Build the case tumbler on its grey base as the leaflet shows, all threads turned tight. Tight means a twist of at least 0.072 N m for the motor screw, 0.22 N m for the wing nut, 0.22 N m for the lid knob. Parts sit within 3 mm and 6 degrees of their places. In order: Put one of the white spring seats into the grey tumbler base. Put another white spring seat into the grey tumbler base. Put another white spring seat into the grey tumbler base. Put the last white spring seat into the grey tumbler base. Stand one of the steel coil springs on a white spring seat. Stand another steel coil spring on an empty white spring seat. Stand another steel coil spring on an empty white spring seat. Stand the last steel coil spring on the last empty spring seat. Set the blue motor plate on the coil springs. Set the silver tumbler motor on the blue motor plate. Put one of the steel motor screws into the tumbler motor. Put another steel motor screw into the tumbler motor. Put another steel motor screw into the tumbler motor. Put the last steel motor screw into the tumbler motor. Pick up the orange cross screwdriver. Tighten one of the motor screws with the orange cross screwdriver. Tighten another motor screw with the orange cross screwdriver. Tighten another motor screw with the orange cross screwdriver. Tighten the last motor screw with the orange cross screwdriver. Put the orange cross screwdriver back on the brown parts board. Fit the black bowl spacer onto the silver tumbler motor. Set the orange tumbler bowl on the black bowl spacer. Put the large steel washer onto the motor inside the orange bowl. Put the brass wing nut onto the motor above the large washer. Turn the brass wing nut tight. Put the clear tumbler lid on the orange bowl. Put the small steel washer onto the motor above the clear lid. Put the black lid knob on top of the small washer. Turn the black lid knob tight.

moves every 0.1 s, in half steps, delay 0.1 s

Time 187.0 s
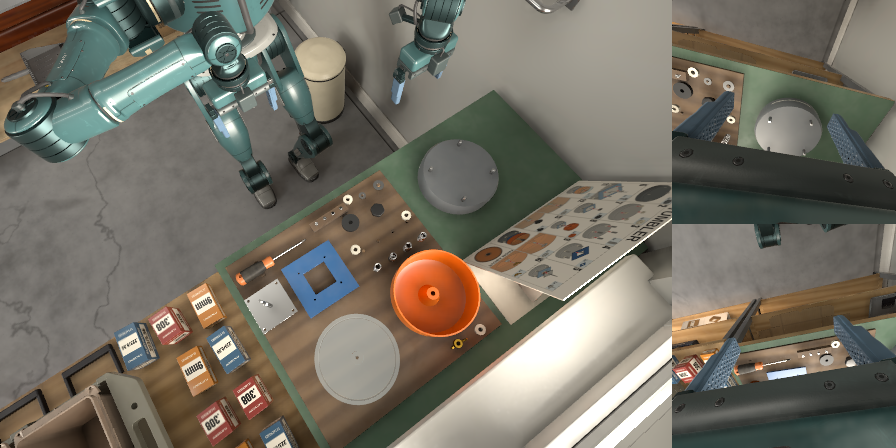C573 R451666362499600500581501558110e386620327 L545669384500600499582500558110e558623459

hold
R500494500 L500494500
R500480500e500482500 L500482500e500482500
R500464500e500464500 L500464500e500464500
R500452500e500452500 L500450500e500454500
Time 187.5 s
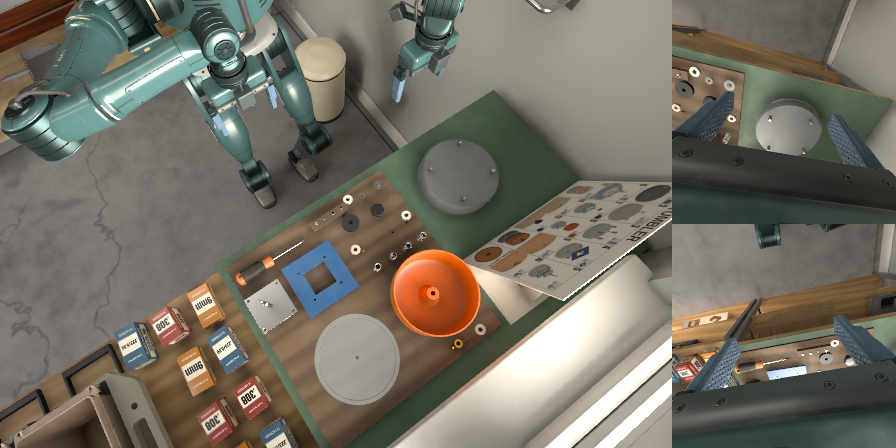C573 R451662362499600500581501558110e386616327 L545665384500600499582500558110e558620459

R500448500e500452500 L500446500e500452500
R500450500e500454500 L500452500e500452500
R500460500e500456500 L500460500e500456500
R500474500e500464500 L500472500e501464501
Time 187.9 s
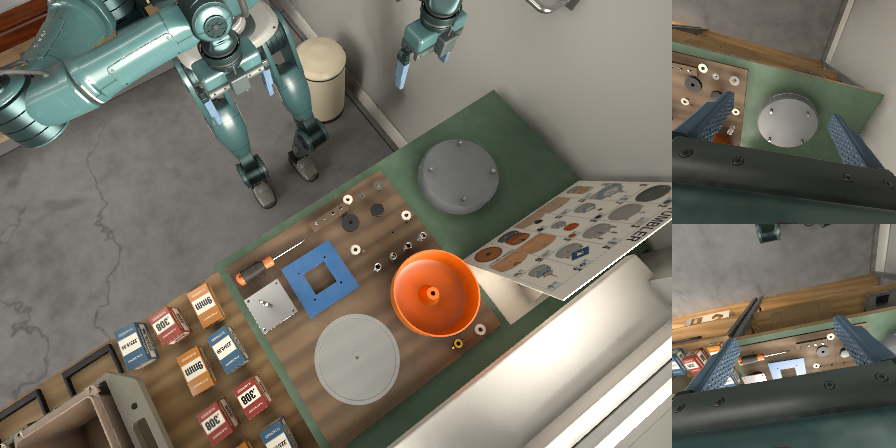C573 R451651362499600500581501558110e386606327 L545654384500600499582500558110e558610459

R500488500
hold
hold
hold
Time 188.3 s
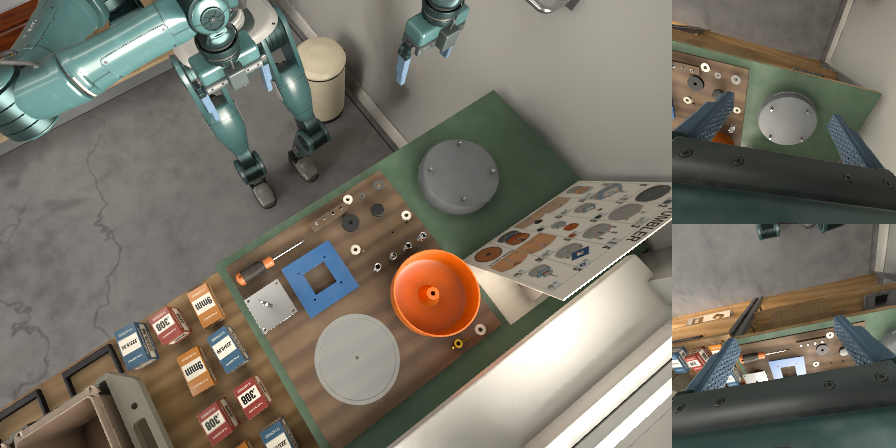C573 R451650362499600500581501558110e386604327 L545653384500600500582500558110e558607459

hold
B501499498
B508497490
B519492475
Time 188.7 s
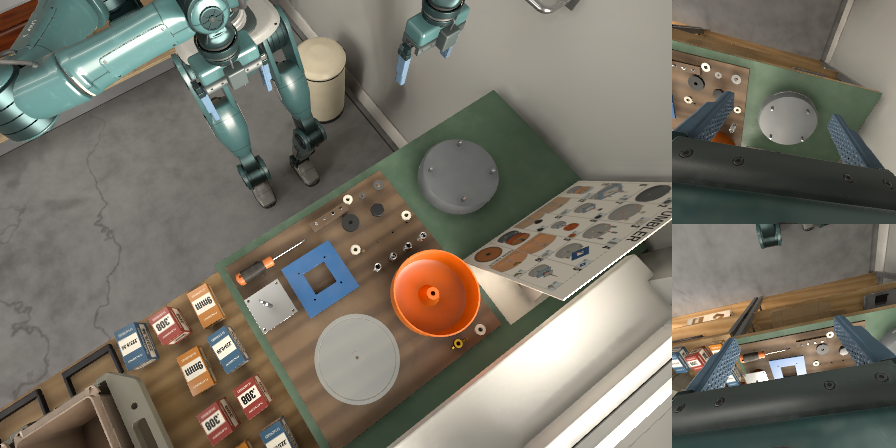C573 R451650361499600500582501557110e385604327 L545653382500600499582500557110e558607456

B531486459
B541481446
B548477436
B553475430
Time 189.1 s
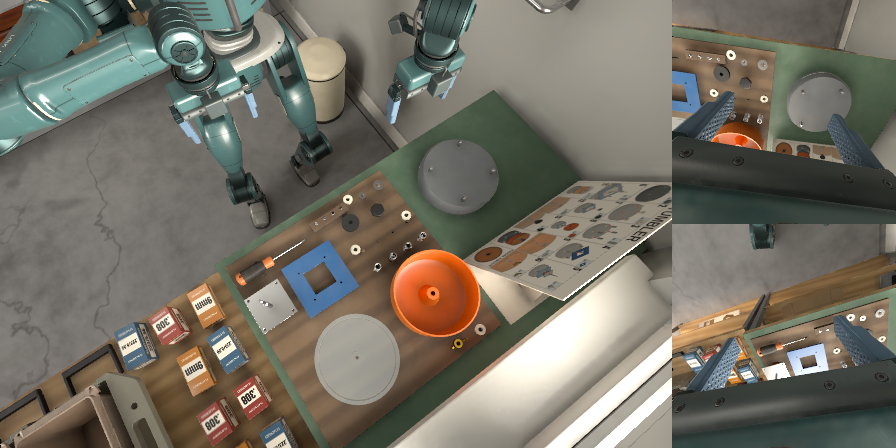C573 R441650341499600500590501544110e371604317 L537653348500600499590500544110e561607420

B555473427
B553474428
B549476433
B543480442
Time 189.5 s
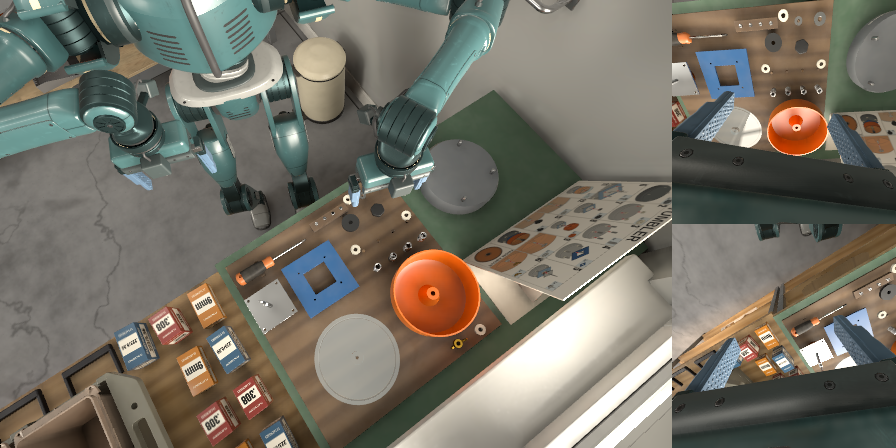C573 R421650315499600500597501525110e348604307 L516653302500600500597500524110e555607368

B534484454
B523489469
B511495484
hold
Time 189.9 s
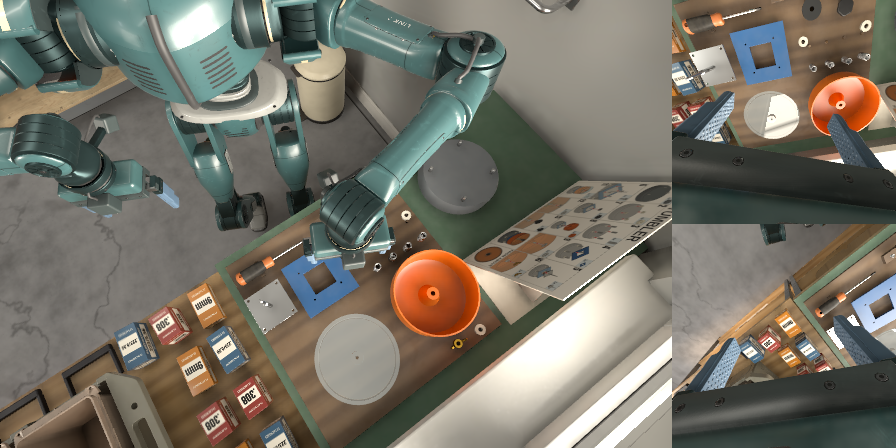C573 R410650305500600501599500515110e336604304 L503653282500600500599500514110e549607343

hold
hold
hold
hold
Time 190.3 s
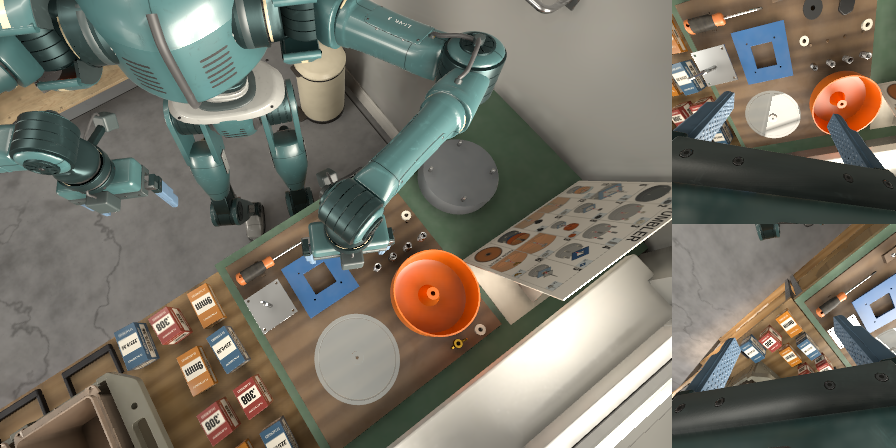C573 R410650306499600500599501515110e336604304 L504653283500600500599500514110e549607344

hold
L525500517500486500460
L548498533500472500460
L569496549500460500460
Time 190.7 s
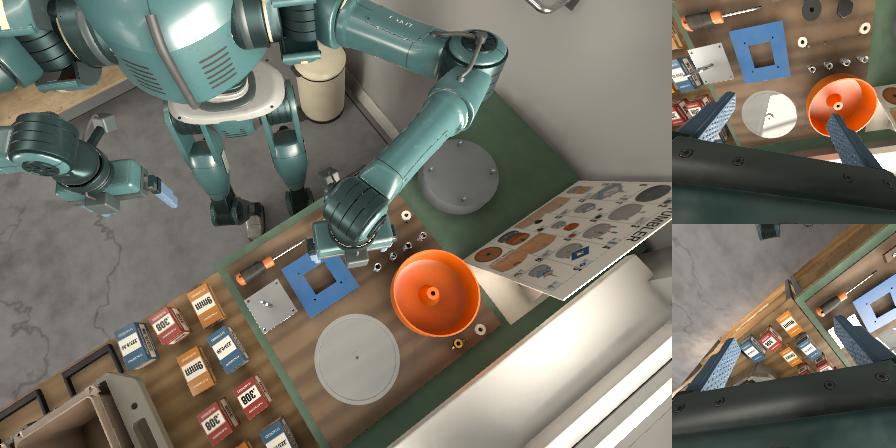C573 R410650305499600500599501515110e336604304 L509653286500600500597500524098e552608348

L579496556500454500460
L582496558500450500460
L582496558501450499460
L582496558501452499467
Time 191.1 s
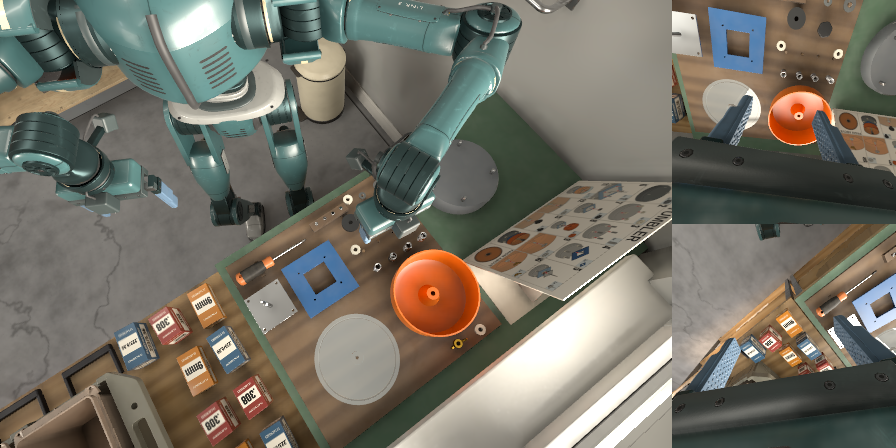C573 R410650306499600500599501515110e336604304 L526652298500600500583500556062e560611365

L583496560500452500500
L583496560500452500500
L582498558501450499500
L583498557501450499500
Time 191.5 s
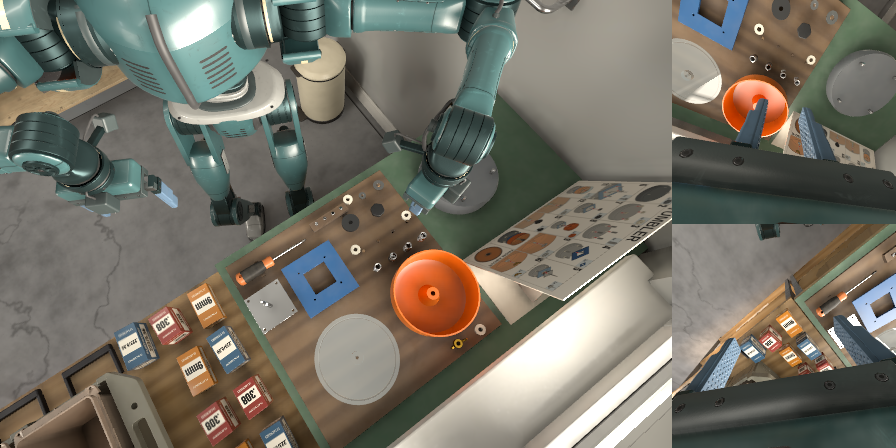C573 R410650306499600500599501515110e336604304 L543651311500600500558501582038e563614382

L583496557501452499500
L583496560500452500500
L582496558500452500500
L582496558501450499500
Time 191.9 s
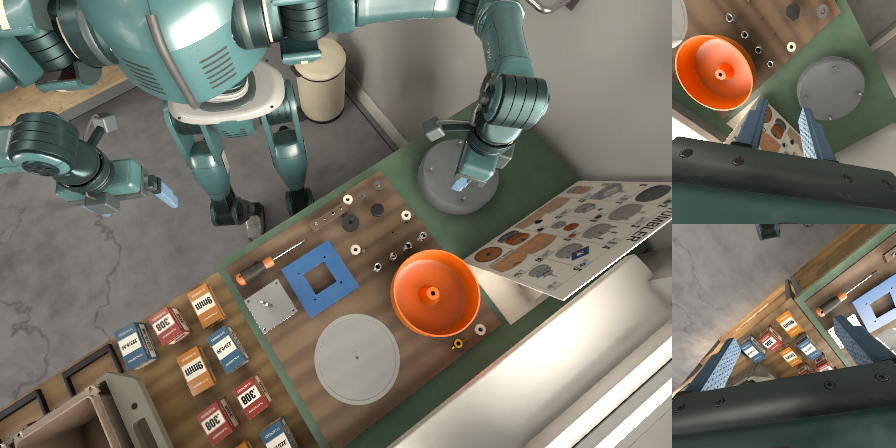C573 R410650306499600500599501515110e336604304 L561650323500600499526501597038e563617396

L582496558501450499500
L582498558500452500500e492514541
Re500500500 L582498558500452500500e493516534
L583496557501452499500e493514526
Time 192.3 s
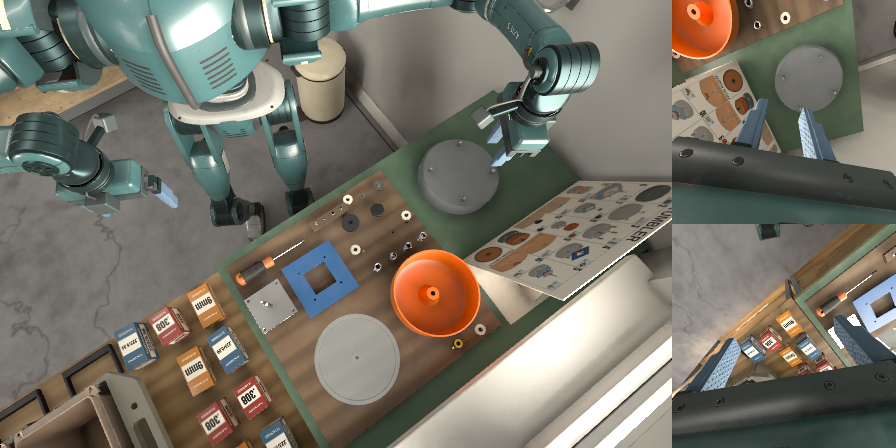C573 R410650306499600500599501515110e336604304 L579650335500600500490500599038e561620405

L583496557501450499500
L582498558500450500500
L582496558500452500500
L582496558501452499500
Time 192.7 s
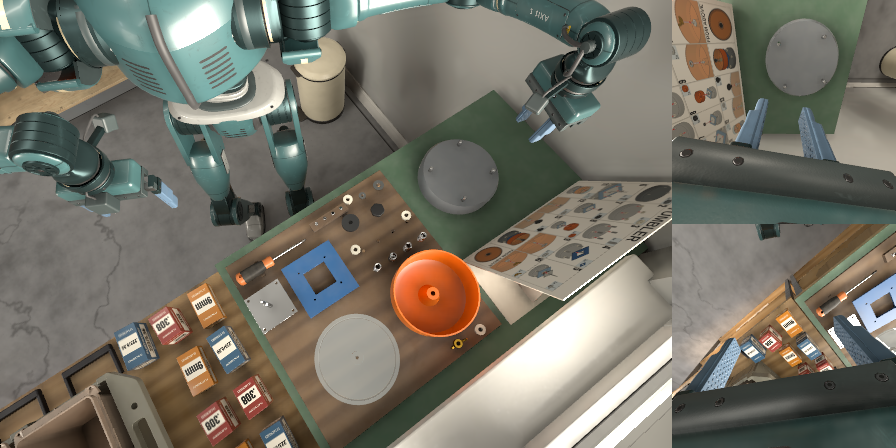C573 R410650306499600500599501515110e336604304 L597649348499600500455500589038e561621409

L582496556500452497500
L582496556500452497500
L583496554500452500500
L585496556500452500500
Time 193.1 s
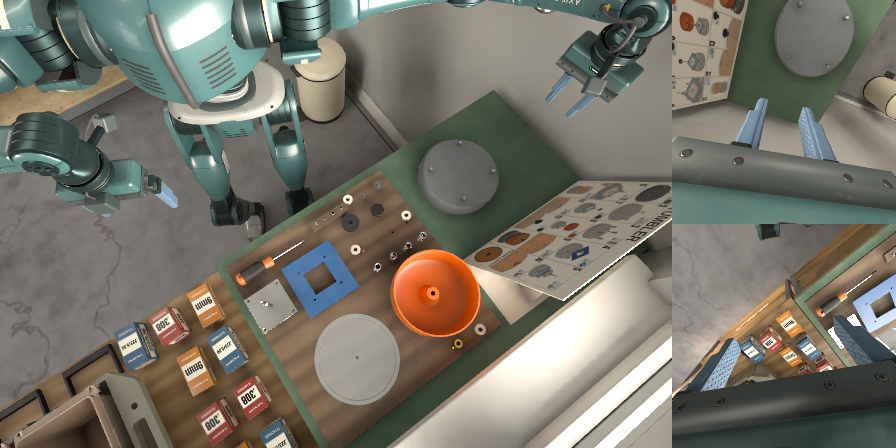C573 R410650306499600500599501515110e336604304 L614648360499600500426500568038e561619407

L583498554501452499500
L572498546500458497500
L555500534500468497500
L532500518501482499500
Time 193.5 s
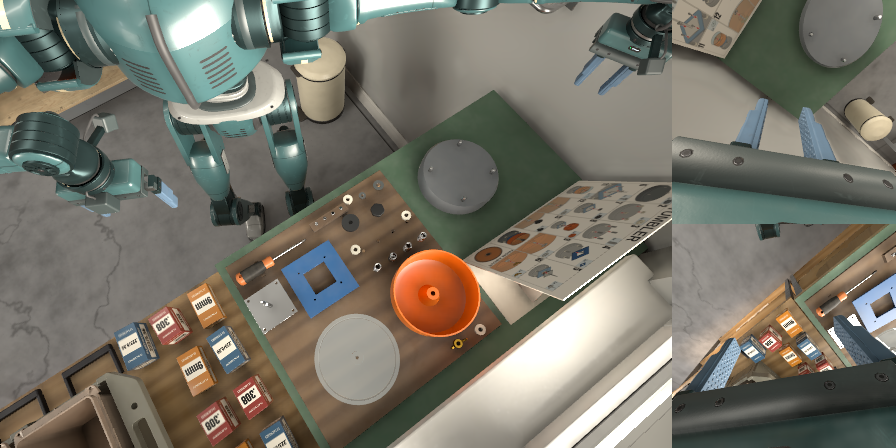C573 R410650306499600500599501515110e336604304 L629648370499600500409500542038e563616398

hold
hold
hold
hold
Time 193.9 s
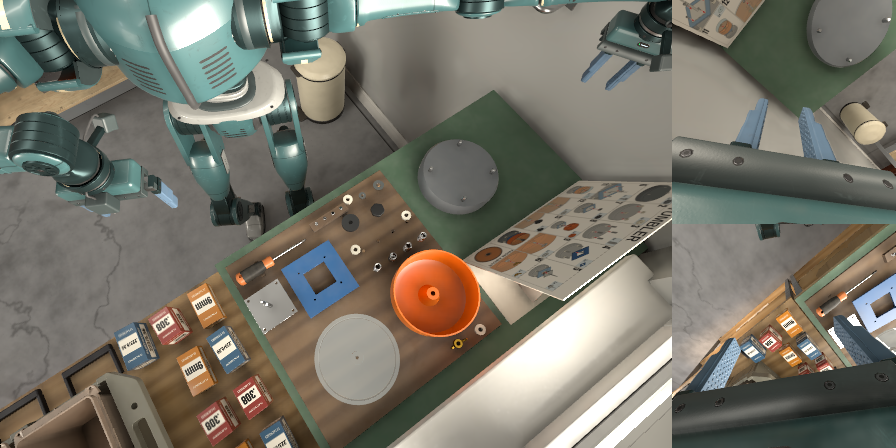C573 R410650306499600500599501515110e336604304 L631648371500600501408500540038e563615395

hold
B499501498
B496503490
B492506479
B488510467
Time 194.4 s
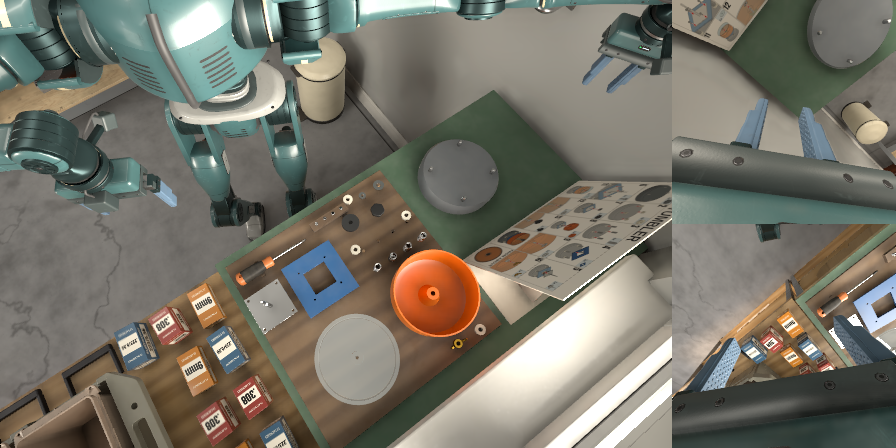C573 R409650308499600500599501512110e335604308 L631648367500600501410500543038e564615393

B485513457
B482516447
B479519439
B477521432
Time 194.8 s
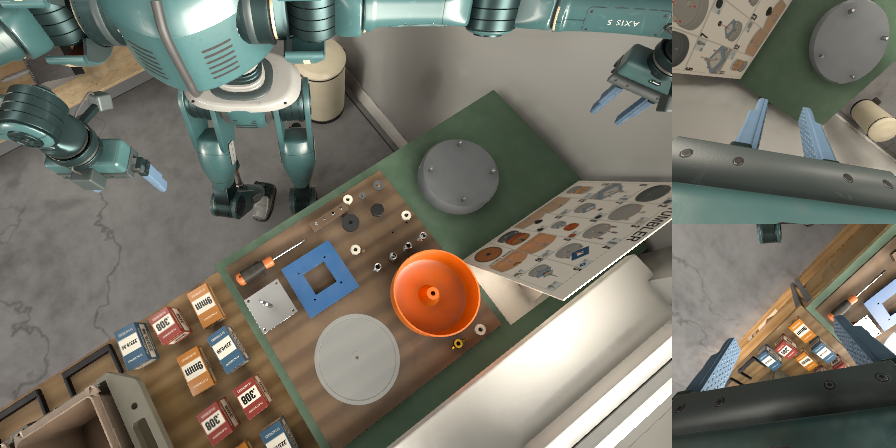C573 R402650319499600500600501497110e329604331 L630648345500600501417500556038e568615381

B475523426
B474524422
B473525419
B473525419
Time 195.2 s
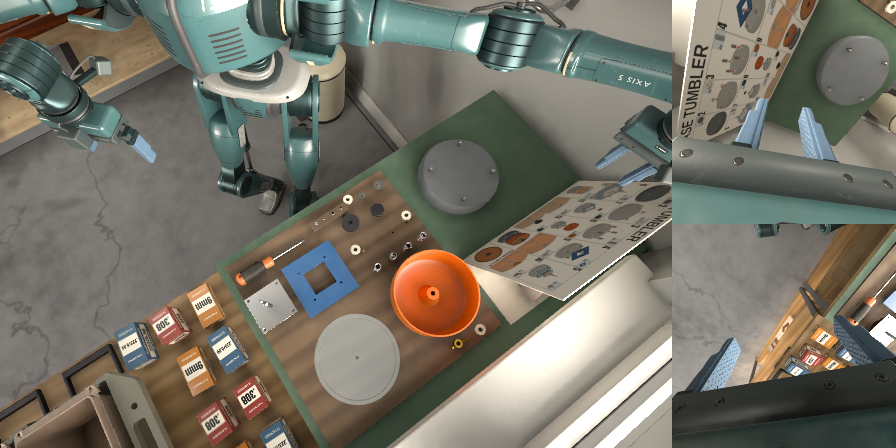C573 R395650339500600500597501475110e327604367 L624648312500600501432500573038e571615361

B473525420
B474524422
B475523426
B477521432
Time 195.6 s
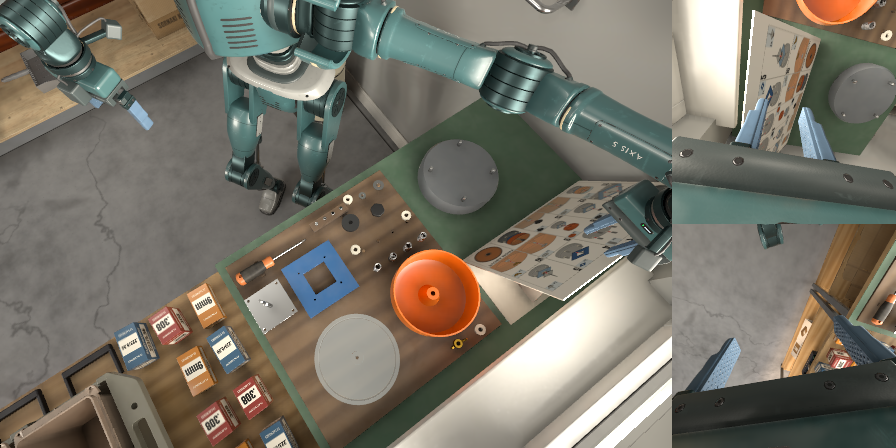C573 R393650360500600500588501453110e333604403 L609648282500600501450500587038e569615341

B479518440
B482515448
B486513457
B489510467
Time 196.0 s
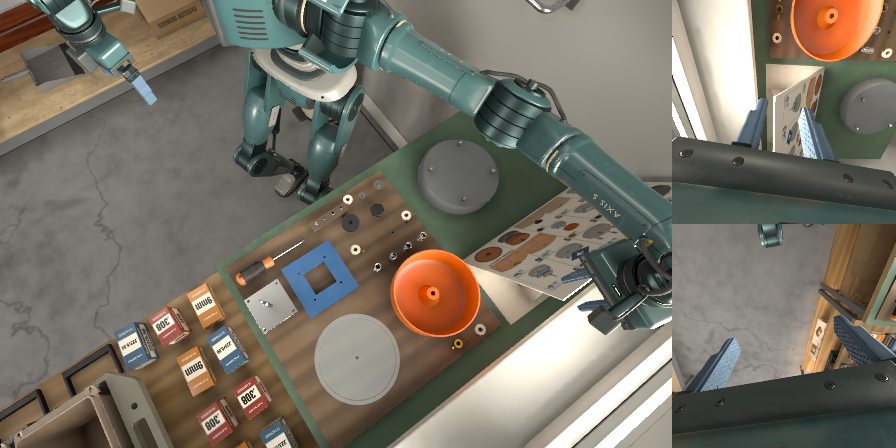C573 R394650375500600500580501440110e341604426 L595648263500600500464500593038e565615328

B493506479
B496503490
hold
hold
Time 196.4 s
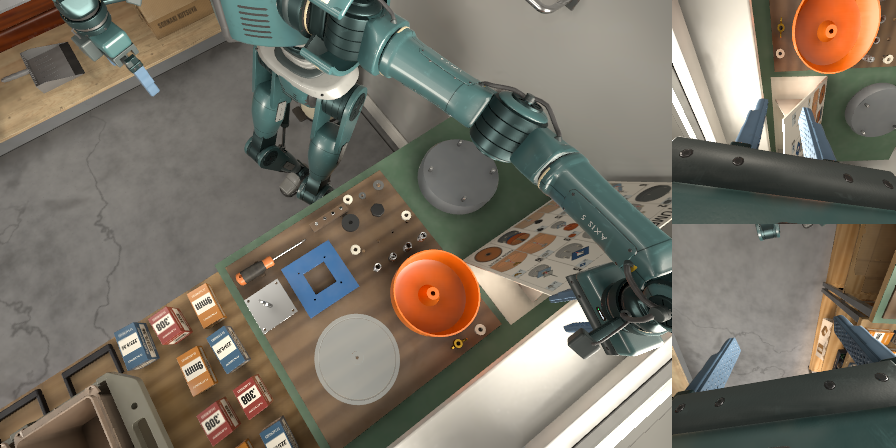C573 R395650378500600501577501437110e344604432 L591648258500600500468500595038e564615325

hold
hold
hold
R500506500e500506500 L500506500e500506500
R500518500e500518500 L500520500e500518500
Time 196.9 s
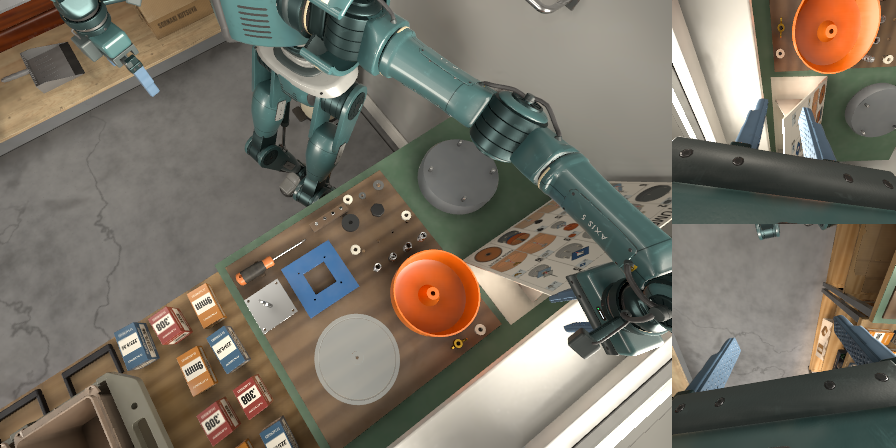C573 R395650378500600501577501437110e344604431 L591648258500600500468500595038e564616325

R500534500e500534500 L500534500e500534500
R500546500e500544500 L500546500e501544501
R500556500e500552500 L500556500e504548504
R500550500e500548500 L500552500e503546503
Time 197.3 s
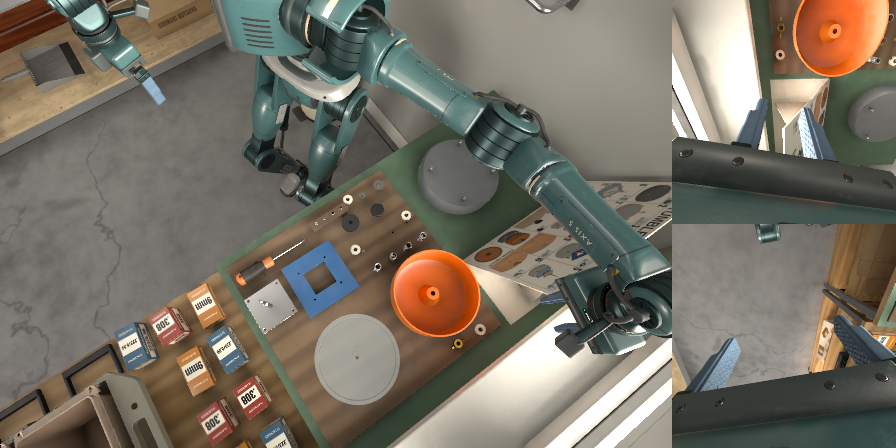C573 R395660378500600501577501437110e344613431 L591658258500600500468500595038e565624325

R500546500e500544500 L500546500e501544501
R500540500e500542500 L500540500e500542500
R500542500e500542500 L501540501e500542500
R500542500e500542500 L501542501e500542500
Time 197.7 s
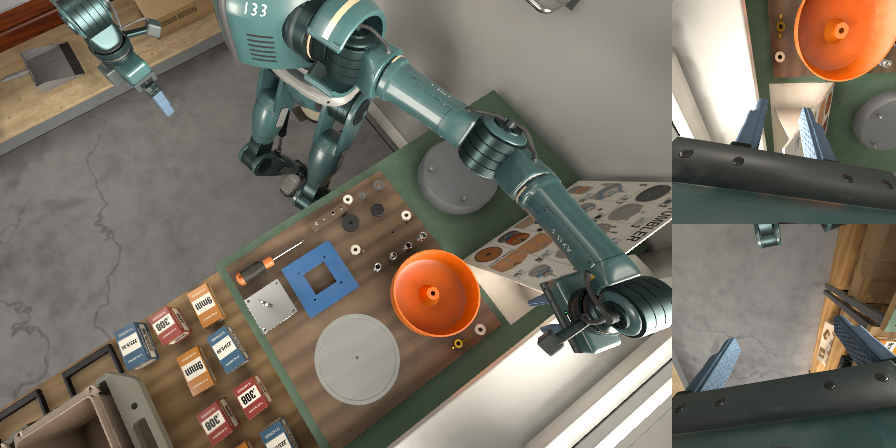C573 R395669378500600501577501437110e344622431 L591667258500600500468500595038e565633326

R500542500e500542500 L500544500e500542500
R500538500e500540500 L500540500e499542499
R500528500e501536501 L500528500e494540495
R500514500
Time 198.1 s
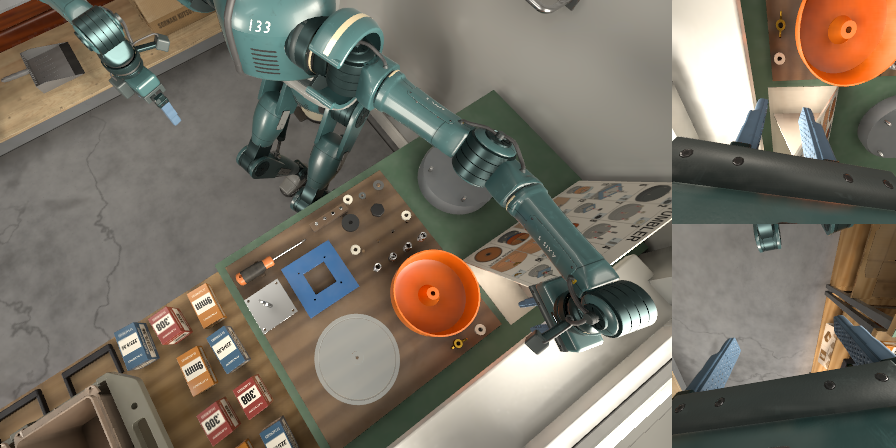C573 R395677378500600501577501437110e344631431 L592675258500600500468500595038e564642325

hold
R500500500
hold
hold
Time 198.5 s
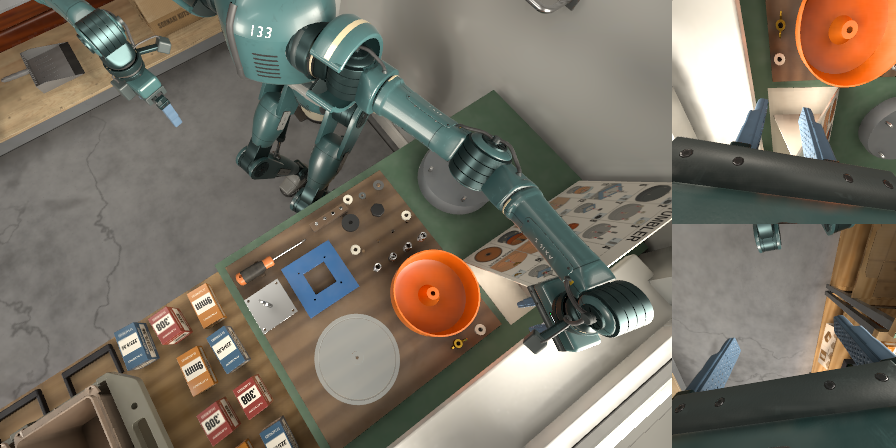C573 R395677378500600501577501437110e344631431 L592675258500600500468500595038e564643325

L489512485
L479522473500498500500
L477528471
L485528481
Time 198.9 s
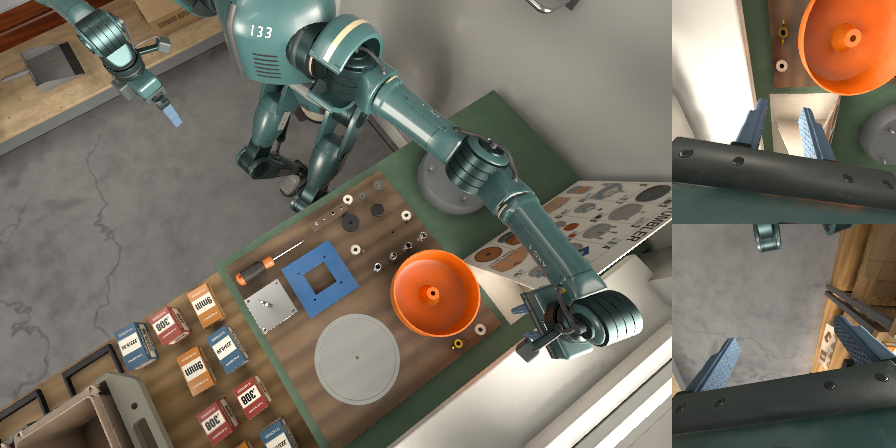C573 R395677378500600501577501437110e344631431 L588679254500600501467500595038e562642322

L492528490
L498532496
L500544500
L500556500
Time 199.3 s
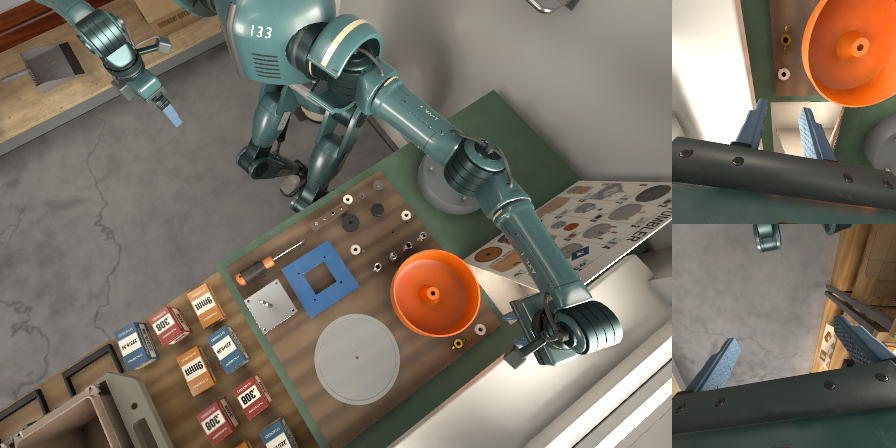C573 R395677378500600501577501437110e344631431 L587686253501600500467500594038e562644323

L500560500
L500562500
L500562500
L499562499
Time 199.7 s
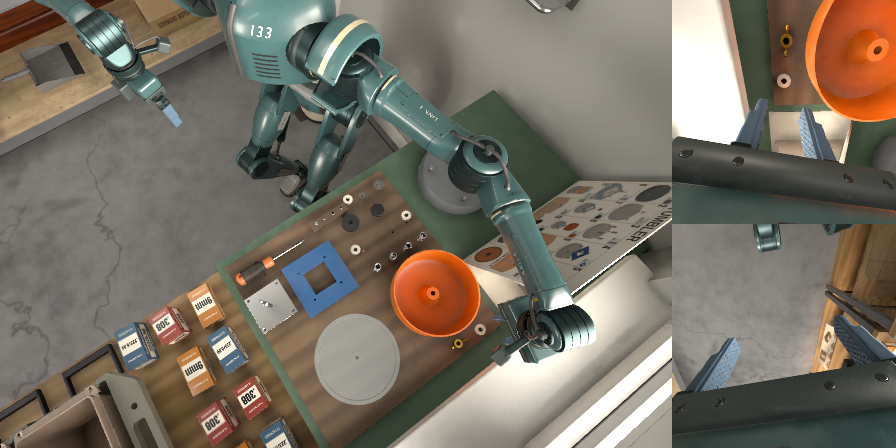C573 R395677378500600501577501437110e344632431 L587700253501600500467500594038e564645325

L499560499
L497560500
L499562501
L500562500500500503500
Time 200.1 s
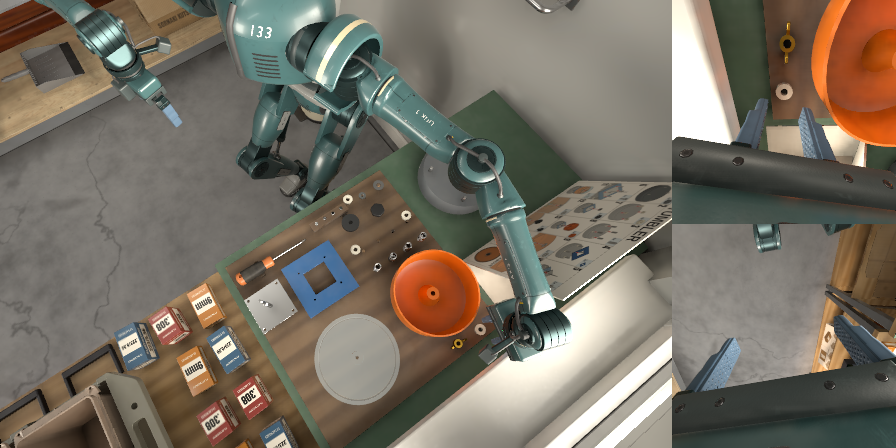C573 R395677378500600501577501437110e344632431 L587713253501600500467500594038e563647324

L500562500
L500560500500500500500
L500546500
L500528500
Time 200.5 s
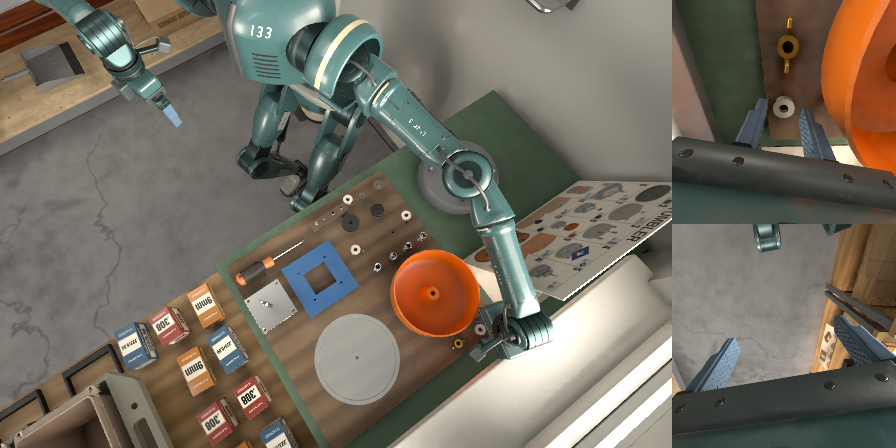C573 R395677378500600501577501437110e344632431 L587725253500600500467500594038e559651320

L500512500
hold
hold
L497504503
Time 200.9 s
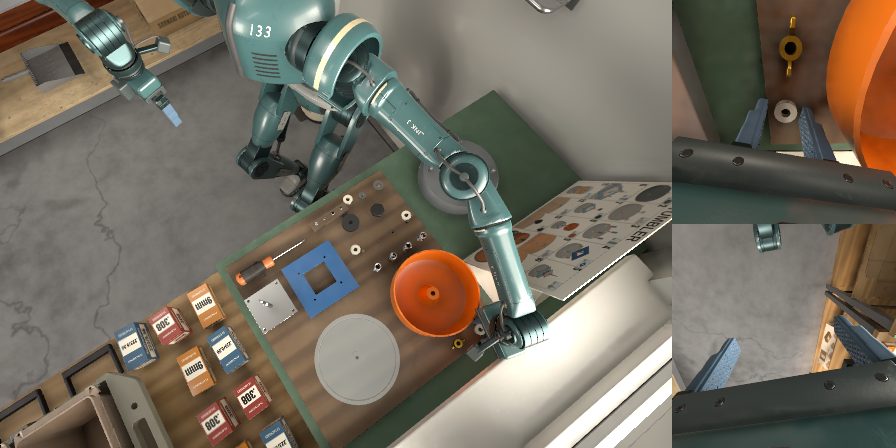C573 R395678378500600500577500437110e344632431 L588725252502600498467502594038e560650321

L497498503
L497494503504496504500
L499490504503492503500
L497490506501482501500
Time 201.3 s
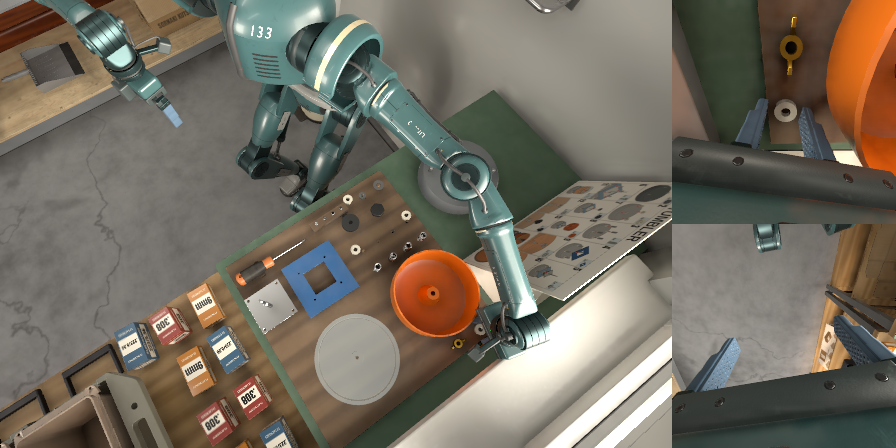C573 R395677378500600501577501437110e344632431 L587724253500600500465500594038e560650321

L499494504501474501500
L497498503503470500500
L497502503501470499500
L500502503500478500500
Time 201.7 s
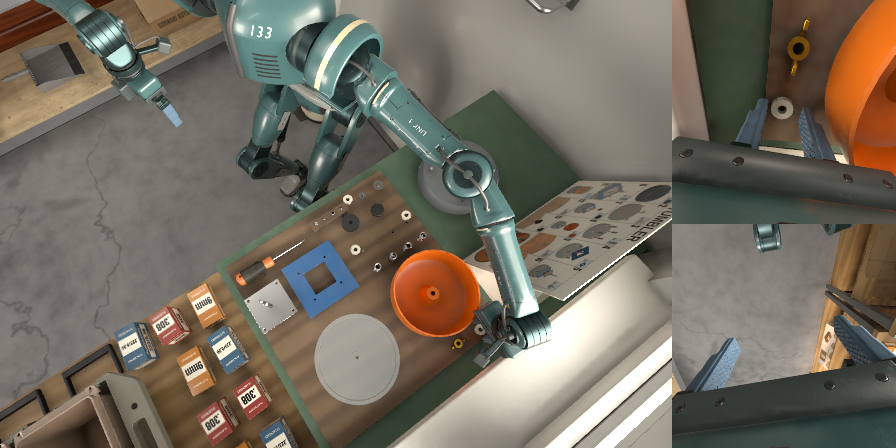C573 R395677378500600501577501437110e344631431 L587724253500600501446500584038e561650322

L500504503500488500500
L500508500500494500500
L500510500
L500508500
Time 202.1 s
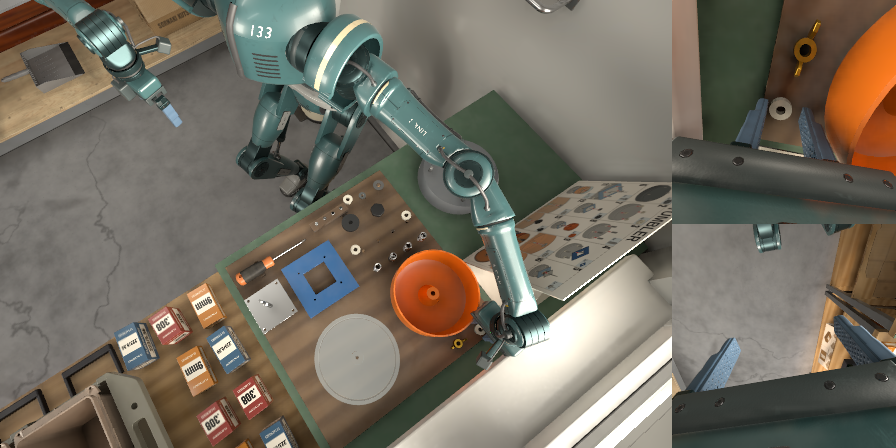C573 R395677378500600501577501437110e344631431 L587725254500600500441500581038e561650321

L500506500
L500504500
L500504500
hold
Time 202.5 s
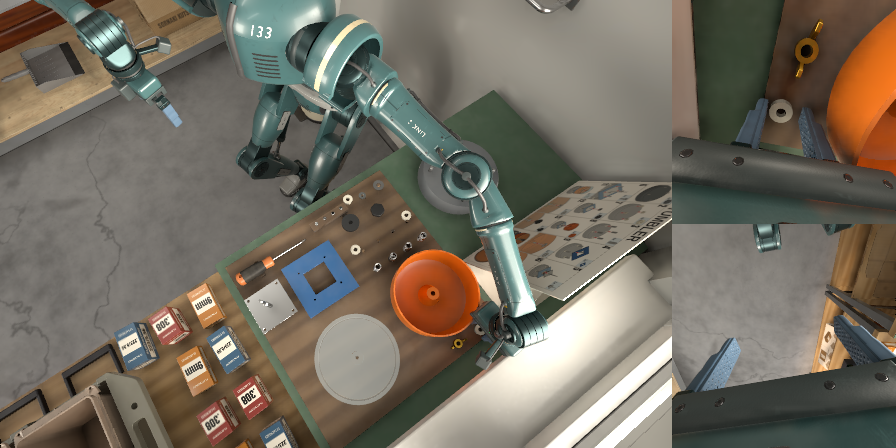C573 R395677378500600501577501437110e344632431 L587726254500600500441500581038e560650321

hold
hold
L500500500500500500462
hold
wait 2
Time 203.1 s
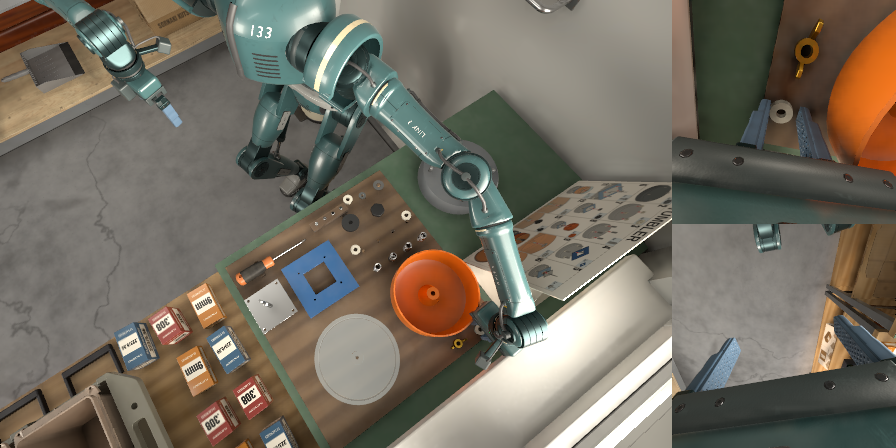C573 R395677378500600501577501437110e344632431 L587726254500600500441500581025e560650321

hold
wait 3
R500496500 L500496500
R500486500e500486500 L500486500e500484500
R500470500e500470500 L500470500e499468499
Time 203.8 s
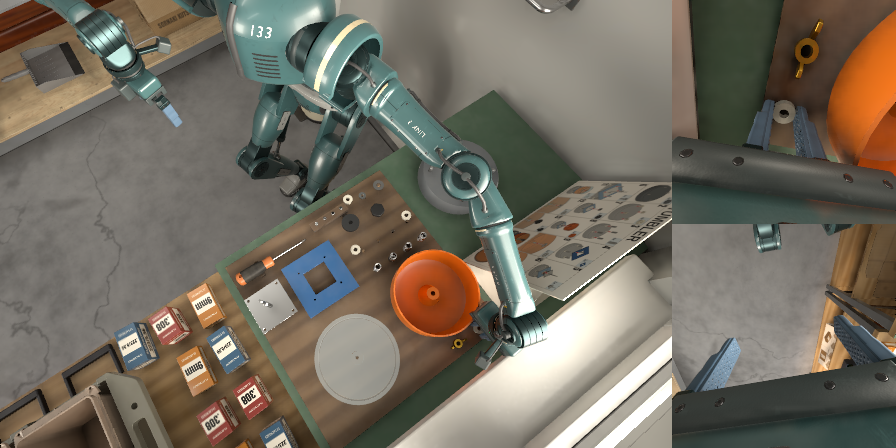C573 R395677378500600501577501437110e344630431 L587726254500600500441500581024e560649321

R500456500e500456500 L500456500e500456500
R500448500e500452500 L500448500e503452503
R500446500e500450500 L500446500e504450504
R500450500e500452500 L500450500e503452503
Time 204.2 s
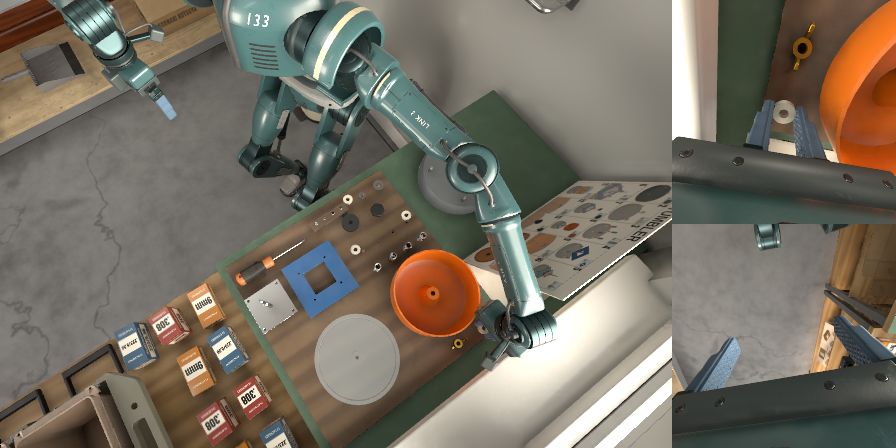C573 R395667378500600501577501437110e344621431 L587716254500600500441500581024e561639322

R500458500e500456500 L499456501e500456500
R500460500e500458500 L500458500e499456499
R500458500e500458500 L500458500e499456499
R500456500e500458500 L499456499e500456500
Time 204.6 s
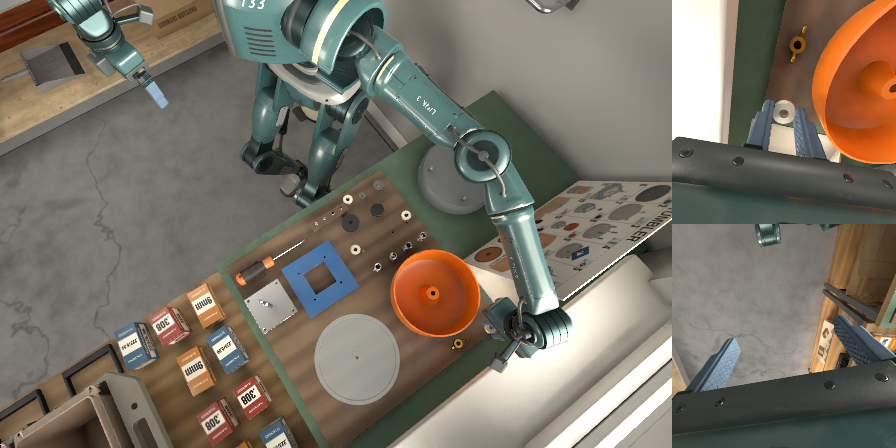C573 R395657378500600501577501437110e344611431 L587706254500600500441500581024e561630321

R500460500e500458500 L500460500e500460500
R500470500e499464501 L500470500e497464497
R500486500e499478501 L500486500e496478496
hold
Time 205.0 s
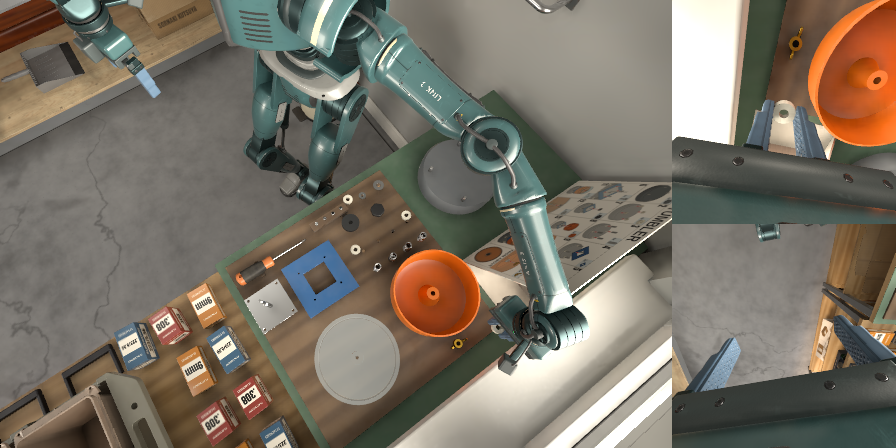C573 R395650378500600501577501437110e344604431 L587698254500600500441500581024e560623321

R500500500
hold
hold
L485476511
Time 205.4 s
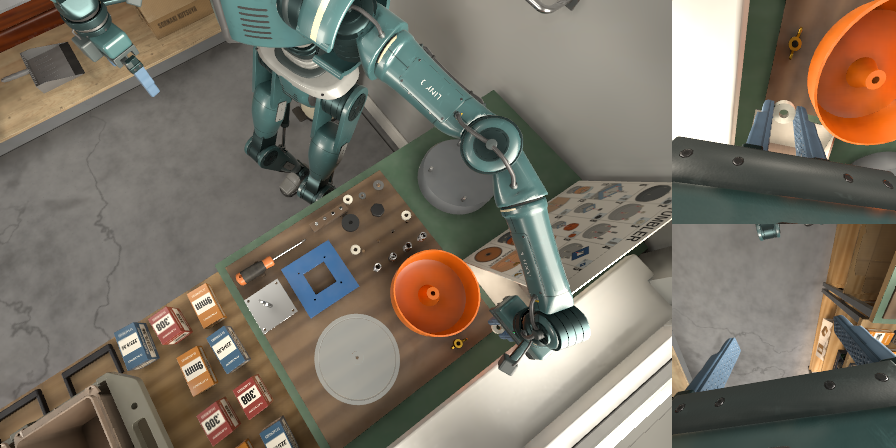C573 R395650378500600501577501437110e344604432 L587699254500600500441500581024e560623321

L468452520500498500500
L455430529500496500500
L451420533499496499500
L446414535499496499500
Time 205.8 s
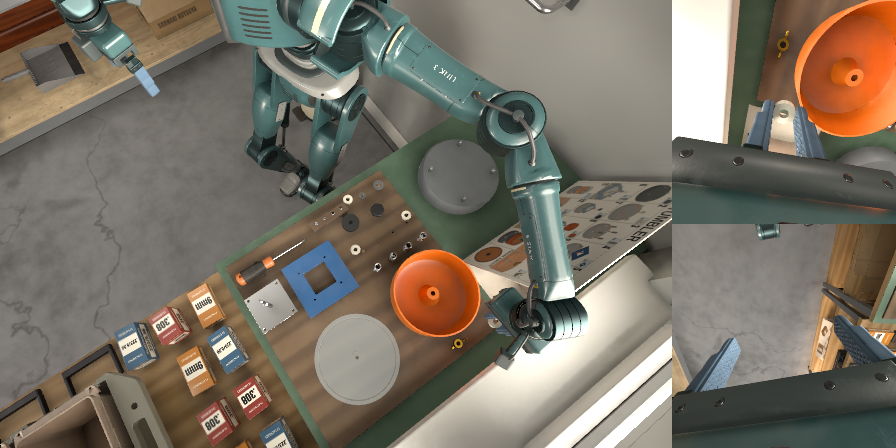C573 R395650378500600501577501437110e344604432 L580688258500600500440500580024e571617333

L444414538500494500500
L442418537503494500500
L445422537503496500500
L453434530501496501500
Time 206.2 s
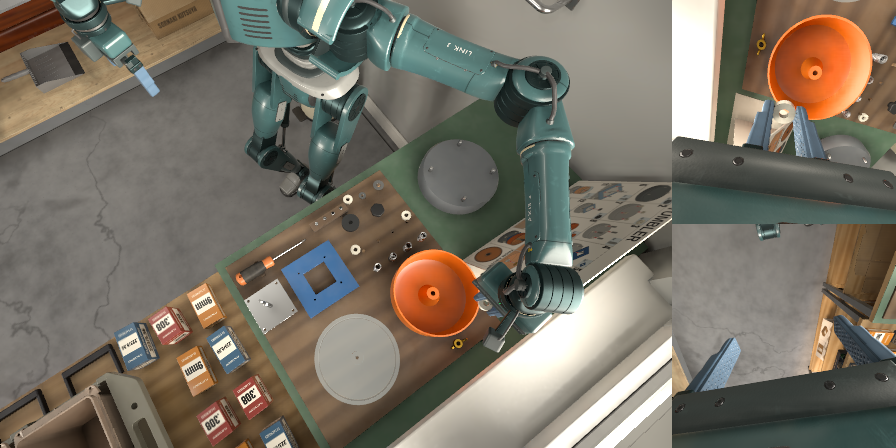C573 R395650378500600501577501437110e344604432 L568671266500600500437501577024e576615342

L464448524
L479472514501498501500
hold
hold
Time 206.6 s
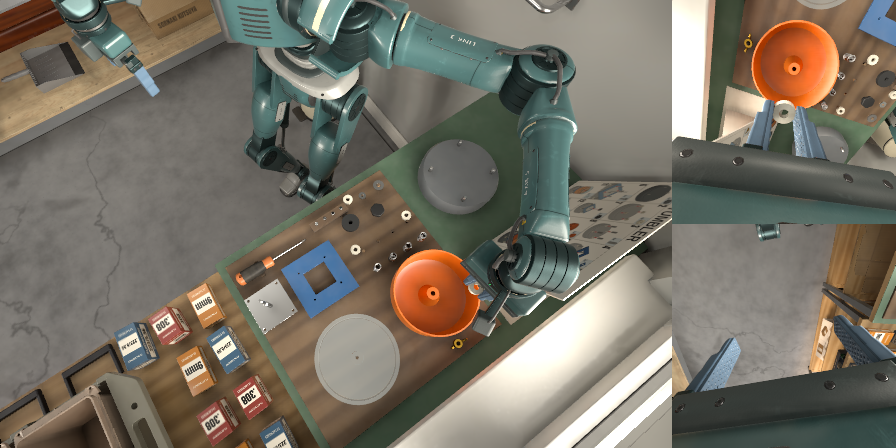C573 R395650378500600501577501437110e344604432 L562662270500600500435500576024e577614344

L499500499
B500500501
B502498506
B506496514
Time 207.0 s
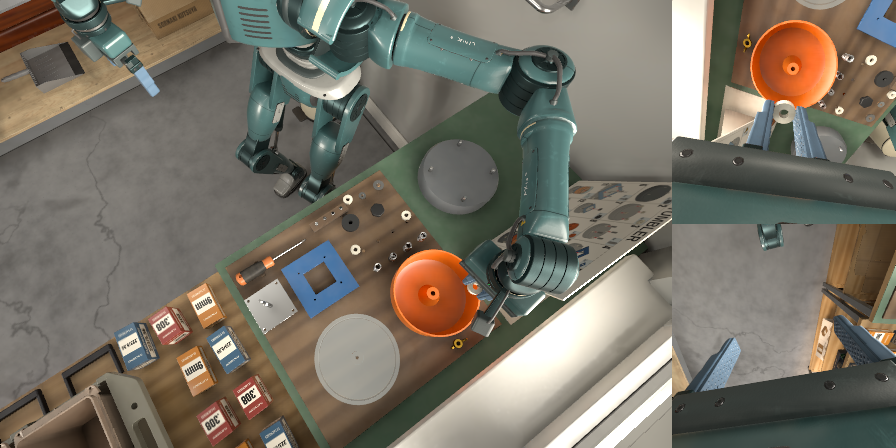C573 R395650378500600501578501437110e344604431 L562662270500600500435500576024e577614345

B511492525
B515489537
B518487547
L500500500 B522485555
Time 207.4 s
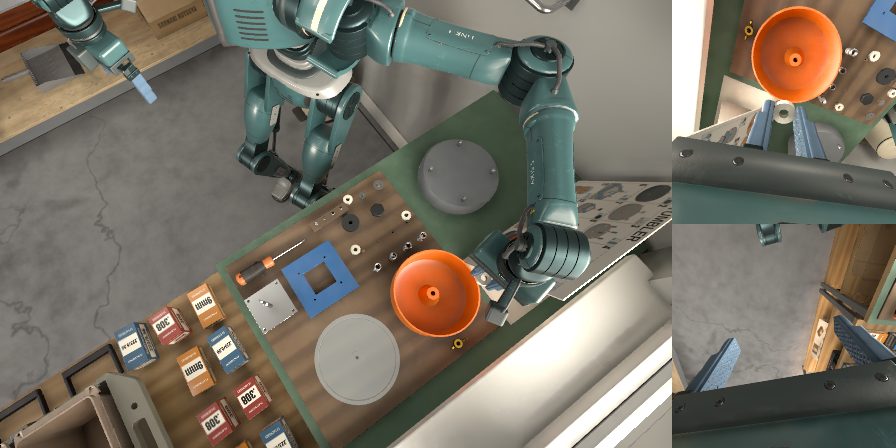C573 R393650370500600501583501444110e337604416 L569662277500600500429500570024e577614354

B525483563
B528481570
B530479575
B532478578
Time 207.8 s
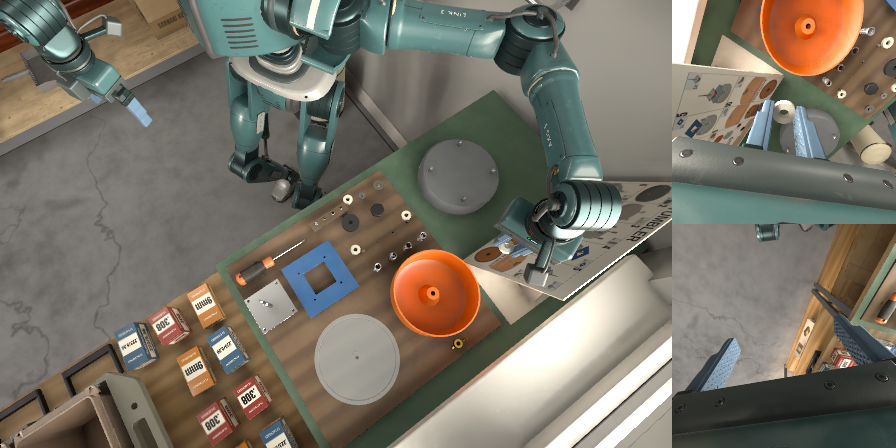C573 R392650352499600501592501460110e328604385 L582662294500600500417500555024e576614372

B533478581
B533478582
B533479581
B532479579
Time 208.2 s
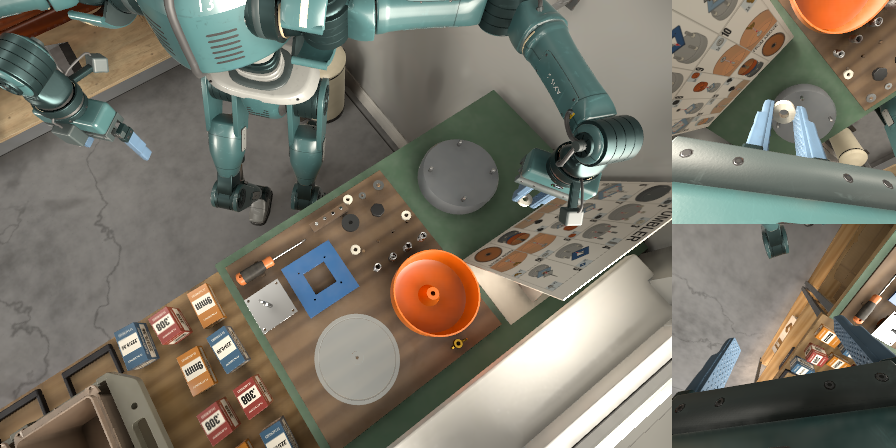C573 R395650330499600501599501483110e325604347 L594662319500600500406500534024e569614393

B531480575
B528481570
B526482564
B522484557
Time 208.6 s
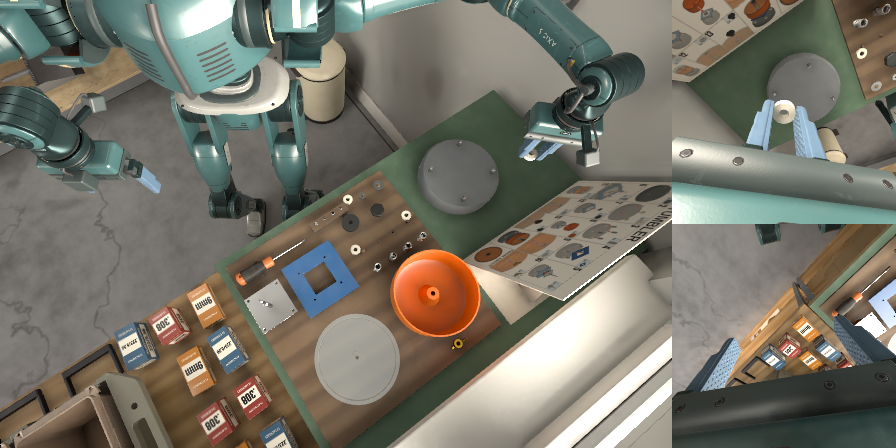C573 R403650311499600500600501505110e330604314 L599662343500600500401500513024e559614409

B519487548
B515490538
B511492527
B506495517
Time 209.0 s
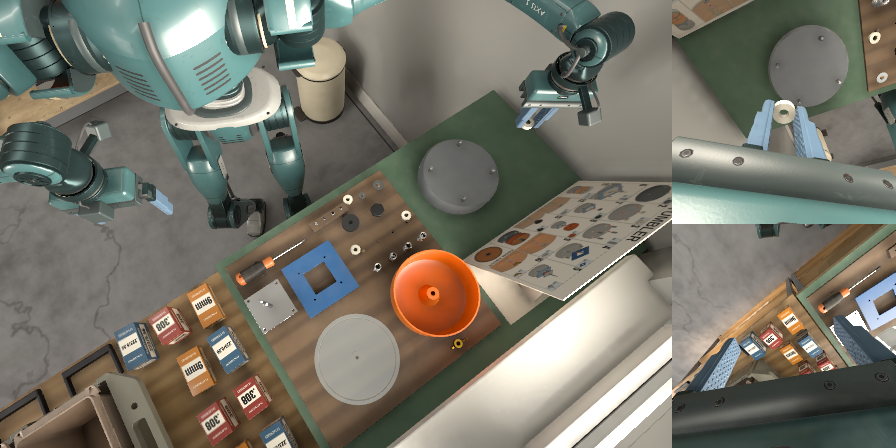C573 R410650300499600500598501518110e337604295 L600662358500600500400500500024e553614418

hold
hold
hold
hold
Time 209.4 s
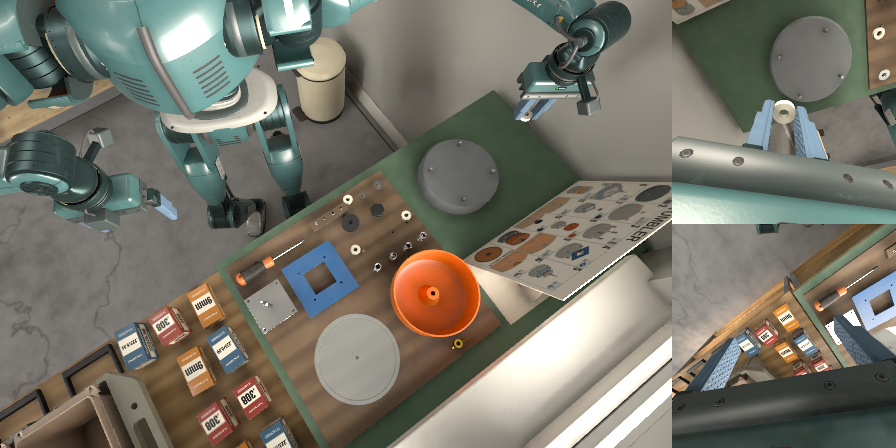C573 R411650299499600500598501520110e337604294 L600662360500600500400500498024e552614419

L499504499
L500526497
L500554494
L497580492
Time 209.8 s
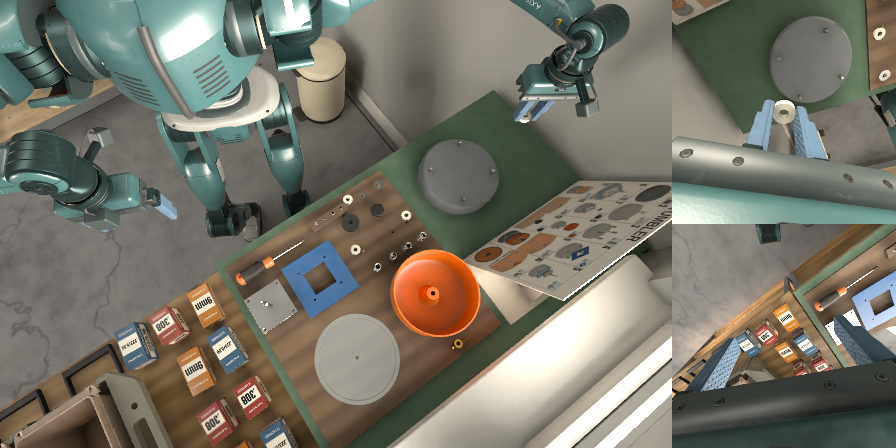C573 R411650299499600500598501520110e337604294 L600665360500600500400500498024e552614419

L497594489500502500500
L497600489
L498600490
L498600490
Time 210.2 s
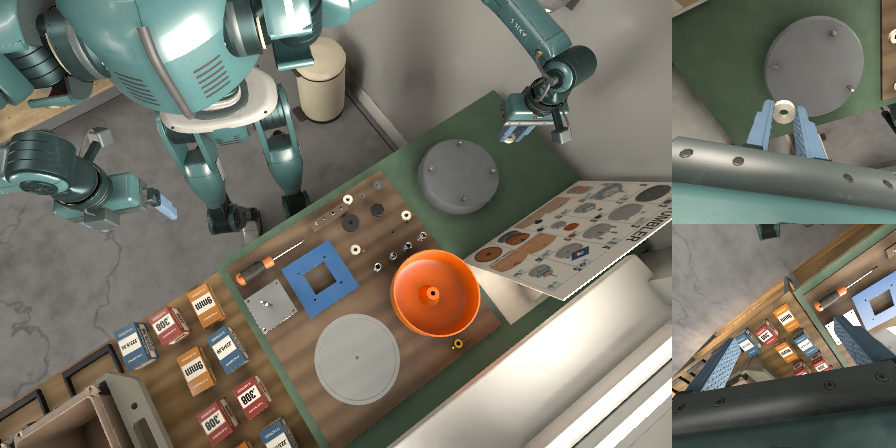C573 R411650299499600500598501520110e337604294 L599685358500600500400500498024e553614415

L497598489
L497584492500502500500
L497562494
L499532499
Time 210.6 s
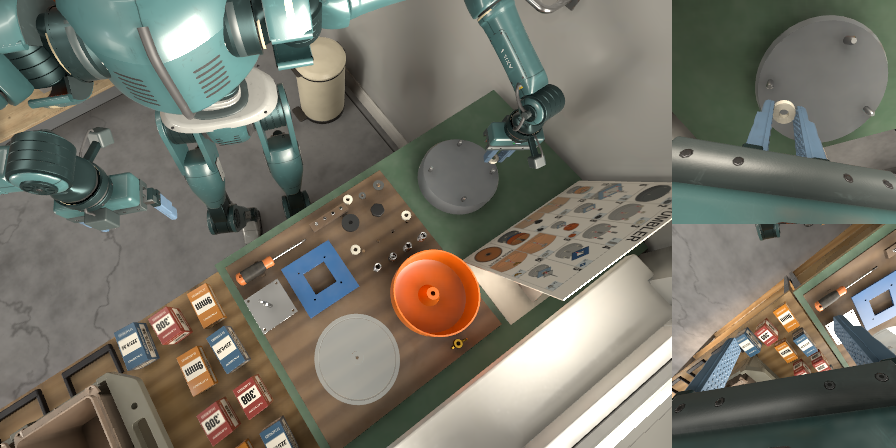C573 R411650299499600500598501520110e337604294 L599704356500600501400500499024e556616409

L500510500
hold
hold
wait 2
L510500507
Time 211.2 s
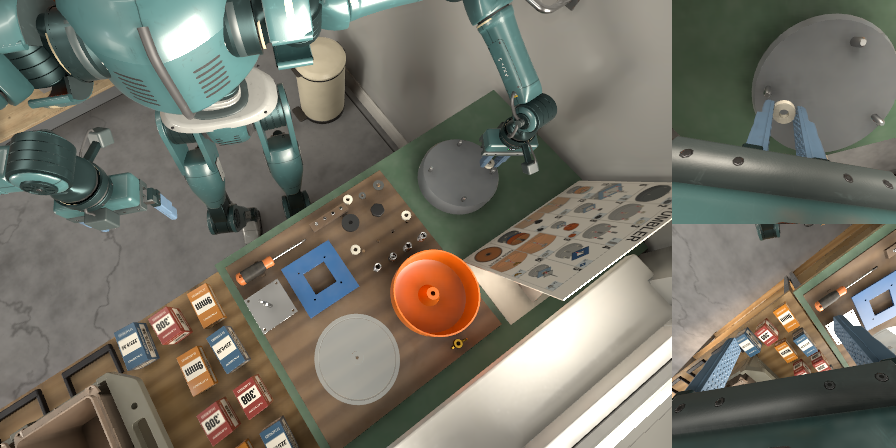C573 R411650299499600500598501520110e337604294 L599707356500600500400500499024e556616408

L522500512
L525500514
L522500512
L513500506
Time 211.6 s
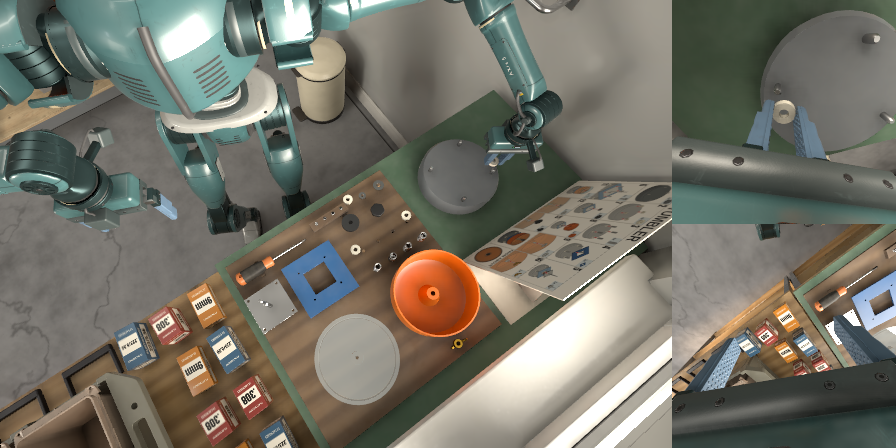C573 R411650299499600500598501520110e337604294 L603707358500600500400500499024e556617407

hold
hold
L502504489
L503510479
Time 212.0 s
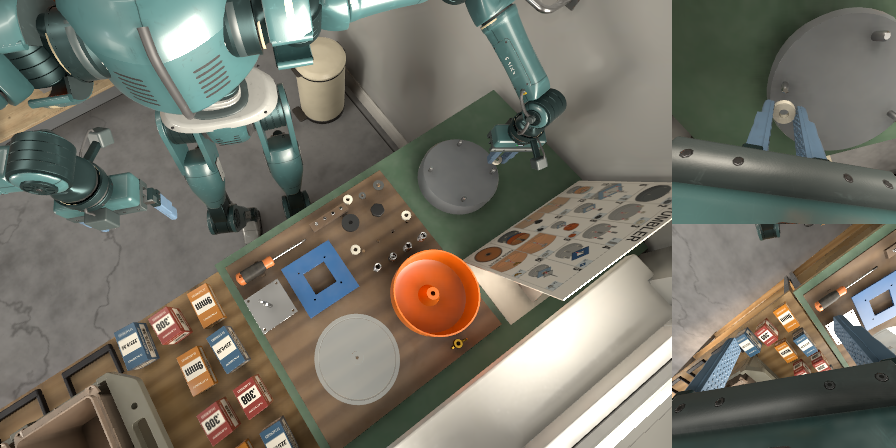C573 R411650299499600500598501520110e337604294 L604707358500600500400500499024e557617406

L503512476
L502512483
L501512493499498501500
L500516497
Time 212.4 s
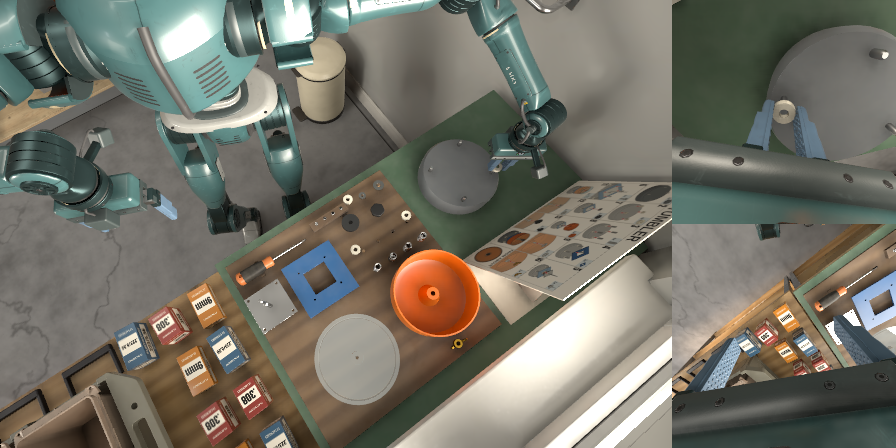C573 R411650299499600500598501520110e337604294 L604709354500600500400500499024e558619402

L500516500
L500516500
L500516500
L500516500
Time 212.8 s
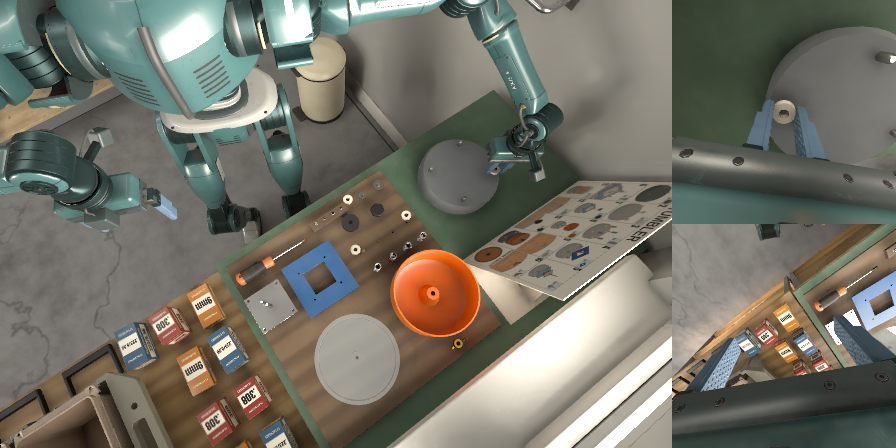C573 R411650299499600500598501520110e337604294 L604713354500600500400500499024e558619400

L500516500
L500514500
L500508500
hold
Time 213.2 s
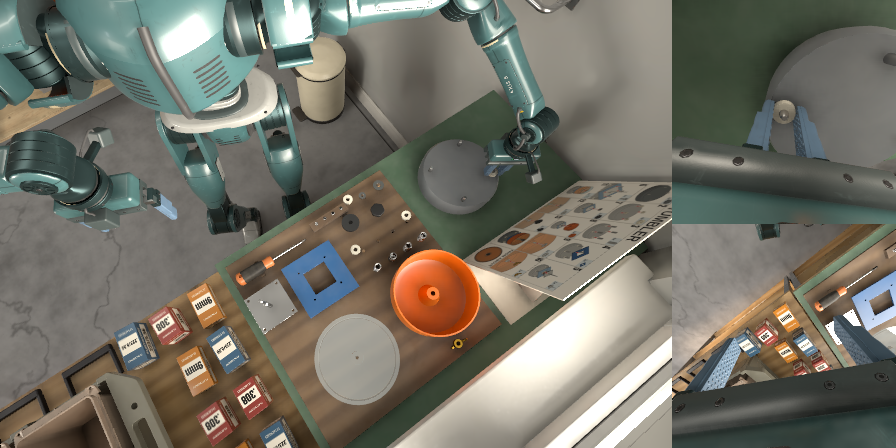C573 R411650299499600500598501520110e337604294 L604716355500600500400500499024e558620399

hold
L500500500500500500514
hold
hold
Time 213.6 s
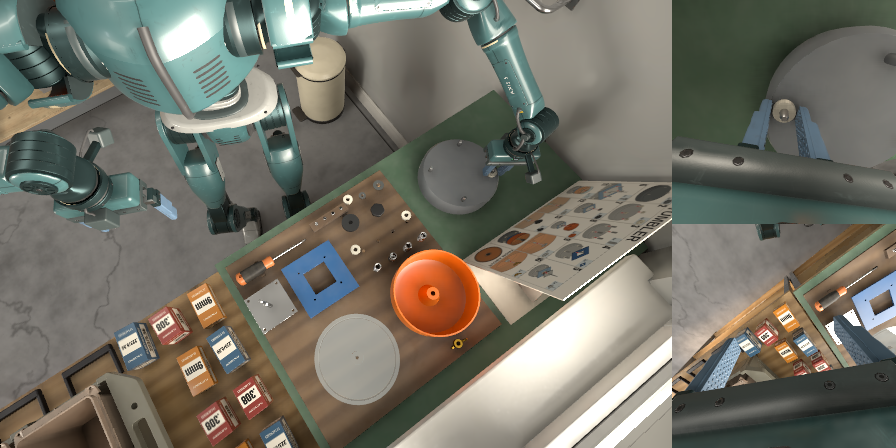C573 R411650299499600500598501520110e337604294 L604716355500600500400500499038e558620399

hold
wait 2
L496474499
L487448494
L458450478
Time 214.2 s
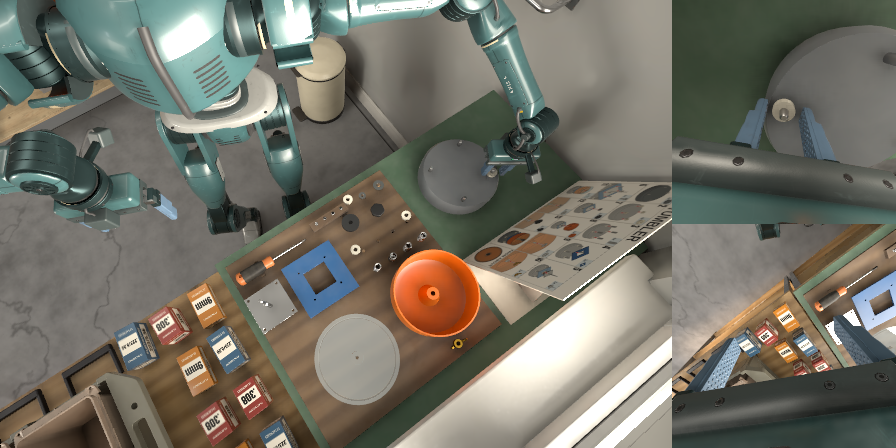C573 R411650299499600500598501520110e337604294 L604712354500600500400500499038e558619402

Re500500500 L428472464501500499500e491494530
L410490453
L406496452
L403500452500500500500
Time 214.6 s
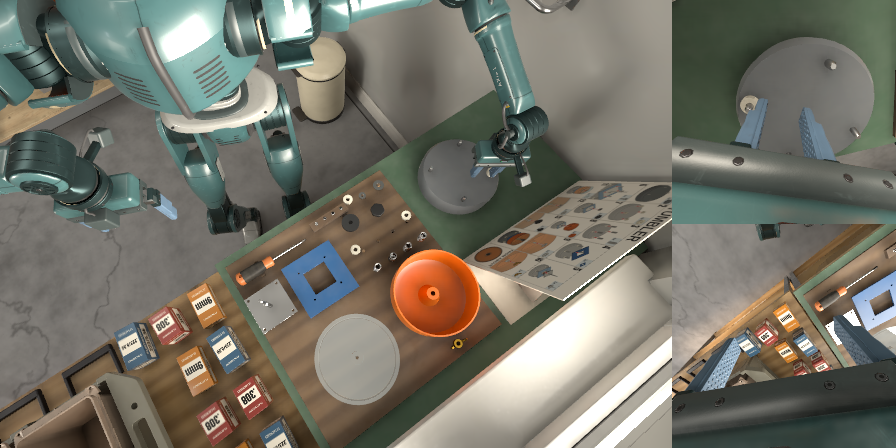C573 R411650299499600500598501520110e337604294 L588707346500600500400500499038e557618406

L403504452
L404514451
L406522452
L407528451
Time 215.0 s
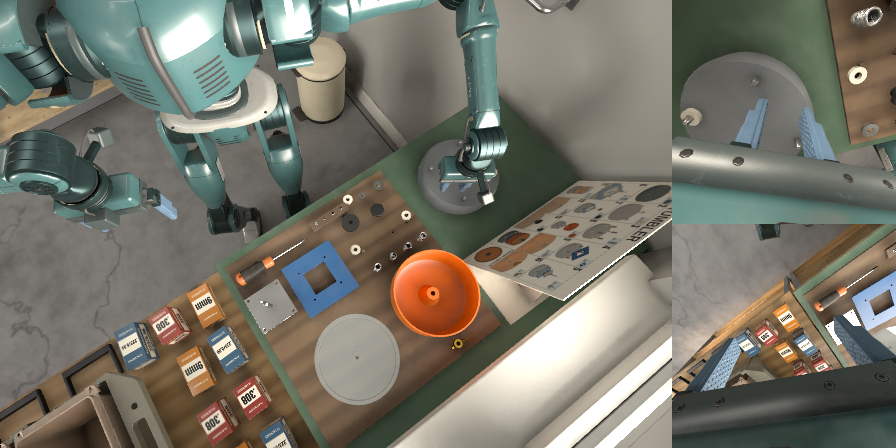C573 R411650299499600500598501520110e337604294 L568709336500600500400500499038e558619402

L412532455500500500500
L425532461
L442526472
L467514483
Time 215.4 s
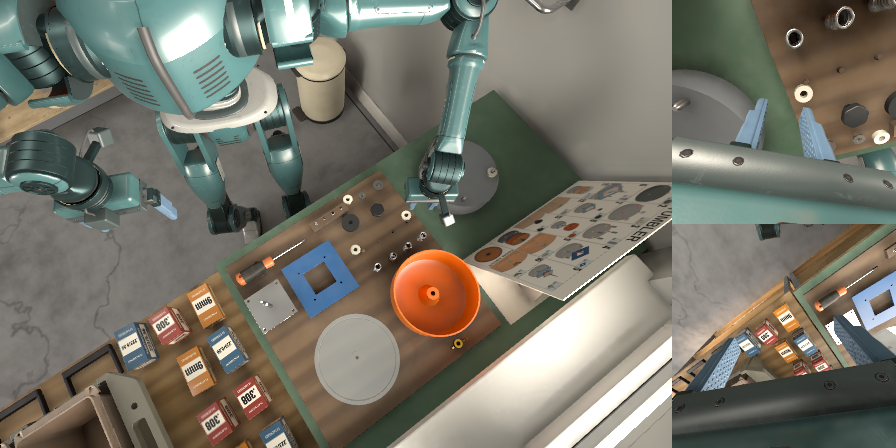C573 R411650299499600500598501520110e337604294 L550715327500600500400500499038e559623392

L488506495
hold
hold
hold
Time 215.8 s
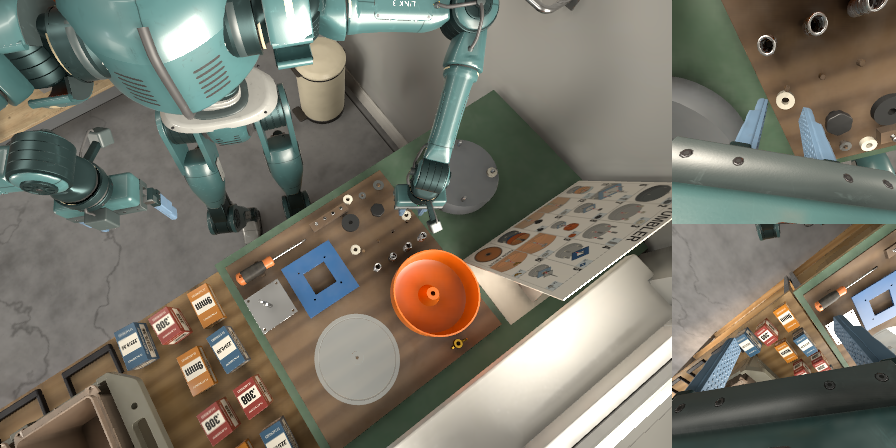C573 R411650299499600500598501520110e337604294 L547716326500600500400500499038e559623391

hold
hold
L503498500
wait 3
L494526503
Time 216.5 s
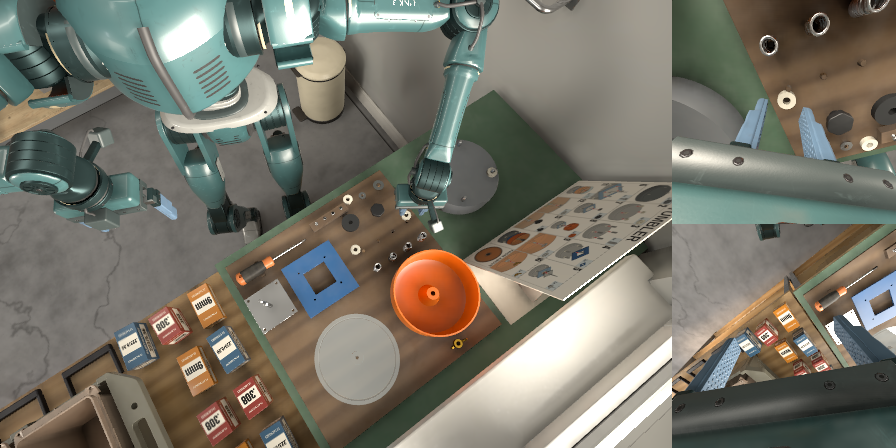C573 R411650299499600500598501520110e337604294 L548716326500600500400500499038e559623391

L492550506
L493546505
L497526503
L500516500e501500490
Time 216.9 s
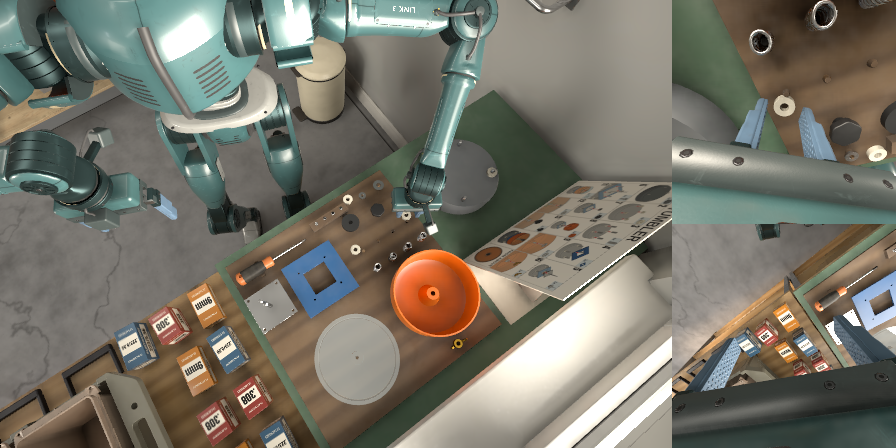C573 R411650299499600500598501520110e337604294 L546724327500600500400500499038e559626388

L500518500e501498490
hold
hold
L500500500
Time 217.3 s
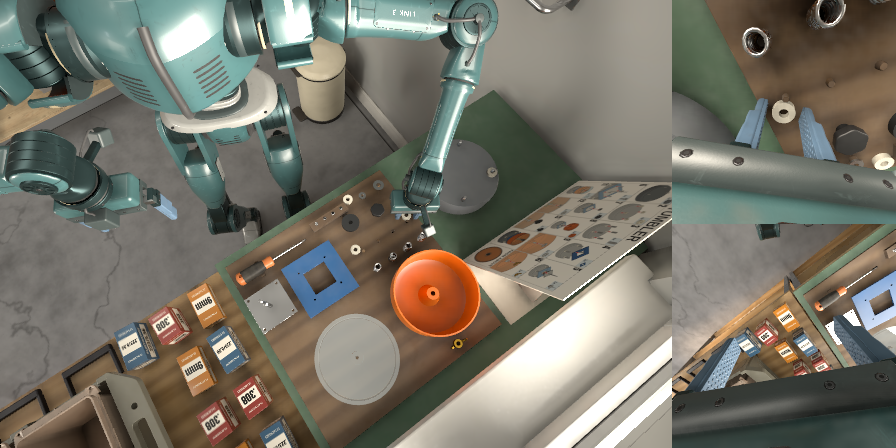C573 R411650299499600500598501520110e337604294 L547726327500600500400500499038e559626386

hold
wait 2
L500500500500500500462
hold
hold
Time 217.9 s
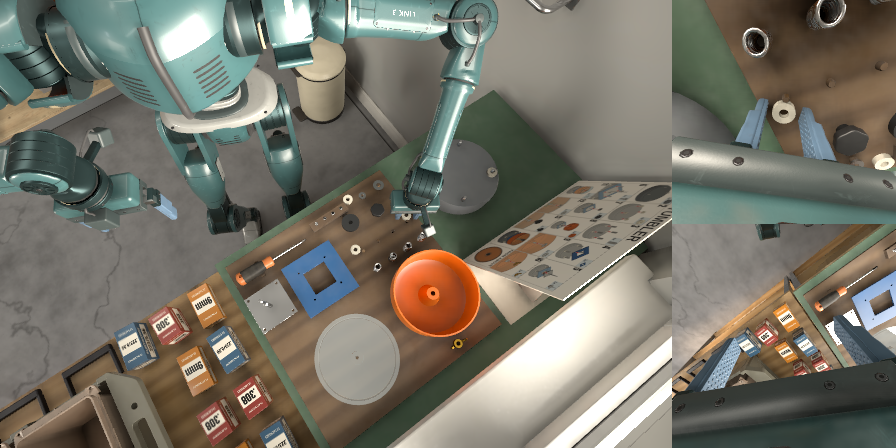C573 R411650299499600500598501520110e337604294 L547726327500600500400500499028e559626386

hold
hold
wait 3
L503470503
L509442511
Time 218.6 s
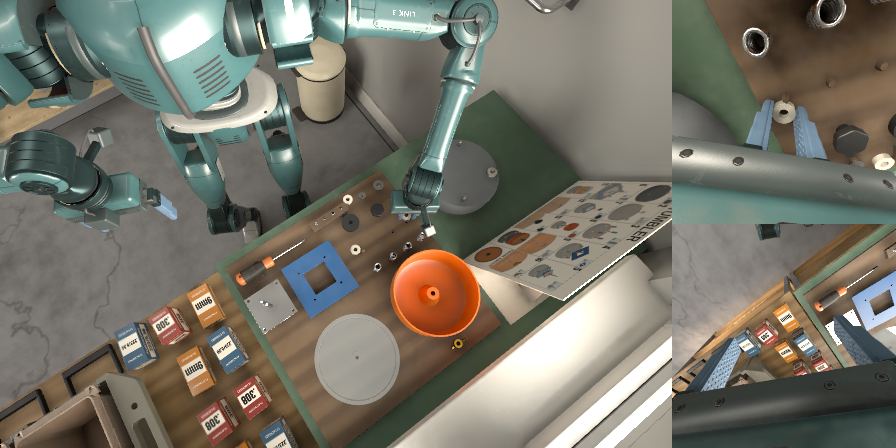C573 R411650299499600500598501520110e337604294 L547726327500600500400500499025e559625387

L526432537
L543442563
L555448580
L558454585
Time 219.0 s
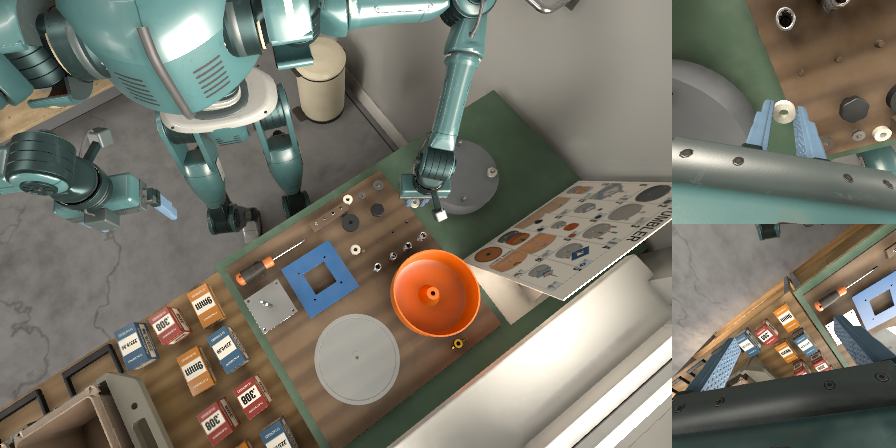C573 R411650299499600500598501520110e337604294 L553713336500600500400500499025e557618404

L561466588
L564480590e470478575
L566490590e468484568
L565496592
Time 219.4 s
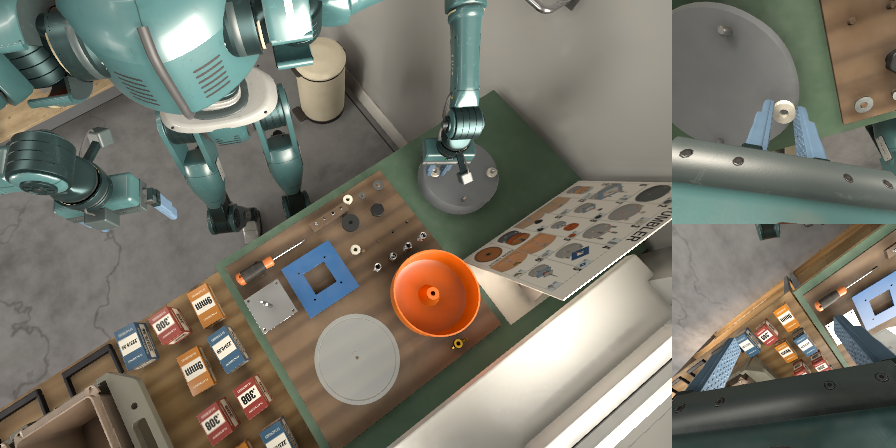C573 R411650299499600500598501520110e337604294 L567706355500600500400500499025e551613420

L565500592
L562500589500502500500
L553502575
L541504559
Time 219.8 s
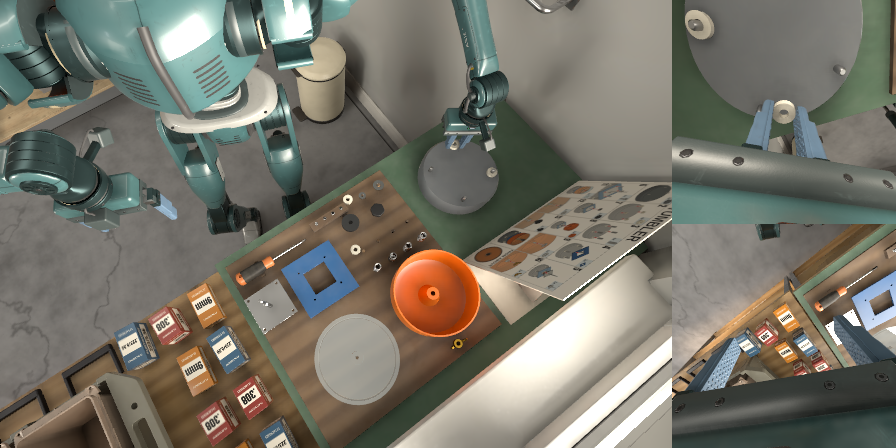C573 R411650299499600500598501520110e337604294 L580706374500600500400500499025e546610429

L523502532
hold
L501500501
hold
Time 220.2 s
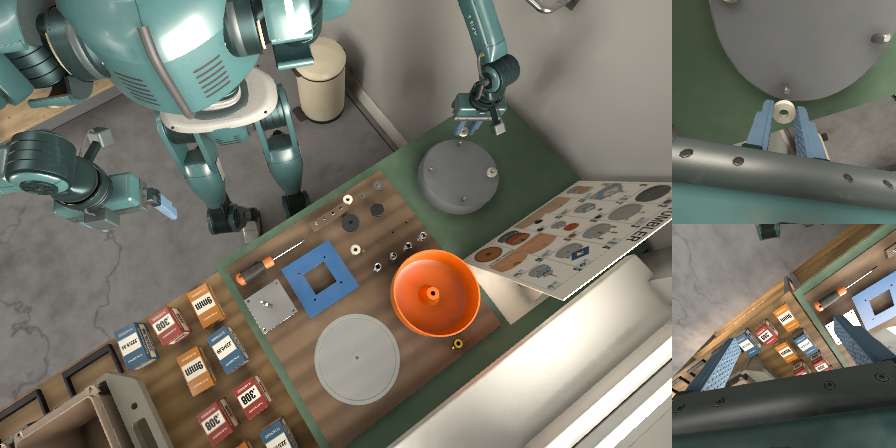C573 R411650299499600500598501520110e337604294 L584707380500600500400500500025e545609430

L500502497
L499504489
L500508479e508514491
L502510480e509514490
L501510484
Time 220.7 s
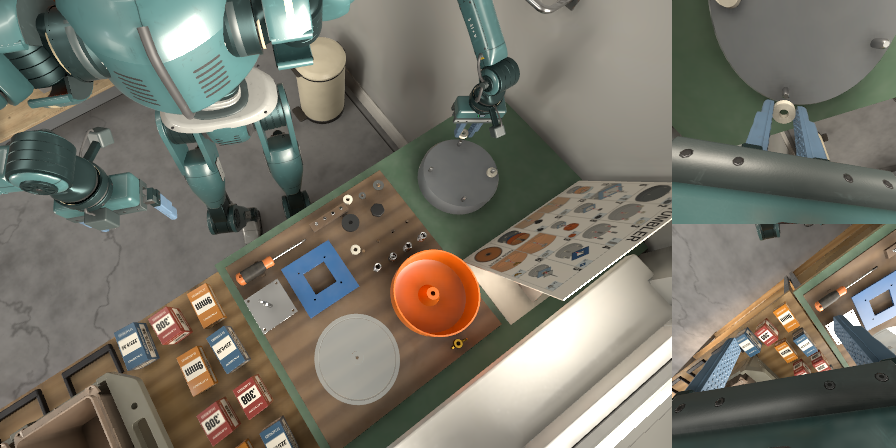C573 R411650299499600500598501520110e337604294 L584708377500600500400500499025e547611428

L501514493
L500516497
L500516500
L500516500
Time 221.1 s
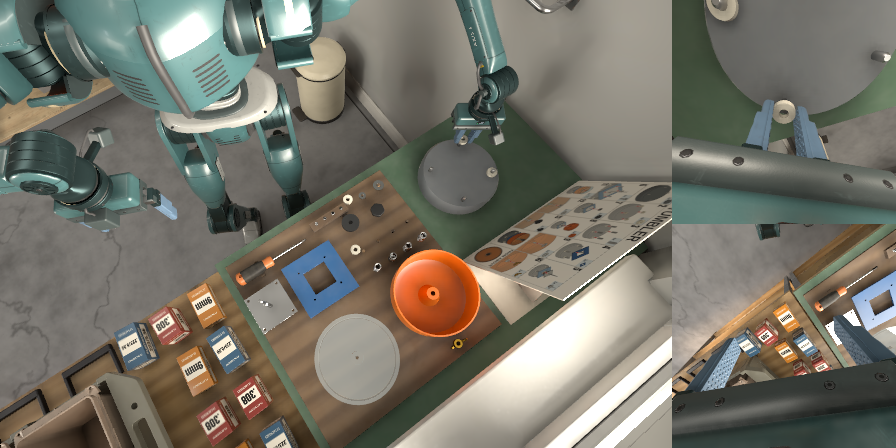C573 R411650299499600500598501520110e337604294 L585711376500600500400500500025e548612426

L500516500
L499516499
L500516500
L500514500
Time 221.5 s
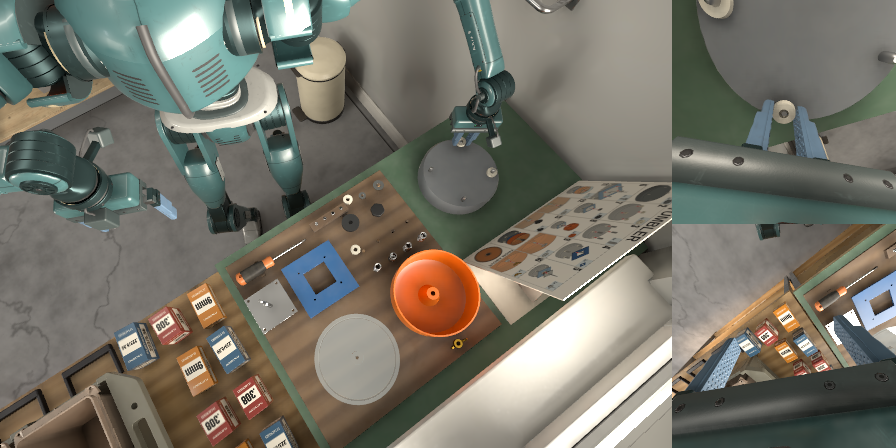C573 R411650299499600500598501520110e337604294 L584714376500600500400500500025e549613424

L500508500
hold
hold
L501500499500498500513
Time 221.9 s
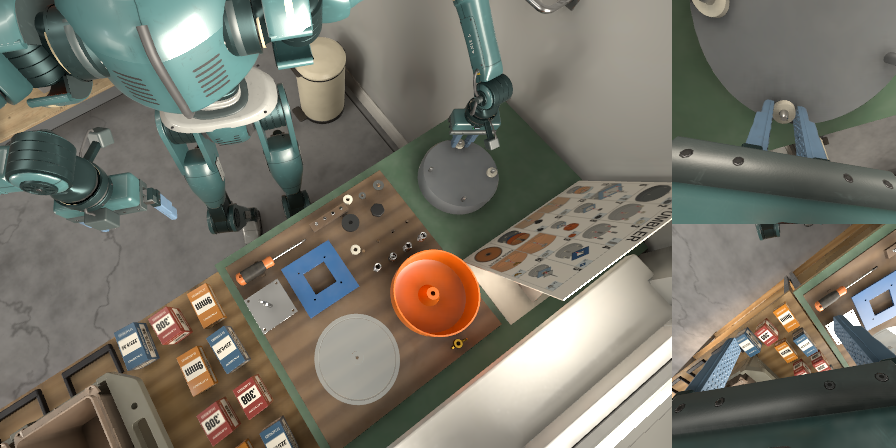C573 R411650299499600500598501520110e337604294 L584716376500600500400500500025e549613423

hold
hold
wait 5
L497502500
hold
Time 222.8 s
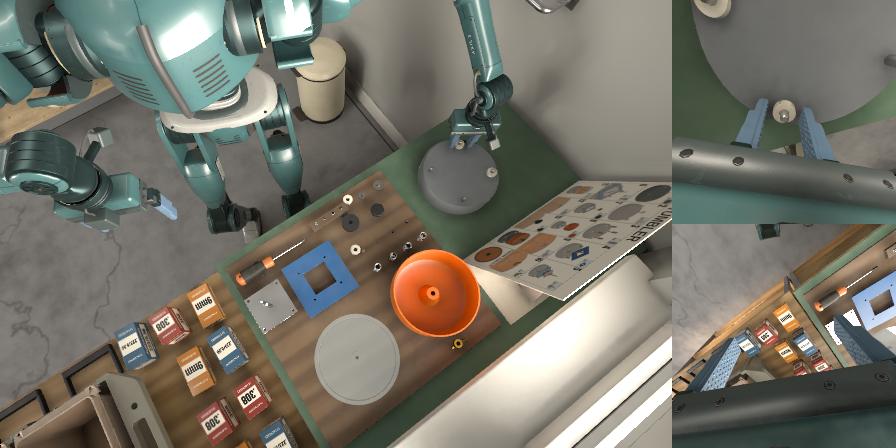C573 R411650299499600500598501520110e337604294 L585716376500600500400500499038e550613423

hold
hold
L499472499500504500500
L491448495500506500500
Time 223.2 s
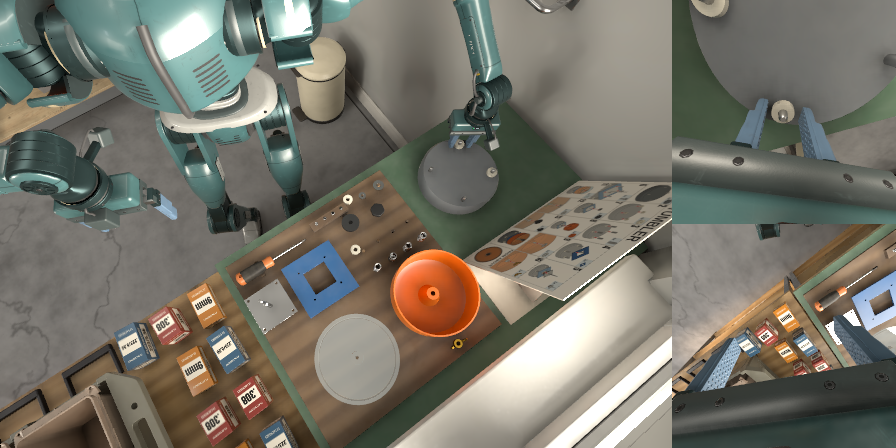C573 R411650299499600500598501520110e337604294 L584714375500600500400500500038e549612424

L460452482500510500500
L429474465500516500500e489492515
L412490455500518500500e496498504
L406498452500518500500e504502493
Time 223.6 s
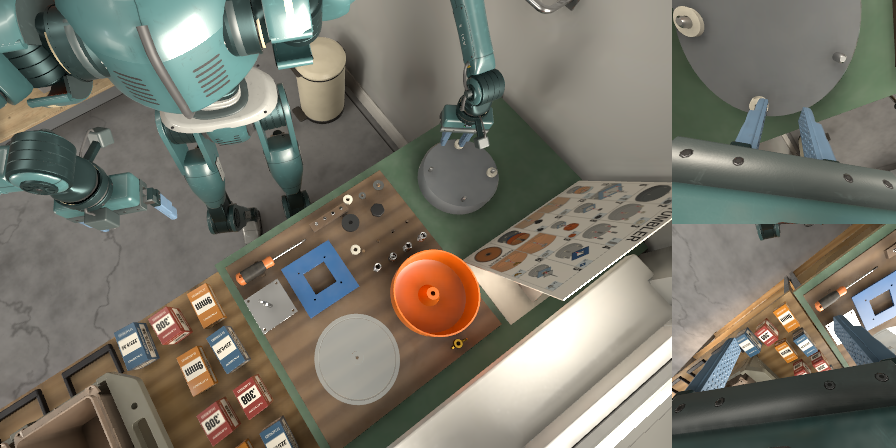C573 R411650299499600500598501520110e337604294 L571707369500600500400500510038e547610428

L404502453500518500500e511502483
L406506452500518500500e517508472
L404512451500518500500e524514459
L404514451500518500500e528518452
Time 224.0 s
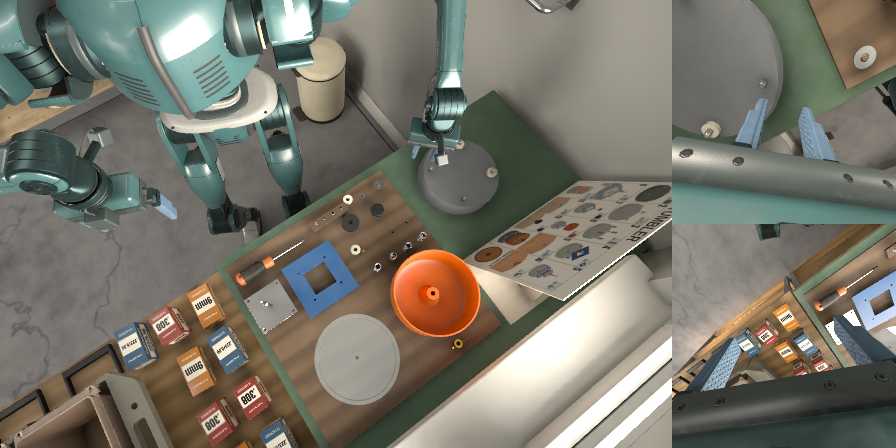C573 R411650299499600500598501520110e337604294 L551708359501600500403501523038e550611422

L406516452500518500500e530522443
L406518452499518501500e529530429
L406522452500518503500
L406520452500518500500
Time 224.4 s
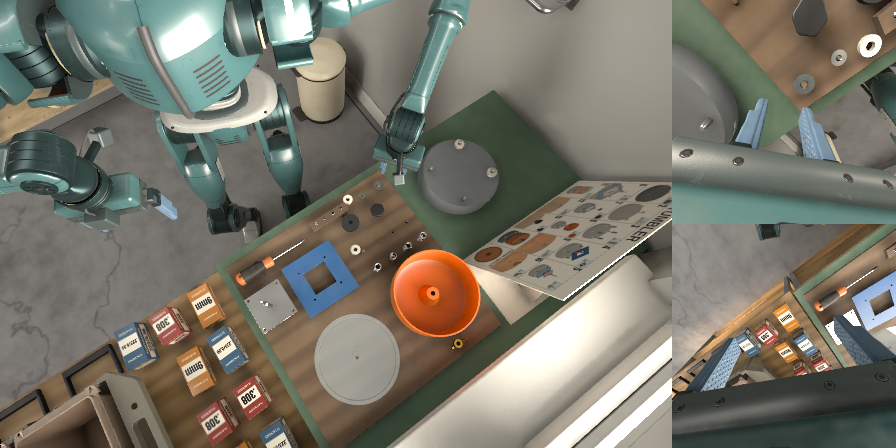C573 R411650299499600500598501520110e337604294 L531712349500600500407500536038e556617408

L406520452500516500500
L409520455499516501500
L423516460499514501500
L439512469500512500500
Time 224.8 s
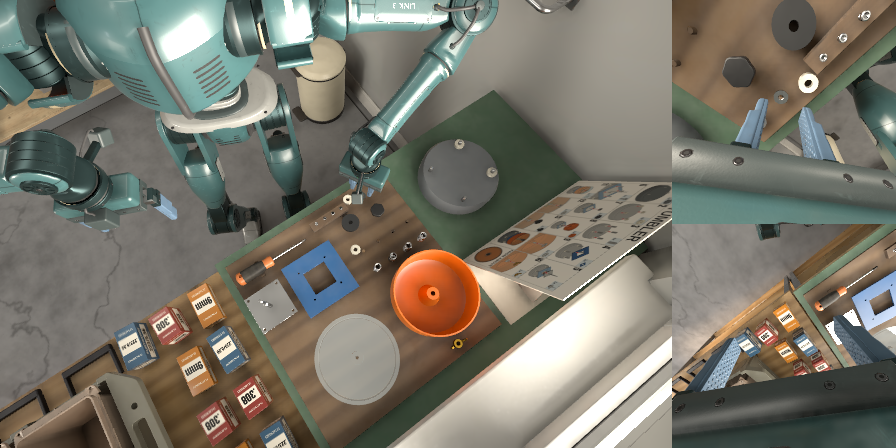C573 R411650299499600500598501520110e337604294 L512716340500600500412500547038e559626387

L467508483
hold
L500500500
hold
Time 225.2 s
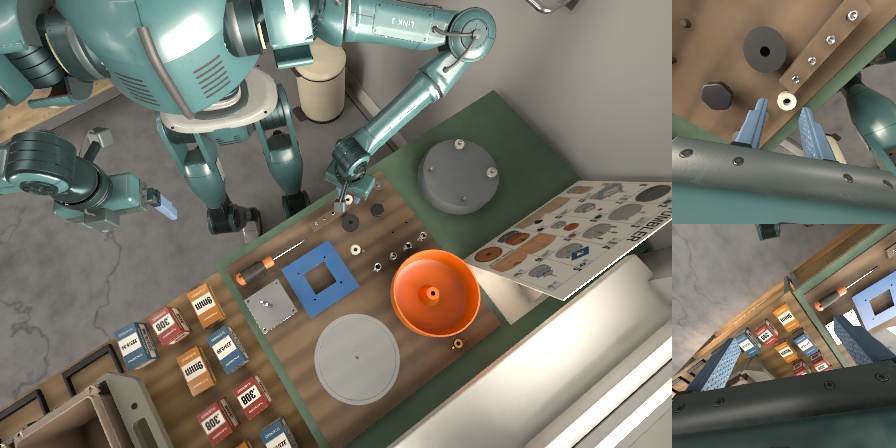C573 R411650299499600500598501520110e337604294 L507717338500600500413500549038e559628381

L500504500
L497522503
L495542509
L496538507499500501500
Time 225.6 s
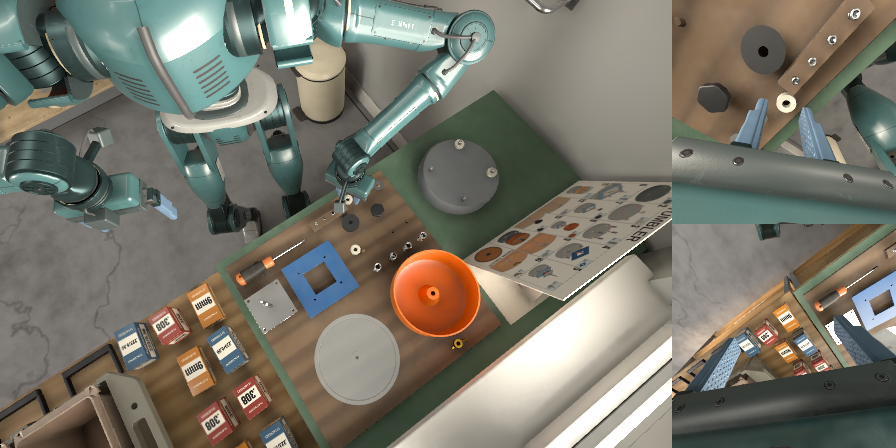C573 R411650299499600500598501520110e337604294 L507721338500600500413500549038e559630380

L500524503
L500516500
L500518500
L500512500
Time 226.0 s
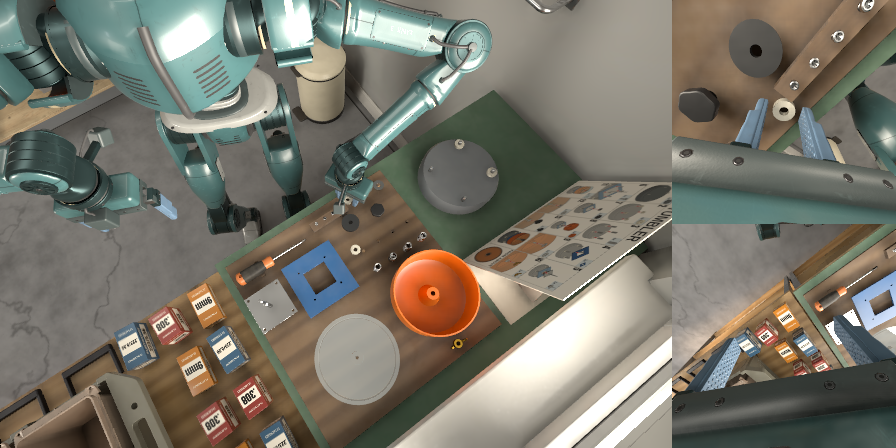C573 R411650299499600500598501520110e337604294 L507726339500600500413500549038e558632379

hold
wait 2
L500500500
L500500500500500500462
hold
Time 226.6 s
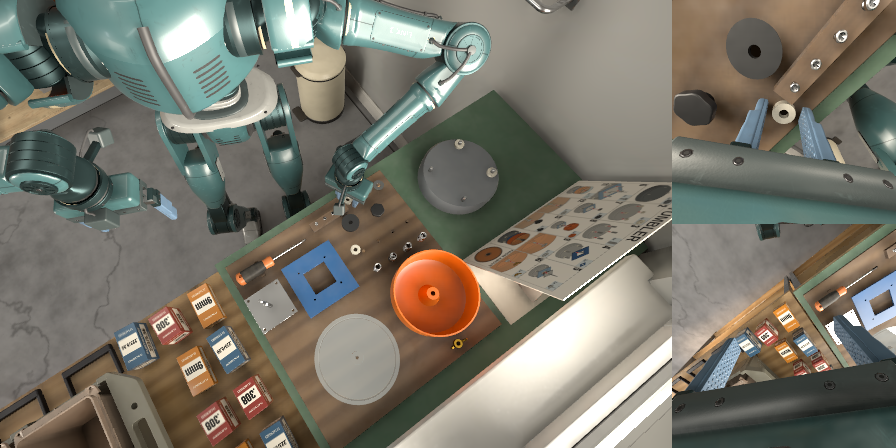C573 R411650299499600500598501520110e337604294 L507727339500600500413500549034e558632379

hold
hold
hold
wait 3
L504472498
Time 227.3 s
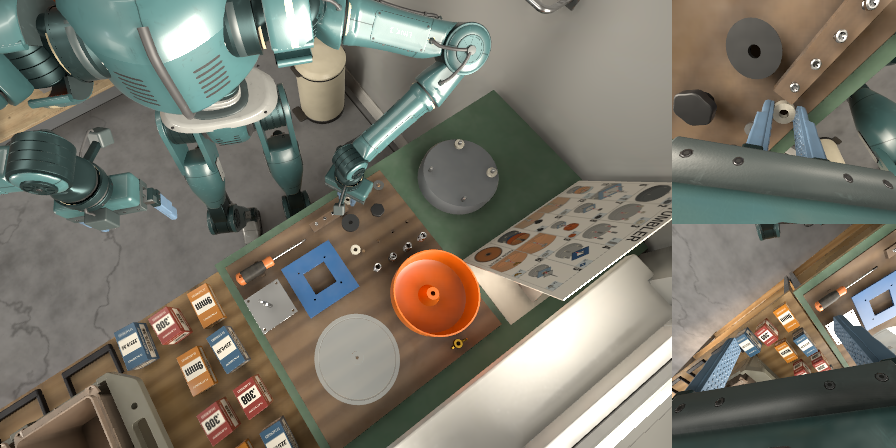C573 R411650299499600500598501520110e337604294 L507727339500600500413500549024e558632379

L516446501
L550446502
L585464502
L606476502503502500500
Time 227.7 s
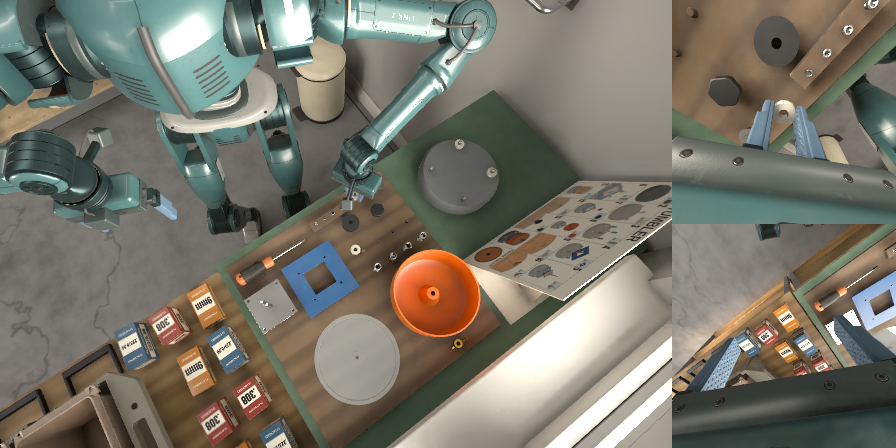C573 R411650299499600500598501520110e337604294 L517717339500600500413500549024e559625390

L612480502
L610482501
L612482499
L612482499500500500500
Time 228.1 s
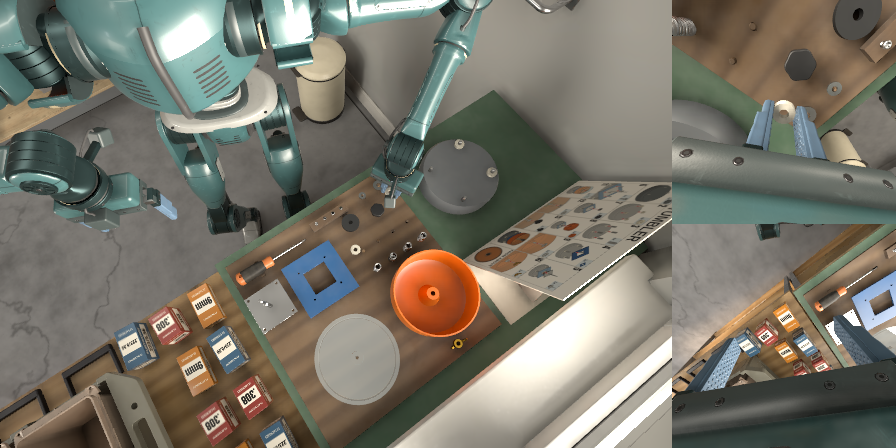C573 R411650299499600500598501520110e337604294 L540713338500600500413500549024e558619401

Re500498500 L610482501e494496527
L610482501
L610482501
L612484502
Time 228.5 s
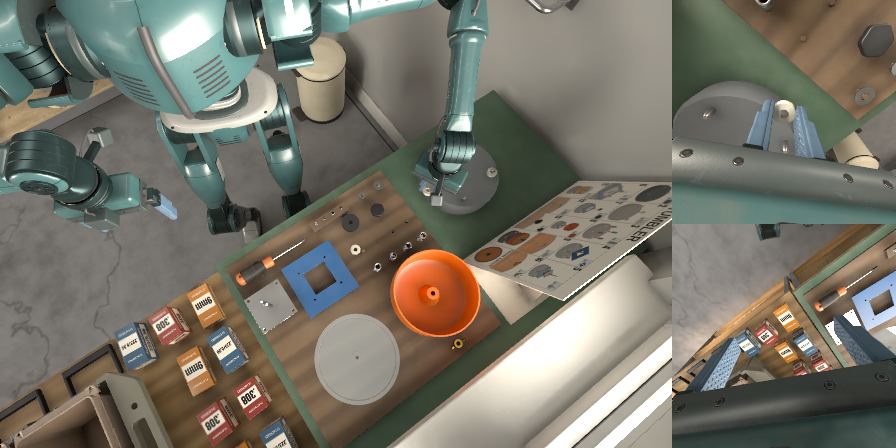C573 R411650299499600500598501520110e337604294 L564709338500600500413500549024e557618405

L608484501500500500500
L591492499
L571500500
L540502498
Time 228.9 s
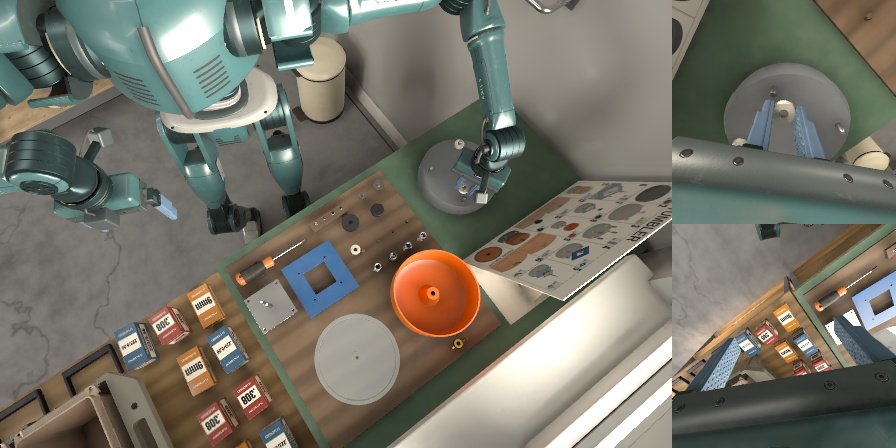C573 R411650299499600500598501520110e337604294 L584707338499600500413500549024e558619402

L514502499
hold
hold
L492504490
L486510482
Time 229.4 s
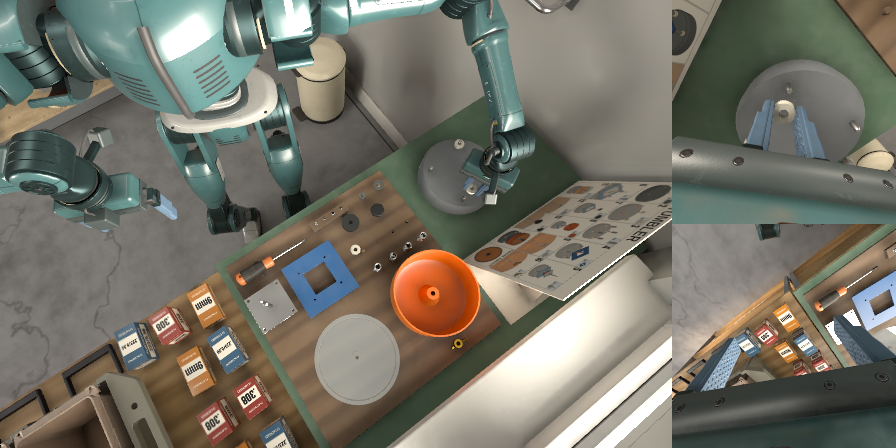C573 R411650299499600500598501520110e337604294 L585707338500600500413500549024e558619400

L485514481
L490514488
L494514495
L499514499
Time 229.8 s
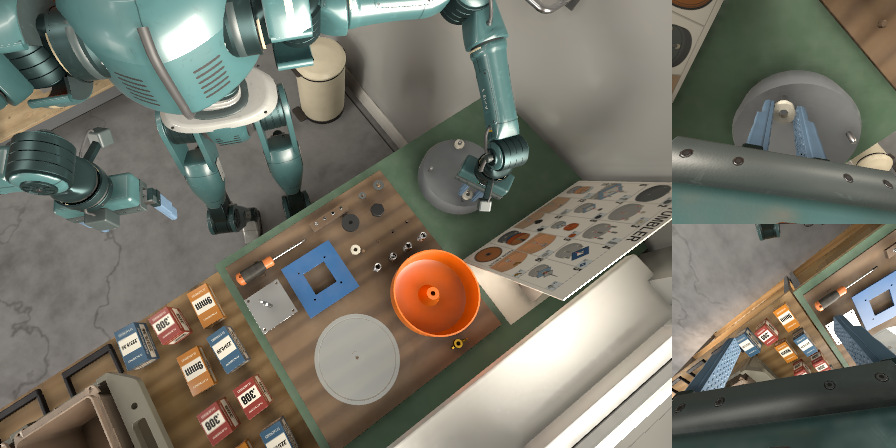C573 R411650299499600500598501520110e337604294 L583710335500600500413500549024e559620398

L500516500
L500516500
L500516500
L500516500
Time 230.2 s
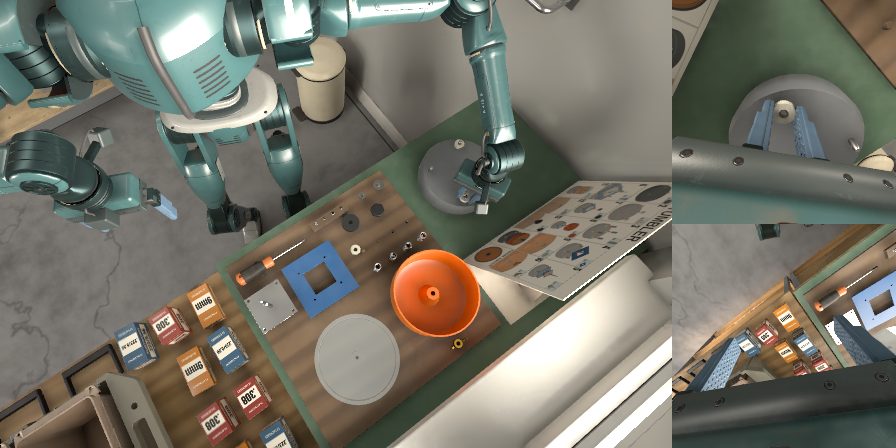C573 R411650299499600500598501520110e337604294 L583713335500600500413500549024e559621396

L500516500
L500514500
L500508500
hold
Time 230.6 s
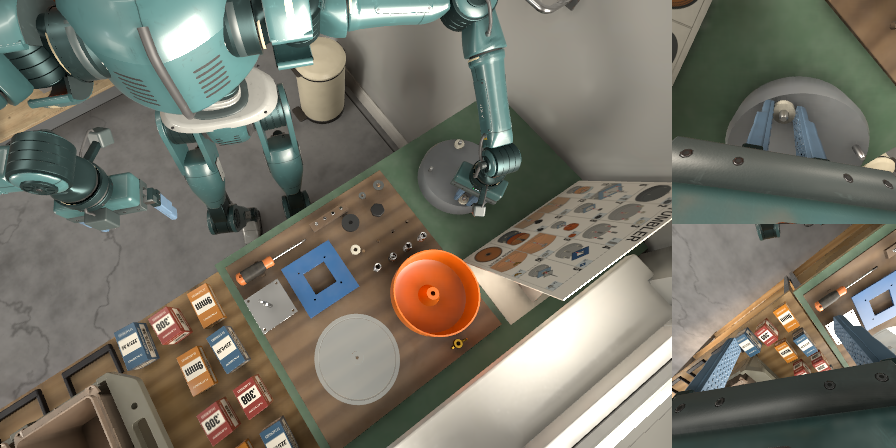C573 R411650299499600500598501520110e337604294 L583716335500600500413500549024e559621395

hold
L500502500501500501514
hold
hold
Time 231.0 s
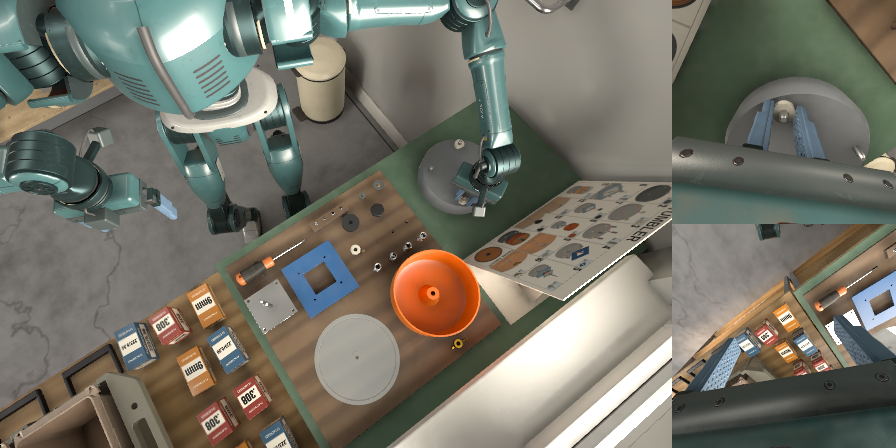C573 R411650299499600500598501520110e337604294 L583716335500600500413500549024e559622395

hold
hold
hold
hold
hold
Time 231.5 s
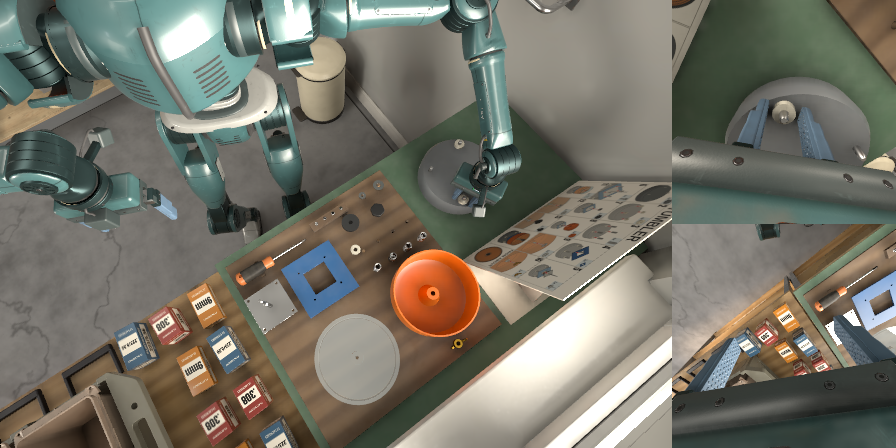C573 R411650299499600500598501520110e337604294 L583716335500600501413500549038e559622394

hold
hold
L499472499499504499500
L490446496499510499500
L460452482500518500500
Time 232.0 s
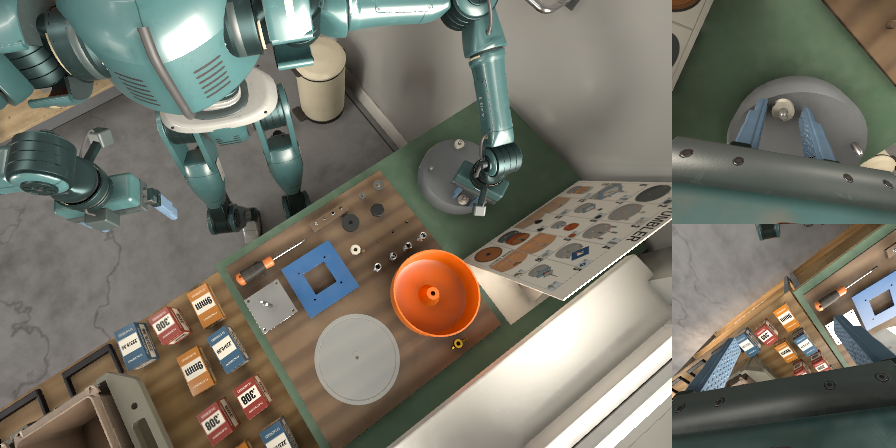C573 R411650299499600500598501520110e337604294 L582711334500600500415500552038e559620397

L426478465500526500500
L407500456500530500500
L403510455500528500500
L400516455500528500500
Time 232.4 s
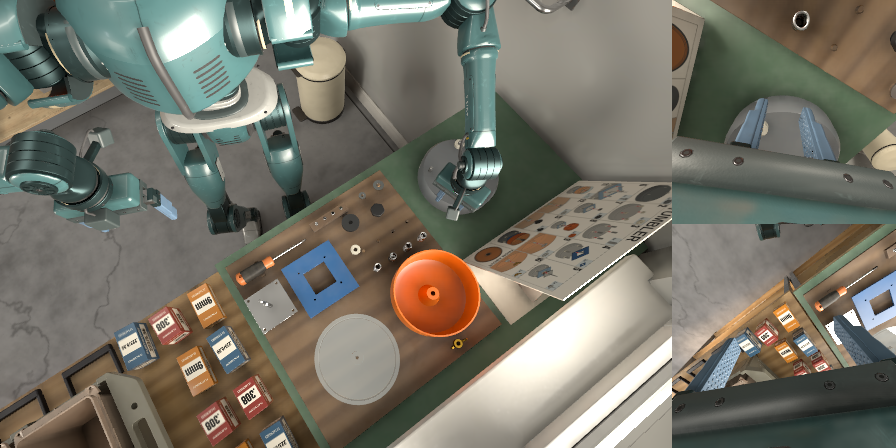C573 R411650299499600500598501520110e337604294 L564709326500600500426500568038e559621394

L399516454500528500500
L400516452500528500500e503514443
L400516452500528500500e500514435
L400514452499528501500e495514425
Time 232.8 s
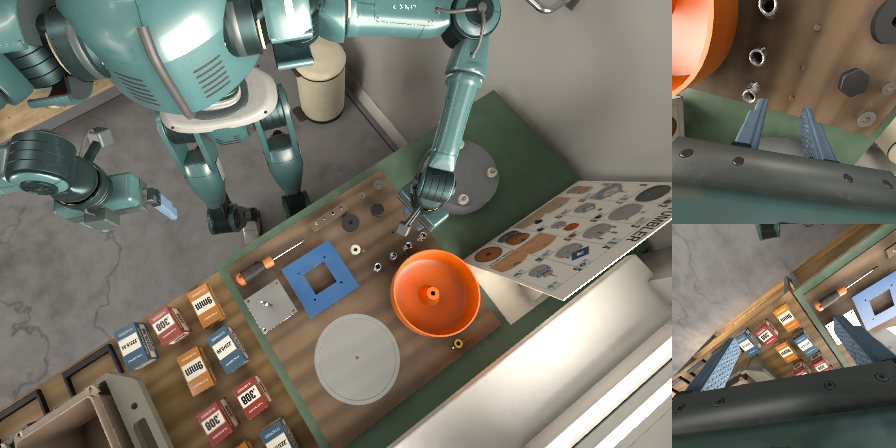C573 R411650299499600500598501520110e337604294 L543712316501600500442500581038e559624382

L400516455501528501500
L402514454500528500500
L402516456500528500500
L415512463499524501500
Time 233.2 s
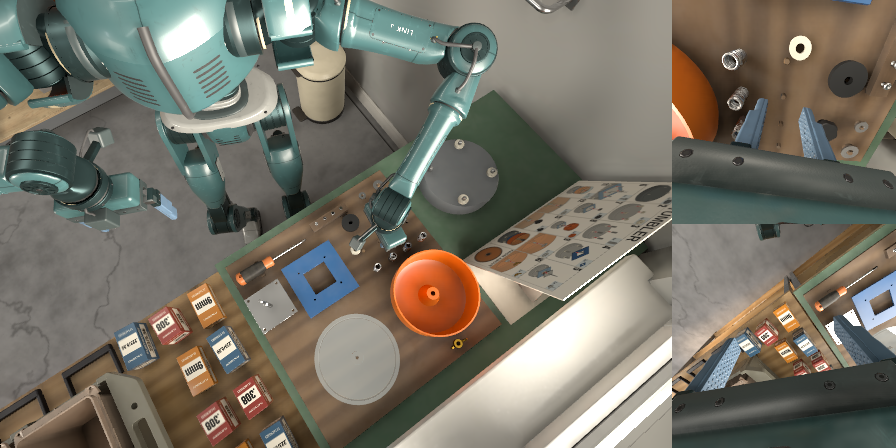C573 R411650299499600500598501520110e337604294 L521716307501600500460500592038e556629366

L435510470499518501500
L465506482499510501500
hold
L500500500
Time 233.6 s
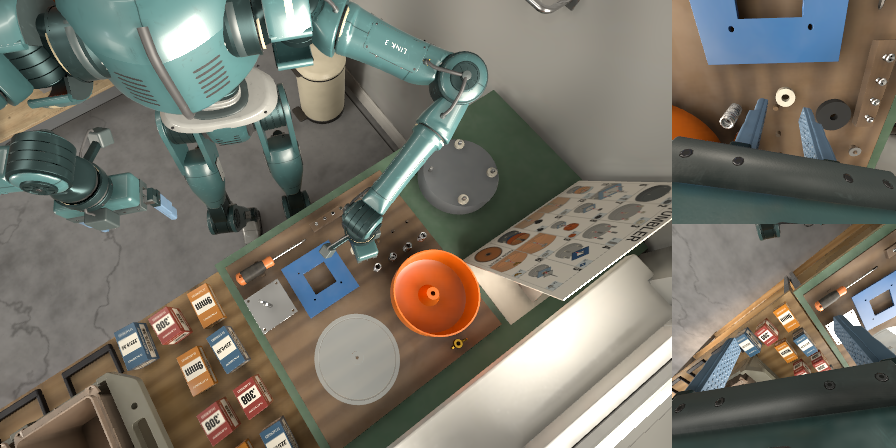C573 R411650299499600500598501520110e337604294 L512717303500600500468500595038e554631358

hold
L500504500
L497522500
L496540502
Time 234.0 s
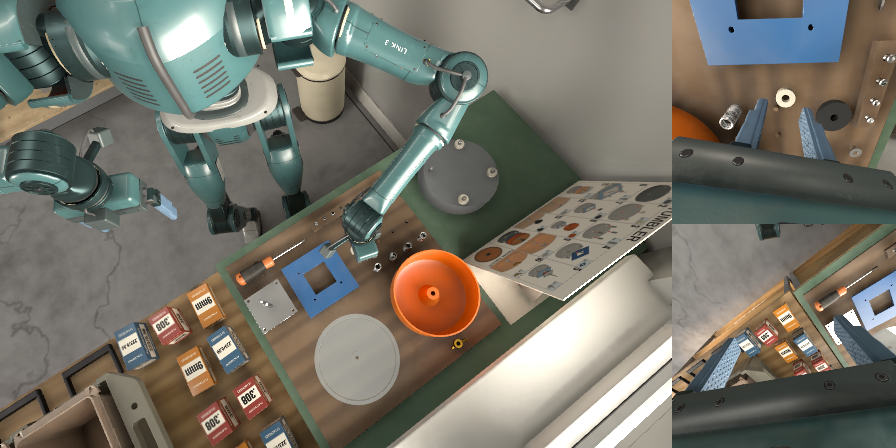C573 R411650299499600500598501520110e337604294 L512719303500600500468500595038e553632358

L497536503
L499522501
L500516500
L500518500
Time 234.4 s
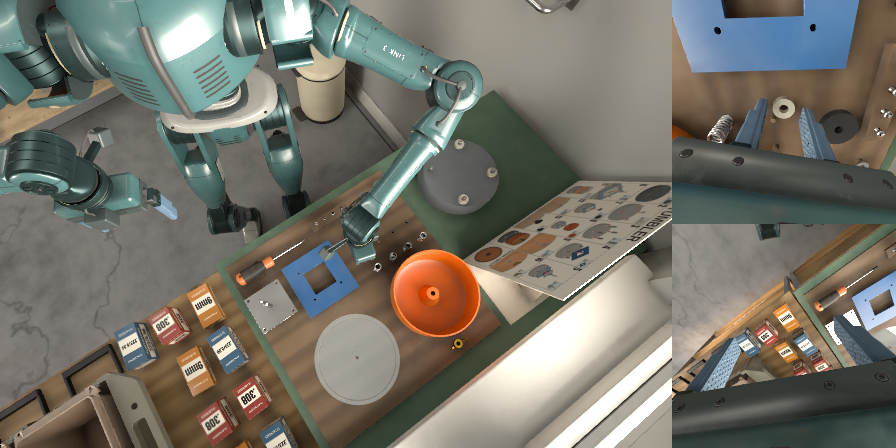C573 R411650299499600500598501520110e337604294 L512725303500600500468500595038e552634357

L500514500
hold
hold
hold
L500498500503500500462
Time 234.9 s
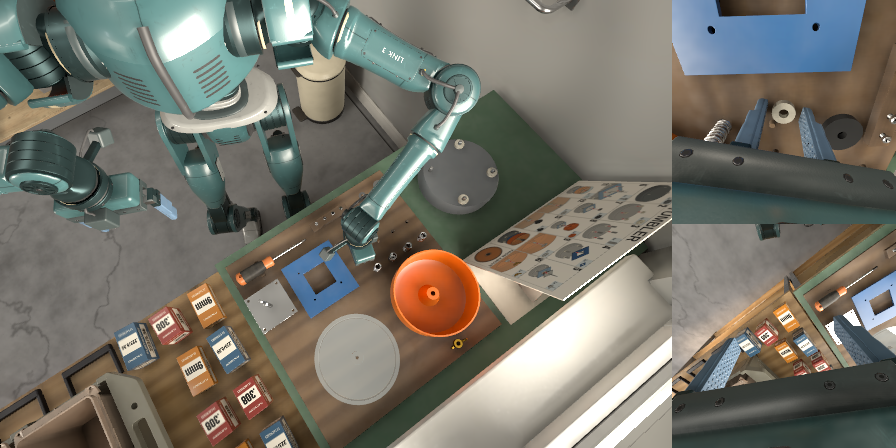C573 R411650299499600500598501520110e337604294 L512727303500600500468500595038e552635356

hold
L499500499500500500500
hold
hold
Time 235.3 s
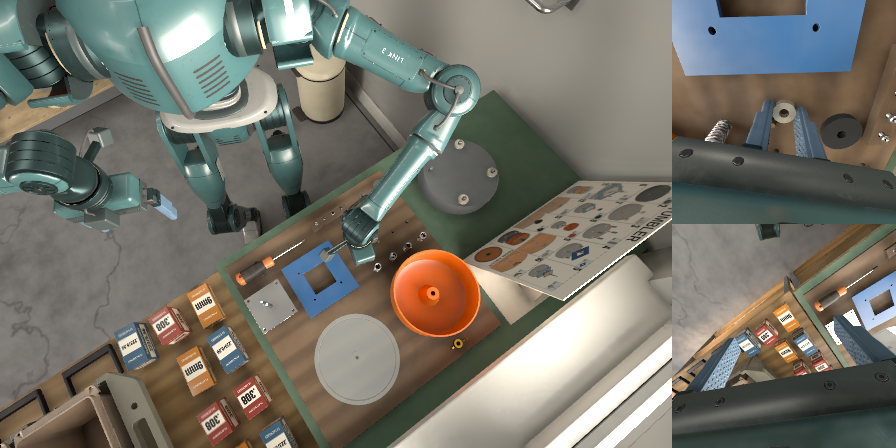C573 R411650299499600500598501520110e337604294 L512726303500600500468500595024e552635356

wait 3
L504472504
L512448511
L537446534
L559462560
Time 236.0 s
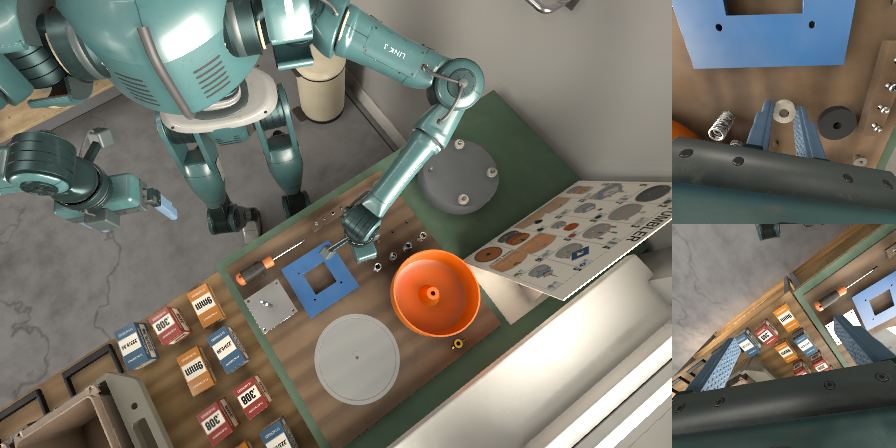C573 R411650299499600500598501520110e337604294 L513720305500600500468500595024e555631362

L574474576
L579480577
L579482577
L579482577501502499500
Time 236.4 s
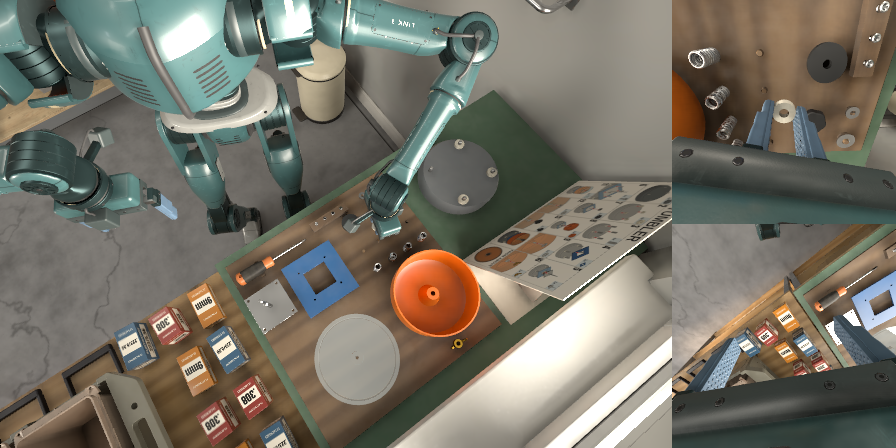C573 R411650299499600500598501520110e337604294 L529714320499600500468500595024e559625384

L577482579
L577482579
L577480576
L577480576e477478587
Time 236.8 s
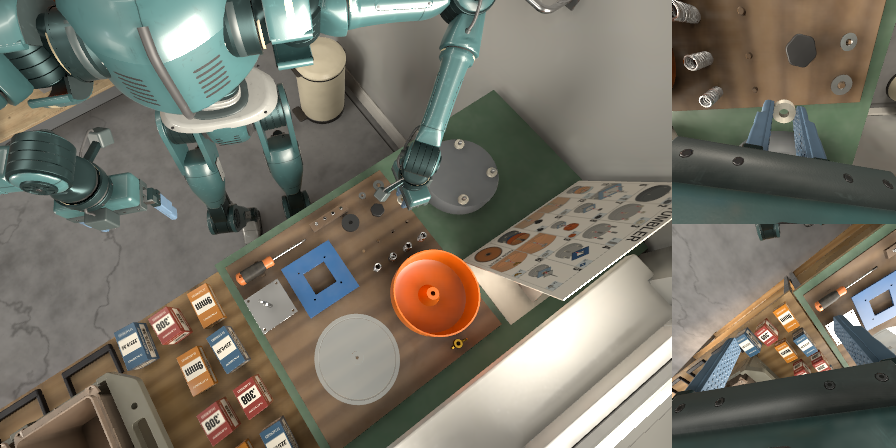C573 R411650299499600500598501520110e337604294 L546710337500600500469500595024e557618404

L579484577e474486582
L577488576
L565496565
L549502550
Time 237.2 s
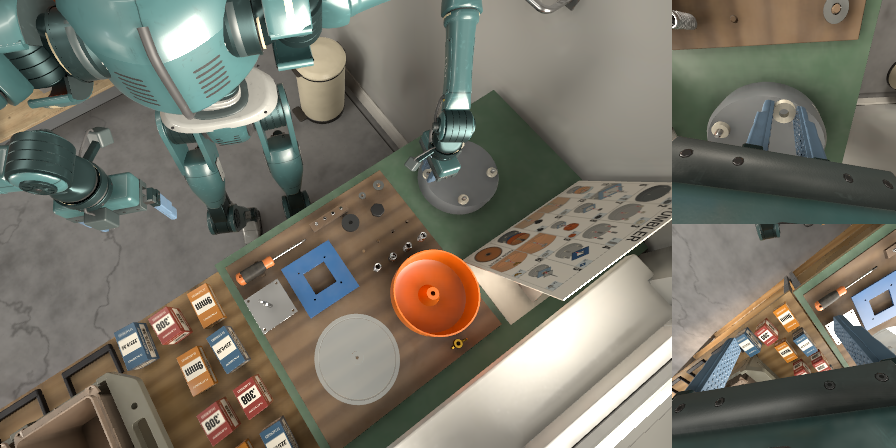C573 R411650299499600500598501520110e337604294 L562707352500600500469500595024e552615419

L528502526
L510502509
hold
hold
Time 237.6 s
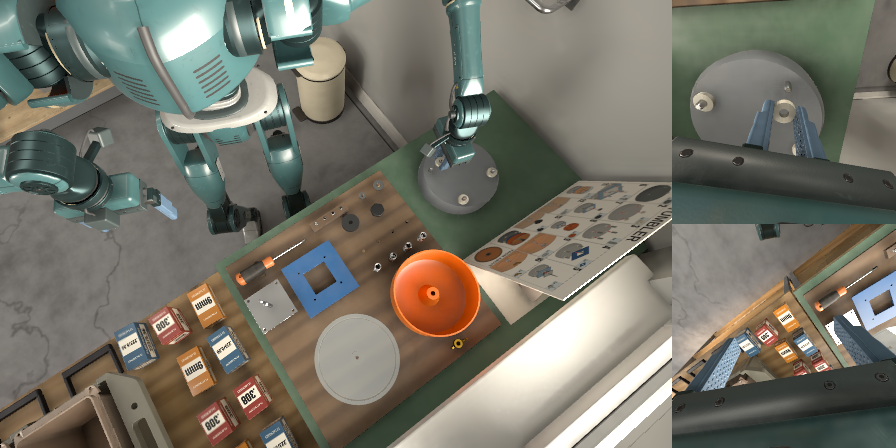C573 R411650299499600500598501520110e337604294 L567708358500600500469500595024e551614421

L488504495
L477508493
L477510493
L484510494
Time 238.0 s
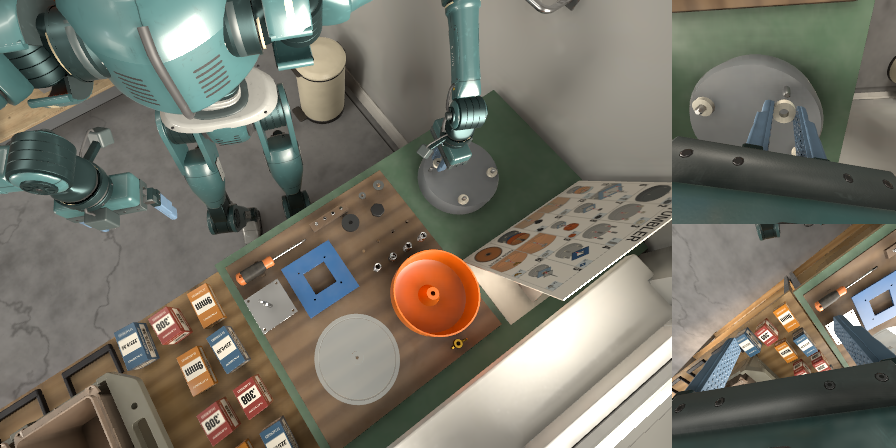C573 R411650299499600500598501520110e337604294 L564709357500600500469500595024e551614420

L491512498
L497516500
L500516500
L500516500
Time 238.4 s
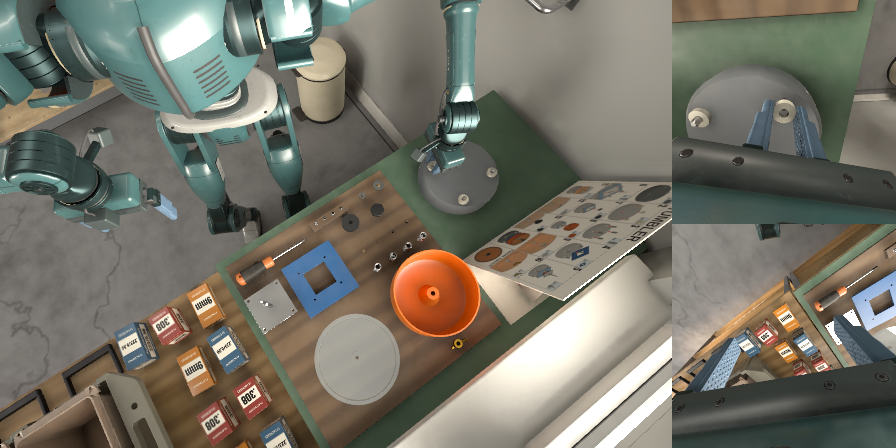C573 R411650299499600500598501520110e337604294 L563711356500600500469500595024e552614418

L500516500
L500516500
L501514499
L500514500
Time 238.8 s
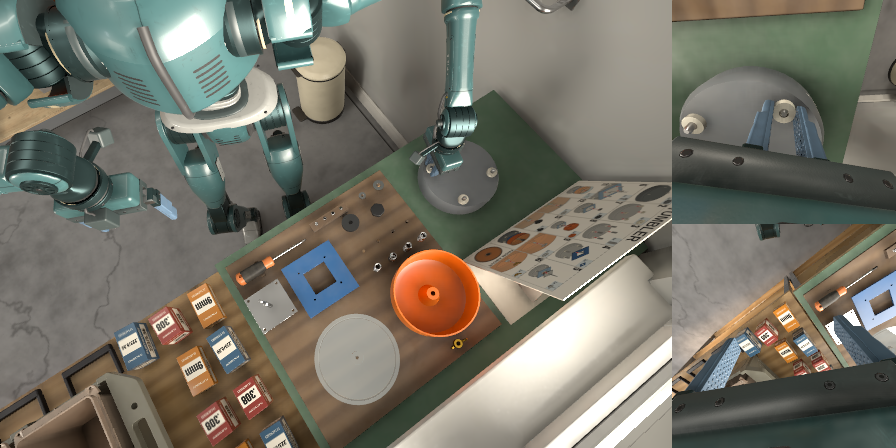C573 R411650299499600500598501520110e337604294 L563715356500600500469500595024e553615416

L500510500
hold
hold
L500500500499500501514
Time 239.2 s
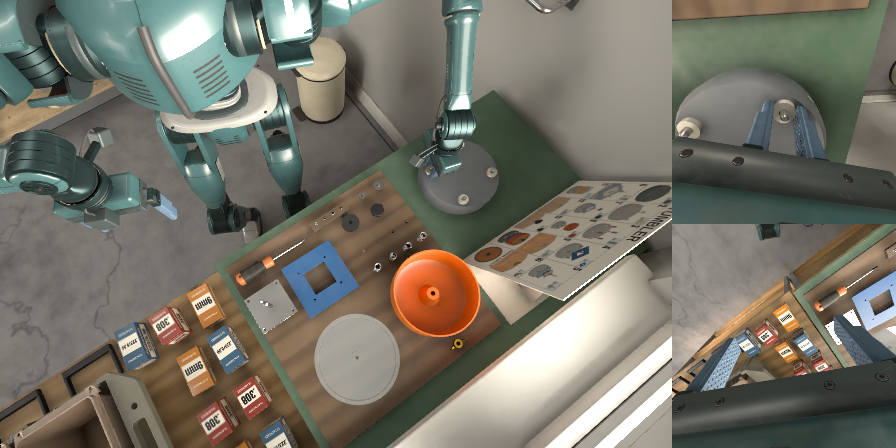C573 R411650299499600500598501520110e337604294 L563716356500600500469500595024e554615415

hold
hold
hold
hold
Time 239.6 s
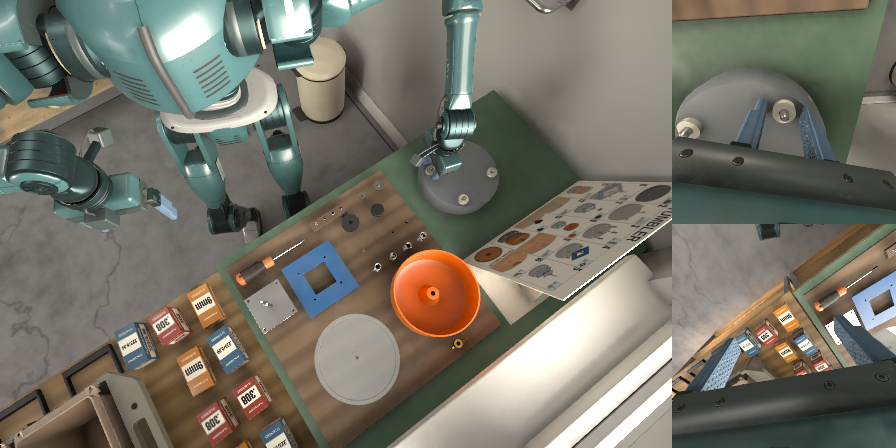C573 R411650299499600500598501520110e337604294 L563716356500600500469500595038e553615416

hold
L500476497
L498452490
L494454462
L493470431
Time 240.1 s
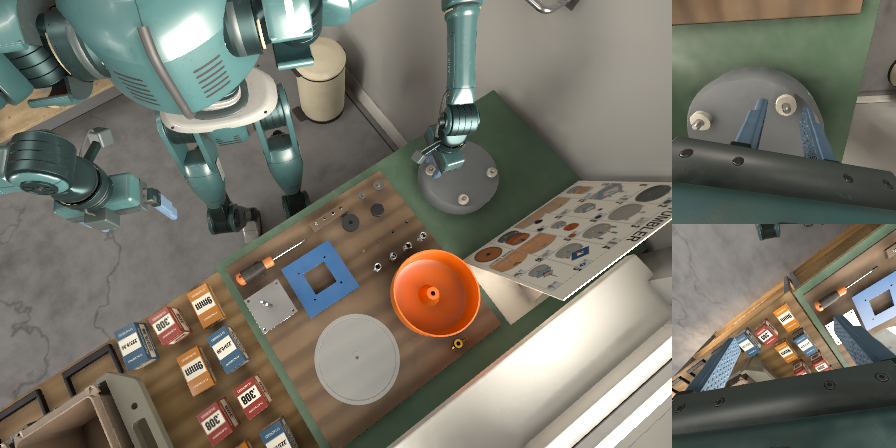C573 R411650299499600500598501520110e337604294 L562709353500600500469500595038e553614417

L492488408
L490498401
L488500400
L490500401
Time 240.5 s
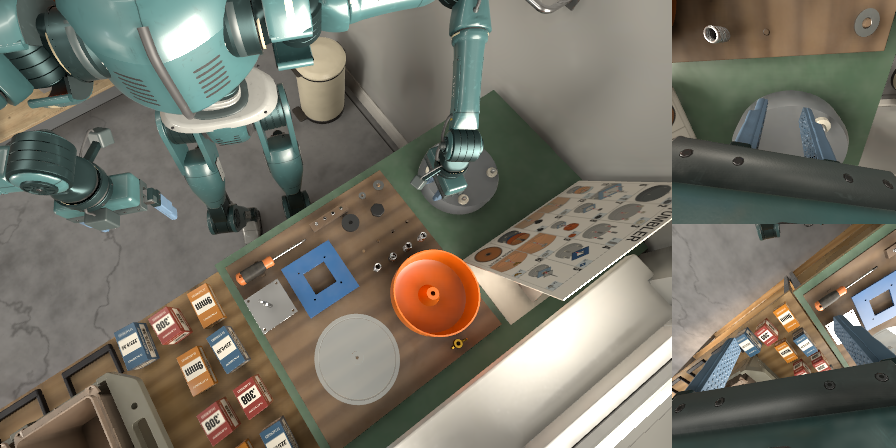C573 R411650299499600500598501520110e337604294 L560708333499600500469500595038e558619401

L490502401
L491506406
L494520429e502514426
L495532458
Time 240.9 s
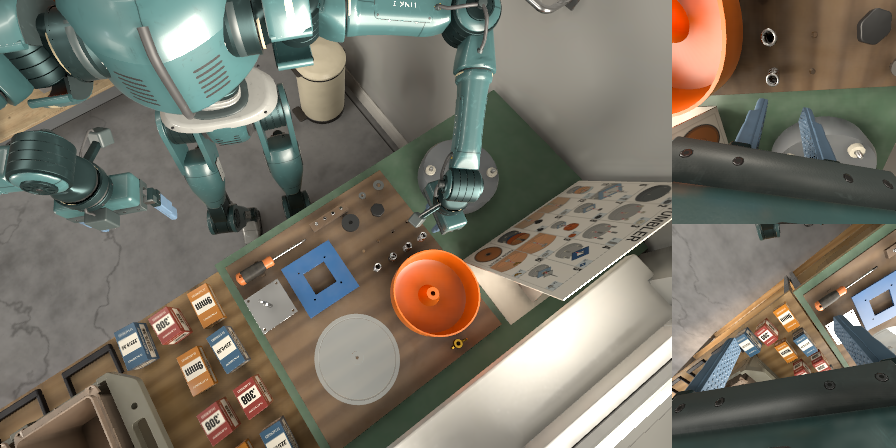C573 R411650299499600500598501520110e337604294 L558709314500600500469499595038e559623383

L498524482
L500510497500500500500
hold
hold
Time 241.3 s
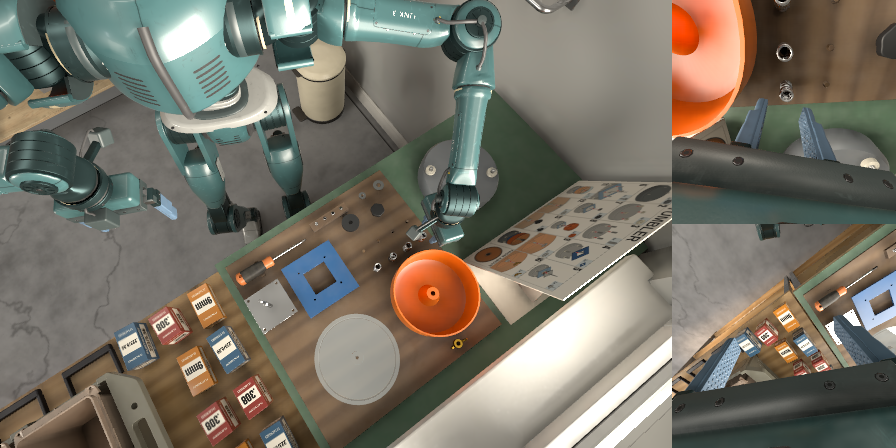C573 R411650299499600500598501520110e337604294 L558712312500600500469500595038e559624380

L489510498500500500494
L481520494
L486528495
L496530499
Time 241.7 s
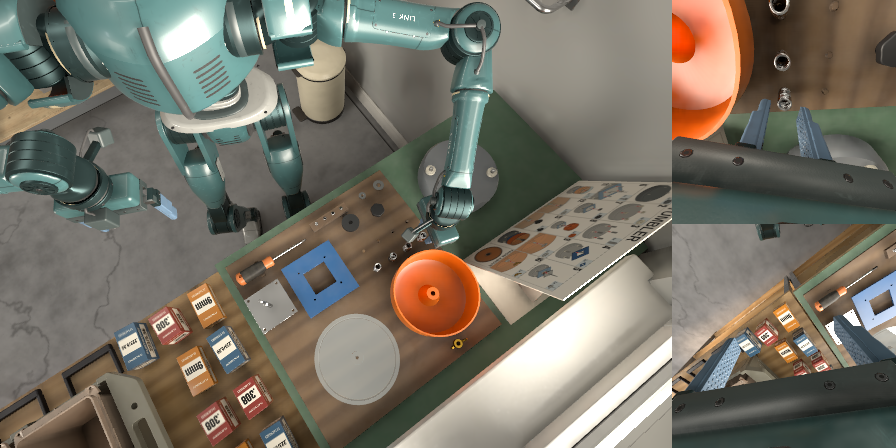C573 R411650299499600500598501520110e337604294 L556716311500600500469500595032e559625378

L499534501
L500532500
L500520500
hold
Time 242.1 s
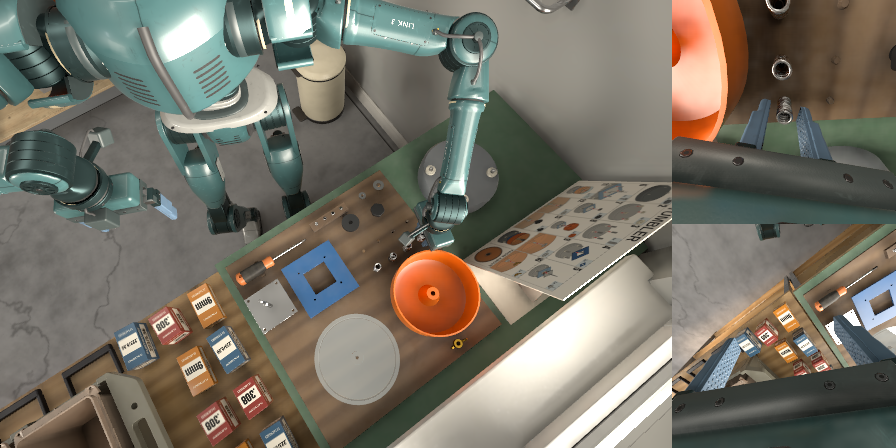C573 R411650299499600500598501520110e337604294 L556722311500600500469500595032e558627375

hold
hold
L500500500500498500468
hold
L500500500500500500500
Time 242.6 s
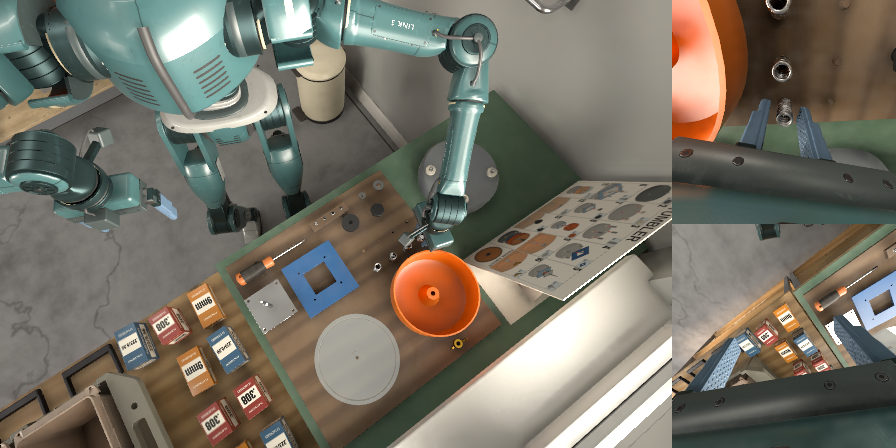C573 R411650299499600500598501520110e337604294 L555722311500600500468500595025e558627375

hold
hold
hold
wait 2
L500472500
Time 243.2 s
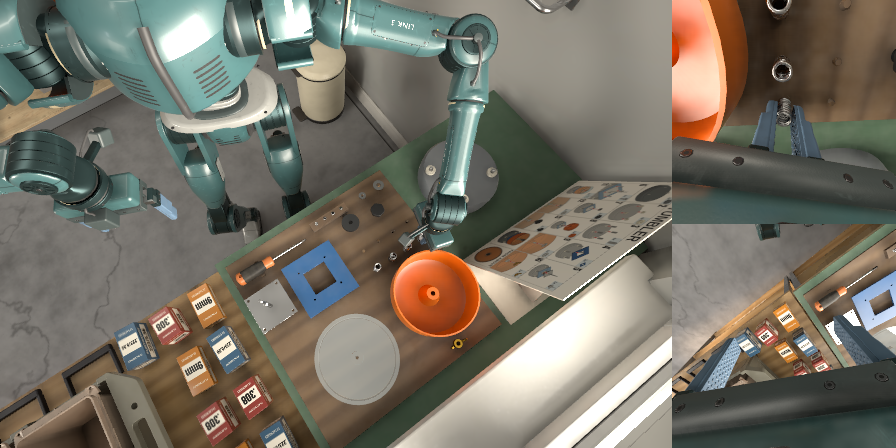C573 R411650299499600500598501520110e337604294 L555722311500600500468500595017e558627375

L504444504
L522434517
L543442536
L562454554
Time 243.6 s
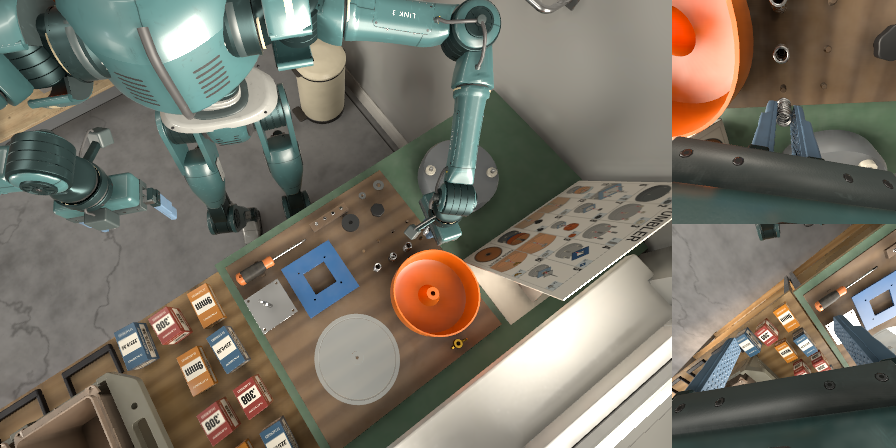C573 R411650299499600500598501520110e337604294 L560710314500600500468500595017e559623383

L572466563
L580476567
L581480568
L583484570
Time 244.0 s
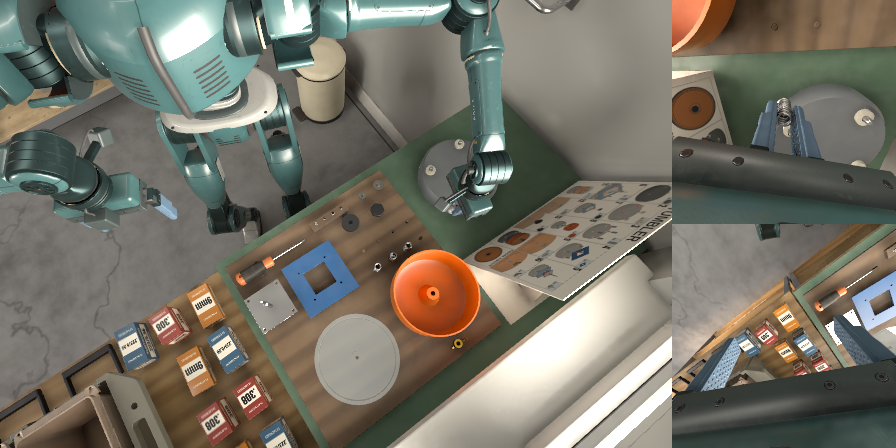C573 R411650299499600500598501520110e337604294 L576704328500600500468500595017e559620396

L581488571
L581494568
L581498568
L581500568500500500500
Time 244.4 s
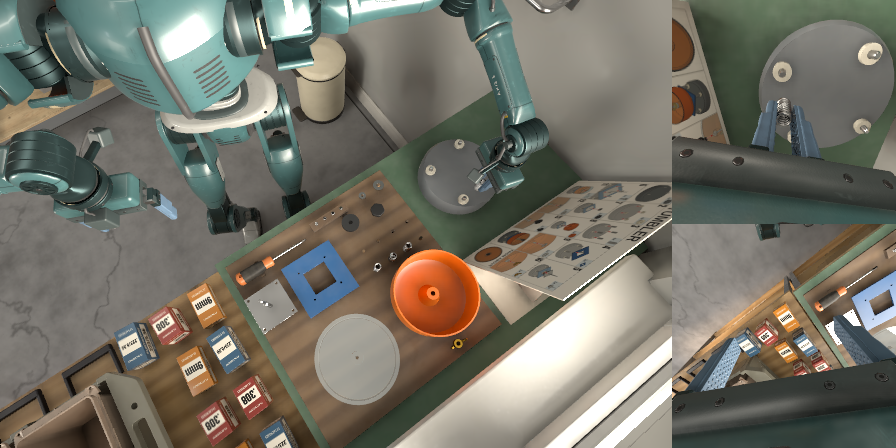C573 R411650299499600500598501520110e337604294 L594702343500600500468500595017e558618403

L578500569
L566502558
L550504543
L528504523
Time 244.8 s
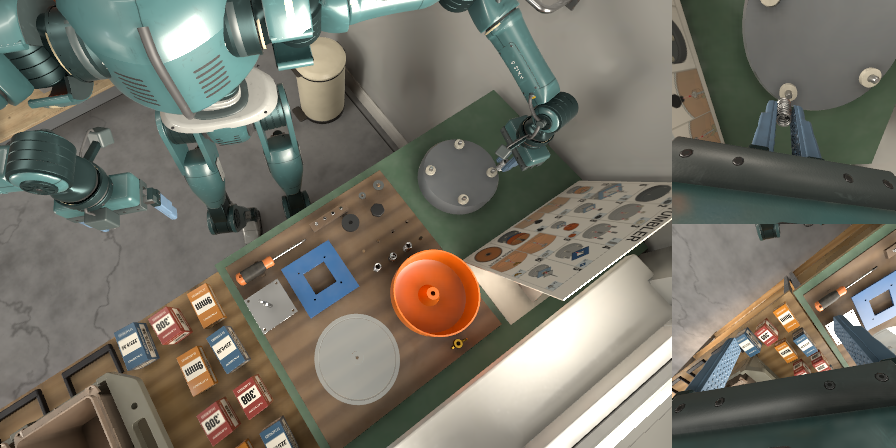C573 R411650299499600500598501520110e337604294 L608703355500600500468500595017e557618404

hold
hold
hold
L487502494
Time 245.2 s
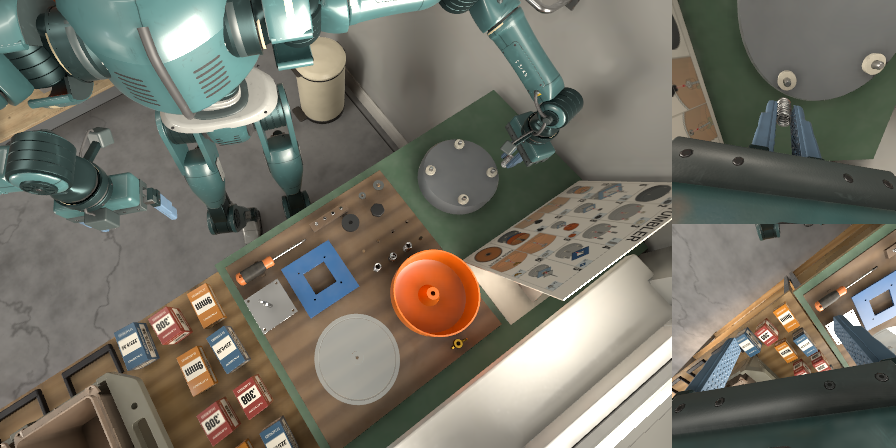C573 R411650299499600500598501520110e337604294 L609703356500600500468500595017e558618403

L476506491
L476508491
L483510495
L491512498
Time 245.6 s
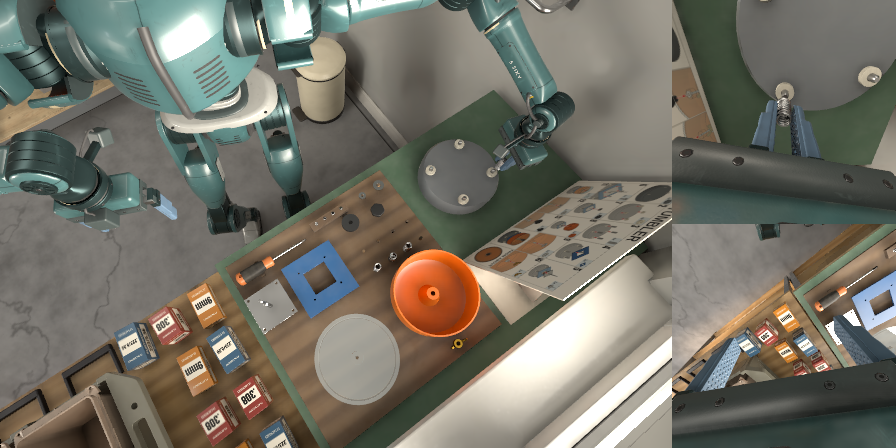C573 R411650299499600500598501520110e337604294 L605705355500600500468500595017e557618404

L496514499
L499516499499500501500
L500514500
L500514500
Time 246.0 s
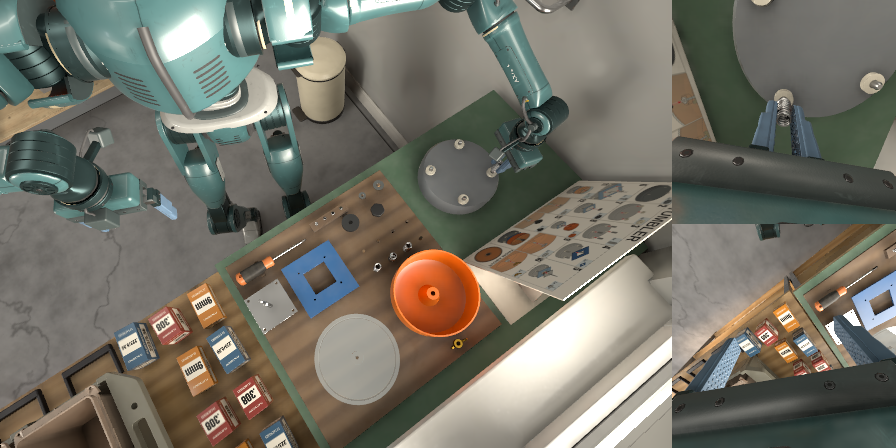C573 R411650299499600500598501520110e337604294 L604708354500600500468500595017e557618403

L500514500
hold
L500502500
hold
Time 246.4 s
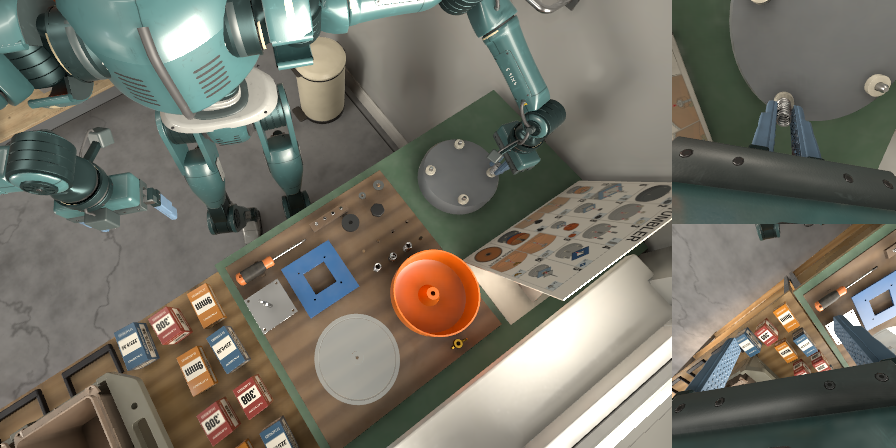C573 R411650299499600500598501520110e337604294 L604710355500600500468500595017e558619402

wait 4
L501498499
hold
hold
hold
L500500500500500500515
hold
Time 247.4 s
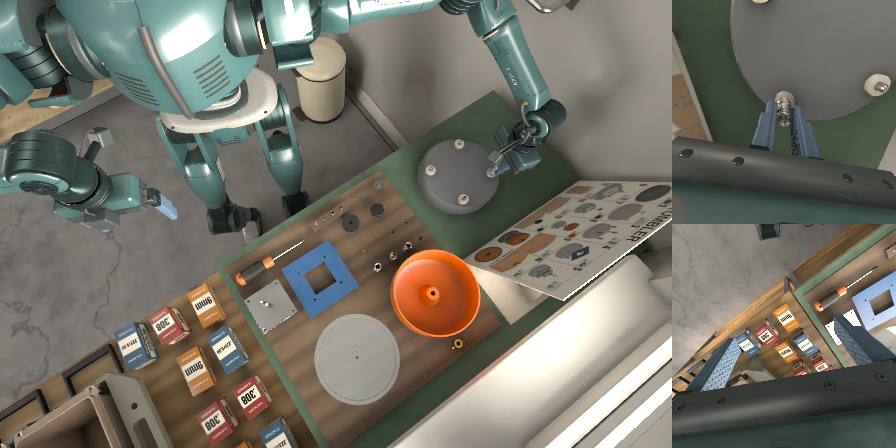C573 R411650299499600500598501520110e337604294 L604709354500600500468500595017e558619402

hold
hold
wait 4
L499502501
hold
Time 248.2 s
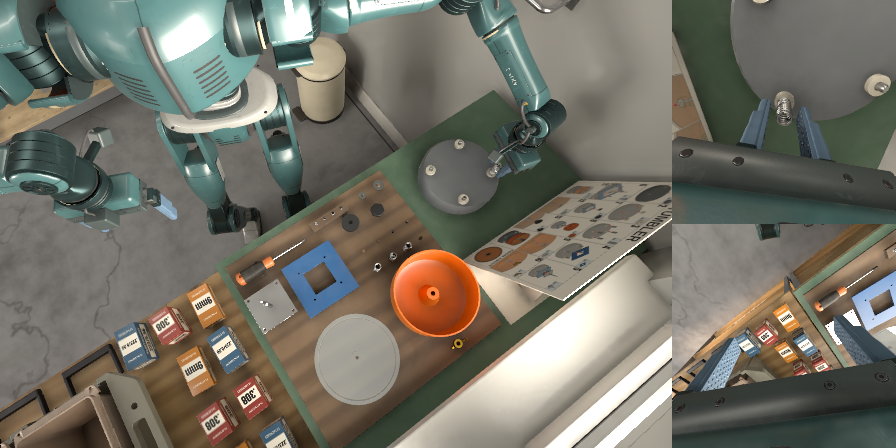C573 R411650299499600500598501520110e337604294 L604709354500600500468500595032e558619402

hold
hold
L500470500
L496444496501496499500
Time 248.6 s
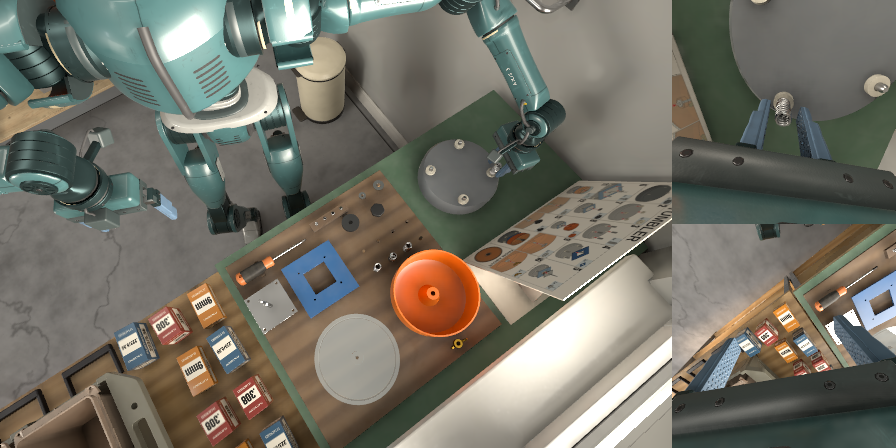C573 R411650299499600500598501520110e337604294 L604708354500600500468500595032e557618403

L476450481501482499500
L456474462500466500500
L438498446500460500500
L431512442500460500500
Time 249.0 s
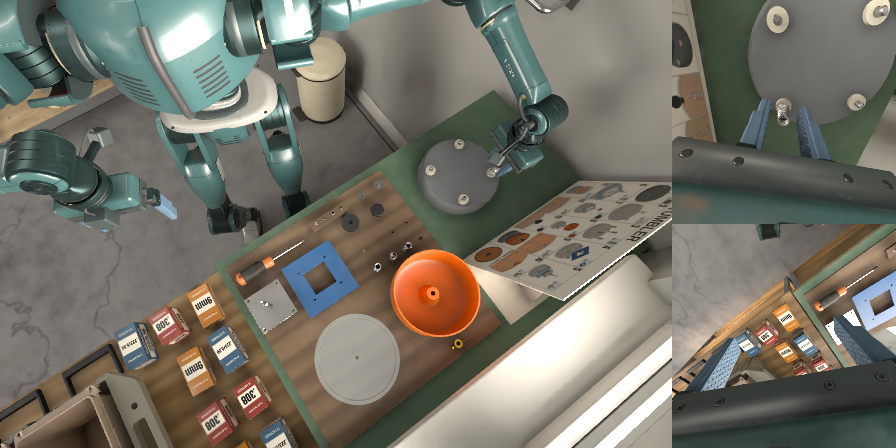C573 R411650299499600500598501520110e337604294 L596701348500600500450500586032e557617406

L426516438500460500500
L426518438500458500500
L426518438500458500500
L426518438500458500500
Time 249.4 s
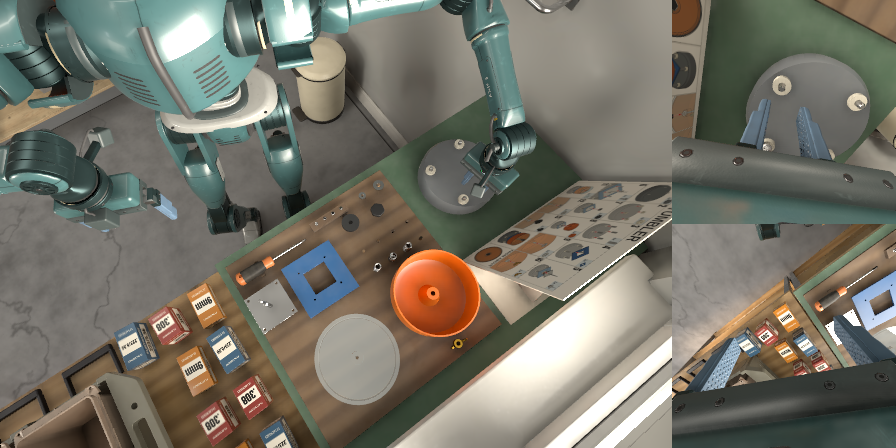C573 R411650299499600500598501520110e337604294 L580705335500600500427500568032e558619400

L426516438500458500500
L426516438500458500500
L428518440500458500500
L429518438500460500500
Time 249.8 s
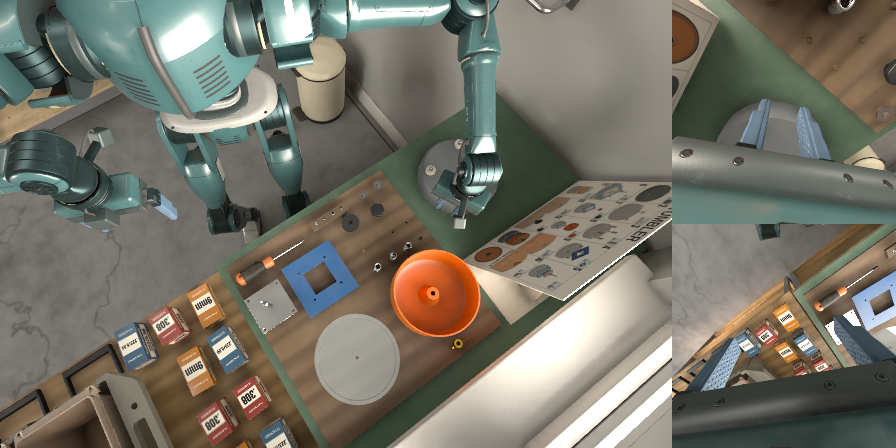C573 R411650299499600500598501520110e337604294 L564708322500600500410500543032e559622391

L428518437500460500500
L428516440500460500500e498516436
L438514449500464500500
L453510460499472499500
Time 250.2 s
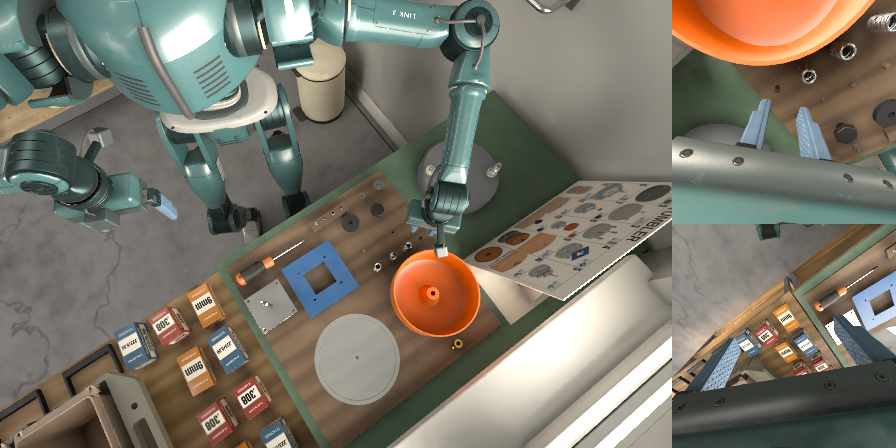C573 R411650299499600500598501520110e337604294 L550711309500600500401500517032e559626378

L474508479500484500500
L491502492
hold
hold
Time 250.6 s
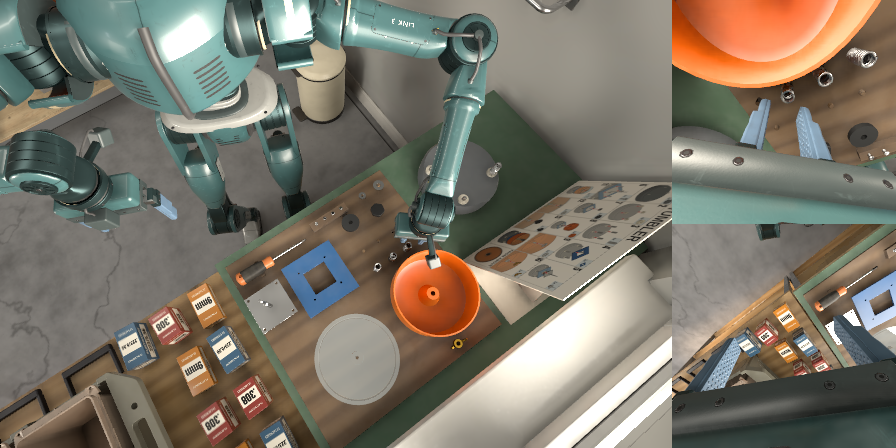C573 R411650299499600500598501520110e337604294 L546712306500600500400500510032e558627375

L497506492
L494512483
L494522486
L498528496
L500528500
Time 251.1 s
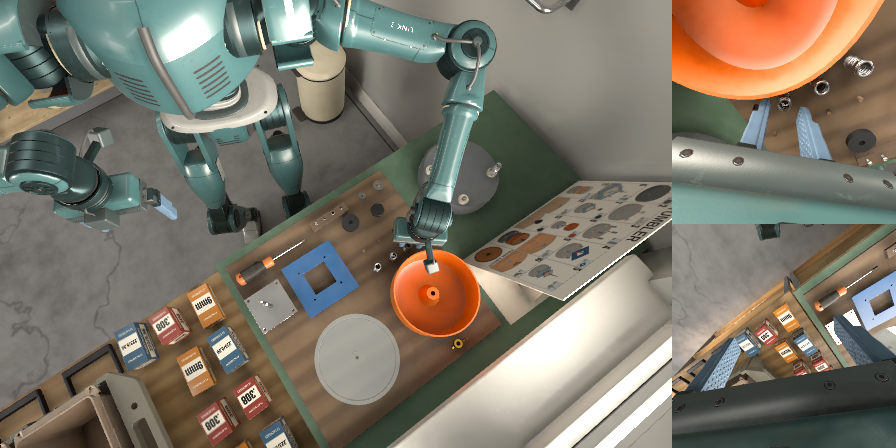C573 R411650299499600500598501520110e337604294 L545716304500600500401500510032e558629372

L500524500
L499522499
L500520500
L501512501
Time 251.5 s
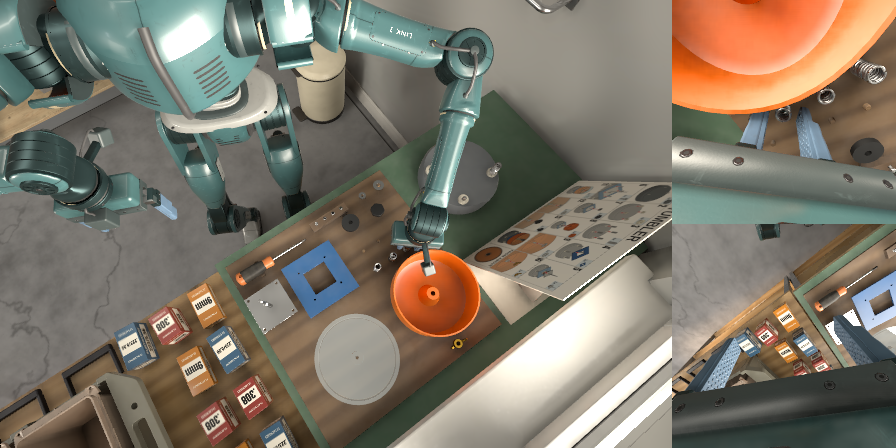C573 R411650299499600500598501520110e337604294 L545721304500600500401500510032e557631370

hold
hold
hold
L500500500500500500468
hold
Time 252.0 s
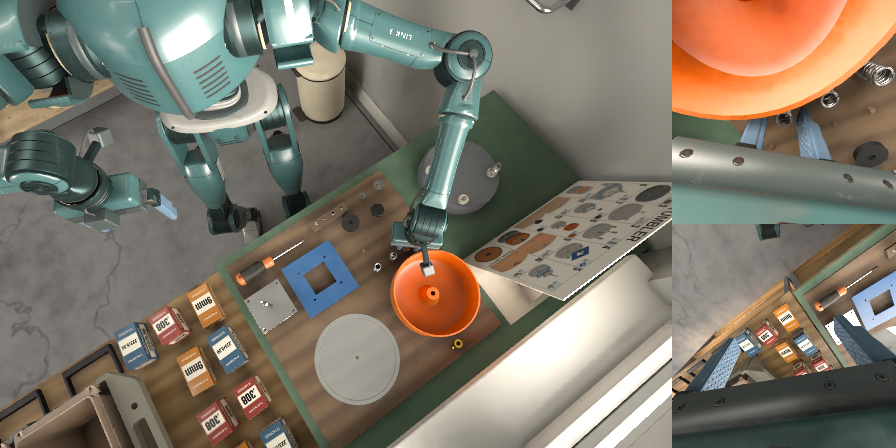C573 R411650299499600500598501520110e337604294 L545722304500600500401500510031e557631370

hold
hold
hold
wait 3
L500472500
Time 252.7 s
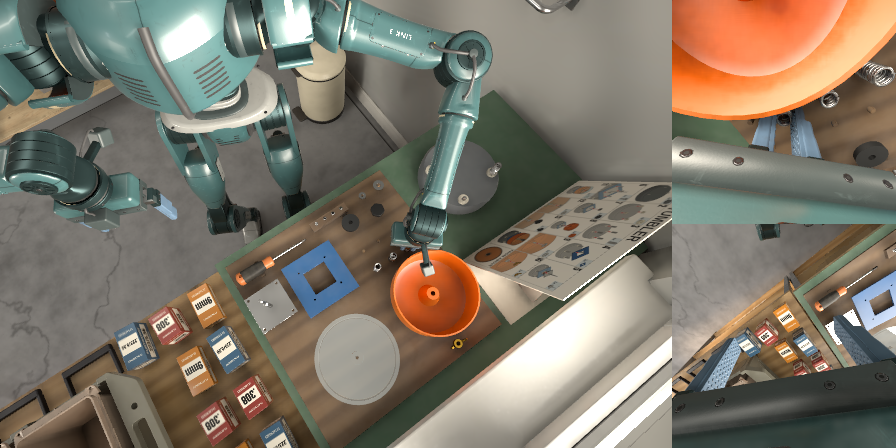C573 R411650299499600500598501520110e337604294 L545722304500600500401500510017e557631370

L501444501
L505424507
L509424519500500500500
L523438546
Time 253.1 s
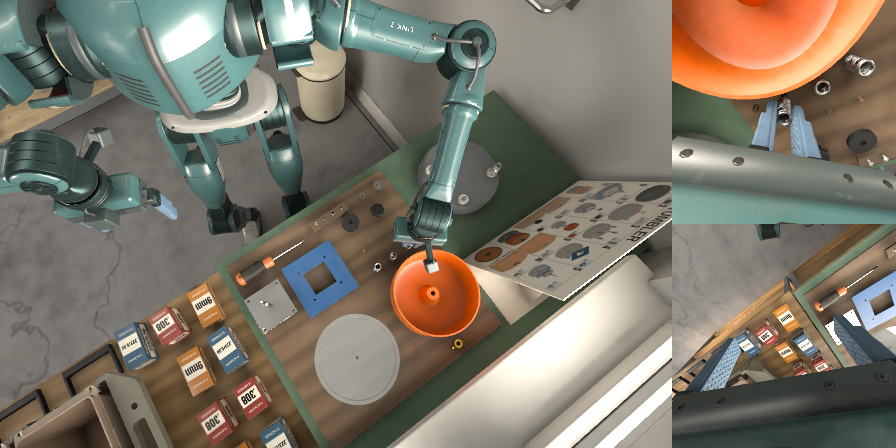C573 R411650299499600500598501520110e337604294 L546710305500600500401500510017e559627376

L536460573
L545480590
L547494594
L548500595
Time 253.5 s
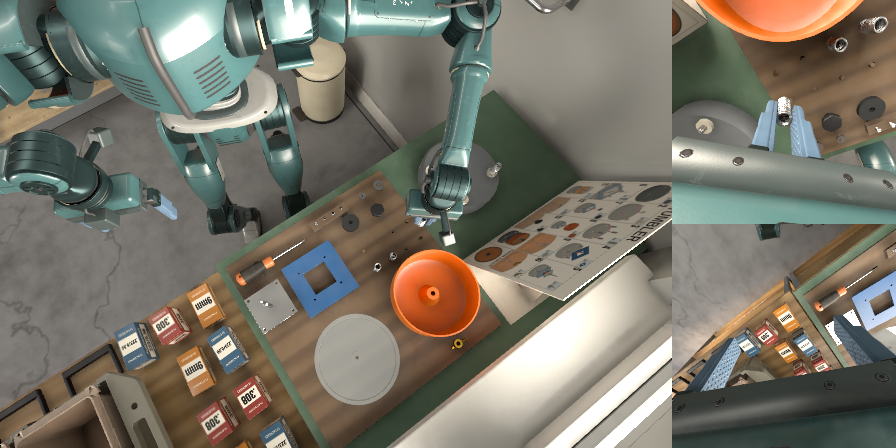C573 R411650299499600500598501520110e337604294 L554702321500600499400500510017e559621394

L548500595
L548500595
L547500594e477476576
L547498594e472480572
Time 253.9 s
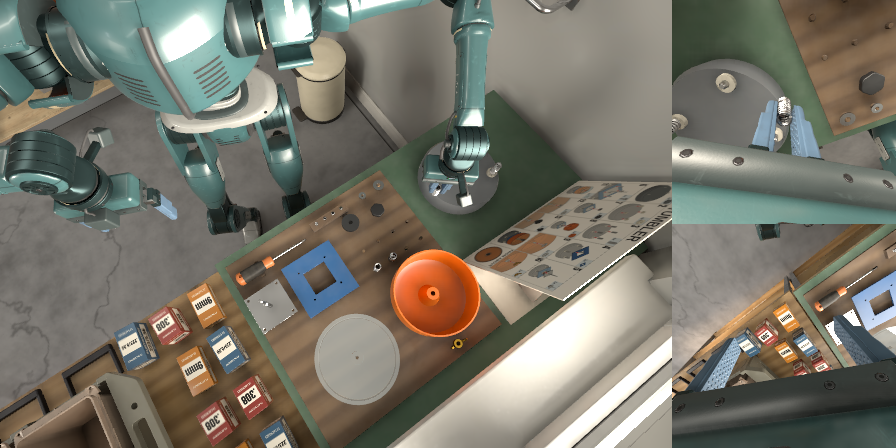C573 R411650299499600500598501520110e337604294 L564703341500600500400500510017e555615411

L547498594
L547500597
L547500594
L548500593
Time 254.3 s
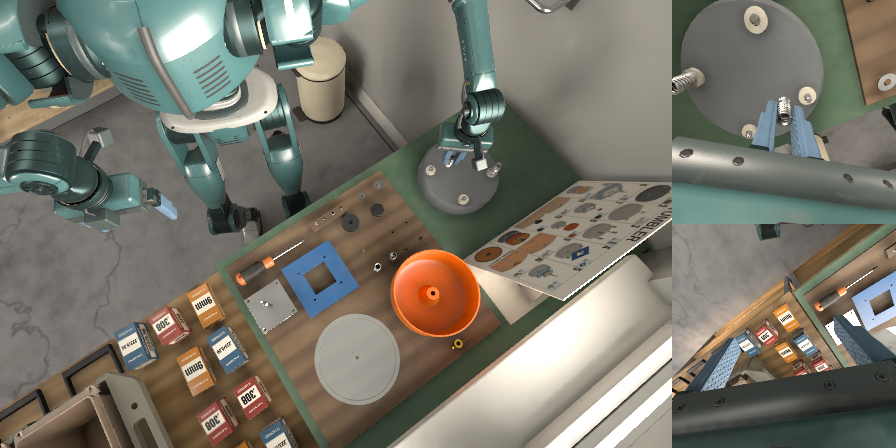C573 R411650299499600500598501520110e337604294 L574702361500600499400500510017e549610424

L547500591e471492544
L540500577
L530502560
L517502532
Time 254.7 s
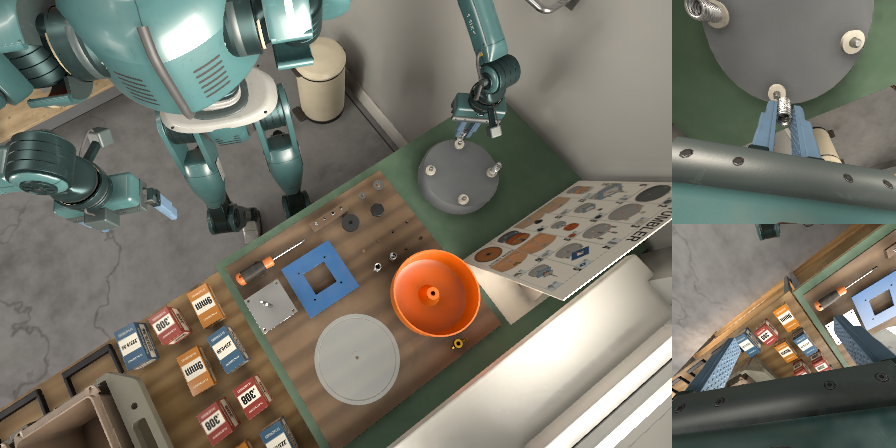C573 R411650299499600500598501520110e337604294 L584703379500600499400500510017e544609431

hold
hold
hold
hold
L498504485
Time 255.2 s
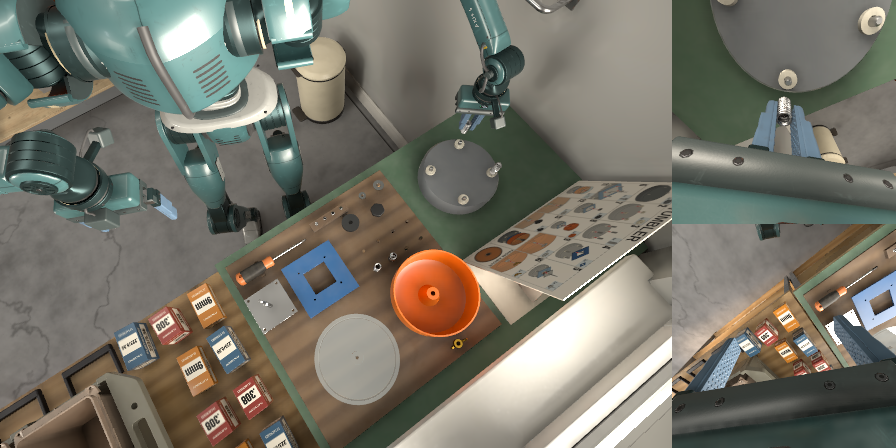C573 R411650299499600500598501520110e337604294 L585703381500600500400500510017e544609432

L496510472
L497512470
L499512480
L500512492
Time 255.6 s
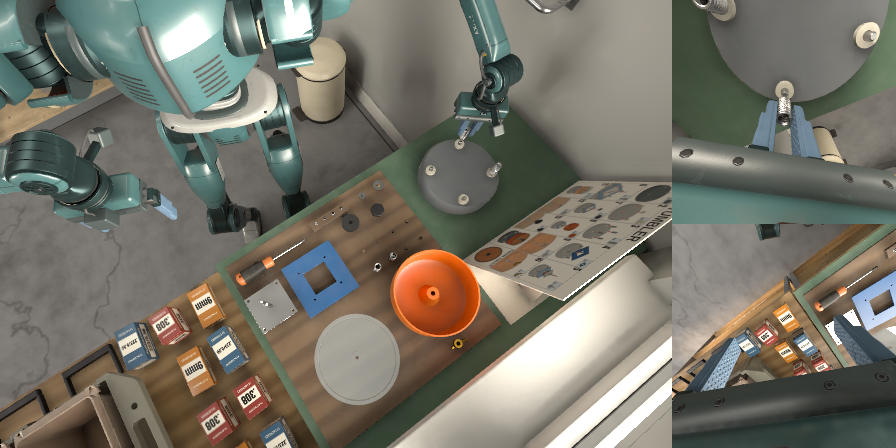C573 R411650299499600500598501520110e337604294 L584705376500600500400500510017e546610428

L500514497
L500516500
L500514500
L499514499
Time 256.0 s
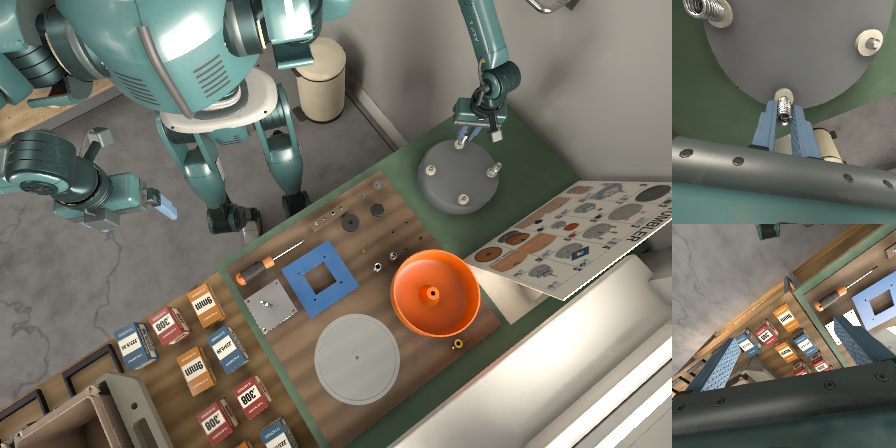C573 R411650299499600500598501520110e337604294 L584708376500600500400500510017e547610427

L499512499
L500508500
hold
hold
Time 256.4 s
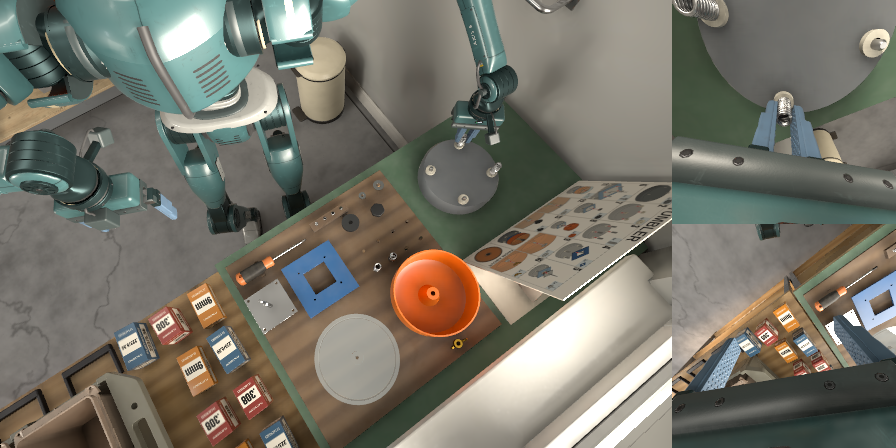C573 R411650299499600500598501520110e337604294 L584710376500600500400500510017e548611426

hold
L500500500500500500515
hold
hold
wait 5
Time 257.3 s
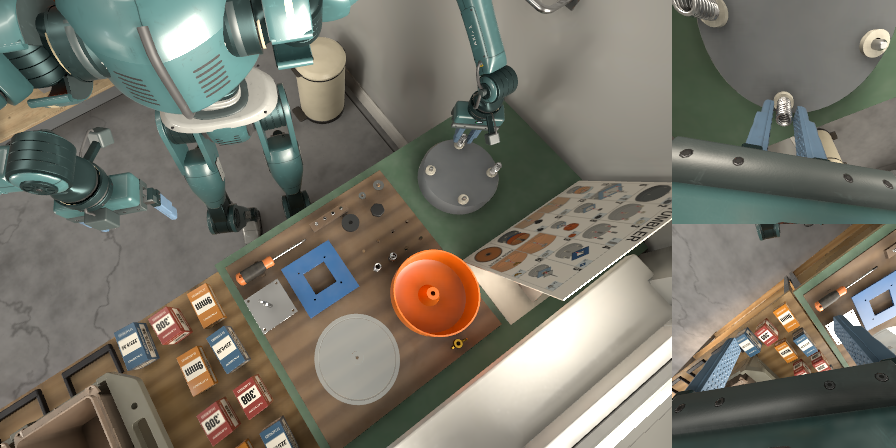C573 R411650299499600500598501520110e337604294 L584710376500600500400500510032e548611426

hold
hold
L500474500
L497450494500498500500e485496522
L480450471500492500500
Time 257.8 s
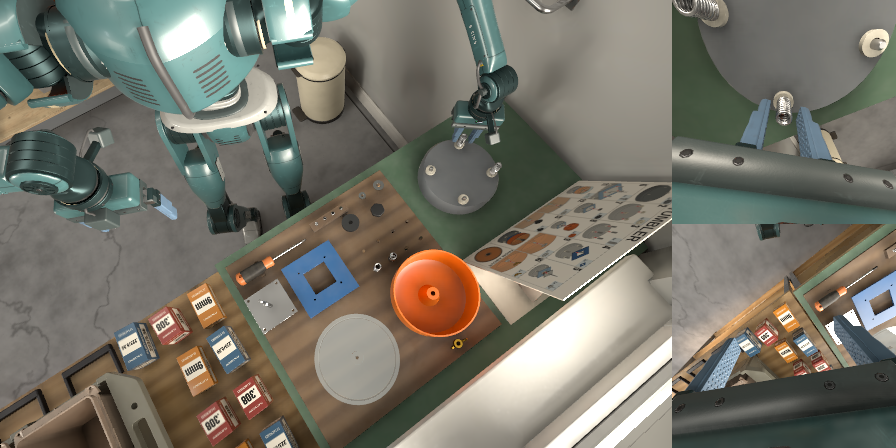C573 R411650299499600500598501520110e337603294 L584706376500600500400500510032e546610428

L465470444500484500500
L453492424501480501500
L448508417500480500500
L445514415500480500500
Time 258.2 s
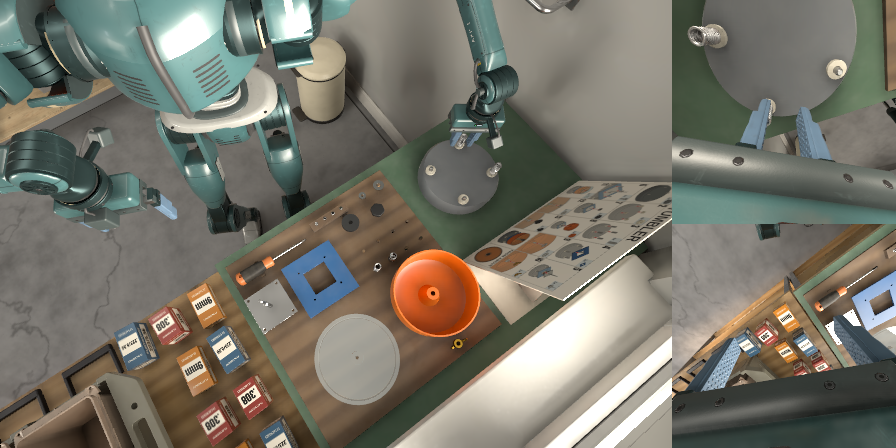C573 R411650299499600500598501520110e337603294 L576701363500600500400500498032e549611423

L445516415500480500500
L445516412500480500500
L445516412500480500500
L445516415500480500500
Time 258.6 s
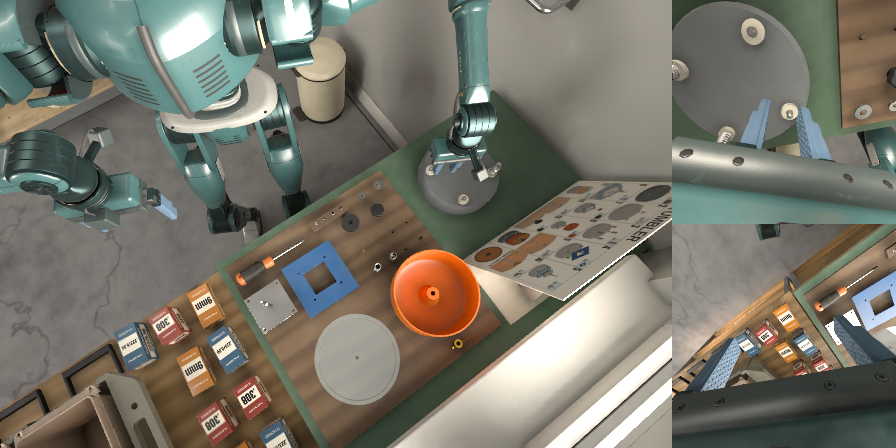C573 R411650299499600500598501520110e337603294 L564705345500600500401500484032e556615410

L445514415499480499500
L446514413499480499500
L446516413500480500500
L445516415499480501500
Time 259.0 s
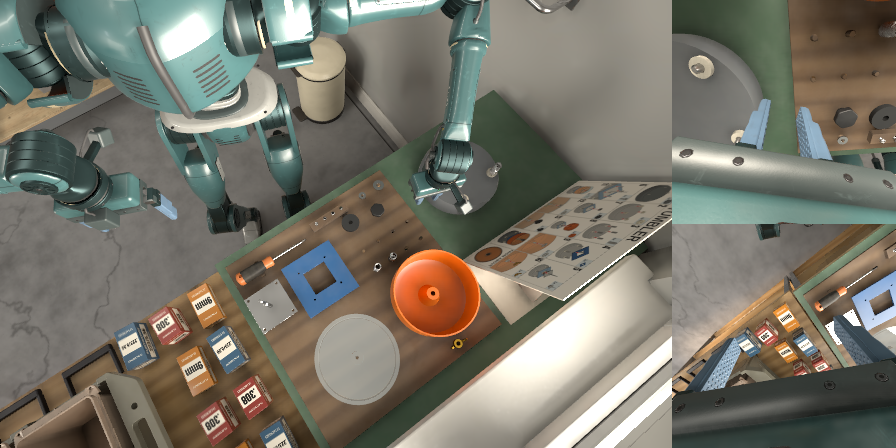C573 R411650299499600500598501520110e337603294 L553708327500600500405500470032e559621393

L444514413499480501500
L445514415500480500500
L447514416500480500500
L454512429500484500500e488516424
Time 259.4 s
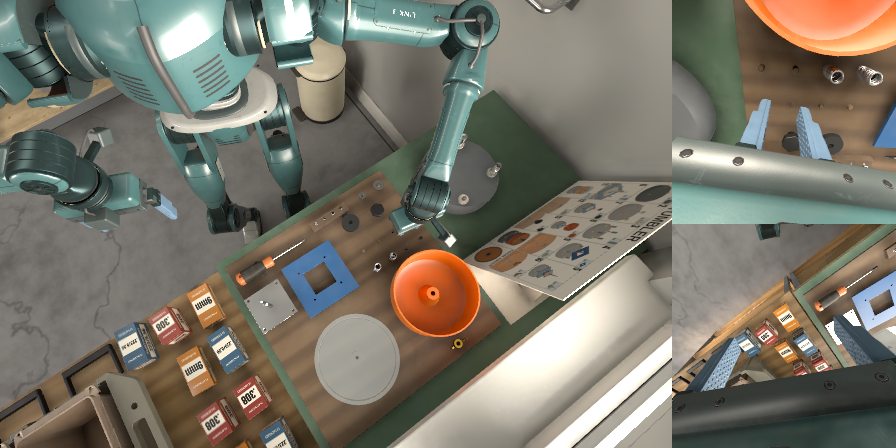C573 R411650299499600500598501520110e337603294 L541711309500600501410500456032e558628374

L465510446499488499500
L482504470499492499500
hold
hold
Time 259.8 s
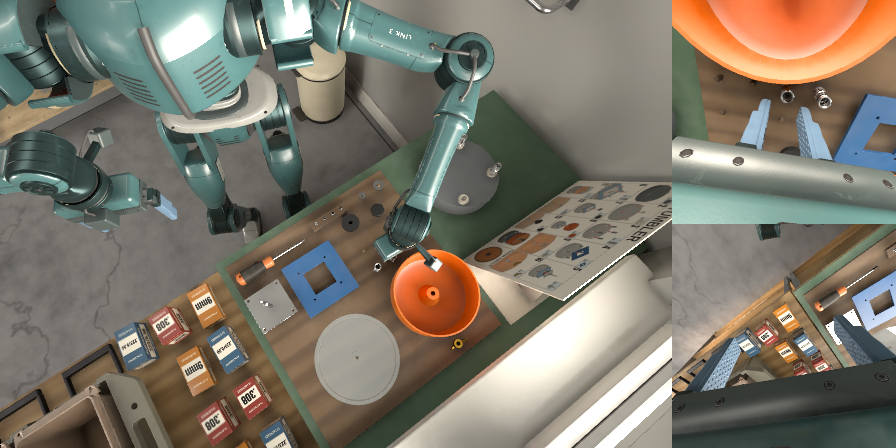C573 R411650299499600500598501520110e337604294 L534712299500600500414500449032e556629366

hold
L505510491
L508522485
L505530488
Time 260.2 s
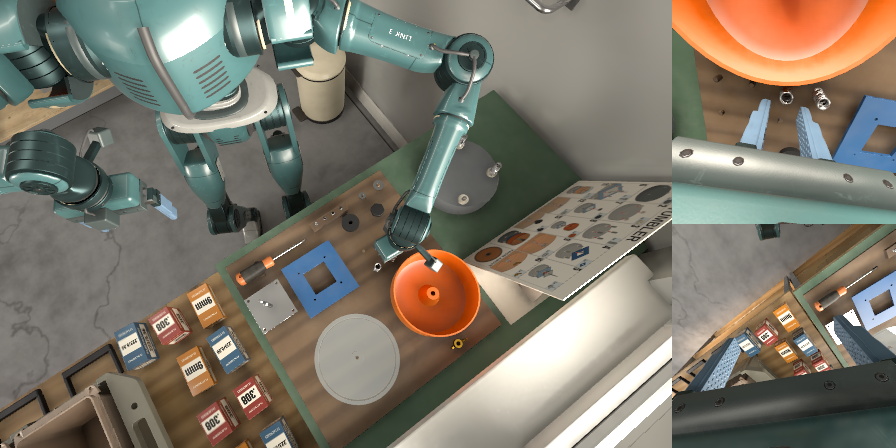C573 R411650299499600500598501520110e337604294 L535714298500600500414500449032e556630365

L503532494
L501532499
L500530500
L500518500
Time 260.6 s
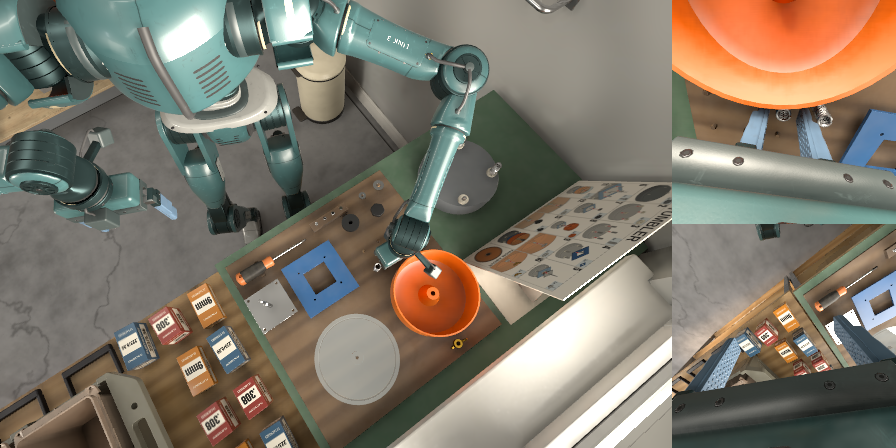C573 R411650299499600500598501520110e337604294 L536720297500600500414500449032e555633363

hold
hold
L500500500501500501468
hold
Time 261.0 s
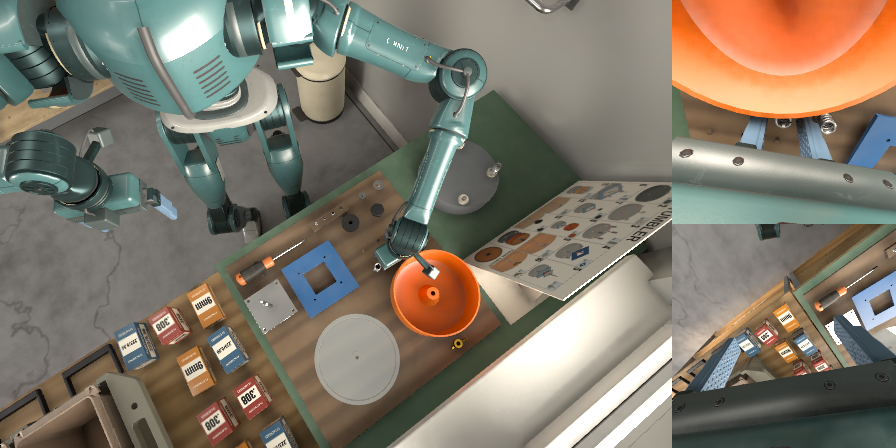C573 R411650299499600500598501520110e337604294 L536722297500600500414500449030e555633362

hold
hold
hold
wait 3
L501472501
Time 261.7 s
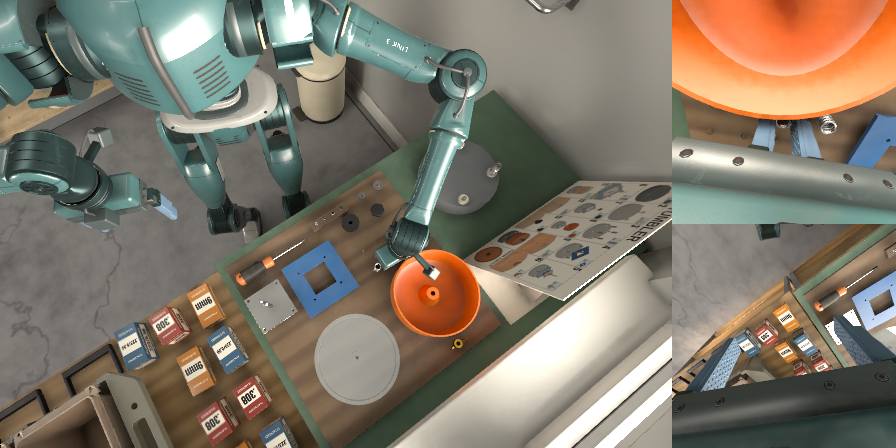C573 R411650299499600500598501520110e337604294 L536722297500600501414500449017e555633362

L504444504
L524436522
L544448543500502500500
L565464562
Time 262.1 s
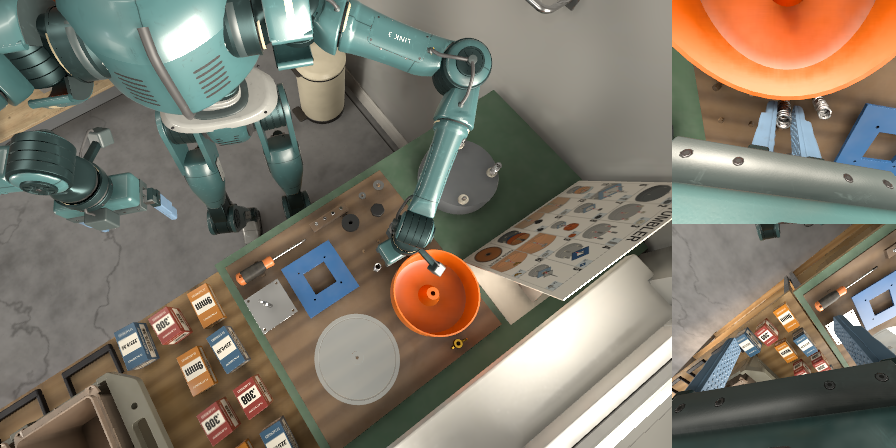C573 R411650299499600500598501520110e337604294 L539712300500600500414500449017e557628370

L574478573500500500500
L579486577
L577486576
L578484574
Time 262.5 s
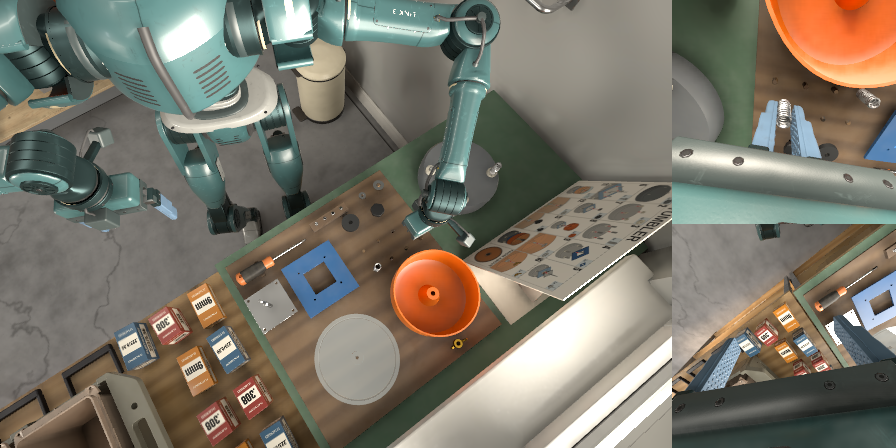C573 R411650299499600500598501520110e337604294 L555707315499600500414500450017e559623387

L580484576
L580486576
L576488574
L565492562
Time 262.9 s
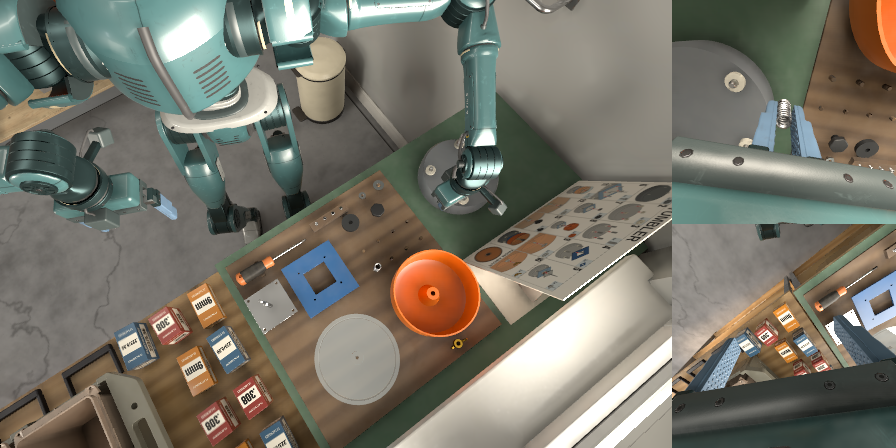C573 R411650299499600500598501520110e337604294 L571704331500600500414500449017e558619401

L549496547
L528500526
hold
L500500500
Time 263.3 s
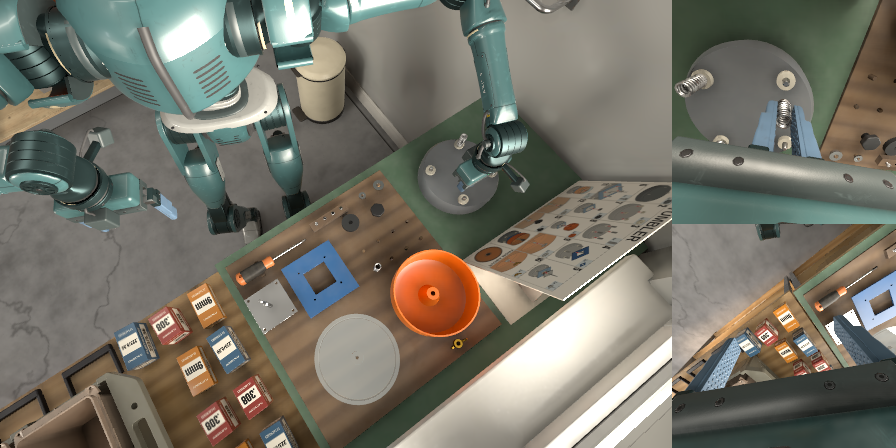C573 R411650299499600500598501520110e337604294 L580703339500600500414500449017e557617404

hold
hold
hold
L506504487
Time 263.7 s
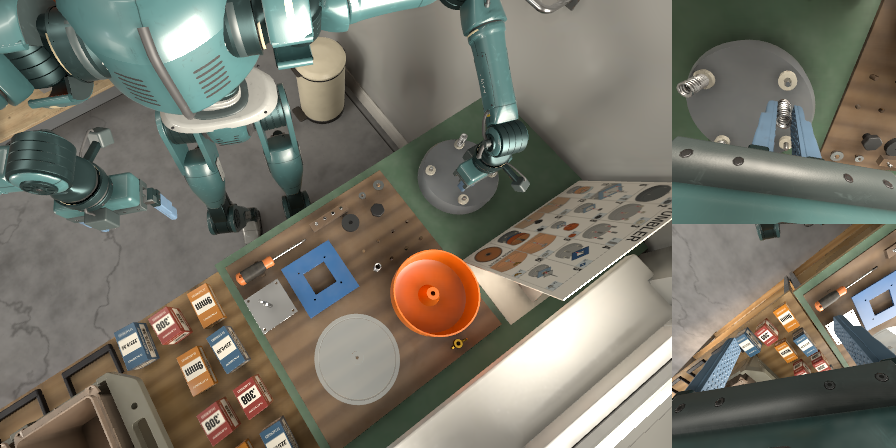C573 R411650299499600500598501520110e337604294 L580703339500600500414500449017e557617404

L514508475
L514510475
L509510481
L504510490
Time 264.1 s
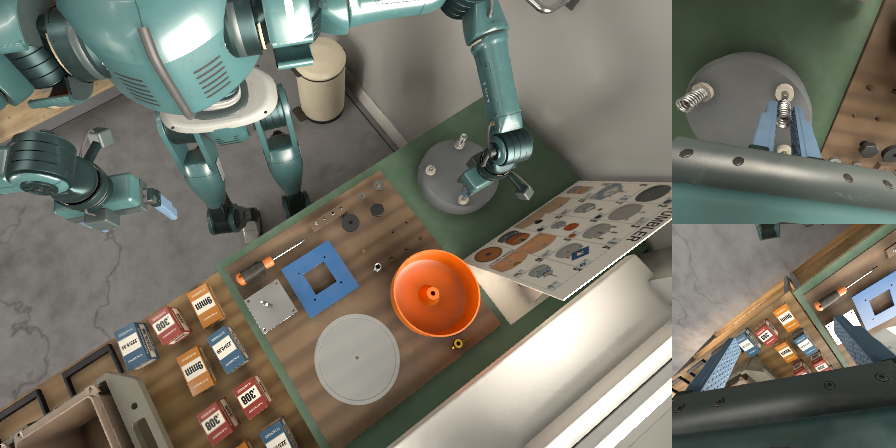C573 R411650299499600500598501520110e337604294 L583705335500600500414500449017e558619399

L503514497
L501516501
L500516500
L499514499
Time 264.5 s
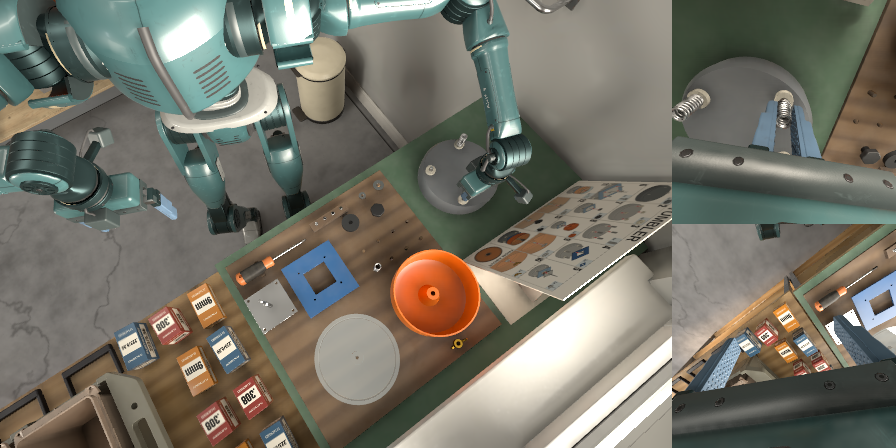C573 R411650299499600500598501520110e337604294 L583708334500600500414500449017e559620398

L499512499
L500508500
hold
hold
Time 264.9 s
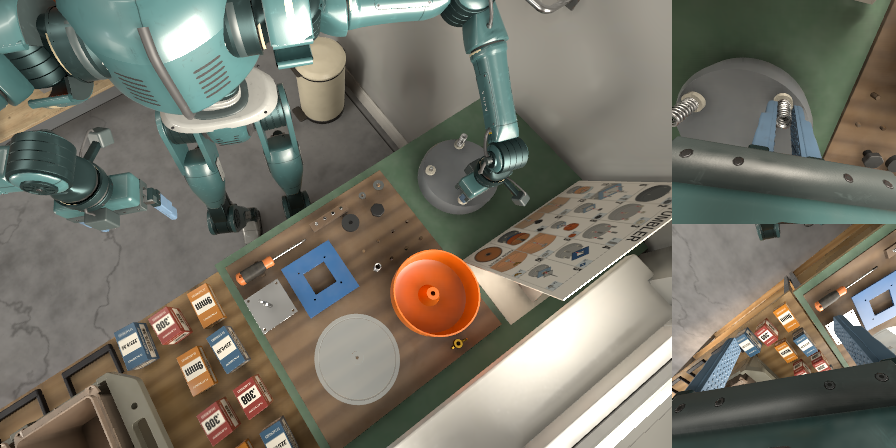C573 R411650299499600500598501520110e337604294 L583710334500600500414500449017e559620397

L500500500500500500515
hold
hold
hold
hold
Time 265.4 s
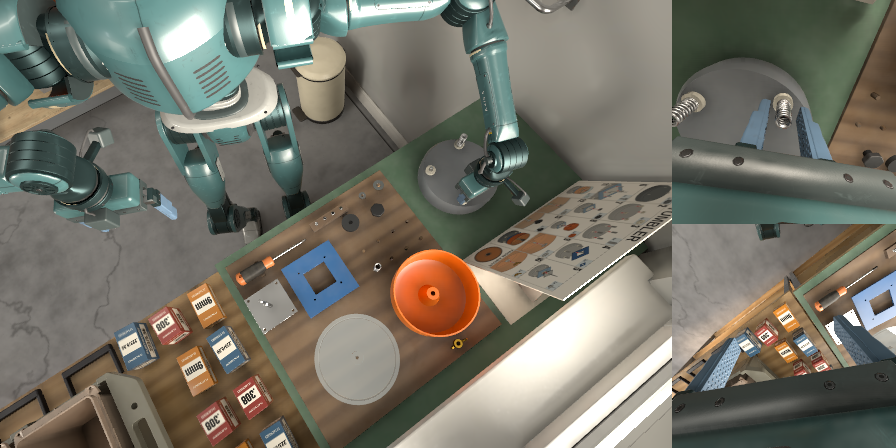C573 R411650299499600500598501520110e337604294 L583710334500600500414500449032e559620397

hold
L500472500
L494448497
L471450479
L443472459
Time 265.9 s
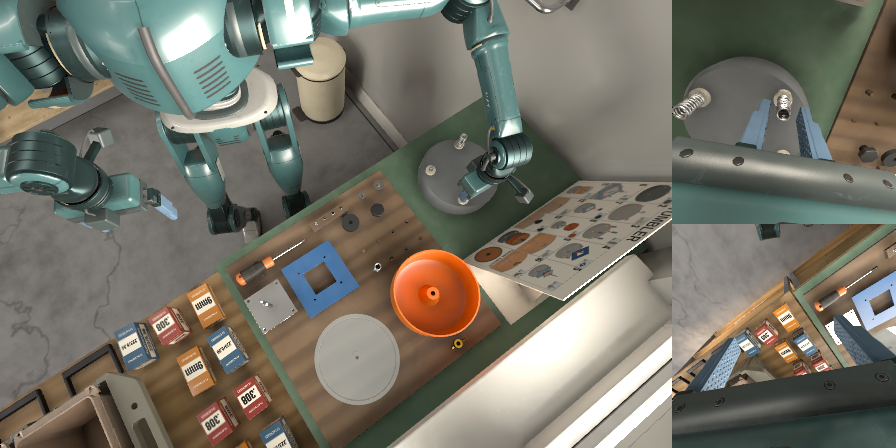C573 R411650299499600500598501520110e337604294 L582703334500600500414500449032e558619399

L425496445
L418512439
L415520439
L416520437e506516440
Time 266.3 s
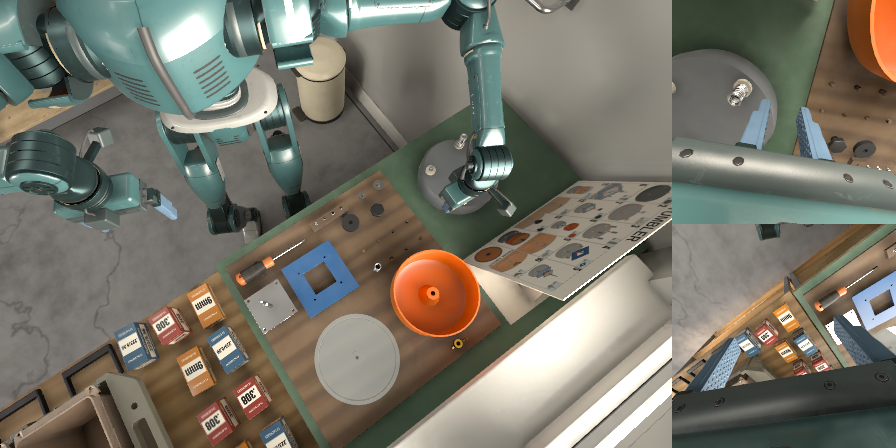C573 R411650299499600500598501520110e337604294 L566703322500600500414500450032e559622391

L415520439e501514436
L415520436
L415522439
L415520439
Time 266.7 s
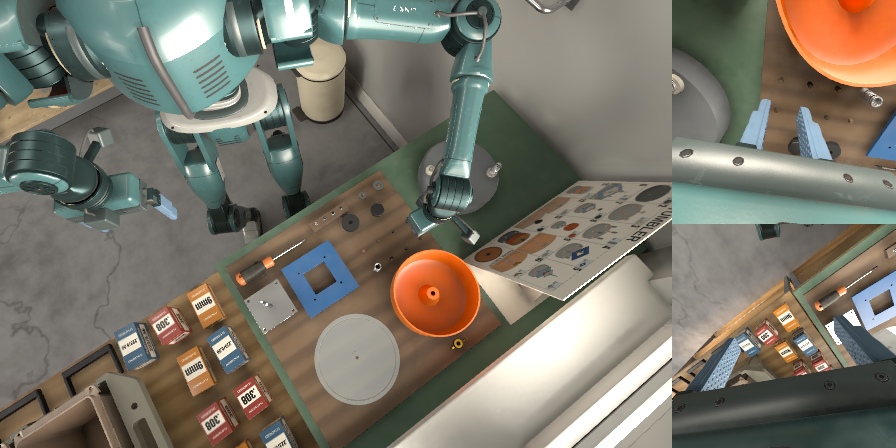C573 R411650299499600500598501520110e337604294 L548707309500600500414500450032e559626377

L415520439
L419520440
L431518448
L446514461e482510448
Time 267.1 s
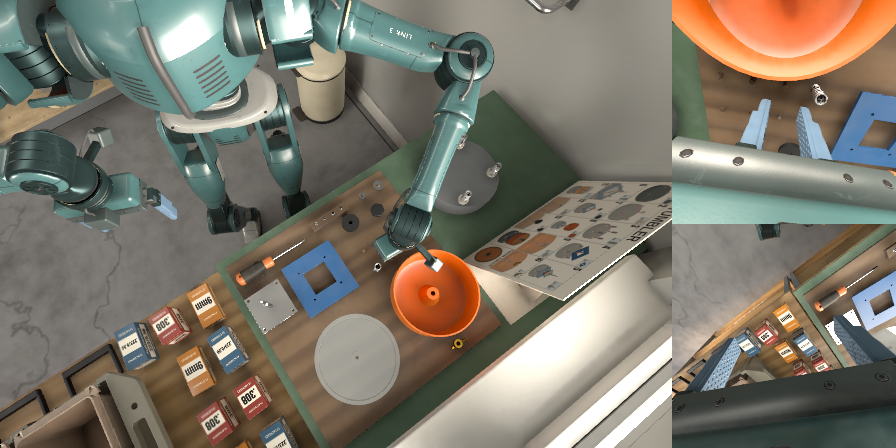C573 R411650299499600500598501520110e337604294 L530711296500600500414500450032e555631361

L471506479
L491500492
L500500500
hold
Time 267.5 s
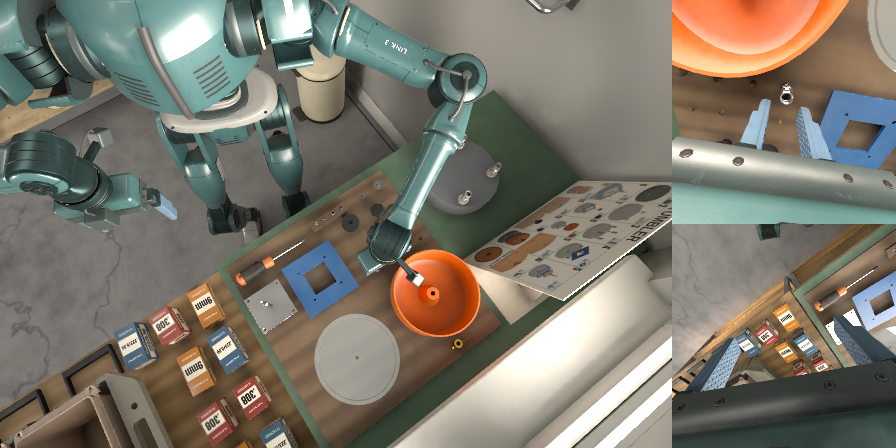C573 R411650299499600500598501520110e337604294 L525712292500600500414500450032e553632357

L500502500
L503510494
L504520487
L504528490
L501532496
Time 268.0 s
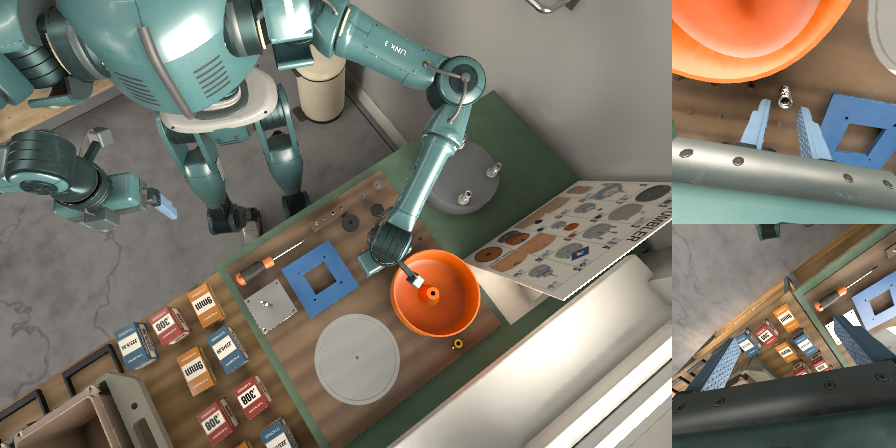C573 R411650299499600500598501520110e337604294 L525715290500600500414500450032e552633356

L500534500
L500532500
L501520501
hold
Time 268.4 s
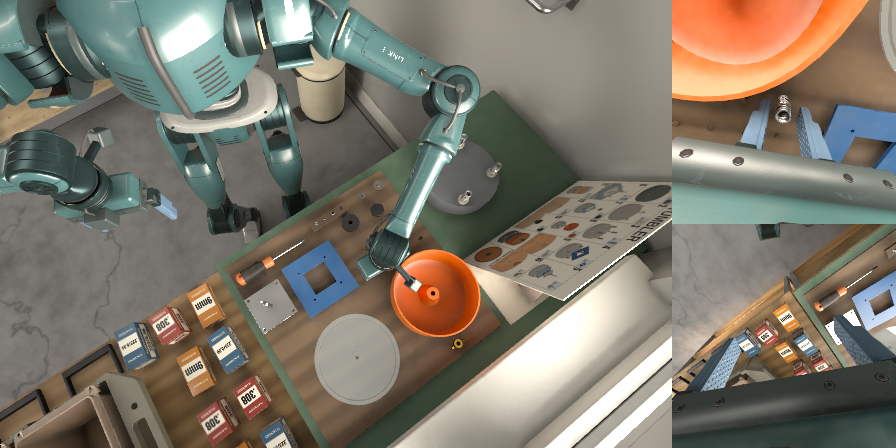C573 R411650299499600500598501520110e337604294 L525722290500600500414500450032e551636355

hold
hold
L501500499500498500468
hold
hold
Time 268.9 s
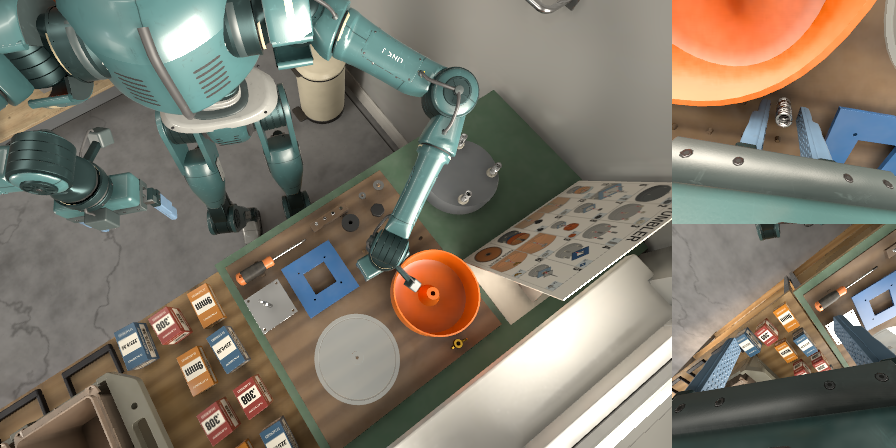C573 R411650299499600500598501520110e337604294 L526722290500600500414500449024e551636355

hold
hold
hold
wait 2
L499472501
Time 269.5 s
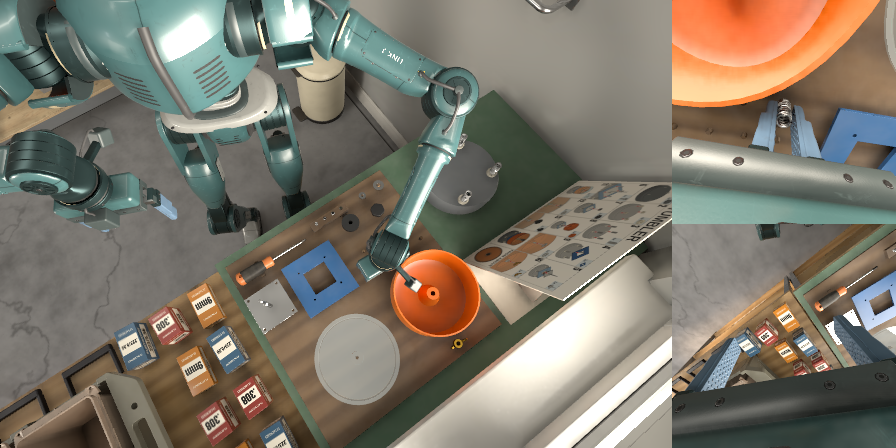C573 R411650299499600500598501520110e337604294 L525722290500600500414500449017e551636354

L502448504
L512438522
L522448547500502500500
L536464571
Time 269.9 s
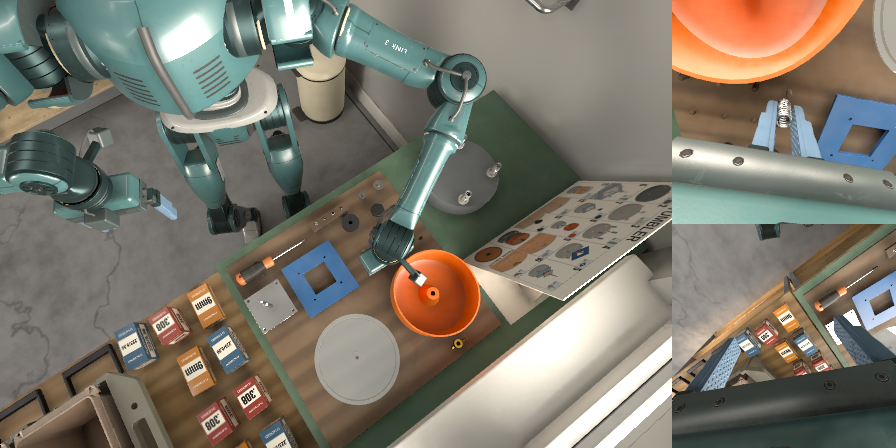C573 R411650299499600500598501520110e337604294 L528711295500600500414500449017e555631362

L544480586500500500500
L545488593
L545490593
L545490593
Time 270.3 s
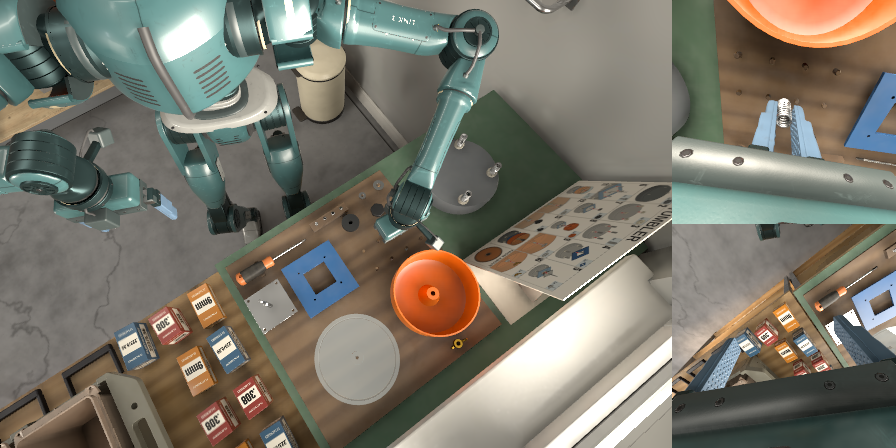C573 R411650299499600500598501520110e337604294 L537708314500600499414499449017e559625382

L545490593
L545488593
L545488593
L544488591
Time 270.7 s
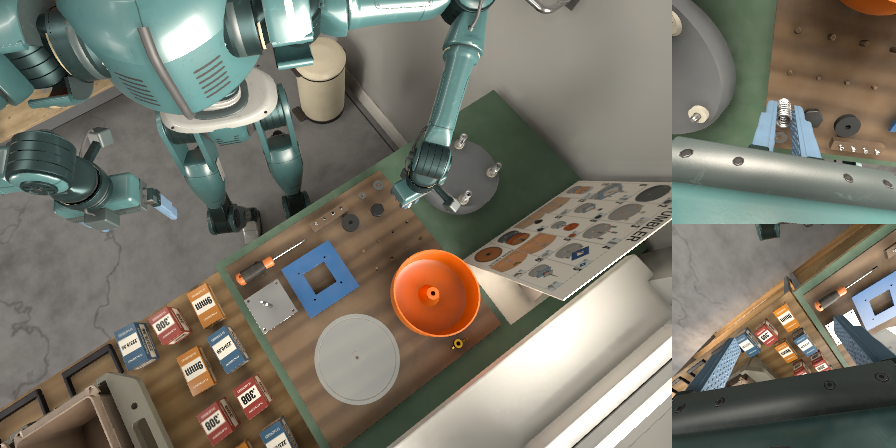C573 R411650299499600500598501520110e337604294 L547705333499600499414499449017e558618402

L544490591e474472585
L544490591
L544490589
L536496576
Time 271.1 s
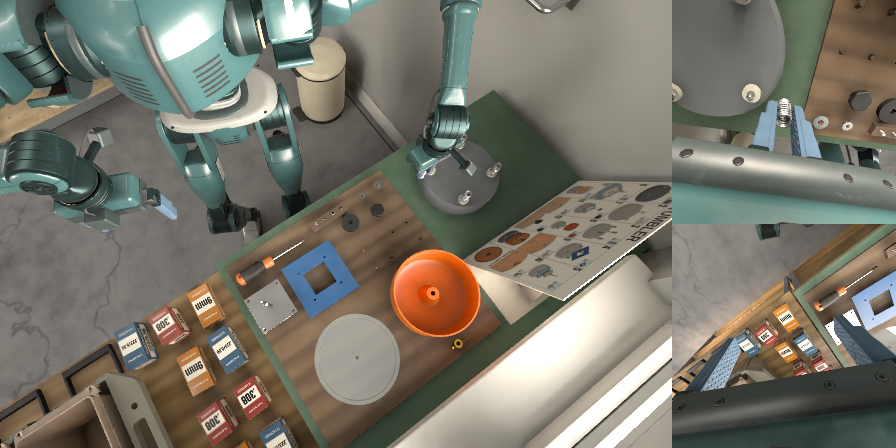C573 R411650299499600500598501520110e337603294 L556703353499600499414499449017e551612420

L528502555
L516502530501500499500
L506500511
hold
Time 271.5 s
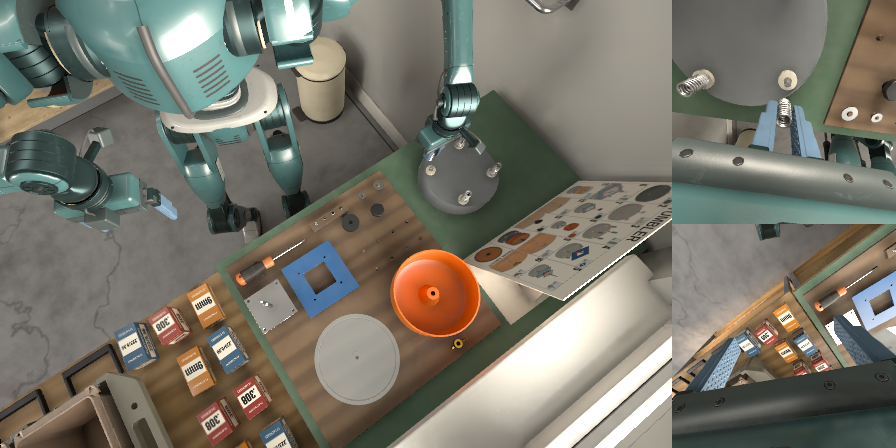C573 R411650299499600500598501520110e337603294 L560703361500600500414500449017e548609425

hold
hold
L506504487
L513508474
L513510474
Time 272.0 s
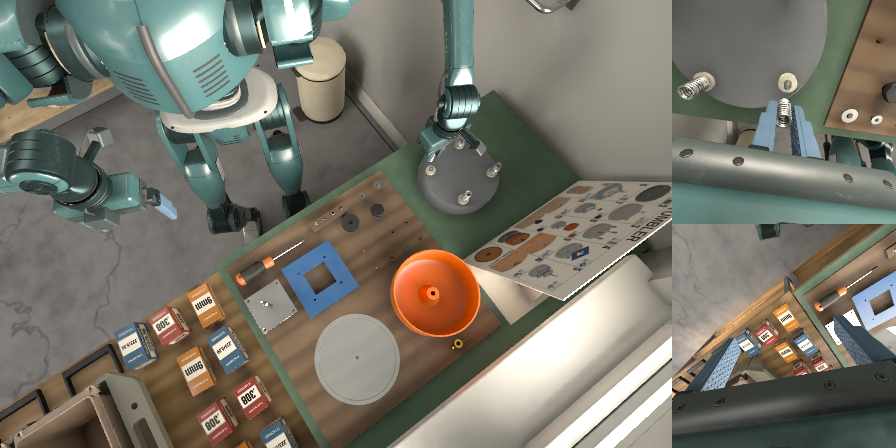C573 R411650299499600500598501520110e337603294 L562704358500600500414500449017e550610422

L511510483
L505512491
L501514496
L500516500
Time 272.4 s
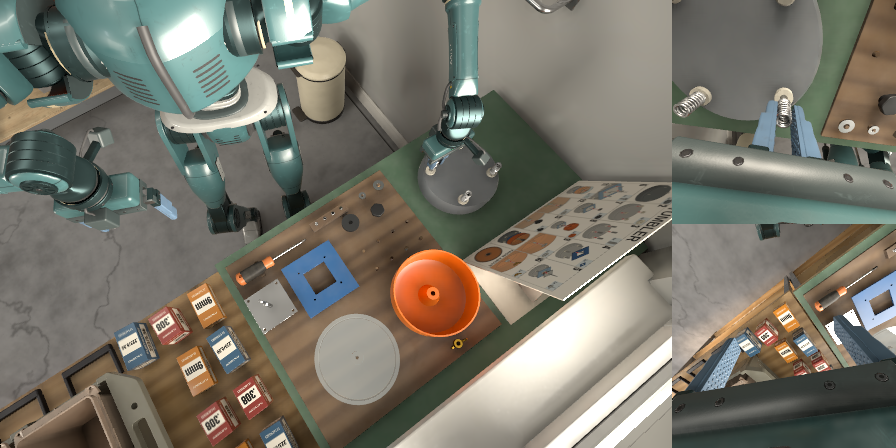C573 R411650299499600500598501520110e337603294 L563707355500600500414500449017e552611419

L500514500
L500514500
L500512500
L500508500
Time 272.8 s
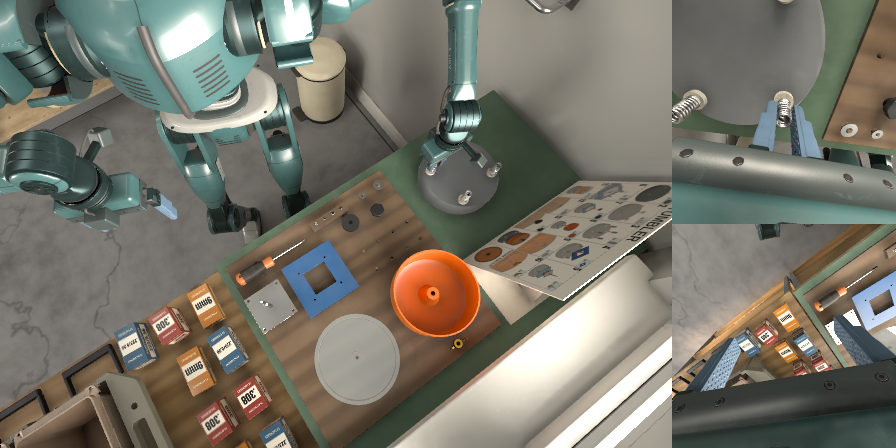C573 R411650299499600500598501520110e337603294 L563710356500600500414500449017e552612418

hold
hold
hold
L500500500500500500515
hold
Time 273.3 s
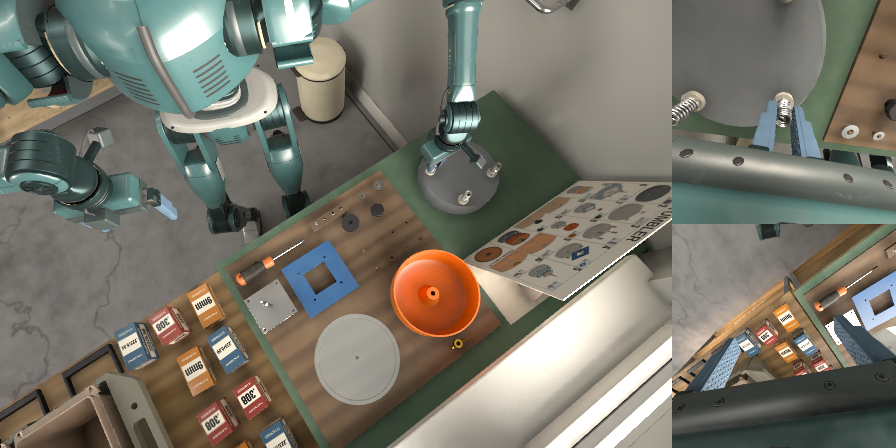C573 R411650299499600500598501520110e337603294 L563710356500600500414500449022e552612417

hold
hold
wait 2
L500474500500502500524e492504515
L496450496
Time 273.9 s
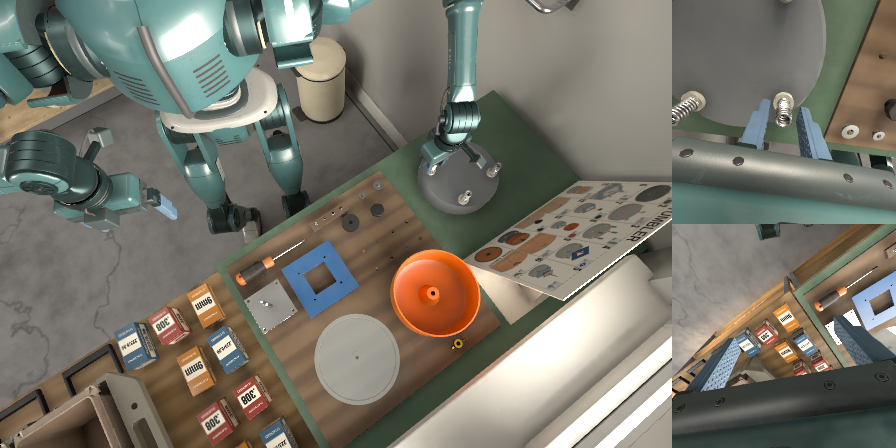C573 R411650299499600500598501520110e337604294 L563710356500600500414500449032e552612418

L476450476500498500500
L454468453
L439492433
L433508428500498500500
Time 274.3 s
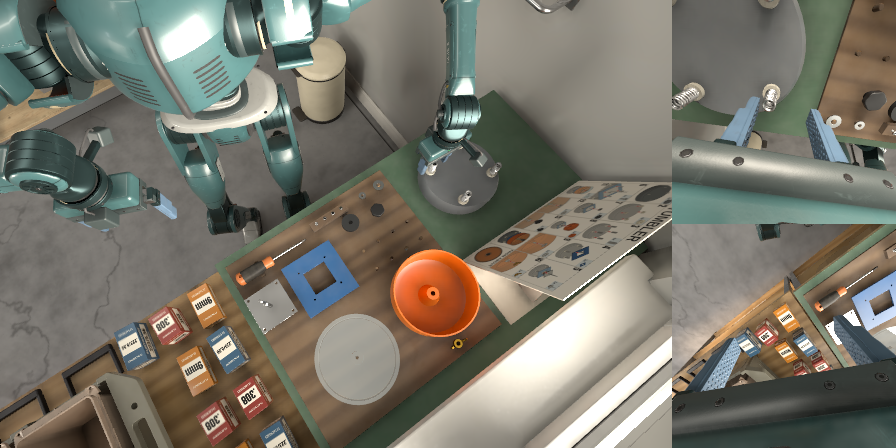C573 R411650299499600500598501520110e337604294 L556701349500600500414500449056e553614415

L431516427
L431520427500496500500
L430522425
L429522427
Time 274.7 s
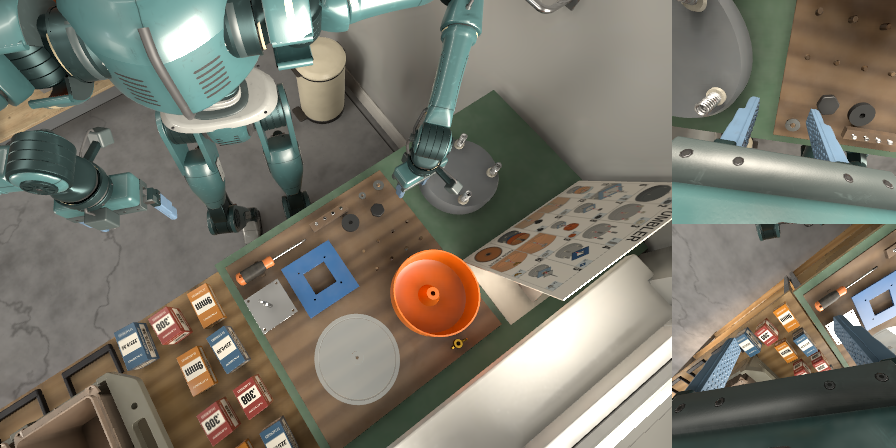C573 R411650299499600500598501520110e337604294 L542704333500600500415500447056e559620398

L430522428499498501500
L431522427e501528404
L431520427500498500500
L430520425500498500500
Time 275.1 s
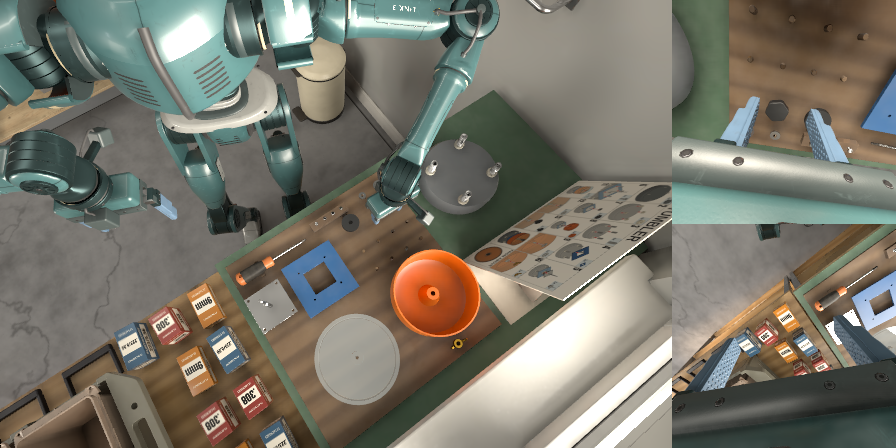C573 R411650299499600500598501520110e337604294 L527709318500600500416500446056e559627378

L429522427500496500500
L430522425
L431522427499498501500
L432520430499498501500
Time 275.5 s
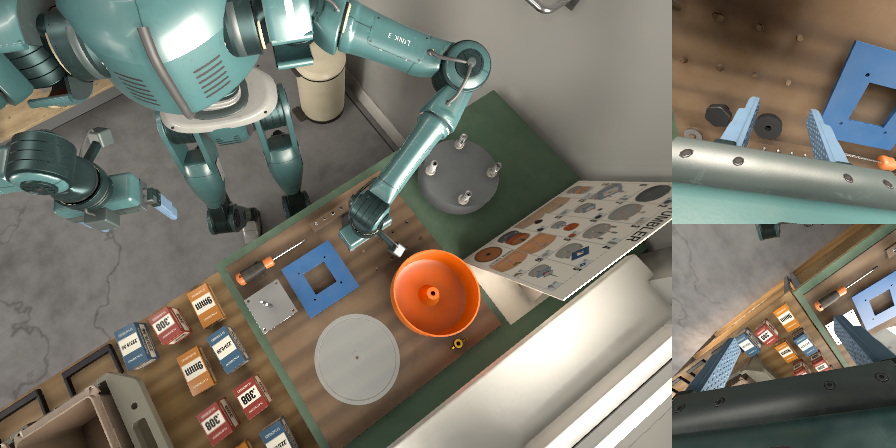C573 R411650299499600500598501520110e337604294 L512713302500600501417500445056e553634357

L442516439
L455512454
L476508476
hold
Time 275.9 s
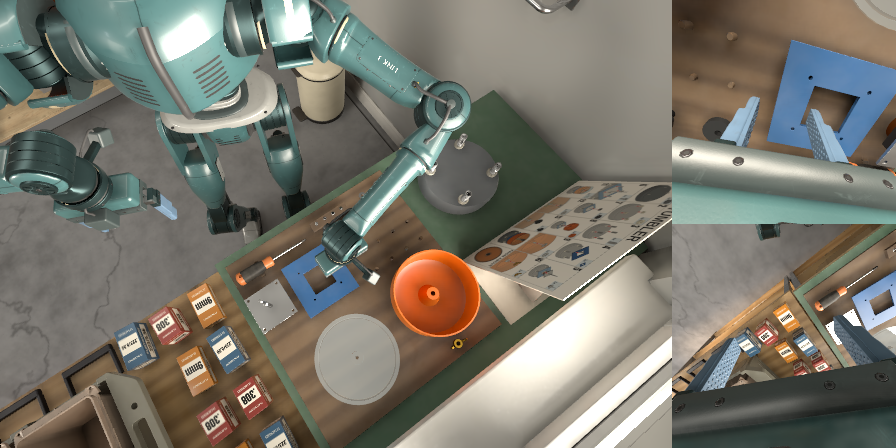C573 R411650299499600500598501520110e337604294 L500717291500600500417500444056e546638346

hold
hold
L500514503
L497530506500504500500e496506496
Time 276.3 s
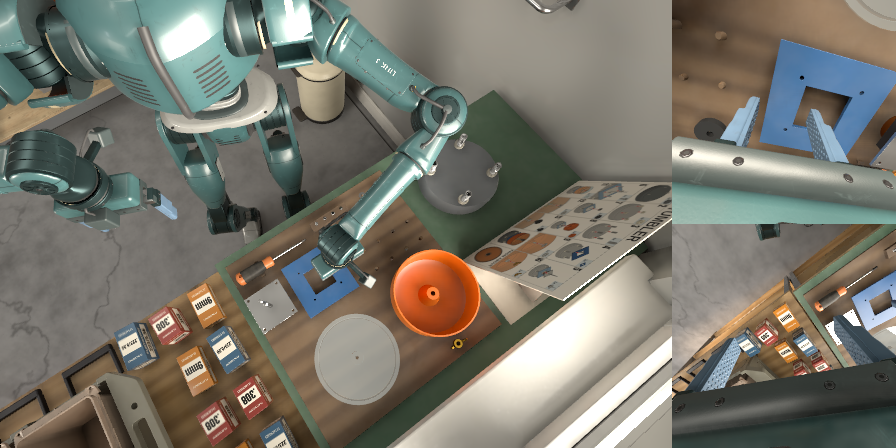C573 R411650299499600500598501520110e337604294 L500717290500600500417500444056e546638346

L496536504
L500532500
L500528500
L500520500
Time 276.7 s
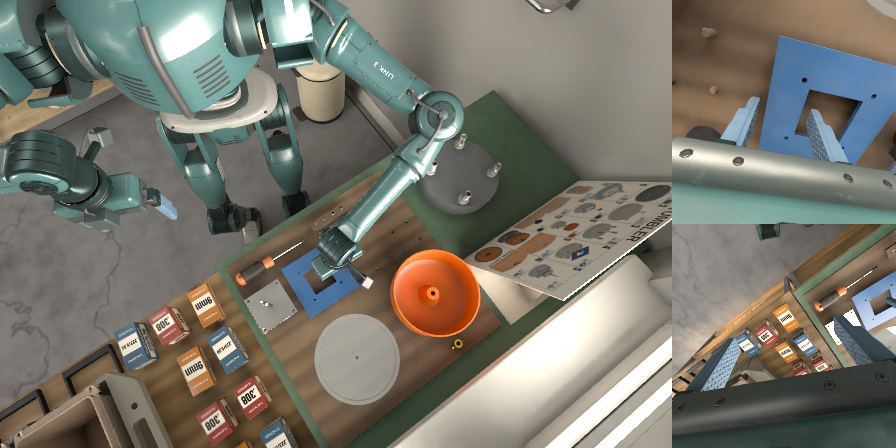C573 R411650299499600500598501520110e337604294 L500724291500600500416500445056e545641345

L499510501
L500504500
hold
hold
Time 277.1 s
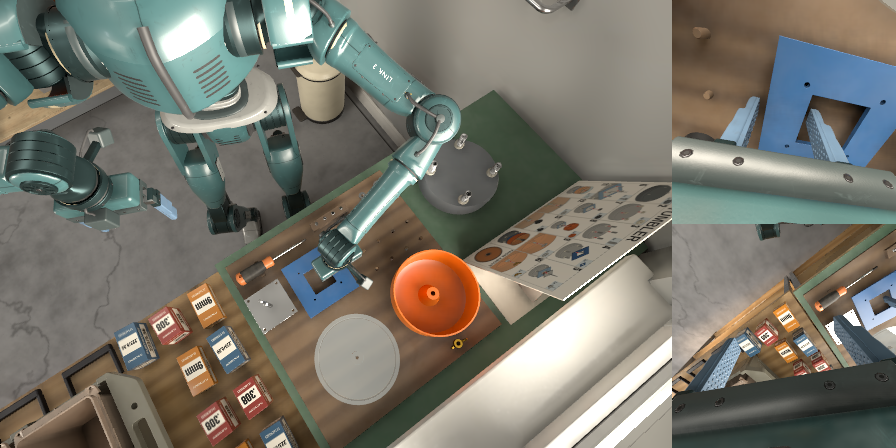C573 R411650299499600500598501520110e337604294 L500726291500600500416500446056e544641345

L500500500500500500460
L500500500500500500460
L500500500500500500460
L500500500500500500460
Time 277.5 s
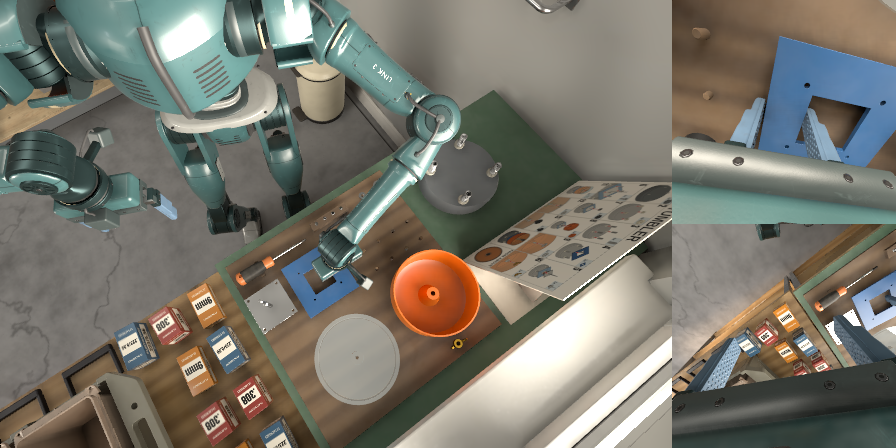C573 R411650299499600500598501520110e337604294 L500726291500600500416500446041e544641345

L500500500500500500490
L500500500500500500490
L500500500500500500490
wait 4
L500470500
L503440503
L517422511499498501500
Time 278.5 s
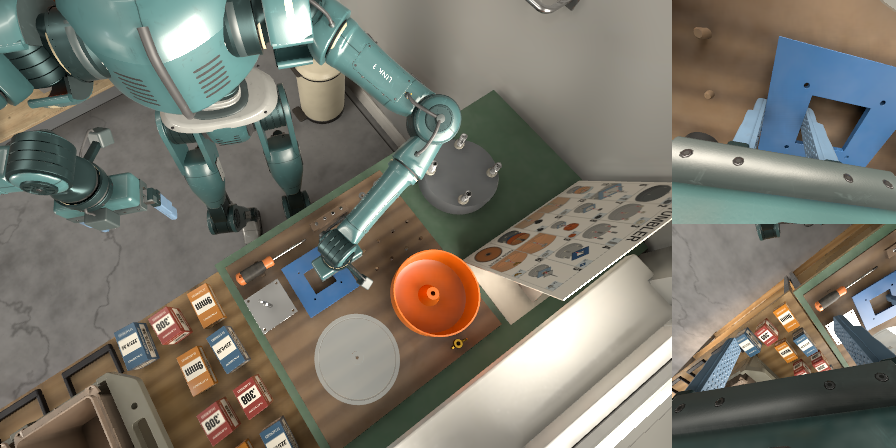C573 R411650299499600500598501520110e337604294 L500723291500600500416500446040e546639346

L538424529500496500500
L562444548500494500500
L578468560
L584482568500496500500
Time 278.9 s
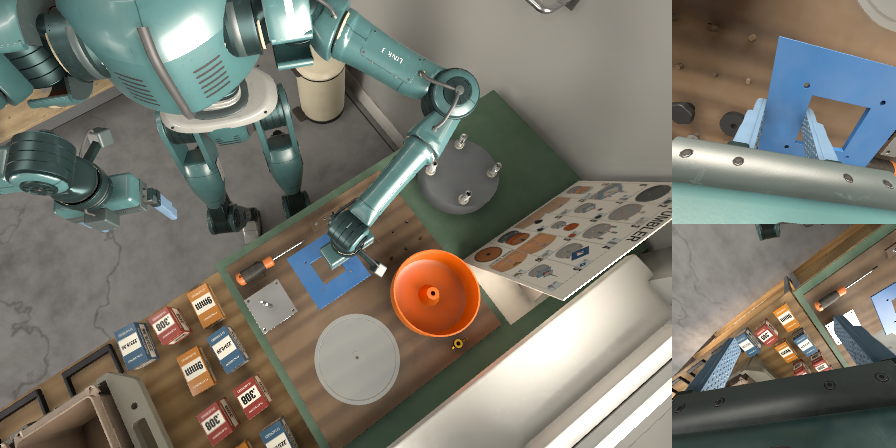C573 R411650299499600500598501520110e337604294 L509709299500600500418500443040e554632359

L584484568500496500500
L585484567500494500500
L587484568
L585482570500496500500
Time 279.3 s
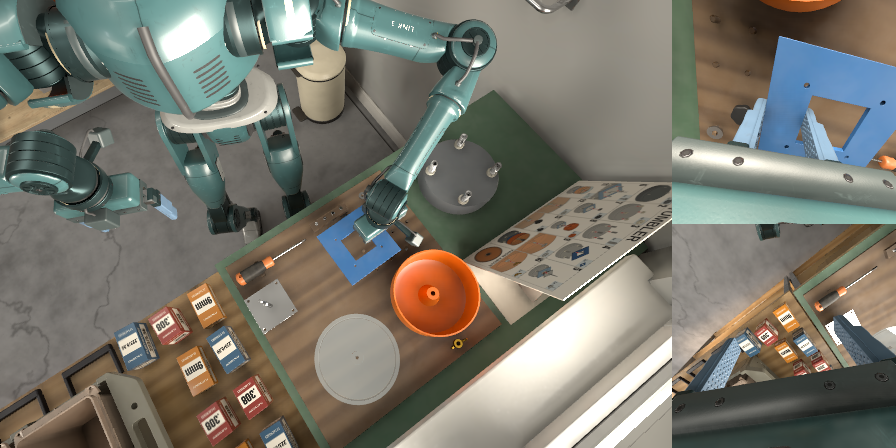C573 R411650299499600500598501520110e337604294 L528706313500600500420500440040e559626380

L585482570500496500500
L587484568500494500500
L585484567
L585484567500496500500
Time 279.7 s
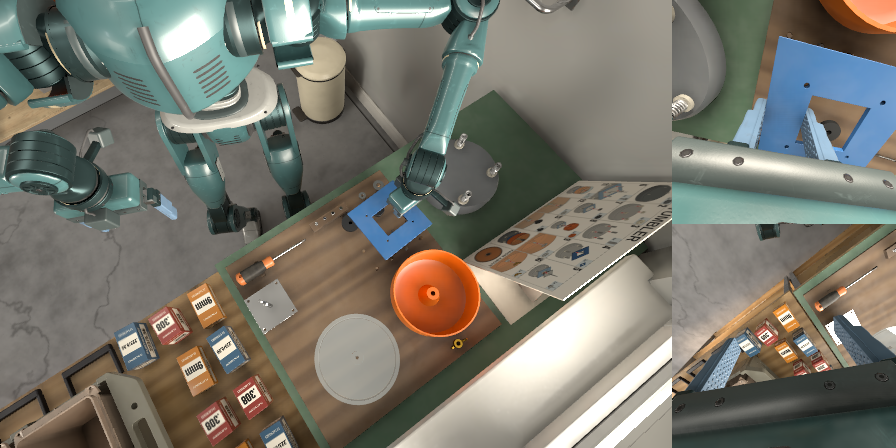C573 R411650299499600500598501520110e337604294 L546703327500600500422500438040e558619399

L587484568500496500500e485480570
L587486568499494501500e480484566
L584488568e480486558
L584492568500496500500e484488542
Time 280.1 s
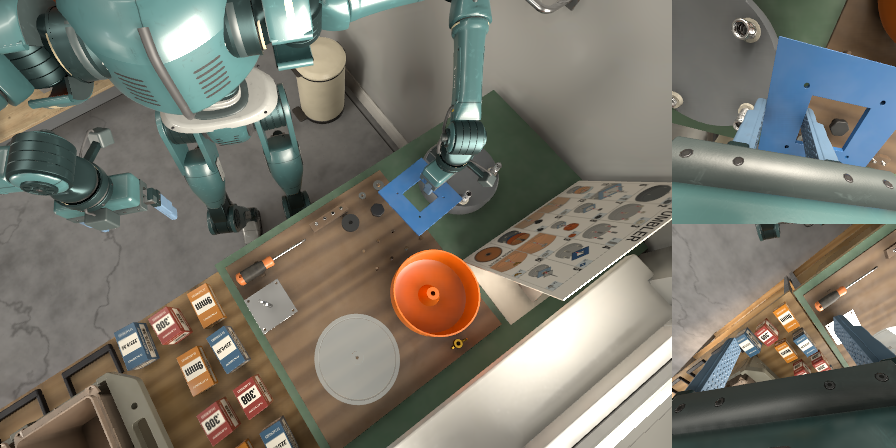C573 R411650299499600500598501520110e337604294 L565700342500600500424500435040e555615413

L585496567501496501500
L588496567500494500500
L585498567500494500500
L572500558
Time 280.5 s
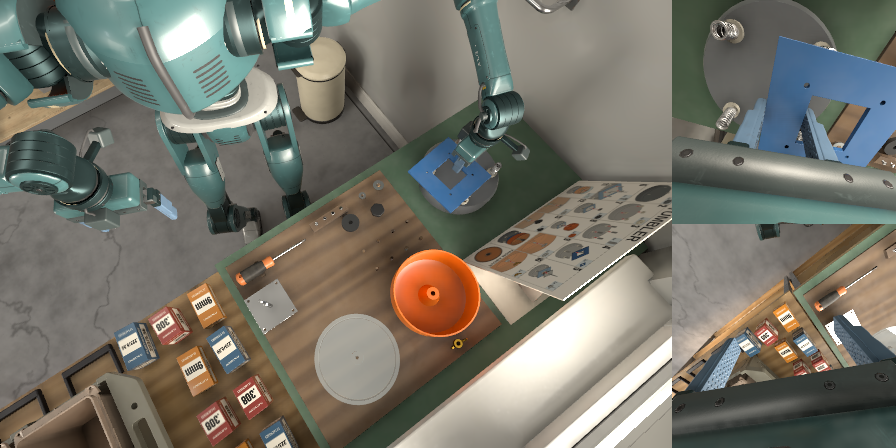C573 R411650299499600500598501520110e337604294 L583700356500600500426500433040e552613418

L554500544500498500500
L529500524
hold
hold
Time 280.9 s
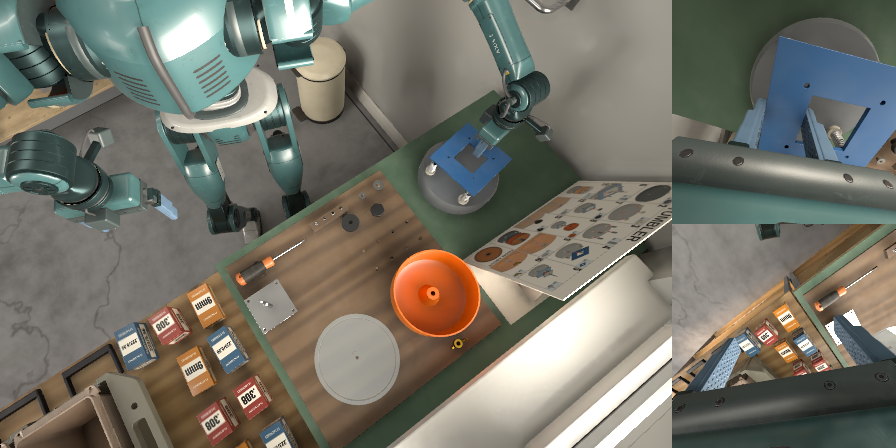C573 R411650299499600500598501520110e337604294 L593700364500600500427500432040e552613419

L499496499499500501500
hold
hold
L499506499
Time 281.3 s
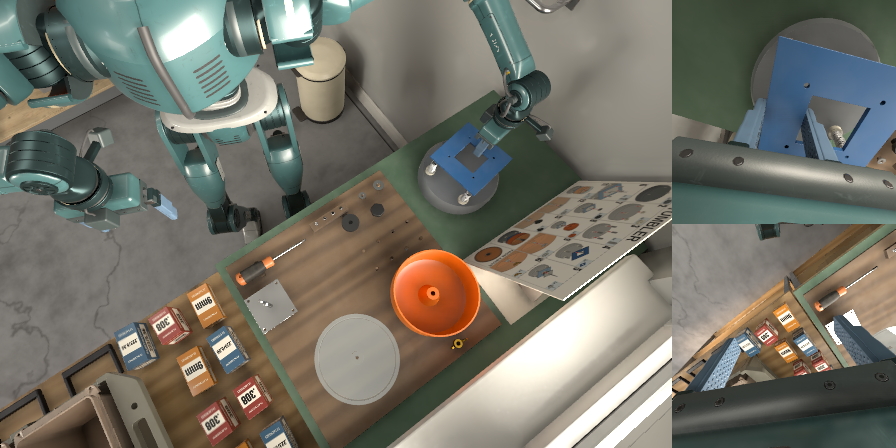C573 R411650299499600500598501520110e337604294 L593700364500600500427500432040e552613419

L499514499
L499514499
L500510500
hold
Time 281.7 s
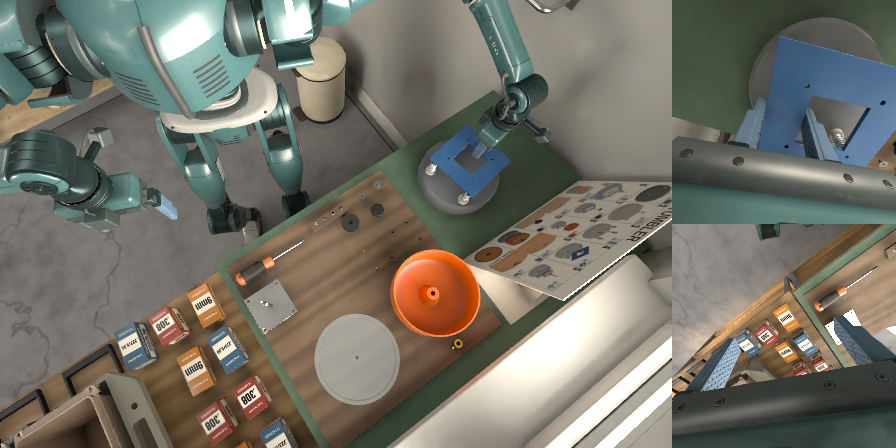C573 R411650299499600500598501520110e337604294 L593703364500600500427500432040e552613418

hold
hold
L499500499
L499504499
L500508500
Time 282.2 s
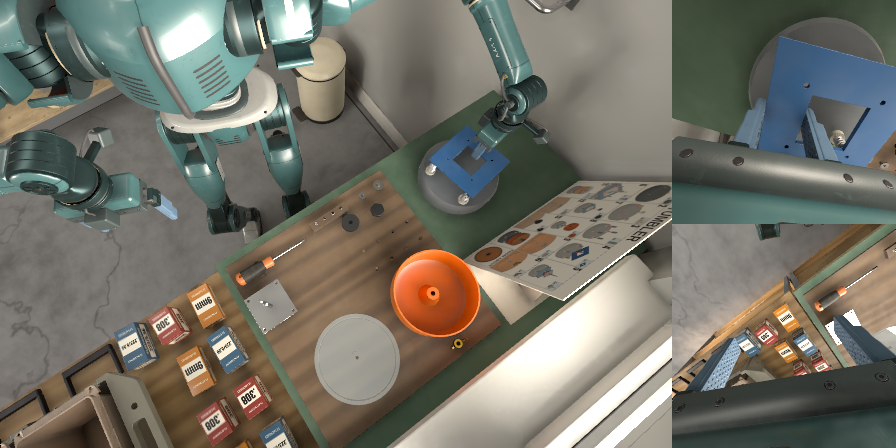C573 R411650299499600500598501520110e337604294 L593704364500600500427500432040e553613417

L500508500
L500508500
L499508499
L497508500499500501500
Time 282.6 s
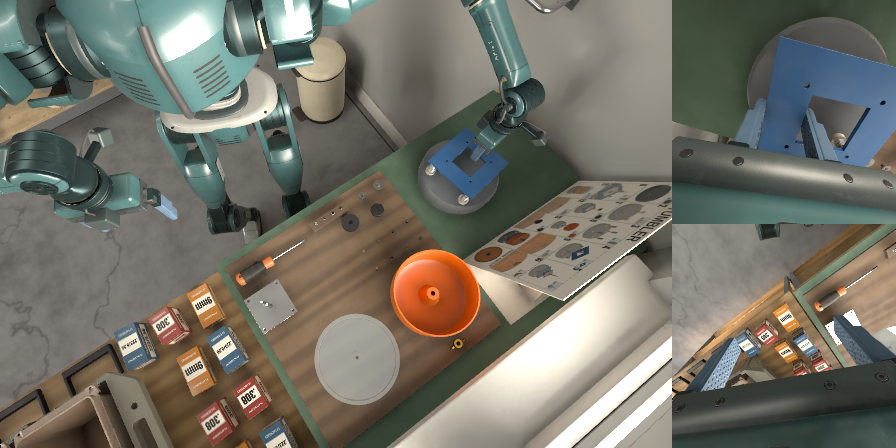C573 R411650299499600500598501520110e337604294 L593706364500600500427500432040e553613416

L499508499
L500506500
hold
hold
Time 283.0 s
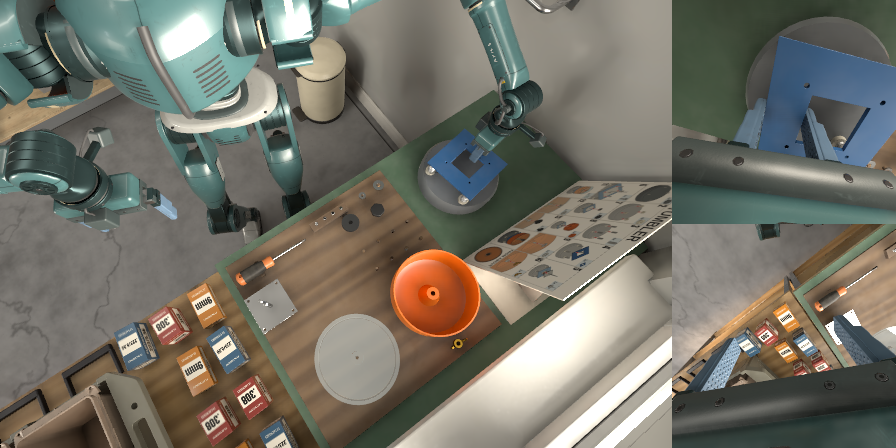C573 R411650299499600500598501520110e337604294 L593707364500600500427500432040e553614416

L500498500
hold
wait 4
L500500500500500500515
hold
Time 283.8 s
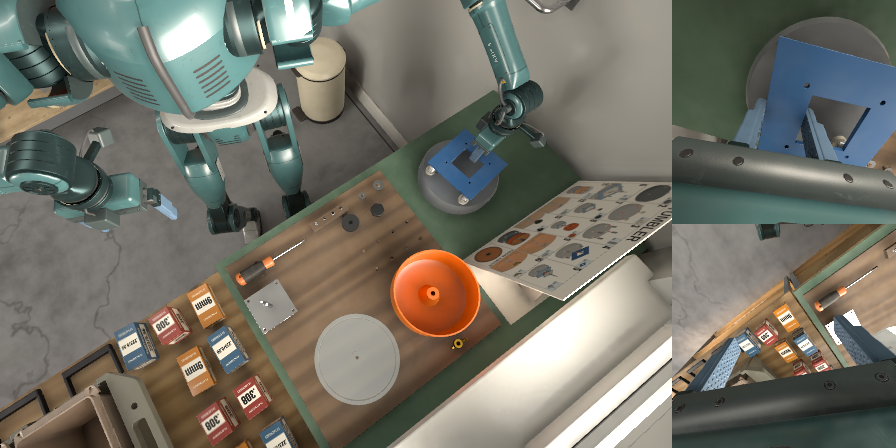C573 R411650299499600500598501520110e337604294 L593707364500600500427500432042e553614416

hold
hold
hold
hold
L497472500
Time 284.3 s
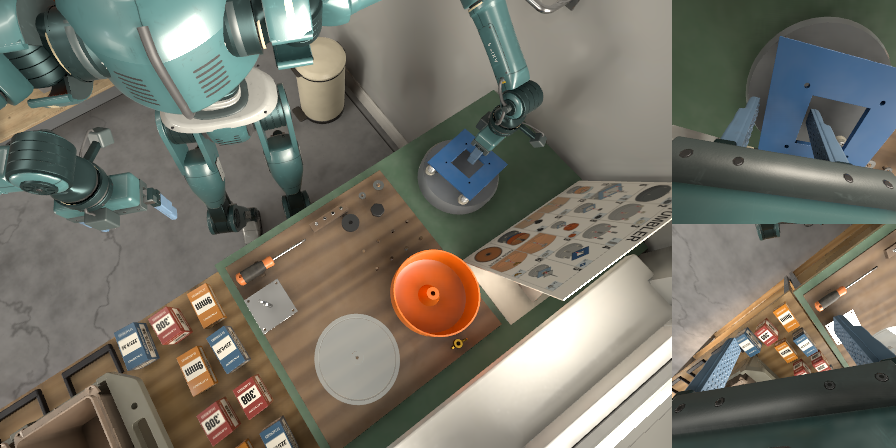C573 R411650299499600500598501520110e337604294 L593707364500600500427500432055e553614416

L493448496500502500500
L469446477500508500500
L441462457501514499500
L424476444501518499500
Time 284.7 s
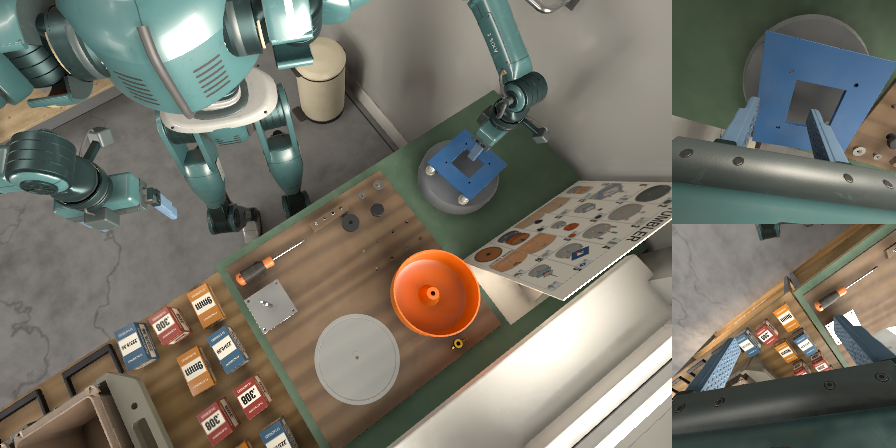C573 R411650299499600500598501520110e337604294 L587697359500600500423500436055e552611419

L418484439500518500500
L416490435500518500500e510510480
L413492435501516501500e514516472
L413490435500516500500e515516465
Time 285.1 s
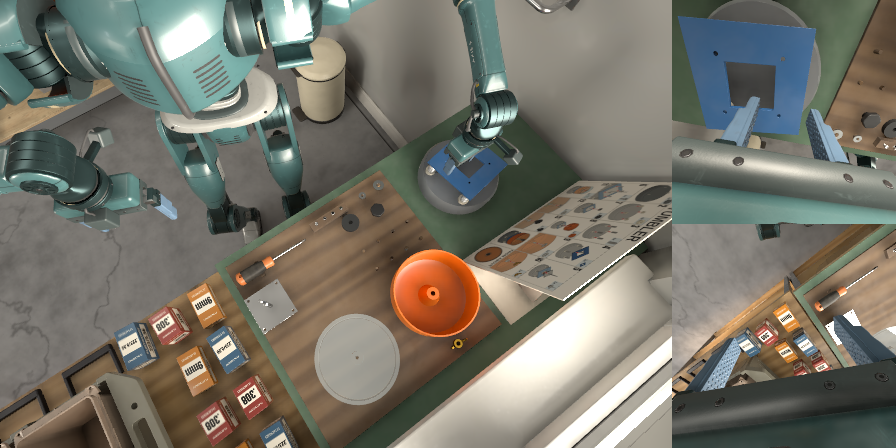C573 R411650299499600500598501520110e337604294 L569695346500600500416500446055e553613415

L415490436500516500500e518518457
L415490436500518500500
L416488435499518501500
L415490436499516501500
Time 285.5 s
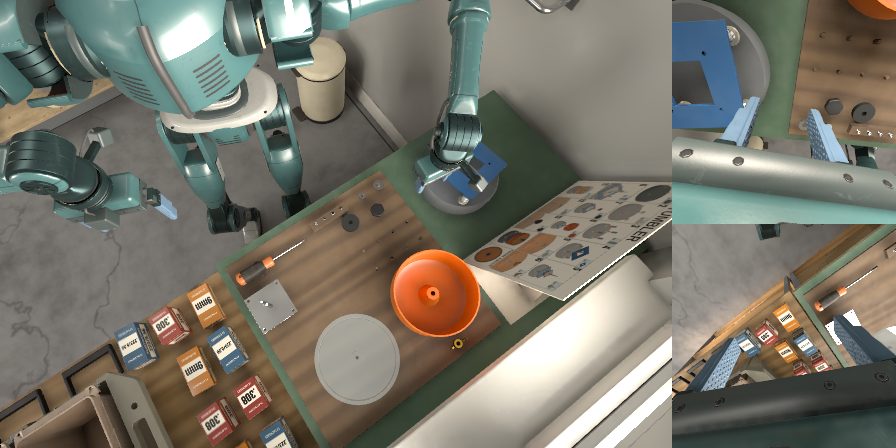C573 R411650299499600500598501520110e337603294 L550692332500600500410500457055e557617405

L416490435500516500500
L416490435500516500500
L415490433499516501500
L415490436499518501500
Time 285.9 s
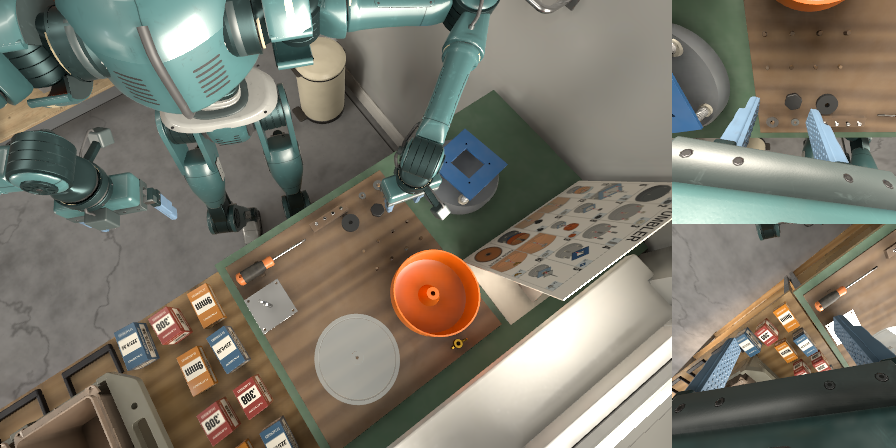C573 R411650299499600500598501520110e337603294 L532690318500600500405500468055e559621388

L415488436500518500500
L416490435500516500500
L415490433500516503500
L413490435500516503500e474512401
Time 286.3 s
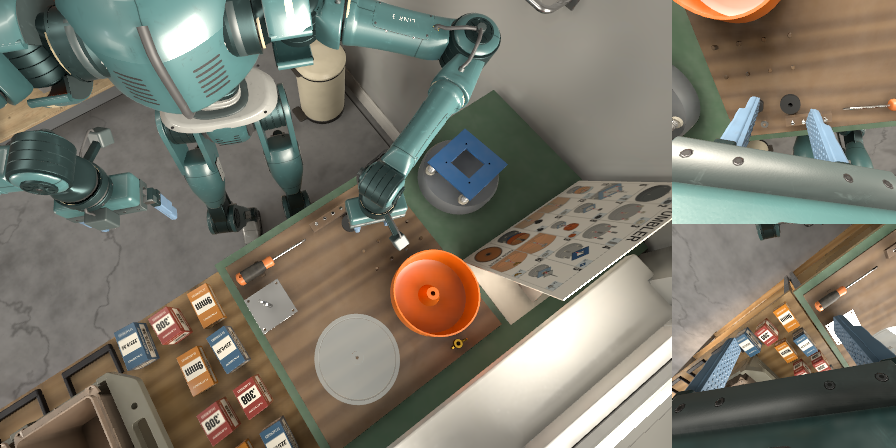C573 R411650299499600500598501520110e337603294 L514687305500600500402500480055e557626367

L415490436500516500500e466506398
L416488435500518500500
L416488435499518501500
L413490435499516501500
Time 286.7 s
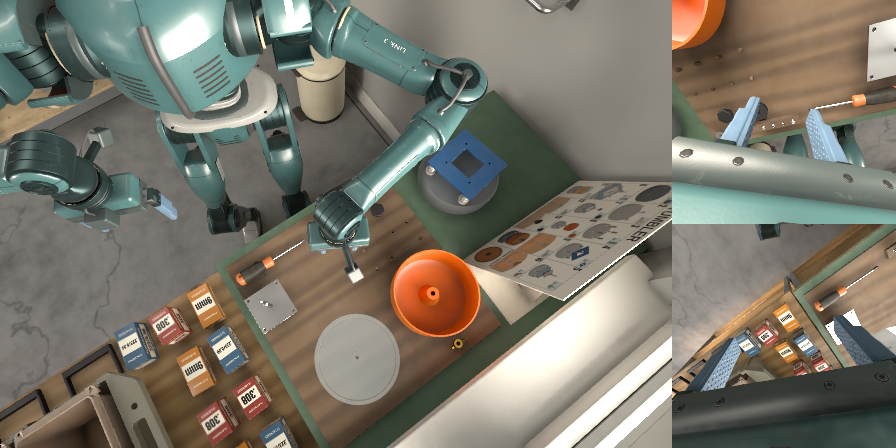C573 R411650299499600500598501520110e337604294 L496685291500600500400500493055e548628346

L415490436500516500500
L413488435500518500500
L413488435499518501500
L415490436499516501500
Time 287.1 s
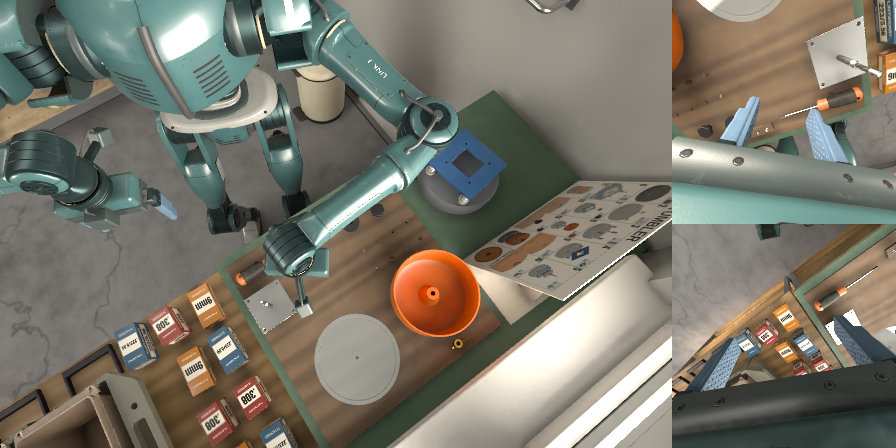C573 R411650299499600500598501520110e337604294 L477683277500600501400500506055e533628328

L416492437499516501500
L428494445499514501500
L446496459500510500500
L472496477500506500500
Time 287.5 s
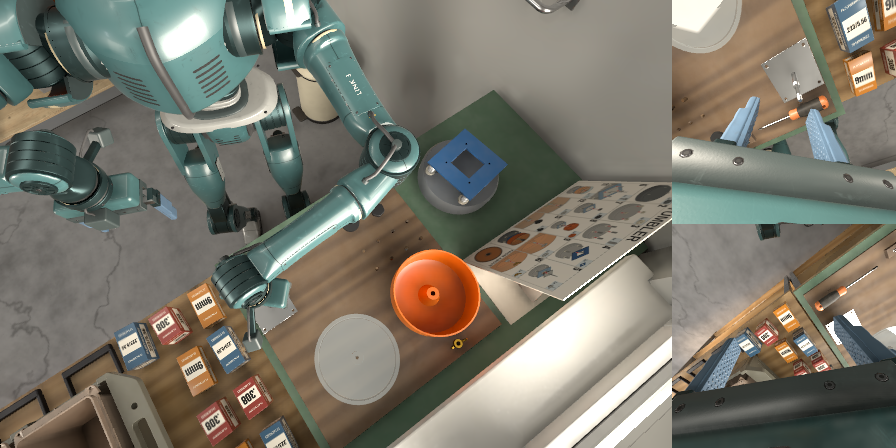C573 R411650299499600500598501520110e337604294 L462681266500600501401500515055e518628317

L491498492
hold
hold
L499504501499502501470
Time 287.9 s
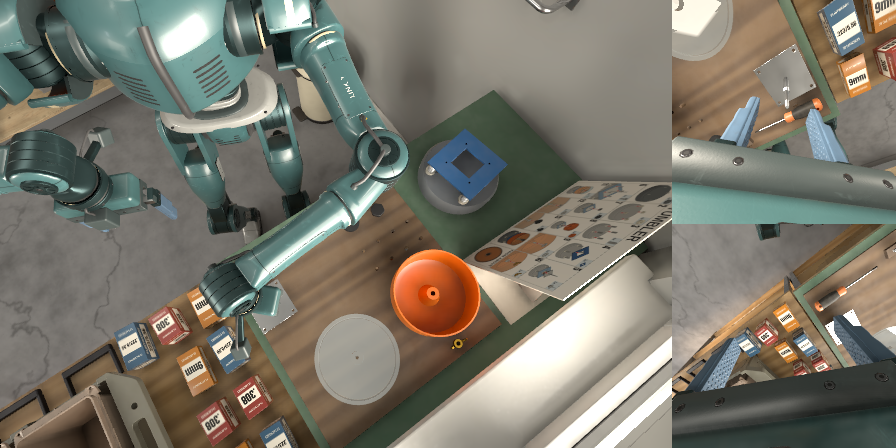C573 R411650299499600500598501520110e337604294 L461681265500600500401500516055e517628316

L496506502
L497506503500502500500
L497506503
L497506503500502500500
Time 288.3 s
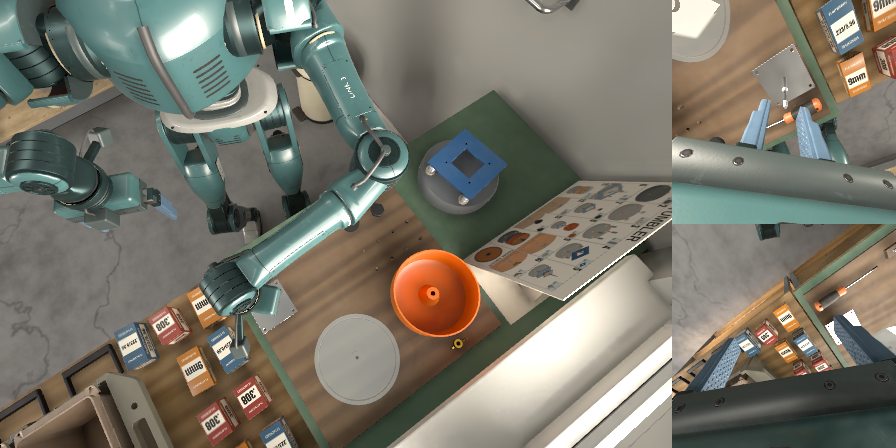C573 R411650299499600500598501520110e337604294 L460682265500600500402500518025e517628317

L499508501
L500518500
L500528500
L499538501
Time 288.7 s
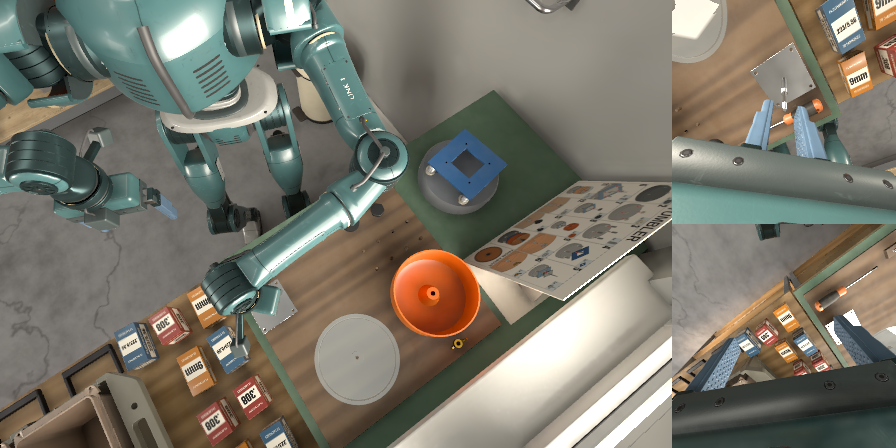C573 R411650299499600500598501520110e337604294 L460686266499600500402499519025e517630317

L500544500
L499548499
L499548499
L500548500
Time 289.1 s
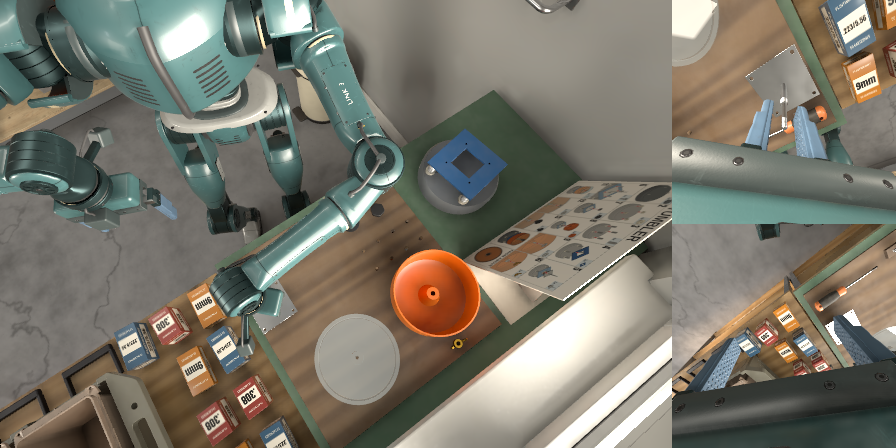C573 R411650299499600500598501520110e337604294 L460695266500600500402500519025e516635317

L500546500
L500536500
L499526501
L500514500
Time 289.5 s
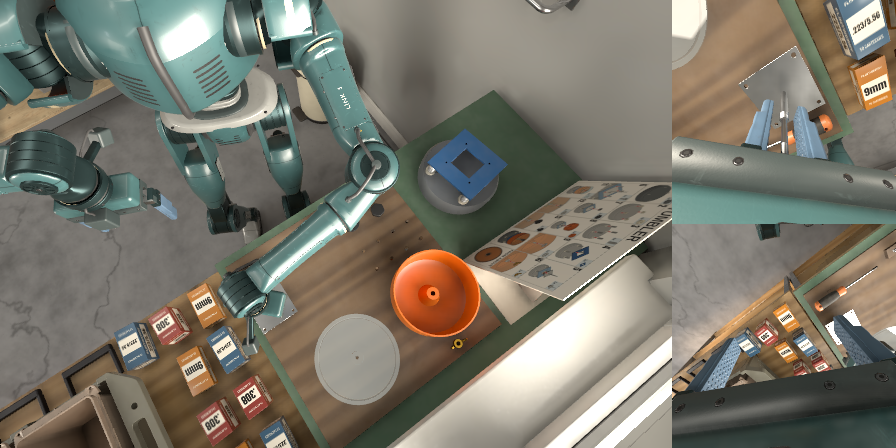C573 R411650299499600500598501520110e337604294 L460703266500600500402500519025e515638318

hold
hold
hold
L500498500500500500474
hold
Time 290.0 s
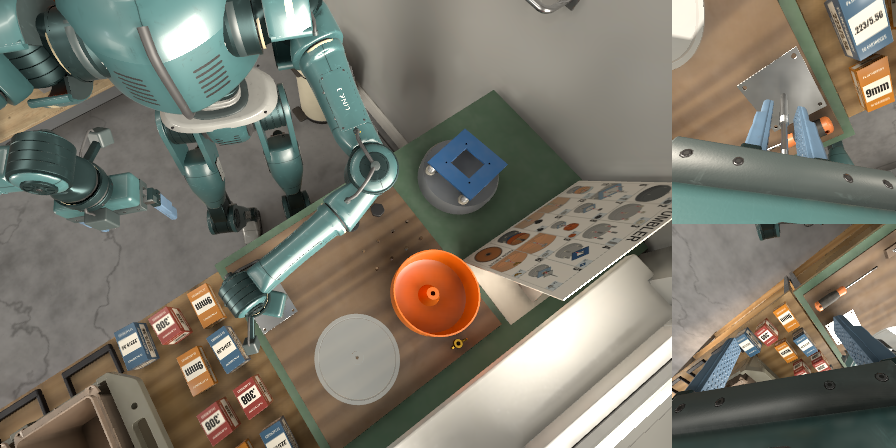C573 R411650299499600500598501520110e337604294 L460704266500600500402500519024e515639318

hold
hold
hold
hold
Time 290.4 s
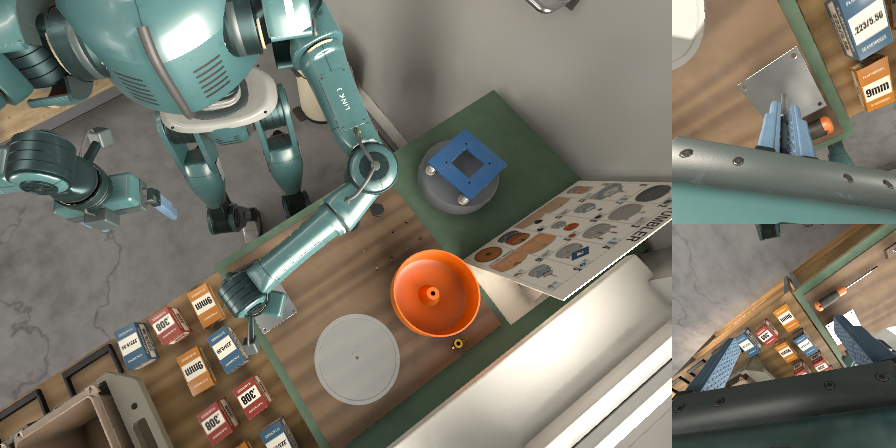C573 R411650299499600500598501520110e337604294 L460704266500600500402500519009e514638318

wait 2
L500472500
L500440500
L500410497
L501398501
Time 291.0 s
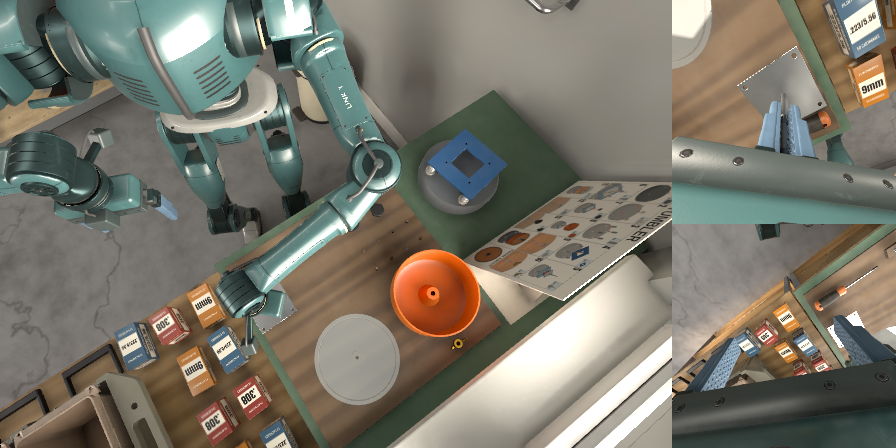C573 R411650299499600500598501520110e337604294 L460694266500600500402500519009e516634317

L510402507
L525416517499498499500
L554448539
L578476557500498500500
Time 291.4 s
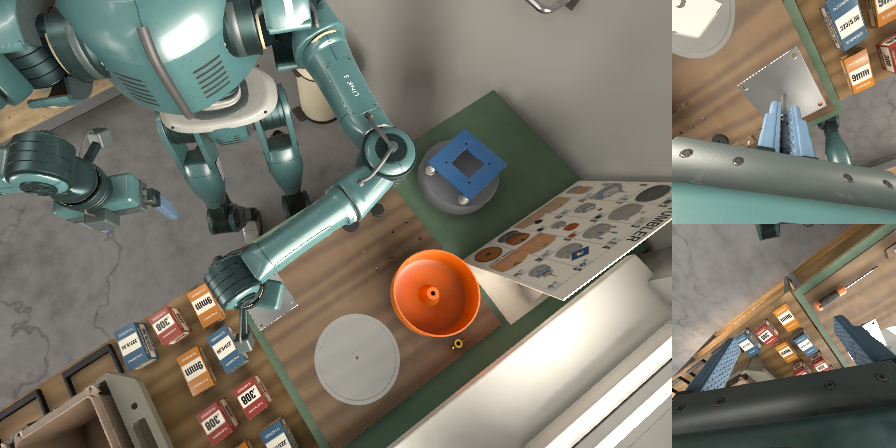C573 R411650299499600500598501520110e337604294 L465678270500600500402500518009e523627320

L591492567500496500500
L591494567
L591494567500496500500e576488577
L590494568501496499500
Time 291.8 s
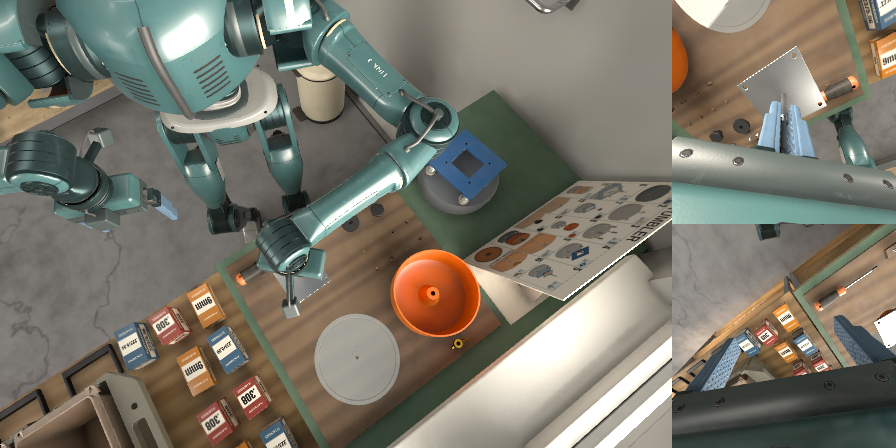C573 R411650299499600500598501520110e337604294 L485678283499600500401499515009e541626335

L590494568
L591494567500498500500
L591494567500496500500
L590494568
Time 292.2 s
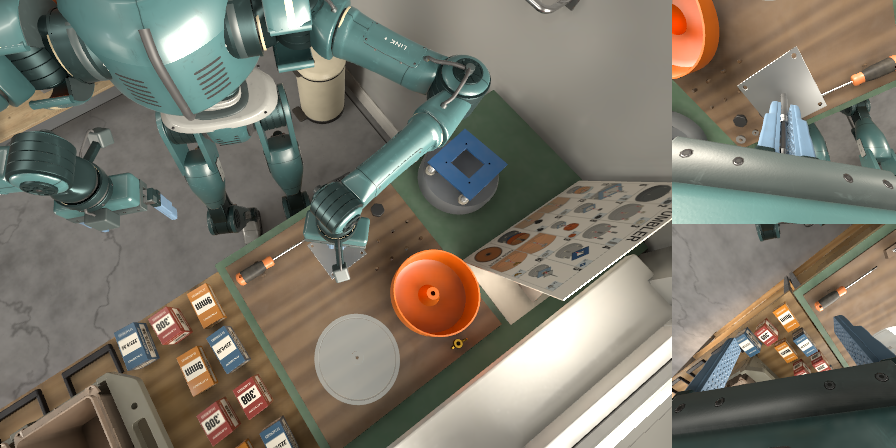C573 R411650299499600500598501520110e337604294 L504678297499600500401499513009e554625356

L588494567501496499500
L588494567
L588492567501496499500e518478608
L588492567
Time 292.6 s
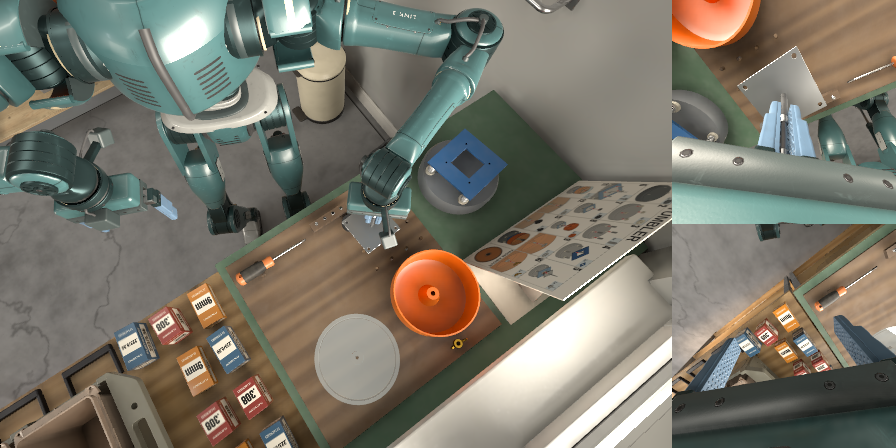C573 R411650299499600500598501520110e337604294 L523677311499600500401499511009e559622378

L589492565500496500500
L588494567
L588492567501496499500
L588492567
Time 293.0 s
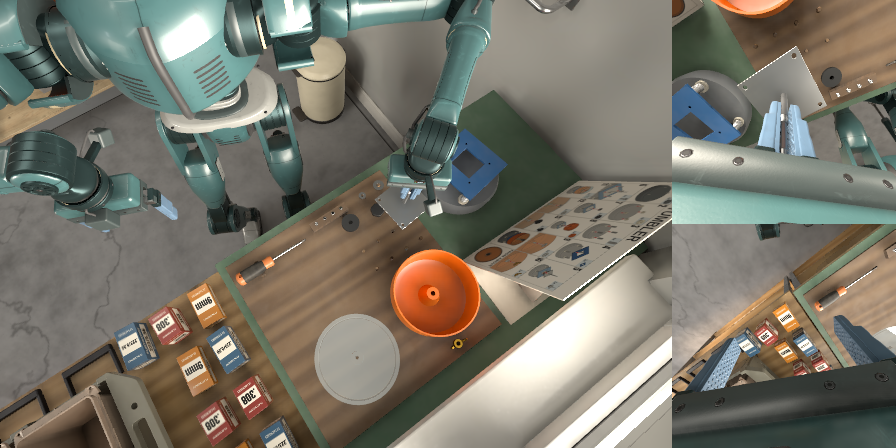C573 R411650299499600500598501520110e337604294 L542677325499600500400499508009e558618400

L589492565500496500500
L589492565
L588492567501496499500
L588492567e480496549
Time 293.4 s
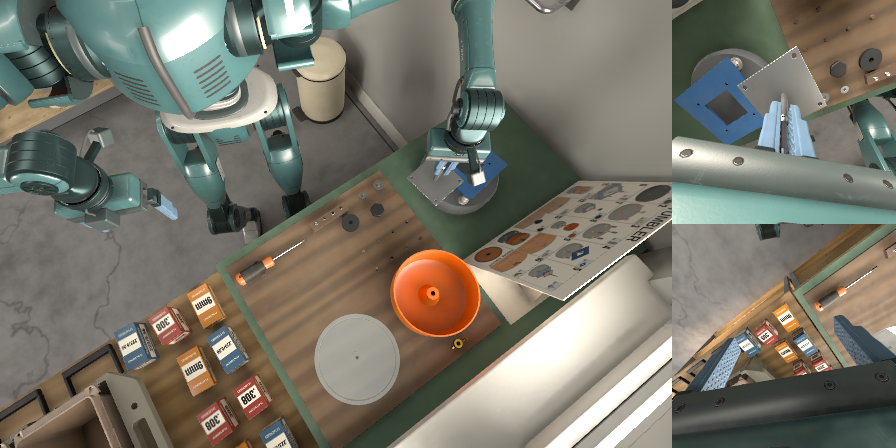C573 R411650299499600500598501520110e337604294 L562677339499600500400499506009e554614414

L588494567500496500500
L586494563
L572498552
L553500540501498499500
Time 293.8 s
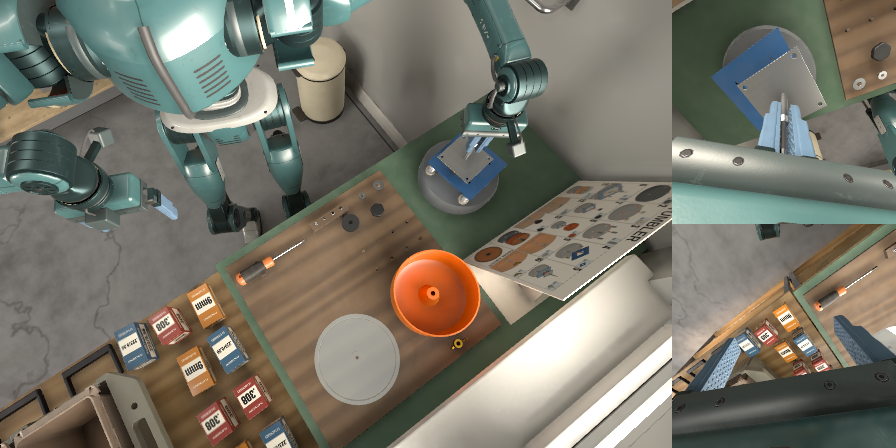C573 R411650299499600500598501520110e337604294 L580677352499600500400499504009e550613422

L526498521
L509496508
L499494499
hold
hold
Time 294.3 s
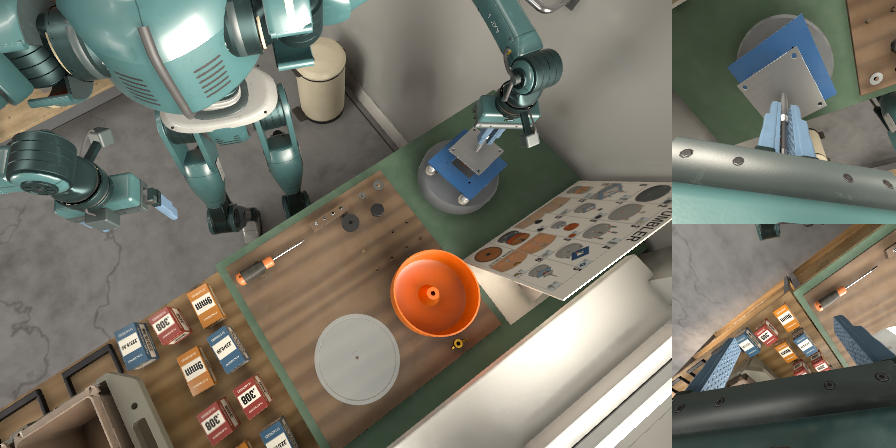C573 R411650299499600500598501520110e337604294 L584678355500600500400500503009e550613422

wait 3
L497492500
hold
L499494499
hold
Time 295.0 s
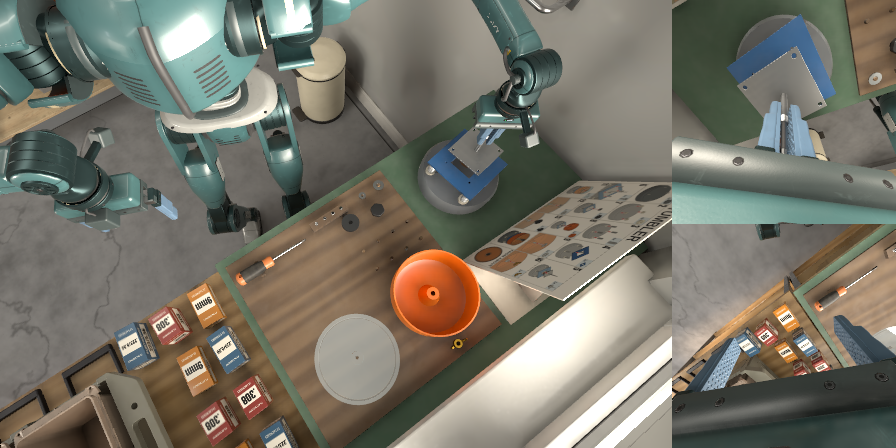C573 R411650299499600500598501520110e337604294 L583677355500600500400500503009e550613422

L499498499
L498502496
L500506494
L500510497
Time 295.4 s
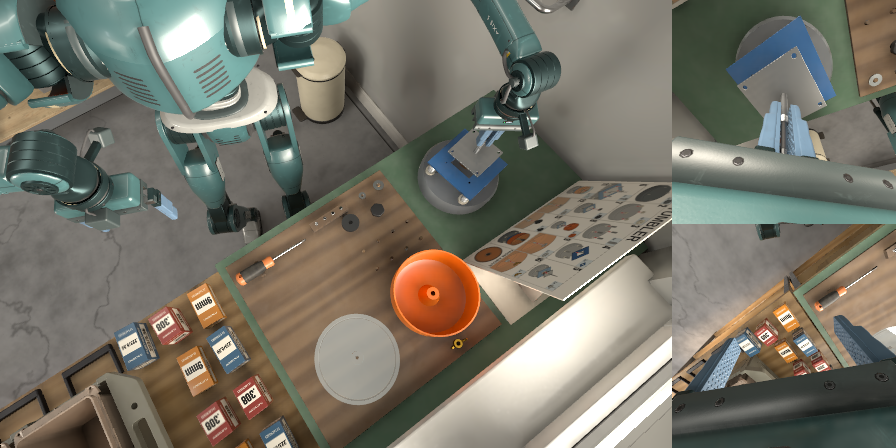C573 R411650299499600500598501520110e337604294 L583679354500600500400500503009e550613422

L500516500
L497522500
L497526500
L499526499
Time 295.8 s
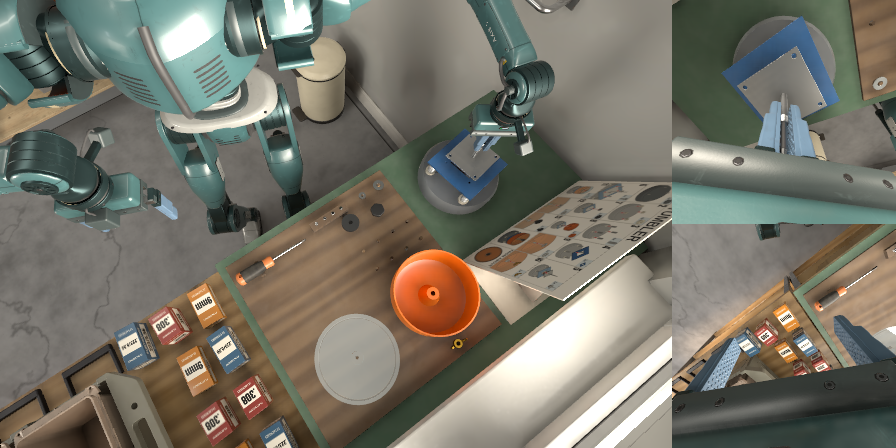C573 R411650299499600500598501520110e337604294 L583685354500600500400500503009e551613421

L500524500
L499518499499502501500
L499508501
L497498500500500500500e499508504
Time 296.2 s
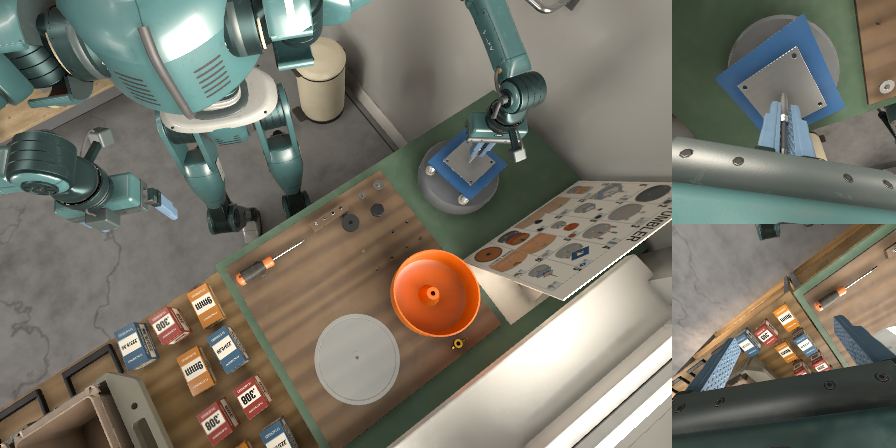C573 R411650299499600500598501520110e337604294 L583690354499600500400499504009e551613420

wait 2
L500494500
hold
L501496501
L500498503
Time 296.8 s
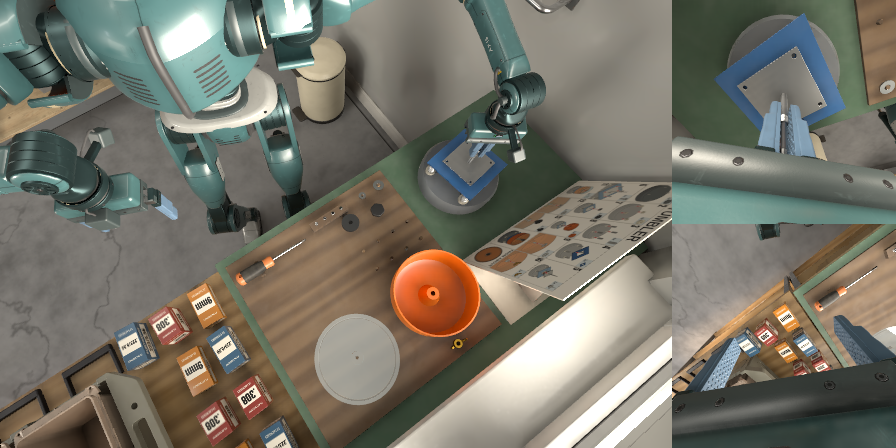C573 R411650299499600500598501520110e337603294 L583690354500600500400500504009e551614420

L499500501
L500500500
L500500500
L500500500
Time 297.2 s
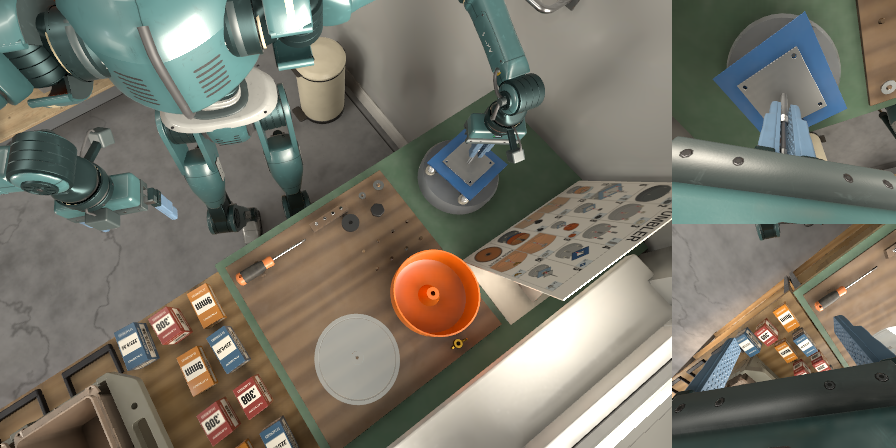C573 R411650299499600500598501520110e337603294 L584691354500600500400500503009e552614419

L497500500
hold
hold
L500494500
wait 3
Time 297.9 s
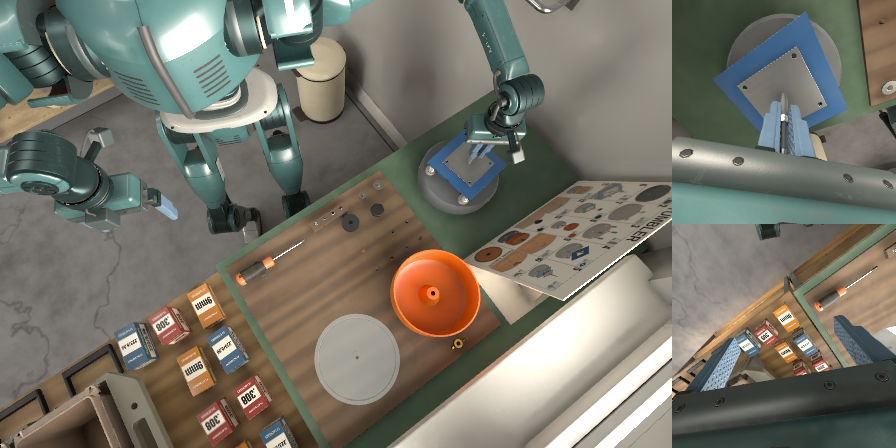C573 R411650299499600500598501520110e337604294 L584691354500600500400500504009e552614419

hold
hold
L497500500500500500517
hold
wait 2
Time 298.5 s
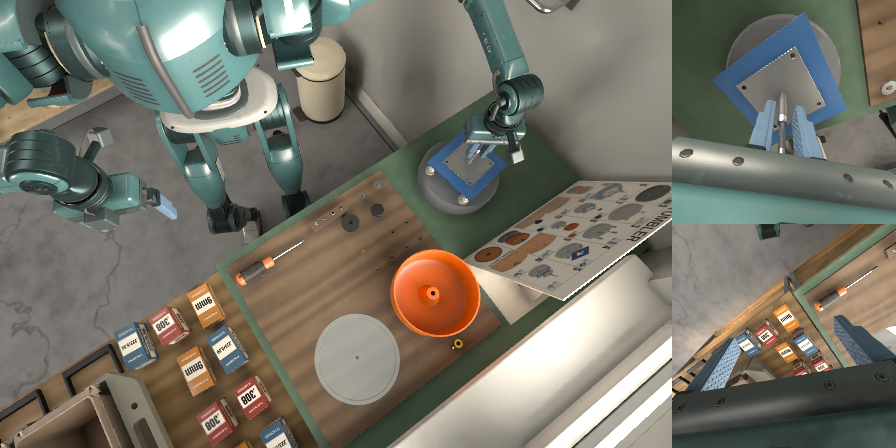C573 R411650299499600500598501520110e337603294 L583691354500600500400500504026e552614419

hold
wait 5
L503500500
hold
hold
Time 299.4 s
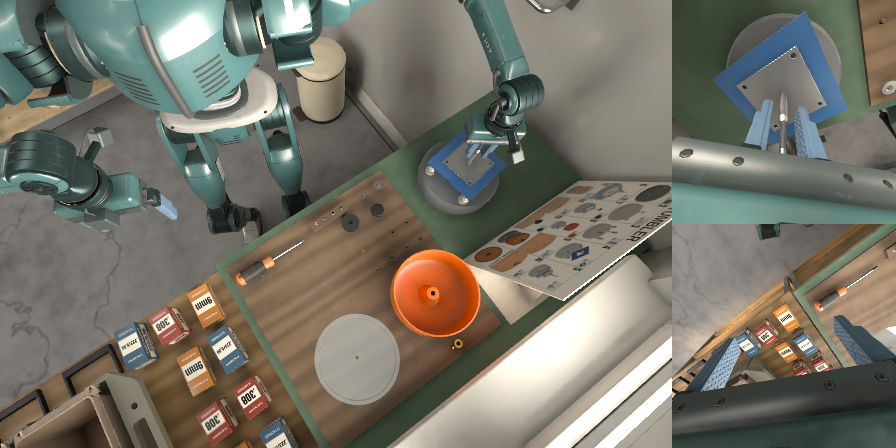C573 R411650299499600500598501520110e337603294 L584691354500600500400500503026e552614419

hold
L499474501500500500491
L499446501
L500424500
L499418499
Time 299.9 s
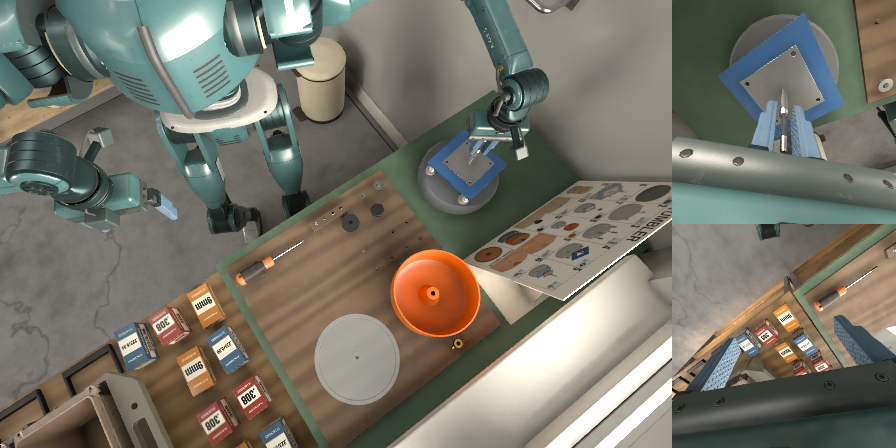C573 R411650299499600500598501520110e337603294 L584684354500600500400500503017e551613421

L493418499500504500500
L481426497501506499500e497506506
L451464485501510499500
L422506475500514500500
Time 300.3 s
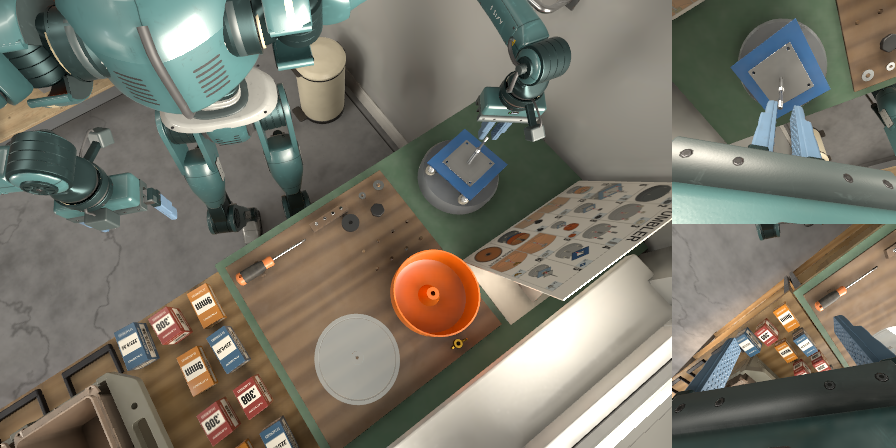C573 R411650299499600500598501520110e337603294 L581668353500600500400500506017e550613423

L411538473500514500500
L412550474500514500500
L414556473501514501500
L414556473500514503500
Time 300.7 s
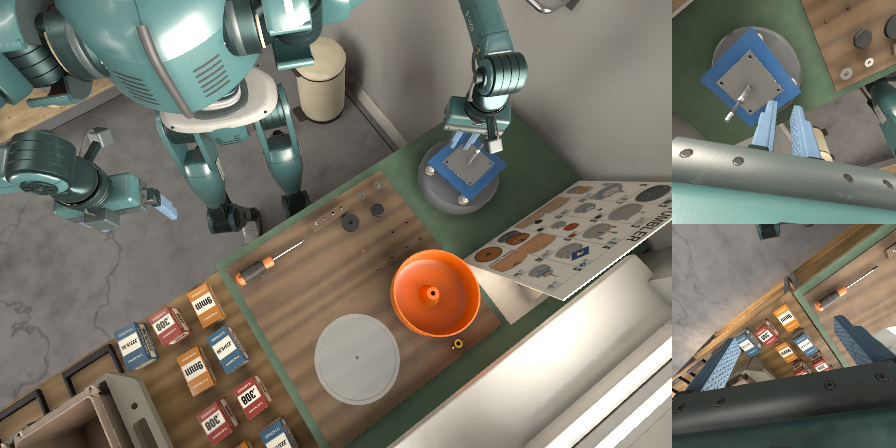C573 R411650299499600500598501520110e337603294 L562675348500600500401500517017e550613422

L414554473499514501500e514510472
L415554474500514500500
L415554474500514500500
L414554473499514501500
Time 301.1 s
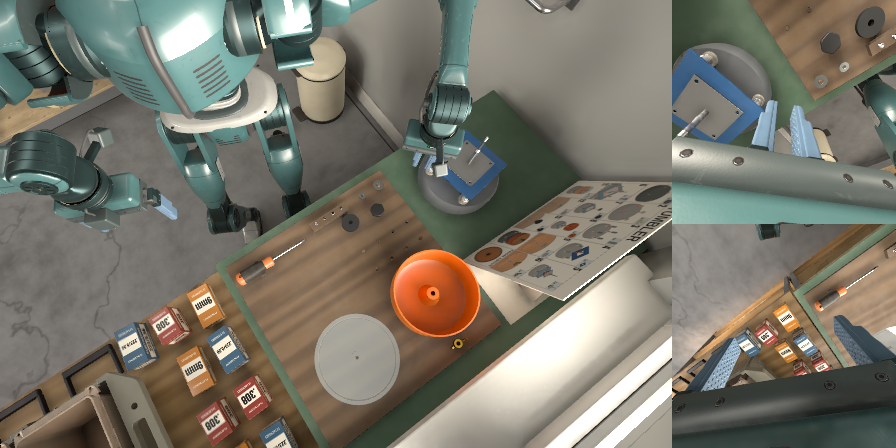C573 R411650299499600500598501520110e337603294 L544687342500600501404500527017e554614414

L414554473499514501500
L414554473499516501500
L414554473500516500500
L415554471500514500500
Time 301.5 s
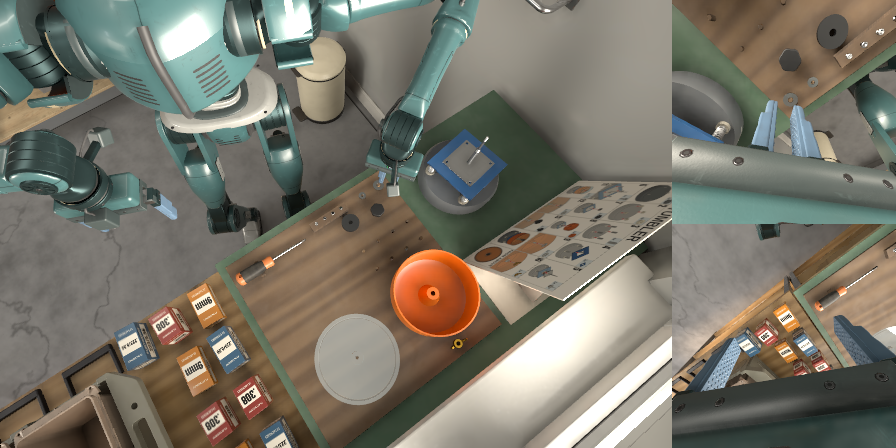C573 R411650299499600500598501520110e337603294 L525699337500600500407500538017e559619398

L415554471499512501500
L418552474499512501500
L430544479499512501500e492538417
L445534483500510500500e493528434
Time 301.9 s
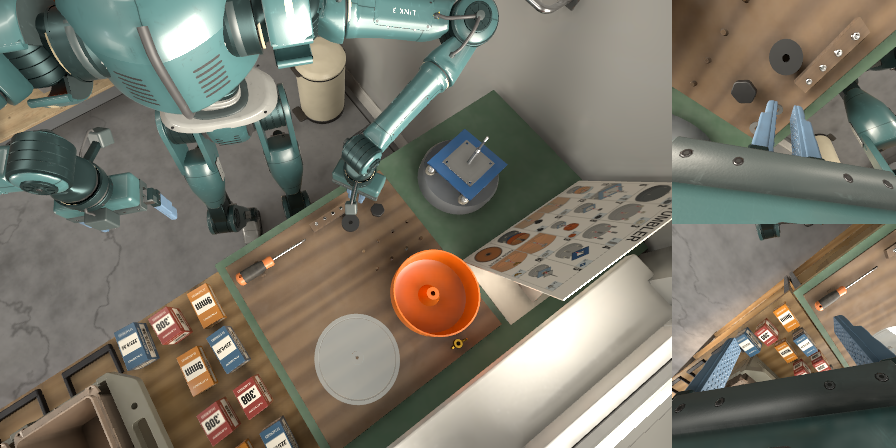C573 R411650299499600500598501520110e337603294 L507710332500600500411499546017e559629379

L470518489
hold
hold
hold
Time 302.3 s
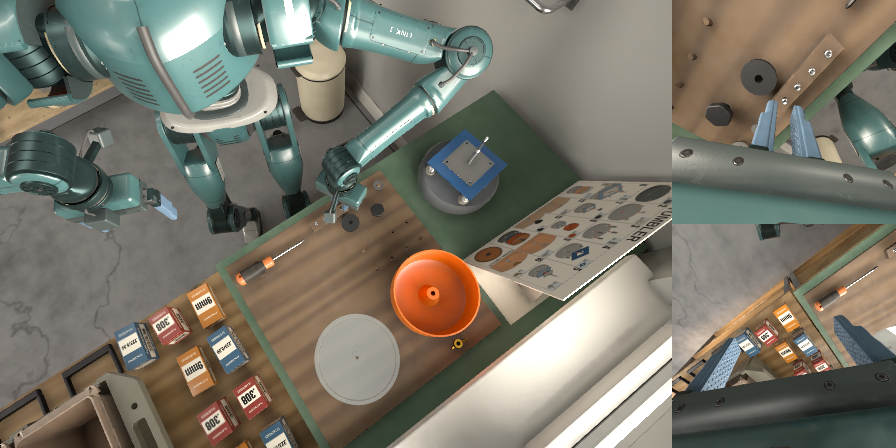C573 R411650299499600500598501520110e337603294 L502713330500600500413500549017e558631373

hold
hold
L499524504
L499546507
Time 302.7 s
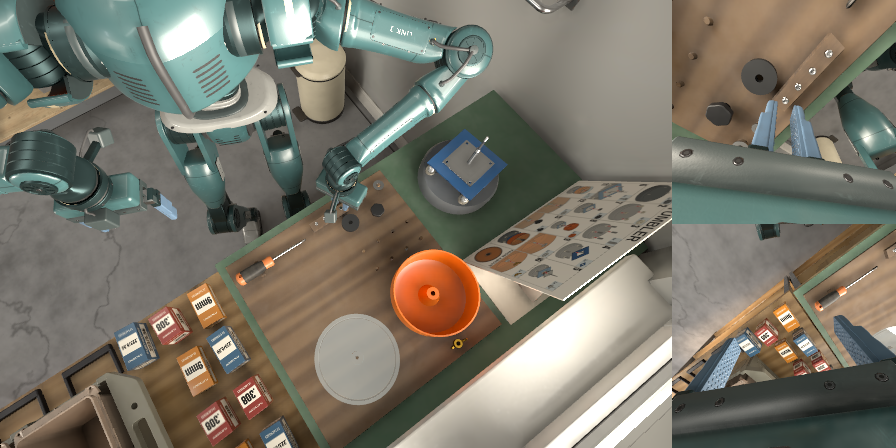C573 R411650299499600500598501520110e337603294 L502715330500600500413500549017e557632373

L497548506
L499534501
L500518500
hold
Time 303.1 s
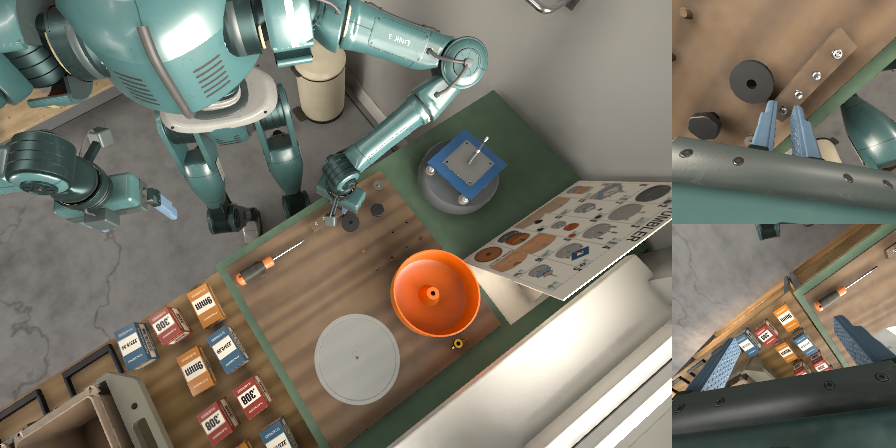C573 R411650299499600500598501520110e337603294 L502723331500600501413500549017e557635372

hold
hold
L500500500497500500483
hold
L499500501500500500500
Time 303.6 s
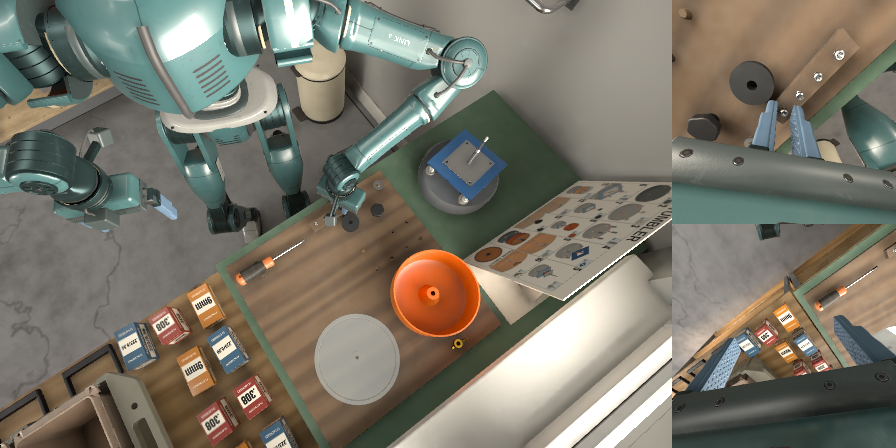C573 R411650299499600500598501520110e337603294 L502723331500600499413500549009e557635372

hold
hold
hold
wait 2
L503472500500502500500
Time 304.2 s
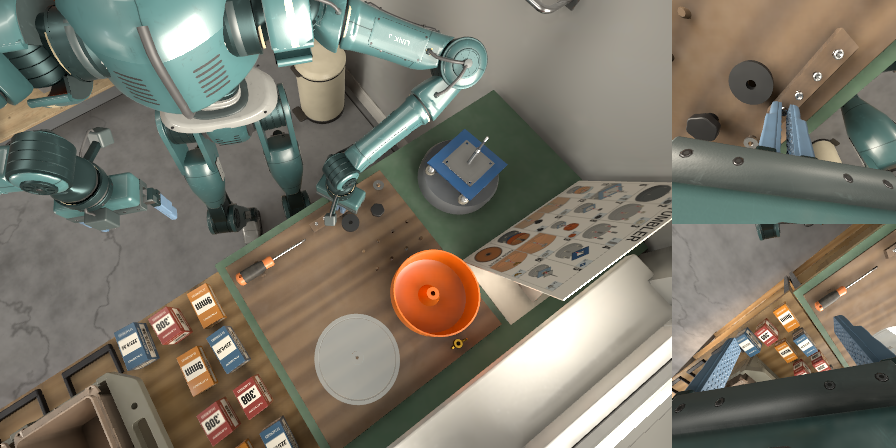C573 R411650299499600500598501520110e337603294 L502723331500600500413500549008e557635372

L511444502
L537430510500506500500
L563432517500508500500
L582436523501510499500
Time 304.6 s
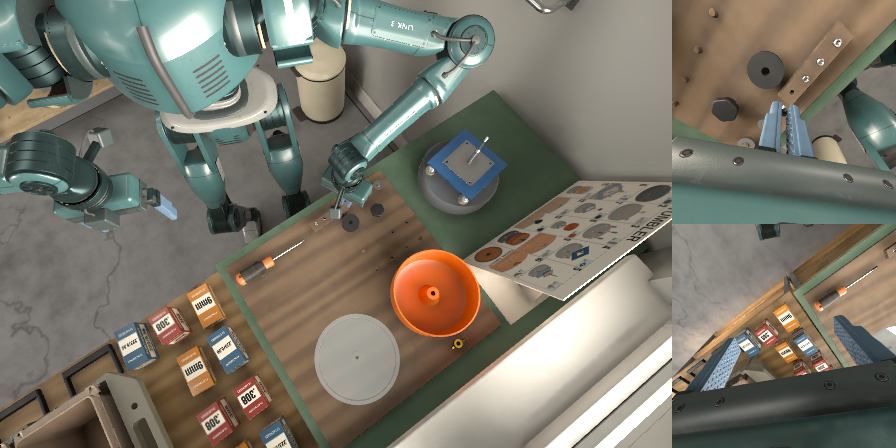C573 R411650299499600500598501520110e337603294 L509710333500600499415500552008e559627383

L588440526503510500500
L589442524503510500500
L590444523500510500500
L590444526500510500500
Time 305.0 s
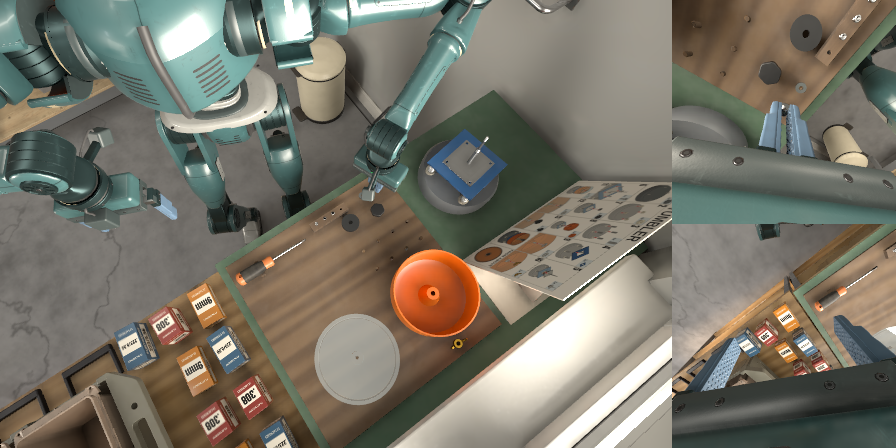C573 R411650299499600500598501520110e337603294 L528697337499600500419500558008e558617403

L590442526501510499500e478480572
L589442524501510499500e479494559
L590442523501510499500
L590444523500510500500
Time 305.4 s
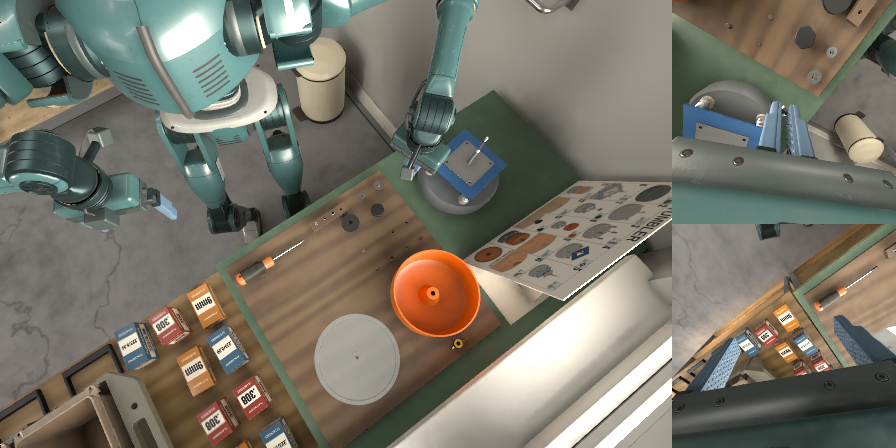C573 R411650299499600500598501520110e337603294 L547685342500600499423500564008e553615417

L589444524501510501500
L589442524501510499500
L590442523501510499500
L590444523500510500500
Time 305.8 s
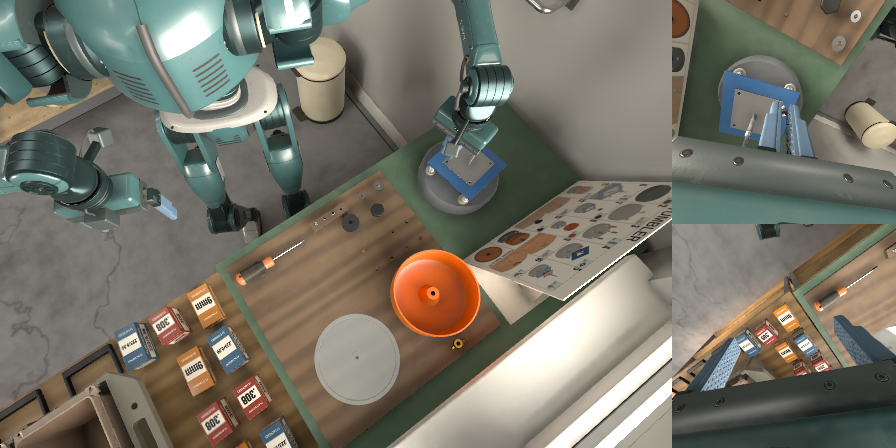C573 R411650299499600500598501520110e337603294 L566672347500600500428500569008e551613422

L593448523500510500500e504508493
L595472524501510499500
L593504523501510499500
L573550518500510500500
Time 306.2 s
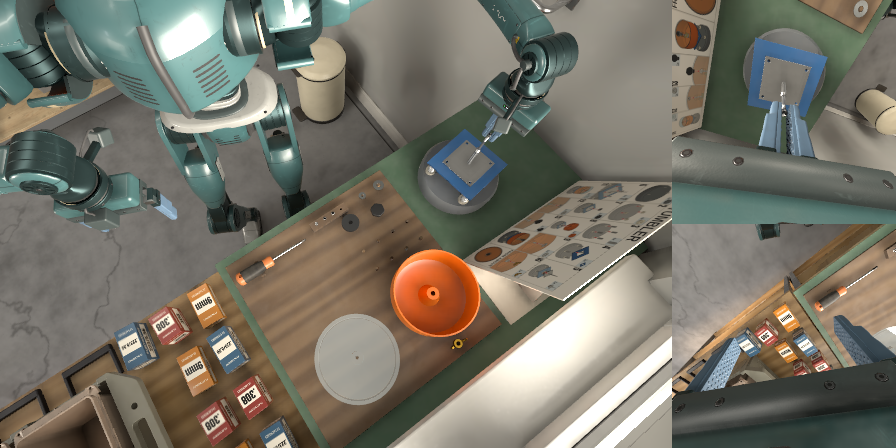C573 R411650299499600500598501520110e337603294 L586666352499600500433500574008e552614420

L550586510500510500500
L534604507500510500500
L530604506499510499500
L527590506499508499500
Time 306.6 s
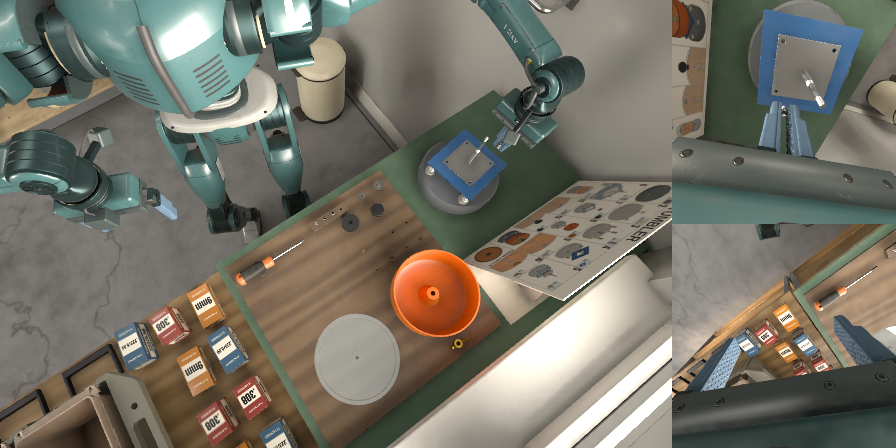C573 R411650299499600500598501520110e337603294 L595686354499600500438500579008e554614415

L520570505500506500500
L511538502
hold
L500500500
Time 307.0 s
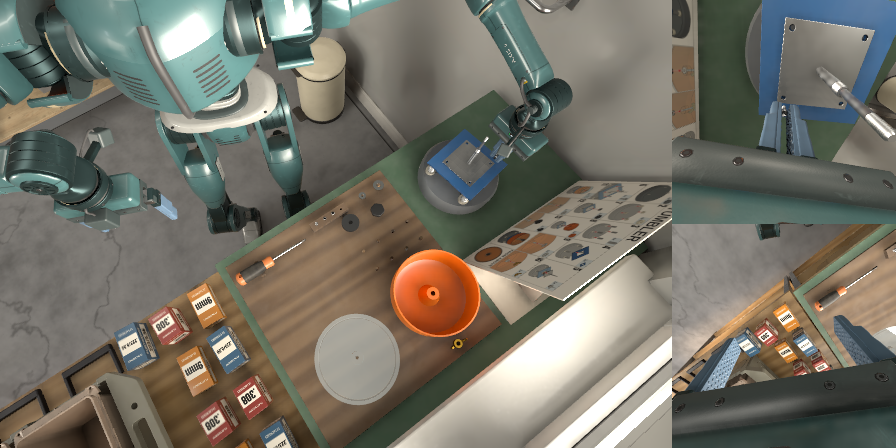C573 R411650299499600500598501520110e337603294 L598695355499600500440500580008e555615412

hold
L499502499
L496512496
L494524495
L496524496
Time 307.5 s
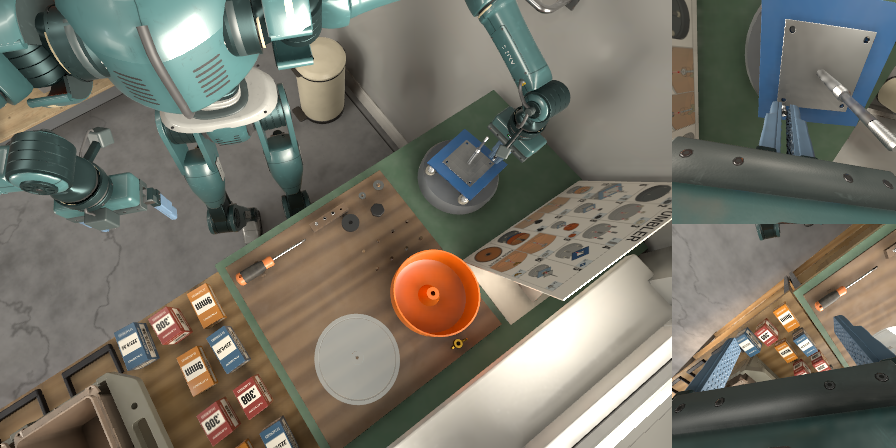C573 R411650299499600500598501520110e337603294 L598698354499600500441500580008e555615411

L499518499
L499514499
L499510499
hold
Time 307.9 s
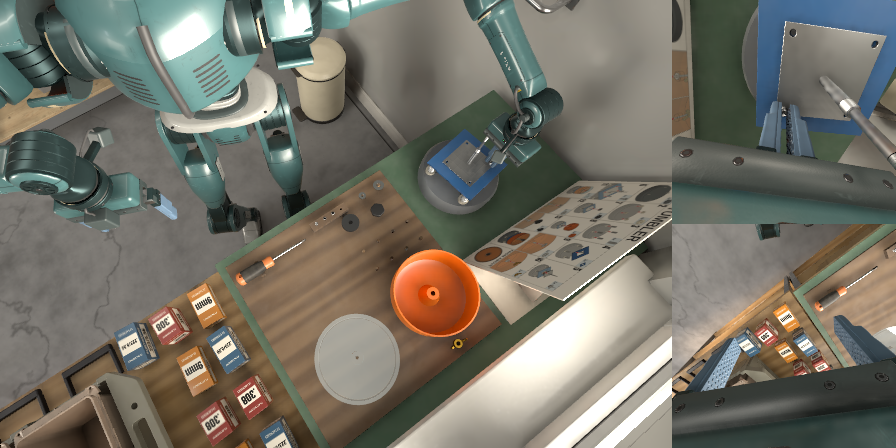C573 R411650299499600500598501520110e337603294 L597701354500600500440500580008e556616410

hold
L500500500
L503500500
L501500501
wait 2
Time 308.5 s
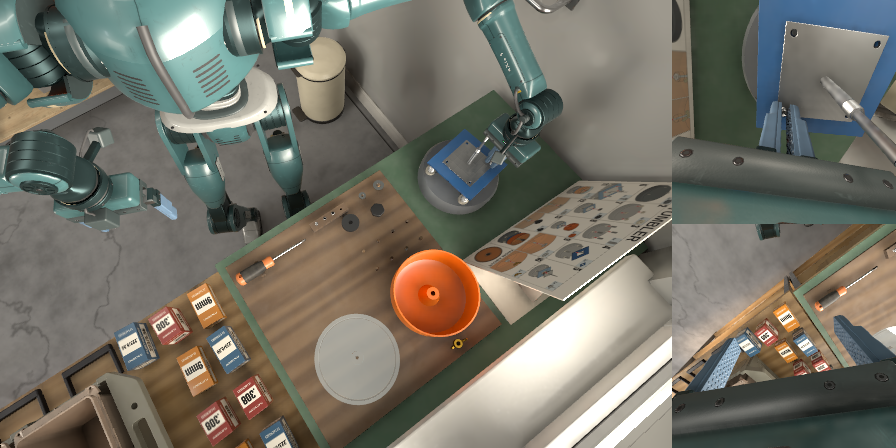C573 R411650299499600500598501520110e337603294 L597701354499600500440500580008e556616410

L499502499
hold
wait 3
L500502500
L500506500
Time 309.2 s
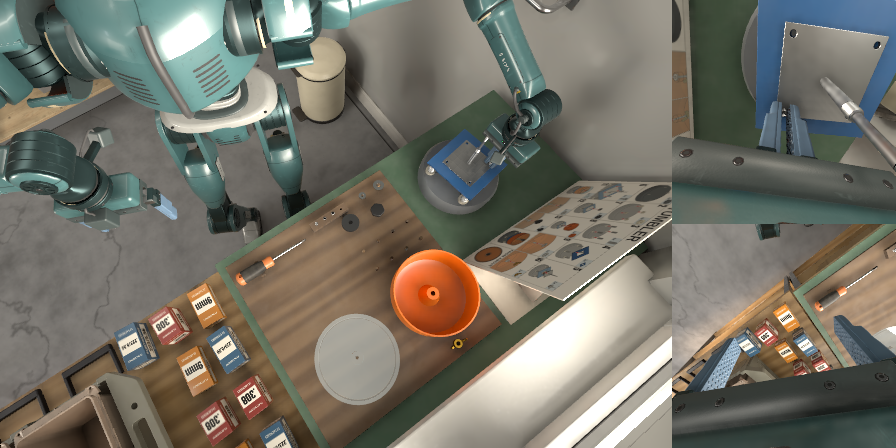C573 R411650299499600500598501520110e337603294 L597702354500600500440500580008e556616410

L500506500
L500500500
hold
hold
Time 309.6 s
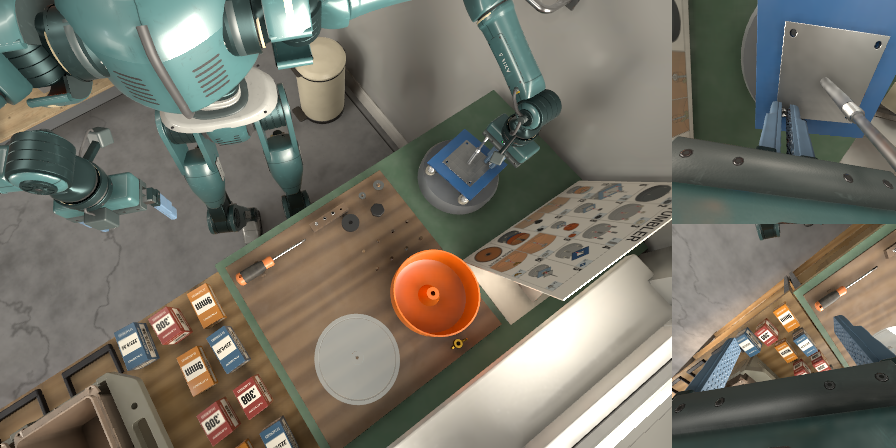C573 R411650299499600500598501520110e337603294 L597702354500600500440500580008e556616410

hold
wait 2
L501500499500500500510
hold
hold
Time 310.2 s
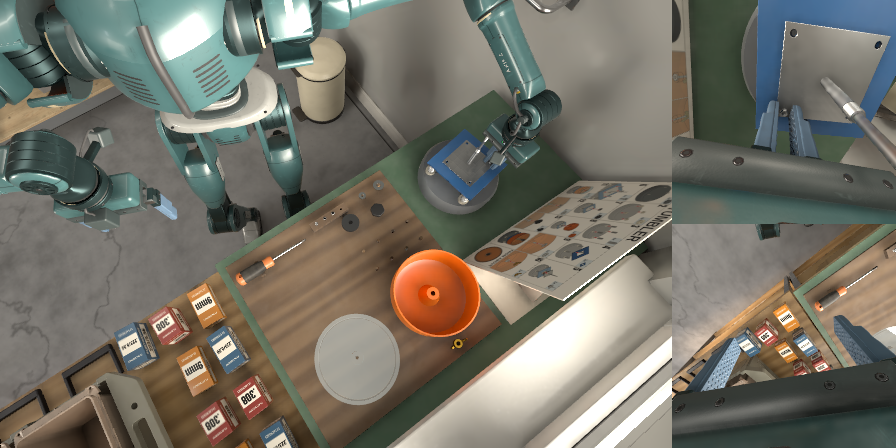C573 R411650299499600500598501520110e337603294 L597702354500600500441500580018e556616409

hold
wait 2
L499470501
L499438501
L494416500500500497500
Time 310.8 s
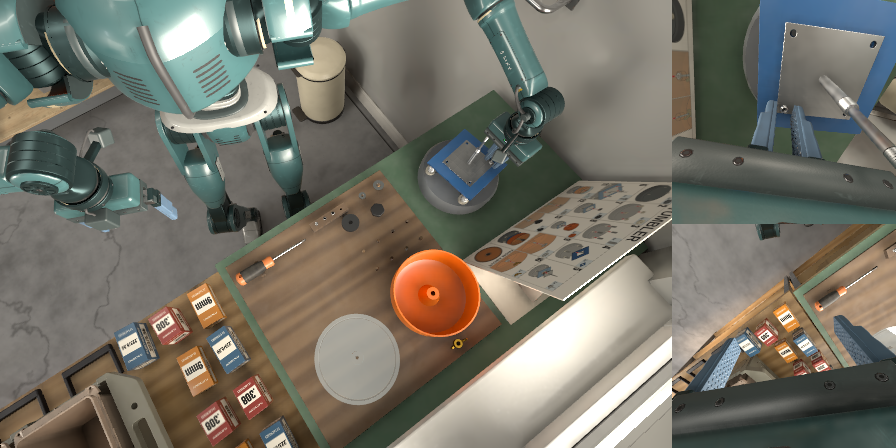C573 R411650299499600500598501520110e337603294 L597696354500600500440500580018e555615412

L491406498
L484398496
L476398494e492498517
L453416489e492500517
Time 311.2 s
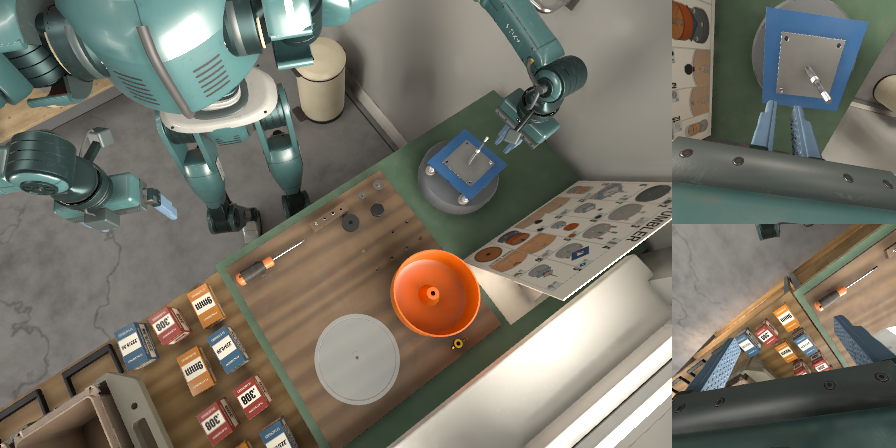C573 R411650299499600500598501520110e337604294 L594675353500600500440501580018e553613417

L428444481e492502517
L411488476
L404524472
L402546473
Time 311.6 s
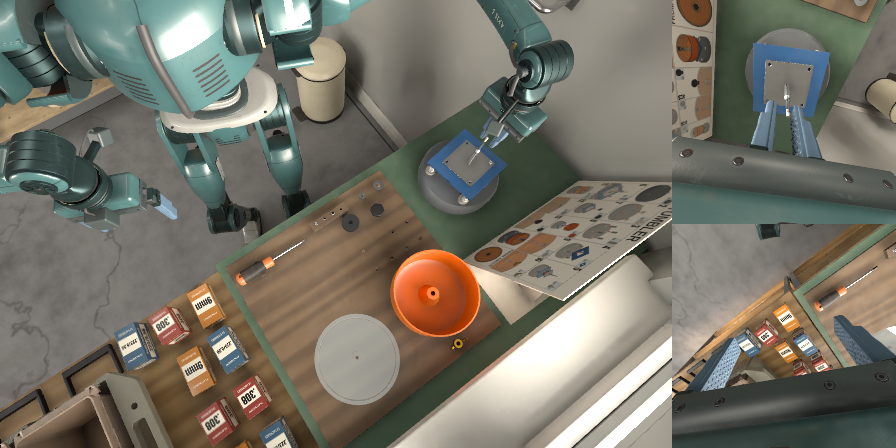C573 R411650299499600500598501520110e337603294 L576670348500600500440500580018e551613420

L404552472500502500500
L404554472
L404552472
L405552473e514512472
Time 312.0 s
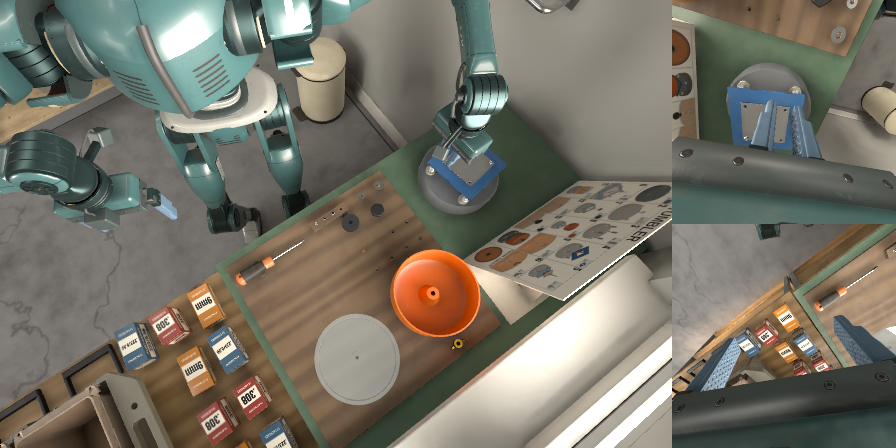C573 R411650299499600500598501520110e337603294 L556681343500600500441500581018e552612417

L405552473
L405552470
L404552472
L405552473
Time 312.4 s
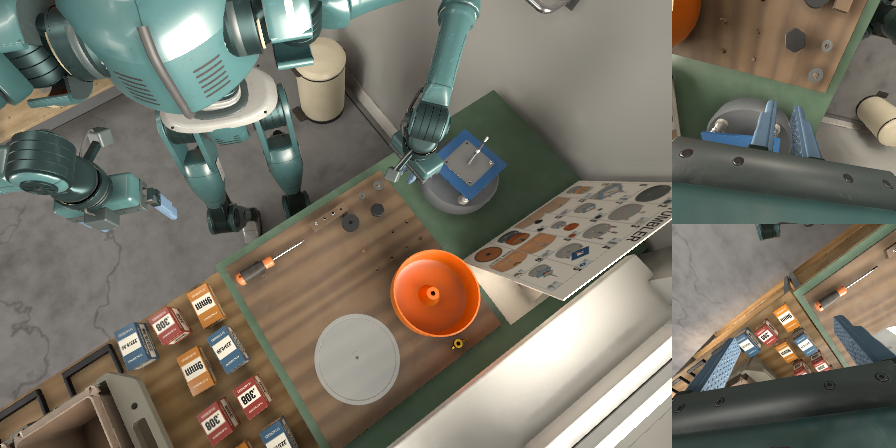C573 R411650299499600500598501520110e337603294 L535692337500600500441500581018e557616407

L407550472
L405550470499498501500
L404552472
L405552473e500546400
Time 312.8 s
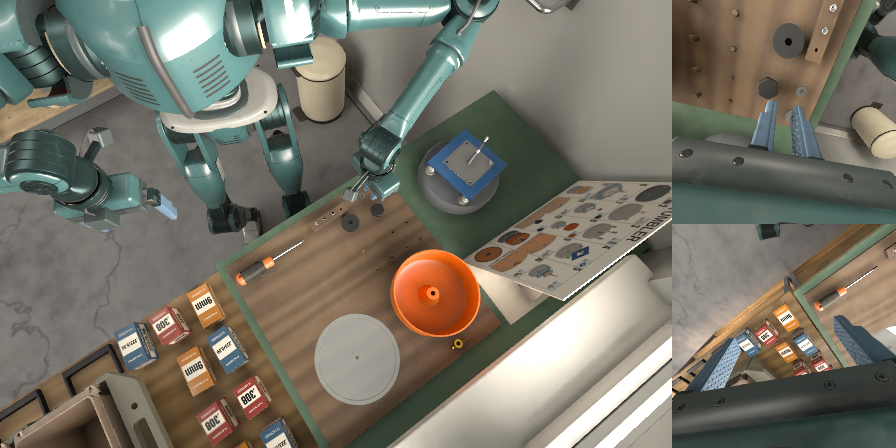C573 R411650299499600500598501520110e337603294 L515703332500600500441500581018e559624388

L408550473e490548396
L422542475
L438532482
L466518490
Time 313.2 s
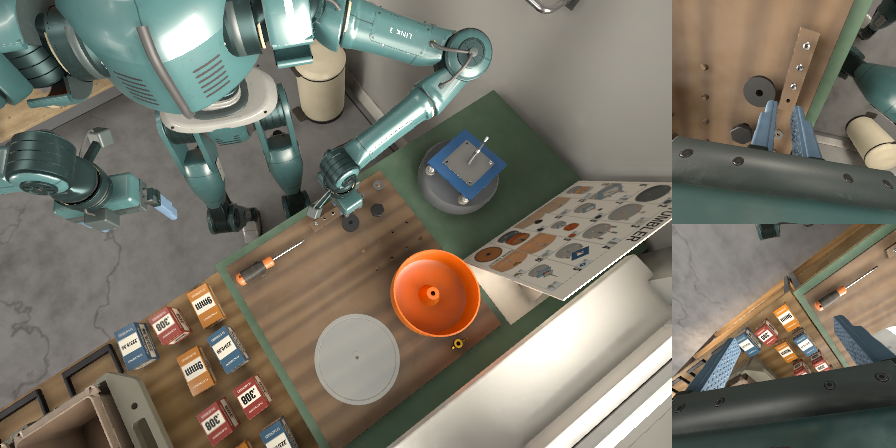C573 R411650299499600500598501520110e337603294 L498712327500600501441500581018e556633369

L487506496
hold
hold
L500524503
L499546507
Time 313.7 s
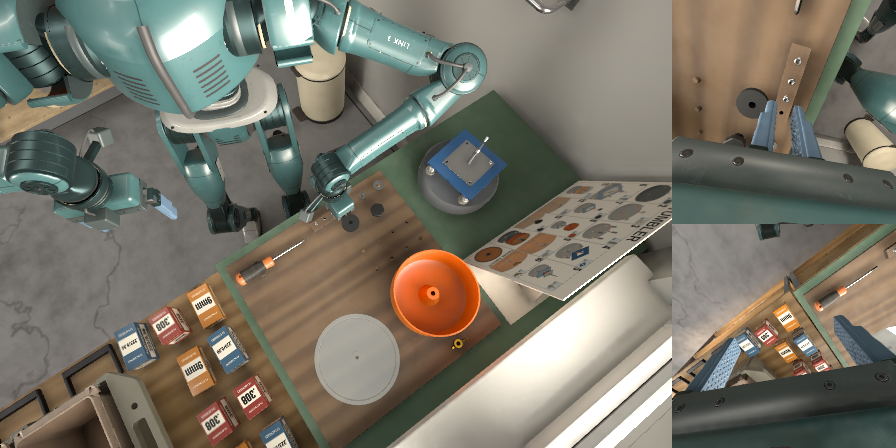C573 R411650299499600500598501520110e337603294 L497713326500600500441500581018e556635367

L499548507
L499534501
L500518500
L500506500
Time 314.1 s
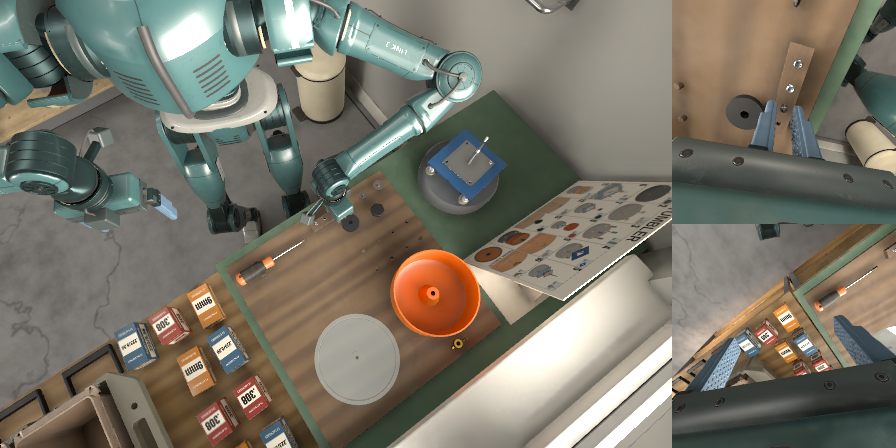C573 R411650299499600500598501520110e337603294 L496722328500600501441500581018e554639367

hold
hold
L500500500499498499482
hold
L500500500500500500500
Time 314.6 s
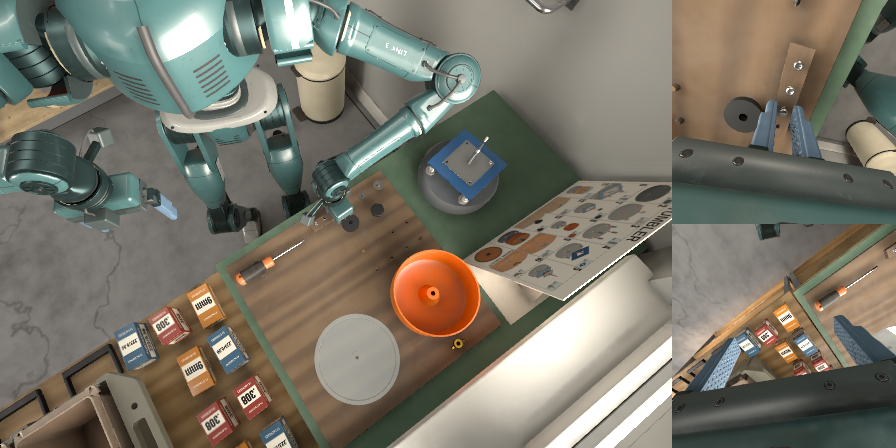C573 R411650299499600500598501520110e337603294 L496723328501600500440500580009e554639367

hold
hold
hold
L503474500500498500500
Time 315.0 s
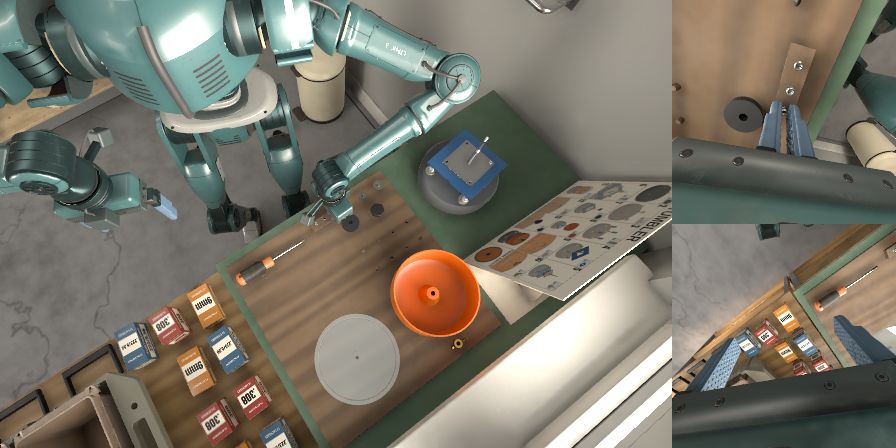C573 R411650299499600500598501520110e337603294 L496723327500600500441500581008e554639367

L511448502500494500500
L541444508500484500500
L573454515500476500500
L591462518500474500500
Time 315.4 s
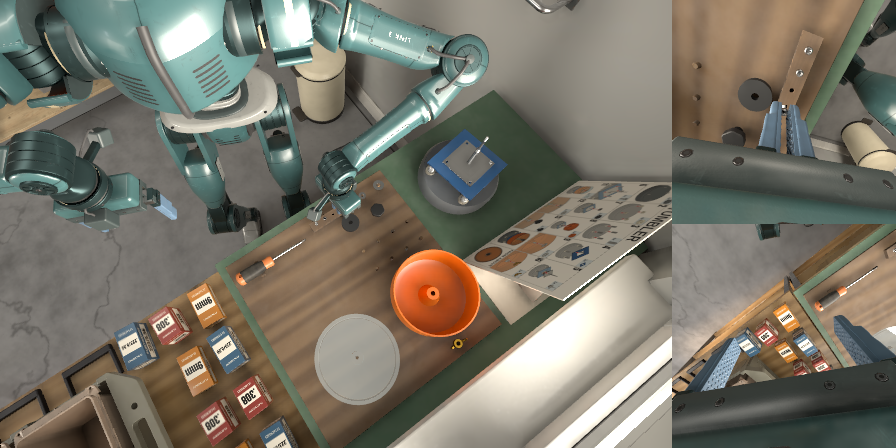C573 R411650299499600500598501520110e337603294 L505712329500600500432500574008e558631376

L597466518500474500500
L598468517500474500500
L598470517500474500500
L599470519501474499500
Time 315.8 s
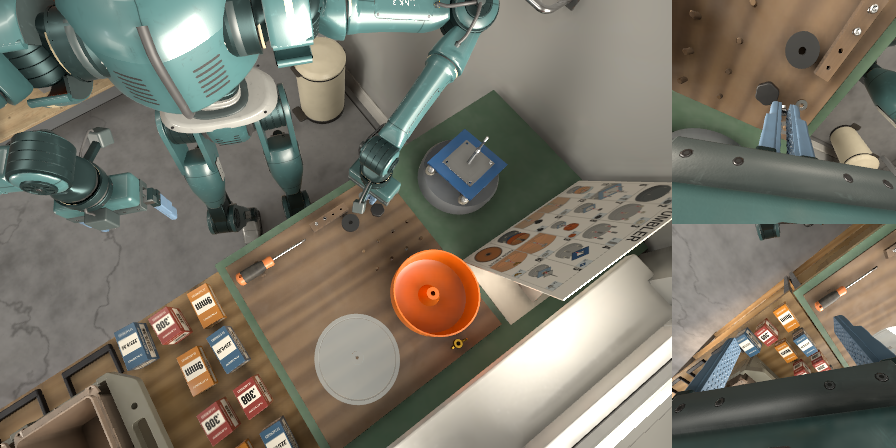C573 R411650299499600500598501520110e337603294 L525705332500600499419500559008e559621394

L599468519501474499500
L598468517500474500500
L598468517500474500500
L598468517500474500500e491492540
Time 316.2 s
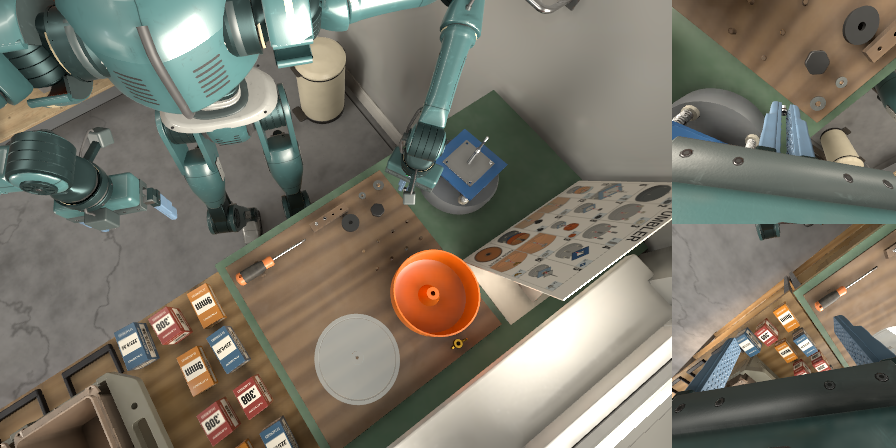C573 R411650299499600500598501520110e337603294 L547699336500600500409500542008e557615406

L597468518501474499500e490496532
L597470518501472499500
L597472518500472500500
L598476517500474500500
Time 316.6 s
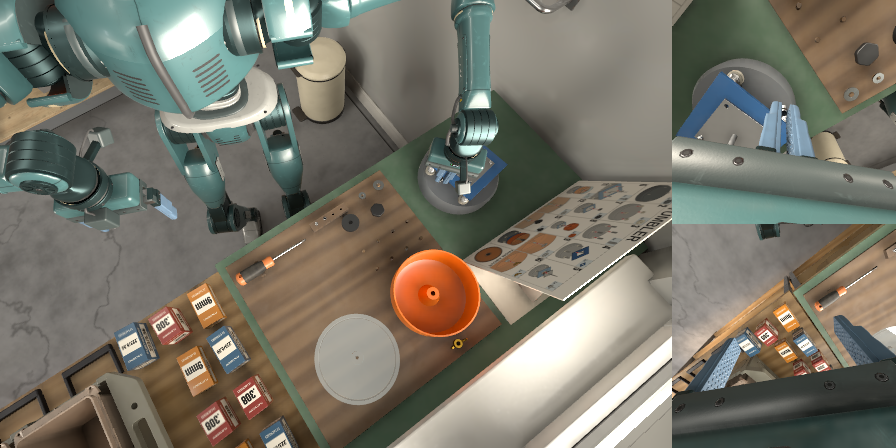C573 R411650299499600500598501520110e337603294 L567692339500600500403500524008e555614411

L596486517500476500500
L570514512500482500500
L540534507501490499500
L516528501501496499500
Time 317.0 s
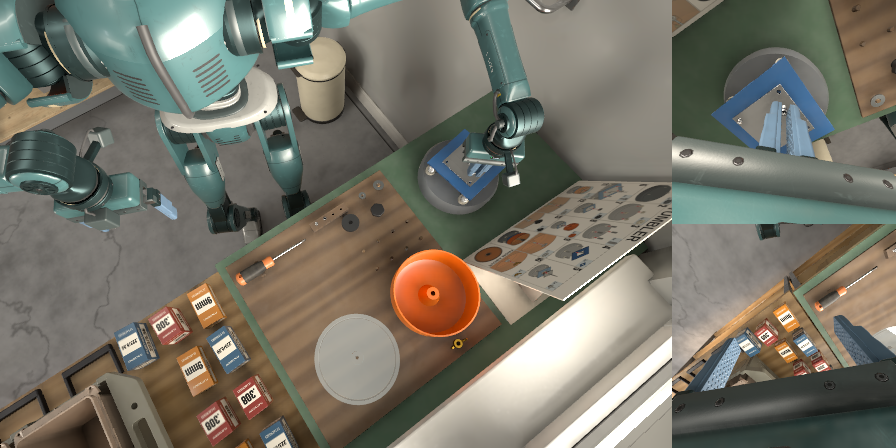C573 R411650299499600500598501520110e337603294 L583694342500600500401500510008e556615409

hold
hold
L499500501
L500504500
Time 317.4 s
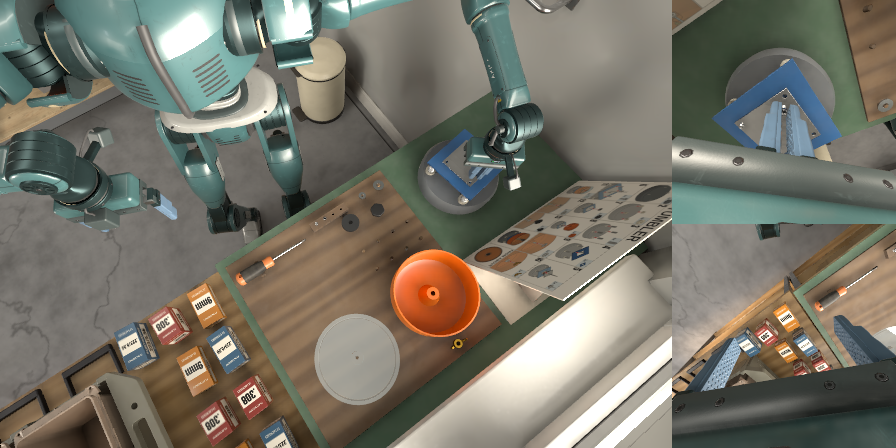C573 R411650299499600500598501520110e337603294 L583695342500600500400500510008e556615408

L500514494
L498524490
L497524492
L498520496
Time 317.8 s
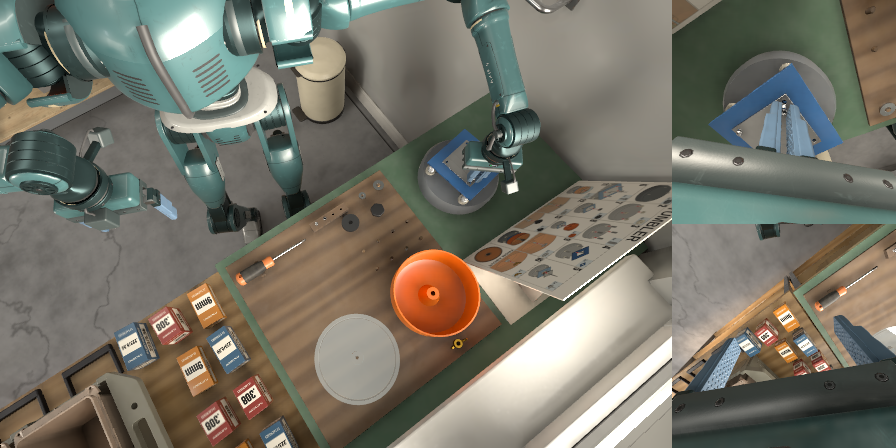C573 R411650299499600500598501520110e337603294 L583699341500600500400500510008e557616406

L500514500
L500508500
L499504499
L500502497
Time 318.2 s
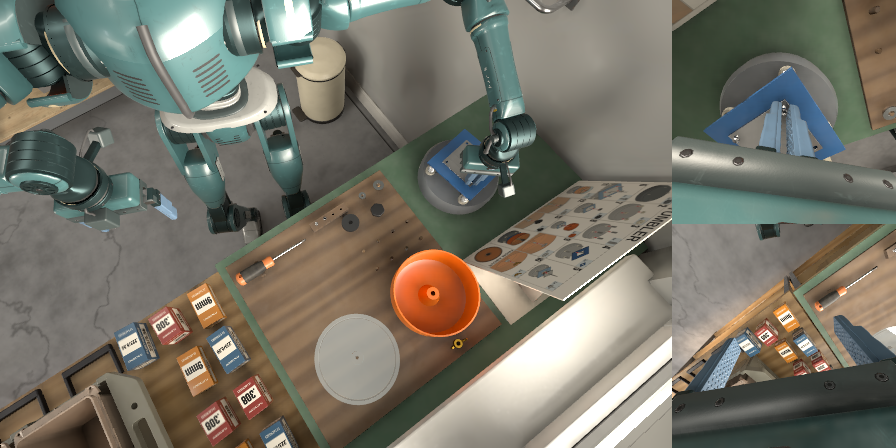C573 R411650299499600500598501520110e337603294 L583701341500600500400500510008e557616405

hold
L501500501
hold
L499500501
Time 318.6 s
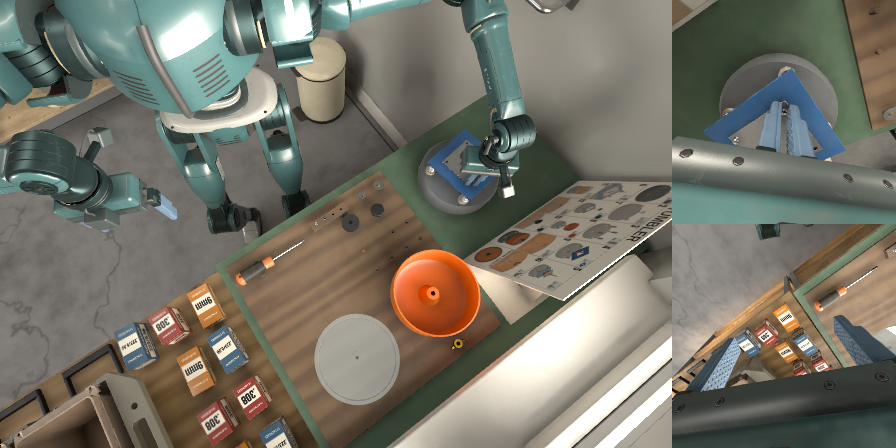C573 R411650299499600500598501520110e337603294 L583701341500600500401500510008e557616405

hold
L500500500
L501500499
hold
hold
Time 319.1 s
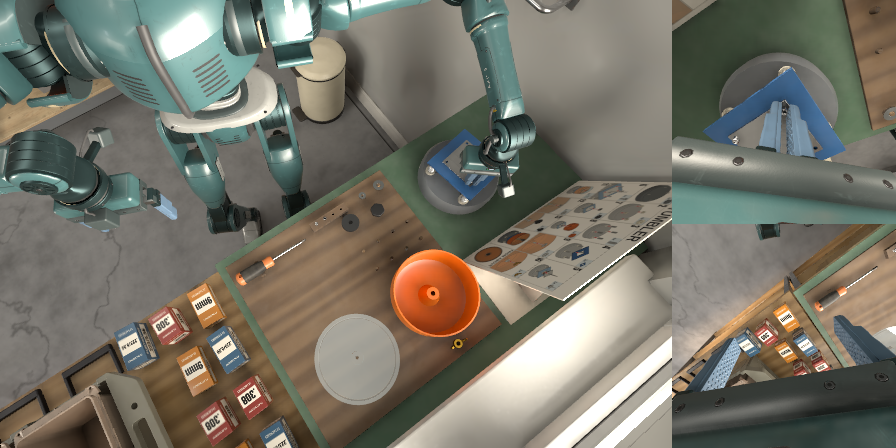C573 R411650299499600500598501520110e337603294 L583701341500600500400500510008e557616405

hold
L500502500
L500504500
L500506500
L500506500
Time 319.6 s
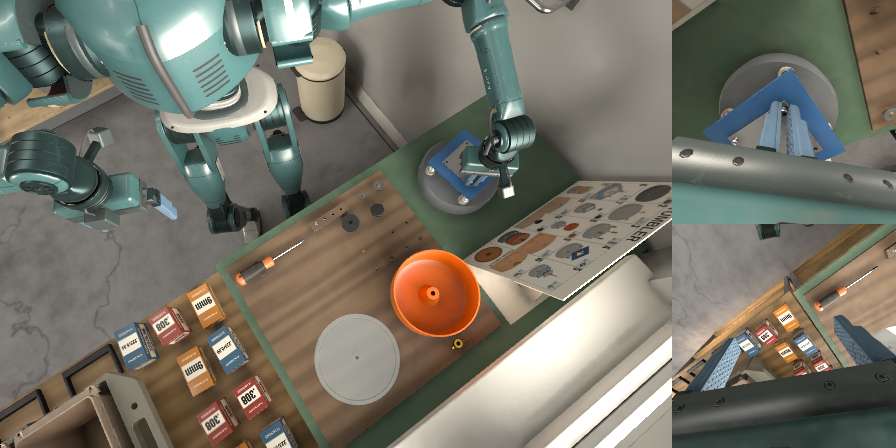C573 R411650299499600500598501520110e337603294 L583702341500600500400500510008e557616405

L500500500
hold
hold
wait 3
L500500500500500500510
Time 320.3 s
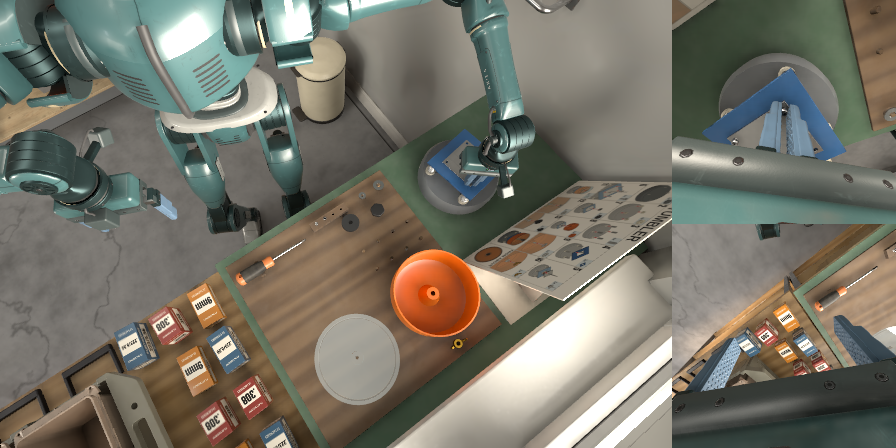C573 R411650299499600500598501520110e337603294 L583702341500600500400500510008e557616405

L500500500500500500509
hold
hold
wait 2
L499472499
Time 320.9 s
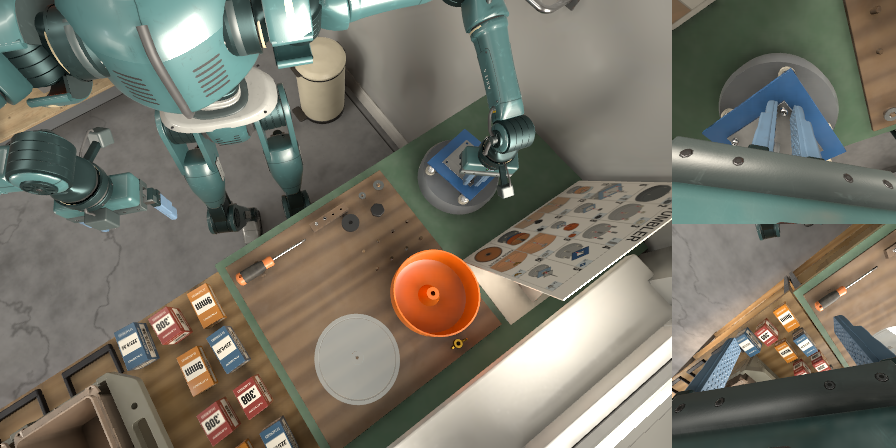C573 R411650299499600500598501520110e337603294 L583702341500600500400500510017e557616405

L490448499500504500500
L463448493499508499500
L433470488500512500500
L411496481500514500500
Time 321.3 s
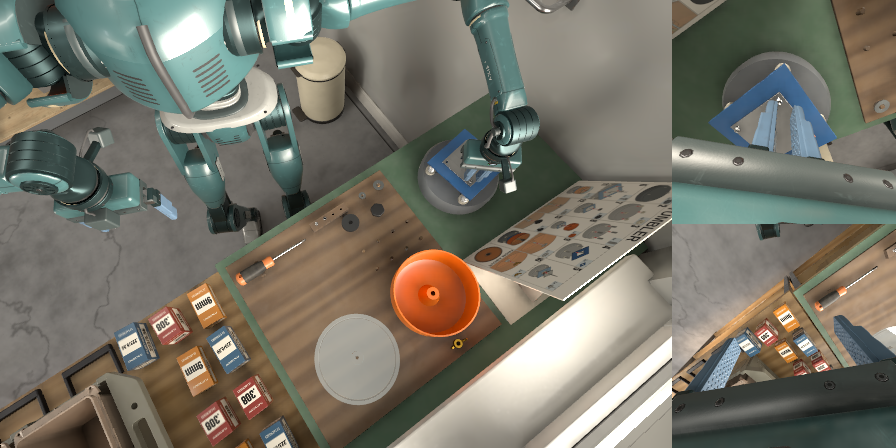C573 R411650299499600500598501520110e337603294 L578693340500600500401500514017e556614409

L401516481500514500500
L399526481500514500500
L399528481500512500500
L400528479500512500500
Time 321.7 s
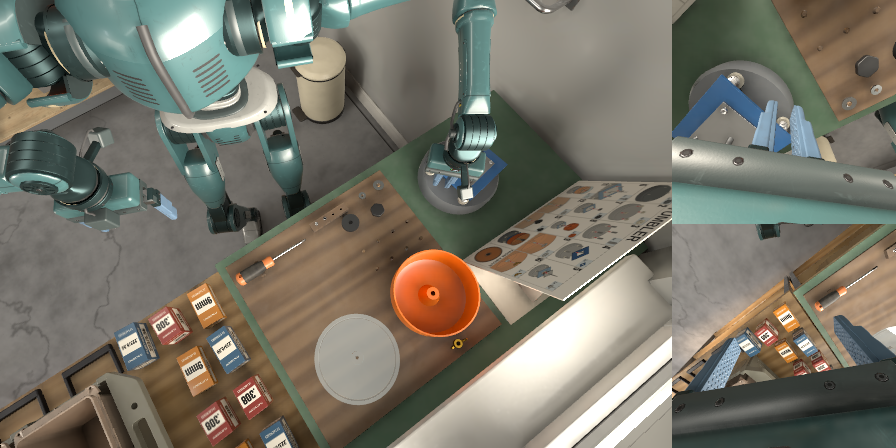C573 R411650299499600500598501520110e337603294 L557696336501600500403501524017e557615406

L400528479500512500500
L400526479500512500500
L397526479499512501500
L397526479500512503500
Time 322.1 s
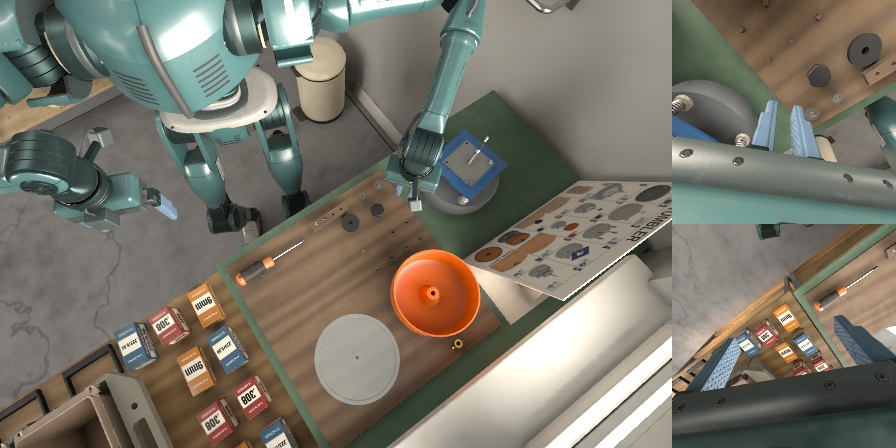C573 R411650299499600500598501520110e337603294 L535702331501600500405501532017e559620396

L400526479500512500500
L400526479500512500500e501538419
L398526478499512501500
L400526476499512501500
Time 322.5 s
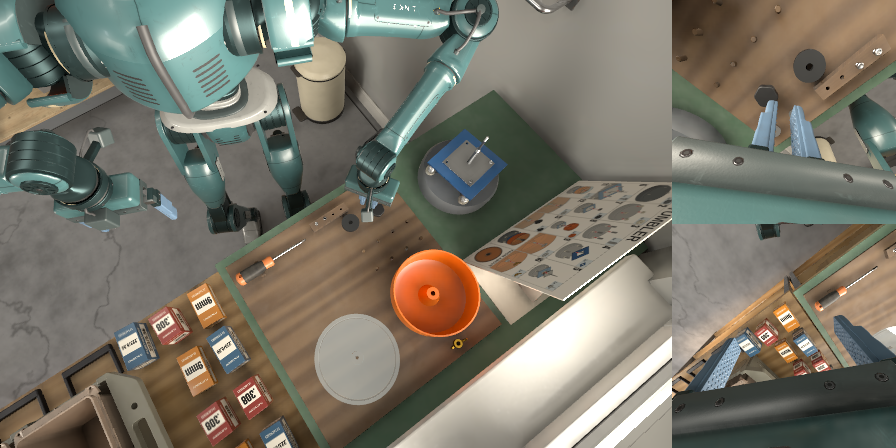C573 R411650299499600500598501520110e337603294 L514708327500600500409500541017e559628380

L401526481500512500500
L416522483500510500500
L436516487500508500500
L466508493
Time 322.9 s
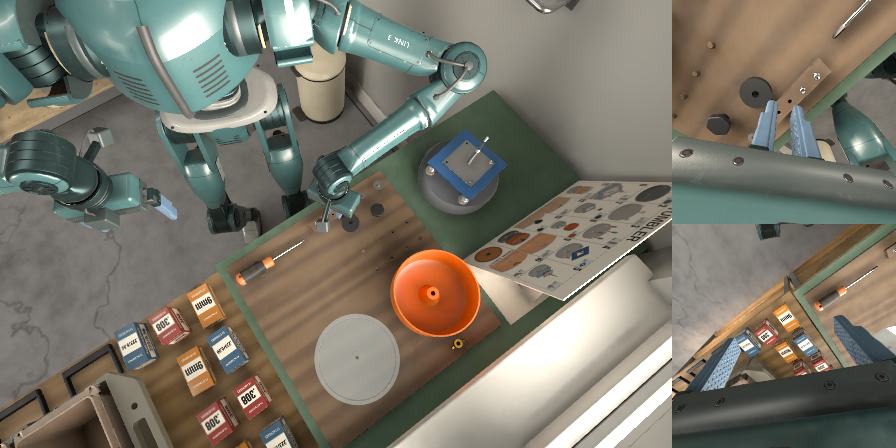C573 R411650299499600500598501520110e337603294 L494712323501600500412501548017e554637363

L489502498
hold
L500500500
L500504500
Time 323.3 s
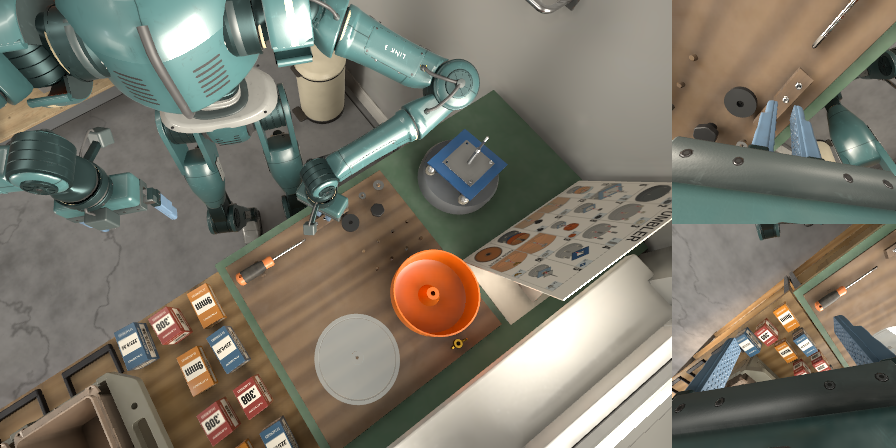C573 R411650299499600500598501520110e337603294 L491713323501600500413501549017e553638362

L499526504
L497546506500500503500
L499546504
L499534501
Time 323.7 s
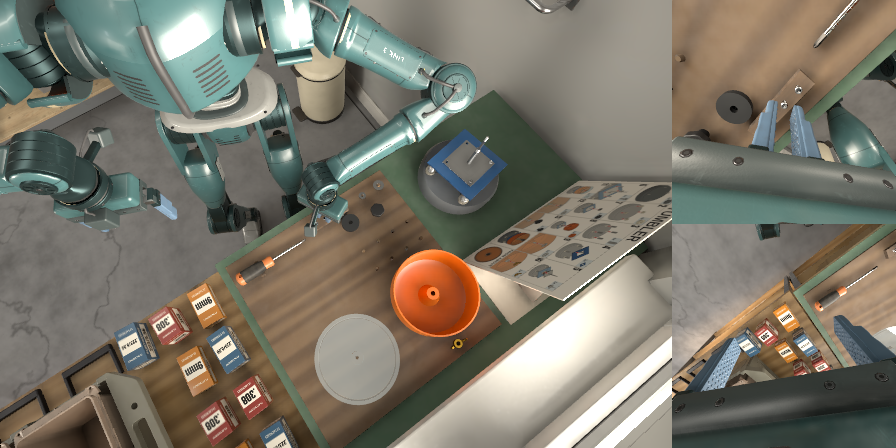C573 R411650299499600500598501520110e337603294 L491720324499600500413500549017e552641362

L500518500
L500506500
hold
hold
L500500500500500500483
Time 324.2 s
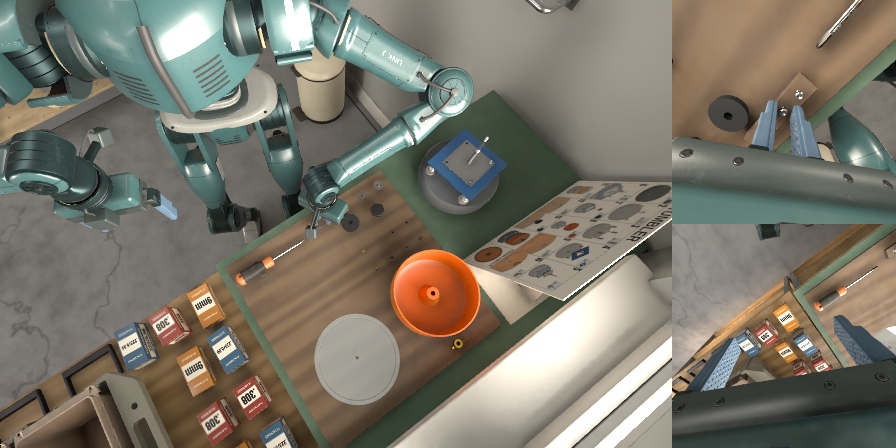C573 R411650299499600500598501520110e337603294 L491723324499600500413500549017e552642362

hold
hold
hold
hold
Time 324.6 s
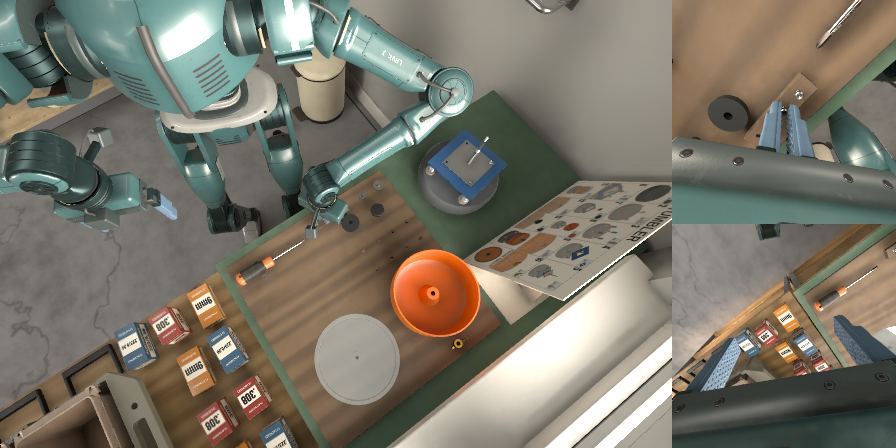C573 R411650299499600500598501520110e337603294 L491723324499600500413500549008e552642362

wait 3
L503472500
L512448505500496500500
L539444519501490499500
L568454535501486499500
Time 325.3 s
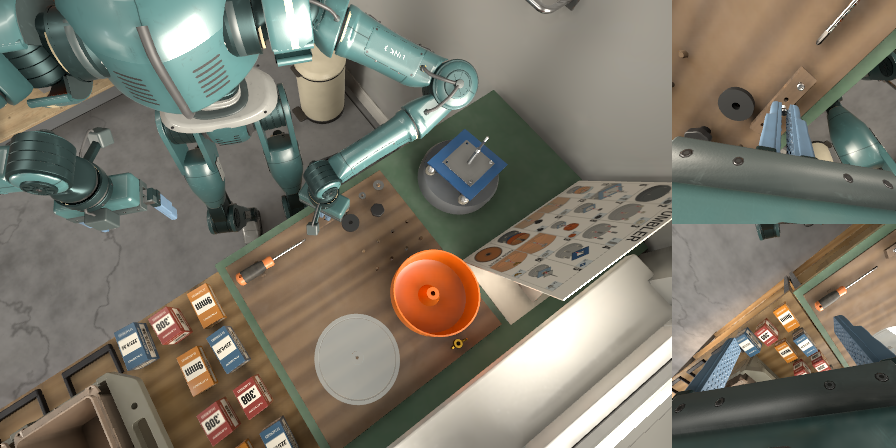C573 R411650299499600500598501520110e337603294 L494715325500600500411500546008e555638366

L586462546500484500500
L590468547500482500500
L590470547501482499500
L590470547501484499500
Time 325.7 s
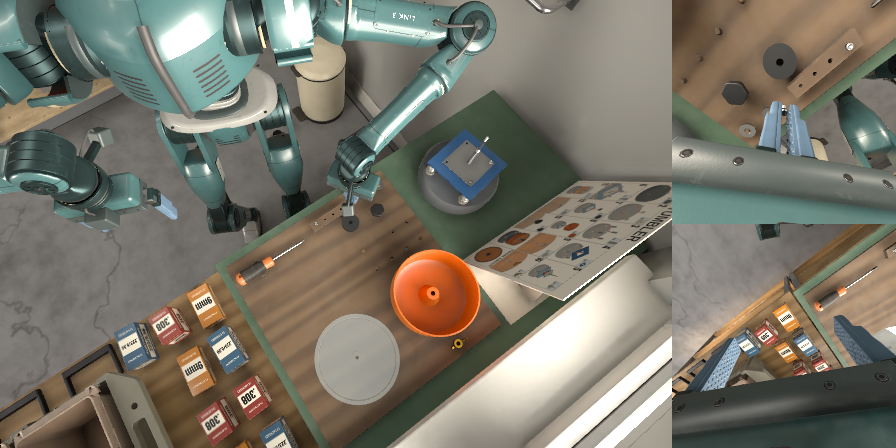C573 R411650299499600500598501520110e337603294 L513707335500600500406500534008e559625389

L590470547500484500500
L590470547500484500500
L591470545501482499500e476458586
L591470545501482499500
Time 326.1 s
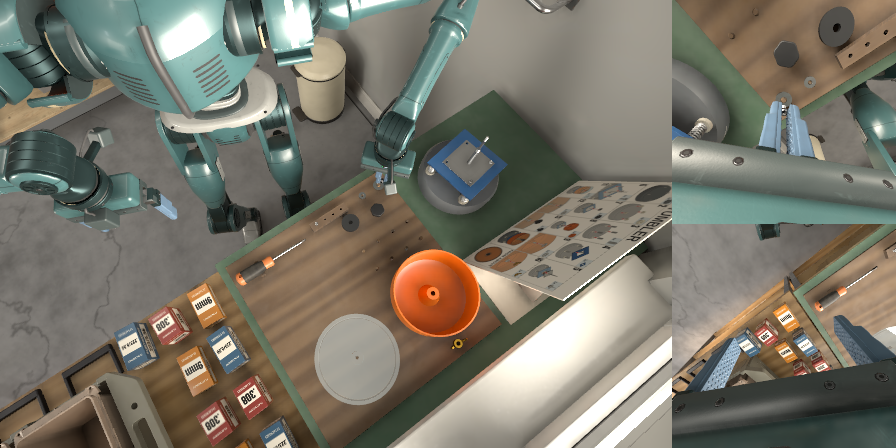C573 R411650299499600500598501520110e337603294 L533701344500600500403500522008e556613409

L590470547500484500500
L590468547500484500500
L591468545500482500500
L591470545501482501500e474486541
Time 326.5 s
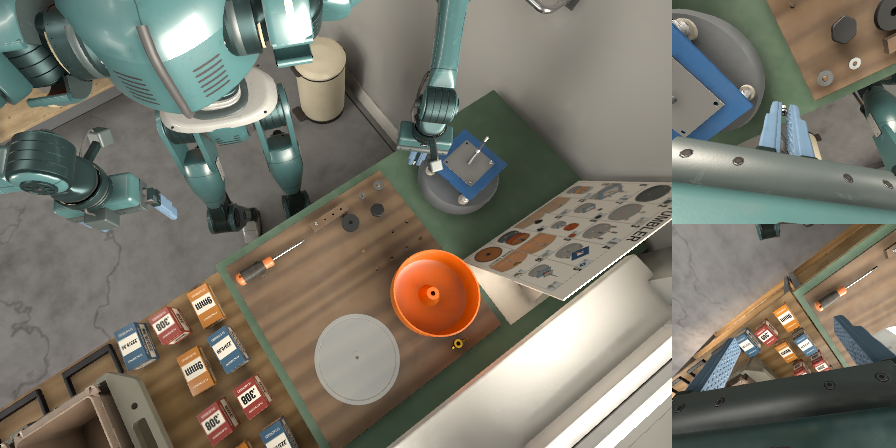C573 R411650299499600500598501520110e337603294 L552694354500600499400500510008e549607423

L591474545501484501500e479494532
L591480545501484499500e484494523
L593498547501482499500e492496512
L588516545500482500500e500502500
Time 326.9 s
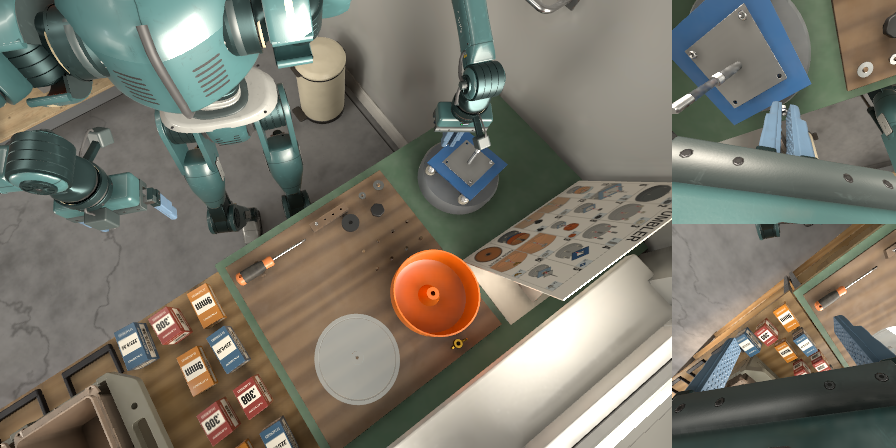C573 R411650299499600500598501520110e337603294 L572690364499600500400499497008e546605428

L574526535500486500500e505508494
L555526526500490500500
L530516514500494497500
hold
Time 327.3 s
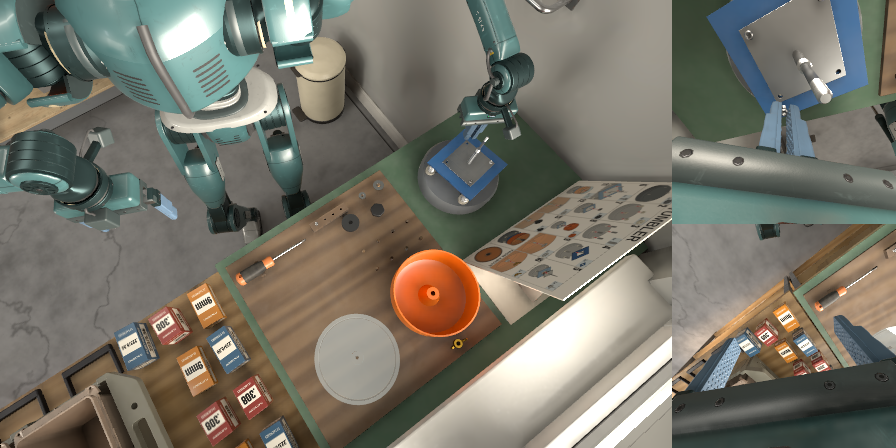C573 R411650299499600500598501520110e337603294 L584695370499600500401499489008e547607427

L500500500
hold
hold
hold
L500514494
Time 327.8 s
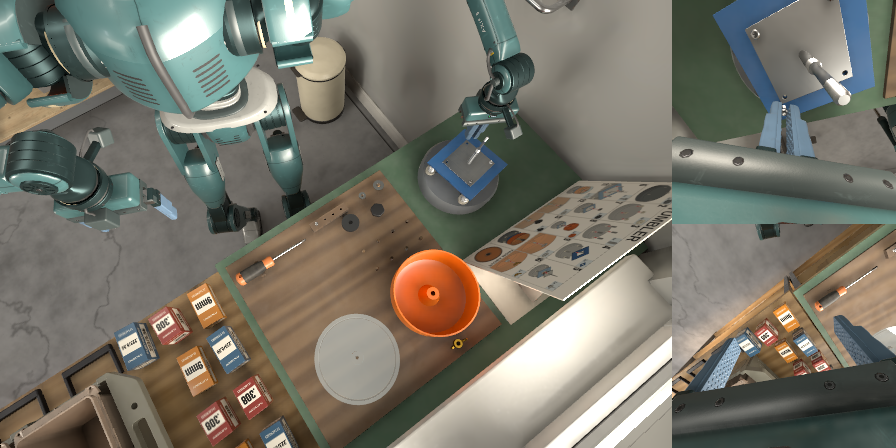C573 R411650299499600500598501520110e337603294 L584695370500600500401500489008e547607427

L500526492500500503500
L501526493
L500520497
L500512500
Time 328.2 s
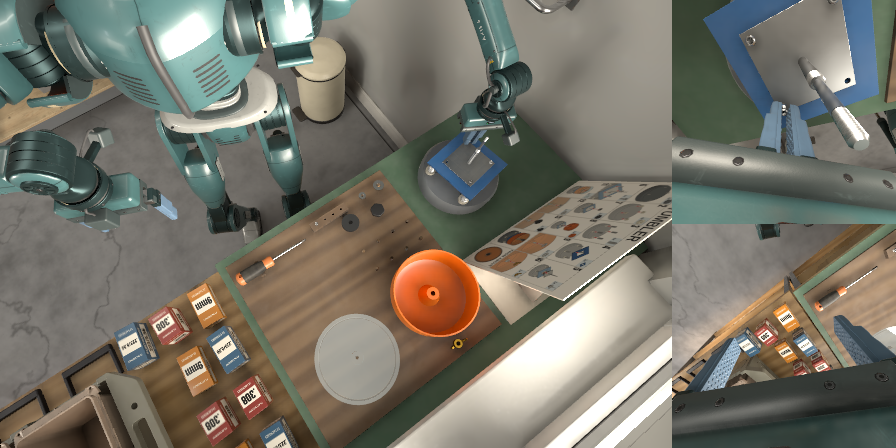C573 R411650299499600500598501520110e337603294 L584700368499600500401499489008e549608424

L499508501
L500504500
hold
hold
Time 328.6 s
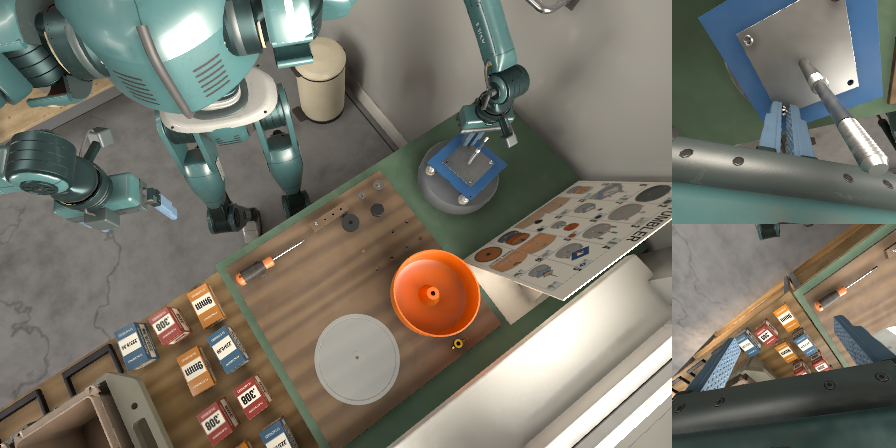C573 R411650299499600500598501520110e337603294 L584701368499600500401499489008e549608424

L501500501
L500502500
hold
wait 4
L500504500
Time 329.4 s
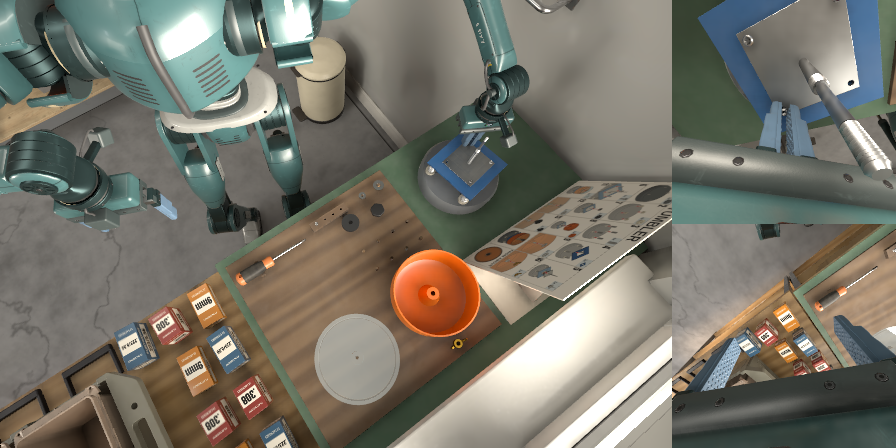C573 R411650299499600500598501520110e337603294 L584701368499600500401499489008e549608424

L500506500
L500506500
L500500500
hold
hold
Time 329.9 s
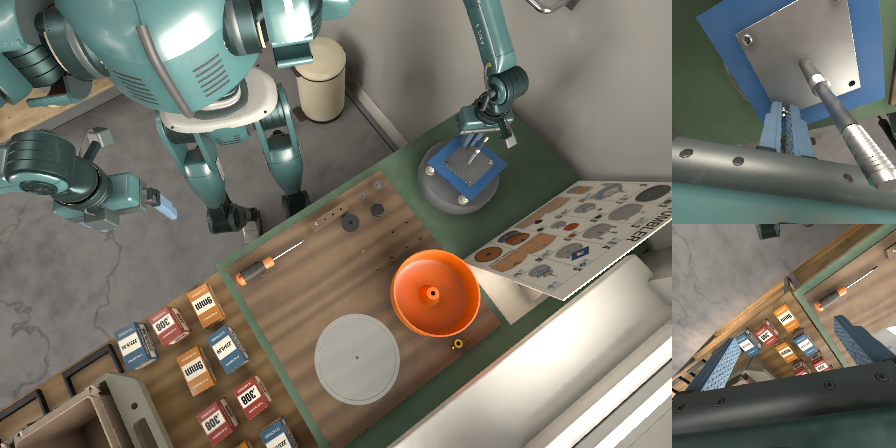C573 R411650299499600500598501520110e337603294 L584702369499600500401499489008e549608423

hold
hold
hold
L500500500500500500510
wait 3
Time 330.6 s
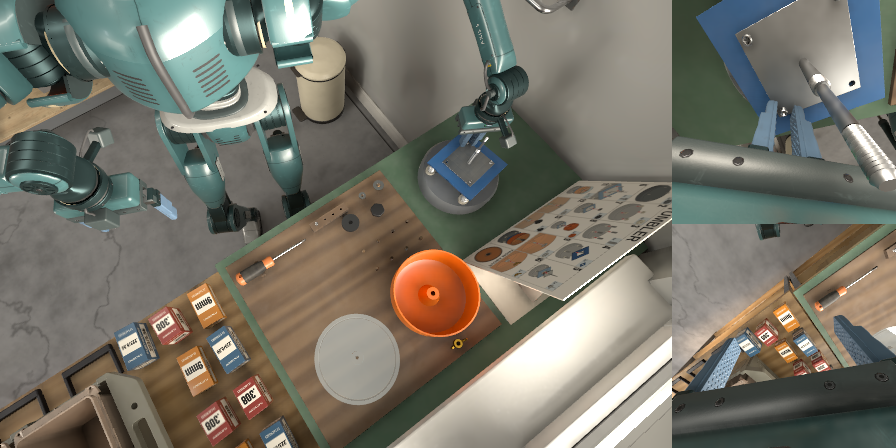C573 R411650299499600500598501520110e337603294 L584702369499600500401499489018e549608423

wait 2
L496472499
L487446494
L457440479501500499500
L428454464
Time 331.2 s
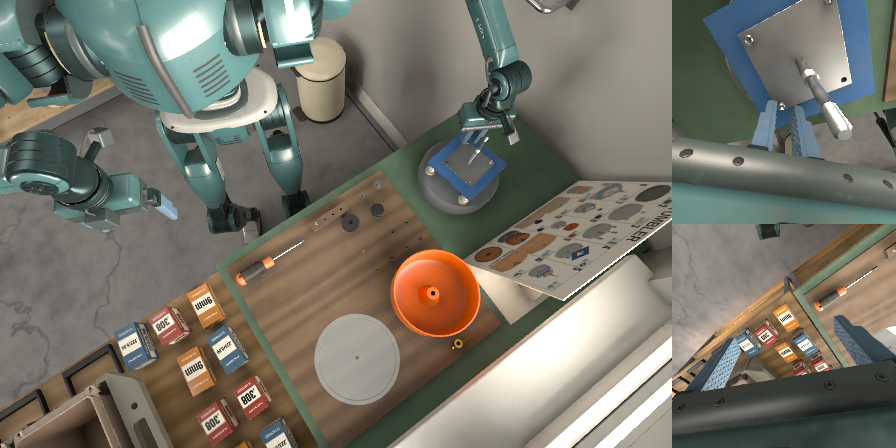C573 R411650299499600500598501520110e337603294 L582695367499600500401499489018e547606426

L412474455e497496503
L406494452500500500500e505506494
L404512451e515512481
L404524451
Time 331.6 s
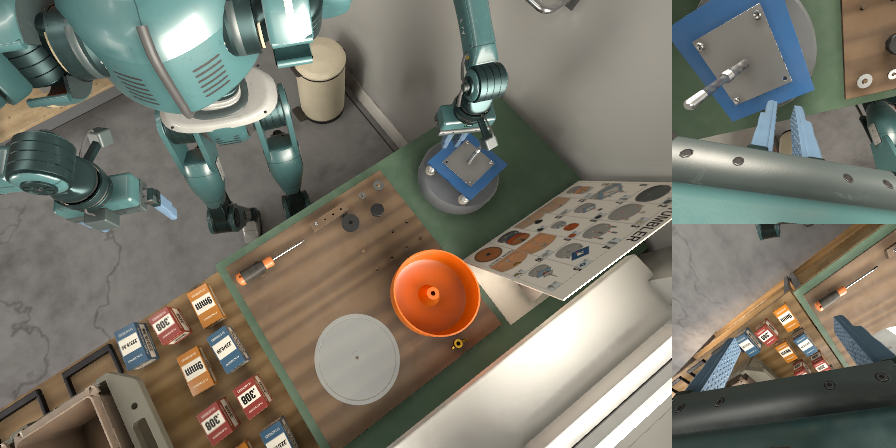C573 R411650299499600500598501520110e337603294 L563690358500600500401500489018e548606425

L404530451
L406530452
L406528452
L406528452
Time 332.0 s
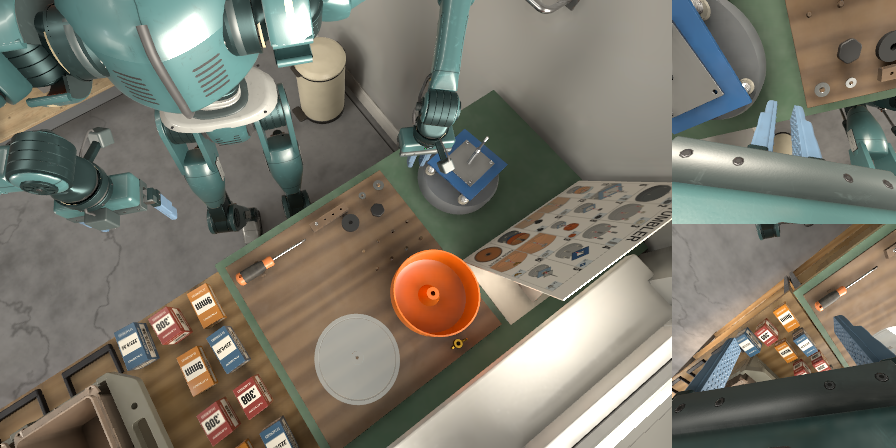C573 R411650299499600500598501520110e337603294 L543696348499600500401500489018e554610414

L404530451499498499500
L406530449
L407528451
L407528451499500501500
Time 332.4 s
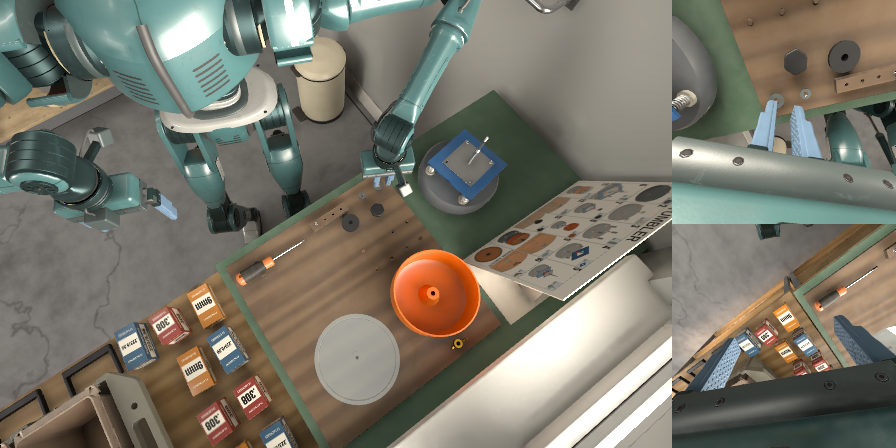C573 R411650299499600500598501520110e337603294 L522703337500600500401500489018e559621394

L406528452
L404528451e489558387
L406528449e478556385
L410528450e468554392
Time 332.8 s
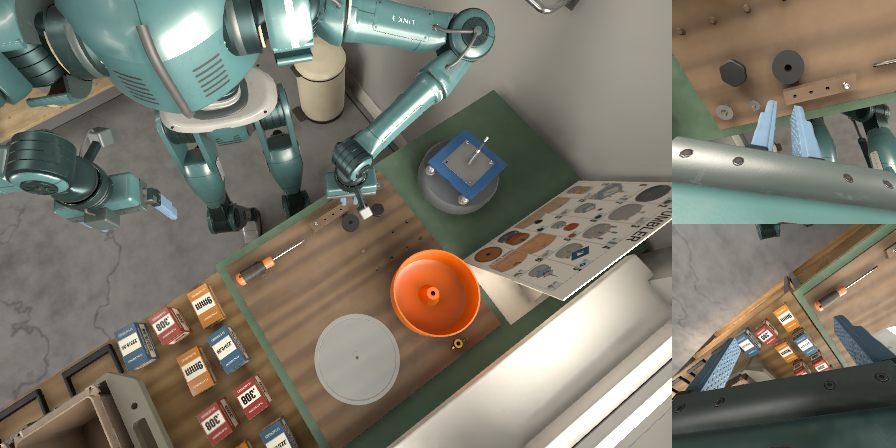C573 R411650299499600500598501520110e337603294 L502708327500600500401500489018e557633371

L420524460
L438518470499498501500
L465510482
hold
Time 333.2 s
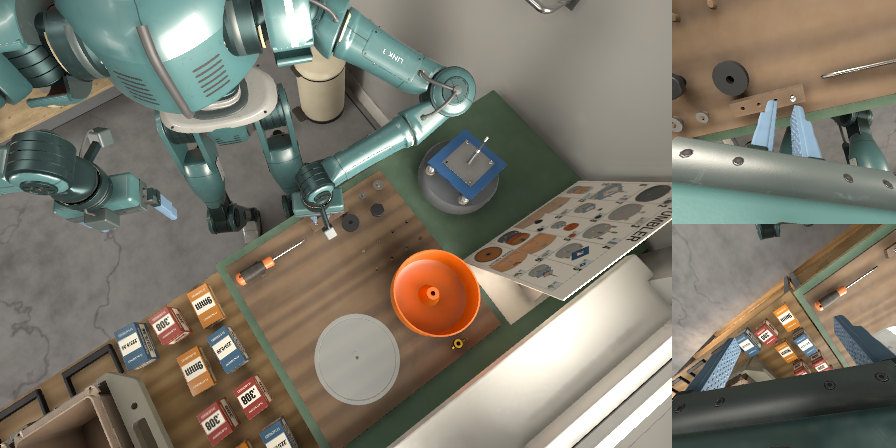C573 R411650299499600500598501520110e337603294 L486713320500600500401500489018e550642357

hold
hold
hold
L497524503
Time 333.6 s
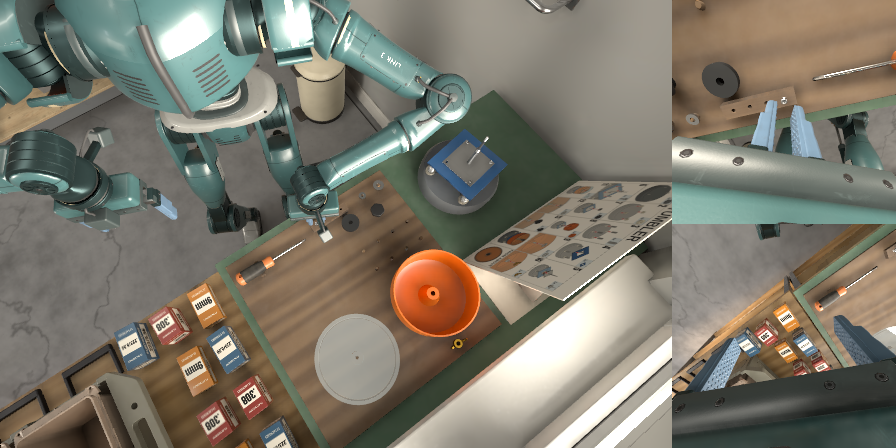C573 R411650299499600500598501520110e337603294 L486713319500600500401500488018e550642357

L496546507500502500500
L496548507
L499534501500500500500
L500518500
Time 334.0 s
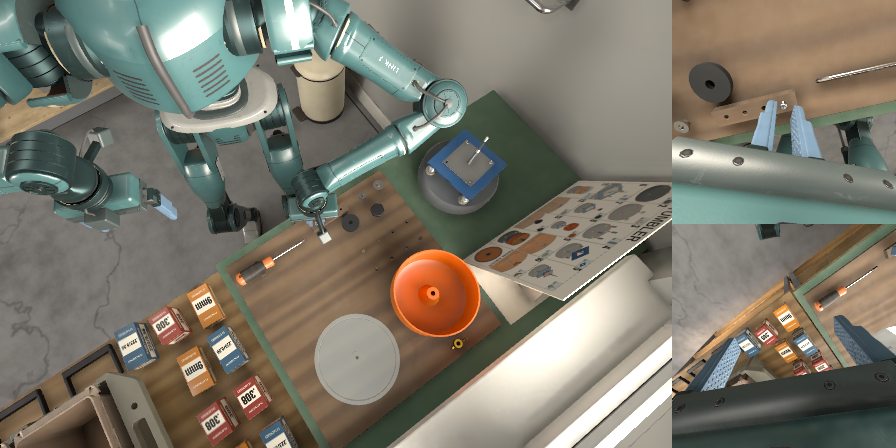C573 R411650299499600500598501520110e337603294 L485721320500600500401500489018e549645357

hold
hold
L500500500
L500500500500500500482
hold
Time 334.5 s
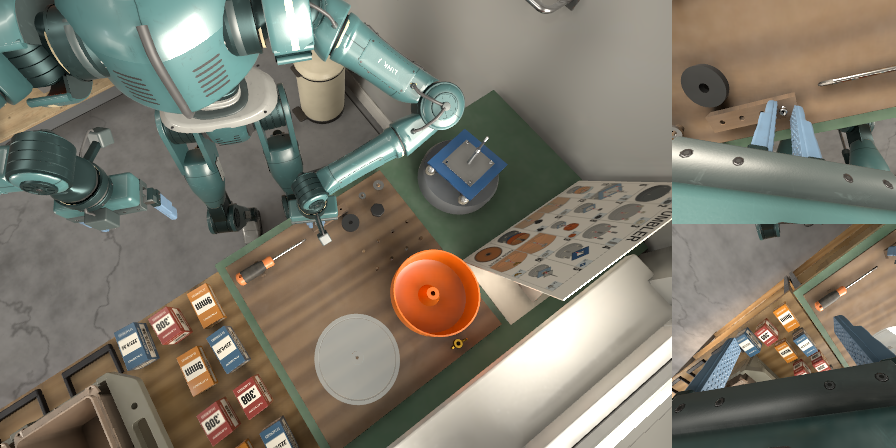C573 R411650299499600500598501520110e337603294 L485723320500600500401500489017e548646357

hold
hold
hold
hold
L504474501500498500500
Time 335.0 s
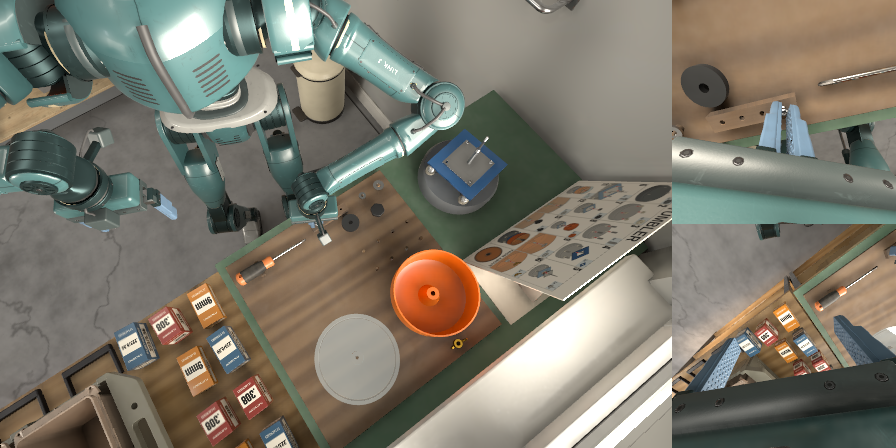C573 R411650299499600500598501520110e337603294 L485723320500600500401500489008e548646357

L512448505500496500500
L540444518500488500500
L571456532500482500500
L588466540500480500500
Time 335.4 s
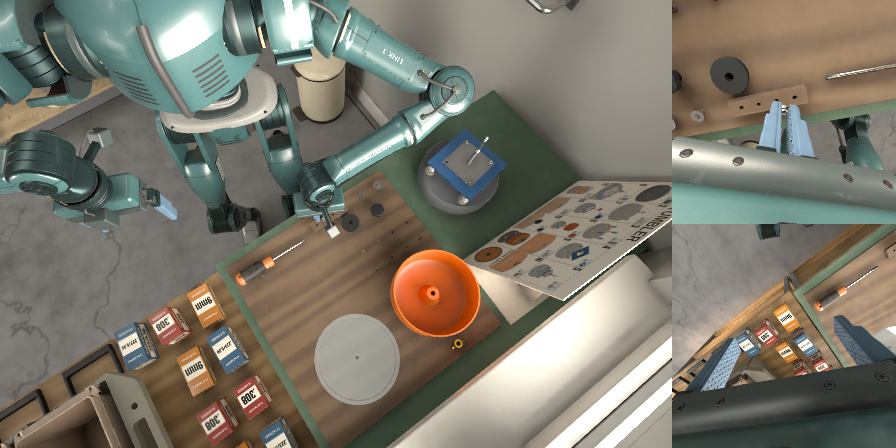C573 R411650299499600500598501520110e337603294 L494712324500600500402499481008e554638366

L593470541501482499500
L594472542501482499500
L594472542500480500500
L593472544500480500500
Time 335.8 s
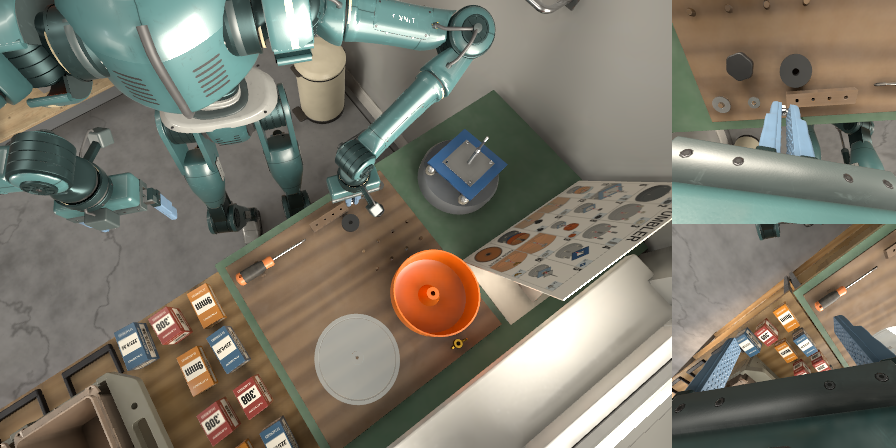C573 R411650299499600500598501520110e337603294 L513706332499600500406499467008e559626387

L593472541501480499500
L593472541501480499500
L594472542500482500500e480456584
L594472542500482500500
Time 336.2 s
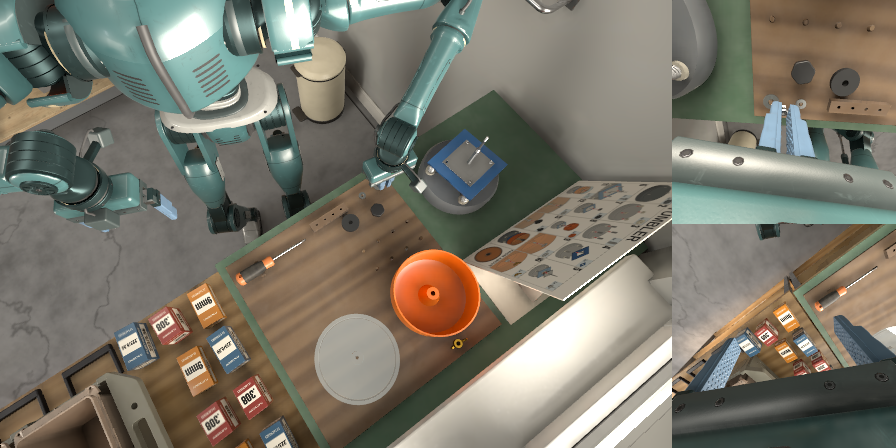C573 R411650299499600500598501520110e337603294 L533700341500600500411500454008e557614406

L593472541500480500500
L593472541503480500500
L593472541503480500500
L594474542500480500500
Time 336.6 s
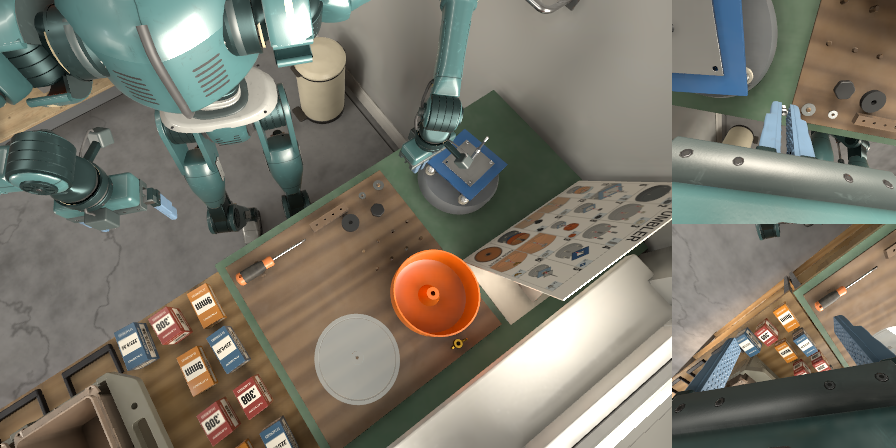C573 R411650299499600500598501520110e337603294 L553694350499600500419500441008e552608418

L590478538500482500500
L568502529500486500500
L542526519501490499500e500508503
L519524509e503510497
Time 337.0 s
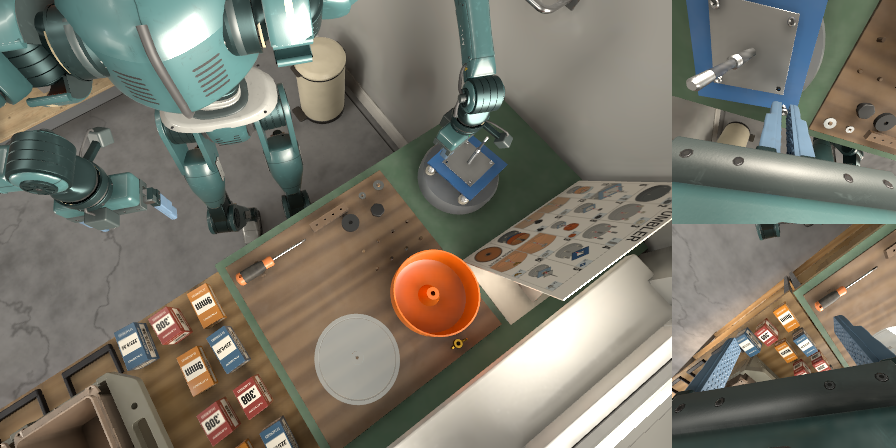C573 R411650299499600500598501520110e337603294 L568694356499600500426499433008e550607422

L507510501
hold
hold
L500512494
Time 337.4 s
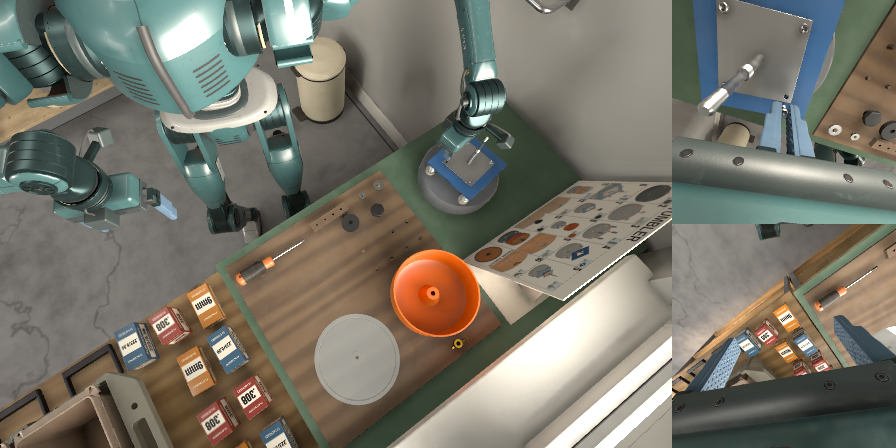C573 R411650299499600500598501520110e337603294 L569696356500600500426500433008e550607422

L502524491
L503526494
L501520499
L500514500
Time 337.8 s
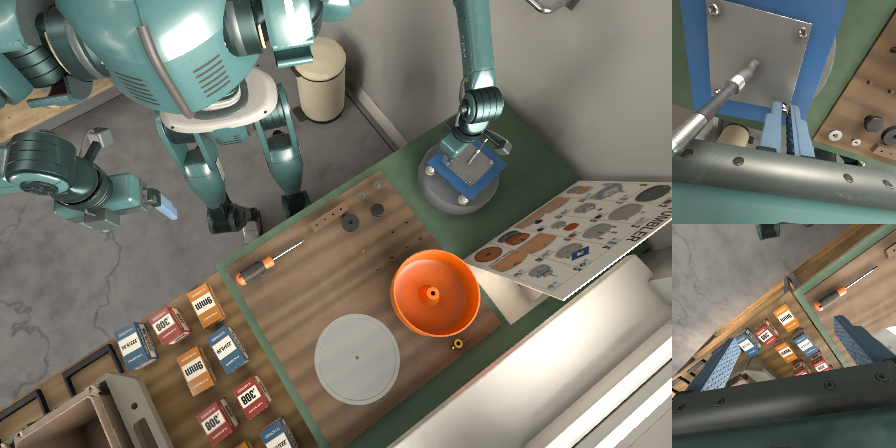C573 R411650299499600500598501520110e337603294 L569700355500600500426500433008e551608419

L499510499499500501500
hold
hold
L500500500
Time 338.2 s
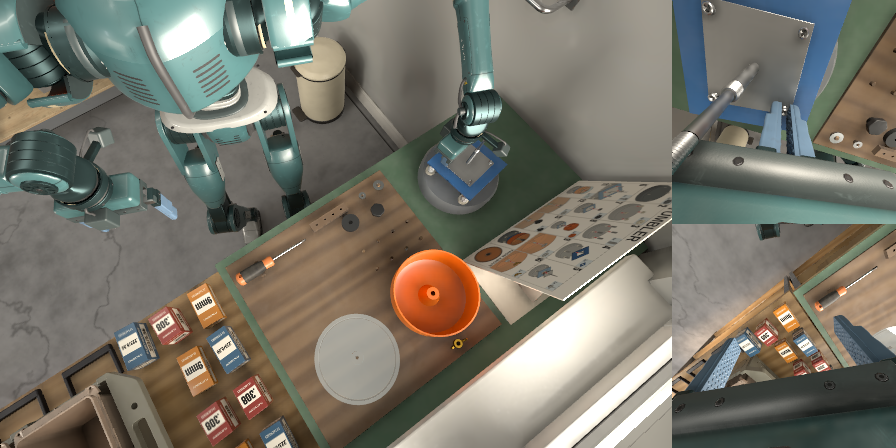C573 R411650299499600500598501520110e337603294 L569702355499600500426500433008e552608418

hold
hold
L499500499
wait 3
L501502499
L500504500
L499506499
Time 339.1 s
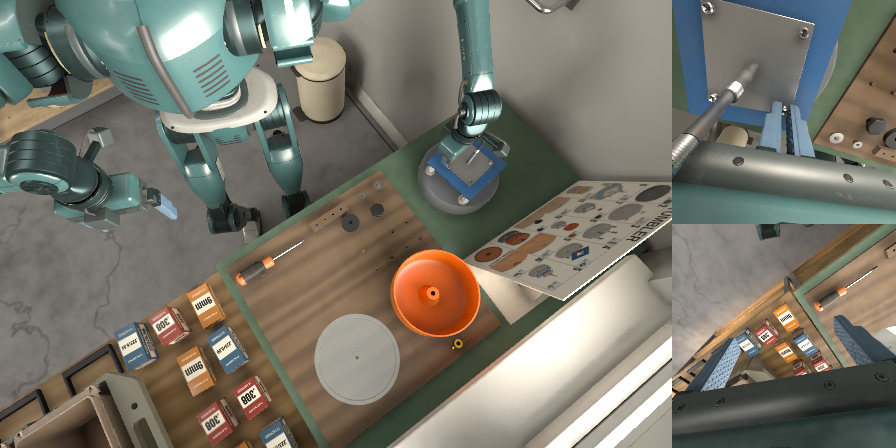C573 R411650299499600500598501520110e337603294 L570702355499600500426500433008e552609418

L500500500
hold
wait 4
L499500499500500500510
L499500499500500500509
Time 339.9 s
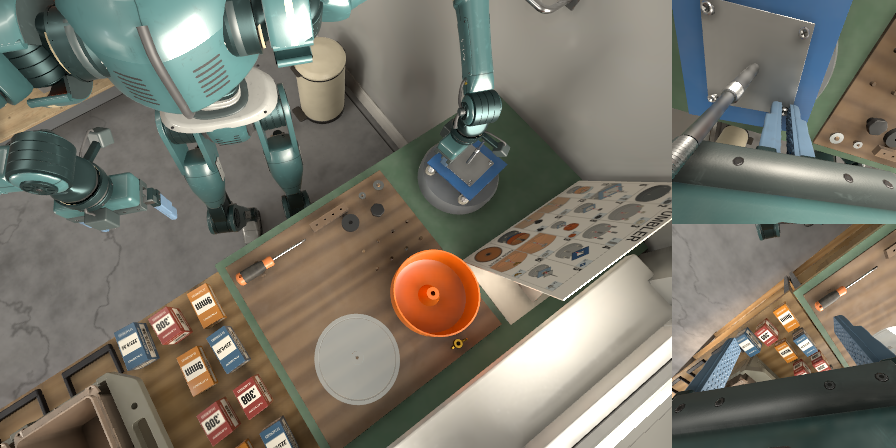C573 R411650299499600500598501520110e337603294 L569702355499600500426500433011e552608418

hold
hold
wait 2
R515524498500512500460
R532550494499524499460
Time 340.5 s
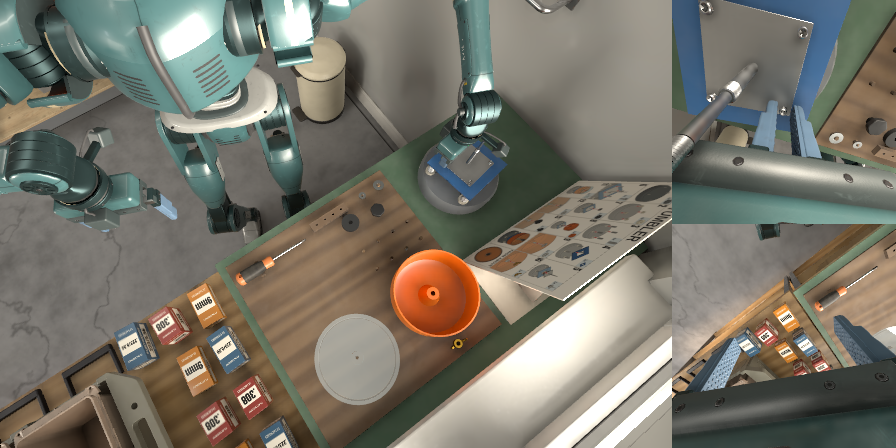C573 R412652299499600500599501517106e338604293 L569702355499600500426500433017e552608418

R548570492497534500460
R553580492497540500460
R558586493497544500460
R558588490496544499466
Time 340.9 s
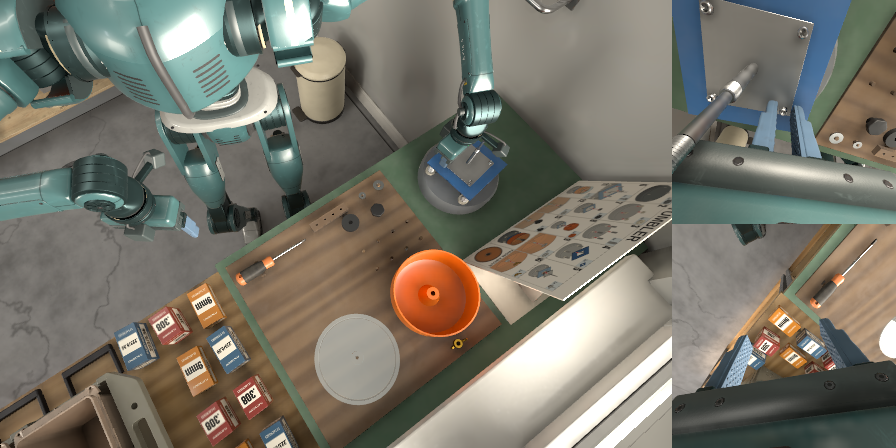C573 R423668297499600499599501489070e349611288 L569702355499600500426500433017e552608418

R558586490496544499500
R556586492499544499500
R556586492497544500500
R558586493497544500500e568544497
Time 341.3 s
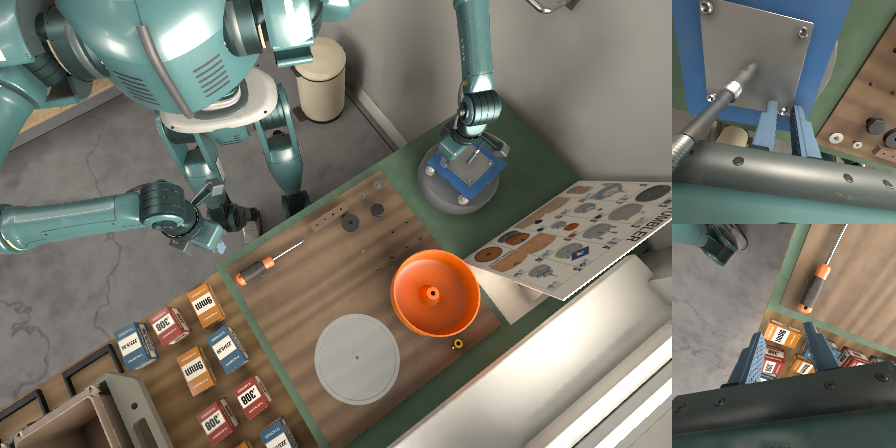C573 R435686295497600497591501458045e363621286 L569702355499600500426500433017e552608418

R558586493497544500500
R556586492497542500500
R556586492497542500500
R556584492497542500500
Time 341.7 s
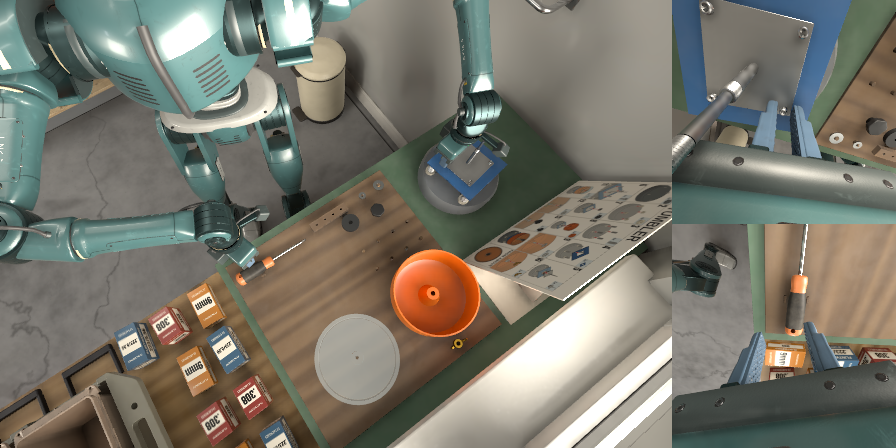C573 R447705294495600496573501432045e377631287 L569702355499600500426500433017e552608418

R548572492497536500500
R535554494497528500500
R520528496499516499500
hold
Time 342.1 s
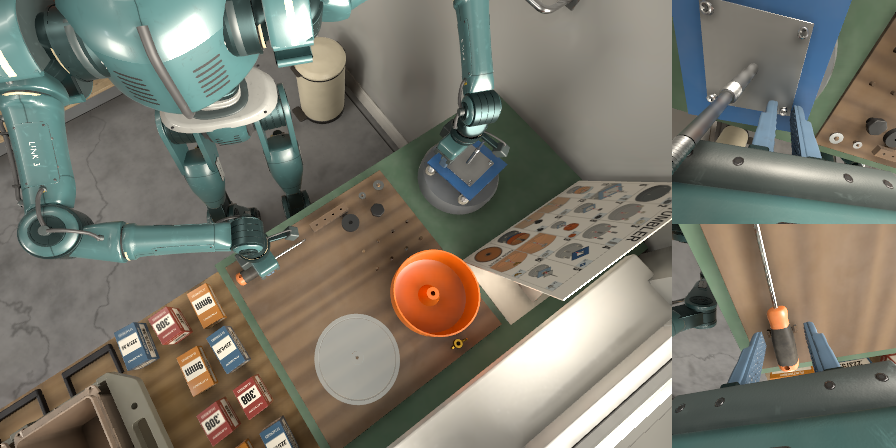C573 R454717292494600496558500418045e387639290 L569702355499600500426500433017e552608418

R500500500
hold
R497504500
R492522503
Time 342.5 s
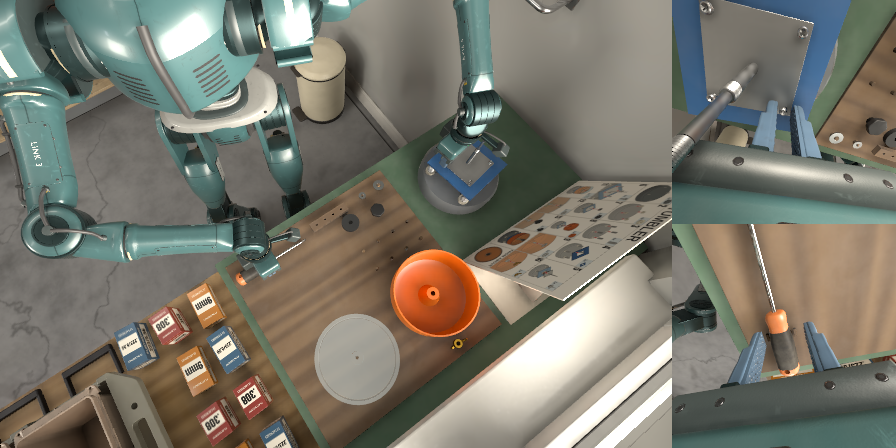C573 R454717292495600496558500418045e386639290 L569702355499600500426500433017e552608418

R486542506501498501500
R487540505
R496526502
R500518500
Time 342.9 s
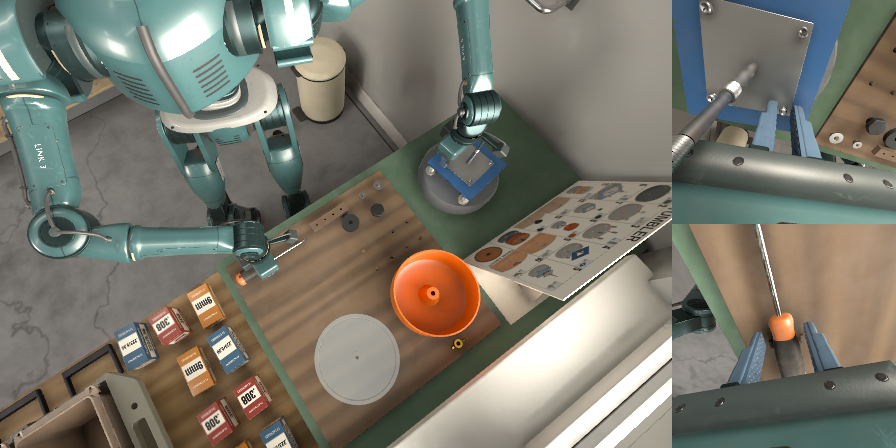C573 R452724293494600496558500419045e386643291 L569702355499600500426500433017e552608418

R501518501
R500512500
hold
hold
R500502500
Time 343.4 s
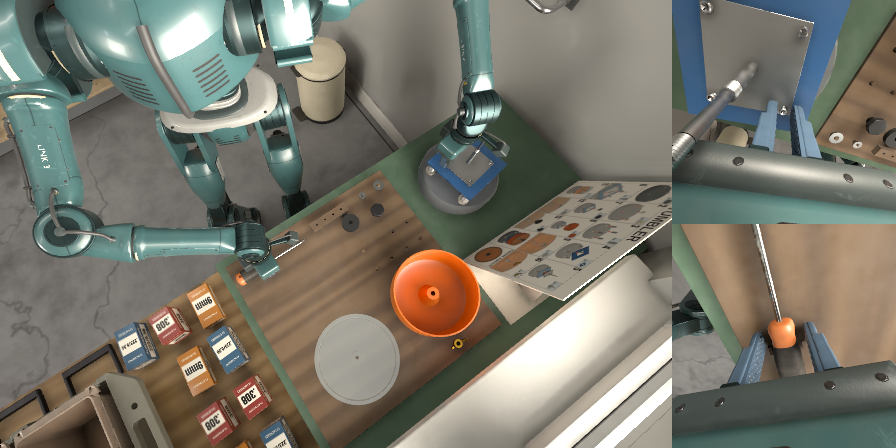C573 R452726293494600496558501419046e386644292 L569702355499600500426500433017e552608418

R500500500
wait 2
R500500500500500500460
R500500500500500500460
R500500500500500500460
hold
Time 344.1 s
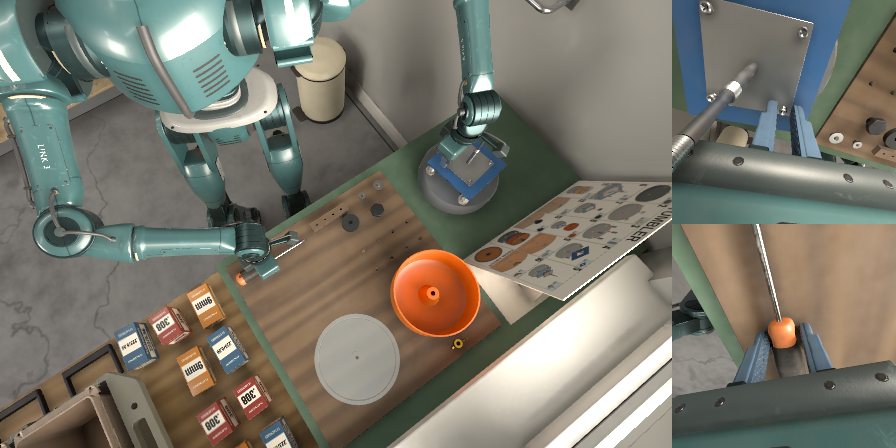C573 R452726293494600496558501419029e386644292 L569702355499600500426499433017e552608418

hold
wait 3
R500490500
R500478500
R500462500
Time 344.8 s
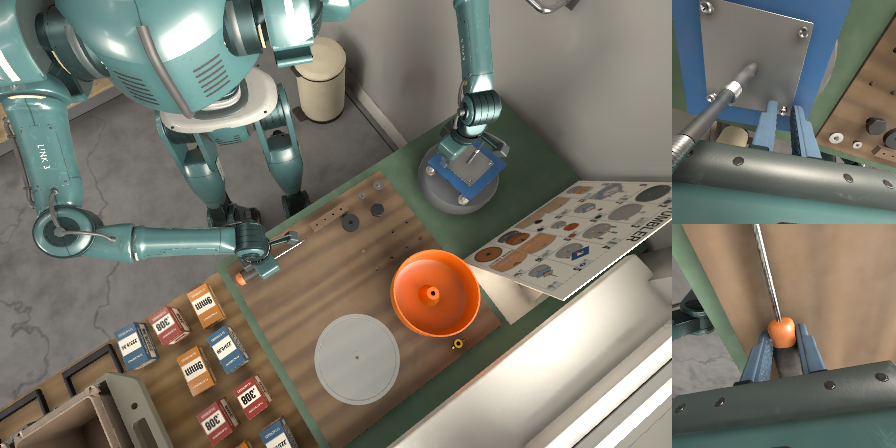C573 R452725294494600496558501419028e386643291 L569702355499600500426500433017e552608418

R500452500
R500446500
R499446501500502500500
R498456509506508500500
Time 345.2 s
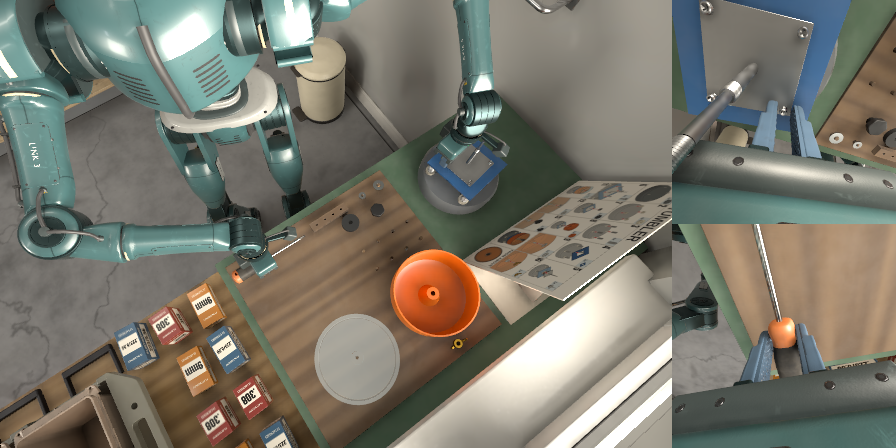C573 R452715294494600496558500419028e384637289 L569702355499600500426500433017e552608418

R494470519514516499500
R493488531523526502500
R492502541528536502500
R494506548534544501500
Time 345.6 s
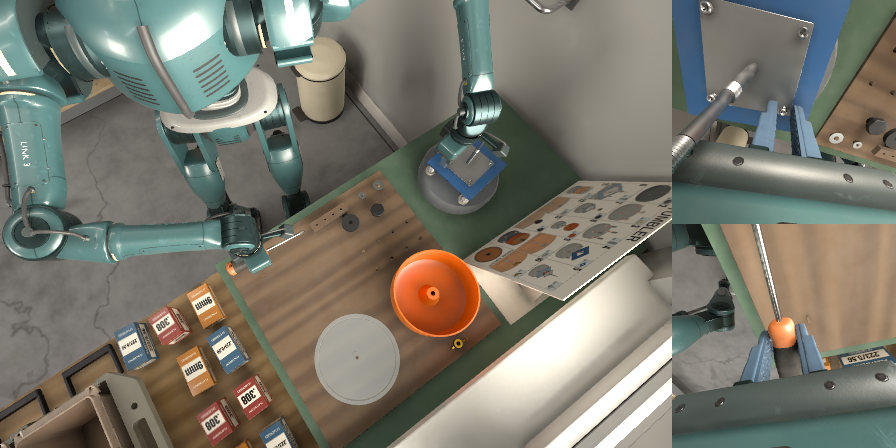C573 R451710298494599509546510412028e381639289 L569702355499600500426500433017e552608418

R495504550538548502500
R498500550538550505500
R502494548540550507500
R505488545540550509500
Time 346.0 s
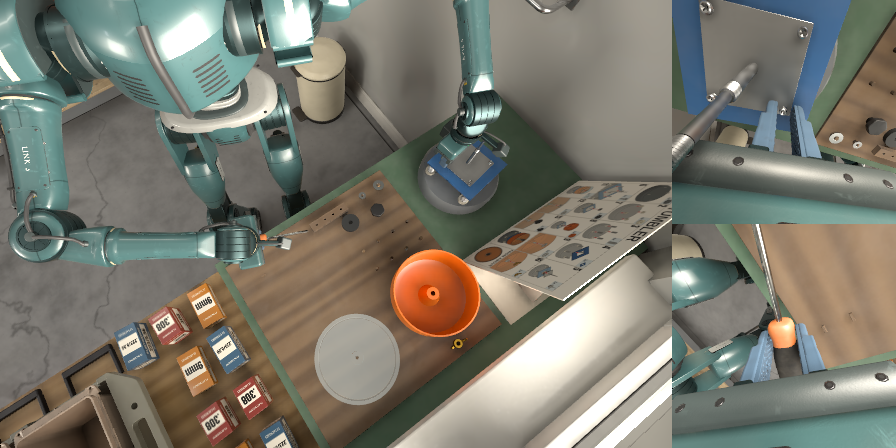C573 R450710309500593536512536407028e377646291 L569702355499600500426499433017e552608418

R509484541540550509500 L500494500
R512480538539550511500 L499472499
R514478532540550512500 L493446496500502500500
R517476526542548514500 L471434487500504500500
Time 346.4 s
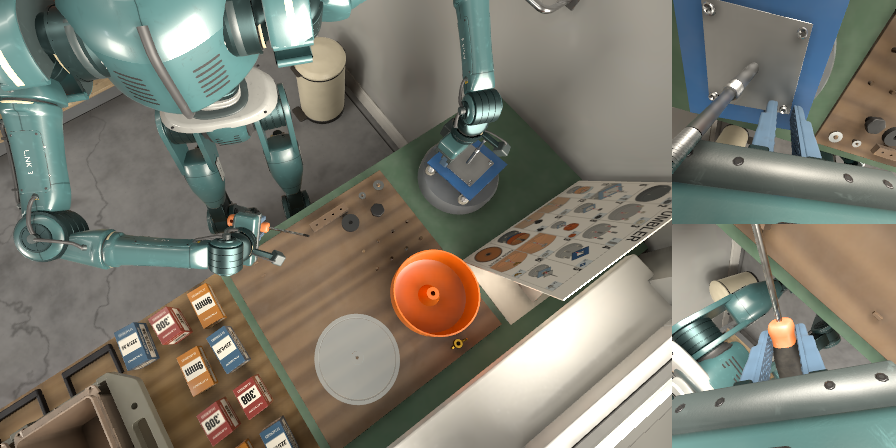C573 R453706317511580559477560424028e373652293 L569698355499600500426500433017e551607420

R519474520543548515500 L448436474501506499500
R521470516543548515500 L427450461501506499500
R522468509542548516500 L414464454500504500500e511514485
R523468502543546518500 L409472452500504500500
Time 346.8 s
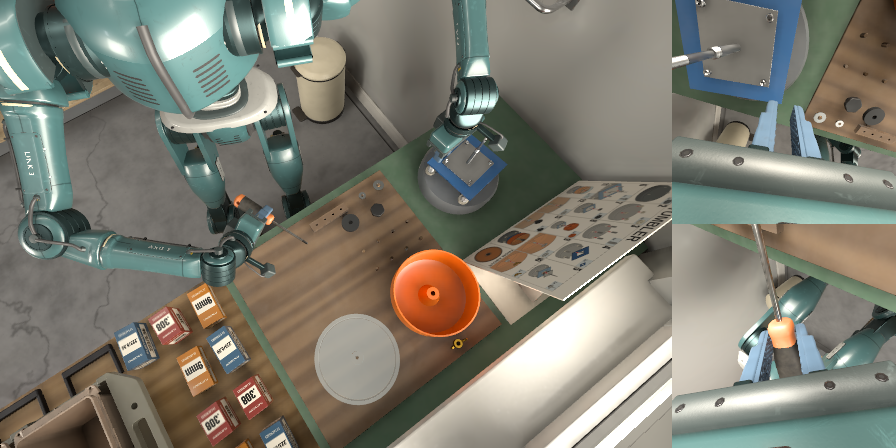C573 R457701322528560575448575459028e369657296 L557686349500600500424500436017e551607420

R524466497545544519500 L407472451500506500500
R525468490546544521500 L407472451500506500500
R525468485548544519500 L407472451500504500500
R524468476548542519500 L407472451499504501500
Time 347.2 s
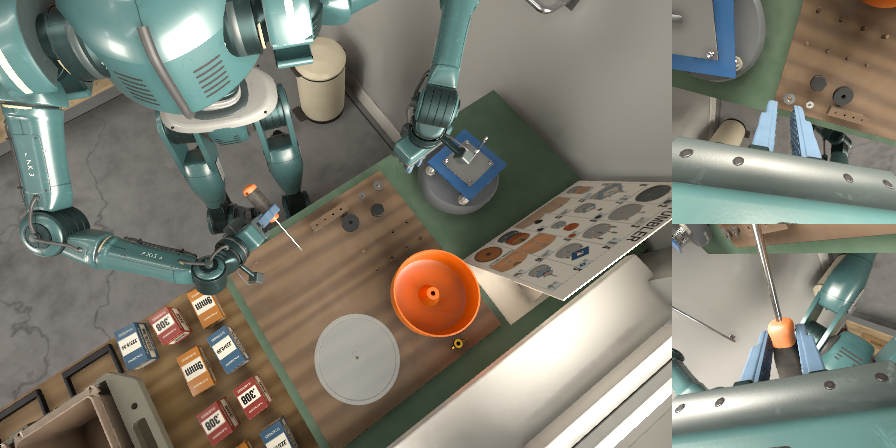C573 R462694320546540579430572504028e365661298 L537679338500600500421500439017e556613409

R524468471548542519500 L407472451499506501500
R521472465550540519500 L407472451
R518474460550540519500 L408472449500504500500
R518476454553538519500 L408472449500504500500e503532378
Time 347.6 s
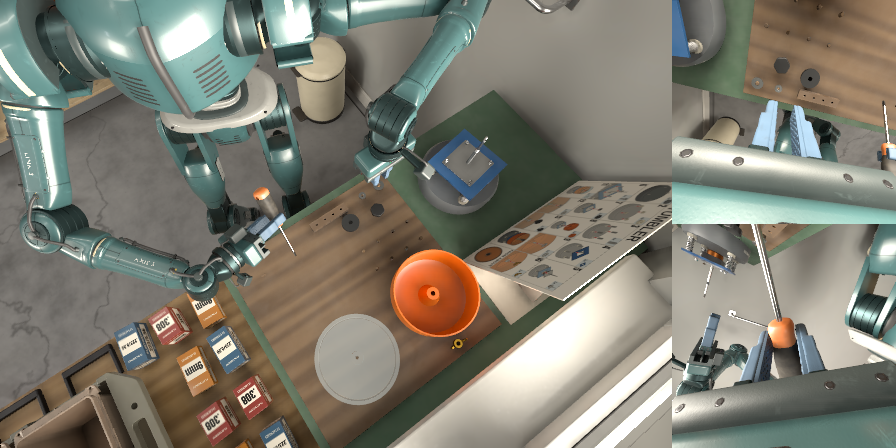C573 R467687314565520573430552549028e362664301 L517673328500600500419500441017e560621387

R516478450553536519500 L408472449499506501500e490524374
R512484448550534516500 L408472449499506501500e477516371
R506488452545530514500 L407472451
R504490460534522510500 L406470449499504501500
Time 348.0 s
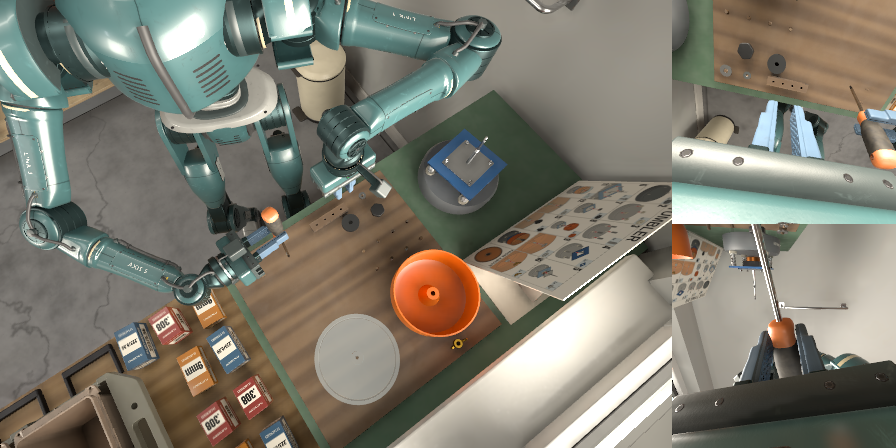C573 R470683303581505558442519579028e358666303 L497667317500600500417500445017e555625360

R503494470524516506500 L406470449500506503500e444490381
R502498486513508504500 L406472449501506501500e440470391
R501500496 L407472451499506501500e438452405
R500500500500500500500 L420476460e446462426
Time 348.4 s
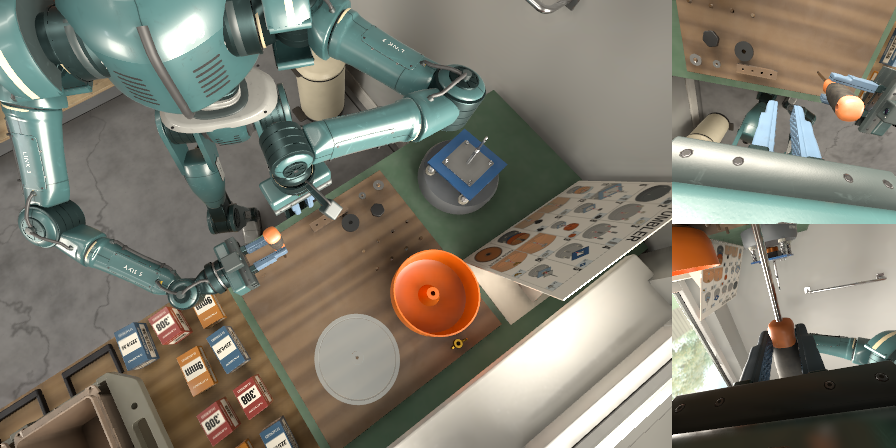C573 R470682298586500551449503586028e358666304 L477661307500600501415500448017e542620337

L439480469499504501500e455478448
R500498500 L468488482
L490496493
hold
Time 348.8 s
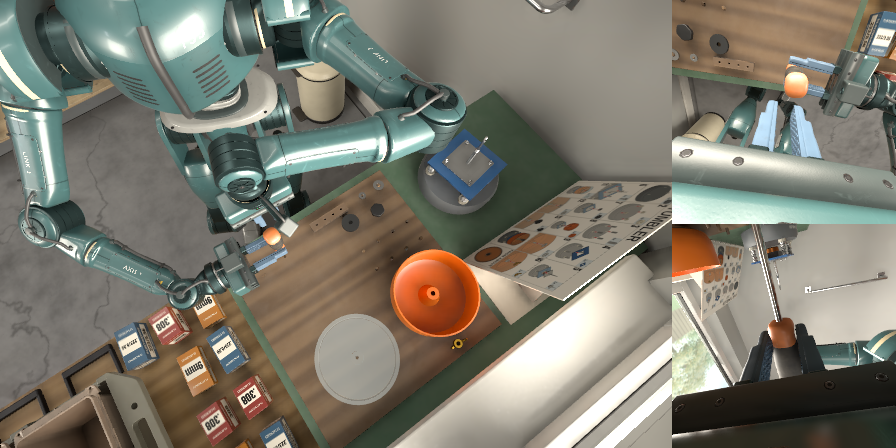C573 R470682298586500550450503586028e358667304 L467657301500600500414500449017e536617329

hold
L504500487500500500538
L504502474
L506502473
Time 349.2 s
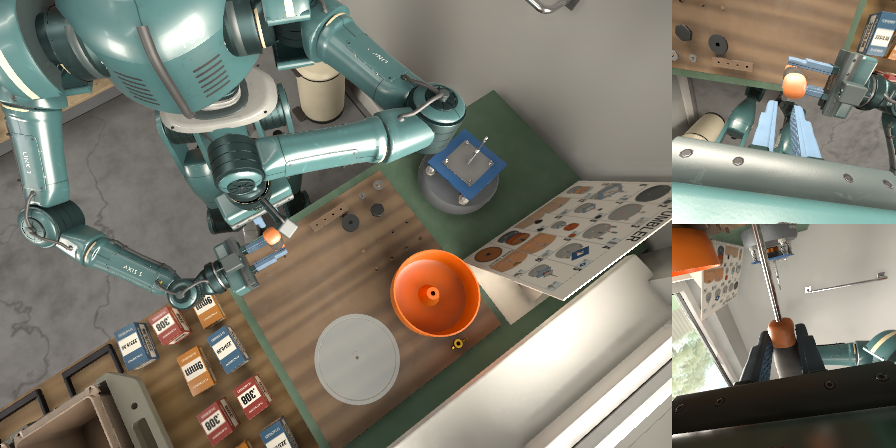C573 R470682298586500550450504586028e358667304 L467657300500600500414500449024e536617329

L505502477
L505502483
L504504487
L502518491
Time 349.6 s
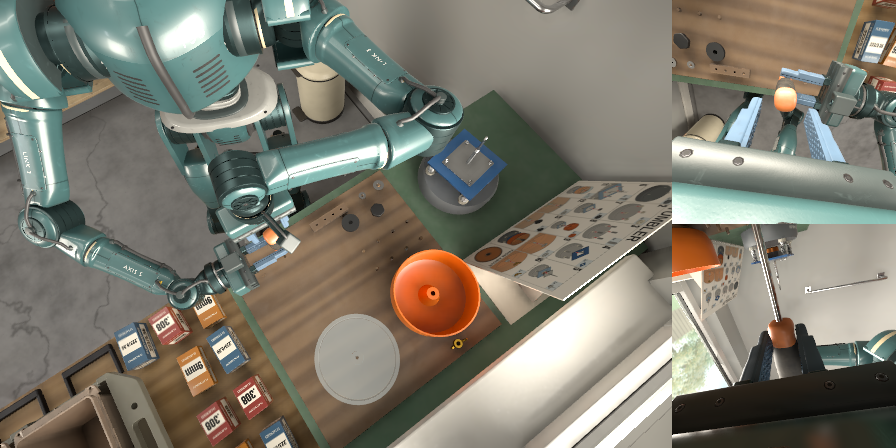C573 R470682298586500550450504586028e358667304 L468658295500600500414500449055e535617329

L500534497
L500552500
L500562500
L500552500
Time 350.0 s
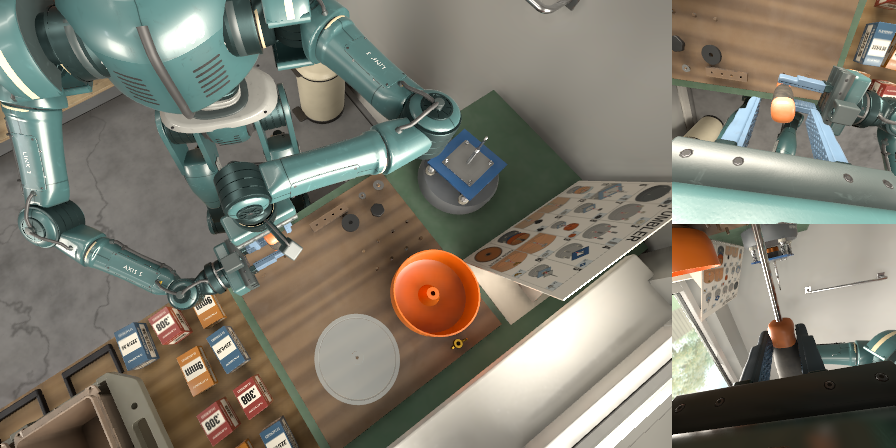C573 R470682298586500551450504586028e358667304 L468666294500600500414500449055e535622329

L500532500
L500514500
hold
hold
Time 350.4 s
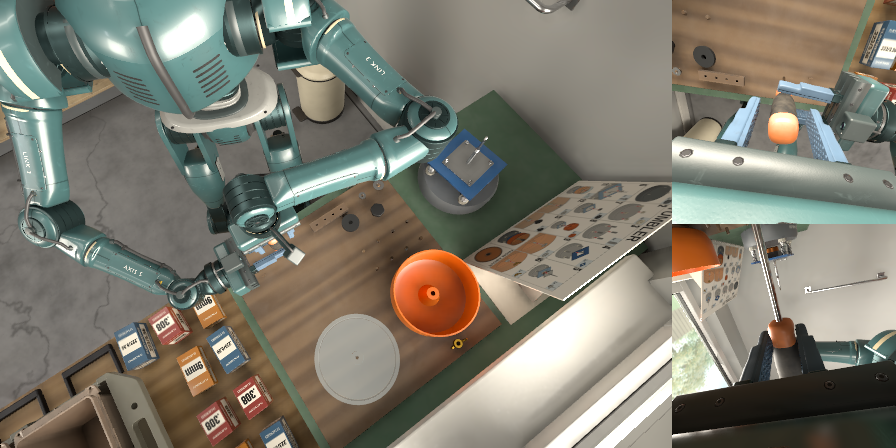C573 R470682298586500551450504586028e358667304 L468672294500600499414500450055e536625329

L499500501501500501460
L499500501501500501460
L500500500500500500460
L500500500500500500460
L500500500500500500464
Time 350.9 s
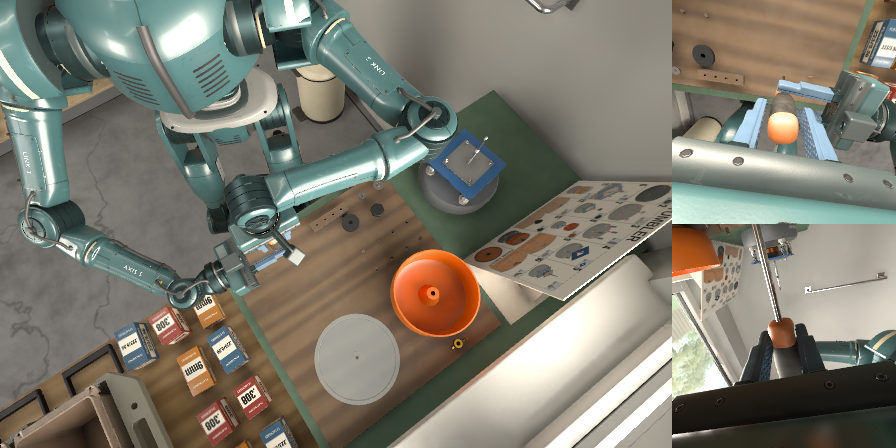C573 R470682298586500551450504586028e358667304 L468672295499600500414500450032e536625330

hold
hold
hold
R500500500500500500518
hold
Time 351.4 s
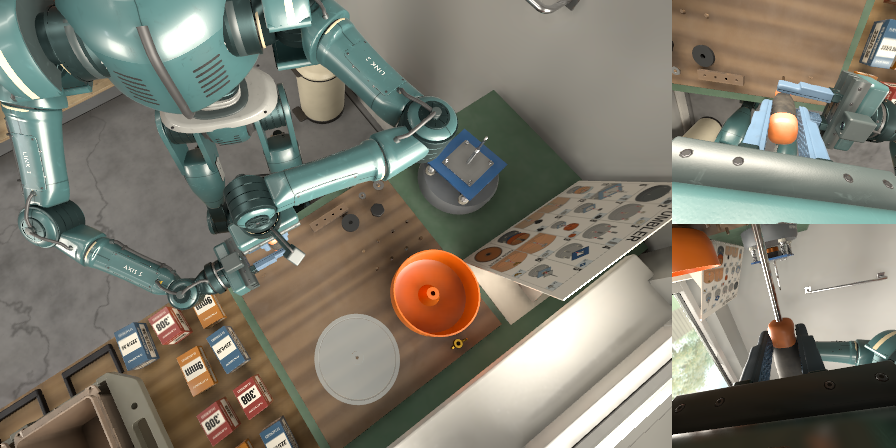C573 R470682298586500551450503586030e358667304 L468673295499600500414499450028e536625330

hold
hold
hold
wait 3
R478500488
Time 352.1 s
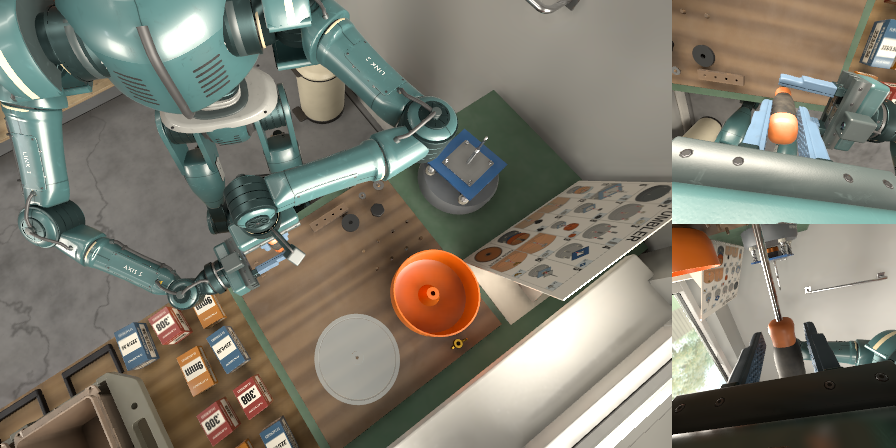C573 R470682298586500551450503586046e358667304 L468673295499600500414499450028e536625330

R458500475
R448500468
R453500471
R471500482
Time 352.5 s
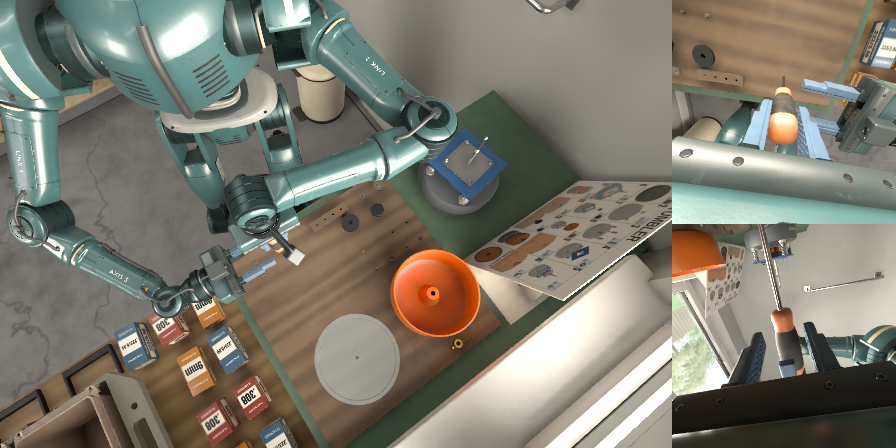C573 R461682293586500550450503586046e352665304 L468673295499600500414499450028e536625330

hold
hold
hold
L525494512500484500500
L554490524500470500500
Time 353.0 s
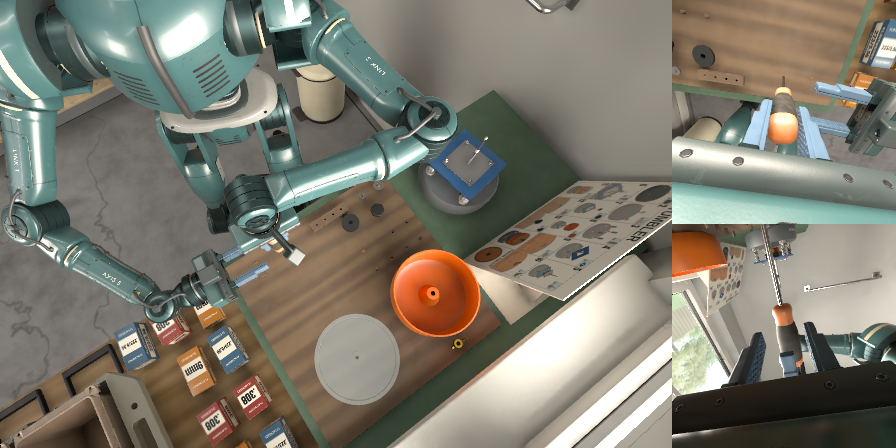C573 R459682292586500551450504586046e351665304 L468672295499600500414499449028e537625331

L575488536500458500500
L586488543501452499500
L590486544501448499500
L591486542501448499500
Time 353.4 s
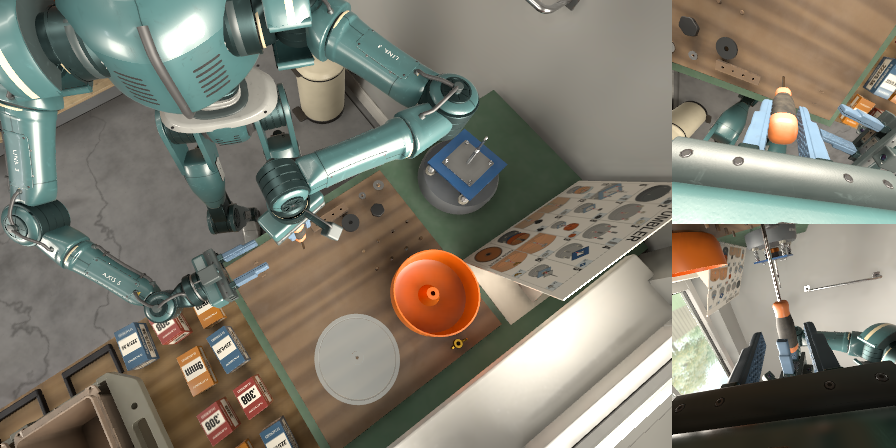C573 R460682292586500551450503586046e351665304 L485670302499600500435499424028e549623347

L591486542499448499500
L590486544500448500500
R499500501 L590486544501448499500
L590486544501450499500
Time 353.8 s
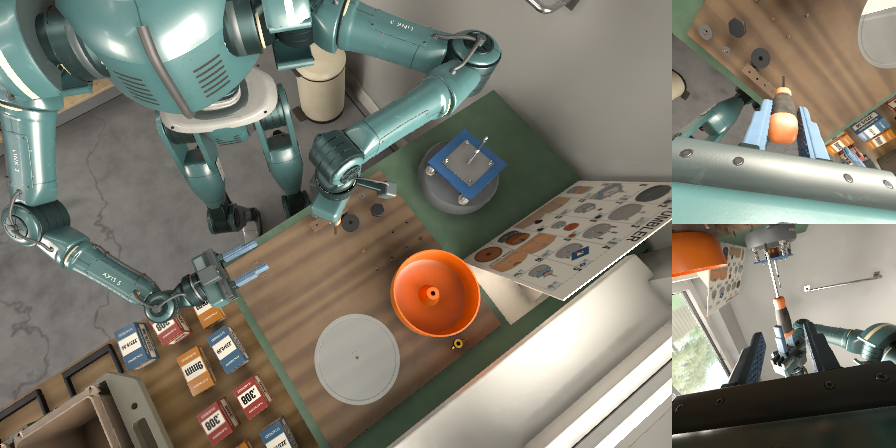C573 R460682292586500551450503586046e351665304 L504667311499600499468499405028e558621368

L590486544501450499500
L590484544500448500500
L591484542500448500500
L590486544501448499500
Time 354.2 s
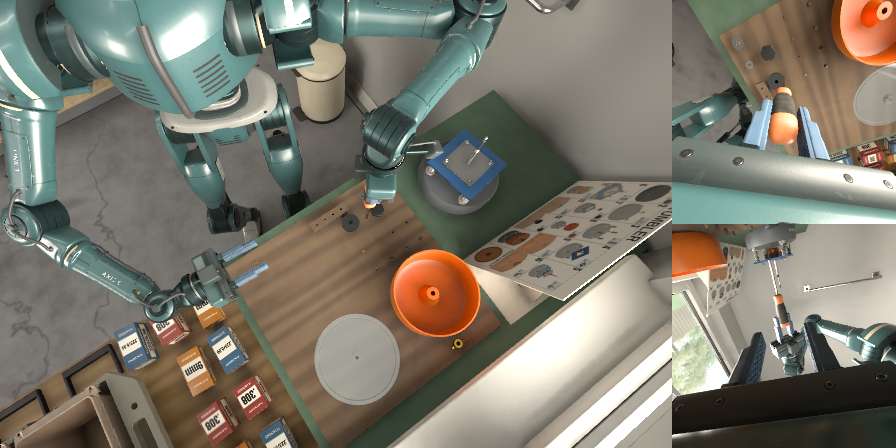C573 R459682292586500551450503586046e351665304 L523664320499600499505499400028e560618389

L588486543501448499500
L588486543500448500500
L588486543500450500500
L591484542501450499500e488500554
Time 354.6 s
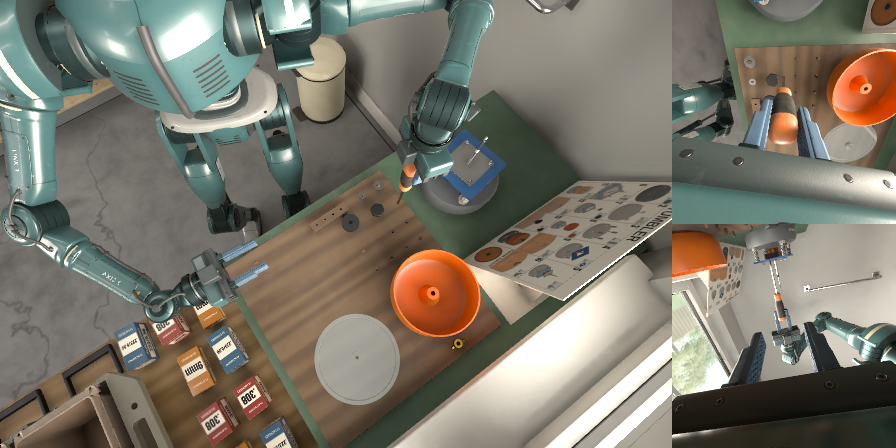C573 R459682292586500551450503586046e351665304 L543661329499600500542500409028e557616405

L591484542500448497500
L588486543499448499500
L588486543500448500500
L590484541500448500500
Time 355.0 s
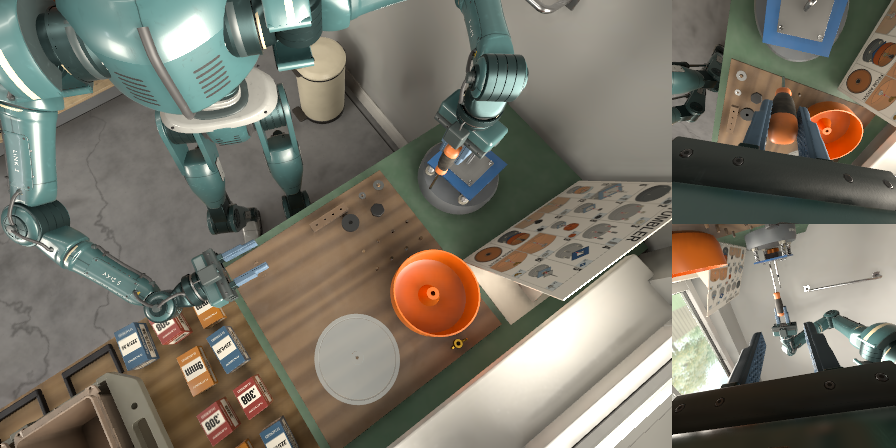C573 R459682292586500551450503586046e351665304 L562658338500600499573500432028e554615414

L590484541501448499500
L590488544501450499500e498504509
L588494543500450500500
L585504540499450499500
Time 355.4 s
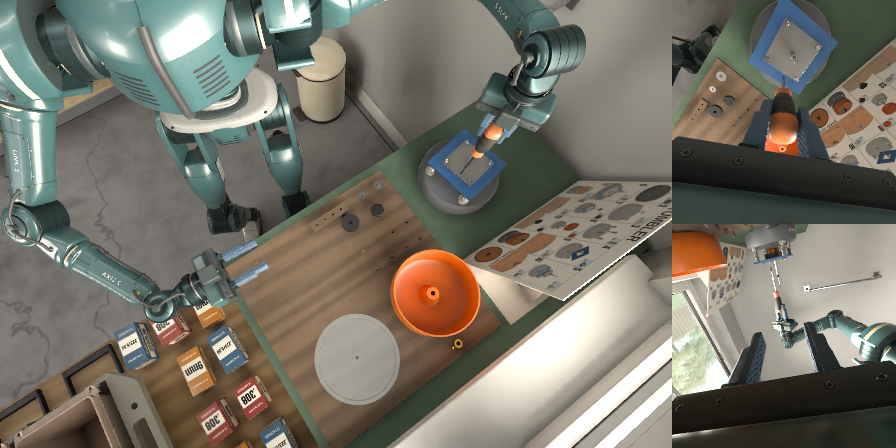C573 R459682292586500550450503586046e351665304 L581655347499600500593500463028e553615416

L568518532500458497500
L548528522501472499500
L525520512500486500500
L509508502
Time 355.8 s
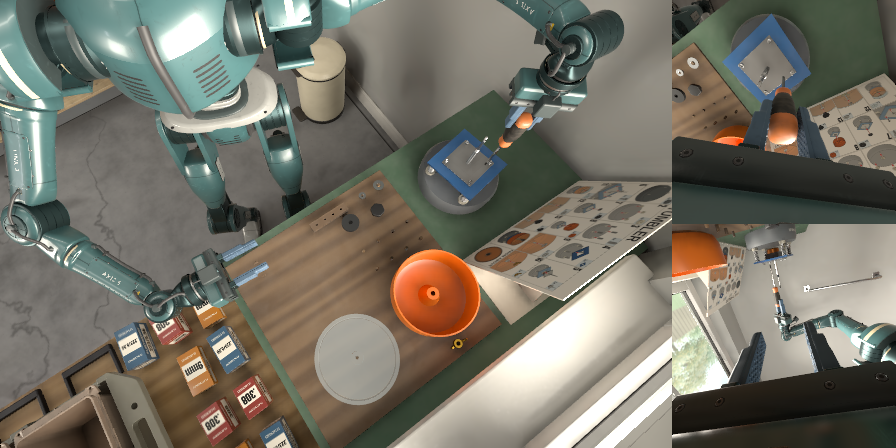C573 R459682292586500551450503586046e351665304 L595660353500600500599500489028e553615416

hold
hold
hold
hold
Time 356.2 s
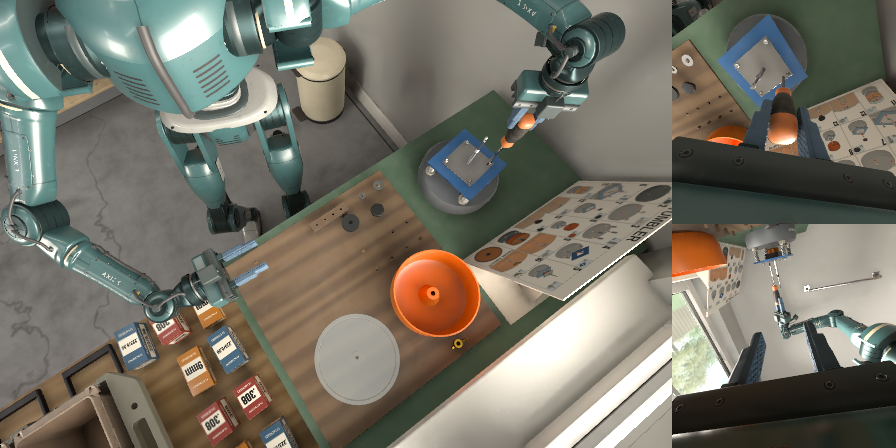C573 R459682292586500551450503586046e351665304 L595660353500600499600500490028e553615416

L509500502
L516502504
L513502504
hold
hold
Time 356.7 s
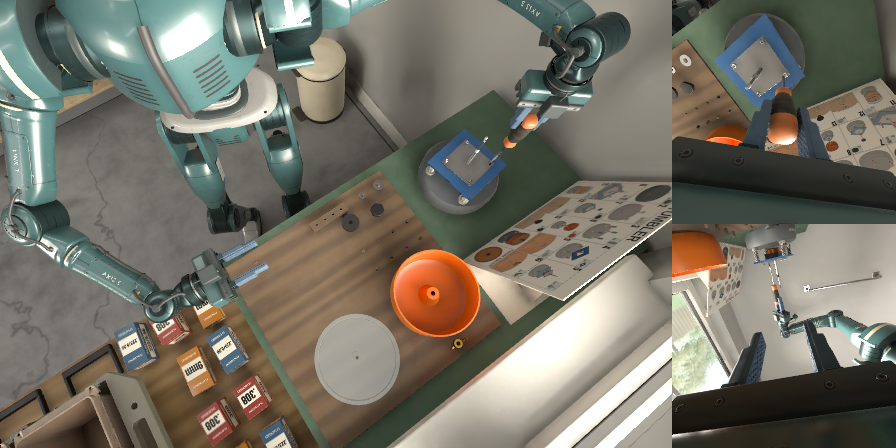C573 R459682292586500551450503586046e351665304 L597660354499600499599501490028e553615415

hold
L501504501
L501508501
L500500500500500500500
L501500501501500499500
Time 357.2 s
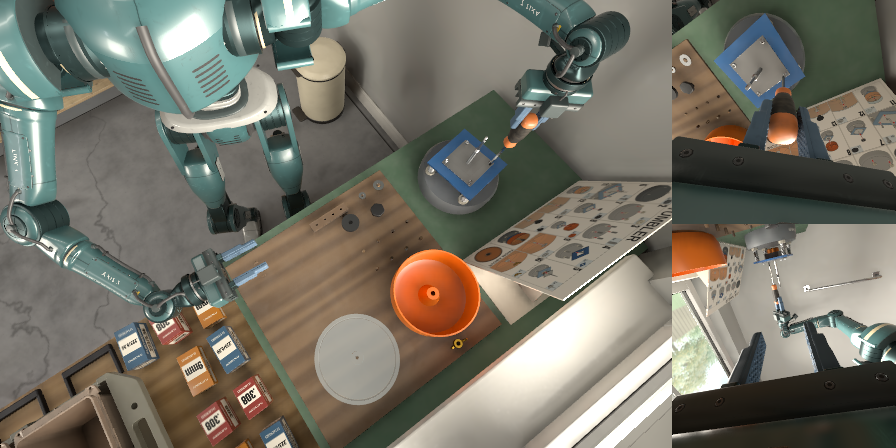C573 R459682292586500551450504586046e351665304 L597660354499600499599501490028e553615416

hold
hold
hold
hold
L503502503503544497500
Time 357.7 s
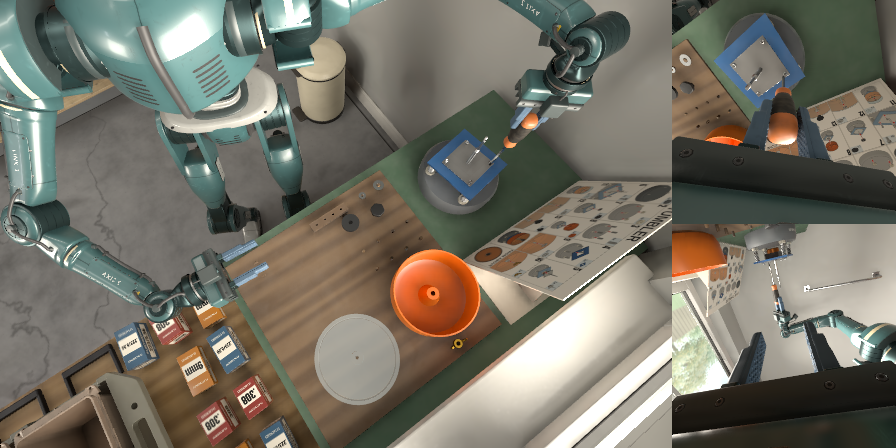C573 R459682292586500551450503586046e351665304 L597660354499600499599501490028e553615416

L504504504503590497500
L506506503503612497500
L506506503504614498500e503502494
L506506500504614498500
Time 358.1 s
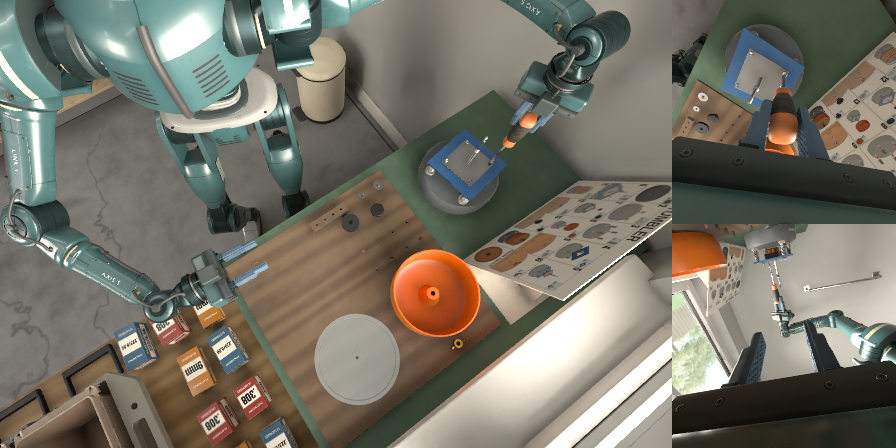C573 R459682292586500551450504586046e351665304 L597661354499600498575500434028e553614415

L506504500503614497500
L503504500503614497500
L503504500503614497500e503504497
L503504500503614497500
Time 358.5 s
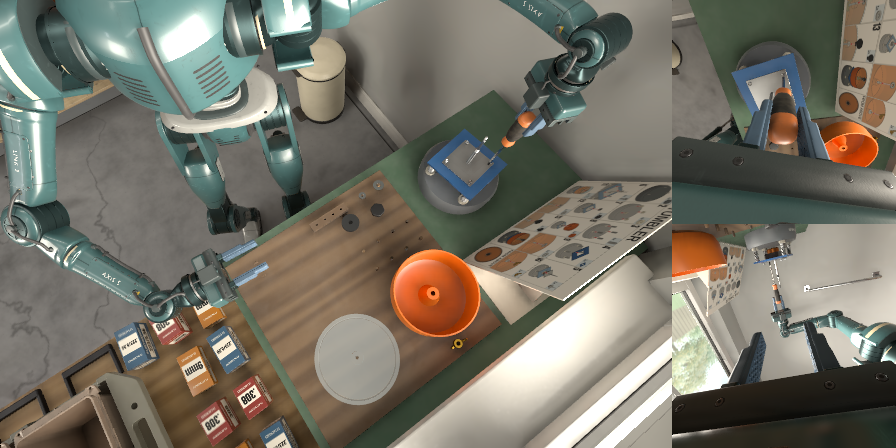C573 R459682292586500550450504586046e351665304 L598661353499600498503498400028e554615415

L503504500503614497500
L501504499503614497500
L501504499503614497500
L501504499503614497500e501504499
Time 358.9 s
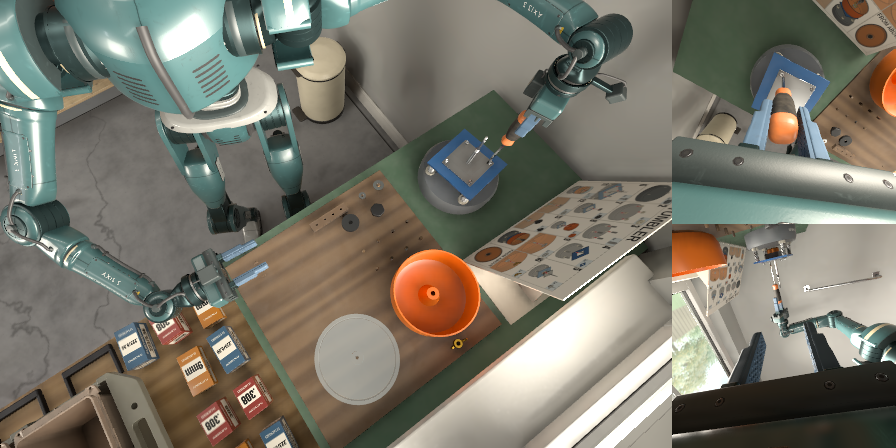C573 R459682292586500551450504586046e351665304 L597661353498600499429498430028e554614414

L500504500503614497500
L501504501501614496500
L501504501501608496500
L503504500501584496500
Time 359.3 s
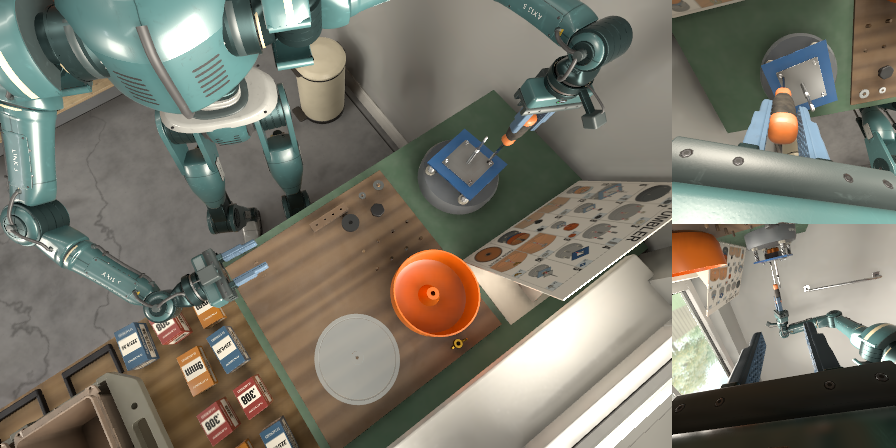C573 R459682292586500551450504586046e351665304 L596661353498600499400498504028e554614414

L503504500503556494500e499506504
L504504501500542494500
L506504500500538494500
L506504500500538494500
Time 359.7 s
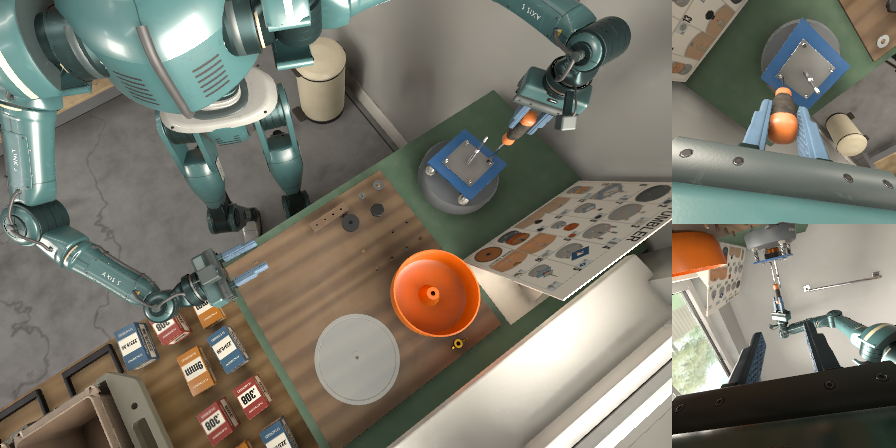C573 R459682292586500551450504586046e351665304 L596661353498600500410498544028e554615414

L504504498500542494500
L503504500500568494500
L504504501498596496500
L504504501498610496500e497500506
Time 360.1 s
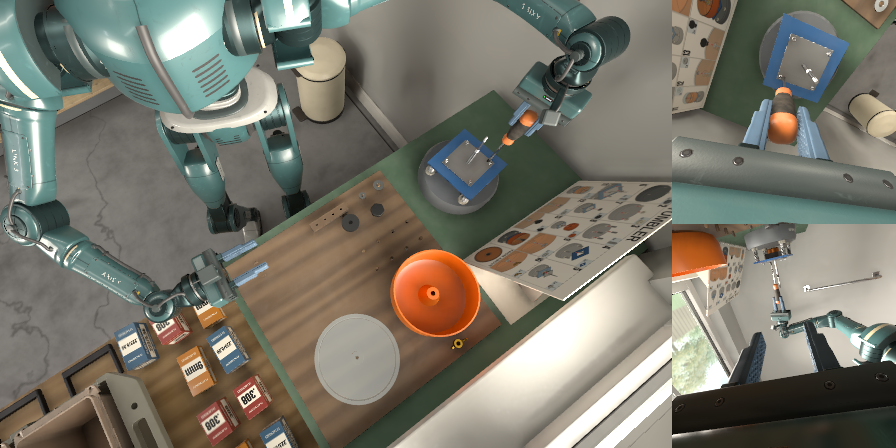C573 R459682292586500551450504586046e351665304 L596661353498600501436498577028e554614415

L504504501498614496500
L503504500498614496500
L503504500497606497500e498504509
L504498498497570497500
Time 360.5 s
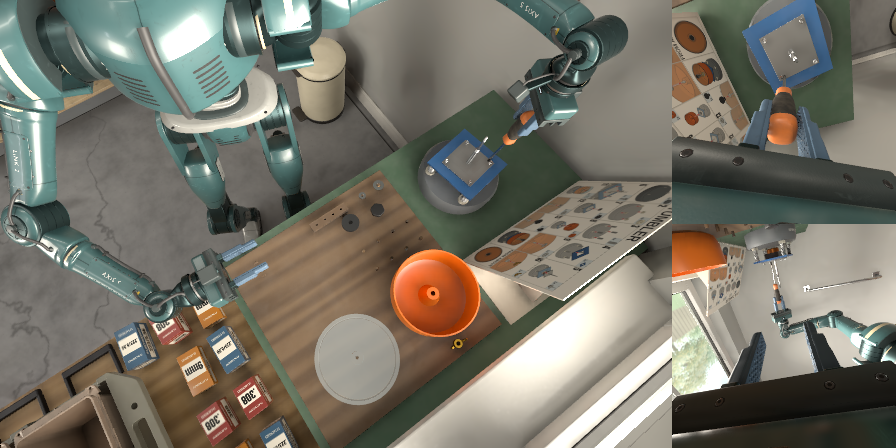C573 R459682292586500551450504586046e351665304 L596661354499600501511499599028e553615415

L503494497497520497500
L503494494498460496500
L501494493498414496500
L503498494497392497500
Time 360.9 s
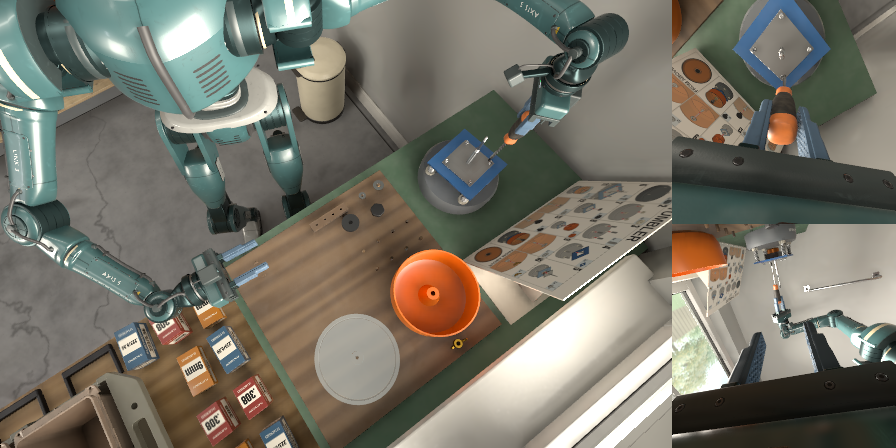C573 R459682292586500551450503586046e351665304 L596660354500600502511498599028e554615415

L503498494497388497500
L503500494498386496500e501504499
L503500494498386496500
L504500496496386496500
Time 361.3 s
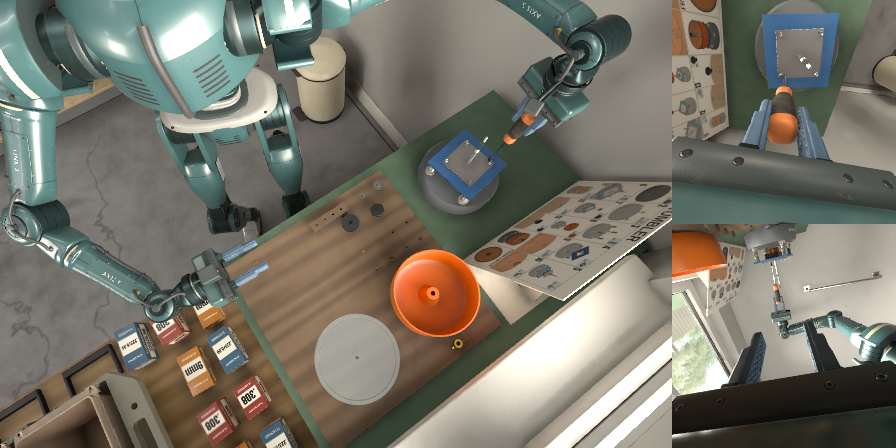C573 R459682292586500551450503586046e351665304 L596660353499600502435498576028e554615414

L506500497496388496500
L507500498498388496500
L507500498500386494500e501502499
L506500500500386494500
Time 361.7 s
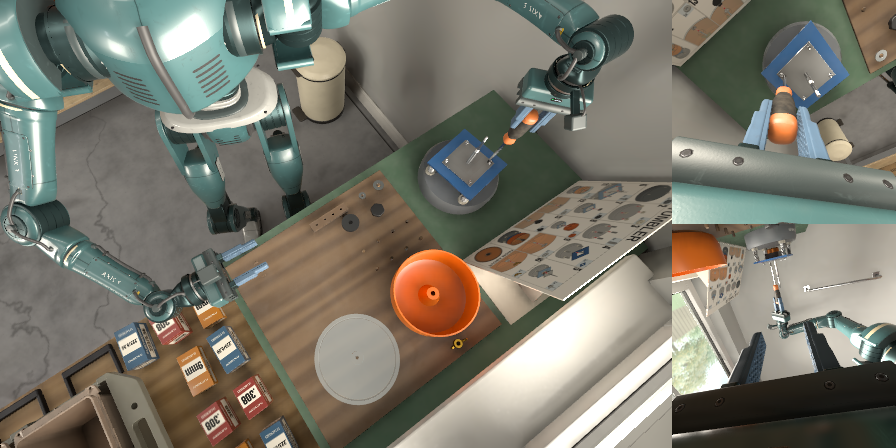C573 R459682292586500551450503586046e351665304 L597660353498600501400498504028e554615413

L506500503500386494500
L506500503500386494500e500500503
L507500504500386494500
L507500504500388494500
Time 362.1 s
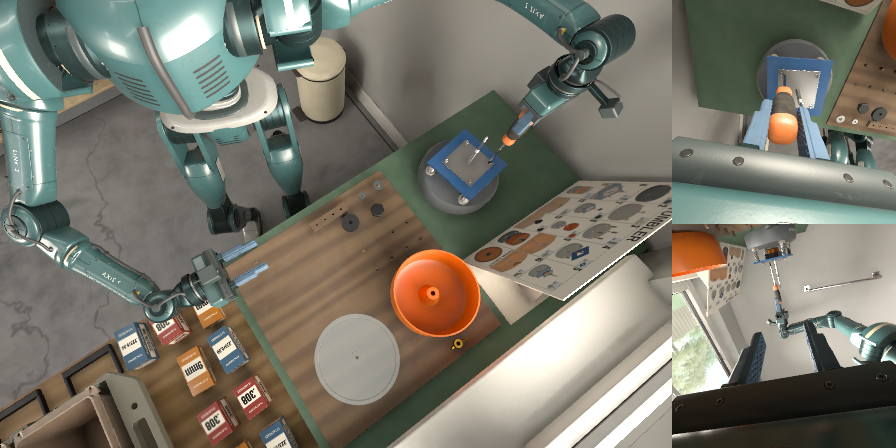C573 R459682292586500550450504586046e351665304 L597660353498600500429499429028e554615414

L506500505501386496500e499500504
L503500506501386496500e500502503
L503500506503386494500
L500500506503386494500
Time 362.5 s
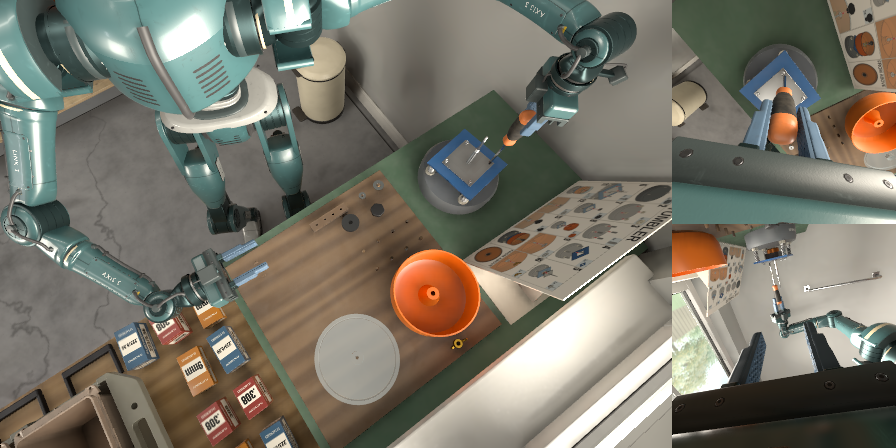C573 R459682292586500550450503586046e351665304 L598660353498600499504499400028e554615415

L500500506503386497500
L500500506503388497500e500504503
L500500506501388499500
L497500506501386499500
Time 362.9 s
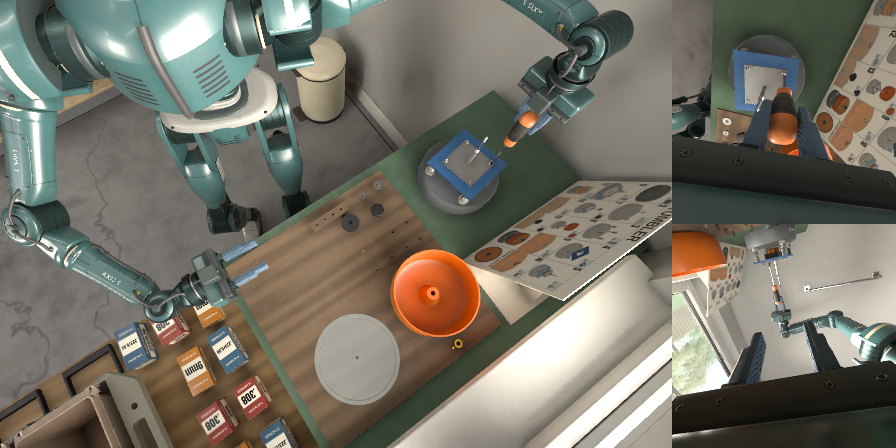C573 R459682292586500550450503586046e351665304 L597660354500600499576499435028e553615416

L497502506504394498500
L499506504504432498500
L500510503
L499508501504496501500
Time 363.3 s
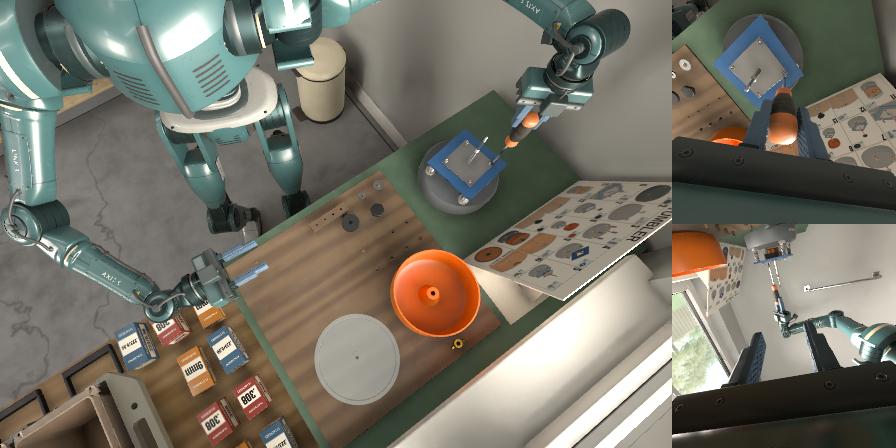C573 R459682292586500551450503586046e351665304 L597660354501600498599499490028e553614417

L499506501
hold
hold
L500506503503546503500e501508499
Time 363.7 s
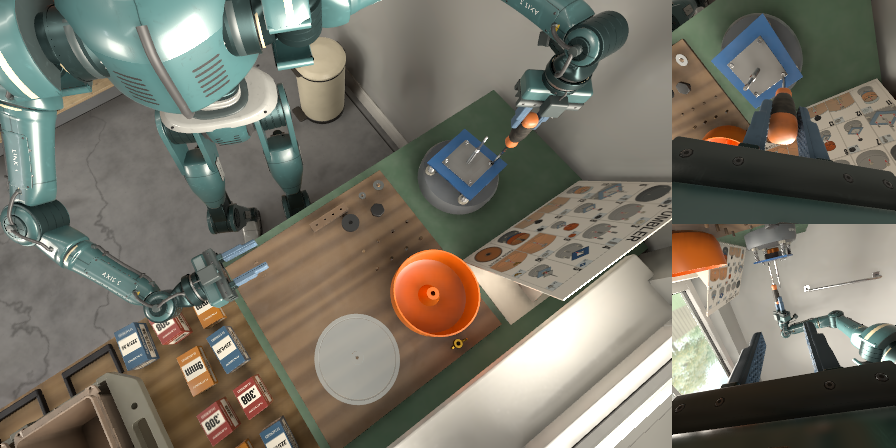C573 R459682292586500551450503586046e351665304 L597660354501600499600499491028e553614416

L501506501503592503500
L501506501503614503500
L500506500504616501500
L501506499504616501500
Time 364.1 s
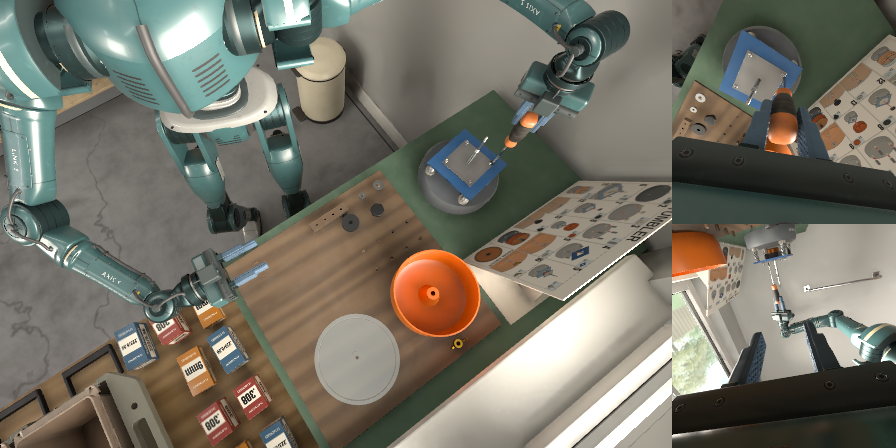C573 R459682292586500551450504586046e351664304 L598660354501600498576498435028e553614416

L501506499503616503500e503506494
L501506499503616503500
L500506500504616501500
L499506499504616501500
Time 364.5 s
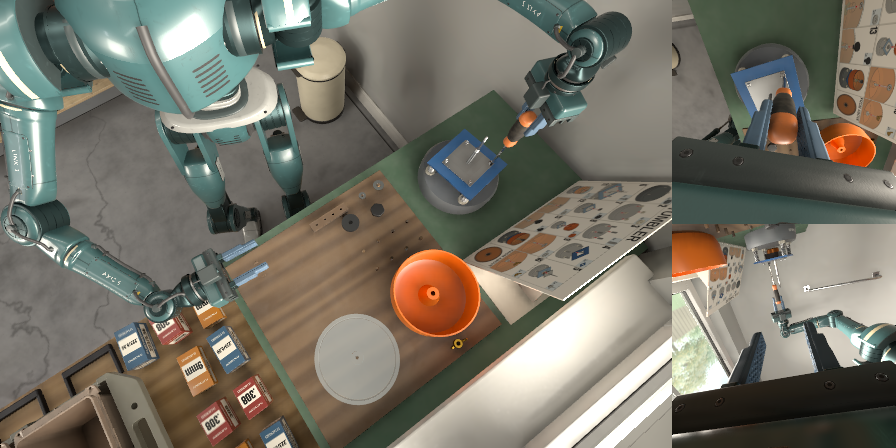C573 R459682292586500551450503586046e351665304 L598660353500600498503498400028e554615415

L499506501504616501500
L499506501504616501500e504504493
L499504501504616501500
L499504501504616498500
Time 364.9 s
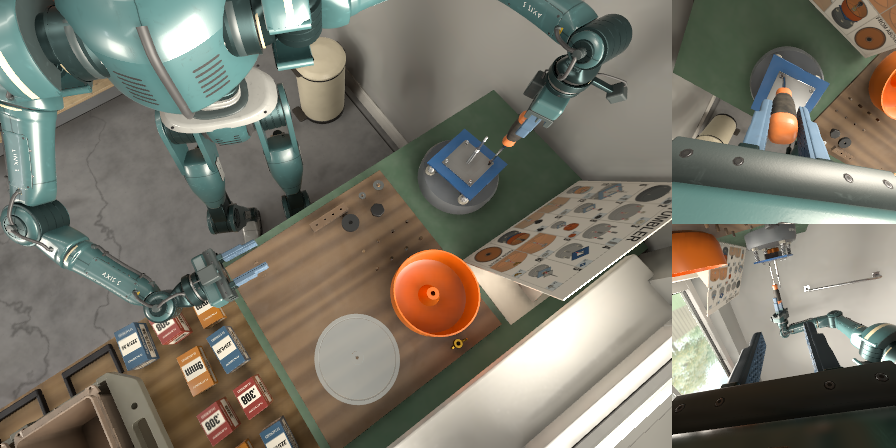C573 R459682292586500551450503586046e351665304 L598661352499600498429498430028e554615414

L497504503504616498500
L497504503504614498500e503504497
L499504504506614497500
L499504504506616497500
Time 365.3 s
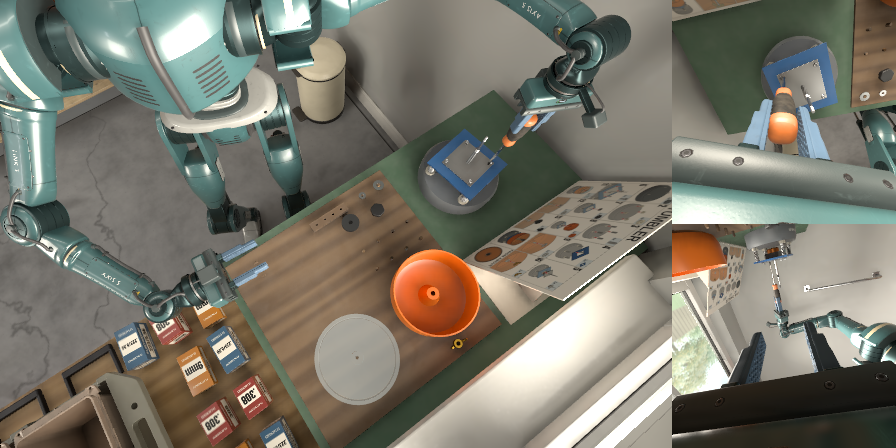C573 R459682292586500550450504586046e351665304 L597661352499600498400499504028e554615415

L500504506504616498500
L502504504503616497500
L500504503501616499500e499504504
L500504503501616499500
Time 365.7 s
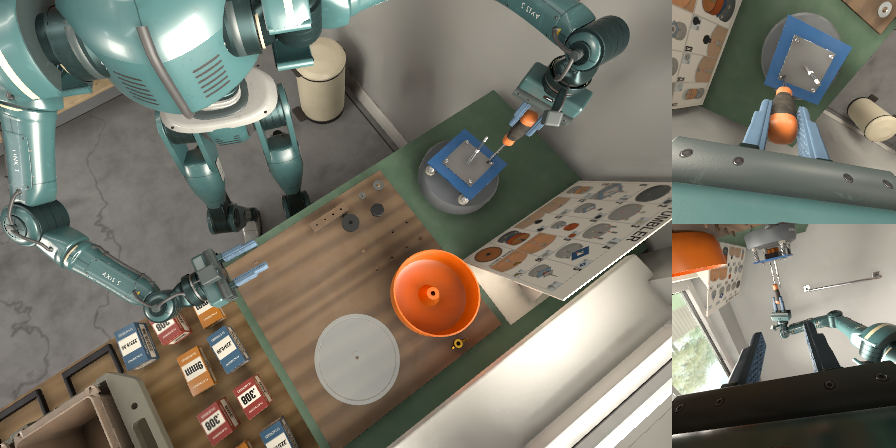C573 R459682292586500551450504586046e351665304 L596661353499600500435500576028e554615415

L502504504501616499500
L503504506501616499500
L503504506500608497500
L503498503500570497500e499504504
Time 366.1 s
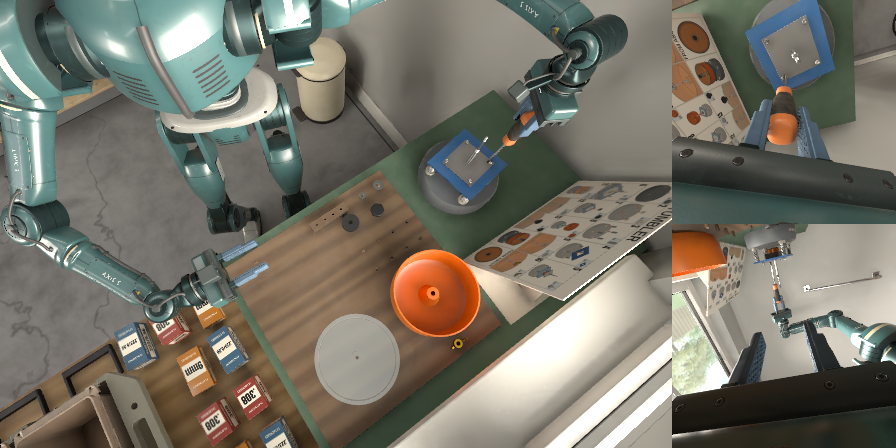C573 R459682292586500551450504586046e351665304 L596661354499600500511500599028e553614416

L503494500503520497500
L501494496501460499500
L501496496500414497500
L500498497497394497500
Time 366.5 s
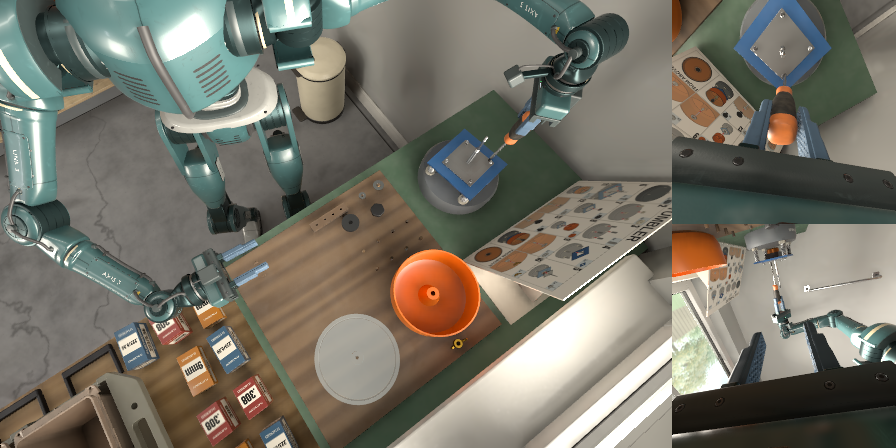C573 R459682292586500551450503586046e351665304 L596660354500600501510499599028e554615415

L501500496497388497500e503504497
L501500496497386497500
L503500494499386499500
L504500496497388497500
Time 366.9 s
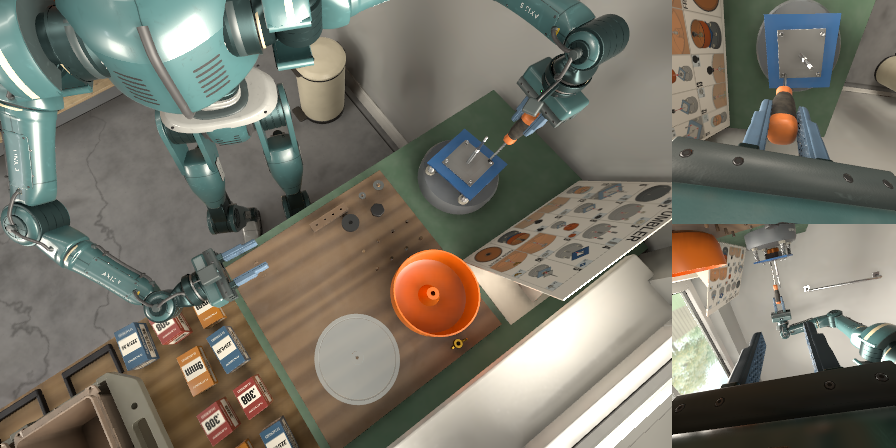C573 R459682292586500551450503586046e351665304 L596660353500600501435499576028e554615414

L504500496497388497500
L504500501497386497500e500504503
L504500501499386499500
L504498501500388500500
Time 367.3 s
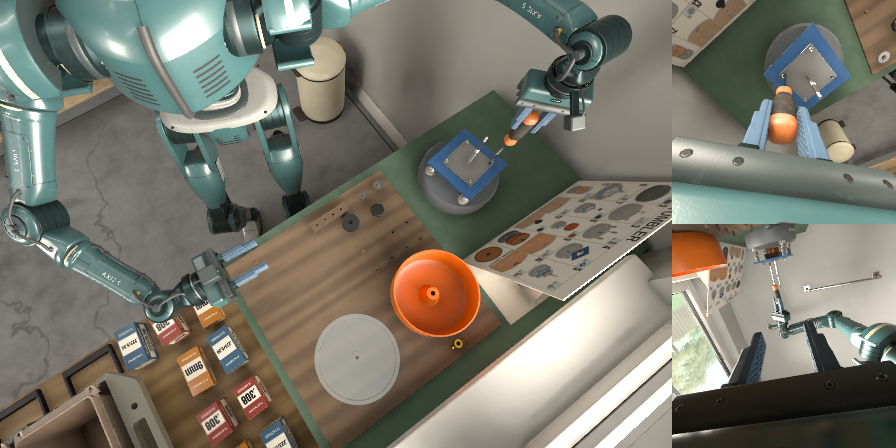C573 R459682292586500550450503586046e351665304 L597660353500600499400500504028e554615414

L501500501501388499500
L501500501501386499500
L503500503500386500500e501504499
L503500503500386500500
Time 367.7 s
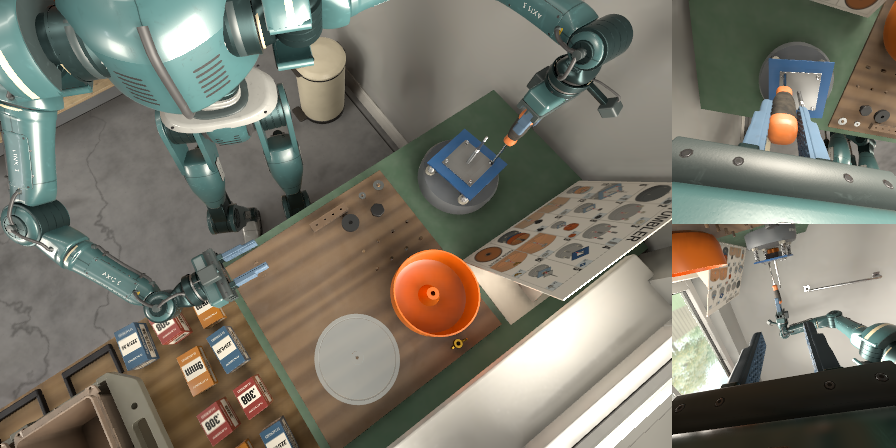C573 R459682292586500550450503586046e351665304 L598660353500600500429500429028e554615414

L502500504501388499500
L499498504501388499500
L499498504500386500500e500504503
L499500504500386500500
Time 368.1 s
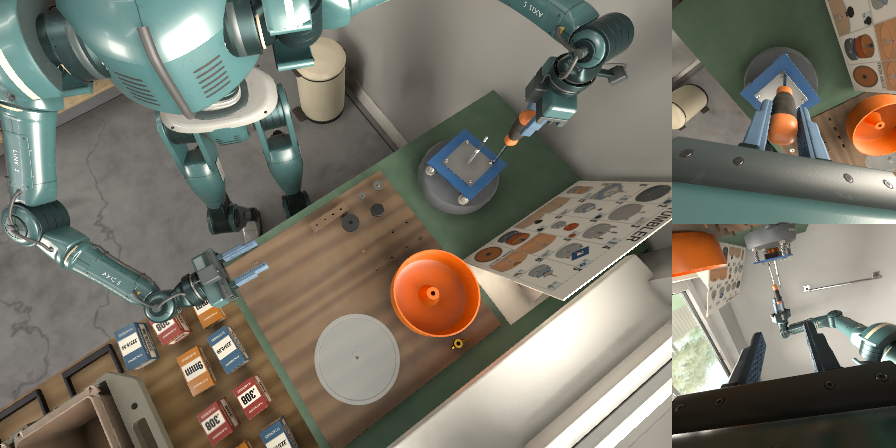C573 R459682292586500551450503586046e351665304 L598660354500600500503500400028e554615415

L497500503501388501500
L497500503501388501500
L496500504501386501500
L496500504501386501500e500502500
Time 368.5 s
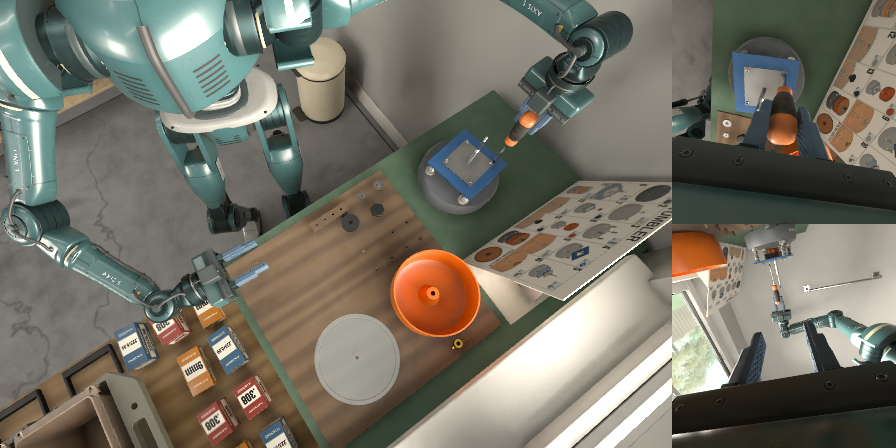C573 R459682292586500551450503586046e351665304 L598660354501600499575499434028e553614416

L494500503501394501500
L494504503503432503500
L496508502
L499508499500496503500
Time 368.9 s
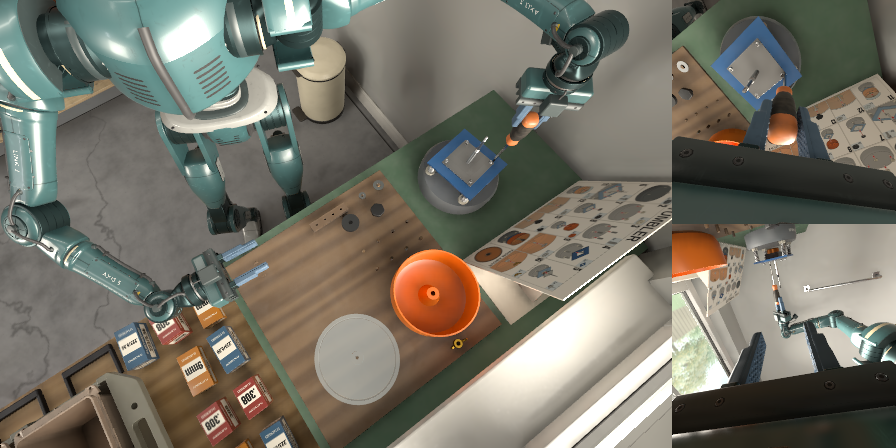C573 R459682292586500551450503586046e351665304 L597661355501600500599499490028e553614416

hold
hold
L501506499500546503500
L503506497499592504500e501506499
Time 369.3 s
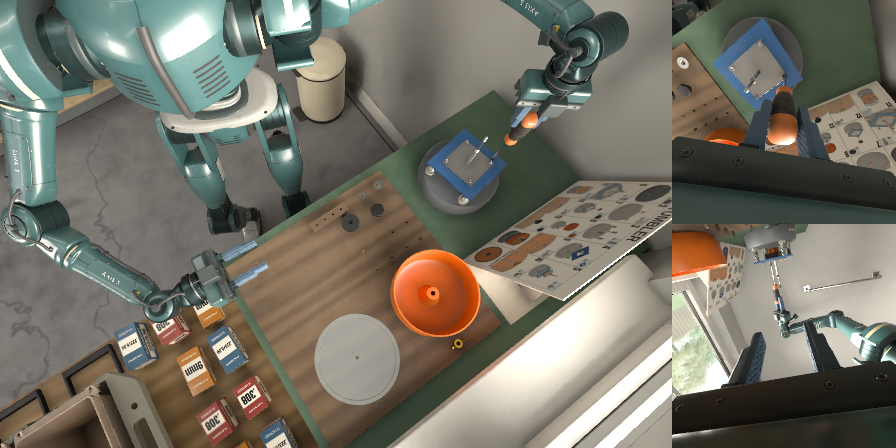C573 R459682292586500550450504586046e351665304 L597661355501600500599499488028e553614416

L503506497499614504500
L503506494499616504500
L503506494497616503500
L500506494497616503500e501502499
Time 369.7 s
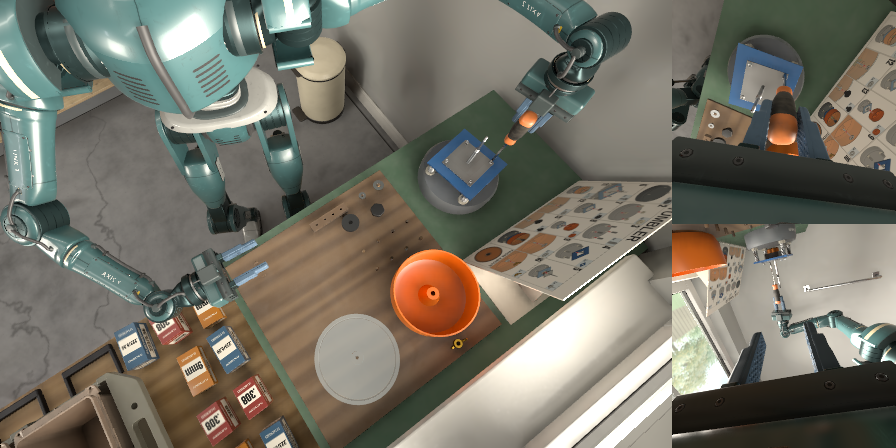C573 R459682292586500551450504586046e351665304 L598661354500600501561501421028e554614415

L500506494497616503500
L500506494499616504500
L498506493499616504500
L497504494499616504500e501506499
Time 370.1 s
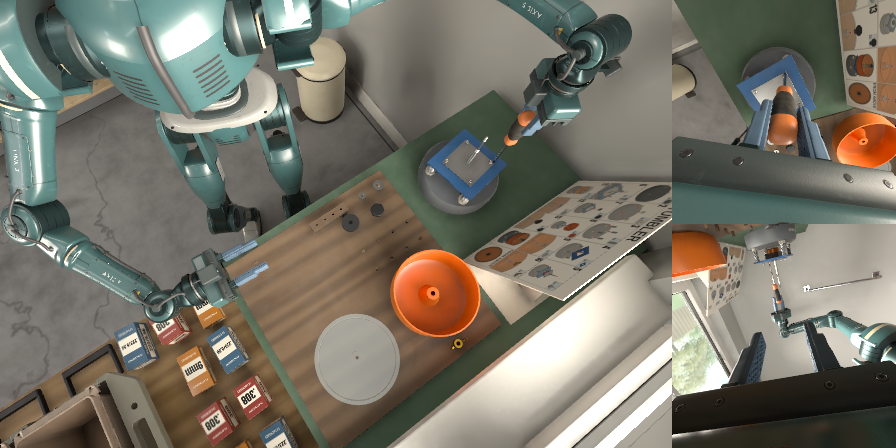C573 R459682292586500551450503586046e351665304 L598661354500600501483501401028e554614414

L495504493499616504500
L495504493497616506500
L495504493497616506500
L494504495497616506500
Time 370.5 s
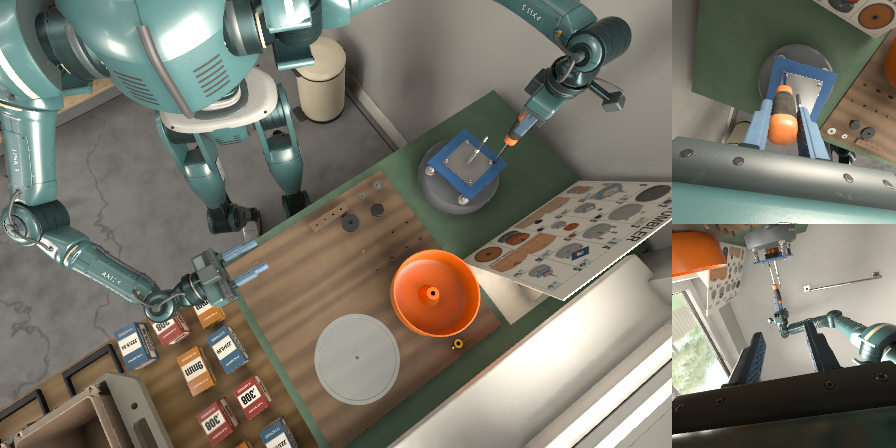C573 R459682292586500551450504586046e351665304 L598661353501600502416502446028e554614414

L494504497499616507500e500504500
L496504499499614504500
L496504499500614503500
L496504499500616503500
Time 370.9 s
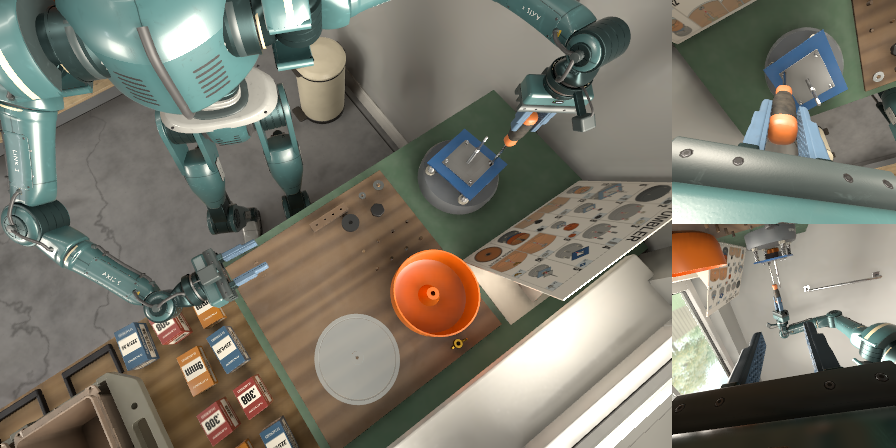C573 R459682292586500551450503586046e351665304 L597661353500600500403500524028e554615414

L496504502500616503500e500504503
L497504503500616503500
L499504504500616503500
L499504504503614503500
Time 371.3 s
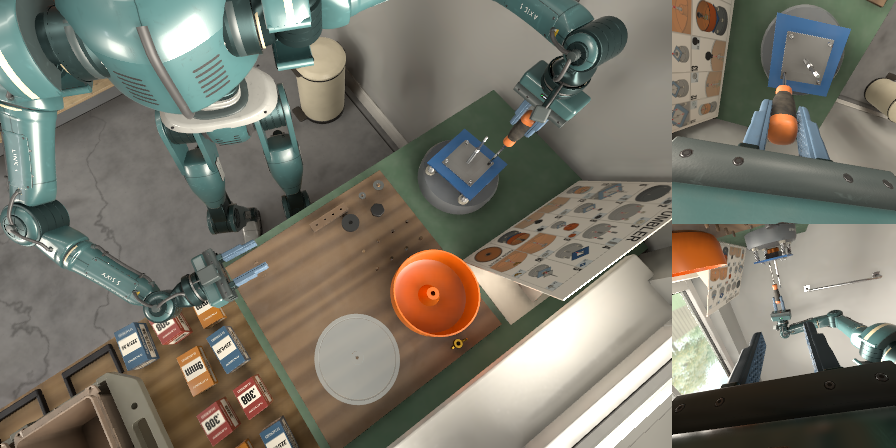C573 R459682292586500550450504586046e351665304 L596661353501600500453501588028e553615415

L499504504503614503500e500502500
L500504503501608501500
L502500504501570501500
L502494504501520501500
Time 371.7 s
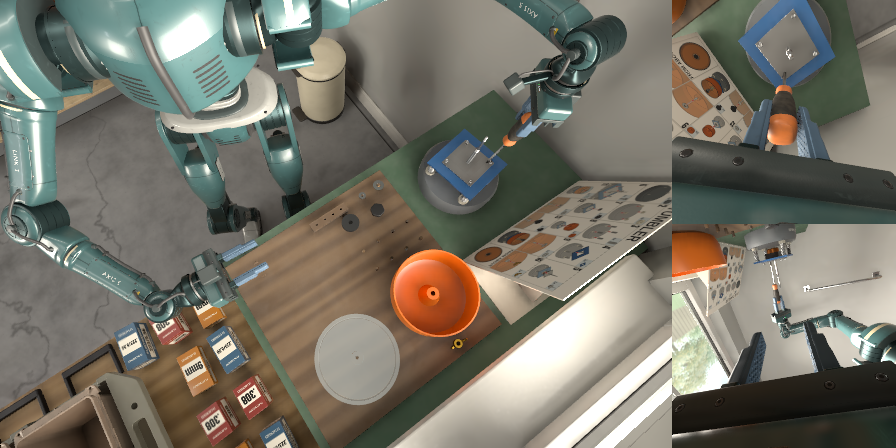C573 R459682292586500551450503586046e351665304 L596661353500600500527500596028e553615416

L501494499500460500500
L500496497499412499500e503504497
L500498497500392497500
L501500496500388497500
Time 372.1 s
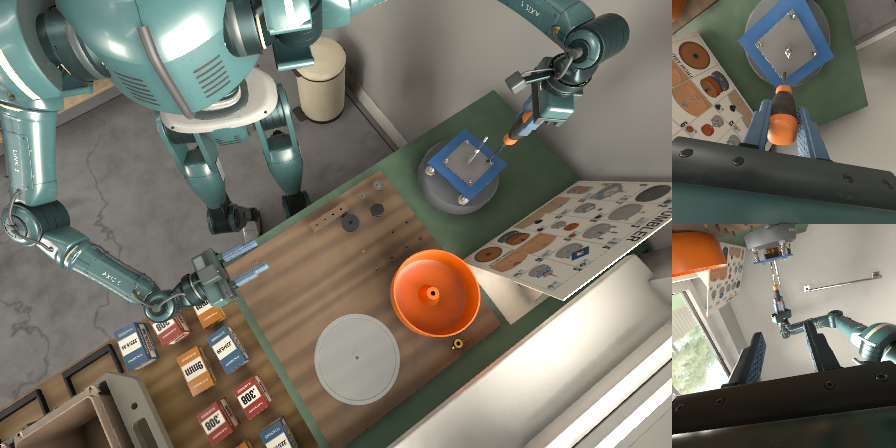C573 R459682292586500550450503586046e351665304 L596660354500600500490500600028e554615415

L501500496499386499500
L503498497499386499500
L503498500500388500500e501506499
L503500497500388500500
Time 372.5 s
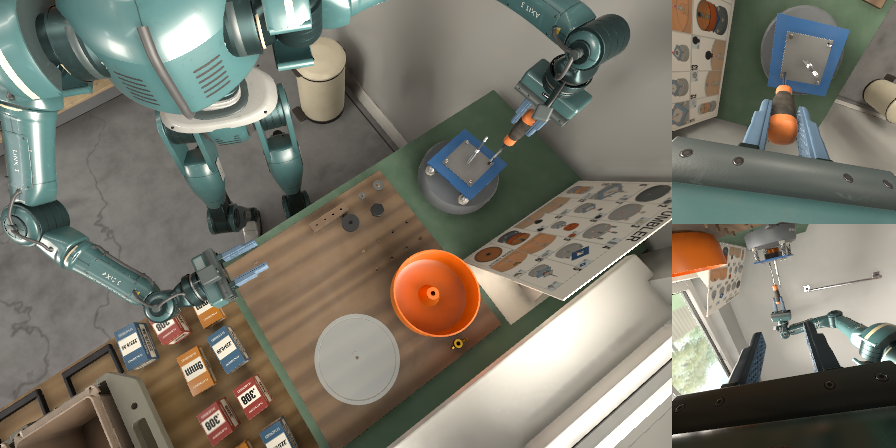C573 R459682292586500551450503586046e351665304 L597660353500600500421500561028e554615415

L503500497499386499500
L503500500501386499500
L503500503501386499500
L504500501499388499500e503502497
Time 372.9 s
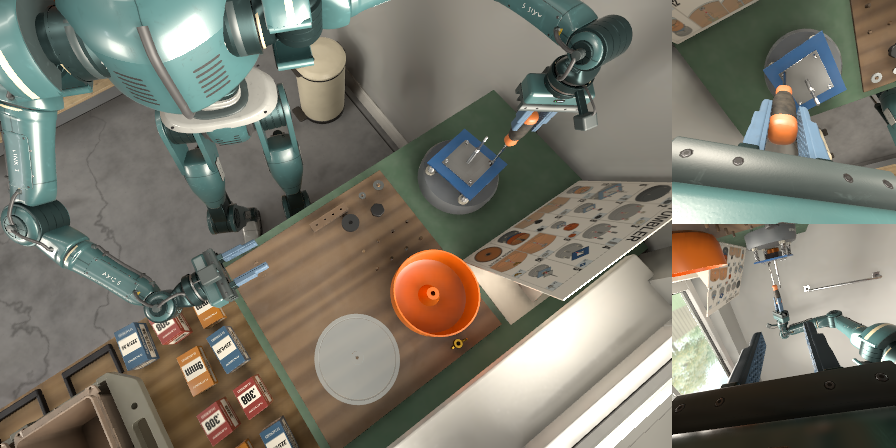C573 R459682292586500551450503586046e351665304 L597660353500600500401500483028e554614414

L503500503499388499500
L503498503500386500500
L500498503500386500500
L500500503501386499500e499504504
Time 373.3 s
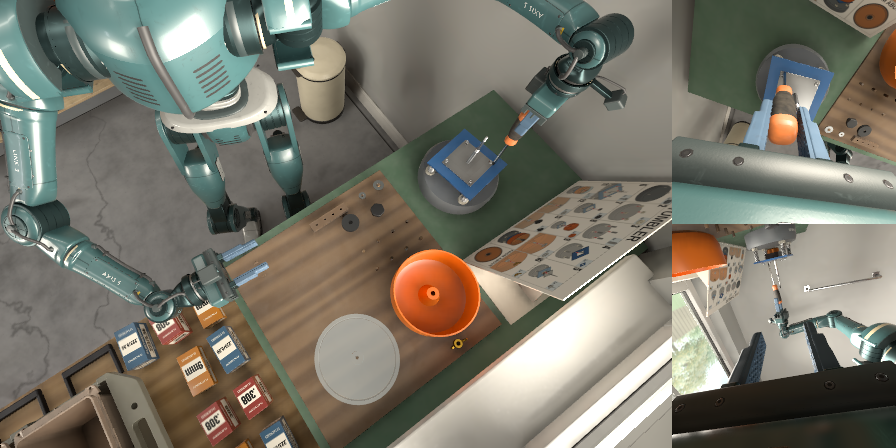C573 R459682292586500551450503586046e351665304 L598660353499600500445499416028e554614414

L500500503501388499500
L500500503500388500500
L499500504500386500500
L499500504501386499500e497504506
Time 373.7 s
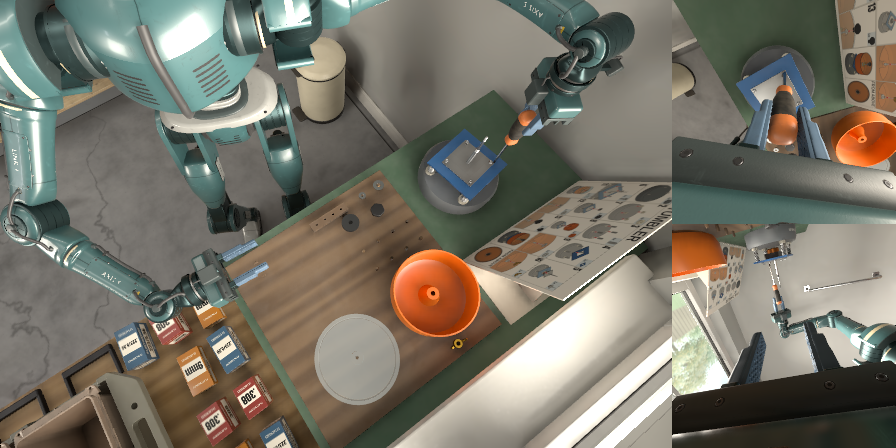C573 R459682292586500551450503586046e351665304 L598660354500600500524500403028e554614415

L497498503501386499500
L497498500500386500500
L496500502500386500500
L496500502499394499500
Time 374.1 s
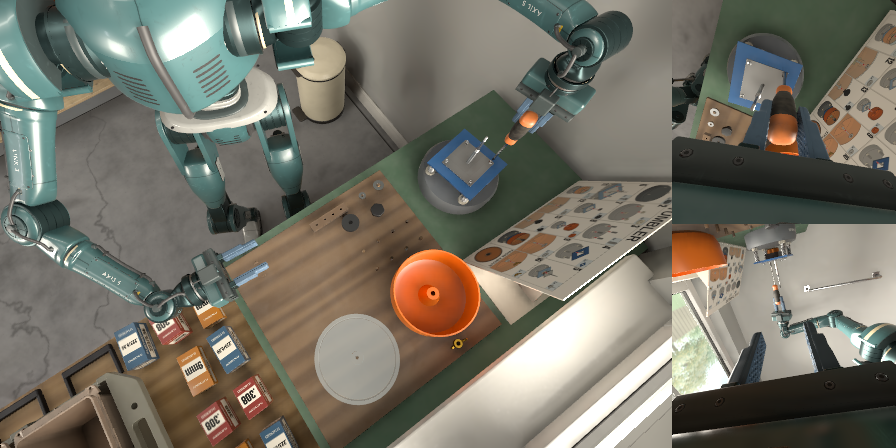C573 R459682292586500551450503586046e351665304 L597660354500600500588500452028e553614415

L499504501499434499500e499504504
L500510500500474500500
hold
hold
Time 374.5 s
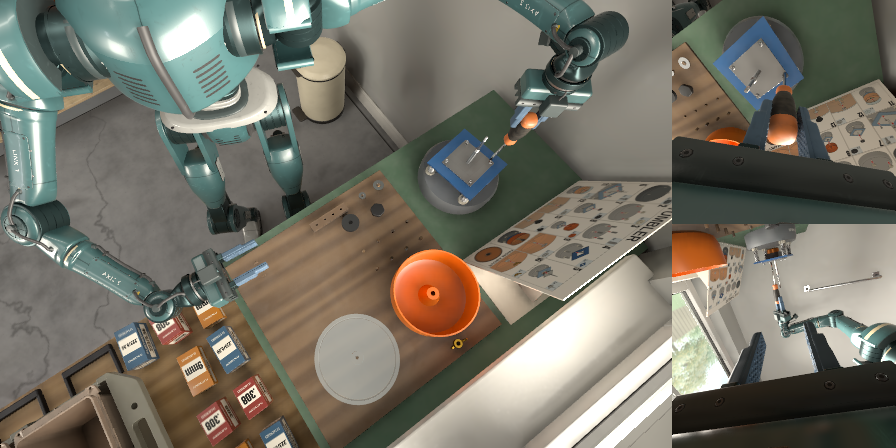C573 R459682292586500551450503586046e351665304 L597661354500600500600500491028e553615416

hold
L503504500500548500500
L503506500500592500500
L504506498500612500500
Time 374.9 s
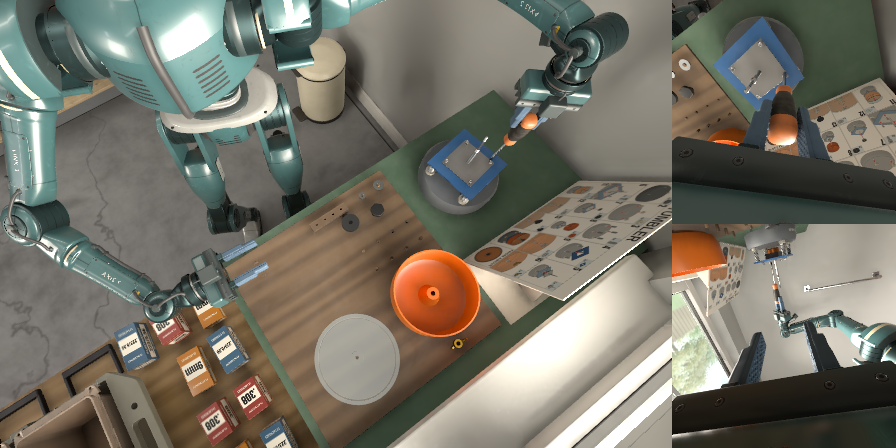C573 R459682292586500550450504586046e351665304 L597661354500600500595500469028e553614416

L506506497500616500500e501504499
L507506495499616499500
L505506494497616500500
L503506497499616501500
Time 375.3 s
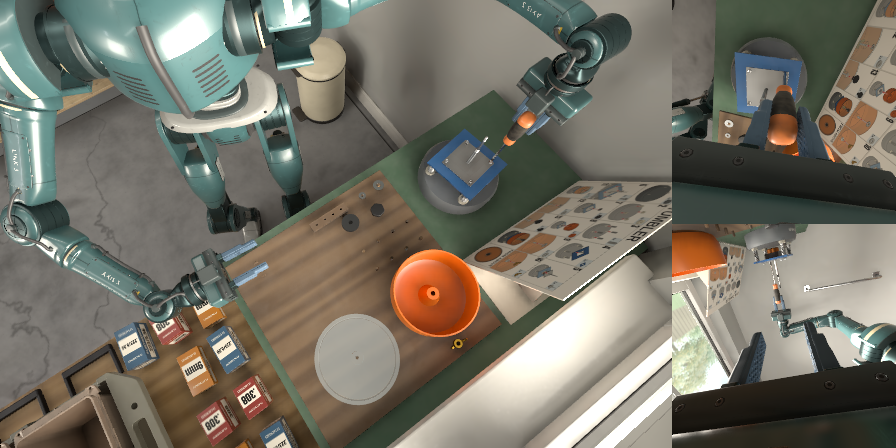C573 R459682292586500551450504586046e351665304 L598661354500600500543501410028e554615415

L503506494497616500500e501502499
L501506493497616500500
L500506492496616502500
L500506492496616502500
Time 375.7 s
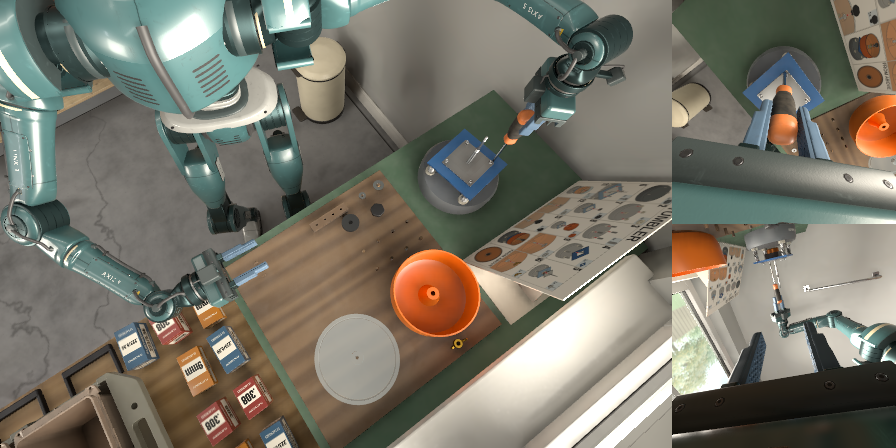C573 R459682292586500551449504586046e351665304 L598661354500600502463502407028e554615414

L498506493497616503500e501504499
L497506494497616503500
L496506496497616503500
L496506499500616503500
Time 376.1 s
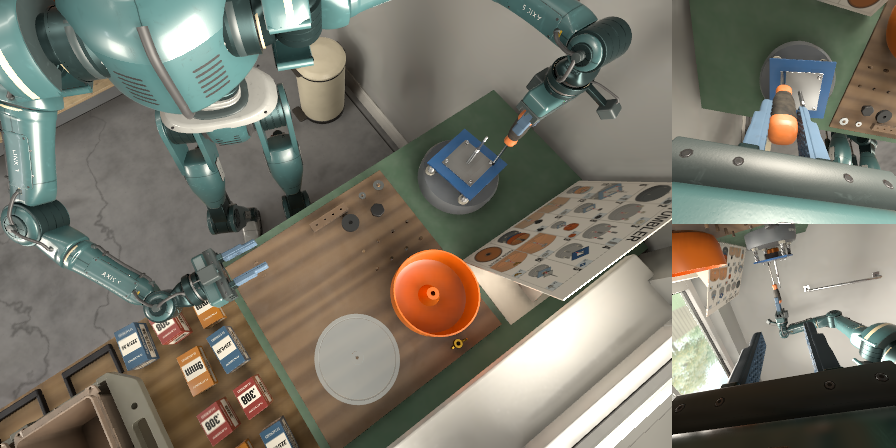C573 R459682292586500551450503586046e351665304 L598661353501600501407501464028e554615414

L494506497500616503500e500504503
L496506499500616503500
L494506500500616506500
L496506502502616504500
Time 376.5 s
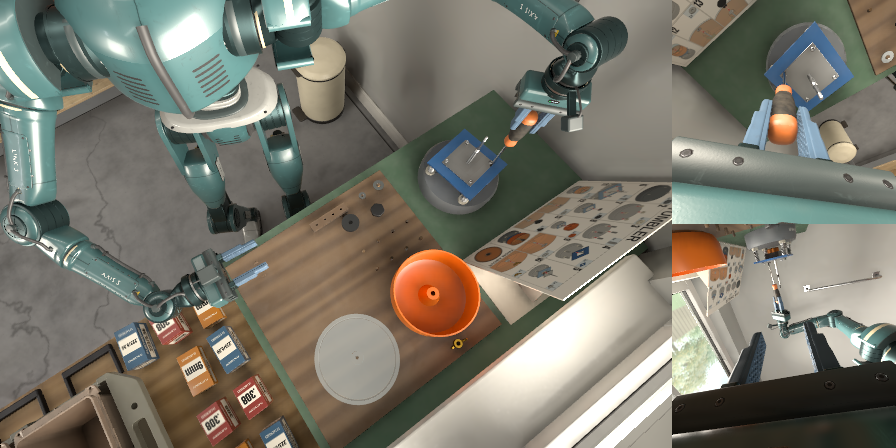C573 R459682292586500550450504586046e351665304 L597661353501600500410501544028e554615415

L494506503502616504500e501502499
L497506503503616503500
L497506506503616503500
L497506506503616503500
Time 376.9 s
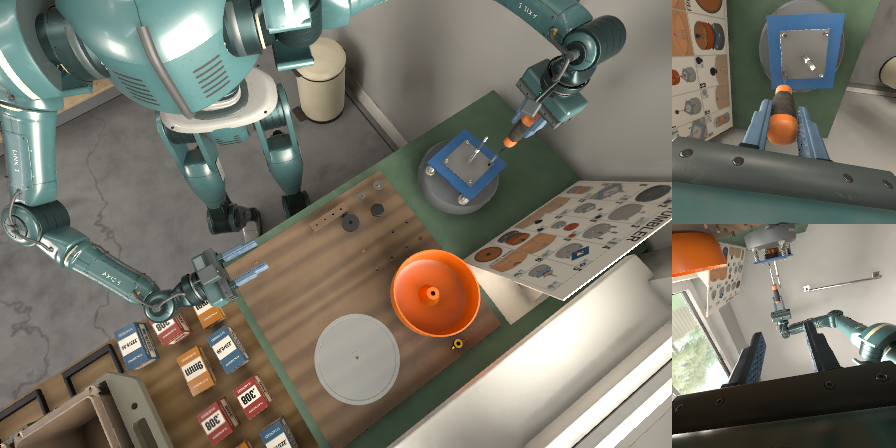C573 R459682292586500551450503586046e351665304 L596661353502600499471501596028e553615416

L499506507503608503500e500504503
L500502503503570503500
L500498503503520503500
L500496500501460501500
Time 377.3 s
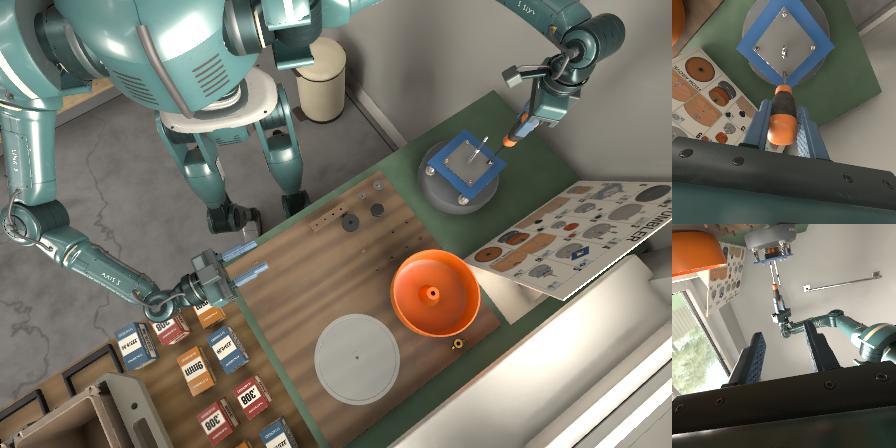C573 R459682292586500551450504586046e351664304 L596661354500600500531500595028e553615416

L500496497500414500500
L500498497500392497500
L500500497500388497500e501504499
L503500497499386499500
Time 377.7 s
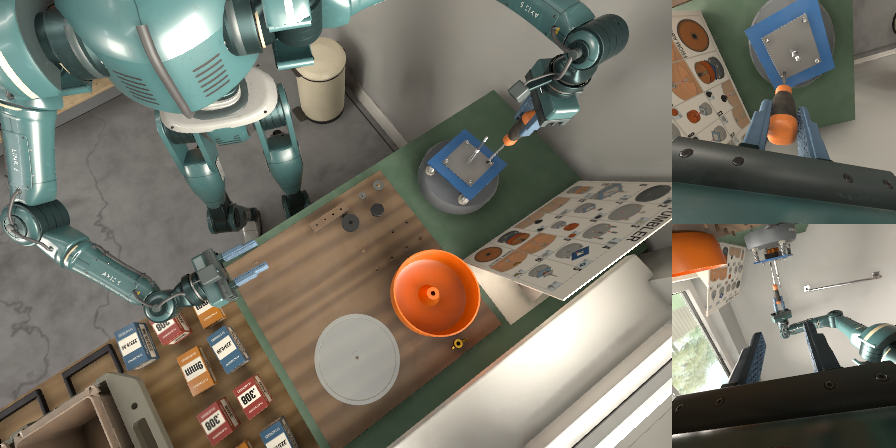C573 R459682292586500551449503586046e351665304 L596660353500600501471500596028e554615415

L503498497499386499500
L503498497500386500500
L501500499500388500500
L503500500499388499500e503504497
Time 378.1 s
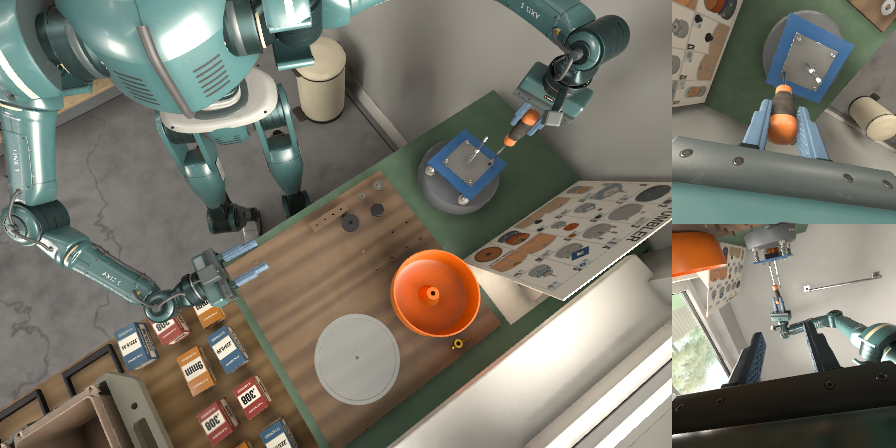C573 R459682292586500551450503586046e351665304 L597660353500600500410499543028e554614414

L504500501500386497500
L504500501500386500500
L503500500500388500500
L503498500499388499500e501502499
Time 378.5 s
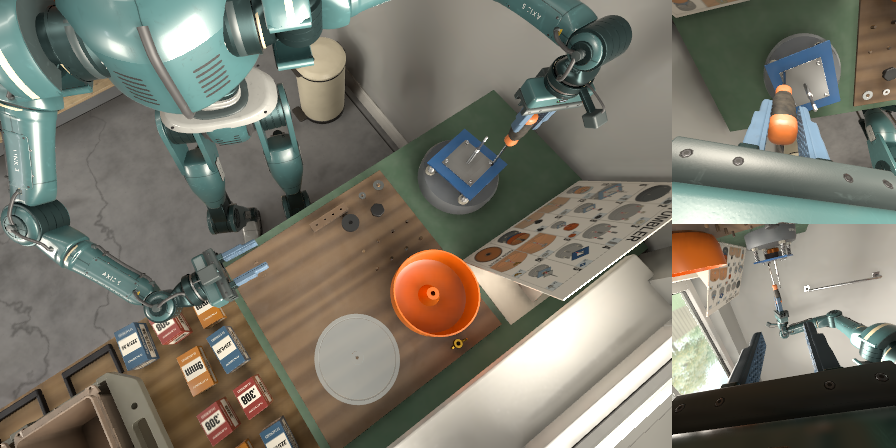C573 R459682292586500551450503586046e351665304 L597661353499600500407499464028e554615414

L501498501500386497500
L502500504501386499500
L502500504500386500500
L502500504500386500500e500504503
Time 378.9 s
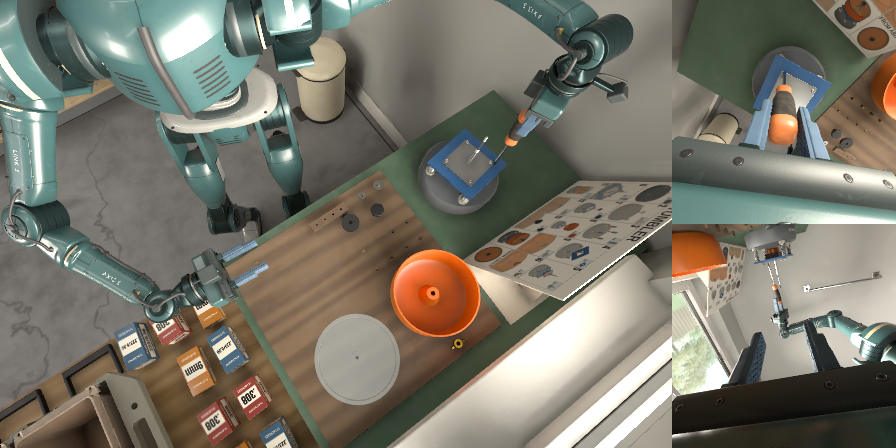C573 R459682292586500551450503586046e351665304 L598660353500600500463500407028e554614414

L499500504500388500500
L499500501500388500500
L497500503501386499500
L497498503500386497500e499502504
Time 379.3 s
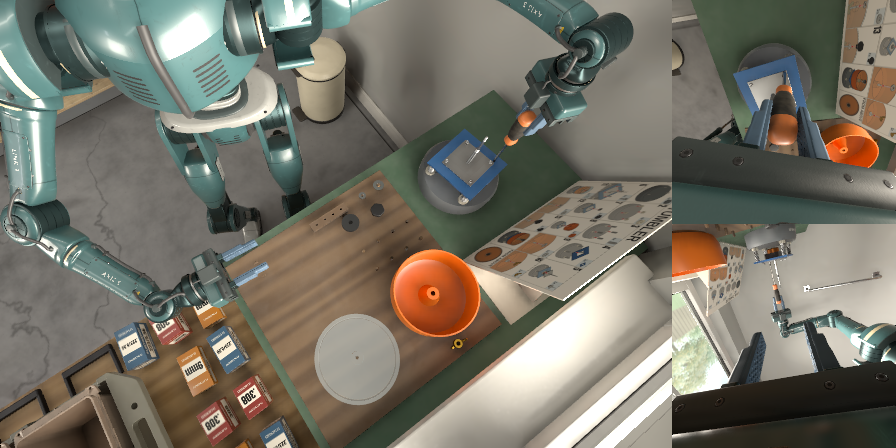C573 R459682292586500551450504586046e351665304 L598660354499600500543500410028e554614415

L497498503499386499500
L497500503500386500500
L497502500500394500500
L499504499500434500500
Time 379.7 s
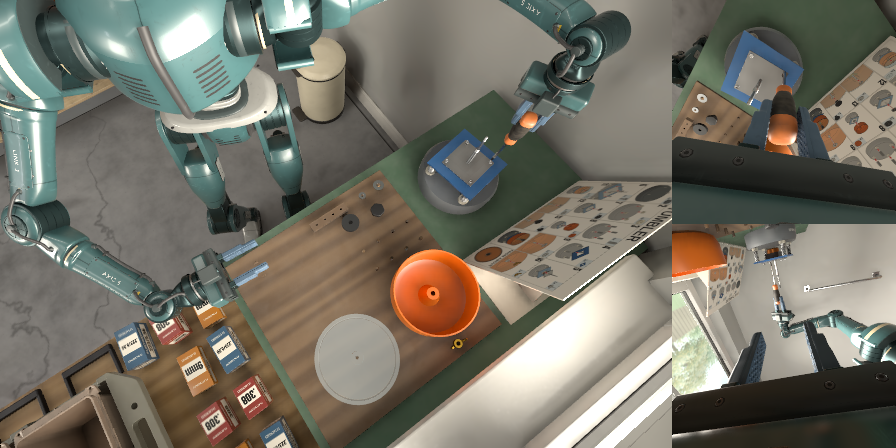C573 R459682292586500551450503586046e351665304 L597661355500600500595500470028e553614416

L499508501500474500500
hold
hold
hold
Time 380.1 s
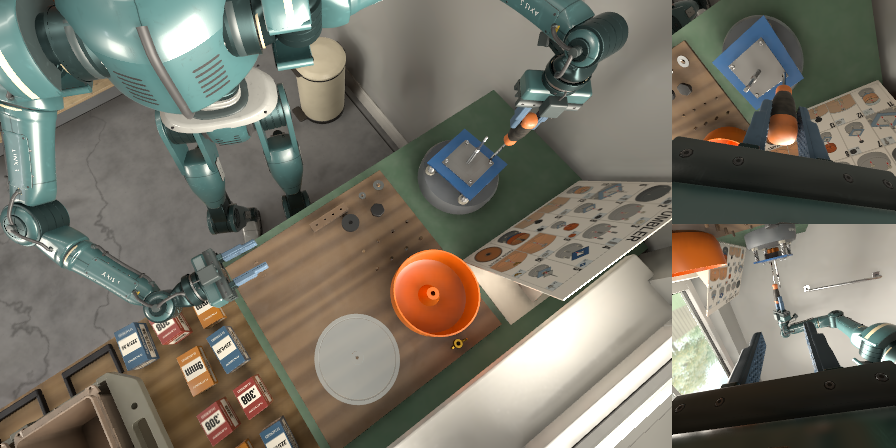C573 R459682292586500550450504586046e351665304 L597661354500600499600499491028e553614416

L503506500501548501500e501508499
L503506500501592501500
L504506498500612500500
L504506498500616500500
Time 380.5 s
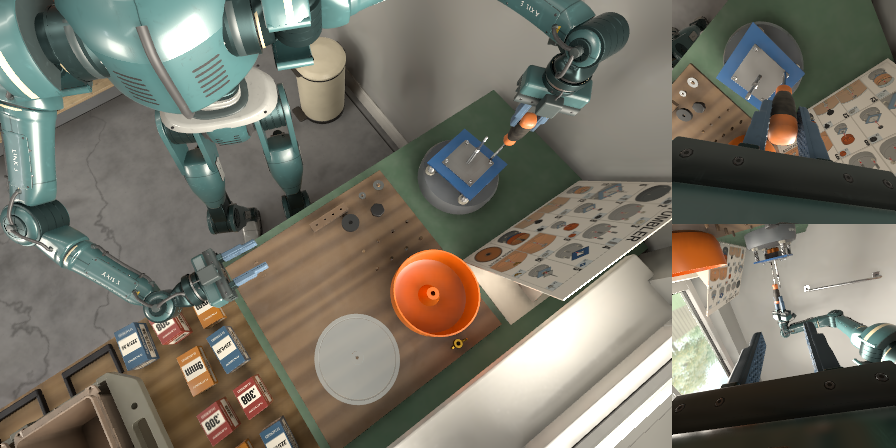C573 R459682292586500551450504586046e351665304 L597661354499600500587501452028e553615415

L506506497499616499500
L507506495499616499500e501506499
L505506494499616499500e500508500
L503506494497616500500e500504500
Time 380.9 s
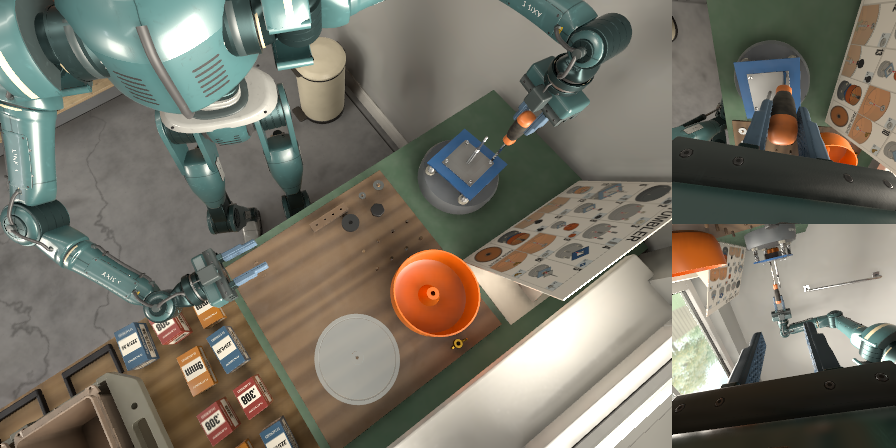C573 R459682292586500551449503586046e351665304 L598661354499600501524501403028e554615414

L503506494497616500500
L500506494499616501500
L498506493499616501500
L498506493499616501500
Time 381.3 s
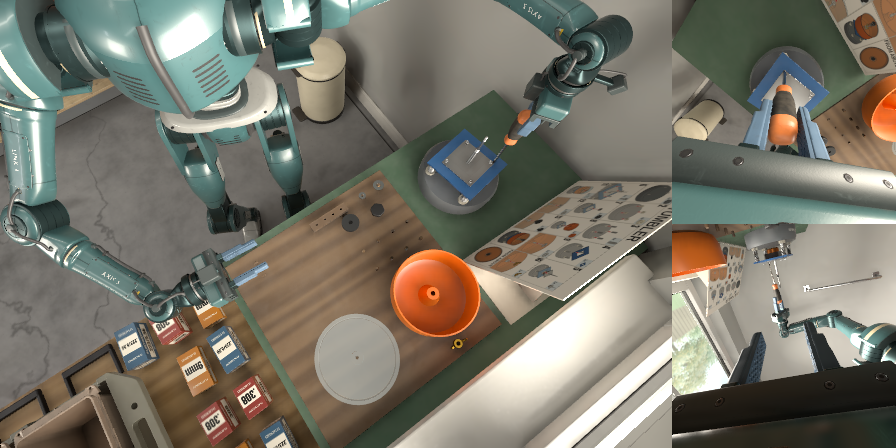C573 R459682292586500551450504586046e351665304 L598661354500600501445501416028e554615414

L497506494497616503500e499506504
L497506494497616503500
L496506496499618504500
L497506500500616503500
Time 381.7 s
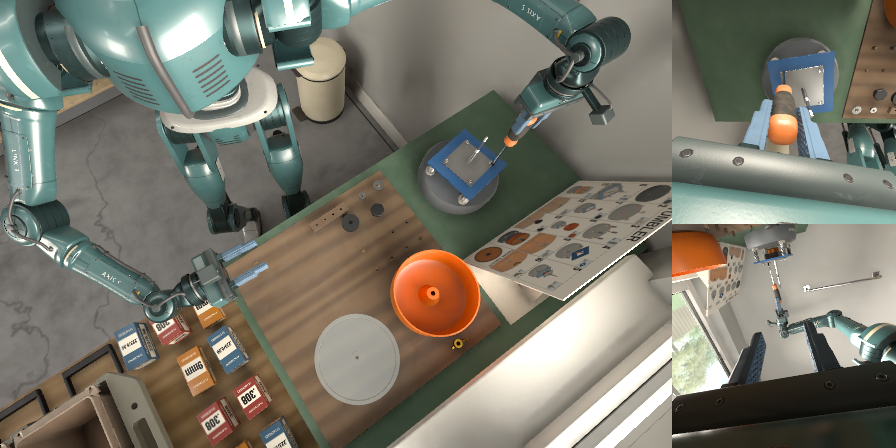C573 R459682292586500551450504586046e351665304 L597661353501600500401501483028e554615414

L494508500500616503500
L494508500502616504500e499506504
L493508502503616506500
L496508502503616506500
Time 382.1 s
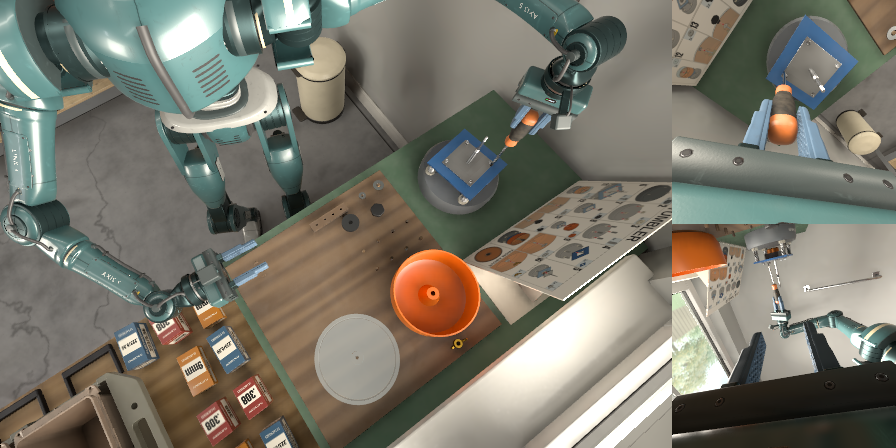C573 R459682292586500550450504586046e351665304 L597661353502600500421502561028e554615415

L496508504502616504500
L495508506503616506500
L497508506503616506500e501504499
L500506503503608503500e500506500
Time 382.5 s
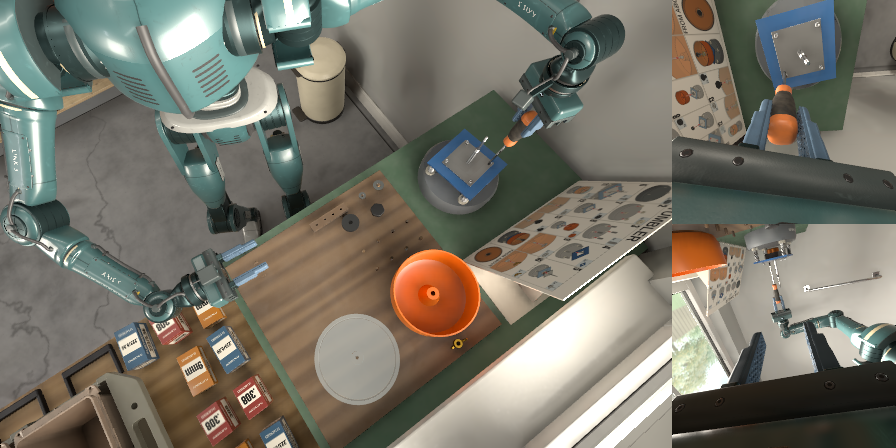C573 R459682292586500551450504586046e351665304 L596661353501600499491501600028e553615416

L500502503501570501500
L499498504501522501500
L500496503501462501500
L500496497501414499500
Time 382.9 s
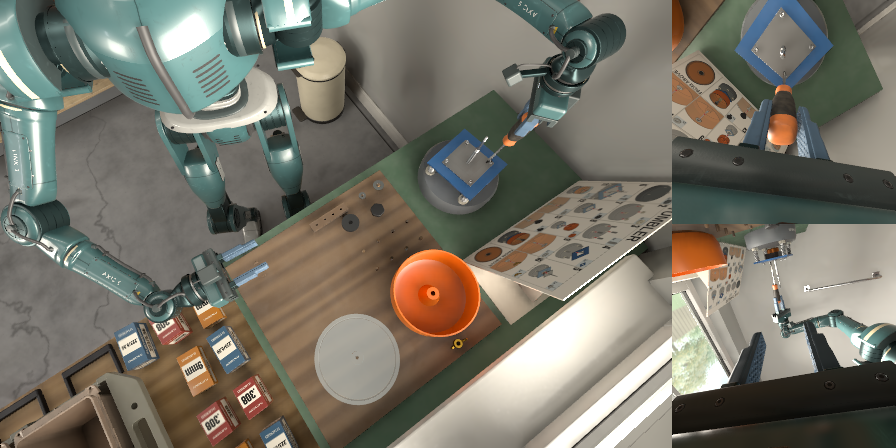C573 R459682292586500551450503586046e351665304 L596661354500600500527500596028e553615416

L501498496501392499500
L501500496500388500500e504502493
L503500497499386499500
L503500497499386499500
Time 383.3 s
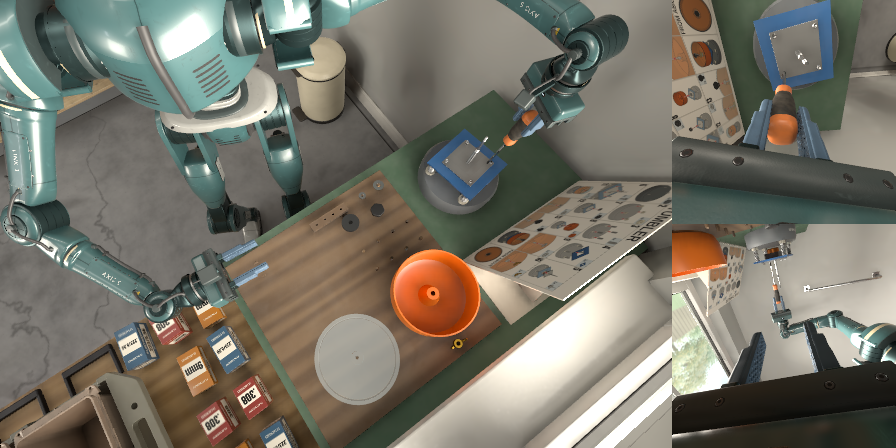C573 R459682292586500551450503586046e351665304 L596660353500600500452500588028e554615415

L501500499499388499500e503504497
L501500499500388500500
L504500498500386500500
L503500500501386499500
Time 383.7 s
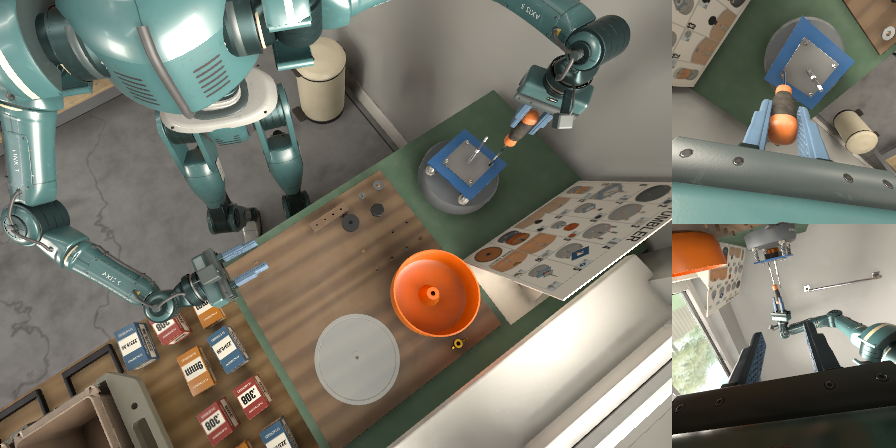C573 R459682292586500551450503586046e351665304 L597660353500600500403500524028e554615414

L503498500500388497500
L503498500499388499500e501502499
L503500503500386500500
L503500503500386500500
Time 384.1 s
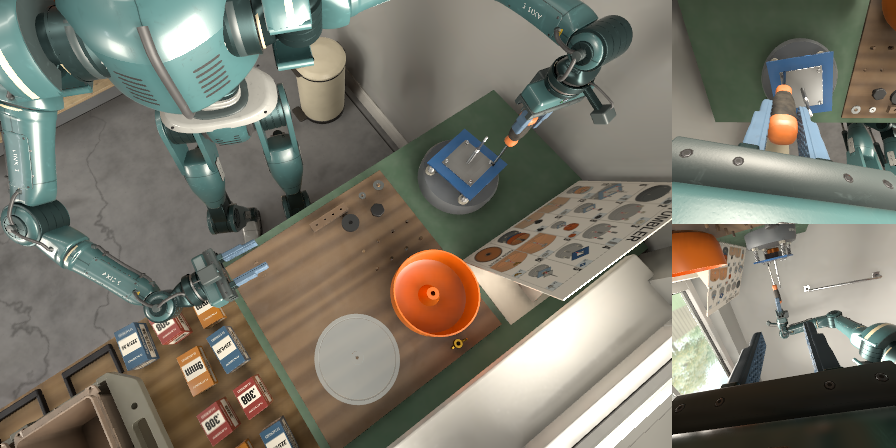C573 R459682292586500551450503586046e351665304 L598660353500600500416500446028e554615414

L502500504501386499500e499502504
L502500504501386499500
L500500503499388499500
L497500503499388499500
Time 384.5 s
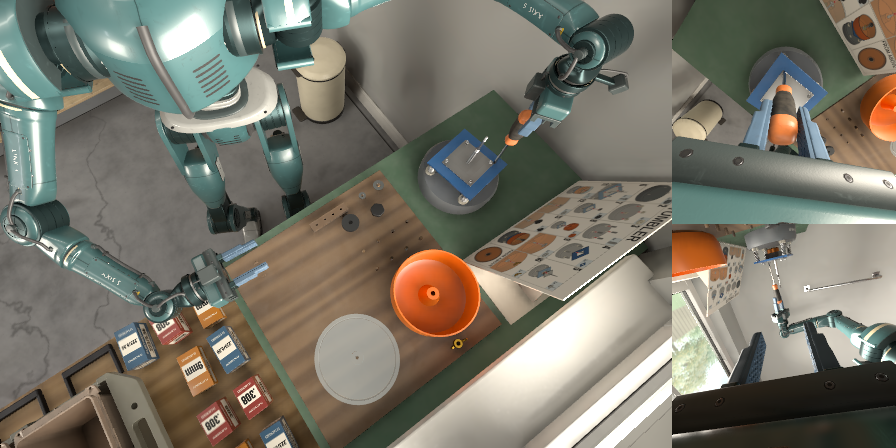C573 R459682292586500550450504586046e351665304 L598660353500600500483500401028e554615415

L497498503500386500500e499504504
L499498504500386500500
L500500503500386500500
L497500503500388500500
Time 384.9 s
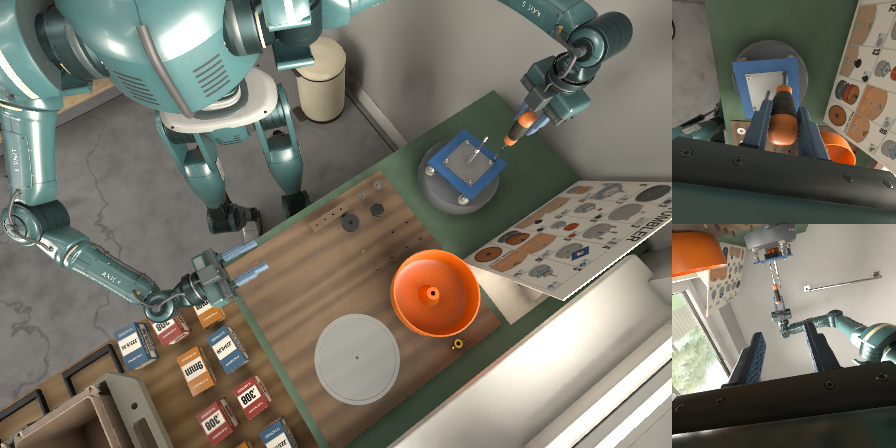C573 R459682292586500551450503586046e351665304 L598660354500600500561500421028e553615415

L496500502501388499500e500500500
L497500500501394499500
L497504500500432500500
L500508500500474500500
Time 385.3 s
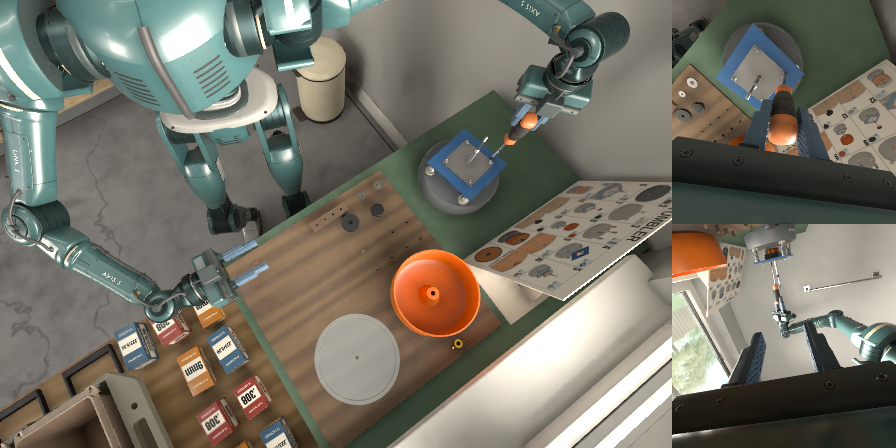C573 R459682292586500551449503586046e351665304 L597661354500600500599500485028e553615416

L500508500
L500508500500500500500
hold
hold
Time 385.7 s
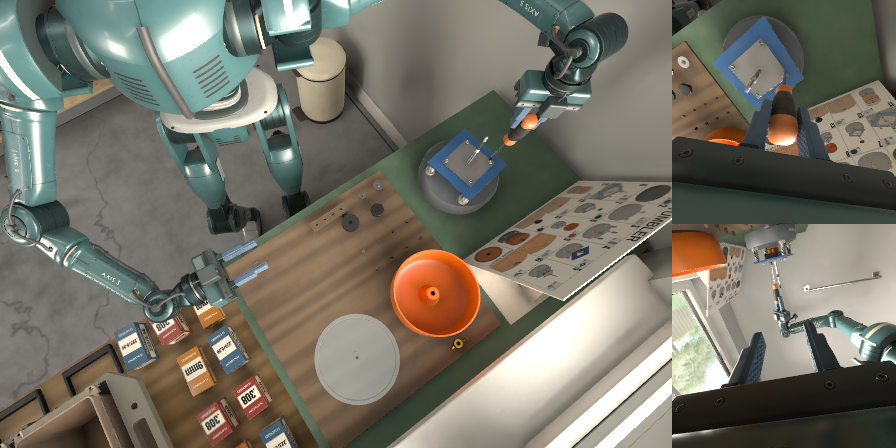C573 R459682292586500550450504586046e351665304 L597661354500600500600500490028e553614416

L500478500500506500500
L496446499500512500500
L481416491499526501500e506506487
L465408485499538501500e509508478
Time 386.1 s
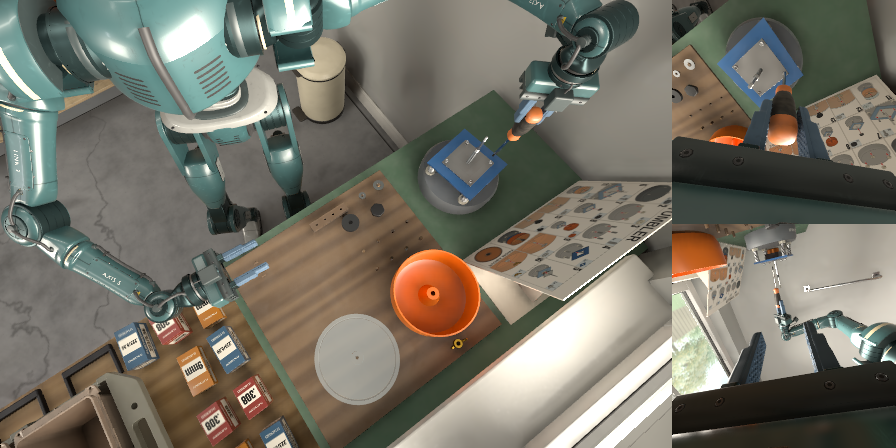C573 R459682292586500551450503586046e351665304 L595651354500600499598500481028e554615415

L464422483500538500500
L470444486500532500500
L472452486500528500500
L467454483500528500500
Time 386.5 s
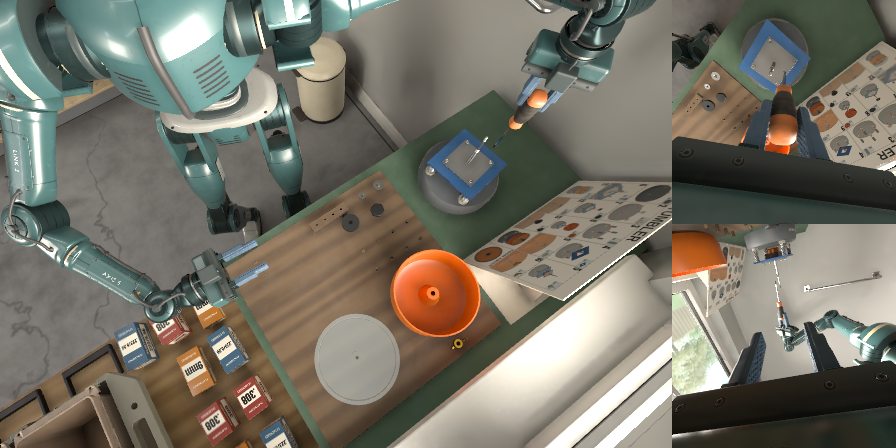C573 R459682292586500551450503586046e351665304 L589637350500600499590500457028e555614411

L448460474500538500500
L429472465499546501500e498470496
L416494459499550501500e496472502
L407516456499550501500e496476502
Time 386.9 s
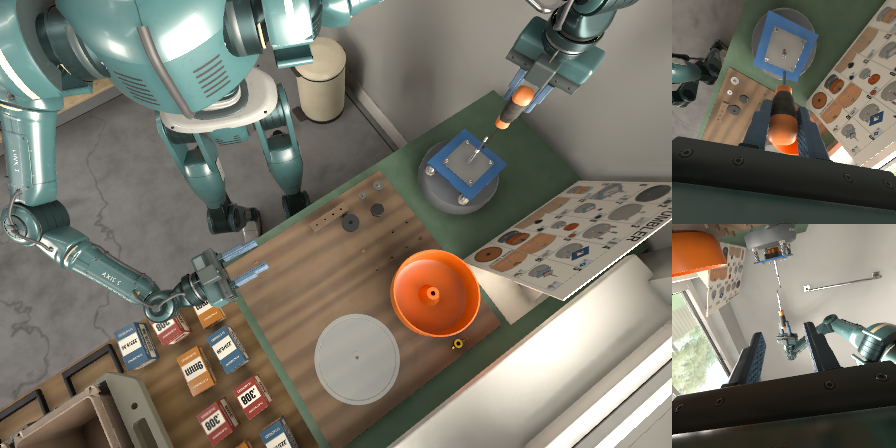C573 R459682292586500551450504586046e351665304 L575632344499600499573500432028e555608410

L403532455499550501500e501492493
L403538452497550503500
L403540452499550504500
L404540453500548503500
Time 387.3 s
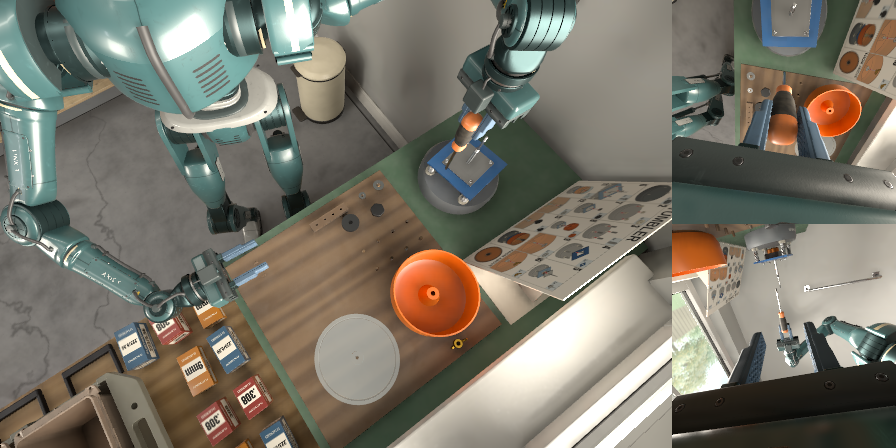C573 R459682292586500551450504586046e351665304 L554639334497600498544500410028e556609406

L404540453500548503500
L404538453500550503500
L404538453499550501500
L404538453499548501500e506560411
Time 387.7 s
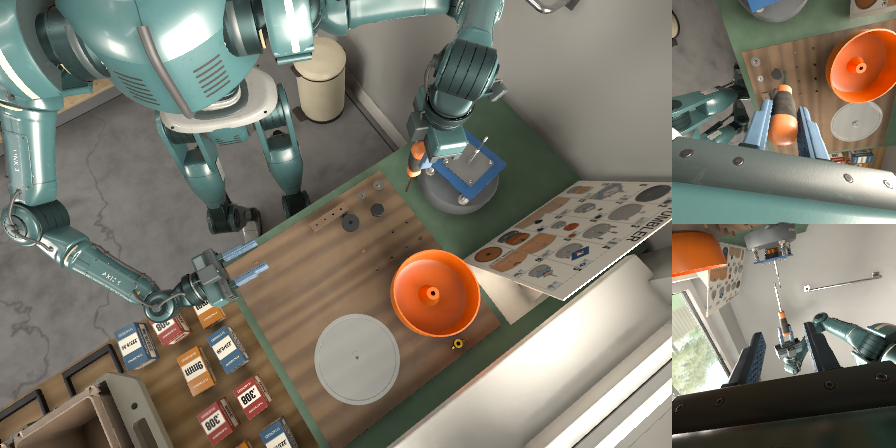C573 R459682292586500551450503586046e351665304 L533647325496600500509500400028e559620391

L404538453500548503500e497544405
L403538452500548503500e491530406
L403538452499548504500e486518409
L403538452500548503500e482508407
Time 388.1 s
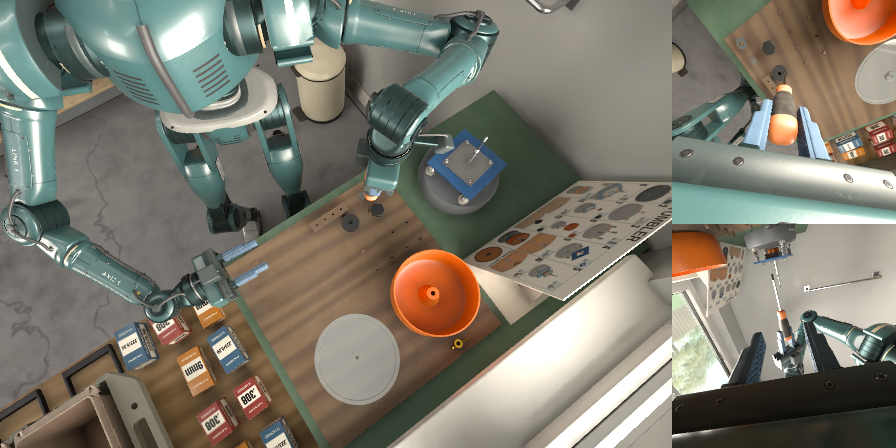C573 R459682292586500551449503586046e351665304 L512655315495600501473500404028e558627371

L403536452502548504500e477496409
L403536452500548503500e469496407
L403538455500548503500e460498407
L403538455500550503500e452506407
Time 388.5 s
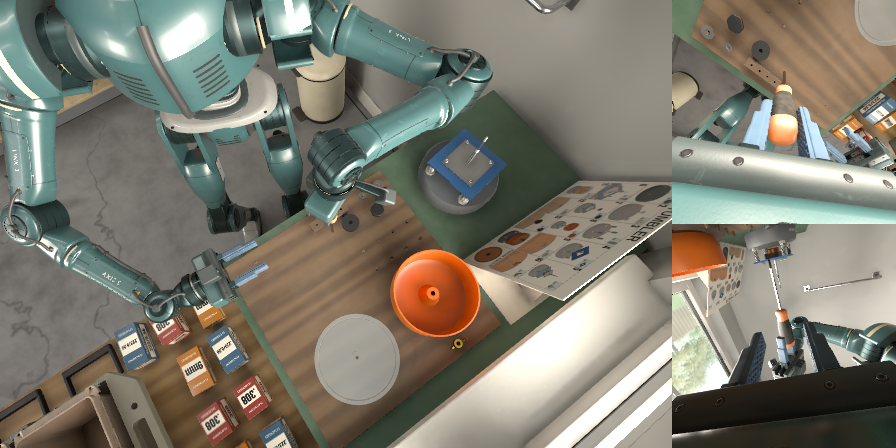C573 R459682292586500551450503586046e351665304 L491663305495600504441500419028e551627350

L404536453502550504500
L407536453500546503500
L420530463501540501500
L439524472501530501500
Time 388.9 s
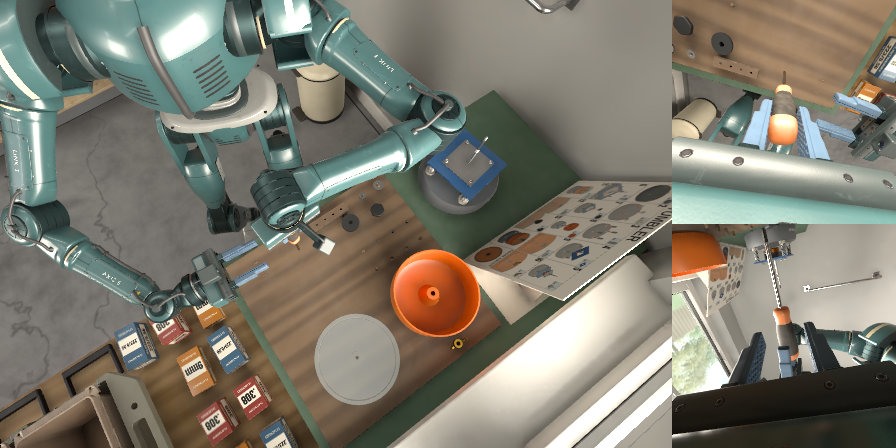C573 R459682292586500551450503586046e351665304 L472671296496600507418501443028e538630333

L468512484500516503500
hold
L500498500
hold
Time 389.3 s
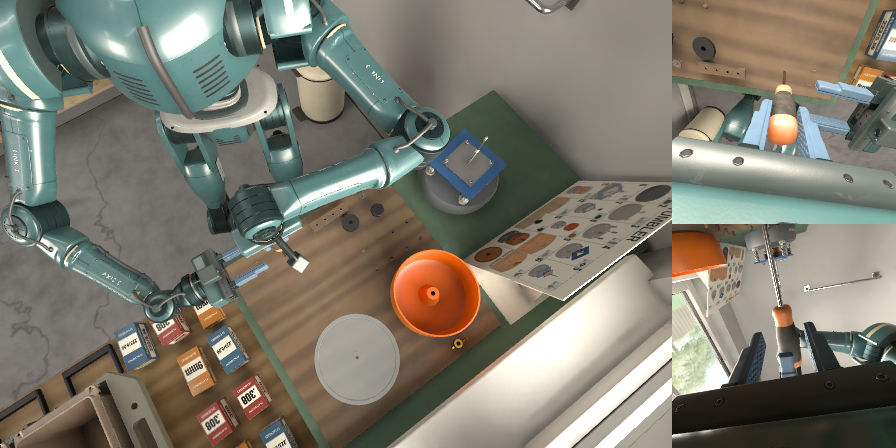C573 R459682292586500551450503586046e351665304 L468672295495600507414500450028e534631330

R503500503 L500500500
R517500511
R532500521
R537500525
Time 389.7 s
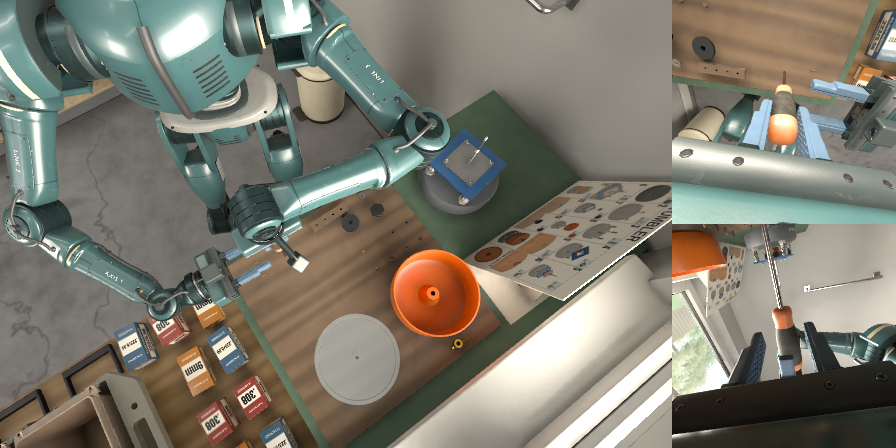C573 R463682294586500551450503586046e353665304 L468672295495600507414500449028e534631330

R534502523
R529502518
R525500514
R515500508
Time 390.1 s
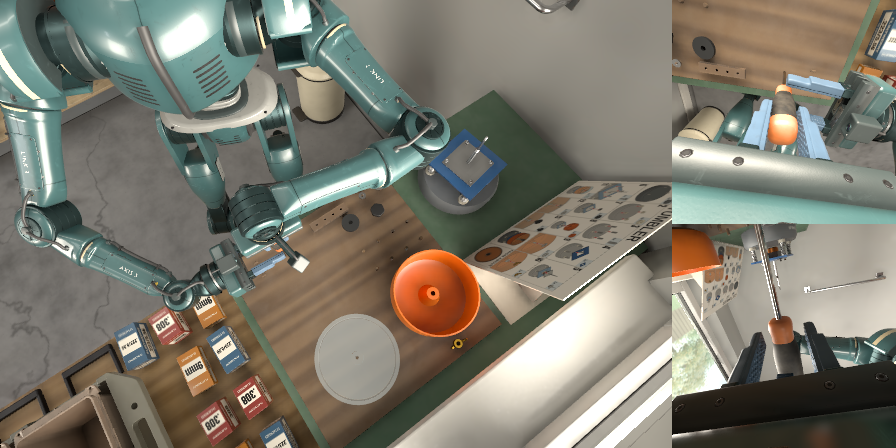C573 R469682298586500551449503586046e357667304 L468672295495600507414500449028e534631330

R506500503
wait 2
R500500500500500500460
R500500500500500500460
R500500500500500500460
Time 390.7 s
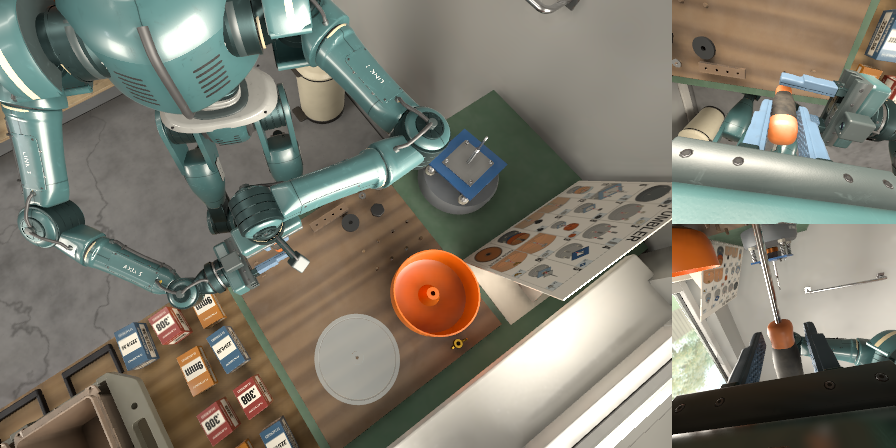C573 R470682299586500551449503586039e357667304 L468672295495600507414500449028e534631330

R500500500500500500465
hold
hold
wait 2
L501500499499500499518
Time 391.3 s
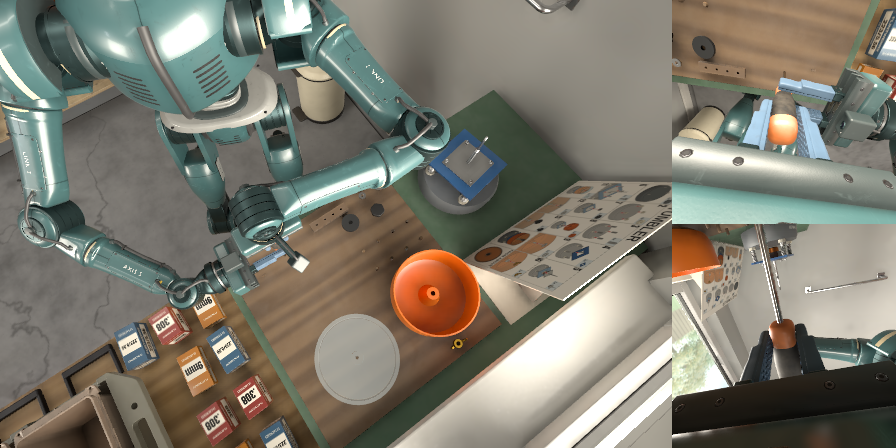C573 R470682298586500550450503586027e357667304 L468672295495600508414500450028e534632330

hold
hold
hold
hold
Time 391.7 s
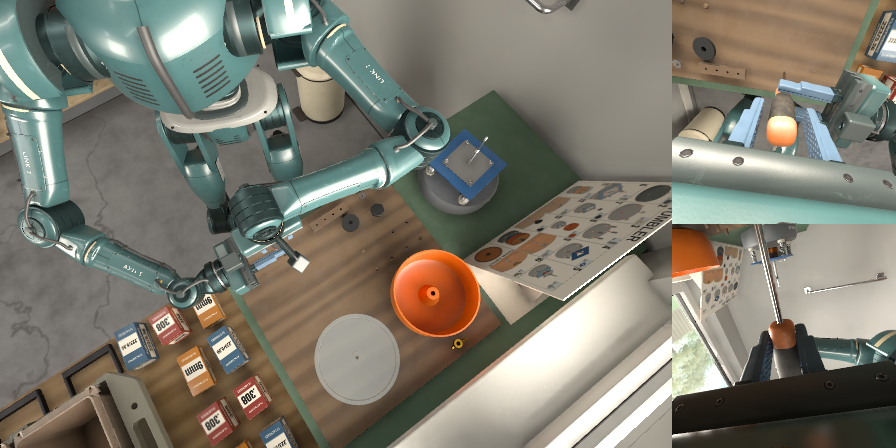C573 R470683299586500551449503586027e357667304 L468672295496600507414500449046e534631330

hold
L497504503497500497500
L496510504494500497500
L495512506493500496500
L497512506493500496500
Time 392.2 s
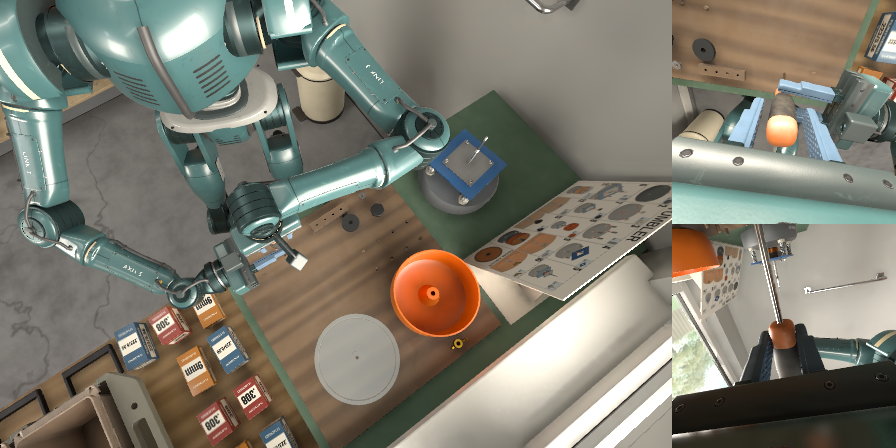C573 R470683299586500551449503586027e357667304 L468674295497600504414500450046e534632330

L496510504493500496500
L497508503
L499504501499500499500
hold
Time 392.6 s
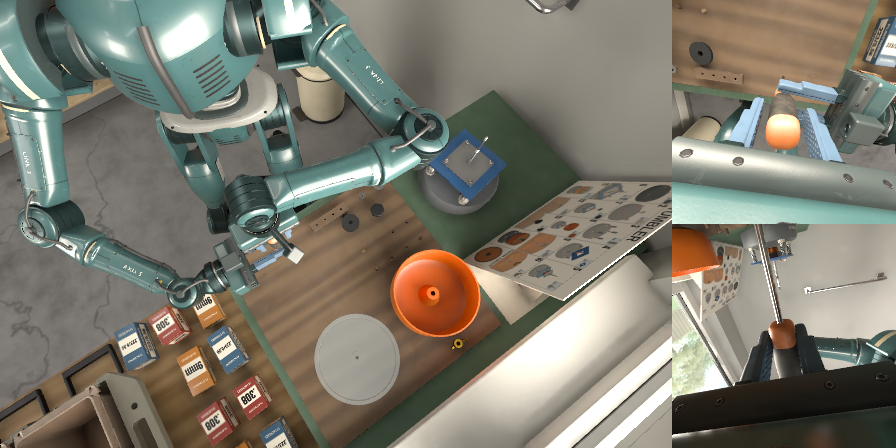C573 R470683299586500551449503586027e357667304 L467676296499600500414500449046e534633330

hold
L500500500500500500460
L500500500500500500460
L500500500500500500460
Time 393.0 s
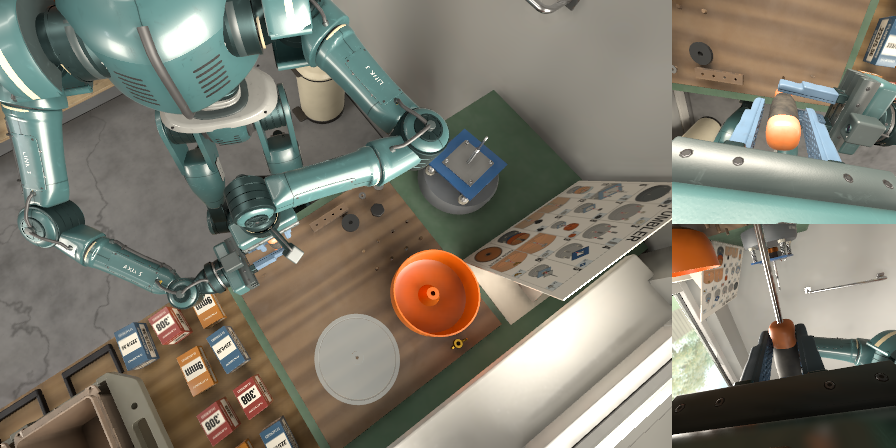C573 R470683299586500551449503586027e357667304 L467676296500600500414500450036e534632330

L500500500500500500464
hold
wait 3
R500498500500500500519
hold
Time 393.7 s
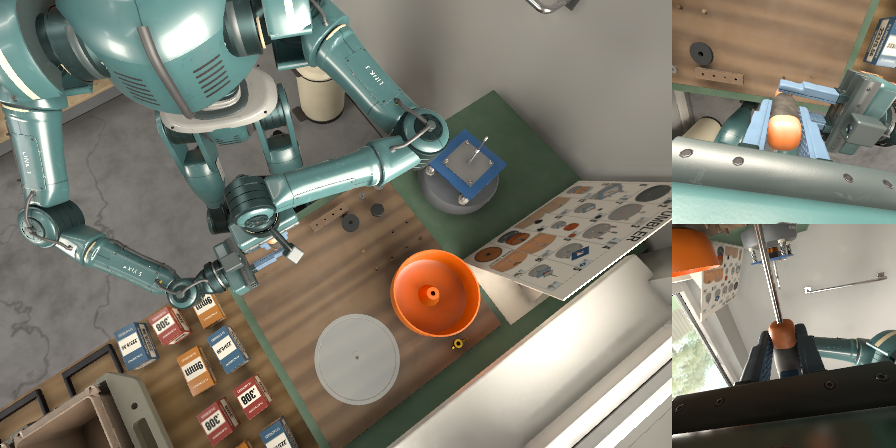C573 R470683298586500551450503586027e357667304 L467676296500600500414500450029e534632330

hold
hold
hold
hold
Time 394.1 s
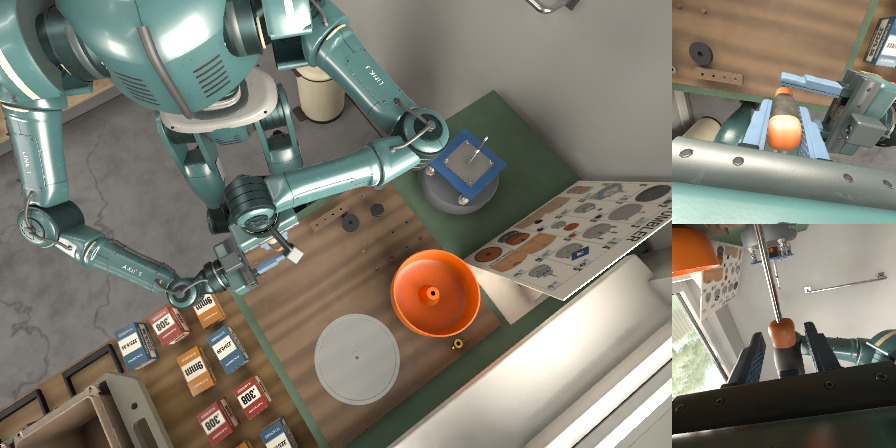C573 R470682298586500551450503586046e357667304 L467676296500600500414500450029e534633330

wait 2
R478502488
R456502474
R448500468
R453498471
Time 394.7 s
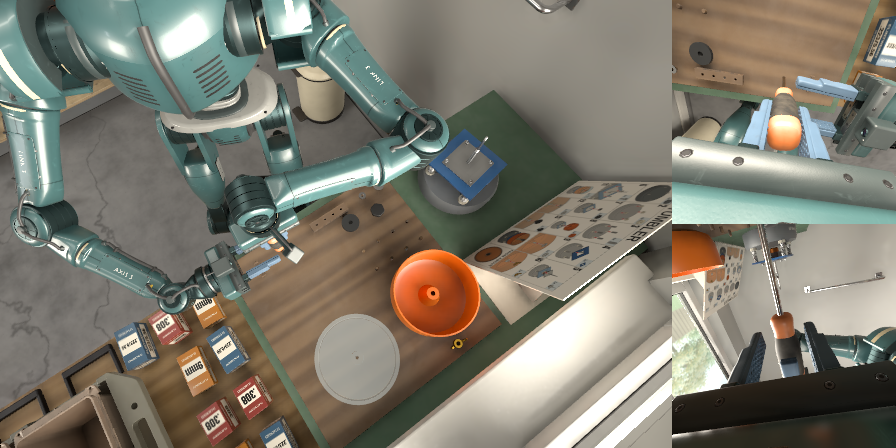C573 R463682294586500550450503586046e353666304 L467676296500600500414500450029e534633330

R472500483
R490500493
hold
hold
L525494512500486500500
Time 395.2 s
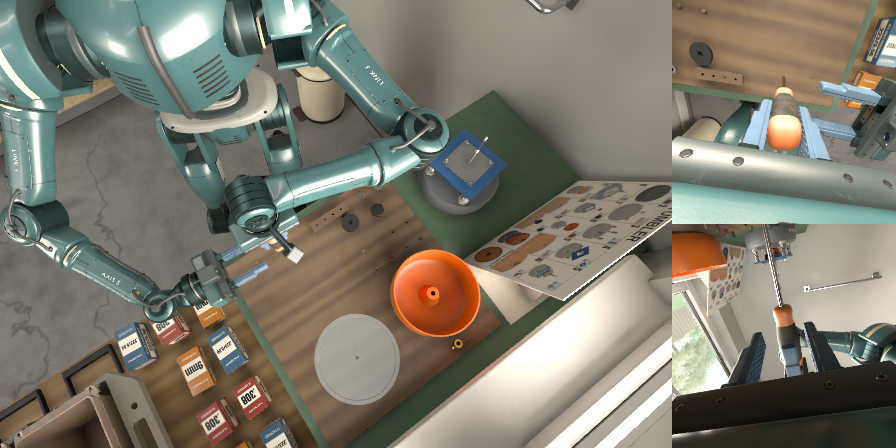C573 R459682292586500550450503586046e351665304 L467676296500600500414500450029e534633330

L552490526500470500500
L577486537500456500500
L587484541500450500500
L591484542499448499500
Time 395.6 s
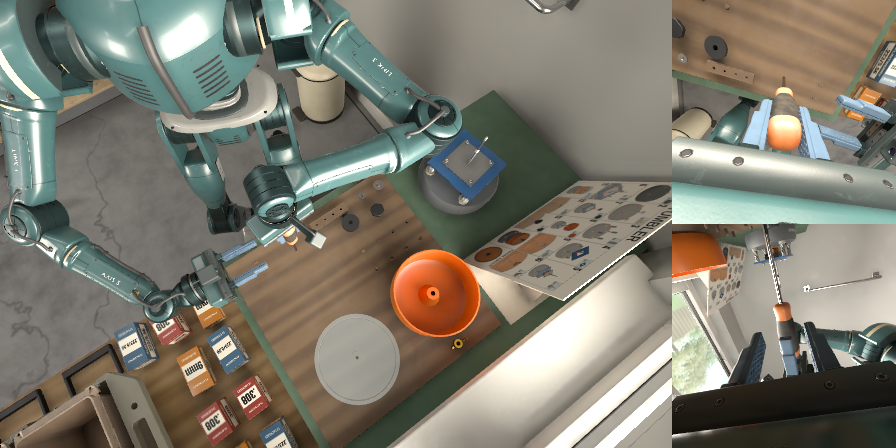C573 R459682292586500551450503586046e351665304 L479673301499600500428499431029e545631342

L591484542501450499500
L591484542501450499500
L590484544501448499500
L590484544501448499500
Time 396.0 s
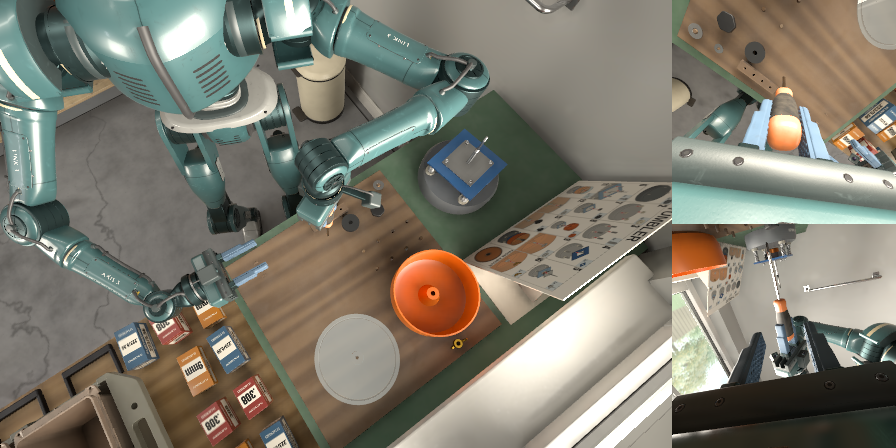C573 R459682292586500551450503586046e351665304 L498670310499600500459499409029e556627363

L590484544500448500500
L591482542500448500500
L591482542501450499500
L590484541501450499500
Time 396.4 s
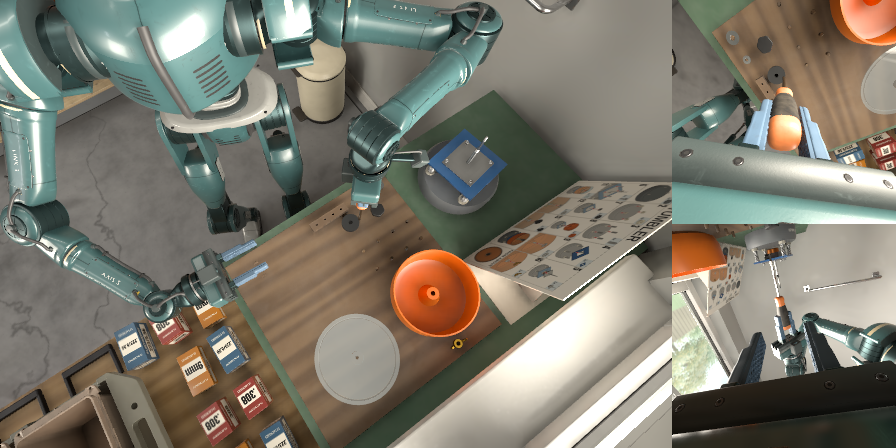C573 R459682292586500551450503586046e351665304 L518667319499600500496500400029e560621385

L588484543500448500500
L590482544499448499500
L591482542501448499500
L590484541501450499500
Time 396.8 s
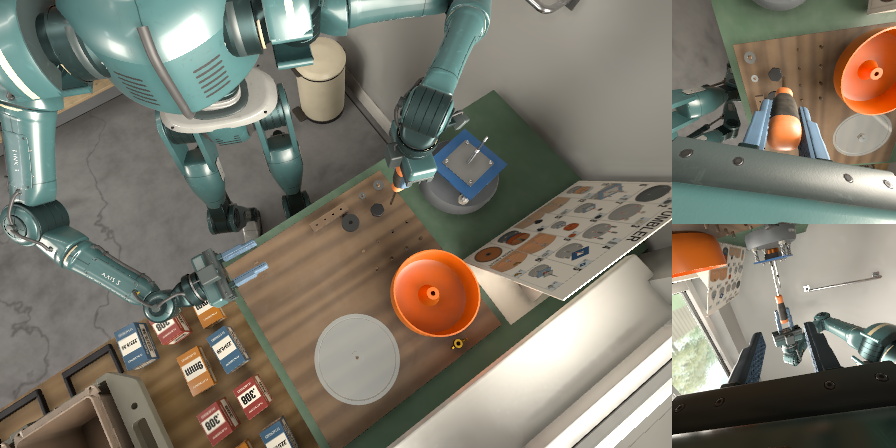C573 R459682292586500551450503586046e351665304 L537663328500600499533499406029e558615403

R500500500 L590484541500450500500e484488556
L590482541500448500500
L590482541500448500500
L590484541500448497500
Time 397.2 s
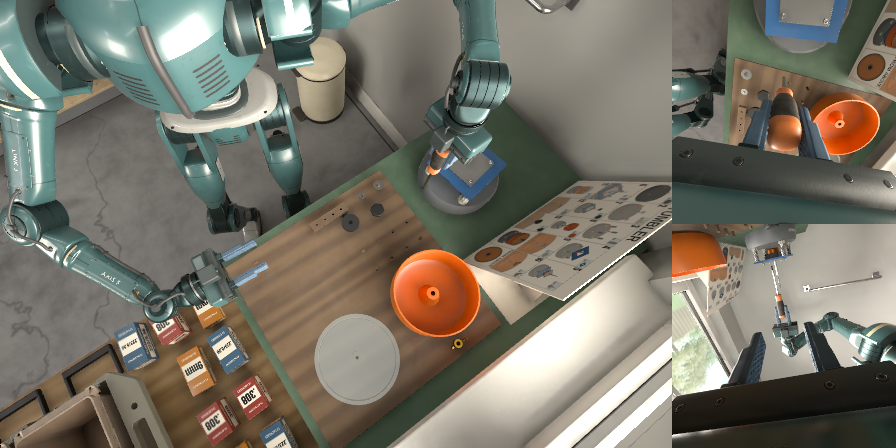C573 R459682292586500551450503586046e351665304 L557660337499600500566500425029e554612413

L590484541500448497500
L591482542500450500500
L591484542500450500500
L590492541501448499500e497502506
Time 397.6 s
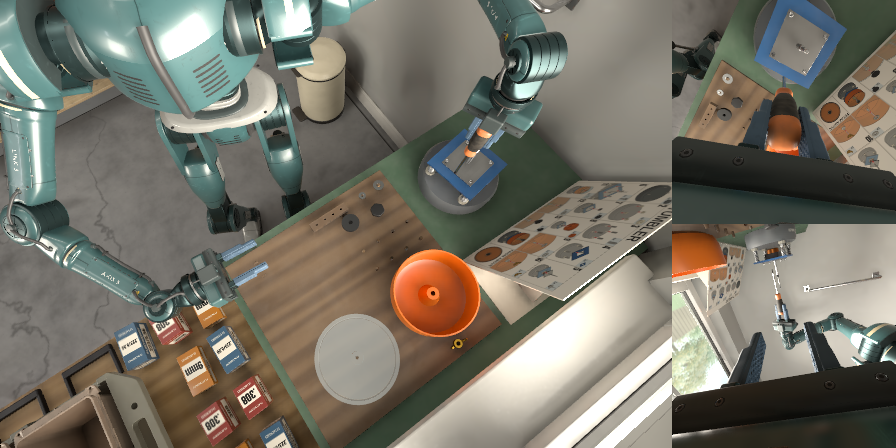C573 R459682292586500550450503586046e351665304 L576657346499600499589500455029e552610417

L585504540500450497500
L568518529499460499500
L548528522500472500500
L525520512500484500500
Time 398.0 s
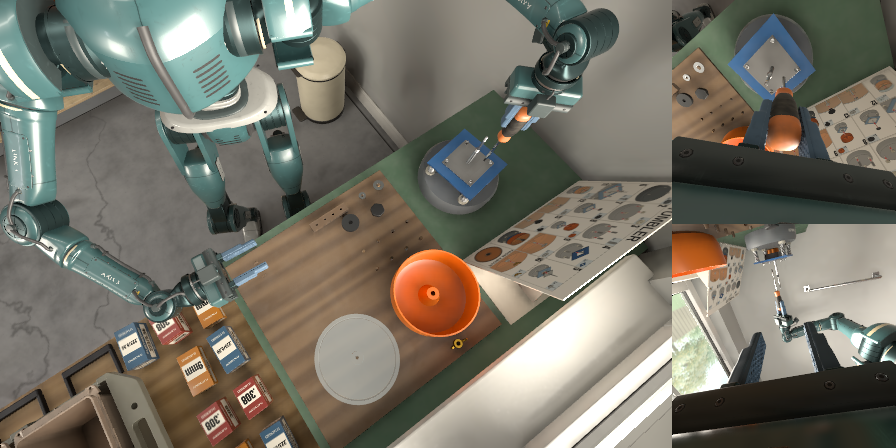C573 R459682292586500550450503586046e351665304 L593659353500600499599500486029e552611417

L509508502
L500500500
hold
hold
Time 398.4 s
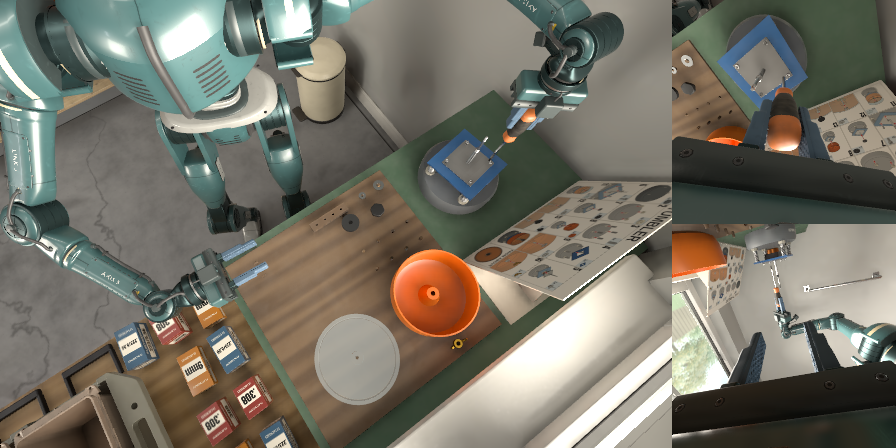C573 R459682292586500550450503586046e351665304 L595661354500600499600500491029e552611417

hold
L508502500
L517504502
hold
L504500501
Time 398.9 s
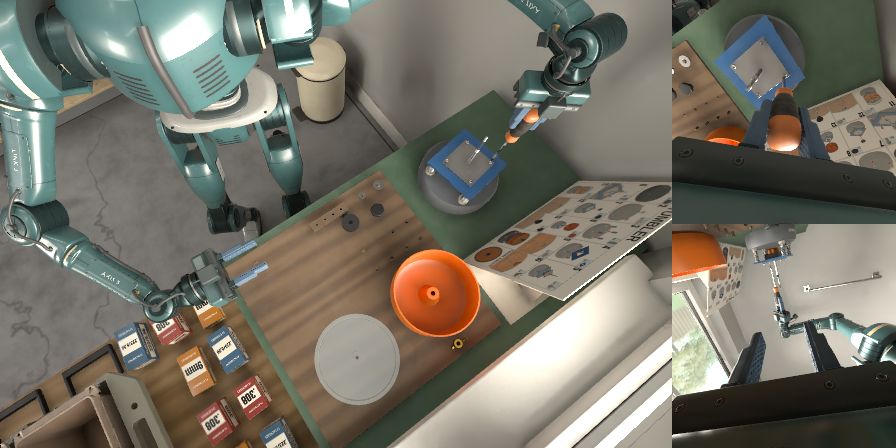C573 R459682292586500550450503586046e351665304 L597661354500600499600500491029e553611416

hold
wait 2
L500504500
L500508500
L500510500
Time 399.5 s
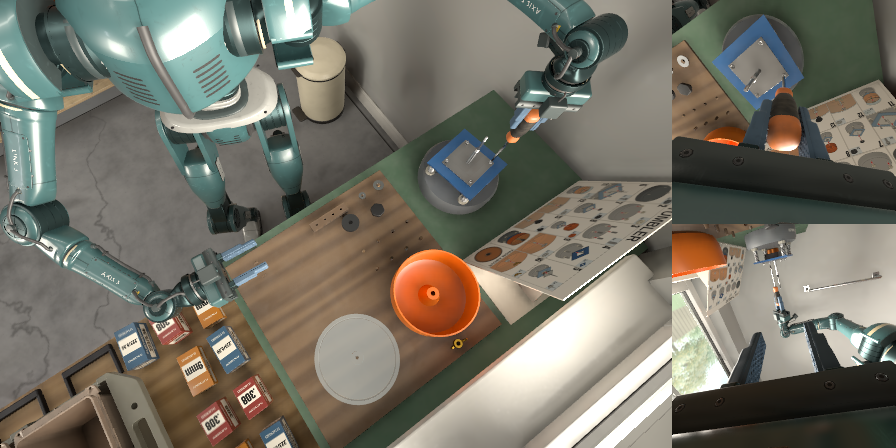C573 R459682292586500551450503586046e351665304 L597662354500600499600500490029e553611416

L500508500
L500508500
L500510500
L500500500
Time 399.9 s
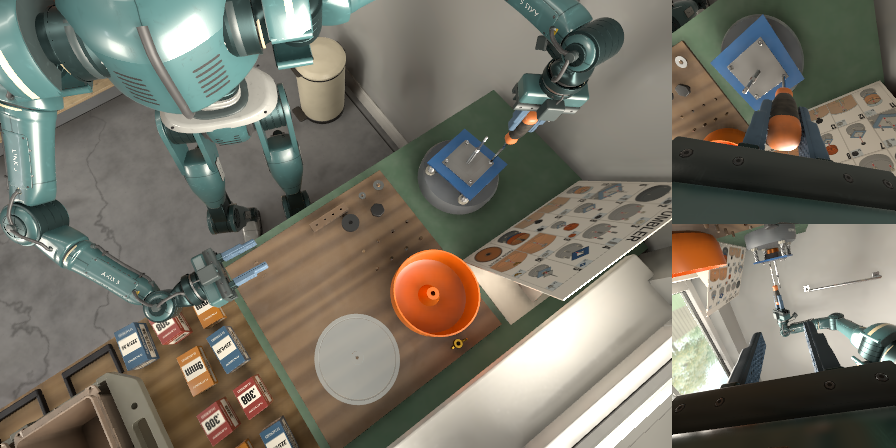C573 R459682292586500551450504586046e351665304 L597663354500600500600499491029e553611416

hold
hold
hold
hold
hold
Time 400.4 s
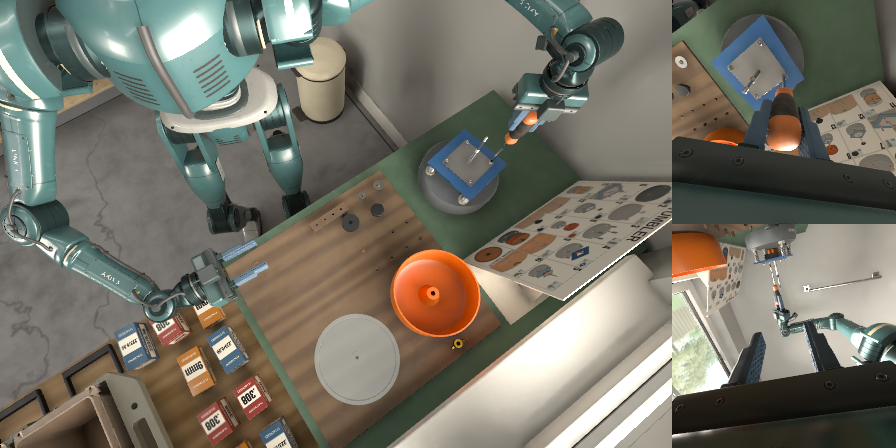C573 R459682292586500551450503586046e351665304 L597663354500600500600500490029e553611416

L500502497500546500500
L501504499501592501500
L501506499501612501500
L501506499500614503500
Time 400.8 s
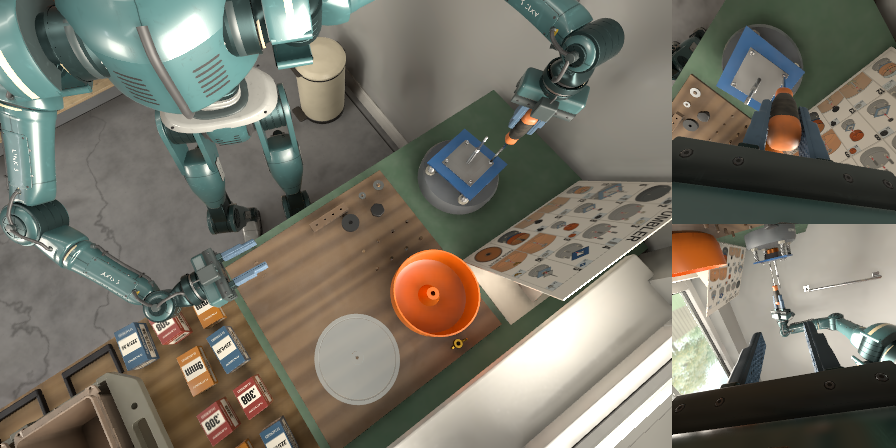C573 R459682292586500551450503586046e351665304 L597663354500600500582500442029e553610416

L501504499499614501500e503506497
L501504499499614501500
L500504497500614503500
L500504497501614501500
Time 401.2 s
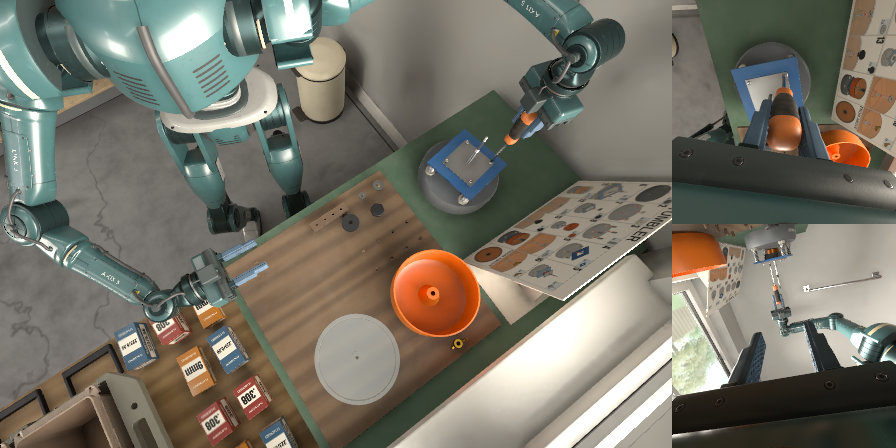C573 R459682292586500551450503586046e351665304 L598663354500600500513500401029e553611415

L499504499500614503500e501506499
L500504500499612501500
L499504499500612503500
L499504499501614501500
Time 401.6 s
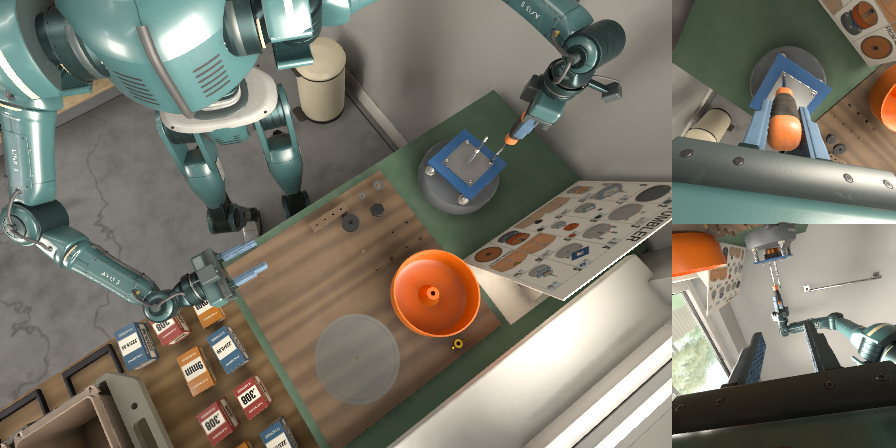C573 R459682292586500550450503586046e351665304 L598663354500600500436500423029e553611415

L499504499501614501500
L500504500500614503500e501506499
L500504500500614503500
L499504499501614501500
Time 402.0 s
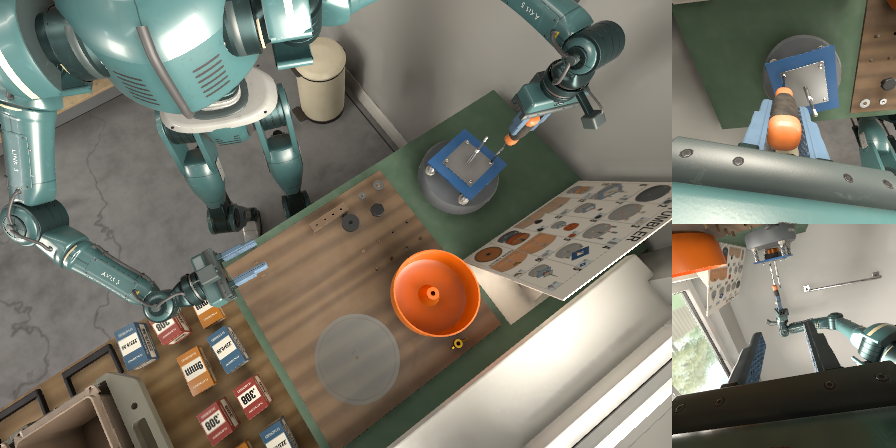C573 R459682292586500551450503586046e351665304 L597663353500600500400500495029e553612415

L497504500501614501500
L499504501500614503500
L499504501500612503500e499506504
L499504501501612501500
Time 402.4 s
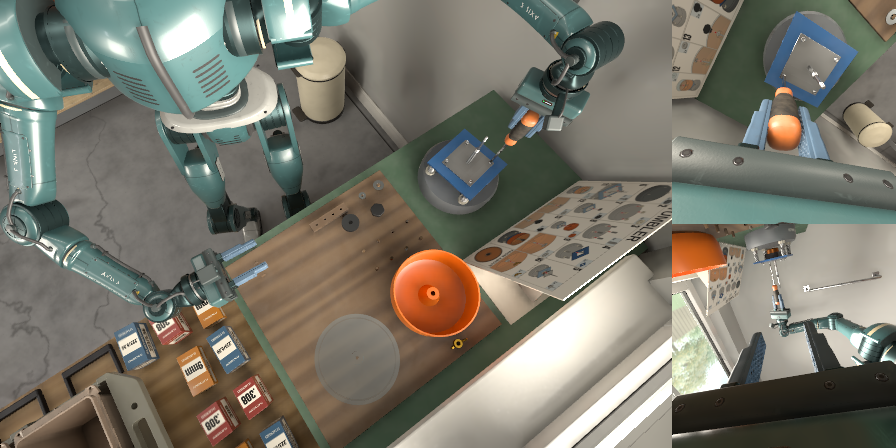C573 R459682292586500550450503586046e351665304 L597663353500600500428500570029e553612415

L499504501501614501500
L500504503501614501500
L500504503500614503500
L501502501500606500500e500502500
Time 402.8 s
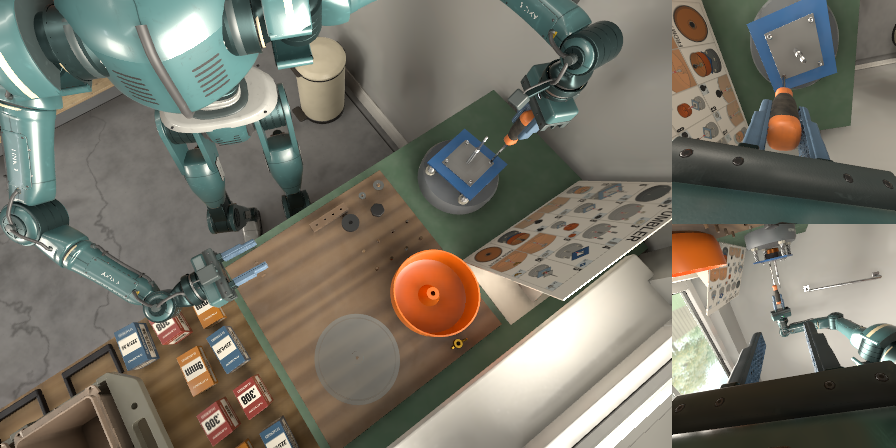C573 R459682292586500551450503586046e351664304 L597663354500600500502500600029e553611416

L500498500500568500500
L500494500500518500500
L500494500500458500500
L500496500500412500500
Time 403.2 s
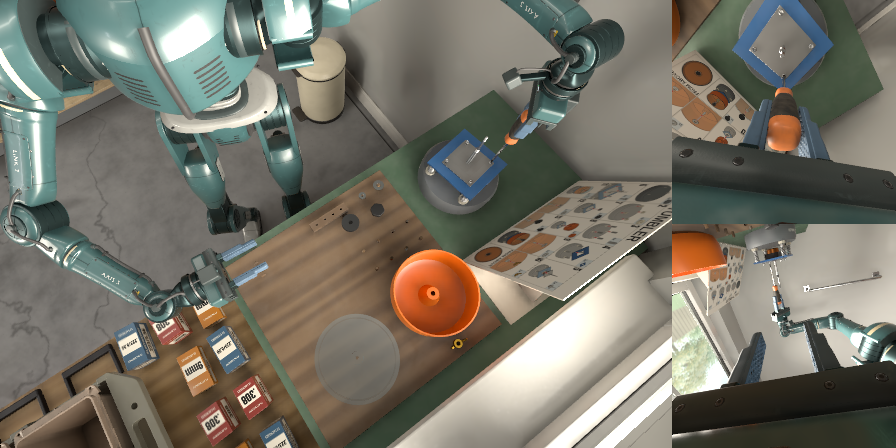C573 R459682292586500551450503586046e350665304 L597663354500600500519500598029e553612416

L501498499499392499500e503502497
L501500499500388497500
L501500499499388499500
L500500500500386500500
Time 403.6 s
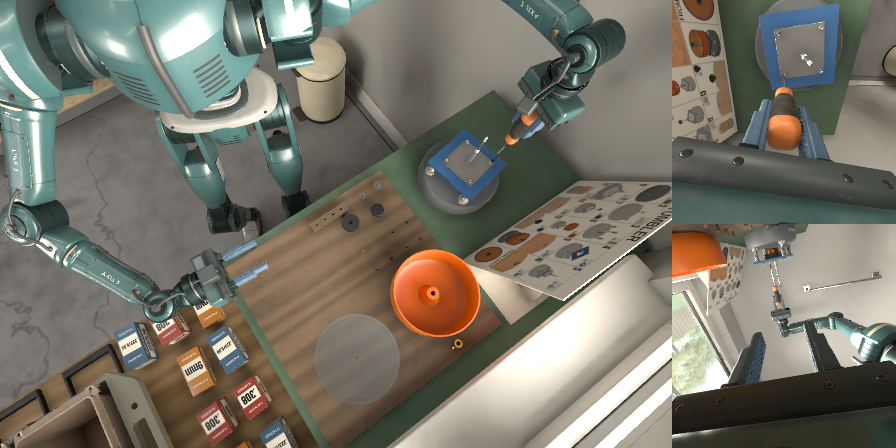C573 R459682292586500551450503586046e351665304 L597663353500600500443500582029e553611415

L500498500500386500500e500504500
L500500500500388500500
L501500499499388499500
L503500500500386497500
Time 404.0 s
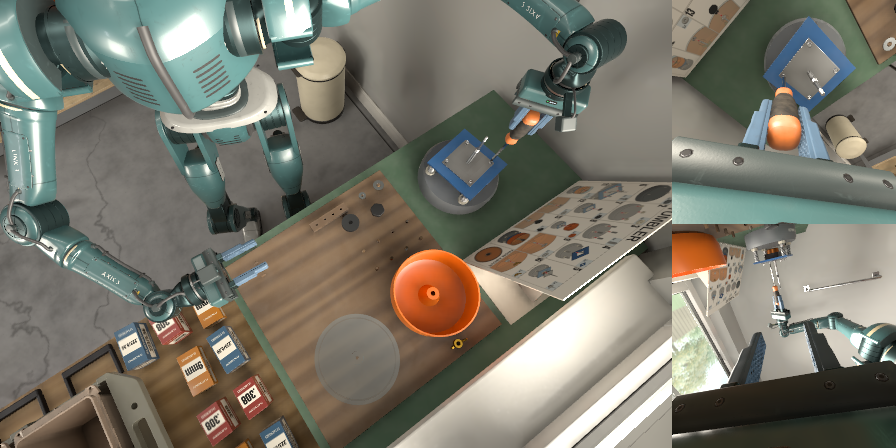C573 R459682292586500551450503586046e351665304 L597663353500600500401500515029e553612415

L501498501501386499500
L501498501500386500500e501504499
L500500500499386499500
L500500500499388499500
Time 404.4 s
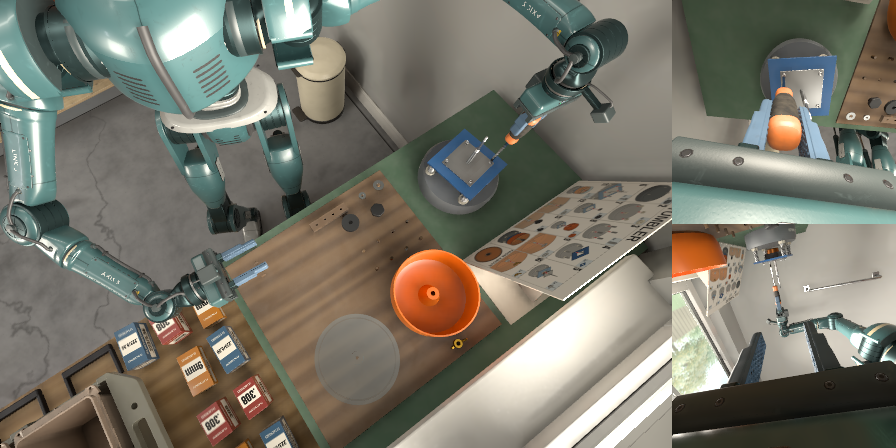C573 R459682292586500550450503586046e351665304 L598663353500600500422500437029e553612415

L500500503500388500500
L500498503500386500500e501500499
L500498500501386499500
L500500500501386499500
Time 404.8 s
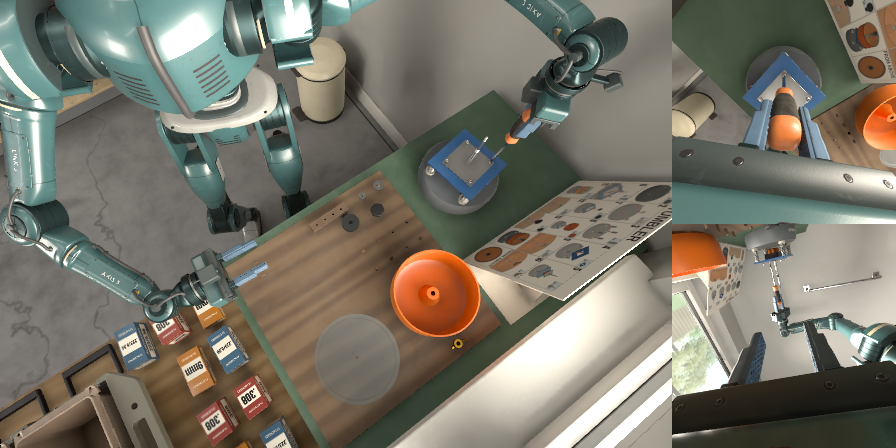C573 R459682292586500550450503586046e351665304 L598662354500600500493500400029e553611415

L499500501500388500500e500500500
L499500501499388499500
L499500501499386499500
L499500501500386500500e500498500
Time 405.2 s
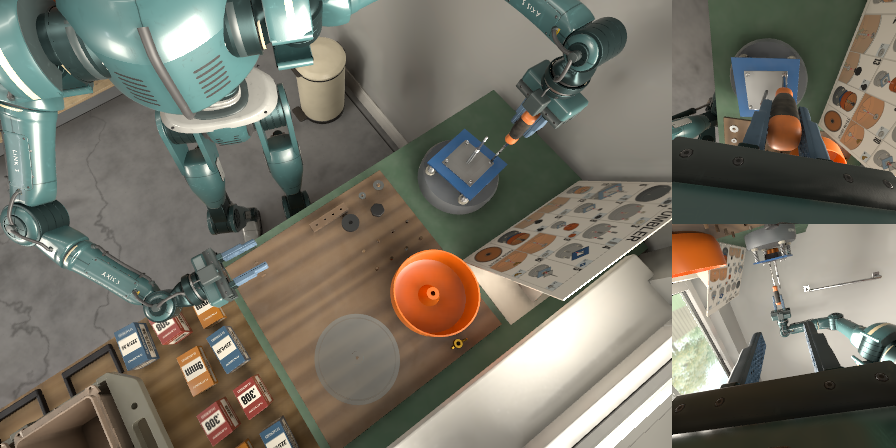C573 R459682292586500551449503586046e351665304 L597663354500600499569500427029e553610416

L497498500500386500500
L499500499500394500500
L499504499500432500500
L500508500
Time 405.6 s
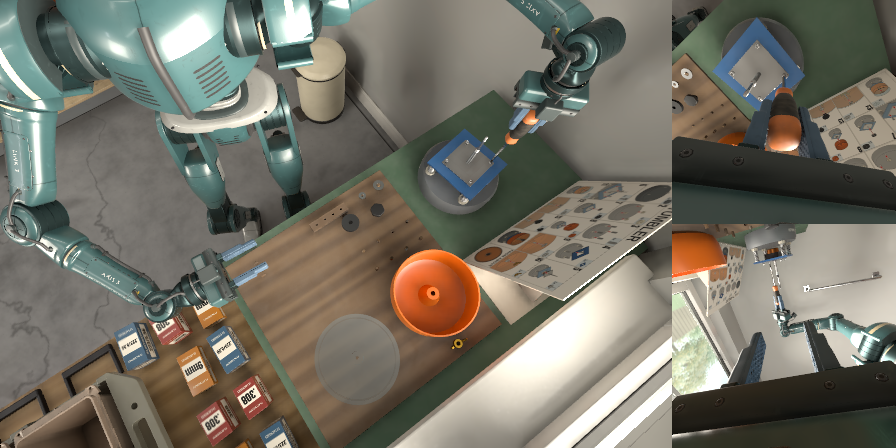C573 R459682292586500551450503586046e350665304 L597663354500600500599500488029e553610416

L500508500
hold
hold
L500506500500546500500e500508503
L501506499499592501500
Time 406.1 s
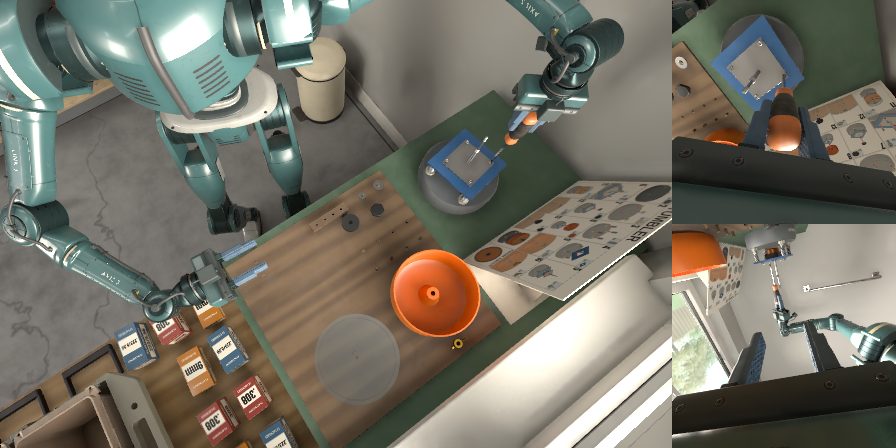C573 R459682292586500550450503586046e351665304 L597663354500600500599500487029e553610416

L501504499500612503500
L501504499500614503500
L500504497500616500500
L500504497499616501500e501504499
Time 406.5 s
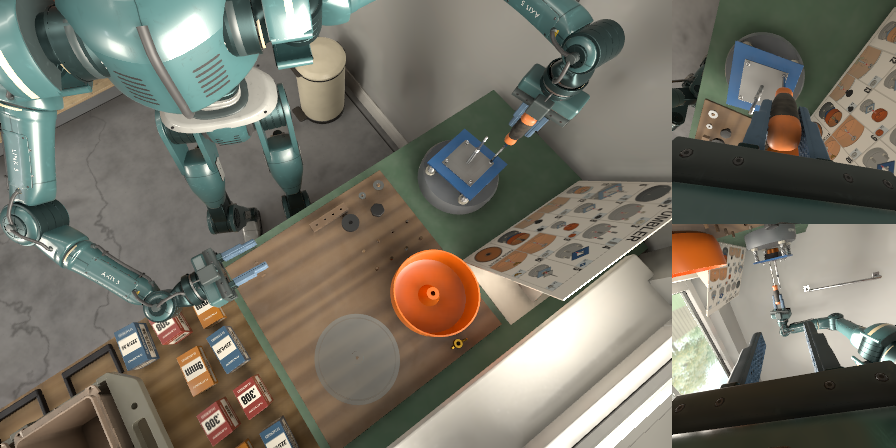C573 R459682292586500551450503586046e351665304 L597663354500600500560500420029e553610416

L501504499500614503500
L501504499500614503500
L499504499500614503500e500504500
L499504499499616501500
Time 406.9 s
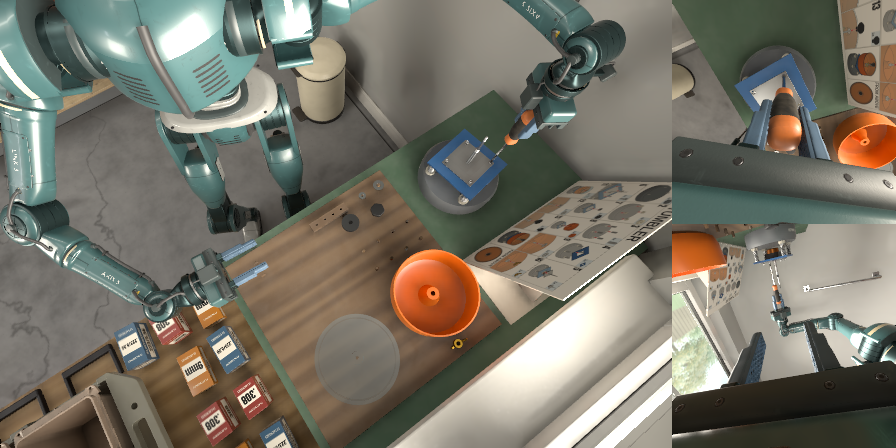C573 R459682292586500551450503586046e351665304 L598663354500600500483500402029e553611415

L499504499500616503500
L499504499500614503500
L499504499500614503500e501506499
L499504499500614503500
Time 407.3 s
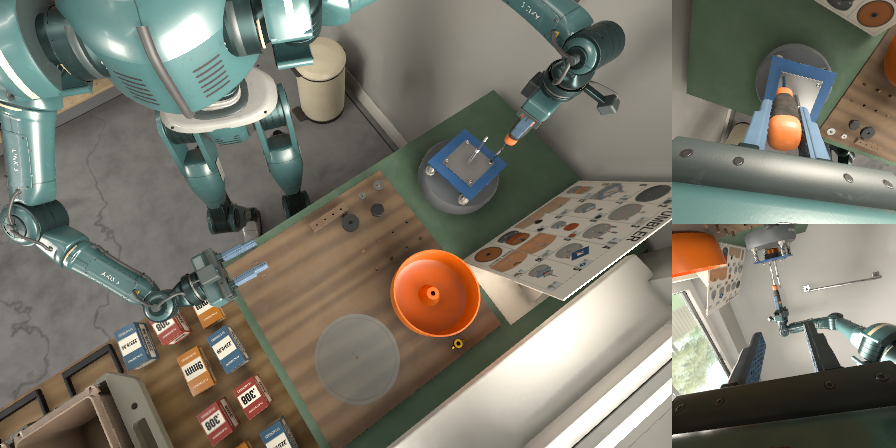C573 R459682292586500551450503586046e351665304 L597664354500600500416500446029e553611415

L499504499500616503500
L499504501500616503500
L499504501500614503500
L499504501501614501500e500504500
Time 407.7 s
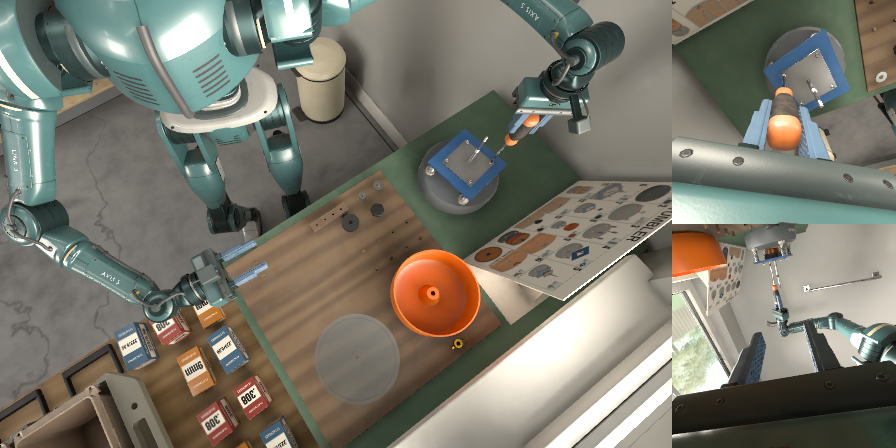C573 R459682292586500550450503586046e351665304 L597664353500600500403500525029e553611415

L497504500501614501500
L499504501501614501500
L499504501500616503500
L500504503500616503500e499504504
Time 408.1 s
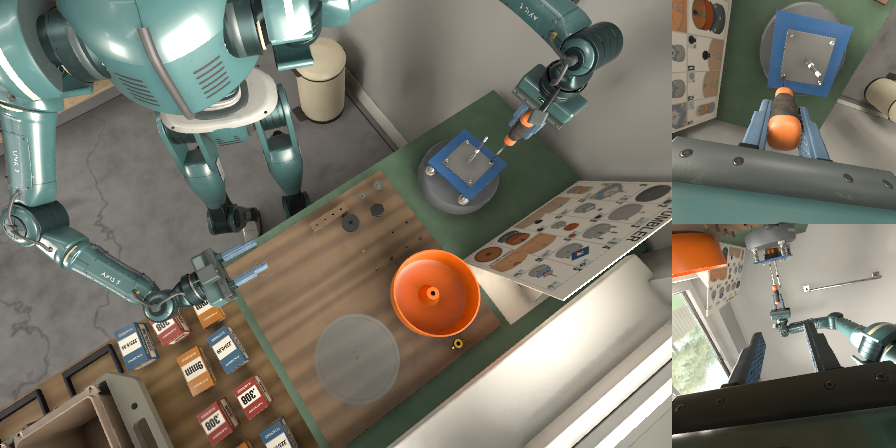C573 R459682292586500551450503586046e350665304 L597664353500600500452500588029e553611415

L501504501501614501500
L500504500501606501500
L500498500500568500500
L500494500500520500500
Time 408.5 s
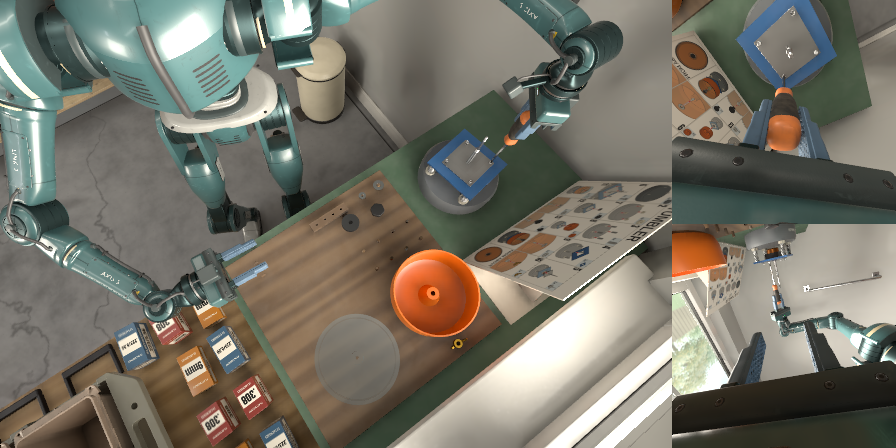C573 R459682292586500551450503586046e351665304 L597664354500600500527500596029e553612416

L500494500500460500500
L500496500499414499500
L500498500499392499500e501502499
L501498499500388500500
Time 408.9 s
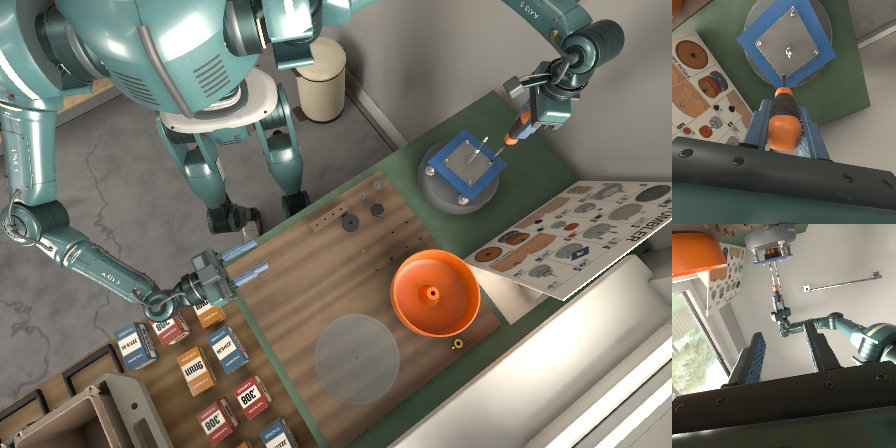C573 R459682292586500551450503586046e351665304 L597663354500600500491500600029e553612416

L501500499500386500500
L501500499499386499500
L500500500500386497500e501502499
L500498500501388499500
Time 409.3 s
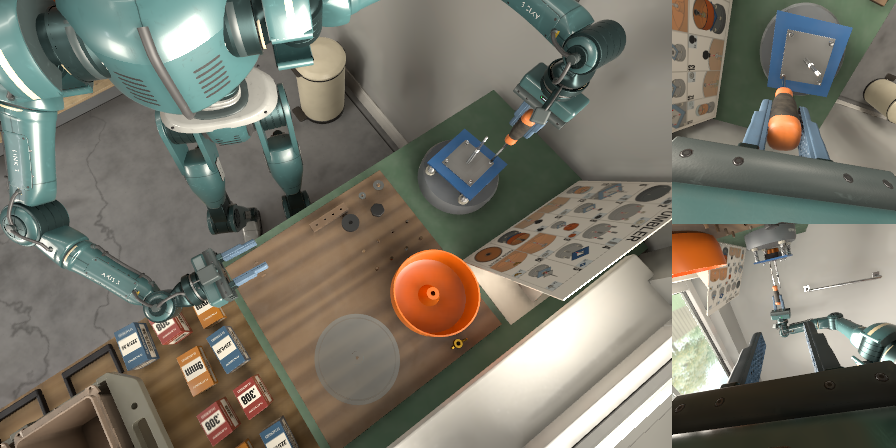C573 R459682292586500551450503586046e351665304 L597663353500600500421500561029e553611415

L501500499500388500500
L501500501499386499500
L501498501499386499500e499504504
L501498501500386500500
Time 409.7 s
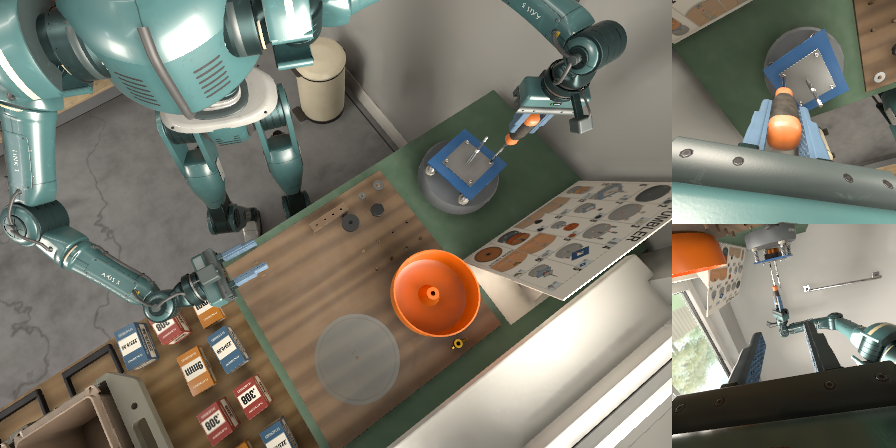C573 R459682292586500550450503586046e351665304 L597663353500600500401500483029e553612415

L500500500500386500500
L501502501501388499500
L501498501500388497500
L499498501499386499500e499502504
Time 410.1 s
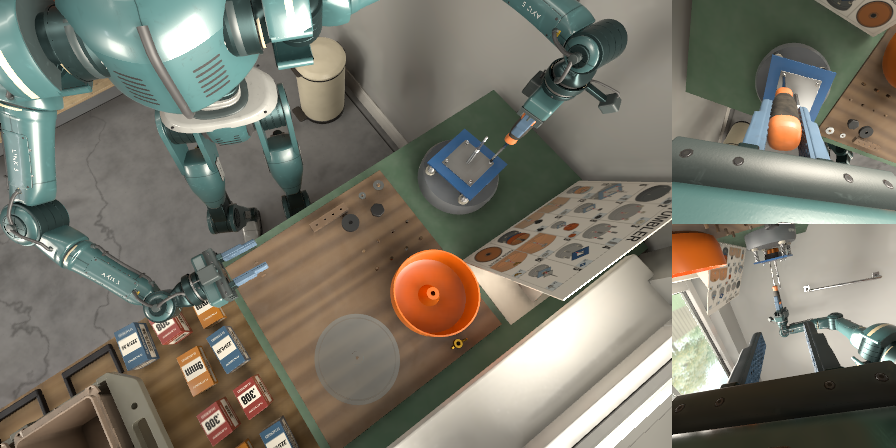C573 R459682292586500551450503586046e351665304 L598663354500600500445500417029e553611415

L499500501500386500500
L499500501500386500500
L499500501500388500500
L499498501500388500500e500502500
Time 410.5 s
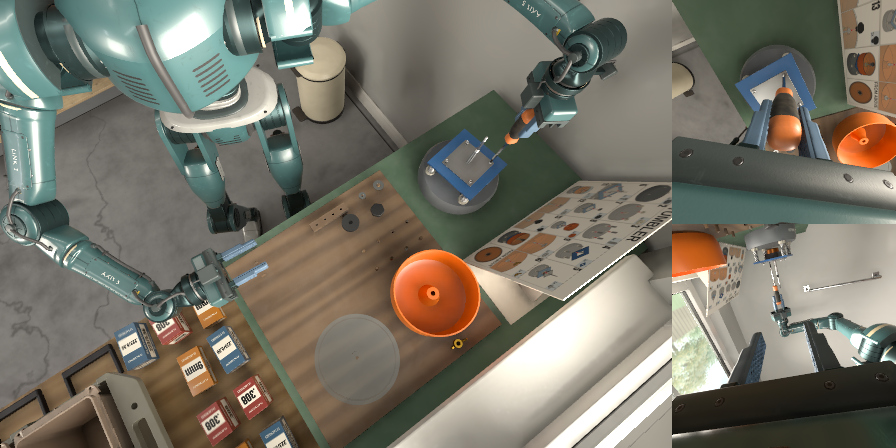C573 R459682292586500551450503586046e351664304 L597663354500600500524500403029e553611416

L500500500501386499500
L500500500501386499500
L499500499499386499500
L497500500499394499500
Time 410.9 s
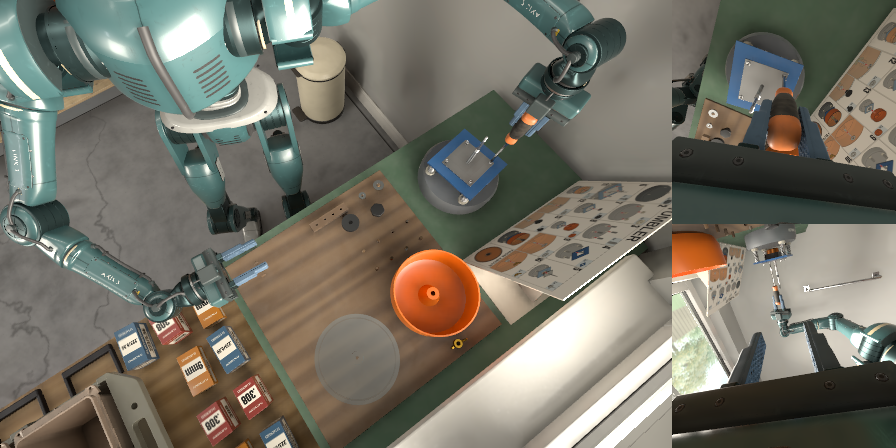C573 R459682292586500551450503586046e351665304 L597663354500600500587500452029e553610416

L499504501500432500500e501502499
L500508500
L500508500
hold
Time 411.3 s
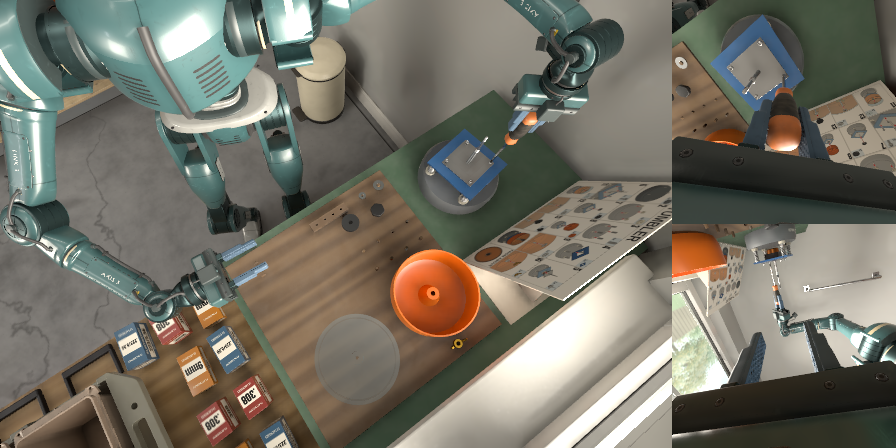C573 R459682292586500551450503586046e351665304 L597663354500600500600500490029e553611416

hold
hold
L501506499499546501500
L501506499500592503500
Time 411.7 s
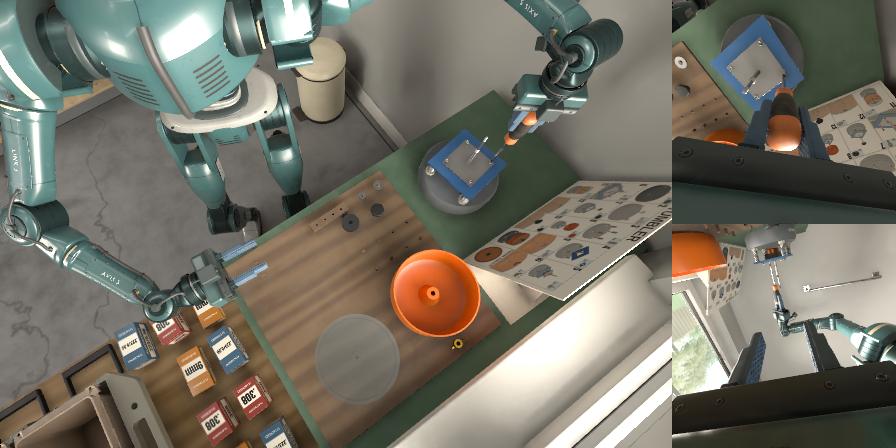C573 R459682292586500551450503586046e351665304 L597664354500600500598500479029e553610416

L501504499500612503500
L501504499500614500500e501504499
L500504500499616501500
L500504497500612503500
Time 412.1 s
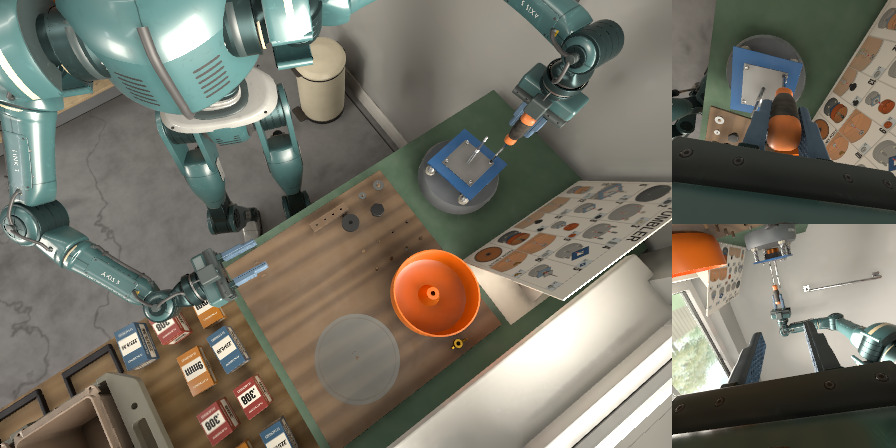C573 R459682292586500551450503586046e350665304 L597664354500600500552500415029e553611416

L500504497501586501500
L499504499500556500500
L500504500499542501500
L500504500499540501500e501508501
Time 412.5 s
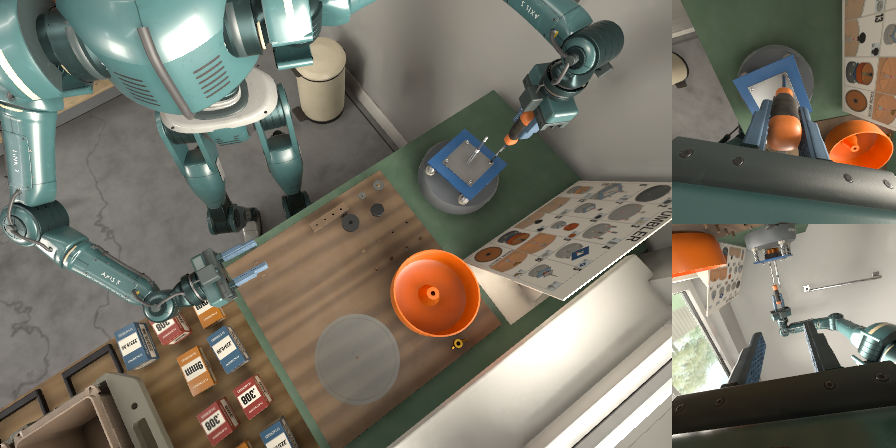C573 R459682292586500551450503586046e350665304 L597664354500600500507500400029e553610416

L501504499500540503500
L500504497501544501500
L499504499501568501500
L499504499499596501500
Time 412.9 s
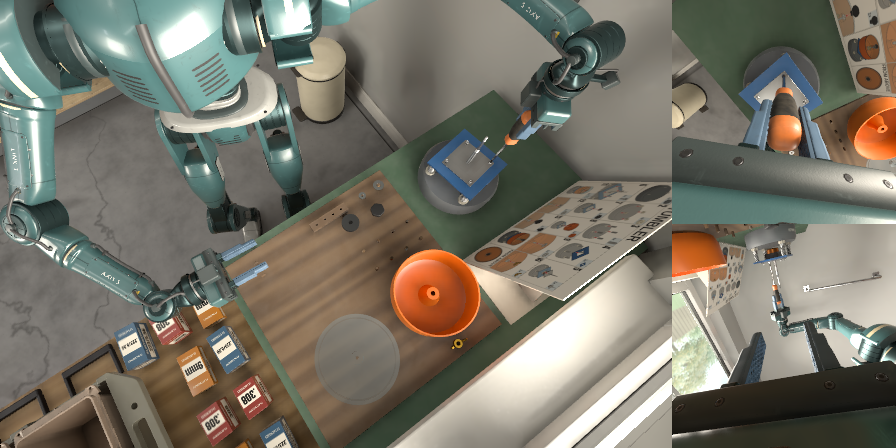C573 R459682292586500551450503586046e351664304 L597664354500600500471500404029e553611415

L500504500500612503500
L500504500500614503500e499506501
L499504499500614503500
L499504499500614503500
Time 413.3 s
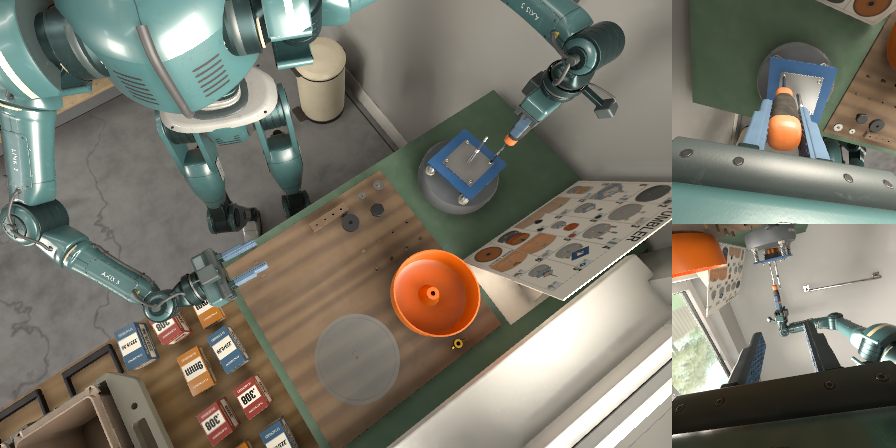C573 R459682292586500551450503586046e351665304 L597664353500600500411500455029e553612415

L497504500501616501500
L499504501500616503500
L499504501500614503500e499506504
L499504501500614503500
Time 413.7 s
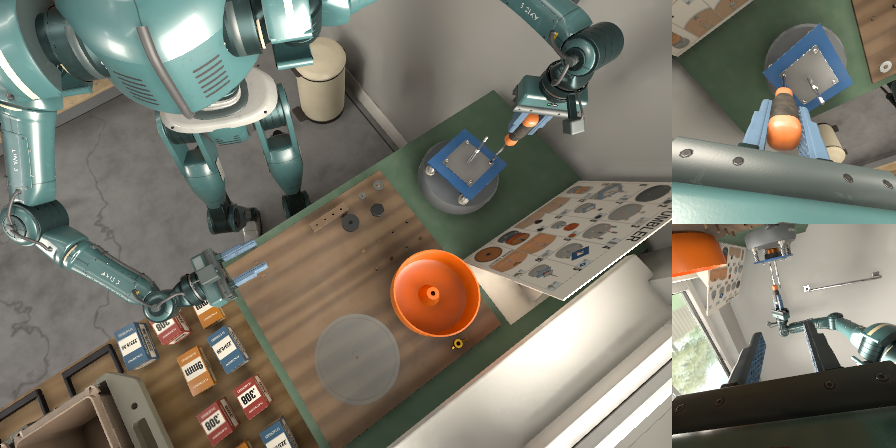C573 R459682292586500550450503586046e351665304 L597664353500600500406500535029e553612415

L500504500501616501500
L499504501501616501500
L499504501501614501500
L500504503500614503500e500502500
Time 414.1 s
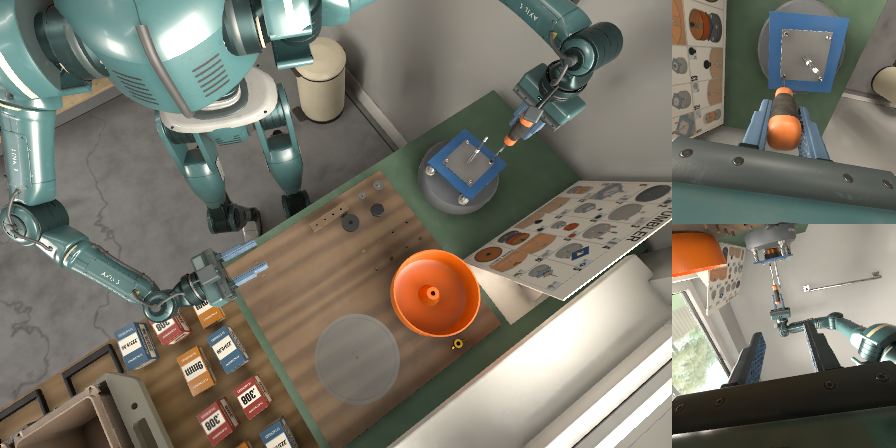C573 R459682292586500551450503586046e351664304 L597664353500600500462500593029e553612415

L501504501500614503500
L500502500500606500500
L500498500500568500500
L500494500500520500500
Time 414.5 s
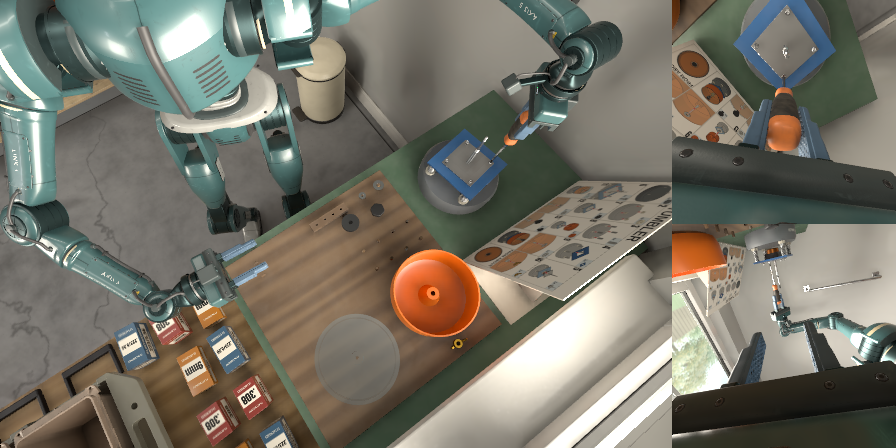C573 R459682292586500551450503586046e351665304 L597664354500600500530500595029e553612416

L500494500500460500500
L500496500499414499500e501502499
L500498500499392499500
L500498500500388500500
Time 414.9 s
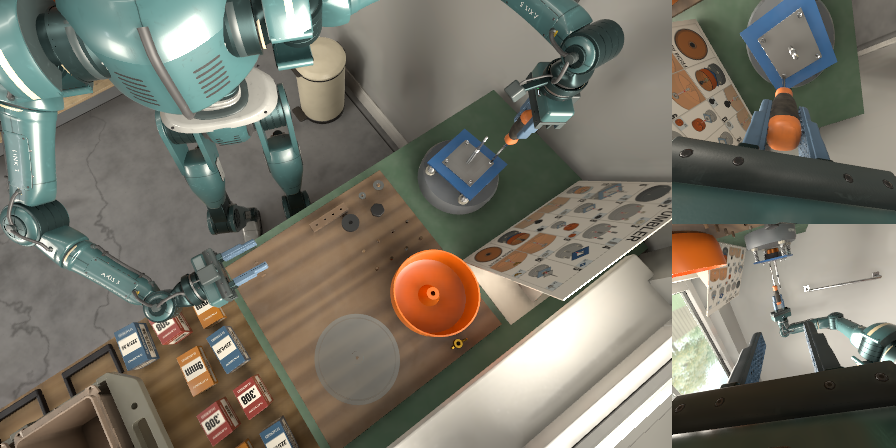C573 R459682292586500551450503586046e350665304 L597663354500600500481500598029e553612416

L501500499500386500500e501506499
L501500499500386500500
L501500499500388497500
L500500500501388499500
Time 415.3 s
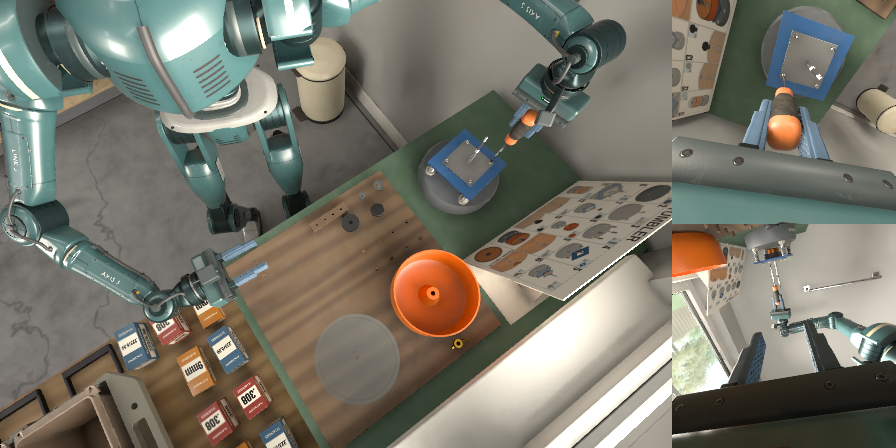C573 R459682292586500550450503586046e351665304 L597663353500600500415500553029e553612415

L500498500499386499500
L503498500499386499500
L501500501500386500500e501504499
L500500500500388500500
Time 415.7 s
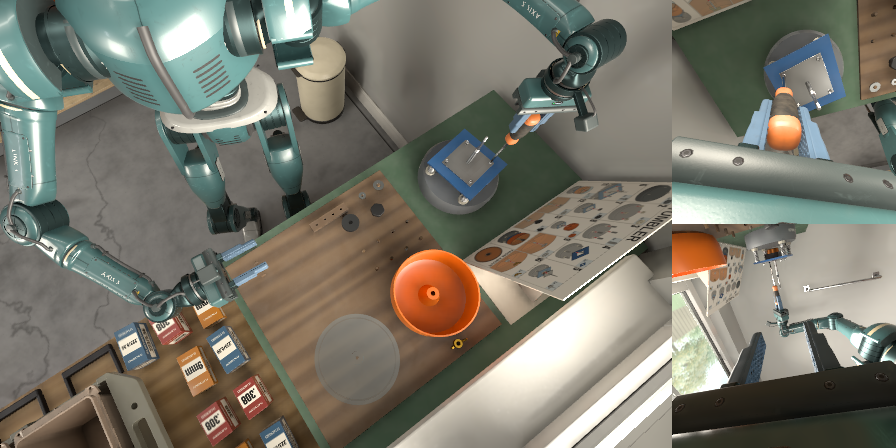C573 R459682292586500551450503586046e351665304 L597663353499600500404499473029e553612415

L501500501500388497500
L501500501500386497500
L500500503500386500500
L499498501500386500500e501502499
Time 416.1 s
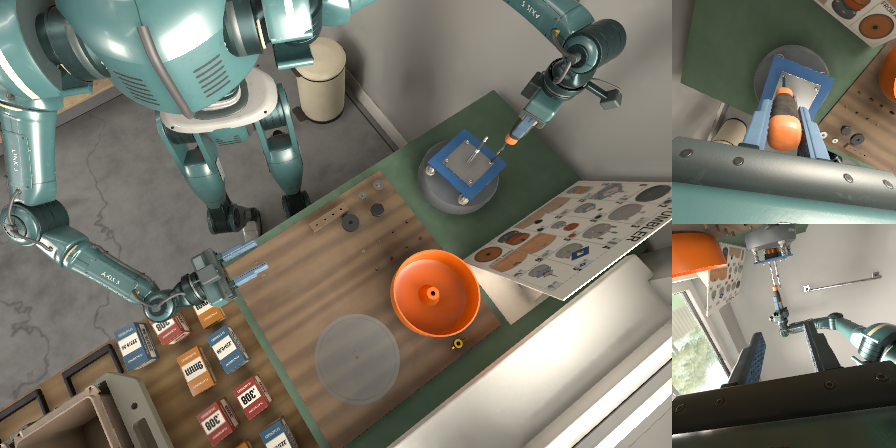C573 R459682292586500551450503586046e351665304 L597663354500600500454500411029e553611415

L500498500500386500500
L500500500499388499500
L499500501501388499500
L499498501501386499500e500500500
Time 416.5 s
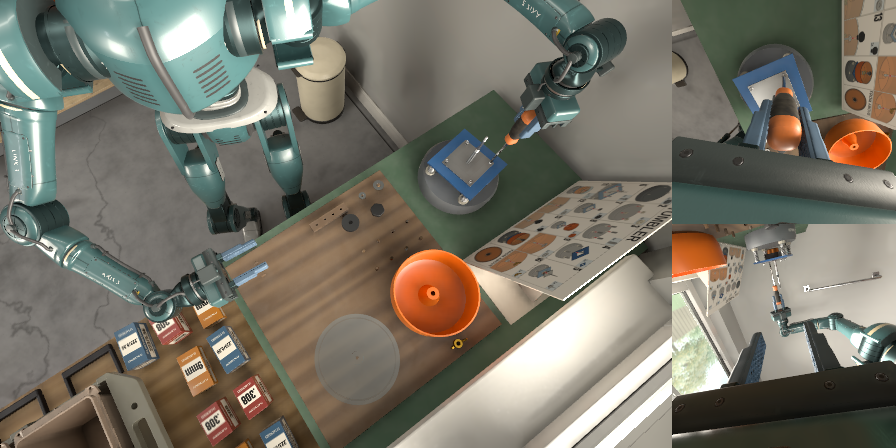C573 R459682292586500551450503586046e351665304 L597663354500600500534500406029e553611416

L499500499500386500500
L499500501499386499500
L499500501499386499500e499502504
L497500500500394500500
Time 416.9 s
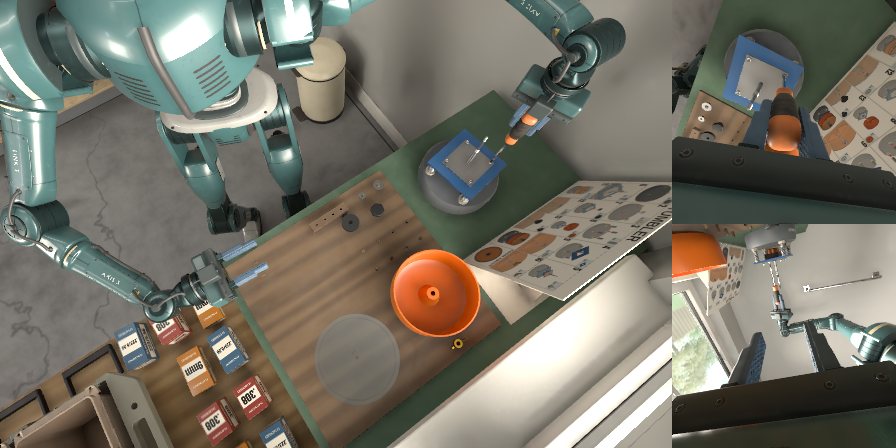C573 R459682292586500550450503586046e351665304 L597663354500600499592500461029e553611416

L499504499500434500500
L500510500500474500500
hold
hold
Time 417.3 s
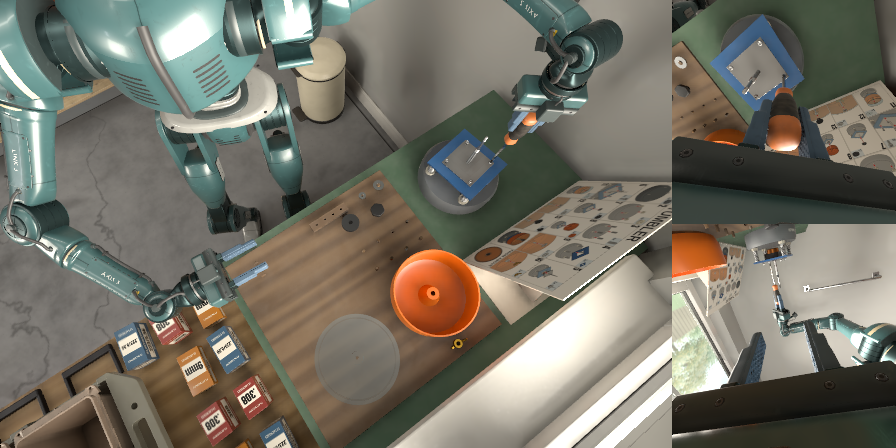C573 R459682292586500551450503586046e351665304 L597664354500600500600499490029e553611416

hold
L501504499500546500500
L501504499500592503500
L501506499500614503500
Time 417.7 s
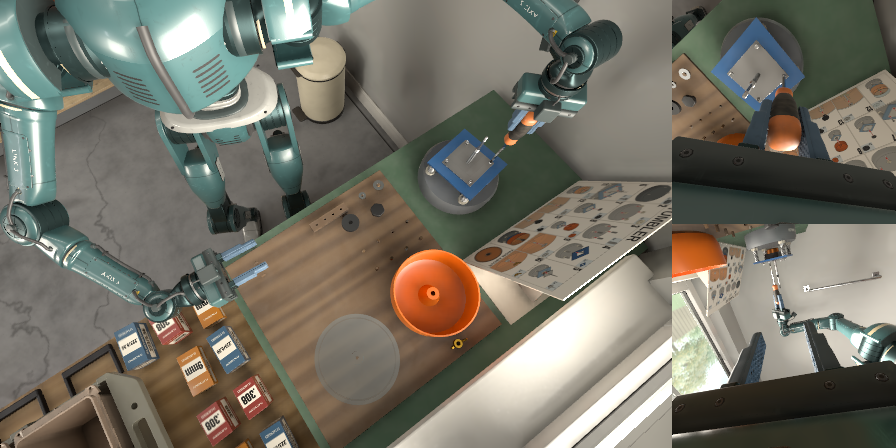C573 R459682292586500551450503586046e351665304 L597664354500600500592500461029e553611416

L501506499499616501500e501504499
L500506500499616501500
L501506499500616503500
L500506497500616503500
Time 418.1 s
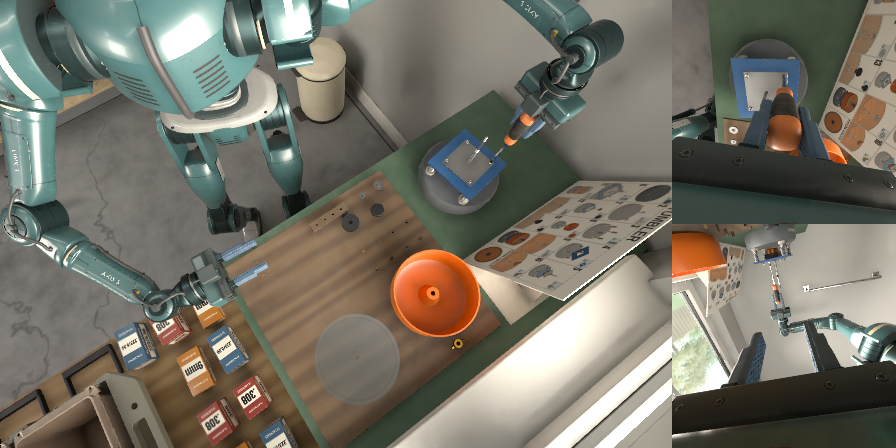C573 R459682292586500551450503586046e351665304 L598664354500600500533500406029e553611416

L500506497501616501500e501506499
L499506499500616503500
L500506500500616503500
L499506499500614503500
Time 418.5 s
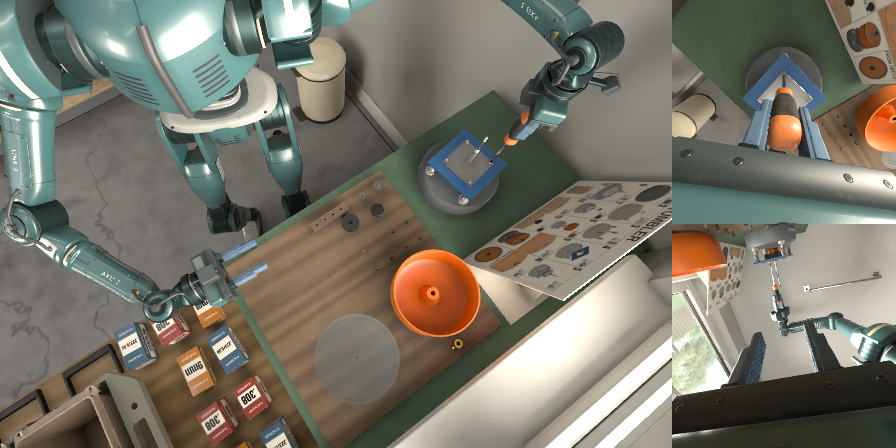C573 R459682292586500551450503586046e351665304 L598664354500600500453500412029e553611415

L499506499500614503500e501506499
L499506499500616503500
L500506500500616503500
L500506500500616503500
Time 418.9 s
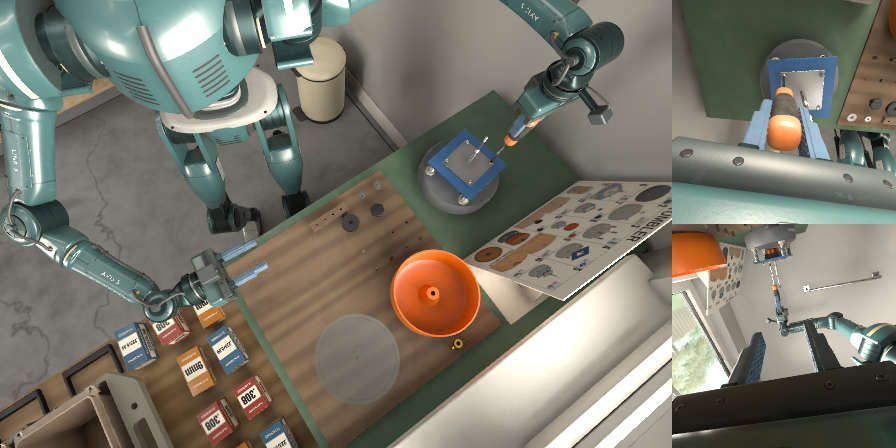C573 R459682292586500551450503586046e351665304 L597664353500600500404500474029e553612415

L499506501500616503500
L497506500501616501500e500504500
L497506500501616501500
L500506500501616501500
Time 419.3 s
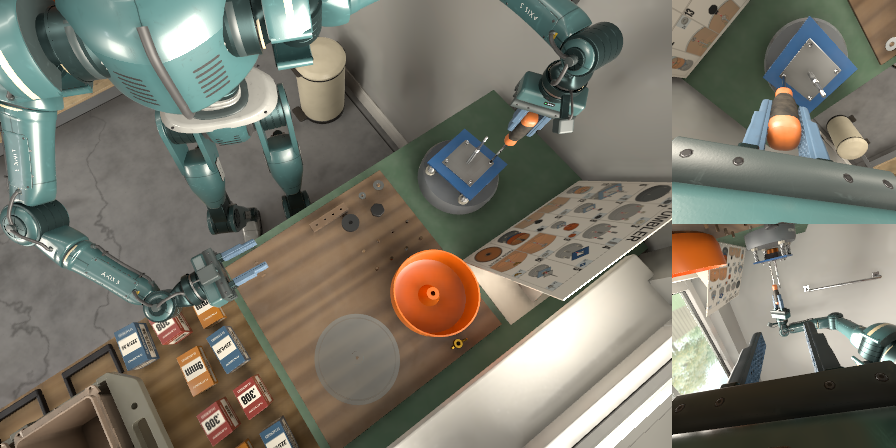C573 R459682292586500551449503586046e350665304 L597664353500600500415500553029e553612415

L500506503500614503500
L500506503500614503500e499504504
L499506501501616501500
L500506500501616501500
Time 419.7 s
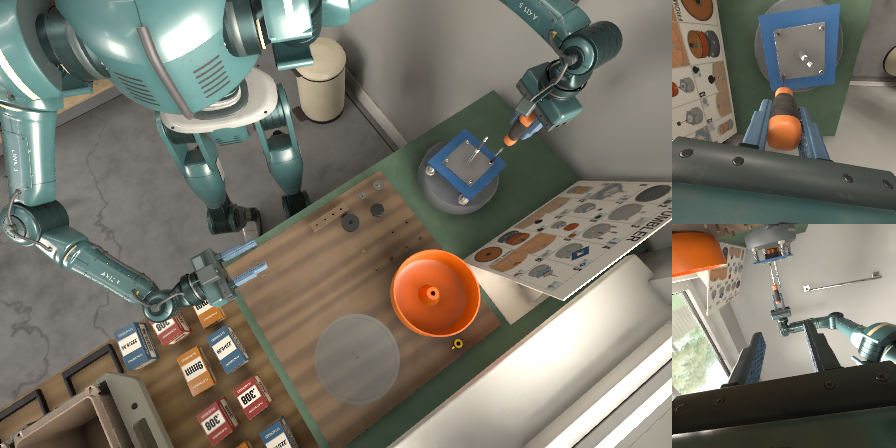C573 R459682292586500550450504586046e351665304 L597664354500600500481500598029e553612416

L500504500501608501500
L501500501500570500500
L501496501500522500500
L500494500500460500500
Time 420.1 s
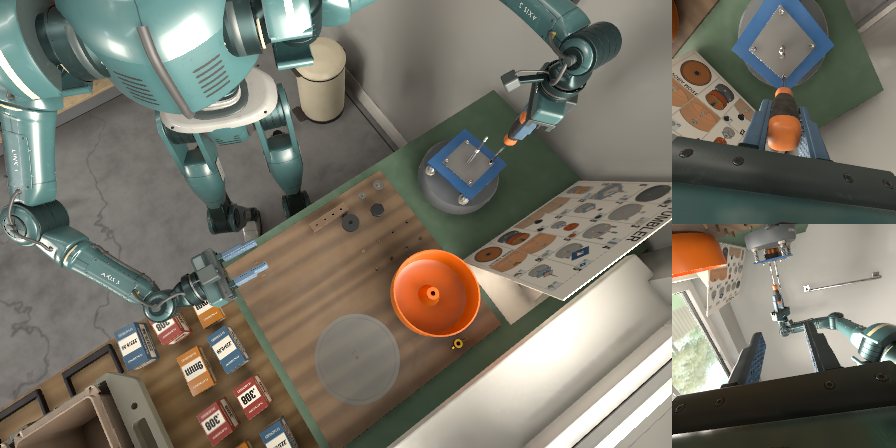C573 R459682292586500551449503586046e351665304 L597664354500600500530500595029e553612416

L500496500500414500500e501506499
L499498499499392499500
L501500499499388499500
L501500499500386500500
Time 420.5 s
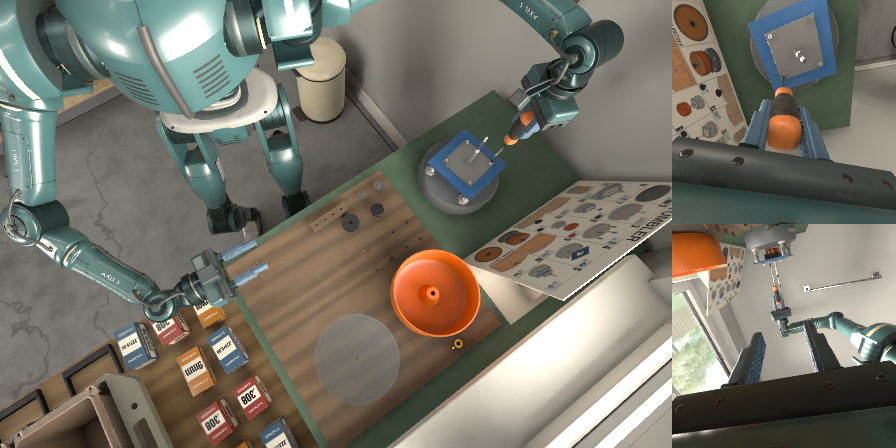C573 R459682292586500551450503586046e351665304 L597663354500600500461500592029e553612416

L501500499500386500500
L501500499501388499500e500506500
L501500501500388497500
L500498500499386499500
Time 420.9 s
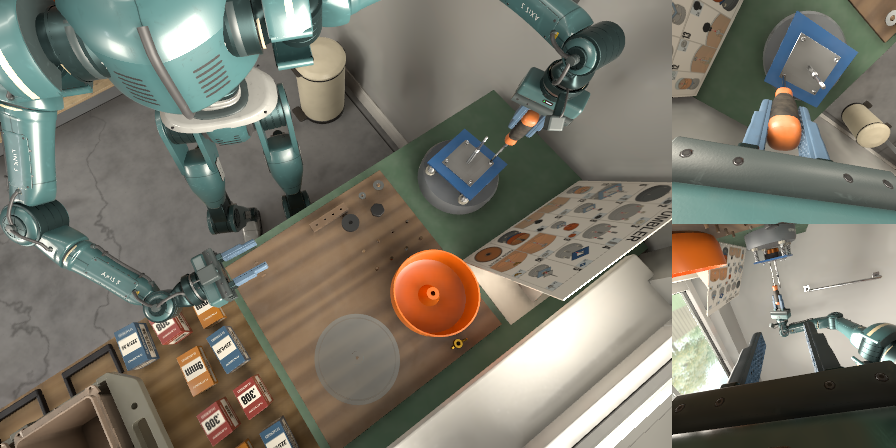C573 R459682292586500550450503586046e351665304 L597663353500600500406500535029e553612415

L501498501500386500500
L501500501500386500500
L500500500500386500500e500500500
L500500500500388497500
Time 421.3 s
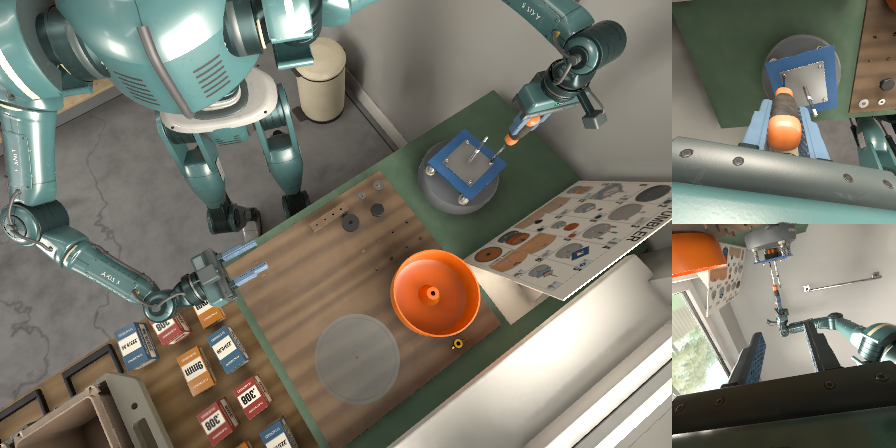C573 R459682292586500551450503586046e351665304 L597663354499600500411499454029e553611415

L501500501500388497500
L500500503500386500500e501500499
L500498500500386500500
L500498500500388500500
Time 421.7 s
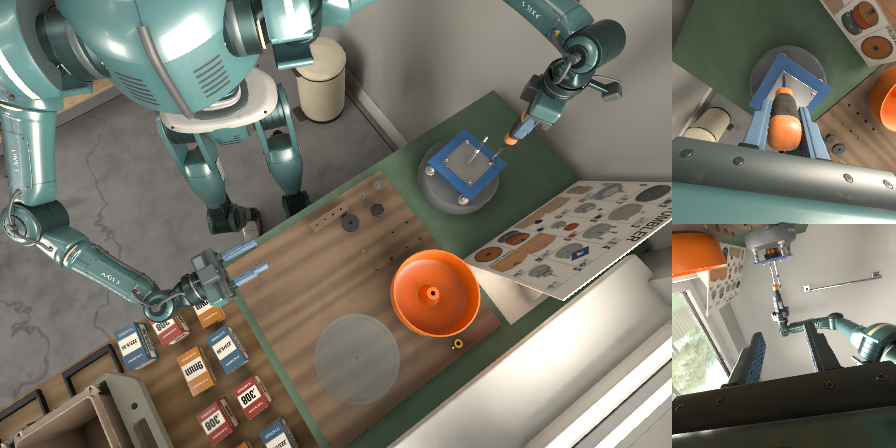C573 R459682292586500551449503586046e351665304 L597663354499600500473500404029e553611415

L499500501501388499500e500502500
L499500501500386497500
L499500501499386499500
L499498501499386499500
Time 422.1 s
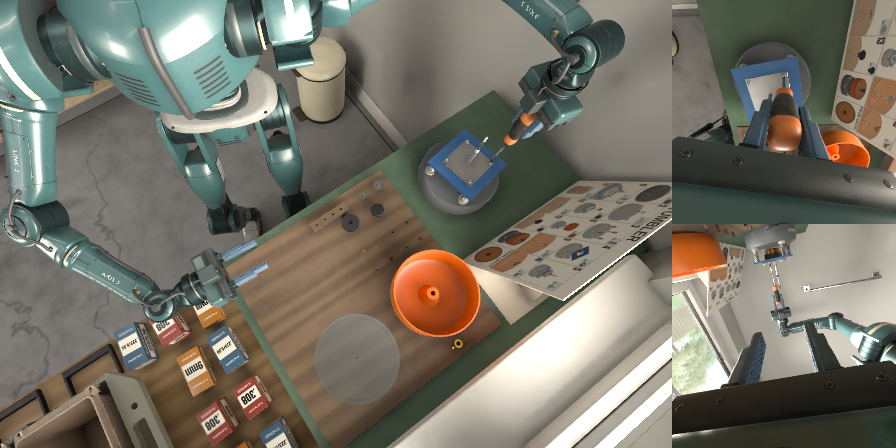C573 R459682292586500551449503586046e350665304 L597663354500600500552500415029e553611416

L500500500500386500500e501500499
L499500499500386500500
L499500499500394500500
L499504501500434500500
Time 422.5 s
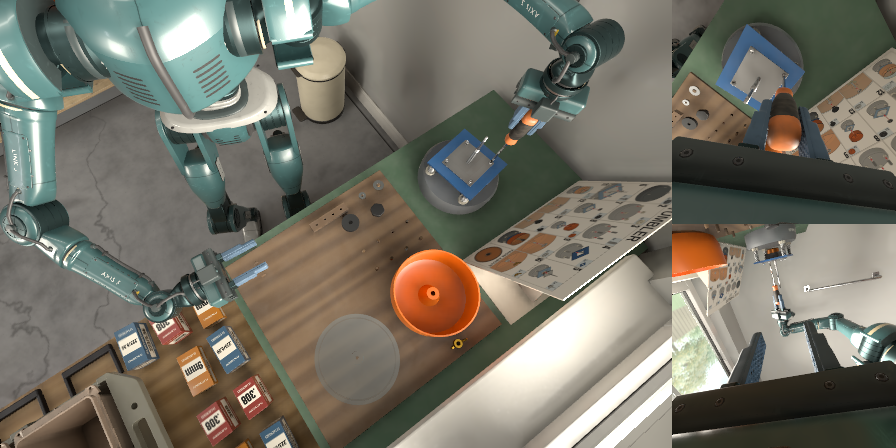C573 R459682292586500550450503586046e351665304 L597663354500600500598500479029e553610416

L500508500500474500500
L500508500
hold
hold
L500506500499548501500e500508503
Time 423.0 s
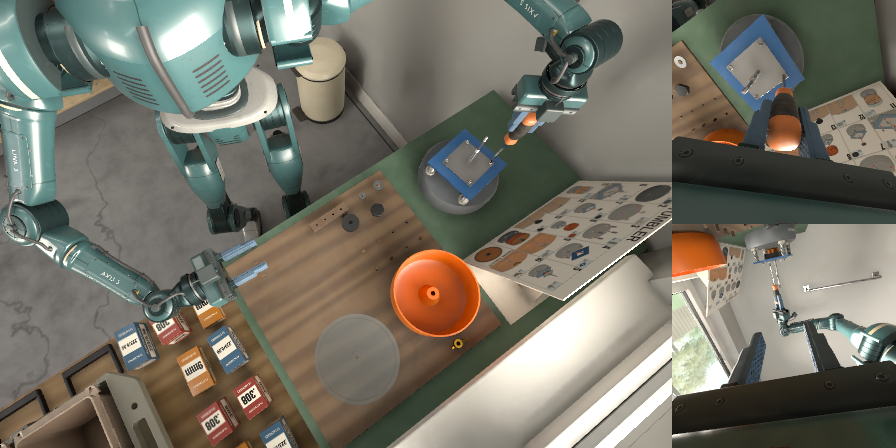C573 R459682292586500551450503586046e351665304 L597664354500600500600500491029e553610416

L501506499499594501500
L501504499501614501500
L501504499501614501500
L501504499499614501500
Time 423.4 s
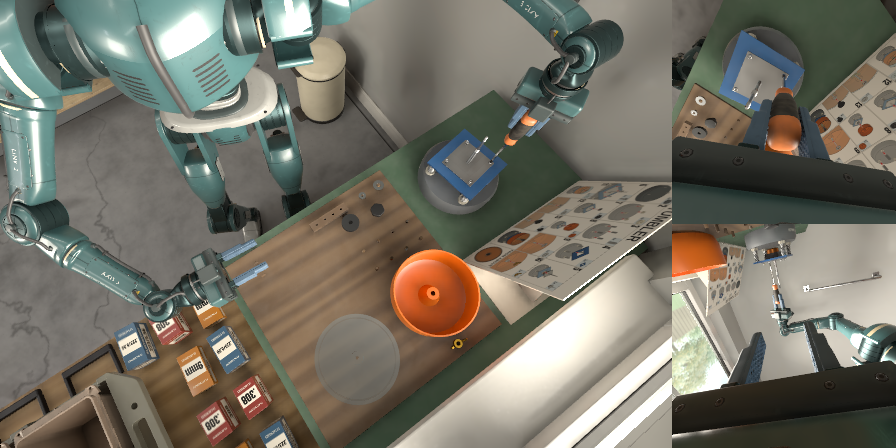C573 R459682292586500551450503586046e351664304 L597664354500600500575500434029e553611416

L501504499499614501500e500504500
L500504497500614503500
L500504497501614501500
L499504499499614501500
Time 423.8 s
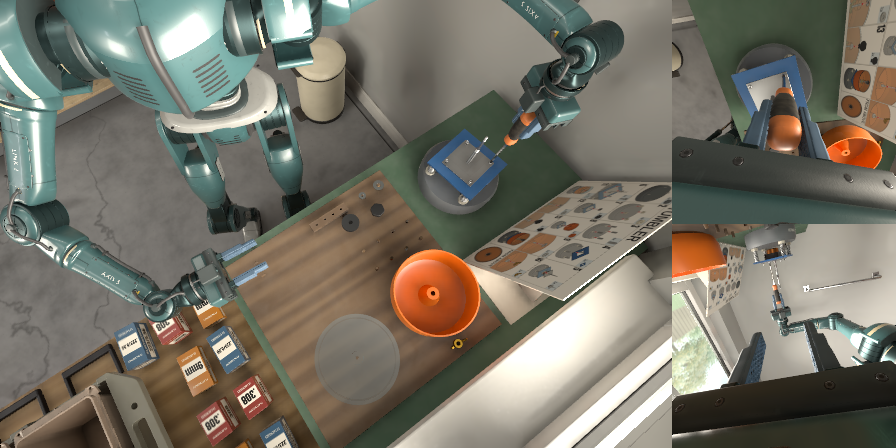C573 R459682292586500551450503586046e351665304 L598664354500600500503500400029e553611415

L500504500499614501500e501504499
L499504499500616503500
L500504497501616501500
L499504499500614503500
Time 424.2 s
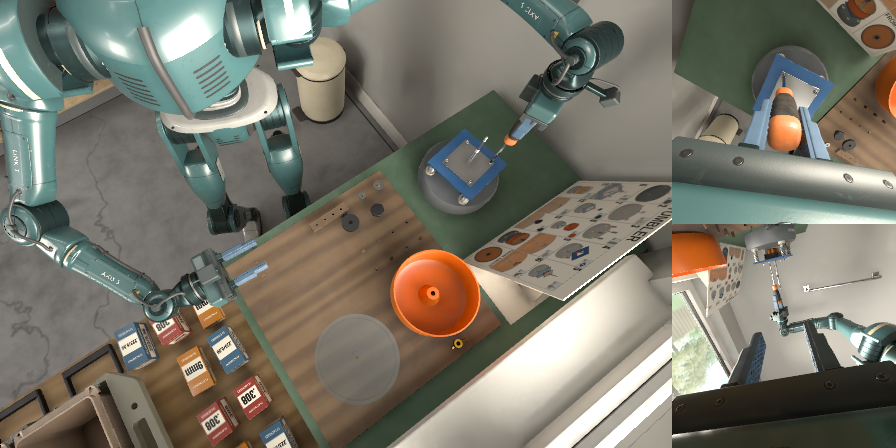C573 R459682292586500551450503586046e350665304 L597664354500600500428500430029e553611415

L500504500500614503500e501504499
L500504500500614503500
L499504499500614503500
L497504500501614501500
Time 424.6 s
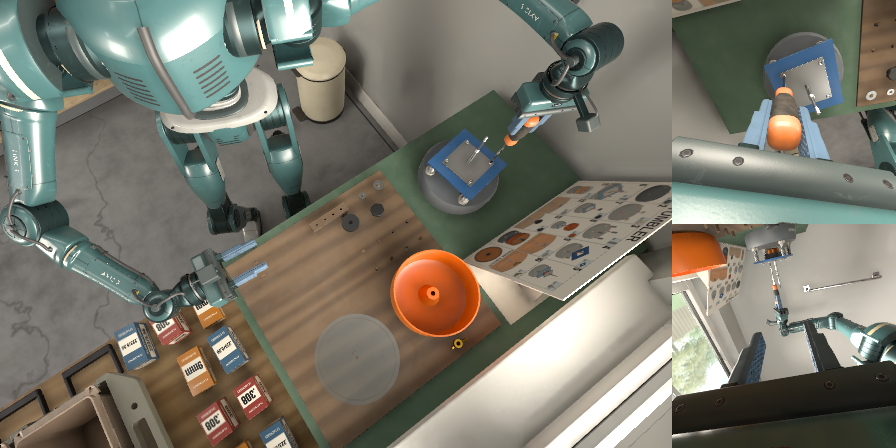C573 R459682292586500550450503586046e350665304 L597664353500600500400500505029e553612415

L499504501499614501500e500504503
L499504501500614503500
L499504501500614503500
L499504501501614501500
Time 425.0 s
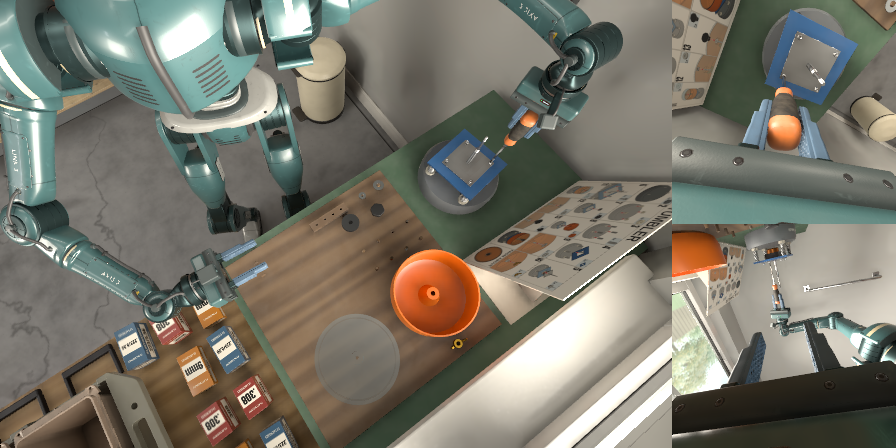C573 R459682292586500551450504586046e351665304 L597664353500600500436500576029e553612415

L499504501501614501500e499506504
L499504501501614501500
L501502501500608503500
L501498501500568503500
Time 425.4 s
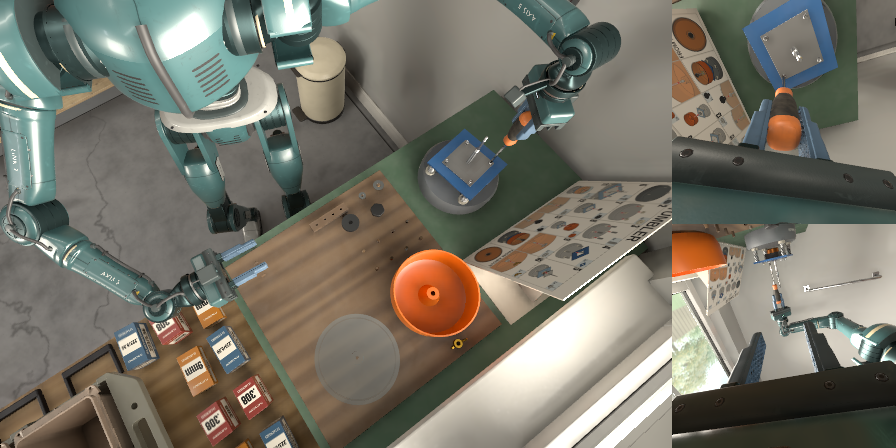C573 R459682292586500551450504586046e351664304 L597664354501600500512500599029e553612416

L500494500500518500500
L499494499500458500500
L500496500499414499500
L501498499499392499500e500502500
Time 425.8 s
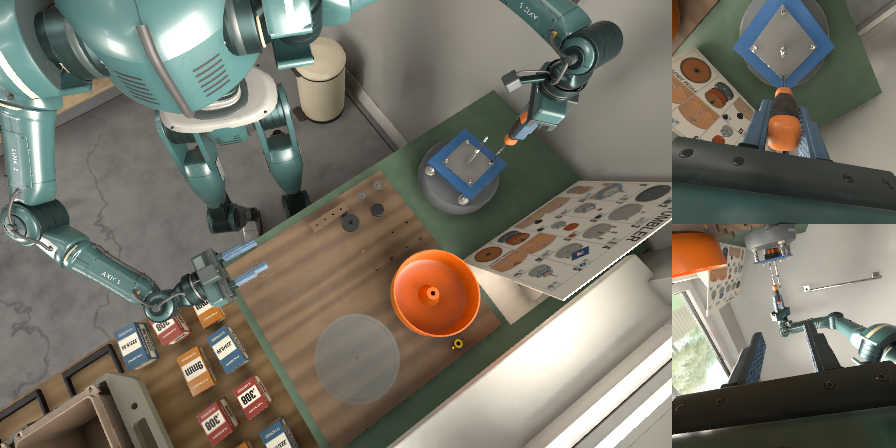C573 R459682292586500551450503586046e351664304 L597663354500600500511500599029e553612416

L501498499500388500500
L501498499500386500500
L500500500501386499500
L500500500500386497500e501500499
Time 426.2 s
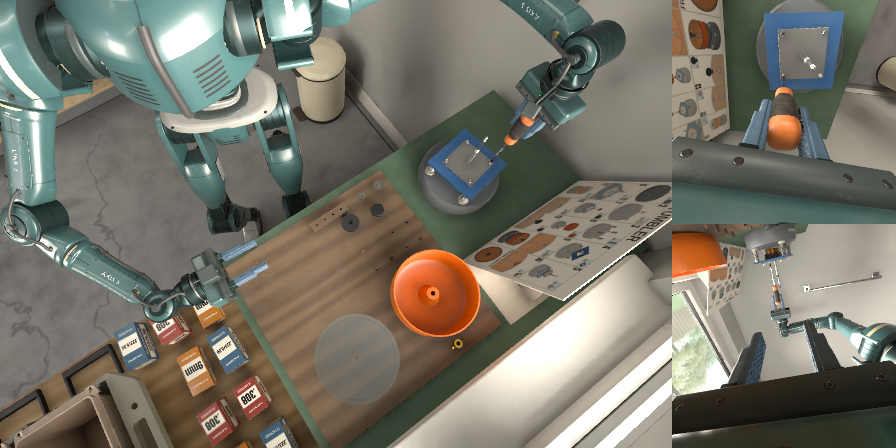C573 R459682292586500550450503586046e351665304 L597663353500600500435500576029e553612415

L500500500499388499500
L500500500499388499500
L501498501500386500500e500502500
L501498501500386500500
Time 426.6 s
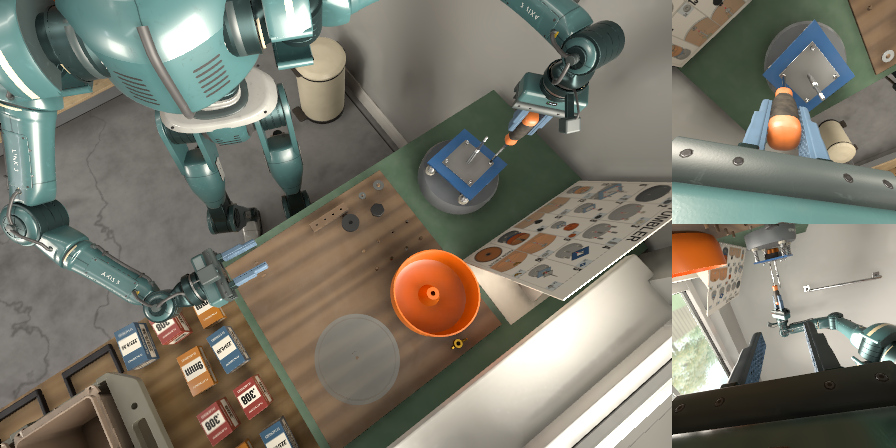C573 R459682292586500550450503586046e351665304 L597663353500600500400500504029e553612415

L503500500500386500500
L501500501501386499500
L500500500500388497500e500500500
L499500501500388497500
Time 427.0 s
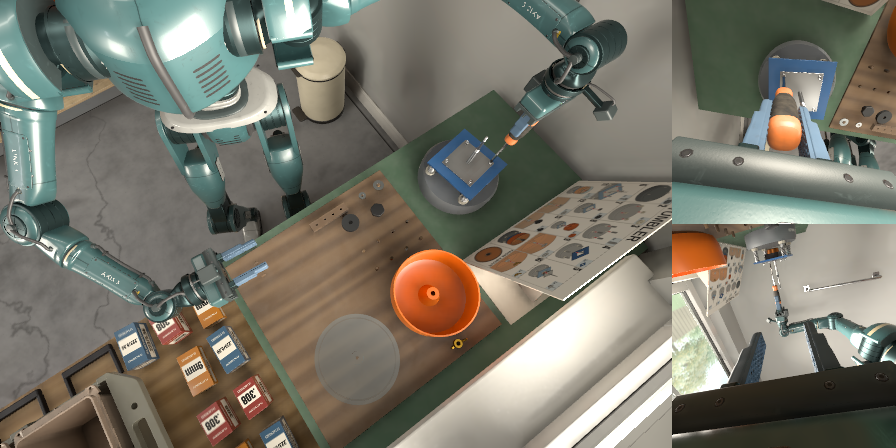C573 R459682292586500551450503586046e351665304 L597663354499600500429500429029e553611415

L500498503499386499500
L501498501500386500500e501500499
L500500500500386500500
L499500499500388500500
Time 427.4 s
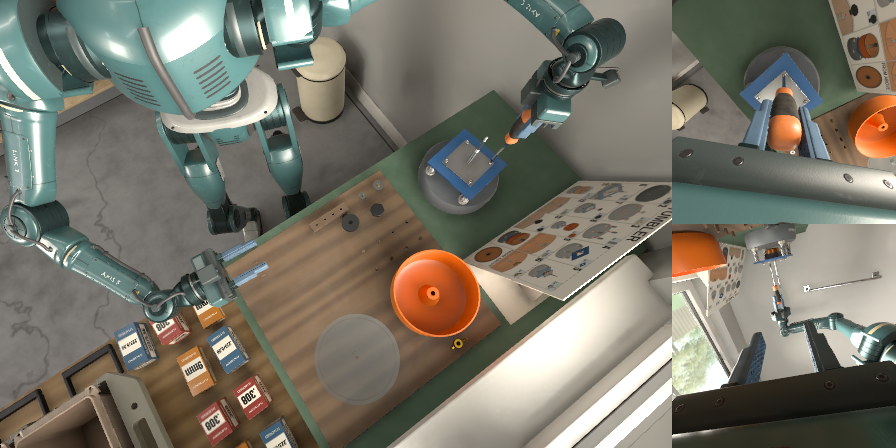C573 R459682292586500550450503586046e351665304 L598663354500600500504500400029e553611415

L497500503500388500500e499504504
L499500501499386499500
L500500500501386499500
L499500501500386500500
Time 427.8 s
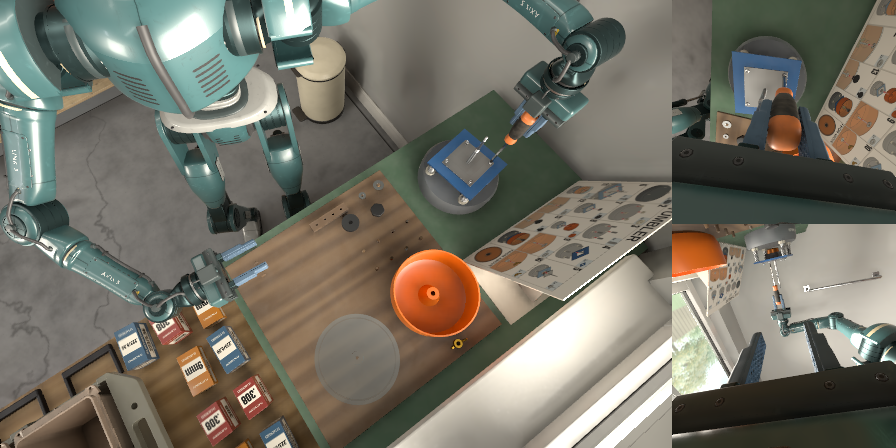C573 R459682292586500551450503586046e351664304 L597663354500600499576499435029e553611416

L499500499500394500500
L499504499500432500500
L499508499
L500508500
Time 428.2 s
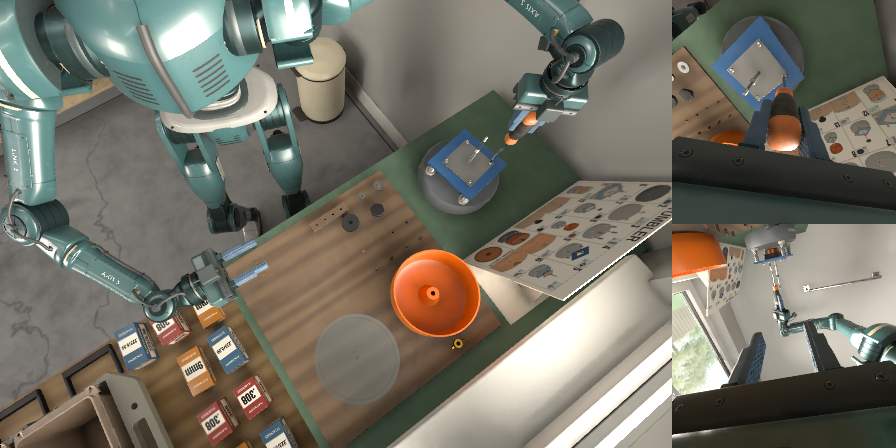C573 R459682292586500551450503586046e351665304 L597664354500600500599500490029e553610416

hold
L500504500
hold
L500504500500508500500
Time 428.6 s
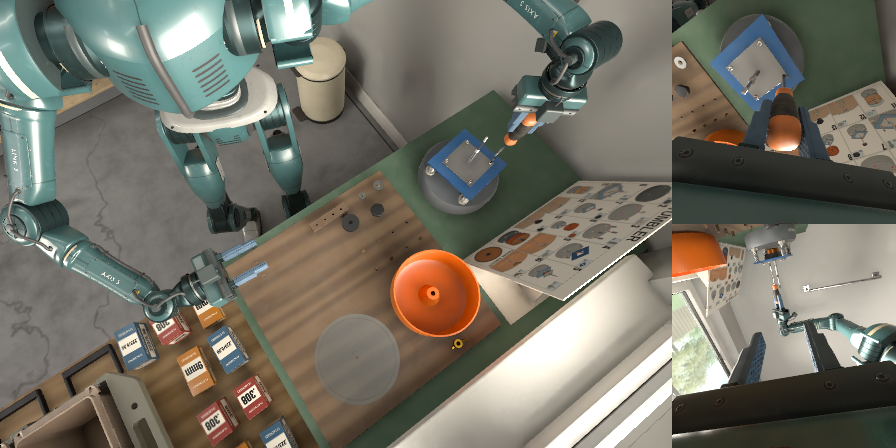C573 R459682292586500551450503586046e351665304 L597664354500600500600500490029e553610416

L500504500500546500500e501504499
L500506500499588501500
L501506499500610503500
L501506499500614503500e501508499
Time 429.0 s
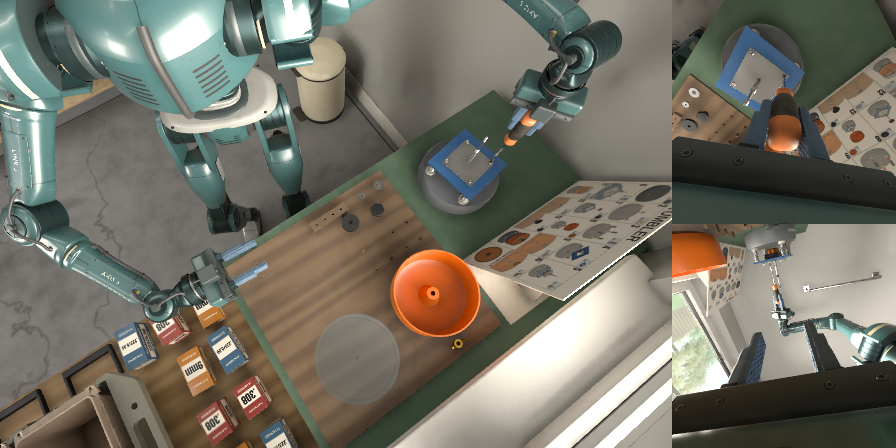C573 R459682292586500551450503586046e351665304 L597664354500600500582500443029e553611416

L501506499500616503500
L500506500499616501500
L500506500499616501500
L500506497500616503500
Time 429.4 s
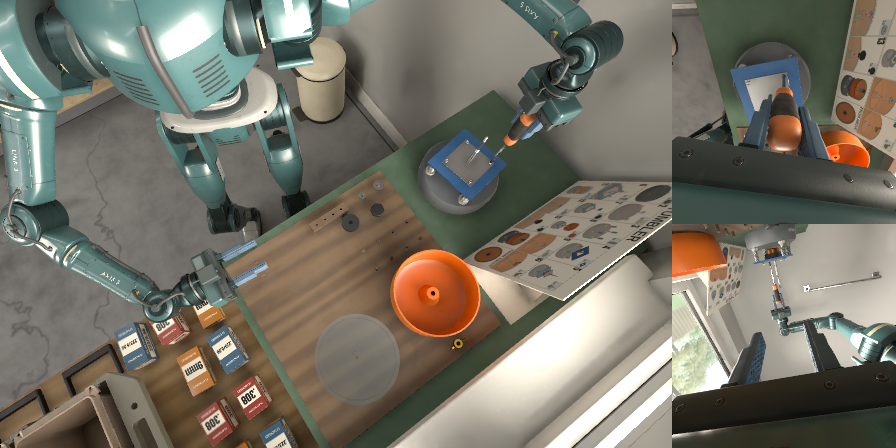C573 R459682292586500550450504586046e351665304 L597664354500600499514499401029e553611416

L500506497501616501500
L500506497501616501500e500506500
L500506500500616503500
L500500500500464500500
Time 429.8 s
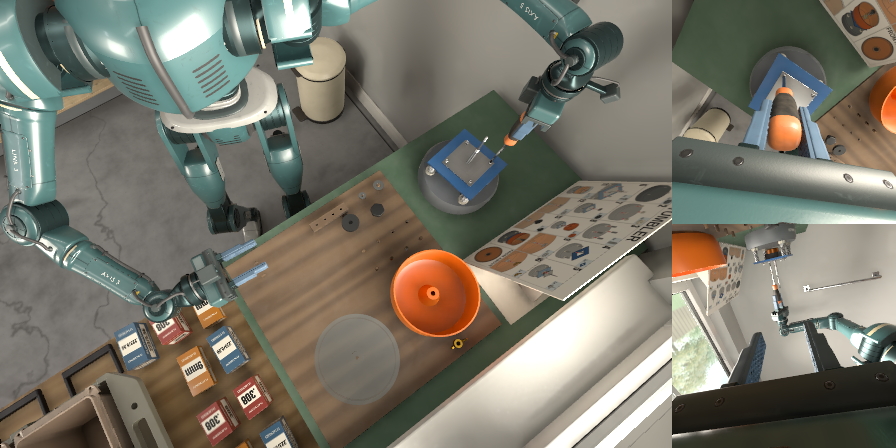C573 R459682292586500551450503586046e351665304 L597664354500600500437500422029e553612415

hold
hold
hold
hold
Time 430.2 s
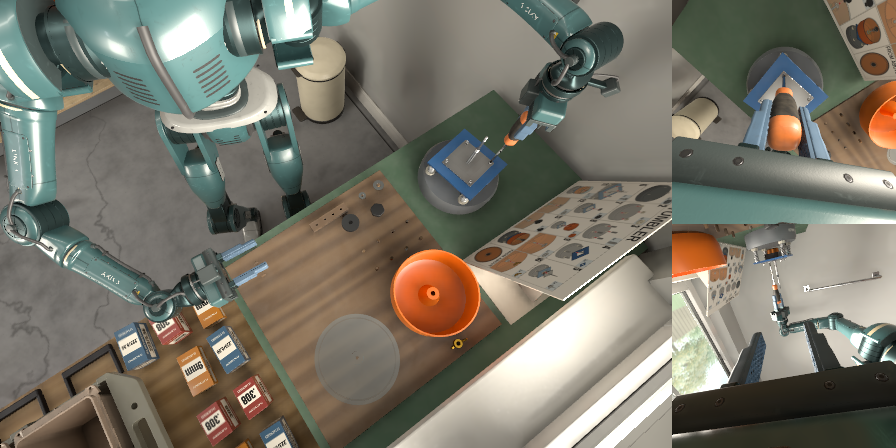C573 R459682292586500551450503586046e351665304 L597664354500600500469500405029e553611415

L501502501499542501500
L503504500500578503500
L501504499501560501500
L500504500500524500500
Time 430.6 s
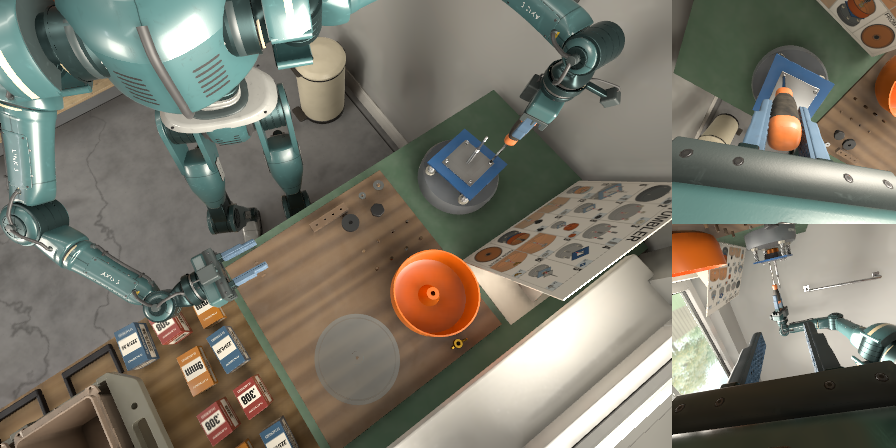C573 R459682292586500551450503586046e351665304 L598664354500600500438500422029e553611415

L500504500500506500500
hold
L500502500500500500500
L499488501500486500500
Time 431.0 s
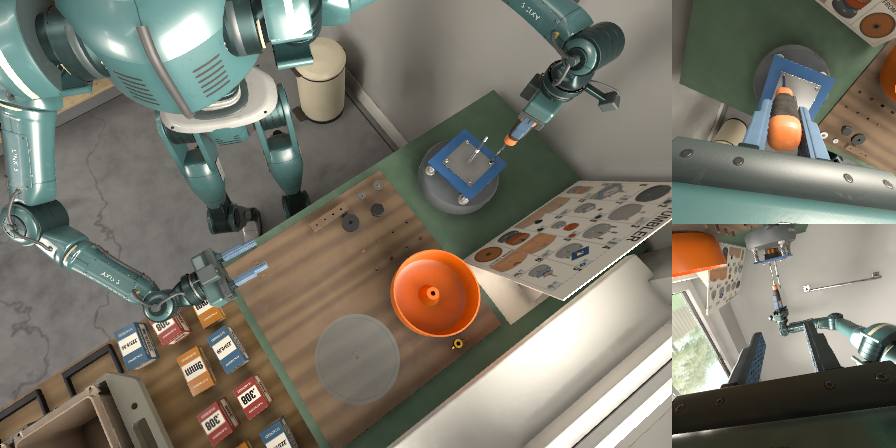C573 R459682292586500550450503586046e351665304 L598664354500600500436500423029e553611415

L497474503500466500500
L493470507500436500500
L489478512501414499500
L484488518501402499500e491494519
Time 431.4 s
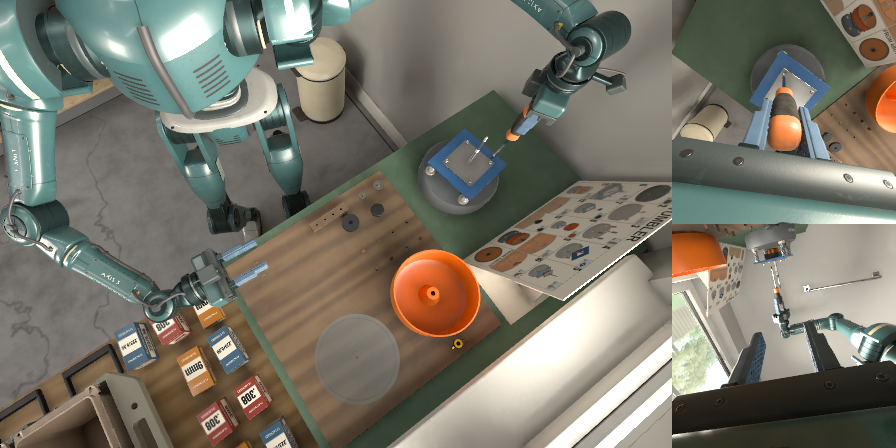C573 R459682292586500551450503586046e351665304 L596659355500600500473500404029e553610417

L478494521500400500500e487496526
L476498524499400499500e484492529
L474498525499400499500e482490532
L474500525500400500500e483490528
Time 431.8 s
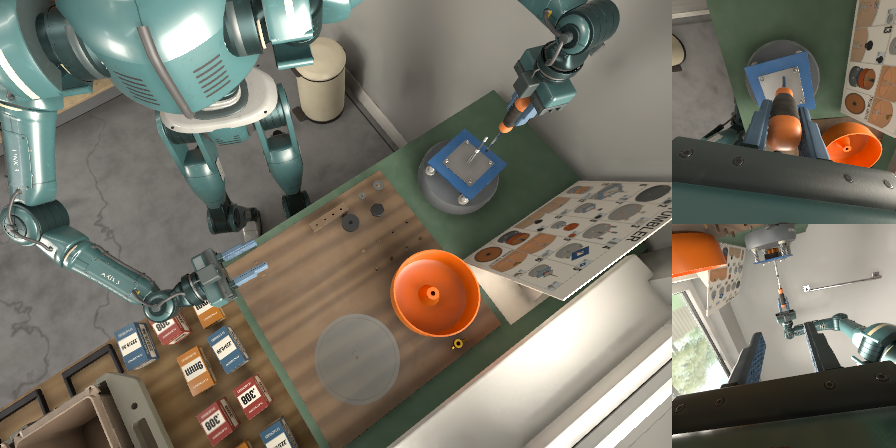C573 R459682292586500551449503586046e351665304 L592659360500600500544500410029e549608423

L476500524500402500500e482492529
L476502524500402500500
L476500524500404500500
L480506519500422500500
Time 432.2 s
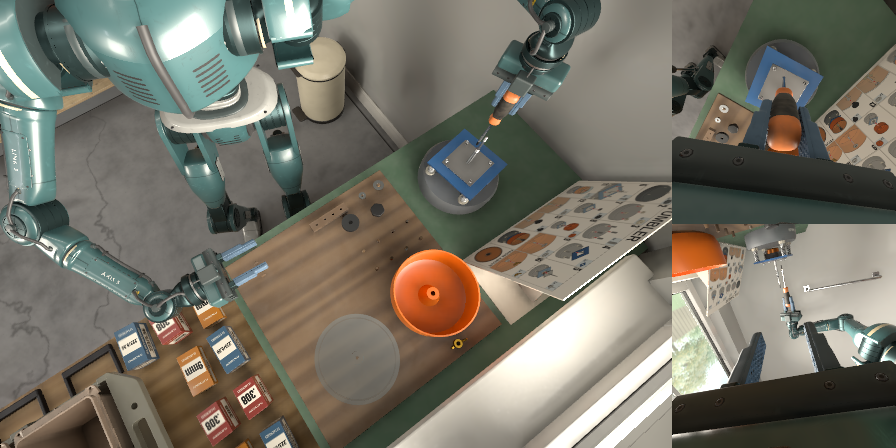C573 R459682292586500551450503586046e351664304 L586659365500600500592500461029e545606429

L486512512500446500500
L492510506500472500500
L497504503500490500500
hold
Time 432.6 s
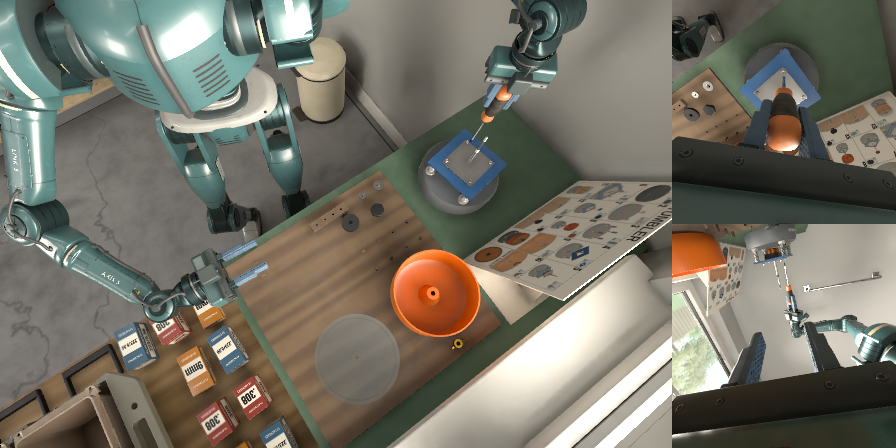C573 R459682292586500551450503586046e351665304 L584661367500600500599500485029e543604431

hold
L499504504
L496508510
L498506509
L500504503
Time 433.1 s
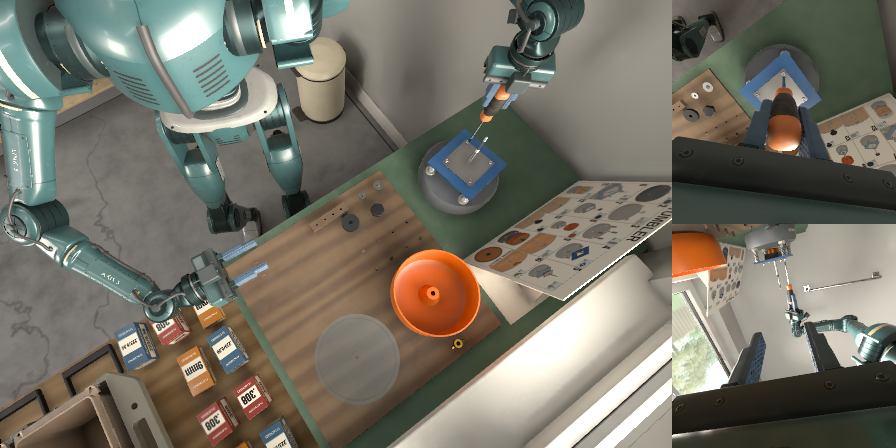C573 R459682292586500551450503586046e351665304 L584662368500600500599500485029e543604432

L500504500
L500506500
L500506500
L500506500
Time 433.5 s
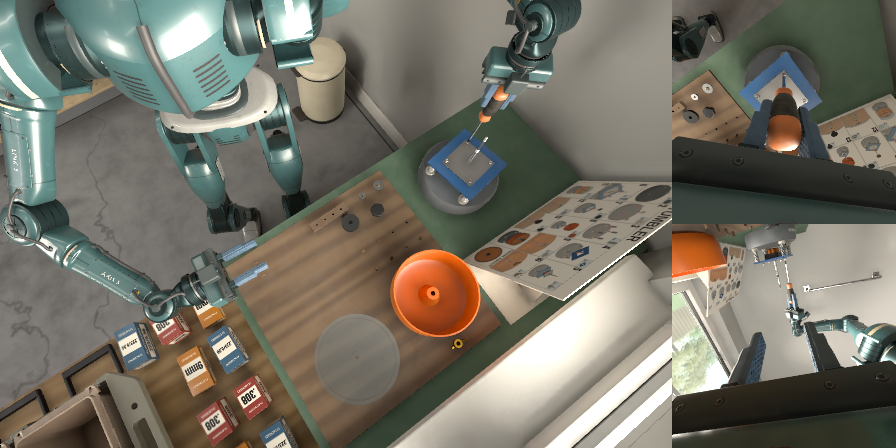C573 R459682292586500551450503586046e351664304 L584663368500600500599500485029e543604432

hold
hold
L500504500500544500500e501514501
L501506499500590500500
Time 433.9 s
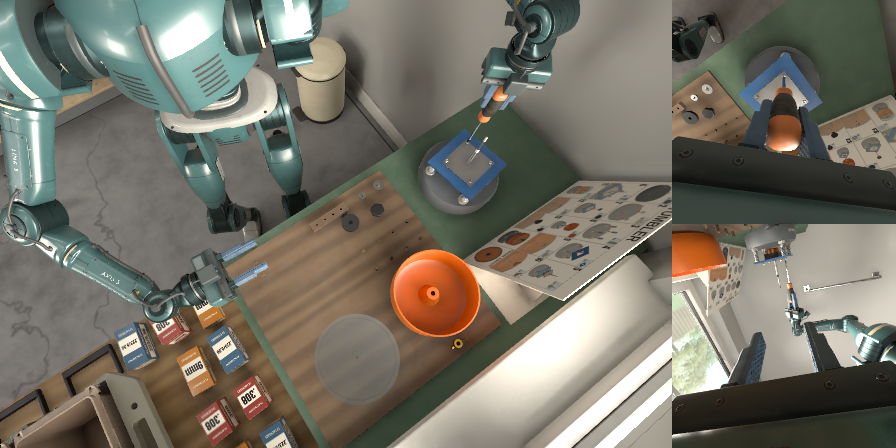C573 R459682292586500551450503586046e351665304 L584663368500600500597500474029e543605432

L501506499500612500500
L503504500500614500500
L503504500501614501500e500510503
L503504500501614501500
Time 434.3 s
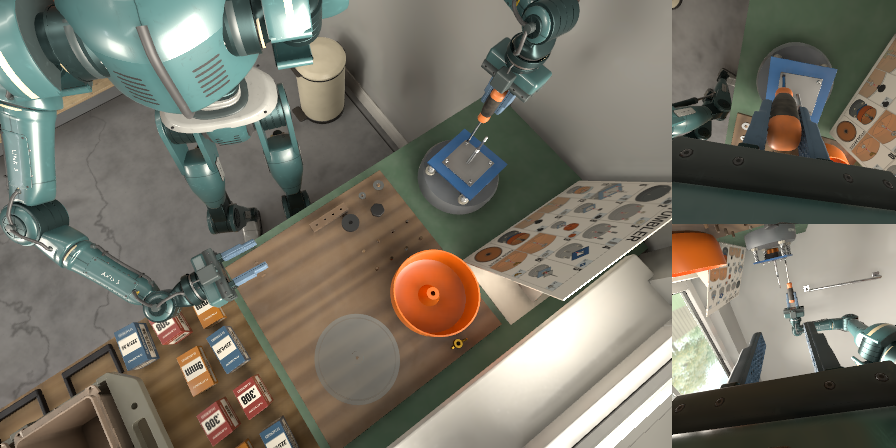C573 R459682292586500551450503586046e351665304 L584663368500600500548500412029e543606432

L501504499501614501500
L501504499500614500500e501506499
L501504499500614500500
L501504499501614501500e501514501
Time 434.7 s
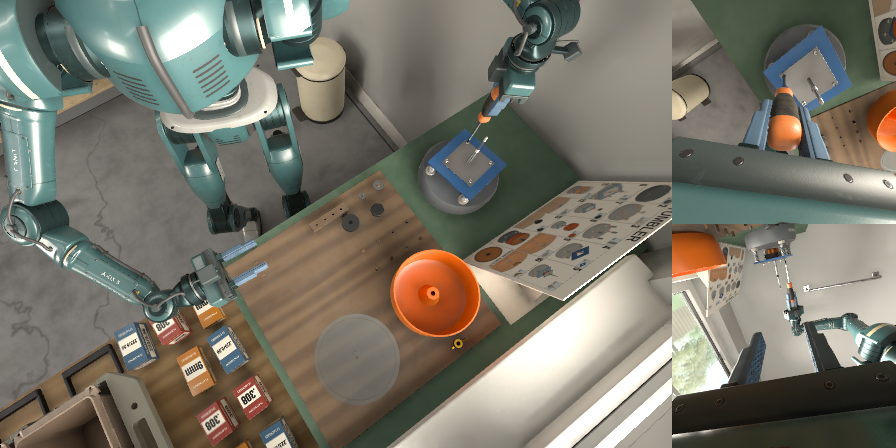C573 R459682292586500551450503586046e351665304 L584663368500600500468500405029e543608432

L501504499501614501500
L500504500501614501500
L500504500499614501500
L500504500500614500500e499510504
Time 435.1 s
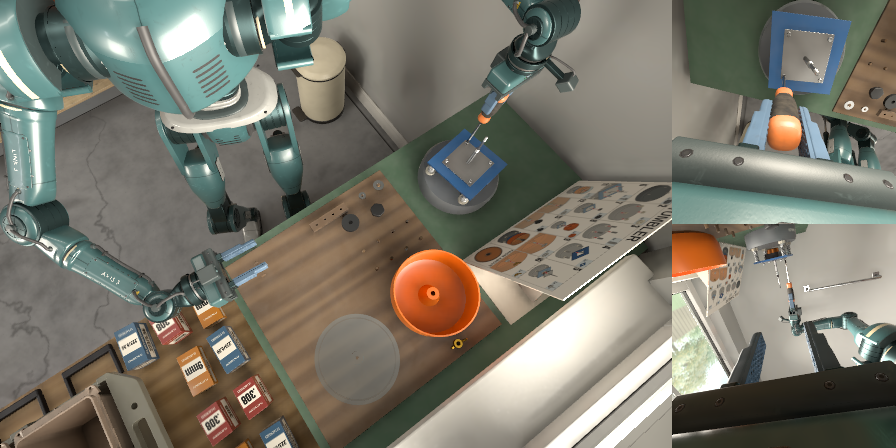C573 R459682292586500551450503586046e351665304 L584663368500600500409500459029e544608432

L500504500501614501500
L500504500501616501500
L501504501501614501500e500504500
L500504503500614500500
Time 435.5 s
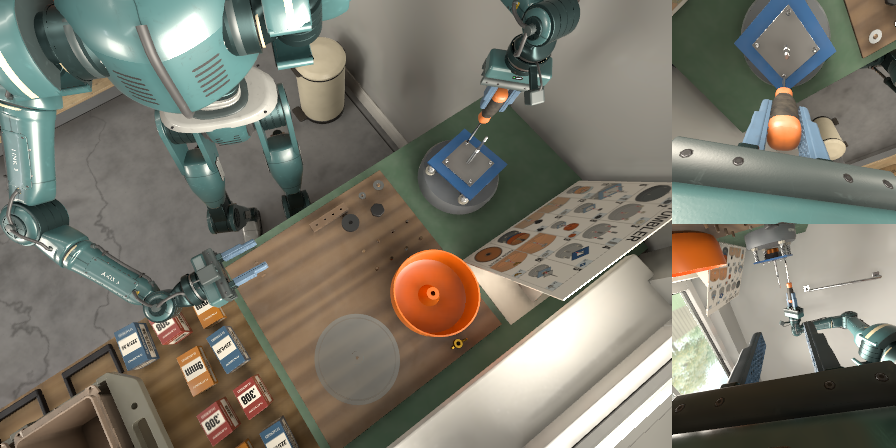C573 R459682292586500551449503586046e351665304 L584663367500600500408500539029e544610432

L500504503500614500500
L501504501501614501500e500504500
L501504501501614501500
L501504501501614501500e499512504
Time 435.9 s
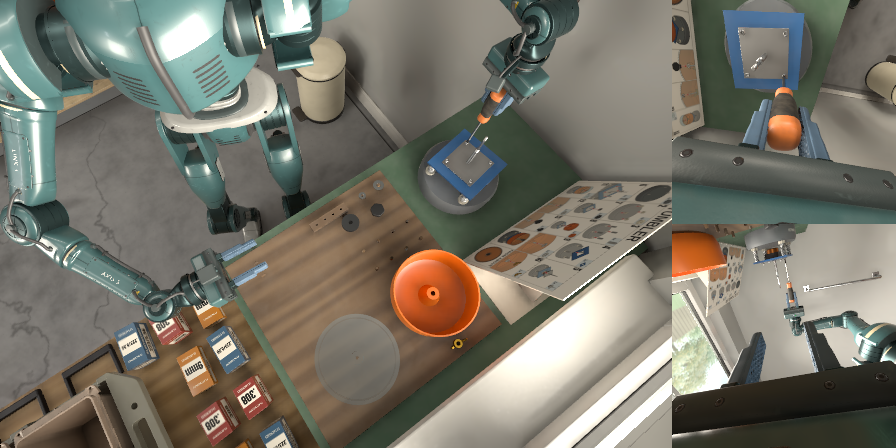C573 R459682292586500551450503586046e350665304 L584663368500600500466500594029e544611432

L500504503500614500500
L501504501500606500500
L500500500501568499500
L500496500501520499500
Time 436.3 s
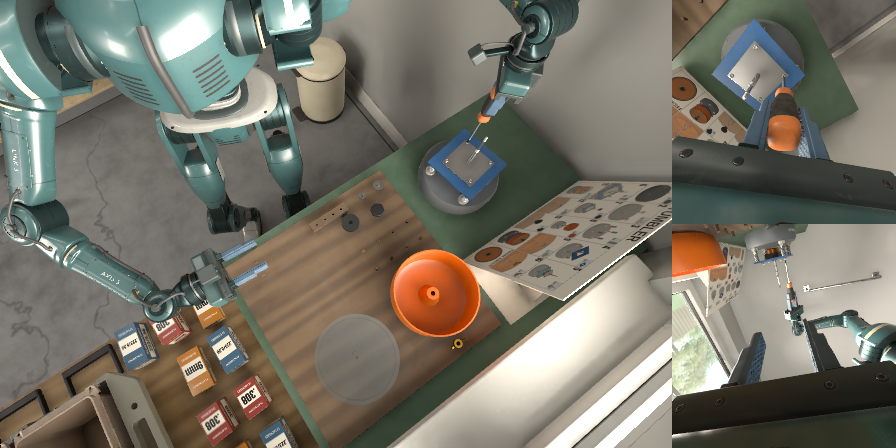C573 R459682292586500551450503586046e351665304 L584663368500600500534500594029e543611432

L501494499500460500500e501502499
L503496500499412499500
L501498499500392497500e501498499
L500498500500388497500
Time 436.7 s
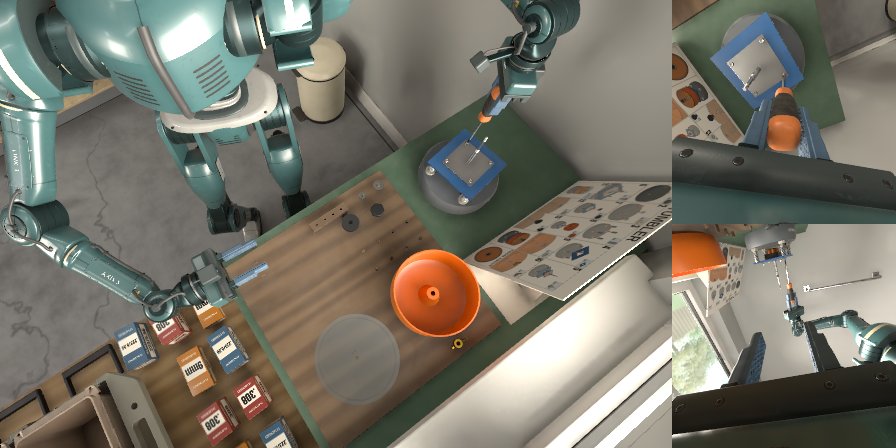C573 R459682292586500550450503586046e351665304 L584663368500600500485500599029e544611432

L500500500500388500500
L500500500499386499500e500500500
L501500499499386499500
L501500499499388499500
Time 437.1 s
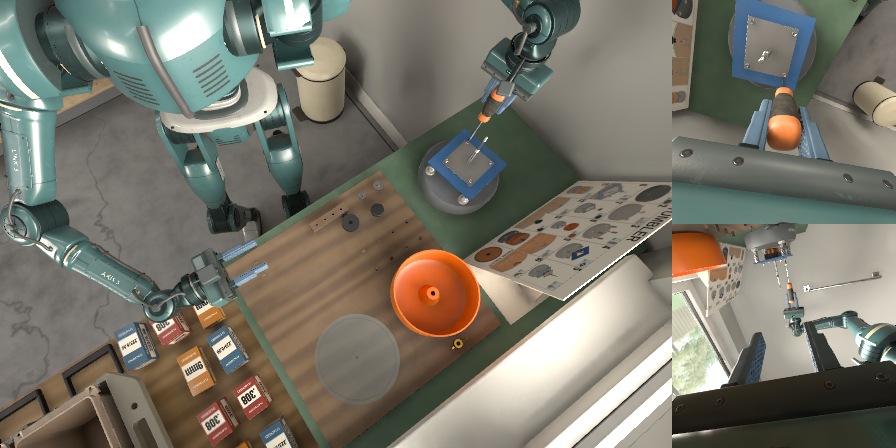C573 R459682292586500551449503586046e351665304 L584663368500600500417500556029e544610432

L500500500500388500500e500498500
L500498500499386499500
L503498500500386497500
L501500501500386497500e499496501
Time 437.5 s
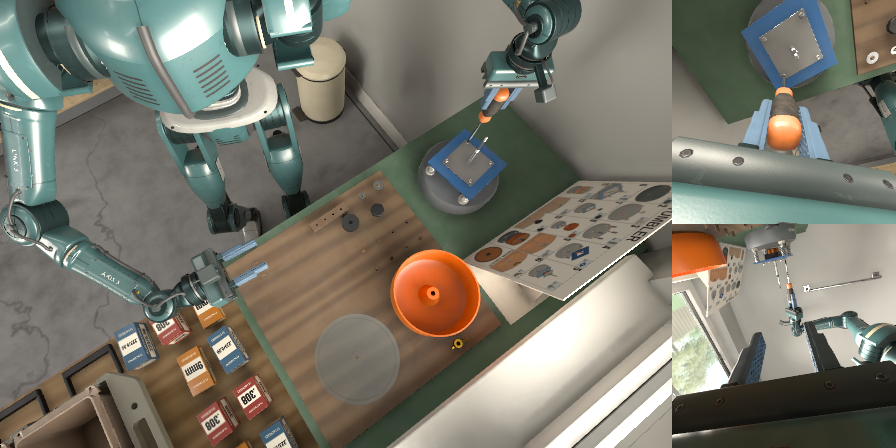C573 R459682292586500551450503586046e351665304 L584663368500600500402500478029e544609432

L500500500500386500500
L500500500499388499500
L501500501499388499500e497496503
L500500503499386499500
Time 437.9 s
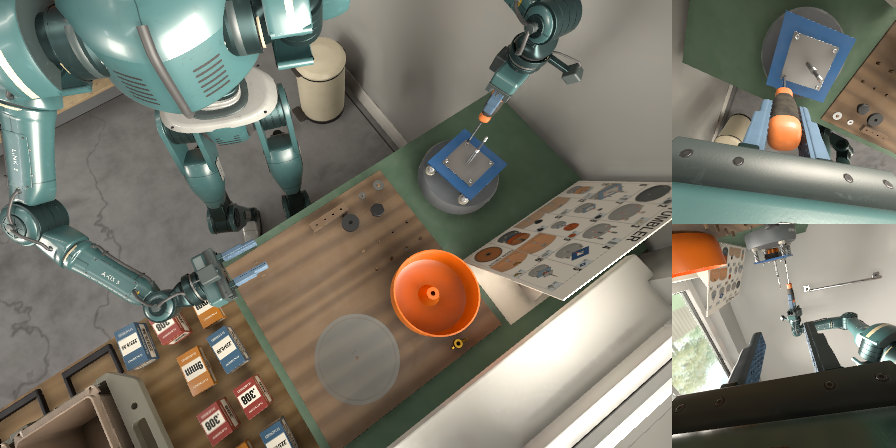C573 R459682292586500551450503586046e351664304 L584663368500600500450500414029e543608432

L499498501500386500500
L499498501500388500500e500492497
L500500500500388500500
L500500500500386497500e499498501
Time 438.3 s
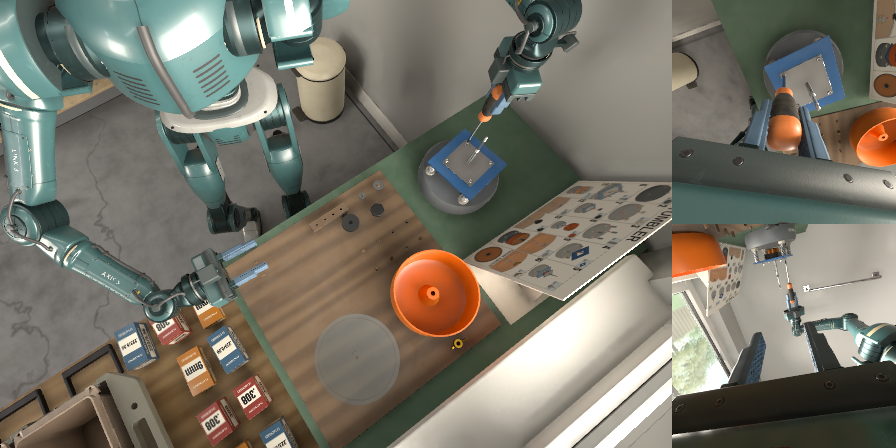C573 R459682292586500551449503586046e351665304 L584663368499600500529500404029e543606432

L499498501500386497500
L499500501499386499500
L497500500500386500500e500492497
L499500499500394500500
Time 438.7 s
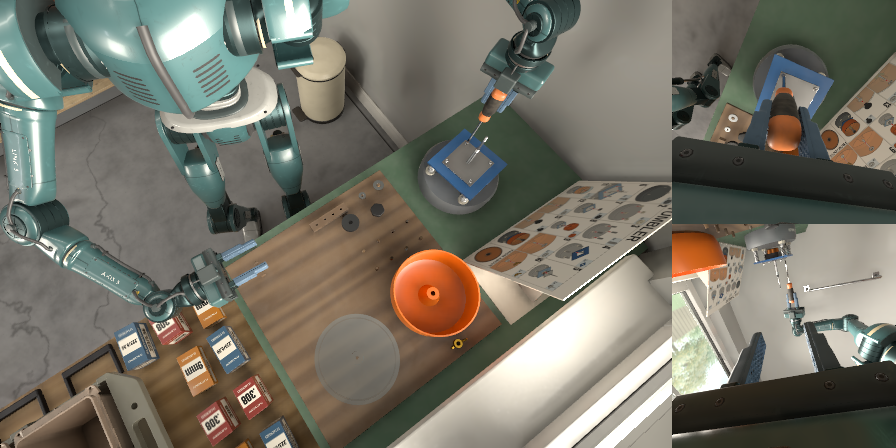C573 R459682292586500551449503586046e351665304 L584663368500600500590500457029e543605432

L499504499500434500500
L500508500500474500500
L500508500
hold
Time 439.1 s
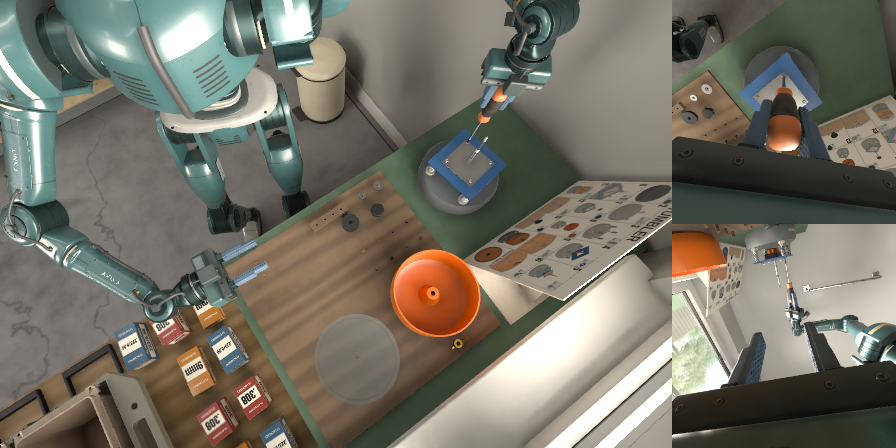C573 R459682292586500551450503586046e351665304 L584663368500600500599500486029e543604432

hold
L500504500500546500500e500510503
L501504501499592501500
L503504500500614503500
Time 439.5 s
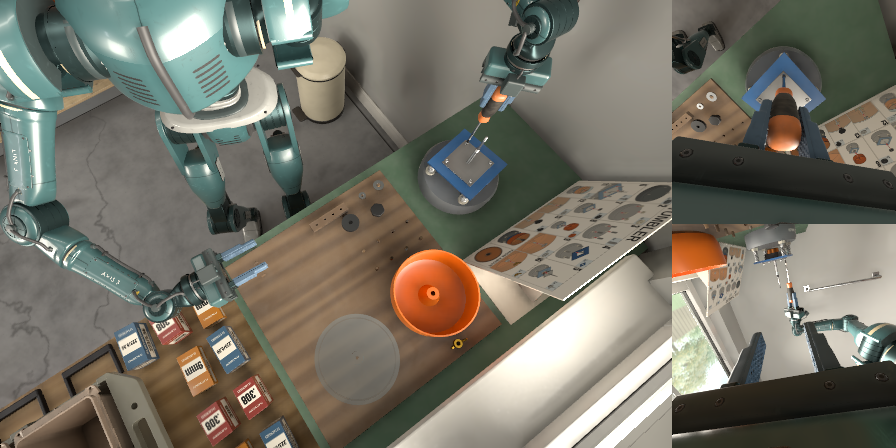C573 R459682292586500550450503586046e351665304 L584663368500600500590500456029e543605432

L501504499501616501500e503510500
L501504499500616500500
L501504499499616501500
L501504499500616503500e503508497
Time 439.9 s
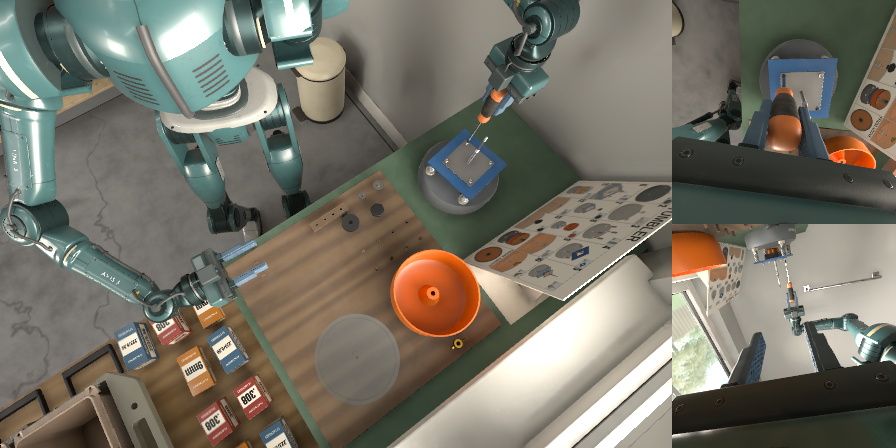C573 R459682292586500551450503586046e351665304 L584663368500600500529500404029e543606432

L501504499501616501500
L500504500500616500500e500512503
L500506500500616500500
L500506500501616501500
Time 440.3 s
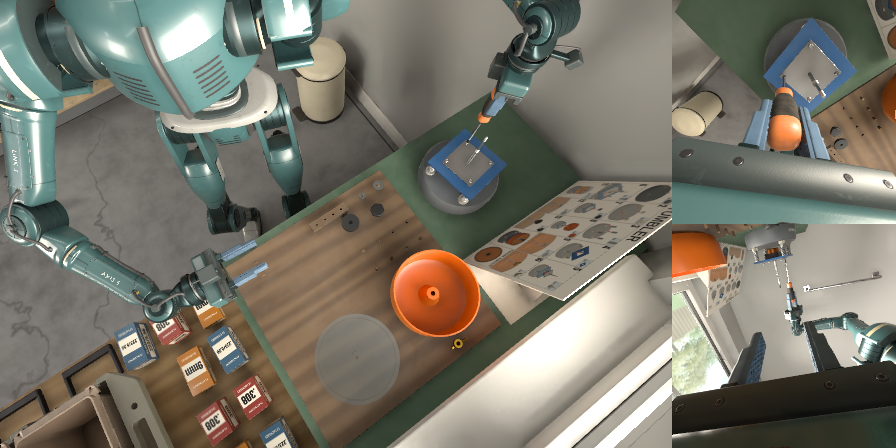C573 R459682292586500550450504586046e351665304 L584663368500600500450500414029e543608432

L501504499501616501500e503506497
L501506499501616501500
L500506500501614501500
L500506500501614501500e499510504
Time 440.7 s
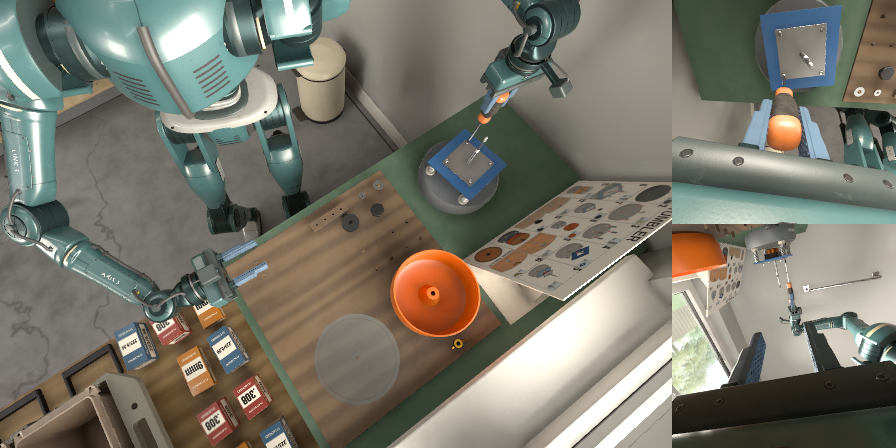C573 R459682292586500551450503586046e351665304 L584663368500600500402500478029e544609431

L500506500501616501500
L501506501501616501500
L500506503501616501500e499502501
L500506503500616500500
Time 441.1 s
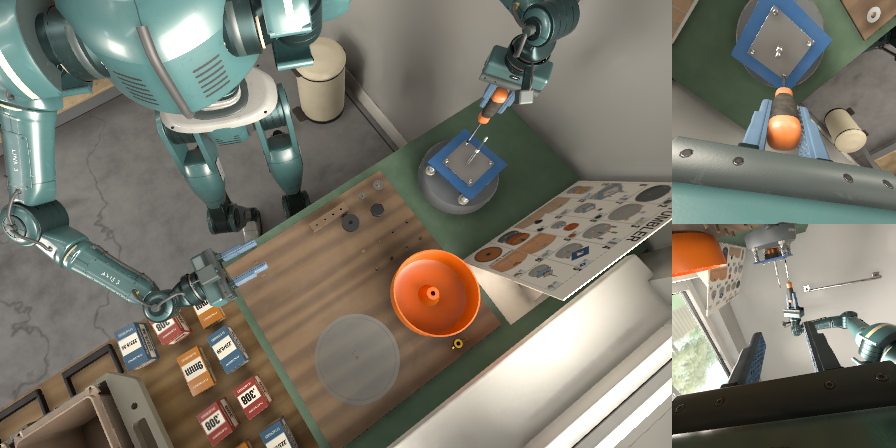C573 R459682292586500551449503586046e351665304 L584663368500600500418500557029e544610432

L501506501501616501500e499510504
L501506501501616501500
L501506501501616501500
L500506503500616500500e499504501
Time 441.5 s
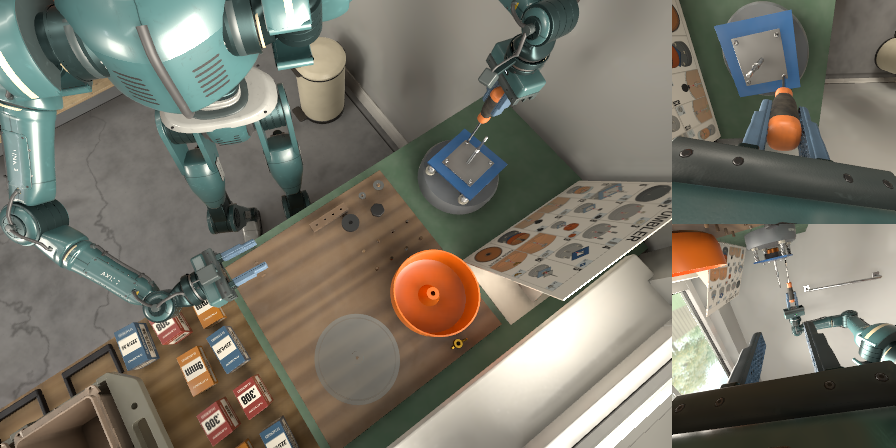C573 R459682292586500551450504586046e351665304 L584663368500600500486500599029e544611432

L501504501500608500500
L501500501500570500500
L501496501500520500500
L500494500501460499500e501500499
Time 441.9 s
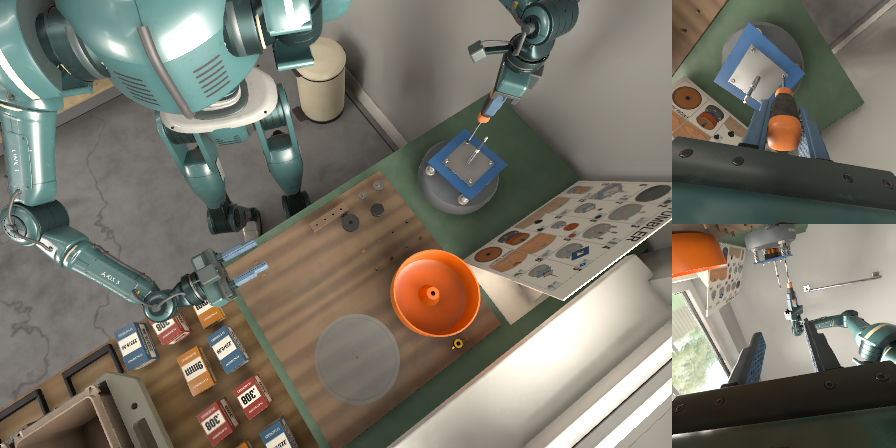C573 R459682292586500551450503586046e351665304 L584663368500600500534500594029e543611432

L501496499500414497500
L500500497500392497500e500498500
L500500500499388499500
L501500499499388499500
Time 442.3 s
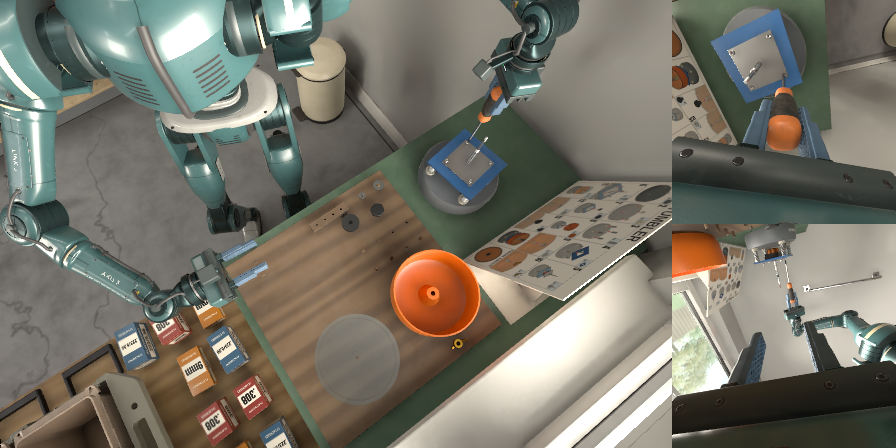C573 R459682292586500551449503586046e351665304 L584663368500600500465500594029e543611432

L501498499499386499500e501500499
L501498499500386500500
L500500500500386500500
L500500500500388497500e499496501
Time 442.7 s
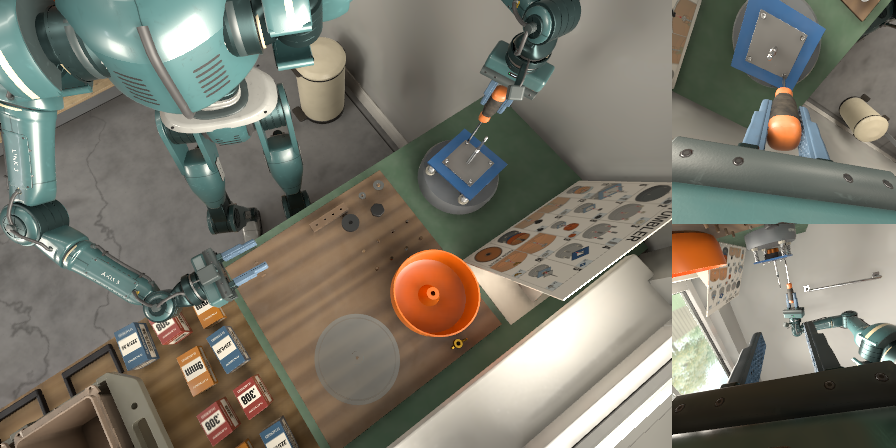C573 R459682292586500551450503586046e351665304 L584663368499600500408499538029e544610432

L501500501500388497500
L501500501499386499500
L501500501499386499500e499498501
L500498500499386499500
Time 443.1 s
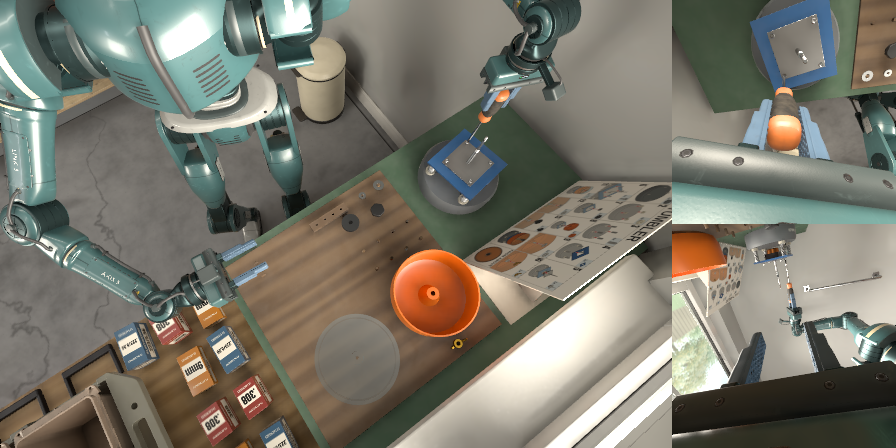C573 R459682292586500551450503586046e351665304 L584663368500600500409500458029e543609432

L500500500500388500500
L501500501500388500500e499496501
L501500501500386497500
L500498500500386497500
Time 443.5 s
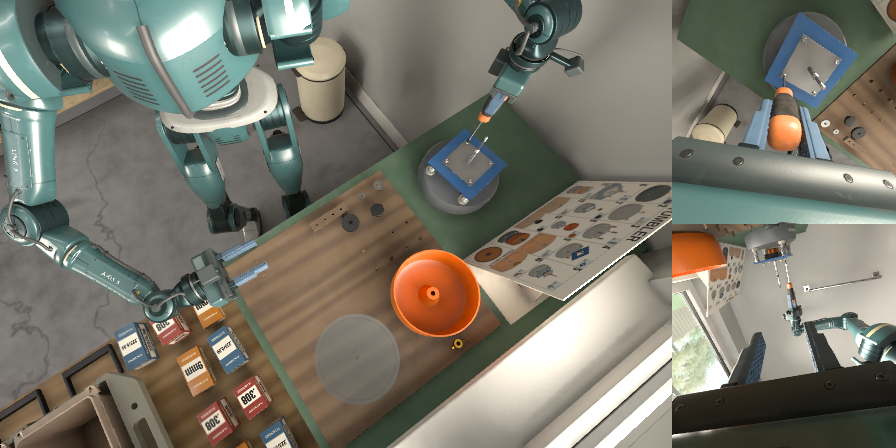C573 R459682292586500550450503586046e351664304 L585663368500600500469500405029e543608432

L499498501500386500500e500492497
L499500501500388500500
L499500501499388499500e499500501
L497500500500386497500
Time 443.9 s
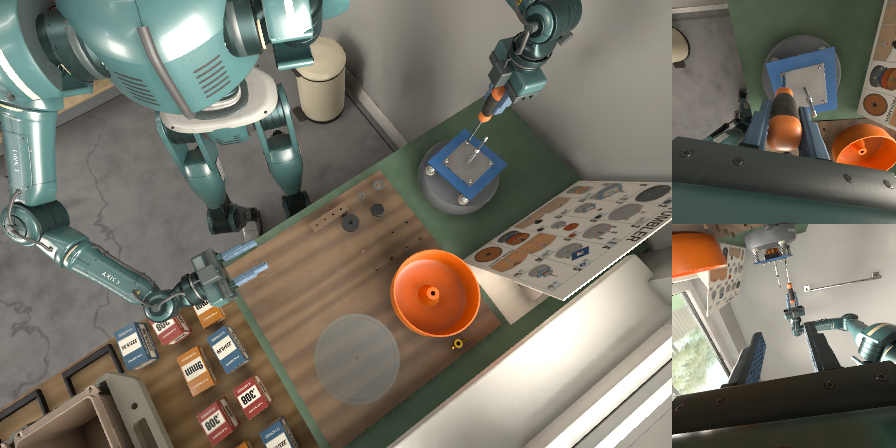C573 R459682292586500551450503586046e351665304 L584663368500600500548500412029e543606432

L500500500499386499500
L500500500500386500500e500490497
L500500500500394500500
L499504499500432500500
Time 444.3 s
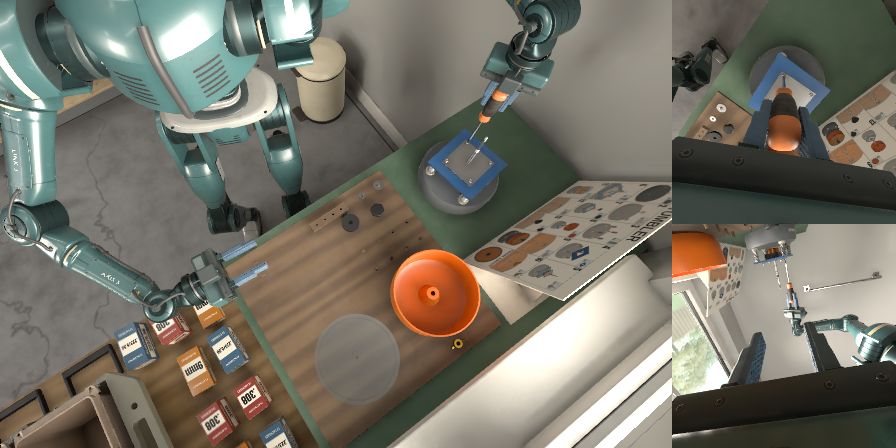C573 R459682292586500551449503586046e351665304 L584663368500600500597500474029e543604432

L499508499
hold
L500506500
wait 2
L500506500500546500500e501510501
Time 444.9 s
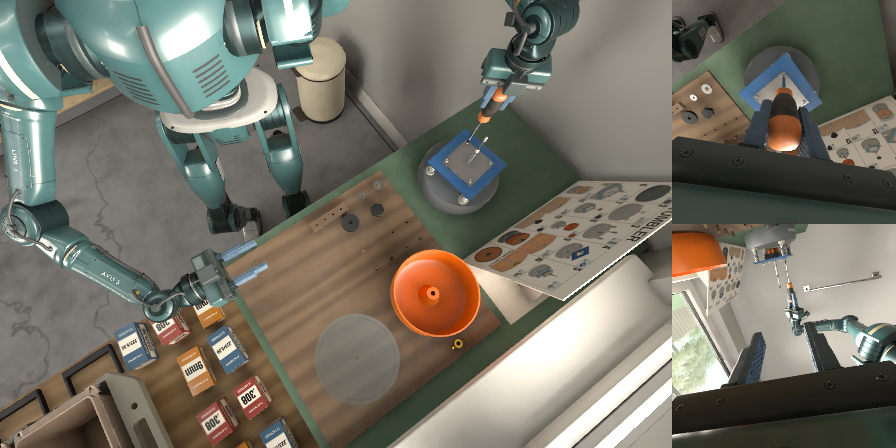C573 R459682292586500551450503586046e351665304 L584663368500600500599500486029e543604432

L501506499500592500500
L503506500500614503500
L503504500500614503500e501512501
L501504499500614500500
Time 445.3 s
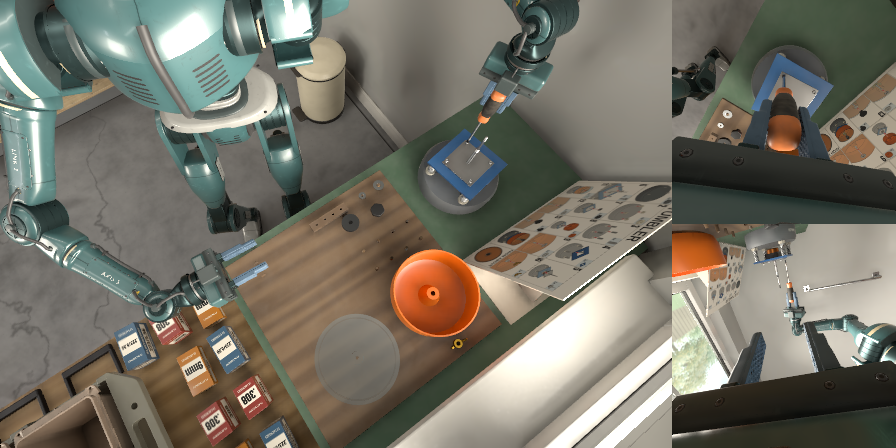C573 R459682292586500551450503586046e351665304 L584664368500600500572500431029e543606432

L501504499500616500500
L501504499500616500500e503506497
L501504499501616501500
L501504499501616501500e501512501
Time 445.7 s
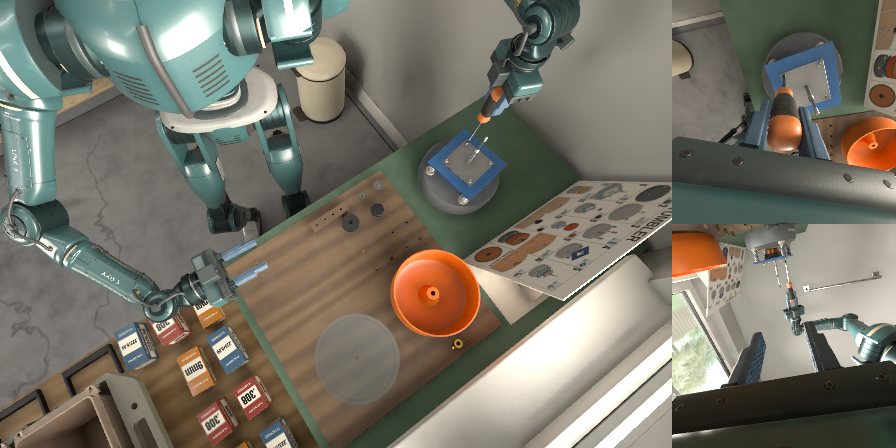C573 R459682292586500551450503586046e351665304 L584664368500600500499500400029e543607432

L500504500501616501500
L500504500500616500500
L500504500500616500500e501506499
L500504500501614501500
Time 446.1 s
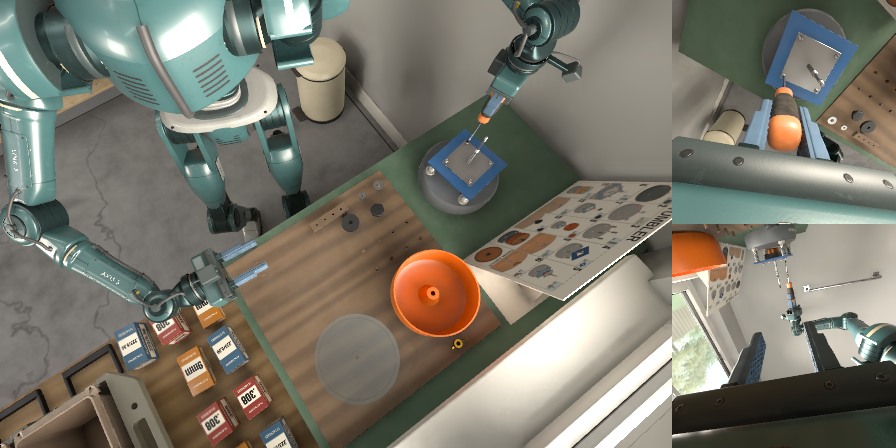C573 R459682292586500551450503586046e351665304 L584664368500600500426500433029e543608432

L501504499501614501500
L500504500501616501500e501506499
L500504500501616501500
L500504500501616501500
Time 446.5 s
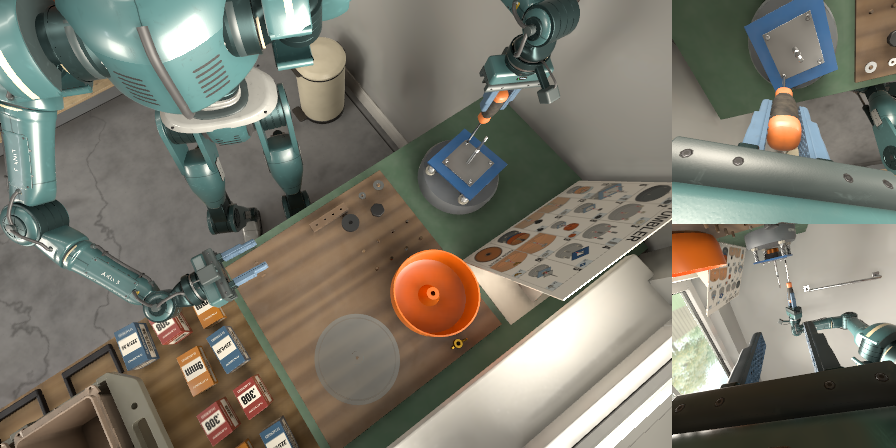C573 R459682292586500551450503586046e350665304 L584664367500600500400500509029e544609432

L501504501501616501500e500510503
L500504503500616500500
L500504503500614500500
L501504501501614501500e500502500
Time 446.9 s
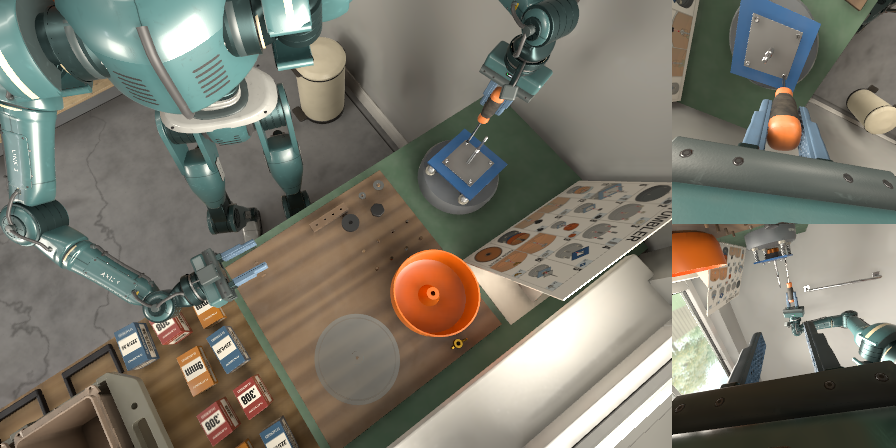C573 R459682292586500550450504586046e351665304 L584664368500600500439500579029e543610432

L501504501501616501500
L501504501501616501500e500506500
L500504503500606500500
L500500500500568500500
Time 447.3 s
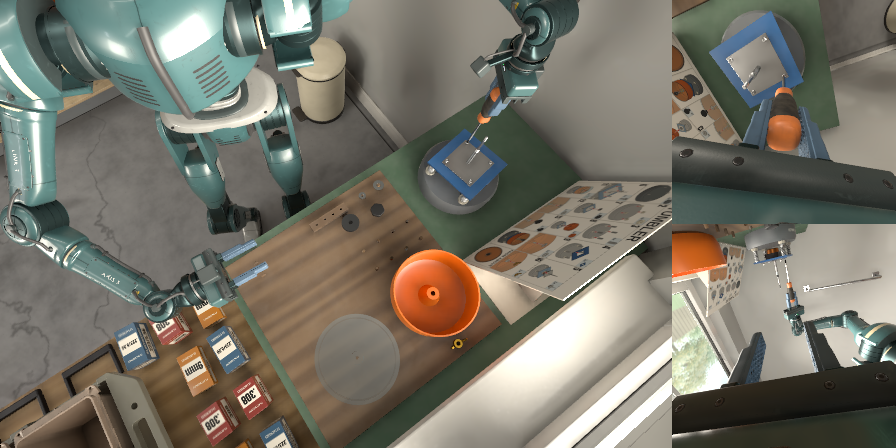C573 R459682292586500551449503586046e350665304 L584664368500600500516500599029e543611432

L500496500500520500500
L501494499501462499500e503500497
L500494500500414497500
L500498500499392499500e500498500
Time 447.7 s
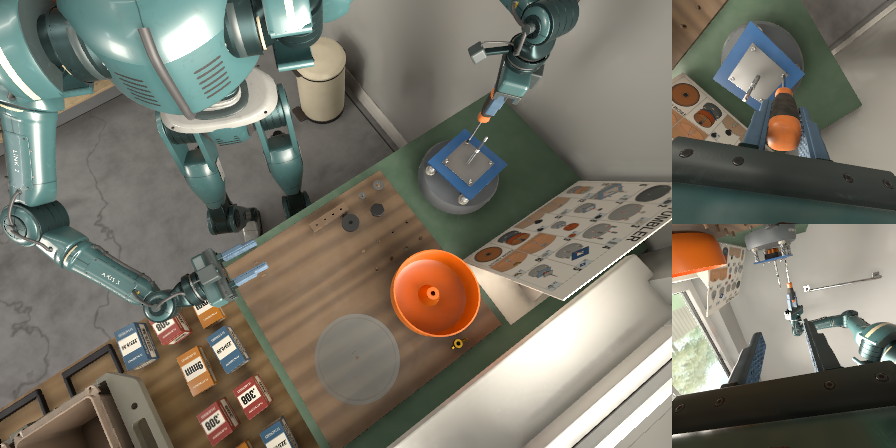C573 R459682292586500550450503586046e351665304 L584663368500600500515500599029e543611432

L500500500499388499500
L501500499499386499500e501500499
L501500499500386500500
L501500499499388499500
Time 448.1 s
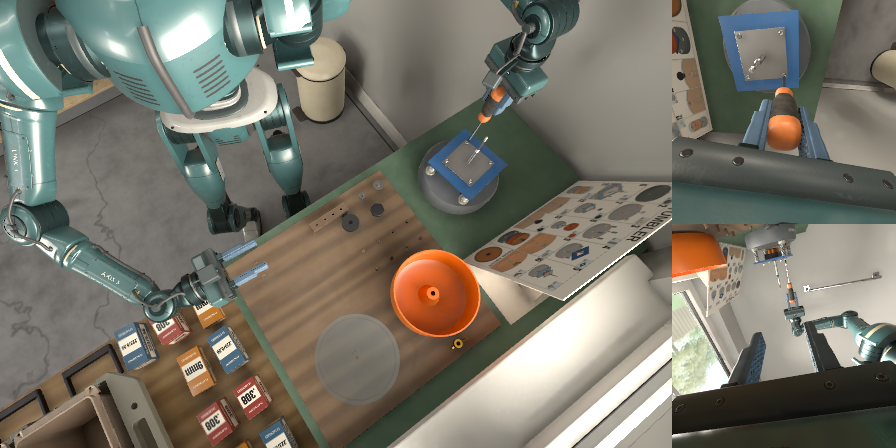C573 R459682292586500550450503586046e351665304 L584663368500600500438500579029e544610432

L501500499499388499500e500498500
L500498500499386499500
L501498501500386500500
L501500501501386499500e500498500
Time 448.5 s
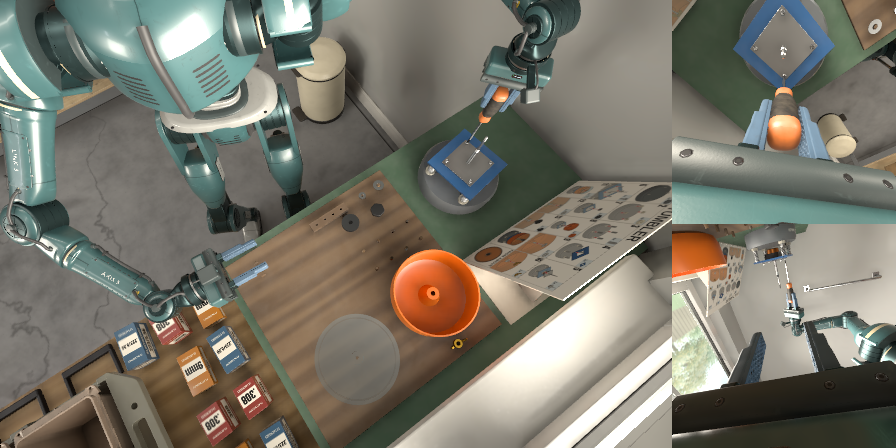C573 R459682292586500551450503586046e351665304 L584663368500600500400500509029e544609432

L500500500500386497500
L500500500499388499500
L501498501499388499500e499496501
L501500501500386500500
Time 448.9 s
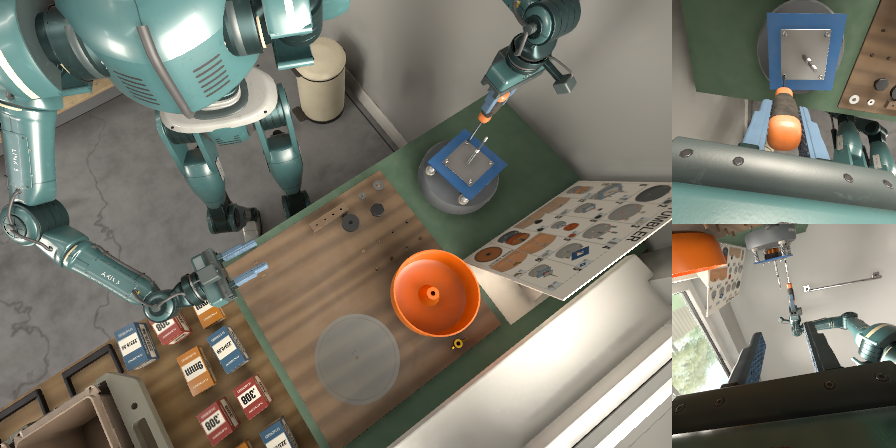C573 R459682292586500551450503586046e351664304 L584663368500600500426500433029e543608432

L500500500500386500500
L499500501501386499500e499492499
L499498501500388497500
L499498501499388499500e497498503
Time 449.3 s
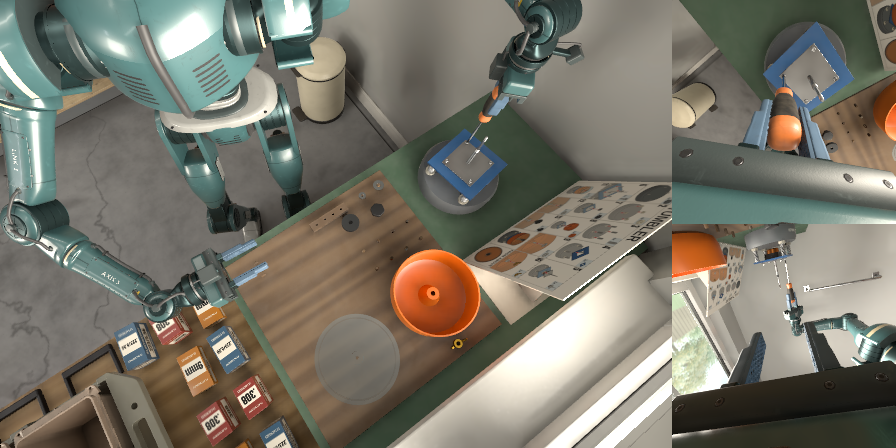C573 R459682292586500551449503586046e351665304 L584663368500600500499500400029e543607432

L500498500499386499500
L500500500500386500500
L499500501500388500500e500492497
L499500501499388499500
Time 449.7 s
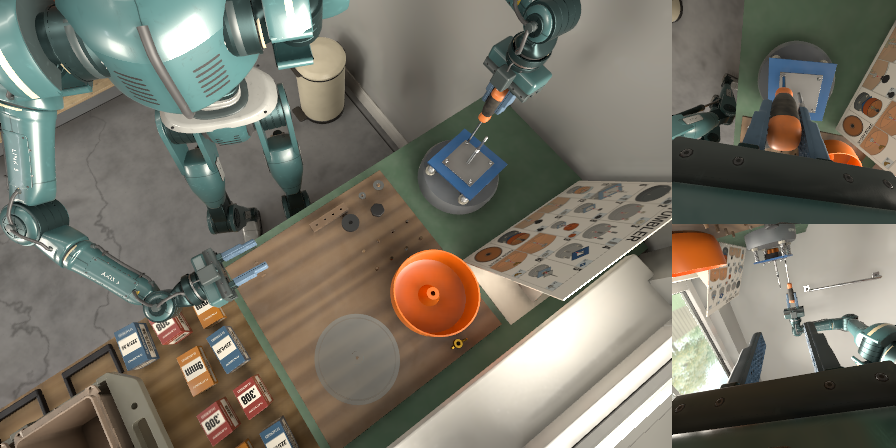C573 R459682292586500551450503586046e351665304 L584663368500600500573500431029e543605432

L497500500500394497500e499498501
L499504499500432500500
L499510499500474500500
L500508500
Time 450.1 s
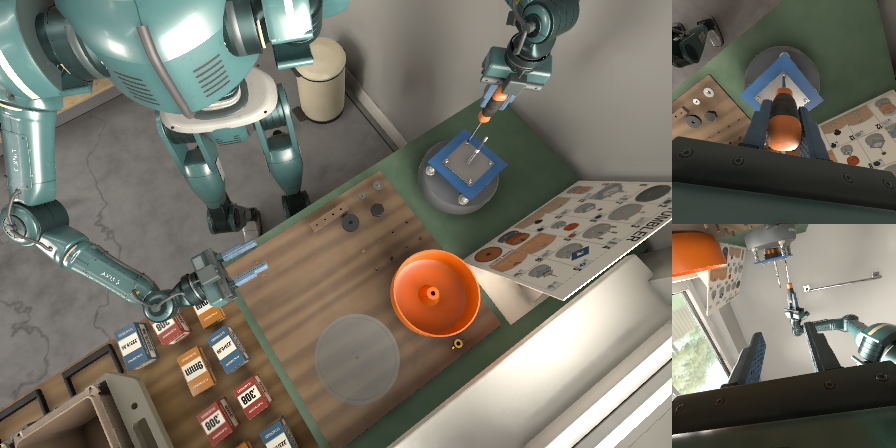C573 R459682292586500550450503586046e351665304 L584663368500600500599500485029e543605432

hold
hold
L503504500499546501500
L503506500499592501500
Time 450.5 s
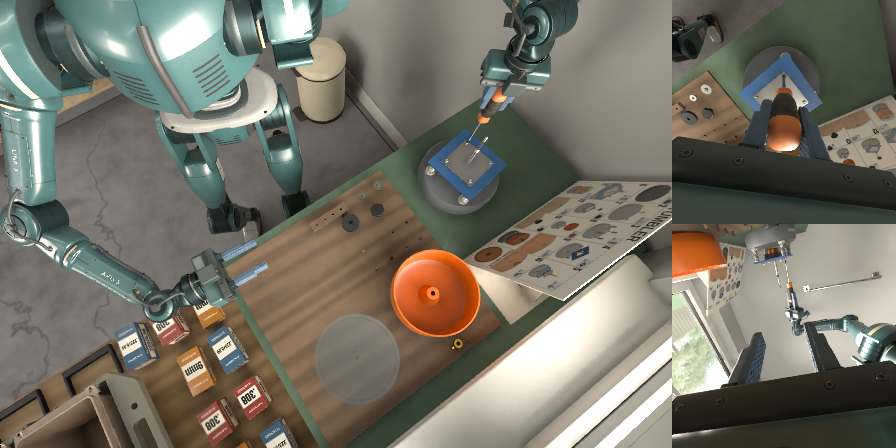C573 R459682292586500551450503586046e351665304 L584664368500600500598500483029e543605432

L501506499500612500500e501512501
L501506499500614500500
L501506499501616501500
L501506499500616503500
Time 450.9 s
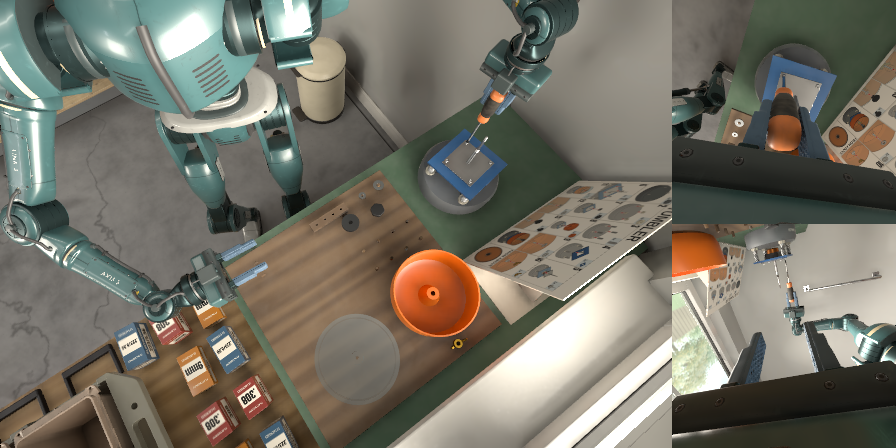C573 R459682292586500551450503586046e351665304 L584664368500600500557500418029e543606432

L501506499501616501500e500512503
L501506499500616503500
L501506499500616503500
L500506500500616503500e500508503
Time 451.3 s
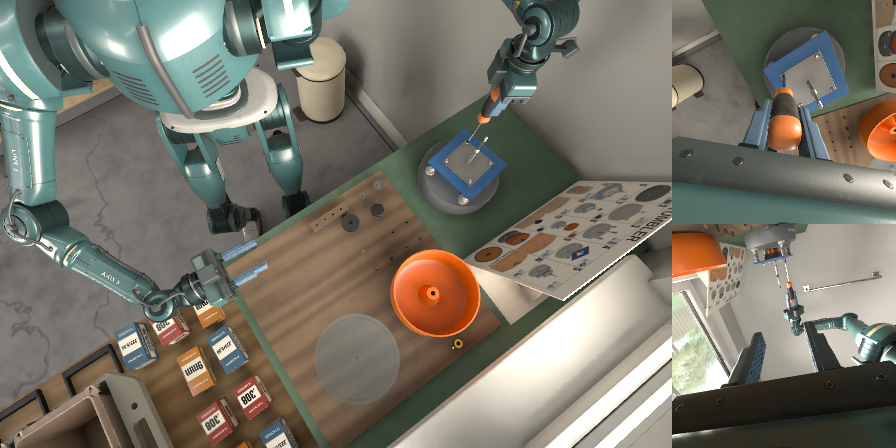C573 R459682292586500551450503586046e351665304 L584664368499600500478500402029e544607431

L500506500500616500500
L500506500500616500500
L500506500501616501500e500504500
L500506500501616501500
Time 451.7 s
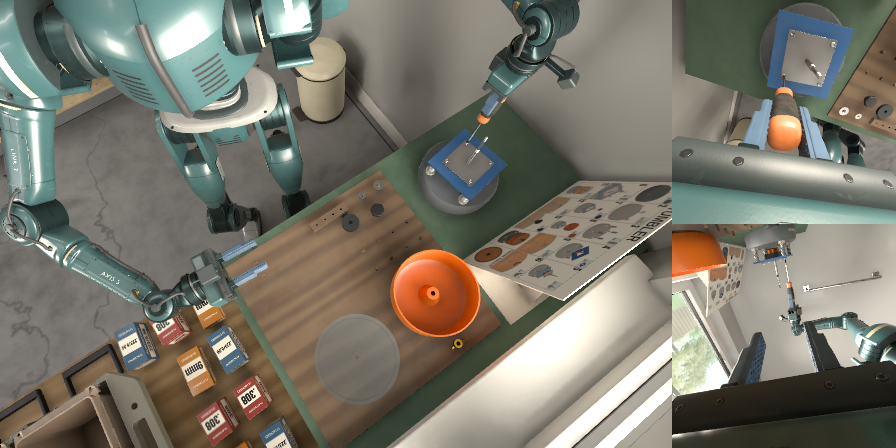C573 R459682292586500551450504586046e351665304 L584664368500600500414500450029e544608432

L500506500501614501500e501508499
L500506500500614503500
L501506501501616501500
L500506500501616501500e499508504
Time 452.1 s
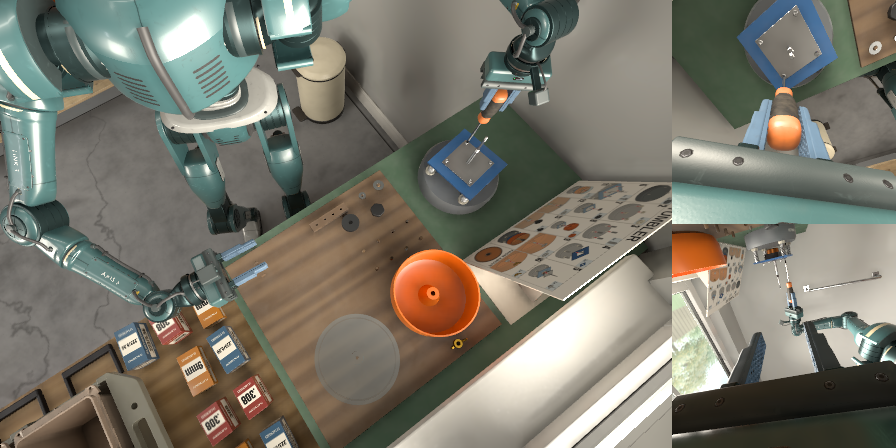C573 R459682292586500551450503586046e350665304 L584664368500600500404500529029e544609432

L501506501501616501500
L501506501501616501500
L500506503500616500500e499504501
L500506503500616500500
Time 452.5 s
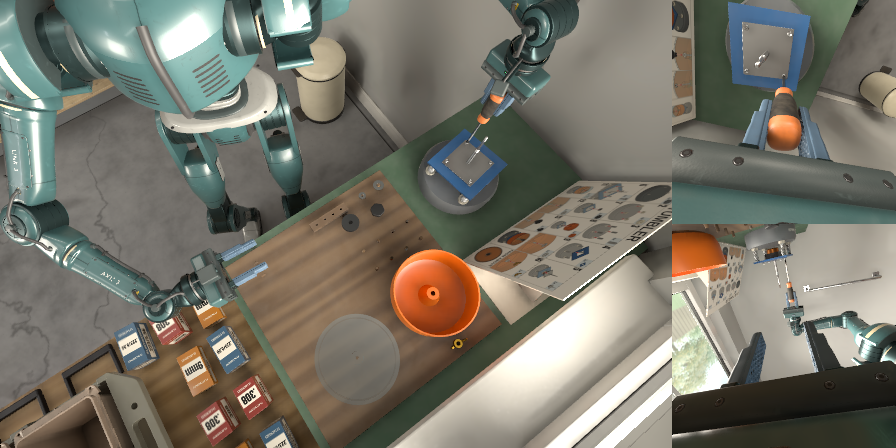C573 R459682292586500551450503586046e351665304 L584664368500600500456500590029e544610432

L501506501501616501500e499510504
L501506501501608501500
L501502501500570500500
L501496501500520500500
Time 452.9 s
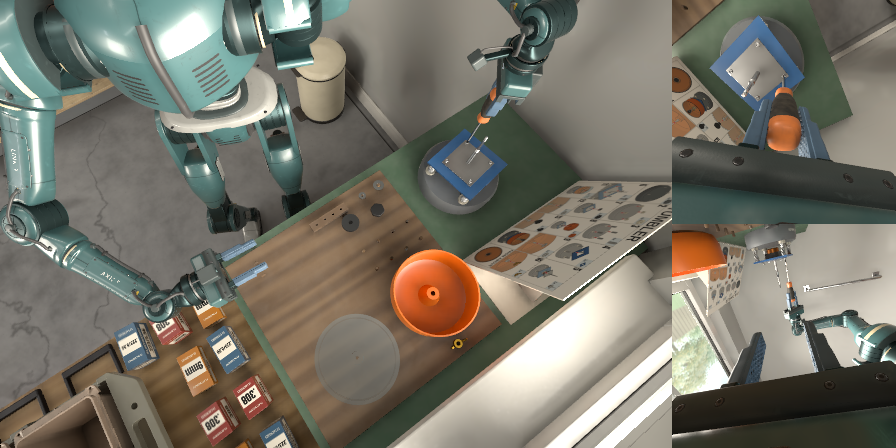C573 R459682292586500551450504586046e351664304 L584664368500600500531500595029e543611432

L501496499500460500500
L501496499501414499500e500500500
L500498500500392497500
L500500500499388499500
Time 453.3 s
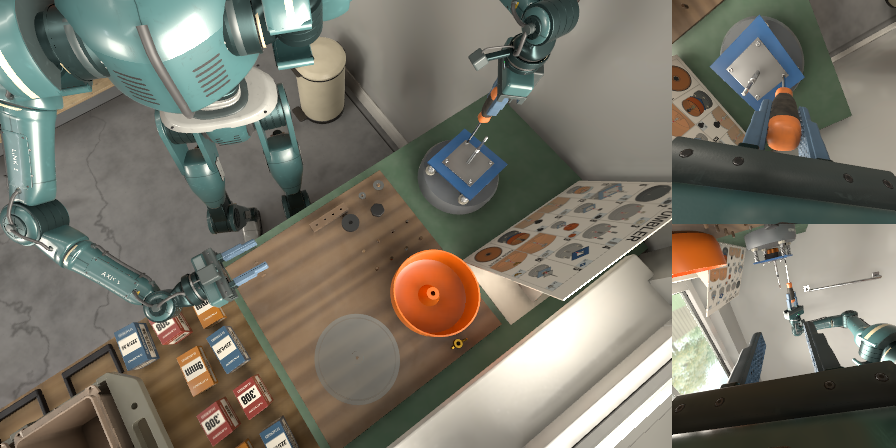C573 R459682292586500551449503586046e351665304 L584663368500600500495500600029e544611432

L501500499499388499500e500496500
L501500499499386499500
L501500499500386497500e500500500
L500500500500386500500
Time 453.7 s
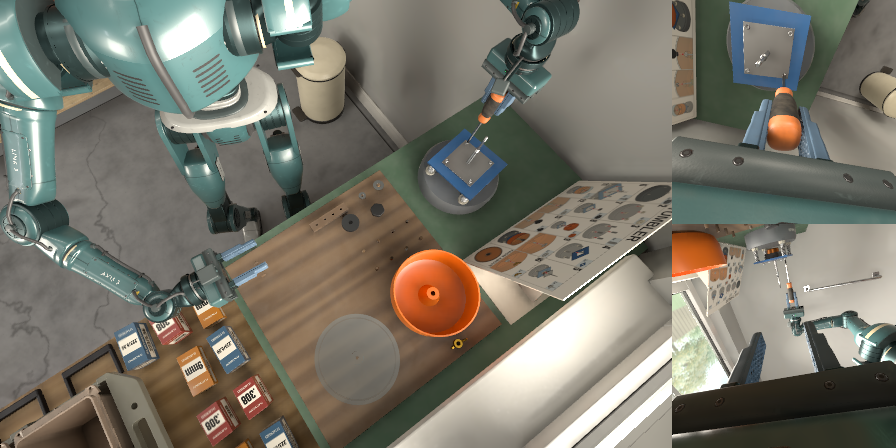C573 R459682292586500550450503586046e351665304 L584663368500600500424500565029e544610432

L501498501500388500500
L501498501500388497500e499496501
L501500501500386497500
L500500500499386499500
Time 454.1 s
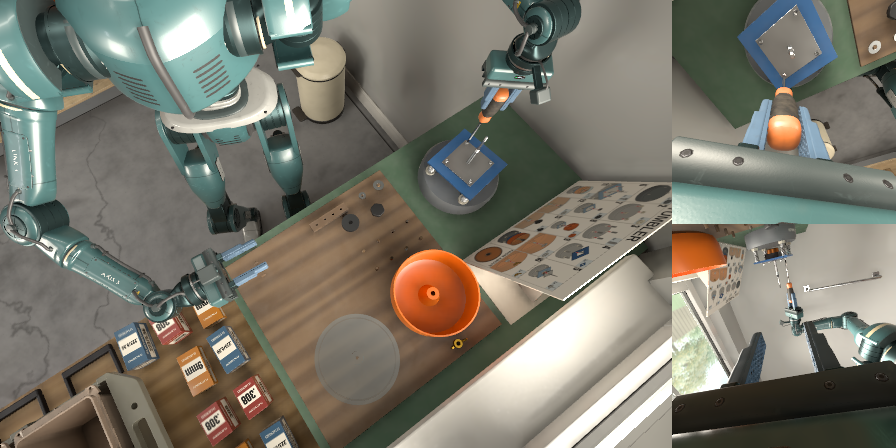C573 R459682292586500550450503586046e351665304 L584663368500600500401500488029e544609432

L500500500499386499500e499498501
L500500500499388499500
L500500500500388500500
L501498501500386500500e501490496
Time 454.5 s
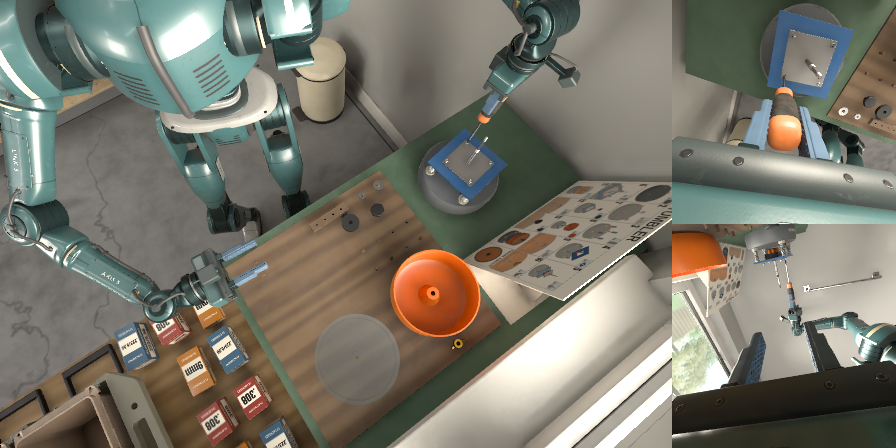C573 R459682292586500551450503586046e351665304 L584663368500600500441500419029e543608432

L500500500501386499500
L499500501500386497500e499500501
L499498501499388499500
L499498501499388499500
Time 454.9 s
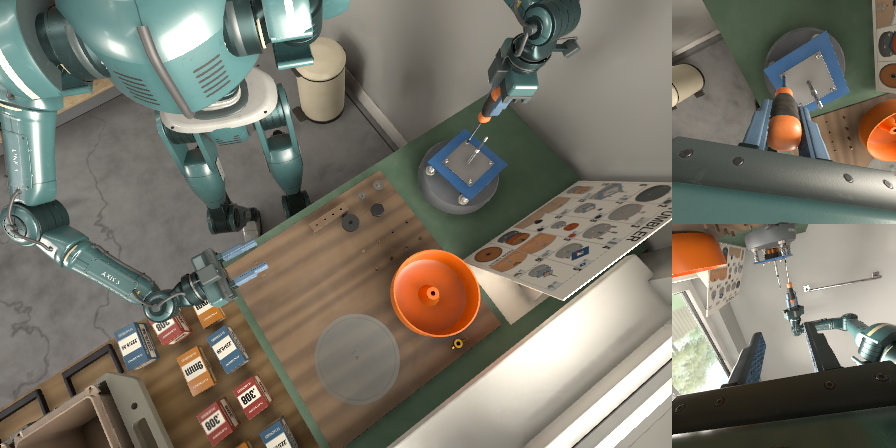C573 R459682292586500551450503586046e351665304 L584663368500600500520500402029e543607432

L500500500500386500500
L500500500500386500500e499496501
L499500501499386499500
L497500500500394497500
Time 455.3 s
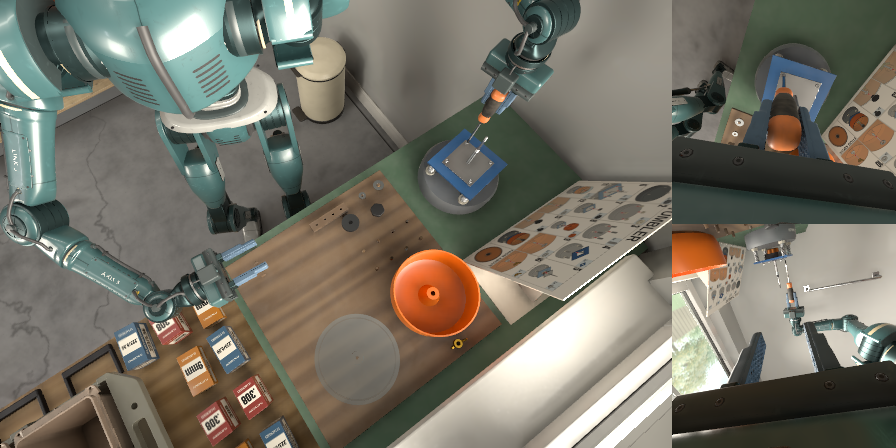C573 R459682292586500550450503586046e351665304 L584663368500600500585500448029e543605432

L499504499500432500500
L499508499
L500508500500496500500
hold
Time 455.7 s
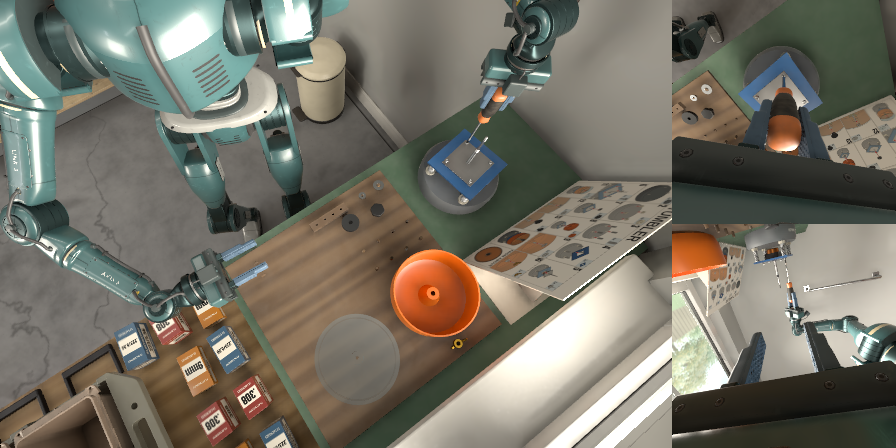C573 R459682292586500551450503586046e351665304 L584664368500600500599500486029e543603432

hold
L503506500499548501500e501512501
L503506500500592503500
L501506499501614501500
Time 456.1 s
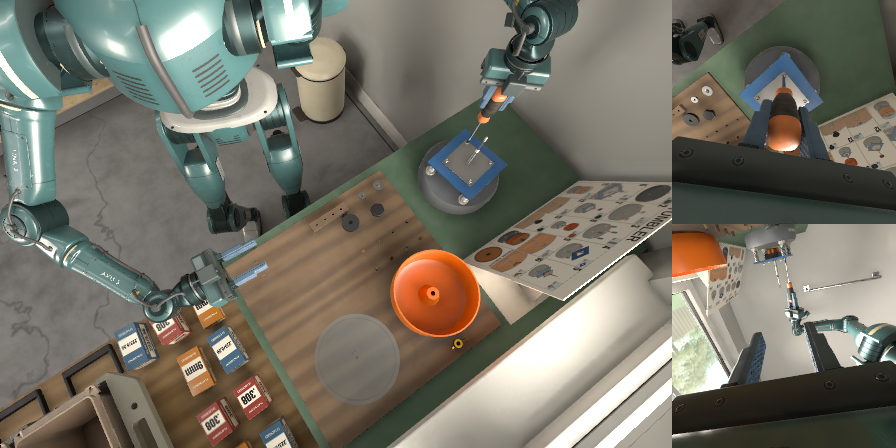C573 R459682292586500551450503586046e351665304 L584664368500600500594500465029e543605432

L501504499500614500500e500512503
L500504500500616500500
L503504500500616503500
L501504499500616503500e503506497
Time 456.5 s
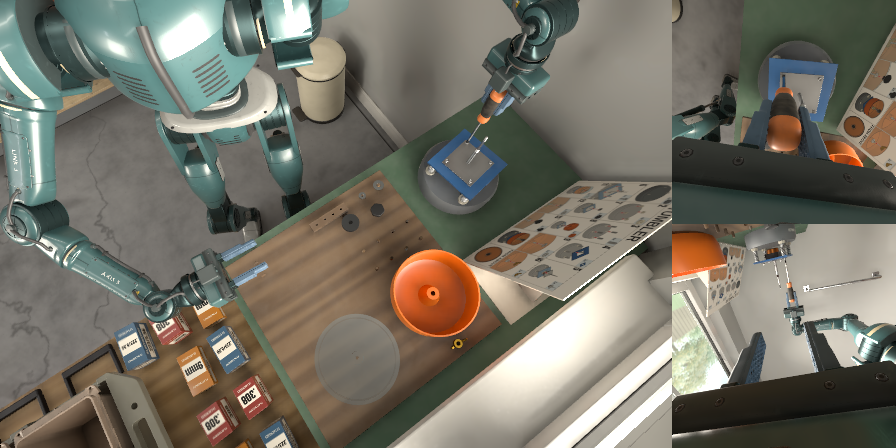C573 R459682292586500551450503586046e351665304 L584664368500600500539500408029e543606432

L501504499500614500500
L500504500500616500500e500512503
L501504499501616501500
L501504499501616501500
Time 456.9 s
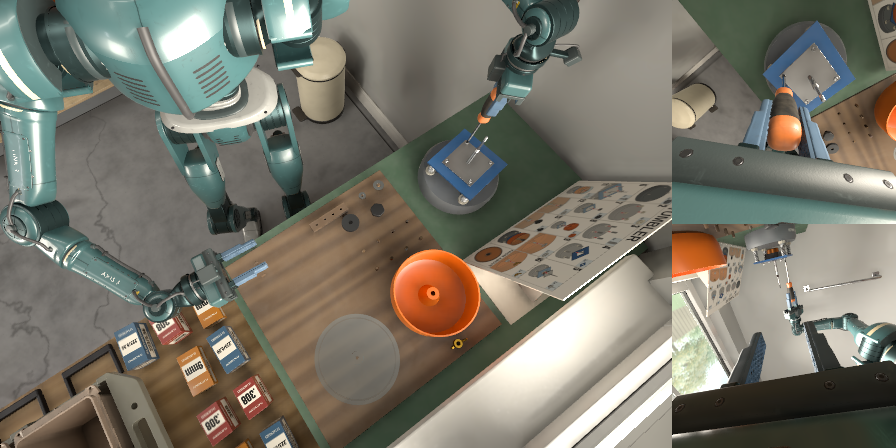C573 R459682292586500550450503586046e351665304 L584664368500600500458500409029e543608432

L500504500501614501500e501504499
L500504500499614501500
L500504500499616501500e500512503
L500504500501616501500
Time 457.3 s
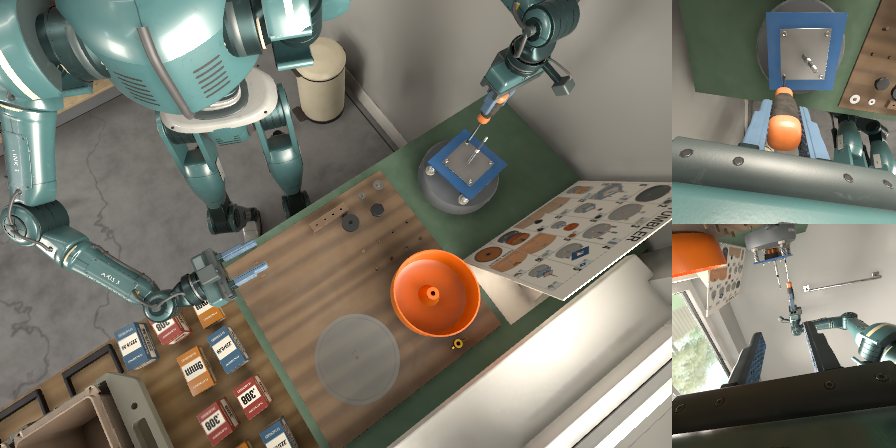C573 R459682292586500551449503586046e351665304 L584664368500600500405500468029e544609432

L500504500501616501500
L500504500500614500500e500504500
L499504501500614500500
L500504500501616501500e499508504
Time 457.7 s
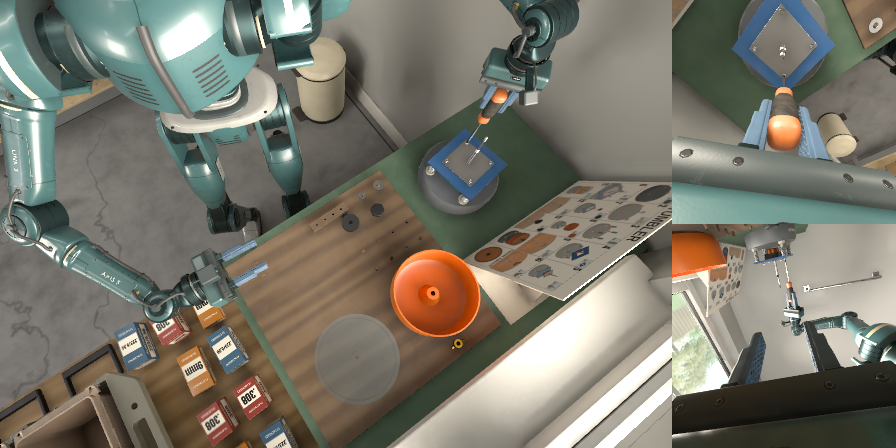C573 R459682292586500551449503586046e351665304 L584664368500600500412500548029e544610432

L501504501501616501500
L501504501501616501500
L500504503500614500500e499506501
L500504503500614500500
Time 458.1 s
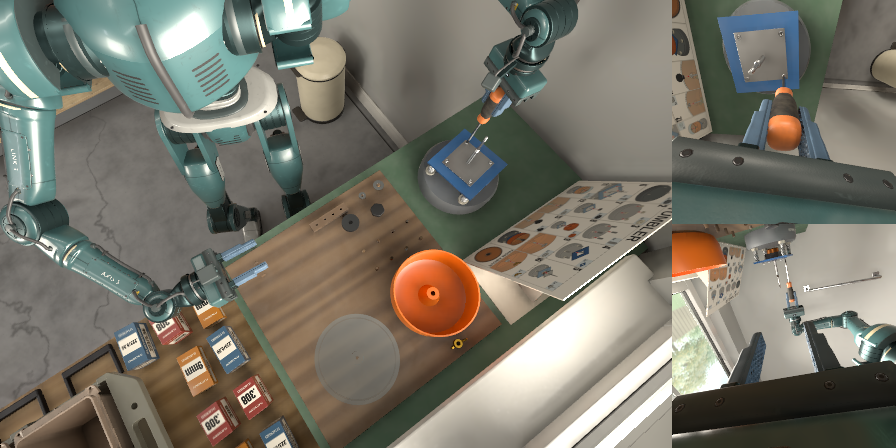C573 R459682292586500551450503586046e351665304 L584664368500600500476500597029e544610432

L501504501501608501500
L501500501501570501500
L500494500500520500500e501504499
L500494500499460499500
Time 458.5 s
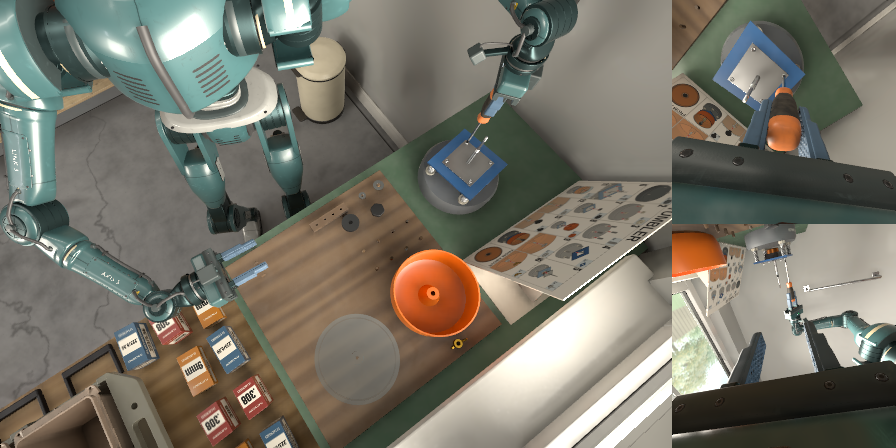C573 R459682292586500551450503586046e351665304 L584664368500600500535500594029e543611432

L500496500500414497500e500498500
L500498500501392499500
L501500499500388500500e501500499
L501500499499388499500
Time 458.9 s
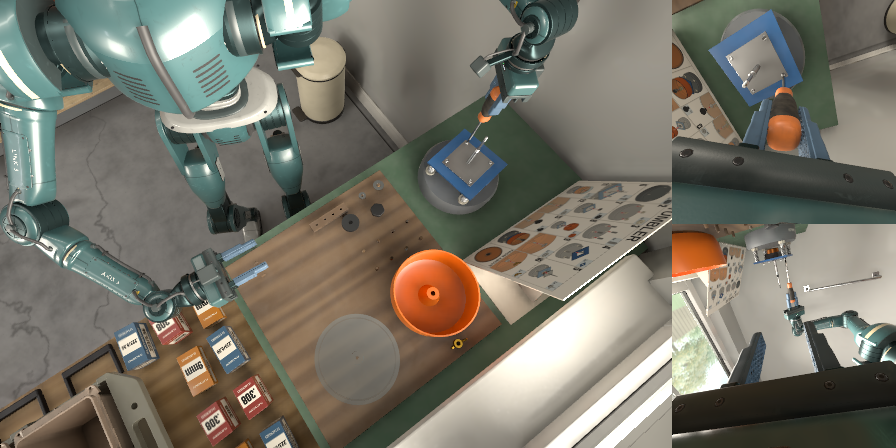C573 R459682292586500551450503586046e351665304 L584663368500600501475499597029e544610432

L501500499499388499500
L501498499499386499500e499496501
L501498499499386499500
L500500500500386497500e499498501
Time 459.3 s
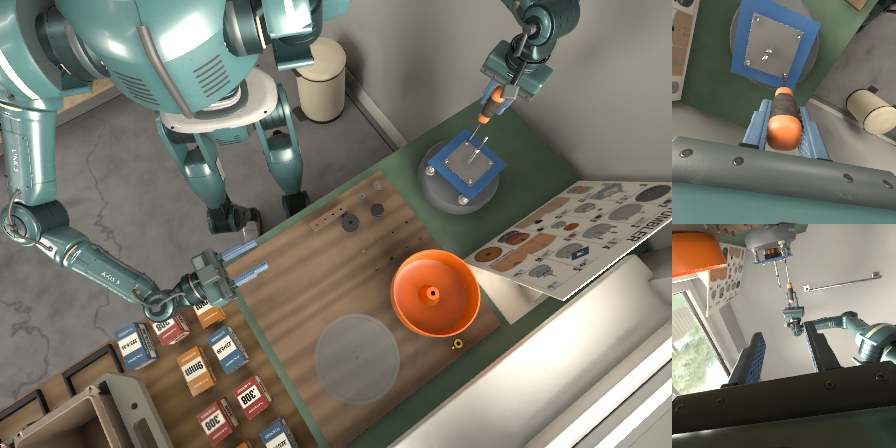C573 R459682292586500551450503586046e351665304 L584663368500600500412500548029e544609432

L501500501501386499500
L501500501499388499500
L500500500499388499500e500500500
L500500500499386499500
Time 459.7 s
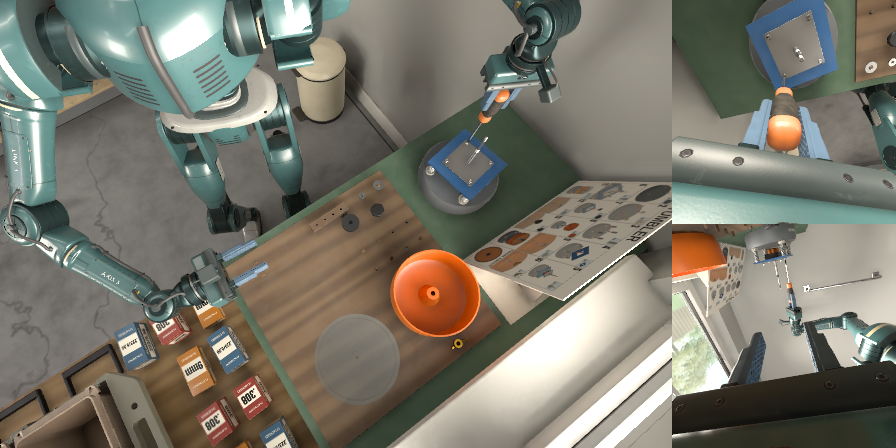C573 R459682292586500551450503586046e351665304 L584663368500600500405500468029e543608432

L500500500500386500500
L501498501500386500500e499496501
L500498500500388497500
L499500501500388497500
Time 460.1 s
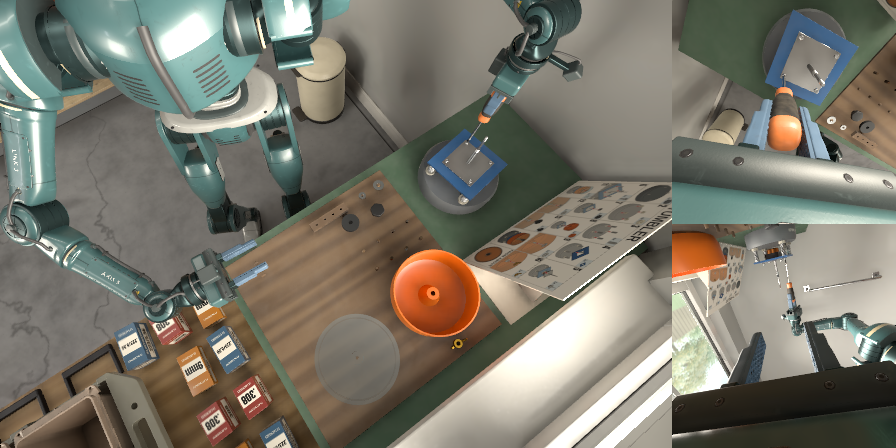C573 R459682292586500550450503586046e351665304 L584663368500600500459500409029e543607432

L499500501500386500500e499490499
L499498501499386499500
L500500500499388499500e499498501
L500500500500388500500
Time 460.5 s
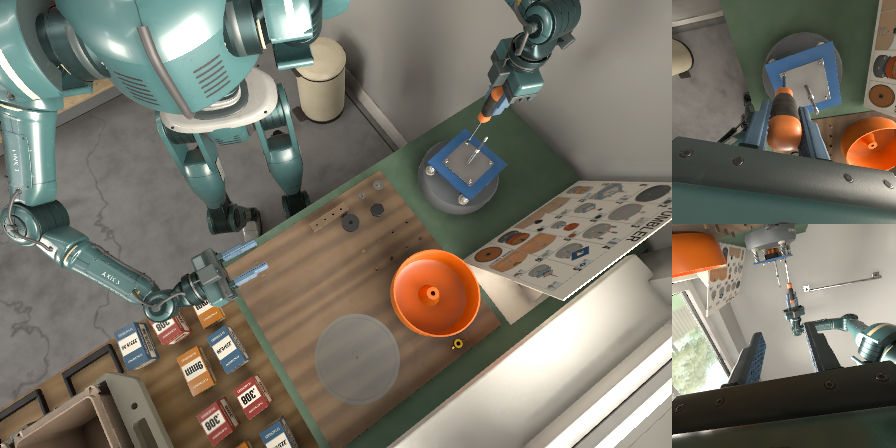C573 R459682292586500551449503586046e351665304 L584663368500600500539500408029e543606432

L500500500500386500500
L499500501501386499500e499492499
L497500500500394497500
L499504499499432499500
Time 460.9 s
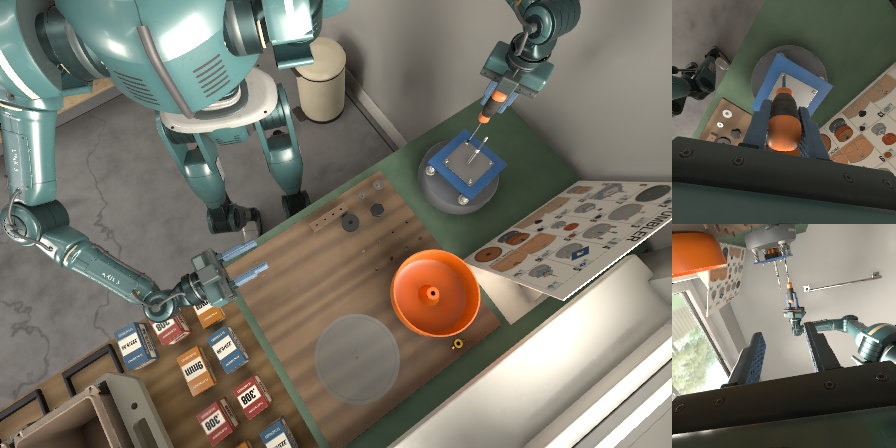C573 R459682292586500551449503586046e351665304 L584663368500600500594500466029e543604432

L500508500
L500508500500496500500
L500506500
hold
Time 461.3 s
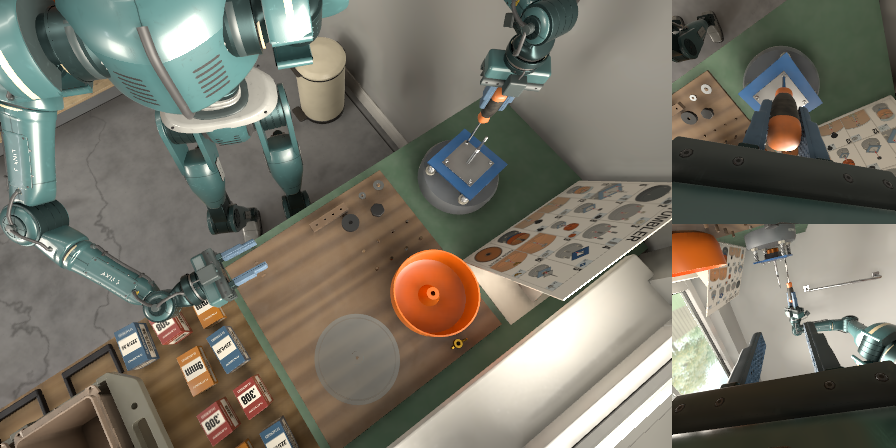C573 R459682292586500550450504586046e351665304 L584664368500600500599500486029e542603432

hold
L503506500499546501500e501510501
L503506500500592503500
L501504499501614501500
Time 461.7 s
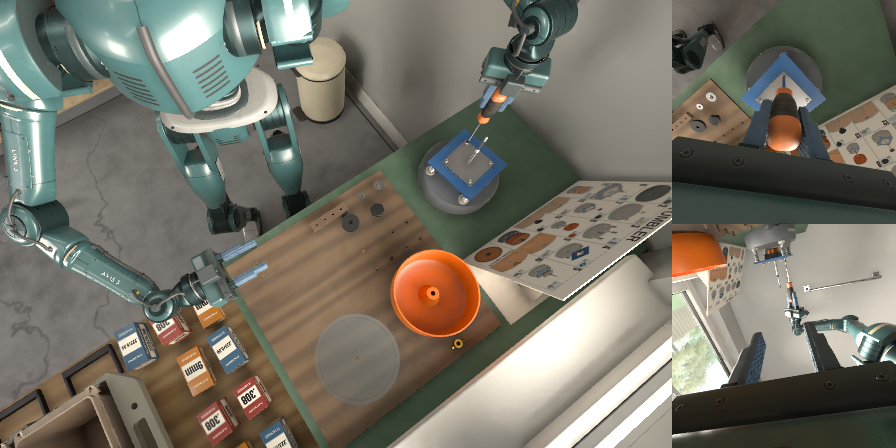C573 R459682292586500550450503586046e351665304 L584664368500600500590500456029e543605432

L500504500500616500500e501510501
L500504500500616500500
L503504500500614503500
L501504499501614501500e501512501
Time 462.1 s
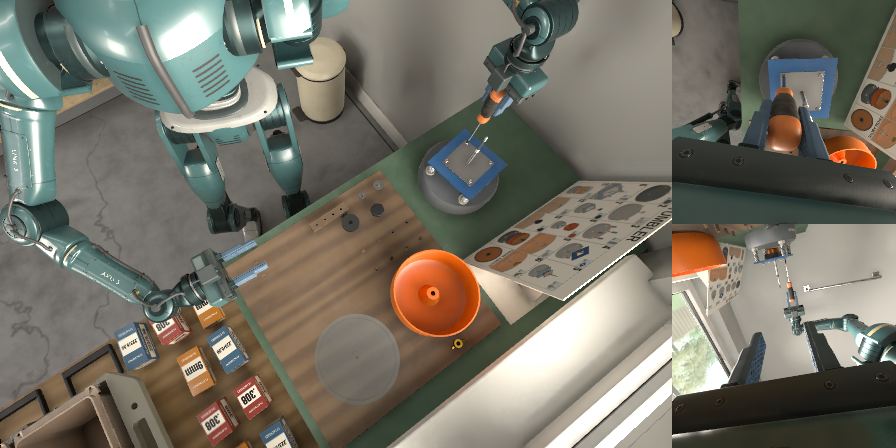C573 R459682292586500551450503586046e351665304 L584664368500600500529500404029e543606432

L501504499501616501500
L501504499500616500500
L500504500499616501500e501504499
L500504500500616500500
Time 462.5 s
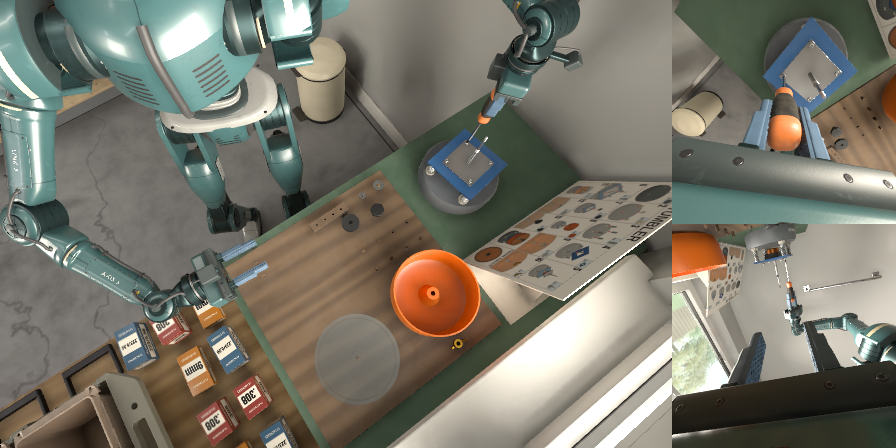C573 R459682292586500551449503586046e351665304 L584664368500600500449500414029e543607432

L501504499501614501500e501512501
L501504499501614501500
L500500500500470500500
hold
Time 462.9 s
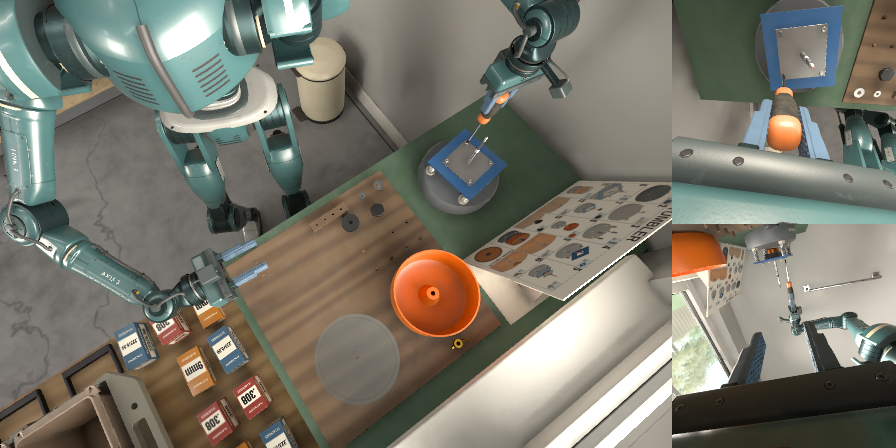C573 R459682292586500551450503586046e351664304 L584664368499600500414500449029e544608431

hold
hold
hold
L500502500500540500500
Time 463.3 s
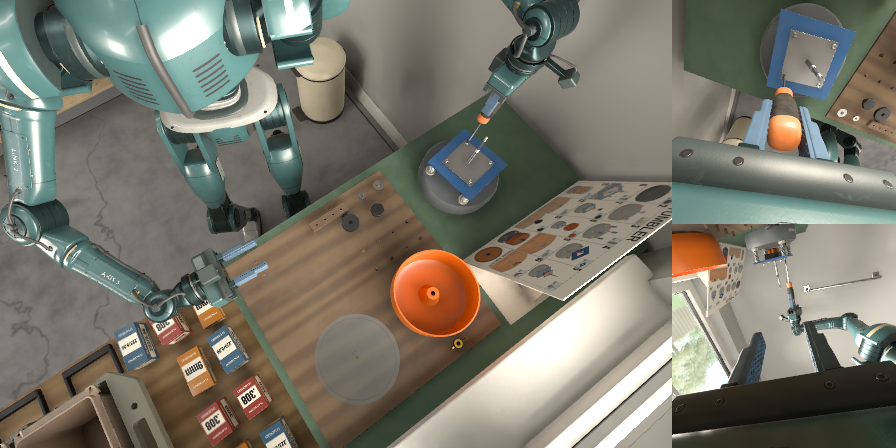C573 R459682292586500551450503586046e351664304 L584664368500600500428500431029e543607432

L500504500500576500500
L500504500500562500500
hold
hold
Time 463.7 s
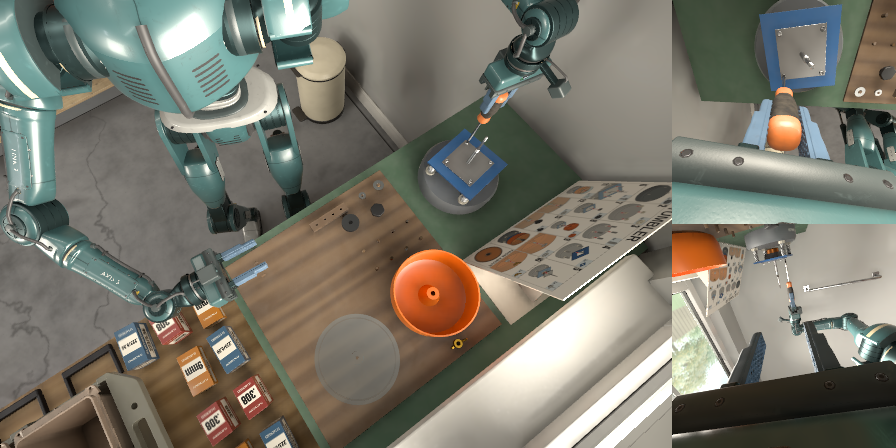C573 R459682292586500551450503586046e351664304 L584664368500600500408500461029e543607432

hold
L499488499500482500500e500504500
L497472497500458500500e501504499
L493466493500428500500e501500499
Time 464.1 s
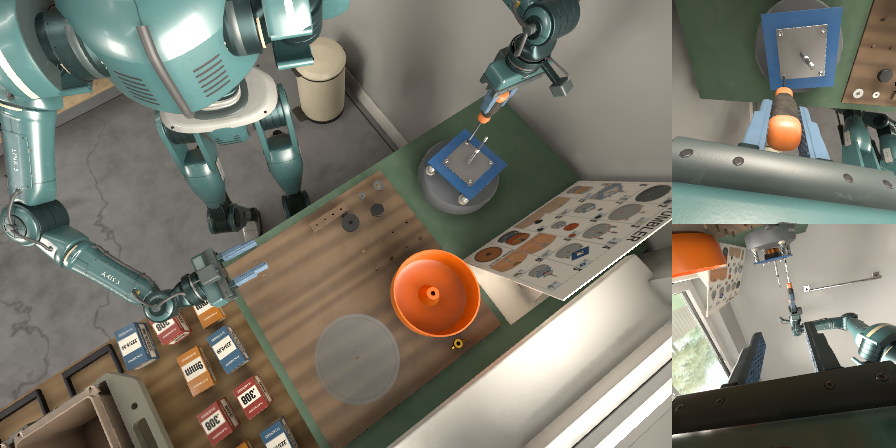C573 R459682292586500551449503586046e351665304 L584662368500600500414500448029e543608432

L490472488500406497500e504492493
L485482484500394497500e503492494
L482486481499392499500e504494493
L479490478499392499500e505494491
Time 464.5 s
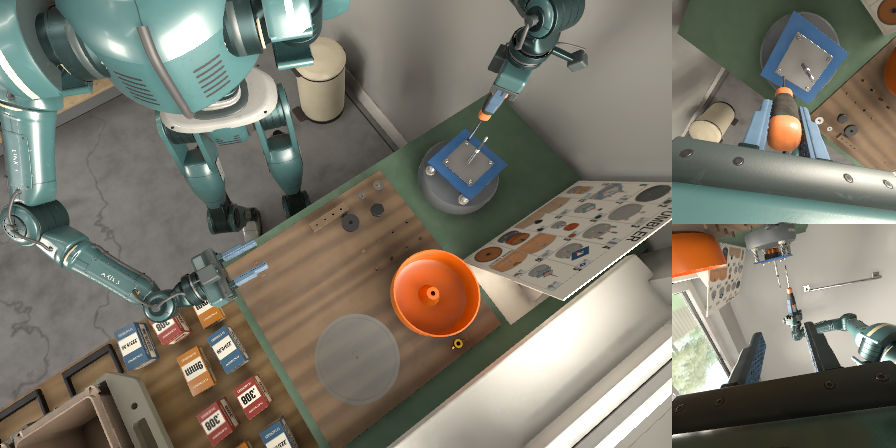C573 R459682292586500551450503586046e351665304 L581657364500600500470500405029e544606431

L481494477500392500500e507494490
L479500475500392500500e507494490
L479504475499390499500e507496490
L478508477499390499500e505496491
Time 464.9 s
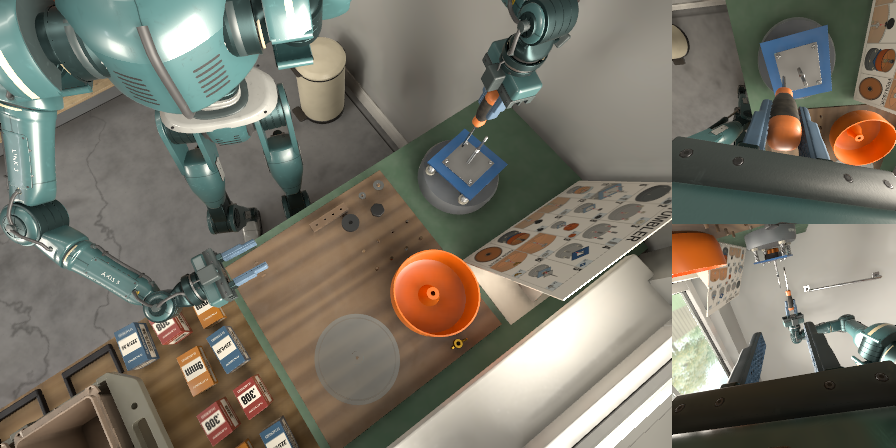C573 R459682292586500550450503586046e351665304 L576657359500600500547500412029e545605428

L479512478500394500500e507496490
L484516482500414500500e507500490
L488518486500438500500
L493512493500466500500
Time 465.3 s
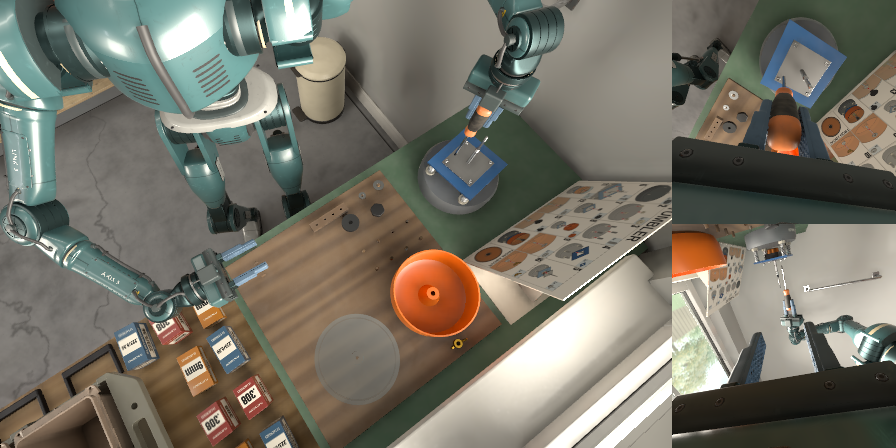C573 R459682292586500551450503586046e351665304 L573660356500600500590500456029e546605427

L497504497
hold
hold
L490504499
L481510497
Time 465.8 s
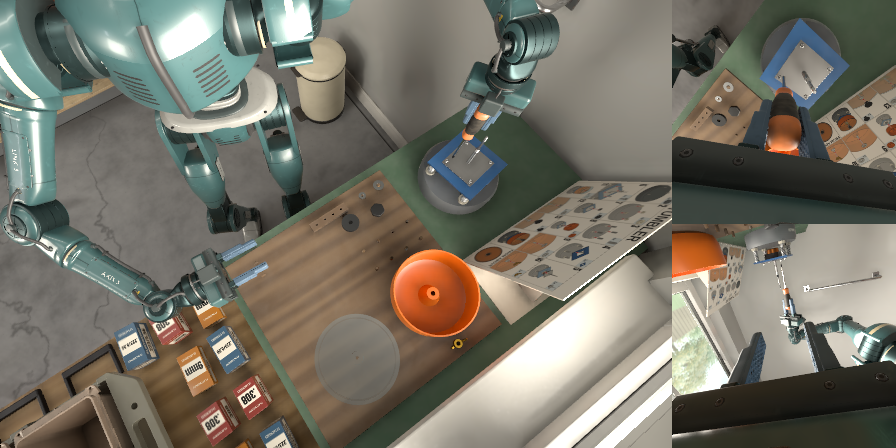C573 R459682292586500551450503586046e351665304 L572660355500600500592500461029e547605426

L484510496
L494506497
L499504499
L500506500
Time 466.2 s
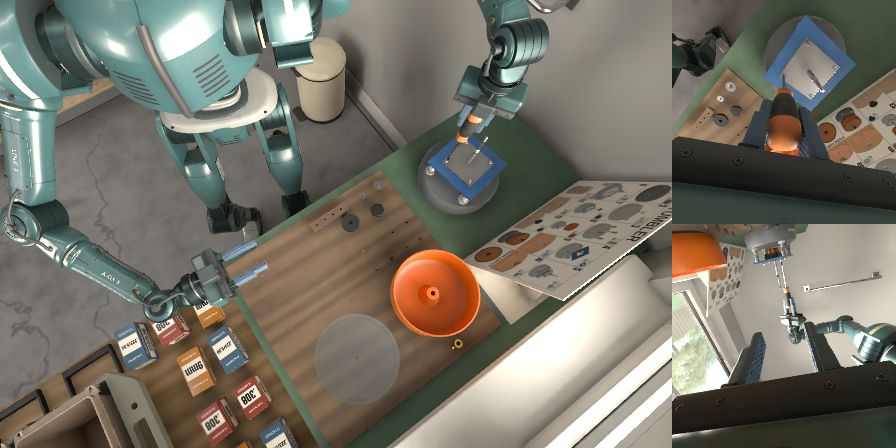C573 R459682292586500551450503586046e351665304 L570662355500600500592500460029e546605427

L500506500
L500506500
hold
L500502500499500499500
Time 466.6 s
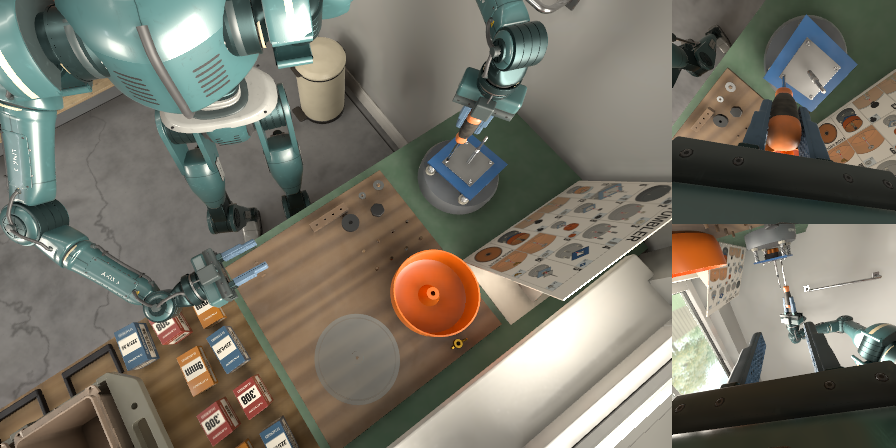C573 R459682292586500551450503586046e351665304 L570663355499600500592501460029e546604426

hold
hold
L501504499500546500500
L501506499500590500500
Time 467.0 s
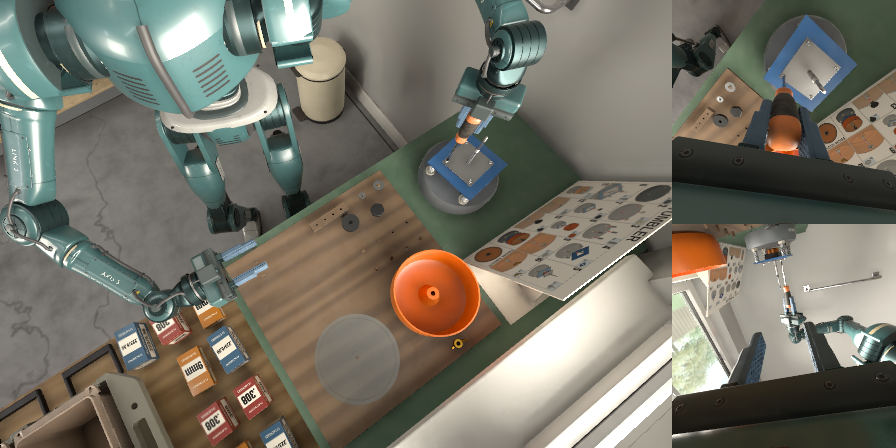C573 R459682292586500550450503586046e351665304 L570663355500600500591500458029e546604427

L503506500500612500500e501508499
L503506500500614500500
L503506500501614501500
L501506499501614501500e501508501
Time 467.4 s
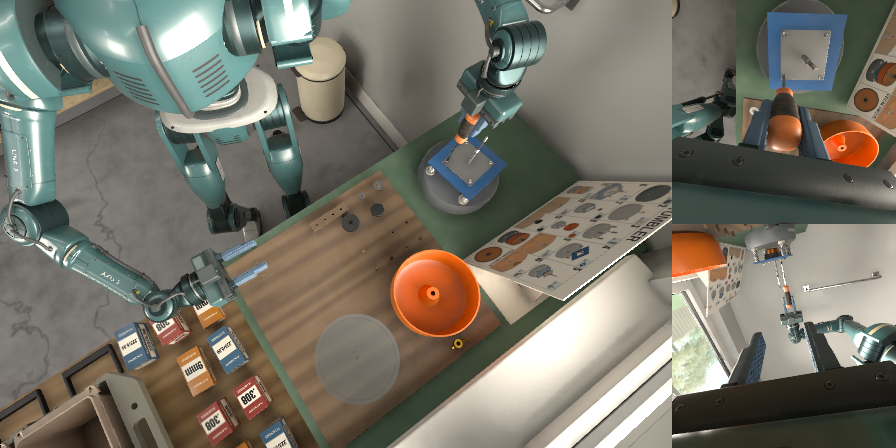C573 R459682292586500551449503586046e351665304 L570663355500600500534500406029e547605427

L501506499500616500500
L503506500500616500500
L503506500500614500500e500506500
L501506499500614500500
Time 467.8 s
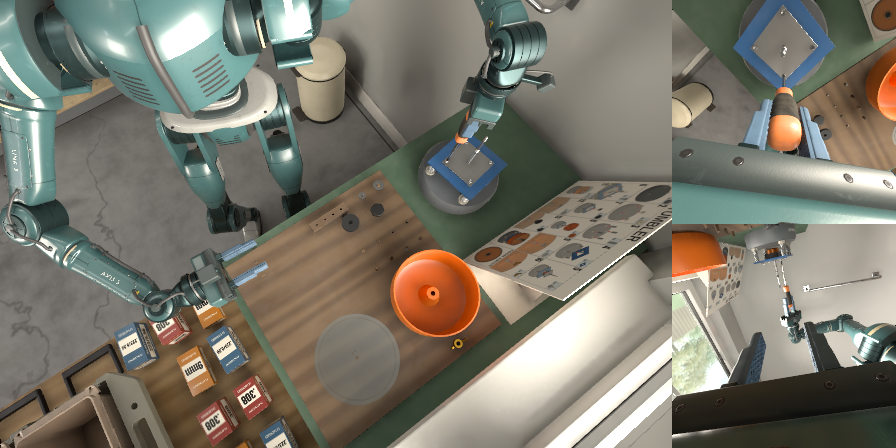C573 R459682292586500551450504586046e351665304 L570663354500600500454500411029e547607427

L501506499500614500500
L501506499500614500500e500508503
L501506499500614500500
L501506499500616500500
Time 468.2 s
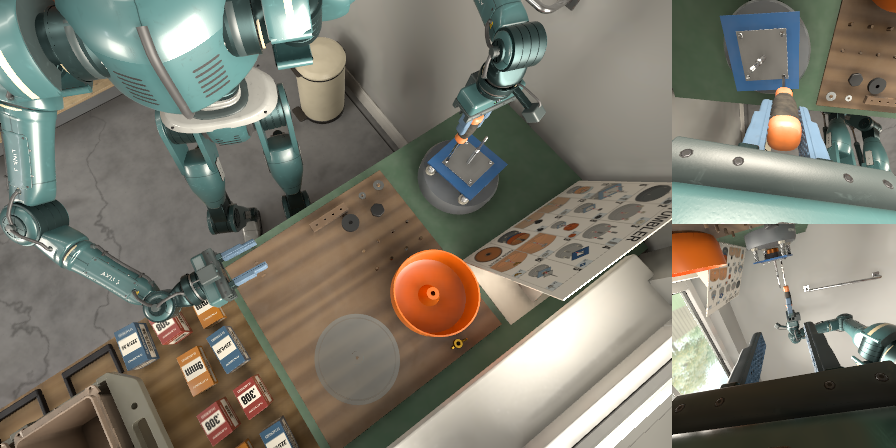C573 R459682292586500550450504586046e351665304 L569663354500600500404500473029e547608427

L503506500500616500500
L503506500500614500500e501510499
L503506500500614500500
L501506499500614500500
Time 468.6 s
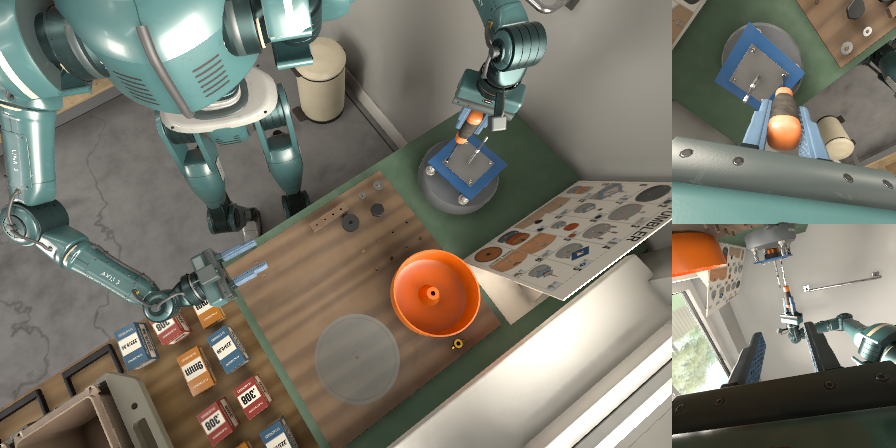C573 R459682292586500551450503586046e351665304 L569663354500600500415500553029e547609427

L500506500500616500500
L500506500500616500500e500506500
L503506500500614500500
L503506500501614501500
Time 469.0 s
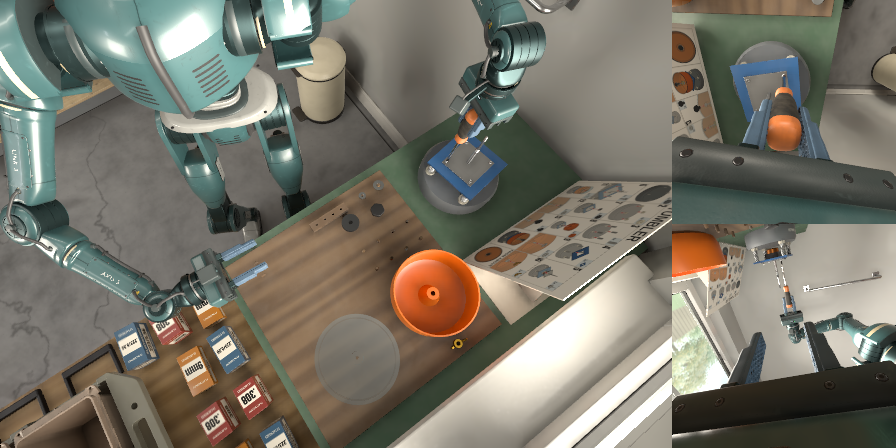C573 R459682292586500551450503586046e351665304 L569663354500600500481500598029e547610427

L503506500500614500500
L501506501500608500500e500506500
L501500501500570500500
L503496500500520500500
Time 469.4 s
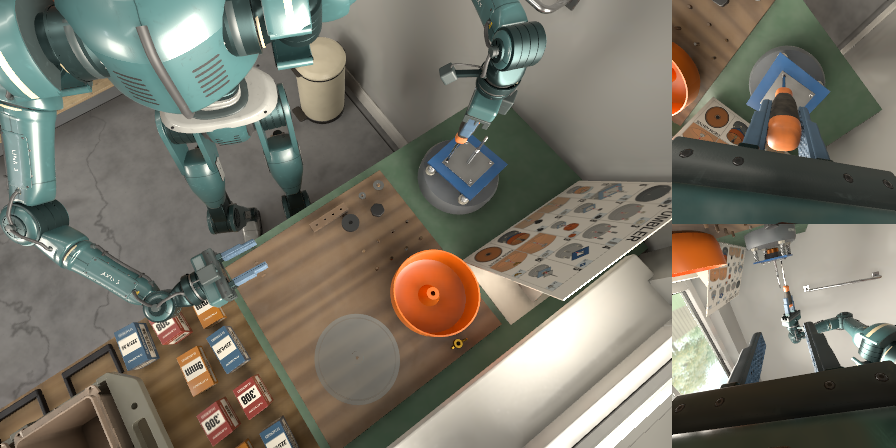C573 R459682292586500550450504586046e351664304 L569663354500600500555500584029e547610427

L501496499499460499500
L501496499500414497500
L500498500500392497500e500500500
L500500500499388499500
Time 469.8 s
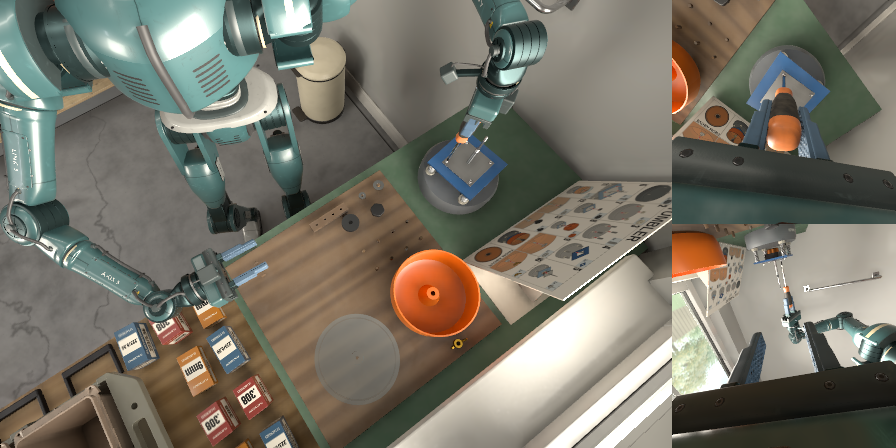C573 R459682292586500551450503586046e351665304 L570663354500600500521500598029e547610427

L501500499499386499500
L501500499499386499500
L500500500500388497500e500498500
L500500500500388497500
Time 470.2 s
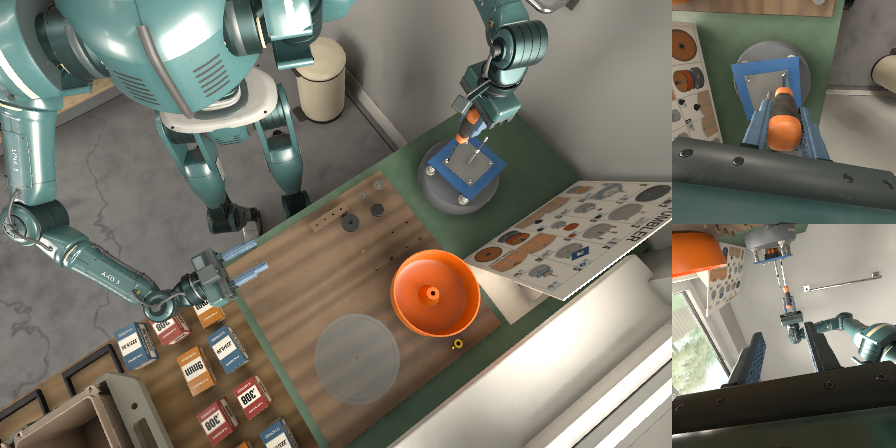C573 R459682292586500551450503586046e351665304 L570663354500600500443500582029e547609427

L500500500499386499500
L501500501499386499500e499498501
L500500500499388499500
L501500499500388497500
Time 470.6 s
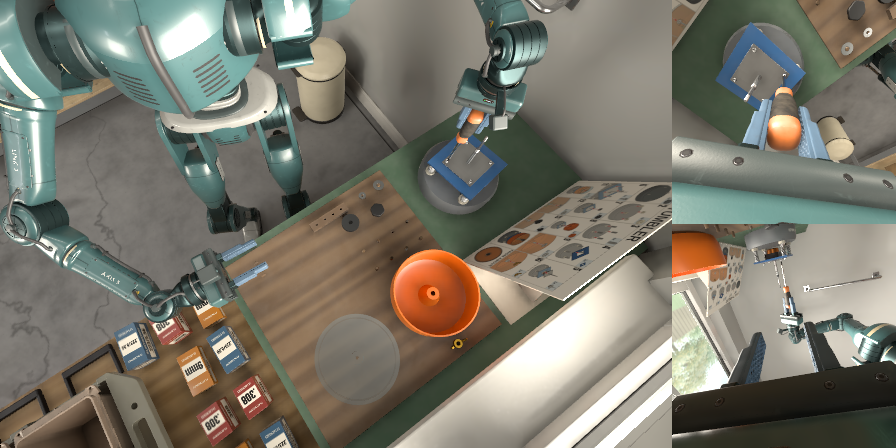C573 R459682292586500551450503586046e351665304 L570663354500600500401500514029e547608427

L500500500500386497500e500498500
L501498501499386499500
L501500501499386499500
L501500501499386499500
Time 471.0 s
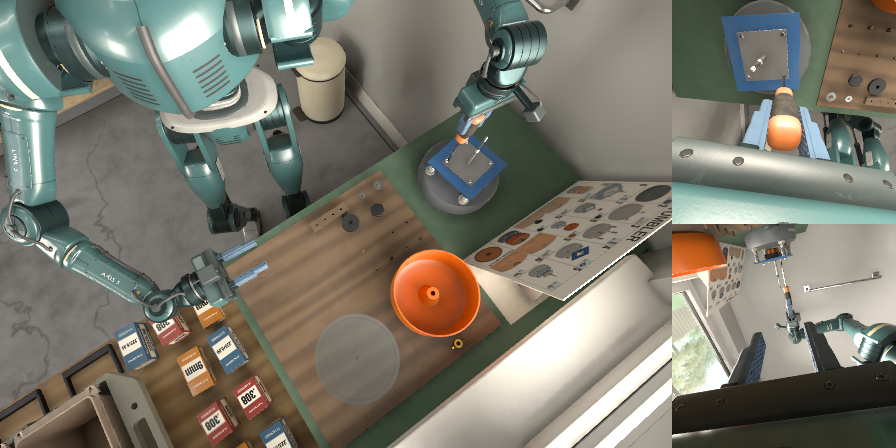C573 R459682292586500551450503586046e351665304 L570663354500600500422500437029e547607427

L500500500501388499500e500494500
L500500500500388497500
L500500500499386499500e500500500
L500500503499386499500
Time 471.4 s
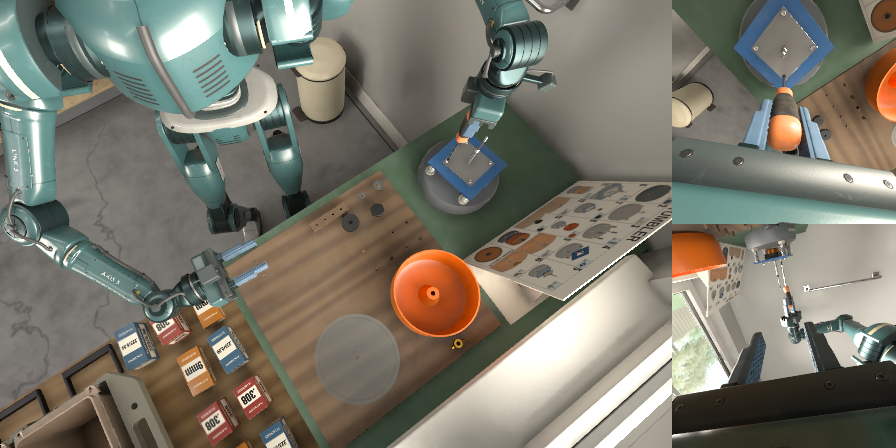C573 R459682292586500551450503586046e351665304 L570663354500600500493500400029e547606427

L501500501499386499500
L500498500500388497500e499494501
L500498500500388497500
L497500500499394499500
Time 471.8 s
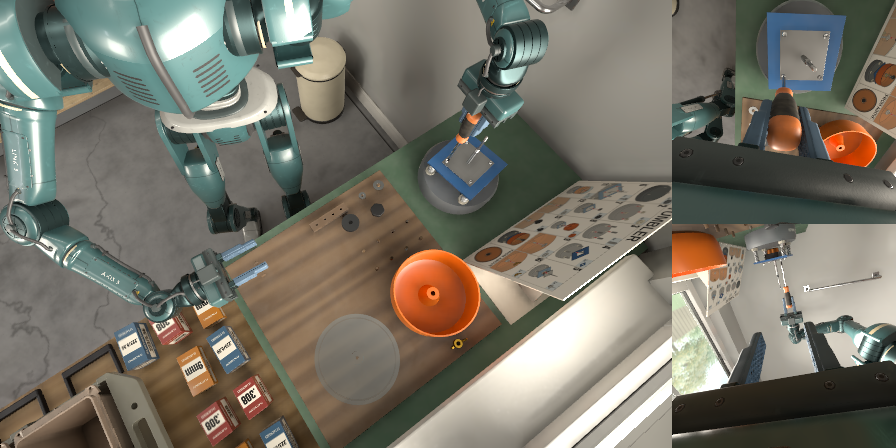C573 R459682292586500551450503586046e351665304 L570663355500600500569500427029e546604427

L497506500500432500500
L499510499500474500500
L500512500
hold
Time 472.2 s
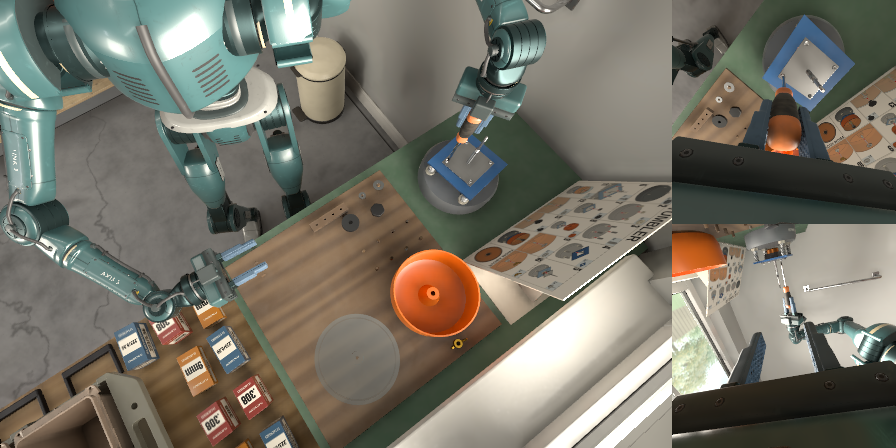C573 R459682292586500551450504586046e351665304 L570663355501600500592499461029e546603427

hold
L500492500e500508503
L503476500
L513478501
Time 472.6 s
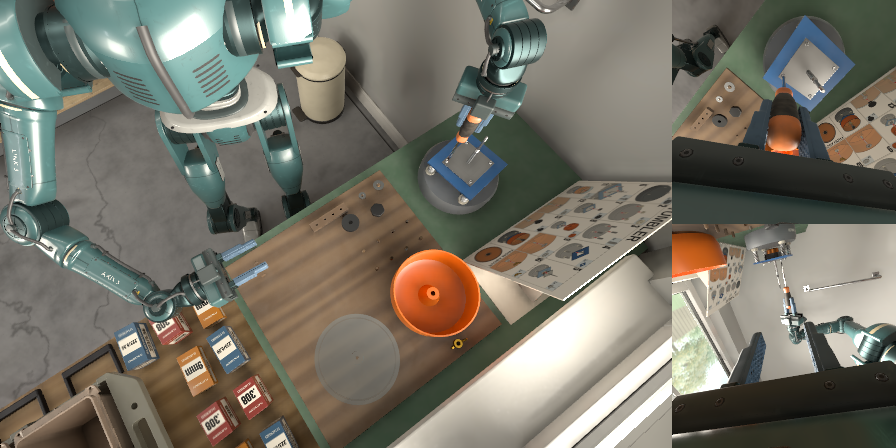C573 R459682292586500551449503586046e351665304 L570661355501600500592500461029e546604427

L517496502
L514506502
hold
L500500500500500500500
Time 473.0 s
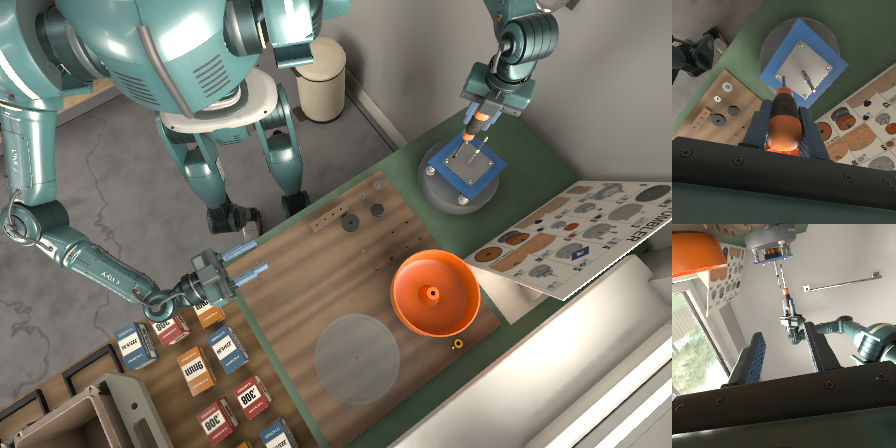C573 R459682292586500551450503586046e351665304 L573660355500600500592500460029e547604426

hold
L497500500
L486506501
L476510500
L482510499
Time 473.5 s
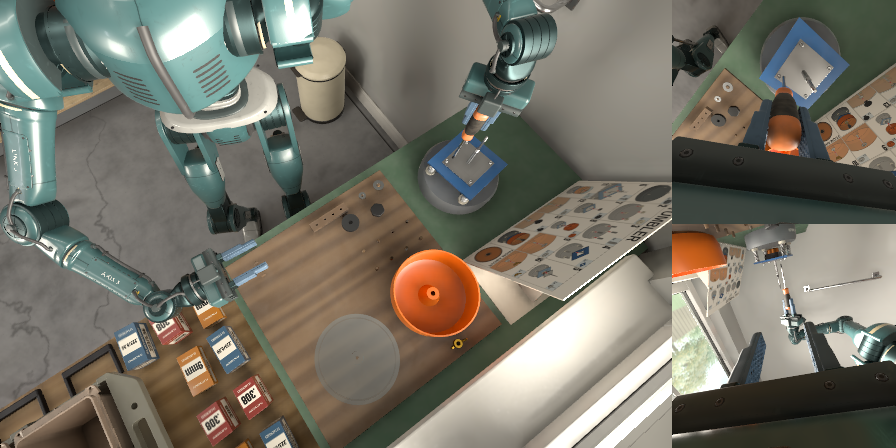C573 R459682292586500550450503586046e351665304 L571661355500600500592500460029e546604427

L493506499
L500506500
L500506500
L500506500
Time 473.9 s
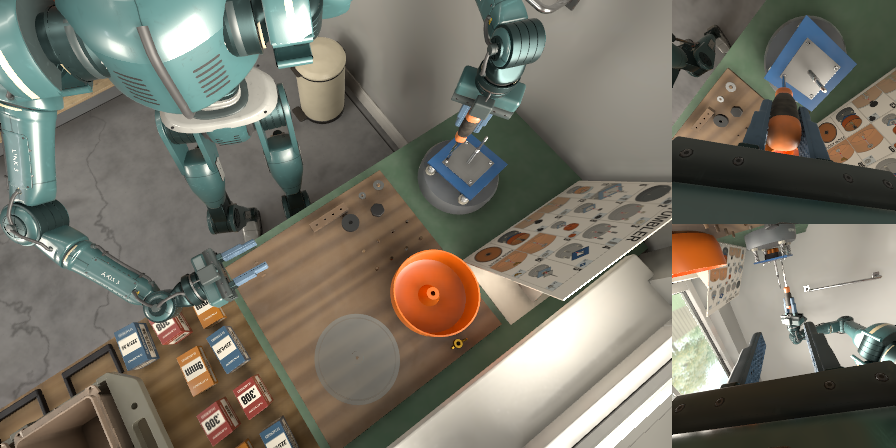C573 R459682292586500551450503586046e351665304 L569663355500600500592500460029e546604427

L500506500
hold
hold
L500504500501544501500
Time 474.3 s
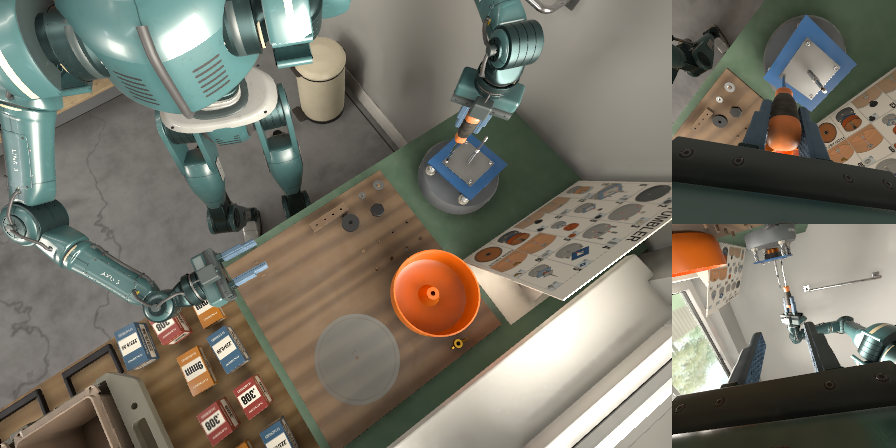C573 R459682292586500551450503586046e351665304 L569663355501600500592499460029e546604427

L500506500503590503500e503510500
L500506500503612503500
L500504500502614504500
L500504500502614504500e501508501
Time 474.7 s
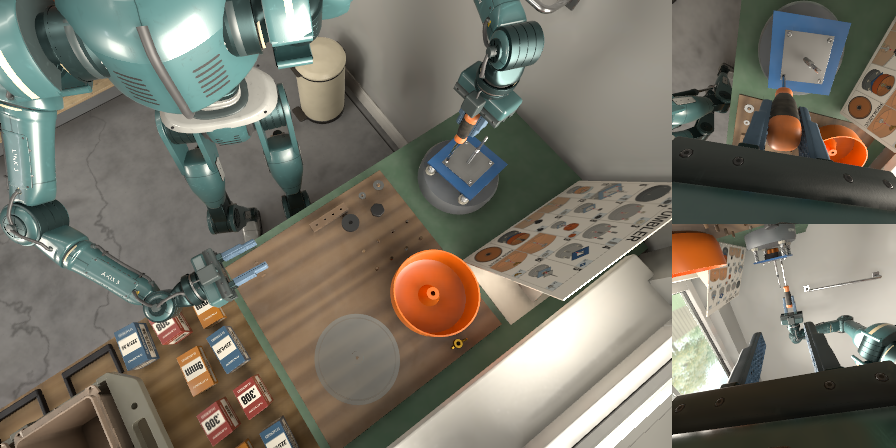C573 R459682292586500551450503586046e351665304 L569663355501600500543500410029e546605427

L500504500503614503500
L499504499501616501500
L500504500500616503500e500508503
L500504500502614504500
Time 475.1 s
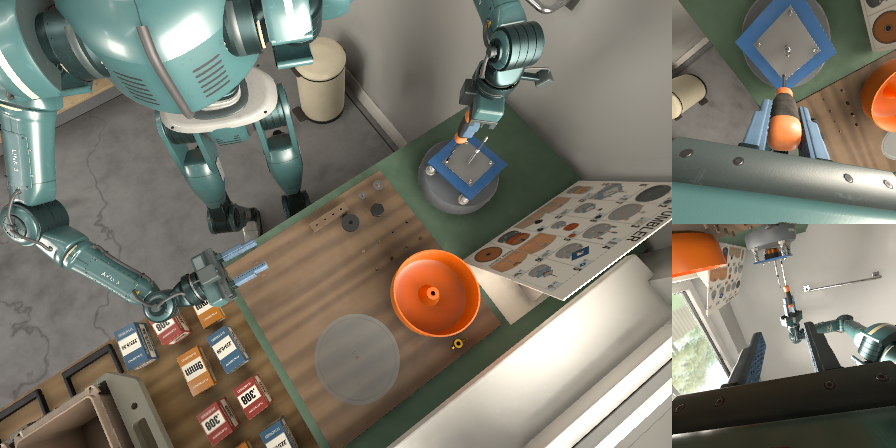C573 R459682292586500550450503586046e351665304 L569663355501600500463500407029e546606427

L499504499503614503500
L499504499501614501500e501506499
L499504501500614503500
L500504500502614504500
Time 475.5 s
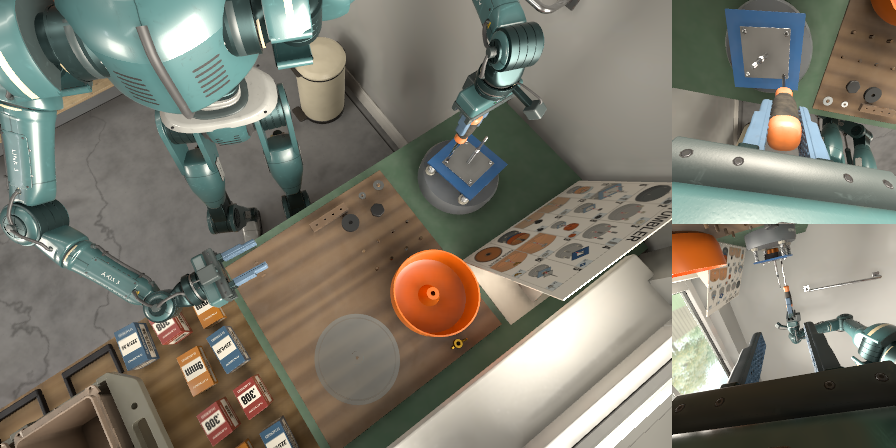C573 R459682292586500551449503586046e351665304 L569663354501600500407501464029e547607427

L499504499503614503500e501508501
L497504500503614503500
L499504501500614503500
L499504501502614504500
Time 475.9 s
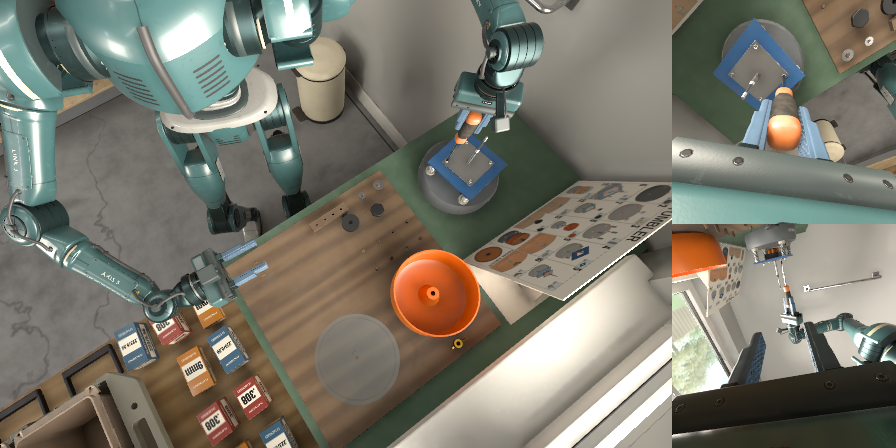C573 R459682292586500551450503586046e351665304 L569663354501600500410501544029e547608427

L499504501503614503500e501510501
L499504501503614503500
L499504501502614504500
L499504501502614504500
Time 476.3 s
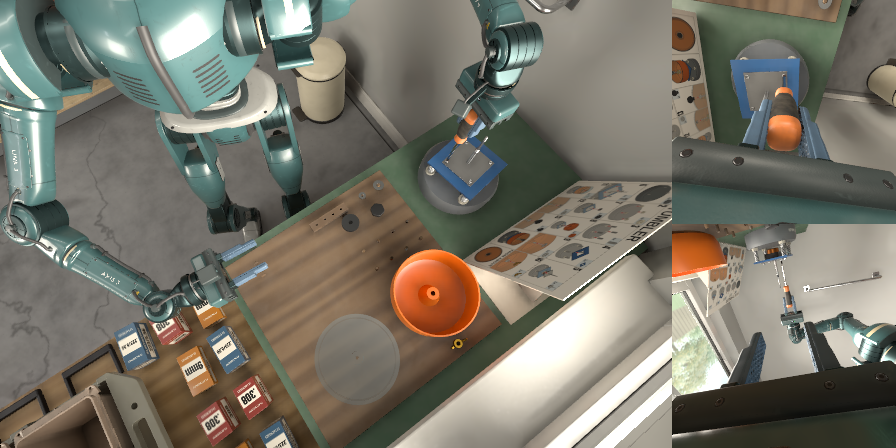C573 R459682292586500551450503586046e351665304 L569663354501600500471500596029e547609427

L499504501503614503500e501504499
L499504501503614503500
L499504501502608504500
L499498501500570503500e500504500
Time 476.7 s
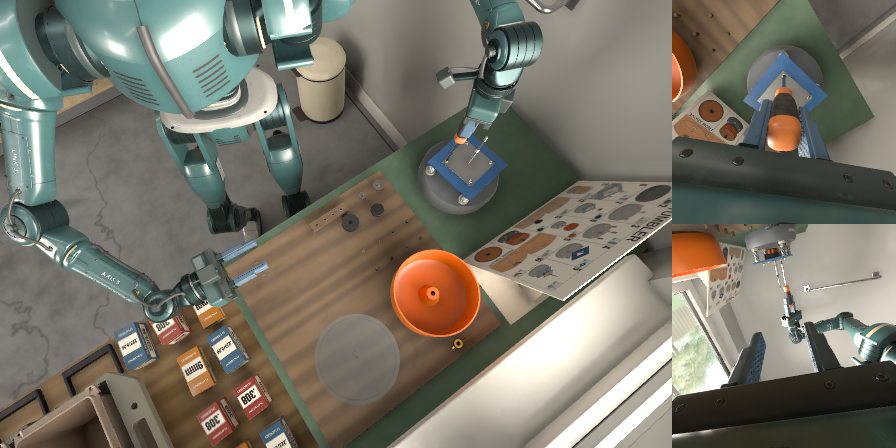C573 R459682292586500551450503586046e351665304 L569663355501600500549500587029e547609427

L499494501501520501500
L500494500500460500500
L500496500500412500500e501500499
L501498499499390499500
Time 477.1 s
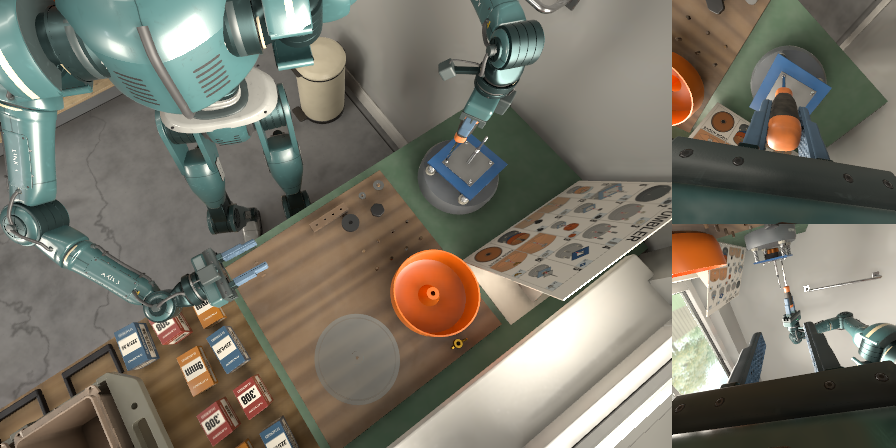C573 R459682292586500551450503586046e351665304 L569663355500600500531500595029e547610427

L500500497499388499500
L500500500499388499500e499496501
L500498500499388499500
L500498500499386499500
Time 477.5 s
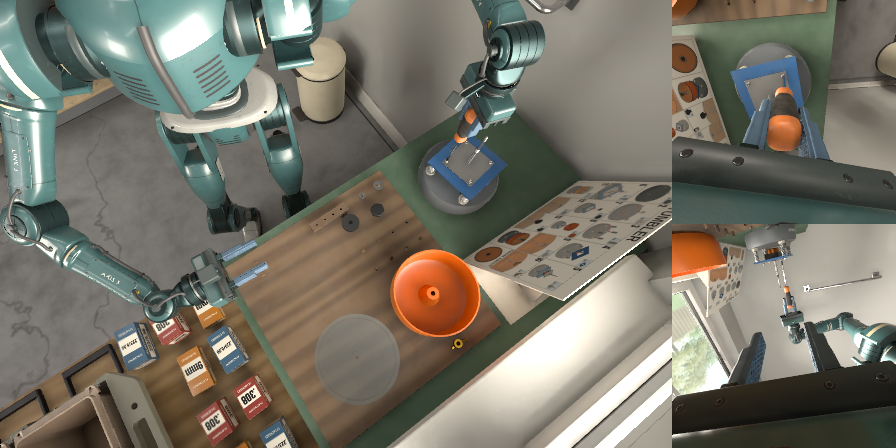C573 R459682292586500551450503586046e351665304 L569663354500600500452500588029e547609427

L501500499499386499500e500498500
L501500499499386499500
L501500499499388499500
L501500501499388499500e499496501
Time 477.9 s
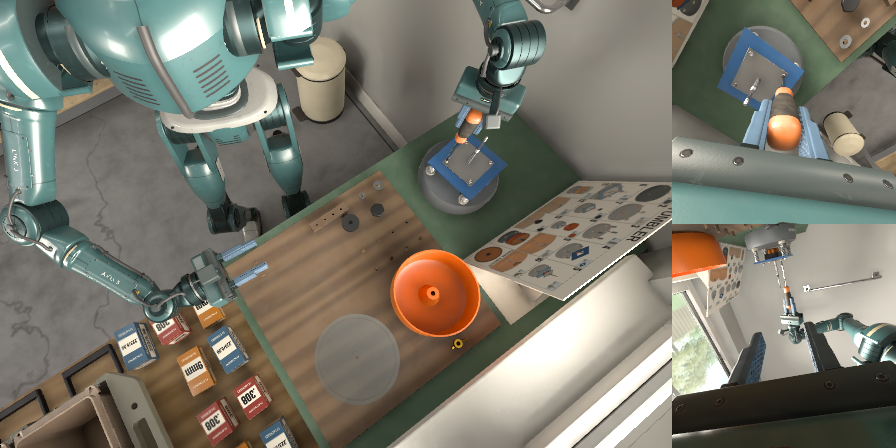C573 R459682292586500550450503586046e351665304 L569663354500600500403500524029e547608427

L500498500499386499500
L500498500499386499500
L500500500500388497500e500498500
L500500503501388499500
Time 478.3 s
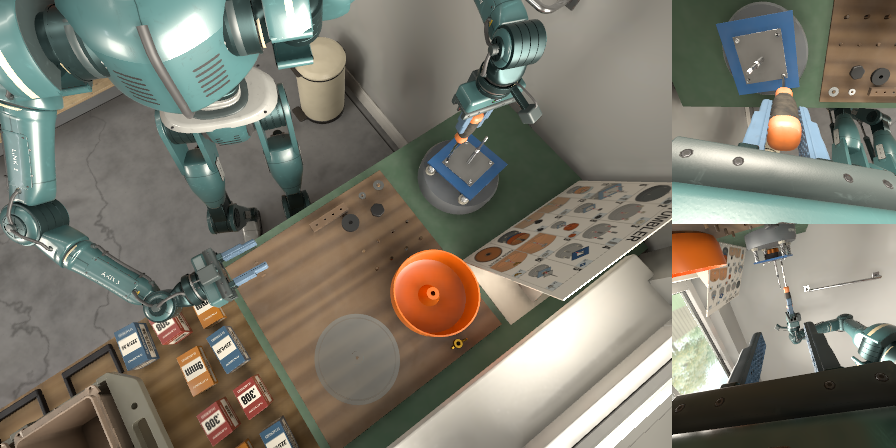C573 R459682292586500551450503586046e351664304 L569663354500600500416500445029e547607427

L500500500500386500500
L500500500499386499500
L501500501499386499500e499498501
L500498503499386499500
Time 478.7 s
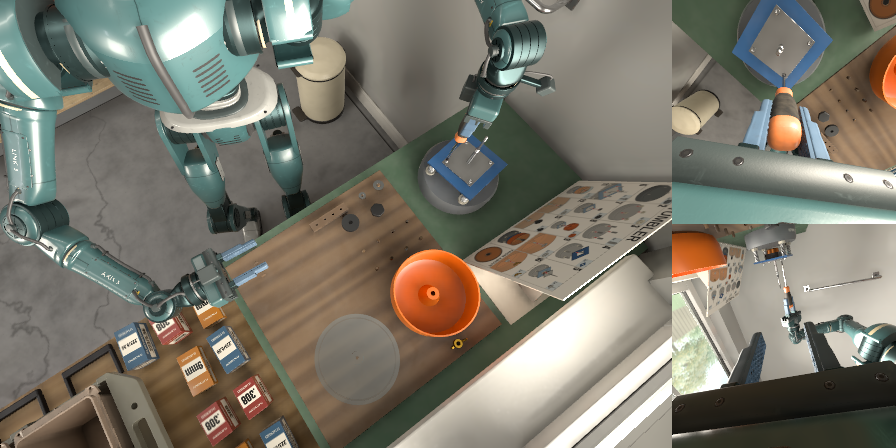C573 R459682292586500551450503586046e351665304 L569663355500600500483500401029e546606427

L500498500499388499500
L499500499500388497500e500498500
L497500500499386499500
L499500501499386499500
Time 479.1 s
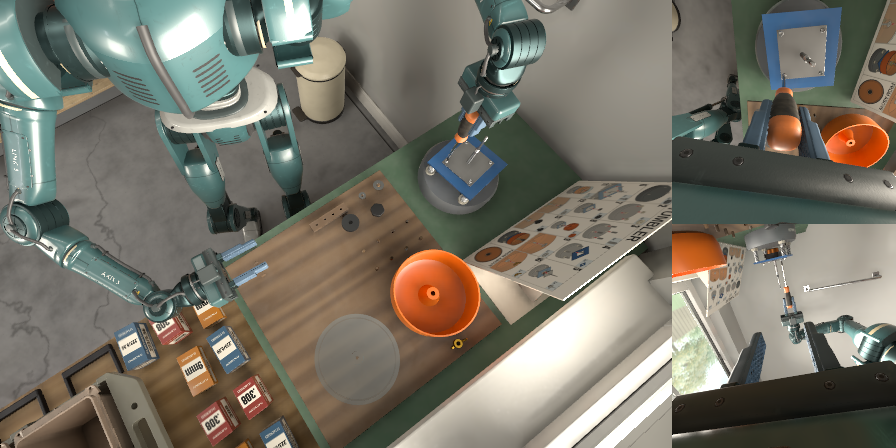C573 R459682292586500551450503586046e351665304 L569663355500600500561500421029e546605427

L499500501500394500500
L499504499500434500500
L501508499500474500500
L500508500
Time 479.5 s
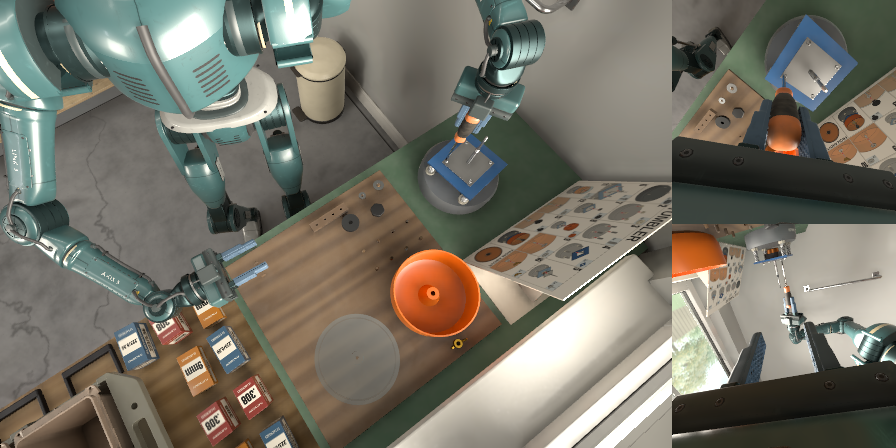C573 R459682292586500551450503586046e351665304 L569663355500600500592500461029e546603427

hold
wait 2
L501502499
L503496500
L503494500
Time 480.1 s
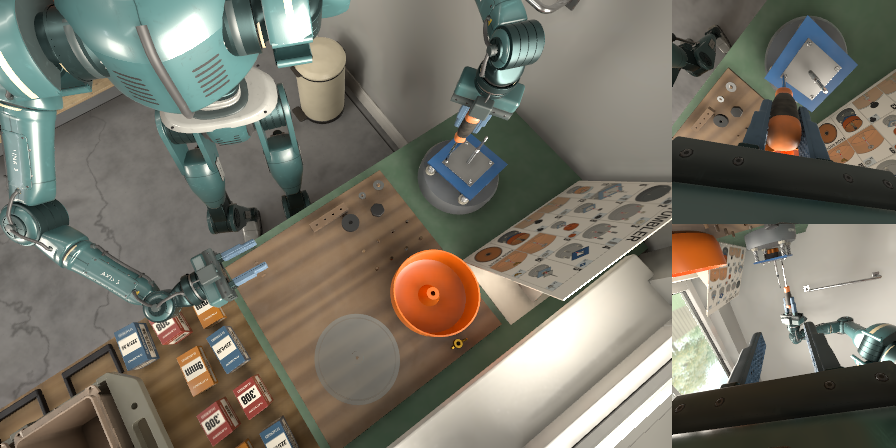C573 R459682292586500551450503586046e351665304 L569663355500600500592500461029e546603427

L503494500
L503498500
L501502501
L500506500
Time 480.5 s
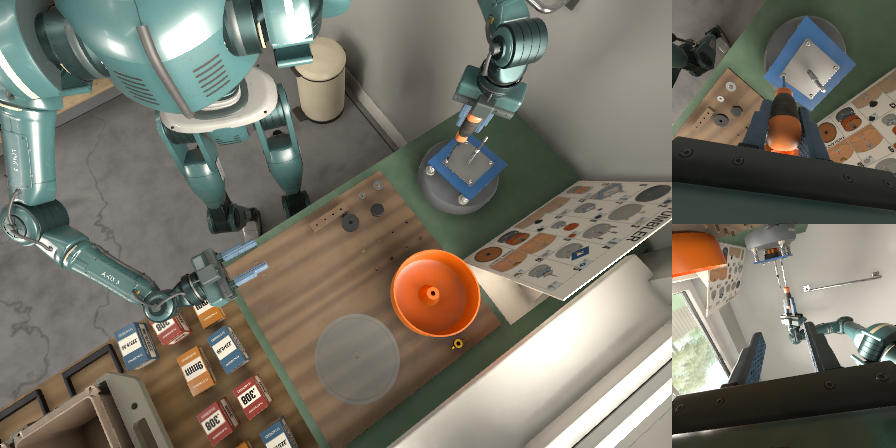C573 R459682292586500551450503586046e351665304 L570662355500600500592500461029e546603427

L500506500
L500506500e501510501
L500506500e501510501
Le500500500
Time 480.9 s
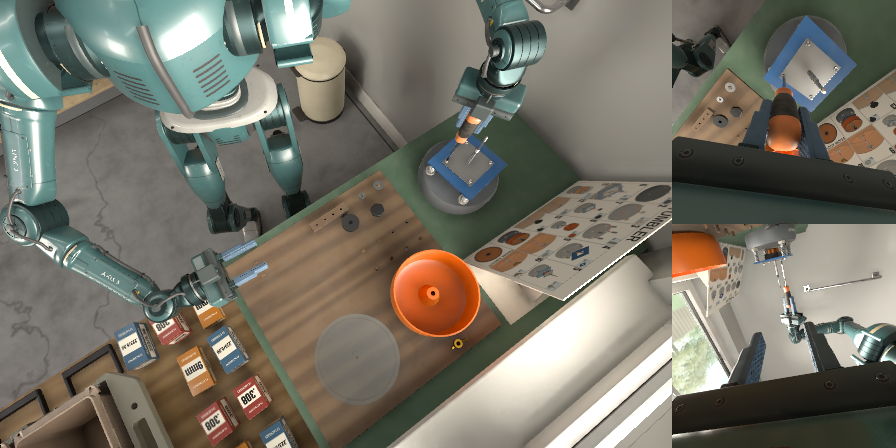C573 R459682292586500551450503586046e351665304 L569663355500600500592500460029e546604427

hold
hold
hold
L500504500500546500500
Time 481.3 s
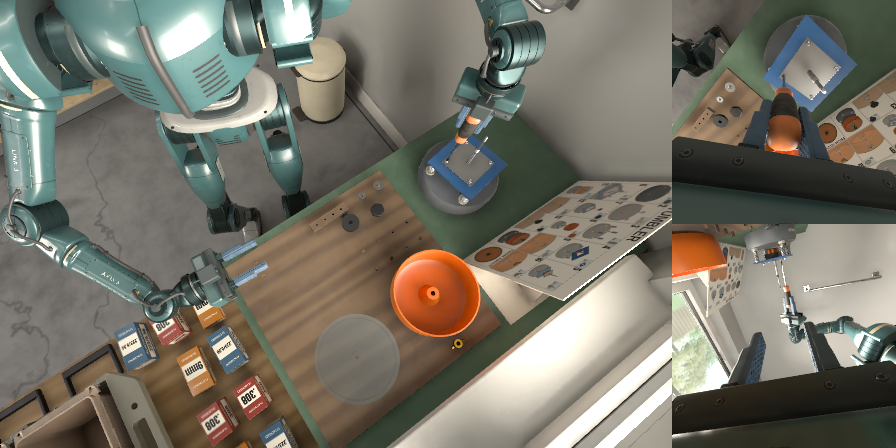C573 R459682292586500551450503586046e351665304 L569663355500600500592500460029e546604427

L500506500501590501500
L500504500501610501500e501510501
L500504500501614501500
L501504501501616501500
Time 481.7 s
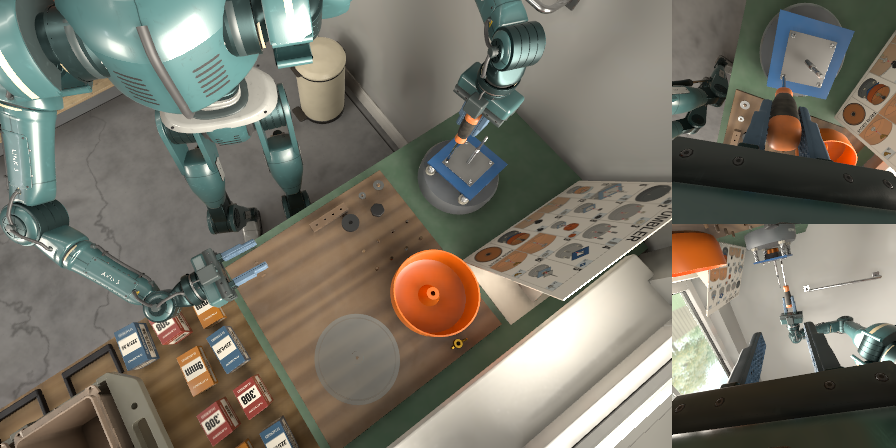C573 R459682292586500551450503586046e351665304 L569663355500600500552500415029e546605427

L501504499501614501500e501508501
L501504499501614501500
L501504499501614501500
L500504500501614501500
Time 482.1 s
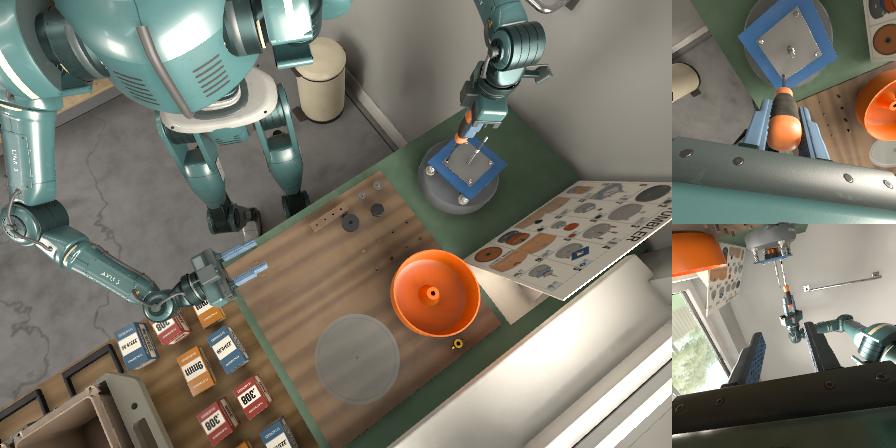C573 R459682292586500551450503586046e351665304 L570663354500600500472500404029e547606427

L500504500501614501500e500506503
L500504500501614501500
L501504501501614501500e501512501
L500504500501614501500
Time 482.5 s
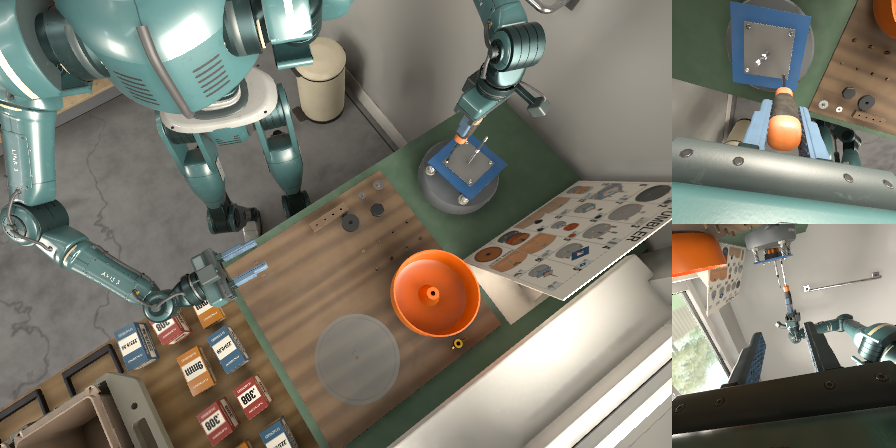C573 R459682292586500551450503586046e351665304 L569663354500600500411500455029e547607427

L500504500501614501500
L500504500501614501500
L500504500501614501500e500508503
L501504501501614501500
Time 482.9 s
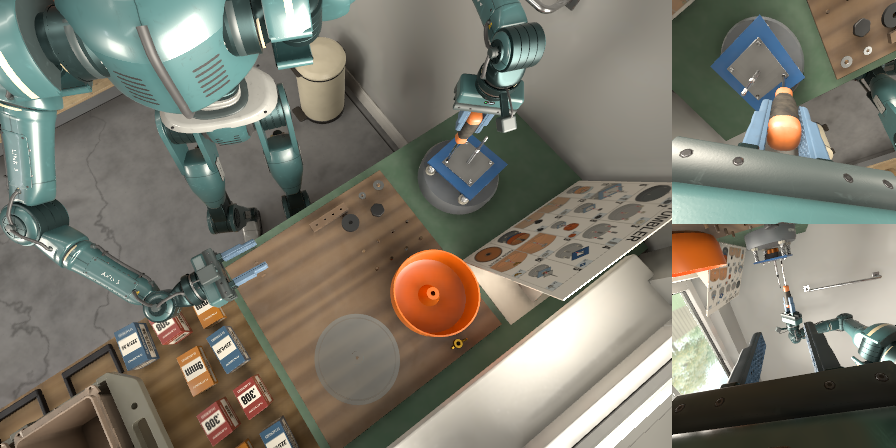C573 R459682292586500551450503586046e351665304 L569664354500600500406500535029e547608427

L501504501501614501500
L500504503501614501500
L499504501501614501500e499506504
L501504501501614501500
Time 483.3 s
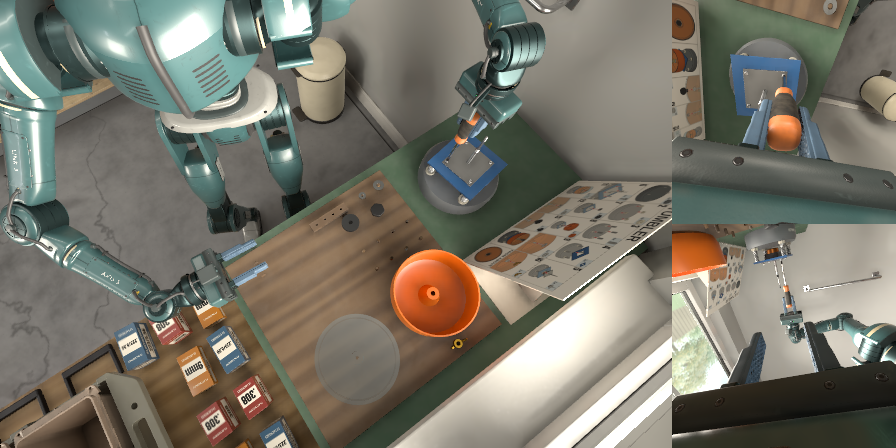C573 R459682292586500551450503586046e351665304 L569664354500600500462500592029e547609427

L501504501501614501500
L501504501501614501500e499504504
L501504501501606501500
L500500500501568501500
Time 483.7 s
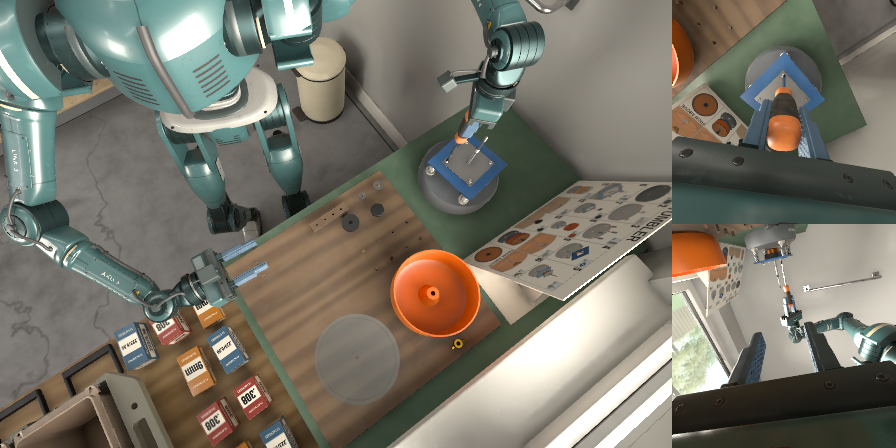C573 R459682292586500551450503586046e351665304 L569664355500600500541500591029e547610427

L500494500500520500500
L500494500500460500500
L500496500499414499500e500500500
L500498500500392497500
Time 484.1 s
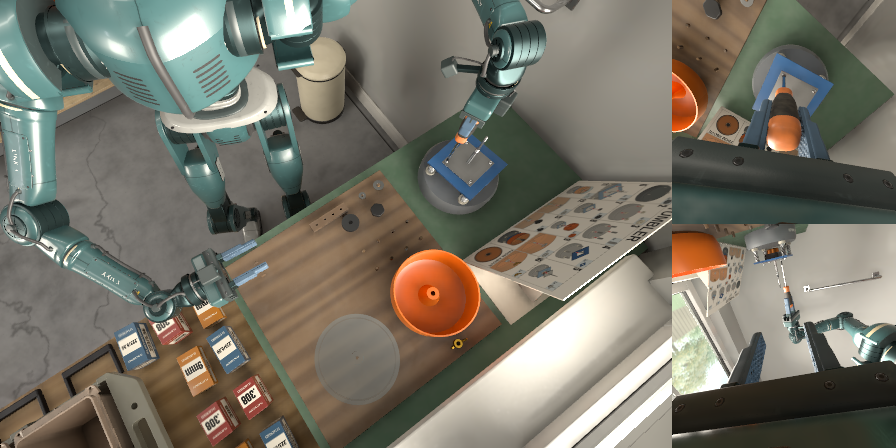C573 R459682292586500551450503586046e351665304 L569663355500600500540500592029e547609427

L500500500499388499500
L500500500499386499500e499496501
L501498499499386499500
L500498497499388499500
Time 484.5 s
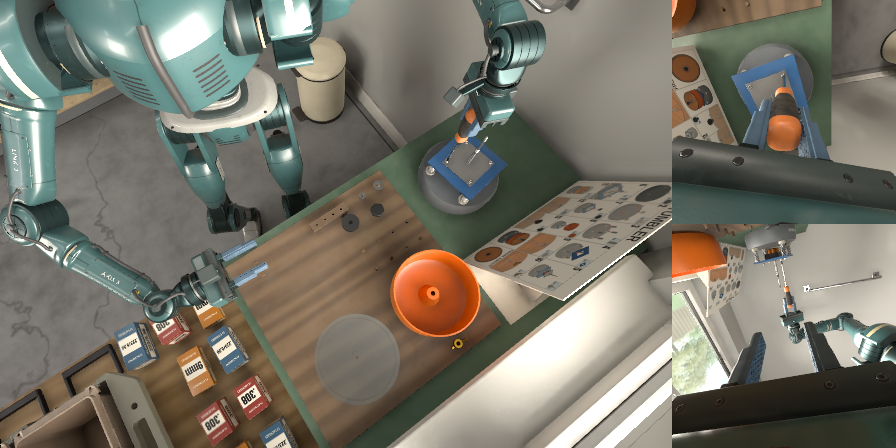C573 R459682292586500551450503586046e351665304 L569663355500600500461500592029e547608427

L500500500499388499500e500502500
L500500500499386499500
L500500500499386499500
L500500500499386499500
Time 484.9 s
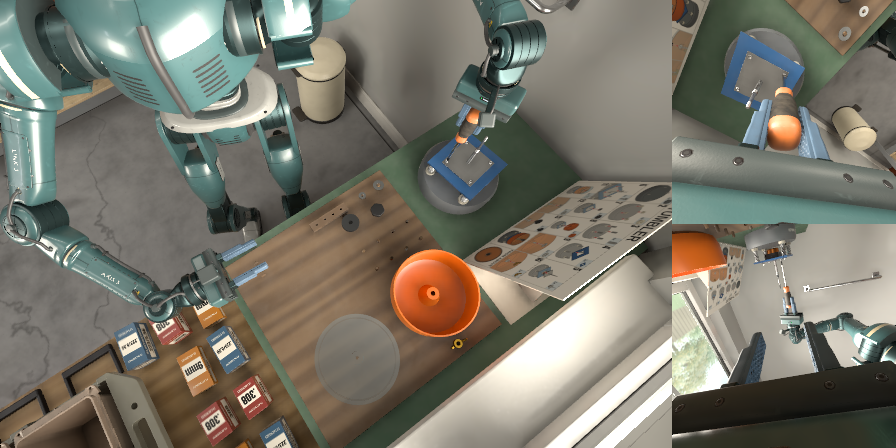C573 R459682292586500551450503586046e351665304 L569663354500600500406500534029e547608427

L501500499499388499500e499494501
L501498501500388500500
L501500501500386500500e501500499
L501500501500386497500
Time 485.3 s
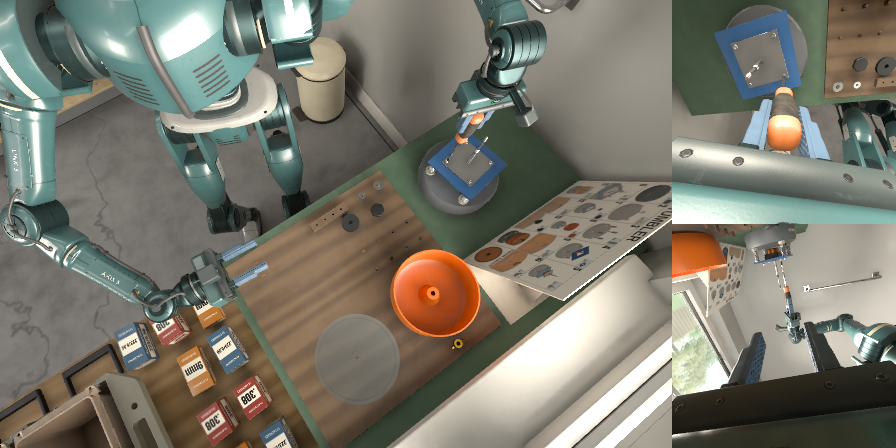C573 R459682292586500551450503586046e351665304 L570663354500600500411500454029e547607427

L500500500500388497500
L499498501499388499500e497496503
L500498500499386499500
L500500500499386499500
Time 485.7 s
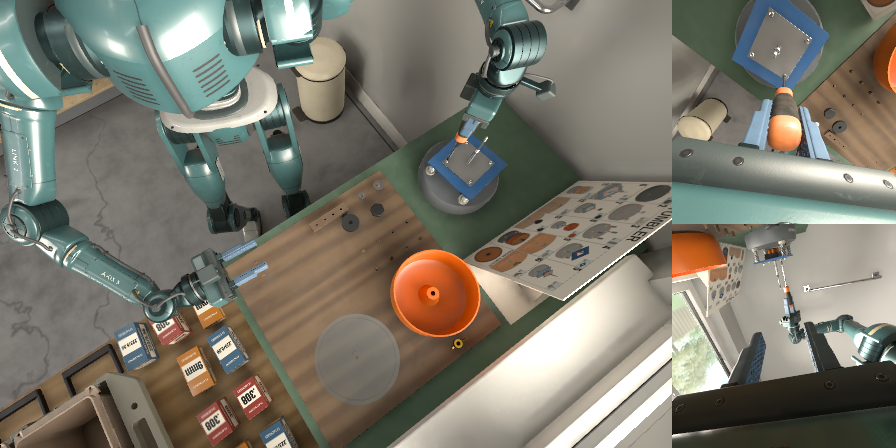C573 R459682292586500551449503586046e351665304 L570663355500600500473500404029e546606427

L500500500499386499500e500494497
L499500501499386499500
L499500501500388500500
L499500501500388500500e499496501
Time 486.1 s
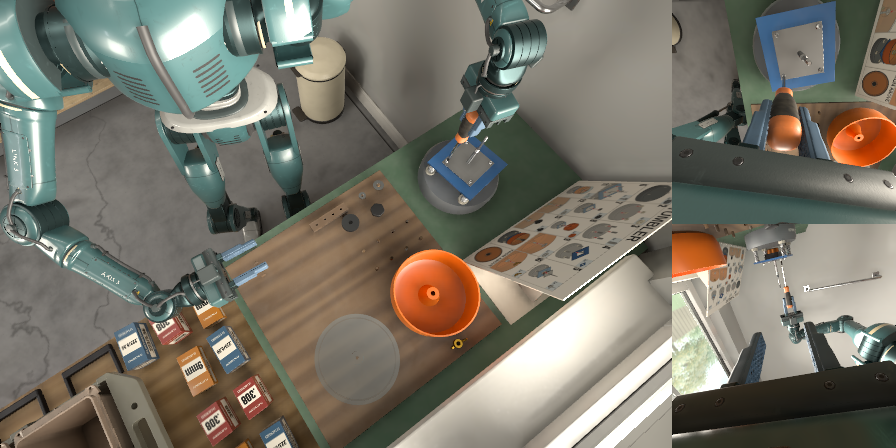C573 R459682292586500551450503586046e351665304 L570663355500600500553500415029e546604427

L500500500499394499500
L500504500499432499500
L499508499500474500500
hold
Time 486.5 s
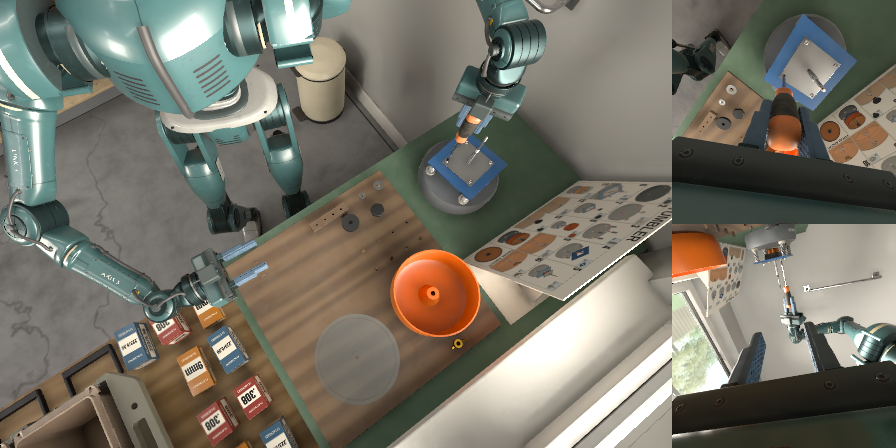C573 R459682292586500551450503586046e351665304 L569663355500600500592500460029e546603427

L500506500
hold
hold
L500506500501546501500
L500506500501592501500e503512500
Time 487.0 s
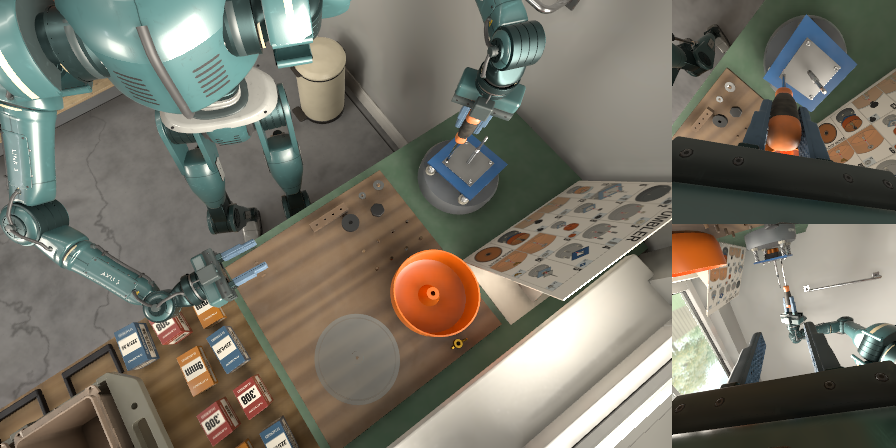C573 R459682292586500550450503586046e351665304 L569663355500600500591500458029e546603427

L501504501501614501500
L501504501501614501500
L501504499501614501500
L501504499501616501500e503506497
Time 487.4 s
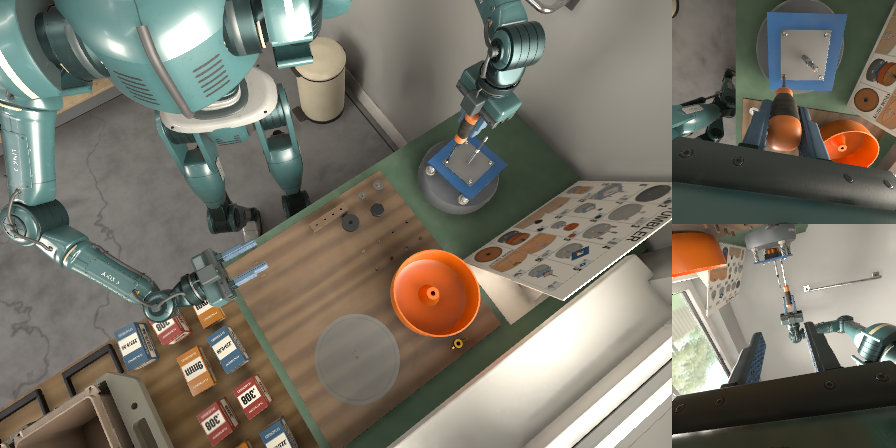C573 R459682292586500551450503586046e351665304 L570664355500600500534500406029e546604427

L501504499501616501500
L500504500501614501500e501510501
L500504500501614501500
L500504500501616501500
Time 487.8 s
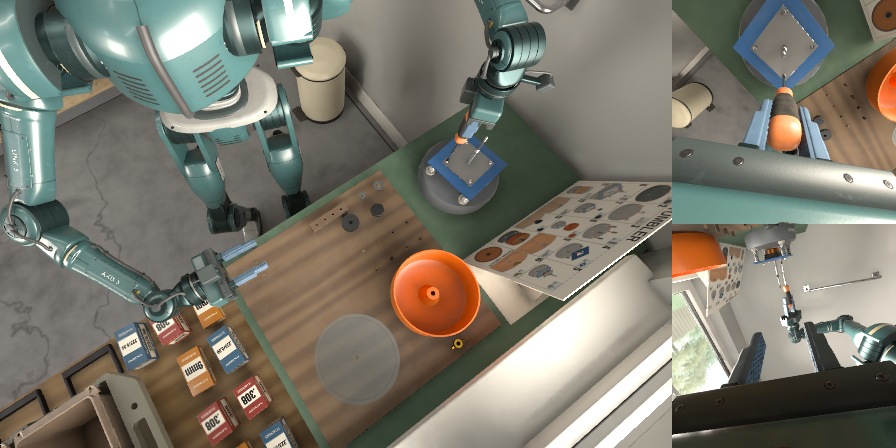C573 R459682292586500551450503586046e351665304 L569664354500600500454500411029e547606427

L500504500501616501500e501506499
L500504500501616501500
L500504500501616501500
L500504500501614501500e500508503
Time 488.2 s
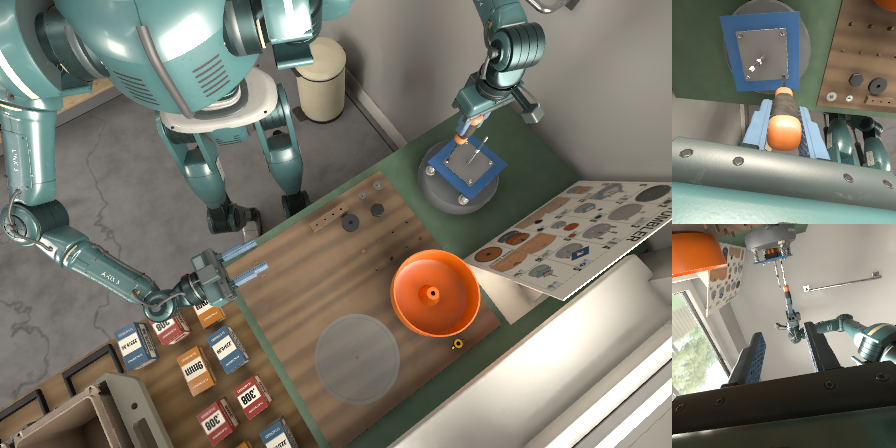C573 R459682292586500551450503586046e351665304 L569664354500600500403500474029e547607427

L500504500501614501500
L500504500501616501500
L501504501501616501500
L500504503501614501500e499506504
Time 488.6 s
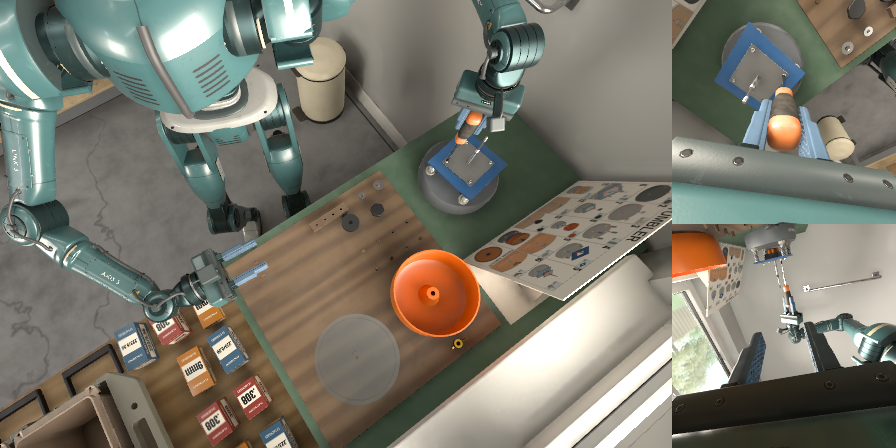C573 R459682292586500551450503586046e351665304 L569664354500600500415500553029e547607427

L500504503501614501500
L500504500501616501500
L501504501501616501500e501508499
L501504501501616501500
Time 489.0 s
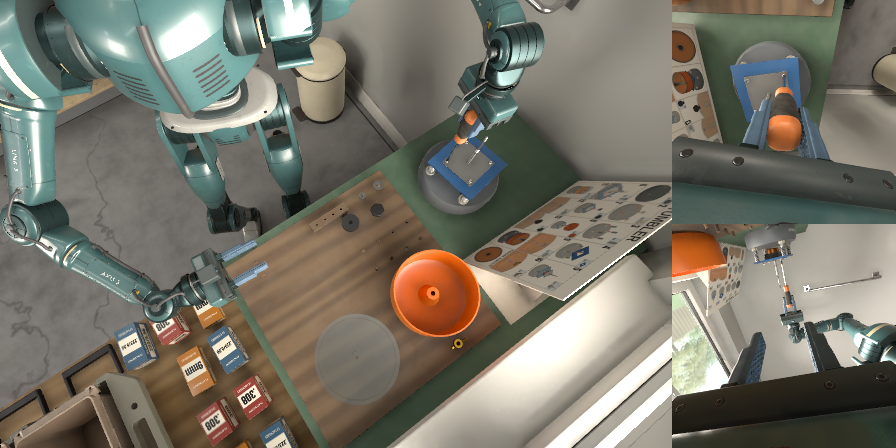C573 R459682292586500551450503586046e351665304 L569664354500600500481500598029e547609427

L501504501501614501500
L501504501501606501500
L500500500501570501500
L500494500500522500500e501506499
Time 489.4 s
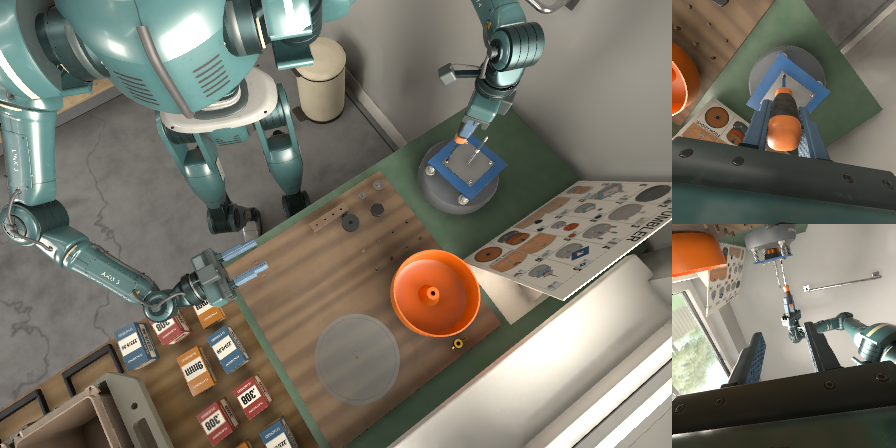C573 R459682292586500551450503586046e351665304 L569664355500600500554500584029e547609427

L500494500500460500500
L500496500499414499500
L500500500499392499500e499496501
L500498500499388499500
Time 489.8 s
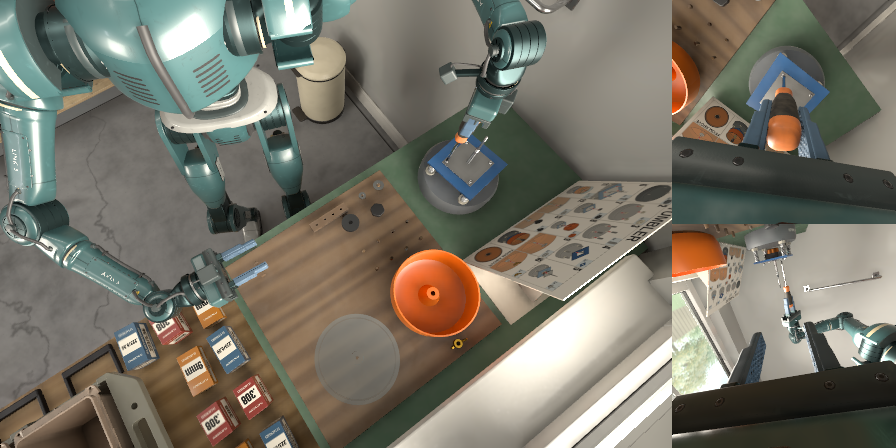C573 R459682292586500551450503586046e351665304 L569663355500600500521500598029e547609427

L500498500499386499500e500502500
L500500500499386499500
L501500499500386500500
L501500499500388500500
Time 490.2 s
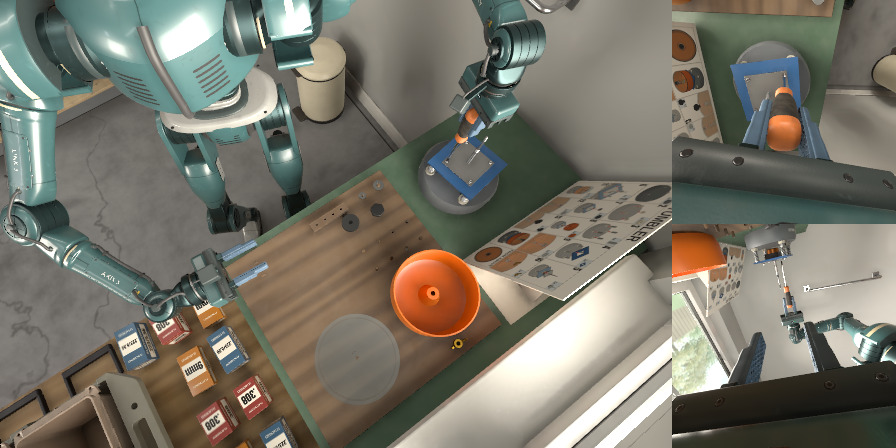C573 R459682292586500551450503586046e351665304 L569663355500600500443500582029e547608427

L501500499499388499500e500498500
L500500500500386497500
L500498500500386497500
L500500500499388499500e499496501
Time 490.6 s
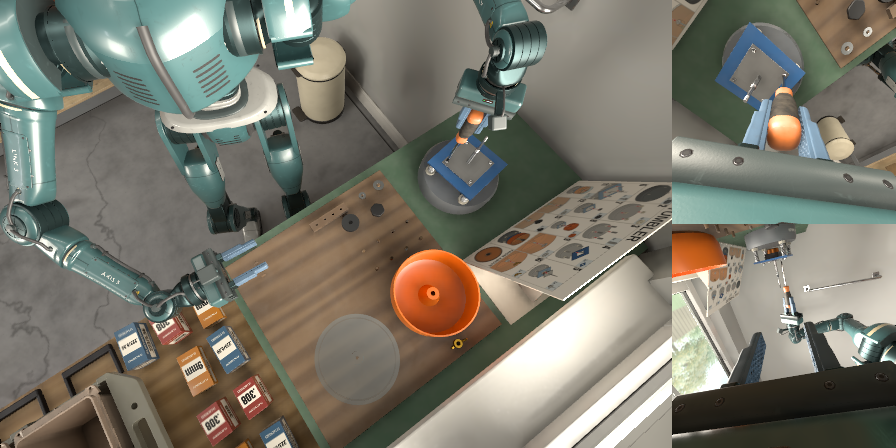C573 R459682292586500550450503586046e351665304 L569663354500600500401500514029e547607427

L500500500499388499500
L501500501499386499500
L501498501499386499500e500496497
L501498501499386499500
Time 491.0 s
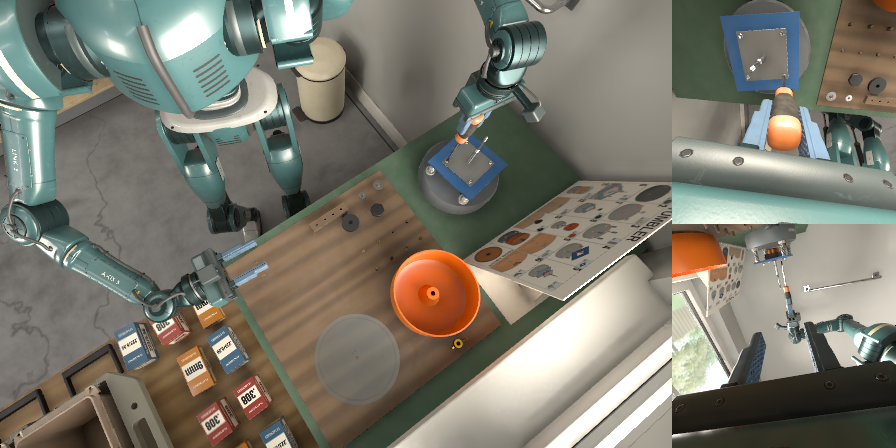C573 R459682292586500551450503586046e351665304 L570663354500600500422500437029e547606427

L500500500499386499500
L499500501499386499500e500496497
L499500501500388500500
L499500501500388500500
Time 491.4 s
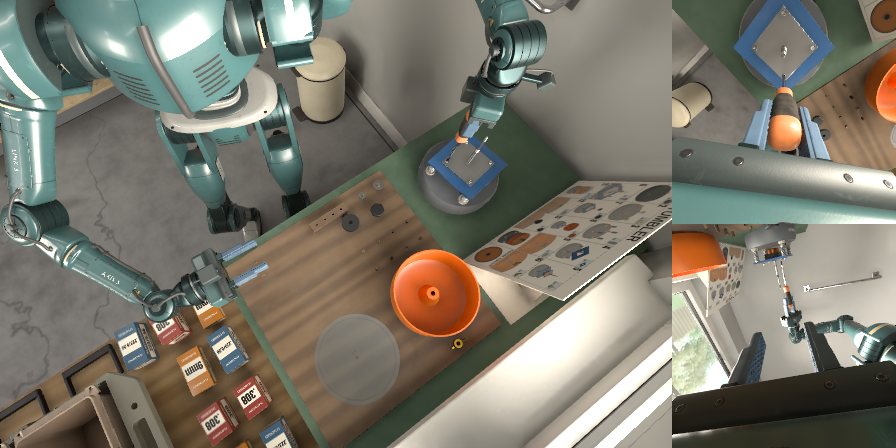C573 R459682292586500551450503586046e351665304 L570663355500600499494499400029e546605427

L500500500500386497500e499496501
L499498499500386497500
L499500499499388499500
L499500501500394500500
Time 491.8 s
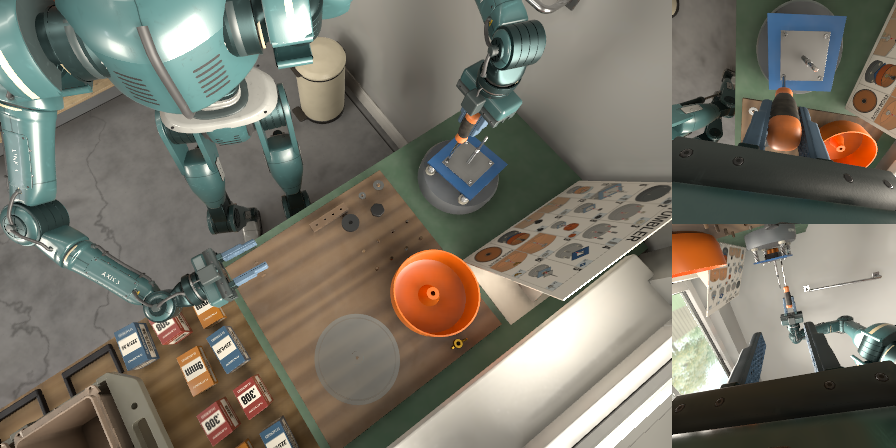C573 R459682292586500551450503586046e351665304 L569663355500600500569500427029e546603427

L499504501500432500500e500500500
L500508500500474500500
L500508500
hold
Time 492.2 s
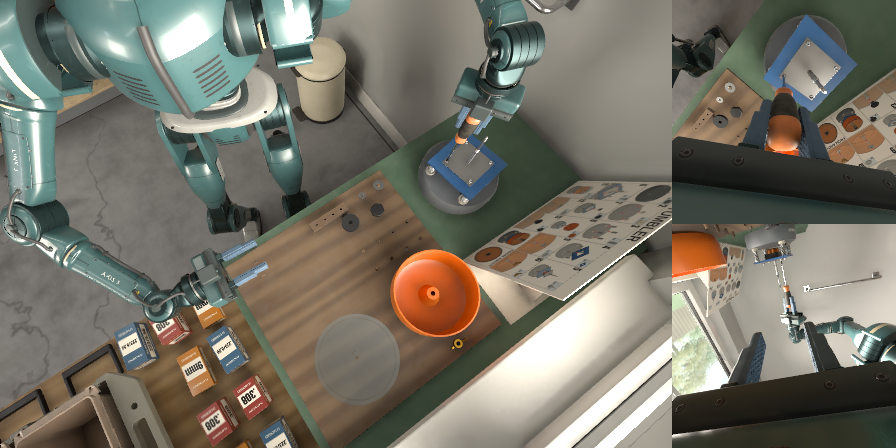C573 R459682292586500551450503586046e351665304 L569664355500600500592500461029e546603427

hold
L501506501501546501500
L501506501501592501500
L500504500501614501500e501508501
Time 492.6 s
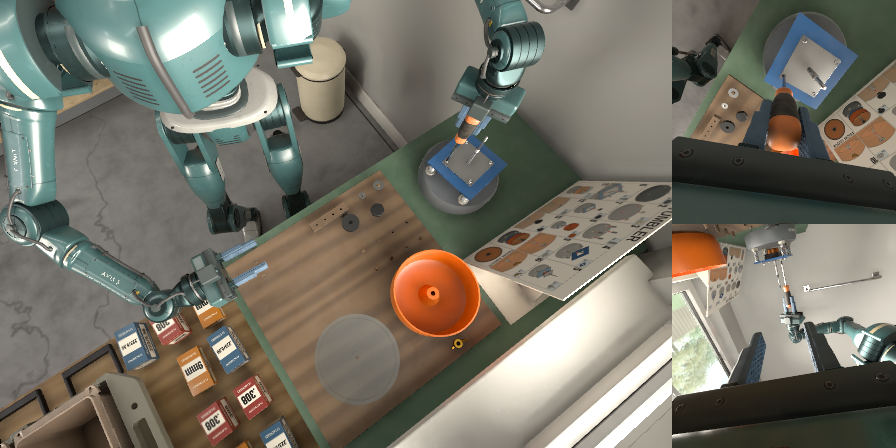C573 R459682292586500550450503586046e351665304 L570664355500600500575500434029e546603427

L500504500501614501500
L501504499501614501500
L501504499501614501500e503506497
L501504499501616501500
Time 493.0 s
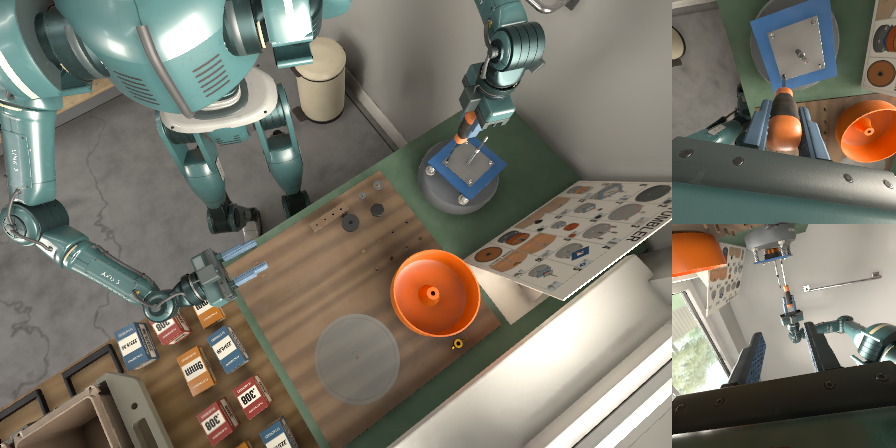C573 R459682292586500551450503586046e351665304 L570664355500600500503500400029e546605427

L500504500501610501500
L500504500501584501500e500506503
L501504501501556501500
L501504501501542501500
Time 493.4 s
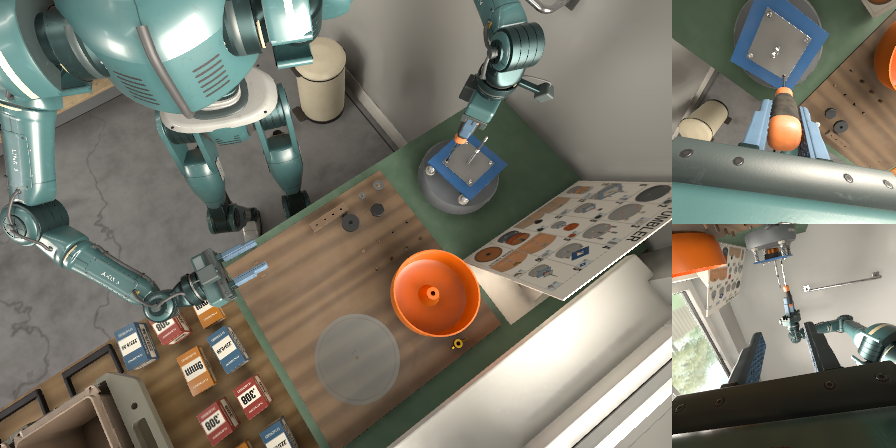C573 R459682292586500551450503586046e351665304 L570664354500600500445500416029e547606427

L501504501500538500500
L500504500500538500500
L500504500501544501500
L500504500501570501500e503508497
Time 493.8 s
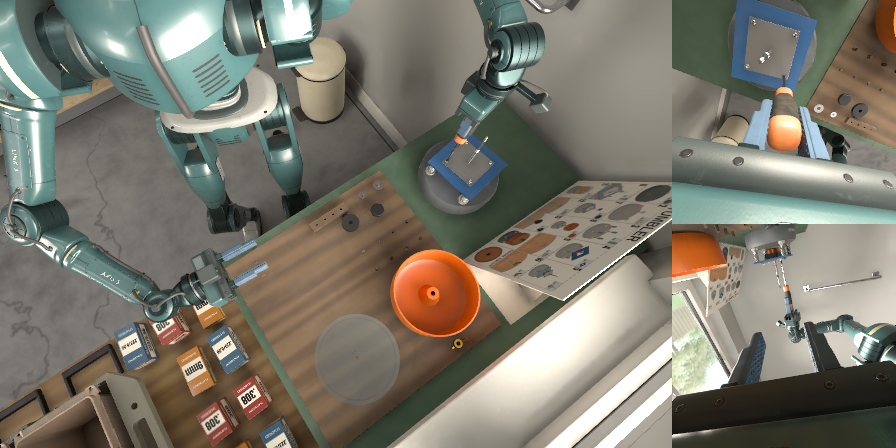C573 R459682292586500551450503586046e351665304 L569664354500600500423500436029e547606427

L500504500501596501500
L500504500501610501500
L500504500501614501500e500506503
L500504500501614501500
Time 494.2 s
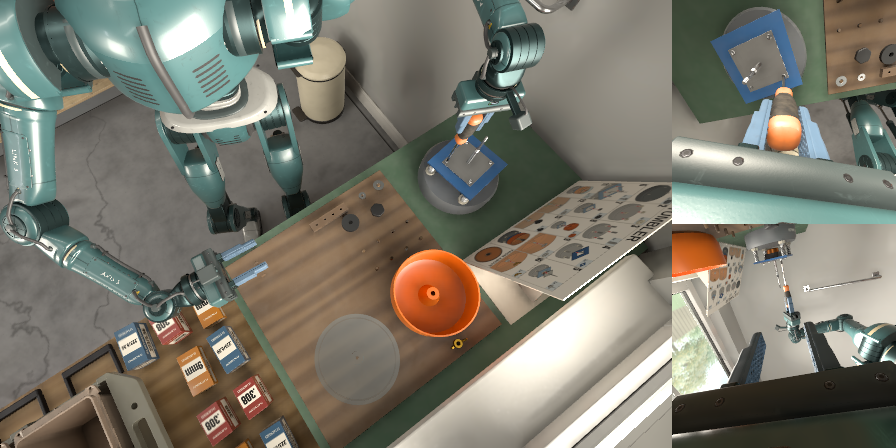C573 R459682292586500551450503586046e351665304 L569664354500600500400500504029e547607427

L500504500501614501500
L501504501501616501500e499506504
L500504503501616501500
L500504503501614501500
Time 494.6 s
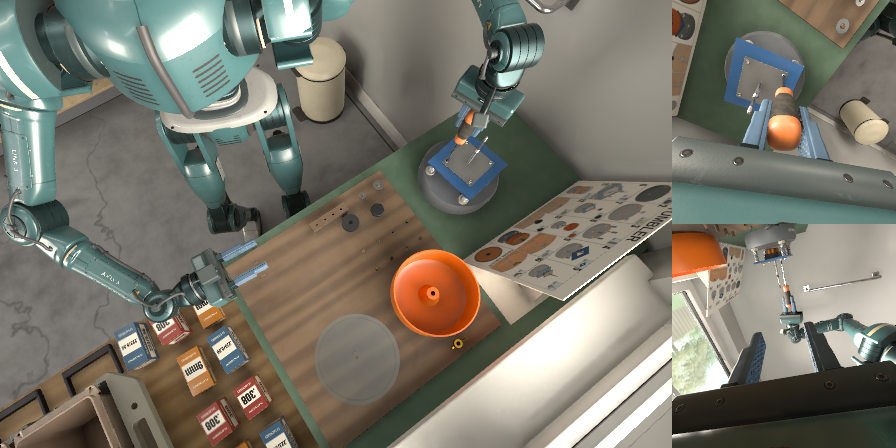C573 R459682292586500551449503586046e351665304 L569664354500600500436500576029e547608427

L500504500501614501500e500506503
L501504501501614501500
L501504501501614501500
L501504501501614501500e500502500
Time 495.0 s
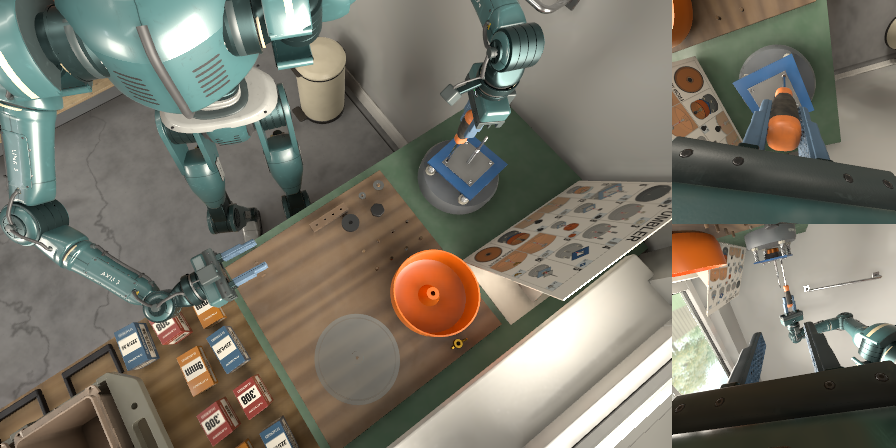C573 R459682292586500551450503586046e351665304 L569664355500600500512500599029e547609427

L501504501501608501500
L501500501501570501500
L500494500500520500500
L500494500500460500500e501504499
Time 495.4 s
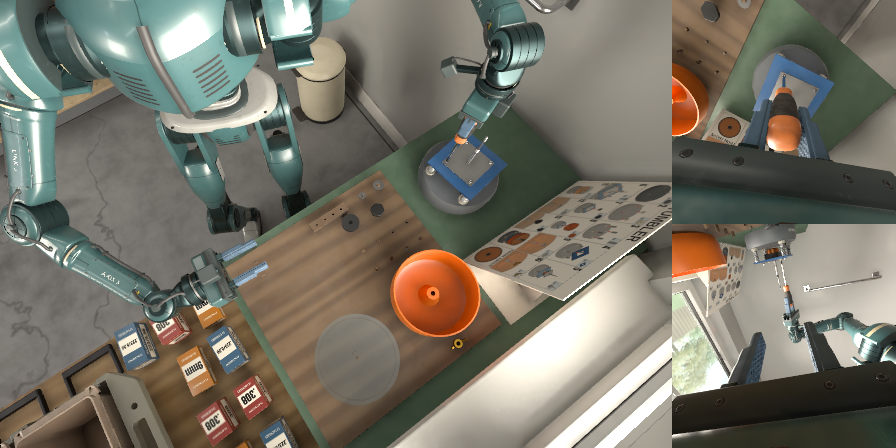C573 R459682292586500551450503586046e351665304 L569664355500600500557500582029e547609427

L500496500499414499500
L500498500500392497500
L500500500500388497500e500498500
L500500497499386499500
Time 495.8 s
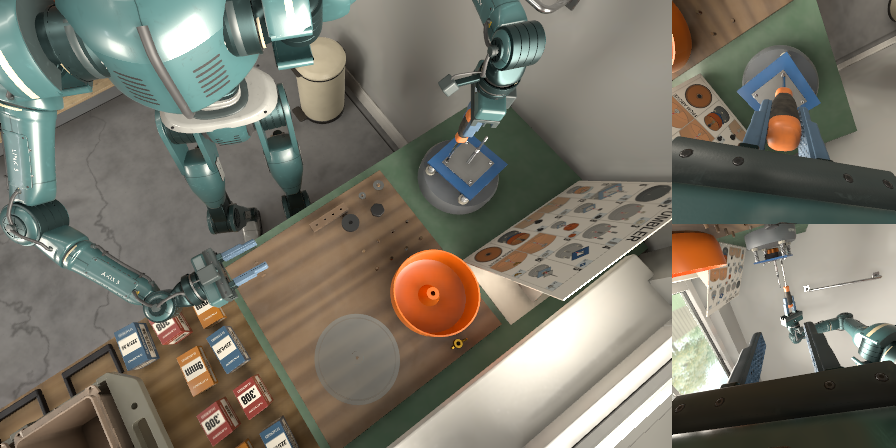C573 R459682292586500551450503586046e351665304 L569663355500600500491500600029e547609427

L501500499499386499500
L500498500499386499500
L500500500499388499500e499496501
L500500500499388499500
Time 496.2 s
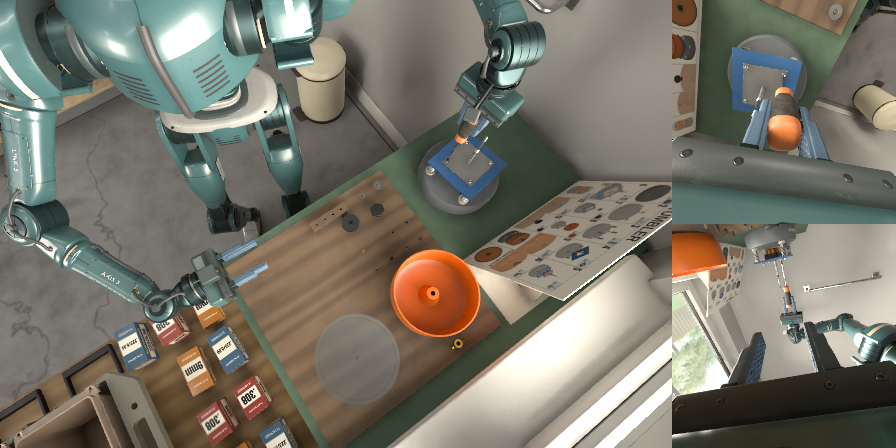C573 R459682292586500550450503586046e351665304 L569663354500600500421500561029e547607427

L501500499499386499500e500500500
L500498500499386499500
L500498500499386499500
L501500501499386499500e499496501
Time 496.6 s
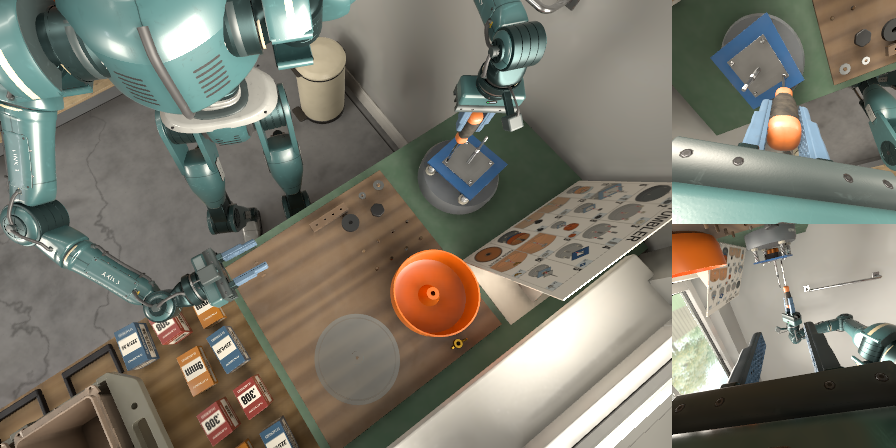C573 R459682292586500551450503586046e351665304 L569663354500600500401500483029e547606427

L501500501499388499500
L501500501499388499500
L500500500501386499500e501496499
L500498500500386500500
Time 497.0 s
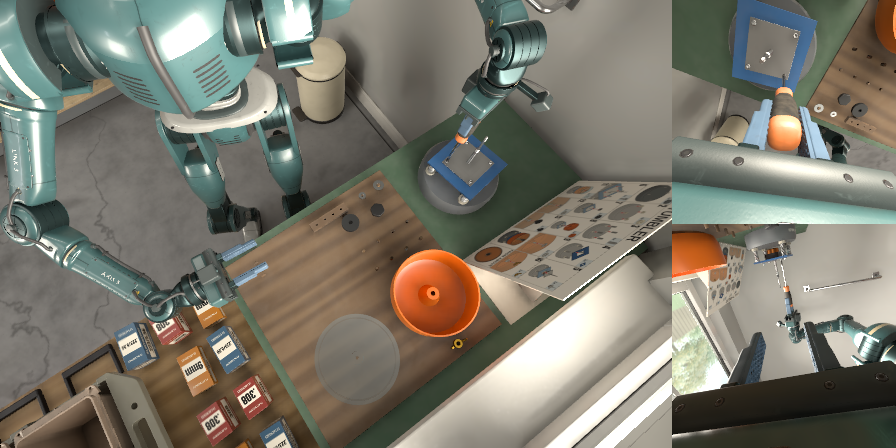C573 R459682292586500550450503586046e351665304 L570663355500600500445500416029e546605427

L500500500499388499500
L499500501500388497500e499498501
L497498500500386497500
L500500500499386499500
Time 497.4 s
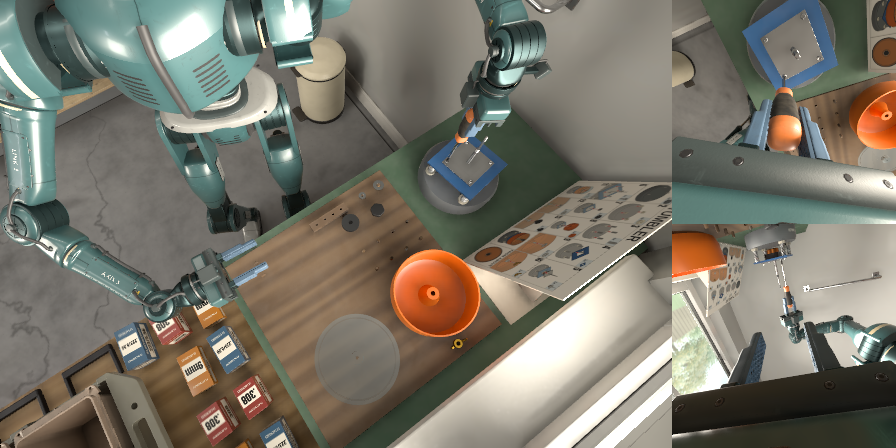C573 R459682292586500551449503586046e351665304 L569663355500600500524500403029e546605427

L500500500499386499500
L499500501499388499500e500496497
L497500500499394499500
L500504500500432500500
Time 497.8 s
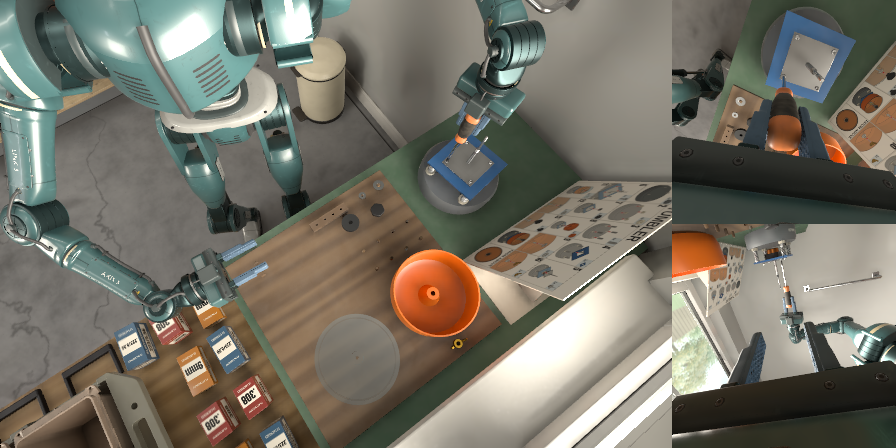C573 R459682292586500551450503586046e351665304 L569663355500600500587500450029e546603427

L500508500500474500500
hold
hold
hold
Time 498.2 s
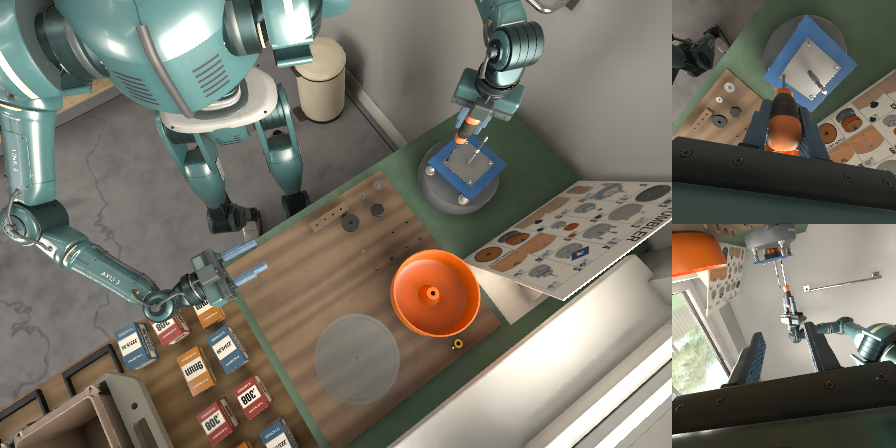C573 R459682292586500551450503586046e351665304 L569664355500600500592500461029e546602427

L501506501501546501500
L501506501501592501500e501510501
L501504499501614501500
L501504499501614501500
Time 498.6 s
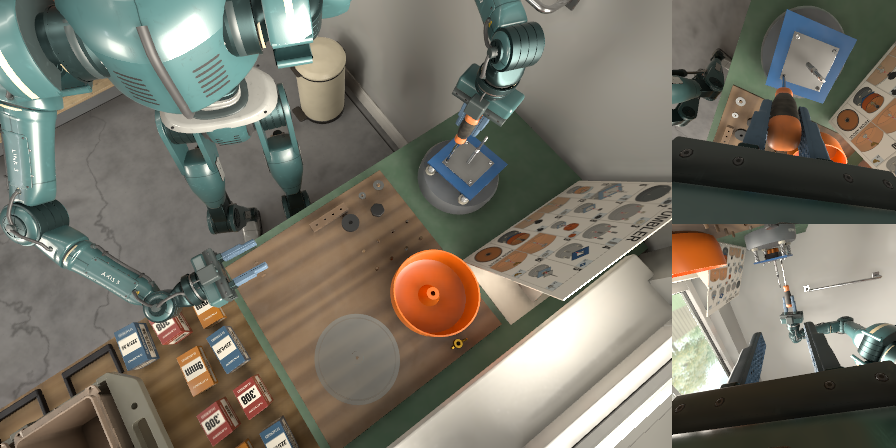C573 R459682292586500551450503586046e351665304 L569664355500600500560500420029e546604427

L501504499501614501500
L500504500501616501500e501510501
L500504500501616501500
L500504500501616501500
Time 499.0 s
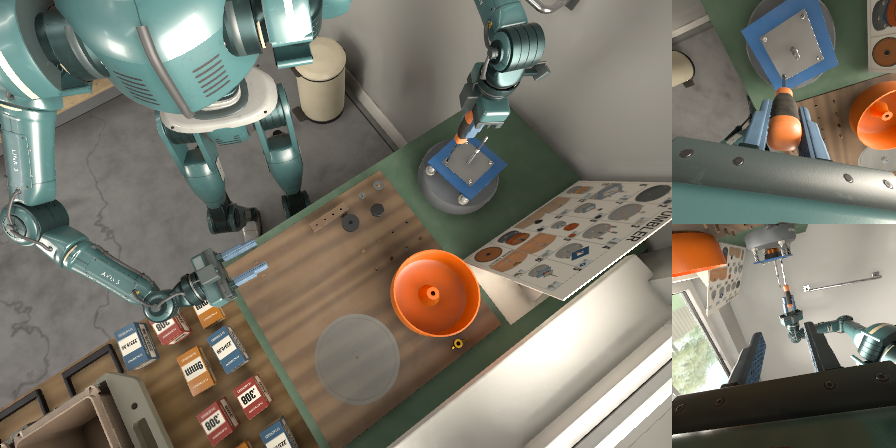C573 R459682292586500551450503586046e351665304 L569664355500600500483500401029e546605427

L500504500501616501500
L500504500501616501500e501512501
L500504500501616501500
L500500500500482500500
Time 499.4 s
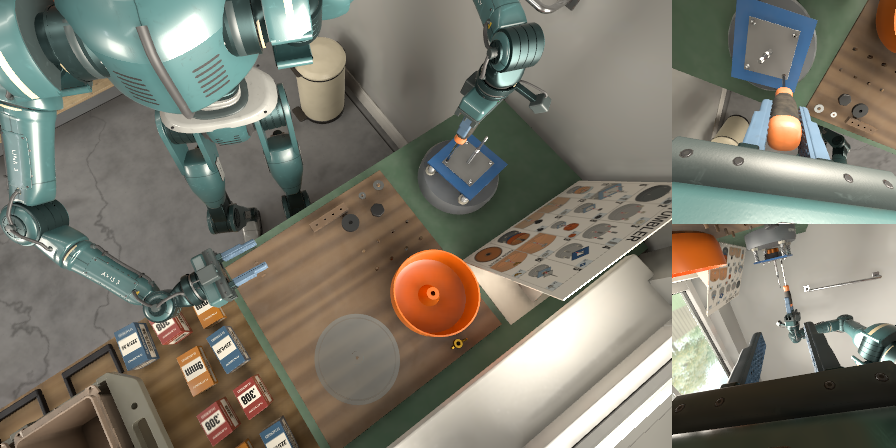C573 R459682292586500550450503586046e351665304 L569664354500600500416500445029e547606427

hold
hold
hold
hold
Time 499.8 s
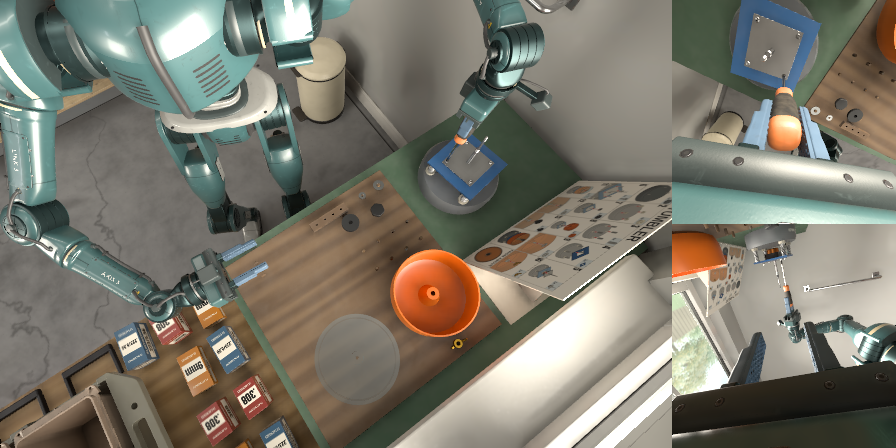C573 R459682292586500551450503586046e351665304 L569664354500600500435500424029e546605427

L503502500501542501500
L503504500501578501500
L500504500501560501500
L500504500500524500500
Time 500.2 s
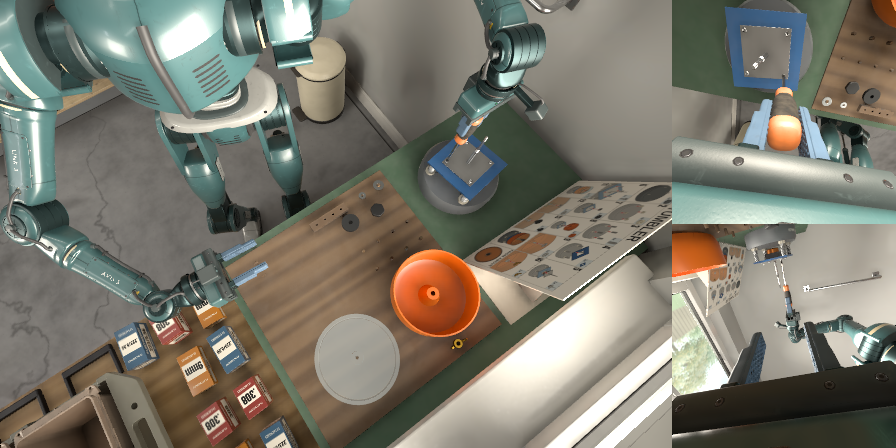C573 R459682292586500551450503586046e351665304 L570664354500600500413500451029e547605426

hold
hold
L503488500500484500500
L503474497500460500500
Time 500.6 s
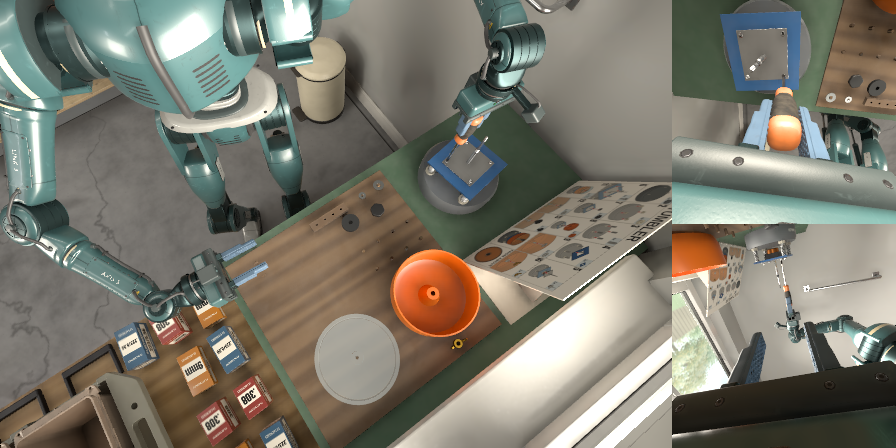C573 R459682292586500550450503586046e351665304 L570663354500600500414500449029e547605426

L507470493500430500500e507502490
L509478487499406499500e511504483
L515488478499396499500e513504480
L519494474500394497500e516504474
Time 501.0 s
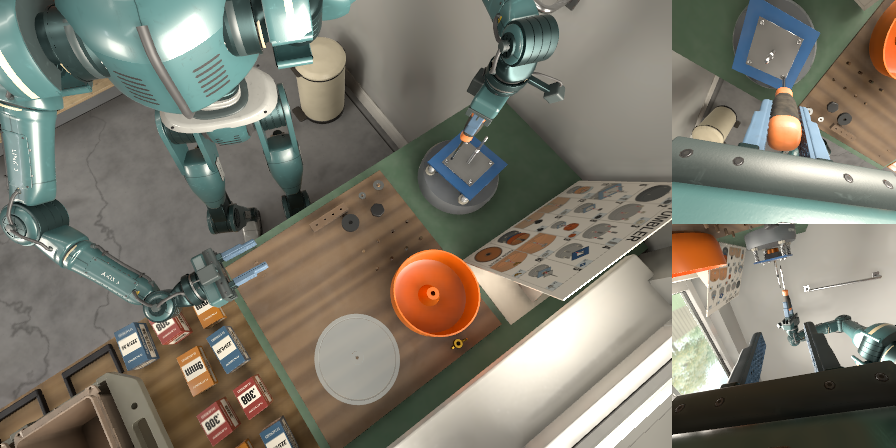C573 R459682292586500550450503586046e351665304 L572659352499600500459500409029e548606424

L520498472500394497500e518508468
L521500471499394499500
L521500471499394499500
L521500471499392499500
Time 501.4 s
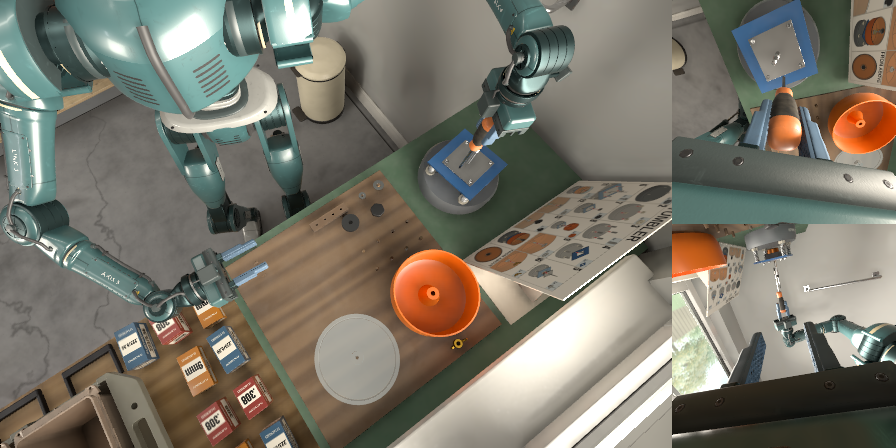C573 R459682292586500550450503586046e351665304 L576658345500600500534500406029e552607417

L521500471499392499500
L520502472499398499500
L517508478499416499500
L512512484499438499500
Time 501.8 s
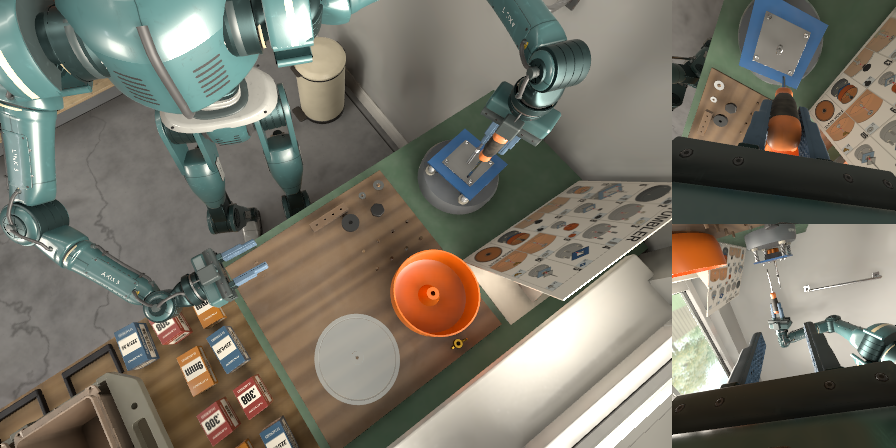C573 R459682292586500550450503586046e351665304 L580659340500600500587500451029e555609411

L505508491500466500500
L503502497
hold
hold
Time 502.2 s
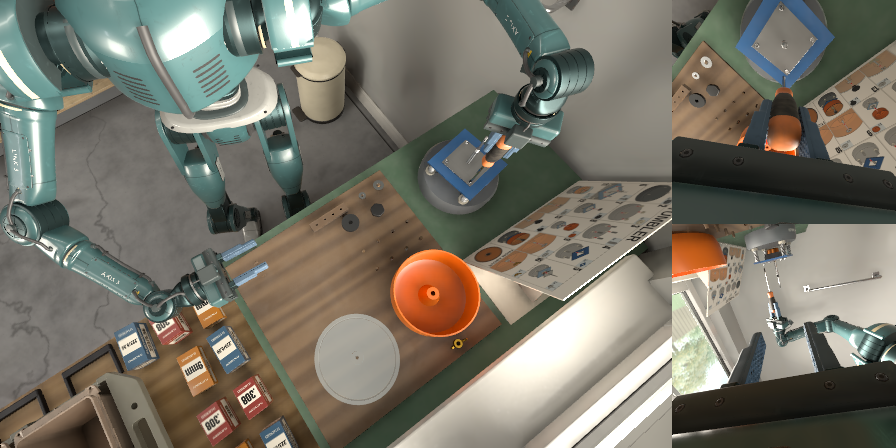C573 R459682292586500551450503586046e351665304 L581660339500600500594500465029e555609410

L506504508
L512508514
L509508511e498504509
L504506504
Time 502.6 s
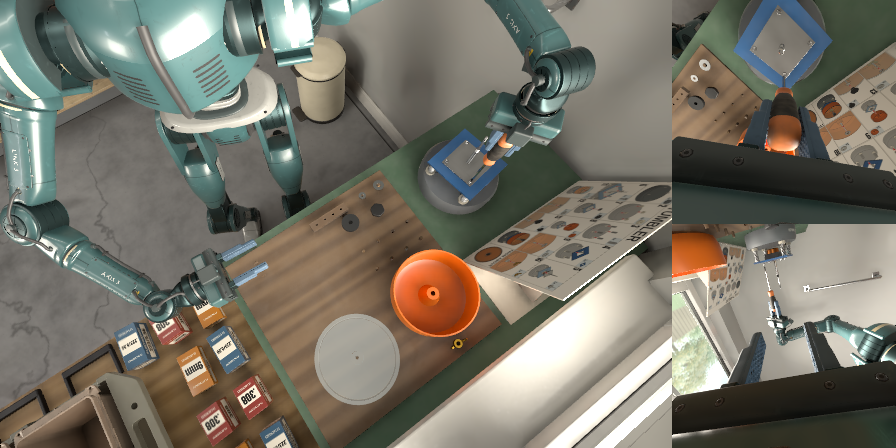C573 R459682292586500551450503586046e351665304 L583662341500600500594500465029e555609411

L500504500
L500506500
L500506500
L500506500
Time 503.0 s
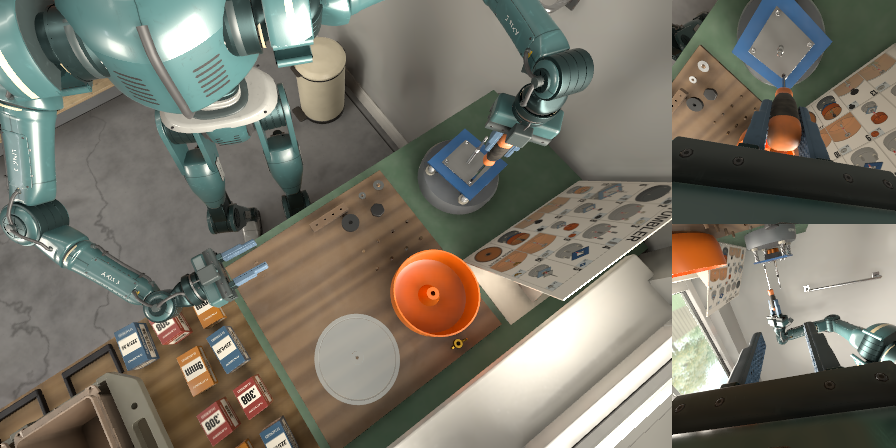C573 R459682292586500551450503586046e351665304 L583663341500600500594500465029e555610411

hold
hold
hold
L500504500500546500500
L501506499500592500500
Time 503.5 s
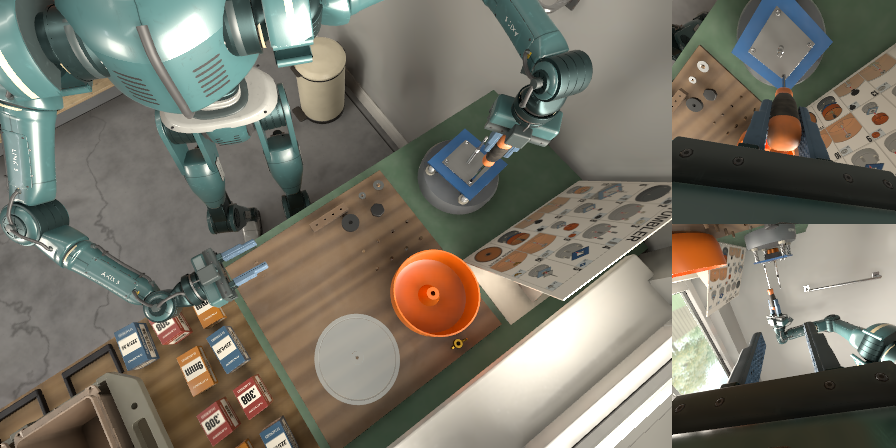C573 R459682292586500551450503586046e351665304 L583663341500600500593500462029e555609411

L501506499501612501500
L501506499501614501500
L501506499501614501500
L500506500500614500500
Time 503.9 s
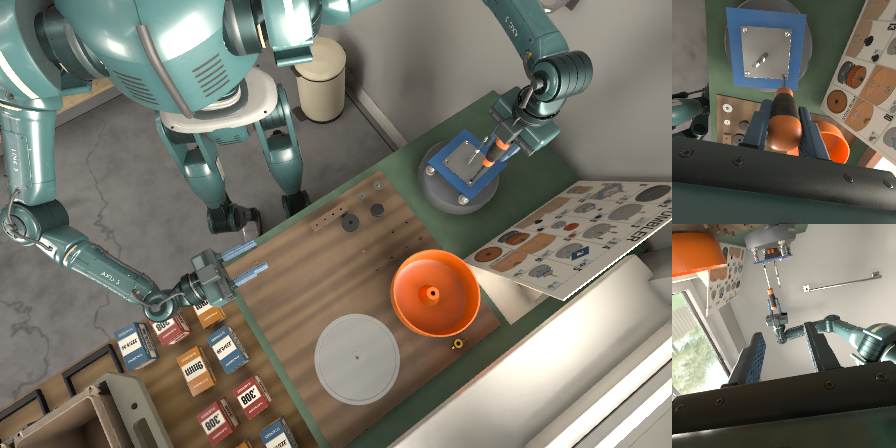C573 R459682292586500551450503586046e351665304 L583663340500600500538500407029e555609411

L501506499501614501500e501508499
L501506499501614501500
L501506499501614501500
L501506501500616503500
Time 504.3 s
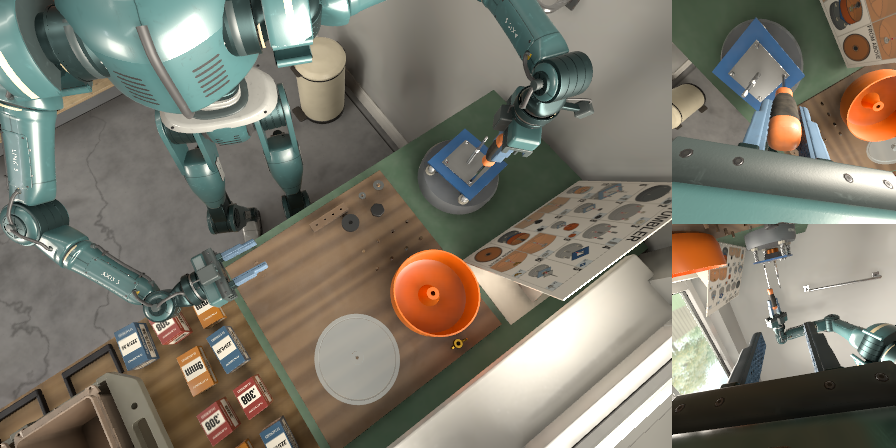C573 R459682292586500551450503586046e351665304 L583663340500600500458500409029e555610410

L500506500501616501500
L500506500501614501500
L500506500501614501500
L500506500501614501500e501506499
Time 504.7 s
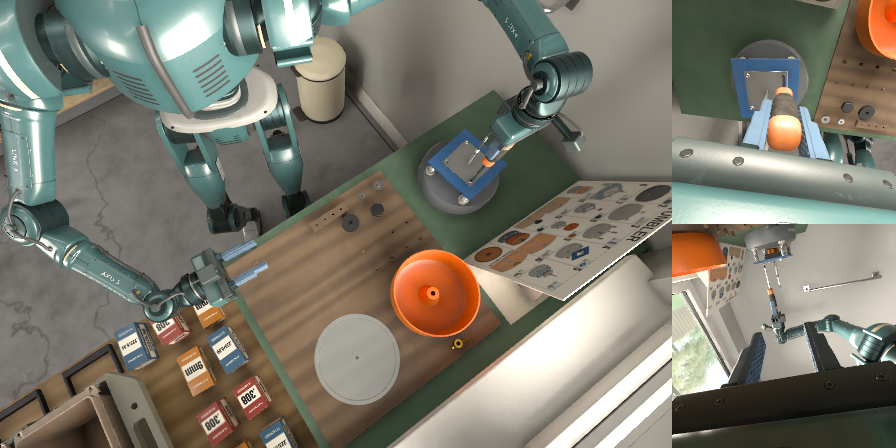C573 R459682292586500551450503586046e351665304 L583663340500600500405500469029e555610410

L500506500501616501500
L500506500501616501500
L500506500501614501500
L500506500500614500500
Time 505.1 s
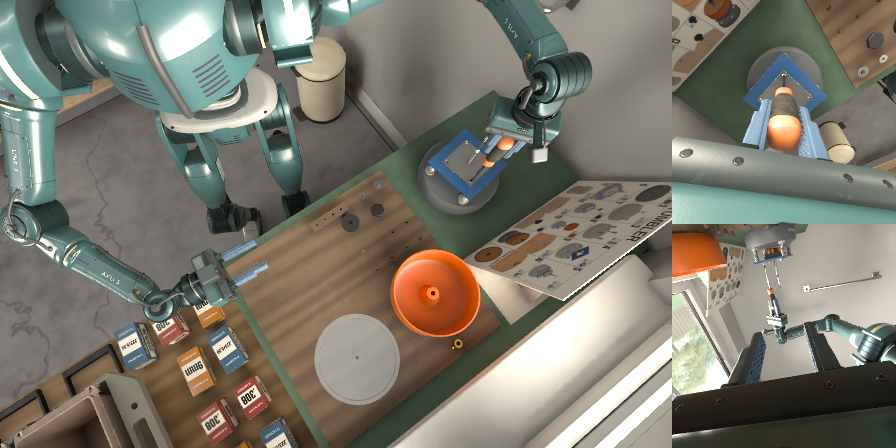C573 R459682292586500551450503586046e351665304 L583663340500600500413500549029e555610410

L501506501500614500500
L501506501501614501500e500508503
L501506501501616501500
L500506500501616501500
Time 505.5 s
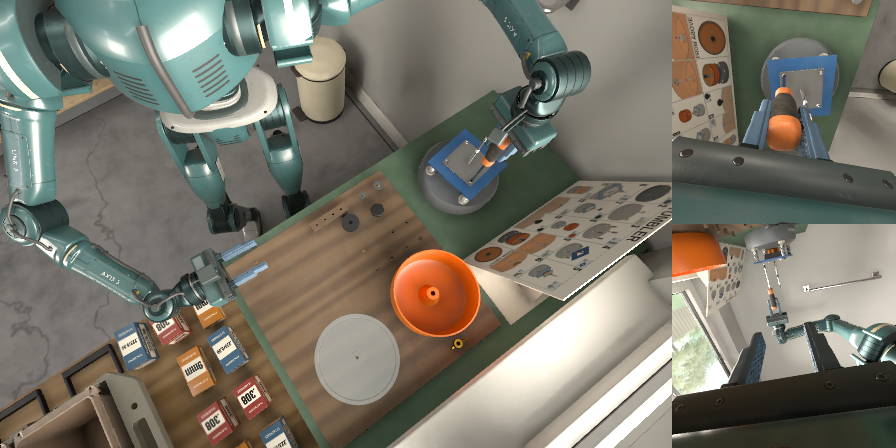C573 R459682292586500550450503586046e351665304 L582663340500600500476500597029e555611411

L500506500500614500500
L500506500500606500500
L503500500501570501500
L501496499500522500500
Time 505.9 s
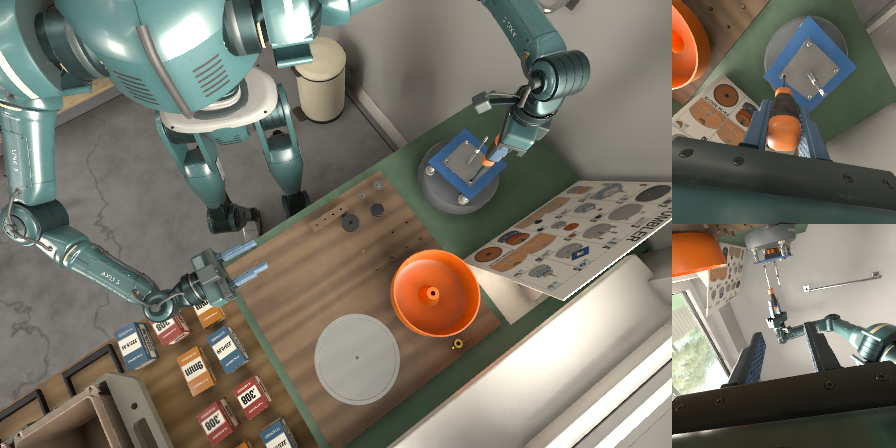C573 R459682292586500551450503586046e351665304 L582663341500600500550500587029e555610411

L501496499500460500500
L500496500500414497500
L500498500499392499500
L500498500499388499500e501504499
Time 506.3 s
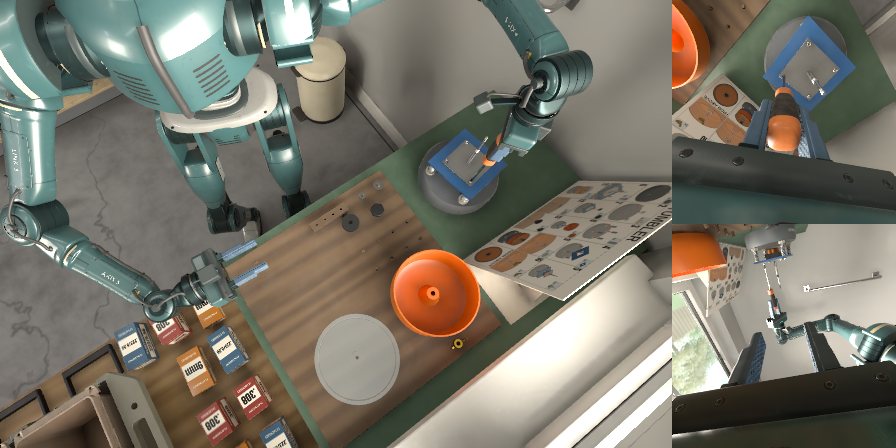C573 R459682292586500551450503586046e351665304 L583663340500600500517500599029e555610411

L500500500499386499500
L500500497499386499500
L501500499499386499500
L501500499500388500500
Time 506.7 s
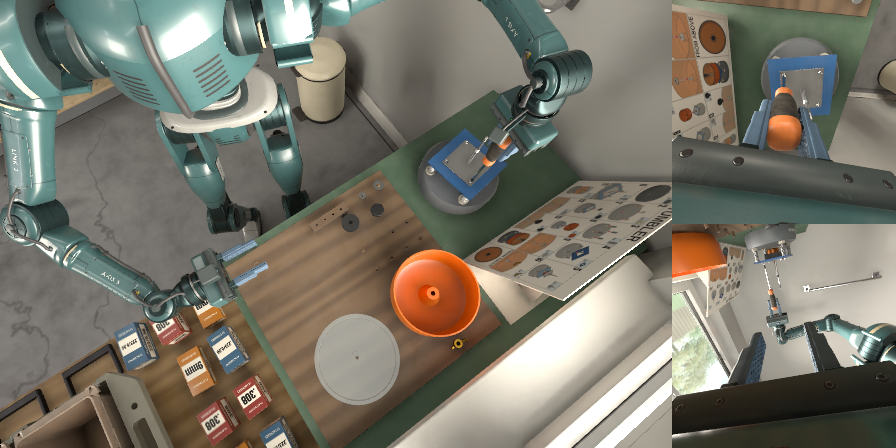C573 R459682292586500551450503586046e351665304 L583663340500600500439500579029e555610411

L500500500500388500500
L500498500499386499500e501504499
L500498500500386497500
L500500500499388499500
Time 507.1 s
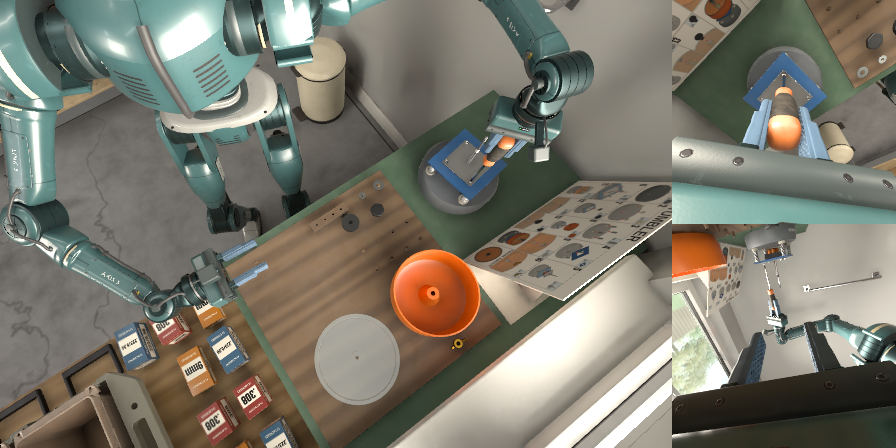C573 R459682292586500551450503586046e351664304 L583663340500600500400500509029e555610411

L501502501500388500500
L501500501500386500500
L500498500499386499500
L500498500500386497500
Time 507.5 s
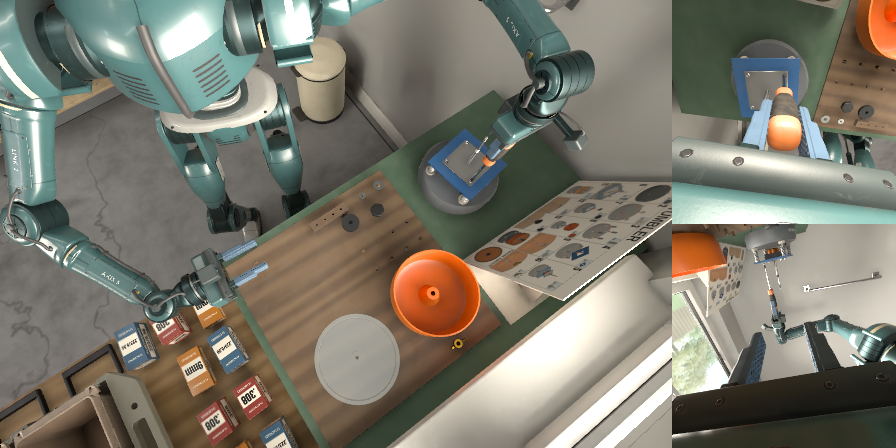C573 R459682292586500551450503586046e351664304 L583663340499600500426500433029e555610411

L500498500501386499500e500504500
L500500500500388500500
L500500500499388499500
L500498503499386499500
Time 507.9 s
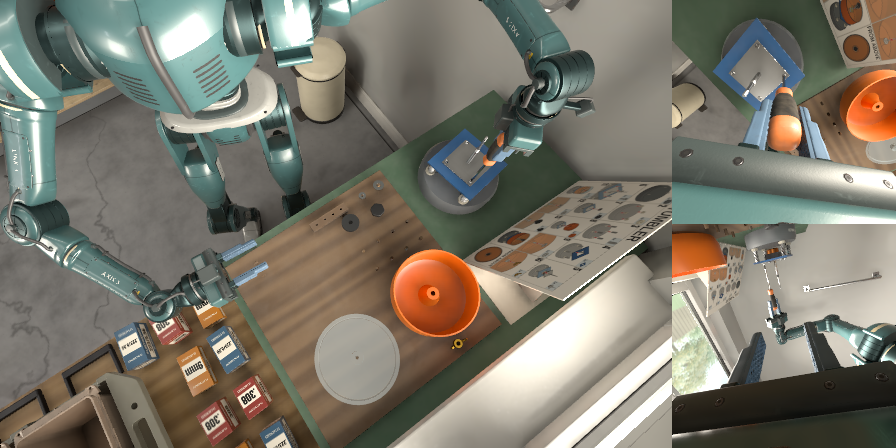C573 R459682292586500551450503586046e351665304 L583663340500600500498500400029e555610411

L499500501499386499500
L499500501500386500500e501504499
L500500500500388500500
L500500500499394499500
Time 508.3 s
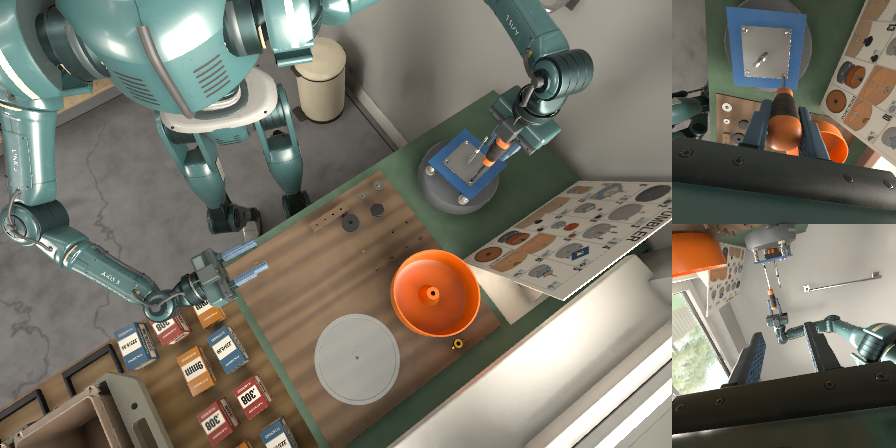C573 R459682292586500550450503586046e351665304 L583663341500600500572500431029e555610411

L499504501500432500500
L500508500500474500500
L500508500
hold
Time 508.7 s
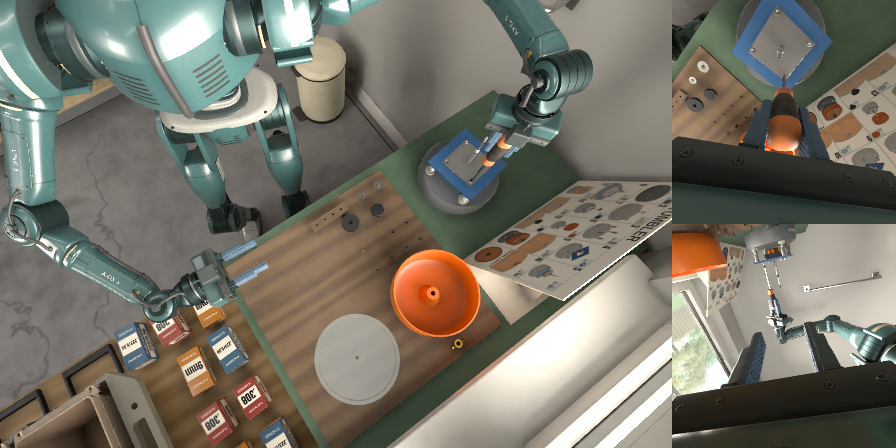C573 R459682292586500551450503586046e351665304 L583663341500600500594500465029e555609411

hold
L501506499500546500500
L501506499501592501500
L501506499501614501500
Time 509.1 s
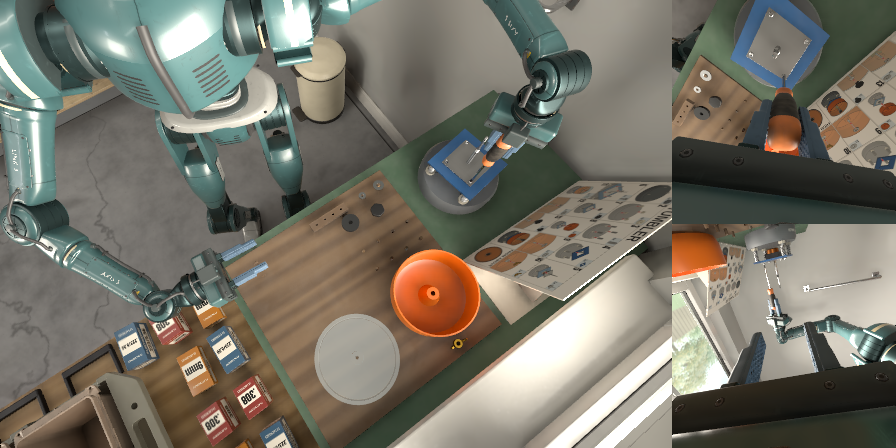C573 R459682292586500551450503586046e351665304 L583663341500600500579500438029e555609411

L501506499501616501500e501506499
L500506500501616501500
L501506499501614501500
L500506500500614503500
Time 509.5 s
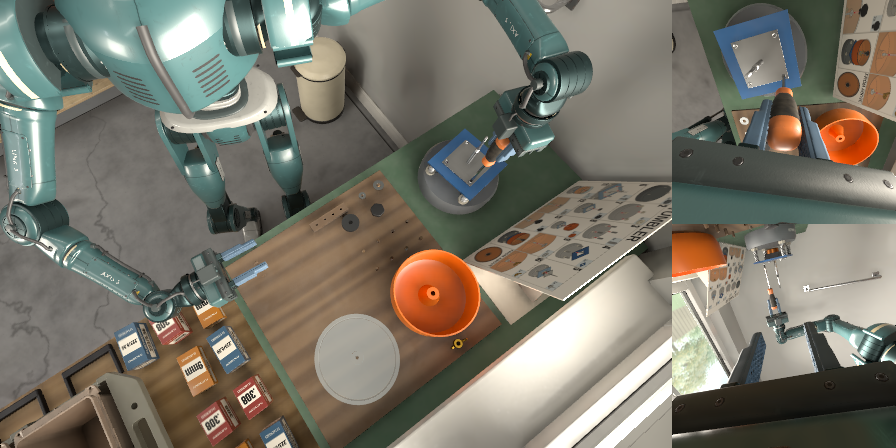C573 R459682292586500551450503586046e351665304 L583663340500600500508500400029e555610411

L500506500500616503500
L500506500500616500500e501506499
L500506500501616501500
L501506499501616501500
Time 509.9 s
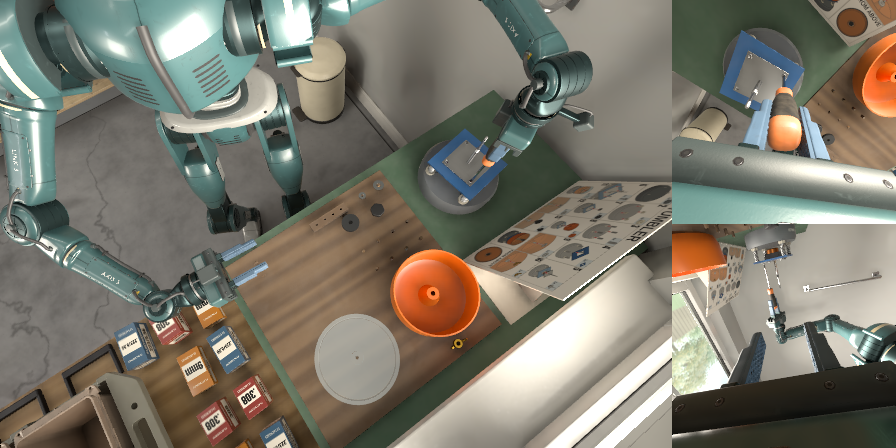C573 R459682292586500551450503586046e351665304 L583663340500600500433500426029e555610411

L500506500501616501500
L500506500501616501500
L500506500501616501500
L500506500501616501500
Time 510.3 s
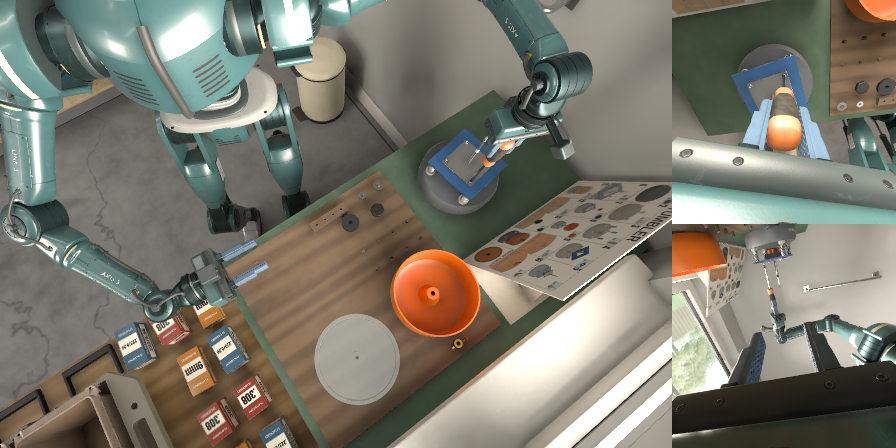C573 R459682292586500551450503586046e351665304 L583664340500600500400500499029e555610410

L500506500500616500500
L500506500500616500500e500506503
L500506500501616501500
L500506500501616501500
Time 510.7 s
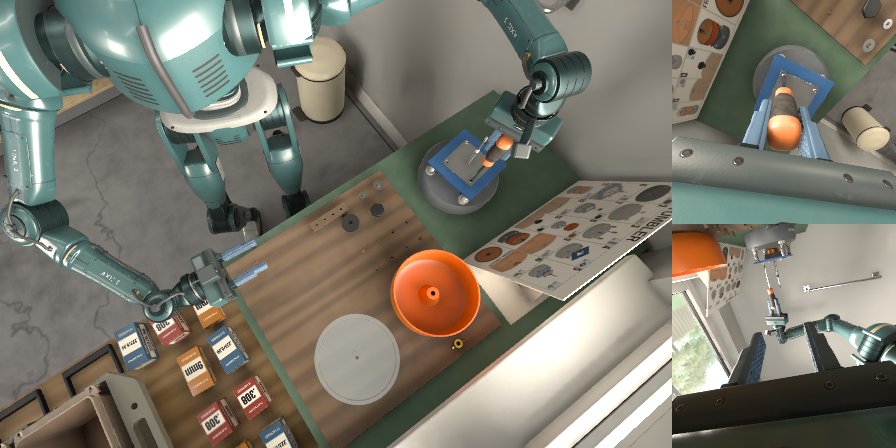C573 R459682292586500550450504586046e351664304 L583664340500600500431500573029e555611411

L500506500501616501500
L500506500500616500500
L501506501500616500500
L501506501501616501500
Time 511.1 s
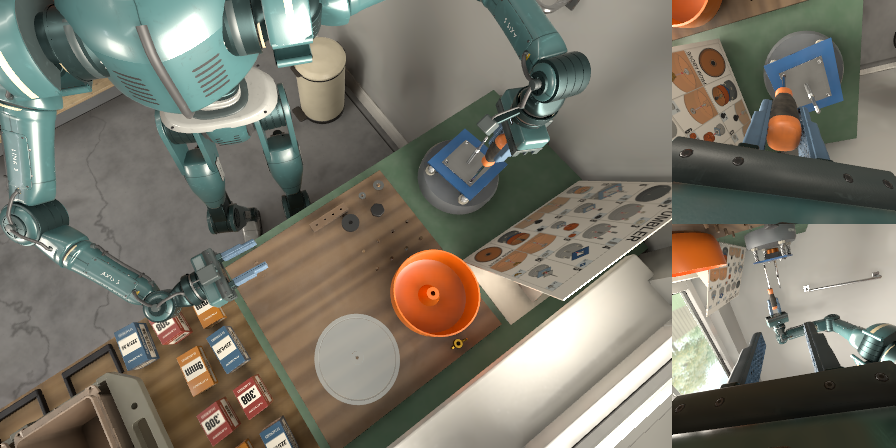C573 R459682292586500551450503586046e351665304 L582664340500600500507500600029e555610411

L501506501501608501500e501506499
L500500500500570500500
L500496500500522500500
L500496500500462500500
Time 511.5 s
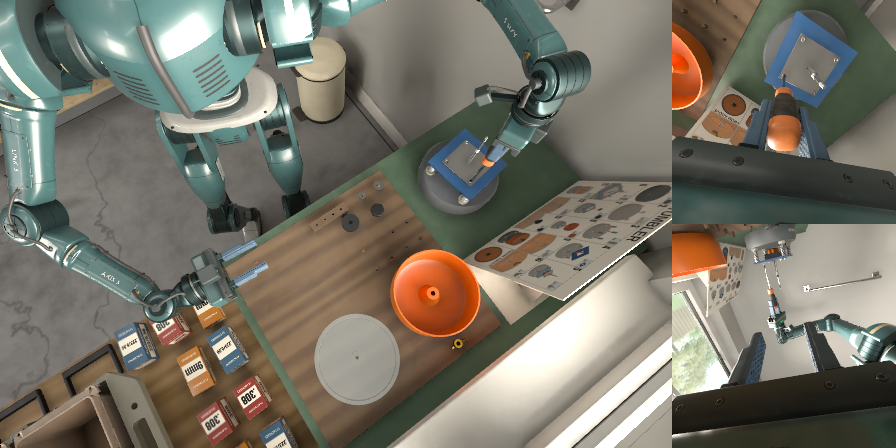C573 R459682292586500551449503586046e351665304 L583663341500600500553500585029e555611411

L500496500500414500500
L501498499500390497500
L501500499500386497500
L500500497499388499500
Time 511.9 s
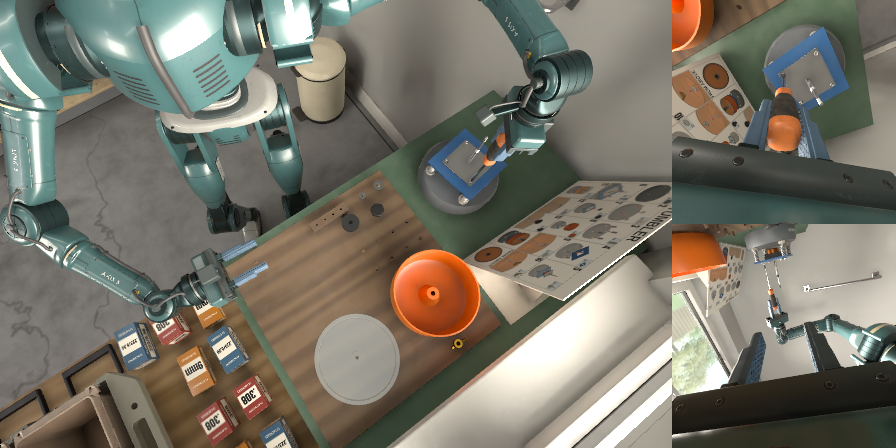C573 R459682292586500551450503586046e351665304 L583663340500600500486500599029e555610411

L500500500499388499500e501506499
L500500500499386499500
L501500499499386499500
L500500500499388499500
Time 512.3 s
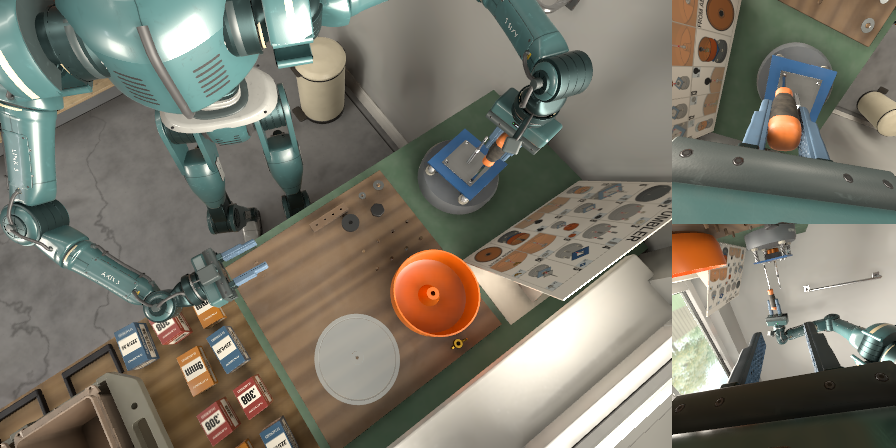C573 R459682292586500551450503586046e351665304 L583663340500600500418500557029e555610411

L500500500499388499500
L500498500499386499500
L500498500500386500500
L501500501500386500500e501504499
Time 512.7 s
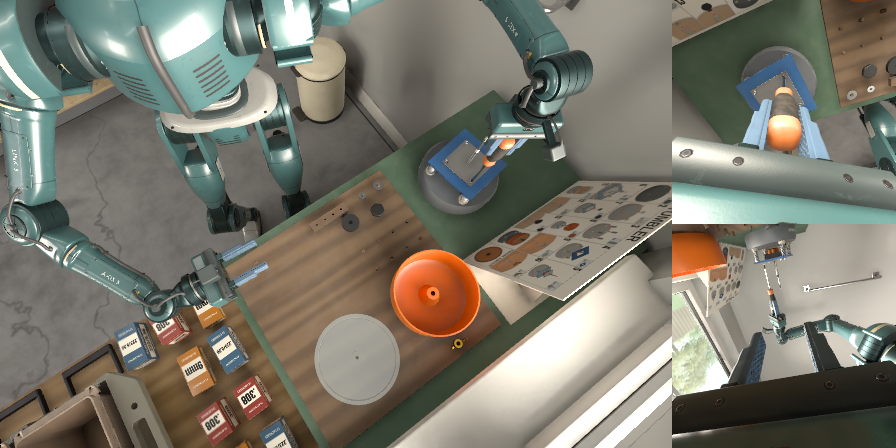C573 R459682292586500551450503586046e351665304 L583663340500600500402500478029e555610411

L501500501500388500500
L500500500499388499500
L500500500500386497500
L500498500500386497500
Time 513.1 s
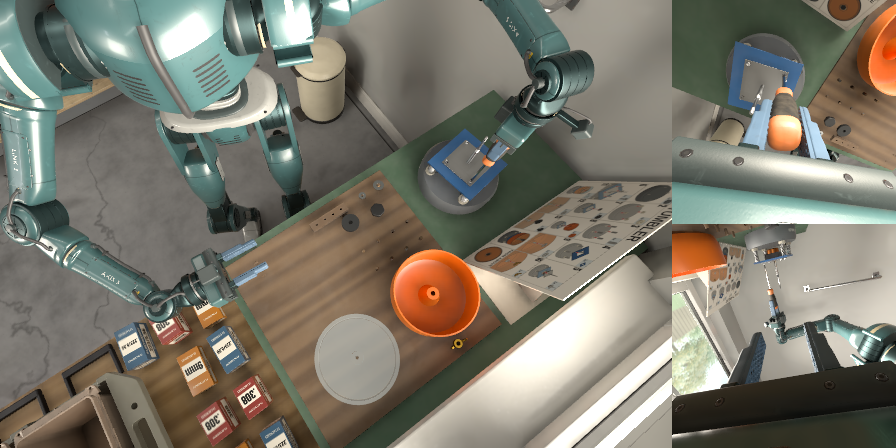C573 R459682292586500551450503586046e351664304 L583663340500600500449500414029e555610411

L500500500500386500500
L499500501500386500500e500502500
L499500501499388499500
L500498500499388499500
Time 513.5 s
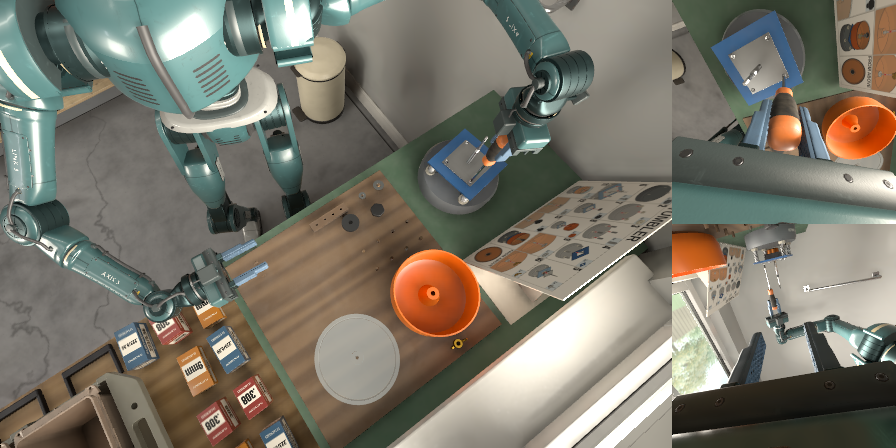C573 R459682292586500551449503586046e351665304 L583663340500600500529500404029e555609411

L500498500499386499500
L499500501500386500500e501504499
L499500501500394500500
L500504500500432500500
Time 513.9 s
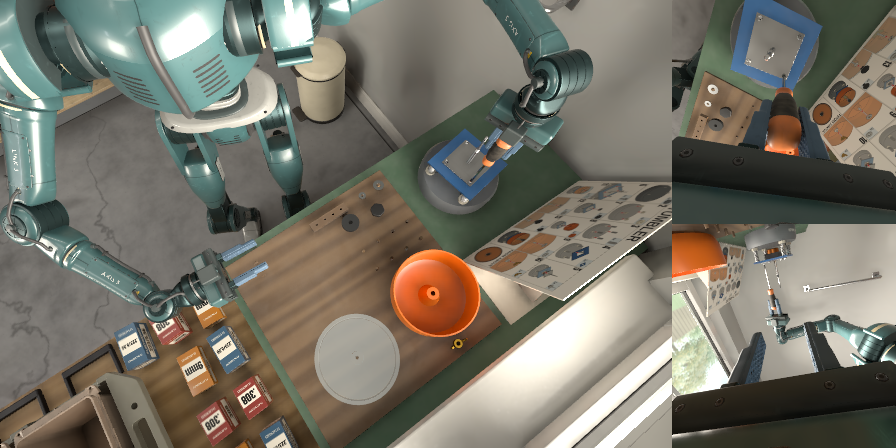C573 R459682292586500550450503586046e351665304 L583663341500600500589500454029e555610411

L500510500
L500508500500496500500
hold
hold
L500506500500546500500
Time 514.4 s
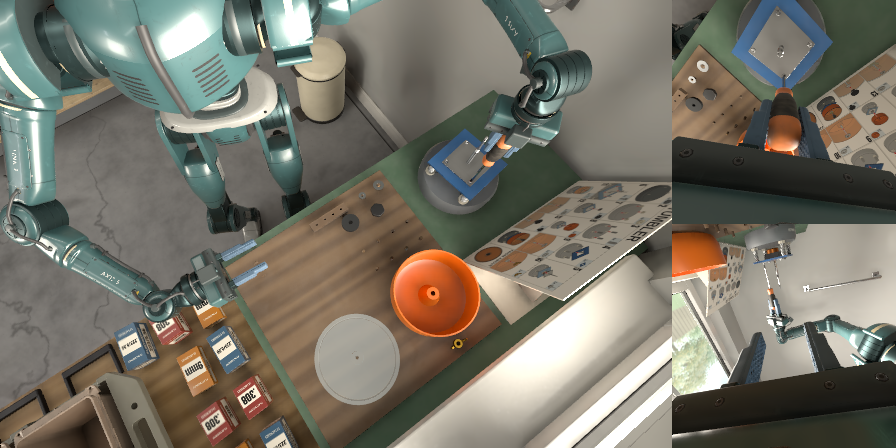C573 R459682292586500551450503586046e351665304 L583663341500600500594500465029e555609411

L501506499501592501500
L501506499501614501500
L501504499501616501500
L500504500499616501500
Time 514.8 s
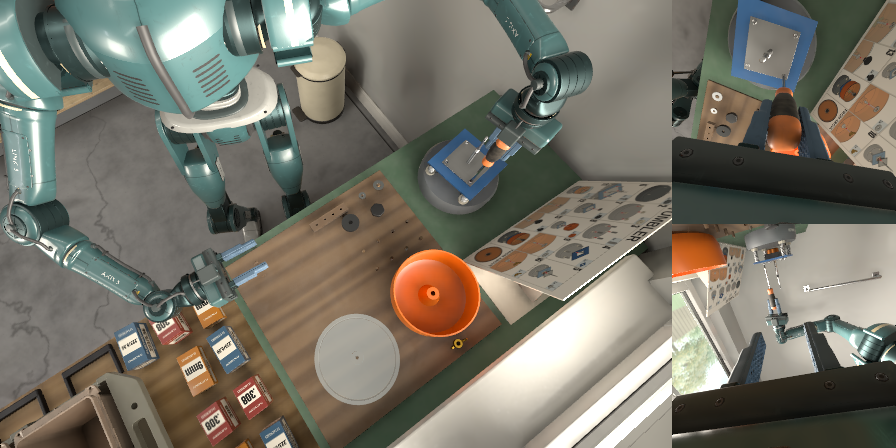C573 R459682292586500551450503586046e351665304 L583664340500600500556500417029e555609411

L500504500500616503500e501506499
L501504499501616501500
L501504499501614501500
L500504500501614501500
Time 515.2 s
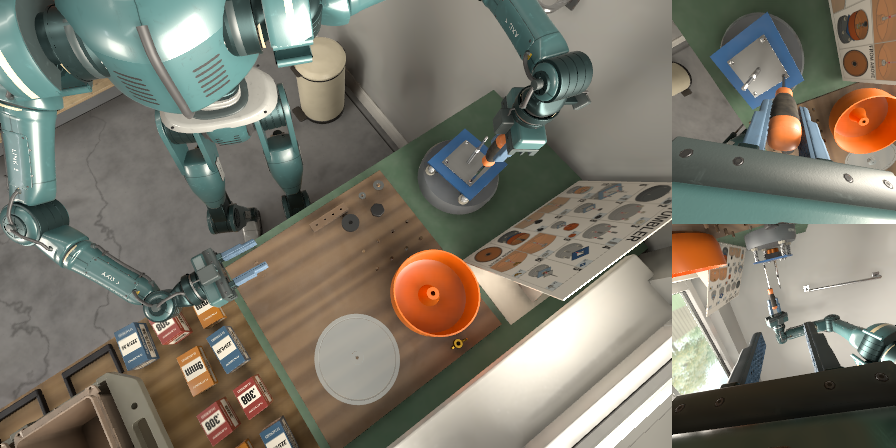C573 R459682292586500551450503586046e351665304 L583664340500600500477500403029e555610410

L500504500500616500500
L500504500500616500500
L500504500501616501500e501506499
L500504500501616501500
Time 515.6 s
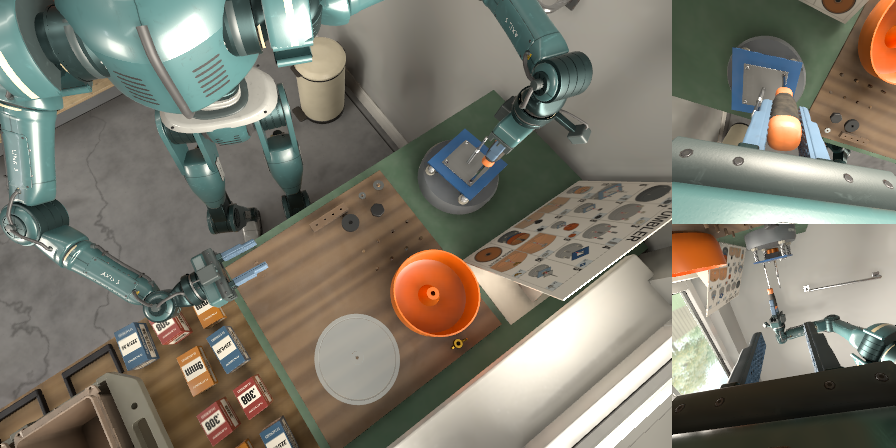C573 R459682292586500551450503586046e351665304 L583664340500600500413500450029e555610411

L500504500501616501500
L500504500501614501500
L500504500501614501500
L500504500501616501500
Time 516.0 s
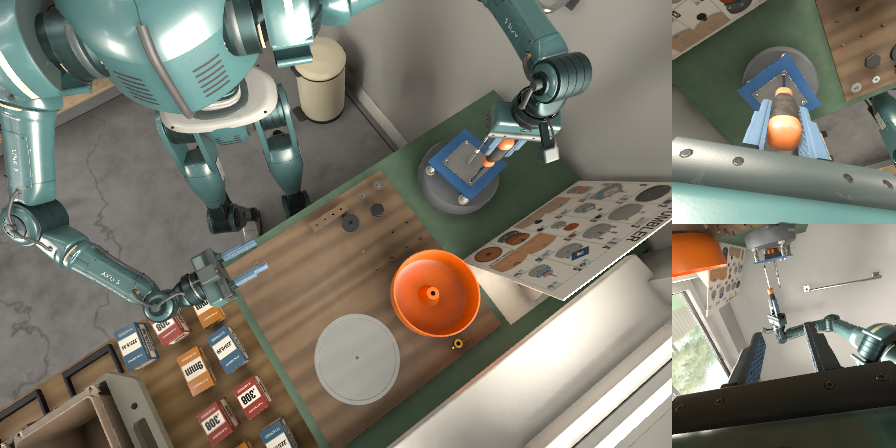C573 R459682292586500551450503586046e351665304 L583664340500600500404500529029e555610410

L500504500500616500500e500508503
L499504501500616500500
L500504500501616501500
L500504500501616501500
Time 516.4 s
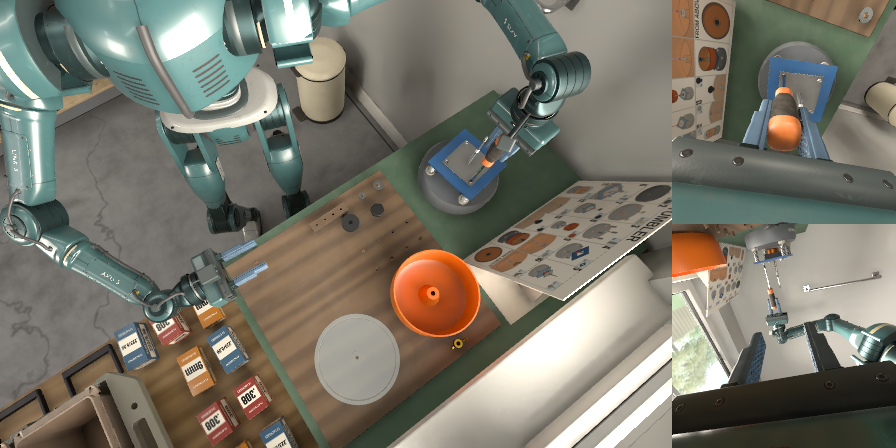C573 R459682292586500551450503586046e351665304 L582664340500600500457500590029e555611411

L500504500501616501500
L501504501501616501500
L501502501501608501500
L501498501500570500500
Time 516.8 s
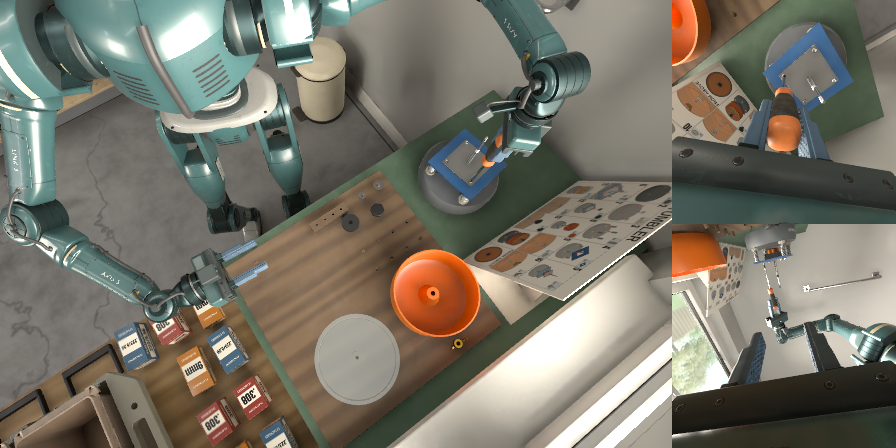C573 R459682292586500551450503586046e351665304 L583664340500600500537500593029e555610411

L500494500500520500500
L500494500500460500500
L499496499500414497500
L500498497500392497500e501506499
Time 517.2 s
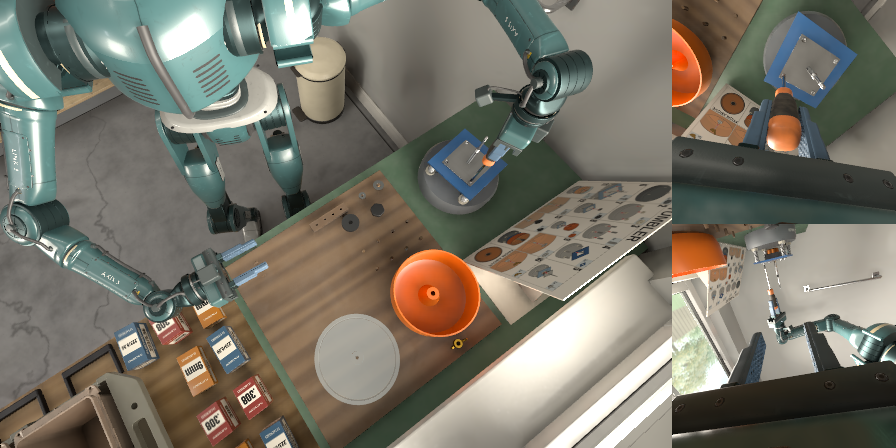C573 R459682292586500551450503586046e351665304 L583663341500600500536500593029e555610411

L501498499499386499500
L501500499499386499500
L500500500499386499500
L500500500499388499500
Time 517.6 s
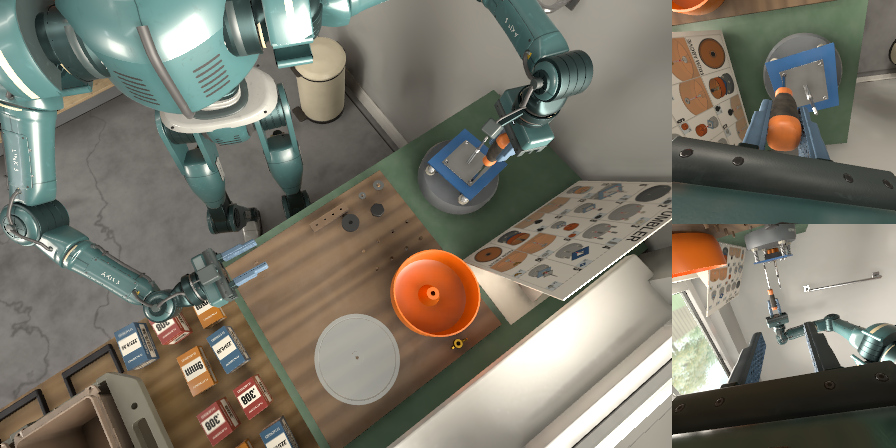C573 R459682292586500551450503586046e351665304 L583663340500600500456500590029e555610411

L500498500499388499500
L500500500499386499500e501504499
L500500500499386499500
L501500499499388499500
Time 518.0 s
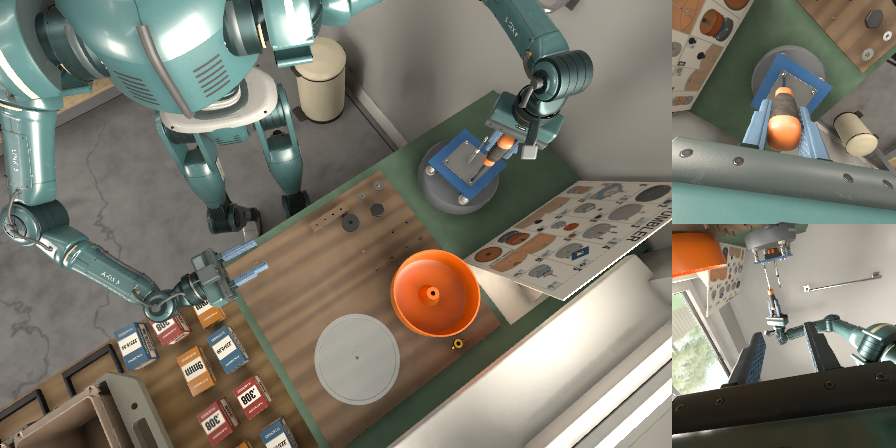C573 R459682292586500550450503586046e351664304 L583663340500600500404500529029e555610411

L501500501500388500500
L500500500500386500500
L500498500499386499500
L500498500499386499500
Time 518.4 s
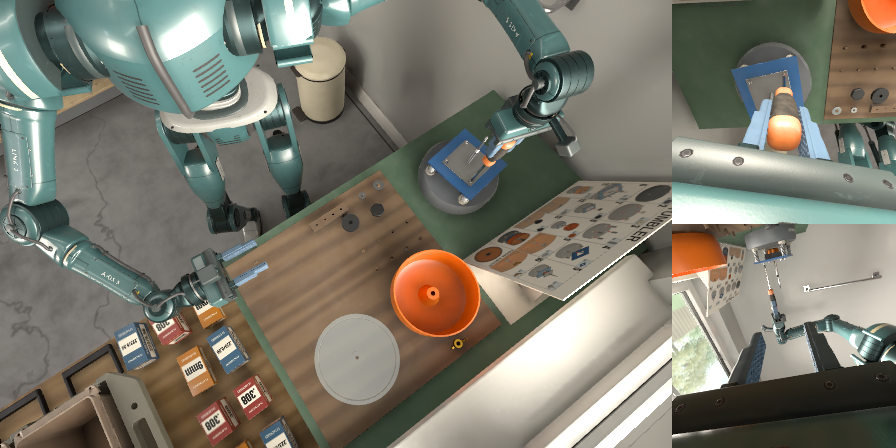C573 R459682292586500551450503586046e351665304 L583663340500600500413500450029e555610411

L501500501499386499500e501506499
L501500501500386500500
L500500500500388500500
L499498501501388499500
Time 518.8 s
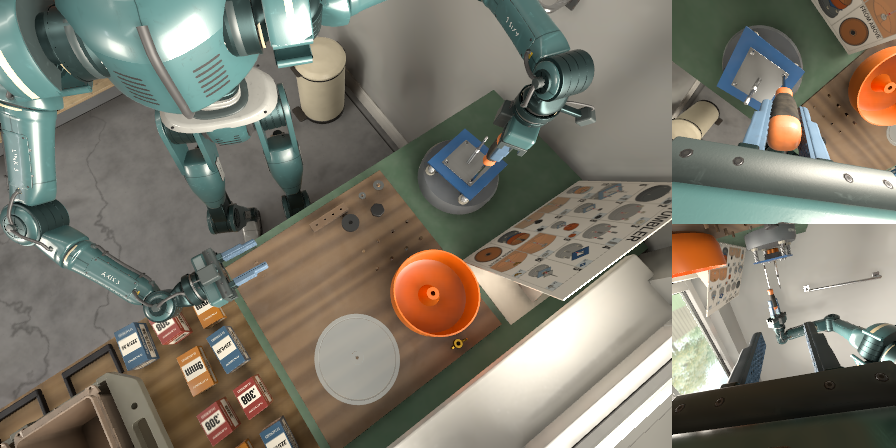C573 R459682292586500551449503586046e351665304 L583663340499600500478500402029e555610411

L499498501500386497500
L499500501499386499500
L500500500499386499500
L500500500500388500500e501506499
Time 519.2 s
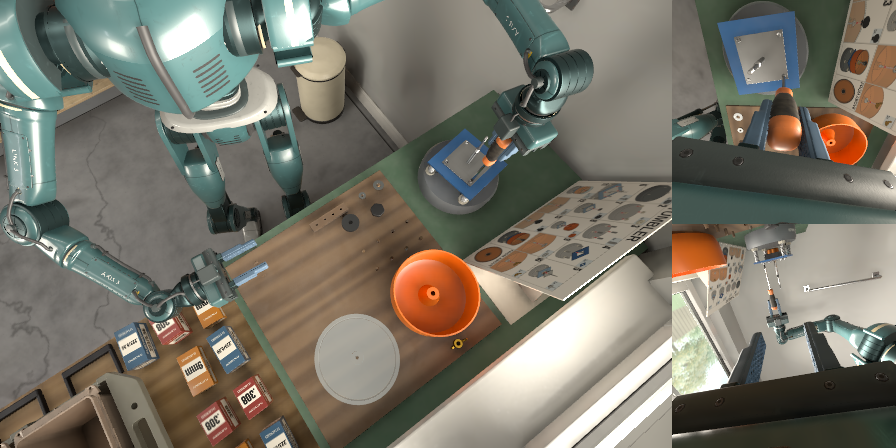C573 R459682292586500551450503586046e351665304 L583663341500600500557500418029e555609411

L500500500500394500500
L500504500500432500500
L499510501500474500500
hold
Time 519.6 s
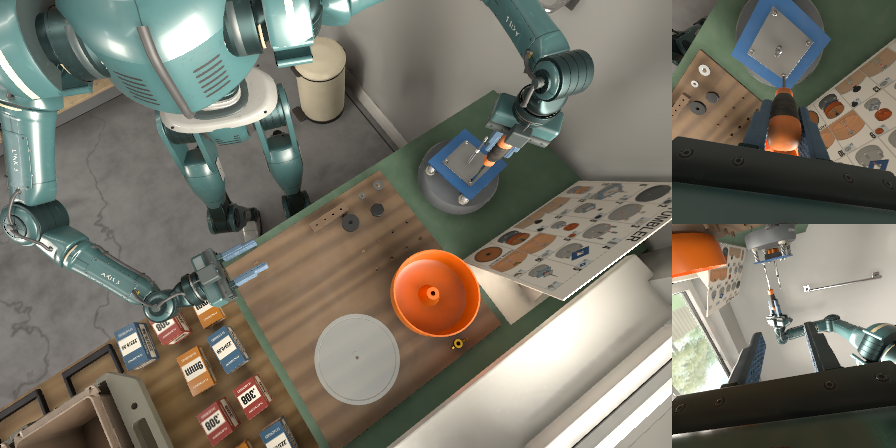C573 R459682292586500551450503586046e351665304 L583663341500600500593500465029e555610411

hold
L500504500500500500500
hold
hold
L501504499500546500500
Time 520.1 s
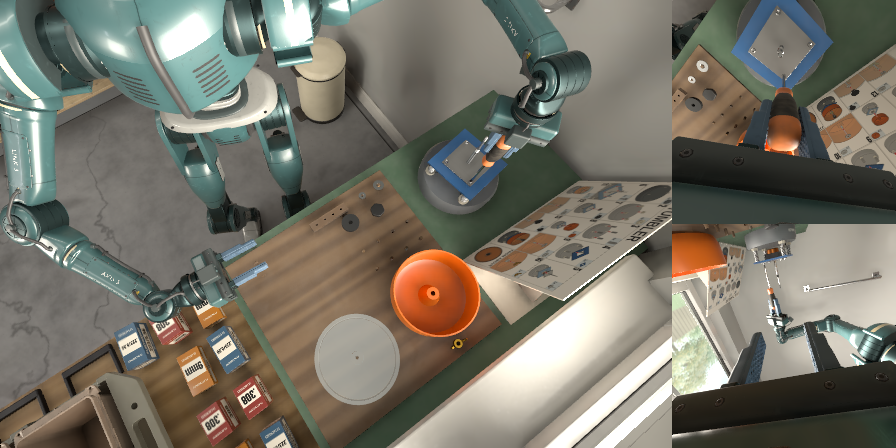C573 R459682292586500550450503586046e351665304 L583664341500600500594500465029e555609411

L501506499501592501500
L501506499501614501500
L501506499501616501500
L500506500501616501500
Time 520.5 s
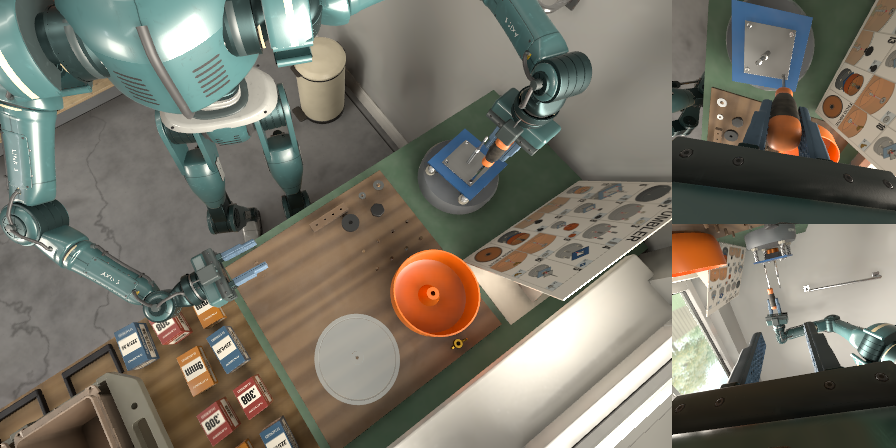C573 R459682292586500551450503586046e351665304 L583664340500600500547500412029e555609411

L500506500501616501500
L500506500500616503500e500508503
L503506500500616503500
L501506499501616501500
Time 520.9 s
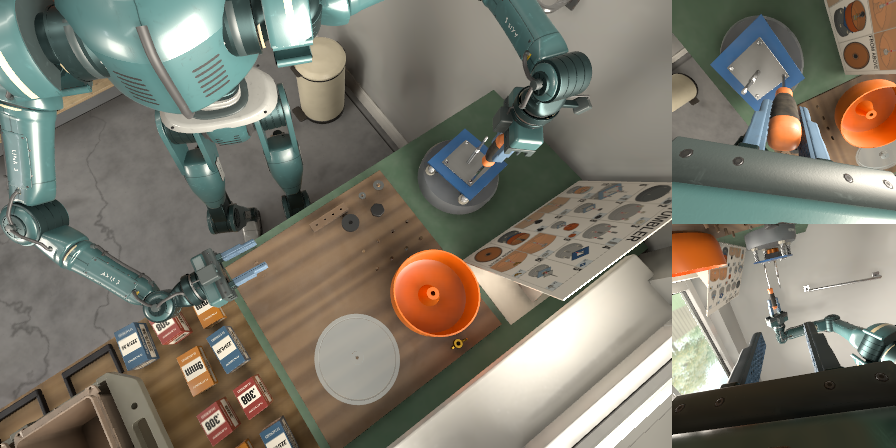C573 R459682292586500551450503586046e351665304 L583664340500600500467500405029e555610411

L500506500501614501500
L500506500500614500500
L500506500500616500500
L500506500501616501500
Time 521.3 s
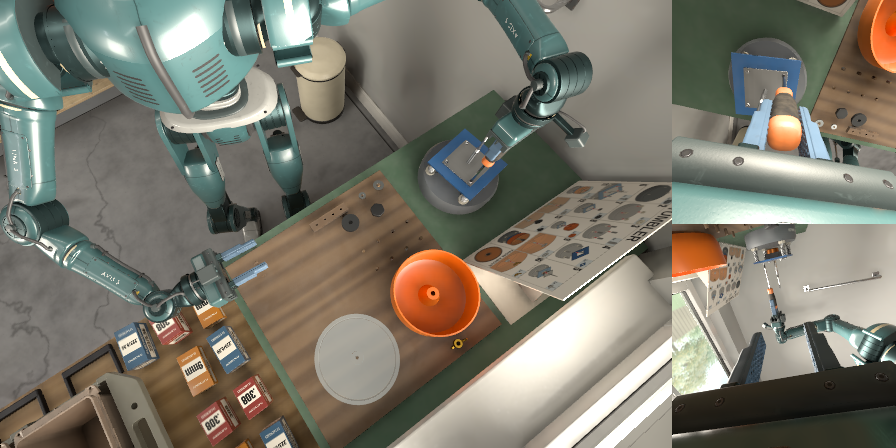C573 R459682292586500551450503586046e351665304 L583664340500600500409500459029e555610411

L501506499501616501500
L500506500501616501500e501506499
L500506500500616500500
L500506500500616500500
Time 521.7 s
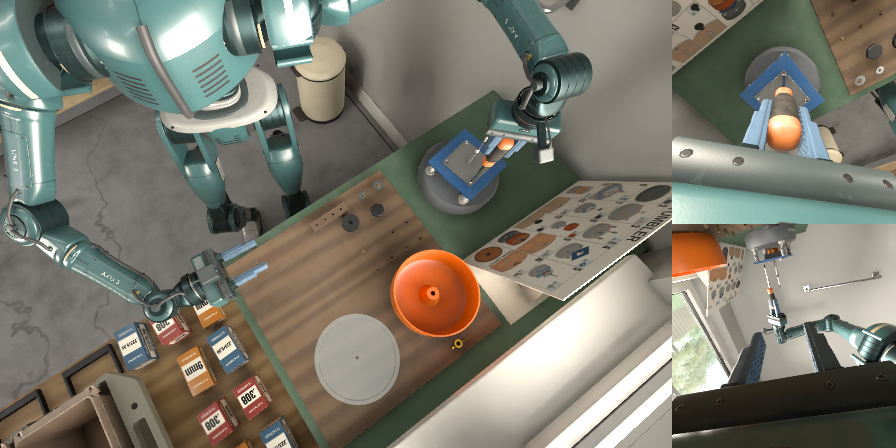C573 R459682292586500551450503586046e351665304 L583664340500600500408500539029e555610411

L500506500501616501500
L500506500501616501500
L500506500501616501500
L500506500500616500500e500508503
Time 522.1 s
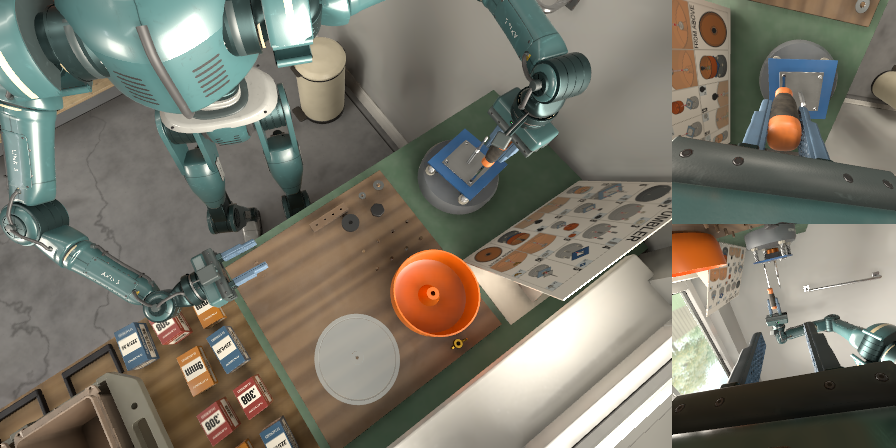C573 R459682292586500551450503586046e351665304 L583664340500600500466500594029e555610411

L500506500500616500500
L500506500501616501500
L501504501501608501500
L501500501500570500500
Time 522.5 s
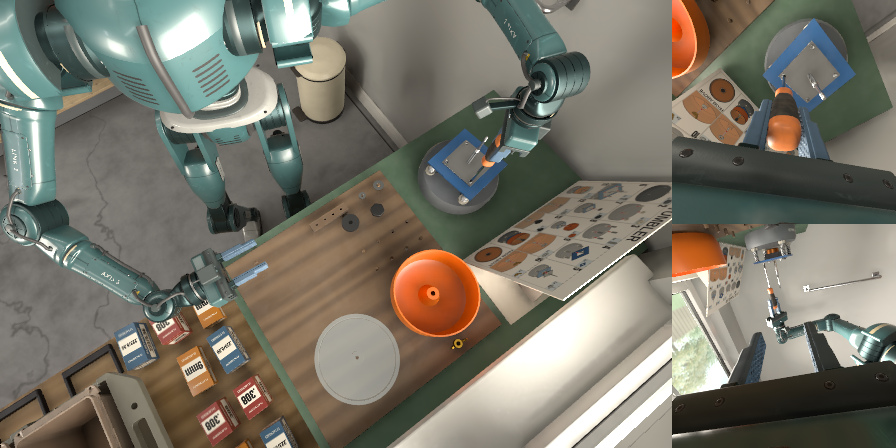C573 R459682292586500551450503586046e351665304 L583664340500600500544500590029e555611411

L500496500500520500500
L500494500500460500500
L501496499500414500500
L501498499499392499500
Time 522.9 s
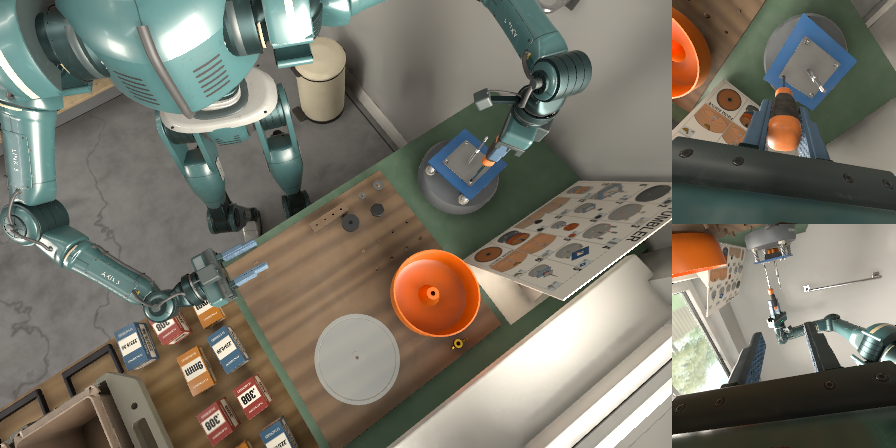C573 R459682292586500551450503586046e351665304 L583663340500600500526500597029e555610411

L499500499500388497500
L499500499499388499500e501504499
L500500500499388499500
L501500499499386499500
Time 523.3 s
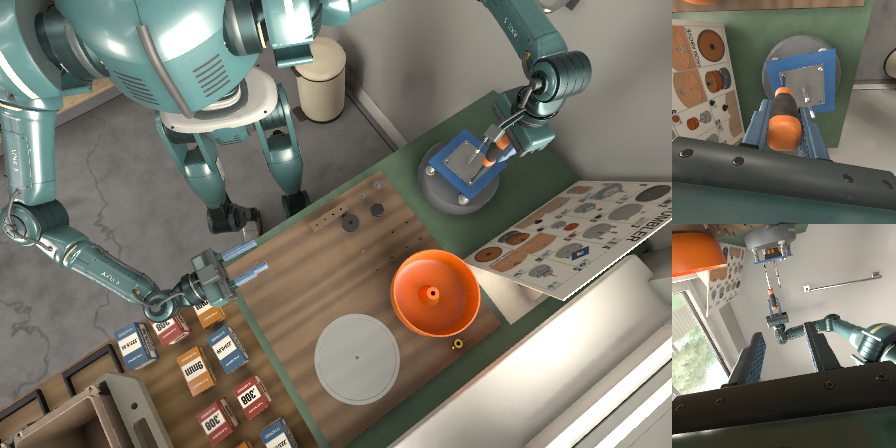C573 R459682292586500550450503586046e351664304 L583663340500600500448500585029e555610411

L501500499500386500500
L501500499500388500500
L500500500499388499500
L500498500499386499500e499504504
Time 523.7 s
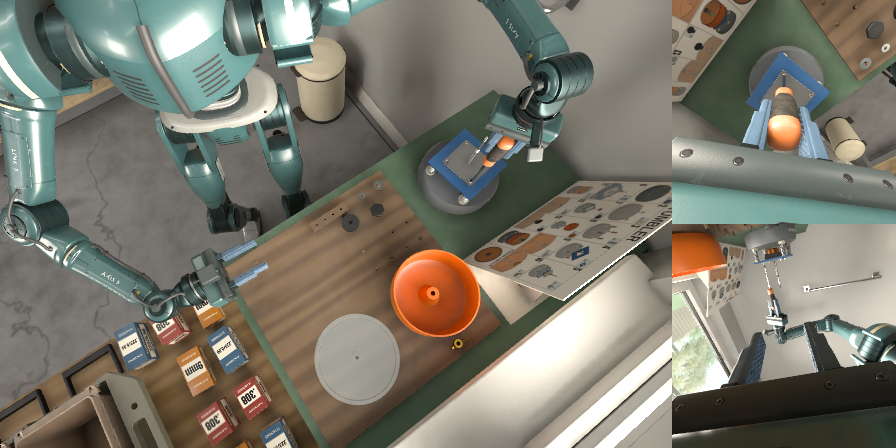C573 R459682292586500550450503586046e351664304 L583663340500600500402500520029e555610411

L501498501499386499500
L501500501500386500500
L500500500501386499500
L500498500500386497500
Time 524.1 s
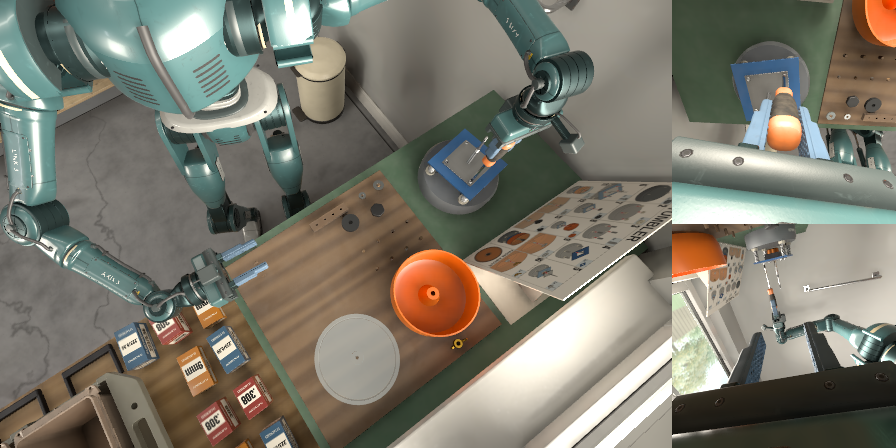C573 R459682292586500551450503586046e351665304 L583663340500600500419500441029e555610411

L500500500499388499500
L500500503499388499500
L499500501500386500500e501506499
L500500500500386500500
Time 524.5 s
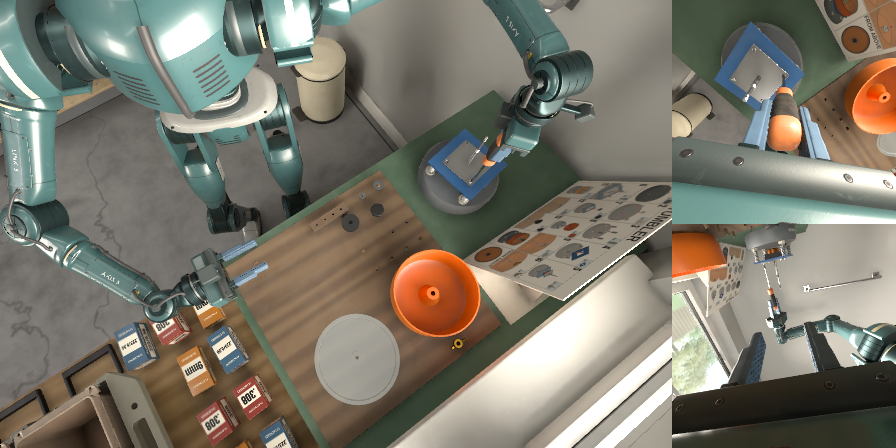C573 R459682292586500551450503586046e351665304 L583663341500600500488500401029e555610411

L500500500499386499500
L500498500499388499500
L499498501500388500500
L499500501500386500500
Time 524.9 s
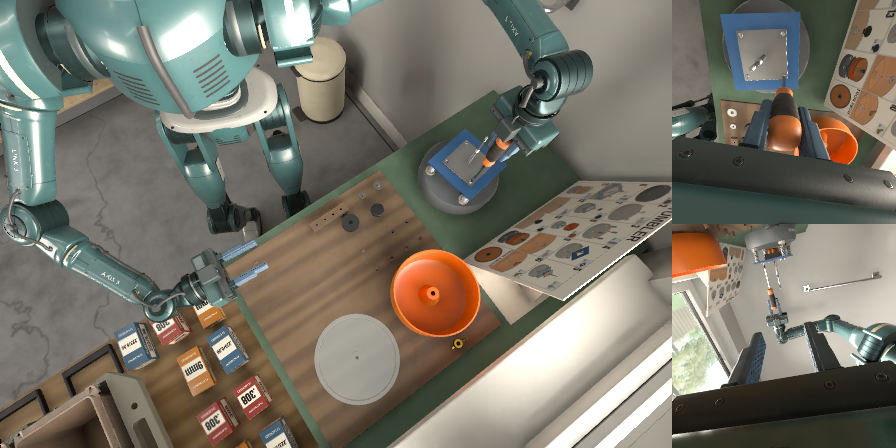C573 R459682292586500551450503586046e351665304 L583663340500600500564500424029e555609411

L499502501500394500500
L500504500500432500500
L500508500
L500508500500496500500
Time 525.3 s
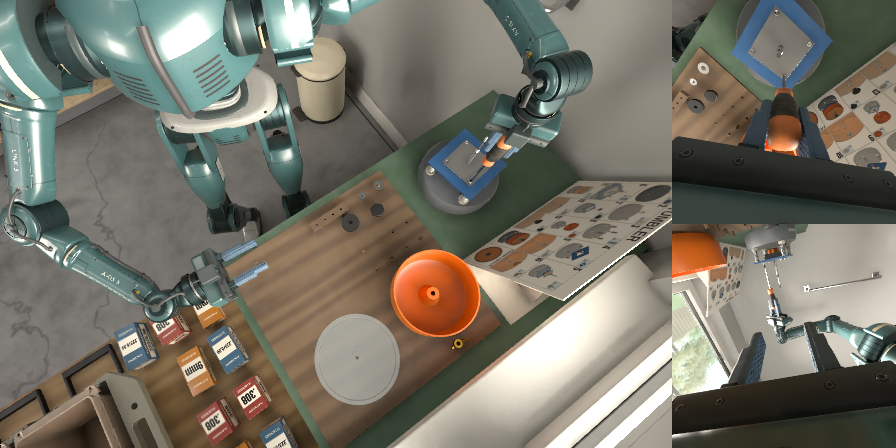C573 R459682292586500551450503586046e351665304 L583664341500600500594500465029e555609411

hold
hold
L500506500500546500500e500508503
L501506499501592501500
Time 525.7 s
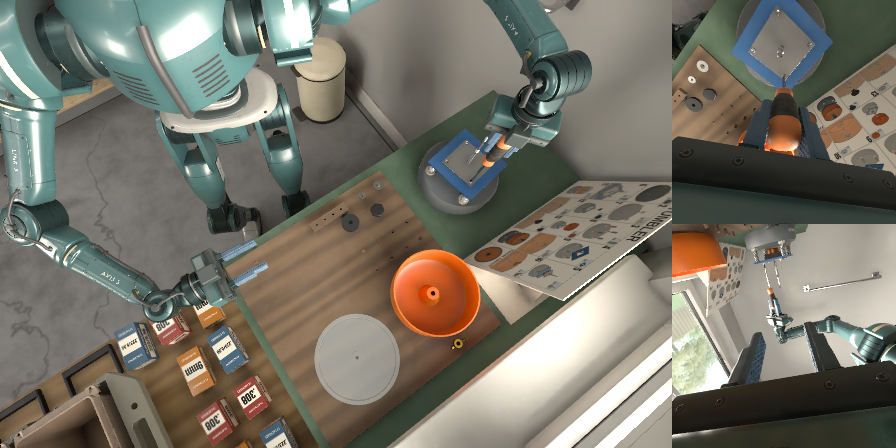C573 R459682292586500550450503586046e351665304 L583664341500600500589500455029e555609411

L501506499501614501500
L501504499501614501500
L500504500500616500500
L500504500501616501500
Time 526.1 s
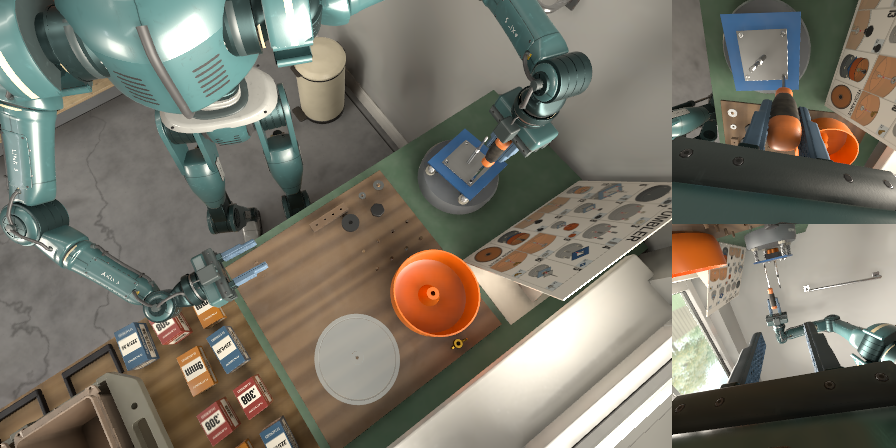C573 R459682292586500551450503586046e351665304 L583664340500600500528500404029e555609411

L500504500501616501500
L501504499501614501500e501506499
L500504500501614501500
L500504500501616501500
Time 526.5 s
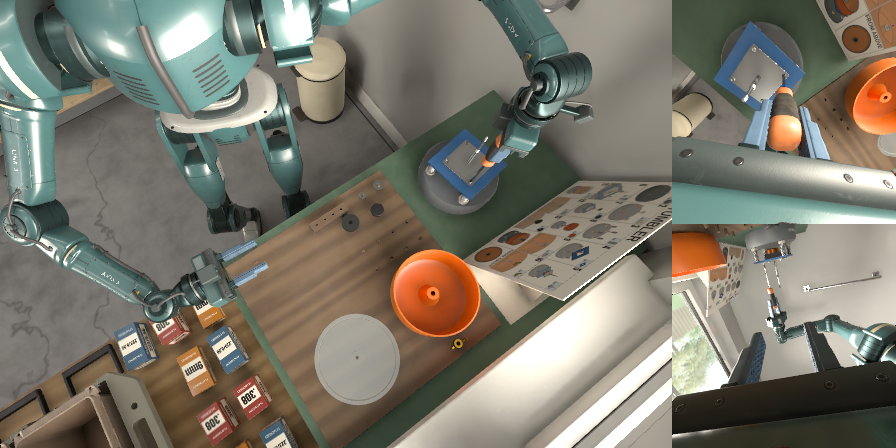C573 R459682292586500551450503586046e351665304 L583664340500600500449500414029e555610411

L500504500501616501500
L500504500501616501500
L500504500501614501500e501506499
L500504500501614501500
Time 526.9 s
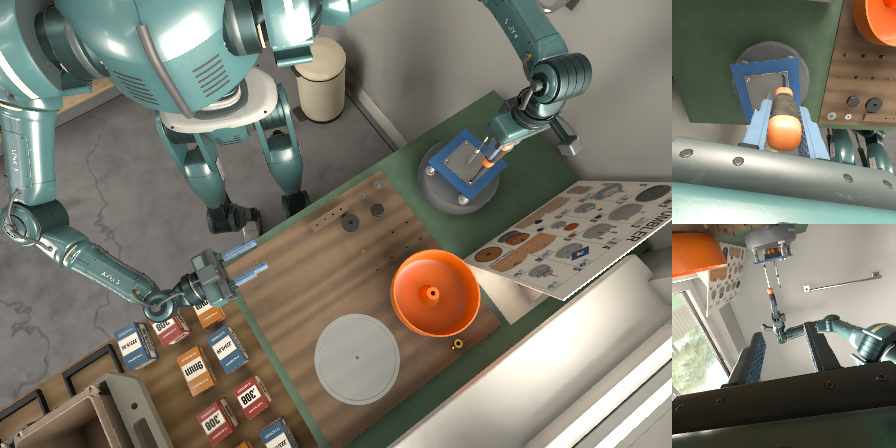C573 R459682292586500551450503586046e351665304 L583664340500600500402500479029e555610410

L500504500501616501500
L500504500501616501500
L500504500500616500500
L499504501500616500500
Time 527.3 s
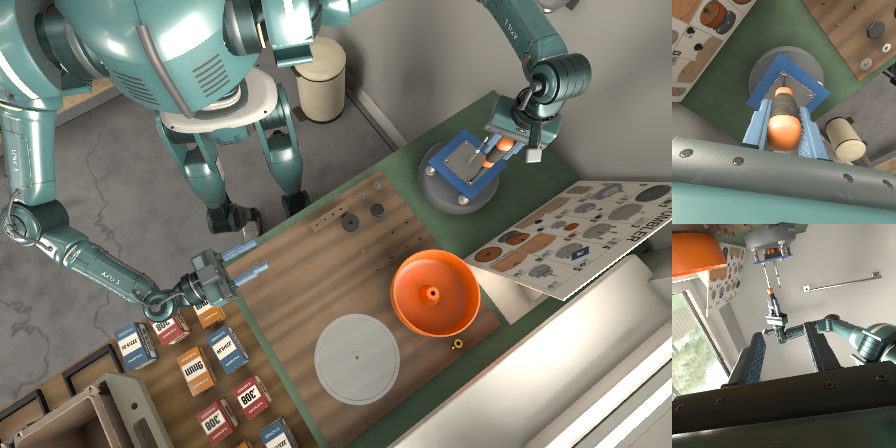C573 R459682292586500551450503586046e351665304 L583664340500600500418500557029e555610411

L500504500501616501500e499504504
L500504500501614501500
L501504501501614501500
L501504501501616501500
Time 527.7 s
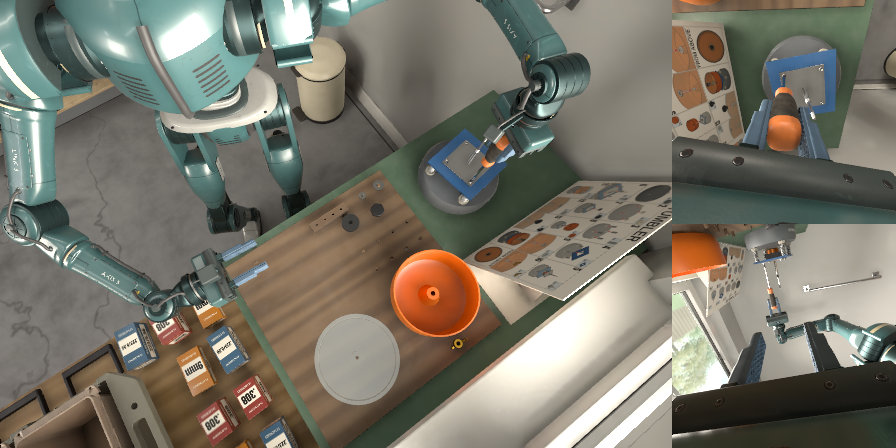C573 R459682292586500551450503586046e351665304 L583664340500600500486500599029e555610411

L501504501501616501500
L500504500500608500500
L500498500500570500500e500508503
L500494500500520500500
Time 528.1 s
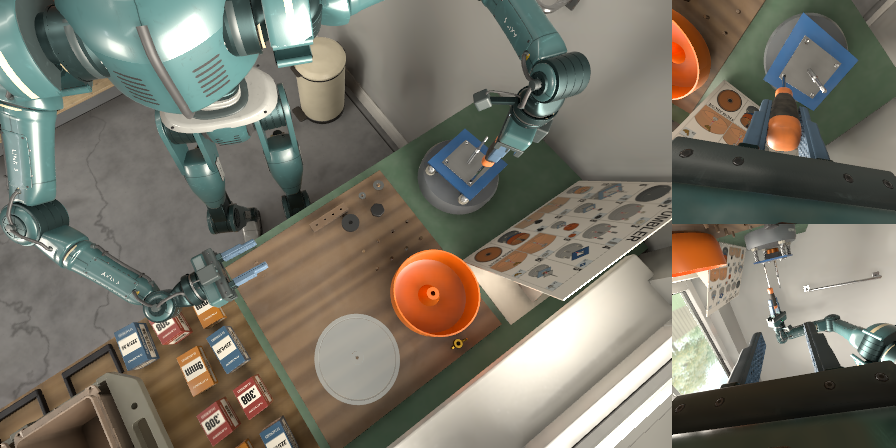C573 R459682292586500551450503586046e351665304 L583664341500600500553500585029e555610411

L500494500500460500500
L500496500500414500500
L500498500499392499500
L500500497499388499500
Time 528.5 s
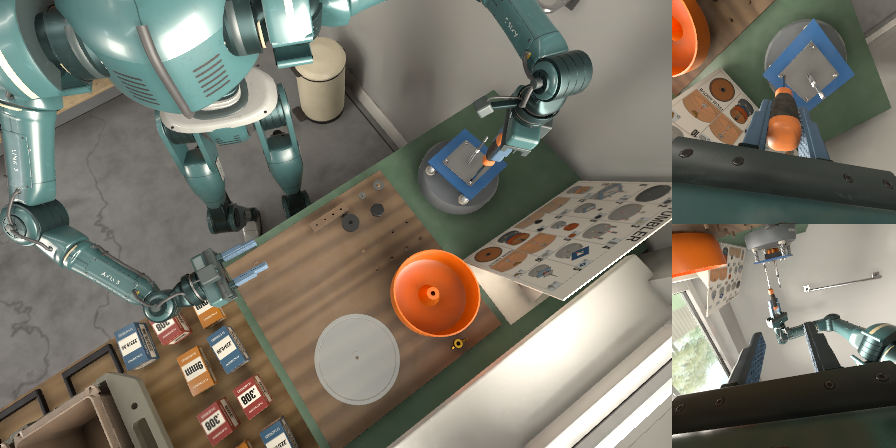C573 R459682292586500550450503586046e351665304 L583663340500600500506500600029e555610411

L500500497499386499500
L500500500500386500500
L500500500500388500500
L500498500499388499500e501506499
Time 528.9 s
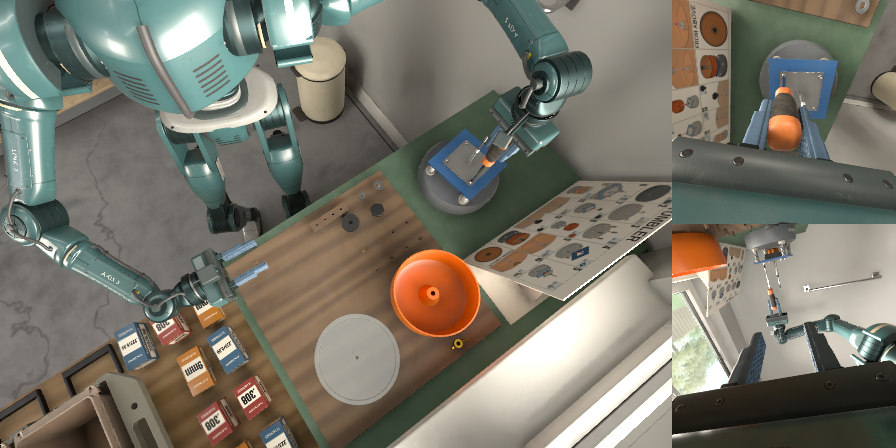C573 R459682292586500551450503586046e351665304 L583663340500600500431500573029e555610411

L501498499500386497500
L501500499499386499500
L501500501500386500500
L501500501500388500500
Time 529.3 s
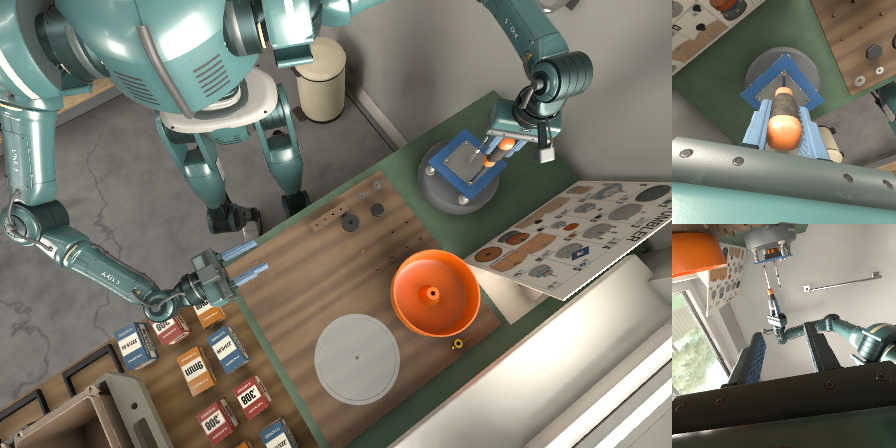C573 R459682292586500551450503586046e351665304 L583663340500600500400500499029e555610411

L500498500499388499500
L500500500500386497500
L499500501501386499500e501506499
L500500500500386500500
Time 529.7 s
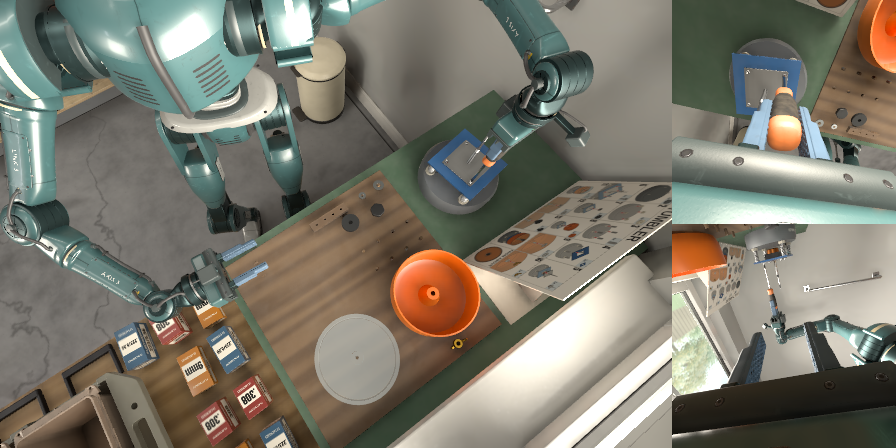C573 R459682292586500551450503586046e351665304 L583663340500600501433500426029e555610411

L500500500499388499500
L501500501499388499500
L500498500499386499500
L499498501500386500500
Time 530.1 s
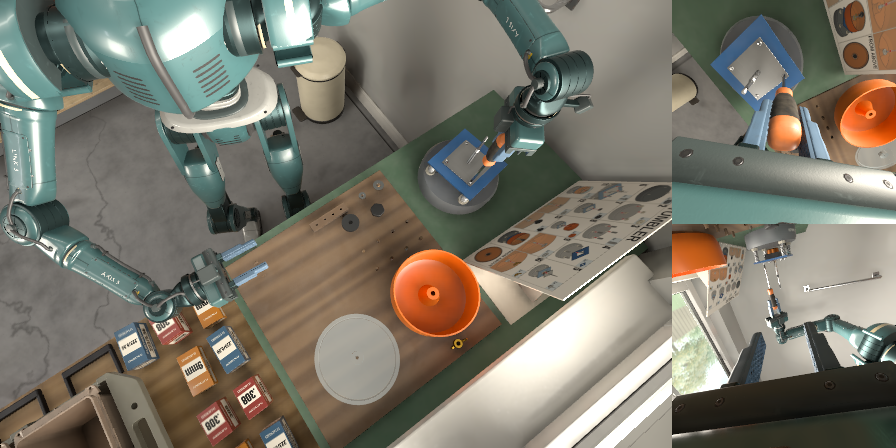C573 R459682292586500551450503586046e351665304 L583663340500600500509500400029e555610411

L499500501500386500500
L500500503500386497500e499502504
L500500500500388497500
L500500500500396500500
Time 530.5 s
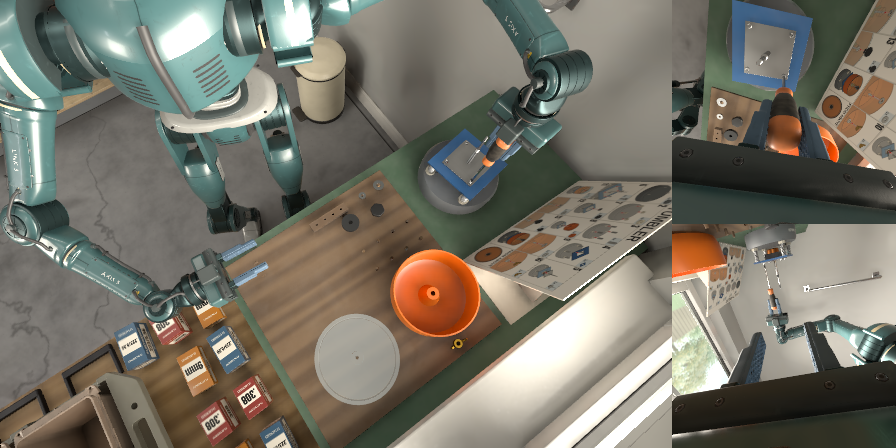C573 R459682292586500551450503586046e351665304 L583663341501600500579499438029e555610411

L500504500500432500500
L500508500500472500500
hold
L500506500
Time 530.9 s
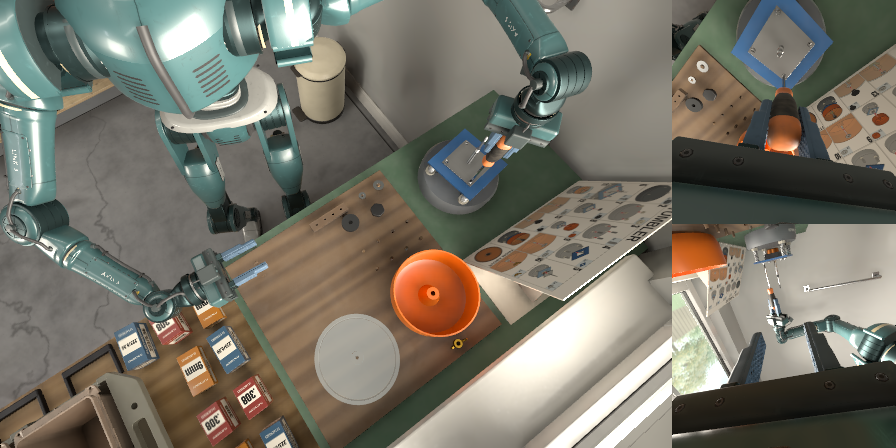C573 R459682292586500551450503586046e351665304 L583664341500600500594500465029e555609411

hold
hold
L501506501500548500500
L501506501501592501500
L501504499501612501500
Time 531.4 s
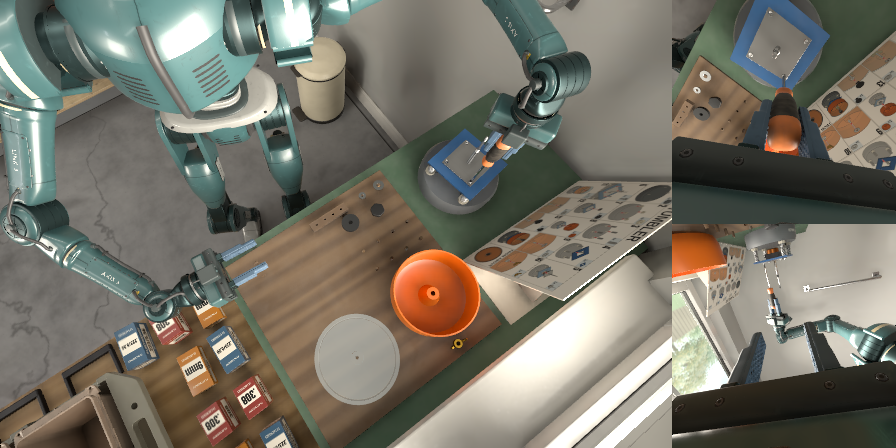C573 R459682292586500551450503586046e351665304 L583664341500600500578500438029e555609411

L501504499501614501500
L501504499501616501500e501506499
L500504500501616501500
L500504500501616501500
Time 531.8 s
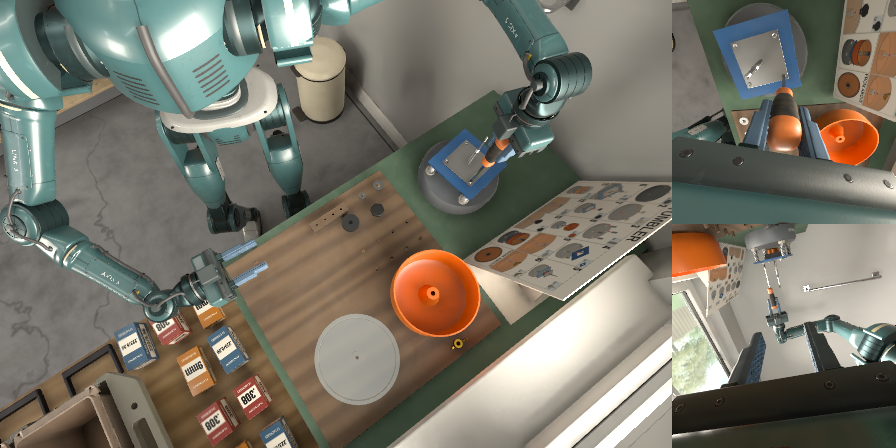C573 R459682292586500551450503586046e351665304 L583664340500600500508500400029e555610411

L500504500501616501500
L500504500501614501500
L500504500501614501500e501506499
L500504500501616501500
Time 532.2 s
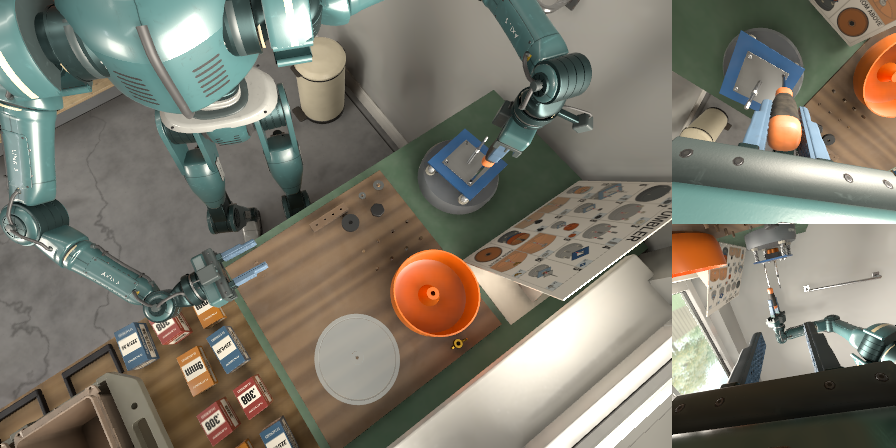C573 R459682292586500551450503586046e351665304 L583664340500600500433500426029e555610411

L500500500500472500500
hold
hold
hold
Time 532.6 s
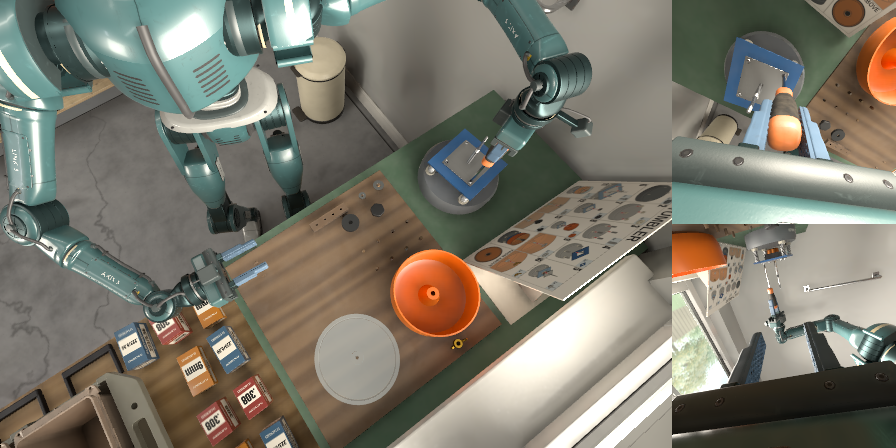C573 R459682292586500551450503586046e351665304 L583664340500600500443500418029e555610411

hold
L500502500500542500500
L500504500501578501500
L500504500501562501500
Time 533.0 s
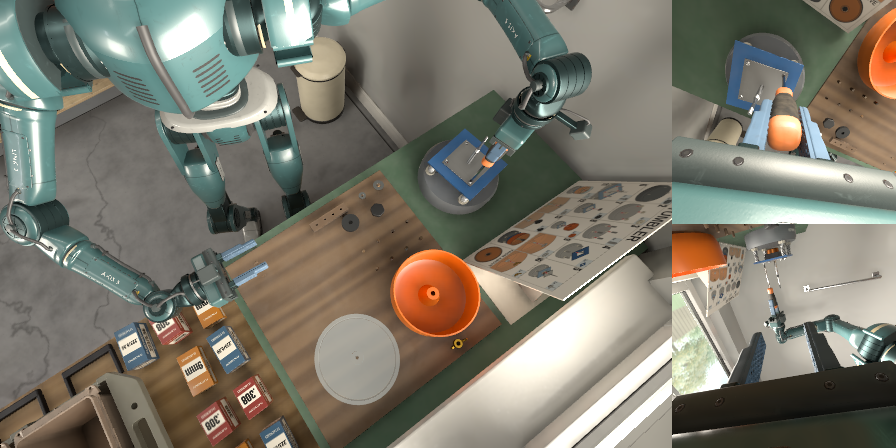C573 R459682292586500551450503586046e351665304 L583664340500600500423500436029e555610411

L501504499500526500500
hold
hold
L491480498
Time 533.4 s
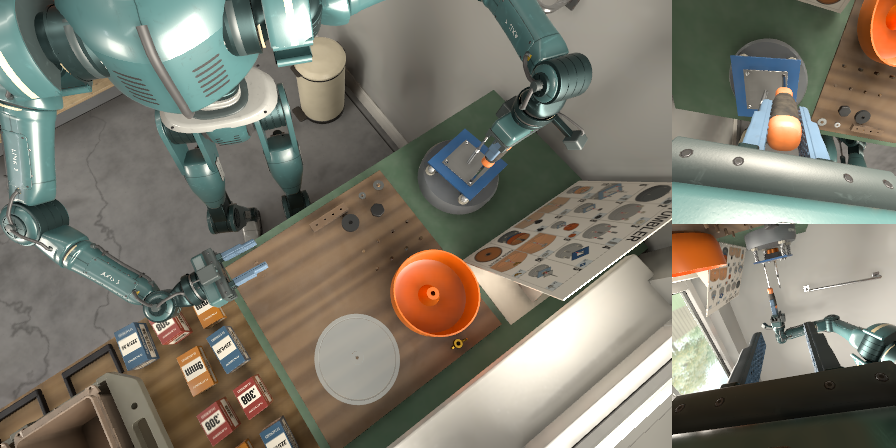C573 R459682292586500551450503586046e351665304 L583664340500600500416500445029e555610410

L478460491
L445468480
L416496467
L402514462
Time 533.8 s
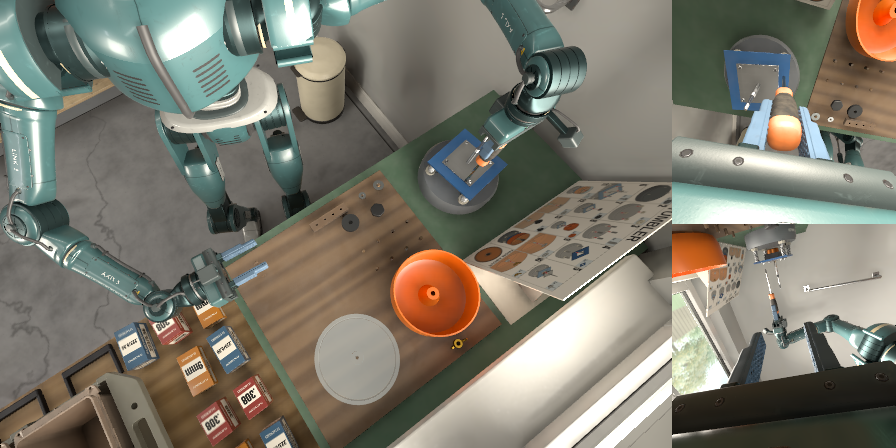C573 R459682292586500551450503586046e351665304 L572659336500600500416500446029e555610410

L400516461500502500500
L400516461
L400516461
L400516461
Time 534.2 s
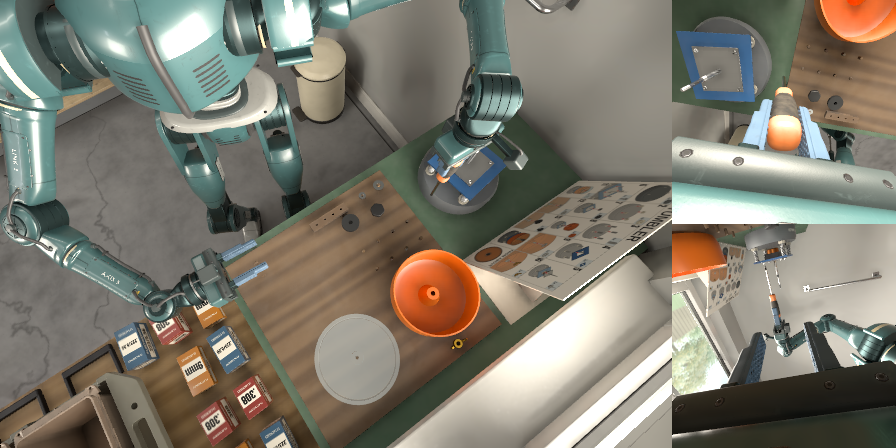C573 R459682292586500551450503586046e351665304 L551663328500600500415500447029e557613403

L400516461
L400516461500502500500
L400516461
L402516459e502538412
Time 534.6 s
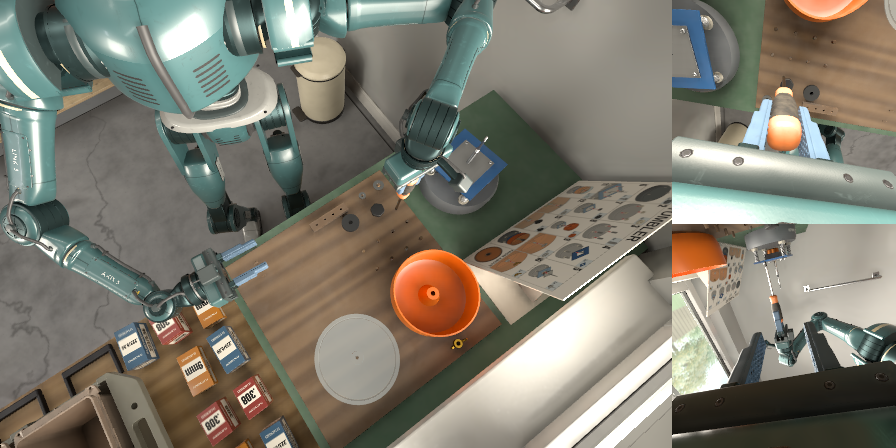C573 R459682292586500551450503586046e351665304 L529666320500600501415500447029e559621388

L402516459499500501500e494536408
L400516461
L400516461499500501500
L400516461
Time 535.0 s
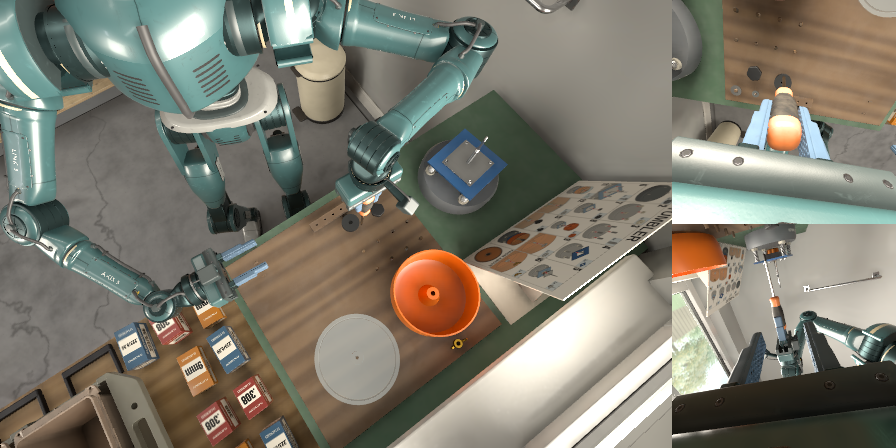C573 R459682292586500551450503586046e351665304 L508669312500600500415500448029e557630368

L399516459499502501500e463526398
L399516459e456512400
L399514459e449502402
L399514459e445494406
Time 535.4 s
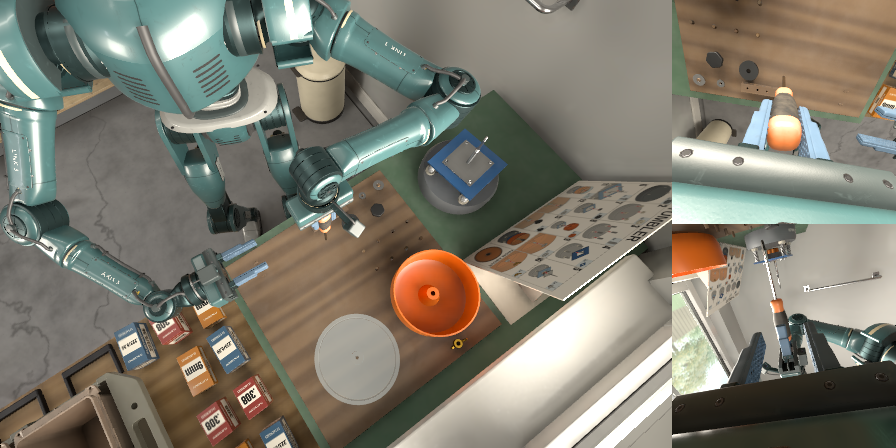C573 R459682292586500550450503586046e351664304 L486673303500600500414500449029e547633346

L403514461499502501500
L416512467
L435510476e454500450
L464504486e476492473
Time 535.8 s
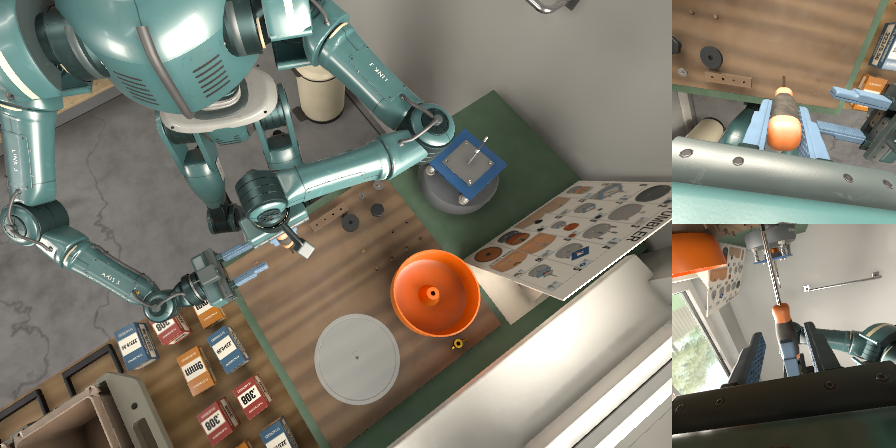C573 R459682292586500551450503586046e351665304 L469676297500600500414500449029e535633331

L488500495
L500500500
hold
R501500501
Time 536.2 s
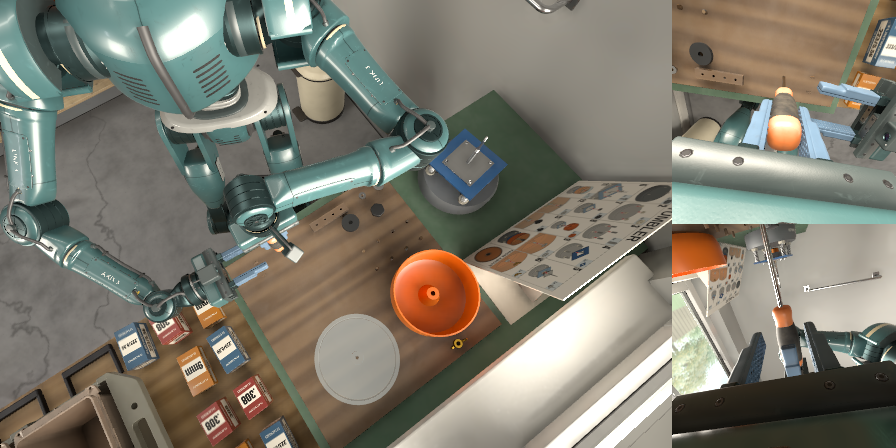C573 R459682292586500551450503586046e351665304 L467676296500600500414500449029e534633330

R516500509
R532500521
R538498524
R536498522
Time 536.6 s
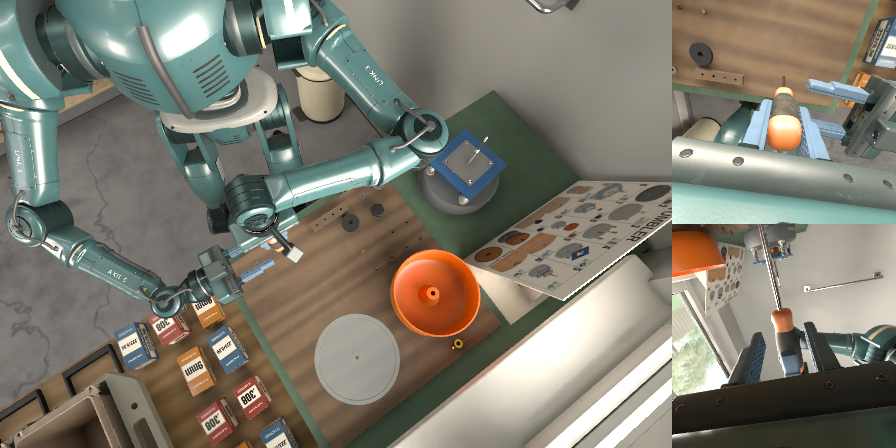C573 R464682295586500551449503586046e354666304 L467676296500600500414500449029e534633330

R531500520
R526502516
R515500511
R506500503
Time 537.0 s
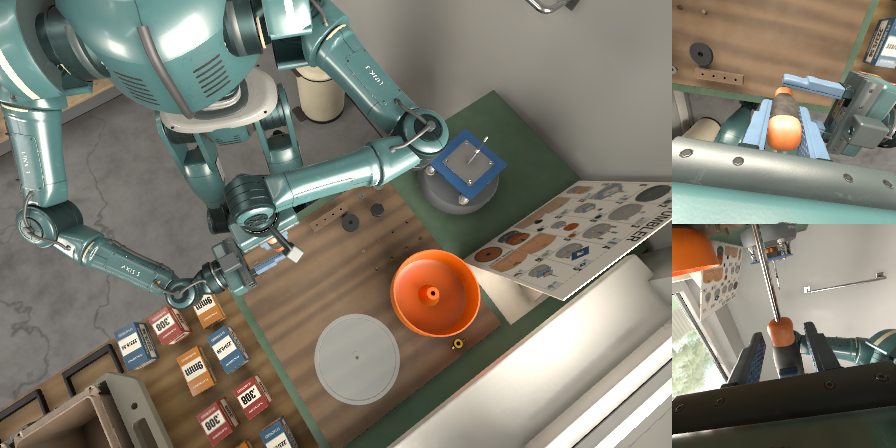C573 R470682299586500551449503586046e357667304 L467676296500600500414500449029e534633330

hold
hold
R500500500500500500460
R500500500500500500460
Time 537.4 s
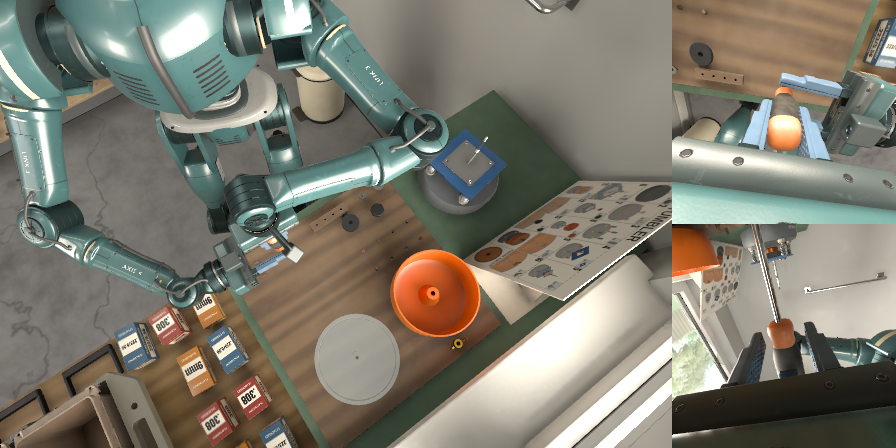C573 R470682299586500551450503586042e357667304 L467676296500600500414500449029e534633330

R500500500500500500460
R500500500500500500467
hold
hold
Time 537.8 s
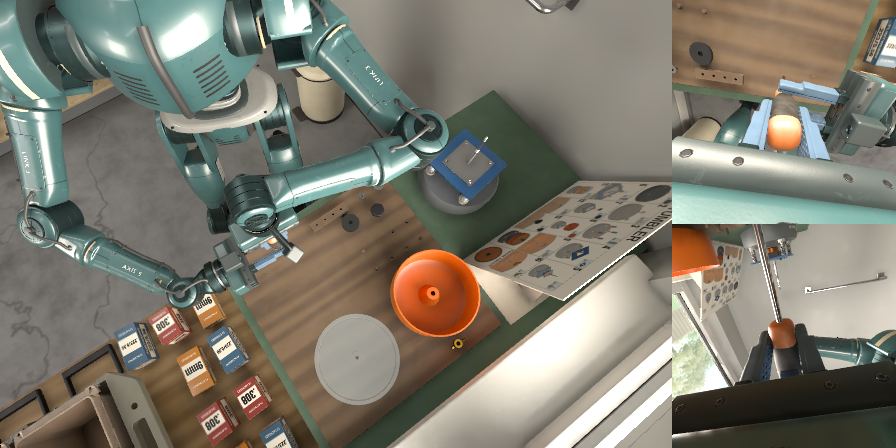C573 R470682299586500550450503586027e357667304 L467676296500600500414500449029e534633330

hold
hold
L500500500500500500526
hold
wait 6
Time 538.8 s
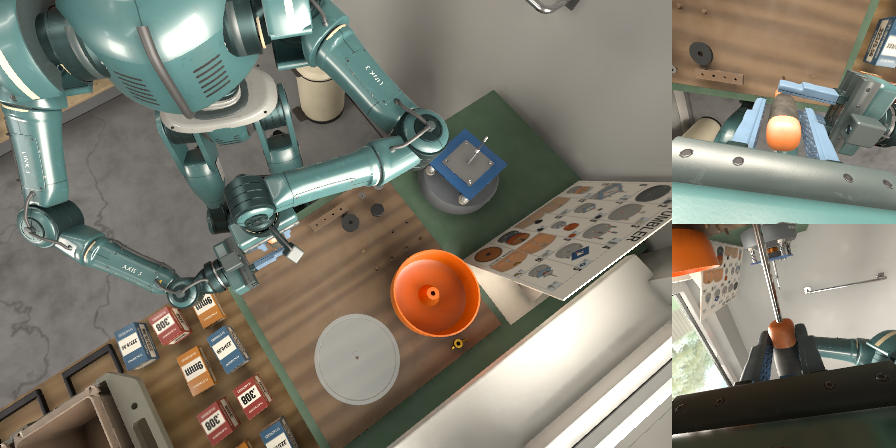C573 R470682299586500551449503586027e357667304 L467676296500600500414500449051e534633330

hold
hold
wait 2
L500474500e503478497
L500448500e505450494
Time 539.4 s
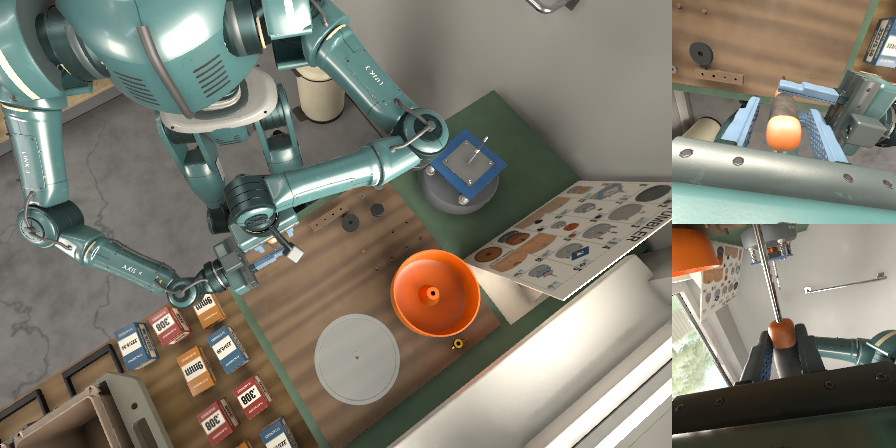C573 R470682299586500550450503586027e357667304 L467674296500600500414500449055e534631330

L501430501e505436494
L506426505e510434501
L523430516e518446513
R499498501499498499500 L540442528e530452533
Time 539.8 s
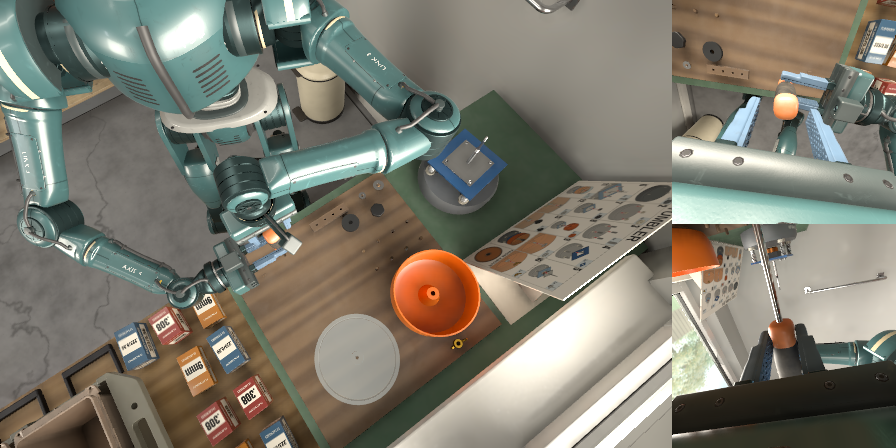C573 R470682299586500551449503586027e357667304 L469659297500600500414500449055e537618330

R499500510491494498500 L545462533e540462545
R498504523481488494500 L541478532e536476544
R497506536468482490500 L525492520e520490526
R494512546460474488500
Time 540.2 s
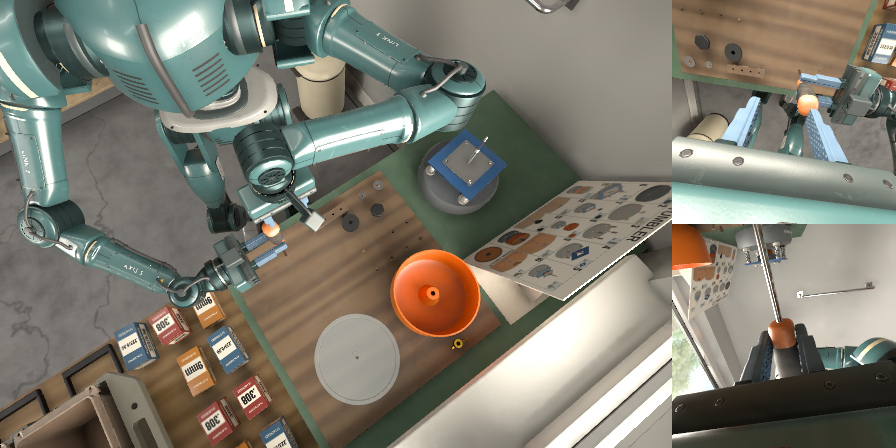C573 R469683303582504557443517581027e358666303 L477653303499600500414499449055e544613338

R490514550453468487500
R487520550448464483500
R484522547447462481500
R481526545448462480500
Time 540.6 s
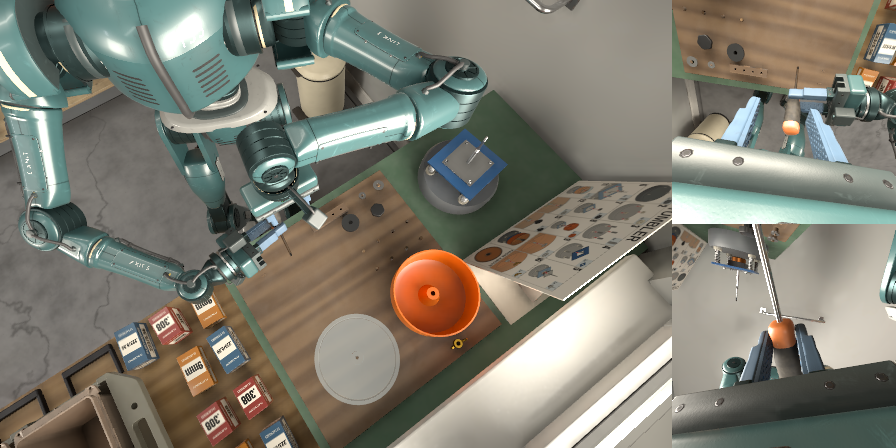C573 R467687313567519572430549552027e362664301 L477653303500600500414500449055e544613338

R479526538450460481500
R479528532451460480500
R477530525451458480500
R475532518452458481500
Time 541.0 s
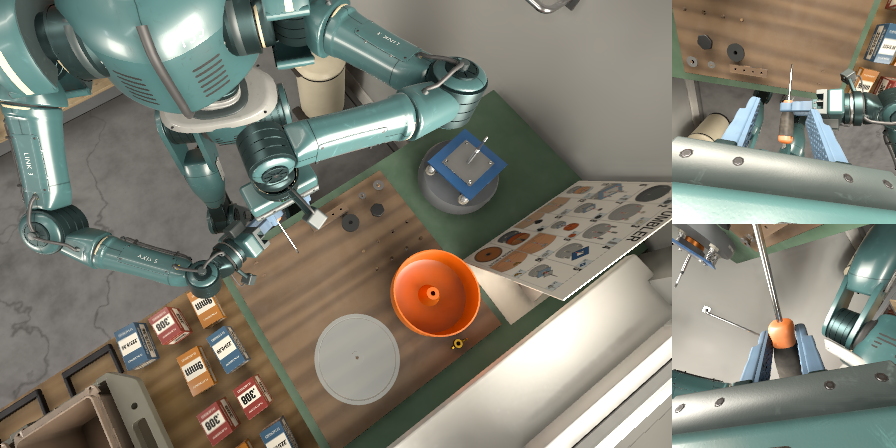C573 R462693320548538579430571508027e365661298 L477653303500600500414500449055e543613338

R475532512454456482500
R476532508455454481500
R476532500455454481500
R477532493457454482500
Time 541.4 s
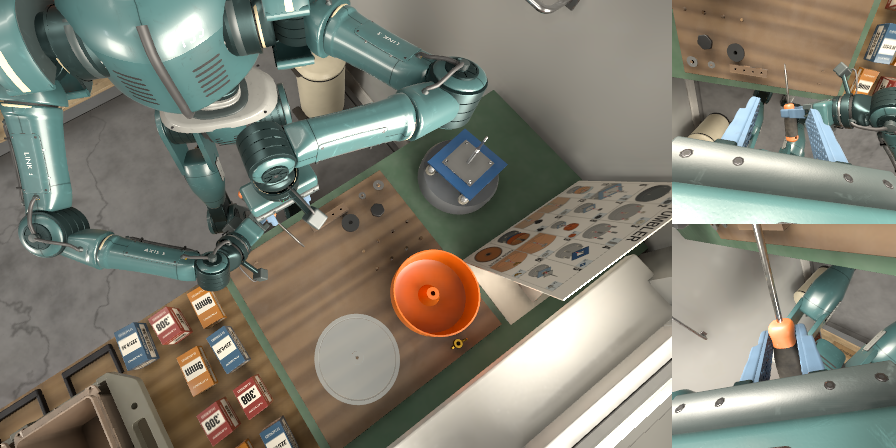C573 R457700322529559575446575462027e368657296 L477653303500600500414500449055e543613338

R480530487458454484500
R481528482458452484500
R482526475458452486500
R484524470458450486500
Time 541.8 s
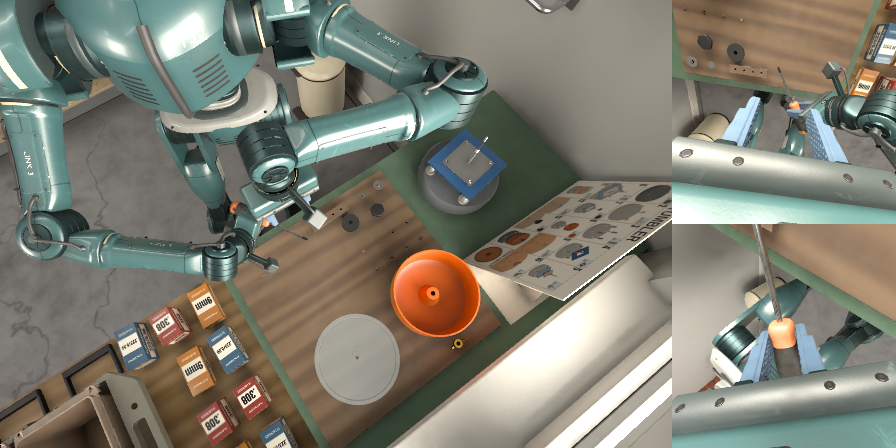C573 R453706318513578561474562426027e372652293 L477653303500600500414500449055e543613338

R488520465460450488500
R490516461460450491500
R494512456461450492500
R496508453461450492500
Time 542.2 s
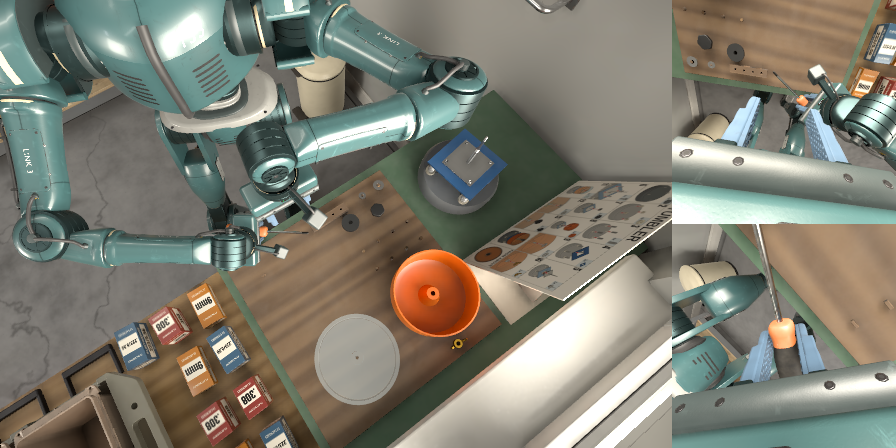C573 R450710310500592539509539408027e377646291 L477653303500600500414500449055e543613338

R502502450460450493500
R503498449460452496500
R506494449464456497500
R508494456469460499500
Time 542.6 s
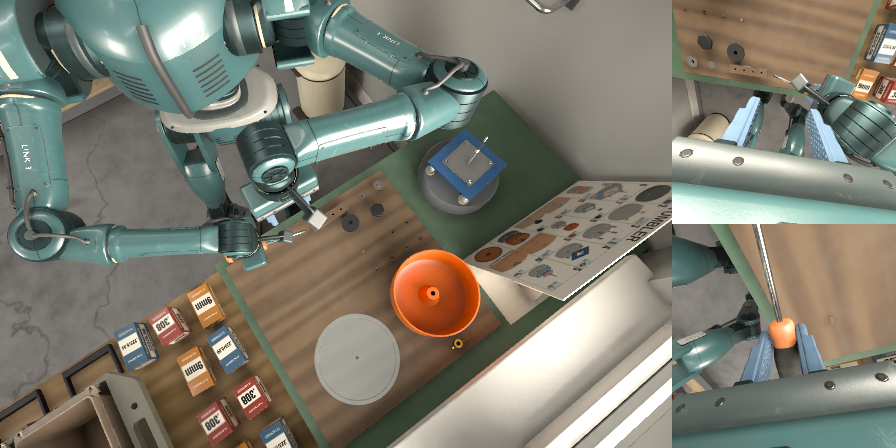C573 R451710299495599511543512411027e381639289 L477653303500600500414500449055e543613338

R508500464476470500500
R507508474482478499500
R504526487490488499500
R501540496
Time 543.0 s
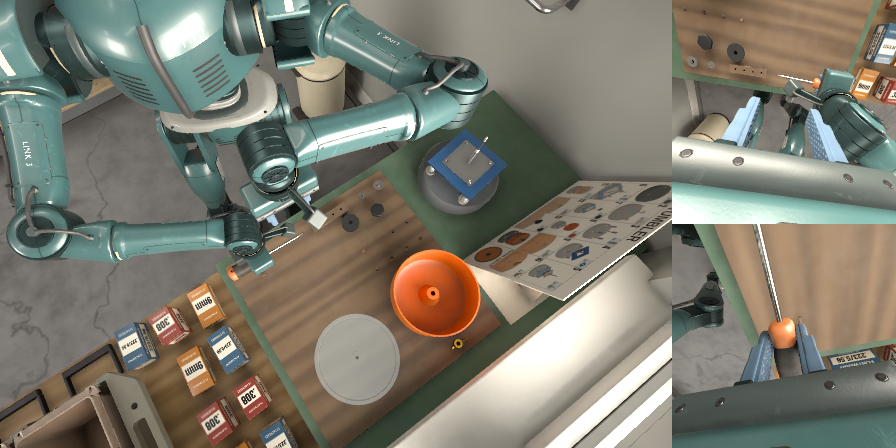C573 R452712293494600496558500419027e384637289 L477653303500600500414500449055e543613338

R500546500
R500544500
R499536501
R499528501
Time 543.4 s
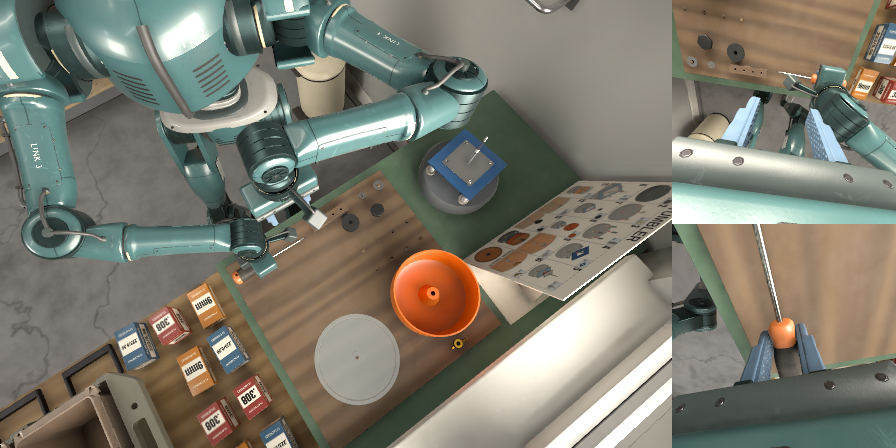C573 R452721293494600496558500419027e385642291 L477653303500600500414500449055e543613338

R500514500
hold
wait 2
R500502500
R501506501
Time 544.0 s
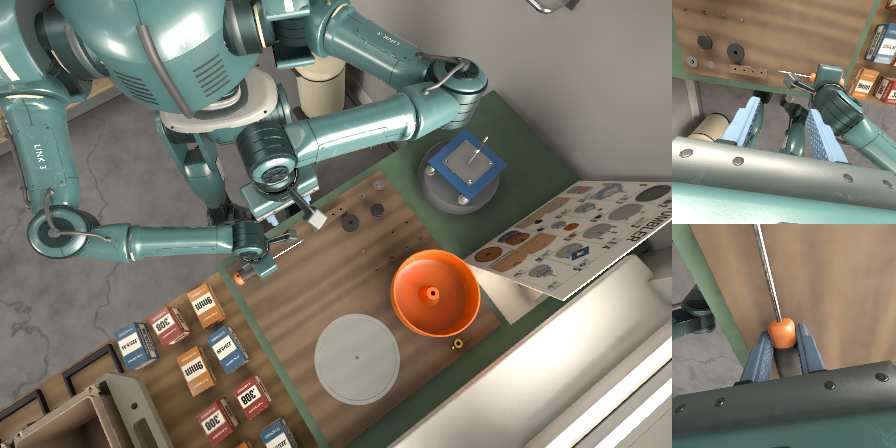C573 R452723293494600496558500419027e385643291 L477653303500600500414500449055e543613338

R501508501
R501508501
R500508500
R500508500
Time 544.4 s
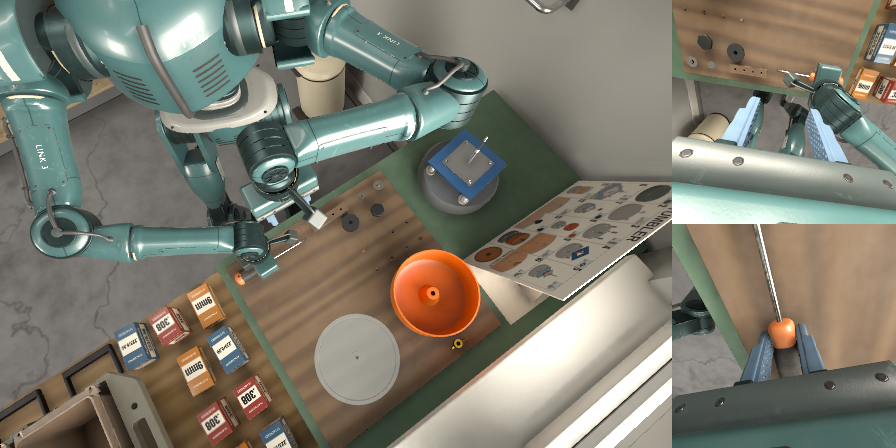C573 R452725294494600496558500419027e385644292 L477653303500600500414500449055e543613338

R500508500
R500506500
R500500500
hold
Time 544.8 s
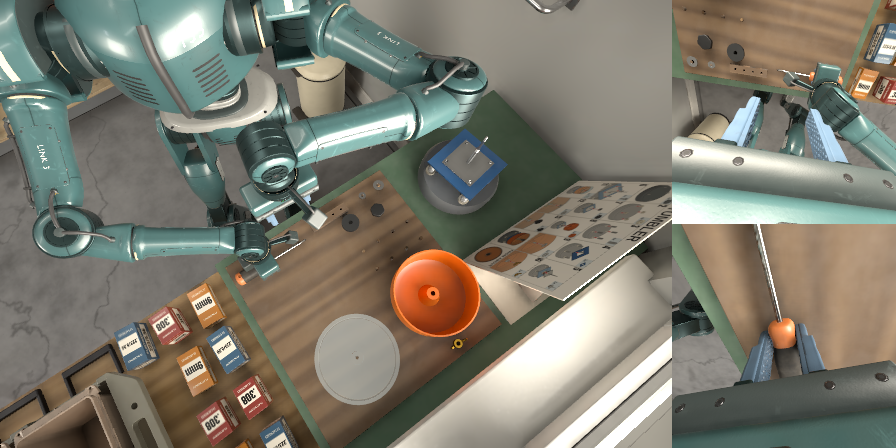C573 R452726294494600496558500419027e386645292 L477653303500600500414500449055e543613338

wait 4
R500500500500500500519
hold
hold
hold
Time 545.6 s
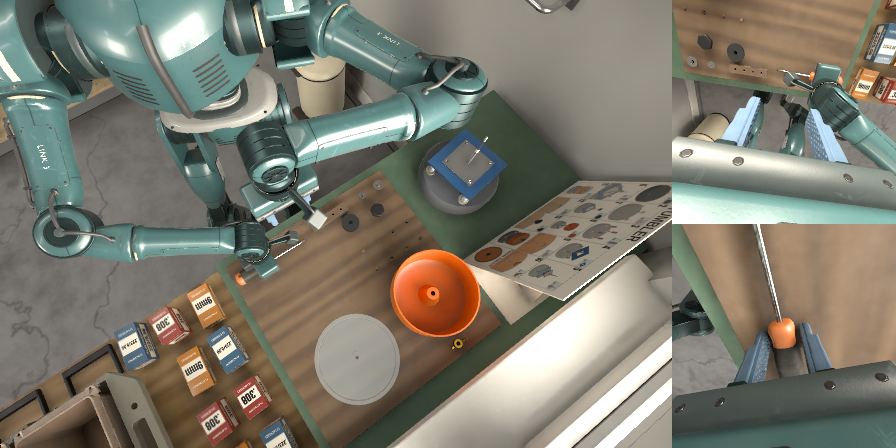C573 R452726294494600496558500419045e386645292 L477653303500600500414500449055e543613338

hold
hold
R500472500 L516526501497494497507
R497444500 L534554501491490495500
R493424499 L550576505488486492500
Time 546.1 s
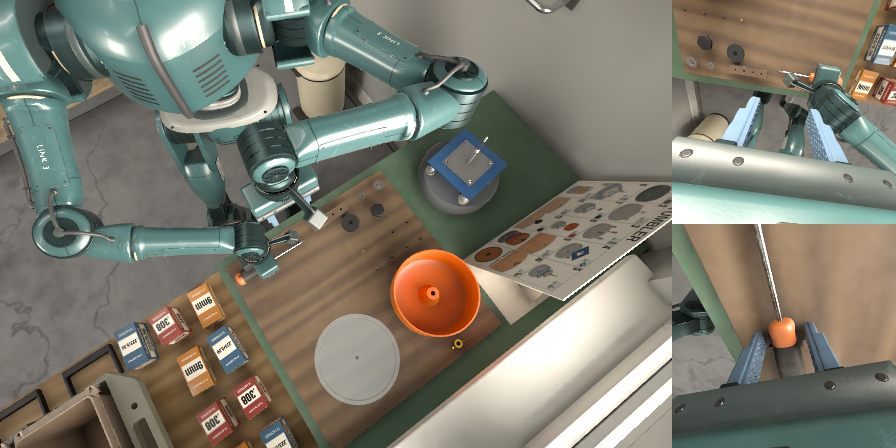C573 R452722294495600496558500419046e384642291 L479657303501600499415500447061e546615341

R483422498 L556588507487484491500
R462420495 L556594510485482489500
R441422490 L554594514485482489500
R423428487 L550592519487480488500
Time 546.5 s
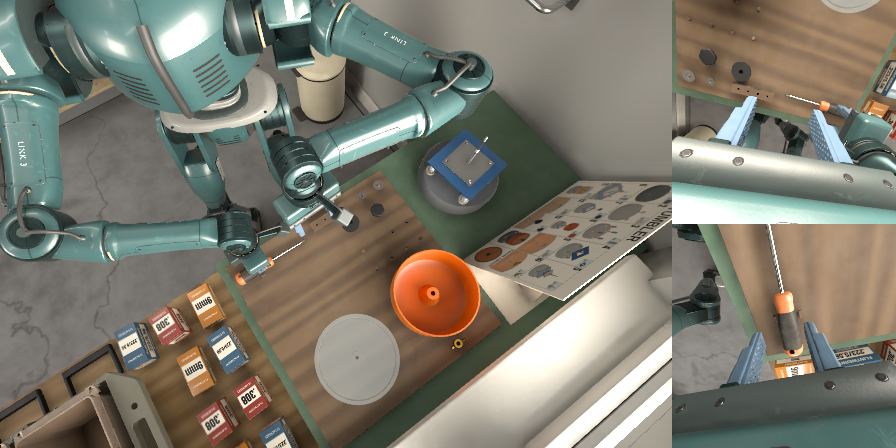C573 R446705293495600496558500419046e375632287 L491676305508599489422500437062e552623352

R413434486 L548594525487480488500
R410436486 L544594529487482488500e512528541
R410436486 L541592535487482488500e509528538
R410436486 L539592541488482486500e504532531
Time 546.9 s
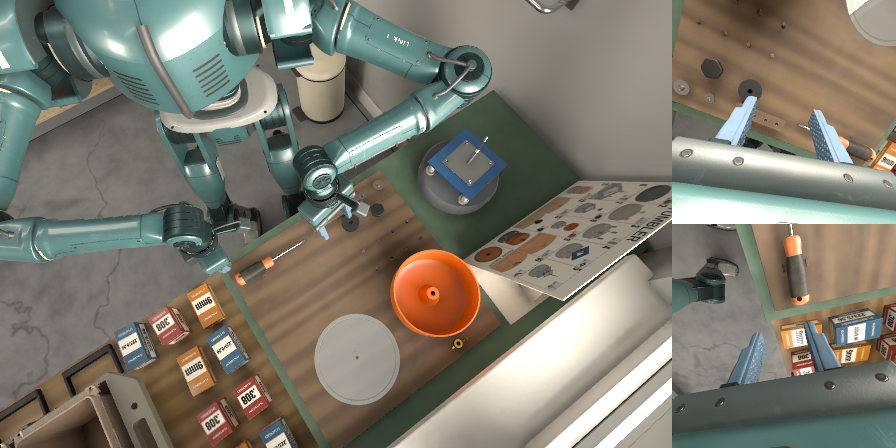C573 R429691290495600496558500419046e355623287 L501696311519597482431500427062e555630361

R409436484 L535590545488482486500e501534525
R409436484 L527576538491486489500
R413438486 L521556530492488490500
R424446488 L512532516
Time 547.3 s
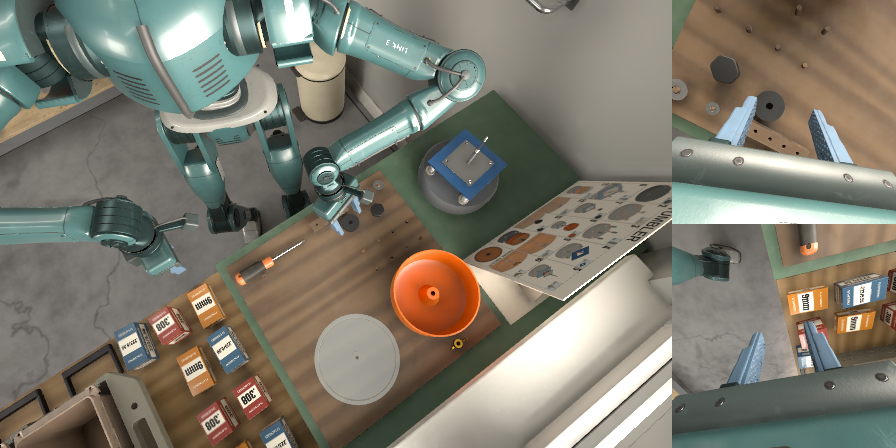C573 R409677287495600496558500419046e336616293 L508714319529593478440500420062e555636365

R441458490
R467476494500500503500
R489492498
hold
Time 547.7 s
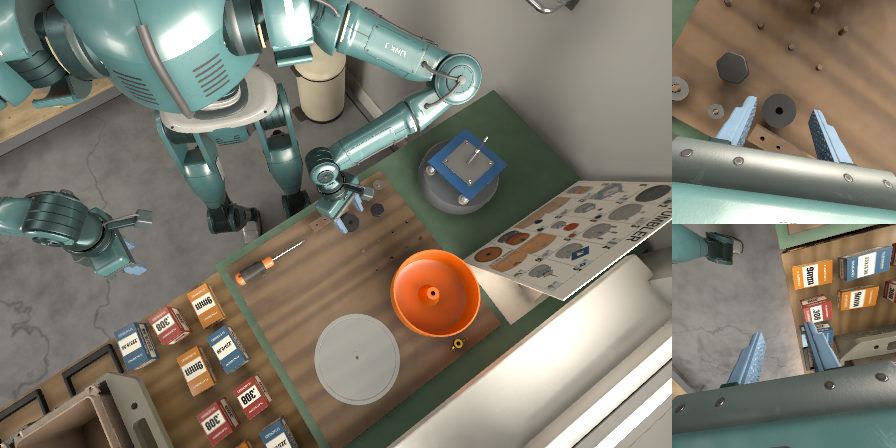C573 R399670286494600496558500419046e328613297 L509716321531592477442500419062e554637365

hold
L500520503
L500540506
L500540506
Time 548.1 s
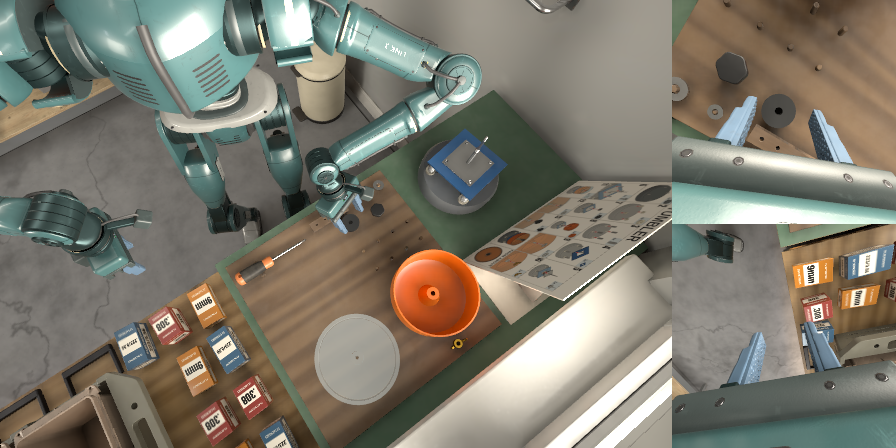C573 R399670286494600496558500419046e328613297 L509719321531592477442500419062e554639365

L500526503
L500520500
L500518500
L500512500
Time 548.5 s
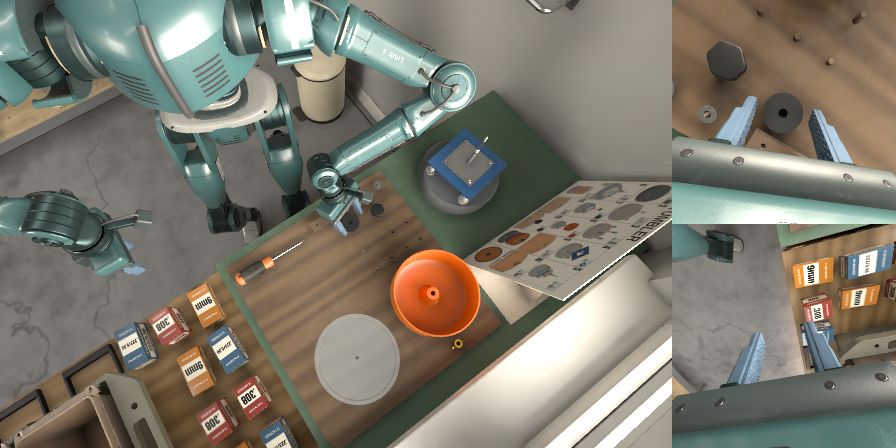C573 R399670286494600496558500419046e328613297 L509725321531592477442500419062e553641364

hold
L500500500
hold
L500500500500500500460
L500500500500500500460
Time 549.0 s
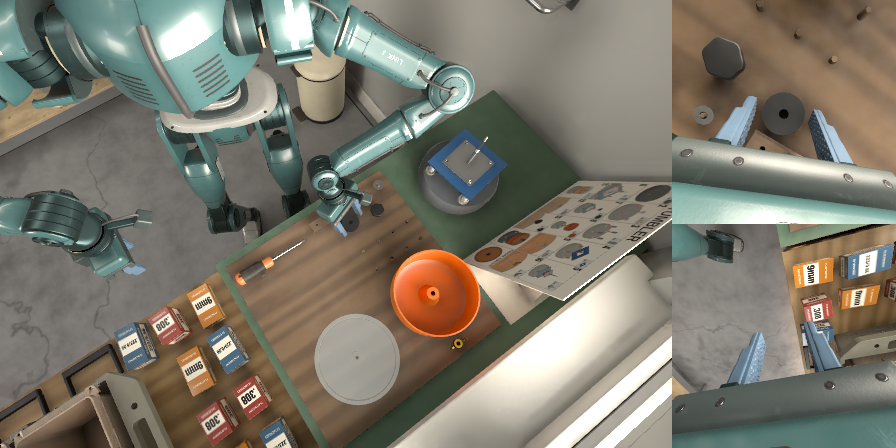C573 R399670286494600496558500419046e328613297 L509726322531592477442500419062e553642364

L500500500500500500460
L500500500500500500460
L500500500500500500490
L500500500500500500490
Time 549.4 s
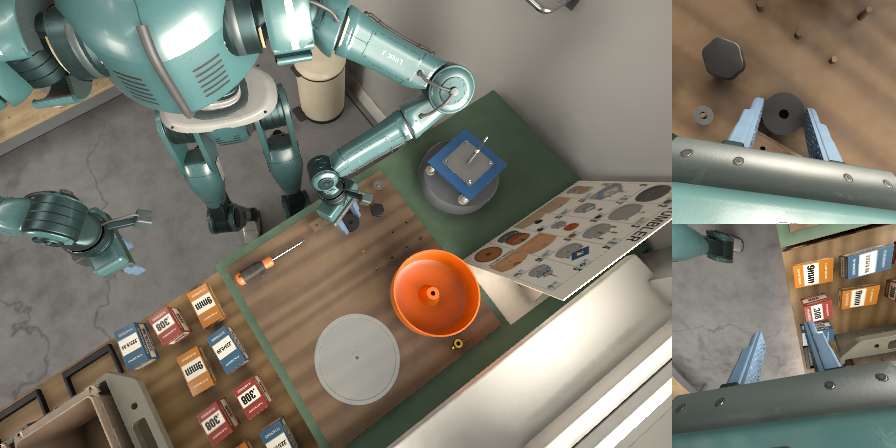C573 R399670286494600496558500419046e328613297 L509726322531592477442500419047e553642364

L500500500500500500490
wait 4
L503472500
L508444500
L536432503
L564434504
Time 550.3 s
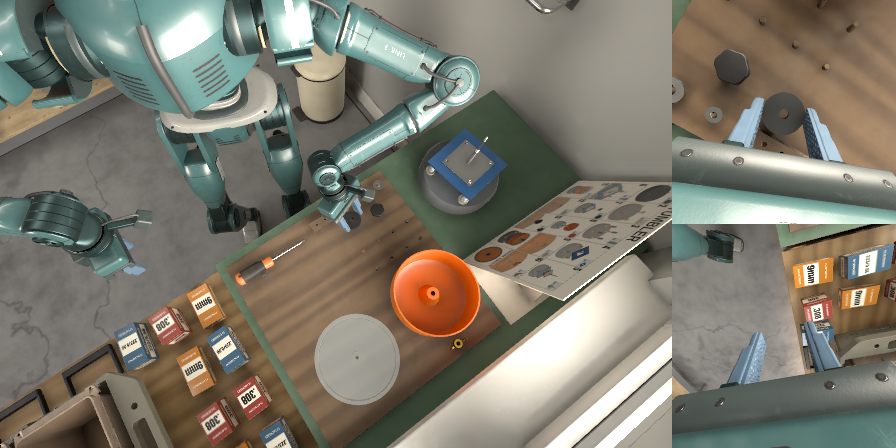C573 R399670286494600496558500419046e328613297 L512717322531592477442500419047e556636369

L582438508501500499500
L588442510
L590442514
L587440520
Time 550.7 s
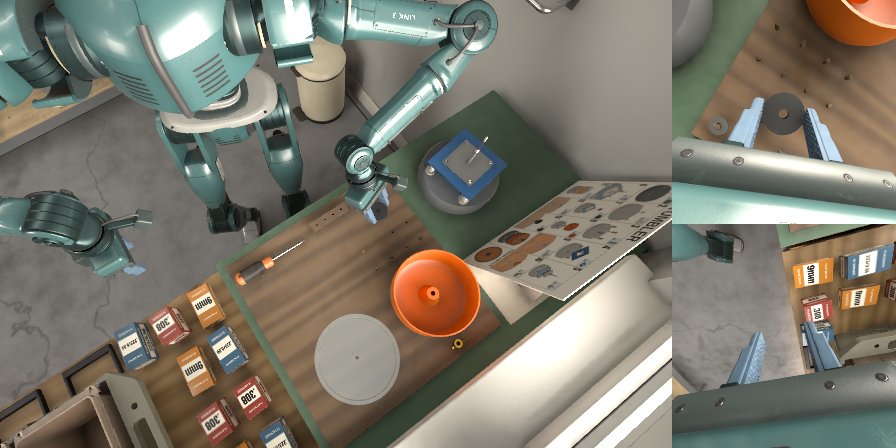C573 R399670286494600496558500419046e328614297 L530704323531592478442500419047e559624388

L586440527
L584440533
L581440539501500499500e475472599
L579440544
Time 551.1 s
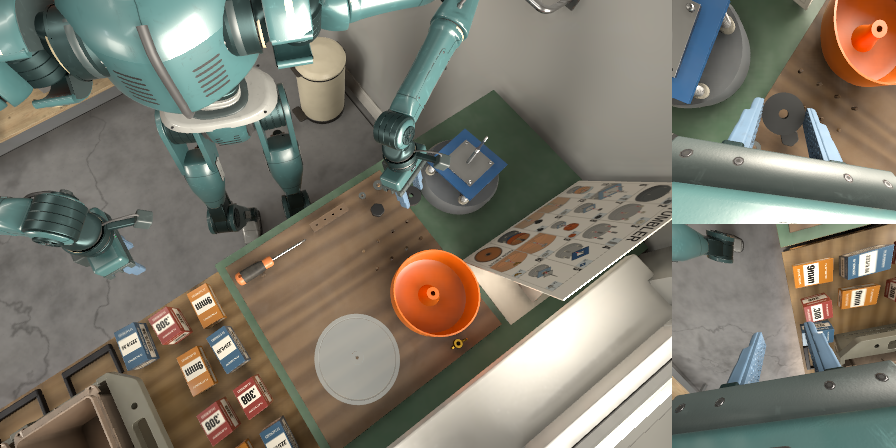C573 R399670286494600496558500419046e328614297 L548691330531592477442500419047e556615410

L573440550
L571440556
L565438559
L561436561
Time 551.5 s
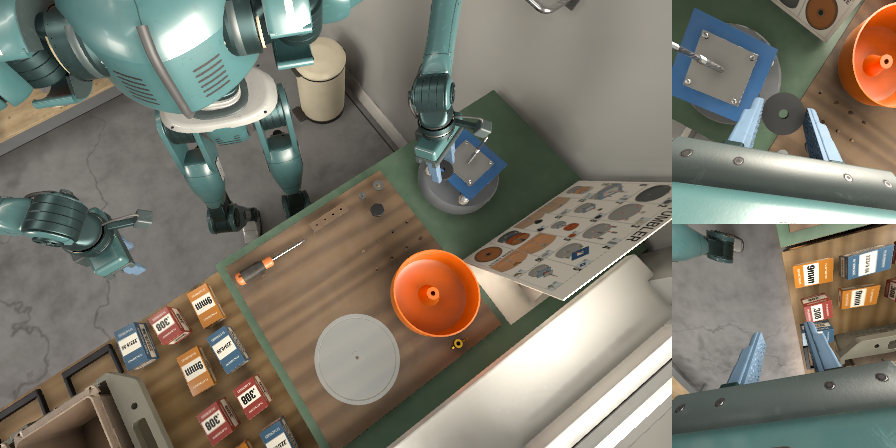C573 R399670286494600496558500419046e328614297 L563678341531592477442499418047e547611428

L557440565e449492565
L553448570503500500500e450498560
L544470564
L534492552
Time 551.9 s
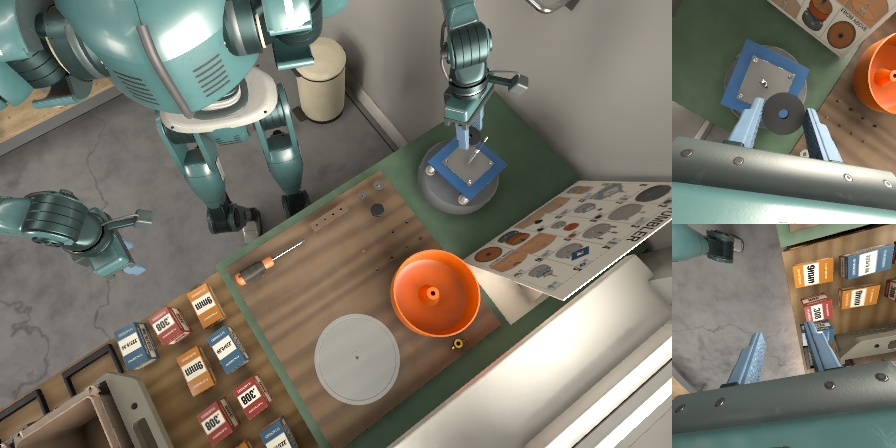C573 R399670286494600496558500419046e328613297 L575667355531592477442500418047e537610440

L520504529
L506504511
hold
L500500500
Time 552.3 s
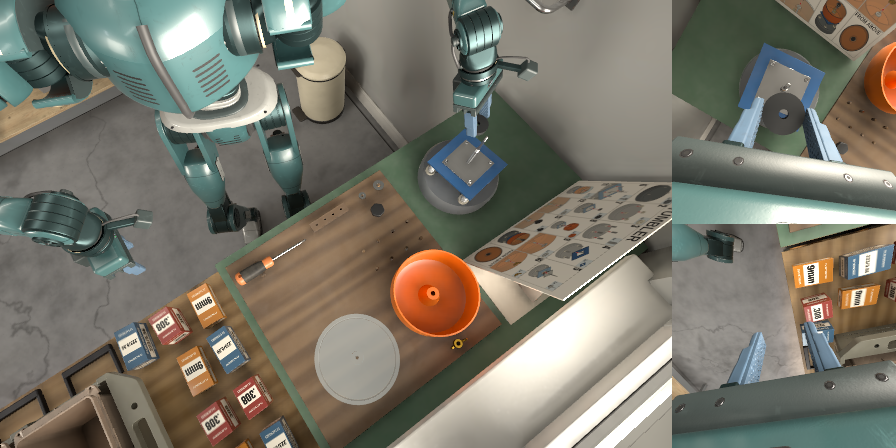C573 R399670286494600496558500419046e328613297 L577668359532592478442500418047e534609442

L501500499
L512502490
L523504481
L527506479
L525506482
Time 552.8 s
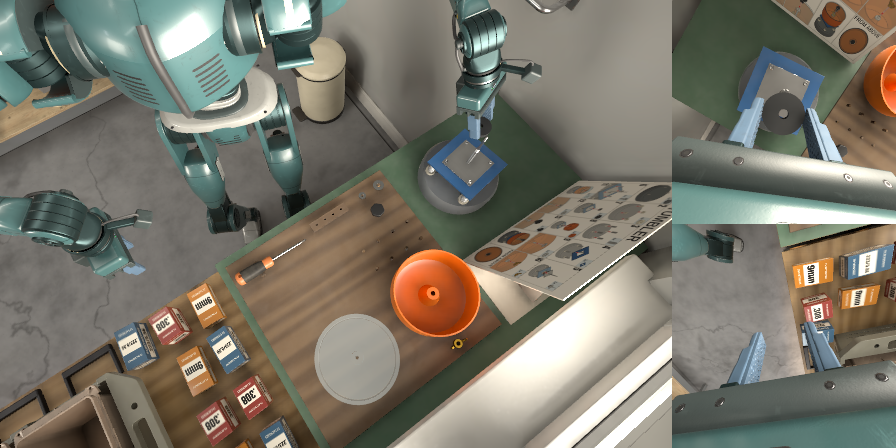C573 R399670286494600496558500419046e328613297 L580668356532592478442500418047e538609439

L518504486
L512506490499502499500
L507510495
L503516500
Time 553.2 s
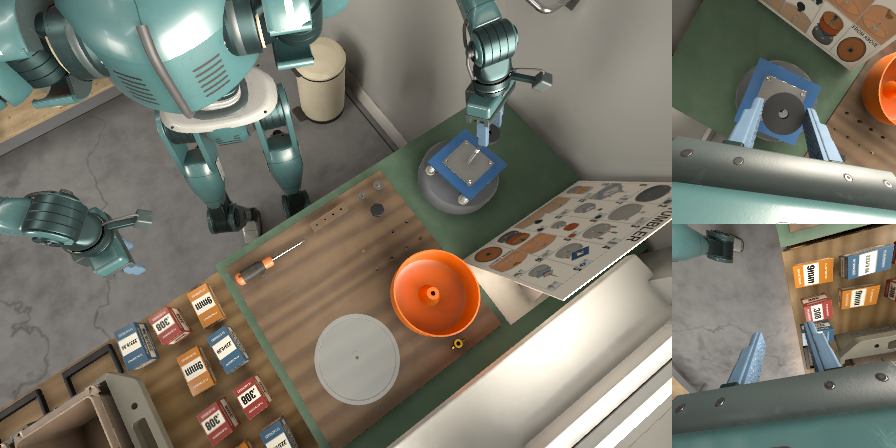C573 R399670286494600496558500419046e328613297 L584670354532592477442500419047e540610437

L500524500
L500532500
L499536499
L500536500e505510494
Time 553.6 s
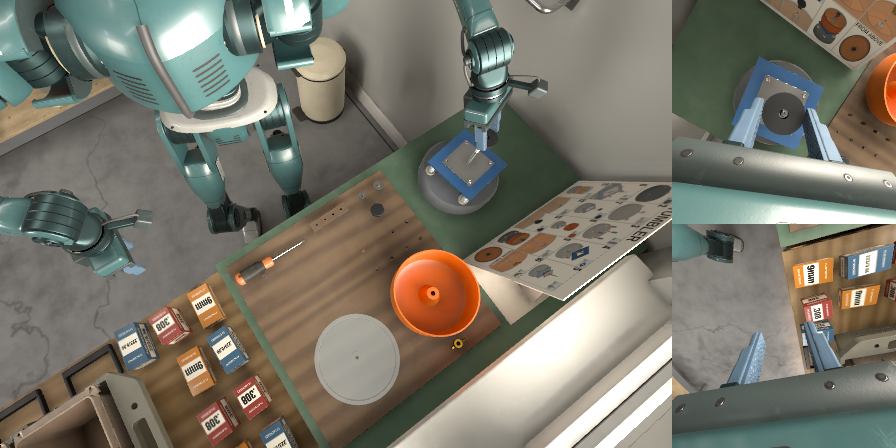C573 R399670286494600496558500419046e328613297 L584676354532592477442500419047e540610436

L500534500
L501532499499500501500
L500526500
L500520500
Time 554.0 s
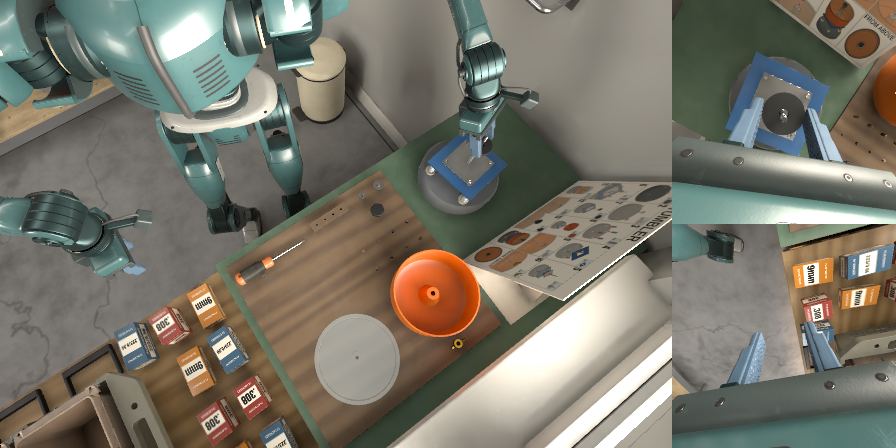C573 R399670286494600496558500419046e328614297 L584683354531592477442500419047e542611435

hold
hold
hold
hold
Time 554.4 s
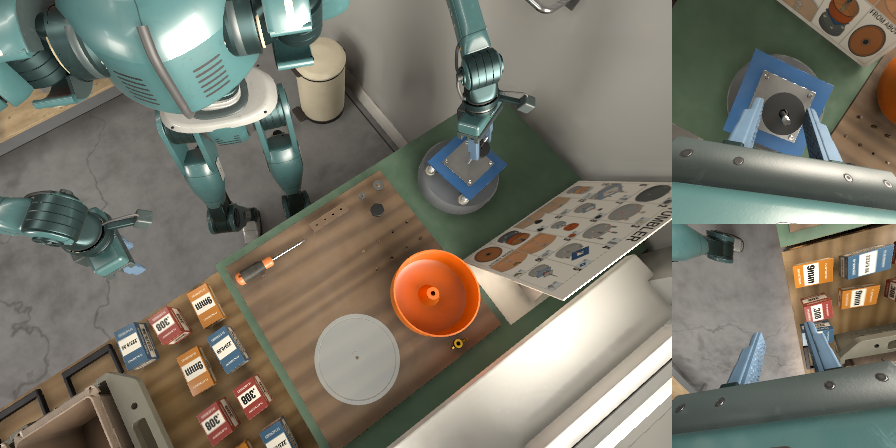C573 R399670286494600496558500419046e328614297 L584685354531592477442500419047e542611434

L500512497
L499524499
L500536500
L499544501
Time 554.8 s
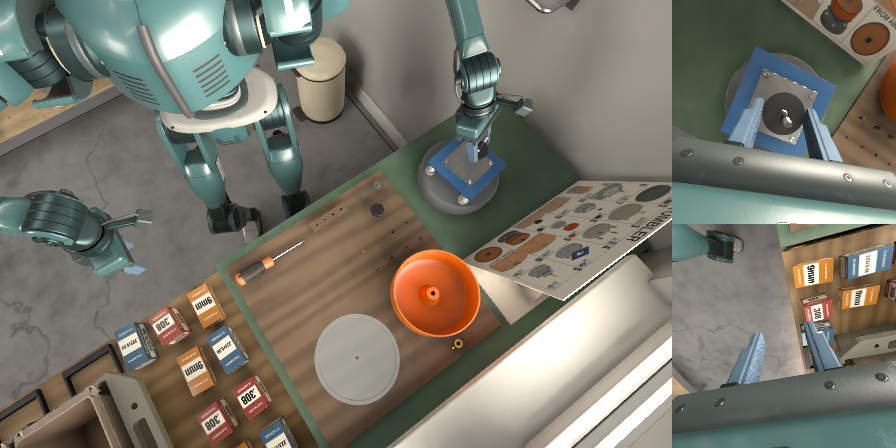C573 R399670286494600496558500419046e328614297 L584689354532592477441500419047e543611433

L499546501
L500542503
L500532503
L499522501
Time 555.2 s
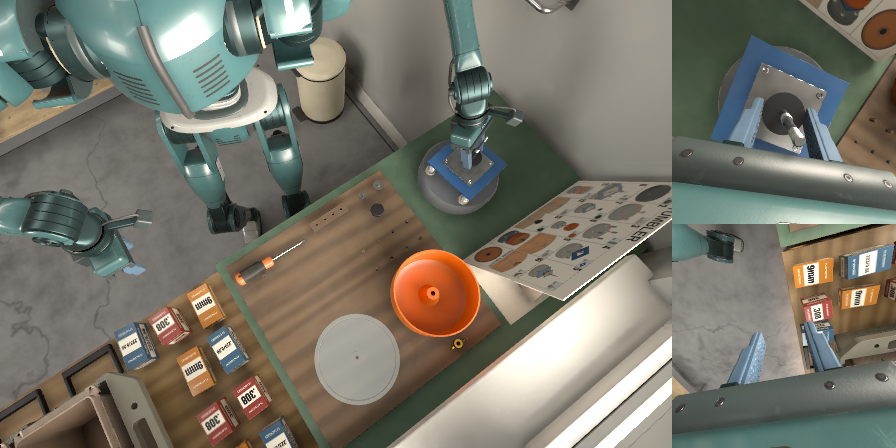C573 R399670286494600496558500419046e328614297 L584698354531592477441500419047e545612431

L500514500
L501510499
hold
hold
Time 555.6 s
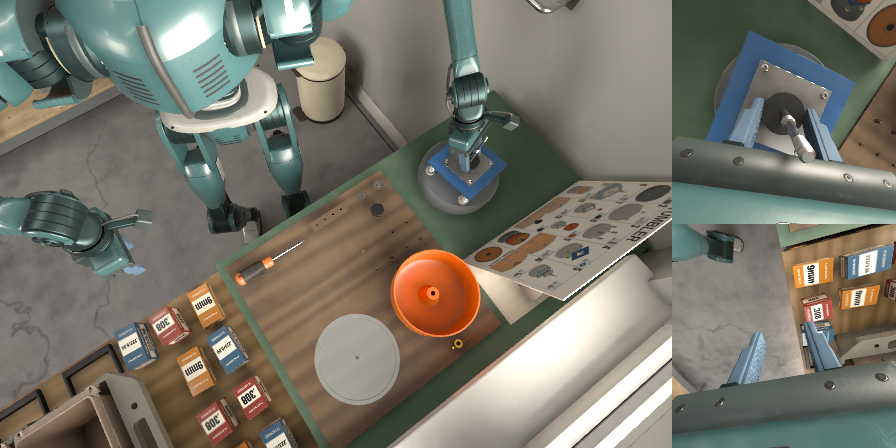C573 R399670286494600496558500419046e328614297 L584700354532592477441500419047e545612430

hold
L500502500
L500506500
L500508500
L500510500
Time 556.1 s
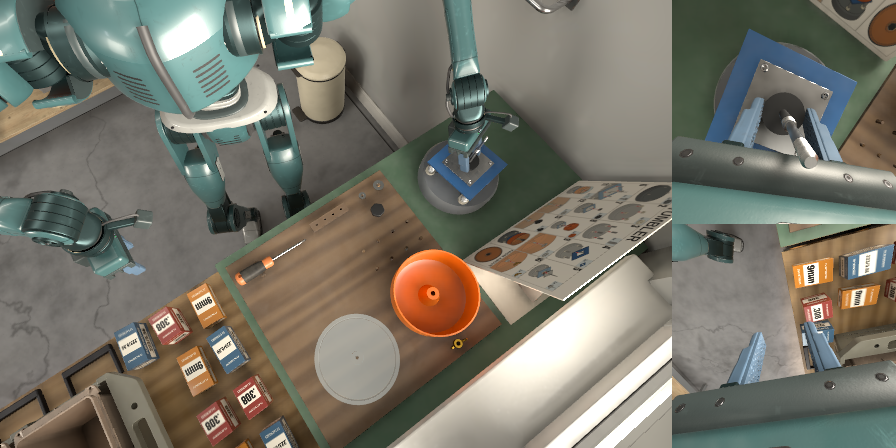C573 R399670286494600496558500419046e328614297 L584701354532592477441500419047e546612429

L500508500
L500500500
hold
L500500500
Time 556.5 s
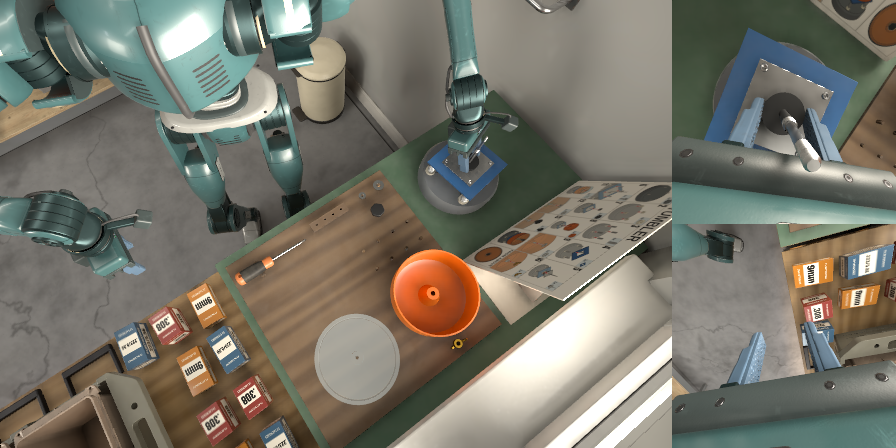C573 R399670286494600496558500419046e328614297 L584701354532592477441500419047e546612429

hold
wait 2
L500500500500500500515
hold
hold
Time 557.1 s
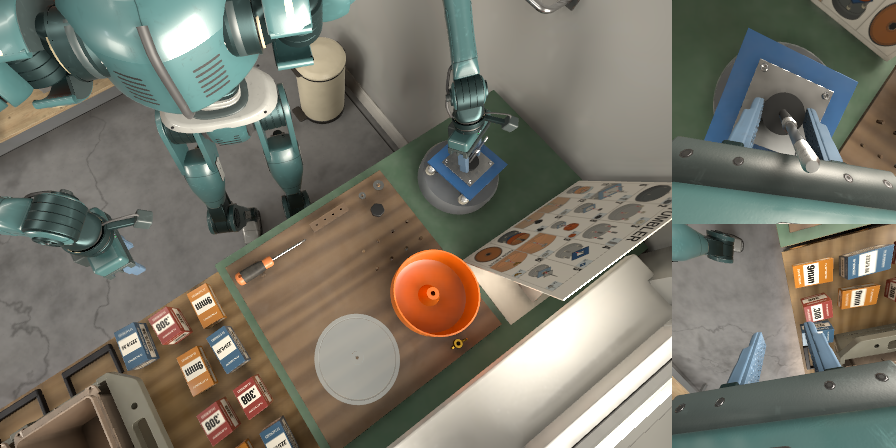C573 R399670286494600496558500419046e328614297 L584701354532592477441500419055e546612429

hold
hold
hold
L500470500
L500440500
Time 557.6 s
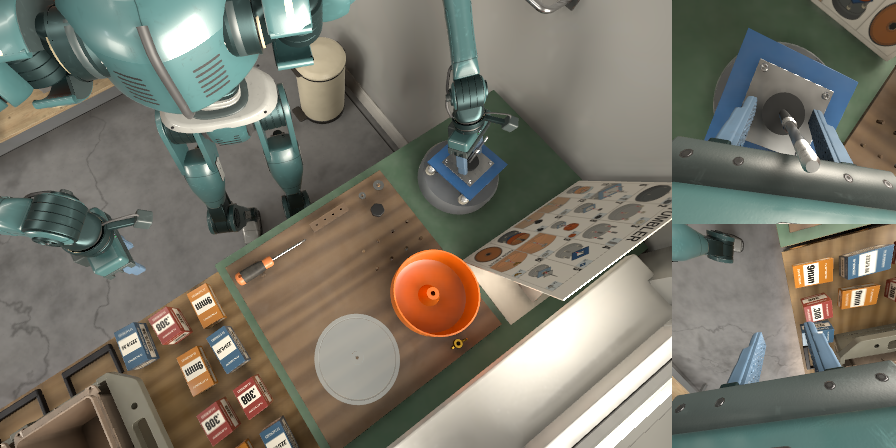C573 R399670286494600496558500419046e328614297 L584701354532592477441500419062e545612430

L499418501
L499412501e477492528
L499410501e481498521
L499410499
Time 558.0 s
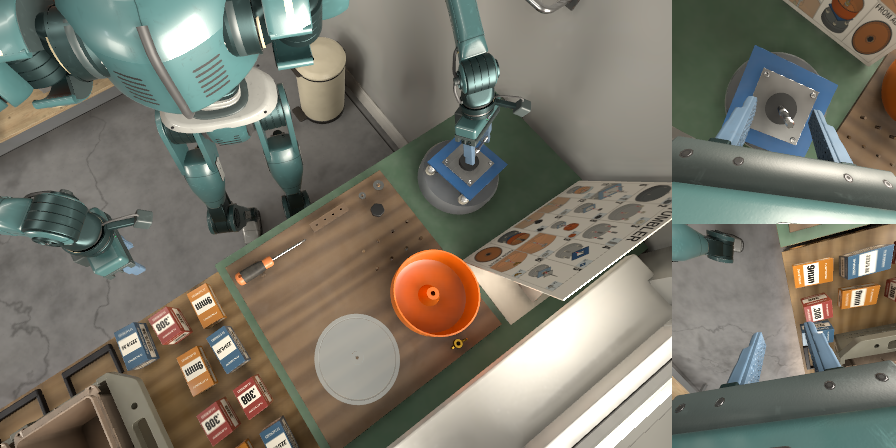C573 R399670286494600496558500419046e328614297 L584683354532592477441500419062e541610435

L497418486501500501500
L490434466503500503500
L481472434504500504500
L475508409504500504500
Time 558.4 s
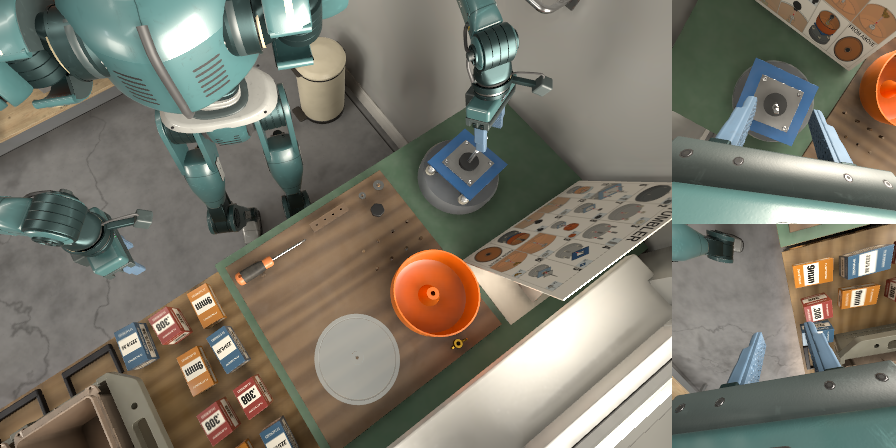C573 R399670286494600496558500419046e328614297 L582667349530593478442500419062e544609431

L473534399503500506500
L473544399503498506500
L473550402503498506500
L471550404503500506500
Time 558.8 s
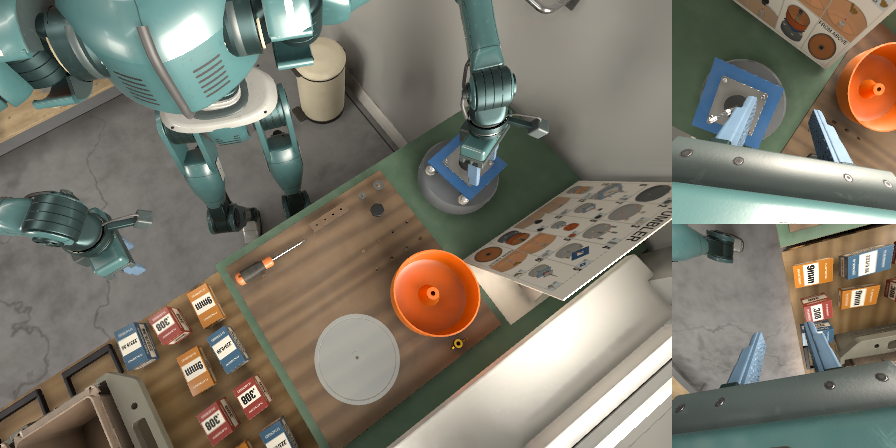C573 R399670286494600496558500419046e328614297 L576674328527595481442500419062e555613411

L471550404503500506500
L471548404502500504500
L471548404502500504500
L471550404503500506500
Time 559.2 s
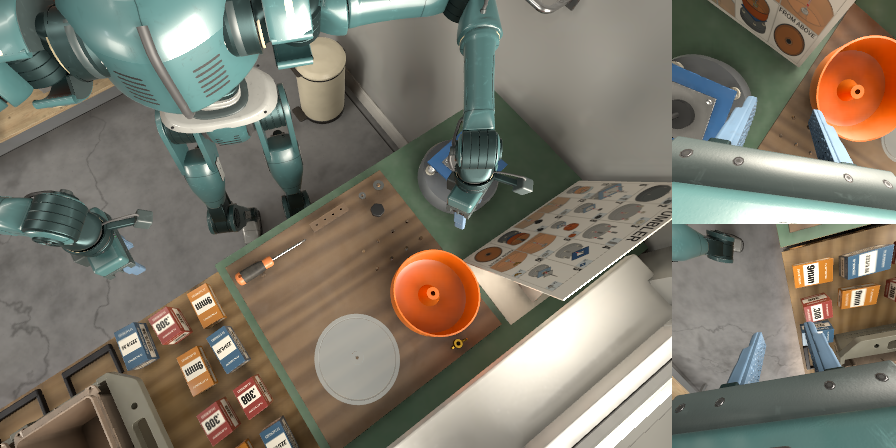C573 R399670286494600496558500419046e328614297 L570685308523596484442500419062e559621389

L473550402503500506500e495530393
L471550404503500506500
L470546402503500506500
L470550408503500506500
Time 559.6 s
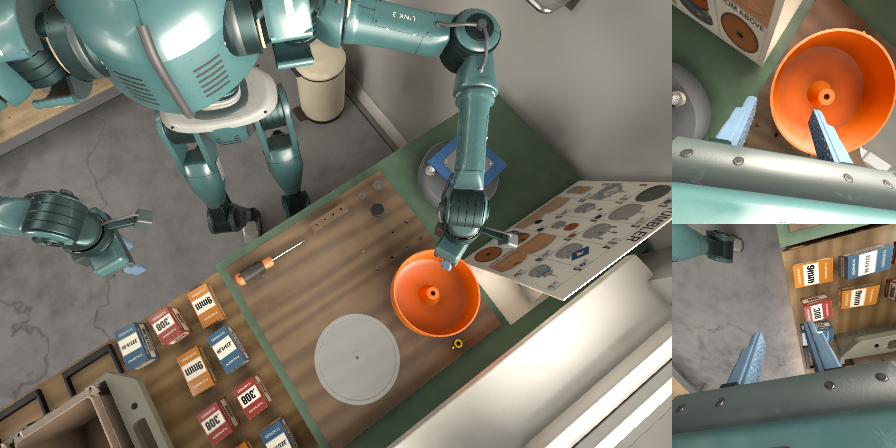C573 R399670286494600496558500419046e328614297 L564695287519597487442500418062e557628366

L478548426502500504500
L486544450500500503500
L495528476
hold
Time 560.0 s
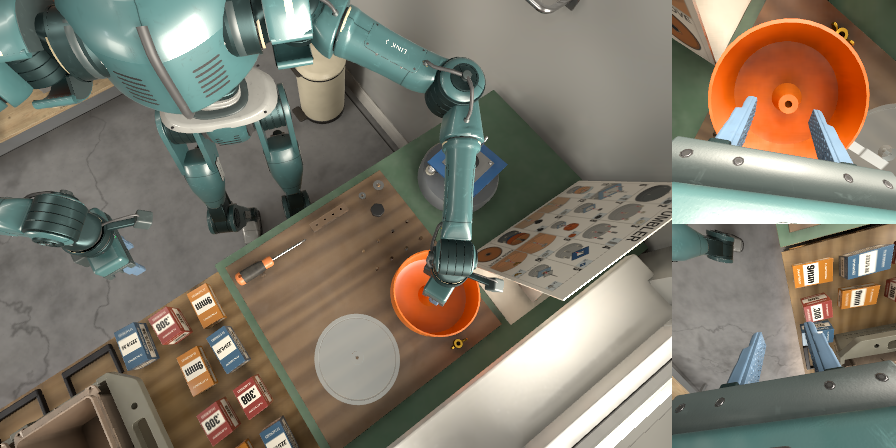C573 R399670286494600496558500419046e328614297 L559705273517598488442500419062e551633354

hold
hold
L497514500500500500484
L496528499
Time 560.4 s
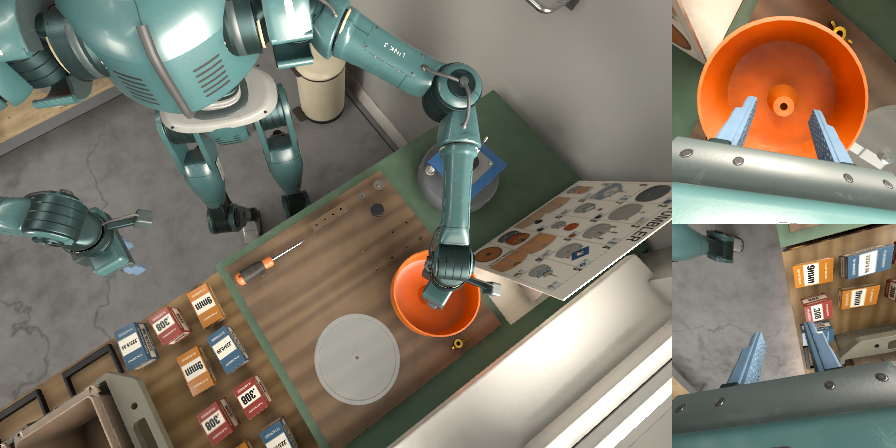C573 R399670286494600496558500419046e328614297 L559705273517598488442500419061e551634354

L496536499
L496534499
L497534500
L500532500
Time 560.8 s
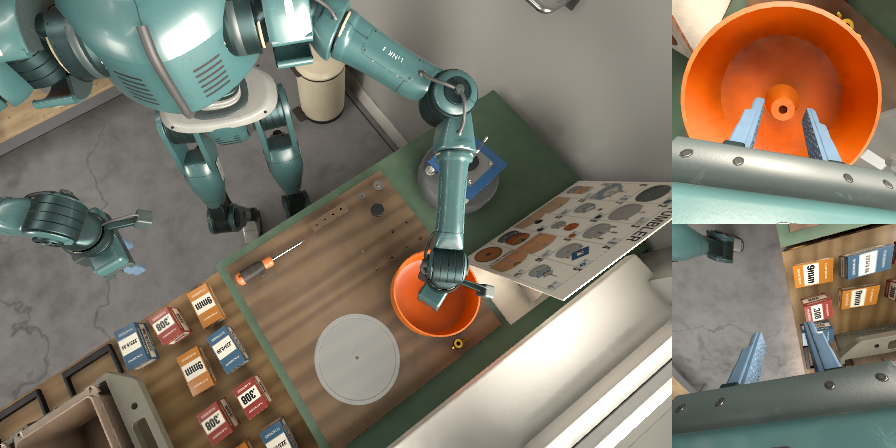C573 R399670286494600496558500419046e328614297 L558713273517598488442500419046e550637352

L500528500
L500522500
L500512500
hold
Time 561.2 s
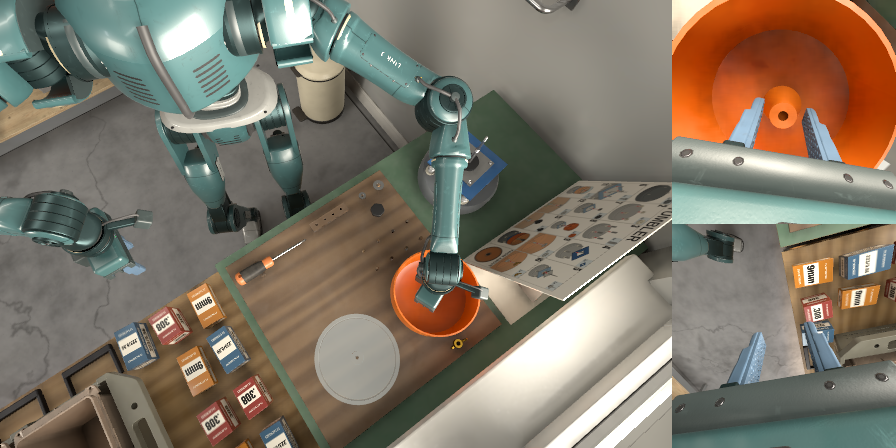C573 R399670286494600496558500419046e328614297 L558718273517598488442500419046e548639351

hold
L499500501500500500460
L500500500500500500460
L501500501500500500460
L500500500500500500464
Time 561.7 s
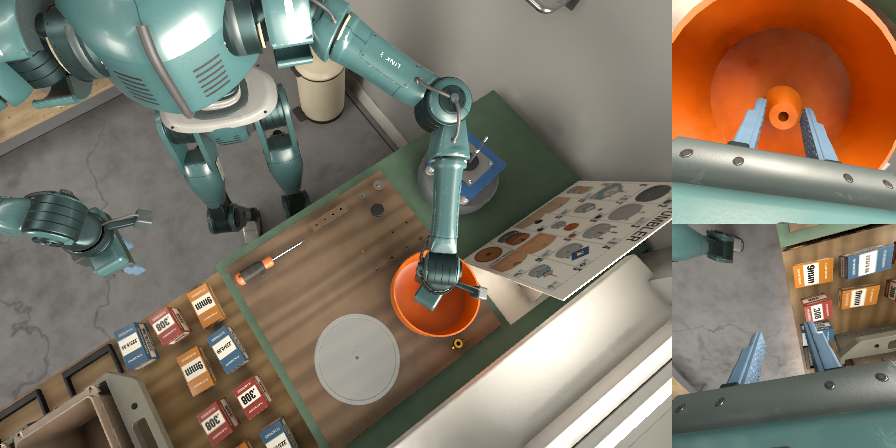C573 R399670286494600496558500419046e328614297 L558718273517598488442500419031e549639351

hold
hold
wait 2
L500472500
L500442503
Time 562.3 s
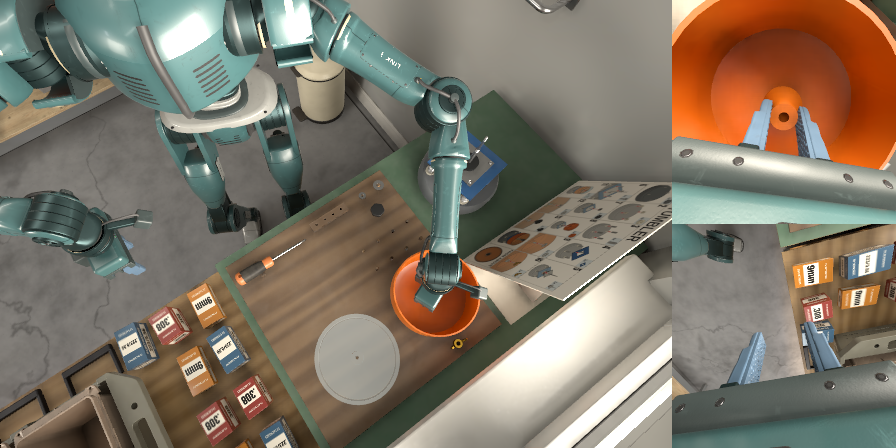C573 R399670286494600496558500419046e328614297 L558718273517598488442500419028e549638352

L503414508
L507402520
L511398529
L513400542500502500500
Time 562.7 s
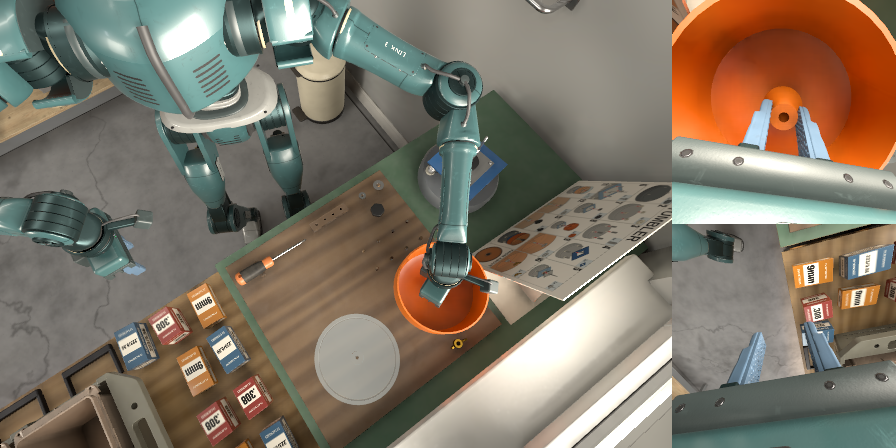C573 R399670286494600496558500419046e328614297 L559701276517598488442500419028e554631358

L517408556
L520416567
L525428577
L527438587
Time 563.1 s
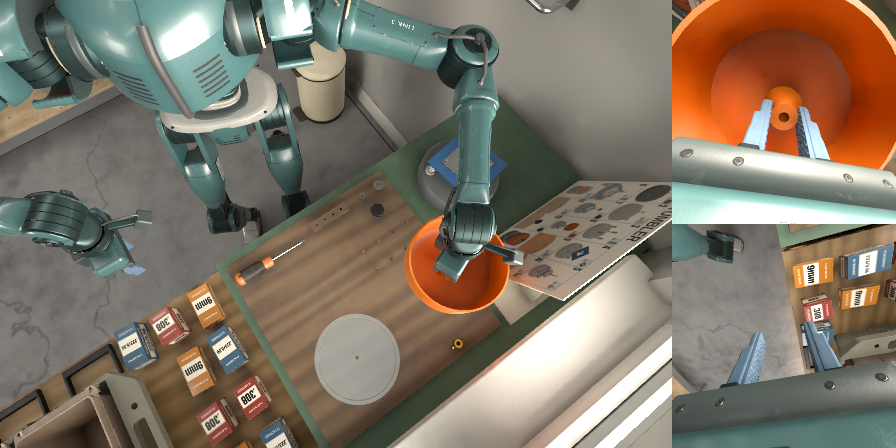C573 R399670286494600496558500419046e328614297 L563682288516598488441500419028e558624373

L528444591
L527446592
L527446592501500499500
L530448592
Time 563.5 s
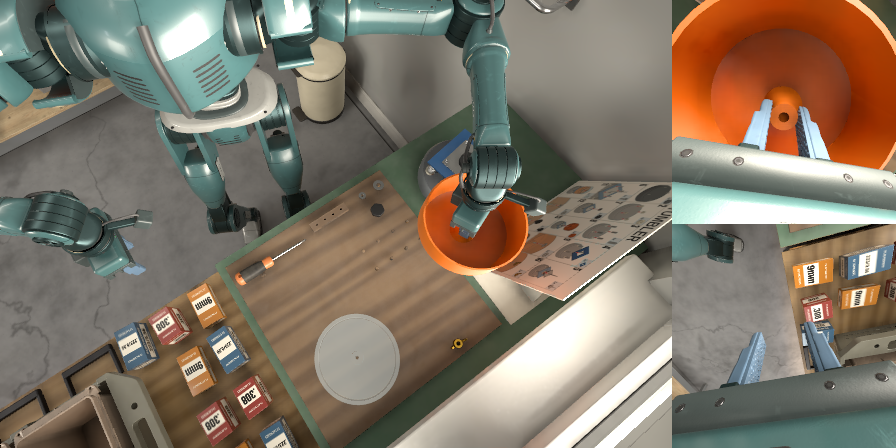C573 R399670286494600496558500419046e328614297 L569671307516598488441499419028e559618392

L528454594
L529460596e481490589
L529470599
L530480601
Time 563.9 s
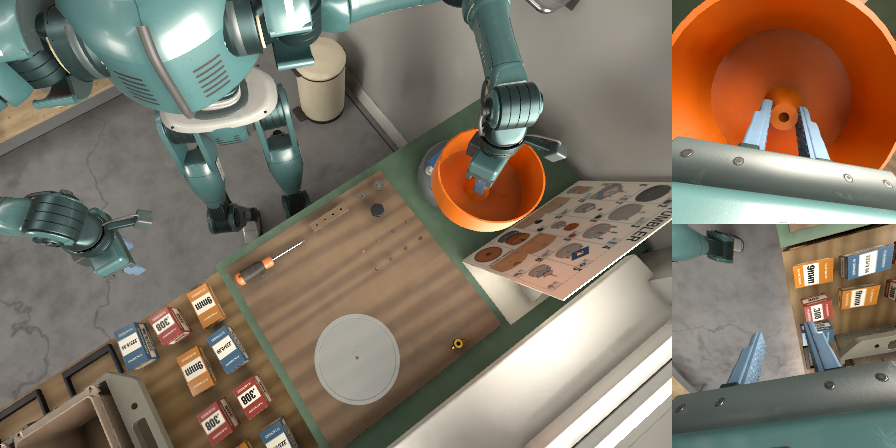C573 R399670286494600496558500419046e328614297 L575662327517598488441500419028e555616411

L532488602
L529494599e460496577
L524500584
L518504563
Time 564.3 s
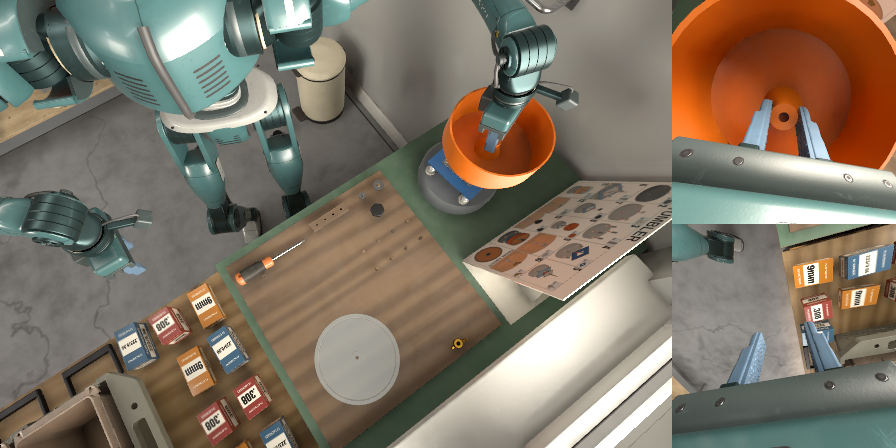C573 R399670286494600496558500419046e328614297 L582660348516598487441499419028e547614428

L510502534
L503500511
hold
hold
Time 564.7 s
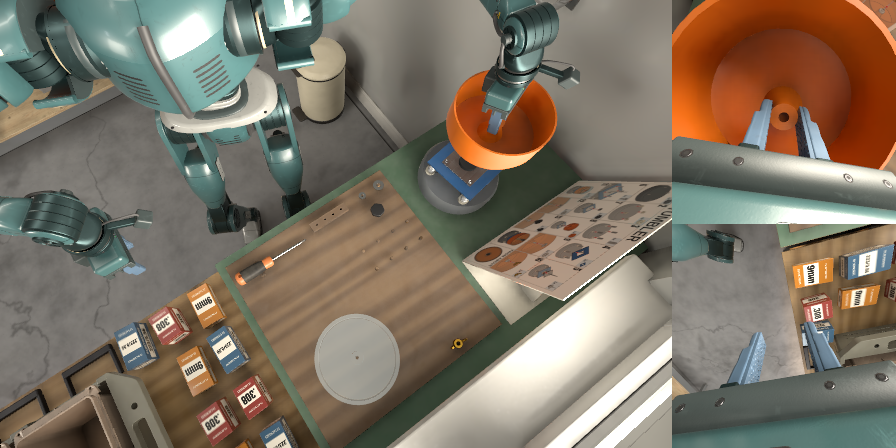C573 R399670286494600496558500419046e328614297 L584661354516598488441500419028e545614431

L500504500
L500510500
L500514500
L500512500
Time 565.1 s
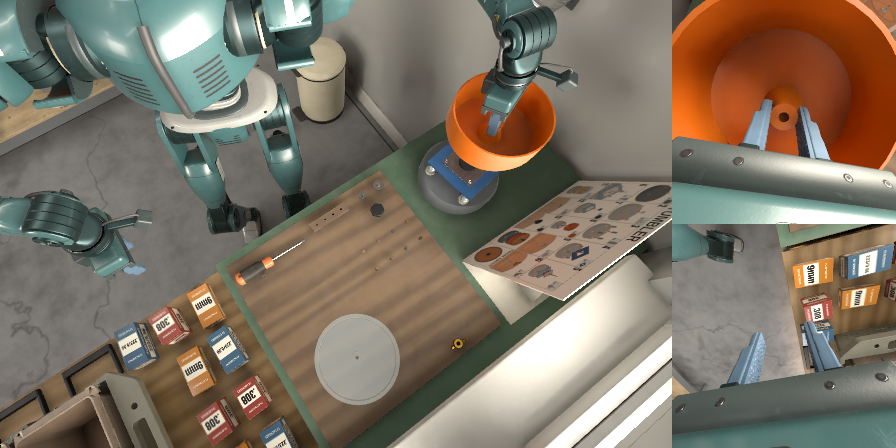C573 R399670286494600496558500419046e328614297 L584663354517598488441500419028e545614431

L500510500
L499506499
L499504499
hold
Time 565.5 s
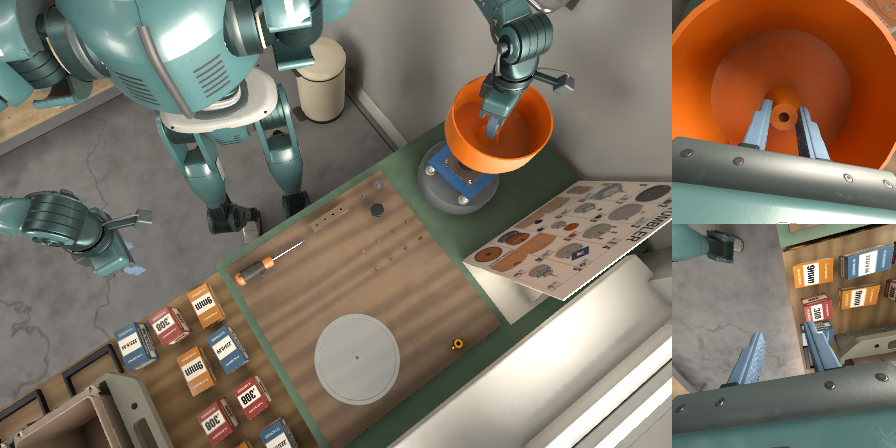C573 R399670286494600496558500419046e328614297 L584665354517598488442500419028e545614431

hold
hold
L499506501
L499516501
L500526500
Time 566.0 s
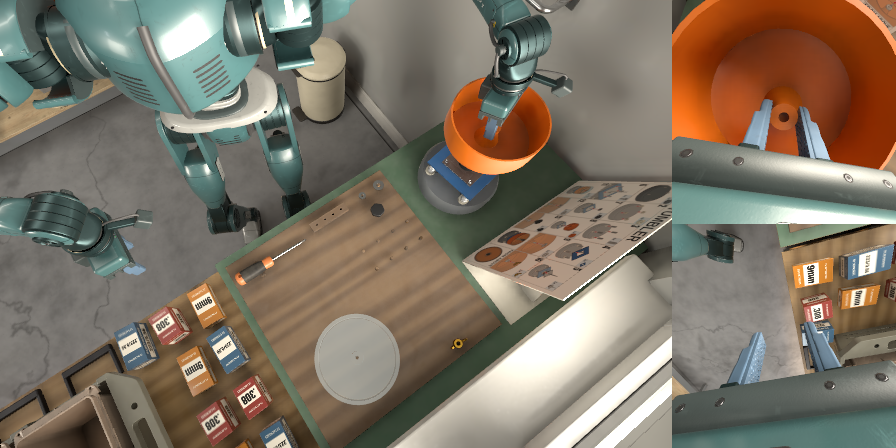C573 R399670286494600496558500419046e328614297 L584667354517598488442500419028e545613431

L500530500
L500530500
L500526500
L500520500e501504499
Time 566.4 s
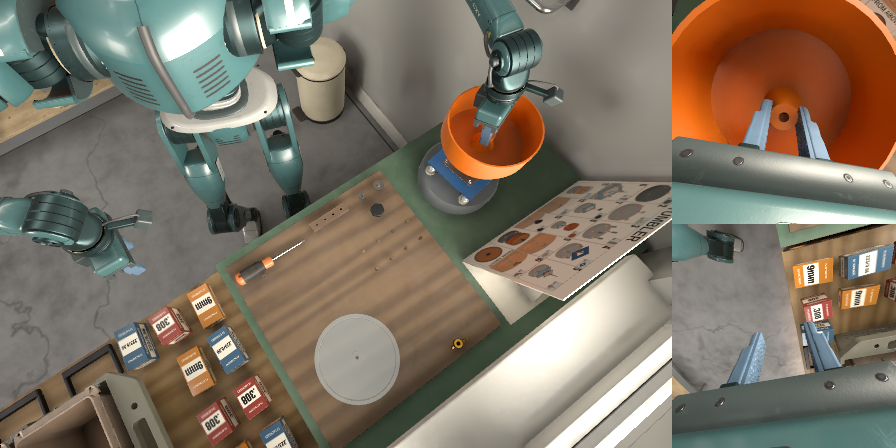C573 R399670286494600496558500419046e328614297 L584674354517598488442500419028e545613431

L500514500e501508499
hold
hold
hold
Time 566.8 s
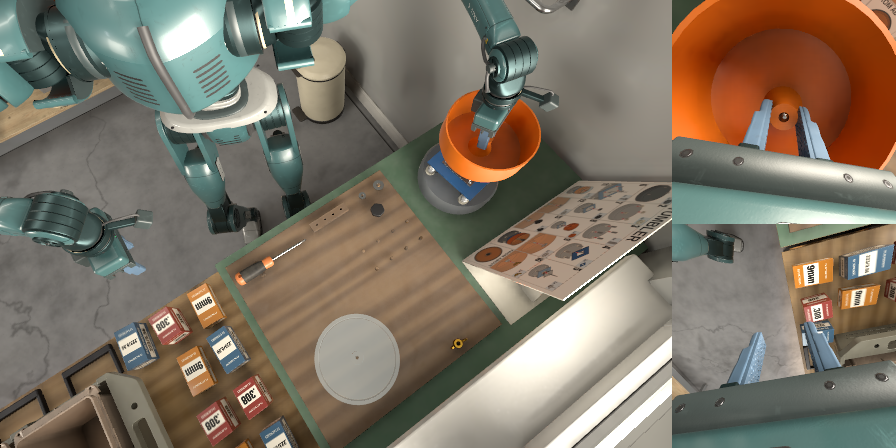C573 R399670286494600496558500419046e328614297 L584676354517598488442500419028e545614430

L499498499
L499500499
L499502499
L500504500
L500506500
L500504500
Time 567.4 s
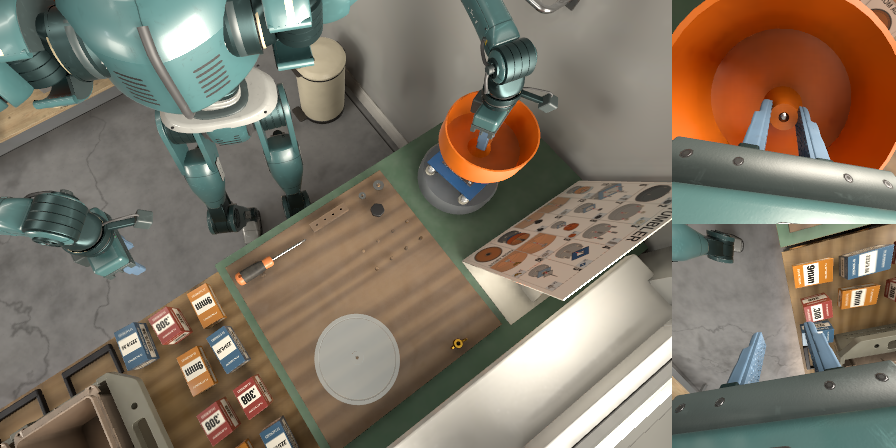C573 R399670286494600496558500419046e328614297 L584677354517598488442500419028e545614430

L500502500
hold
hold
hold
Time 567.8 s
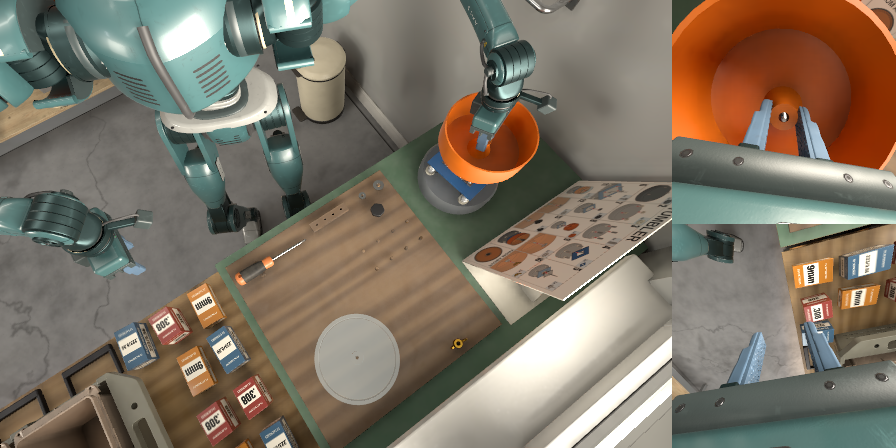C573 R399670286494600496558500419046e328614297 L584678354517598488442500419028e545614430

L499510499
L499522499
L500528500
L500526500
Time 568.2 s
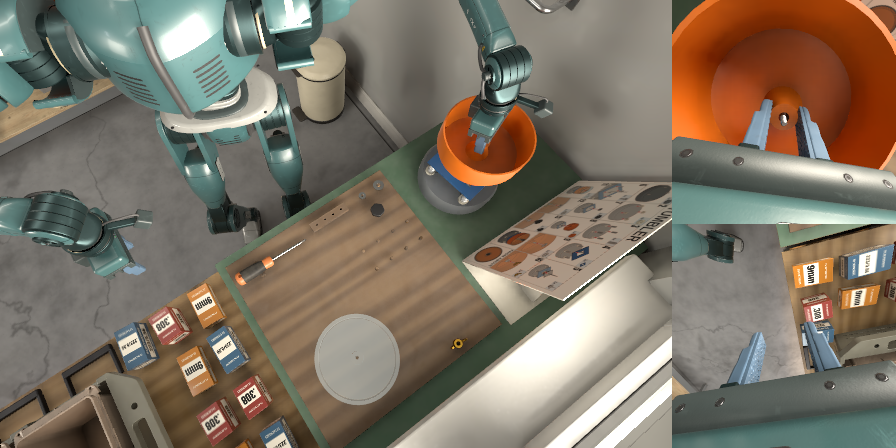C573 R399670286494600496558500419046e328614297 L584682354517598488442500419028e546614429

L500528500
L500528500
L500528500
L500524500
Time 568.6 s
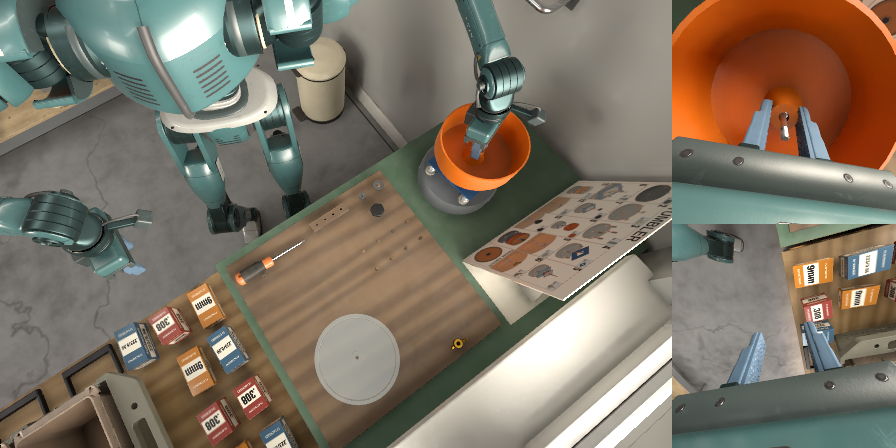C573 R399670286494600496558500419046e328614297 L584688354517598488442500419028e547614428

L499514501
hold
L499498499
hold
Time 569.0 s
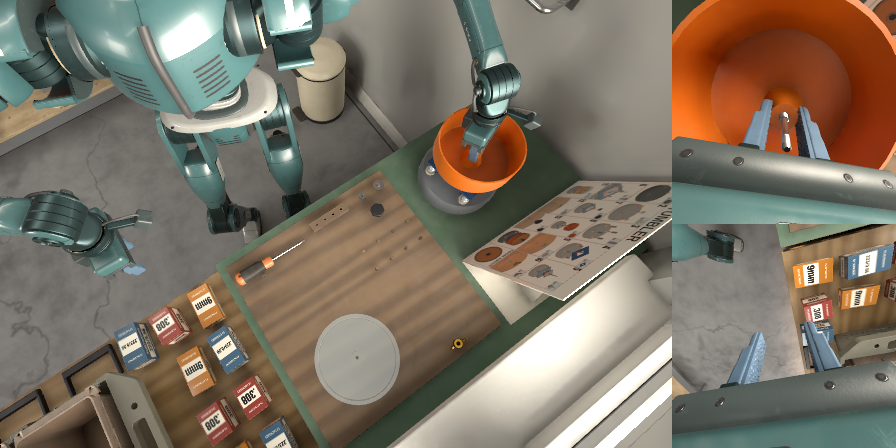C573 R399670286494600496558500419046e328614297 L584690354517598488442500419028e547614428

L500498500
L500502500
L500506500
L500508500
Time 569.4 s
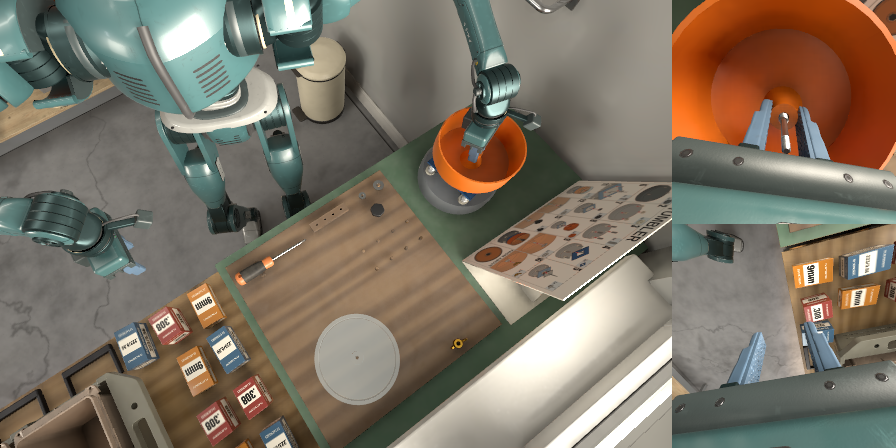C573 R399670286494600496558500419046e328614297 L584691354517598488442500419028e547614427

L500506500
L499506501
L500498500
hold
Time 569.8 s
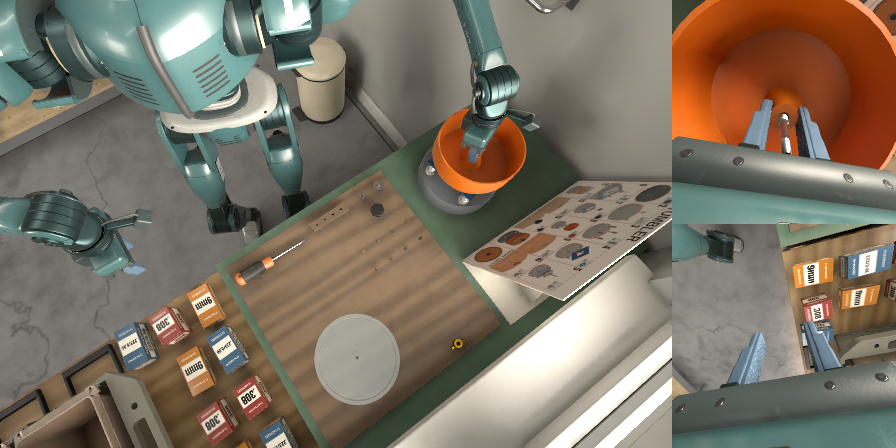C573 R399670286494600496558500419046e328614297 L584692354517598488442500419028e547614427

hold
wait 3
L500498500500500500518
L499500499
hold
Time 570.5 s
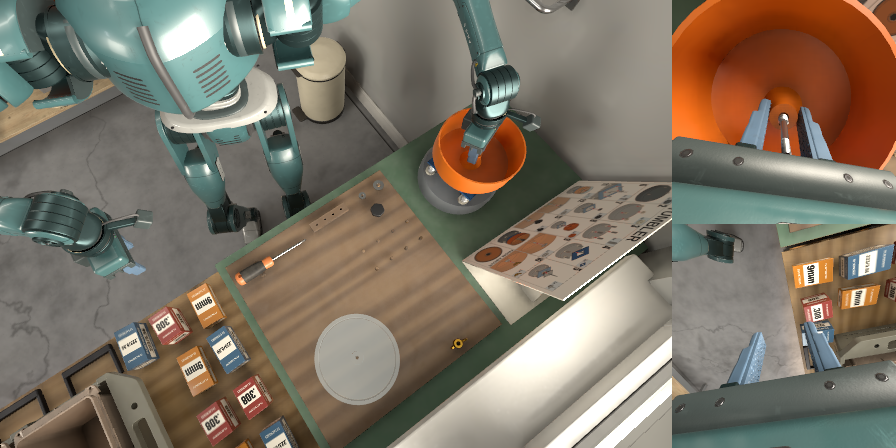C573 R399670286494600496558500419046e328614297 L584691354517598488442500419041e547614427

L499502501
hold
hold
hold
L500472500500500500496
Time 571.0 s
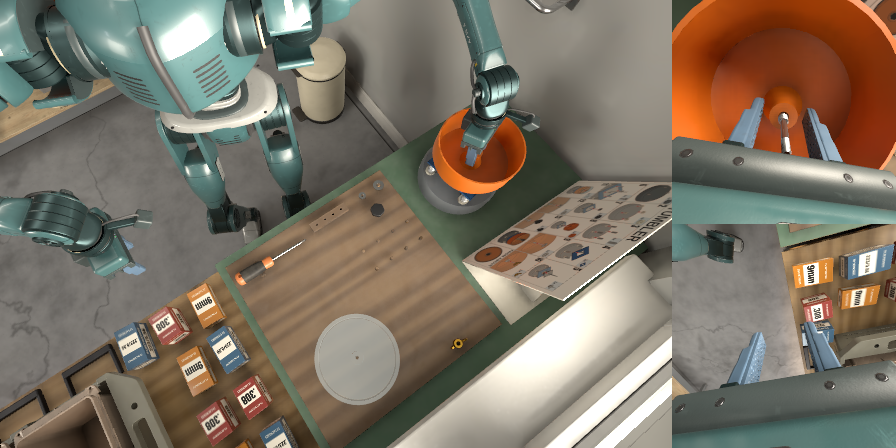C573 R399670286494600496558500419046e328614297 L584692354517598488442500419046e547614427

L500442500
L499422501
L499416501e491500513
L487420499501500501500e493504510
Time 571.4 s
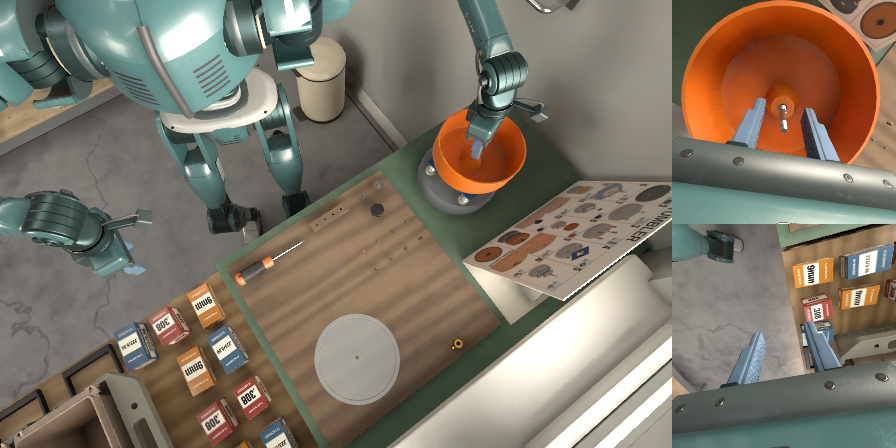C573 R399670286494600496558500419046e328614297 L584679354517598488442500419042e545613430

L470432497503500503500
L437468494504500504500
L410506489506500505500
L396528486505500507500e500500500
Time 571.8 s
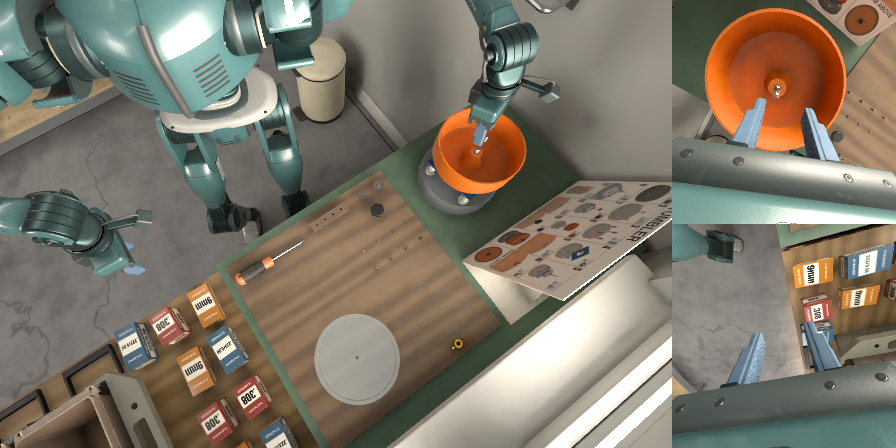C573 R399670286494600496558500419046e328614297 L574669353515598490441500419042e544612431

L396534486505500507500e505502491
L400542488505500507500e509502490
L407554489505500507500
L420572490503500508500
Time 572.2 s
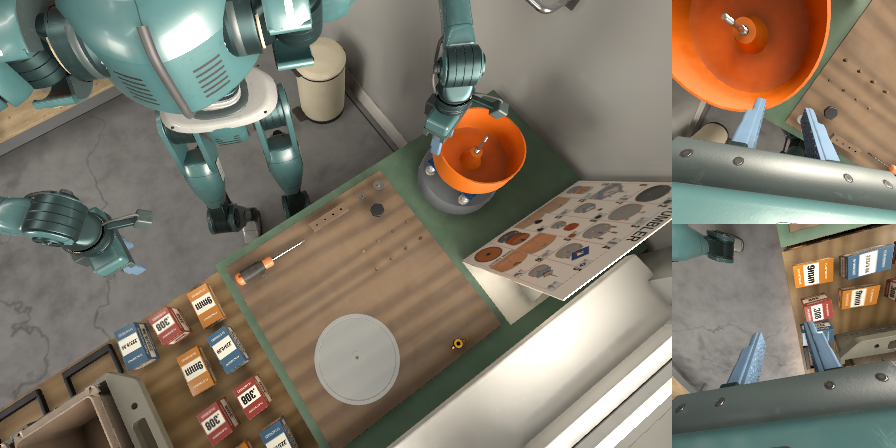C573 R399670286494600496558500419046e328614297 L553677350510599493442501419042e546612429

L430584490503500508500
L442592493505500507500
L447594493505500507500
L452596494503500508500
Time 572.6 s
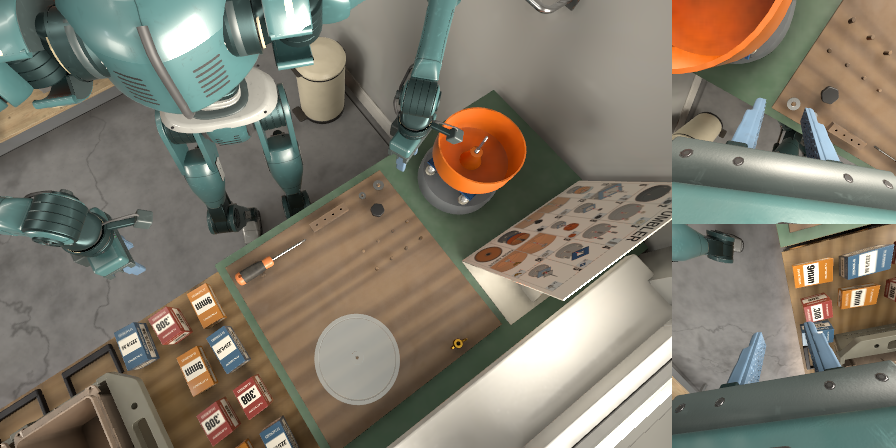C573 R399670286494600496558500419046e328614297 L538695349505600497442501419042e552613418

L454594494503500508500
L462582495503500506500
L471564496502500504500
L486534498
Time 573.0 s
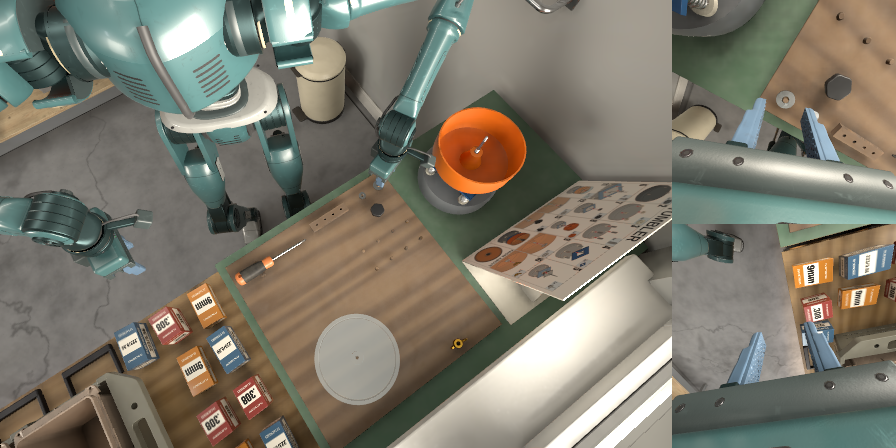C573 R399670286494600496558500419046e328614297 L529713348501600500442500419042e557618404

L496510499
L500500500500500500500
hold
L500504500
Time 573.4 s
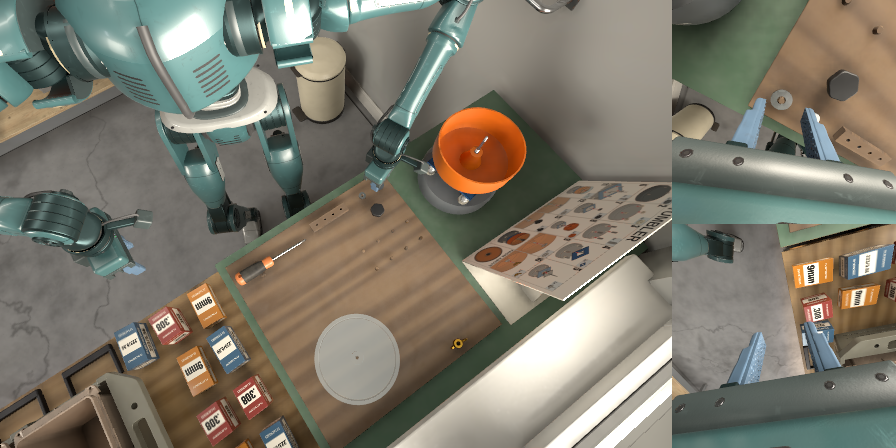C573 R399670286494600496558500419046e328614297 L528716348500600500442500419042e558618403

L500524503
L500544506
L499546504
L499534501
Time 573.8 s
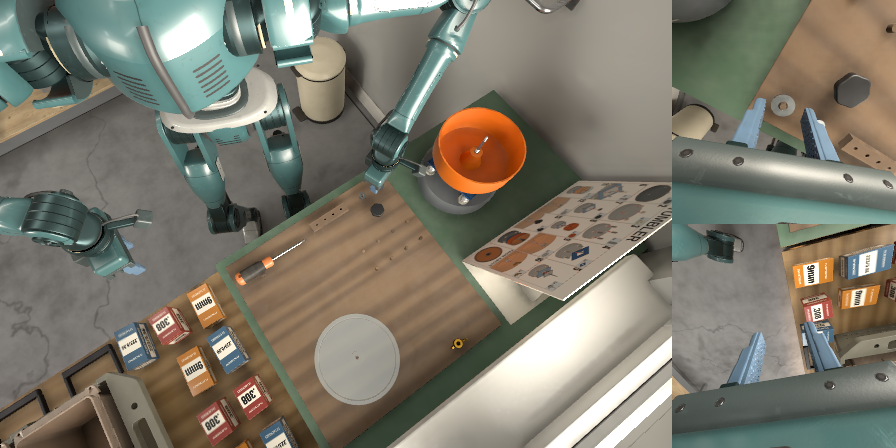C573 R399670286494600496558500419046e328614297 L528723349500600500442500419042e558621399

L499516501
L500504500
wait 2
L500500500
L500500500500500500460
L500500500500500500460
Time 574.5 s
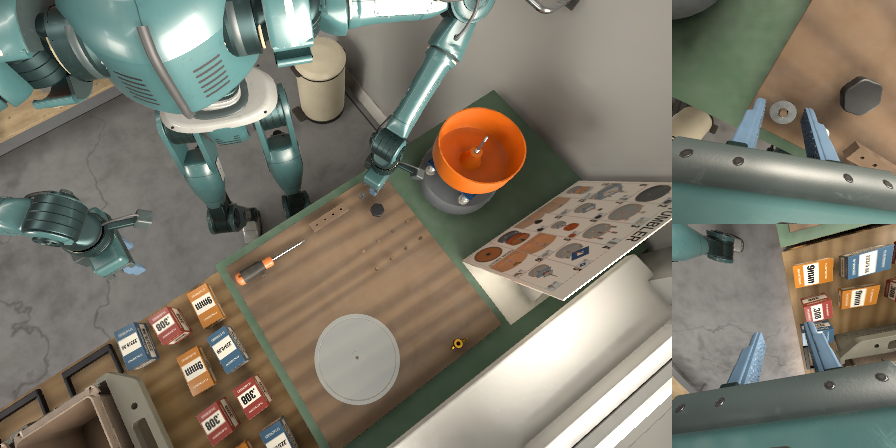C573 R399670286494600496558500419046e328614297 L528726349500600500441500419042e559621398

L500500500500500500460
hold
hold
hold
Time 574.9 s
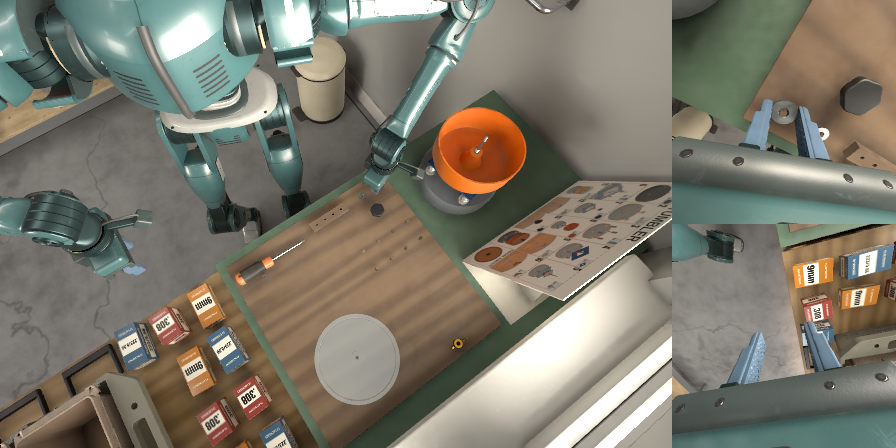C573 R399670286494600496558500419046e328614297 L528726349500600500442500419028e559621398

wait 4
L501470501
L507440501
L520416505e486472566
L534406507e475476575
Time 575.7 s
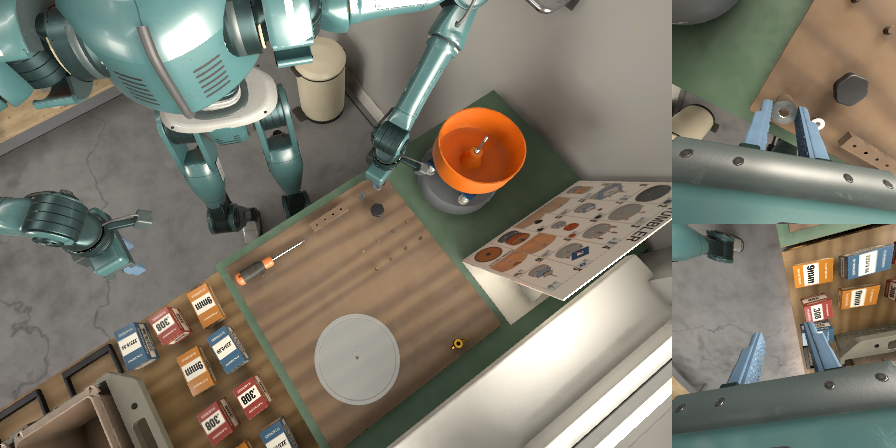C573 R399670286494600496558500419046e328614297 L530715349500600500442500419028e557617406

L546402509501500501500
L550400510
L550400510
L553402510
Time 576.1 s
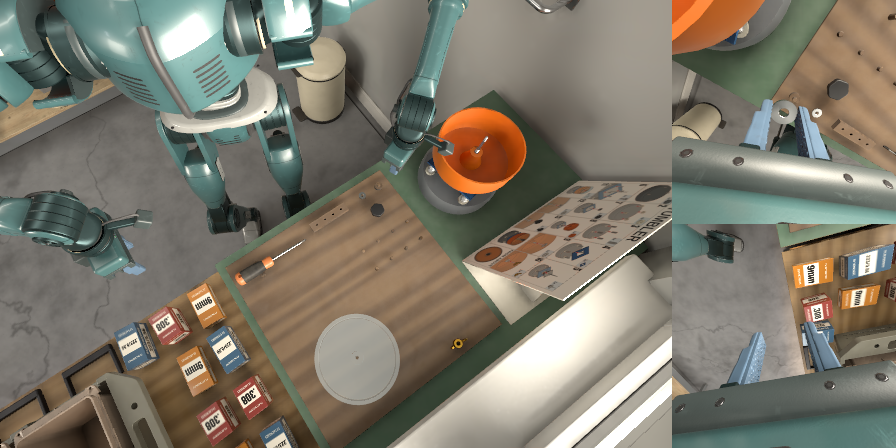C573 R399670286494600496558500419046e328614297 L540694351499600500442500419028e551613421

L561408510501500499500e478500539
L573416512e483508528
L586432513
L596446514
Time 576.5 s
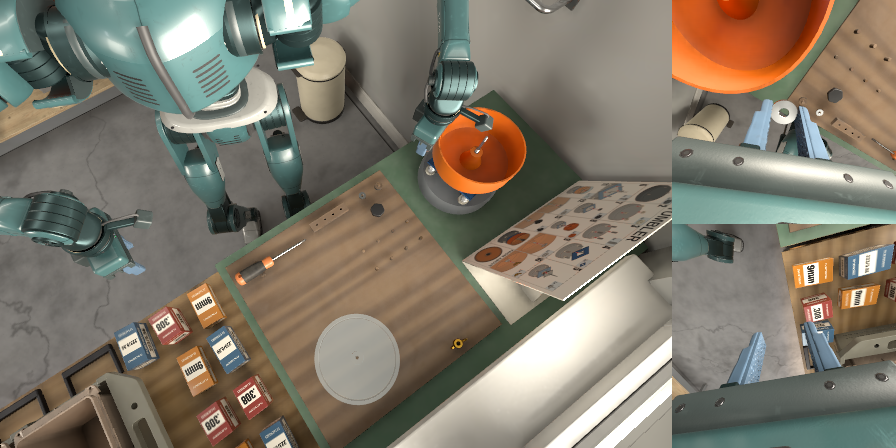C573 R399670286494600496558500419046e328613297 L555676353500600500442500419028e547613428

L601460517
L601470517
L587484514500500500500e508504488
L567494510e508508488
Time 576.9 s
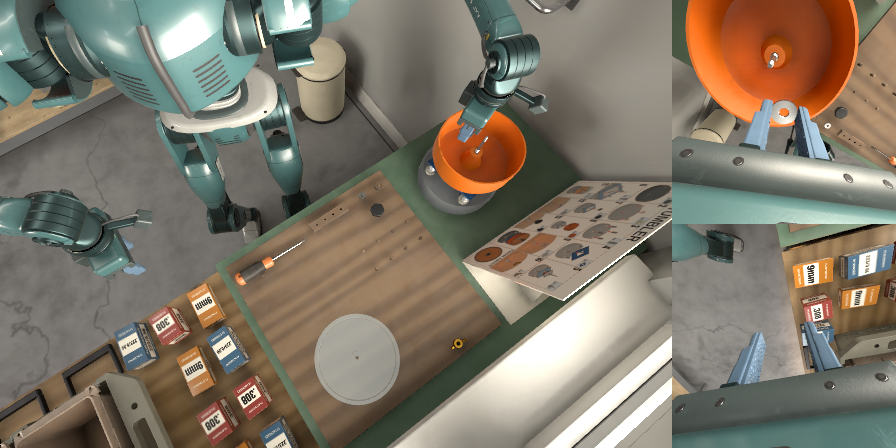C573 R399670286494600496558500419046e328614297 L575669356499600500442500419028e547613427

L537500504
hold
hold
hold
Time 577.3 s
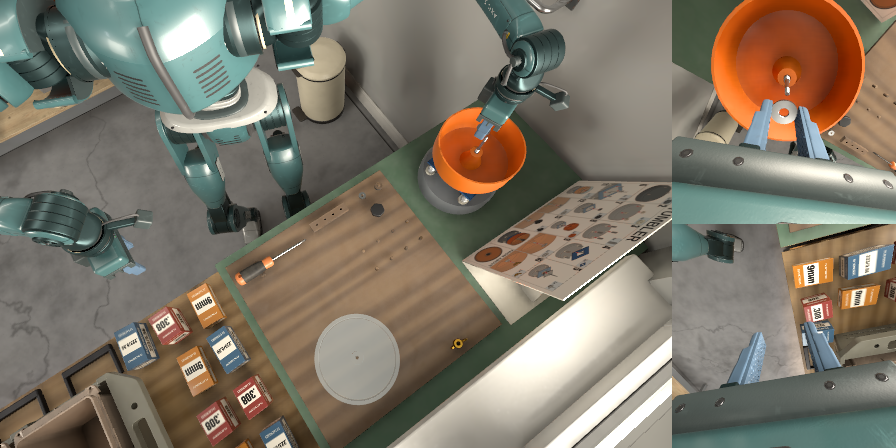C573 R399670286494600496558500419046e328614297 L580669357500600500442500419028e548613426

L508506494
L516510488
L518510486
L512510490
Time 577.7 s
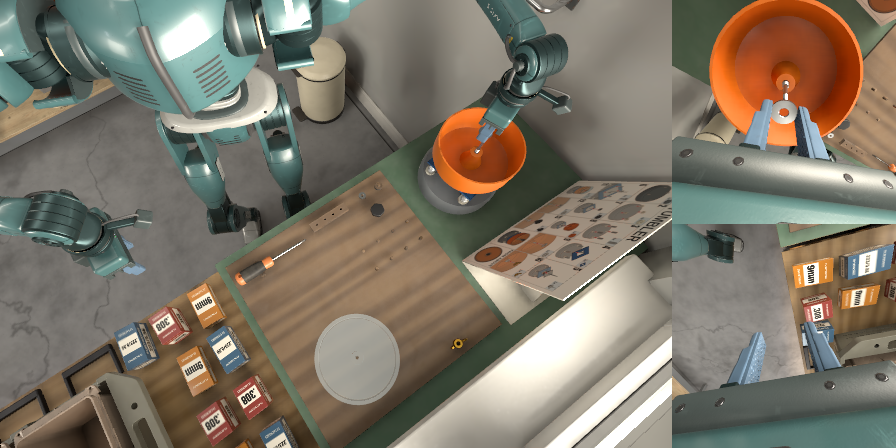C573 R399670286494600496558500419046e328614297 L583671355500600500442500419028e550614423

L505512494500500500500
L501516499
L500524500
L500532500
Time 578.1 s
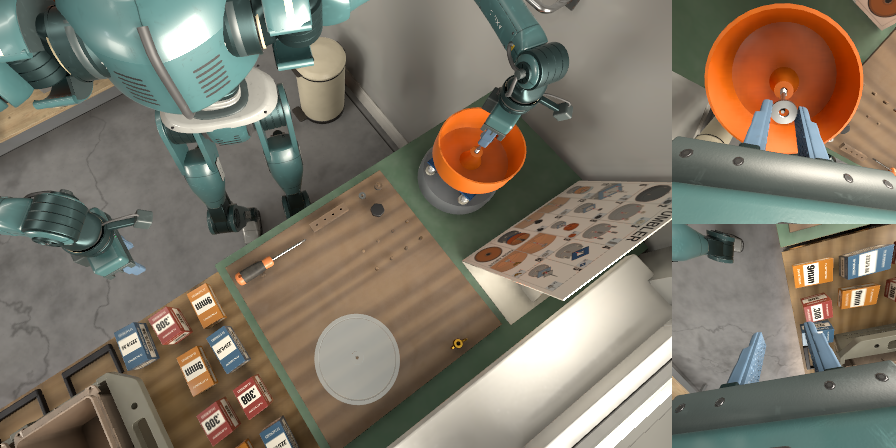C573 R399670286494600496558500419046e328614297 L583675354500600500442500419028e550614422

L500536500
L500536500
L501534499
L500534500
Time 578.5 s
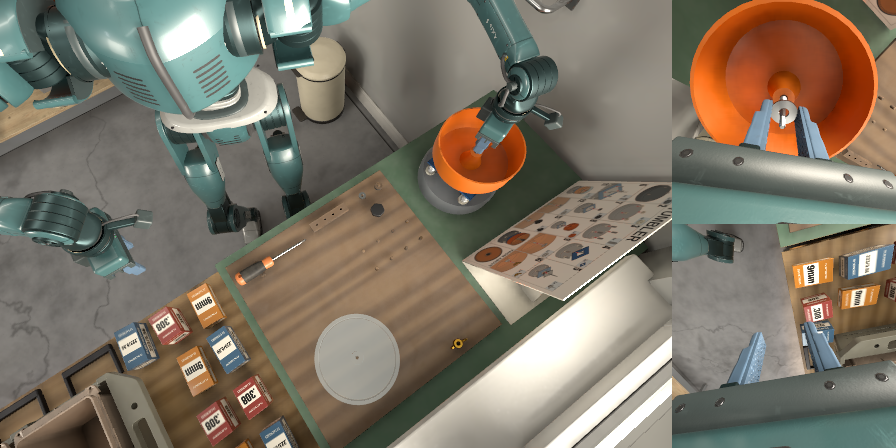C573 R399670286494600496558500419046e328614297 L583682354500600500442500419028e551613421

L500528500
L499520499
hold
hold
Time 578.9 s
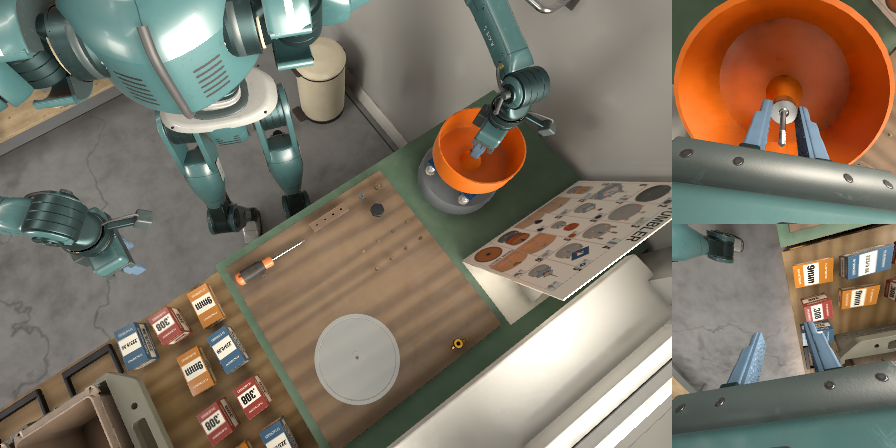C573 R399670286494600496558500419046e328614297 L583687354500600500442501419028e551613420

hold
L499500499
L499504499
L499508499
L499512499
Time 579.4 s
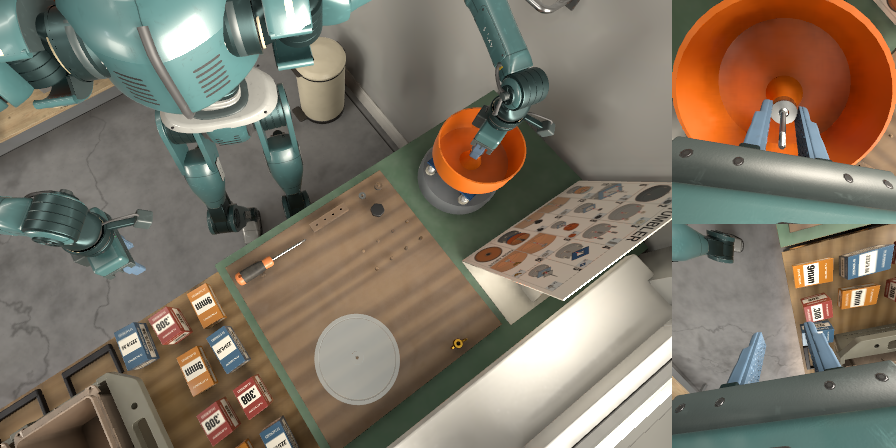C573 R399670286494600496558500419046e328614297 L583687354500600501442501419028e551613420

L500512497
L500510497
L500500500
hold
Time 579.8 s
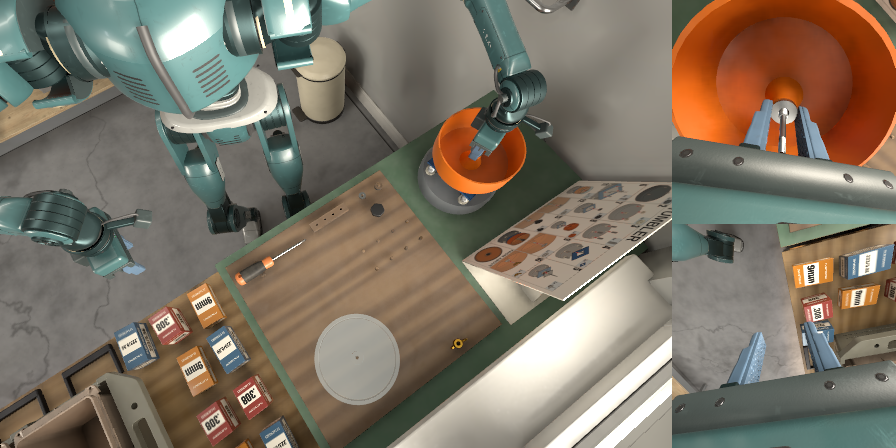C573 R399670286494600496558500419046e328614297 L583688354500600500442500419028e551613420

hold
hold
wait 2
L499500499500500500514
hold
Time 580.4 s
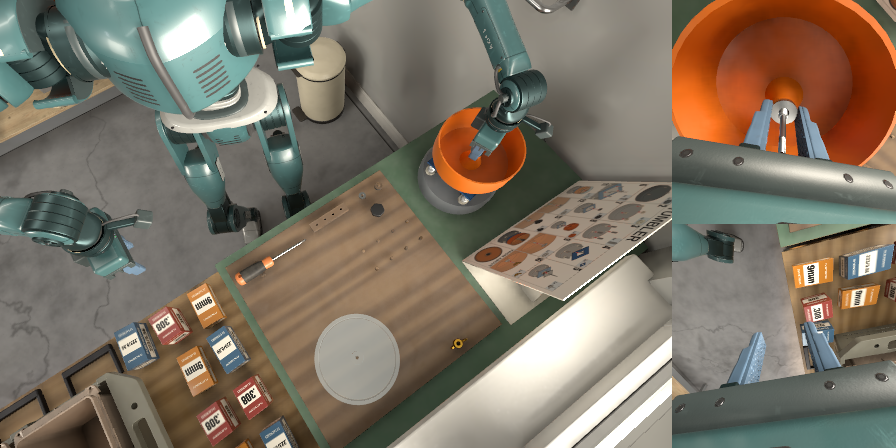C573 R399670286494600496558500419046e328614297 L583688354500600500442500419029e551613420

hold
hold
hold
hold
L501470501
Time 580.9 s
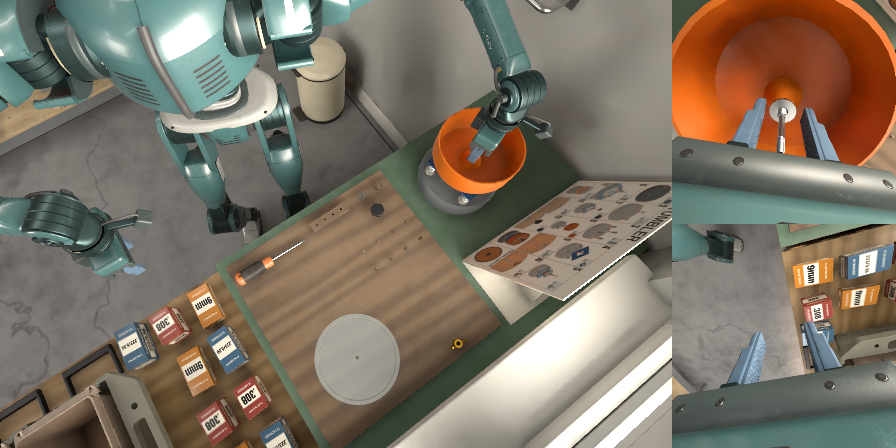C573 R399670286494600496558500419046e328614297 L583688354500600500442500419042e551613420

L501440501
L500418500
L501414501500502500500
L517426508501518501500
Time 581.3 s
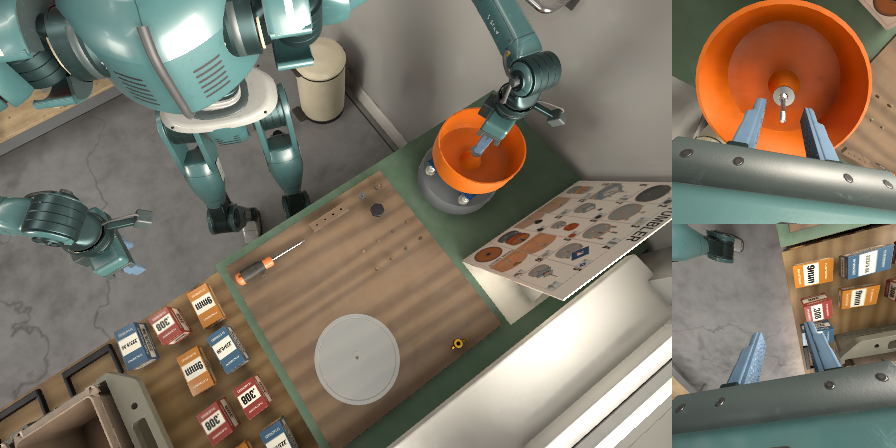C573 R399670286494600496558500419046e328614297 L583673354500600500441500419042e550612422

L535444515501538501500e501506499
L556464524501550501500e505508491
L572478531500554500500e505508491
L578486533500556500500
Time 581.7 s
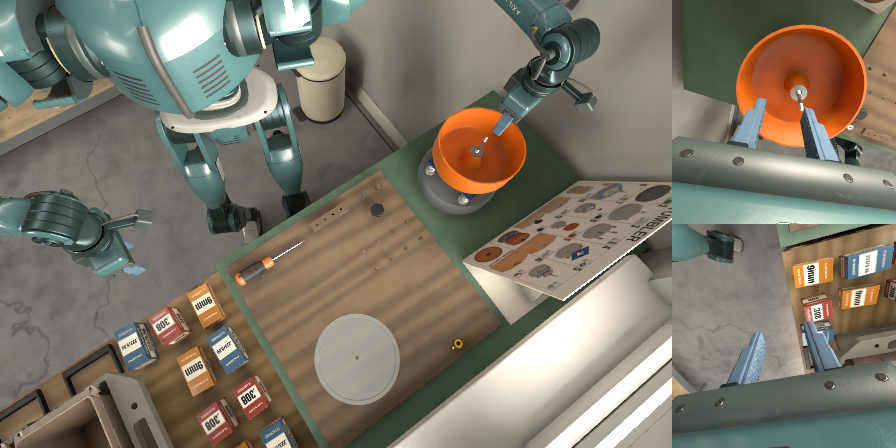C573 R399670286494600496558500419046e328614297 L594664359500600500419500442042e551613421

L579486535500556500500
L579486535500556500500
L579484535500556500500
L579484535500556500500
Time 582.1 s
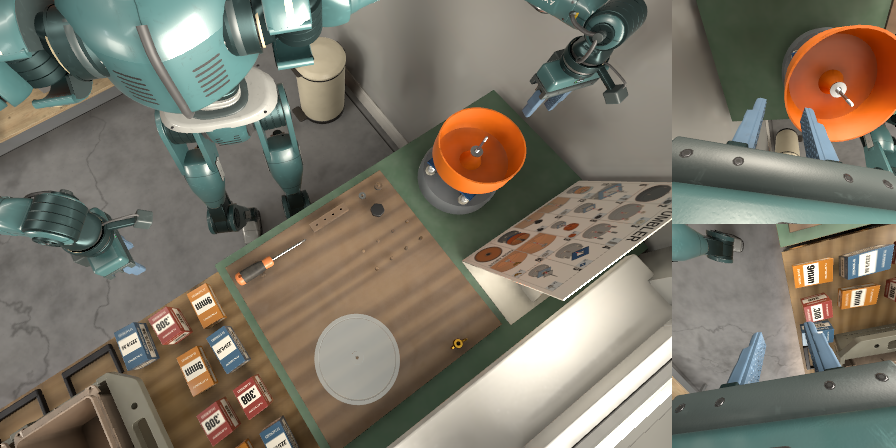C573 R399670286494600496558500419046e328613297 L611661366500600500402500479042e554614415

L578486533500554500500
L569488528500546500500
L553492522500536500500
L529496513500522497500
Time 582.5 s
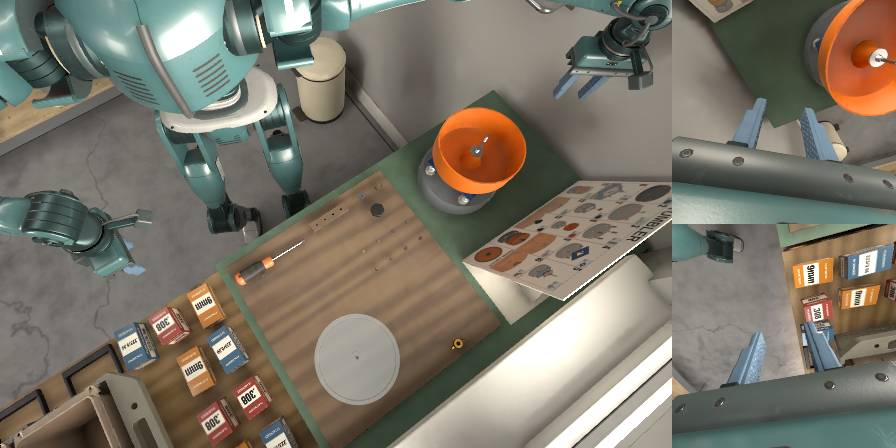C573 R399670286494600496558500419046e328613297 L625658372499600500401499512042e558615403

hold
L501498501501502499500
hold
hold
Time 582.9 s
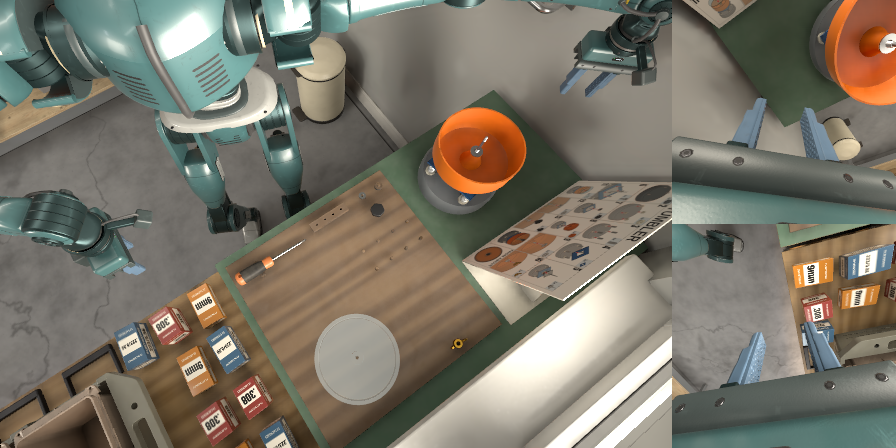C573 R399670286494600496558500419046e328613297 L627658373500600500401500516042e558615402

hold
B499501494
B497503484
B496504472
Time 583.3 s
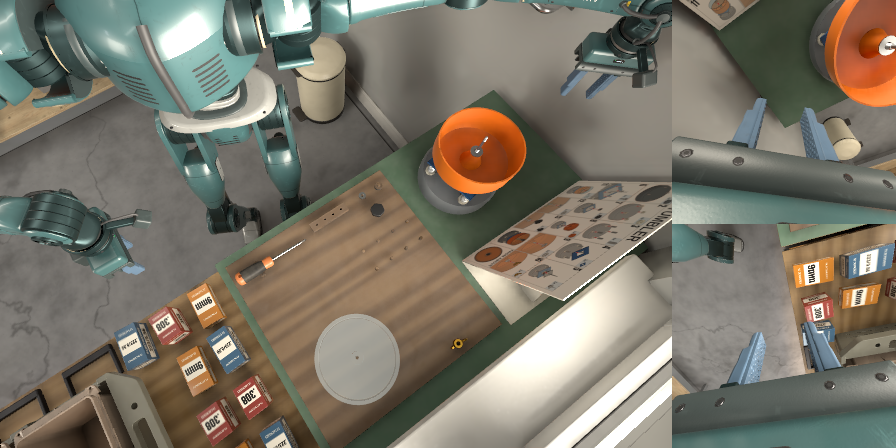C573 R398670287494600496556500417046e327613300 L627658369500600500402500518042e558615400

B494506461
B493508450
B491510441
B490511434
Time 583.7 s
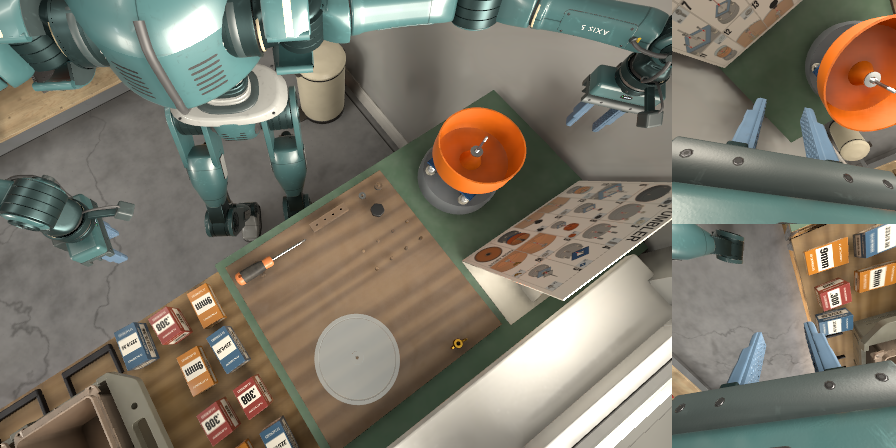C573 R387670295494600497544500410046e319613317 L625658345500600500405500531042e562615384

B489512428
B489513423
B488513420
B488513419
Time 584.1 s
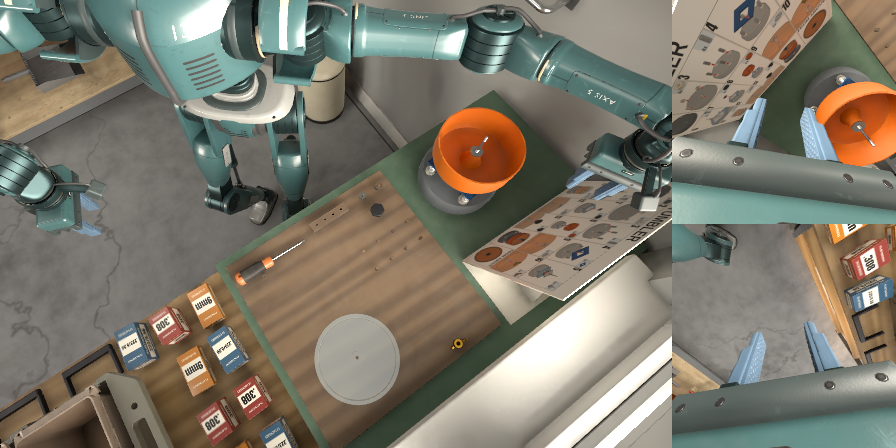C573 R372670311493600499524500403046e310613348 L615658307500600500414500551042e562615359

B488513420
B489513423
B490512427
B490511433
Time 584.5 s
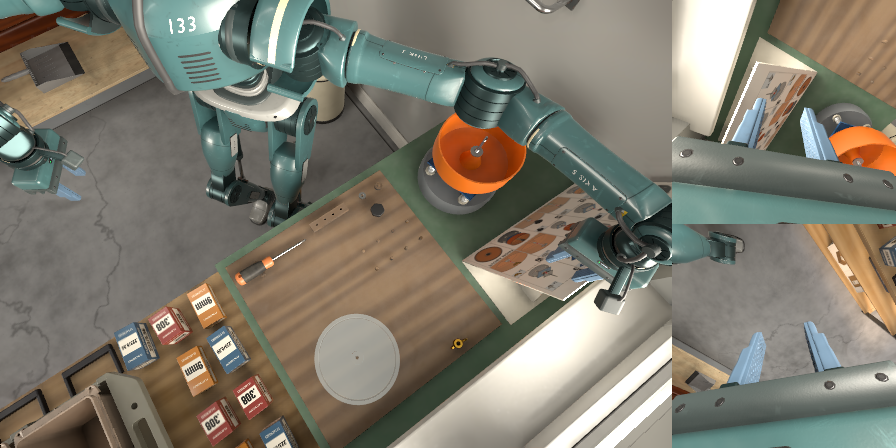C573 R361670330493600500501500400046e309613380 L597658271500600500428500570042e557615334

B491510440
B492508449
B494506459
B496505470
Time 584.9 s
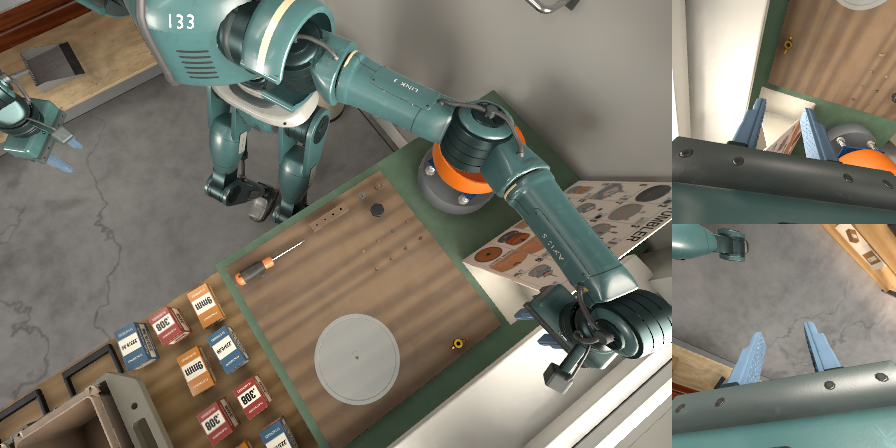C573 R356670344493600501485500401046e312613402 L580658249500600500440500580042e550615318

B497503481
hold
hold
hold
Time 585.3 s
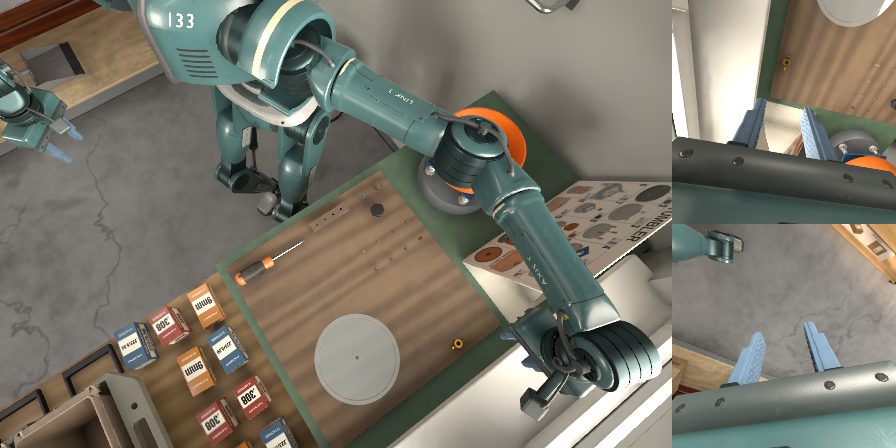C573 R355670348493600502482500402046e314613406 L576658245501600500443500582042e548615315

hold
hold
L500504500500500500492
L501524501
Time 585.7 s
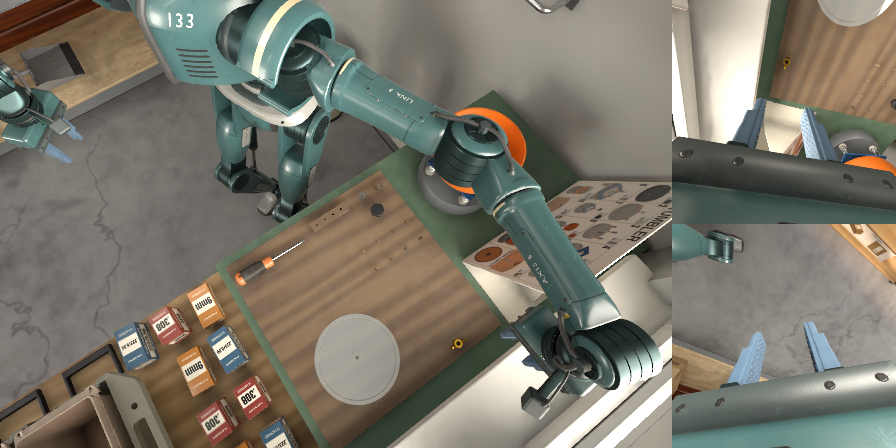C573 R355670348493600502482500402046e314613406 L576658245500600500443500582039e549615315

L503548503
L503572506
L503586506
L505592507500498503500
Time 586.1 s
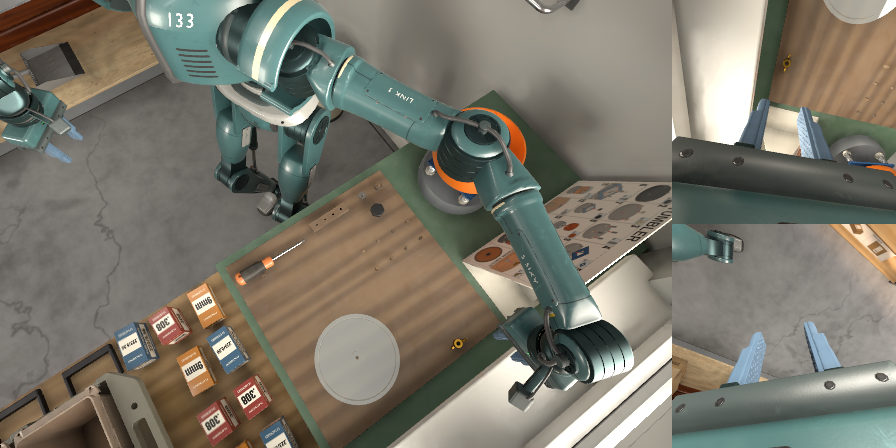C573 R355670348493600502482500402046e314613406 L576672246501600500442500582034e550615317

L505590507
L503576506
L504554504500498500500
L503528503
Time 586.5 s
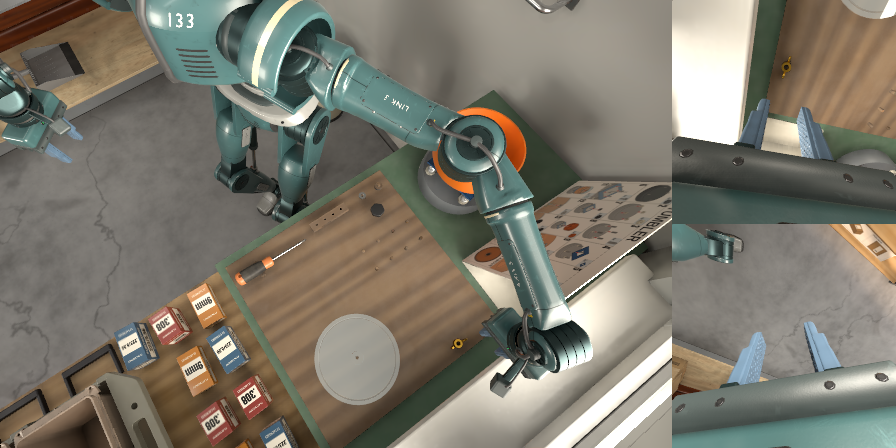C573 R355670348493600502482500402046e314613406 L578688247500600500441500581034e549617315

L500510500
hold
hold
L500500500
R500508500e500508500 L500508500e503508503
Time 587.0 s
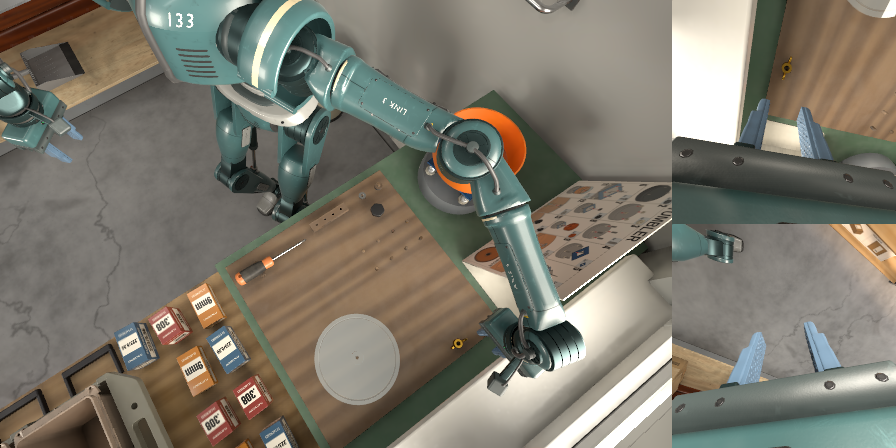C573 R355670348493600502482500402046e314613406 L578689247500600500441500581034e549617315

R500522500e500522500 L501522501e503522503
R500538500e500536500 L500536500e501536501
R500548500e500544500 L500548500e499542499
R500552500e500548500 L500552500e499544499
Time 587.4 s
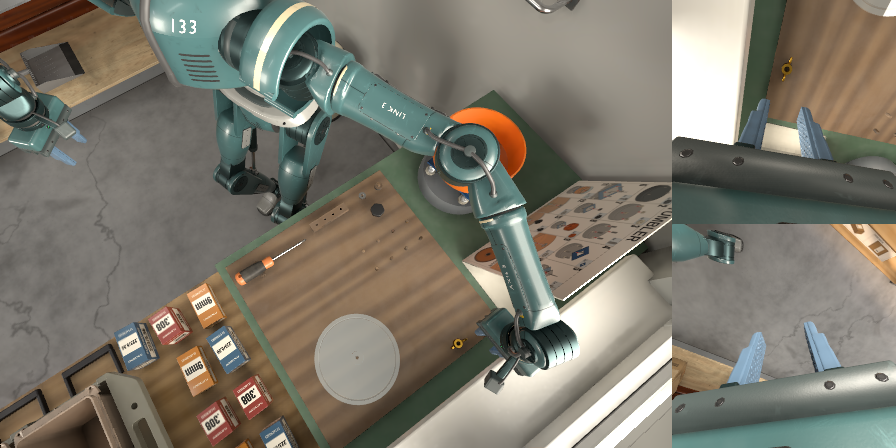C573 R355676348493600502482500402046e314620406 L578695247500600500441500581034e549623315

R500548500e500546500 L500548500e499544499
R500544500e500544500 L500542500e500542500
R500540500e500540500 L500540500e501540501
R500540500e500540500 L500540500e501540501
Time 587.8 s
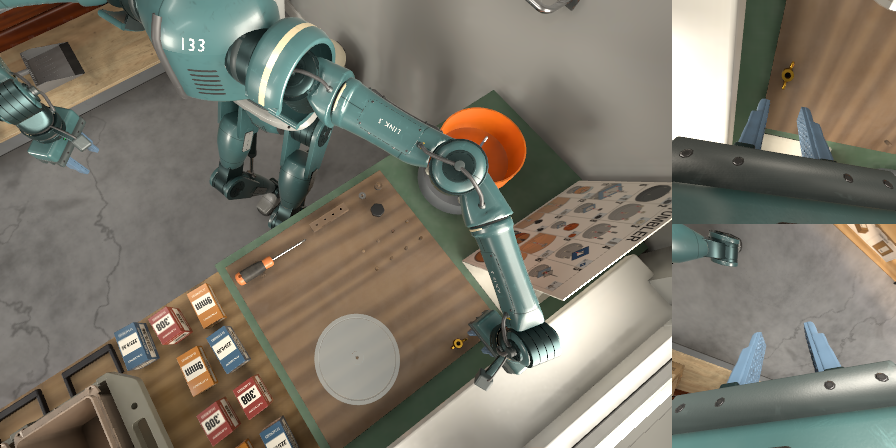C573 R355686348493600502482500402046e314630406 L578705247500600500441500581034e549632315

R500540500e500540500 L500540500e501540501
R500540500e500540500 L500538500e500540500
R500538500e500538500 L500538500e501540501
R500530500e500536500 L500530500e502538504
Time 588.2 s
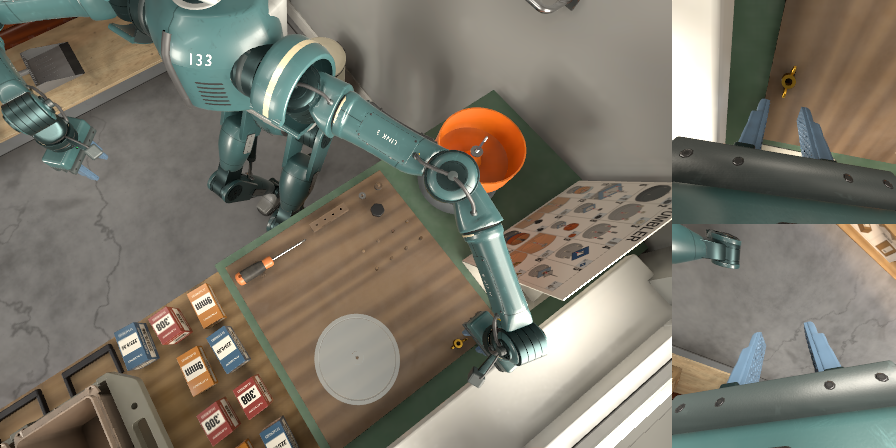C573 R355695348493600502482500402046e314638406 L578714247500600500441500581034e549641315

R500516500e500524500 L500516500e502526504
hold
hold
L500502500
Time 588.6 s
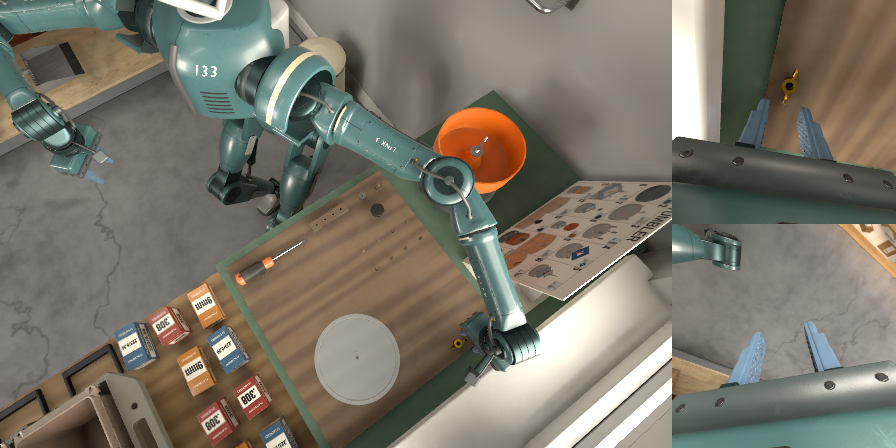C573 R355697348493600502482500402046e314641406 L578716247500600500441500581034e549644315

hold
hold
L493508496500502500500
L483520489500504500500
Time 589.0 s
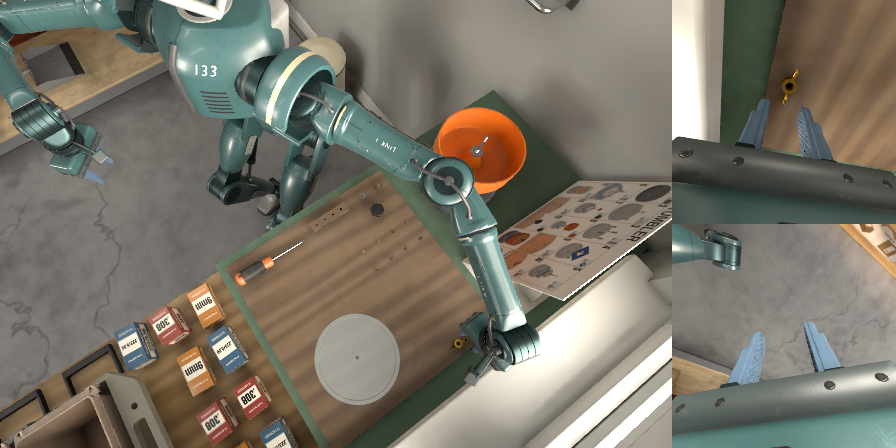C573 R355697348493600502482500402046e314641406 L578717247500600500441500581034e549644315

L477528487
L481528491500502500500
L488528495
L496530499
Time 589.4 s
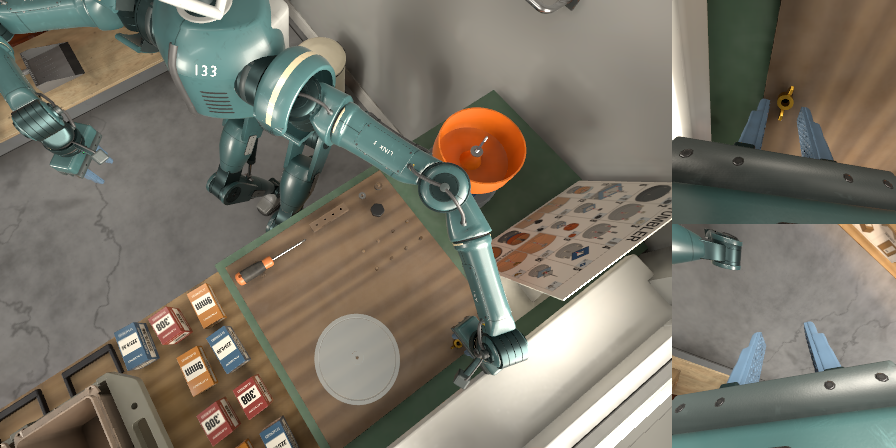C573 R355698348493600502482500402046e314641406 L573722245500600500443500582034e547646312

L500526500
L500516500
L501508499
L500502500
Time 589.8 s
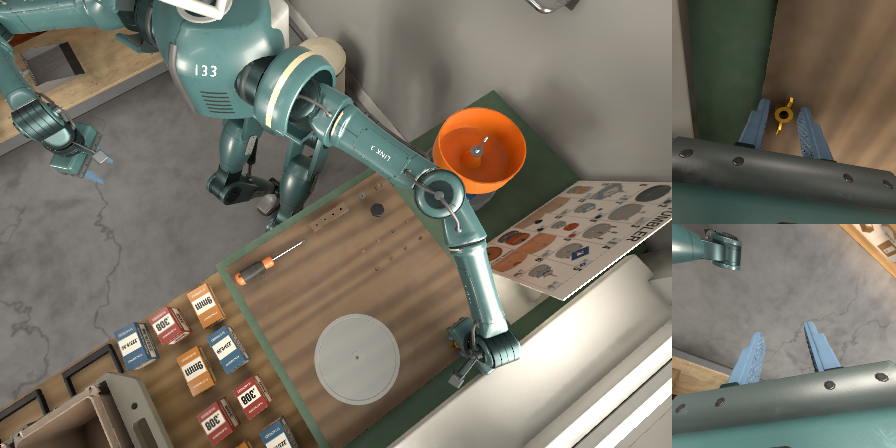C573 R355698348493600502482500402046e314641406 L573727245500600500443500582033e546647311

hold
hold
L500502500500500500466
hold
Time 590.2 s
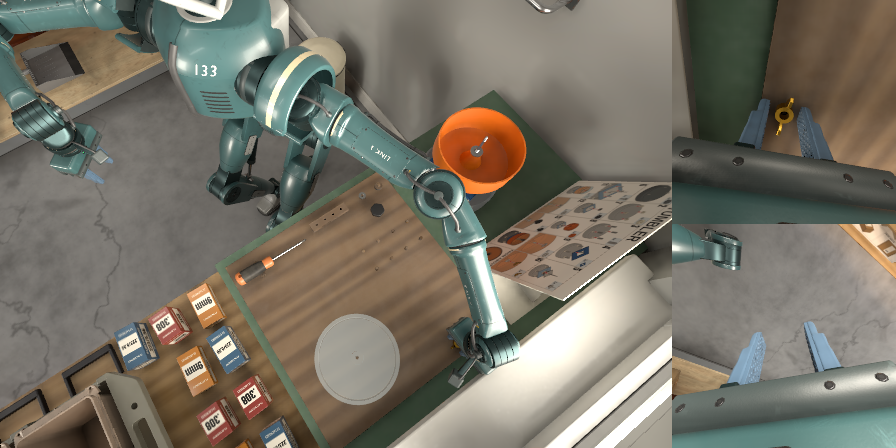C573 R355698348493600502482500402046e314641406 L573727245500600500443500582034e546647311

hold
hold
hold
hold
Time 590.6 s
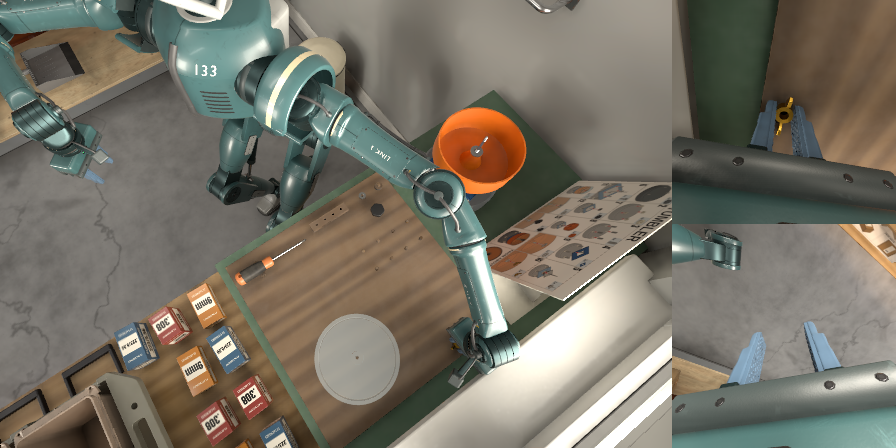C573 R355698348493600502482500402046e314641406 L573727245500600500443500582018e546647311

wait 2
R500498500 L500500500
R500490500e500490500 L500490500e500492500
R500474500e500474500 L500476500e500476500
R500460500e500460500 L500460500e500460500
R500450500e500452500 L500448500e501452501
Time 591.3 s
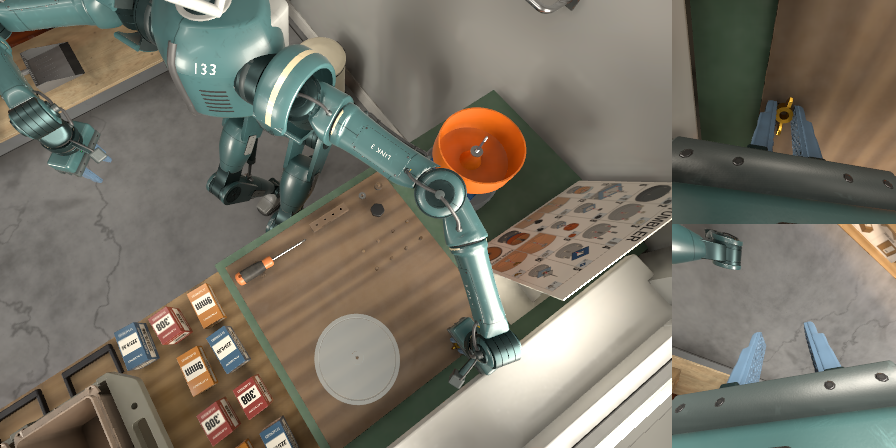C573 R355694348493600502482500402046e314636406 L573723245500600500443500582018e546642311

R500442500e500448500 L500440500e503450506
R500448500e500452500 L500448500e503454503
R500454500e500456500 L500456500e500456500
R500458500e500458500 L500458500e499456499
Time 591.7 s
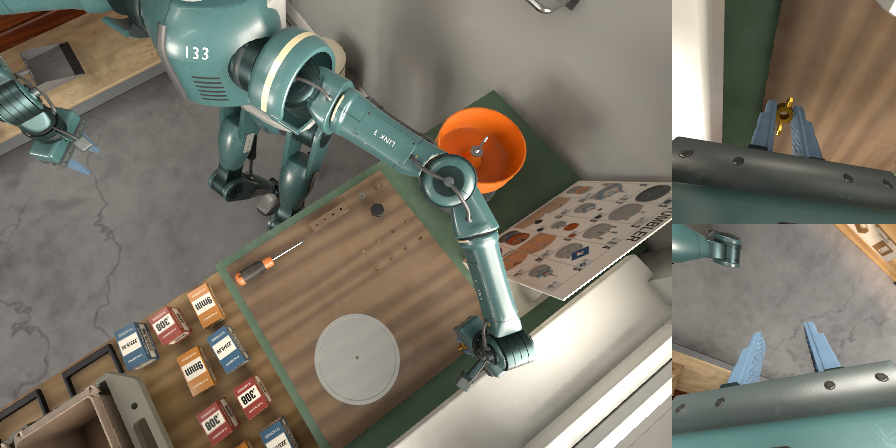C573 R355682348493600502482500402046e314626406 L573712245500600500443500582018e547632312

R500456500e500454500 L500456500e500454500
R500456500e500454500 L500456500e500454500
R500460500e500456500 L500458500e499456499
R500470500e500462500 L500468500e497460494
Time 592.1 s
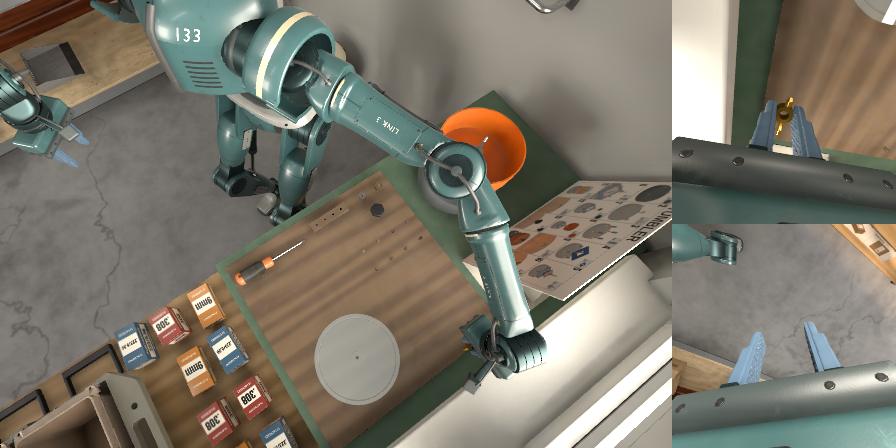C573 R355673348493600502482500402046e314616406 L573702245500600500443500582018e547623312

R500484500e500478500 L500484500e497476494
hold
hold
hold
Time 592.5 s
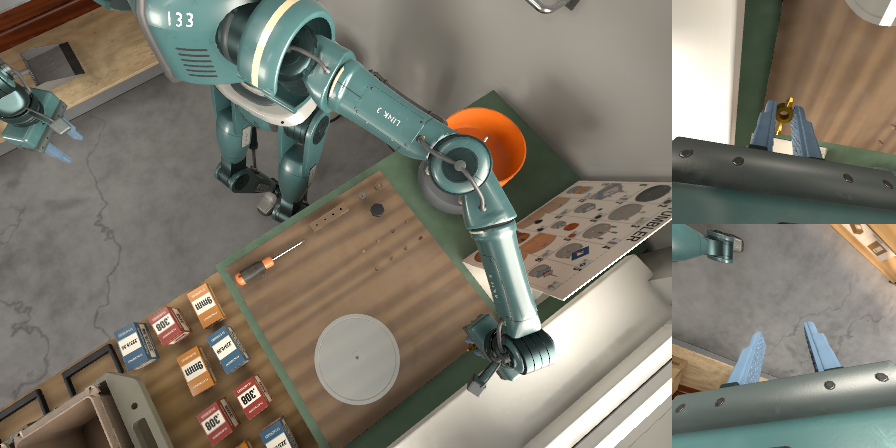C573 R355670348493600502482500402046e314614406 L573699245500600500443500582018e546620311

hold
L489492503500480500500
L478484507500456500500
L468476511500438500500
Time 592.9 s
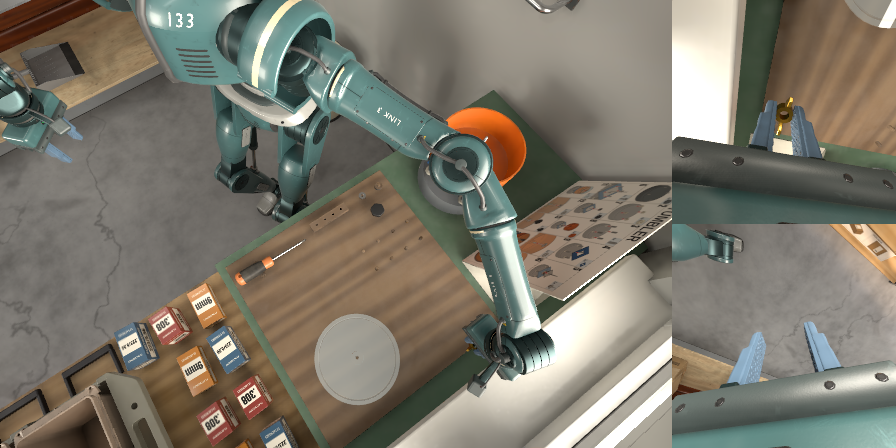C573 R355670348493600502482500402046e314614406 L572698245500600500435500576018e548618313

L464474513501428499500
L462472514501422499500
L460472515500422500500
L460474515500422500500
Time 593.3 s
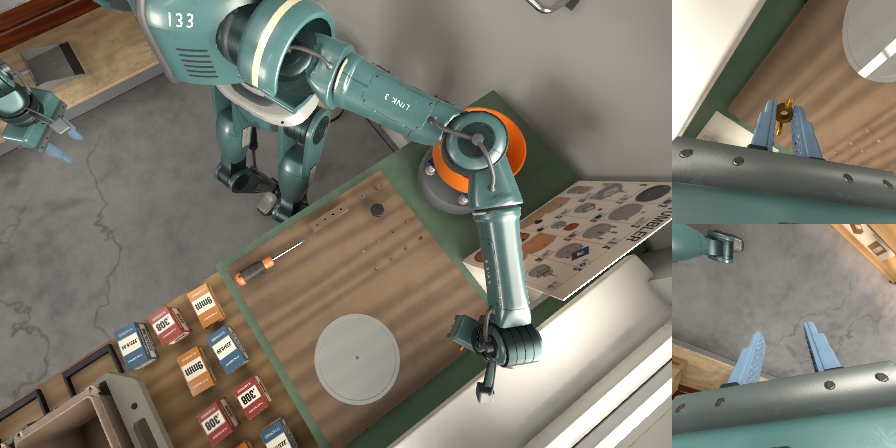C573 R355670348493600502482500402046e314614406 L564693248500600500406500534018e552614320

R500500500 L460474515501420499500
L461474513501420499500
L462474514500422500500
L462474514500422500500e508490521
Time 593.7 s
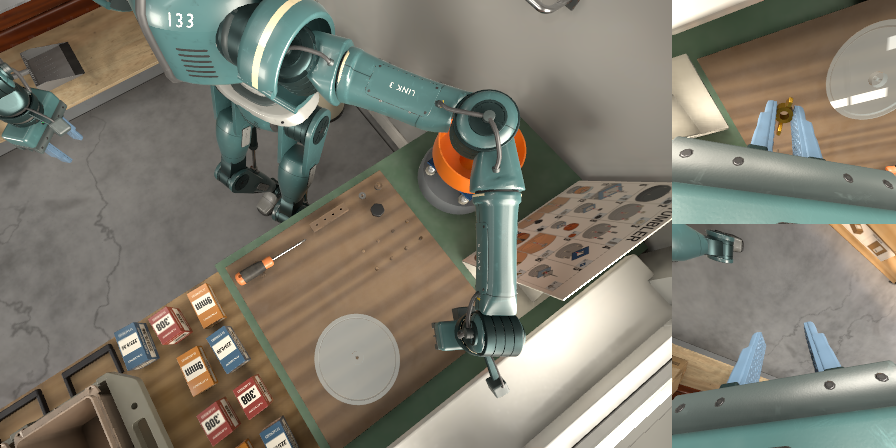C573 R355670348493600502482500402046e314614406 L556688251500600500403500477018e554611325

L462474514500420500500e508496518
L458474513500420500500
L460474515500420500500
L460474515500422500500
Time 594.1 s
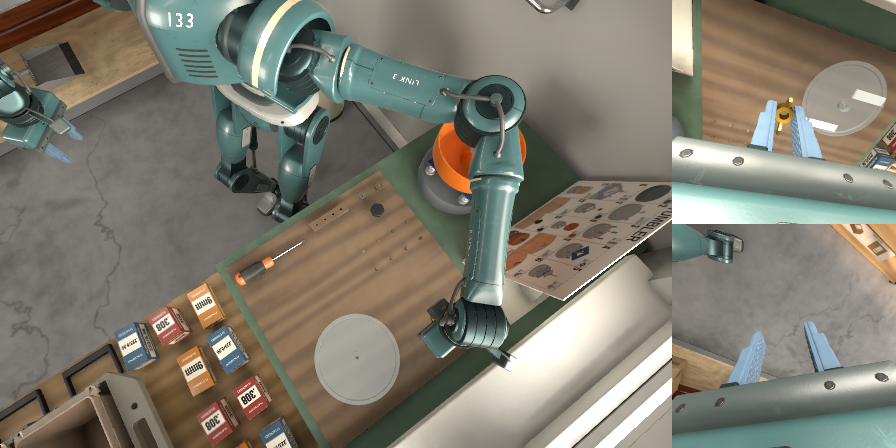C573 R355670348493600502482500402046e314614406 L547682254500600500431500428018e555609328

L462474514500422500500
L462476514500422500500
L461476513500420500500e502500504
L461474513500420500500e503502508
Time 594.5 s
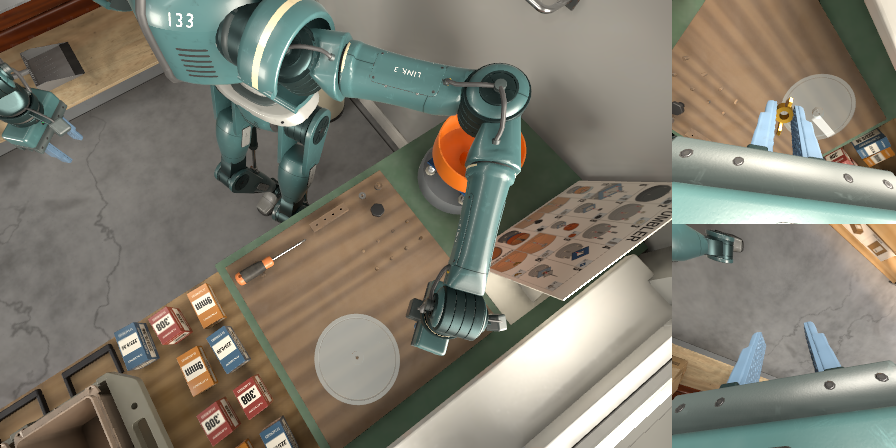C573 R355670348493600502482500402046e314614406 L539677257500600500480500402018e556607330

L461474513500422500500
L460474515500422500500
L461476513500422500500
L468478511500434500500
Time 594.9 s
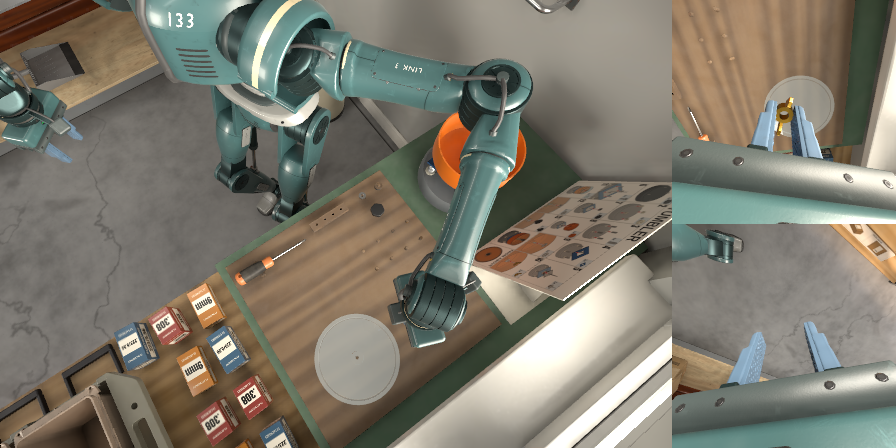C573 R355670348493600502482500402046e314614406 L530672260500600499536500407018e556606331

L475484510500448500500
L486492506500470500500
hold
hold
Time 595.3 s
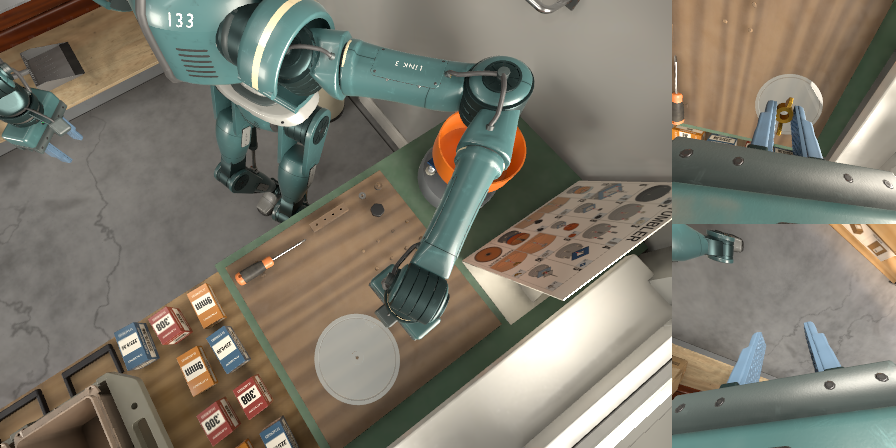C573 R355670348493600502482500402046e314614406 L526669262500600500563500423018e556606331

hold
L500500500 B500500503
B501499510
B503497521
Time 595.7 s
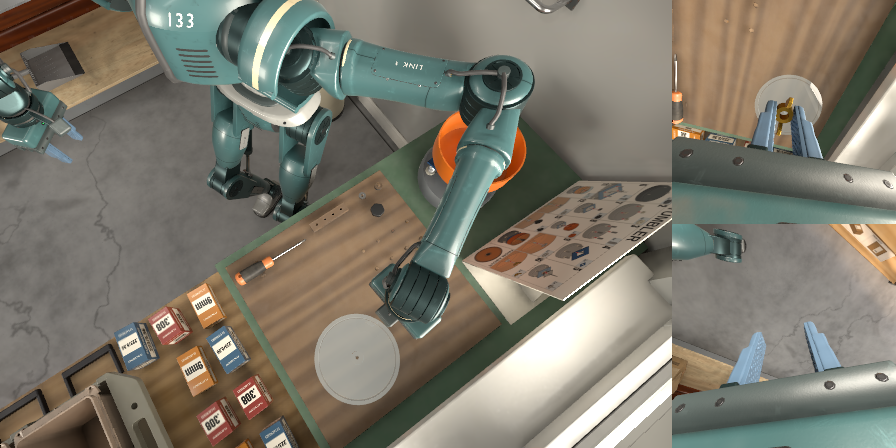C573 R355670347493600502483500401046e313614405 L527669263500600500564500423018e557606333

B505496533
B506495544
B507494554
B509493562
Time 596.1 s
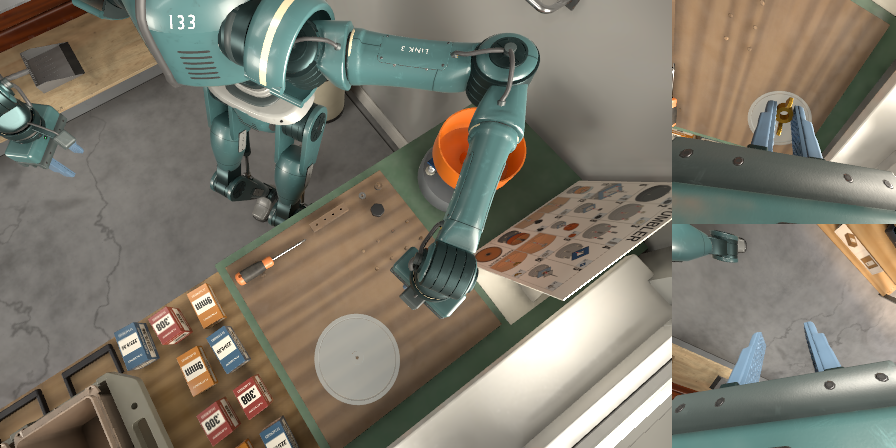C573 R359670335493600501495500400046e311614388 L540669273500600500573500432018e561606346

B510492569
B511491575
B511491579
B511491580
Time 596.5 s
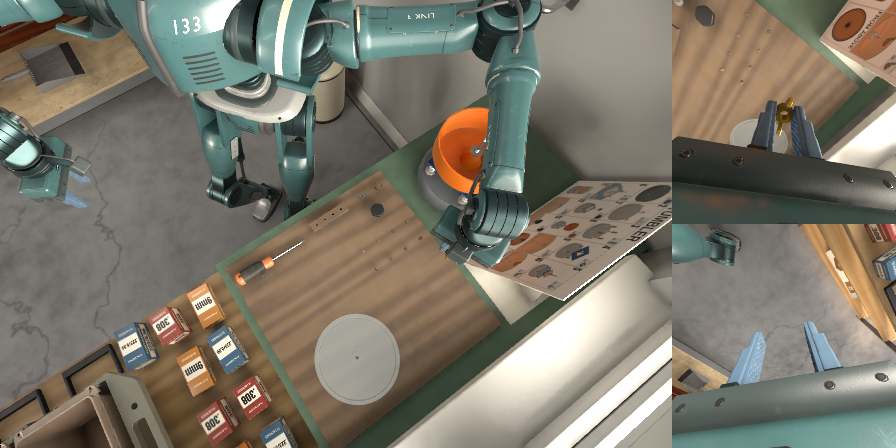C573 R370670317493600499517500401046e311614358 L560669295500600500586500449018e564606370

B511492580
B511492579
B511492577
B510492572
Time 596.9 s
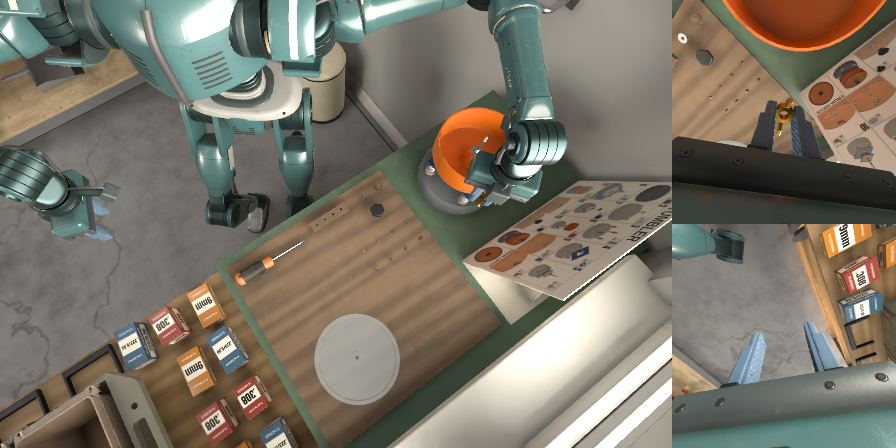C573 R386670300493600498539501408046e319614326 L576669323500600500595500470018e563606397

B509492565
B508493557
B506494549
B505496539
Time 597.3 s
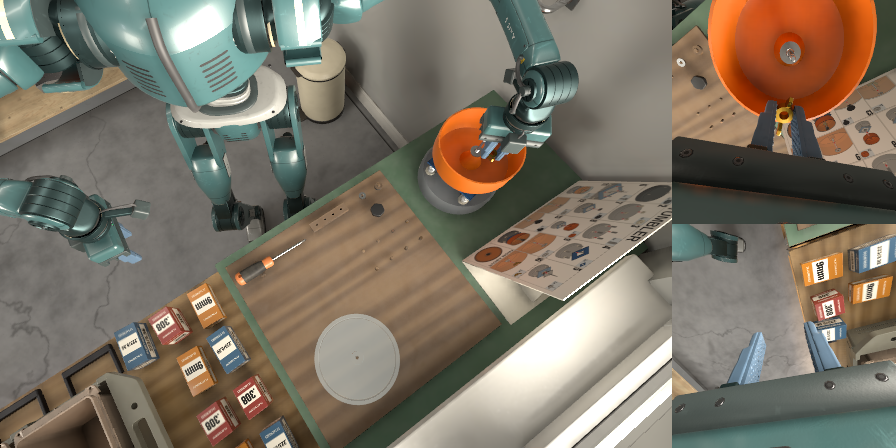C573 R400670290494600497555501416046e330614304 L583669345500600500599500487018e557606417

B504497527
B502498515
hold
hold
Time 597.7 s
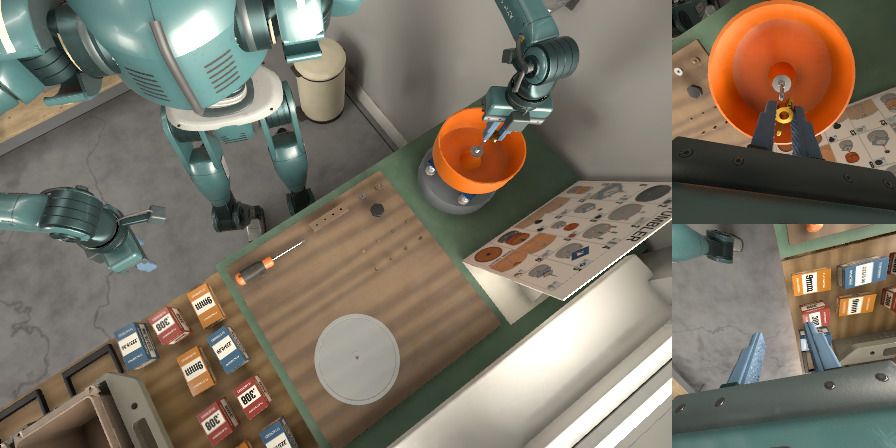C573 R404670288494600496559500419046e334614298 L584669353500600500600500493018e555606422

hold
hold
hold
hold
L497492489500502500500
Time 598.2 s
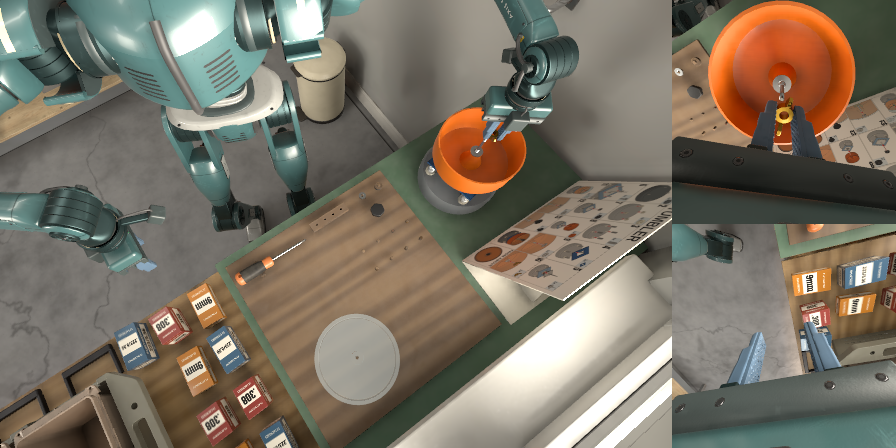C573 R404670288494600496559500419046e333614298 L584669353500600500600500493018e555606422

L495488479500504500500
L493496475500504500500
L493508480
L495510487
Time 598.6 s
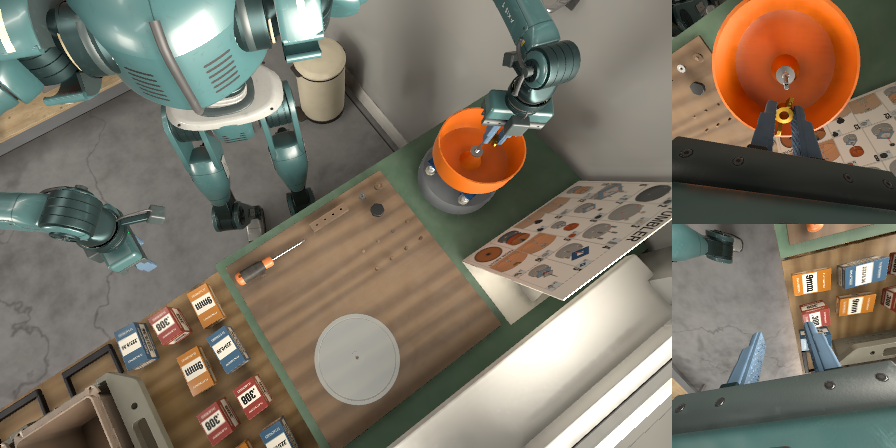C573 R404670288494600496559500419046e333614298 L583668348500600500600500490018e556607419

hold
hold
hold
L502504518
L503508532500502500500
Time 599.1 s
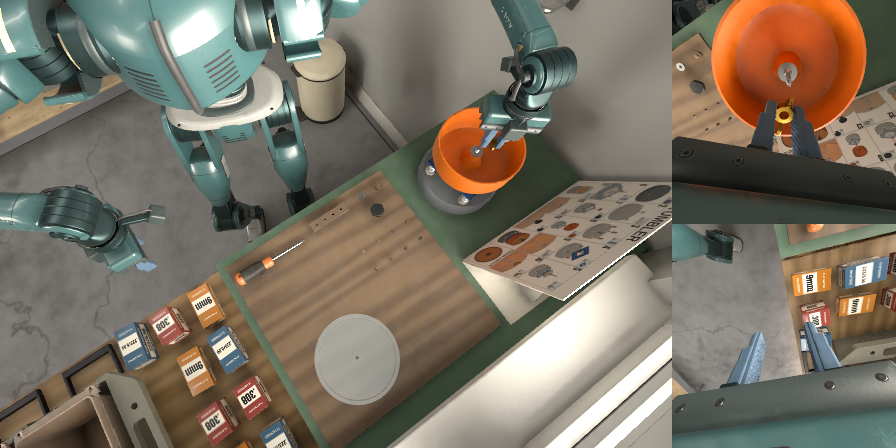C573 R404670288494600496559500419046e333614298 L583669348500600500600500490018e556607420

L503510532
L501510523
L501514511
L500518503
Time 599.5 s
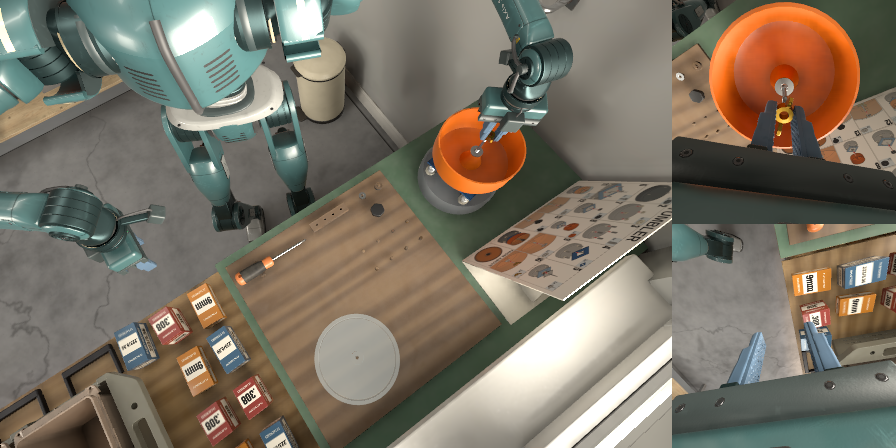C573 R404670288494600496559500419046e333614298 L583671354500600500599500490018e554605423

L500530500
L500540500
L500544500
L501542499
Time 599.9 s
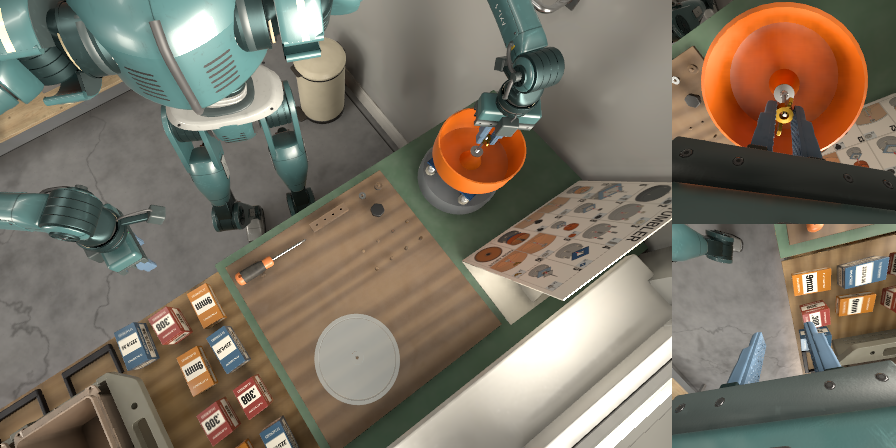C573 R404670288494600496559500419046e333614298 L583678354500600500599500490018e555605422

L501532499
L500520500
L499510501
hold
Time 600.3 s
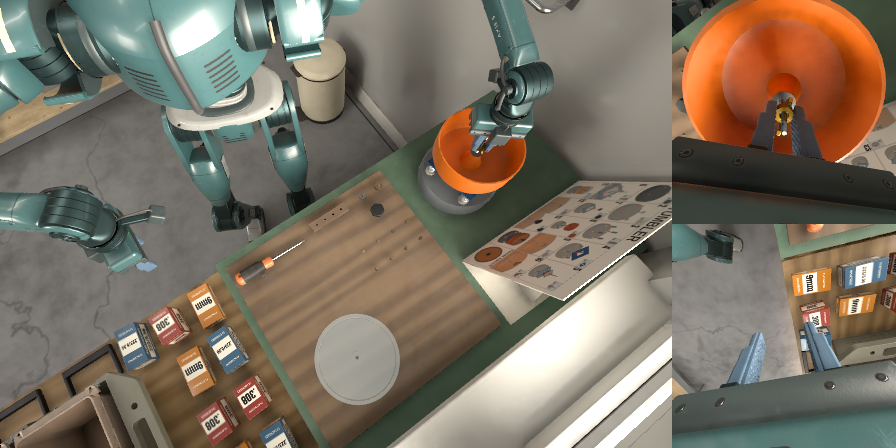C573 R404670288494600496559500419046e333614298 L583684354500600500599500490018e555606421

hold
hold
L501500499
L501504499
L500510500
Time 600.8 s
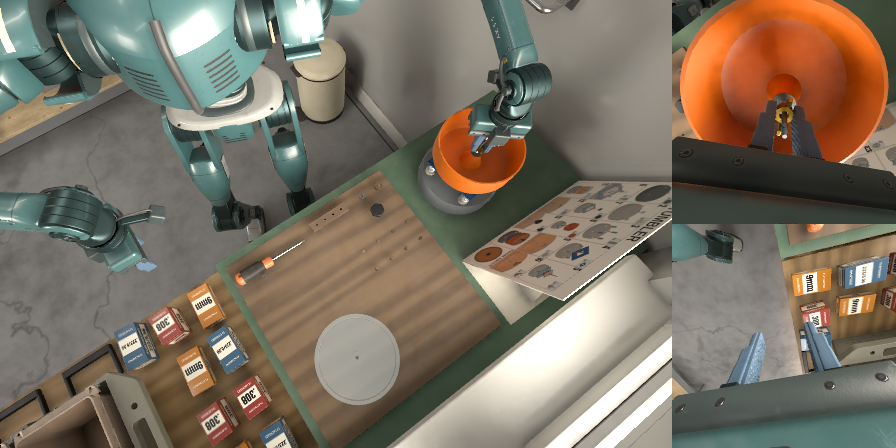C573 R404670288494600496559500419046e333614298 L583685354500600500599500489018e555606421

L500512500
L500510500
L500500500
L501496499
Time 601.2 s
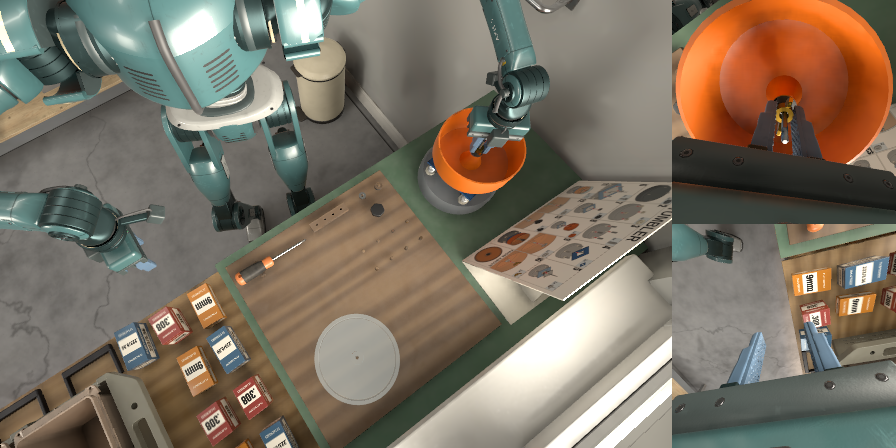C573 R404670288494600496559500419046e333614298 L583686355500600500599500489018e556606420

L500492497
hold
hold
hold
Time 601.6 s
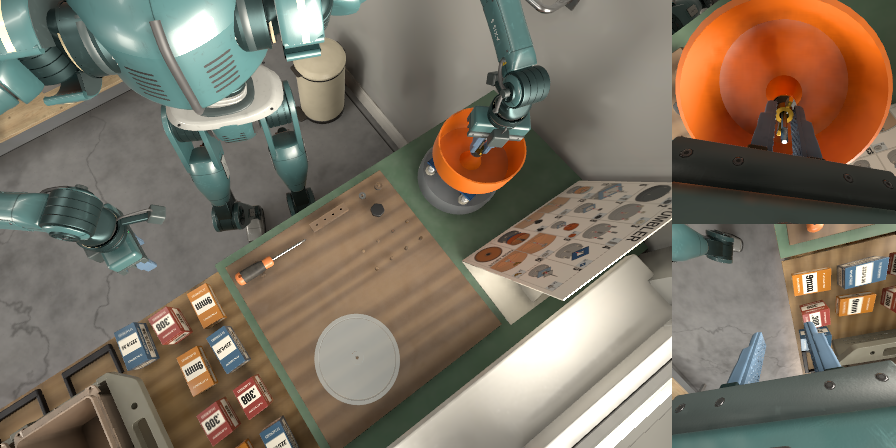C573 R404670288494600496559500419046e333614298 L583685354500600500599500490018e556606420

L501502499
hold
L501504501
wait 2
L499502501
L497502500
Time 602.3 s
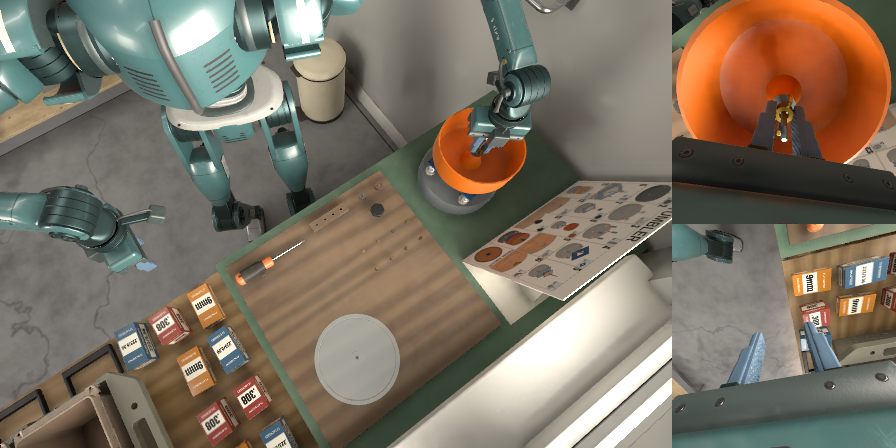C573 R404670288494600496559500419046e333614298 L583685354500600500599500490018e555606421

hold
L499500499
L498500496
hold
L500500497
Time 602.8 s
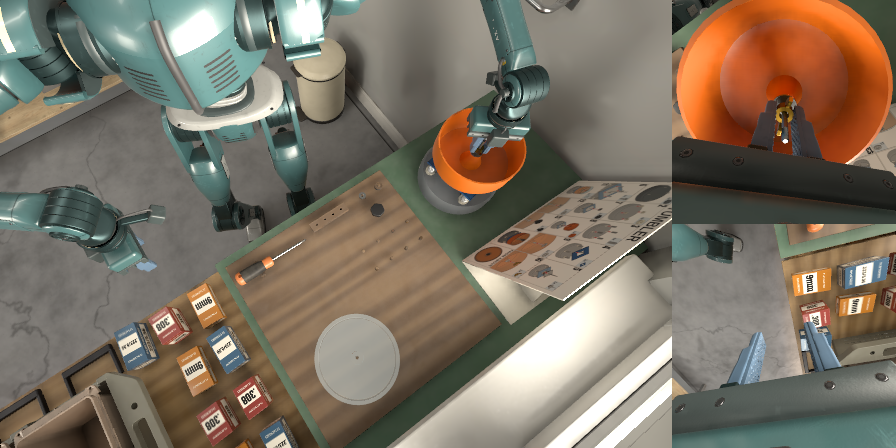C573 R404670288494600496559500419046e333614298 L583686354500600500599500490018e556606420

hold
L501500499
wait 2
L500502497
L500504497
L500506497
L499508499
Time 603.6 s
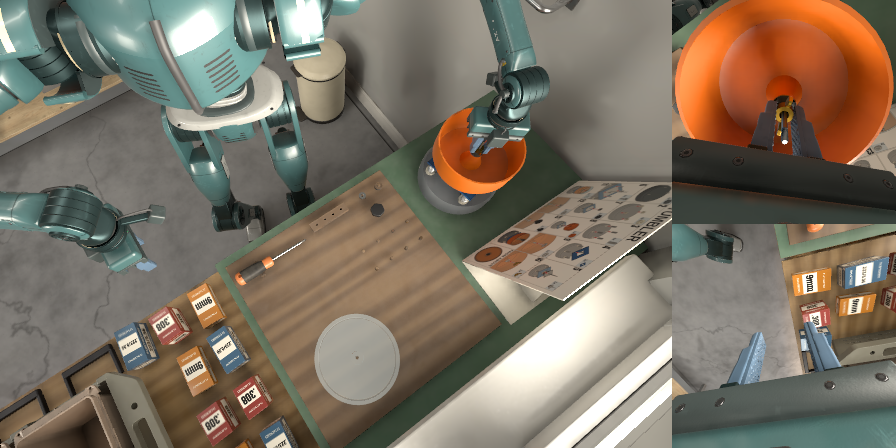C573 R404670288494600496559500419046e333614298 L583686354500600500599500490018e556606420

hold
L500500500
hold
hold
hold
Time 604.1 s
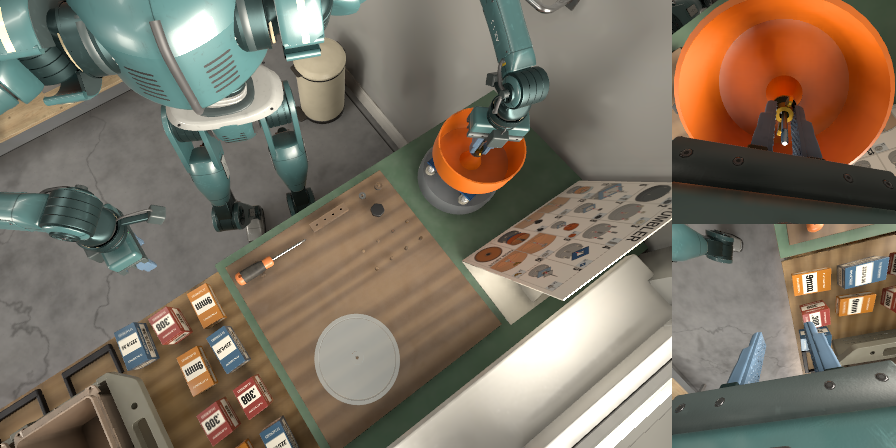C573 R404670288494600496559500419046e333614298 L583686354500600500599500489018e556606420

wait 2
L500502497500548500500
L499502499500596503500
L499502499500616503500
L499502499499618501500
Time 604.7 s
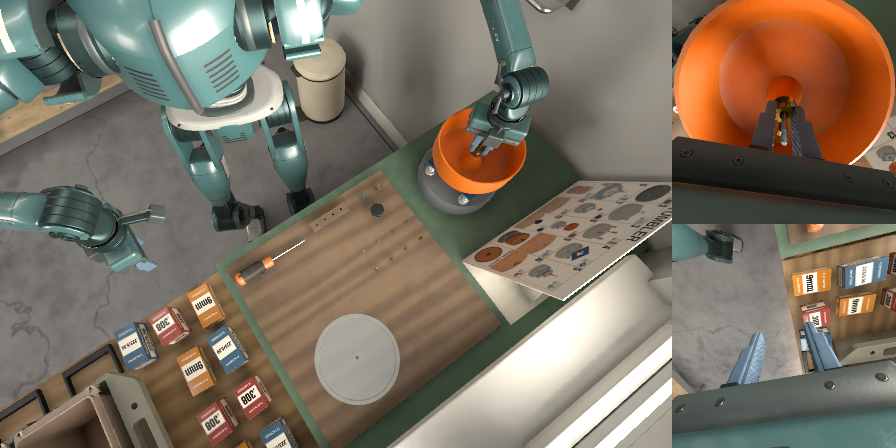C573 R404670288494600496559500419046e333614298 L583686354500600500586500448018e556605420

L499502499500620500500e500508503
L500502497501620501500
L500502497500618503500
L500502500500614503500
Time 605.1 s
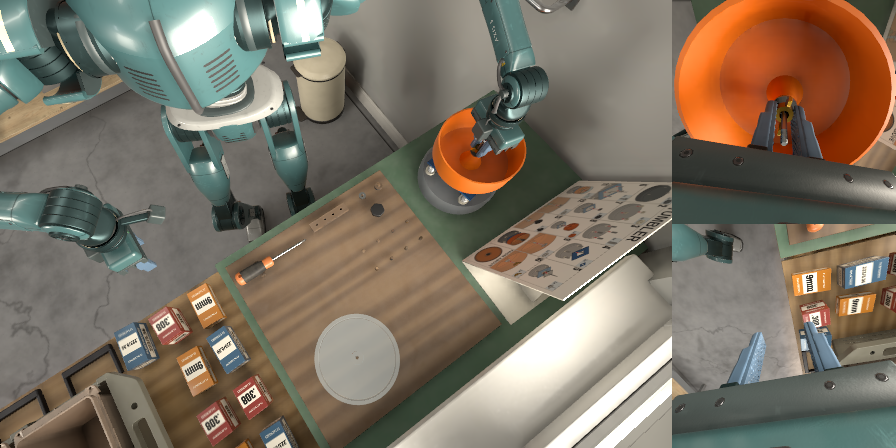C573 R404670288494600496559500419046e333613298 L583686354500600500517500401018e556606420

L501502499500588500500
L500502497500558500500
L500502497500542500500
L500502497500540500500
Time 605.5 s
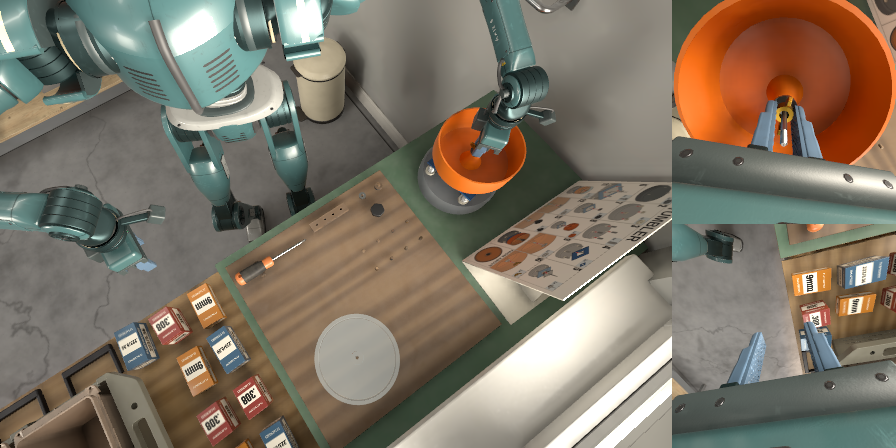C573 R404670288494600496559500419046e333613298 L583686355500600500461500408018e556606420

L500502497500540500500e500510503
L500502497500544500500
L500502497501570501500
L501502499501600501500
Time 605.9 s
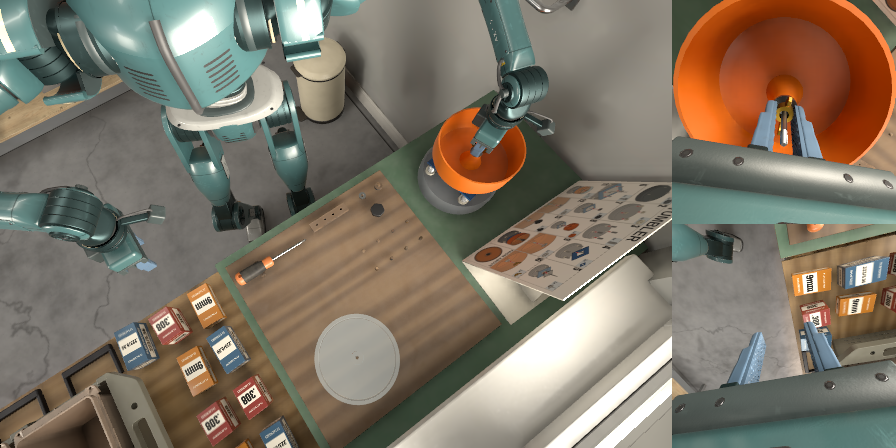C573 R404670288494600496559500419046e333614298 L583686355500600500433500425018e556607421

L501502499501616501500
L500502497499614501500
L500502497499588501500
L500502497500558500500
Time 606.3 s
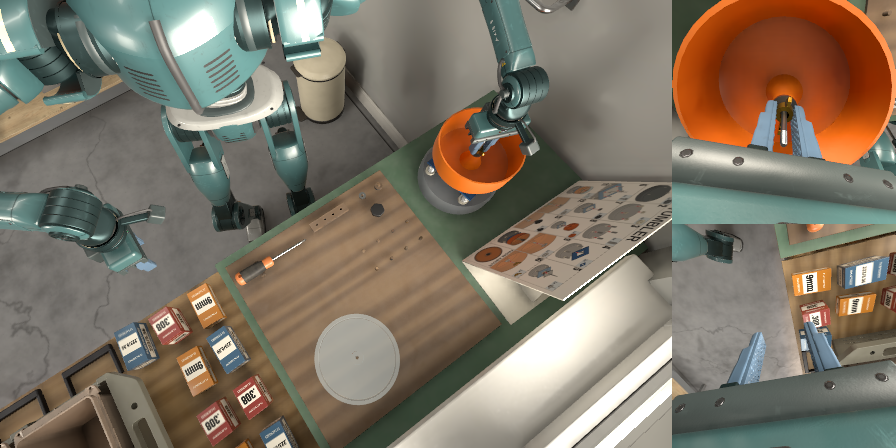C573 R404670288494600496559500419046e333614298 L583687355500600500400500495018e556606421

L500502497500542500500e501506499
L500502497500540500500
L500502497500540500500
L500502497501544501500
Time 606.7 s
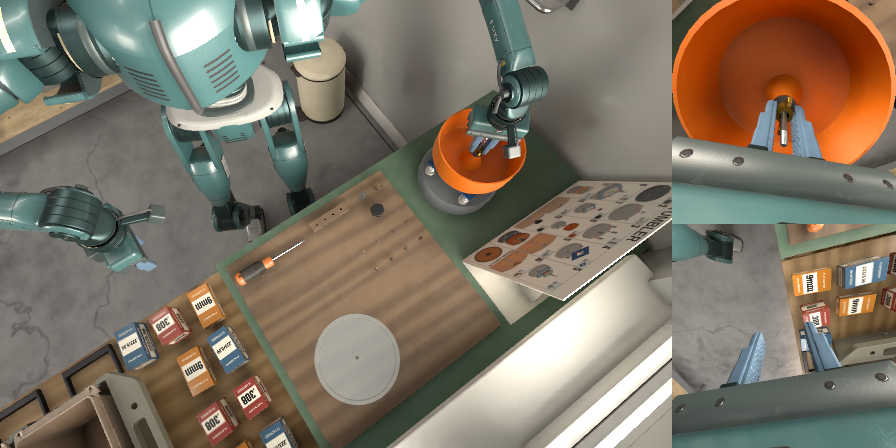C573 R404670288494600496559500419046e333614298 L583687355500600500404500527018e556607421

L500502497501570501500
L500502497500600503500
L500502497500616503500e500508503
L500502497500612503500
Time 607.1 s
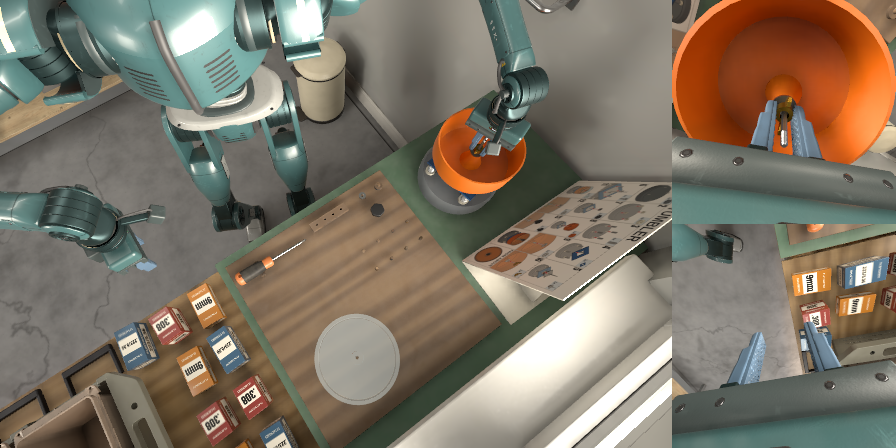C573 R404670288494600496559500419046e333614298 L584687355500600500434500575018e556607421

L500502497499572501500
hold
L500502497500504500500
hold
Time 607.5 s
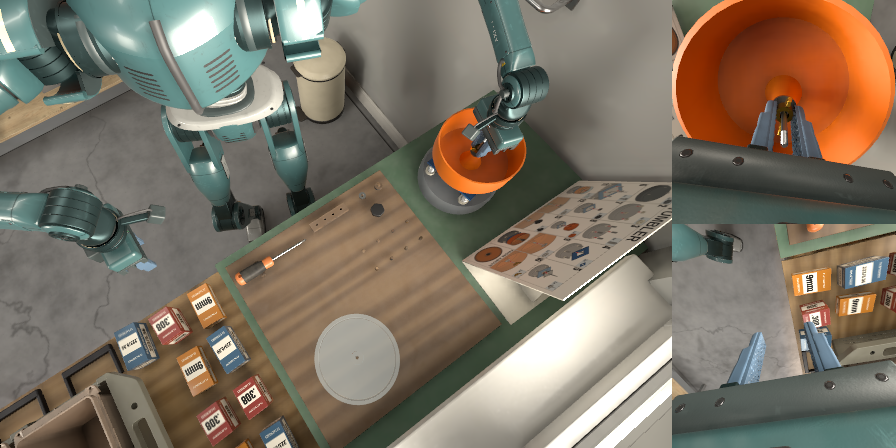C573 R404670288494600496559500419046e333614298 L584687355500600500471500596018e556607421

hold
L500500500500500500500
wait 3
L500500500500500500510
L500500500500500500509
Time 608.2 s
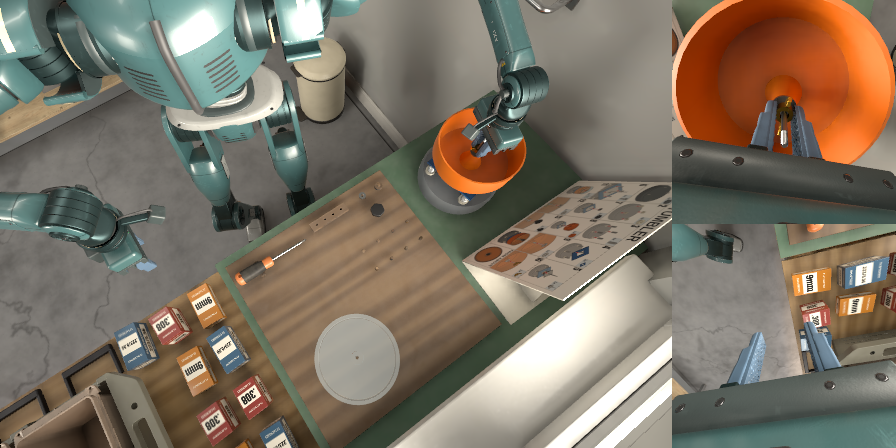C573 R404670288494600496559500419046e333614298 L584687355500600500471500596021e556607421

hold
hold
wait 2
L499486499
L499472499500492500500
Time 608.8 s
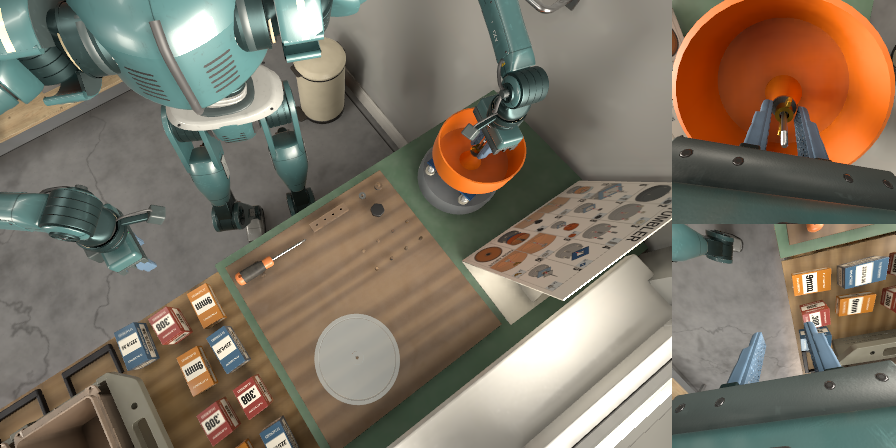C573 R404670288494600496559500419046e333614298 L583686354500600500471500596027e555607421

L499472499500452500500
L500480500500410500500
L500490500500390500500
L500496500500386500500e500500500
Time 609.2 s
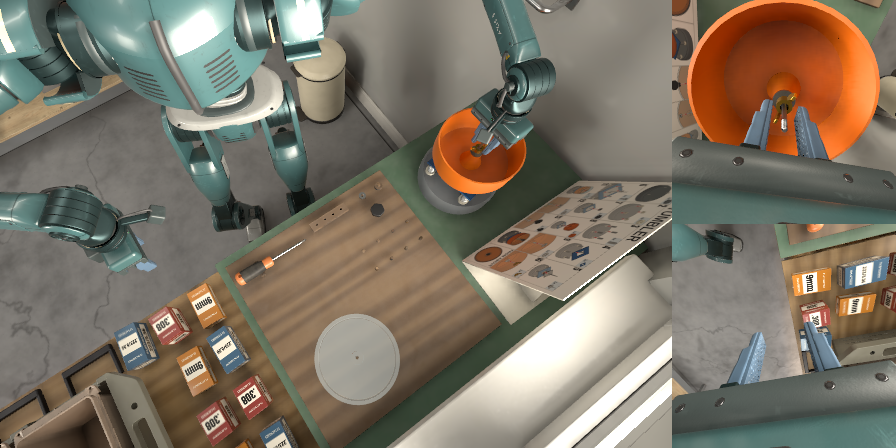C573 R404670288494600496559500419046e333614298 L583681354500600500426500568027e555606422

L500500500499386499500
L500500500499386499500
L500500500500386500500e500500500
L500500500501384499500
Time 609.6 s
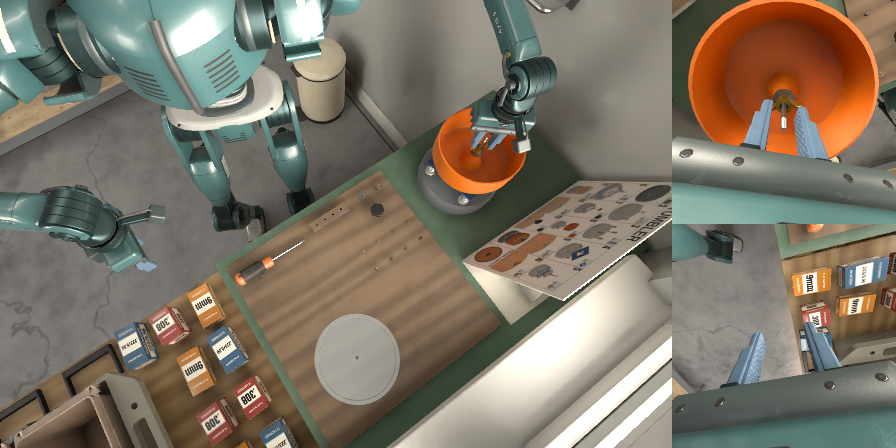C573 R404670288494600496559500419046e333614298 L583681354500600500400500491027e555606422

L500500500501384499500
L500500500499386499500
L500500500499386499500e500500500
L499502499499392499500
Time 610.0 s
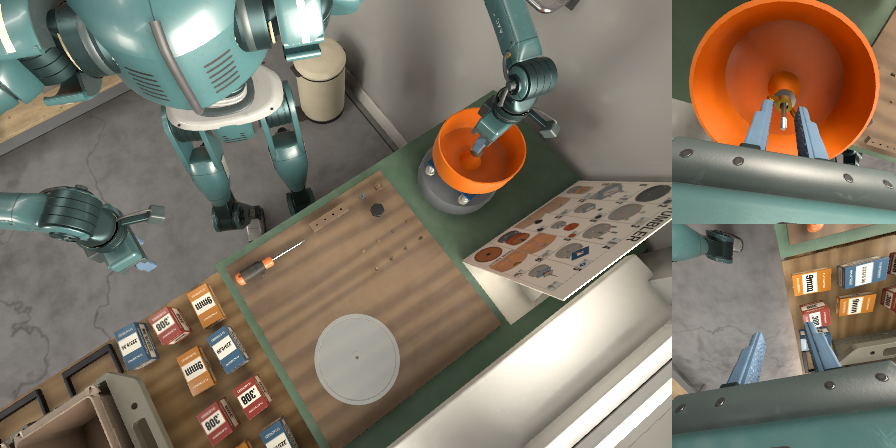C573 R404670288494600496559500419046e333614298 L583681354500600500440500420027e555605422

L500518497500432500500
L500532500500474500500
L500526500
hold
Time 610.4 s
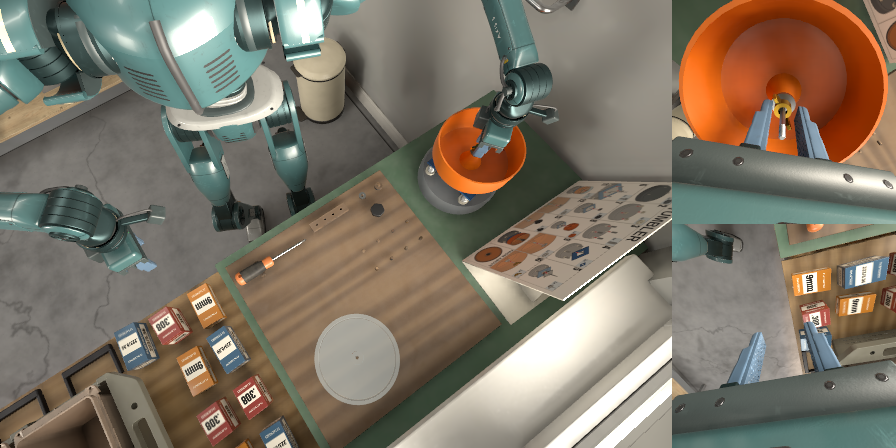C573 R404670288494600496559500419046e333614298 L583686354500600500467500406027e555605420

hold
hold
L501500501500548500500
L500500500501596501500e500508503
L500500500501616501500
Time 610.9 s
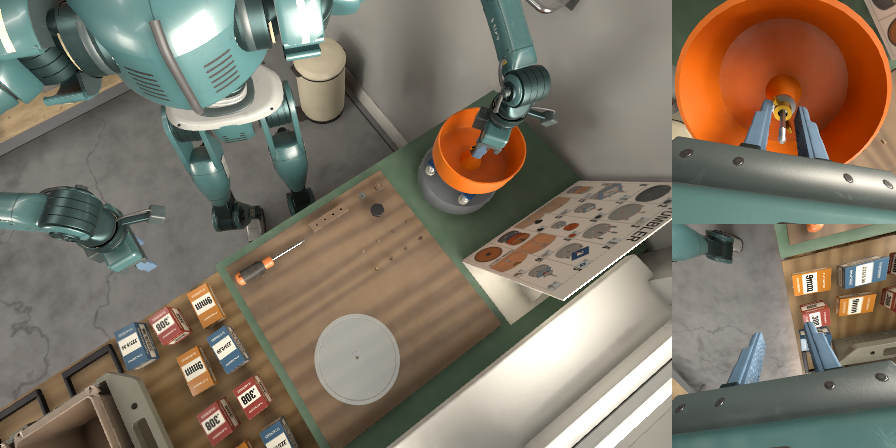C573 R404670288494600496559500419046e333614298 L583686354500600500446500416027e555606421

L501500499500618500500
L501500499499620501500
L500500497499614501500
L499500499500588500500
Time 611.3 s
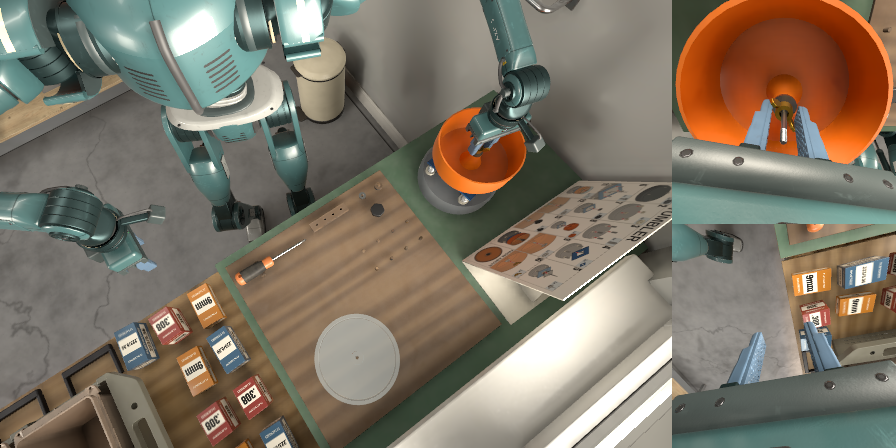C573 R404670288494600496559500419046e333614298 L583686354500600500401500485027e555606421

L499500499500558500500
L499500499501542501500e500508503
L499500499501540501500
L500500500500540500500
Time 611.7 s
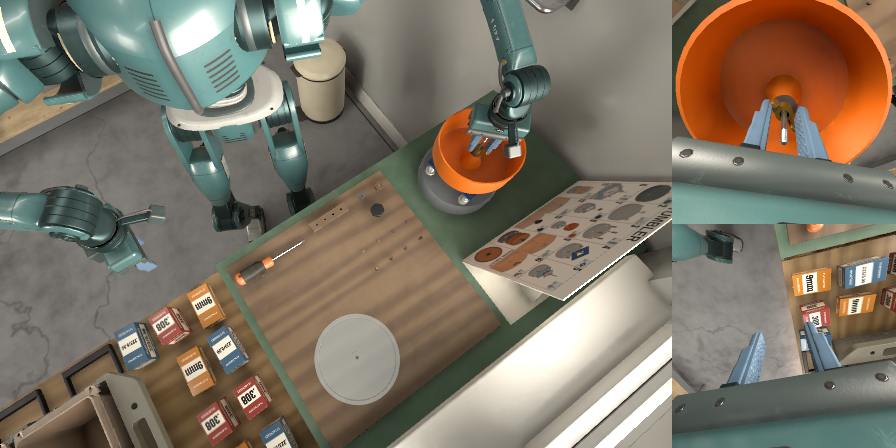C573 R404670288494600496559500419046e333614298 L583686354500600500404500528027e556607421

L500500500500544500500
L500500500500570500500
L500500500501600501500
L500500500500616503500
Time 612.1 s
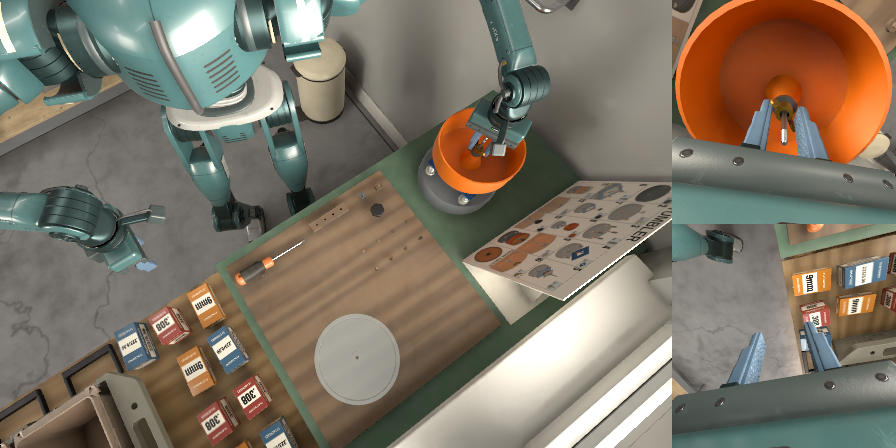C573 R404670288494600496559500419046e333614298 L583686354500600500425500566027e556607421

L500500500500614503500e500508503
L500500500500588500500
L500500500500558500500
L500500500500542500500
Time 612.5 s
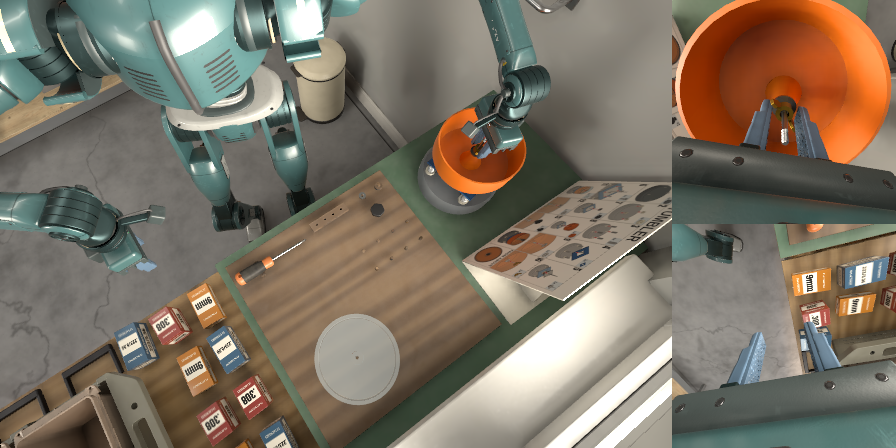C573 R404670288494600496559500419046e333614298 L583686354500600500487500599027e556607421

L501500499500540500500
L501500499500540500500
L501500499500544500500
L501500499500570500500
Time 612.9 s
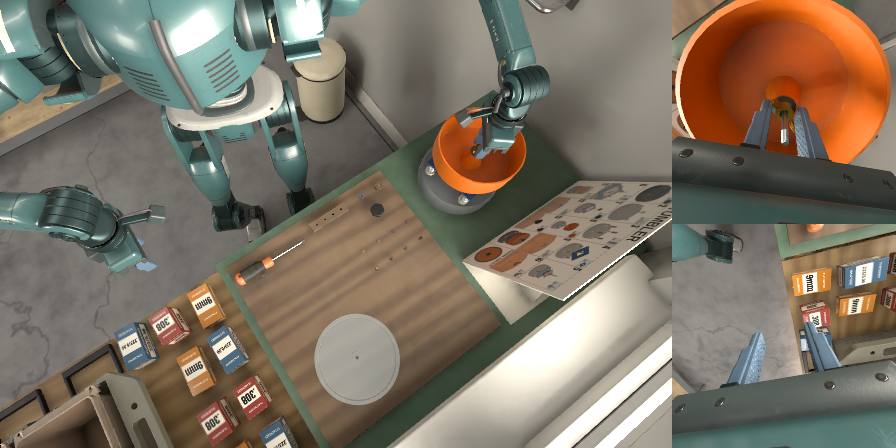C573 R404670288494600496559500419046e333614298 L583686354500600500516500599027e556607421

L500498500500584500500
L500488500500520500500
L500476500500436500500e497502506
L500478500500390500500e497502506
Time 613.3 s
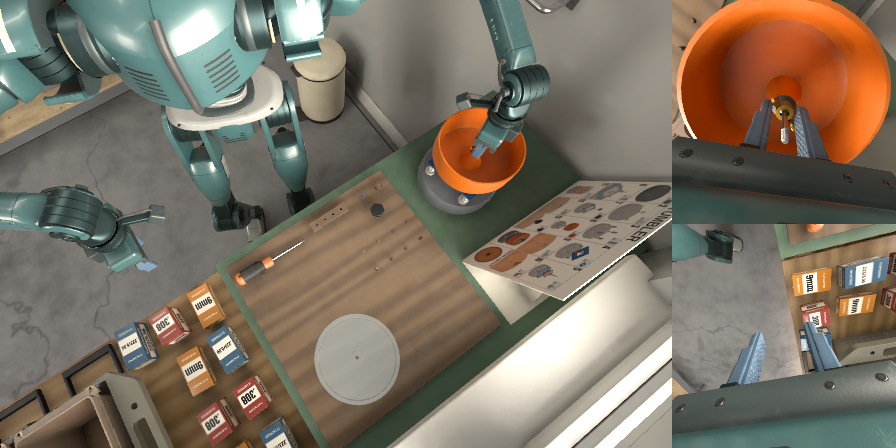C573 R404670288494600496559500419046e333614298 L583684354500600500541500591027e555607422

L500484500500382500500e499498501
L499494501500382500500e499496501
L499498501499380499500
L500500500500380497500
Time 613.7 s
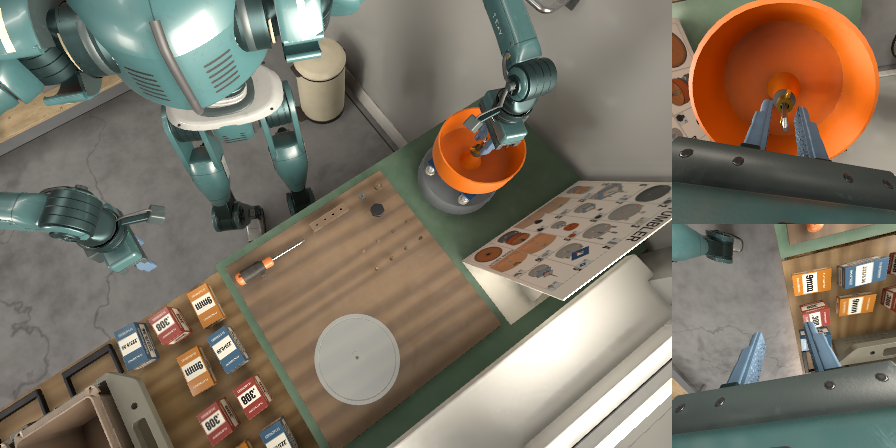C573 R404670288494600496559500419046e333614298 L583681354500600500458500591027e555606422

L500500500500382500500e501502499
L500500500500382500500
L500500500499380499500
L500500500500380497500
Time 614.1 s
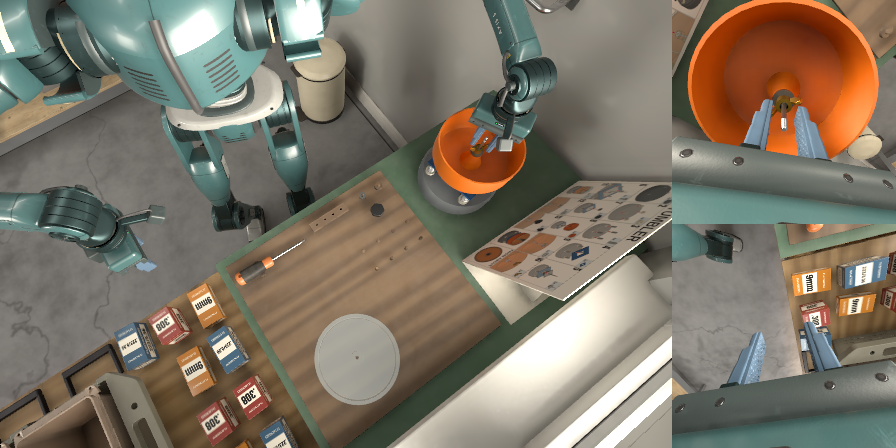C573 R404670288494600496559500419046e333613298 L583681354500600500404500527027e555606422

L500500500500382500500e500500500
L500500500500382500500
L500500500499380499500
L500500500500380497500
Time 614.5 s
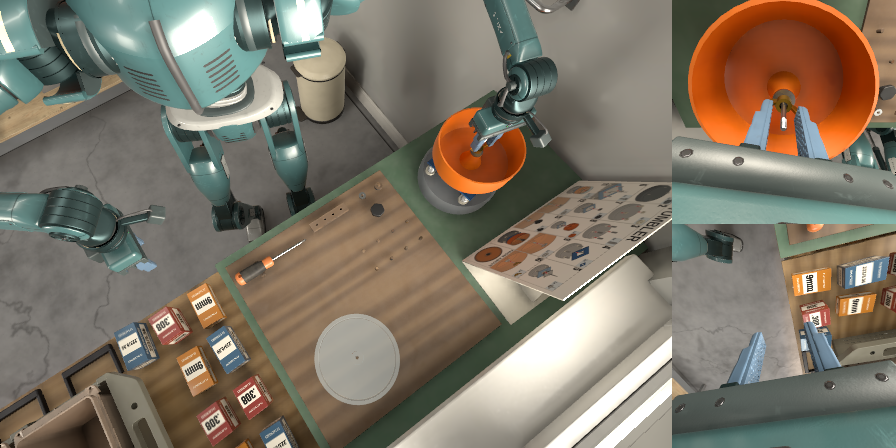C573 R404670288494600496559500419046e333613298 L583681354499600500417500445027e555605422

L500504500501390499500e501504499
L500518497500430500500
L501530499499472499500
L500524500
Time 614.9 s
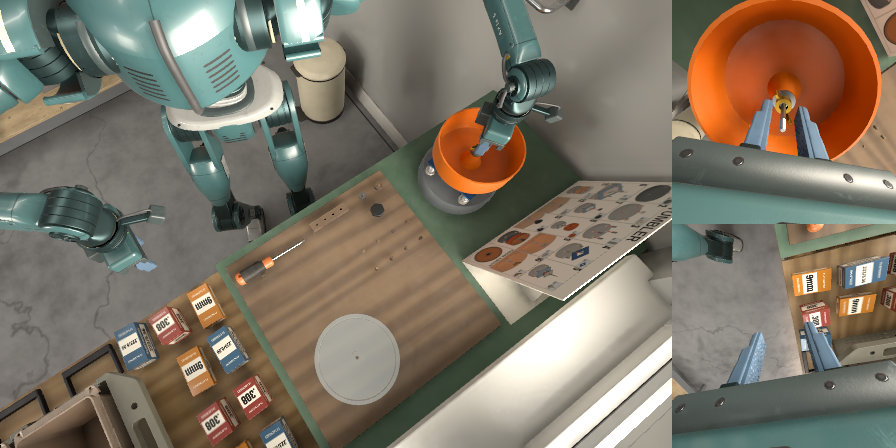C573 R404670288494600496559500419046e333614298 L583684354500600500466500406027e555606421

L500510500500500500500
hold
hold
L500500500500548500500
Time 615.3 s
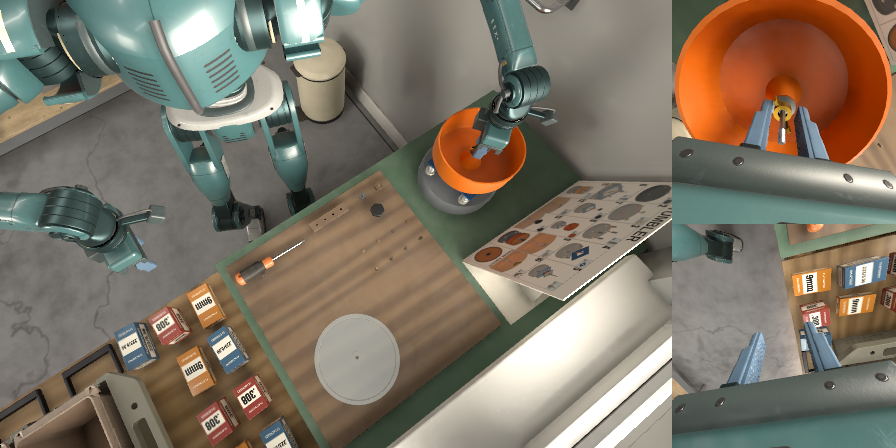C573 R404670288494600496559500419046e333614298 L583686354500600500467500406027e556606420

L500498500501596501500
L500498500501618501500
L501500499499620501500
L501500499499620501500e499506504
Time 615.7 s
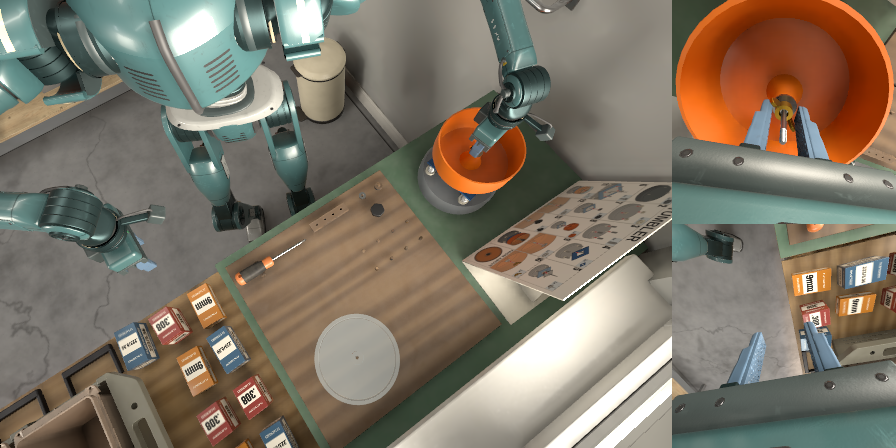C573 R404670288494600496559500419046e333614298 L583686354500600500416500445027e556605420

L500500500500614500500
L499500499500586500500
L499500499501558501500
L499500499501544501500
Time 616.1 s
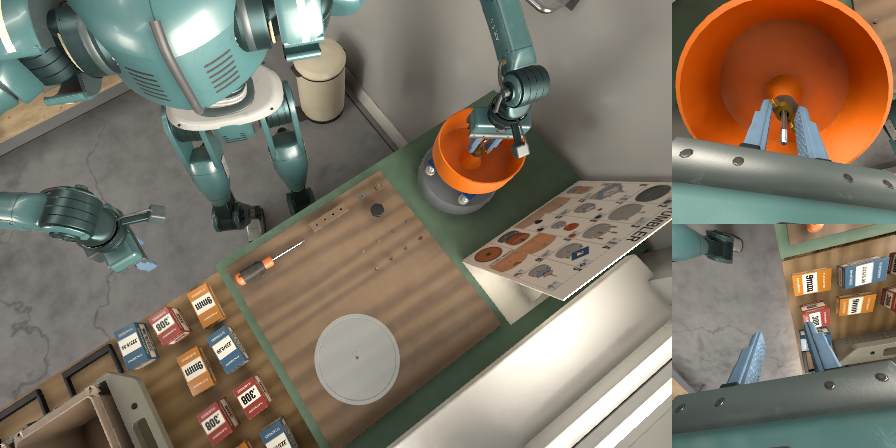C573 R404670288494600496559500419046e333614298 L583686354500600500401500513027e556606421

L499500499500540500500
L499500499499538501500
L500500500499544501500
L500500500500572500500
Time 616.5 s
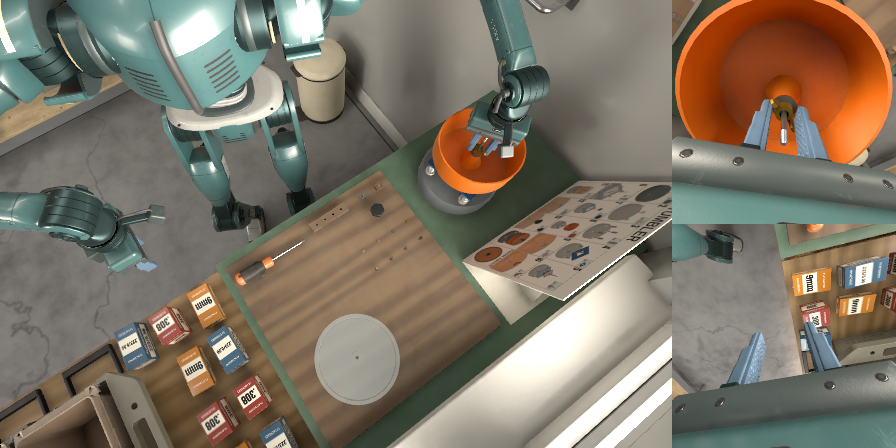C573 R404670288494600496559500419046e333614298 L583686354500600500409500542027e555606421

L500500500500600500500e500508503
L500500500501614501500
L500500500501614501500
L500500500501588501500
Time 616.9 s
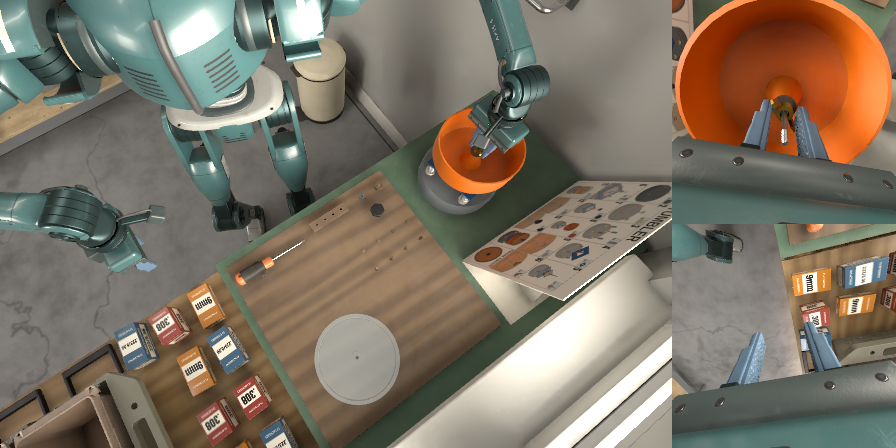C573 R404670288494600496559500419046e333613298 L583686354500600500459500591027e556607421

L500500500500558500500
L500500500500542500500
L501500499500540500500
L501500499500540500500
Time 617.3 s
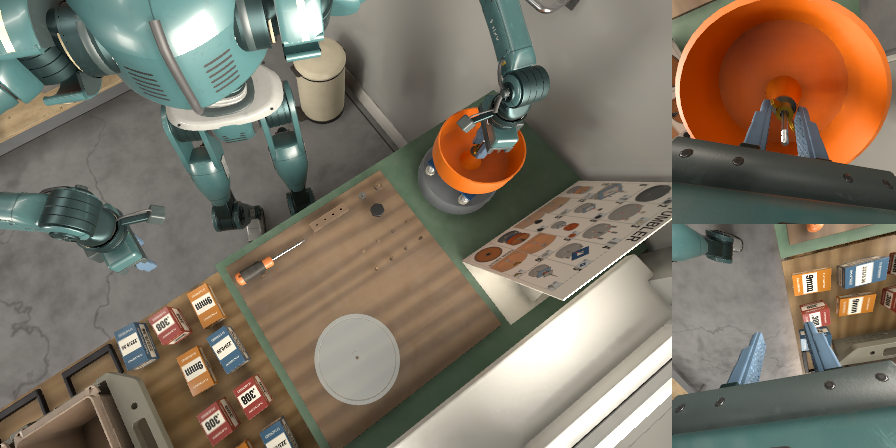C573 R404670288494600496559500419046e333614298 L583686354500600500501500600027e556607421

L501500499500544500500
L500500500500570500500e499506504
L500498500500584500500
L501488499500520500500
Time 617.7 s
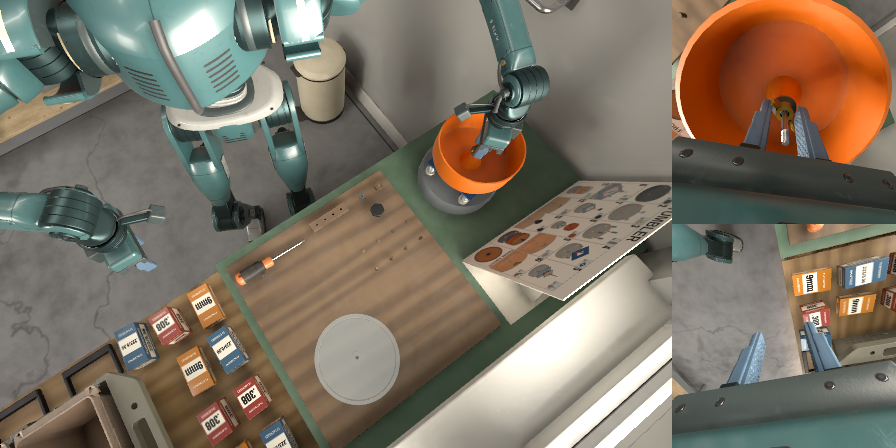C573 R404670288494600496559500419046e333614298 L583686354500600500543500591027e555607421

L501478499500436500500
L500478500500390500500
L499484501500382500500e497500506
L499492501499382499500e497502506
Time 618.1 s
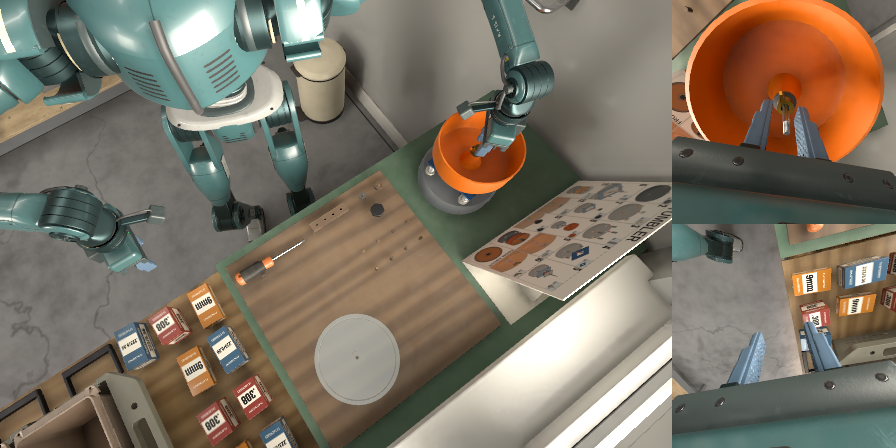C573 R404670288494600496559500419046e333614298 L583682354500600500500500600027e555606422

L500498500499380499500
L500500500500380500500
L500500500500382500500
L500502500501382499500e500500500
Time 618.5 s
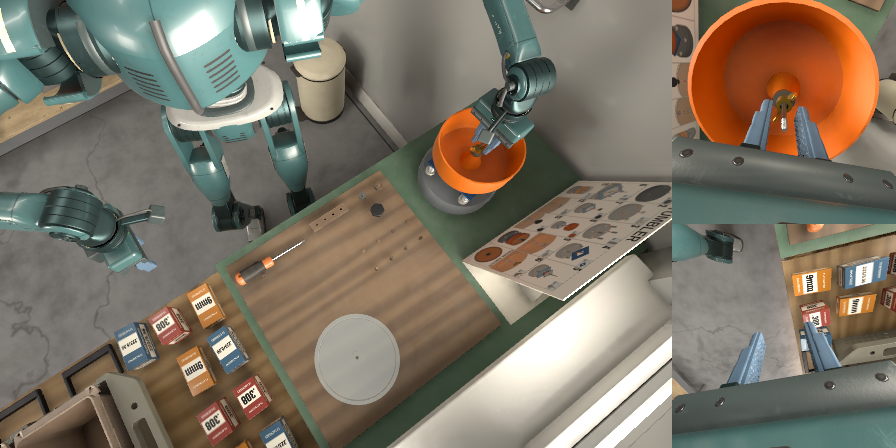C573 R404670288494600496559500419046e333614298 L583681354500600500424500565027e555606422

L500500500500380497500
L500500500499380499500
L500500500499382499500
L501500499499382499500e501502499
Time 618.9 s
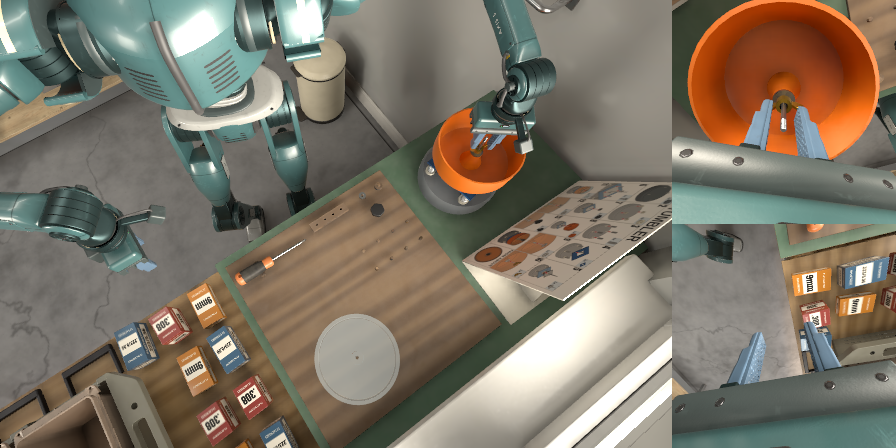C573 R404670288494600496559500419046e333614298 L583681354500600500401500484027e555605421

L500500500500382500500
L500500500500380500500
L500504500501388499500
L500516500500428497500
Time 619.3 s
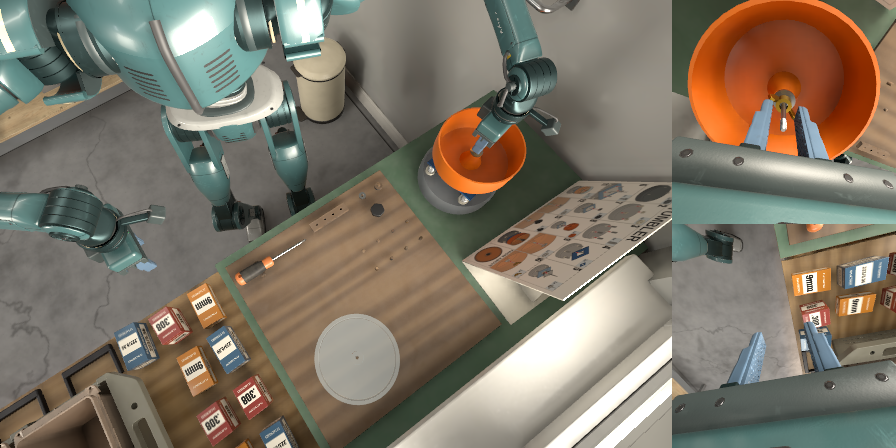C573 R404670288494600496559500419046e333614298 L583681354500600500447500415027e555605421

L500530500
L500524500500496500500
L500510500
hold
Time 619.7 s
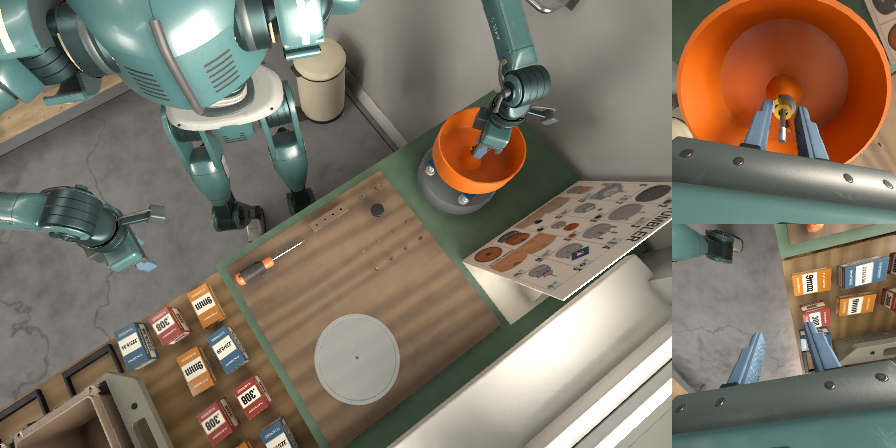C573 R404670288494600496559500419046e333614298 L583686354500600500467500406027e556605420

hold
L500500500500548500500e500508503
L500500500499596501500
L499500499500618503500
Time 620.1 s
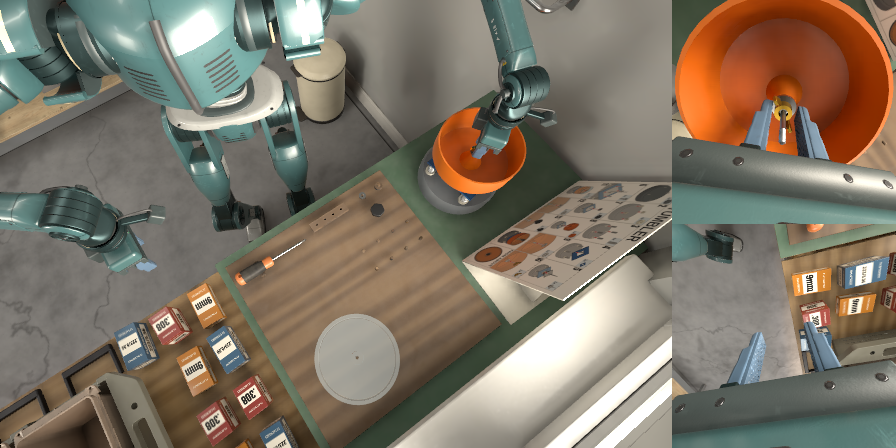C573 R404670288494600496559500419046e333613298 L583686354500600500446500416027e556606421

L501500499501618501500
L501500499500620500500
L501500499499614501500e499506504
L499500499499588501500
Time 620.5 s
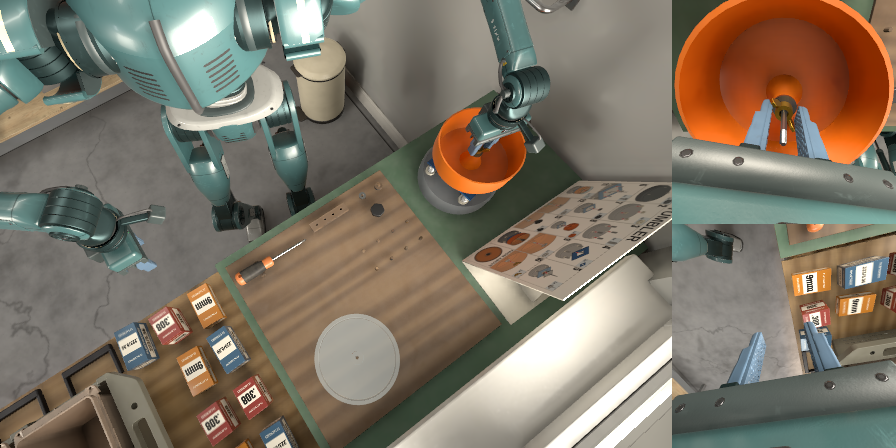C573 R404670288494600496559500419046e333614298 L583686355500600500401500485027e556606421

L499500499500558500500
L499500499500542500500
L499500499501540501500
L500500500501540501500
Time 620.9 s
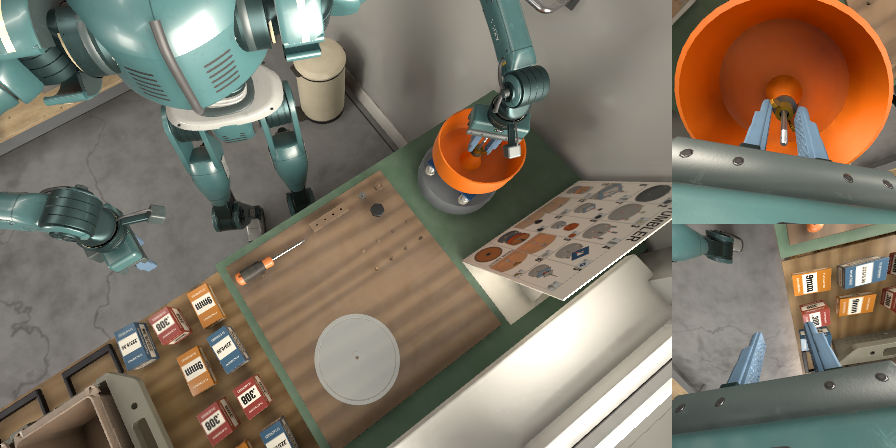C573 R404670288494600496559500419046e333614298 L583686354500600500404500528027e556606420

L500500500500544500500
L500500500500570500500
L500500500500600500500
L500500500501616501500e500508503
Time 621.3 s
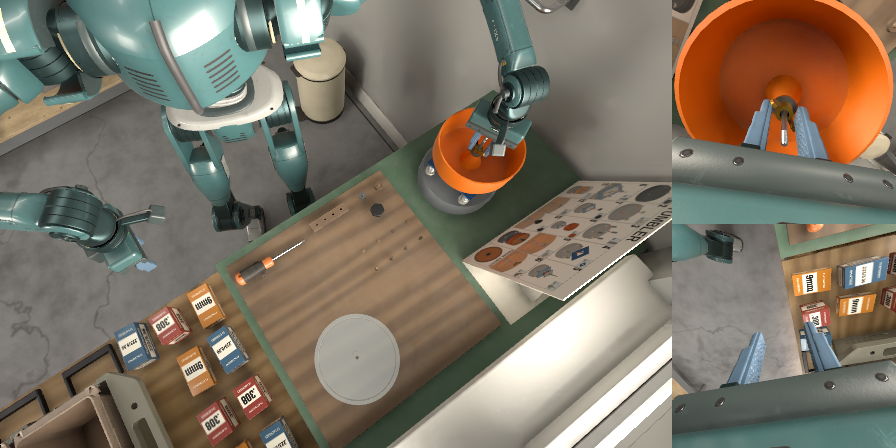C573 R404670288494600496559500419046e333614298 L583686354500600500425500566027e556606420

L500500500500618503500
L500500500500618503500
L500500500500620500500
L501500499500620500500
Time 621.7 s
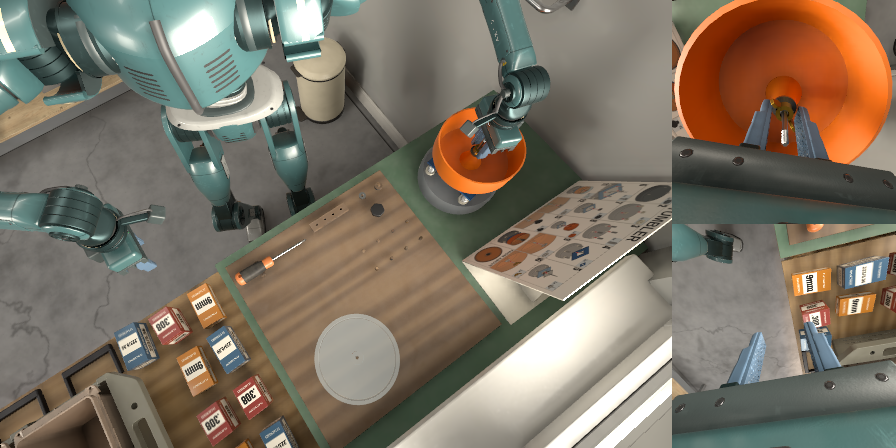C573 R404670288494600496559500419046e333614298 L583686354500600500501500600027e556607421

L501498499500604500500e501506499
L501488499500524500500
L500478500500442500500
L499480501500422500500
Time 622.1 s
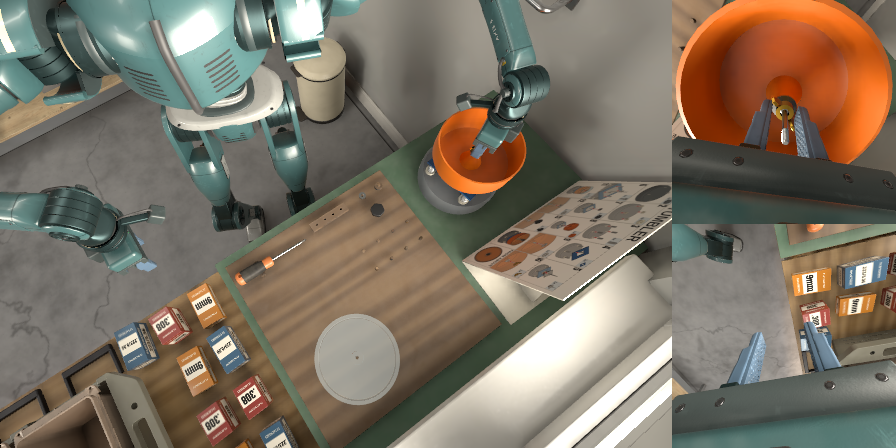C573 R404670288494600496559500419046e333614298 L583684354500600500542500591027e555607421

L500490500500442500500
L500496500500456500500
L500498500500460500500
L500496500500462500500
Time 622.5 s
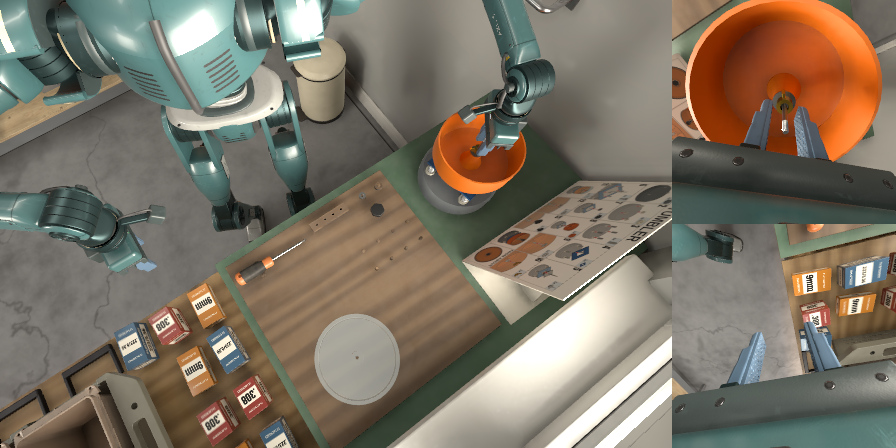C573 R404670288494600496559500419046e333614298 L583682354500600500500500600027e555606421

L500496500501456499500e499504504
L500498500501430499500
L499500499499400499500
L500500500499384499500
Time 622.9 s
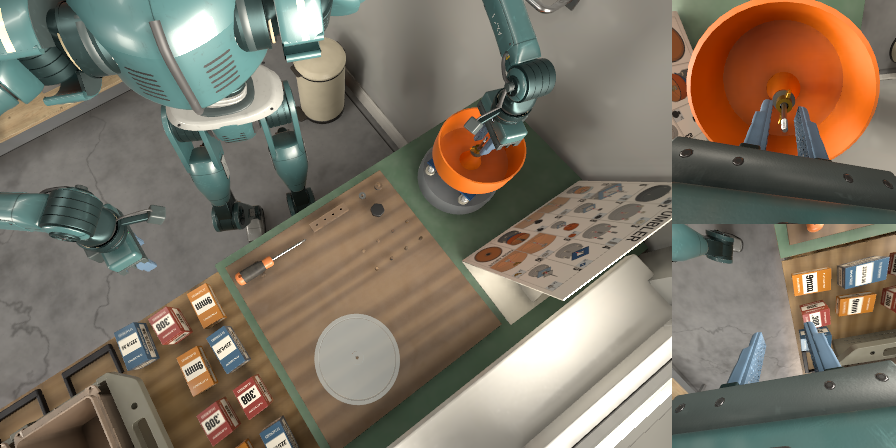C573 R404670288494600496559500419046e333614298 L583682354500600500458500591027e555606421

L500500500499382499500e500500500
L500500500500382500500
L500500500500382500500
L500500500500380497500
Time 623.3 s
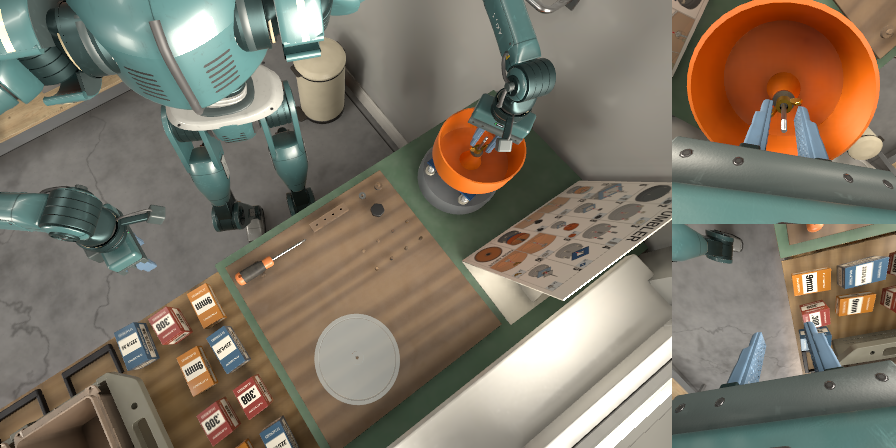C573 R404670288494600496559500419046e333614298 L583682354500600500404500527027e555605421

L500500500500380497500e500502500
L500500500499382499500
L500500500499382499500
L500500500500380500500
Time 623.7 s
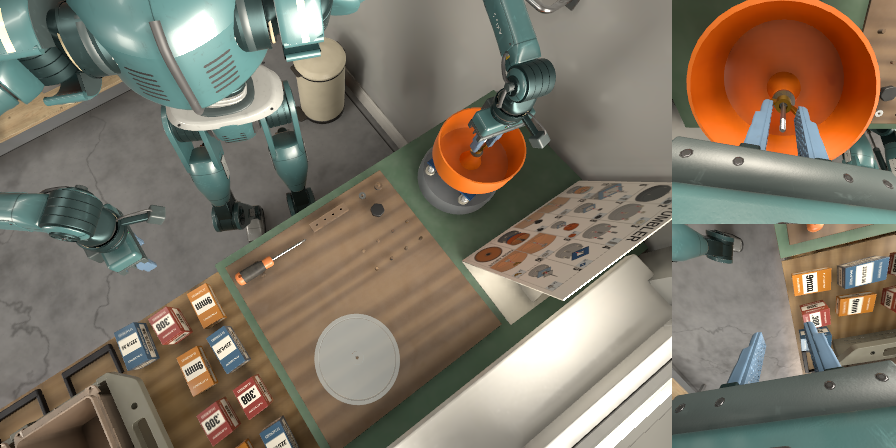C573 R404670288494600496559500419046e333614298 L583682354500600500417500445027e555605421

L500502500500388500500
L500518500500430500500e503506497
L500530500500472500500
L501524499
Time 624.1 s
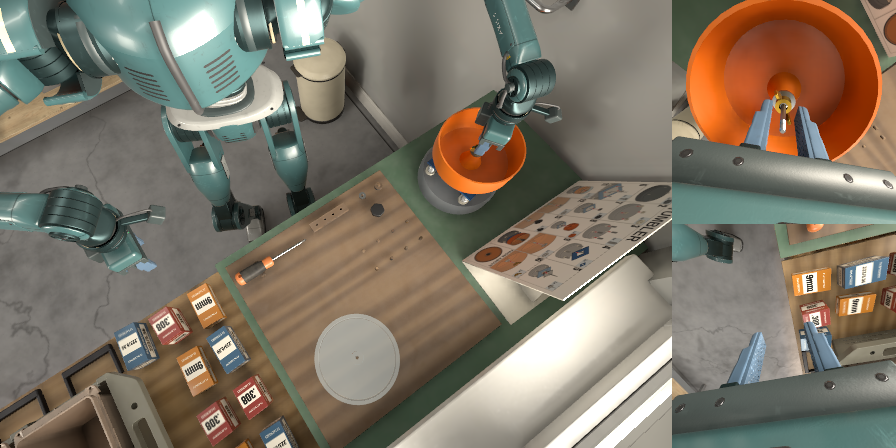C573 R404670288494600496559500419046e333614298 L583684354499600500466500406027e555605420

L500510500
hold
hold
L501500501500548500500
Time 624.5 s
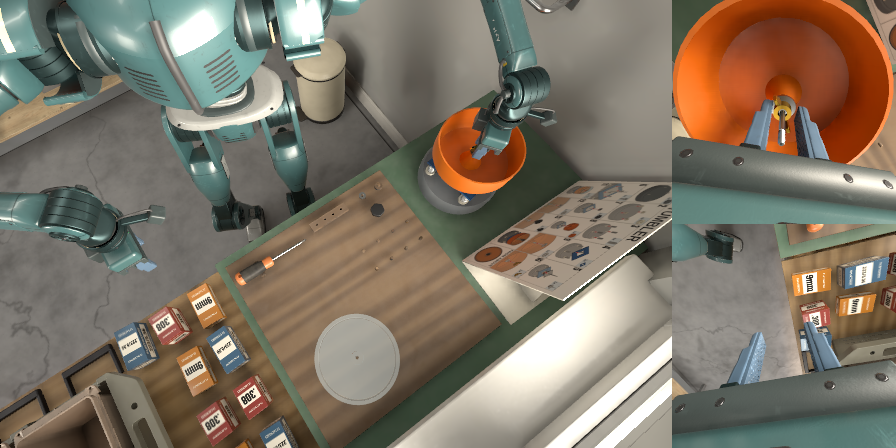C573 R404670288494600496559500419046e333614298 L583686354499600500467500406027e556606420

L501500501500596500500
L500500500500618500500
L500498497500620500500
L500498497500620500500e500508503
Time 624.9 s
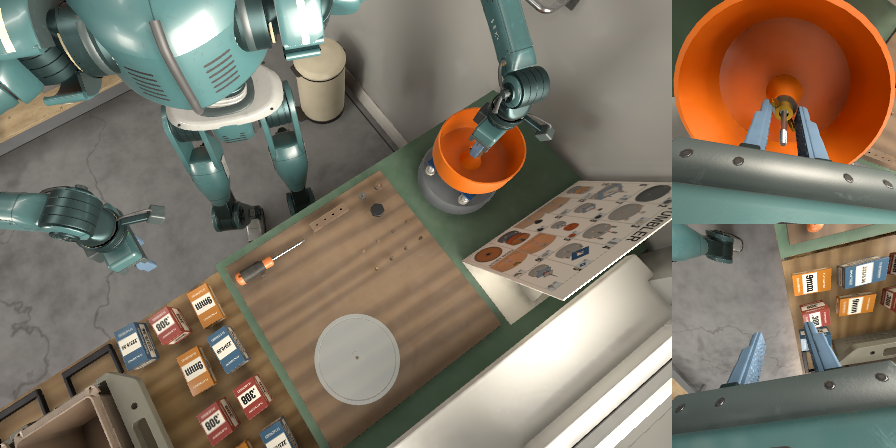C573 R404670288494600496559500419046e333614298 L583686355500600500416500445027e556605420

L501500499500620503500
L499500499500620503500
L499500499501618501500
L499500499500618500500
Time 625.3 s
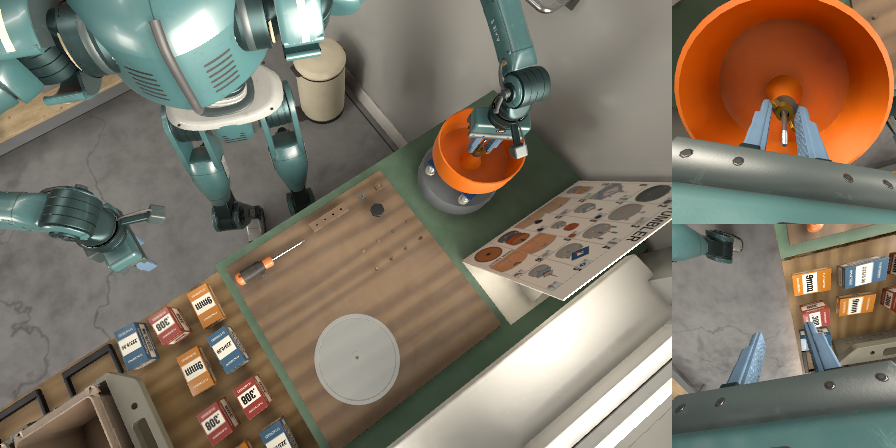C573 R404670288494600496559500419046e333614298 L583686354500600500404500529027e556606420

L500500500500620503500e499504504
L500500500500620503500
L500500500501618501500
L500500500500618500500
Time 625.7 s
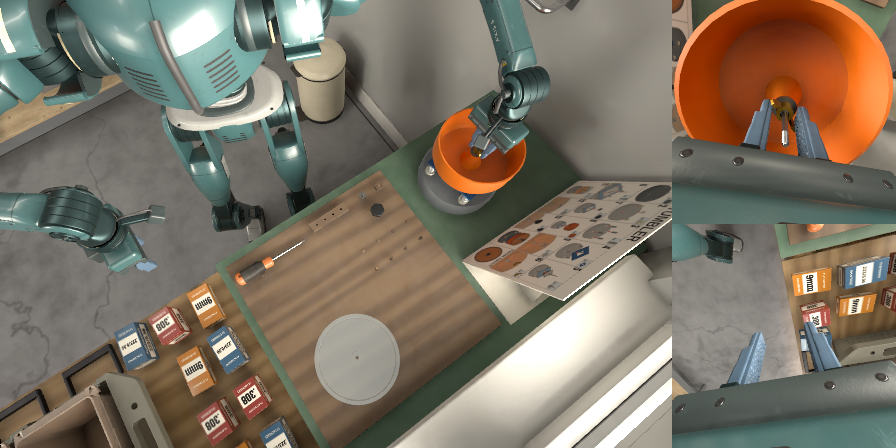C573 R404670288494600496559500419046e333614298 L583686354500600500459500591027e556606420

L500502500500614500500e499504504
L500500500500588500500
L501500499500558500500
L501500499501544501500
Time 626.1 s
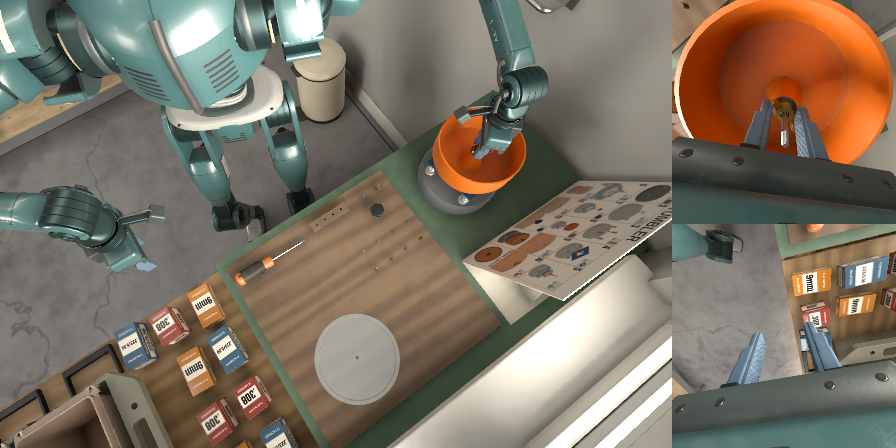C573 R404670288494600496559500419046e333614298 L583686354500600500529500596027e555607421

L501500499500540500500
L501500499500538500500
L501498501500528500500
L500488500500476500500
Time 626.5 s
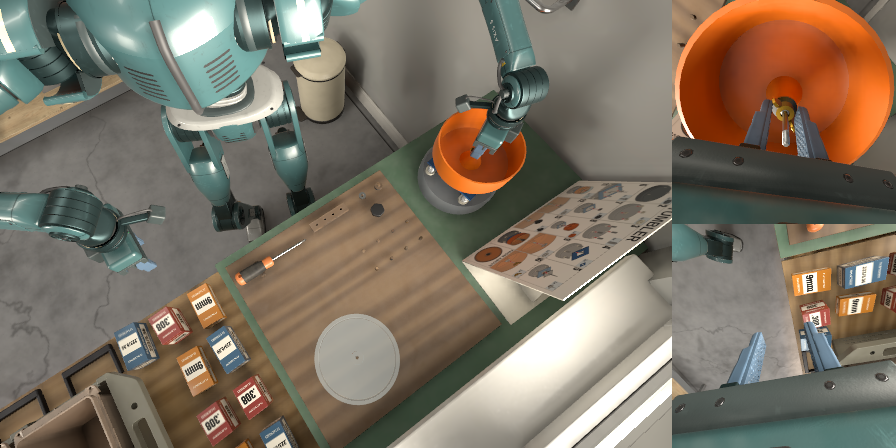C573 R404670288494600496559500419046e333614298 L583686354500600500555500584027e556607421

L501478499500418500500e497500506
L500478500500386500500e497500506
L500484500499380499500e499498501
L499494501500382497500e499498501
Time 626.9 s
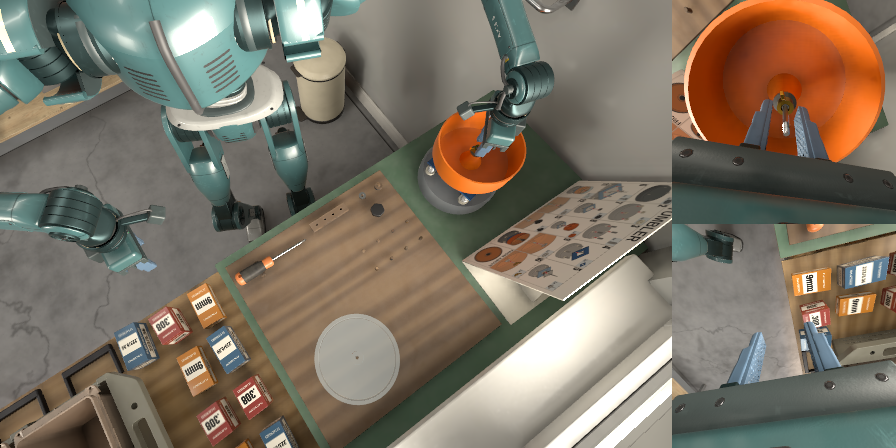C573 R404670288494600496559500419046e333614298 L583682354500600500500500600027e555606422

L500498500500382500500
L500500500499380499500
L500500500499380499500
L500500500500382500500
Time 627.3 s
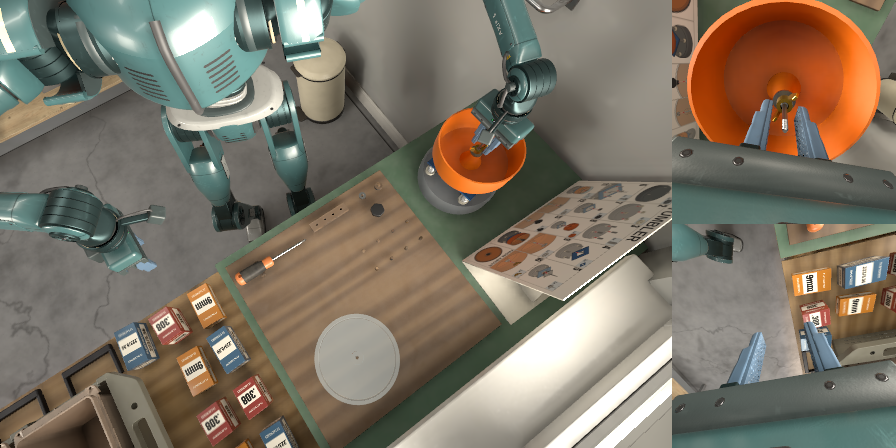C573 R404670288494600496559500419046e333614298 L583682354500600500424500565027e555605421

L500500500500382500500e501502499
L499500499500382497500
L499500499500380497500
L500500500500380500500
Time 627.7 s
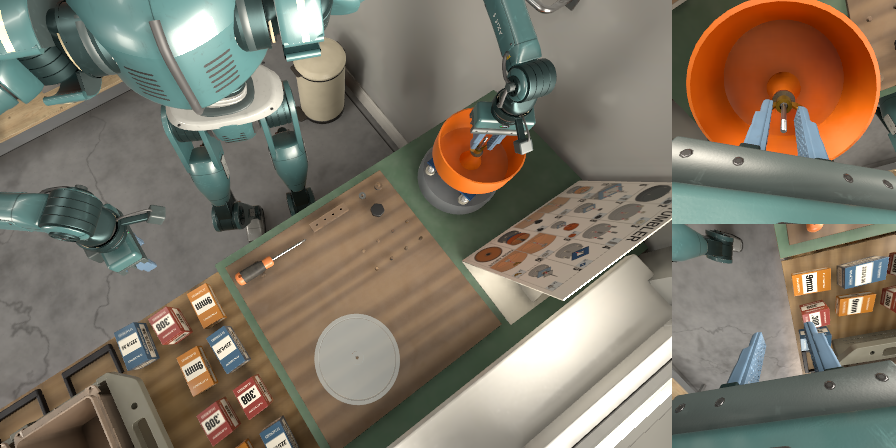C573 R404670288494600496559500419046e333613298 L583682354500600500401500485027e555605421

L501500501499382499500e500502500
L501500501499382499500
L500502500499388499500
L500518500500428500500
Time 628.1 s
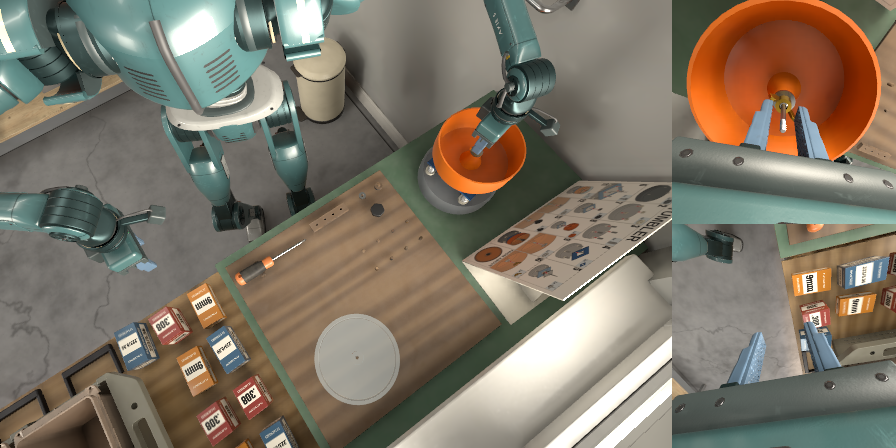C573 R404670288494600496559500419046e333614298 L583682354500600500447500415027e555604421

L499532499
L500524500500496500500
L500508500
hold
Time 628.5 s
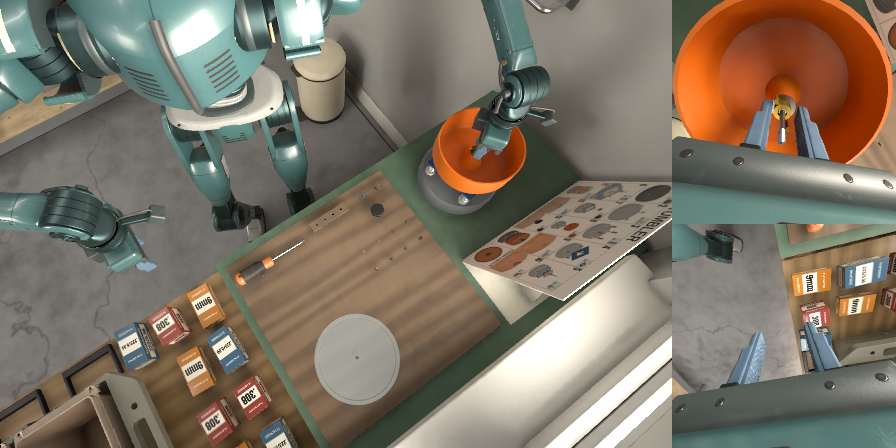C573 R404670288494600496559500419046e333614298 L583686354500600500467500406027e556605420

L500500500
L500500500500508500500
L500500500501548501500
L500500500501592501500
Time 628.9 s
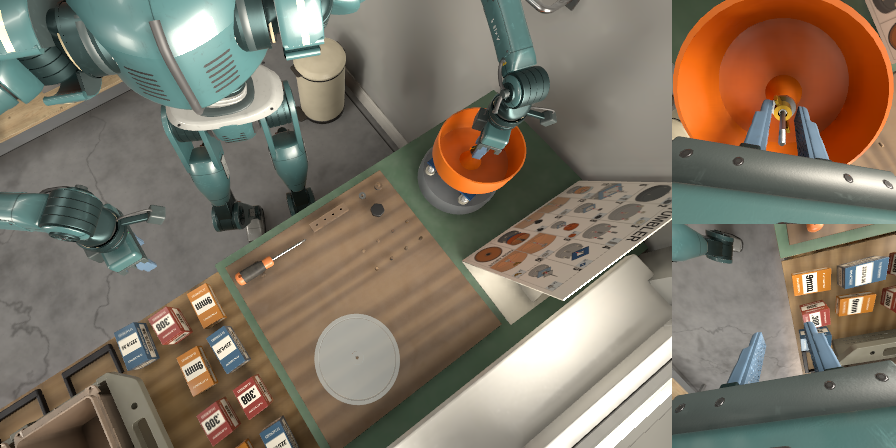C573 R404670288494600496559500419046e333614298 L583686354500600500461500408027e556605420

L500500500500614500500e500508503
L501500499499618501500
L501500499499620501500
L500502497500614500500
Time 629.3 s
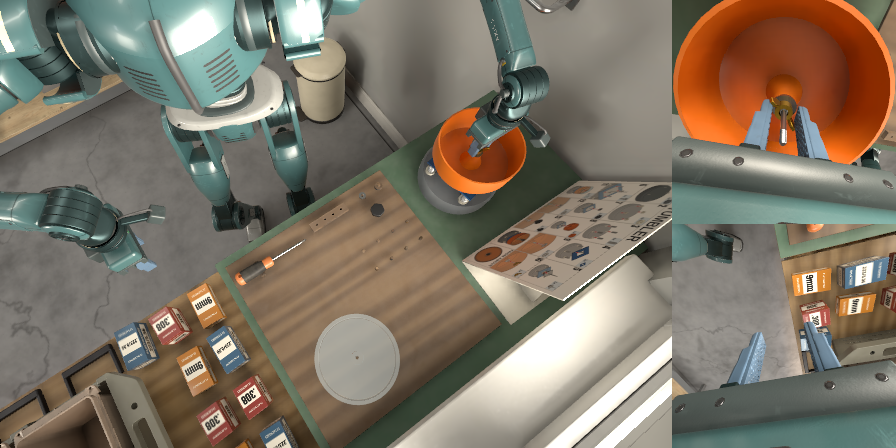C573 R404670288494600496559500419046e333613298 L583686355500600500406500465027e556605420

L500500497500588500500
L499500499501558501500
L500500500501542501500
L499500499500540500500
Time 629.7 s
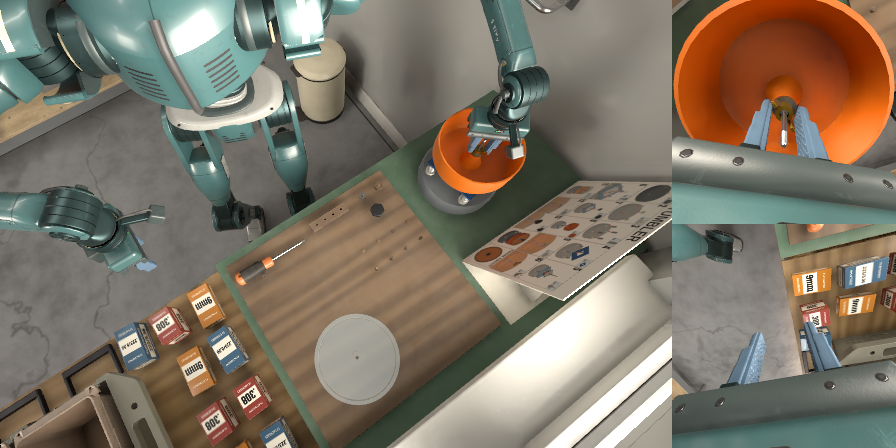C573 R404670288494600496559500419046e333613298 L583686354500600500402500521027e556605420

L499500499500540500500e499506504
L500500500499544501500
L500500500500570503500
L500500500501600501500
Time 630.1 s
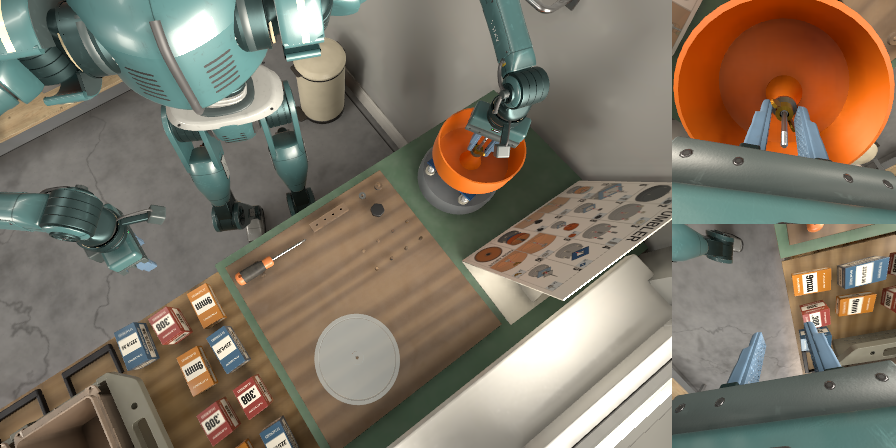C573 R404670288494600496559500419046e333614298 L583686354500600500414500552027e556606420

L500500500500616500500
L500500500500618500500e499504504
L500500500500618500500
L500500500501620501500
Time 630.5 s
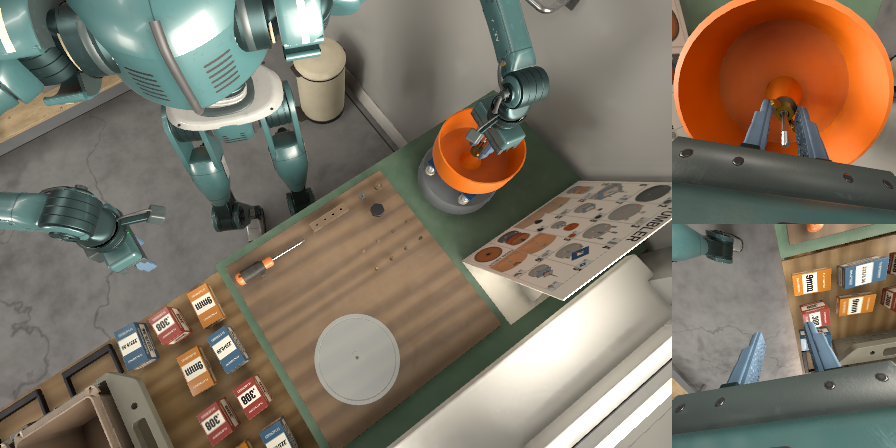C573 R404670288494600496559500419046e333614298 L583686354500600500480500598027e556606421

L500502500501620501500
L501500499501604501500
L501488499500524500500e499504504
L501476499499436499500e497502506
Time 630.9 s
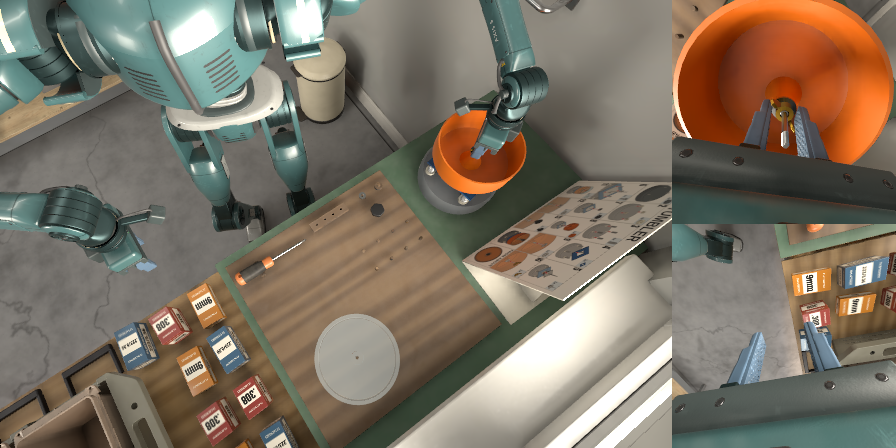C573 R404670288494600496559500419046e333614298 L583686354500600500552499585027e556606421

L500476500499390499500e496498507
L499484501500382500500e499498501
L499494501500380500500e500500500
L500498500499380499500
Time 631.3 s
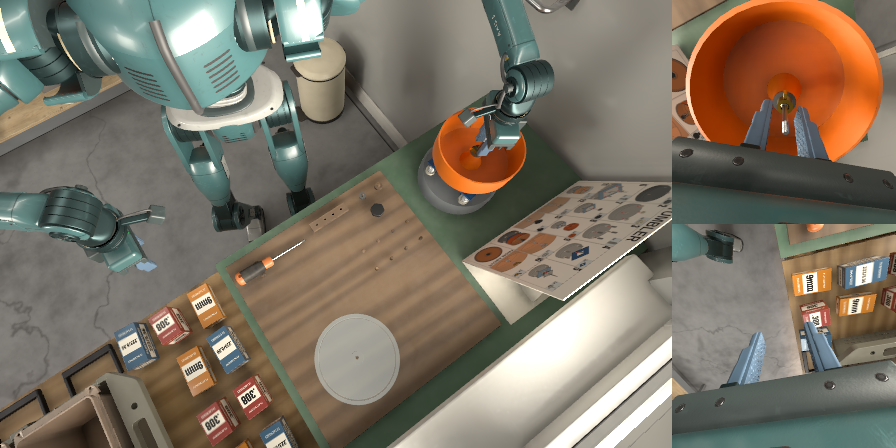C573 R404670288494600496559500419046e333614298 L583682354500600500479500598027e555606422

L500500500499382499500
L500500500500382500500
L500500500500380500500
L500502500500380497500e500500500
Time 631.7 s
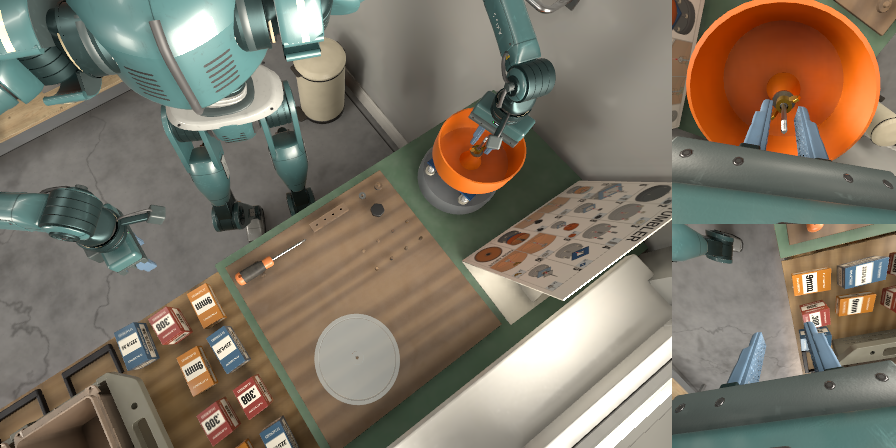C573 R404670288494600496559500419046e333614298 L583682354500600500412500547027e555605421

L500500500500382497500
L500500500499382499500
L500500500499380499500
L500500500500380500500e501504499
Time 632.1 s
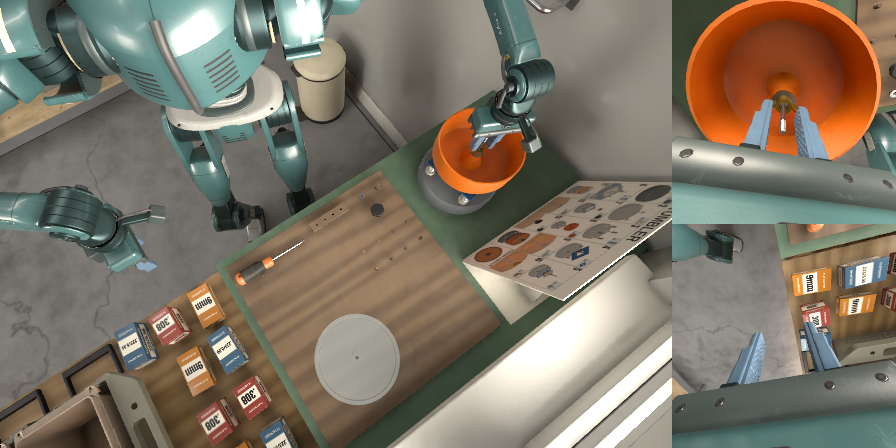C573 R404670288494600496559500419046e333614298 L583682354500600500407500464027e555604421

L500500500500382500500
L500502500499390499500
L500518500500428500500
L499530499500472500500
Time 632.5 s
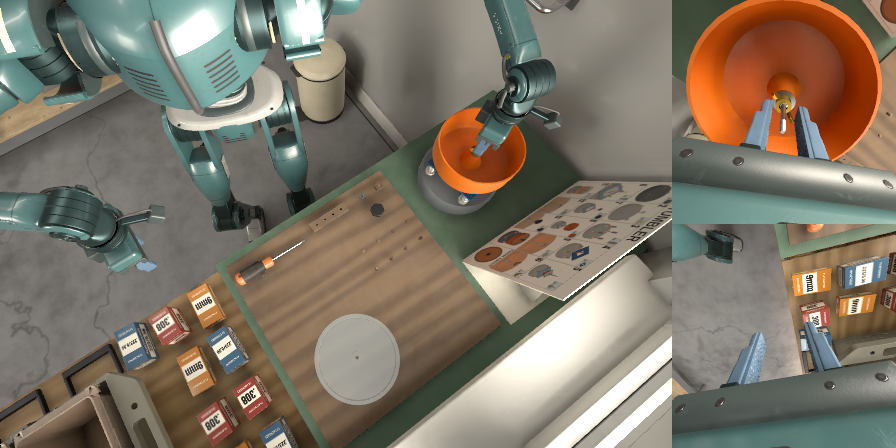C573 R404670288494600496559500419046e333614298 L583682354500600500462500408027e555604421

L500526500
hold
hold
hold
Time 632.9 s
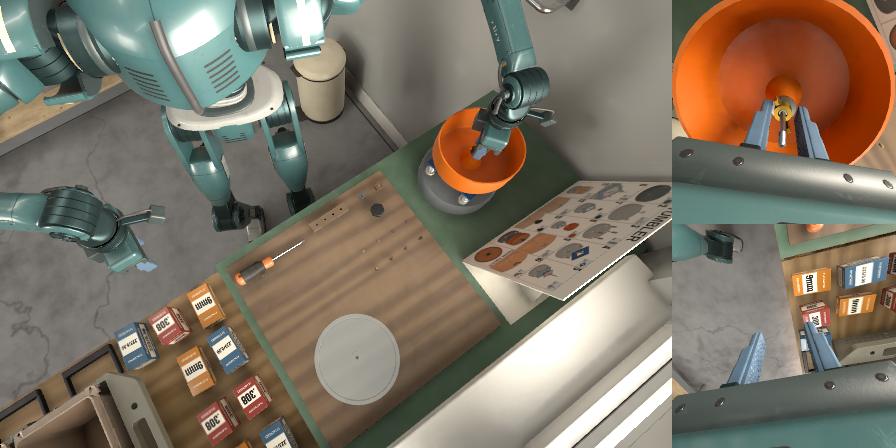C573 R404670288494600496559500419046e333614298 L583687354500600500467500406027e556605420

L501500499500548500500
L501500499500596500500
L500500500501618501500
L500500500501618501500e500508503
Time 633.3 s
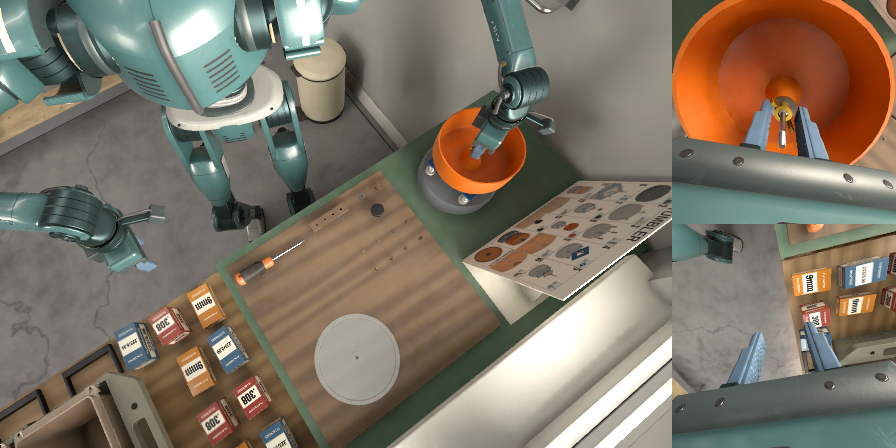C573 R404670288494600496559500419046e333614298 L583687354500600500430500429027e556605420

L500500497499618501500
L500500497499620501500
L500500500500620500500
L499500499501620501500
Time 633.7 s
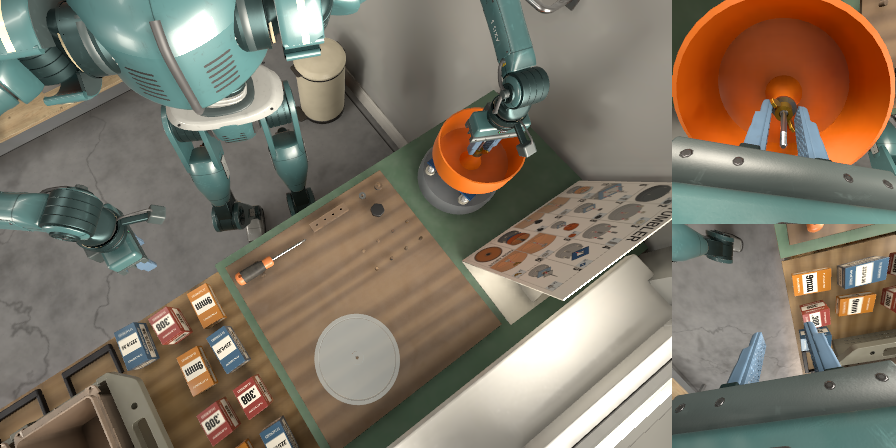C573 R404670288494600496559500419046e333614298 L583687355500600500400500507027e556605420

L499500499501620501500e500506503
L499500499500618503500
L499500499500618503500
L500500500501620501500
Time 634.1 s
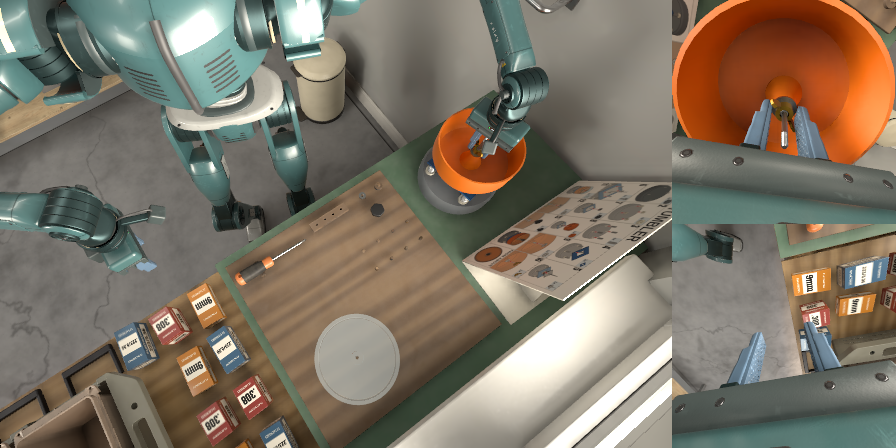C573 R404670288494600496559500419046e333613298 L583687354500600500440500580027e556606420

L500500500500620500500
L500500500499618501500e499506504
L501500499500618503500
L501498499501604501500
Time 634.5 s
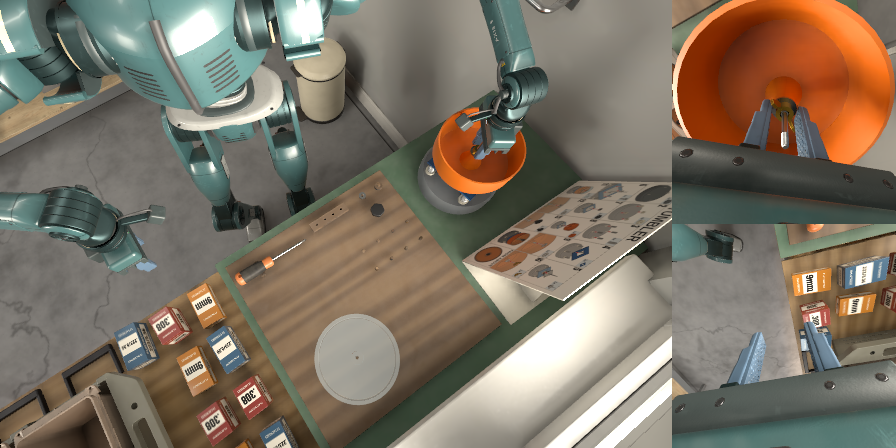C573 R404670288494600496559500419046e333614298 L583687354500600500522500597027e556607420

L501488499500524500500
L500476500499436499500
L500478503500390497500e496498507
L500486503501382499500
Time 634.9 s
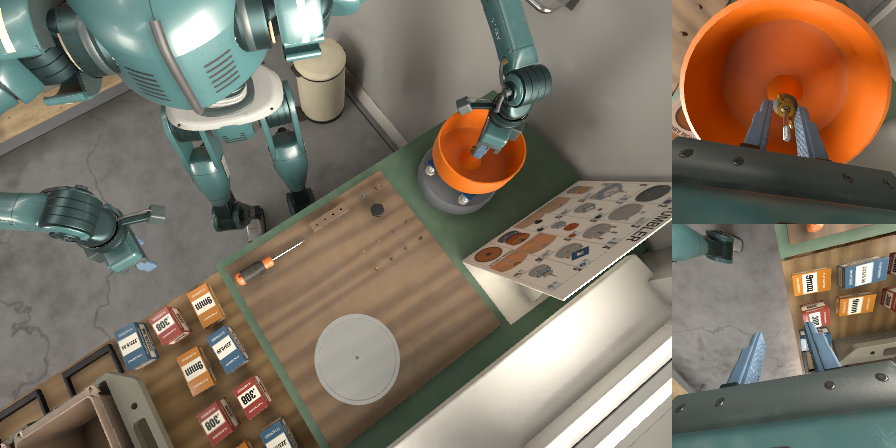C573 R404670288494600496559500419046e333614298 L583684354500600500521500598027e555606421

L500492500500382500500
L499498499500382500500
L500500500499380499500
L500500500499380499500e500502500
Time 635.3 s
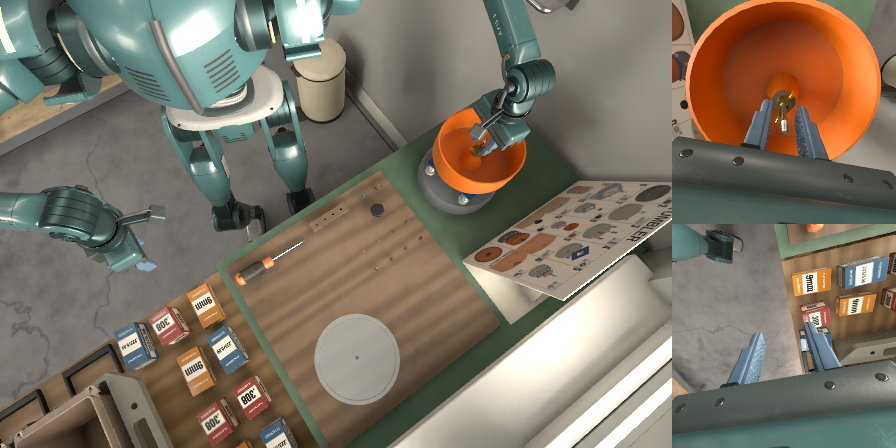C573 R404670288494600496559500419046e333614298 L583682354500600500440500580027e555605421

L500500500499382499500
L500500500500382500500
L500500500501380499500
L500500500501380499500e500498500
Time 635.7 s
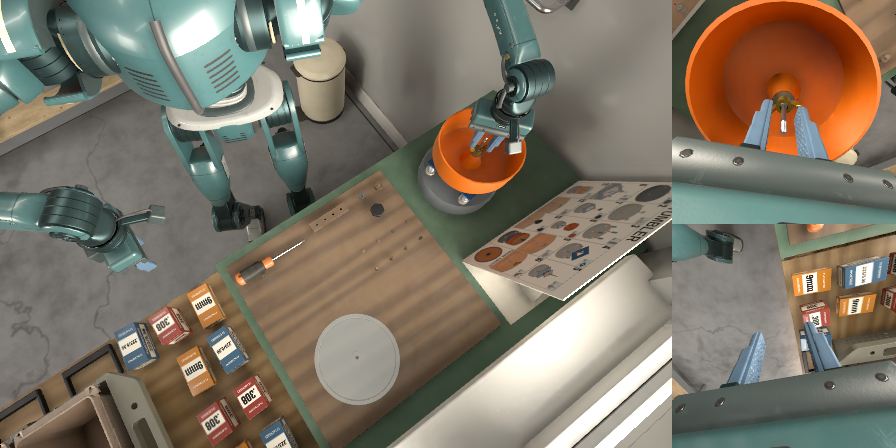C573 R404670288494600496559500419046e333614298 L583682354500600500400500506027e555604421

L499500499499382499500
L500500500499382499500
L500500500499380499500e500500500
L500502500501388499500
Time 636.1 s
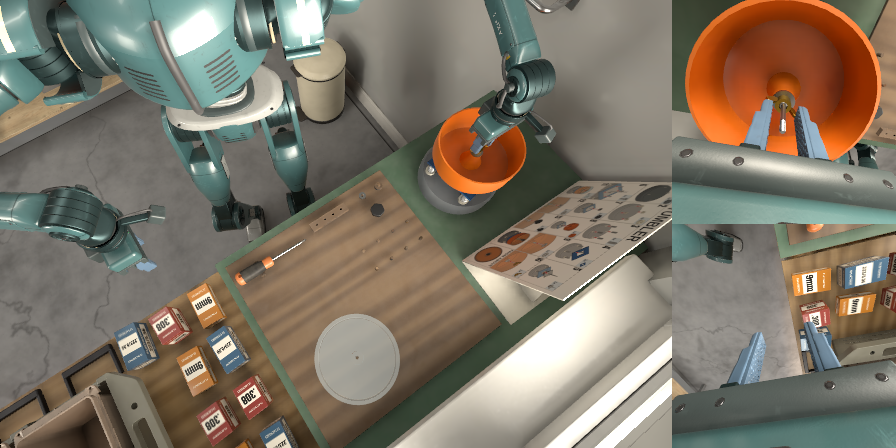C573 R404670288494600496559500419046e333614298 L583682354500600500431500428027e555604421

L500518500500430500500
L500532500500474500500
L500524500
L501508499
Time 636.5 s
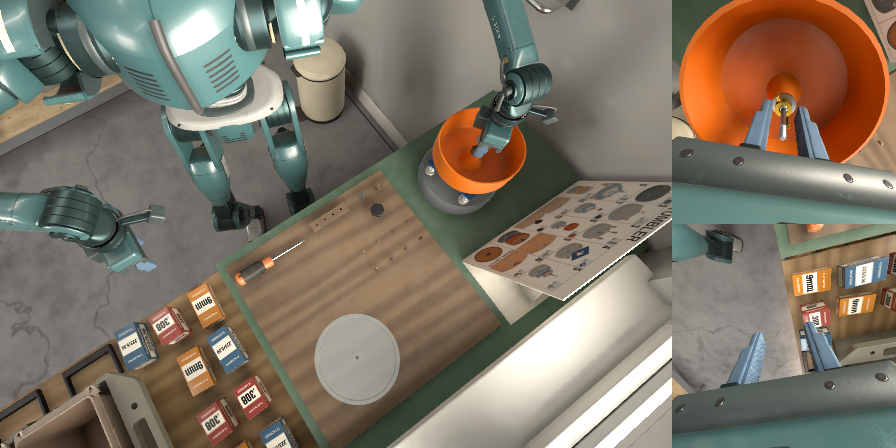C573 R404670288494600496559500419046e333614298 L583686354500600500466500406027e556604420

hold
L500500500
L500500500500506500500
L500500500500546500500
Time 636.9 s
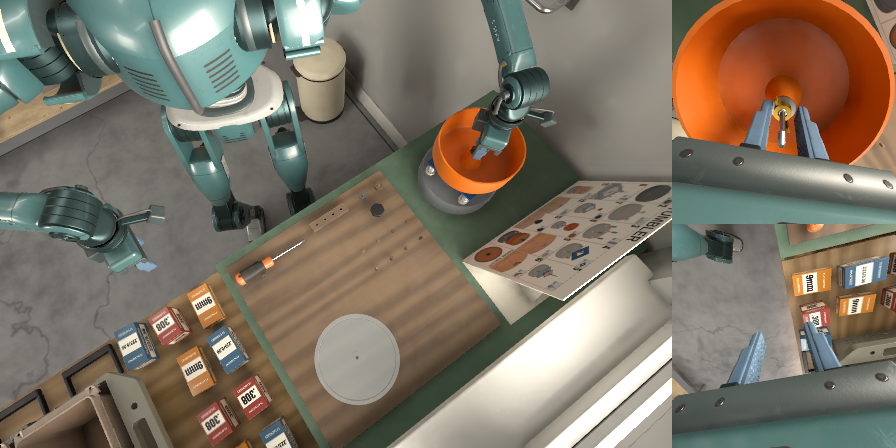C573 R404670288494600496559500419046e333614298 L583687354500600500465500406027e556605419

L500500500500588500500
L500500500500610500500e499504504
L501500499500610500500
L501500499501586501500
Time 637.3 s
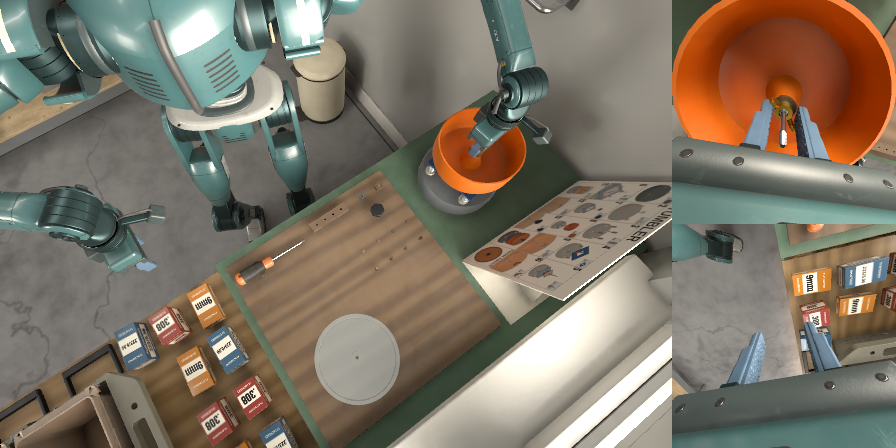C573 R404670288494600496559500419046e333614298 L583687355500600500413500451027e556605420

L500500497501556501500
L499500499499542501500
L500500500499538501500
L500500500500538500500
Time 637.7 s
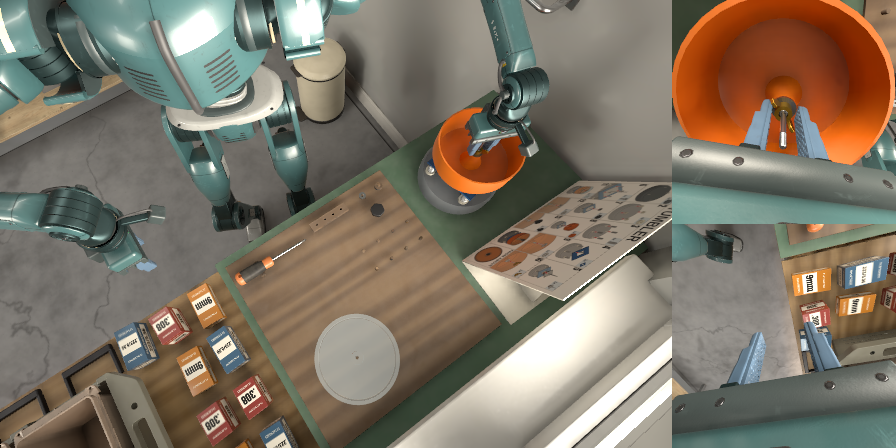C573 R404670288494600496559500419046e333614298 L583687355500600500401500486027e556605420

L500500497500542500500
L500500497500568500500e500506503
L499500499501594501500
L499500499501588501500
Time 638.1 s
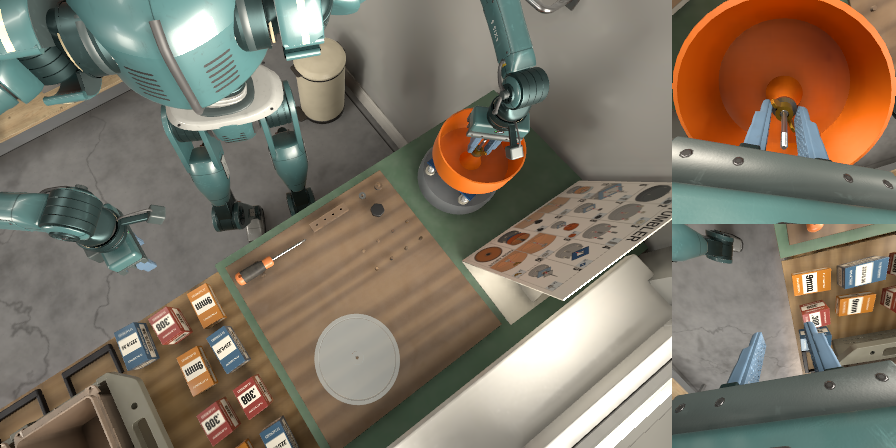C573 R404670288494600496559500419046e333613298 L583687354500600500406500533027e556606420

L500500500499568501500
L500500500499556501500
L500500500500554500500
L500500500500554500500
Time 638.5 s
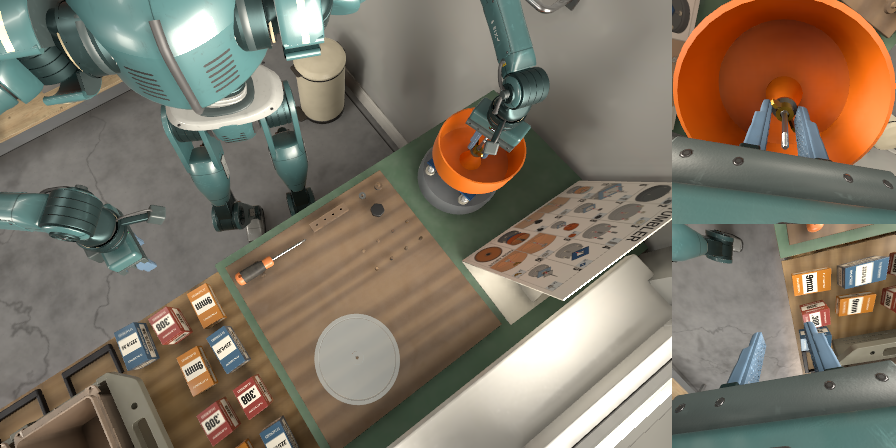C573 R404670288494600496559500419046e333613298 L583687354500600500430500571027e556605420

L500500500500554500500
L500500500501554501500e500508503
L500500500501552501500
L500500500500540500497
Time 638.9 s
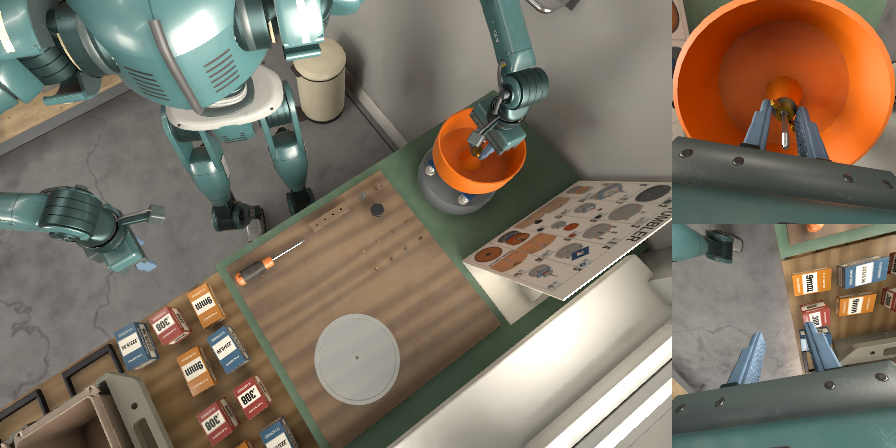C573 R404670288494600496559500419046e333614298 L583687354500600500462500593027e556606420

L500500500500526500509
L500500500500494500500
hold
hold
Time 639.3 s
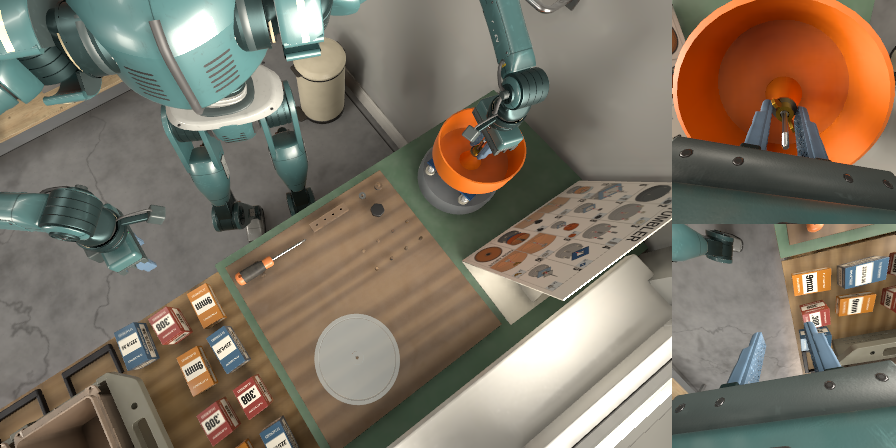C573 R404670288494600496559500419046e333613298 L583687354500600500466500594026e556606420

hold
hold
L500500500500528500500
L500500500500552500500
L500500500500542500500
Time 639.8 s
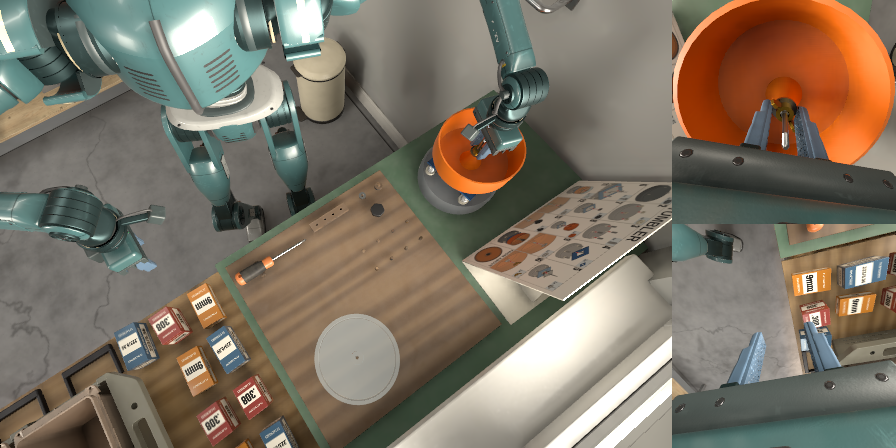C573 R404670288494600496559500419046e333613298 L583687354500600500483500599027e556606420

hold
hold
hold
L500500500500502500508
hold
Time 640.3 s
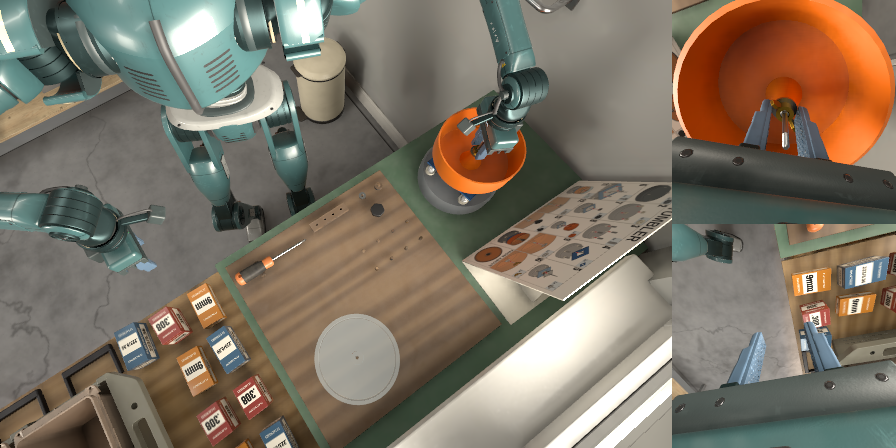C573 R404670288494600496559500419046e333613298 L583687354500600500490500599027e556606420

hold
hold
hold
hold
L500472500500500500511
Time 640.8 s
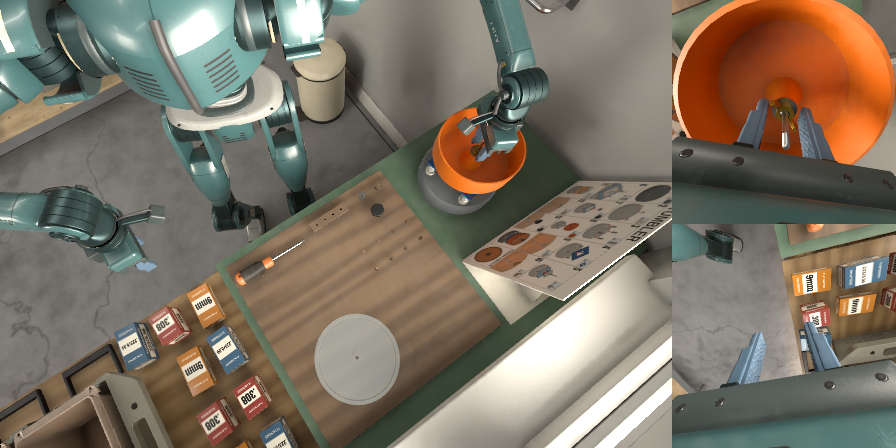C573 R404670288494600496559500419046e333613298 L583687354500600500490500600035e556606420

L501442501
L500422503
L496422496500498500500e494500513
L480446468499488504500e508514488
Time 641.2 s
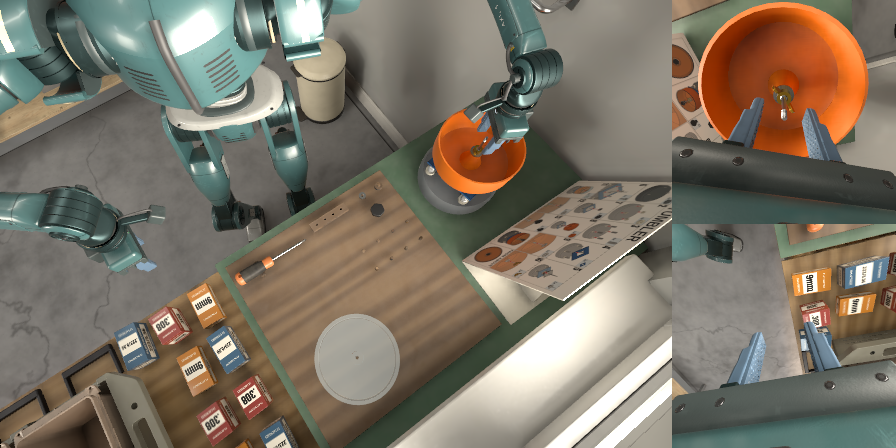C573 R404670288494600496559500419046e333613298 L583672354500600500490500599046e554604423

L462478438500478508500
L451506417499472510500
L446522410496472510500
L446530410496472510500
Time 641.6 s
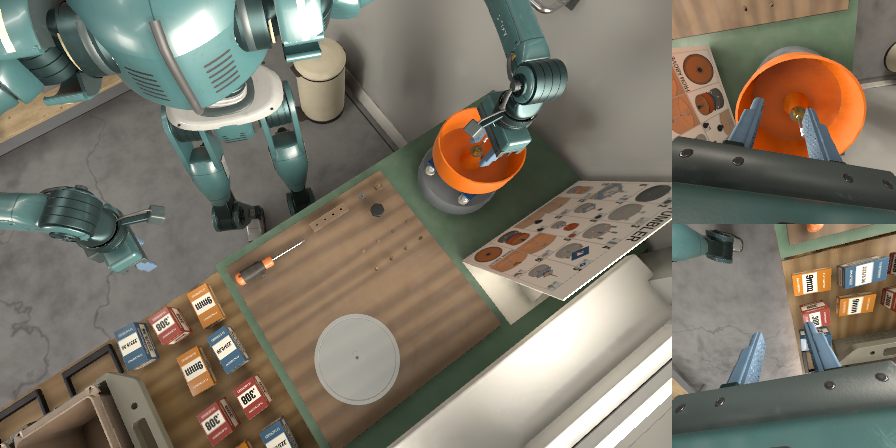C573 R404670288494600496559500419046e333614298 L573671338493600498472500596046e559610413

L446532410496472510500
L446534408495472509500
L446534408495472509500
L446536410495474509500
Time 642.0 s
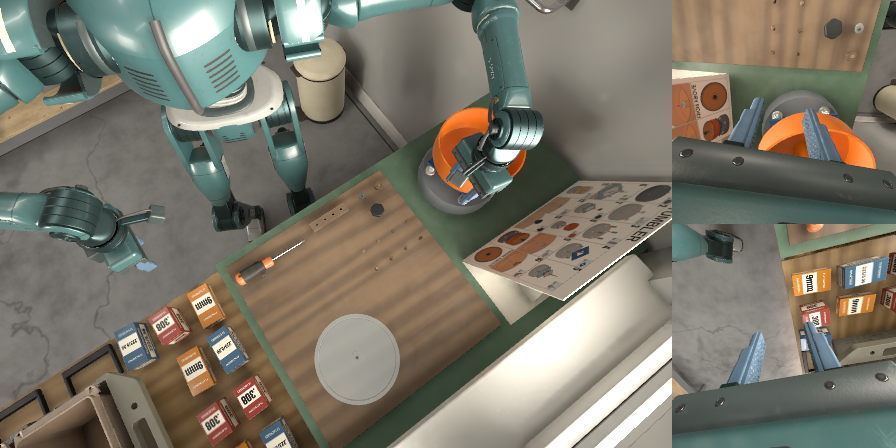C573 R404670288494600496559500419046e333614298 L562678319487599494453500588046e563618398

L446538410495474509500
L446540410493472507500
L448540409492472509500
L449538410492472509500e491534432
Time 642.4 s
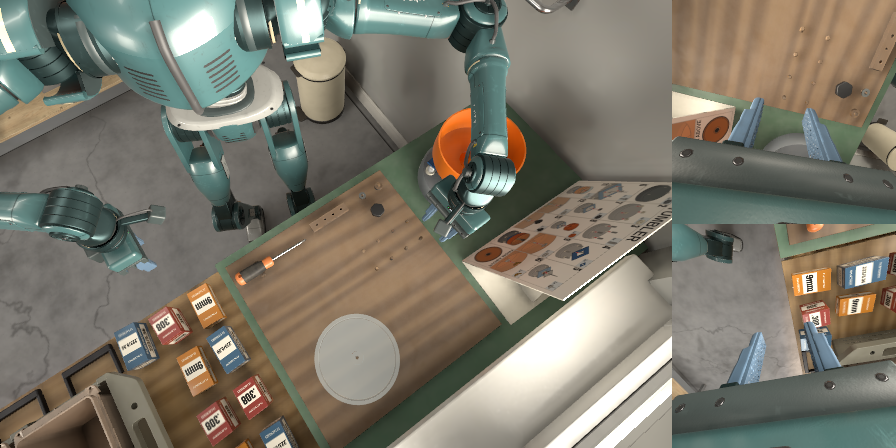C573 R404670288494600496559500419046e333614298 L550686300483598487437499578046e563627383

L449538410492472506500e487532431
L449536410492472506500e483532433
L449538410492474506500e478532432
L450538409492474506500e473534432
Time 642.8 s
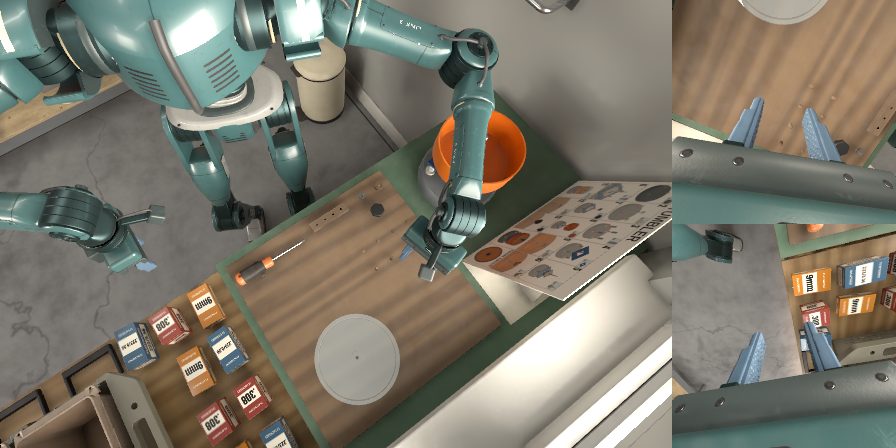C573 R404670288494600496559500419046e333613298 L539695281481596479423499564046e559634368

L449538408490472505500
L449540410490472505500
L449540410490472505500
L450538409490472505500
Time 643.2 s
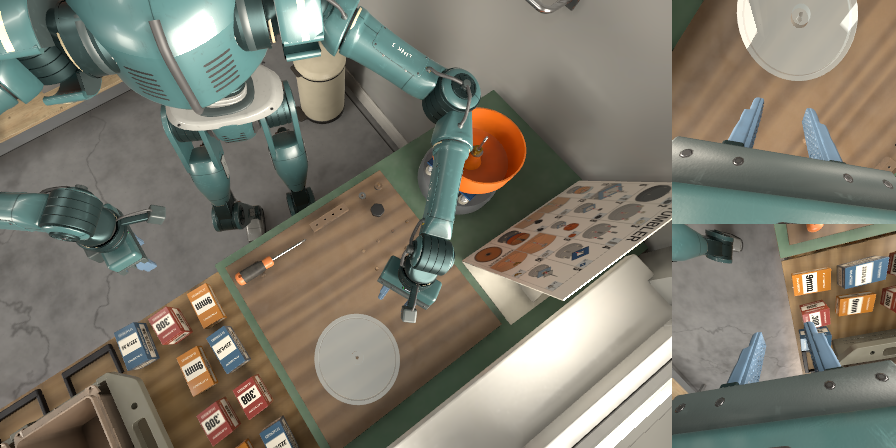C573 R404670288494600496559500419046e333613298 L528703262483594469412499547046e551642353

L450538409489472503500
L450538409489472503500
L453538412489474503500
L461532424490478502500
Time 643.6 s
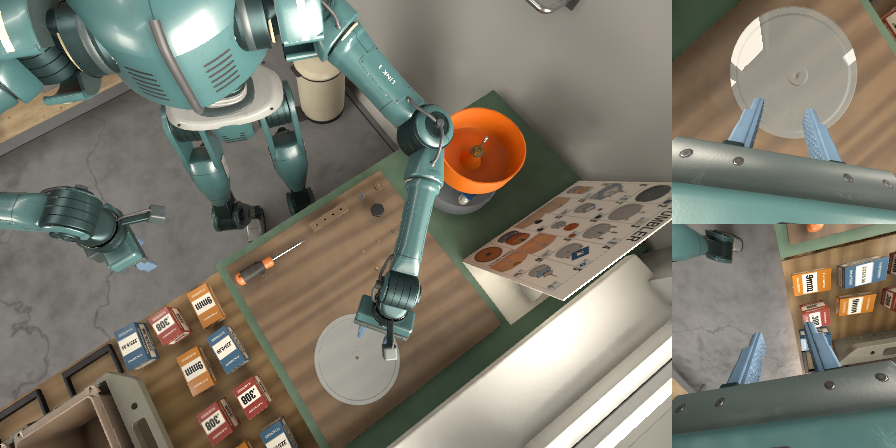C573 R404670288494600496559500419046e333613298 L517711243487591460404499529046e538648339

L470526443493482502500
L484514470
L495504490499496499500
L501500499
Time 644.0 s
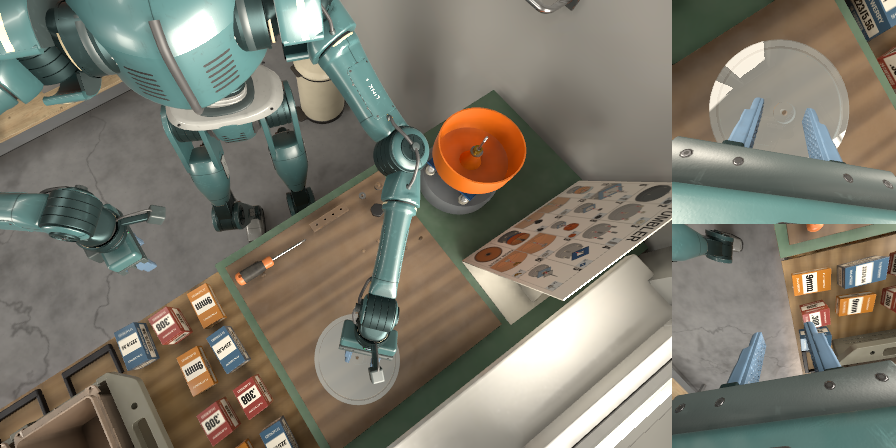C573 R404670288494600496559500419046e333613298 L513714235490589456402500521046e530650333

hold
hold
L494516503
L490532505
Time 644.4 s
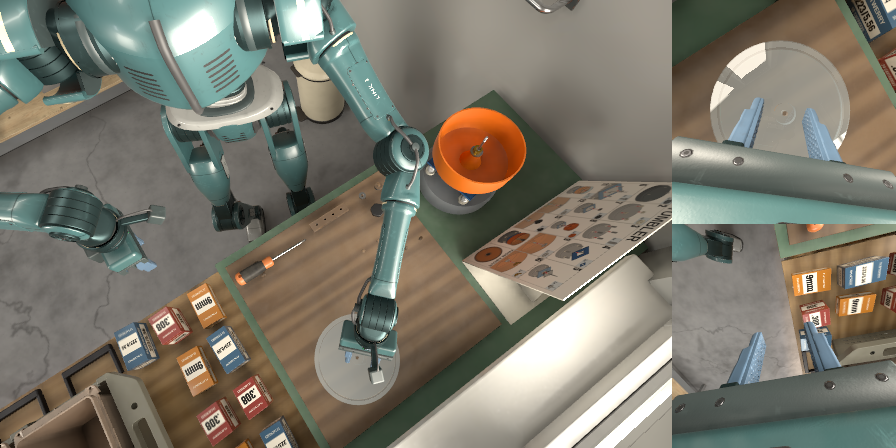C573 R404670288494600496559500419046e333613298 L512715235491589456402500521046e530650333

L492540503
L497534500
L500526500
L501516501
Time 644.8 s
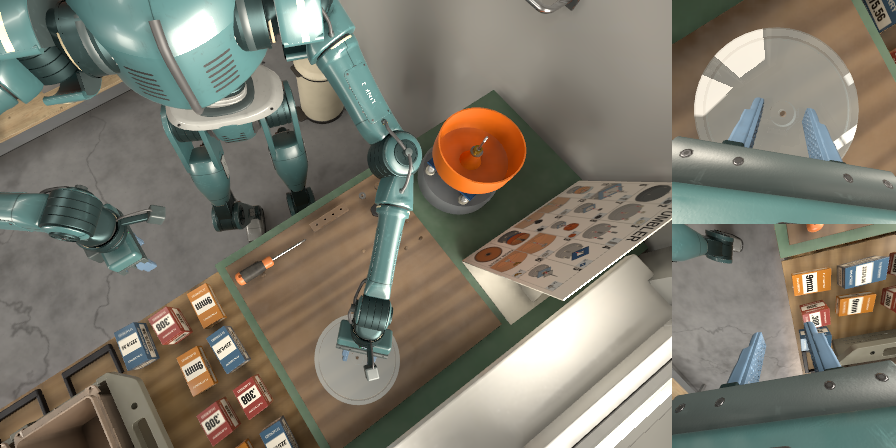C573 R404670288494600496559500419046e333613298 L511722236491589456402500521046e527653333

L500506500
hold
hold
L500500500500500500460
L500500500500500500460
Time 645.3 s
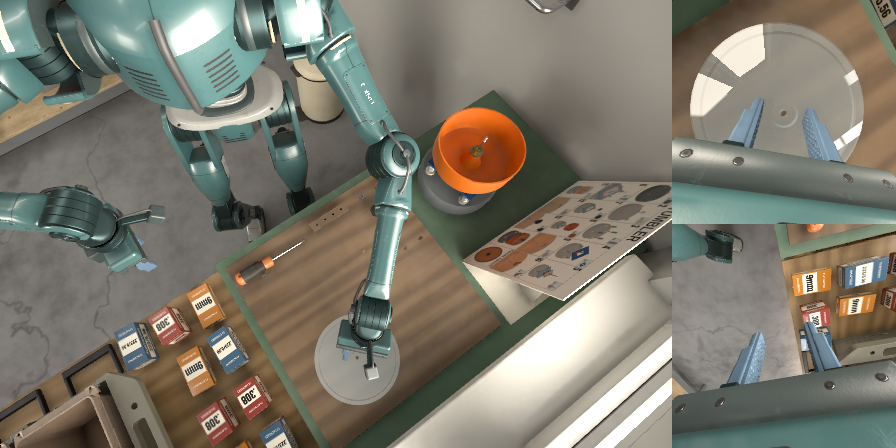C573 R404670288494600496559500419046e333613298 L511723236491589456402500521046e527653333

L500500500500500500460
hold
hold
hold
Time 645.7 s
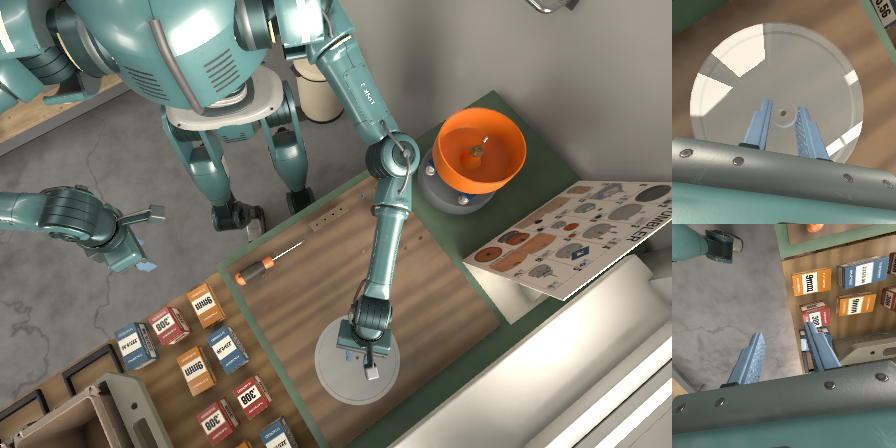C573 R404670288494600496559500419046e333613298 L511723236491589456402500521028e527653333

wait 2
L501472501
L505444507
L518430527
L532436557
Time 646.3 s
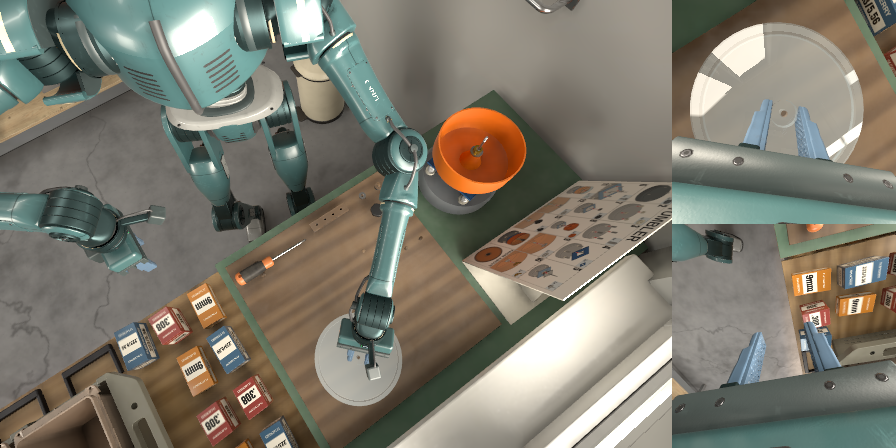C573 R404670288494600496559500419046e333613298 L513714238491589456402500521028e533650336

L546442574
L549448583500500500500
L549452585
L549452588
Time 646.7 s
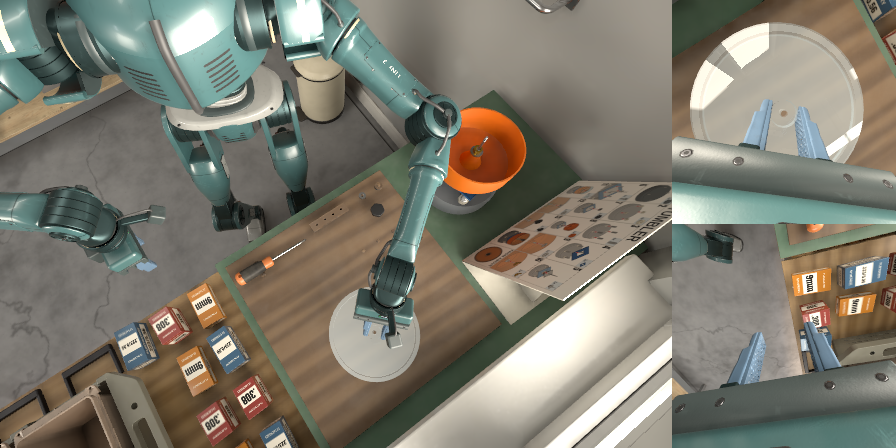C573 R404670288494600496559500419046e333613298 L523703255491589455402500520028e549644352

L549452588
L548454587
L549454585500502500500
L549452585
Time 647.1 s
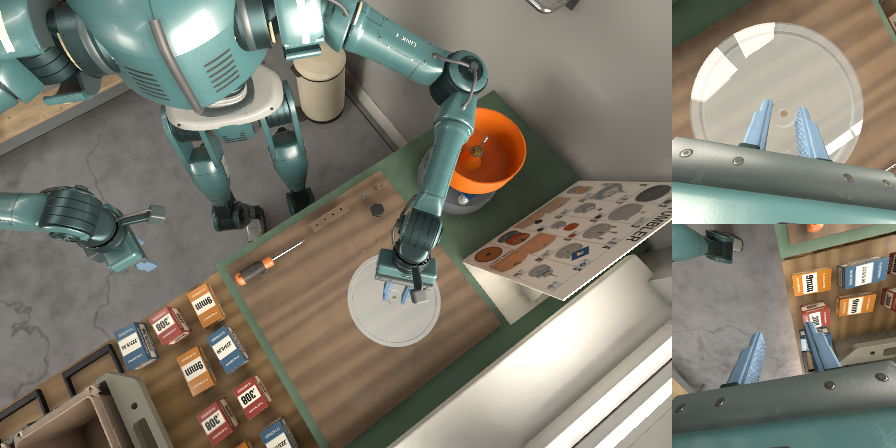C573 R404670288494600496559500419046e333613298 L533693273490589455402500521028e559636370

L549452585
L548454587
L548454587501500499500
L549452585
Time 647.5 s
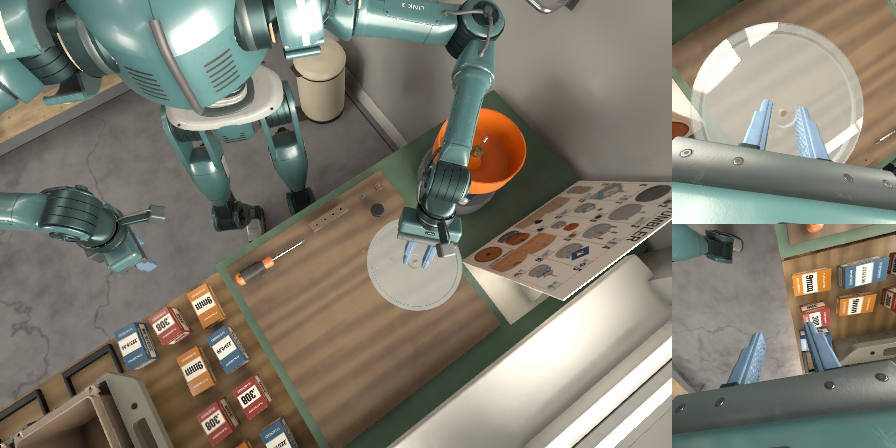C573 R404670288494600496559500419046e333613298 L544683291491589455402500520028e563625389

L548454587
L548454587
L549456585501502501500
L549458585e473448581
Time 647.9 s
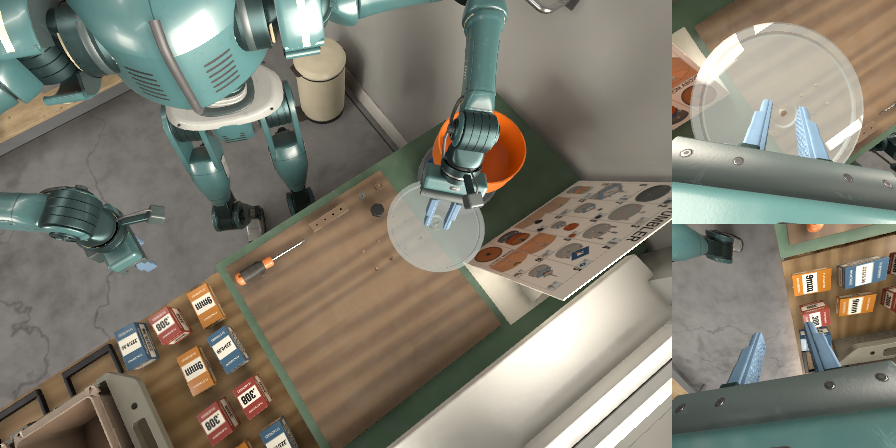C573 R404670288494600496559500419046e333613298 L555674309491589456402500521028e561611408

L548462587e467456578
L549466588
L551474590
L552482591
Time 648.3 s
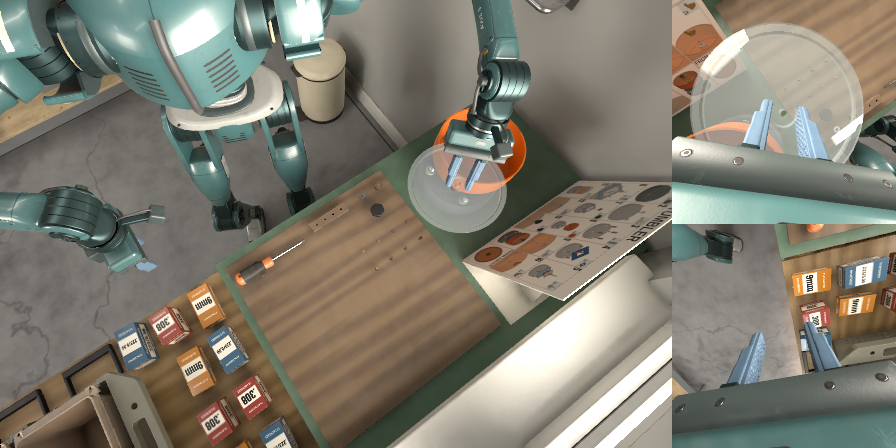C573 R404670288494600496559500419046e333613298 L565667328490589455402500521028e553602424

L554488592
L554494592
L554498592
L552500591
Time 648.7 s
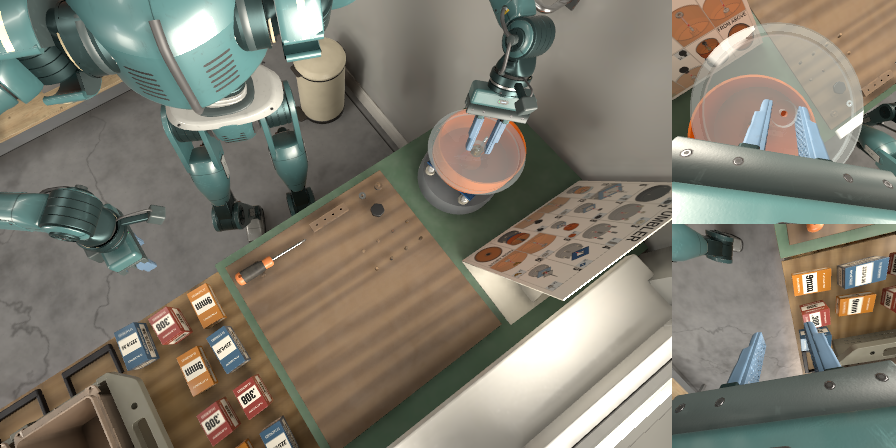C573 R404670288494600496559500419046e333613298 L577665347491589455402500520028e545599436

L545502576e479508526
L534506555e487510518
L517506529
L506502511500500500500
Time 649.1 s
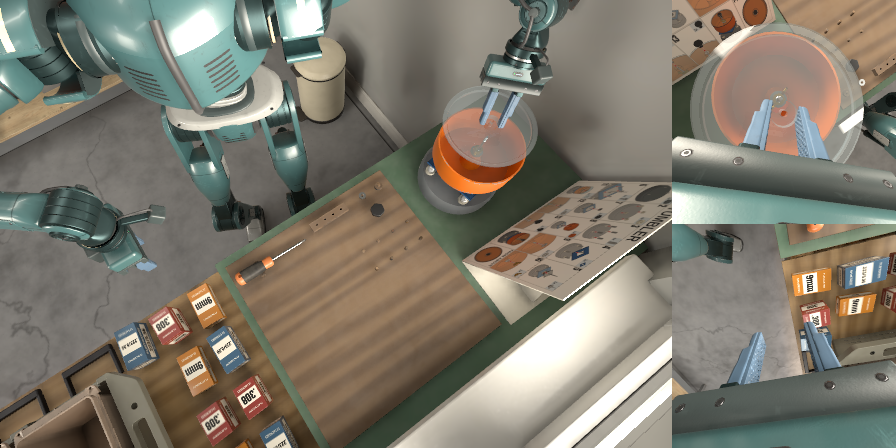C573 R404670288494600496559500419046e333613298 L585666360491589456402500520028e541600440

hold
hold
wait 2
L498502485
L497506470
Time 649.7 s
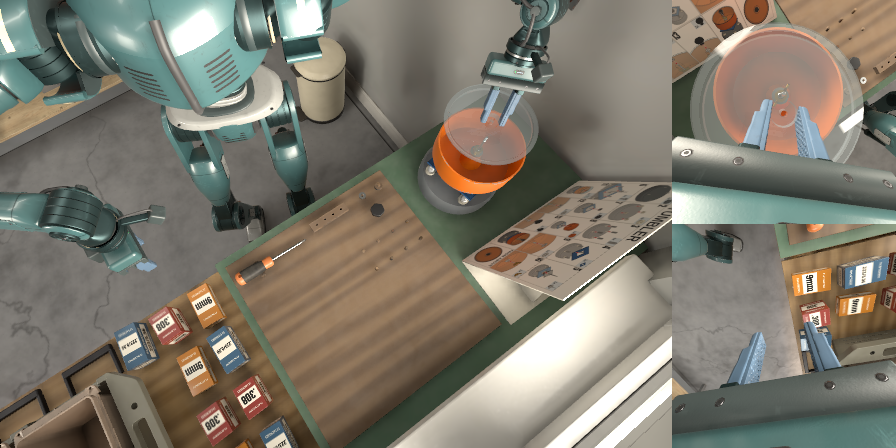C573 R404670288494600496559500419046e333613298 L585666360491589455402500520028e541600440

L496506469
L496506478
L499506489
L500508497
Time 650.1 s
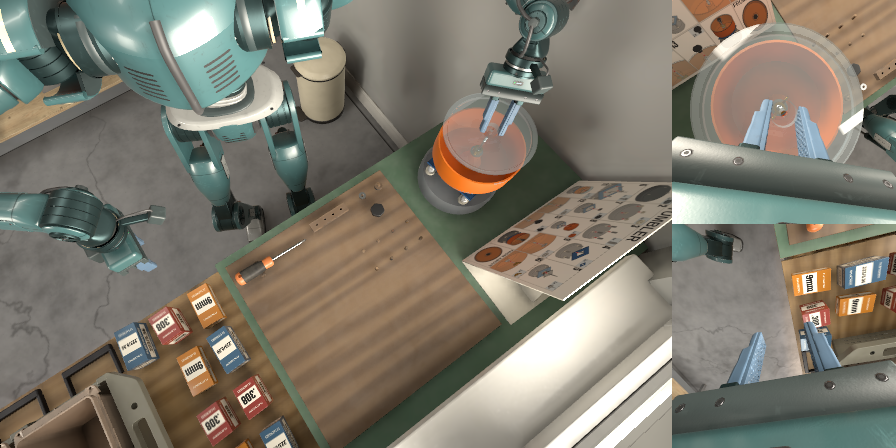C573 R404670288494600496559500419046e333613298 L584668354491589456402500521028e544601437

L500506500
hold
hold
hold
L500502500
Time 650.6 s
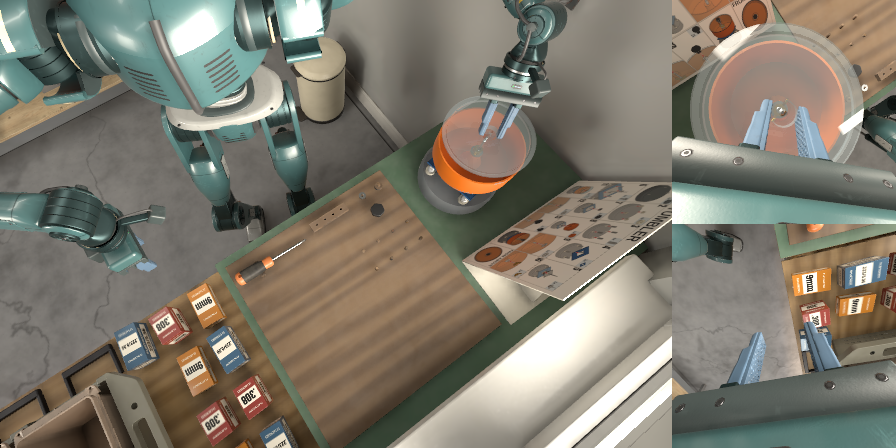C573 R404670288494600496559500419046e333613298 L584669354491589456402500520028e544601437

L500508500
L500510500
L500510500
L500510500
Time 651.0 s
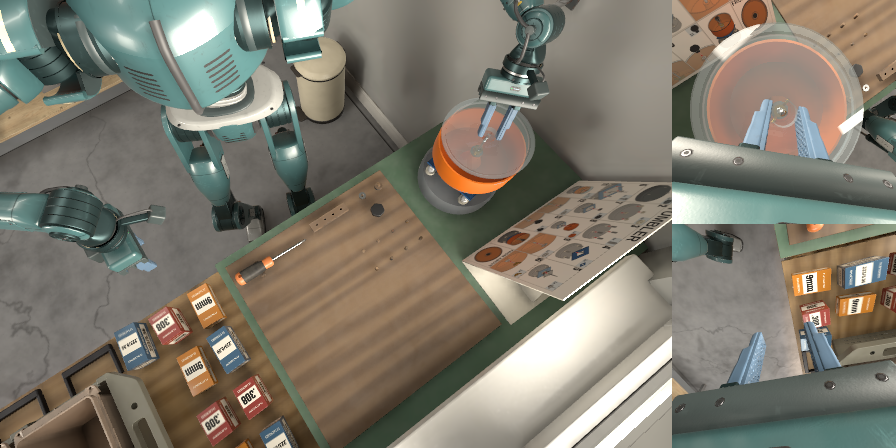C573 R404670288494600496559500419046e333613298 L584671354491589455402500520028e544601436

L500510500
L500510500
L500508500
L500508500
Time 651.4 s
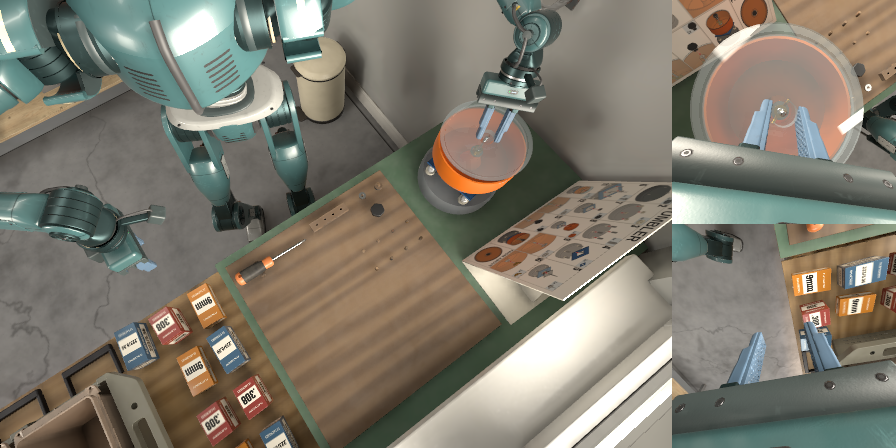C573 R404670288494600496559500419046e333613298 L584673354491589455402500520028e545602436

L500510500
L500510500
L500510500
L500510500
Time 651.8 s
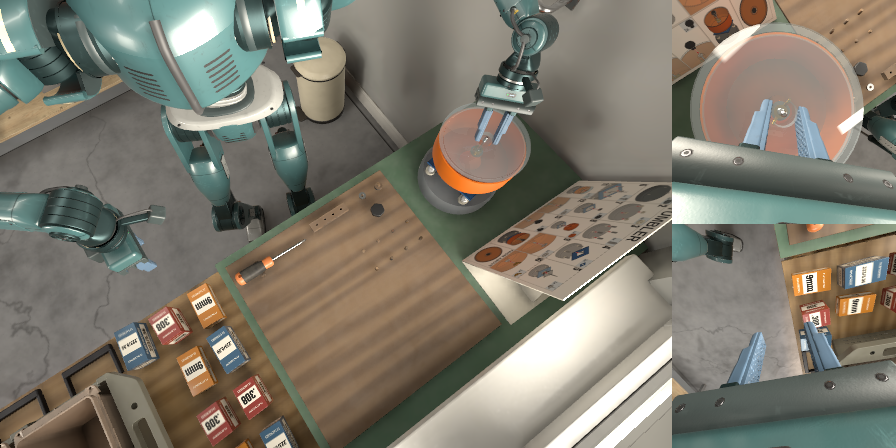C573 R404670288494600496559500419046e333613298 L584675354491589456402500520028e545602436

L500510500
L500510500
L500510500
L500510500
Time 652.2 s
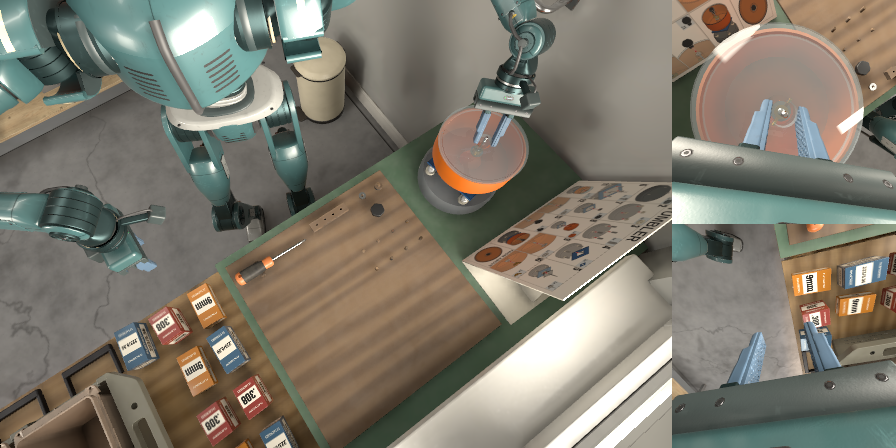C573 R404670288494600496559500419046e333613298 L584678354491589456402500521028e546602435

L500508500
L500498500
hold
hold
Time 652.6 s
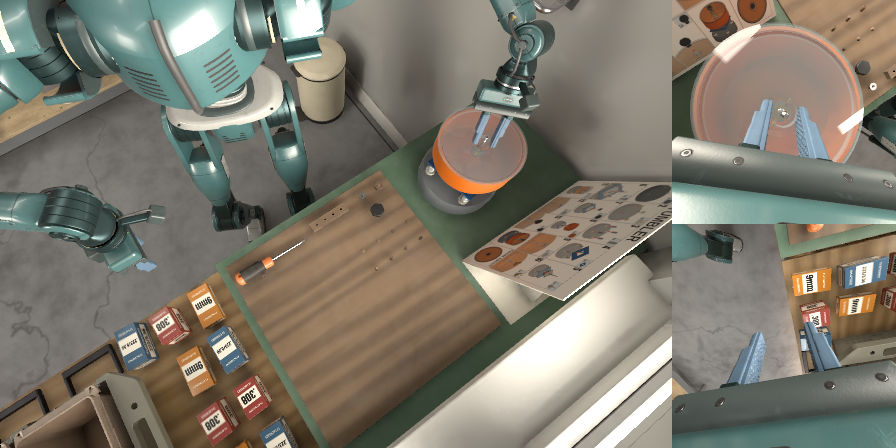C573 R404670288494600496559500419046e333614298 L584678354491589456402500521028e546602435

hold
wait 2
L500500500500500500518
hold
hold
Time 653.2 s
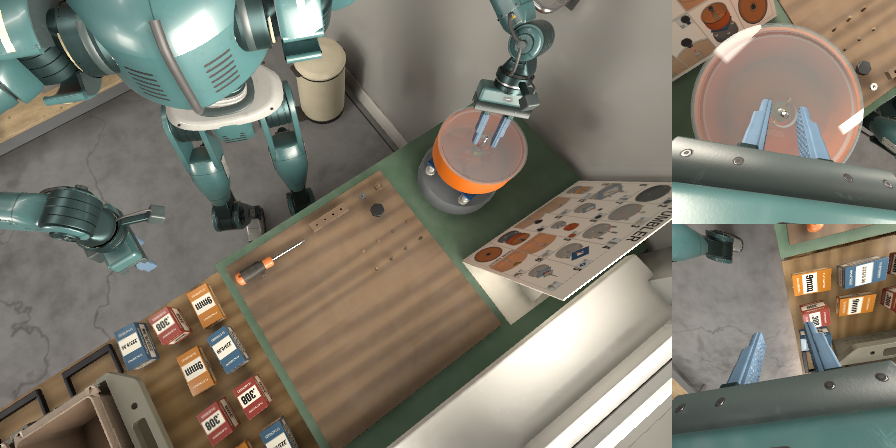C573 R404670288494600496559500419046e333613298 L584678354491589456402500520039e546602435

hold
hold
hold
L500474500
L496450499501500501500
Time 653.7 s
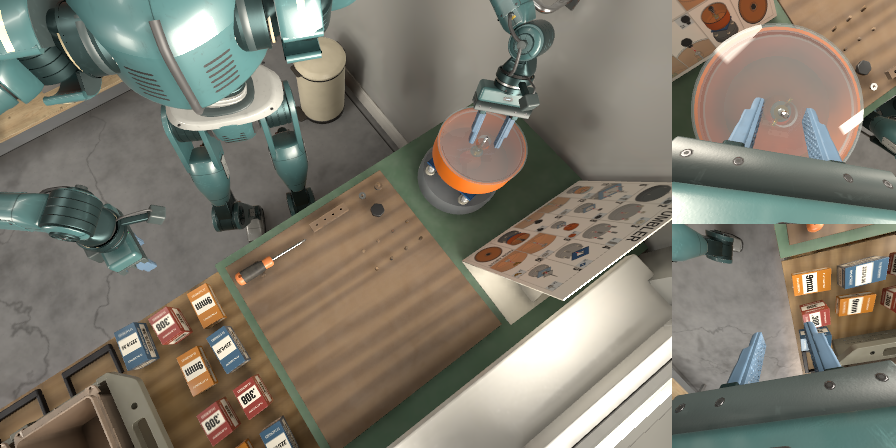C573 R404670288494600496559500419046e333614298 L584678354491589456402500521046e546602435

L477446490506500500500
L454460477511500497500
L433488466514500497500
L419512461515500498500e512484478
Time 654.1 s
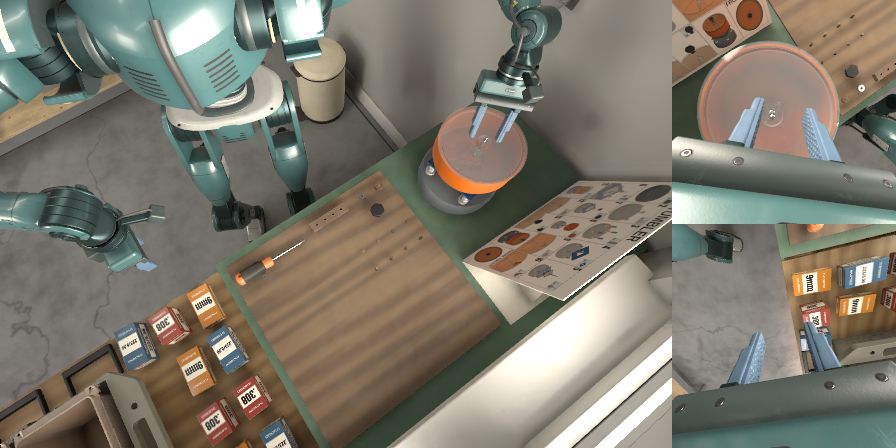C573 R404670288494600496559500419046e333613298 L577667350492591460402500520046e544597435

L410526462515500498500e517490472
L408530467515500495500e520492469
L410538474515500495500
L415546477514500497500
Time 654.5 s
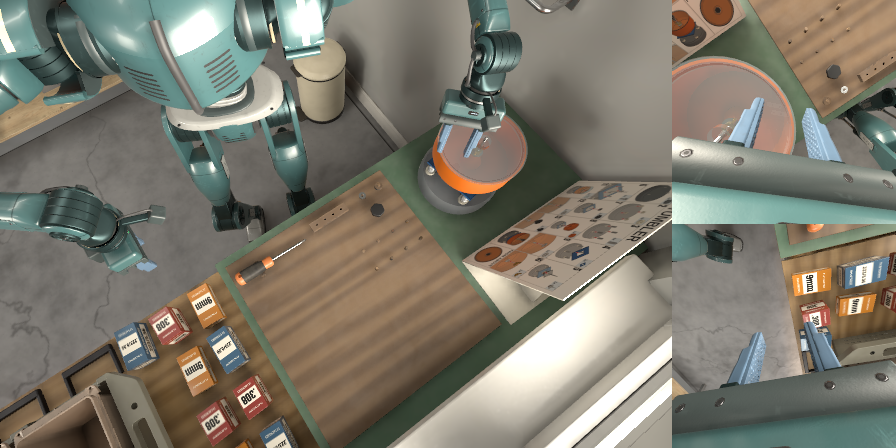C573 R404670288494600496559500419046e333613298 L558673343494596471402500521046e549595428

L423560484513500498500
L429570489513498498500
L432576495514498497500
L433576496514500497500
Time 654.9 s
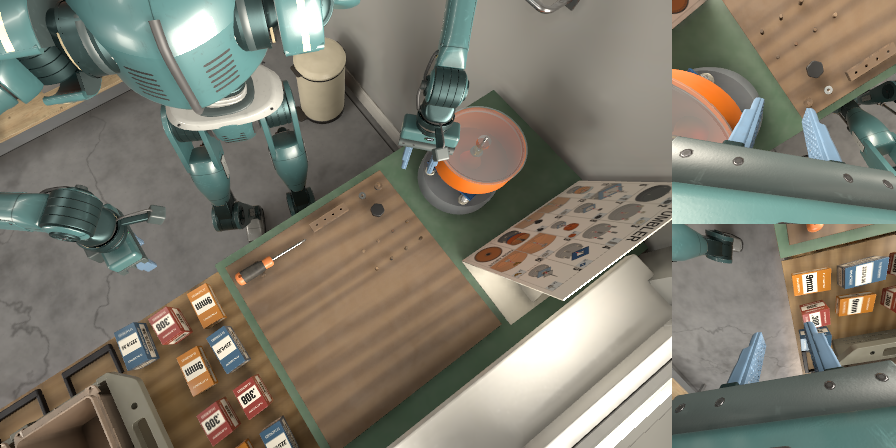C573 R404670288494600496559500419046e333613298 L541686340496598481402500520046e557601416

L435578497514500497500
L436578499514498497500
L436578502514498497500
L439576504513500498500
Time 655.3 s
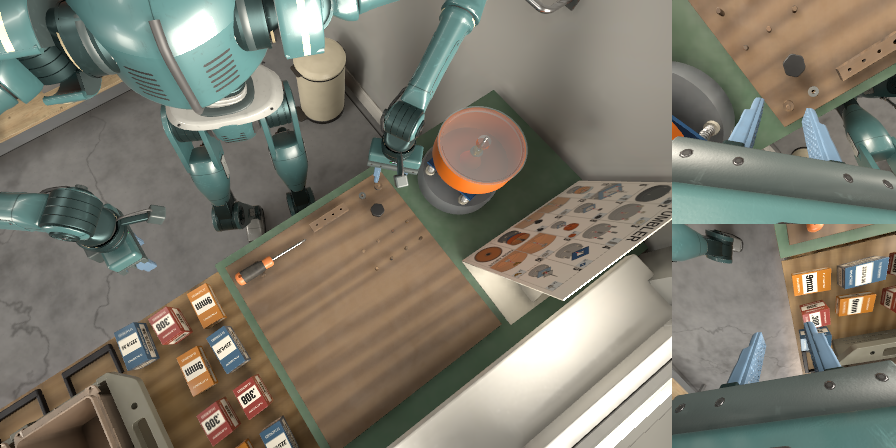C573 R404670288494600496559500419046e333613298 L527703340498600492402500521046e562618402

L448566504511500499500
L460550502510498498500
L477526501
L493510502
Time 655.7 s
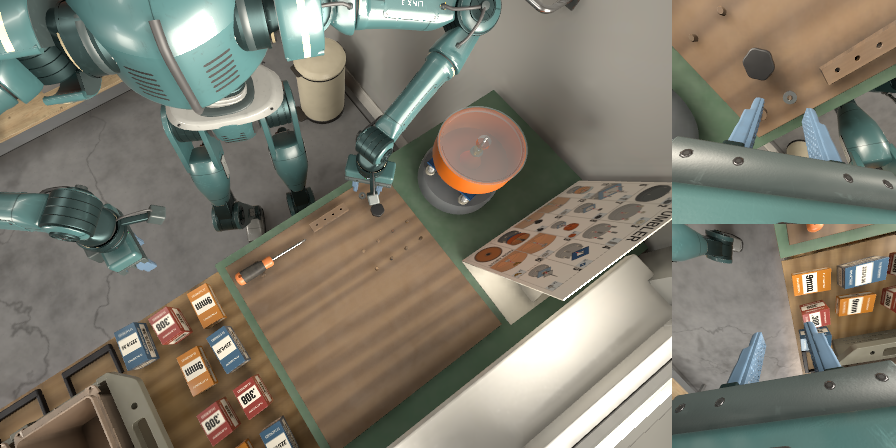C573 R404670288494600496559500419046e333613298 L517716341500600500402500520046e562631393

hold
hold
hold
hold
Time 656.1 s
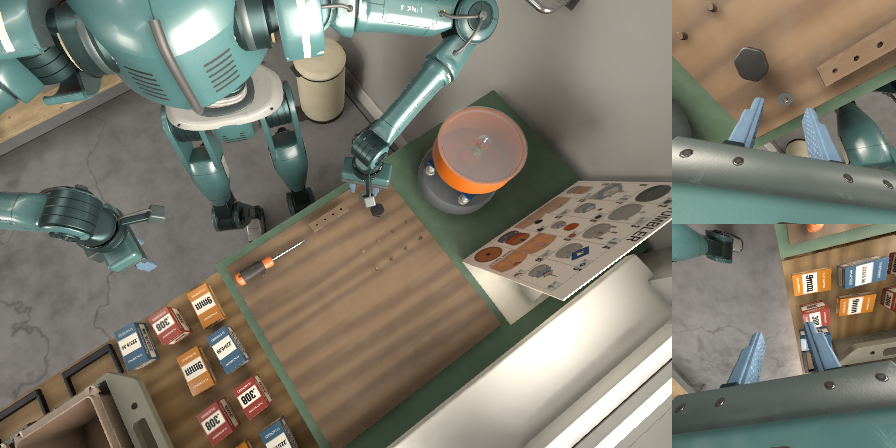C573 R404670288494600496559500419046e333613298 L517716341500600500402500520046e562631393

L497524500500502500486
L497546500
L497548500
L499534501
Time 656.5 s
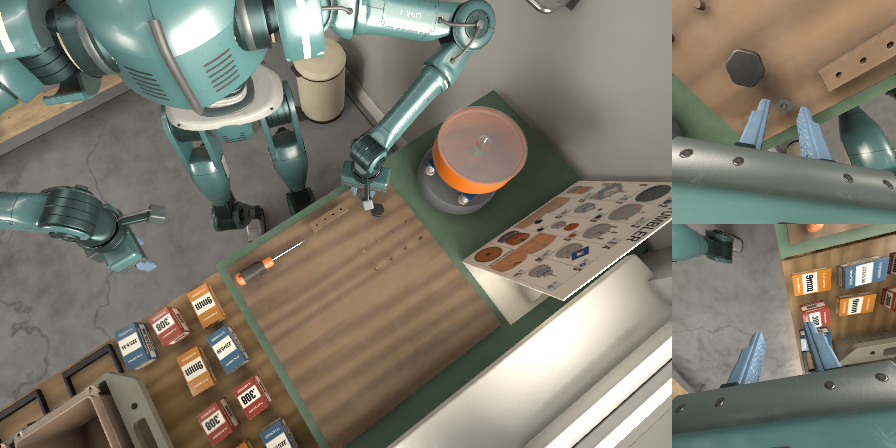C573 R404670288494600496559500419046e333613298 L516723341500600500402500521032e562635392

L499518501
hold
hold
hold
L501500499500498500468
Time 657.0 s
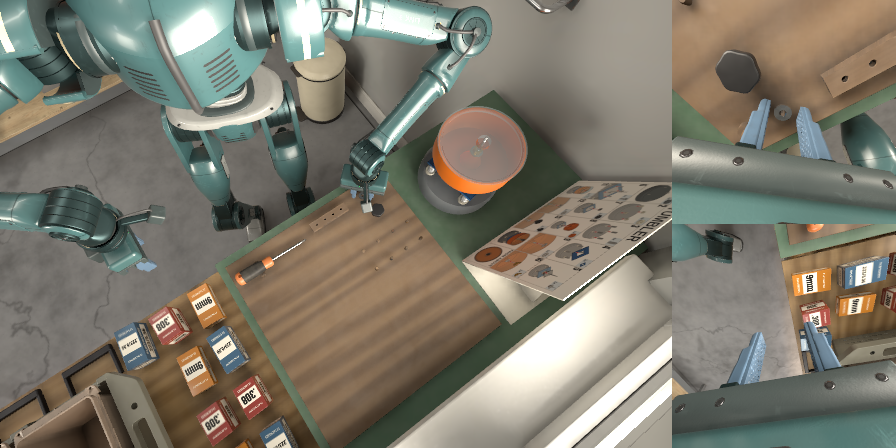C573 R404670288494600496559500419046e333613298 L516726341500600500402500521032e561636391

hold
L500500500500500500500
hold
hold
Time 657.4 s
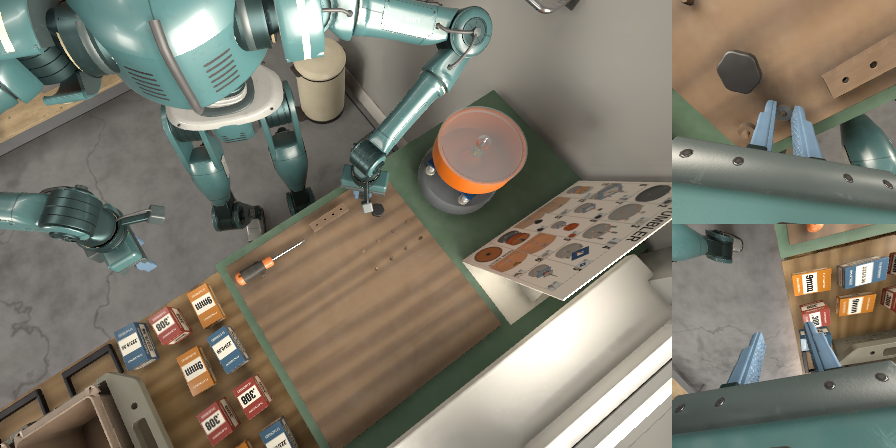C573 R404670288494600496559500419046e333613298 L516726341500600500402500521018e561636391

hold
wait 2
L503470500
L509440502
L527420509
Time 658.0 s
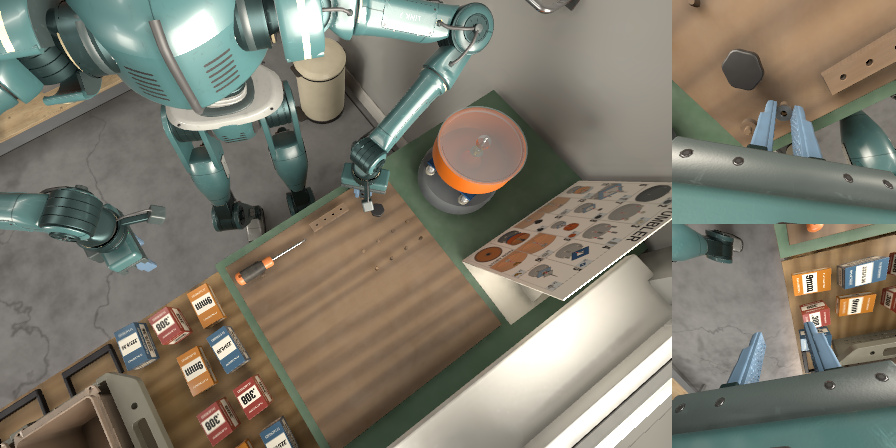C573 R404670288494600496559500419046e333613298 L517720341500600500402500520018e562632393

L550414513
L563412517
L567414518501502501500
L567414518e480422566
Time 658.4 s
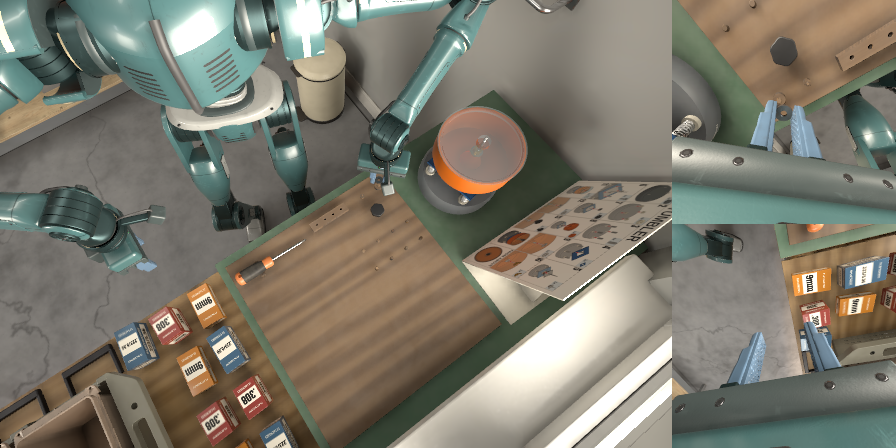C573 R404670288494600496559500419046e333613298 L529701344500600500402500521018e562613405

L567414518e473436562
L569416519501500499500e470446559
L572418519
L579426520
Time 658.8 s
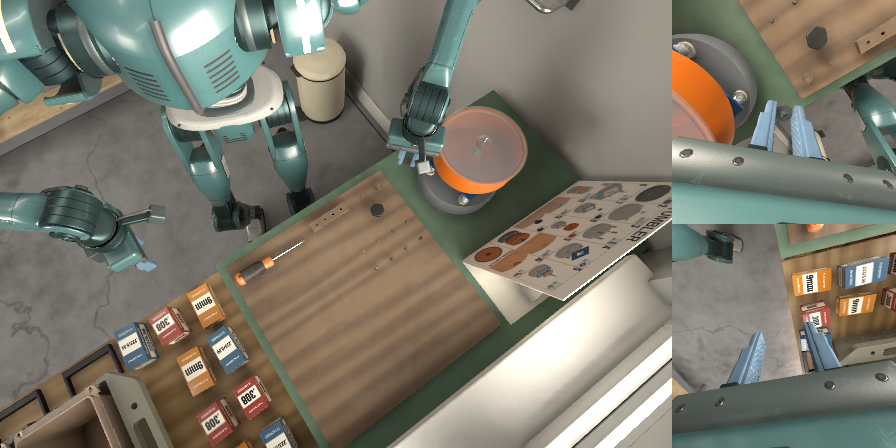C573 R404670288494600496559500419046e333614298 L544683348500600500402500521018e556601418

L587434520501500501500
L594448521
L600460524
L605472525
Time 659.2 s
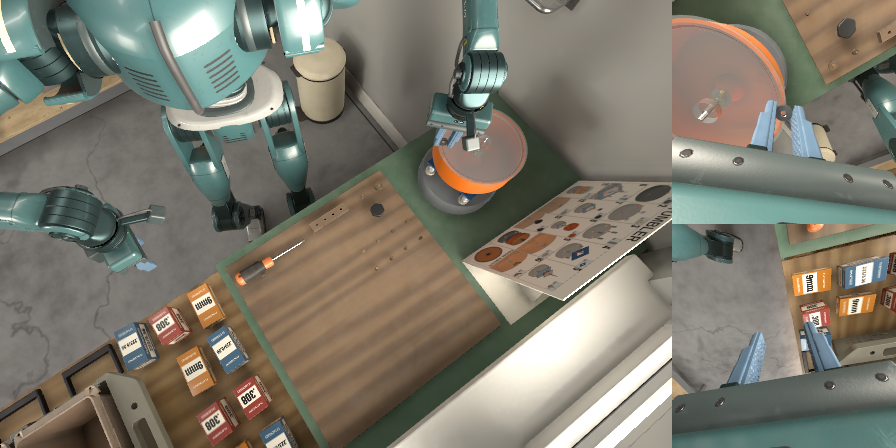C573 R404670288494600496559500419046e333614298 L564671352499600500402499521018e551596424

L603478524e500506506
L589492521
L567502515
L537506510
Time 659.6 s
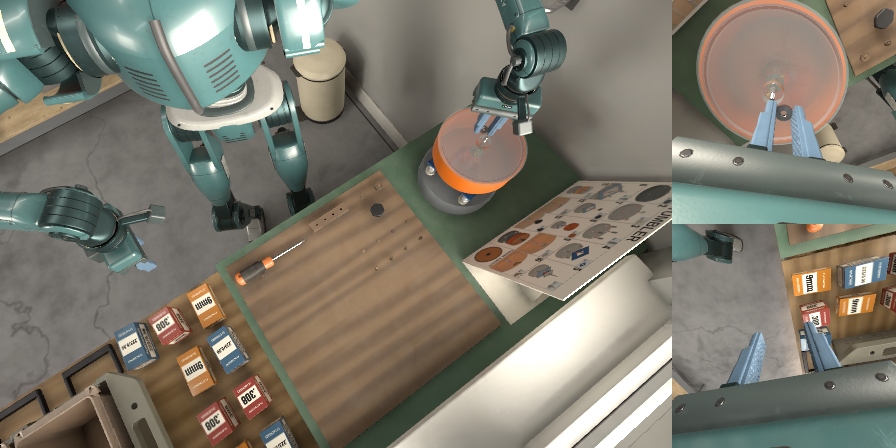C573 R404670288494600496559500419046e333613298 L583669357500600500402500521018e552597424

hold
hold
hold
L495508487
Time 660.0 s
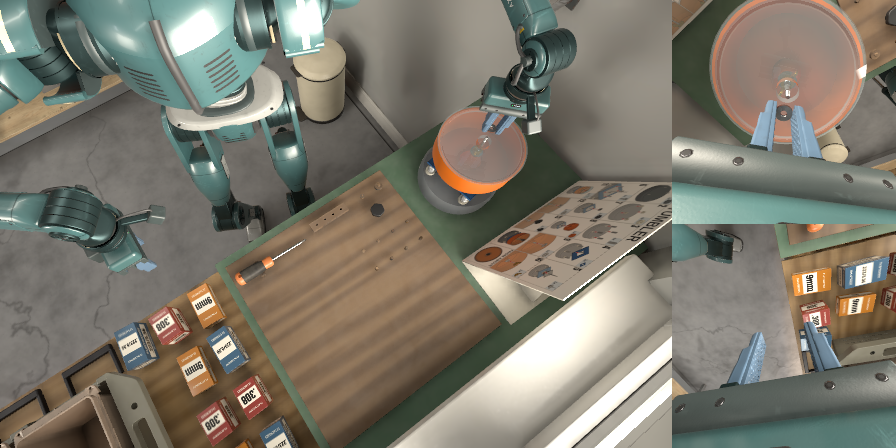C573 R404670288494600496559500419046e333614298 L585669357500600500402500521018e552597423

L492514476
L493514480
L498510493
hold
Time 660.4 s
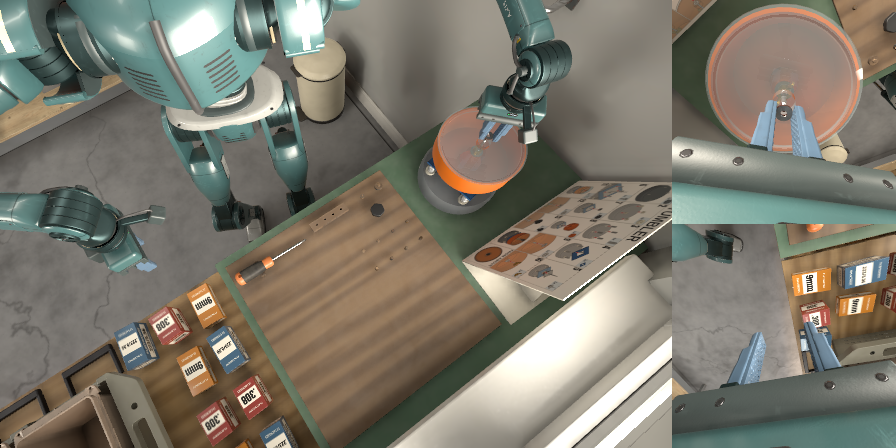C573 R404670288494600496559500419046e333614298 L583672354500600500402500521018e554599421

L499502501
hold
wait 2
L500504500
L500508500
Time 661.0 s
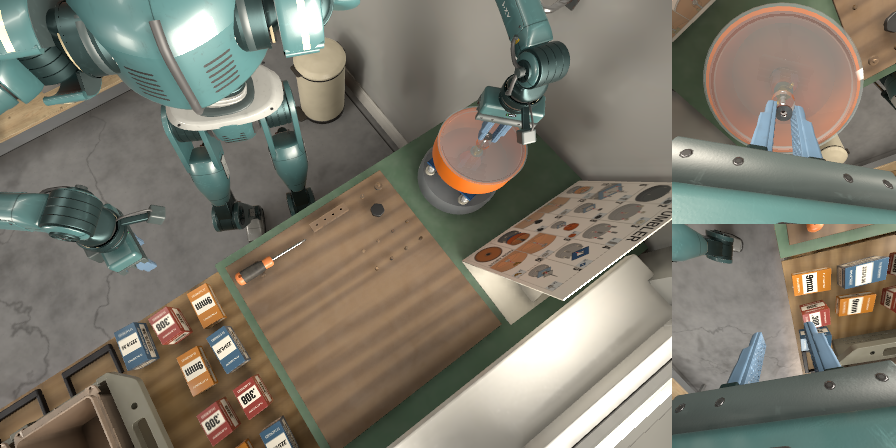C573 R404670288494600496559500419046e333613298 L583672354500600500402500521018e554599421

L500510500
L500510500
L500510500
L501508499
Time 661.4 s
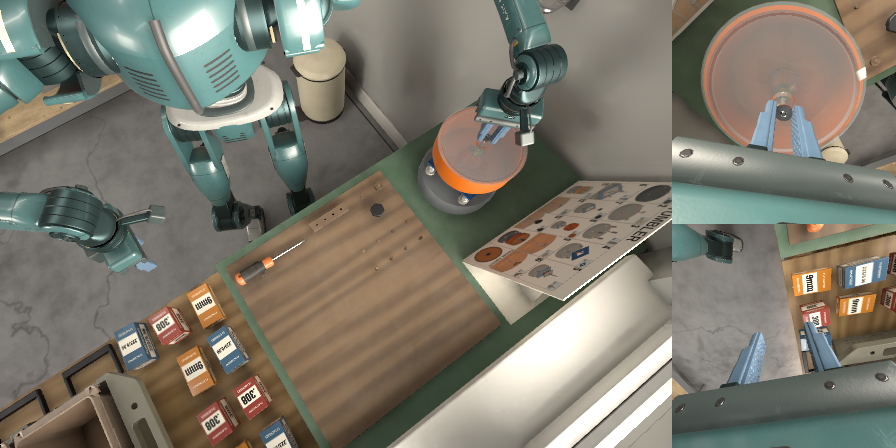C573 R404670288494600496559500419046e333614298 L583674354500600500402500521018e554599421

L501508499
L500510500
L499510499
L499508499
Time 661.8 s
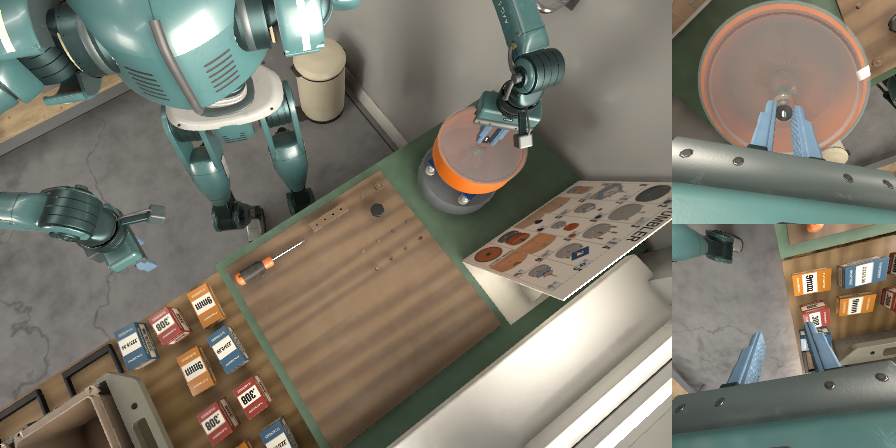C573 R404670288494600496559500419046e333613298 L583676354500600500402500521018e554599420

L500500500
hold
hold
hold
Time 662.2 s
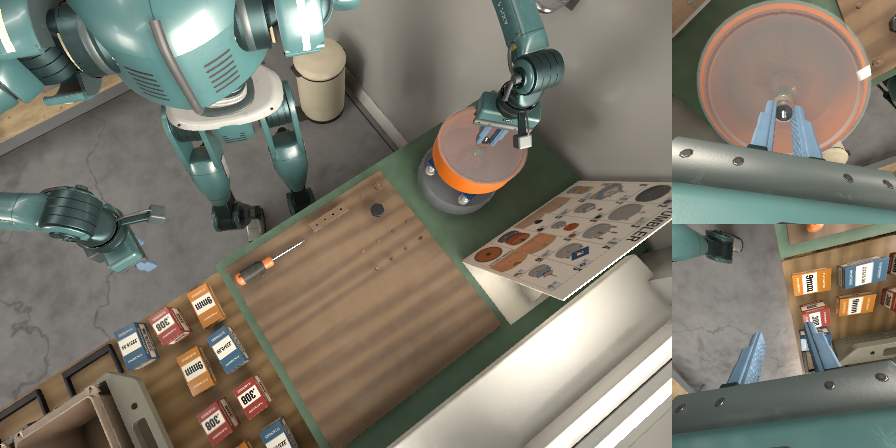C573 R404670288494600496559500419046e333614298 L583676354500600500402500521018e554599420

hold
hold
L499500499500500500514
hold
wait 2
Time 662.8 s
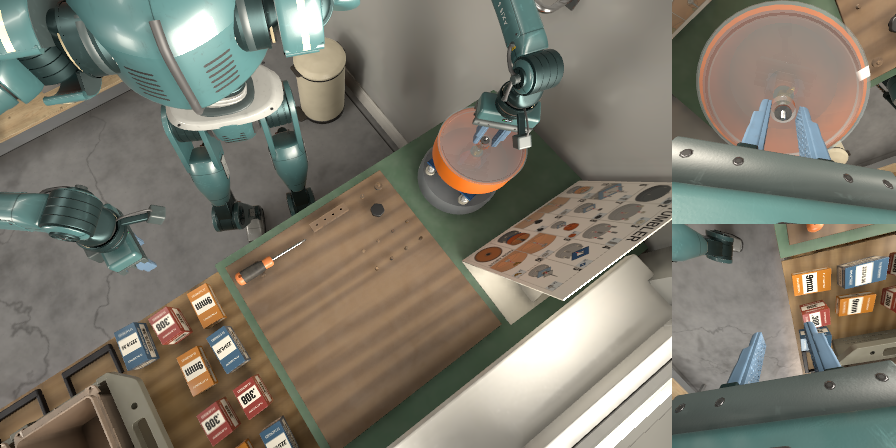C573 R404670288494600496559500419046e333614298 L583676354500600500402500521032e554599420

hold
hold
L500474500500500500515
L493452499500502500500
L464458486500510500500
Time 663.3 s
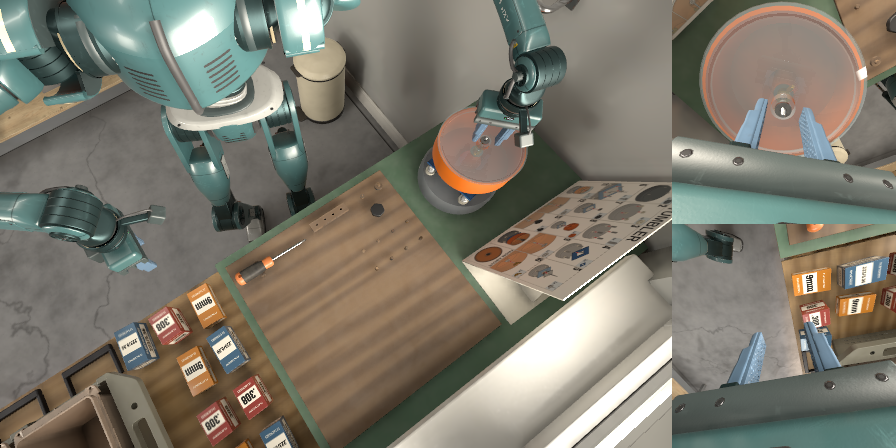C573 R404670288494600496559500419046e333613298 L583671354500600500402500521047e553598421

L435484470500518500500
L416508461500522500500
L412524460500520500500
L412532460500520500500
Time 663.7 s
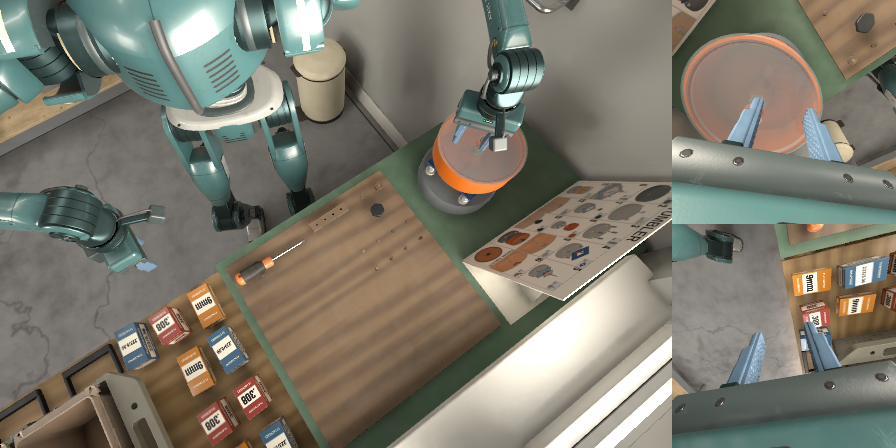C573 R404670288494600496559500419046e333614298 L567671347500600500406500535047e555599419

L413538462500520500500
L419550464500520500500
L426562465499520501500
L435574470500520503500
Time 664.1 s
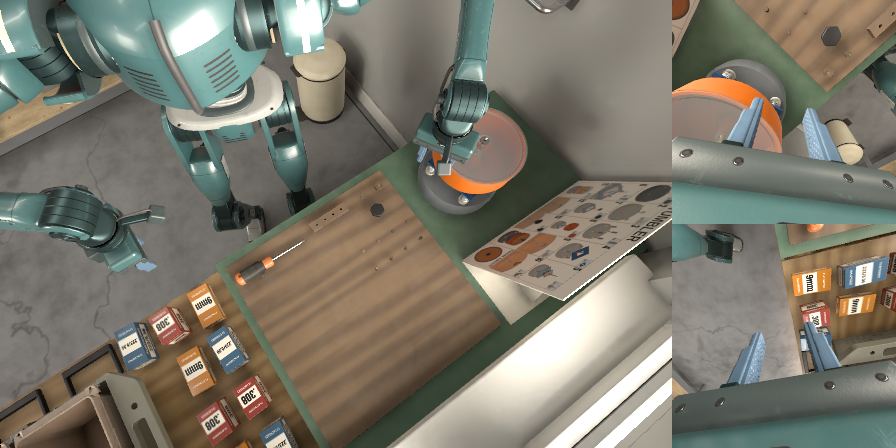C573 R404670288494600496559500419046e333613298 L549681339500600500412500548047e559606411

L442580472499520501500
L446584473500520500500
L446584476500520500500
L446584476500520500500
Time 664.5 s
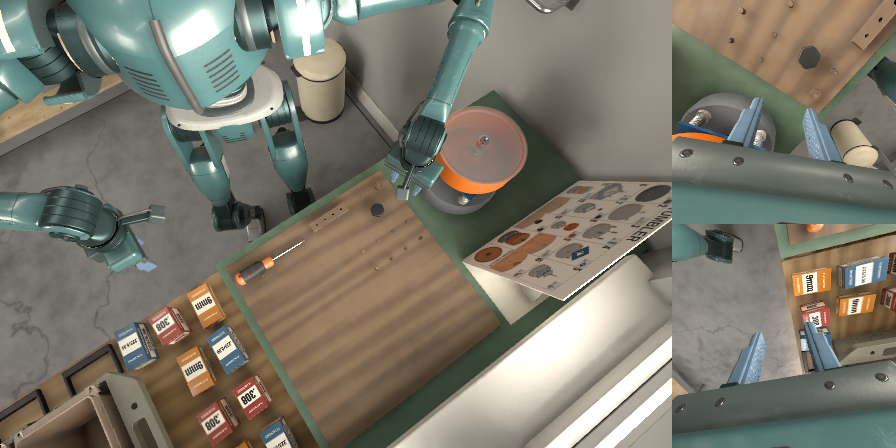C573 R404670288494600496559500419046e333613298 L537699334500600501421500561047e563619400

L449582475499518501500
L455570478499514501500
L465554485500512500500
L481528491
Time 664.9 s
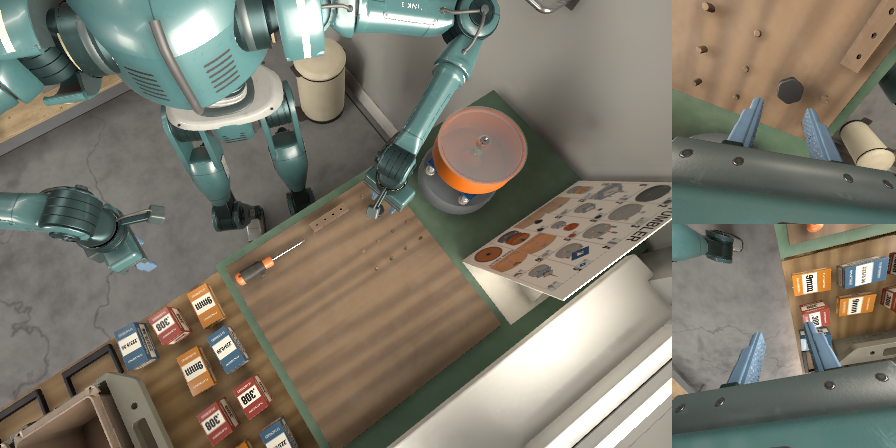C573 R404670288494600496559500419046e333613298 L527714329500600501428499570047e562632391

hold
L500500500
hold
L500502500
L500514503499496501500
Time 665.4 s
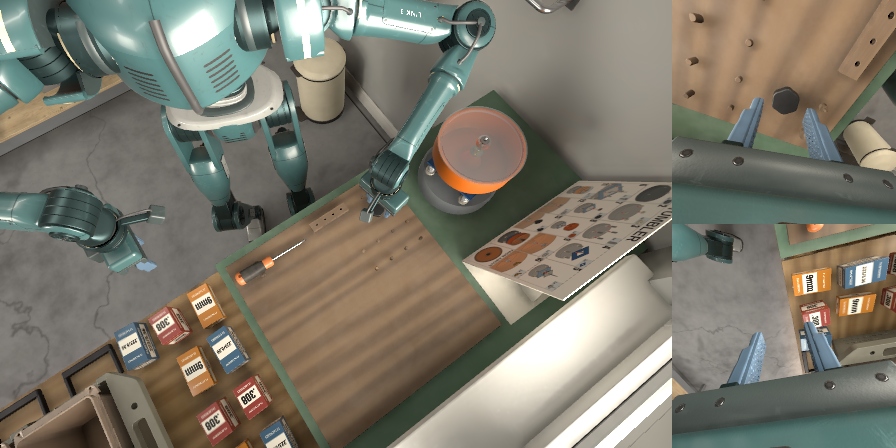C573 R404670288494600496559500419046e333614298 L526715329500600501429499570047e562634390

L499530504497490500500e498504496
L500536503e498508493
L499532499
L500528500
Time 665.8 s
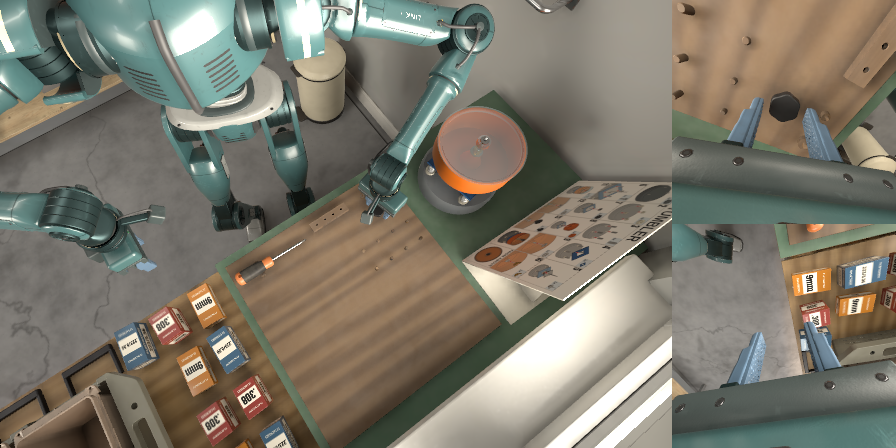C573 R404670288494600496559500419046e333614298 L526722329500600499426500567047e561635389

L499522501
L500512500
hold
hold
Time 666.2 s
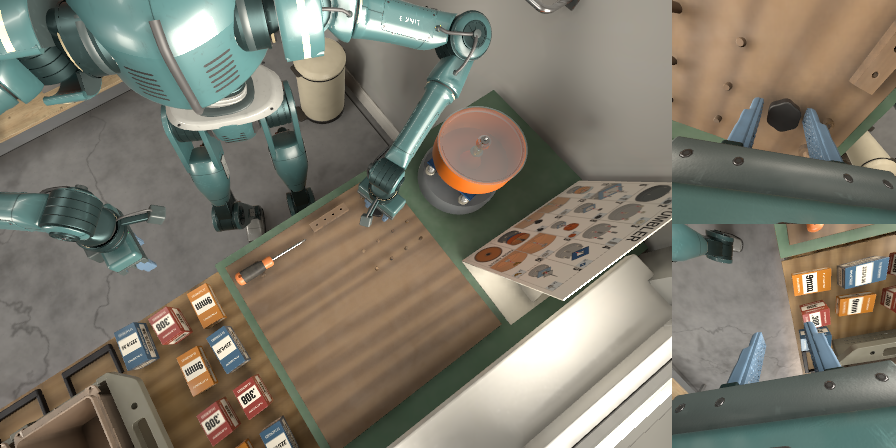C573 R404670288494600496559500419046e333613298 L526725330500600500426500567047e561637389

L500500500
L500500500500500500460
L500500500500500500460
L500500500500500500460
L500500500500500500490
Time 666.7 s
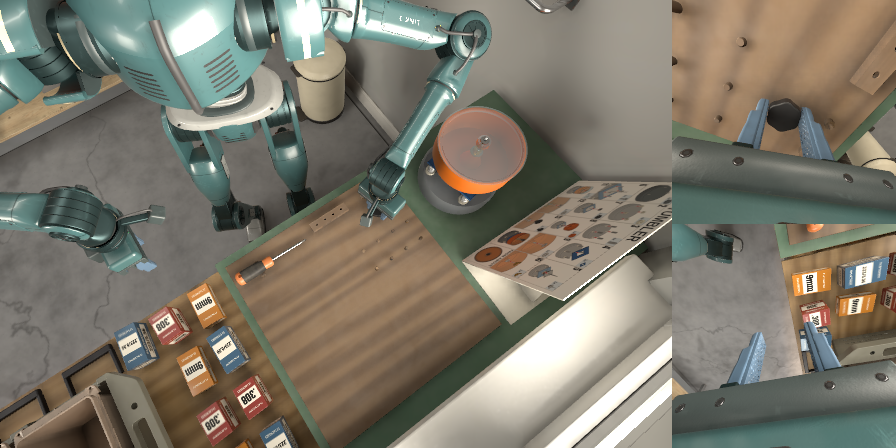C573 R404670288494600496559500419046e333613298 L526725330500600500426500567035e561637389

L500500500500500500490
L500500500500500500490
L500500500500500500490
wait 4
L500472500500498500500
L501444501500490500500
L507434504500466500500
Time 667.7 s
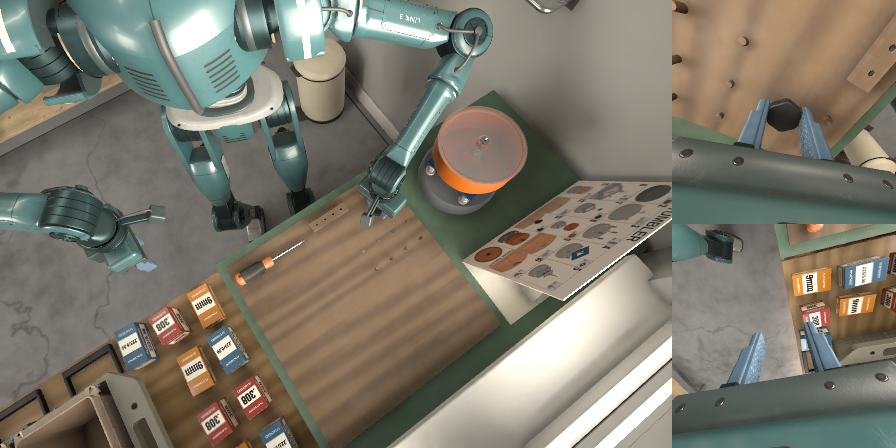C573 R404670288494600496559500419046e333613298 L526719330500600499424500565034e562634390

L516438506500438500500
L524442509500424500500
L529444510500422500500
L532446513500422500500
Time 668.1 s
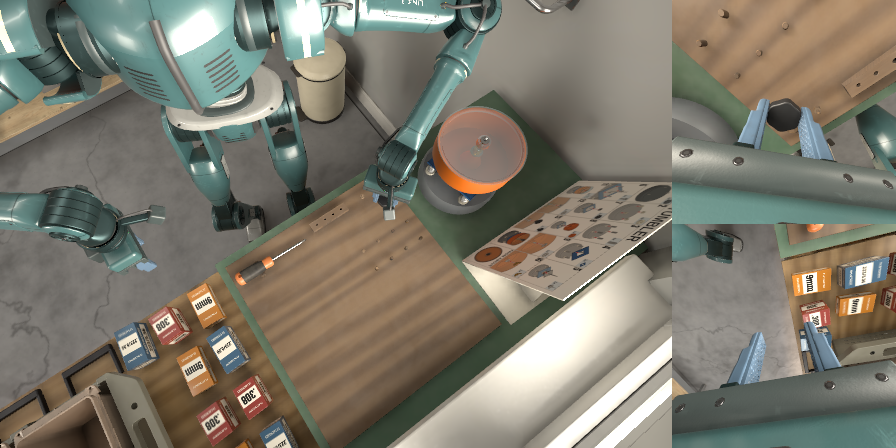C573 R404670288494600496559500419046e333613298 L531706331500600500402500520034e563626395

L532448513500420500500
L532448513500420500500
L532446513500422500500
L532446513500422500500
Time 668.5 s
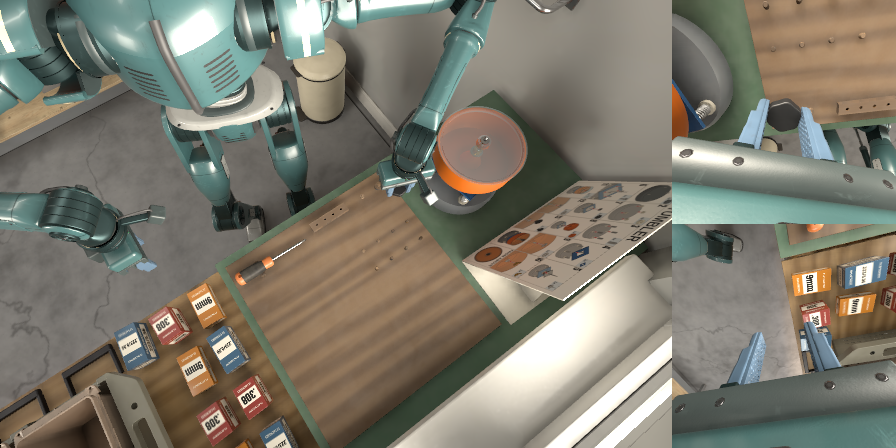C573 R404670288494600496559500419046e333613298 L538695334500600500407500463034e562616402

L532446513500420500500
L533446511499420499500
L533446511500422497500
L535450513501422499500e491482527
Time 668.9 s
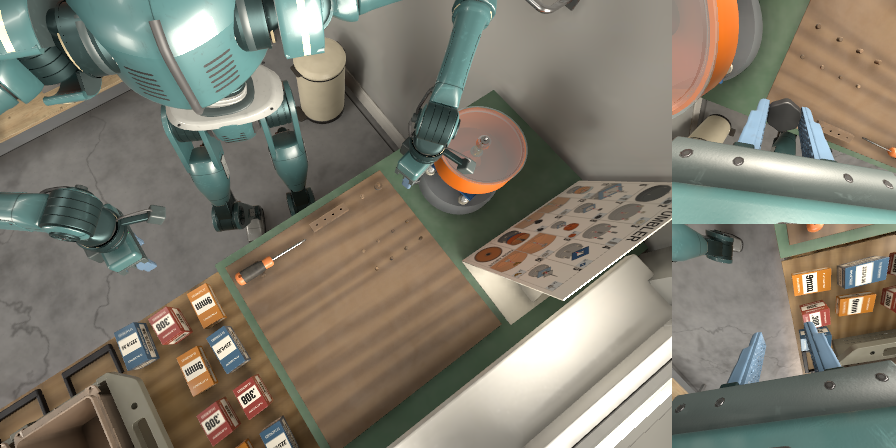C573 R404670288494600496559500419046e333613298 L545683336500600499443500418034e561609408

L538454515500420500500
L542458516500420500500
L543462515500422500500
L546468515499422499500
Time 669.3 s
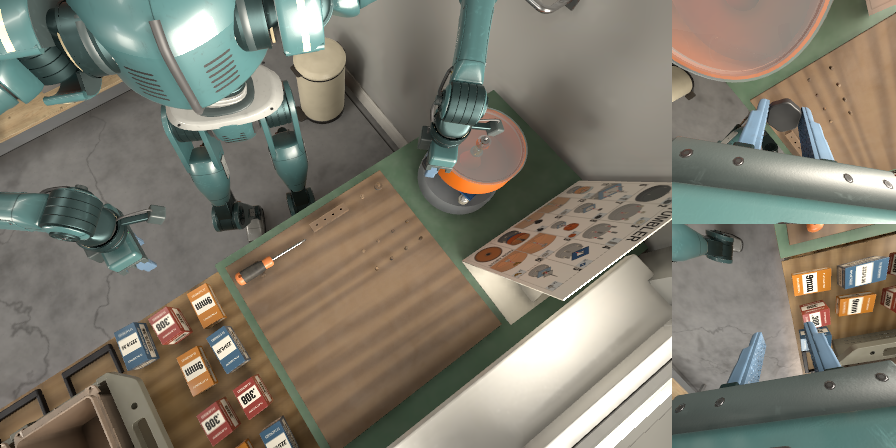C573 R404670288494600496559500419046e333614298 L553674339500600500497500400034e558604413

L549472518499420499500
L553476519500420500500
L558480520500422500500
L558484520501422499500
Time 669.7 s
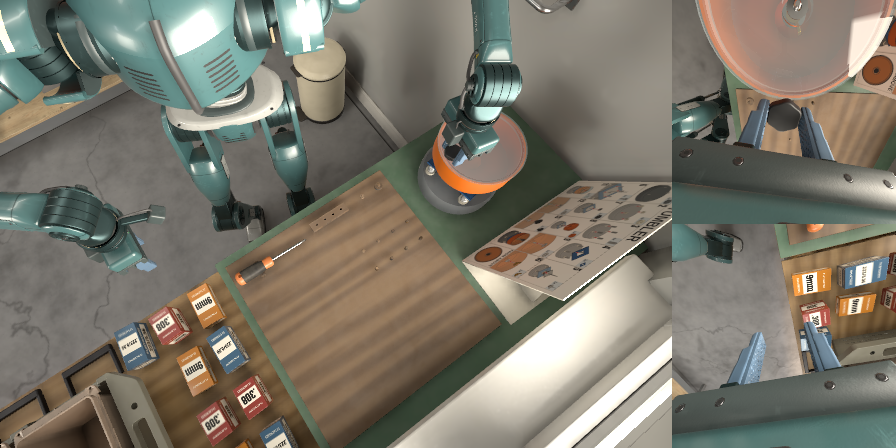C573 R404670288494600496559500419046e333614298 L565669343500600500553500415034e556600417

L558484520500422497500
L558486520499422499500e495496509
L558488520499424499500
L549496518500434500500
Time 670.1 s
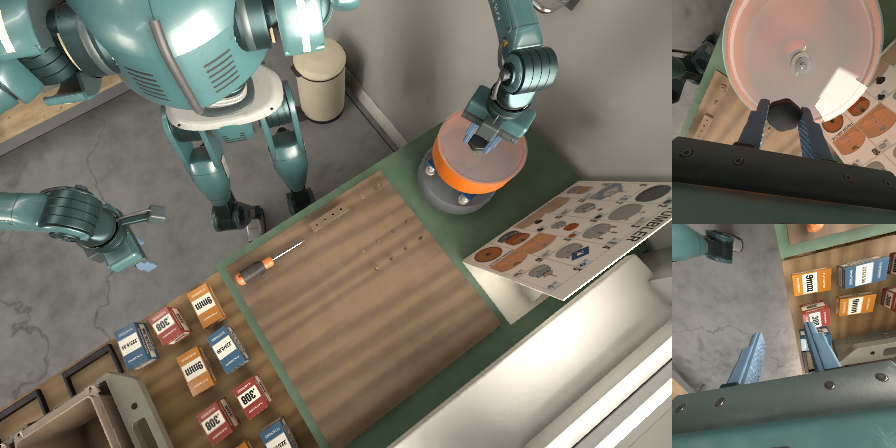C573 R404670288494600496559500419046e333614298 L577666347500600500590500457034e555599419

L537502512501450499500
L520504508501474499500
L506500503500492500500
hold
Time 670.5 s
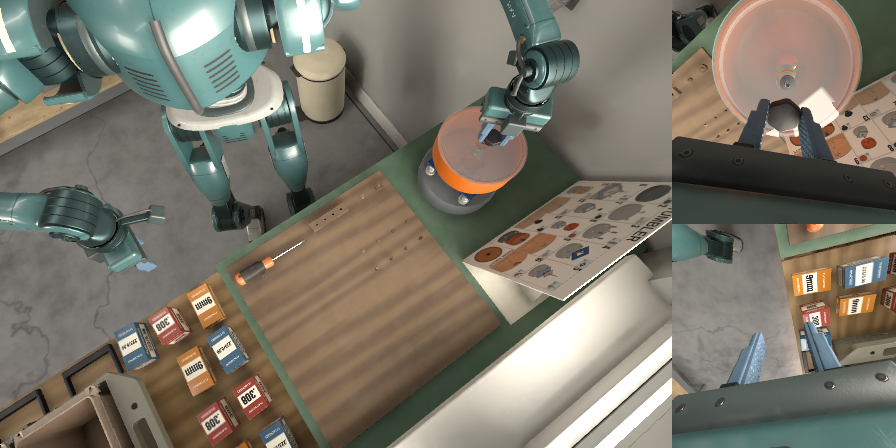C573 R404670288494600496559500419046e333614298 L582666349500600500598500479034e555598418

L500500500
L500502503
L503504514
L504506525
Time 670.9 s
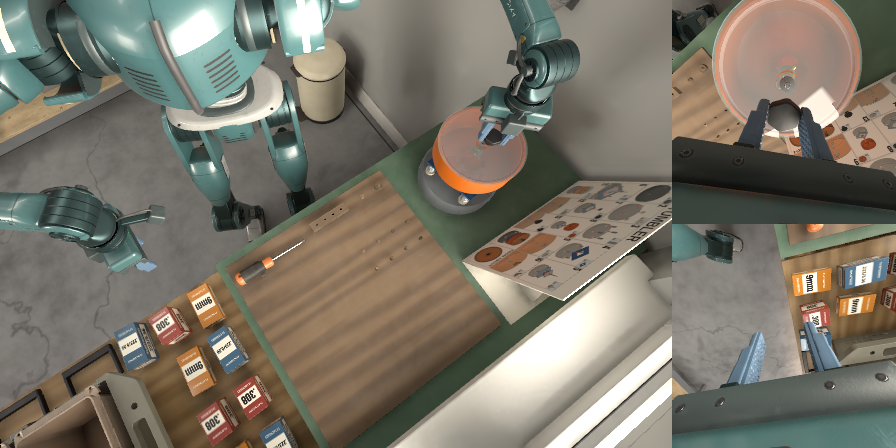C573 R404670288494600496559500419046e333614298 L583667350500600500598500479034e554598419

L504508525
L504510520
L502510510
L502508504
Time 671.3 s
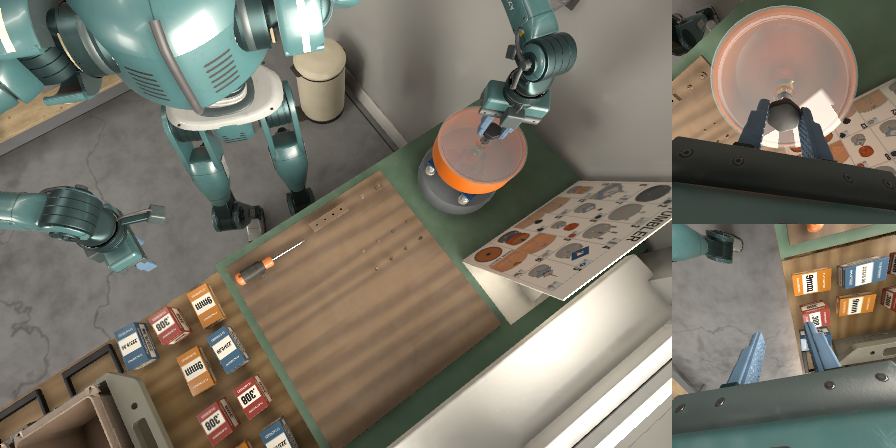C573 R404670288494600496559500419046e333614298 L583669355500600500598500479034e553596421

hold
L500502500
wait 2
L500502500
L500506500
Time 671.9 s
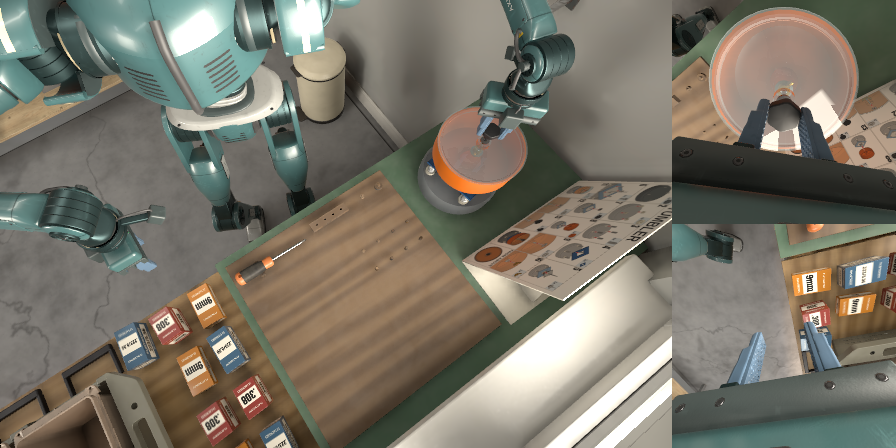C573 R404670288494600496559500419046e333614298 L583669355500600500598500479034e553596421

L500510500
L500510500
L500510500
L500510500
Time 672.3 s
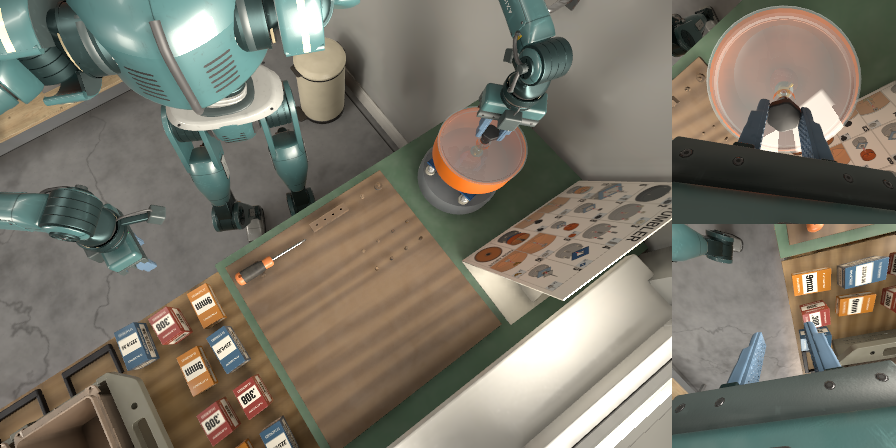C573 R404670288494600496559500419046e333614298 L584671355500600500598500479034e553596421

L500508500
L500500500
hold
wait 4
L500500500500548500500
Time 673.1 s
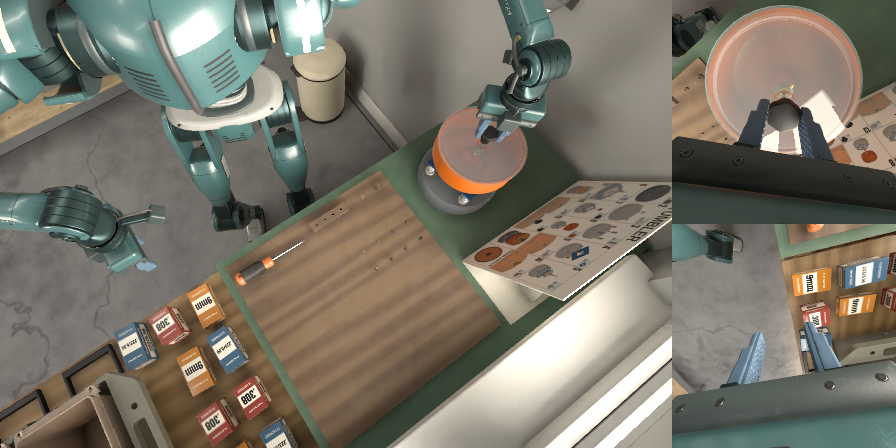C573 R404670288494600496559500419046e333614298 L584672355500600500598500479034e553596421

L501502499500596500500
L501502499500618500500
L500502500500620500500
L500502500501620501500e502514504
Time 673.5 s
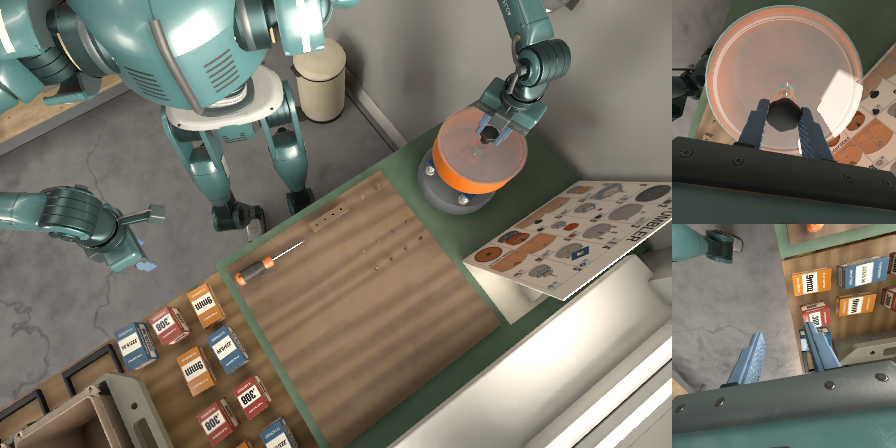C573 R404670288494600496559500419046e333614298 L584672355500600500565500424034e553597421

L500502500501620501500
L500502500501620501500
L500502500503620503500
L500502500503620503500
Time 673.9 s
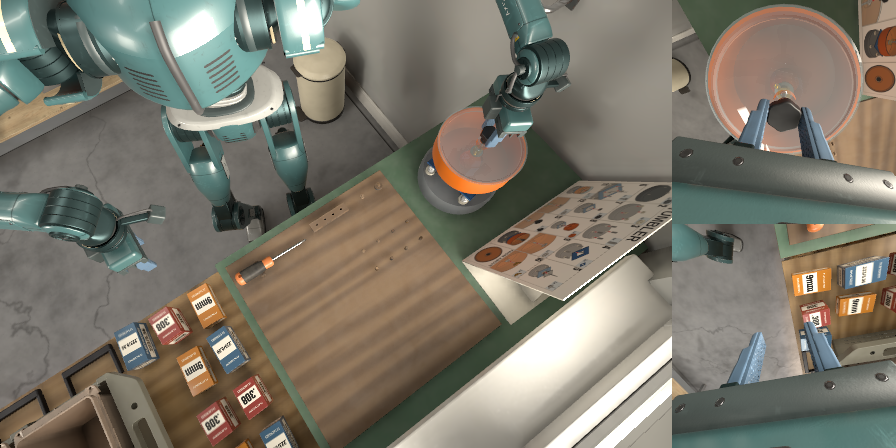C573 R404670288494600496559500419046e333614298 L584672355501600499483499401034e553599422

L500502500503620503500e504512498
L500502500504620501500
L500502500504620501500
L500502500503622500500
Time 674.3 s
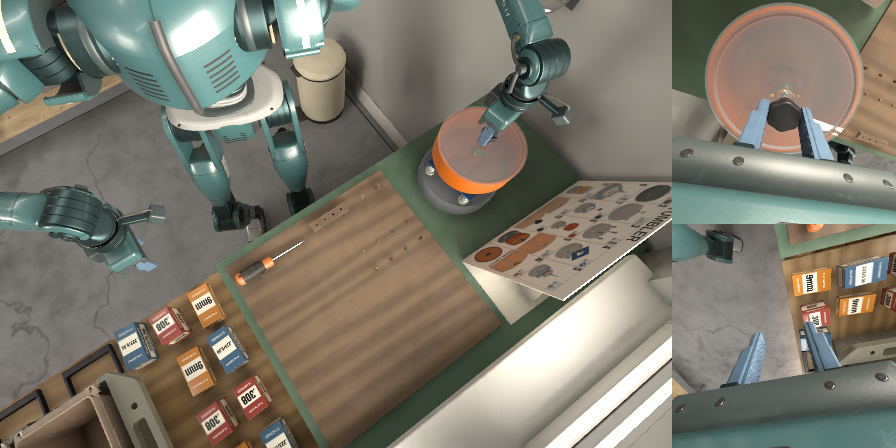C573 R404670288494600496559500419046e333614298 L584672354500600499414499449034e553600422

L500502500503622500500e503510500
L500502500503620500500
L500502500503620500500
L500502500503620500500
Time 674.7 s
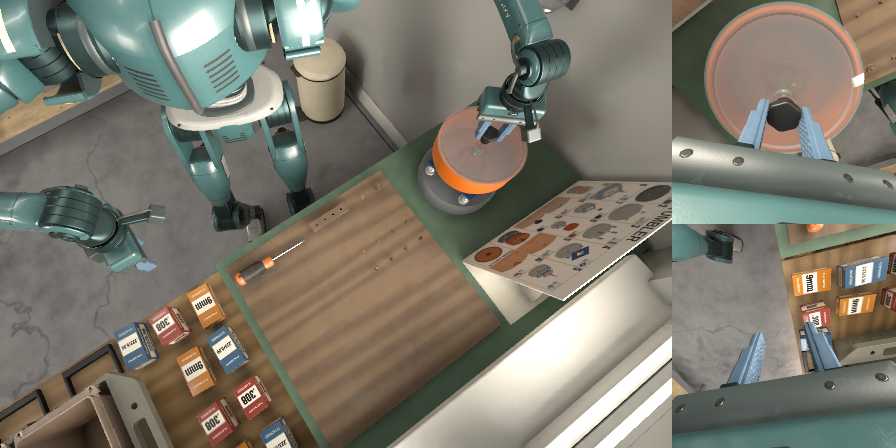C573 R404670288494600496559500419046e333614298 L583672354500600499406500534034e554601423

L500502500501620501500
L500502500501620501500e501510501
L500502500501620501500
L500502500504620501500
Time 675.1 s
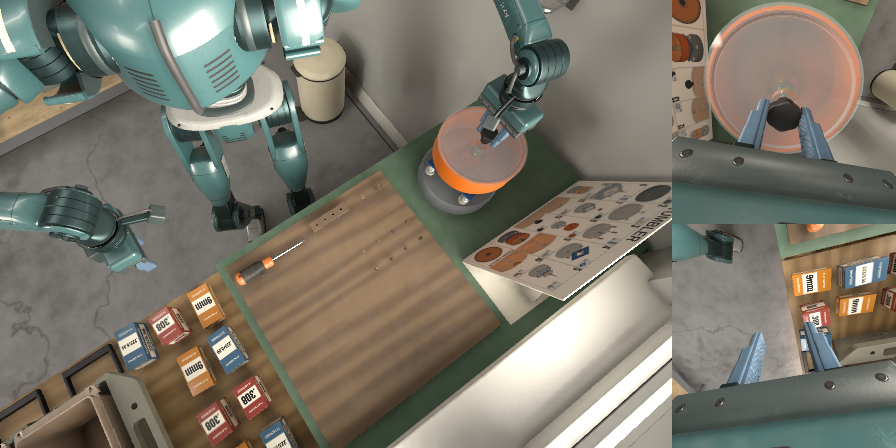C573 R404670288494600496559500419046e333614298 L583672354500600499465501594034e554603423

L500502503504620501500
L500502503504622501500
L500502503504614501500e503512500
L501502501504572501500
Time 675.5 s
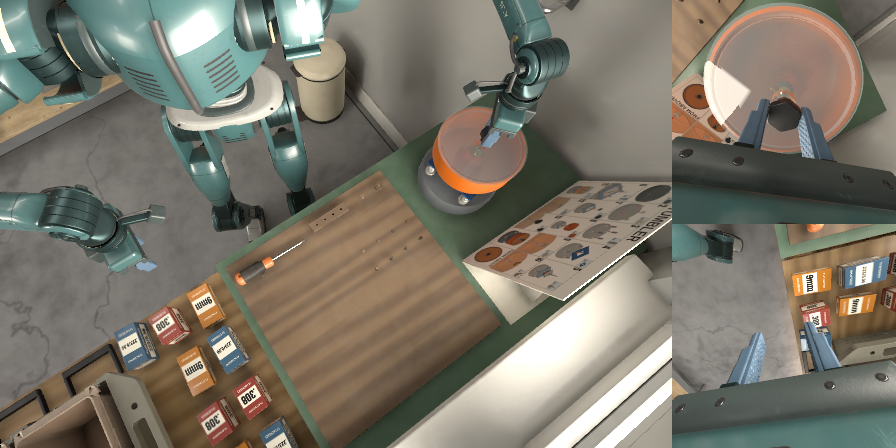C573 R404670288494600496559500419046e333614298 L583672354500600498549501587034e553603424

hold
L501502501504504498500
hold
hold
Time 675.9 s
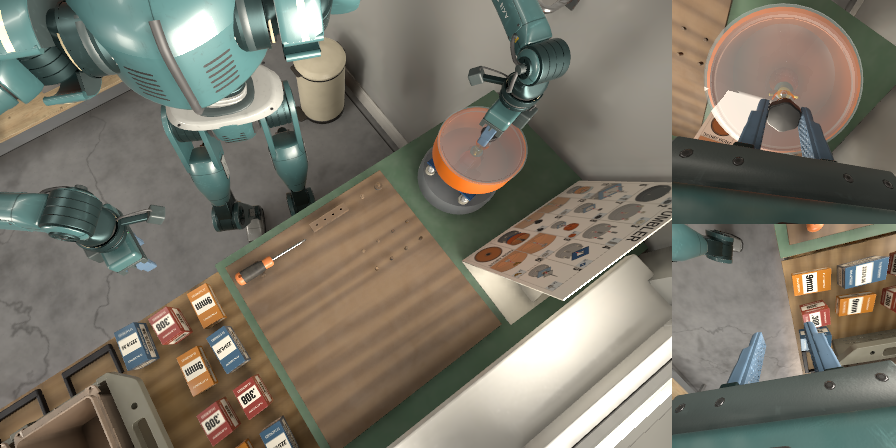C573 R404670288494600496559500419046e333614298 L583672354500600499567501574034e554604424

L501502501503500500511
hold
hold
hold
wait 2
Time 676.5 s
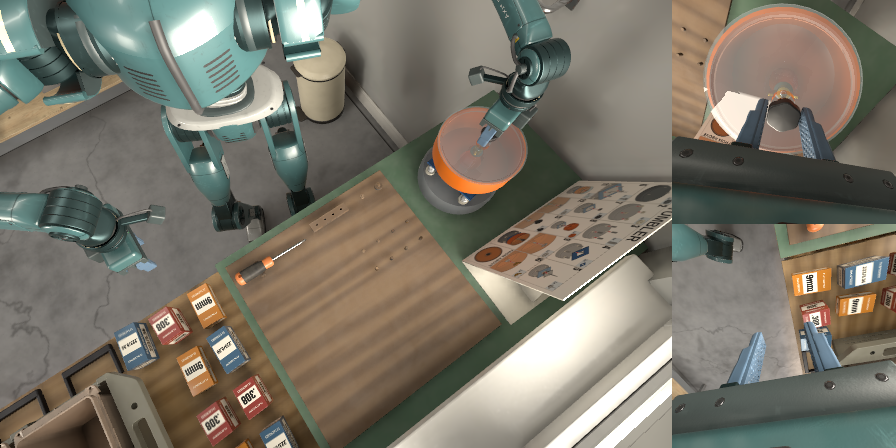C573 R404670288494600496559500419046e333614298 L584672355500600500567501574045e554604423

L499500499501492499500
L499498499501452499500
L499500499499408499500
L500500500499384499500
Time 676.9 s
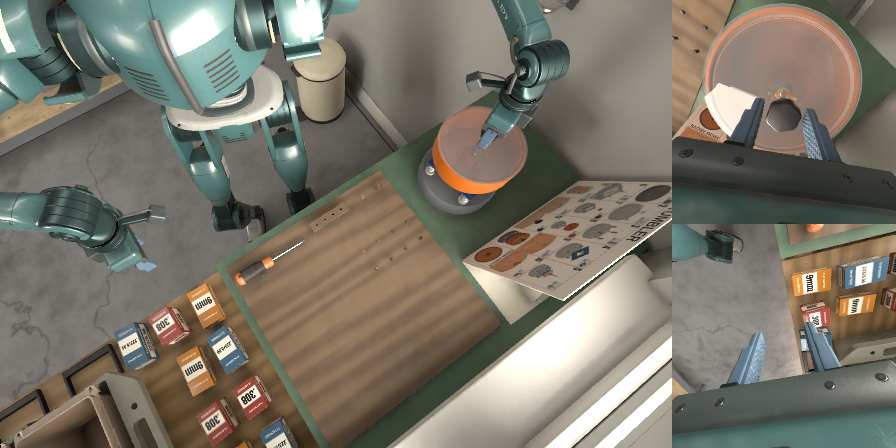C573 R404670288494600496559500419046e333614298 L583672355500600500539500592045e554603423

L500500500499380499500
L500500500500380500500e500500500
L500500500500380500500
L501500499499380499500
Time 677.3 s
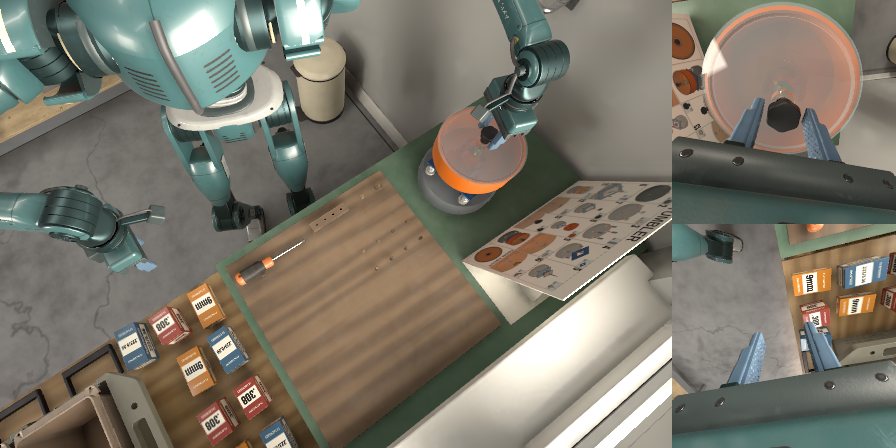C573 R404670288494600496559500419046e333614298 L583672355500600500454500589045e554603423

L501500499500380497500
L500498500500380497500
L500500500499380499500e500500500
L500500500499380499500
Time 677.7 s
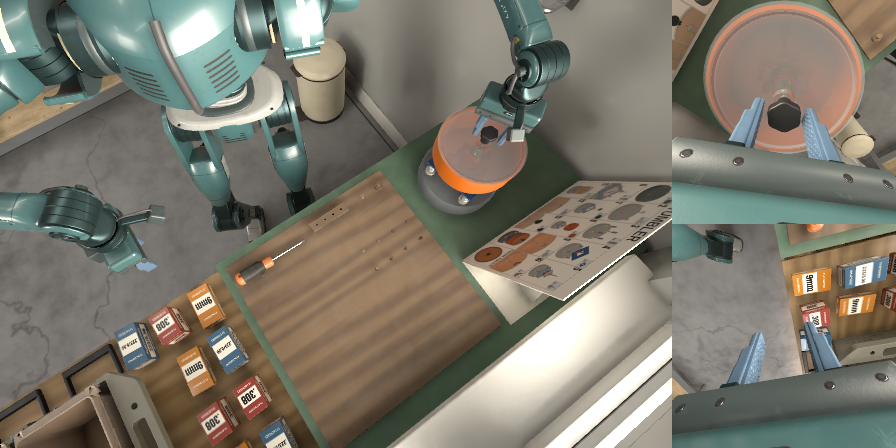C573 R404670288494600496559500419046e333614298 L583672354500600500402500522045e554601422

L501500499499380499500
L500500500500380500500
L500500500499380499500e499498501
L500500500500380497500
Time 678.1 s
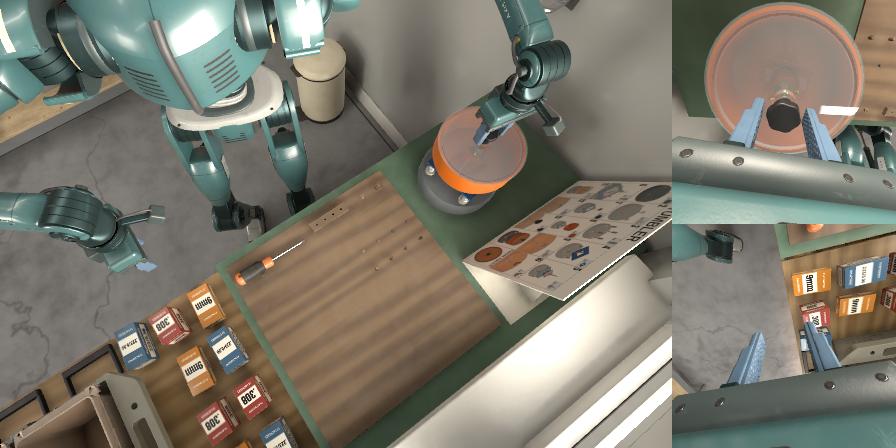C573 R404670288494600496559500419046e333614298 L584672354500600500420500440045e554600422

L500500500499380499500
L500500500500380500500
L500500500500380500500
L500500500499380499500e499498501
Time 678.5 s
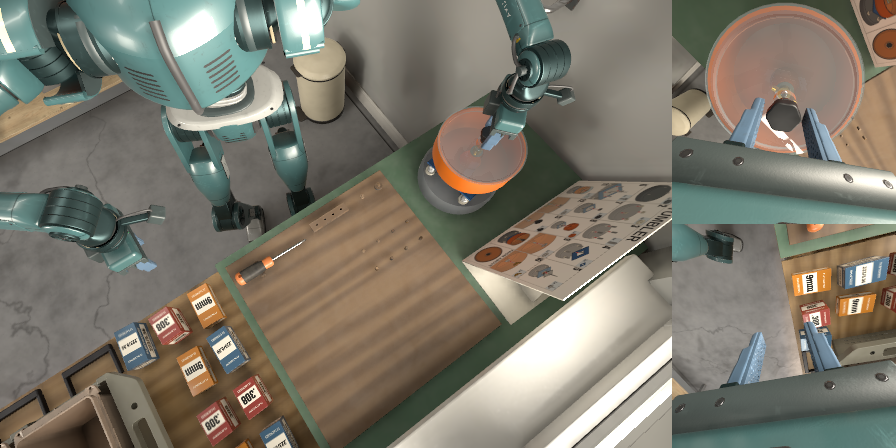C573 R404670288494600496559500419046e333614298 L584672354500600500495500400045e553598421

L500500500500380497500
L499500501501380499500
L500500500500380500500
L500500500499380499500
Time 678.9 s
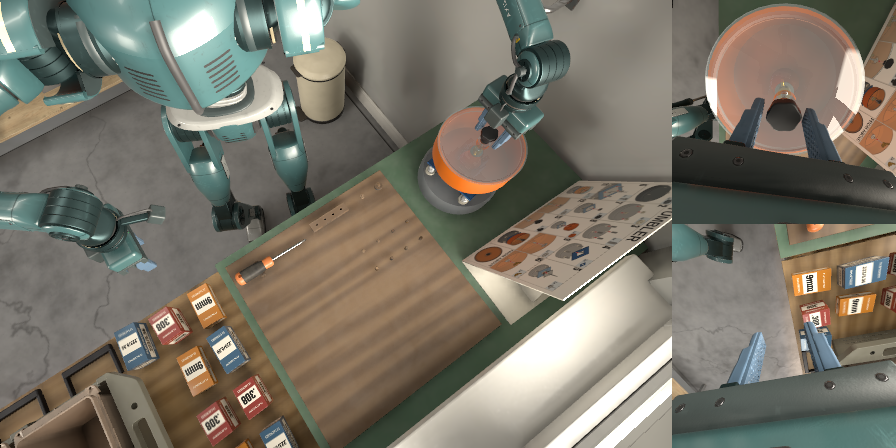C573 R404670288494600496559500419046e333614298 L584672355500600500573500432045e553597421

L500500500499388499500e499494499
L500500500499428499500
L500500500500472500500
hold
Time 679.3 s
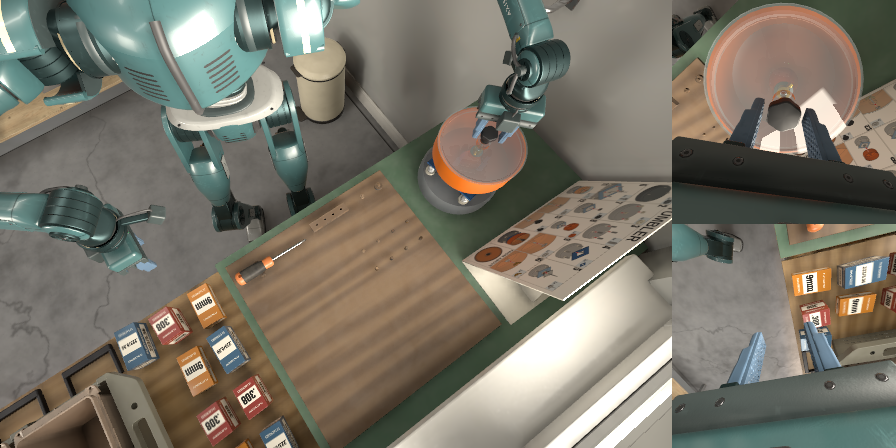C573 R404670288494600496559500419046e333614298 L584672355500600500598500479045e553596421

hold
L499500504500500500460
L496500507500508500460
L497500506500548500460
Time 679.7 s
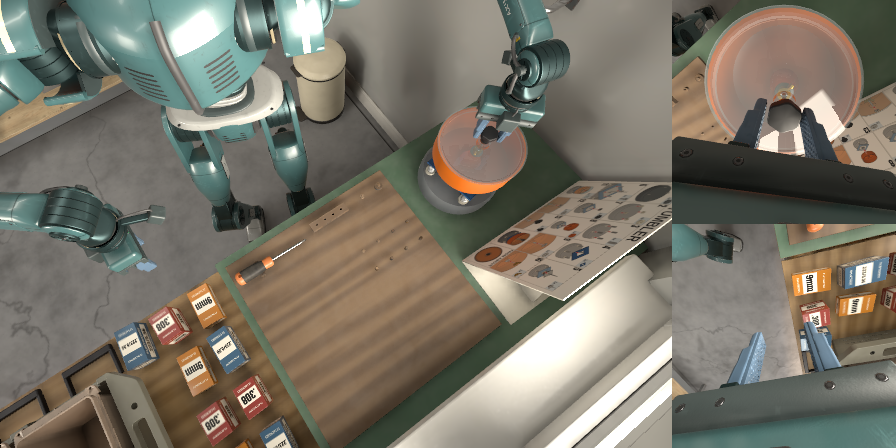C573 R404670288494600496559500419046e333614298 L583672355500600500597500478035e553596421

L497500503501592501500
L497500503501616501500
L497500503501622501500e502512504
L497500503501622501500
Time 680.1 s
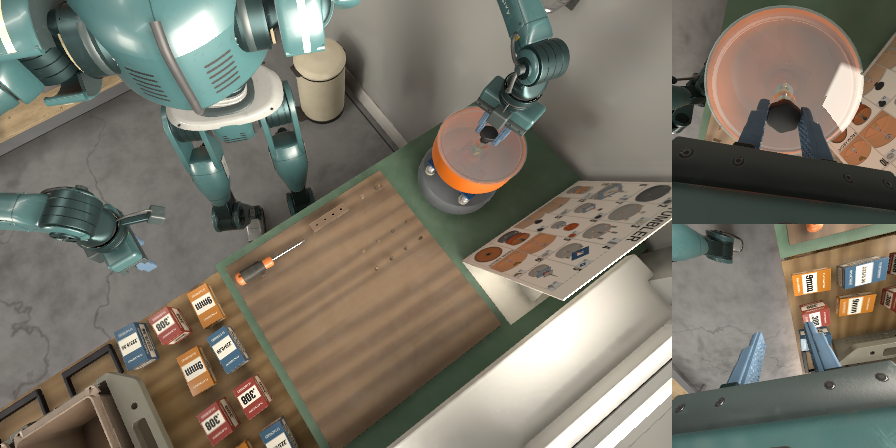C573 R404670288494600496559500419046e333614298 L584672355501600499557499418034e553597422

L497500503503622503500
L497500503503622503500
L497500503503622503500e503512503
L497500503504622501500
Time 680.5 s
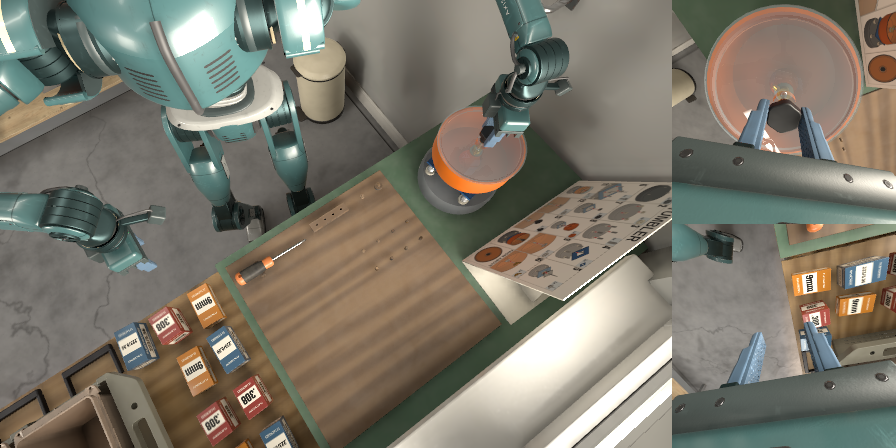C573 R404670288494600496559500419046e333614298 L584672355500600498473499404034e553599423

L496500504504622501500
L497500506504622501500
L497500506504622501500e501510501
L499500504506622500500
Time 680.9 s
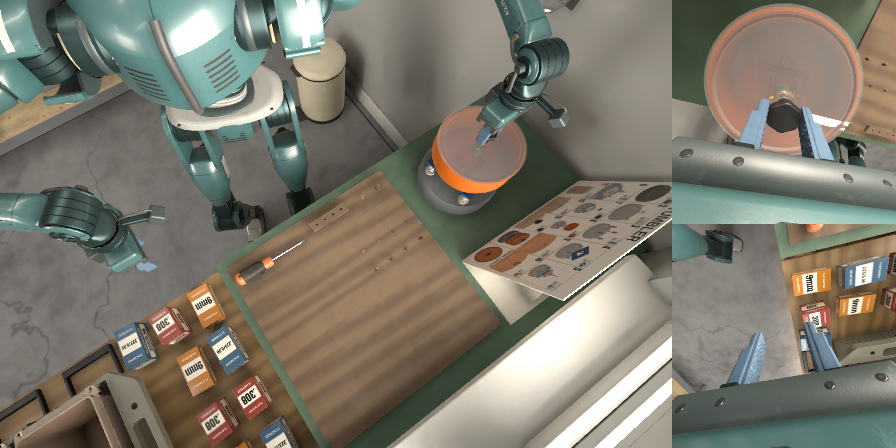C573 R404670288494600496559500419046e333614298 L583672355500600498409499458034e553600423

L499500504506622500500
L499500504503622500500
L499500504503622500500
L500500506503622500500e501510501
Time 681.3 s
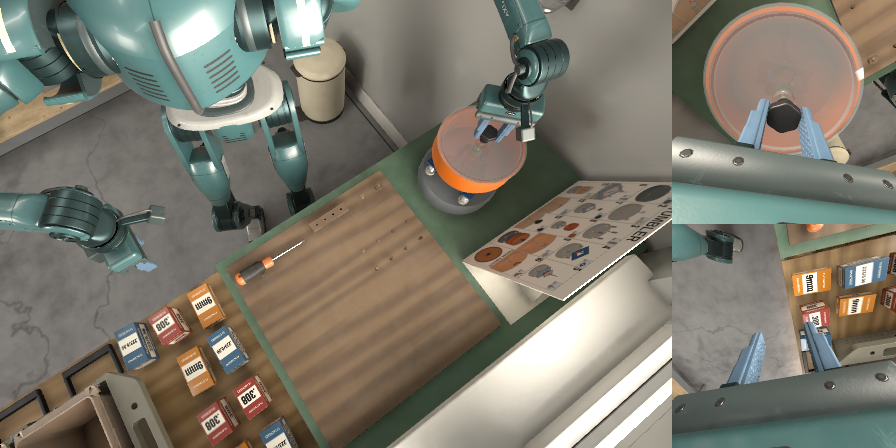C573 R404670288494600496559500419046e333614298 L583672355500600499410500543034e553601423

L500500506503622500500
L500500506503622500500
L500500506503622500500
L500500506503622500500
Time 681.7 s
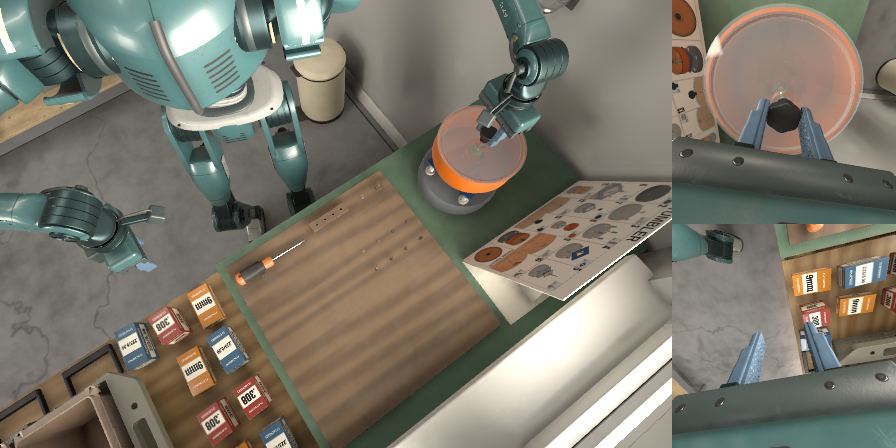C573 R404670288494600496559500419046e333614298 L583672355500600499475501597034e553602424

L502500504503622500500e501508501
L502500504503622500500
L502500504503614500500
L502500504503572500500
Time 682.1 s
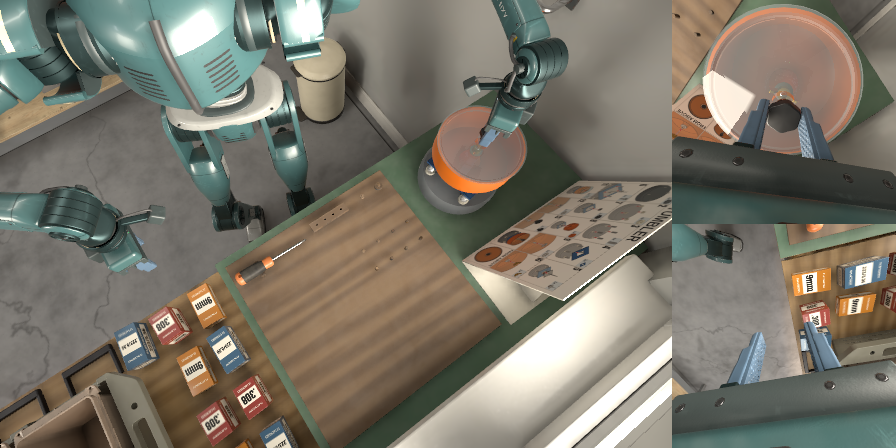C573 R404670288494600496559500419046e333613298 L583672355500600499557501582034e553603424

L500500503503528500500
hold
hold
L500500503503498500511
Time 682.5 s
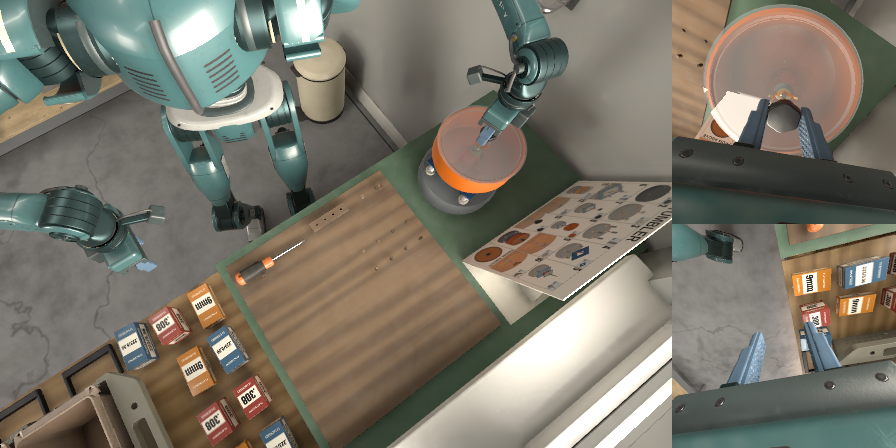C573 R404670288494600496559500419046e333613298 L583672355500600499567501574034e553603424

hold
L501500501501500499500
hold
L500500500500492500500
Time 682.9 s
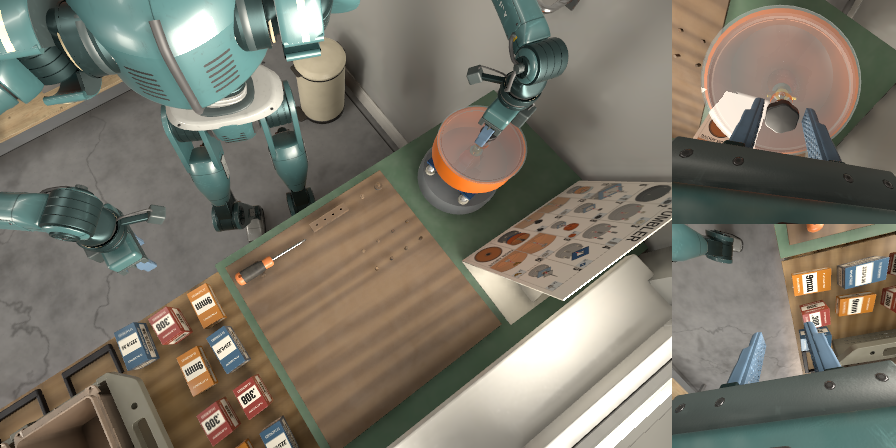C573 R404670288494600496559500419046e333613298 L583672356500600500567500574045e553603424

L499500499500452500500
L499500499500408500500e501502499
L499500499501386499500
L500500500500380497500
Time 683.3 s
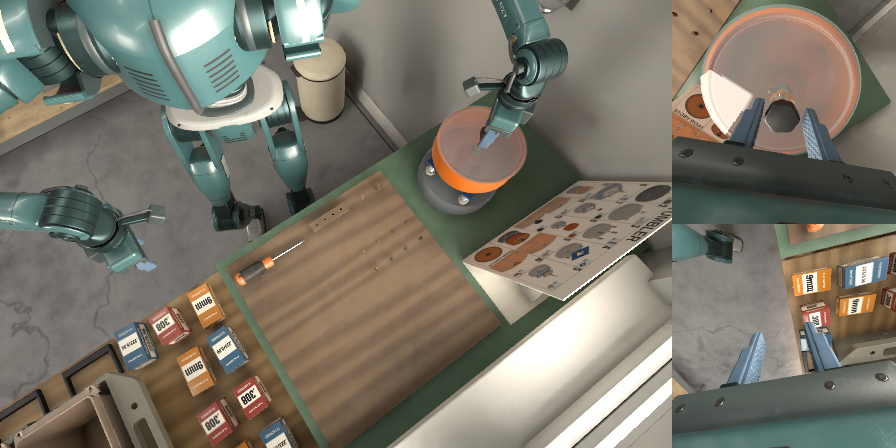C573 R404670288494600496559500419046e333613298 L583672355500600500518500598045e553603424

L500500500499380499500
L500498500499380499500e500500500
L501500499499380499500
L501500499499380499500
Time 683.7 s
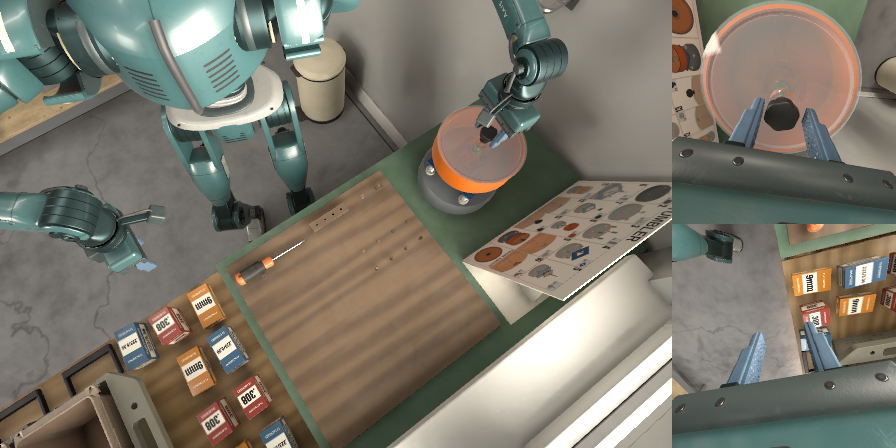C573 R404670288494600496559500419046e333613298 L583672355500600500436500577045e553602423

L500500500499380499500
L500500500499378499500e500496497
L500500500499380499500
L501500499500380500500
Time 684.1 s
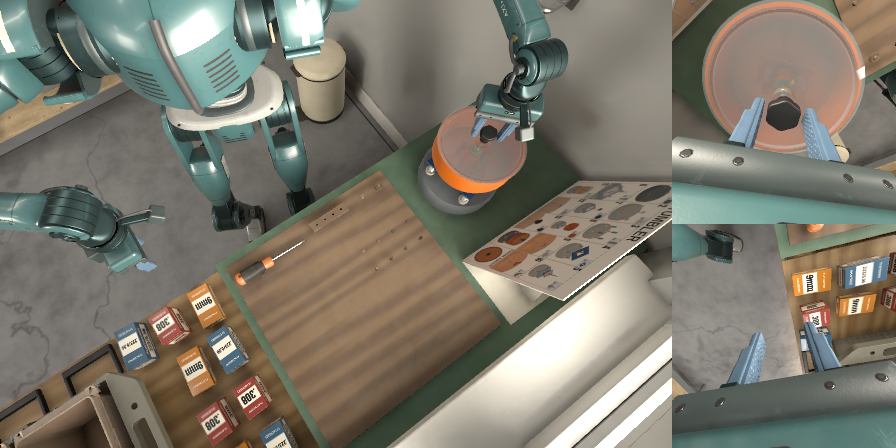C573 R404670288494600496559500419046e333614298 L583672355500600500400500500045e553601423

L500500500500380500500e501498496
L500500500500380497500
L500500500500380497500
L500500500499380499500
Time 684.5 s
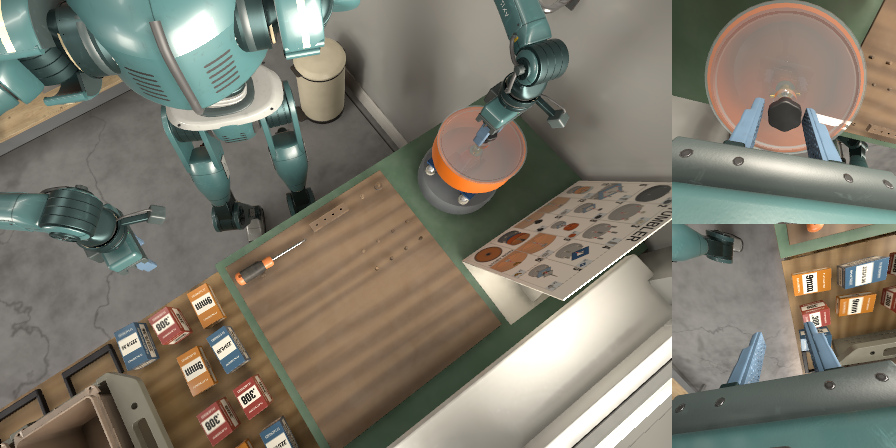C573 R404670288494600496559500419046e333614298 L583672355500600500435500424045e553599423

L500500500499380499500e500498500
L500500500500380500500
L500500500500380500500
L500500500499380499500
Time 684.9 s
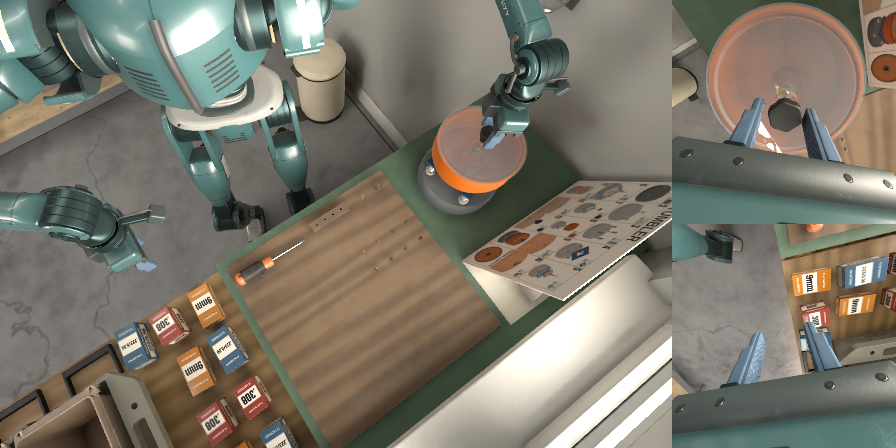C573 R404670288494600496559500419046e333613298 L583673355499600500517500401045e553598422

L500500500500380497500
L499500501500380497500e499496499
L500500500500380500500
L500500500500388500500
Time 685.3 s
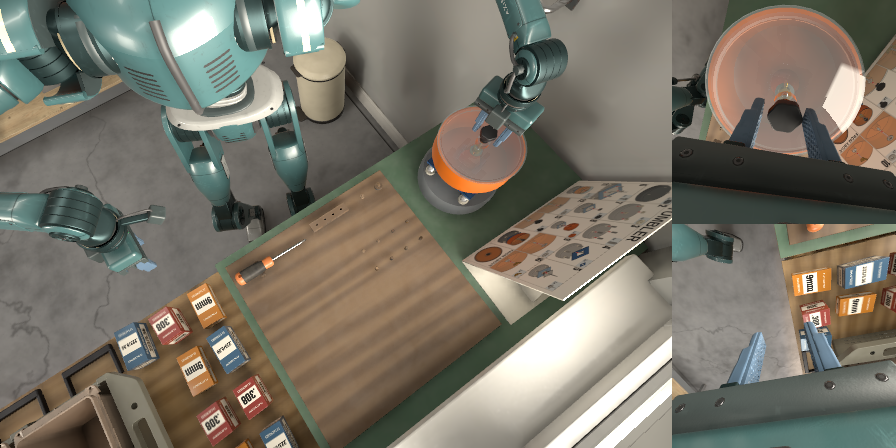C573 R404670288494600496559500419046e333614298 L583673356500600500586500449045e553597422

L500500500500428500500
L500500500499472499500
hold
hold
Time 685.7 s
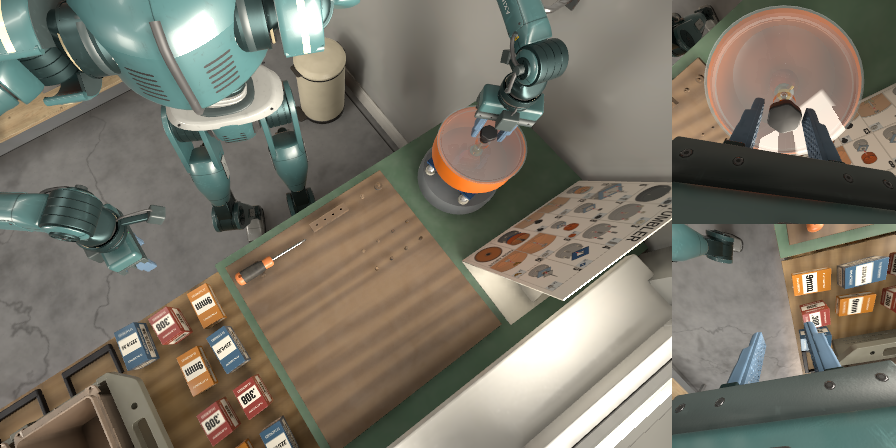C573 R404670288494600496559500419046e333614298 L583672356500600500598500480045e552595421

L500500500500500500460
L501500499500508500460
L501500499501550501460
L500500497501594501464
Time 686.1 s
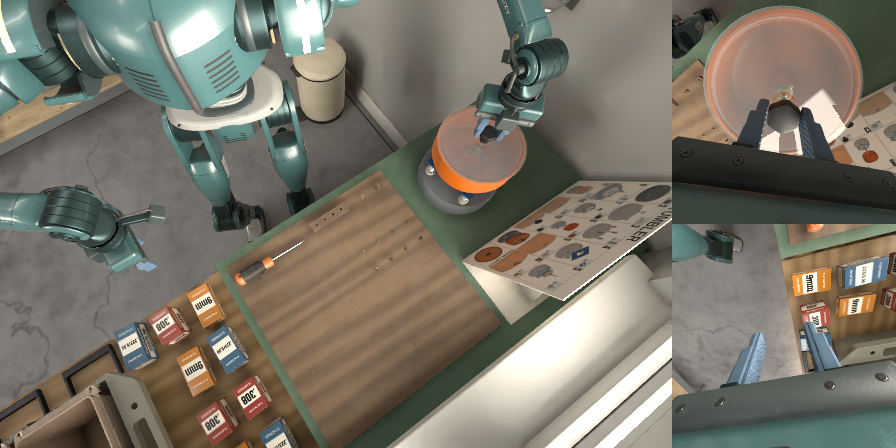C573 R404670288494600496559500419046e333614298 L583672356500600500594500466035e553596421

L499500499501614501500e503514503
L499500499501614501500
L499500499501588501500
L499500499501560501500
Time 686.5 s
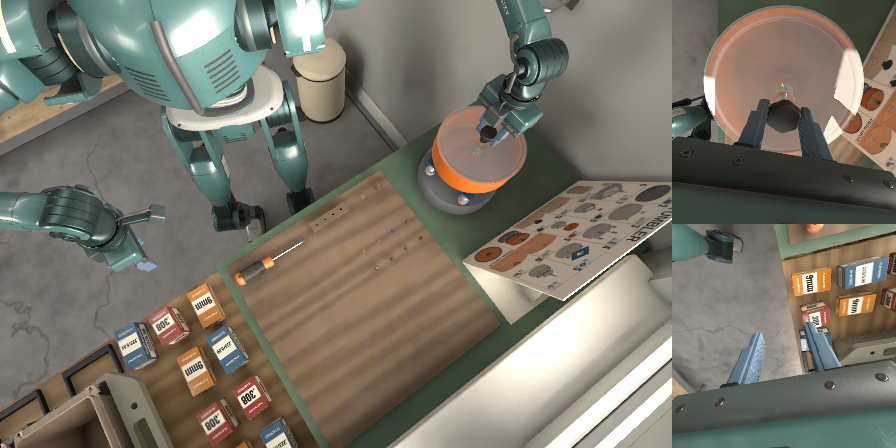C573 R404670288494600496559500419046e333614298 L584673355501600499545499411034e553597422

L499500499503544503500
L497500500503540503500
L499500501503540503500
L499500501503544503500
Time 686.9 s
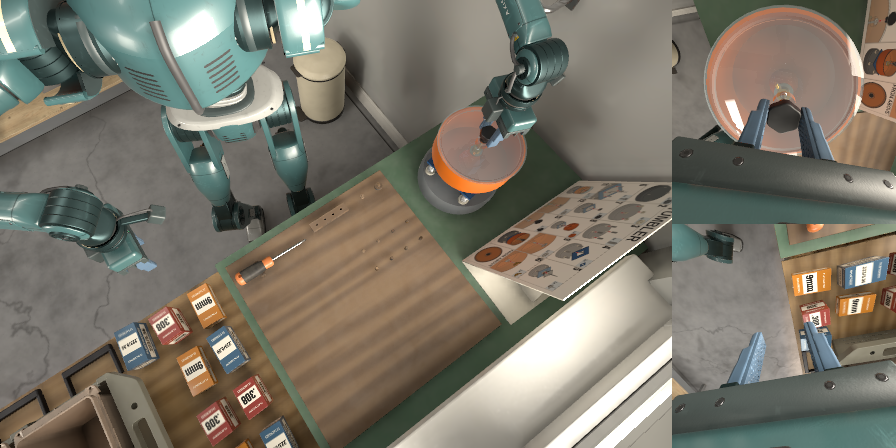C573 R404670288494600496559500419046e333614298 L584673355501600499515499401034e553598422

L499500501503570503500
L499500501504600501500e503512503
L499500501504618501500
L499500501504620501500
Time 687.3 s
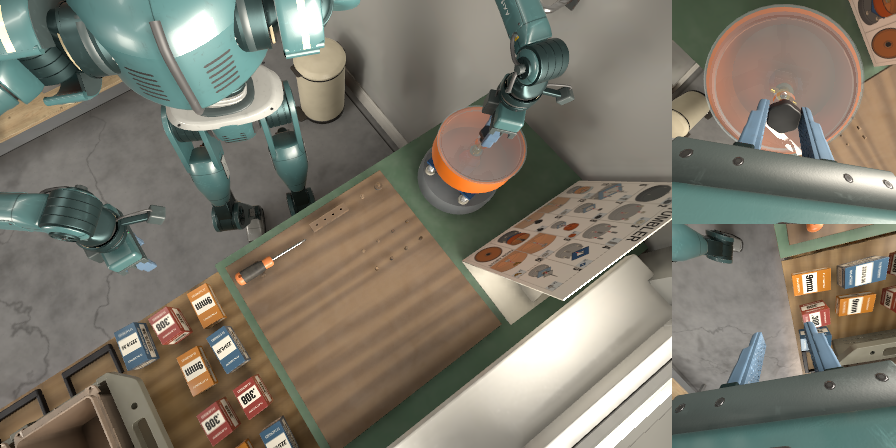C573 R404670288494600496559500419046e333613298 L584673355500600498452498412034e553599423

L499500501504620501500
L499500501504620501500
L500500503503620500500e503510500
L500500503503616500500
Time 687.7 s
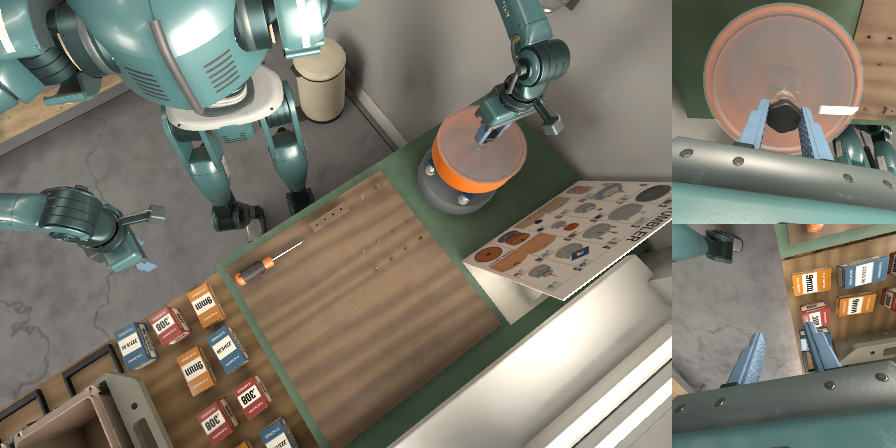C573 R404670288494600496559500419046e333613298 L583673355499600499402499480034e553601423

L500500503503588500500
L500500503501558499500
L500500503501544499500
L500500503501540499500
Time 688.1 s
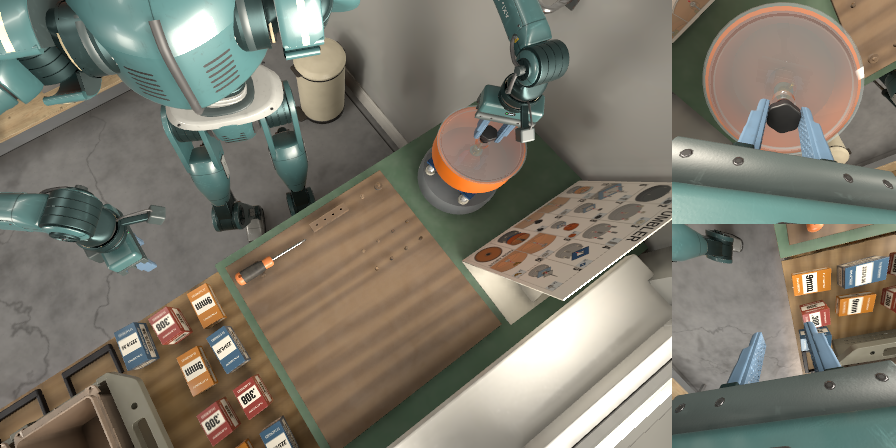C573 R404670288494600496559500419046e333613298 L583673355499600499405500530034e553601423

L500500503501540499500
L502500504501544499500
L502500504503572500500e500508503
L502500504503600500500
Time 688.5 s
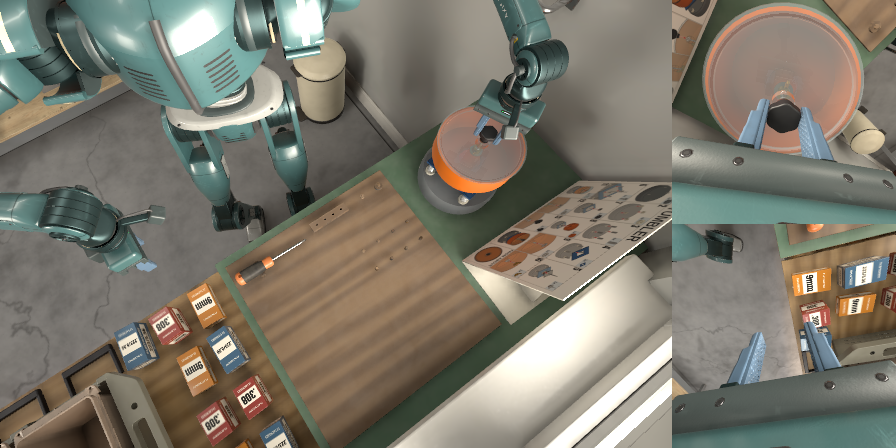C573 R404670288494600496559500419046e333614298 L583673355500600500423500564034e553602423

L502500504503616500500
L502500504501620501500
L503500503503620500500
L503500503503620500500e501510501
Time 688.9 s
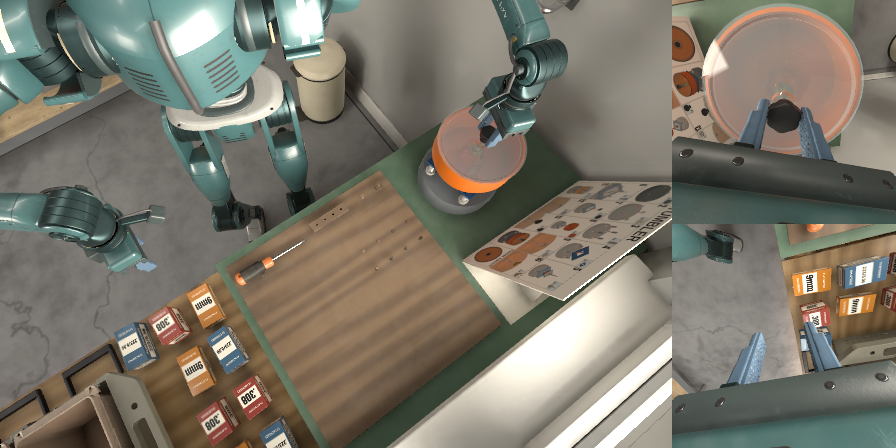C573 R404670288494600496559500419046e333614298 L583673355500600499497501600034e553602424

L503500503503620500500
L503500503503612500500
L501500501503572500500
L501500501503528500500
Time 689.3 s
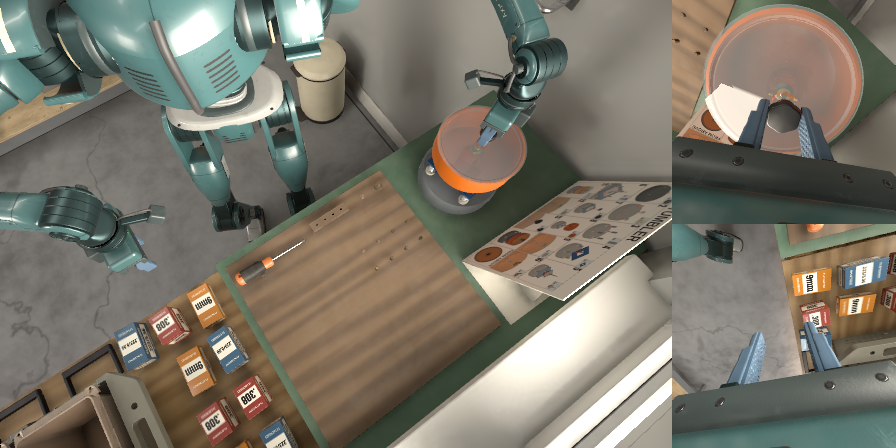C573 R404670288494600496559500419046e333614298 L583673355500600499565501576034e553603424

hold
hold
L501500501503500500511
hold
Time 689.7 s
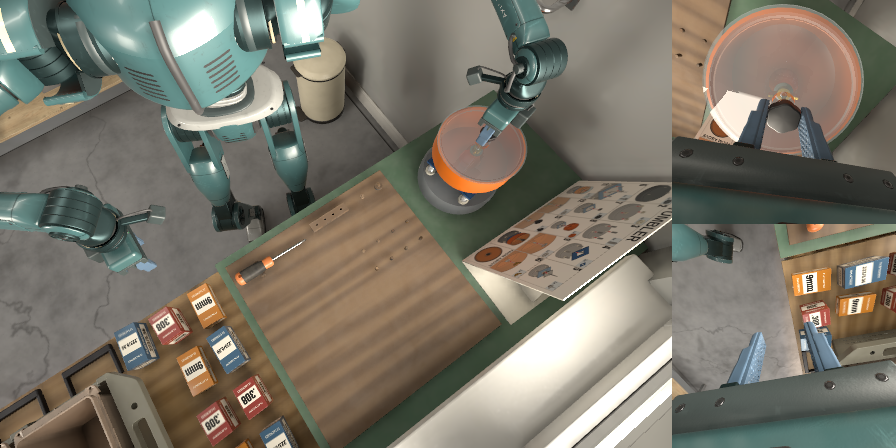C573 R404670288494600496559500419046e333614298 L583673355500600499567501574039e553603424

hold
hold
L500500500500492500500
L500500500500452500500
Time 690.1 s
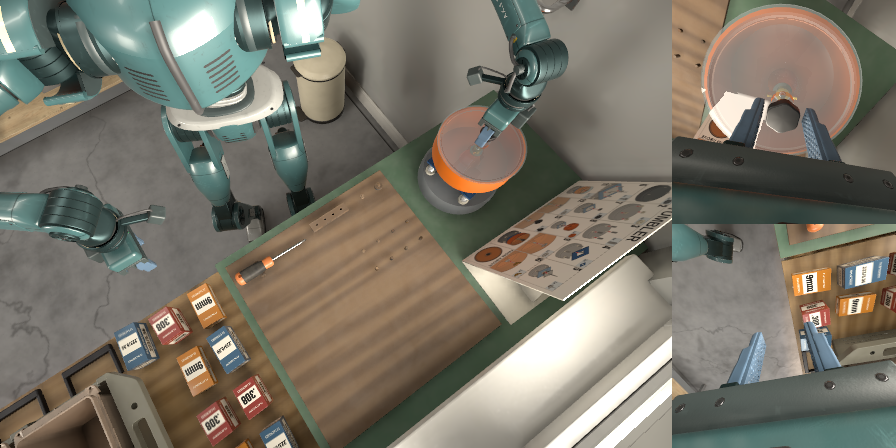C573 R404670288494600496559500419046e333614298 L583673355500600500565500576045e553603424

L500500500501408499500e501500499
L500498497500384497500
L500500497499380499500
L500500500499380499500
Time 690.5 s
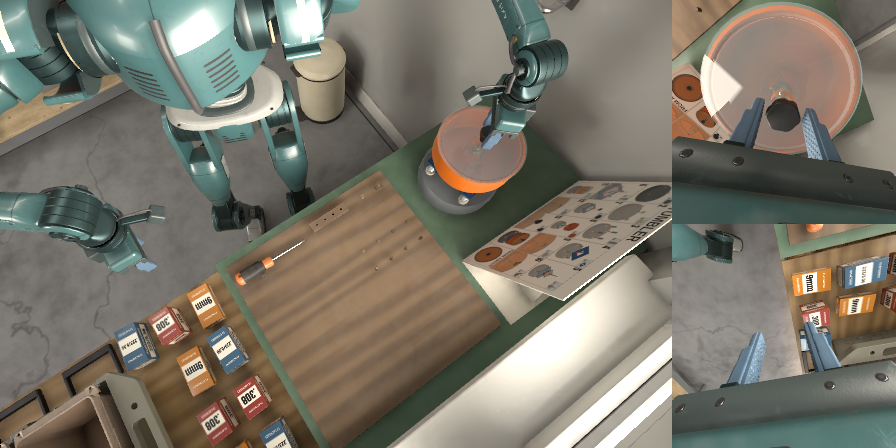C573 R404670288494600496559500419046e333613298 L583673355500600500496500600045e554603423

L500500500499380499500e500502500
L499500499499380499500
L500500500499380499500
L500500500500380500500
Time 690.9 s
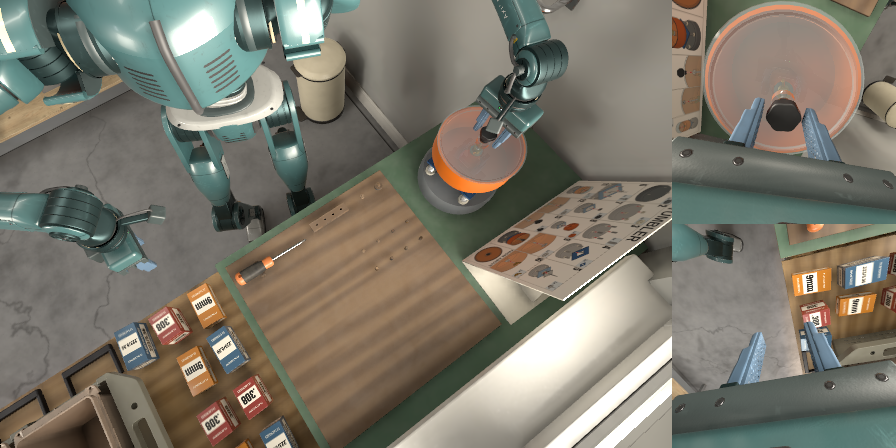C573 R404670288494600496559500419046e333614298 L583673355500600500421500561045e553602423

L501500499500380500500
L501500499500380497500e500500500
L500500500500380497500
L500500500499380499500
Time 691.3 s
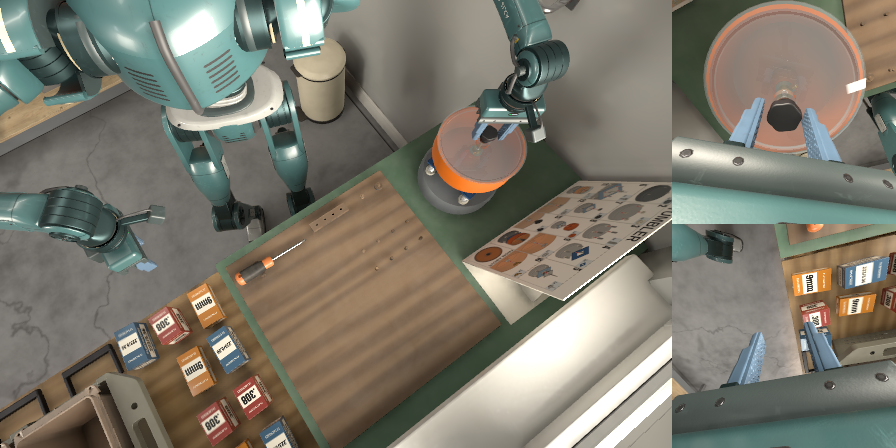C573 R404670288494600496559500419046e333614298 L583673355500600500402500479045e553601423

L500500500499380499500
L500500500499380499500
L500500500499380499500e499496501
L500500500500380500500
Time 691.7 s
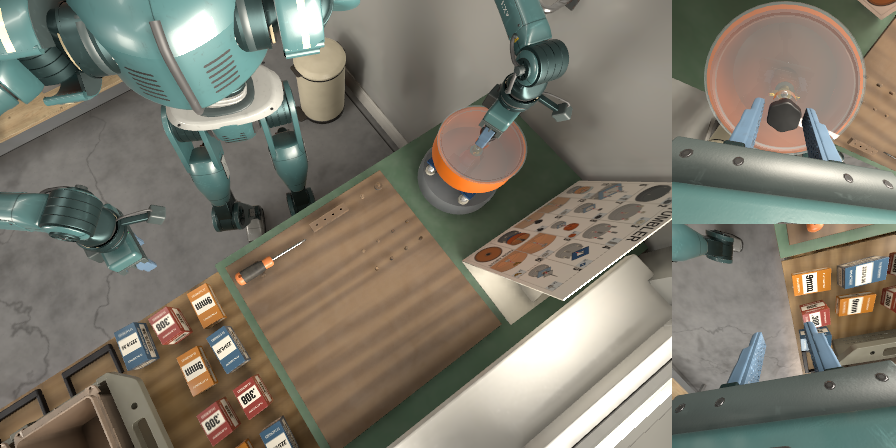C573 R404670288494600496559500419046e333614298 L583673355500600500453500412045e553599423

L500500500500380500500
L500500500501380499500
L500500500500380497500e499494499
L500500500499380499500
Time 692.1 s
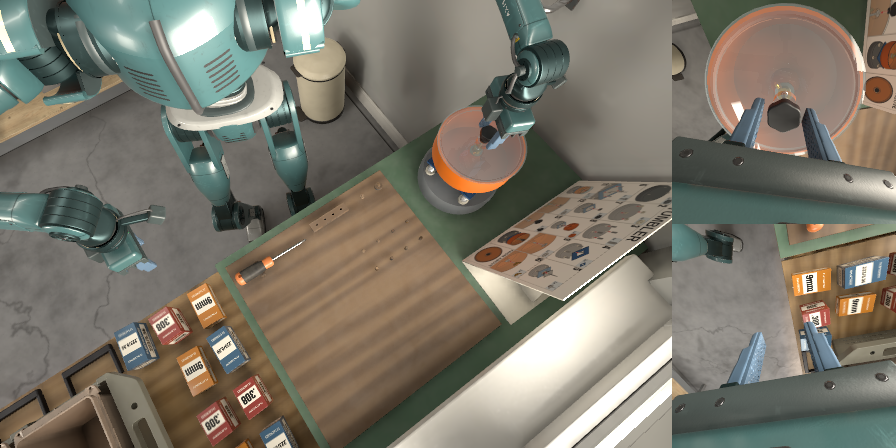C573 R404670288494600496559500419046e333614298 L583673355500600500538500407045e553598422

L499500501499380499500
L500500500500380500500e500494497
L500500500500388500500
L500500500500428500500
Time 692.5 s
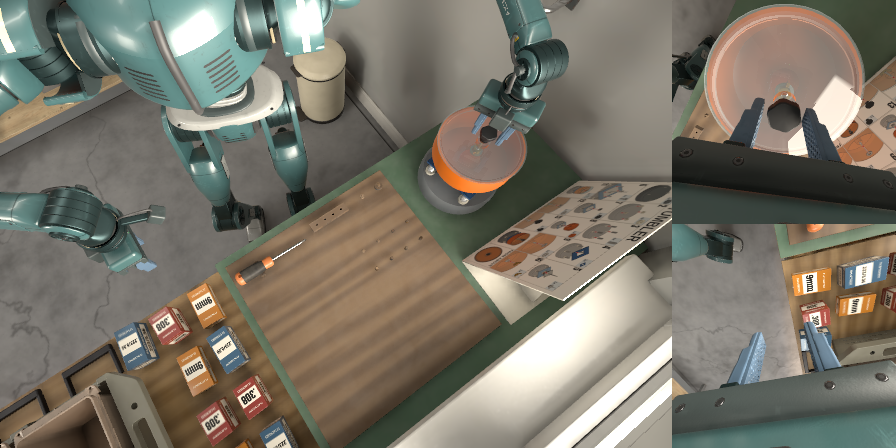C573 R404670288494600496559500419046e333614298 L583673355500600500594500467045e553596421

L500500500501472499500
hold
L500500500500500500500
L500500500500500500460
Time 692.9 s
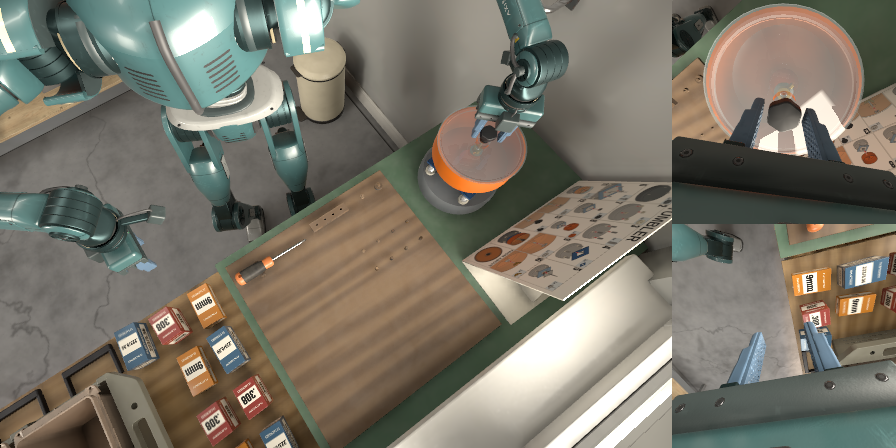C573 R404670288494600496559500419046e333614298 L583673355500600500598500479045e553596421

L500500503500500500460
L500500503500500500460
L500500500500500500463
L500500500500508500500
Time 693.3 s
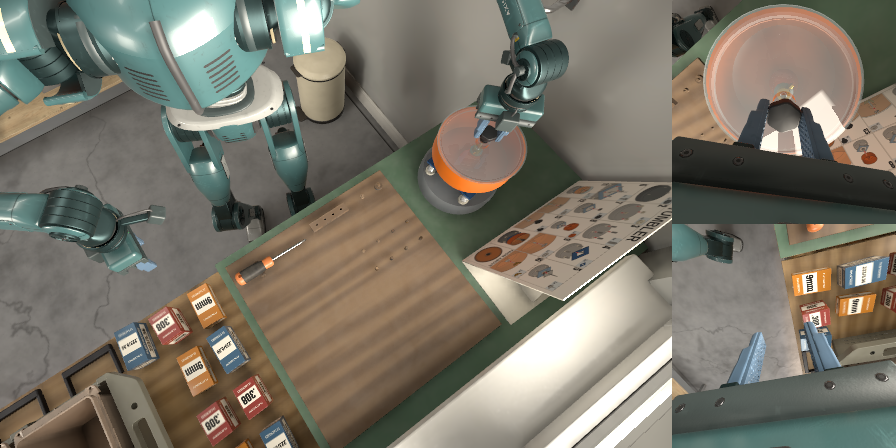C573 R404670288494600496559500419046e333614298 L583673355500600500598500480034e553596421

L500500500500548500500
L500500500499592501500
L500500500500616503500e502512504
L500500500501620501500
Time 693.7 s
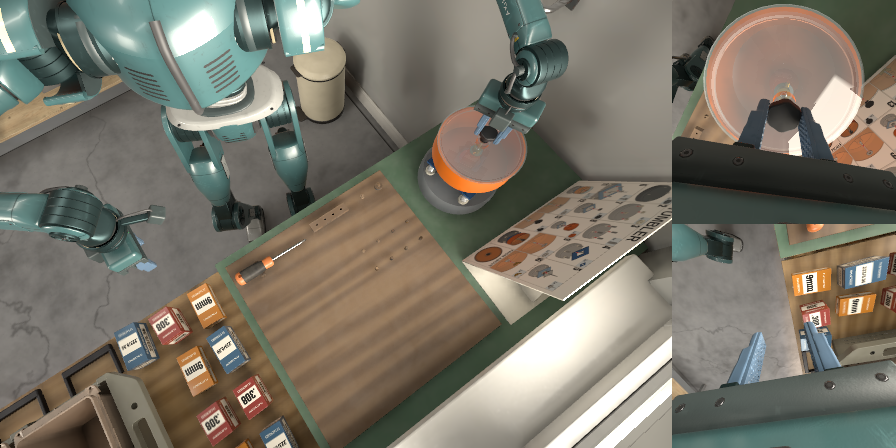C573 R404670288494600496559500419046e333614298 L583673355501600500573499431034e553597422

L500500500501620501500
L501500501503620503500
L501500501503620503500e503514503
L500500500503620503500
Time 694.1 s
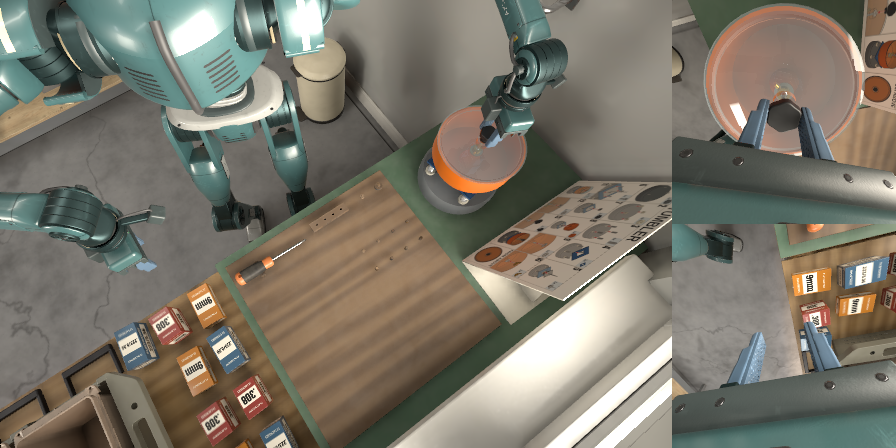C573 R404670288494600496559500419046e333614298 L583673355501600499494499400034e553599423

L500500500503620503500
L500500500504616501500
L500500500504588501500
L501500501503560500500
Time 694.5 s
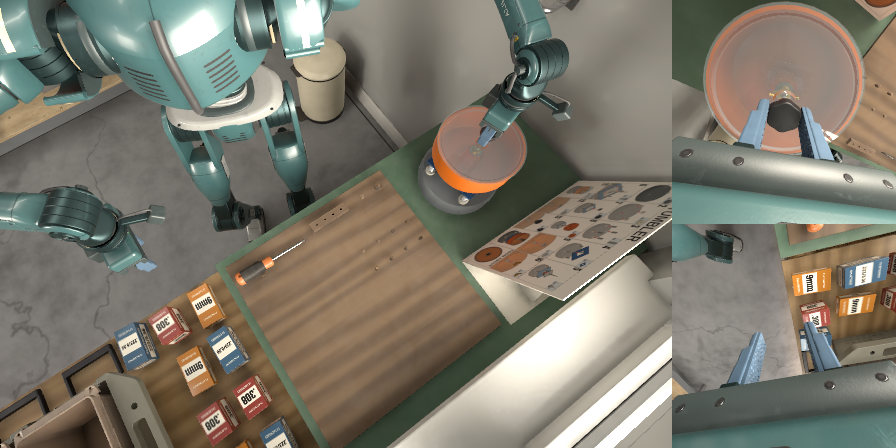C573 R404670288494600496559500419046e333614298 L583673355499600499426499433034e553600423

L501500501503544500500
L501500501503540500500
L500500500501540499500e501508501
L500500500501544499500
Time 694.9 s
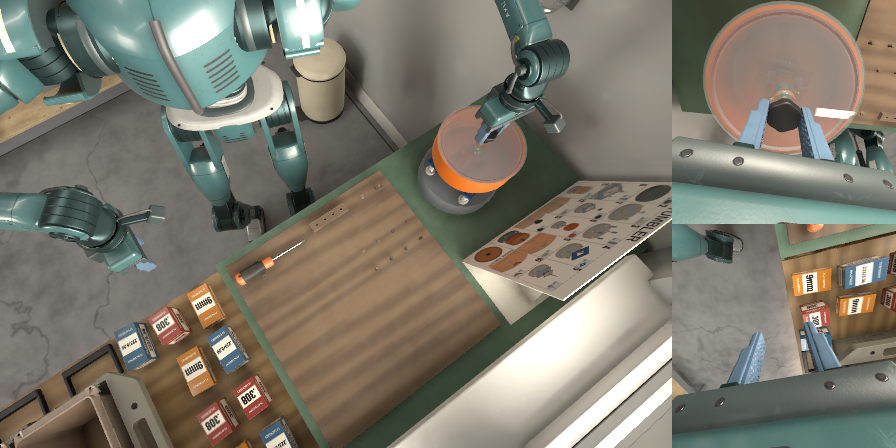C573 R404670288494600496559500419046e333614298 L583673355499600499409499459034e553600423

L501500501503572500500
L500500503503602500500
L500500503503616500500
L500500503501618501500e500508503
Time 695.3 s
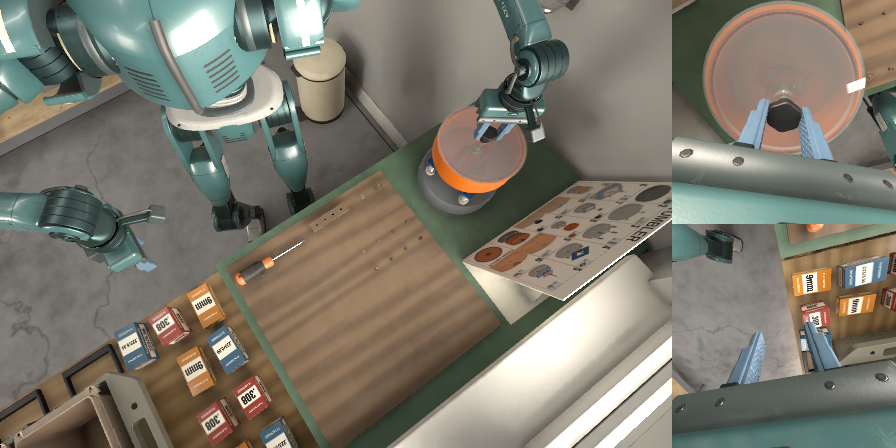C573 R404670288494600496559500419046e333614298 L583673355500600500403500523034e553601423

L499500501501620501500
L499500501501620501500
L500500503501620501500
L500500503501620501500
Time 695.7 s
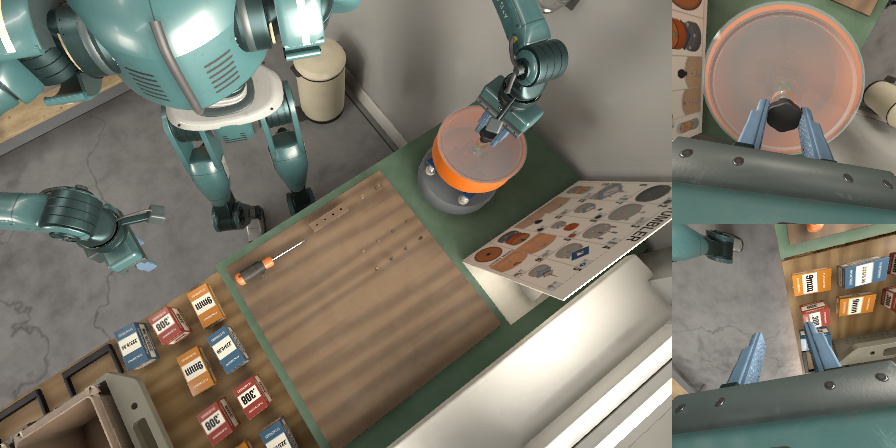C573 R404670288494600496559500419046e333614298 L583673355500600499455501589034e553602423

L500500503503620500500e501510501
L500500503503622500500
L500500503504622501500
L500500503504612501500
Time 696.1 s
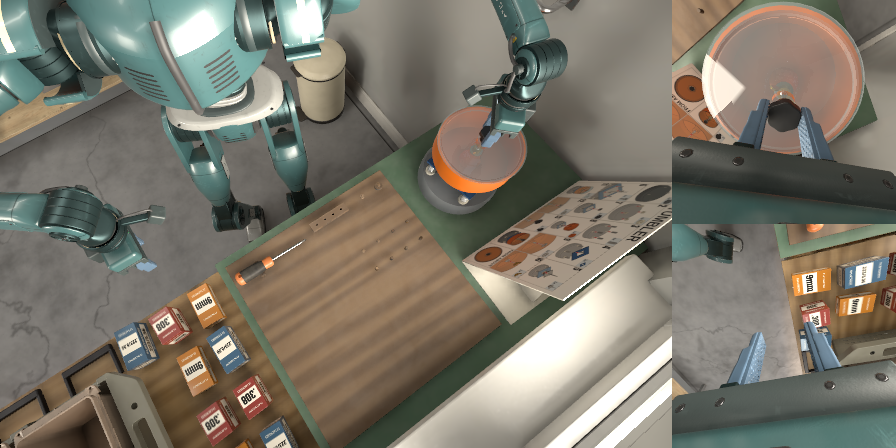C573 R404670288494600496559500419046e333614298 L583673355500600499540501592034e553603424

L500500503503572500500
hold
hold
hold
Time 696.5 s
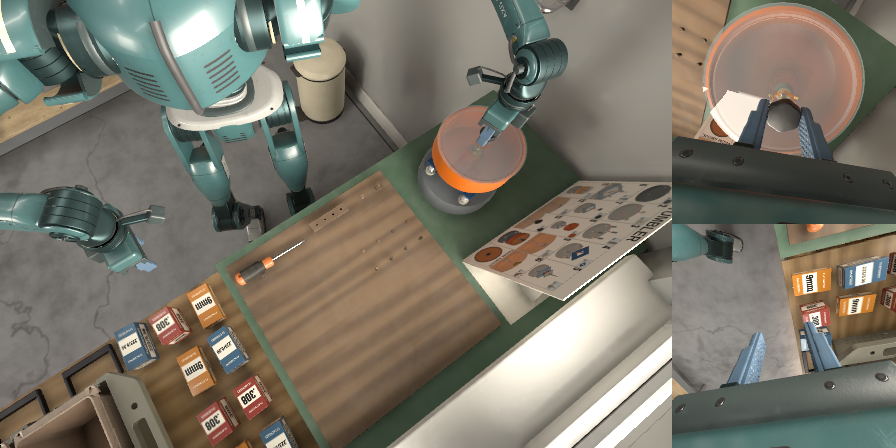C573 R404670288494600496559500419046e333614298 L583673355500600499567501574034e553603424

L500500503503500500511
hold
hold
hold
L500500497501474499500
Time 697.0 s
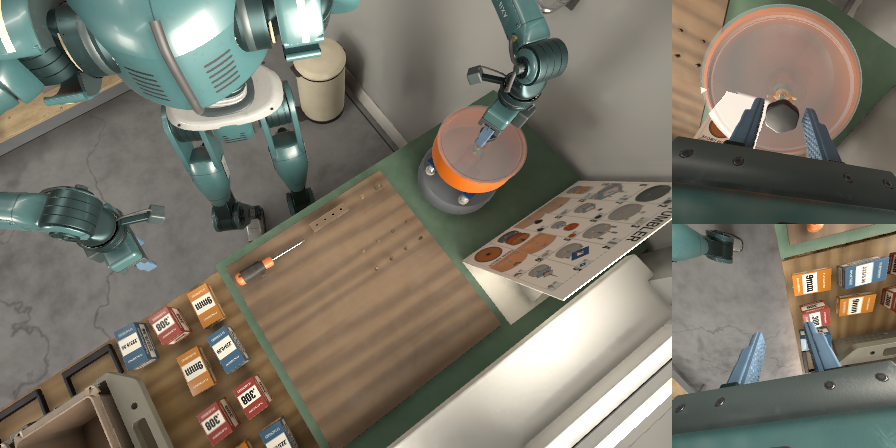C573 R404670288494600496559500419046e333614298 L583673356500600500567500574045e553603424

L499500499501426499500e503504497
L500500500500392500500
L501500499499382499500
L501500499499380499500
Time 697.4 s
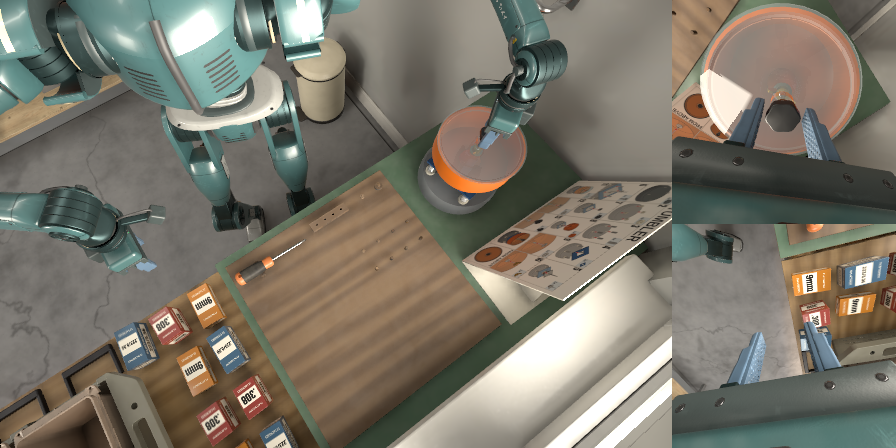C573 R404670288494600496559500419046e333614298 L583673355500600500518500598045e554603423

L499498499499380499500e499498501
L500500500499380499500
L500500500499380499500
L500500500500380500500
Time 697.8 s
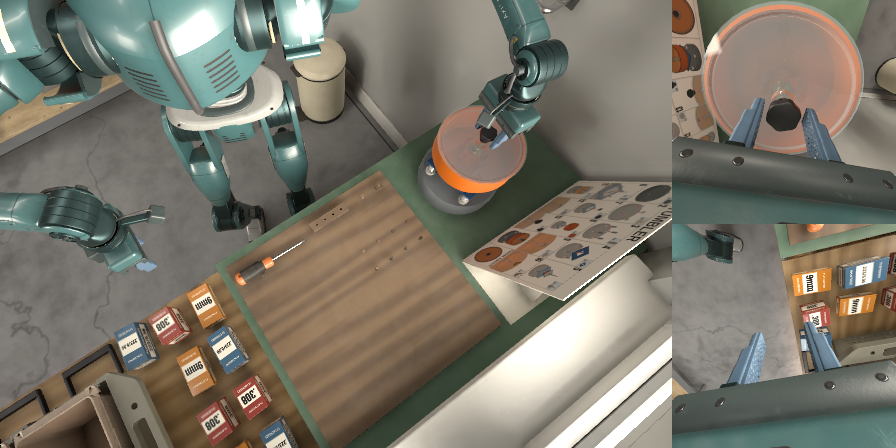C573 R404670288494600496559500419046e333614298 L583673355500600500436500577045e553602423

L500500500500380500500e500498500
L501500499500380497500
L501500499500380497500
L500500500499380499500
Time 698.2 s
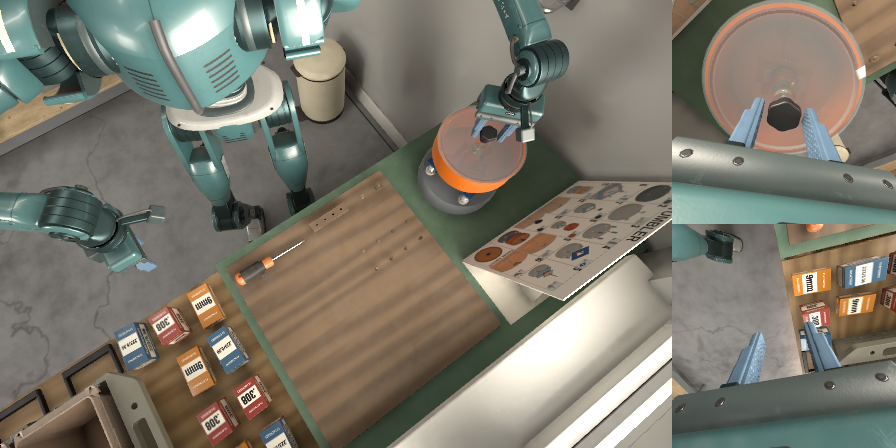C573 R404670288494600496559500419046e333613298 L583673355500600500400500501045e553601423

L500500500499380499500e499498501
L500500500500380500500
L500500500500380500500
L500500500500380497500
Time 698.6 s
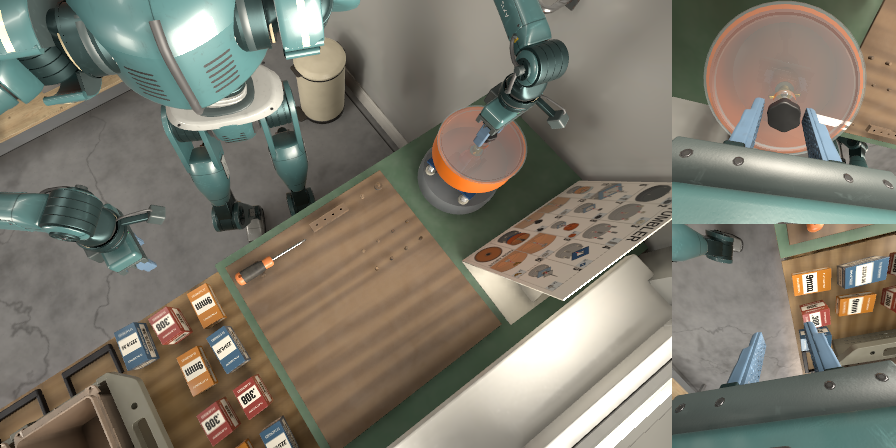C573 R404670288494600496559500419046e333614298 L583673355499600500435500424045e553600422

L500500500500380497500e499494499
L500500500499380499500
L500500500500380500500
L500500500500380500500e500492497
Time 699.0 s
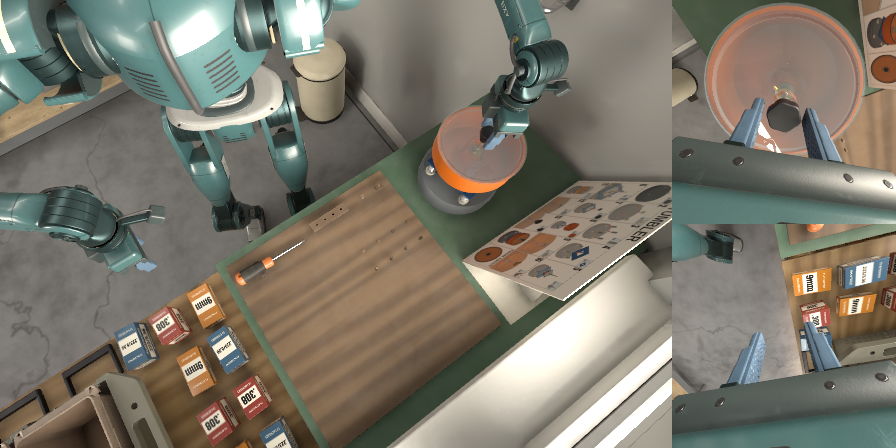C573 R404670288494600496559500419046e333614298 L583673355500600500517500401045e553598422

L500500500499380499500
L499500501500380497500e499496501
L499500501501380499500
L500500500500406500500
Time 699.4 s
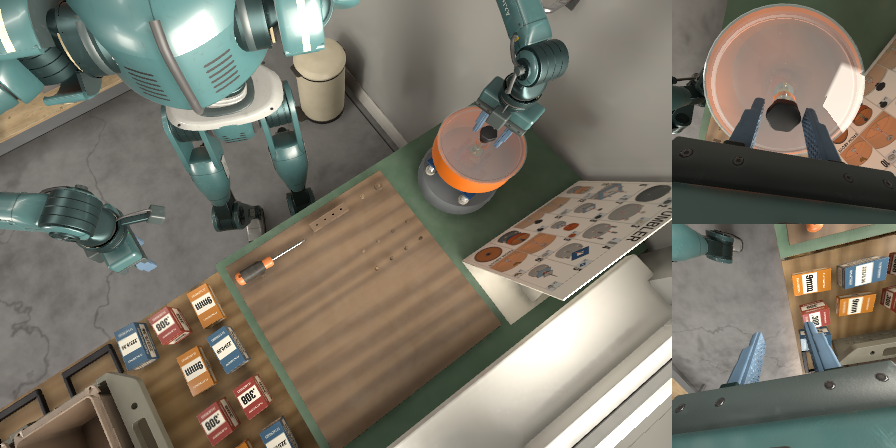C573 R404670288494600496559500419046e333613298 L583673355500600500586500449045e553597421

L500500500499452499500
hold
hold
hold
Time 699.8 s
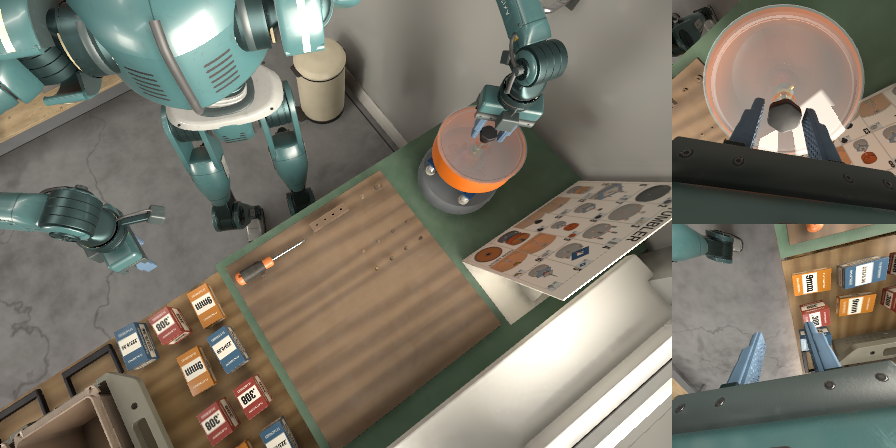C573 R404670288494600496559500419046e333614298 L583673355501600500598499479045e553596422

L501500499500500500460
L500500497500506500460
L500500497501544501460
L500500497501584501500
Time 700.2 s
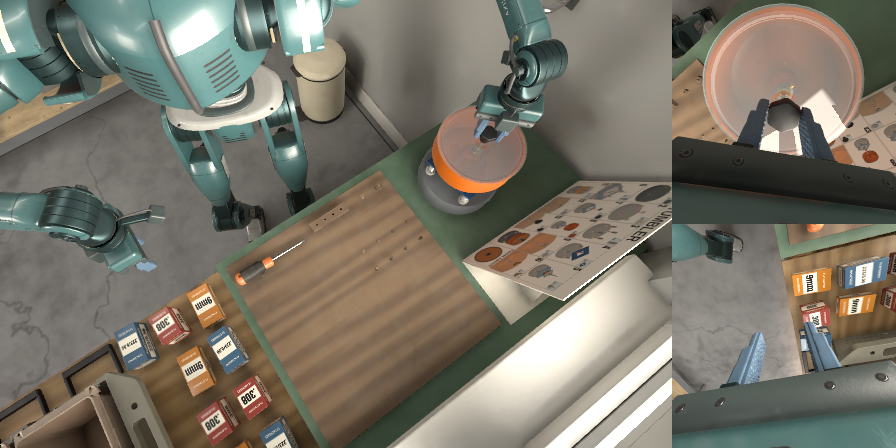C573 R404670288494600496559500419046e333614298 L583673355501600500595499468034e553596421

L499500499500606503500
L500500500500610503500e503516503
L500500500503610503500
L500500500503610503500
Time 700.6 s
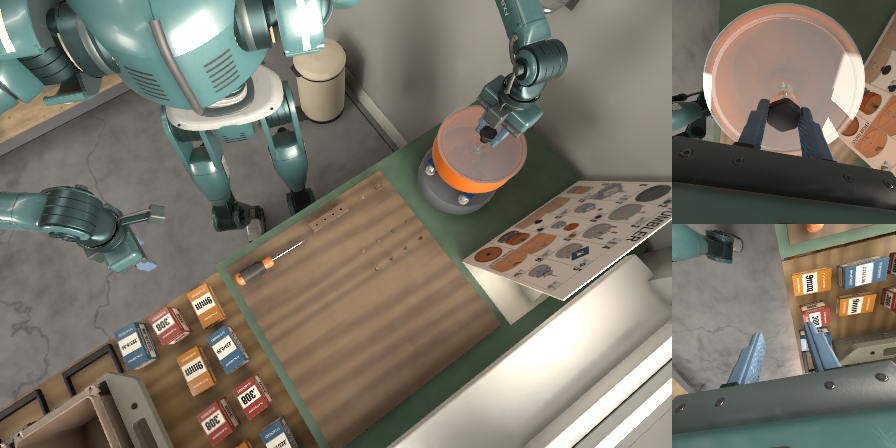C573 R404670288494600496559500419046e333614298 L583673355501600499545499410034e553598422

L500500500503610503500
L500500500503608503500
L500500500504608501500
L500500500504610501500e504512498
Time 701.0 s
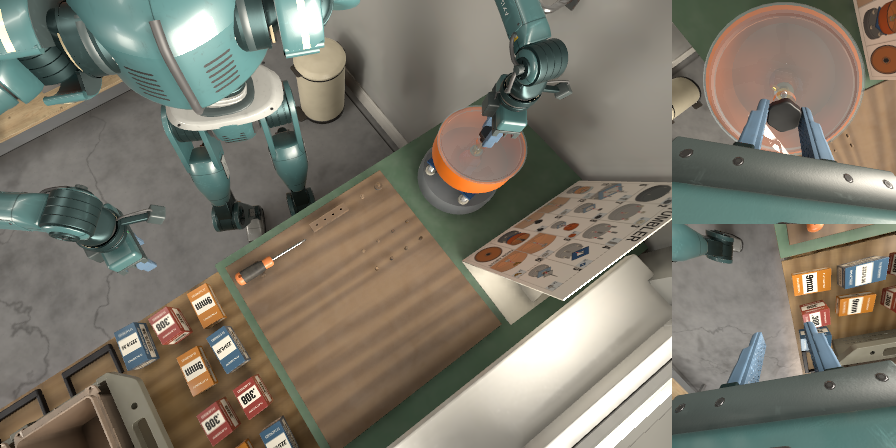C573 R404670288494600496559500419046e333614298 L583673355500600498468499405034e553599423

L500500500504610501500
L501500499503610500500
L501500499503610500500
L499500499503610500500
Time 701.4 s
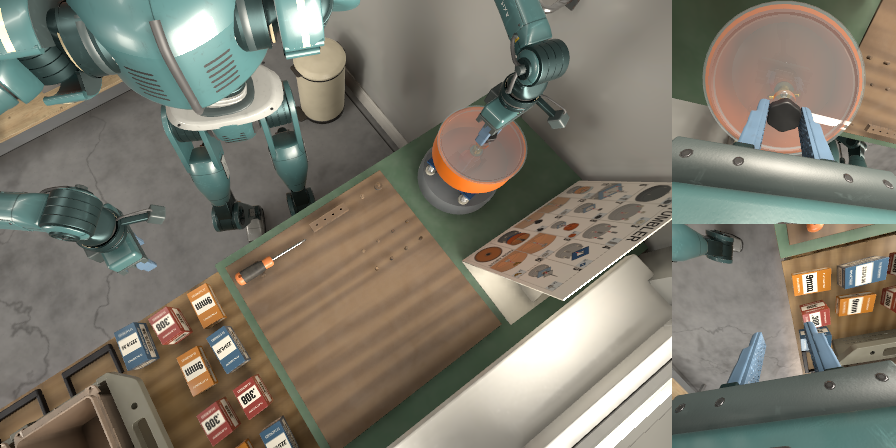C573 R404670288494600496559500419046e333614298 L583673355499600499410499457034e553600423

L499500499503610500500e503510500
L499500499501610499500
L500500500501610499500
L500500500501606499500
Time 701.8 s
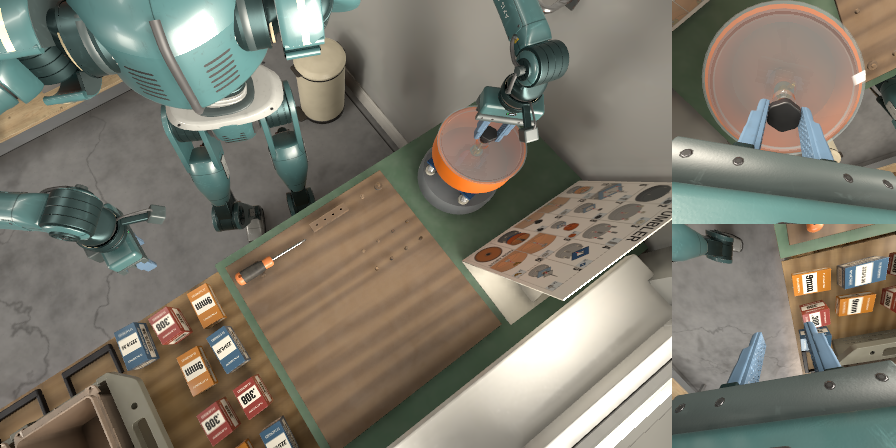C573 R404670288494600496559500419046e333613298 L583673355500600500406500534034e554601423

L500500500501586499500
L500500500500564500500
L499500499500554500500
L499500499503548500500e501510501
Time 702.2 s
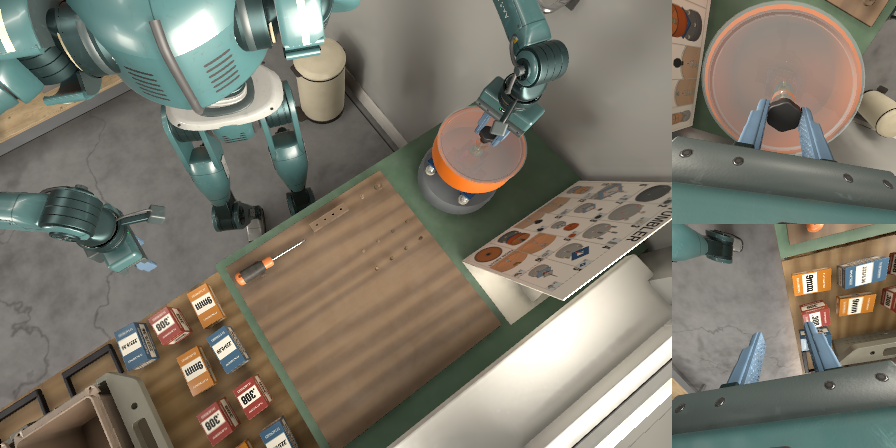C573 R404670288494600496559500419046e333613298 L583673355500600500436500577034e553601423

L500500500501536501500
L500500500500524500500
L500500500500518500500
L500500500501516501500
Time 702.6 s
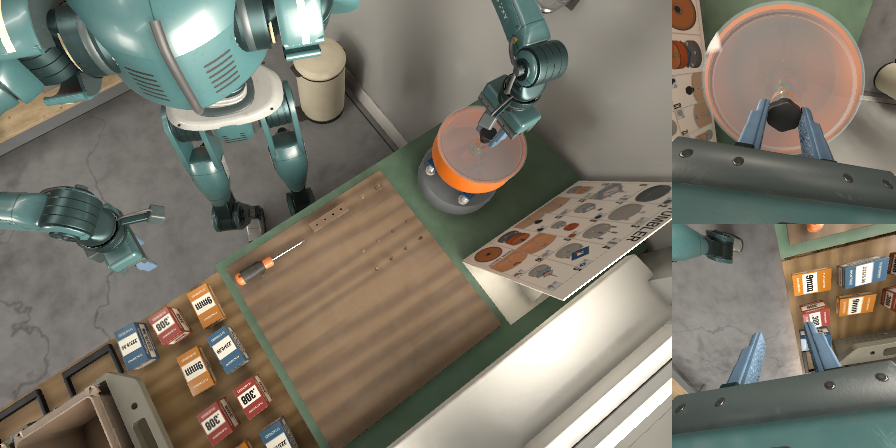C573 R404670288494600496559500419046e333614298 L583673355500600500454500589034e554603423

L499500499501516501500
L499500499501518501500
L500500500501518501500
L500500500501518501500
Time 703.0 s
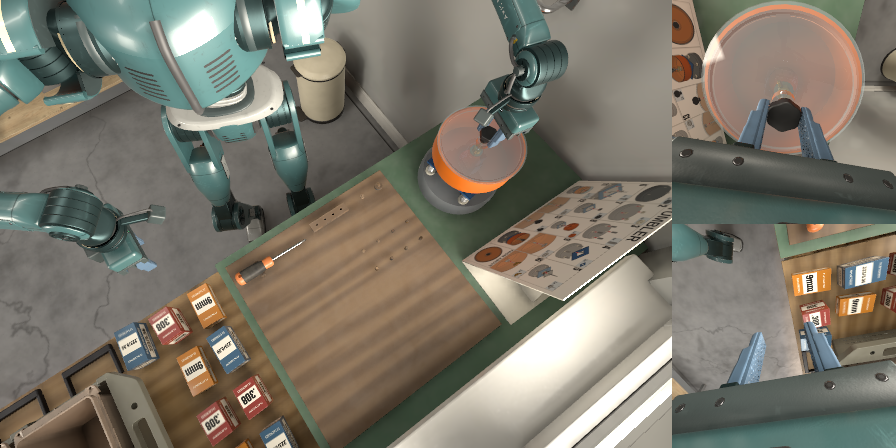C573 R404670288494600496559500419046e333614298 L583673355500600500465500594034e554603423

L500500500500494500500
hold
hold
hold
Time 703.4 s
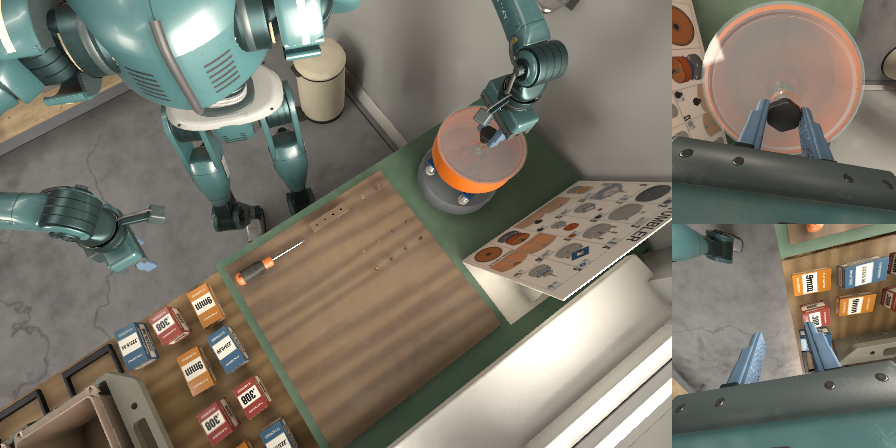C573 R404670288494600496559500419046e333614298 L583673355500600500463500593034e553602423

hold
L499500499501538501500
L499500499501570501500
L499500499501556501500
hold
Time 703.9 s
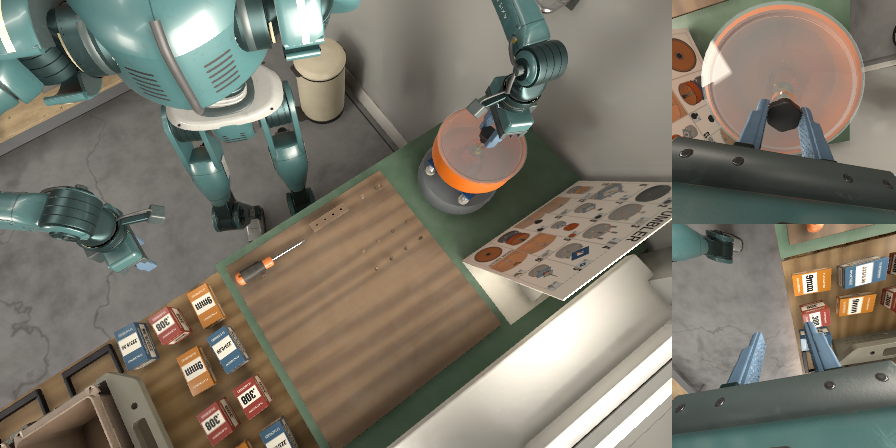C573 R404670288494600496559500419046e333614298 L583673355500600499494501600034e553602423

hold
hold
L497500500501502501514
hold
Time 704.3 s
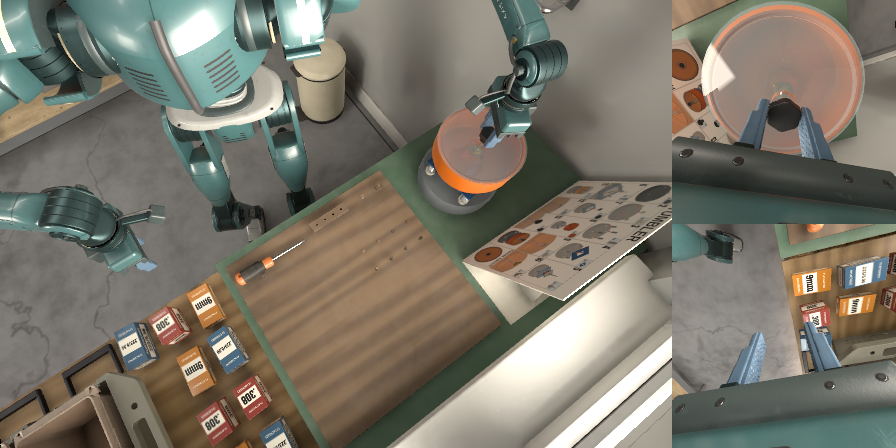C573 R404670288494600496559500419046e333614298 L583673355500600499496501600040e553602423

L500500500
hold
hold
hold
L501476501
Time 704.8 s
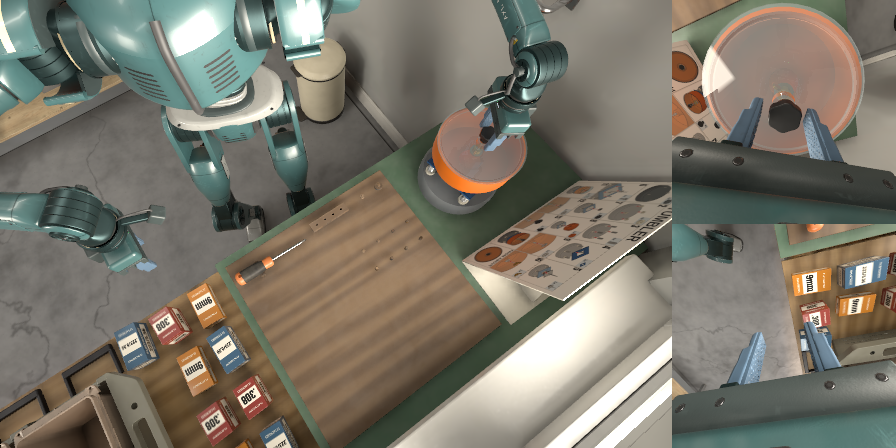C573 R404670288494600496559500419046e333614298 L583673355500600500496500600048e554603423

L499450501501500499500
L491430495
L480430487e500506503
L459450471
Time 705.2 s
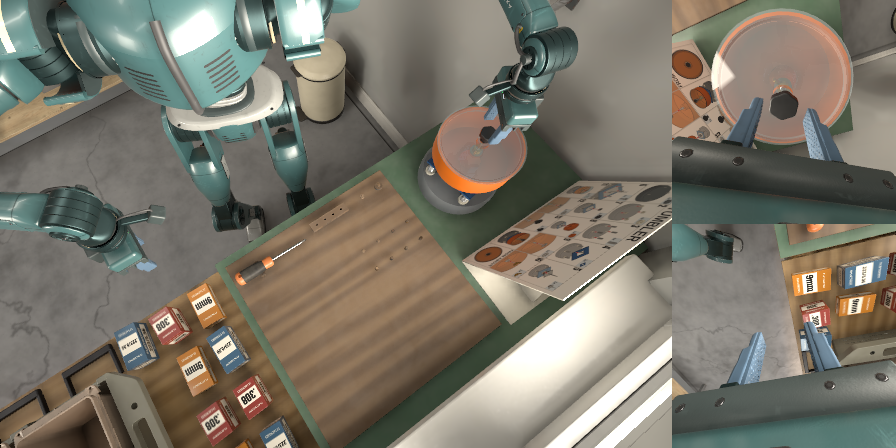C573 R404670288494600496559500419046e333614298 L582662354500600500496500600048e553602424

L440474456
L430488449
L430492449500500500500
L440496456
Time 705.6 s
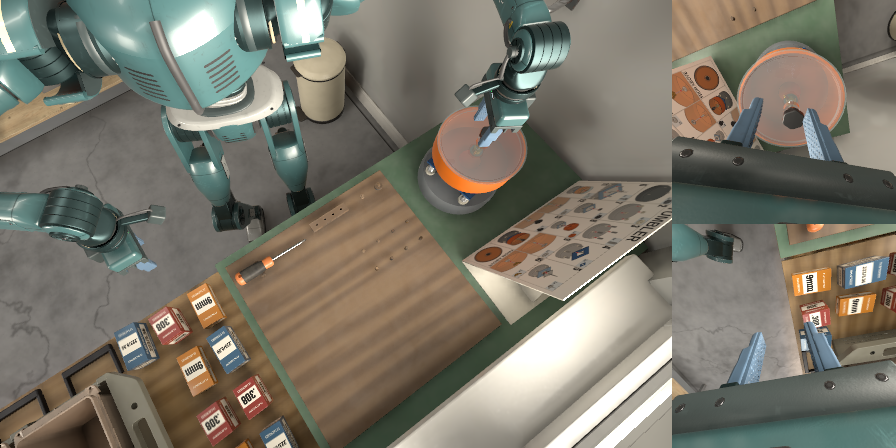C573 R404670288494600496559500419046e333614298 L569656345500600500496500600048e556605418

L453498465
L474498481
hold
hold
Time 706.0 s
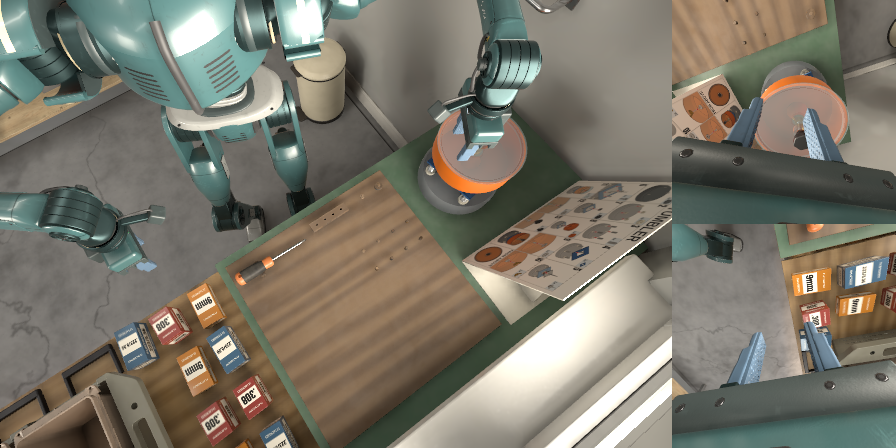C573 R404670288494600496559500419046e333614298 L561655339500600501496499600048e558607414

L500500500
hold
hold
hold
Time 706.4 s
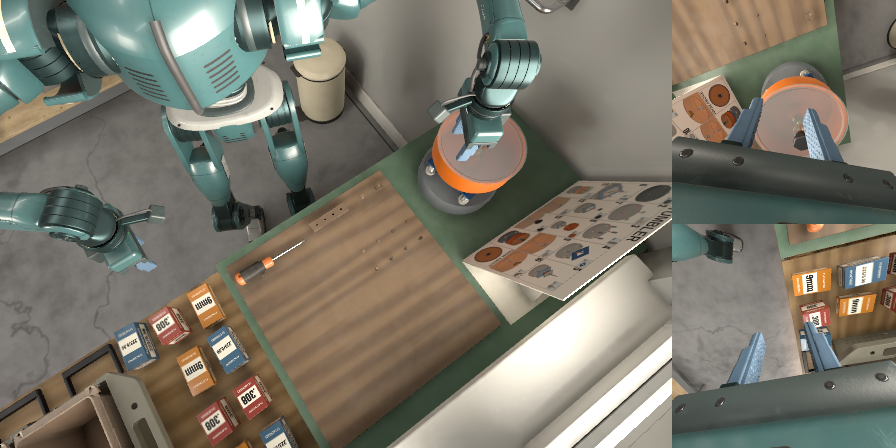C573 R404670288494600496559500419046e333614298 L561655339500600500496500600048e558607414

hold
hold
hold
hold
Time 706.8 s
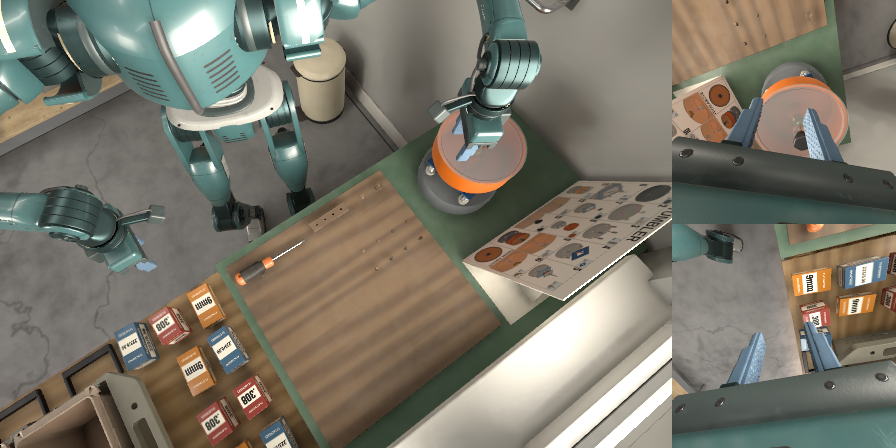C573 R404670288494600496559500419046e333614298 L561655339500600500496500600048e558607414

done
